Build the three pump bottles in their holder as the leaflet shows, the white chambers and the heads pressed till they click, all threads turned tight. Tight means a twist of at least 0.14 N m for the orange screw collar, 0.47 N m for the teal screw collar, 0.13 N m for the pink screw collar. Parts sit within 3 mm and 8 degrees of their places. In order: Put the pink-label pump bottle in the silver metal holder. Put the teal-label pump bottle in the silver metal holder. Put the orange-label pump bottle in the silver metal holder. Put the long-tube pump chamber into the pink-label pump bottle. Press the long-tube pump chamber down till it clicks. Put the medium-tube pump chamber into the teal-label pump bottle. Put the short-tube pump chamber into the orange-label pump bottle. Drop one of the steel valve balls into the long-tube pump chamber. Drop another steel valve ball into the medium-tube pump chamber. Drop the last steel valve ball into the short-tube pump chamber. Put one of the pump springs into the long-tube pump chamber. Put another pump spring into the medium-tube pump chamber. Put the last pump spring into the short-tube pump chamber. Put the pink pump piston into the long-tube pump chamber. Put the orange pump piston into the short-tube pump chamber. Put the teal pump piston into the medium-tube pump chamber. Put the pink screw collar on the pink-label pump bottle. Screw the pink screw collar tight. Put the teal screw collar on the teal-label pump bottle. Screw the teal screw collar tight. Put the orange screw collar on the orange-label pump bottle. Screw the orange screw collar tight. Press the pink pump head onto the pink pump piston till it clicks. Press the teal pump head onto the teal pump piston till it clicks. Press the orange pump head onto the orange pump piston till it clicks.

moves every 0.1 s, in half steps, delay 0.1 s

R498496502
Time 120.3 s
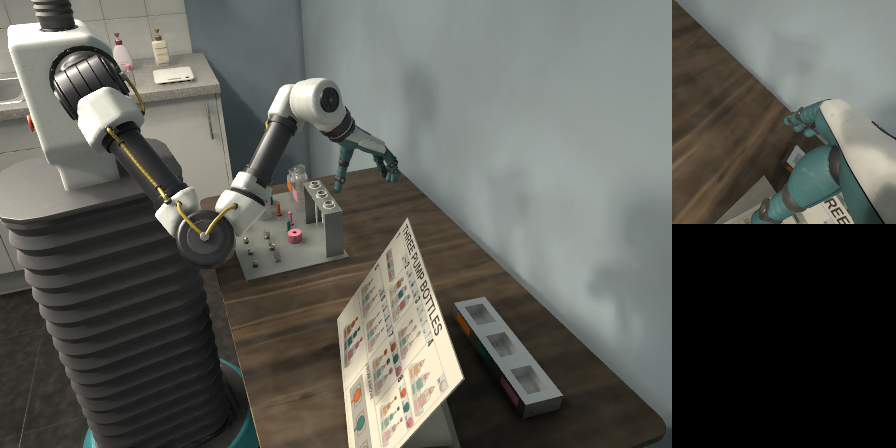C531 R511620493500600500587500549096t515488623i521606624m504606625r487607622l472604602e441620440

Rm500498500
Ri498500500m500481499r500489501l500498501
Ri496500500m500456485r500458494l502476507
Ri495500500m502446462r502437467l506446496
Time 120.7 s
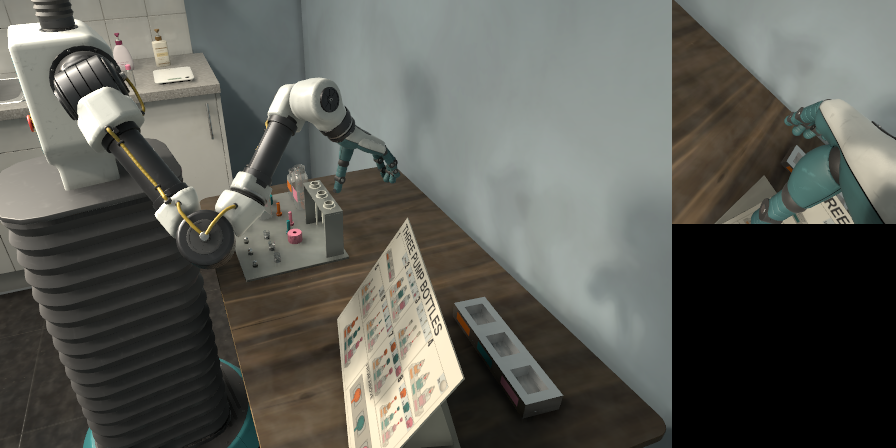C531 R510620493500600500587500549096t515488623i520606624m504593625r487599622l472602604e441619440

Rm502460457r503451448l507440468
Ri498500500m502484470l505463455
Rl501490466
Rm500499494l500500486
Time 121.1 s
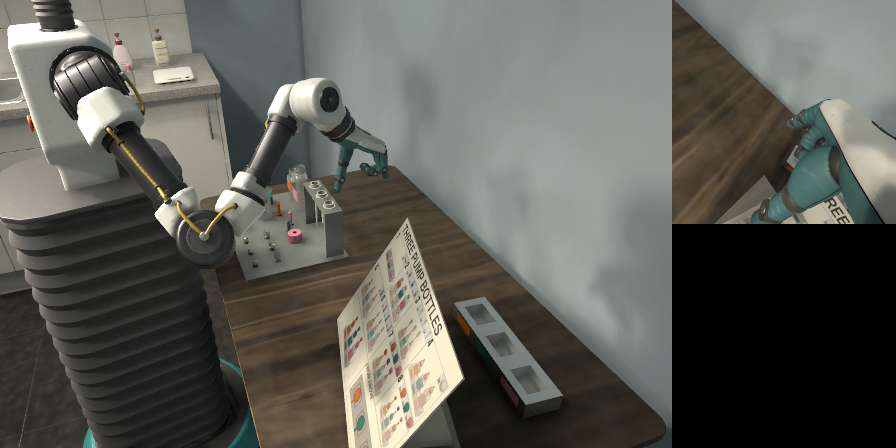C531 R510620493500600500587500549072t515488623i515605624m506544579r490540571l479538566e441619440

Rm500500496r500500495l500501494
Rm500500497 B499500504
Rr500500498 B495500514
Rr500500499 B490500527
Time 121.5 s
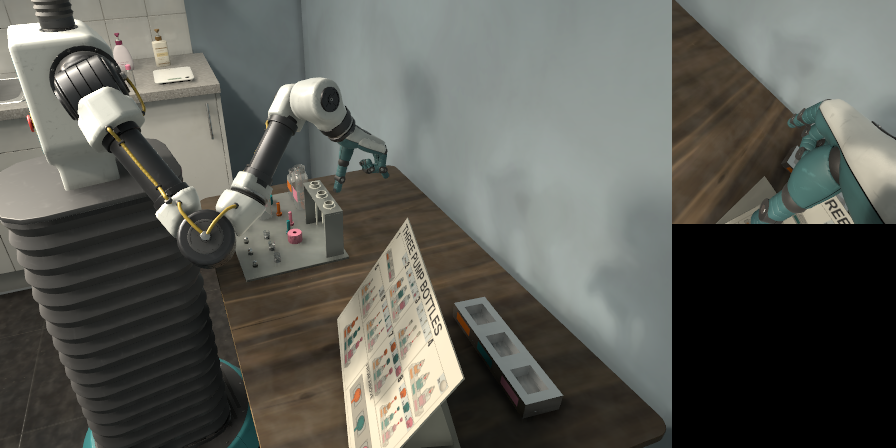C531 R510620495500600500586500551072t515488623i515606624m506544575r490540567l479539560e441619441

B485500540
B480500551
R496496501 B477499561
B475499567
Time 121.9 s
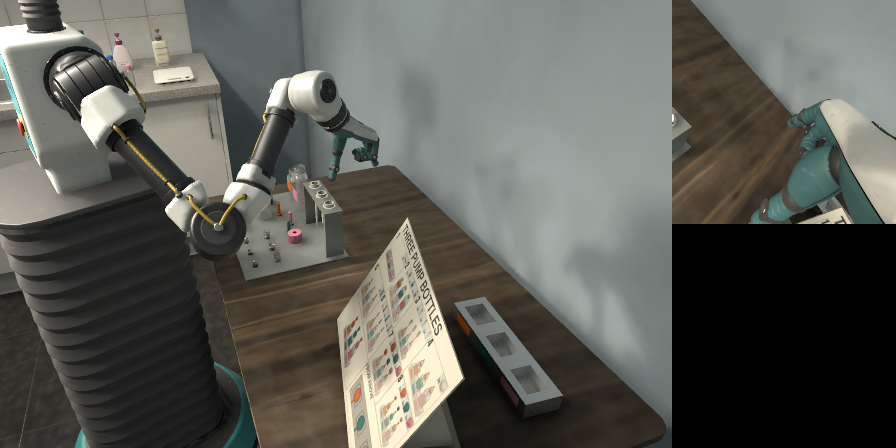C531 R504620513500600500578500563072t515488623i515606624m506544575r490540566l479539560e444619448

B474499571
B473499574
B473498574
B474498570
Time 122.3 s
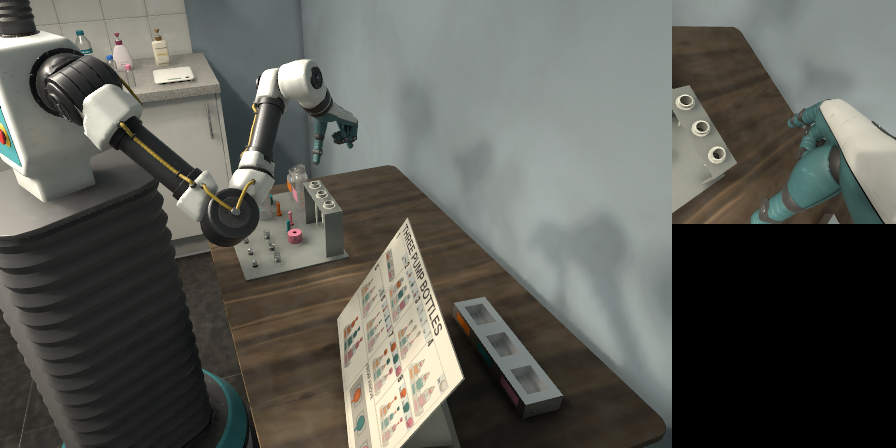C531 R491620537500600500562500579072t515488623i515606624m506544575r490540566l479539560e447619461

B477499562
B480500554
B484500544
B488500532
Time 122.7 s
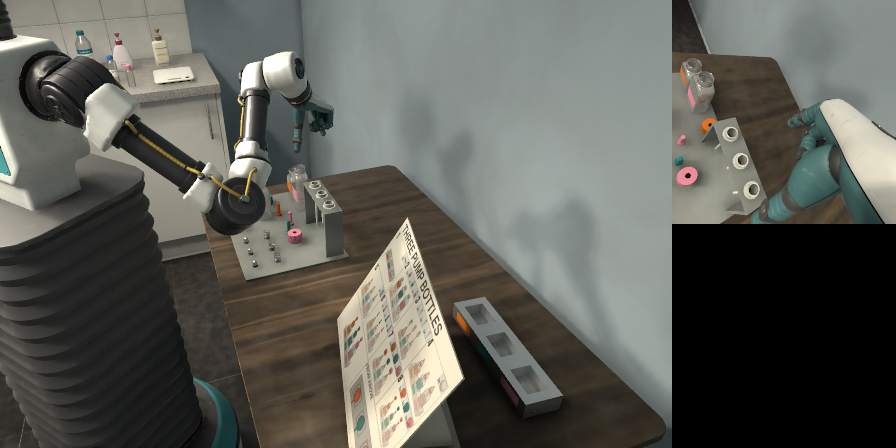C531 R478620553500600500548500588072t515488623i515606624m506544575r490540566l479539560e447619471

B493500518
hold
hold
B500500500 E499500
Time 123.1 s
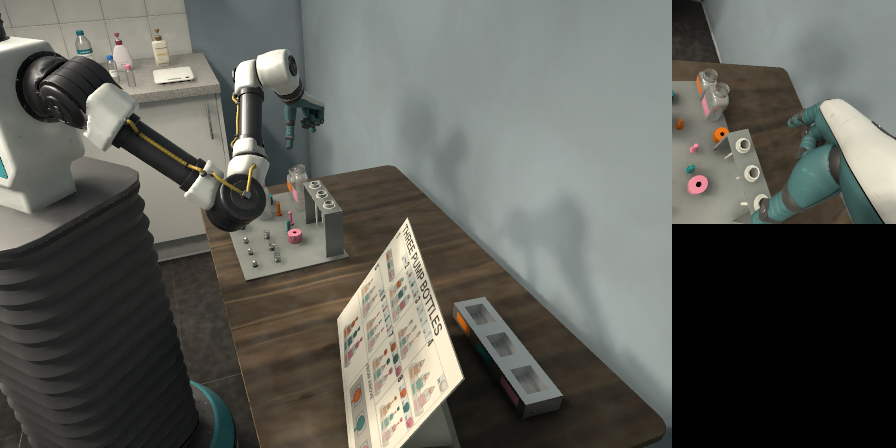C531 R475620555500600500545500589072t515488623i515606624m506544575r490540566l479539560e447619472

E486492
E460477
E434462
E424457
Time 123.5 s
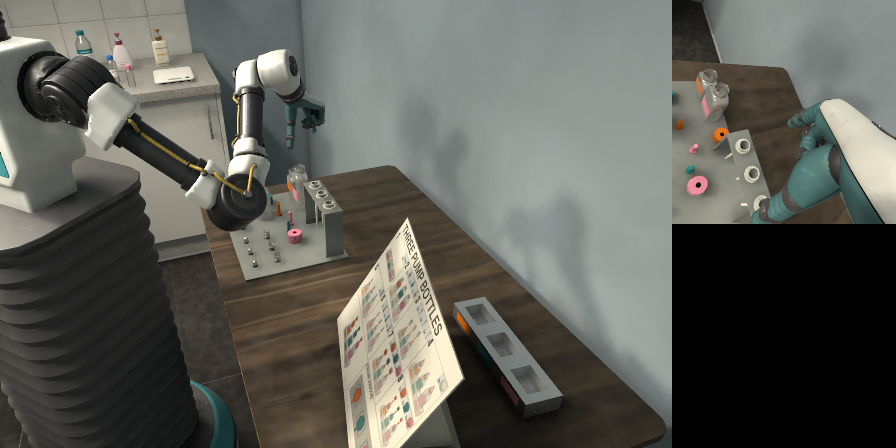C531 R475620556500600500545500590072t515488623i515606624m506544575r490540566l479539560e447619472

E438465
hold
hold
hold
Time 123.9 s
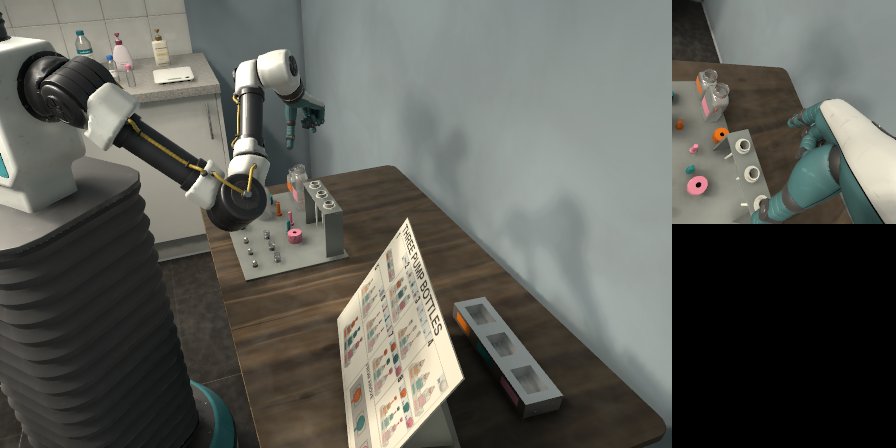C531 R475620556500600500545500590072t515488623i515606624m506544575r490540566l479539560e447619472

hold
hold
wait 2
R495502520500512500500t500511501i500489501
R491510542500524500500
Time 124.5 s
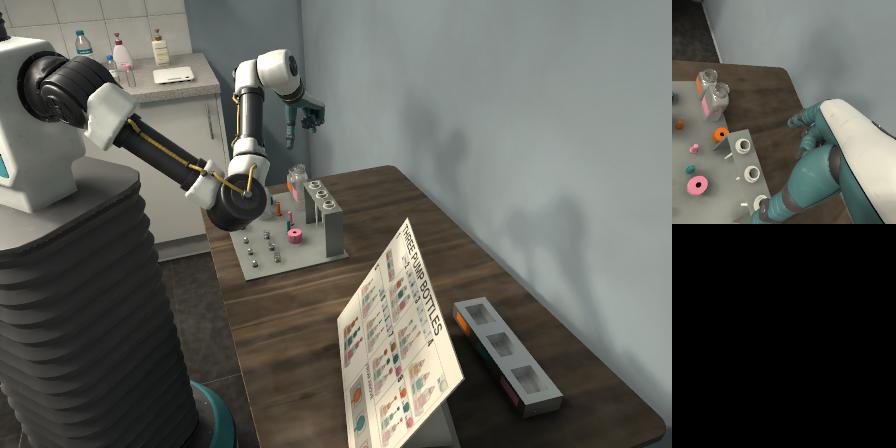C531 R475620557500600500548500588067t515491624i515602625m506544575r490540566l479539560e444622477

R486524562500530500500t500513501i500486501
R483538572498532499500t500512500i500487500
R483548574498534499500t500513500i500487500
R483550572499536497500t500512500i500489500
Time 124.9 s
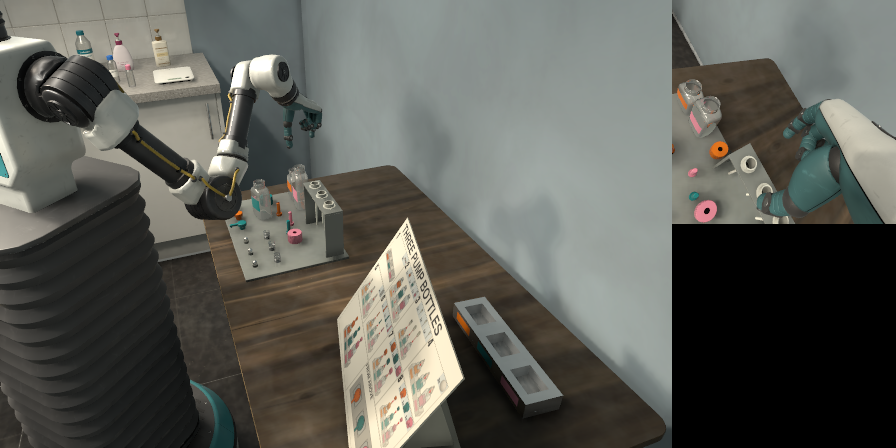C531 R472628571499600500567501574041t515508624i515583625m506544575r490540566l479539560e423632504

R486550571499538497500t500504500i500495500
R487548569499538497500t500503500i500496500
R484548570501538498500t500502500
R483550574501538498500t500503500
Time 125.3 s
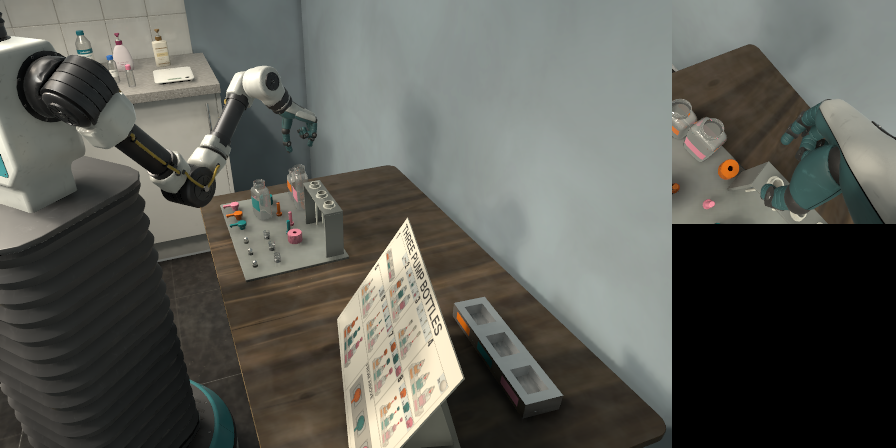C531 R470640587499600500585501553031t515514624i515577625m506544575r490540566l479539560e408630519

R484552576501538498500i500498500
R483558578501538498500t501512498i501487498m500500498r500501498l500500498
R485558564501532498500t500503500i500497500m500500499r500501500l501500500
R489550541501522498500t499499500i499504500
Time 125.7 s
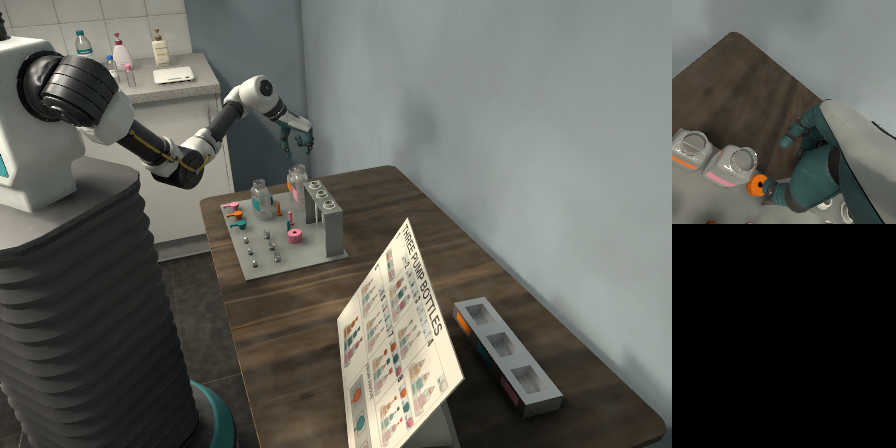C531 R467651601499600500595501531021t516521624i516570624m506544573r490540565l478539559e402625528

R495532520501514498500t499495501m500500501r500500501l500500501
hold
R496498498t500499500
hold
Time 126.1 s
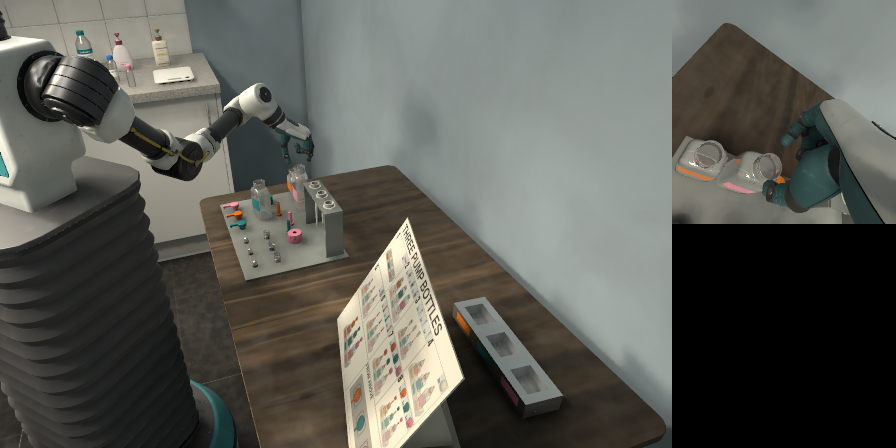C531 R467657605500600500597500522028t515517625i515577625m506544574r490540566l479539560e401622532

hold
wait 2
R497492501
hold
R496494498
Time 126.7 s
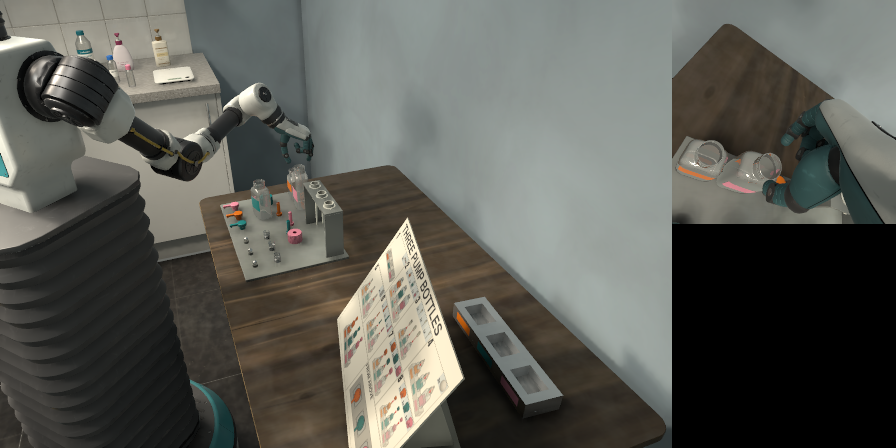C531 R467657605500600500597500522028t515517624i515577625m506544574r490540566l479539560e401621532

hold
hold
R498512499
R499526497
R499532497
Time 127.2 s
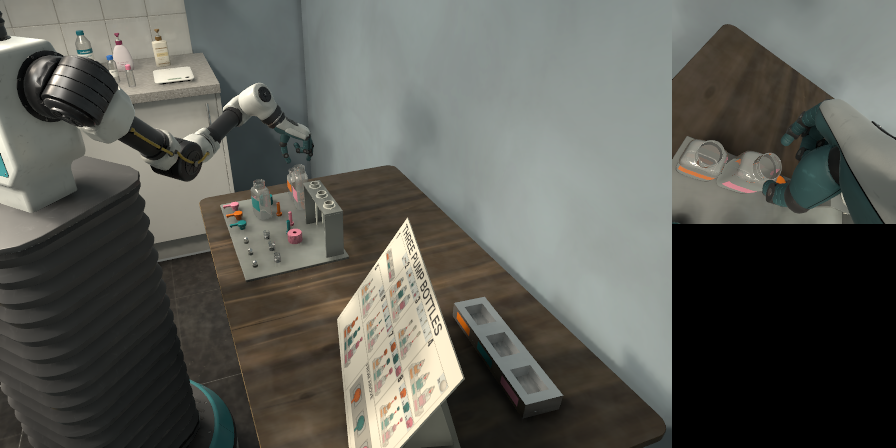C531 R467659605500600500597500523028t515517624i515577625m506544574r490540566l479539560e401622531

R499530497
R496518498
hold
hold
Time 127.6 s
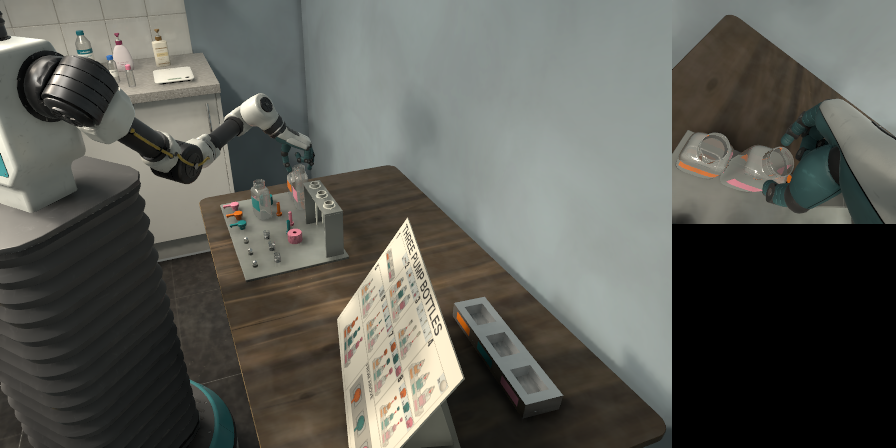C531 R467665605500600500597500522028t515517624i515577625m506544574r490540566l479539560e401623530

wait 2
Rt500505500i500496500
hold
Rt500505500i500496500
Rt500504500i500496500
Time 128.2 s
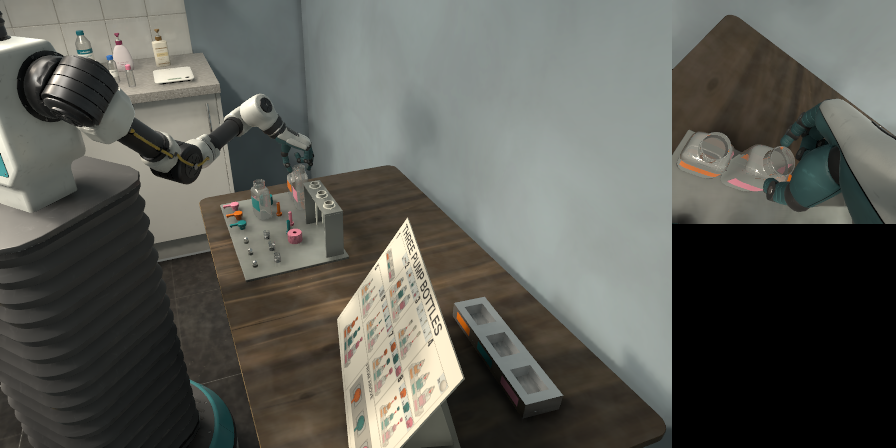C531 R467664605500600500597500522022t515521624i515574625m506544574r490540566l479539560e401623530

Rt500504500i500496500
Rt500504500i500496500
Rt500504500i500496500
Rt500501500i500500501
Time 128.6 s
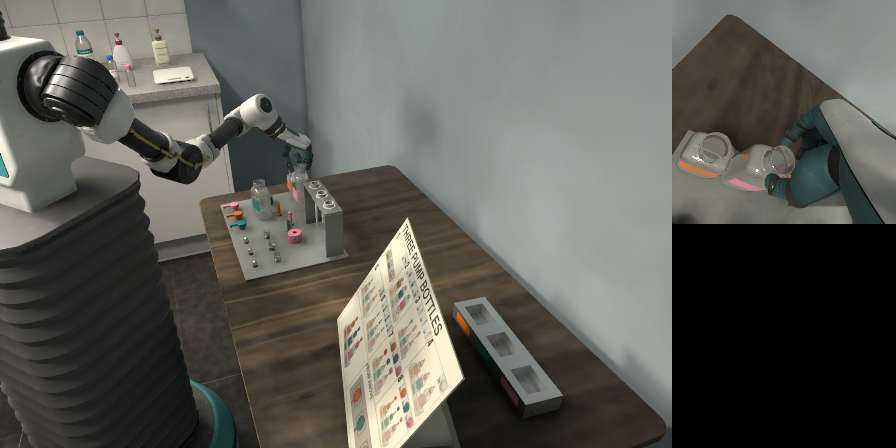C531 R467664605500600500597500522017t515525625i515570625m506544574r490540566l479539560e401623530

Rt501506499i501494499m500500499r500500499l500500499
Rt501513497i502487497m500500497r500500497l501500497
R499494497t501517495i502483495
R506476496503500499500m500500497r500500497l501501497
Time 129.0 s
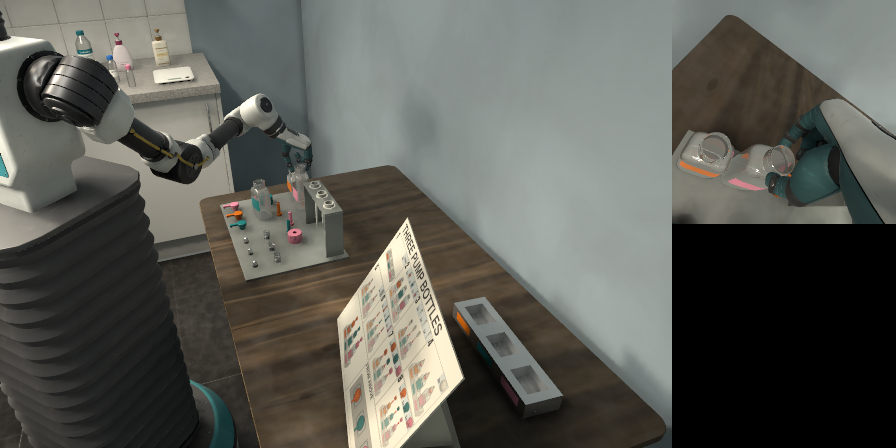C531 R467664605500600500597500523015t515527624i516569625m506544572r490540564l479539558e401623530

R518458491504498497500t502517495i502483495m500500497r500500497l501500497
R542450476506498496500m500500497l500500498
R565454460510498494500m500500497r500500497l500500498
R576462443510498494500m500500497l500500498
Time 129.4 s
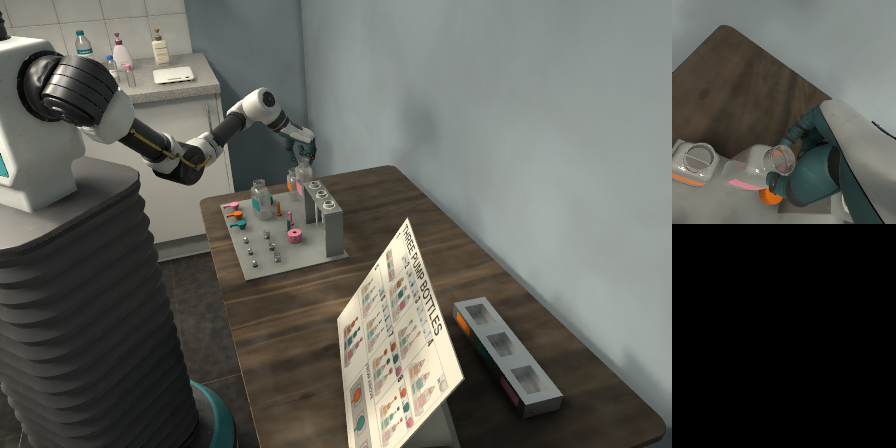C531 R472658603502600503597498523014t515527624i516569625m506544569r491540561l479539555e404624529

R573472431509498495500m500500497r500500497l500501498
R567480421
R555486413m500500497r499501498l500501498
R548488408497500501500
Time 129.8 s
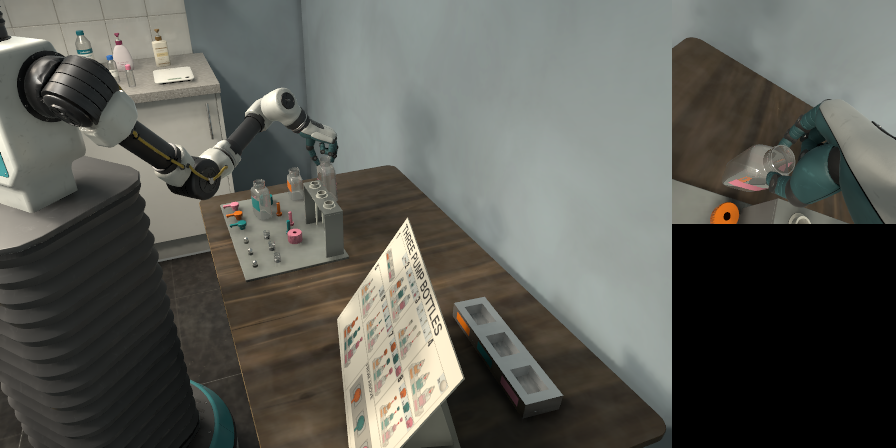C531 R488652589505599509597493524014t515527624i516569625m506544565r491540558l479540553e414629517

R543492405495500502500
R540496406491502505500m500501499r500501499l500501499
R537500413488504506500
R529504434490504506500
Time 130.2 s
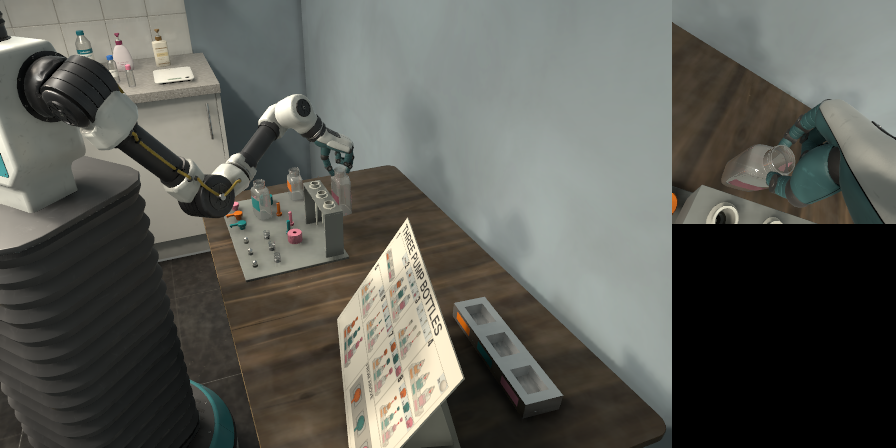C531 R500651566503600504597496524014t515527624i516569625m506544563r490541557l478541551e427631498

R518510458493502505500r500502499
R508508479
hold
hold
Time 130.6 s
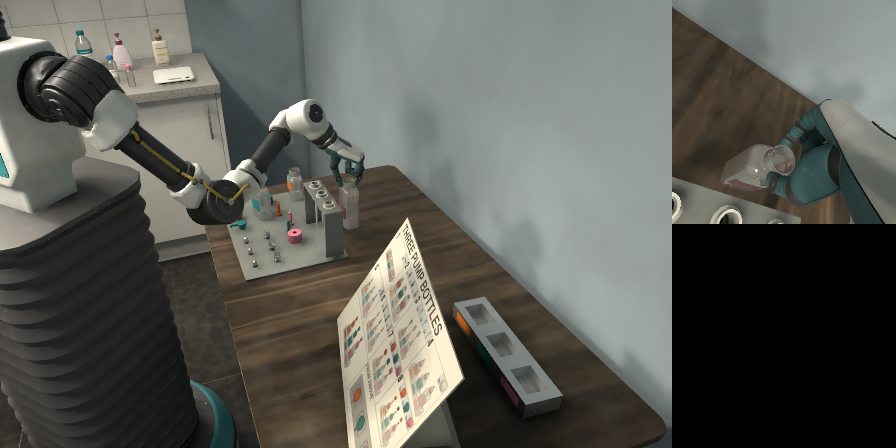C531 R503653558500600500597500523014t515527624i516569625m506545562r490543556l478542551e431631493

hold
B499499500
B496494499
B493488497
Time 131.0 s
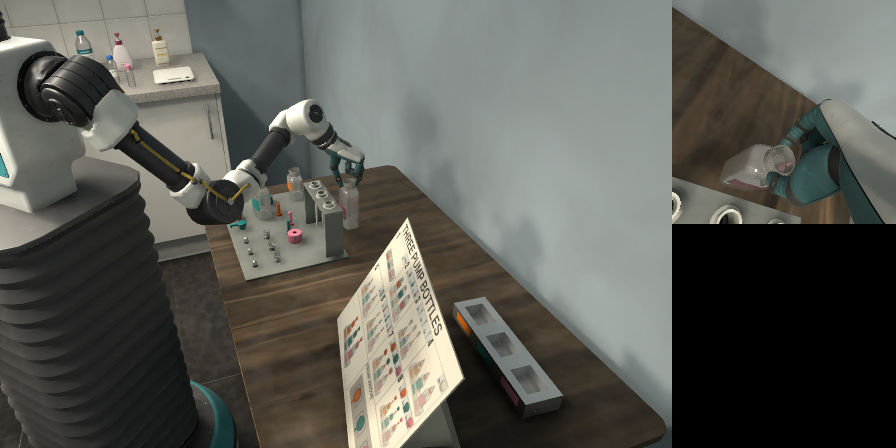C531 R503653558500600500597500523014t515527624i516569625m506545562r490543556l478542551e431631492

B489481495
B485476494
B482471493
B481468492
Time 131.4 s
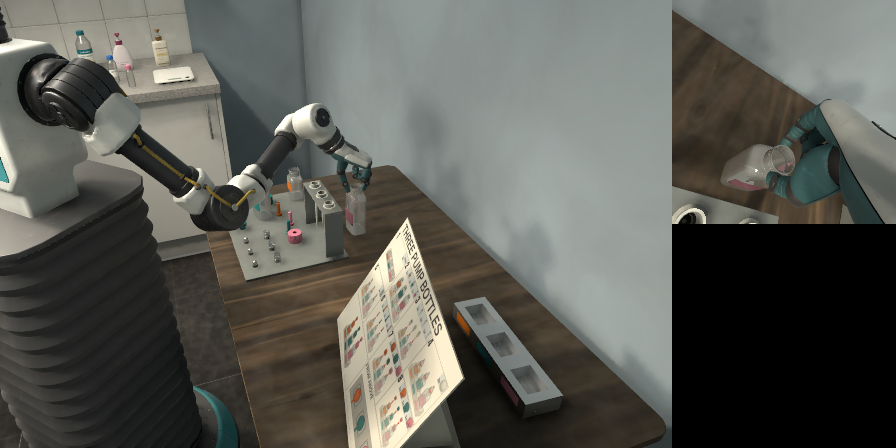C531 R510653546500600500598500521014t515527624i516569625m506545562r490543556l478542551e438631480

B480466491
B478465491
B478465491
B479466492
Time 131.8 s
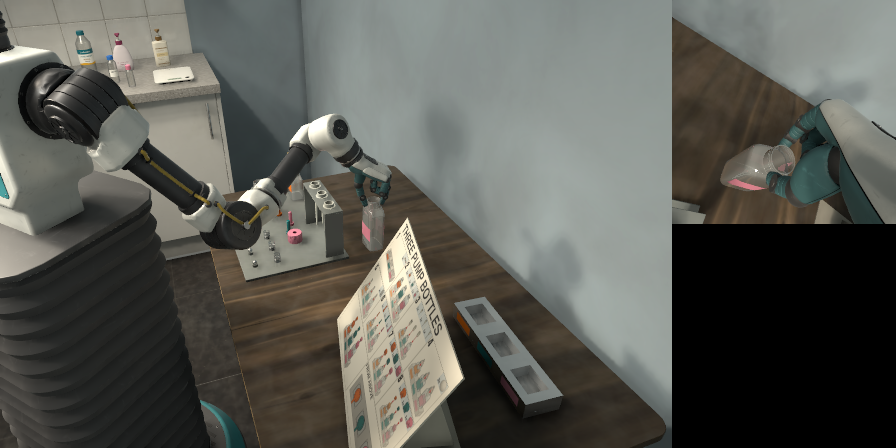C531 R521654527500600500598500518014t515527624i516569625m506545562r490543556l478542551e446631463

B481468492
Rt503517495 B483472493
B486477494
B489482495
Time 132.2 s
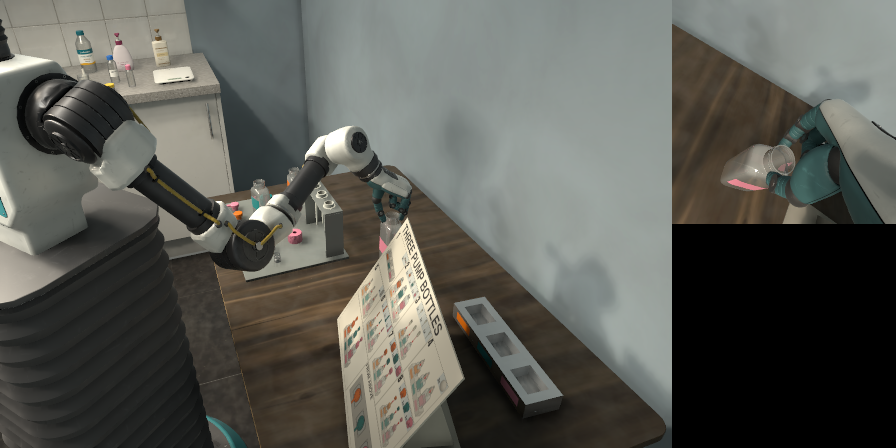C531 R530653509500600500599500516014t515527624i516569625m506545562r490543556l478542551e453631448

B492487497
hold
hold
hold
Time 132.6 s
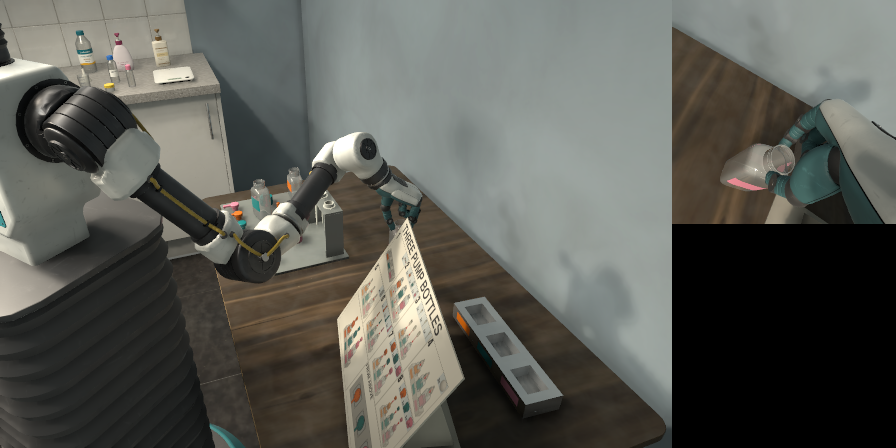C531 R533653503500600500599500515014t516527624i516569625m506545562r490543556l478542551e455631445

hold
hold
hold
hold
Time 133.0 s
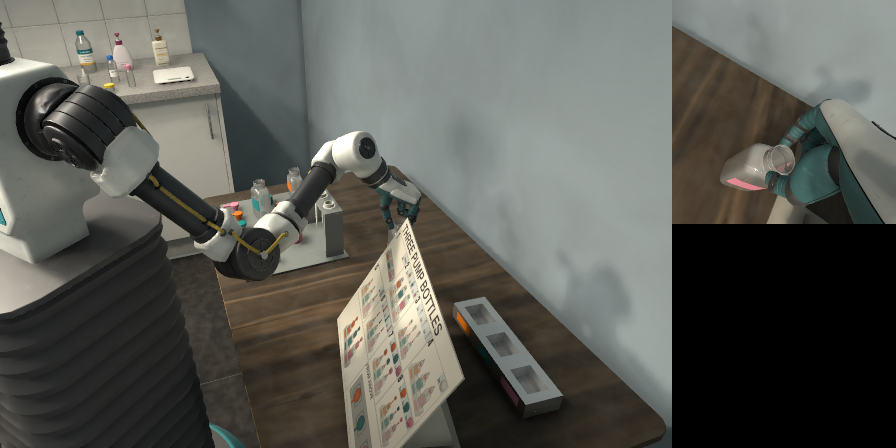C531 R533653504500600500599500515014t516527624i516569625m506545562r490543556l478542551e455631445

hold
hold
R509484488
R524472471501502498500
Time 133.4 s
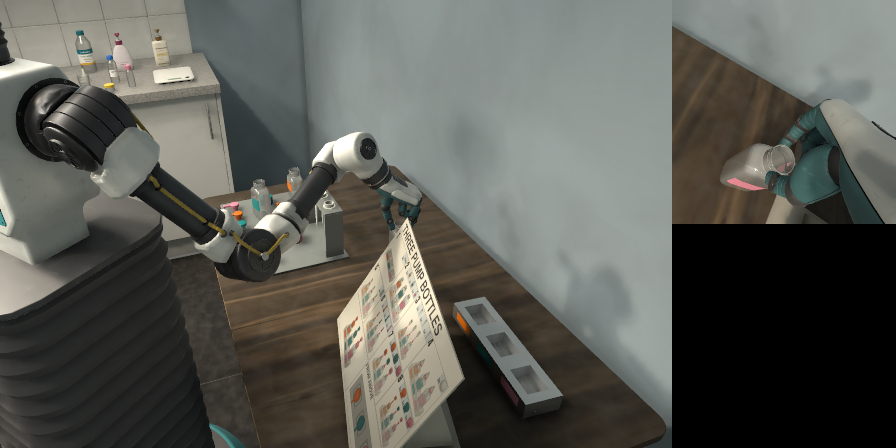C531 R533653503500600500599500515014t516527624i516569625m506545562r490543556l478542551e456630444

R546472449501502496500
R558482433501502496500
R563488421501502496500
R562492419501502496500
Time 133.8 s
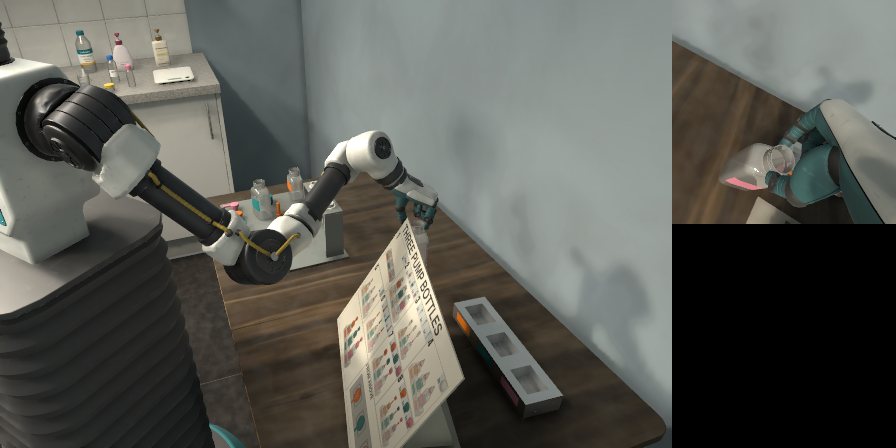C531 R544649491502600501599498514014t516527624i516569625m506545562r490543556l478542551e465625430

R558494417501502496500
R552496415503504499500
R549498412501504498500
R548498409501504498500t501516496
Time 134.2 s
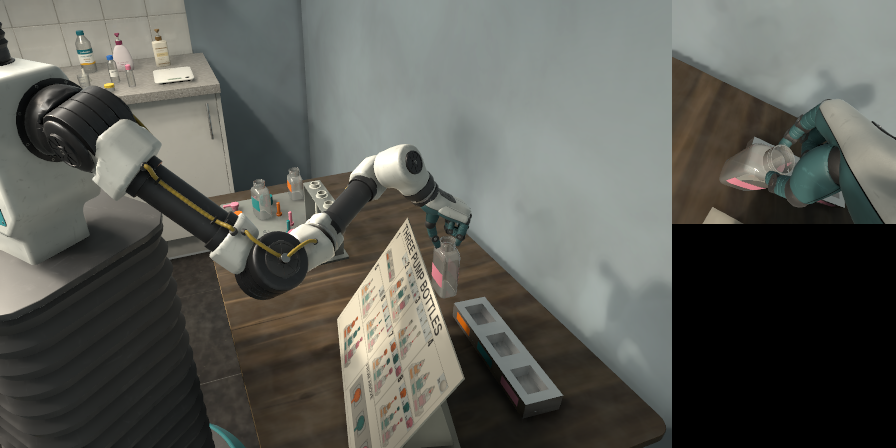C531 R556649476503600502599497512014t516527624i516569625m506545562r490543556l478542551e471618417

R543498405
R539498406500504500500
R539498406
R538498408499504502500
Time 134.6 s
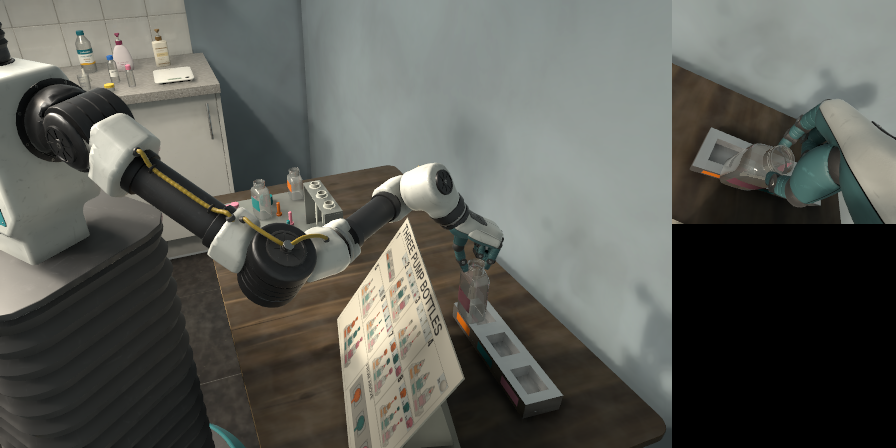C531 R567650453503600502600496509015t516527624i516568625m506545562r490543556l478542551e477600397

R537498405499504502500
R537500405497504501500
R538502408497504501500
R537508416499504502500
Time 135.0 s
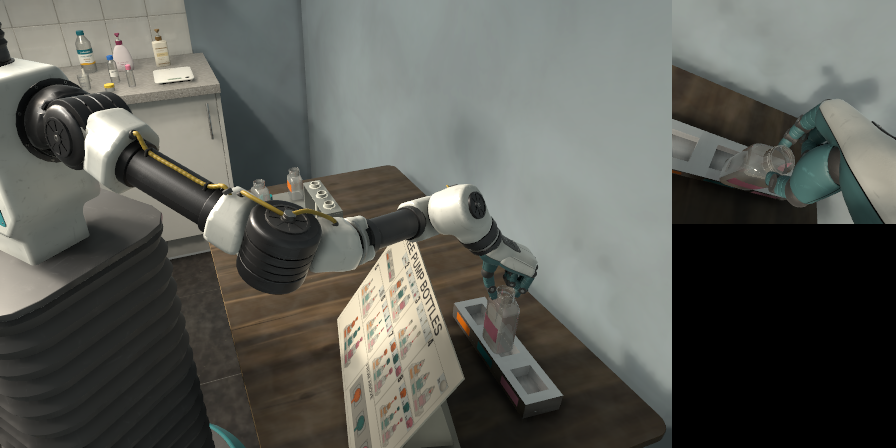C531 R576651432502600501600498507015t516527624i516568625m506545562r490543556l478542551e479589392

R527514437499504502500
R515520461497504501500
R505510483
hold
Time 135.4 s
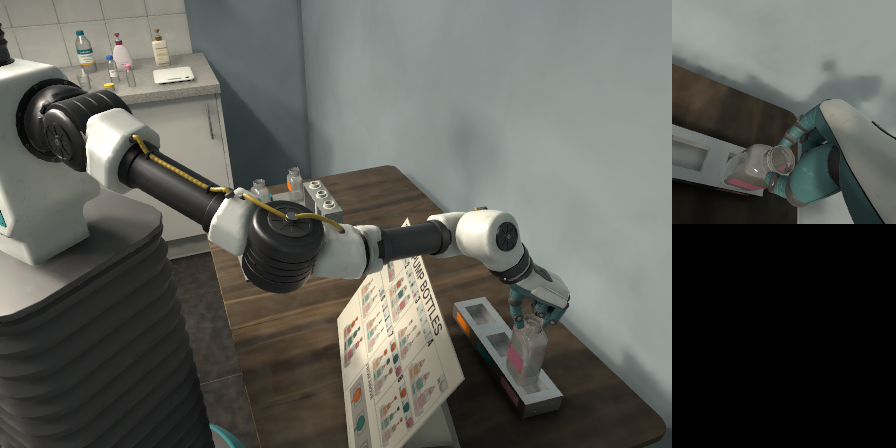C531 R582655420500600500600500504015t516527624i516568625m506545562r490543556l478542551e479595396

R494496500
hold
hold
R496494500
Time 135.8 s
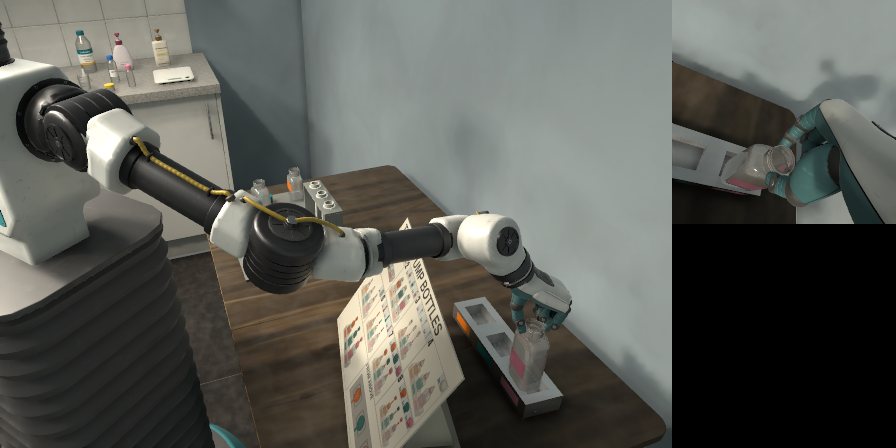C531 R582655420501600500600499504015t516527624i516568625m506545562r490543556l478542551e479595396

R493494502
R493492502
hold
hold
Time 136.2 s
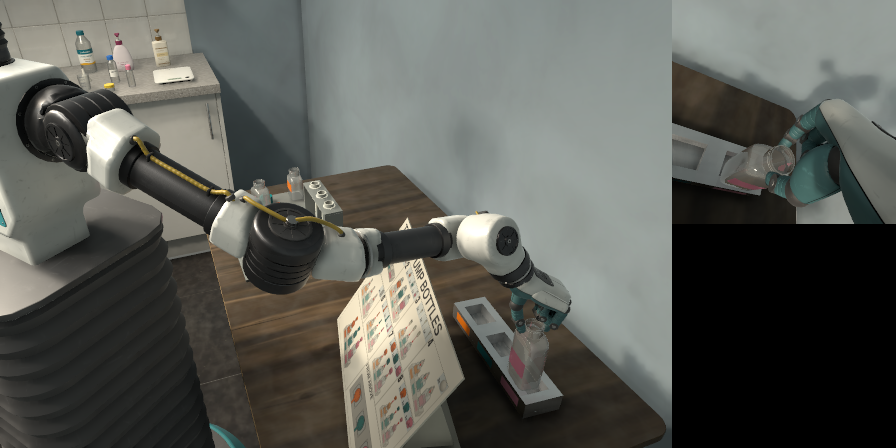C531 R582654420501600500600499504015t516527624i516568625m506545562r490543556l478542551e479594396

hold
R502494501500496500500
R509494504500492500500
R512496507500490500500
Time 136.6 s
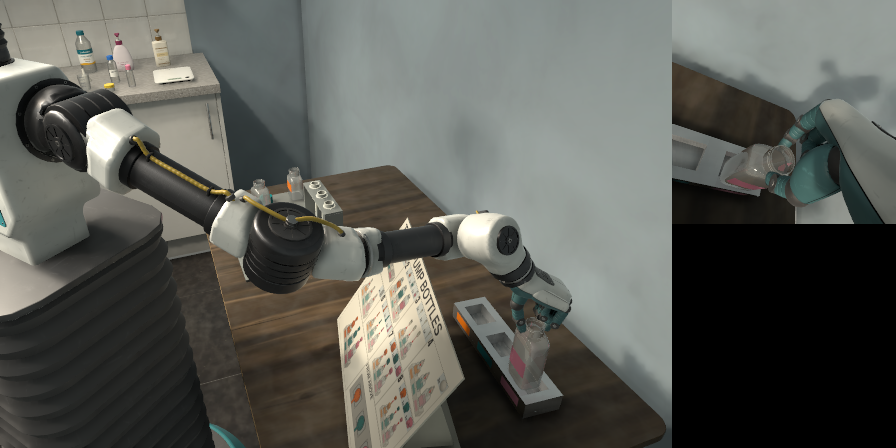C531 R583654420501600500600499506015t516527624i516568625m506545562r490543556l478542551e480596399

R512496509500490500500
R504496506
hold
hold
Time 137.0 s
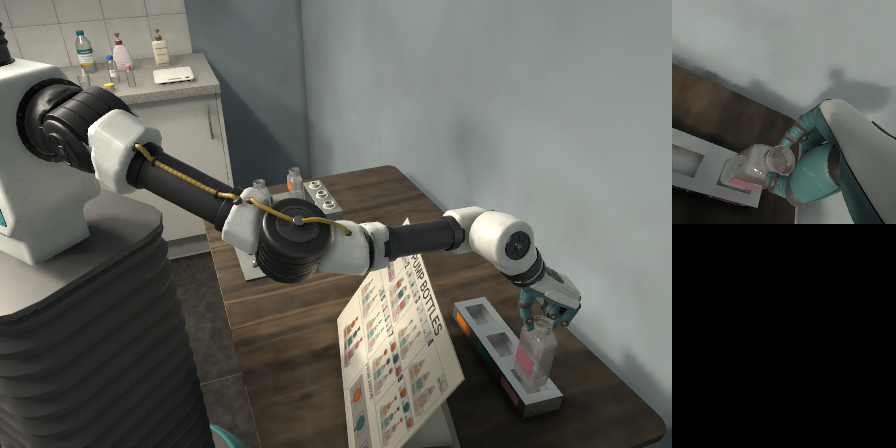C531 R586655421500600500599500511015t516527624i516568625m506545562r490543556l478542551e481597405

hold
hold
hold
R496500500500502500500
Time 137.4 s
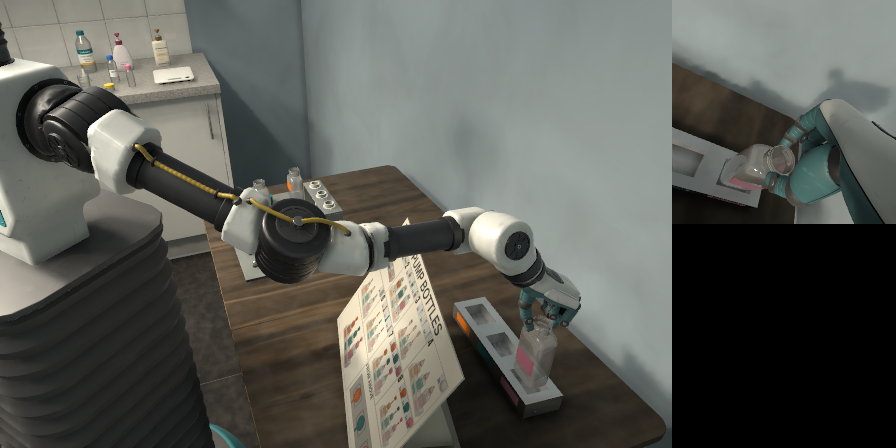C531 R586655421500600500599500511015t516527624i516568625m506545562r490543556l478542551e481597405

R496504499
R494506500500504500500
R494506500
R494508500500502500500
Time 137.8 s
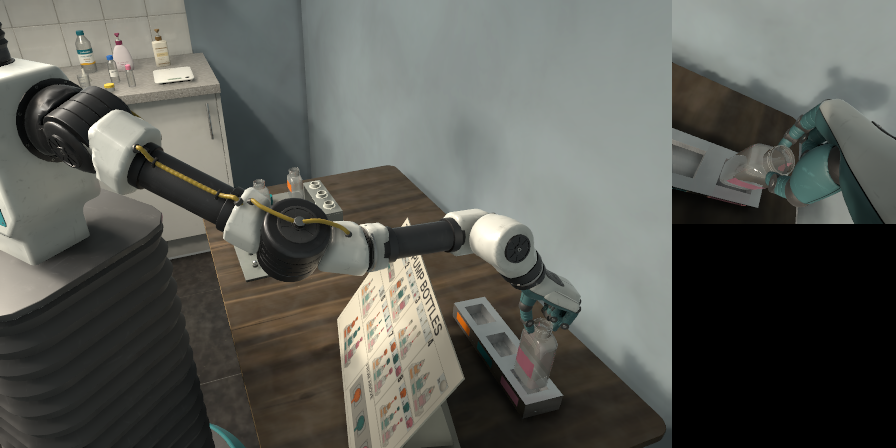C531 R586656421500600500600500509015t516527624i516568625m506545562r490543556l478542551e481599407

R494506500
R494506500
R494506500
R493506502
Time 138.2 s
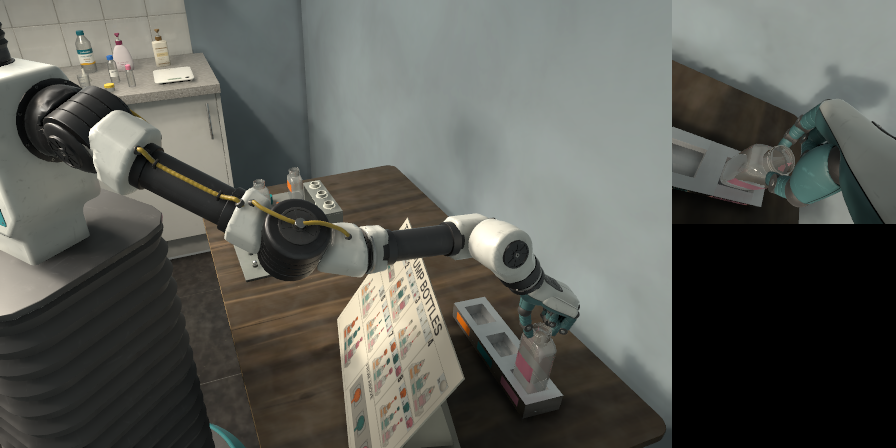C531 R586659421500600500600500509015t516527624i516568625m506545562r490543556l478542551e481600409

R494506500
R494506500
R494506500
R493506502
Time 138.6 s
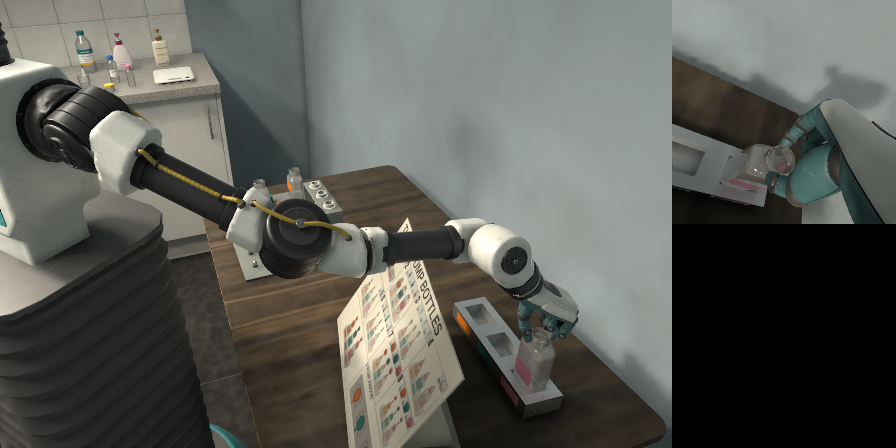C531 R586661420500600500600500509015t516527624i516568625m506545562r490543556l478542551e481601411

R493504502
hold
hold
hold
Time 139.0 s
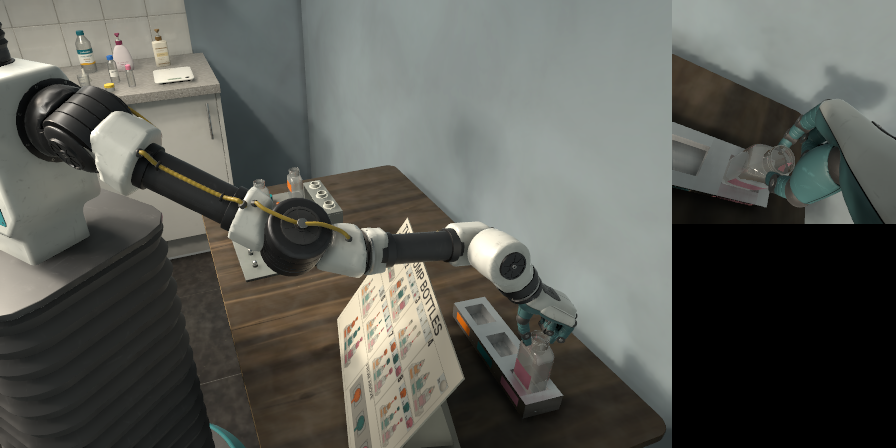C531 R586663420500600500600500509015t516527624i516568625m506545562r490543556l478542551e482601412

hold
hold
R491496501
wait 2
Rt502516496
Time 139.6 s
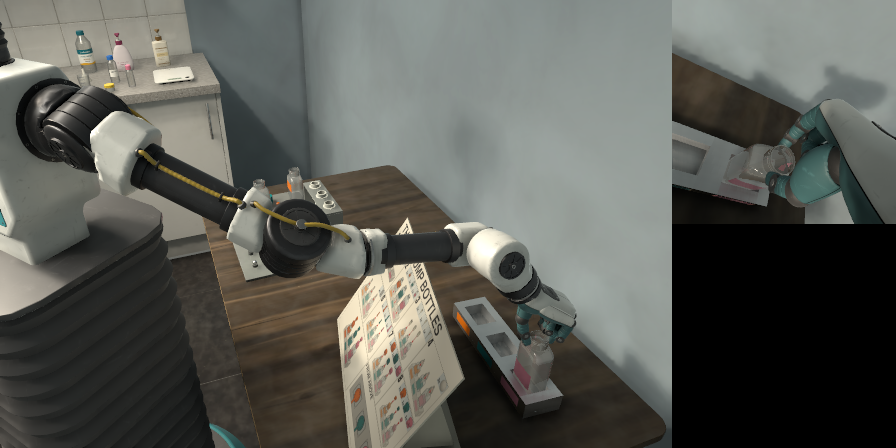C531 R586663420500600500600500509017t515525624i516570625m506545562r490543556l478542551e481601412

Rt501508498i501492498
R494494500t500499500i500501500
Rt500498500i500502500
Rt500496500i500504500
Rt500491500i500508500m500499503r500498502l500499502
Rm500499506r500499504l500499503
Rt500495500i500503500m500500506r500498507l501498506
Rm500500506l500500504
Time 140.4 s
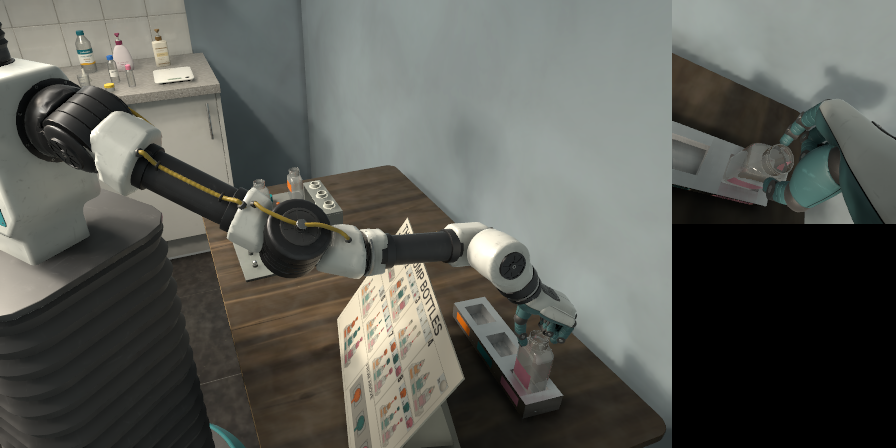C531 R586663420500600500600500508028t515517624i516577625m506544567r490542559l478540553e481601412

Ri499499500m500500506r500500504l500500502
Rr500500502l500500502
R494480500r500500502
R494460500m500500501
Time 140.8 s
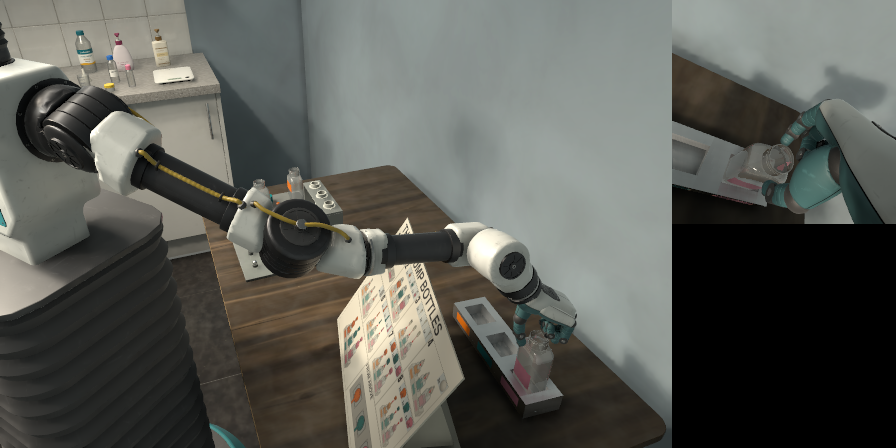C531 R586663420500600500600500509029t515516624i515577625m506544573r490541564l478540557e481601411

R489454511r500500502l500500501
R483462528r500499501
R479476537l501500501
R481486538
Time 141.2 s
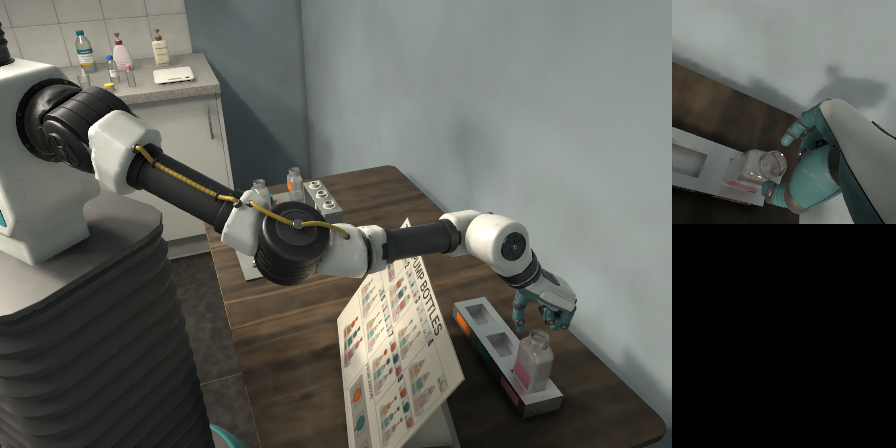C531 R585656423500600500600500509029t515516624i515577625m506544574r490541566l478540558e480599405

R485494528
Rl500499501
hold
hold
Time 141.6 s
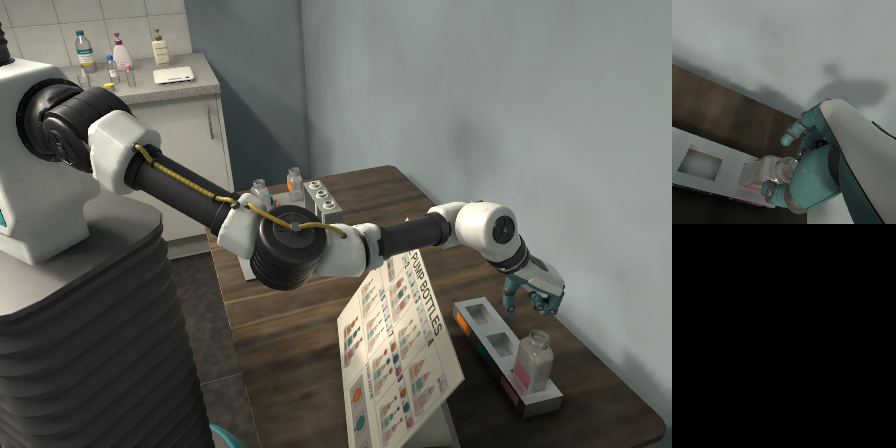C531 R582655429500600500600500508029t515516624i515577625m506544574r490540566l479539559e480599403

R496496500
hold
B500500501
B500501510
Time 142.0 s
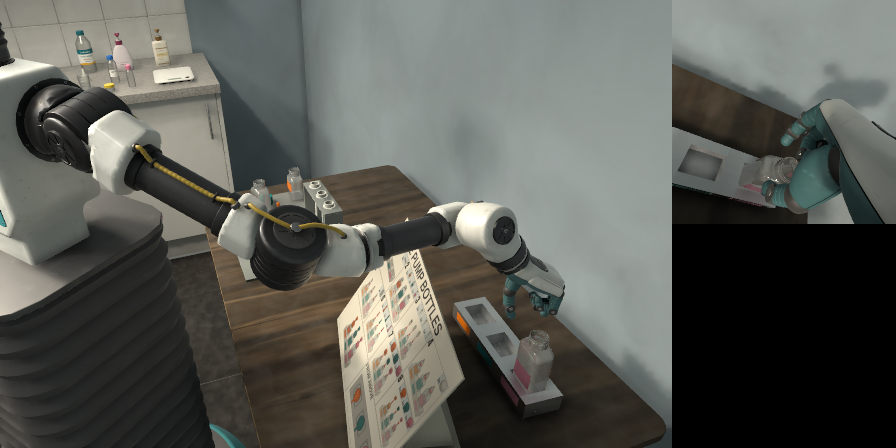C531 R583655429500600500600500509029t515516624i515577625m506544574r490540566l479539560e480600403

B499504525
B499506541
B499508553
B498509562
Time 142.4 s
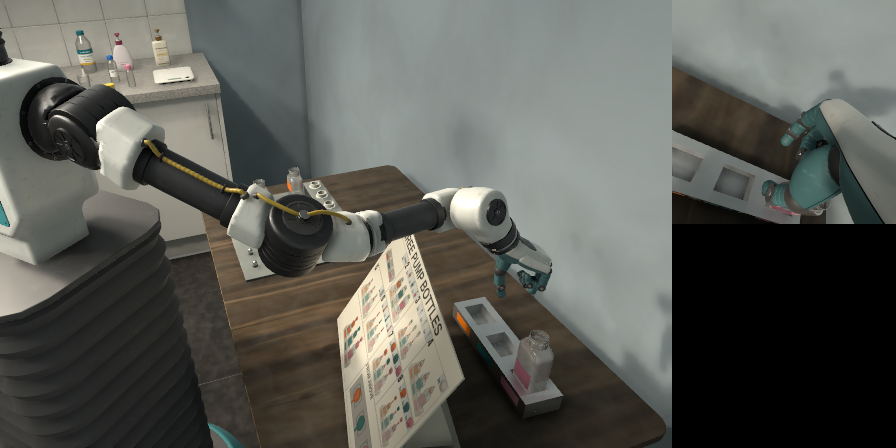C531 R581655454500600500598500520029t515516624i515577625m506544574r490540566l479539560e482599417

B498510567
B498509568
B498509563
B498508555
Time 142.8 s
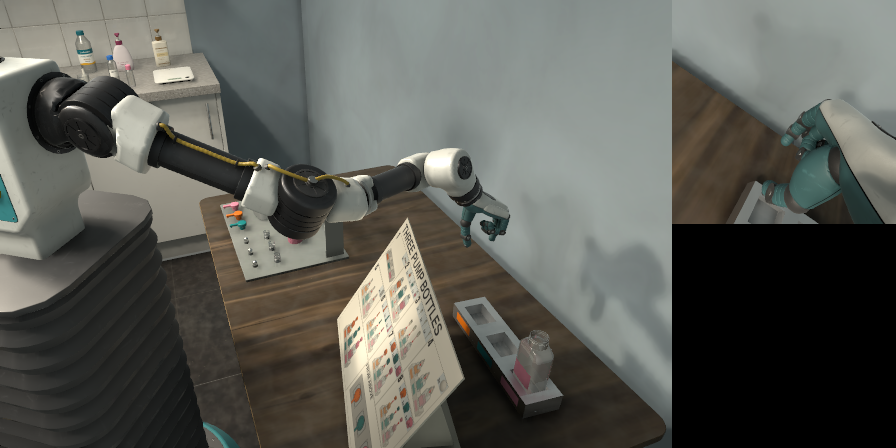C531 R572655498500600500592500539029t515516624i515577625m506544574r490540566l479539560e482600442

B499506544
B499504529
B500502513
hold
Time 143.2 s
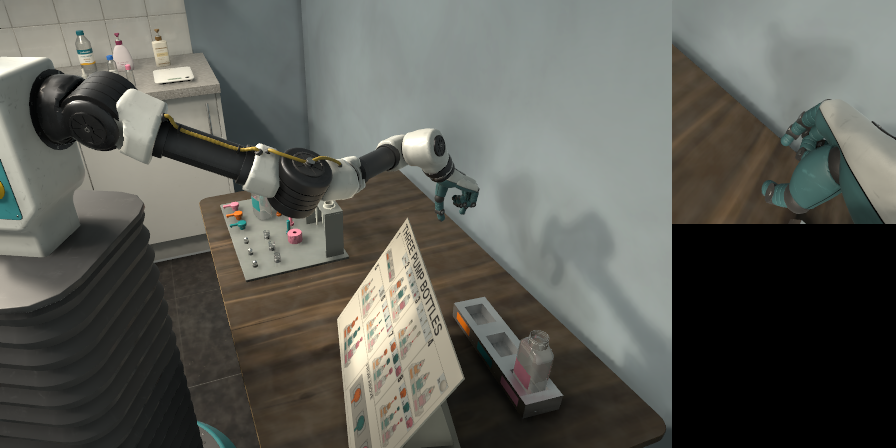C531 R564655518500600500588500548029t515516624i515577625m506544574r490540566l479539560e480600454

hold
hold
hold
hold
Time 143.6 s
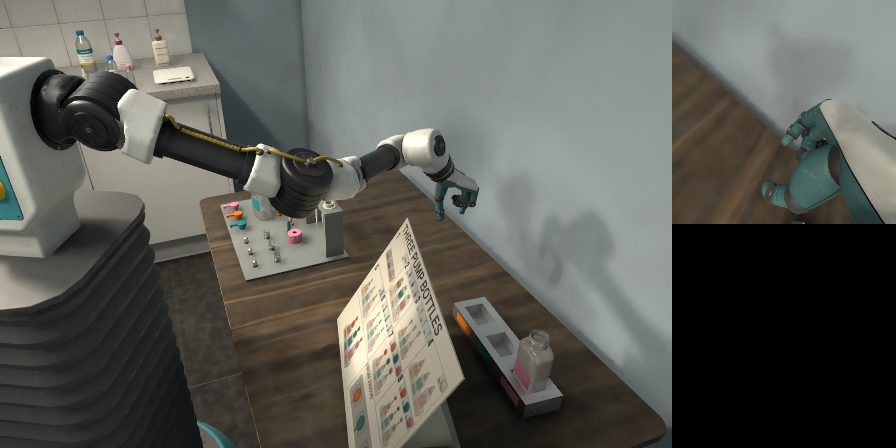C531 R564655518500600500588500548029t515516624i515577625m506544574r490540566l479539560e480600454

R479482507500498500500
R460472520500496500500
R436474533500494500500
R415482543500494500500
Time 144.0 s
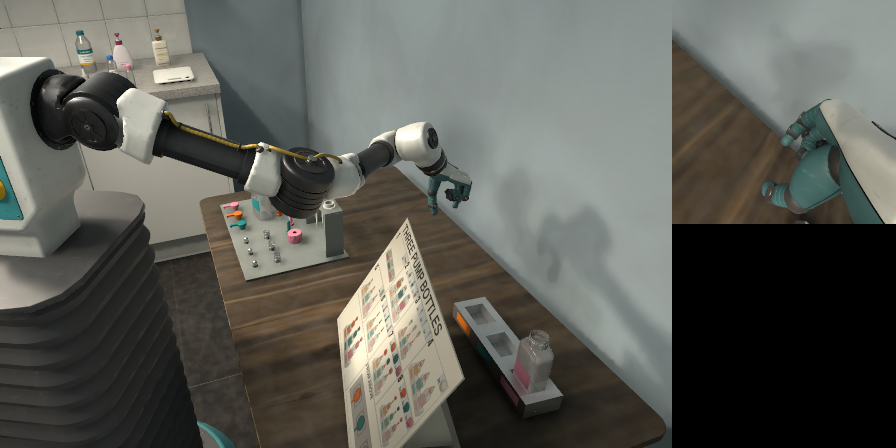C531 R557651522500600500587500550029t515516624i515577625m506544574r490540566l479539560e482597448

R405488550500492500500
R405494552500492500500
R405498552500492500500
R405500552501492501500
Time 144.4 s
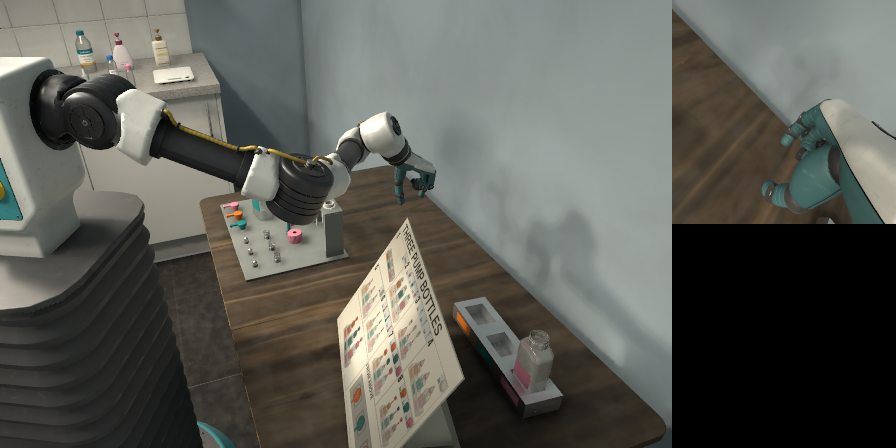C531 R537650533501600500584499555029t515516624i515577625m506544574r490540566l479539560e480601446

R407500554501492501500
R407502554499492501500
R405502552499492501500
R404502554500492500500
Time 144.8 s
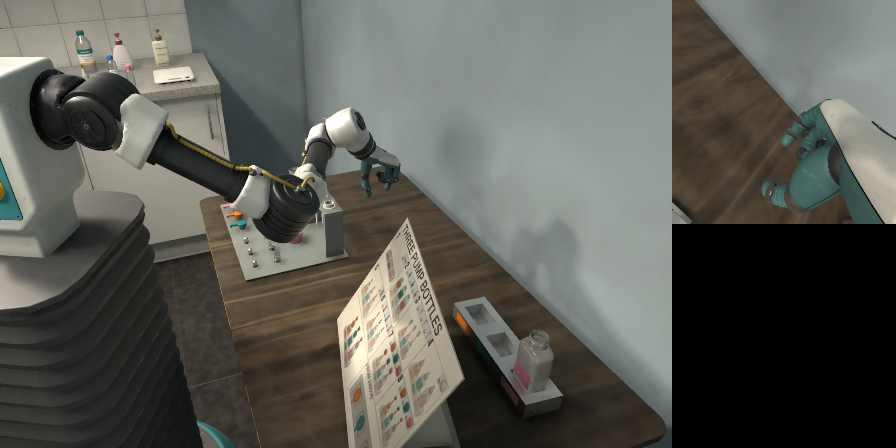C531 R517651545500600500580500560029t515516624i515577625m506544574r490540566l479539560e471615454

R405502552500492500500
R405502552500492500500
R407502554500490500500
R408502552500490500500
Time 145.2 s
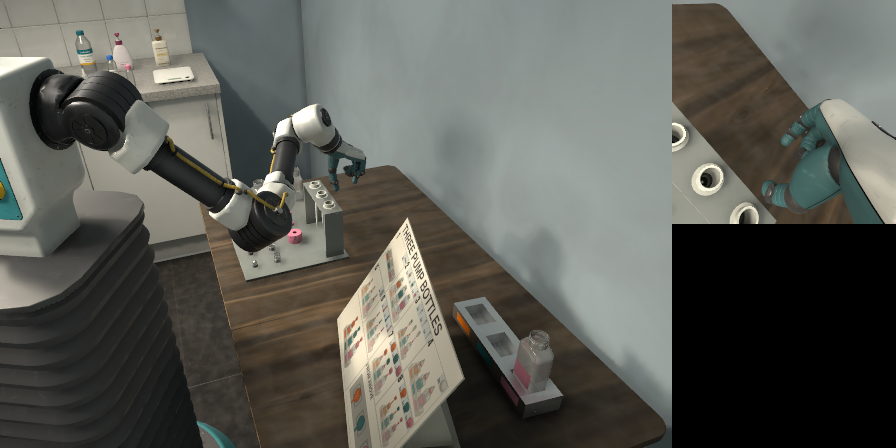C531 R499652555500600500577500564029t515516624i515577625m506544574r490540566l479539560e459625463

R407502551500492500500
R407502551500492500500
R407502551500492500500
R407502551500492500500
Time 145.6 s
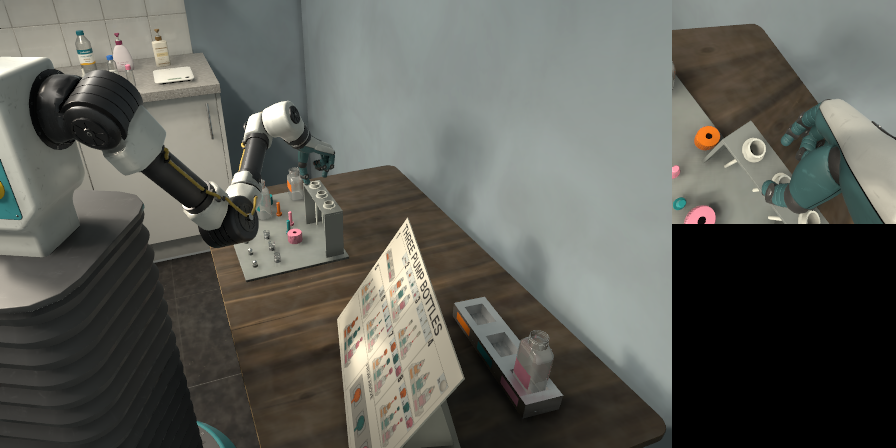C531 R476653568500600500572500569029t515516624i515577625m506544574r490540566l479539560e436634480

R407504551500492500500
R407504551500492500500
R407506551500492500500
R410508551500494500500
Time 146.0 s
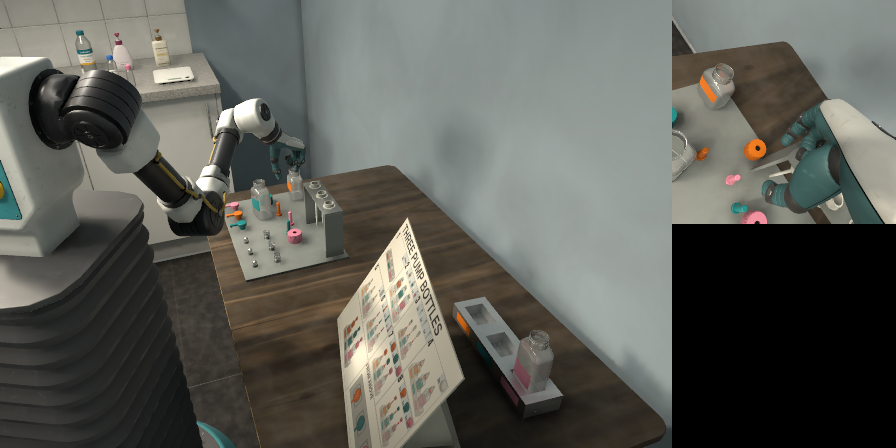C531 R457655580500600500568500573029t515516624i515577625m506544574r490540566l479539560e417634490

R410514551500494500500
R415518545500494500500
R436524533501494501500
R459524521503494500500
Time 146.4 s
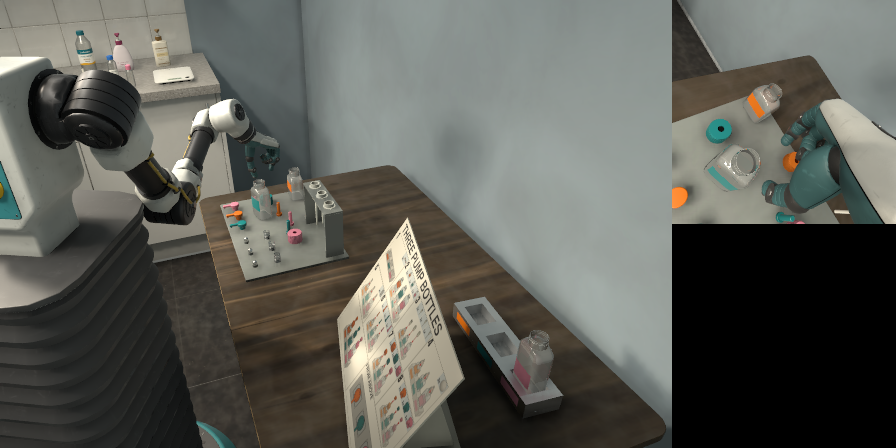C531 R439659590500600499565500576029t515516624i515577625m506544574r490540566l479539560e404631497

R480516509
hold
R500498497500500500500
hold
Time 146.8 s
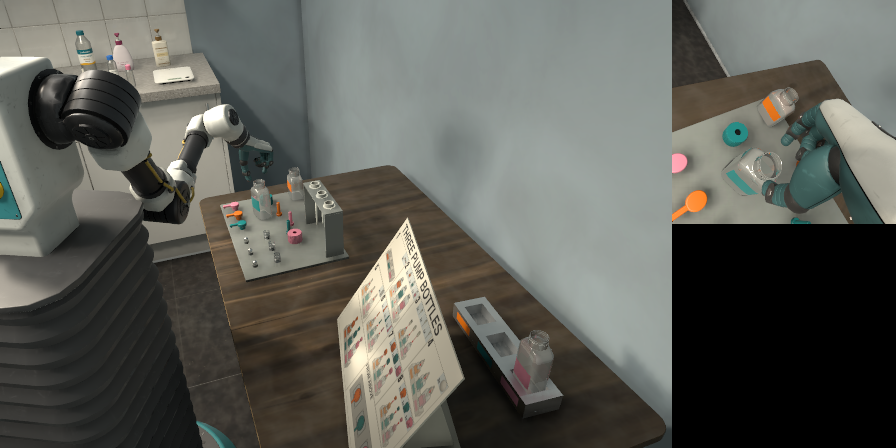C531 R437662591500600500563500577029t515516624i515577625m506544574r490540566l479539560e402631497

hold
hold
R500496500
R503496500
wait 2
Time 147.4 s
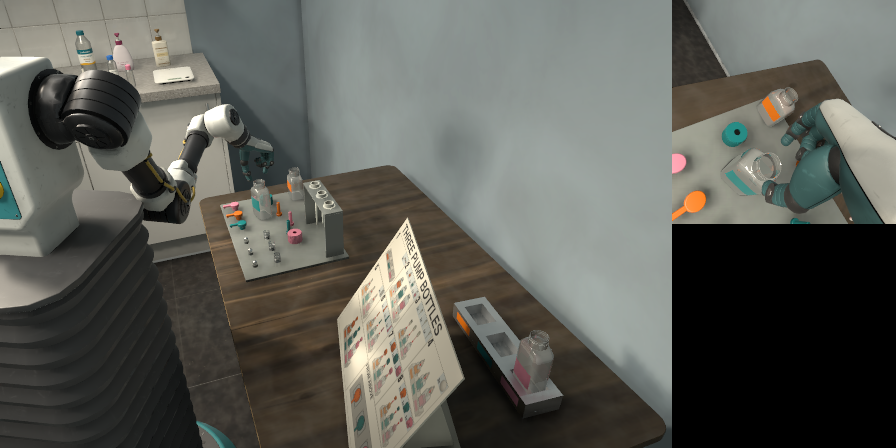C531 R438662591500600500563500577029t515516624i515577625m506544574r490540566l479539560e403631497

hold
R497512497
R497526497
R497532497
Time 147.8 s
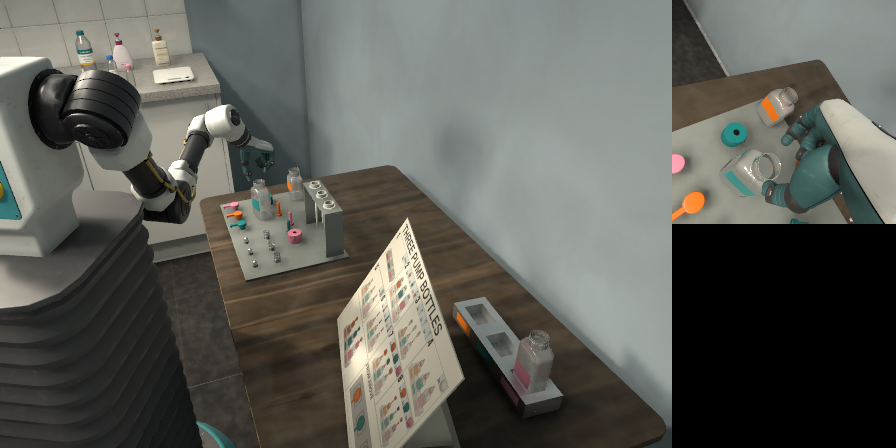C531 R438664591500600500563500577029t515516624i515577625m506544574r490540566l479539560e403632496

R499526499
R499514499
R499502499
hold
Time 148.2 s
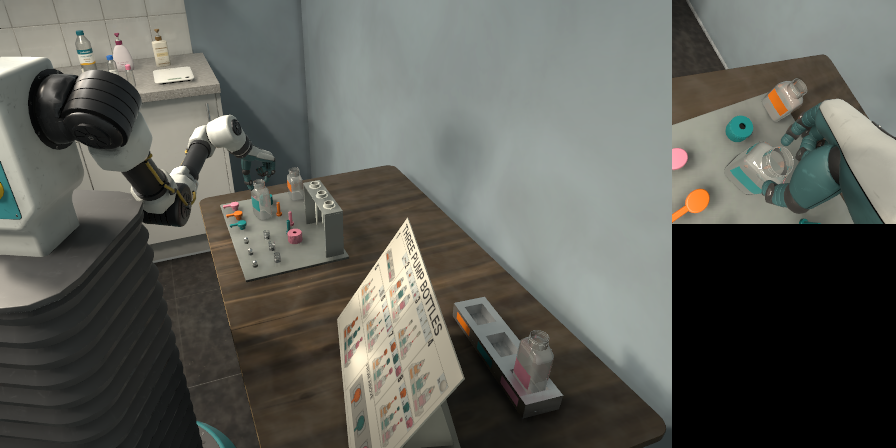C531 R438669591500600500563500577029t515516624i515577625m506544574r490540566l479539560e403632495

hold
Rt499505500i500495500
hold
Rt500505500i500495500
Rt500504500i500495500
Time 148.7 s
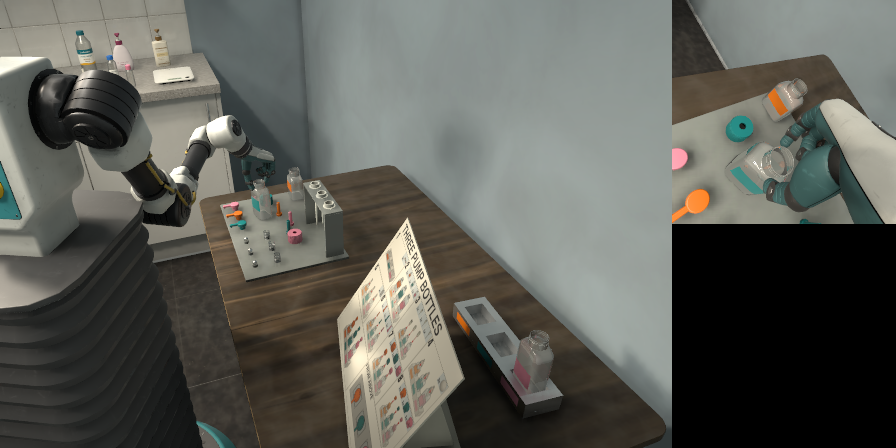C531 R438669591500600500563500577022t515521624i515573625m506544574r490540566l479539560e403632495

Rt500504500i500495500
Rt500504500i500495500
Rt500504500i500495500
Rt500503499i500496499
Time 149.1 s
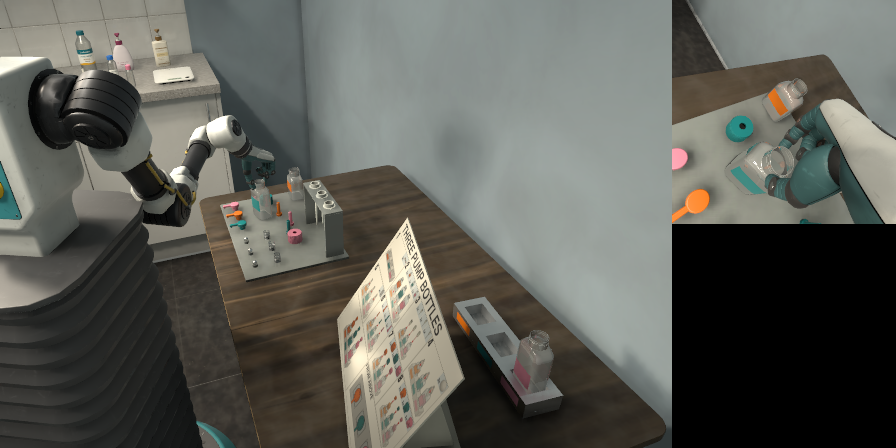C531 R438669591500600500563500577017t515524625i515568626m506544574r490540566l479539560e403632495

Rt501510497i502490497m500500498r500501498l500501498
Rt501516495i502485495m500500497r500500497l501500497
R497492497t501517496i502484496m500500497r500500497l501501497
R499468499i502484496m500500497r500500497l501501497
R503442500503500500500m500500497r500500497
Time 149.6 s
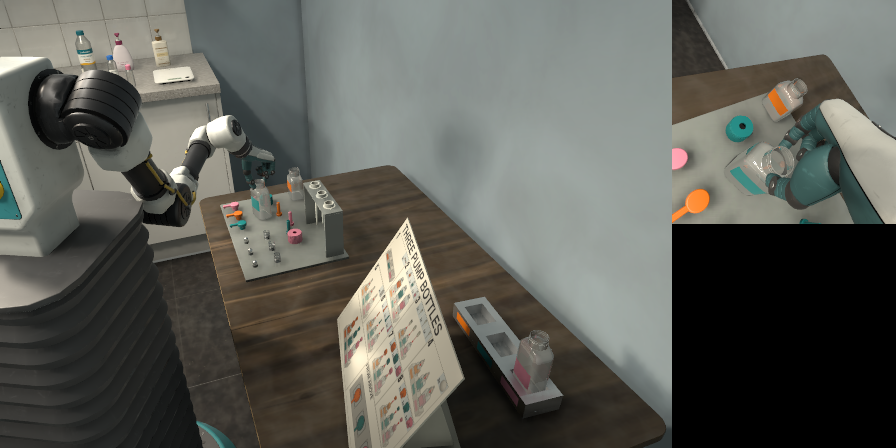C531 R438668591500600500563500577015t515525624i515567625m506544571r490540563l479540557e403632495

R516422504507500501500t502516496m500500497r500500497l500500498
R533416507510498501500i502484495m500500497r500500497l500500498
R557426511513498501500
R578446513513498501500m500500497r500501497l500501498
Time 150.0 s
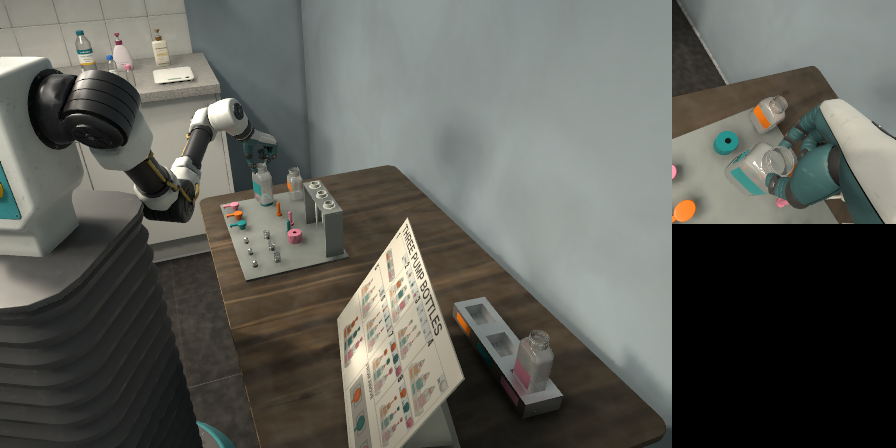C531 R443653593499600506563496578015t515525624i515567625m506544567r491540559l479540554e409630498

R592466510511498503500
R600482504508498503500m500500497l500501498
R602492497506498500500m500501498r499501499
R602498489504500499500
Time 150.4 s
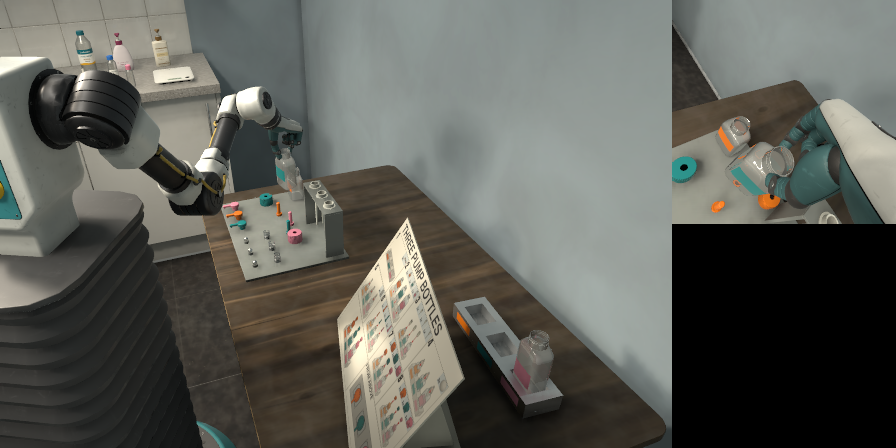C531 R464647595497599513562492578015t515525624i515567625m507544564r491541557l478541552e427627498

R598504479
R596508469500500500500t501517496r500502499
R590512457497500500500
R585512446496502499500
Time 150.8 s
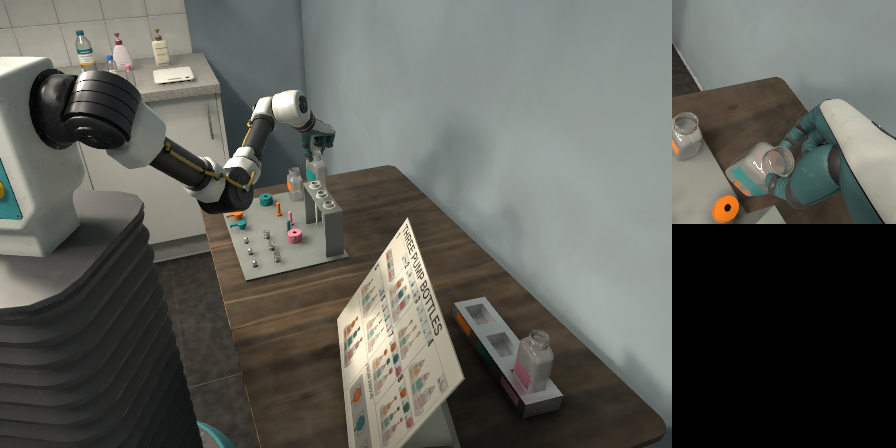C531 R486649590497599513562491578015t515525624i515567625m507545563r490543556l478541551e442624493

R573512432492502497500
R561512422490502499500
R545514415489502497500
R530516414489502497500
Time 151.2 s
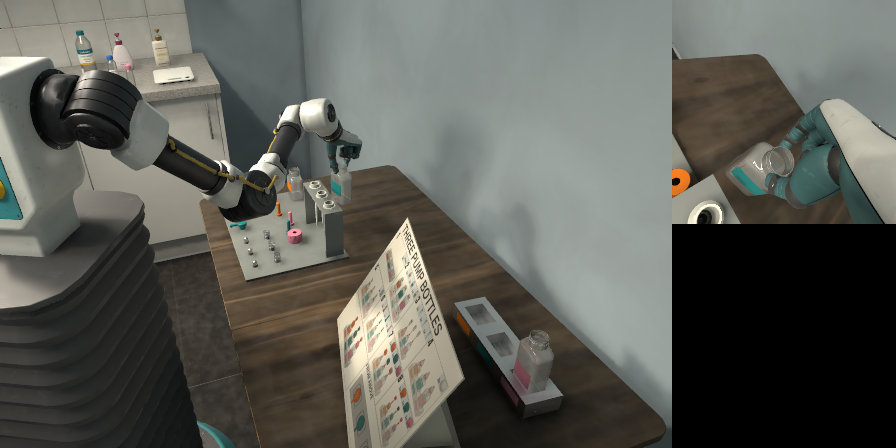C531 R501653575498600507563496578015t515525624i515567625m507545563r490543556l478541551e454624479

R513518431490502499500
R501520453493502499500
R497512477496500499500
R497502494497500500500
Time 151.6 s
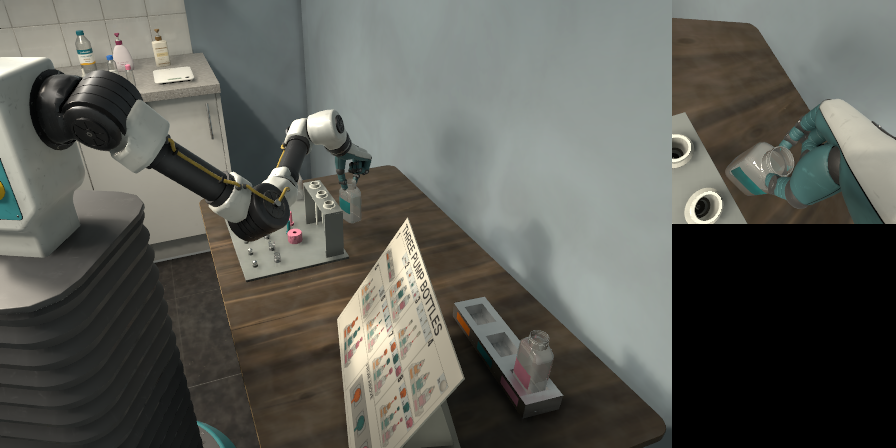C531 R504658562500600501564500577015t515525624i515567625m507545563r490543556l478541551e458625469

hold
hold
R499496499 B500500499
B502499491
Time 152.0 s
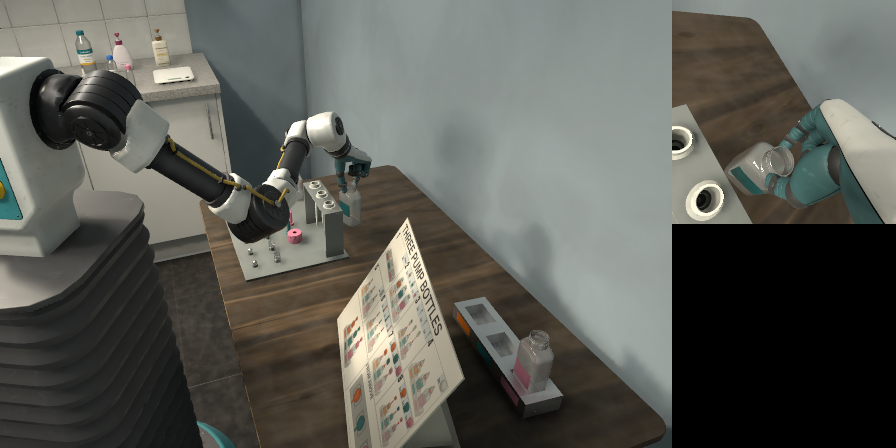C531 R504658562500600500564500577015t515525624i515567625m507545563r490543556l478541551e458625470

B505496477
B508493461
B510491448
B512490439
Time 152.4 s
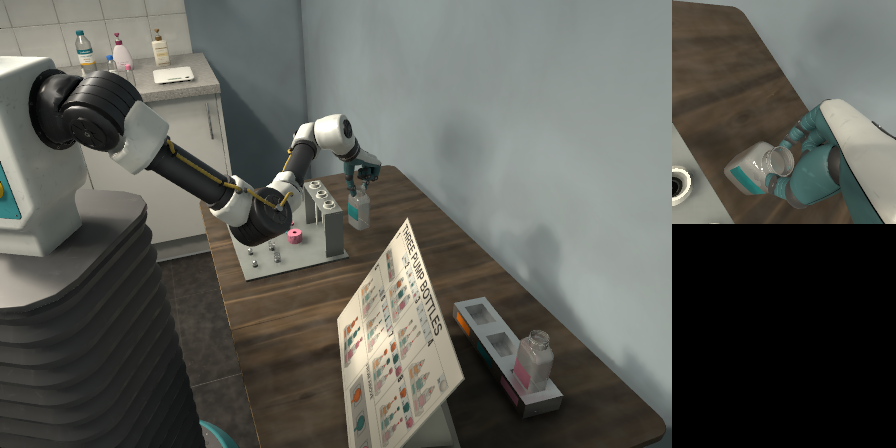C531 R516658551500600500570500571015t515525624i515567625m507545563r490543556l478541551e462625462

B514489434
B514489432
B513489435
B511491443
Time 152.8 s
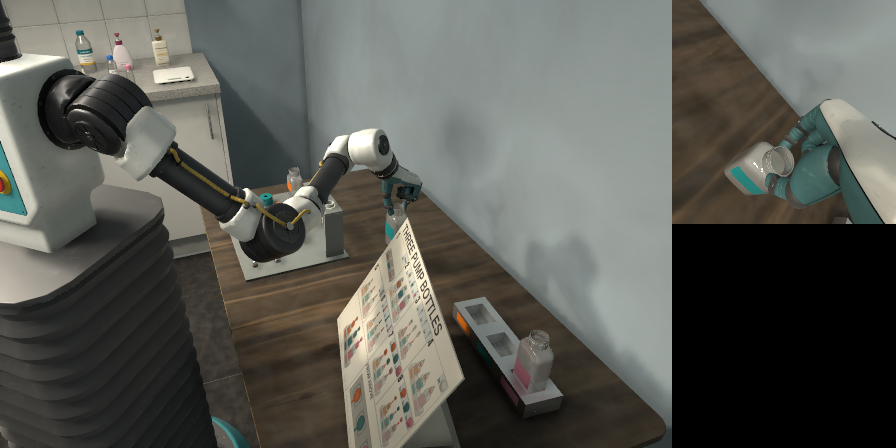C531 R539658523500600500583500556015t515525624i515567625m507545563r490543556l478541551e468625446

B509493454
Rt500516495 B506495468
B503497484
hold
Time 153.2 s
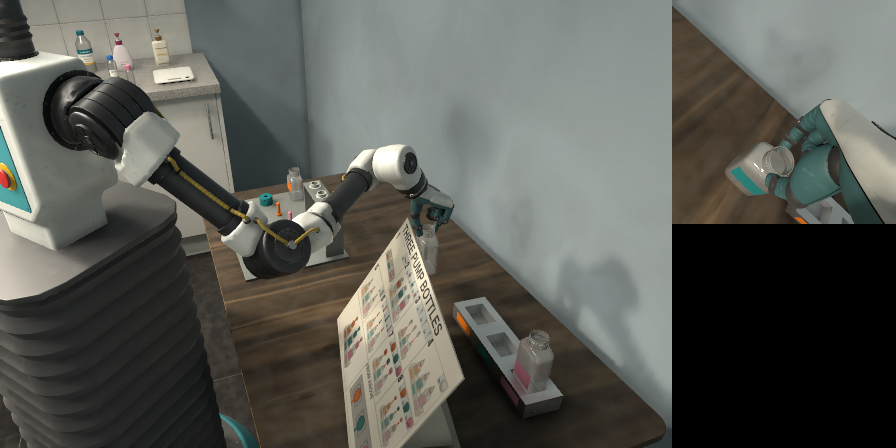C531 R550658503500600500589500545015t514525624i515567625m507545563r490543556l478541551e470625437

hold
hold
hold
hold
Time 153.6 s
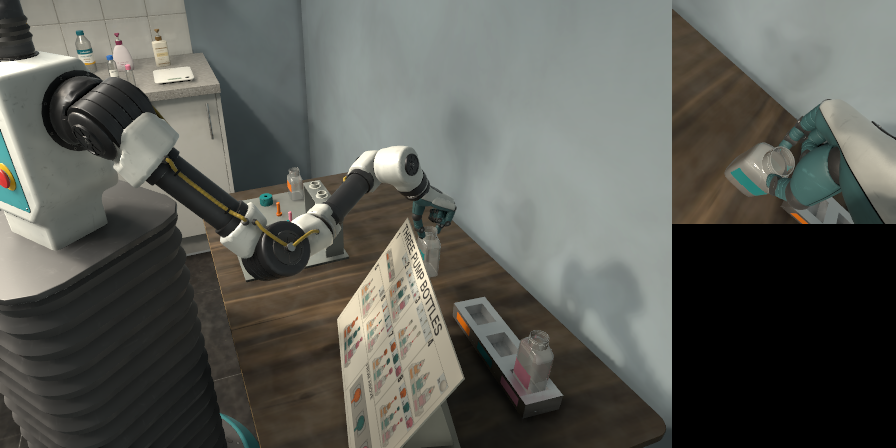C531 R549658503500600500589500545015t514525624i515566625m507545563r490543556l478541551e470625438

R506486483
R516478463
R529480436500498500500
R541488417
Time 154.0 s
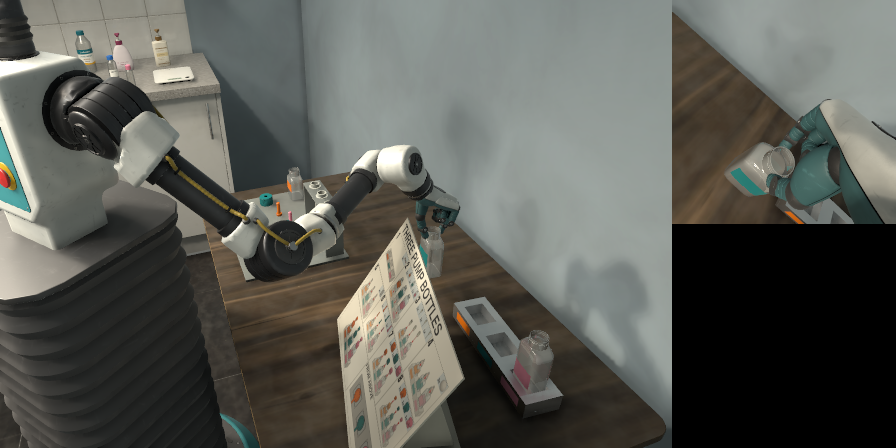C531 R552656498500600500589500545015t514525624i515566625m507545563r490543556l478541551e473620430

R547494405500498500500
R547498405500498500500
R545498406500498500500
R544498408501498498500
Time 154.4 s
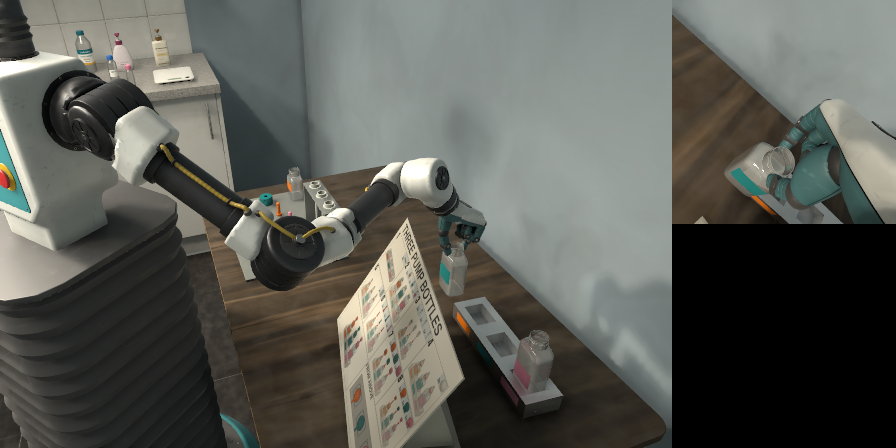C531 R563655477499600500588501547015t514525624i515566625m507545563r490543556l478541551e479607413

R547498407501496498500
R547498407
R545500406500498500500
R542506413t502516496
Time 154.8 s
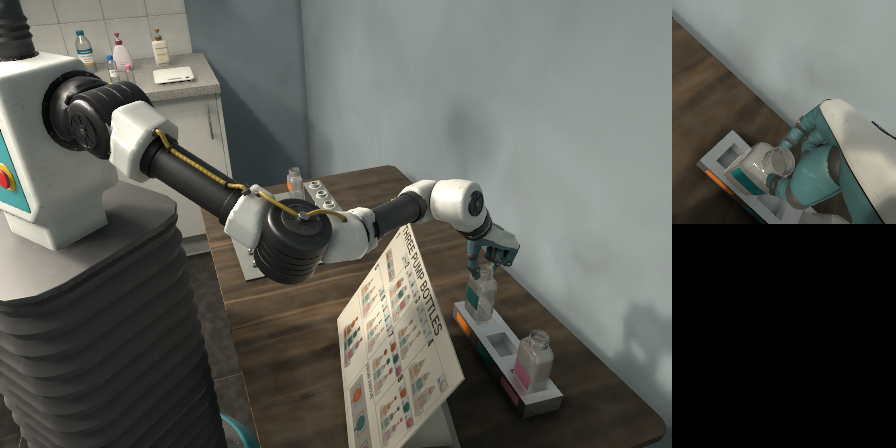C531 R574656457500600500587500549015t514525624i515566625m507545563r490543556l478541551e482595405

R532512435
R518516460
R505510481498498499500
hold
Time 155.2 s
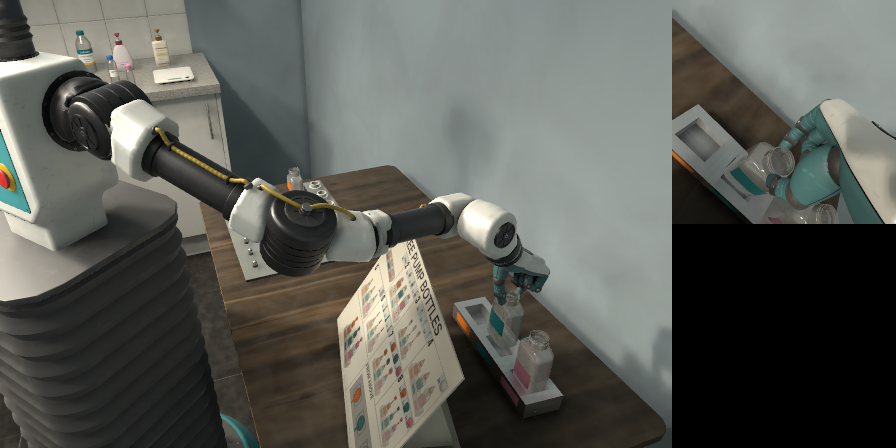C531 R581659444500600501587500549015t514525624i515566625m507545563r490543556l478541551e483597408

hold
hold
R494496500
hold
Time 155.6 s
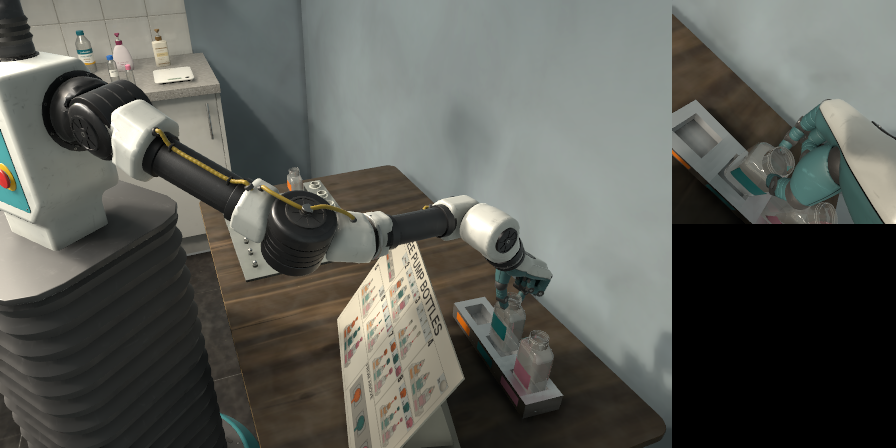C531 R580660444500600500587500550015t514525624i515566625m507545563r490543556l478541551e483597408

R496498500
R495502502500502500500
R495506502500504500500
R495506502
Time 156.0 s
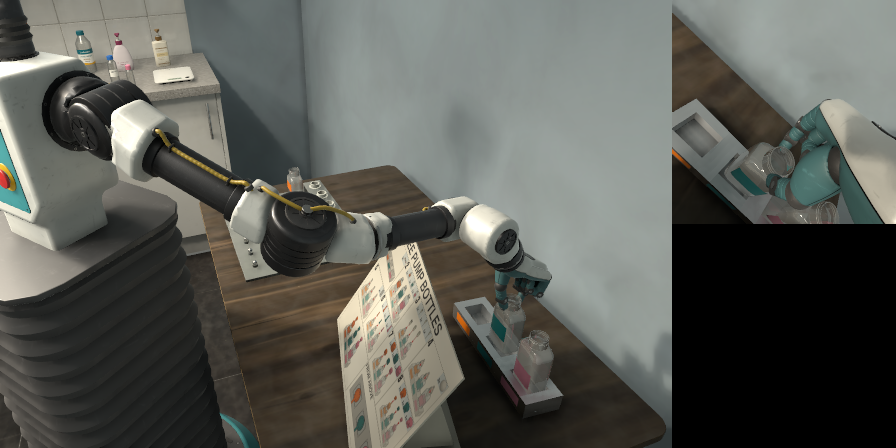C531 R580661444500600500587500549015t514525624i515566625m507545563r490543556l478541551e483598409

R495506502
R495508502
R496508500
R496506500
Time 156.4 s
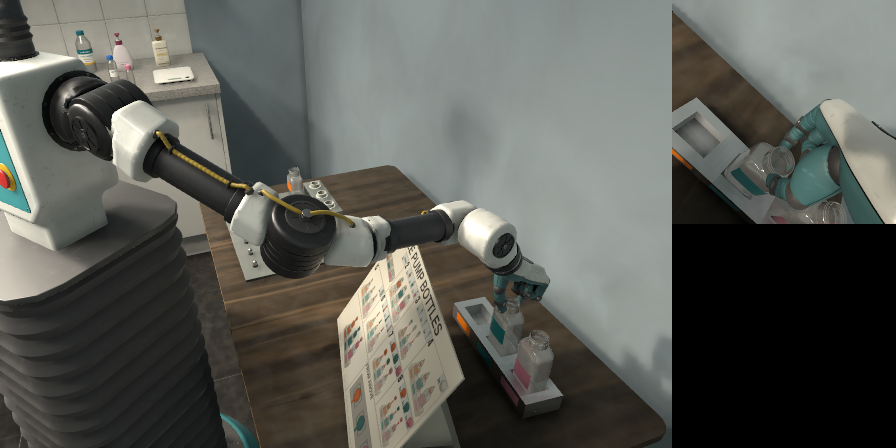C531 R580663444500600500588500548015t514525624i515566625m507545563r490543556l478541551e483600411

R496506500
R494506500
R496506500
R496506500
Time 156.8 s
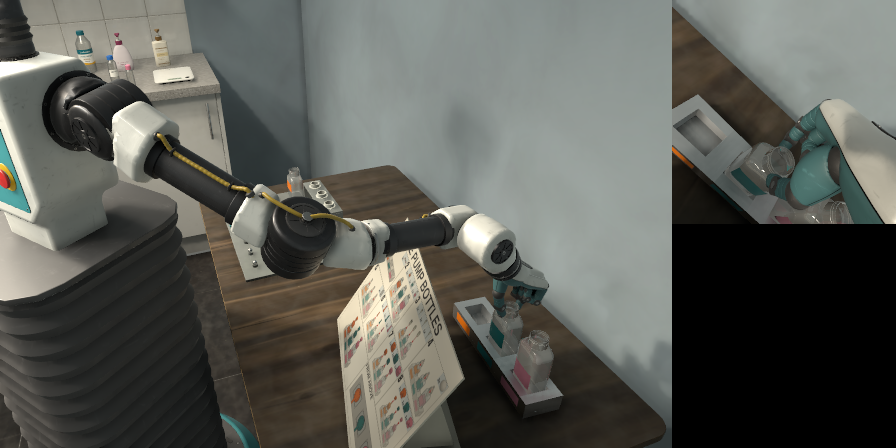C531 R580666444500600500588500548015t514525624i515566625m507545563r490543556l478541551e482601412

R496506500
R496504500
R495500502
hold
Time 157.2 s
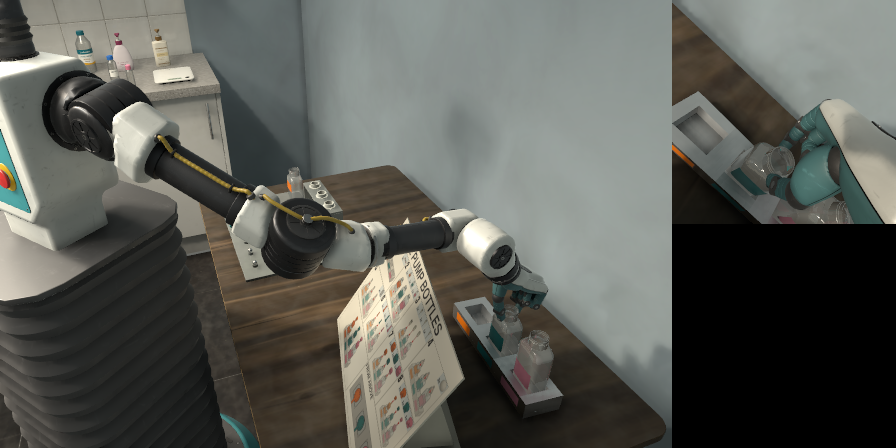C531 R580668444500600500588500548015t514525624i515566625m507545563r490543556l478541551e482603414

hold
hold
hold
R494496500
R493496502
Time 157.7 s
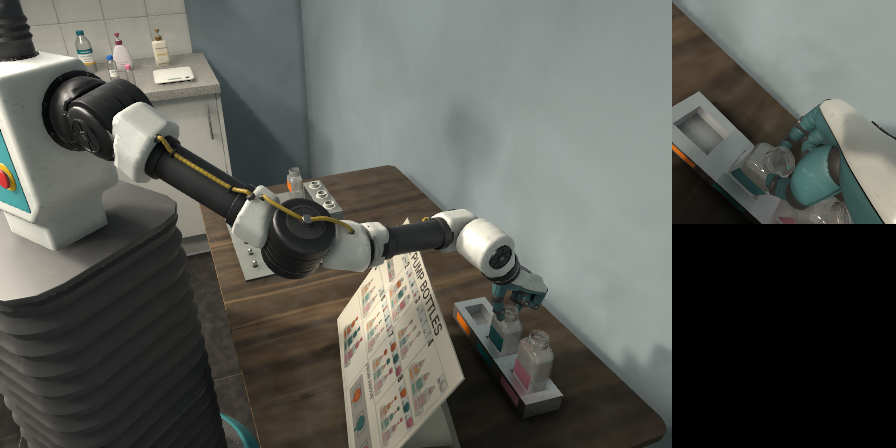C531 R580668444500600500588500548015t514525624i515566625m507545563r490543556l478541551e482602414

R493496502
hold
hold
Rt503516496
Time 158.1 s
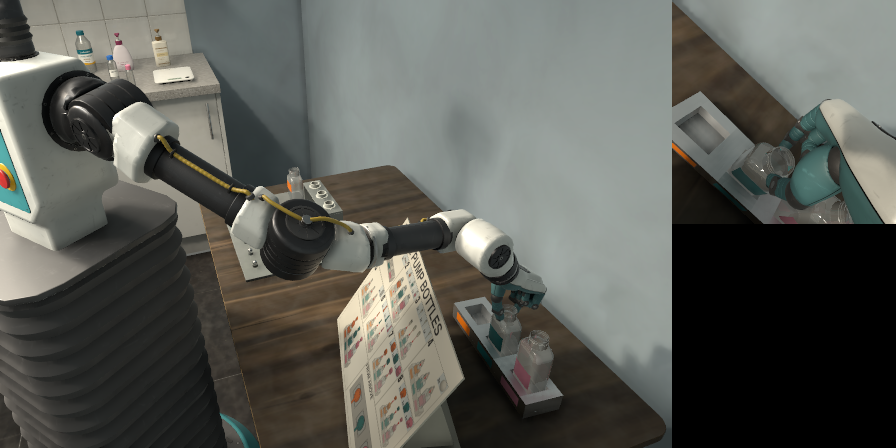C531 R580668445500600500588500548015t514525624i515566625m507545563r490543556l478541551e482602413

Rt502509498i502491498
Rt500501500i500499500
R496496500t499498500i500502500
Rt499496500i499504500
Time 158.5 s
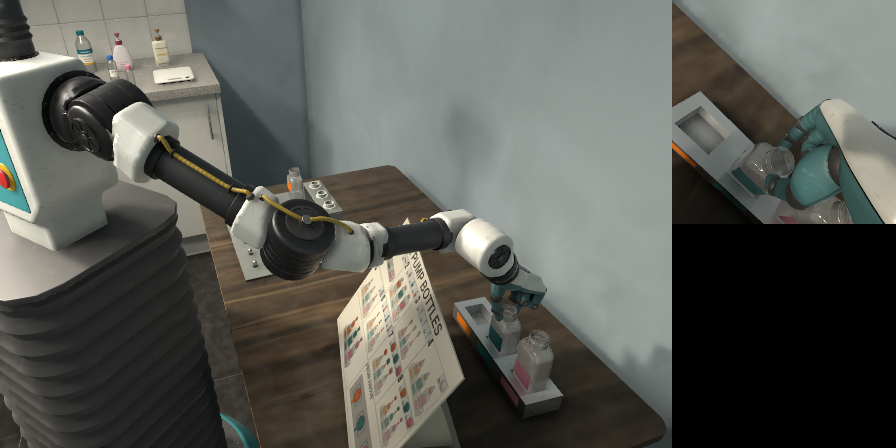C531 R580668445500600500588500548018t515523624i515568625m507545563r490543556l478541551e482602413

Rt500493500i500509500m500499502r500499502l500499501
Rt500493500m500499506r500498504l500499503
R496494500t501497500m500498507r500497505l500499503
Rm500499507r500499506l501499505
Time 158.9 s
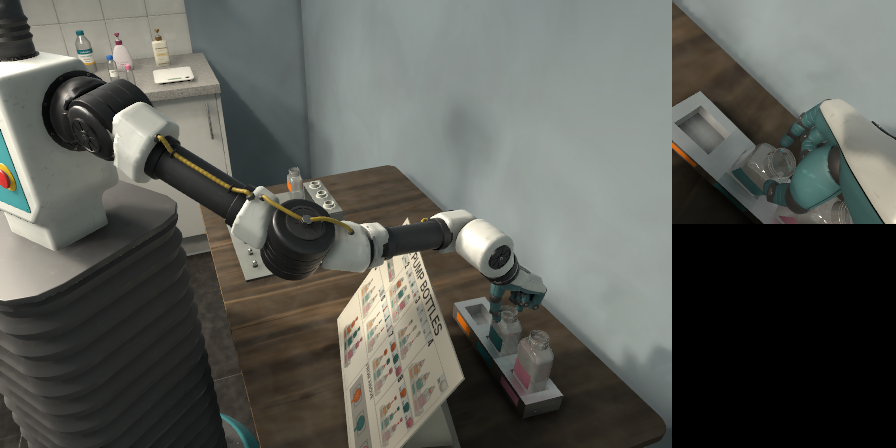C531 R580668445500600500588500548028t514517624i515576625m507543568r490541559l478540554e482602413

Rm500500505
Rr500501503l500500503
R496486500m500501502r500500502l500500502
R496470500r500500502l500500502
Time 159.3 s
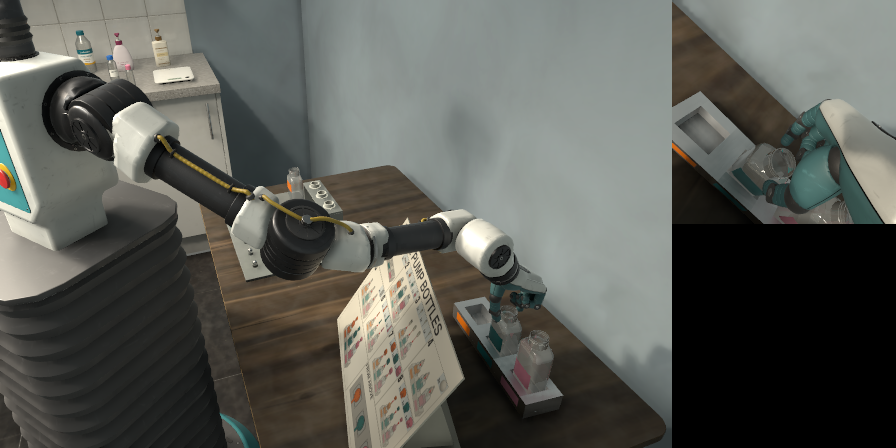C531 R580667445500600500588500548028t515517624i515577625m507543573r490541564l478540558e482602412

R495460502
R495464507r500499501
R497472520
R498478540
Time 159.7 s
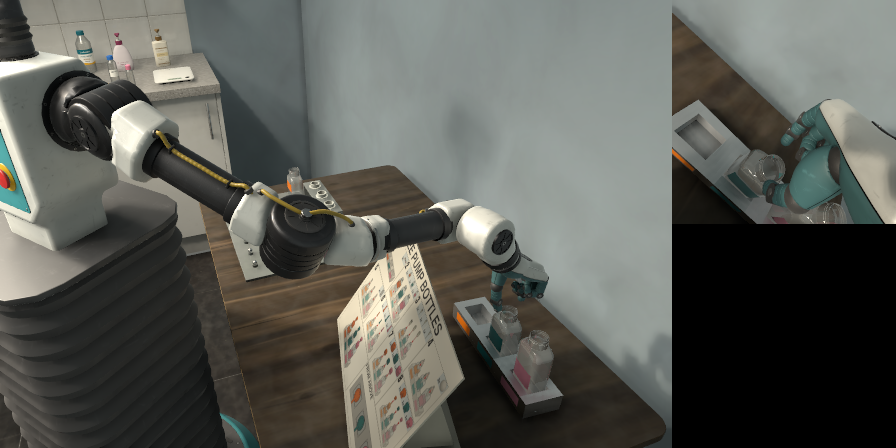C531 R580661446500600500588500548028t515517624i515577625m507544574r490540566l478540559e483599410

R499484547
R499494540
R497500525
R496498511
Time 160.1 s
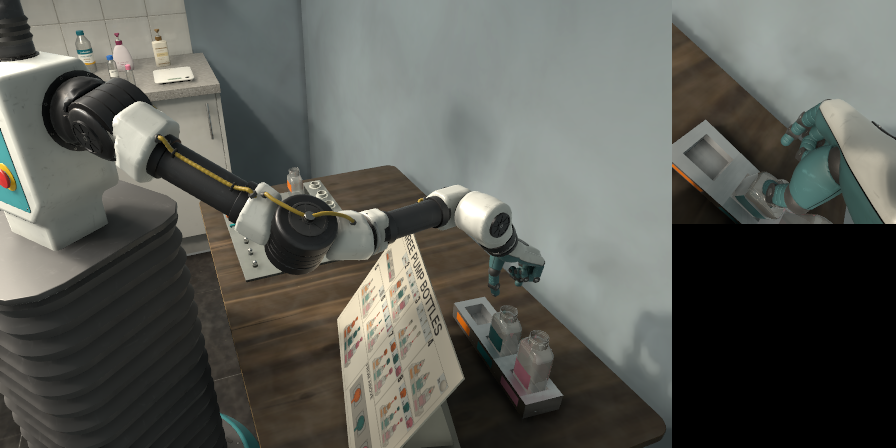C531 R580660454500600500588500548028t515517624i515577625m507544574r490540566l478540559e483602415

hold
hold
hold
B502503503
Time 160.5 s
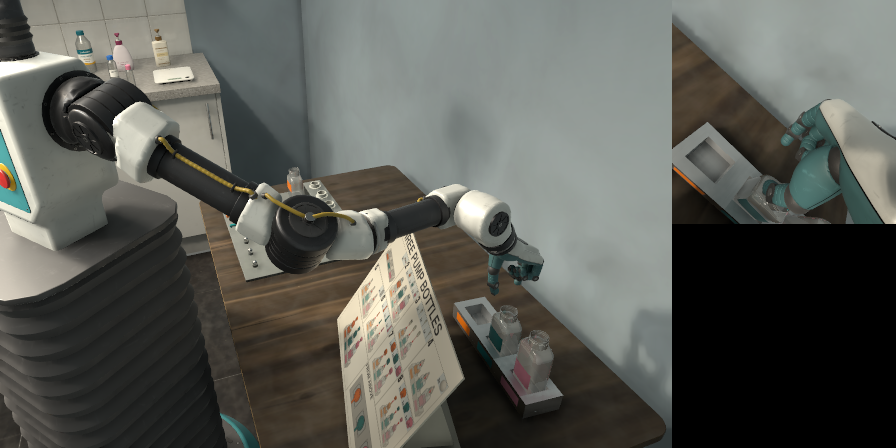C531 R580660455500600500588500548028t515517624i515577625m507544574r490540566l478540559e483603417

B510512514
B520523528
B527532538
B529534540
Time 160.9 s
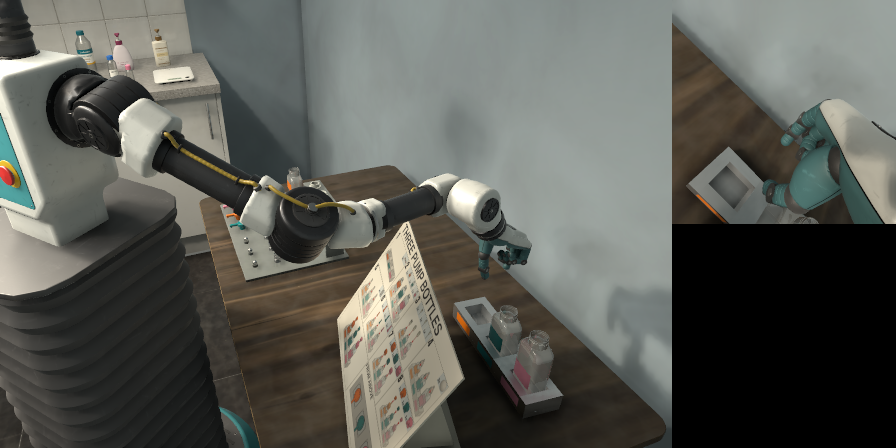C531 R577660480500600500584500555028t515517624i515577625m507544574r490540566l478540559e482603436

B525530534
R498498490500502500500 B515518521
hold
hold
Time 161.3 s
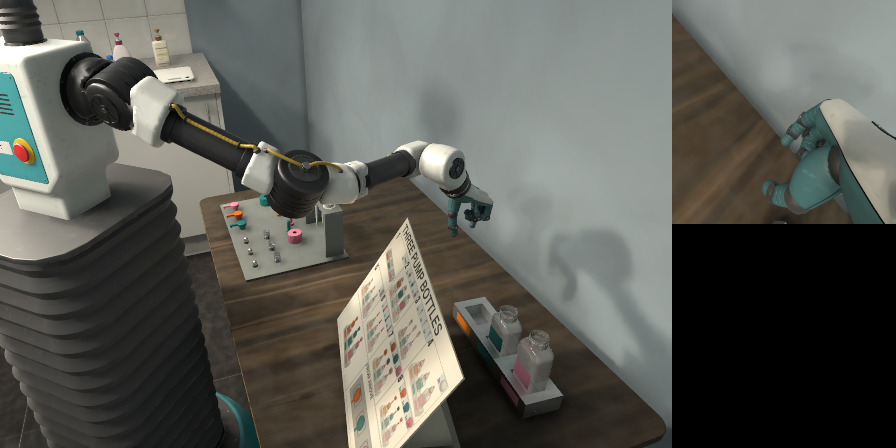C531 R570659508500600499580501560028t515517624i515577625m507544574r490540566l478540559e480602454

hold
hold
R490492517
hold
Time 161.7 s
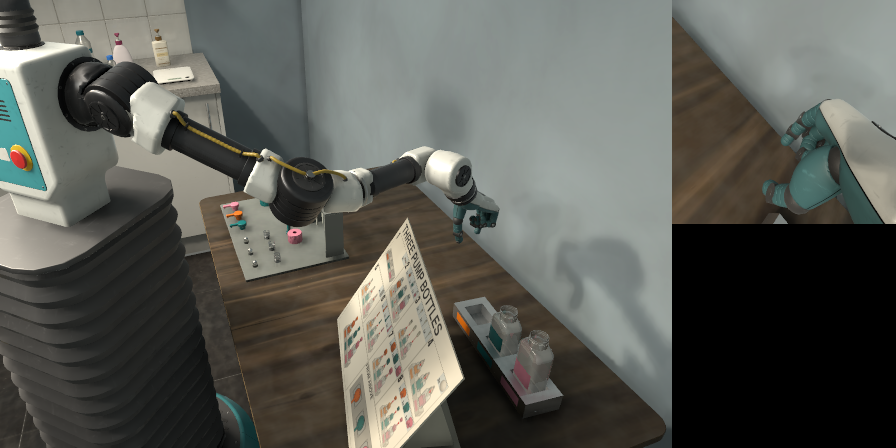C531 R571660504499600500580500560028t515517624i515577625m507544574r490540566l478540559e480603453

hold
hold
hold
hold
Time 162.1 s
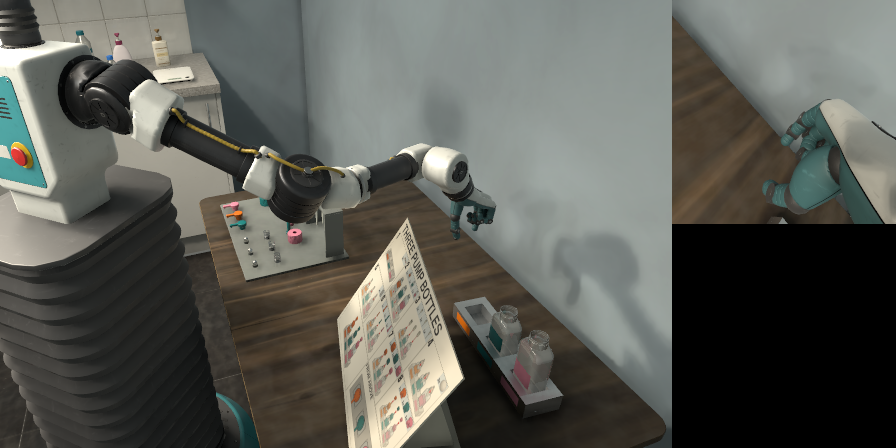C531 R571660505500600500580500560028t515517624i515577625m507544574r490540566l478540559e480603454

R483482514500498500500
R466470532500494500500
R447472550500492500500
R432482565500492500500
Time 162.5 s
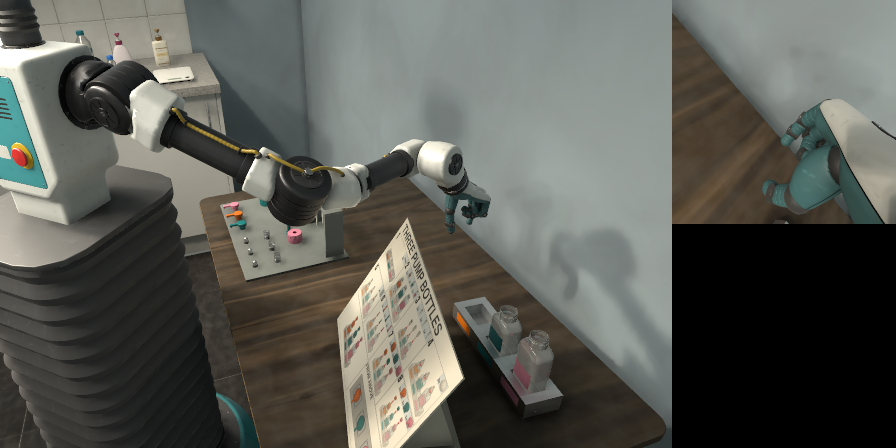C531 R565656511500600500578500562028t515517624i515577625m507544574r490540566l478540559e480602450

R423490576500492500500
R422494578500492500500
R424496579500490500500
R424498579500490500500
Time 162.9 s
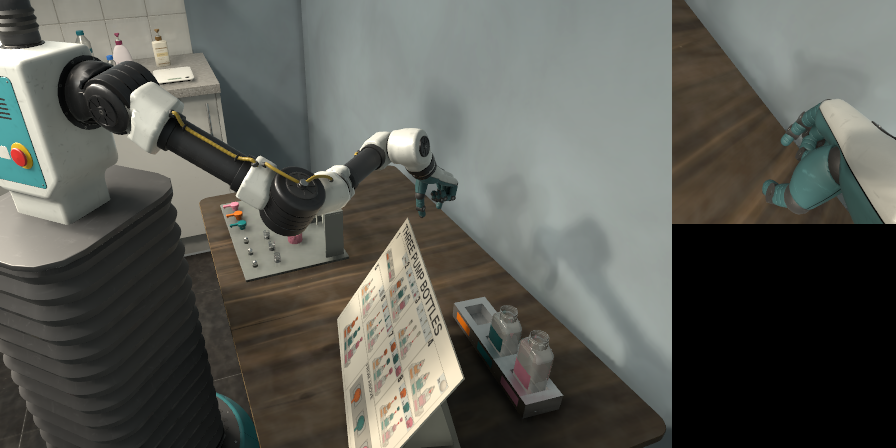C531 R549655528500600499574500567028t515517624i515577625m507544574r490540566l478540559e476610452

R425500577500492500500
R423502576500492500500
R425502577502490501500
R425502577502488501500
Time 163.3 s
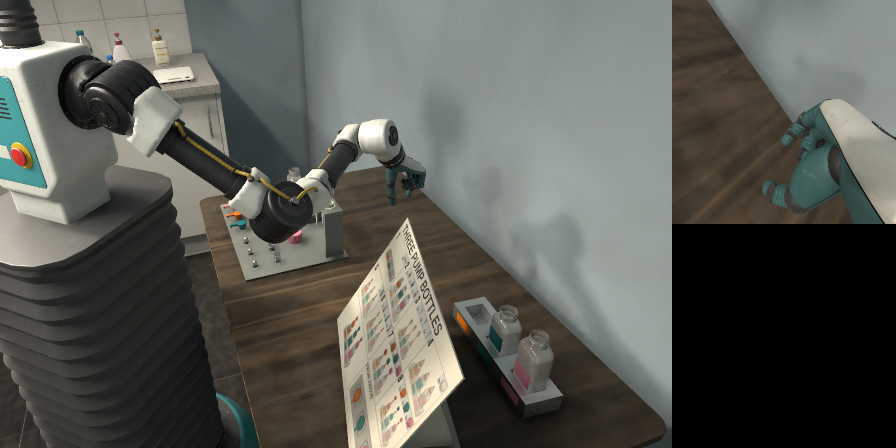C531 R533656545500600500569500572028t515517624i515577625m507544574r490540566l478540559e468621464

R425502577500490500500
R425504577500490500500
R422502578500490500500
R423502576500490500500
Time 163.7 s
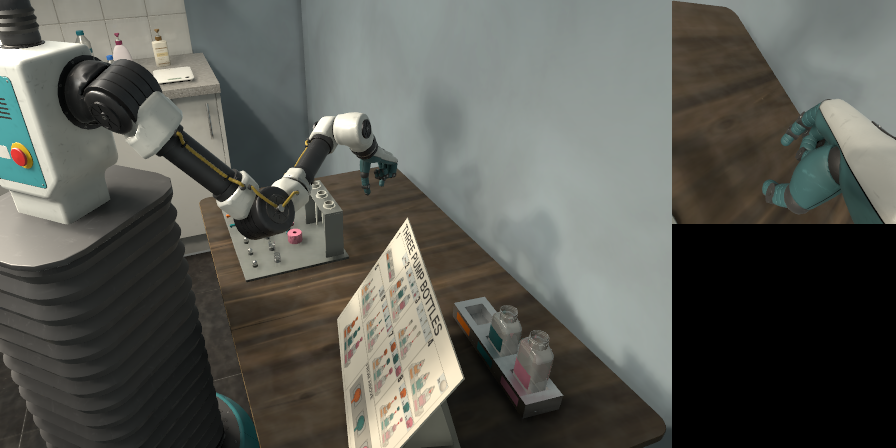C531 R516657562500600500563500577028t515517624i515577625m507544574r490540566l478540559e456630480

R426502575500490500500
R426502575500488500500
R425500577500488500500
R423500576500490500500
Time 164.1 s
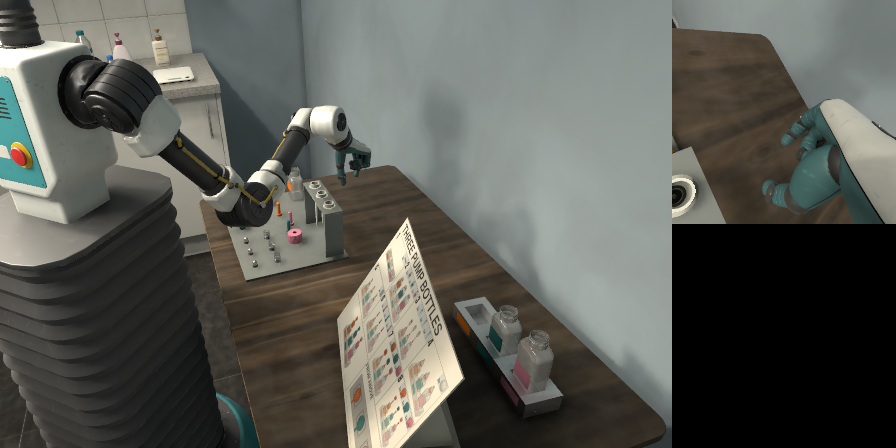C531 R501658579500600500557500582028t515517624i515577625m507544574r490540566l478540559e443632496

R423500576501492498500
R423500576501492498500
R423502576500490500500
R425502577500490500500
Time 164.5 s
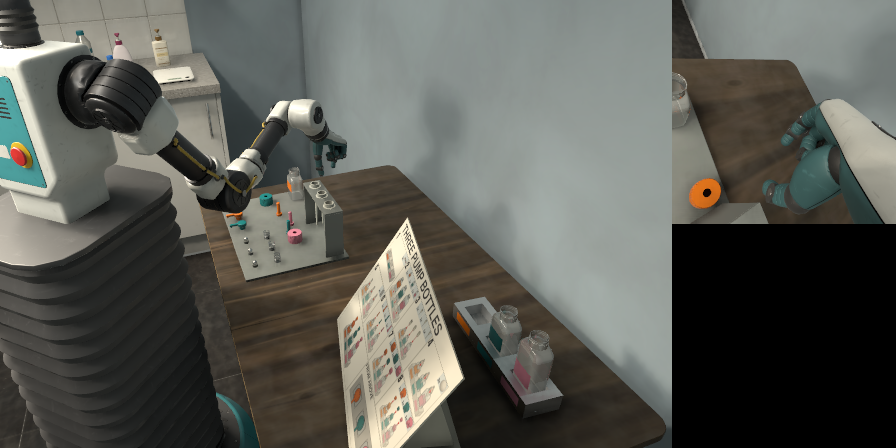C531 R484659596500600500551500586028t515517624i515577625m507544574r490540566l478540559e430630510

R426504575500492500500
R427506574502492501500
R427512574503492499500
R431518569501492498500
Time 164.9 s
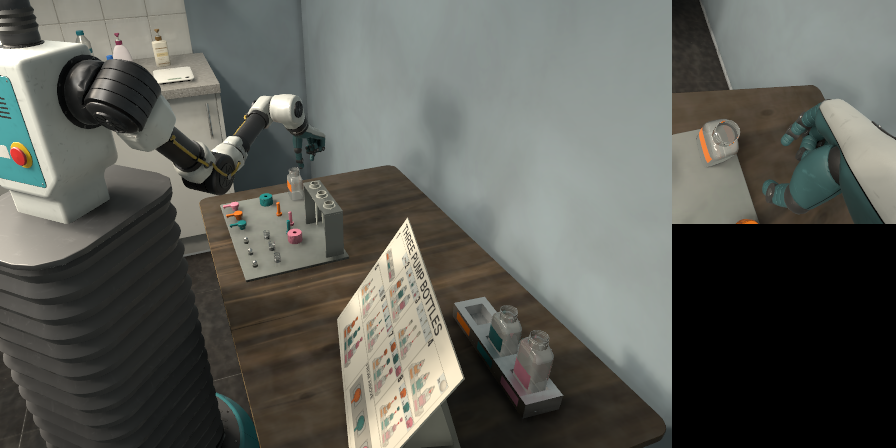C531 R468662613500600500545500589028t515517624i515577625m507544574r490540566l478540559e420623522

R447524550500492500500
R465524531502494501500
R483516514
hold
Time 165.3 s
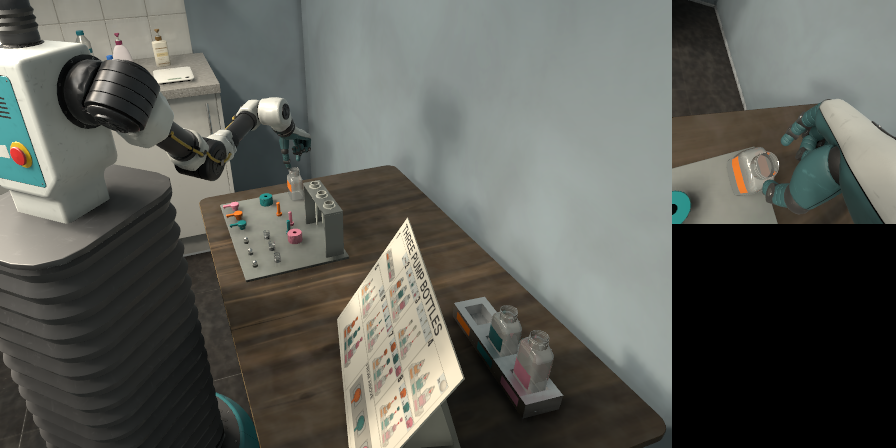C531 R460667621500600500541500591028t515517624i515577625m507544574r490540566l478540559e417619527

R498496499
hold
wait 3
R499498497
hold
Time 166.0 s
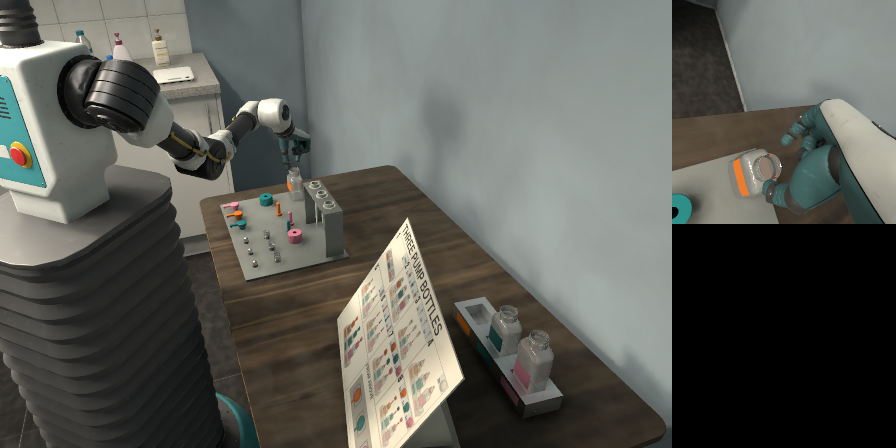C531 R460667621500600500541500591028t515517624i515577625m507544574r490540566l478540559e417619527

R500496500
hold
hold
R497510496
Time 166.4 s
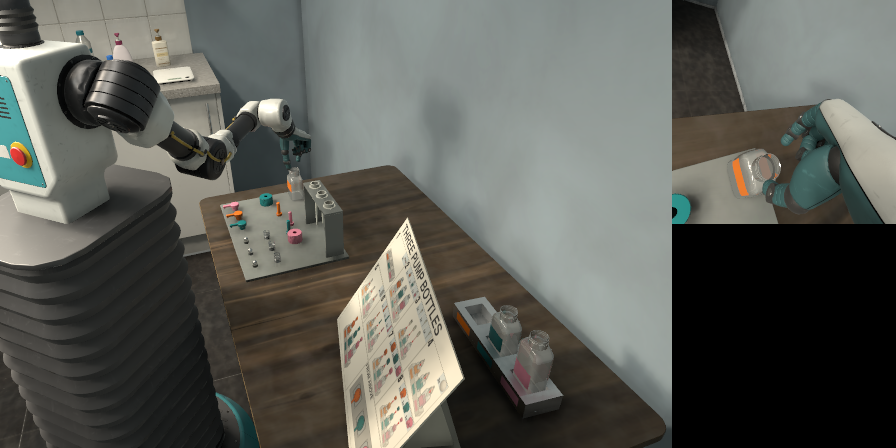C531 R461667621500600500541500591028t515517624i515577625m507544574r490540566l478540559e418619527

R497526496499500497500
R497532496
R498526499
R498516499
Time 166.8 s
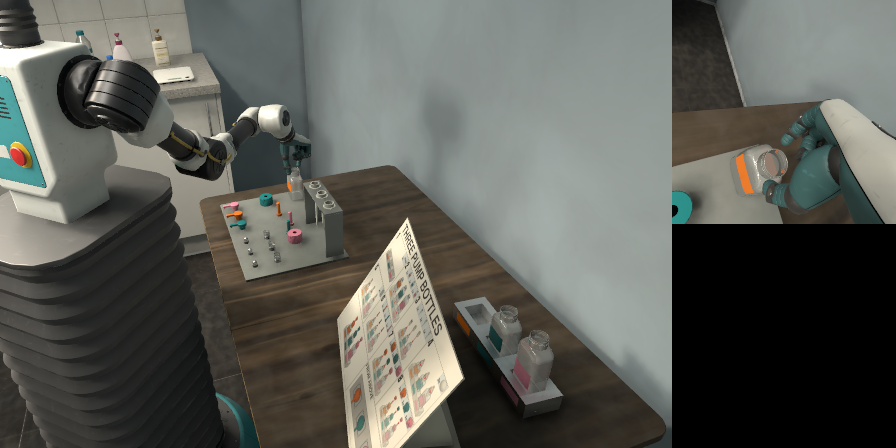C531 R461673621501600500541500591028t515517624i515577625m507544574r490540566l478540559e418619526

R498502499
hold
hold
Rt500505500i500495500
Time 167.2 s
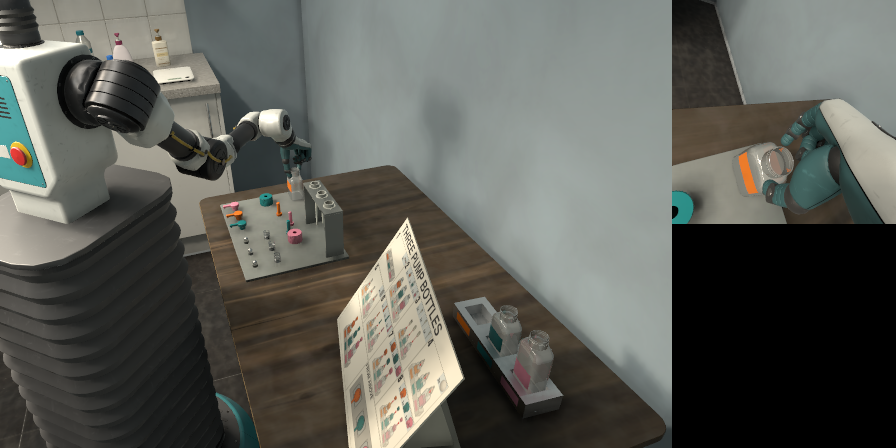C531 R461674621501600500541500591028t515517624i515577625m507544574r490540566l478540559e418619526

hold
Ri500495500
Rt500503500i500495500
Rt500503500i500495500
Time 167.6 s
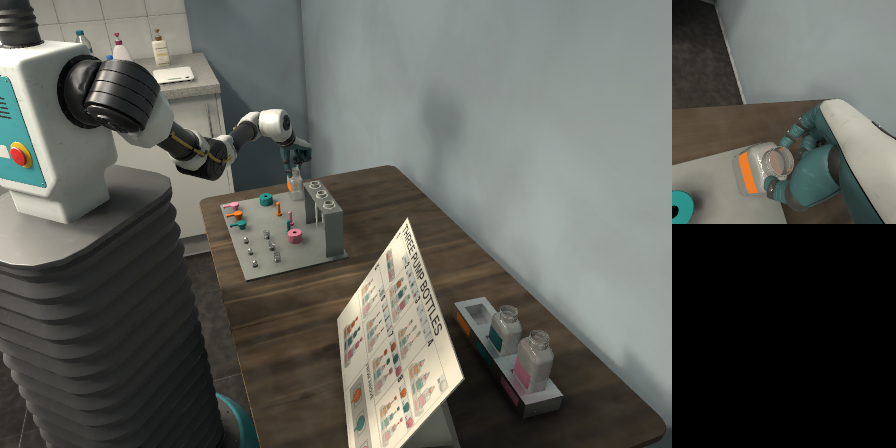C531 R461674621501600500541500591020t515522624i515571625m507544574r490540566l478540559e418619526

Rt500503500i500495500
Rt500503500i500495500
Rt500502500i501496499
Rt500509498i501490497m500500498r500500498l501500499
Rt501516496i502485495m500500497r500500497l501500497
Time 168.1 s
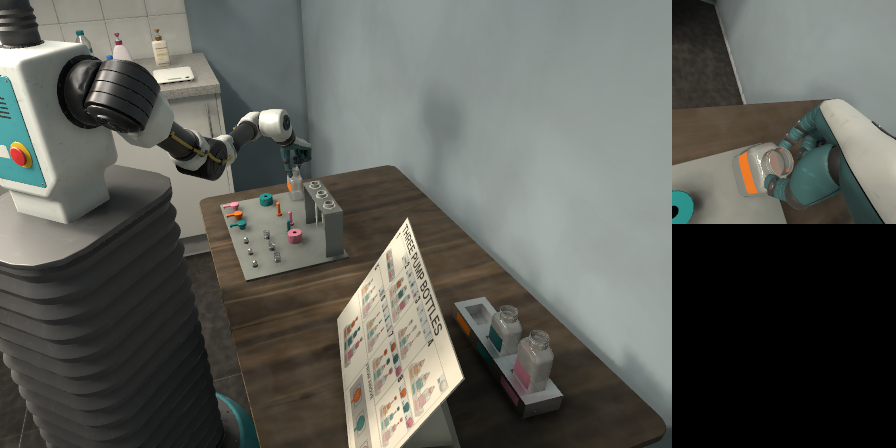C531 R461674621501600500542500591017t515523624i515567625m507544574r490540566l478540559e418619526

R498494499t501517495i502485495m500500497r500500497
R503484495t502518496i503484496m500500497r500500497l500500498
R513474489m500500497r500500497l500500498
R535474474t501517496i502484495m500500497r500500497l500500498
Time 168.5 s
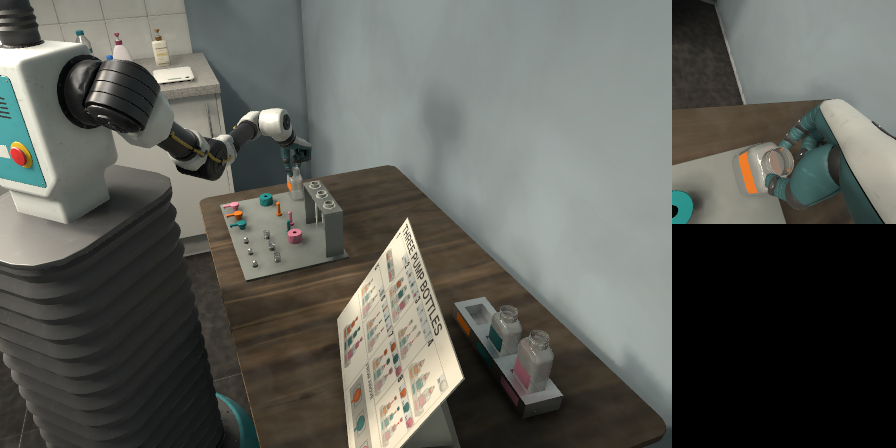C531 R462672620501600500542500591015t515525624i516566625m507544570r490540562l479540556e418620526

R558480461t501516496i502483495m500500497r500500497l501501498
R575486452m500500497r500501497l500501498
R583488450
R581490449m500500497l500500498
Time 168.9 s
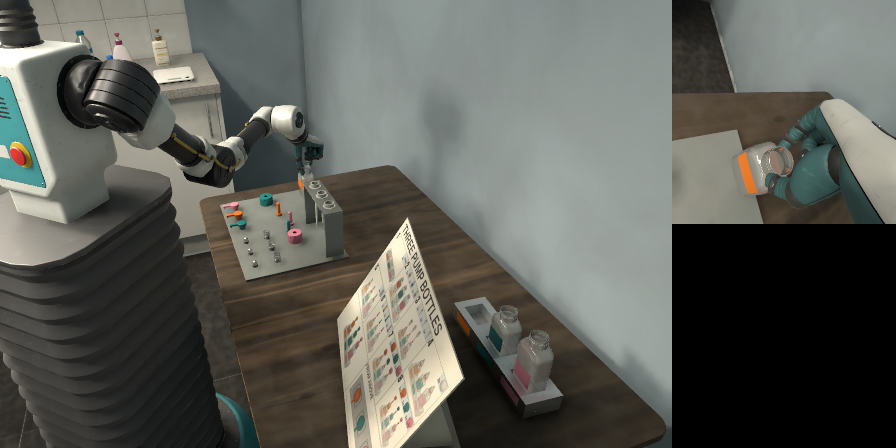C531 R476669612501600500542500591015t515525624i516566625m507544566r490540558l479541553e427623520

R573494451r499501498l500501498
R554500464
R533506477t502516496m500501499r500501499
R516504488
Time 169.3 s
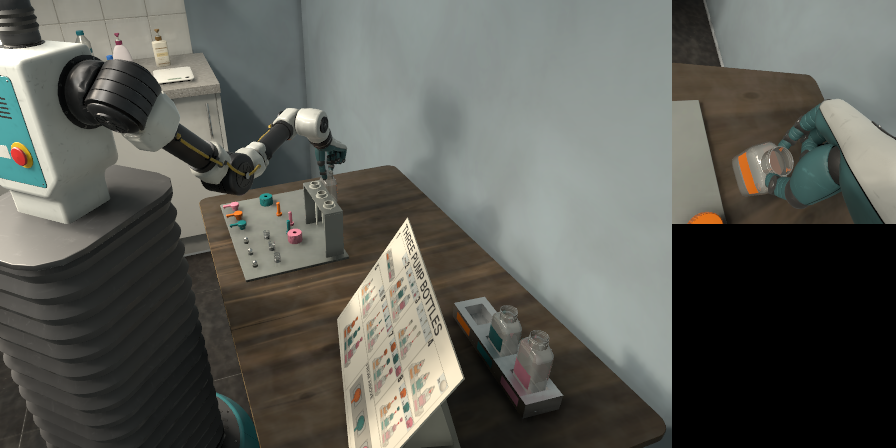C531 R490669603501600500541500591015t515525624i516566625m507544564r490541556l478542551e436624515

Rr500502499
hold
hold
B499499499
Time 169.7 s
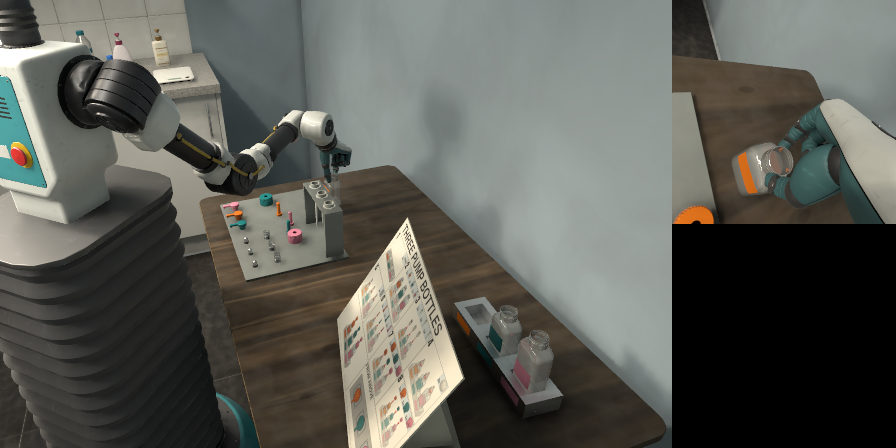C531 R492670602501600500541500591015t516525624i516566625m507545563r490543556l478542551e436624515

B495494496
B488487492
B482481489
B477476486
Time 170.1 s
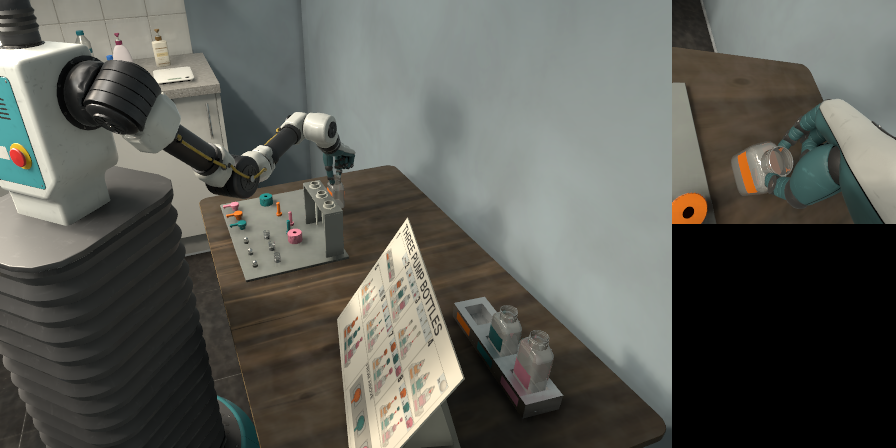C531 R497670594501600500543500590015t516525624i516566625m507545563r490543556l478542551e440624507

B473472483
B471469481
B470468480
B470469481
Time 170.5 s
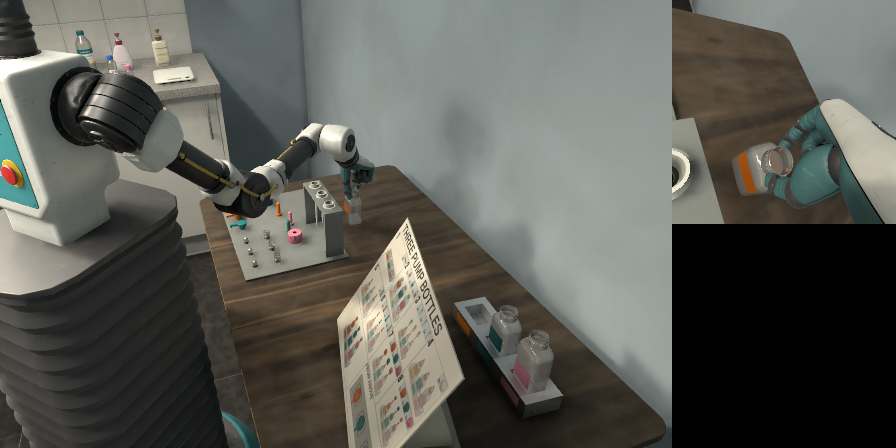C531 R510670569501600500548500587015t516525624i516566625m507545563r490543556l478542551e448624486

B472471482
B475474484
B479478486
B485483490
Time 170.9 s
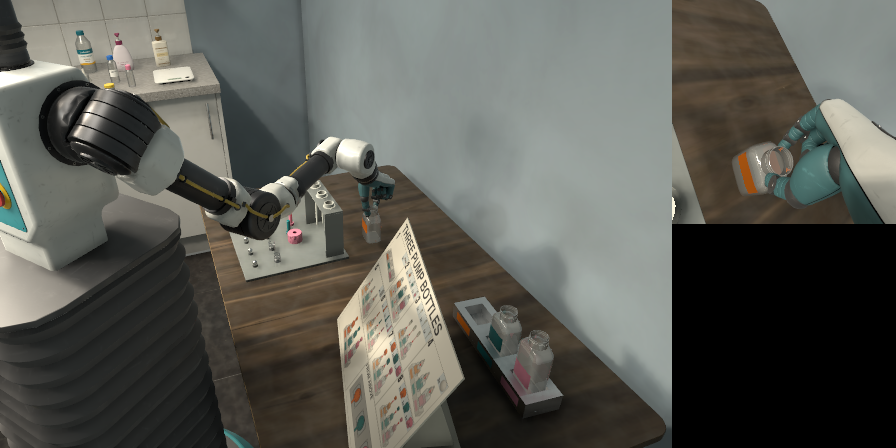C531 R521670546501600500553500585015t516525624i516566625m507545563r490543556l478542551e454624467

B491490494
hold
hold
hold
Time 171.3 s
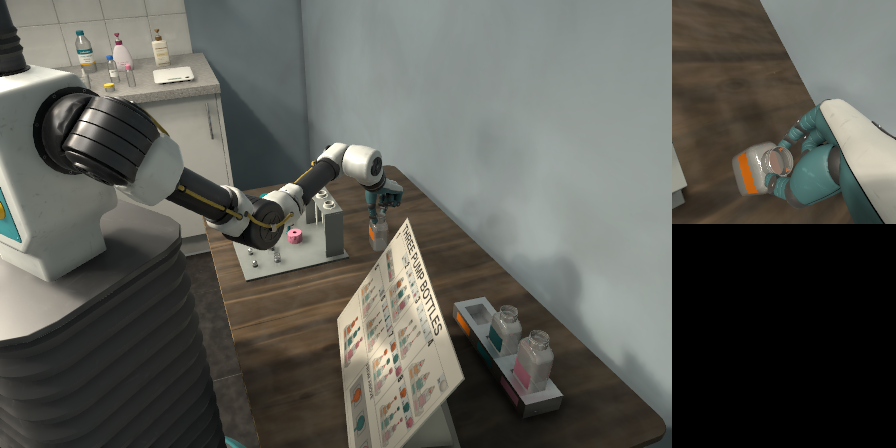C531 R523670542501600500554500584015t516525624i516566625m507545563r490543556l478542551e456624463

hold
hold
hold
hold
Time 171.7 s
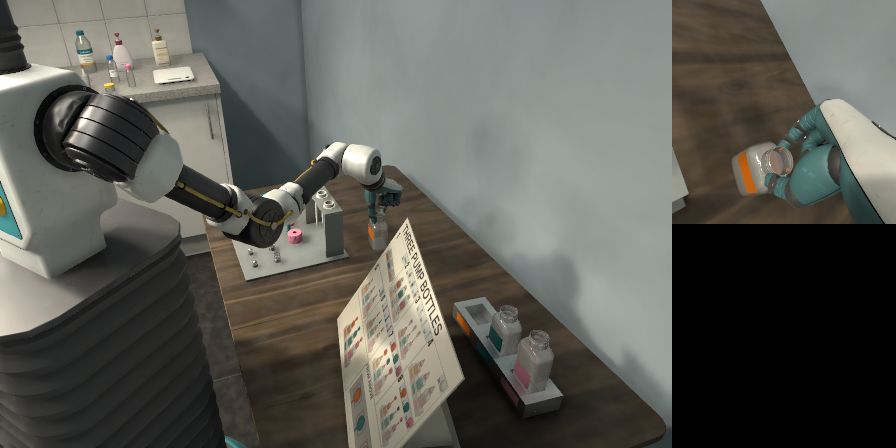C531 R523670542501600500554500584015t516525624i516566625m507545563r490543556l478542551e456624463

hold
hold
hold
R508482484
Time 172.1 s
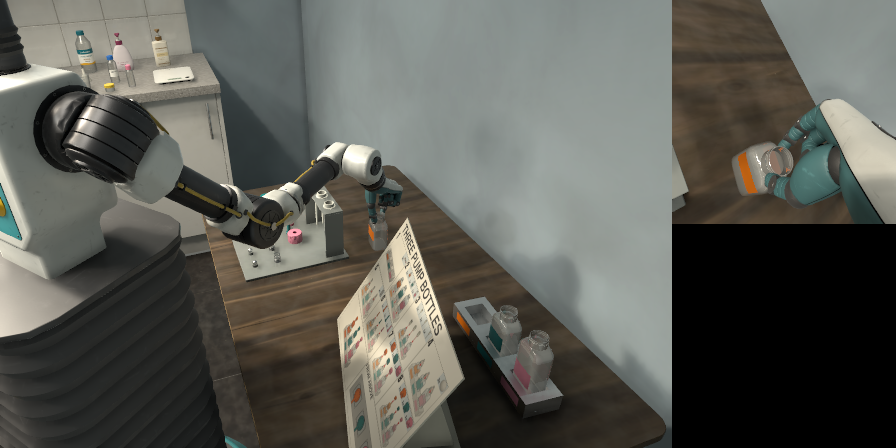C531 R523670542501600500554500584015t516525624i516566625m507545563r490543556l478542551e456624463

R521470463
R539472438
R551478419500498500500
R558484411
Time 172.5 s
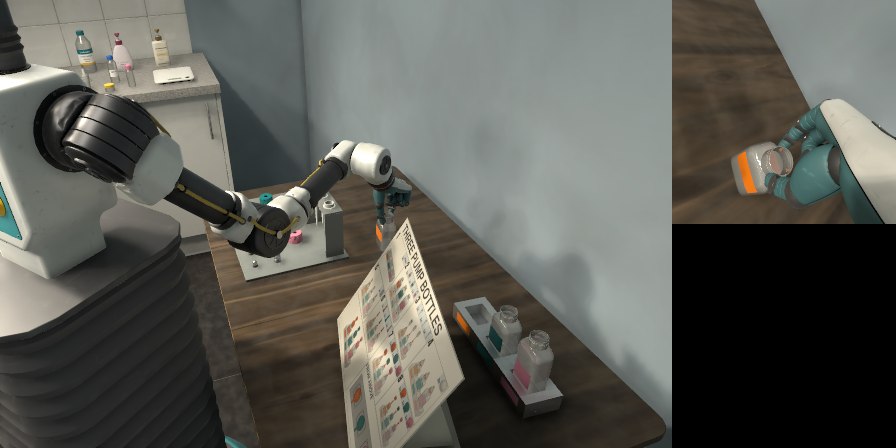C531 R531665530501600500553500585015t516525624i516566625m507545563r490543556l478542551e462627454

R558488413500498500500
R558488411
R558488411500498500500
R558490411
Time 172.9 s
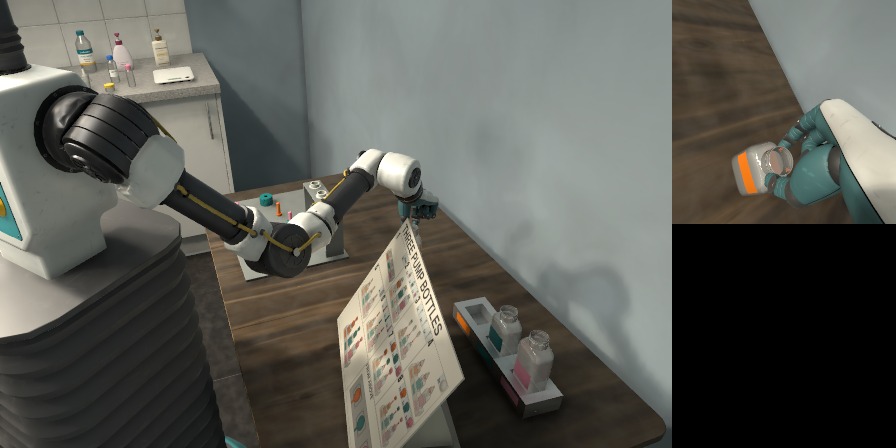C531 R544664511501600500552500585015t516525624i516566625m507545563r490543556l478542551e472626438

R559490409
R556490410500498500500
R556488410
R558488411
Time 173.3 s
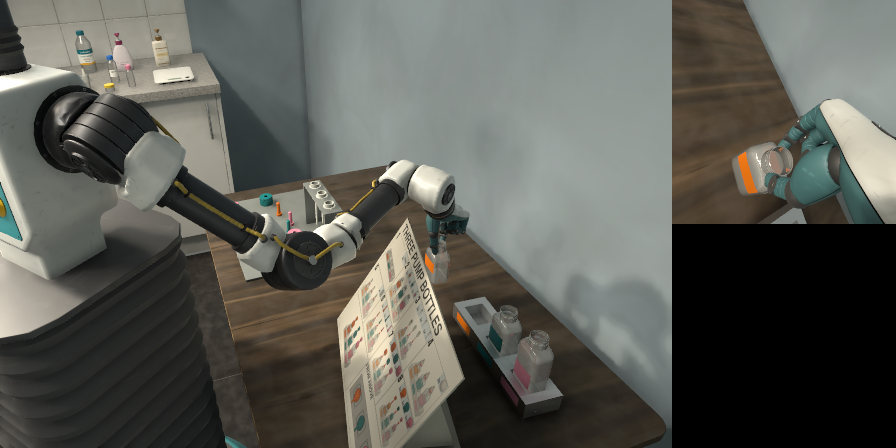C531 R557662491501600500551500586015t516525624i516566625m507545563r490543556l478542551e482620423

R558490411
R556496412500498500500
R552500417
R540506436
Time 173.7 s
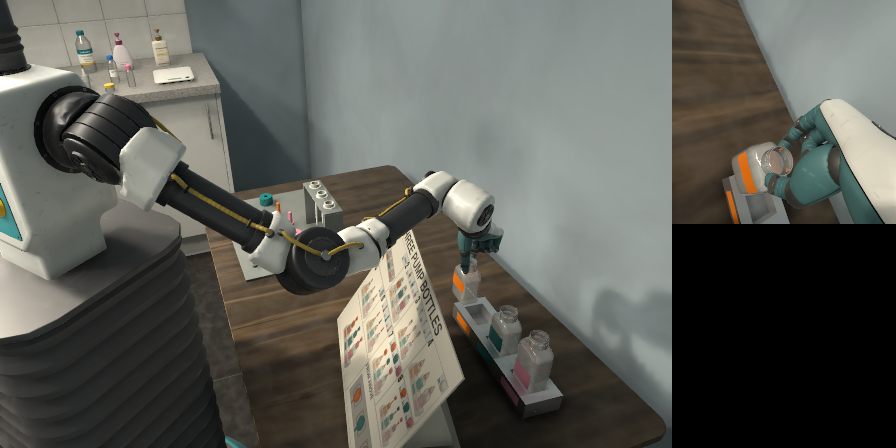C531 R570662472501600500550500586015t516525624i516566625m507545563r490543556l478542551e488612413

R524512460t503517495
R509508482
hold
R496496499
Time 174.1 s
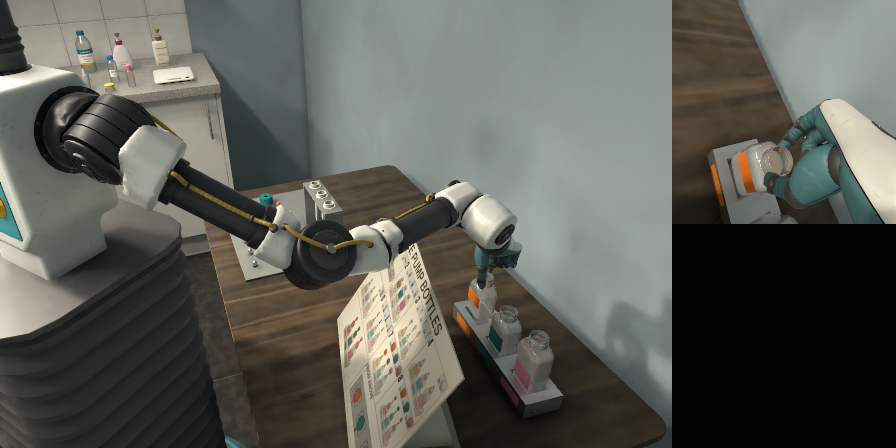C531 R574664467501600500550500586015t517525624i516566625m507545563r490543556l478542551e490610413

Rt500516496
hold
R498500499500498500500
R500504500
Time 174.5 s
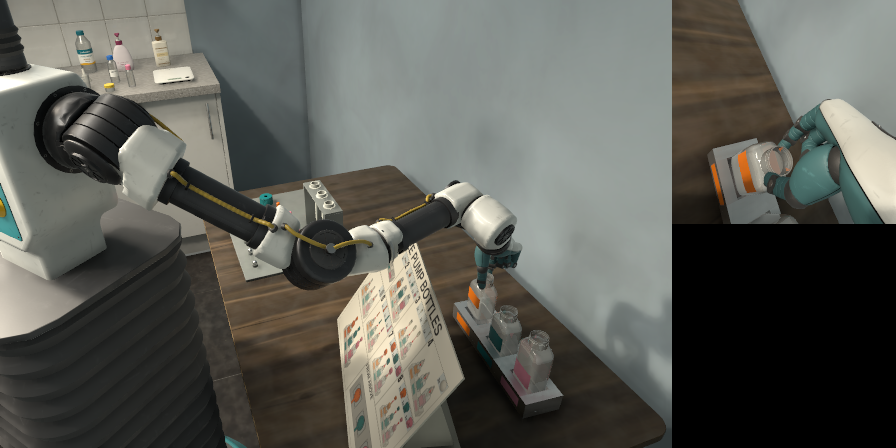C531 R574665467501600500550500587015t517525624i516566625m507545563r490543556l478542551e490610414

R498506499500496500500
R498506499
R498506499
R496508499500498500500
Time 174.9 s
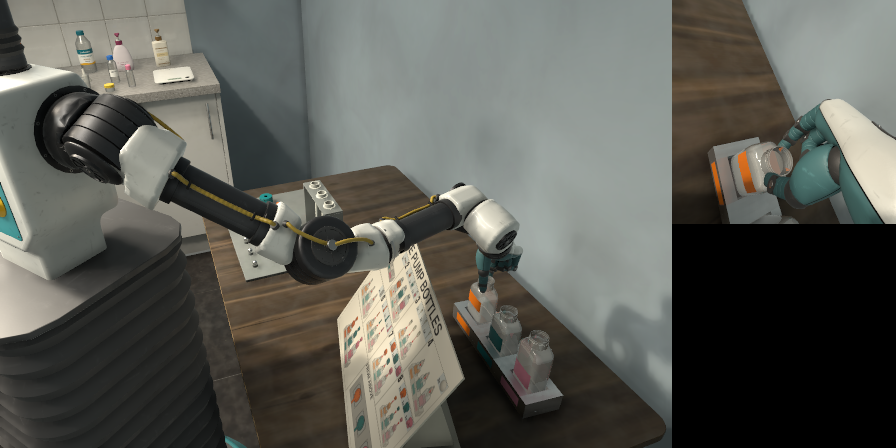C531 R575667467500600500548500588015t517525624i516566625m507545563r490543556l478542551e490610416

R496508500
R496506500
R496506500
R496506499
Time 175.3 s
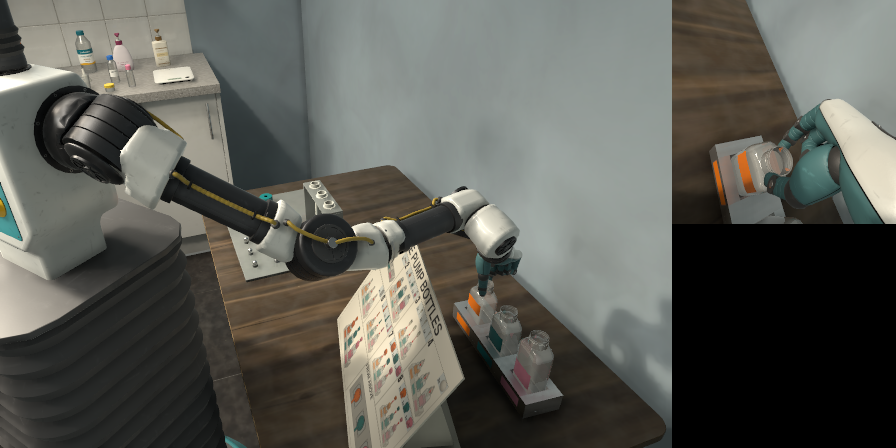C531 R575670467500600500547500588015t517525624i516566625m507545563r490543556l478542551e490610418

R496506499
R496506499
R494508500
R496504500
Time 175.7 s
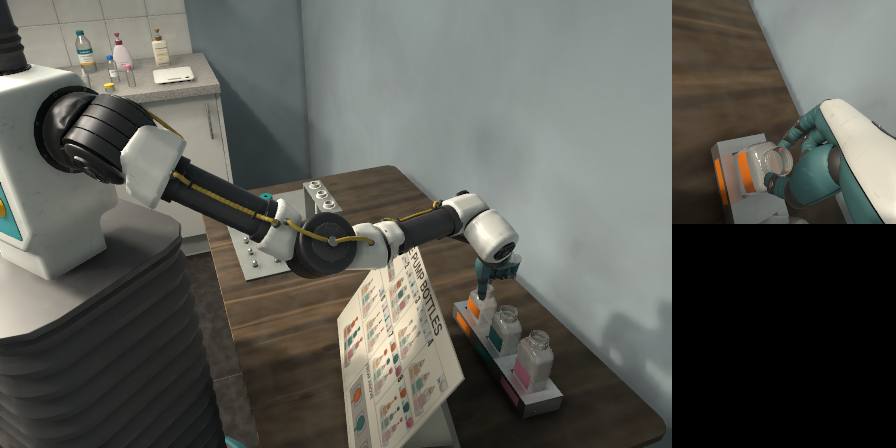C531 R574672467500600500547500588015t517525624i516566625m507545563r490543556l478542551e490610419

hold
hold
Ri501484495
Rt500508498i500492498
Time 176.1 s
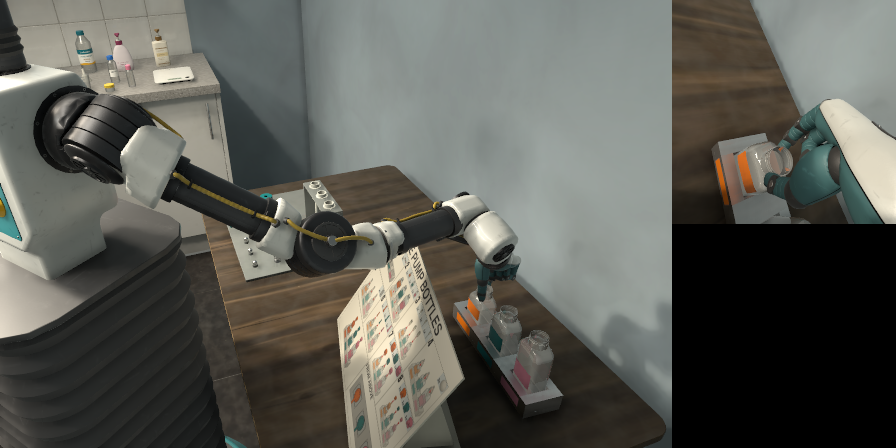C531 R575673467500600500547500588015t517525624i516566625m507545563r490543556l478542551e490610420

Rt500499500i501500500
R496496499t500498500i501502500
Rt500496500i501504500
Rt500493500i500508500m500499503r500498502l500499502
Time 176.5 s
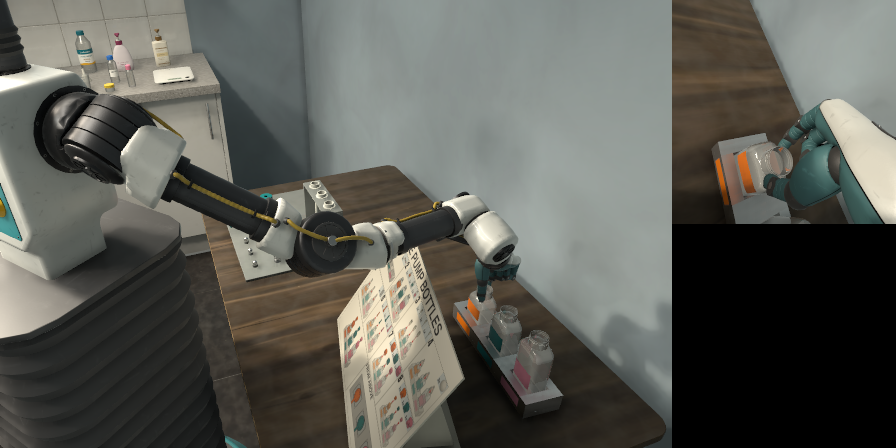C531 R575673467500600500547500588020t517522624i516569625m507545563r490543556l478542551e490610420

Rt499494500m500500506r500499504l500499503
Rt499498500i499504500m500500506r500497505l501498506
Rm499500506r500499506
Rt499501500m499499505l500500503
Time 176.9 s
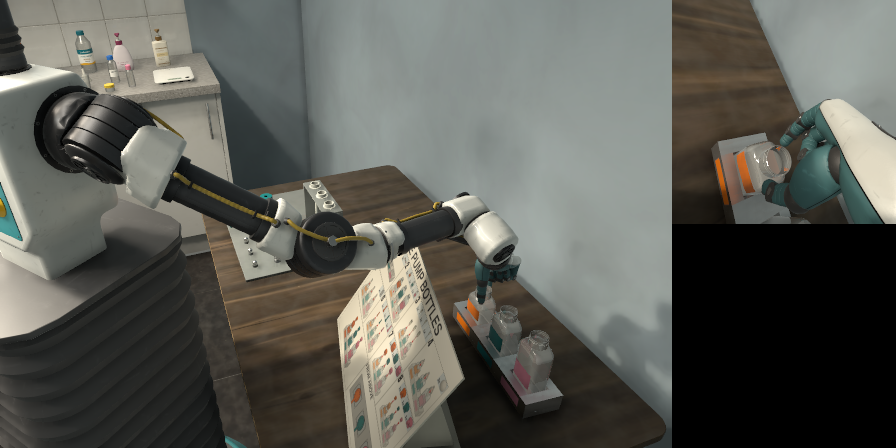C531 R575673467500600500547500588027t516518624i515575625m506544570r490540561l479540556e490610420

Rm500499504r500500504l500500502
R496480499m500500502r500500502l500500502
R496458500m500500501r500500502
R485446511501498498500
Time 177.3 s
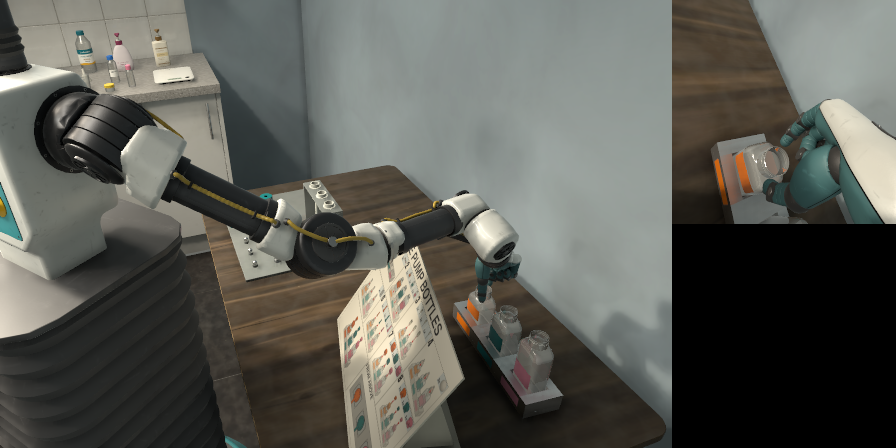C531 R575669467500600500547500588026t515518624i515576625m506544574r490540565l478540559e490610417

R468450526500494500500
R449462549500490500500
R435468567500490500500
R426476579500488500500
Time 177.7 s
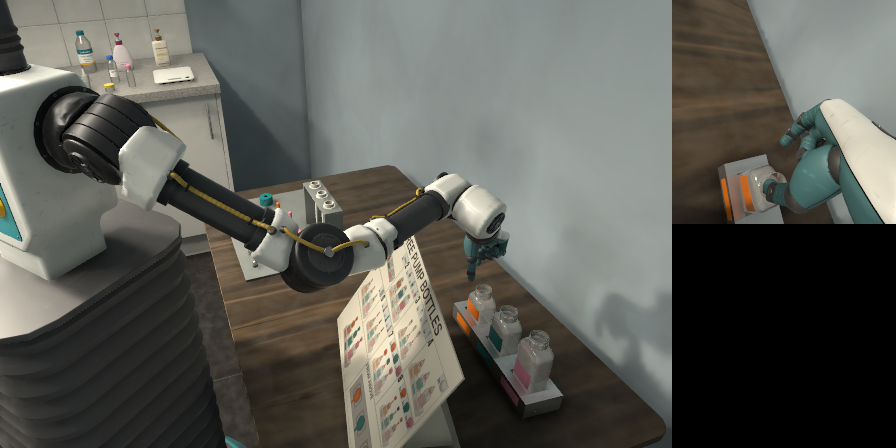C531 R565661477501600500542500591026t515518624i515576625m506543574r490540566l478540559e487613413

R423480582500488500500
R423484582499488502500
R423486582499488502500
R423488582500488500500
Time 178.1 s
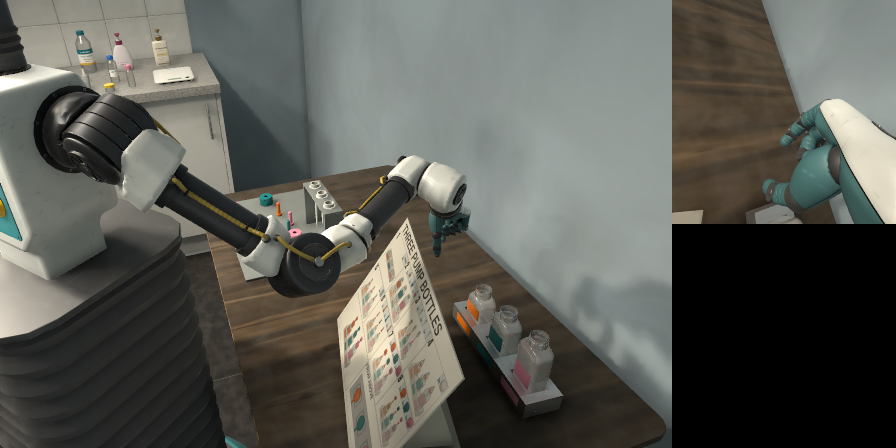C531 R549658495501600500534500594026t515518624i515576625m506543574r490540566l478540559e482620421

R423488582500486500500
R424488580500486500500
R424488580500486500500
R424488580500486500500
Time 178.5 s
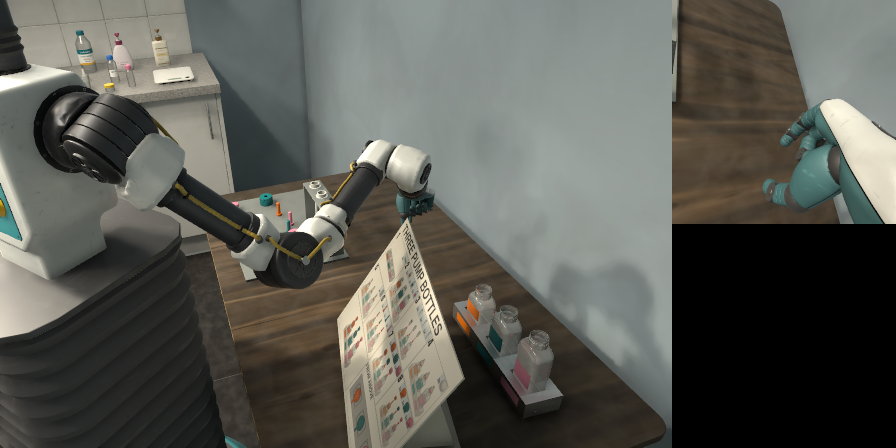C531 R535656510501600500525500597026t515518624i515576625m506543574r490540566l478540559e475625431

R426486581500486500500
R424486580500486500500
R424486580500486500500
R424488580500486500500
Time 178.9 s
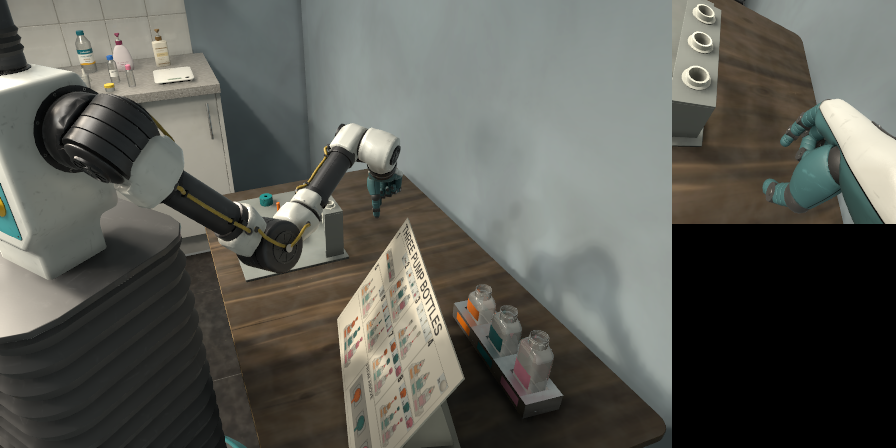C531 R517654530501600499513500599026t515518624i515576625m506543574r490540566l478540559e463627451

R424486580502486501500
R424486580500486500500
R426488581500488500500
R424490580500488500500
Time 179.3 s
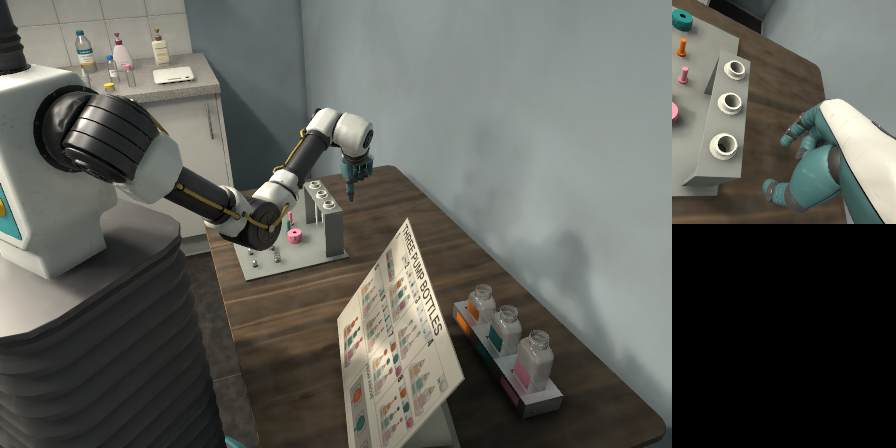C531 R503652546501600500504500600026t515518624i515576625m506543574r490540566l478540559e455625463

R424490580500488500500
R424494580500490500500
R427500577500490500500
R439508564502490501500
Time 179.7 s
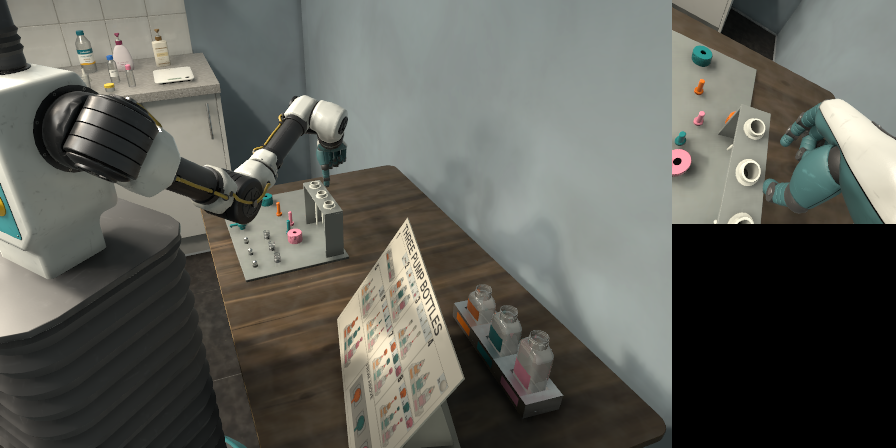C531 R485652566500600499495501600026t515518624i515576625m506543574r490540566l478540559e443616479

R457514543502490501500
R474514522
R488504508501498498500
R496498500
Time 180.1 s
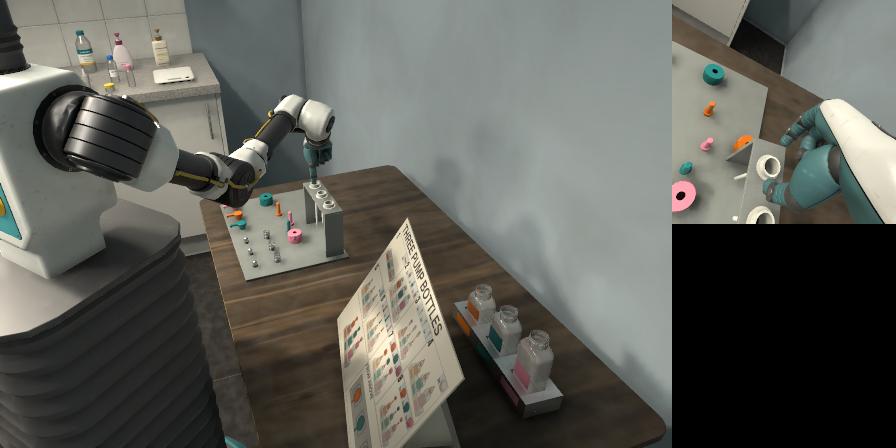C531 R479655572500600499490501600026t515518624i515576625m506543574r490540566l478540559e441612483

hold
hold
hold
R503508499502500501500t500501500i500498500
R504520500t500505499i500494499
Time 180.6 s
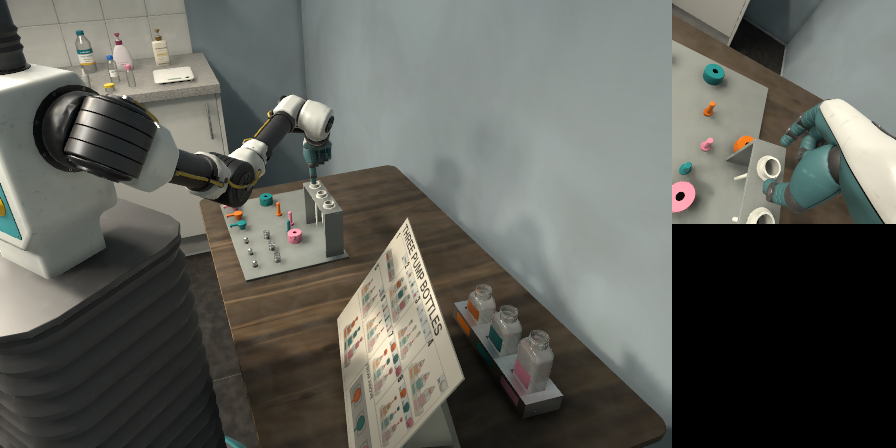C531 R479655572500600500490500600026t515518624i515575625m506543574r490540566l478540559e441612482

R503524499t500504500i500496500
R499520497t500505499i500495499
Rt500501500i500499500
R498502499t500504500i500495499
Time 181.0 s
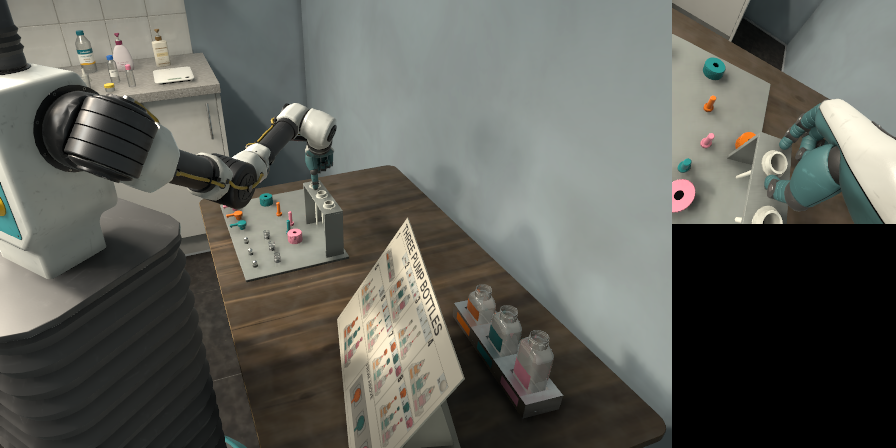C531 R480660572500600500490500600018t515523623i515570625m506543574r490540566l478540559e442613482

Rt500510499i501489498m500500497r500500497l501500498
R498496499t501515497i502484496
Rt500502501i500499501m500500501r500500501l500499501
Rt500499500i499503501
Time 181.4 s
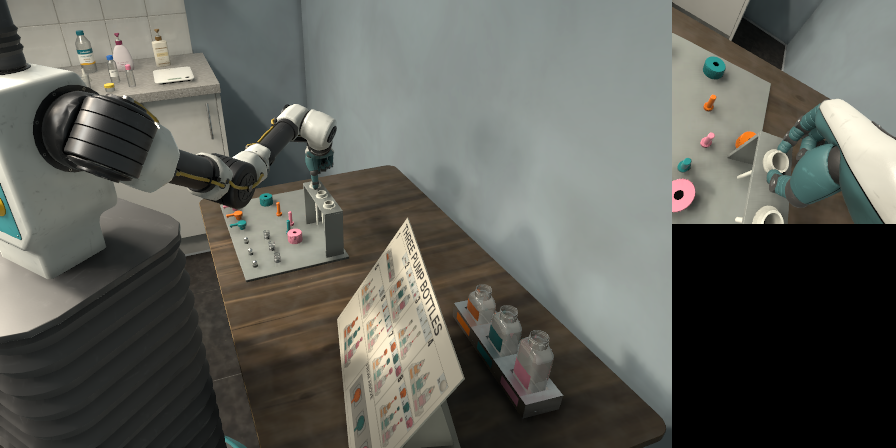C531 R480660572500600500490500600010t515529623i516564624m506543571r490540563l479540557e442613482

Rt500503500i500498500m500500501r499500500l501500500
Rt501508498i501493498m500500497r500500497l501500497
R496492499
R496468500t501510498i501491498m500500497r500500497l501500497
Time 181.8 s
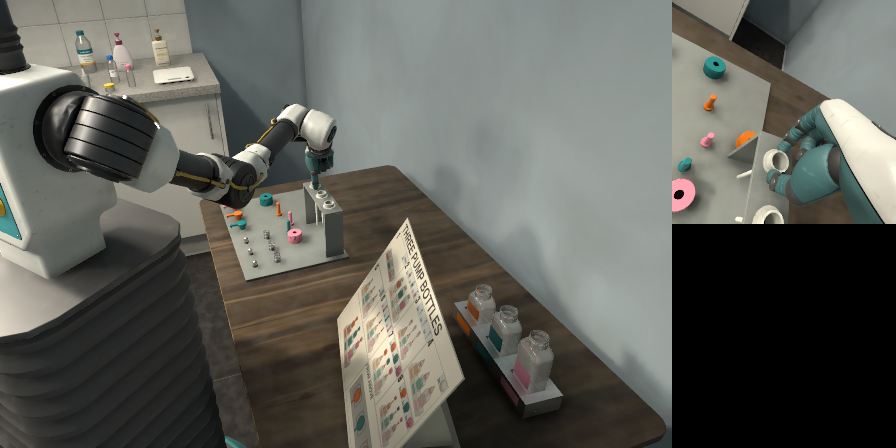C531 R480660572500600500490500600009t515529624i516564624m506543571r490540563l479539557e442613482

R497438501m500500497r500500497
R498414499m500500497l500500498
R496402499i501491498m500500497r500500497l500500498
R496400499m500500497l500500498
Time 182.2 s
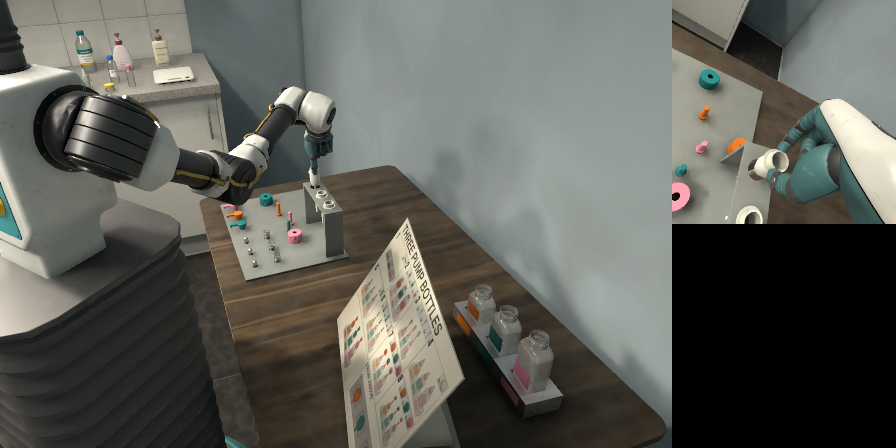C531 R480644572500600500490500600009t515530624i516564625m506543567r490540560l479539554e442610484

R498402499500502500500
R500418496500506500500m500500497r500501498l500501499
R504436489499512502500
R521452468497522501500
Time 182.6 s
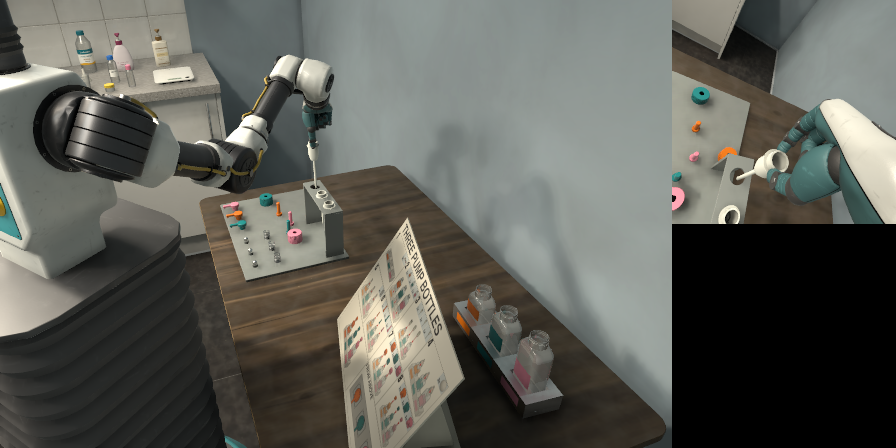C531 R481626571500600501495499600009t515530624i516564625m506543564r490541557l479540552e442606486

R536466445498532499500m500502499r499501499l500501499
R547476428500536500500
R553482420500536500500
R559486416497536501500r500502499l500501499
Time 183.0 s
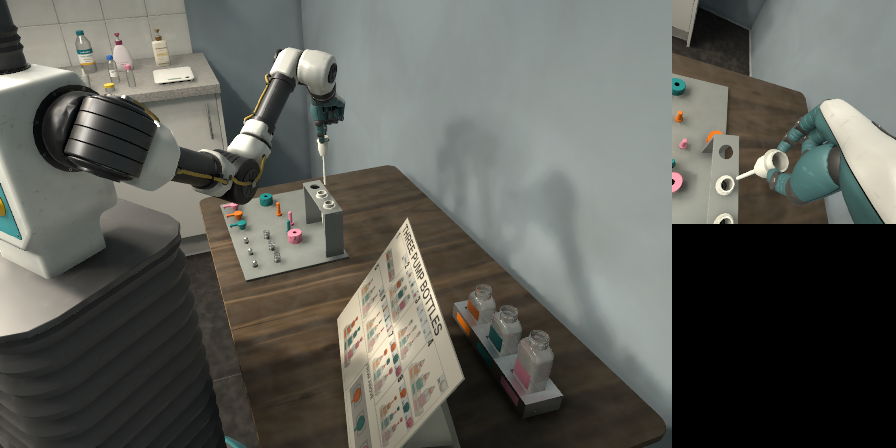C531 R491621557500600500520500598010t515530624i516564625m506545563r490541557l478541551e445613481

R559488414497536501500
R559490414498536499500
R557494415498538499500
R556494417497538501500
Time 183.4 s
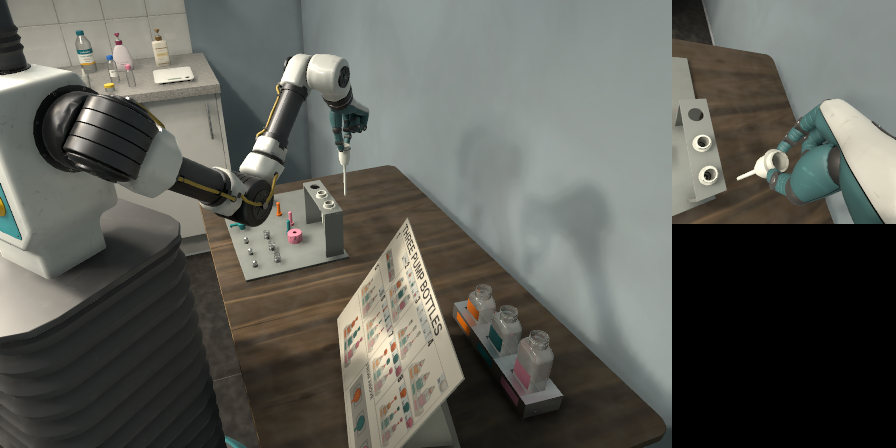C531 R504620538499600500547501588010t515530624i516564625m506545563r490543556l478542551e452620471

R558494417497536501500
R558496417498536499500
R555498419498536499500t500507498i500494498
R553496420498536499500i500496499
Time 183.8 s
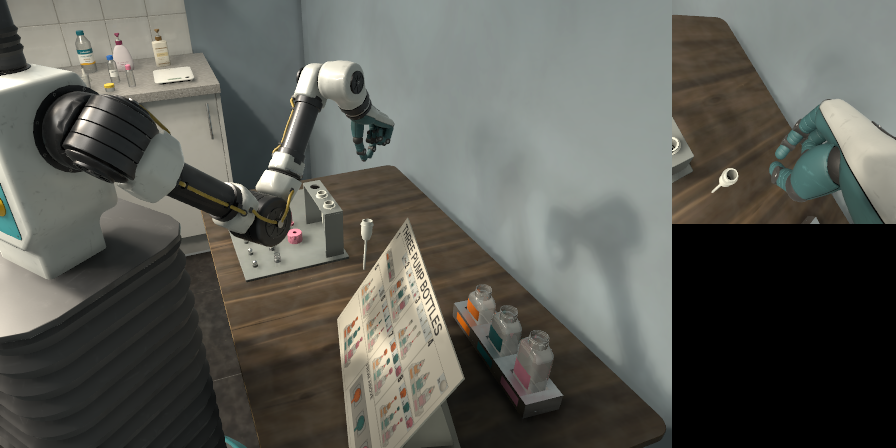C531 R517620520498600499569502572000t516539622i517555623m506545563r490543556l478542551e462623459

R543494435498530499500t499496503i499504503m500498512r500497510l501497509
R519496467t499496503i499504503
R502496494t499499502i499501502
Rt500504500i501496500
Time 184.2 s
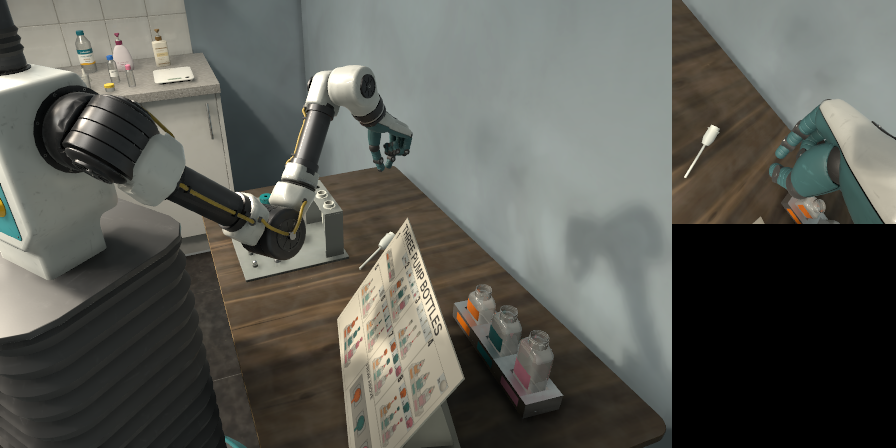C531 R524619511498600499578502562000t515536624i516558625m507543573r490540565l479539559e467624453

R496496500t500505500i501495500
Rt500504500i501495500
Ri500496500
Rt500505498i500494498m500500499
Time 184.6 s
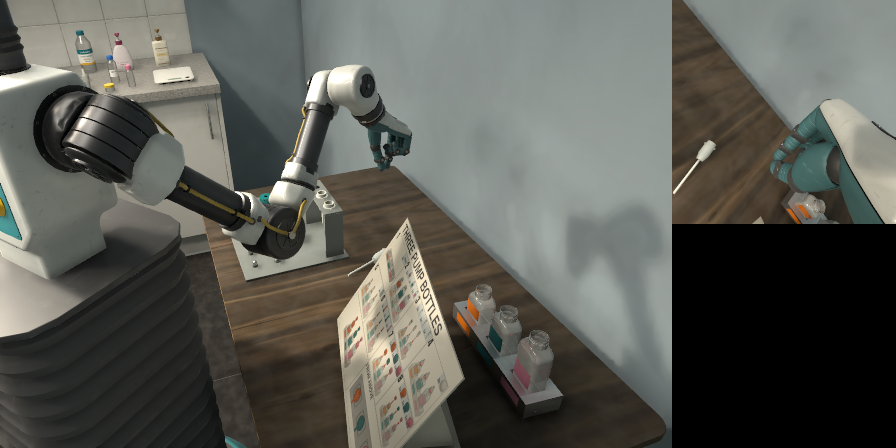C531 R523619511498600499578502562000t515540625i517553626m506543574r490540566l479539560e467624453

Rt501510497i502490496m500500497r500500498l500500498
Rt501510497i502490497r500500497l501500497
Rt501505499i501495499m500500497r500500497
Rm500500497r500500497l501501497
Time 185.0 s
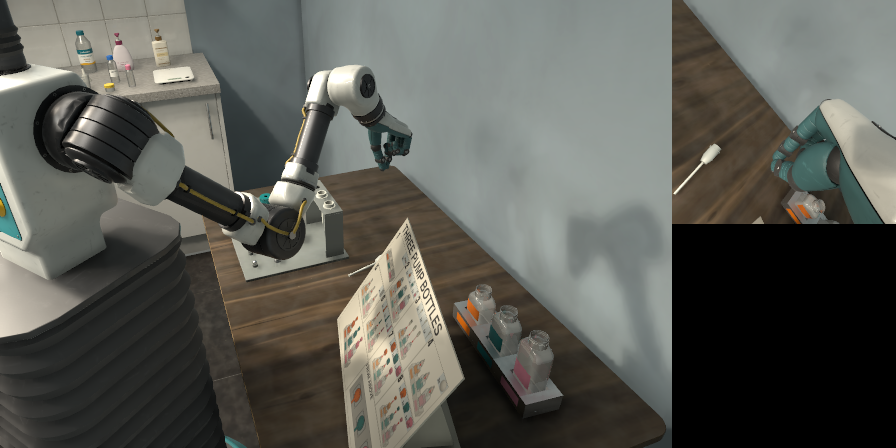C531 R523619511498600499578502563000t515542624i517552626m506543571r490540563l479539557e467624453

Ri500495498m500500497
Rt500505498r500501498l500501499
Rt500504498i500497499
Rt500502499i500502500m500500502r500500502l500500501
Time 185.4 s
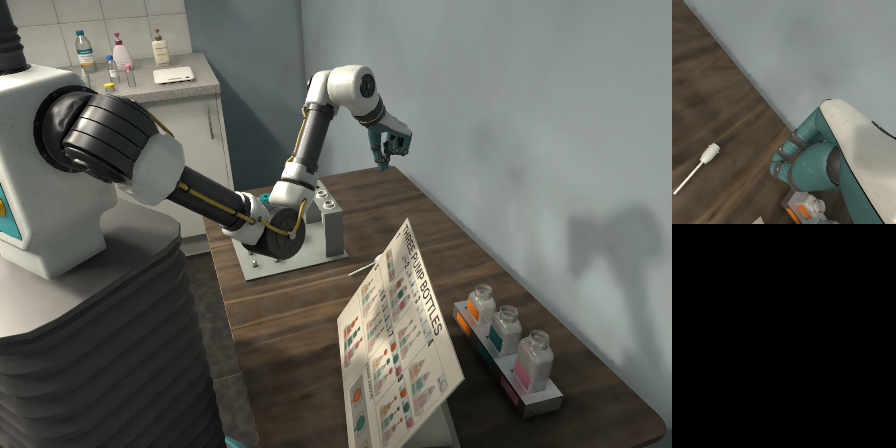C531 R523619511498600499578502563000t514539625i517550625m507543568r490541561l479540555e467624453

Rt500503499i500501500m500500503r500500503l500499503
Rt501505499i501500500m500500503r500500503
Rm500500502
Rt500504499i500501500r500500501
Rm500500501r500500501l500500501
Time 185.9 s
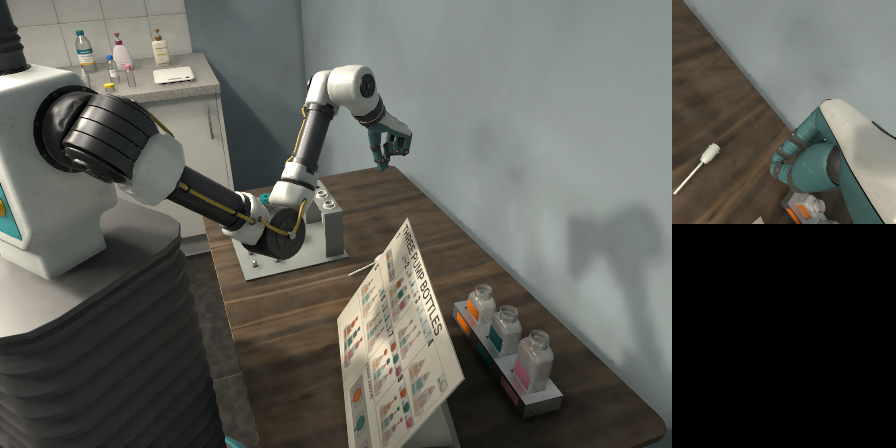C531 R523619511498600499578502563000t514539625i517550625m506543573r490540565l479539559e467624453

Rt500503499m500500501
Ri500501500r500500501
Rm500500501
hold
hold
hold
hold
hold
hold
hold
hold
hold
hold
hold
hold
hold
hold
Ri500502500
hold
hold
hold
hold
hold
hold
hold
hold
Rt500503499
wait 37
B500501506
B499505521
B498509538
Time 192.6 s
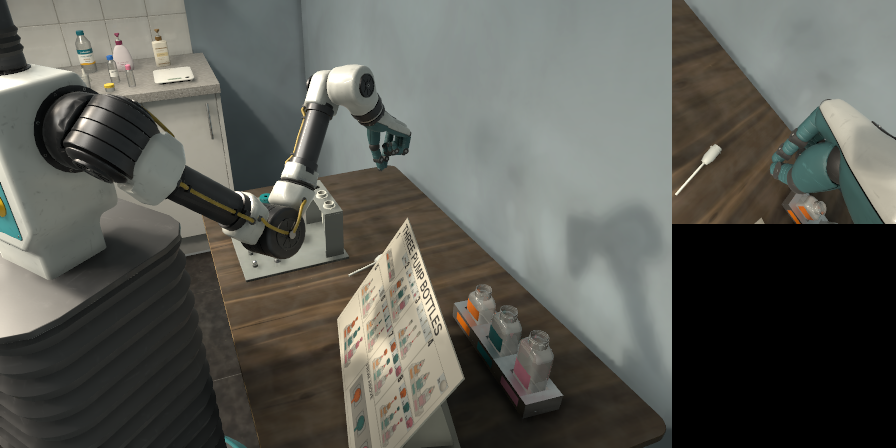C531 R521620515498600499576502565000t514539625i518550625m506543574r490540565l479539559e465624455

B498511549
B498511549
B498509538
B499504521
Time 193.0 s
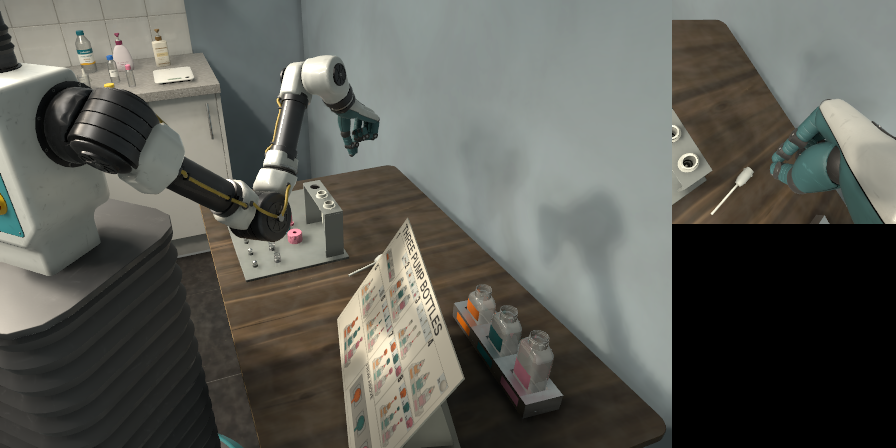C531 R503619536499600498567502574000t514539625i518550625m506543574r490540565l479539559e458624469

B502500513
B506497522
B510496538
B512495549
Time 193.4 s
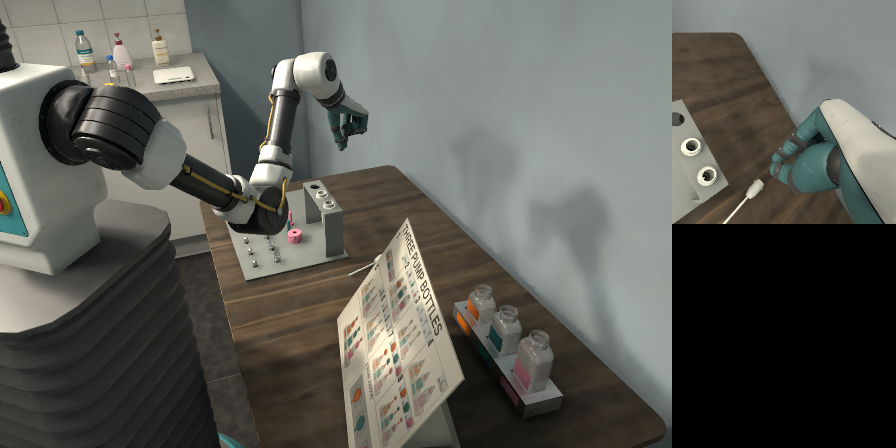C531 R499619545499600499561502579000t514539625i518550625m506543574r490540565l479539559e457624476

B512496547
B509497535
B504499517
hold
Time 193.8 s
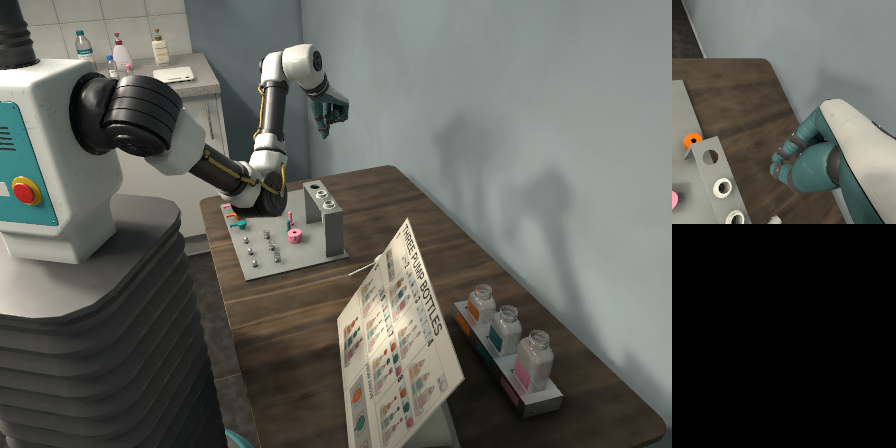C531 R489620563499600498552503585000t514539625i518550625m506543574r490540565l479539559e455624488

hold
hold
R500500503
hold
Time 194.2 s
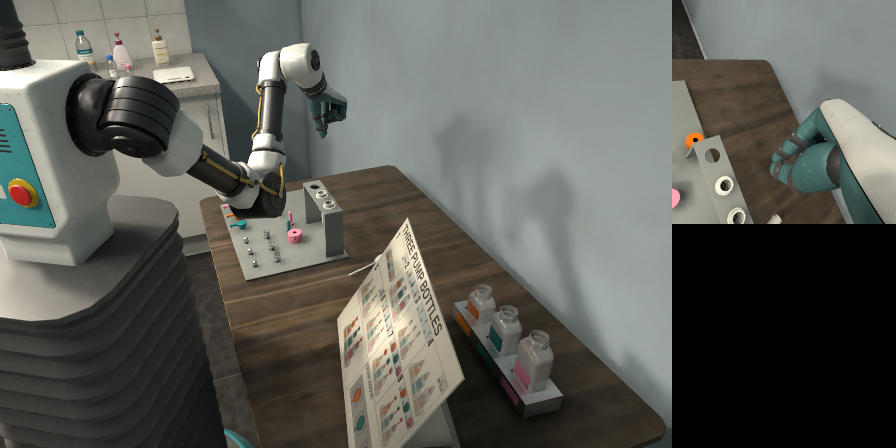C531 R489619561499600498552502585000t514539625i518550625m506543574r490540565l479539559e455624487

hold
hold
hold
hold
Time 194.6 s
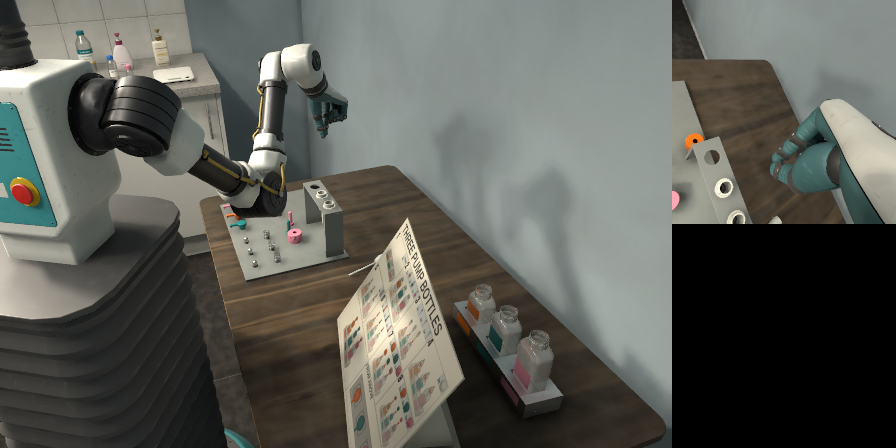C531 R489619562499600498552502585000t514539625i518550625m506543574r490540565l479539559e455624488

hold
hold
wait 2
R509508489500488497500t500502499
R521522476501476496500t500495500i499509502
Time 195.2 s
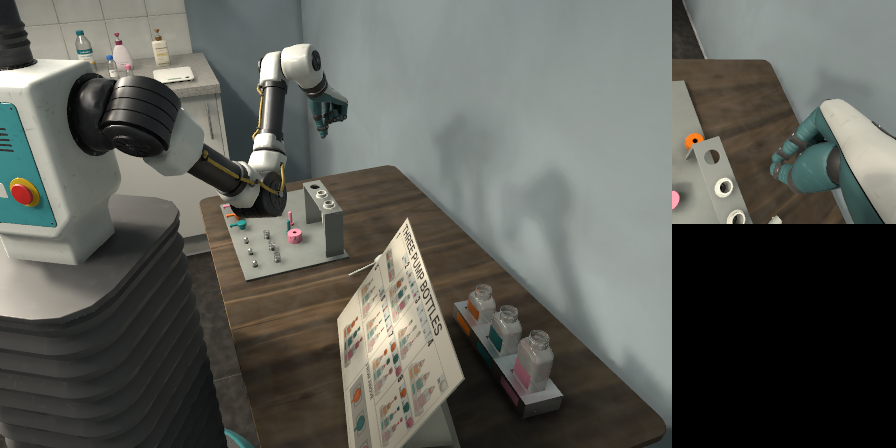C531 R489619562499600498552502585000t514539625i518550625m506543574r490540565l479539559e455624488

R534546464501468496500t500485500i498519502
R542566457501466496500t500481499i498524500m500500501r500500501l500500501
R544576456502464494500t500486499i498518499
R540576458501464493500
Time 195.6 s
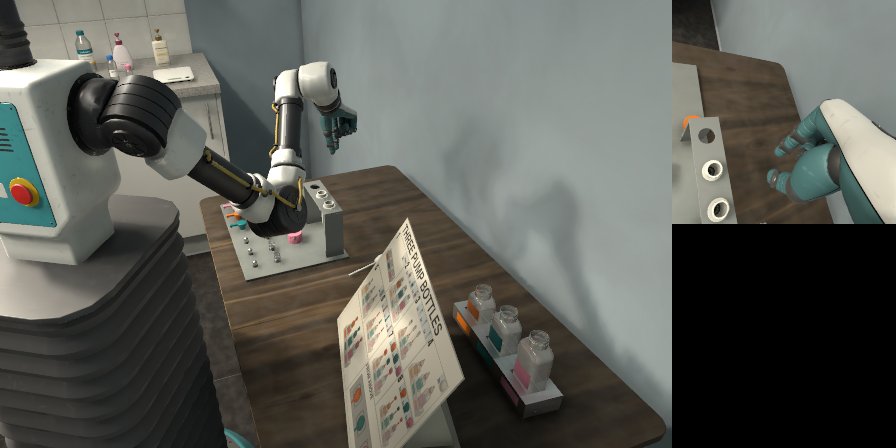C531 R496629555503600498533501594013t514526625i516565628m506543574r490540565l478539559e469626471

R536572462501464493500t500499500
R534572464502464494500
R537570463502464494500i500499500
R537568463501466496500
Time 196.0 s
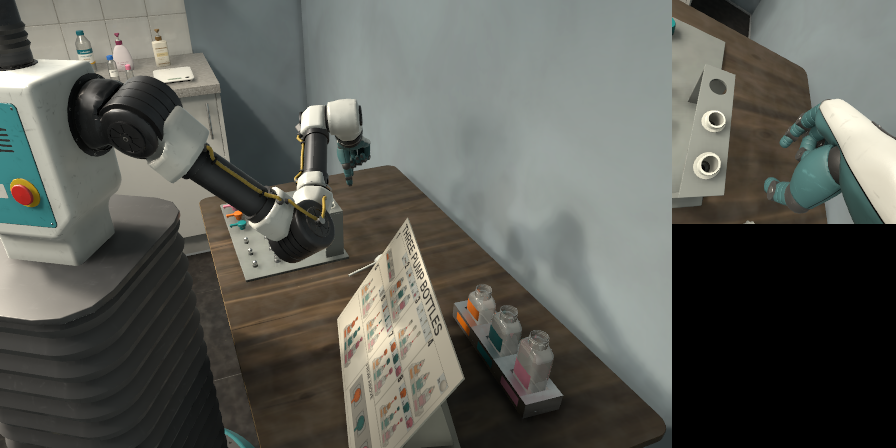C531 R505646547508600501506499600023t514520624i515574626m506543574r490540566l478539560e481623449

R538570462500466494500
R538574462501464493500
R540576460502464494500t501501500
R541580459502466494500i500499499
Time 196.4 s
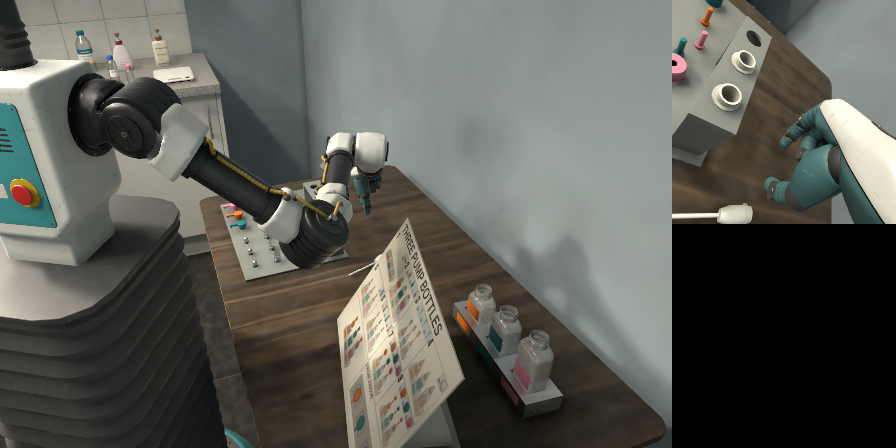C531 R515665538512599504476499597023t514520624i515573626m506543574r490540566l478539560e487617439

R540584460501468493500
R535582466500470494500i500499500
R523568477501476496500
R510552488500484497500
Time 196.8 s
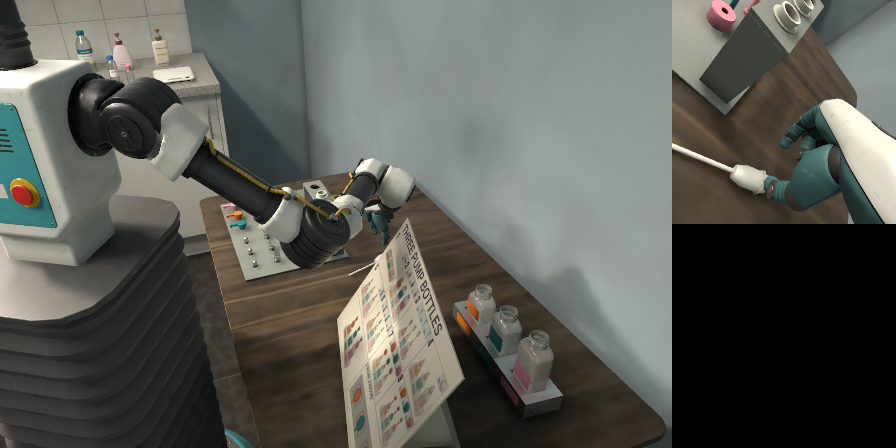C531 R524683530514599508454499589021t515521624i515572625m506543574r490540566l478539560e486619443

R502528494500492497500
hold
hold
hold
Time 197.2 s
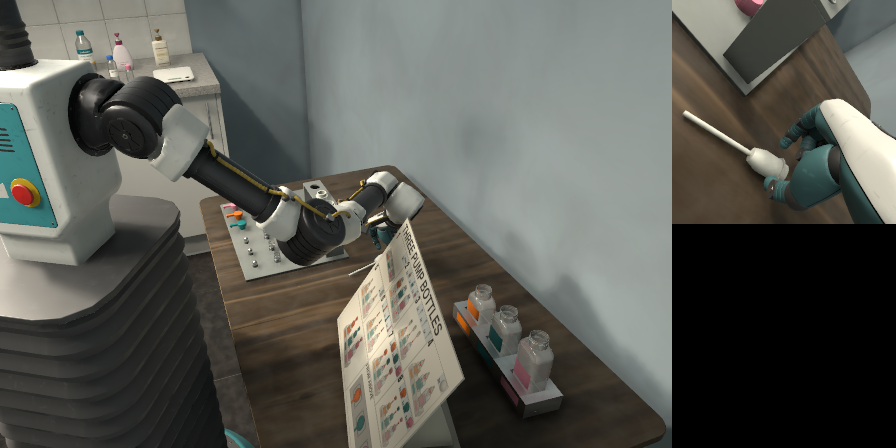C531 R525689529515598509450500586021t515521624i515572626m506543574r490540566l478539560e485620445

R498506499498498499500
R497518500498496499500
R496522502
R497520500
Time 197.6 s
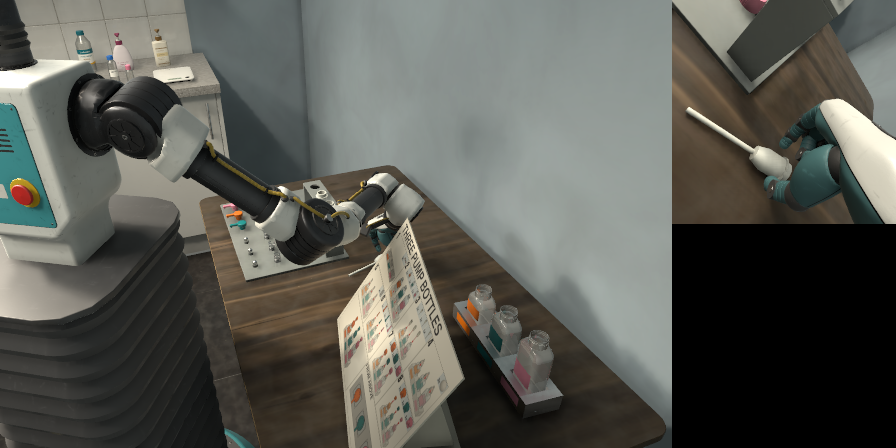C531 R525691529515598509448500586021t515521624i515572626m506543574r490540566l478539560e484621447

R497510500
hold
hold
hold
hold
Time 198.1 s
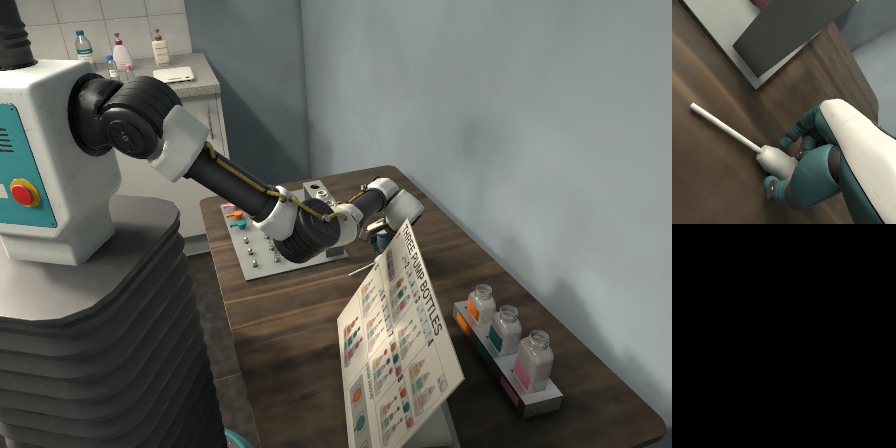C531 R525694529515598509448500586021t515521624i515572626m506543574r490540566l478539560e483622449

Rt500504501i500494500
hold
Rt500504500i500494500
Rt500506500i500494500
Rt500506500i500494500
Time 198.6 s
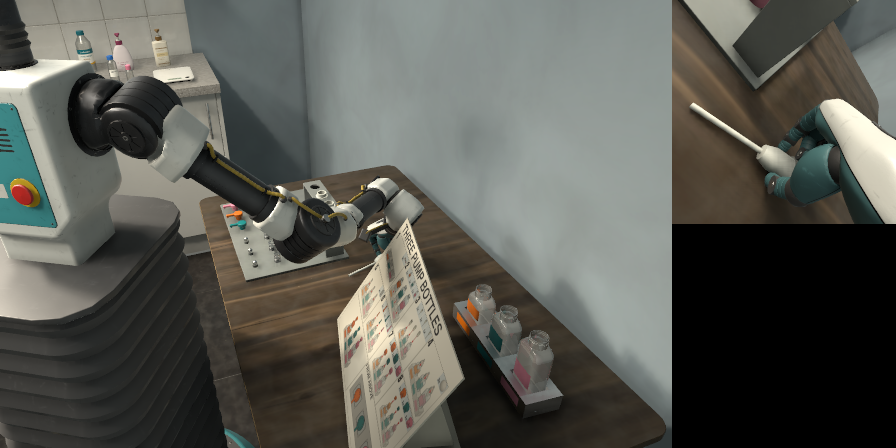C531 R525694529515598509448500586013t515526625i515565626m507543574r490540566l478539560e483622449

Rt500503499i500496499
Rt501510497i502489496m500500498r500500498l501500498
Rt501517494i503482493m500500497r500500497
R498486499t501520494i503481493m500500497l501500497
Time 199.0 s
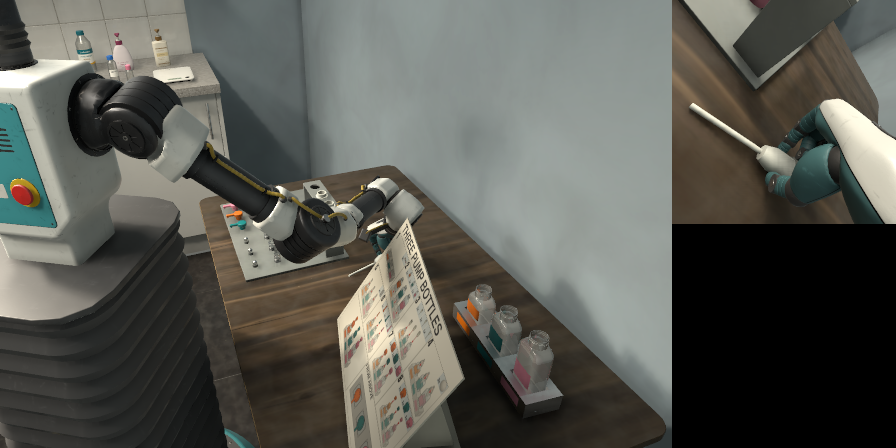C531 R525694529515598509448500586011t515527624i516563625m507543573r490540564l479539558e483622449

R497466497t502521494m500500497r500500497
R485458490500498500500m500500497r500500497l501500497
R462462477500496500500m500500497r500500497
R438474462502494501500m500500497r500500497l500500498
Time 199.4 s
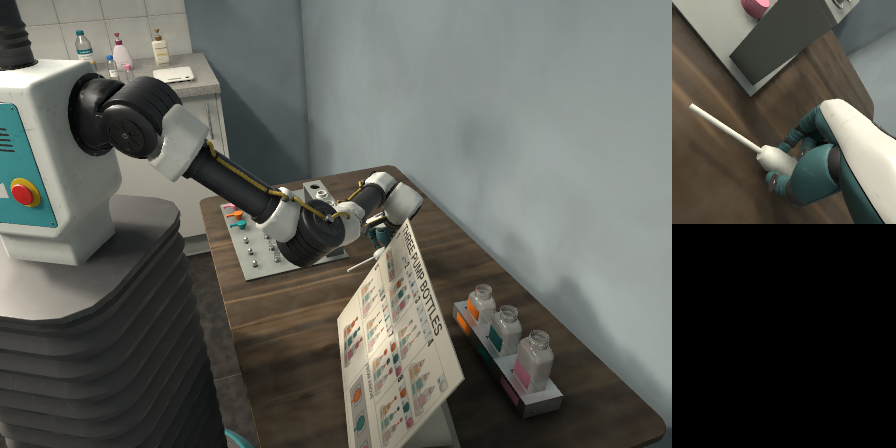C531 R522688527515598509447501585011t515527624i515563625m507543569r490540561l480539555e486619440

R419482450502494501500m500500497r500500497l500500498
R408490444500492503500
R401496443500492503500m500500497r500501498l500501498
R400498445502490501500
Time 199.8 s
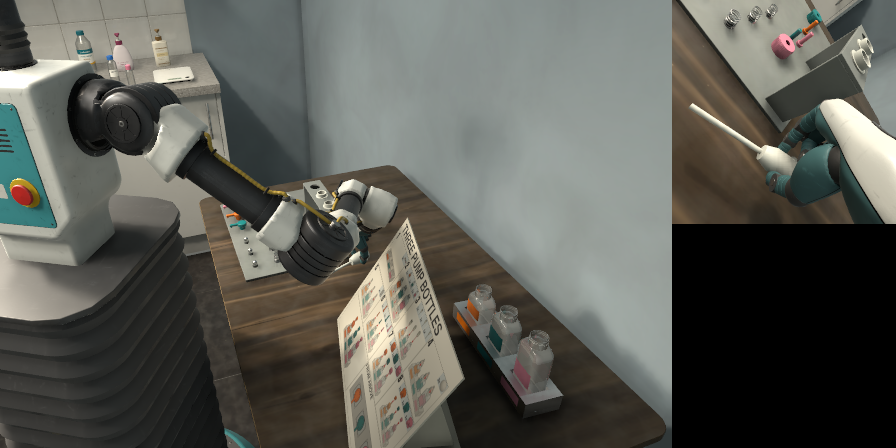C531 R503686516514598510443500582011t515527624i515563625m507544566r491540558l479539553e489612420

R401500446500490500500
R403502447500490500500m500501498r499501499l500501499
R404504449500492500500
R413510454497494500500
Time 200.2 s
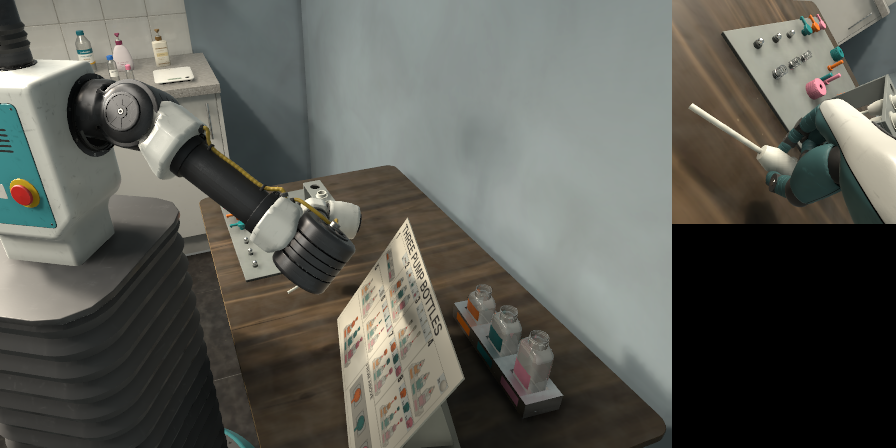C531 R485686505514598512437499578011t515527624i515563625m507544563r490541557l479541552e489607411

R431516464497494500500r500501499l500501499
R456524478
R481532491500498500500
R496530499
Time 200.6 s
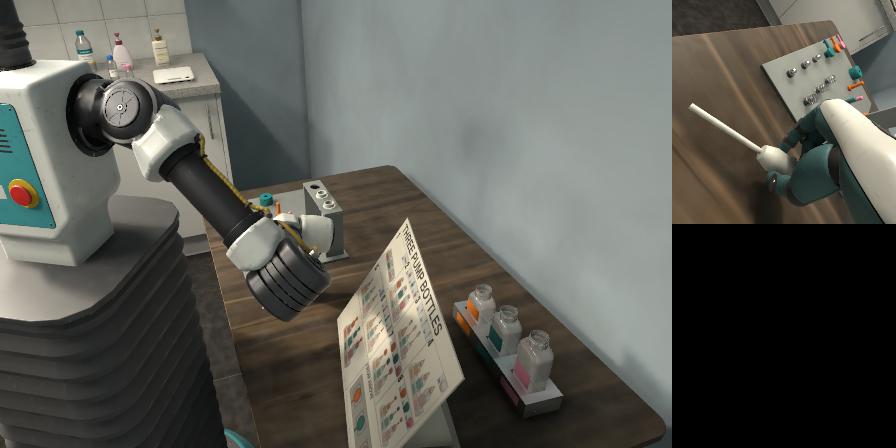C531 R472692498514598511435500576011t515527624i515563625m507545563r490542556l478542551e477615402

R499514502
hold
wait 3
R499498504
hold
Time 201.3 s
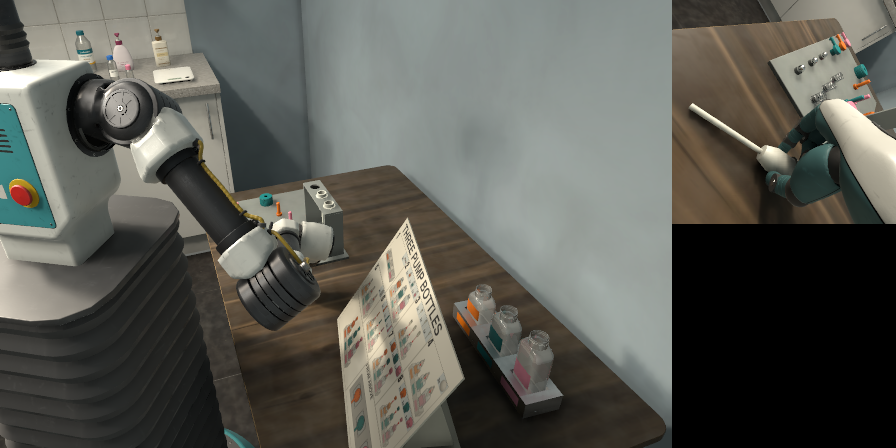C531 R472694498513598511435500576011t515527624i515563625m507545563r490542556l478542551e475617402

R499498504
hold
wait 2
Rt501510498i502491498
Rt501500500i500499500
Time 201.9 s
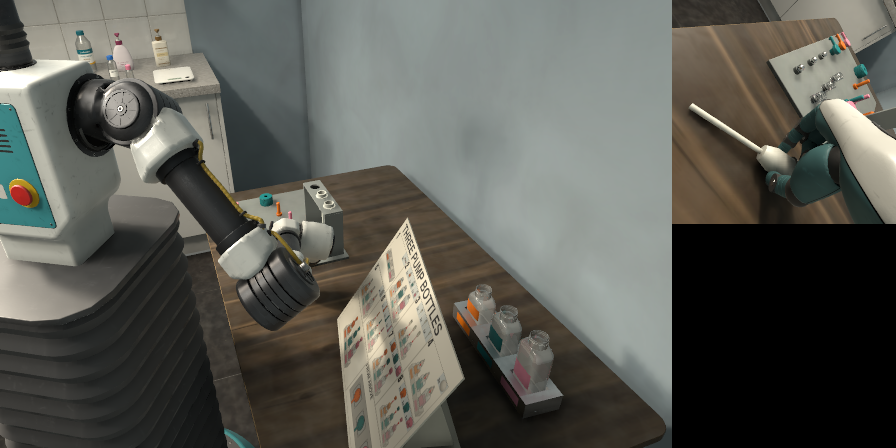C531 R472694498513598511435500576012t515527624i515563625m507545563r490542556l478542551e475617402

R499496502t500498500i500502500
Rt500496500i500504500
Rt500495500i500507500m500500502r500499502l500499501
Ri500507500m500499506r500497503l501498505
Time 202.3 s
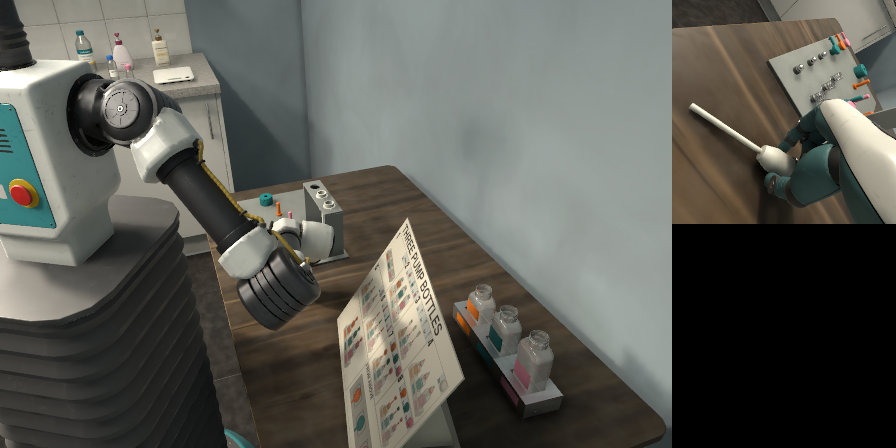C531 R472694498513598511435500576017t515524625i515567625m507545563r490542556l478542551e476617402

Rt500499500i500504500r500498506l500499504
Rm499500506l501498504
Rm499500506r500500503l500499504
Rr500500502l501499504
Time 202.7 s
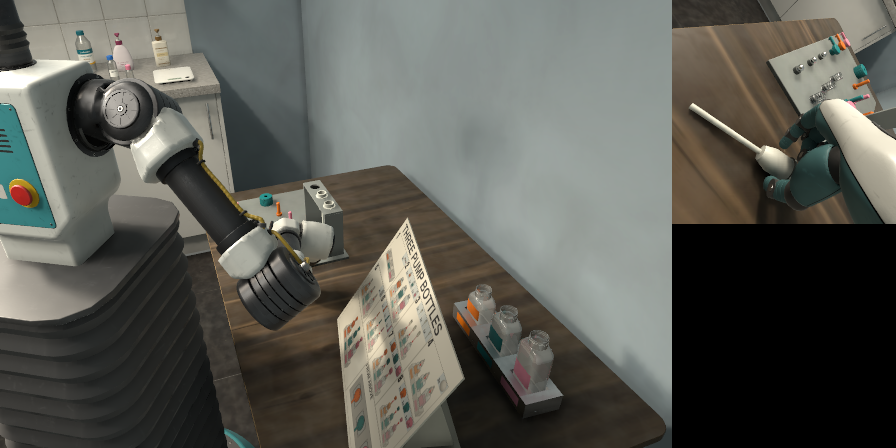C531 R472694498513598511435500576021t516521625i515572625m506544570r490540562l478539556e476617402

R499488502499500502500r500500502
R499472502497500503500m500500501r500500502
R502468504491498508500r500500502
R506478508481500518500r500500502
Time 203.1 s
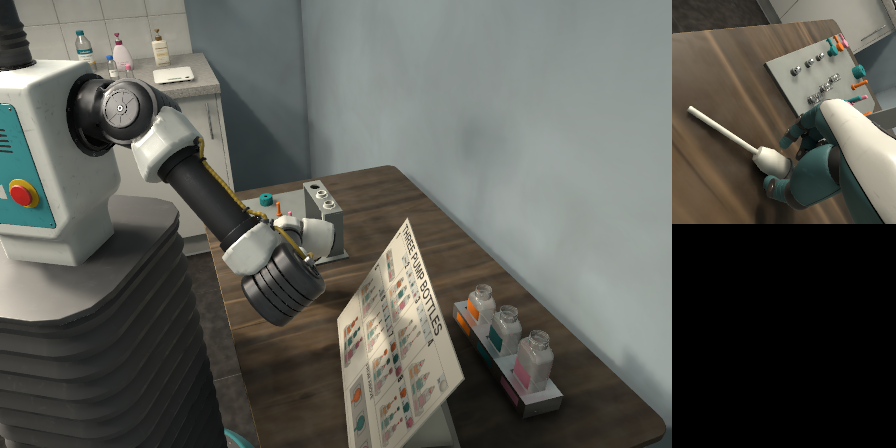C531 R472690498512599510435500576021t516522625i516572626m506543574r490540564l479539559e481612404

R508488512478500526500
R509494511476500527500
R509494511476500524500
R508494509476500524500
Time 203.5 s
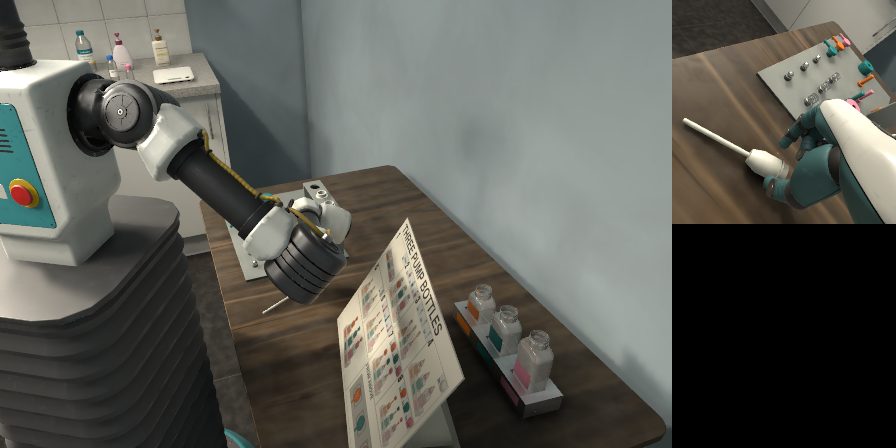C531 R473689499496600495435501576021t516522625i516572626m506543574r490540566l479539559e486611411

R506496508478500526500
R508498509476500527500
R508498509478500526500
R508498509478500526500
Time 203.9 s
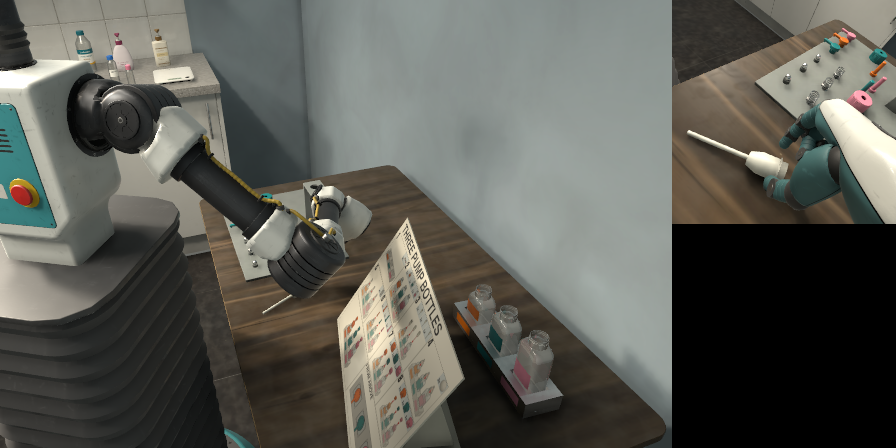C531 R475688501474594476434501575021t516522625i516572626m506543574r490540566l479539559e483620424

R508498509478500526500
R506500511478500526500
R508502509478500526500
R508506509478500526500
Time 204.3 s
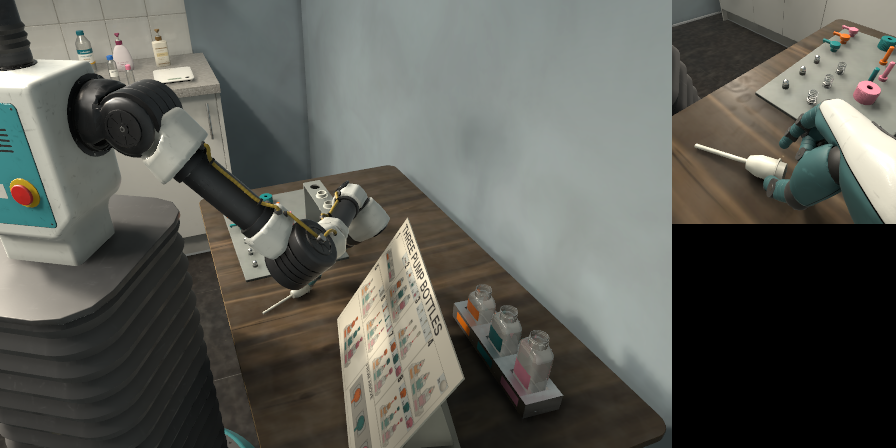C531 R476688502457582462434500575021t516522625i516572626m506543574r490540566l479539559e480625439

R503506505483500520500
hold
R498498499497498500500
hold
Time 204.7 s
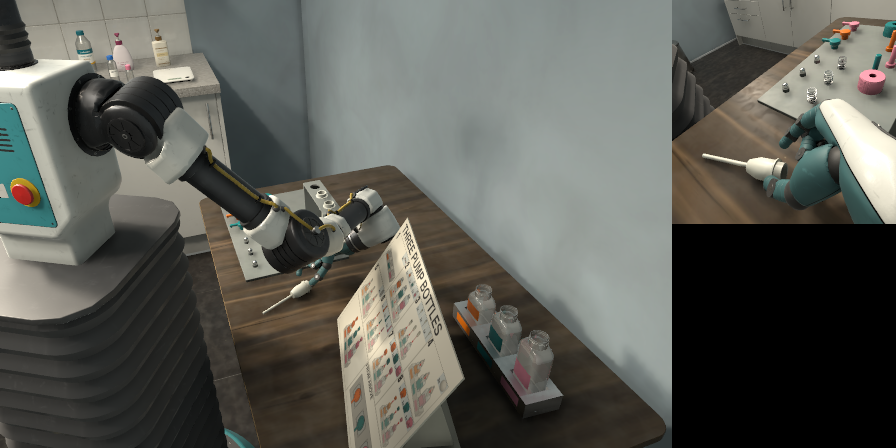C531 R477689503448572454434500575021t516522625i516572626m506543574r490540566l479539559e477627448

hold
R502508501500502500500t499501500i499499500
R503518503
R500522500500502500500i500499500
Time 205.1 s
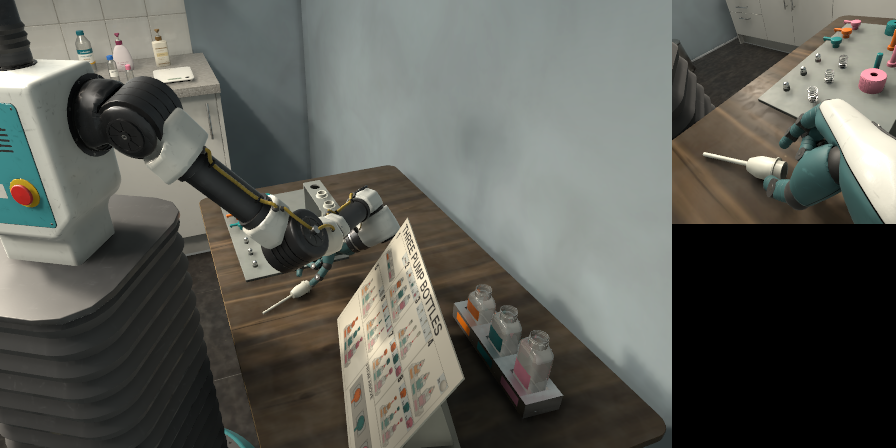C531 R477690503448572454434500575021t515522625i515572626m506543574r490540566l479539559e477627449

R498518499
R498510499
R497502500
hold
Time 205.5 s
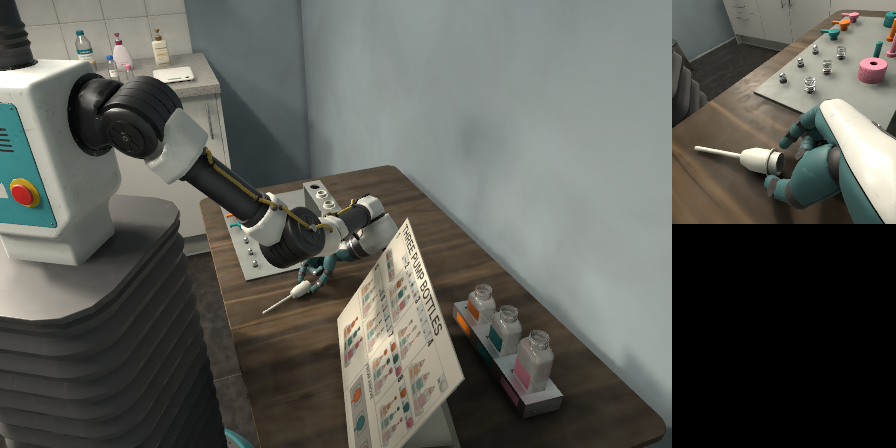C531 R478694503447571454435500576020t515522624i515572626m506543574r490540566l479539559e475628453

hold
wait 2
R497496497
R498496496
hold
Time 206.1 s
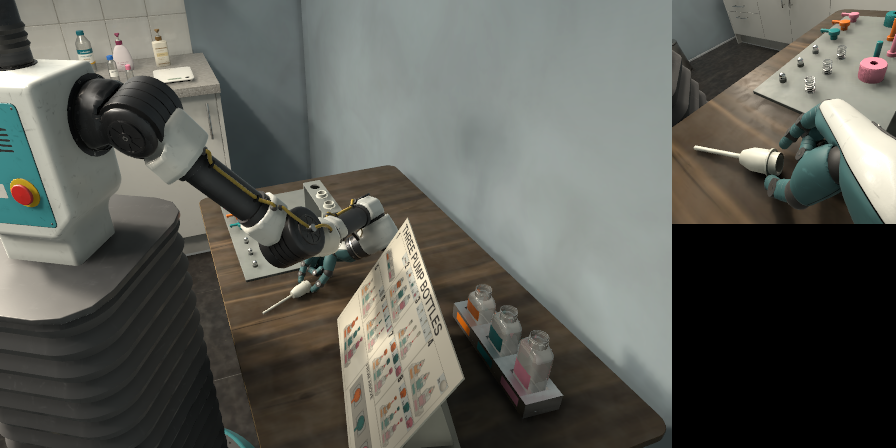C531 R477694503447572454435500576020t515522624i515572626m506543574r490540566l479539559e475628452

hold
hold
Rt500505500i499494500
hold
Rt500505500i500494500
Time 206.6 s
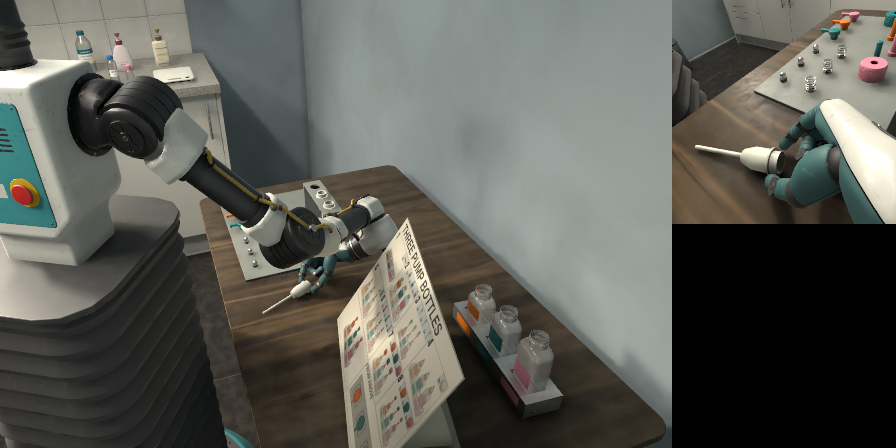C531 R478694503447572454435500576014t515526625i515568626m506543574r490540566l479539559e475628452

Rt500505500i501493500
Rt500505500i501493500
Rt500501499i500497499
Rt501508498i501491497m500500499r500501499
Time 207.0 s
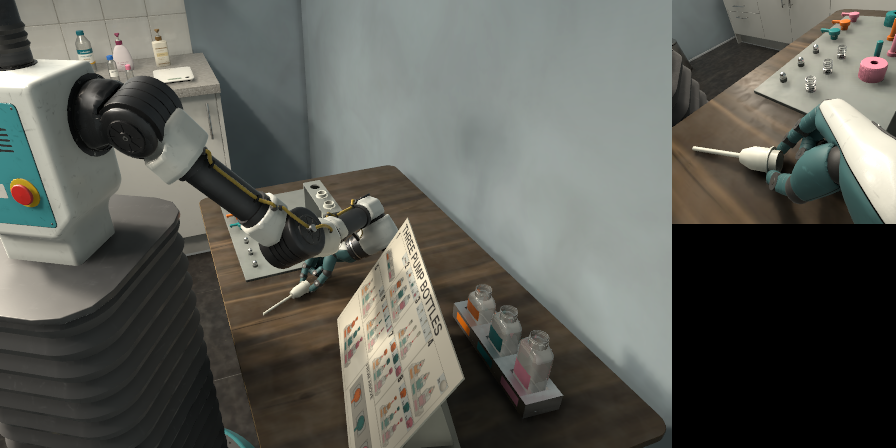C531 R478694503447572454435500576011t515528625i515564626m506543574r490540566l479539559e475628452

Rt501516495i502485494m500500497r500500497l500500498
Rt502521493i503481493l501500497
Rm500500497r500500497
R497484500501500498500m500500497r500500497l501501497
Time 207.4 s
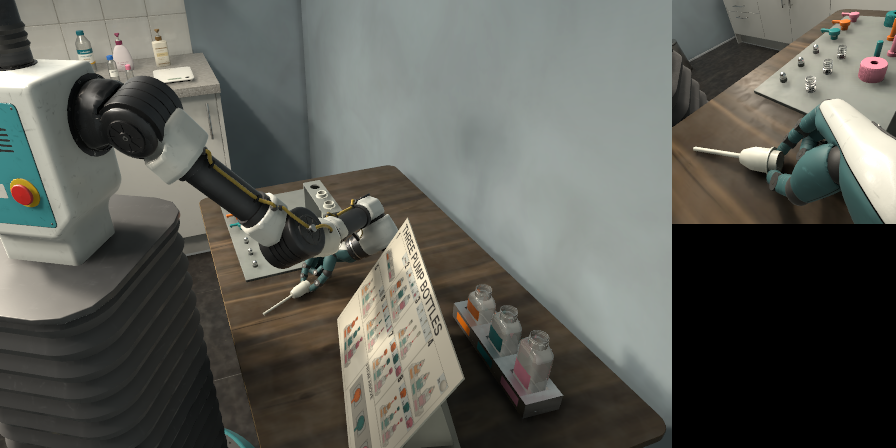C531 R478694503447572454435500576009t515529624i515562625m506544571r490540563l479539557e475628452

R497464500t502519494m500500497r500500497
R492446503504500495500m500500497r500500497l500500498
R481434510509500492500m500500497r500500497l500500498
R467424516513498488500
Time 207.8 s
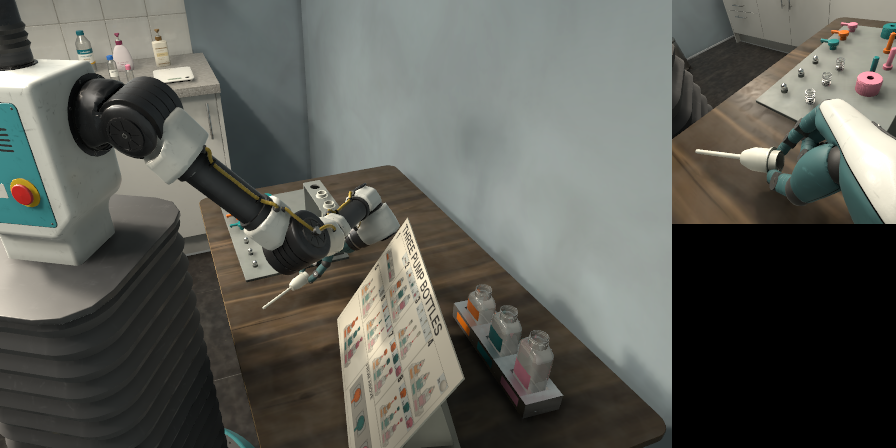C531 R476685504450575457435500576009t515529624i515562625m506544567r491540559l479539554e479625443

R456414523517496483500t502520494m500500497r500501498l500501498
R449410528521496481500
R447410528521496481500
R451422526520496483500m500501498r499501499l500501499
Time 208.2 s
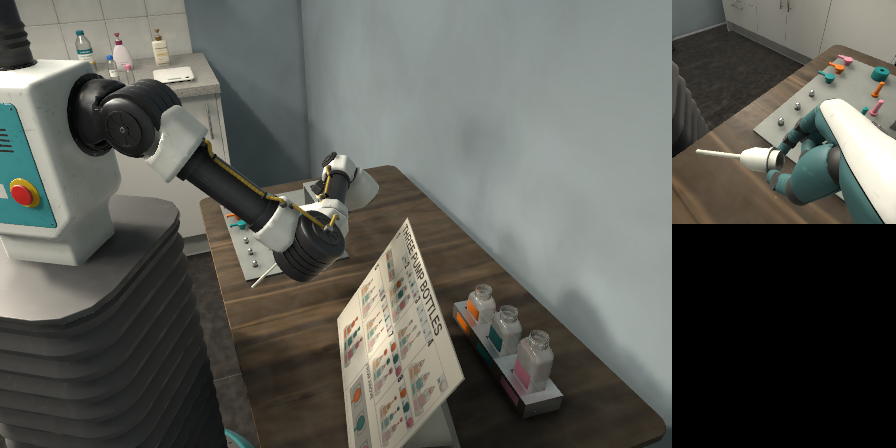C531 R467667510463587467432498573009t515529624i515562625m506544564r491541557l479540552e486618432

R458444521517496486500
R473468513512498492500
R488486508r500502499l500501500
hold
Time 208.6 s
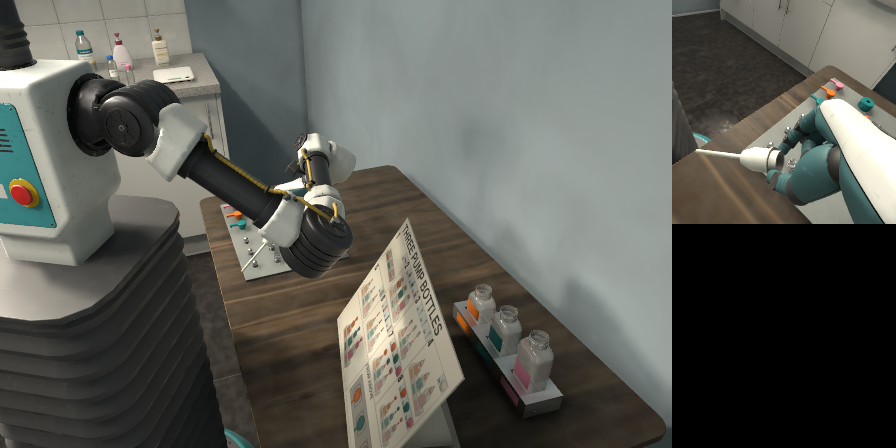C531 R461659513470592475431497572009t515529624i515562625m506545563r490542556l478541551e488615430

R497498500
hold
hold
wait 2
R499498502
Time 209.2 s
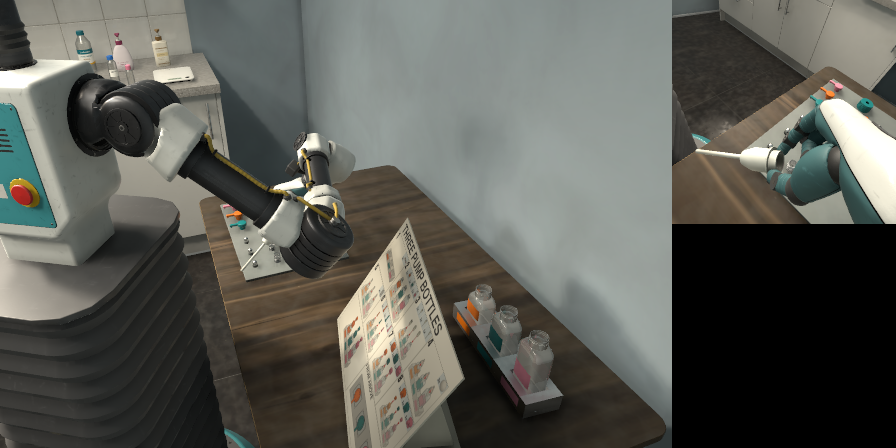C531 R461659513469592475431496572009t515529624i515562625m506545563r490543556l478542551e488615430

hold
R499498502
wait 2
B498499496
B493497484
R498498499 B486494467
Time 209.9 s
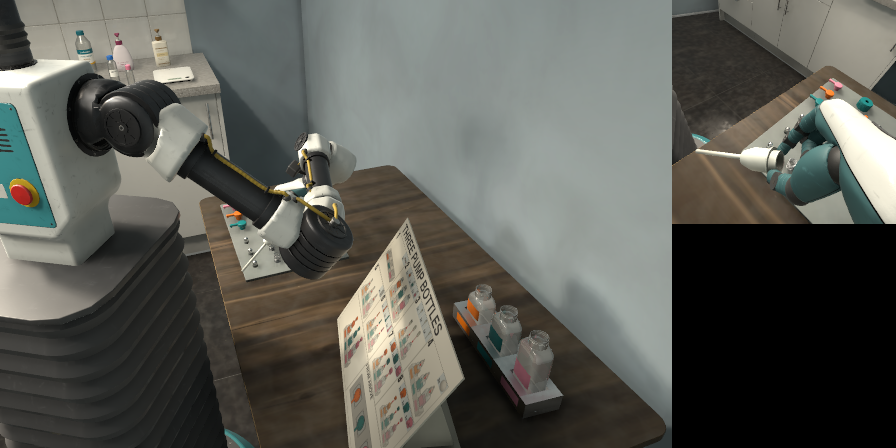C531 R462659513469592475431497573009t515529624i515562625m506545563r490543556l478542551e488615430

B479491451
B474489442
B473489440
B475489444
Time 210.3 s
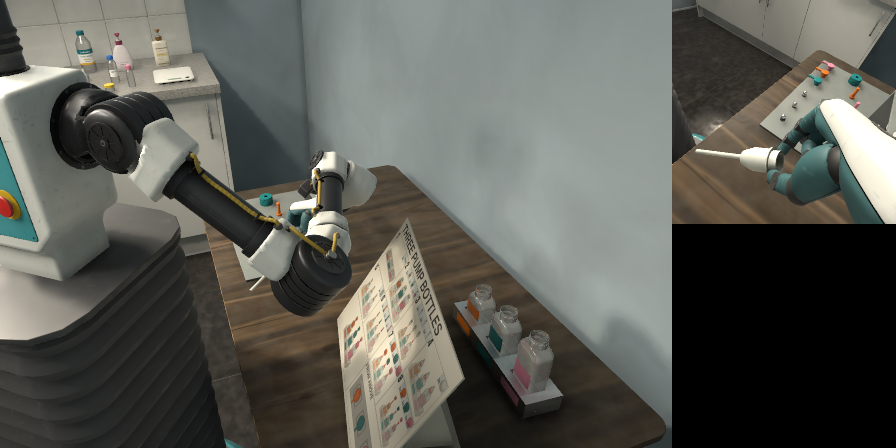C531 R475659484465592481445496583009t515529624i515562625m506545563r490543556l478542551e486615398

B480491456
B488495473
B496498487
B498494486
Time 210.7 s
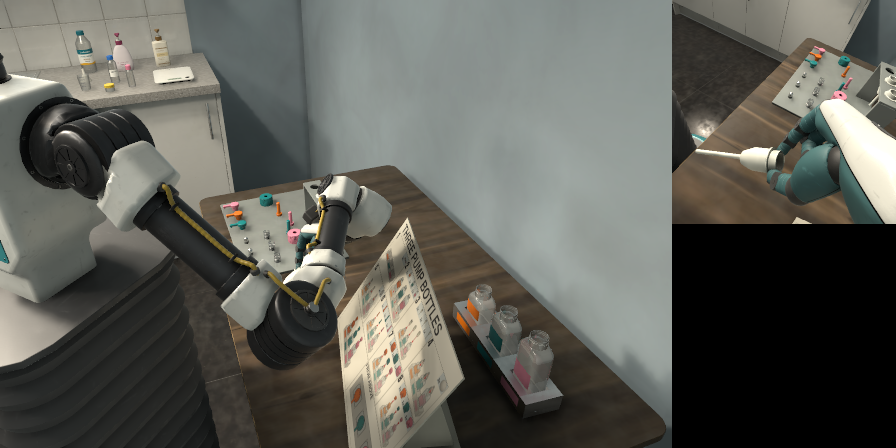C531 R479659468464592485453496588009t515529624i515562625m506545562r490543556l478542551e482616383

B496486472
B493479455
R504498486500500500500 B490474443
B488471439
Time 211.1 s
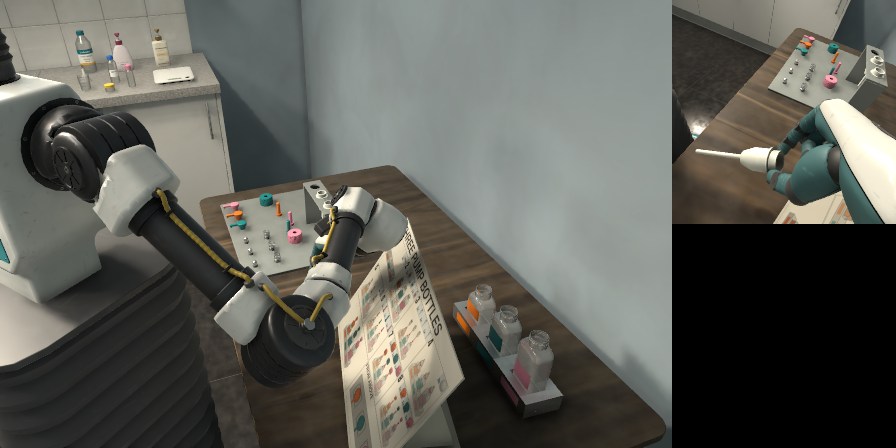C531 R490659451462592489465497593009t515529624i515562625m506545562r490543556l478542551e482615363

B489473444
B492479454
B495486469
B498495487
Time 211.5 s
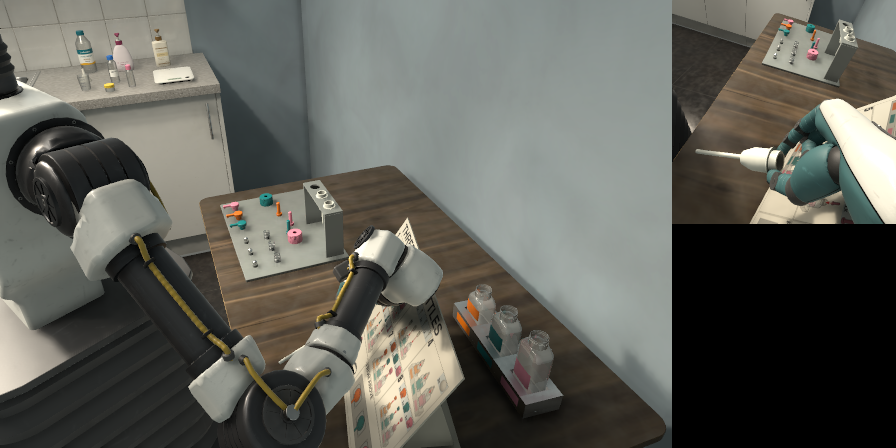C531 R498659426461592495478496598009t515529624i515562625m506545562r490543556l478542551e478616342

hold
hold
hold
hold
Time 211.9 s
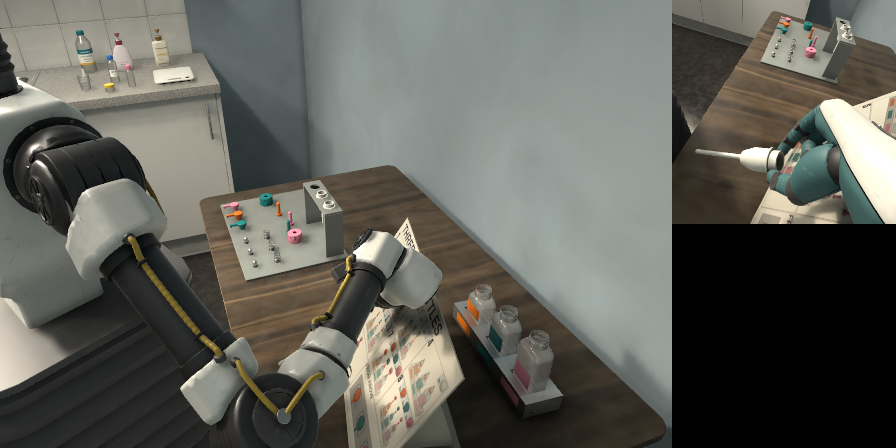C531 R498659427461592494479497598009t515529624i515562625m506545562r490543556l478542551e478616342

hold
hold
hold
hold
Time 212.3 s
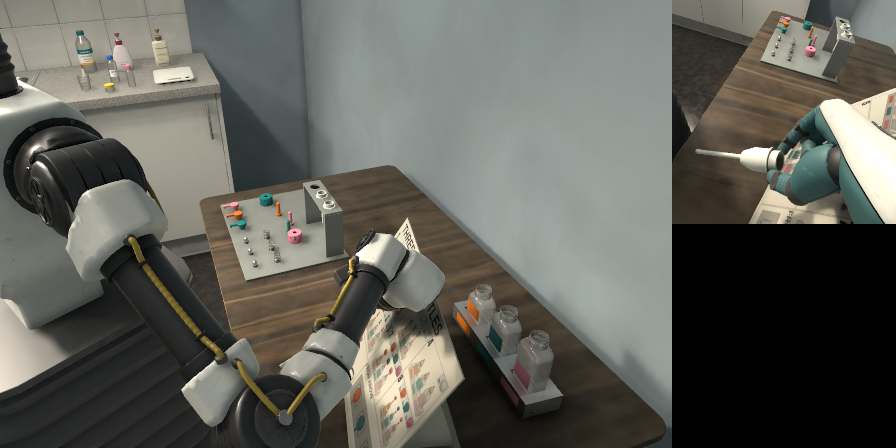C531 R499659426461592494479497598009t515529624i515562625m506545562r490543556l478542551e478616342

R506468501
R518438499502502502500
R539418498503504505500
R555412499505504507500
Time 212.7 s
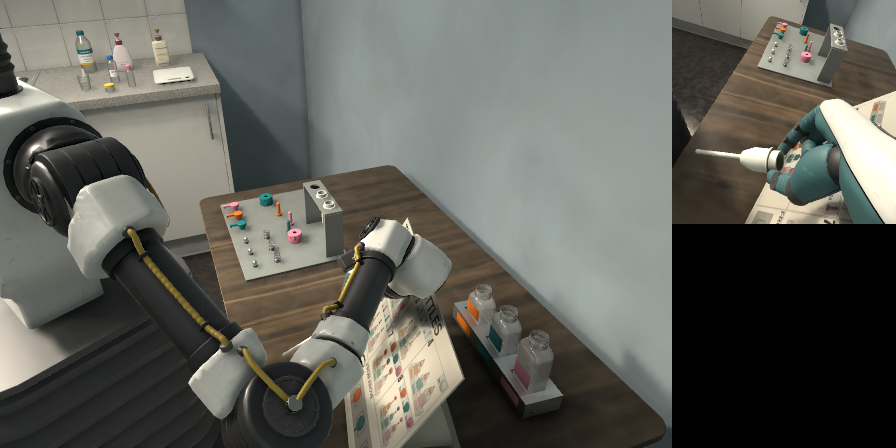C531 R503648426460591496480495598009t515529624i515562625m506545562r490543556l478542551e485606339

R565410499505504505500
R569412497505504505500
R569414497506504503500
R571416498506504499500
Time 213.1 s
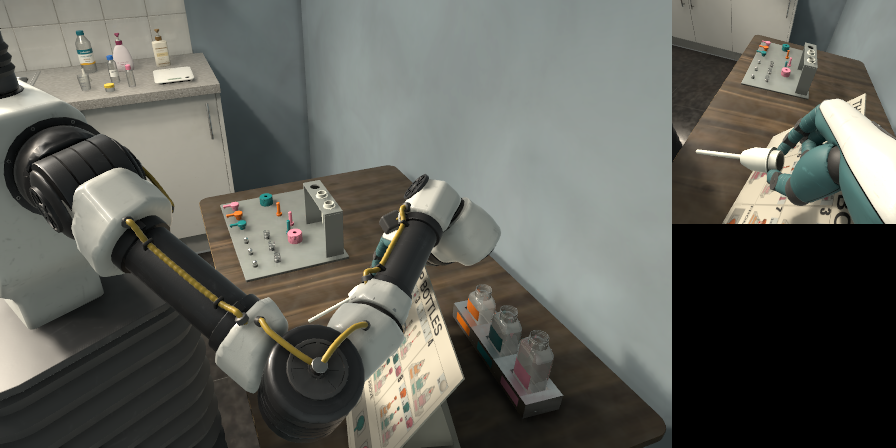C531 R518630425457590501483491598009t515529624i515562625m506545562r490543556l478542551e493598343

R574418496507504497500
R576422496505502493500
R576424496506502489500
R580424497507502485500
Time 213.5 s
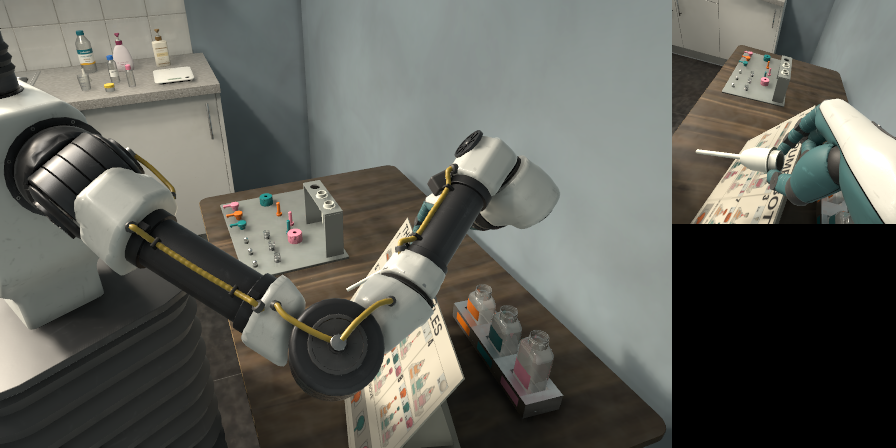C531 R535613424461592507485486598009t515529624i515562625m506545562r490543556l478542551e499596353

R580432495506500479500
R582438495505500472500
R576452494506498466500
R570468495504498462500
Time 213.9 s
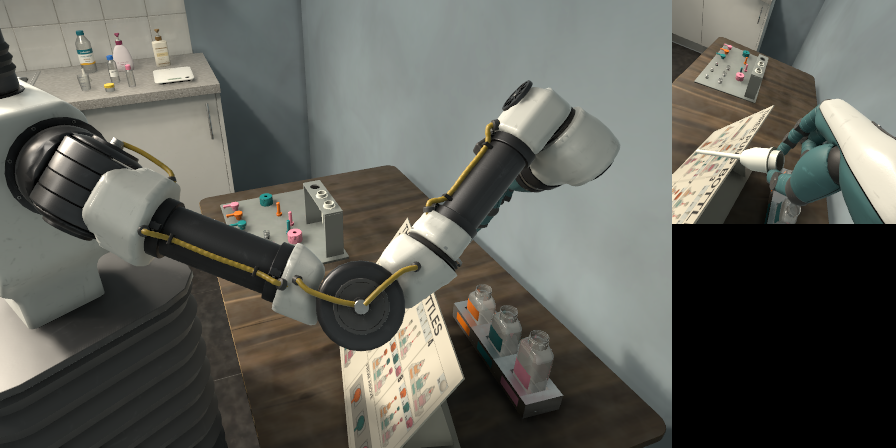C531 R554600423479597512482485597009t515529624i515562625m506545562r490543556l478542551e505591368

R562486494505498460500
R554498495504496462500
R547510496502494462500
R543518497502494462500
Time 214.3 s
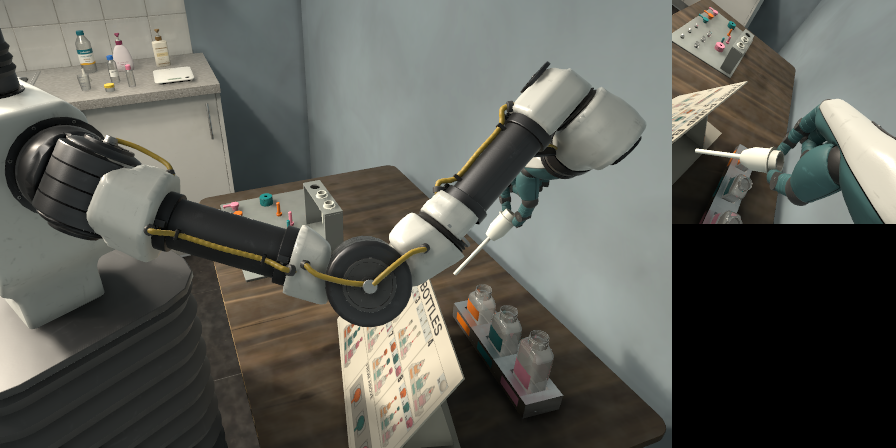C531 R568600422506599514475488596009t515529624i515562625m506545562r490543556l478542551e506589372

R539528496504496462500
R537536494505496460500
R533544495504494462500
R529550495504492462500t503520493
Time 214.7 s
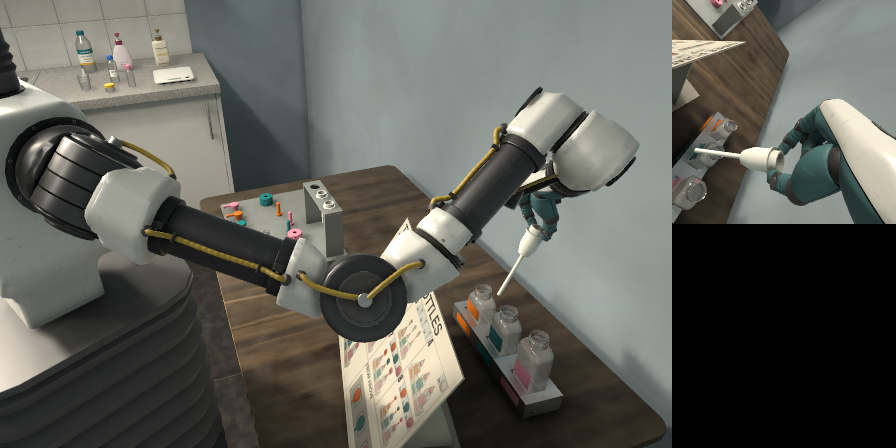C531 R578608422533593518468493595009t515529624i515562625m506545562r490543556l478542551e504594366

R525558496504492462500
R523562498504494464500
R514560498505494468500
R506550499504496474500
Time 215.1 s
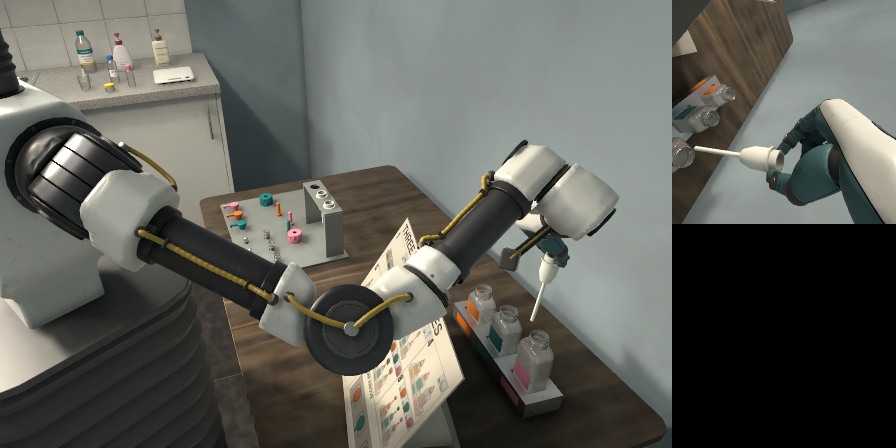C531 R585621421555581523462499593009t516529624i515563625m506545562r490543556l478542551e499599358

R500526498502498486500
hold
R496496499
hold
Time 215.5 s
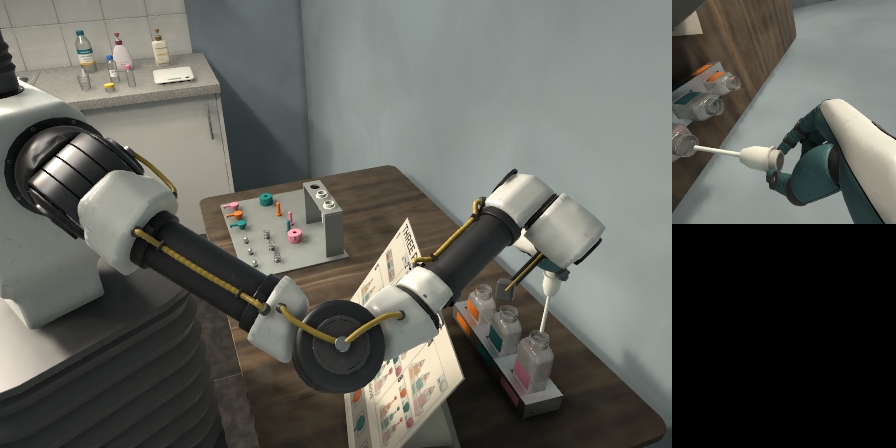C531 R585625421559577525461500592009t516529624i515563625m506545562r490543556l478542551e497600355

hold
R496502501
R496506501500500498500
R496508499
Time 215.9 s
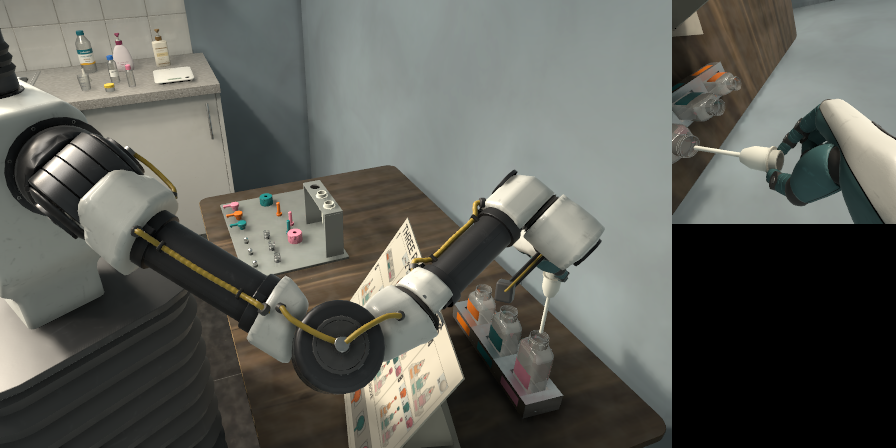C531 R585626421559577525461500592009t516529624i515563625m506545562r490543556l478542551e497601355

R496506499500500498500
R496508499
R496508499500500498500
R496508499t501519494i503482494
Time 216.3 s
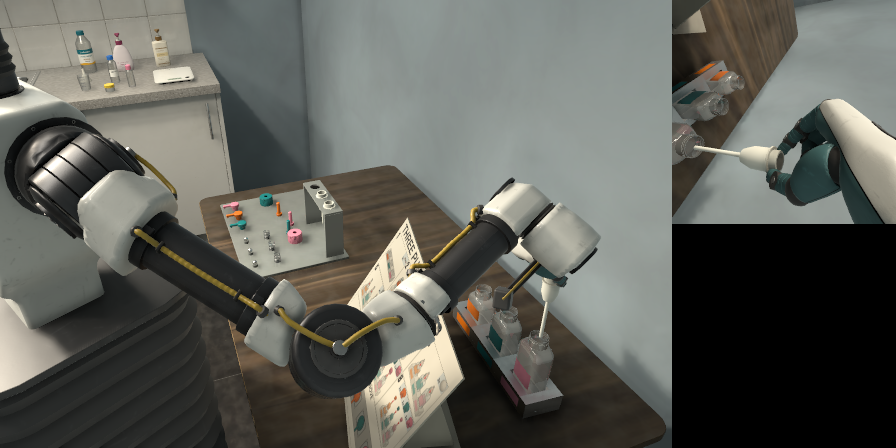C531 R585629421560576525461501592009t516529624i515563625m506545562r490543556l478542551e496601354

R496506501
R496508501
R496508499
R496508499
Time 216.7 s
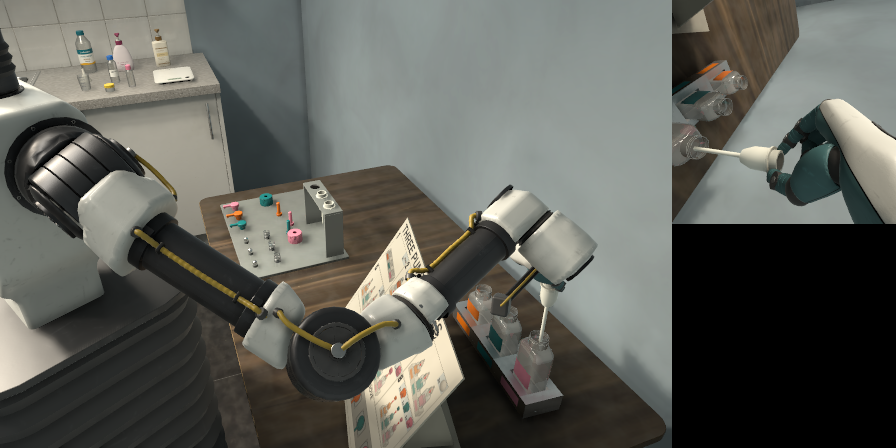C531 R585631421561576525461501592009t515530624i515563625m506545562r490543556l478542551e496602354

R496508499
R498508500
R498508502
R496504501
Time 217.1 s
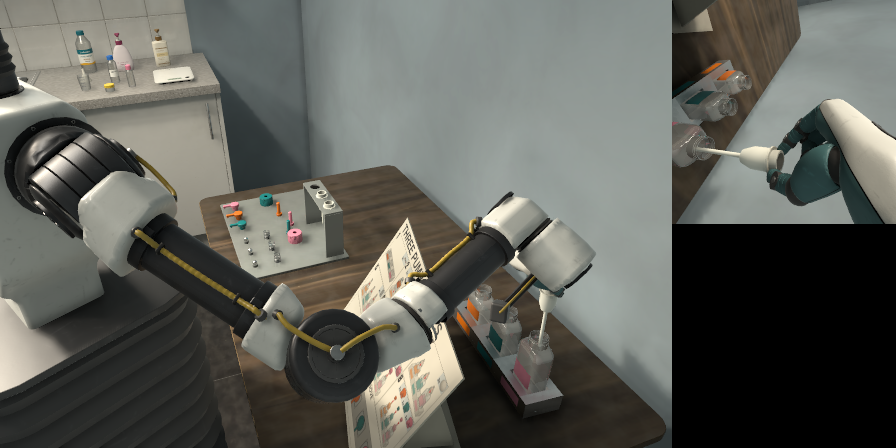C531 R585634421560576525461501592009t515530624i515563625m506545562r490543556l478542551e496603355

R496500501
hold
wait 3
R496496499
R496494499
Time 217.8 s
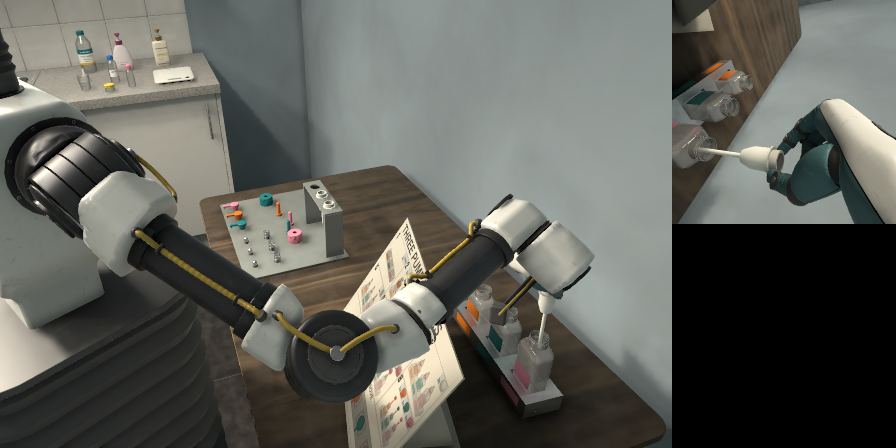C531 R585634421560576525461501592009t515530624i515563625m506545562r490543556l478542551e495604354

hold
hold
hold
R496516499
R496538499
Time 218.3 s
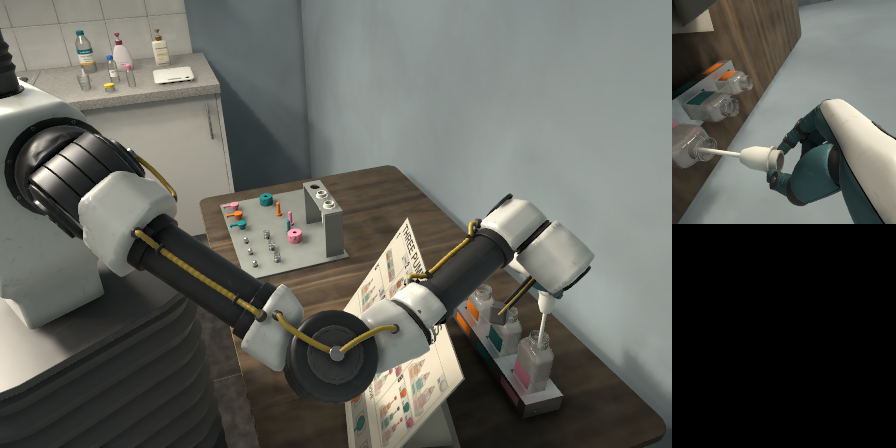C531 R585634421561576525461501592009t515530624i515563625m506545562r490543556l478542551e495604354

R496554501
R498562502
R498566502
R496564499
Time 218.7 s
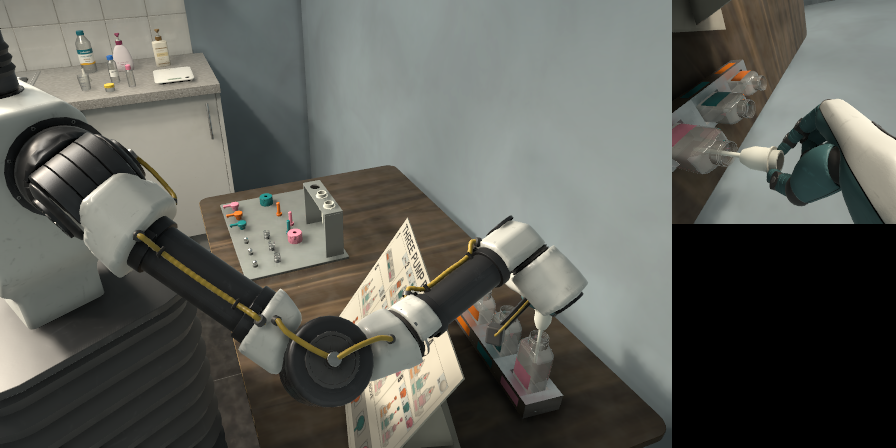C531 R585648421560576525461501592009t515530624i515563625m506545562r490543556l478542551e493609358

R496552499
R496540499
R498518502
R496502501
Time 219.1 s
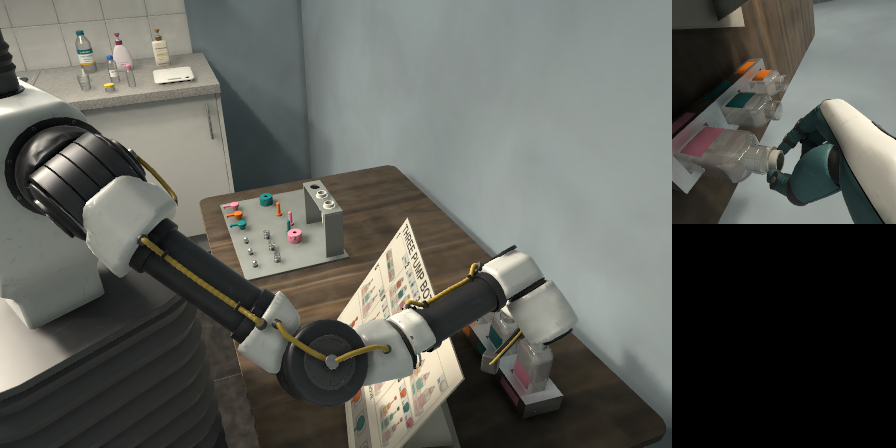C531 R585658421560576525461501592009t515530624i515563625m506545562r490543556l478542551e492612361

hold
hold
Rt500515496i502485496
Rt500505499i501495499
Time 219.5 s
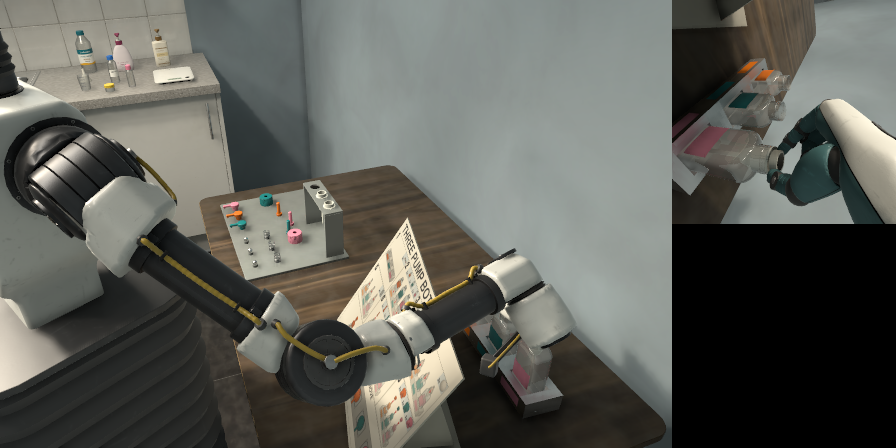C531 R585659421561576525461501592009t515530624i515563625m506545562r490543556l478542551e492612361

Rt500499500i500501500
Rt501497500i500503500
Rt501495500i500505500
Rt501491500i500509500m500499505r500498503l501498502
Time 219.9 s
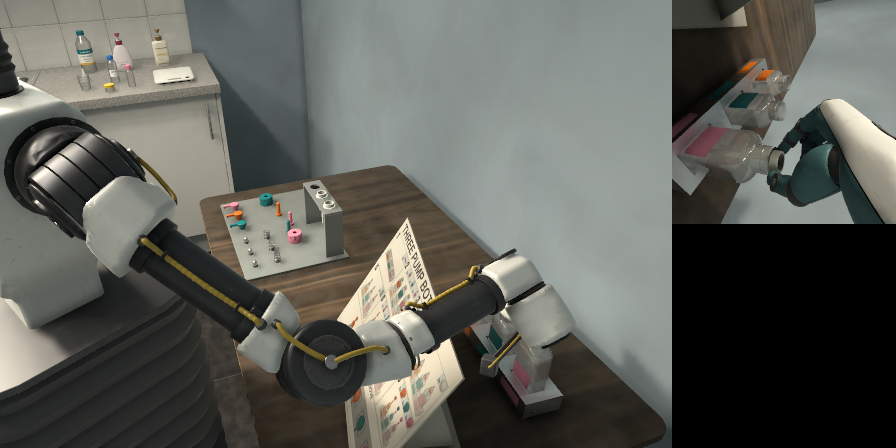C531 R585659421560576525461501592013t515527624i515566626m506545562r490543556l478542551e492612361

Rt500494500i500509499m500499506r500498506l500499503
Rt500497500i500504499m500501507r500498506l501498505
Rm500500506r500500502l500499503
Ri500499500m500500505r500500502
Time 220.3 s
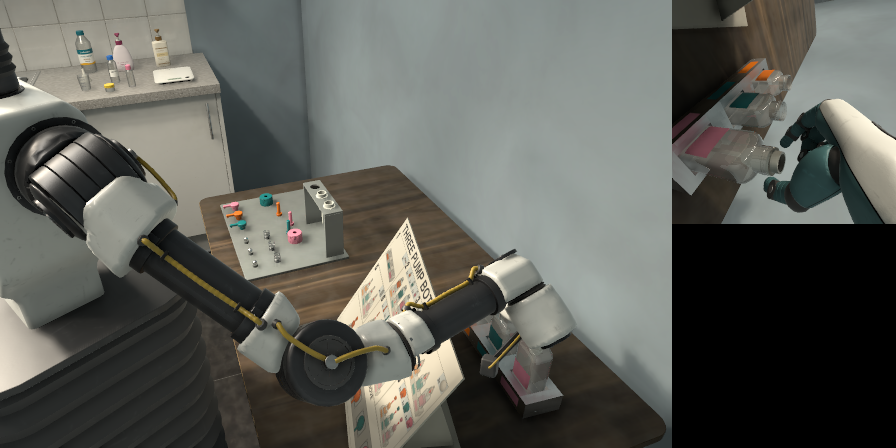C531 R585659421560576525461501592024t515520624i515574625m506544570r490541562l479540555e492612361

R498494502500502500500r500500502l500500502
R500492502500512510500m500500502
R500492502501524518500r500500502
R500490502502528523500r500500502l500500502
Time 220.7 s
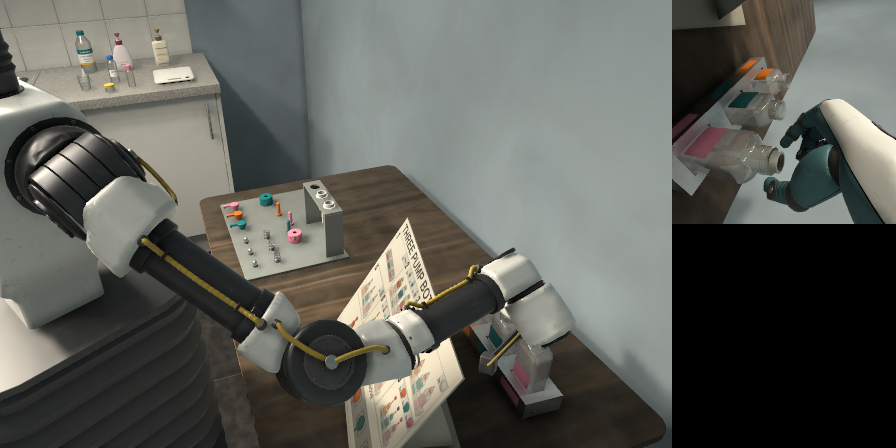C531 R585659421558579521467499594023t515520624i515573625m506544574r490541564l478540558e492613362

R499492504502528525500
R501492504502528525500
R499492504502530525500
R500492502500530524500
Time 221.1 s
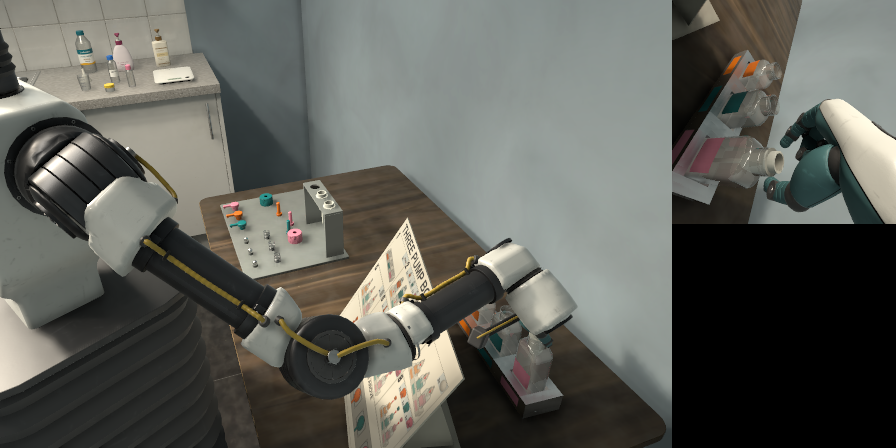C531 R585658421546588512489493599023t515520624i515573625m506544574r490541566l478540559e493613366

R502494502500530522500
R502494502502530523500
R500494500502528525500
R502494500502528525500
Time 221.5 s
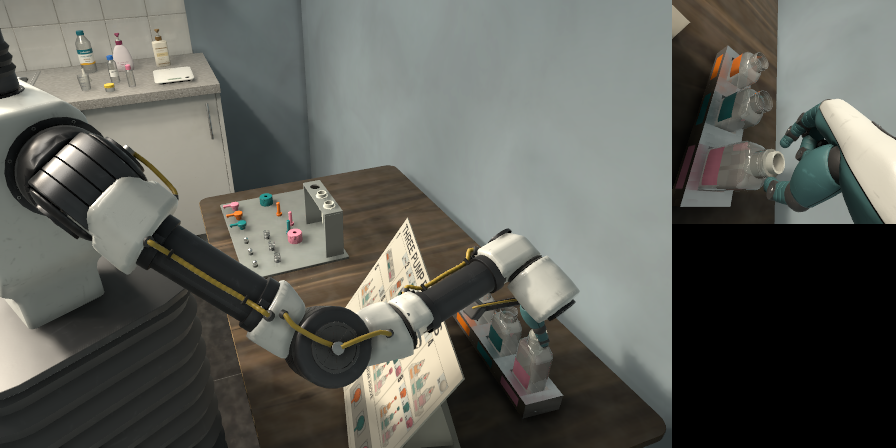C531 R585658421531595504513492599023t515520624i515573625m506544574r490541566l478540559e495612371

R502494502500528522500
R500494500500530522500
R500496500502530525500
R502496500502528525500
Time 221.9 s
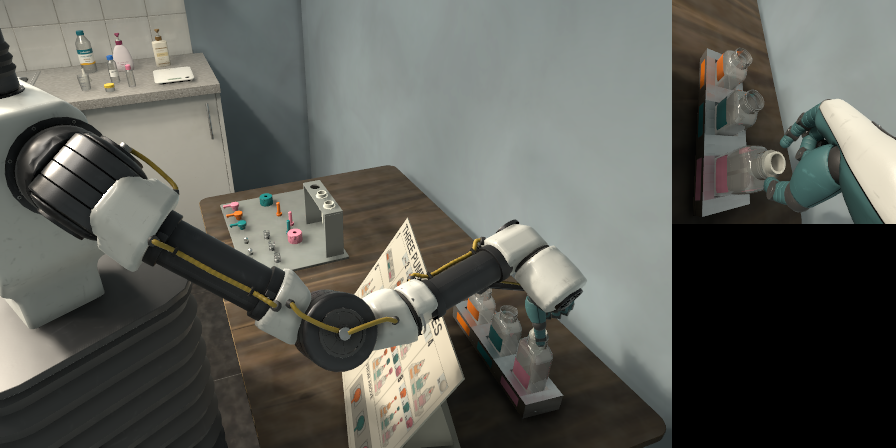C531 R586658421513599500536495593023t515520624i515573625m506544574r490541566l478540559e497611377

R502496500500526522500
R498496500500516512500
hold
hold
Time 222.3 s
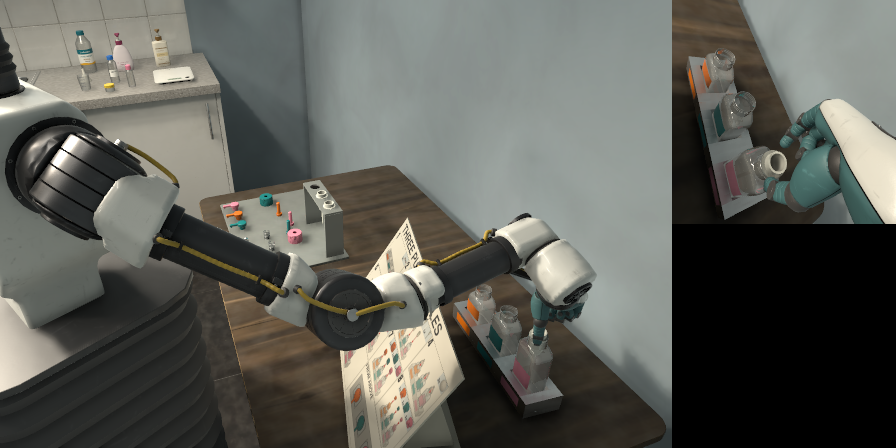C531 R586658421500600500550500587023t515520624i515573625m506544574r490541566l478540559e498609381

hold
R498496500500500500500t500504500i500496500
hold
Rt500504500
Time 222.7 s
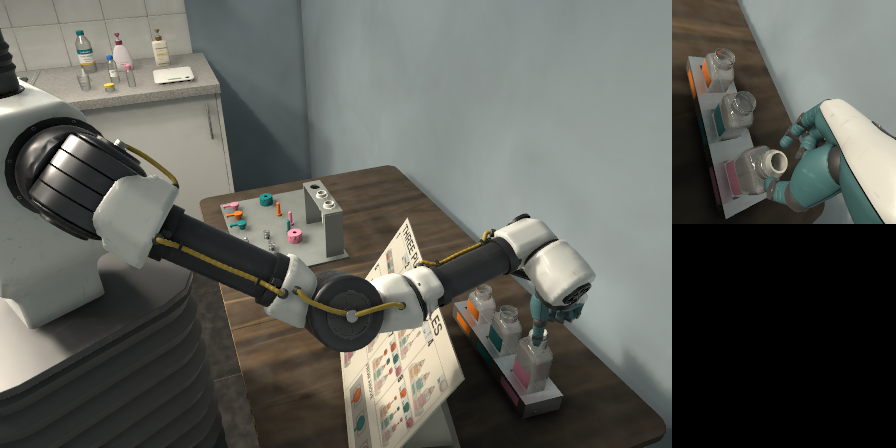C531 R586658421500600500550500587020t515522624i515571625m506544574r490541566l478540559e498608381

Rt500504500i500497500
Ri500497500
Rt500503500i500497500
Rt500504500i500497500
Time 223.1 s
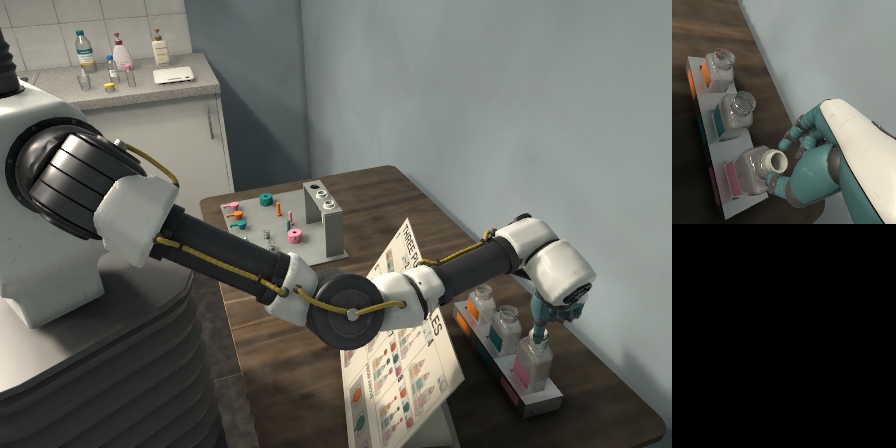C531 R586658421500600500550500587013t515527624i515567625m506544574r490541566l478540559e498608381

Ri500497500
Rt500504500i500496500
Rt500502500i500498500
Rt501510497i501490497m500500498r500500498l501500499
Rt502518494i503483494m500500497r500500497l501500497
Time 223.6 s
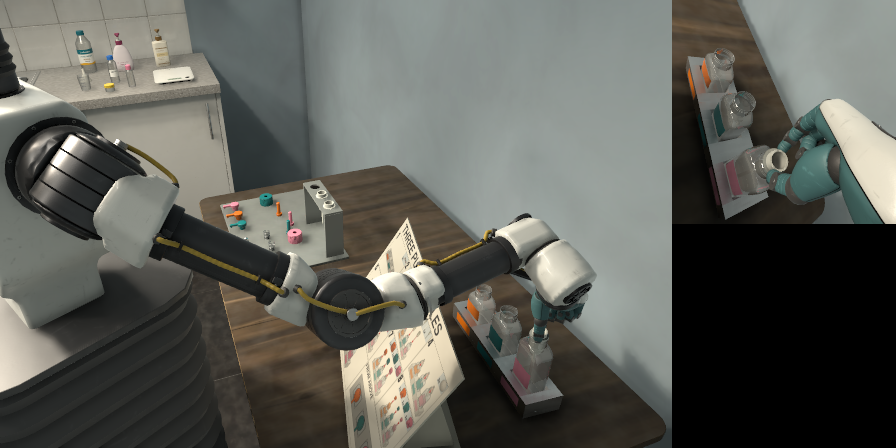C531 R586658421500600500550500587011t515529625i515566625m506544574r490541566l478540559e498608381

Rt502520493i503481493m500500497
R494504499t502520493i503481493m500500497r500500497l501500498
R492512499m500500497r500500497l501500498
R492518499m500500497l500500498
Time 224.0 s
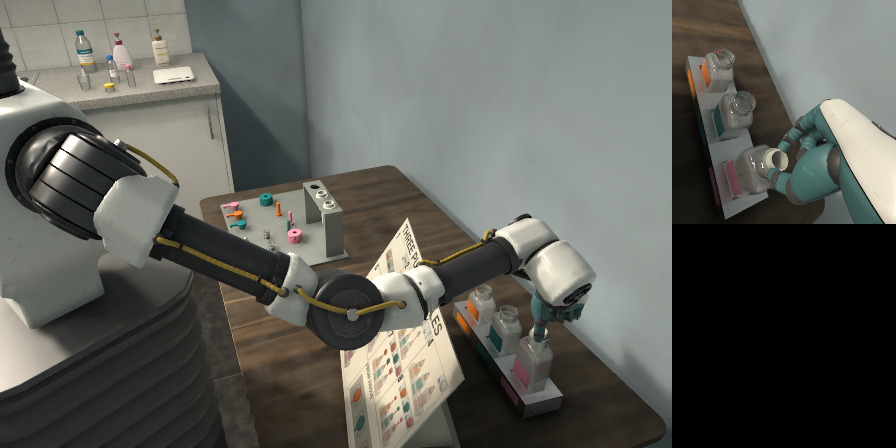C531 R586658421500600500550500587008t515530624i516564624m507544570r490541562l479540556e498608381

R490526500i502482494m500500497r500500497l500500498
R490532500
R490538498i503482494m500500497r500501497l500501498
R490540498
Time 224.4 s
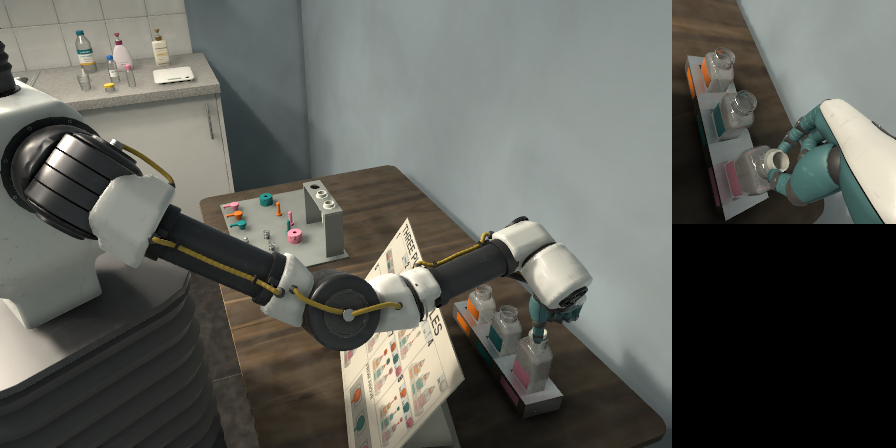C531 R586659421502600501550498587008t514530624i515563624m507544567r490540559l479540554e498609381

Rm500500497l500501498
Rm500501498r499501499
hold
R490534500t502516495i502487496r500501499l500501499
R494514501t501506499i501495499r501500500l500501500
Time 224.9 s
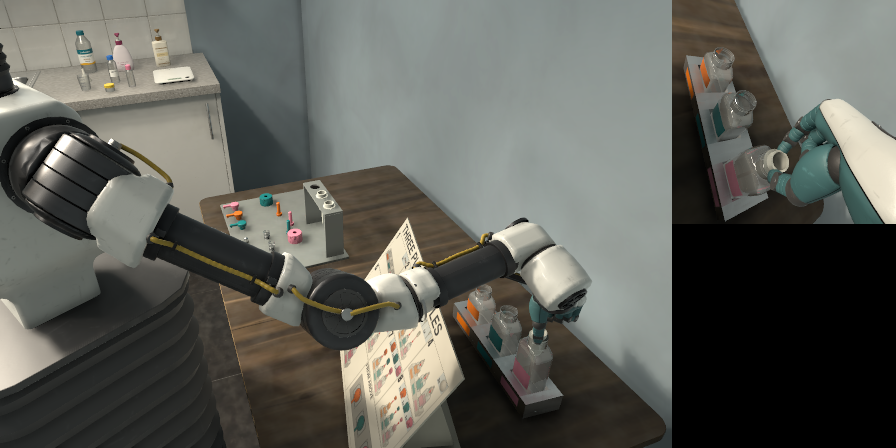C531 R586659421502600501550498587009t514530624i515563624m507545563r490542557l478541551e498609381

R498494502t500499500i500501500m500499501l500500501
R498488502t500497500i500503500r500499501l500499501
R496486501t500495500i500505500
R494474501t501493500i500507501m500499505r499500503l501498503
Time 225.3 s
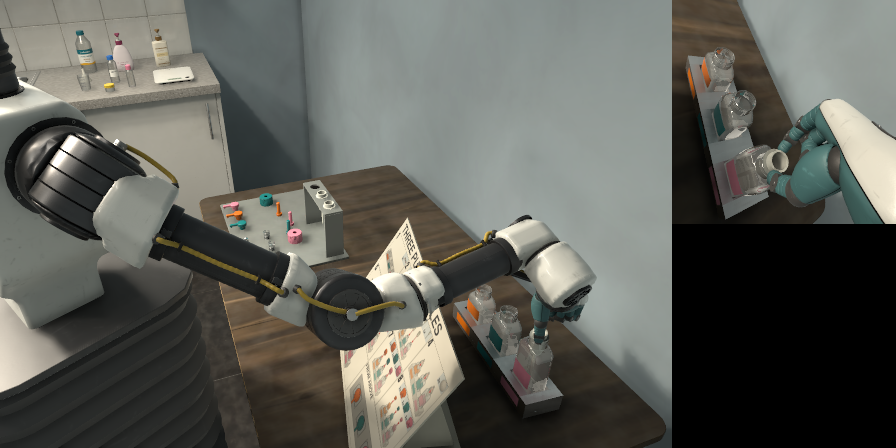C531 R586658421500600500550500587013t514527624i515566624m507544564r491541557l478541552e498608381

R491462503i500505501m500500506r500499504
R480464513m500500506l501498503
R467472525m500500505r500499505l500500504
R465486527i500501500m500500504
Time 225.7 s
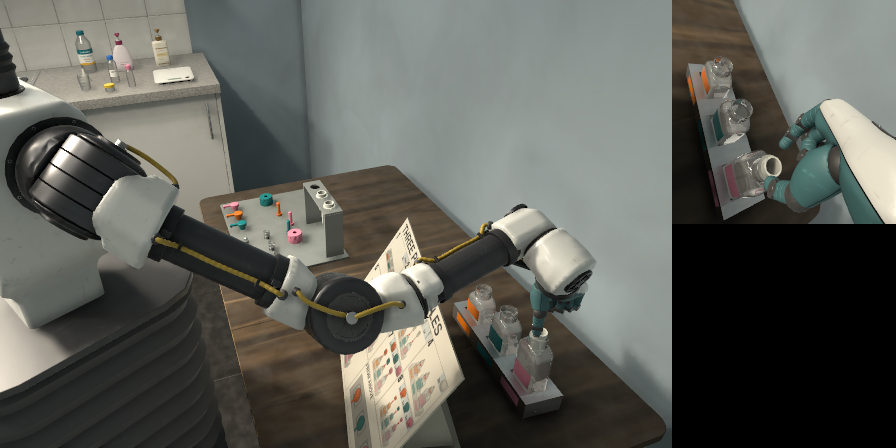C531 R584652423500600500550500587021t515521624i515572625m507543570r491540561l479539555e497610378

R470494523r499501503l500501503
R481496515r500500502
hold
Rr500500501
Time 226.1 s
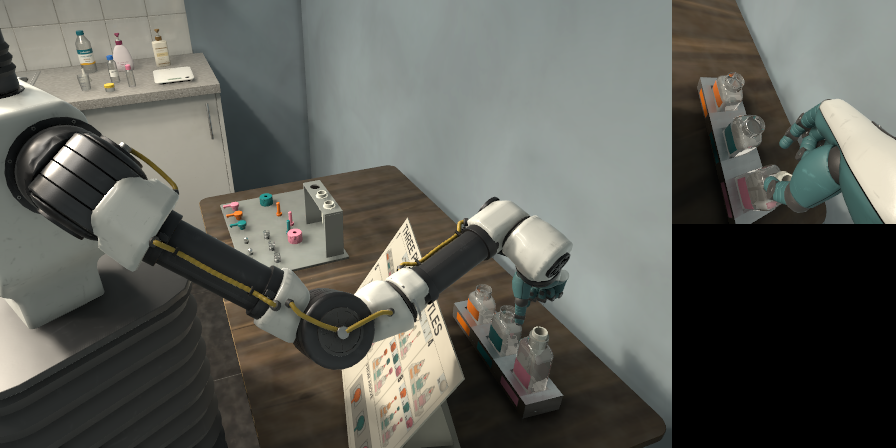C531 R579652427500600500550500587022t515521624i515573625m507543574r490540565l478540559e495613377

Rl500499501
R496496499 B500501501
B504509508
B511522519
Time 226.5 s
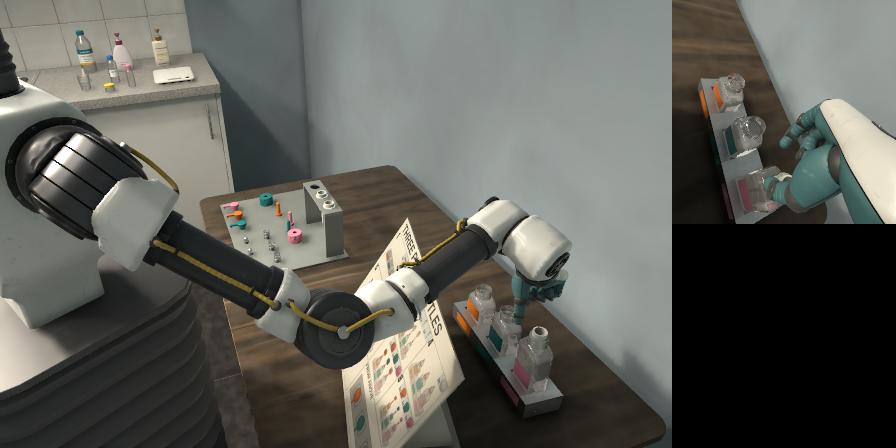C531 R579652429500600500549500587022t515521624i515573625m507543574r490540566l478539560e495613379

B517535531
B520543537
B519543537
B516535530
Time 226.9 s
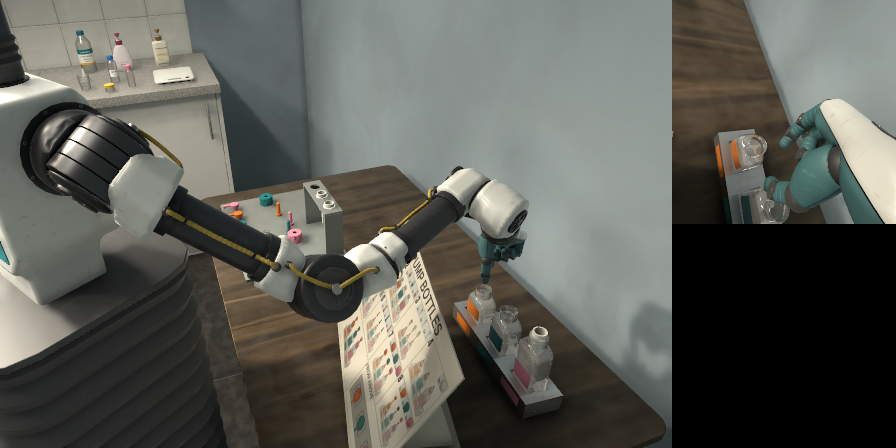C531 R567651468500600499539500592022t515521624i515573625m507543574r490540566l478539560e489613407

B510521518
hold
hold
hold
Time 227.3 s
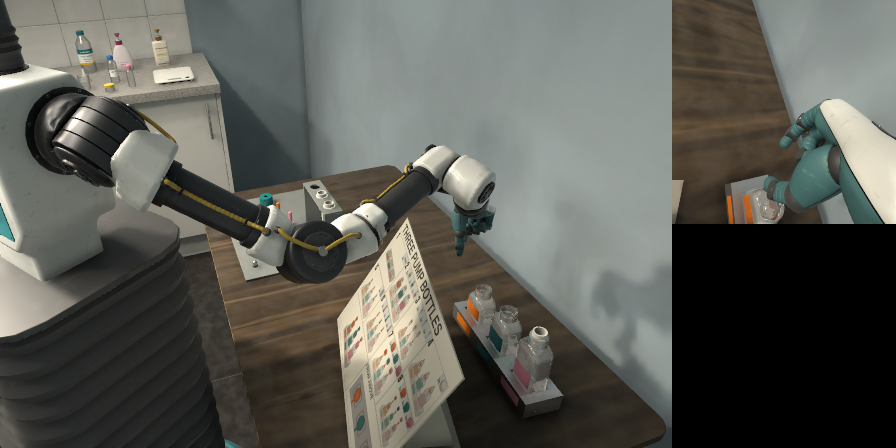C531 R563651477500600500537500593022t515521624i515573625m507543574r490540566l478539560e488613415

hold
hold
hold
hold
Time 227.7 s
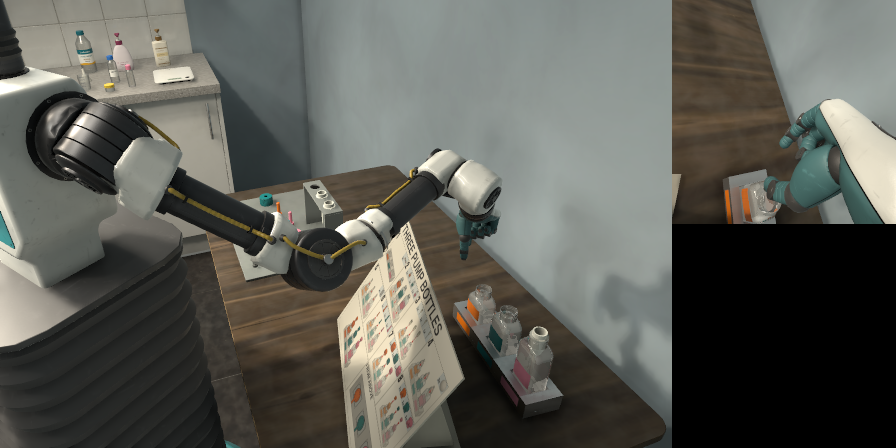C531 R564651477500600500537500593022t515521624i515573625m507543574r490540566l478539560e488613415

hold
hold
hold
E506499
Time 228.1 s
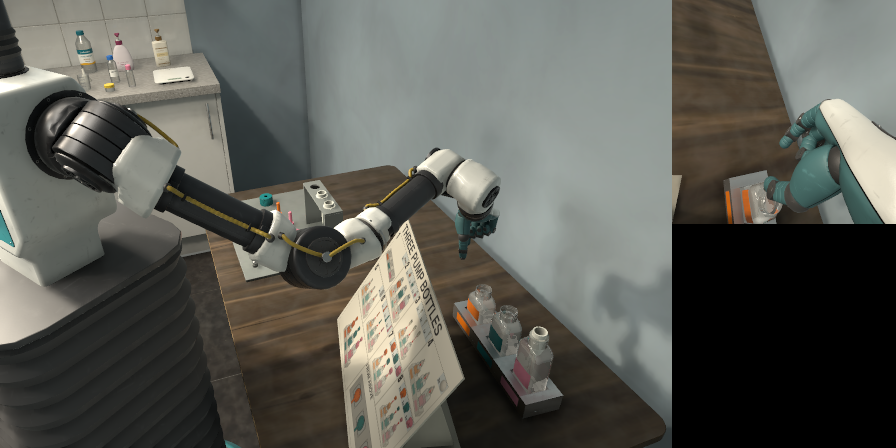C531 R564652477500600500537500593022t515521624i515573625m507543574r490540566l478539560e488613415

E527498
E552496
E566495
E558495
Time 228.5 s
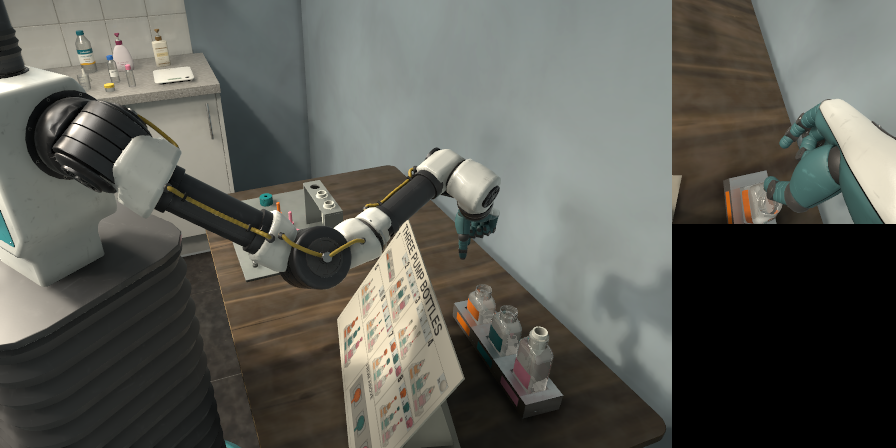C531 R564652477500600500537500593022t515521624i515573625m507543574r490540566l478539560e488613415

hold
hold
hold
hold
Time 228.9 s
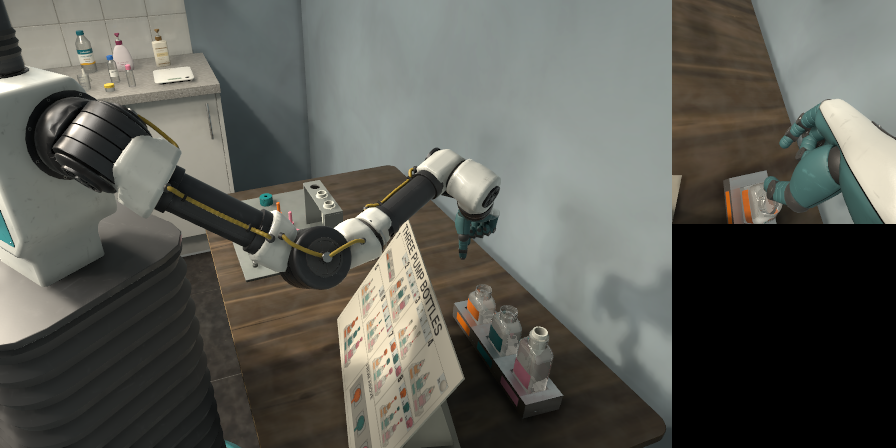C531 R564652477500600500537500593022t515521624i515573625m507543574r490540566l478539560e488613415

hold
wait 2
R482484512500498500500t500501500i500499500
R466476528500494500500t500508499i500492499m500500499r500500498l501501498
R446478546500492500500t500503500i500497500m499500500r500500499l501500499
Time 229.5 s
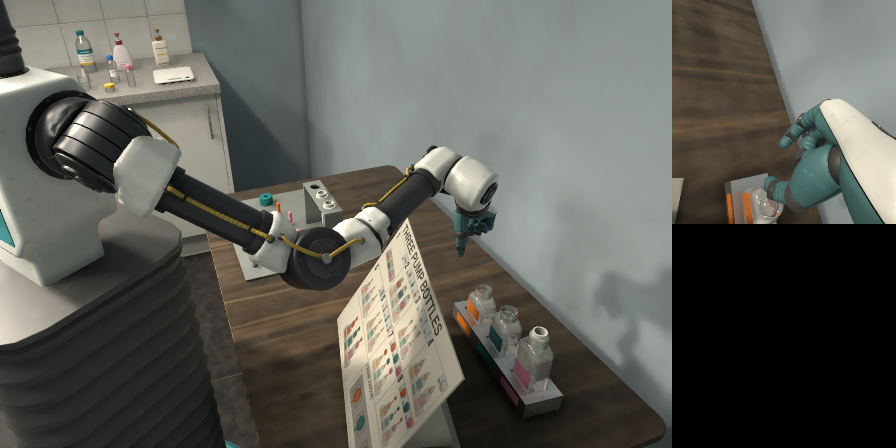C531 R561649480500600500535500594019t515523624i515570625m507543573r490540566l478539560e487614416

R429486560500492500500t501510498i501490498m500500498r500500498l501500498
R421492569500492500500t500497501i500503501m500500501r500500501l500500501
R421496569500492500500
R419498571500490500500
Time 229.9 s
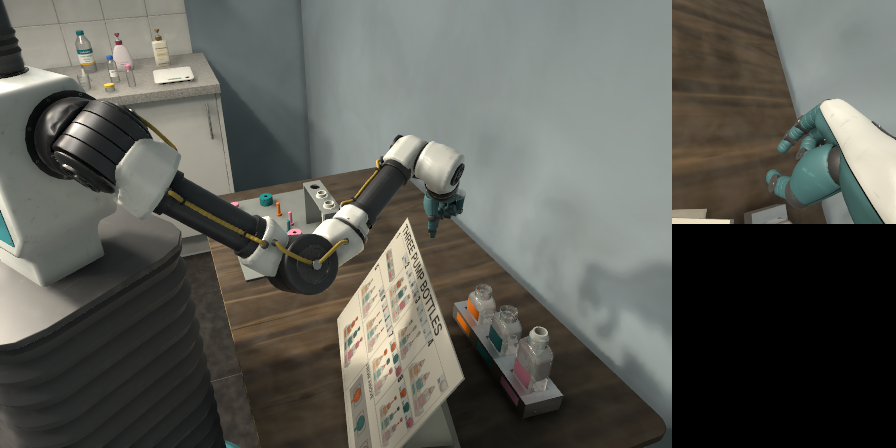C531 R545648494500600500529500596016t515525624i516569625m507543574r490540565l479539559e480621423

R419500571500490500500
R421500569500488500500
R419498571500488500500
R422498570500490500500
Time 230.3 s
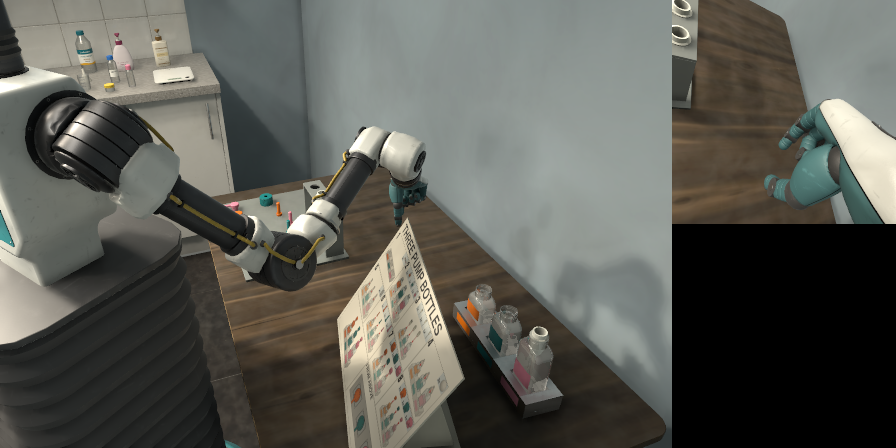C531 R528649510500600500521500598019t515523624i515571626m506543574r490540566l479539560e470626435

R419498571500490500500
R421500569500488500500
R421500569500488500500
R421500569500490500500
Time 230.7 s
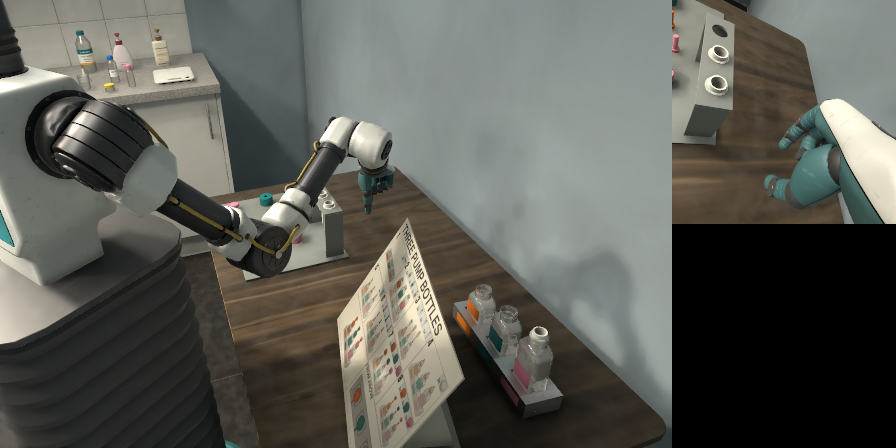C531 R511649525500600500513500599019t515523624i515571626m506543574r490540566l479539560e457628449

R421500569500492500500
R421506569500492500500
R430510563501492498500
R445516547501492498500
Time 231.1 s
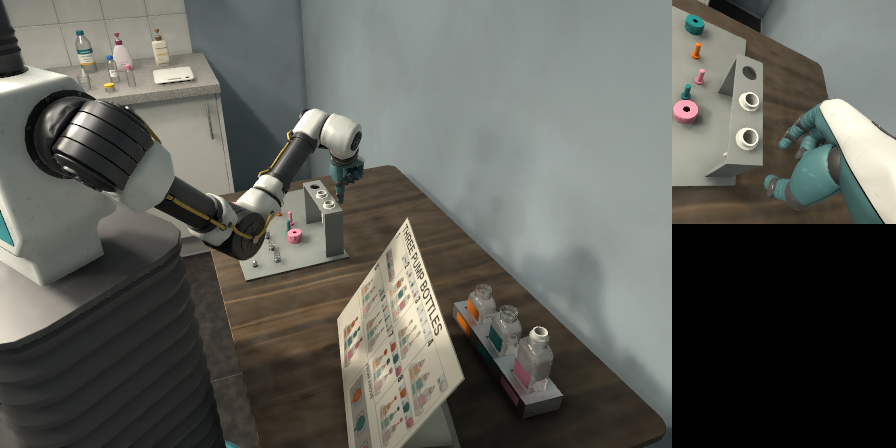C531 R495651540500600500506500600019t515523624i515571626m506543574r490540566l479539560e445626461

R462520530500494500500
R481514514
hold
hold
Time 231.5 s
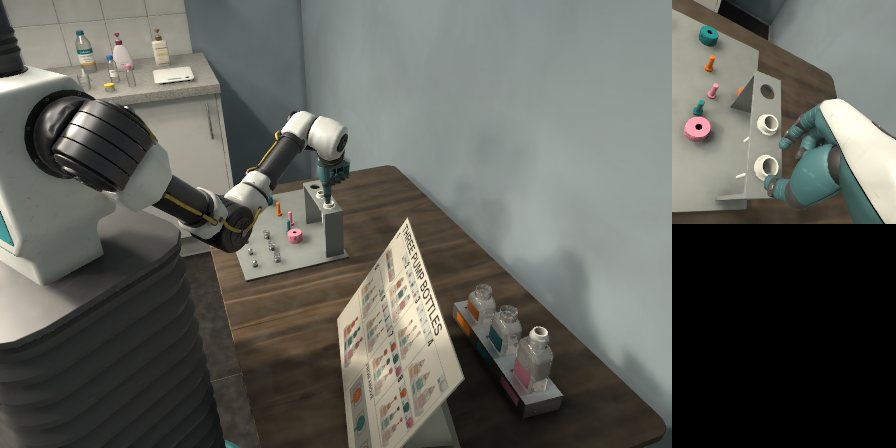C531 R490654544500600500504500600019t515523624i515571626m506543574r490540566l479539560e441626463

hold
R497508498
R497520498502498501500
R498524499
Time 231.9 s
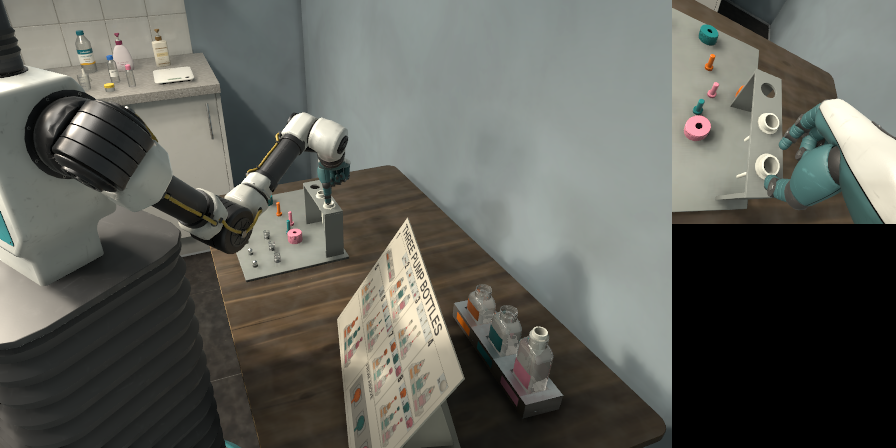C531 R490657544500600500503500600019t515523624i515571626m506543574r490540566l479539560e441626462

R498520499
R498510499
hold
hold
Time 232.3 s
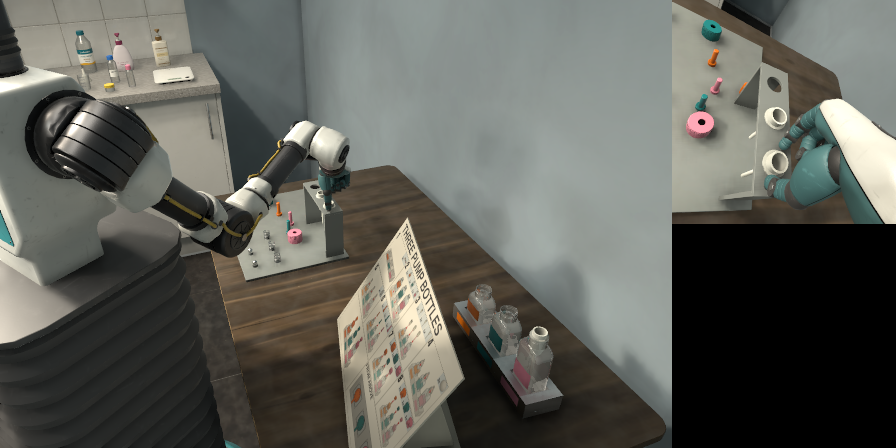C531 R490660544499600500503500600019t515523624i515571626m506543574r490540566l479539560e441627461

Rt500506500i500495500
hold
Ri500494500
Rt500505500i500494500
Rt500499500i500494500
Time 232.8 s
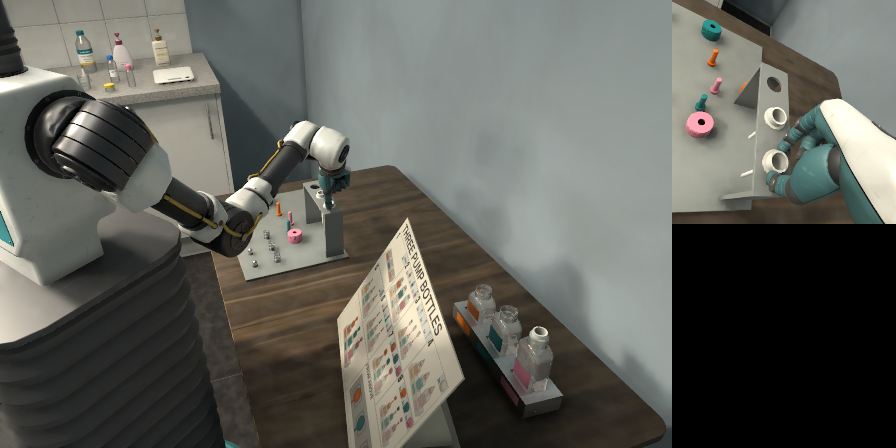C531 R491660544499600501503499600011t515528625i515565626m506543574r490540566l479539560e441627461

Rt500501499i500497499
Rt501506498i501493498m500500499r500500499l500500499
Rt501512497i501490497m500500497r500500497l501500497
R496492499t501513497i502489497
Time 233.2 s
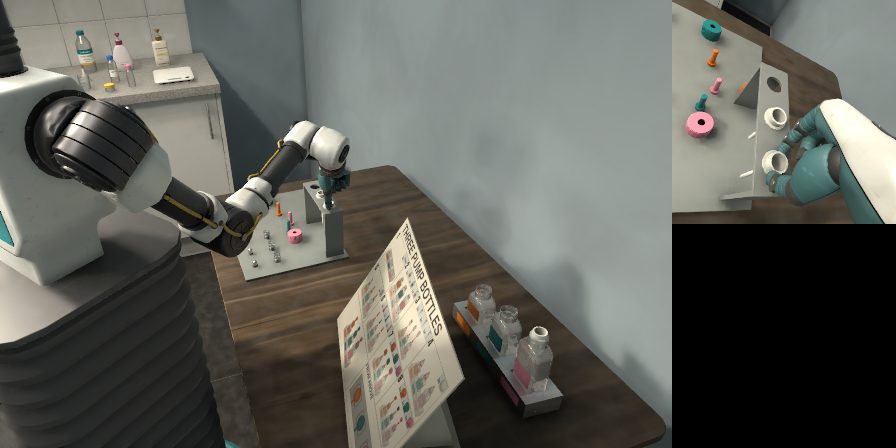C531 R491660544499600500503500600010t515528624i515563626m507544573r490540565l479539558e441627461

R496470499m500500497r500500497l501501497
R497440501i502488496m500500497r500500497
R498416499m500500497l500500498
R498406499m500500497r500500497l500500498
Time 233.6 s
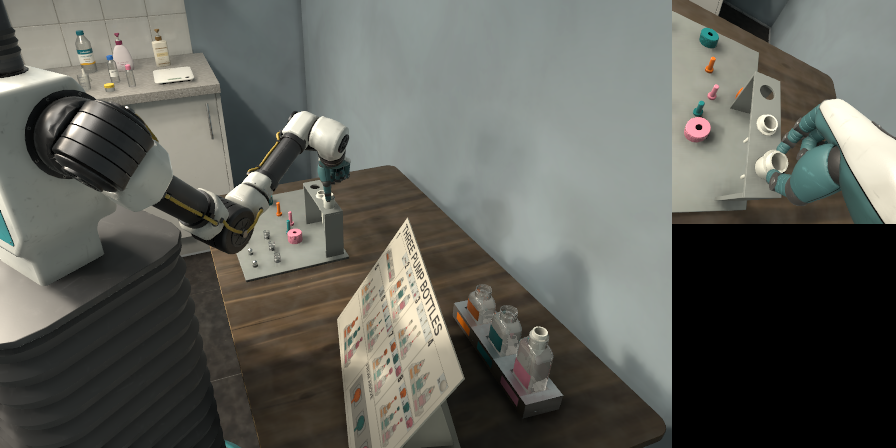C531 R490649544500600501503499600009t515529624i516563625m507544569r490540561l479540555e442625464

R497408501
R498414499i501489497m500500497r500501497l500501498
R505434489500504500500
R516454477500506500500m500500497r500501498l500501498
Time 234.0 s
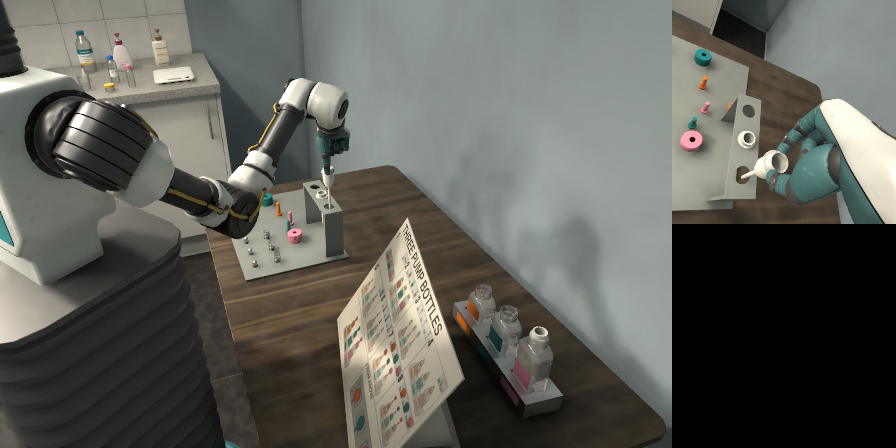C531 R491632543500600501504499600010t515529624i515563626m507544566r490541558l478541553e445620468

R536470455500508500500
R557478435500512500500
R568488423500514500500m500501499r499501499l500501499
R567492420500512500500
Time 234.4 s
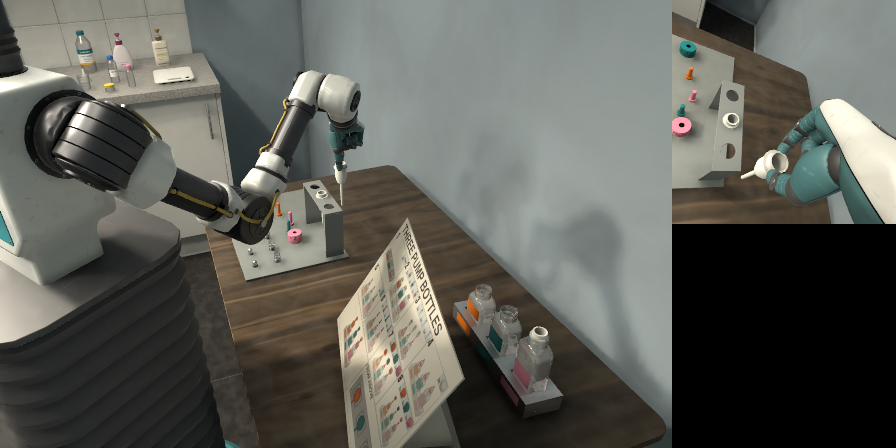C531 R503628530500600501512499599010t515529624i515563626m507544564r490541557l478542551e455622460

R567496420500512500500
R567498420500512500500
R567498420500512500500
R567498420500514500500
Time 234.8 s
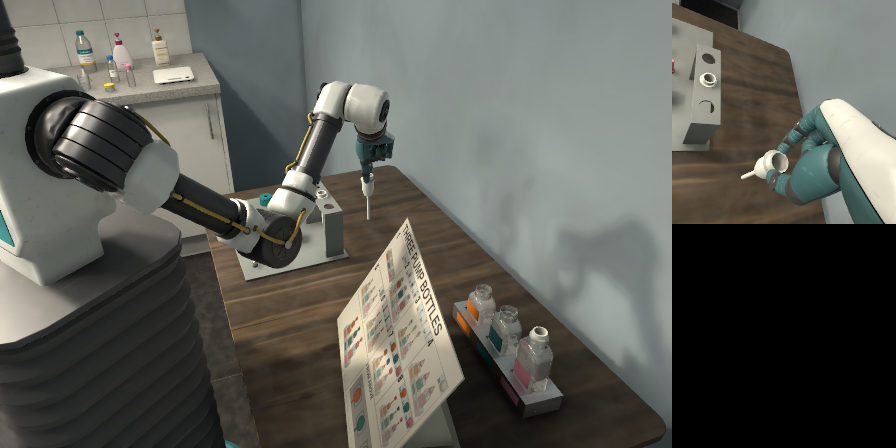C531 R518628513500600501521499598010t515529624i515563626m507545563r490542556l478542551e469624442

R569500421500516500500
R568500423500514500500
R567500420500514500500
R567498420500516500500
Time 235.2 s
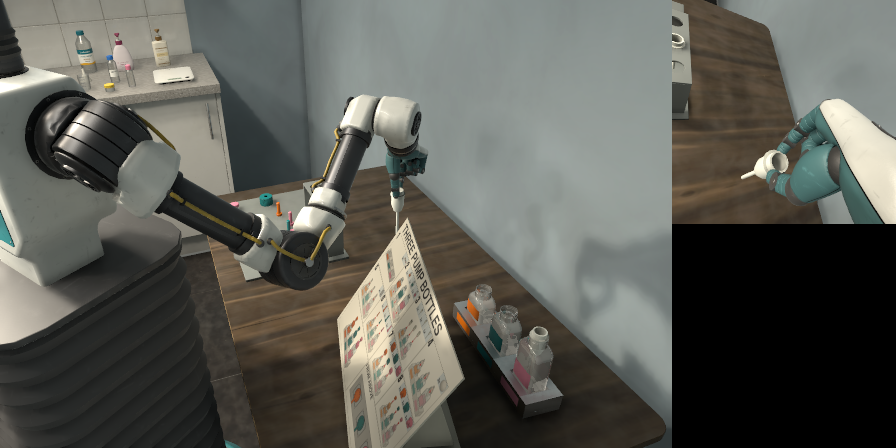C531 R534629496500600501532499595010t515529624i515563626m507545563r490542556l478542551e481620422

R567496420500516500500
R567498420500514500500
R569498421500514500500
R569496421500514500500
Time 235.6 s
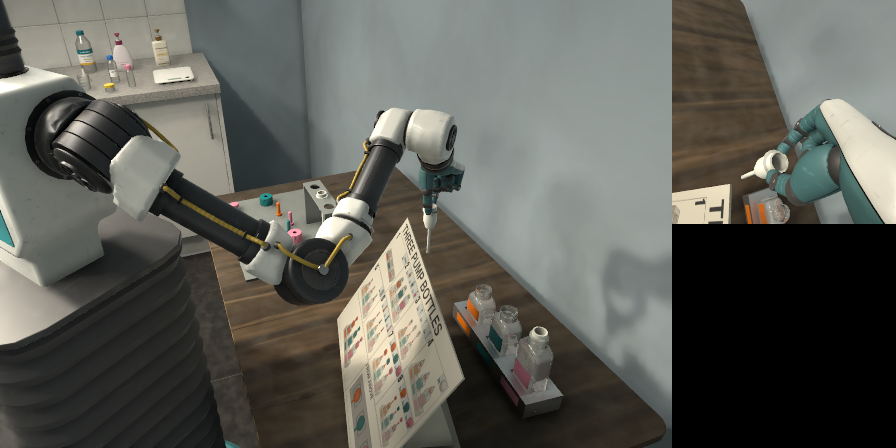C531 R549629478499600501542499591010t515529624i515563626m507545563r490542556l478542551e488612404

R567498420501514498500
R567500420501514498500
R567500420500514500500
R567502420498512499500
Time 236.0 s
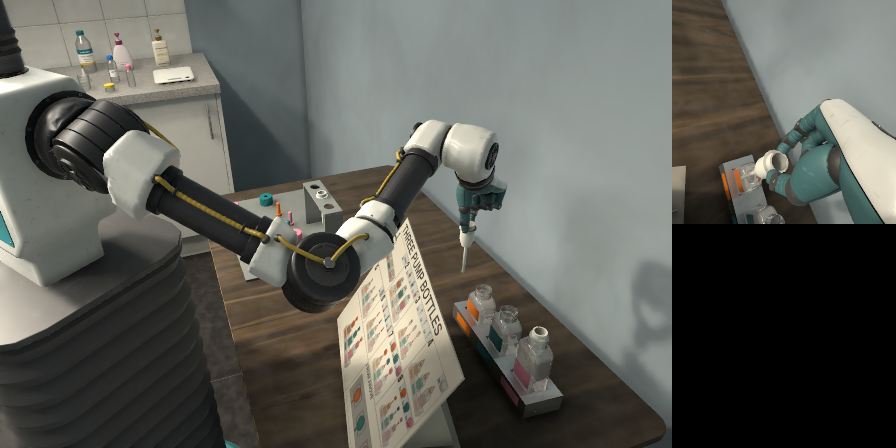C531 R565629461499600502552499586010t515529624i515563626m507545563r490542556l478542551e492602392

R567508425498512499500t500512497r500501500
R562512428500512500500
R545520446500510500500
R529522464499508497500
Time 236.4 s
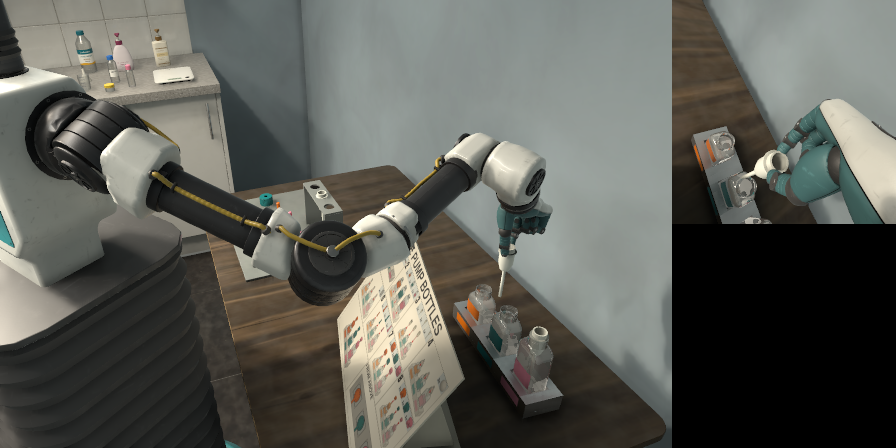C531 R578633446499600502559499581010t515529624i515563626m507545563r490543556l478542551e494597391

R511514484
hold
hold
hold
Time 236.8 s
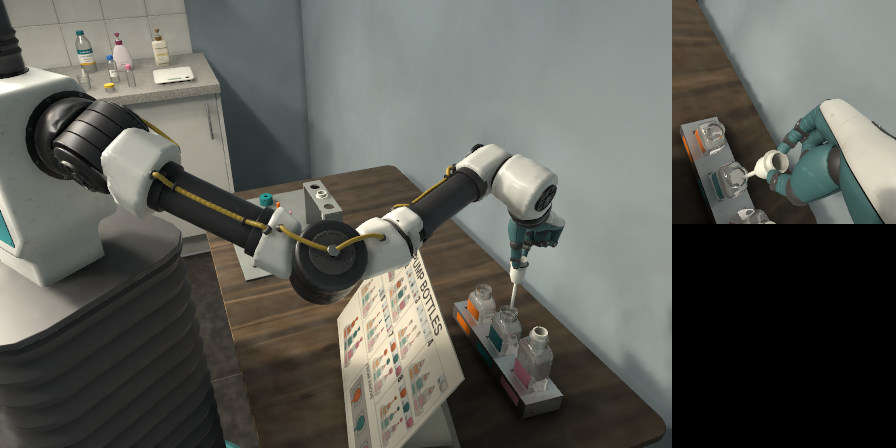C531 R580635444500600501560499580010t515529624i515563626m507545563r490543556l478542551e494598391

R496518499503502499500t501514496i503486495
R496542499506500499500t501520494i503480493
R494560501t502521493i504479492
R494566501t502522493
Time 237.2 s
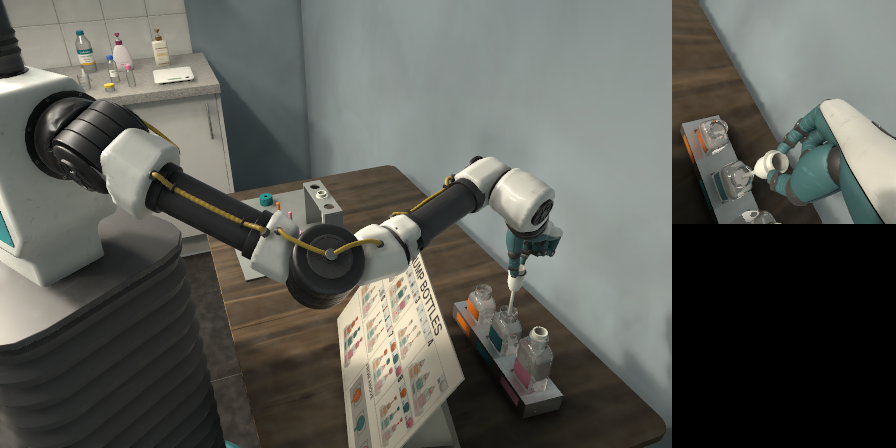C531 R580643444500600504560497580009t514529624i515562625m507545563r490543556l478542551e493600391

R494570501
R497566501
R497554501
R496544499
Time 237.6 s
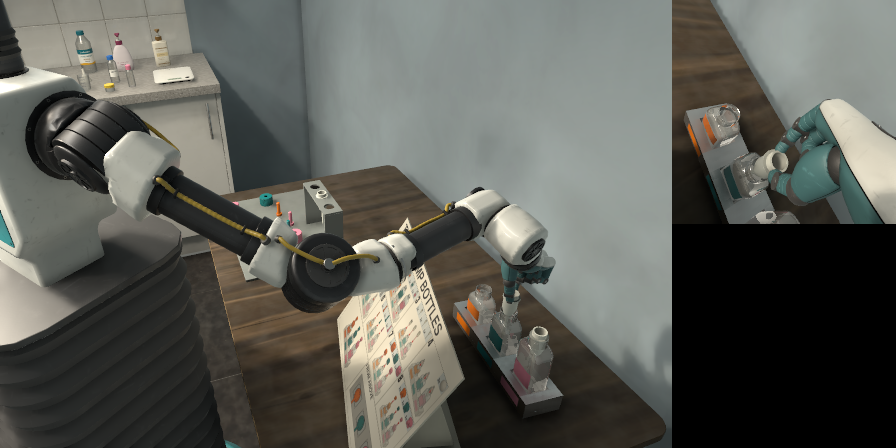C531 R580658444500600504560497580009t513530624i518563626m507545563r490543556l478542551e491606396

R496530499
R496518499t504521493i501479492
R494514501
R494514498
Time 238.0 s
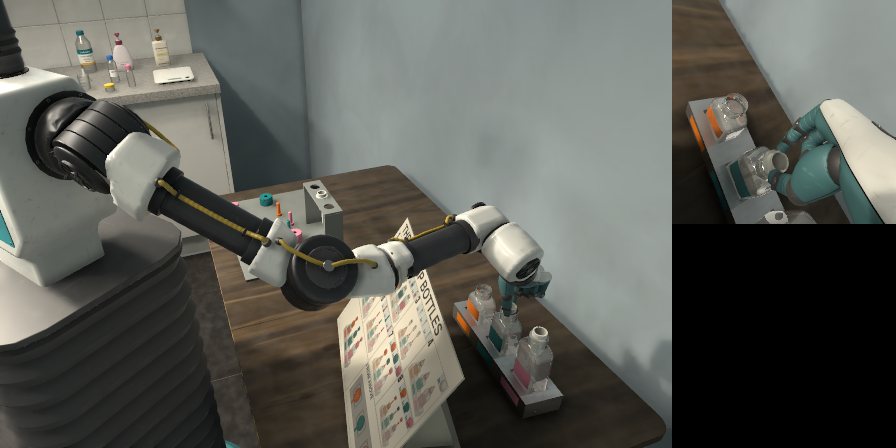C531 R580663444501600504560496580009t514529624i515563625m507545563r490543556l478542551e490607399

R492522497
R491530499
R491538499
R490544498
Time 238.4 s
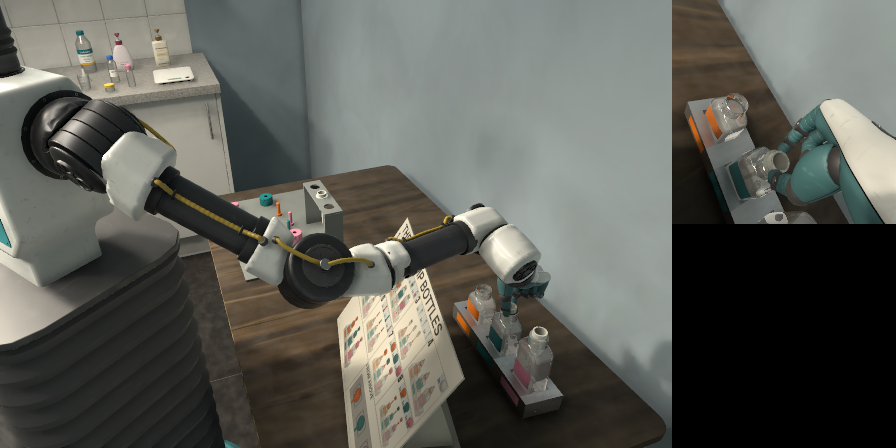C531 R580664444502600505560495580009t514530624i515563625m507545563r490543556l478542551e490608400

R490544498
hold
hold
R494518498t502511497i502489497
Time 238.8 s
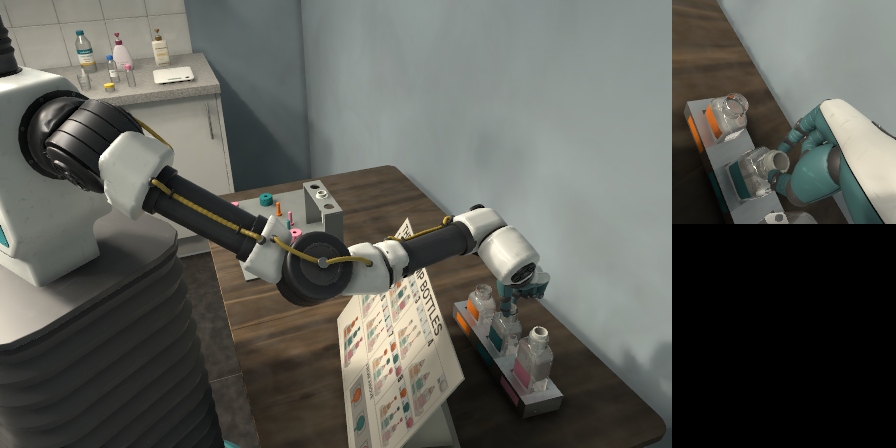C531 R580664444503600505560494580009t514530624i515562625m507545563r490543556l478542551e490608400

R497494498t500501500i500500501
R500490500t500498500i500502500
R497488501t500496500i500503500
R492472502t500492500i500507499m500500502r500499502l500499501
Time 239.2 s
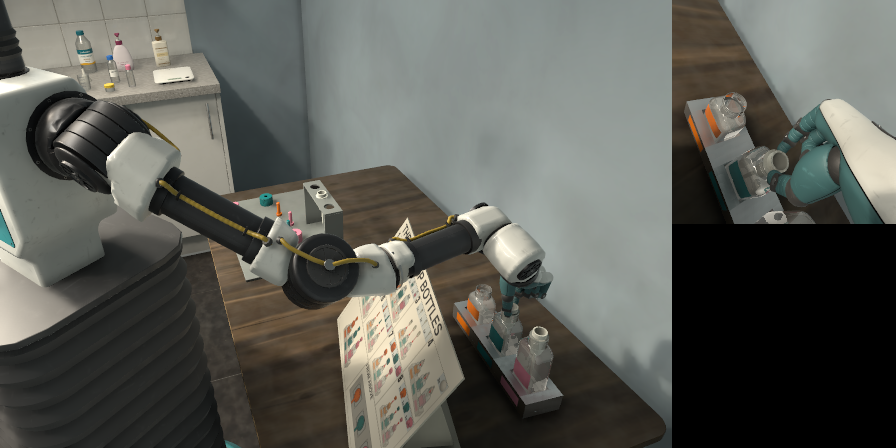C531 R581663444500600504560497580013t514527624i515566626m507545563r490543556l478542551e490607399

R485454507500496500500t501492500i500508499m500499505r500499504l501498505
R475452526500490500500t501496500i500505500m500500506l500499503
R463462547500486500500m499500506r500499506l501498505
R449472567500484500500m499500506r500499505l501499504
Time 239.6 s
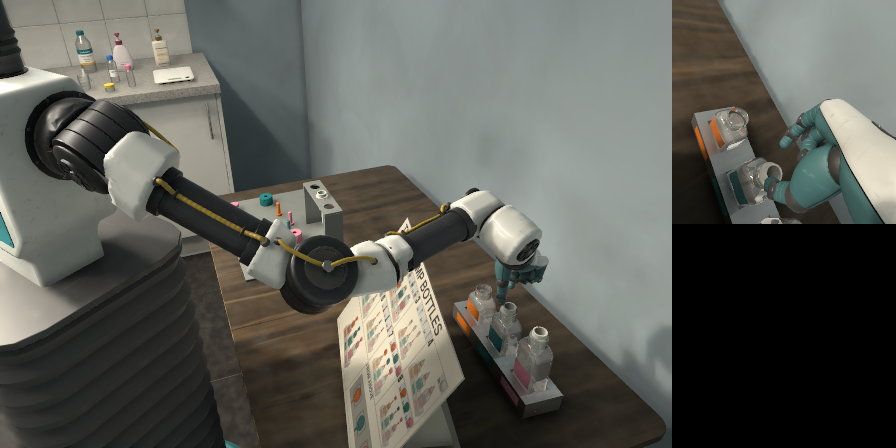C531 R576655449500600504555497584023t515521624i515573625m507544569r490541561l478540555e490607395

R440480580499482502500r500499505l501499504
R436484585499482502500m500500502r500500502
R435486587500482500500m500500501r500500501
R435490584500480500500
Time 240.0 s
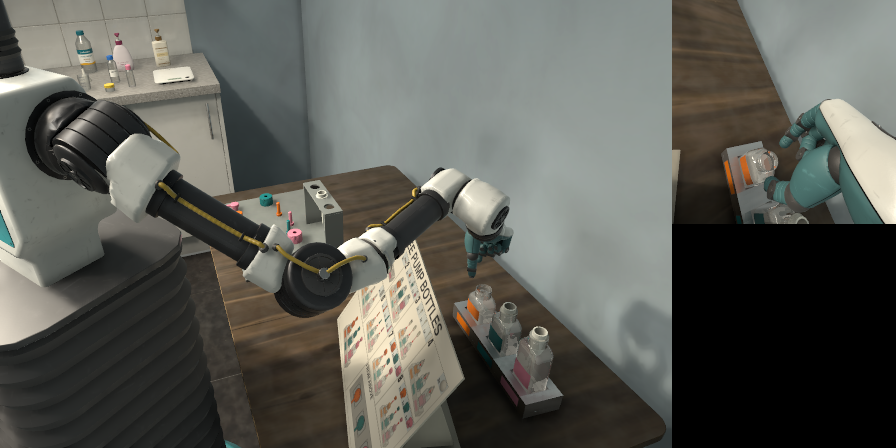C531 R563652467499600503543498590022t515521624i515573625m506544573r490541565l479539559e487612400

R432492584500480500500
R433494583499482502500m500500501
R433494583499482502500
R432494584500480500500
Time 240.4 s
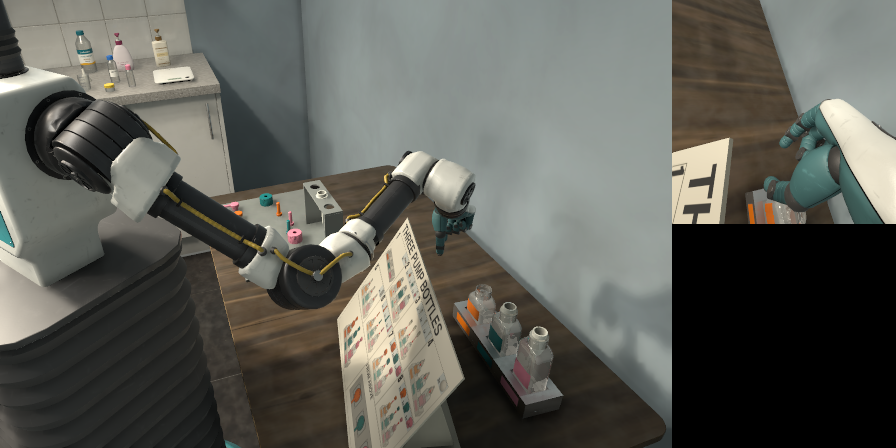C531 R549651485498600502530499595022t515521624i515573625m506544574r490541566l479539559e482619413

R433494580498480499500
R430492580498480499500
R431494579500480500500
R429494578500482500500
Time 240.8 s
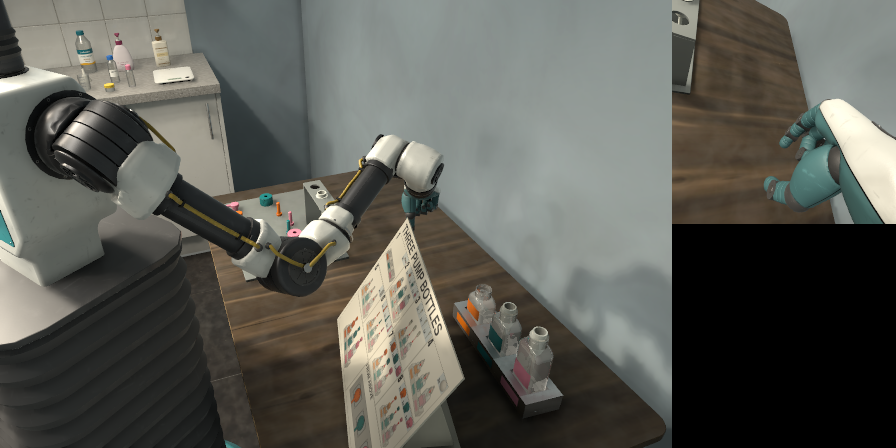C531 R534651503499600501515499599022t515521624i515573625m506544574r490541566l479539559e475624429

R428494579500482500500
R429492578500482500500
R427492578500484500500
R428494576498484499500
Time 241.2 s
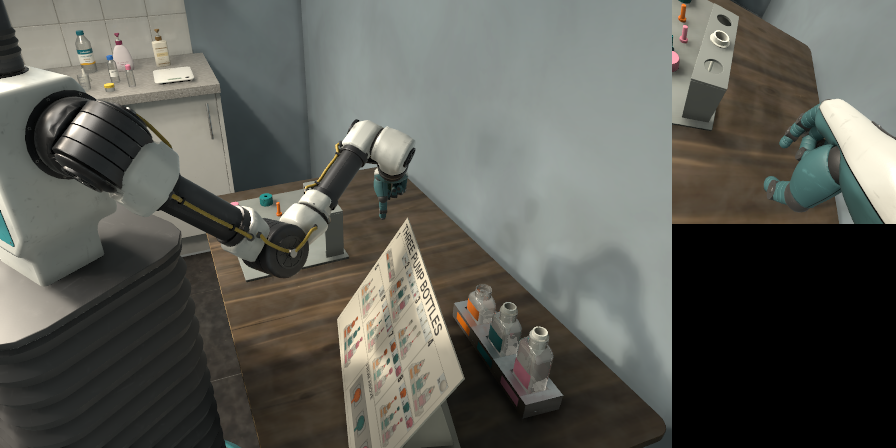C531 R521650518498600501503499600022t515521624i515573625m506544574r490541566l479539559e469625441

R427494578498484499500
R426494578500486500500
R426496575501488498500
R428498576501488498500
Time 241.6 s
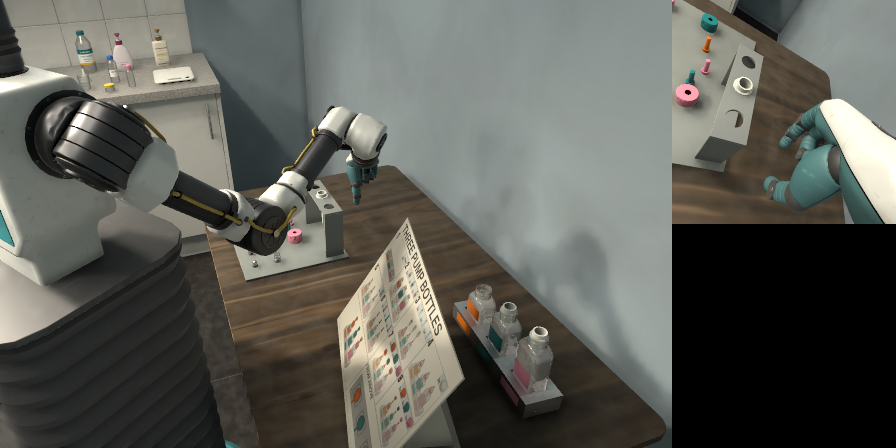C531 R504650537499600500491500600022t515521624i515573625m506544574r490541566l479539559e456622459

R428500576500488500500
R430504573500488500500
R434510571501488498500
R449516552501488498500
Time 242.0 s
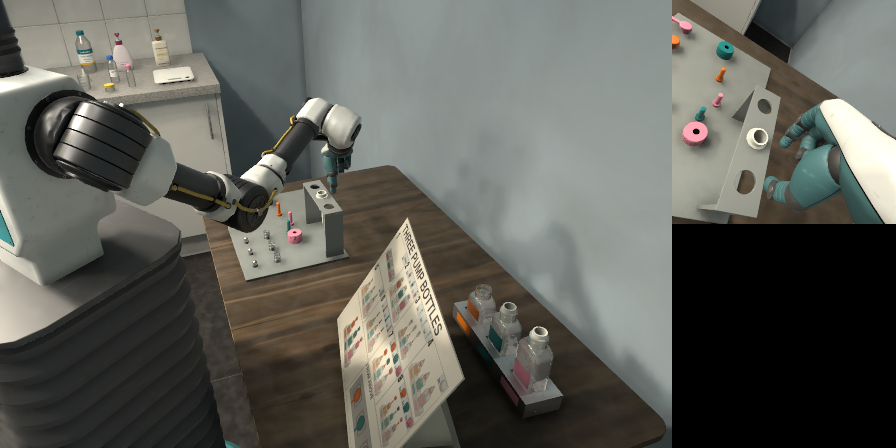C531 R489651554499600500482500598022t515521624i515573625m506544574r490541566l479539559e447616470

R464520534501492498500
R483512515501496498500
hold
R498496499500500500500
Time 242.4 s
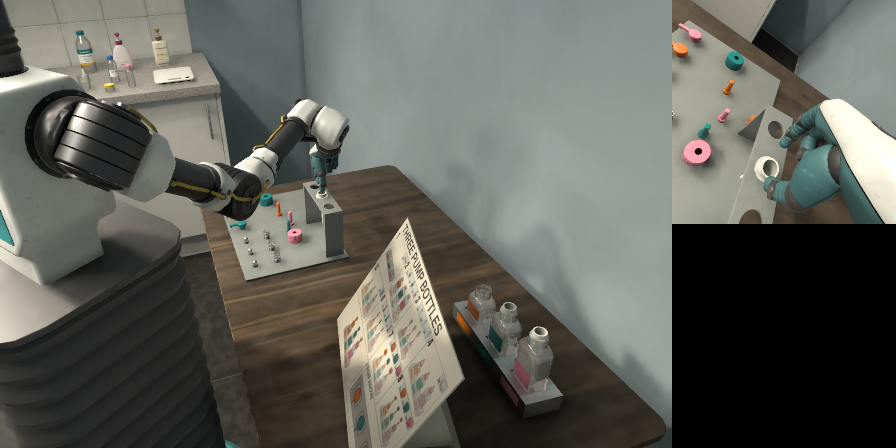C531 R485654559500600500478500598022t515521624i515573625m506544574r490541566l479539559e445614473

hold
hold
R499508497t500499501
R502520497t500505500i500494499m500500499
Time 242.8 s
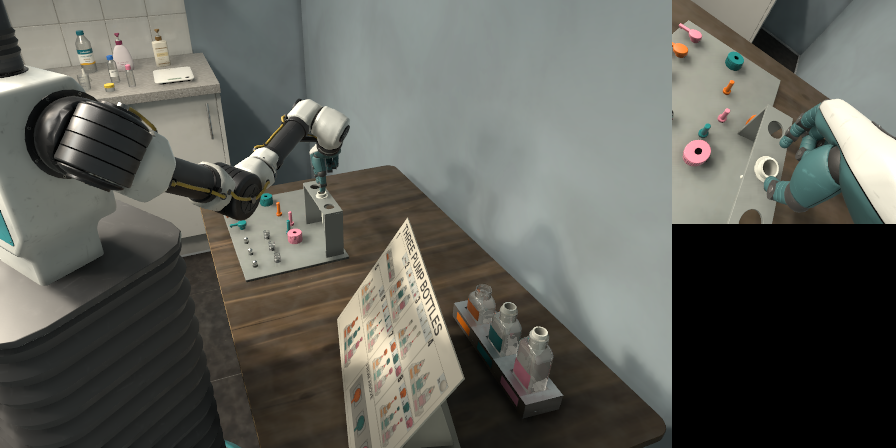C531 R485655558500600500478500598023t515521624i515573625m506544574r490541566l479539559e445614473

R502524497t500502500i500498500m501500500
R499520497t500508499i500493499m500500499
R497510498t500499500i500501500m500500501
R496502499
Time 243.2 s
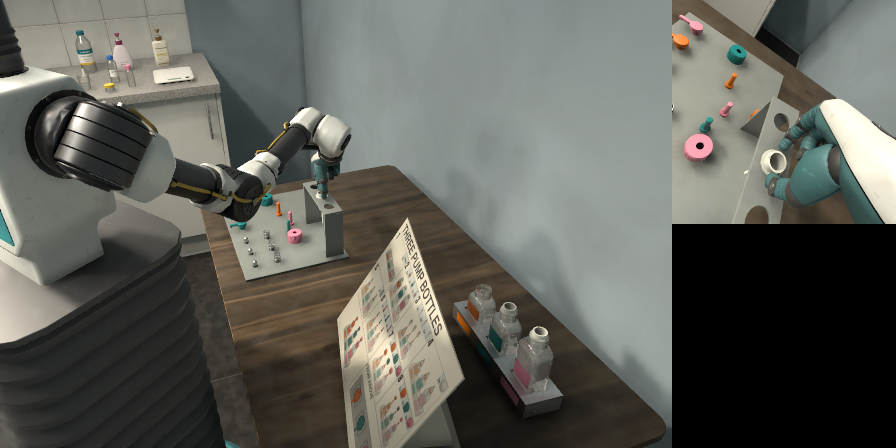C531 R485660558500600500478500598015t515526624i515568625m506543574r490541566l479539559e446615472

hold
hold
Rt500504500i499497500
hold
Rt500504500
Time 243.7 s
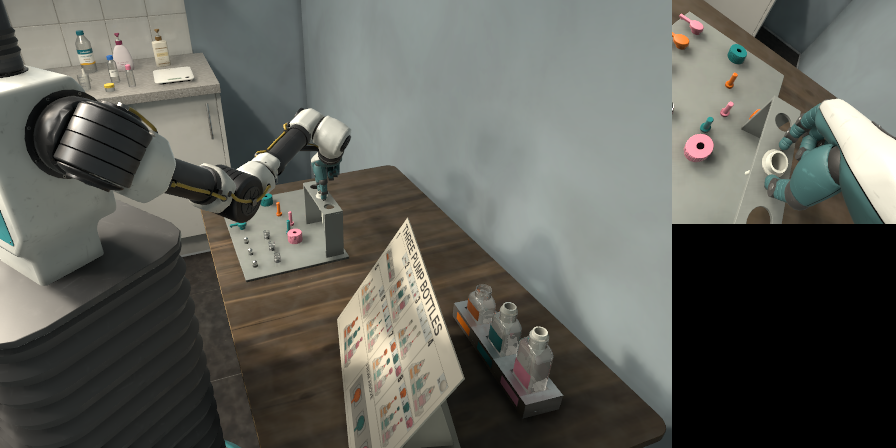C531 R485660558500600500478500598016t515525624i515569625m506543575r490541566l479539559e446615472

Rt500504500i500496500
hold
Rt500499500i500496500
Ri501496500
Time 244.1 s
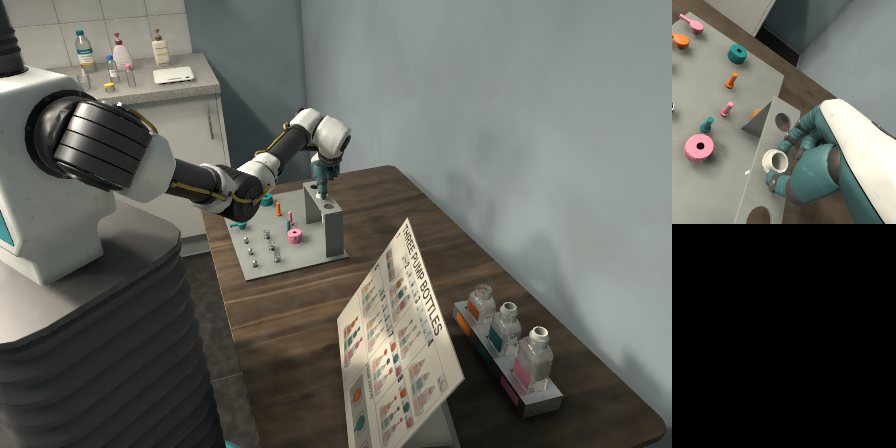C531 R485660558500600500478500598012t515528624i515566625m506543575r490541566l479539559e446615472

Ri501496500
Ri500495500
Rt500504499i500497499m500500499
Rt501509498i501494498m500500497r500500498l500500499
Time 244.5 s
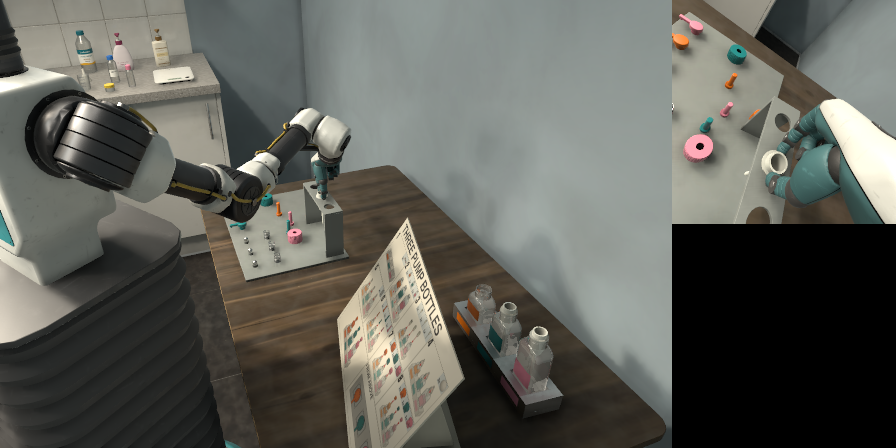C531 R485660558500600500478500598012t515526624i515563626m506543575r490541566l479539559e446615472

Rt501513497i502490496r500500497l501500497
R498492499t501511498m500500497
R497468501i501490497m500500497r500500497l501501497
R497440501m500500497r500500497
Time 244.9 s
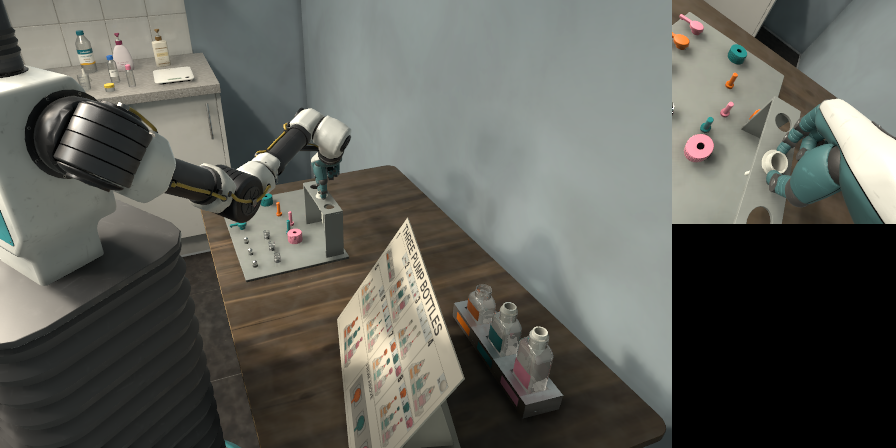C531 R485659558500600500478500598010t515528624i516563625m507544571r490540563l479539556e446614473

R497418501m500500497l500500498
R497408498t501511497m500500497r500500497l500500498
R498418499
R502436494500502500500m500500497r500501497l500501498
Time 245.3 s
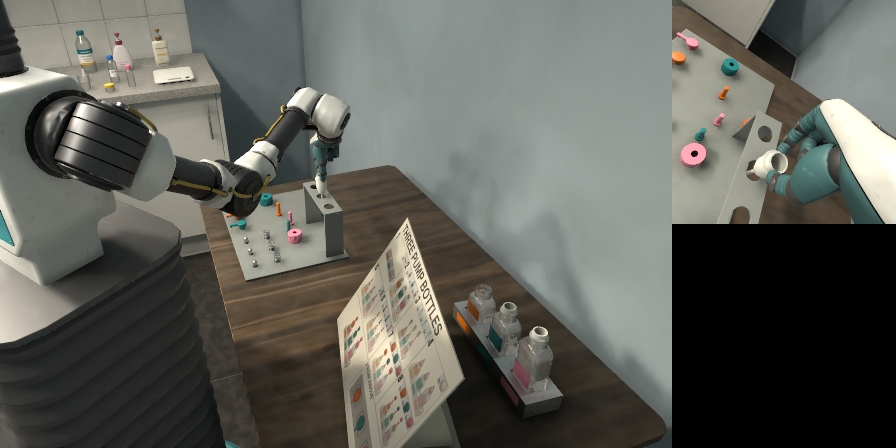C531 R485642558500600500478500598010t515528624i515562625m507544567r490540559l479540554e446611475

R518454478500508500500
R538470459500512500500m500500497l500501498
R557482439500516500500m500501498r500501499l500501499
R566490429500518500500
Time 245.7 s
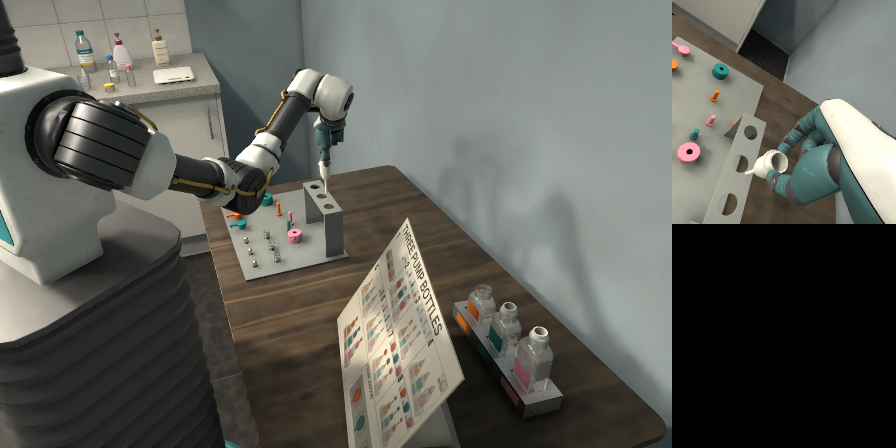C531 R492634552500600500485500599010t515528624i515563625m507544564r490541557l478541551e451613471

R570496424500518500500
R571498422500518500500r499501499
R571502422499520502500
R570504424499520502500
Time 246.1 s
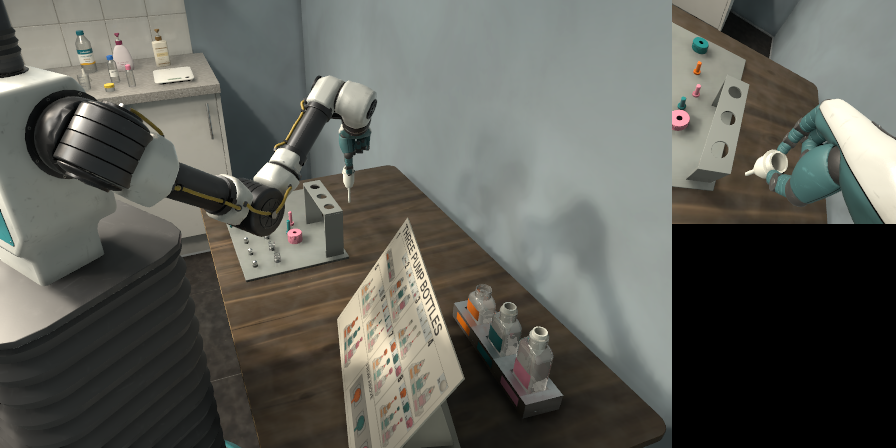C531 R507634535500600501499499600010t515528624i515563625m507545563r490542556l478541551e461619459

R571502425498520499500
R570502424498522499500
R570504424500522500500
R571504422500522500500
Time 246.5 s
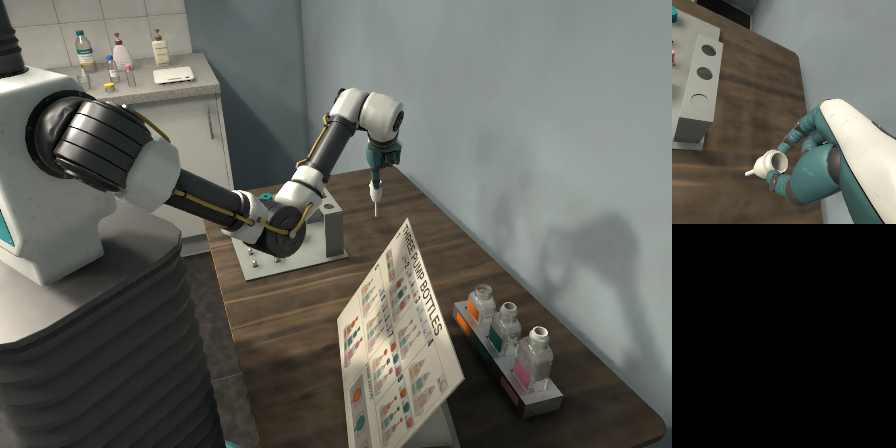C531 R523635519500600500515500599010t515528624i515563625m507545563r490543556l478542551e471621445

R571502422500522500500
R571500425501524498500
R572502424499522497500
R570502424498520499500
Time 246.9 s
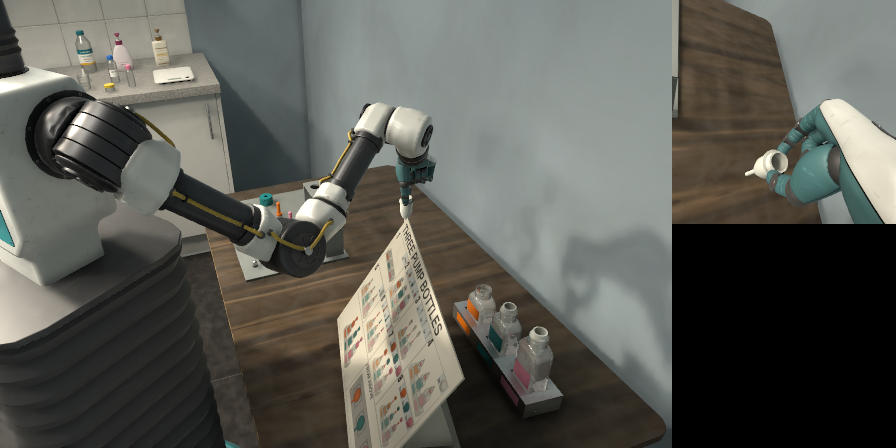C531 R540637502500600500532500595010t515528624i515563625m507545563r490543556l478542551e480619429

R571502422500522500500
R571502422500522500500
R570504424500518500500
R570504424501518498500
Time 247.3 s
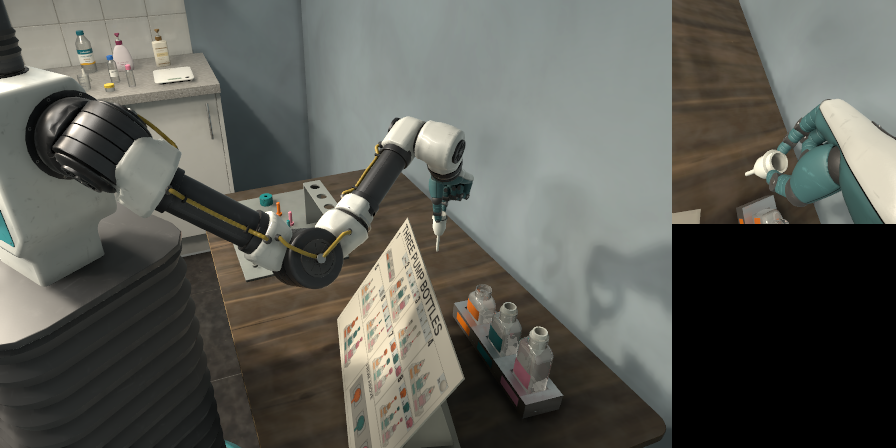C531 R556638485500600500546500589010t515528624i515563625m507545563r490543556l478542551e487614417

R568510426501518498500t500510497
R563516430498518499500
R548520448498516499500
R530522467501512498500
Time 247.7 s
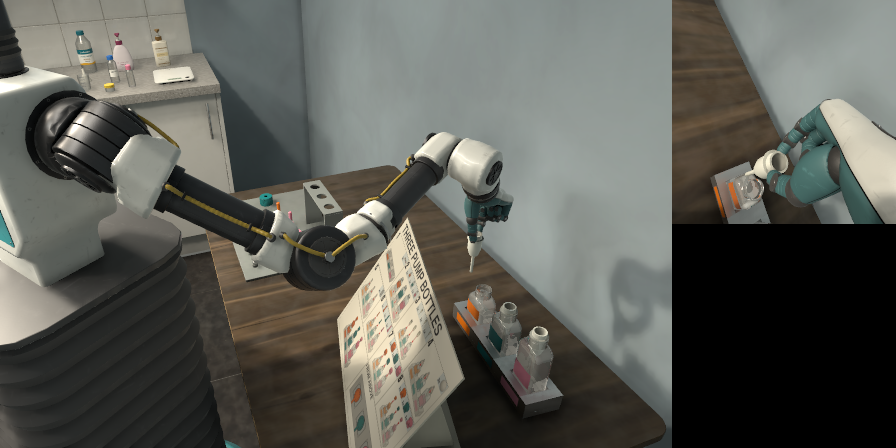C531 R571642470499600500557500582010t514528624i515563625m507545563r490543556l478542551e490609411

R511514484501506498500
R500502493498502499500
R496496499
hold
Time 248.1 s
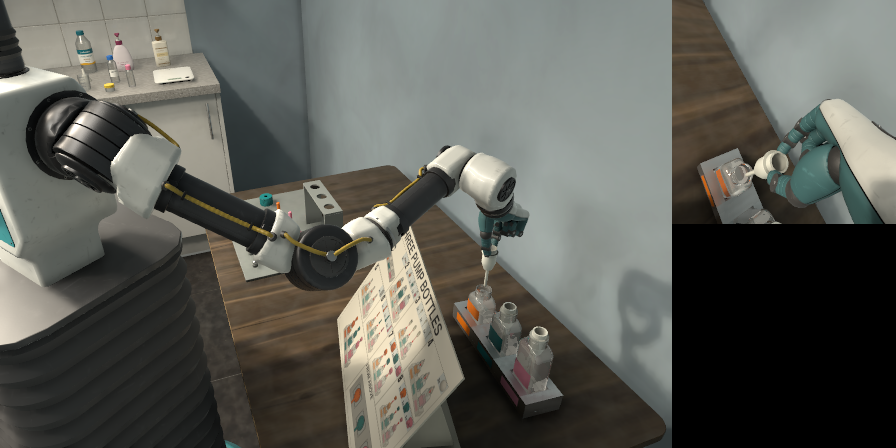C531 R574645466500600500561500580010t514528624i515563625m507545563r490543556l478542551e490609410

hold
hold
R497510501503500499500t502516496i503484495
R496526502506500499500t502520494i503481493
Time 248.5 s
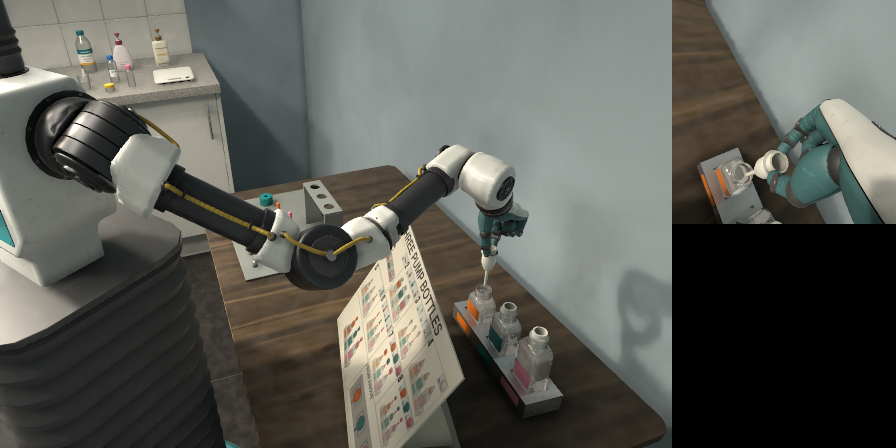C531 R574645467500600500561500580010t514528624i515563625m507545563r490543556l478542551e490610410

R496544502i503480493
R497554501t502520494
R497560501t503520494
R496560499
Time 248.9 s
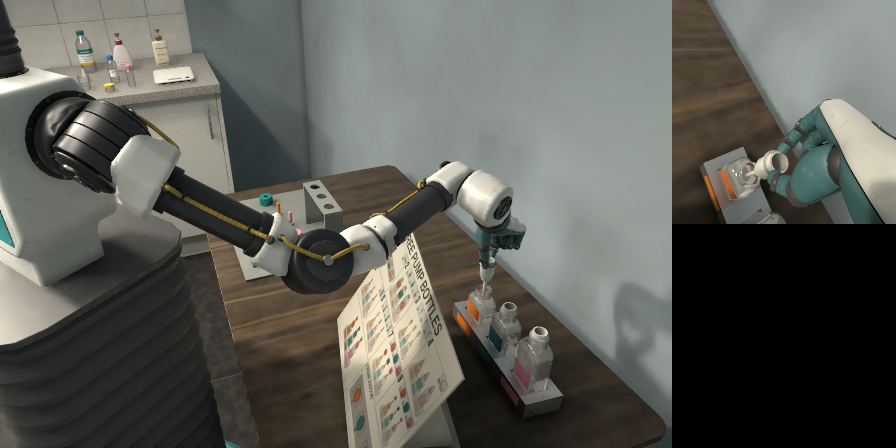C531 R574656467500600502561498580010t514529624i515562625m507545563r490543556l478542551e488613412

R496548499
R496536499
R498524499
R497518501
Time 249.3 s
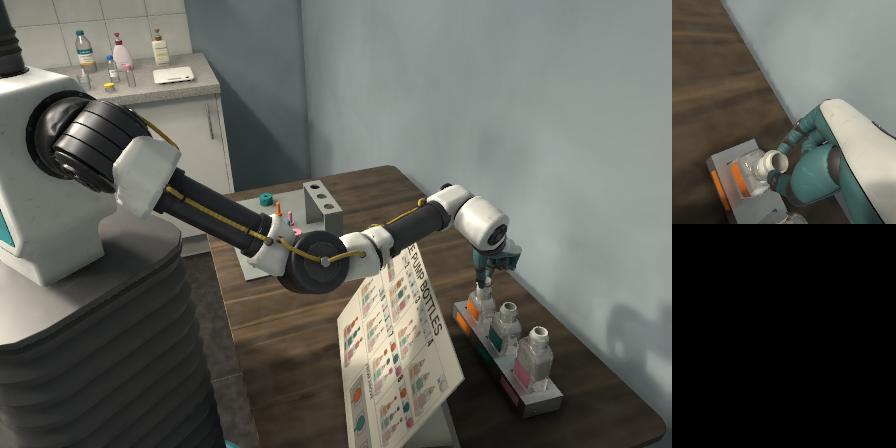C531 R574667467500600502561498580009t514529624i515562625m507545563r490543556l478542551e487614415

R496514499
R494514498
R491522499
R490530498
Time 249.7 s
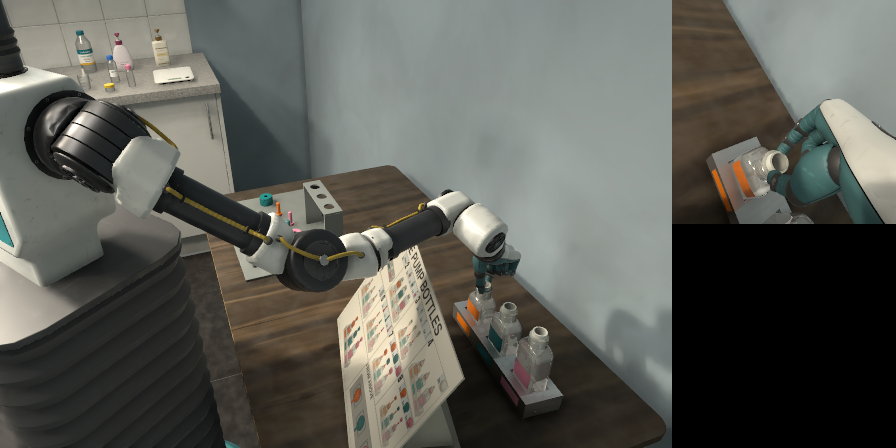C531 R574669467501600503561497580009t514529624i515562625m507545563r490543556l478542551e486614416

R490538498
R490542498
R488544496
hold
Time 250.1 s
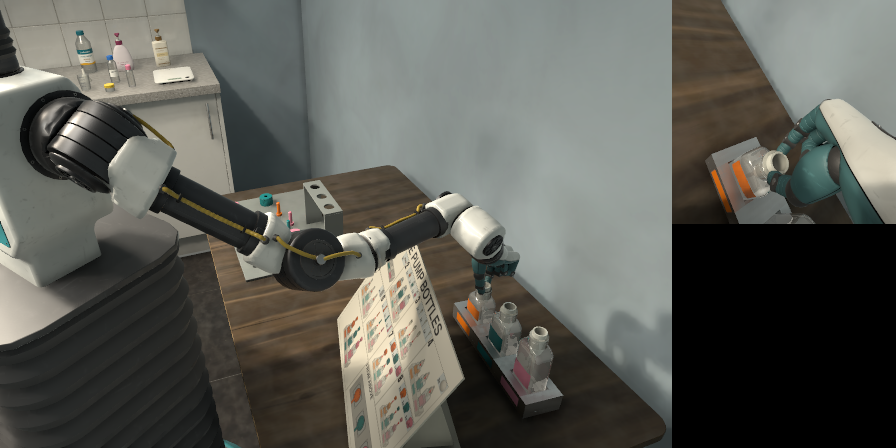C531 R574669467503600504561495579010t514528624i515561625m507545563r490543556l478542551e486614416

hold
R491516499t501511497i501490497
R496494499t500501500i500500501
R497490501499500504500t500498500i500502500
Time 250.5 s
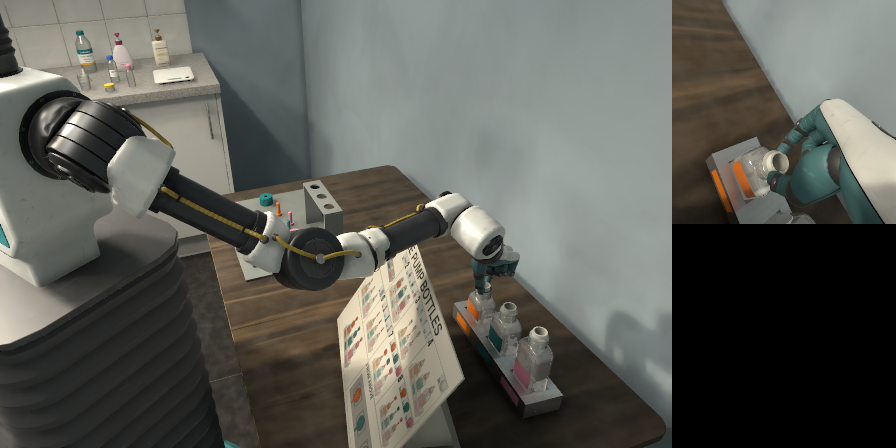C531 R574669467501600503561497580010t514528624i515562625m507545563r490543556l478542551e487614416

R496484499t500496500i500503500
R491460499t501493500i500508499m500500502r500499502l500499501
R491434499t501494500i500508500m500499505r501497503l500499504
R491432496t501497500m500500506r500498506l500499503
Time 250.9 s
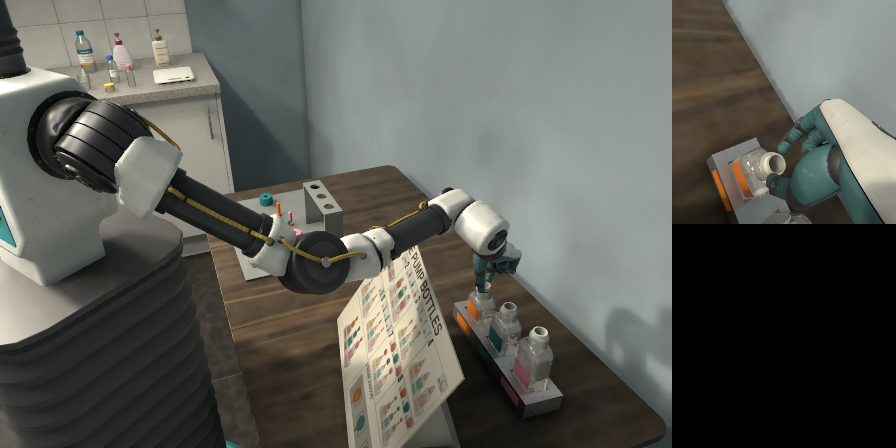C531 R574664467500600503561498579019t514522624i515568625m507545564r490542557l478541552e487614412

R489444495m499500506r500499504l501499505
R492468497m499500506r500500503l501499504
Rm500499504r500500502l501499504
Rm500500502r500500502l500500502
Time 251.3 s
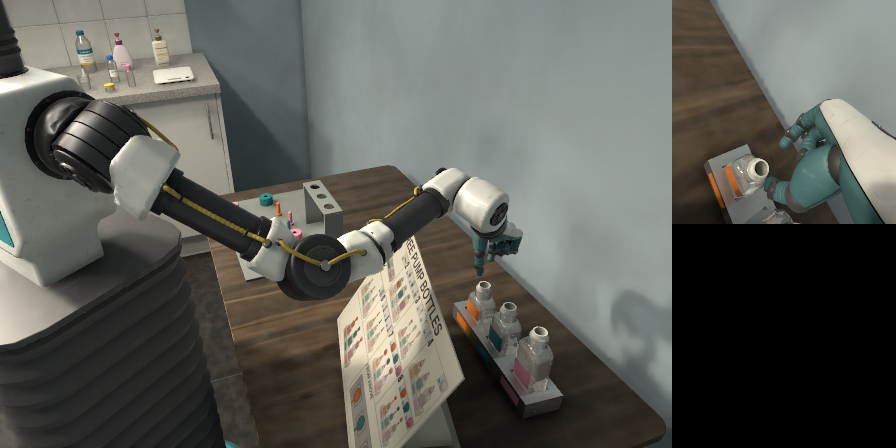C531 R572654466500600503561498579022t515521624i515572625m506544571r490540562l478540557e488613409

Rm500500501r500500502l500500502
Rm500500501r500500502 B501501501
Rr500500502 B503509508
B508524520
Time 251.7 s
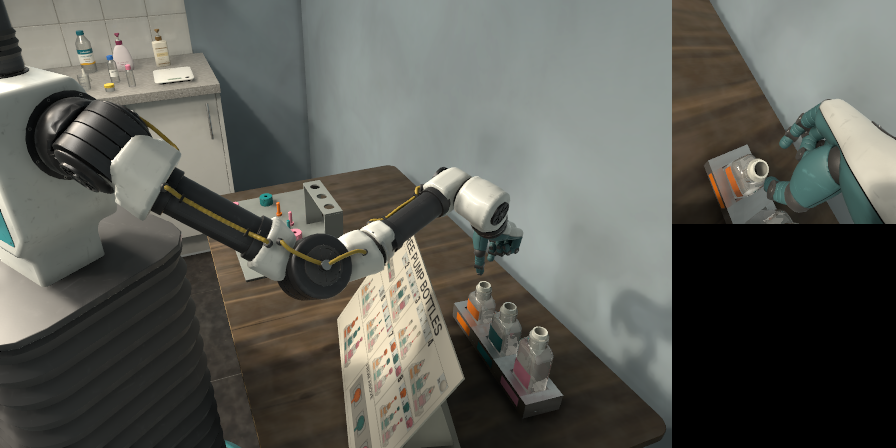C531 R572655467500600503560498580022t515521624i515572625m506543574r490540565l478539560e487613411

B512537531
B514543537
B513539534
B509529524
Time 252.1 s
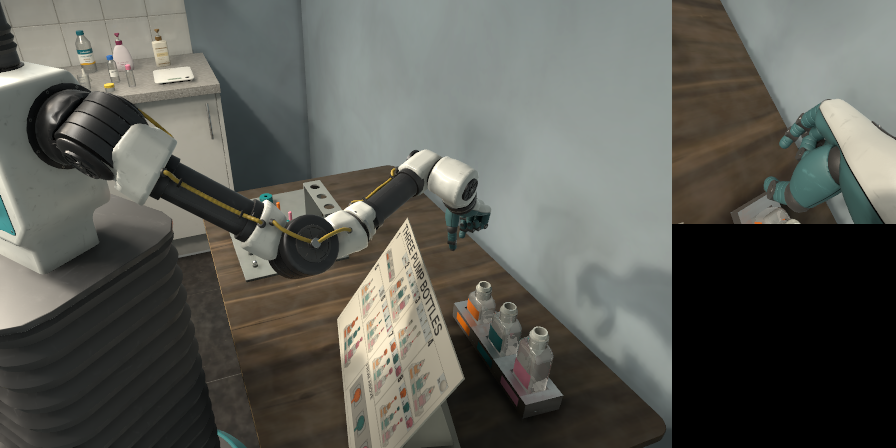C531 R557654500500600503552498585022t515521624i515572625m506543574r490540566l478539560e478613435

B504512510
hold
hold
hold
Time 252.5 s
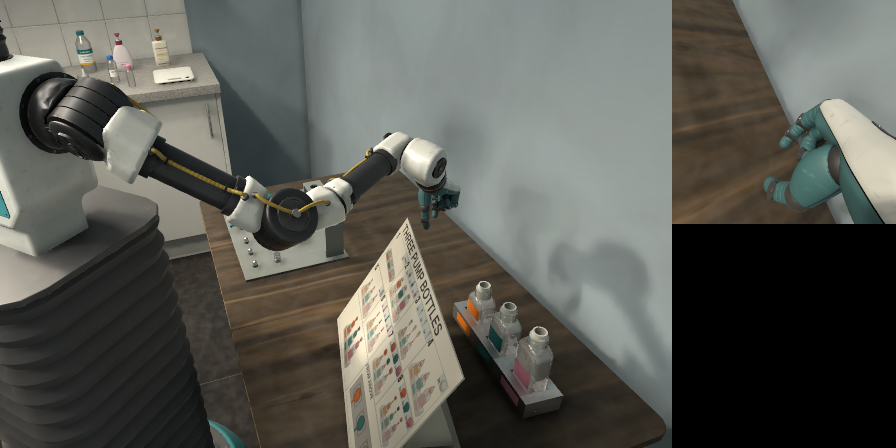C531 R552654508500600503550498587022t515521624i515572625m506543574r490540566l478539560e476612439

hold
hold
hold
hold
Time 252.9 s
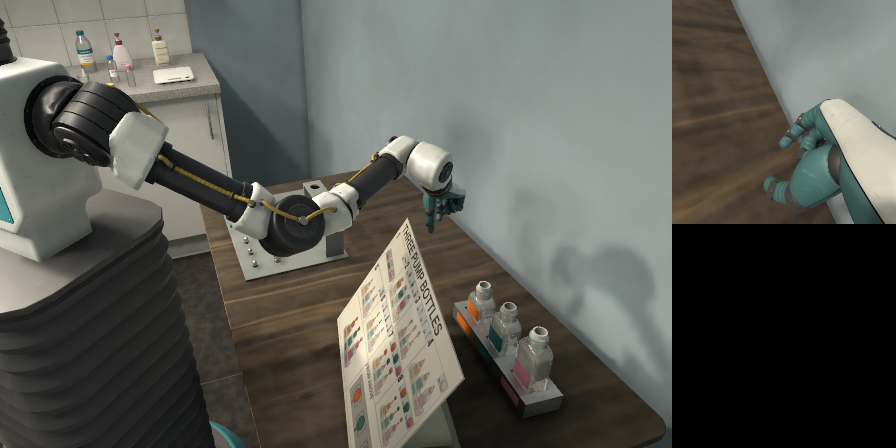C531 R553654508500600503550498587022t515521624i515572625m506543574r490540566l478539560e476613440

hold
hold
R479490503500490500500t500504500i500496500
R456484507500480500500
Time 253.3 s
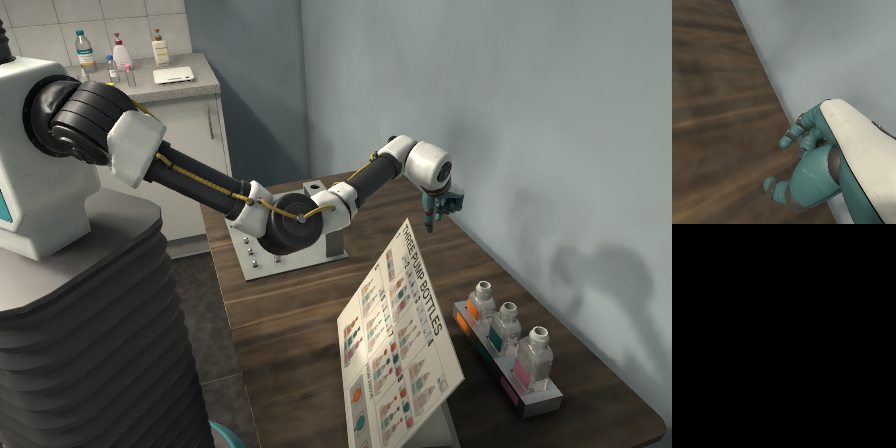C531 R552655508499600503549498587022t515521624i515572625m506543574r490540566l478539560e476613439

R430492509499474499500t500504500i500496500
R409504512499472499500t500503500i500496500
R399516514500470500500t500503500
R399520514501468501500t500501500
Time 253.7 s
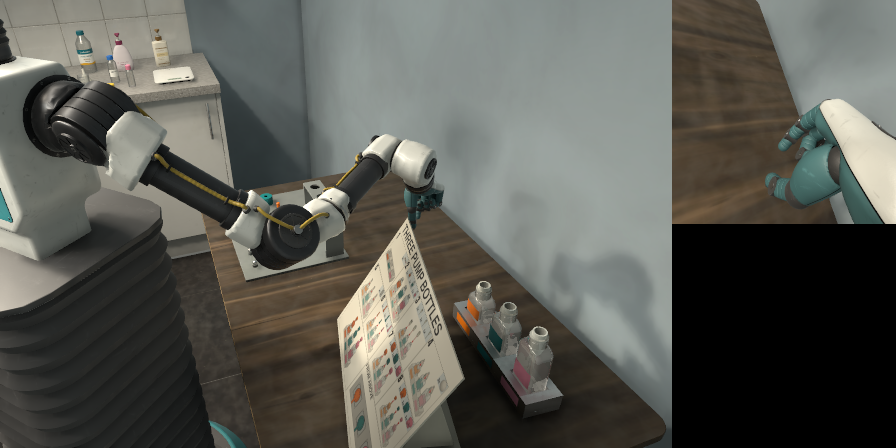C531 R536655510500600502531498595015t515526624i516567625m506543574r490540566l478539560e473617430

R400522515500466500500t501508499i501492498m500500499r500500499l501500498
R399524517500466500500t500502500i500497500m499500500r500501500l501500500
R400524515500466500500t501509498i501491498m500500498r500501498l500500498
R400524515500464500500t499497501i499504501m500500501r500500501l500500501
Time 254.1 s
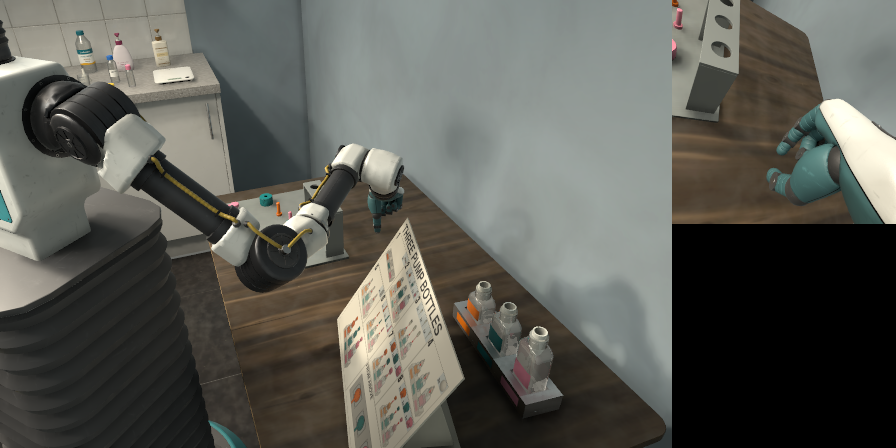C531 R515660514500600502507498600007t516530624i516562625m506543574r490540565l479539559e467623425

R406522515499464501500
R406522515499466501500
R410522513500466500500
R409522515500464500500
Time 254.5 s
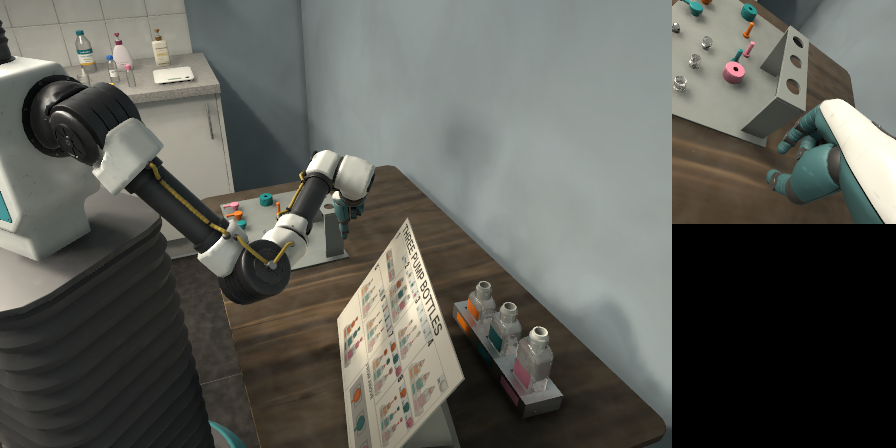C531 R494666517500600501480499598011t515528624i515565625m506543574r490540566l479539560e458630427

R406522515500464500500
R403522515500466500500
R402524516500466500500
R399526517497466500500
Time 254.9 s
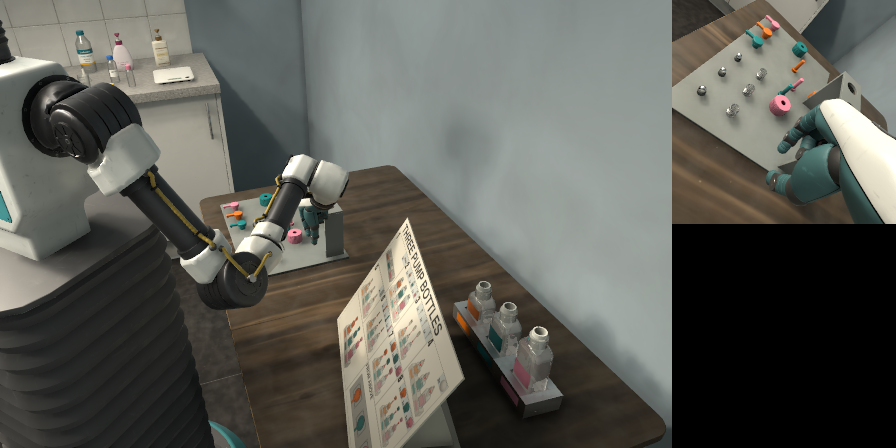C531 R474671520500600501455499589011t515528625i515565625m506544575r490540566l479539560e445639434

R400526515497468500500
R403528515500468500500
R406534515500470500500
R412536515499472499500
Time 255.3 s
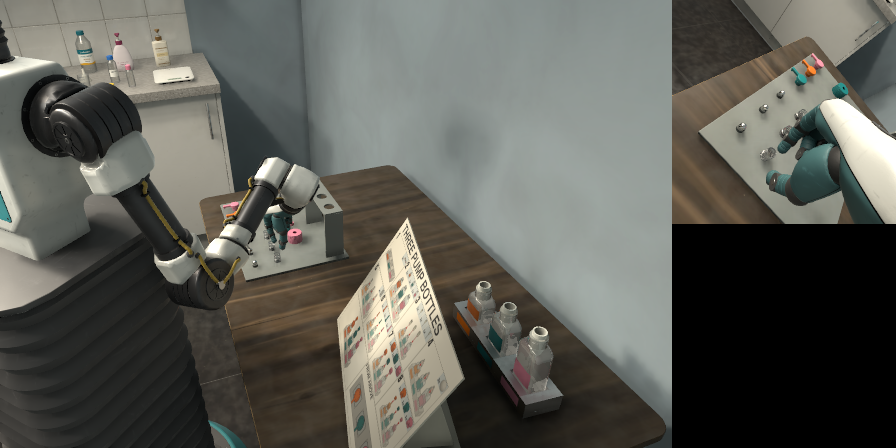C531 R453678523500600501435499576011t515528625i515565625m506544575r490540566l479539560e426644443

R435536512499476499500
R461534508500480500500
R482520502
hold
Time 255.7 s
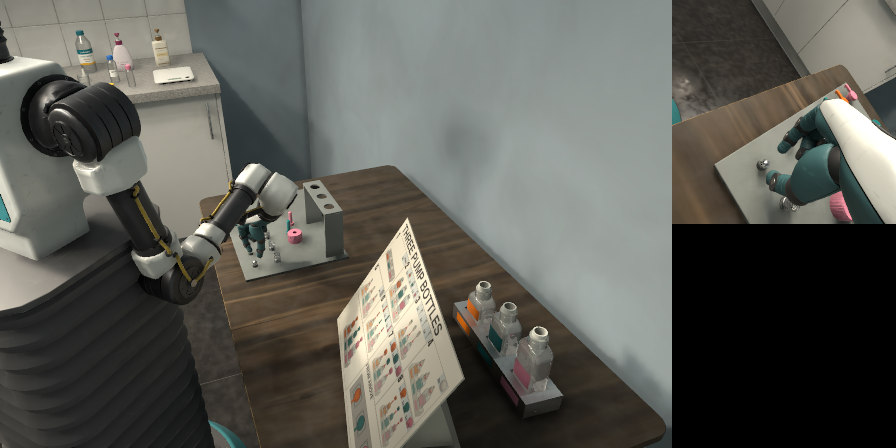C531 R441686525500600500423500564011t515528625i515565625m506544575r490540566l479539560e417645449

hold
hold
hold
hold
R499498501
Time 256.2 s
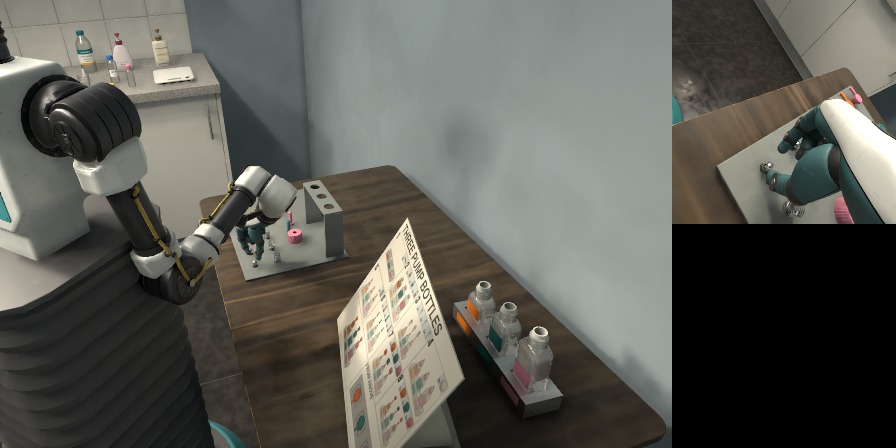C531 R441686525500600500423500564011t515528625i515565625m506544575r490540566l479539560e417645448

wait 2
R499498501
hold
R499500501
R499510501
R499520501
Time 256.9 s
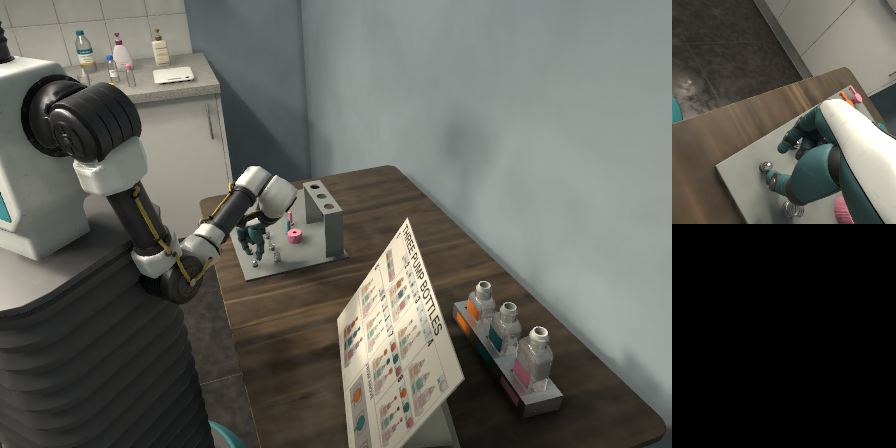C531 R441688526500600500423500564011t515528625i515565625m506544575r490540566l479539560e417645449

R500526500500498500500
R499524499
R497514500
hold
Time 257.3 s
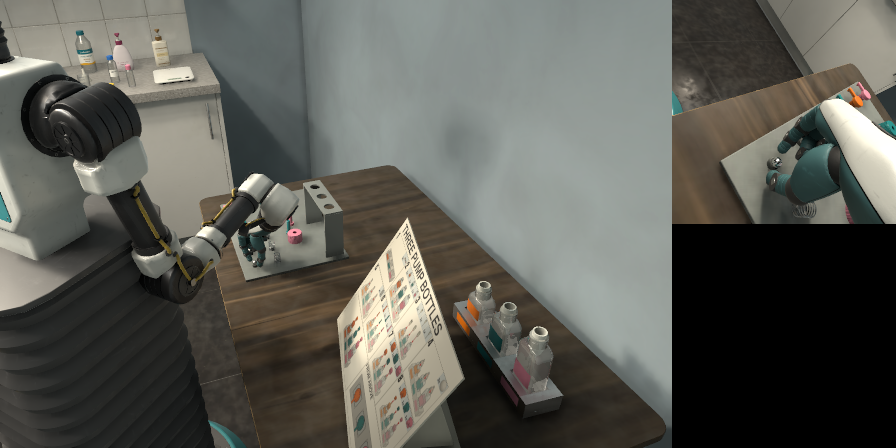C531 R441693526500600500422500563011t515528625i515565625m506544575r490540566l479539560e417645449

hold
hold
Rt500506500i500496500
hold
Rt500506500i500495500
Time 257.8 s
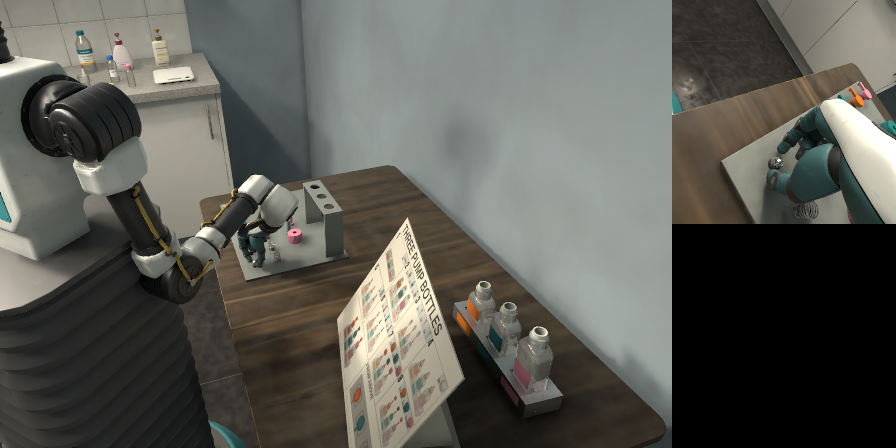C531 R441693526500600500422500563006t515532625i516563625m506543574r490540566l479539560e417645449

Rt500505500i500495500
Rt500505500i500495500
Rt500500499i501495500
Rt500504499i500497499
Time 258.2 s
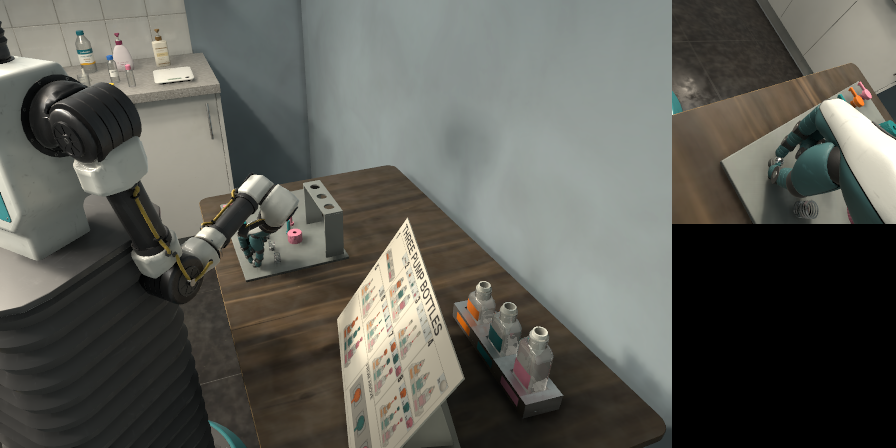C531 R441693526500600500422500563002t515534625i516558626m506543574r490540566l479539560e417645449

Rt501509497i501494497m500500498r500500498l500500498
R504486498499502501500t501510497i501494497m500500497r500500497
R514462496i501494498m500500497r500500497l501500497
R538446491499504501500i501493498m500500497r500500497
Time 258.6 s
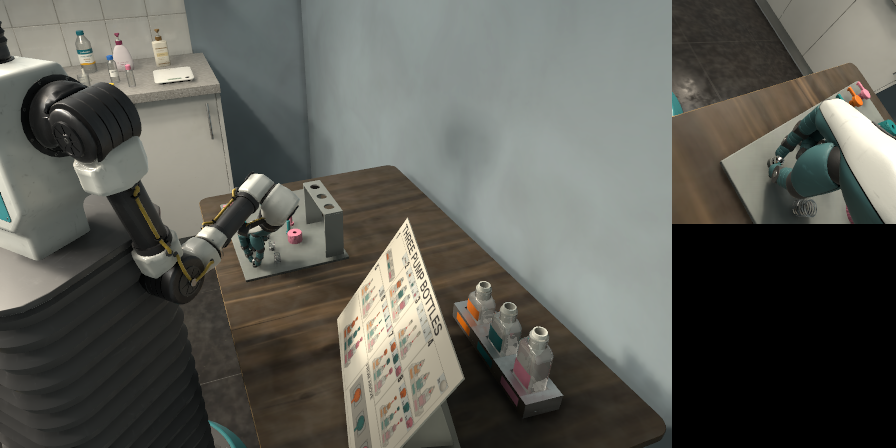C531 R442689525499600500423499564000t515536624i516558625m506544572r490540564l479539558e419645448

R567442482497508503500m500500497r500500497l501500497
R588446477497508503500m500500497r500500497
R599450476497510503500
R601458475496512504500t500507498m500500497r500501498l500501498
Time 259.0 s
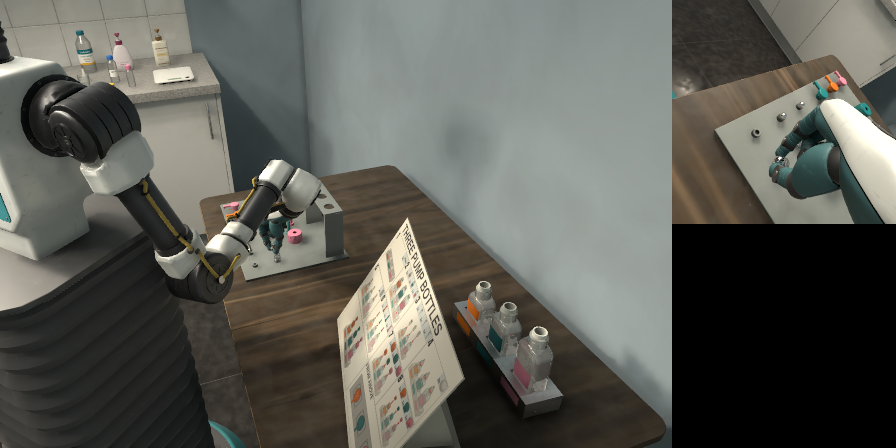C531 R460678521497600498427499569000t515536624i516558625m506544569r490540560l479539555e438641443

R602460473496512504500
R599464474497514503500
R601466472499516501500t501507498m500501497r499501498l500501499
R600470469499516501500
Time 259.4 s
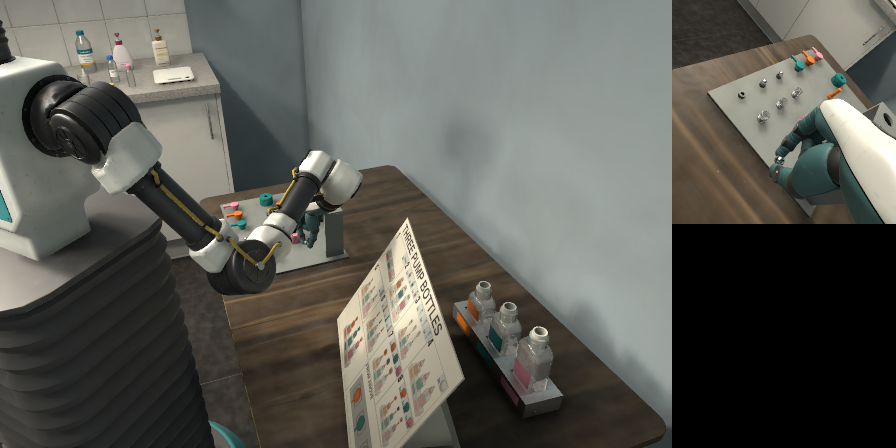C531 R482671515494600496435499576000t515536624i516558625m506544566r490541559l479541553e458631436

R603470466497518500500
R602470465496520502500
R600472464496522502500
R597474461497524500500
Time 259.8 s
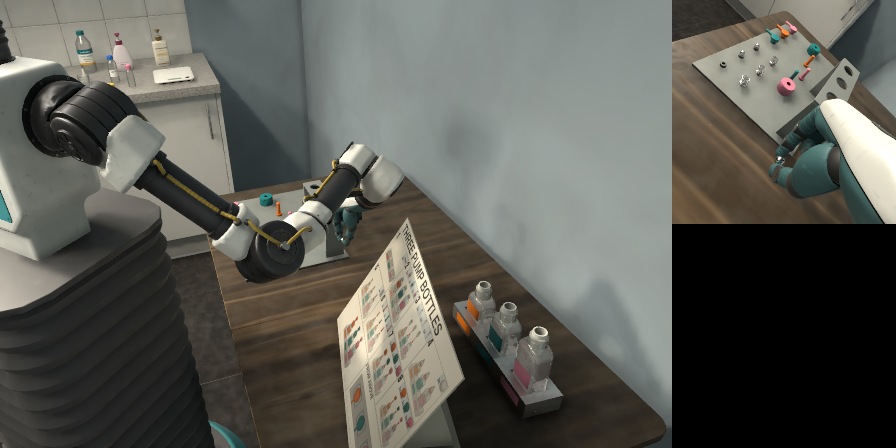C531 R505665507492599495447500585001t515536624i516558625m506545564r490541558l478541553e470620434

R598472457497528497500
R597472452497530497500
R595474451497532497500
R589476449497534497500
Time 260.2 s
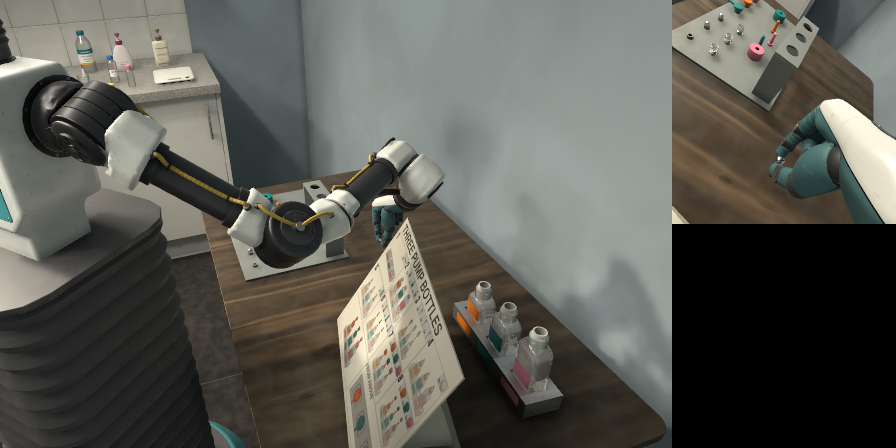C531 R527660497491599494467502594001t515536624i516558625m506545564r490541558l478541553e478611432

R588476444497536497500
R582478442497536497500
R576478442496538496500
R569480441496538496500
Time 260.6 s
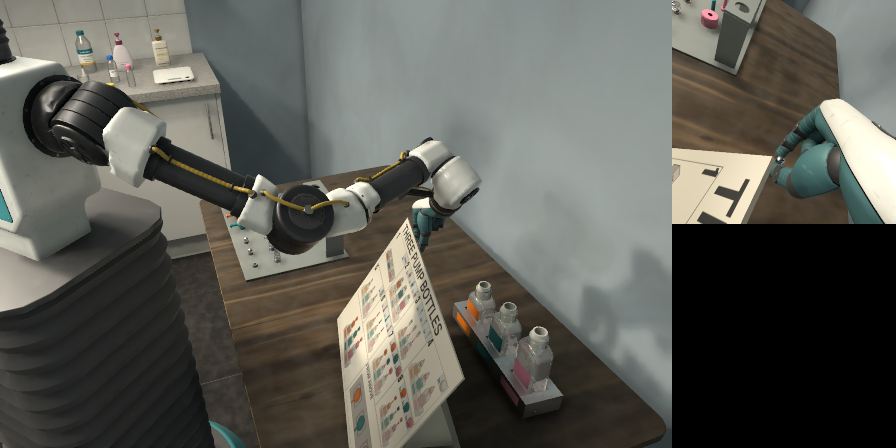C531 R546656485491599495494505600001t515536624i516558625m506545564r490541558l478541553e482603430

R562480440497536494500
R556482438497538494500
R552482439498538496500
R548484438498538496500
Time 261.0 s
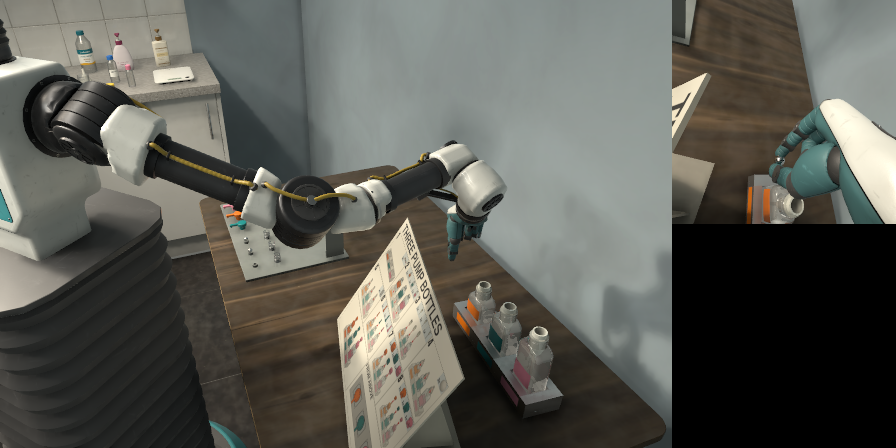C531 R560653472492600495523506597001t515536624i516558625m506545564r490541558l478541553e485598425

R545484438497538494500
R539486438497536494500
R536486439500536494500
R535486437500538494500
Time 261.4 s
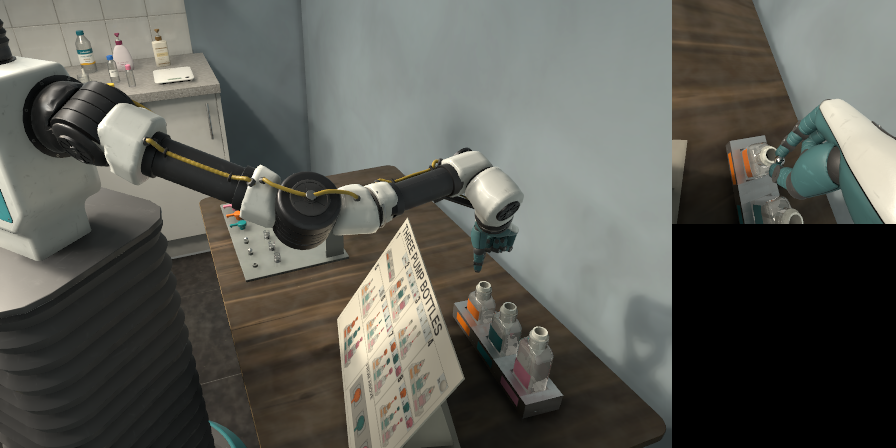C531 R570651458494600496549506587001t515536624i516558625m506545564r490541558l478541553e485594419

R531486436498538496500
R528488436498538496500
R526488438500538494500
R524490438500538494500
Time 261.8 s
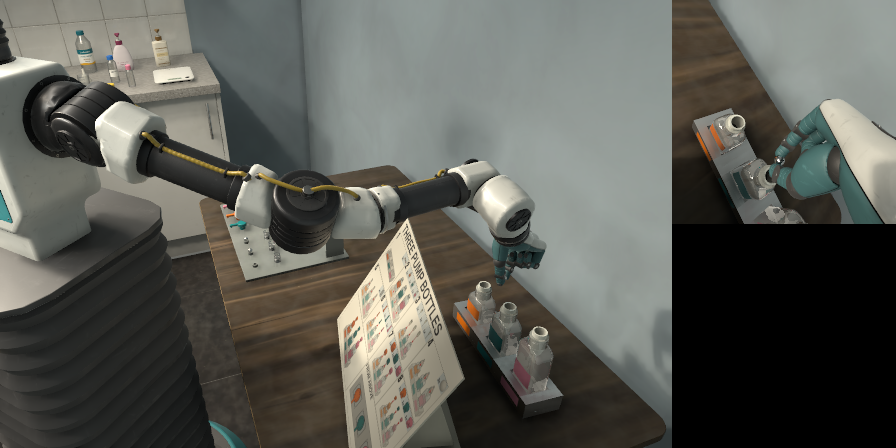C531 R578649445496600497572505569001t515536624i516558625m506545564r490541558l478541553e485590412

R521492441501538496500
R518494441501536496500
R517494442498536496500
R514498445500538497500
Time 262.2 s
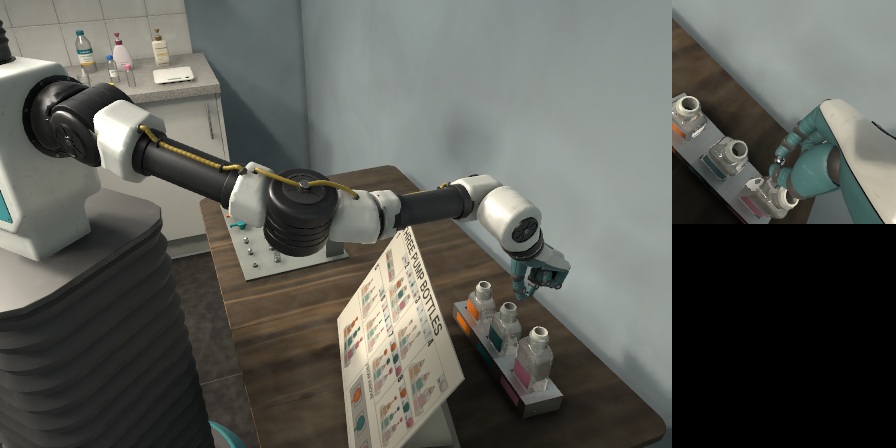C531 R584648432498600498588503547001t515536624i516558625m506545564r490541558l478541553e484587407

R510500450501538496500
R506504460501538496500
R503510470500538497500
R498512482500530497500
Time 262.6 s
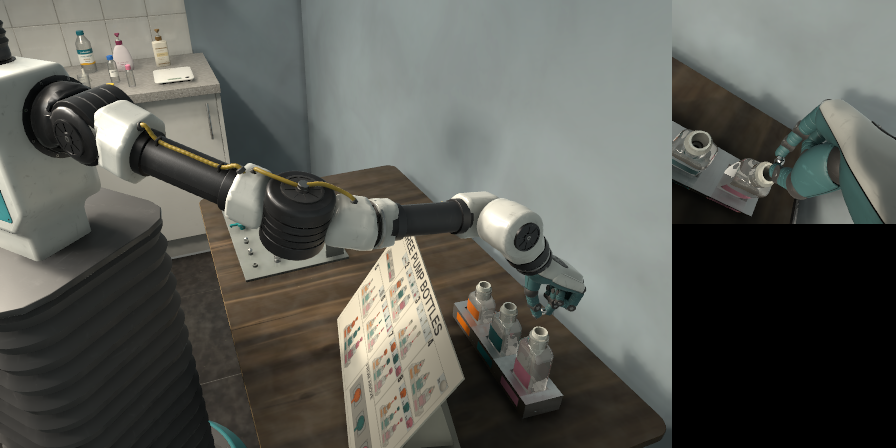C531 R587650422500600500598500520001t515536624i516558625m506545564r490541558l478541553e483588406

hold
R493496499
R492494500500500500500
hold
R490496499
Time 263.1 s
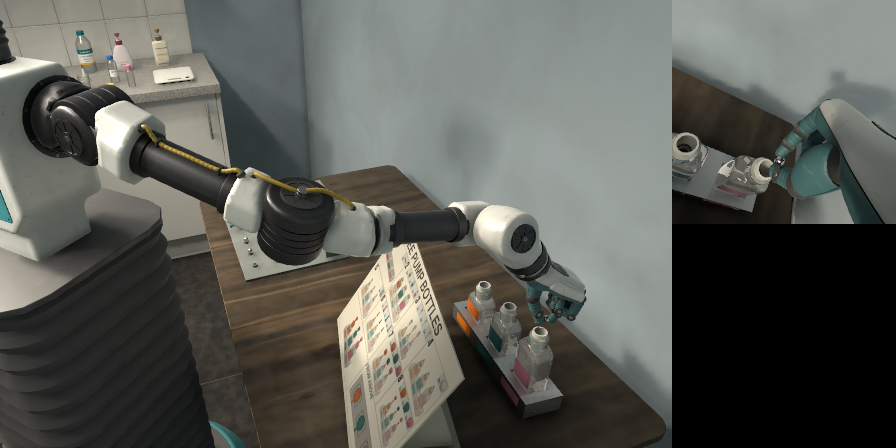C531 R587651421501600500599500513001t515536624i516558625m506545564r490541558l478541553e483589405

R486498498
R484506499
R487516499t502506499i501492498r500501500
R490518502
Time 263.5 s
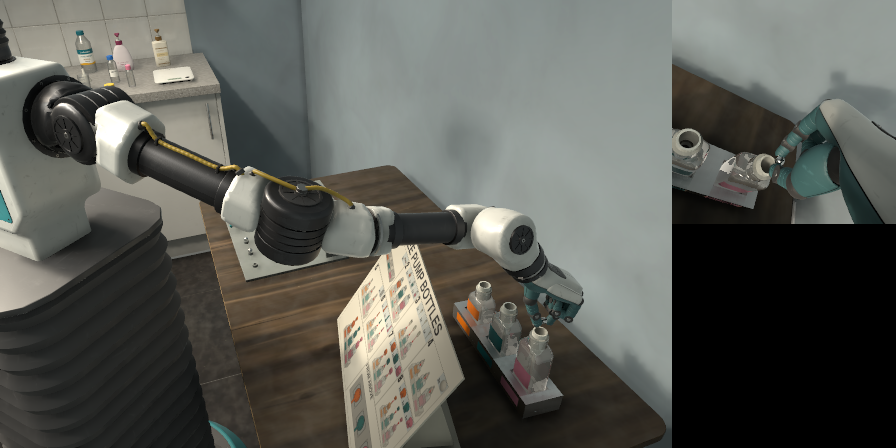C531 R586653421500600500599500514001t515536624i516558625m506545564r490541558l478541553e482589404

R493508502
hold
Rt501508498
hold
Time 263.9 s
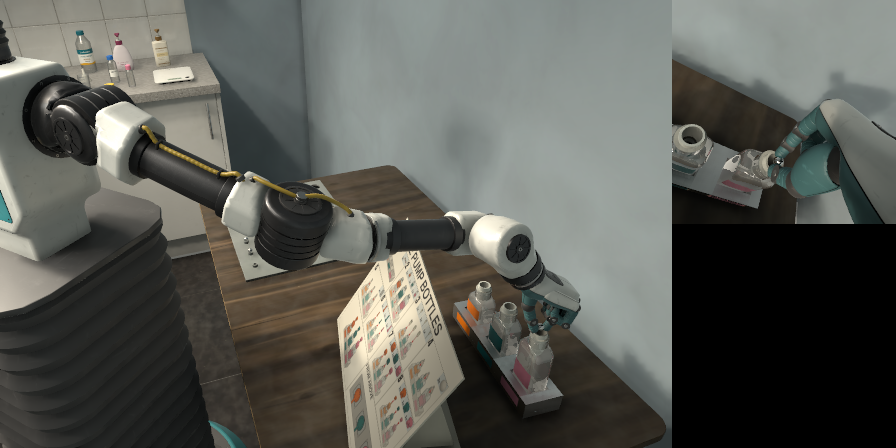C531 R586656421500600500599500514001t516535625i516557626m506545564r490542558l478541553e482591405

hold
Rt500506498i501495498
Rt500502499i500498499
Rt500499500i500501500
Rt500497500i499503500
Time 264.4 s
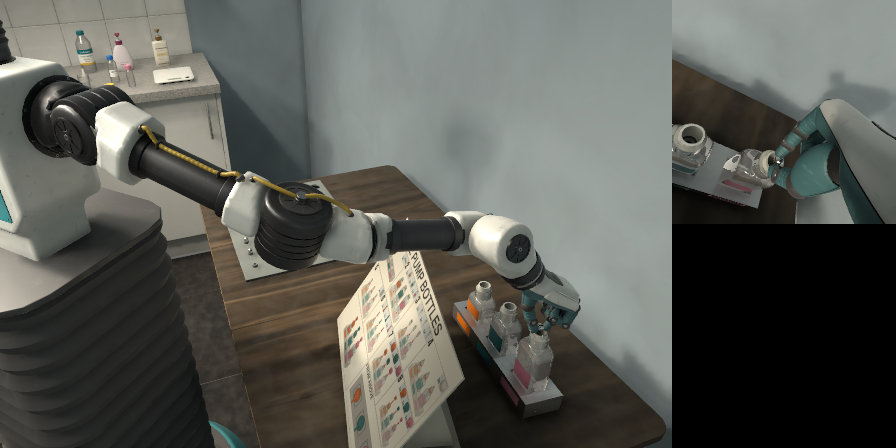C531 R586656421500600500599500514002t516534625i516558625m506545564r490542558l478541553e482591405

R492494500t500495500i499505500
Rt500493500i499509500m500500502r500500502l500498502
Rt500495500i499508500m500497505l500499504
Rt500498500i500504500m500499504r500499506
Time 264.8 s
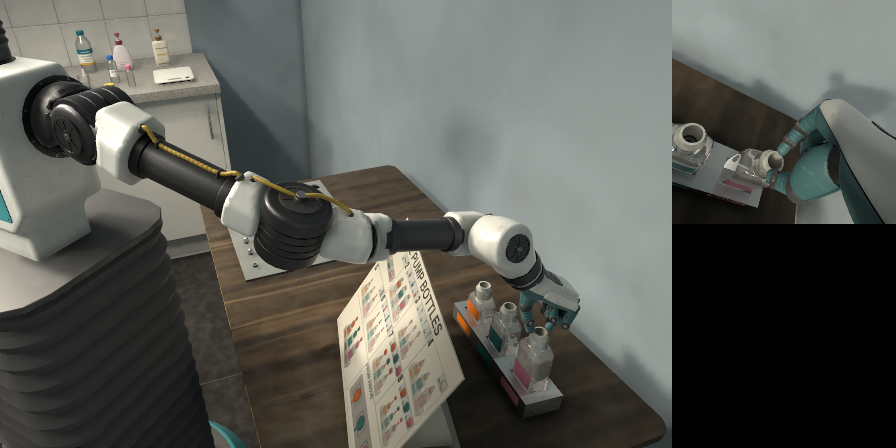C531 R586656421500600500599500514012t516527625i515566625m506544566r490542559l478540555e482591404

Ri500499500l500500503
Ri500499500m500500502r500499504
R494490500i500499500m500500502r500500502l500500502
R494474500500498500500m500500502r500500502
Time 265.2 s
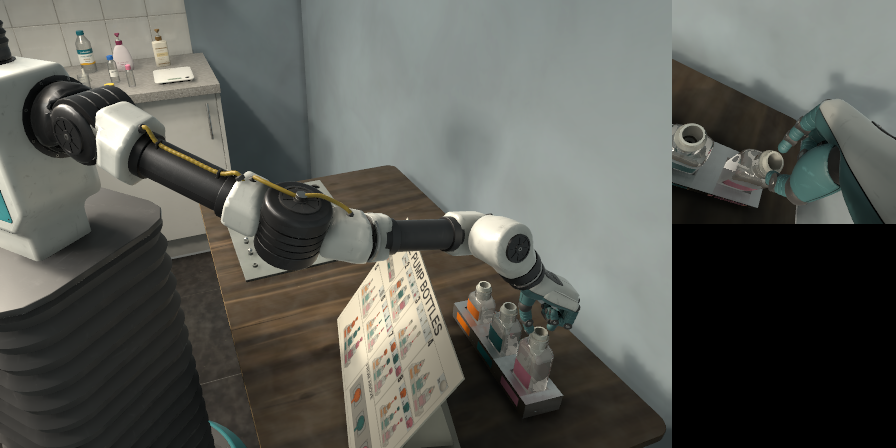C531 R586655421500600500599500514012t516527625i515566625m507543569r490541565l478540558e482591404

R492460503500494500500m500500502l501500501
R488464513499482501500m500500502
R484478526499470504500m500500502l501499501
R481488539499466504500m500500502
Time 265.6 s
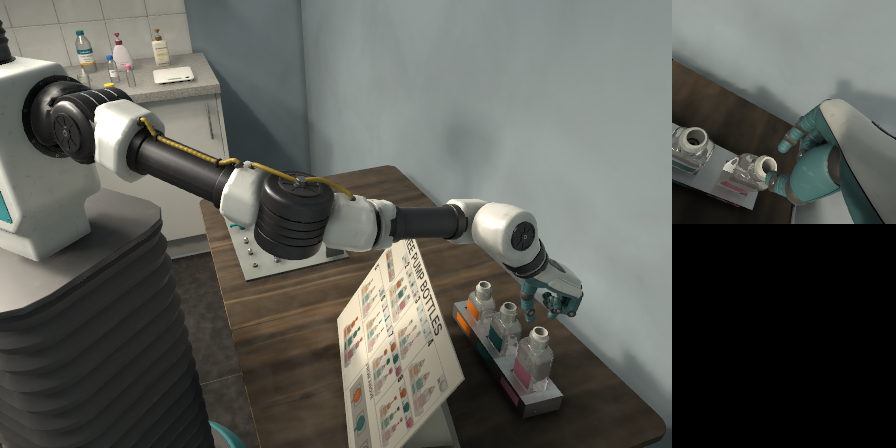C531 R585650424499600499597501526012t516527625i515566625m507543572r490541566l479540559e483585403

R476494551499464504500m500500502
R472496558497462506500
R469498561499464507500m500501501
R467500564500464506500
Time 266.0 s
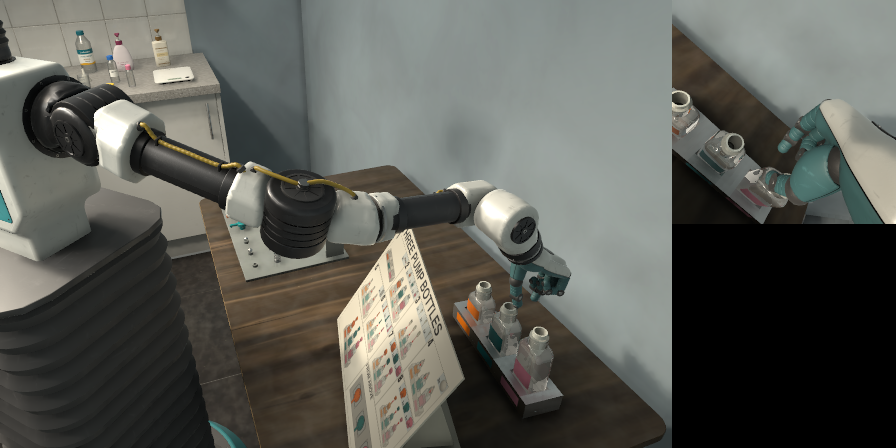C531 R581650436495600497586506551012t516527625i515566625m507543573r490541566l479539560e484588407

R462502566500464506500
R460502566500464506500
R458502567500464506500
R454504569502464507500
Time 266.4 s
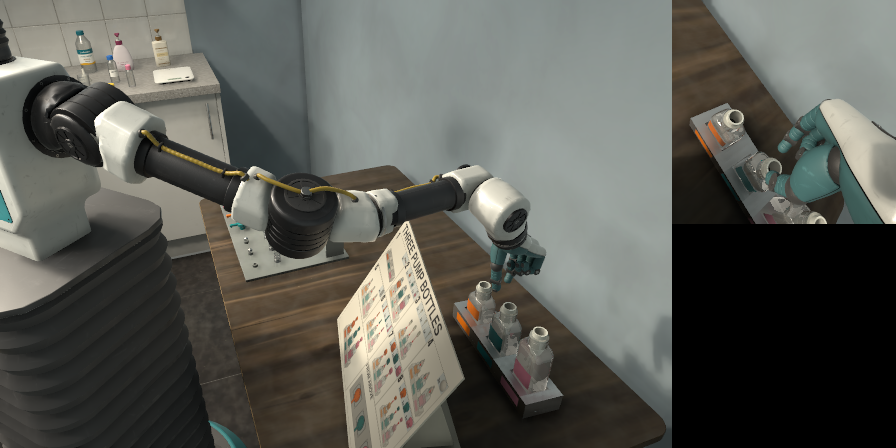C531 R573651450492600496568509573013t516527625i515566625m507544574r490541566l479539560e484592413

R451506569502464507500
R448504569502464507500
R446504569502464507500
R443506570502464507500
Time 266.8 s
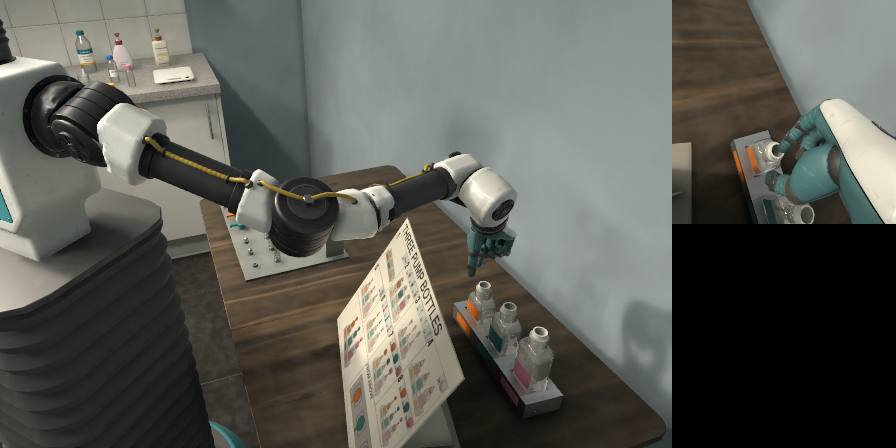C531 R563653465488599494545511589013t516527625i515566625m507544574r490541566l479539560e484597419

R440506570503464506500
R434506570505464507500
R431506567505464507500
R427506566505464507500
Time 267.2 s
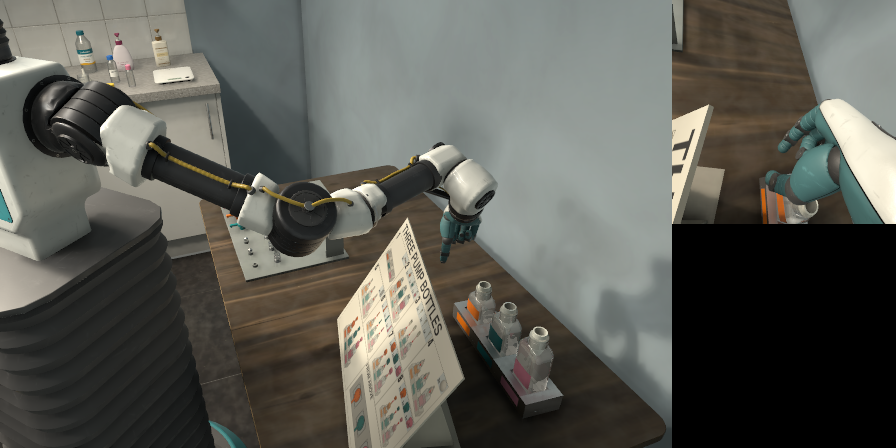C531 R550655481485599493519510598013t516527625i515566625m507544574r490541566l479539560e482602426

R424506566504466504500
R419506567504466504500
R416508564504466504500
R411508563506466505500
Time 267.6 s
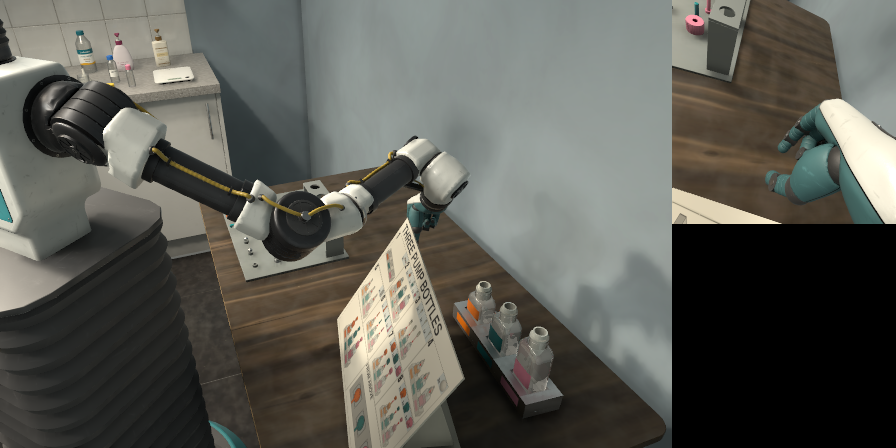C531 R535657494485598492496507600013t516527625i515566625m507544574r490541566l479539560e480607429

R408508560506466505500
R405508557506468503500
R405508555506470500500
R402510552507472501500
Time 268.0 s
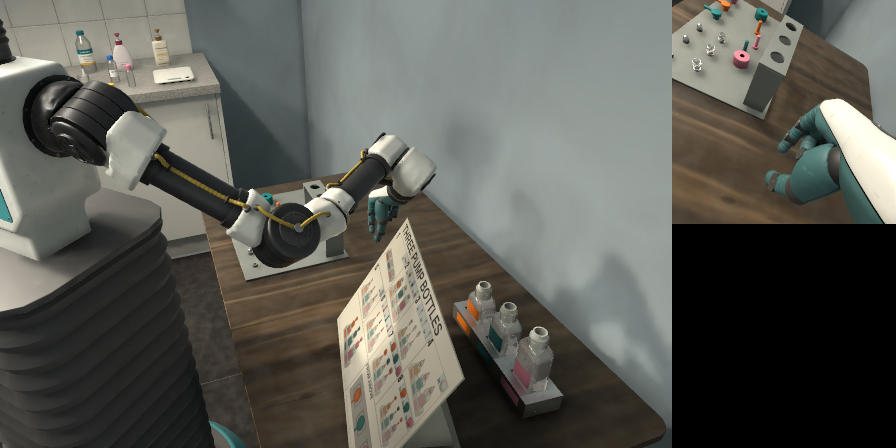C531 R513660508485599492468503595013t516527625i515566625m507544574r490541566l479539560e473617435

R401510550506474503500
R401510548506474500500
R399512546504476498500
R400514542504478498500
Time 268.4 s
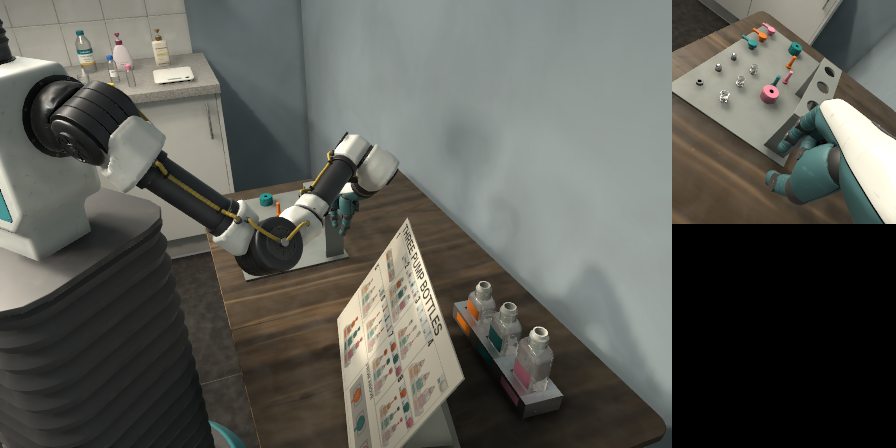C531 R492663519486599493451499587013t516527625i515566625m507544574r490541566l479539560e463626441

R397514542506478497500
R399514541506480497500
R399516538506482497500
R397520537504482496500
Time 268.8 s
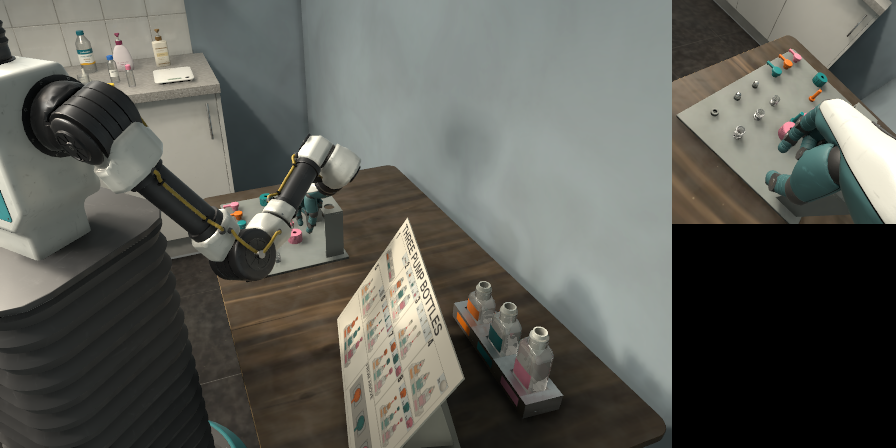C531 R470667528490599495438497578013t516527625i515566625m507544574r490541566l479539560e448635450

R398524535504482496500
R398528532505484494500
R400534531504486493500
R405540530504486493500
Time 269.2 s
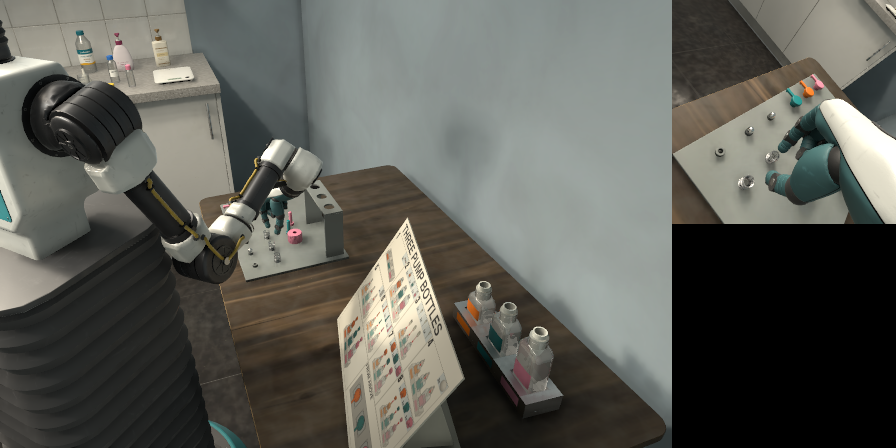C531 R449674535495600498429498570013t516527625i515566625m507544574r490541566l479539560e427641459

R414548527504488493500
R439548517504490493500
R465544509503492494500
R486526504
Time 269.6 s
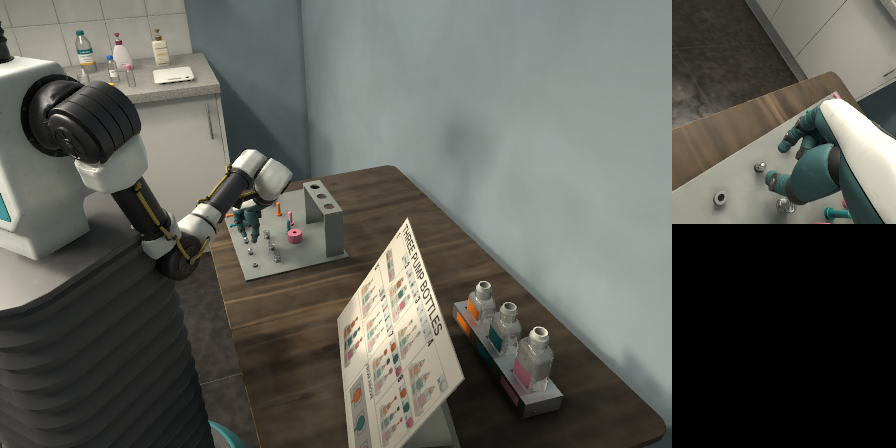C531 R435685540499600500423500564013t516527625i515566625m507544574r490541566l479539560e412642463

R494506500
R497496500
hold
R497500500
R500510500
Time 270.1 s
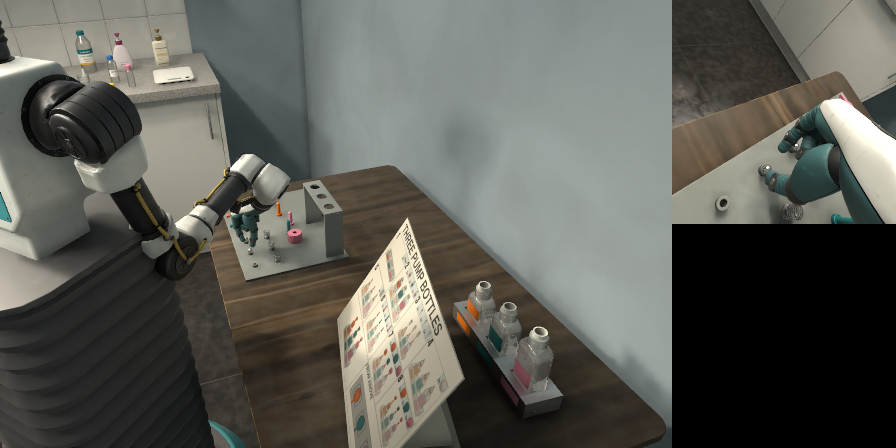C531 R435686540500600500423500564013t516527625i515566625m507544574r490541566l479539560e411642463

R504522498
R504528498
R500526500
R497514500
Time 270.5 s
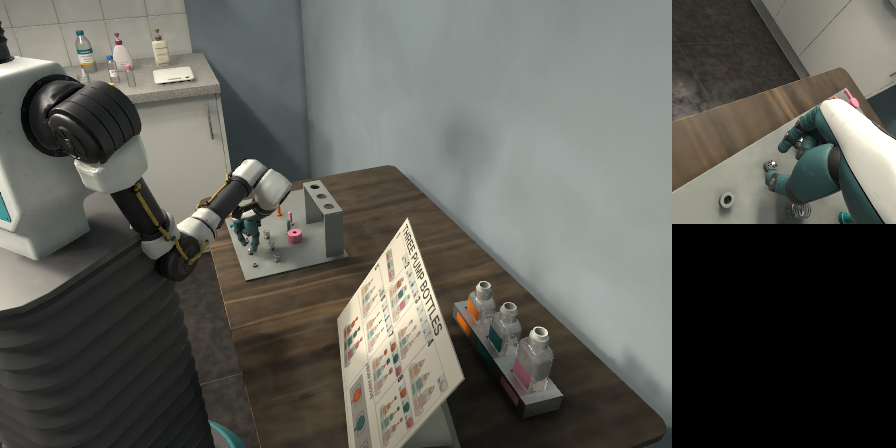C531 R436691540499600500423500564013t516527625i515566625m507544574r490541566l479539560e413642462

hold
R499498499
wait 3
Rt499506500i500495500
hold
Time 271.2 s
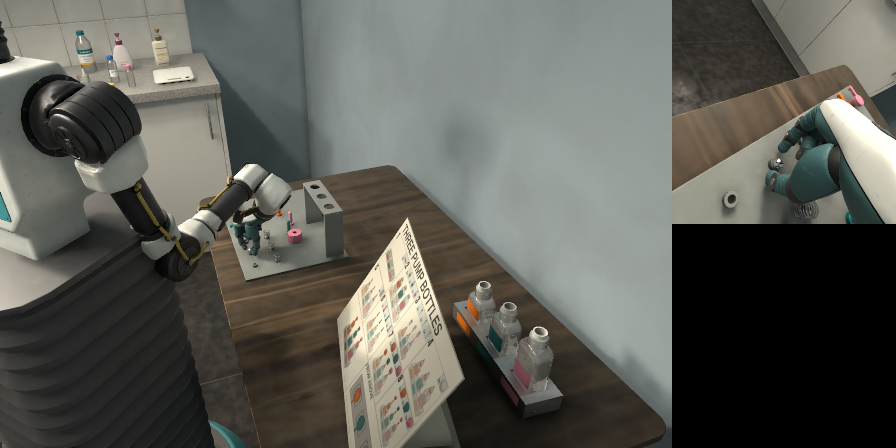C531 R436693540500600500423500564012t516528625i515566625m507544574r490541566l479539560e413642462

Rt500506500i501495500
Rt500506499i500495500
Rt500504499i500495500
Rt500500499i500495500
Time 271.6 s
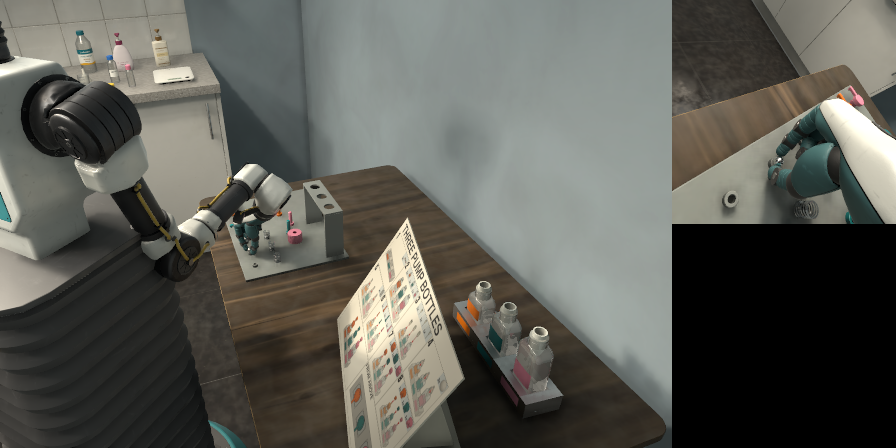C531 R436693540500600500423500564002t515535625i516560626m507544574r490541566l479539560e413642462

Rt500503499i500497499
Rt501508498i501493497m500500498r500500497l500500498
R501486499501506499500t501509498m500500497
R508464494500516500500m500500497r500500497l501500497
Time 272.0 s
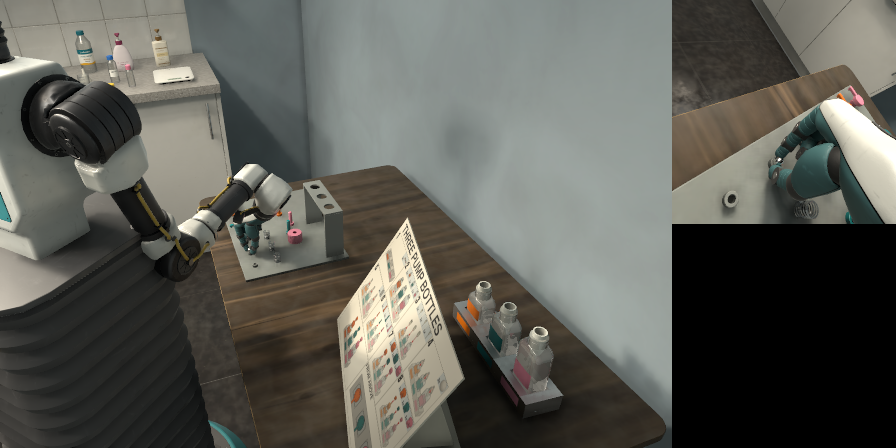C531 R436692540500600500423500564001t515535624i516558625m507544573r490541565l479539558e413642462

R521450486499526501500m500500497r500500497
R537446480499534501500m500500497r500500497l501501498
R552450472499536501500m500500497r500500497l500500498
R562452470500538500500
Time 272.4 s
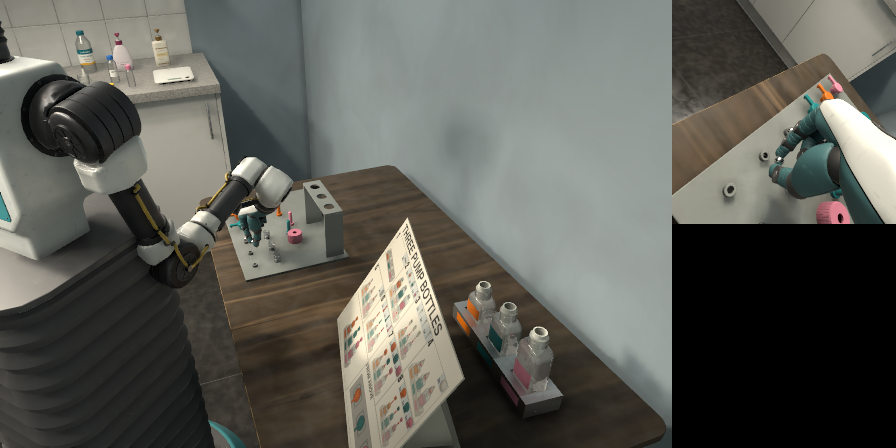C531 R442682536499600500438500579001t515536624i516558625m507544569r490541561l479540555e416644455

R569456468499538501500m500500497r500501497l500500498
R572458468499538501500
R575462468499536501500
R578464468497536500500m500500498r500501499l500501499
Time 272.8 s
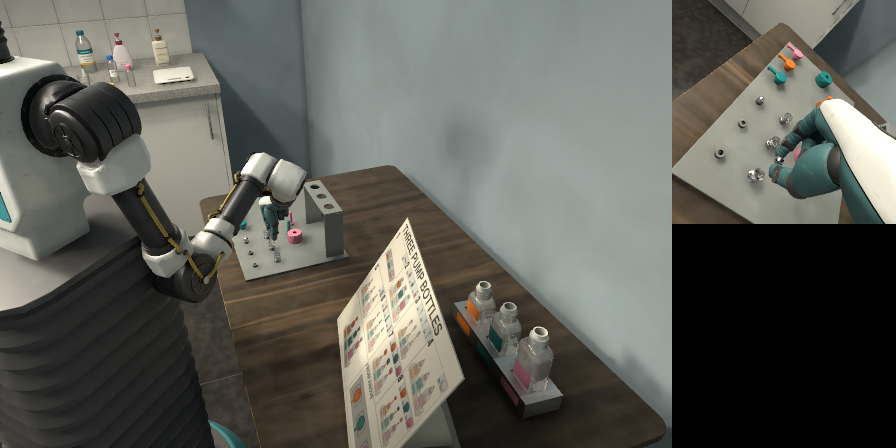C531 R458674529498600499463500593001t515536624i516558625m507544566r490541558l479540553e429644444

R580466467497538500500
R580468467499538501500
R583470467499538501500
R586470467499538499500
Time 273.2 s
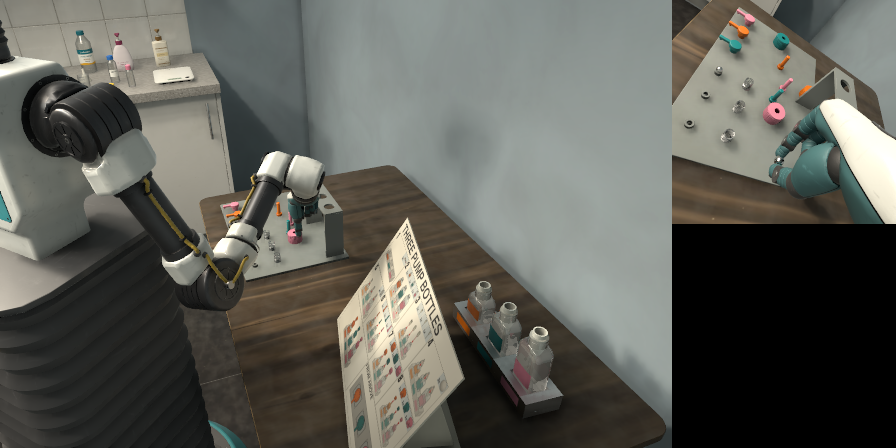C531 R476667522496600499491501600001t515536624i516558625m507544564r490542558l478541552e445639432

R588472469499536499500
R589474467497536500500
R592476464497538500500
R594476461499538499500
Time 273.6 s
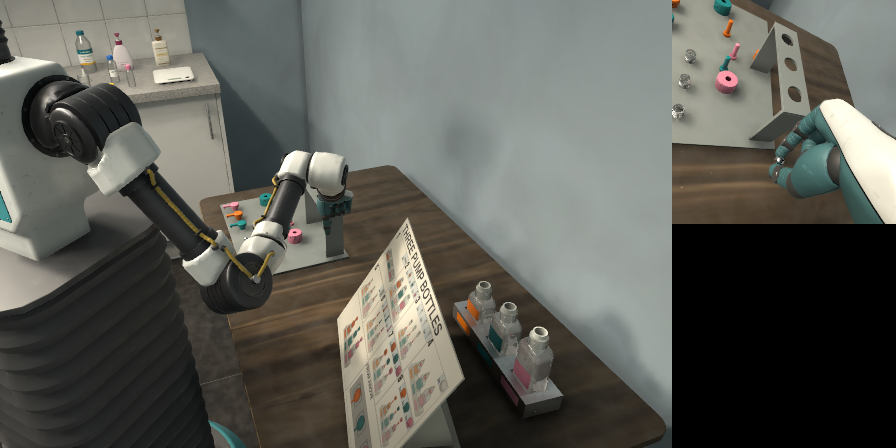C531 R496661515495600498518503598001t515536624i516558625m507544564r490542558l478541552e459630423

R594478458499538499500
R595478457499538499500
R595480454499536499500
R594482450499534499500
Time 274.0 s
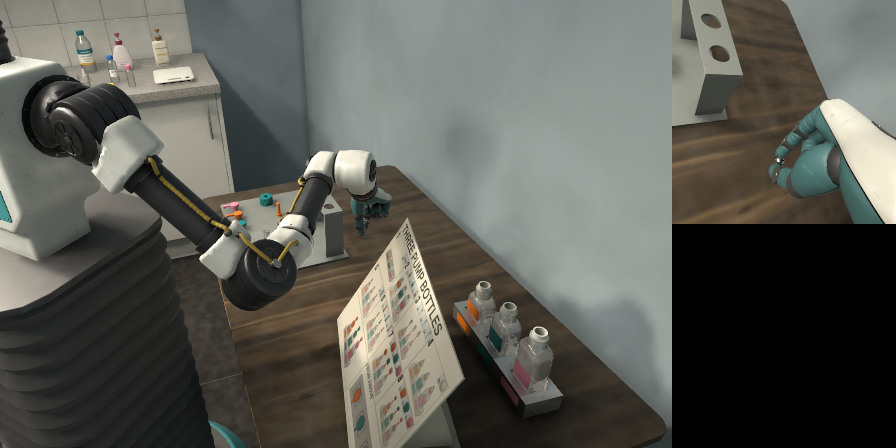C531 R517657505495600498545504589001t515536624i516558625m507544564r490542558l478541552e469619416

R592482446497532497500
R590484441498528496500
R586486437500526497500
R581488433500524497500
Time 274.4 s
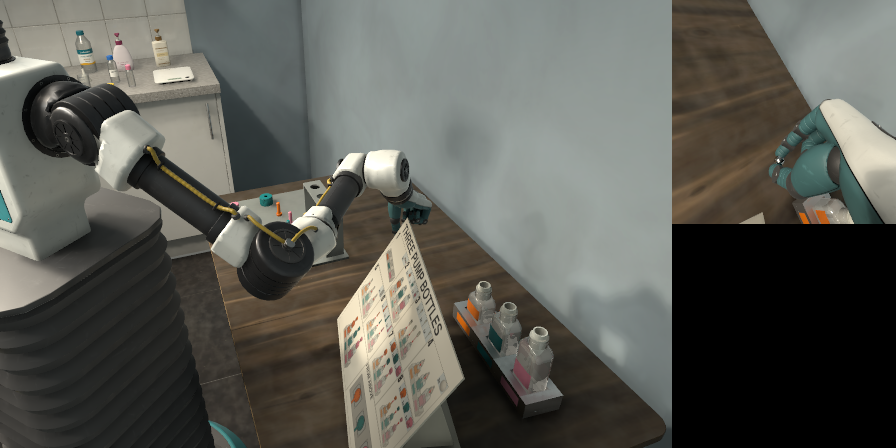C531 R537654493496600498565504576001t515536624i516558625m507544564r490542558l478541552e476608410

R577488432500522497500
R576488428500522497500
R574490424500518497500
R571490418500516497500
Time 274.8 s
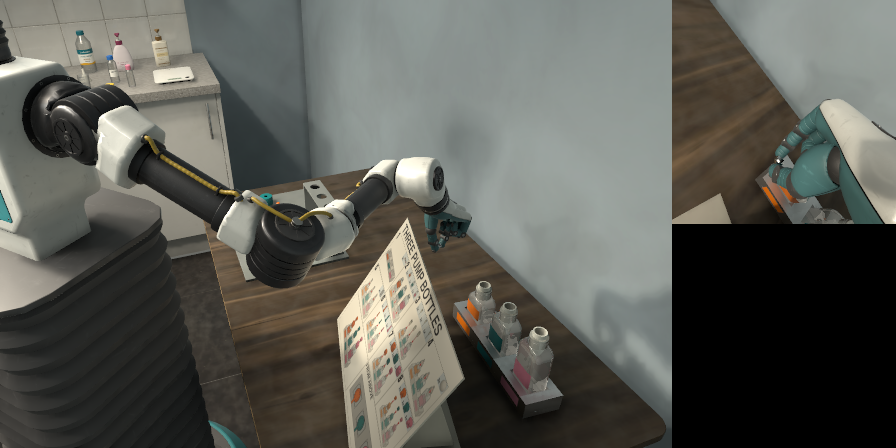C531 R555653478497600499576503564001t515536624i516558625m507544564r490542558l478541552e480598406

R568492413500516497500
R563494412500514497500
R559498413500512497500
R555500412500510497500
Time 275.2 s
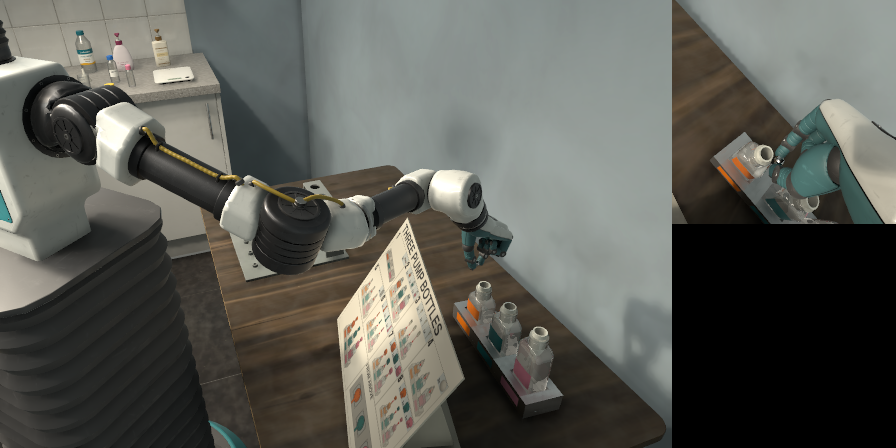C531 R571652459498600500583502556001t515536624i516558625m507544564r490542558l478541552e482592405

R544508424500508497500
R530518443500508497500
R513518468
R501506490
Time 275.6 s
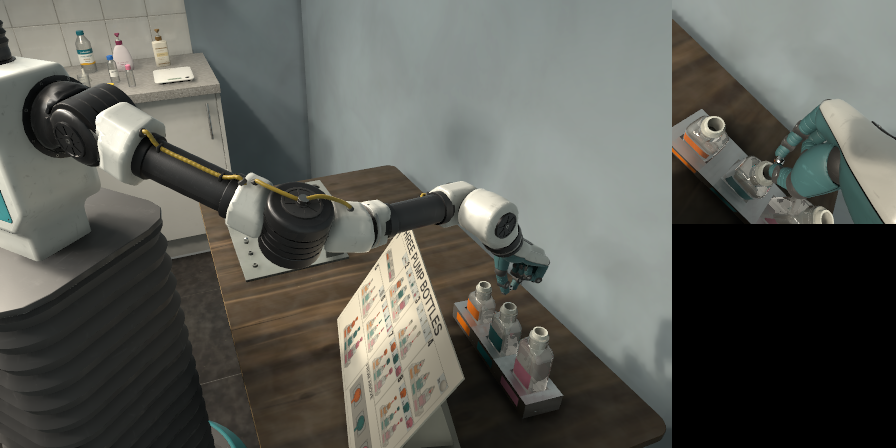C531 R580655444499600501586500550001t515536624i516558625m507544564r490542558l478541552e483594410

hold
hold
R493496499
hold
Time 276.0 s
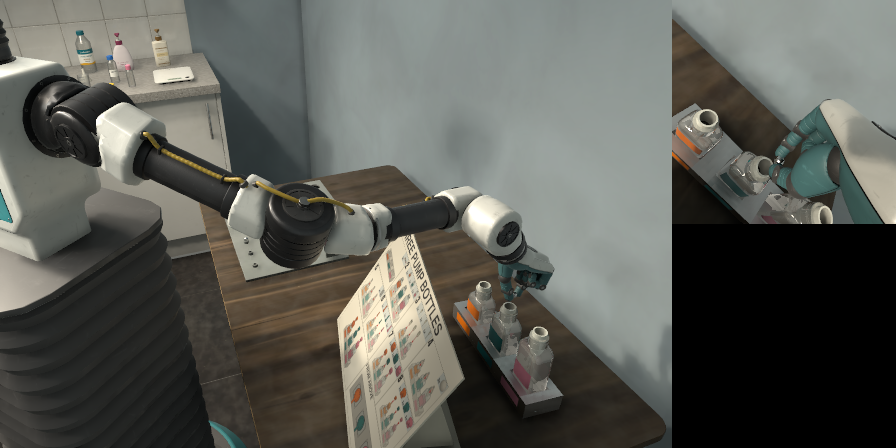C531 R580656444500600500586500550001t515536624i516558625m507544564r490542558l478541552e483595410

R493500499
R490508499
R489514501
R492514500
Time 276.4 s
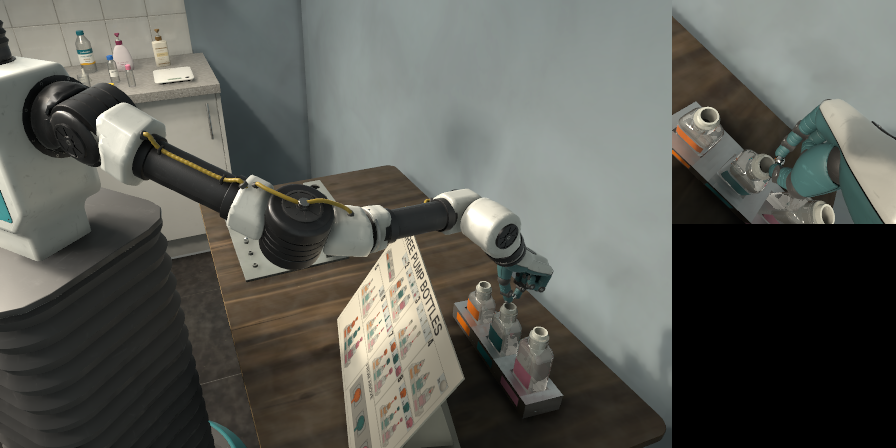C531 R580658443500600500586500550001t515536624i516558625m507544564r490542558l478541552e482596410

R493510502
hold
R494496500
hold
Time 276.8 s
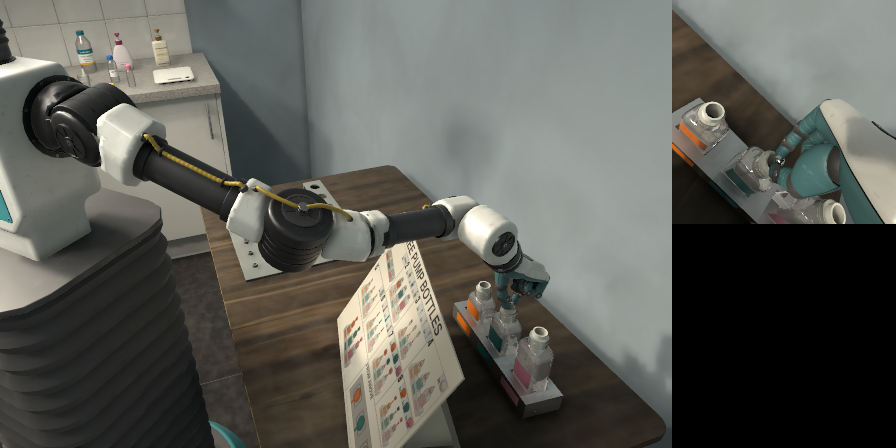C531 R579660444500600500586500550001t515536624i516558625m507544564r490542558l478541552e482597411

hold
hold
hold
R492494500
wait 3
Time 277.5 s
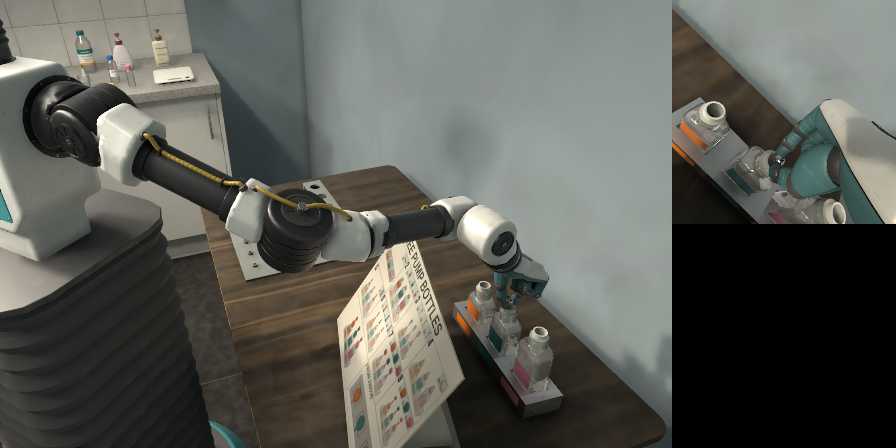C531 R579660444500600500586500550001t515536624i516558625m507544564r490542558l478541552e482596410

Rt501506499i501495499
R494494500t500502499i500498499
Rt500499500i500501500
Rt500497500i500503500
Rt500495500i499505500
Rt500493500i499506500m500500502r500500502l500499502
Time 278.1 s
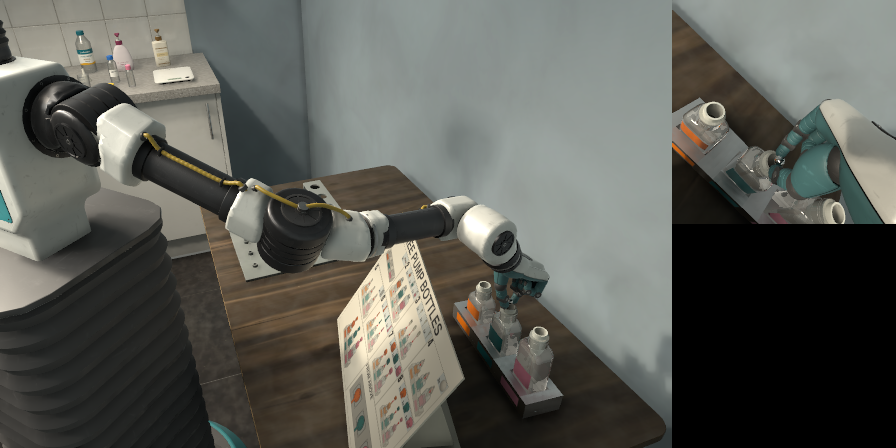C531 R579660444500600500586500550003t515534624i516560625m507544564r490542558l478541552e482596410

Rt500495500m500497504r500500504l500499504
Rm499499507r500499503l500499503
Rm499501505
R494494500m500501503r500500502l500500502
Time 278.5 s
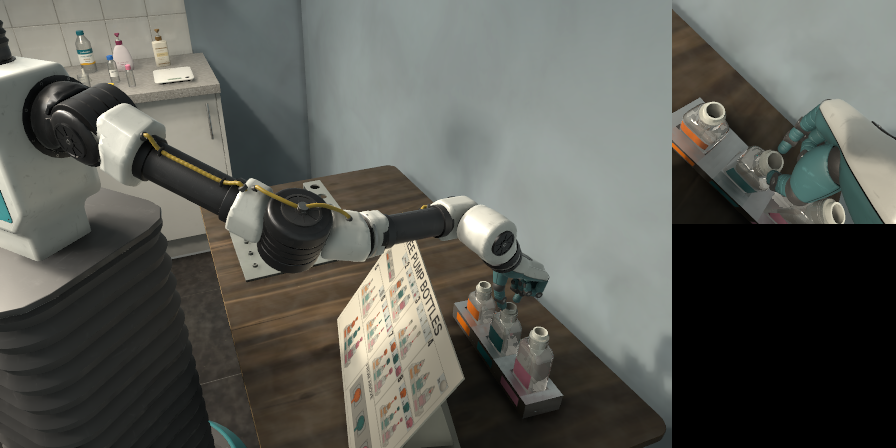C531 R579660444500600500586500550011t515528624i515566625m507542569r490542561l478539556e482596410

R494492500m500500502r500500502
R494476500m500500502
R493458502500496500500m500500502r500500502l501500502
R484452515501484501500m500500502
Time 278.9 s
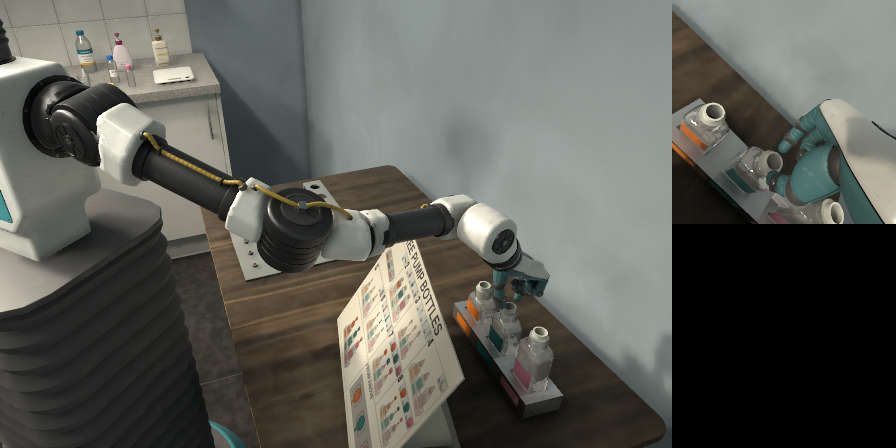C531 R579657444500600500586500551012t515528624i515566625m506543572r490541563l478539558e482593407

R472456531500472503500m500501502r500500502
R461460549499464504500l500500501
R454462560499464504500r500499501
R447468568499464504500
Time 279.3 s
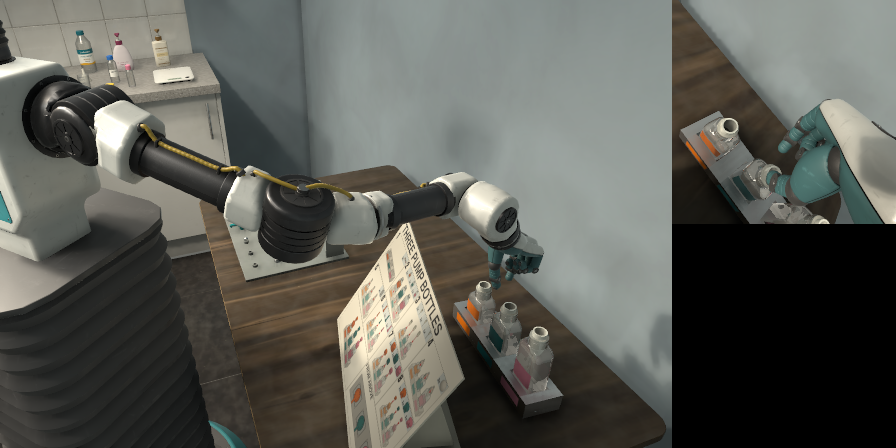C531 R573649452497600500573502568012t515528624i515566625m507544574r490541565l479539559e484587405

R443474570500464506500
R439478571500464506500
R436480571500464506500
R434484570500464506500
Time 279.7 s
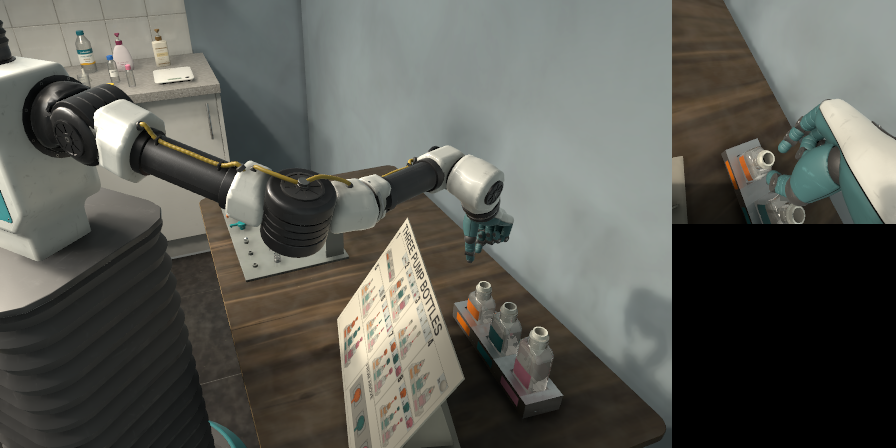C531 R561644467494600498552505585012t515528624i515566625m507544575r490540566l479539560e484587406

R434488570500464506500
R431492567500464506500
R430496566500464506500
R428500565500464506500
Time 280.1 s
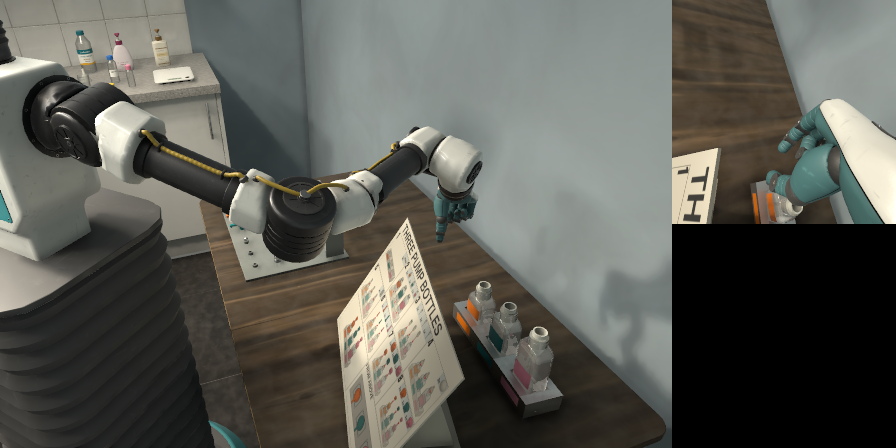C531 R547643482491599495527507596012t515528624i515566625m507544575r490540566l479539560e483595413

R428502562502466504500
R425506559502464504500
R424508558500464506500
R421512558500464506500
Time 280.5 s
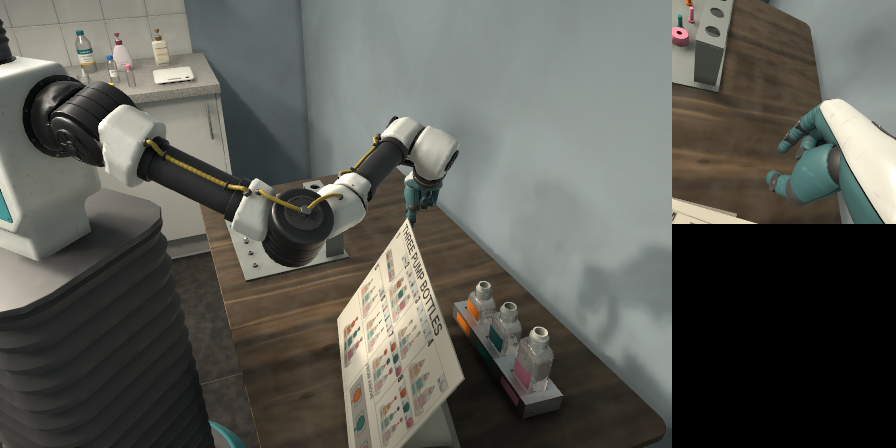C531 R532644495489599493500507600012t515528624i515566625m507544575r490540566l479539560e481604422

R418516558499464504500
R415518555499464504500
R411520554502464504500
R412524550502466504500
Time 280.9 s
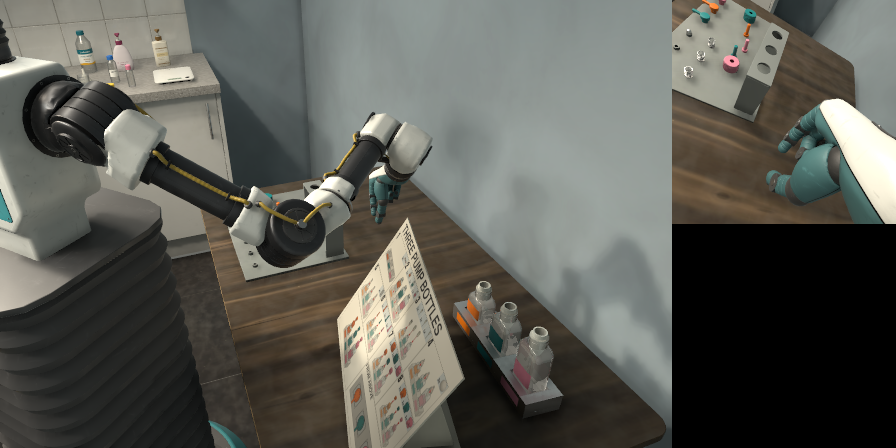C531 R514649508488599490472506596012t515528624i515566625m507544575r490540566l479539560e475615434

R409526547502466504500
R408526549502468504500
R408528549500470503500
R406530547500470503500
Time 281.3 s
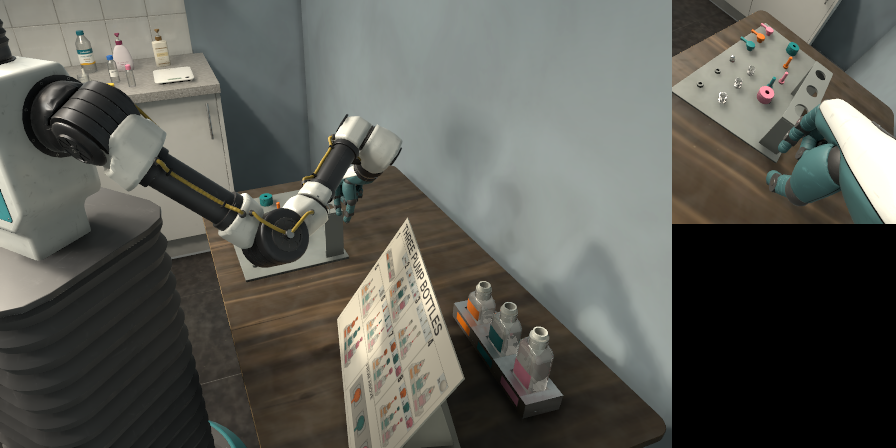C531 R497654517488599488452504587012t515528624i515566625m507544575r490540566l479539560e468622444

R406530545500472503500
R406530545500472503500
R406530545503474503500
R408530546501476501500
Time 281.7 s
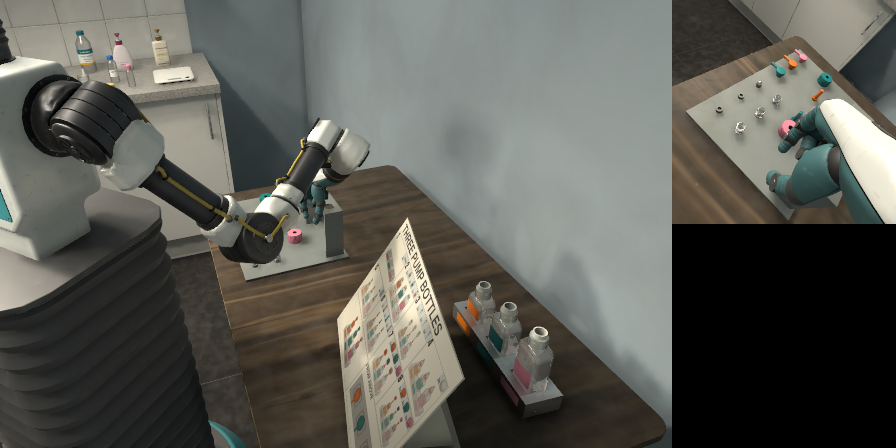C531 R475662529489598486432503573012t515528624i515566625m507544575r490540566l479539560e450631460

R409532544501478501500
R406532547501478501500
R409532547501478501500
R410532549500480500500
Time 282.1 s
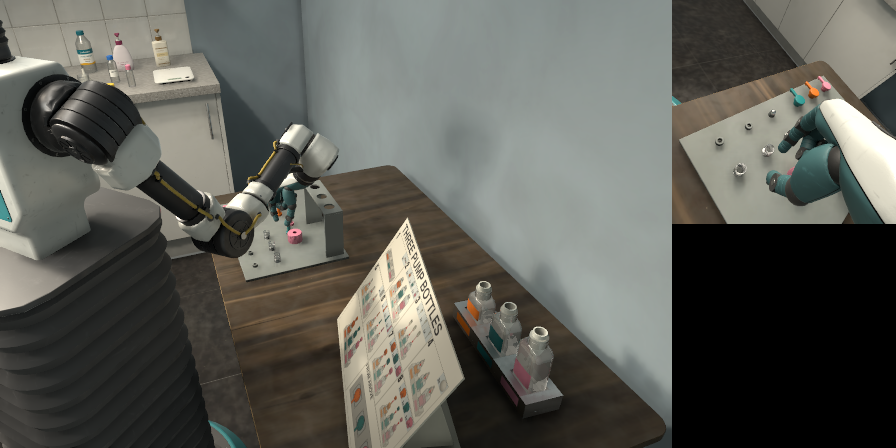C531 R455670539490598485420501560012t515528624i515566625m507544575r490540566l479539560e434633473

R412534550500482500500
R416538548503482500500
R423540546503482500500
R442542534503486500500
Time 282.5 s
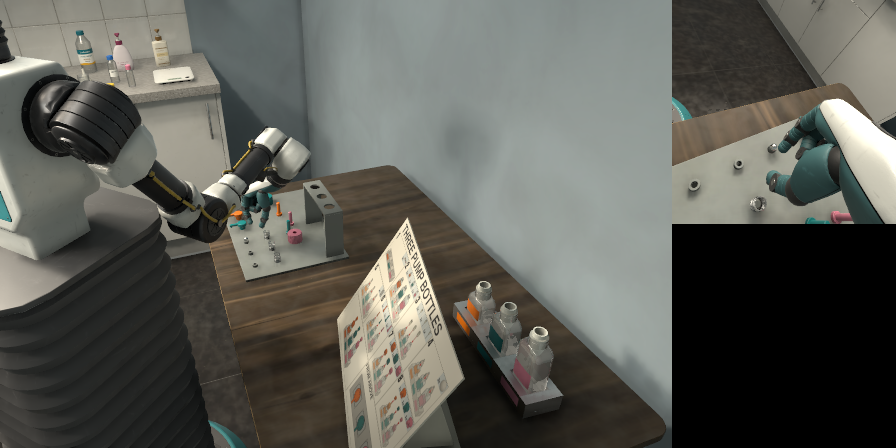C531 R437679550492598484412500548012t515528624i515566625m507544575r490540566l479539560e421629483

R466540523501490499500
R485524508500494500500
R496506502
R499498499
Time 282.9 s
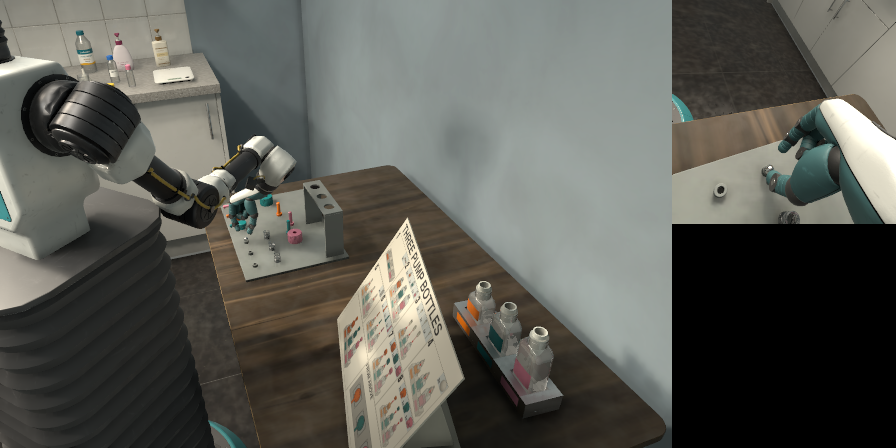C531 R430686554493598484409500542012t515528624i515566625m507544575r490540566l479539560e420627487

hold
hold
hold
R500498500
R501498501
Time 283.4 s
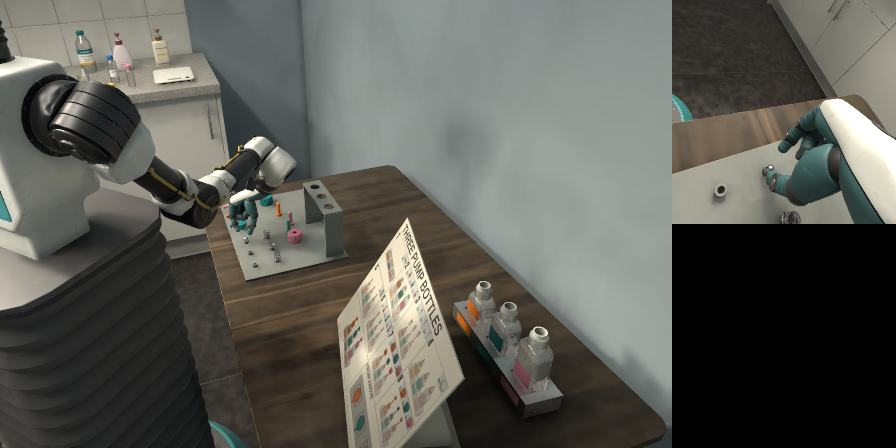C531 R430686554493598484409500542012t515528624i515566625m507544575r490540566l479539560e420627487

hold
hold
R499498499
hold
R497502497
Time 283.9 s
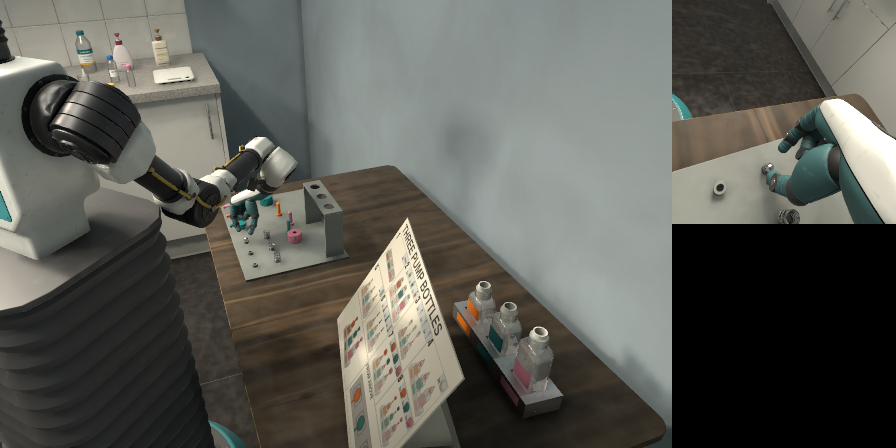C531 R431686554493598484409500542012t515528624i515566625m507544575r490540566l479539560e420626487

R497514497
R498524496
R499526499
R499520499
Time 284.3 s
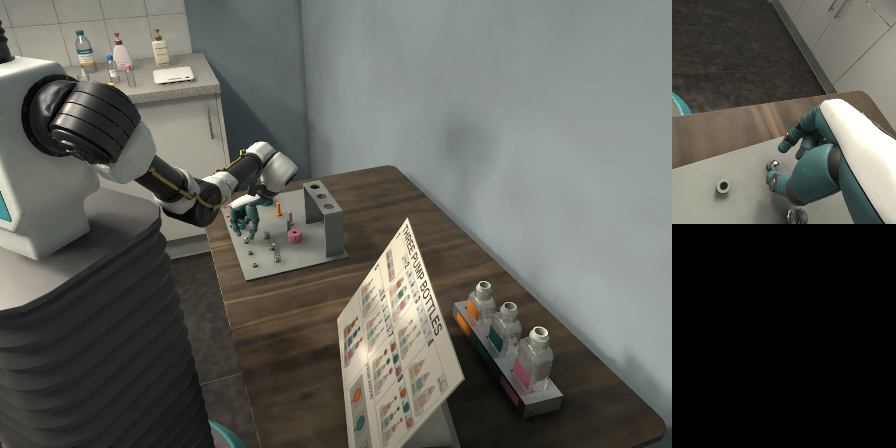C531 R431691554493598484409500542012t515528624i515566625m507544575r490540566l479539560e421626488

R497510500
hold
hold
hold
Rt500505500i500495500
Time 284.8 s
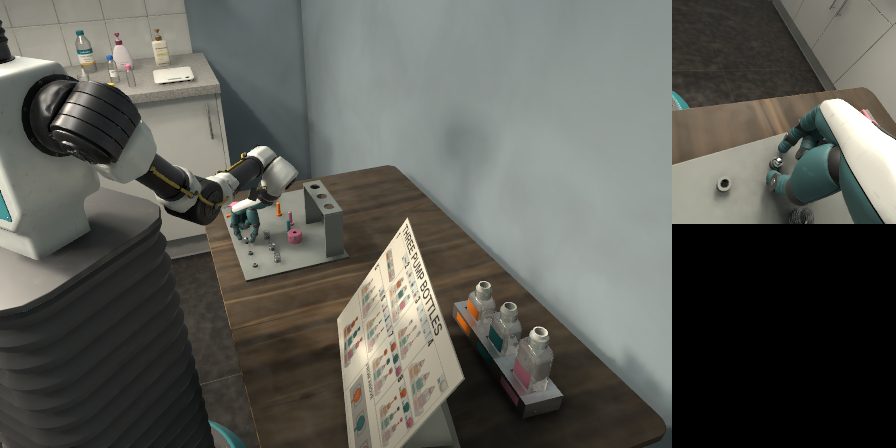C531 R431693554493598484409500542012t515528624i515566625m507544575r490540566l479539560e422626488

hold
Rt500505500i501494500
Rt500504500i501494500
Rt500504500i501494500
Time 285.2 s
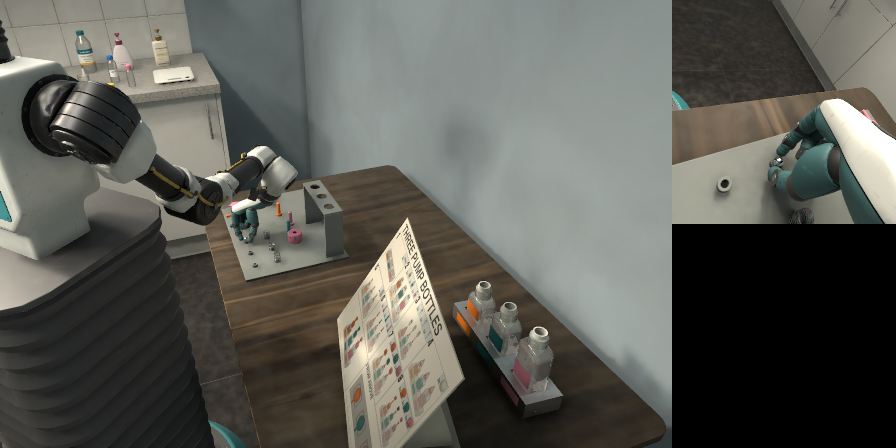C531 R431693554493598484409500542003t515533624i516560626m506544575r490540566l479539560e421626488

Rt500500499i500494500
Rt500503499i500497499
Rt501507498i501493497m500500497r500500498l500500498
R504486496t501509498r500500497l501500497
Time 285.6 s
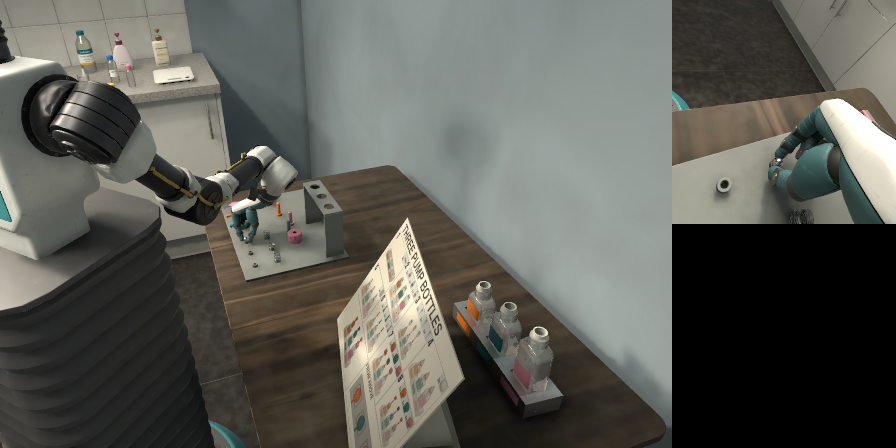C531 R431693554493598484409500542002t515534624i516557626m506544574r490540565l479539559e421626488

R511464491500502500500i501493498m500500497
R527446479500506500500i501493498m500500497r500500497l501501497
R550442462500508500500m500500497r500500497
R572446449500510500500m500500497l500500498
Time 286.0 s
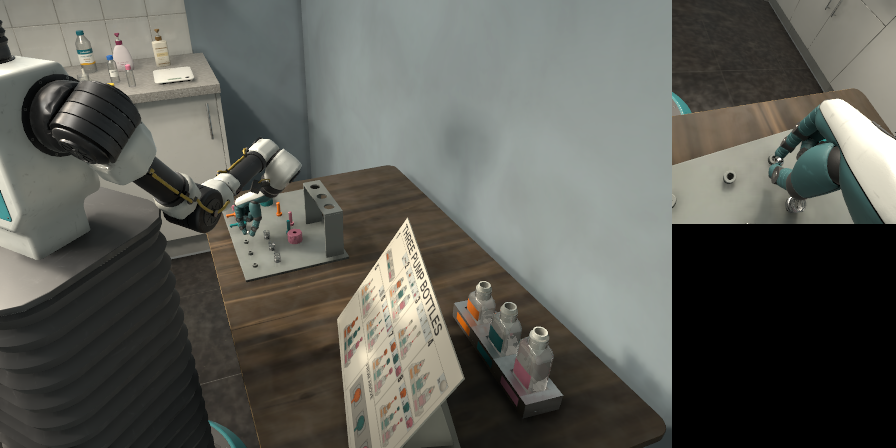C531 R437684550492599485411500545001t515535624i516557626m507544570r491540561l479540555e423630482

R583452443499512501500m500500497r499500497l500500498
R586458443499514501500
R589462443499516501500m500500497r500501498l500501498
R591464444499516501500
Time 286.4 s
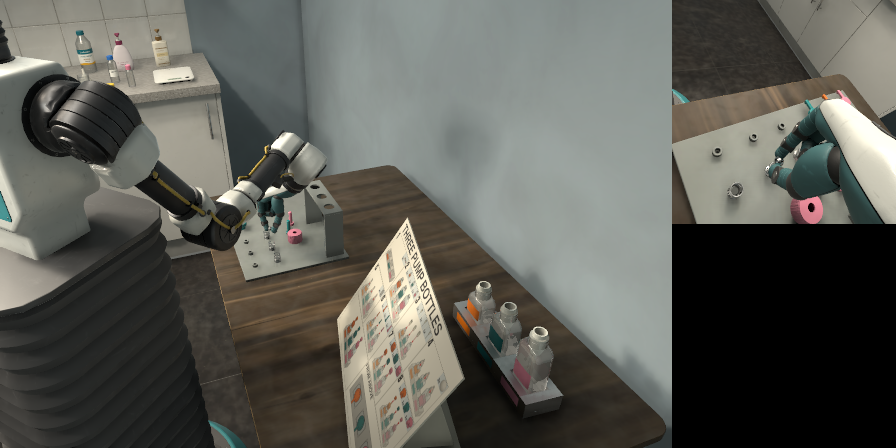C531 R456675537490598486416500555001t515535624i516557626m507544567r490540558l479540553e437633471

R591466447497518500500
R591466447499522499500m500500499r499501499
R594468447500524500500
R594470447500526500500
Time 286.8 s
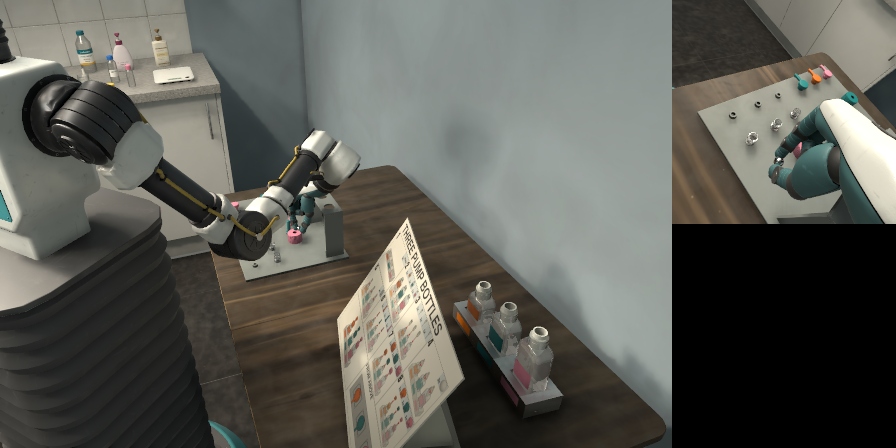C531 R474669527488598486424500565001t515535624i516557626m507544565r490542557l479541552e449631461

R594470447500530500500
R594472447500532500500
R595472448500534500500
R591474450499536499500
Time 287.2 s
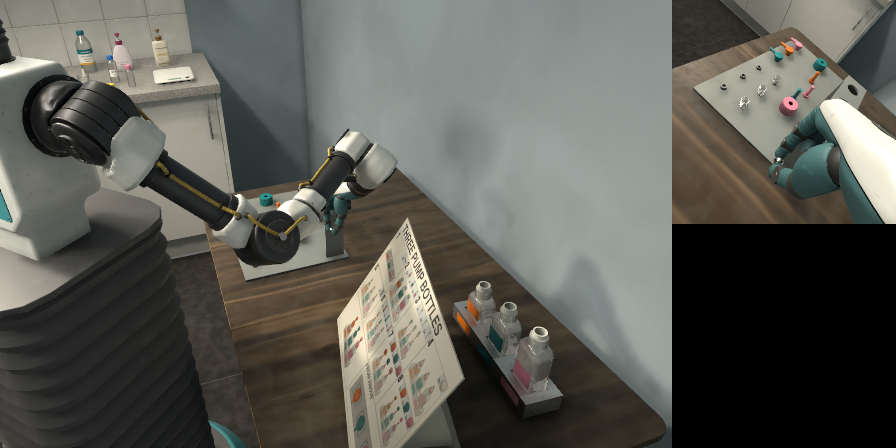C531 R498662515485598490444500583001t515535624i516557626m507544565r490542557l478541552e467622444

R585476453499538499500
R583480453500538500500
R578480455500538500500
R571482457499538499500
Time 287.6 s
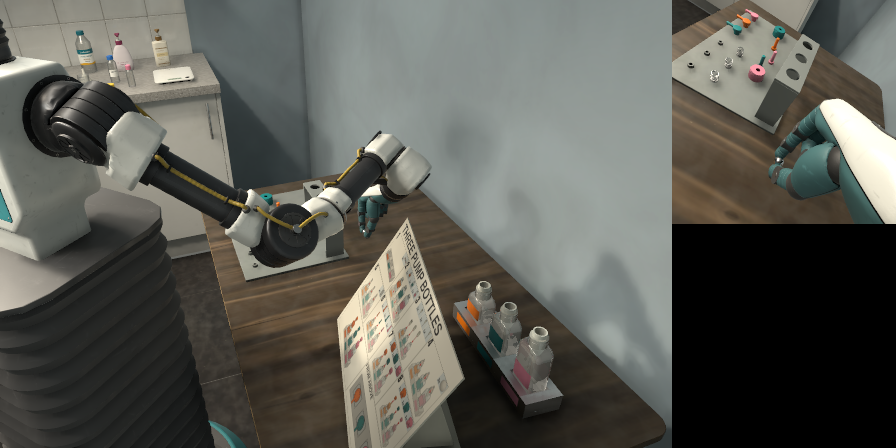C531 R517658505482598494469500595001t515535624i516557626m507544565r490542557l478541552e475614433

R569484457500538497500
R569486457501538499500
R567488458501538499500
R564490458499538499500
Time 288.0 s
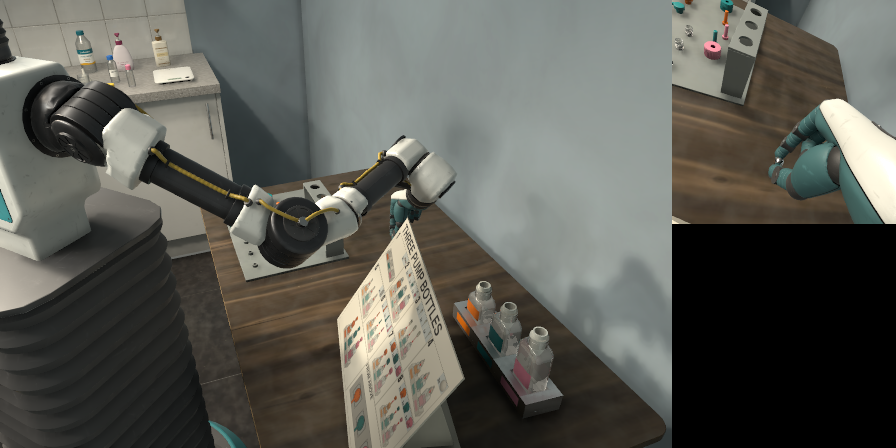C531 R532656496481598499498500600001t515535624i516557626m507544565r490542557l478541552e479607425

R560490457499536499500
R560490457501538499500
R559492459501538499500
R557494457500538497500
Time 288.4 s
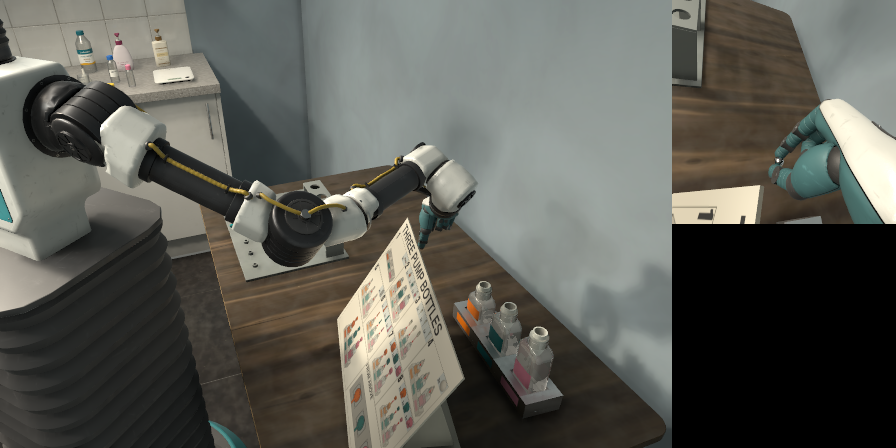C531 R546655487482598505526500597001t515535624i516557626m507544565r490542557l478541552e481602421

R554496458499538499500
R553498456499538499500
R552500458501536499500
R552502458501536499500
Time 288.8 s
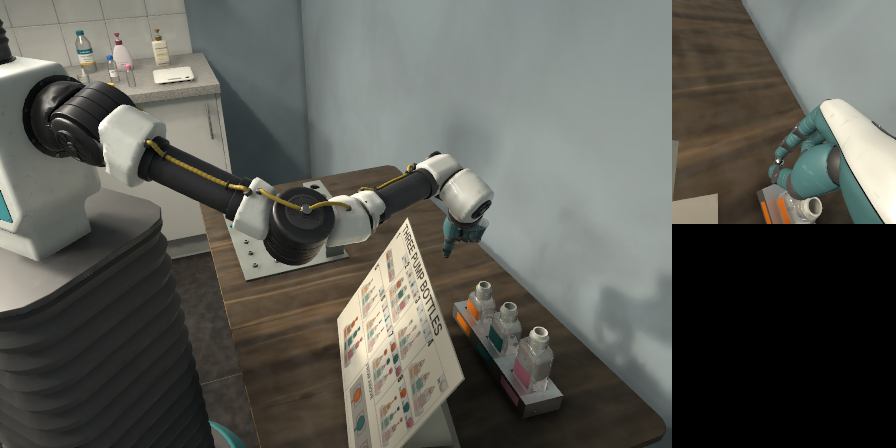C531 R559655477484598509552500585001t515535624i516557626m507544565r490542557l478541552e482600419

R549504458499538499500
R543506461499538499500
R539510463500538497500
R534514469500538497500
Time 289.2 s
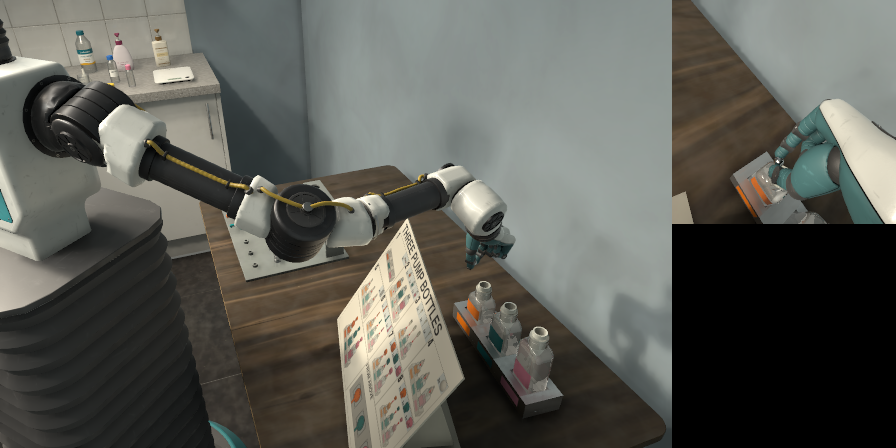C531 R570657469488598513574500567001t515535624i516557626m507544565r490542557l478541552e483600420

R524518473500538500500
R512516484500530500500
R503508494
hold
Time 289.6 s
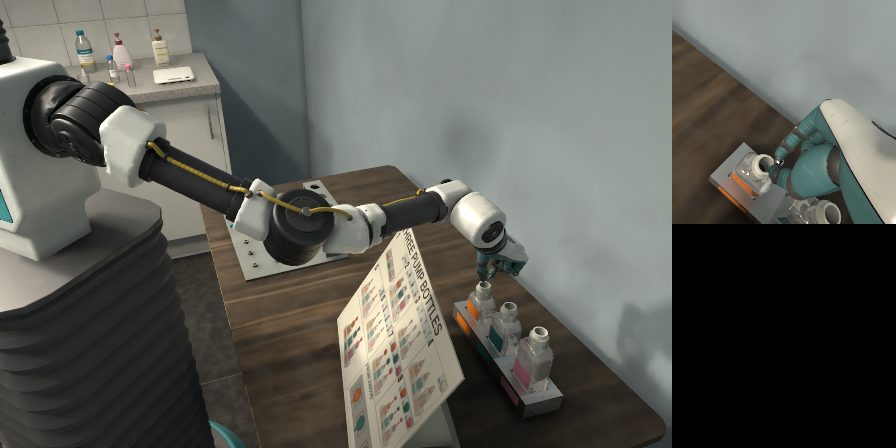C531 R574661465491598516586500551001t515535624i516557626m507544565r490542557l478541552e482602421

hold
hold
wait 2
R493496499
R491496498
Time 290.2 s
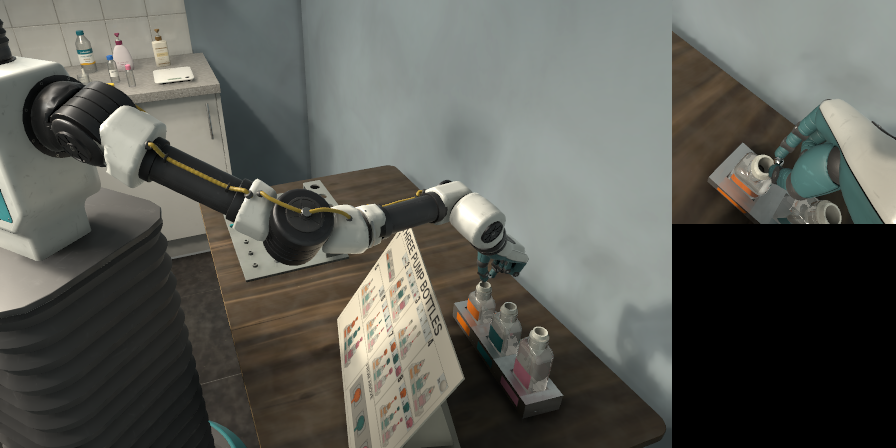C531 R574661465491598515586500551001t515535624i516557626m507544565r490542557l478541552e482602421

R494494497
hold
hold
R493498507
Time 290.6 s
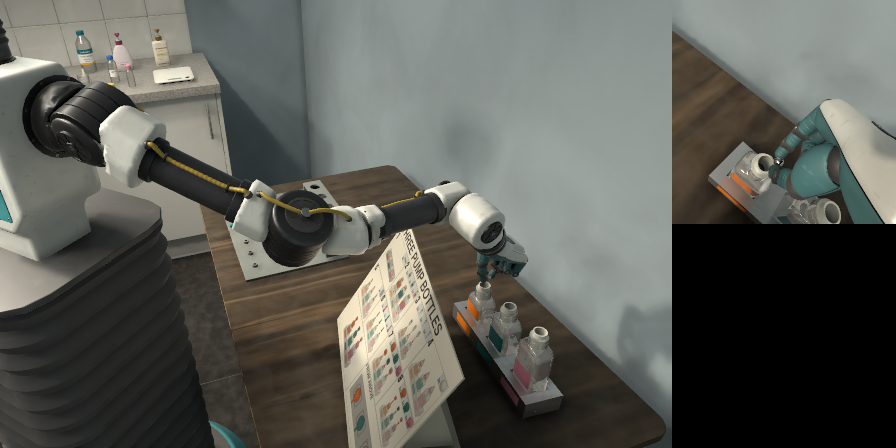C531 R574661465491598515586500551001t515535624i516557626m507544565r490542557l478541552e482602420

R491502513
R491514510
R493522505t500506498i502492497r500501500
R494514500
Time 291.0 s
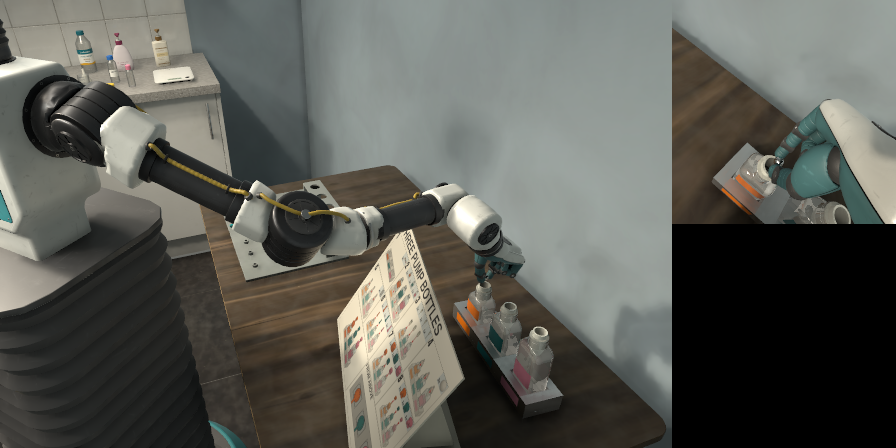C531 R574665467491598515586500551001t515535624i516557626m507544565r490542557l478541552e481604423

hold
R496496499
hold
hold
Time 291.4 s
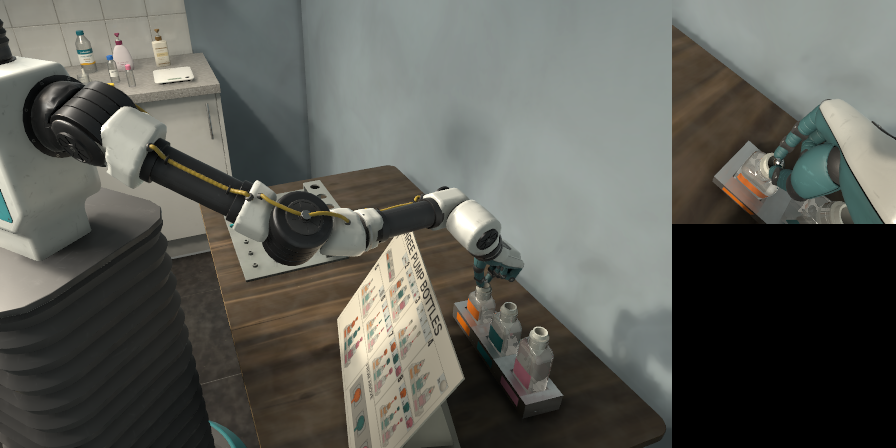C531 R574666467491598515586500551001t514534624i517556625m507544565r490542557l478541552e481604424

Rt501506499i500495499
R496494499t500502500i500498500
Rt500499500i500501500
Rt500497500i500503500
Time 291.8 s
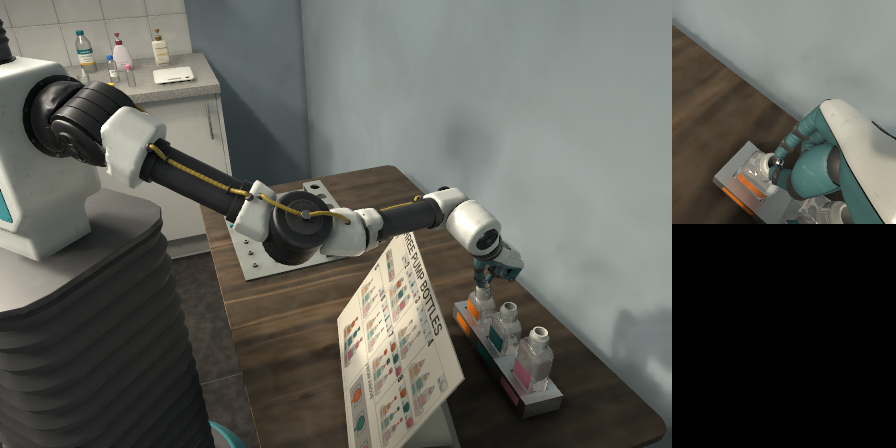C531 R574666467491598515586500551002t514533625i517557626m507544565r490542557l478541552e481604424

Rt500495499i500505499
Rt500491500i499510500m500499503r500498503l500499502
Rt501494500m500498504r500498504l501498503
Rm500499507r500497504l500499505
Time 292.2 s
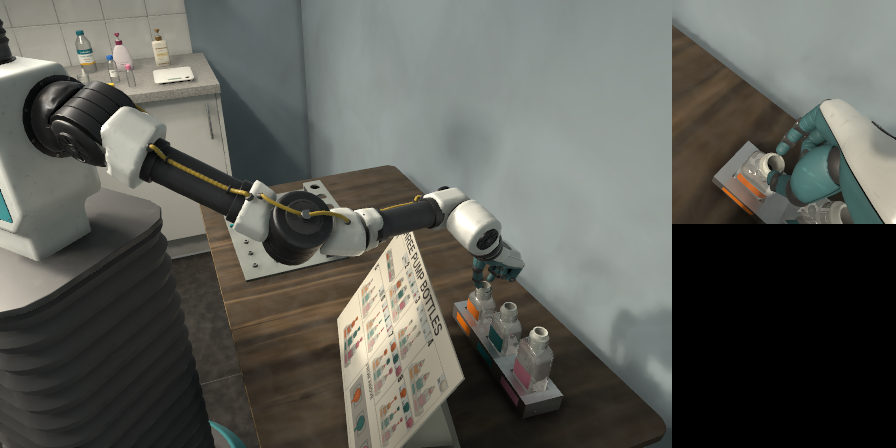C531 R574666467491598515586500551014t514525624i516566626m507543567r490541560l478540554e481604424

Ri499502500r500498503
Rm499501504r500500502l500500503
Rr500500502
R494494500m500501502r500500502
R494490500r500500502l501500501
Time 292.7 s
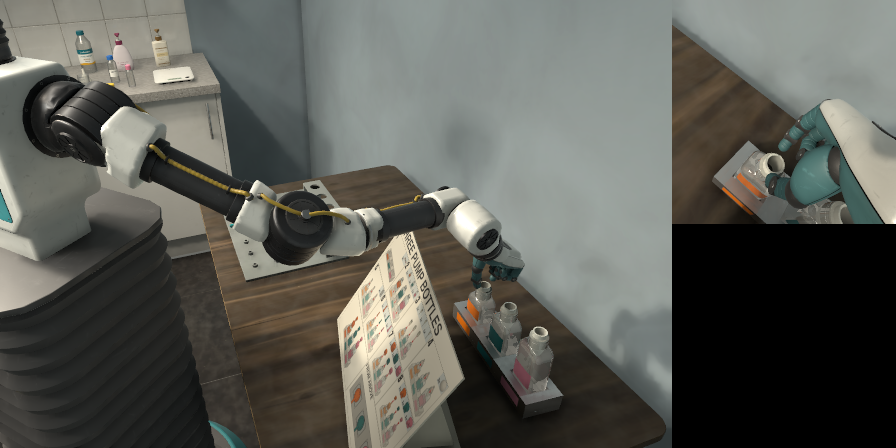C531 R574666467491598515586500551016t515525624i515569626m506543573r490539564l478539559e481604423

R496472499m500500501
R492456503500498500500r500501501
R475450518497488497500r500501501
R455456538497478497500
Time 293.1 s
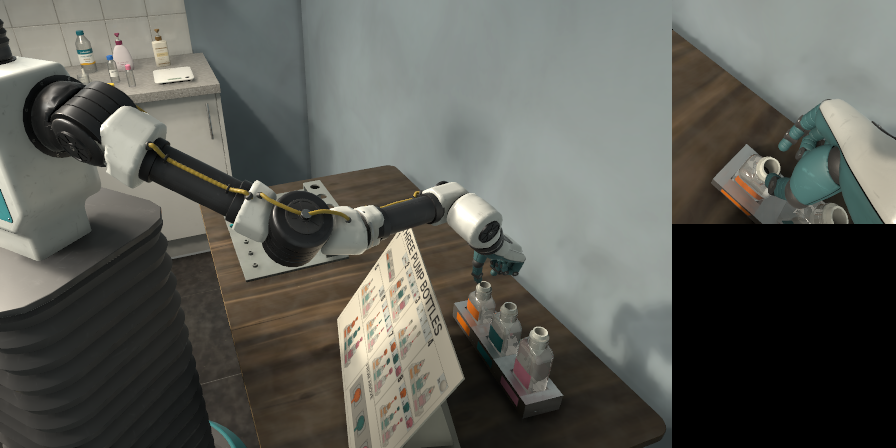C531 R573660468491598515585500552016t515525624i515569626m506544574r490540565l479539559e481602418

R434466556497474497500
R420474568494472497500
R413484570494472497500
R412488568496472499500
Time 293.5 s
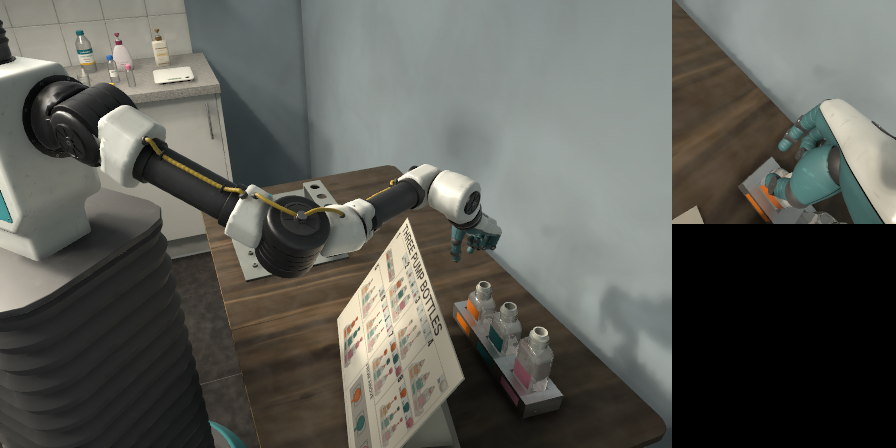C531 R559654480491599509573500568016t515525624i515569626m506543574r490540566l479539559e480601411

R410494564496472499500
R408498563496472499500
R407502561497472500500
R405502560497472500500
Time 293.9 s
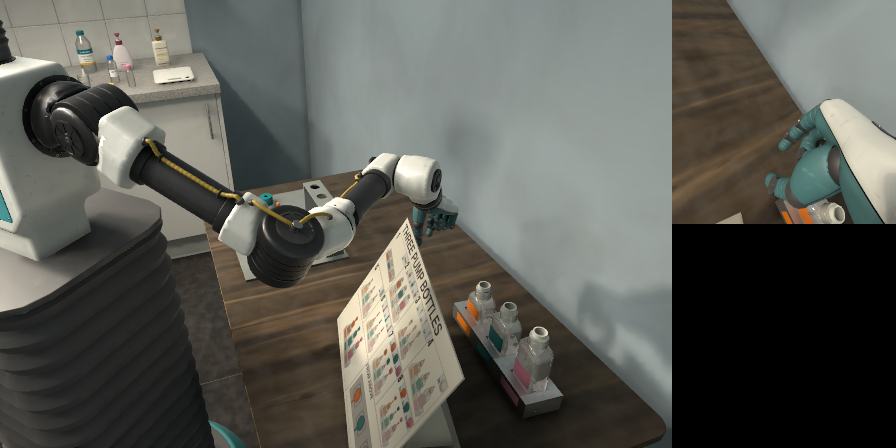C531 R539653494491600504557502582016t515525624i515569626m506543574r490540566l479539559e477607411

R404506556499472499500
R405508555499470499500
R404512553499470499500
R402512552499470499500
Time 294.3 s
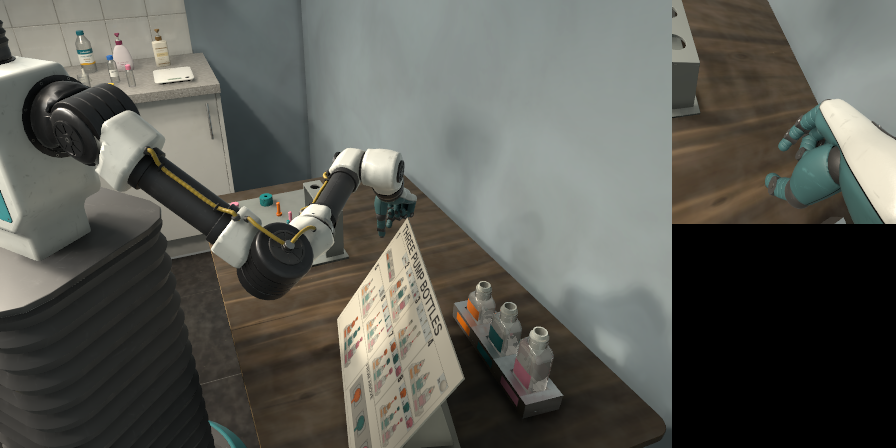C531 R522655504492600501541503591016t515525624i515569626m506543574r490540566l479539559e472615415

R403516550499472499500
R403518550499472499500
R403520550500472497500
R405522549500472497500
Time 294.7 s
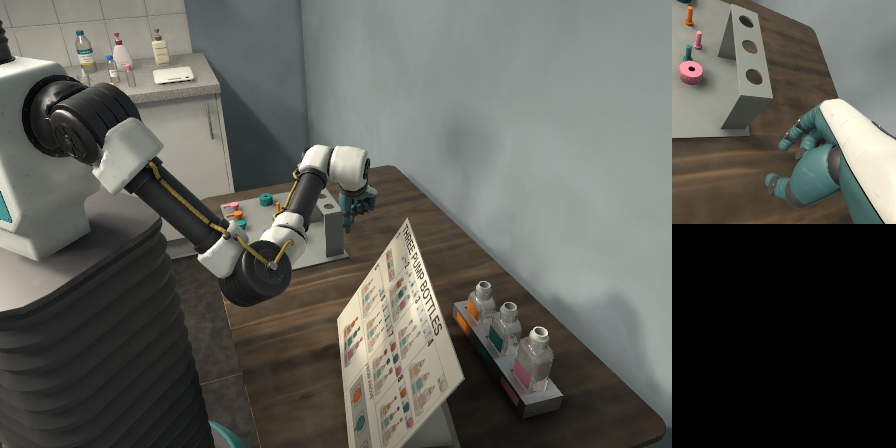C531 R498660517494600498518503598016t515525624i515569626m506543574r490540566l479539559e457632429

R408524546501474499500
R410526546501476499500
R412528547501476499500
R409530550501474499500
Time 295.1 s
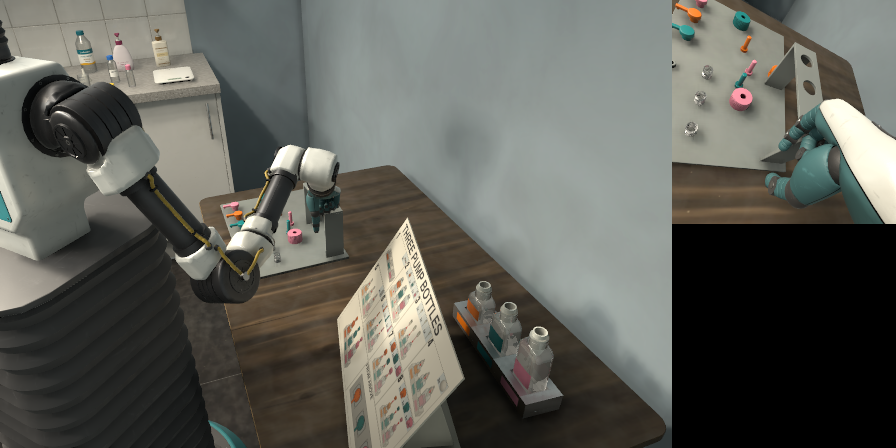C531 R481665526496600498500502600016t515525624i515569626m506543574r490540566l479539559e444639439

R409536553503474497500
R412540553503476497500
R419544551503476497500
R427548548503476497500
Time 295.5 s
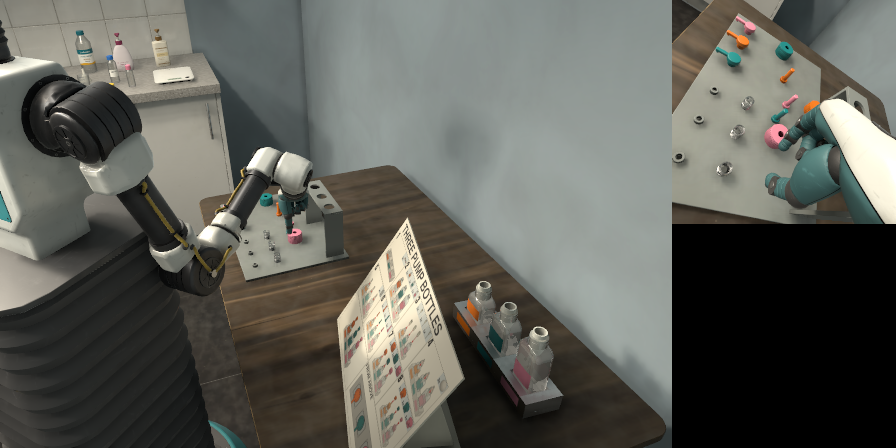C531 R460675539498600499479501598016t515525624i515569626m506543574r490540566l479539559e421643456

R449548535503480497500
R470544521503484497500
R486524509
R494504500
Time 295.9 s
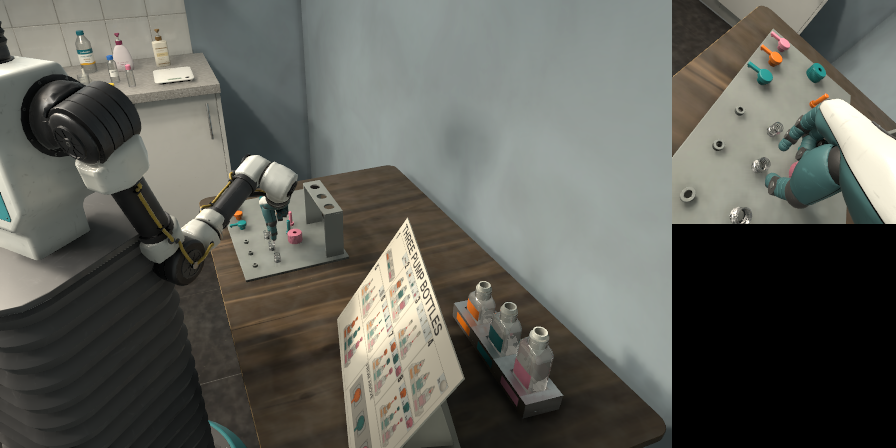C531 R450685545500600500466500594016t515525624i515569626m506543574r490540566l479539559e415642460

hold
hold
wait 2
R500498500
R503498500
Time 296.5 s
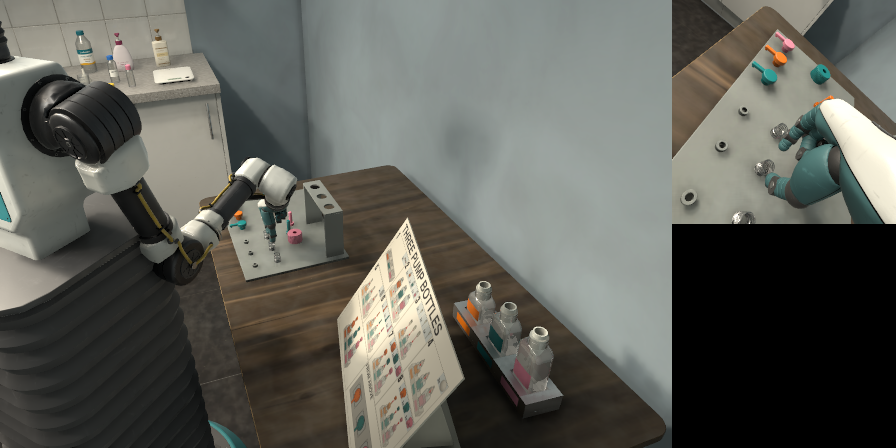C531 R450685545500600500466500594016t515525624i515569626m506543574r490540566l479539559e415642460

hold
hold
R497498500
hold
R497504500
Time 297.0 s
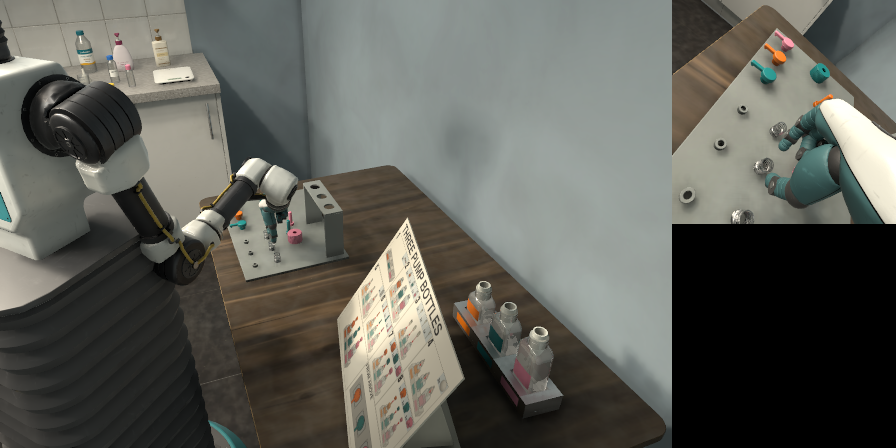C531 R451685545500600500466500594016t515525624i515569626m506543574r490540566l479539559e416642460

R496514499500498500500
R494524497
R497526497
R499520499
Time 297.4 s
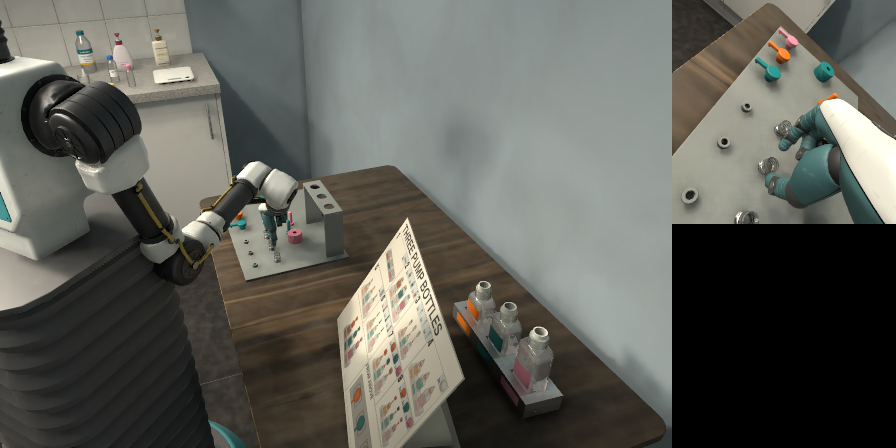C531 R450689545500600500465500594016t515525624i515569626m506543574r490540566l479539559e416642459

hold
hold
hold
Rt500505500i500494500
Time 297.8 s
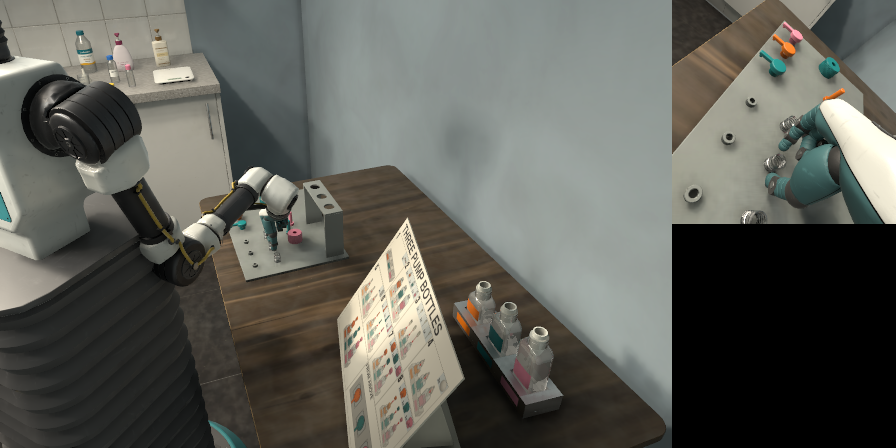C531 R450691545500600500465500594016t515525624i515569626m506543574r490540566l479539559e416643459

hold
Ri500494500
Rt500504500i501494500
Rt500504500i501494500
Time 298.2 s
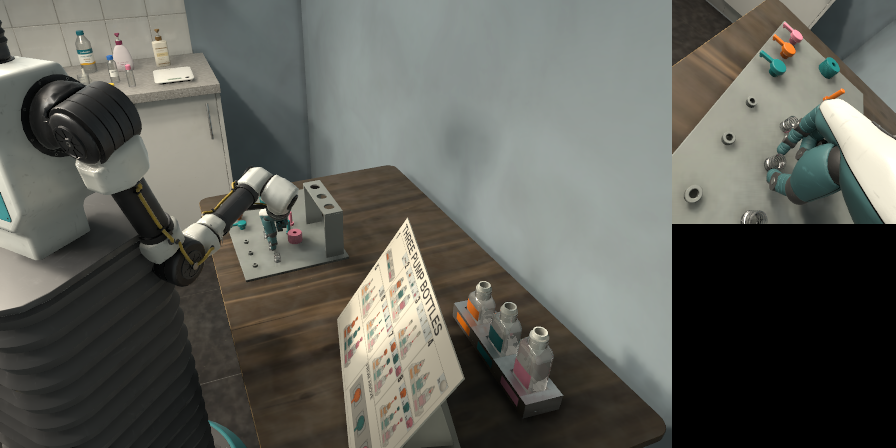C531 R450691545500600500465500594007t515530624i516562626m506543574r490540566l479539559e416643459

Rt500504500i501494500
R497498500t500503499i500496498
Rt501507498i501492497m500500497r500500497l500500498
R499486499500502500500
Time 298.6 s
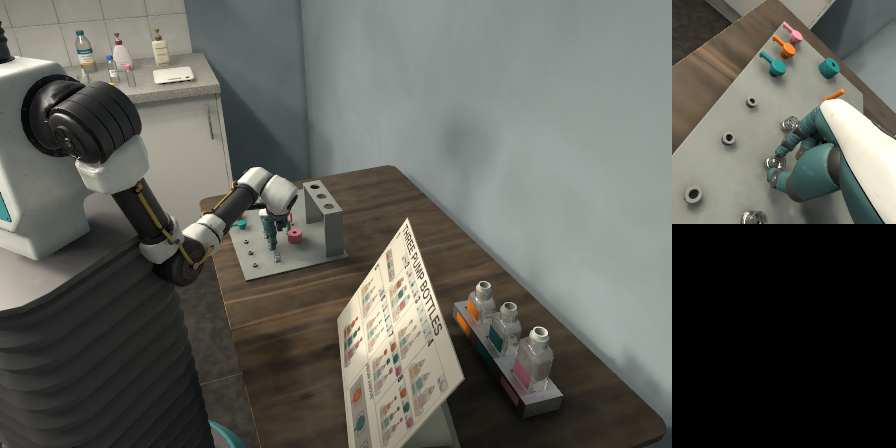C531 R450691545500600500465500594005t515531624i516559625m506544573r490540565l479539559e416643459

R500462497500506500500t501509498i501492498m500500497r500500497l501500497
R508444491500516500500t501507498i501493498m500500497r500500497
R522440482497528500500t500505499i500495499m500500497r500500497l500500498
R535442473497536500500m500500497r500501498l500501498
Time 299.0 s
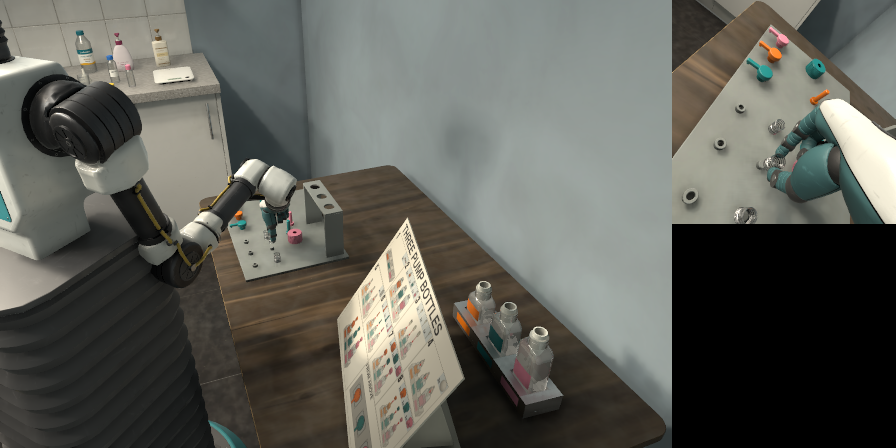C531 R453682543500600500477500597005t515531624i516559626m506544569r490540561l479539556e415643458

R546444466499538501500
R556446462499538501500
R560452460497536500500
R563456460497536500500
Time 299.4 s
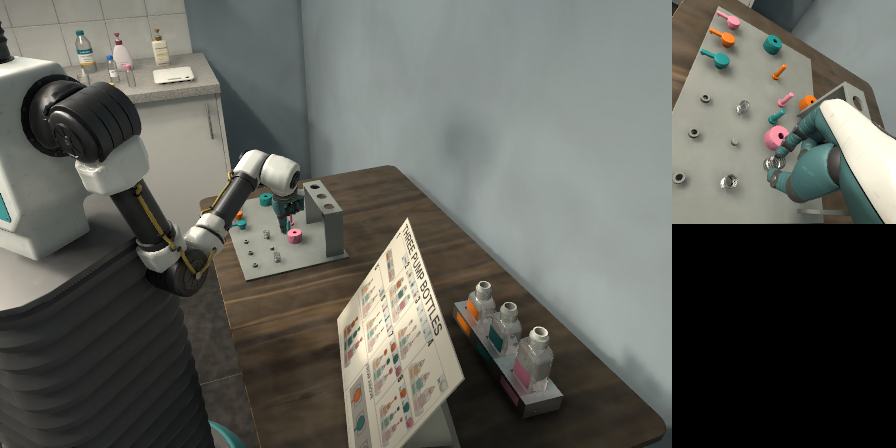C531 R464671535499600499505501600005t515531625i516559626m506544568r490541560l479540555e421644451

R566458460497538500500
R567462461497538500500
R569464460497538500500
R570466458497538500500
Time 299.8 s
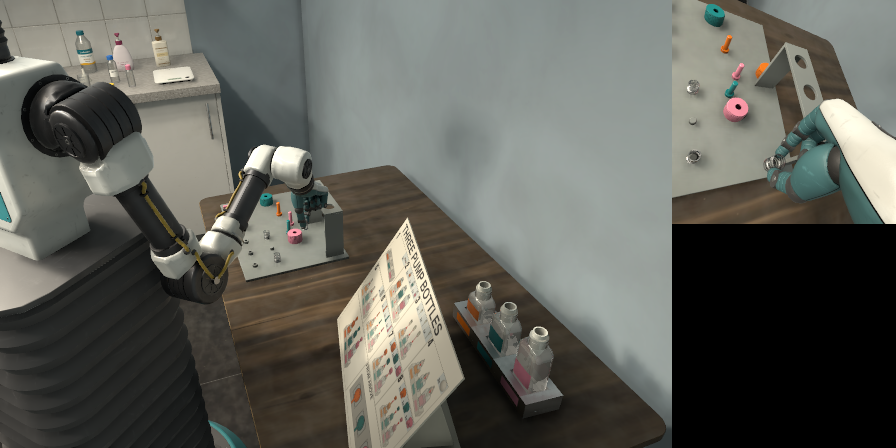C531 R480663526498600498533503594005t515531625i516559626m506544568r490541560l479540555e433643443

R573470458496536499500
R574472459496536499500
R574472459499538499500
R576476458499538499500
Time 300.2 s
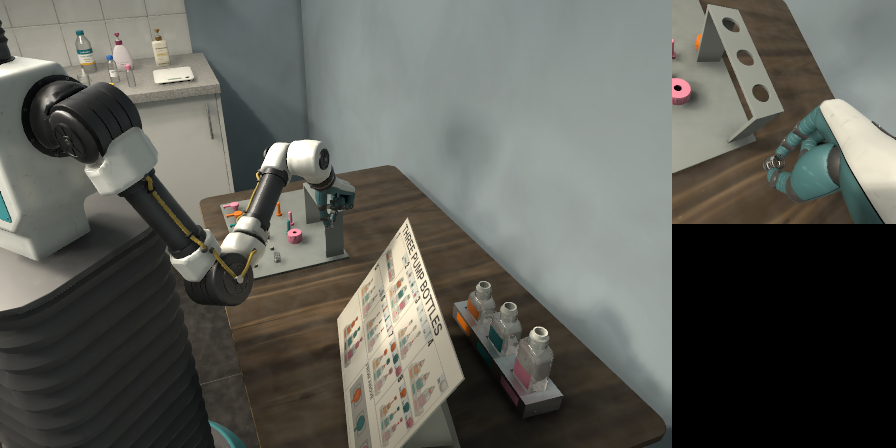C531 R494658518497600496555505583005t515531625i516559626m506544568r490541560l479540555e443639438

R577478456497538497500
R577478456497538497500
R580480453499538499500
R580484451499536499500
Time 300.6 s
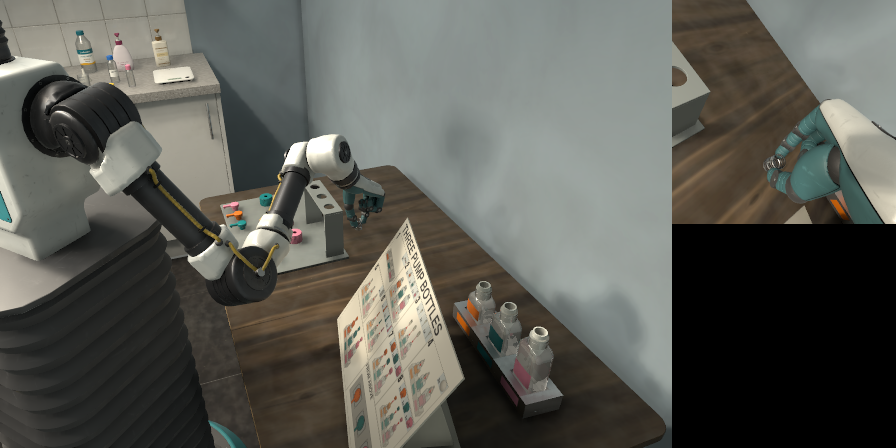C531 R514653507496600496579505561005t515531625i516559626m506544568r490541560l479540555e458631429

R581484446497536497500
R583484440497538497500
R584484436499538499500
R583486435500534497500
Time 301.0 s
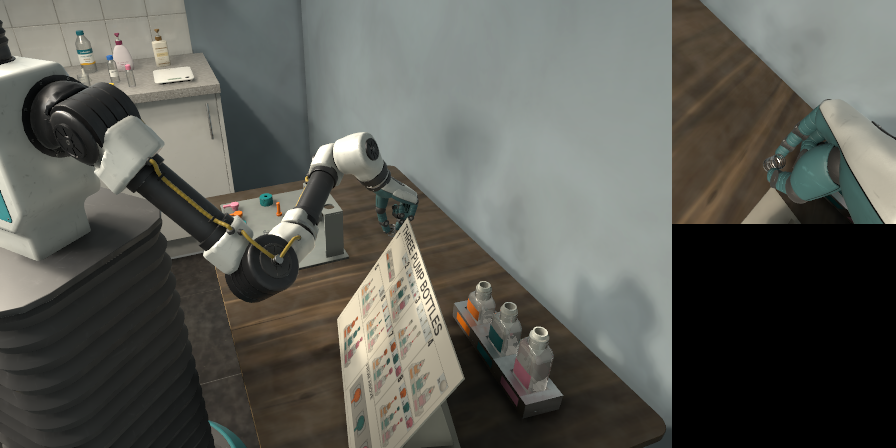C531 R532650494496600496593506537005t515531625i516559626m506544568r490541560l479540555e468621422

R581488431498532496500
R576488428498532496500
R570488428500528497500
R566488427500524497500
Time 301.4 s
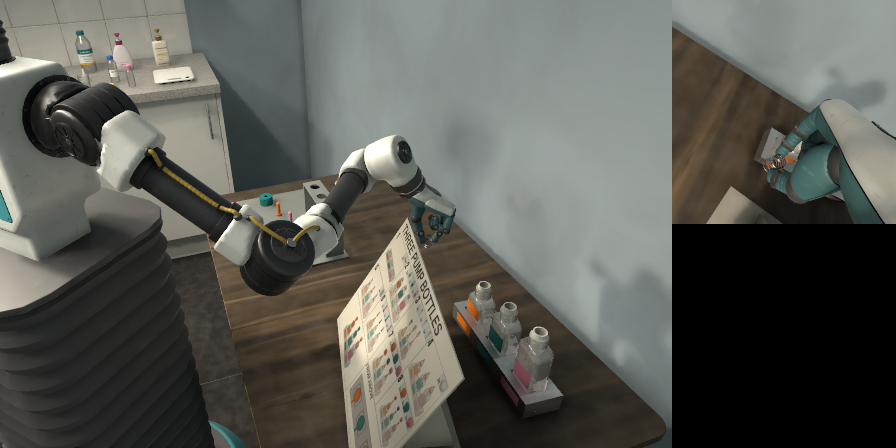C531 R550649479497600496599504515005t515531625i516559626m506544568r490541560l479540555e475611415

R567488420500524497500
R566488414500524497500
R563488412500522497500
R560488409501520496500
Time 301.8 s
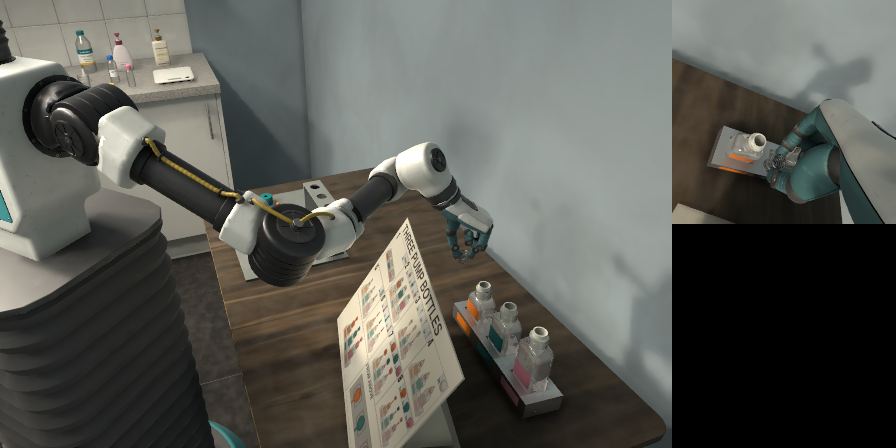C531 R565647461497600497600503497005t515531625i516559626m506544568r490541560l479540555e479600409

R555488407503518497500
R553488402501516499500
R550488403500516497500
R547492403501514496500
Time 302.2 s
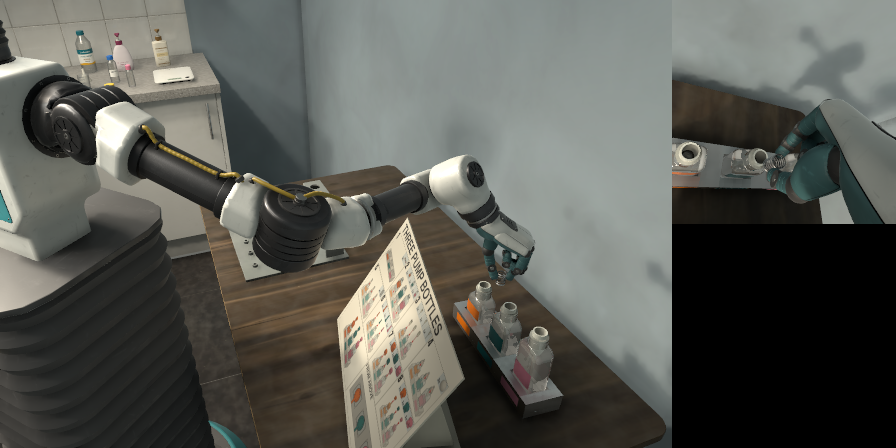C531 R577645440498600498599501484005t515531625i516559626m506544568r490541560l479540555e482590404

R544496403503514497500
R535504416501512499500t501507498
R520514442501510499500i501494498
R506516470499506499500t501508498i501493498m500500499r500501499l500500499
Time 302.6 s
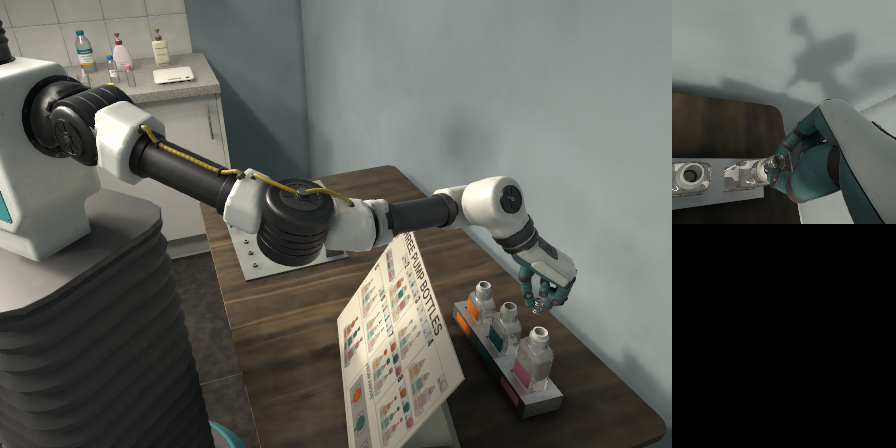C531 R586647422499600501597501476005t515531624i516559626m506544568r490541560l479540555e483591407

R497506489i501492497m500500498r500501498
Ri501493498l500501499
Rt501505499i501495499
Rm500500501r500500501l500500501
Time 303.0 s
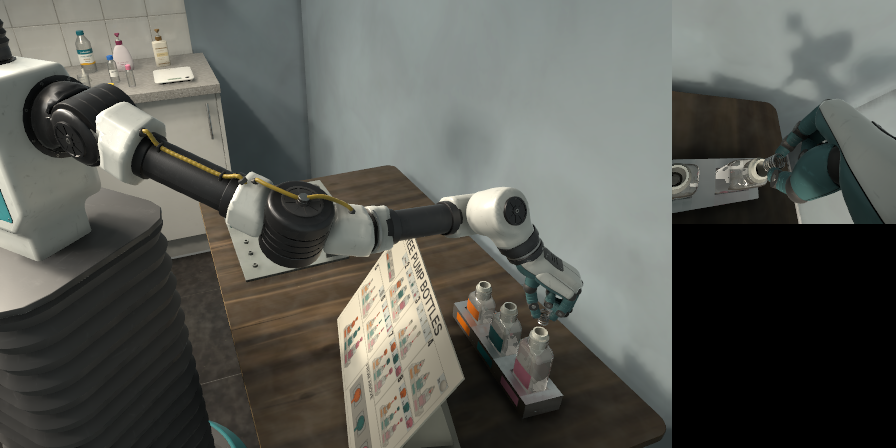C531 R587648421500600500597500475005t515531624i516559626m506544566r490542559l478541553e483592408

hold
R494496500501502499500
R490494502
R490492502500500500500
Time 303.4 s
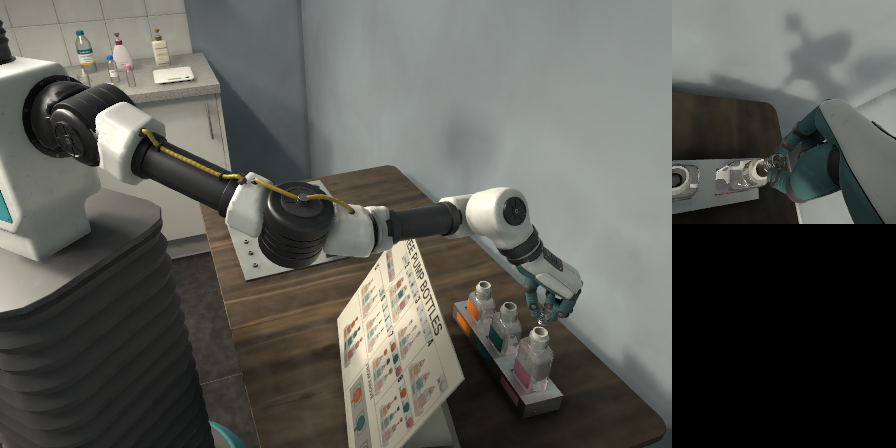C531 R586649421500600500597500474005t515531624i516559626m506544567r490542560l478541554e482592407

R492492500
hold
hold
R494512497
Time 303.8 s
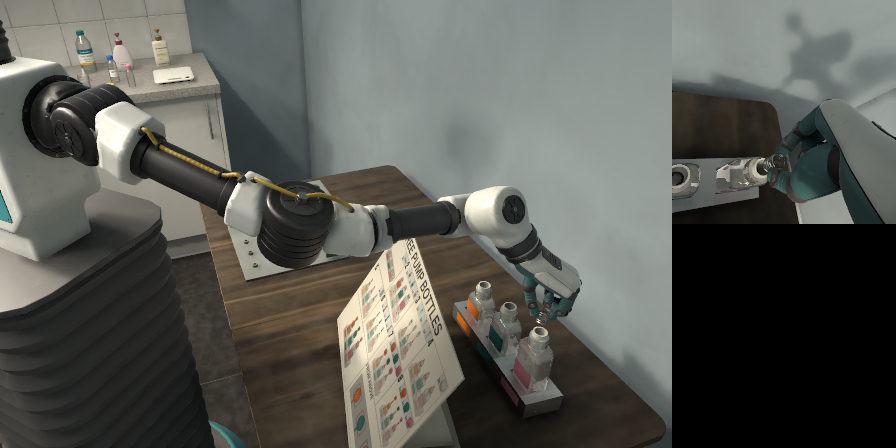C531 R586648421500600500597500474005t515531624i516559626m506544567r490542560l478541554e483592407

R494526495
R494532497
R494526500
R493516502
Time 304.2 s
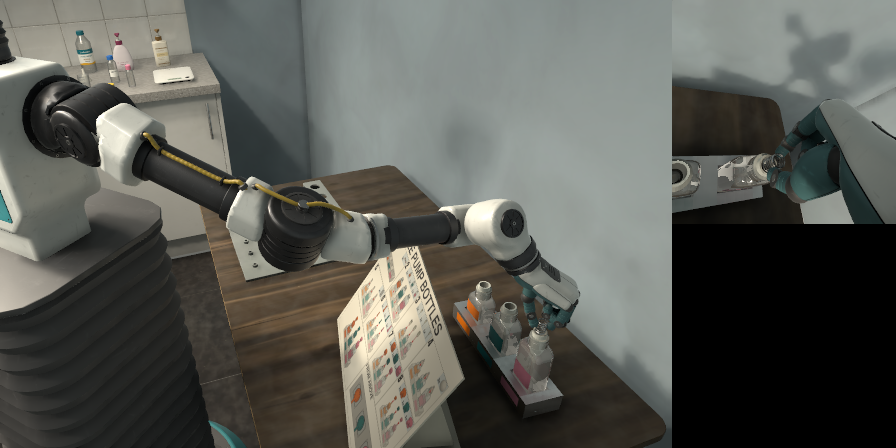C531 R586655421500600500597500474005t515531624i516559626m506544567r490542560l478541554e482597411

hold
hold
hold
hold
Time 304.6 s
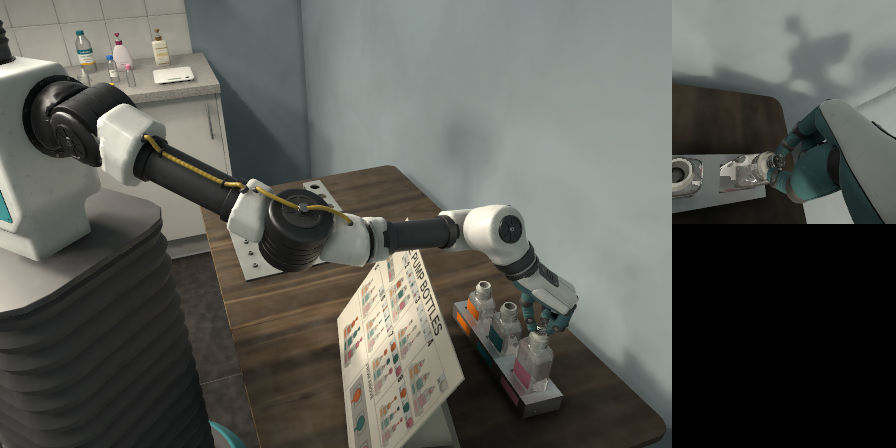C531 R586656420500600500597500474005t515531624i516559626m506544567r490542560l478541554e482597412

hold
hold
hold
hold
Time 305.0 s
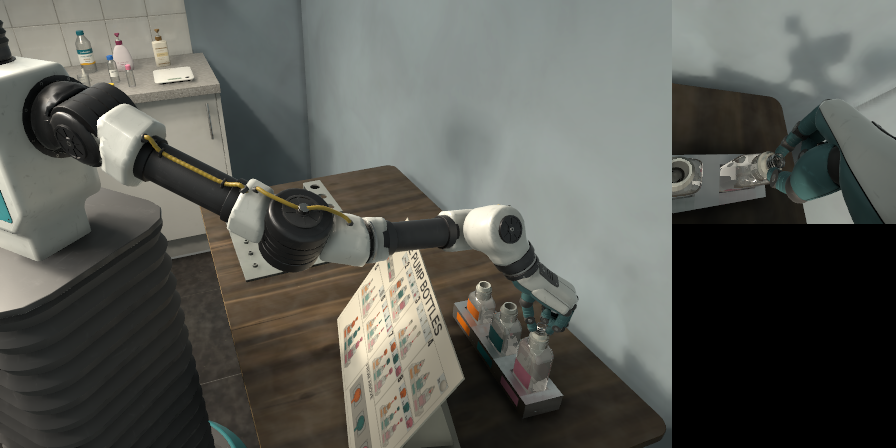C531 R586656421500600500597500474005t515531624i516559626m506544567r490542560l478541554e482597412

hold
hold
hold
hold
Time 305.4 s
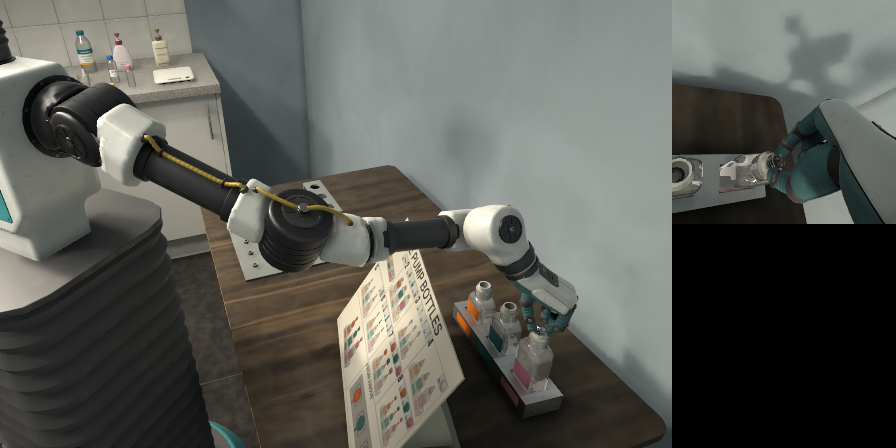C531 R586656421500600500597500474005t515531624i516559626m506544567r490542560l478541554e482597412

hold
hold
Rt500504499i500496498m500500501
Rt500501500i500499500
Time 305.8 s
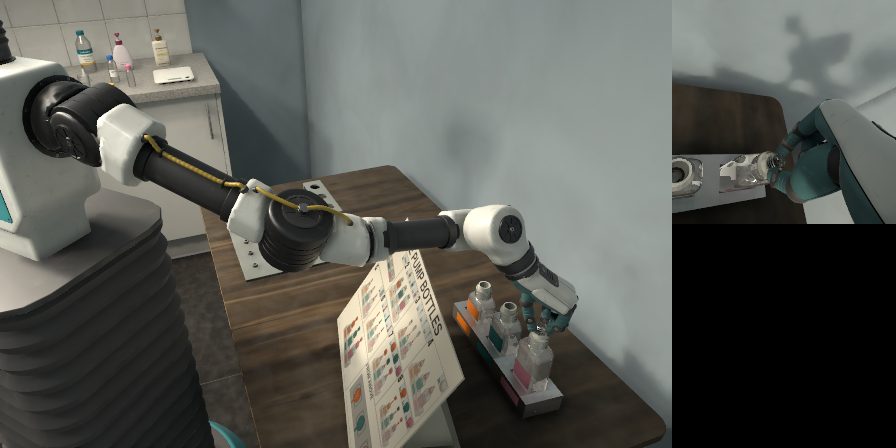C531 R586656421500600500597500474005t515531624i516559626m506544567r490542560l478541554e482597412

R493494499t500499500i500501500m500500499
Rt500497500i500503500m500500499
R494494500t500495500i500505500
Rt500492500i499510499m500500502r500500502l500500502
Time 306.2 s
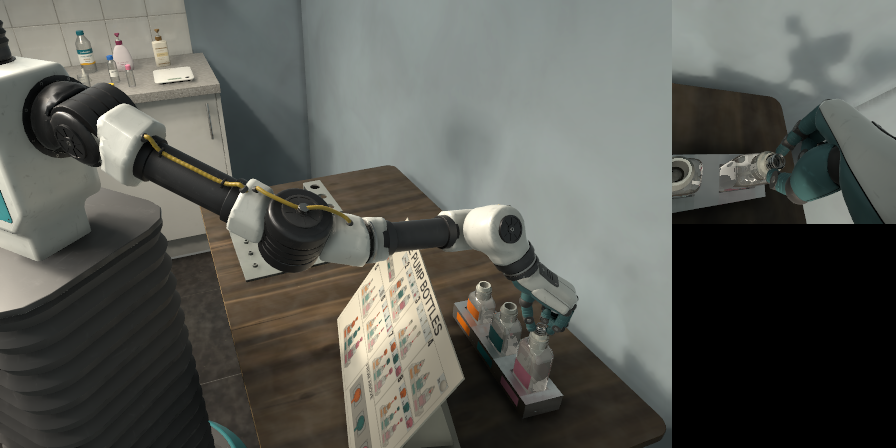C531 R586656420500600500597500474010t515528625i516562626m506544567r490542560l478541554e482597412

Rt500497500i499507499r500499504
Rm500500502r500499505
Rm500500502r500499503l500500502
Ri500499500m500500502r500500502
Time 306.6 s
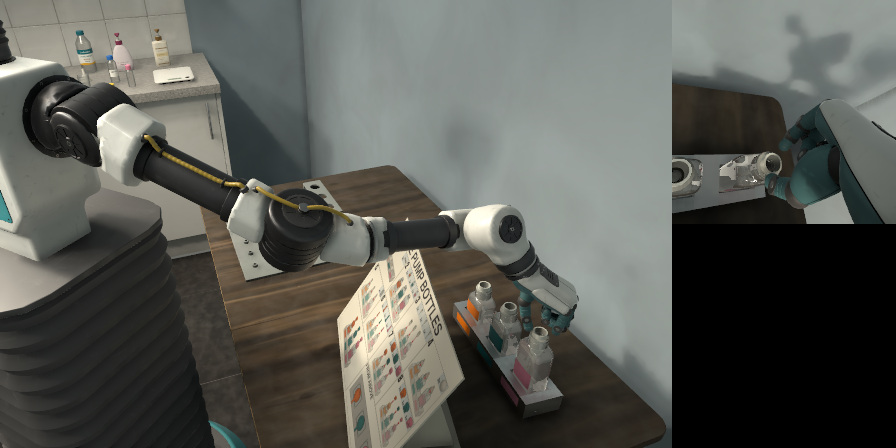C531 R586656420500600500597500474017t515525625i515569625m506544569r490540565l478541557e482597412

R493490499m500500502l501498503
R494470500m500500502
R492450506500498500500m500500502l500499501
R485446529499492501500m500500502
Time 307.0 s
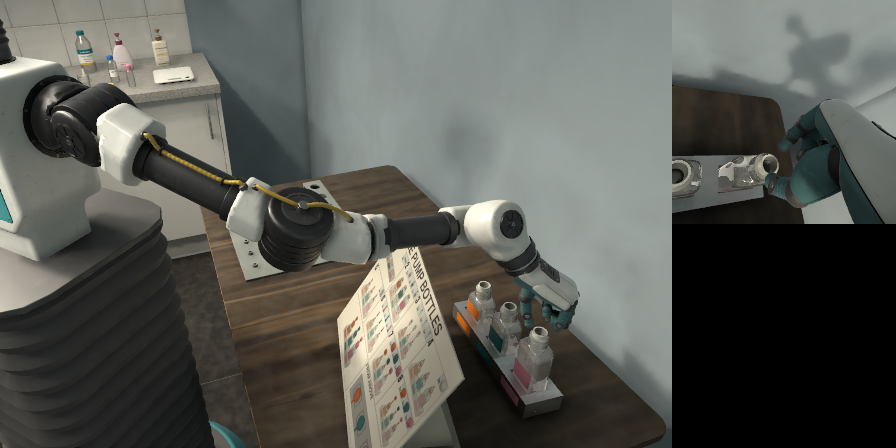C531 R586651421500600500597500475016t515525625i515569625m507544572r491540566l479539560e482594408

R473452557499488504500m500500502
R462462581499484507500
R453470595499482507500m500500501l501500500
R446480599499480507500
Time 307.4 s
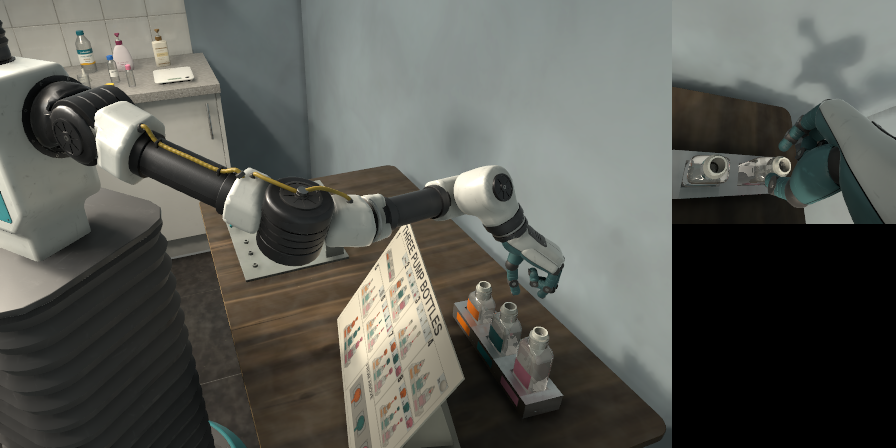C531 R579643437496600499599504486016t515525625i515569625m507544573r491540566l478539559e483589405

R441484598500478508500
R438490595502478507500
R435492593500476506500
R431496589500474506500
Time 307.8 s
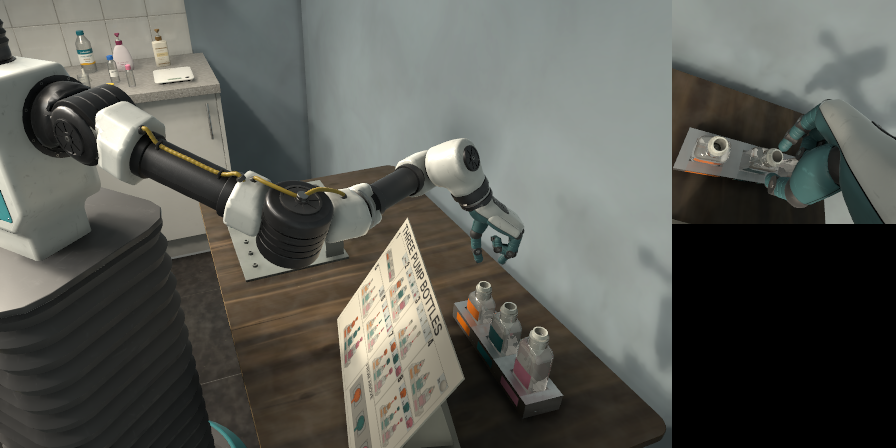C531 R567642458492600497600508503016t515525625i515569625m507543574r491540566l479539559e482593407

R429498587503472506500
R427500585503472506500
R424502582503470506500
R427504572504472504500
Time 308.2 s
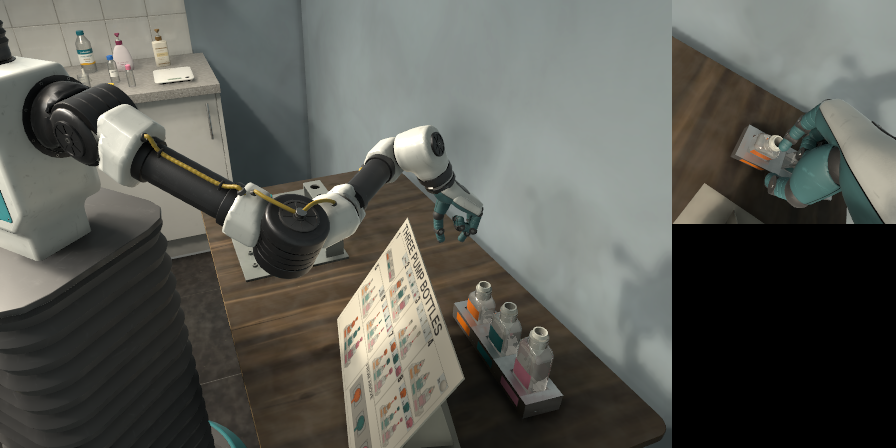C531 R551642477489599497596512524016t515525625i515569625m507543574r491540566l479539559e480601410

R431504564503472503500
R430506563503470503500
R421508566503468503500
R416510570506466503500
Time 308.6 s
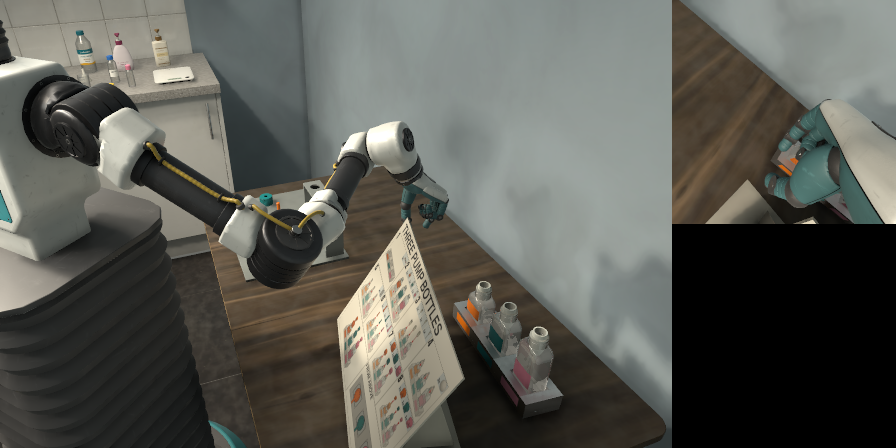C531 R535644491488599496588513545016t515525625i515569625m507543574r491540566l479539559e476610415

R413512570506464503500
R413514567504462501500
R411514566506462500500
R414516563506462500500
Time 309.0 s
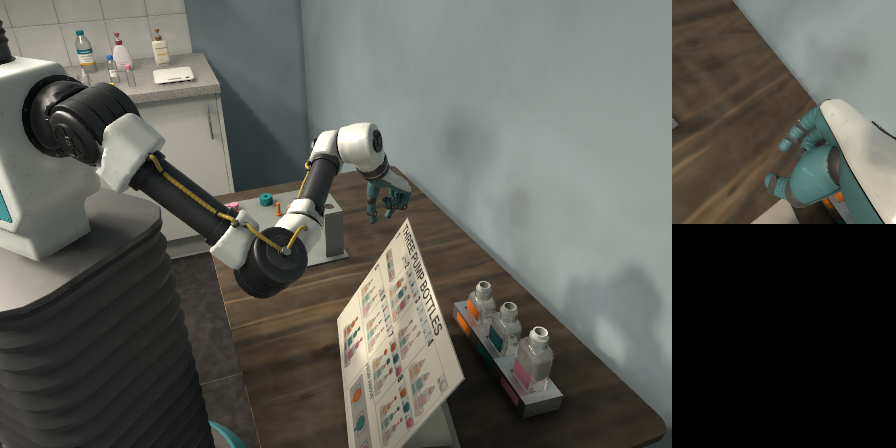C531 R517648506488599497572511569016t515525625i515569625m507543574r491540566l479539559e467622423

R415518561506464500500
R415518558506464500500
R415520558504462498500
R418522558504462498500
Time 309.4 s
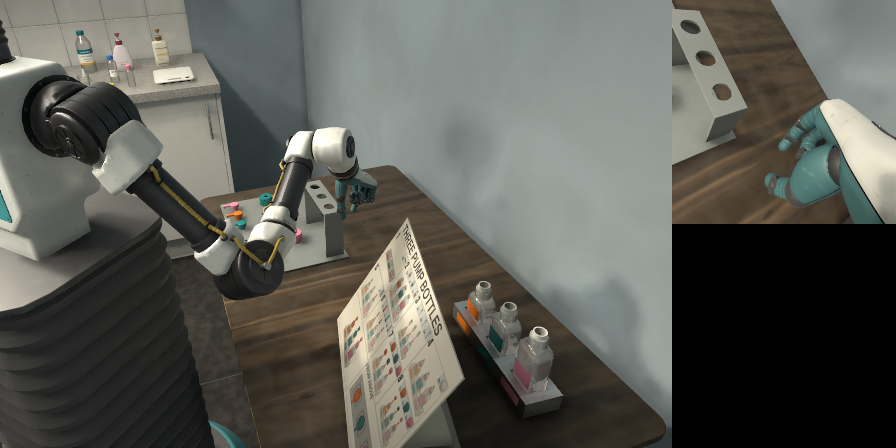C531 R499652519490599497550507586016t515525625i515569625m507543574r491540566l479539559e455633435

R417522557504462498500
R419524554504462498500
R422524554504464498500
R422526554504464498500
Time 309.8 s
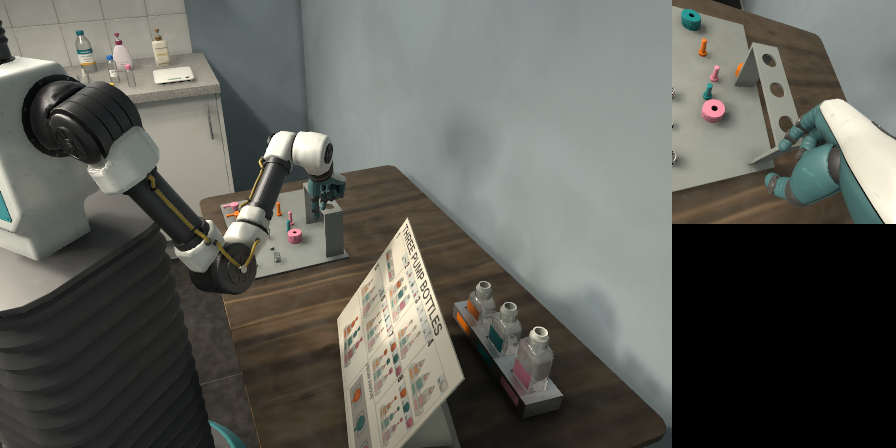C531 R483657529492600497527505596016t515525625i515569625m507543574r491540566l479539559e443639445

R423528552504462498500
R425530551503462497500
R426530552504462496500
R432532549504462496500
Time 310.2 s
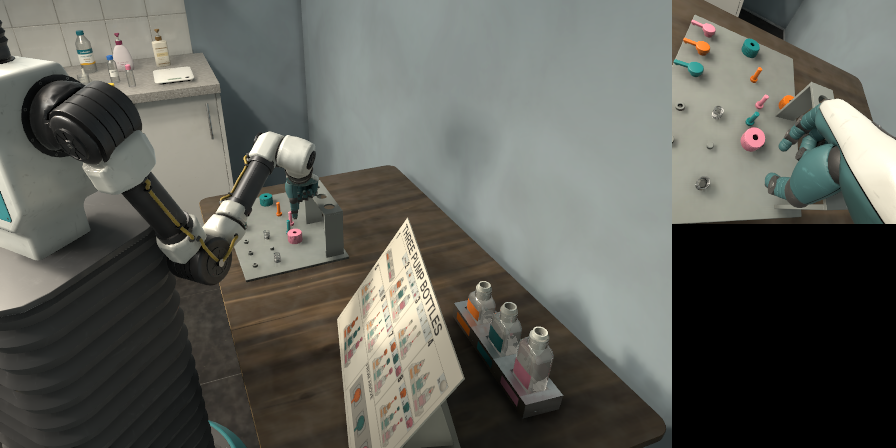C531 R465665543495600498495502600016t515525625i515569625m507543574r491540566l479539559e426641459

R433534547503462497500
R437536546503462497500
R441538544503462497500
R447542541503464497500
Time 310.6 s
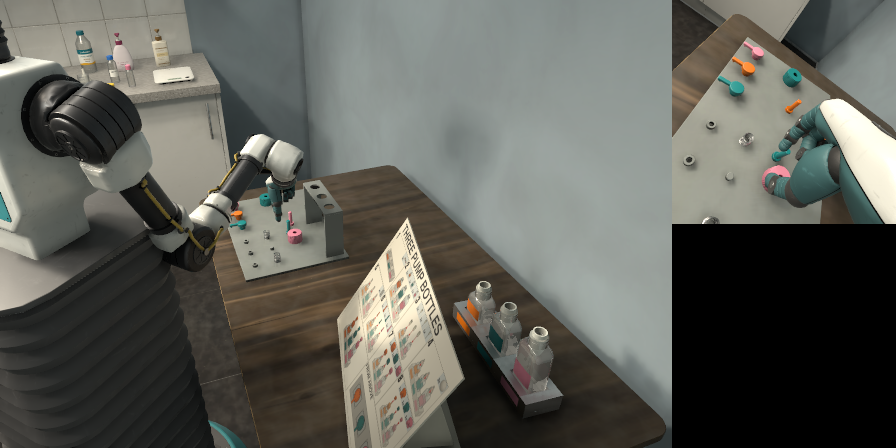C531 R452674553498600499467501594016t515525625i515569625m507543574r491540566l479539559e419639469

R452546535503464497500
R467546524503466497500
R479540514503470497500
R489524506501482499500
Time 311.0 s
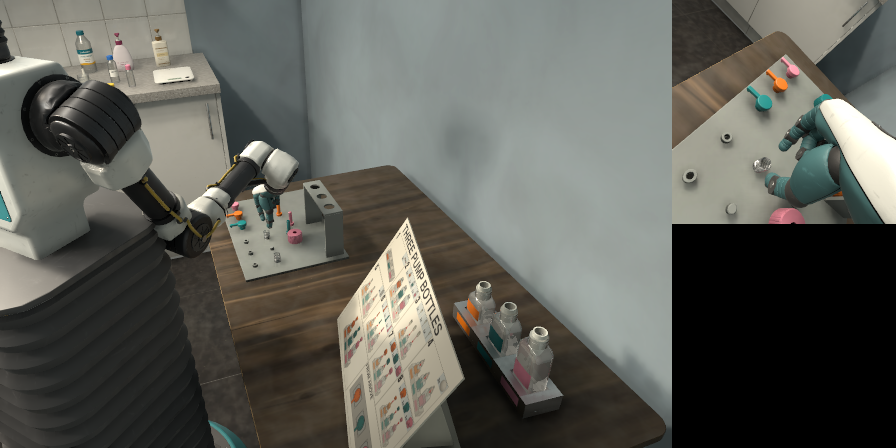C531 R445684559500600500444500583016t515525625i515569625m507543574r491540566l479539559e418635475

hold
hold
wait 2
R499498499
R501498499
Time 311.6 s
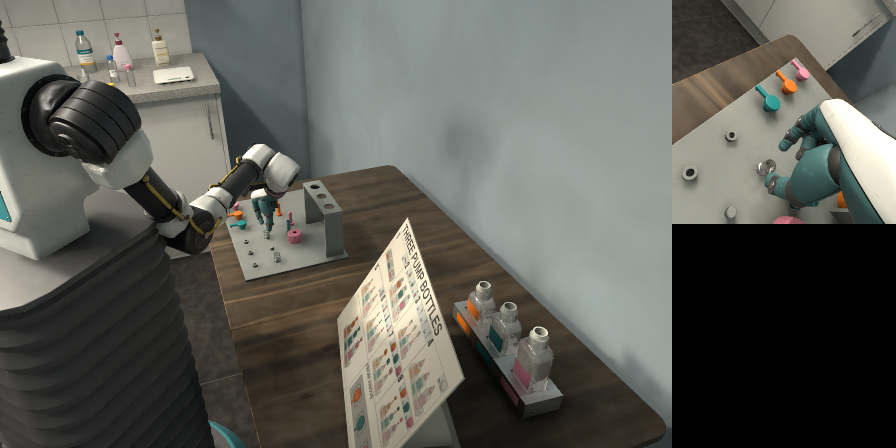C531 R445685559500600500442500582016t515525625i515569625m507543574r491540566l479539559e418635475

R503500497
hold
hold
hold
R496508502
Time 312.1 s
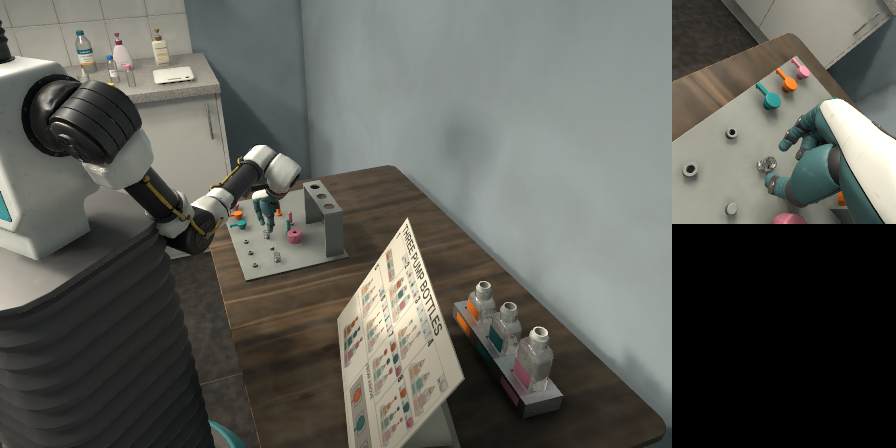C531 R445686559500600500442500582016t515525625i515569625m507543574r491540566l479539559e419635475

R494518500
R496522499
R497522500
R499512499
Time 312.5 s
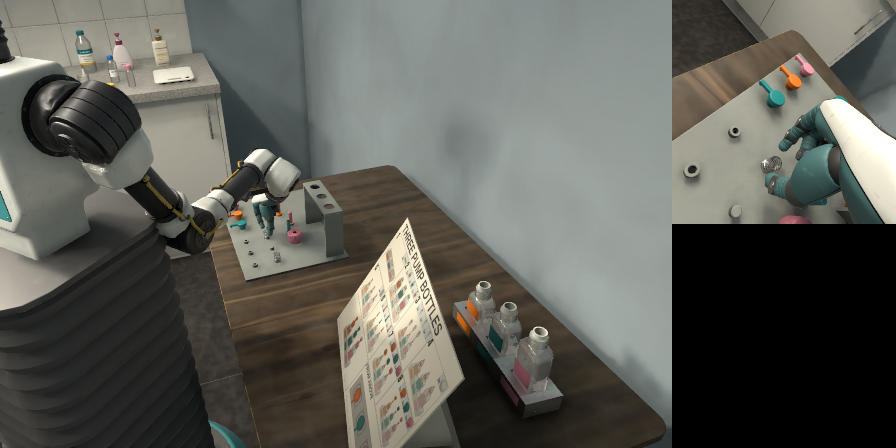C531 R445690559500600500442500582016t515525625i515569625m507543574r491540566l479539559e419635475

R499502499
hold
hold
hold
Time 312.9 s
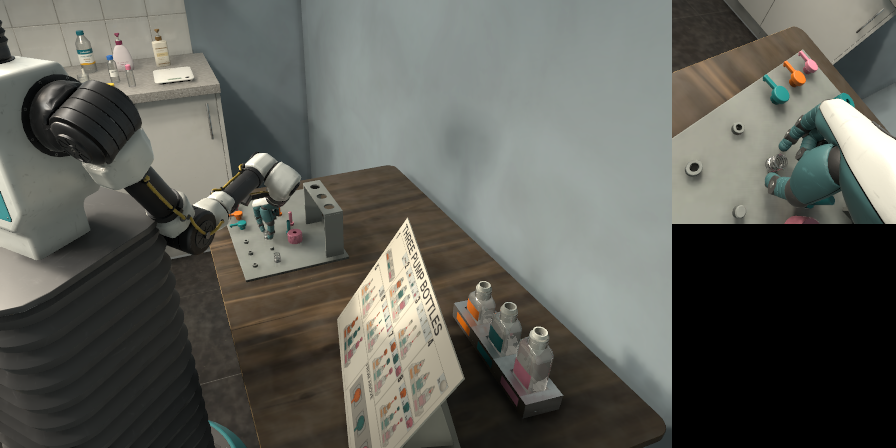C531 R445692559500600500442500582016t515525625i515569625m507543574r491540566l479539559e419635475

hold
R497494500
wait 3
Rt500506500i500496500
hold
Rt500505500i500495500
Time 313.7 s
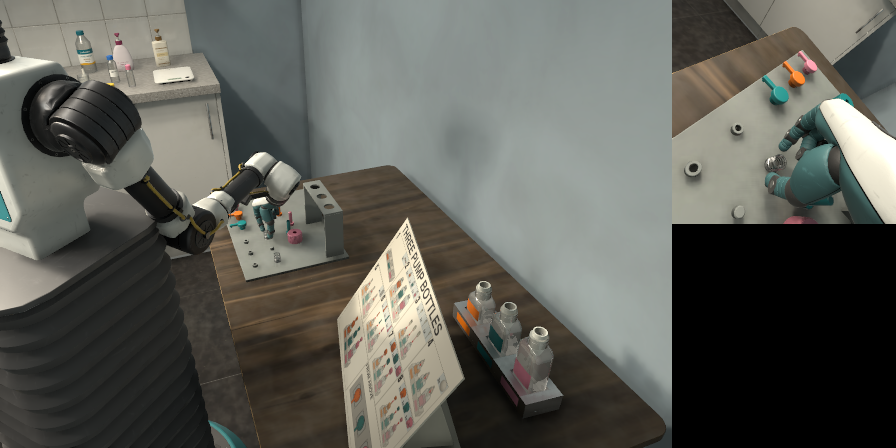C531 R445691559500600500442500582012t515528625i515567625m507543574r491540566l479539559e419635475

Rt499505500i500495500
Rt499505500i500495500
Rt500505500i501495500
Rt500502499i500498499
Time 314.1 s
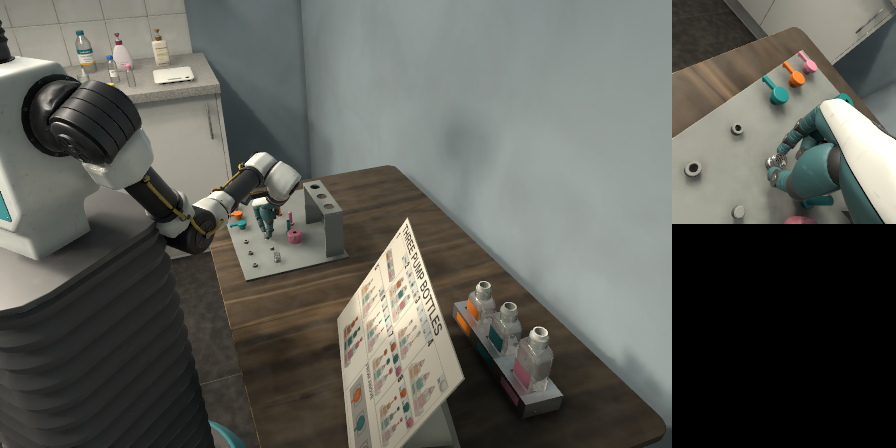C531 R445691559500600500442500582005t515533625i515562626m507544574r491540566l479539559e419635475

Rt501506498i501494498m500500499r500500499l500500499
R499486499500502500500t501508497i501493497m500500497r500500497l500500497
R499464499i501493498
R509442490500508500500m500500497r499500497l501500497
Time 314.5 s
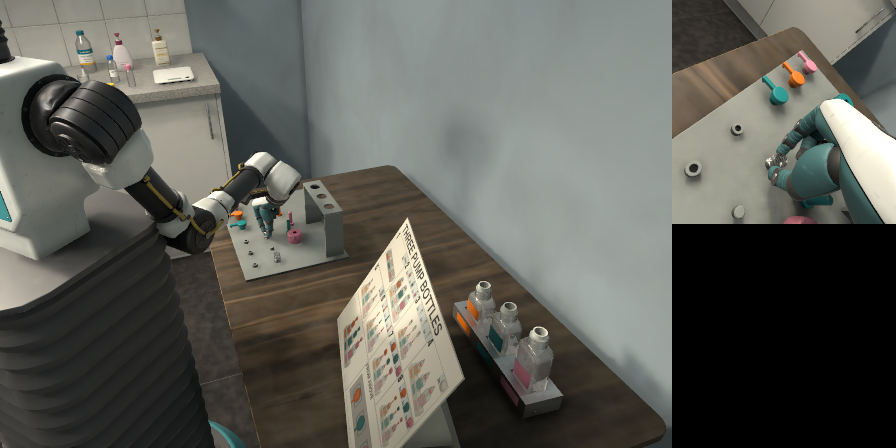C531 R445689559500600500443500582004t515533624i516561625m507544572r491540564l479539557e419635475

R530428473499516501500m500500497r499500497
R550428456497520503500m500500497l500501498
R564436447496522502500m500500497r500500497l500501498
R572444444496524502500
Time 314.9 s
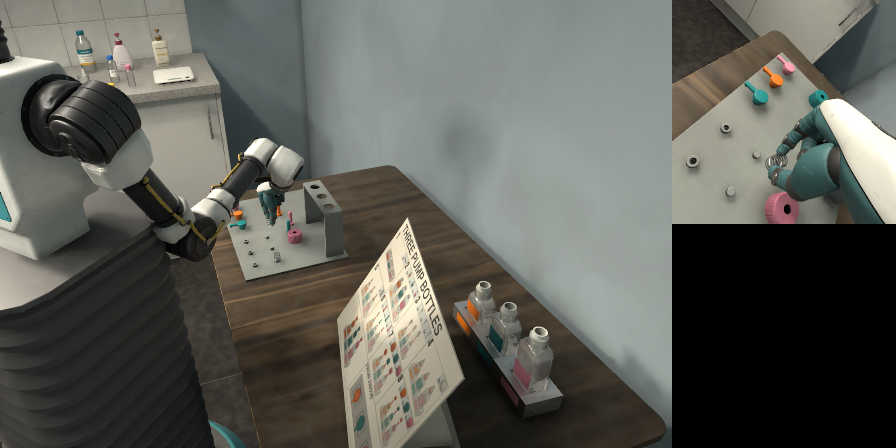C531 R453675552499600499453500588004t515534624i515561625m507544568r490540560l479540555e424638468

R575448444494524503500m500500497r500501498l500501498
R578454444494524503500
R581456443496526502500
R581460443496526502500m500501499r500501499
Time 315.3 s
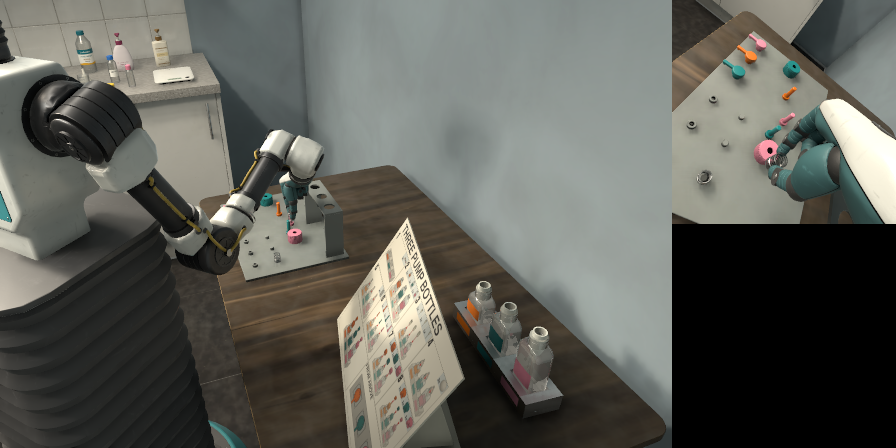C531 R470665540497600496470503595004t515534624i515561625m507544565r490541558l478541552e439638457

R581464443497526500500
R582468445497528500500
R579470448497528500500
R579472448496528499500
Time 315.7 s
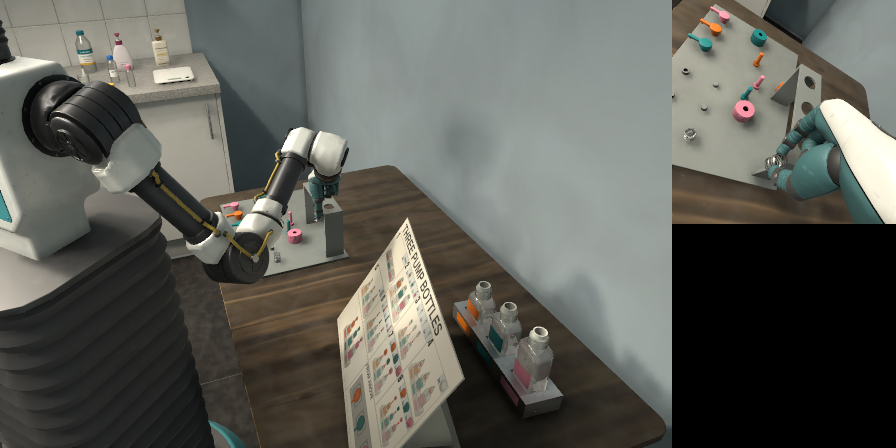C531 R488658528495600494491505599000t515538623i516557624m507545564r490542558l478541552e455633443

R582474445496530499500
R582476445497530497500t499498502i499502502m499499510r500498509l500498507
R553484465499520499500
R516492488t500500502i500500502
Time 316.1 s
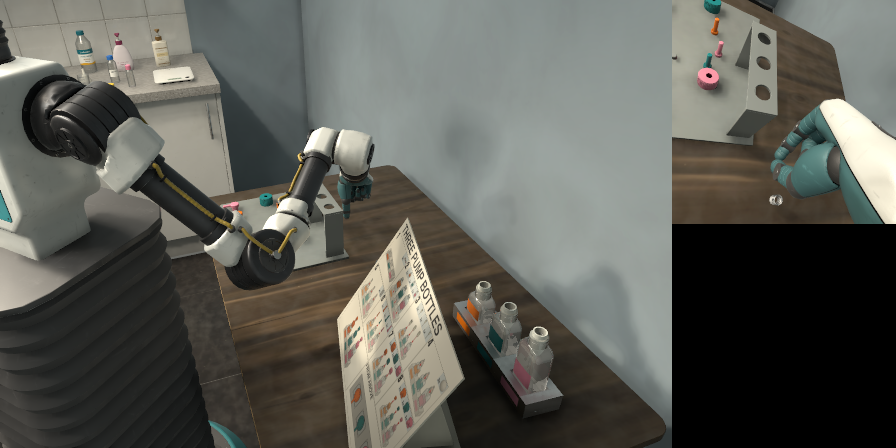C531 R504654517494600493510507599000t515540623i516555624m507544567r490541560l478540554e464626432

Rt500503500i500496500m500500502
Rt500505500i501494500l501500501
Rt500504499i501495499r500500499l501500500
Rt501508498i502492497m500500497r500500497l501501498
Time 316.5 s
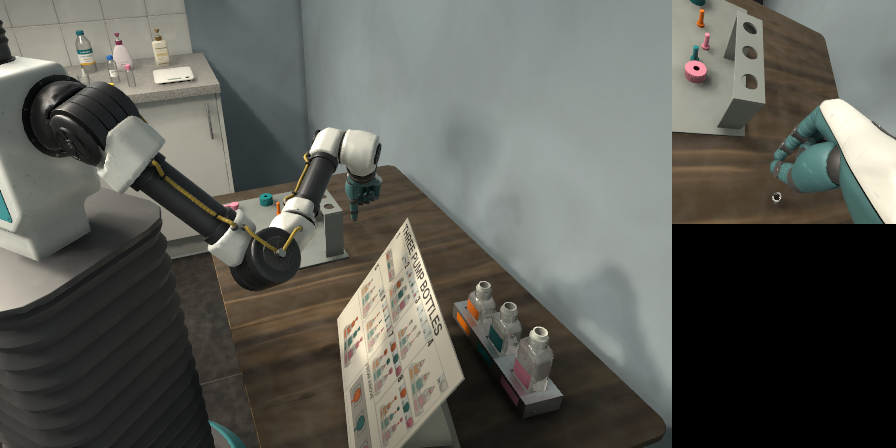C531 R507653516494600493513508599000t515541624i516554626m506544574r490540566l478539559e466624431

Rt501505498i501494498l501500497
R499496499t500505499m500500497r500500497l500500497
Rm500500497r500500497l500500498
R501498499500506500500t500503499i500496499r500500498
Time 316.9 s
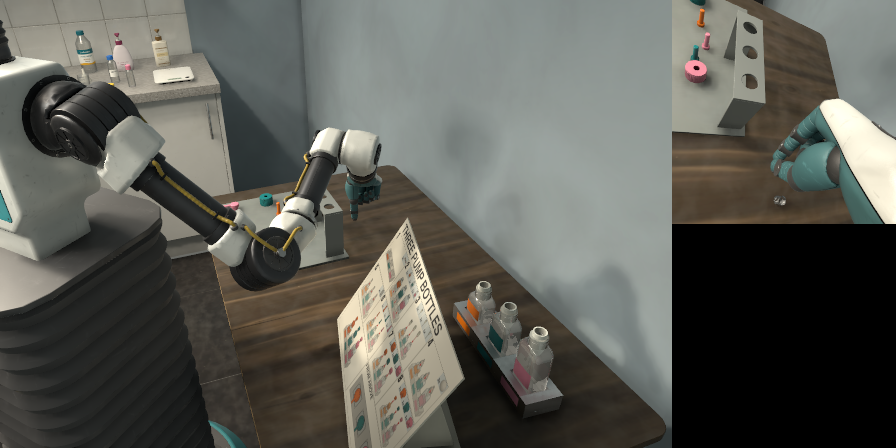C531 R507653515494600493513508599000t515541624i517553626m506544571r490540563l479539556e466624431

R510504498501520499500t500497499i499503500m500500501r500500501l500500501
R518514495500532497500t500488500i499512500m500500504r500501503
R524524492500536497500t500485500i498515499m500500505r500501504l500500502
R528530493501536496500m500500502r500500502l500500502
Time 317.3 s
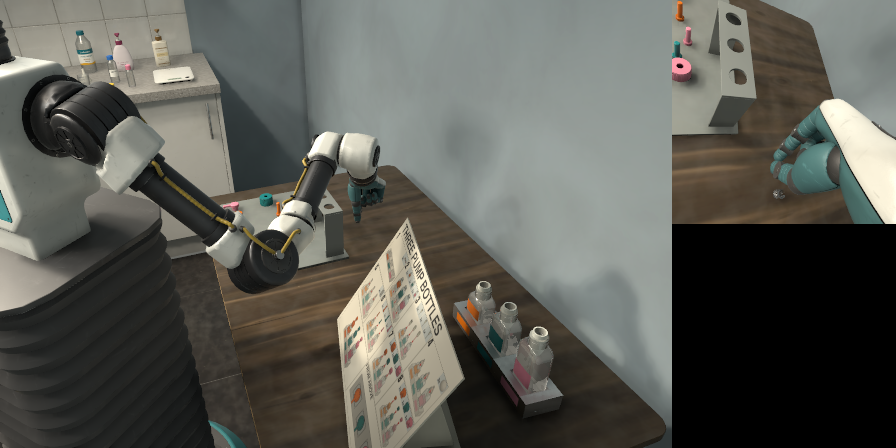C531 R510655515494600494530507595002t515535624i516559626m506544572r490540564l479539557e464626430

R527532494501536496500i499506500m500500501r500500502
R524532495501536496500l500500502
R522532493500536497500
R522530493500538497500t500499500
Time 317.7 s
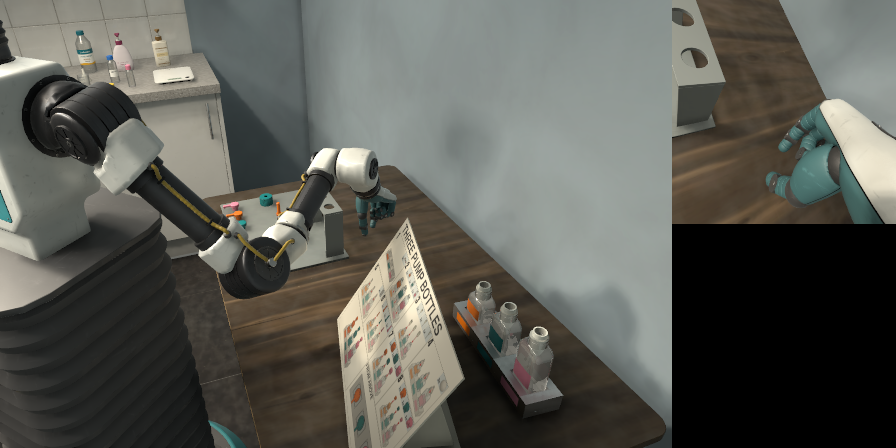C531 R516663513495600497554505584015t515526624i515568625m506544574r490540566l478539559e459630431

R521528495501538496500
R521528495501536496500
R522530493500536494500
R524530495500536494500
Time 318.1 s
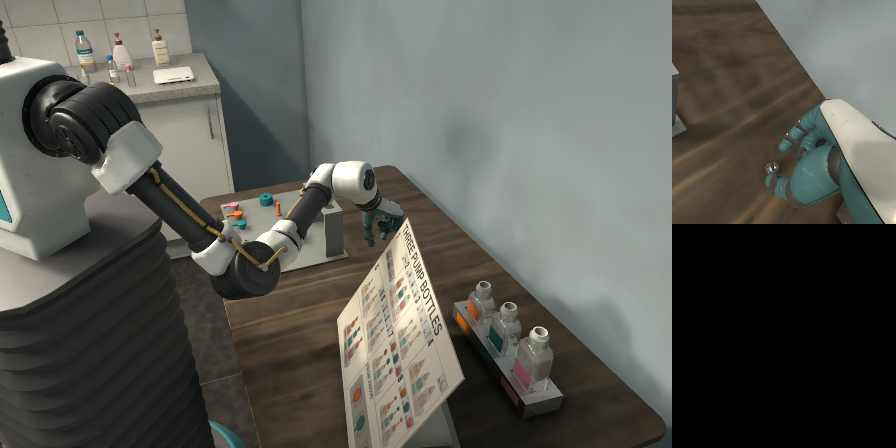C531 R522670512496600499576504565015t515525624i515568625m506544574r490540566l478539560e454633435

R524530495500536497500
R525534493500536497500
R527540494501536496500
R525540493501536496500
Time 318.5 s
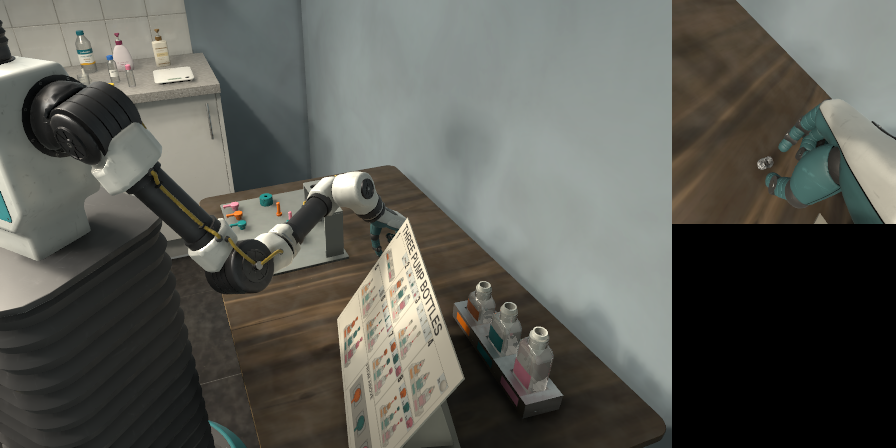C531 R528678511498600499591502542015t515525624i515568625m506544574r490540566l478539560e452635442

R519542493500532497500
R511534497500524497500
R504516498500512497500
hold
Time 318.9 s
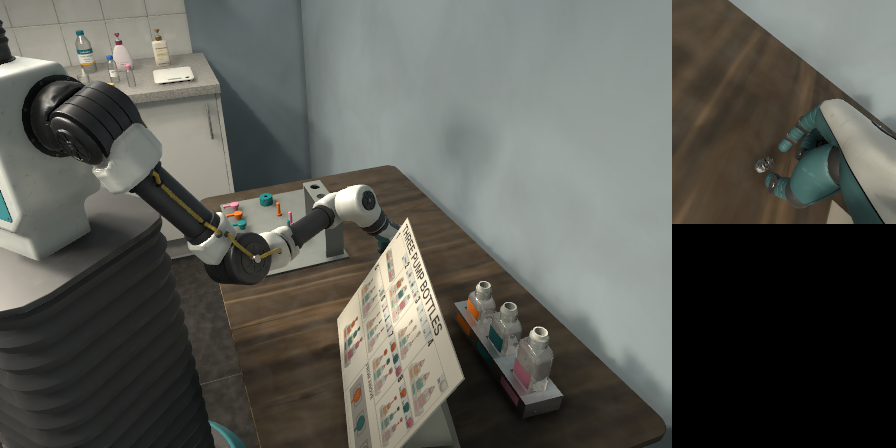C531 R532687510500600500597500522015t515525624i515568625m506544574r490540566l478539560e450635448

hold
R497496500
hold
R497500500
R496512502
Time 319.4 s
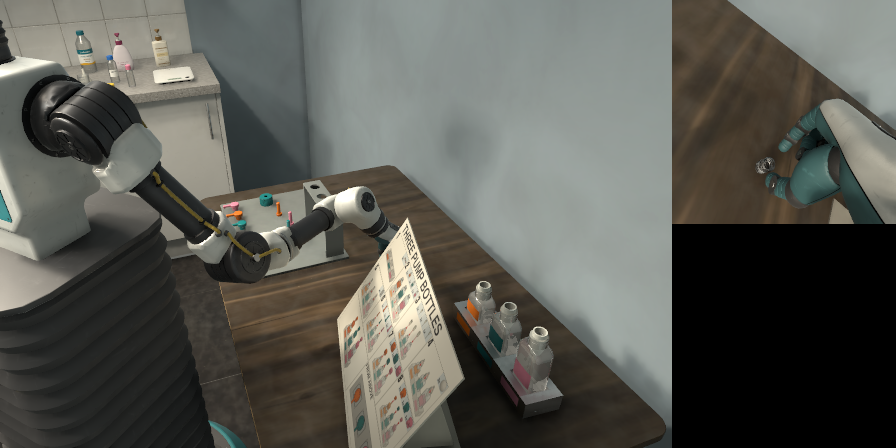C531 R532687510500600500598500522015t515525624i515568625m506544574r490540566l478539560e450635448

R494522503
R497526503
R499520501
R499508499
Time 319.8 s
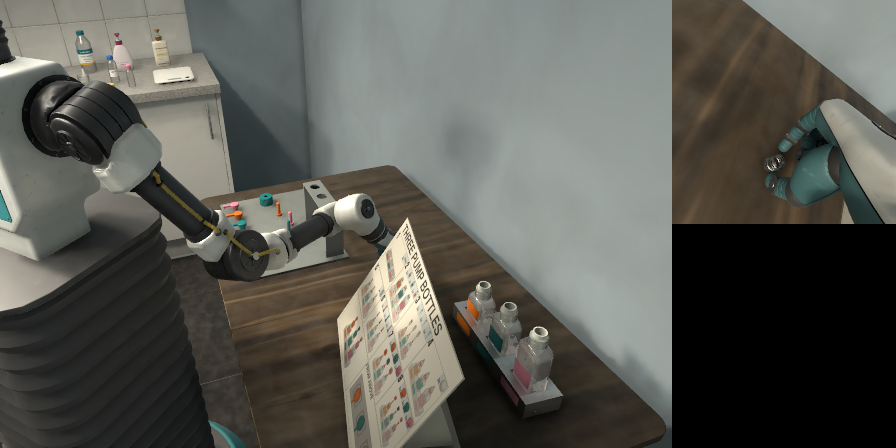C531 R532693510500600500598500522015t515525624i515568625m506544574r490540566l478539560e449635450

hold
hold
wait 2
Rt500504500i500496500
Rt500505500i500494500
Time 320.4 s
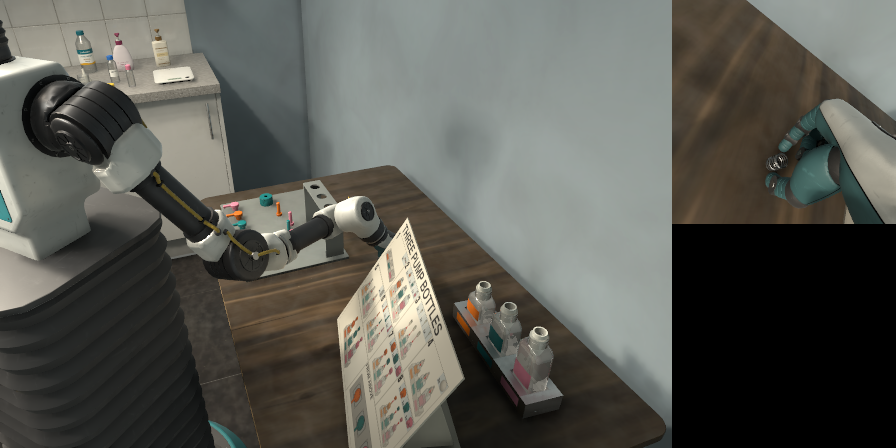C531 R532693510500600500598500522014t515526624i515567626m506544574r490540566l478539560e449635450

hold
Rt500504500i501494500
Rt500504500i501494500
Rt500504500i501494500
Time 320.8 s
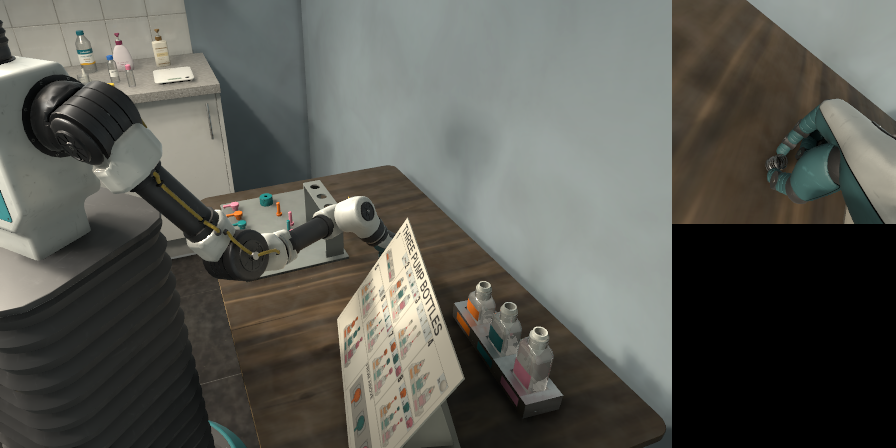C531 R532693510500600500598500522006t515531624i516561626m506544574r490540566l478539560e449635450

Rt500502499i500497499
Rt501506498i501493497m500500498r500500497l501500498
Rt501507498m500500497
R503476497499502501500t501509498i501493498m500500497r500500497l501500497
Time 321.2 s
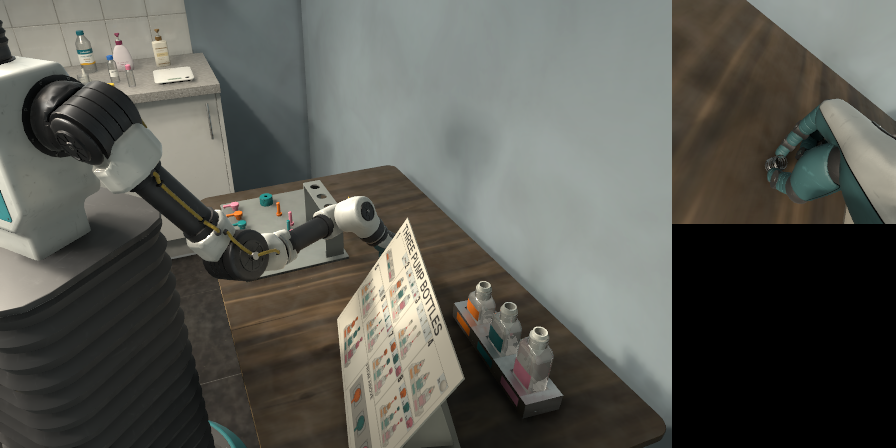C531 R532693510500600500598500522005t515531624i516559625m506544573r490540564l479539558e449635450

R511448491m500500497r500500497
R530426476494502503500m500500497r500500497l500500498
R549422458489504506500i501492498m500500497r500500497l500500498
R562422446489506506500
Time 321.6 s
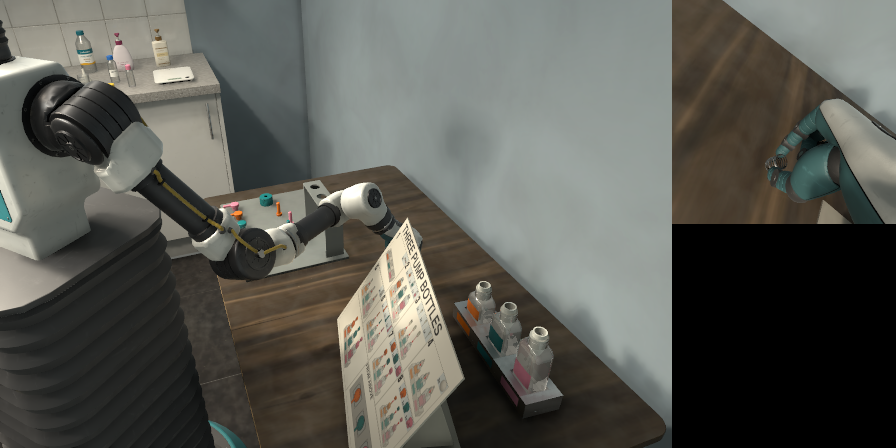C531 R538680505497600495598503520005t515532624i516559626m506544569r490540561l479539555e456631447

R565430440490506508500m500500497r500501497l500501498
R565434434492506506500
R561438429492506503500
R558446420493504502500t500507498m500500498r499501499l500501499
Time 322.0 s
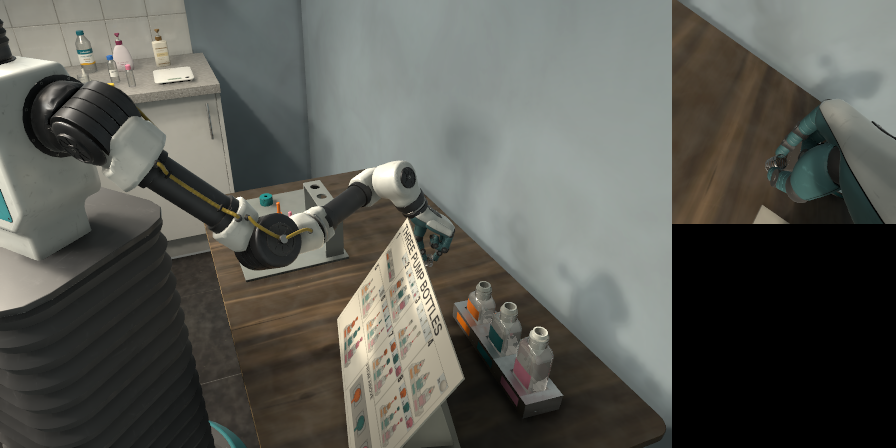C531 R552667491493599489598509515005t515532624i516559626m507544566r491541558l479540553e468622442

R557450416496504502500
R553454411500504500500
R550458408503502497500
R547462403505500494500
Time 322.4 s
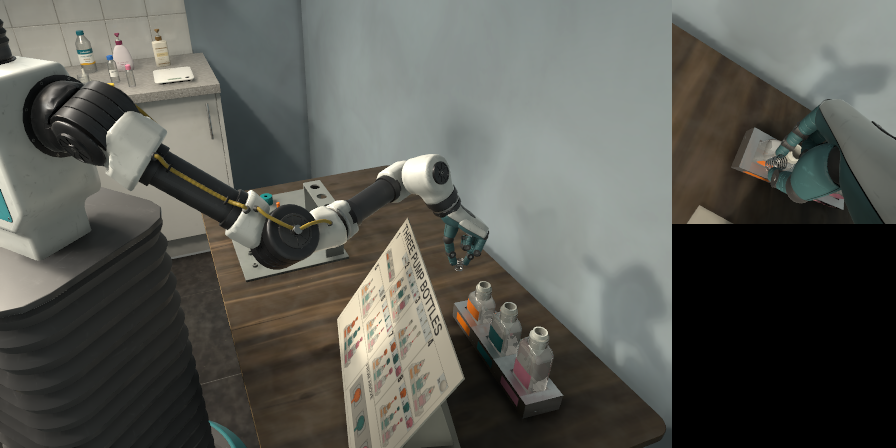C531 R565658472492599489599509513005t515532624i516559626m507544565r490542558l478541553e476613430

R546466401508500494500
R544472403511500494500
R543478407512500492500
R536488424511500491500
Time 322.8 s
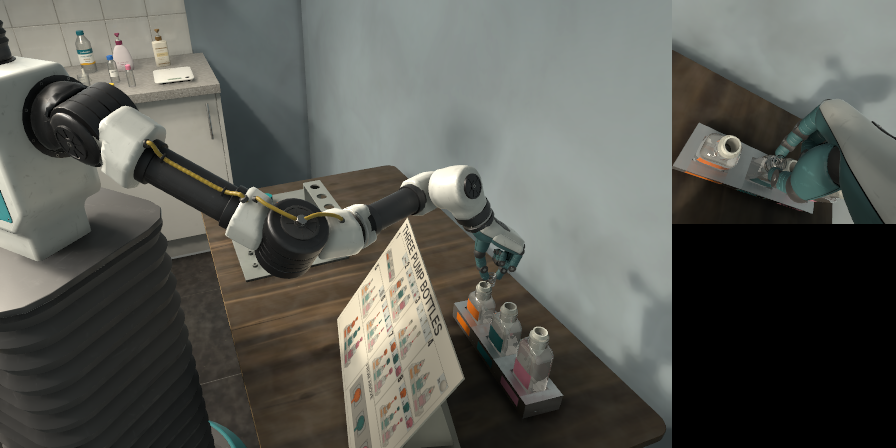C531 R576653451497600496599504513005t515532624i516559626m507544565r490542558l478541553e480600411

R523498448508500494500
R508504473504500496500
hold
hold
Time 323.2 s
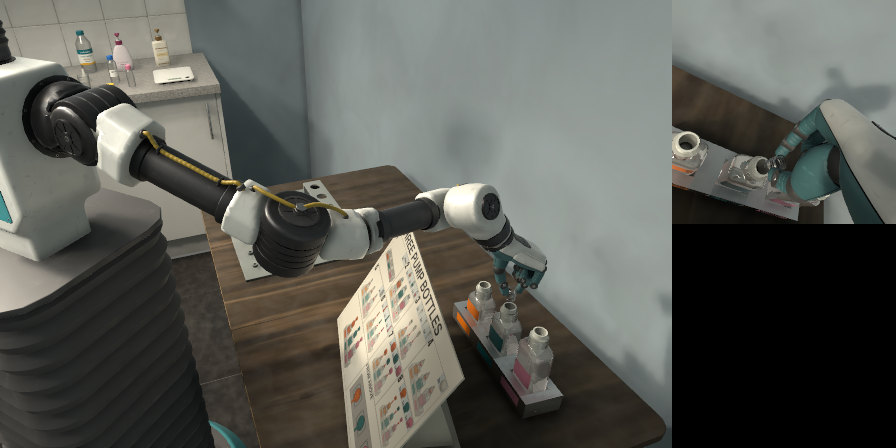C531 R580653444500600500599500514005t515532624i516559626m507544565r490542558l478541553e481596407

hold
R496496499
hold
R497502500t502508498
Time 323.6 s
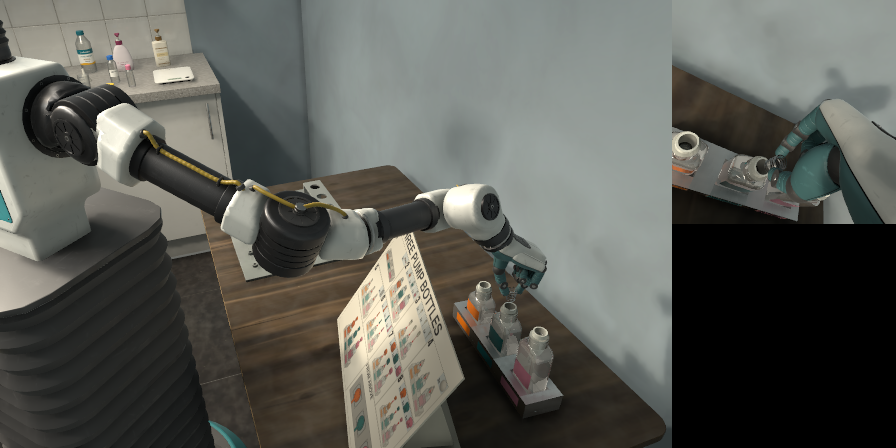C531 R580653444500600500599500514005t515532624i516559626m507544565r490542558l478541553e481596407

R499514499
R499526499
R497530500500500500500
R496526502
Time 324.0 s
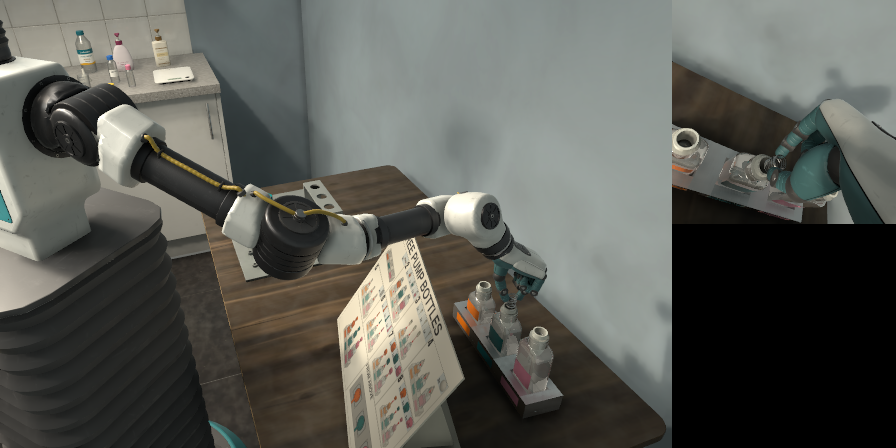C531 R580659444500600500599500514005t515532624i516559626m507544565r490542558l478541553e480600411

hold
hold
hold
hold
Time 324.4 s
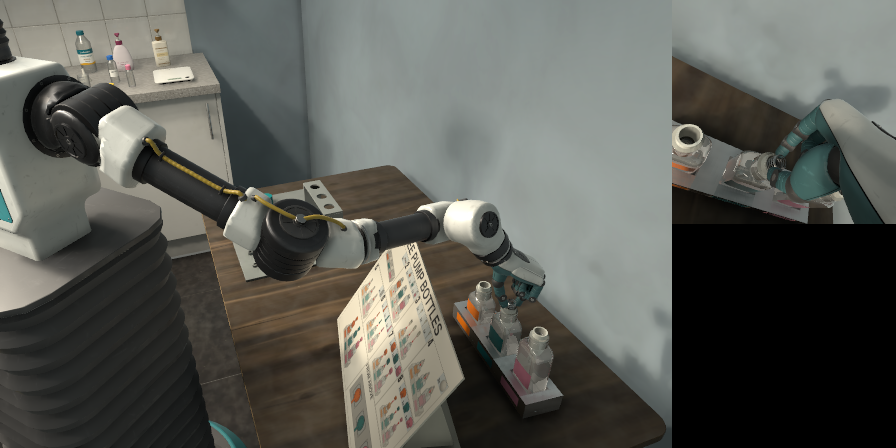C531 R580661444500600500599500514005t515532624i516559626m507544565r490542558l478541553e480602412

hold
hold
hold
R494494497
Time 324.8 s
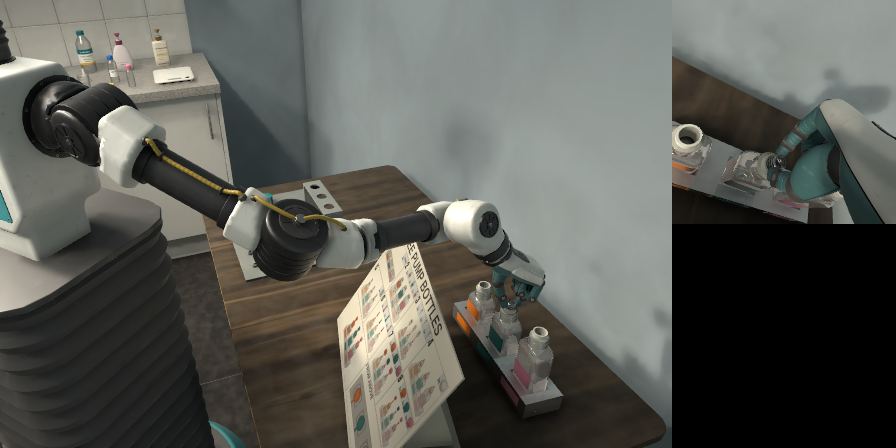C531 R580661444500600500599500514005t515532624i516559626m507544565r490542558l478541553e480602412

hold
hold
hold
hold
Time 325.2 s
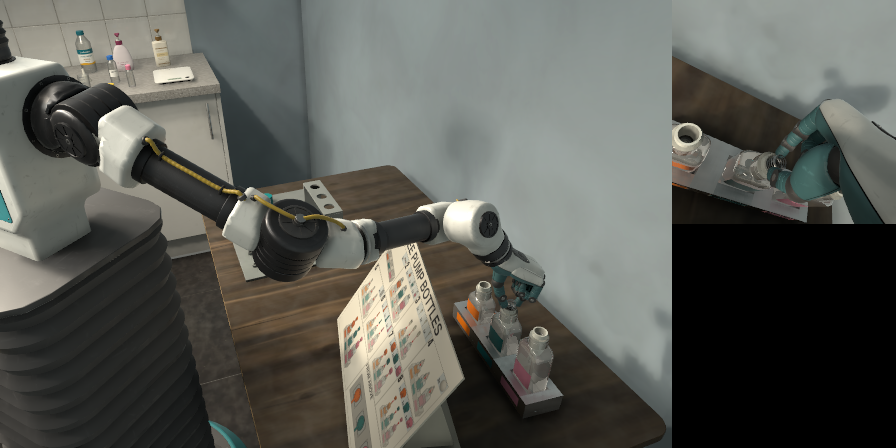C531 R580661443500600500599500513005t515532624i516559626m507544565r490542558l478541553e480601411

hold
hold
hold
hold
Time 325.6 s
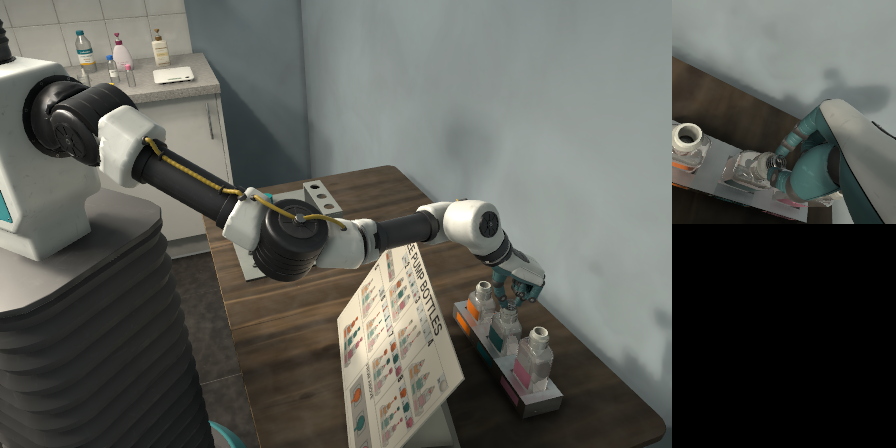C531 R580661443500600500599500513005t515532624i516559626m507544565r490542558l478541553e480601411

hold
hold
Rt500505499i501495499
Rt500501500i500499500
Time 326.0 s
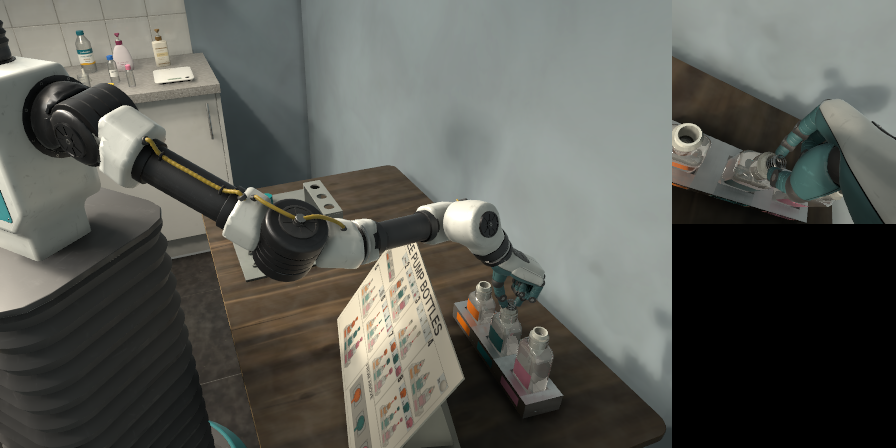C531 R580661443500600500599500513005t515532624i516559626m507544565r490542558l478541553e480601411

Rt500498500i500501500
Rt500496500i499503500
Rt500494499i499508499m500500501r500500501l500500501
Rt500494500i499509499m500498503r500500502l501498503
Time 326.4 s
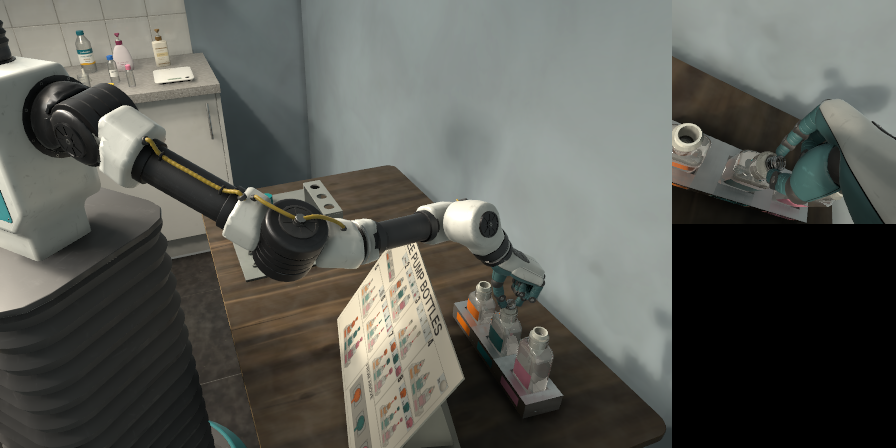C531 R580661443500600500599500514011t515527624i515563626m507544565r490542558l478541553e480601411

Rt500498500i500506499m500497504
Ri500502500m500500507r500497504l500500502
Rr500497504l500500502
R496494502
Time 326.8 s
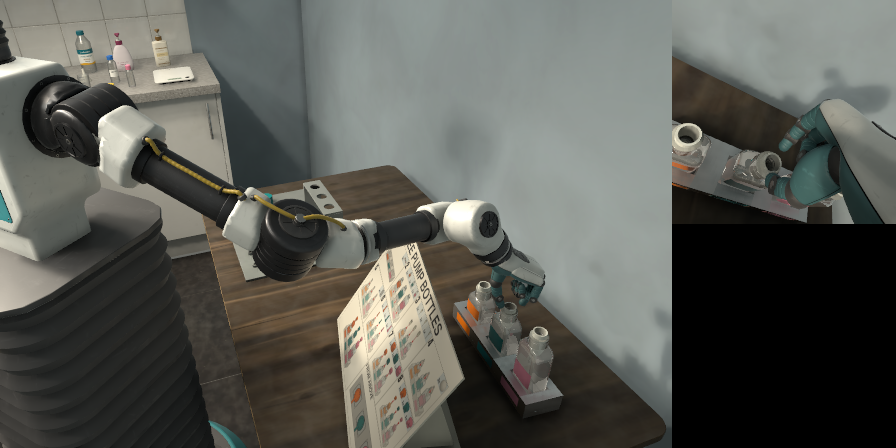C531 R580661443500600500599500513016t515525624i515569625m507543572r490539562l478540556e480601411

R496488502m500500502r500500502l500500502
R494470500
R492456506500498500500r500501501l500500502
R481458524500494500500m499501501r500501501
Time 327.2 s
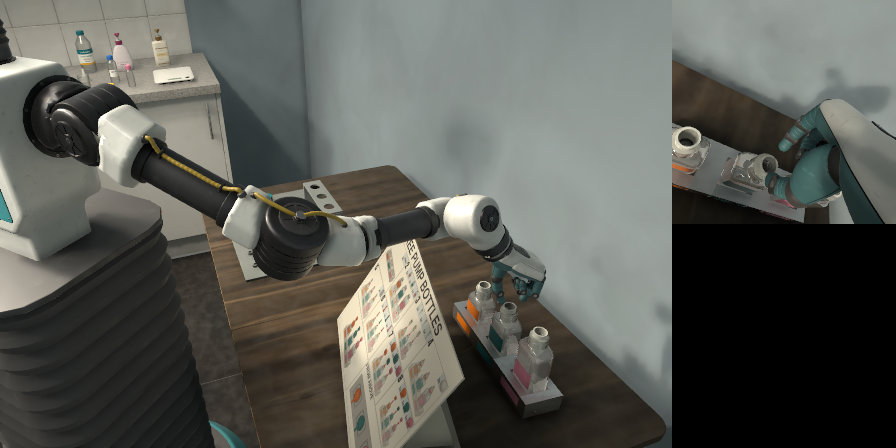C531 R580656444500600500599500514015t515525624i515569625m507543573r490539564l478540558e480598408

R466468547499490501500r500501501
R451476569496486502500r500501501l501499501
R442484585496484502500
R437490588499482501500
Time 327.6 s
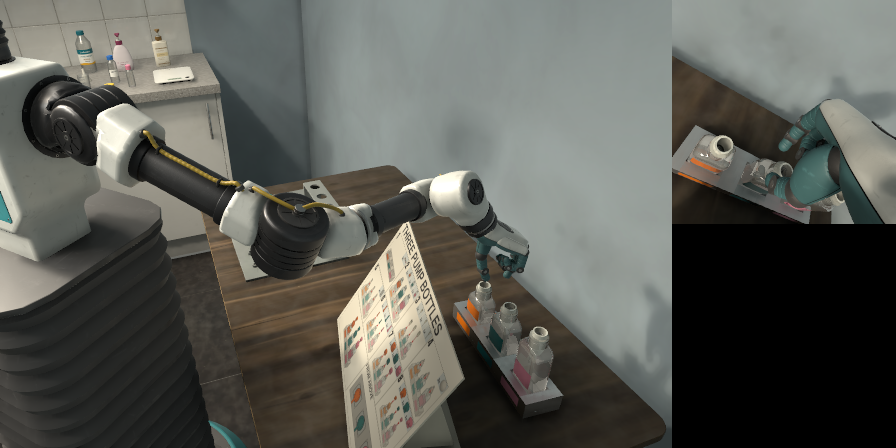C531 R571651458500600498597501524016t515525624i515569625m506544574r490540566l479539560e480597406

R434496586500482503500
R429498584499482501500
R428502583499480501500
R426504579497478503500
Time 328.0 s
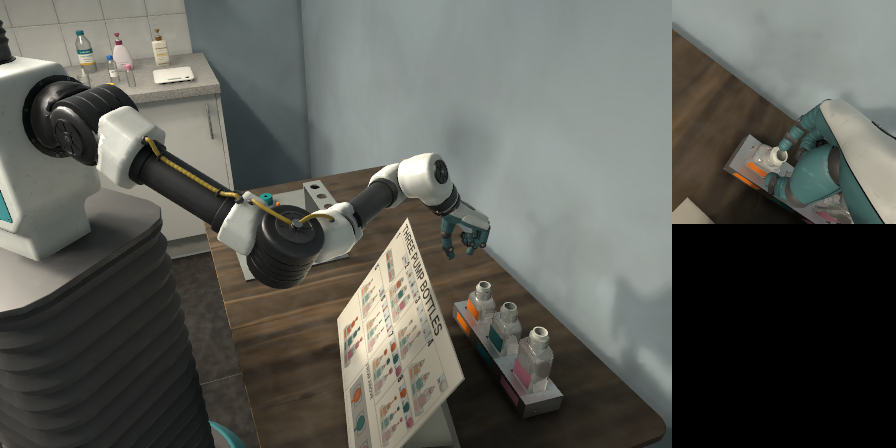C531 R556651476499600497593502537016t515525624i515569625m506544574r490540566l479539560e477605410

R425506575497476503500
R419508572500472503500
R416510567500470503500
R414512560500470503500
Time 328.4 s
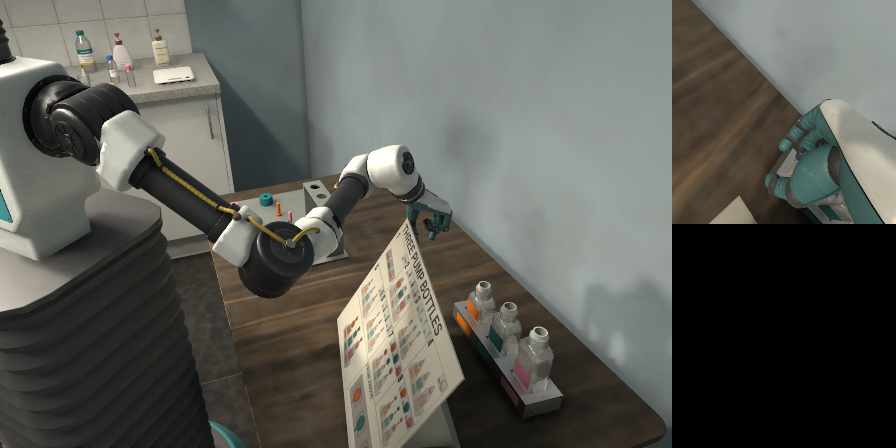C531 R539654492498600495583504555016t515525624i515569625m506544574r490540566l479539560e472616416

R411514557500468503500
R408516552500464503500
R406516547501464501500
R407518543501464501500
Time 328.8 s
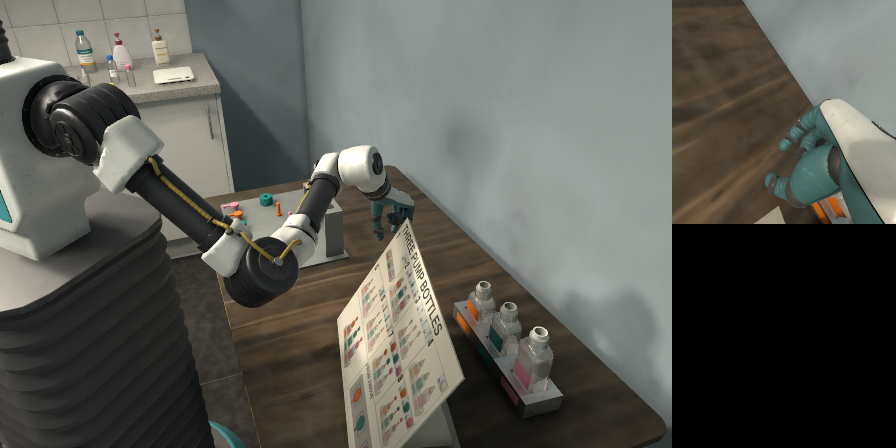C531 R522657502498600495569505572016t515525624i515569625m506544574r490540566l479539560e466623420

R410520537500464503500
R413520534503464503500
R414520533503464503500
R412520531501462501500
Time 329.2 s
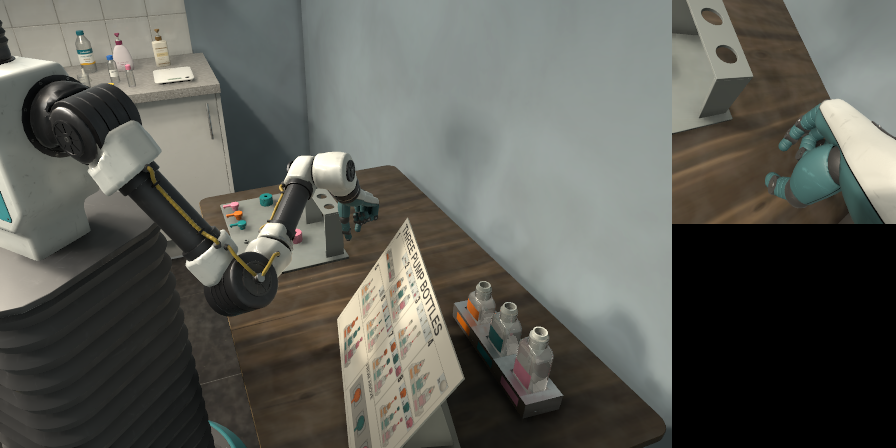C531 R501662511498600496544504590016t515525624i515569625m506544574r490540566l479539560e454633424

R412522531501462501500
R414524533503464503500
R415524531503464503500
R417524533503464500500
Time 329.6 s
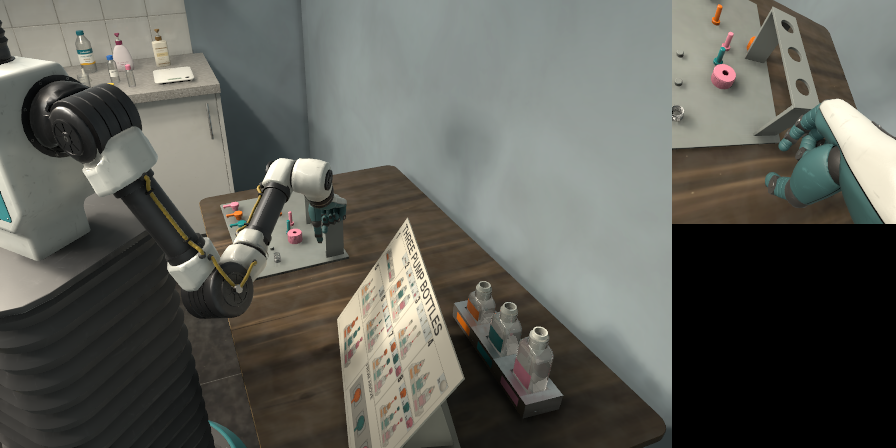C531 R482668518498600497517503598016t515525624i515569625m506544574r490540566l479539560e441640430

R420528533503464500500
R420530535503464500500
R424532534503464500500
R428536532503464500500
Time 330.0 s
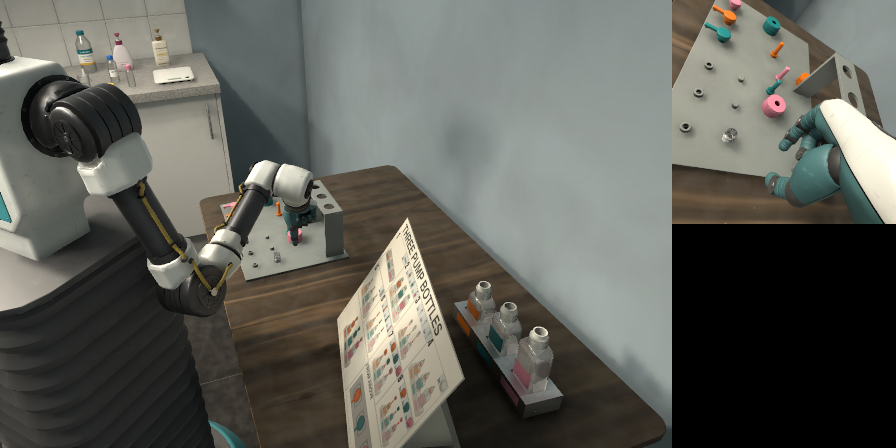C531 R467674525500600499494501600016t515525624i515569625m506544574r490540566l479539560e430644437

R438538530503466500500
R455538524503468500500
R472534516501474501500
R488518508500486500500
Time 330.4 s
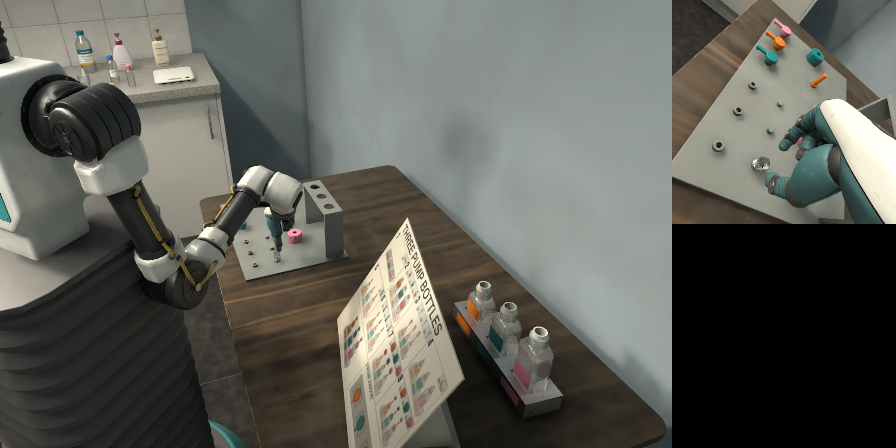C531 R455684531500600500467500594016t515525624i515569625m506544574r490540566l479539560e421645445

R496502502
hold
hold
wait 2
R500500500
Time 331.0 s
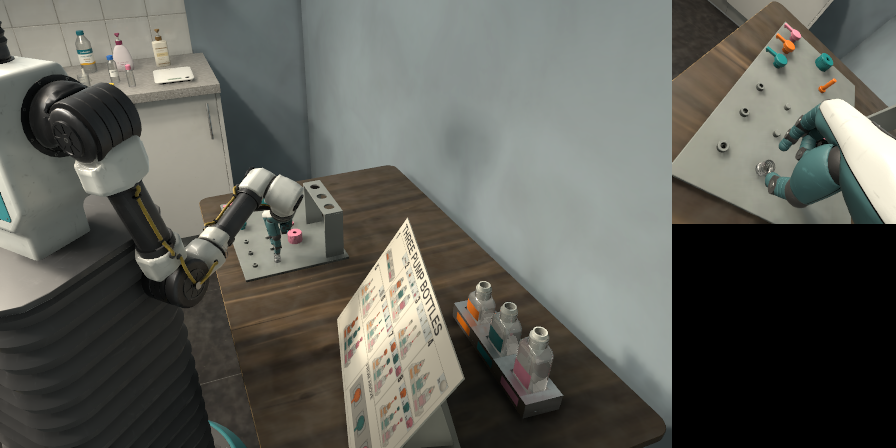C531 R455684531500600500465500594016t515525624i515569625m506544574r490540566l479539560e420645446

R501500501
hold
hold
hold
R499512499
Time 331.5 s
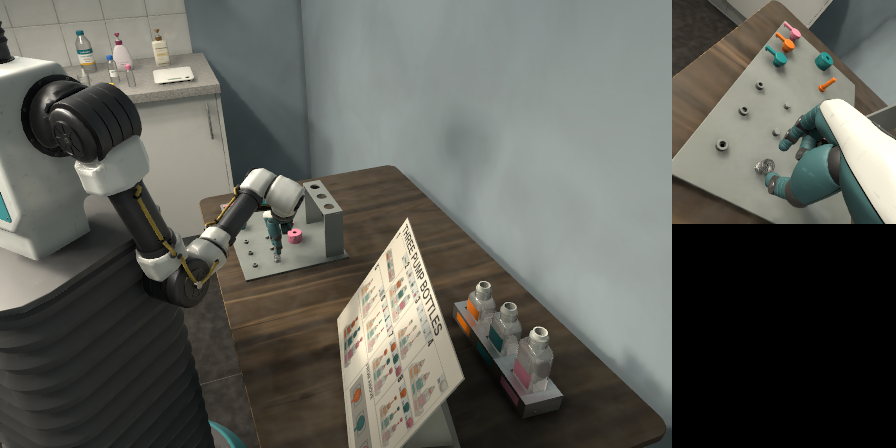C531 R455685531500600500466500594016t515525624i515569625m506544574r490540566l479539560e421645446

R499526499
R497528497
R497524500
R497514500
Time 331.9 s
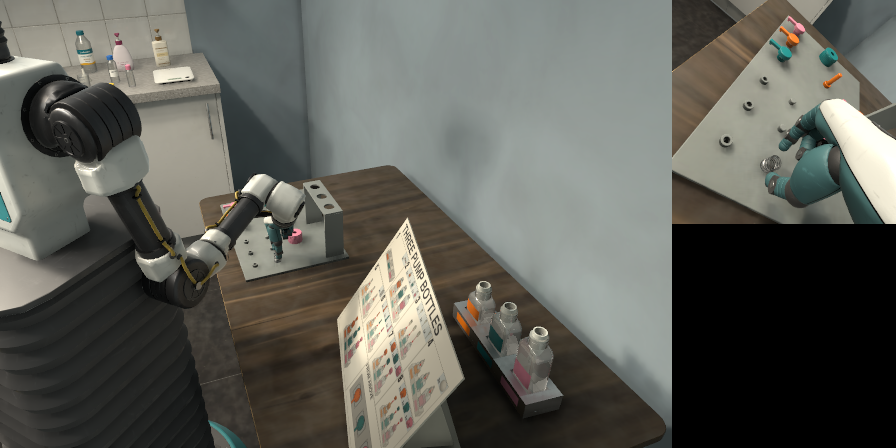C531 R455690531500600500466500594016t515525624i515569625m506544574r490540566l479539560e420645445

hold
hold
Rt500505500i500495500
hold
Rt500505500i500495500
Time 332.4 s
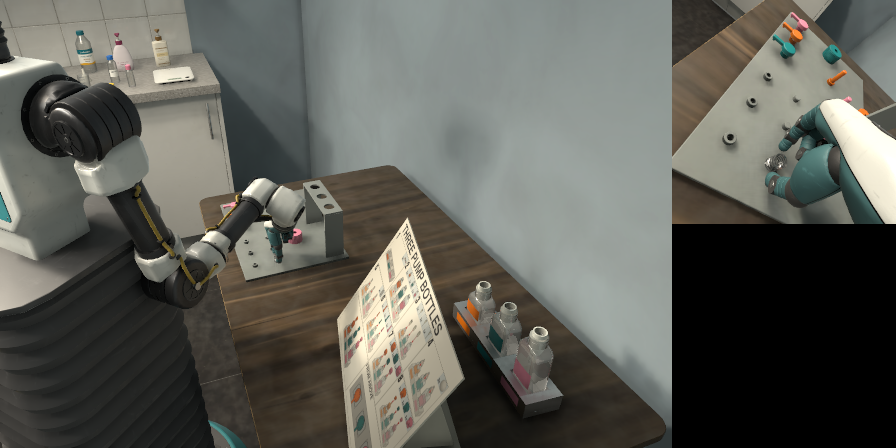C531 R455691531500600500466500594012t515528624i515567626m506544574r490540566l479539560e420645445

Rt500504500i501495500
Rt500504500i501495500
Rt499504500i500494500
Rt500502499i500497499
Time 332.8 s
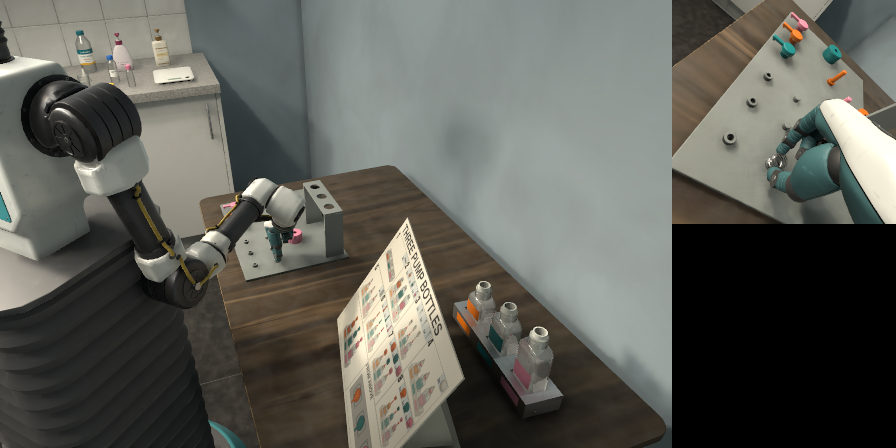C531 R455691531500600500466500594006t515532625i516562626m506544574r490540566l479539560e420645445

Rt501506498i501493498m500500498r500500498l500501498
R497494500t501507497i501493497m500500497r500500497l501500497
R500476500t501509498i501493498r500500497l501500497
R504454498500502500500m500500497r500500497l501500497
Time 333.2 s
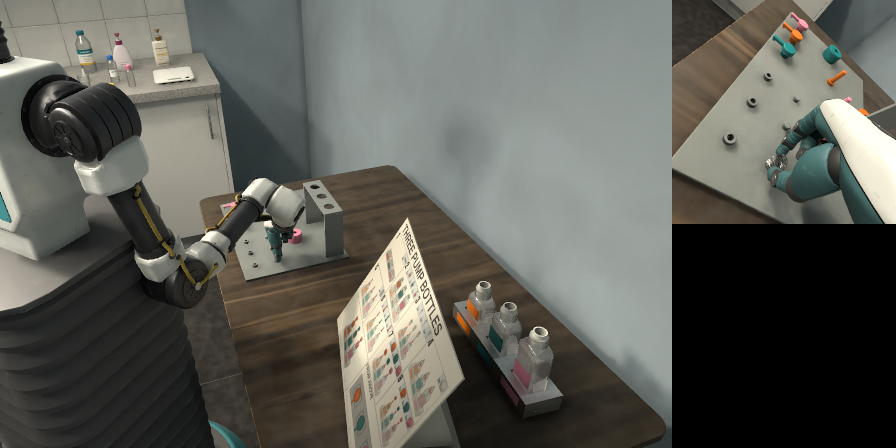C531 R455691531500600500466500594005t515532624i516560625m506544572r490540564l479539558e420645445

R525438487500508500500m500500497r500500497
R546432476499514499500m500500497r500500497l500500498
R568434467497516500500t501506498m500500497r500501497l500500498
R580442462499516501500t500504499i500495499m500500497r500501499l500501499
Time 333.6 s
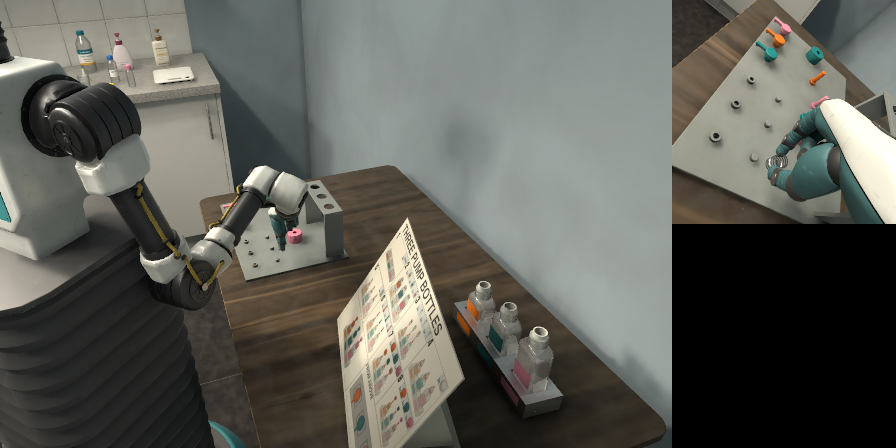C531 R462678527500600500472500596004t515533624i516561626m506544569r490540560l479539555e430644440

R586450462500516500500r500502500
R589454461499518499500m501500500r500501501
R590458463497518500500
R590462463500520500500
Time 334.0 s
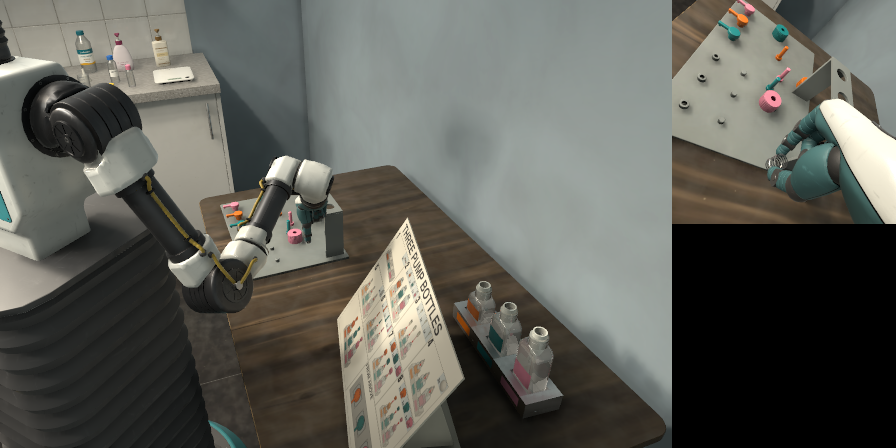C531 R482668519500600498485502599005t515532624i515561626m507544567r490542560l479540554e451635428

R593466463500522500500
R591468461499522499500
R594470461499522499500
R594472461500524500500
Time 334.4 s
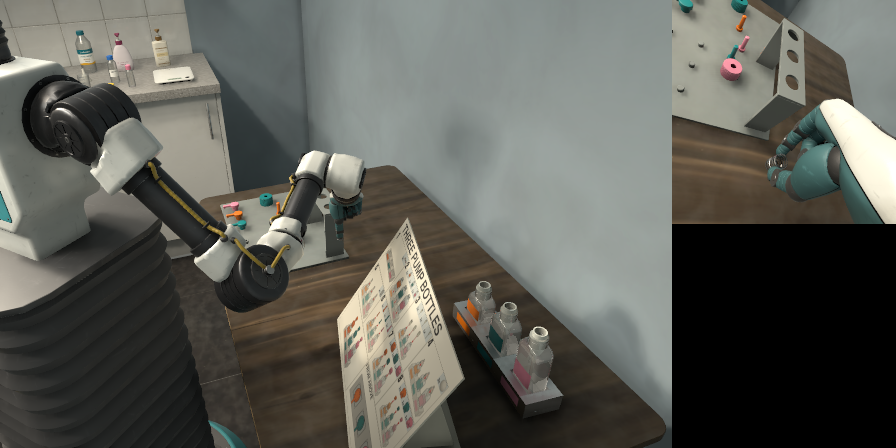C531 R503661510500600498501502600005t515532624i515561626m507544567r490542560l479540554e466622418

R596474460501526499500
R593476457500528497500
R591480456500528497500
R592482454501528499500
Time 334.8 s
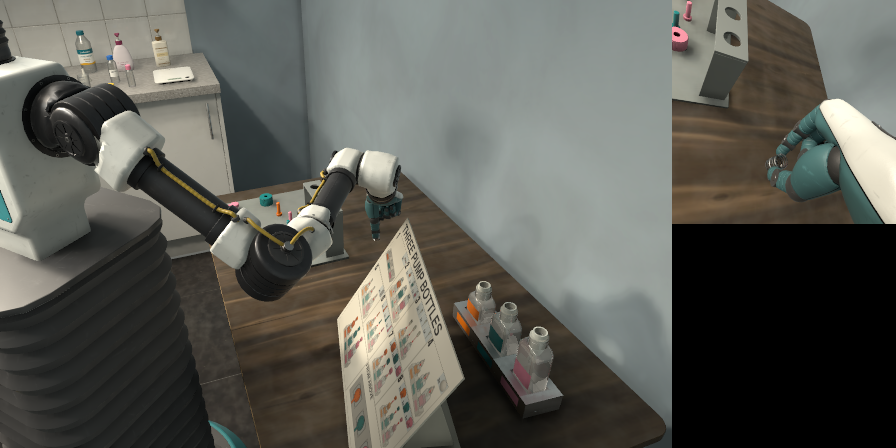C531 R523656501500600498521502598005t515532624i515561626m507544567r490542560l479540554e475610412

R594484450501530499500
R591486447499530499500
R588488444499532499500
R586492443501532499500
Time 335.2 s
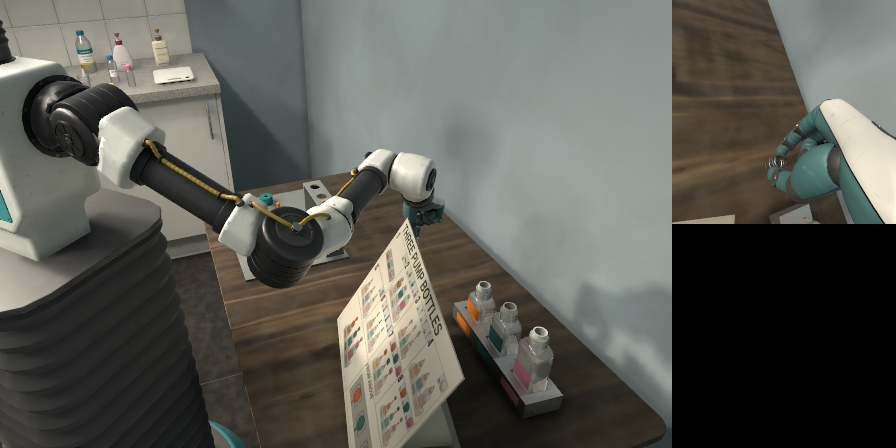C531 R544653490499600498542502591005t515532624i515561626m507544567r490542560l479540554e479603412

R585494439501534499500
R580498438500534497500t501506498i501494498
R577504435500534497500t501507498i501493498
R570512437501534499500t501508498i501492498m499500499r499500499l500500499
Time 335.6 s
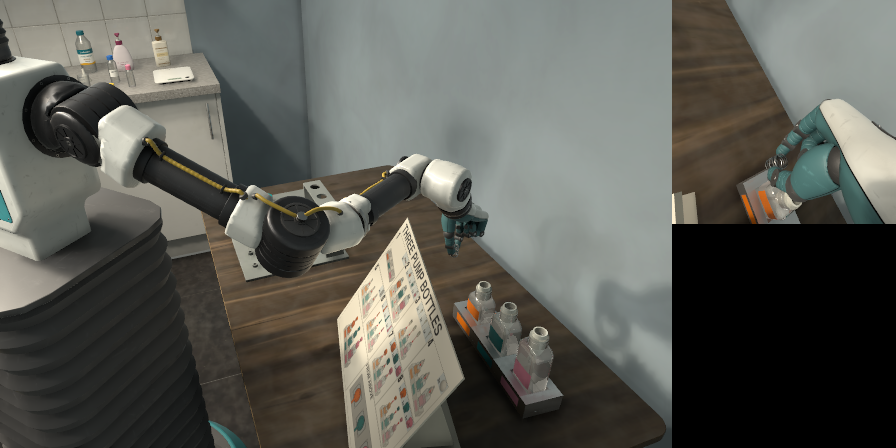C531 R563653476500600500564501577005t515532624i515560626m507544567r490542560l479540554e481601415

R550522451501532499500t501509498m499500498r499501498
R530524470500526497500l500501499
R511516485499514499500t501508498m500500498l500501499
Rt500506499r500500499
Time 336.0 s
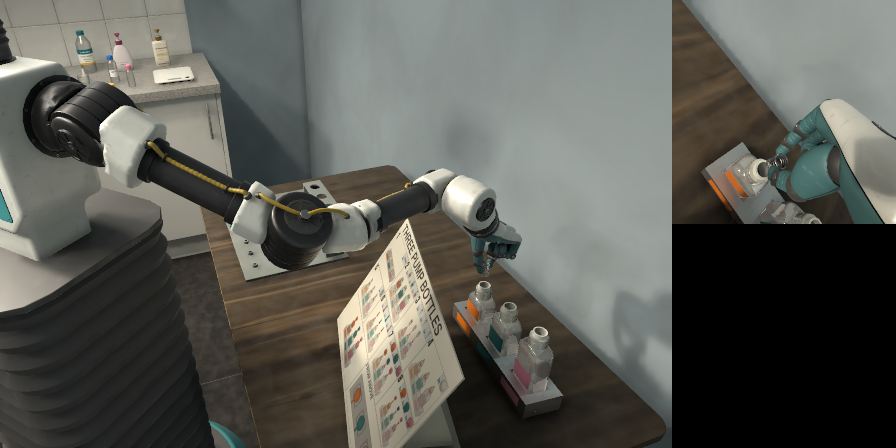C531 R574658467500600501579500562004t515533624i515561626m506544566r490542558l478541553e481603420

Rt500504499i501494498m500500501r500499500l501500500
Rt501505499r500499501l501499501
Ri501495498m500499502r500500502
Rl500499502
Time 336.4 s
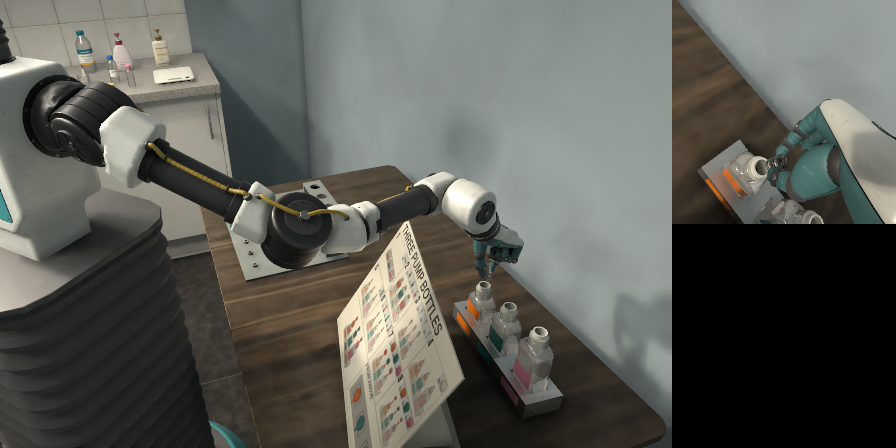C531 R574659467500600500579500561005t515532625i516560626m506544566r490541559l479541553e481603420

R494496500
R493494502
R494494500
hold
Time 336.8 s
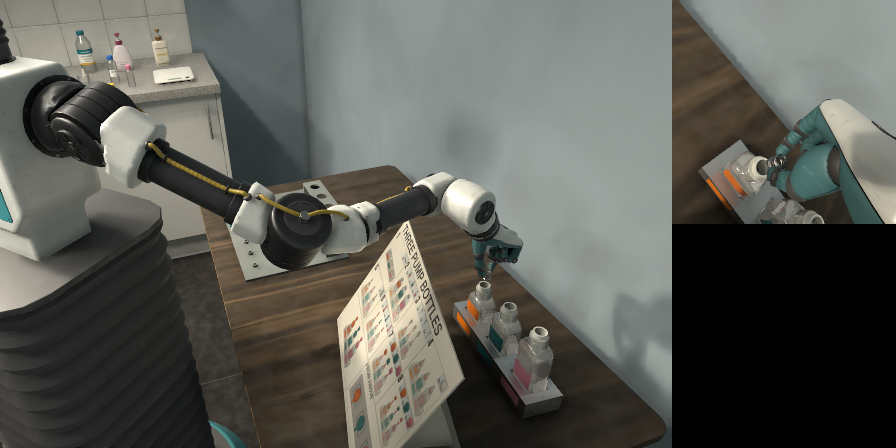C531 R574658467500600500579500562005t516532625i516560625m506544567r490542560l478540555e481603420

hold
hold
R496510499
R496524499
R496530502
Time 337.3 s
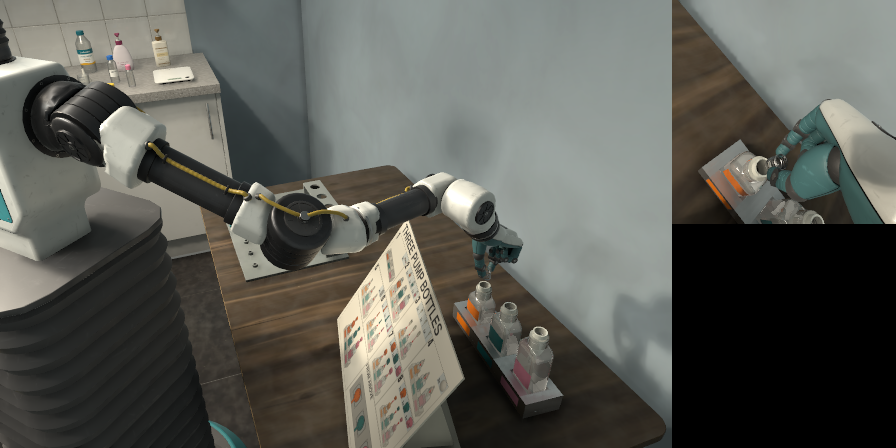C531 R574661467500600500579500561005t516532625i516560625m506544567r490542560l478540555e480605421

R497526500
R496514502
hold
hold
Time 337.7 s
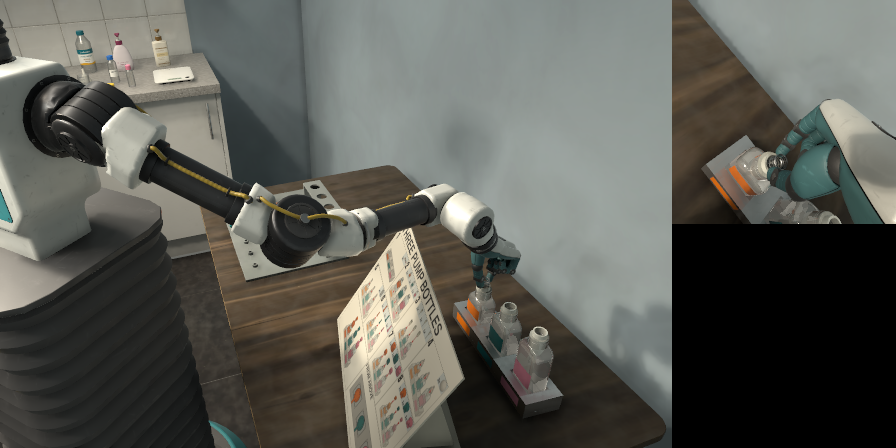C531 R574666467500600500579500562005t516532625i516560625m506544567r490542560l478540555e480606424

hold
hold
hold
R497494497
hold
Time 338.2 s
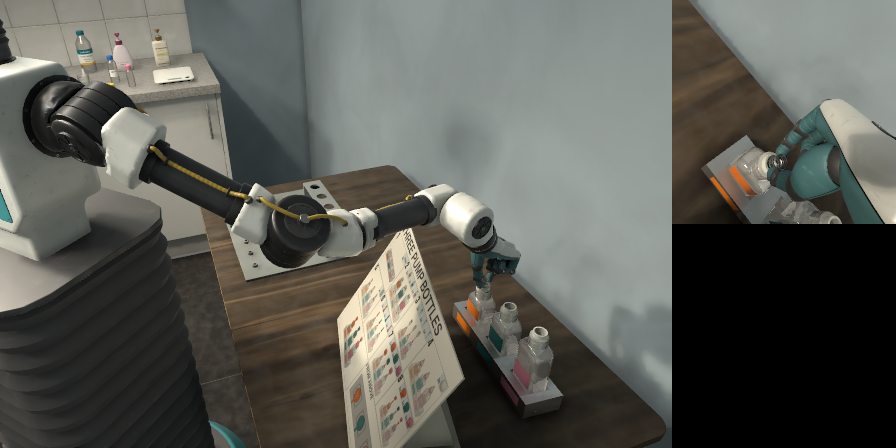C531 R574666467500600500579500562005t516532625i516560625m506544567r490542560l478540555e480606424

hold
hold
hold
hold
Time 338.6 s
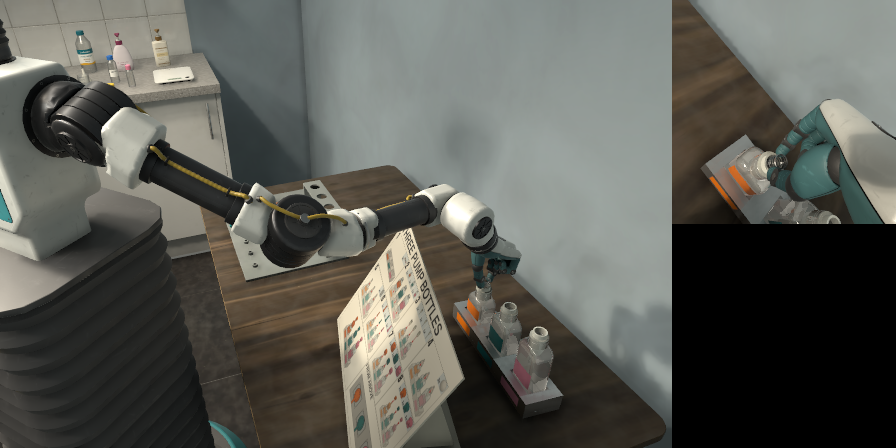C531 R574666467500600500579500561005t516532625i516560625m506544567r490542560l478540555e480606424

Rt500507498i500496499m500500501l501500500
hold
hold
Rt500503499i500497499
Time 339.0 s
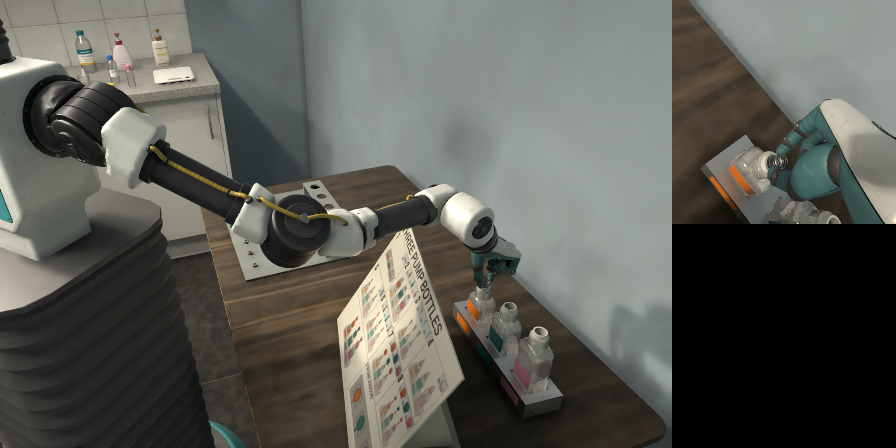C531 R574666467500600500579500561004t515533624i515561626m506544568r490542560l479540555e480606424

Rt500499500i500499500l499500500
Rt500497500i500501500
Rt500496500i500503500m500500499
Rt500493500i500507499m500500501r500500501l501500501
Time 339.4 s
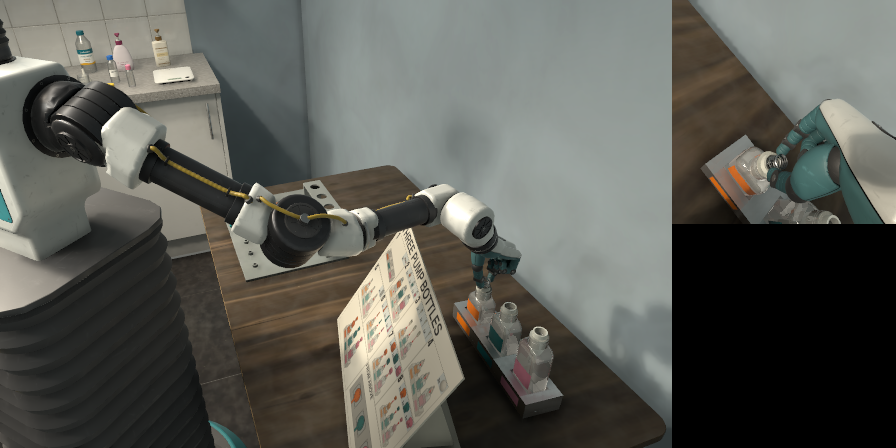C531 R574666467500600500579500561008t515530624i515562626m506544568r490542560l477540555e480606424

Rt500495500m500500502r500500502l501500502
Rm500501503
Rm500501503r500500502l500500502
R496494499m500500502r500500502
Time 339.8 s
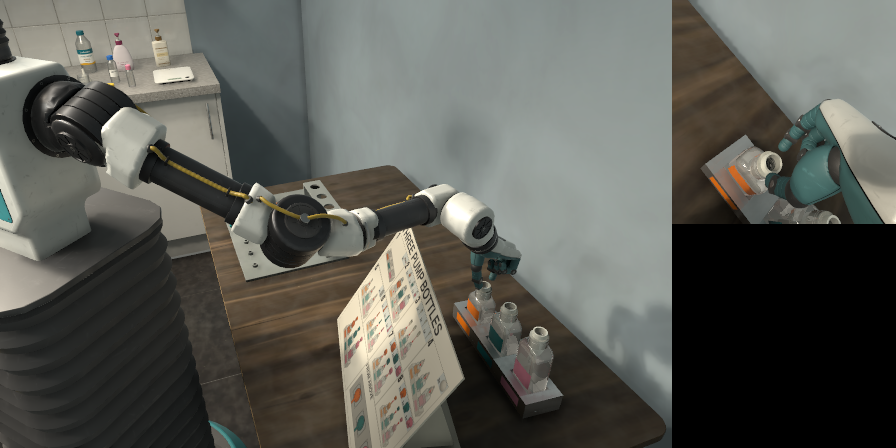C531 R574666467500600500579500561016t515525624i515569625m506544570r490542562l478540557e480606424

Rm500500502r500500502l500500502
R494484500m500500502
R494466500500498500500r500499501l501500501
R485454508500492497500m500500502r500499501
R466456526500480497500l501499501
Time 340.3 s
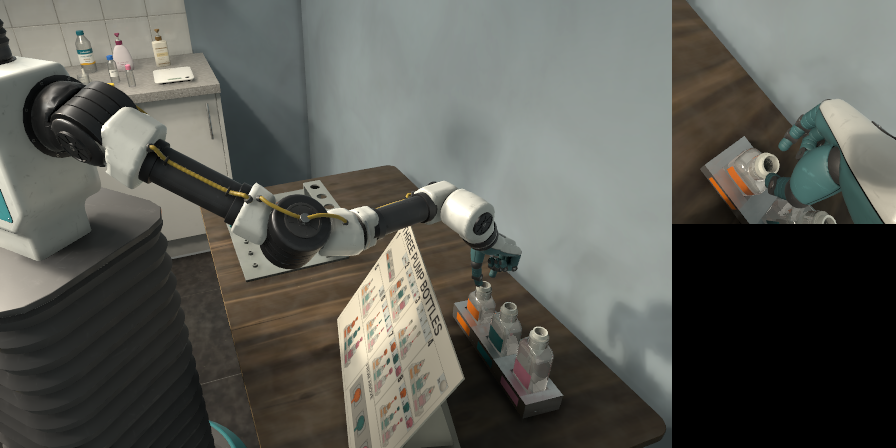C531 R574661467500600500578500562016t515525624i515569625m507544573r490541564l478540559e480604420

R446464545498470496500r500499501
R428474562500466494500
R417484571498466496500
R413488573498466496500
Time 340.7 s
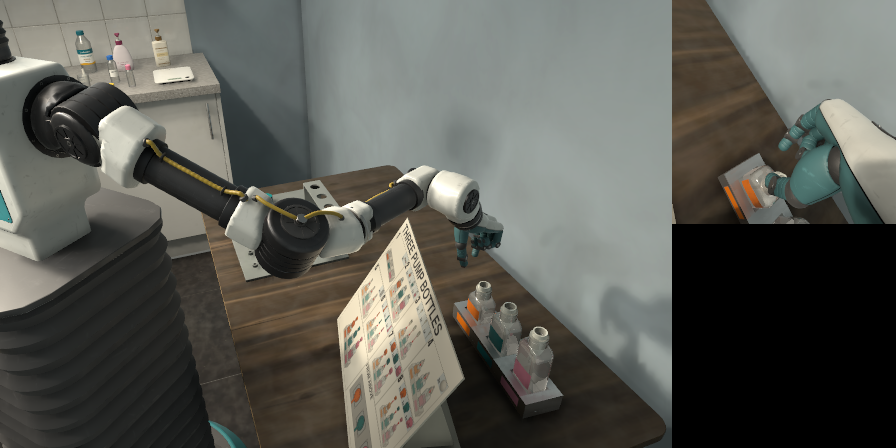C531 R562655478504600500563498578016t515525624i515569625m507544574r490540566l479539560e479603412

R412490574498468496500
R410492573498468496500
R412492571498468496500
R412494571498470496500
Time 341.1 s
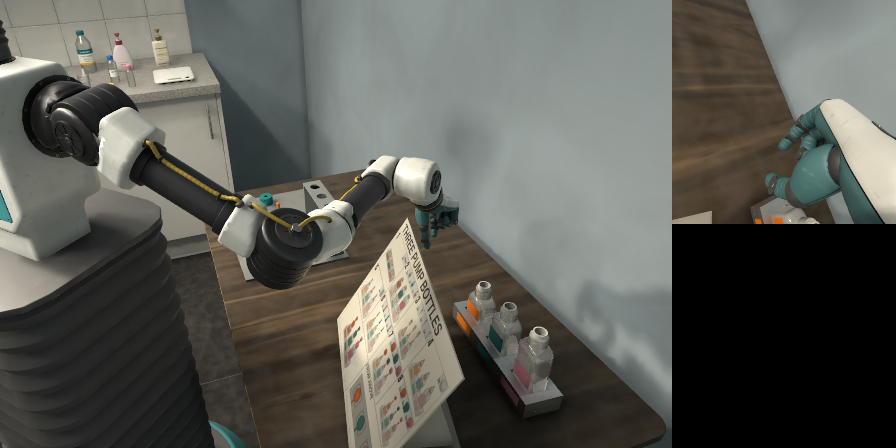C531 R543654494508600499542497591016t515525624i515569625m507544574r490540566l479539560e476608412

R412494571498470496500
R413494570498470496500
R413494570500470497500
R412494571500470497500
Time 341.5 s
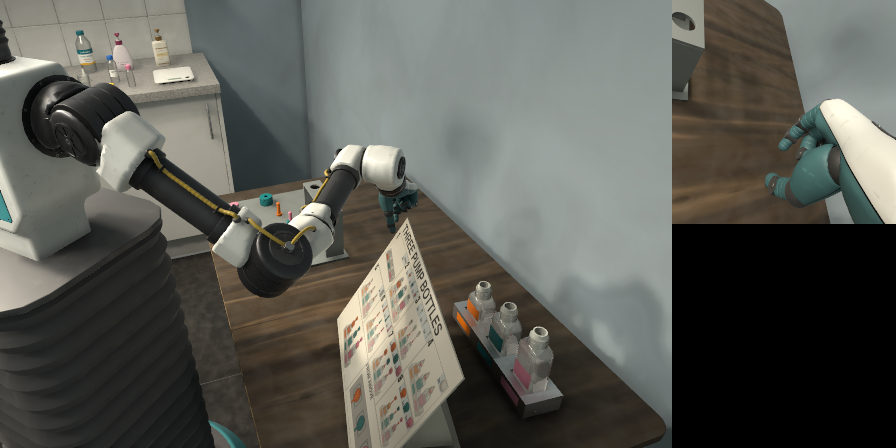C531 R524653509512599500520498598016t515525624i515569625m507544574r490540566l479539560e469620422

R414496571498472496500
R414496571498474496500
R412498574500472497500
R415500574499474499500
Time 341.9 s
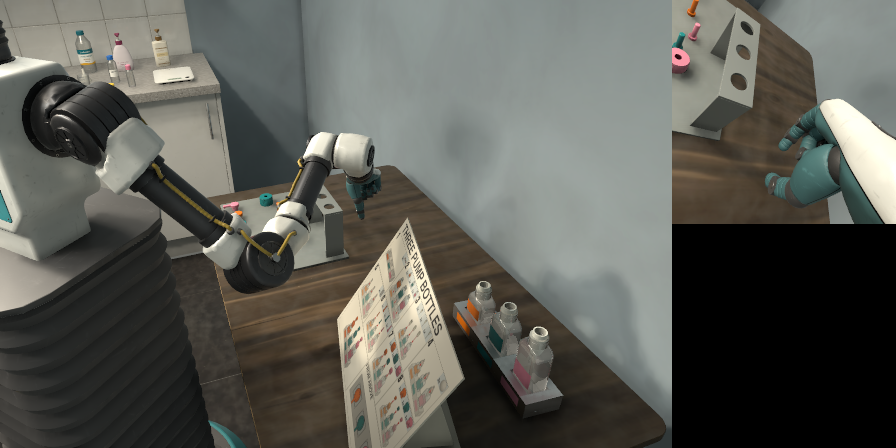C531 R506653525514599502499498600016t515525624i515569625m507544574r490540566l479539560e458631439

R416502575499476499500
R419504575500476497500
R422508578500478497500
R423512579499478499500
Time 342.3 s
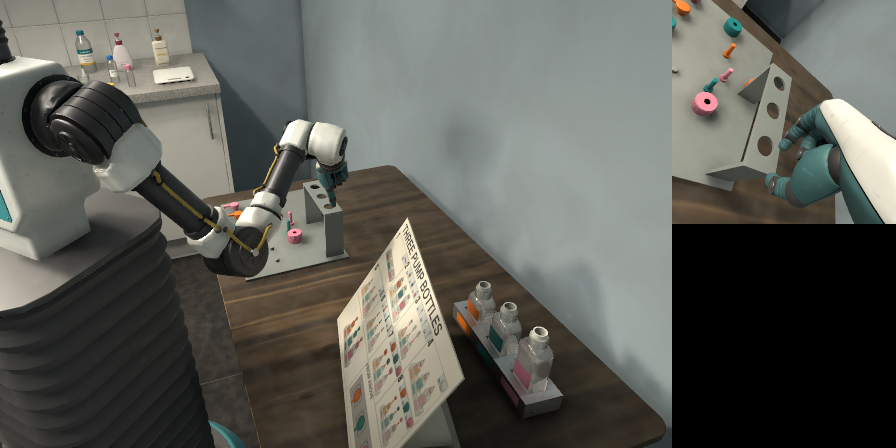C531 R488654541515599504480499598016t515525624i515569625m507544574r490540566l479539560e443635460

R426518579499480499500
R429522579500482497500
R432530579501484499500
R438540578501484499500
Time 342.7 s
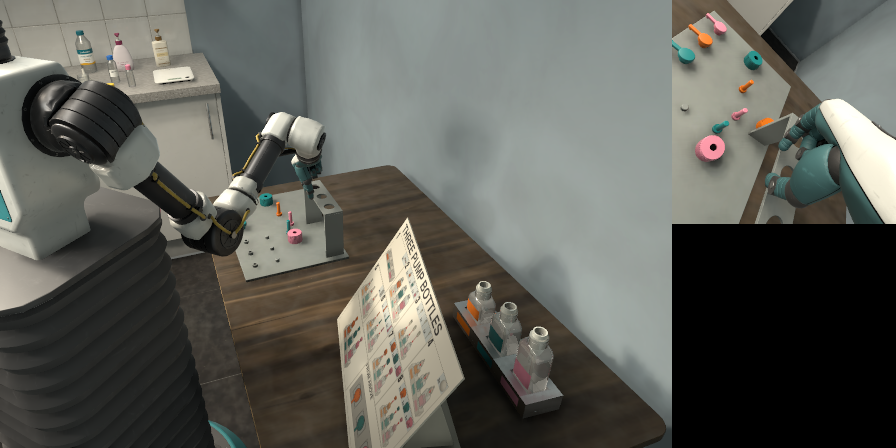C531 R473659559516599506466500594016t515525624i515569625m507544574r490540566l479539560e429632476

R444552574501486499500
R452564565501488499500
R463568550501490499500
R479560527501494499500
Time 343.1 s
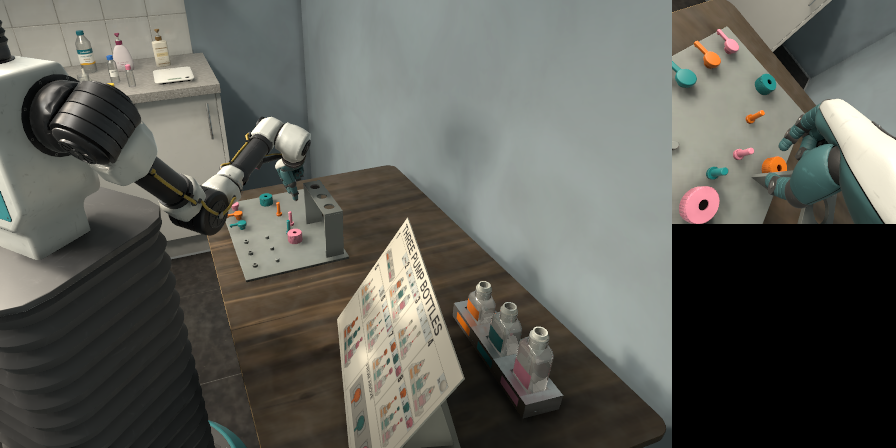C531 R461672575515599507456500590016t515525624i515569625m507544574r490540566l479539560e424627486

R491544510503496500500
R497518500
R499500499500500500500
hold
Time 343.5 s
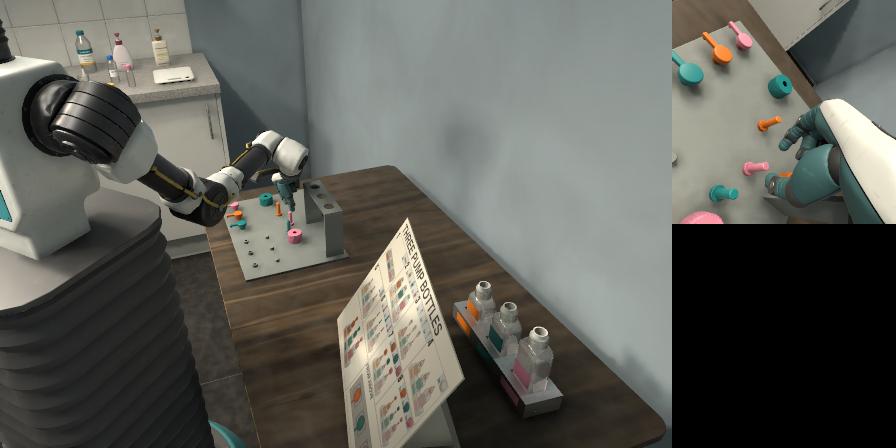C531 R460680577515598508454500589016t515525624i515569625m507544574r490540566l479539560e424626487

hold
R498508496t500504500i500497500
R500520494
R500528494i500497500
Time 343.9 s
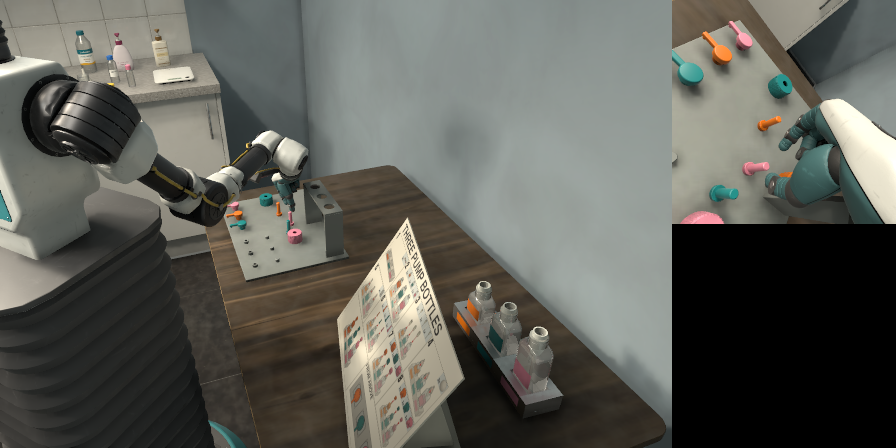C531 R460682577515599508454500589014t515527624i515567625m507544574r490540566l479539560e425626487

R500528497t500503499
R499528499t500507498i500495499m500500497r500500498l500500498
R499522499t500501500i500499500m499500500r500500501l500500499
R499510499t500503499i500496499m500500499r500500499l500500499
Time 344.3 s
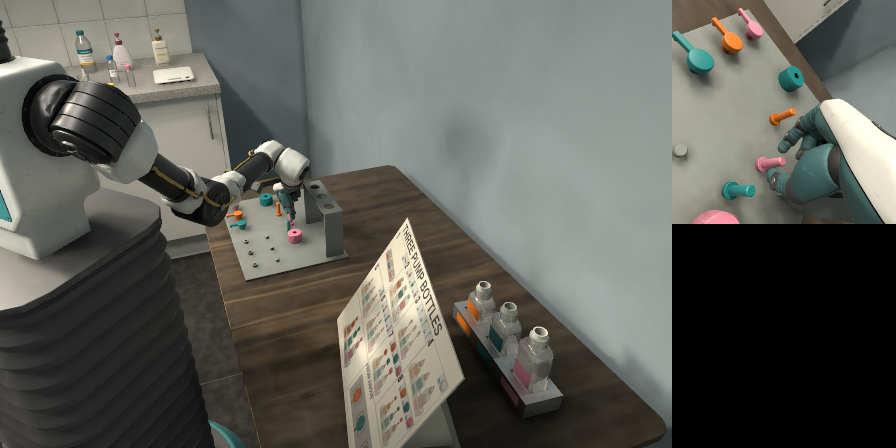C531 R460689577515599508454500589006t515532623i516564625m507544573r490540565l479539559e426625487

Rt500496501i500503501m500500502r500500501l500500501
Rt500501500i500498500m500500501
Rt500504499i500496499m500500497r500500497l501501498
Rt500498500i499500500m500500501r500500501l501500500
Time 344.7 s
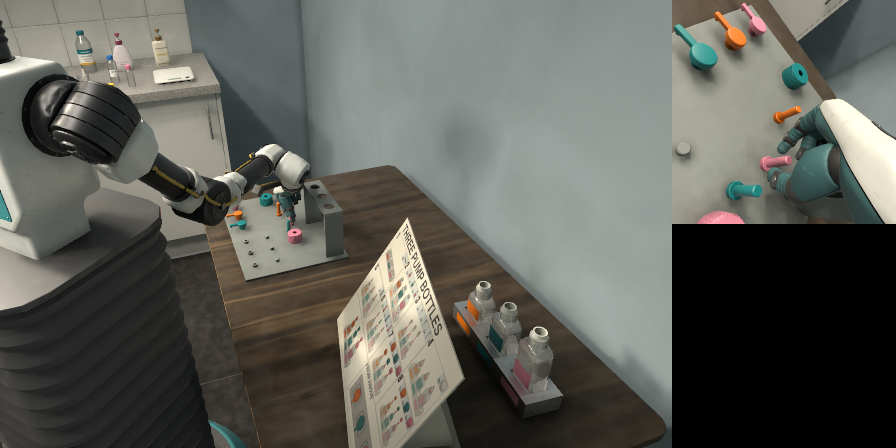C531 R460690577515599508454500589005t515533623i516562625m506544573r490540565l479539559e426625487

Rt500496501
R499498501m500500502r500500502l500500502
hold
R500498500
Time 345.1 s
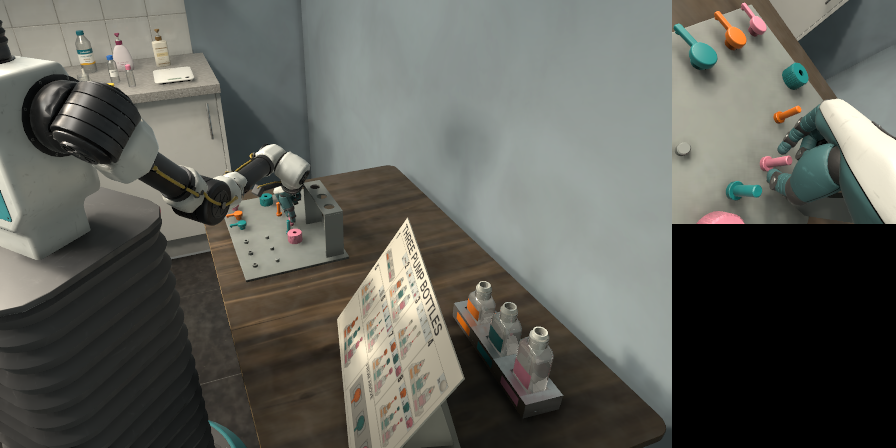C531 R460690577515599508454500589010t515529624i515564625m506544574r490540566l479539560e426625487

hold
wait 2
Rt500506500i501496500
hold
Rt500505500i501496500
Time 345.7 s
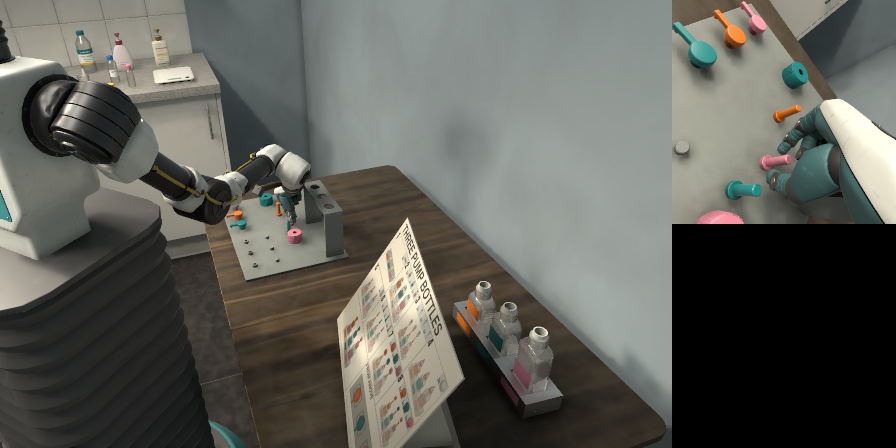C531 R461690577515599508454500589006t515531624i516562625m506544574r490540566l479539560e426625487

Rt500505500i500496500
Rt500504500i500496500
Rt500505500i500496500
Rt500502499i500498499
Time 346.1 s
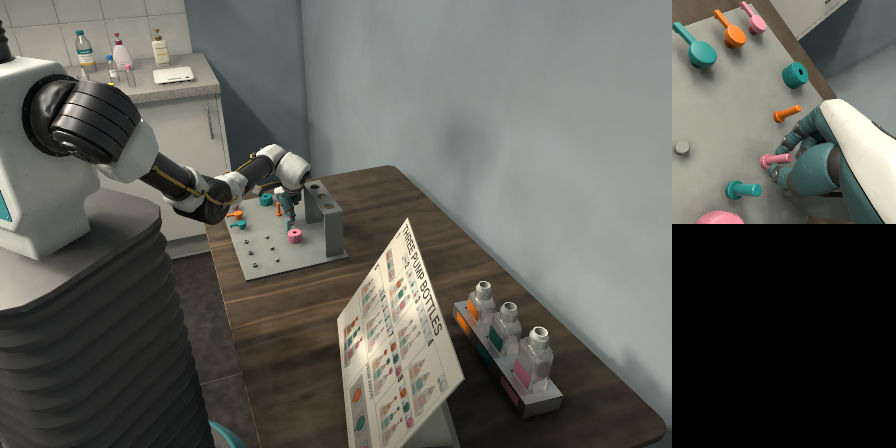C531 R461690577515599508454500589000t515536625i516559626m506544574r490540566l479539560e426625487

Rt500504498i500496498m500500498r500500498l500500498
R497480497500502500500t500506498i501495498m500500497r500500497
R498452496500506500500i501495499m500500497r500500497l501500497
R499430489500510500500m500500497r500500497
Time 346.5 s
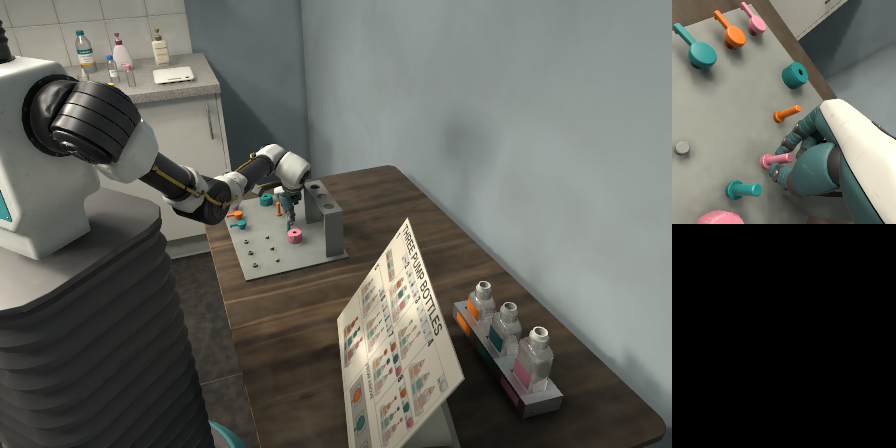C531 R461687577515599508455500589000t515537624i516558625m507544572r490540564l478539558e425626486

R503420476499514499500
R511418461499520499500m500500498r500501498l500501498
R521416446497526500500
R532424432496528502500
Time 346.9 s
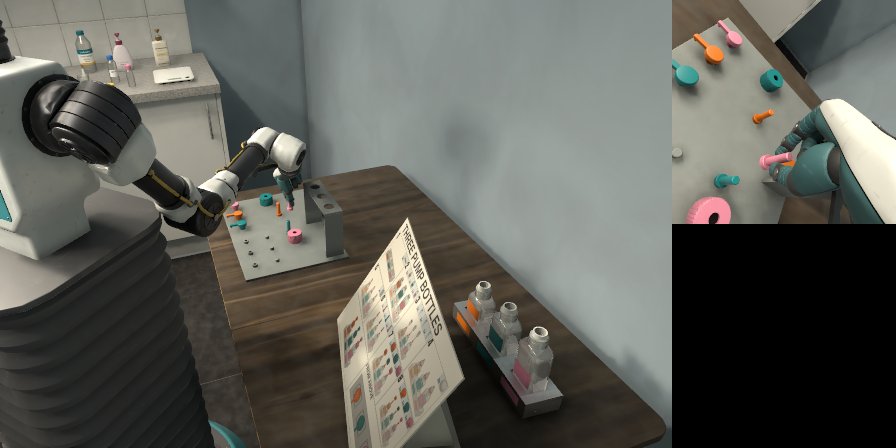C531 R463671570517598505467501594000t515537624i516558626m507544569r490540561l479540555e421632480

R541434424494530500500
R551444419496530499500
R558454420496530499500
R564462420496532499500
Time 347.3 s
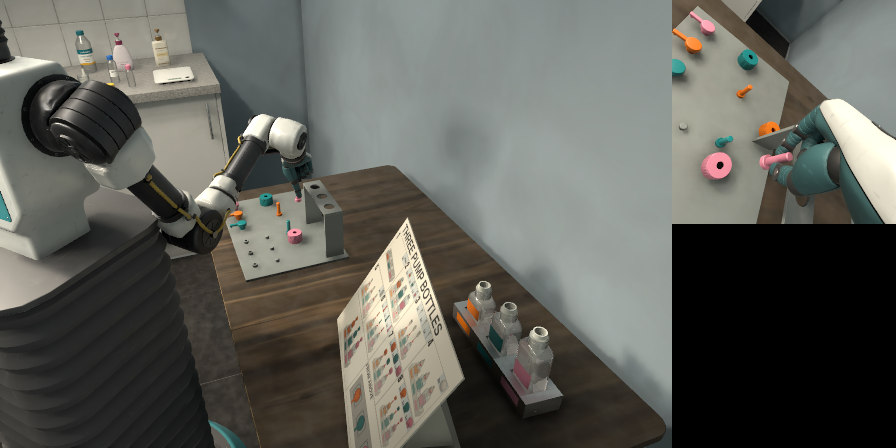C531 R473657554517599499488503599000t515537624i516558626m507544569r490541561l479540555e426636471

R568468421496532499500
R571474421496530499500
R574478424497530497500
R575482425499530499500
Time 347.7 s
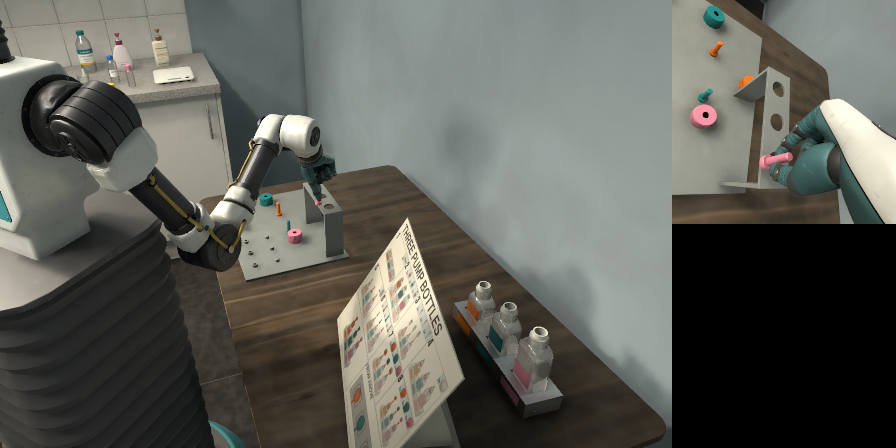C531 R488652536517598493512505599000t515537624i516558626m507544569r490541561l479540555e439638458

R580484426499530499500
R580488426497530497500
R578490428498530496500
R580490429500530497500
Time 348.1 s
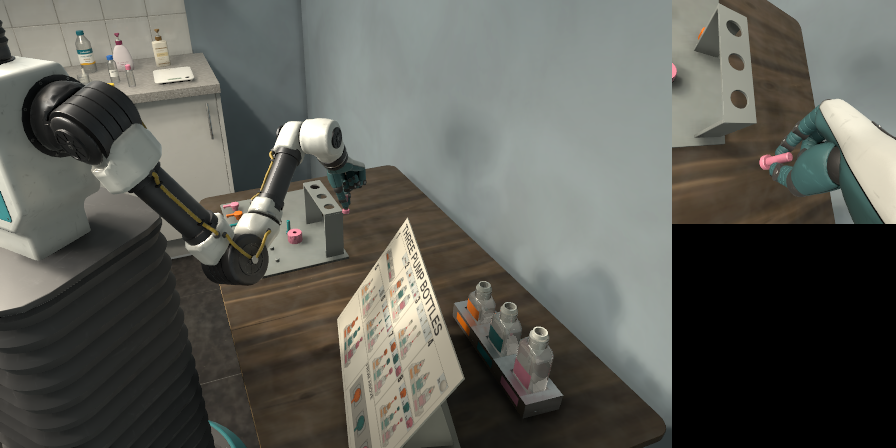C531 R506649520516598488534506594000t515537624i516558626m507544569r490541561l479540555e454633441

R580492429500528497500
R581492428500528497500
R583494426500528497500t501504499m500500499
R581494428500528497500
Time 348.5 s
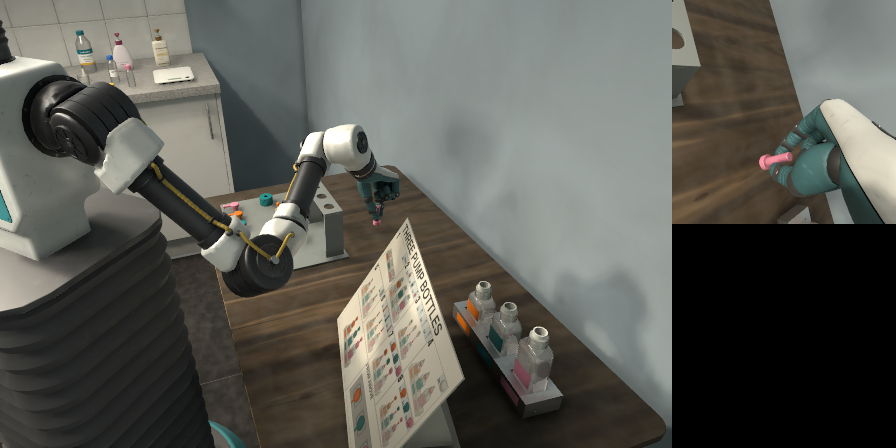C531 R524648504514598484554506584000t515537624i516558626m507544569r490541561l479540555e467623424

R580494426500528497500
R576494428501526499500
R570494431501526499500
R566492433500524497500
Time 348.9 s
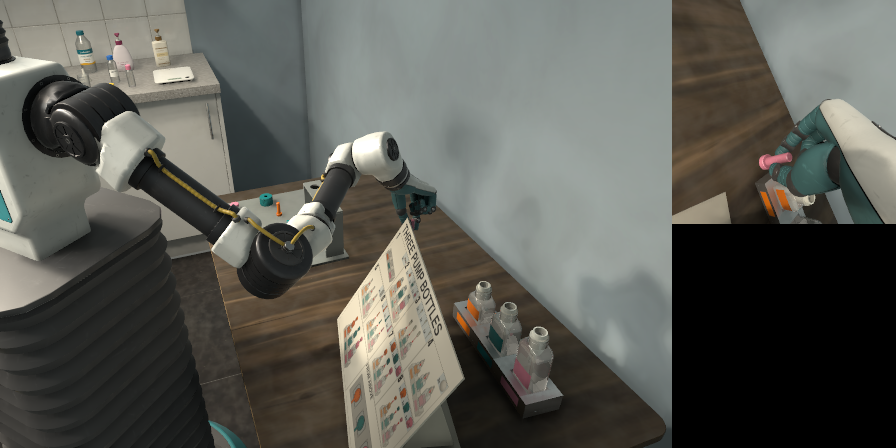C531 R542648488512598482570505571000t515537624i516558626m507544568r490541561l479540555e475610412

R564492432500524497500
R566494427501526499500
R568492421501526499500
R568490416503526497500
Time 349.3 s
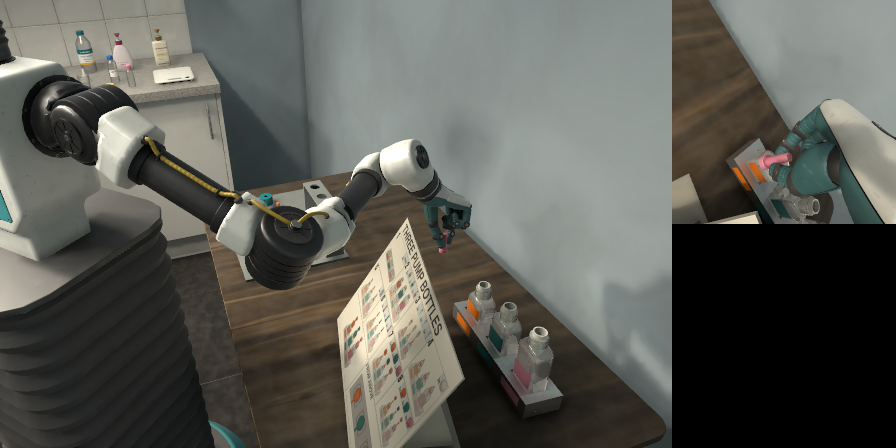C531 R557647472509598481582504557000t515537624i516558626m507544568r490541561l479540555e479598406

R565490413503528497500
R562490410501528499500
R558490409501528499500
R554488404501528499500
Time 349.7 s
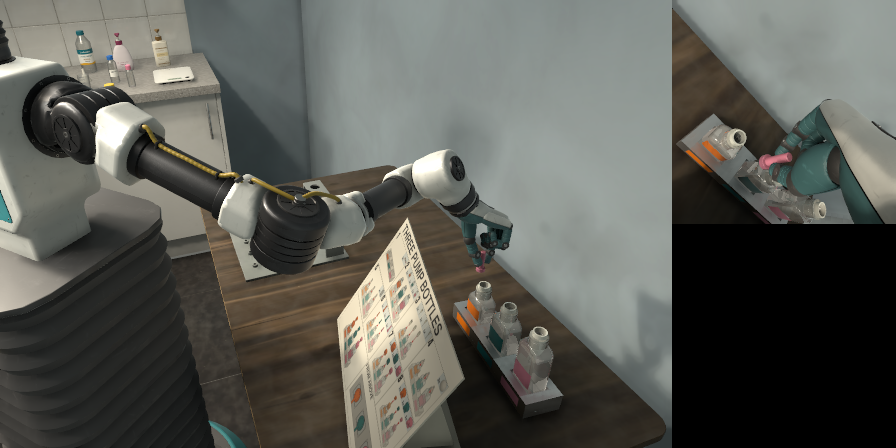C531 R571646453506598481592502539000t515537624i516558626m507544568r490541561l479540555e482589403

R550490403501528499500
R543492401503530497500
R536496403503532497500
R525500415501530499500
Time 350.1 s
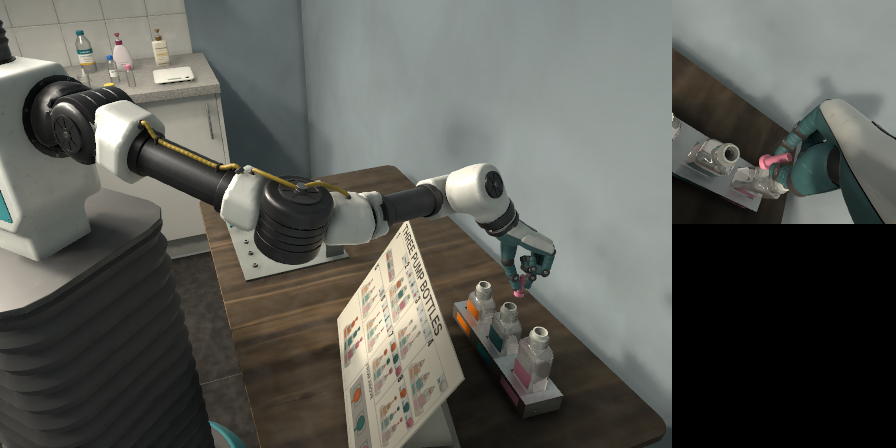C531 R583645432503598482599500517000t515537624i516558626m507544568r490541561l479540555e483587403

R513512441501526499500
R504512466500520500500
R495506488
hold
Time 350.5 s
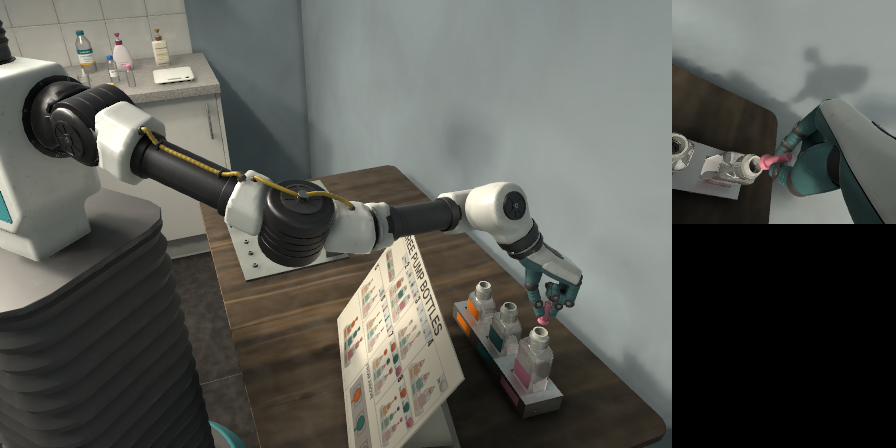C531 R587647420499599484600501500000t515537624i516558626m507544568r490541561l479540555e483592408

hold
hold
hold
hold
R490494502
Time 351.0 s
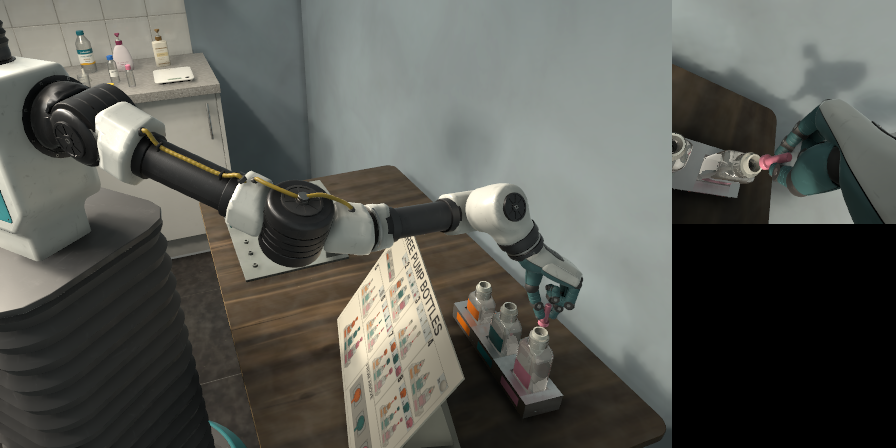C531 R586647420500599483600500500000t515537624i516558626m507544568r490541561l479540555e483592408

hold
R492494500
hold
hold
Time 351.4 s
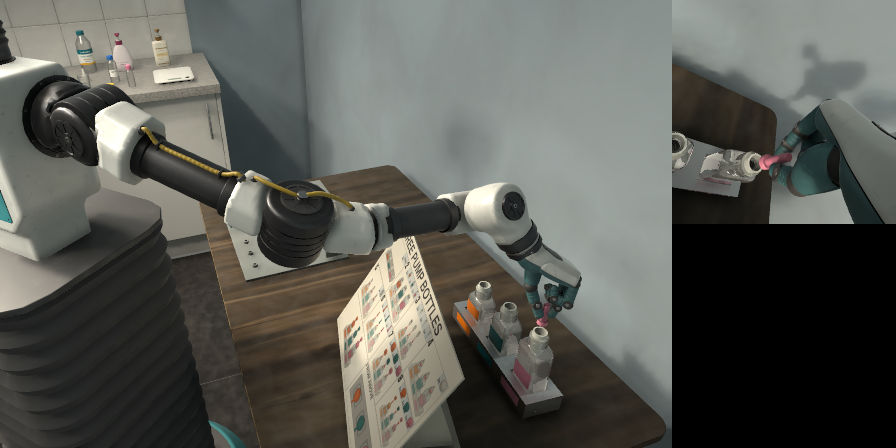C531 R586647420500599483600500500000t515537624i516558626m507544568r490541561l479540555e483591406

R494508500
R497522500
R496528502
R494524503
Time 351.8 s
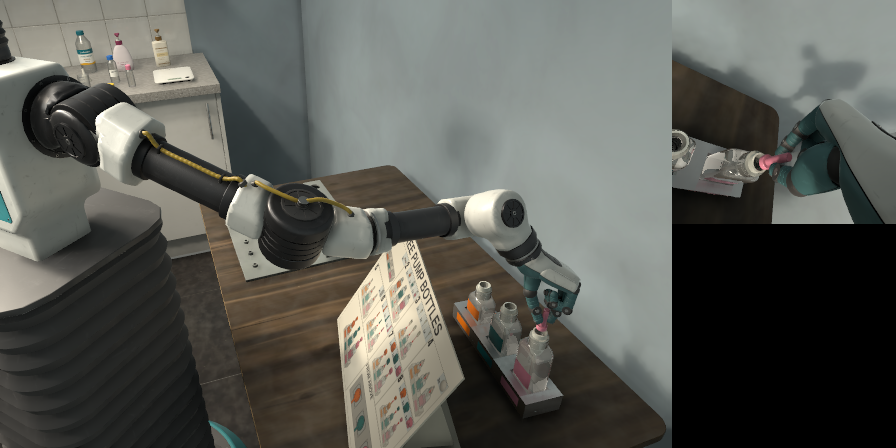C531 R586652420499599483600501500000t515537624i516558626m507544568r490541561l479540555e482595410

R493512502
hold
R493496499
hold
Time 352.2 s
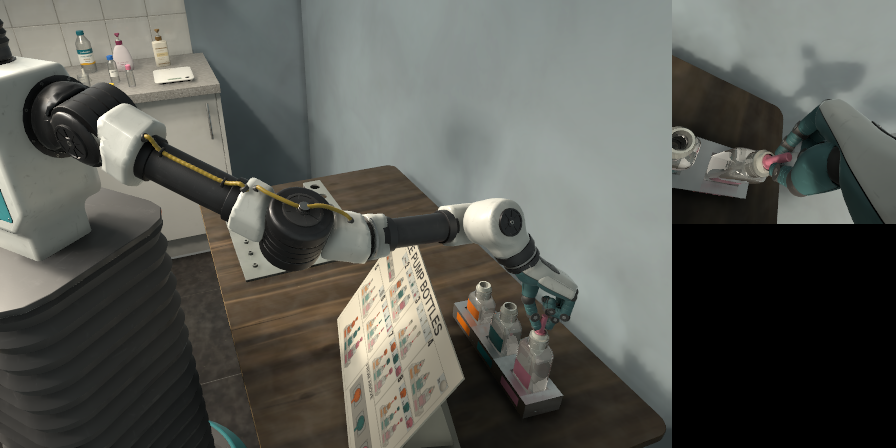C531 R586654421500599483600500500000t515537624i516558626m507544568r490541561l479540555e482597412

Rt501504499i500496499
R494494500t500501500i500499500
Rt500499500i500501500
Rt500497500i500503500
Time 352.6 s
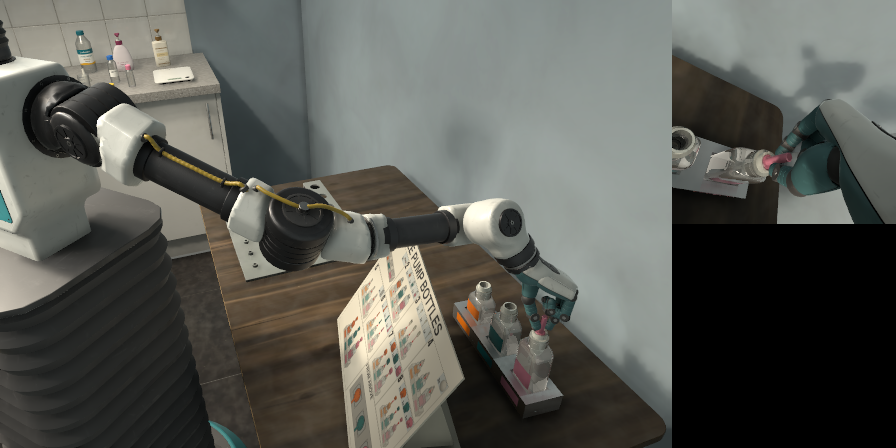C531 R586654421500599483600500500000t515536625i516559626m507544568r490541561l479540555e482597412

Rt500495500i500505500
Rt500493500i499507500m500500502r500500502l500500502
Ri499504500m500499504l500499503
Rr500500502
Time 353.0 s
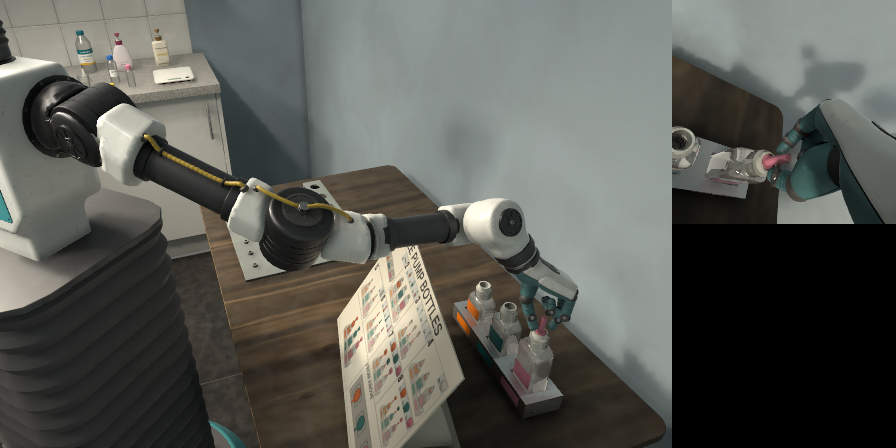C531 R586654421500599483600500500009t515530625i515565626m507544570r490541562l478540557e482597412

Rm500499503r500500502l500499503
Rm500500502r500500502
Rr500500502
R493494499m499501501r500500502
R493490499
R494468500
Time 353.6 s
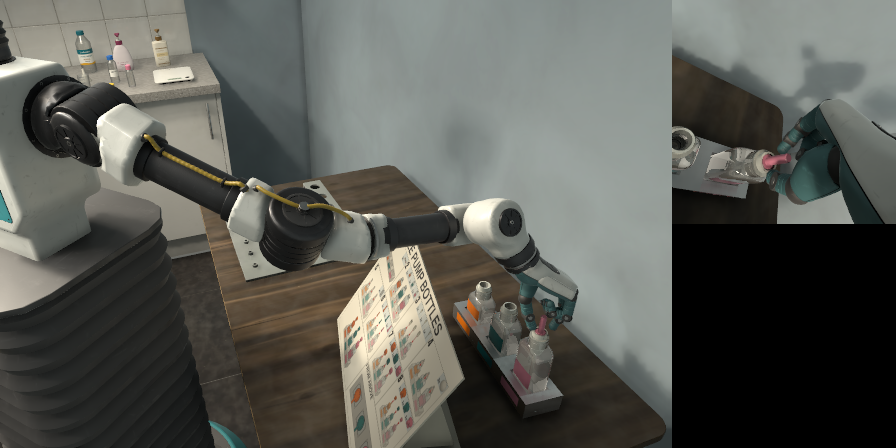C531 R586654421500599483600500500010t515529625i515565626m506543574r490541566l478539560e482596411

R494448500m500500501
R490448508501494501500
R483458522503486506500
R473472551506480511500
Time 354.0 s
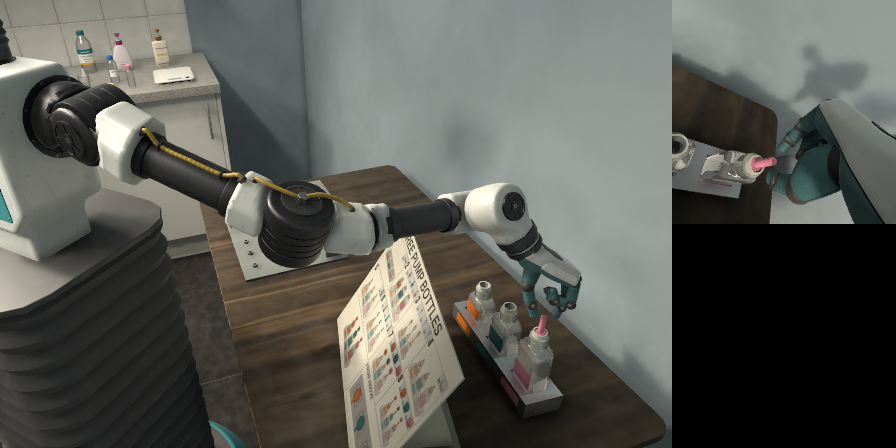C531 R586646422499599484600501503010t515529625i515565626m506543574r490541566l478539560e483588405

R460482577508476512500
R452488592508476512500
R448492593506476514500
R446496596506476514500
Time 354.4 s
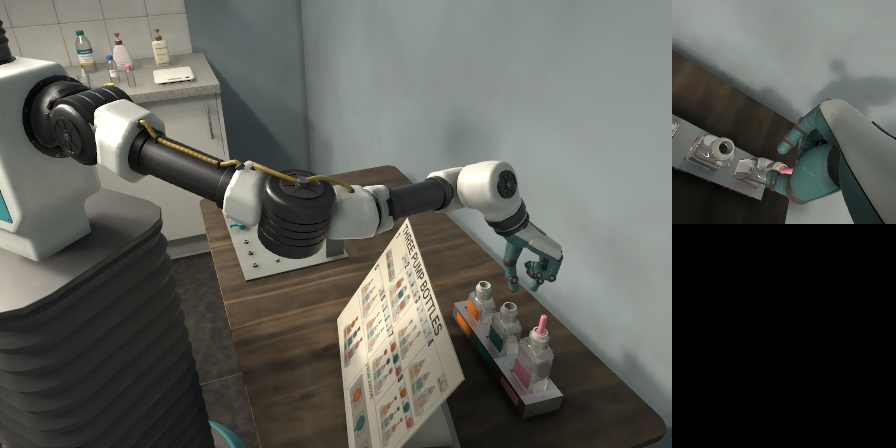C531 R578643439493599488597510520010t515529625i515565626m506543574r490541566l478539560e484587405

R443498594508478512500
R442498591508480512500
R441498589508482512500
R438498590508482512500
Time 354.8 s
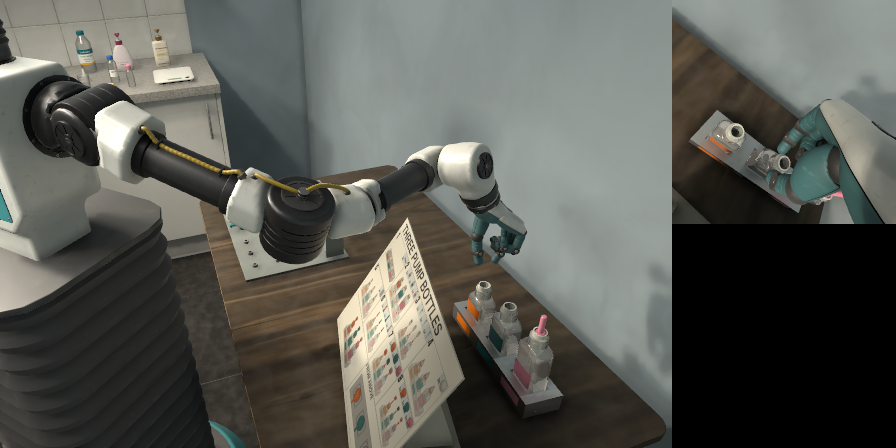C531 R566643459485598491592517536010t515529625i515565626m506543574r490541566l478539560e483594410

R437500588506480511500
R434500586506480511500
R432500584508482510500
R434500583508484510500
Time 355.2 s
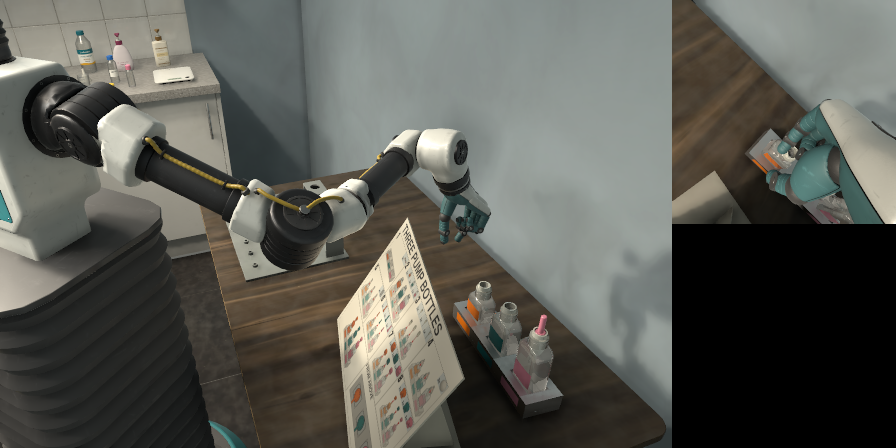C531 R552643479478597493584522550010t515529625i515565626m506543574r490541566l478539560e481602417

R431502583509484511500
R428502583509484511500
R428502580509484508500
R426502579509484508500
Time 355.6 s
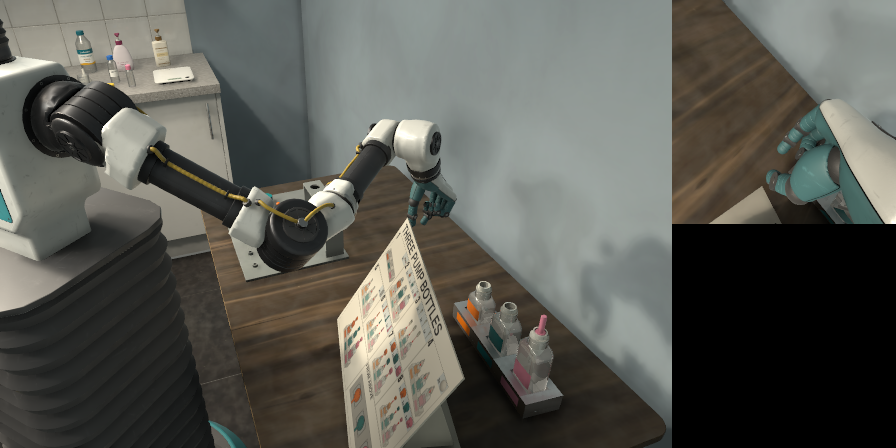C531 R537645497472596496575524561010t515529625i515565626m506543574r490541566l478539560e477611428

R426502576507486507500
R423502576507486507500
R422504575509486505500
R422504575509486505500
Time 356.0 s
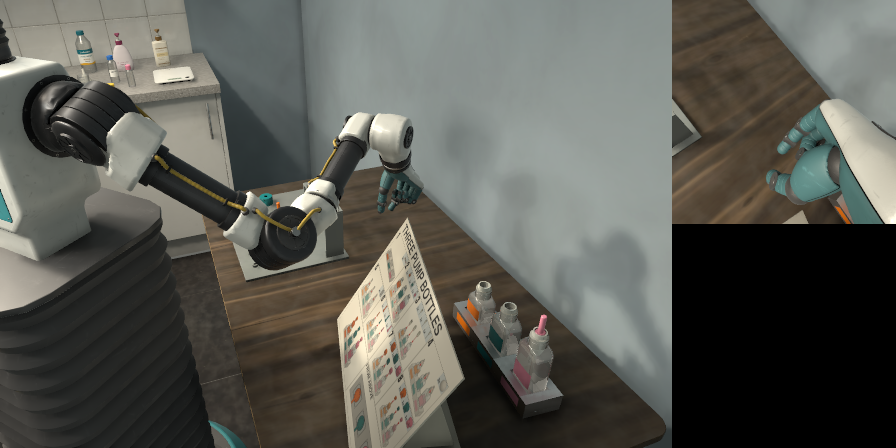C531 R523646512468595498568524570010t515529625i515565626m506543574r490541566l478539560e472618437

R423504573509488505500
R422506575509488505500
R422508572509488502500
R420508574509490502500
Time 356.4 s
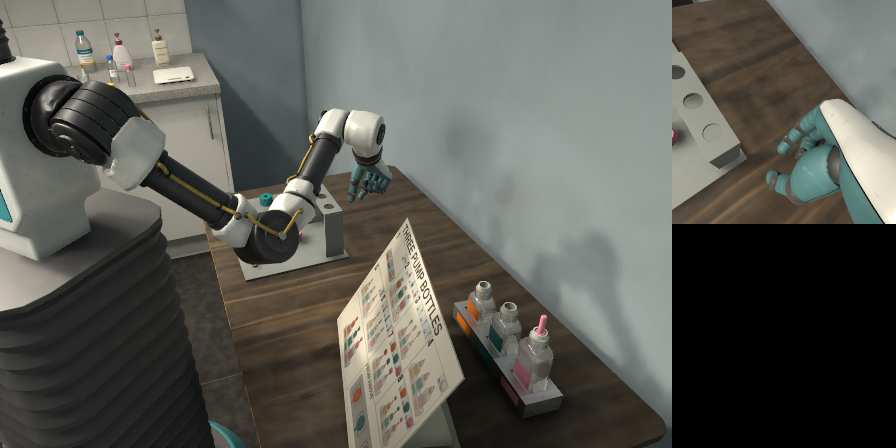C531 R504648531464593501559521578010t515529625i515565626m506543574r490541566l478539560e459627453

R420510574509490502500
R423512573508490500500
R423514573508492500500
R423516573508492500500
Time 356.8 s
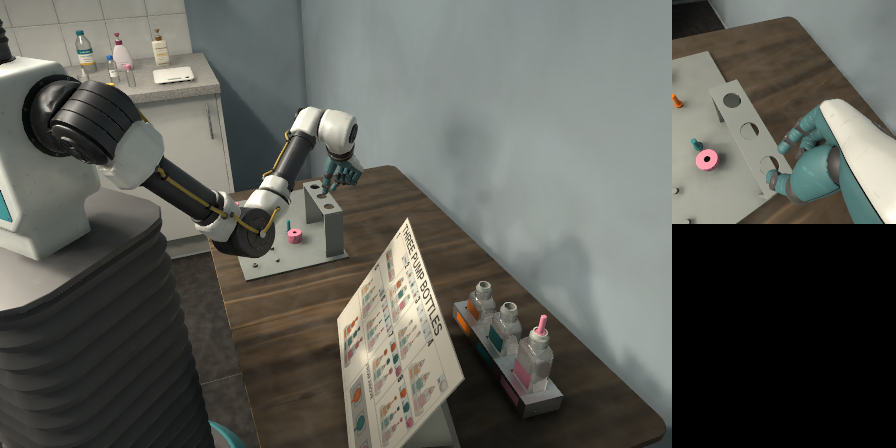C531 R488651547463593504552517584010t515529625i515565626m506543574r490541566l478539560e445631467

R425518575508492497500
R426522576508492497500
R427526575508494497500
R429530576508494497500
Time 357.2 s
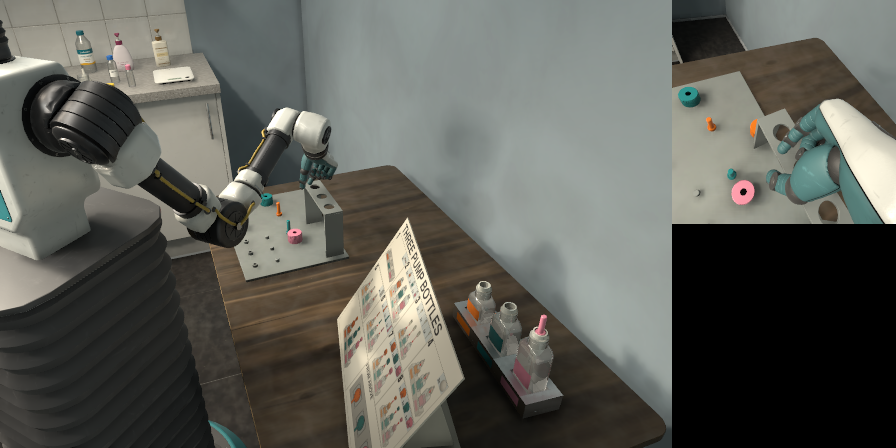C531 R472656564464593508547511587010t515529625i515565626m506543574r490541566l478539560e431631478

R433534574507494495500
R436540574507496495500
R439548571508496494500
R448558564508496494500
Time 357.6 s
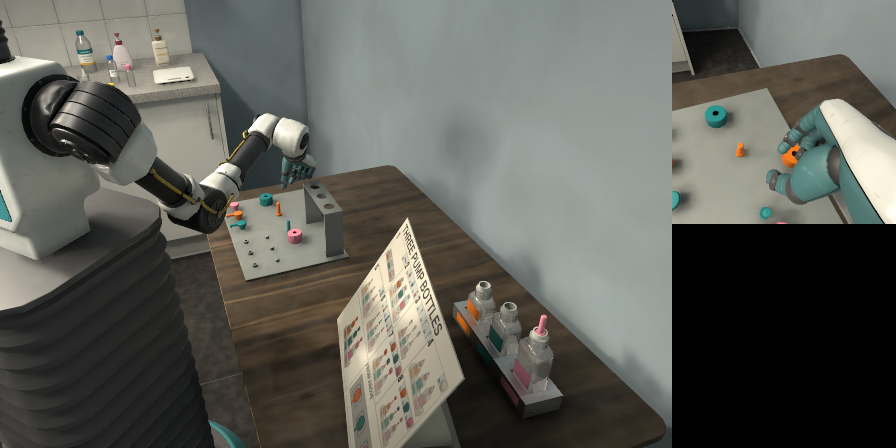C531 R459663578466593510544506589010t515529625i515565626m506543574r490541566l478539560e423628485

R459566555507498495500
R474562535506498497500
R488550516
R496528504503502497500
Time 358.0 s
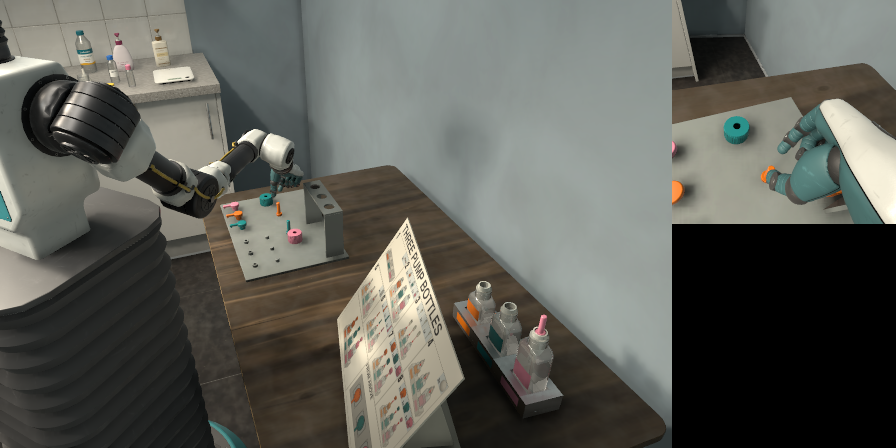C531 R450679591468594513541501591010t515529625i515565626m506543574r490541566l478539560e420622492

hold
hold
R499496499500500500500
hold
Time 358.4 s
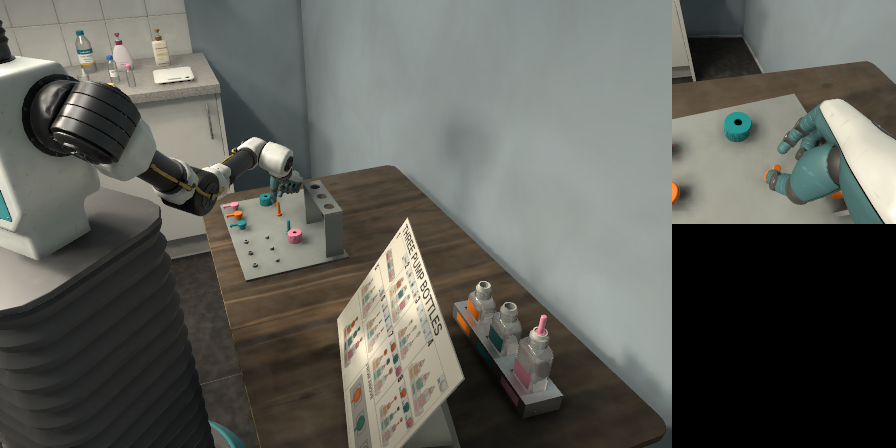C531 R450681591469594515542500591010t515529625i515565626m506543574r490541566l478539560e419622492

R499500499
R500514497
R501528496
R501536496
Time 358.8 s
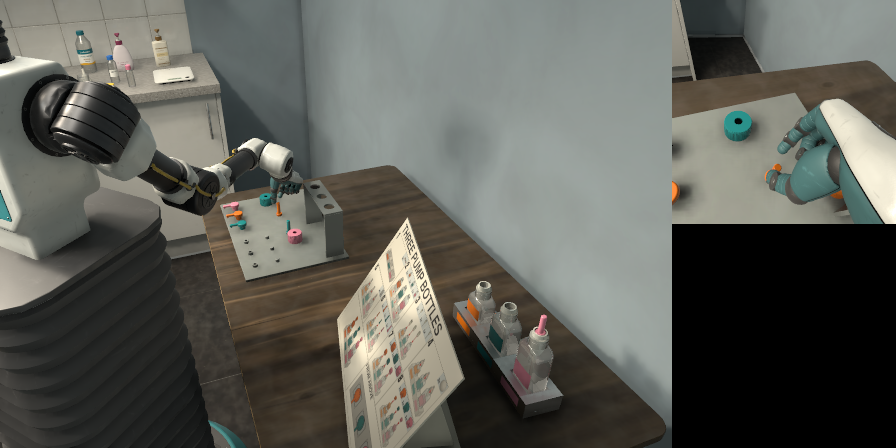C531 R450684591469594514542500591010t515529625i515565626m506543574r490541566l478539560e420621493

R500534497
R499520499500500500500
hold
hold
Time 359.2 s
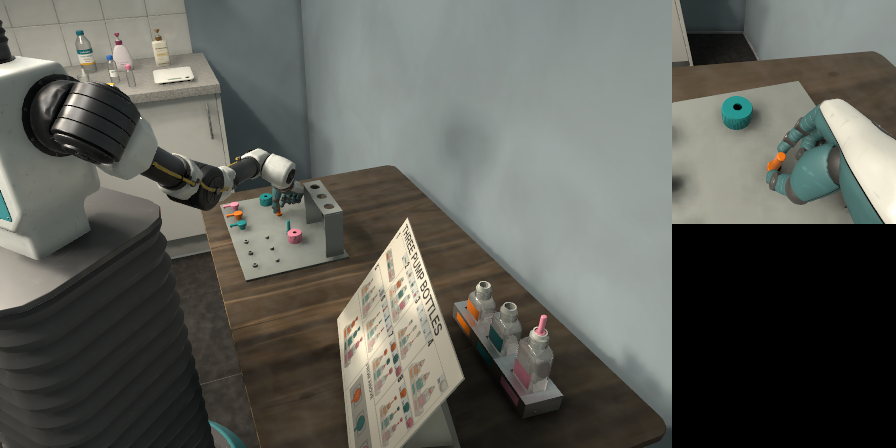C531 R451690591469594514542500591010t515529625i515565626m506543574r490541566l478539560e422620494

hold
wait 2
R499498499
hold
hold
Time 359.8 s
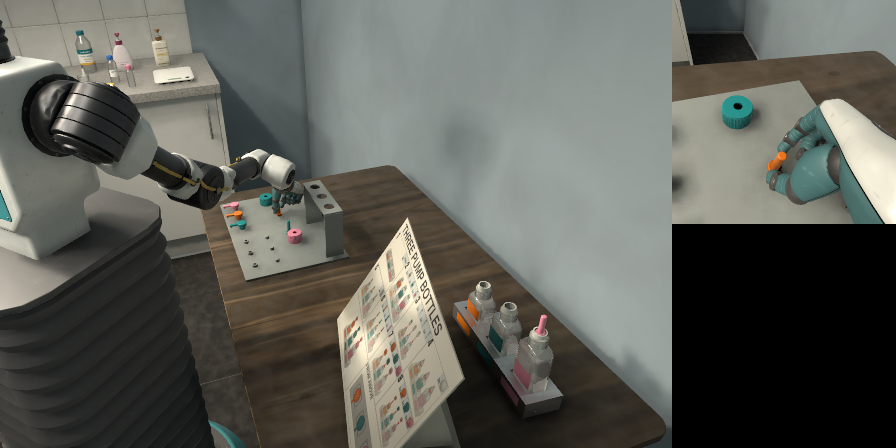C531 R451690591469594514542500591010t515529625i515565626m506543574r490541566l478539560e422620494

R499496499
hold
R499496499t500506500i501494500
hold
Rt500506500i501493500
Rt500505500i500494500
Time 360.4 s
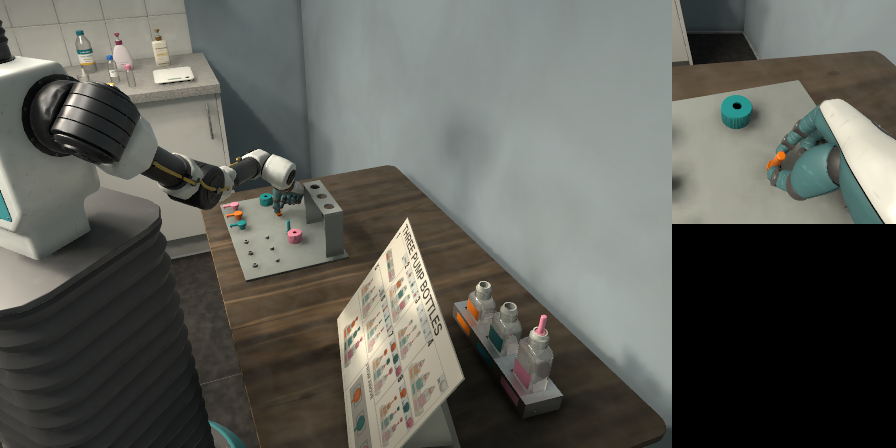C531 R451690591469594514542500591003t515534625i516560626m506543574r490541566l478539560e422620494

Rt500505500i500494500
Rt500502499i500497499
R499492499t500505498i501494498m500500498r500500498l501500498
R500468497i501495498m500500497r500500497
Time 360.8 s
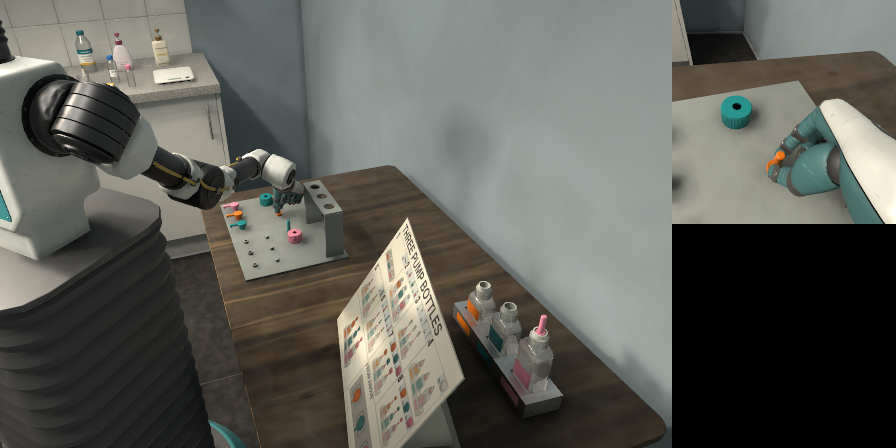C531 R451690591469594514542500591000t515535625i516556626m506543574r490541566l478539559e422620494

R501438496t500508498i501493498m500500497l501500497
R508416485m500500497r500500497
R520404472499500501500
R535406459497502500500m500500497r500501498l500501499
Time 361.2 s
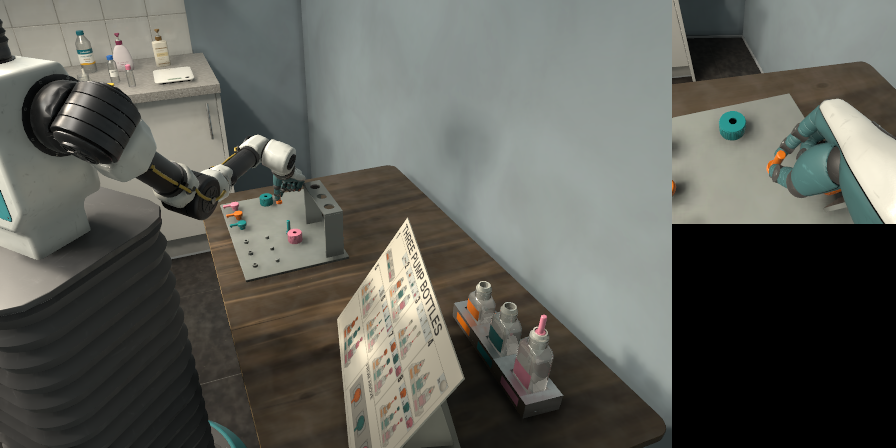C531 R454674588469594514542500591000t515536625i516557626m506544570r490540562l479539556e420625489

R546414449497502500500
R555428439497502500500
R562438434499502501500
R564450429497504503500
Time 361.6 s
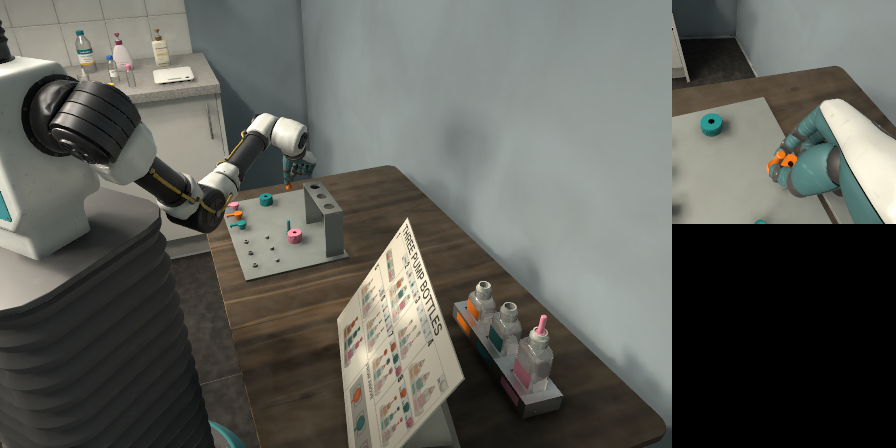C531 R465658575469594514544501590000t515536625i516556626m506544568r490541561l479540556e426629482

R567456426497506500500
R567464426497506500500
R570468423497506500500
R570476423497508500500
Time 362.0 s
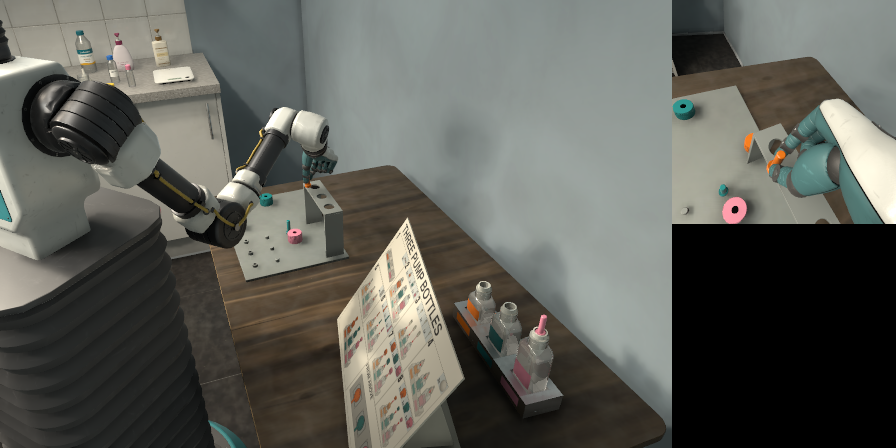C531 R481650559470594514549503587000t515536625i516556626m506544568r490541561l479540556e439632471

R571480421499508501500
R571484421500510500500
R572486423499512499500
R572488423499512499500t502506498l500500499
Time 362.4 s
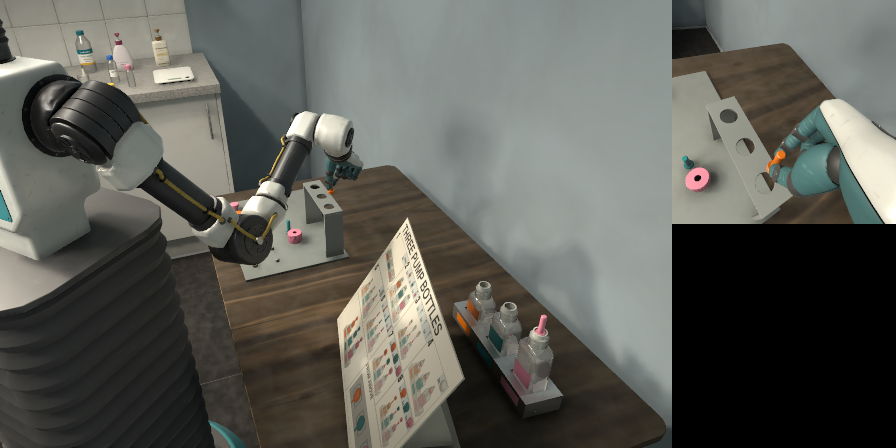C531 R497647542471594515555504583000t514536625i516556626m506544568r490541561l479540556e453631454

R572490420500512500500
R571494421500512500500
R572494423500514500500
R572496423500514500500
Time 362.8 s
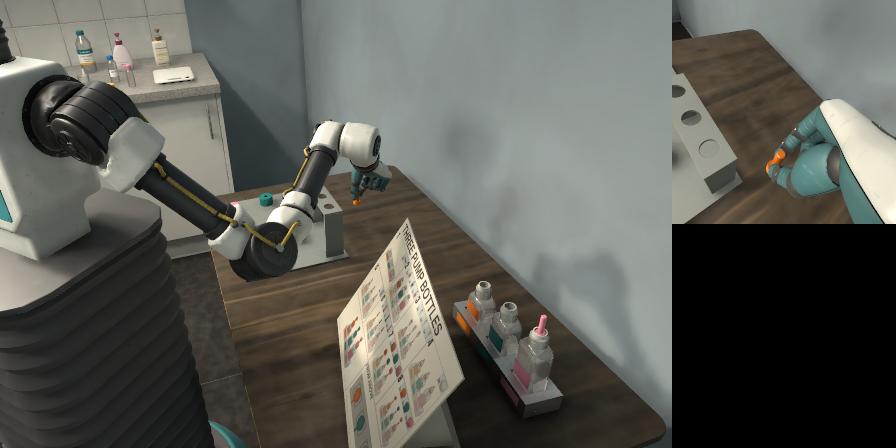C531 R513646525472594518563504578000t515536625i516556626m506544568r490541561l479540555e467624434

R574498421501516499500
R572498423501516499500
R574498421499516499500
R572500423499518499500
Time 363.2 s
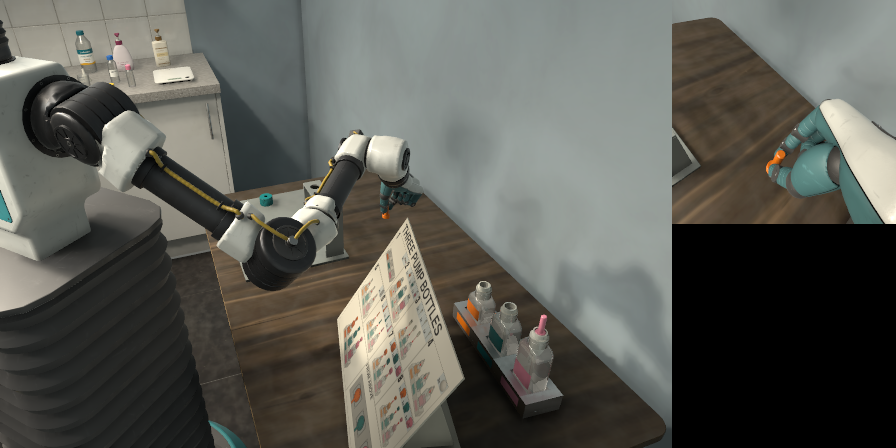C531 R530647508475595521571504570000t515536625i516556626m506544568r490541561l479540555e476611417

R572502423501518499500
R572502423501518499500
R572502423501520499500
R573504425501522499500
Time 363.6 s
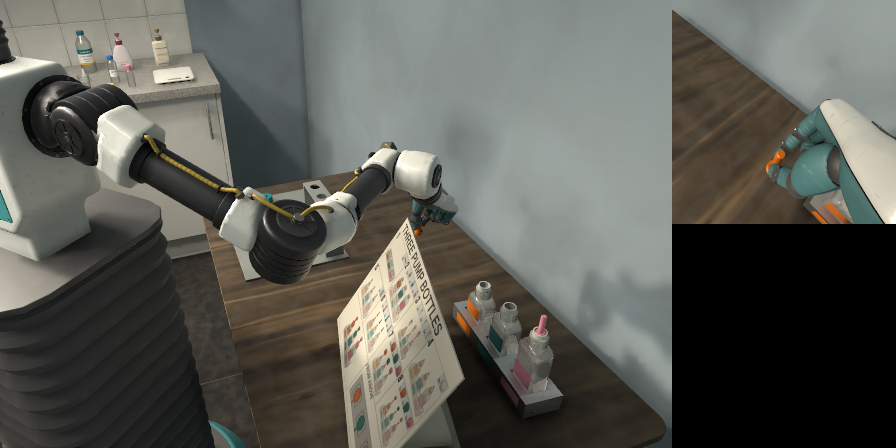C531 R545648493478595524579503561000t516536625i516556626m506544568r490541561l479540555e479600408

R575506422501522499500
R572506423501522499500
R571508424501524499500
R571514427501526499500t500507499
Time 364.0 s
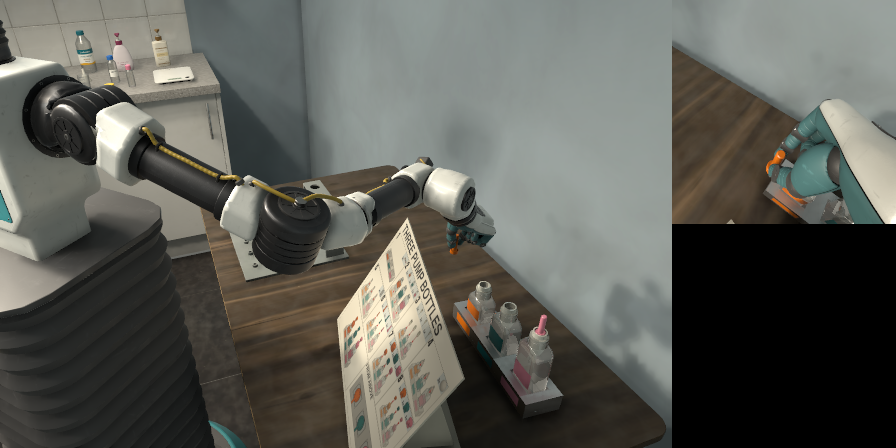C531 R564650474484594530590501544000t516536625i516556626m506544568r490541561l479540555e481593405

R566520433501526499500
R546526449500524497500
R525528469499520499500
R509518487499512499500
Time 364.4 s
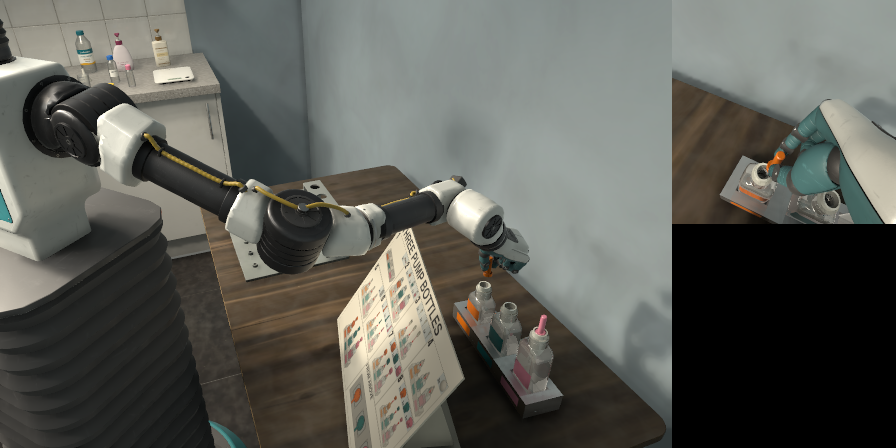C531 R576656463490594533596501528000t515536625i516556626m506544568r490541561l479540555e481598411

hold
hold
R494496500
hold
hold
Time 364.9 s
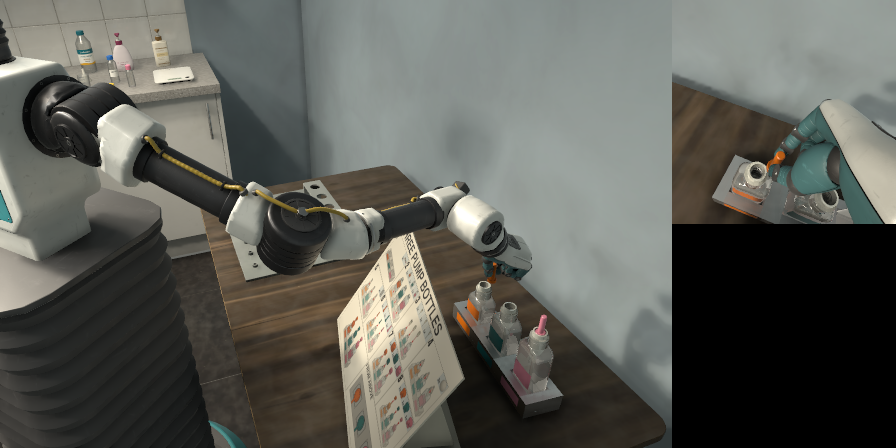C531 R576657462491594532596500526000t515536625i516556626m506544568r490541561l479540555e481599412

R487500515
R480504525
R484504518
R492502506
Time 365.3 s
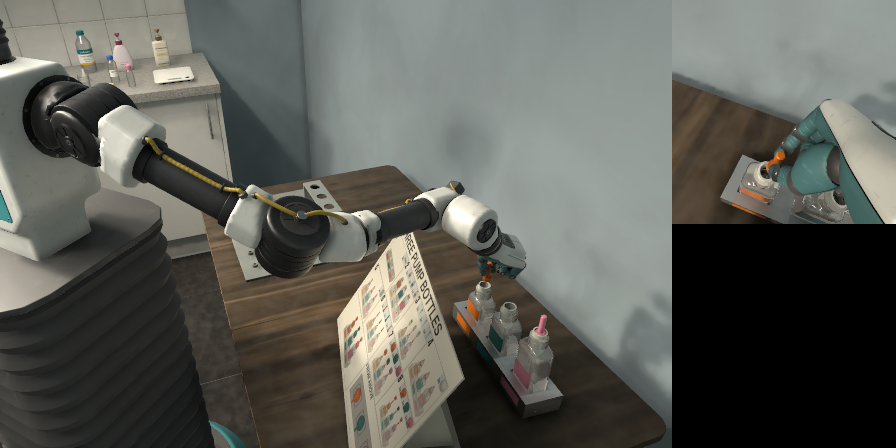C531 R574658466491594532596500526000t515536625i516556626m506544568r490541561l479540555e480601412

R496508502
R496518499
R496522499
R496518502
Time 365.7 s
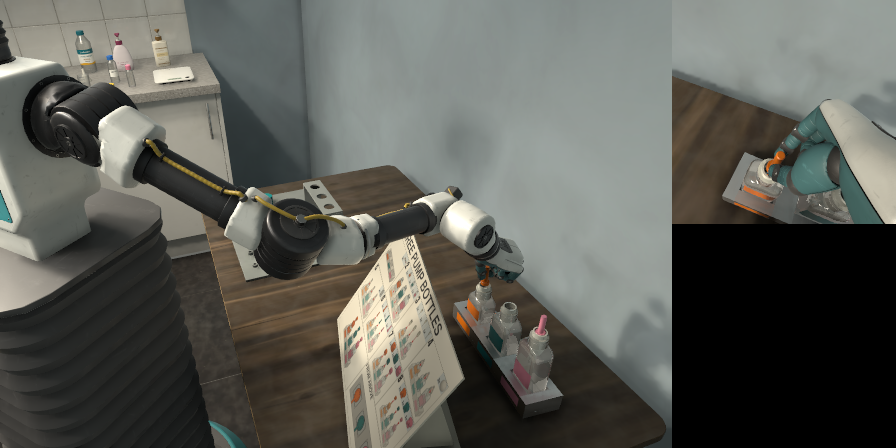C531 R574663466491594533596500526000t515536625i516556626m506544568r490541561l479540555e480603414

R496508502
hold
hold
hold
hold
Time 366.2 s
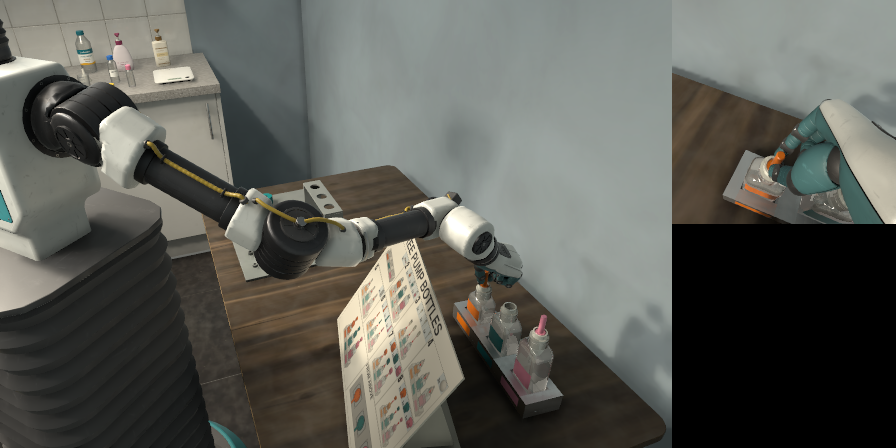C531 R574664466491594532596500526000t515536625i516556626m506544568r490541561l479540555e479604416

Rt500503499i500497499
Rt499500500i500499500
Rt500498500i500502500
Rt500496500i499504500
Rt501491499i499510499m500500502r500500501l500500501
Rt500494499i499508499r500500502l500499502
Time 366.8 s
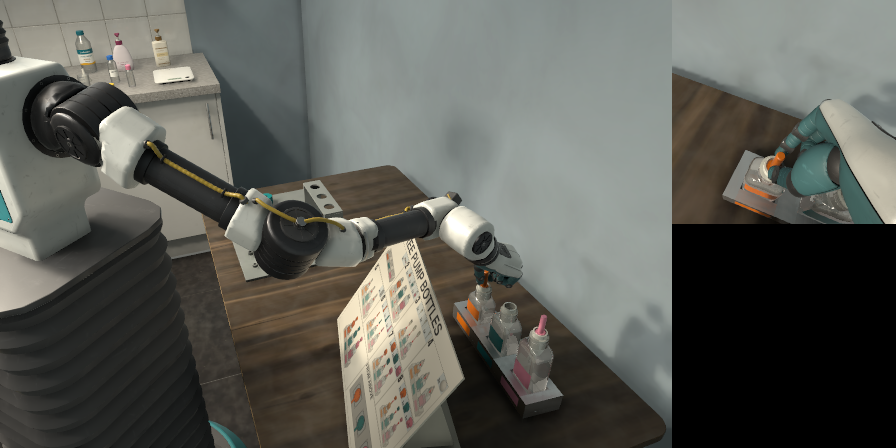C531 R574664466491594532596500526004t515532625i516559626m506544568r490541561l479540555e479604416

Rt500497499i499505499m500500502l500499503
Rt500501500i500501500m500500502r500500502
R494494500m500500502r499500502l500500502
Ri500499500m500500502
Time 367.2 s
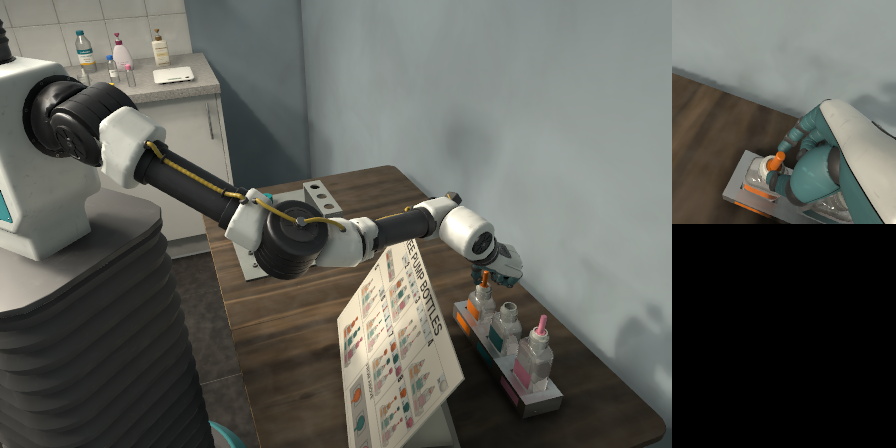C531 R574664466491594532596500526011t515528624i515566625m506544571r490541563l478539558e479604415

R496482499m500500502r500500502l501500502
R496464499m500500502
R494454500r500499501
R493456502
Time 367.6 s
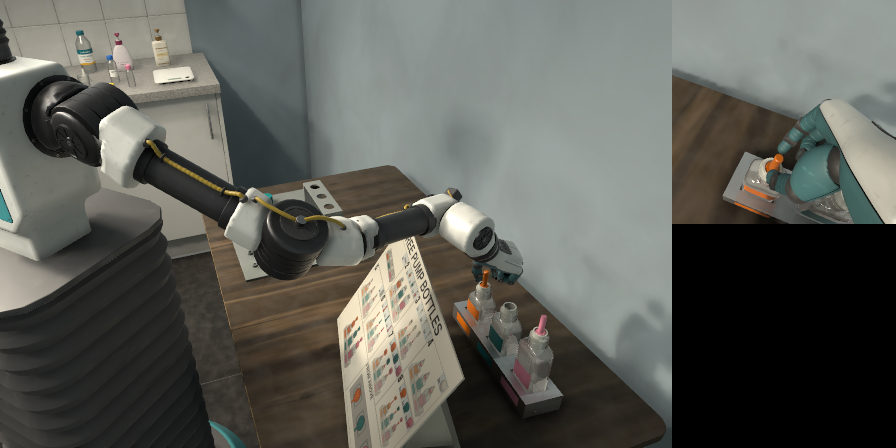C531 R574660466491594532596500526010t515529625i515565625m506543573r490541566l479539560e480601412

R488464511
R476472524
R469482531
R470492527
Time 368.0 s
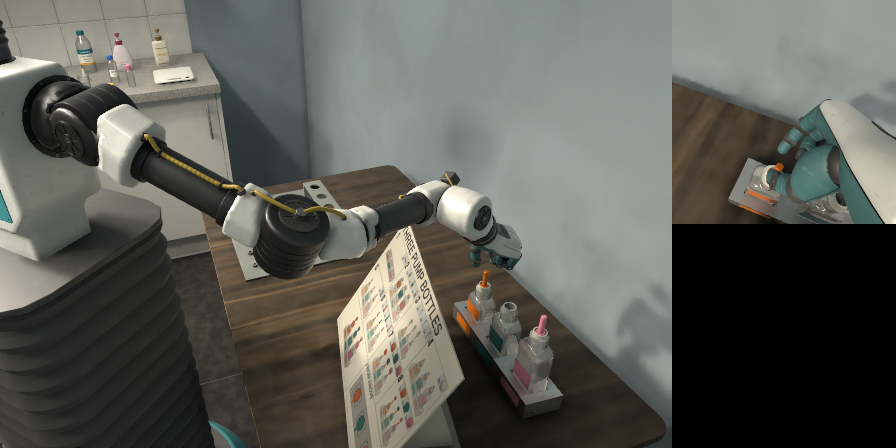C531 R571653469491594532596500526010t515529625i515565625m506543574r490540566l479539560e480598407

R480498517
R490498508
hold
hold
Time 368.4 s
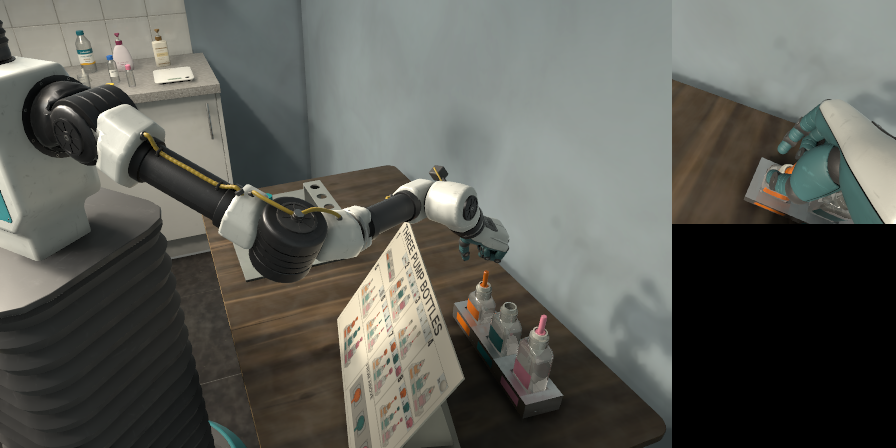C531 R568653473491594532596500526010t515529625i515565625m506543574r490540566l479539560e480598407

hold
B497499505
B489497519
B478494537
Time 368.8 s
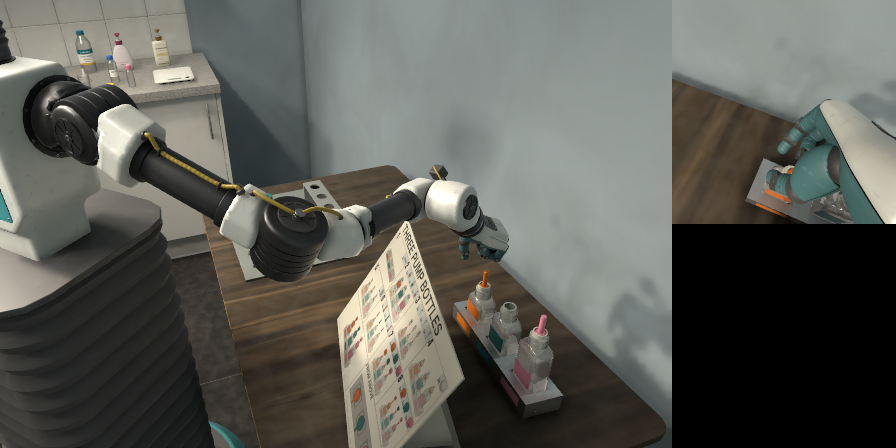C531 R567654476490594532596500529010t515529625i515565625m506543574r490540566l479539560e480598408

B470491549
B466490554
B469491550
R496496501 B477494538
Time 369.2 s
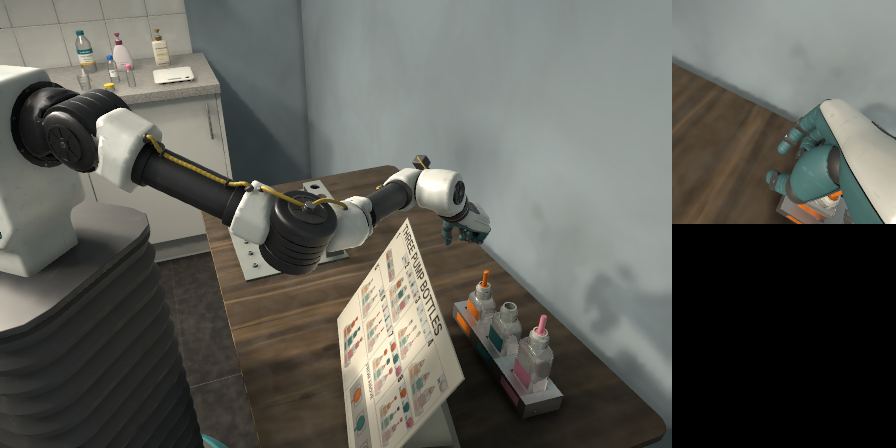C531 R560653490486594531591500542010t515529625i515565625m506543574r490540566l479539560e483598410

B489497520
hold
hold
hold
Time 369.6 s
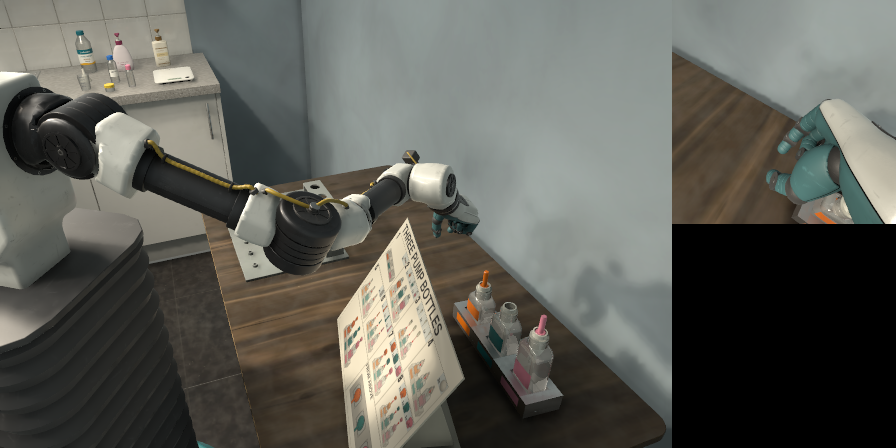C531 R556653496484594530589500546010t515529625i515565625m506543574r490540566l479539560e484599413

hold
hold
hold
hold
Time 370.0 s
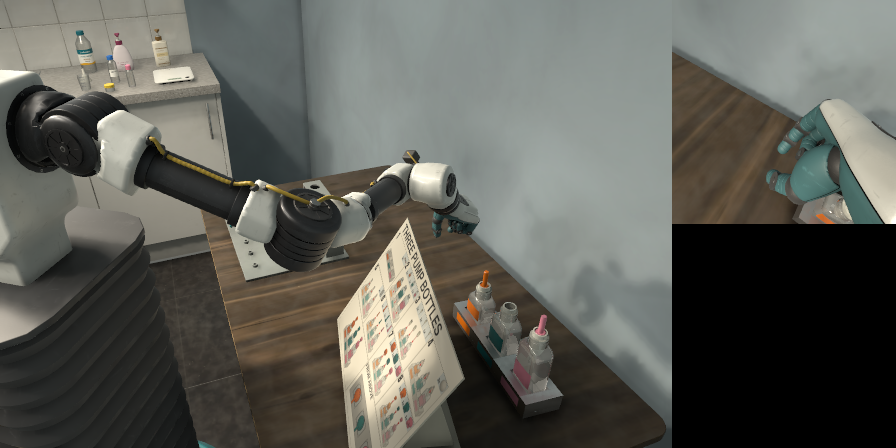C531 R556653496484594530589500546010t515529625i515565625m506543574r490540566l479539560e484598413

hold
hold
E488499
E463497
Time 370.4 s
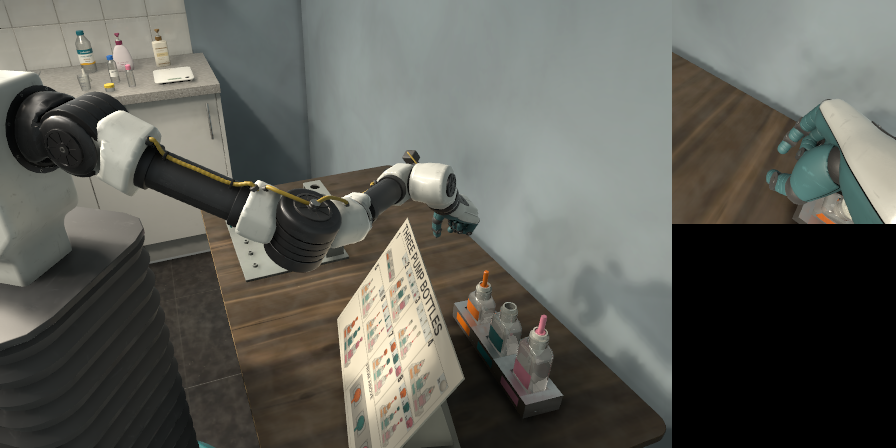C531 R556653496484594530589500546010t515529625i515565625m506543574r490540566l479539560e484598413

E436494
E422493
E430493
hold
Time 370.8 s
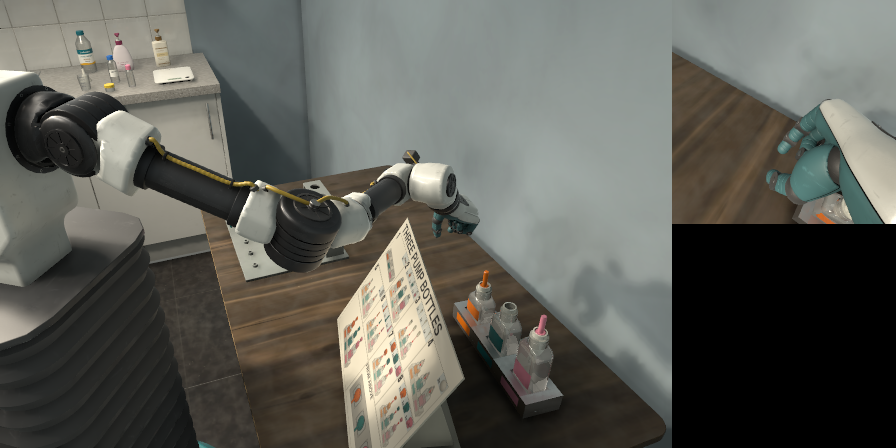C531 R556653496484594530589500546010t515529625i515565625m506543574r490540566l479539560e484598413

hold
hold
hold
hold
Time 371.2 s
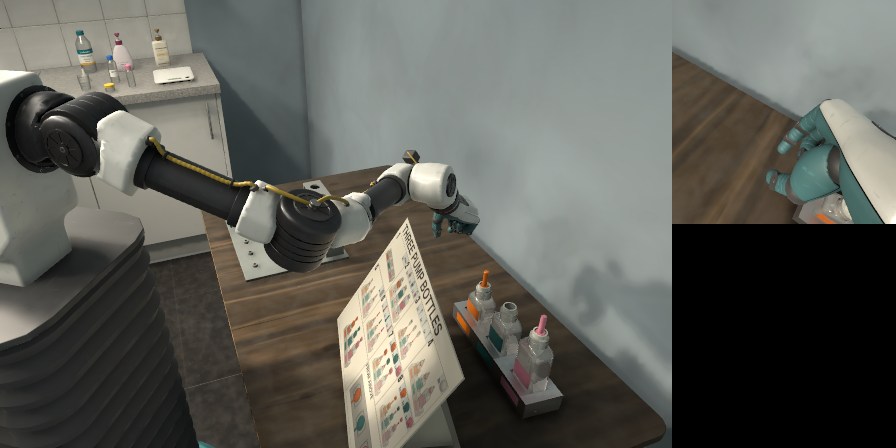C531 R556653496484594530589500546010t515529625i515565625m506543574r490540566l479539560e484598413

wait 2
R481486511499500497500
R460476524496498495500
R436478540494496494500
R414488551495496492500
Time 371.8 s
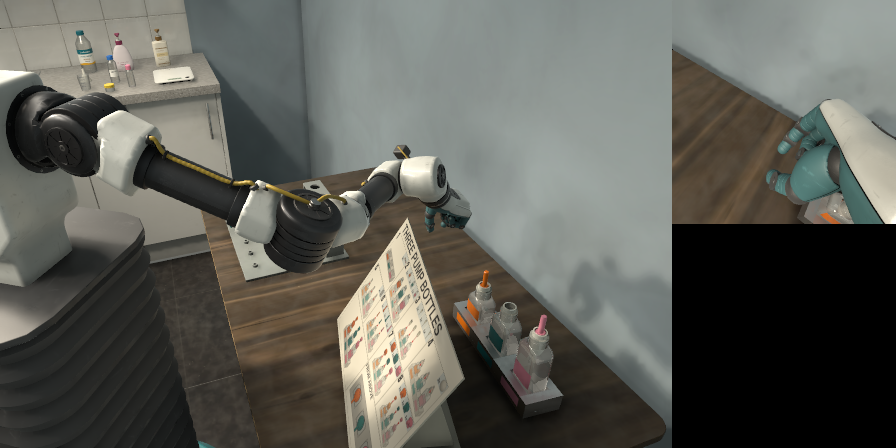C531 R549650501487595527588499547010t515529625i515565625m506543574r490540566l479539560e484598411

R402498556495498492500
R399500553495498492500
R397500552494496494500
R398502551494496494500
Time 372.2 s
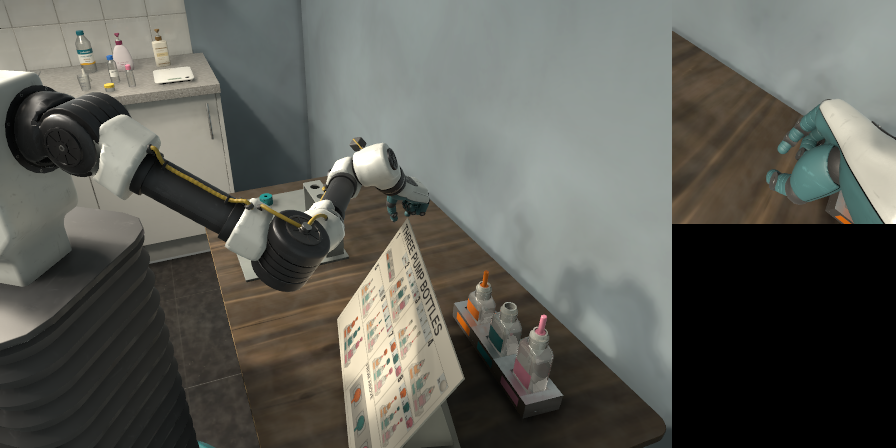C531 R531651511492597524587495549010t515529625i515565625m506543574r490540566l479539560e479607413

R397504548494498494500
R396506547494498494500
R396506547493496496500
R397508548492496495500
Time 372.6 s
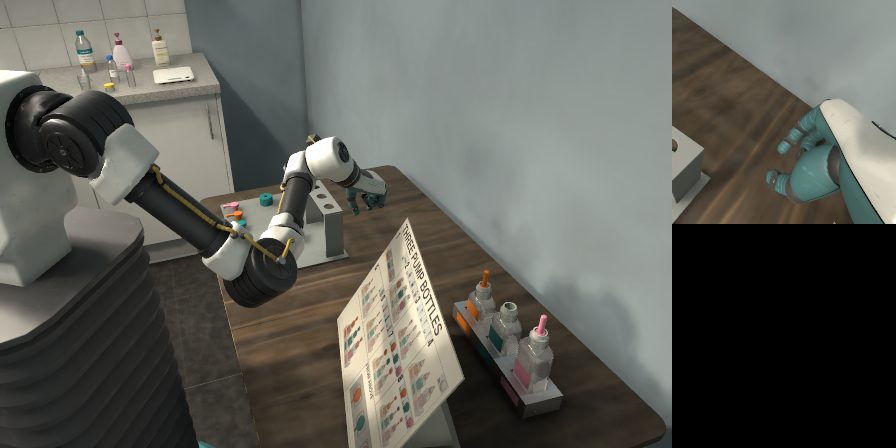C531 R506652522496598519586494551010t515529625i515565625m506543574r490540566l479539560e460630428

R398510551492496495500
R401514553493496496500
R405518558492498497500
R409522560491498496500
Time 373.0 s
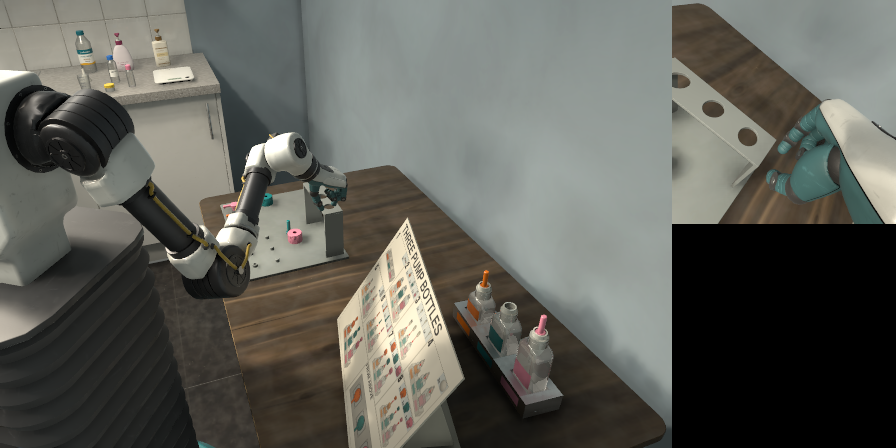C531 R485656534499599513584494553010t515529625i515565625m506543574r490540566l479539560e435640446

R414528566491496496500
R423534571491496499500
R432540575493496500500
R440548578493498500500
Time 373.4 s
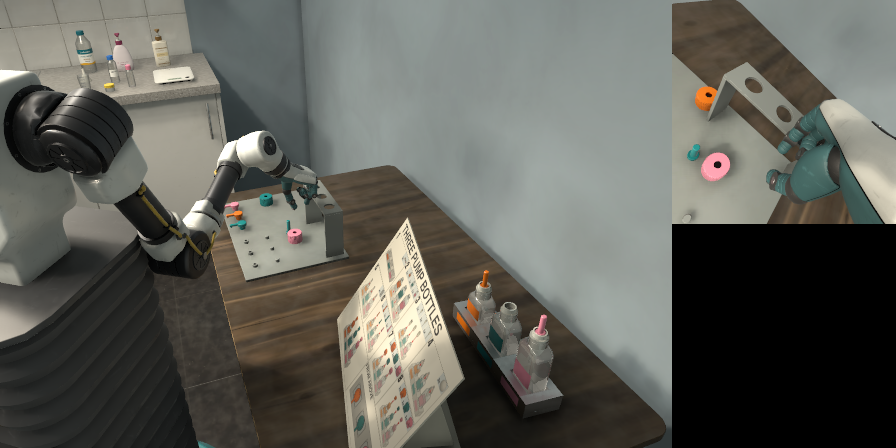C531 R468664549500600506583497556010t515529625i515565625m506543574r490540566l479539560e417638462

R451558575491498499500
R463562569493498500500
R476558549496498499500
R488548526498498499500
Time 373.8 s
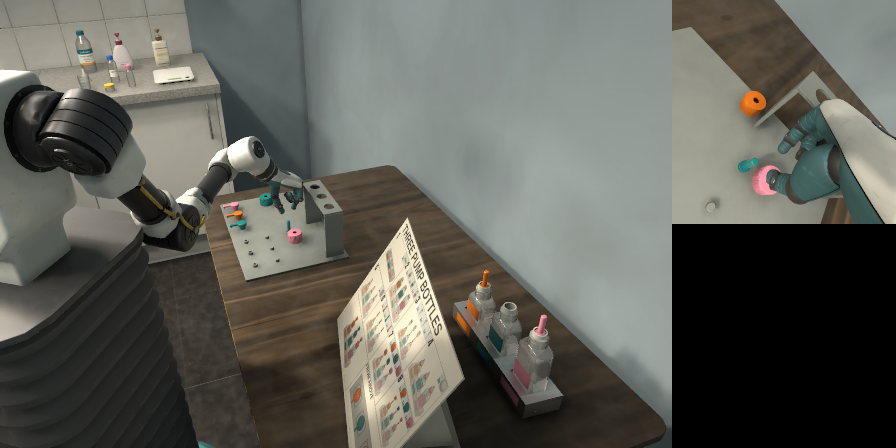C531 R460677564500600500582500557010t515529625i515565625m506543574r490540566l479539560e413630474

R495528508
hold
hold
hold
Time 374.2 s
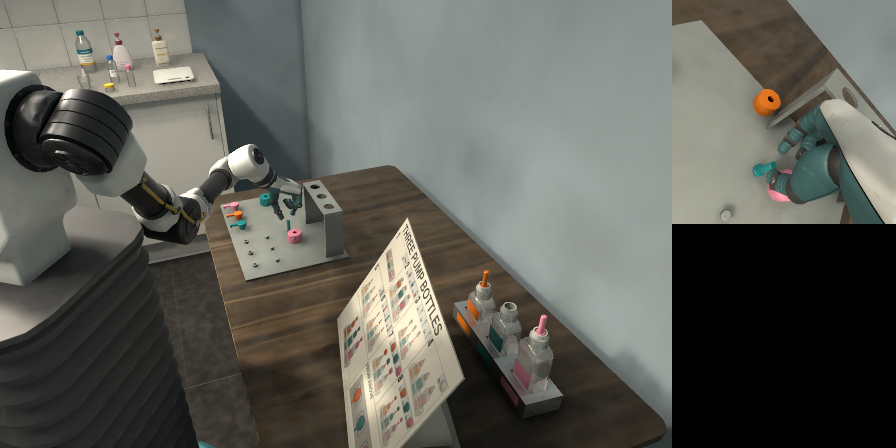C531 R460681565500600500582500558010t515529625i515565625m506543574r490540566l479539560e413630475

hold
R501498498
hold
hold
hold
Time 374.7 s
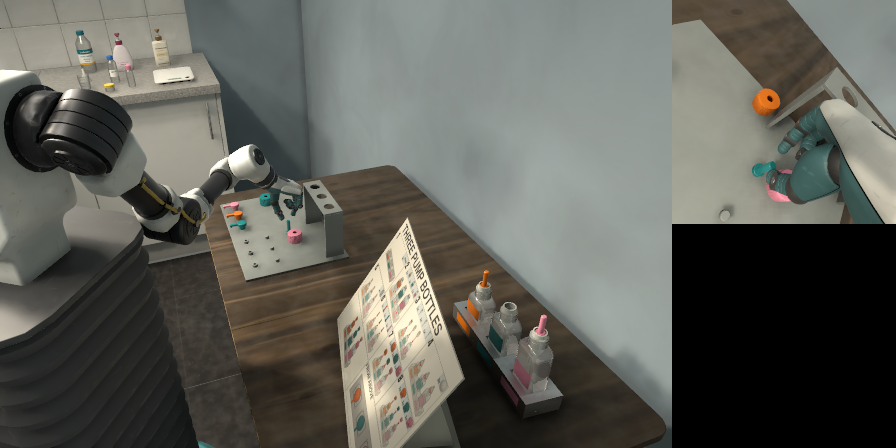C531 R460681565500600500582500558010t515529625i515565625m506543574r490540566l479539560e413630475

R499512497
R501530496
R501538496
R499532497
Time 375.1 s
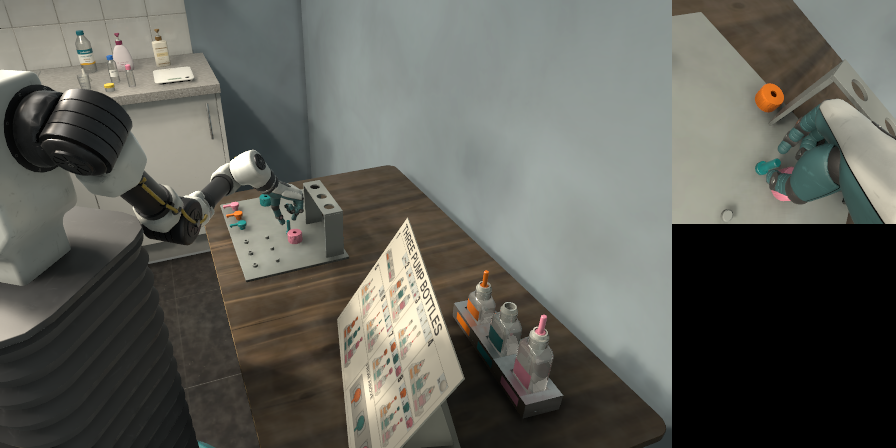C531 R460687564500600500582500558010t515529625i515565625m506543574r490540566l479539560e414630475

R498518499
R498504499
hold
hold
Rt500506500i500496500
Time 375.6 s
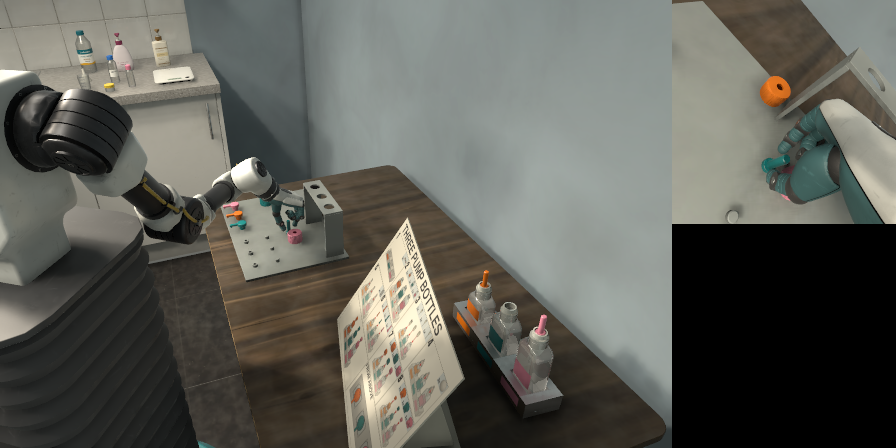C531 R461690564500600500582500558010t515529625i515565625m506543574r490540566l479539560e414629475

hold
Rt500506500i501495500
Rt500506500i501495500
Rt500505500i501495500
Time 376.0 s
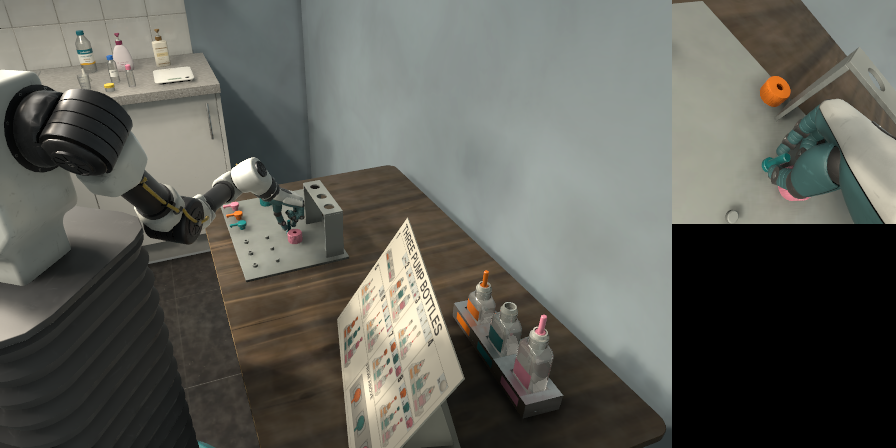C531 R461690564500600500582500558001t515536625i516560625m506543574r490540566l479539560e414629475

Ri500495500
Rt500504498i500496498l500500499
Rt500505498m500500497r500500498l500500498
R498484496500502500500r500500497l500500497
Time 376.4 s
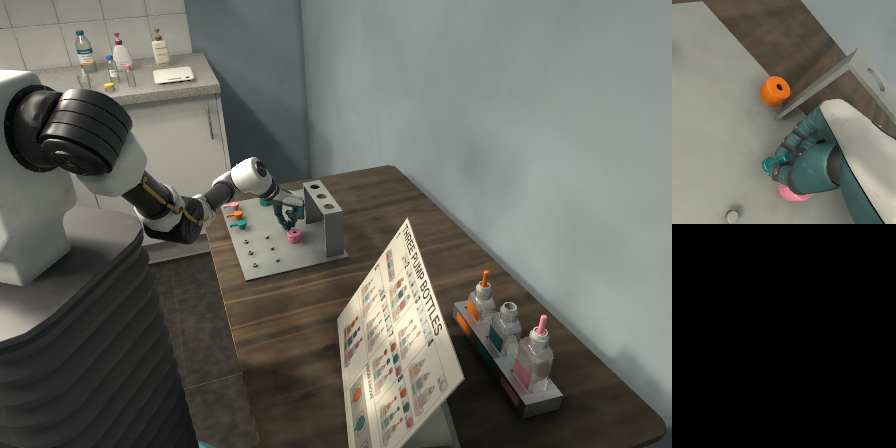C531 R461690564500600500582500558000t515537625i516558625m506544573r490540565l479539559e414629475

R500460493500504500500m500500497r500500497
R503440481498508499500m500500497r500500497l500501498
R510428463498512499500
R519426445498516499500
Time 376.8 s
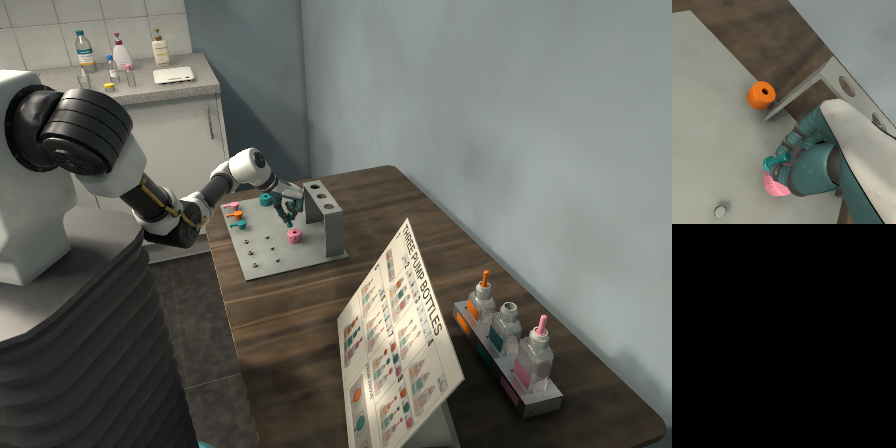C531 R462679560500600500585500553000t515537625i516558625m507544569r490540562l478540556e413632472

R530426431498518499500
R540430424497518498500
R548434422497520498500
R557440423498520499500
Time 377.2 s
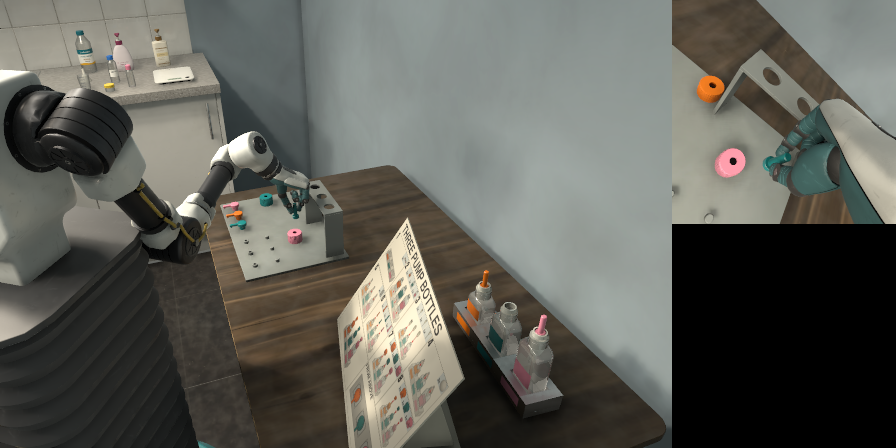C531 R470664545501600499591499540000t515537625i516558625m507544569r490540561l478540556e416636464

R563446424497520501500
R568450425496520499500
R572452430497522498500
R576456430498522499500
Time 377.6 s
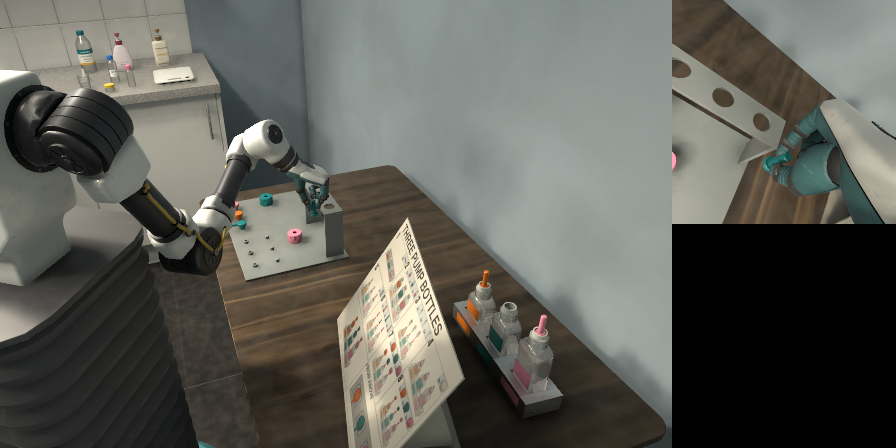C531 R485654529501600497597500526000t515537625i516558625m507544569r490540561l478540556e430637457

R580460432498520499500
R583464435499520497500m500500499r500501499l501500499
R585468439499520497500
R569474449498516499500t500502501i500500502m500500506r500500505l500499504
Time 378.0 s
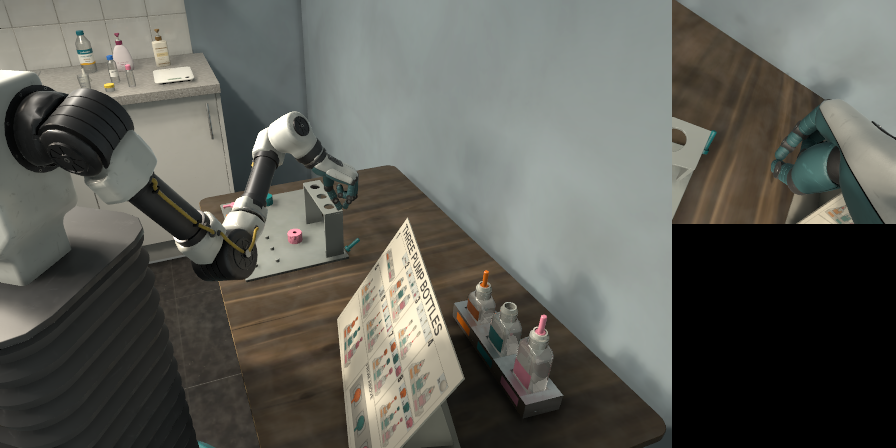C531 R504647514502600497599499511000t515541623i516555624m507544568r490541561l479540555e448633447

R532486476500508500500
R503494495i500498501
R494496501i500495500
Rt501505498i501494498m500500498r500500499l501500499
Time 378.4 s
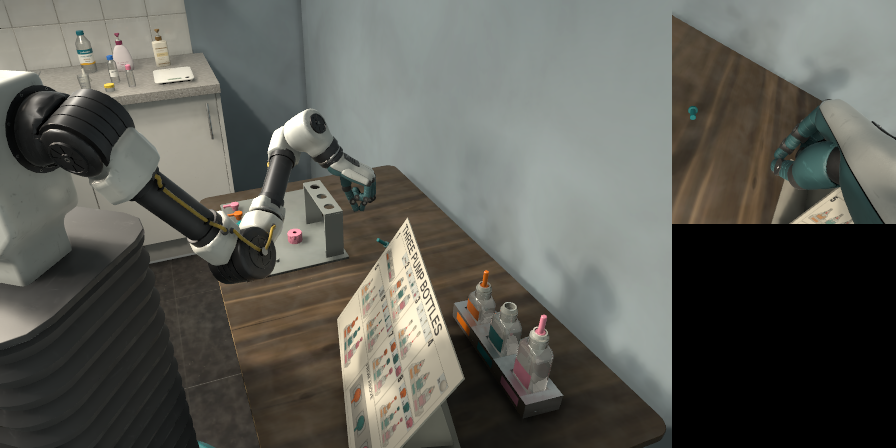C531 R508645511501600497600499507000t515542625i516555626m507544574r490540566l478539560e453632445

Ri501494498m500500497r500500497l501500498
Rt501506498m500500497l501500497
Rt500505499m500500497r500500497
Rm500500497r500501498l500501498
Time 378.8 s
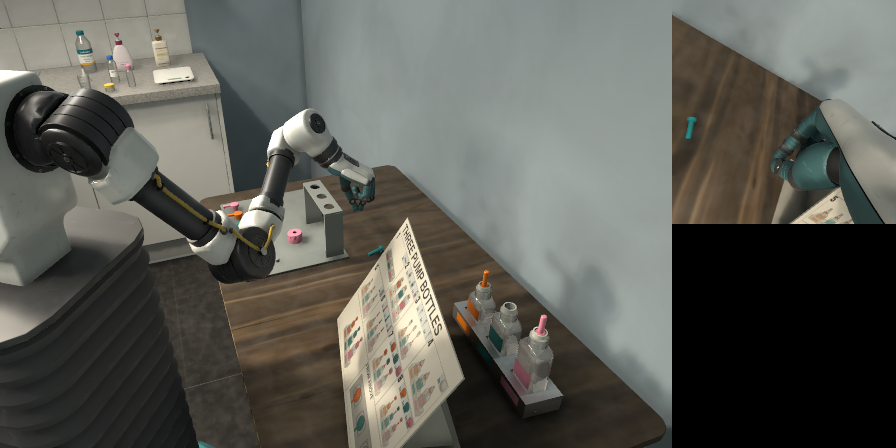C531 R508645511501600496600499507000t515543624i516554626m507544571r490540563l479539557e453632445

R498498503498494499500t500504499
R500506514496482495500t500498499i500501499m500500501r500500501l500500501
R505516525495470492500t500490500i499507500m500500504r500499503l500499502
R508528529495466490500t500487500i499510500m500500505l500499503
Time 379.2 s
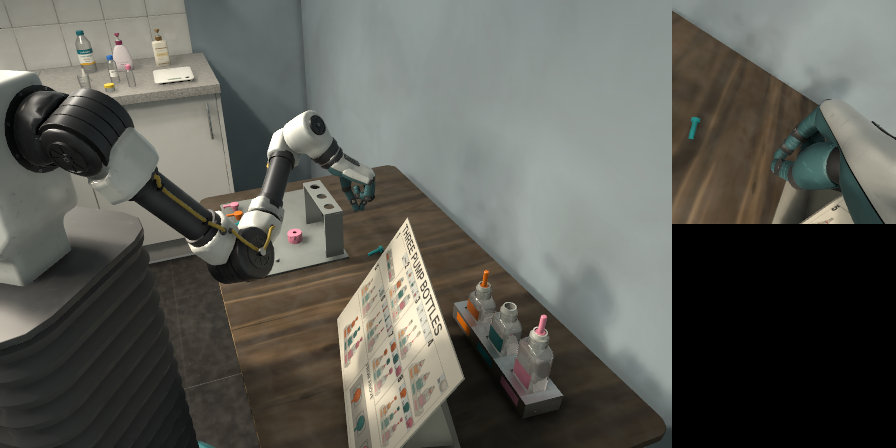C531 R509647514505600494598496520000t515540624i516556625m507544571r490540563l479539557e452632445

R509534527495464490500i499509500m500500502r500500502
R507534526495464490500m500500502r500500502
R506530523495466490500
R507528522495466490500
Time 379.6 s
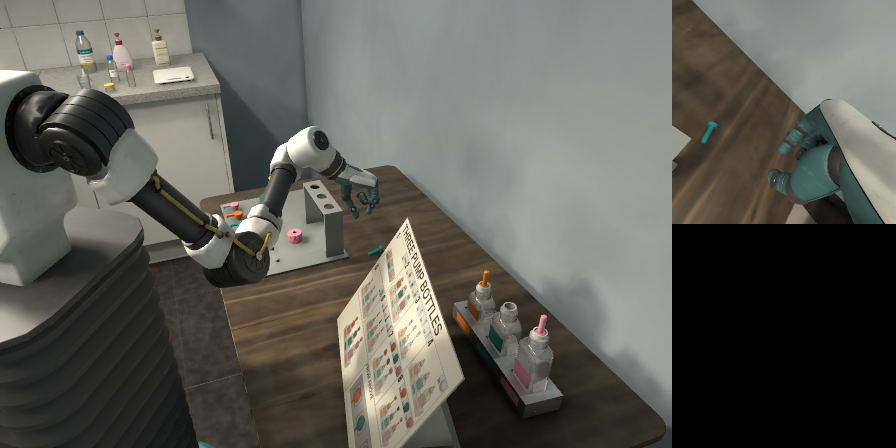C531 R512655520514599492589491545009t515529624i515564625m507544574r490540566l478539559e450634443

R507526519497466491500
R505524518497466491500l500500501
R506522516495466490500
R505522515496464488500
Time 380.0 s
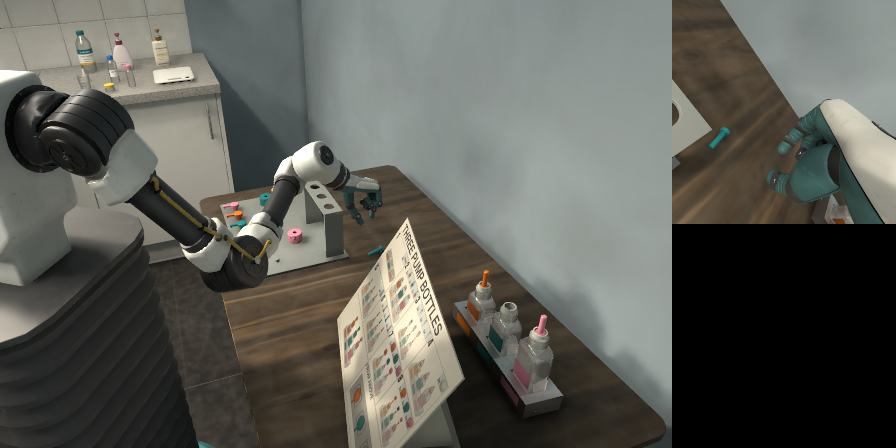C531 R514661524522597493575487564010t515529624i515564625m507544575r490540566l478539560e450634442

R505520515496464488500
R503518514495466490500
R503518514497466491500
R503520514498466489500
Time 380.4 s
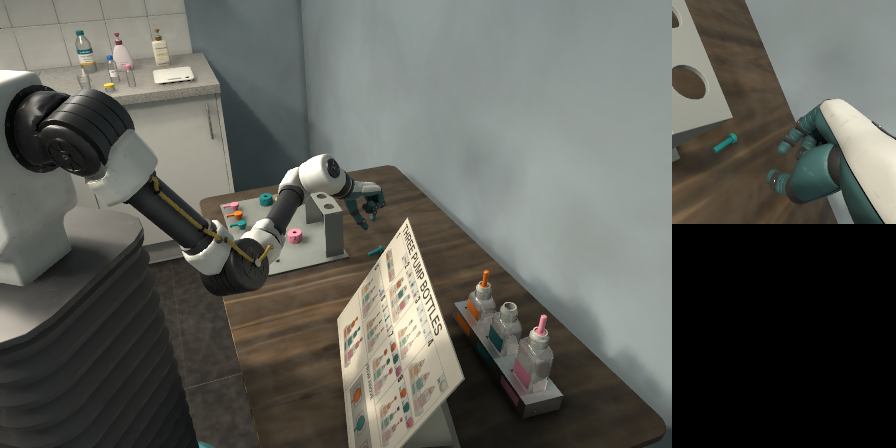C531 R516666528532595497552485584010t515529624i515564625m507544575r490540566l478539560e451634439

R501518513496466488500
R501516513495466490500
R502516511495466490500
R504516512496466488500
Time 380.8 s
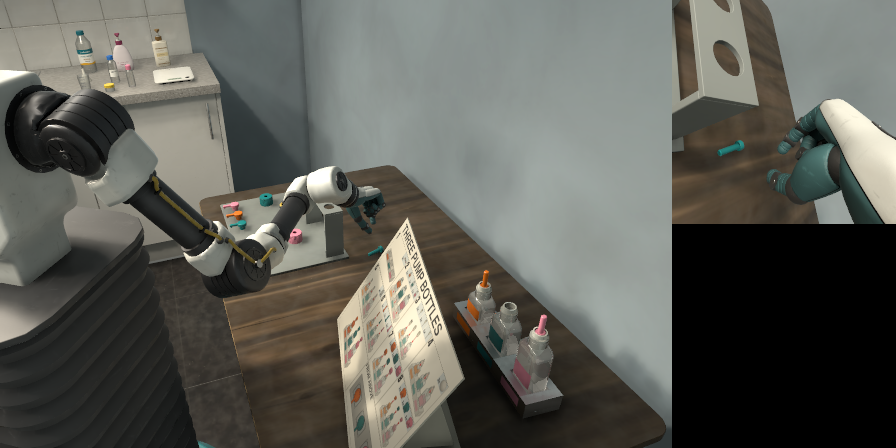C531 R517671531540591503527485595010t515529624i515564625m507544575r490540566l478539560e452634438

R501518513496466488500
R501518513496466488500
R500518512495466490500
R500518512495464490500
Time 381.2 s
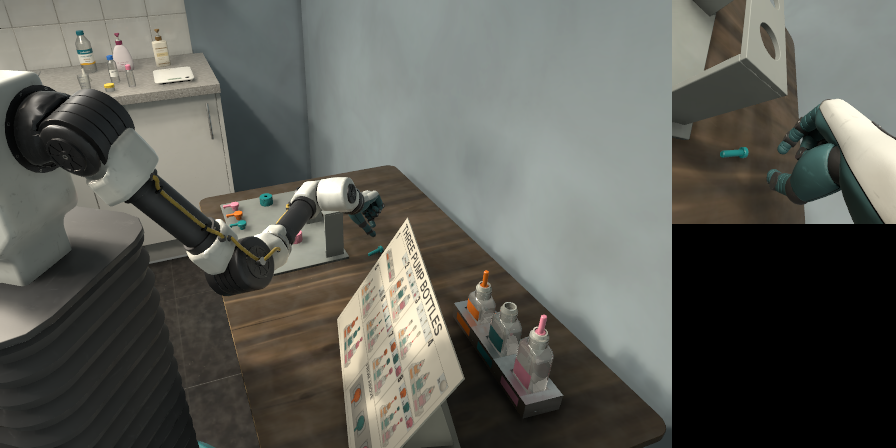C531 R518676534546588511501487599010t515529624i515564625m507544575r490540566l478539560e453633439

R501518513496464488500
R502520511494466487500
R501522510493466488500
R499524509493466488500
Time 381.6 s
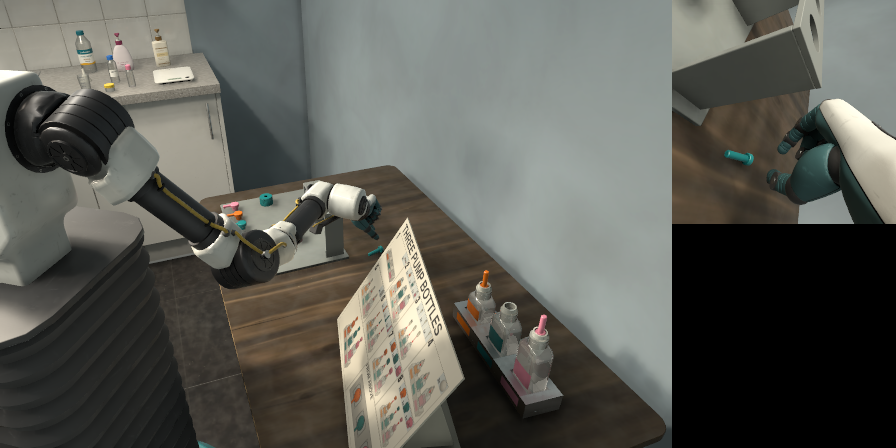C531 R519680537550585519477492597010t515529624i515564625m507544575r490540566l478539560e455631441

R499522509495466490500
R498524506495466490500
R498520503495470490500
R497508501497484493500
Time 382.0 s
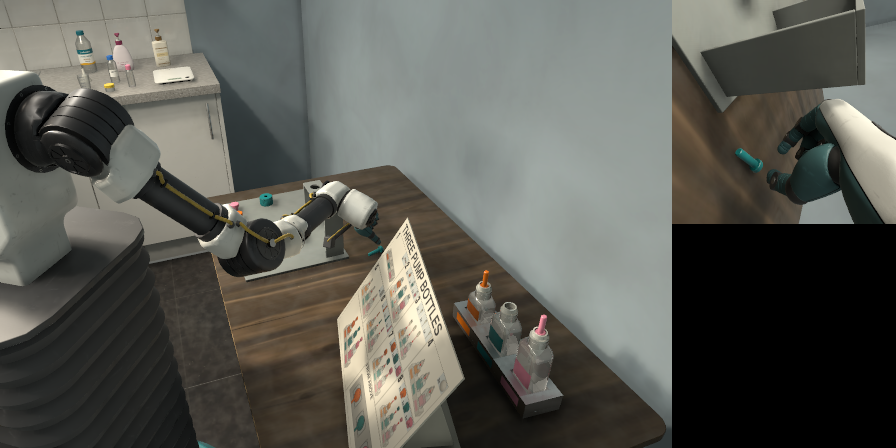C531 R519687540551581529451499587010t515529624i515564625m507544575r490540566l478539560e458628447

hold
hold
hold
hold
hold
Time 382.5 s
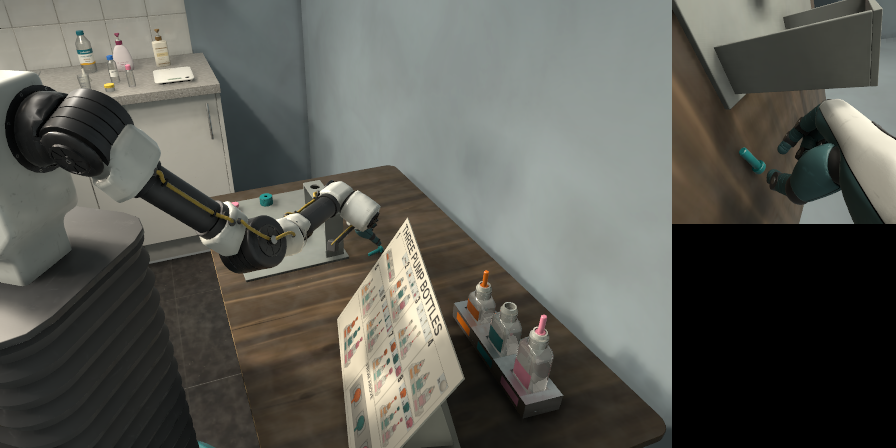C531 R519687540551581529450500586010t515529624i515564625m507544575r490540566l478539560e458627447

R497494498
hold
hold
R500508500500498500500
R500520500
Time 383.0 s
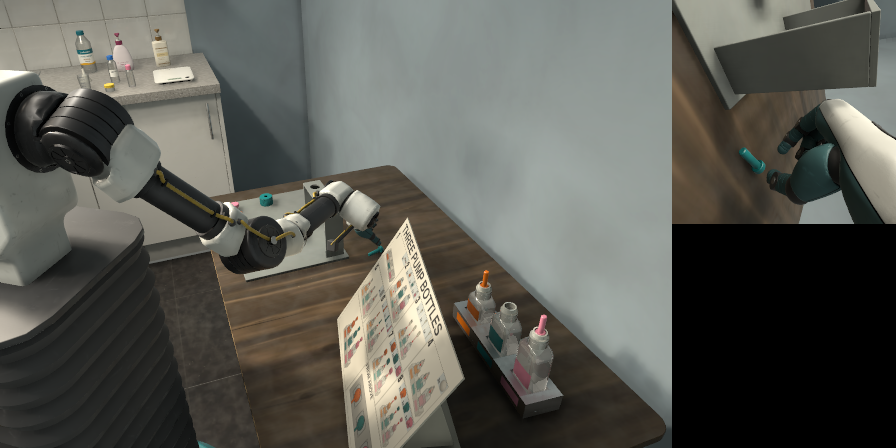C531 R519688539551581530449500586010t515529624i515564625m507544575r490540566l478539560e458627447

R497528501
R497530498
R496526499
R497520498
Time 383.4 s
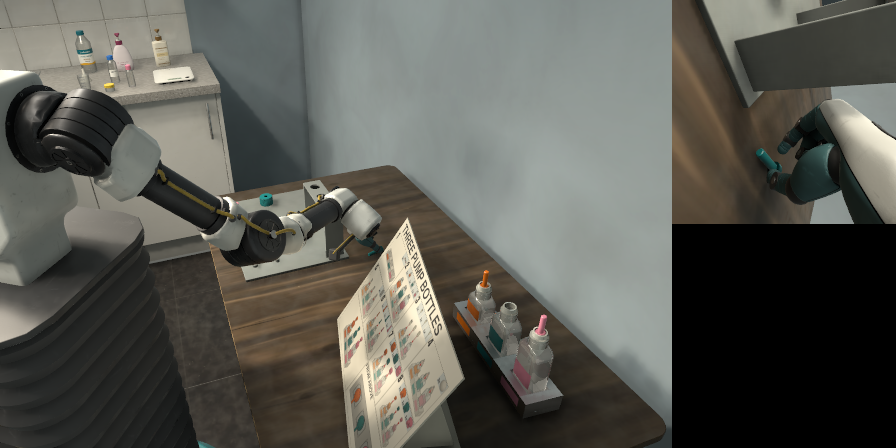C531 R519694540550581530449500586010t515529624i515564625m507544575r490540566l478539560e457626451

R497510498
hold
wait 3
Rt501505500i500496500
hold
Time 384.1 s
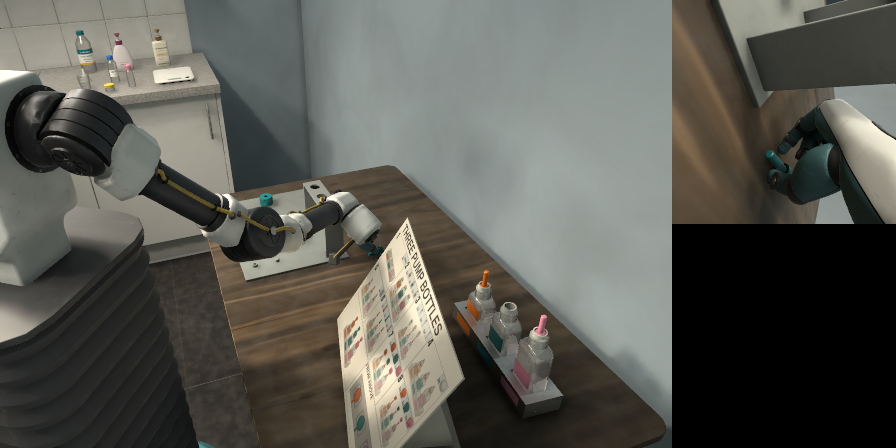C531 R519696540551581530449500586010t514529624i515564625m507544575r490540566l478539560e457626453

Rt501506500i501495500
Rt501505500i501495500
Rt501505500i501495500
Rt500505500i501494500
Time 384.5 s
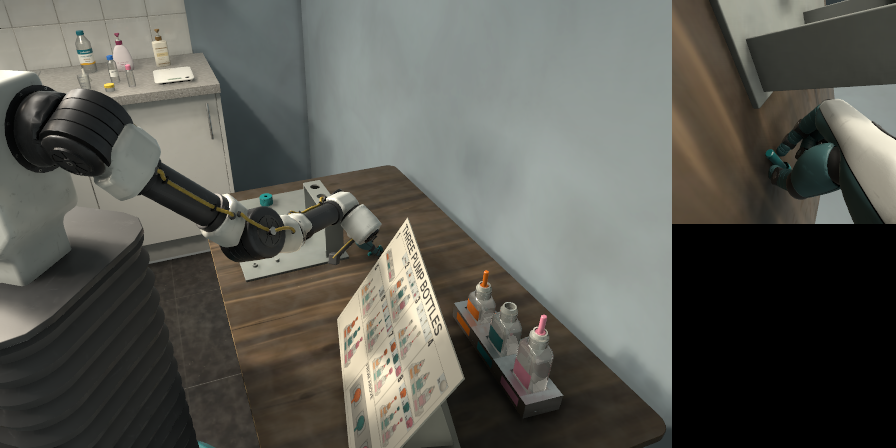C531 R519696540550581530449500586001t515536625i515561626m507544575r490540566l478539560e457626453

Rt500505500i501493500
Rt500502499i501495499m500500499
Rt501505498i501494497m500500497r500500498l501501498
Rr500500497
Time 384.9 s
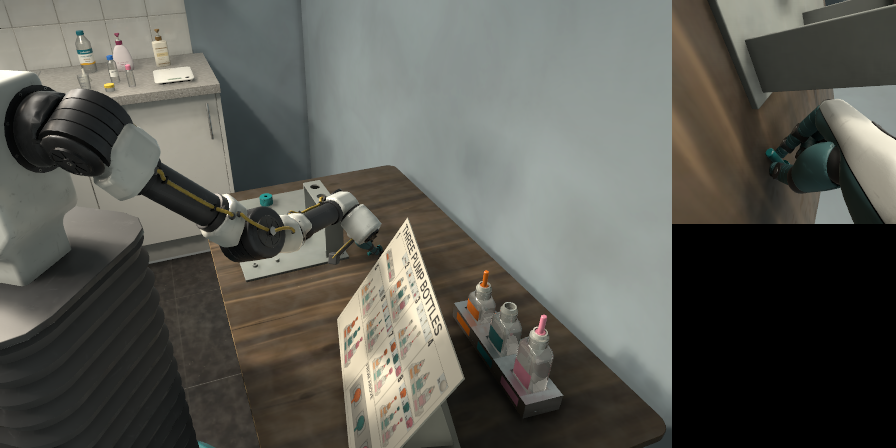C531 R519696540550581530449500586000t515537625i516559627m507544574r490540566l478539560e457626453

Rt501508498i502491498m500500497r500500497l501500497
Ri501491498m500500497r500500497l500500498
hold
Rm500500498r500501498l500501498
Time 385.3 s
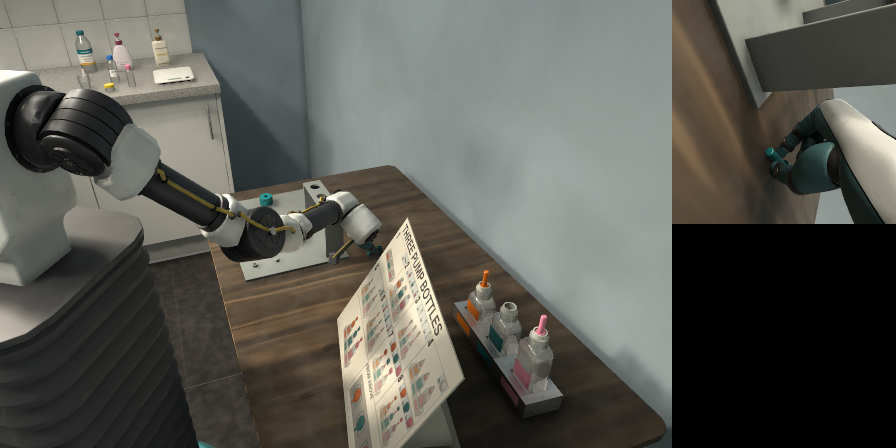C531 R519696540550581530449500586000t515538625i516559626m507544570r490540562l479539557e457626453

hold
R499490497500500500500
R499472497501502503500
R498462499502506508500
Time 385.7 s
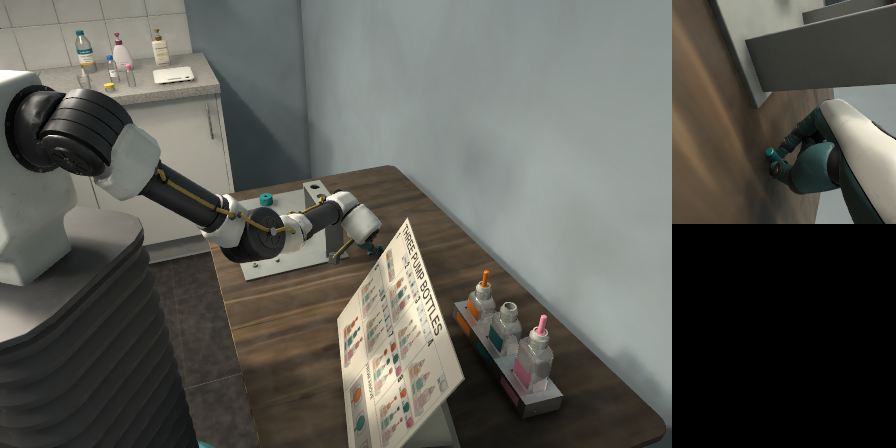C531 R519694540550581530449499586000t515538625i516558626m507544569r490541561l479540555e458626451

R496470499505514518500
R496482499507520526500
R496488499508522529500
R496488499509522527500
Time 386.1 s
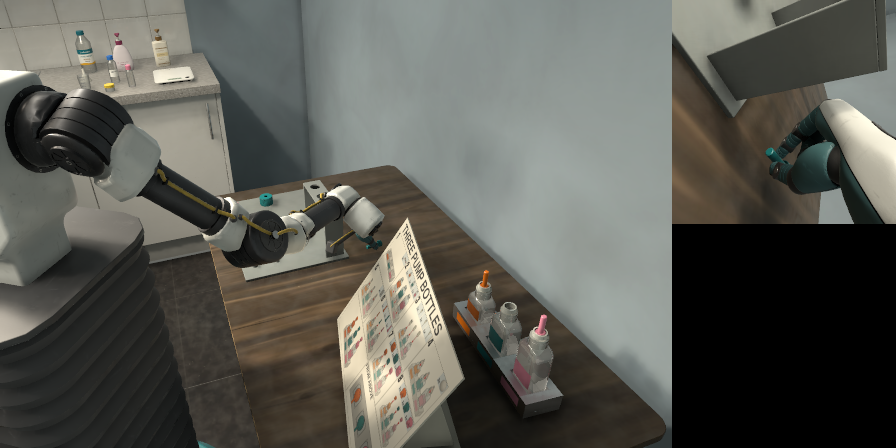C531 R518690540539588528462488592000t515538625i516558626m507544569r490541561l479540555e459626449

R494490498509520527500
R494490498508520529500
R494490498508520529500
R494492498507522526500
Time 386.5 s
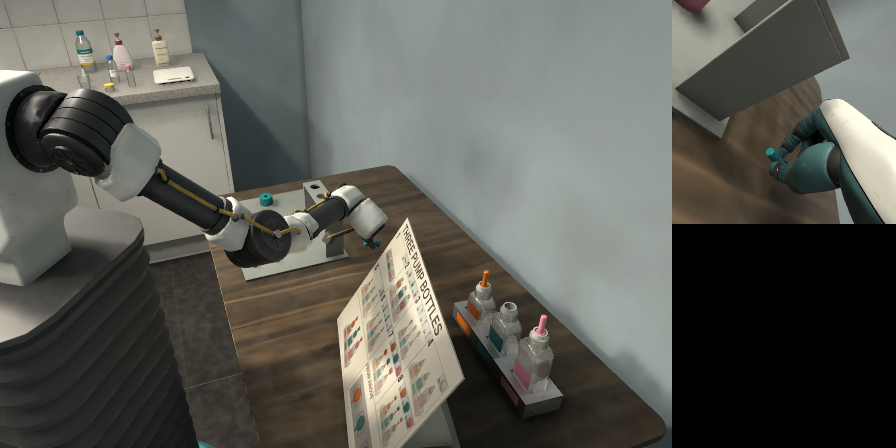C531 R517689540526592528478477595000t515538625i516558626m507544569r490541561l479540555e460625448

R495492497507522526500
R497492498508520529500
R497492498508520529500
R494494498509522527500
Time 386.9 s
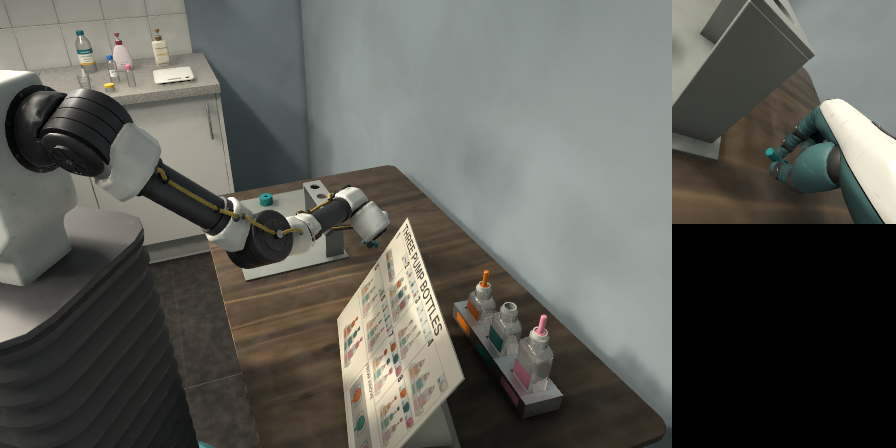C531 R516689540508595531502469595000t515538625i516558626m507544569r490541561l479540555e461625447

R494494498509522527500
R495494497506520528500
R495494497506520528500
R495494497509520527500
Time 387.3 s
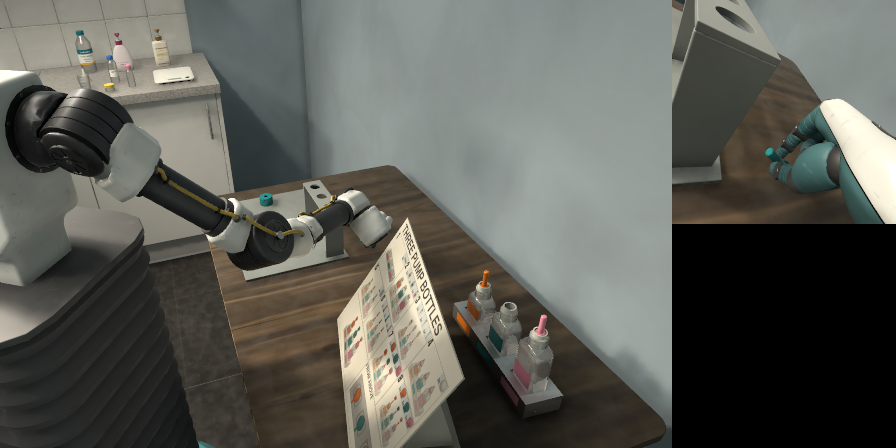C531 R515688540494593536524467591000t515538625i516558626m507544569r490541561l479540555e462625445

R495494497509522527500
R495492497506522528500
R495492497506520528500
R495494497509520527500
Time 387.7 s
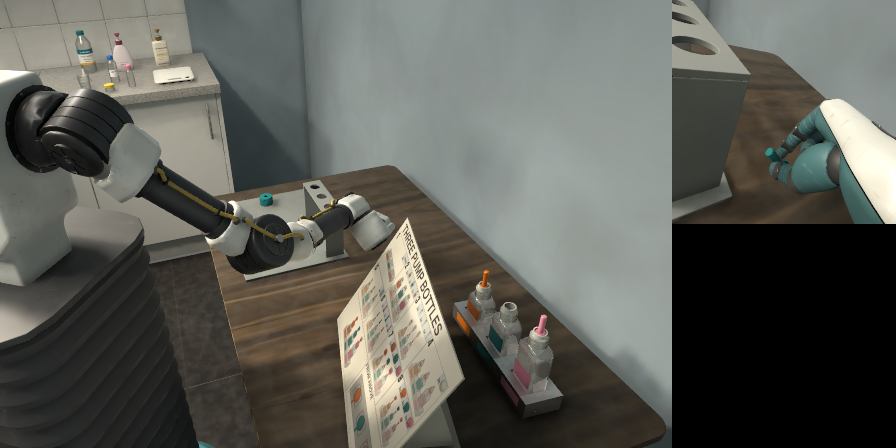C531 R514688540481588543545469584000t515538625i516558626m507544569r490541561l479540555e462625443

R493496496509522527500
R493494496506522528500
R492494497507520526500
R492494497509520527500
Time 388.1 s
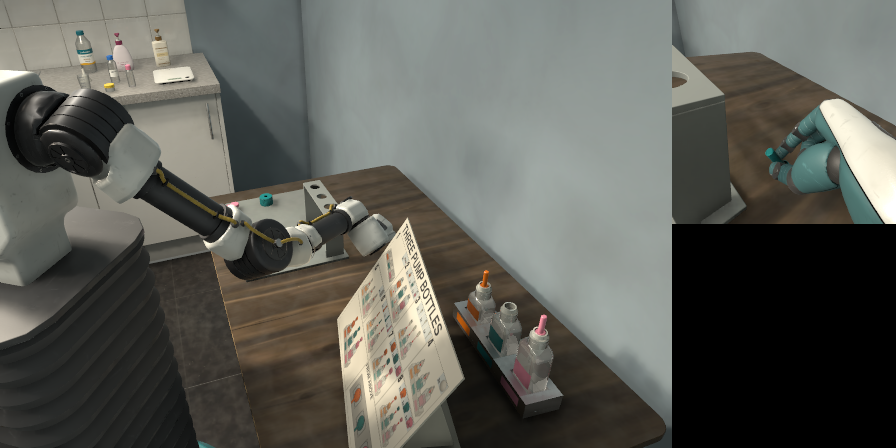C531 R513687539471581551563476574000t515538625i516558626m507544569r490541561l479540555e461627441

R492496497508522529500
R492494497508522529500
R491496496508520529500
R492498497507520526500
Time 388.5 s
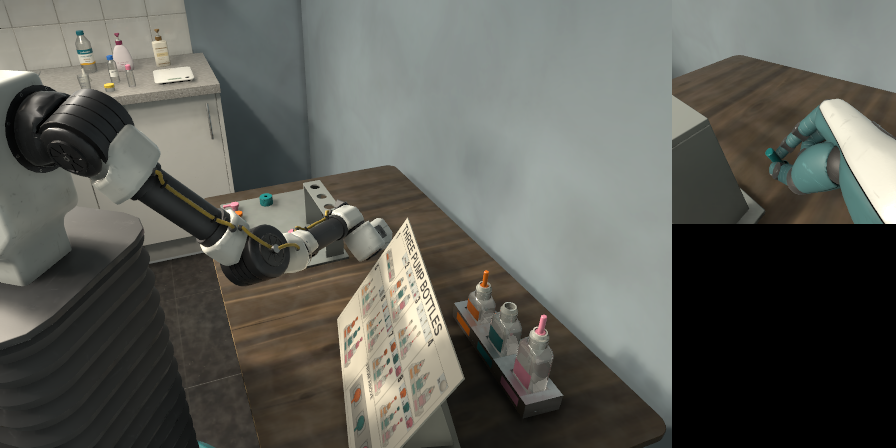C531 R512687539463570561578488561000t515538625i516558626m507544569r490541561l479540555e460628438

R492500497507522526500
R492506497506518523500
R494516498505512515500
R497516498502506508500
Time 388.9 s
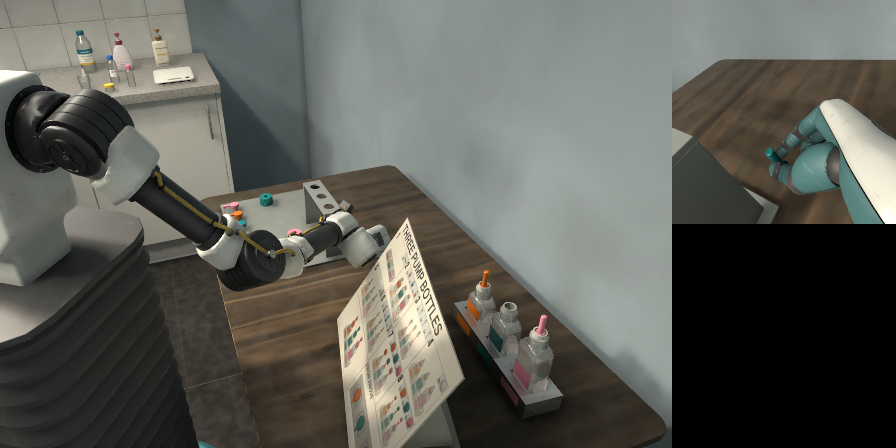C531 R511689539461561569587499550000t515538625i516558626m507544569r490541561l479540555e458630438

R498506499
R498498499
hold
hold
R496500499
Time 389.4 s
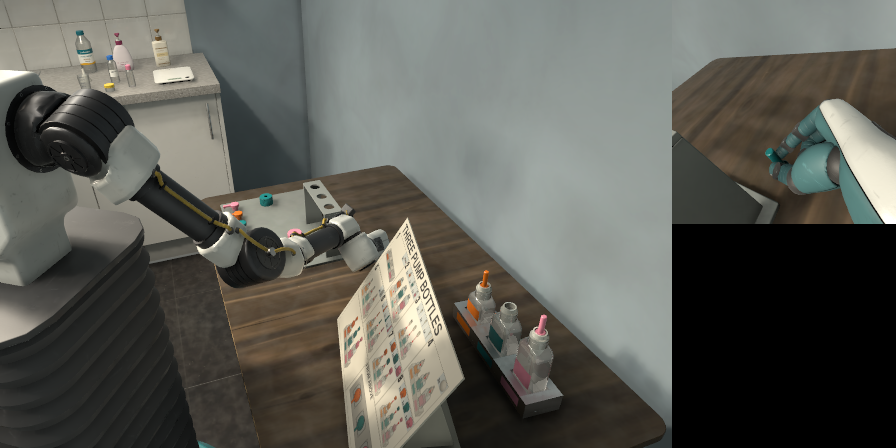C531 R511690539460560569587500549000t515538625i516558626m507544569r490541561l479540555e458630439

R496506499
hold
hold
hold
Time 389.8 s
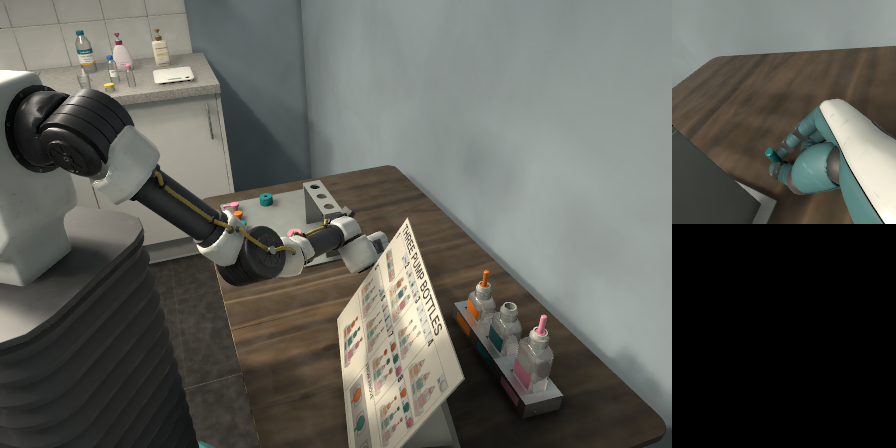C531 R511692539461560569587500549000t515538625i516558626m507544569r490541561l479540555e458629440

Rt501503499i501496499
R498496499t501500500i500499500
Rt500498500i500502500
Rt499496500i499504500
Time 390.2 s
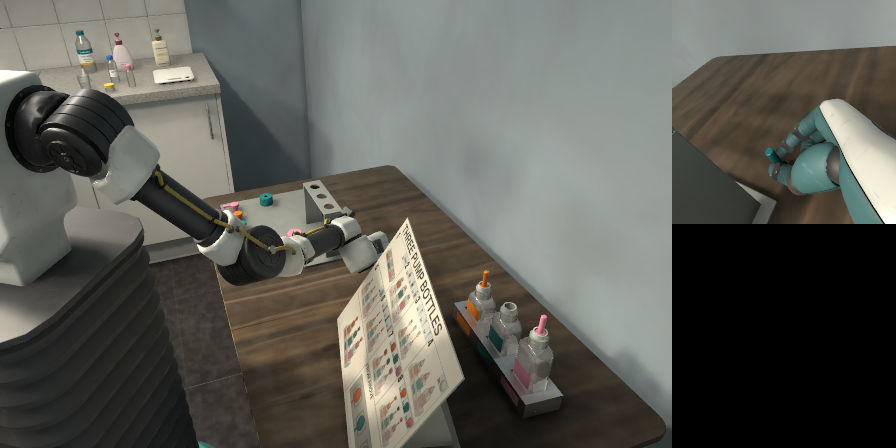C531 R511692539460560569587500549000t516537625i516559627m507544569r490541561l479540555e458629441

R497496498t499491499i499509499m500500501r500500501l500500501
Ri500506499m500500502r500500502l500500502
Rt500495499i500503499m500499503r500499504
Rm500499503l500500502
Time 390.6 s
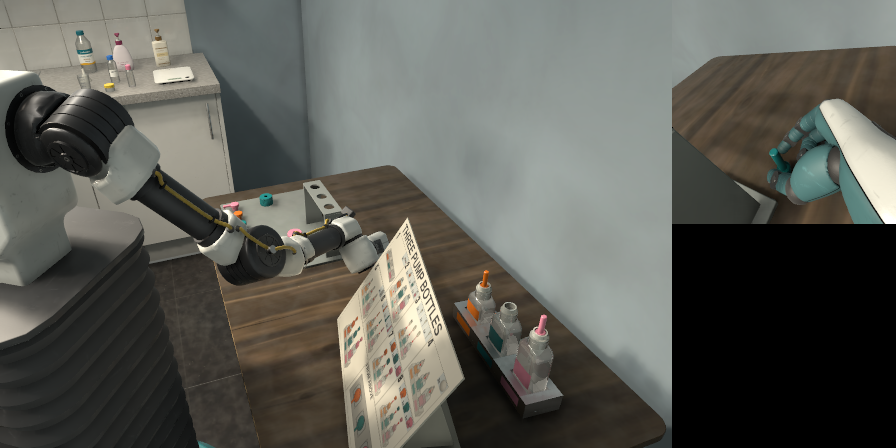C531 R511692539461560569587500549011t515528624i515566625m507544571r491540563l479540557e458629441

Ri500499500m499500502
Rm499500502r500500502l500500501
R496480499t500500501l500499501
R496454499l501499502
R497444498496496495500m500501501
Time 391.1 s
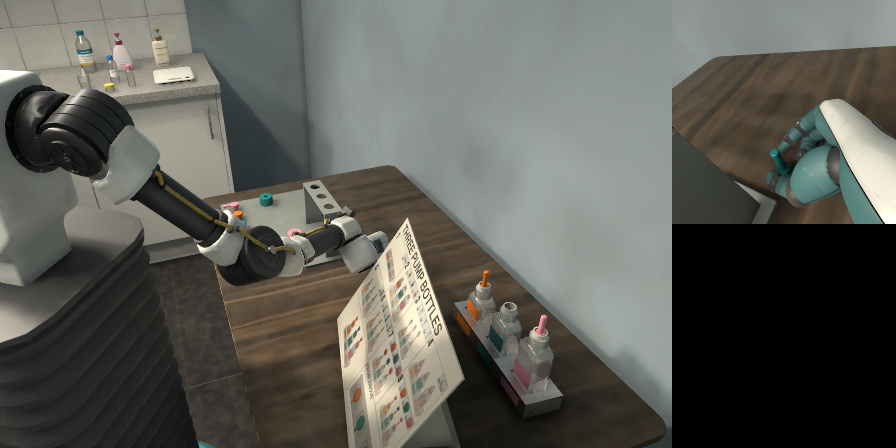C531 R511690539460560569587500549011t515528624i515565625m506543573r491540566l478540558e458630438

R497456501489490488500t500501500
R496472502483486482500
R497484505481482478500
R497490505479480477500
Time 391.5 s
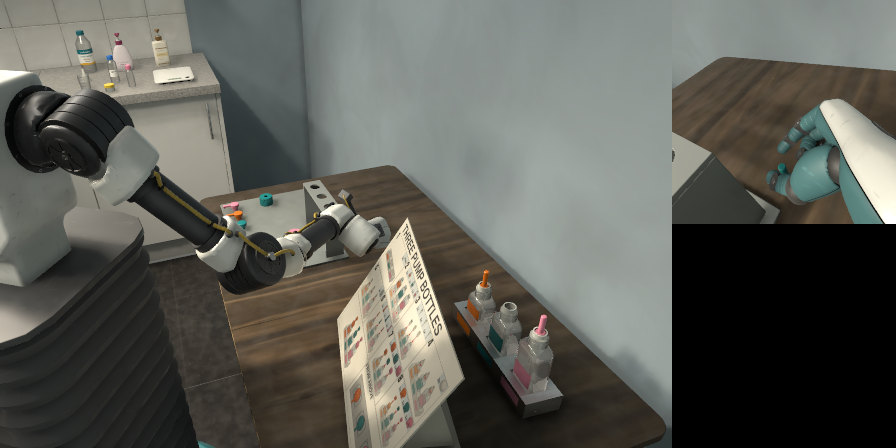C531 R511683539461568562584497555011t515529625i515565625m506544574r491540566l479539560e459630436

R495492504479480477500
R494490506480480475500
R495492504480480475500
R495492504478480476500
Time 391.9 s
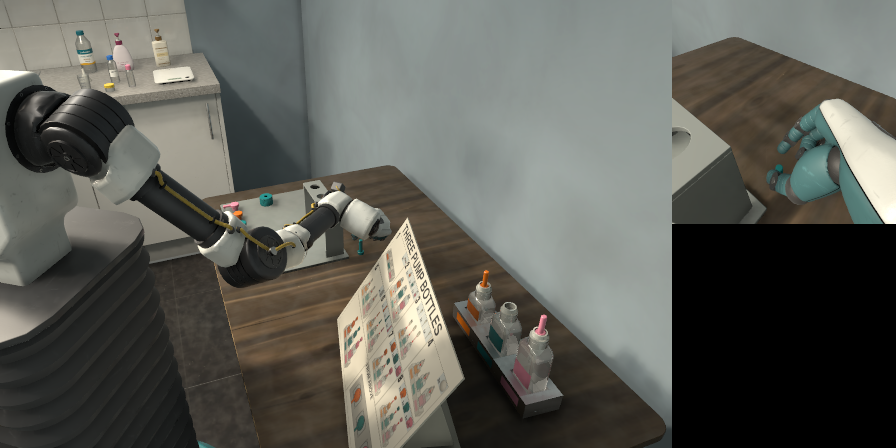C531 R511682540468585543572492569010t515529625i515565625m506544574r491540566l479539560e458629441

R495492504478480476500
R494492506479480477500
R495494504479480477500
R495494504478482476500
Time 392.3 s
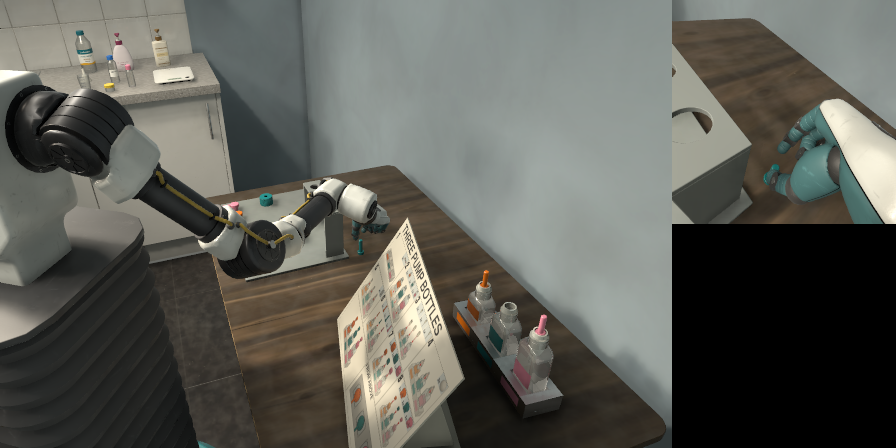C531 R510682540479595524559493580010t515529625i515565625m506544574r491540566l479539560e457628447

R493494503478482476500
R493496503479480477500
R493500503479480477500
R495500504483486482500
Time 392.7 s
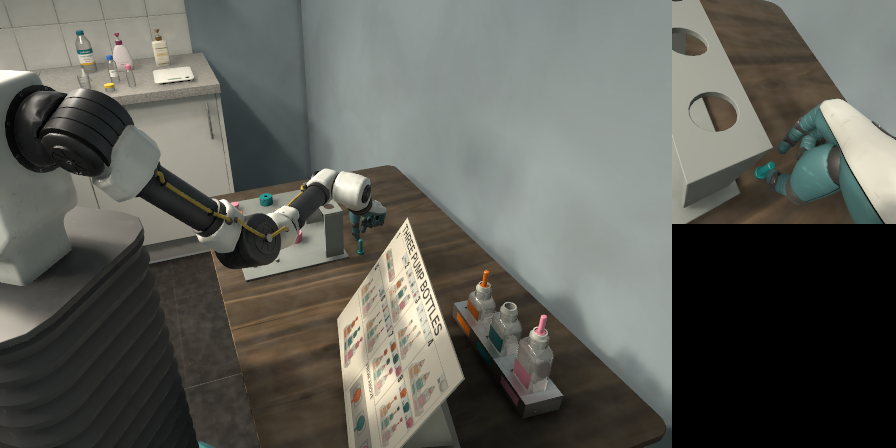C531 R510682540494600506546498589010t515529625i515565625m506544574r491540566l479539560e454628453

R497500501492494490500
R498496499499498497500
hold
hold
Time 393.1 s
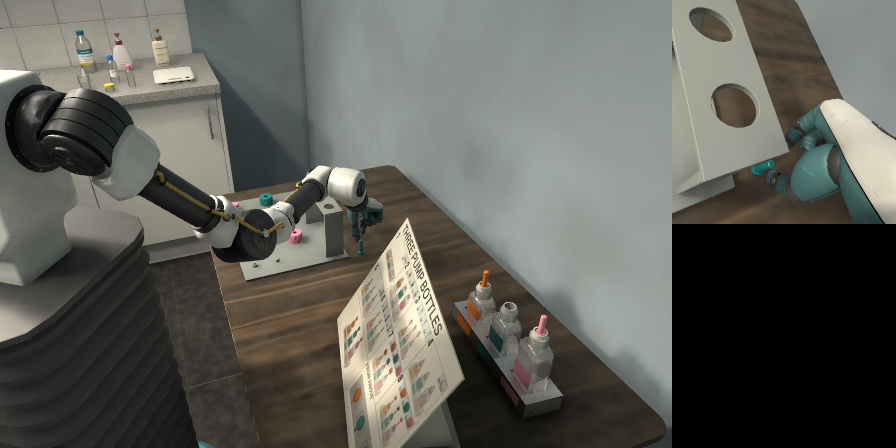C531 R510683541500600500542500591010t515529625i515565625m506544574r491540566l479539560e453628455

R498514499
R500532500
R500538500
R498534499
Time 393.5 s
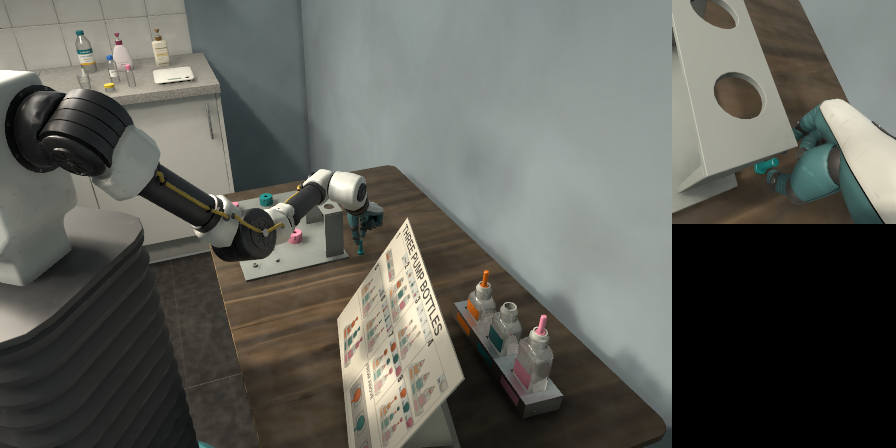C531 R511688541500600500542500591010t515529625i515565625m506544574r491540566l479539560e452627457

R497520498
R497504498
hold
hold
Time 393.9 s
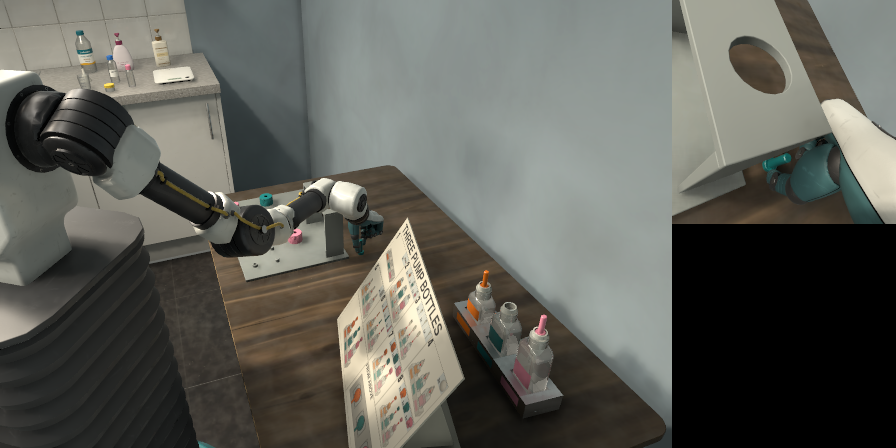C531 R511692541500600500542500591010t515529625i515565625m506544574r491540566l479539560e451627458

Rt500506500i500495500
hold
Rt500505500i500495500
Rt500505500i500495500
Rt500505500i500495500
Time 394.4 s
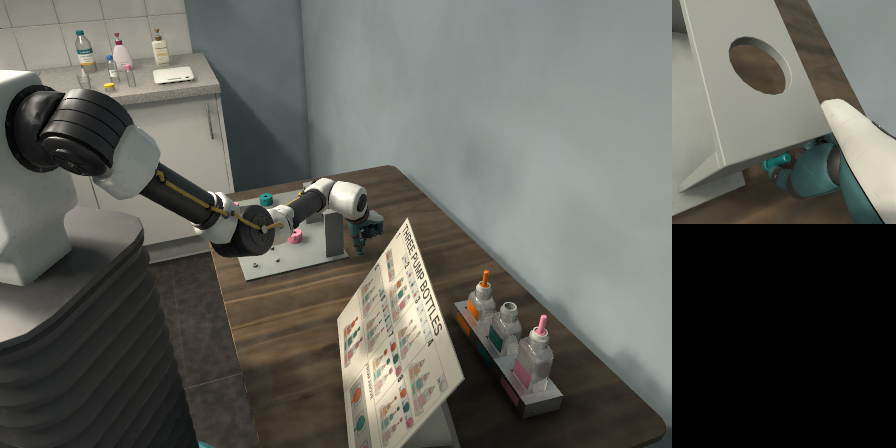C531 R511692541500600500542500591002t515535625i516560626m506544574r491540566l479539560e451627458

Rt500505500i501494500
Rt501504498i501495498m500500499r499500499l500500499
Rt501504498m500500497r500500497l500500498
R501486496500504500500t501505498r500500497l500500497
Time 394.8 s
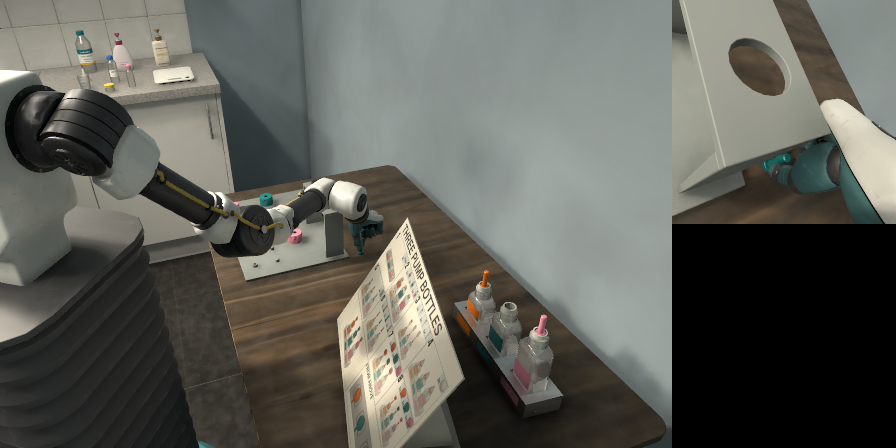C531 R511692541500600500542500591000t515536625i516557626m506544574r490540566l479539559e451627458

R504464491500512500500m500500497r500500497
R513450480500520500500m500500497l500500498
R526448464499530502500
R538452449497534501500t500504499m500500498r500501498l500501499
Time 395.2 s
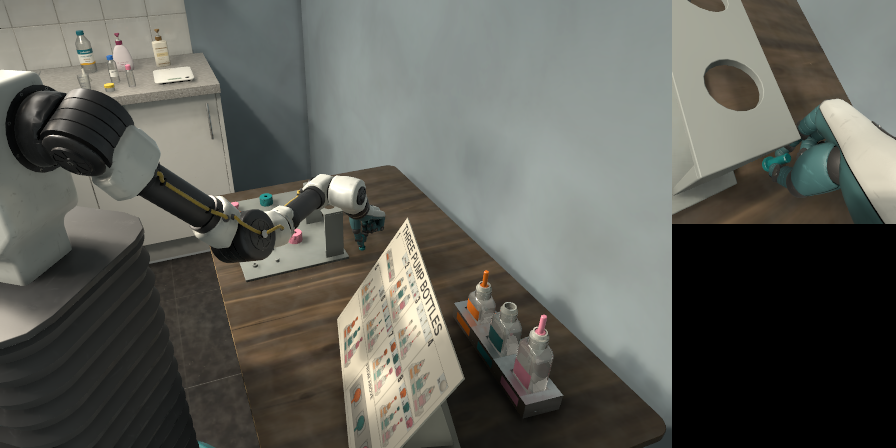C531 R513685538500600500552500586000t515536624i516557625m506544570r490540562l479539556e453629452

R544456443497536501500
R546460440497536501500
R548464438497536501500
R548466438497536501500
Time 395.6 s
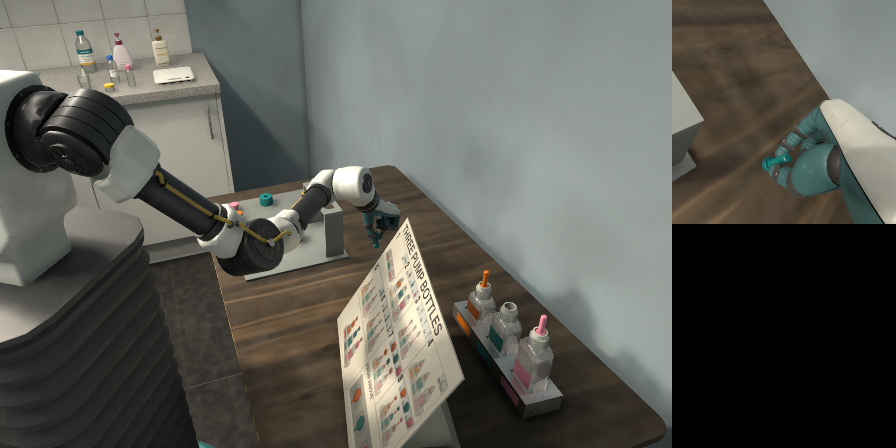C531 R523676525499600498573502569000t515536625i516557625m506544569r490541561l479540555e459628443

R548464438497536501500
R548466438498536499500
R548468438498536499500
R548466438498534499500
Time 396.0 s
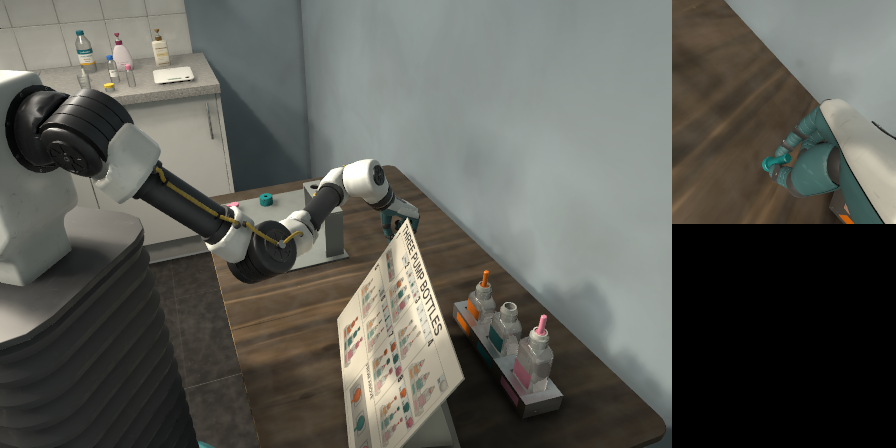C531 R534670512498600498589503546000t515536625i516557625m506544569r490541561l479540555e466624435

R548466438498534499500
R548468438498536499500
R547468435498536499500
R547468431498534499500
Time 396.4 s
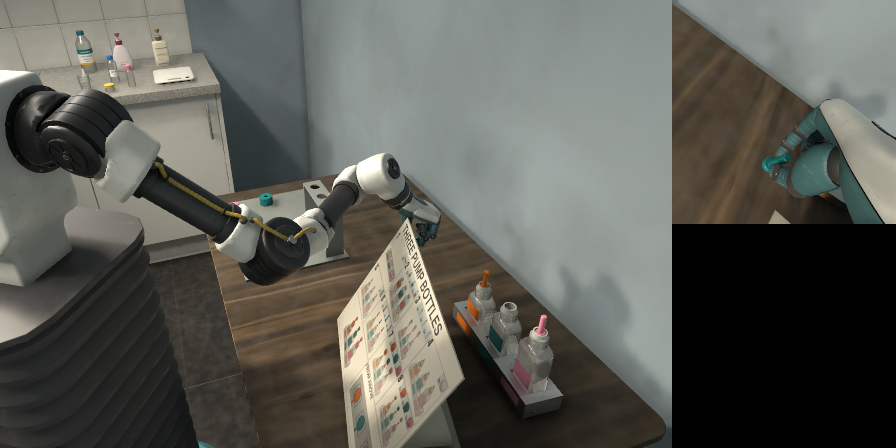C531 R545663498498600497598502521000t515536625i516557625m506544569r490541561l479540555e472618429

R550466427500534500500
R552466424500536500500
R552466420498536499500
R552468417499534497500
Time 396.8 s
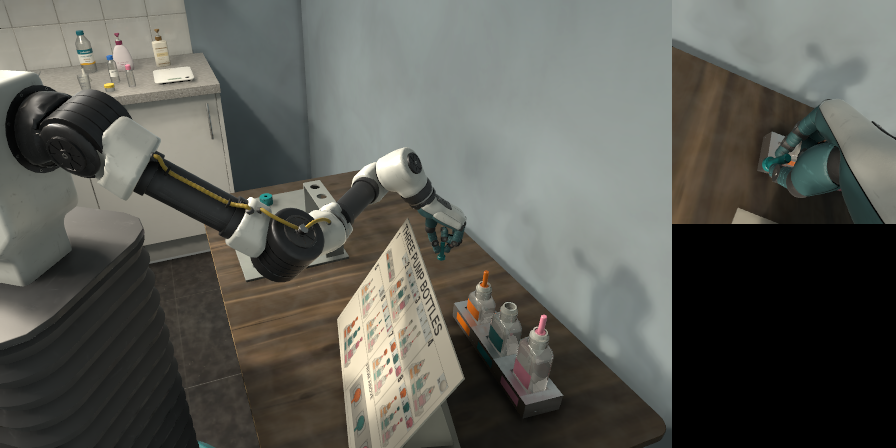C531 R557657482498600498600502494000t515536625i516557625m506544569r490541561l479540555e479610423

R551470414499532497500
R551472411501530498500
R550474408501528498500
R547480409501528498500
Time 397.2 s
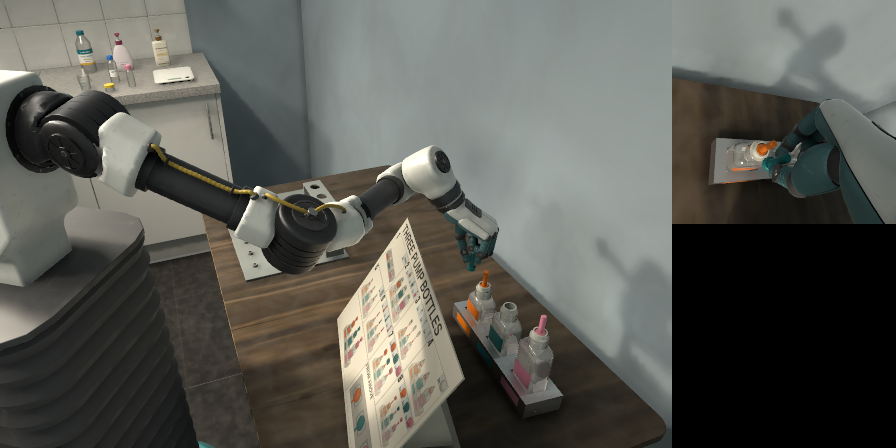C531 R569651463498600499596501471000t515536625i516557625m506544569r490541561l479540555e484599415

R543486411502526497500t501505498i500497499
R537494424502522497500
R526506445501518498500
R510510470500514500500
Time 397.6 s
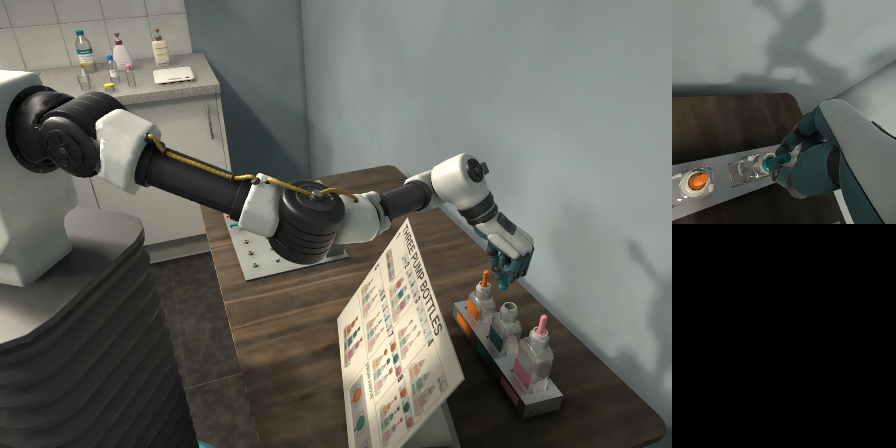C531 R579650446500600501589500454000t515537624i516558625m506544569r490541561l479540555e486596415

R499504490498506499500
hold
hold
hold
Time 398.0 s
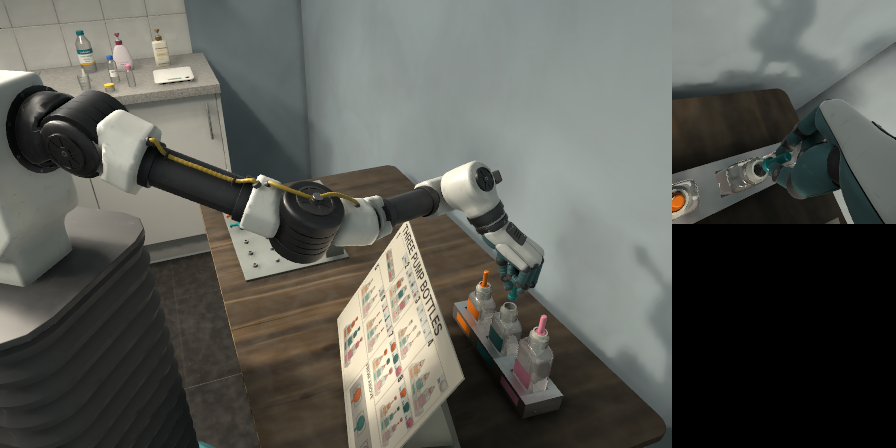C531 R580652444500600500587500450000t515537624i516558625m506544569r490541561l479540555e485597416

hold
R491496499
hold
hold
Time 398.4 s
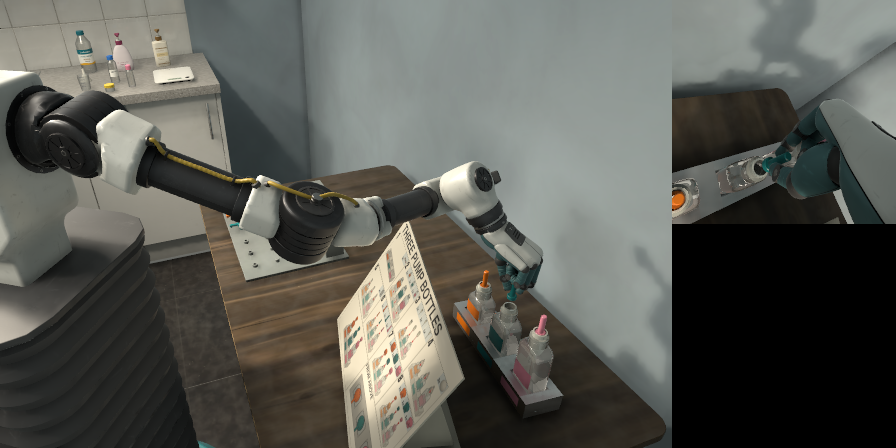C531 R580652444500600500587500450000t515537624i516558625m506544569r490541561l479540555e485597415

hold
R496508499
R497522501
R496530502
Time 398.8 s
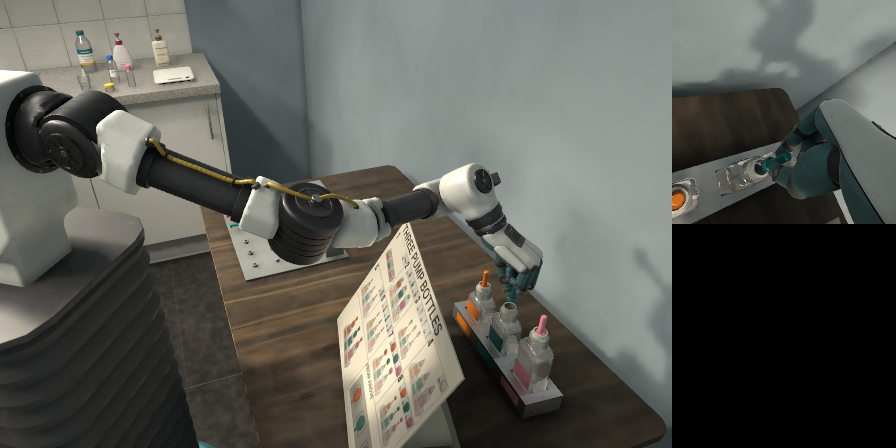C531 R580655444500600500587500450000t515537624i516558625m506544569r490541561l479540555e485599418

R494526501
R493514500
hold
hold
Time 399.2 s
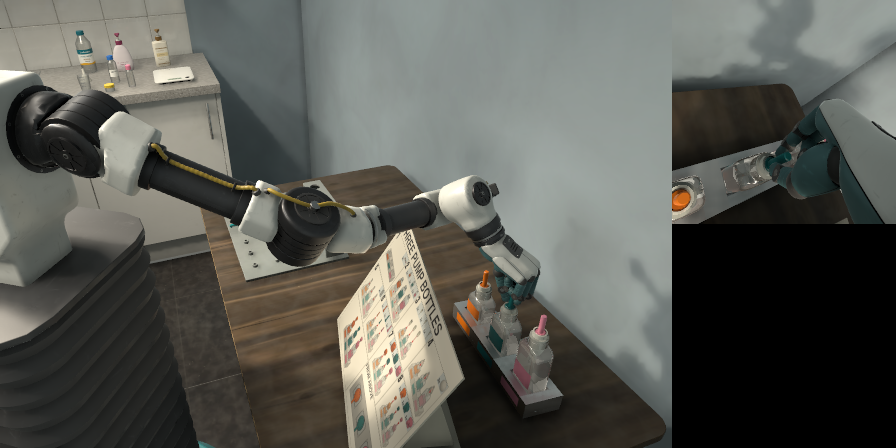C531 R580659444500600500587500450000t515537624i516558625m506544569r490541561l479540555e483602420

Rt501503500
Rt500501500i500499500
R497494498t500499500i500501500
Rt500497500i500503500
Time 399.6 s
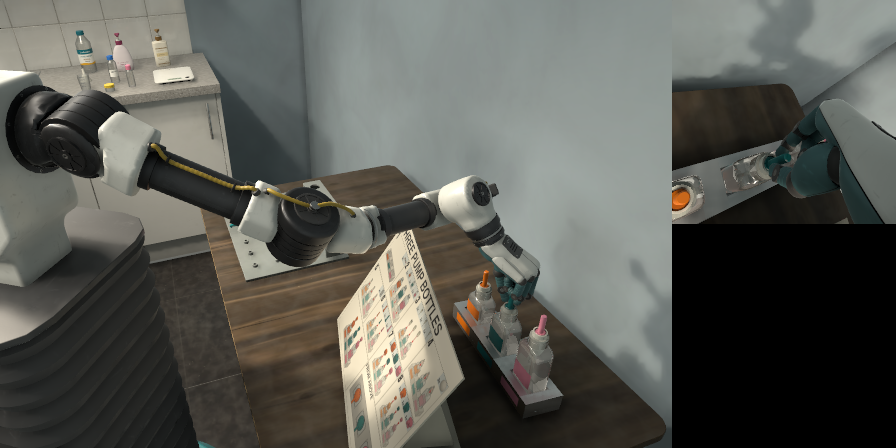C531 R580659444500600500587500450001t515536624i516559626m506544569r490541561l479540555e483602421

Rt500495500i499505500
Rt500483500i499516500m500500502r500500502l500500502
Rt500480500i499520500m500499503
Rm500499504r500500504
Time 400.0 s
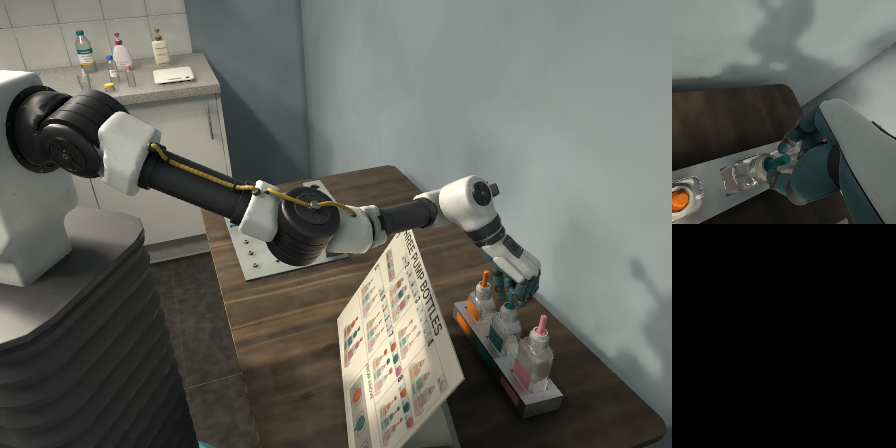C531 R580659444500600500587500450022t515521625i515573626m506544570r490541562l478540557e483602421

Rr500500502l500500502
Rm500500502r500500502
hold
Rm500500501r500500501l500499501
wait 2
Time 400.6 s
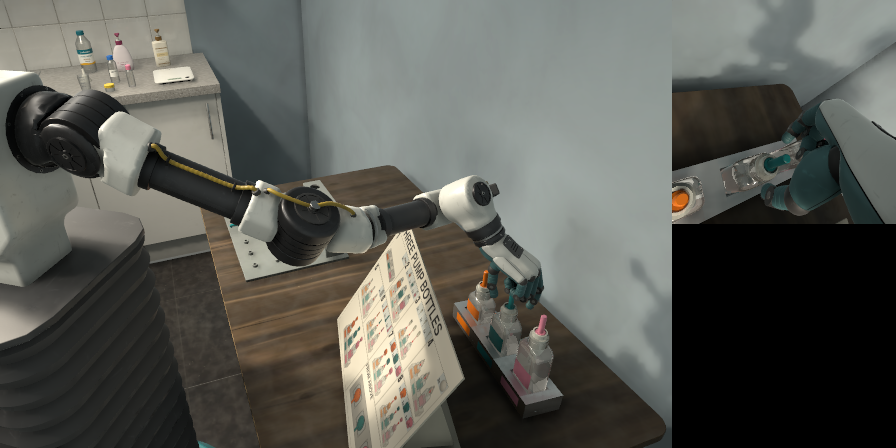C531 R580659444500600500587500450033t515513624i515581625m506543574r490540566l478539559e483602421

R494490498
R494468498l501500500
R494446501
R491442511501494498500
R481452526498488499500
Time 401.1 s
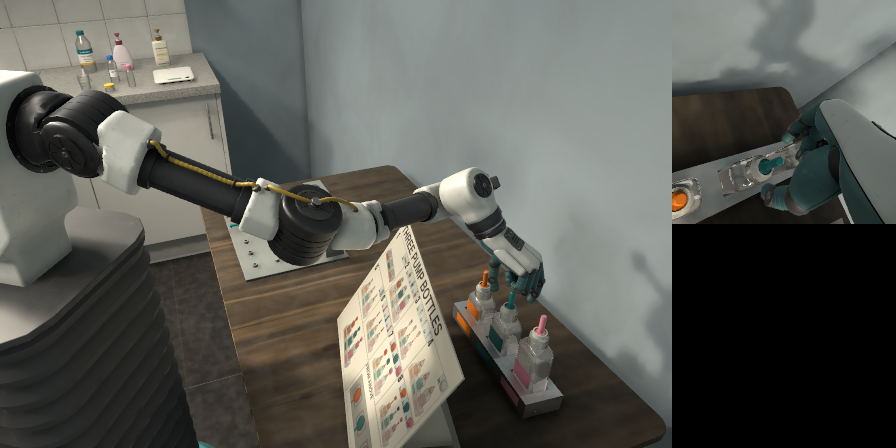C531 R580652444500600500587500451033t515513624i515581625m506543574r490540566l479539559e486596415

R465462554497482498500
R449470579498478499500
R437478590498478499500
R432484590497478498500
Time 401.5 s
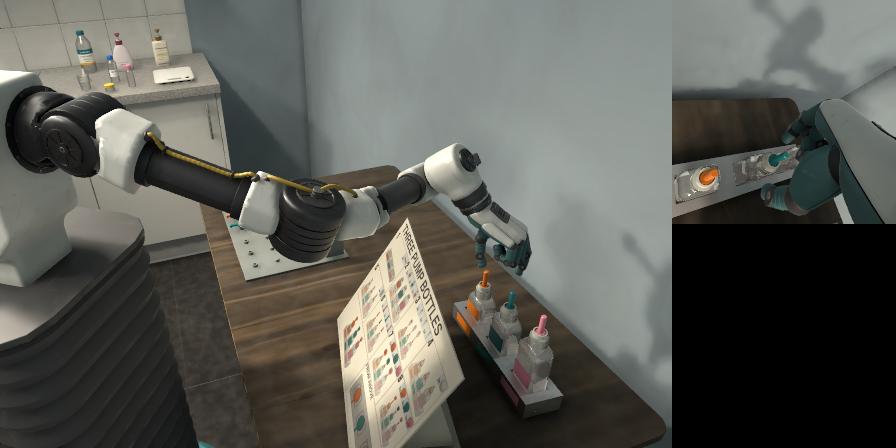C531 R572645458502600499593498464033t515513624i515581625m506543574r490540566l479539559e486594412

R427490586497478498500
R422494583498480499500
R418498578498480499500
R413502575497480501500
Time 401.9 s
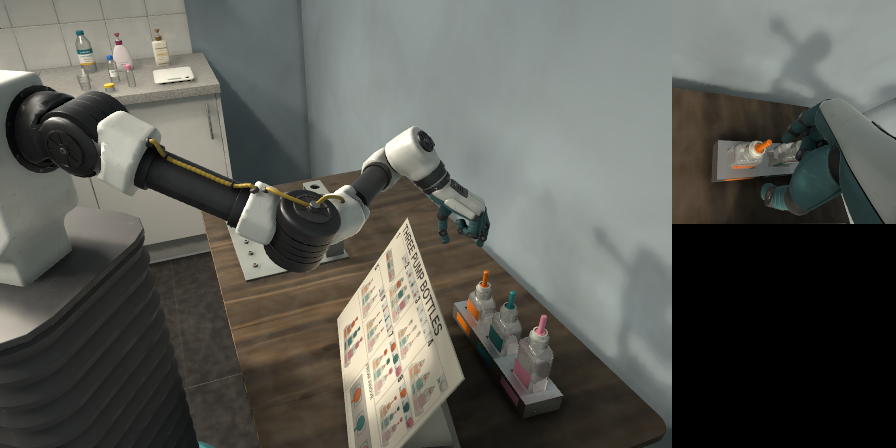C531 R556644476504600497598495478033t515513624i515581625m506543574r490540566l479539559e482604416

R413504568497480501500
R410506565497480501500
R407510559498482499500
R406514556498482499500
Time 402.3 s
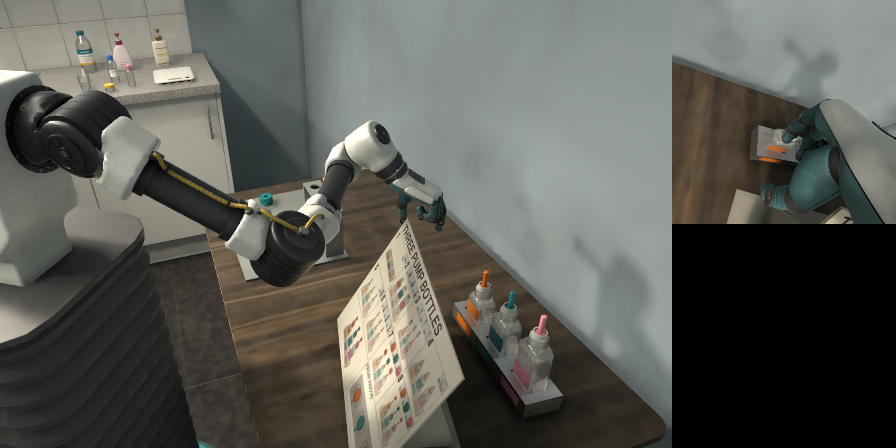C531 R540645489505600496600495492033t515513624i515581625m506543574r490540566l479539559e476614422

R405516550497482501500
R402518548497482501500
R401522546499484502500
R400524544499484502500
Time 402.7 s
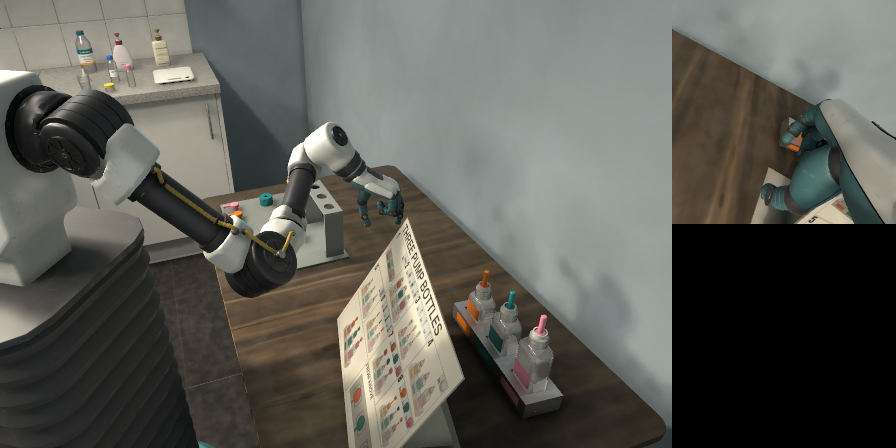C531 R517650502506600495600494507033t515513624i515581625m506543574r490540566l479539559e457631433

R401526543499484502500
R401530543499484502500
R402532544500484500500
R404534545502486501500
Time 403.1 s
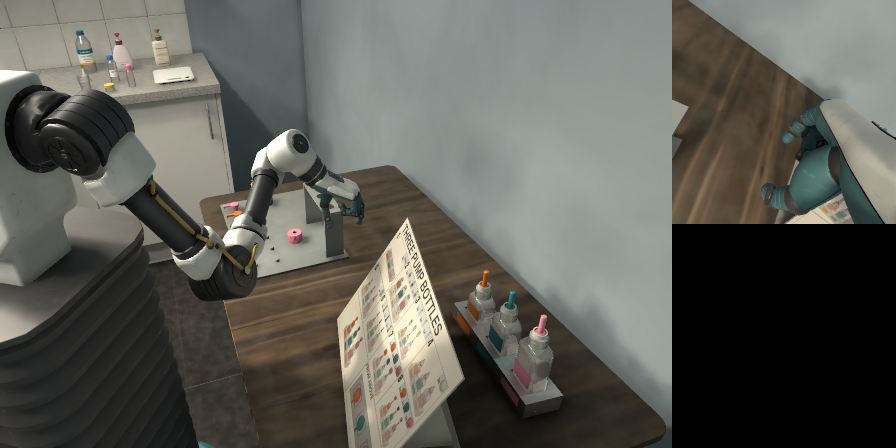C531 R495656512506600494598495519033t515513624i515581625m506543574r490540566l479539559e436640442

R409540548501488503500
R414542556501488503500
R424544565502490504500
R433544573502490504500
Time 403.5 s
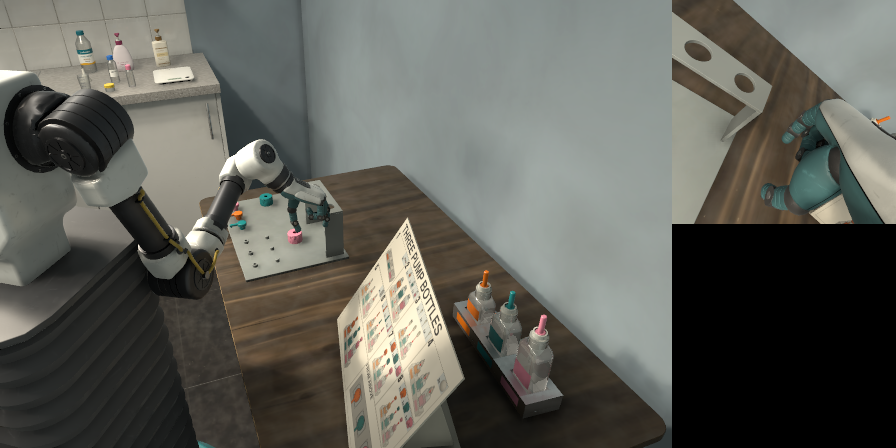C531 R476665523505600495596497528033t515513624i515581625m506543574r490540566l479539559e417642450

R447544582503492502500
R459544588505494503500
R473546592505496503500
R486544591505498503500
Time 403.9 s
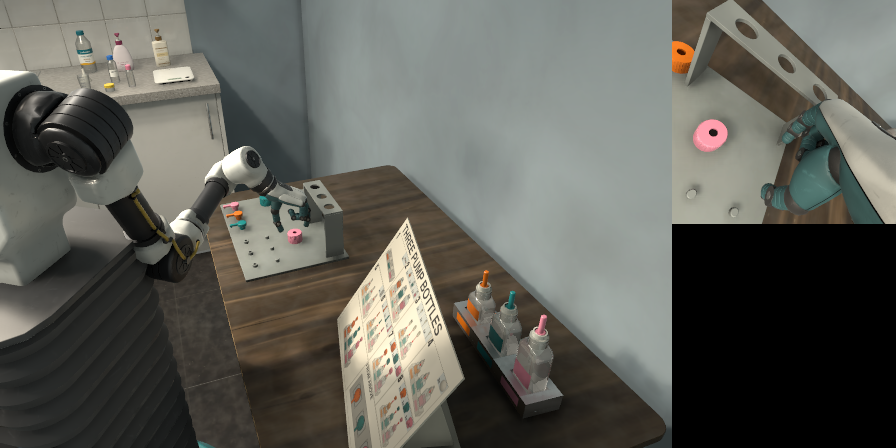C531 R465676542502600498594499533033t515513624i515581625m506543574r490540566l479539559e411637463

R496538572505498503500
R501530546
R501516520
R502502504502500501500
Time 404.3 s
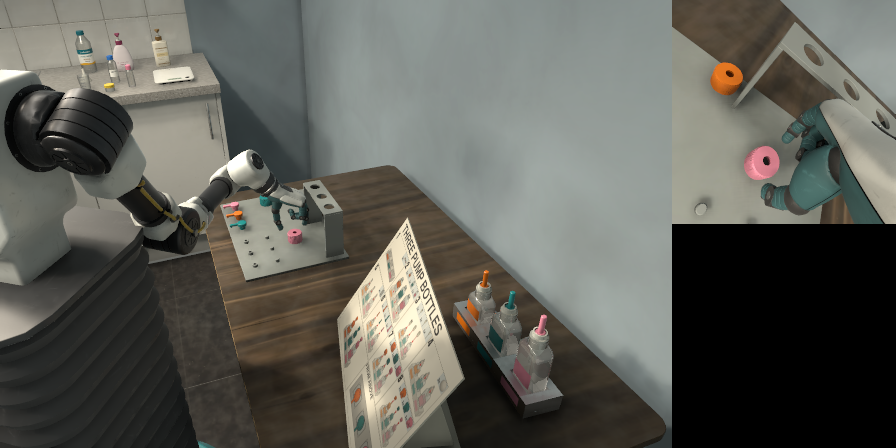C531 R464684556501600499594500534033t515513624i515581625m506543574r490540566l479539559e413632472

R501496498
hold
hold
hold
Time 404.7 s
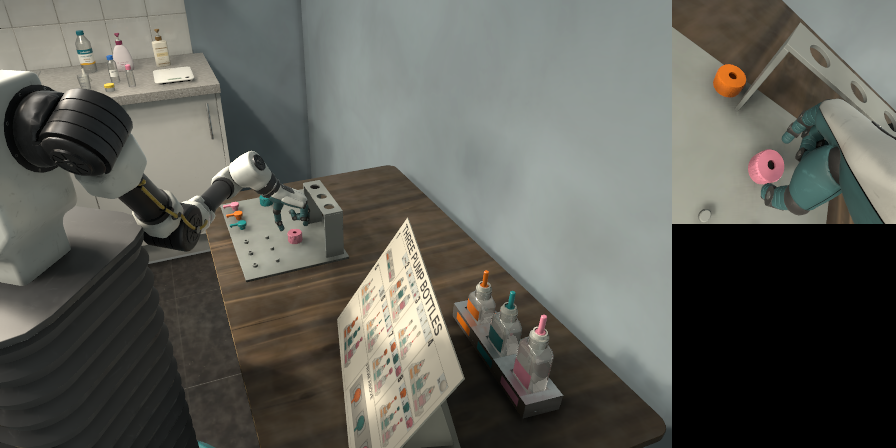C531 R465684556500600500594500534033t515513624i515581625m506543574r490540566l479539559e414632472

R500498500
hold
R500496500
hold
hold
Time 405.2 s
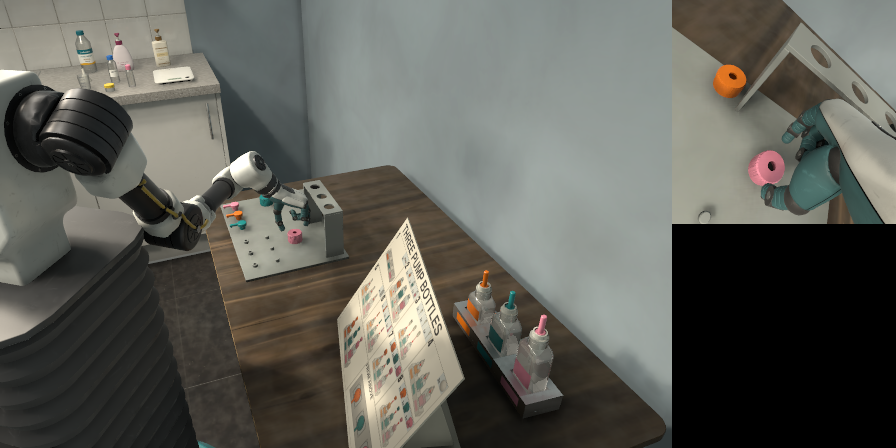C531 R465684556500600500594500534033t515513624i515581625m506543574r490540566l479539559e414631472

hold
R501510496
R500522493
R499528494
R498526499
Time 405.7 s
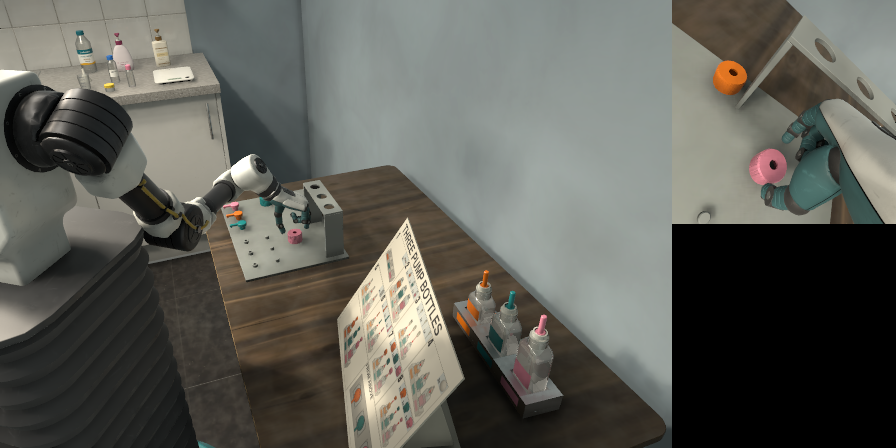C531 R465688556500600500594500534033t515513624i515581625m506543574r490540566l479539559e414632472

R498514499
hold
hold
hold
hold
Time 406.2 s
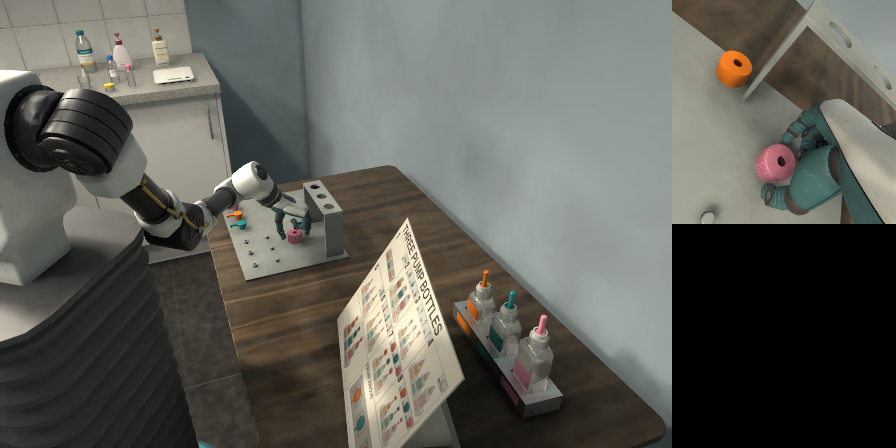C531 R465691556500600500594500534033t515513624i515581625m506543574r490540566l479539559e415632472

Rt500505500i500495500
hold
Rt500505500i500495500
Rt500504500i500494500
Rt500504500i500494500
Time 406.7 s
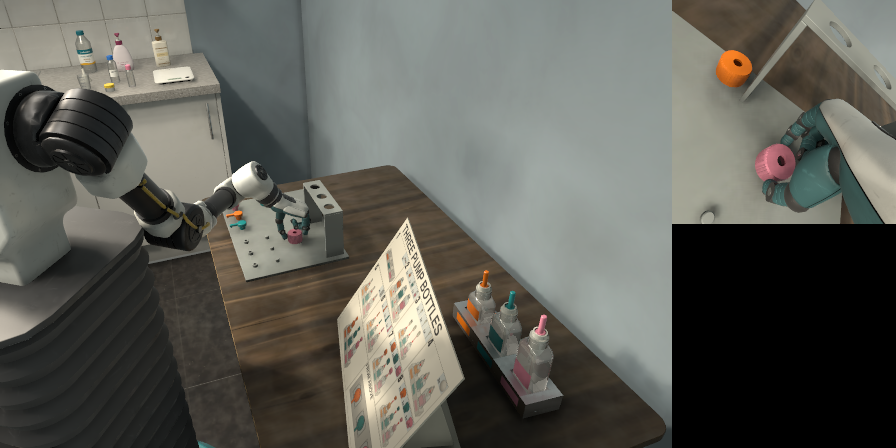C531 R465691556500600500594500534025t515519624i515574626m506543574r490540566l479539559e415632472

Rt500504500i500494500
Rt500499500i500498500
Rt500510498i501489497m500500499r500500499l500500499
Rt501521495i503479494m500500497r500500497l500500497
Rt502529491i504473490m500500497
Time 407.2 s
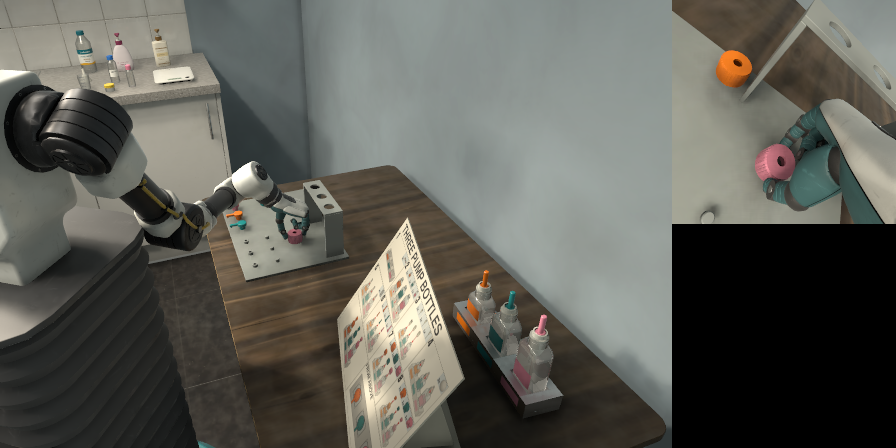C531 R465691556500600500594500534021t515521624i515570625m506543573r490540565l479539559e415632472

R496482495i504474491m500500497r500500497l501500497
R496456488501500498500t503529492i504473491m500500497r500500497
R497432472502500497500m500500497l500501498
R497418450501502496500m500500497r500500497l500500498
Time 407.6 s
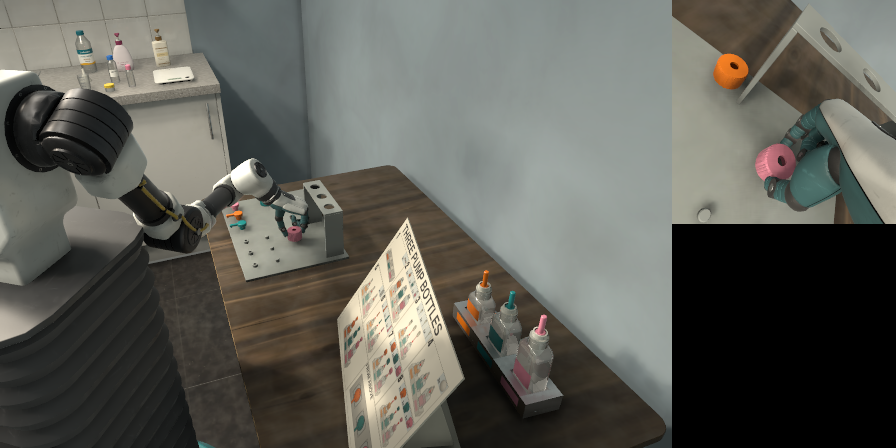C531 R465685554501600501594499534019t515522624i515569625m506543569r491540561l479540555e413634468

R504412436502502494500
R517414430502502494500t503528491m500500497r499501497l500501498
R536418433501502496500
R554424442501504498500
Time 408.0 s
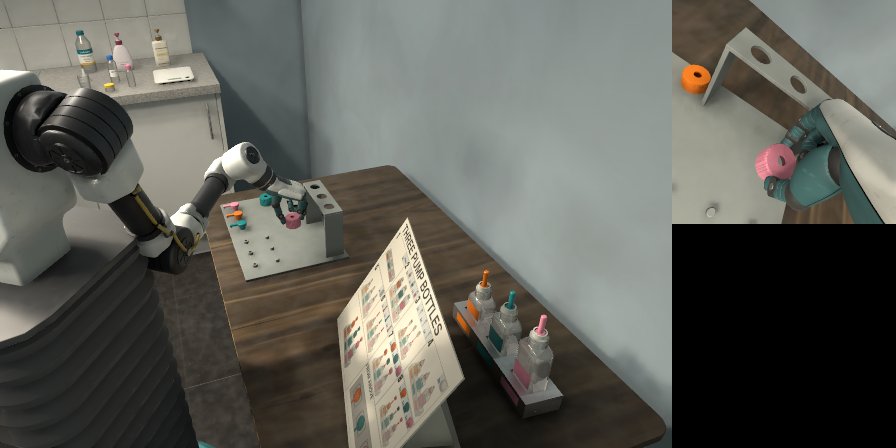C531 R468667540505600502594495533019t515522624i514570625m506543565r490541558l479541553e413639458

R572434451499504497500t502528491m500501498r500501499l500501498
R586442460499504497500
R594450468500504500500
R600458472499504502500i505472490m500501499r500501499
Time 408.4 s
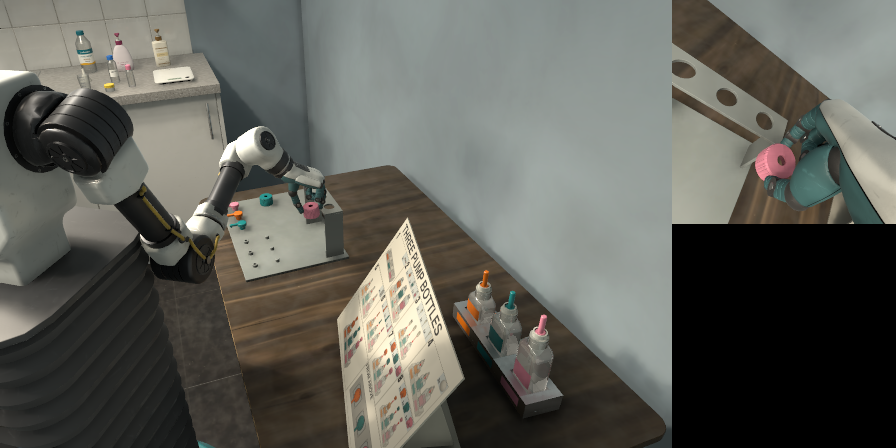C531 R485654531506600503595493530019t515522624i514570625m506544563r490542557l478542551e430638454

R603468474499506502500
R603478477498506503500
R603486477498504503500
R603492474499504504500
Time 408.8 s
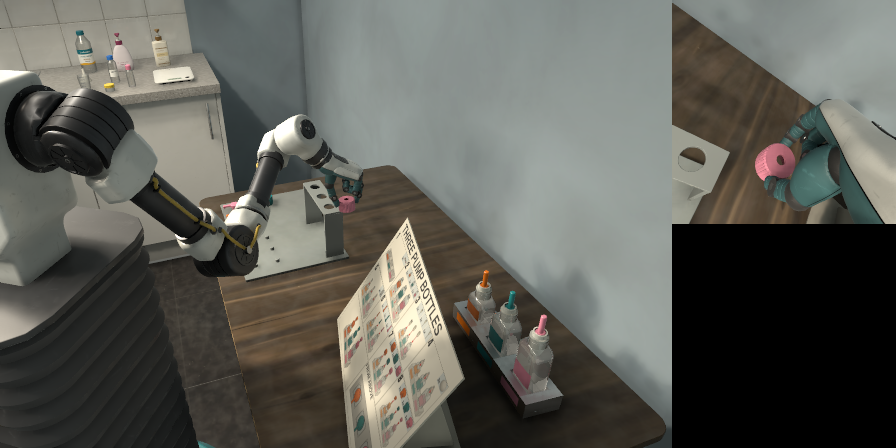C531 R508649525503600501596497527020t515522624i515570625m506545563r490542556l478542551e451631450

R587502476499504504500
R561512480499504502500
R532514487500504500500
R510504495500502500500
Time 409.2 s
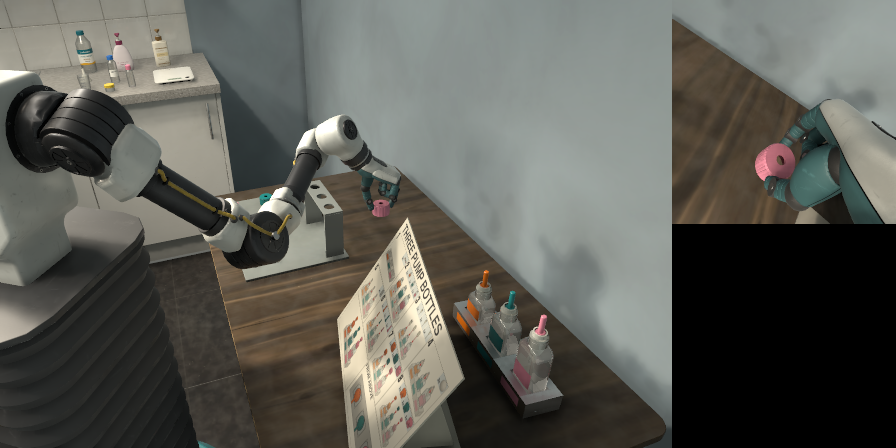C531 R525651520500600500597500524020t515522624i515570625m506545563r490542556l478542551e460625448

hold
hold
hold
B500498496
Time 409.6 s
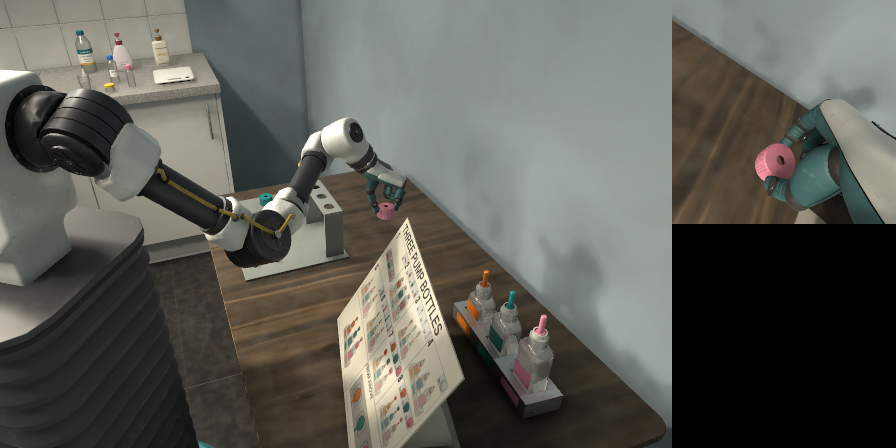C531 R526652520500600500597500523020t515522624i515570625m506545563r490542556l478542551e460625448

B501492482
B503484465
B503477450
B503472442
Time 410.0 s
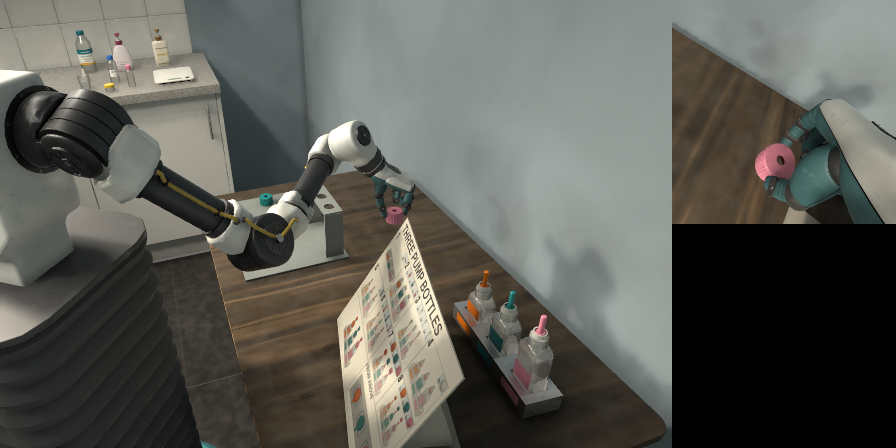C531 R536651508500600500599500516020t515522624i515570625m506545563r490542556l478542551e468625438

R500498496 B503472441
B503475446
B503480457
B502488474
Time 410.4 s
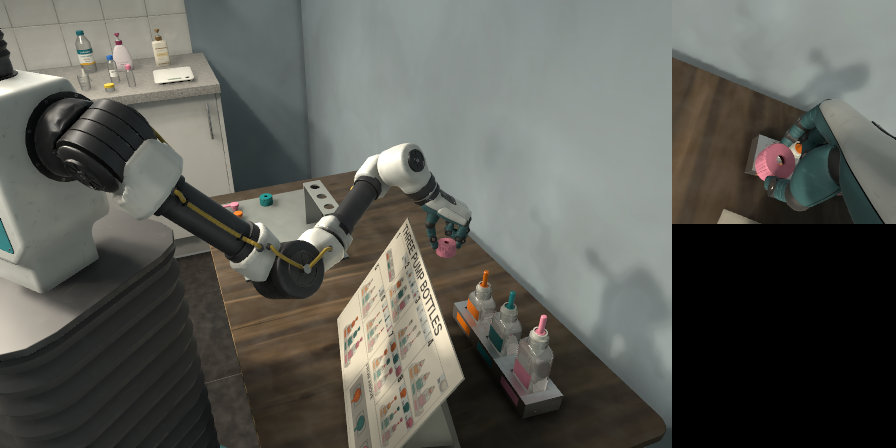C531 R559652474500600500600500499020t515522624i515570625m506545563r490542556l478542551e478625419

hold
hold
hold
hold
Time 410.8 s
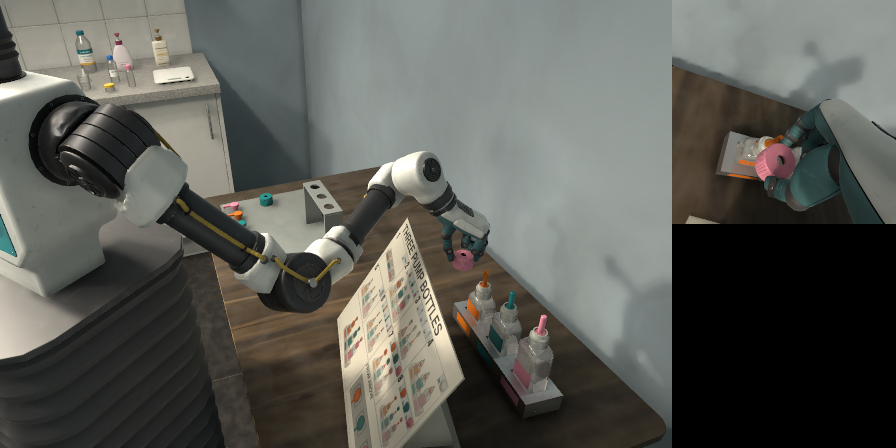C531 R561651470500600500600500496020t515522624i515570625m506545563r490542556l478542551e478626418

hold
hold
hold
hold
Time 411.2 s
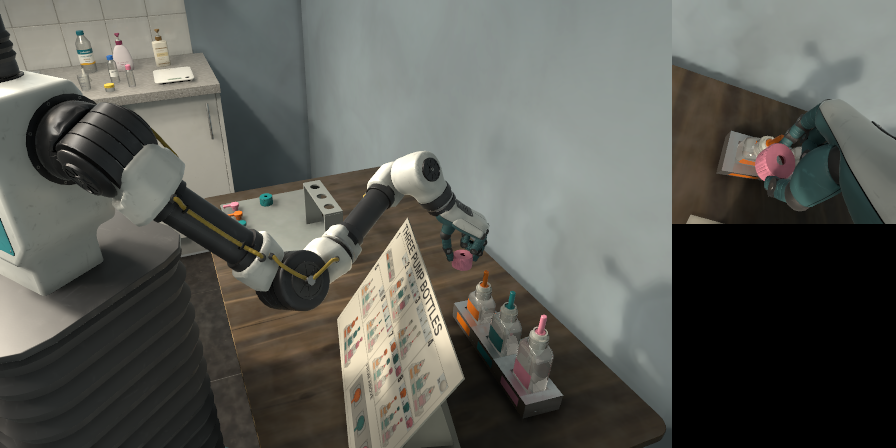C531 R561652469500600500600500496020t515522624i515570625m506545563r490542556l478542551e479625417

hold
hold
R506478481500504500500t504528491
R519462460500508500500
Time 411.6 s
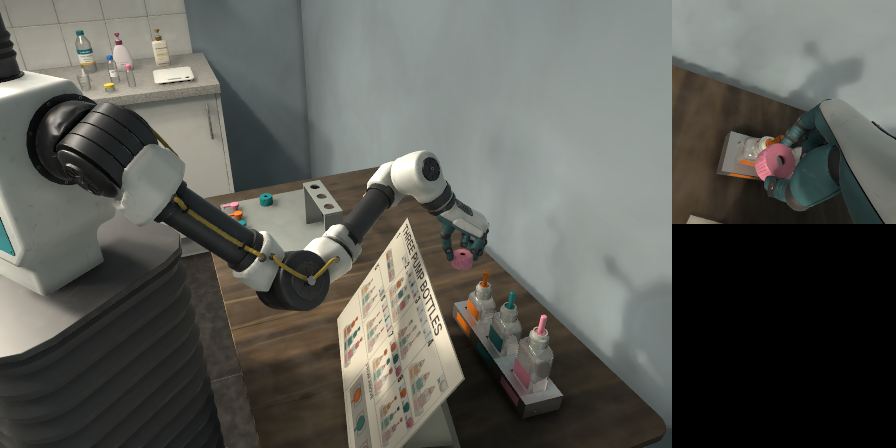C531 R561651469500600500600500496020t515522624i515570625m506545563r490542556l478542551e479625416

R531456434500514500500
R541460416500516500500
R543462409500518500500
R546462407500520500500
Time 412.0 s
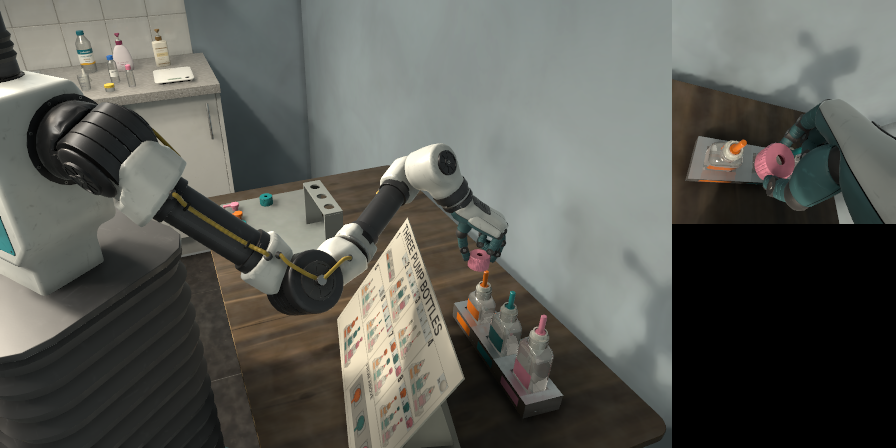C531 R569643454500600500599500486020t517522624i515570625m506545563r490542556l478542551e487617404

R546462407500520500500
R543464409500520500500
R543466409500518500500
R541470414498516499500
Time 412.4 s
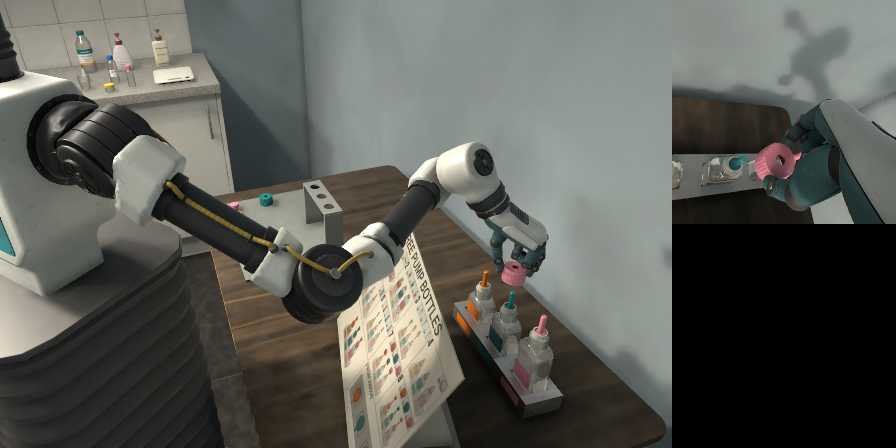C531 R580636434500600500596500471020t517522624i515570625m506545563r490542556l478542551e493605390

R531482434498514499500
R520498456500510500500t501528491
R508502480
R500498494
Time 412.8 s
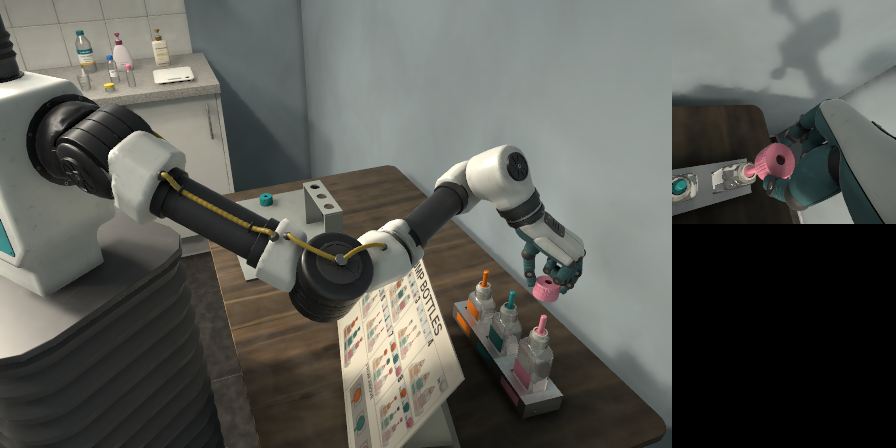C531 R586634421500600500593501462020t516522624i515570625m506545563r490542556l478542551e495600386

hold
hold
hold
hold
R496512501501502496500
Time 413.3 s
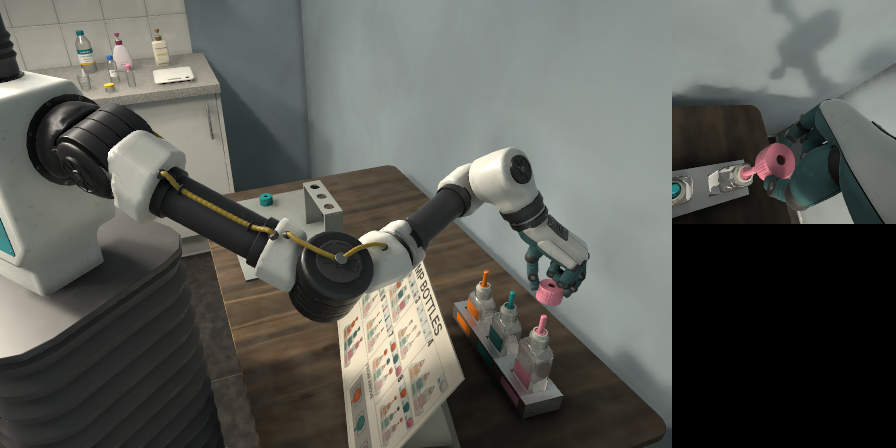C531 R586634421500600500593500463020t516523624i515570625m506545563r490542556l478542551e495599386

R496526501
R496534499503500497500
R496534499
R496534501
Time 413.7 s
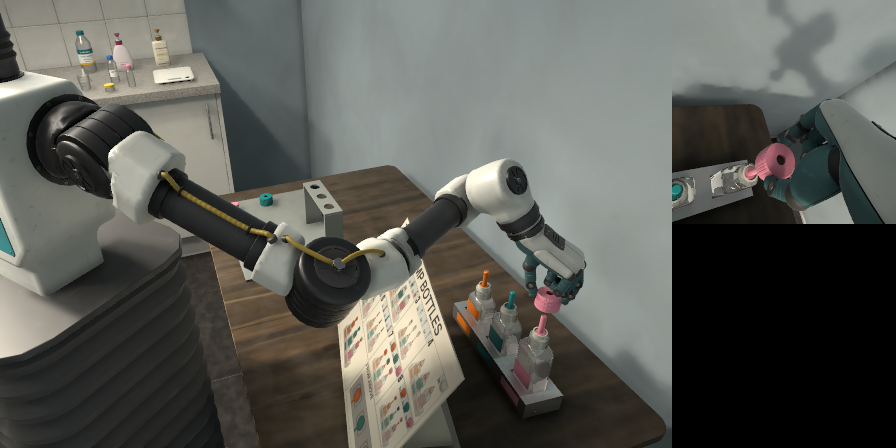C531 R586641421502600502592499462020t516523624i515570625m506545563r490542556l478542551e493602385

R497532501
R497532501
R497532501
R498532499
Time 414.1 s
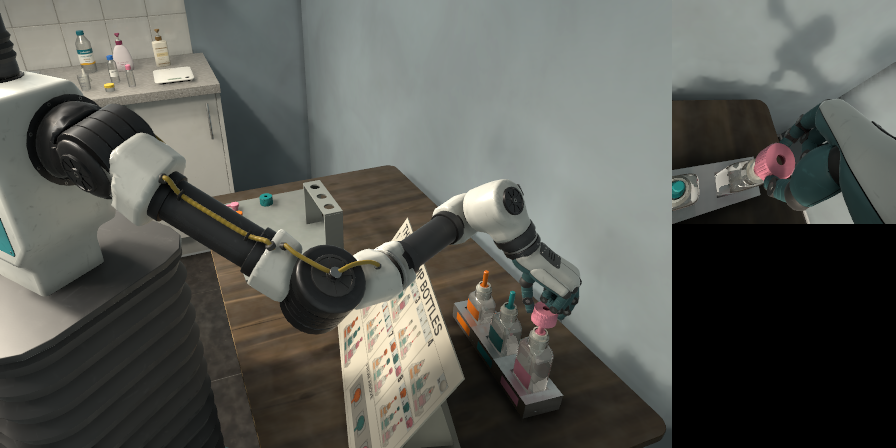C531 R586649421502600502593499462020t516523624i515570625m506545563r490542556l478542551e492607387

R498532499
R496532499
R496528501
R496514501
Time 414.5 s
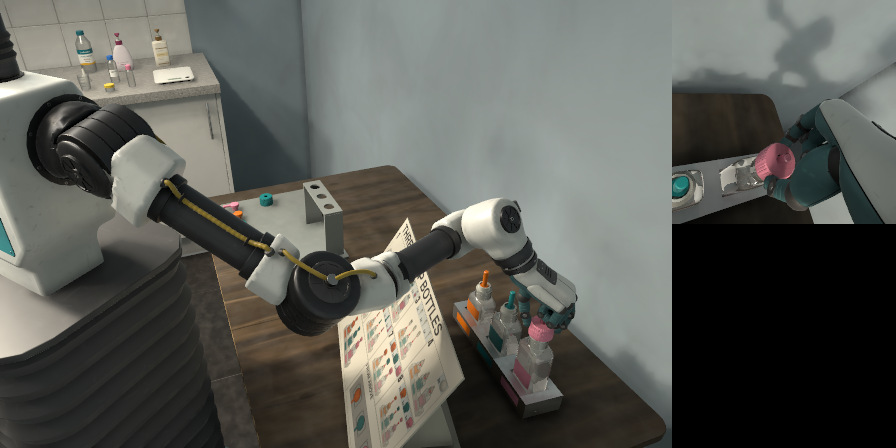C531 R586656421502600502593499462020t516523624i515570625m506545563r490542556l478542551e490610390

hold
hold
hold
hold
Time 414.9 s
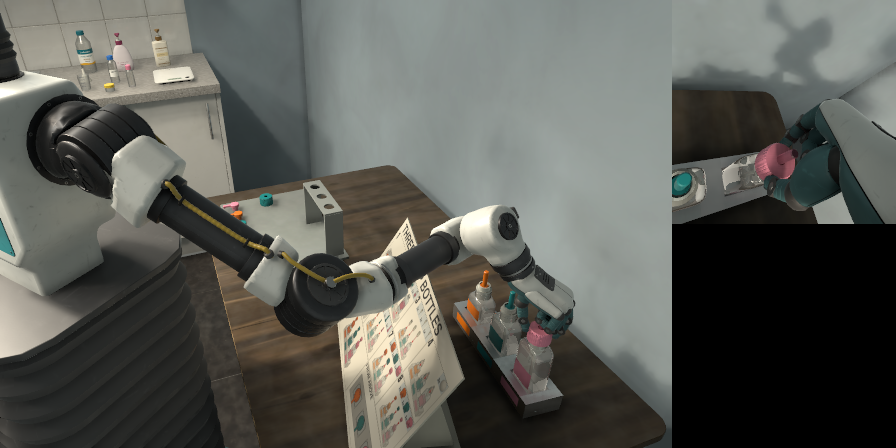C531 R586658421502600502593499462020t516523624i515570625m506545563r490542556l478542551e490611390

hold
R496496499
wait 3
Rt501508498i501493498m500500501r500500501l500500501
Rt500496500i500504500m500500502r500499502
Rt498496500i502505500m500500503r500499503l500499502
Rt492498500i508502500l501499502
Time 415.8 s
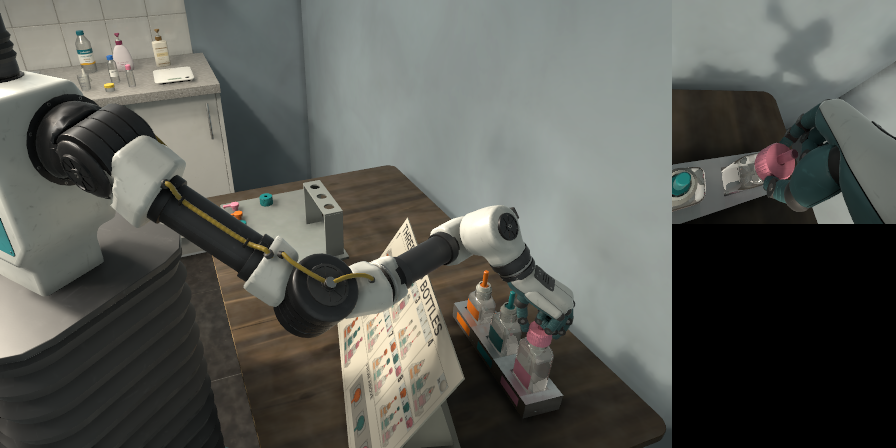C531 R586658421502600502593499462023t516520624i515573625m506545564r490542557l478542551e490611390

Rt485502500i514497500m500500502r500500502
Rt483507500i516493500m500500502l501500501
Rt489508500i511492500r500500501l500500501
Rt498511500i502490499m500500502r500500501l500500501
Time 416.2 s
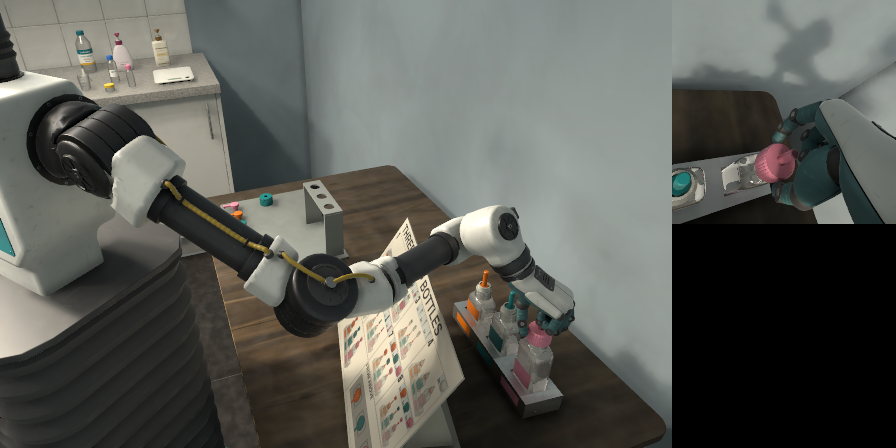C531 R586658421502600502593499462022t501521624i530571625m506545566r490542560l479541553e490611390

Rt507514499i494487497r500500501l500500501
Rt511516499i491485496r500500501
Rt514511500i492487497
Rt514511499l500500501
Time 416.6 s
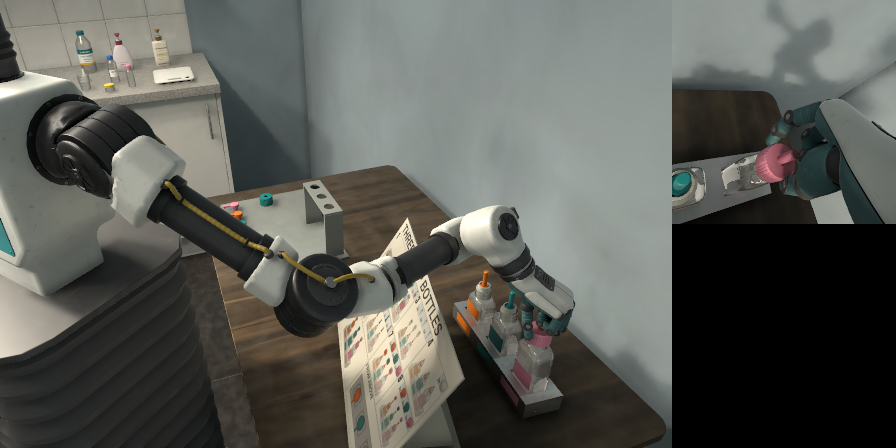C531 R586658421502600502593499462011t498528624i532564625m506545568r490542561l478541555e490611390

Rt514511498i492488495r500500501
Rt514512497i491487495
Rt514513497i490487495m500500501
Rt515515496i491487495
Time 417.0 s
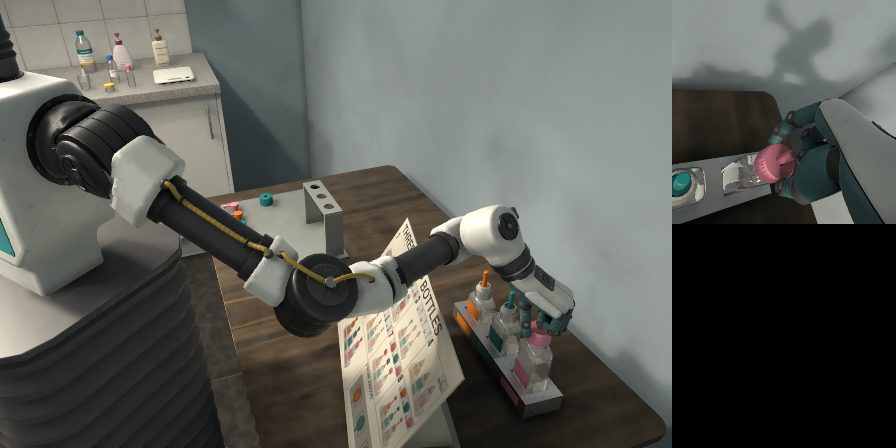C531 R586658421502600502593499462017t504524625i527567626m506545568r490542562l478541555e490611390

Rt514516496i492486496
Rt512518495i494485495
Rt509519495i497484496
Rt503501499i498501500
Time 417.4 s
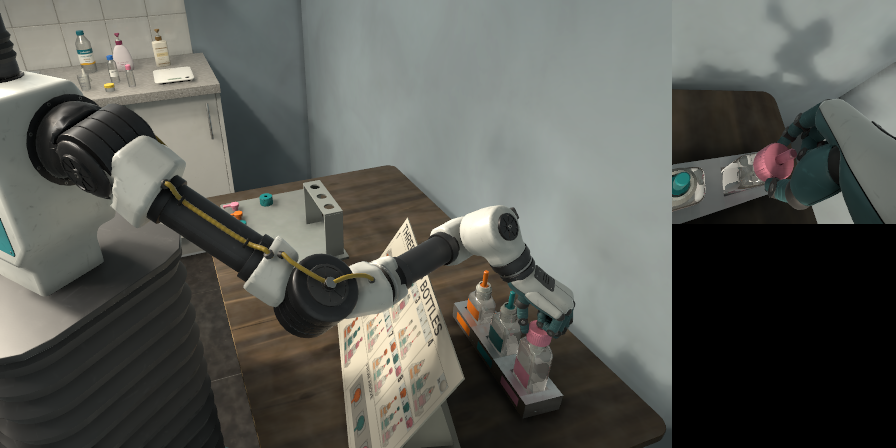C531 R586658421502600502593499462021t516521625i516570625m506545569r490542562l478541555e490611390

Rt500497499i499504500
R497494501499500502500i499504500
Rt494498500i504502500
R496496499t486501500i512499500
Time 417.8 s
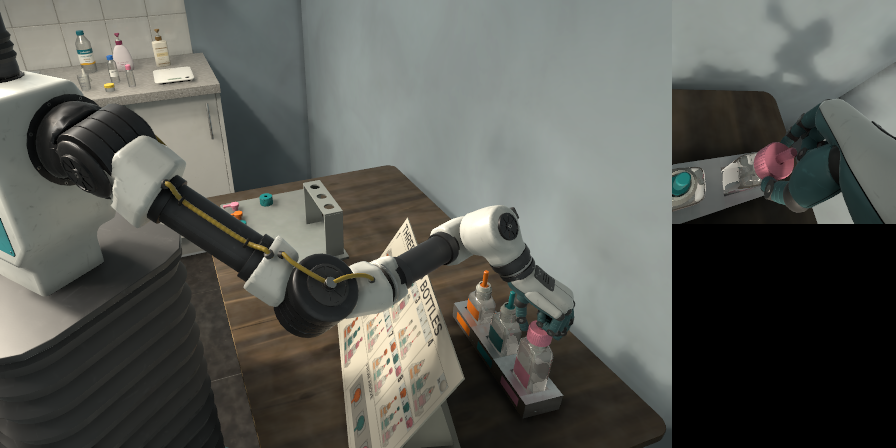C531 R586658421501600501593499462026t518519624i514574625m506545569r490542562l478541555e490611391

Rt481505500i517494500
Rt484508500i516492500
R498496499t493510500i507491499
Rt504513500i498488498
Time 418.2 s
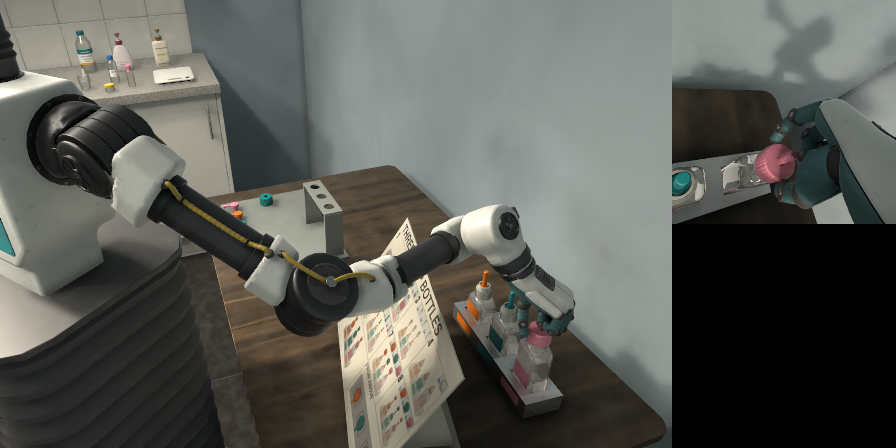C531 R586658421501600501593499462018t497524624i534568626m506545569r490542562l478541555e490610390

Rt510516499i492485496
Rt513511500i492487497
Rt513510499
Rt514510499i492488496
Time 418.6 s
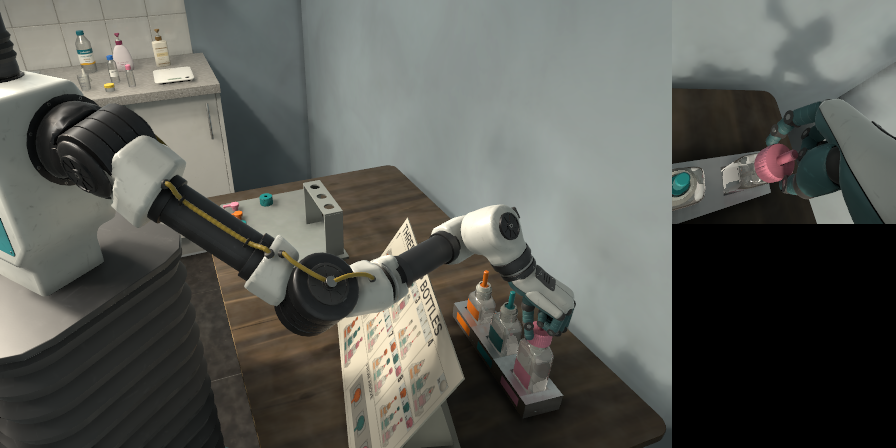C531 R586658421501600501593499462011t499528625i532565625m506545569r490542562l478541555e490610390

Rt514511497i491488495
Rt514512497i490488495
Rt514514496i491487495
Rt514516496i493486496
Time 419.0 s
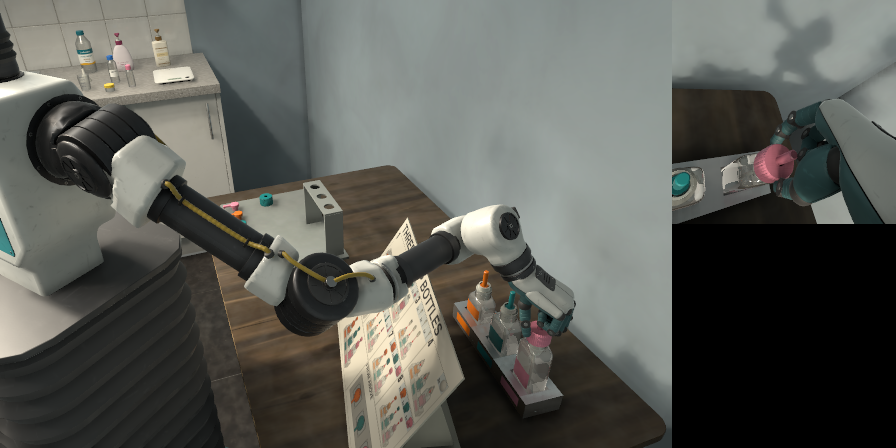C531 R586658421501600501593499462019t506523625i524568625m506545569r490542562l478541555e490611390

Rt512518496i494485496
Rt511519495
Rt504502499i496500500
Rt501499499i498503500
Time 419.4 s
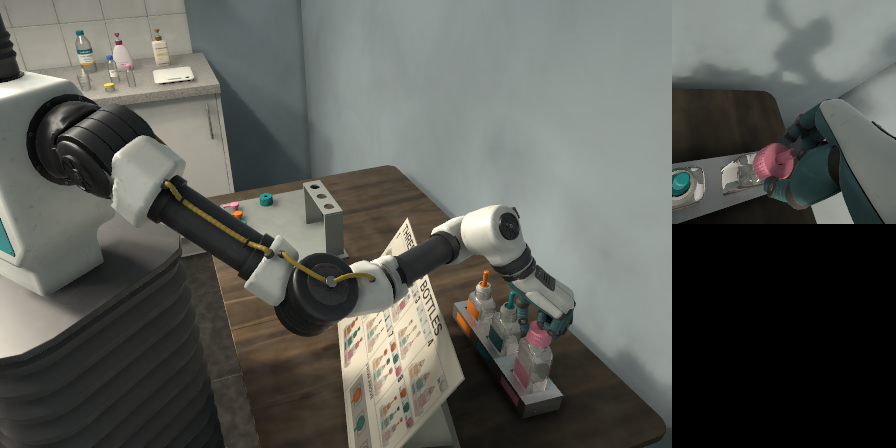C531 R586658421501600501593499462021t518521625i515570626m506545569r490542562l478541555e490611390

Rt500497500i499504500
Rt497498500i502503500
Rt490499500i509500500
Rt483504500i516496500
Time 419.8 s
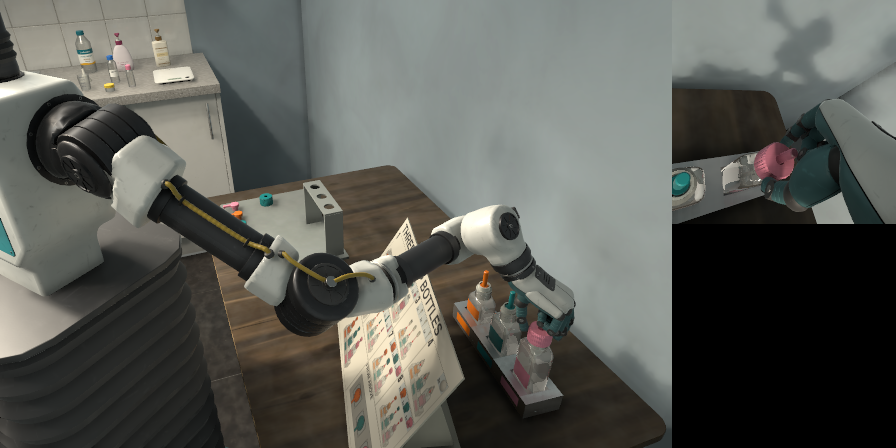C531 R586658421501600501593499462026t516518625i516575626m506545569r490542562l478541555e490611390

Rt482507499i517493499
Rt489509499i511492499
Rt500511500i501489499
Rt508515499i493486497
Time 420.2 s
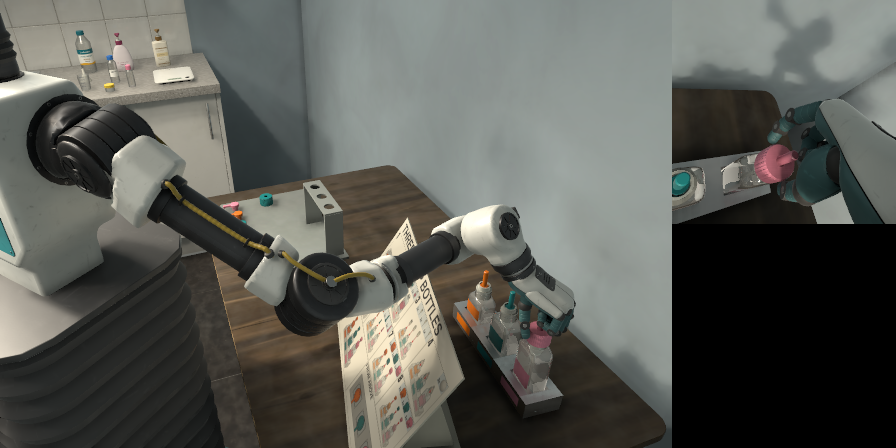C531 R586658421501600501593499462015t497526624i534567625m506545569r490542562l478541555e490611390

Rt511516499i491485496
Rt513511500i492488497
Rt514510499i493488496
Rt514511498i492488495
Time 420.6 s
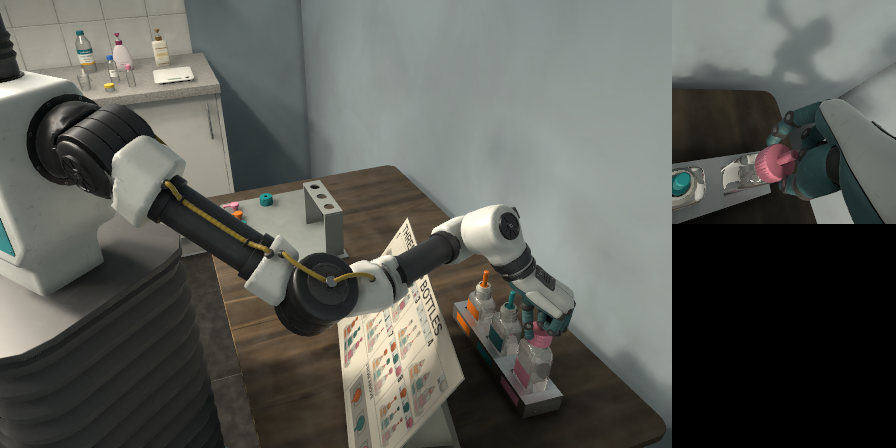C531 R586658421501600501593499462012t500528625i531565626m506545569r490542562l478541555e490610390

Rt514512497i491487495
Rt514513496i491487495
Rt514515496i492487496
Rt513516496i493486496
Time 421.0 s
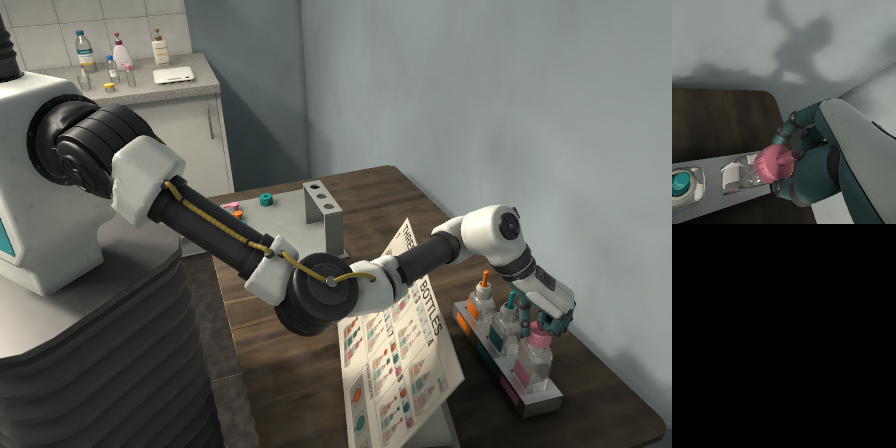C531 R586658421501600501593499462019t508522625i523568625m506545569r490542562l478541555e490611390

Rt511518496i494485496
Rt509519495
Rt502500499i498502500
Rt500497499i499504500
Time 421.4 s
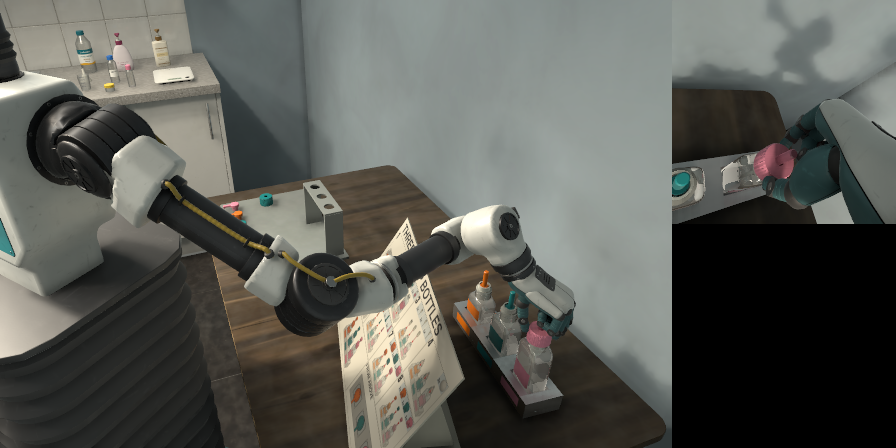C531 R586658421501600501593499462021t518522625i514570625m506545569r490542562l478541555e490611390

Rt498497500i500504500
Rt492498500i506502500
Rt485502500i514498500
Rt481506500i518494500
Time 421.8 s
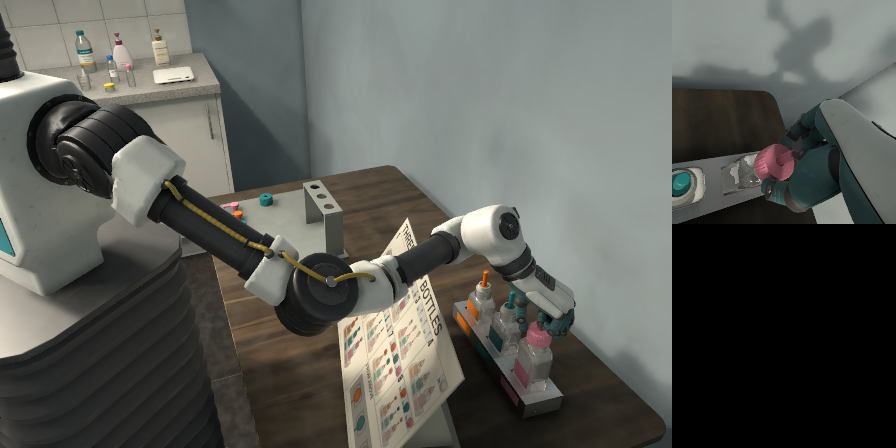C531 R586658421501600501593499462026t513518625i518574626m506545569r490542562l478541555e490611390

Rt486509500i514492500
Rt496510500i505491499
Rt506514499i496487497
Rt511516498i492485496
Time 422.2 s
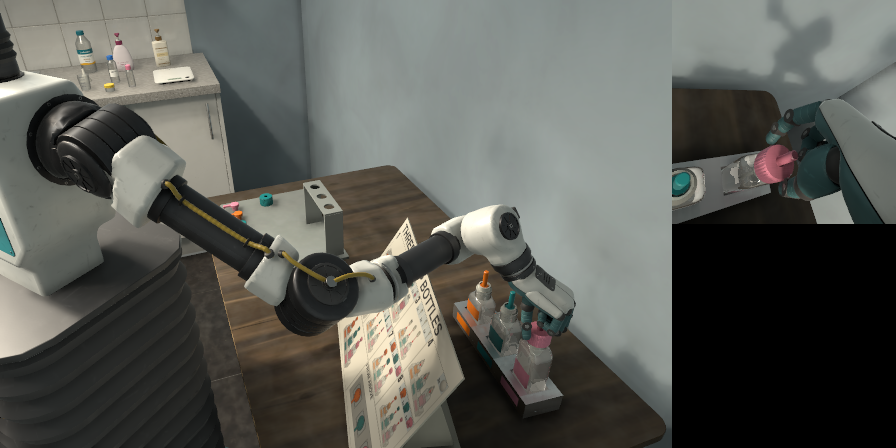C531 R586658421501600501593499462012t497528625i534565625m506545569r490542562l478541555e490611390

Rt513511499
Ri492487496
Rt513510499i491487496
Rt513511498i490487496
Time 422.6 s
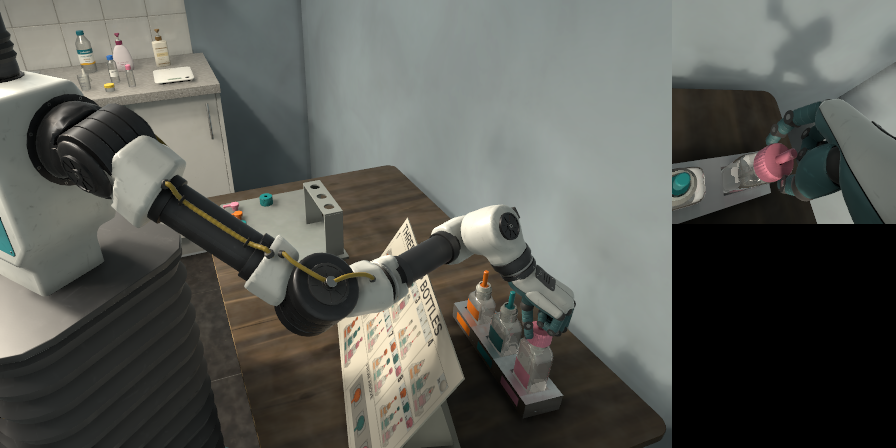C531 R586658421501600501593499462012t501527625i532565625m506545569r490542562l478541555e490611390

Rt514512497i490487495
Rt514514496i491487495
Rt513516495i492486495
Rt512518495i494485496
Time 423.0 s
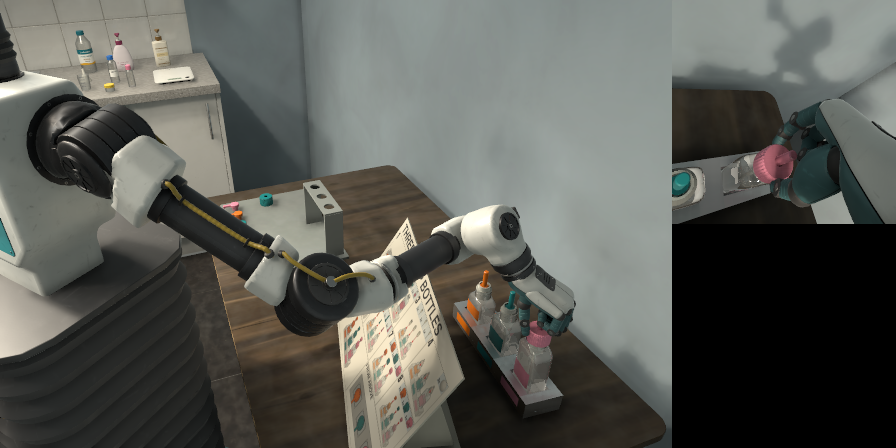C531 R586658421501600501593499462020t510522625i522569625m506545569r490542562l478541555e490611390

R496496501
Rt502501499i497501500
Rt500498500i498503500
Rt500497500i499504500
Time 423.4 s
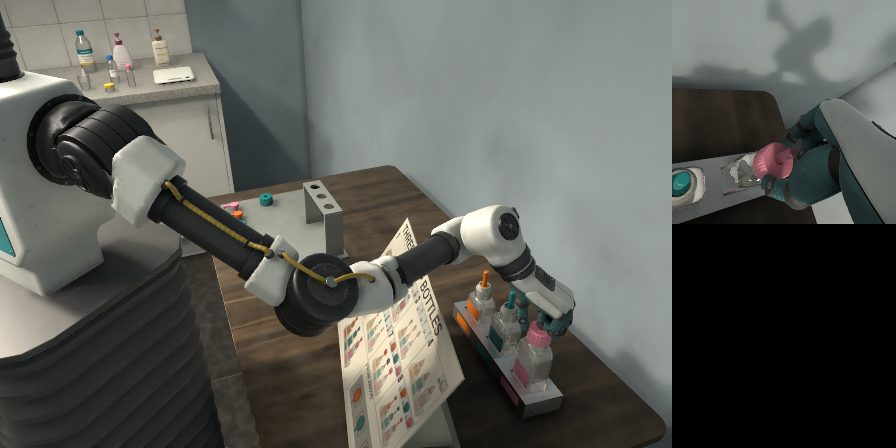C531 R586658421502600501593499462022t518520625i514571626m506545569r490542562l478541555e490611390

Rt496498500i503503500
R498496499t488500500i511500500
Rt482504500i517496500
Rt483508499i517492499
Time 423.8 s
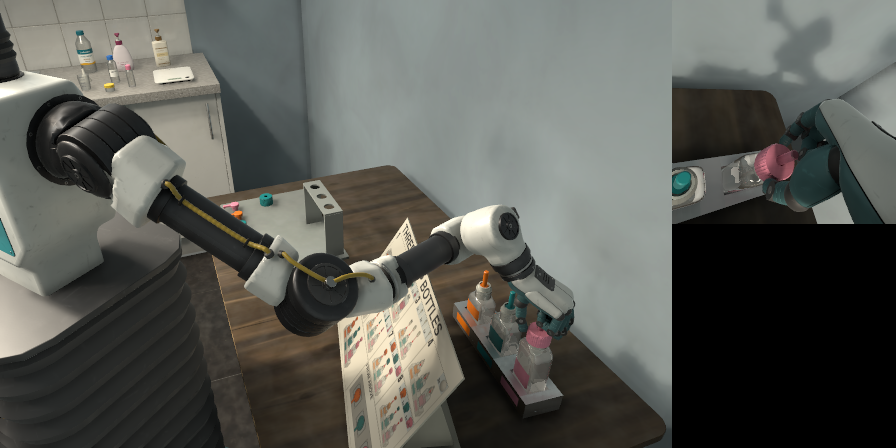C531 R586658421501600501593499462025t509519625i522574626m506545569r490542562l478541555e490611390

Rt491509499i509491499
Rt502512499i499489498
Rt509515499i492486497
Rt511516499i491485496
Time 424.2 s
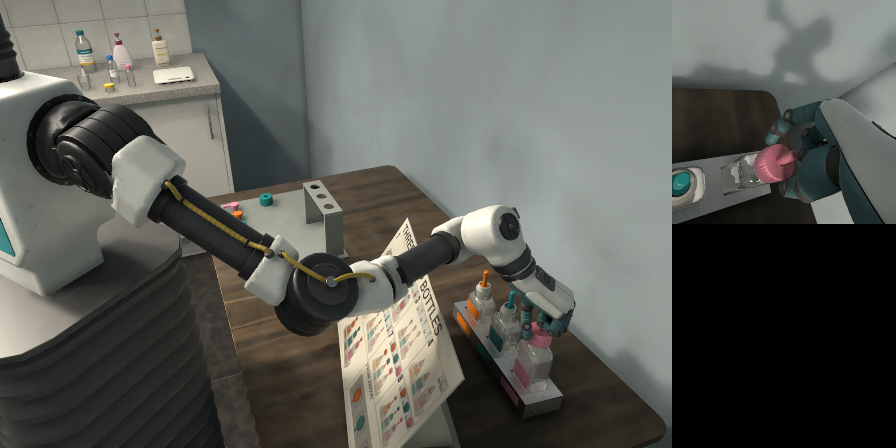C531 R586658421501600501593499462011t498528624i534565625m506545569r490542562l478541555e490611390

Rt513511500i492487497
Rt514511499i492488496
Rt514511498i491488495
Rt514512497i491487495
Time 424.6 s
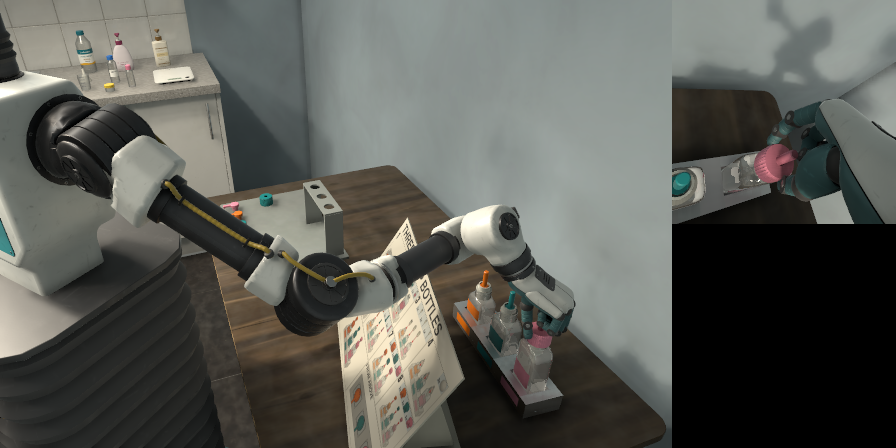C531 R586658421501600501593499462014t502526625i530566626m506545569r490542562l478541555e490611390

Rt514514496i492487495
Rt513516496i492486496
Rt512517496i493485496
Rt510518495
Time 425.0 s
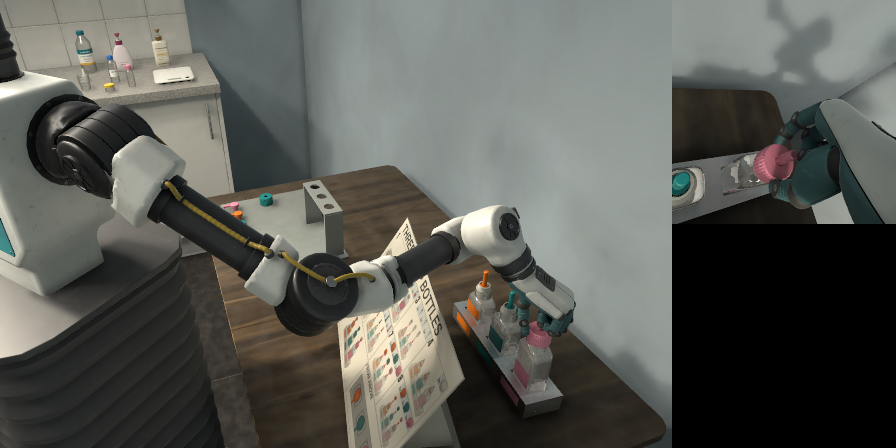C531 R586658421501600501593499462020t512522625i520570625m506545569r490542562l478541555e490611390

Rt508518495
Rt501499499i498502500
Rt500496500i499504500
Rt497496500i500504500
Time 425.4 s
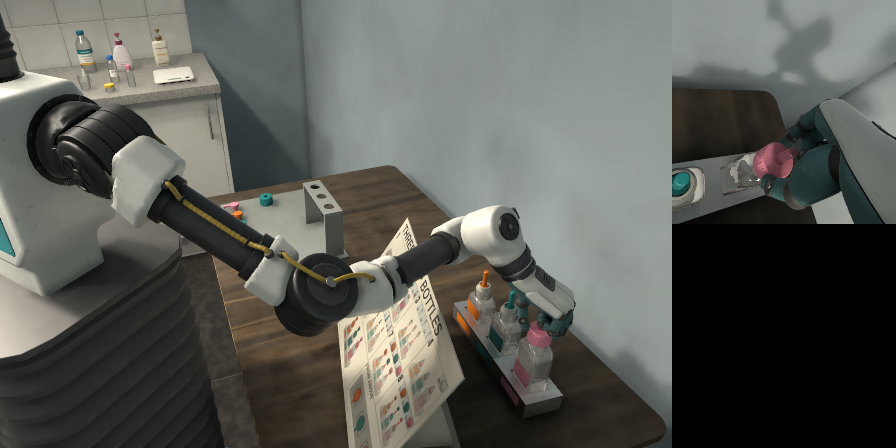C531 R586658421501600501593499462023t518521624i515572626m506545569r490542562l478541555e490611390

Rt491498500i507501500
Rt484503500i515497500
Rt481507500i518493500
Rt487509499i513492499
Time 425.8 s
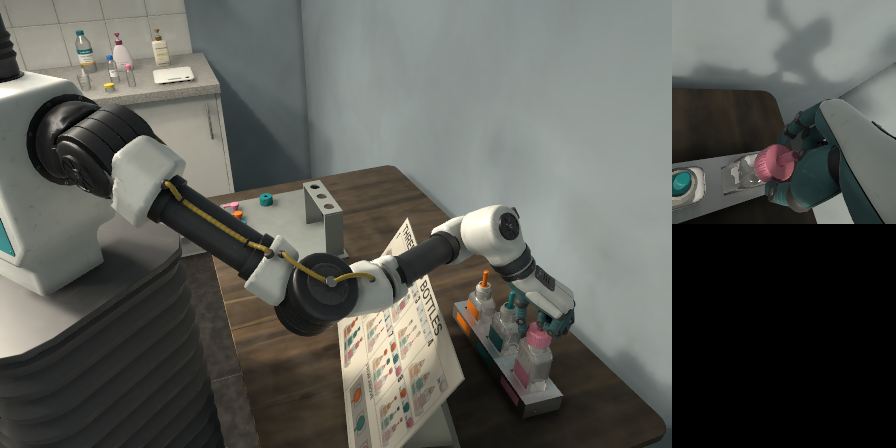C531 R586658421501600501593499462024t506519625i526572626m506545569r490542562l478541555e490611390

Rt497511500i502490499
Rt507514499i494487497
Rt511516498i491485496
Rt514511499i493487496
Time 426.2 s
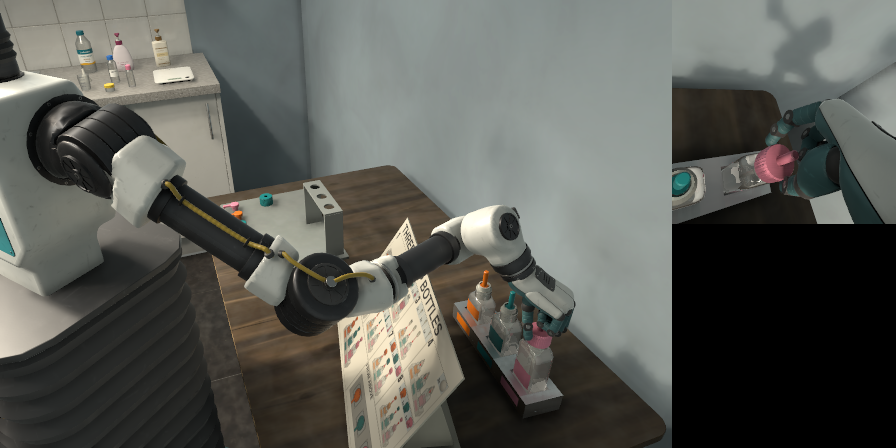C531 R586658421501600501593499462011t498529624i533564625m506545569r490542562l478541555e490611390

Ri493487496
Rt514511499i492488496
Rt514512498i490488496
Rt515513497i490488496
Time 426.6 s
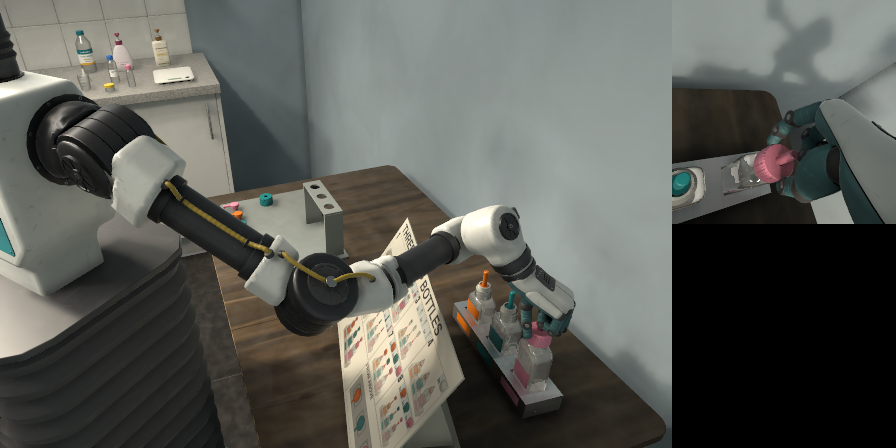C531 R586658421501600501593499462015t502526625i530566626m506545569r490542562l478541555e490611390

Rt515515496i491487495
Rt514517495i493485495
Rt512518495i494484495
hold
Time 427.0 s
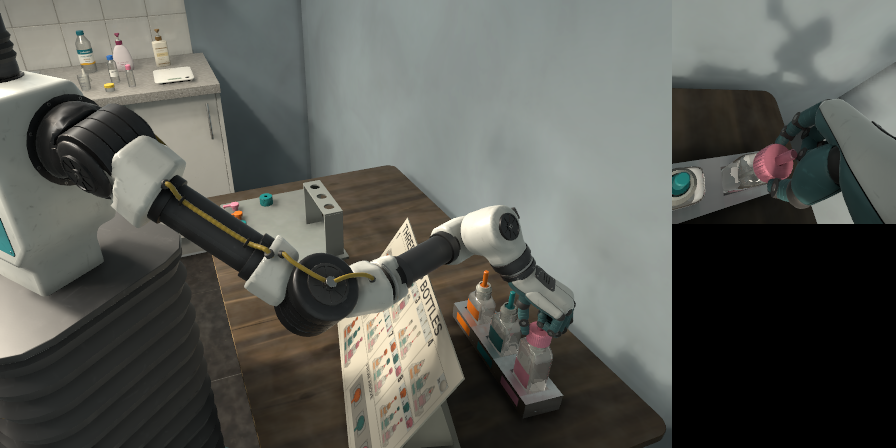C531 R586658421501600501593499462021t514521625i518570625m506545569r490542562l478541555e490611390

Rt502501499i497501500
Rt500498499i499504500
Rt499497499i499504500
Rt495498500i505502500
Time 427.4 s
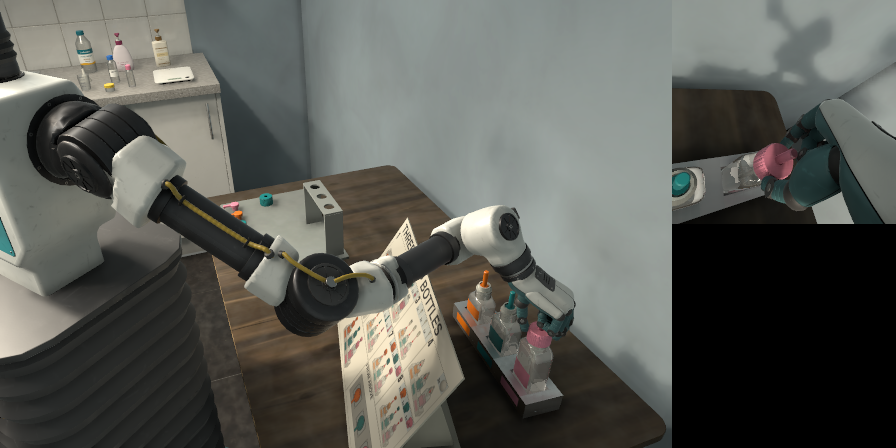C531 R586658421501600501593499462024t518520624i514573625m506545569r490542562l478541555e490611390

Rt487501500i513499500
Rt482506500i518494500
Rt483508500i515492500
Rt492510500i506491499
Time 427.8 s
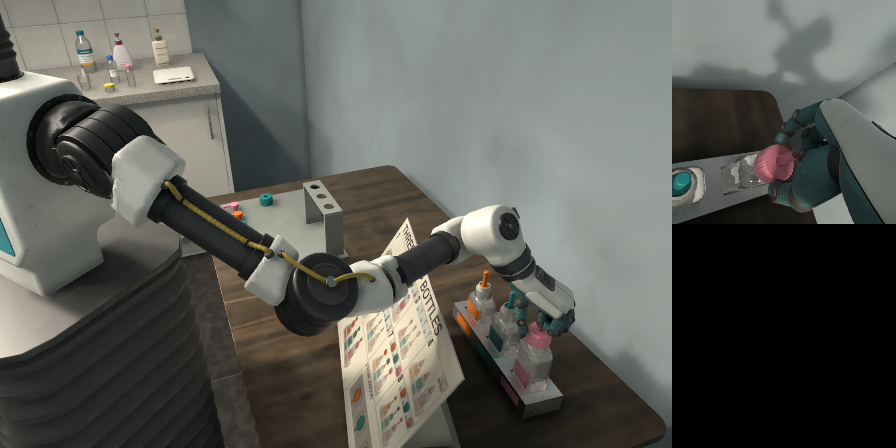C531 R586658421501600501593499462021t502521624i530571626m506545569r490542562l478541555e490611390

Rt503513500i497488498
Rt510516499i492485497
Rt514511500i492487497
Rt514510499
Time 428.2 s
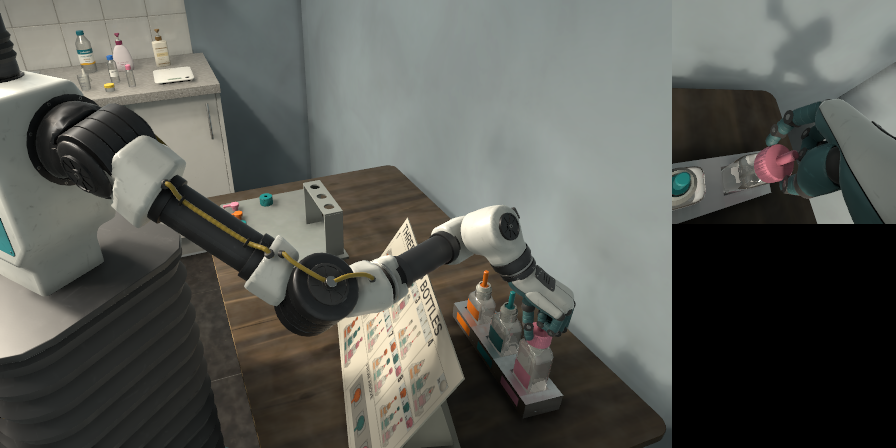C531 R586658421501600501593499462010t498529624i532564625m506545569r490542562l478541555e490611390

Ri492488496
Rt513512497i491488495
Rt514513497i491488495
Rt515514496i492487495
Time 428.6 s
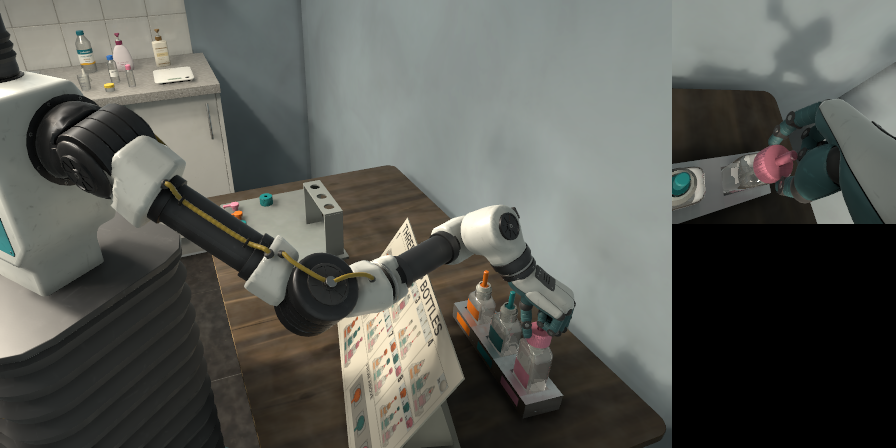C531 R586658421501600501593499462016t503524625i527567626m506545569r490542562l478541555e490611390

Rt514516496i493486496
Rt513517495i494485495
Ri495484496
Rt504502499i496500500
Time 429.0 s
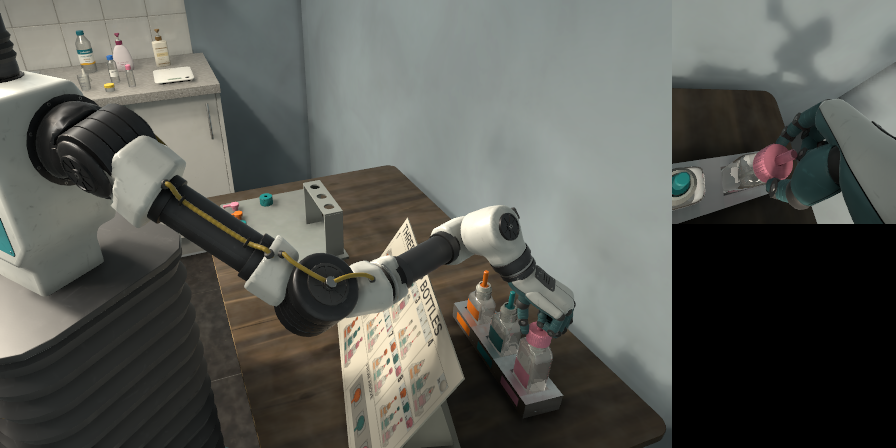C531 R586658421501600501593499462021t515521625i517570625m506545569r490542562l478541555e490611390

Rt501499499i498503500
Rt500497500i499504500
R496498501t497498500i502503500
Rt490500500i509500500
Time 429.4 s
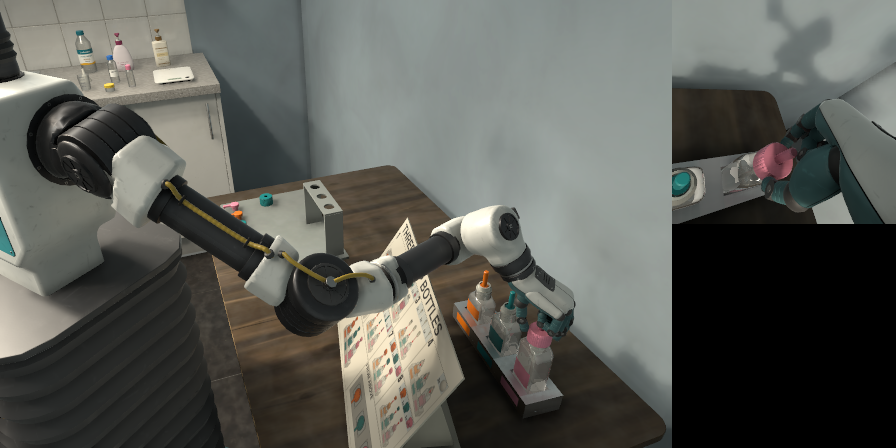C531 R586658421501600501593499462025t517519624i514574626m506545569r490542562l478541555e490611390

R498496499t483504500i516496500
Rt482507500i517493500
Rt489509500i511492499
Rt500512499i501489498
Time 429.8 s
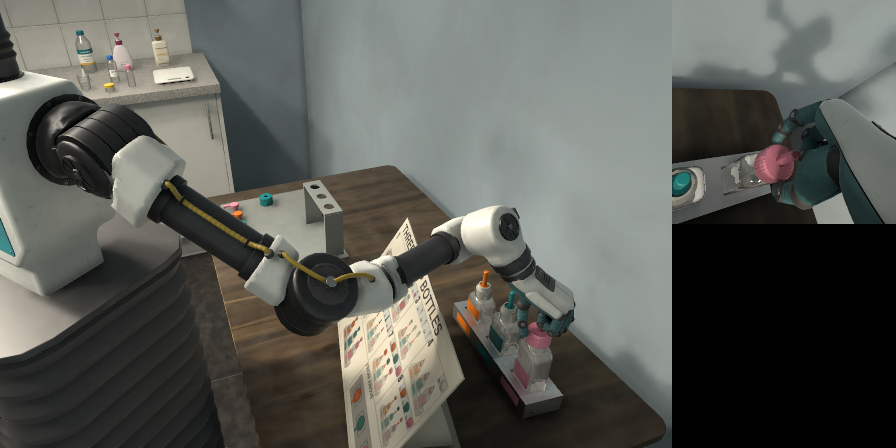C531 R586658421501600501593499462019t498523625i532569626m506545569r490542562l478541555e490611391

Rt509515499i494486497
Rt511515498i491485496
Rt513510500i492487497
Rt513509499i492488496
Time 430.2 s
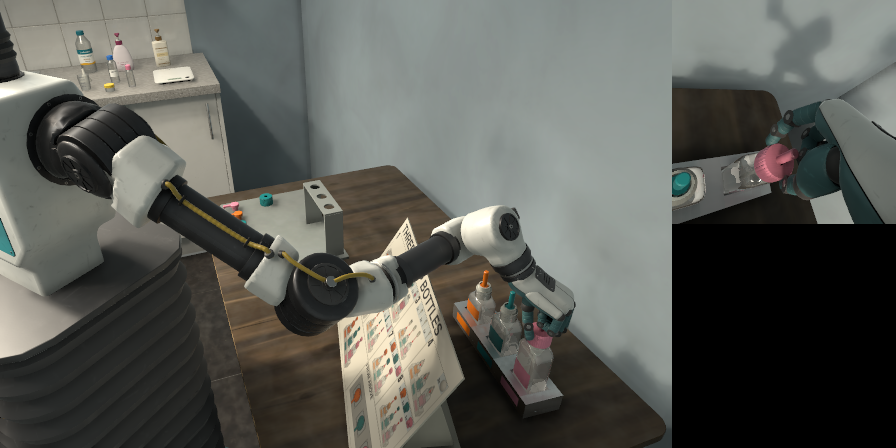C531 R586658421501600501593499462010t499530624i532565625m506545569r490542562l478541555e490611391

Rt514510498i492488495
Rt514512497i491488495
Rt514513496i491488495
Rt514515496i492487496
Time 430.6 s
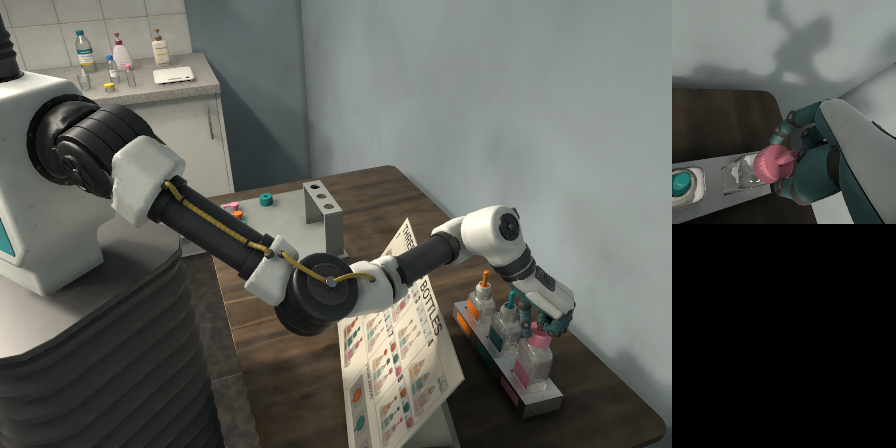C531 R586658421501600501593499462017t505524625i526567625m506545569r490542562l478541555e490611391

Rt513516496i493486496
Rt511518495i495485496
hold
Rt502500499i498502500
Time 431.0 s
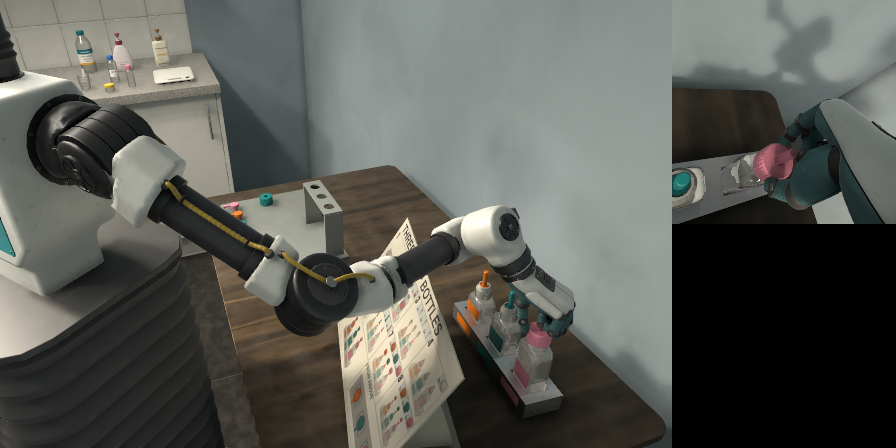C531 R586658421501600501593499462021t517521625i516570625m506545569r490542562l478541555e490611390

Rt500497499i499504500
Rt498497500i499504500
Rt492498500i505502500
Rt485502500i513498500
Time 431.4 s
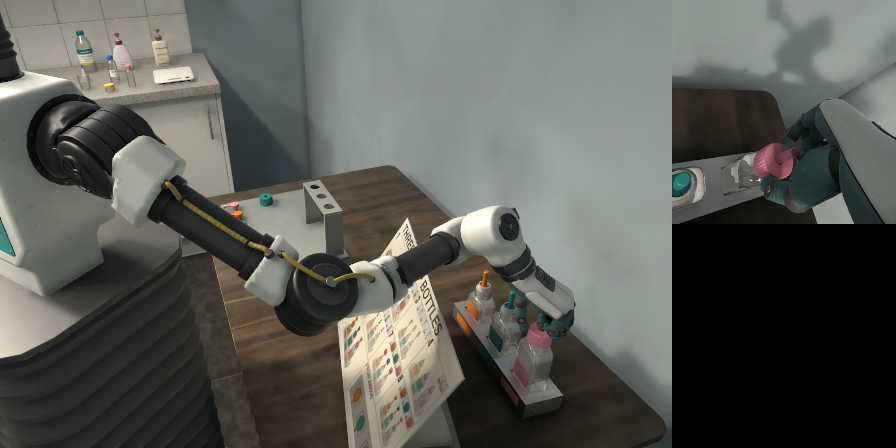C531 R586658421501600501593499462026t517518624i515574625m506545569r490542562l478541555e490611391

Rt481506500i518494500
Rt486509500i514492500
Rt495510500i505491499
Rt505514500i496487498
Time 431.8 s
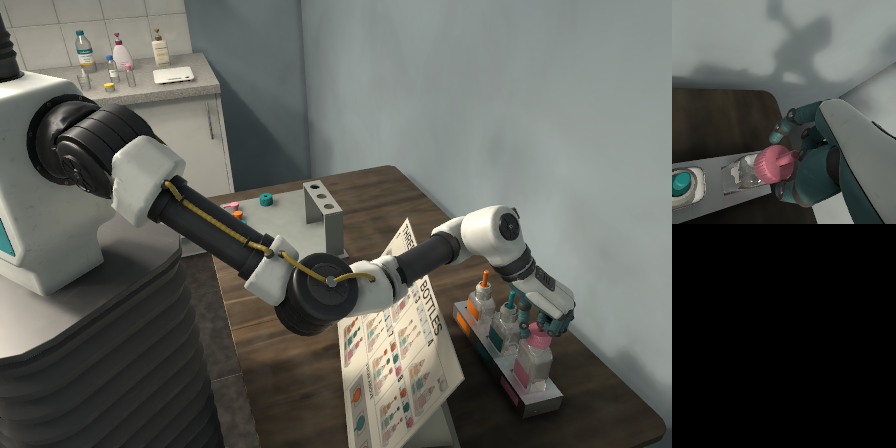C531 R586658421501600501593499462016t497525624i534568625m506545569r490542562l478541555e490611391

Rt511516499i492485496
Rt513511500
Rt513510499i492488496
Rt514510498i492488496
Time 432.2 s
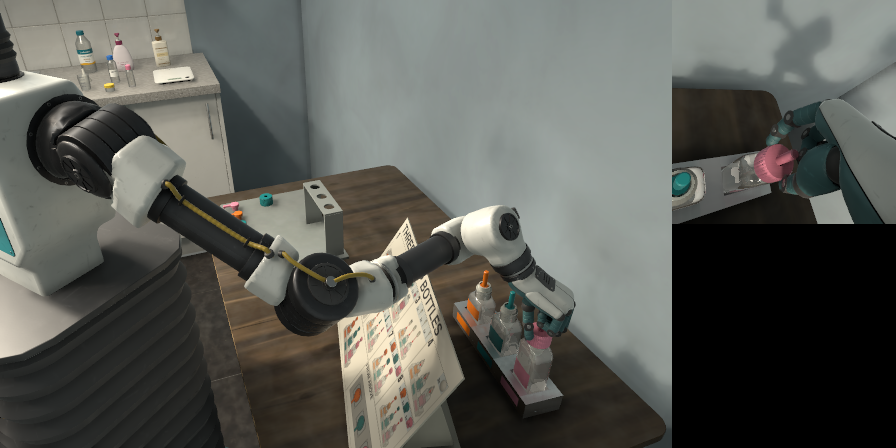C531 R586658421501600501593499462011t500528625i532564625m506545569r490542562l478541555e490611391

Rt514512497i491488495
Rt514513496i491488495
Rt514515496i491487495
Rt513516496i492486496
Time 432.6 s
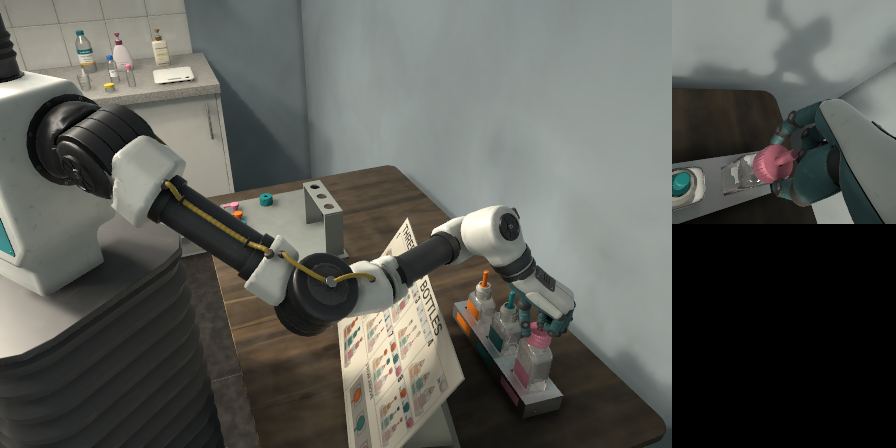C531 R586658421501600501593499462018t506523625i526568625m506545569r490542562l478541555e490611391

R496496501t511517496i494485496
Rt509518495
Rt503501499i497500500
Rt500498499i498503500
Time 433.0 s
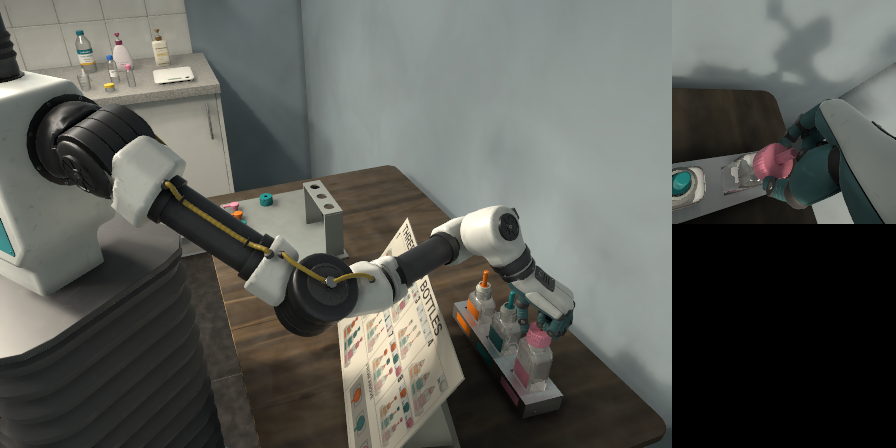C531 R586658421501600501593499462021t518522625i515570625m506545569r490542562l478541555e490611390

Rt500497500i499504500
Rt496498500i503503500
Rt488500500i511500500
Rt482504500i517496500
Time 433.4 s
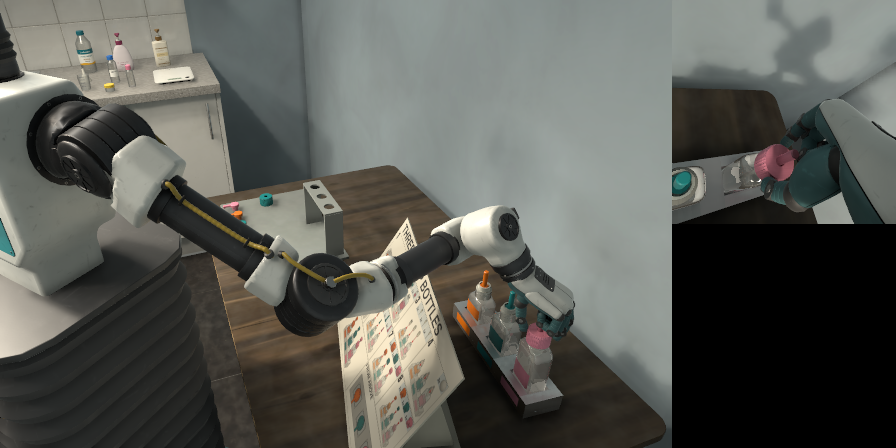C531 R586658421501600501593499462026t516518625i516574625m506545569r490542562l478541555e490611390

Rt482508500i516492500
Rt491509500i509491500
Rt502512499i499488498
Rt510515498i493485496
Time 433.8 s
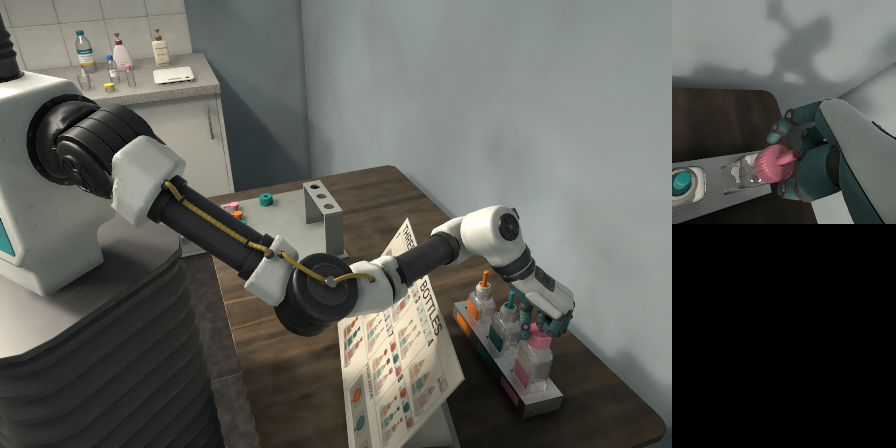C531 R586658421501600501593499462014t497526625i534566626m506545569r490542562l478541555e490611391

Rt511516498i491485495
Rt513511499i491487496
Rt514510499i491488496
Rt515511499i491488496
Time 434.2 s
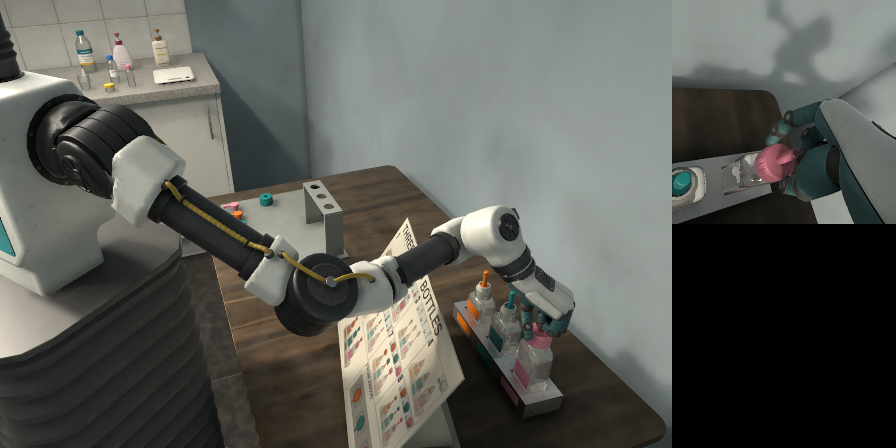C531 R586658421501600501593499462012t500527624i531565625m506545569r490542562l478541555e490611390

Rt514513497i491487495
Rt514514496i491487495
Rt513516495i491486495
Rt512517495i493485495
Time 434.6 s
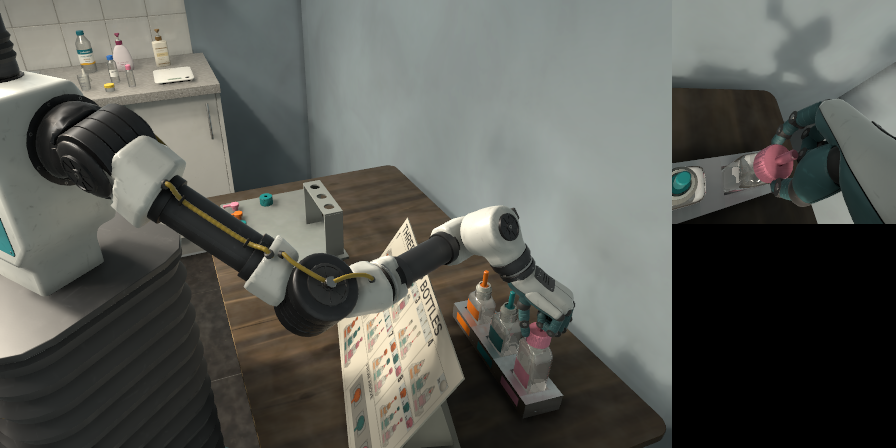C531 R586658421501600501593499462020t509522625i523569626m506545569r490542562l478541555e490611390

Rt510518496i496484496
hold
Rt504500499i498502500
Rt504497500i498505500
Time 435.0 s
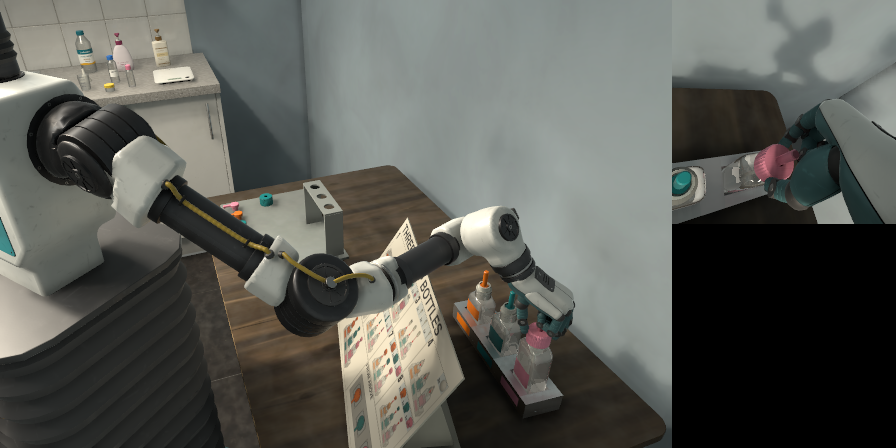C531 R586658421501600501593499463021t515521625i516570625m506545569r490542562l478541555e490611390

R498496499t501497500i499504500
Rt493499500i507501500
Rt484503500i515497500
Rt482507500i518493500
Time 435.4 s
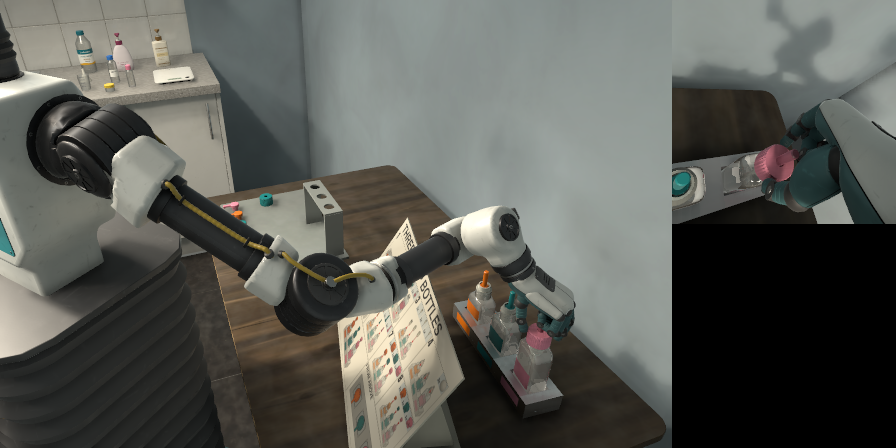C531 R586658421501600501593499462026t512518625i519574626m506545569r490542562l478541555e490611391

Rt487509499i512492499
Rt498511500i503490499
Rt507514499i495487497
Rt511516498i492485496
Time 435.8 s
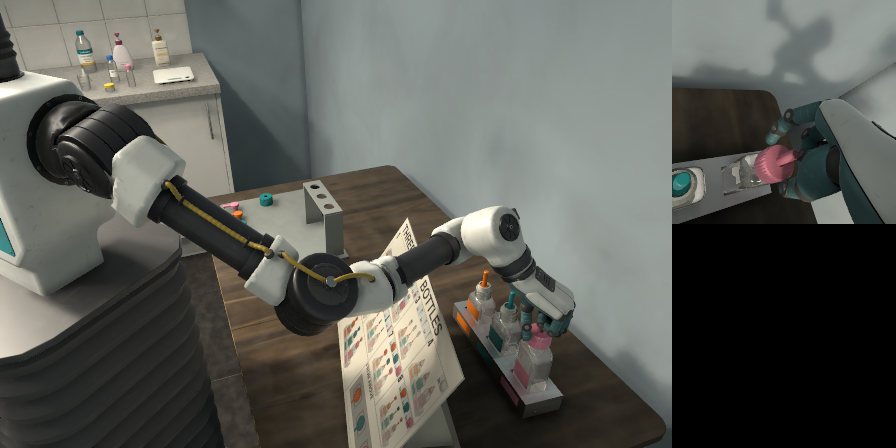C531 R586658421501600501593499462011t498528624i534564625m506545569r490542562l478541555e490611391

Rt513511500i492488497
Rt513510499i492488496
Rt513510499i491488496
Rt515511497i491488495
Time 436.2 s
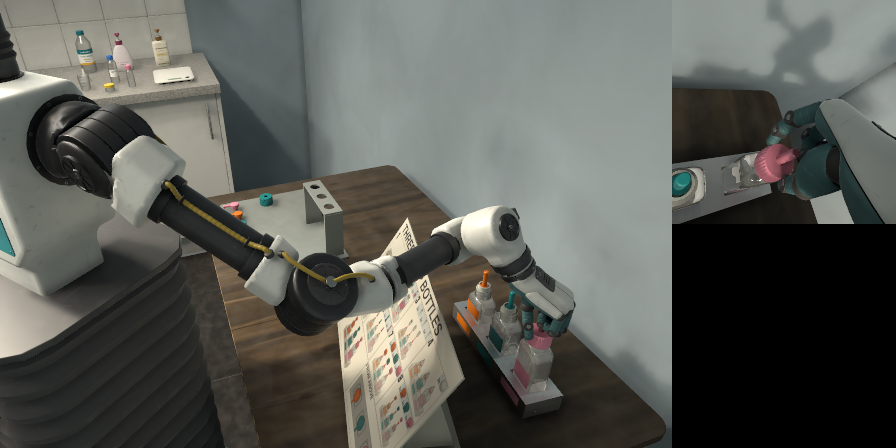C531 R586658421501600501593499462012t500528624i531565625m506545569r490542562l478541555e490611391

Rt516511497i490488495
Rt518513497i491488496
Rt518514497i492487496
Rt518516496i494486496
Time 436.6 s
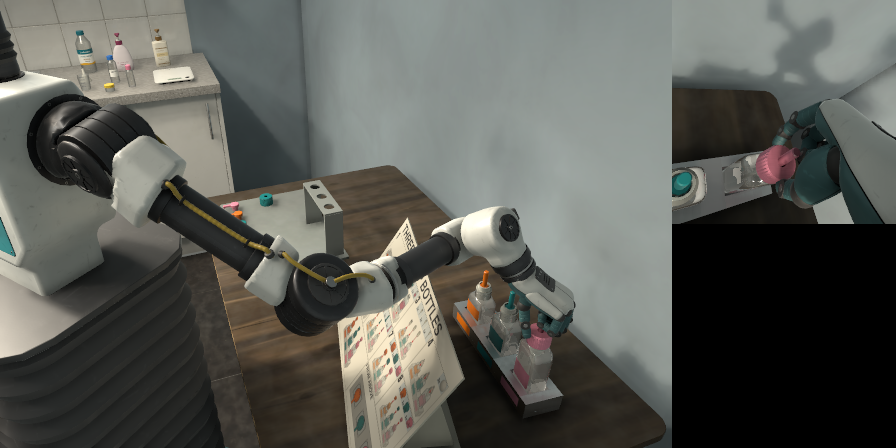C531 R586658421501600502593499463017t503524624i522568625m506545569r490542562l478541555e490611391

hold
Rt514513498i497488497
Rt514505500i496497499
Rt515496501i496505500
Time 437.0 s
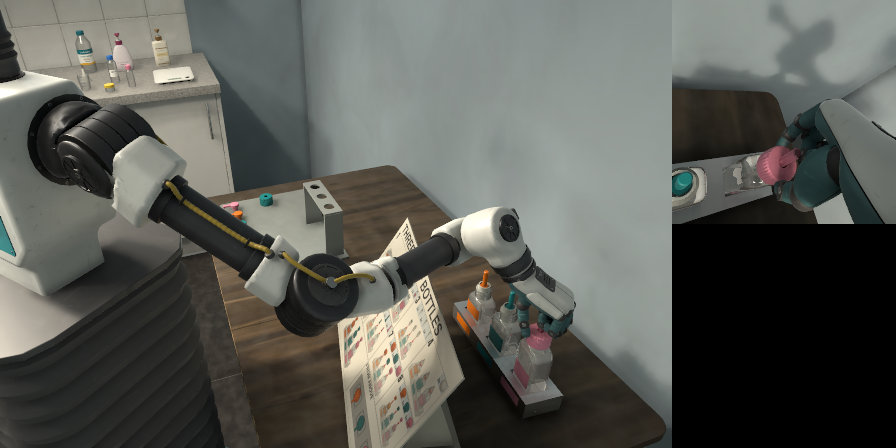C531 R586658421502600502593499464019t503523623i519569625m506545569r490542562l478541555e490611390

Rt514495501i496505500
Rt506496500
Rt500498500i500502500
Ri501501500
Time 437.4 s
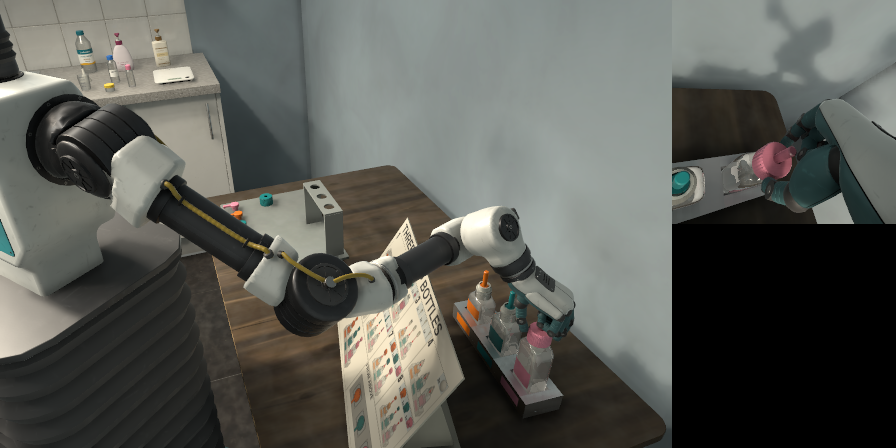C531 R586658420501600501593499462026t517518624i514574625m506545569r490542562l478541555e490611391

Rt499500500i501500500
Ri499500500m500500501r500500501l500499501
Rt499500500i500501500m500499504r500500502l500500502
Rm500499504l500500502
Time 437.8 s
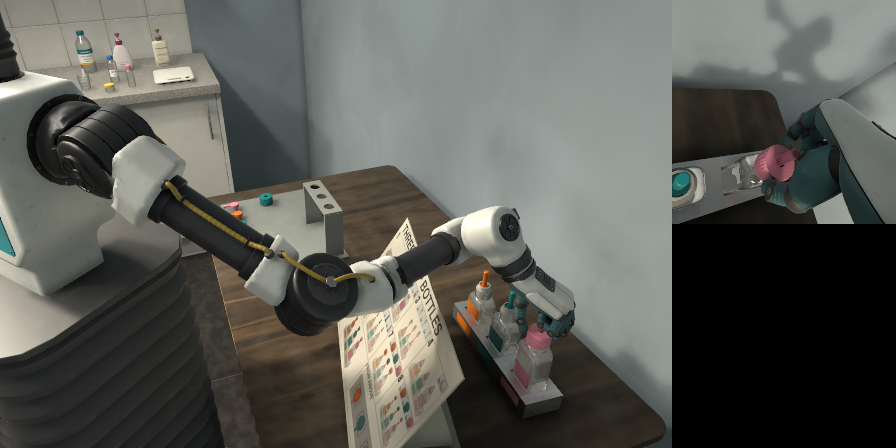C531 R586658421501600501593499462027t516518624i514575625m506545570r490541562l478540556e490611391

Rm500499504r500500502
Rl500500501
Rr500499501
Rt499501500r500499501
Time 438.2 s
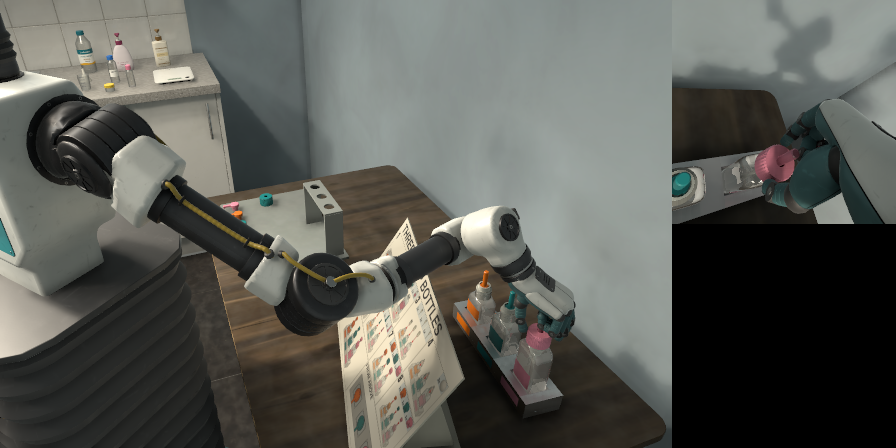C531 R586658421501600501593499462027t516518624i515576625m506543574r490541565l478541558e490611391

R496496501r500499501l501498502
R494498500
R494500498l501499501
hold
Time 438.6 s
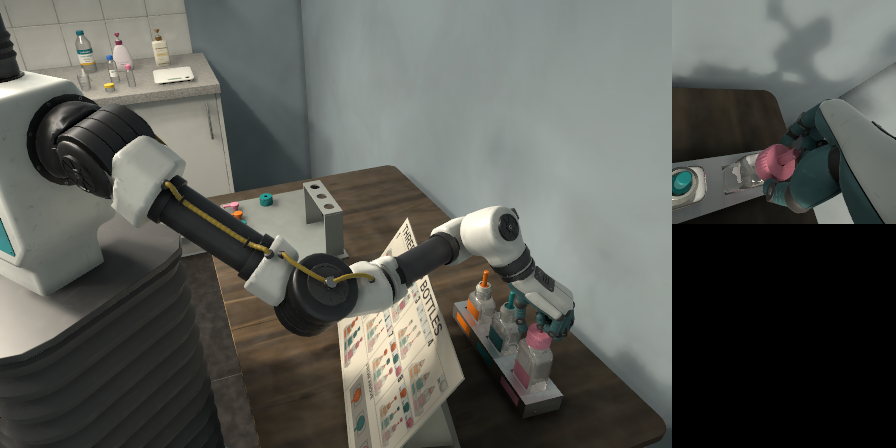C531 R586659421501600501593499462026t515518624i515576625m506543575r490540566l479539560e489611390

hold
R497496501
hold
hold
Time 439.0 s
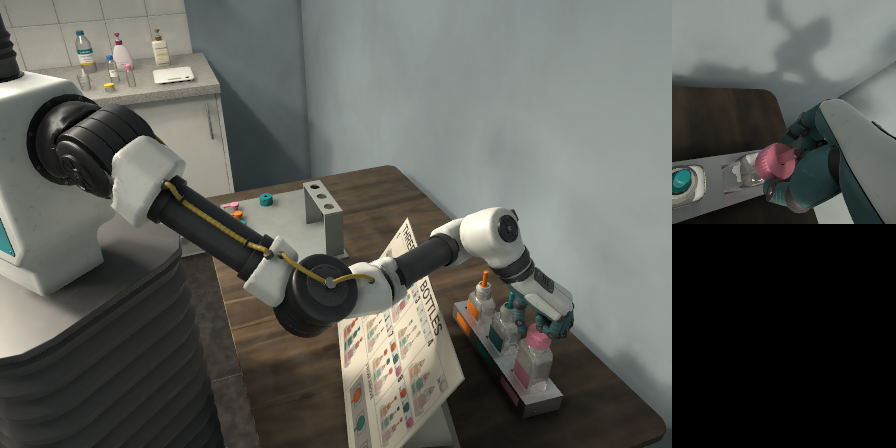C531 R586659421501600501593499462026t515518624i515576625m506543575r490540566l479539560e489611391

hold
Rt500496500i500504500
hold
hold
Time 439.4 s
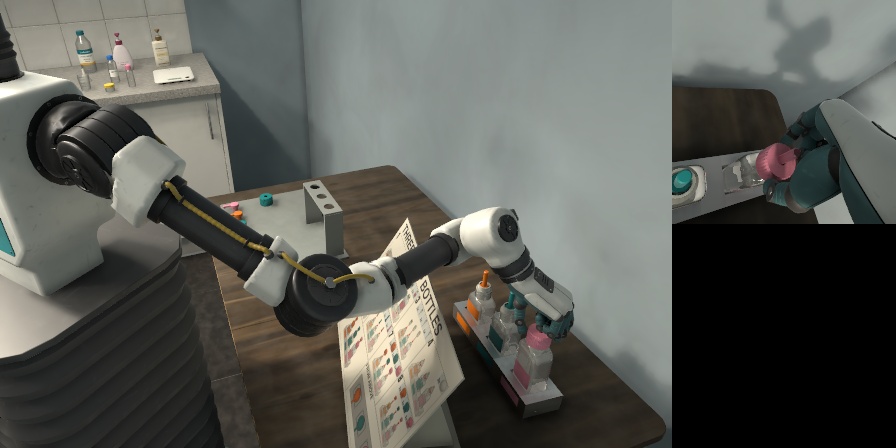C531 R586659421501600501593499462029t515517624i515578625m506543575r490540566l479539560e489611391

hold
hold
R496496499501490498500
R496496499499476497500
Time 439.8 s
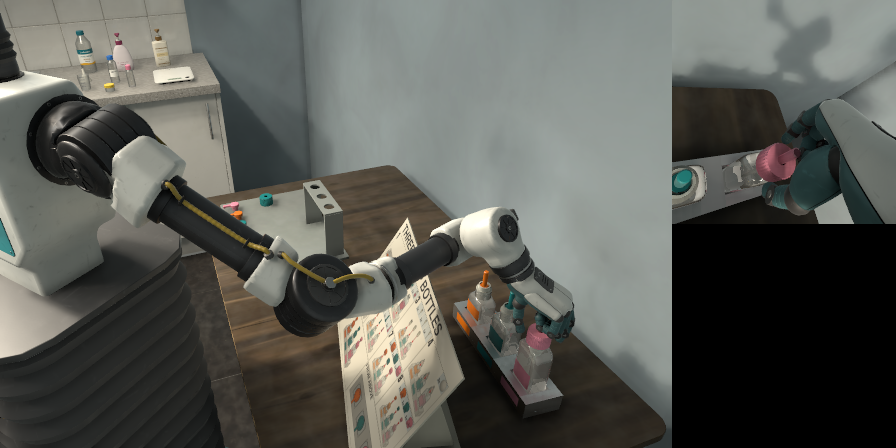C531 R586659421501600502593499463031t515515624i515579625m506543575r490540566l479539560e489611389

R498494499498470499500
R497496501500468500500
R497496501500468500500
R496496499500470500500
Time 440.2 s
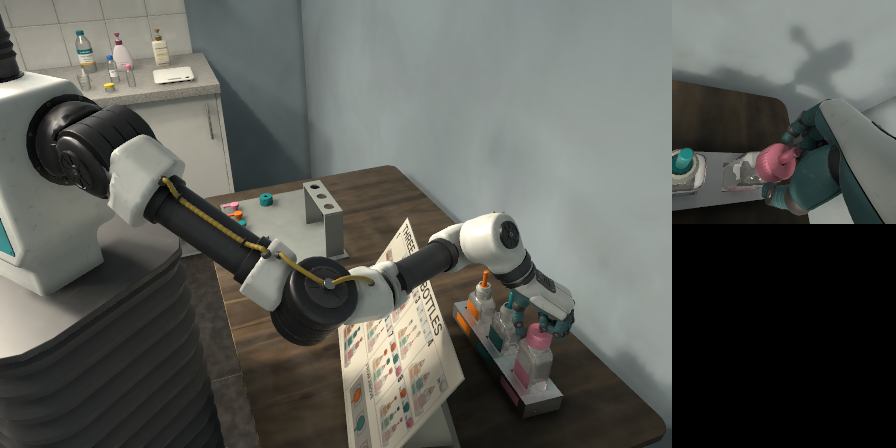C531 R586659421502600501599499485031t515515624i515579625m506543575r490540566l479539560e490607382

R496494499501470498500
R498494499501468498500
R498496499500468500500
R497496501500470500500
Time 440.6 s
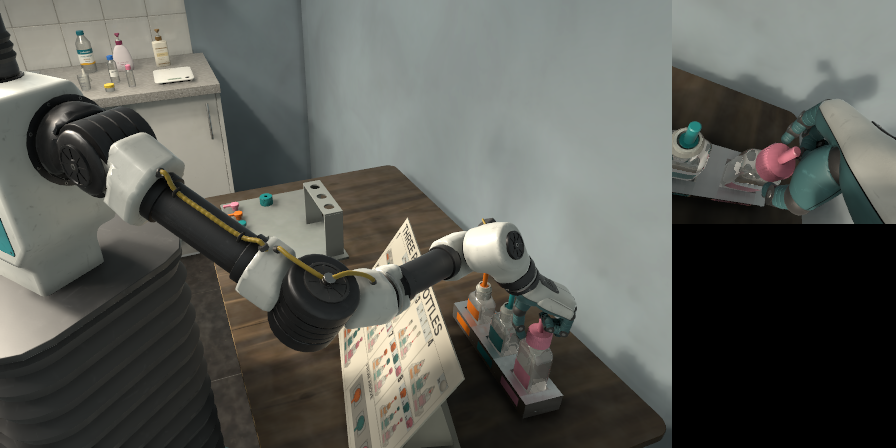C531 R586659421502600501600498509031t515515624i515579625m506543575r490540566l479539560e490601376

R497496501500480500500
hold
R496496499
hold
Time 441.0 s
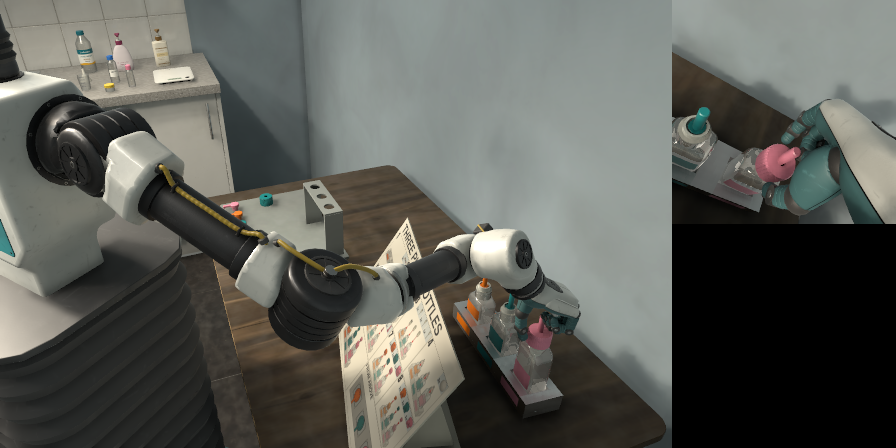C531 R586659421502600501598498521031t515515624i515579625m506543575r490540566l479539560e491599374

hold
Rt500504500i500496500
Rt500506500i500495500
Ri500495500
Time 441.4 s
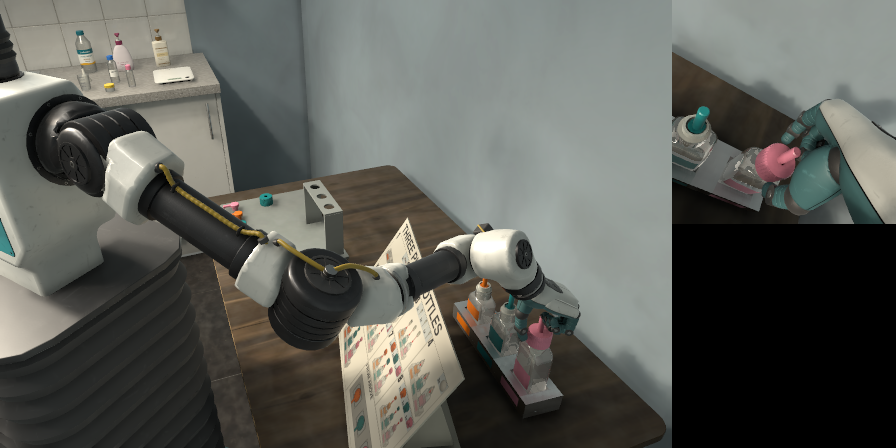C531 R586659421502600501598498520029t515517624i515577625m506543575r490540566l479539560e491599374

Rt500504500i500495500
Rt500503500i500495500
Rt500503500i500495500
Rm500500499
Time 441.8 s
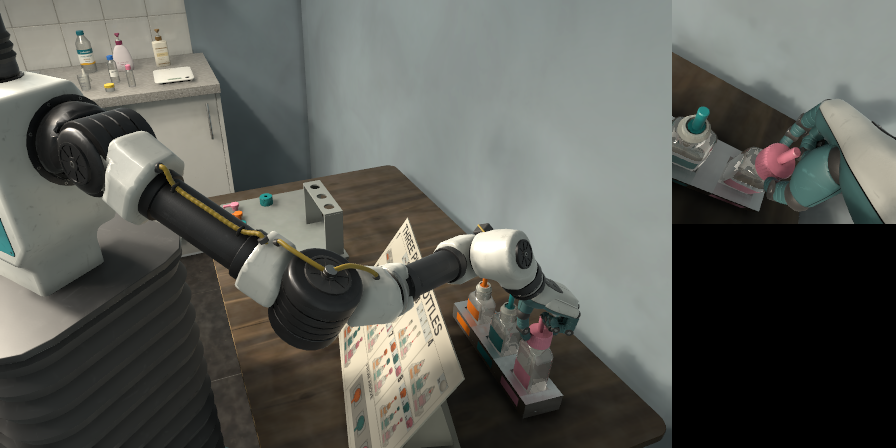C531 R586659421502600501598498520022t515521624i515573626m506543575r490540566l479539560e491599374

Rt501510498i501491498m500500497r500500498l500500498
Rt501516496i502485496r500500497
R496496501500508500500i502485496m500500497l501500497
R496496501500520500500t501517496i502483496m500500497r500500497
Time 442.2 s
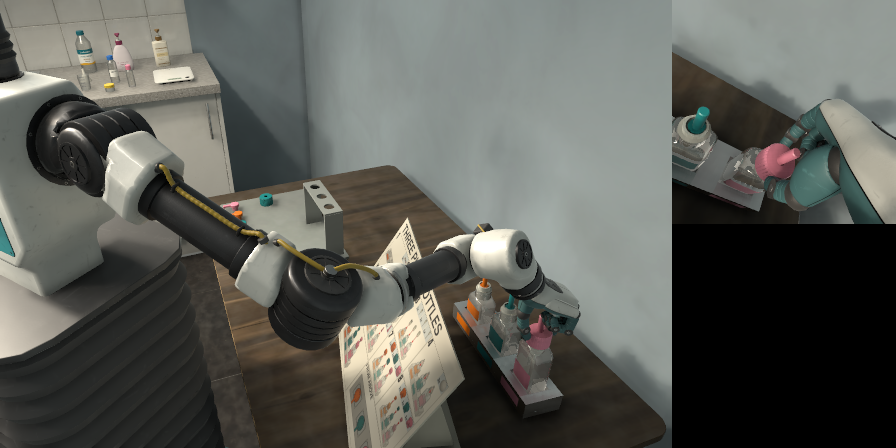C531 R586659421502600501598498520020t515522624i515571625m506544572r490540564l479539558e491599374

R497496501500526500500m500500497r500500497l501501497
R496496501500526500500i502484496m500500497r500500497
R496496501500526500500m500500497r500500497l500500498
R496496499500526500500t505516497m500500497r500500497l500500498
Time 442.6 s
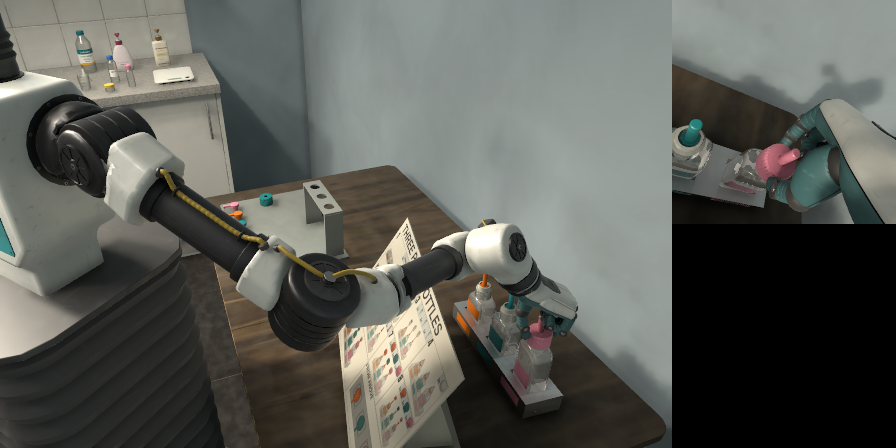C531 R586659421502600502600498501020t512522624i516571625m506544568r491540560l479540555e490604378

R496496499500526500500
R496496499500526500500t509516497m500500497r499501498l500501498
R496496501500492500500
Rt511517496m500501498
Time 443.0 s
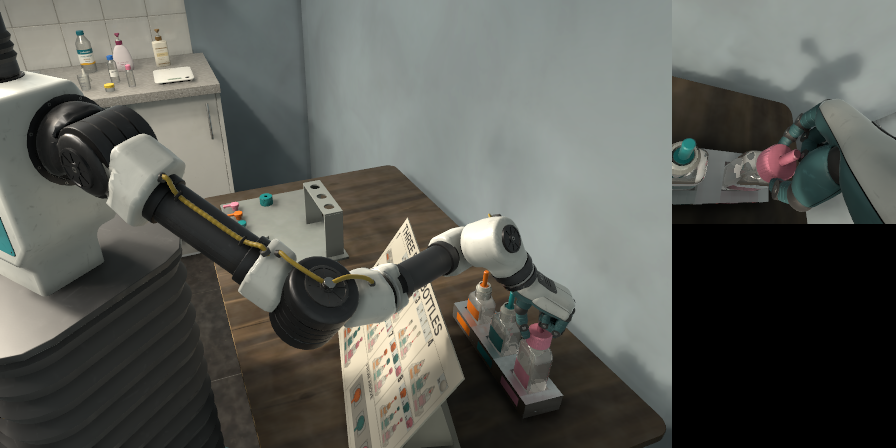C531 R586659421502600502599498486019t509523624i517570625m506544564r490540557l479540552e490606380

Rt511517496r500501499l500501499
hold
hold
Rt510517496i500484496r500502499
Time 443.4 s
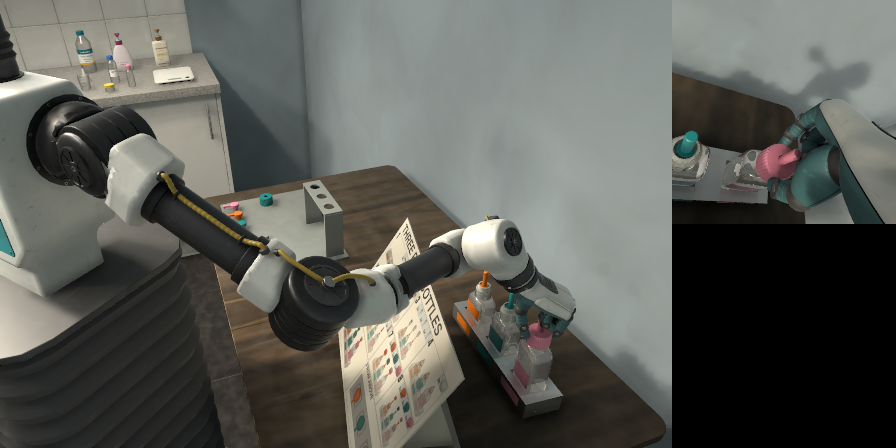C531 R586659421502600502600498494020t512523624i517571625m506545563r490541556l478541551e490605379

hold
hold
hold
Rt511517496i500485496
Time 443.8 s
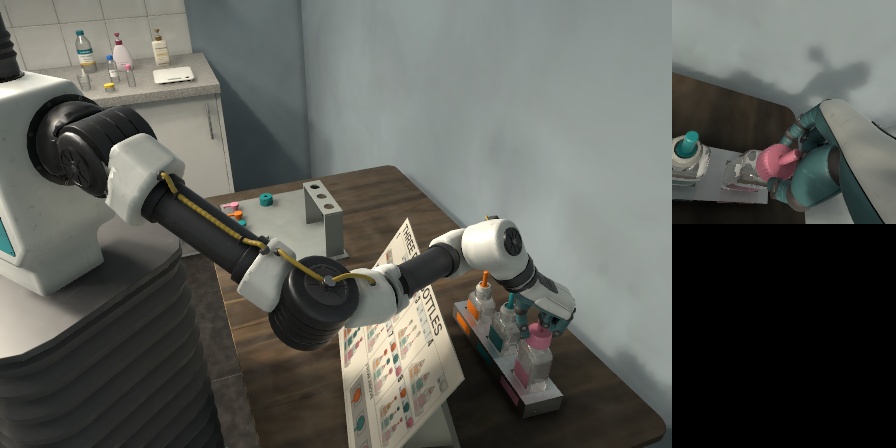C531 R586659421502600502600498494020t512523624i516571625m506545563r490543556l478542551e490605379

hold
hold
hold
hold
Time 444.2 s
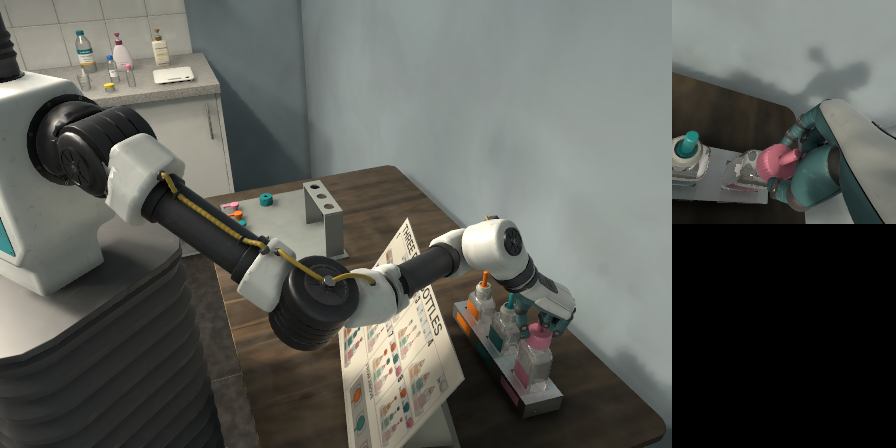C531 R586659421502600502600498494020t512523624i515571625m506545563r490543556l478542551e490605379

hold
hold
hold
hold
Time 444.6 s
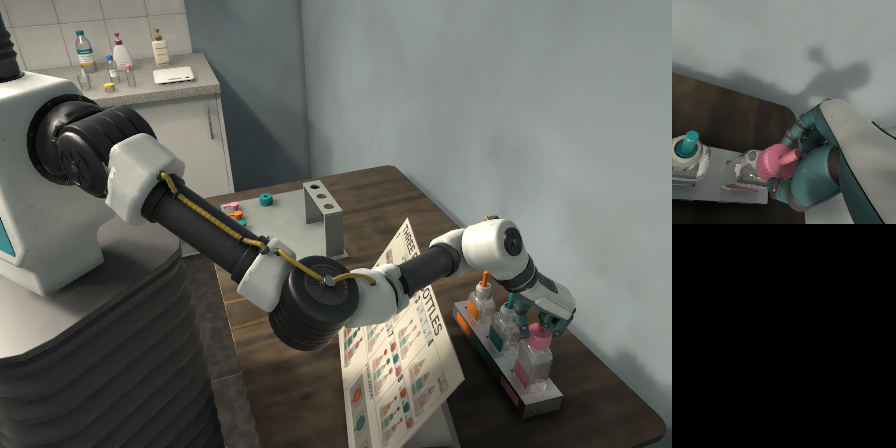C531 R586659421502600502600498494020t512523624i515571625m506545563r490543556l478542551e490605379

hold
hold
R496494499500498500500t507510498i500491498
R496494499500494500500t501502500i500498500
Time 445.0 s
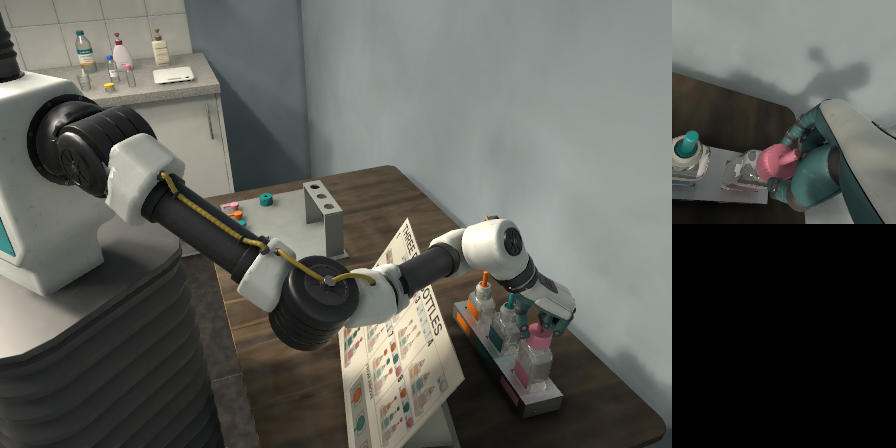C531 R586659421502600502600498494020t512523624i515571625m506545563r490543556l478542551e490605379

Rt500498500i500502500
R498490499t500496500i500503500
R498474499t501492500i500507500m500500502r500499501l500499501
R494456505t502492500i500508500m500499506r500499502l501498503
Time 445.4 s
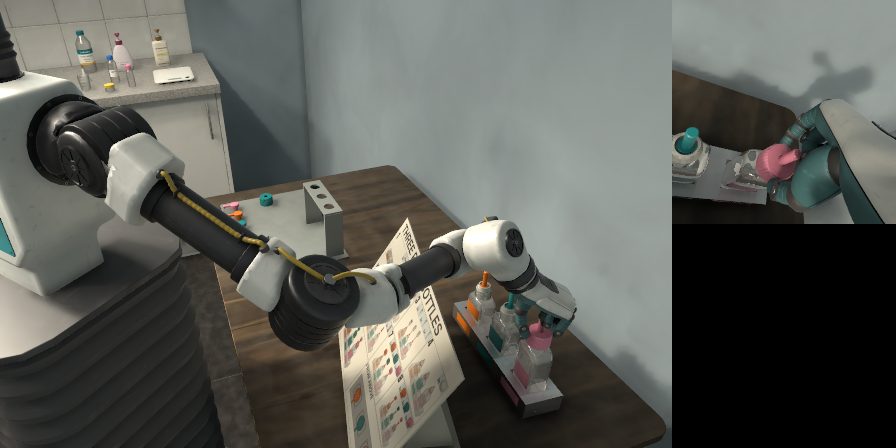C531 R586658421501600502600499497025t511519624i515574625m506545563r490543556l478541551e490602378

R483458522501500498500t503495500i500505500m500498507r500498506l500498505
R469468545m500499507r500499504l500499503
R451476569499498497500m500500505l500500502
R438482583r500498503l501500502
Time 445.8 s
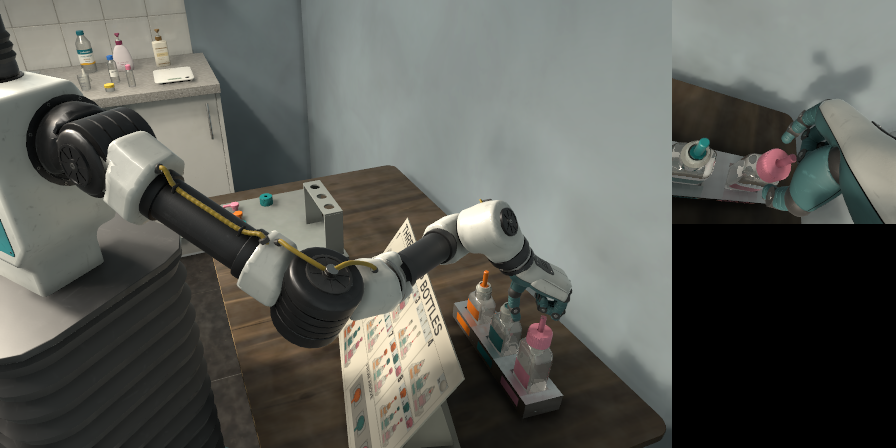C531 R582650427503600502600497497033t514513624i515580625m506543571r490541561l478539555e491601377

R433486588500500500500m500501502
R434492584r500499503l500500502
R448504567499500502500l500500502
R465514544r500501502
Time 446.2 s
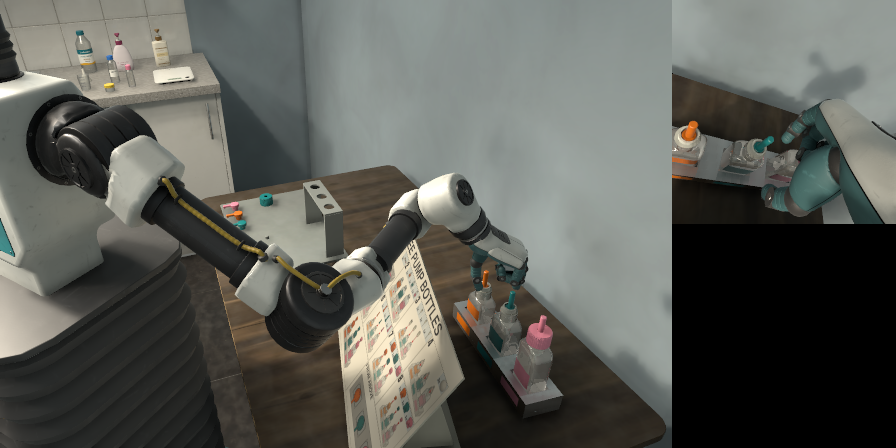C531 R568649445503600502600497497034t514513624i515580625m506544574r490539564l478539558e486615387

R483510522l500500502
hold
hold
hold
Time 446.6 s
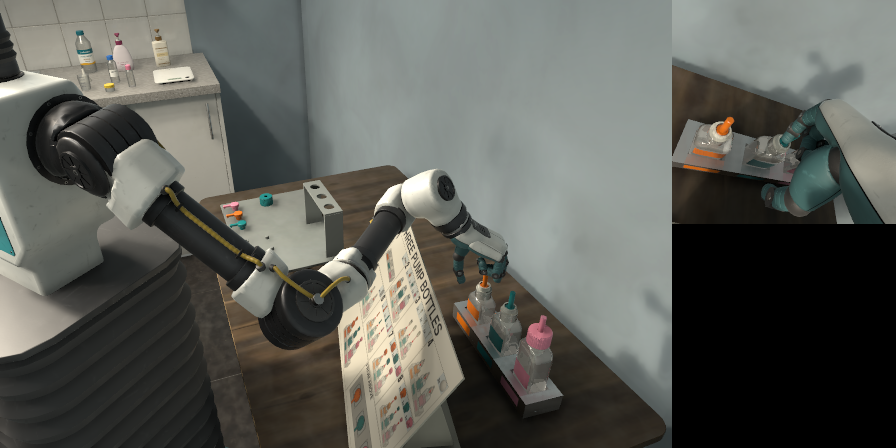C531 R565651450502600501600498497034t514513624i515580625m506544574r490540566l478539560e484618391

B501501501
B505505510
B512514525
R496496507499502502500 B520525541
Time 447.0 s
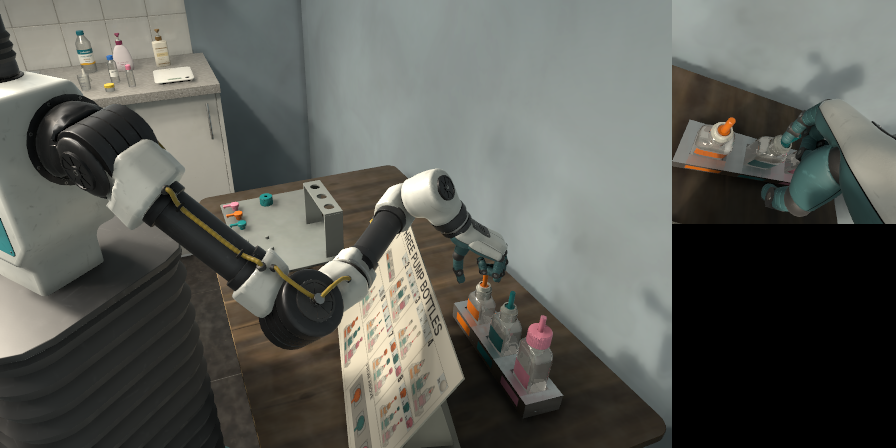C531 R564651454502600502600498499034t514513624i515580625m506544574r490540566l478539560e484618397

B526533554
R495496513498500499500 B529538563
R498498505 B530539565
B528537561
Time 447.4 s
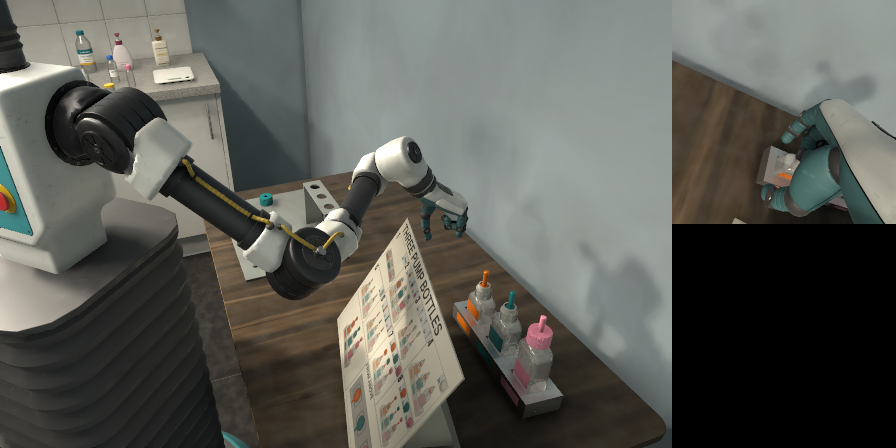C531 R549651503501600502599498516034t514513624i515580625m506544574r490540566l478539560e480618435

B524531552
B518522538
B510513522
hold
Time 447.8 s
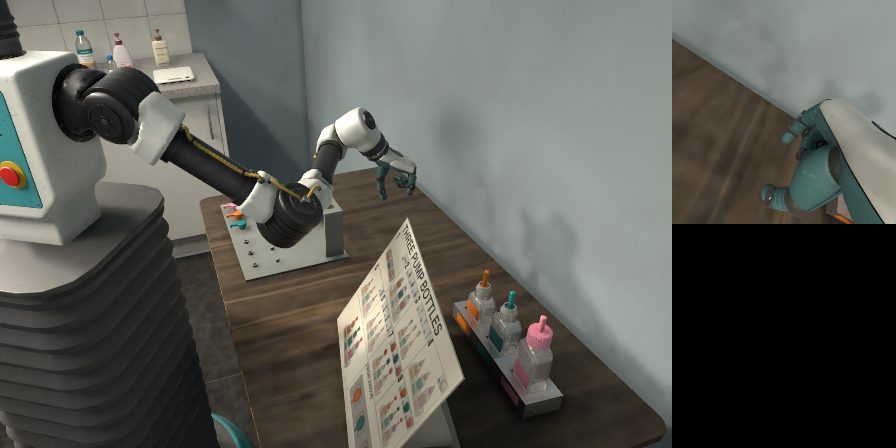C531 R531651541502600502595498530034t515513624i515580625m506544574r490540566l478539560e474617458

hold
hold
hold
hold
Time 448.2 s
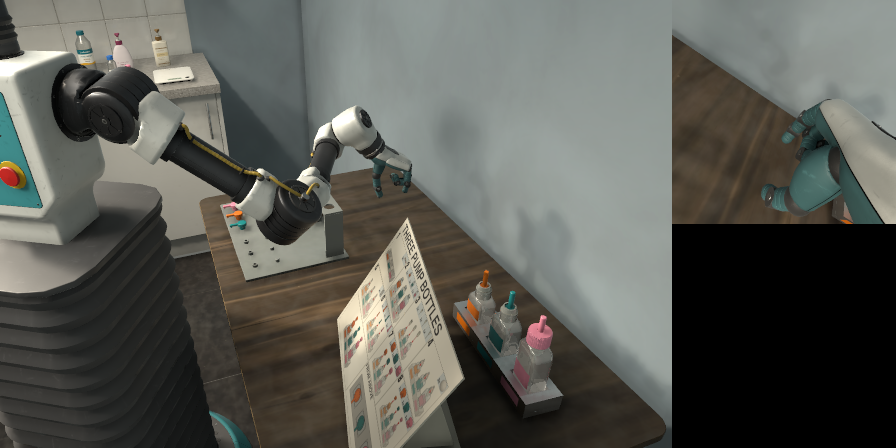C531 R531651540501600502595498530034t515513624i515580625m506544574r490540566l478539560e474618459

hold
hold
hold
hold
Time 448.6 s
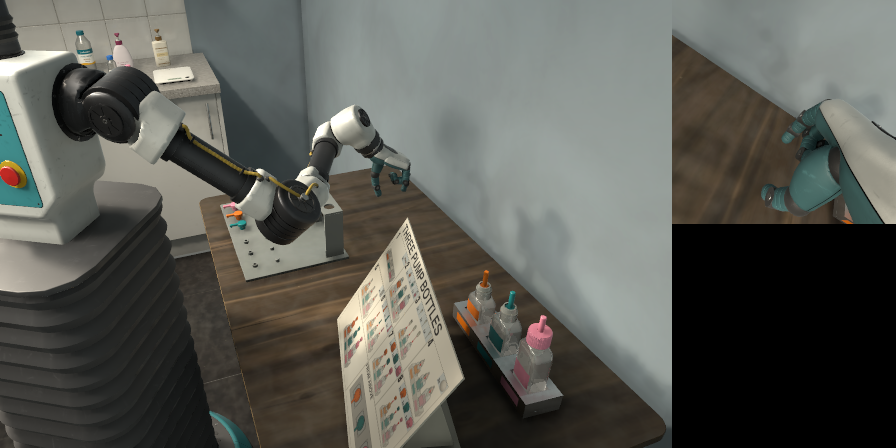C531 R530651541501600502595498530034t515513624i515580625m506544574r490540566l478539560e474618459

hold
R483486510500492500500
R463478523499484502500
R440480540497480500500
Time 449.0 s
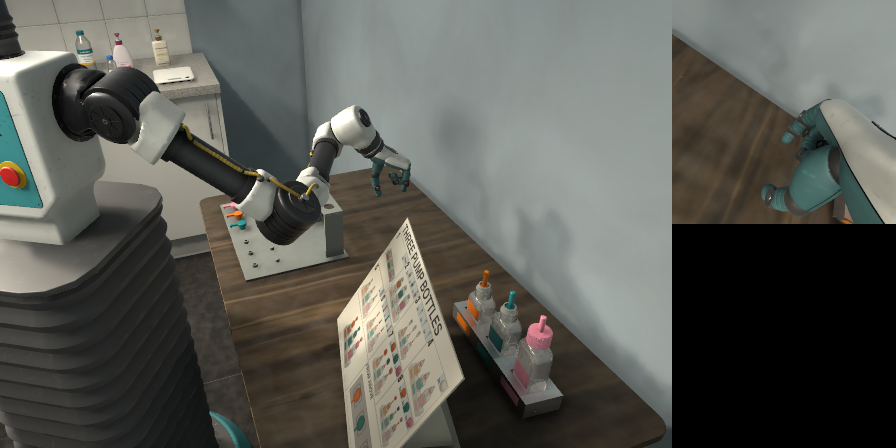C531 R528650542501600502594498534034t515513624i515580625m506544574r490540566l478539560e473618459

R422490551497476500500
R411500559499474502500
R411506559499474502500
R412510562499472502500
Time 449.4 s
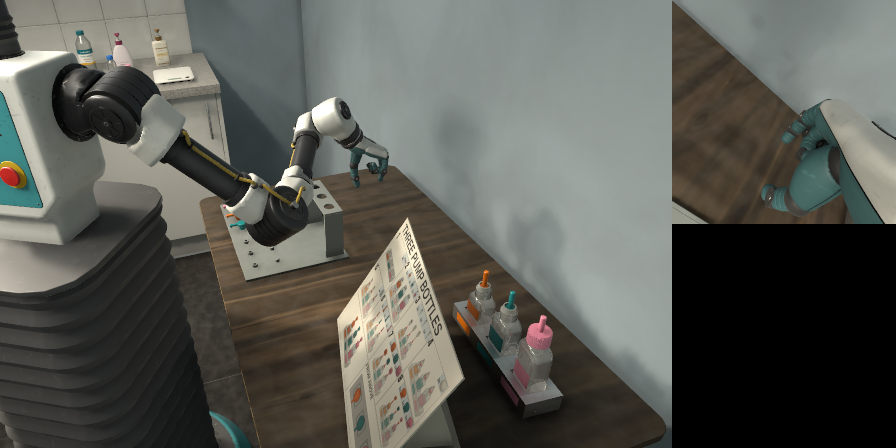C531 R512649553500600500587500550034t515513624i515580625m506544574r490540566l478539560e462627470

R413512560499472502500
R413514557499472502500
R414518558499470502500
R414520558499468502500
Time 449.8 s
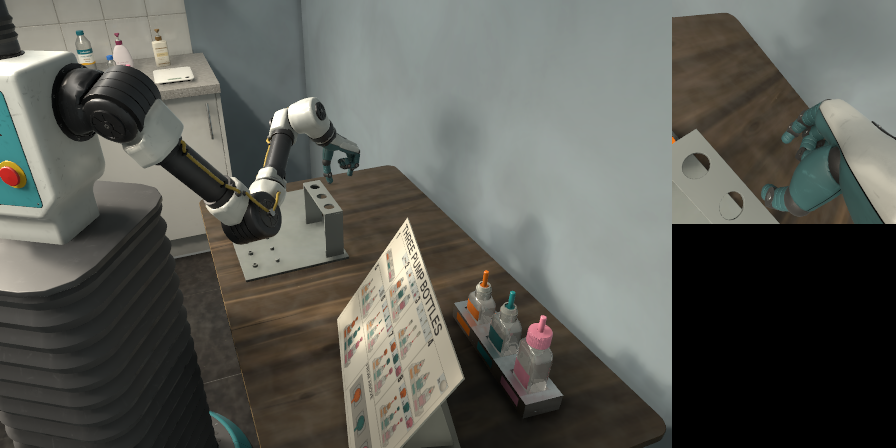C531 R493652566499600499574502567034t515513624i515580625m506544574r490540566l478539560e447634482

R414522558500468500500
R416524560502468501500
R417526561502468501500
R419528559502468501500
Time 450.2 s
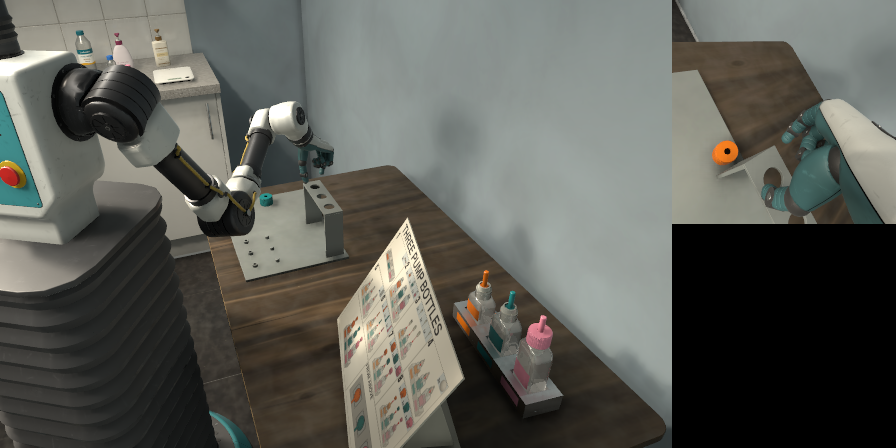C531 R475658580498600498555502583034t515513624i515580625m506544574r490540566l478539560e432635492

R420532558503470500500
R421534559503470500500
R423536560501470498500
R424540558501470498500
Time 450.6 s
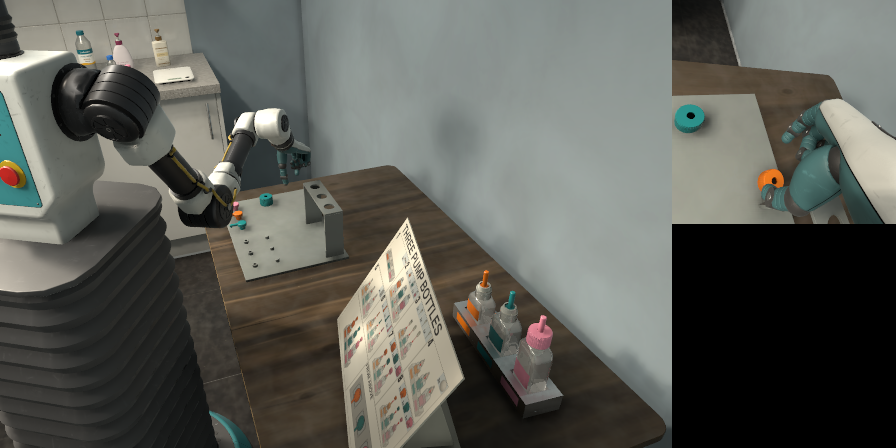C531 R460665591499600499537502593034t515513624i515580625m506544574r490540566l478539560e424634497

R425544557503472500500
R429550555503474500500
R439552549503474500500
R458548533503478500500
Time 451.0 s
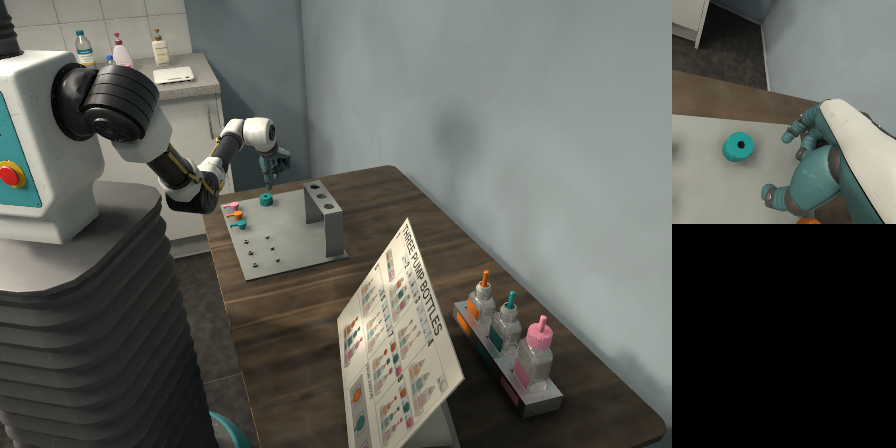C531 R444675604500600499516501599034t515513624i515580625m506544574r490540566l478539560e416629506

R475540516503484500500
R489524504
hold
R498496499
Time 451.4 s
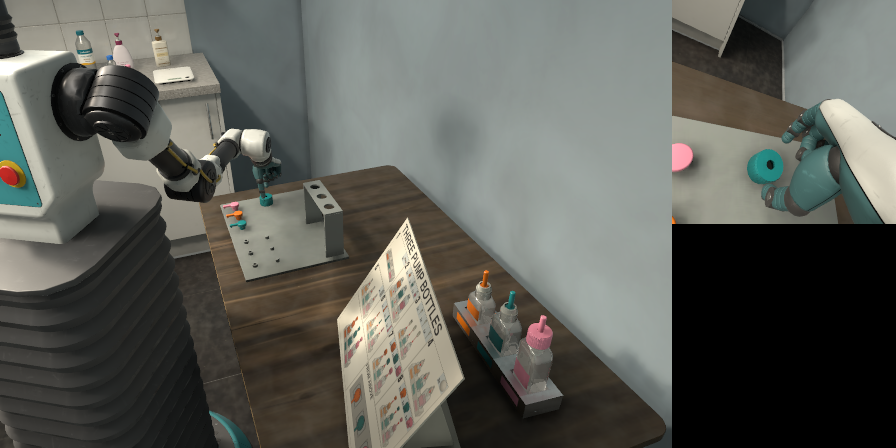C531 R438685610500600500504500600034t515513624i515580625m506544574r490540566l478539560e414626510

R498496499500500500500
R498496499
R500498500
R500508500
R501520498
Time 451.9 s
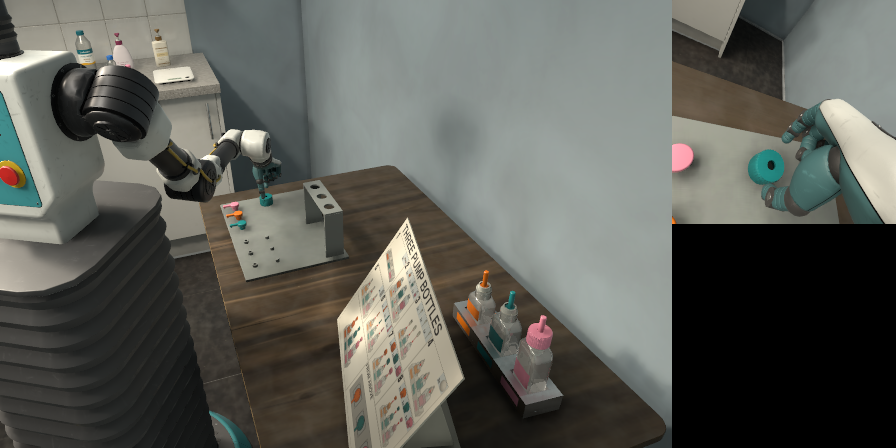C531 R438685610500600500504500600034t515513624i515580625m506544574r490540566l478539560e415625511

R501526498
R498524499
R498514499
hold
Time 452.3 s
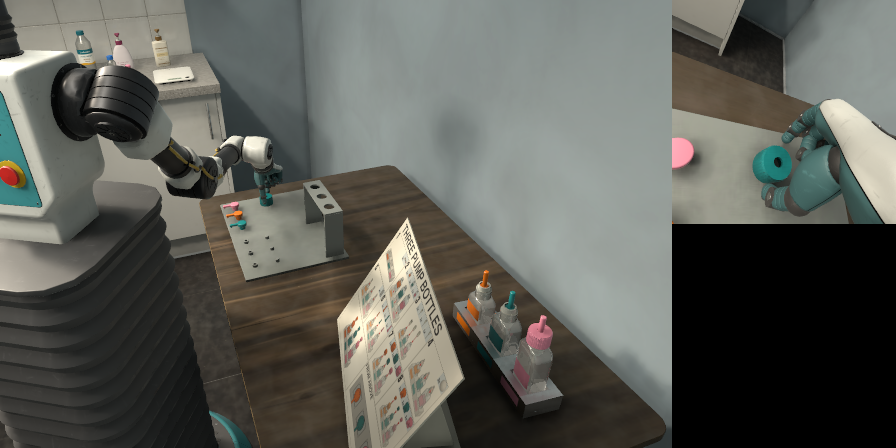C531 R438690610500600500504500600034t515513624i515580625m506544574r490540566l478539560e415624512

R498496499
hold
Rt500505500i500495500
hold
Ri500495500
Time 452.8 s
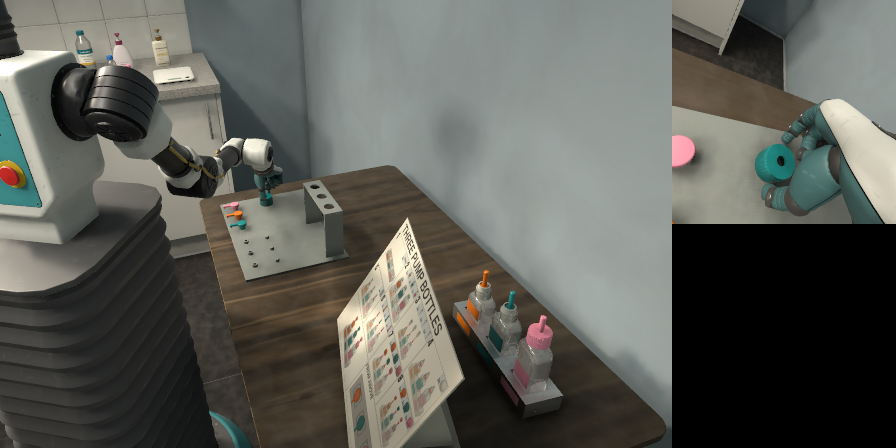C531 R438691610500600500504500600030t515515624i515578625m506544574r490540566l478539560e415624512

Rt500504500i500495500
Ri500495500
Rt500503500i500495500
Rt500503500i500495500
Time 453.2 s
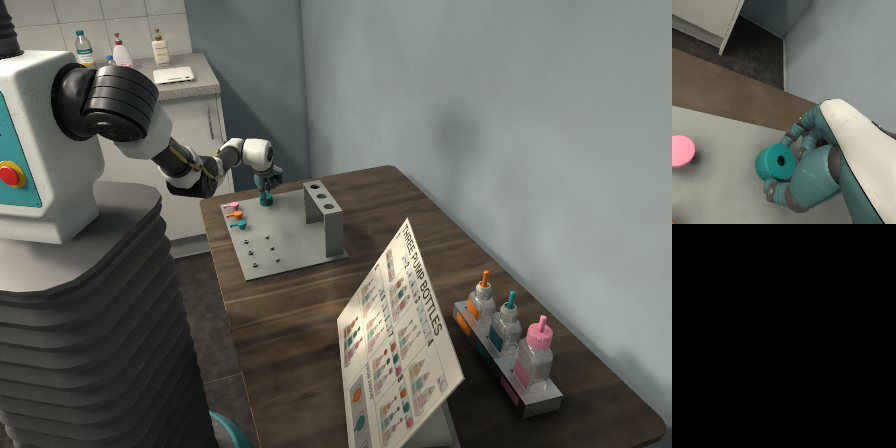C531 R438691610500600500504500600024t515519624i515572625m507544574r490540566l478539560e415624512

Rt501505500i501495499l501500499
Rt501516497i502485496m500500497r500500498l501500498
Rt502526493i503476492r500500497l501500497
R500492497t502528492i503474491m500500497
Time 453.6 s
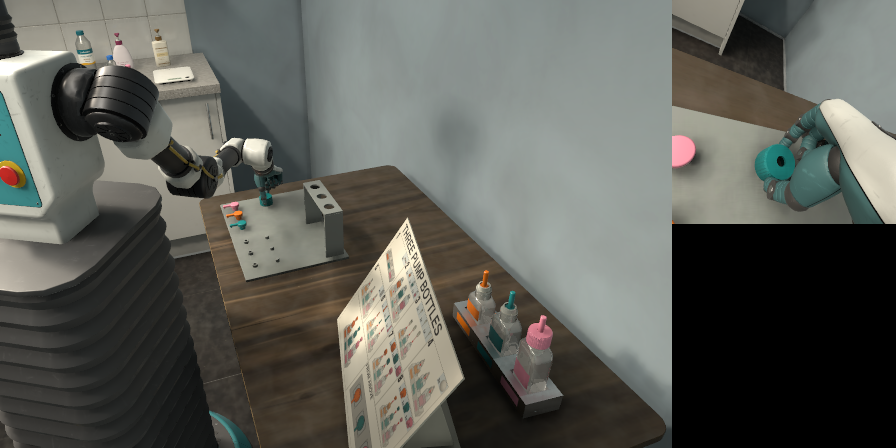C531 R438691610500600500504500600021t515521624i515570625m507544572r490540564l479539558e415624512

R506474495t503529492i504473491m500500497r500500497l501500497
R516454489m500500497r500500497
R538440479m500500497l500500498
R559434471t502528491m500500497r500500497l500500498
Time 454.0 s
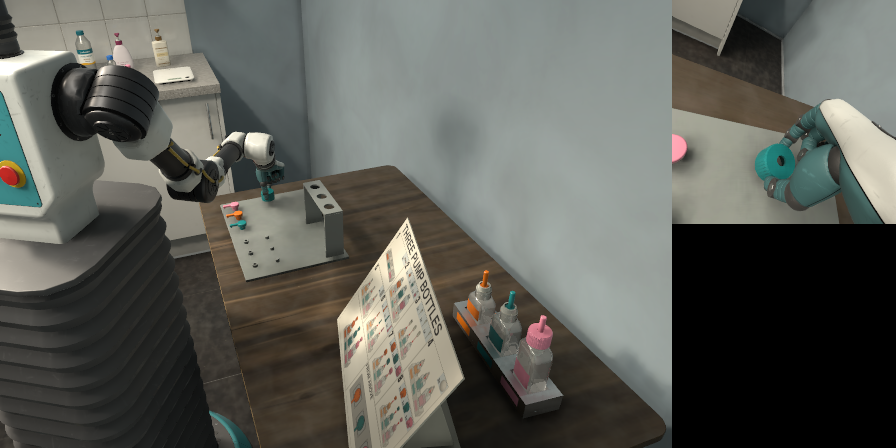C531 R443683608500600500504500600020t515522624i516570625m507544568r491540560l479539555e417627509

R574434468
R577436467m500500497r499501497l500501498
R578436466
R578438466i504472490m500500497l500501498
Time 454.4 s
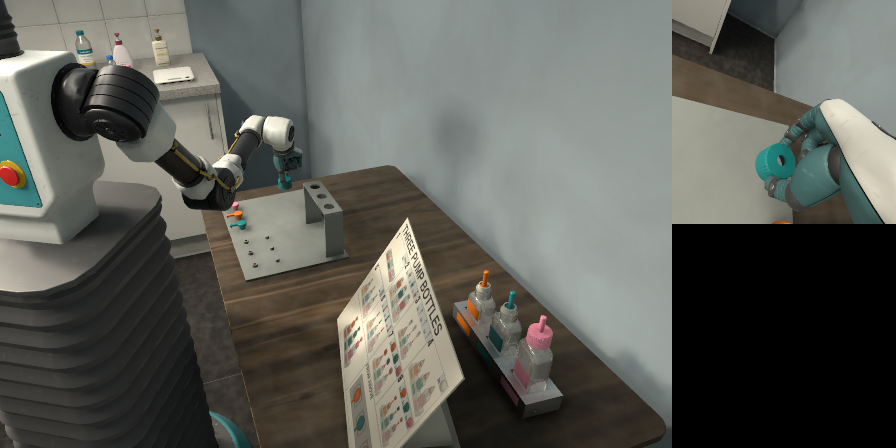C531 R460670601500600500504500600019t515522624i516570625m507544565r490540557l479540553e429629504

R576440465
R577440463t503527492m500501499r500502499l500501499
R578444459
R577448453
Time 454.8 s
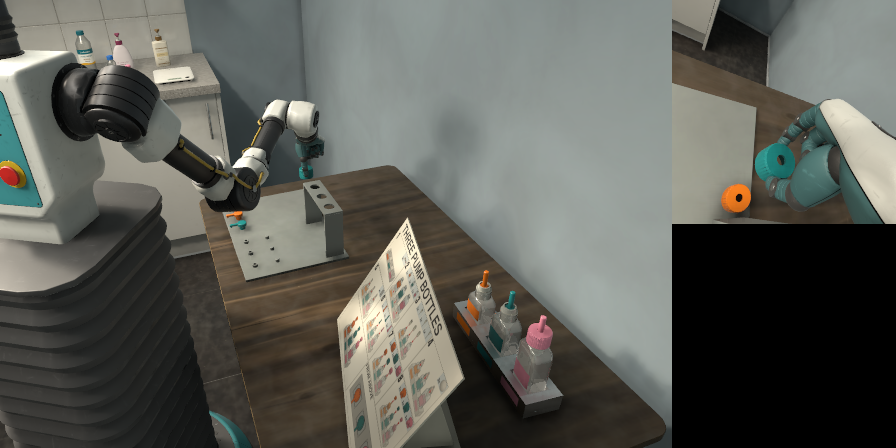C531 R477658593500600500504500600020t514523624i518570625m507545563r490542556l478541551e443626499

R575458449
R571468451t505527492r500501499
R554484461
R536496472
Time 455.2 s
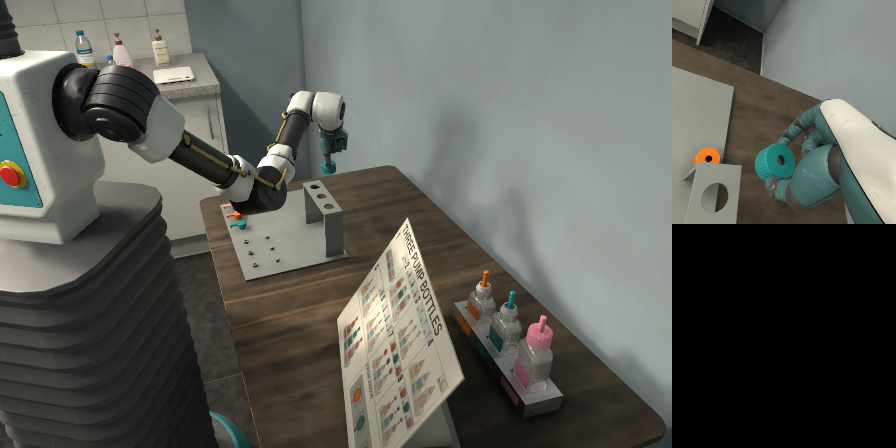C531 R493652583500600500504500600020t514523624i518570625m507545563r490543556l478542551e457623491

R515500486
Rt506527492i501472490
hold
hold
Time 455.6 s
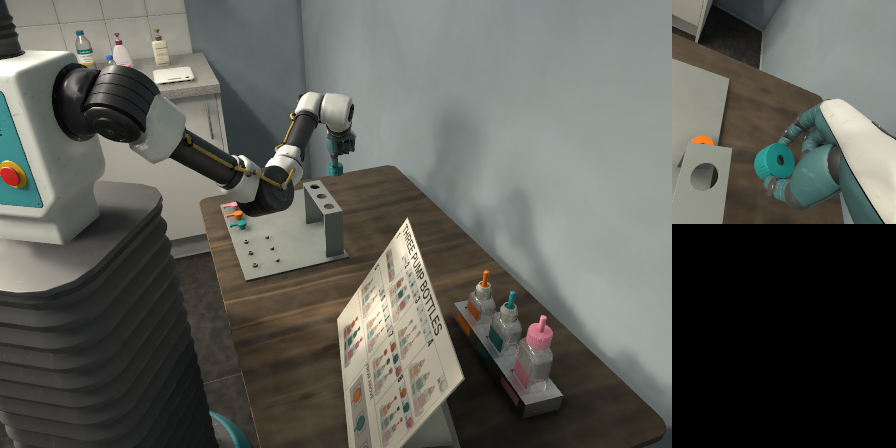C531 R495652581500600500504500600020t517522624i516570625m507545563r490543556l478542551e458623489

hold
B497497497
Rt500528491 B492492491
B486487485
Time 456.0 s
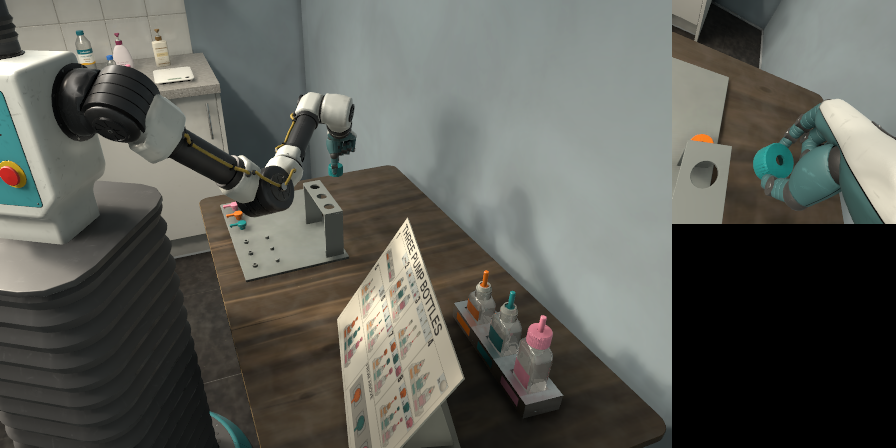C531 R497652579500600500505500600020t519522624i516570625m507545563r490543556l478542551e460623486

B481482480
B477478476
B473475472
B470472469
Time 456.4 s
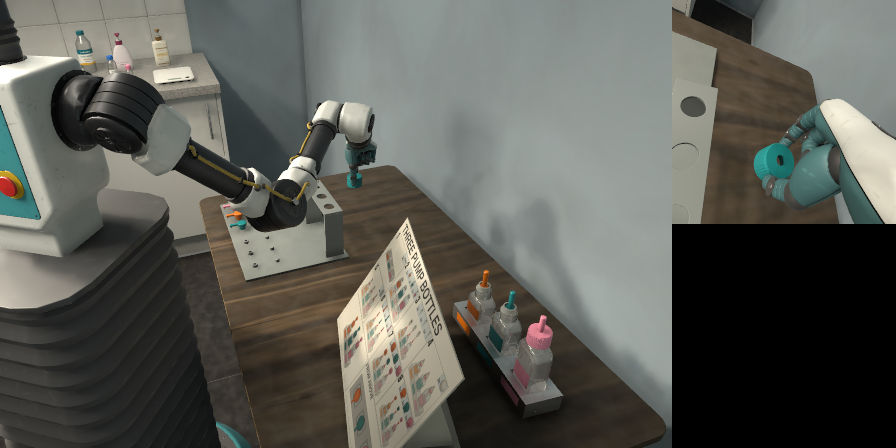C531 R513652556500600500512500599020t517522624i516570625m507545563r490543556l478542551e469623467

B469471468
R497496498 B469472467
B470472468
B472474470
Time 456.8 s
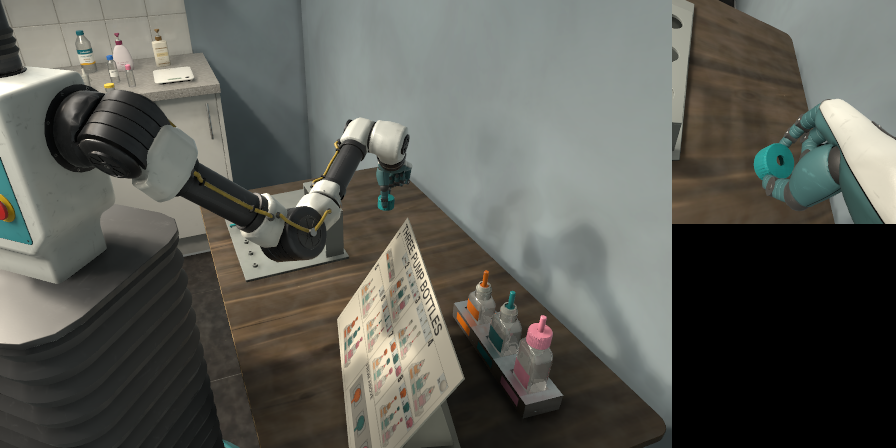C531 R531652525500600500522500598020t517522624i516570625m507545563r490543556l478542551e478623441

B475476473
B479480477
Rt500528491 B483484482
B488489488
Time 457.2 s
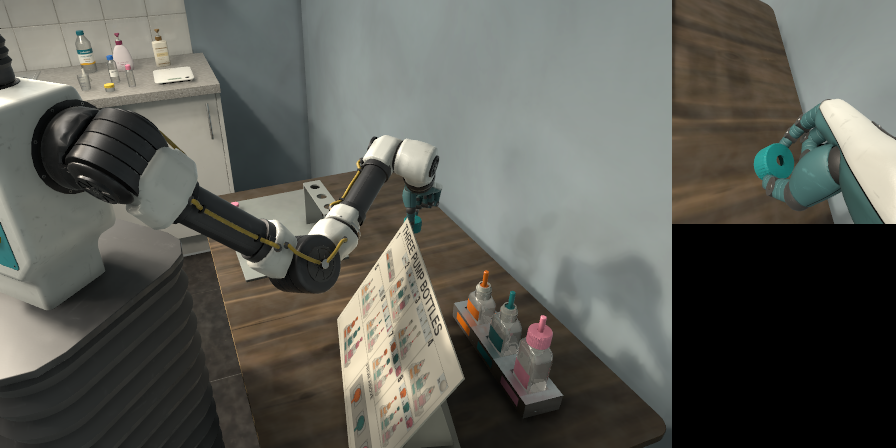C531 R542652501500600500529500596020t517522624i516570625m507545563r490543556l478542551e483623422

B495495494
hold
hold
hold
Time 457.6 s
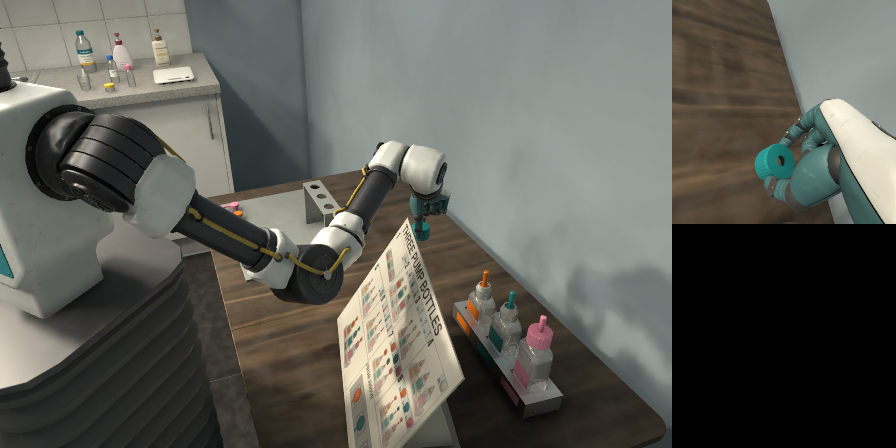C531 R543652499500600500530500595020t515522624i516570625m507545563r490543556l478542551e484623419

hold
hold
hold
hold
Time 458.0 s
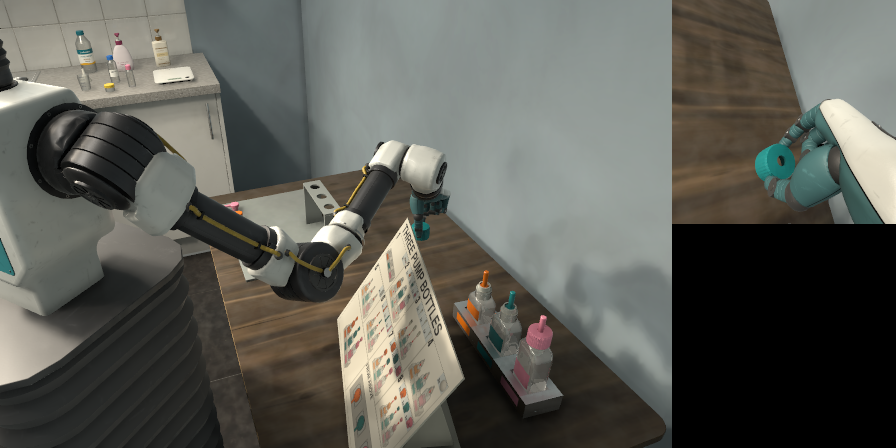C531 R543652498500600500530500595020t515522624i516570625m507545563r490543556l478542551e484623419

hold
hold
R499494497
R509480482
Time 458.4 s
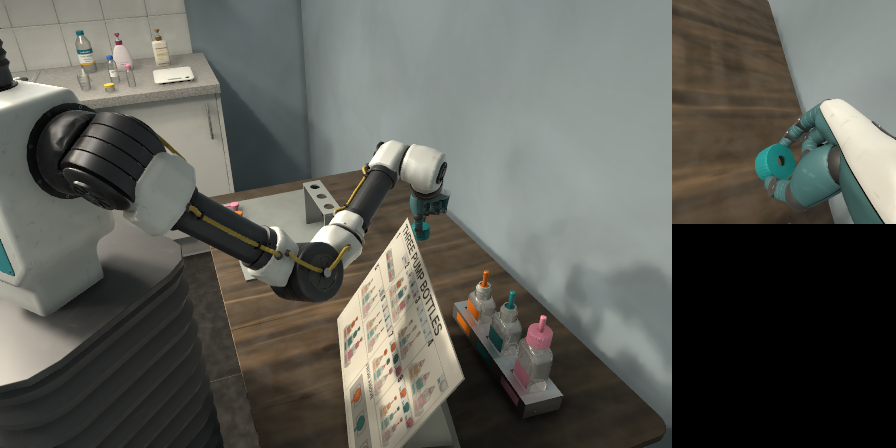C531 R543652499500600500530500595020t515522624i516570625m507545563r490543556l478542551e484623419

R520468465
R536466441500498500500
R548468422
R555472414500498500500
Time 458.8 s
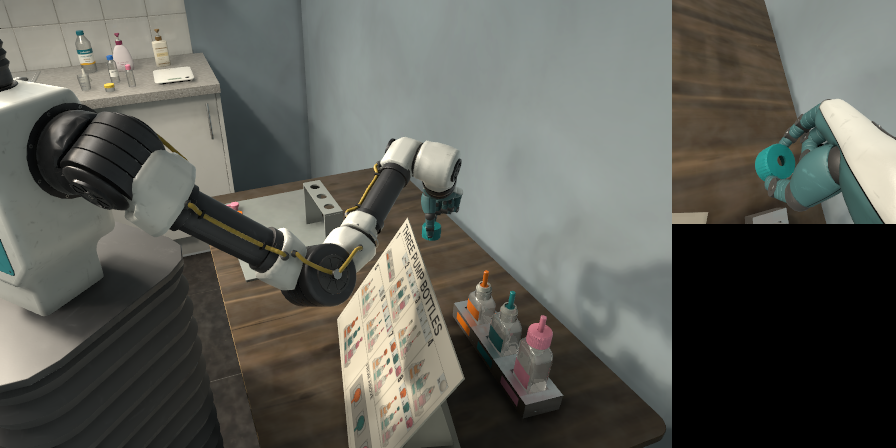C531 R550647489500600500529500596020t515522624i516570625m507545563r490543556l478542551e489620412

R555476414
R555476414500498500500
R556474412500496500500t504527492
R556474412
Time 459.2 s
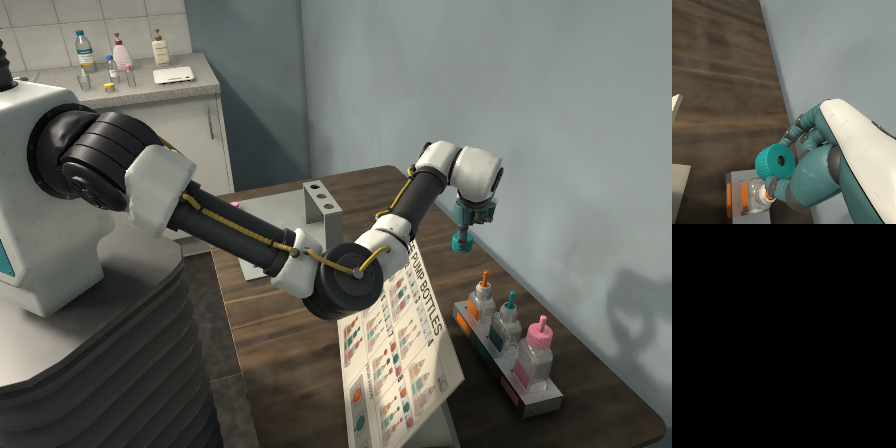C531 R564641468500600500527500596020t515523624i516570625m507545563r490543556l478542551e500606392

R555476414500498500500
R554480416
R550484421500498500500
R537496439
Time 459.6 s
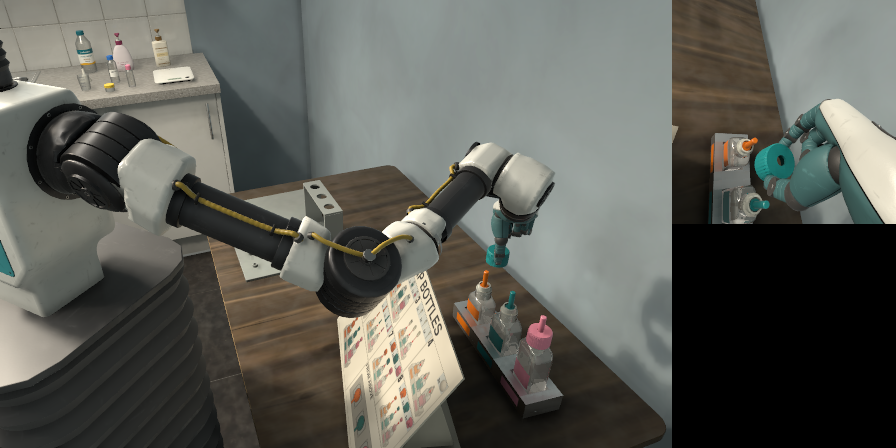C531 R576638450500600500526500597020t516522624i516569625m507545563r490543556l478542551e504595384

R522504461
R507504481
R500500494
hold
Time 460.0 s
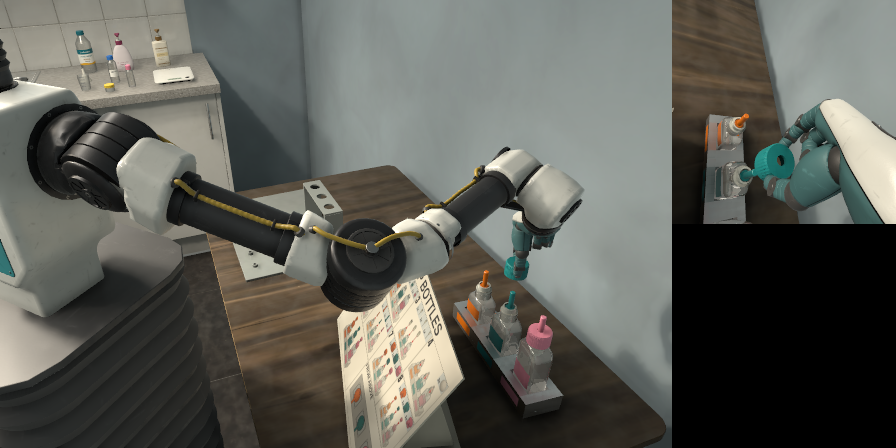C531 R580639444500600500526500597020t516522624i516569625m507545563r490543556l478542551e505593384

hold
hold
hold
R497510497
R495526496501500498500
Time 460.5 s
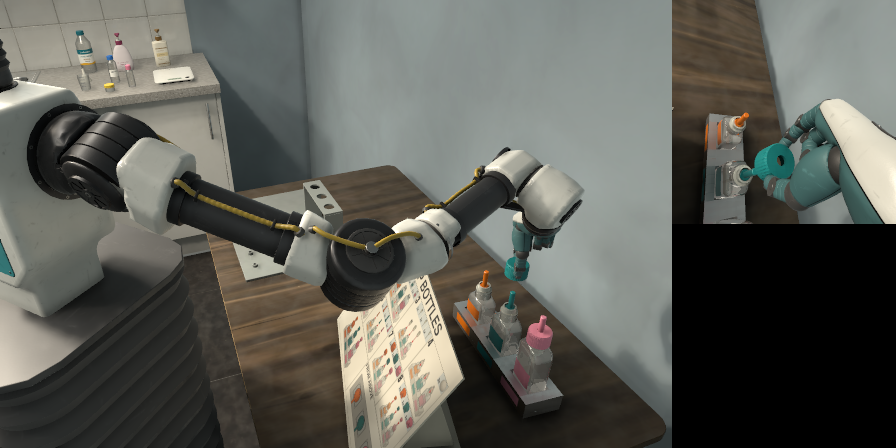C531 R580640444500600500526500597020t516522624i516569625m507545563r490543556l478542551e505594384

R494534498
R496532499
R498532499
R496532500
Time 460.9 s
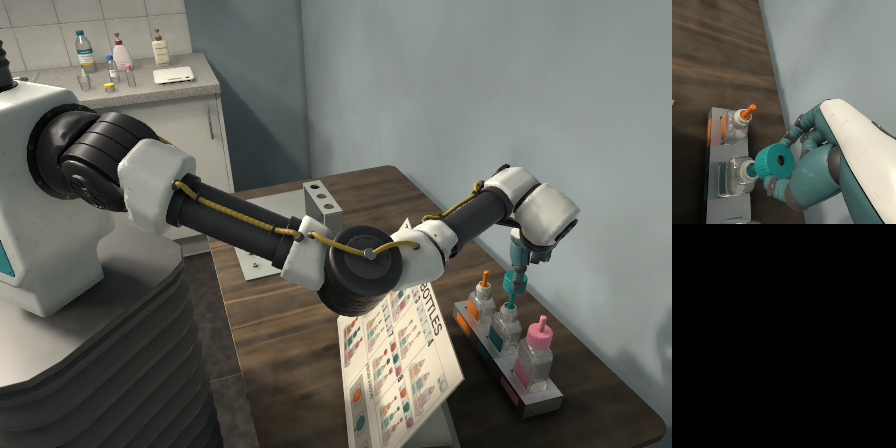C531 R580648444500600500526500597020t516522624i516569625m507545563r490543556l478542551e504597385

R496532500
R496532499
R496532499
R496532500
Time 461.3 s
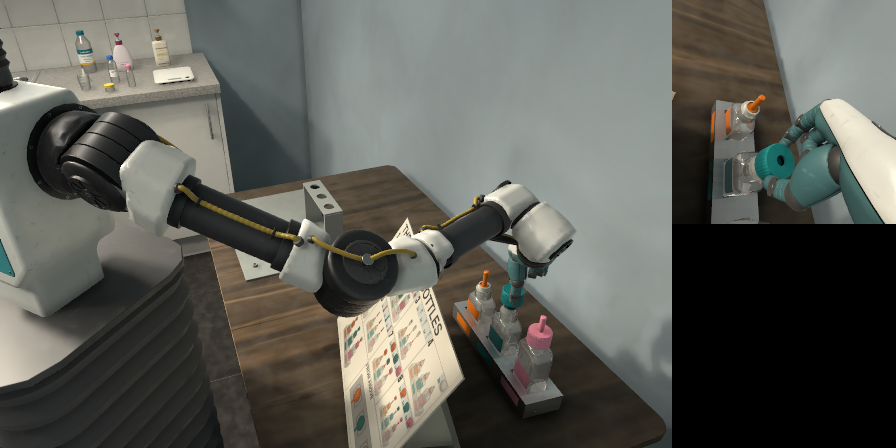C531 R580656444500600500526500597020t516522624i516569625m507545563r490543556l478542551e503601389

R496530500
R496526500
R496514500
hold
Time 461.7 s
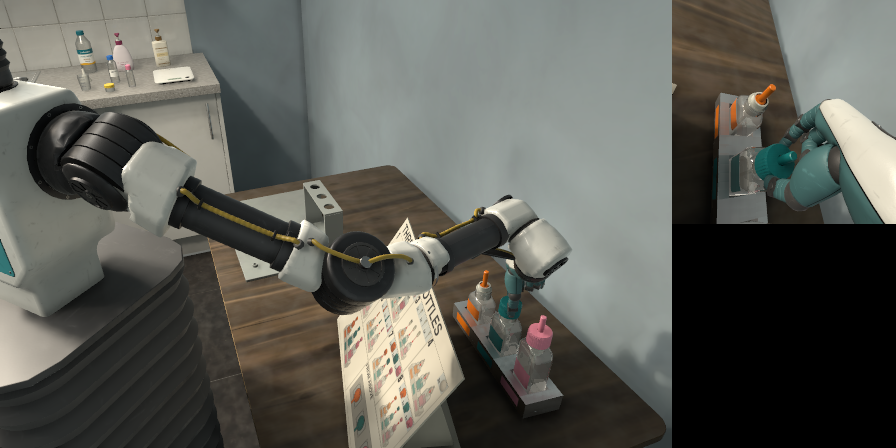C531 R580663444500600500526500597020t516522624i516569625m507545563r490543556l478542551e502603392

R494496498
hold
hold
Rt501514497i501487497m500500501
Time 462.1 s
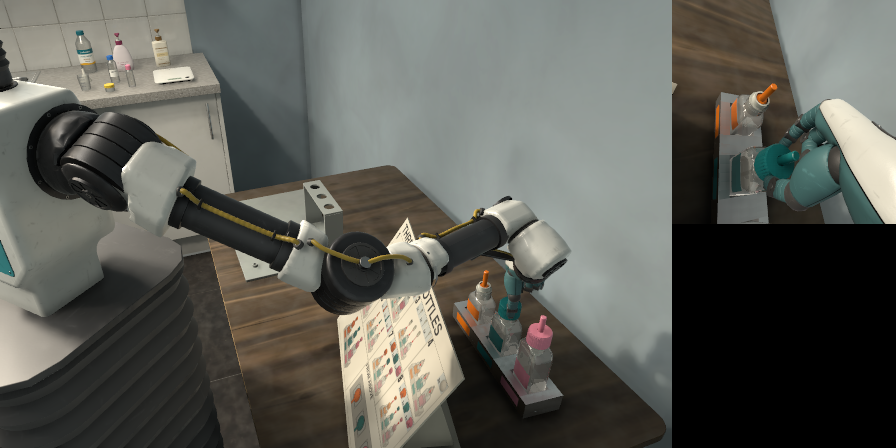C531 R580663444501600500526500597020t516522624i516569625m507545563r490543556l478542551e502603392

Rt500501500i500499500m500500502r500499501l500500501
Rt500495500i501505500m500500502r500499502l500499502
Rt496496500i505503500m500500502r500499503
Rt488500500i511500500m500500502l501499502
Rt483505500i515495500m500500502r500500502l501500502
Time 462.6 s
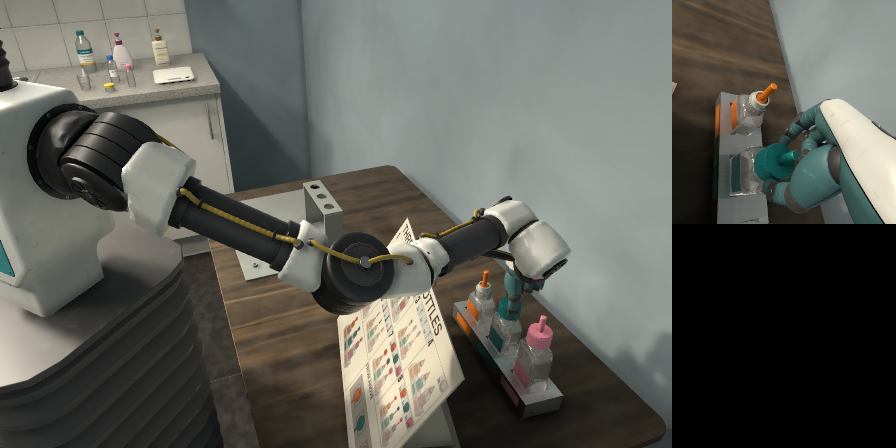C531 R580663444500600500526500597026t511518625i522573625m507545566r490542558l478540553e502603392

Rt484508500i514493500m500500502
Rt493509500i507492499r500500501
Rt504513499i498488498m500500502r500500501l500500501
Rt511516499i492485497
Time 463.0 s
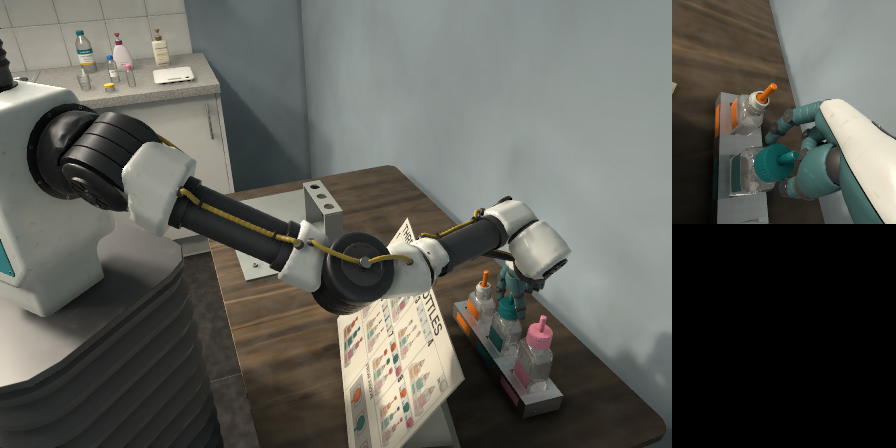C531 R580663444501600500526500597012t497528625i534564625m507545568r490542560l479541555e502603392

Rt514511500i492487497r500500501
Rt513510499i491487496
Rt513511499
Rt513512497i491487495l500500501
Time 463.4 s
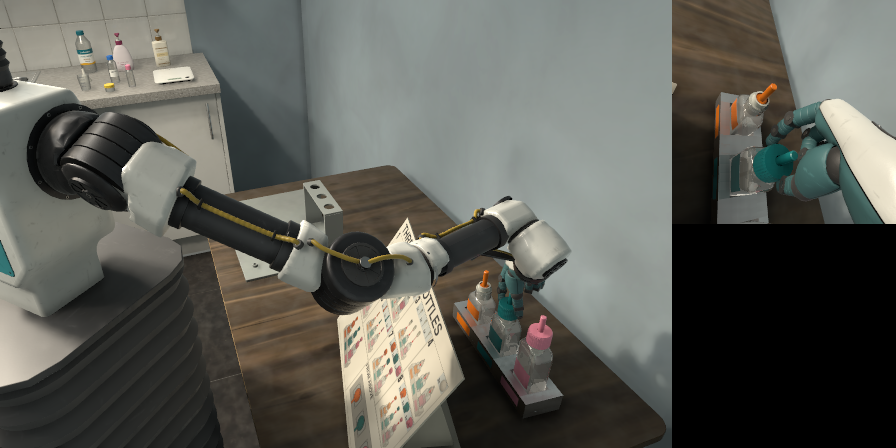C531 R580663444501600500526500597014t501526625i531565626m507545569r490542561l478541555e502603392

Rt515513497i491488495
Rt515514496i490487495
Rt515515496i491486495
Rt513517496i493485496m500500501
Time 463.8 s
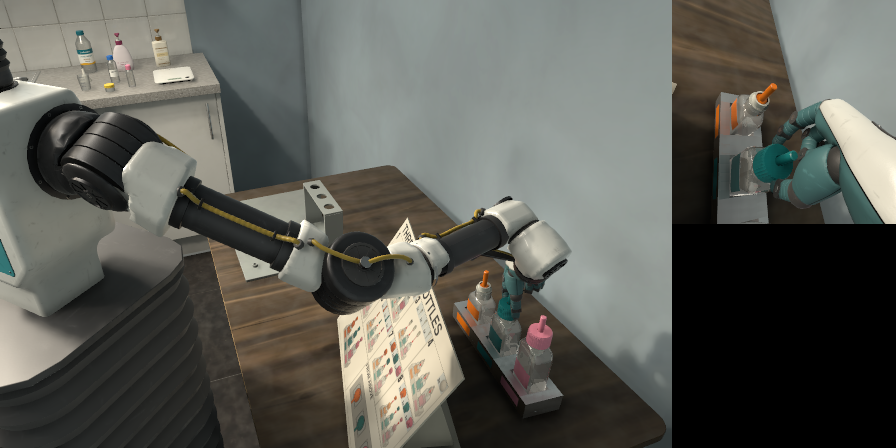C531 R580663444500600500526499597020t510521625i522569626m507545569r490542561l478541556e502603392

Rt511518496i495484496
Rt505502499i496500499
R496496499t502499499i498502499
Rt501497499i499504499
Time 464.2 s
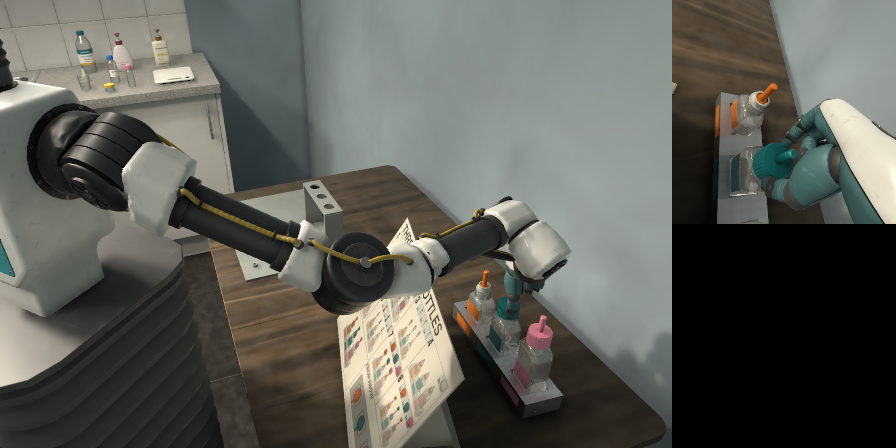C531 R580663444501600500526500597023t518520624i515572625m507545570r490542561l478541556e502603392

Rt498497500i502503500
Rt491499500i509501500r500500501
Rt483503500i516496500
Rt481508500i517492500
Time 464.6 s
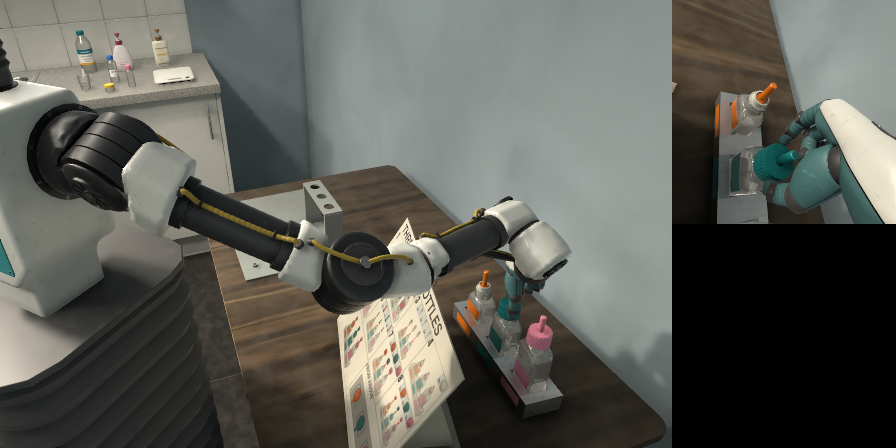C531 R580663444501600500526500597027t512518624i521574625m507545570r490542562l478541556e502603392

Rt488509500i511491500
Rt499512500i502490499
Rt508515499i494486497
Rt511516498i491485496
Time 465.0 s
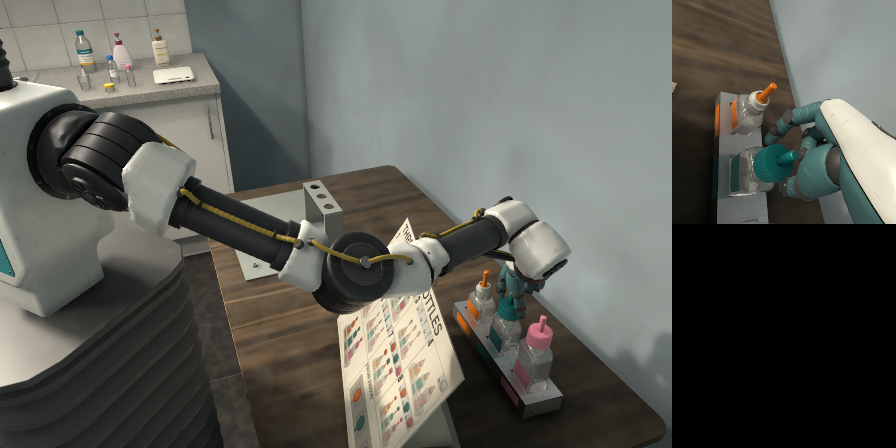C531 R580663444501600500526500597010t498529624i534563625m507545570r490542562l478541556e502603392

Rt513510500i491487497
Rt513509499i491488496
Rt514510498i491488495
Rt514511497i491487495
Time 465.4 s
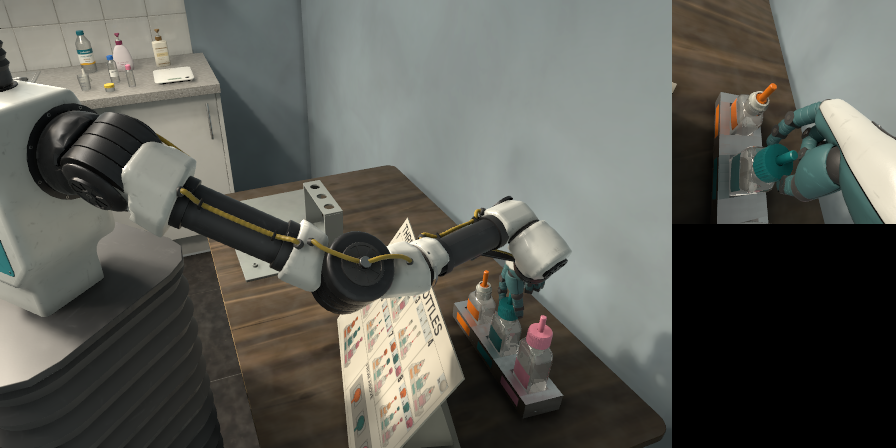C531 R580663444500600500526500597014t502526625i530565625m507545570r490542562l478541556e502603392

Rt515513497i491487495
Rt514514496i491487495
Rt514516496i492486495
Rt512518496i494485496
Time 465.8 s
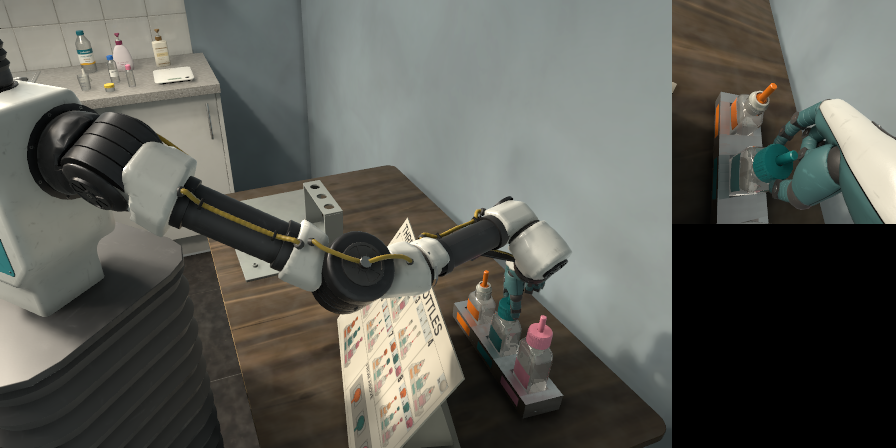C531 R580663444500600500526500597021t512521625i520569625m507545570r490542562l478541556e502603392

Rt510518496
Rt503500499i497501500
Rt501497499i499504500
Rt499497500i500504500
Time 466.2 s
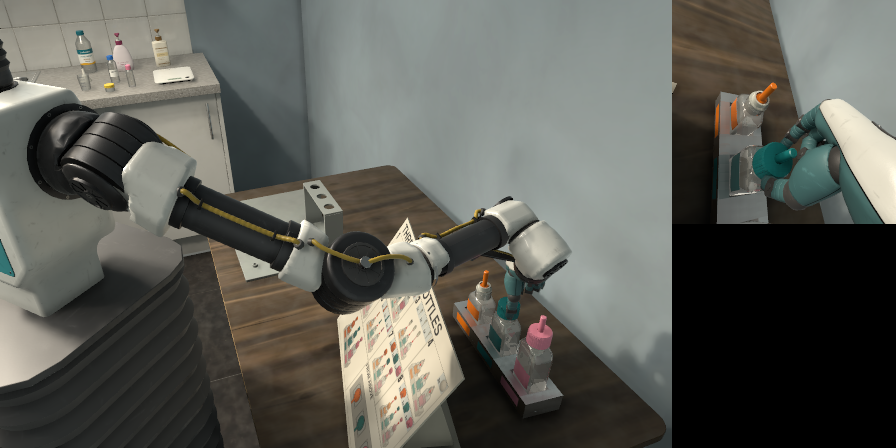C531 R580663444501600500526500597024t518519624i514572625m507545570r490542562l478541556e502603392

Rt493498500i506502500
Rt486501500i514498500
Rt481506500i518494500
R496496500t484508500i514492500
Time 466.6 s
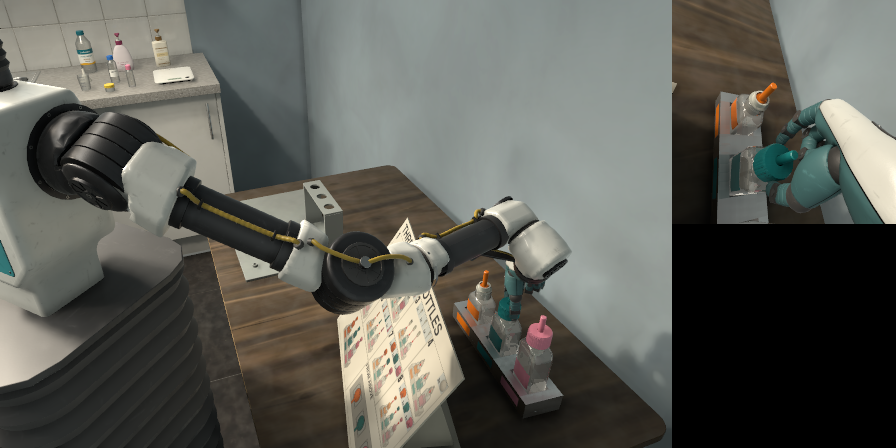C531 R580663444501600500526500597024t504519625i528571626m507545570r490542562l478541556e502603392

Rt494510500i505491499
Rt505514500i496487498
Rt511516498i492485496
Rt513511499
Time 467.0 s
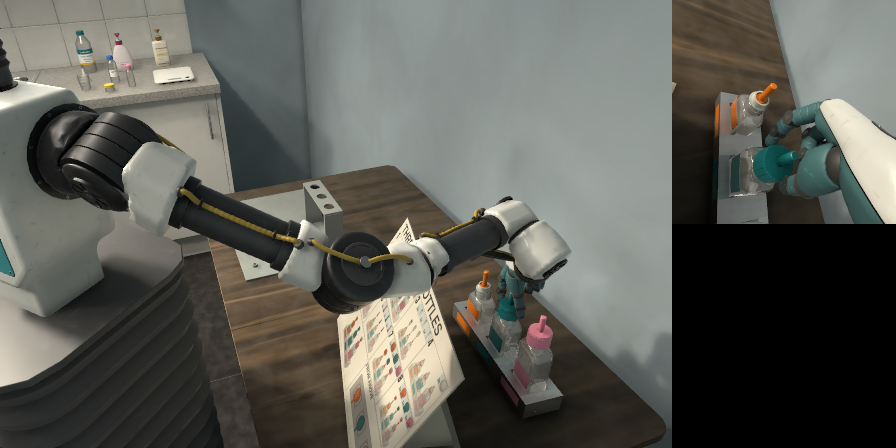C531 R580663444501600500526500597010t498529625i533563625m507545570r490542562l478541556e502603392

Rt513510499i492488496
Rt513510499i491488496
Rt514511498i491488495
Rt515512497i491488495
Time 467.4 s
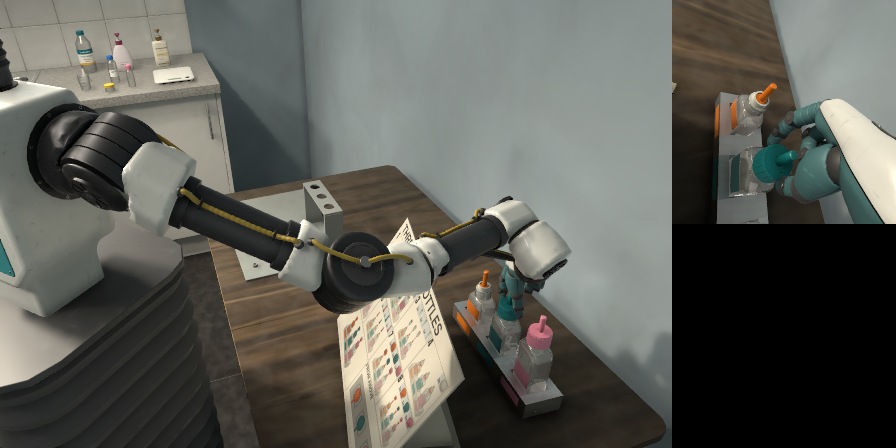C531 R580663444500600500526500597014t502526625i530565626m507545570r490542562l478541556e502603392

Rt515514496i491487495
Rt514515496i491486495
Rt513517496i493485496
Ri495484496
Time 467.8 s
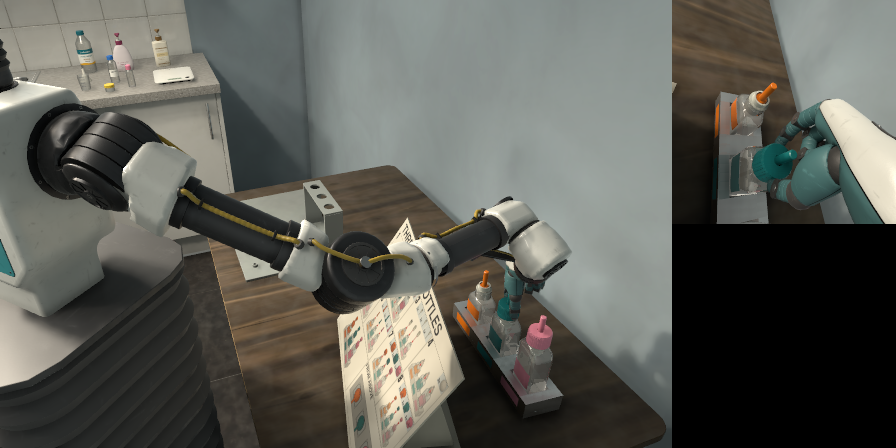C531 R580663444500600500526500597021t514521625i519569625m507545570r490542562l478541556e502603392

Rt504501499i496501500
Rt502498499i498503499
Rt501497499i499504499
Rt497498500i503503500
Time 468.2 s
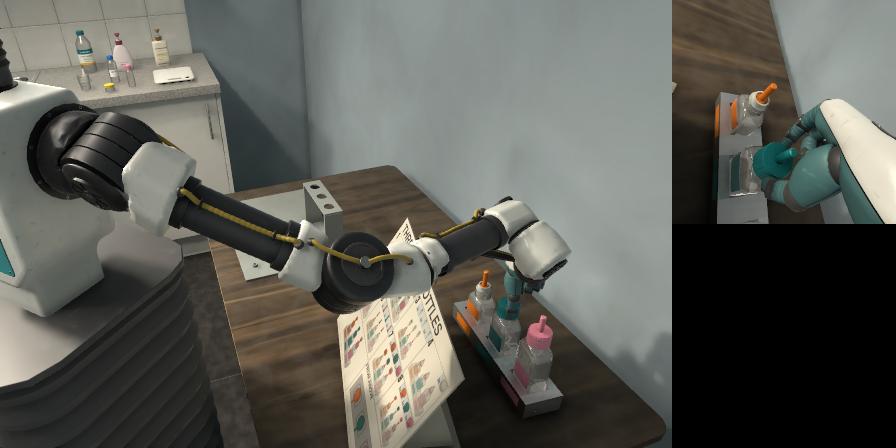C531 R580663444500600500526500597025t518519624i514573625m507545570r490542562l478541556e502603392

Rt489500500i510500500
Rt482504500i517496500
Rt482508500i517492500
Rt490509500i510491500
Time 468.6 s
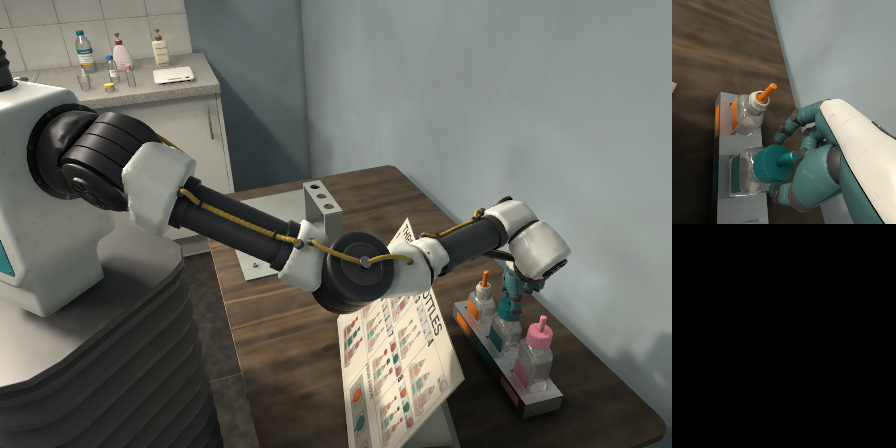C531 R580663444501600500526500597021t501521624i532570625m507545570r490542562l478541556e502603392

Rt501512500i500489499
Rt509515499i493486497
Rt511516498i491485495
Rt513511499i491487496
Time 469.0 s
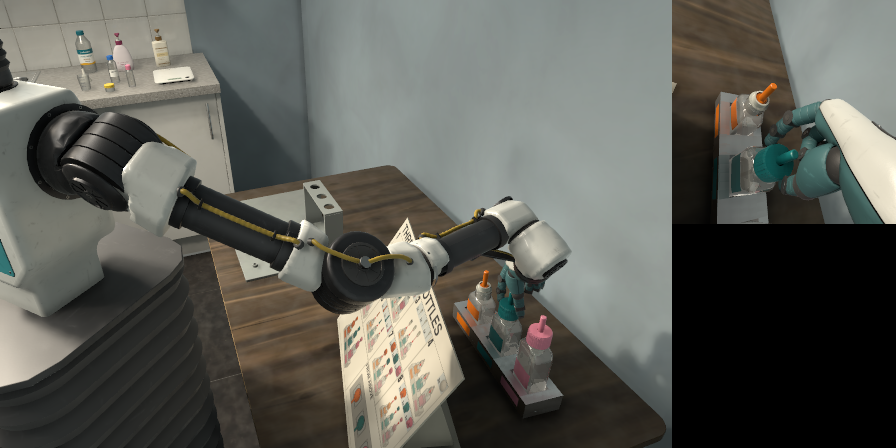C531 R580663444500600500526500597010t499529624i534564625m507545570r490542562l478541556e502603392

Rt513510499
Rt514510498i490487495
Rt514512497i490487495
Rt514513497i490487495
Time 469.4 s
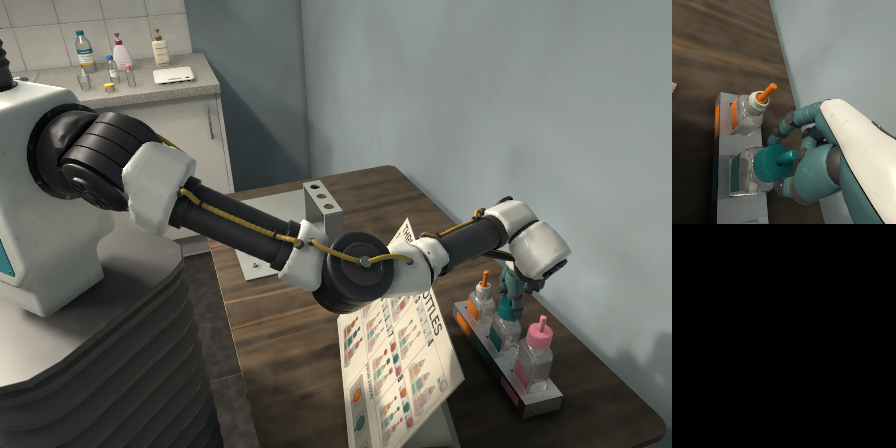C531 R580663444500600500526500597017t505524625i528566626m507545570r490542562l478541556e502603392

Rt514515496i491487495
Rt513517495i493486495
Rt511518495i495485495
Ri498484496
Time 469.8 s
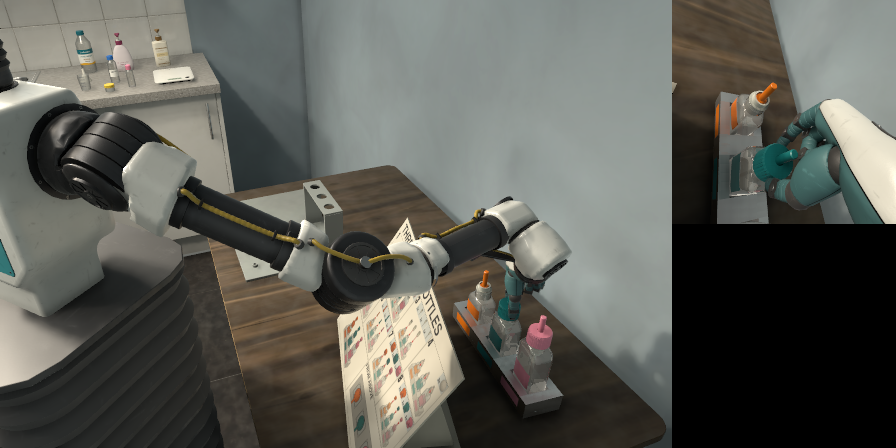C531 R580663444500600500526500597021t516521625i517570625m507545570r490542562l478541556e502603392

Rt501499500i497501500
Rt500496500i498504500
Rt498496500i500504500
Rt492498500i507502500
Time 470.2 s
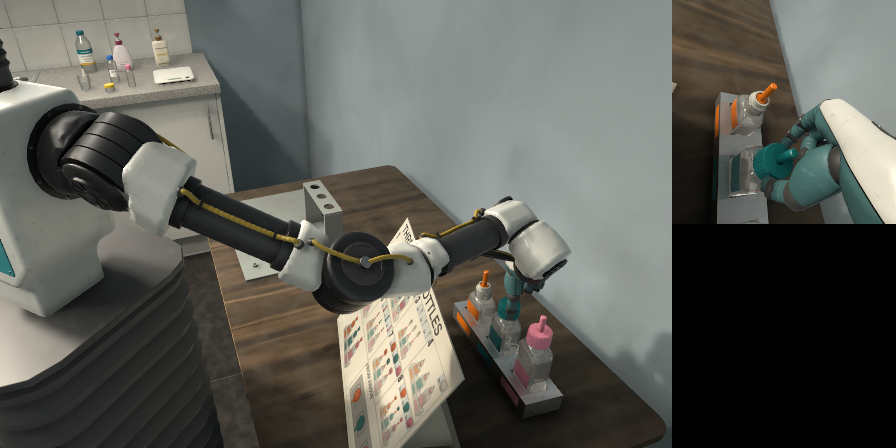C531 R580663444501600500526500597026t518518625i514573625m507545570r490542562l478541556e502603392

Rt485502500i515498500
Rt481507500i518493500
Rt486509500i513491500
Rt496511500i504490499
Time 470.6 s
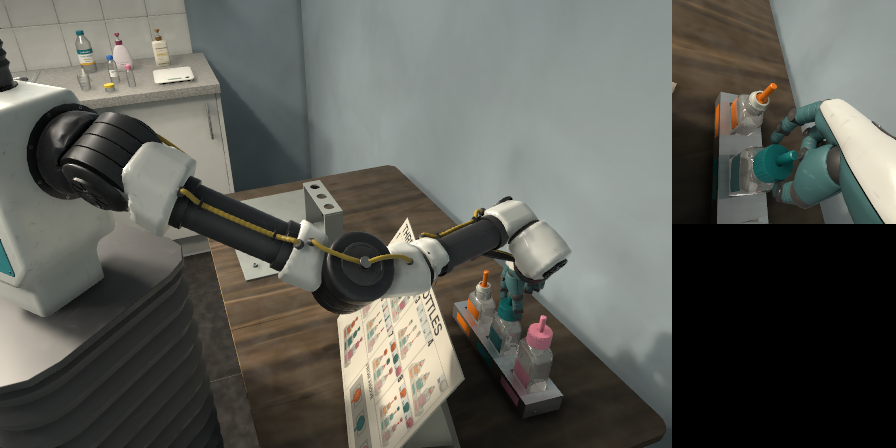C531 R580663444501600500526500597021t500521625i532570626m507545570r490542562l478541556e502603392

Rt506514499i495487497
Rt511516498i491485496
Rt514511499i492487496
Ri492487496
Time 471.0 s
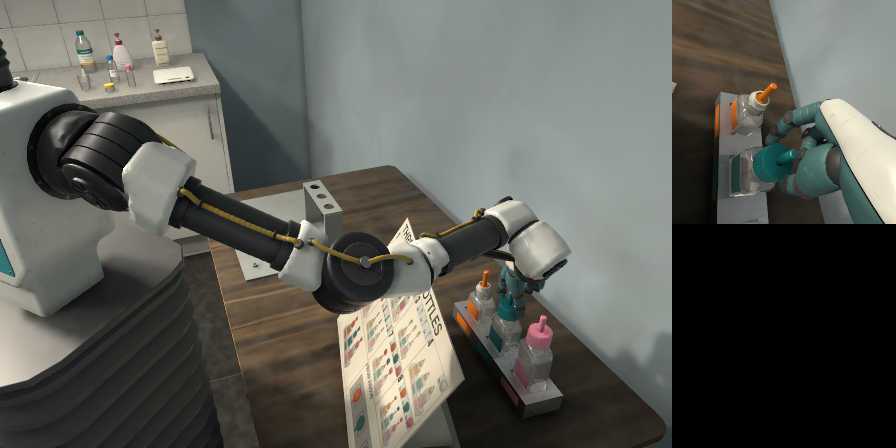C531 R580663444500600500526500597011t499529624i533564625m507545570r490542562l478541556e502603392

Rt514510499i491487496
Rt514511497i490487495
Rt514512497i490487495
Rt514514496i491486495
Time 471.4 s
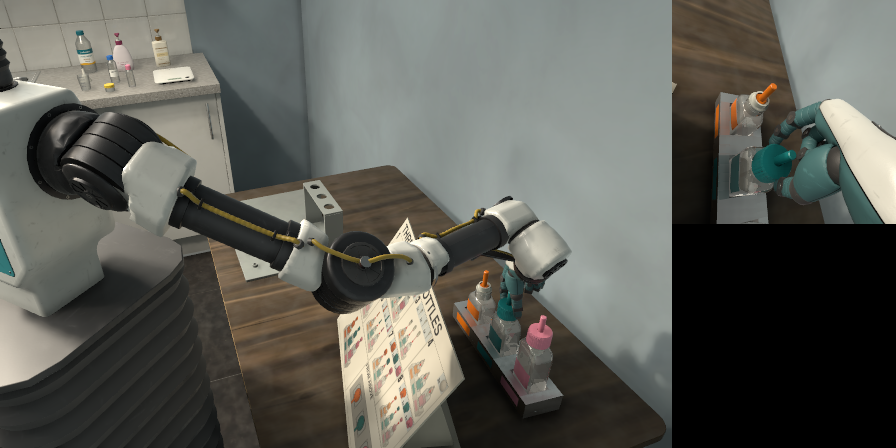C531 R580663444500600500526500597018t506523625i526567626m507545570r490542562l478541556e502603392

Rt514516496i493486495
Rt512517495i494485495
Rt510518495
Rt504500500i496500500
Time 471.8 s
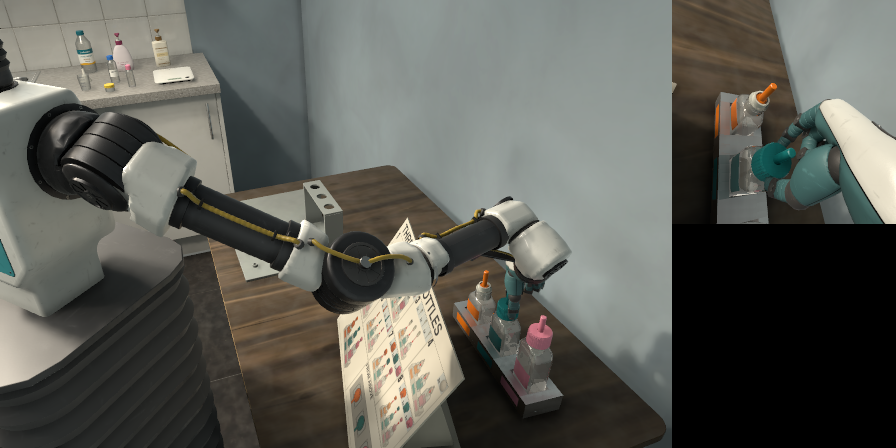C531 R580663444500600500526500597021t517521625i516569625m507545570r490542562l478541556e502603392

Rt501497500i498504500
R494496498t500496500i499504500
Rt495498500i504503500
Rt488501500i512500500
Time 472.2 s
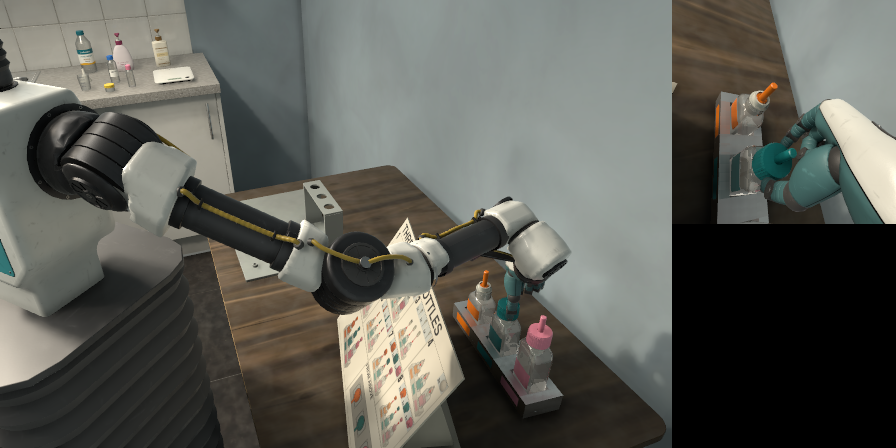C531 R580663444501600500526500597027t517518625i515574625m507545570r490542562l478541556e502603392

Rt482505500i518495500
Rt483508500i516492500
Rt492510499i508491499
Rt503513499i498488498
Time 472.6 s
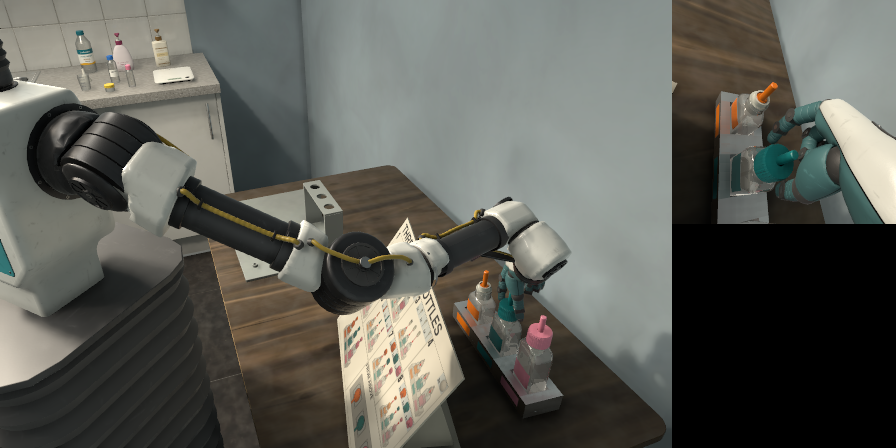C531 R580663444501600500526500597016t497525625i535566625m507545570r490542562l478541556e502603392

Rt510516498i492485496
Rt513511500i491487497
Rt513510500
Rt513510499i491487496
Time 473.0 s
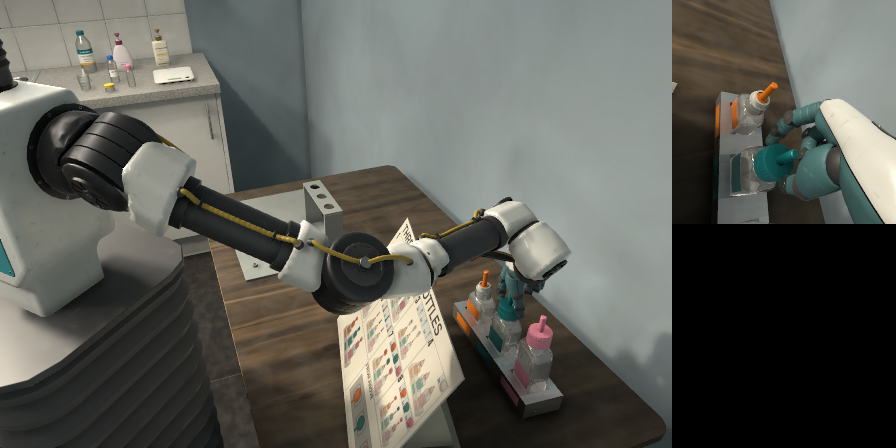C531 R580663444501600500526500597012t501528625i532565626m507545570r490542562l478541556e502603392

Rt513511498i491487495
Rt515512497i491487495
Rt515513496i491487495
Rt515515496i492486495
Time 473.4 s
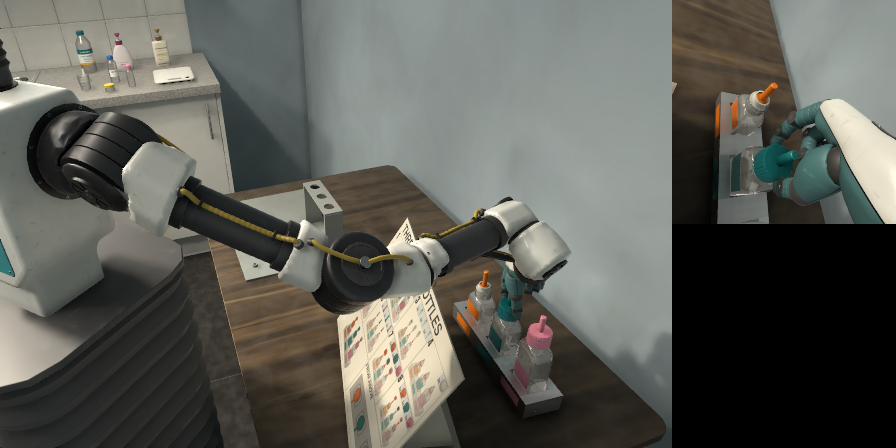C531 R580663444500600500526500597019t507523625i525568626m507545570r490542562l478541556e502603392

Rt513517495i493485495
Rt511518495i495484495
Rt505501500i495500500
Rt502499500i497502500
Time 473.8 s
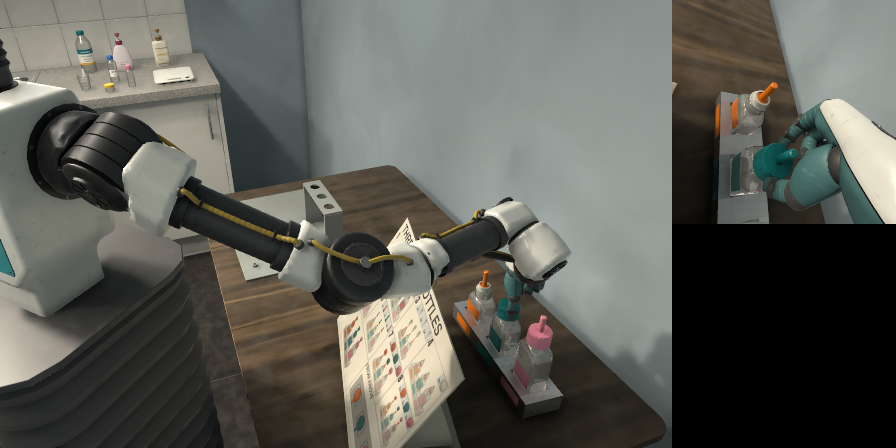C531 R580663444500600500526499597022t517520625i515570625m507545570r490542562l478541556e502603392

Rt501497500i499504500
Rt498498499i502503499
Rt491499500i509501500
Rt484503500i516497500
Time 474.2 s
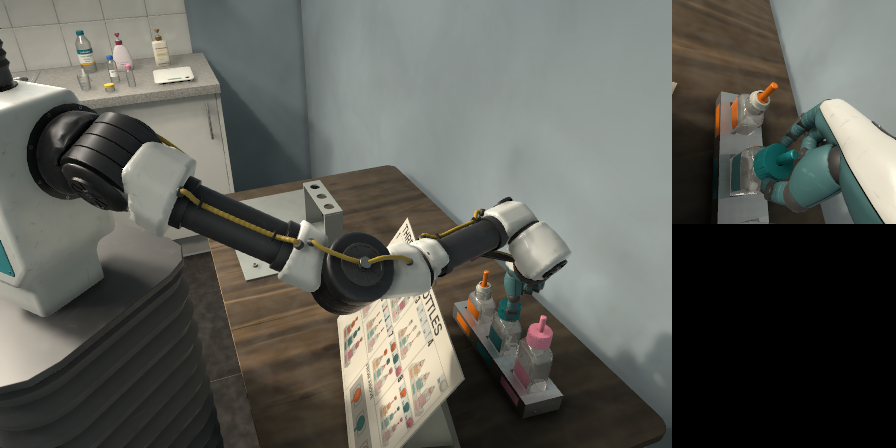C531 R580663444501600500526500597027t514518624i518574625m507545570r490542562l478541556e502603392

R496496500t482507500i518493500
Rt488509500i511491500
Rt498512500i501489499
Rt507515499i493486497
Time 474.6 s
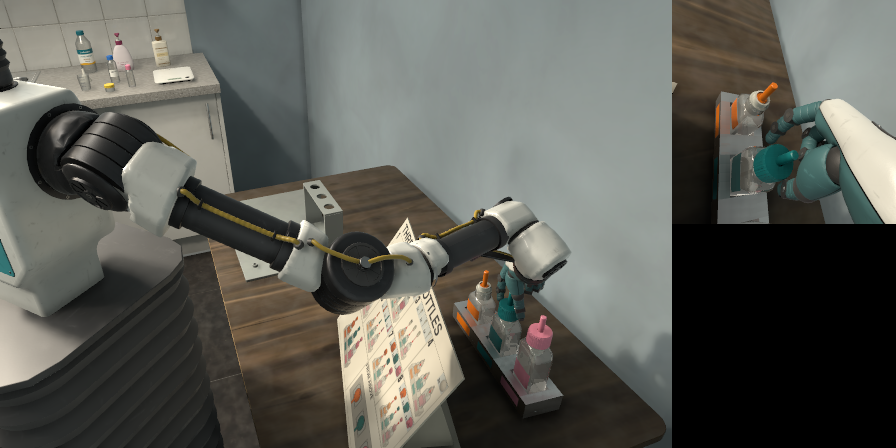C531 R580663444501600500526500597013t497527625i534564625m507545570r490542562l478541556e502603392

Rt511516498i491485496
Rt513510499i492487496
Rt514509499i492487496
Rt514510498i491488495
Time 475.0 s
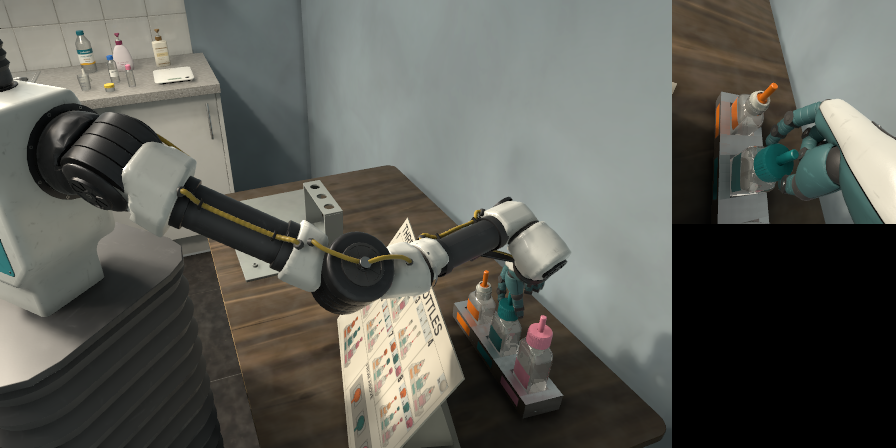C531 R580663444500600500526500597012t501527625i532564626m507545570r490542562l478541556e502603392

Rt514511497i491488495
Rt514513497i490487495
Rt514514496i491487495
Rt513516496i492486495
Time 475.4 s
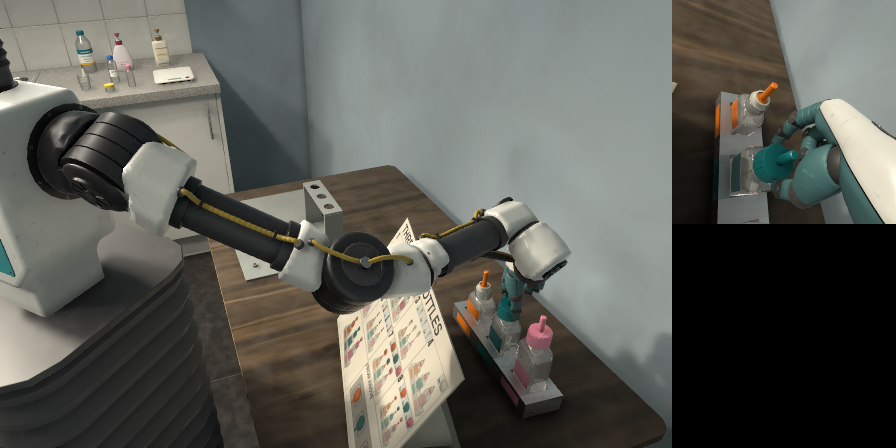C531 R580663444500600500526500597020t509522625i522568625m507545570r490542562l478541556e502603392

Rt512518496i495485496
Ri497484496
Rt503500499i497501500
Rt501497499i499504500
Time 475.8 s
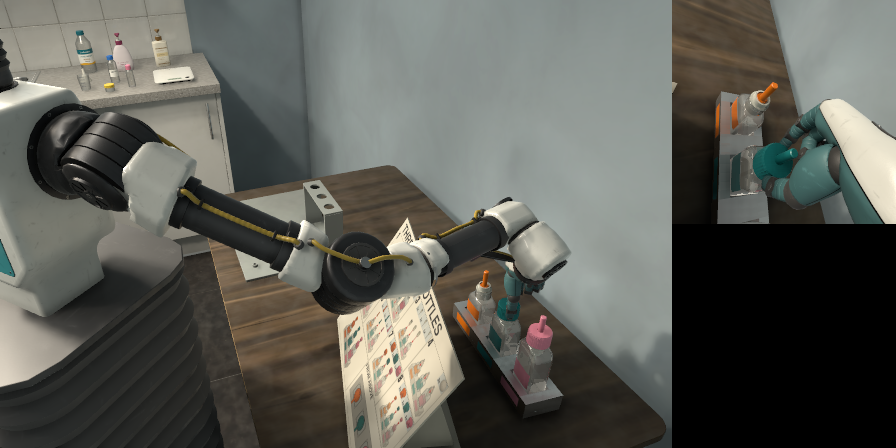C531 R580663444500600500526500597022t518521625i514570625m507545570r490542562l478541556e502603392

Rt499496500i500504500
Rt494498500i506502500
Rt486502500i513498500
Rt481506500i518494500
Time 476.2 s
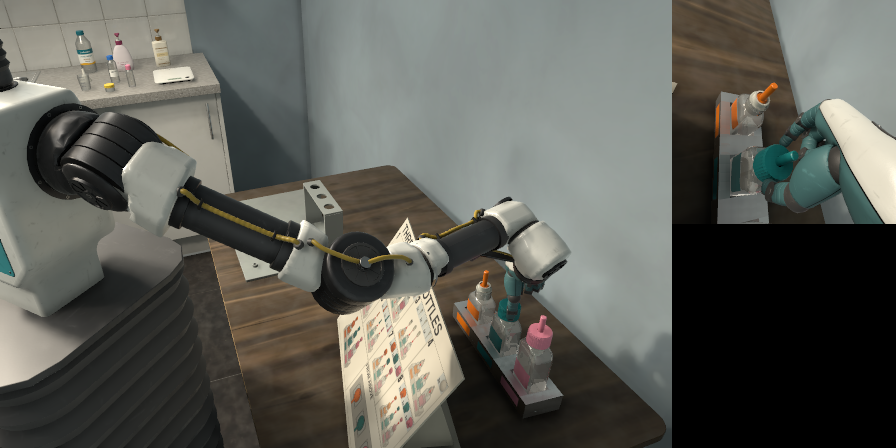C531 R580663444501600500526500597026t511518625i521573626m507545570r490542562l478541556e502603392

Rt484508500i515493500
Rt494510500i506491499
Rt505514499i496487497
Rt511516498i491484496
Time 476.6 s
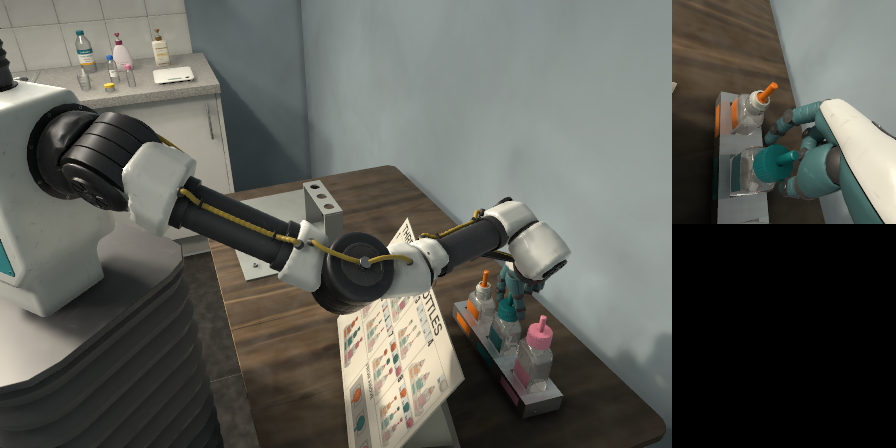C531 R580663444501600500526500597011t498528625i534564625m507545570r490542562l478541556e502603392

Rt514511500i492487497
Rt513510499i492487496
Rt513510499i491488496
Rt513511497i490487495
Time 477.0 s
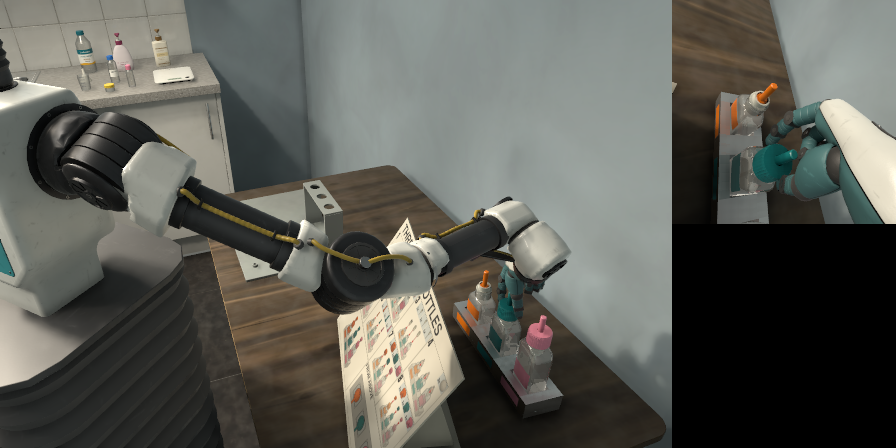C531 R580663444501600500526500597013t502526625i532565626m507545570r490542562l478541556e502603392

Rt514512497i490487495
Rt515514496i491487495
Rt514516496i492486495
Rt512517495i493485495
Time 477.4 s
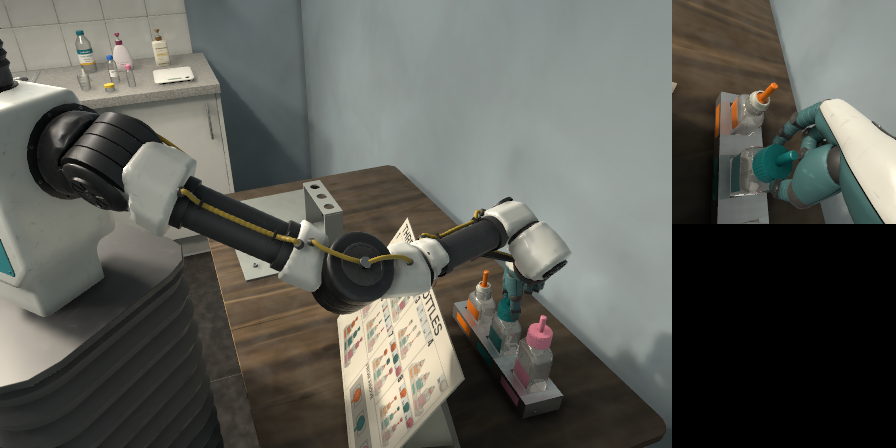C531 R580663444500600500526499597020t512521625i521569626m507545570r490542562l478541556e502603392

Rt510518496
Rt503501500i496500500
Rt501498499i498503500
Rt500497499i499505500
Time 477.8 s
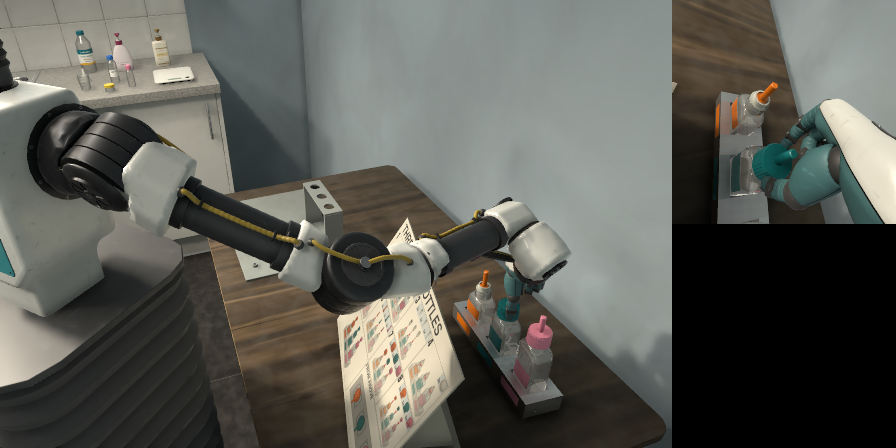C531 R580663444501600500526500597023t518519625i514571625m507545570r490542562l478541556e502603392

R496496499t497498500i503503500
Rt489500500i511500500
Rt482504500i517496500
Rt482508500i517493500
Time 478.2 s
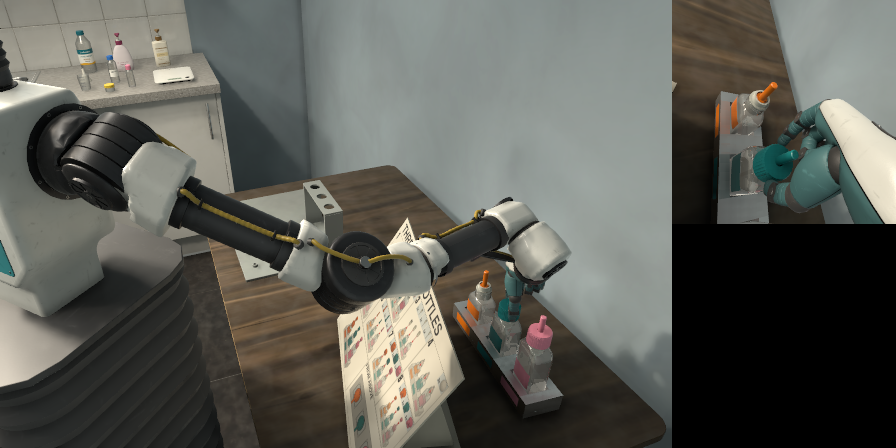C531 R580663444501600500526500597025t507519624i525572626m507545570r490542562l478541556e502603392

Rt490509500i509492500
Rt501512500i500489499
Rt509515499i493485497
Rt511516498i491484495
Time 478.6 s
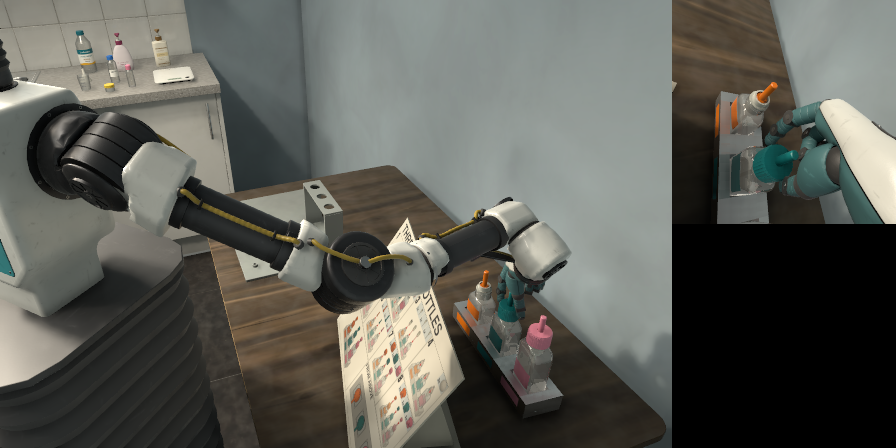C531 R580663444501600500526500597011t498528625i534564626m507545570r490542562l478541556e502603392

Rt513511499i491487496
Rt514510499
Rt514510498i491487495
Rt515511498i491487495
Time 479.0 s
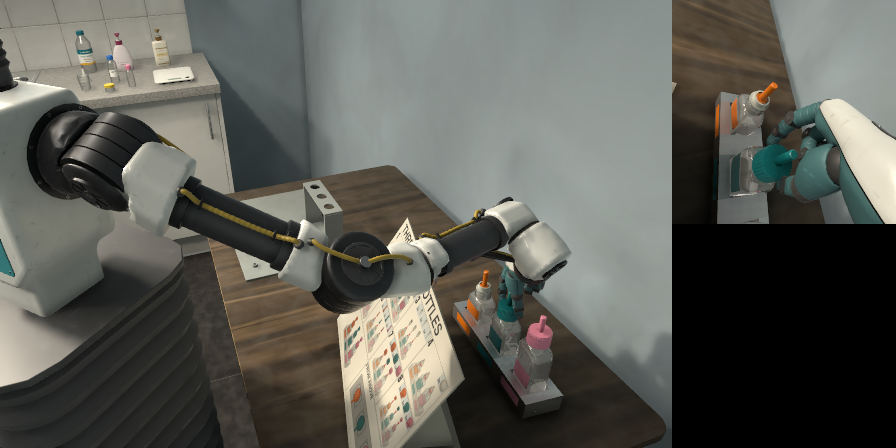C531 R580663444500600500526499597014t502526625i530566626m507545570r490542562l478541556e502603392

Rt514513497i490487495
Rt515514496i491486495
Rt513516495i492485495
Rt512517495i495484495
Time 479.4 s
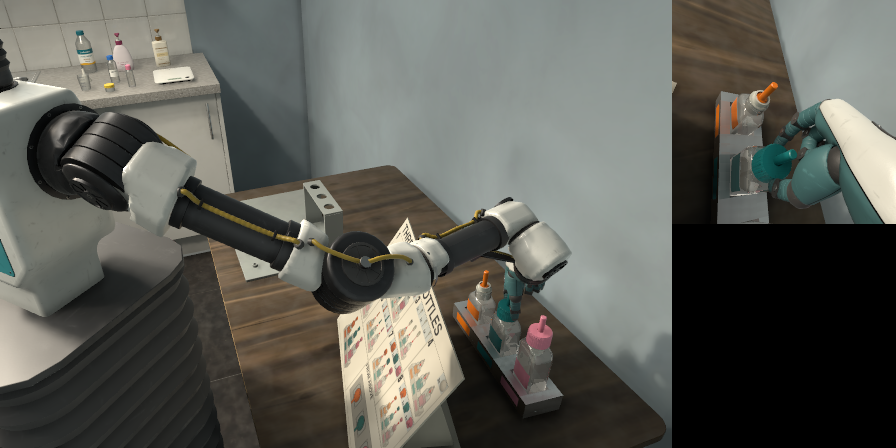C531 R580663444500600500526500597021t513521625i519569626m507545570r490542562l478541556e502603392

hold
Rt502500500i498502500
Rt500497500i498505500
Rt498497500i500504500
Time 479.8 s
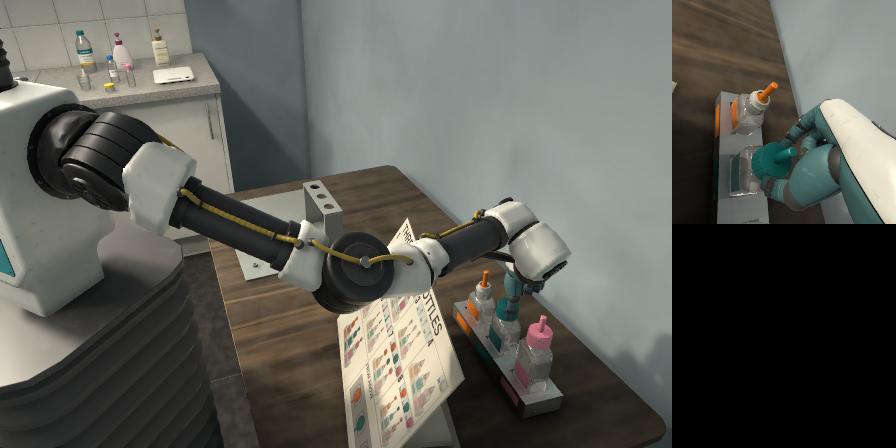C531 R580663444501600500526499597023t518520625i515571625m507545570r490542562l478541556e502603392

Rt492498500i507502500
Rt485502500i515498500
Rt481507500i518493500
Rt486509500i513492500
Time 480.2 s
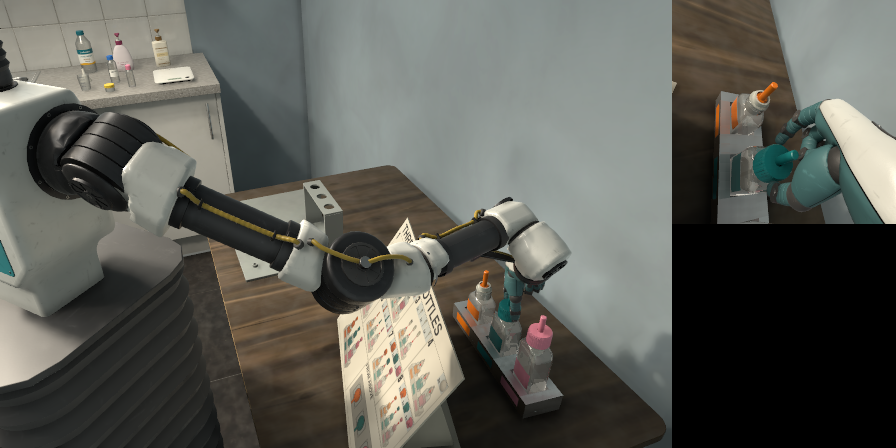C531 R580663444501600500526500597023t503520625i529571626m507545570r490542562l478541556e502603392

Rt497511500i504490499
Rt506514499i495487497
Rt511516498i491485496
Rt514510499
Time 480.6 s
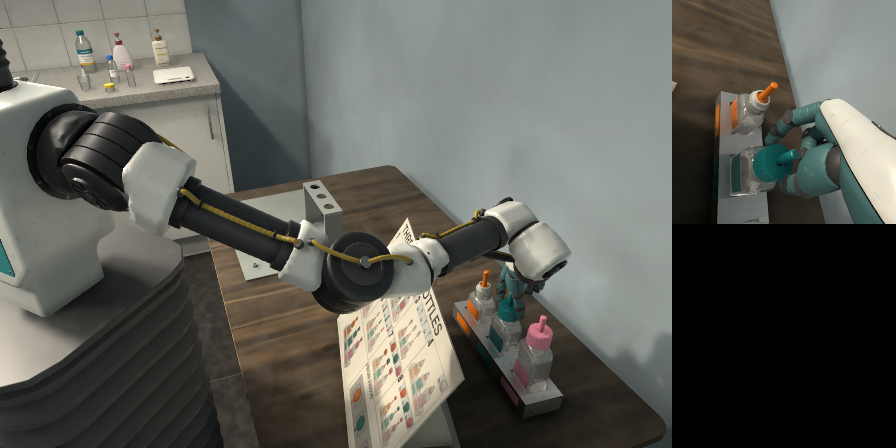C531 R580663444500600500526500597010t498529624i533564625m507545570r490542562l478541556e502603392

Ri492487496
Rt514510499i492487496
Rt514512497i491487495
Rt514513497i490487495
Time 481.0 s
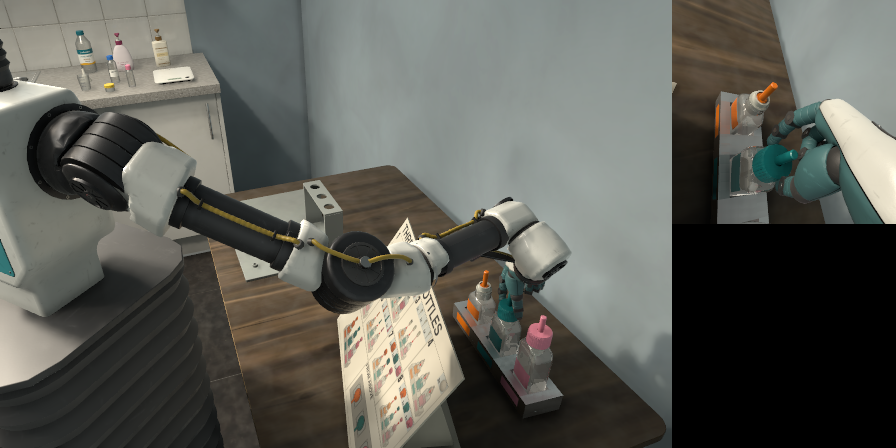C531 R580663444500600500526500597016t503525625i530566626m507545570r490542562l478541556e502603392

Rt515514496i490487495
Rt514516496i491486495
Rt513517495i494485495
Ri497484496
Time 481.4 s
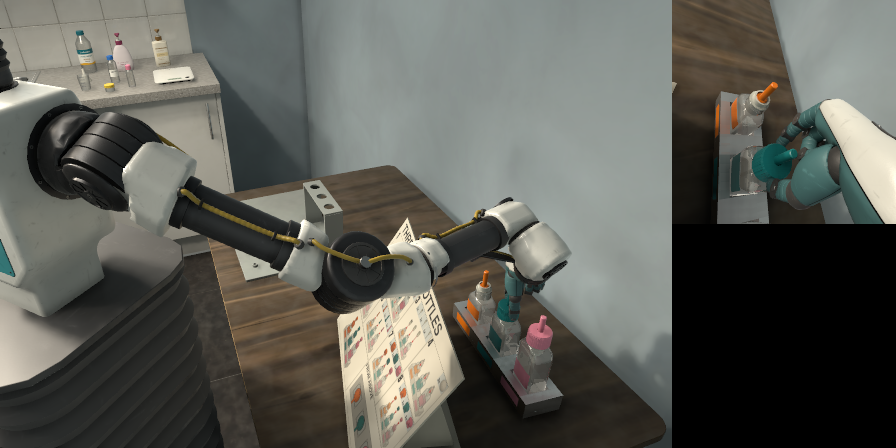C531 R580663444500600500526499597021t512521625i519569626m507545570r490542562l478541556e502603392

Rt505500500i497500500
Rt505497500i498504500
Rt504496500i498504500
Rt497498500i504503500
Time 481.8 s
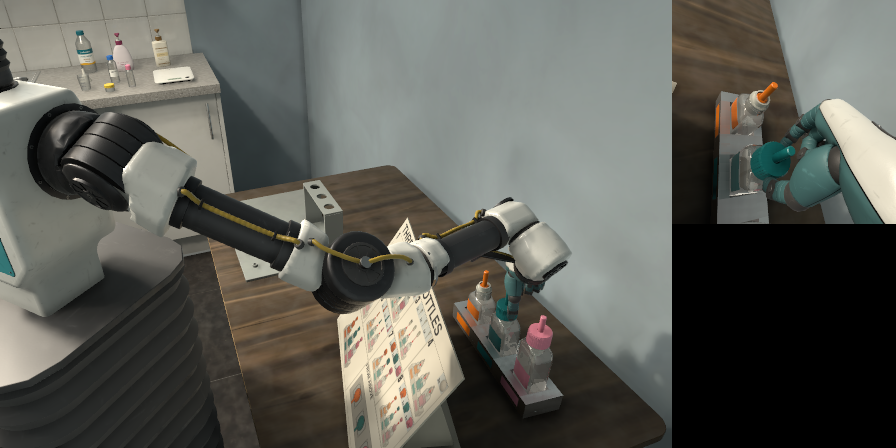C531 R580663444500600500526499597025t517518624i514573625m507545570r490542562l478541556e502603392

Rt488501500i512500500
Rt482505500i518495500
Rt483508500i516492500
Rt492510500i507491499
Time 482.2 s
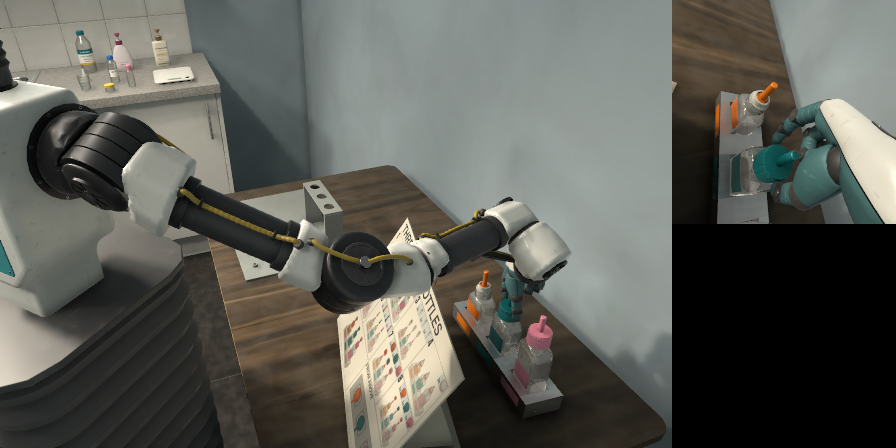C531 R580663444501600500526500597020t499522625i533569626m507545570r490542562l478541556e502603392

Rt503513499i498488498
Rt510516498i492485496
Rt514511499i492487496
Ri491487496
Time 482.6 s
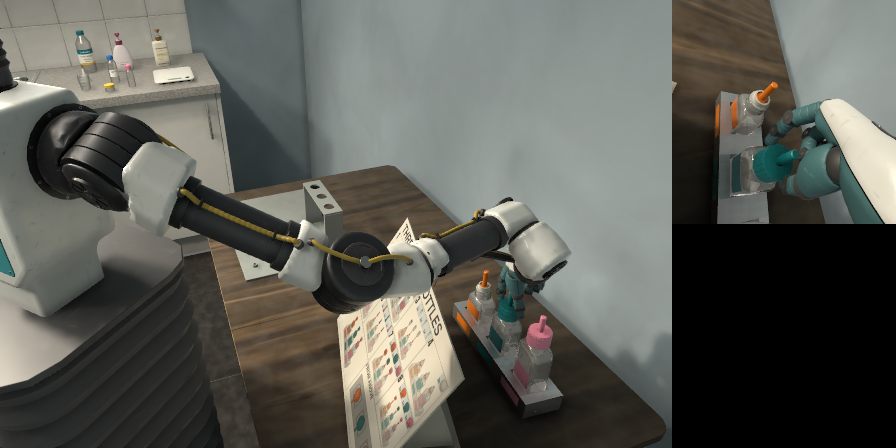C531 R580663444500600500526500597011t500528624i533564625m507545570r490542562l478541556e502603392

Rt513510499i491487496
Rt514511498i491487495
Rt515511497i490487495
Rt517512497i490487495
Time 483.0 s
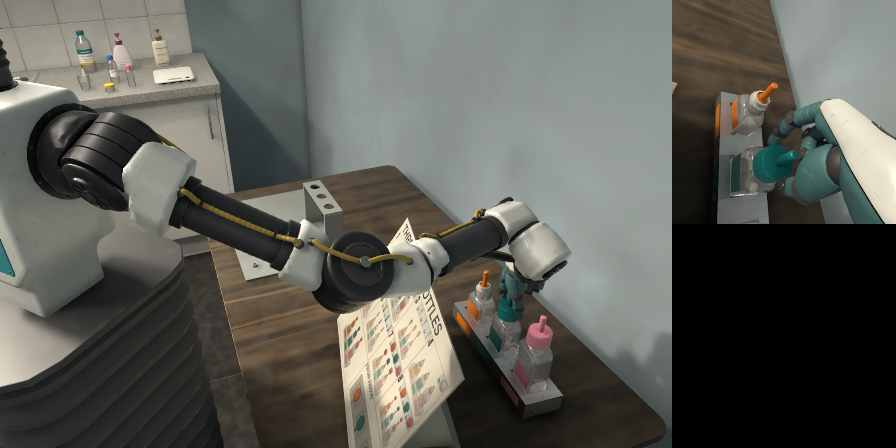C531 R580663444500600500525499597014t501527624i529566625m507545570r490542562l478541556e502603393

Rt518513497i490487495
Rt519514497i492486495
Ri494486496
Rt515514497
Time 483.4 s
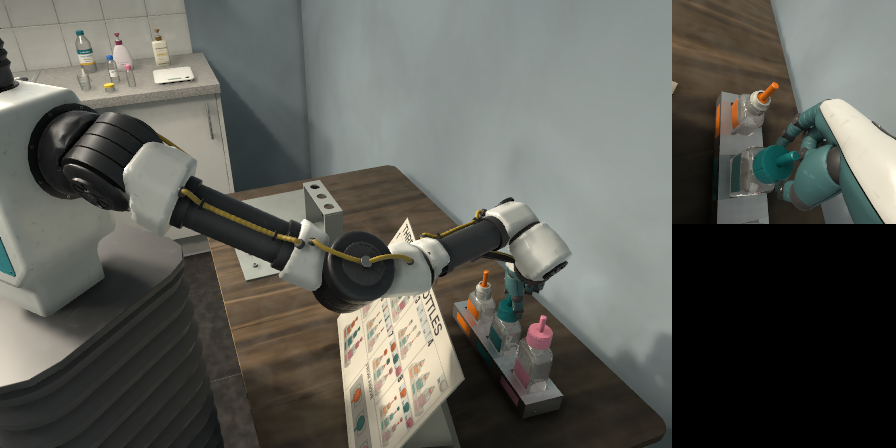C531 R580664444500600501525499597017t503524623i518568625m507545570r490542562l478541556e502603393

Rt515509499i498492498
Rt508497500i498503500
Rt506491501i499509501
Rt504491501
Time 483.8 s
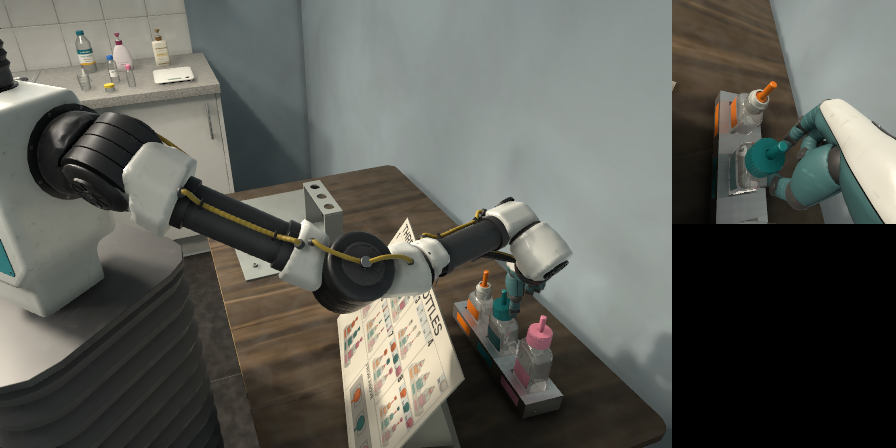C531 R581663444501600500526500597019t516523624i514569625m507545570r490542562l478541556e502603392

Ri500505500
Rt499498500i501502500
Rt498499500
Rt500501500i499500500
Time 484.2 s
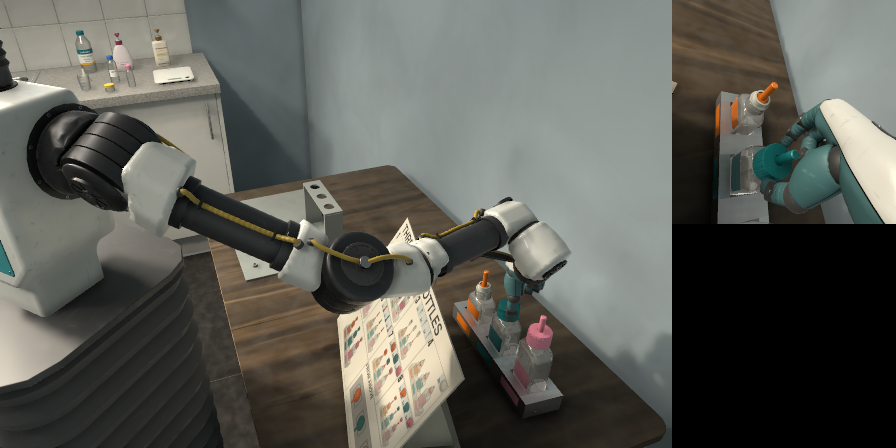C531 R580663444501600500526500597027t517517624i515574625m507545570r490542562l478541556e502603392

Rt499501500i499500500m500499502r500500502l500500501
Rt498501500i500501500m500499504r500498504l500500502
hold
R494498500t499500500r500500502
R492500499r500500501l501499502
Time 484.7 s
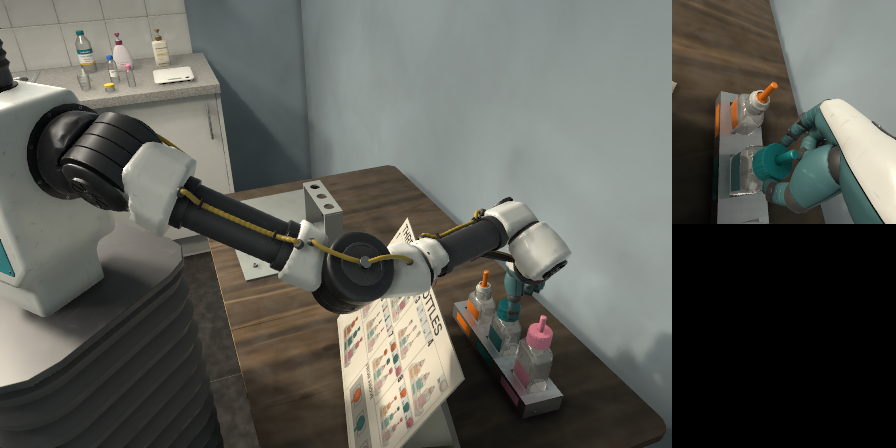C531 R580663444501600500526500597026t515518624i515575625m507544574r490540566l478540558e502603392

R492500499
hold
hold
Rt500501500i500499500
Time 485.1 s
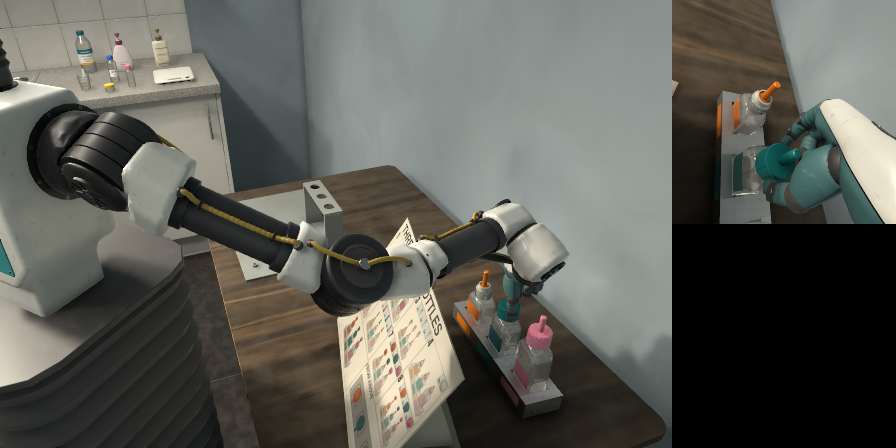C531 R580664444501600500526500597026t515518624i515575625m507544574r490540566l479539560e501604392

Rt500505500i500495500
hold
Rt500504500i500495500
Rt501510498i502490498r500500499l500500499
Rt502527492i504473491m500500497r500500497l500500497
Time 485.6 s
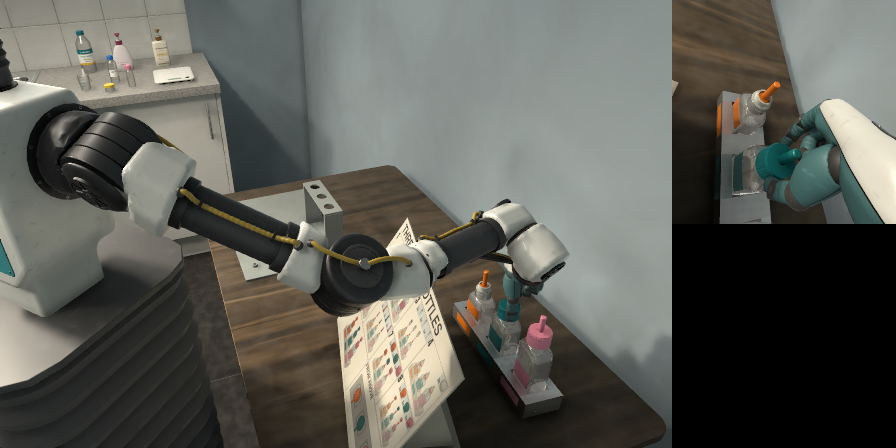C531 R580664444501600500526500597023t515520624i515572626m507544574r490540566l479539560e501603392

Rt505542483i507459482
R496494500500506500500t505544480i507458479m500500497r500500497l501500497
R496494500500518500500t505545480i507457479m500500497r500500497
R494496498500524500500t504541483i507460482m500500497l501501498
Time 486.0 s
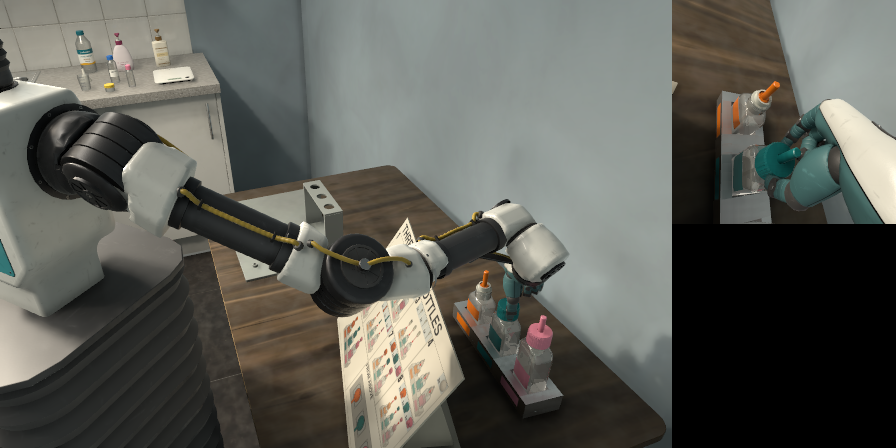C531 R580664444500600500529500596019t515524624i515571625m507544570r491540563l479540556e501604389

R494496498500526500500t506541482i507458480m500500497r500500497l500500498
R496496500500526500500t508540483i506459481m500500497l500500498
R497494501501526498500t509534488i505465486m500500497r499500497l500500498
R497494501501528498500t510538485i505461483m500500497l500501498
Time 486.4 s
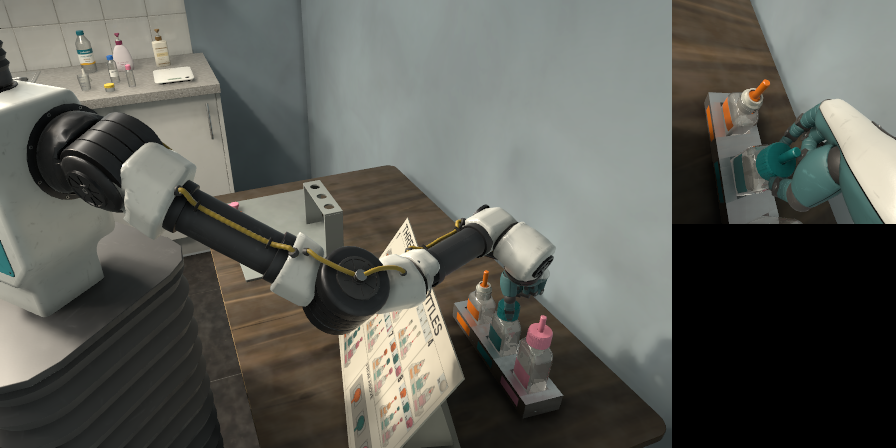C531 R579664444500600500547500588019t510524624i516571625m507544566r491540560l479540554e499605383

R498494499500528500500t512542481i507458480m500500497r500501498l500501498
R498494499500528500500t515545479i508458479m500501498
R496496500500528500500r500501499l500501499
R496494499500528500500t518544479r499501499
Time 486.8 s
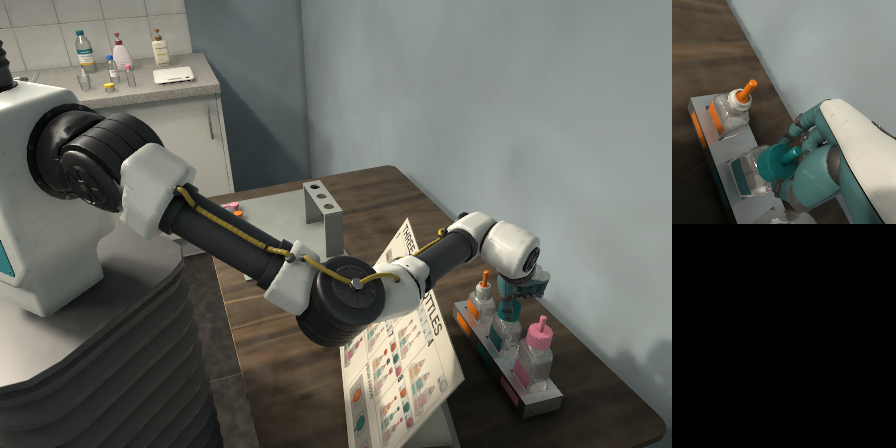C531 R579664444500600500563500577018t506524623i517570625m507545563r491541557l479541552e497607381

R498494499500528500500
R498494499500524500500t522544479r500501499
R499494497500518500500
R499494497498514499500t524544479r500502499
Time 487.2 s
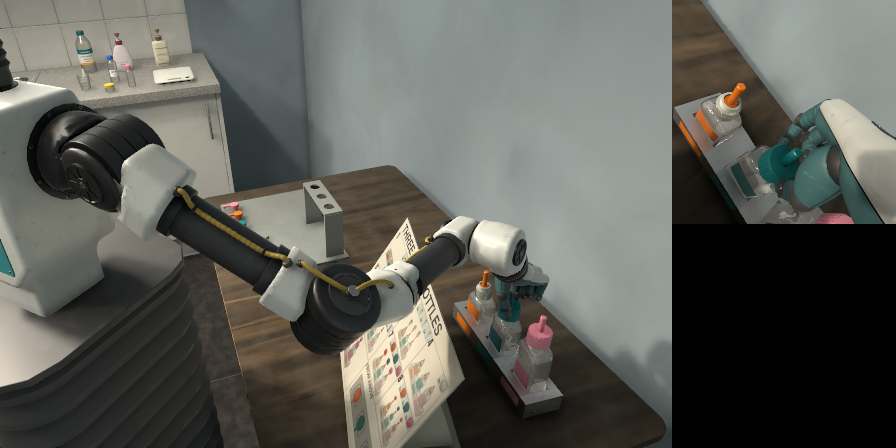C531 R579664444500600501575499566017t503525623i518569625m507545563r490542556l478542551e496609380

R498494499498512499500
R496494499498512499500t525545478
R496496499500498500500
hold
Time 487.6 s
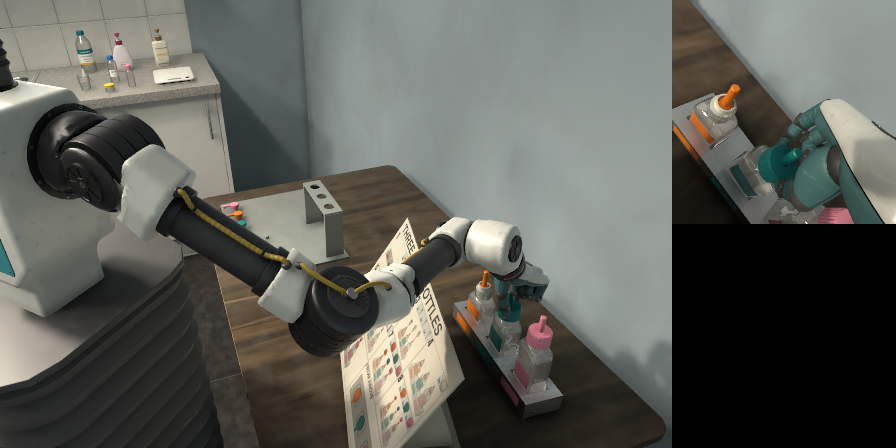C531 R579664444500600501579500562017t504525623i518569625m507545563r490543556l478542551e496609380

hold
hold
hold
hold
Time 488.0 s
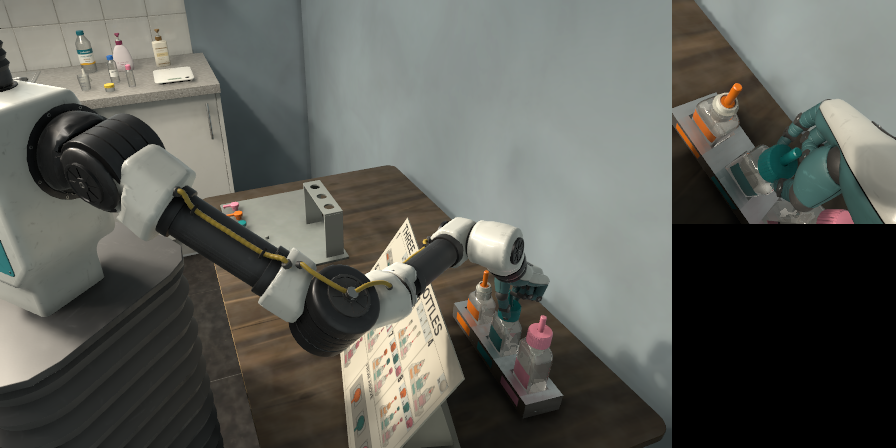C531 R579664444500600501576499565017t505525623i518569625m507545563r490543556l478542551e496609380

R498496499500498500500t520535487i503465485
R498494499500494500500t508513498i500488497
Rt500499500i500501500
R498492499t500498500i501503500
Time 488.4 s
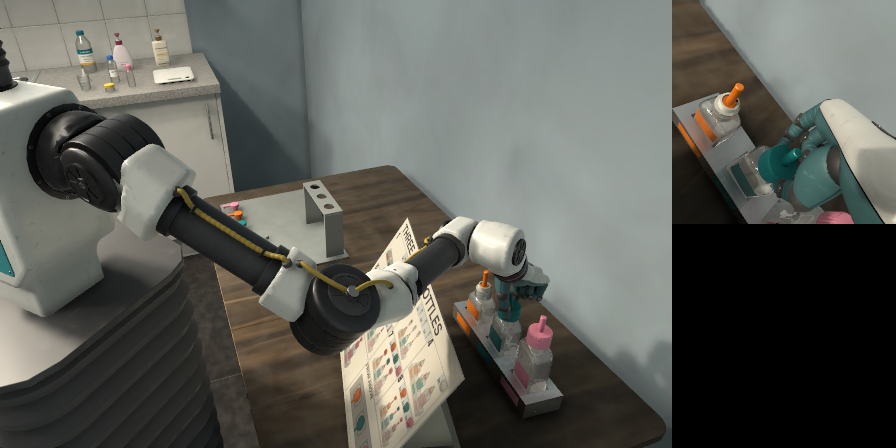C531 R579664444500600501574499567019t504523623i518569625m507545563r490543556l478542551e496608380

R496474499498502499500t501496499i500505500
R495458502t507487500i499513500m500499505r500498504l501498502
R493460519499500497500t509489501i498512501m500499506l501497503
R488472536497502497500t508495501i498505500m500500506r500498507l500498505
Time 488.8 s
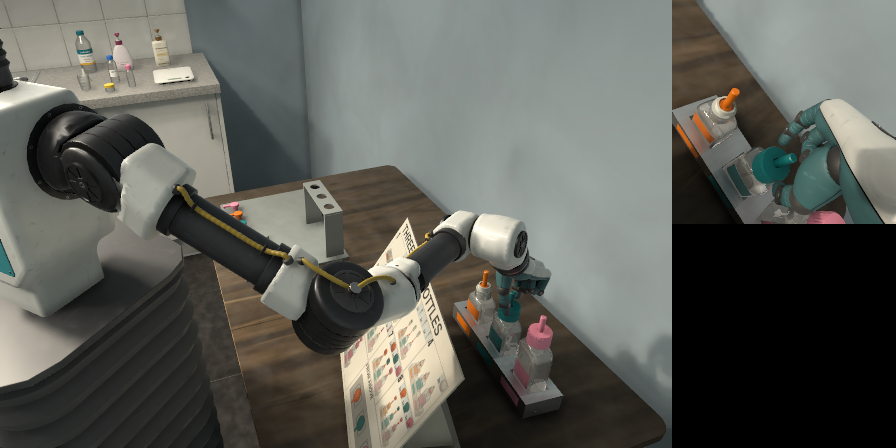C531 R579659444500600500574500567033t508514623i518580625m507544566r490542558l479540552e498606379

R483480560493502495500i498498500m500500506r500500504
R480486578491502494500t502502501r500500504l500500502
R481494570492502493500m499499503l501500502
R486500546t501501500r500500502
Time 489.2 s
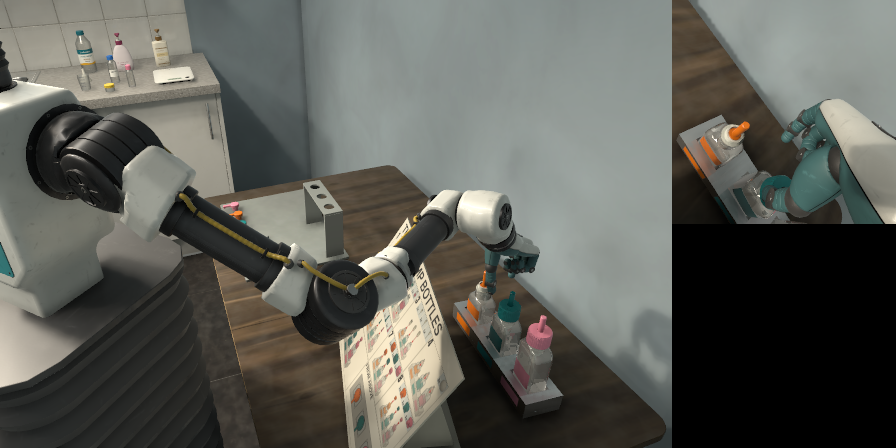C531 R576655458504600496575500566035t514512624i515581625m507544573r490541564l478539557e494615394

R492502520496500499500m500500501r500500502l500500502
R496498505498500499500l500500502
Rr500499501
hold
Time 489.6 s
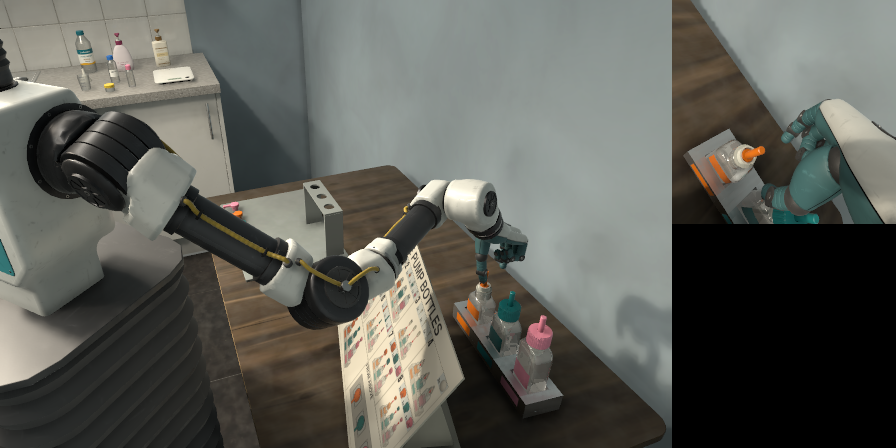C531 R575656462505600493576500565034t515513624i515580625m506544574r490541566l479539559e493616398

B501501501
B506508506
B514520514
B522532523
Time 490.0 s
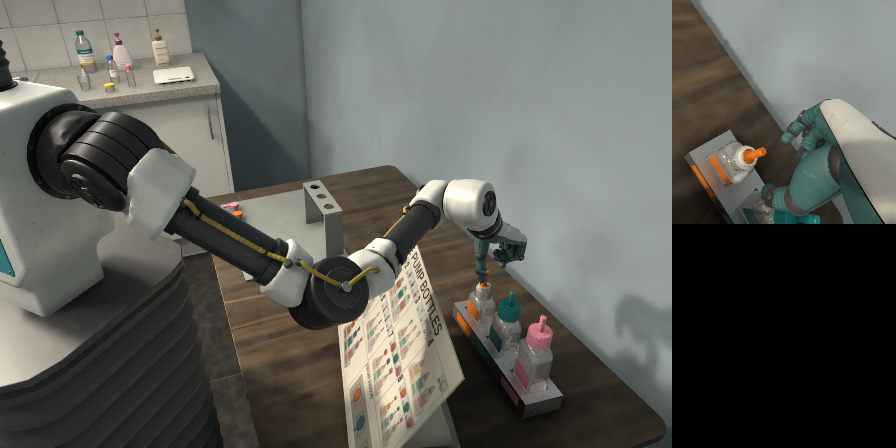C531 R574656466505600494575500566034t515513624i515580625m506544574r490540566l479539560e491616404

B527538527
B527538526
B521530521
B511516512
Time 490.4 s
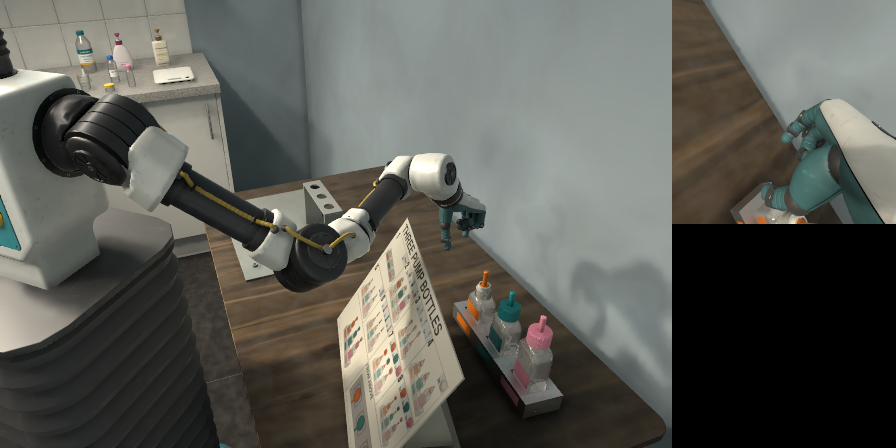C531 R558656500506600494569500572034t515513624i515580625m506544574r490540566l479539560e483616428

B506505505
B511504507
B522509514
B531514520
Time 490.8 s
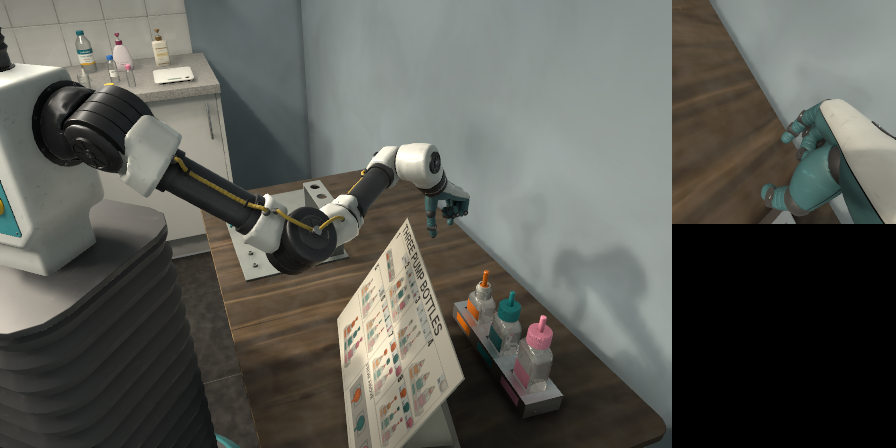C531 R557656506506600495567500574034t515513624i515580625m506544574r490540566l479539560e482616438

B537518522
B537518522
B532516520
B521510514
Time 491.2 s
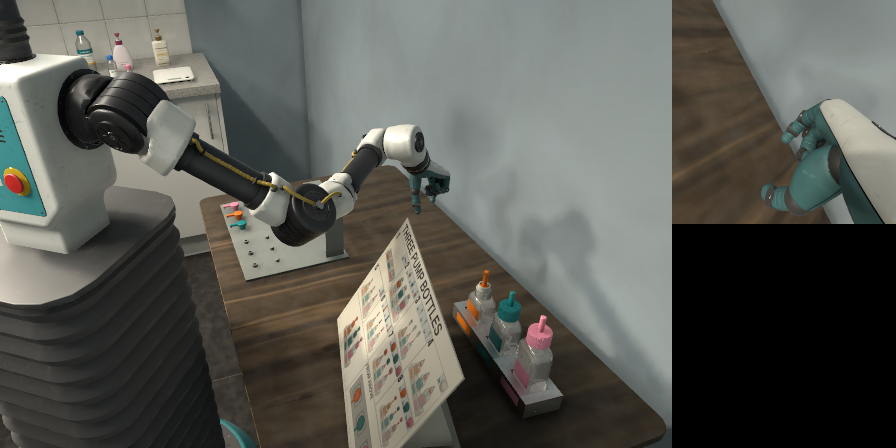C531 R549656540507600494562501578034t515513624i515580625m506544574r490540566l479539560e480616462

B510505506
hold
hold
hold
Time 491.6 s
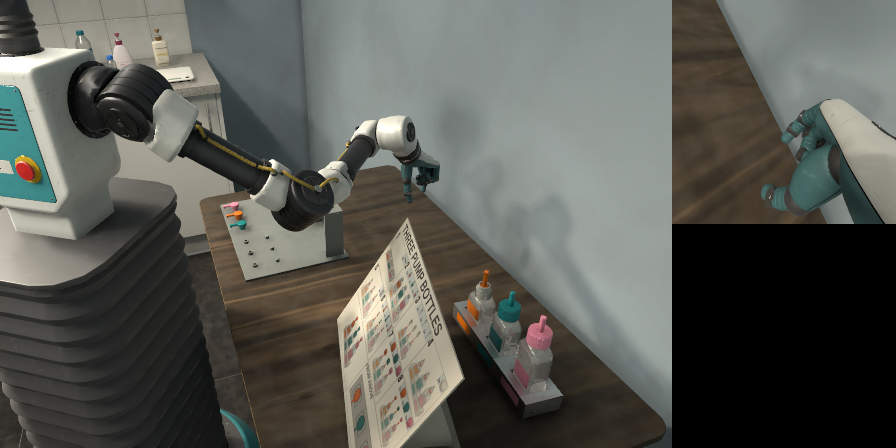C531 R547656545507600495561500579034t515513624i515580625m506544574r490540566l479539560e480616465

hold
hold
hold
hold
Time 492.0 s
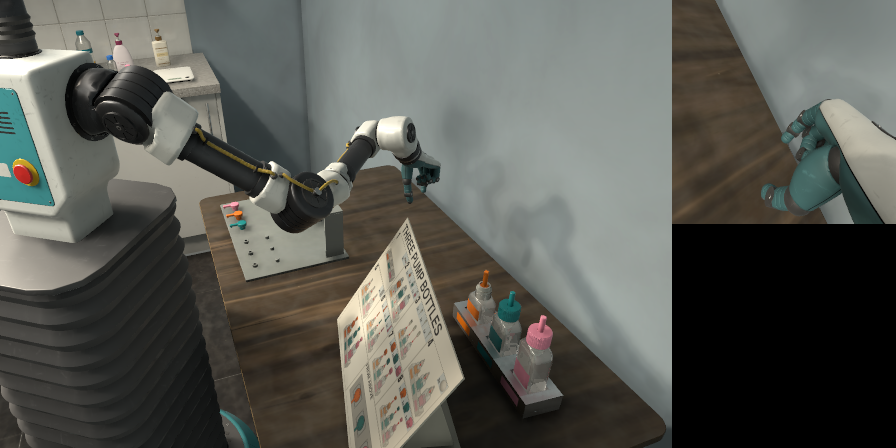C531 R547656546507600495561500579034t515513624i515580625m506544574r490540566l479539560e479616466

hold
hold
R482492510497502498500
R465490525496506495500
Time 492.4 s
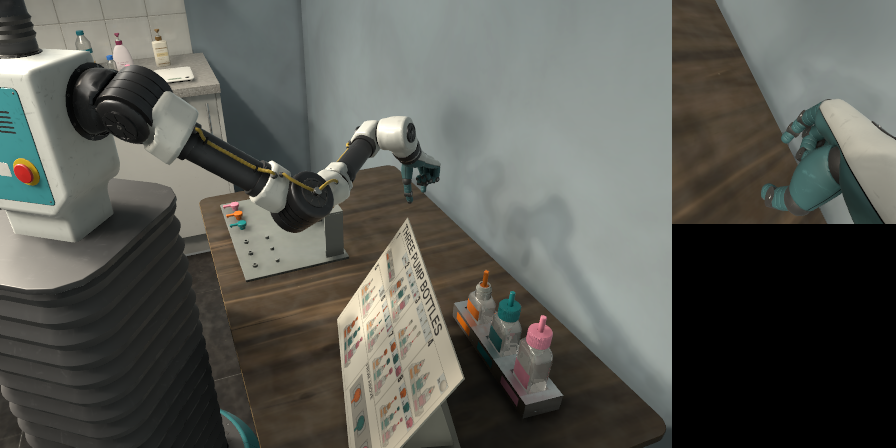C531 R547656545507600494561500579034t515513624i515580625m506544574r490540566l479539560e479617467

R445496545494508494500
R432508561492508495500
R424516573490508493500
R427518576493506493500
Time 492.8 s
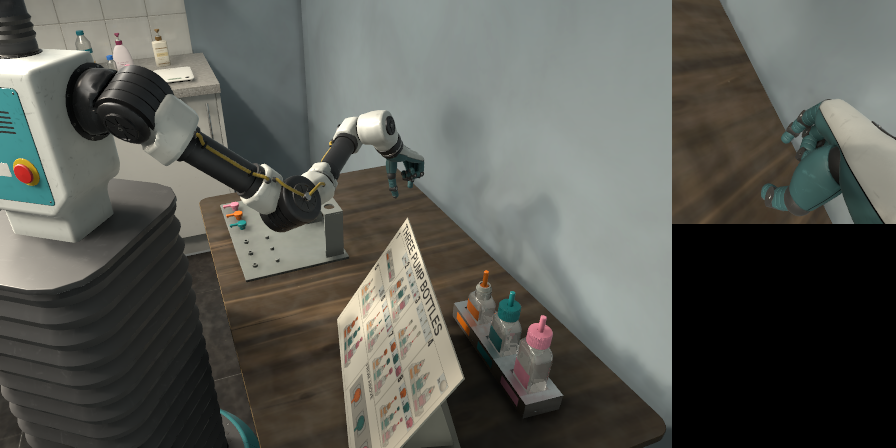C531 R535657556510599489566502575034t515513624i515580625m506544574r490540566l479539560e467624481

R428520578493506493500
R431520577493506493500
R432520575494504494500
R430520576494502494500
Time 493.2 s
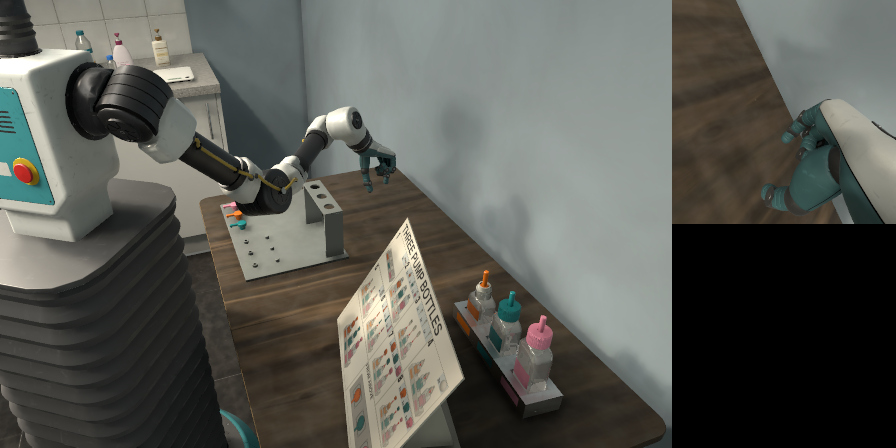C531 R522661571514598483569503572034t515513624i515580625m506544574r490540566l479539560e455625495

R429520573494502494500
R424522570494502494500
R419524559495500492500
R413526551497498493500
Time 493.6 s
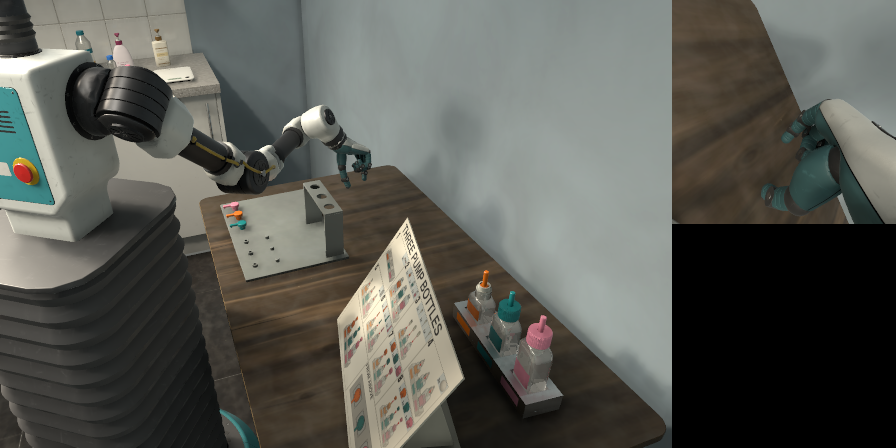C531 R505668589518596478570503571034t515513624i515580625m506544574r490540566l479539560e439619512

R408530528497494493500
R406534506499492494500
R410542480500492496500
R423544464500492496500
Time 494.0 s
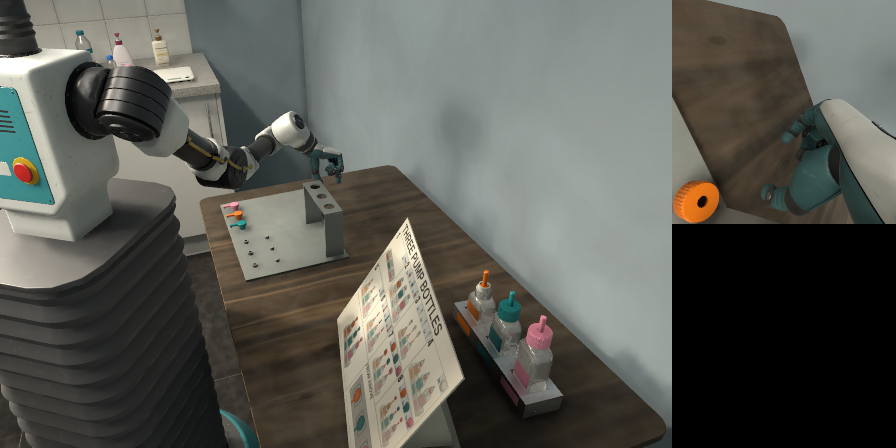C531 R485675594523595477567501574034t515513624i515580625m506544574r490540566l479539560e427624511

R445542464499494497500
R466536476499496497500
R486520489
hold
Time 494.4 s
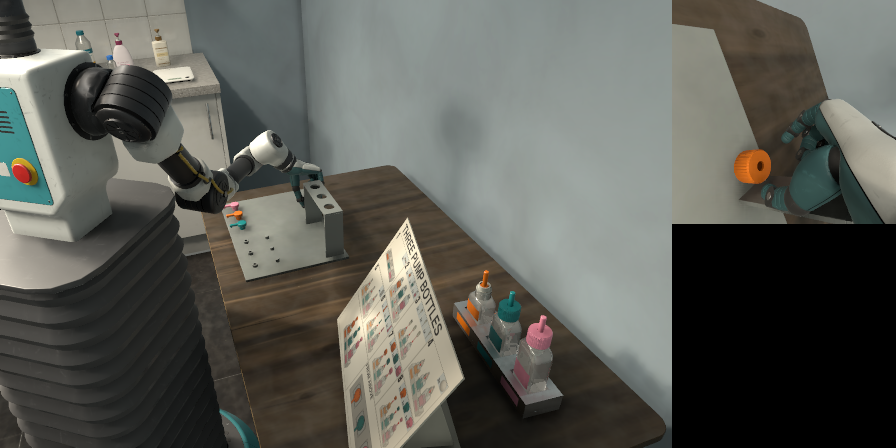C531 R475683588526594478564500577034t515513624i515580625m506544574r490540566l479539560e421630505

R498496499
hold
R497498498
R499508497
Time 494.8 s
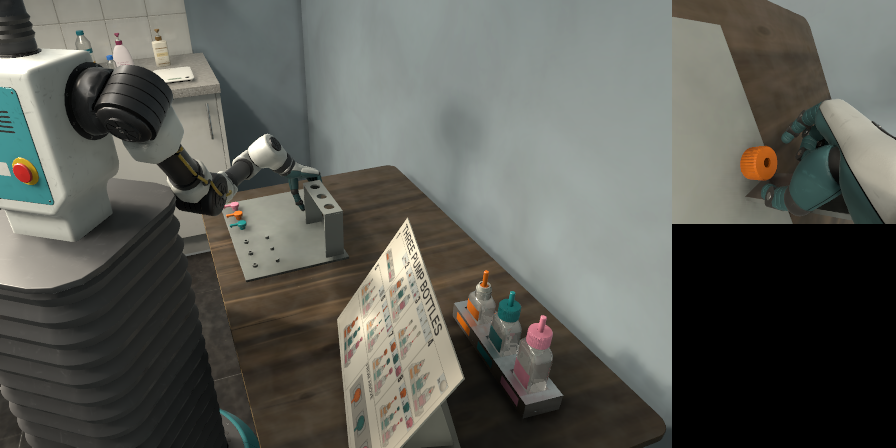C531 R475685588526594478564500577034t515513624i515580625m506544574r490540566l479539560e421630504

R501520498
R501526498
R498526499
R499514497
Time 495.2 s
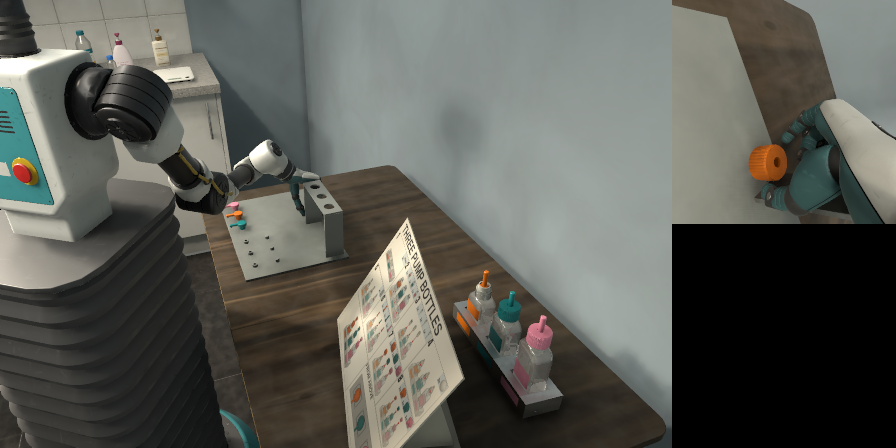C531 R475691587526594478564500577034t515513624i515580625m506544574r490540566l479539560e422630505

hold
R497496498
R497498498
Rt500505500i499495500
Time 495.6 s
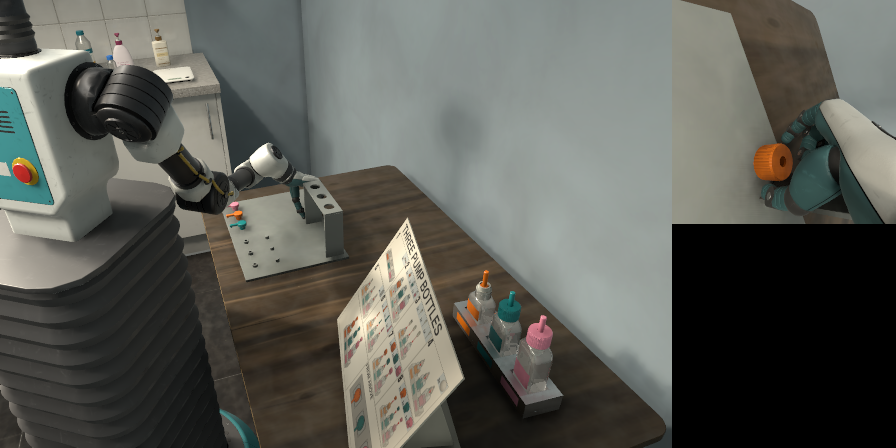C531 R475691587526594478564500577034t515513624i515580625m506544574r490540566l479539560e422630505

hold
Ri500495500
Rt500504500i500495500
Ri500495500
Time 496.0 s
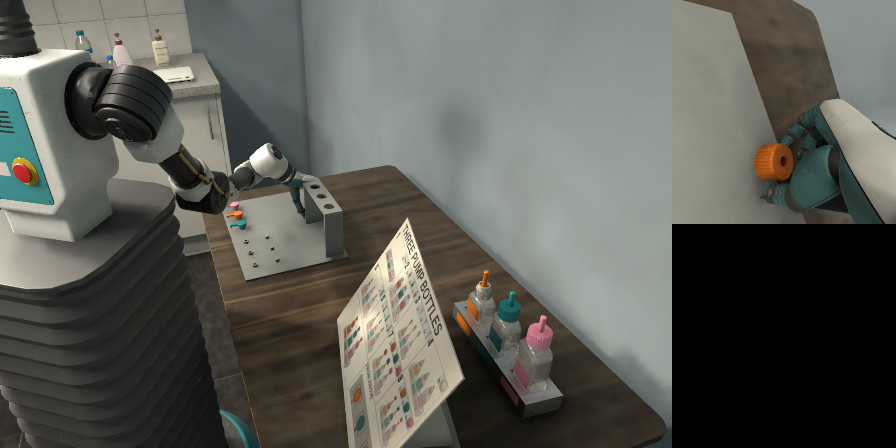C531 R475691587526594478564500577025t515518624i515574625m506544574r490540566l479539560e422630505

Rt500504500i500495500
Rt500499500i500499500
Rt501510499i502489498m500500499r500500499l500500499
Rt502521495i503479494m500500497r500500497l501500497
Rt503529492i504473491
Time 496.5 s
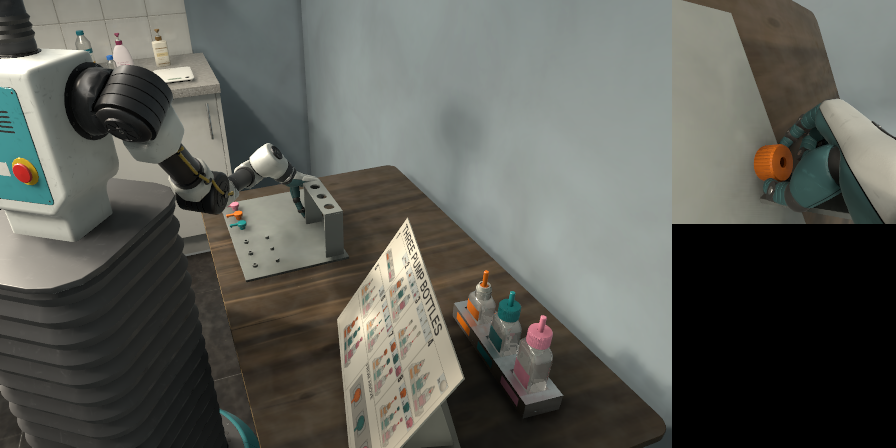C531 R475691587526594478564500577022t515520624i515571625m507544573r490540565l479539559e422630505

R498494499m500500497r500500497l501501497
R503480502t502528492i503472491m500500497r500500497l501500497
R511464509501498503500m500500497r500500497l500500498
R536456526502494504500m500500497r500500497l500500498
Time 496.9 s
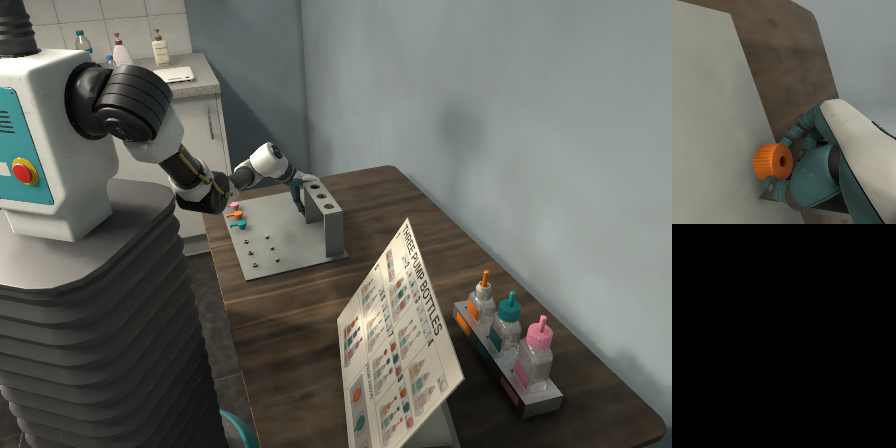C531 R476689588526594478564500577020t515521624i514570625m507544569r490540561l479539555e423629505

R562458537503492507500
R579462529501486506500m500500497r500501497l500501498
R586466510502480501500
R583474478501472498500m500500497l500501498
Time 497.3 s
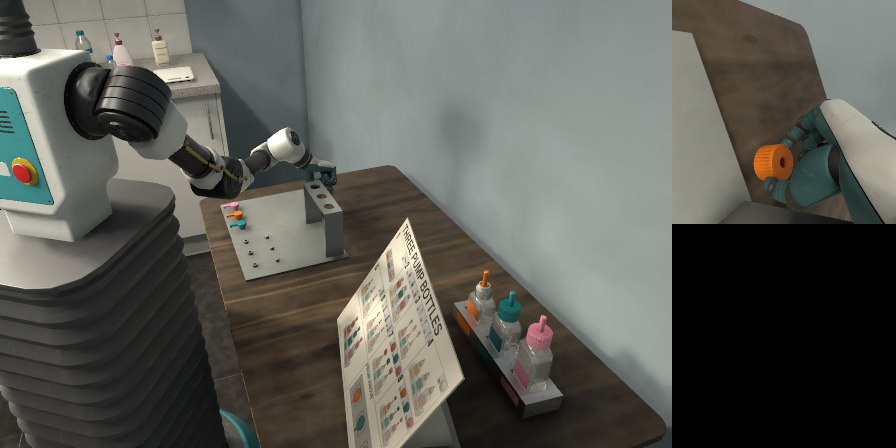C531 R490681594524595481557502582020t515521624i514570625m507544566r491540558l479540553e434622511

R574480455500470496500m500501498r499501499
R555494452500474493500
R534502465500480493500
R515504481499488497500m500500499r500501499l500501499
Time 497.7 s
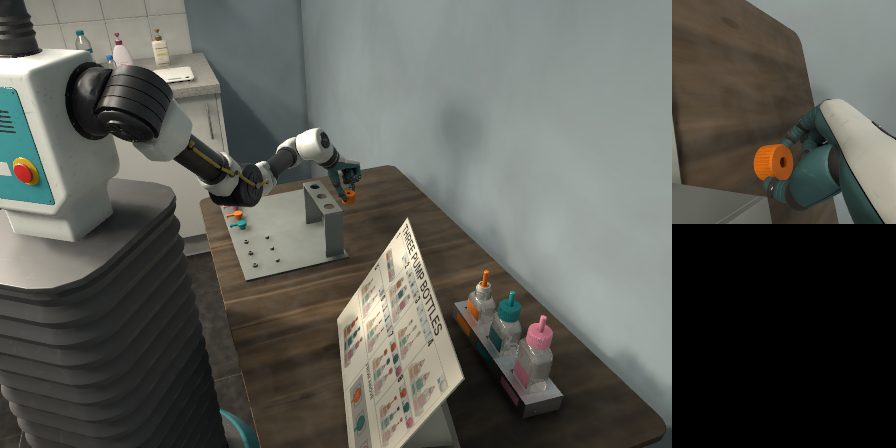C531 R504679587530594486541500591021t515521624i514570625m507545563r490541557l478541551e441627503

hold
hold
hold
hold
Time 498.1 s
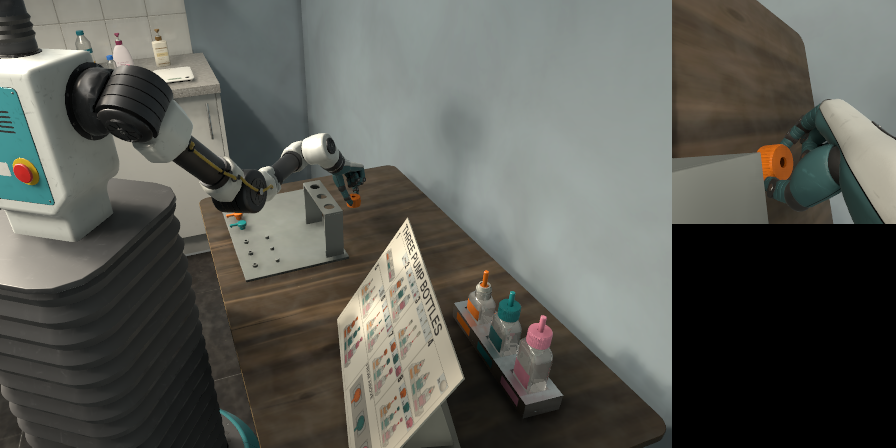C531 R506680585532594488536500593021t515521624i514570625m507545562r490542556l478542551e443628500

B496497499
B490493498
R499494494 B483488497
B476483495
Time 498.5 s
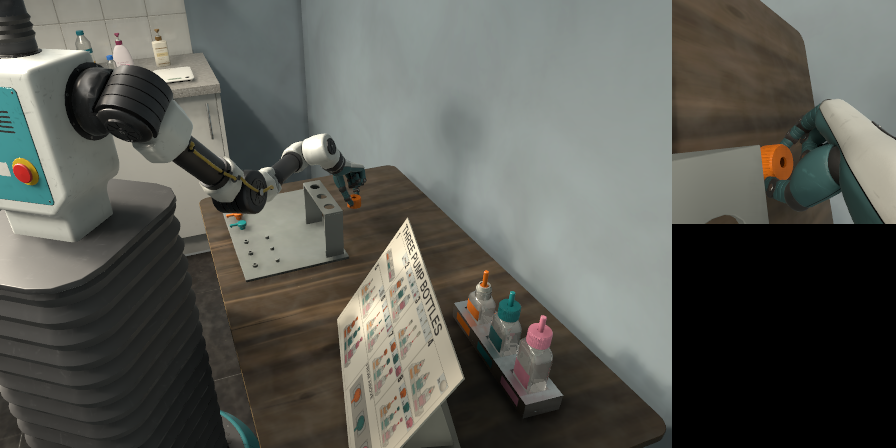C531 R508680582532594487537500593021t515521624i514570625m507545562r490542556l478542551e445628495

B471479494
B466476493
B463474492
Rt501529491r500501500 B462474492
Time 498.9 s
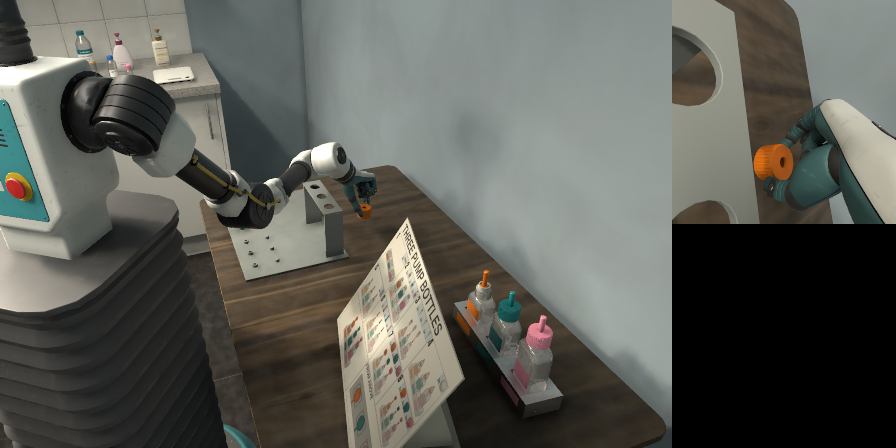C531 R516680563531594487539500592021t515521624i514570625m507545562r490542556l478542551e452628477

B462473492
B462474492
B465476493
B469478494
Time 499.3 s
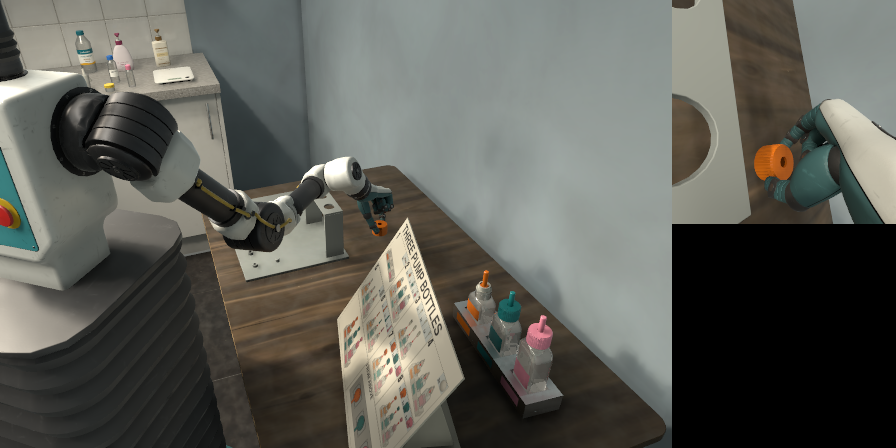C531 R525680540531594486541500591020t515522624i514570625m507545562r490543556l478542550e458628456

B475481495
B480486496
B487491497
B494496498
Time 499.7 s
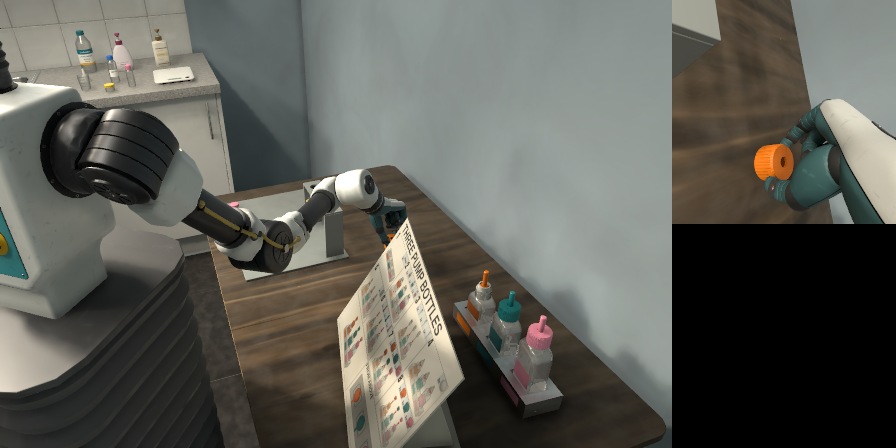C531 R531679526531594486542500591020t515522624i514570625m507545562r490543556l478542550e462628445

hold
hold
hold
hold
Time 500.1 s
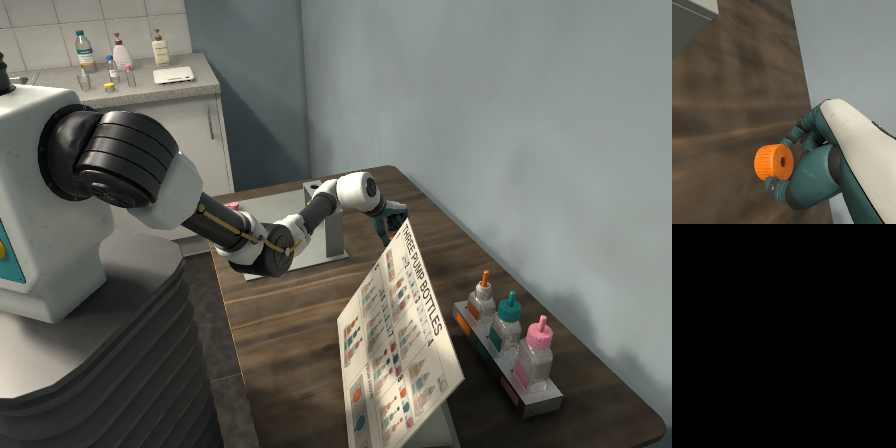C531 R531680525531594485542500591020t515522624i514570625m507545562r490543556l478542550e462628444

hold
hold
hold
hold
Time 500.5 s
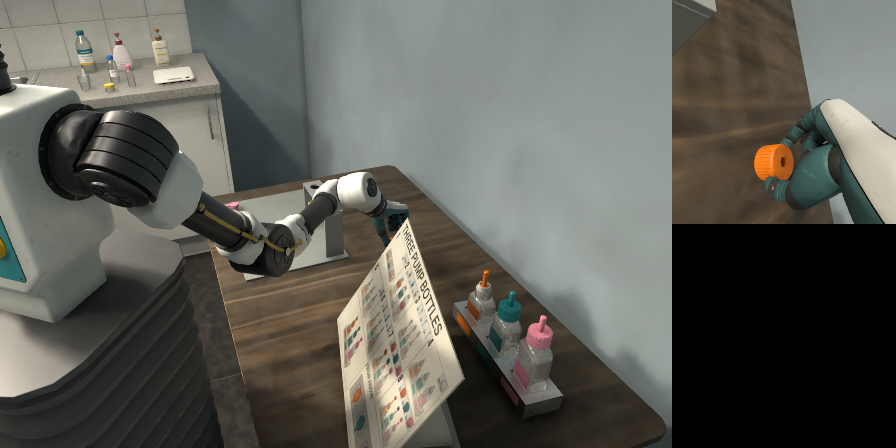C531 R532680525531594486542500591020t515522624i514570625m507545562r490543556l478542550e463628444

R508472486500492500500
R521448466500484500500
R537438445498478499500
R549438429497472501500
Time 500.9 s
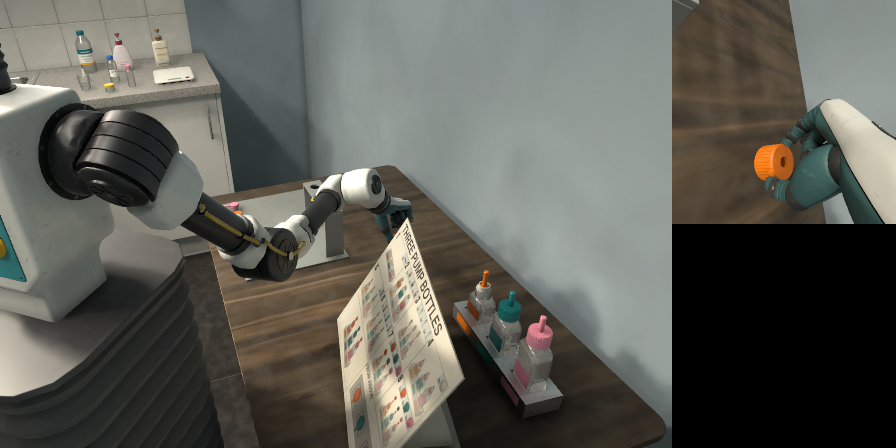C531 R535673520532594488535500594020t515522624i514570625m507545562r490543556l478542550e468630436

R554440420499468502500
R555444418499464502500
R554448420497464501500
R553450422499462502500
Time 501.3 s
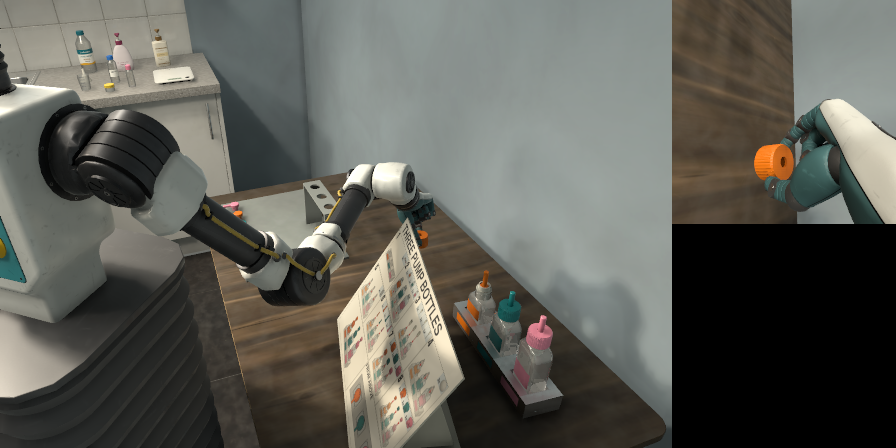C531 R547661504534594495511502599020t514522624i514570625m507545562r490543556l478542550e485626417

R550452423499462502500
R550452423501464503500
R551454421502464501500
R554454420502462501500
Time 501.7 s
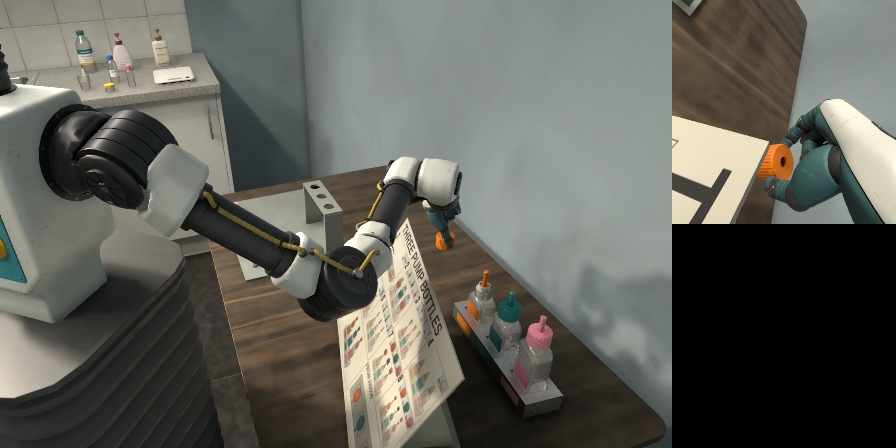C531 R557653489534594503486502599020t514522624i514570625m507545562r490543556l478542550e499614401

R555456418502464501500
R553462422503466502500
R540476437503470502500
R526490457502476501500
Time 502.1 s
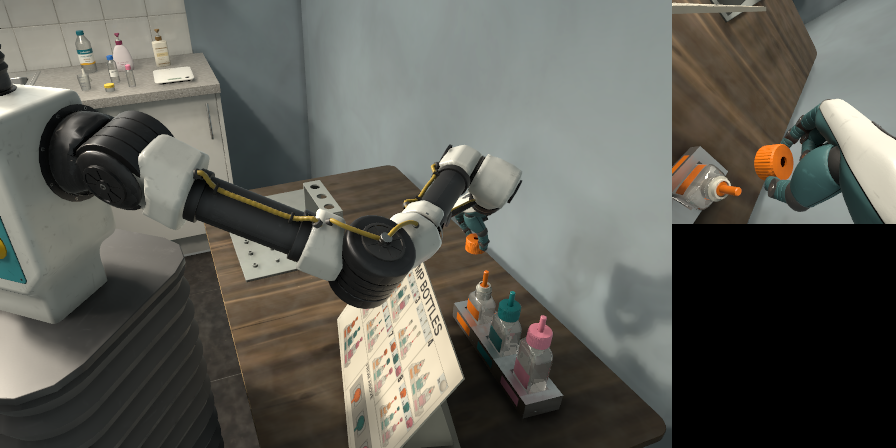C531 R570644471531594514458501591020t514522624i514570625m507545562r490543556l478542550e510593389

R510498478500486500500
hold
hold
hold
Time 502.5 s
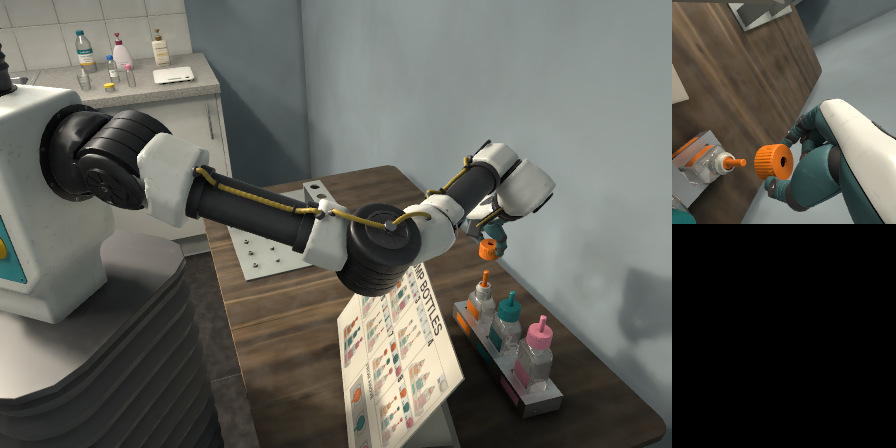C531 R573644467530594517450500586020t514522624i514570625m507545562r490543556l478542550e510592391

hold
R497512498
R497528498
R497534498502500501500
R497534498
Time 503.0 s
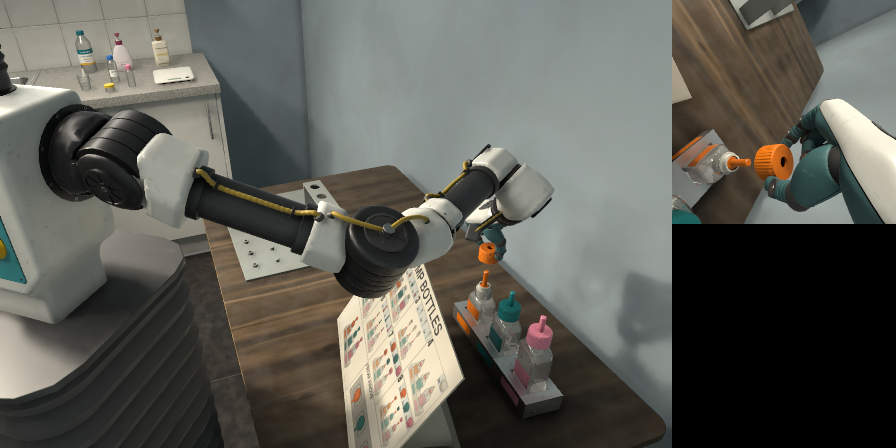C531 R573648467529594517450500587020t514522624i514570625m507545562r490543556l478542550e509595392

R497532498
R496532500
R496534500
R496534500
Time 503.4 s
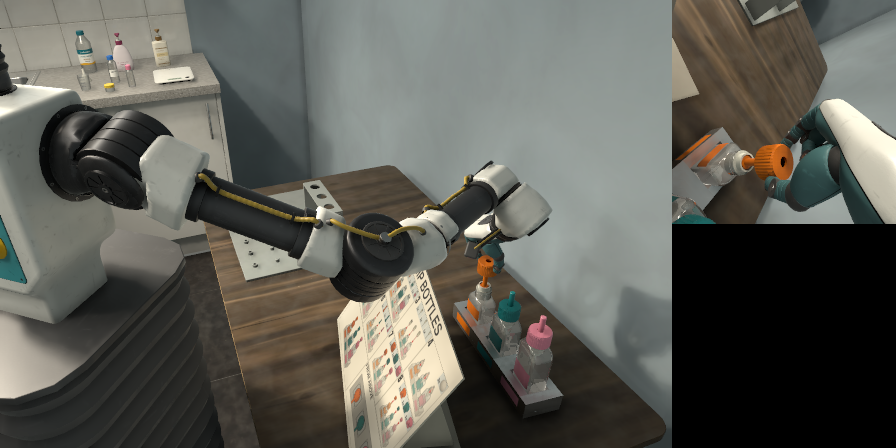C531 R573656467529594518450499587020t514522624i514570625m507545562r490543556l478542550e507600395

R496532500
R497532498
R497530498
R496526500
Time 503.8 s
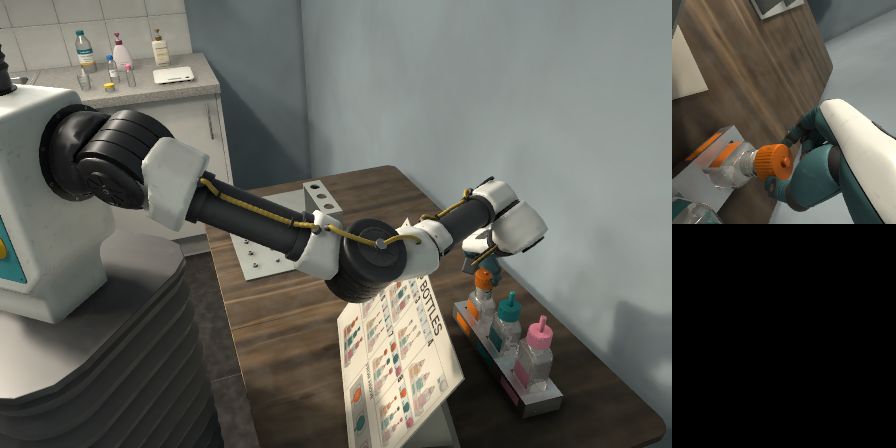C531 R573665467529594518450499587020t514522624i514570625m507545562r490543556l478542550e506603400

R496514500
hold
hold
hold
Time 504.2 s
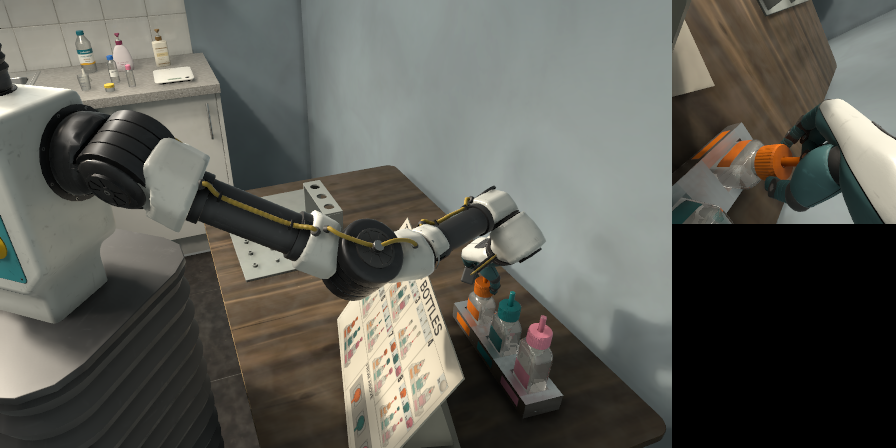C531 R573668467529594518450499587020t514522624i514570625m507545562r490543556l478542550e505604401

hold
hold
Rt501521495i504478494
Rt500507499i501492499
Rt500499500i500501500
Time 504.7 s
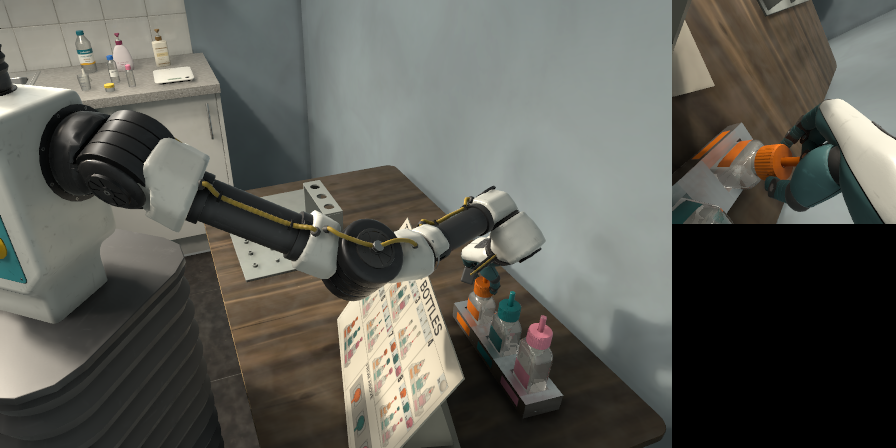C531 R573668467529594518450499587021t514522624i515570626m507545562r490543556l478542550e505604401

Rt500497500i500503500
Rt500496500i500505500
Rt500489500i500512500m500499505r500499502l500499503
Rt500492500i500509500m500499506r500498506
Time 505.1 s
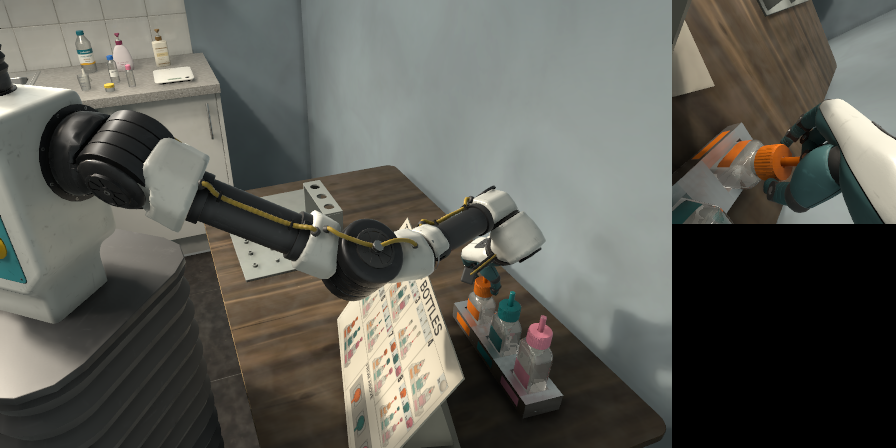C531 R573668467529594518450499587027t514517624i514575626m507545563r490543556l478542551e505604401

Rm500500506r500499504l501498506
Rt501500500m500498505r500499503l500499503
Ri501500500m500500503r500500502
R496496500499502502500m499500506l500500502
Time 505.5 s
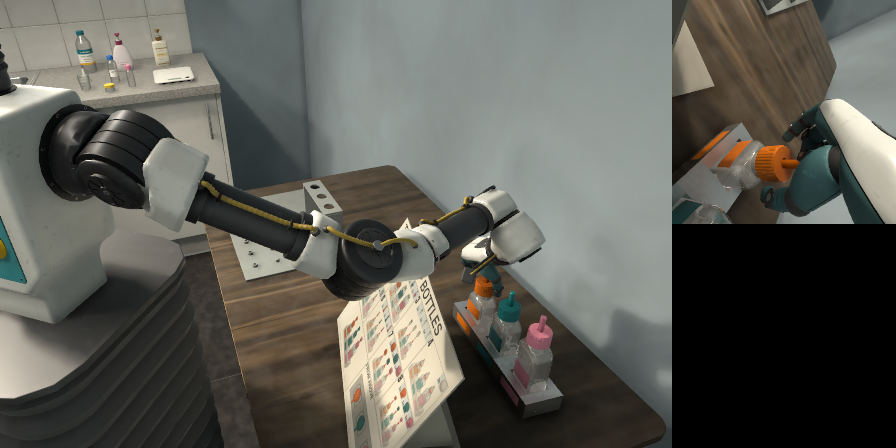C531 R573668467529594518450499587037t515511624i514583626m507543570r490541561l478540556e505604401

R497488501498510508500m499501504r500500502
R497482501495522513500r500500502
R499482502496528516500r500500502l501500502
R499486502495528518500r500500502
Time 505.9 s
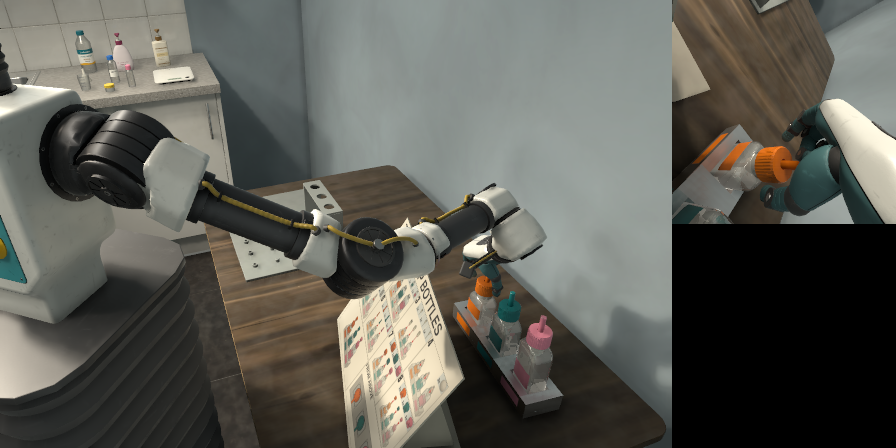C531 R573666467524596513460498592037t515511624i515583626m506544575r490541564l478540558e506604401

R499490502495526518500
R499496502495528518500r500499501
R499498502495528518500
R500500500495528518500
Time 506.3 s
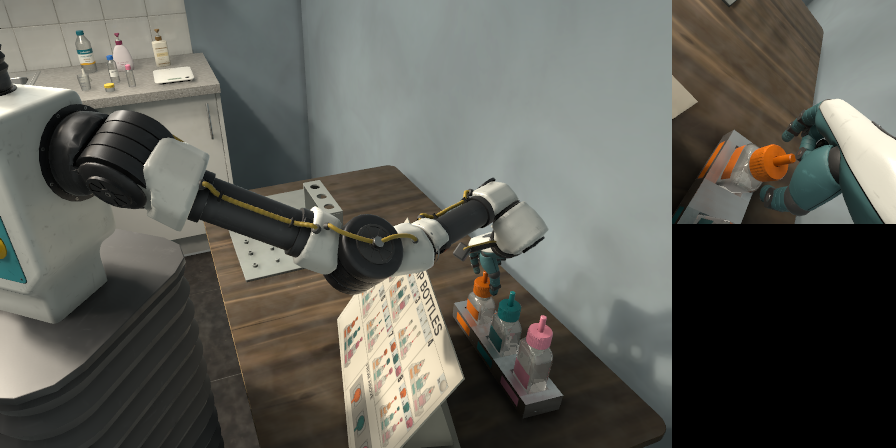C531 R573666467512599505480497598037t515511624i515583626m506544575r490540566l479540559e505604405

R500506500495526518500
R500510500496524516500
R497504501497516510500
hold
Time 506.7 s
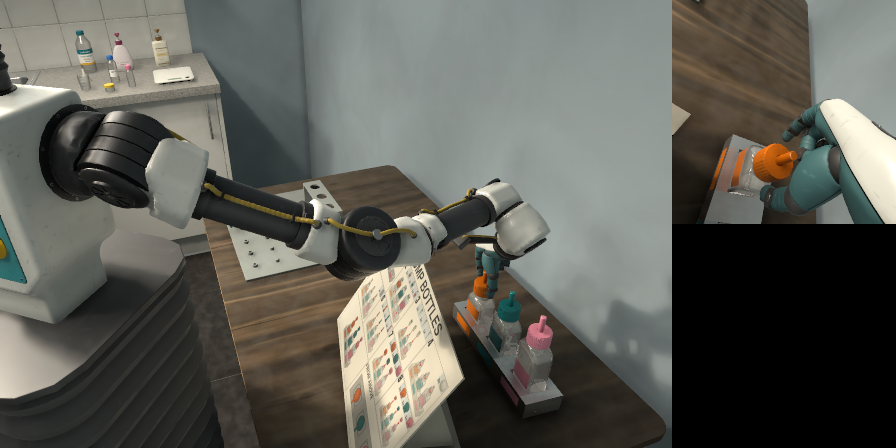C531 R574668467500600501499499600037t515511624i515583626m506544575r490540566l479540559e505603411

hold
hold
hold
hold
R492494498
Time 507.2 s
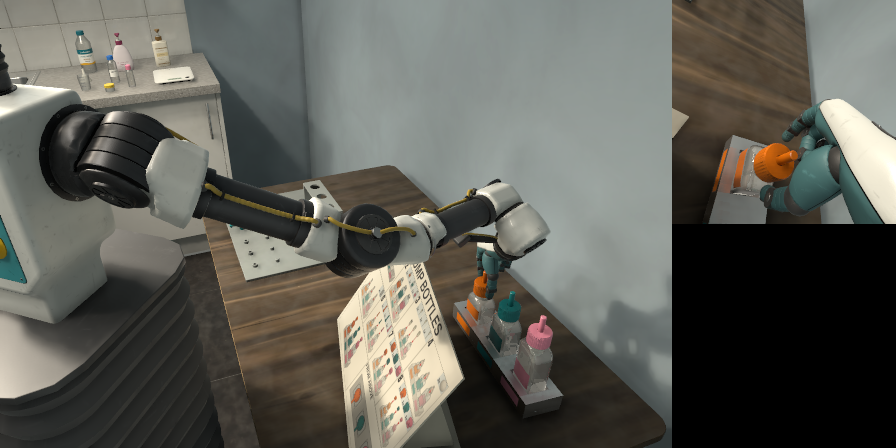C531 R574668467500600500500500600037t515511624i515583626m506544575r490540566l479540559e505603411

hold
hold
hold
R495496497
R493496496
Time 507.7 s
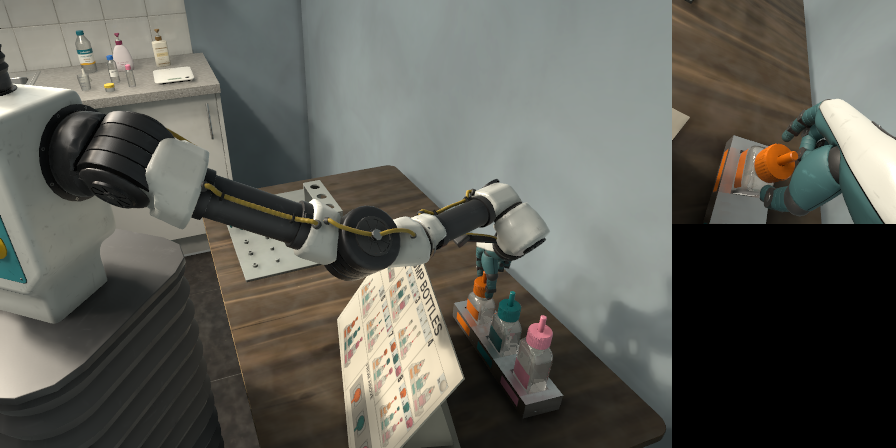C531 R574668467500600500500500600037t515511624i515583626m506544575r490540566l479540559e505603410

hold
R495494497
hold
R495494497
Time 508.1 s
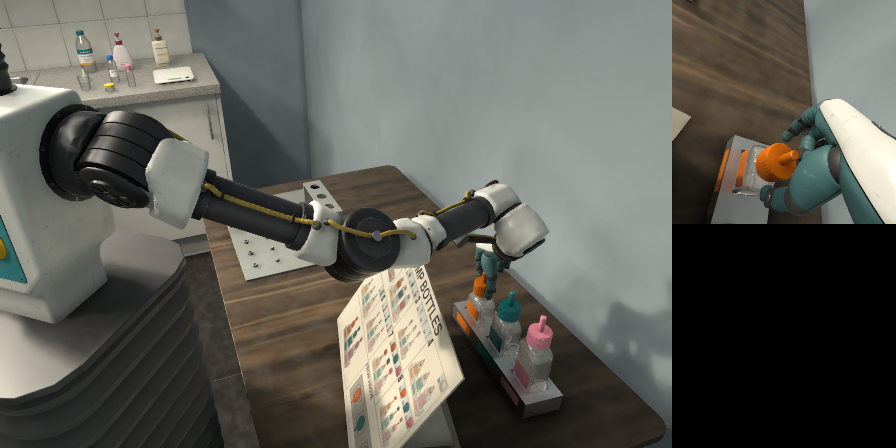C531 R573668467500600500500500600037t515511624i515583626m506544575r490540566l479540559e505604410

hold
hold
Rt500505500i500496500
hold
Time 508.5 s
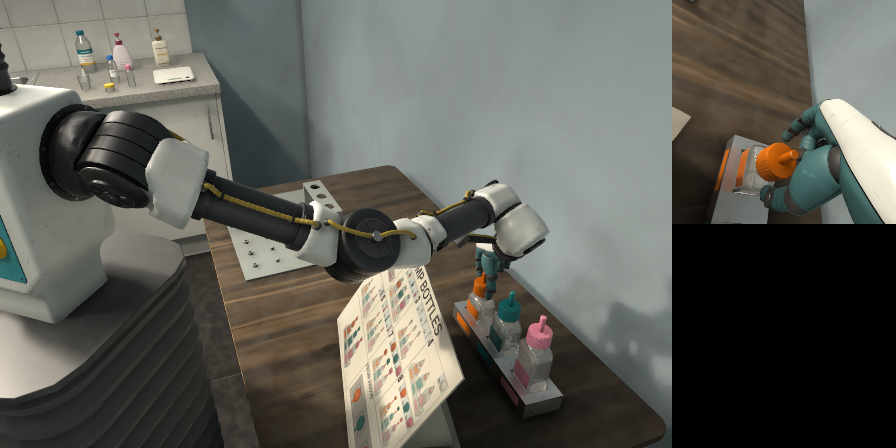C531 R573668467500600500500500600036t515512624i515583626m506544575r490540566l479540559e505604409

Ri500496500
Rt500504500i500495500
Ri500495500
Rt500504500i500494500
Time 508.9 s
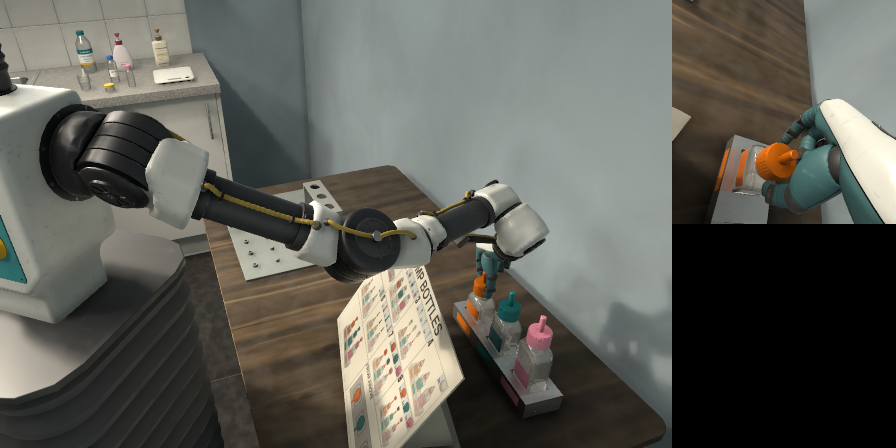C531 R573668467500600500500500600028t515517624i515577626m506544575r490540566l479540559e505604409

Rt500504500i500494499
Rt500504500i500493499
Rt499500500i500499500
Rt500505499i500495499m500500499
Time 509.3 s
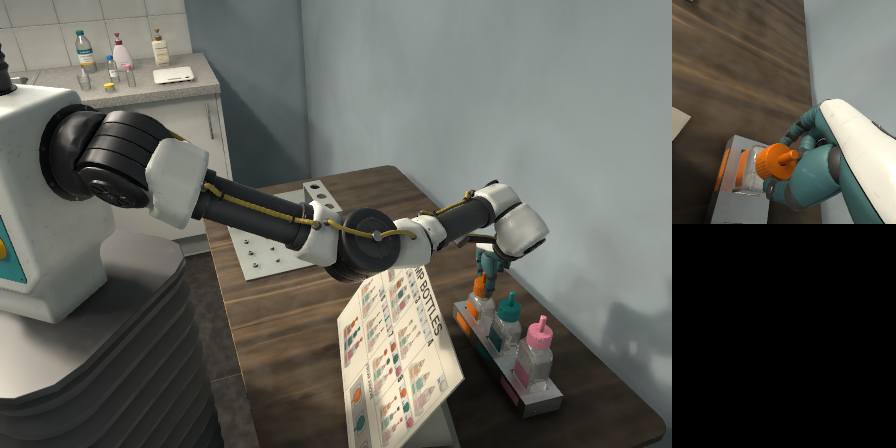C531 R573668467500600500500500600023t515520625i515572625m506543574r490540566l479540559e505604409

Rt501510498i501489498m501500497r500500497l500500498
Rt501514497i501485496
Rm500500497r500500497l501500497
Rt501514497i502485497m500500497r500500497
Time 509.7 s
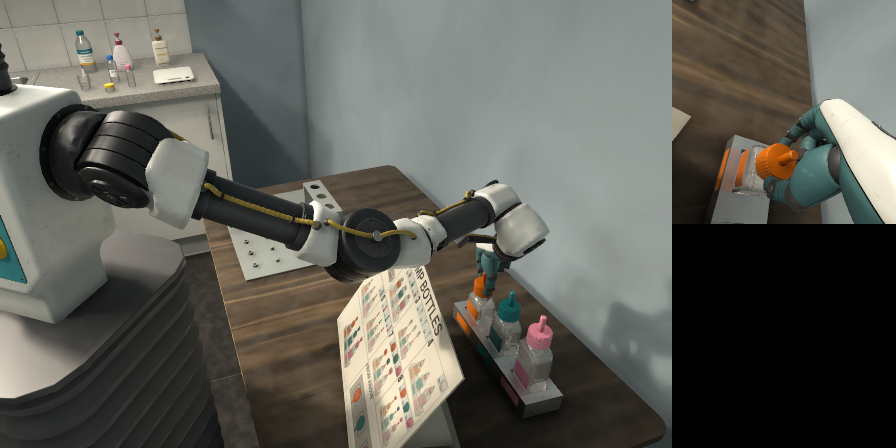C531 R573668467500600500500500600021t515521624i515571625m507543572r490540563l479540557e505604409

Rt501515497i502486497m500500497r500500497l501501498
Rm500500497r500500497l500500498
hold
Rm500500497r500501497l500500498
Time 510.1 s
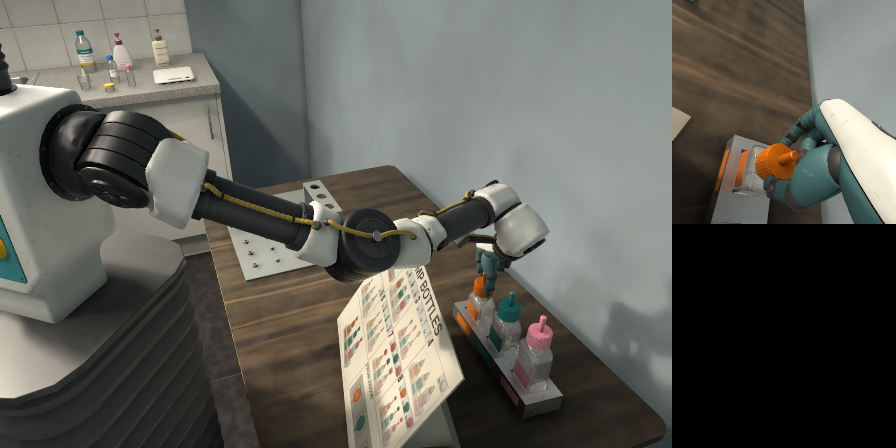C531 R573668467500600500500500600021t516521624i515570625m506544568r490540560l479540555e505604409

hold
Rm500500497l500501498
hold
Rm500501498r499501499
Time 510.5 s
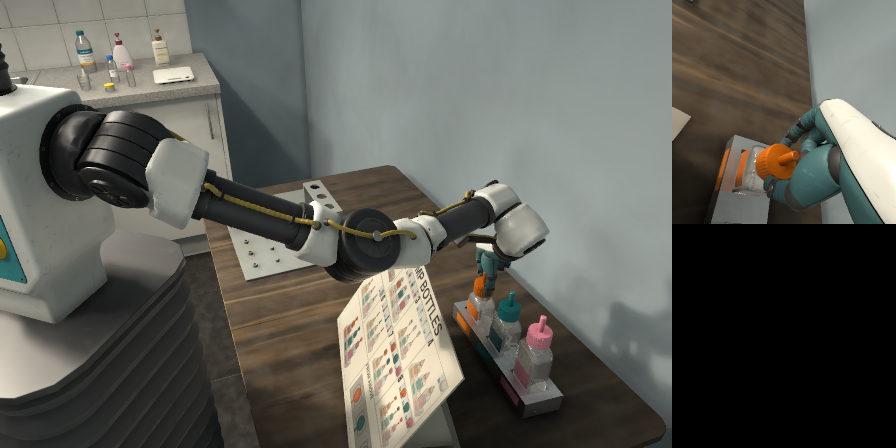C531 R573668467500600500500500600021t516521624i515570625m506544564r490541557l479541552e505604409

hold
Rt500514497m500501499l500501499
Rr500501499
hold
hold
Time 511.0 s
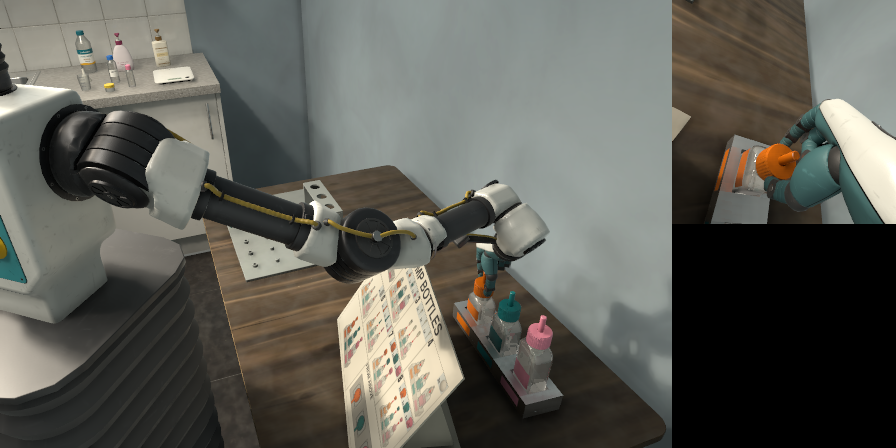C531 R573668467500600500500500600021t515521624i515570625m506545563r490542556l478542551e505604409

Rt501508499i501493499m500500501r500499501l500500501
Rt500496500i500504500m500500502r500499502l500499502
Rt498495500i502504500m500500503r500499503
Rt492497500i508502500m500500503r500500503l501499502
Rt485502500i515498500
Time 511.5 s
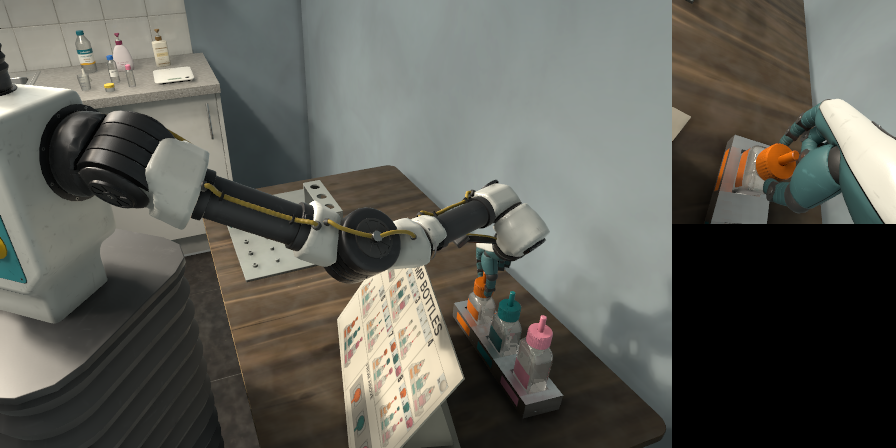C531 R573668467500600500500500600027t512517624i518574625m506545566r490541559l478541553e505604409

Rt482507500i516493500m500500502r500500502l501500502
Rt488509500i511492500
Rt498511500i502490499l500500501
Rt508514499i495487497m500500501r500500501
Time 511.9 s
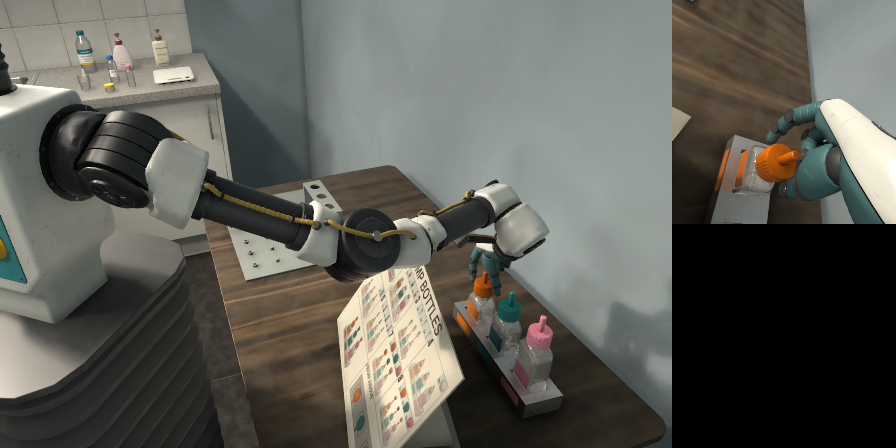C531 R573668467500600500500500600014t496526624i534565625m506545568r490541561l479541555e505604409

Rt511516499i491485496l500500501
Rt513510500i492488497
Rt513509500m500500501
Rt513510499i492488496
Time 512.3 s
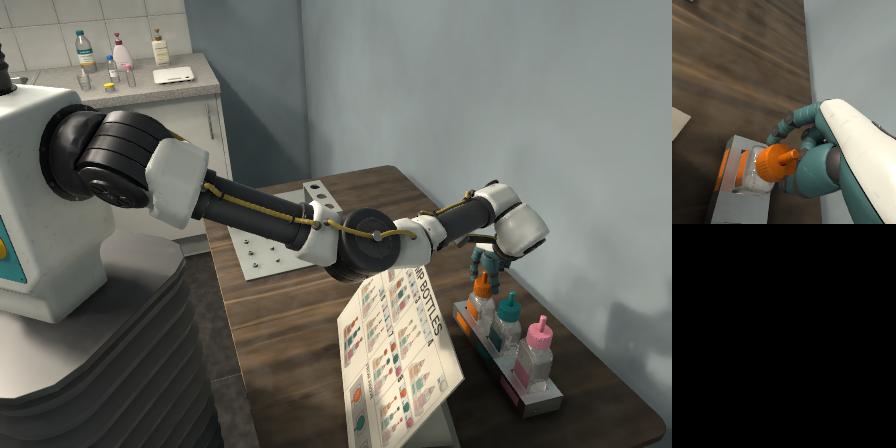C531 R573668467500600500500500600012t500527625i531565626m506545569r490541562l478541556e505604409

Rt513511497i491488495r500500501
Rt515512497i491488495
Rt515513496i492488495
Rt514515496i492486496
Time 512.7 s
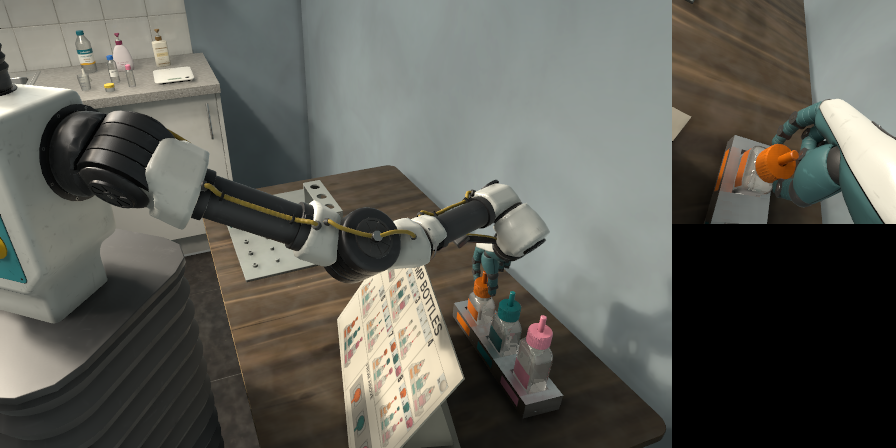C531 R573668467500600500499500600019t508522625i523569625m506545569r490541563l478541556e505604409

Rt512516496i494485496
hold
Rt503500499i498501500
Rt501496499i499504500
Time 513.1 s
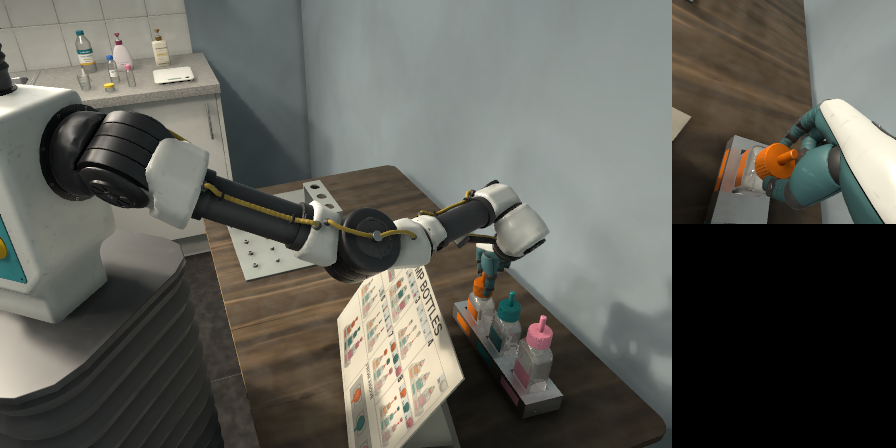C531 R573668467500600500499500600022t517520625i515571625m506545569r490541563l478541556e505604409

Ri499504500
Rt494497500i504503500m500500501
Rt486501500i512499500
Rt481506500i518494500
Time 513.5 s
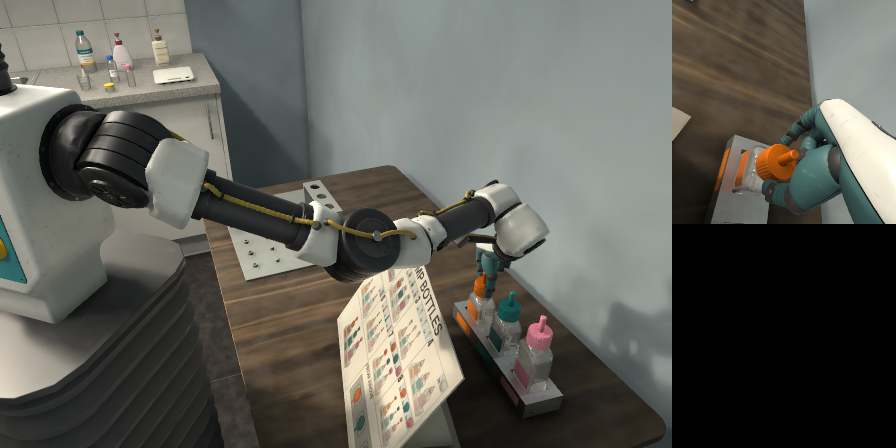C531 R573668467500600500500500600027t511517624i520575626m506545570r490541563l478541556e505604409

Rt483508500i516492500
Rt493510500i507491499
Rt503513500i497488498
Rt511516499i492485496
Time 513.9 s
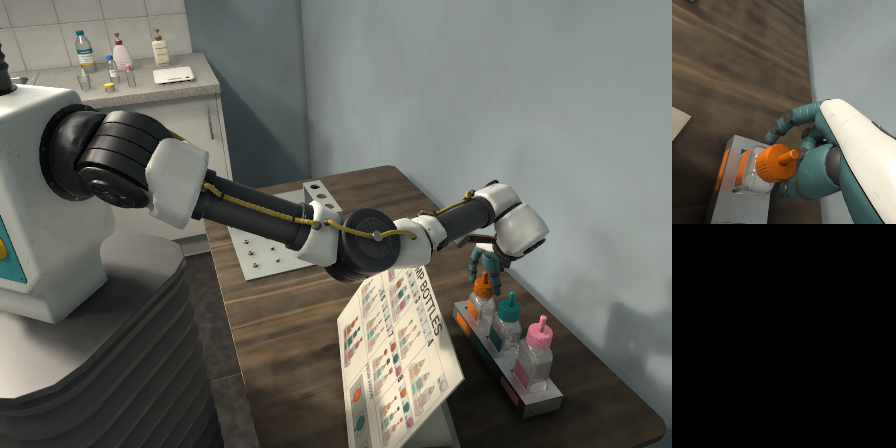C531 R573668467500600500500500600014t496526624i534565625m506545570r490541563l478541556e505604409

Rt513511500i492488497
Rt513510500
Rt513509499i492489496
Rt513510498i492488496
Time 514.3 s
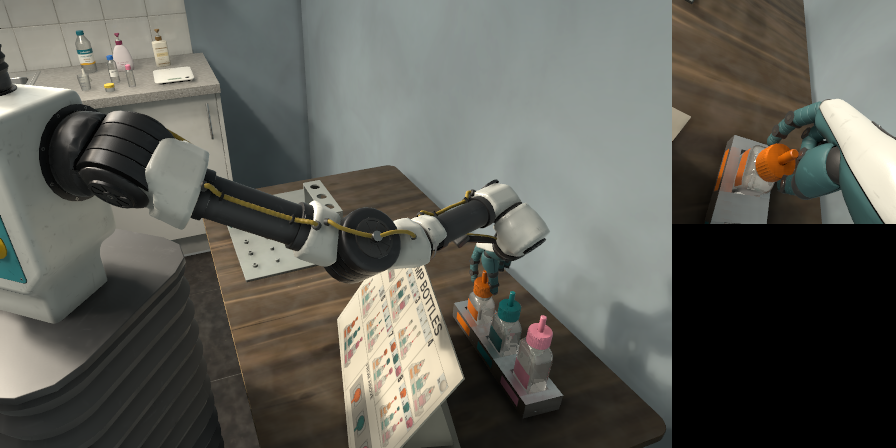C531 R573668467500600500499500600013t501527625i530565626m506545570r490541563l478541556e505604409

Rt513511497i491488495
Rt514513496i492488495
Rt514515496i492487496
Rt512516496i493486496
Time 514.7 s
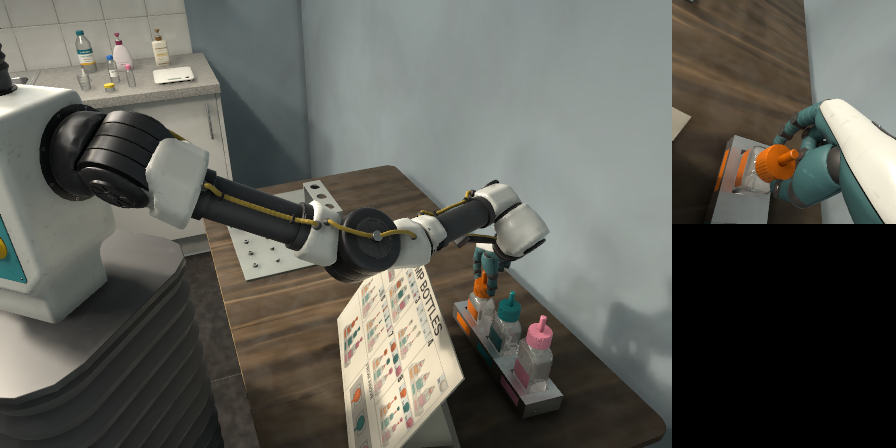C531 R573668467500600500499500600020t510522625i521569625m506545570r490541563l478541556e505604409

Rt510517495
Rt504500499i497501500
Rt501497499i499503500
Rt500496500i499505500
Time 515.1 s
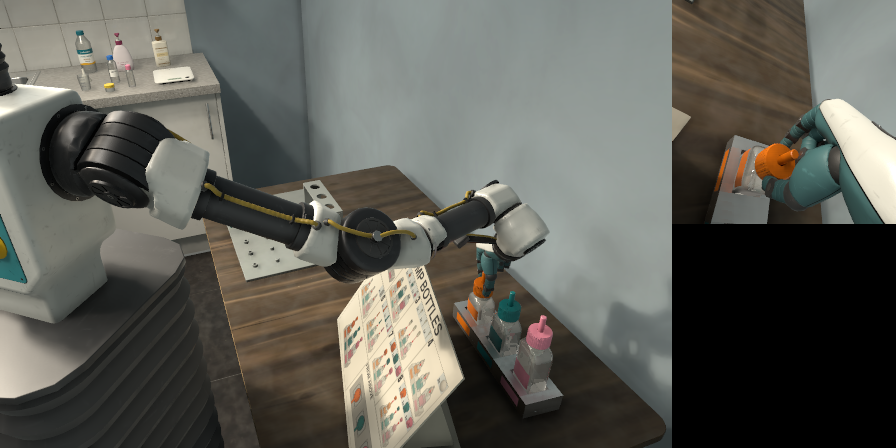C531 R573668467500600500499500600023t517520624i514572625m507545570r490541563l478541556e505604409

Rt497497500i502503500
Rt489499500i509501500
Rt482504500i516496500
Rt481508500i517493500
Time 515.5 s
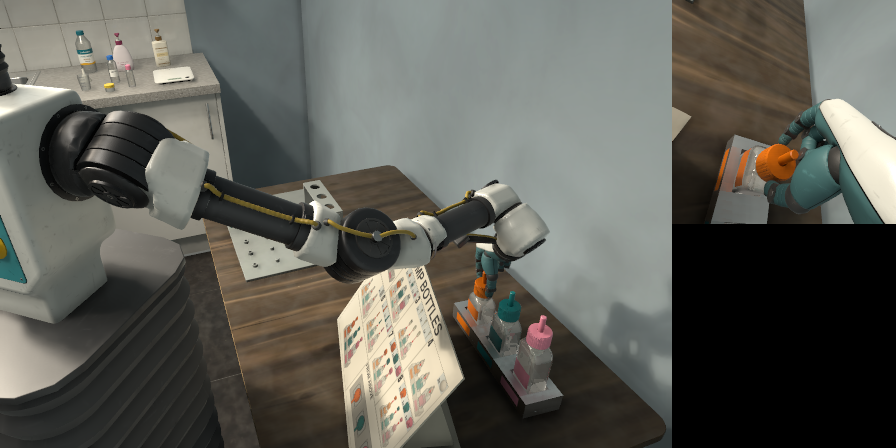C531 R573668467500600500500500600026t506518624i524574626m506545570r490541563l478541556e505604409

Rt489509500i511491500
Rt500512500i501489499
Rt509515499i494486497
Rt511515499i491485496
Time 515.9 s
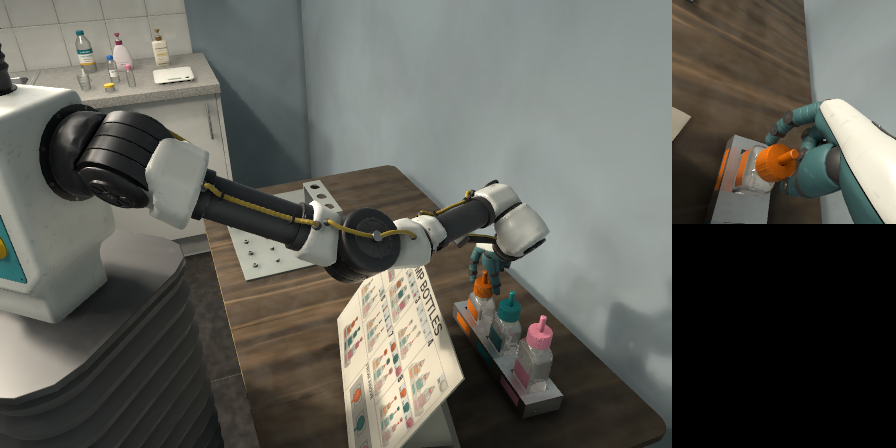C531 R573668467500600500500500600010t497529624i533564625m506545570r490541563l478541556e505604409

Rt513510500i493488497
Rt513509499i492488496
Rt514509498i492488495
Rt514510497i491488495
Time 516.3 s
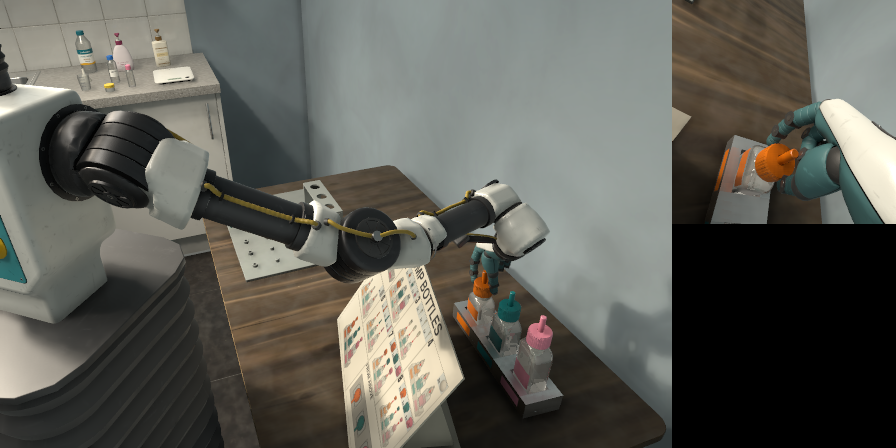C531 R573668467500600500499500600014t502526625i530565626m506545570r490541563l478541556e505604409

Rt514512497i491488495
Rt514514497i491488496
Rt513515496i492487496
Rt511517496i494486496
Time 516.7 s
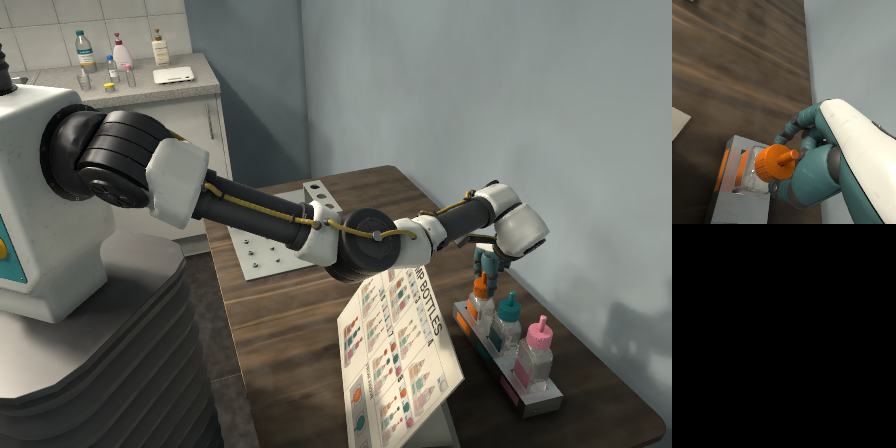C531 R573668467500600500499500600020t512521625i519569625m506545570r490541563l478541556e505604409

hold
Rt502499499i498502500
Rt500496499i499505500
Rt498496499i499505500
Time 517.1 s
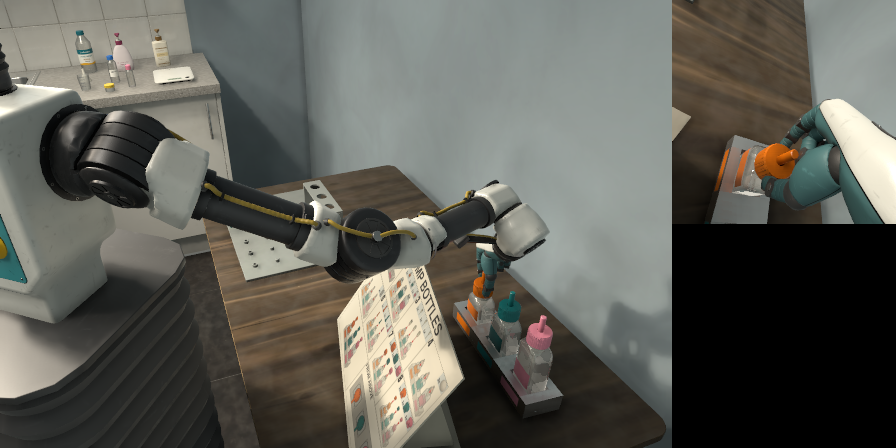C531 R573668467500600500499500600024t518519624i514572625m506545570r490541563l478541556e505604409

Rt492498500i505503500
Rt485502500i514498500
Rt481506500i519494500
R496496500t485509500i514491500
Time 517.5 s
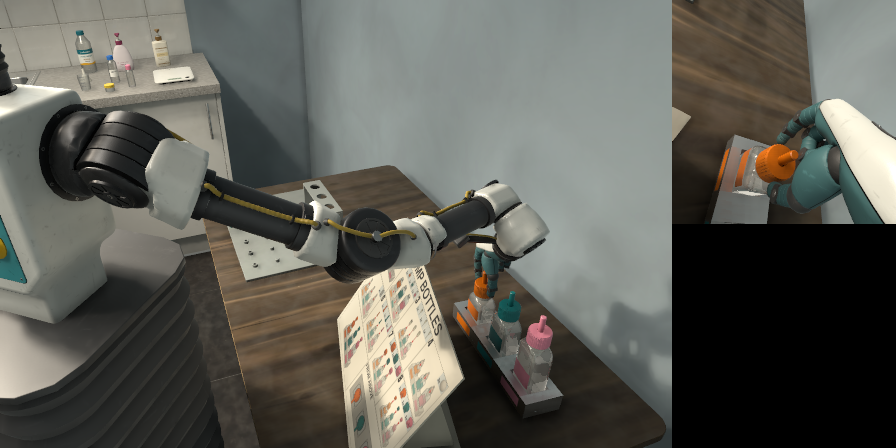C531 R573668467500600500500500600024t503519624i528572625m506545570r490541563l478541556e505604409

Rt495510500i505490499
R494496499t505514500i496487498
Rt511516499i492485496
Rt513511500i492488497
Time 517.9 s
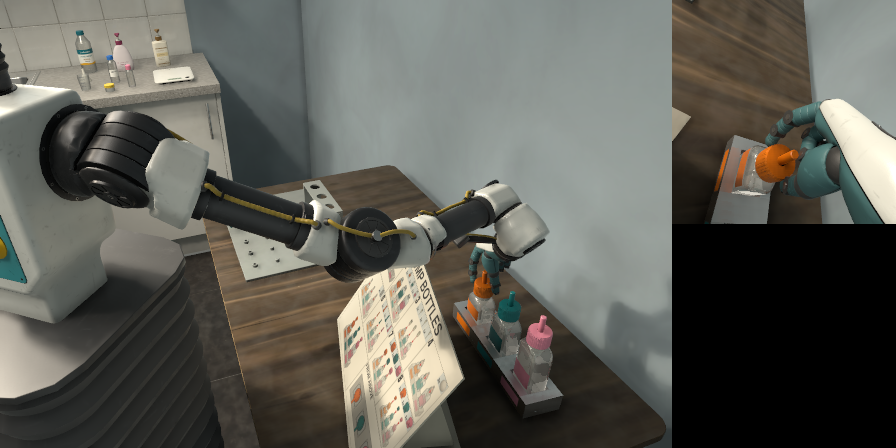C531 R573668467500600500500500600010t497528624i533563625m506545570r490541563l478541556e505604409

Rt513510500
Rt514510499i492488496
Rt514511498i491488496
Rt514512497i490488495
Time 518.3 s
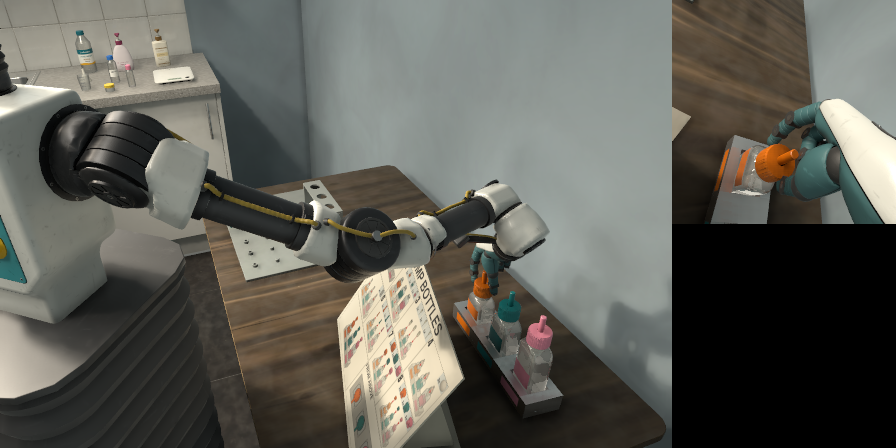C531 R573668467500600500499500600015t502525625i529566626m506545570r490541563l478541556e505604409

Rt515513496i491488495
Rt514515496i492486495
Rt512516496i494485496
Rt509517495i496485496
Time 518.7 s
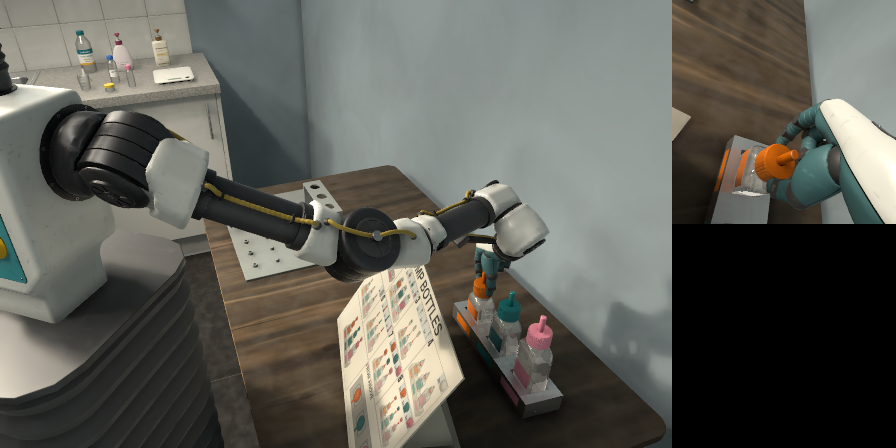C531 R573668467500600500499500600021t515521625i517570625m506545570r490541563l478541556e505604409

Rt503500499i497501500
Rt500497499i498504500
Rt499496500i499505500
Rt495497500i503503500
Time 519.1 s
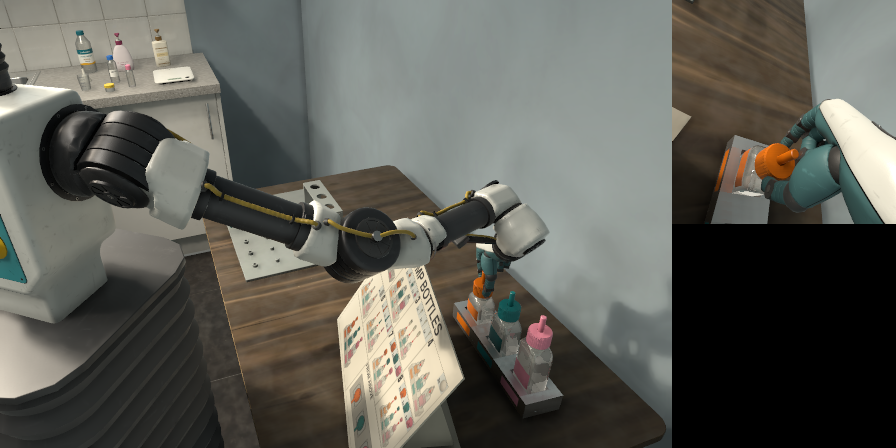C531 R573668467500600500500500600025t517519624i514574625m507545570r490541563l478541556e505604409

Rt488500500i511500500
Rt481504500i517495500
Rt482508500i517492500
Rt491509500i509491499
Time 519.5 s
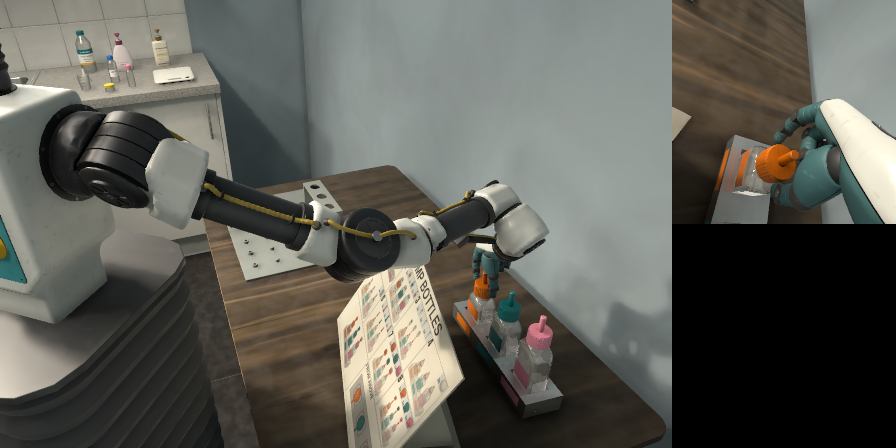C531 R573668467500600500500500600022t498521624i531570626m506545570r490541563l478541556e505604409

Rt502513500i499489499
Rt510516499i493485497
Rt511515498i492485496
Rt513510499i493488496
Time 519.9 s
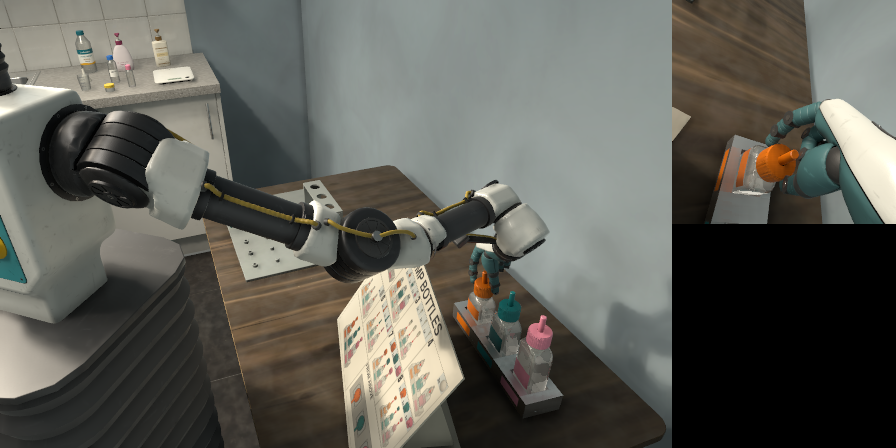C531 R573668467500600500500500600010t498529624i533564625m506545570r490541563l478541556e505604409

Rt513509499i491488496
Rt514510499i491489496
Rt514511498i490489496
Rt514513497i491488495
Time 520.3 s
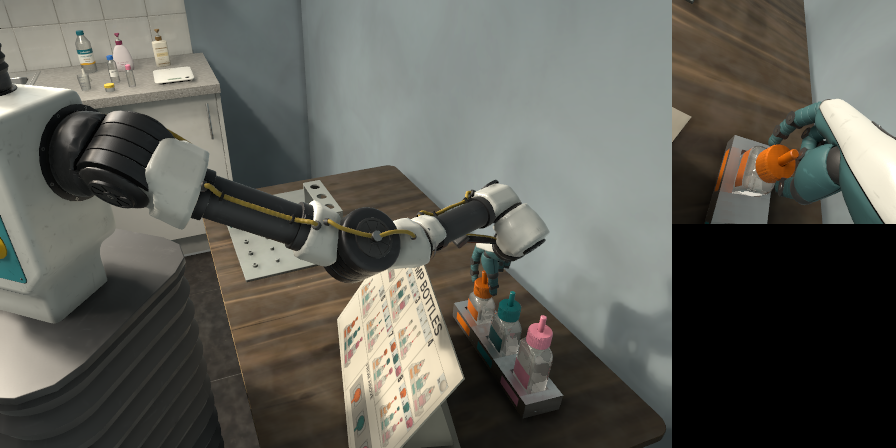C531 R573668467500600500499500600016t503524625i528566626m506545570r490541563l478541556e505604409

Rt514515496i491487495
Rt513516496i493486496
Rt511518495
hold
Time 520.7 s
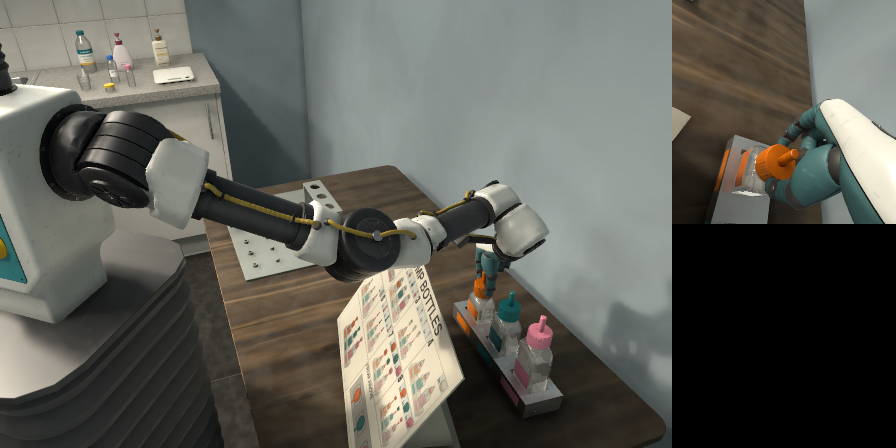C531 R573668467500600500499500600021t517521625i516570626m506545570r490541563l478541556e505604409

Rt500498499i498502500
Rt499495500i498504500
Rt497495500i500504500
Rt491498500i508502500
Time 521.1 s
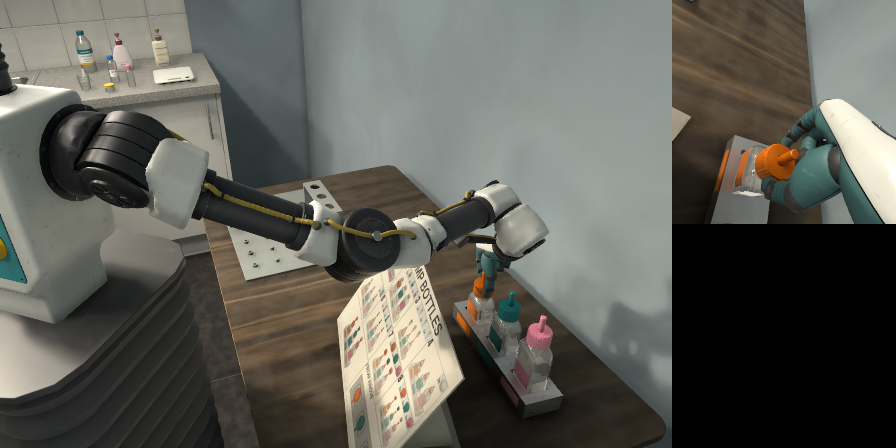C531 R573668467500600500500500600027t517518624i514574626m507545570r490541563l478541556e505604409

Rt483503500i515497500
Rt480507500i518493500
Rt486509500i512492500
Rt498511500i503490499
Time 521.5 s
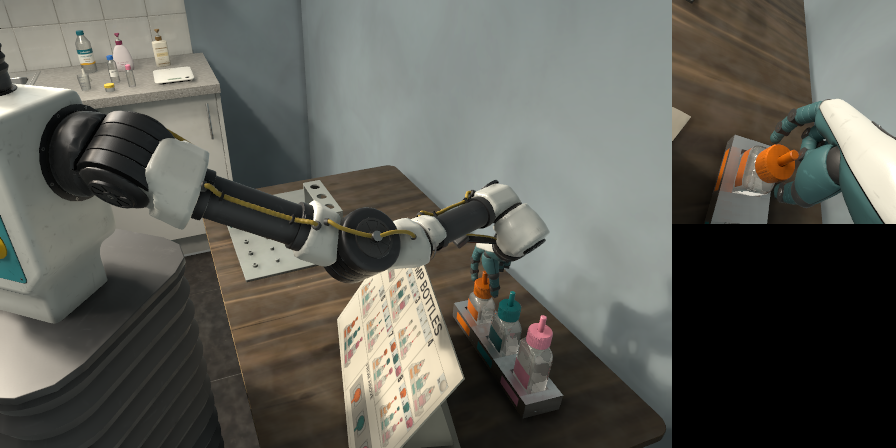C531 R573668467500600500500500600019t496522625i533569626m506545570r490541563l478541556e505604409

Rt508515499i495486497
Rt512516498i492485495
Rt513510499i492488496
hold
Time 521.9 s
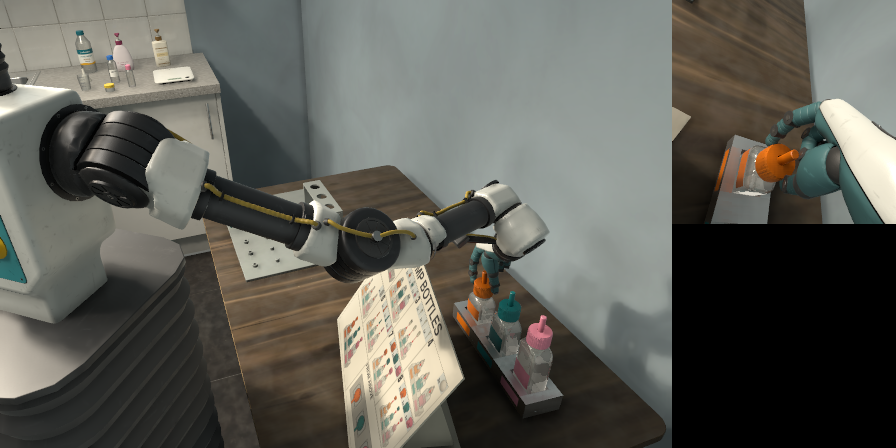C531 R573668467500600500500500600011t498528624i532564625m506545570r490541563l478541556e505604409

Rt514510499i492489496
Rt514511498i491489496
R495496497t515512497i491488495
Rt514513496i491487495
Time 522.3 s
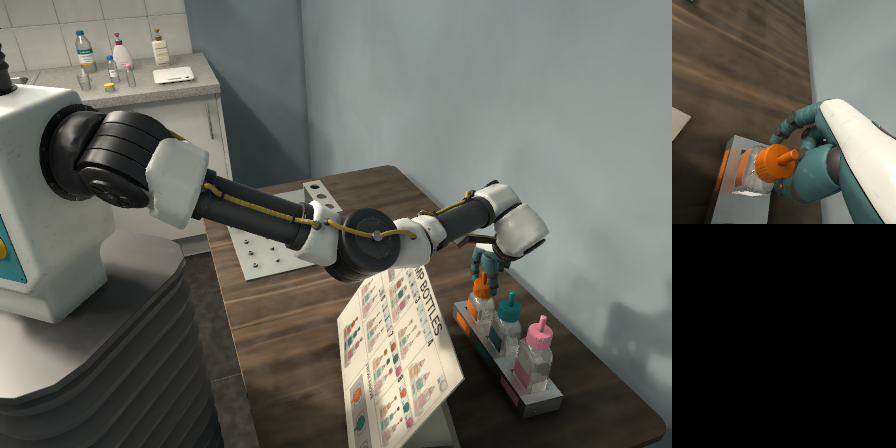C531 R573668467500600500499500600018t505523625i525568626m506545570r490541563l478541556e505604409

Rt513515496i492486496
Rt512517496i494485496
Rt510518496
Rt504500499i498501500
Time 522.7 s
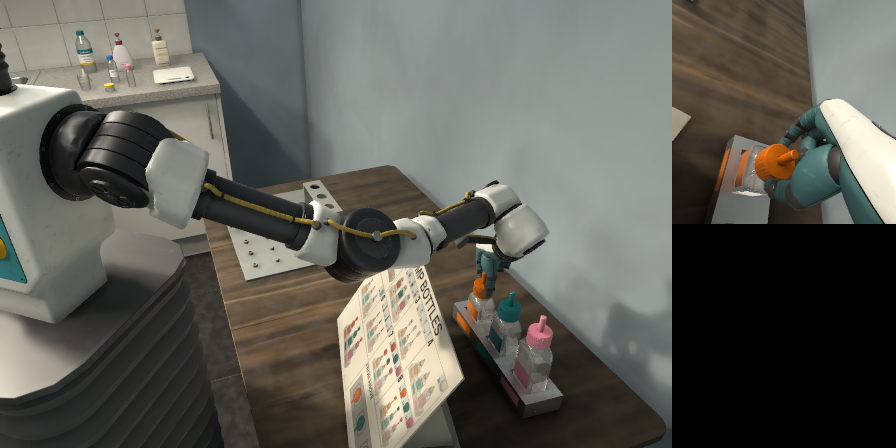C531 R573668467500600500499500600022t516521625i515570625m506545570r490541563l478541556e505604409

Rt501497499i499504500
Rt499496499i499504500
Rt494498500i504503500
Rt486501500i512499500
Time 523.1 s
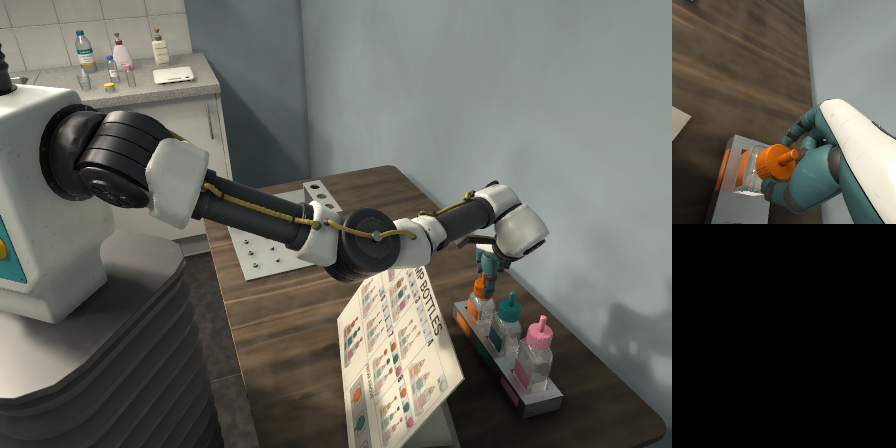C531 R573668467500600500500500600027t516517624i515575625m506545570r490541563l478541556e505604409

Rt481506500i518494500
Rt483508500i516492500
Rt493510500i507491499
Rt504513500i497488498
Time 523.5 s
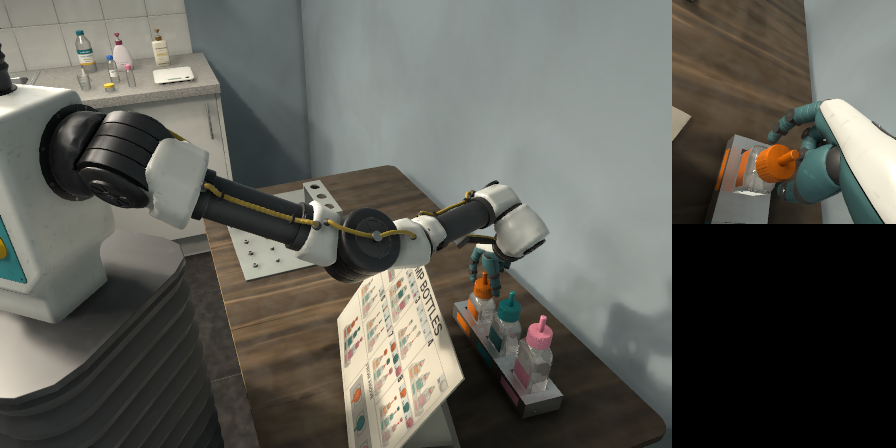C531 R573668467500600500500500600016t495524624i534567625m506545570r490541563l478541556e505604409

Rt511516499i492485496
Rt513511500i492488497
hold
Rt513509499i492488496
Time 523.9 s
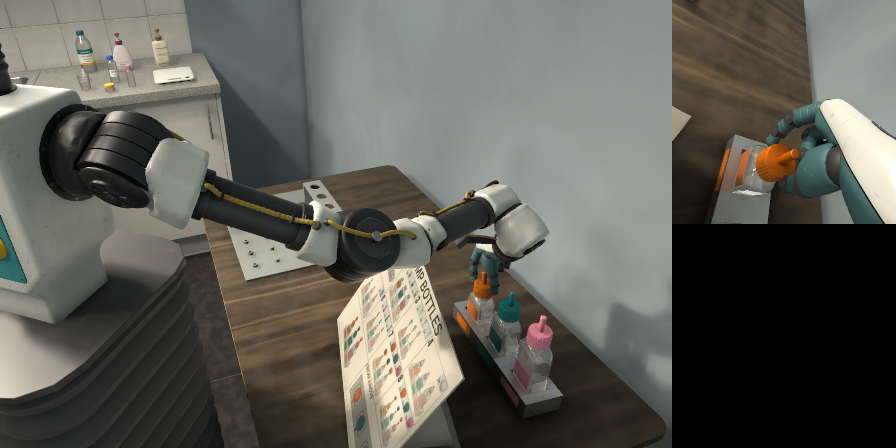C531 R573668467500600500500500600012t500528625i531565626m506545570r490541563l478541556e505604409

Rt513510498i492488496
Rt514511497i491488495
Rt514513496i491488495
Rt514514496i492487496
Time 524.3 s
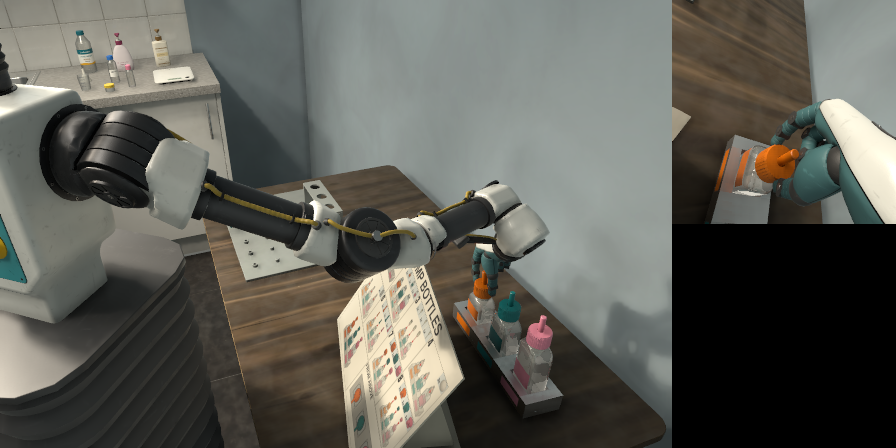C531 R573668467500600500499500600019t507522625i524568625m506545570r490541563l478541556e505604409

Rt512516496i493486496
Rt510517496
Rt504500499i497501500
Rt502498499i499503500
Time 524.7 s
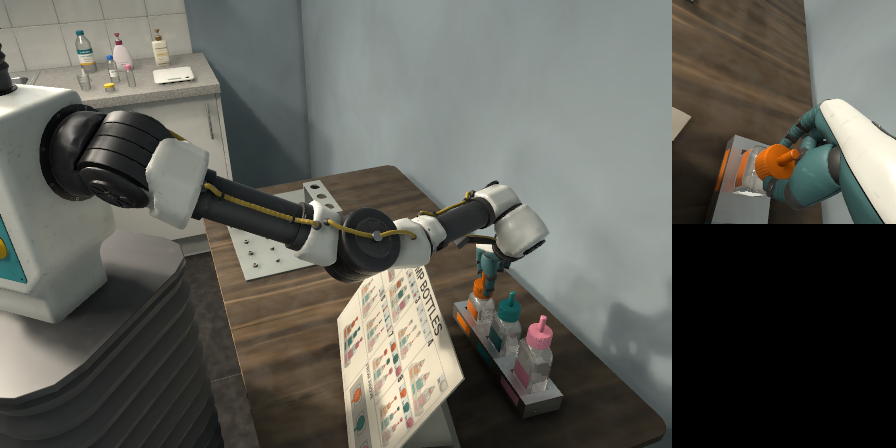C531 R573668467500600500499500600022t517521625i515570625m506545570r490541563l478541556e505604409

Rt500496499i499505500
Rt497497500i501503500
Rt489499500i509501500
Rt482504500i516496500
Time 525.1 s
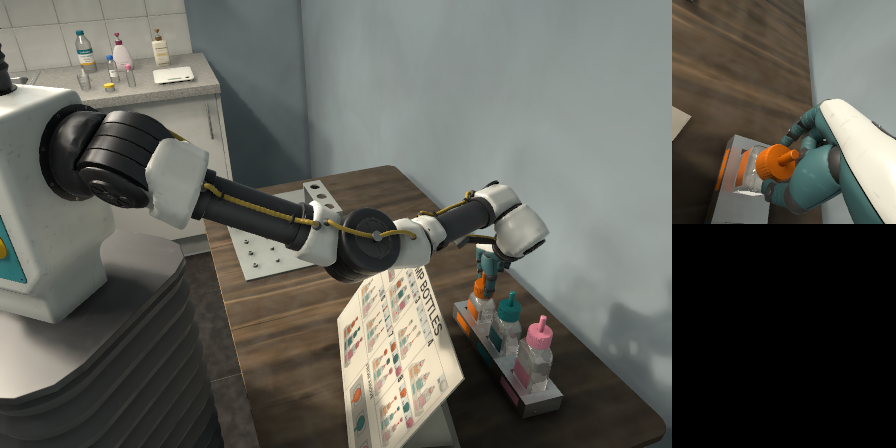C531 R573668467500600500500500600028t513517624i517575626m506545570r490541563l478541556e505604409

Rt481508500i518493500
Rt489509500i511491499
Rt500512500i501489499
Rt509515499i494486497
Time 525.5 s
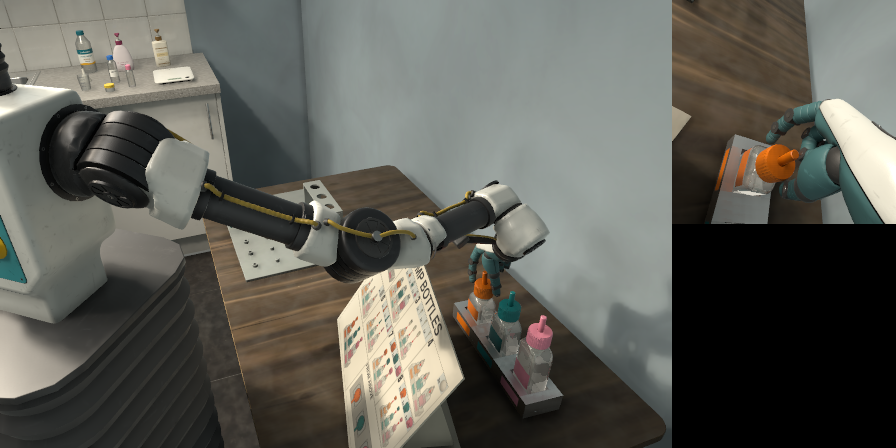C531 R573668467500600500500500600013t496527624i534565625m506545570r490541563l478541556e505604409

Rt511515499i492485496
Rt513510500i493488497
Ri492489496
Rt514509499i491489496
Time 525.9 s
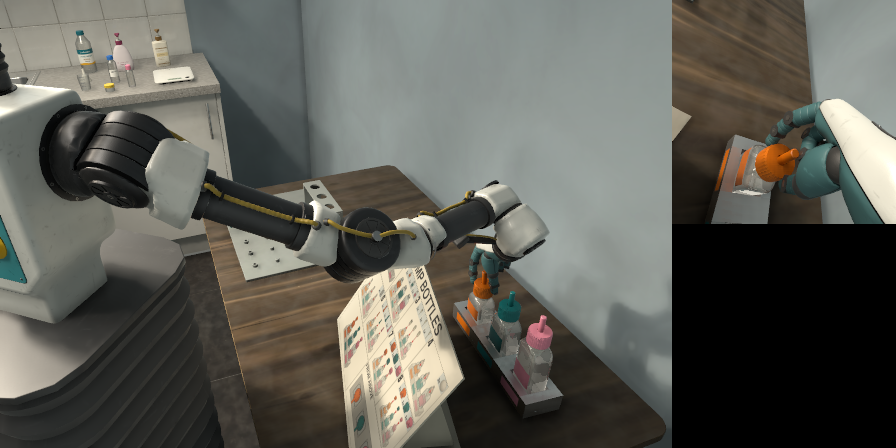C531 R573668467500600500500500600012t500528625i532564625m506545570r490541563l478541556e505604409

Rt514510497i490489495
Rt514512496i490488495
Rt514514496i491487496
Rt513515496i493486496
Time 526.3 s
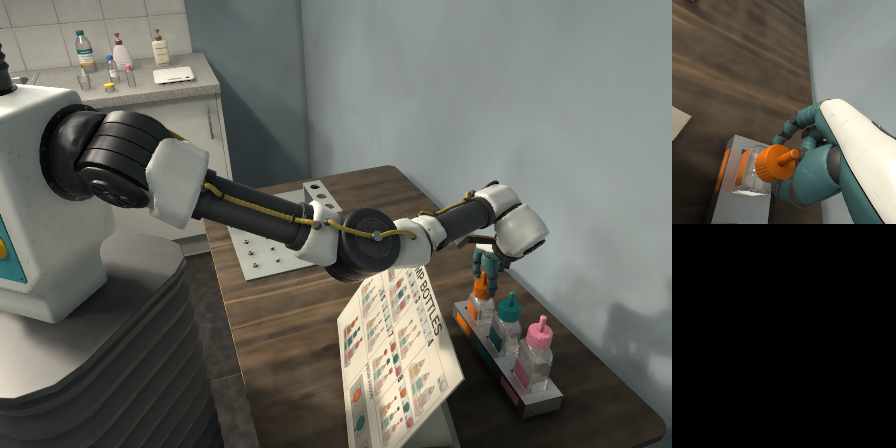C531 R573668467500600500499500600020t509522625i522569625m506545570r490541563l478541556e505604409

Rt511517496i495486496
hold
Rt502499499i498502500
Rt500496499i499505500
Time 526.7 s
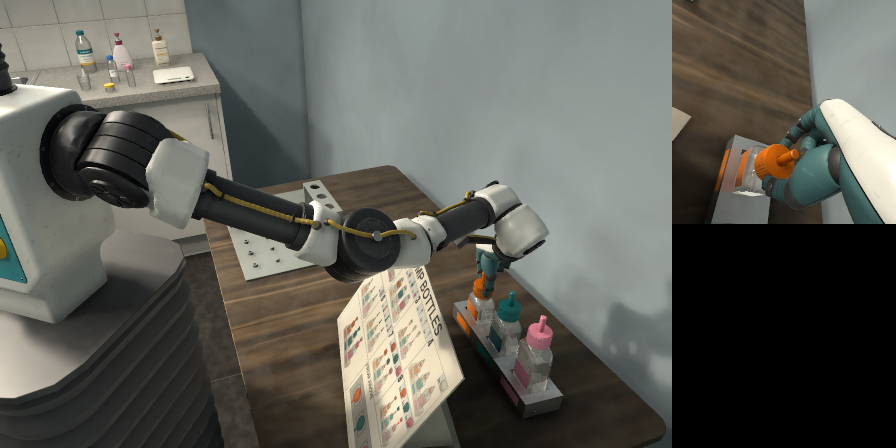C531 R573668467500600500499500600022t518521625i515570625m507545570r490541563l478541556e505604409

Rt498496499i499505500
Rt493498500i506503500
Rt485502500i514498500
R496496500t481506500i519493500
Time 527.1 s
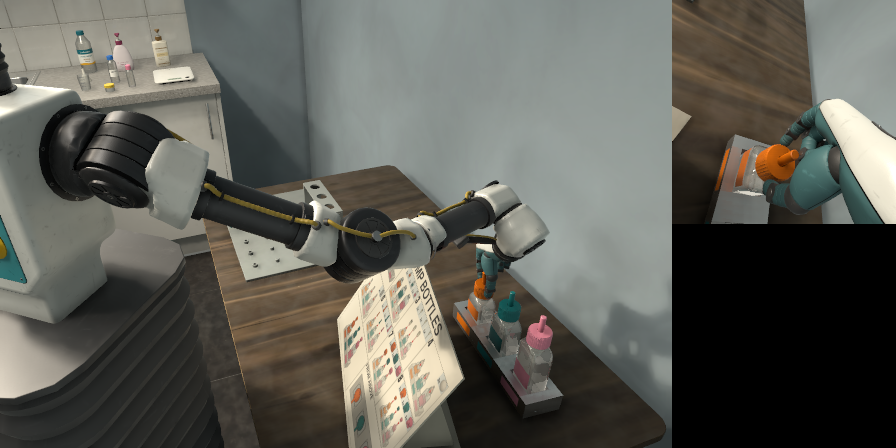C531 R573668467500600500500500600027t510518624i521574625m506545570r490541563l478541556e505604409

Rt485509500i514491500
Rt495510500i505490499
Rt505514500i495487498
Rt510516499i491485496
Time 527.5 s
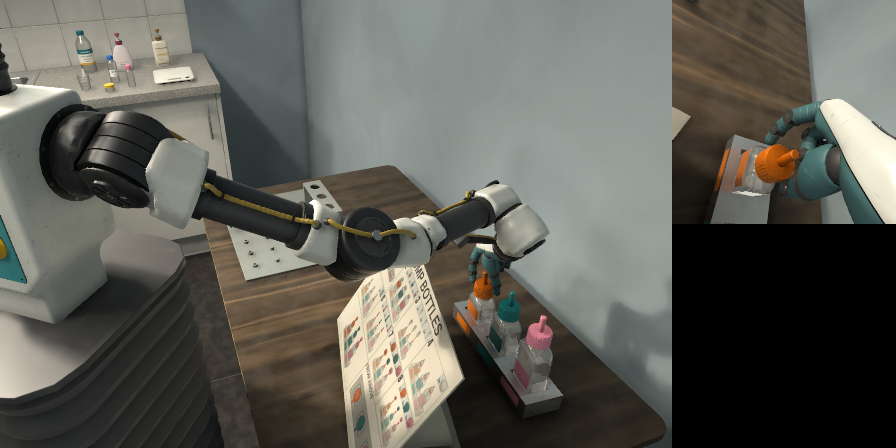C531 R573668467500600500500500600011t497528624i533564625m506545570r490541563l478541556e505604410

Rt513511500i492488497
hold
Rt514510499i492489496
R495496497t514511498i491488496
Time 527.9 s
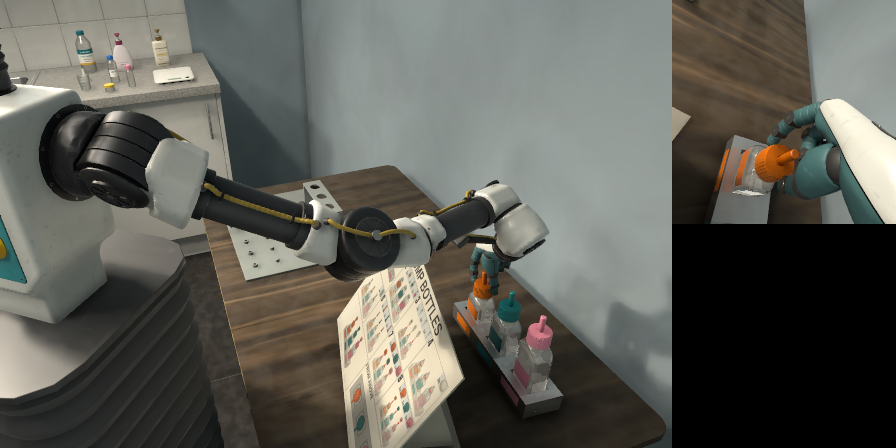C531 R573668467500600500499500600013t501526625i530565626m506545570r490541563l478541556e505604410

Rt515512497i491488495
Rt514513496i491487495
Rt513515496i492486495
Rt512516496i494485496
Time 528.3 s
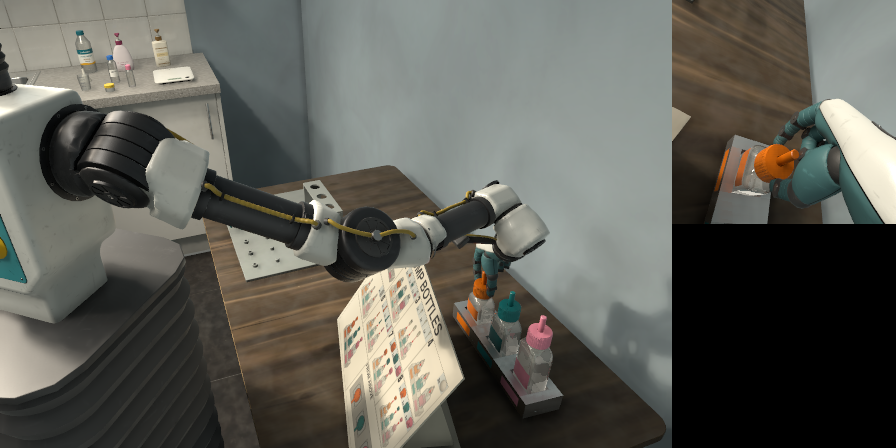C531 R573668467500600500499500600020t511522625i520569625m506545570r490541563l478541556e505604410

Ri497485496
Rt503500499i497501500
Rt500497499i498504500
Rt500496499i499505500
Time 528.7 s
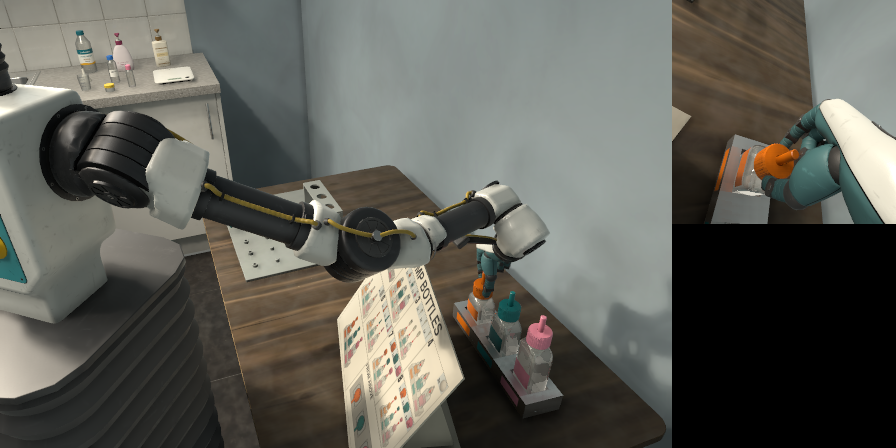C531 R573668467500600500499500600023t517520624i514572625m507545570r490541563l478541556e505604410

Rt495497500i503503500
Rt488500500i511500500
Rt481504500i517495500
Rt482508500i517492500
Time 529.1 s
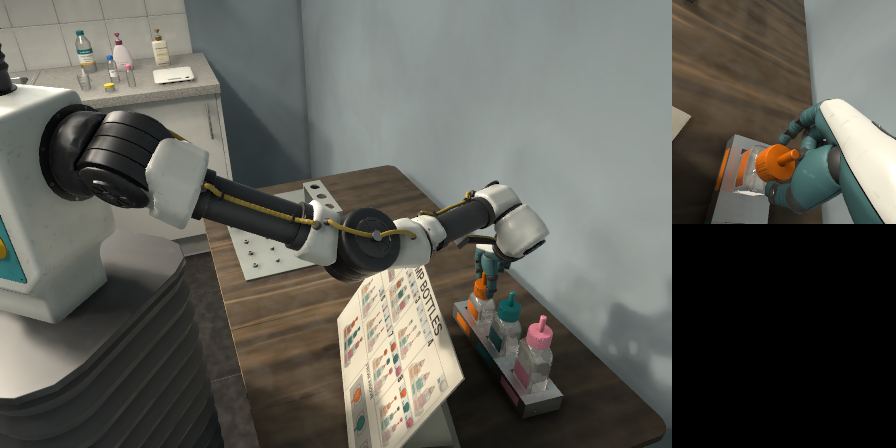C531 R573668467500600500500500600025t505518624i525573626m506545570r490541563l478541556e505604410

Rt491509500i509491499
Rt502513500i499489498
Rt510516499i493485497
Rt511515498i492485496
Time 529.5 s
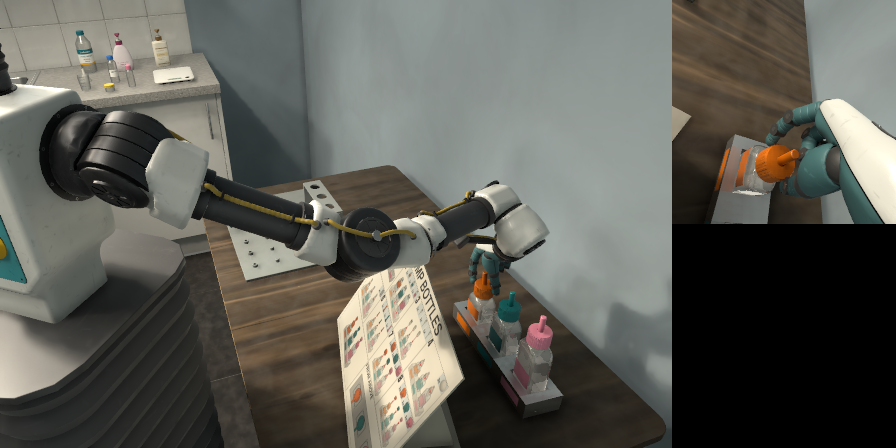C531 R573668467500600500500500600010t497529624i533564625m506545570r490541563l478541556e505604410

Rt513510500i492488497
Rt513509499
Rt514510499i491489496
Rt514512497i491489495
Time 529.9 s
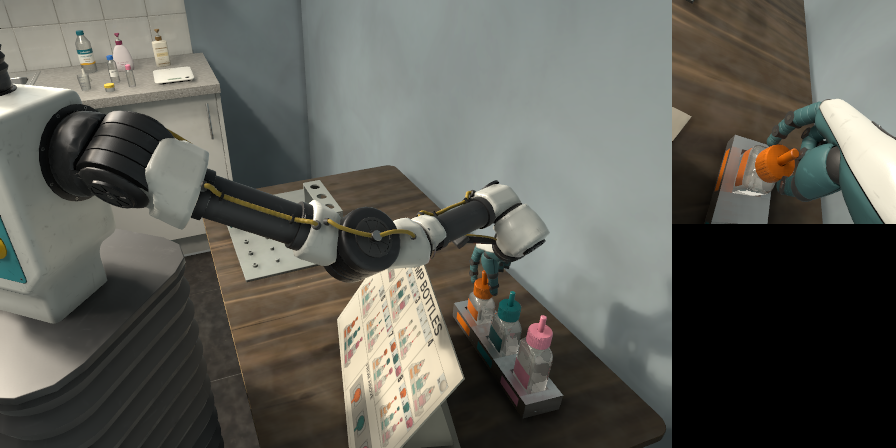C531 R573668467500600500499500600015t502525625i530565626m506545570r490541563l478541556e505604410

Rt514513496i490488495
Rt514515496i491487496
Rt513516496i493486496
Rt511517496i495485496
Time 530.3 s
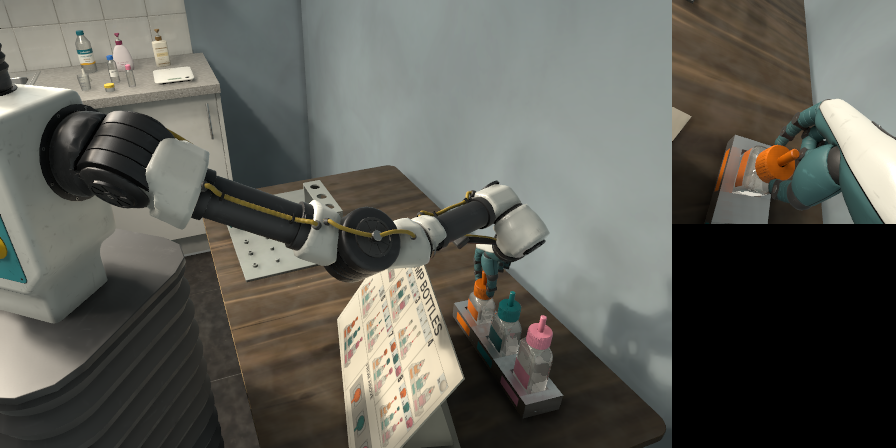C531 R573668467500600500499500600021t511521625i519570625m506545570r490541563l478541556e505604410

hold
Rt505499499i497503500
Rt504496499i498505500
Rt502497500i500505500
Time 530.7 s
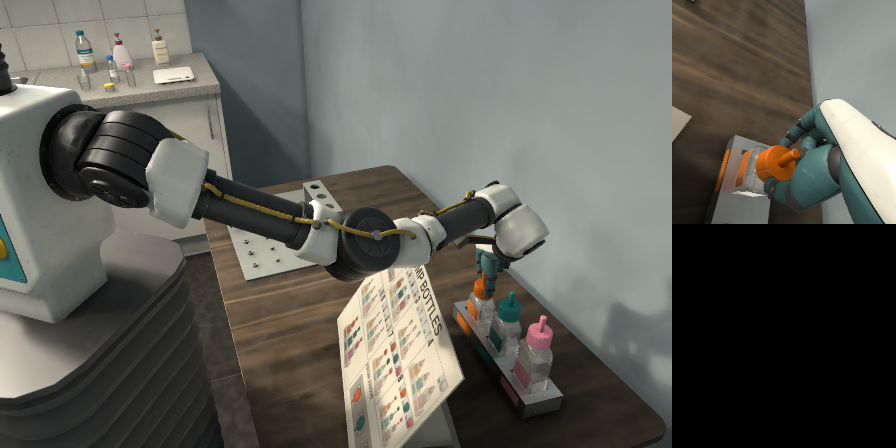C531 R573668467500600500499500600025t516519624i514573625m506545570r490541563l478541556e505604410

Rt492498500i507502500
Rt483503500i515497500
Rt480507500i518493500
R494496499t487509500i513491500
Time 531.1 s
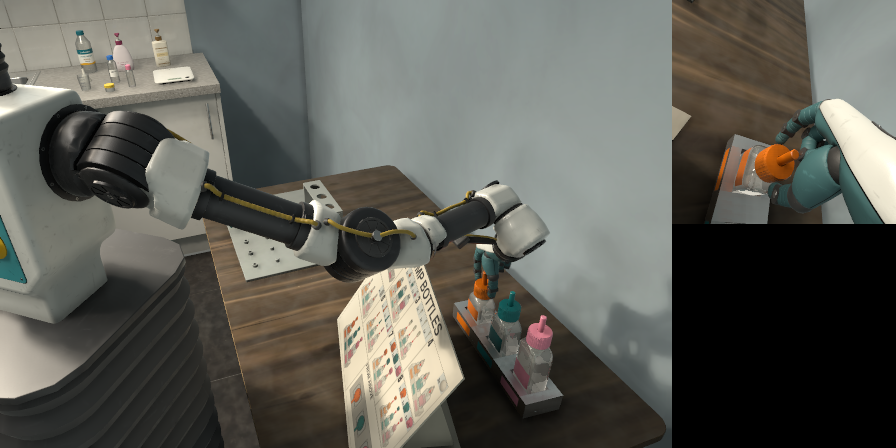C531 R573668467500600500500500600023t500520624i529572626m506545570r490541563l478541556e505604410

Rt498511500i503490499
Rt508515499i495486497
Rt511516499i492485496
Rt513510500i493488497
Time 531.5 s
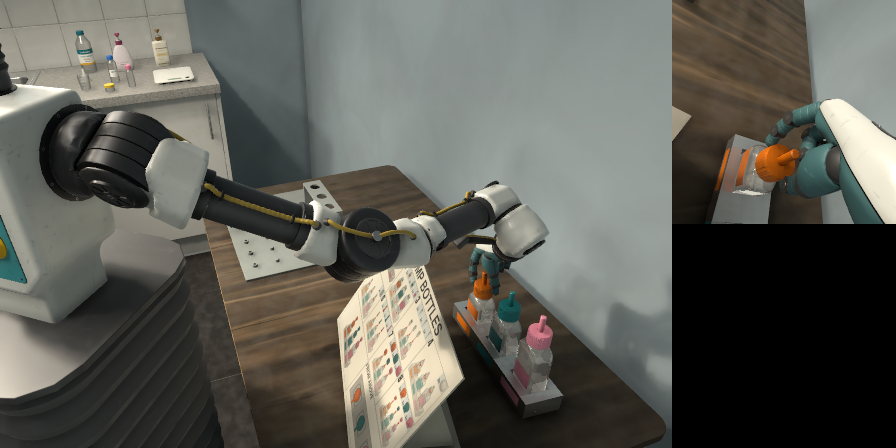C531 R573668467500600500500500600009t498529624i533563625m506545570r490541563l478541556e505604410

Ri492489496
Rt513509499i491489496
Rt515510498i491489496
Rt517510497i491489495
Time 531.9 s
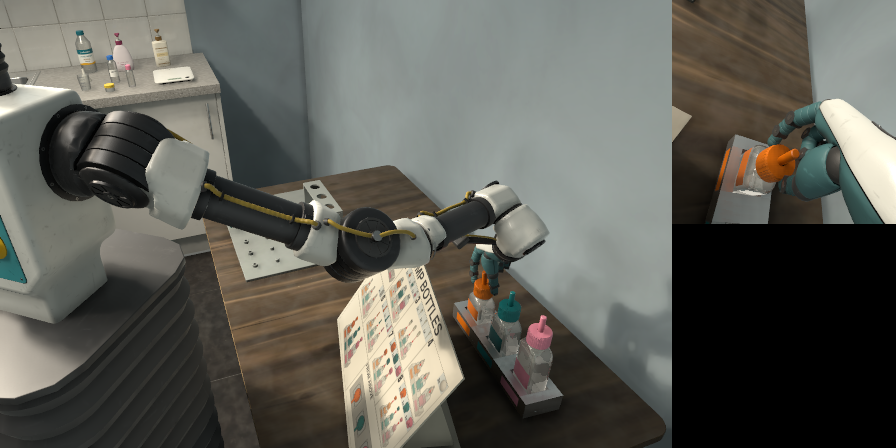C531 R573668467499600500499500600013t499527624i529565625m506545570r490541563l478541556e505604410

Rt518511497i491489496
Rt518512497i491488496
Rt518514497i492487496
Rt519515497
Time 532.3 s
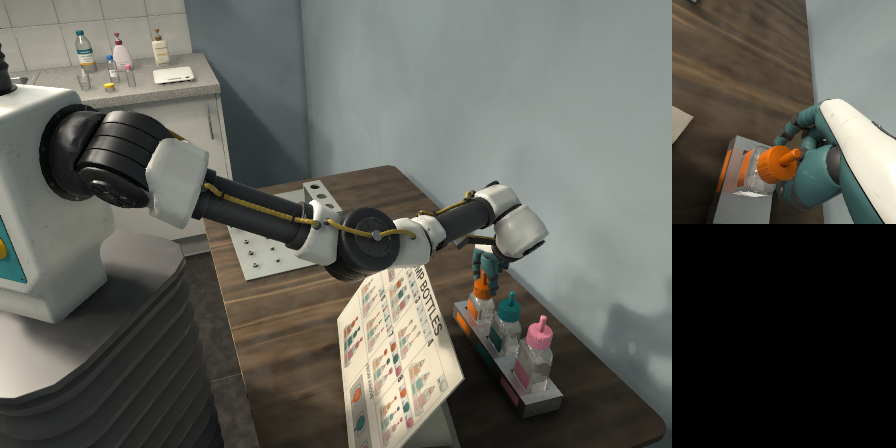C531 R573669467499600500498500600017t501524623i520568625m506545570r490541563l478541556e505604410

Rt515512498i496489497
Rt513503500i497497499
Rt512495501i497505500
Rt512494501i498507500
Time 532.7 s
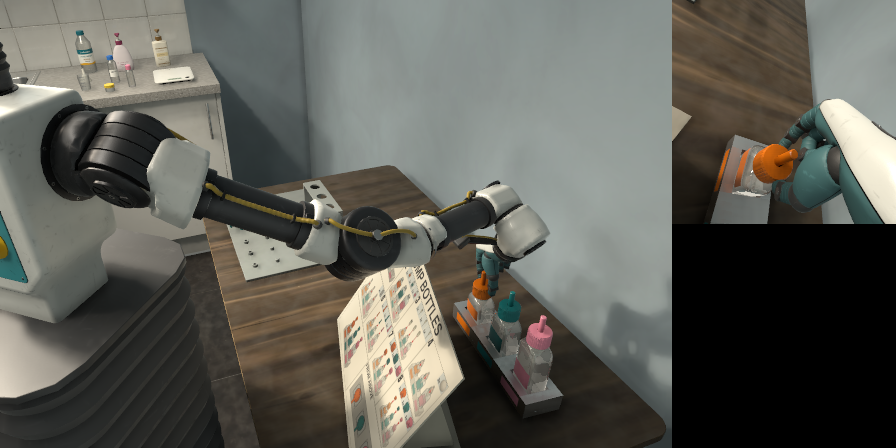C531 R574668467500600500499500600020t511522624i515570625m506545570r490541563l478541556e505603410

Rt506495500
Rt501497500
Rt498499500i501500500
Rt499500500i501500500
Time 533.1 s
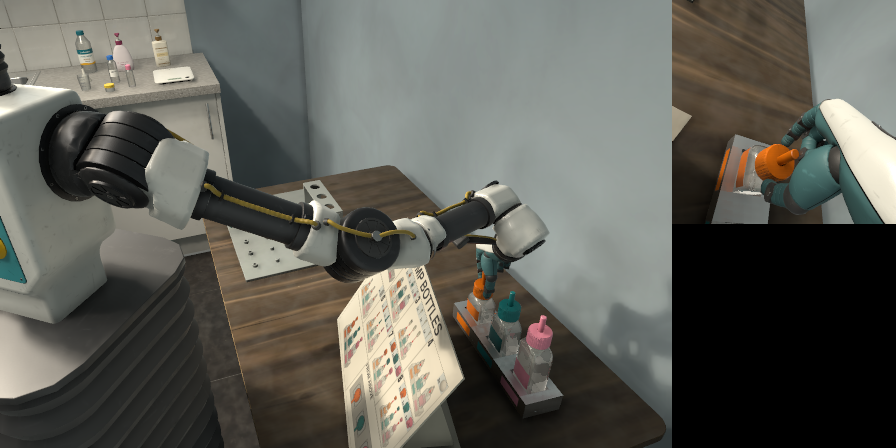C531 R573668467500600500500500600029t516516624i514576625m506545570r490541563l478541556e505604410

Rt500501500m500500501r500500501l500500501
Rt499501500i500501500m500499504r500500502l500499503
hold
Rr500500502l501499502
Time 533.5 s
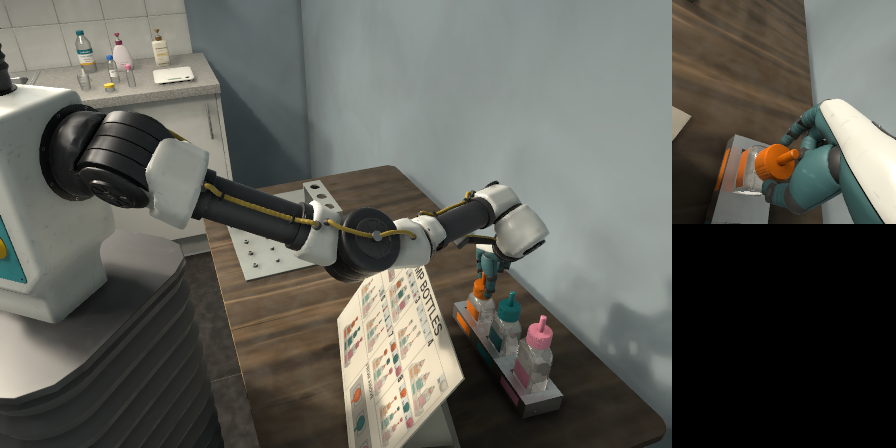C531 R573668467500600500500500600027t515517624i515576625m506544573r490541564l478540559e505604410

hold
Rr500499501
hold
hold
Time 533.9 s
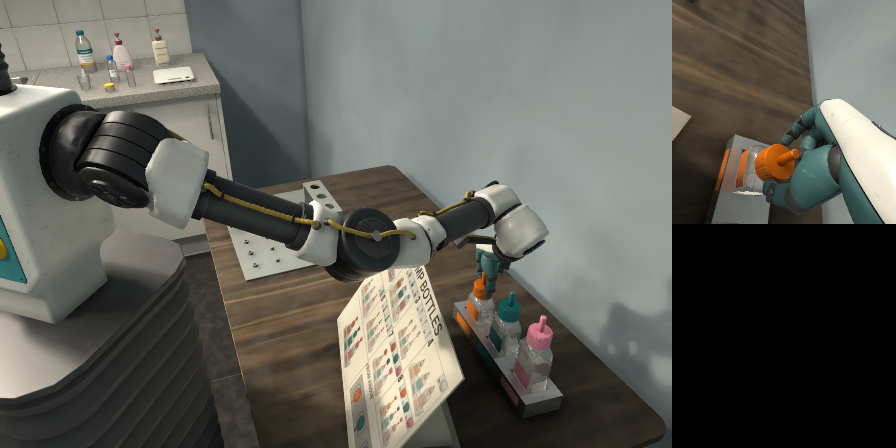C531 R573668467500600500500500600027t515517624i515576625m506544574r490540566l479539559e505604410

R497498498
hold
R494498499
hold
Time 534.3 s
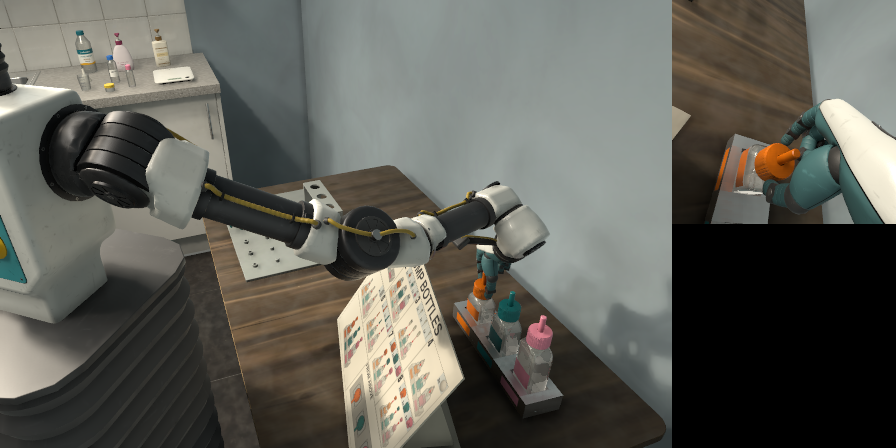C531 R574669467500600500500500600027t515517624i515576625m506544574r490540566l479539559e505603410

hold
hold
hold
Rt500505500i500495500
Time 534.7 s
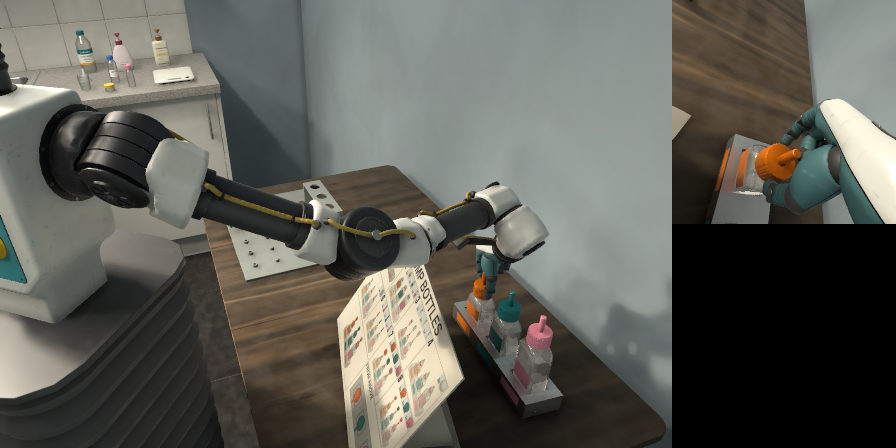C531 R573669467500600500500500600027t515517624i515576625m506544574r490540566l479539559e505604410

hold
hold
Rt500500501i500499500
Rt500506499i501493499m500500499r500500499l500500499
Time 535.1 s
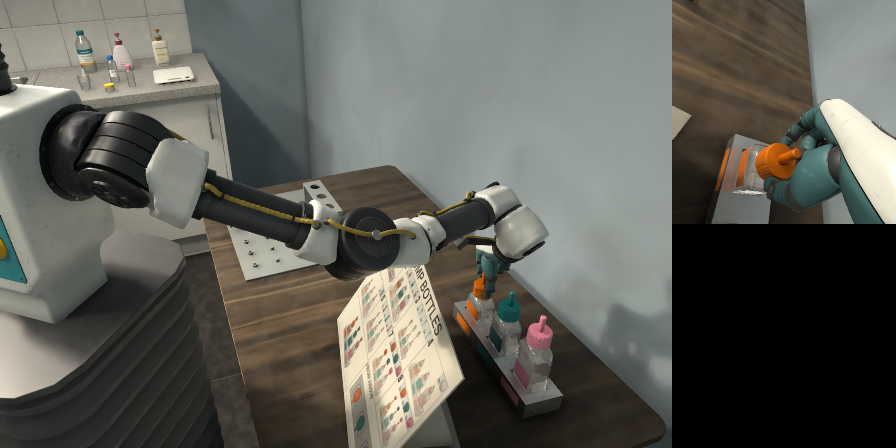C531 R573669467500600500500500600023t515520624i515573625m507544574r490540566l479539559e505604410

Rt501513497i502486497m500500497r500500497l500500497
R495494497500504500500t501517496i502483496
R495494497500512500500m500500497r500500497l501500497
R497494498499520497500t501517496i502483496m500500497r500500497
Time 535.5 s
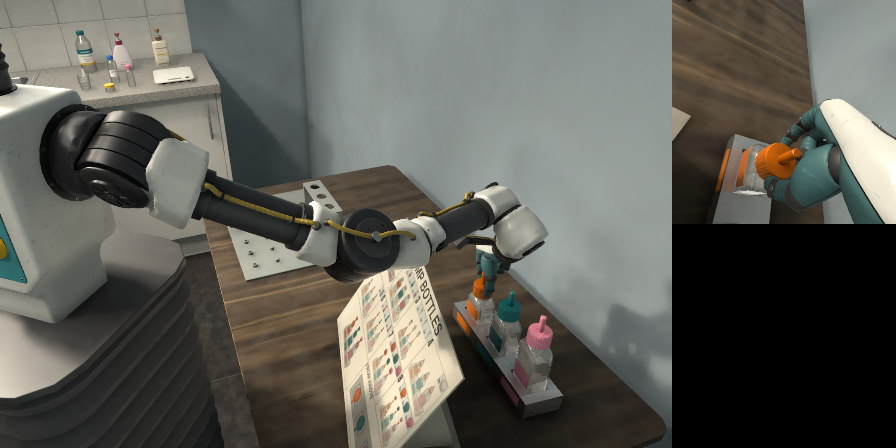C531 R573669467499600500504500600020t515522624i515571625m507544571r490540563l479539556e505605408

R497494498501522498500m500500497r500500497l501501498
R495494497500522500500m500500497r500500497l500500498
R494496499500524500500
R496496500500524500500t505517496m500500497r500501497l500500498
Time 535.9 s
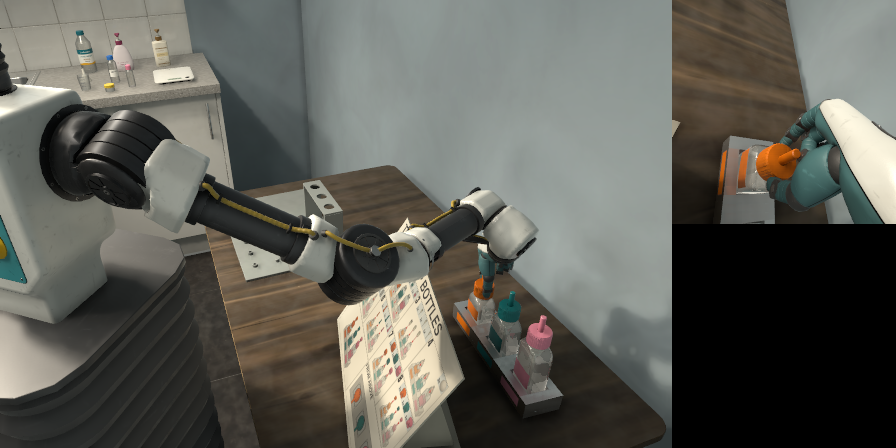C531 R573669467500600500518500598020t512522624i516571625m507544567r491540560l479540554e504606402

R497494498500524500500
R497494498500522500500t508517497m500500497l500501498
R497496498500516500500
R497496498501512498500t511517496m500501498r499501499l500501499
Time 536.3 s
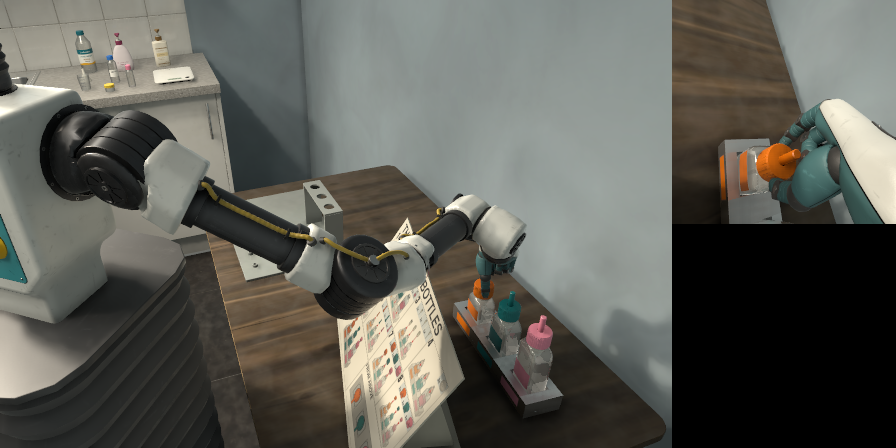C531 R573669467500600500534500594020t510522624i516571625m507544564r491541557l479540552e503608396

R496496500500498500500
hold
R496496500t512517496r500502499l500501500
hold
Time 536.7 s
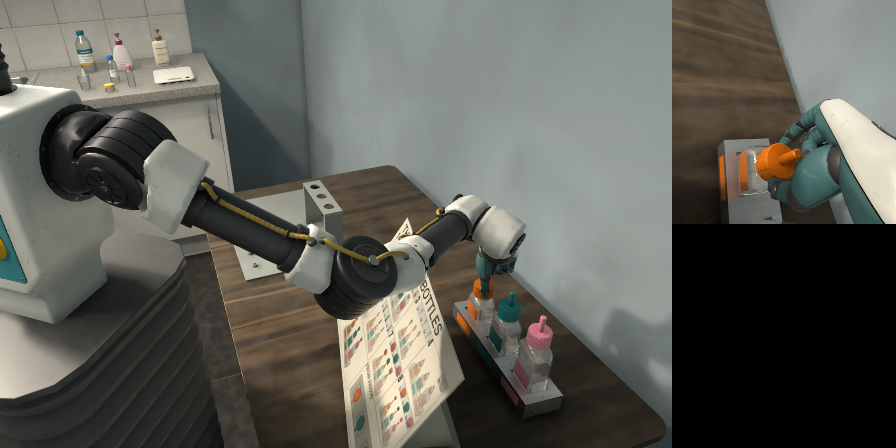C531 R573669467500600500533500594021t511522624i516571625m507545563r490542556l478541551e503608396

hold
hold
hold
Rt512518496i500484496
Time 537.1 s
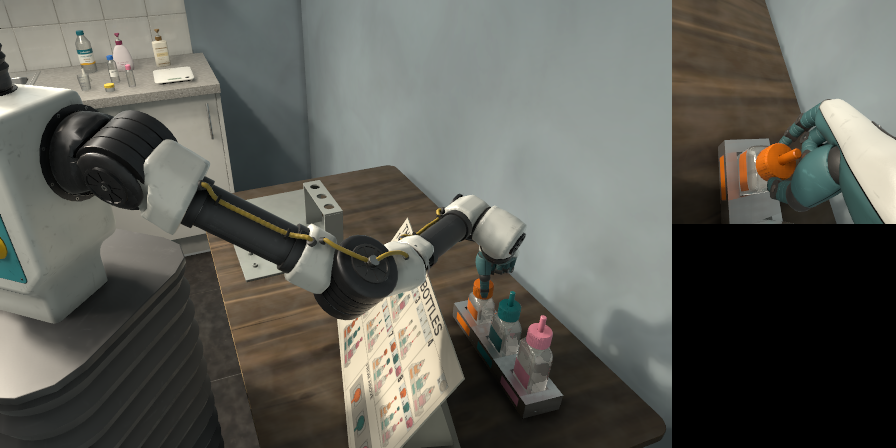C531 R573669467500600500533500595021t512522624i516571625m507545563r490543556l478542551e503608396

hold
hold
hold
hold
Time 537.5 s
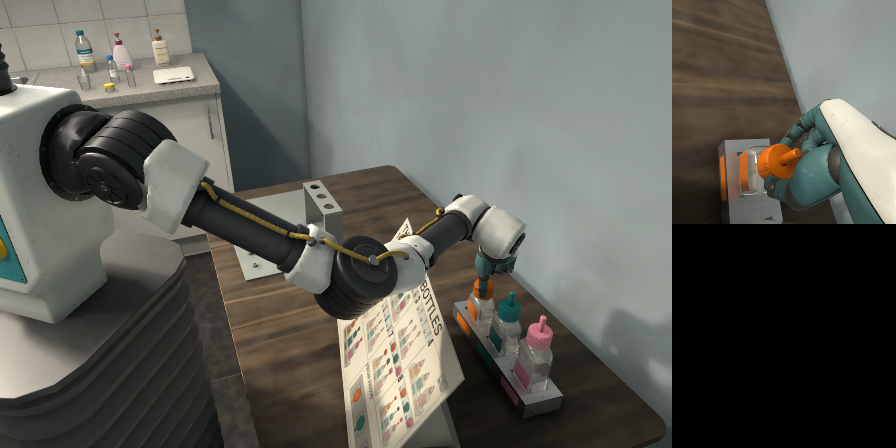C531 R573669467499600500533500594020t515522624i515571625m507545563r490543556l478542551e503608396

hold
hold
R497494498500498500500t506515497i501487497
R497494498500494500500t503506499i501494499
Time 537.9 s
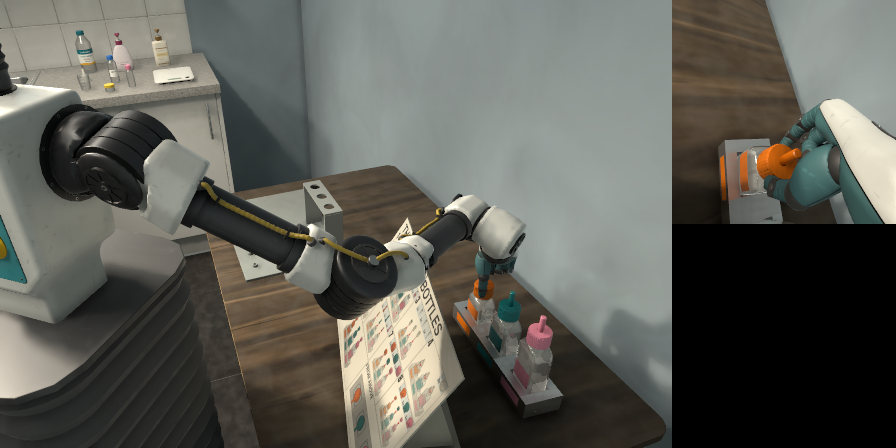C531 R573669467499600500532500595020t516522624i514571625m507545563r490543556l478542551e503608396

Rt500499500i500501500
R496490500t500497500i500502500
R496474500t500496500i500504500
R495458502t500492500i500508500m500499504r500498504l501498502
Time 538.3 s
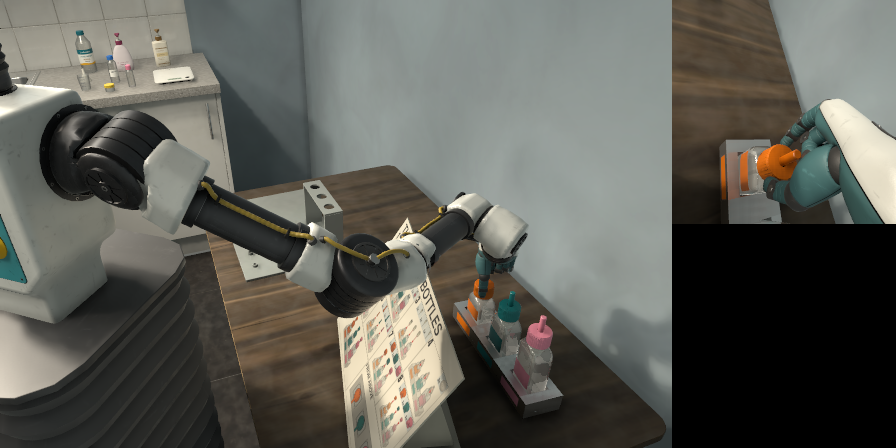C531 R573667467499600500530500595025t515519624i515574625m507545563r490543556l478542551e504607396

R482458511t500494500i501506500m500499506r500499504l500499503
R468470521m500500507r500498507l501498506
R463484525t500499500m500500506
R467492523m500500505r500500503l500500503
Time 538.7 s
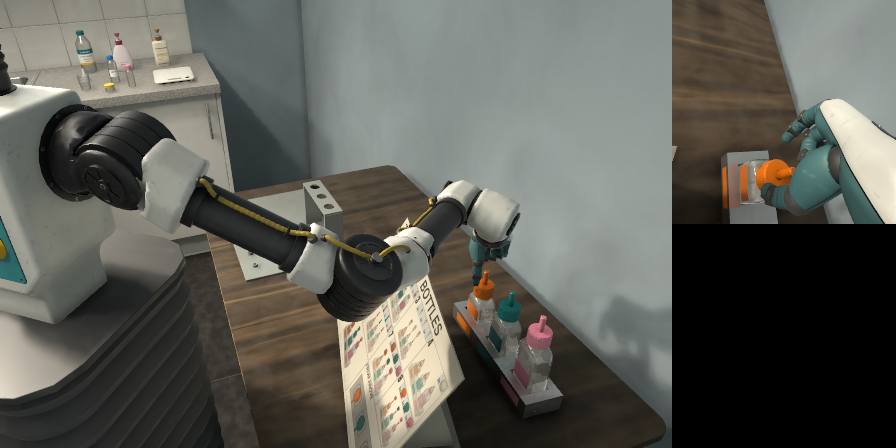C531 R568661471500600500530500595033t515514624i515580625m507544570r490541563l479539557e504605392

R478496515r500500502l500500502
Rm500500502r500500502
hold
Rr500500501l500500501
hold
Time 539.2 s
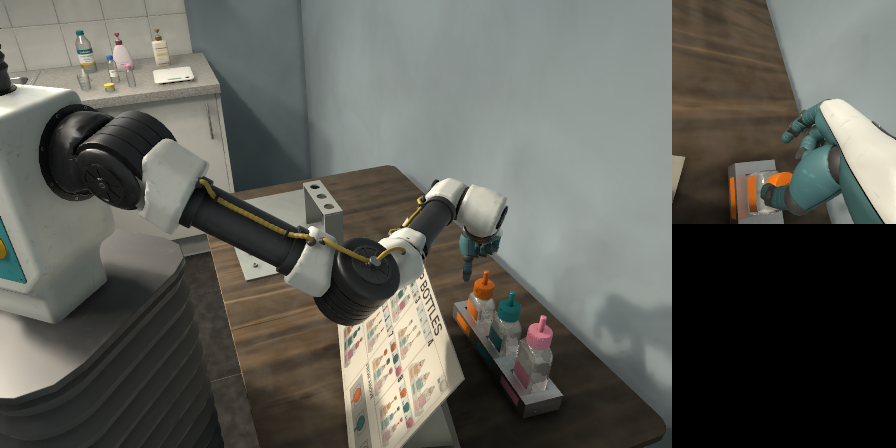C531 R565661472499600500530500595034t515513624i515580625m507544574r490541565l479539559e504606392

hold
R497498501
R499498502
hold
hold
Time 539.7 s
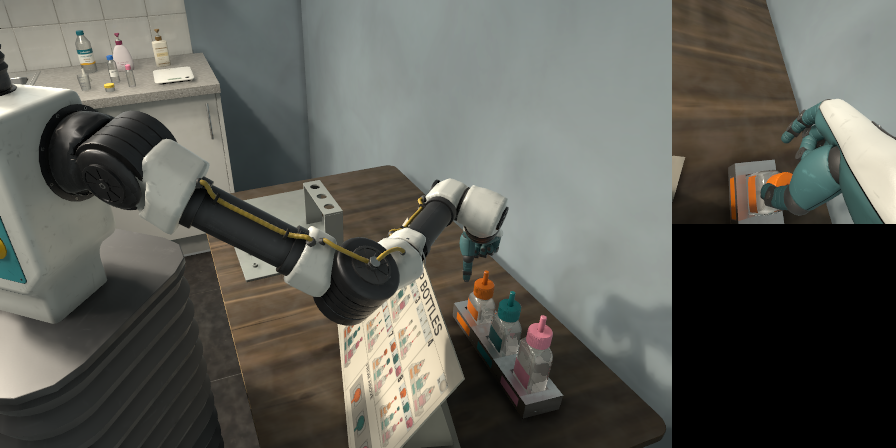C531 R566661473499600500530500595034t515513624i515580625m507544574r490541566l478539559e503607393

hold
B502501504
B507503515
B514507531
B521511546
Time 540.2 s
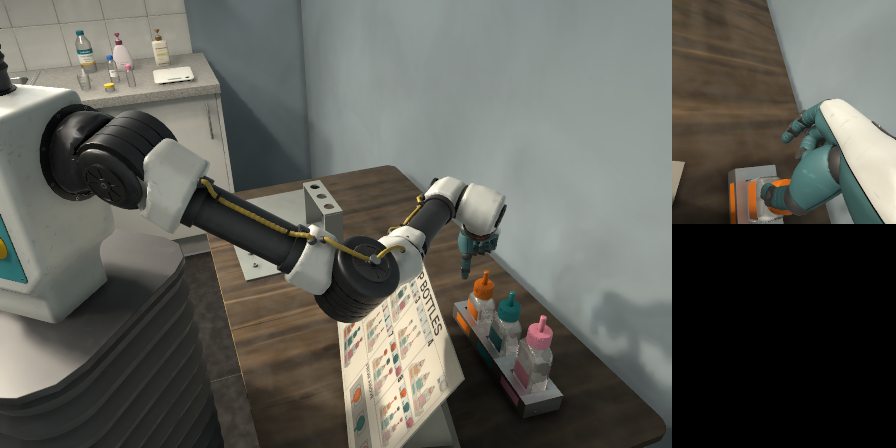C531 R563661479499600501527499596034t515513624i515580625m507544574r490541566l478539559e504607401

B526515557
B529516564
B531517568
B531517567
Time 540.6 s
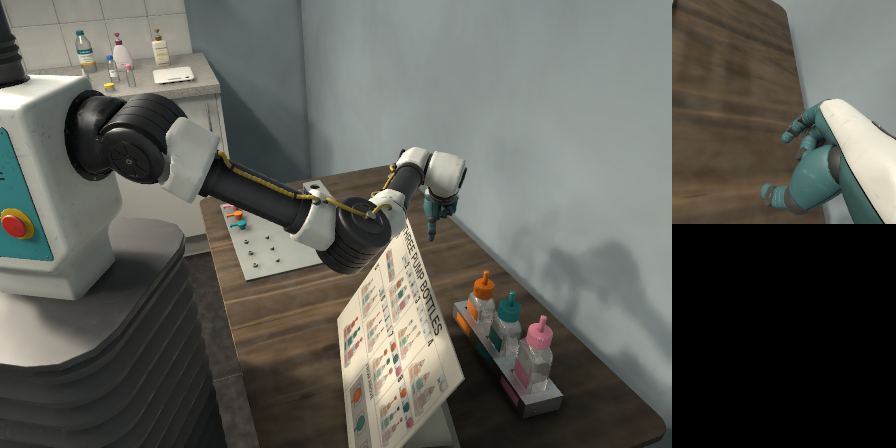C531 R545661524499600500510500600034t515513624i515580625m507544574r490541566l478539559e501607437

B528516562
B523513553
R499494493 B518510541
B511506525
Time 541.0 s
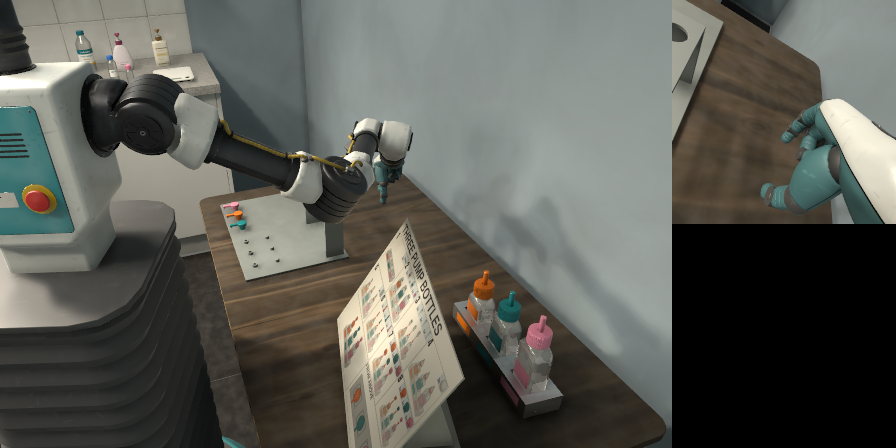C531 R520661563499600500492500600034t515513624i515580625m507544574r490541566l478539559e493607467

hold
hold
hold
hold
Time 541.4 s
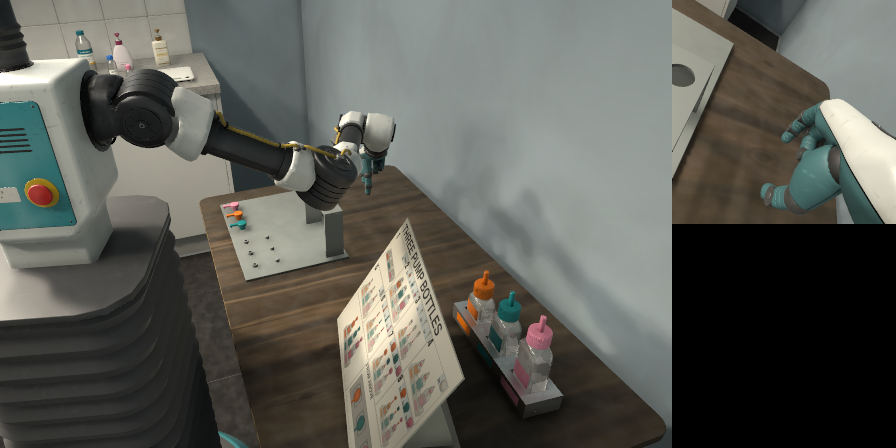C531 R516661568499600500489500599034t515513624i515580625m507544574r490541566l478539559e492606469

hold
hold
hold
hold
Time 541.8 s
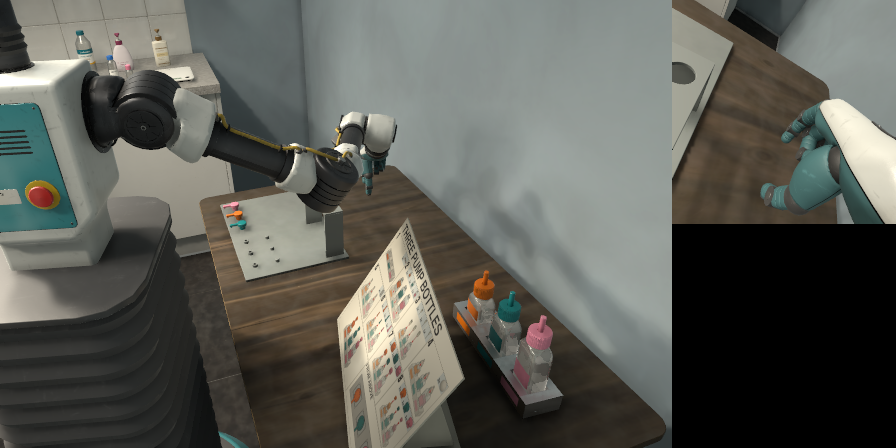C531 R516661568499600500489500599034t515513624i515580625m507544574r490541566l478539559e491607470

hold
R480482503500504500500t500505500i500495500
R457468510500508500500
R429468518497512500500t500505500
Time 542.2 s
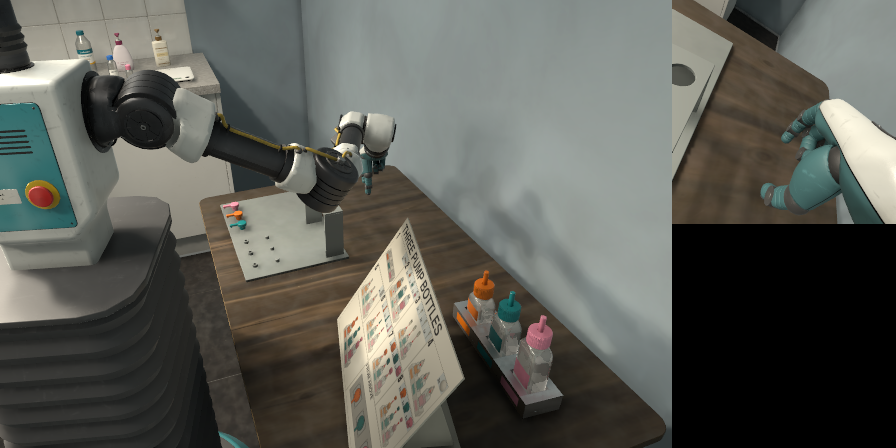C531 R513659569499600500491500600030t515516624i515578625m507544574r490541566l478539559e492607469

R409478526497514500500i500498500
R398486531497514500500t500508499i500492499m500500498r500500499l501500499
R396492531497514500500t500502500i500498500m499500500r500499500l501500500
R396500531497514500500t500508499i500492499m500500499r500500499l500500499
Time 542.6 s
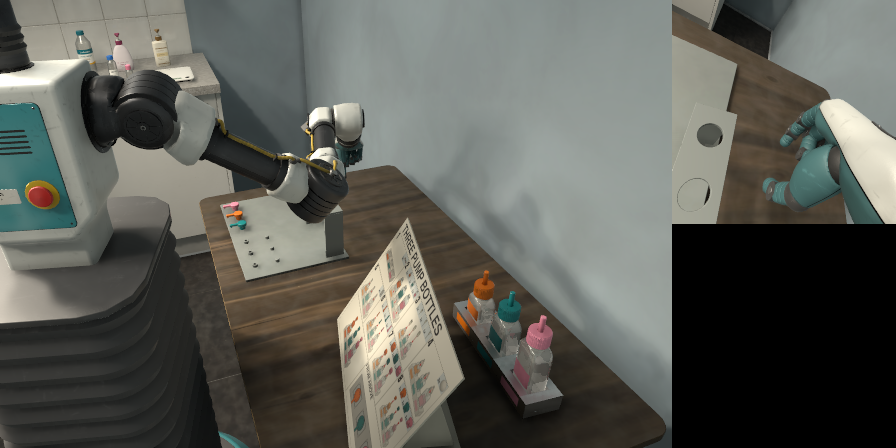C531 R494655575499600498501502600020t515522624i515571625m507544573r490541565l479539559e480619474

R397506530500514500500t500497501i500503501m500500501r500500501l500500501
R397510530500516500500m500500501
R399514528499516498500
R400520530499516498500t500498500
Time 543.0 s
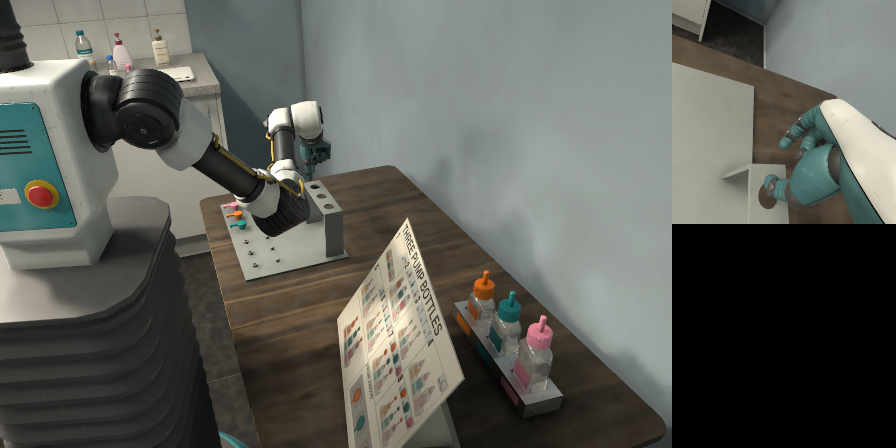C531 R472657582499600497513503599022t515521625i516573626m506544574r490540566l479539560e458631483

R401524532500516497500
R403530530500514497500
R404532529502514499500
R406534528502514499500
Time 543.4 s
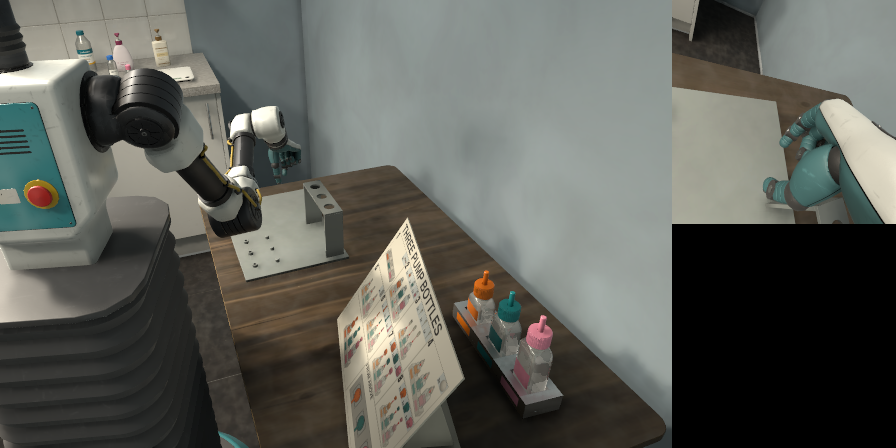C531 R450664589500600497524503597024t515520625i516574626m506544574r490540566l479539560e434635490

R406536528502514499500
R409540528502512499500
R409544528503512500500
R413546528504512499500
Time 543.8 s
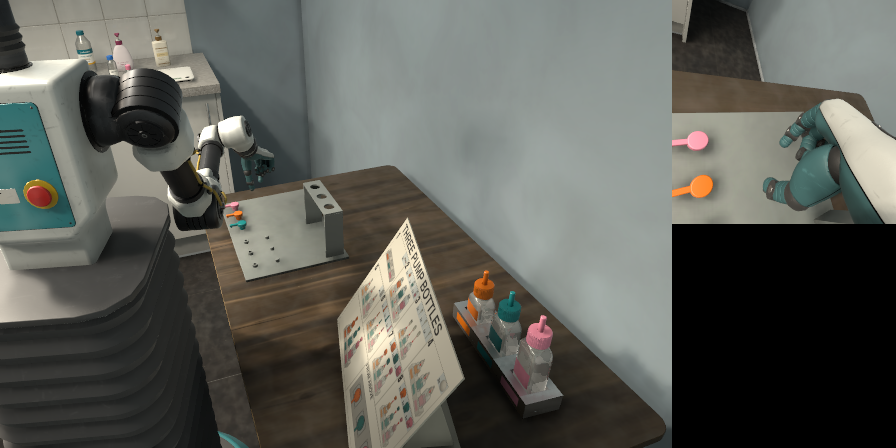C531 R430673595500600498534502594024t515520625i516574626m506544574r490540566l479539560e416632494

R421550524504512499500
R440546517502508499500
R464538509502506499500
R484522502
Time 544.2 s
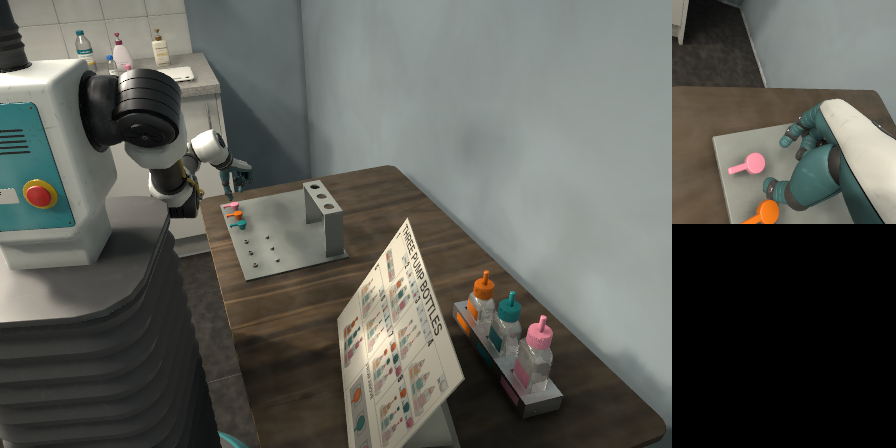C531 R416683600500600499540501592024t515520625i516574626m506544574r490540566l479539560e408629498

hold
hold
hold
hold
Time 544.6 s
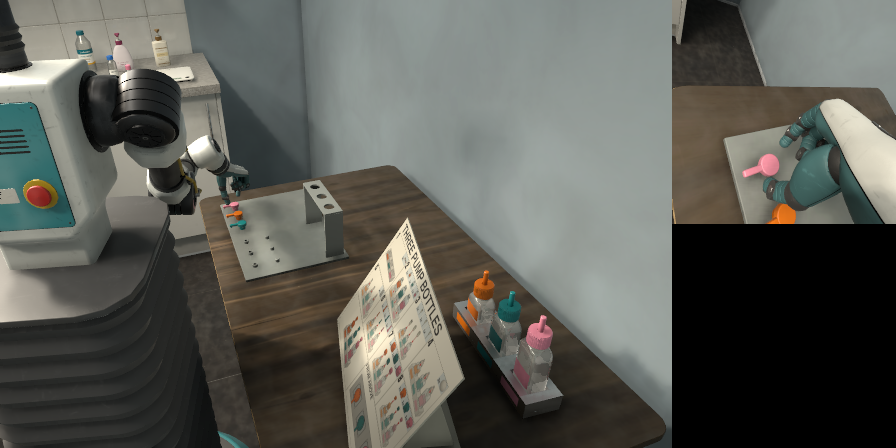C531 R415686601500600500542500591024t515520625i516574626m506544574r490540566l479539560e407628499

hold
R502498499
hold
hold
hold
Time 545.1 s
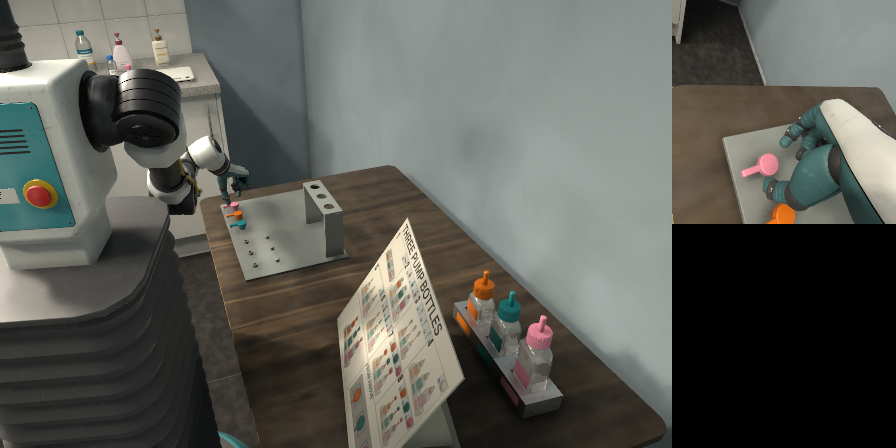C531 R415686601500600500542500591024t515520625i516574626m506544574r490540566l479539560e408628499

R499506498
R497518500500502500500
R497524500
R499522498
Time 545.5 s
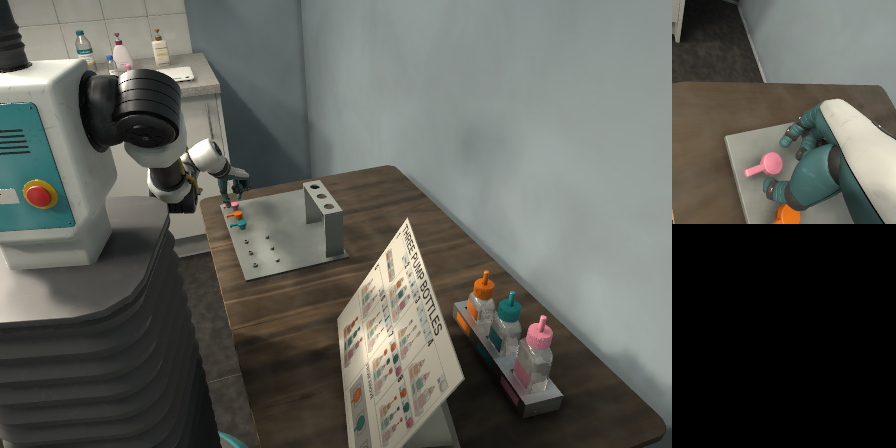C531 R415690601500600500542500591024t515520625i516574626m506544574r490540566l479539560e408627500

R499512498
R499500498
hold
hold
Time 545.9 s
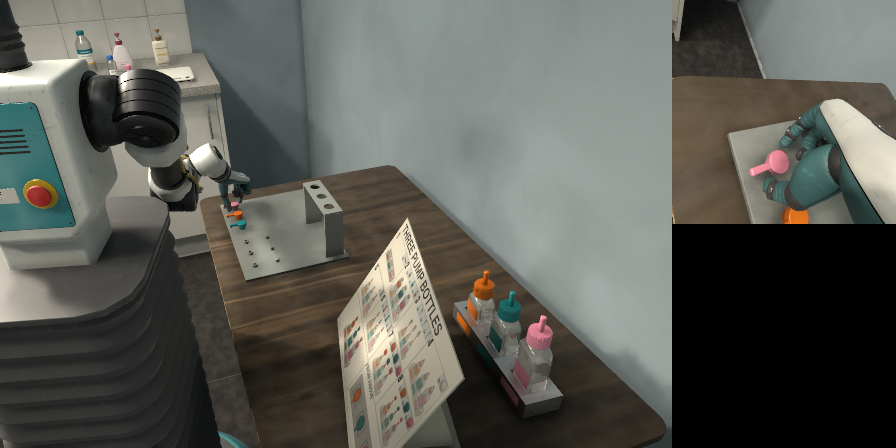C531 R415692601500600500542500591024t515520625i516574626m506544574r490540566l479539560e408627500

Rt500506500i500495500
hold
Rt500506500i500494500
Rt500505500i500494500
Rt500505500i500494500
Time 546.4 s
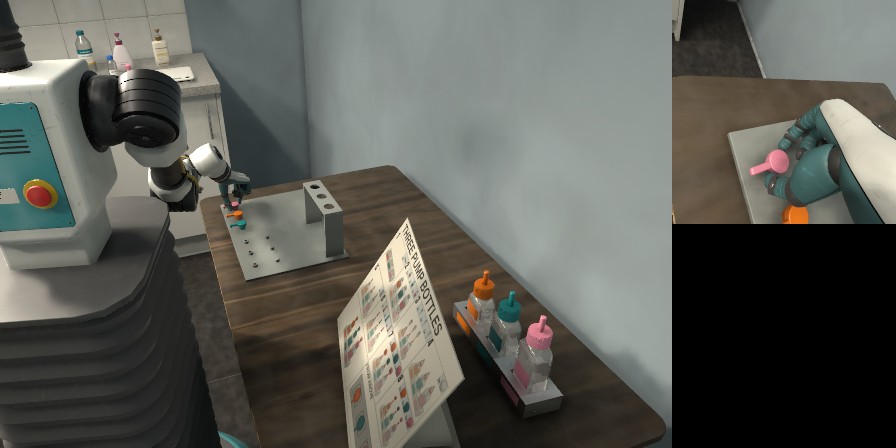C531 R415692601500600500542500591015t515526625i516568626m506544574r490540566l479539560e408627500

Rt500505500i500494500
Rt500508498i500491498l500500499
Rt502523492i503477491m500500497r500500497l500500498
Rt504537483i507464482l501500497
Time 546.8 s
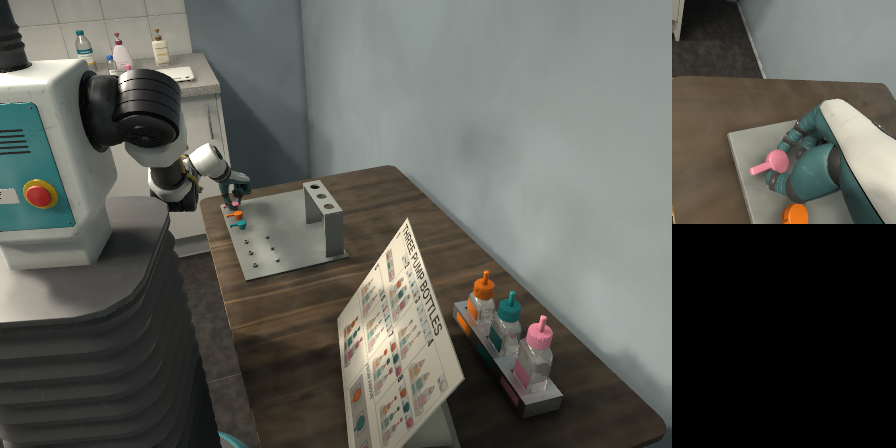C531 R415692601500600500542500591011t515528625i515565626m506544574r490540566l479539559e408627500

Rt505540480i508462479m500500497r500500497
R499494498t505541479i508461478m500500497r500500497l501501497
R500476497m500500497r500500497
R506458495t504540480m500500497r500500497l500500498
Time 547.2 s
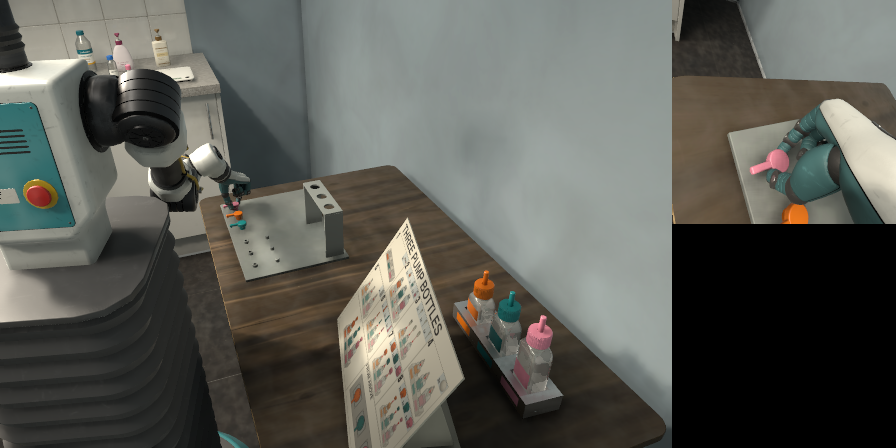C531 R415691601500600500542500591008t516530624i515564626m506544570r490540562l479540556e408627500

R528444491i508460478m500500497r500500497l500500498
R555442486
R572442483m500500497r500501497l500501498
R582446479
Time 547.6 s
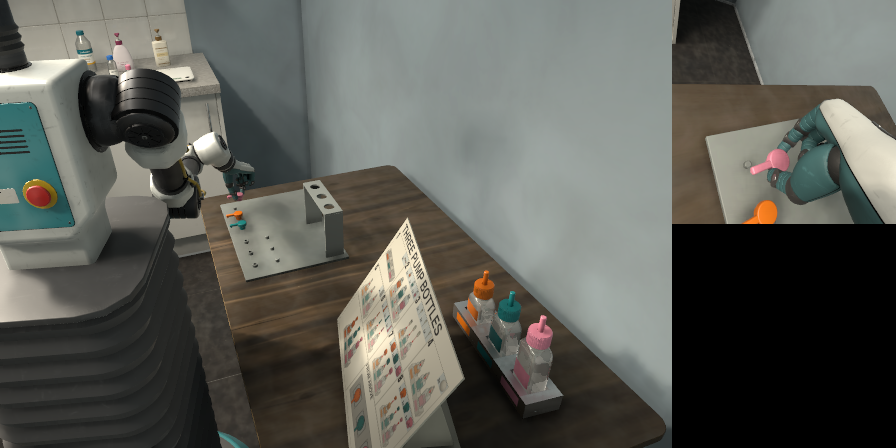C531 R423680599500600500542500591008t515531624i515564626m506544566r491540559l479540553e413631496

R586448478m500500497l500501498
R586450478m500501498r499501499
R586450478
R586452478
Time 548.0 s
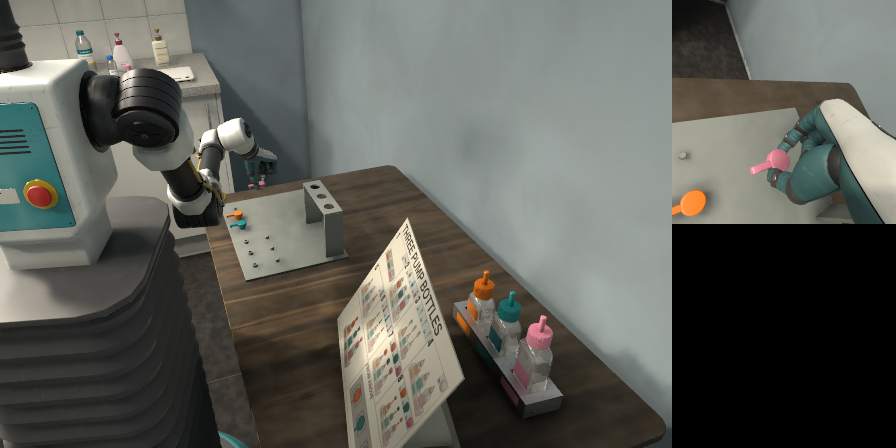C531 R442670595500600500542500591009t515531624i515564626m506545563r490542556l478541551e427634493

R587450480r500502499
R589450478
R588448477
R586450478
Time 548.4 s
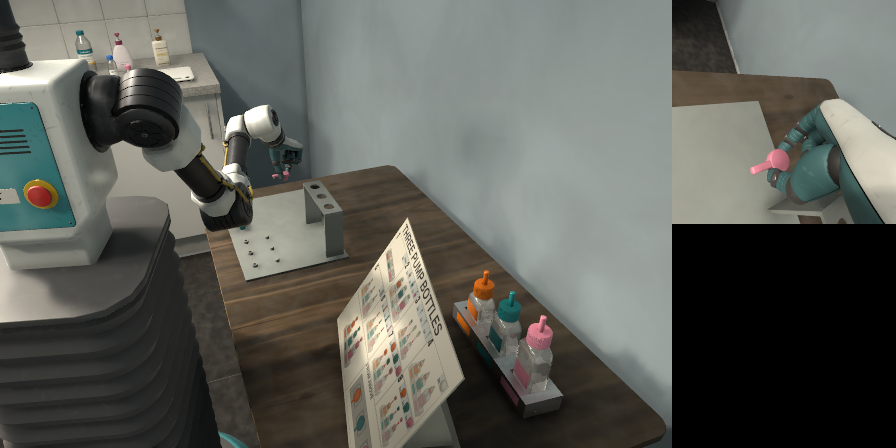C531 R460661591500600500542500591009t515531624i515564626m506545563r490543556l478541551e439633492

R584454479
R579462478
R561478482
R542490489
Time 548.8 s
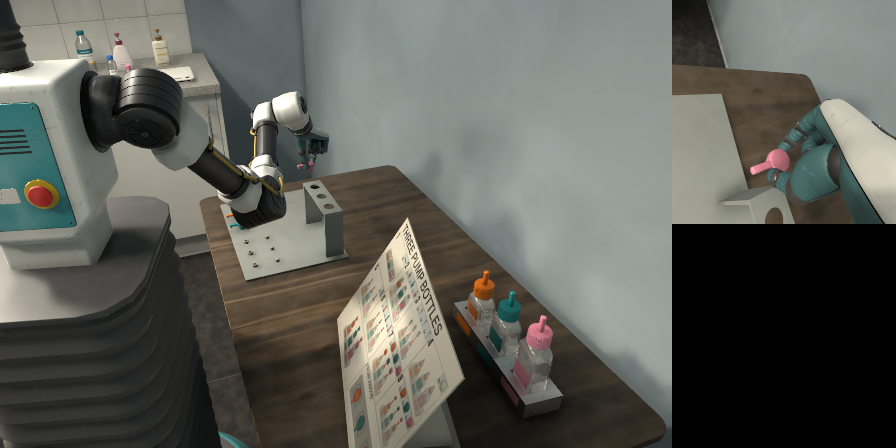C531 R480651586500600500542500591009t515531624i515564626m506545563r490543556l478541551e459627488

R518496494500500500500
R503496498
hold
hold
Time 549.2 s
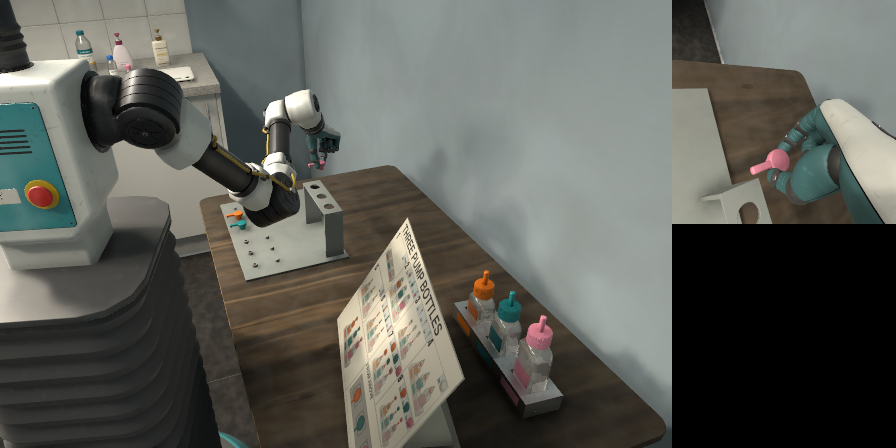C531 R484651585500600500542500591009t515531624i515564626m506545563r490543556l478541551e462627487

hold
hold
B499500496
B498500484
B495501467
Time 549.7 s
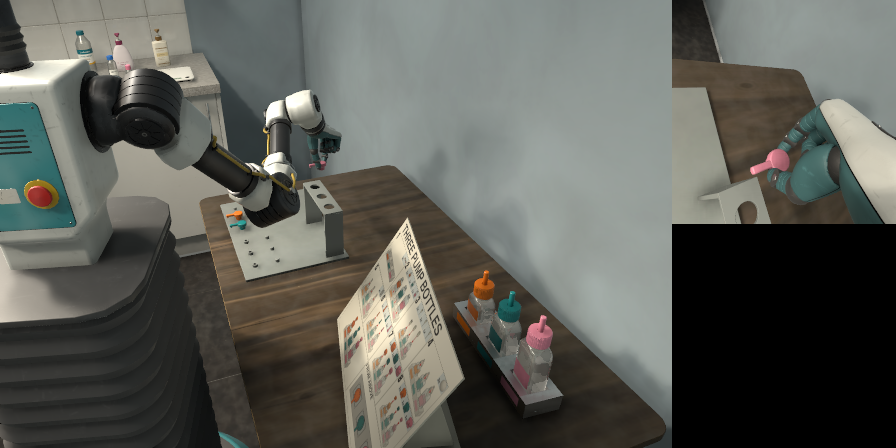C531 R487651583500600500544500590009t515531624i515564626m506545563r490543556l478541551e463627485

R499496496 B492502451
B491502441
B490502435
B490502435
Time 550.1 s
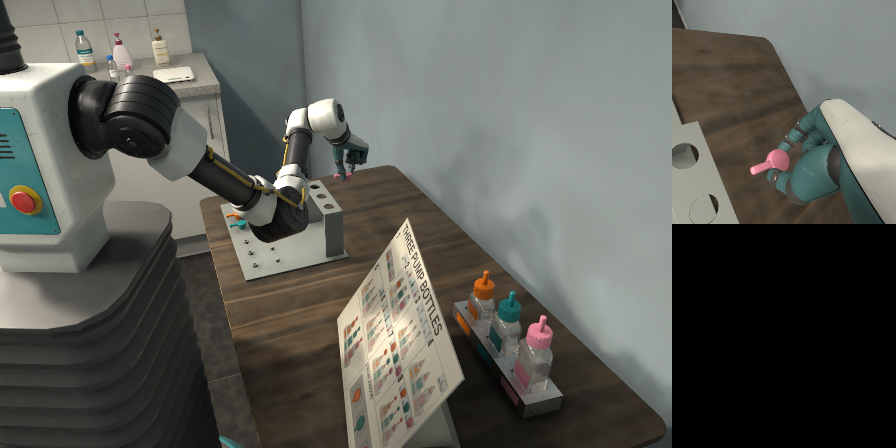C531 R509651558500600500559500581009t515531624i515564626m506545563r490543556l478541551e468627466

B491502440
B493502451
B495501465
B497500481
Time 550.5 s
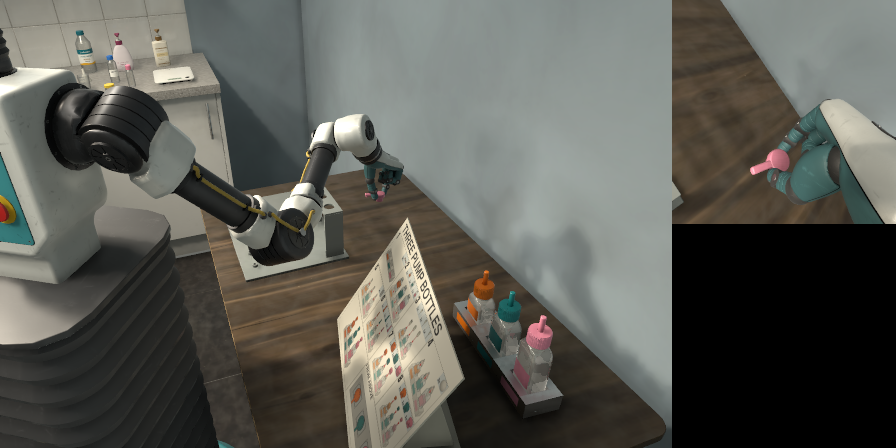C531 R525651534500600500570500571009t515531624i515564626m506545563r490543556l478541551e471627449

B499499490
B500497483
B499494466
B499491450
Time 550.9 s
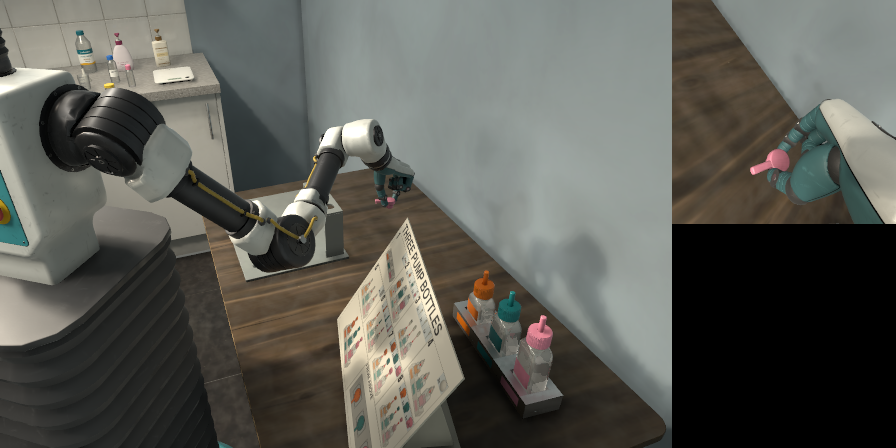C531 R532651524500600500575500566009t515531624i515564626m506545563r490543556l478541551e473627442

B498489440
B498489435
B498489435
B499490442
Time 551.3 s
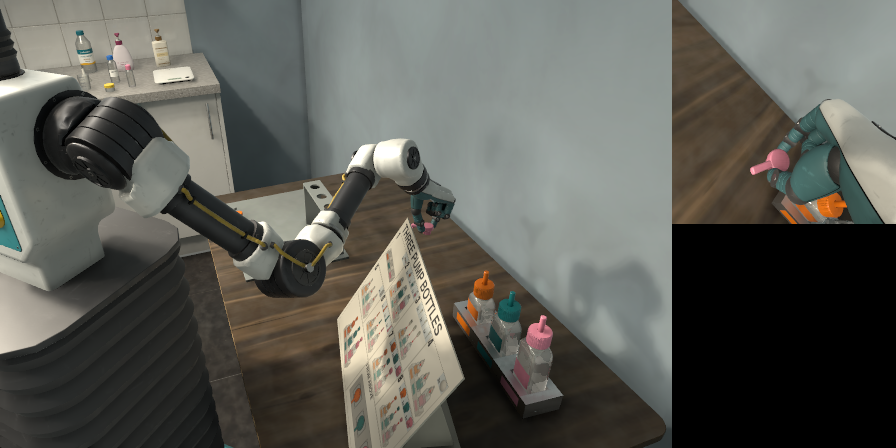C531 R551651490500600500586500551009t515531624i515564626m506545563r490543556l478541551e477627421

B499492453
B499494468
B499497485
hold
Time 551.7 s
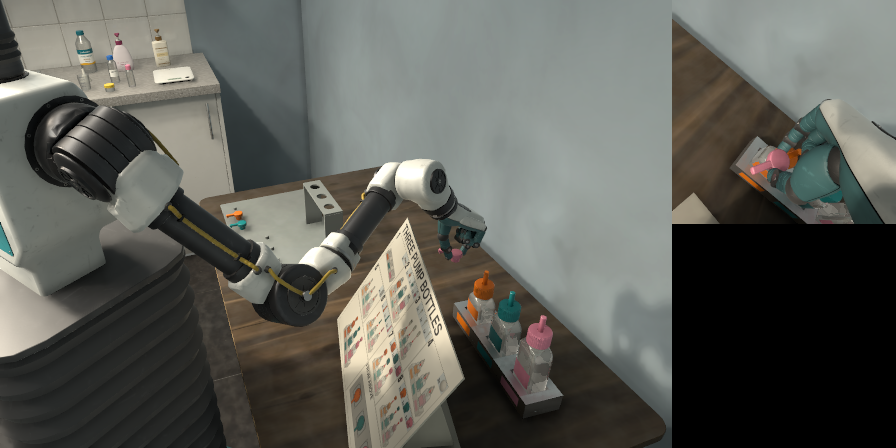C531 R558651470500600500591500542009t515531624i515564626m506545563r490543556l478541551e478627410

hold
hold
hold
hold
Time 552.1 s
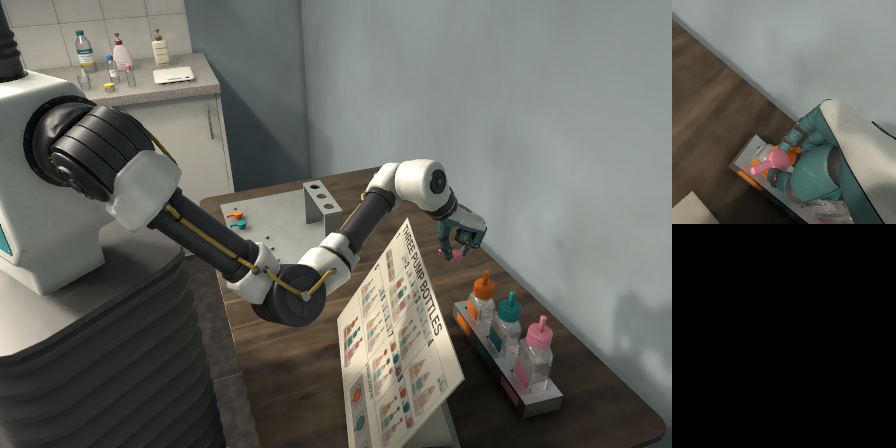C531 R558651471500600500591500542009t515531624i515564626m506545563r490543556l478541551e477627410

hold
hold
hold
R506480483500492500500
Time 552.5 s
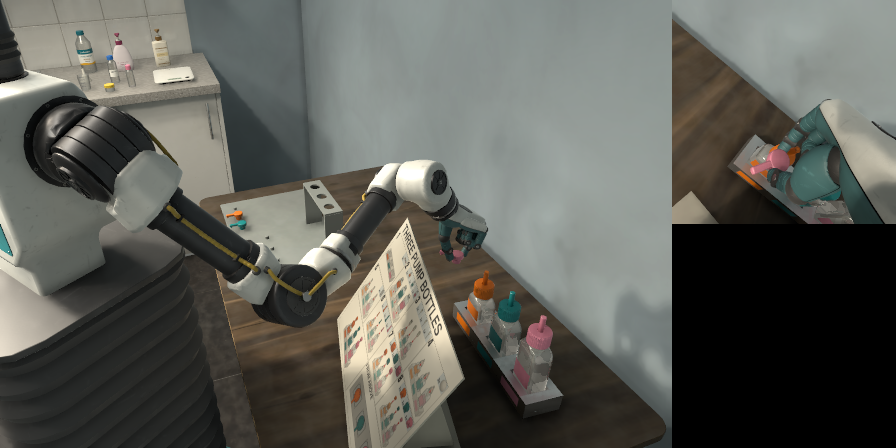C531 R558651471500600500591500542009t515531624i515564626m506545563r490543556l478541551e478627410

R520466459500484500500
R536464432500478500500
R544470414500472500500
R551470403500468500500
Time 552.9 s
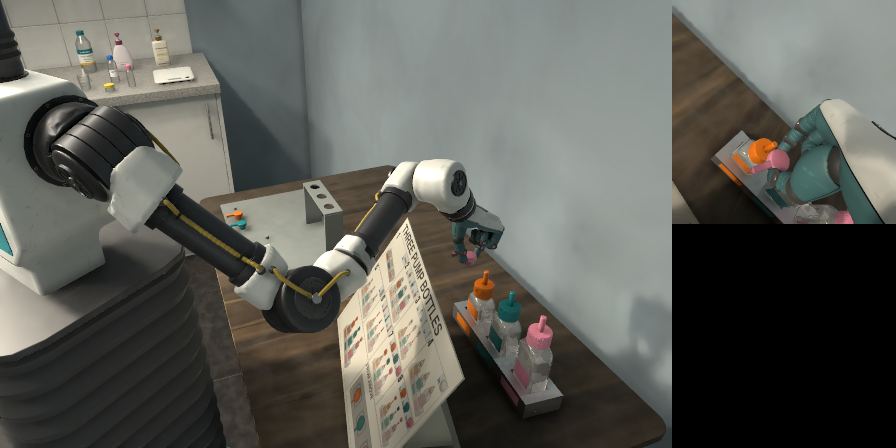C531 R565645458500600499583500556009t515531624i515564626m506545563r490543556l478541551e486617394

R551470403500466500500
R550472407502466500500
R549472409502466500500
R547474410502468498500
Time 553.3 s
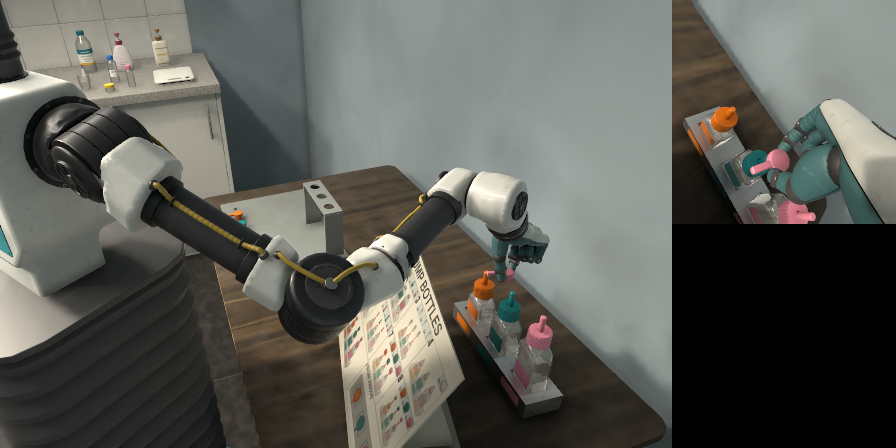C531 R577640437500600500566500575009t515531624i515564626m506545563r490543556l478541551e493599377

R544478414500472498500
R534492432500476500500
R522504456500482500500
R506506481500490500500
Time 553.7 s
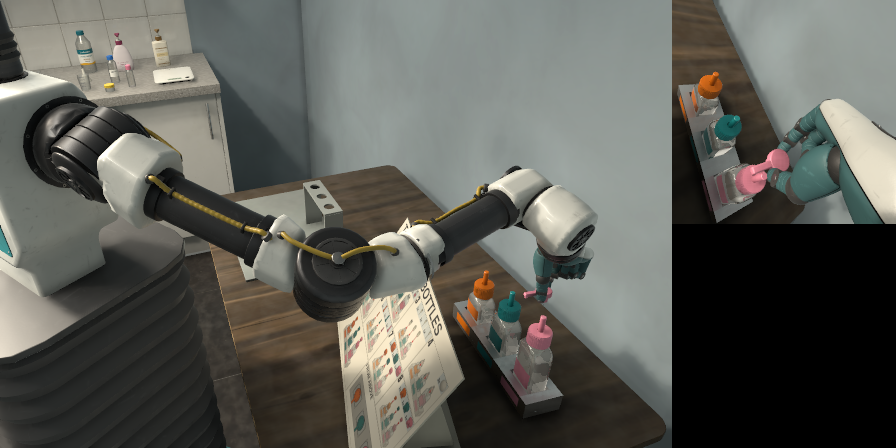C531 R585638422500600501553499585009t515531624i515564626m506545563r490543556l478541551e496593378

hold
hold
hold
R496496499
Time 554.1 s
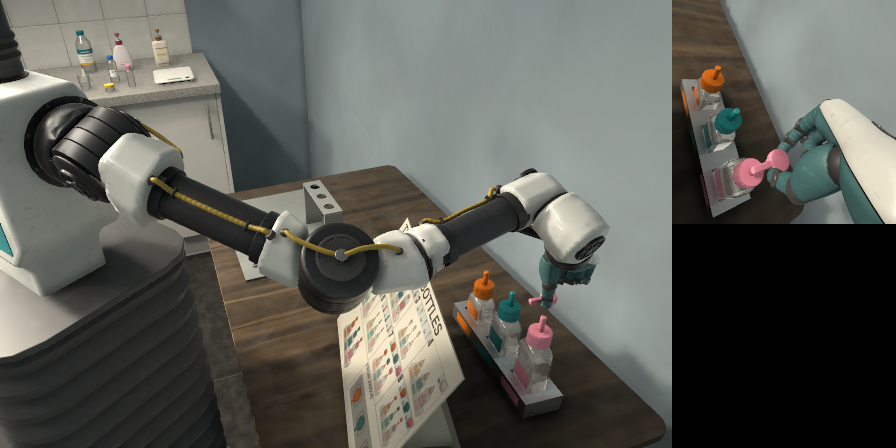C531 R586639421500600500550499586009t515531624i515564626m506545563r490543556l478541551e497593381

hold
R496502499500498500500
R494516499
R494524499500498500500
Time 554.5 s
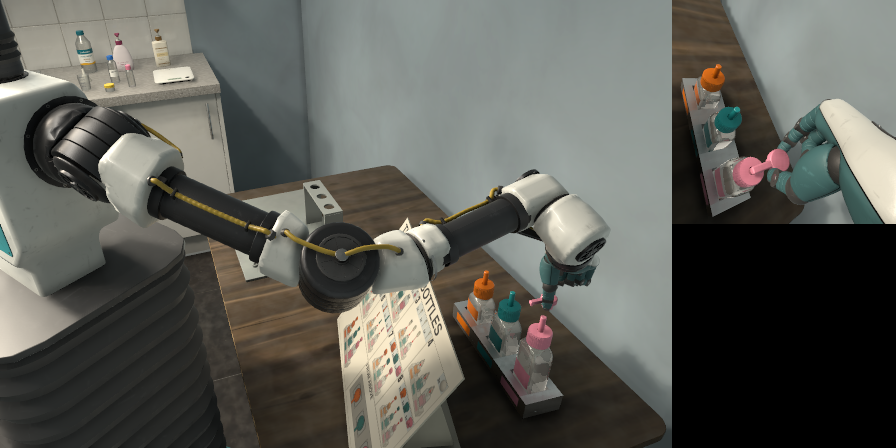C531 R586641421500600501550500587009t515531624i515564626m506545563r490543556l478541551e498593382

R494526499
R494518501
hold
R494498499
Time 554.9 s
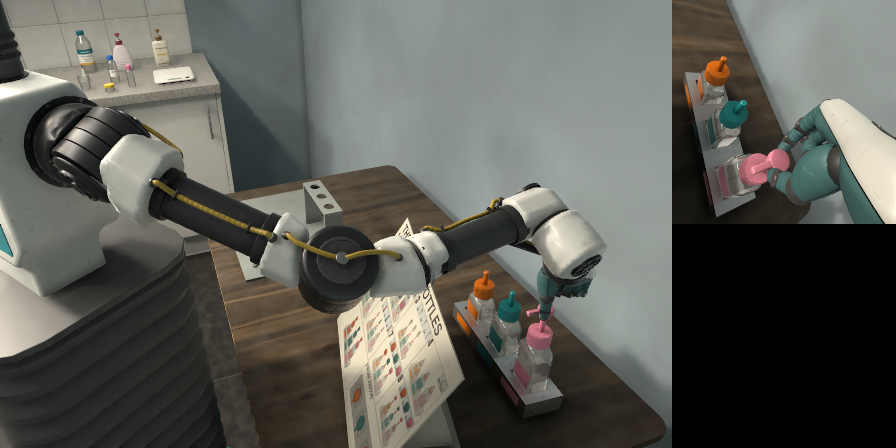C531 R586645421500600501549499587009t515531624i515564626m506545563r490543556l478541551e497595383

hold
hold
R496502501t504539481i508459477
R494506501
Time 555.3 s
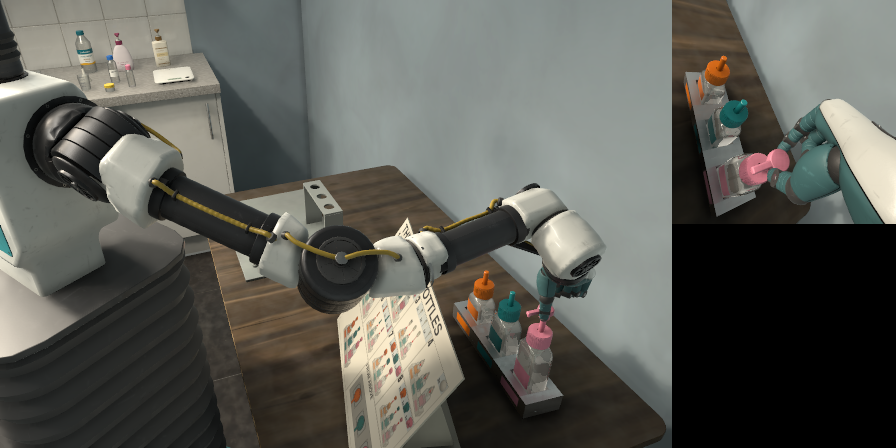C531 R586646421500600501549499587009t515531624i515564626m506545563r490543556l478541551e497595384

R494506501
hold
hold
R494512501
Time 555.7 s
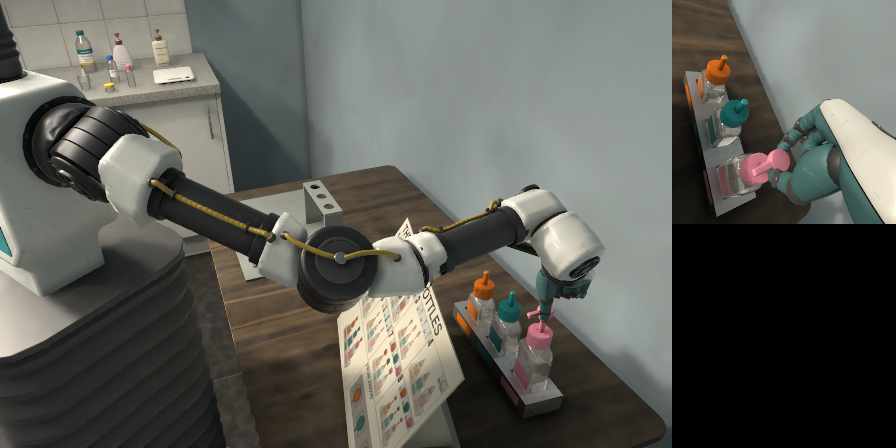C531 R586646420500600501549499587009t513531624i516565626m506545563r490543556l478541551e497595384

R492520500
R490526500
R492530500t508538481
R492530500t508539480i507459478
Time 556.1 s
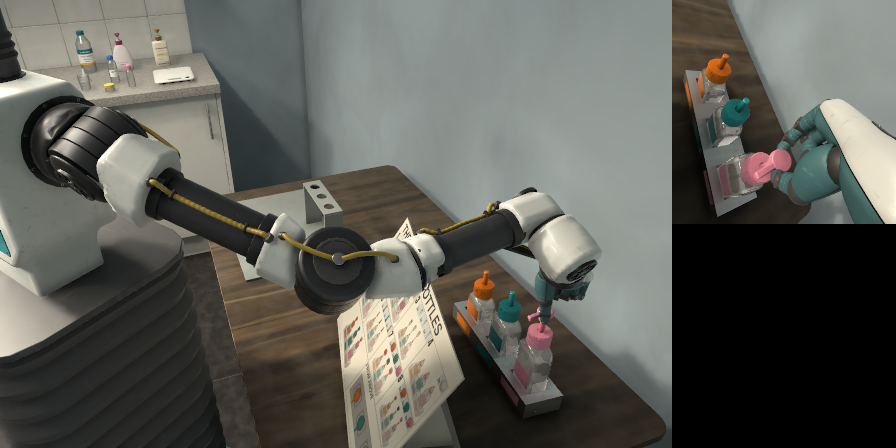C531 R586647420501600501549498587008t511531624i516565625m506545563r490543556l478541551e497596384

hold
R494526501
hold
R493520503498498502500
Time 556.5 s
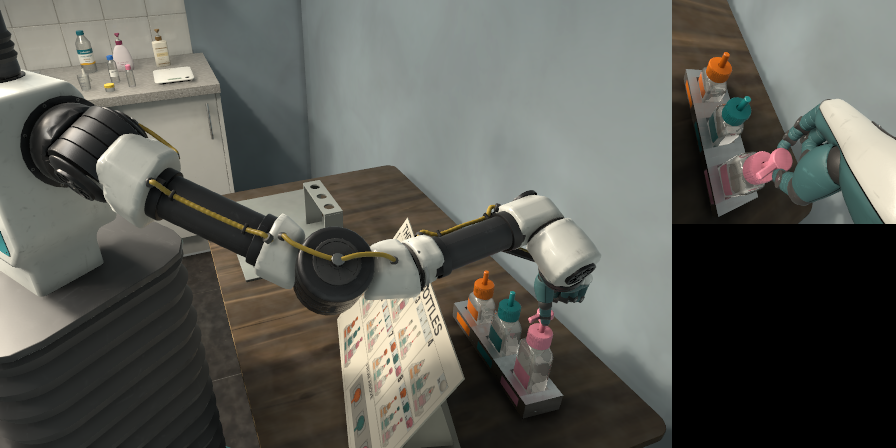C531 R585648420501600501549498587008t510533623i516566625m506545563r490543556l478541551e497596384

hold
hold
R498506502t509534484i507461481
R500494502499502504500t508528489i505466486
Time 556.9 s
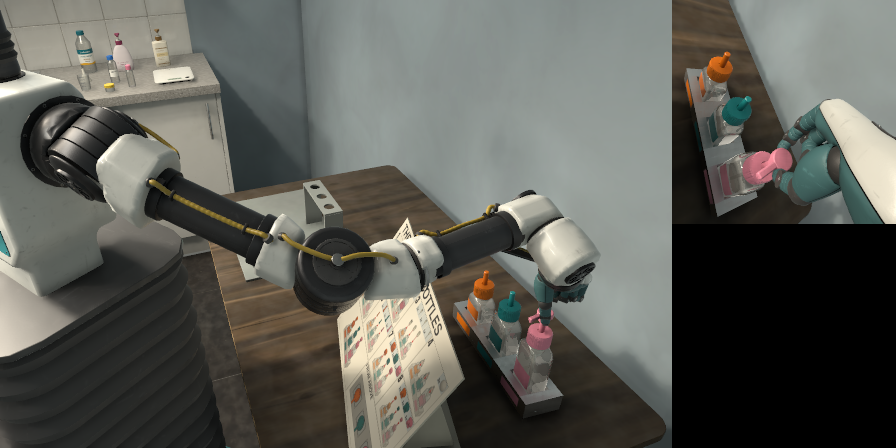C531 R586648420501600501549499587008t510533623i516566625m506545563r490543556l478541551e497596384

R500494502500512502500t507524491i504471489
R498494502500522500500t506522493i504475491
R494494499500526500500t505520493i502478492
R492496498500524500500t505518494i499480493
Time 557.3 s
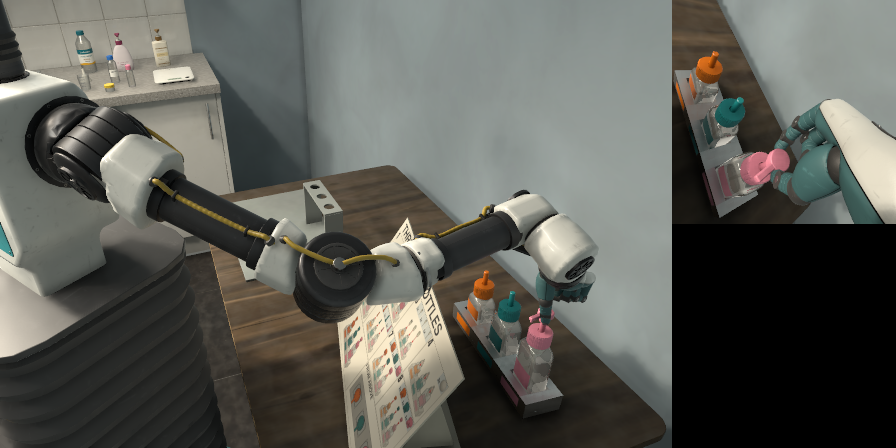C531 R586647420500600500560500580009t511531624i518565626m506545563r490543556l478541551e495596379

R494496501500514500500t505518495i500481494
Rt504517495i500482494
Rt504517495i502483495
Rt503517495i502484495
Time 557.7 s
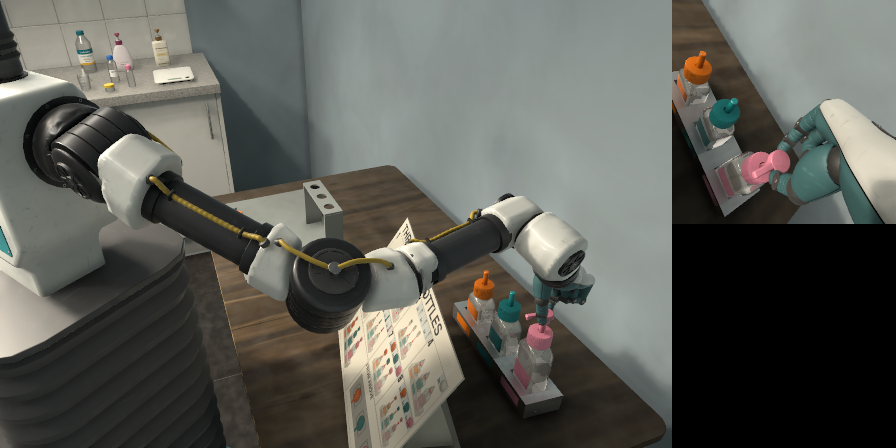C531 R586647420500600500565500576010t513530624i515565626m506545563r490543556l478541551e495596377

R496496501t502516495
hold
R494496501
R493496503t501515496
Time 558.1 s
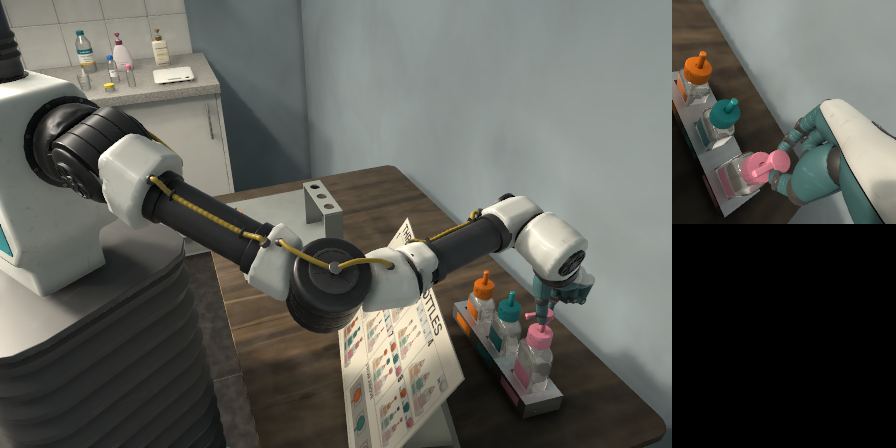C531 R586647421500600500565500576010t513530624i515565626m506545563r490543556l478541551e495596377

hold
hold
hold
hold
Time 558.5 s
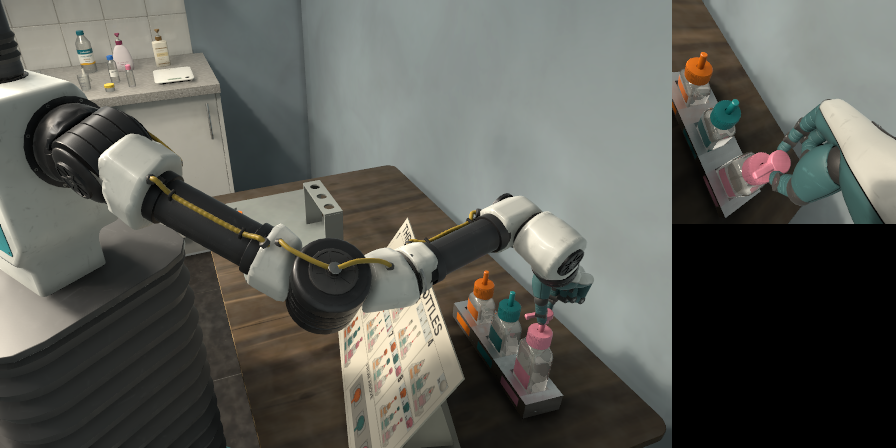C531 R586647421500600500565500576010t512529624i515565626m506545563r490543556l478541551e495596377

hold
Rt501516496i503485496
hold
hold
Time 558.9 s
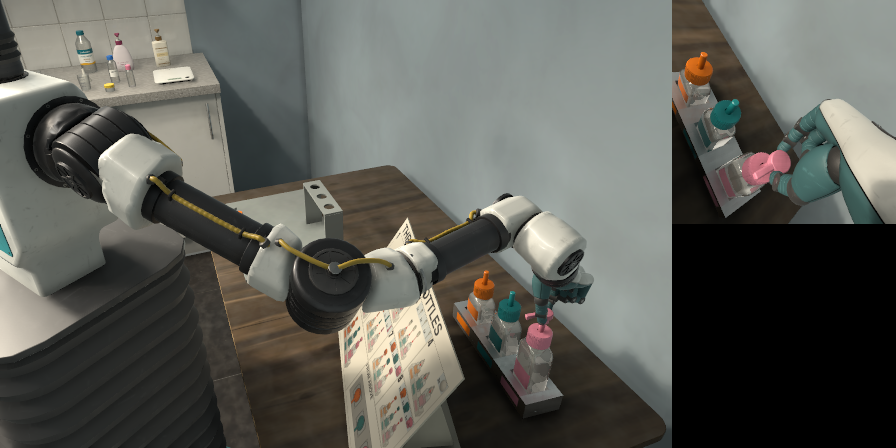C531 R586647421500600500565500576010t511530624i516565626m506545563r490543556l478541551e495596377

hold
hold
hold
hold
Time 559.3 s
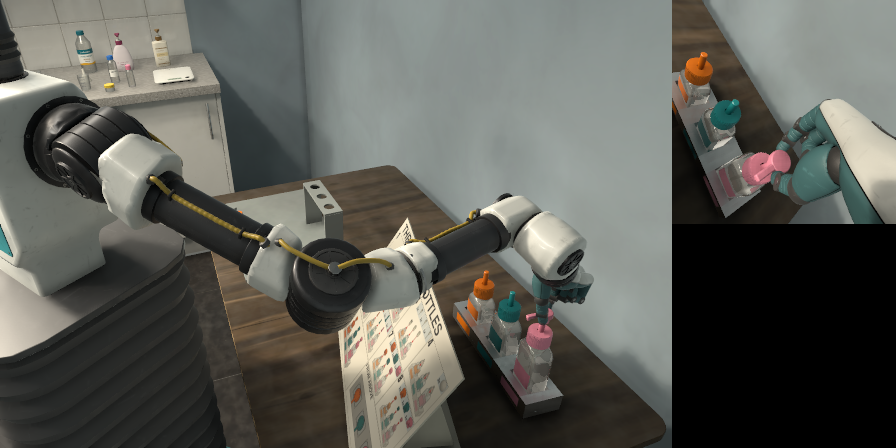C531 R586647421500600500565500576010t510530624i516565626m506545563r490543556l478541551e495596377

hold
hold
hold
hold
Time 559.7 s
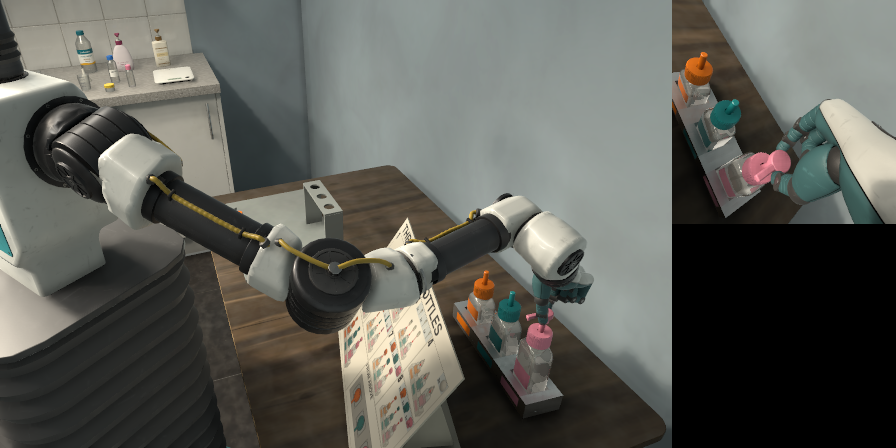C531 R586647421500600500565500576010t510530624i516565626m506545563r490543556l478541551e495596377

hold
hold
hold
R494496499500510498500
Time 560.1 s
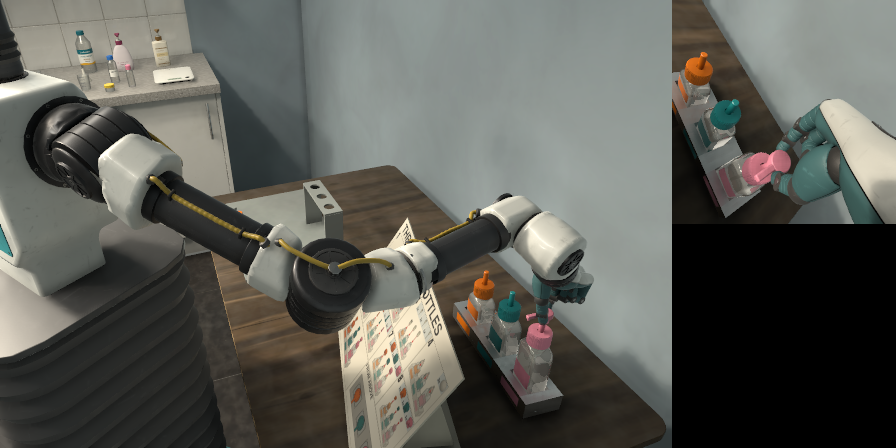C531 R586647421500600500565500576010t510530624i516565626m506545563r490543556l478541551e495596377

R494496499500516498500
R496496501500510500500
R498496502500504500500
hold
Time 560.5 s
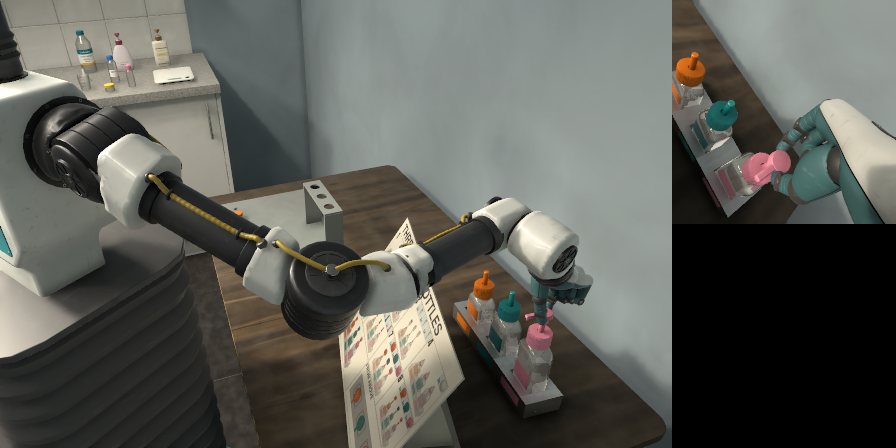C531 R586647421500600501570499571010t510530624i516565626m506545563r490543556l478541551e494596375

hold
hold
hold
hold
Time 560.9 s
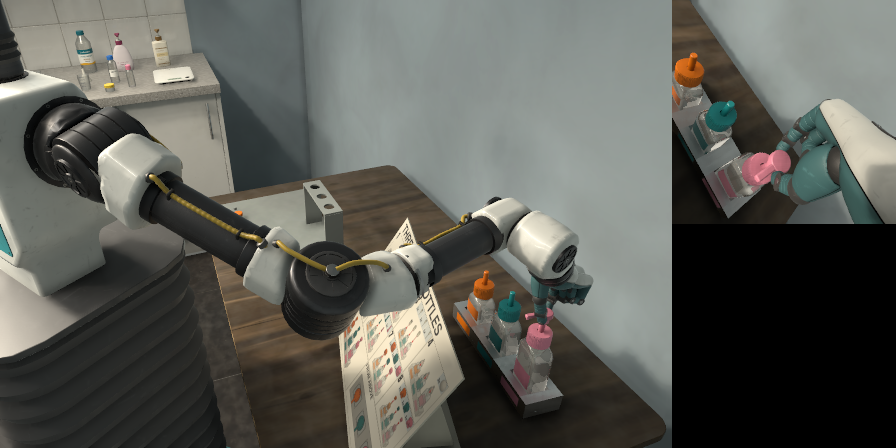C531 R586647421501600501570499571010t510530624i516565626m506545563r490543556l478541551e494596375

hold
hold
Rt503514496i501486496
Rt501506498i500494498
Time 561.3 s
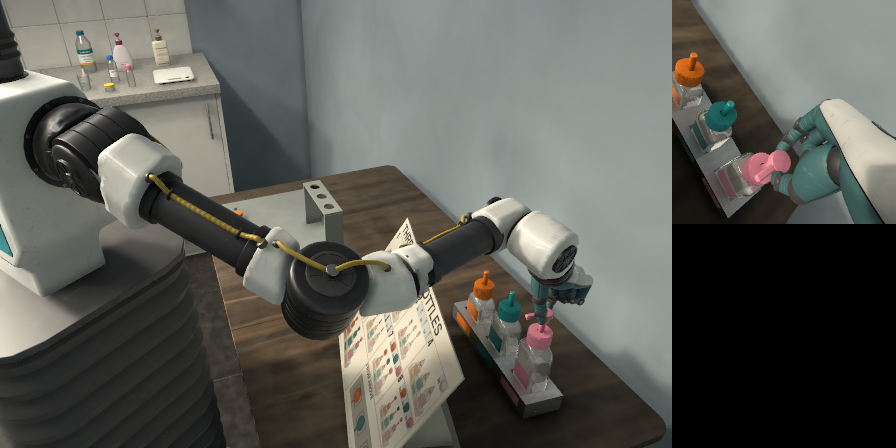C531 R586647421501600501570499571010t510530624i516565626m506545563r490543556l478541551e494596375

R496494499t500499500i500501500
Rt500498500i500503500
Rt500496500i501504500
Rt502490500i500509500m500499504r500499502l500499502
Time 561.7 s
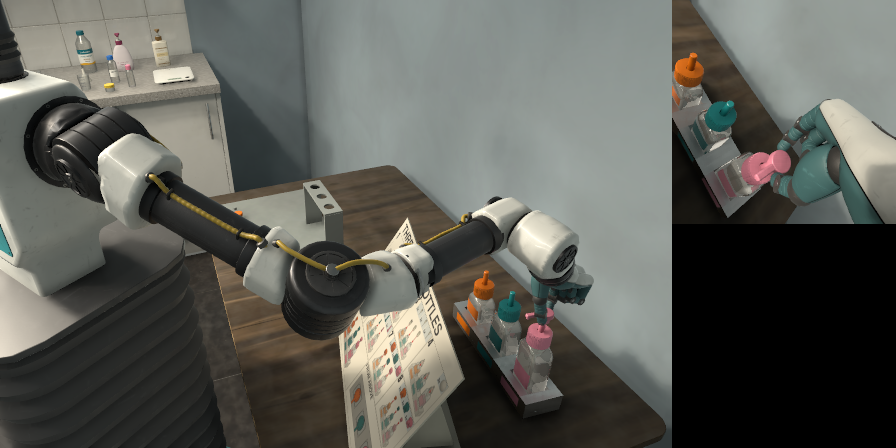C531 R586647421501600501570499571014t510527624i516568626m506545563r490543556l478541551e494596374

Rt504491500i500507499m500498507r500498506l500498505
Rt504495500i499504499m500498507r500498504l500499504
Rt503499500m500500506r500497504
Ri499500500m500501504r500498504l500500502
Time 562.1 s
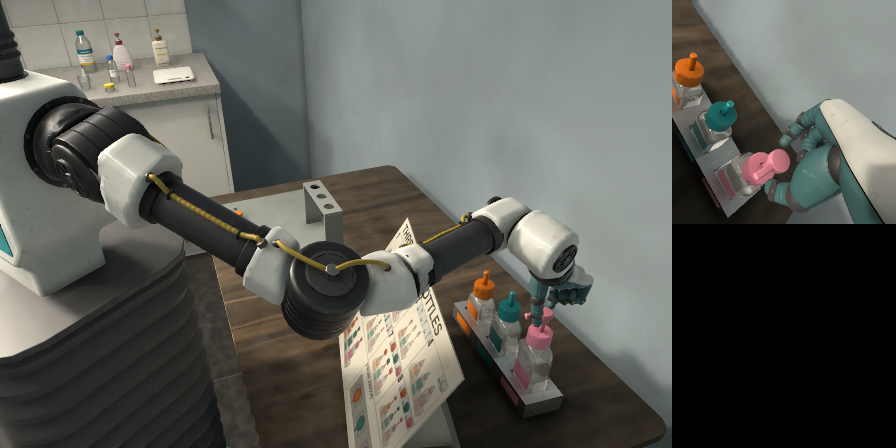C531 R586647421501600501570499571024t514519624i516575625m506543571r490541561l478540555e494596374

Rm500501503
hold
Ri500499500r500500502l501500502
R496482501
R496464501r500501501
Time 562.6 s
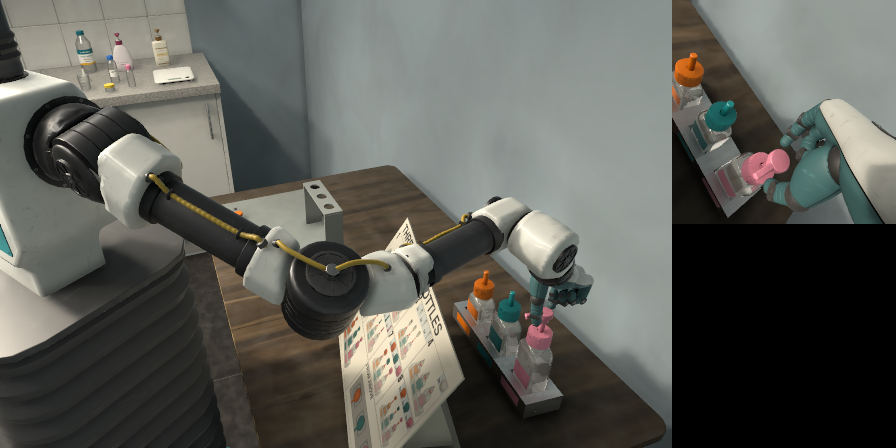C531 R586647421500600501570499571025t514519624i515574625m506544574r490539565l478540558e494595374

R493460515r500501501l500500501
R487470532l500499501
R487482540
R489490539
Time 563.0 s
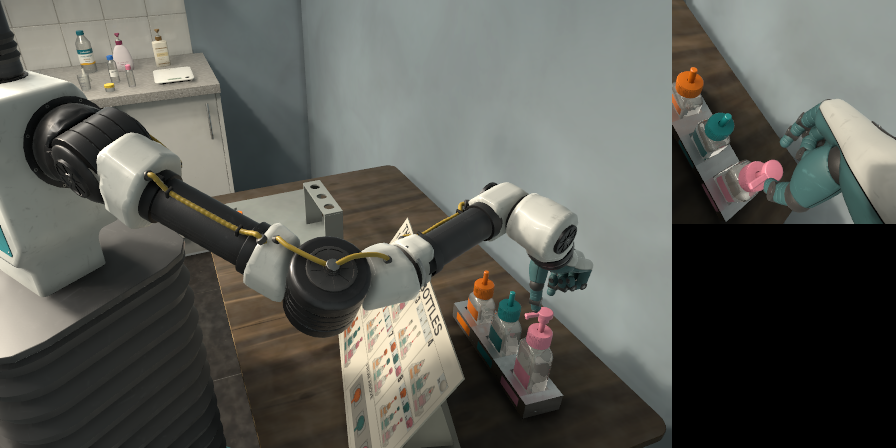C531 R584640425501600500570499571024t514519624i515574625m506544574r490540566l479539559e494595375

R489496528
hold
hold
hold
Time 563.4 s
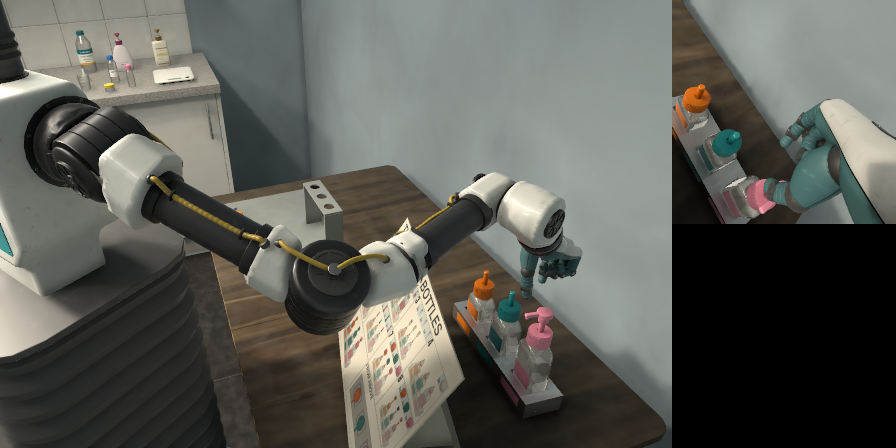C531 R583640430501600501570499571024t514519624i515574625m506544574r490540566l479539559e494597377

hold
hold
B500500502
B499501509
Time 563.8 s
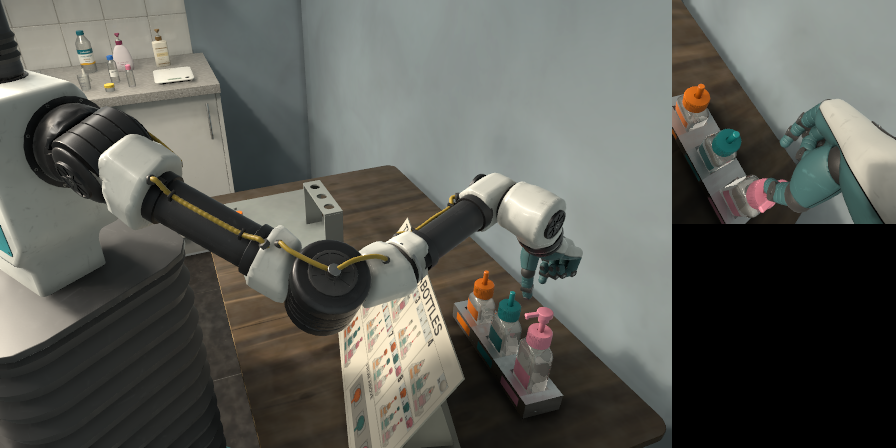C531 R583640430501600501570499571024t514519624i515574625m506544574r490540566l479539559e494597377

B498503521
B497504534
B497505546
B496506556
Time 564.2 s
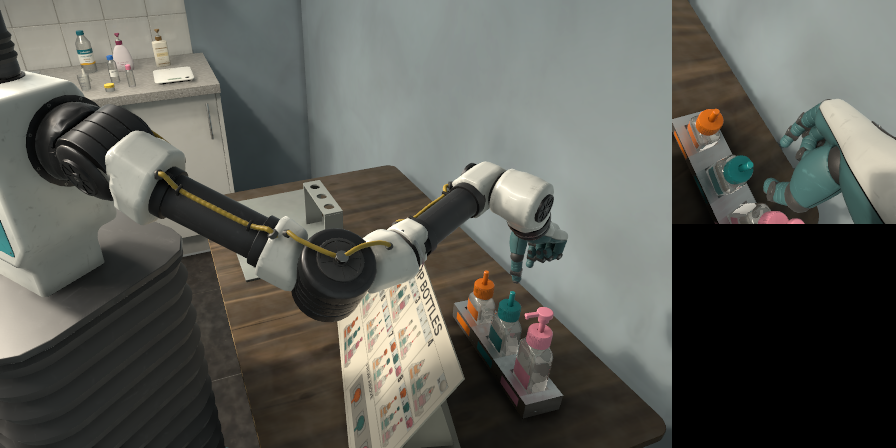C531 R580640449501600501563499578024t514519624i515574625m506544574r490540566l479539559e497597388

B495508564
B494508570
B494508574
B493508575
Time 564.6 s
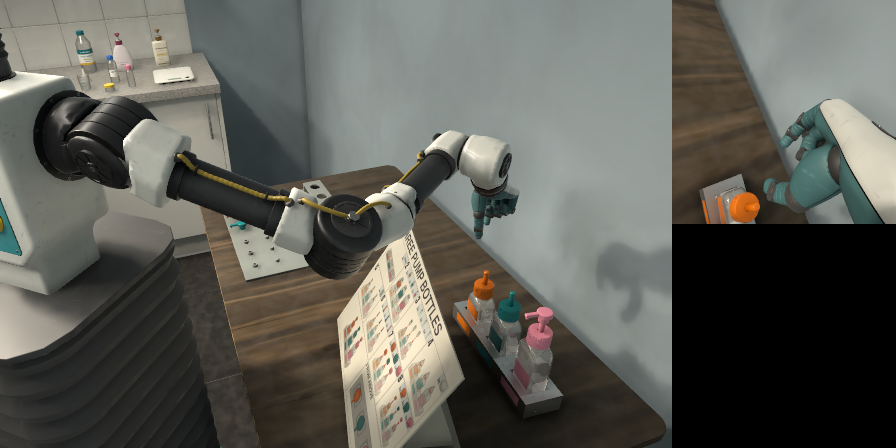C531 R570640484500600501548499588024t514519624i515574625m506544574r490540566l479539559e499597405

B494509573
B494508568
B495507561
B496506554
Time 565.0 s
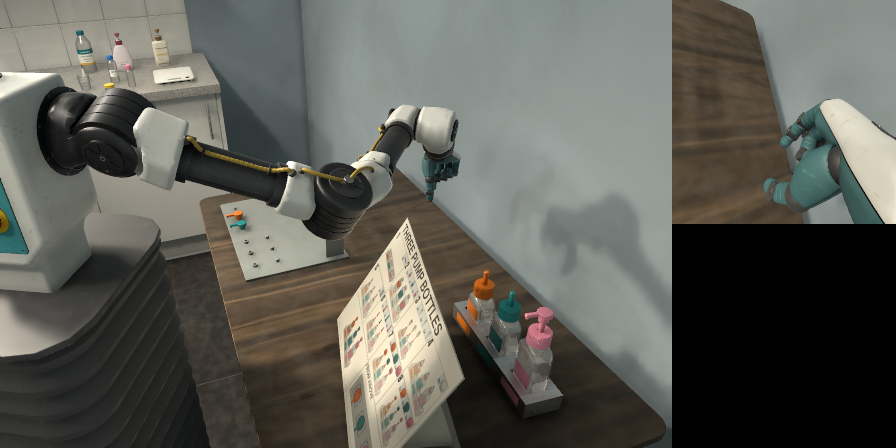C531 R546640526500600501526499597024t514519624i515574625m506544574r490540566l479539559e495597436

R500496497500500500500 B497505544
R499496499 B497504532
B498502519
hold
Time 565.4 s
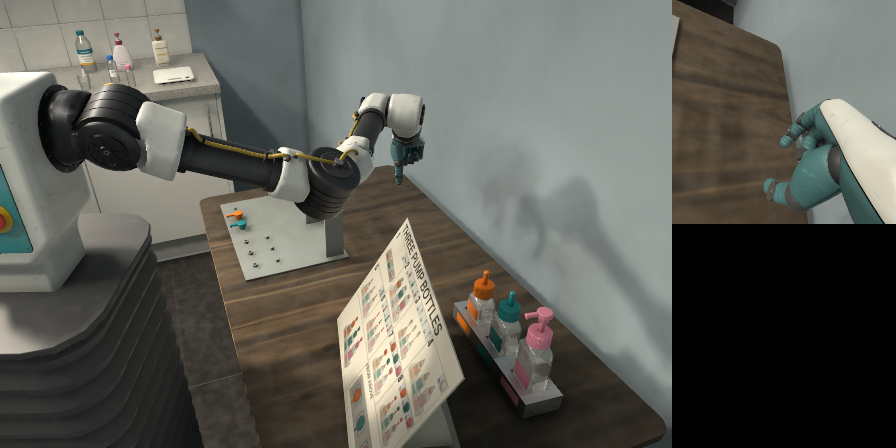C531 R533640542500600500516500599024t514519624i515574625m506544574r490540566l479539559e492597448

hold
R480492502500502500500 B500500500
R457488509500504500500
R430496514500504500500
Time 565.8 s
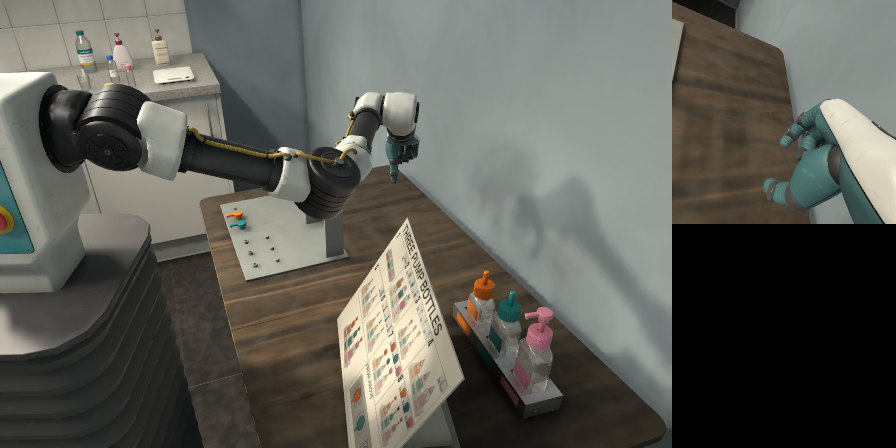C531 R529639544500600500517500599024t514519624i515574625m506544574r490540566l479539559e492597447

R411508517500504500500
R401520520500506500500
R399526522500506500500
R401528523500506500500
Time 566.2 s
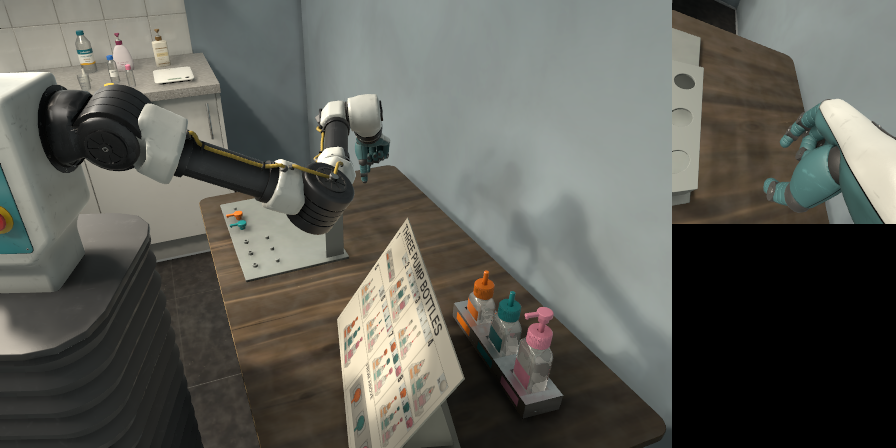C531 R509643548500600500521500598024t514519624i515574625m506544574r490540566l479539559e487607446

R401530523500506500500
R401532523500506500500
R401532523500506500500
R401532523500506500500
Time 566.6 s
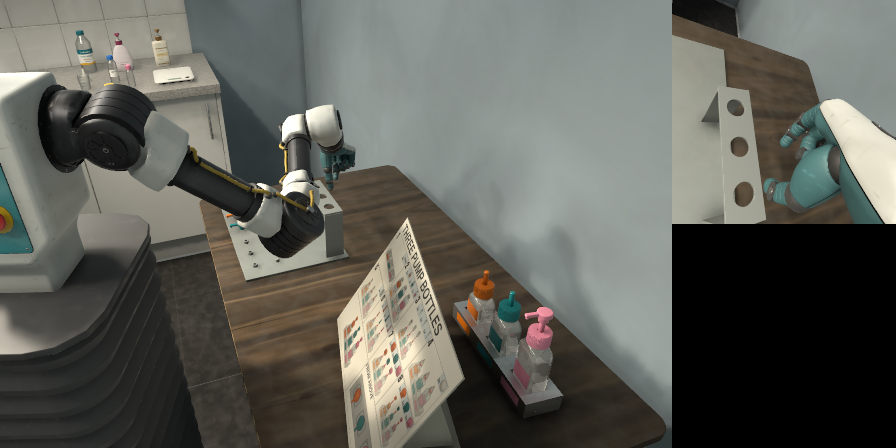C531 R488651553500600501525499597024t514519624i515574625m506544574r490540566l479539559e470624453

R404534524500506500500
R402536525500508500500
R405536525500508500500
R406536527500506500500
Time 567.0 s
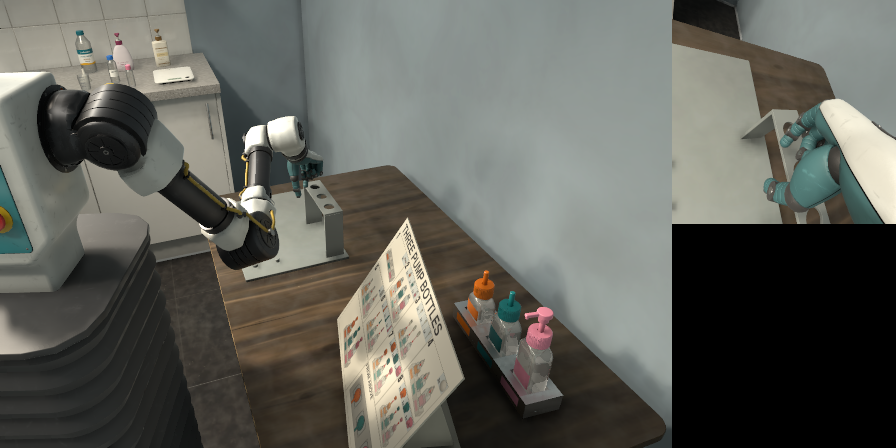C531 R470658558500600501530500595024t514519624i515574625m506544574r490540566l479539559e453633458

R407538528500506500500
R407538528500508500500
R407540528500508500500
R410544528502506499500
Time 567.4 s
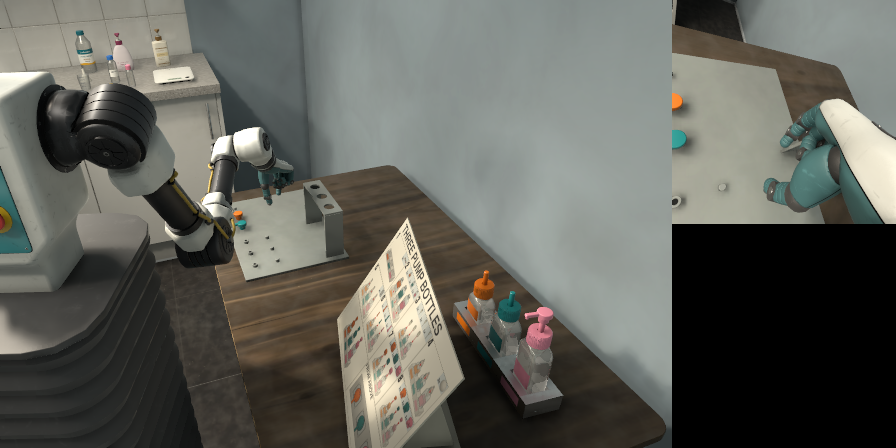C531 R447668565500600500536500593024t514519624i515574625m506544574r490540566l479539559e426638466

R410546528502506499500
R417550527500506500500
R426552525500506500500
R445552516500506500500
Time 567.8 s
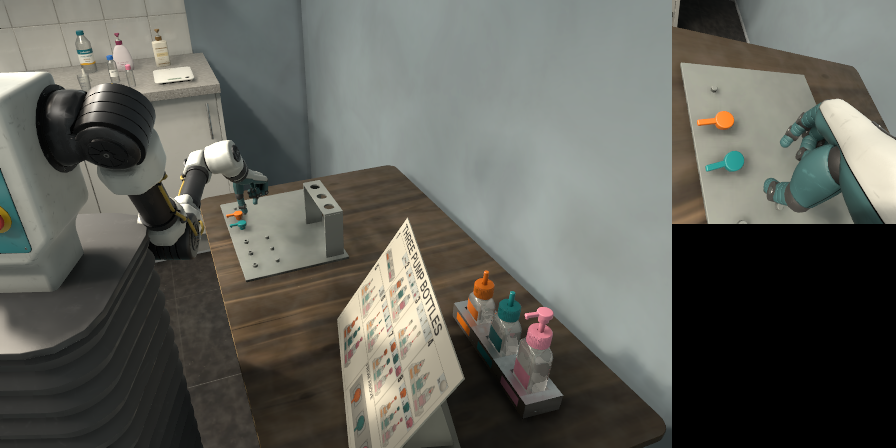C531 R429680572500600500540500592024t514519624i515574625m506544574r490540566l479539559e411636470

R467542511
R486522502
R496504498
hold
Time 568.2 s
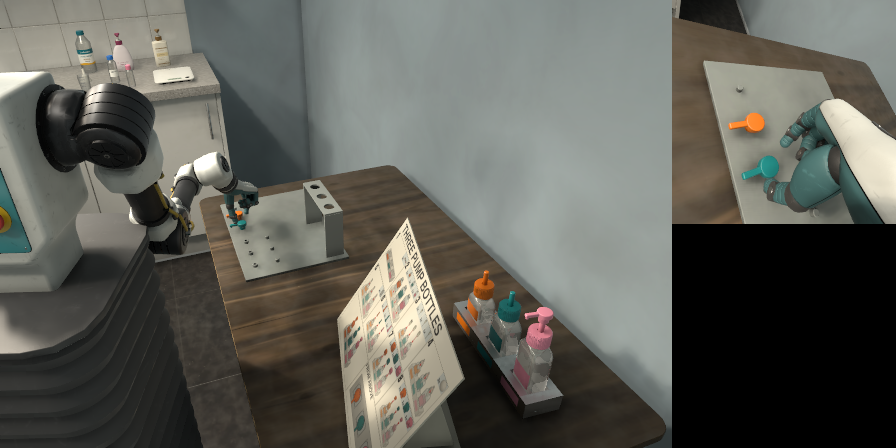C531 R425686573500600500541500591024t515519624i515574625m506544574r490540566l479539559e408635471

hold
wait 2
R503496500500502500500
hold
hold
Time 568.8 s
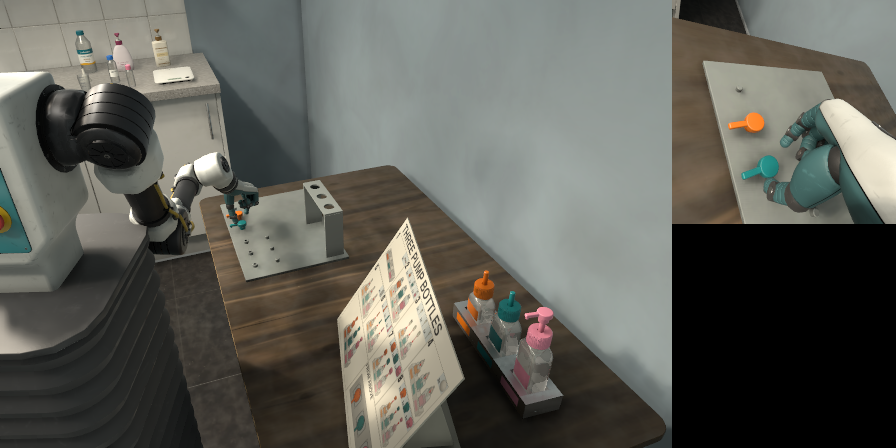C531 R426686573500600500542500591024t515519624i515574625m506544574r490540566l479539559e409635472

hold
R496508495
R495520494500498500500
R496526495
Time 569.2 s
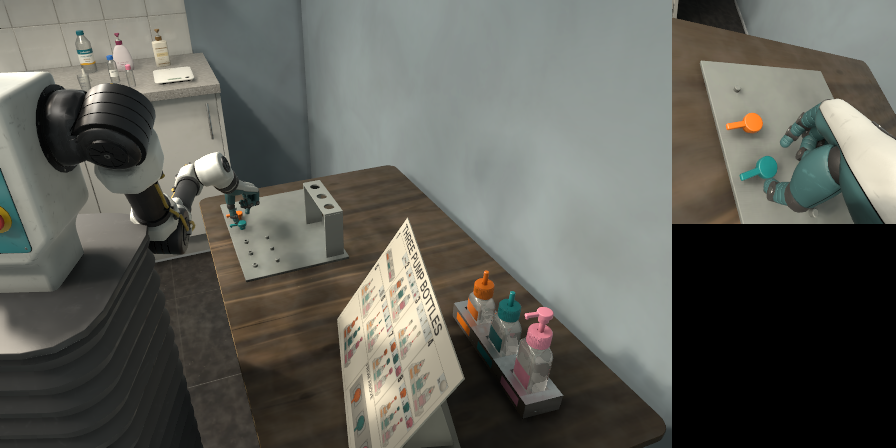C531 R425688573500600500542500591024t515519624i515574625m506544574r490540566l479539559e408635471

R499522498
R499512498
hold
hold
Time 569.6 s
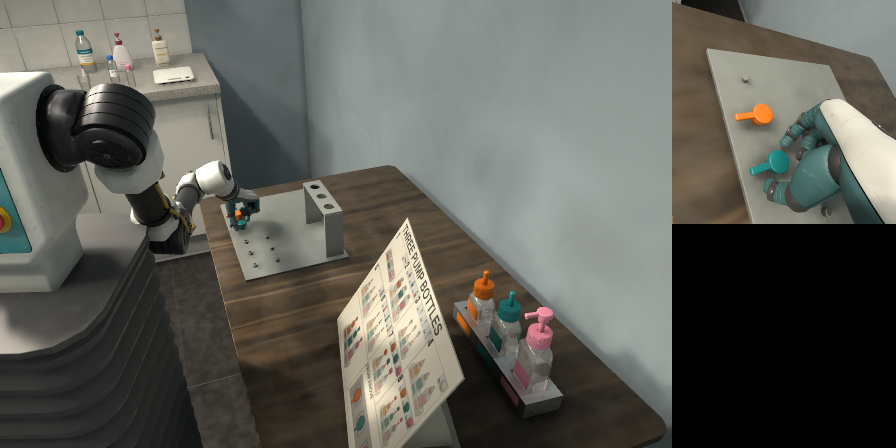C531 R425692573500600500542500591024t515519624i515574625m506544574r490540566l479539559e409635471

Rt501505500i500496500
hold
Ri500496500
Rt500504500i500496500
Ri500496500
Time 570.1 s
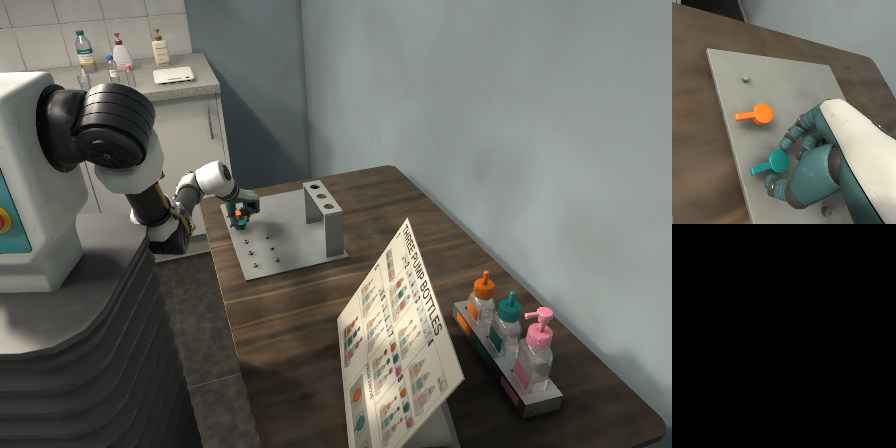C531 R425692573500600500542500591017t515524624i515569625m506544574r490540566l479539559e409635471

Rt500504500i500496500
Rt500504500i500496500
Rt500504500i500496500
Rt500506498i500493498
Rt502522493i503478492m500500498r500500497l500501498
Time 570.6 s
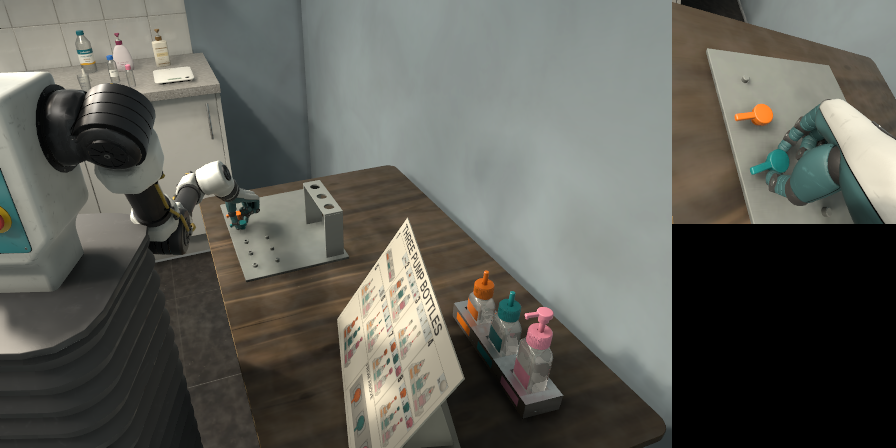C531 R425692573500600500541500591012t515528625i515566626m506544574r490540566l479539559e409635471

Rt504535484i507466483m500500497l501500497
Rt505539482i508463481m500500497r500500497l501501497
R499494498t505539481m500500497r500500497l501501498
R500476497m500500497r500500497l501500498
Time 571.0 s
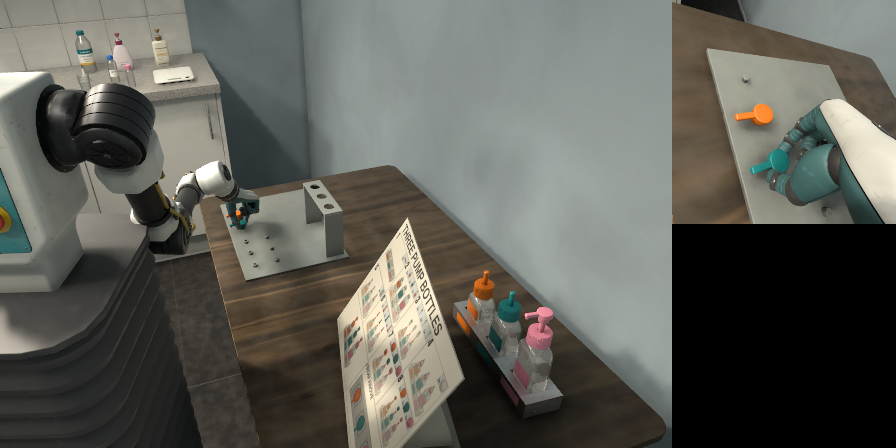C531 R425692573500600500541500591009t516530624i515564625m507544571r490540563l479540556e409635471

R507456496m500500497r500500497l500500498
R529444491i508463480m500500497r500500497l500500498
R553438485
R572438482t504537482i508462480m500500497r500501497l500501498
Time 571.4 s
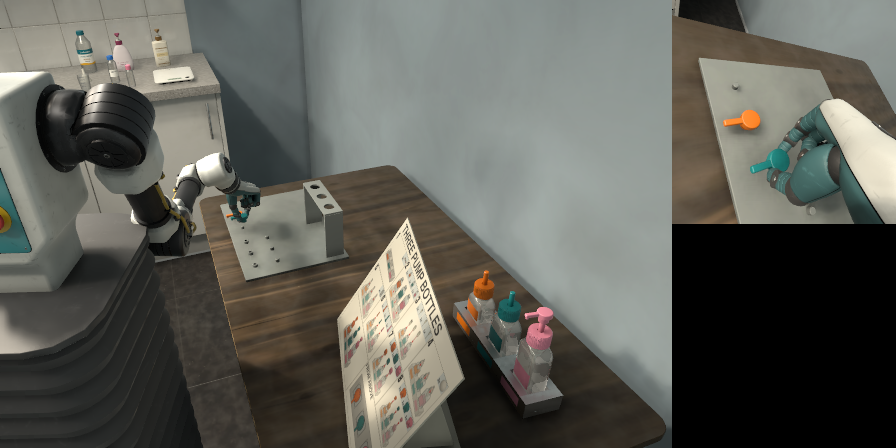C531 R430683572500600500542500591009t516530624i515564625m507544567r490540559l479540554e412636470

R579440481
R583442480m500500497l500501498
R585442479m500501498r499501499
R584442477
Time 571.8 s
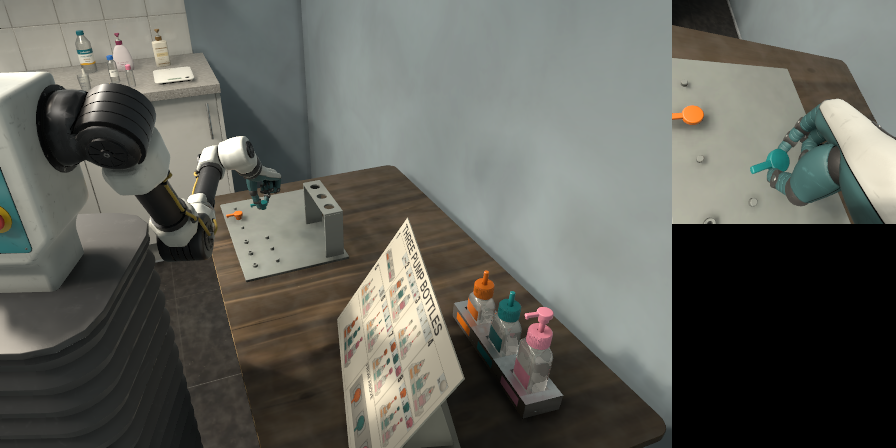C531 R448671568500600500542500591009t515530624i515564625m507544564r490541557l478541552e427637468

R584442477
R583442480r500502499
R583442480
R581446480
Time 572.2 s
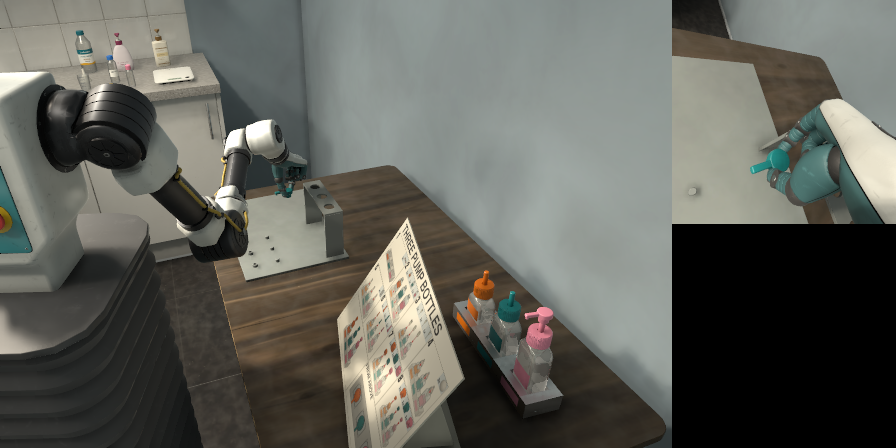C531 R466659564500600500541500591009t515530624i515564625m507545563r490543556l478541551e444633466

R576454481
R559470483
R539486487
R519494494
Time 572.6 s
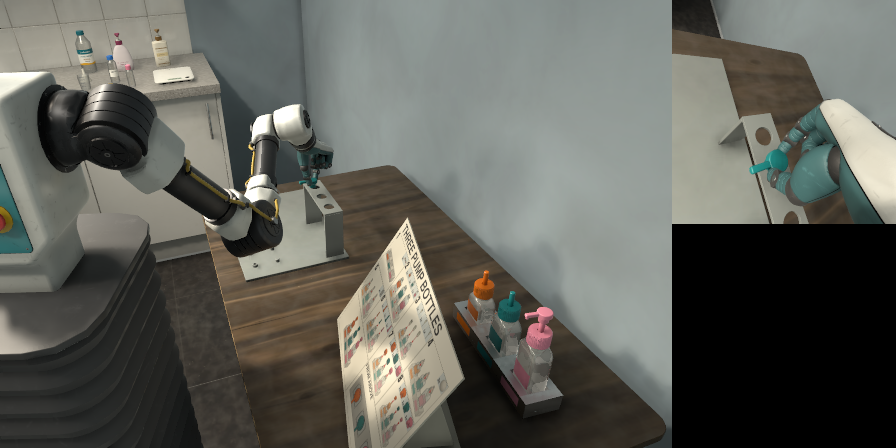C531 R482651560500600500541500591009t515531624i515564625m507545563r490543556l478541551e458628463

hold
hold
hold
hold
hold
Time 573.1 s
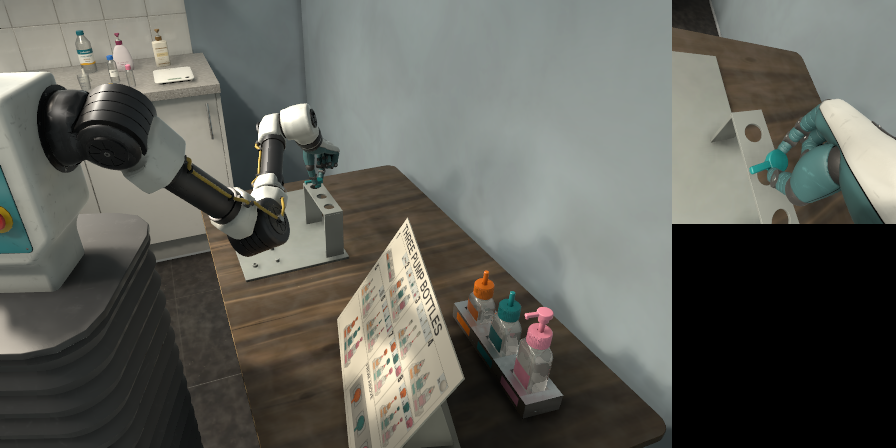C531 R483651560500600500541500591009t515531624i515564625m507545563r490543556l478541551e458628463

B500500497
B500500486
B501499471
B501498456
B501498445
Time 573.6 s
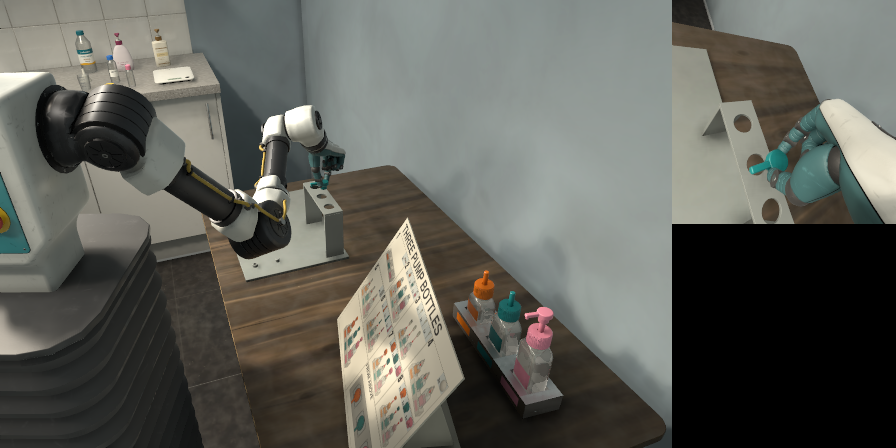C531 R491651553500600500547500588009t515531624i515564625m507545563r490543556l478541551e461628456

B502498437
R497496497 B502498431
B502498429
B502498432
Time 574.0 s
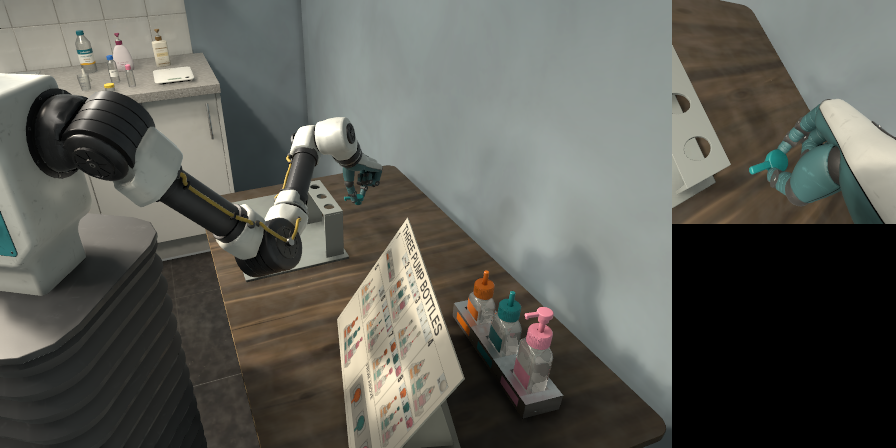C531 R515651528500600500563500577009t515531624i515564625m507545563r490543556l478541551e467628438

B501498437
B501499446
B501499458
B501499471
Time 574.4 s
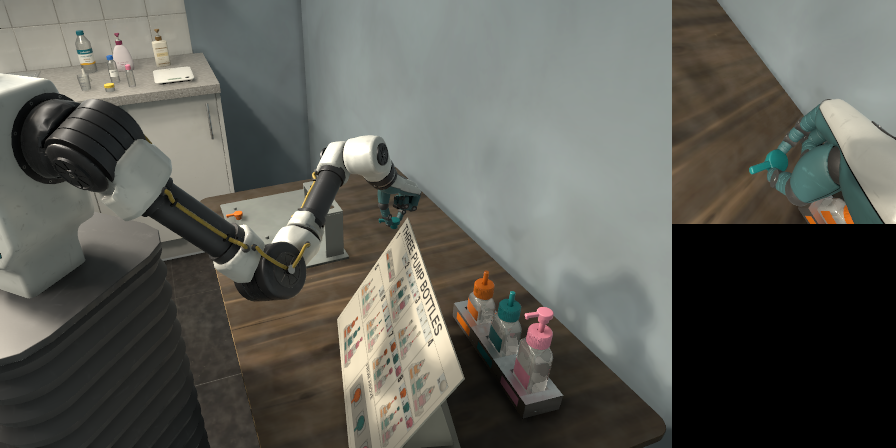C531 R532651501500600500576500565009t515531624i515564625m507545563r490543556l478541551e468628422

B500499487
hold
hold
hold
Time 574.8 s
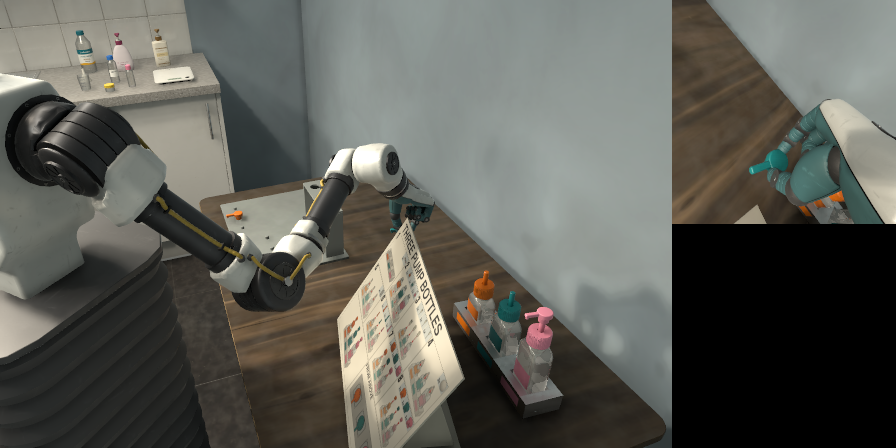C531 R535651495500600500579500562009t515531624i515564625m507545563r490543556l478541551e468628420

hold
hold
R516484491499496502500
R538472479497492501500
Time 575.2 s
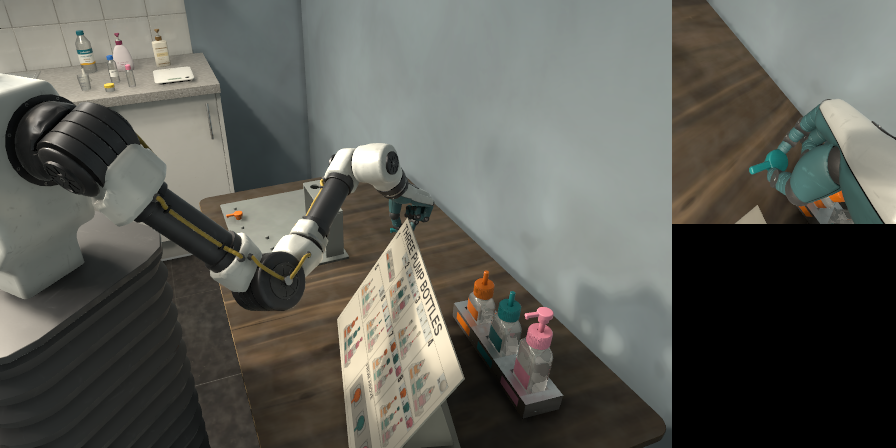C531 R536650495499600500578501563009t515531624i515564625m507545563r490543556l478541551e470627420

R563470460495490502500
R577478446497488503500
R580482433497486503500
R576484422497484501500
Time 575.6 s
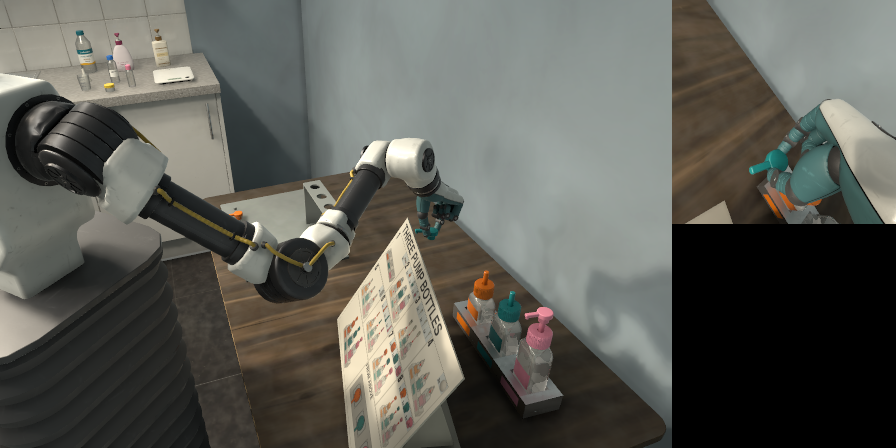C531 R552646483497600496572505569009t515531624i515564625m507545563r490543556l478541551e481617413

R566482414500482500500
R559484409502482501500
R556482406503482499500
R554484407503482499500
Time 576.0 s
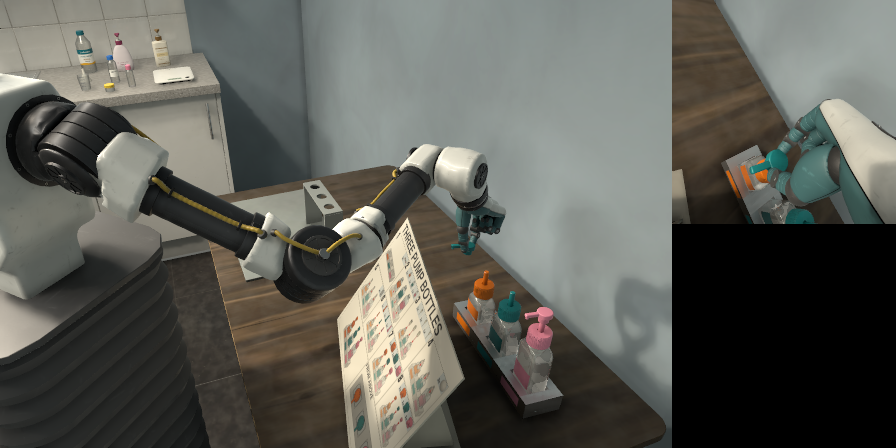C531 R567644464497600496562505579009t515531624i515564625m507545563r490543556l478541551e489604399

R554488407503482497500
R551492415505484498500
R540500436505486498500
R526510461503488497500
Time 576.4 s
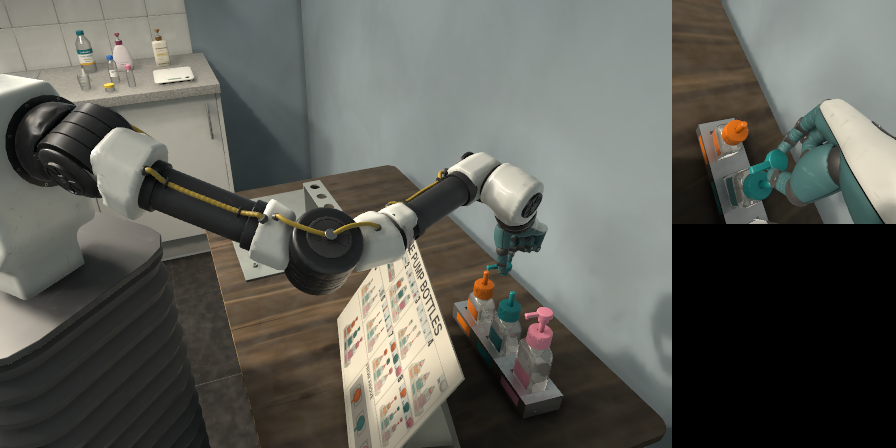C531 R578643446499600499552501586009t515531624i515564625m507545563r490543556l478541551e493594396

R509508482
hold
R494496500
hold
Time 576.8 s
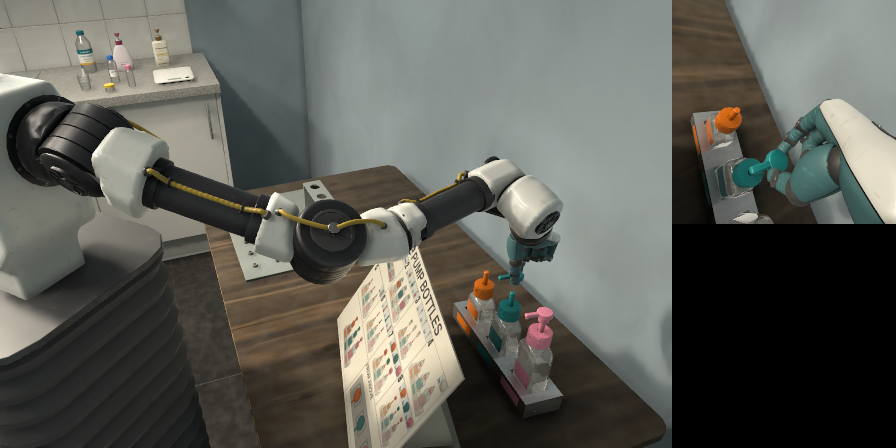C531 R580644444500600500549500587009t515531624i515564625m507545563r490543556l478541551e494594398

hold
hold
R494496500
R491496501t503537482
hold
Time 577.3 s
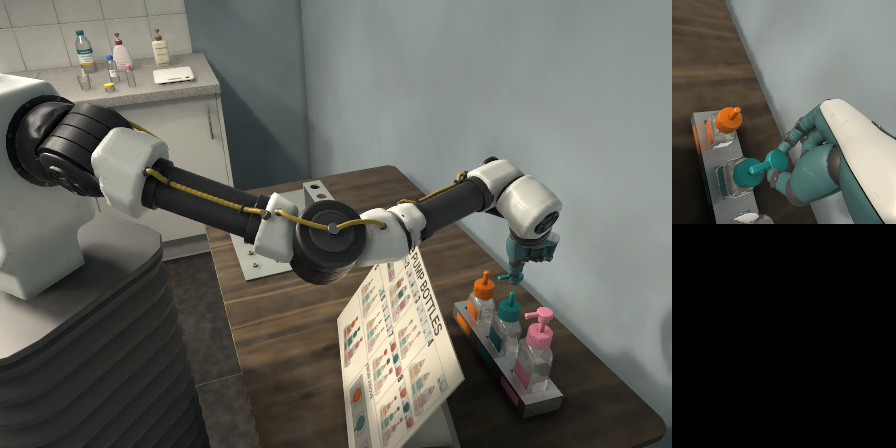C531 R580644444500600500549500587009t515531624i515564625m507545563r490543556l478541551e493594397

hold
hold
R497508497500502500500
R497520497500504500500
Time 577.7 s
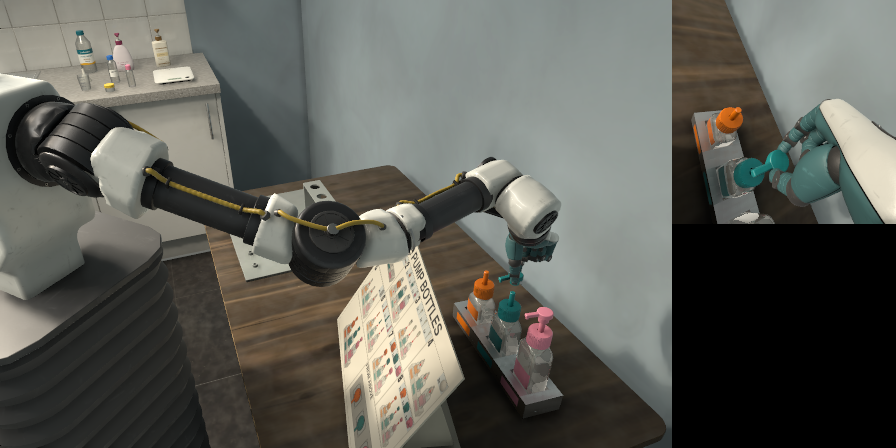C531 R580645444500600500550500587008t513531623i515564625m507545563r490543556l478541551e493594398

R496526499
R494522498
R494512500
hold
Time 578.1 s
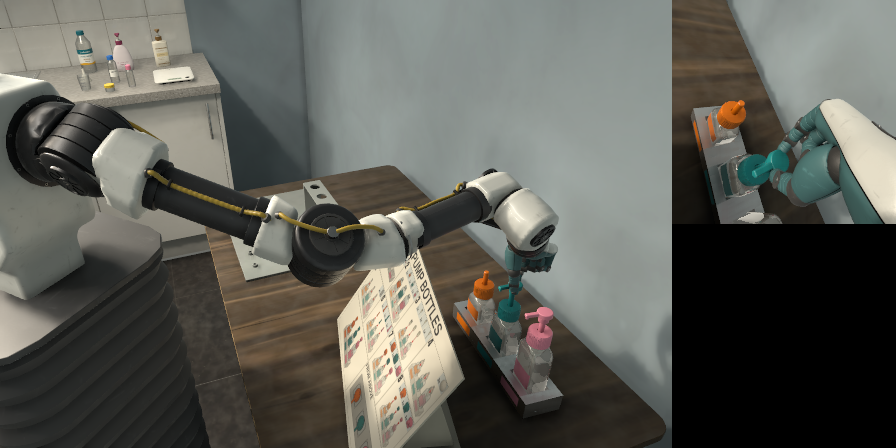C531 R580650444500600500551500586008t512531623i515564625m507545563r490543556l478541551e493596399

Rt508537483
hold
hold
R494506500
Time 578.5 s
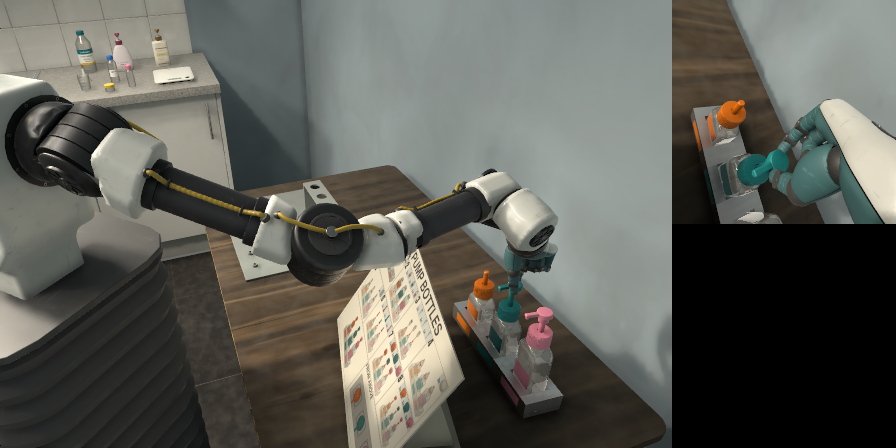C531 R580650444500600500551500586009t513531623i515564625m507545563r490543556l478541551e493596399

R494508500
hold
hold
R494494500
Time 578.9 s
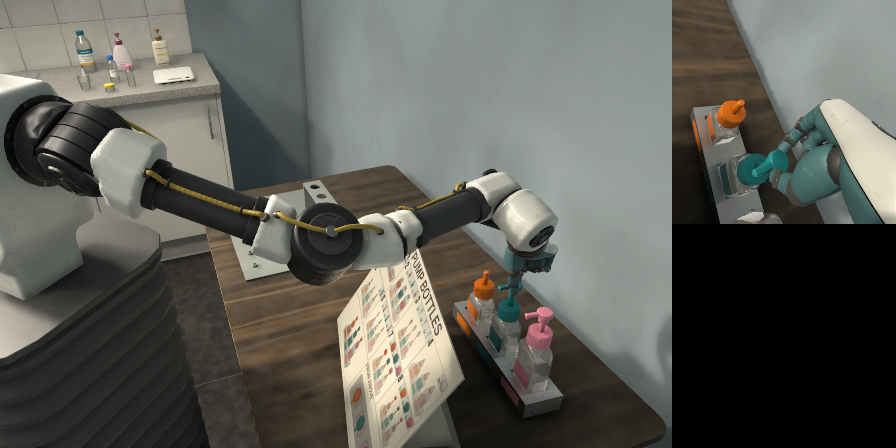C531 R580650444500600500551500586009t513531623i515564625m507545563r490543556l478541551e493596400

R494480500
R496468500
R494464500
R494474500
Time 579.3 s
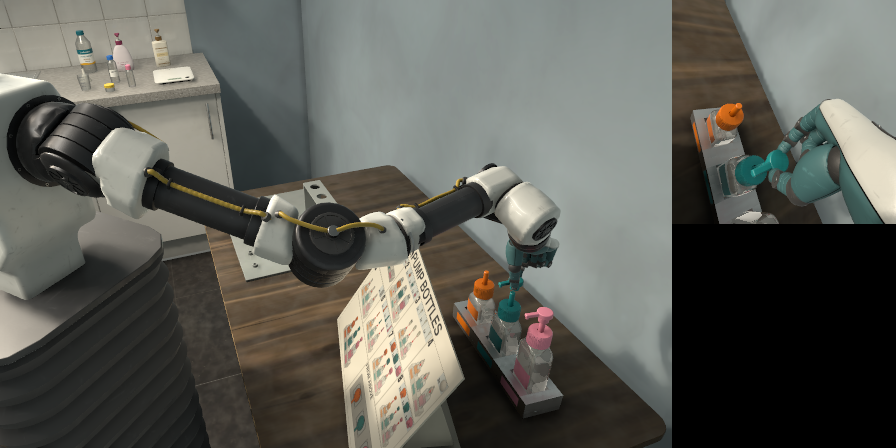C531 R580645444500600499551501586009t514531624i515564625m507545563r490543556l478541551e493594397

R494488500t508537482
hold
hold
R494508500
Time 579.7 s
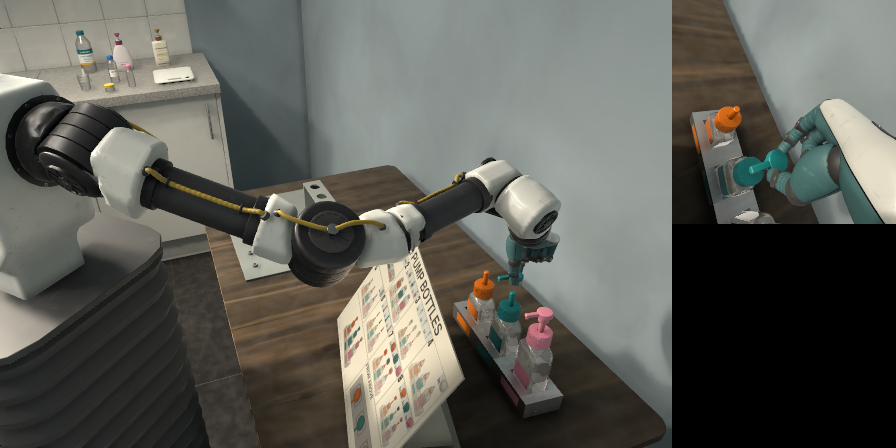C531 R580644444500600500551501586009t517531624i515564625m507545563r490543556l478541551e493594397

R494522500
R494526500
R496522500
R496510499t503537482
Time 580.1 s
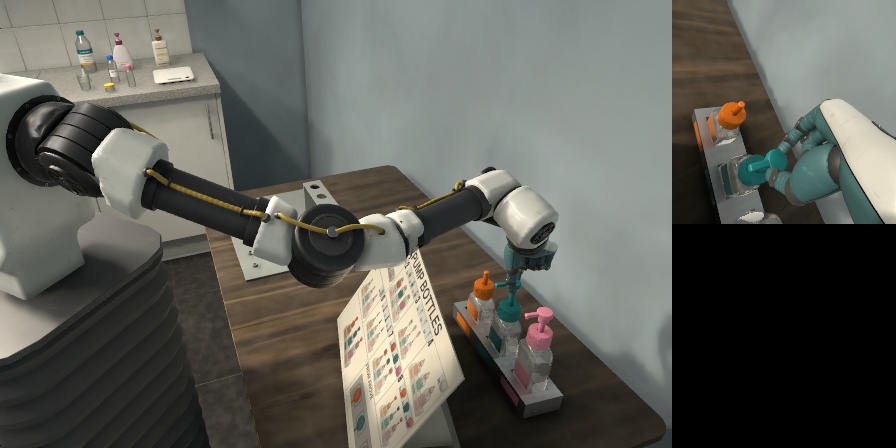C531 R580650444500600500551500586009t517531624i515564625m507545563r490543556l478541551e493596399

R494504500
hold
hold
R494504498
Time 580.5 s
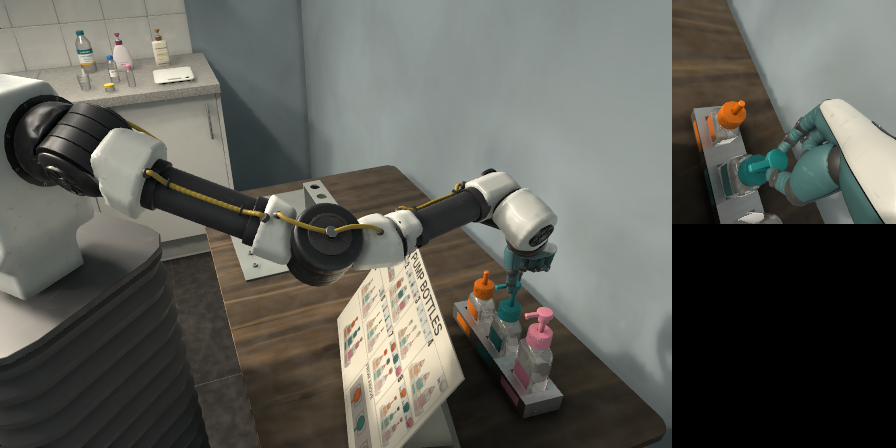C531 R580650444500600500551500586009t517531624i515564625m507545563r490543556l478541551e493596399

hold
R494506500
R494508500
hold
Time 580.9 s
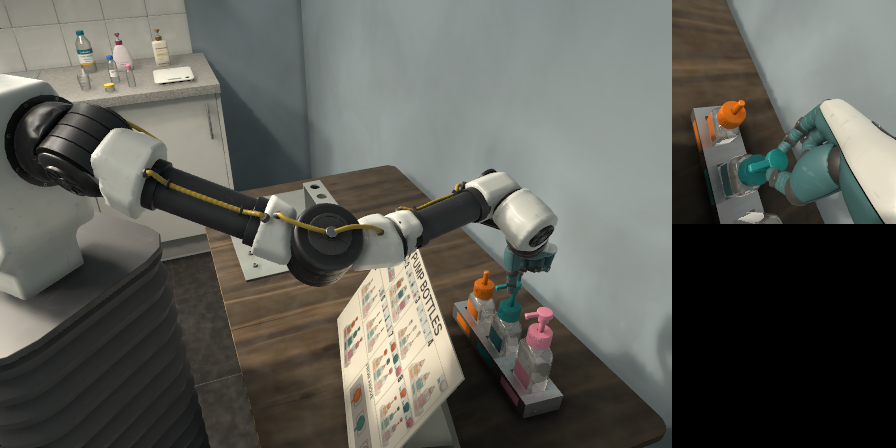C531 R580650444500600500551500586009t517531624i515564625m507545563r490543556l478541551e493596399

hold
R494494498t502537482
R494480500
R496470500
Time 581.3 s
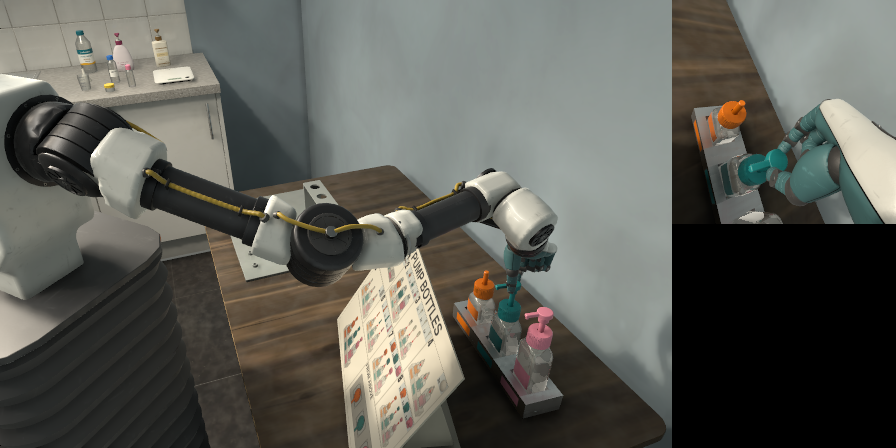C531 R580649444500600500551501586009t516531624i515564625m507545563r490543556l478541551e493596398

R496464500
R494472498
hold
R494496500
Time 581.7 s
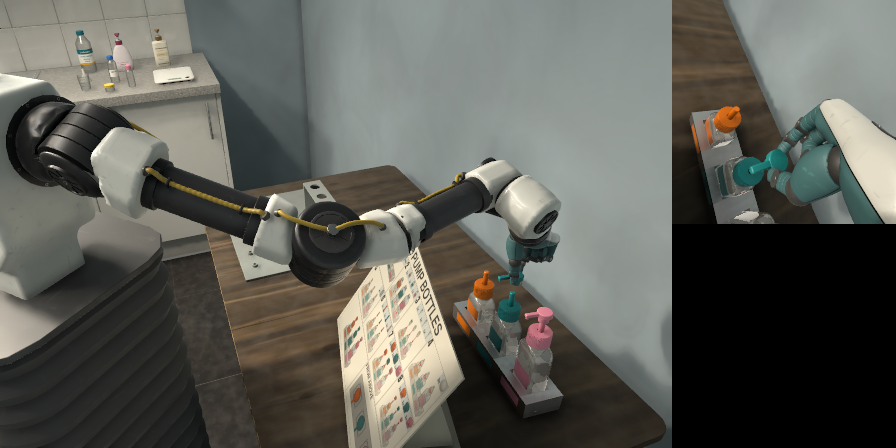C531 R580644444500600500551500586009t515531624i515564625m507545563r490543556l478541551e493594396

hold
hold
hold
R494508498500496500500
R495520496500494500500
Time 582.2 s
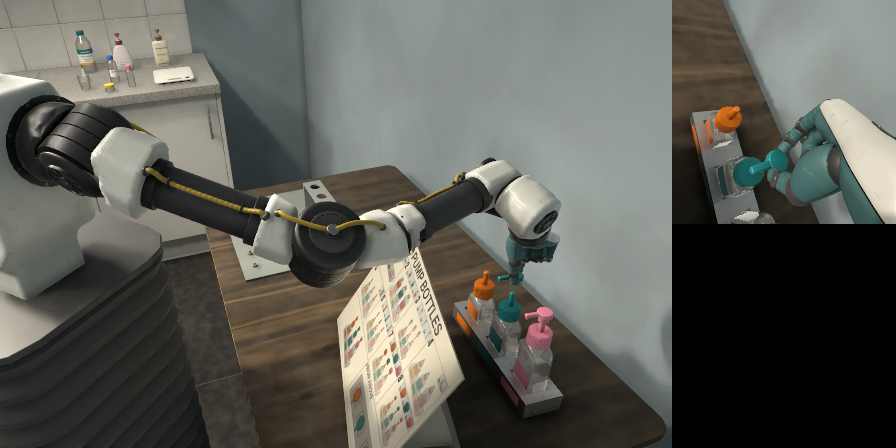C531 R580644444500600500551500586009t515531624i515564625m507545563r490543556l478541551e493594397

R494526498
R494522498500498500500
R494512500
hold
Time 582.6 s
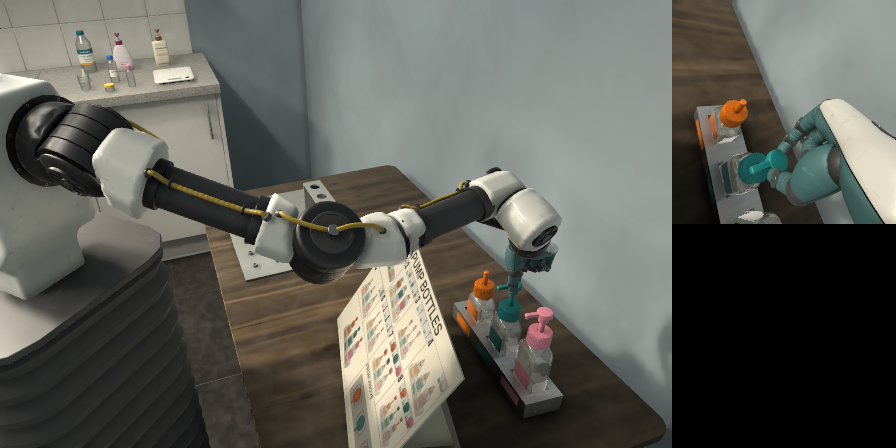C531 R580650443499600500548500588009t515531624i515564625m507545563r490543556l478541551e493596401

hold
hold
R494504498
R494506498
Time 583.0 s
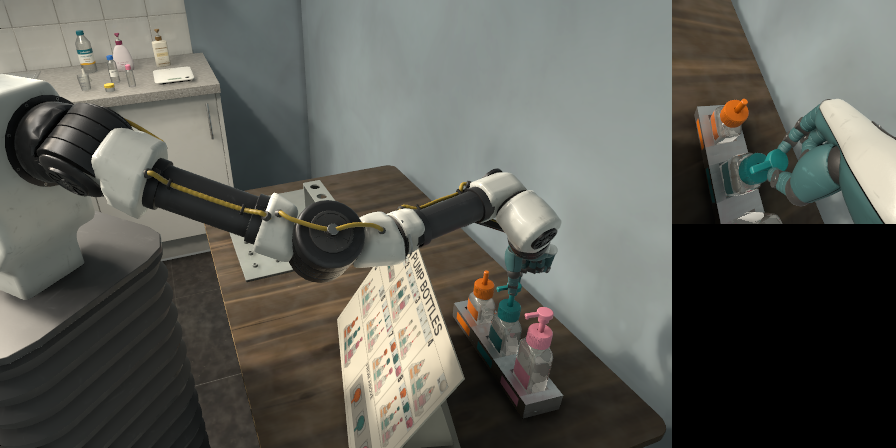C531 R580650443500600500548500588009t515531624i515564625m507545563r490543556l478541551e493596401

hold
hold
R492512499
R492520499
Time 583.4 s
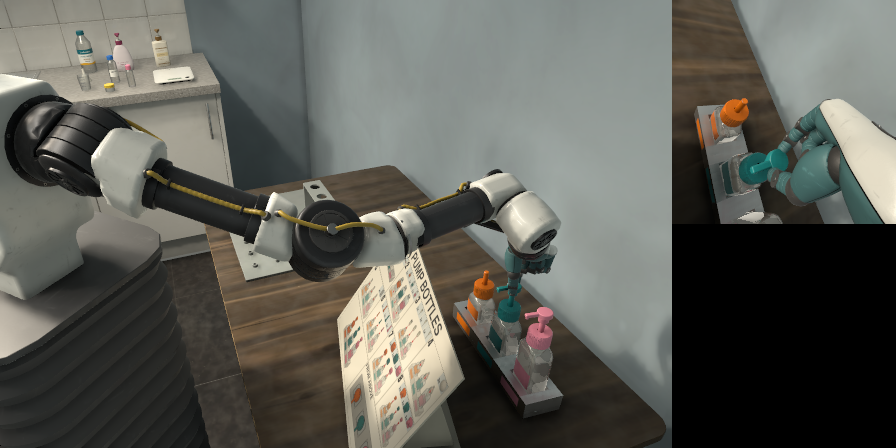C531 R580651443500600500548500588009t515531624i515564625m507545563r490543556l478541551e493596401

R490526498
R490530498
hold
R494522498
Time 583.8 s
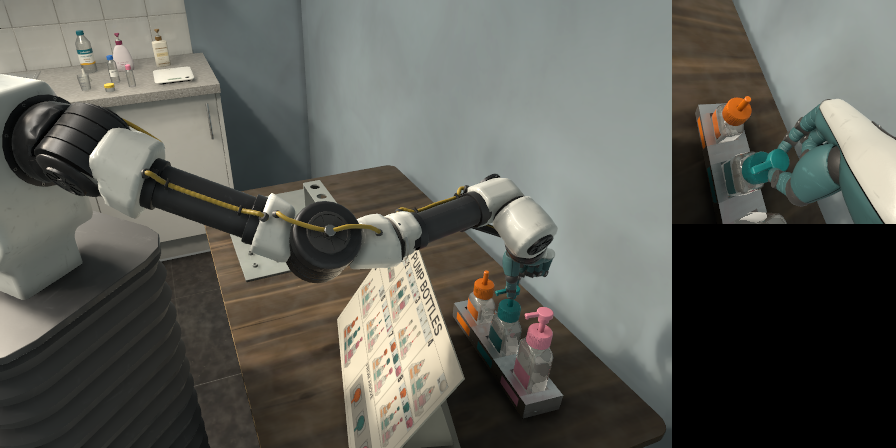C531 R579652443501600501548499588009t514531623i515564625m507545563r490543556l478541551e493597401

hold
hold
hold
R494506500t505534484i507465483
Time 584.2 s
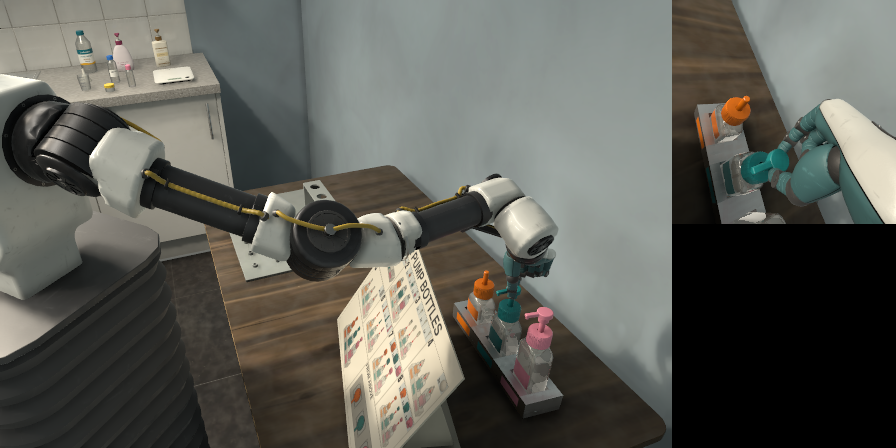C531 R580652443501600501548499588009t514531623i515564625m507545563r490543556l478541551e493596402

R497494501t504528489i505471488l500501500
R500494500497508501500t503524491i504475490
R496494500498512499500t502521493i503478492
R492494499500508500500t502519494i504481494
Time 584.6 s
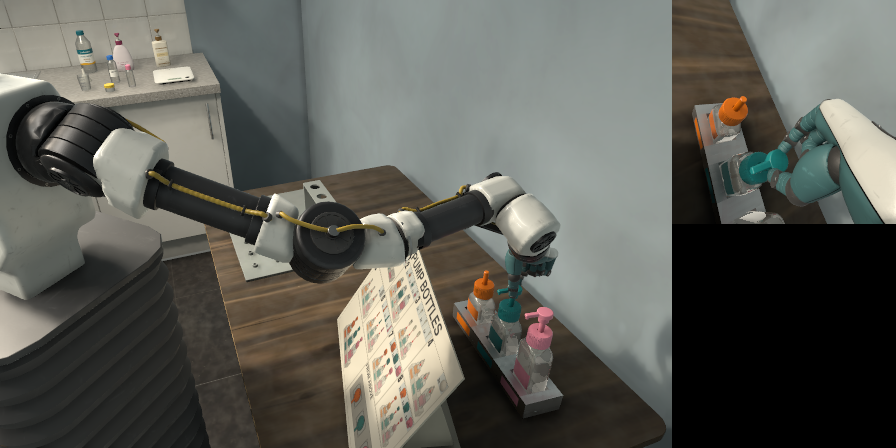C531 R581652443500600500551501586009t515530624i515564625m507545563r490543556l478542551e493596401

R492494499500504500500t502517495i503483495
Rt502516495i503484495
Rt502515495i502485495
Rt502515496
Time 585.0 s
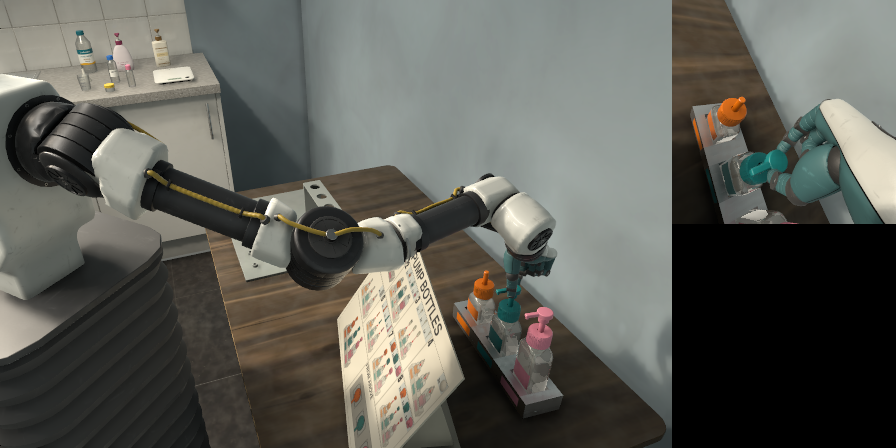C531 R580652443499600500553501585010t515530624i516564625m507545563r490543556l478542551e492597398

R494496498t501514496i501486496
hold
Rt502515496i501487496
hold
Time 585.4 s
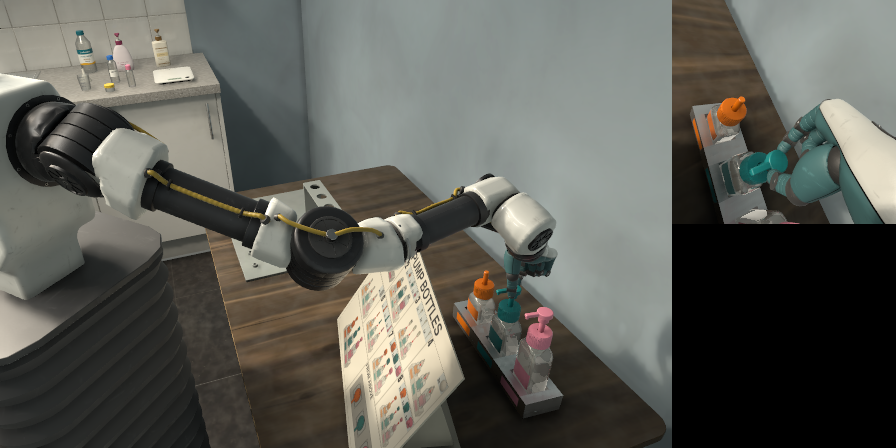C531 R580652443500600500553501585010t515529624i515564625m507545563r490543556l478542551e492597398

Rt502514496
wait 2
Rt501514496
Rt501508498i501493498
Rt500501500i500499500
Rt500498500i500502500
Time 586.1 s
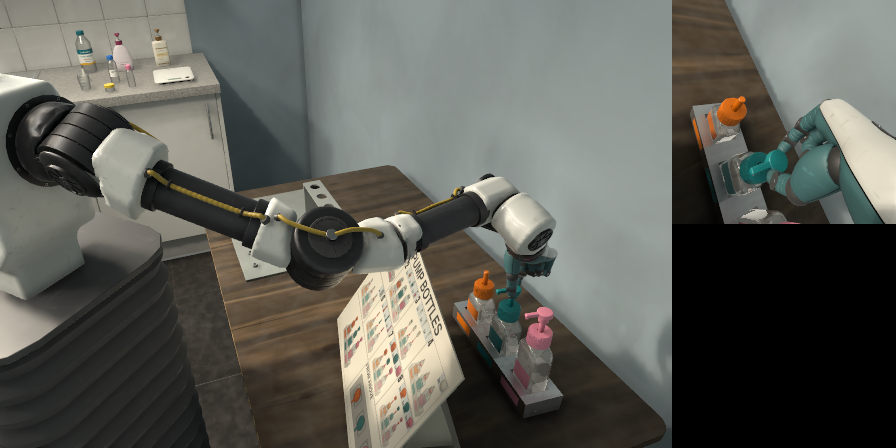C531 R580652443499600500553501585011t515529624i515565625m507545563r490543556l478542551e492597398

Rt500496500i500504500
Rt500491500i500508500m500500502r500499502l500499501
Rm500499506r500498504l500498503
Rt500495500r500497505l501498506
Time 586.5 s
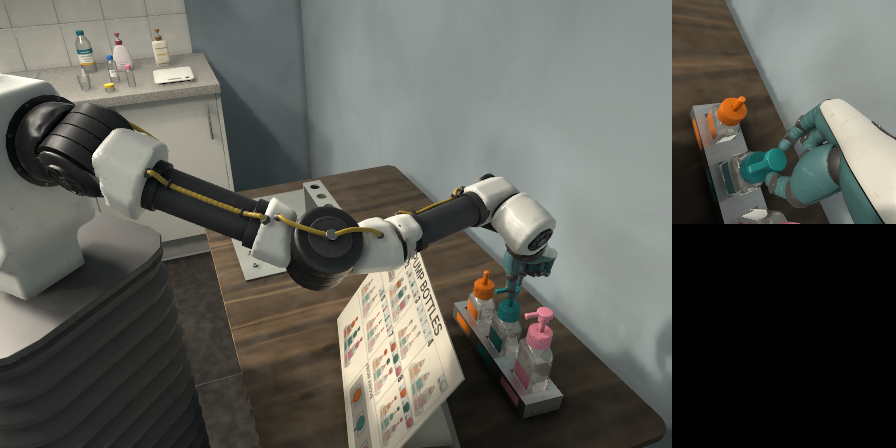C531 R580652443499600500553501585021t515522624i515571625m507545564r490543557l478542552e492597398

R496494500m499500506r500499506l501499503
Rm499500505r500500504l500500502
Rm500499505r500501503l500500502
Rr500500502
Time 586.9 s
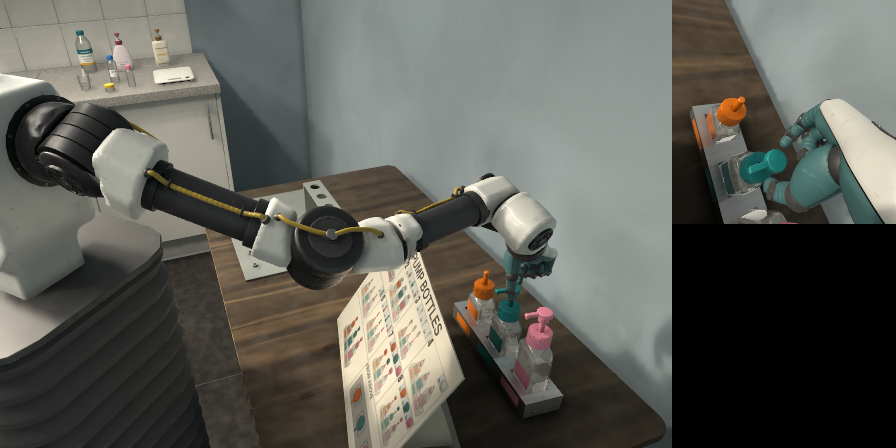C531 R580651443499600499553501585024t515519624i515574625m506544572r490541563l478540556e492597399

Rr500500502
R494486500l500500501
R494470500r500499501
R490460505l501500501
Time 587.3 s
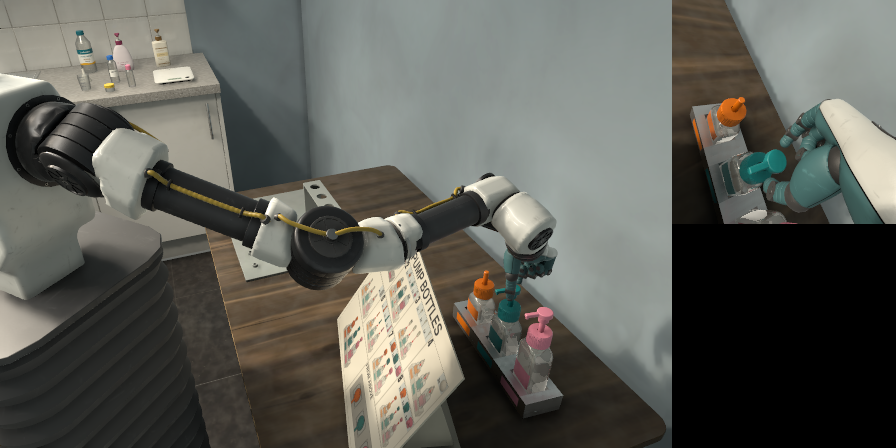C531 R580650443499600500553501585024t515519624i515574625m507543574r490541565l478540558e493596397

R480464518
R471476530
R469488531l500499501
R476494523
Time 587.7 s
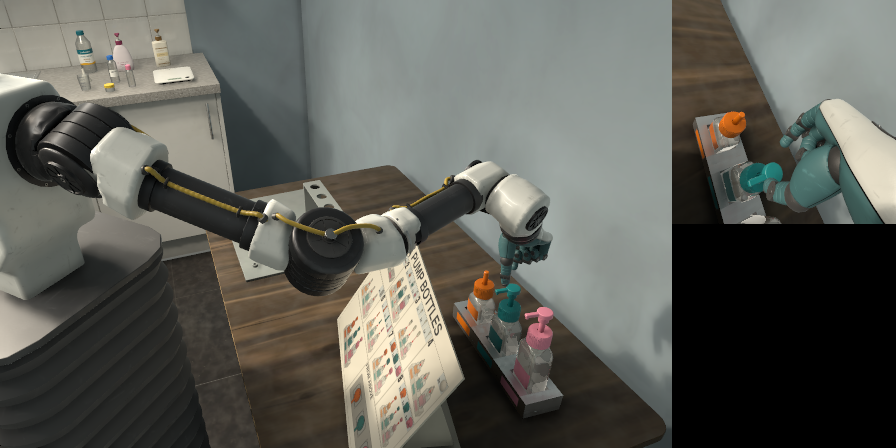C531 R576644448500600499553501585024t515519624i515574625m507543574r490540566l479540559e492595392

hold
hold
R496496500
R496496500
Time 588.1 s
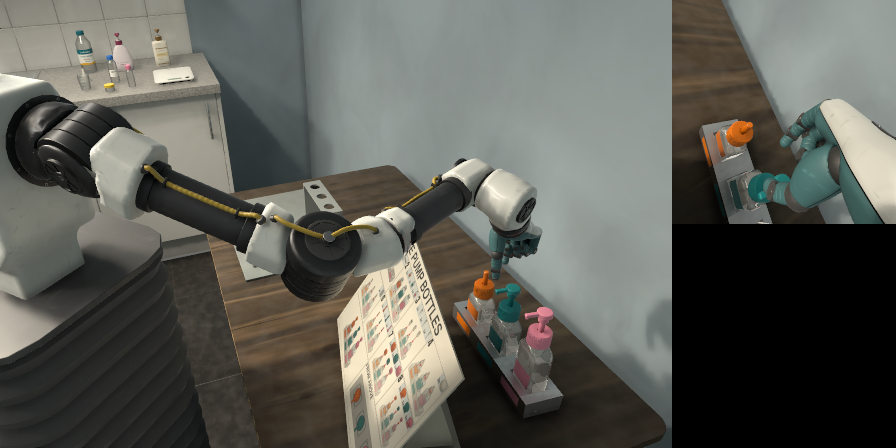C531 R574644450500600500553501585024t515519624i515574625m507543574r490540566l479539560e492596392

B500500503
B500501512
B501502527
B501503541
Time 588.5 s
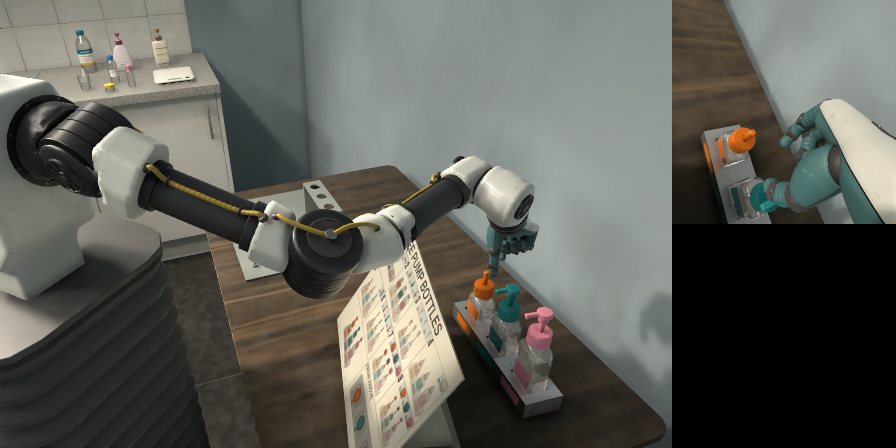C531 R573644458499600500550500587024t515519624i515574625m507543574r490540566l479539560e493596397

B501503553
B501504563
B502505568
B502505570
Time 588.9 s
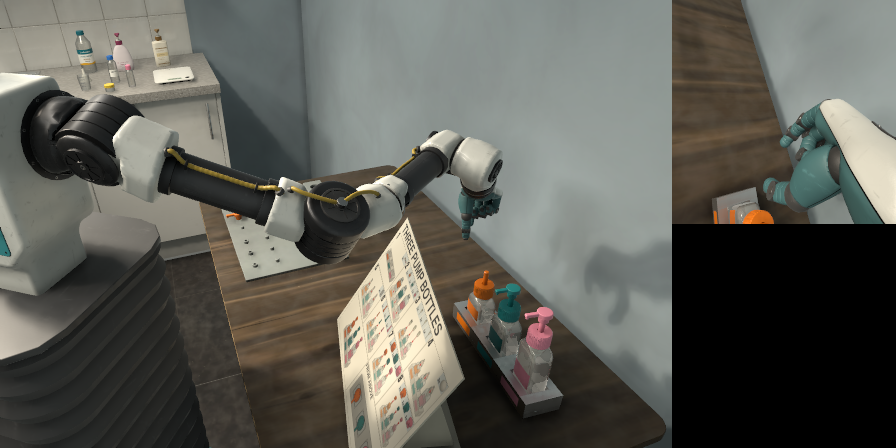C531 R563644495499600499533501594024t515519624i515574625m507543574r490540566l479539560e495596420

B502505570
B501504565
B501504558
B501503548
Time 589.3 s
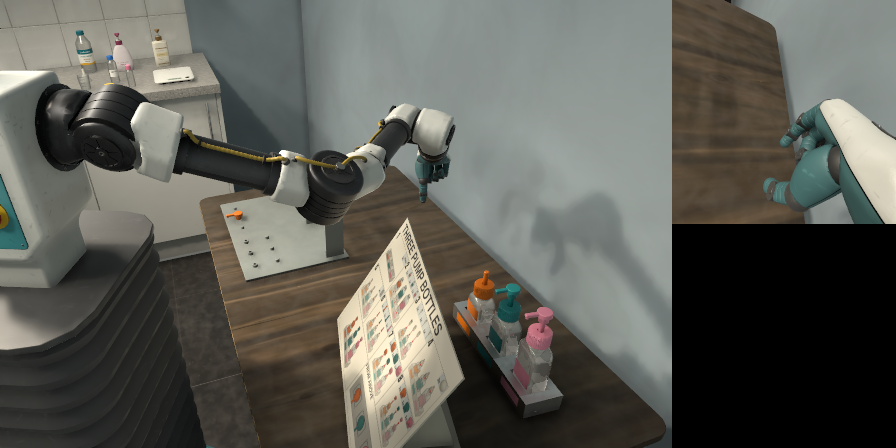C531 R543644533500600499513501599024t515519624i515574625m507543574r490540566l479539560e492596446

B501502534
B500501520
hold
hold
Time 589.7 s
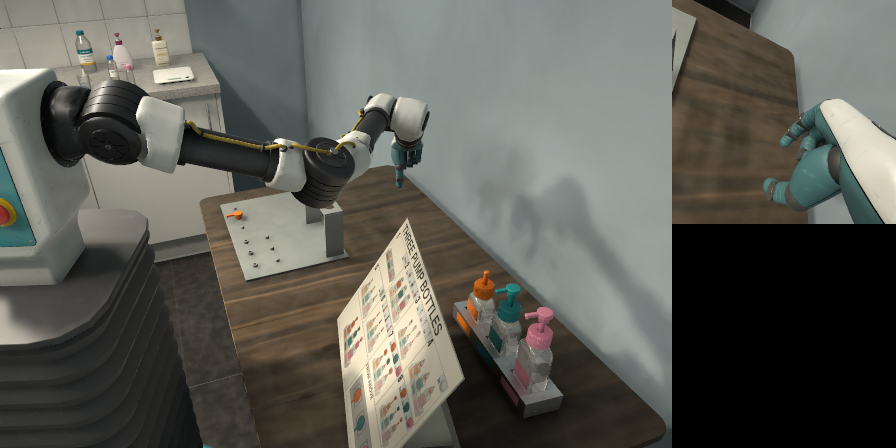C531 R535645545500600499506501600024t515519624i515574625m507543574r490540566l479539560e490596454

hold
hold
hold
R480488504
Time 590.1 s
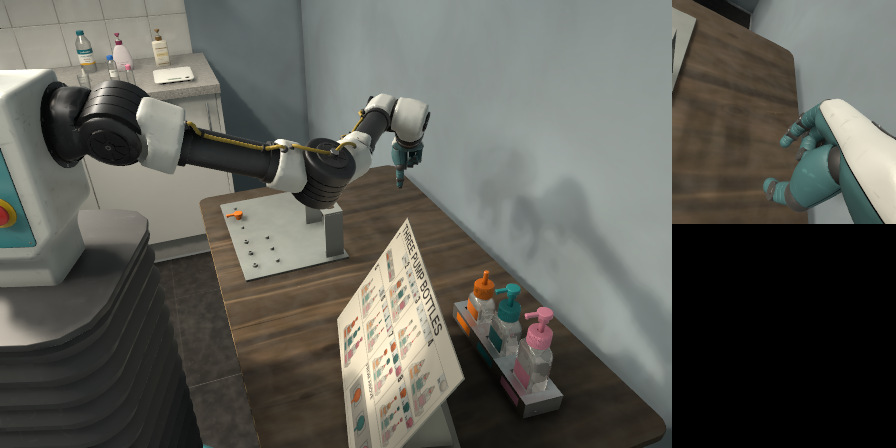C531 R535644544500600499507501600024t515519624i515574625m507543574r490540566l479539560e490596454

R459482511
R433488520502502499500
R414498528
R402508533501502502500
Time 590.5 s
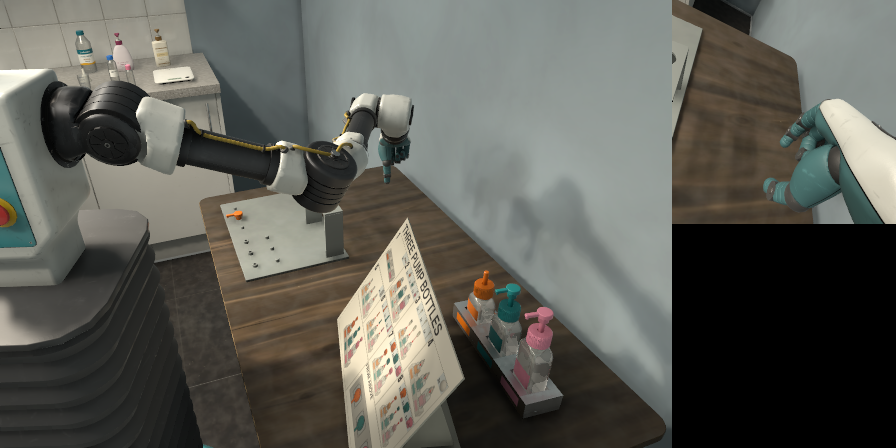C531 R523643549500600500508500600024t515519624i515574625m507543574r490540566l479539560e490598451

R401514534501502502500
R402518533500502500500
R402518533500502500500
R402520533502502499500
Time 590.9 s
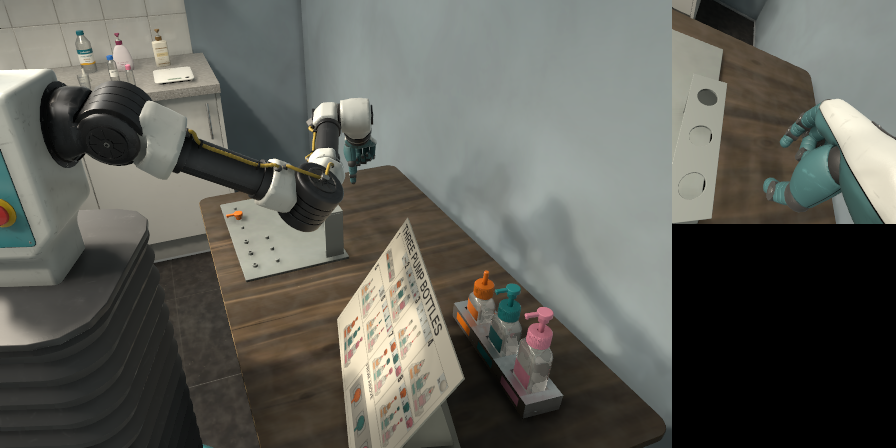C531 R502647556500600500509500600024t515519624i515574625m507543574r490540566l479539560e481611455

R402522533502502499500
R402526533500502500500
R403526535500502500500
R405526533500502500500
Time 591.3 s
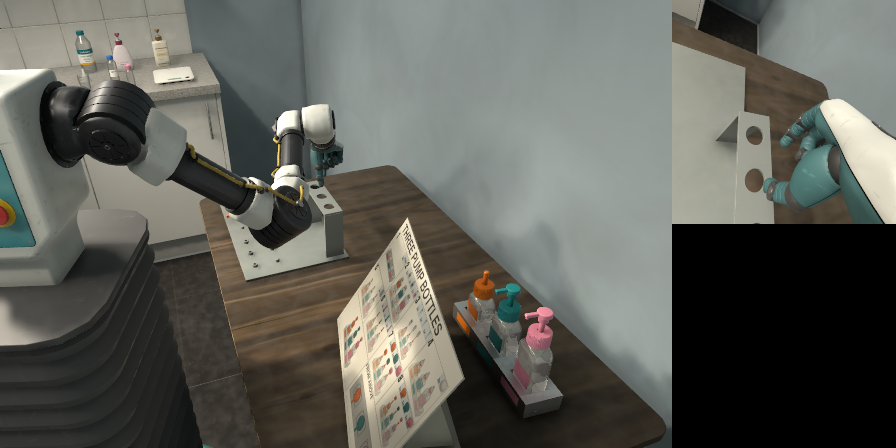C531 R481653564500600501511499599024t515519624i515574625m507543574r490540566l479539560e464625463

R407528532500502500500
R407530532500504500500
R407532532
R409532532
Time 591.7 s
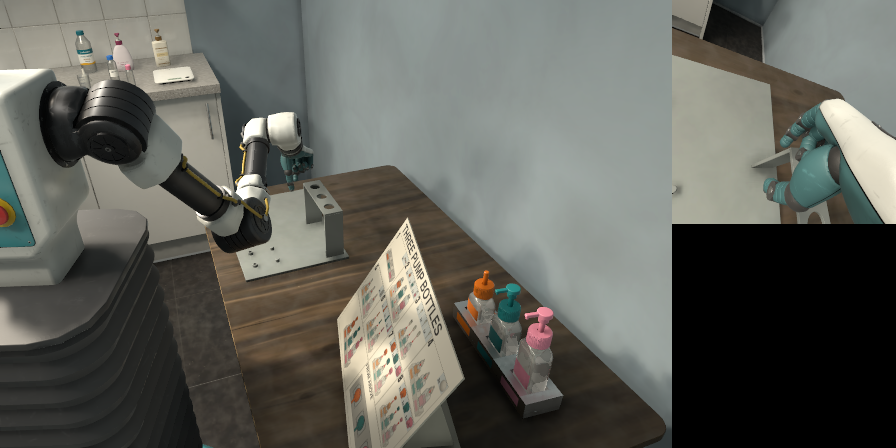C531 R461660572500600500513500599024t515519624i515574625m507543574r490540566l479539560e444632471

R408532534500502500500
R409536532
R409538532502502499500
R412540530502502499500
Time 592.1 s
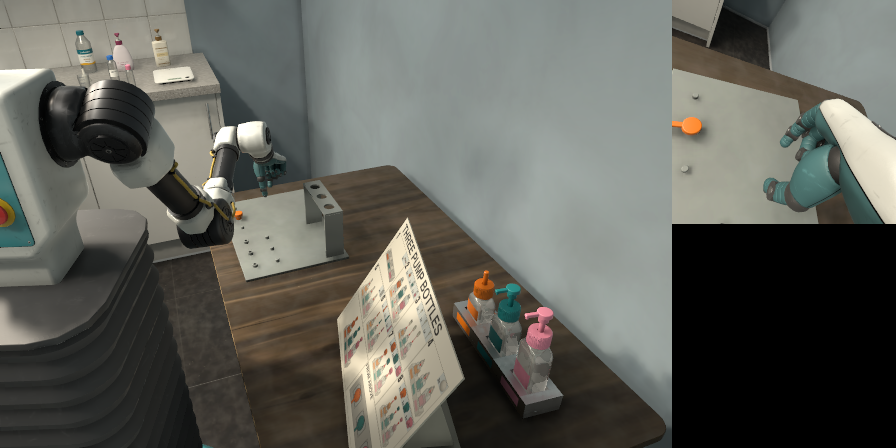C531 R441669579500600500515500599024t515519624i515574625m507543574r490540566l479539560e425634478

R412544530500502500500
R417550529500502500500
R427550525500502500500
R447546518
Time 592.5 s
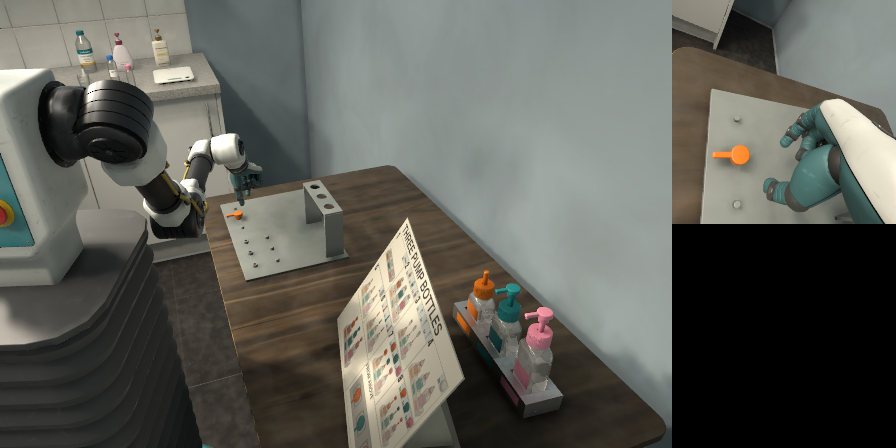C531 R424680586500600500516500599024t515519624i515574625m507543574r490540566l479539560e411631483

R468540509
R487522503502502499500
hold
hold
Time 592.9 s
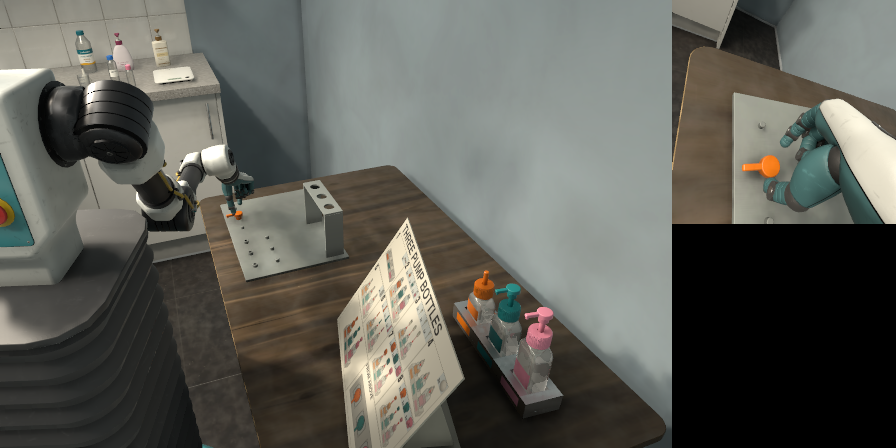C531 R419686587500600500517500599024t515519624i515574625m507543574r490540566l479539560e409629484

hold
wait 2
R502496499
hold
R502496499
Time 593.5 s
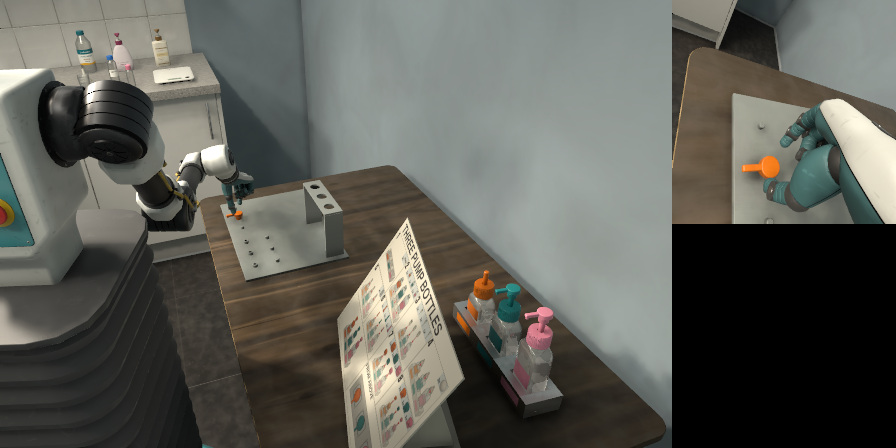C531 R420686587500600500517500599024t515519624i515574625m507543574r490540566l479539560e409629484

hold
hold
hold
R497508497
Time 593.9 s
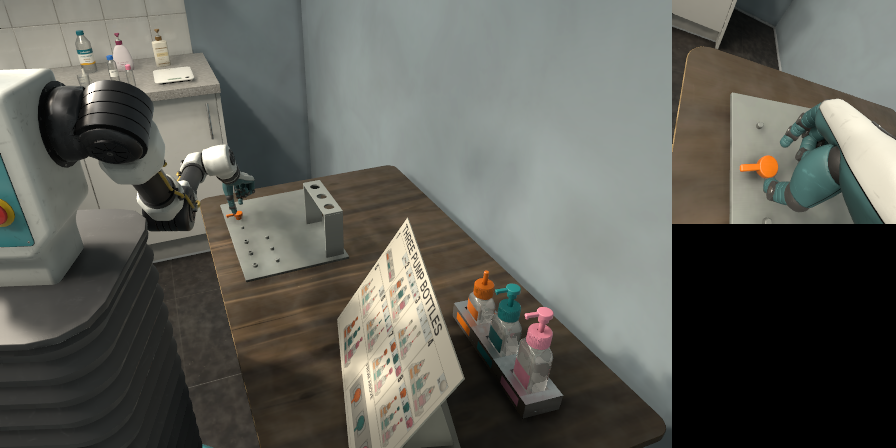C531 R420686588500600500517500599024t515519624i515574625m507543574r490540566l479539560e409629484

R497520497
R497524497
R499522498
R497512497
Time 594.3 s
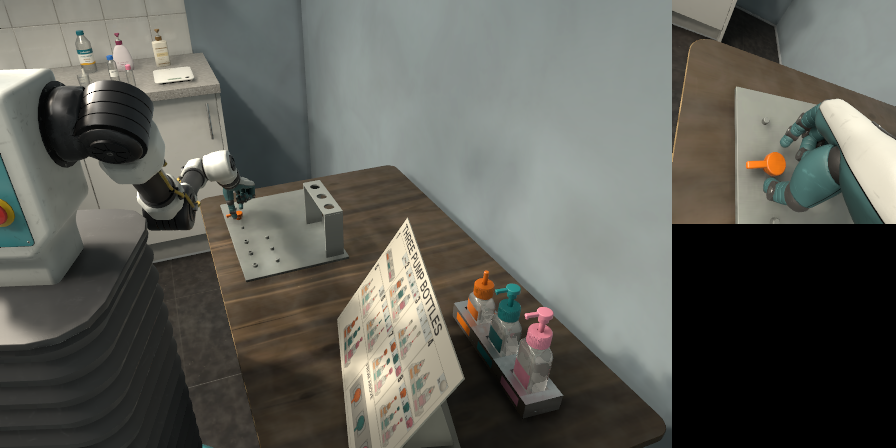C531 R420691587500600500517500599024t515519624i515574625m507543574r490540566l479539560e409629485

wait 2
R499496498
hold
R502496499
hold
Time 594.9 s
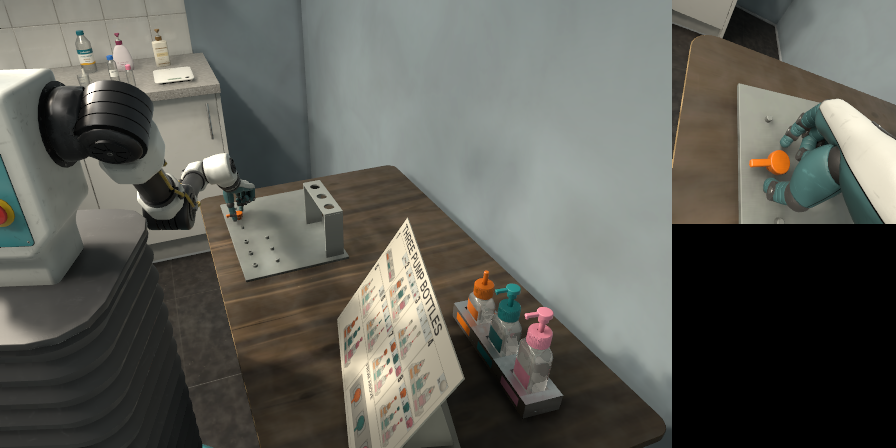C531 R420692587500600500517500599024t515519624i515574625m507543574r490540566l479539560e409629485

hold
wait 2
Rt500505500i500495500
hold
Rt500505500i500495500
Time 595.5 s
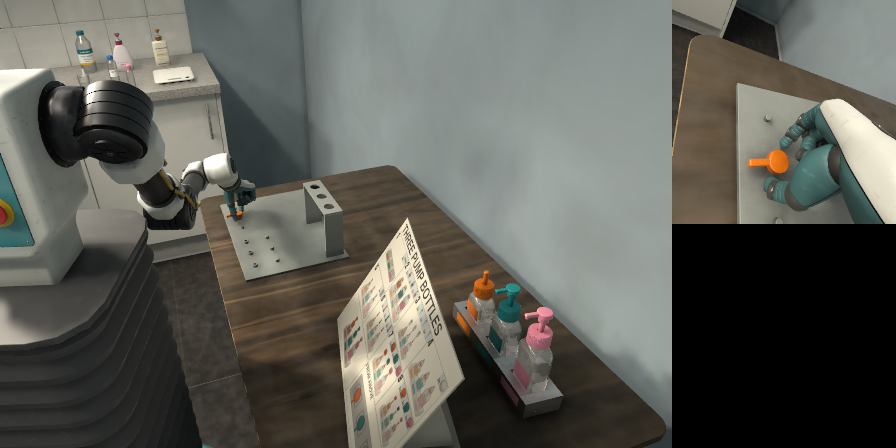C531 R420692587500600500517500599019t515523624i515571626m507543574r490540566l479539560e410629485

Rt500504500i500495500
Rt500504500i500495500
Rt500504500i500494500
Rt500504500i500494500
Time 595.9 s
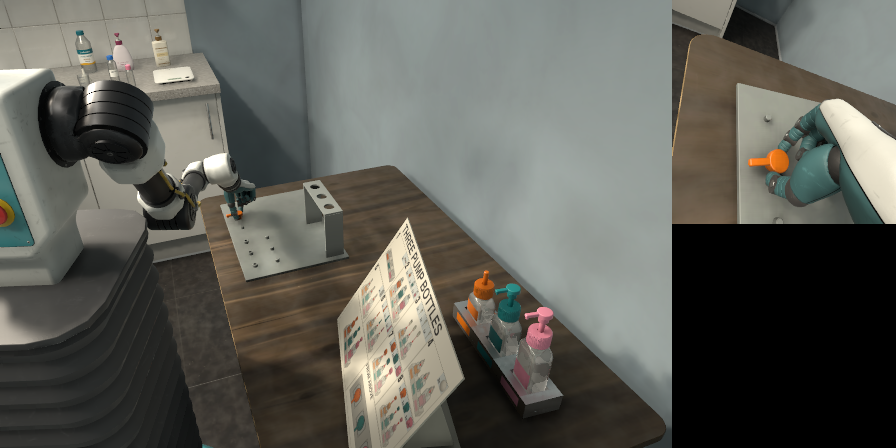C531 R420692587500600500517500599012t515527624i515566626m507543574r490540566l479539560e410629485

Rt501507498i501492497
Rt502523492i504477491m500500498r500501498l500501498
Rt504537484i507466483m500500497r500500497l501500497
R500484497t504540481i507463480m500500497r500500497l501501497
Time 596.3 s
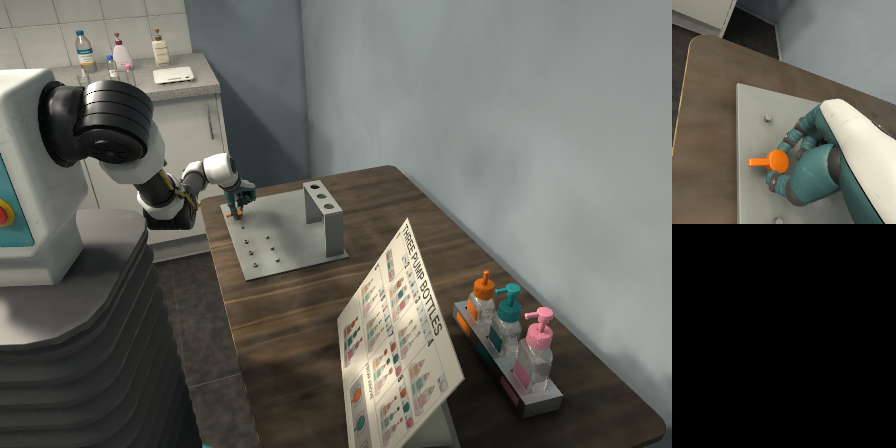C531 R420692587500600500517500599009t515529624i515563625m507543572r490540564l479539558e409629485

R505462496t505540481i508462480m500500497r500500497l501501498
R521442490t505539481m500500497r500500497l500500498
R546430480m500500497r500500497l500500498
R568428472498500501500m500500497r500500497l500500498
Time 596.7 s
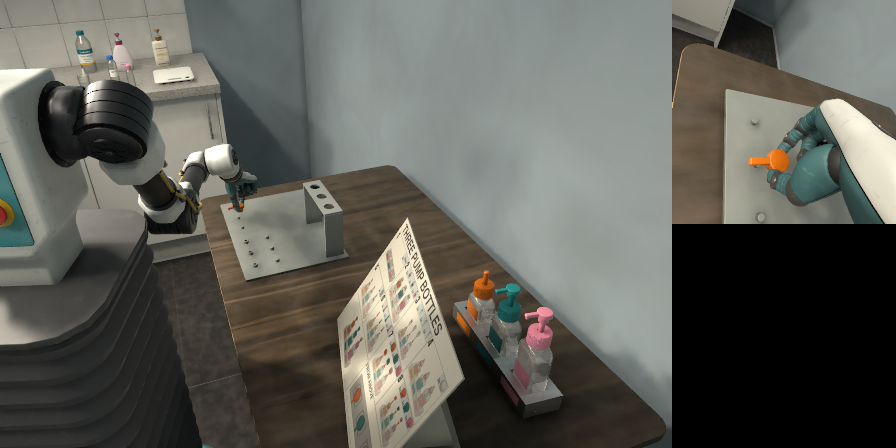C531 R425682585500600500517500599009t515530624i515564625m507543569r490540561l479540555e412631482

R581428468
R585434467i508461479m500500497r500501497l500501498
R587438466
R589440466m500500497l500501498
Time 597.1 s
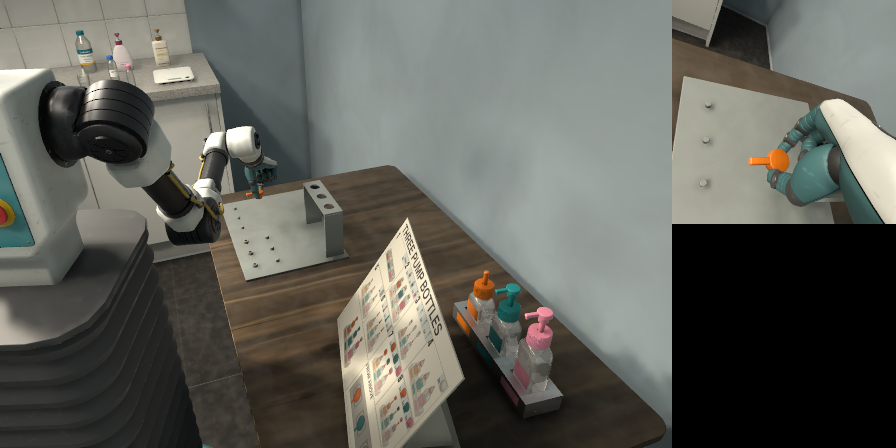C531 R444668578500600500517500599008t515530624i515564625m507543565r490541557l478541552e427634477

R591444465m500501498r499501499
R592450464
R595454464
R598462464m500501499r500502499
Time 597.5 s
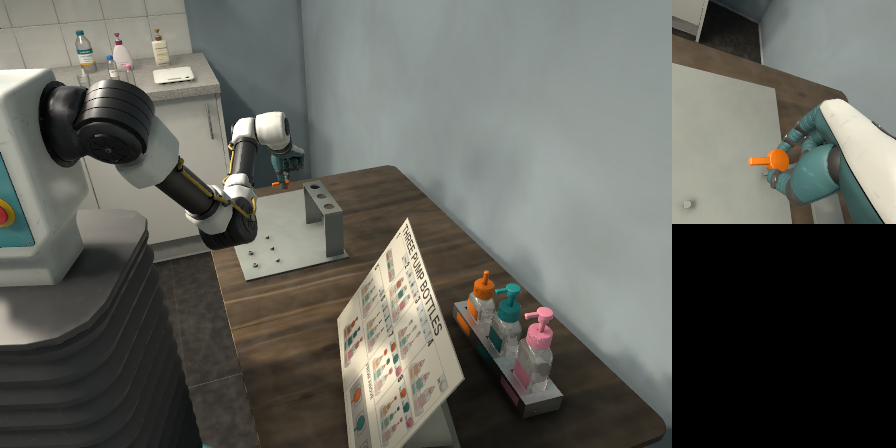C531 R464657571500600500517500599009t515530624i515564625m507544563r490542557l478541551e446631472

R601470464
R601480464
R604486465
R601496464
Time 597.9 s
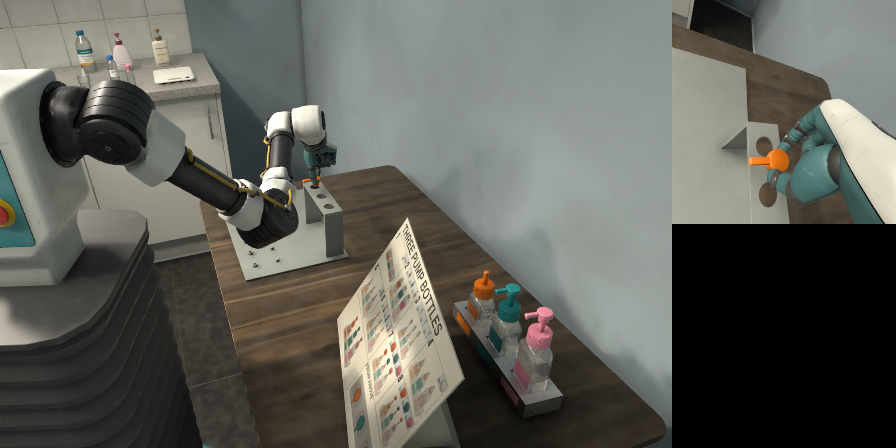C531 R487653563500600499517501599009t515530624i515564625m507545562r490543556l478541551e467622463

R601506464
R586514469
R561522480502500499500
R534520487
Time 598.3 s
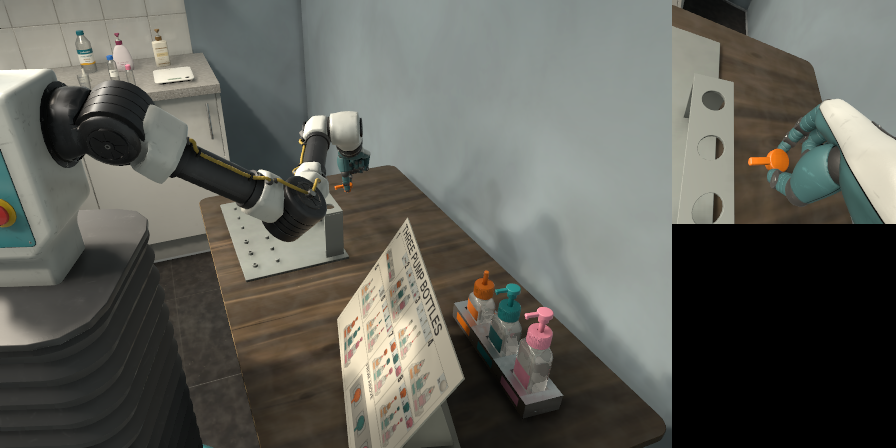C531 R506657557500600500517500599009t515530624i515564625m507545562r490543556l478541551e477615458

R510508494
hold
R497496500
hold
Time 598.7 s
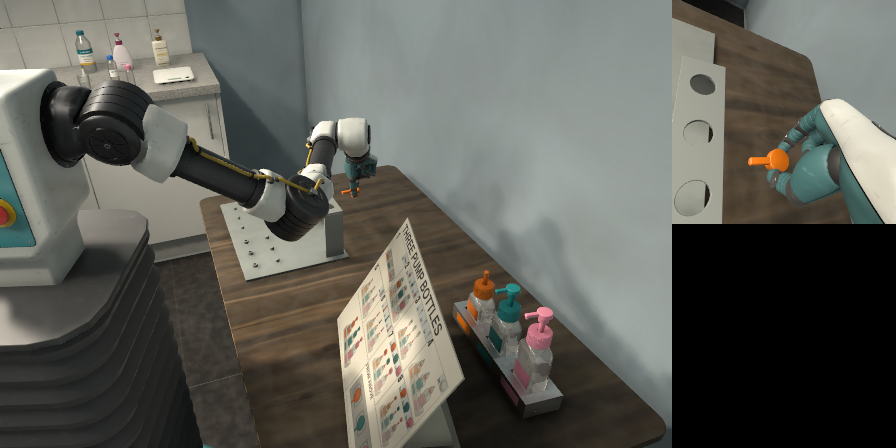C531 R508658557500600500517500599009t515530624i515564625m507545562r490543556l478541551e477615457

hold
B500500496
B500498484
B499496467
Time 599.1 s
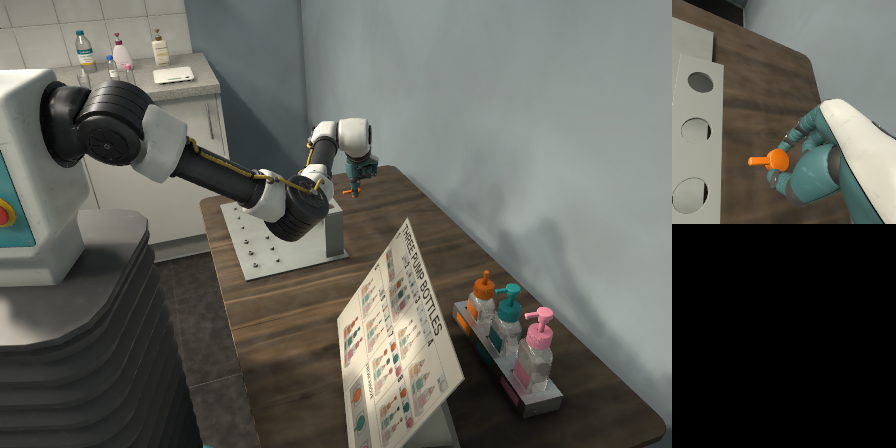C531 R510658554500600500519500598009t515530624i515564625m507545562r490543556l478541551e478615455

B498495452
B498494442
B498493436
B498493435
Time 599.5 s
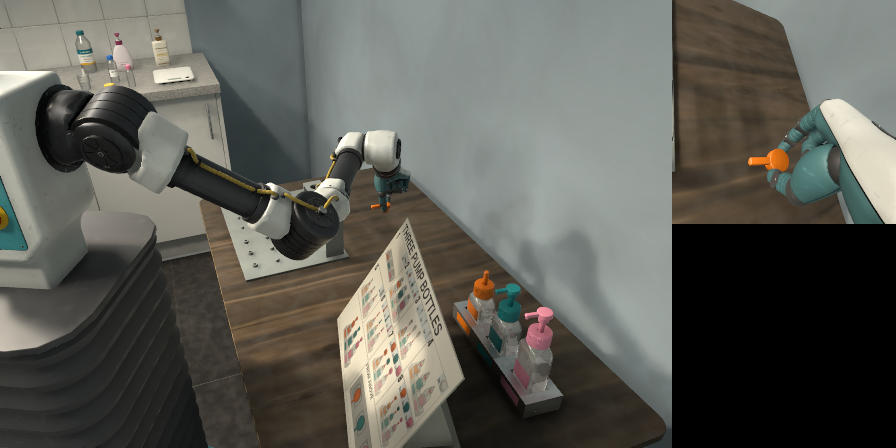C531 R533658528500600500535500594009t515530624i515564625m507545562r490543556l478541551e484615436

B498494440
B498495448
B499497461
B499498478
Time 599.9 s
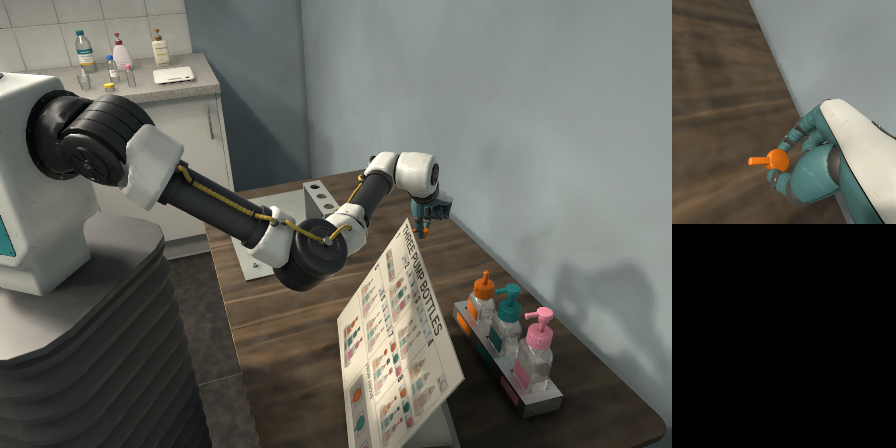C531 R547658502500600500549500587009t515530624i515564625m507545562r490543556l478541551e485615420

hold
hold
hold
hold
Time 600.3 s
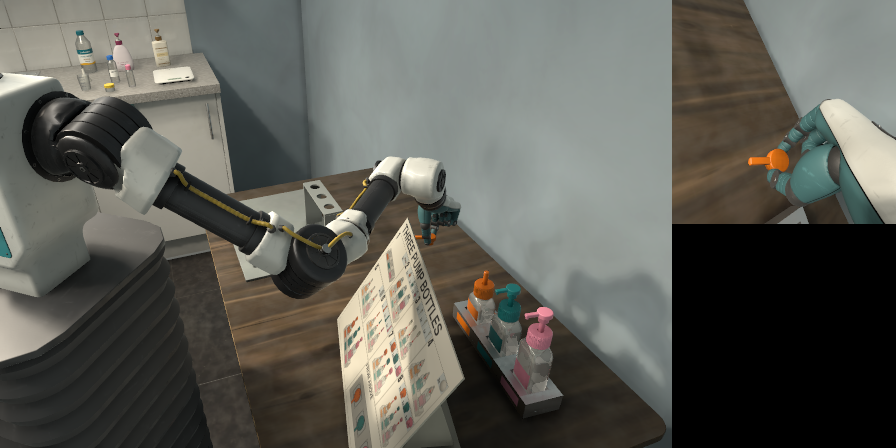C531 R549658498500600500551500586009t515530624i515564625m507545562r490543556l478541551e485615416

hold
hold
R508482486500496500500
R519470469500492500500
R538468448500488500500
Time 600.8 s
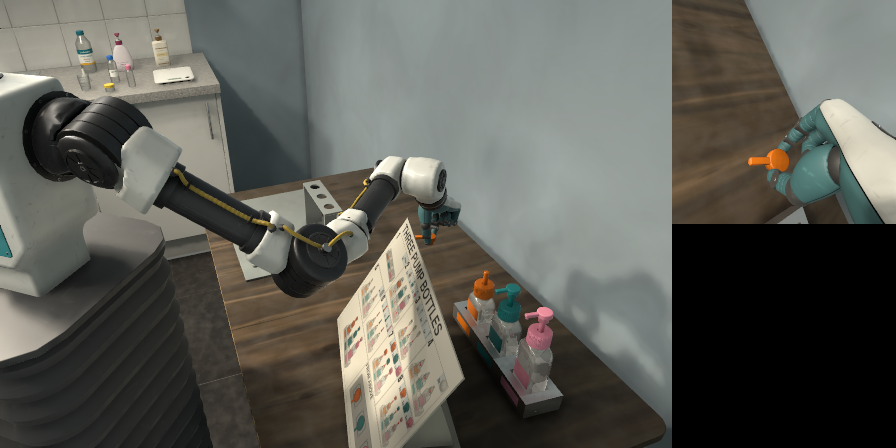C531 R551656496500600500549500587009t515530624i515564625m507545562r490543556l478541551e488611413

R550472430500484500500
R557472422501480498500
R557474422500480500500
R556474424500482500500
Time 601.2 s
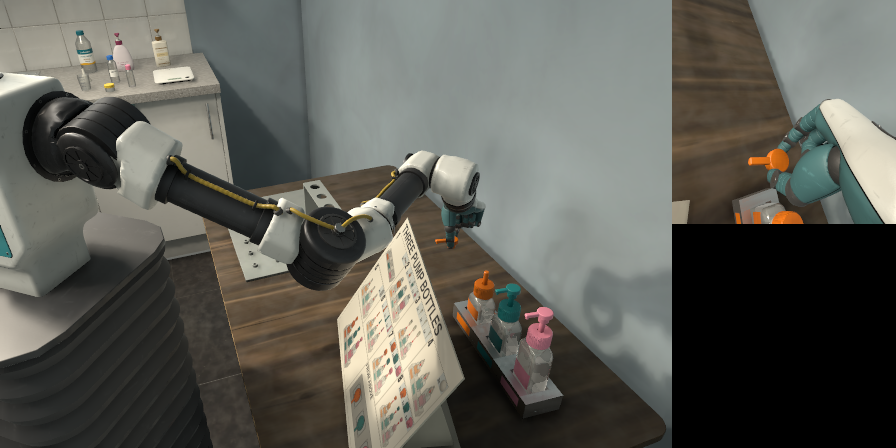C531 R562651481501600500537500593009t515530624i515564625m507545562r490543556l478541551e495598405

R548478430500482500500
R536490447500486500500
R522500464500490500500
R507504483
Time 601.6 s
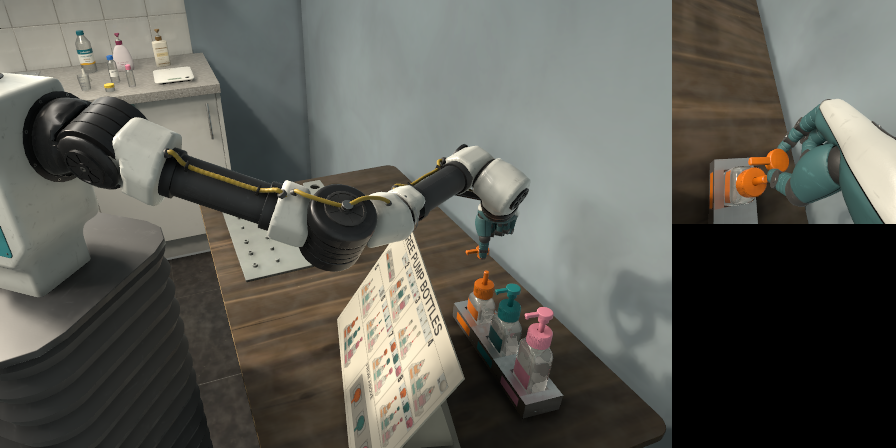C531 R573649468500600500527500596009t515530624i515564625m507545562r490543556l478541551e497593408

hold
hold
hold
hold
hold
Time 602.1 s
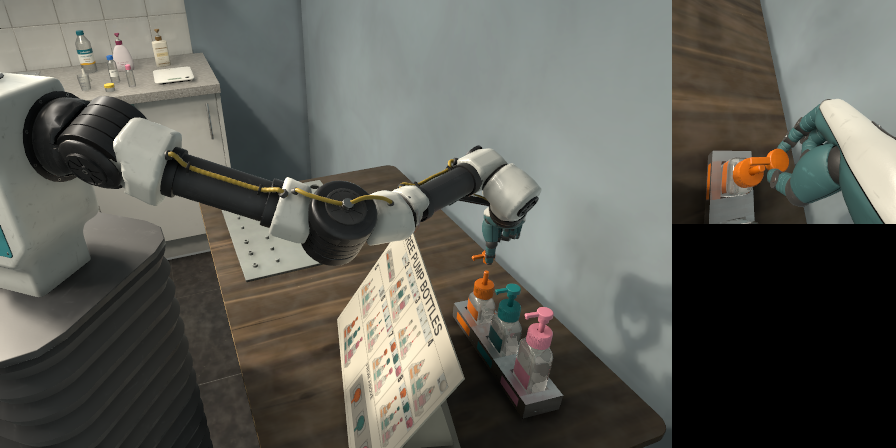C531 R574649467500600500525500597009t515530624i515564625m507545562r490543556l478541551e497593409

R492494498
hold
hold
hold
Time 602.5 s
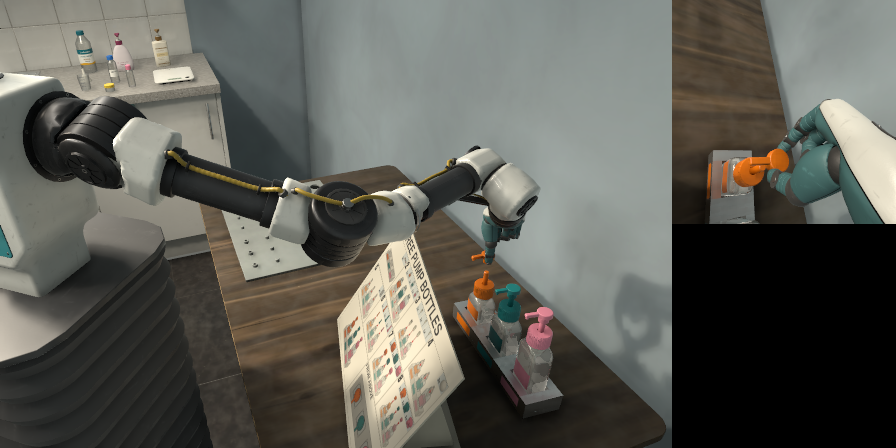C531 R573649467500600500525500597009t515530624i515564625m507545562r490543556l478541551e497593408

R494510499500498500500
R495522497
R497528498
R497524498
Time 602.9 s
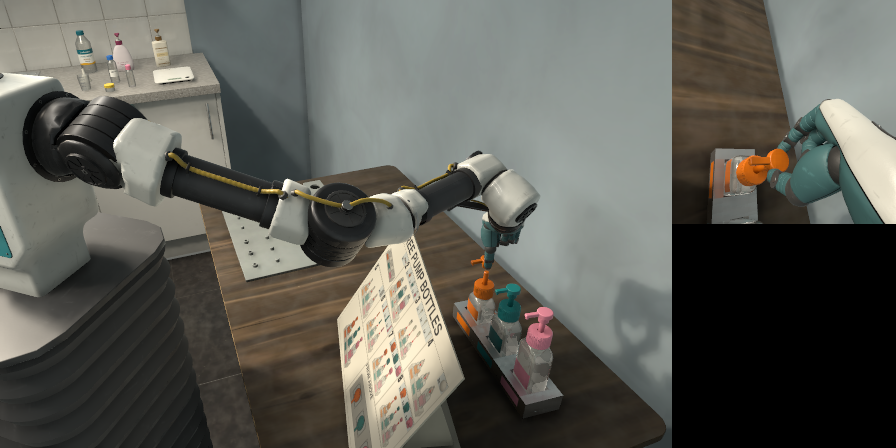C531 R573654466500600500524500597009t515530624i515564625m507545562r490543556l478541551e497595411

R494512499
hold
hold
hold
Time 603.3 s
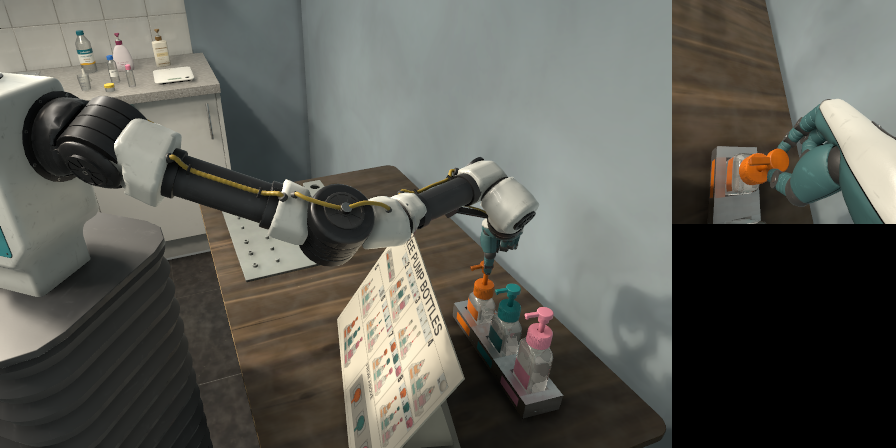C531 R573655466500600500524500597009t515530624i515564625m507545562r490543556l478541551e496596412

R494504499
R494508499
hold
hold
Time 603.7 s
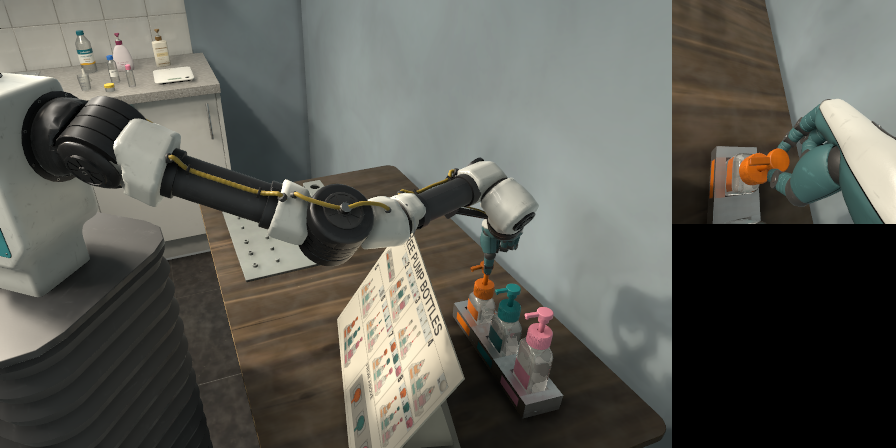C531 R573655466501600500524500597009t515530624i515564625m507545562r490543556l478541551e496596412

hold
R494492499
R494476499
R496464500
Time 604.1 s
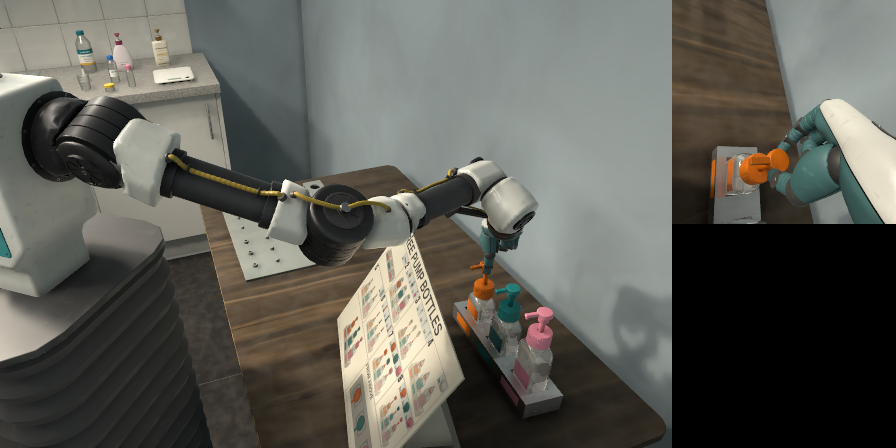C531 R573654466500600500524500597009t515530624i515564625m507545562r490543556l478541551e497595410

R496460500
R494472499
hold
hold
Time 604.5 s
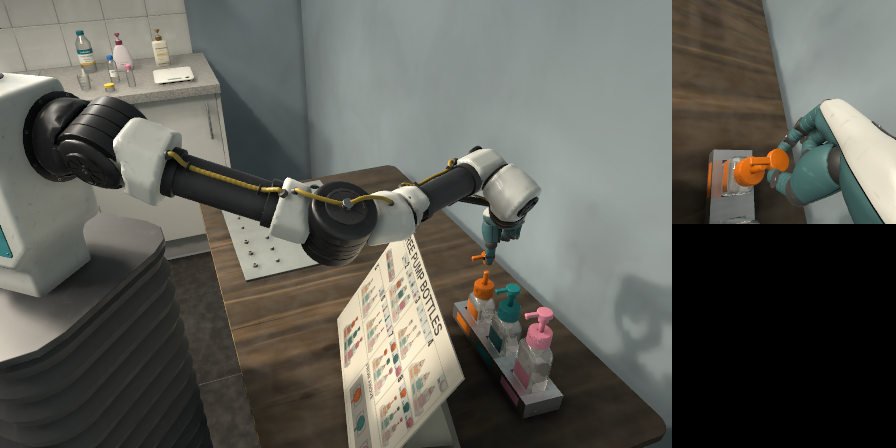C531 R573649466500600500524500597009t515530624i515564625m507545562r490543556l478541551e497593408

hold
R498508499500498500500
R500520500
R497526501
R496522500
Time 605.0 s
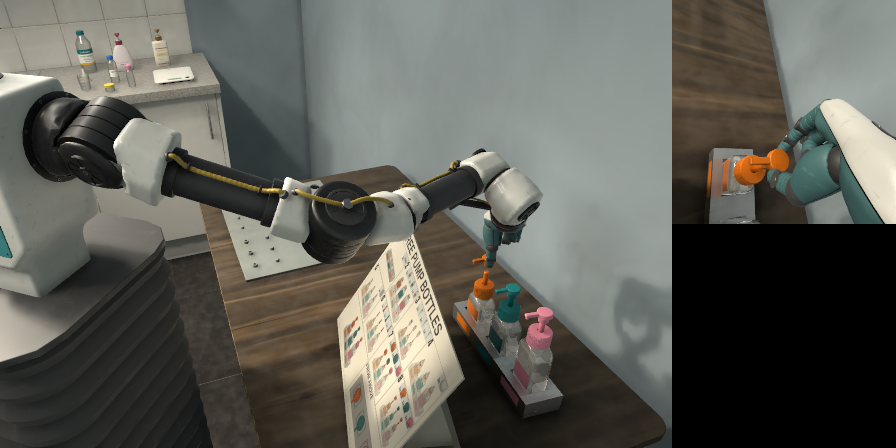C531 R574653467500600500523500597009t515530624i515564625m507545562r490543556l478541551e497595413

R494512499
R494502499
hold
hold
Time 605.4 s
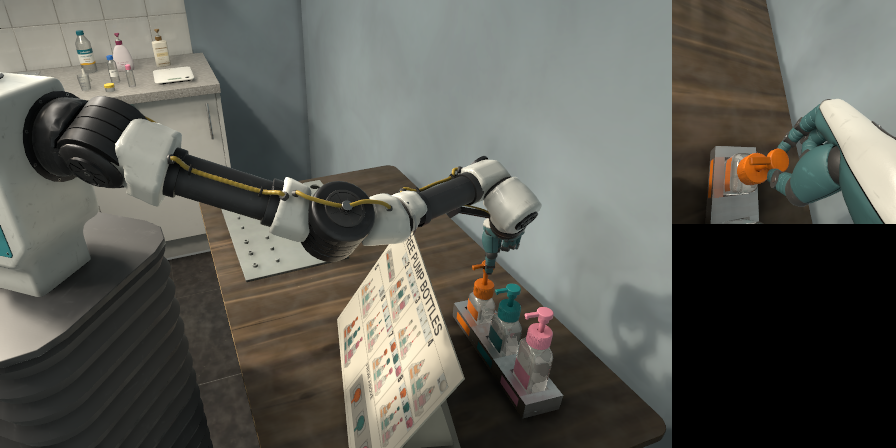C531 R574655467500600500523500597009t515530624i515564625m507545562r490543556l478541551e497596414

R494502499
R494506499
hold
hold
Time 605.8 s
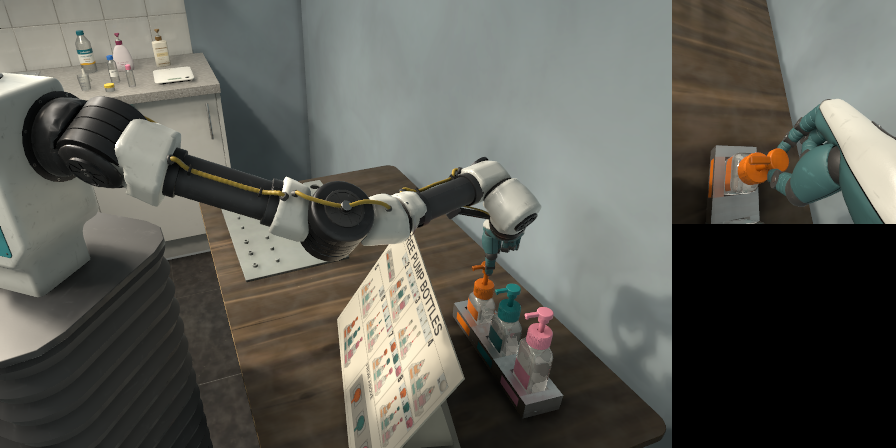C531 R574656467500600500523500597009t515530624i515564625m507545562r490543556l478541551e496596415

hold
R492506498
R492512498
R490516497
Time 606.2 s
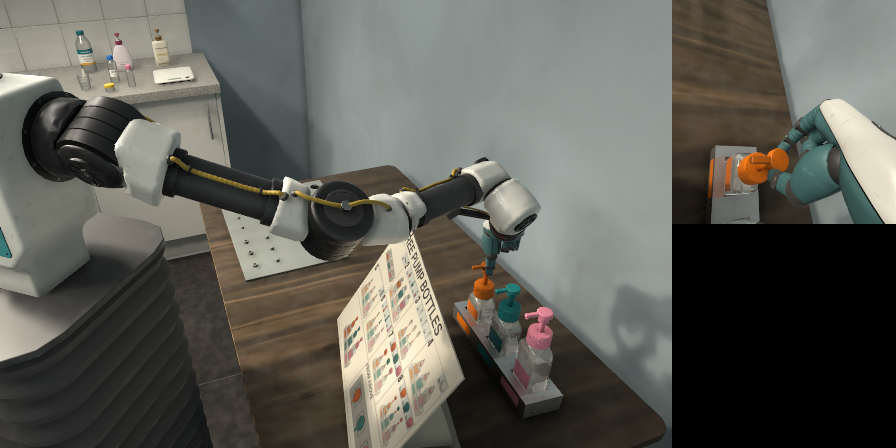C531 R574656467501600500523500597009t515530624i515564625m507545562r490543556l478541551e496596415

R489520499
R489524499
R489526499
R492522498
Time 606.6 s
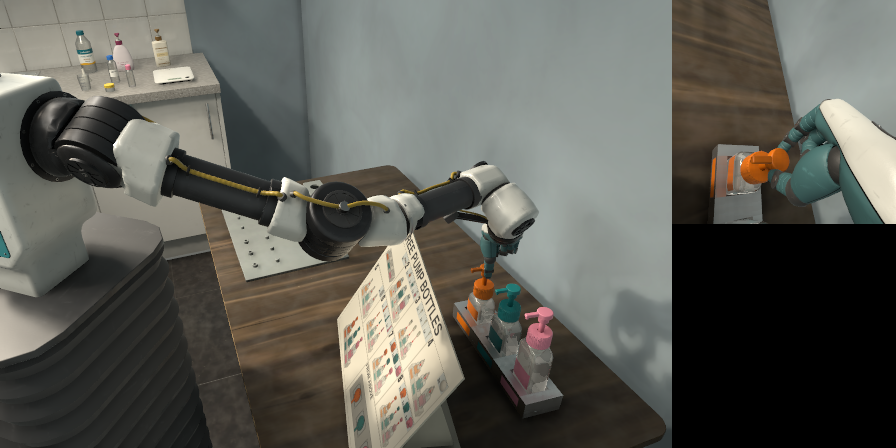C531 R574658467501600501523499597009t514530624i515564625m507545562r490543556l478541551e496597416

hold
hold
hold
hold
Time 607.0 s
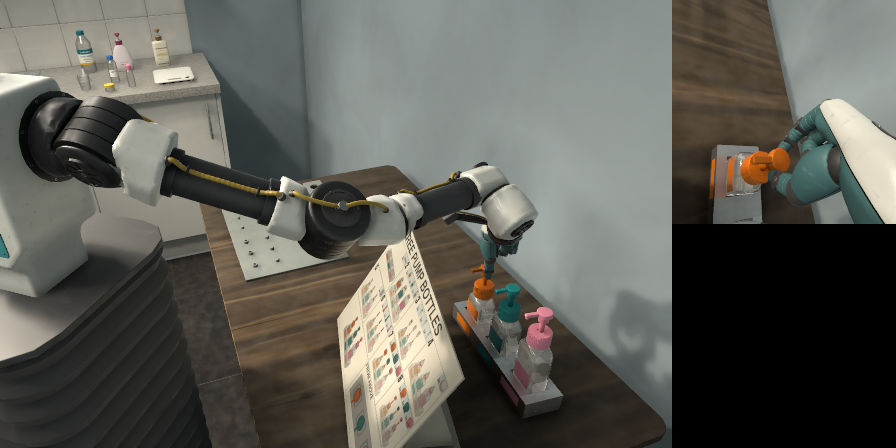C531 R574658467501600501523499597010t514530624i515564625m507545562r490543556l478541551e496597416

hold
hold
R494506499
R497492498t505532487i506467485
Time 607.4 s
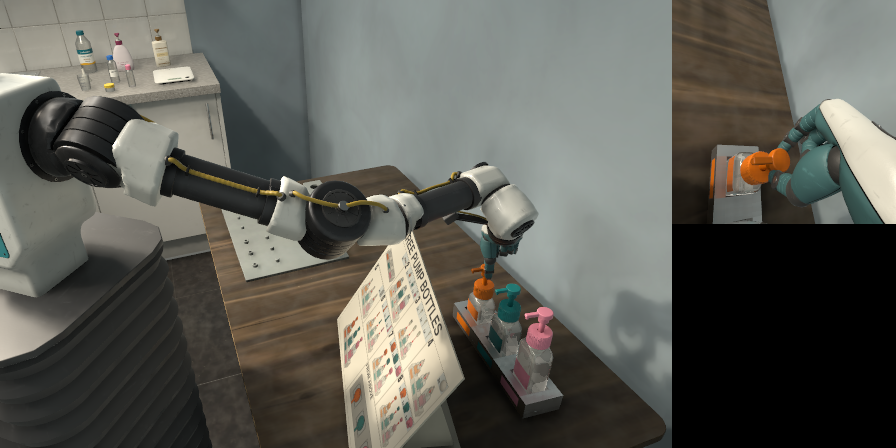C531 R574658467501600501523499597010t513530624i515564625m507545562r490543556l478541551e496597416

R498492499497506501500t505527490i505472489
R496494500498510499500t504523492i504476491
Rt503521493i504478492
R492494498500502500500t502519494i504480493
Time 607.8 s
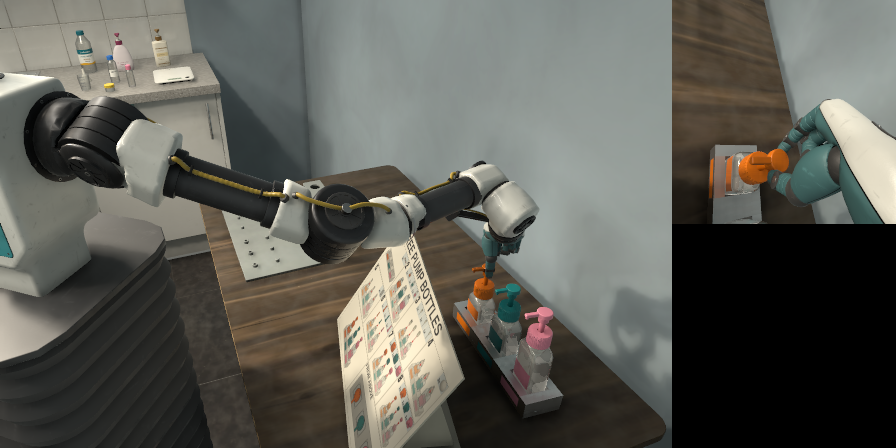C531 R574658467500600499527500596010t515529624i516564625m507545562r490543556l478541551e496597412

Rt501517495i502482494
Rt502516495i502483494
Rt502516496
Rt502515496i502484495
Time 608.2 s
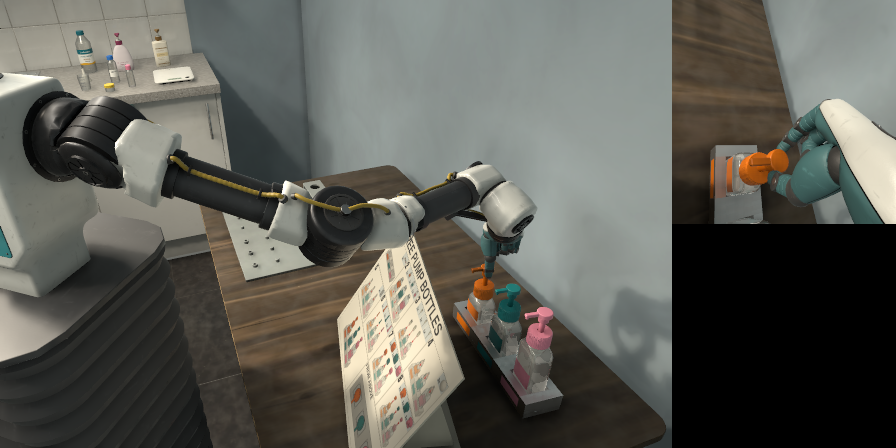C531 R574657467500600500528500596011t514528624i516564625m507545562r490543556l478541551e496597413

Ri502485495
Ri501486496
hold
hold
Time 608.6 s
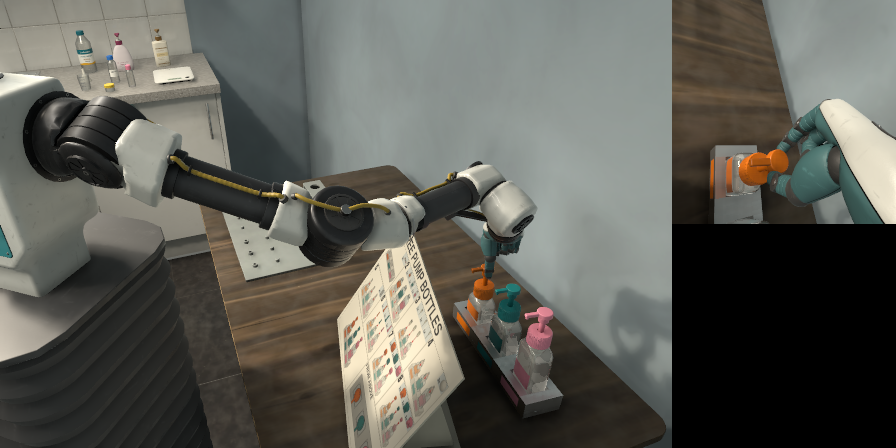C531 R574657467500600500528500596011t514528624i515564625m507545562r490543556l478541551e496597413

hold
Rt502515496
hold
hold
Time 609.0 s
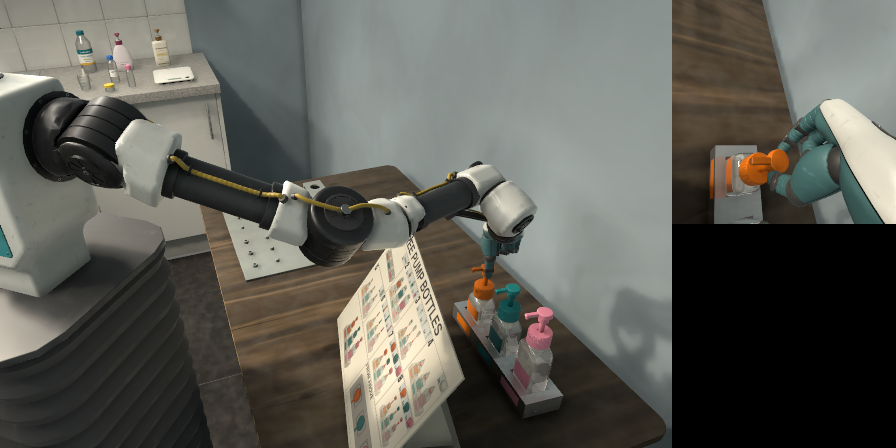C531 R574657467500600500528500596011t514528624i515564625m507545562r490543556l478541551e496597413

hold
hold
hold
Rt500514496
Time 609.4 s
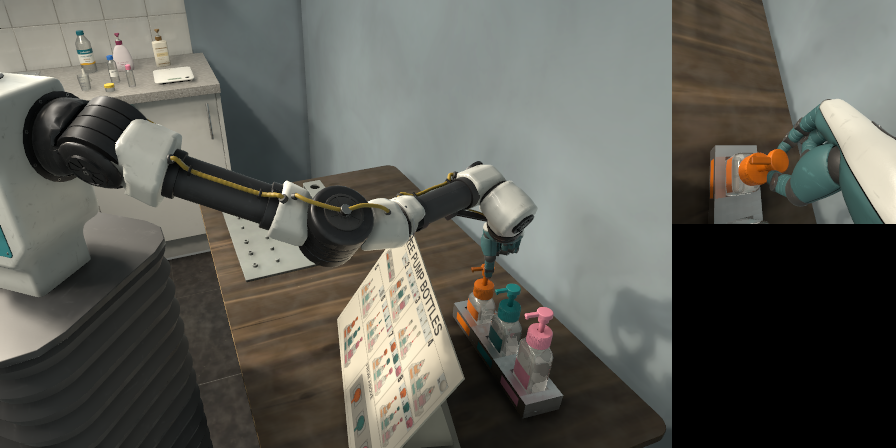C531 R574657467500600500528500596011t515528624i515564625m507545562r490543556l478541551e496597413

hold
hold
hold
hold
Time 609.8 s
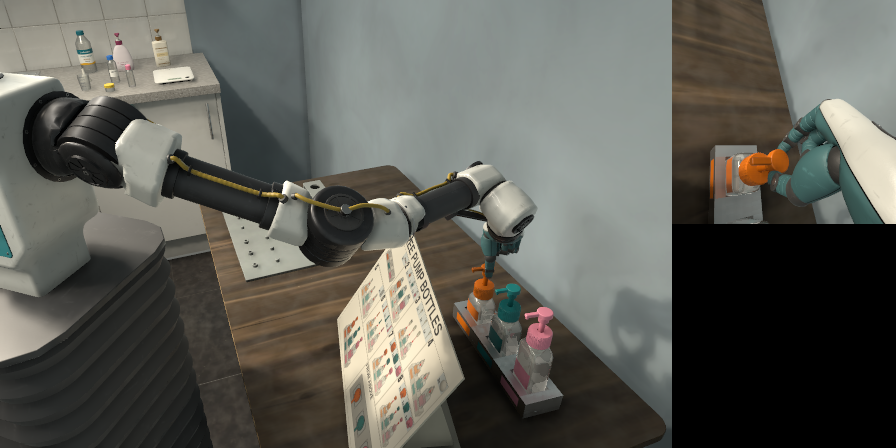C531 R574657467500600500528500596011t513528624i515564625m507545562r490543556l478541551e496597413

hold
hold
hold
hold
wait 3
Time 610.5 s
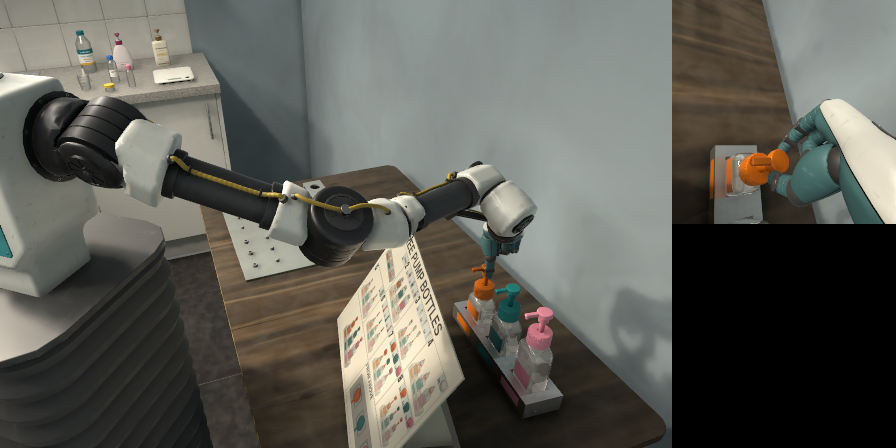C531 R574657467500600500528500596011t513528624i515564625m507545562r490543556l478541551e496597413

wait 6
Rt501509498i502490497
Rt500502500i500498500
Rt500499500i500502500
Rt500497500i500504500
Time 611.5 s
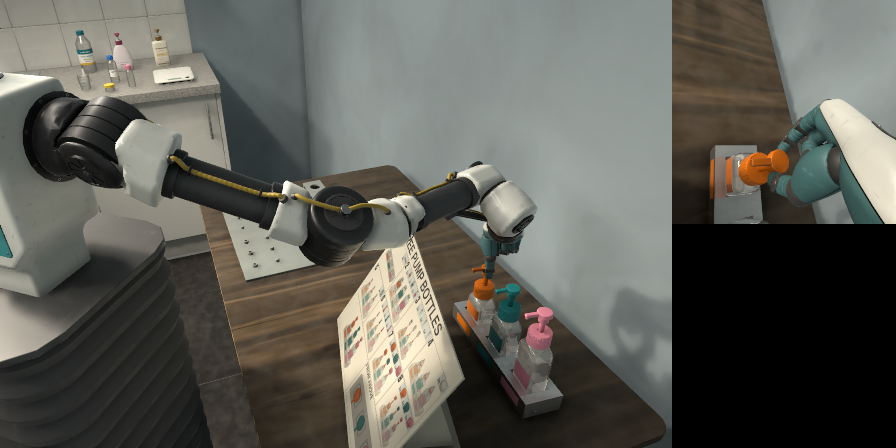C531 R574657467500600500528500596013t513527624i515565626m507545562r490543556l478541551e496597413

Rt500494500i500507500m500500501r500499501l500500501
Rt501482500i500519500m500499505r500498504
Rt502483500m500498507r500499503l501498505
Rm499498508r500499506l500499503
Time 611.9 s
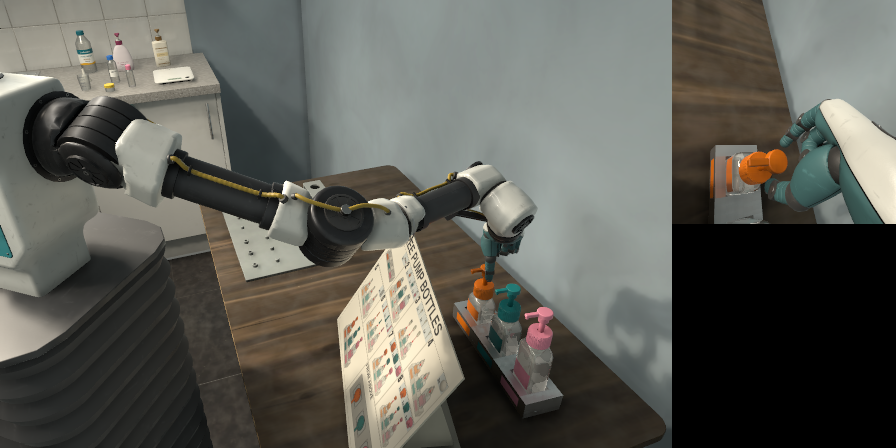C531 R574657467500600500528500596036t514512625i515582626m507544567r490542559l478541553e496597413

Rt501496500m499500506r500499505l501498504
Rm500501504r500500504l501498503
Rr500500502l501499503
Rm500500501r500500502
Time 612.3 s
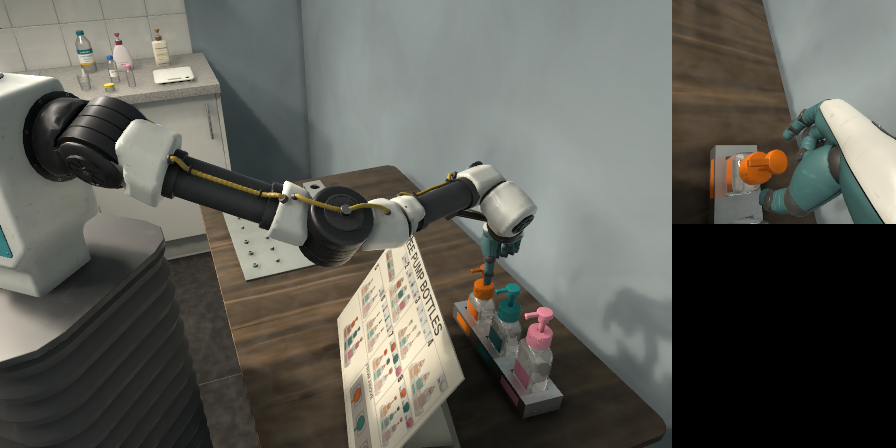C531 R574657467500600500528500596041t515508625i515585626m506544573r490541564l479538558e496597413

R494486499m500500501
R495466497498500499500l500500501
R496444495495498497500
R497428489483494493500
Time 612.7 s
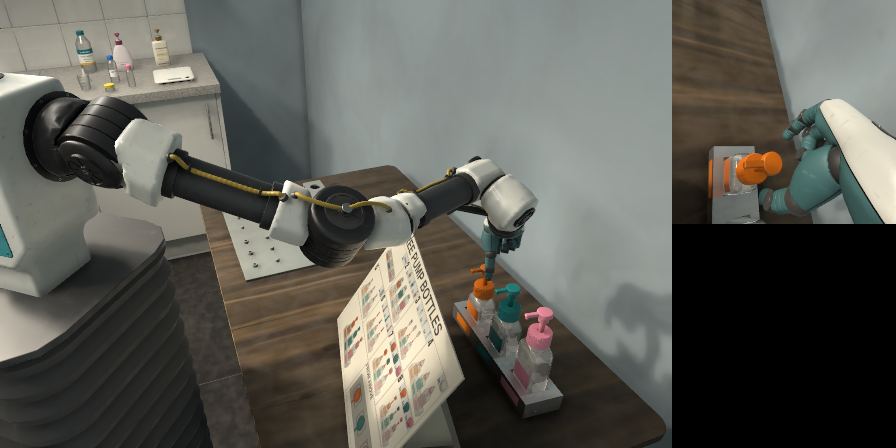C531 R574651466501600498527502596041t515508625i515585626m506544574r490541565l479539559e497595409

R497422485474492493500
R497428485471490491500
R499436486471490491500
R499442486471490491500
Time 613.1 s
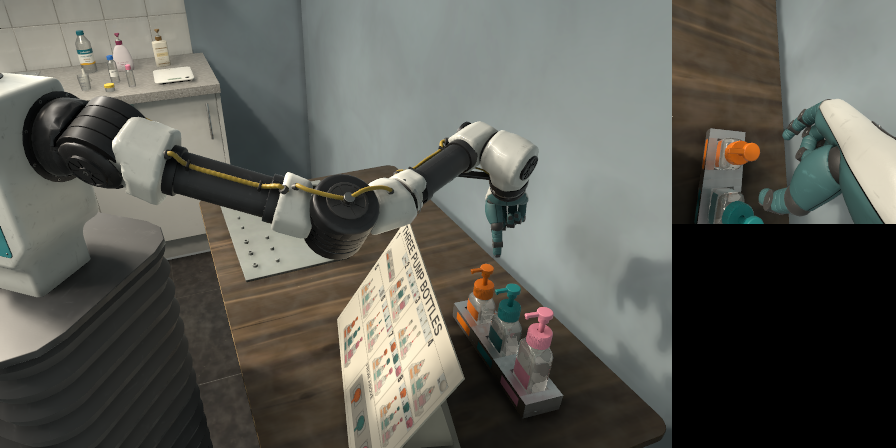C531 R575636462509597478521520596041t515508625i515585626m506544574r490541565l479539559e498591411

R499442486470490492500
R497440485470490492500
R497444485471490491500
R497454485472490489500
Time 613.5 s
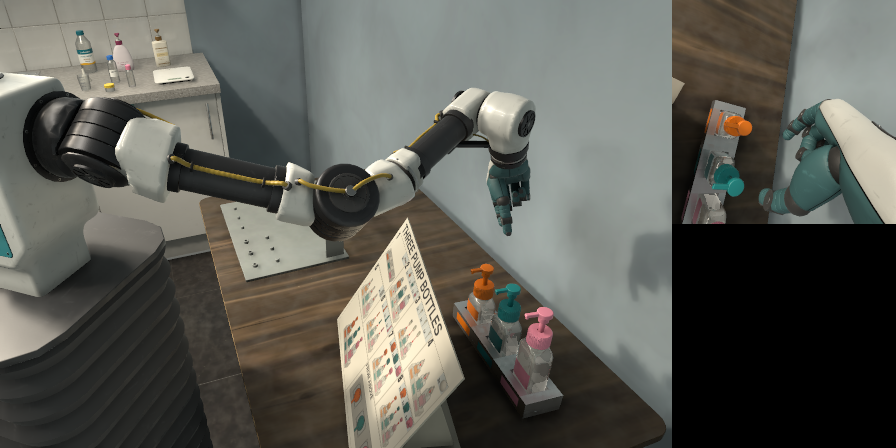C531 R576624459517589458516539591041t515508625i515585626m506544574r490541565l479539559e499590420

R498468487477492492500
R497482494488494498500
R495492497496498500500
hold
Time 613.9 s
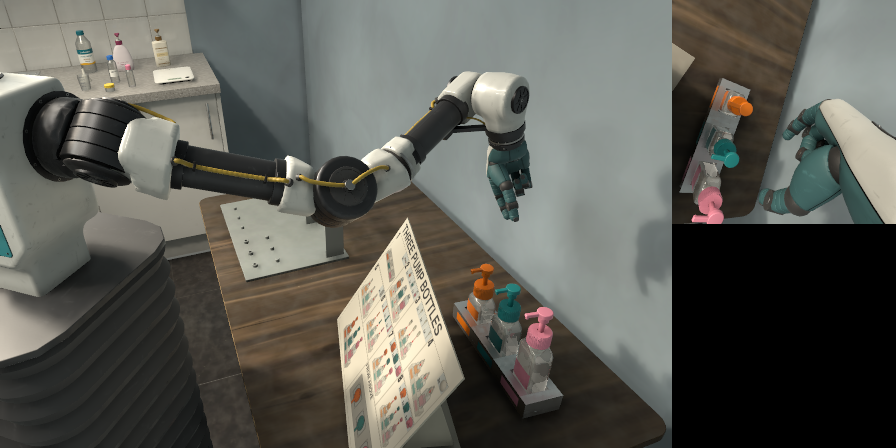C531 R577620457522584450513548587041t515508625i515585626m506544574r490541565l479539559e498590426

hold
hold
hold
hold
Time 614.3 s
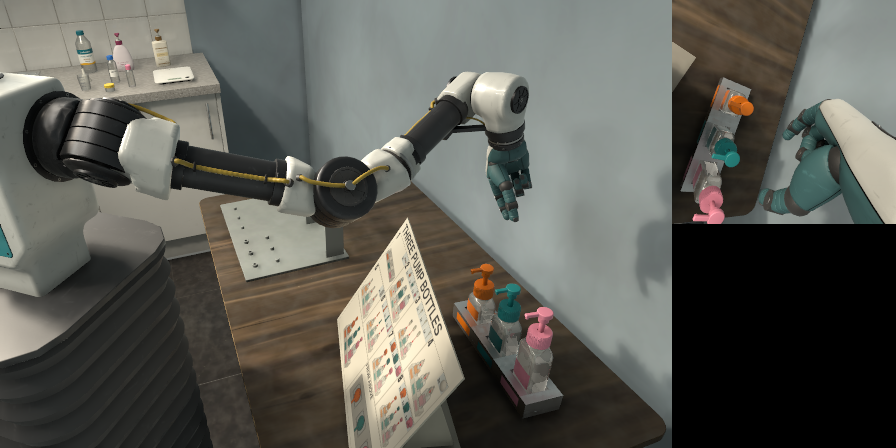C531 R577620457522584450514548586041t515508625i515585626m506544574r490541565l479539559e498590426

hold
hold
hold
hold
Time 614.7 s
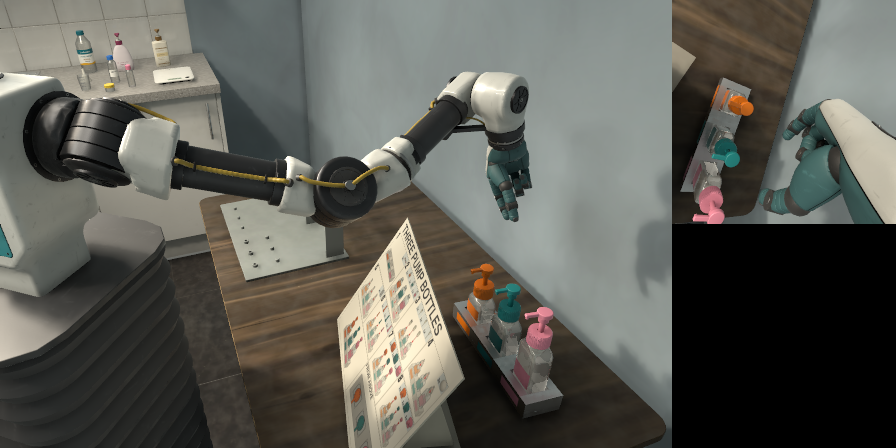C531 R577620457522584450514548586041t515508625i515585626m506544574r490541565l479539559e498590426

done
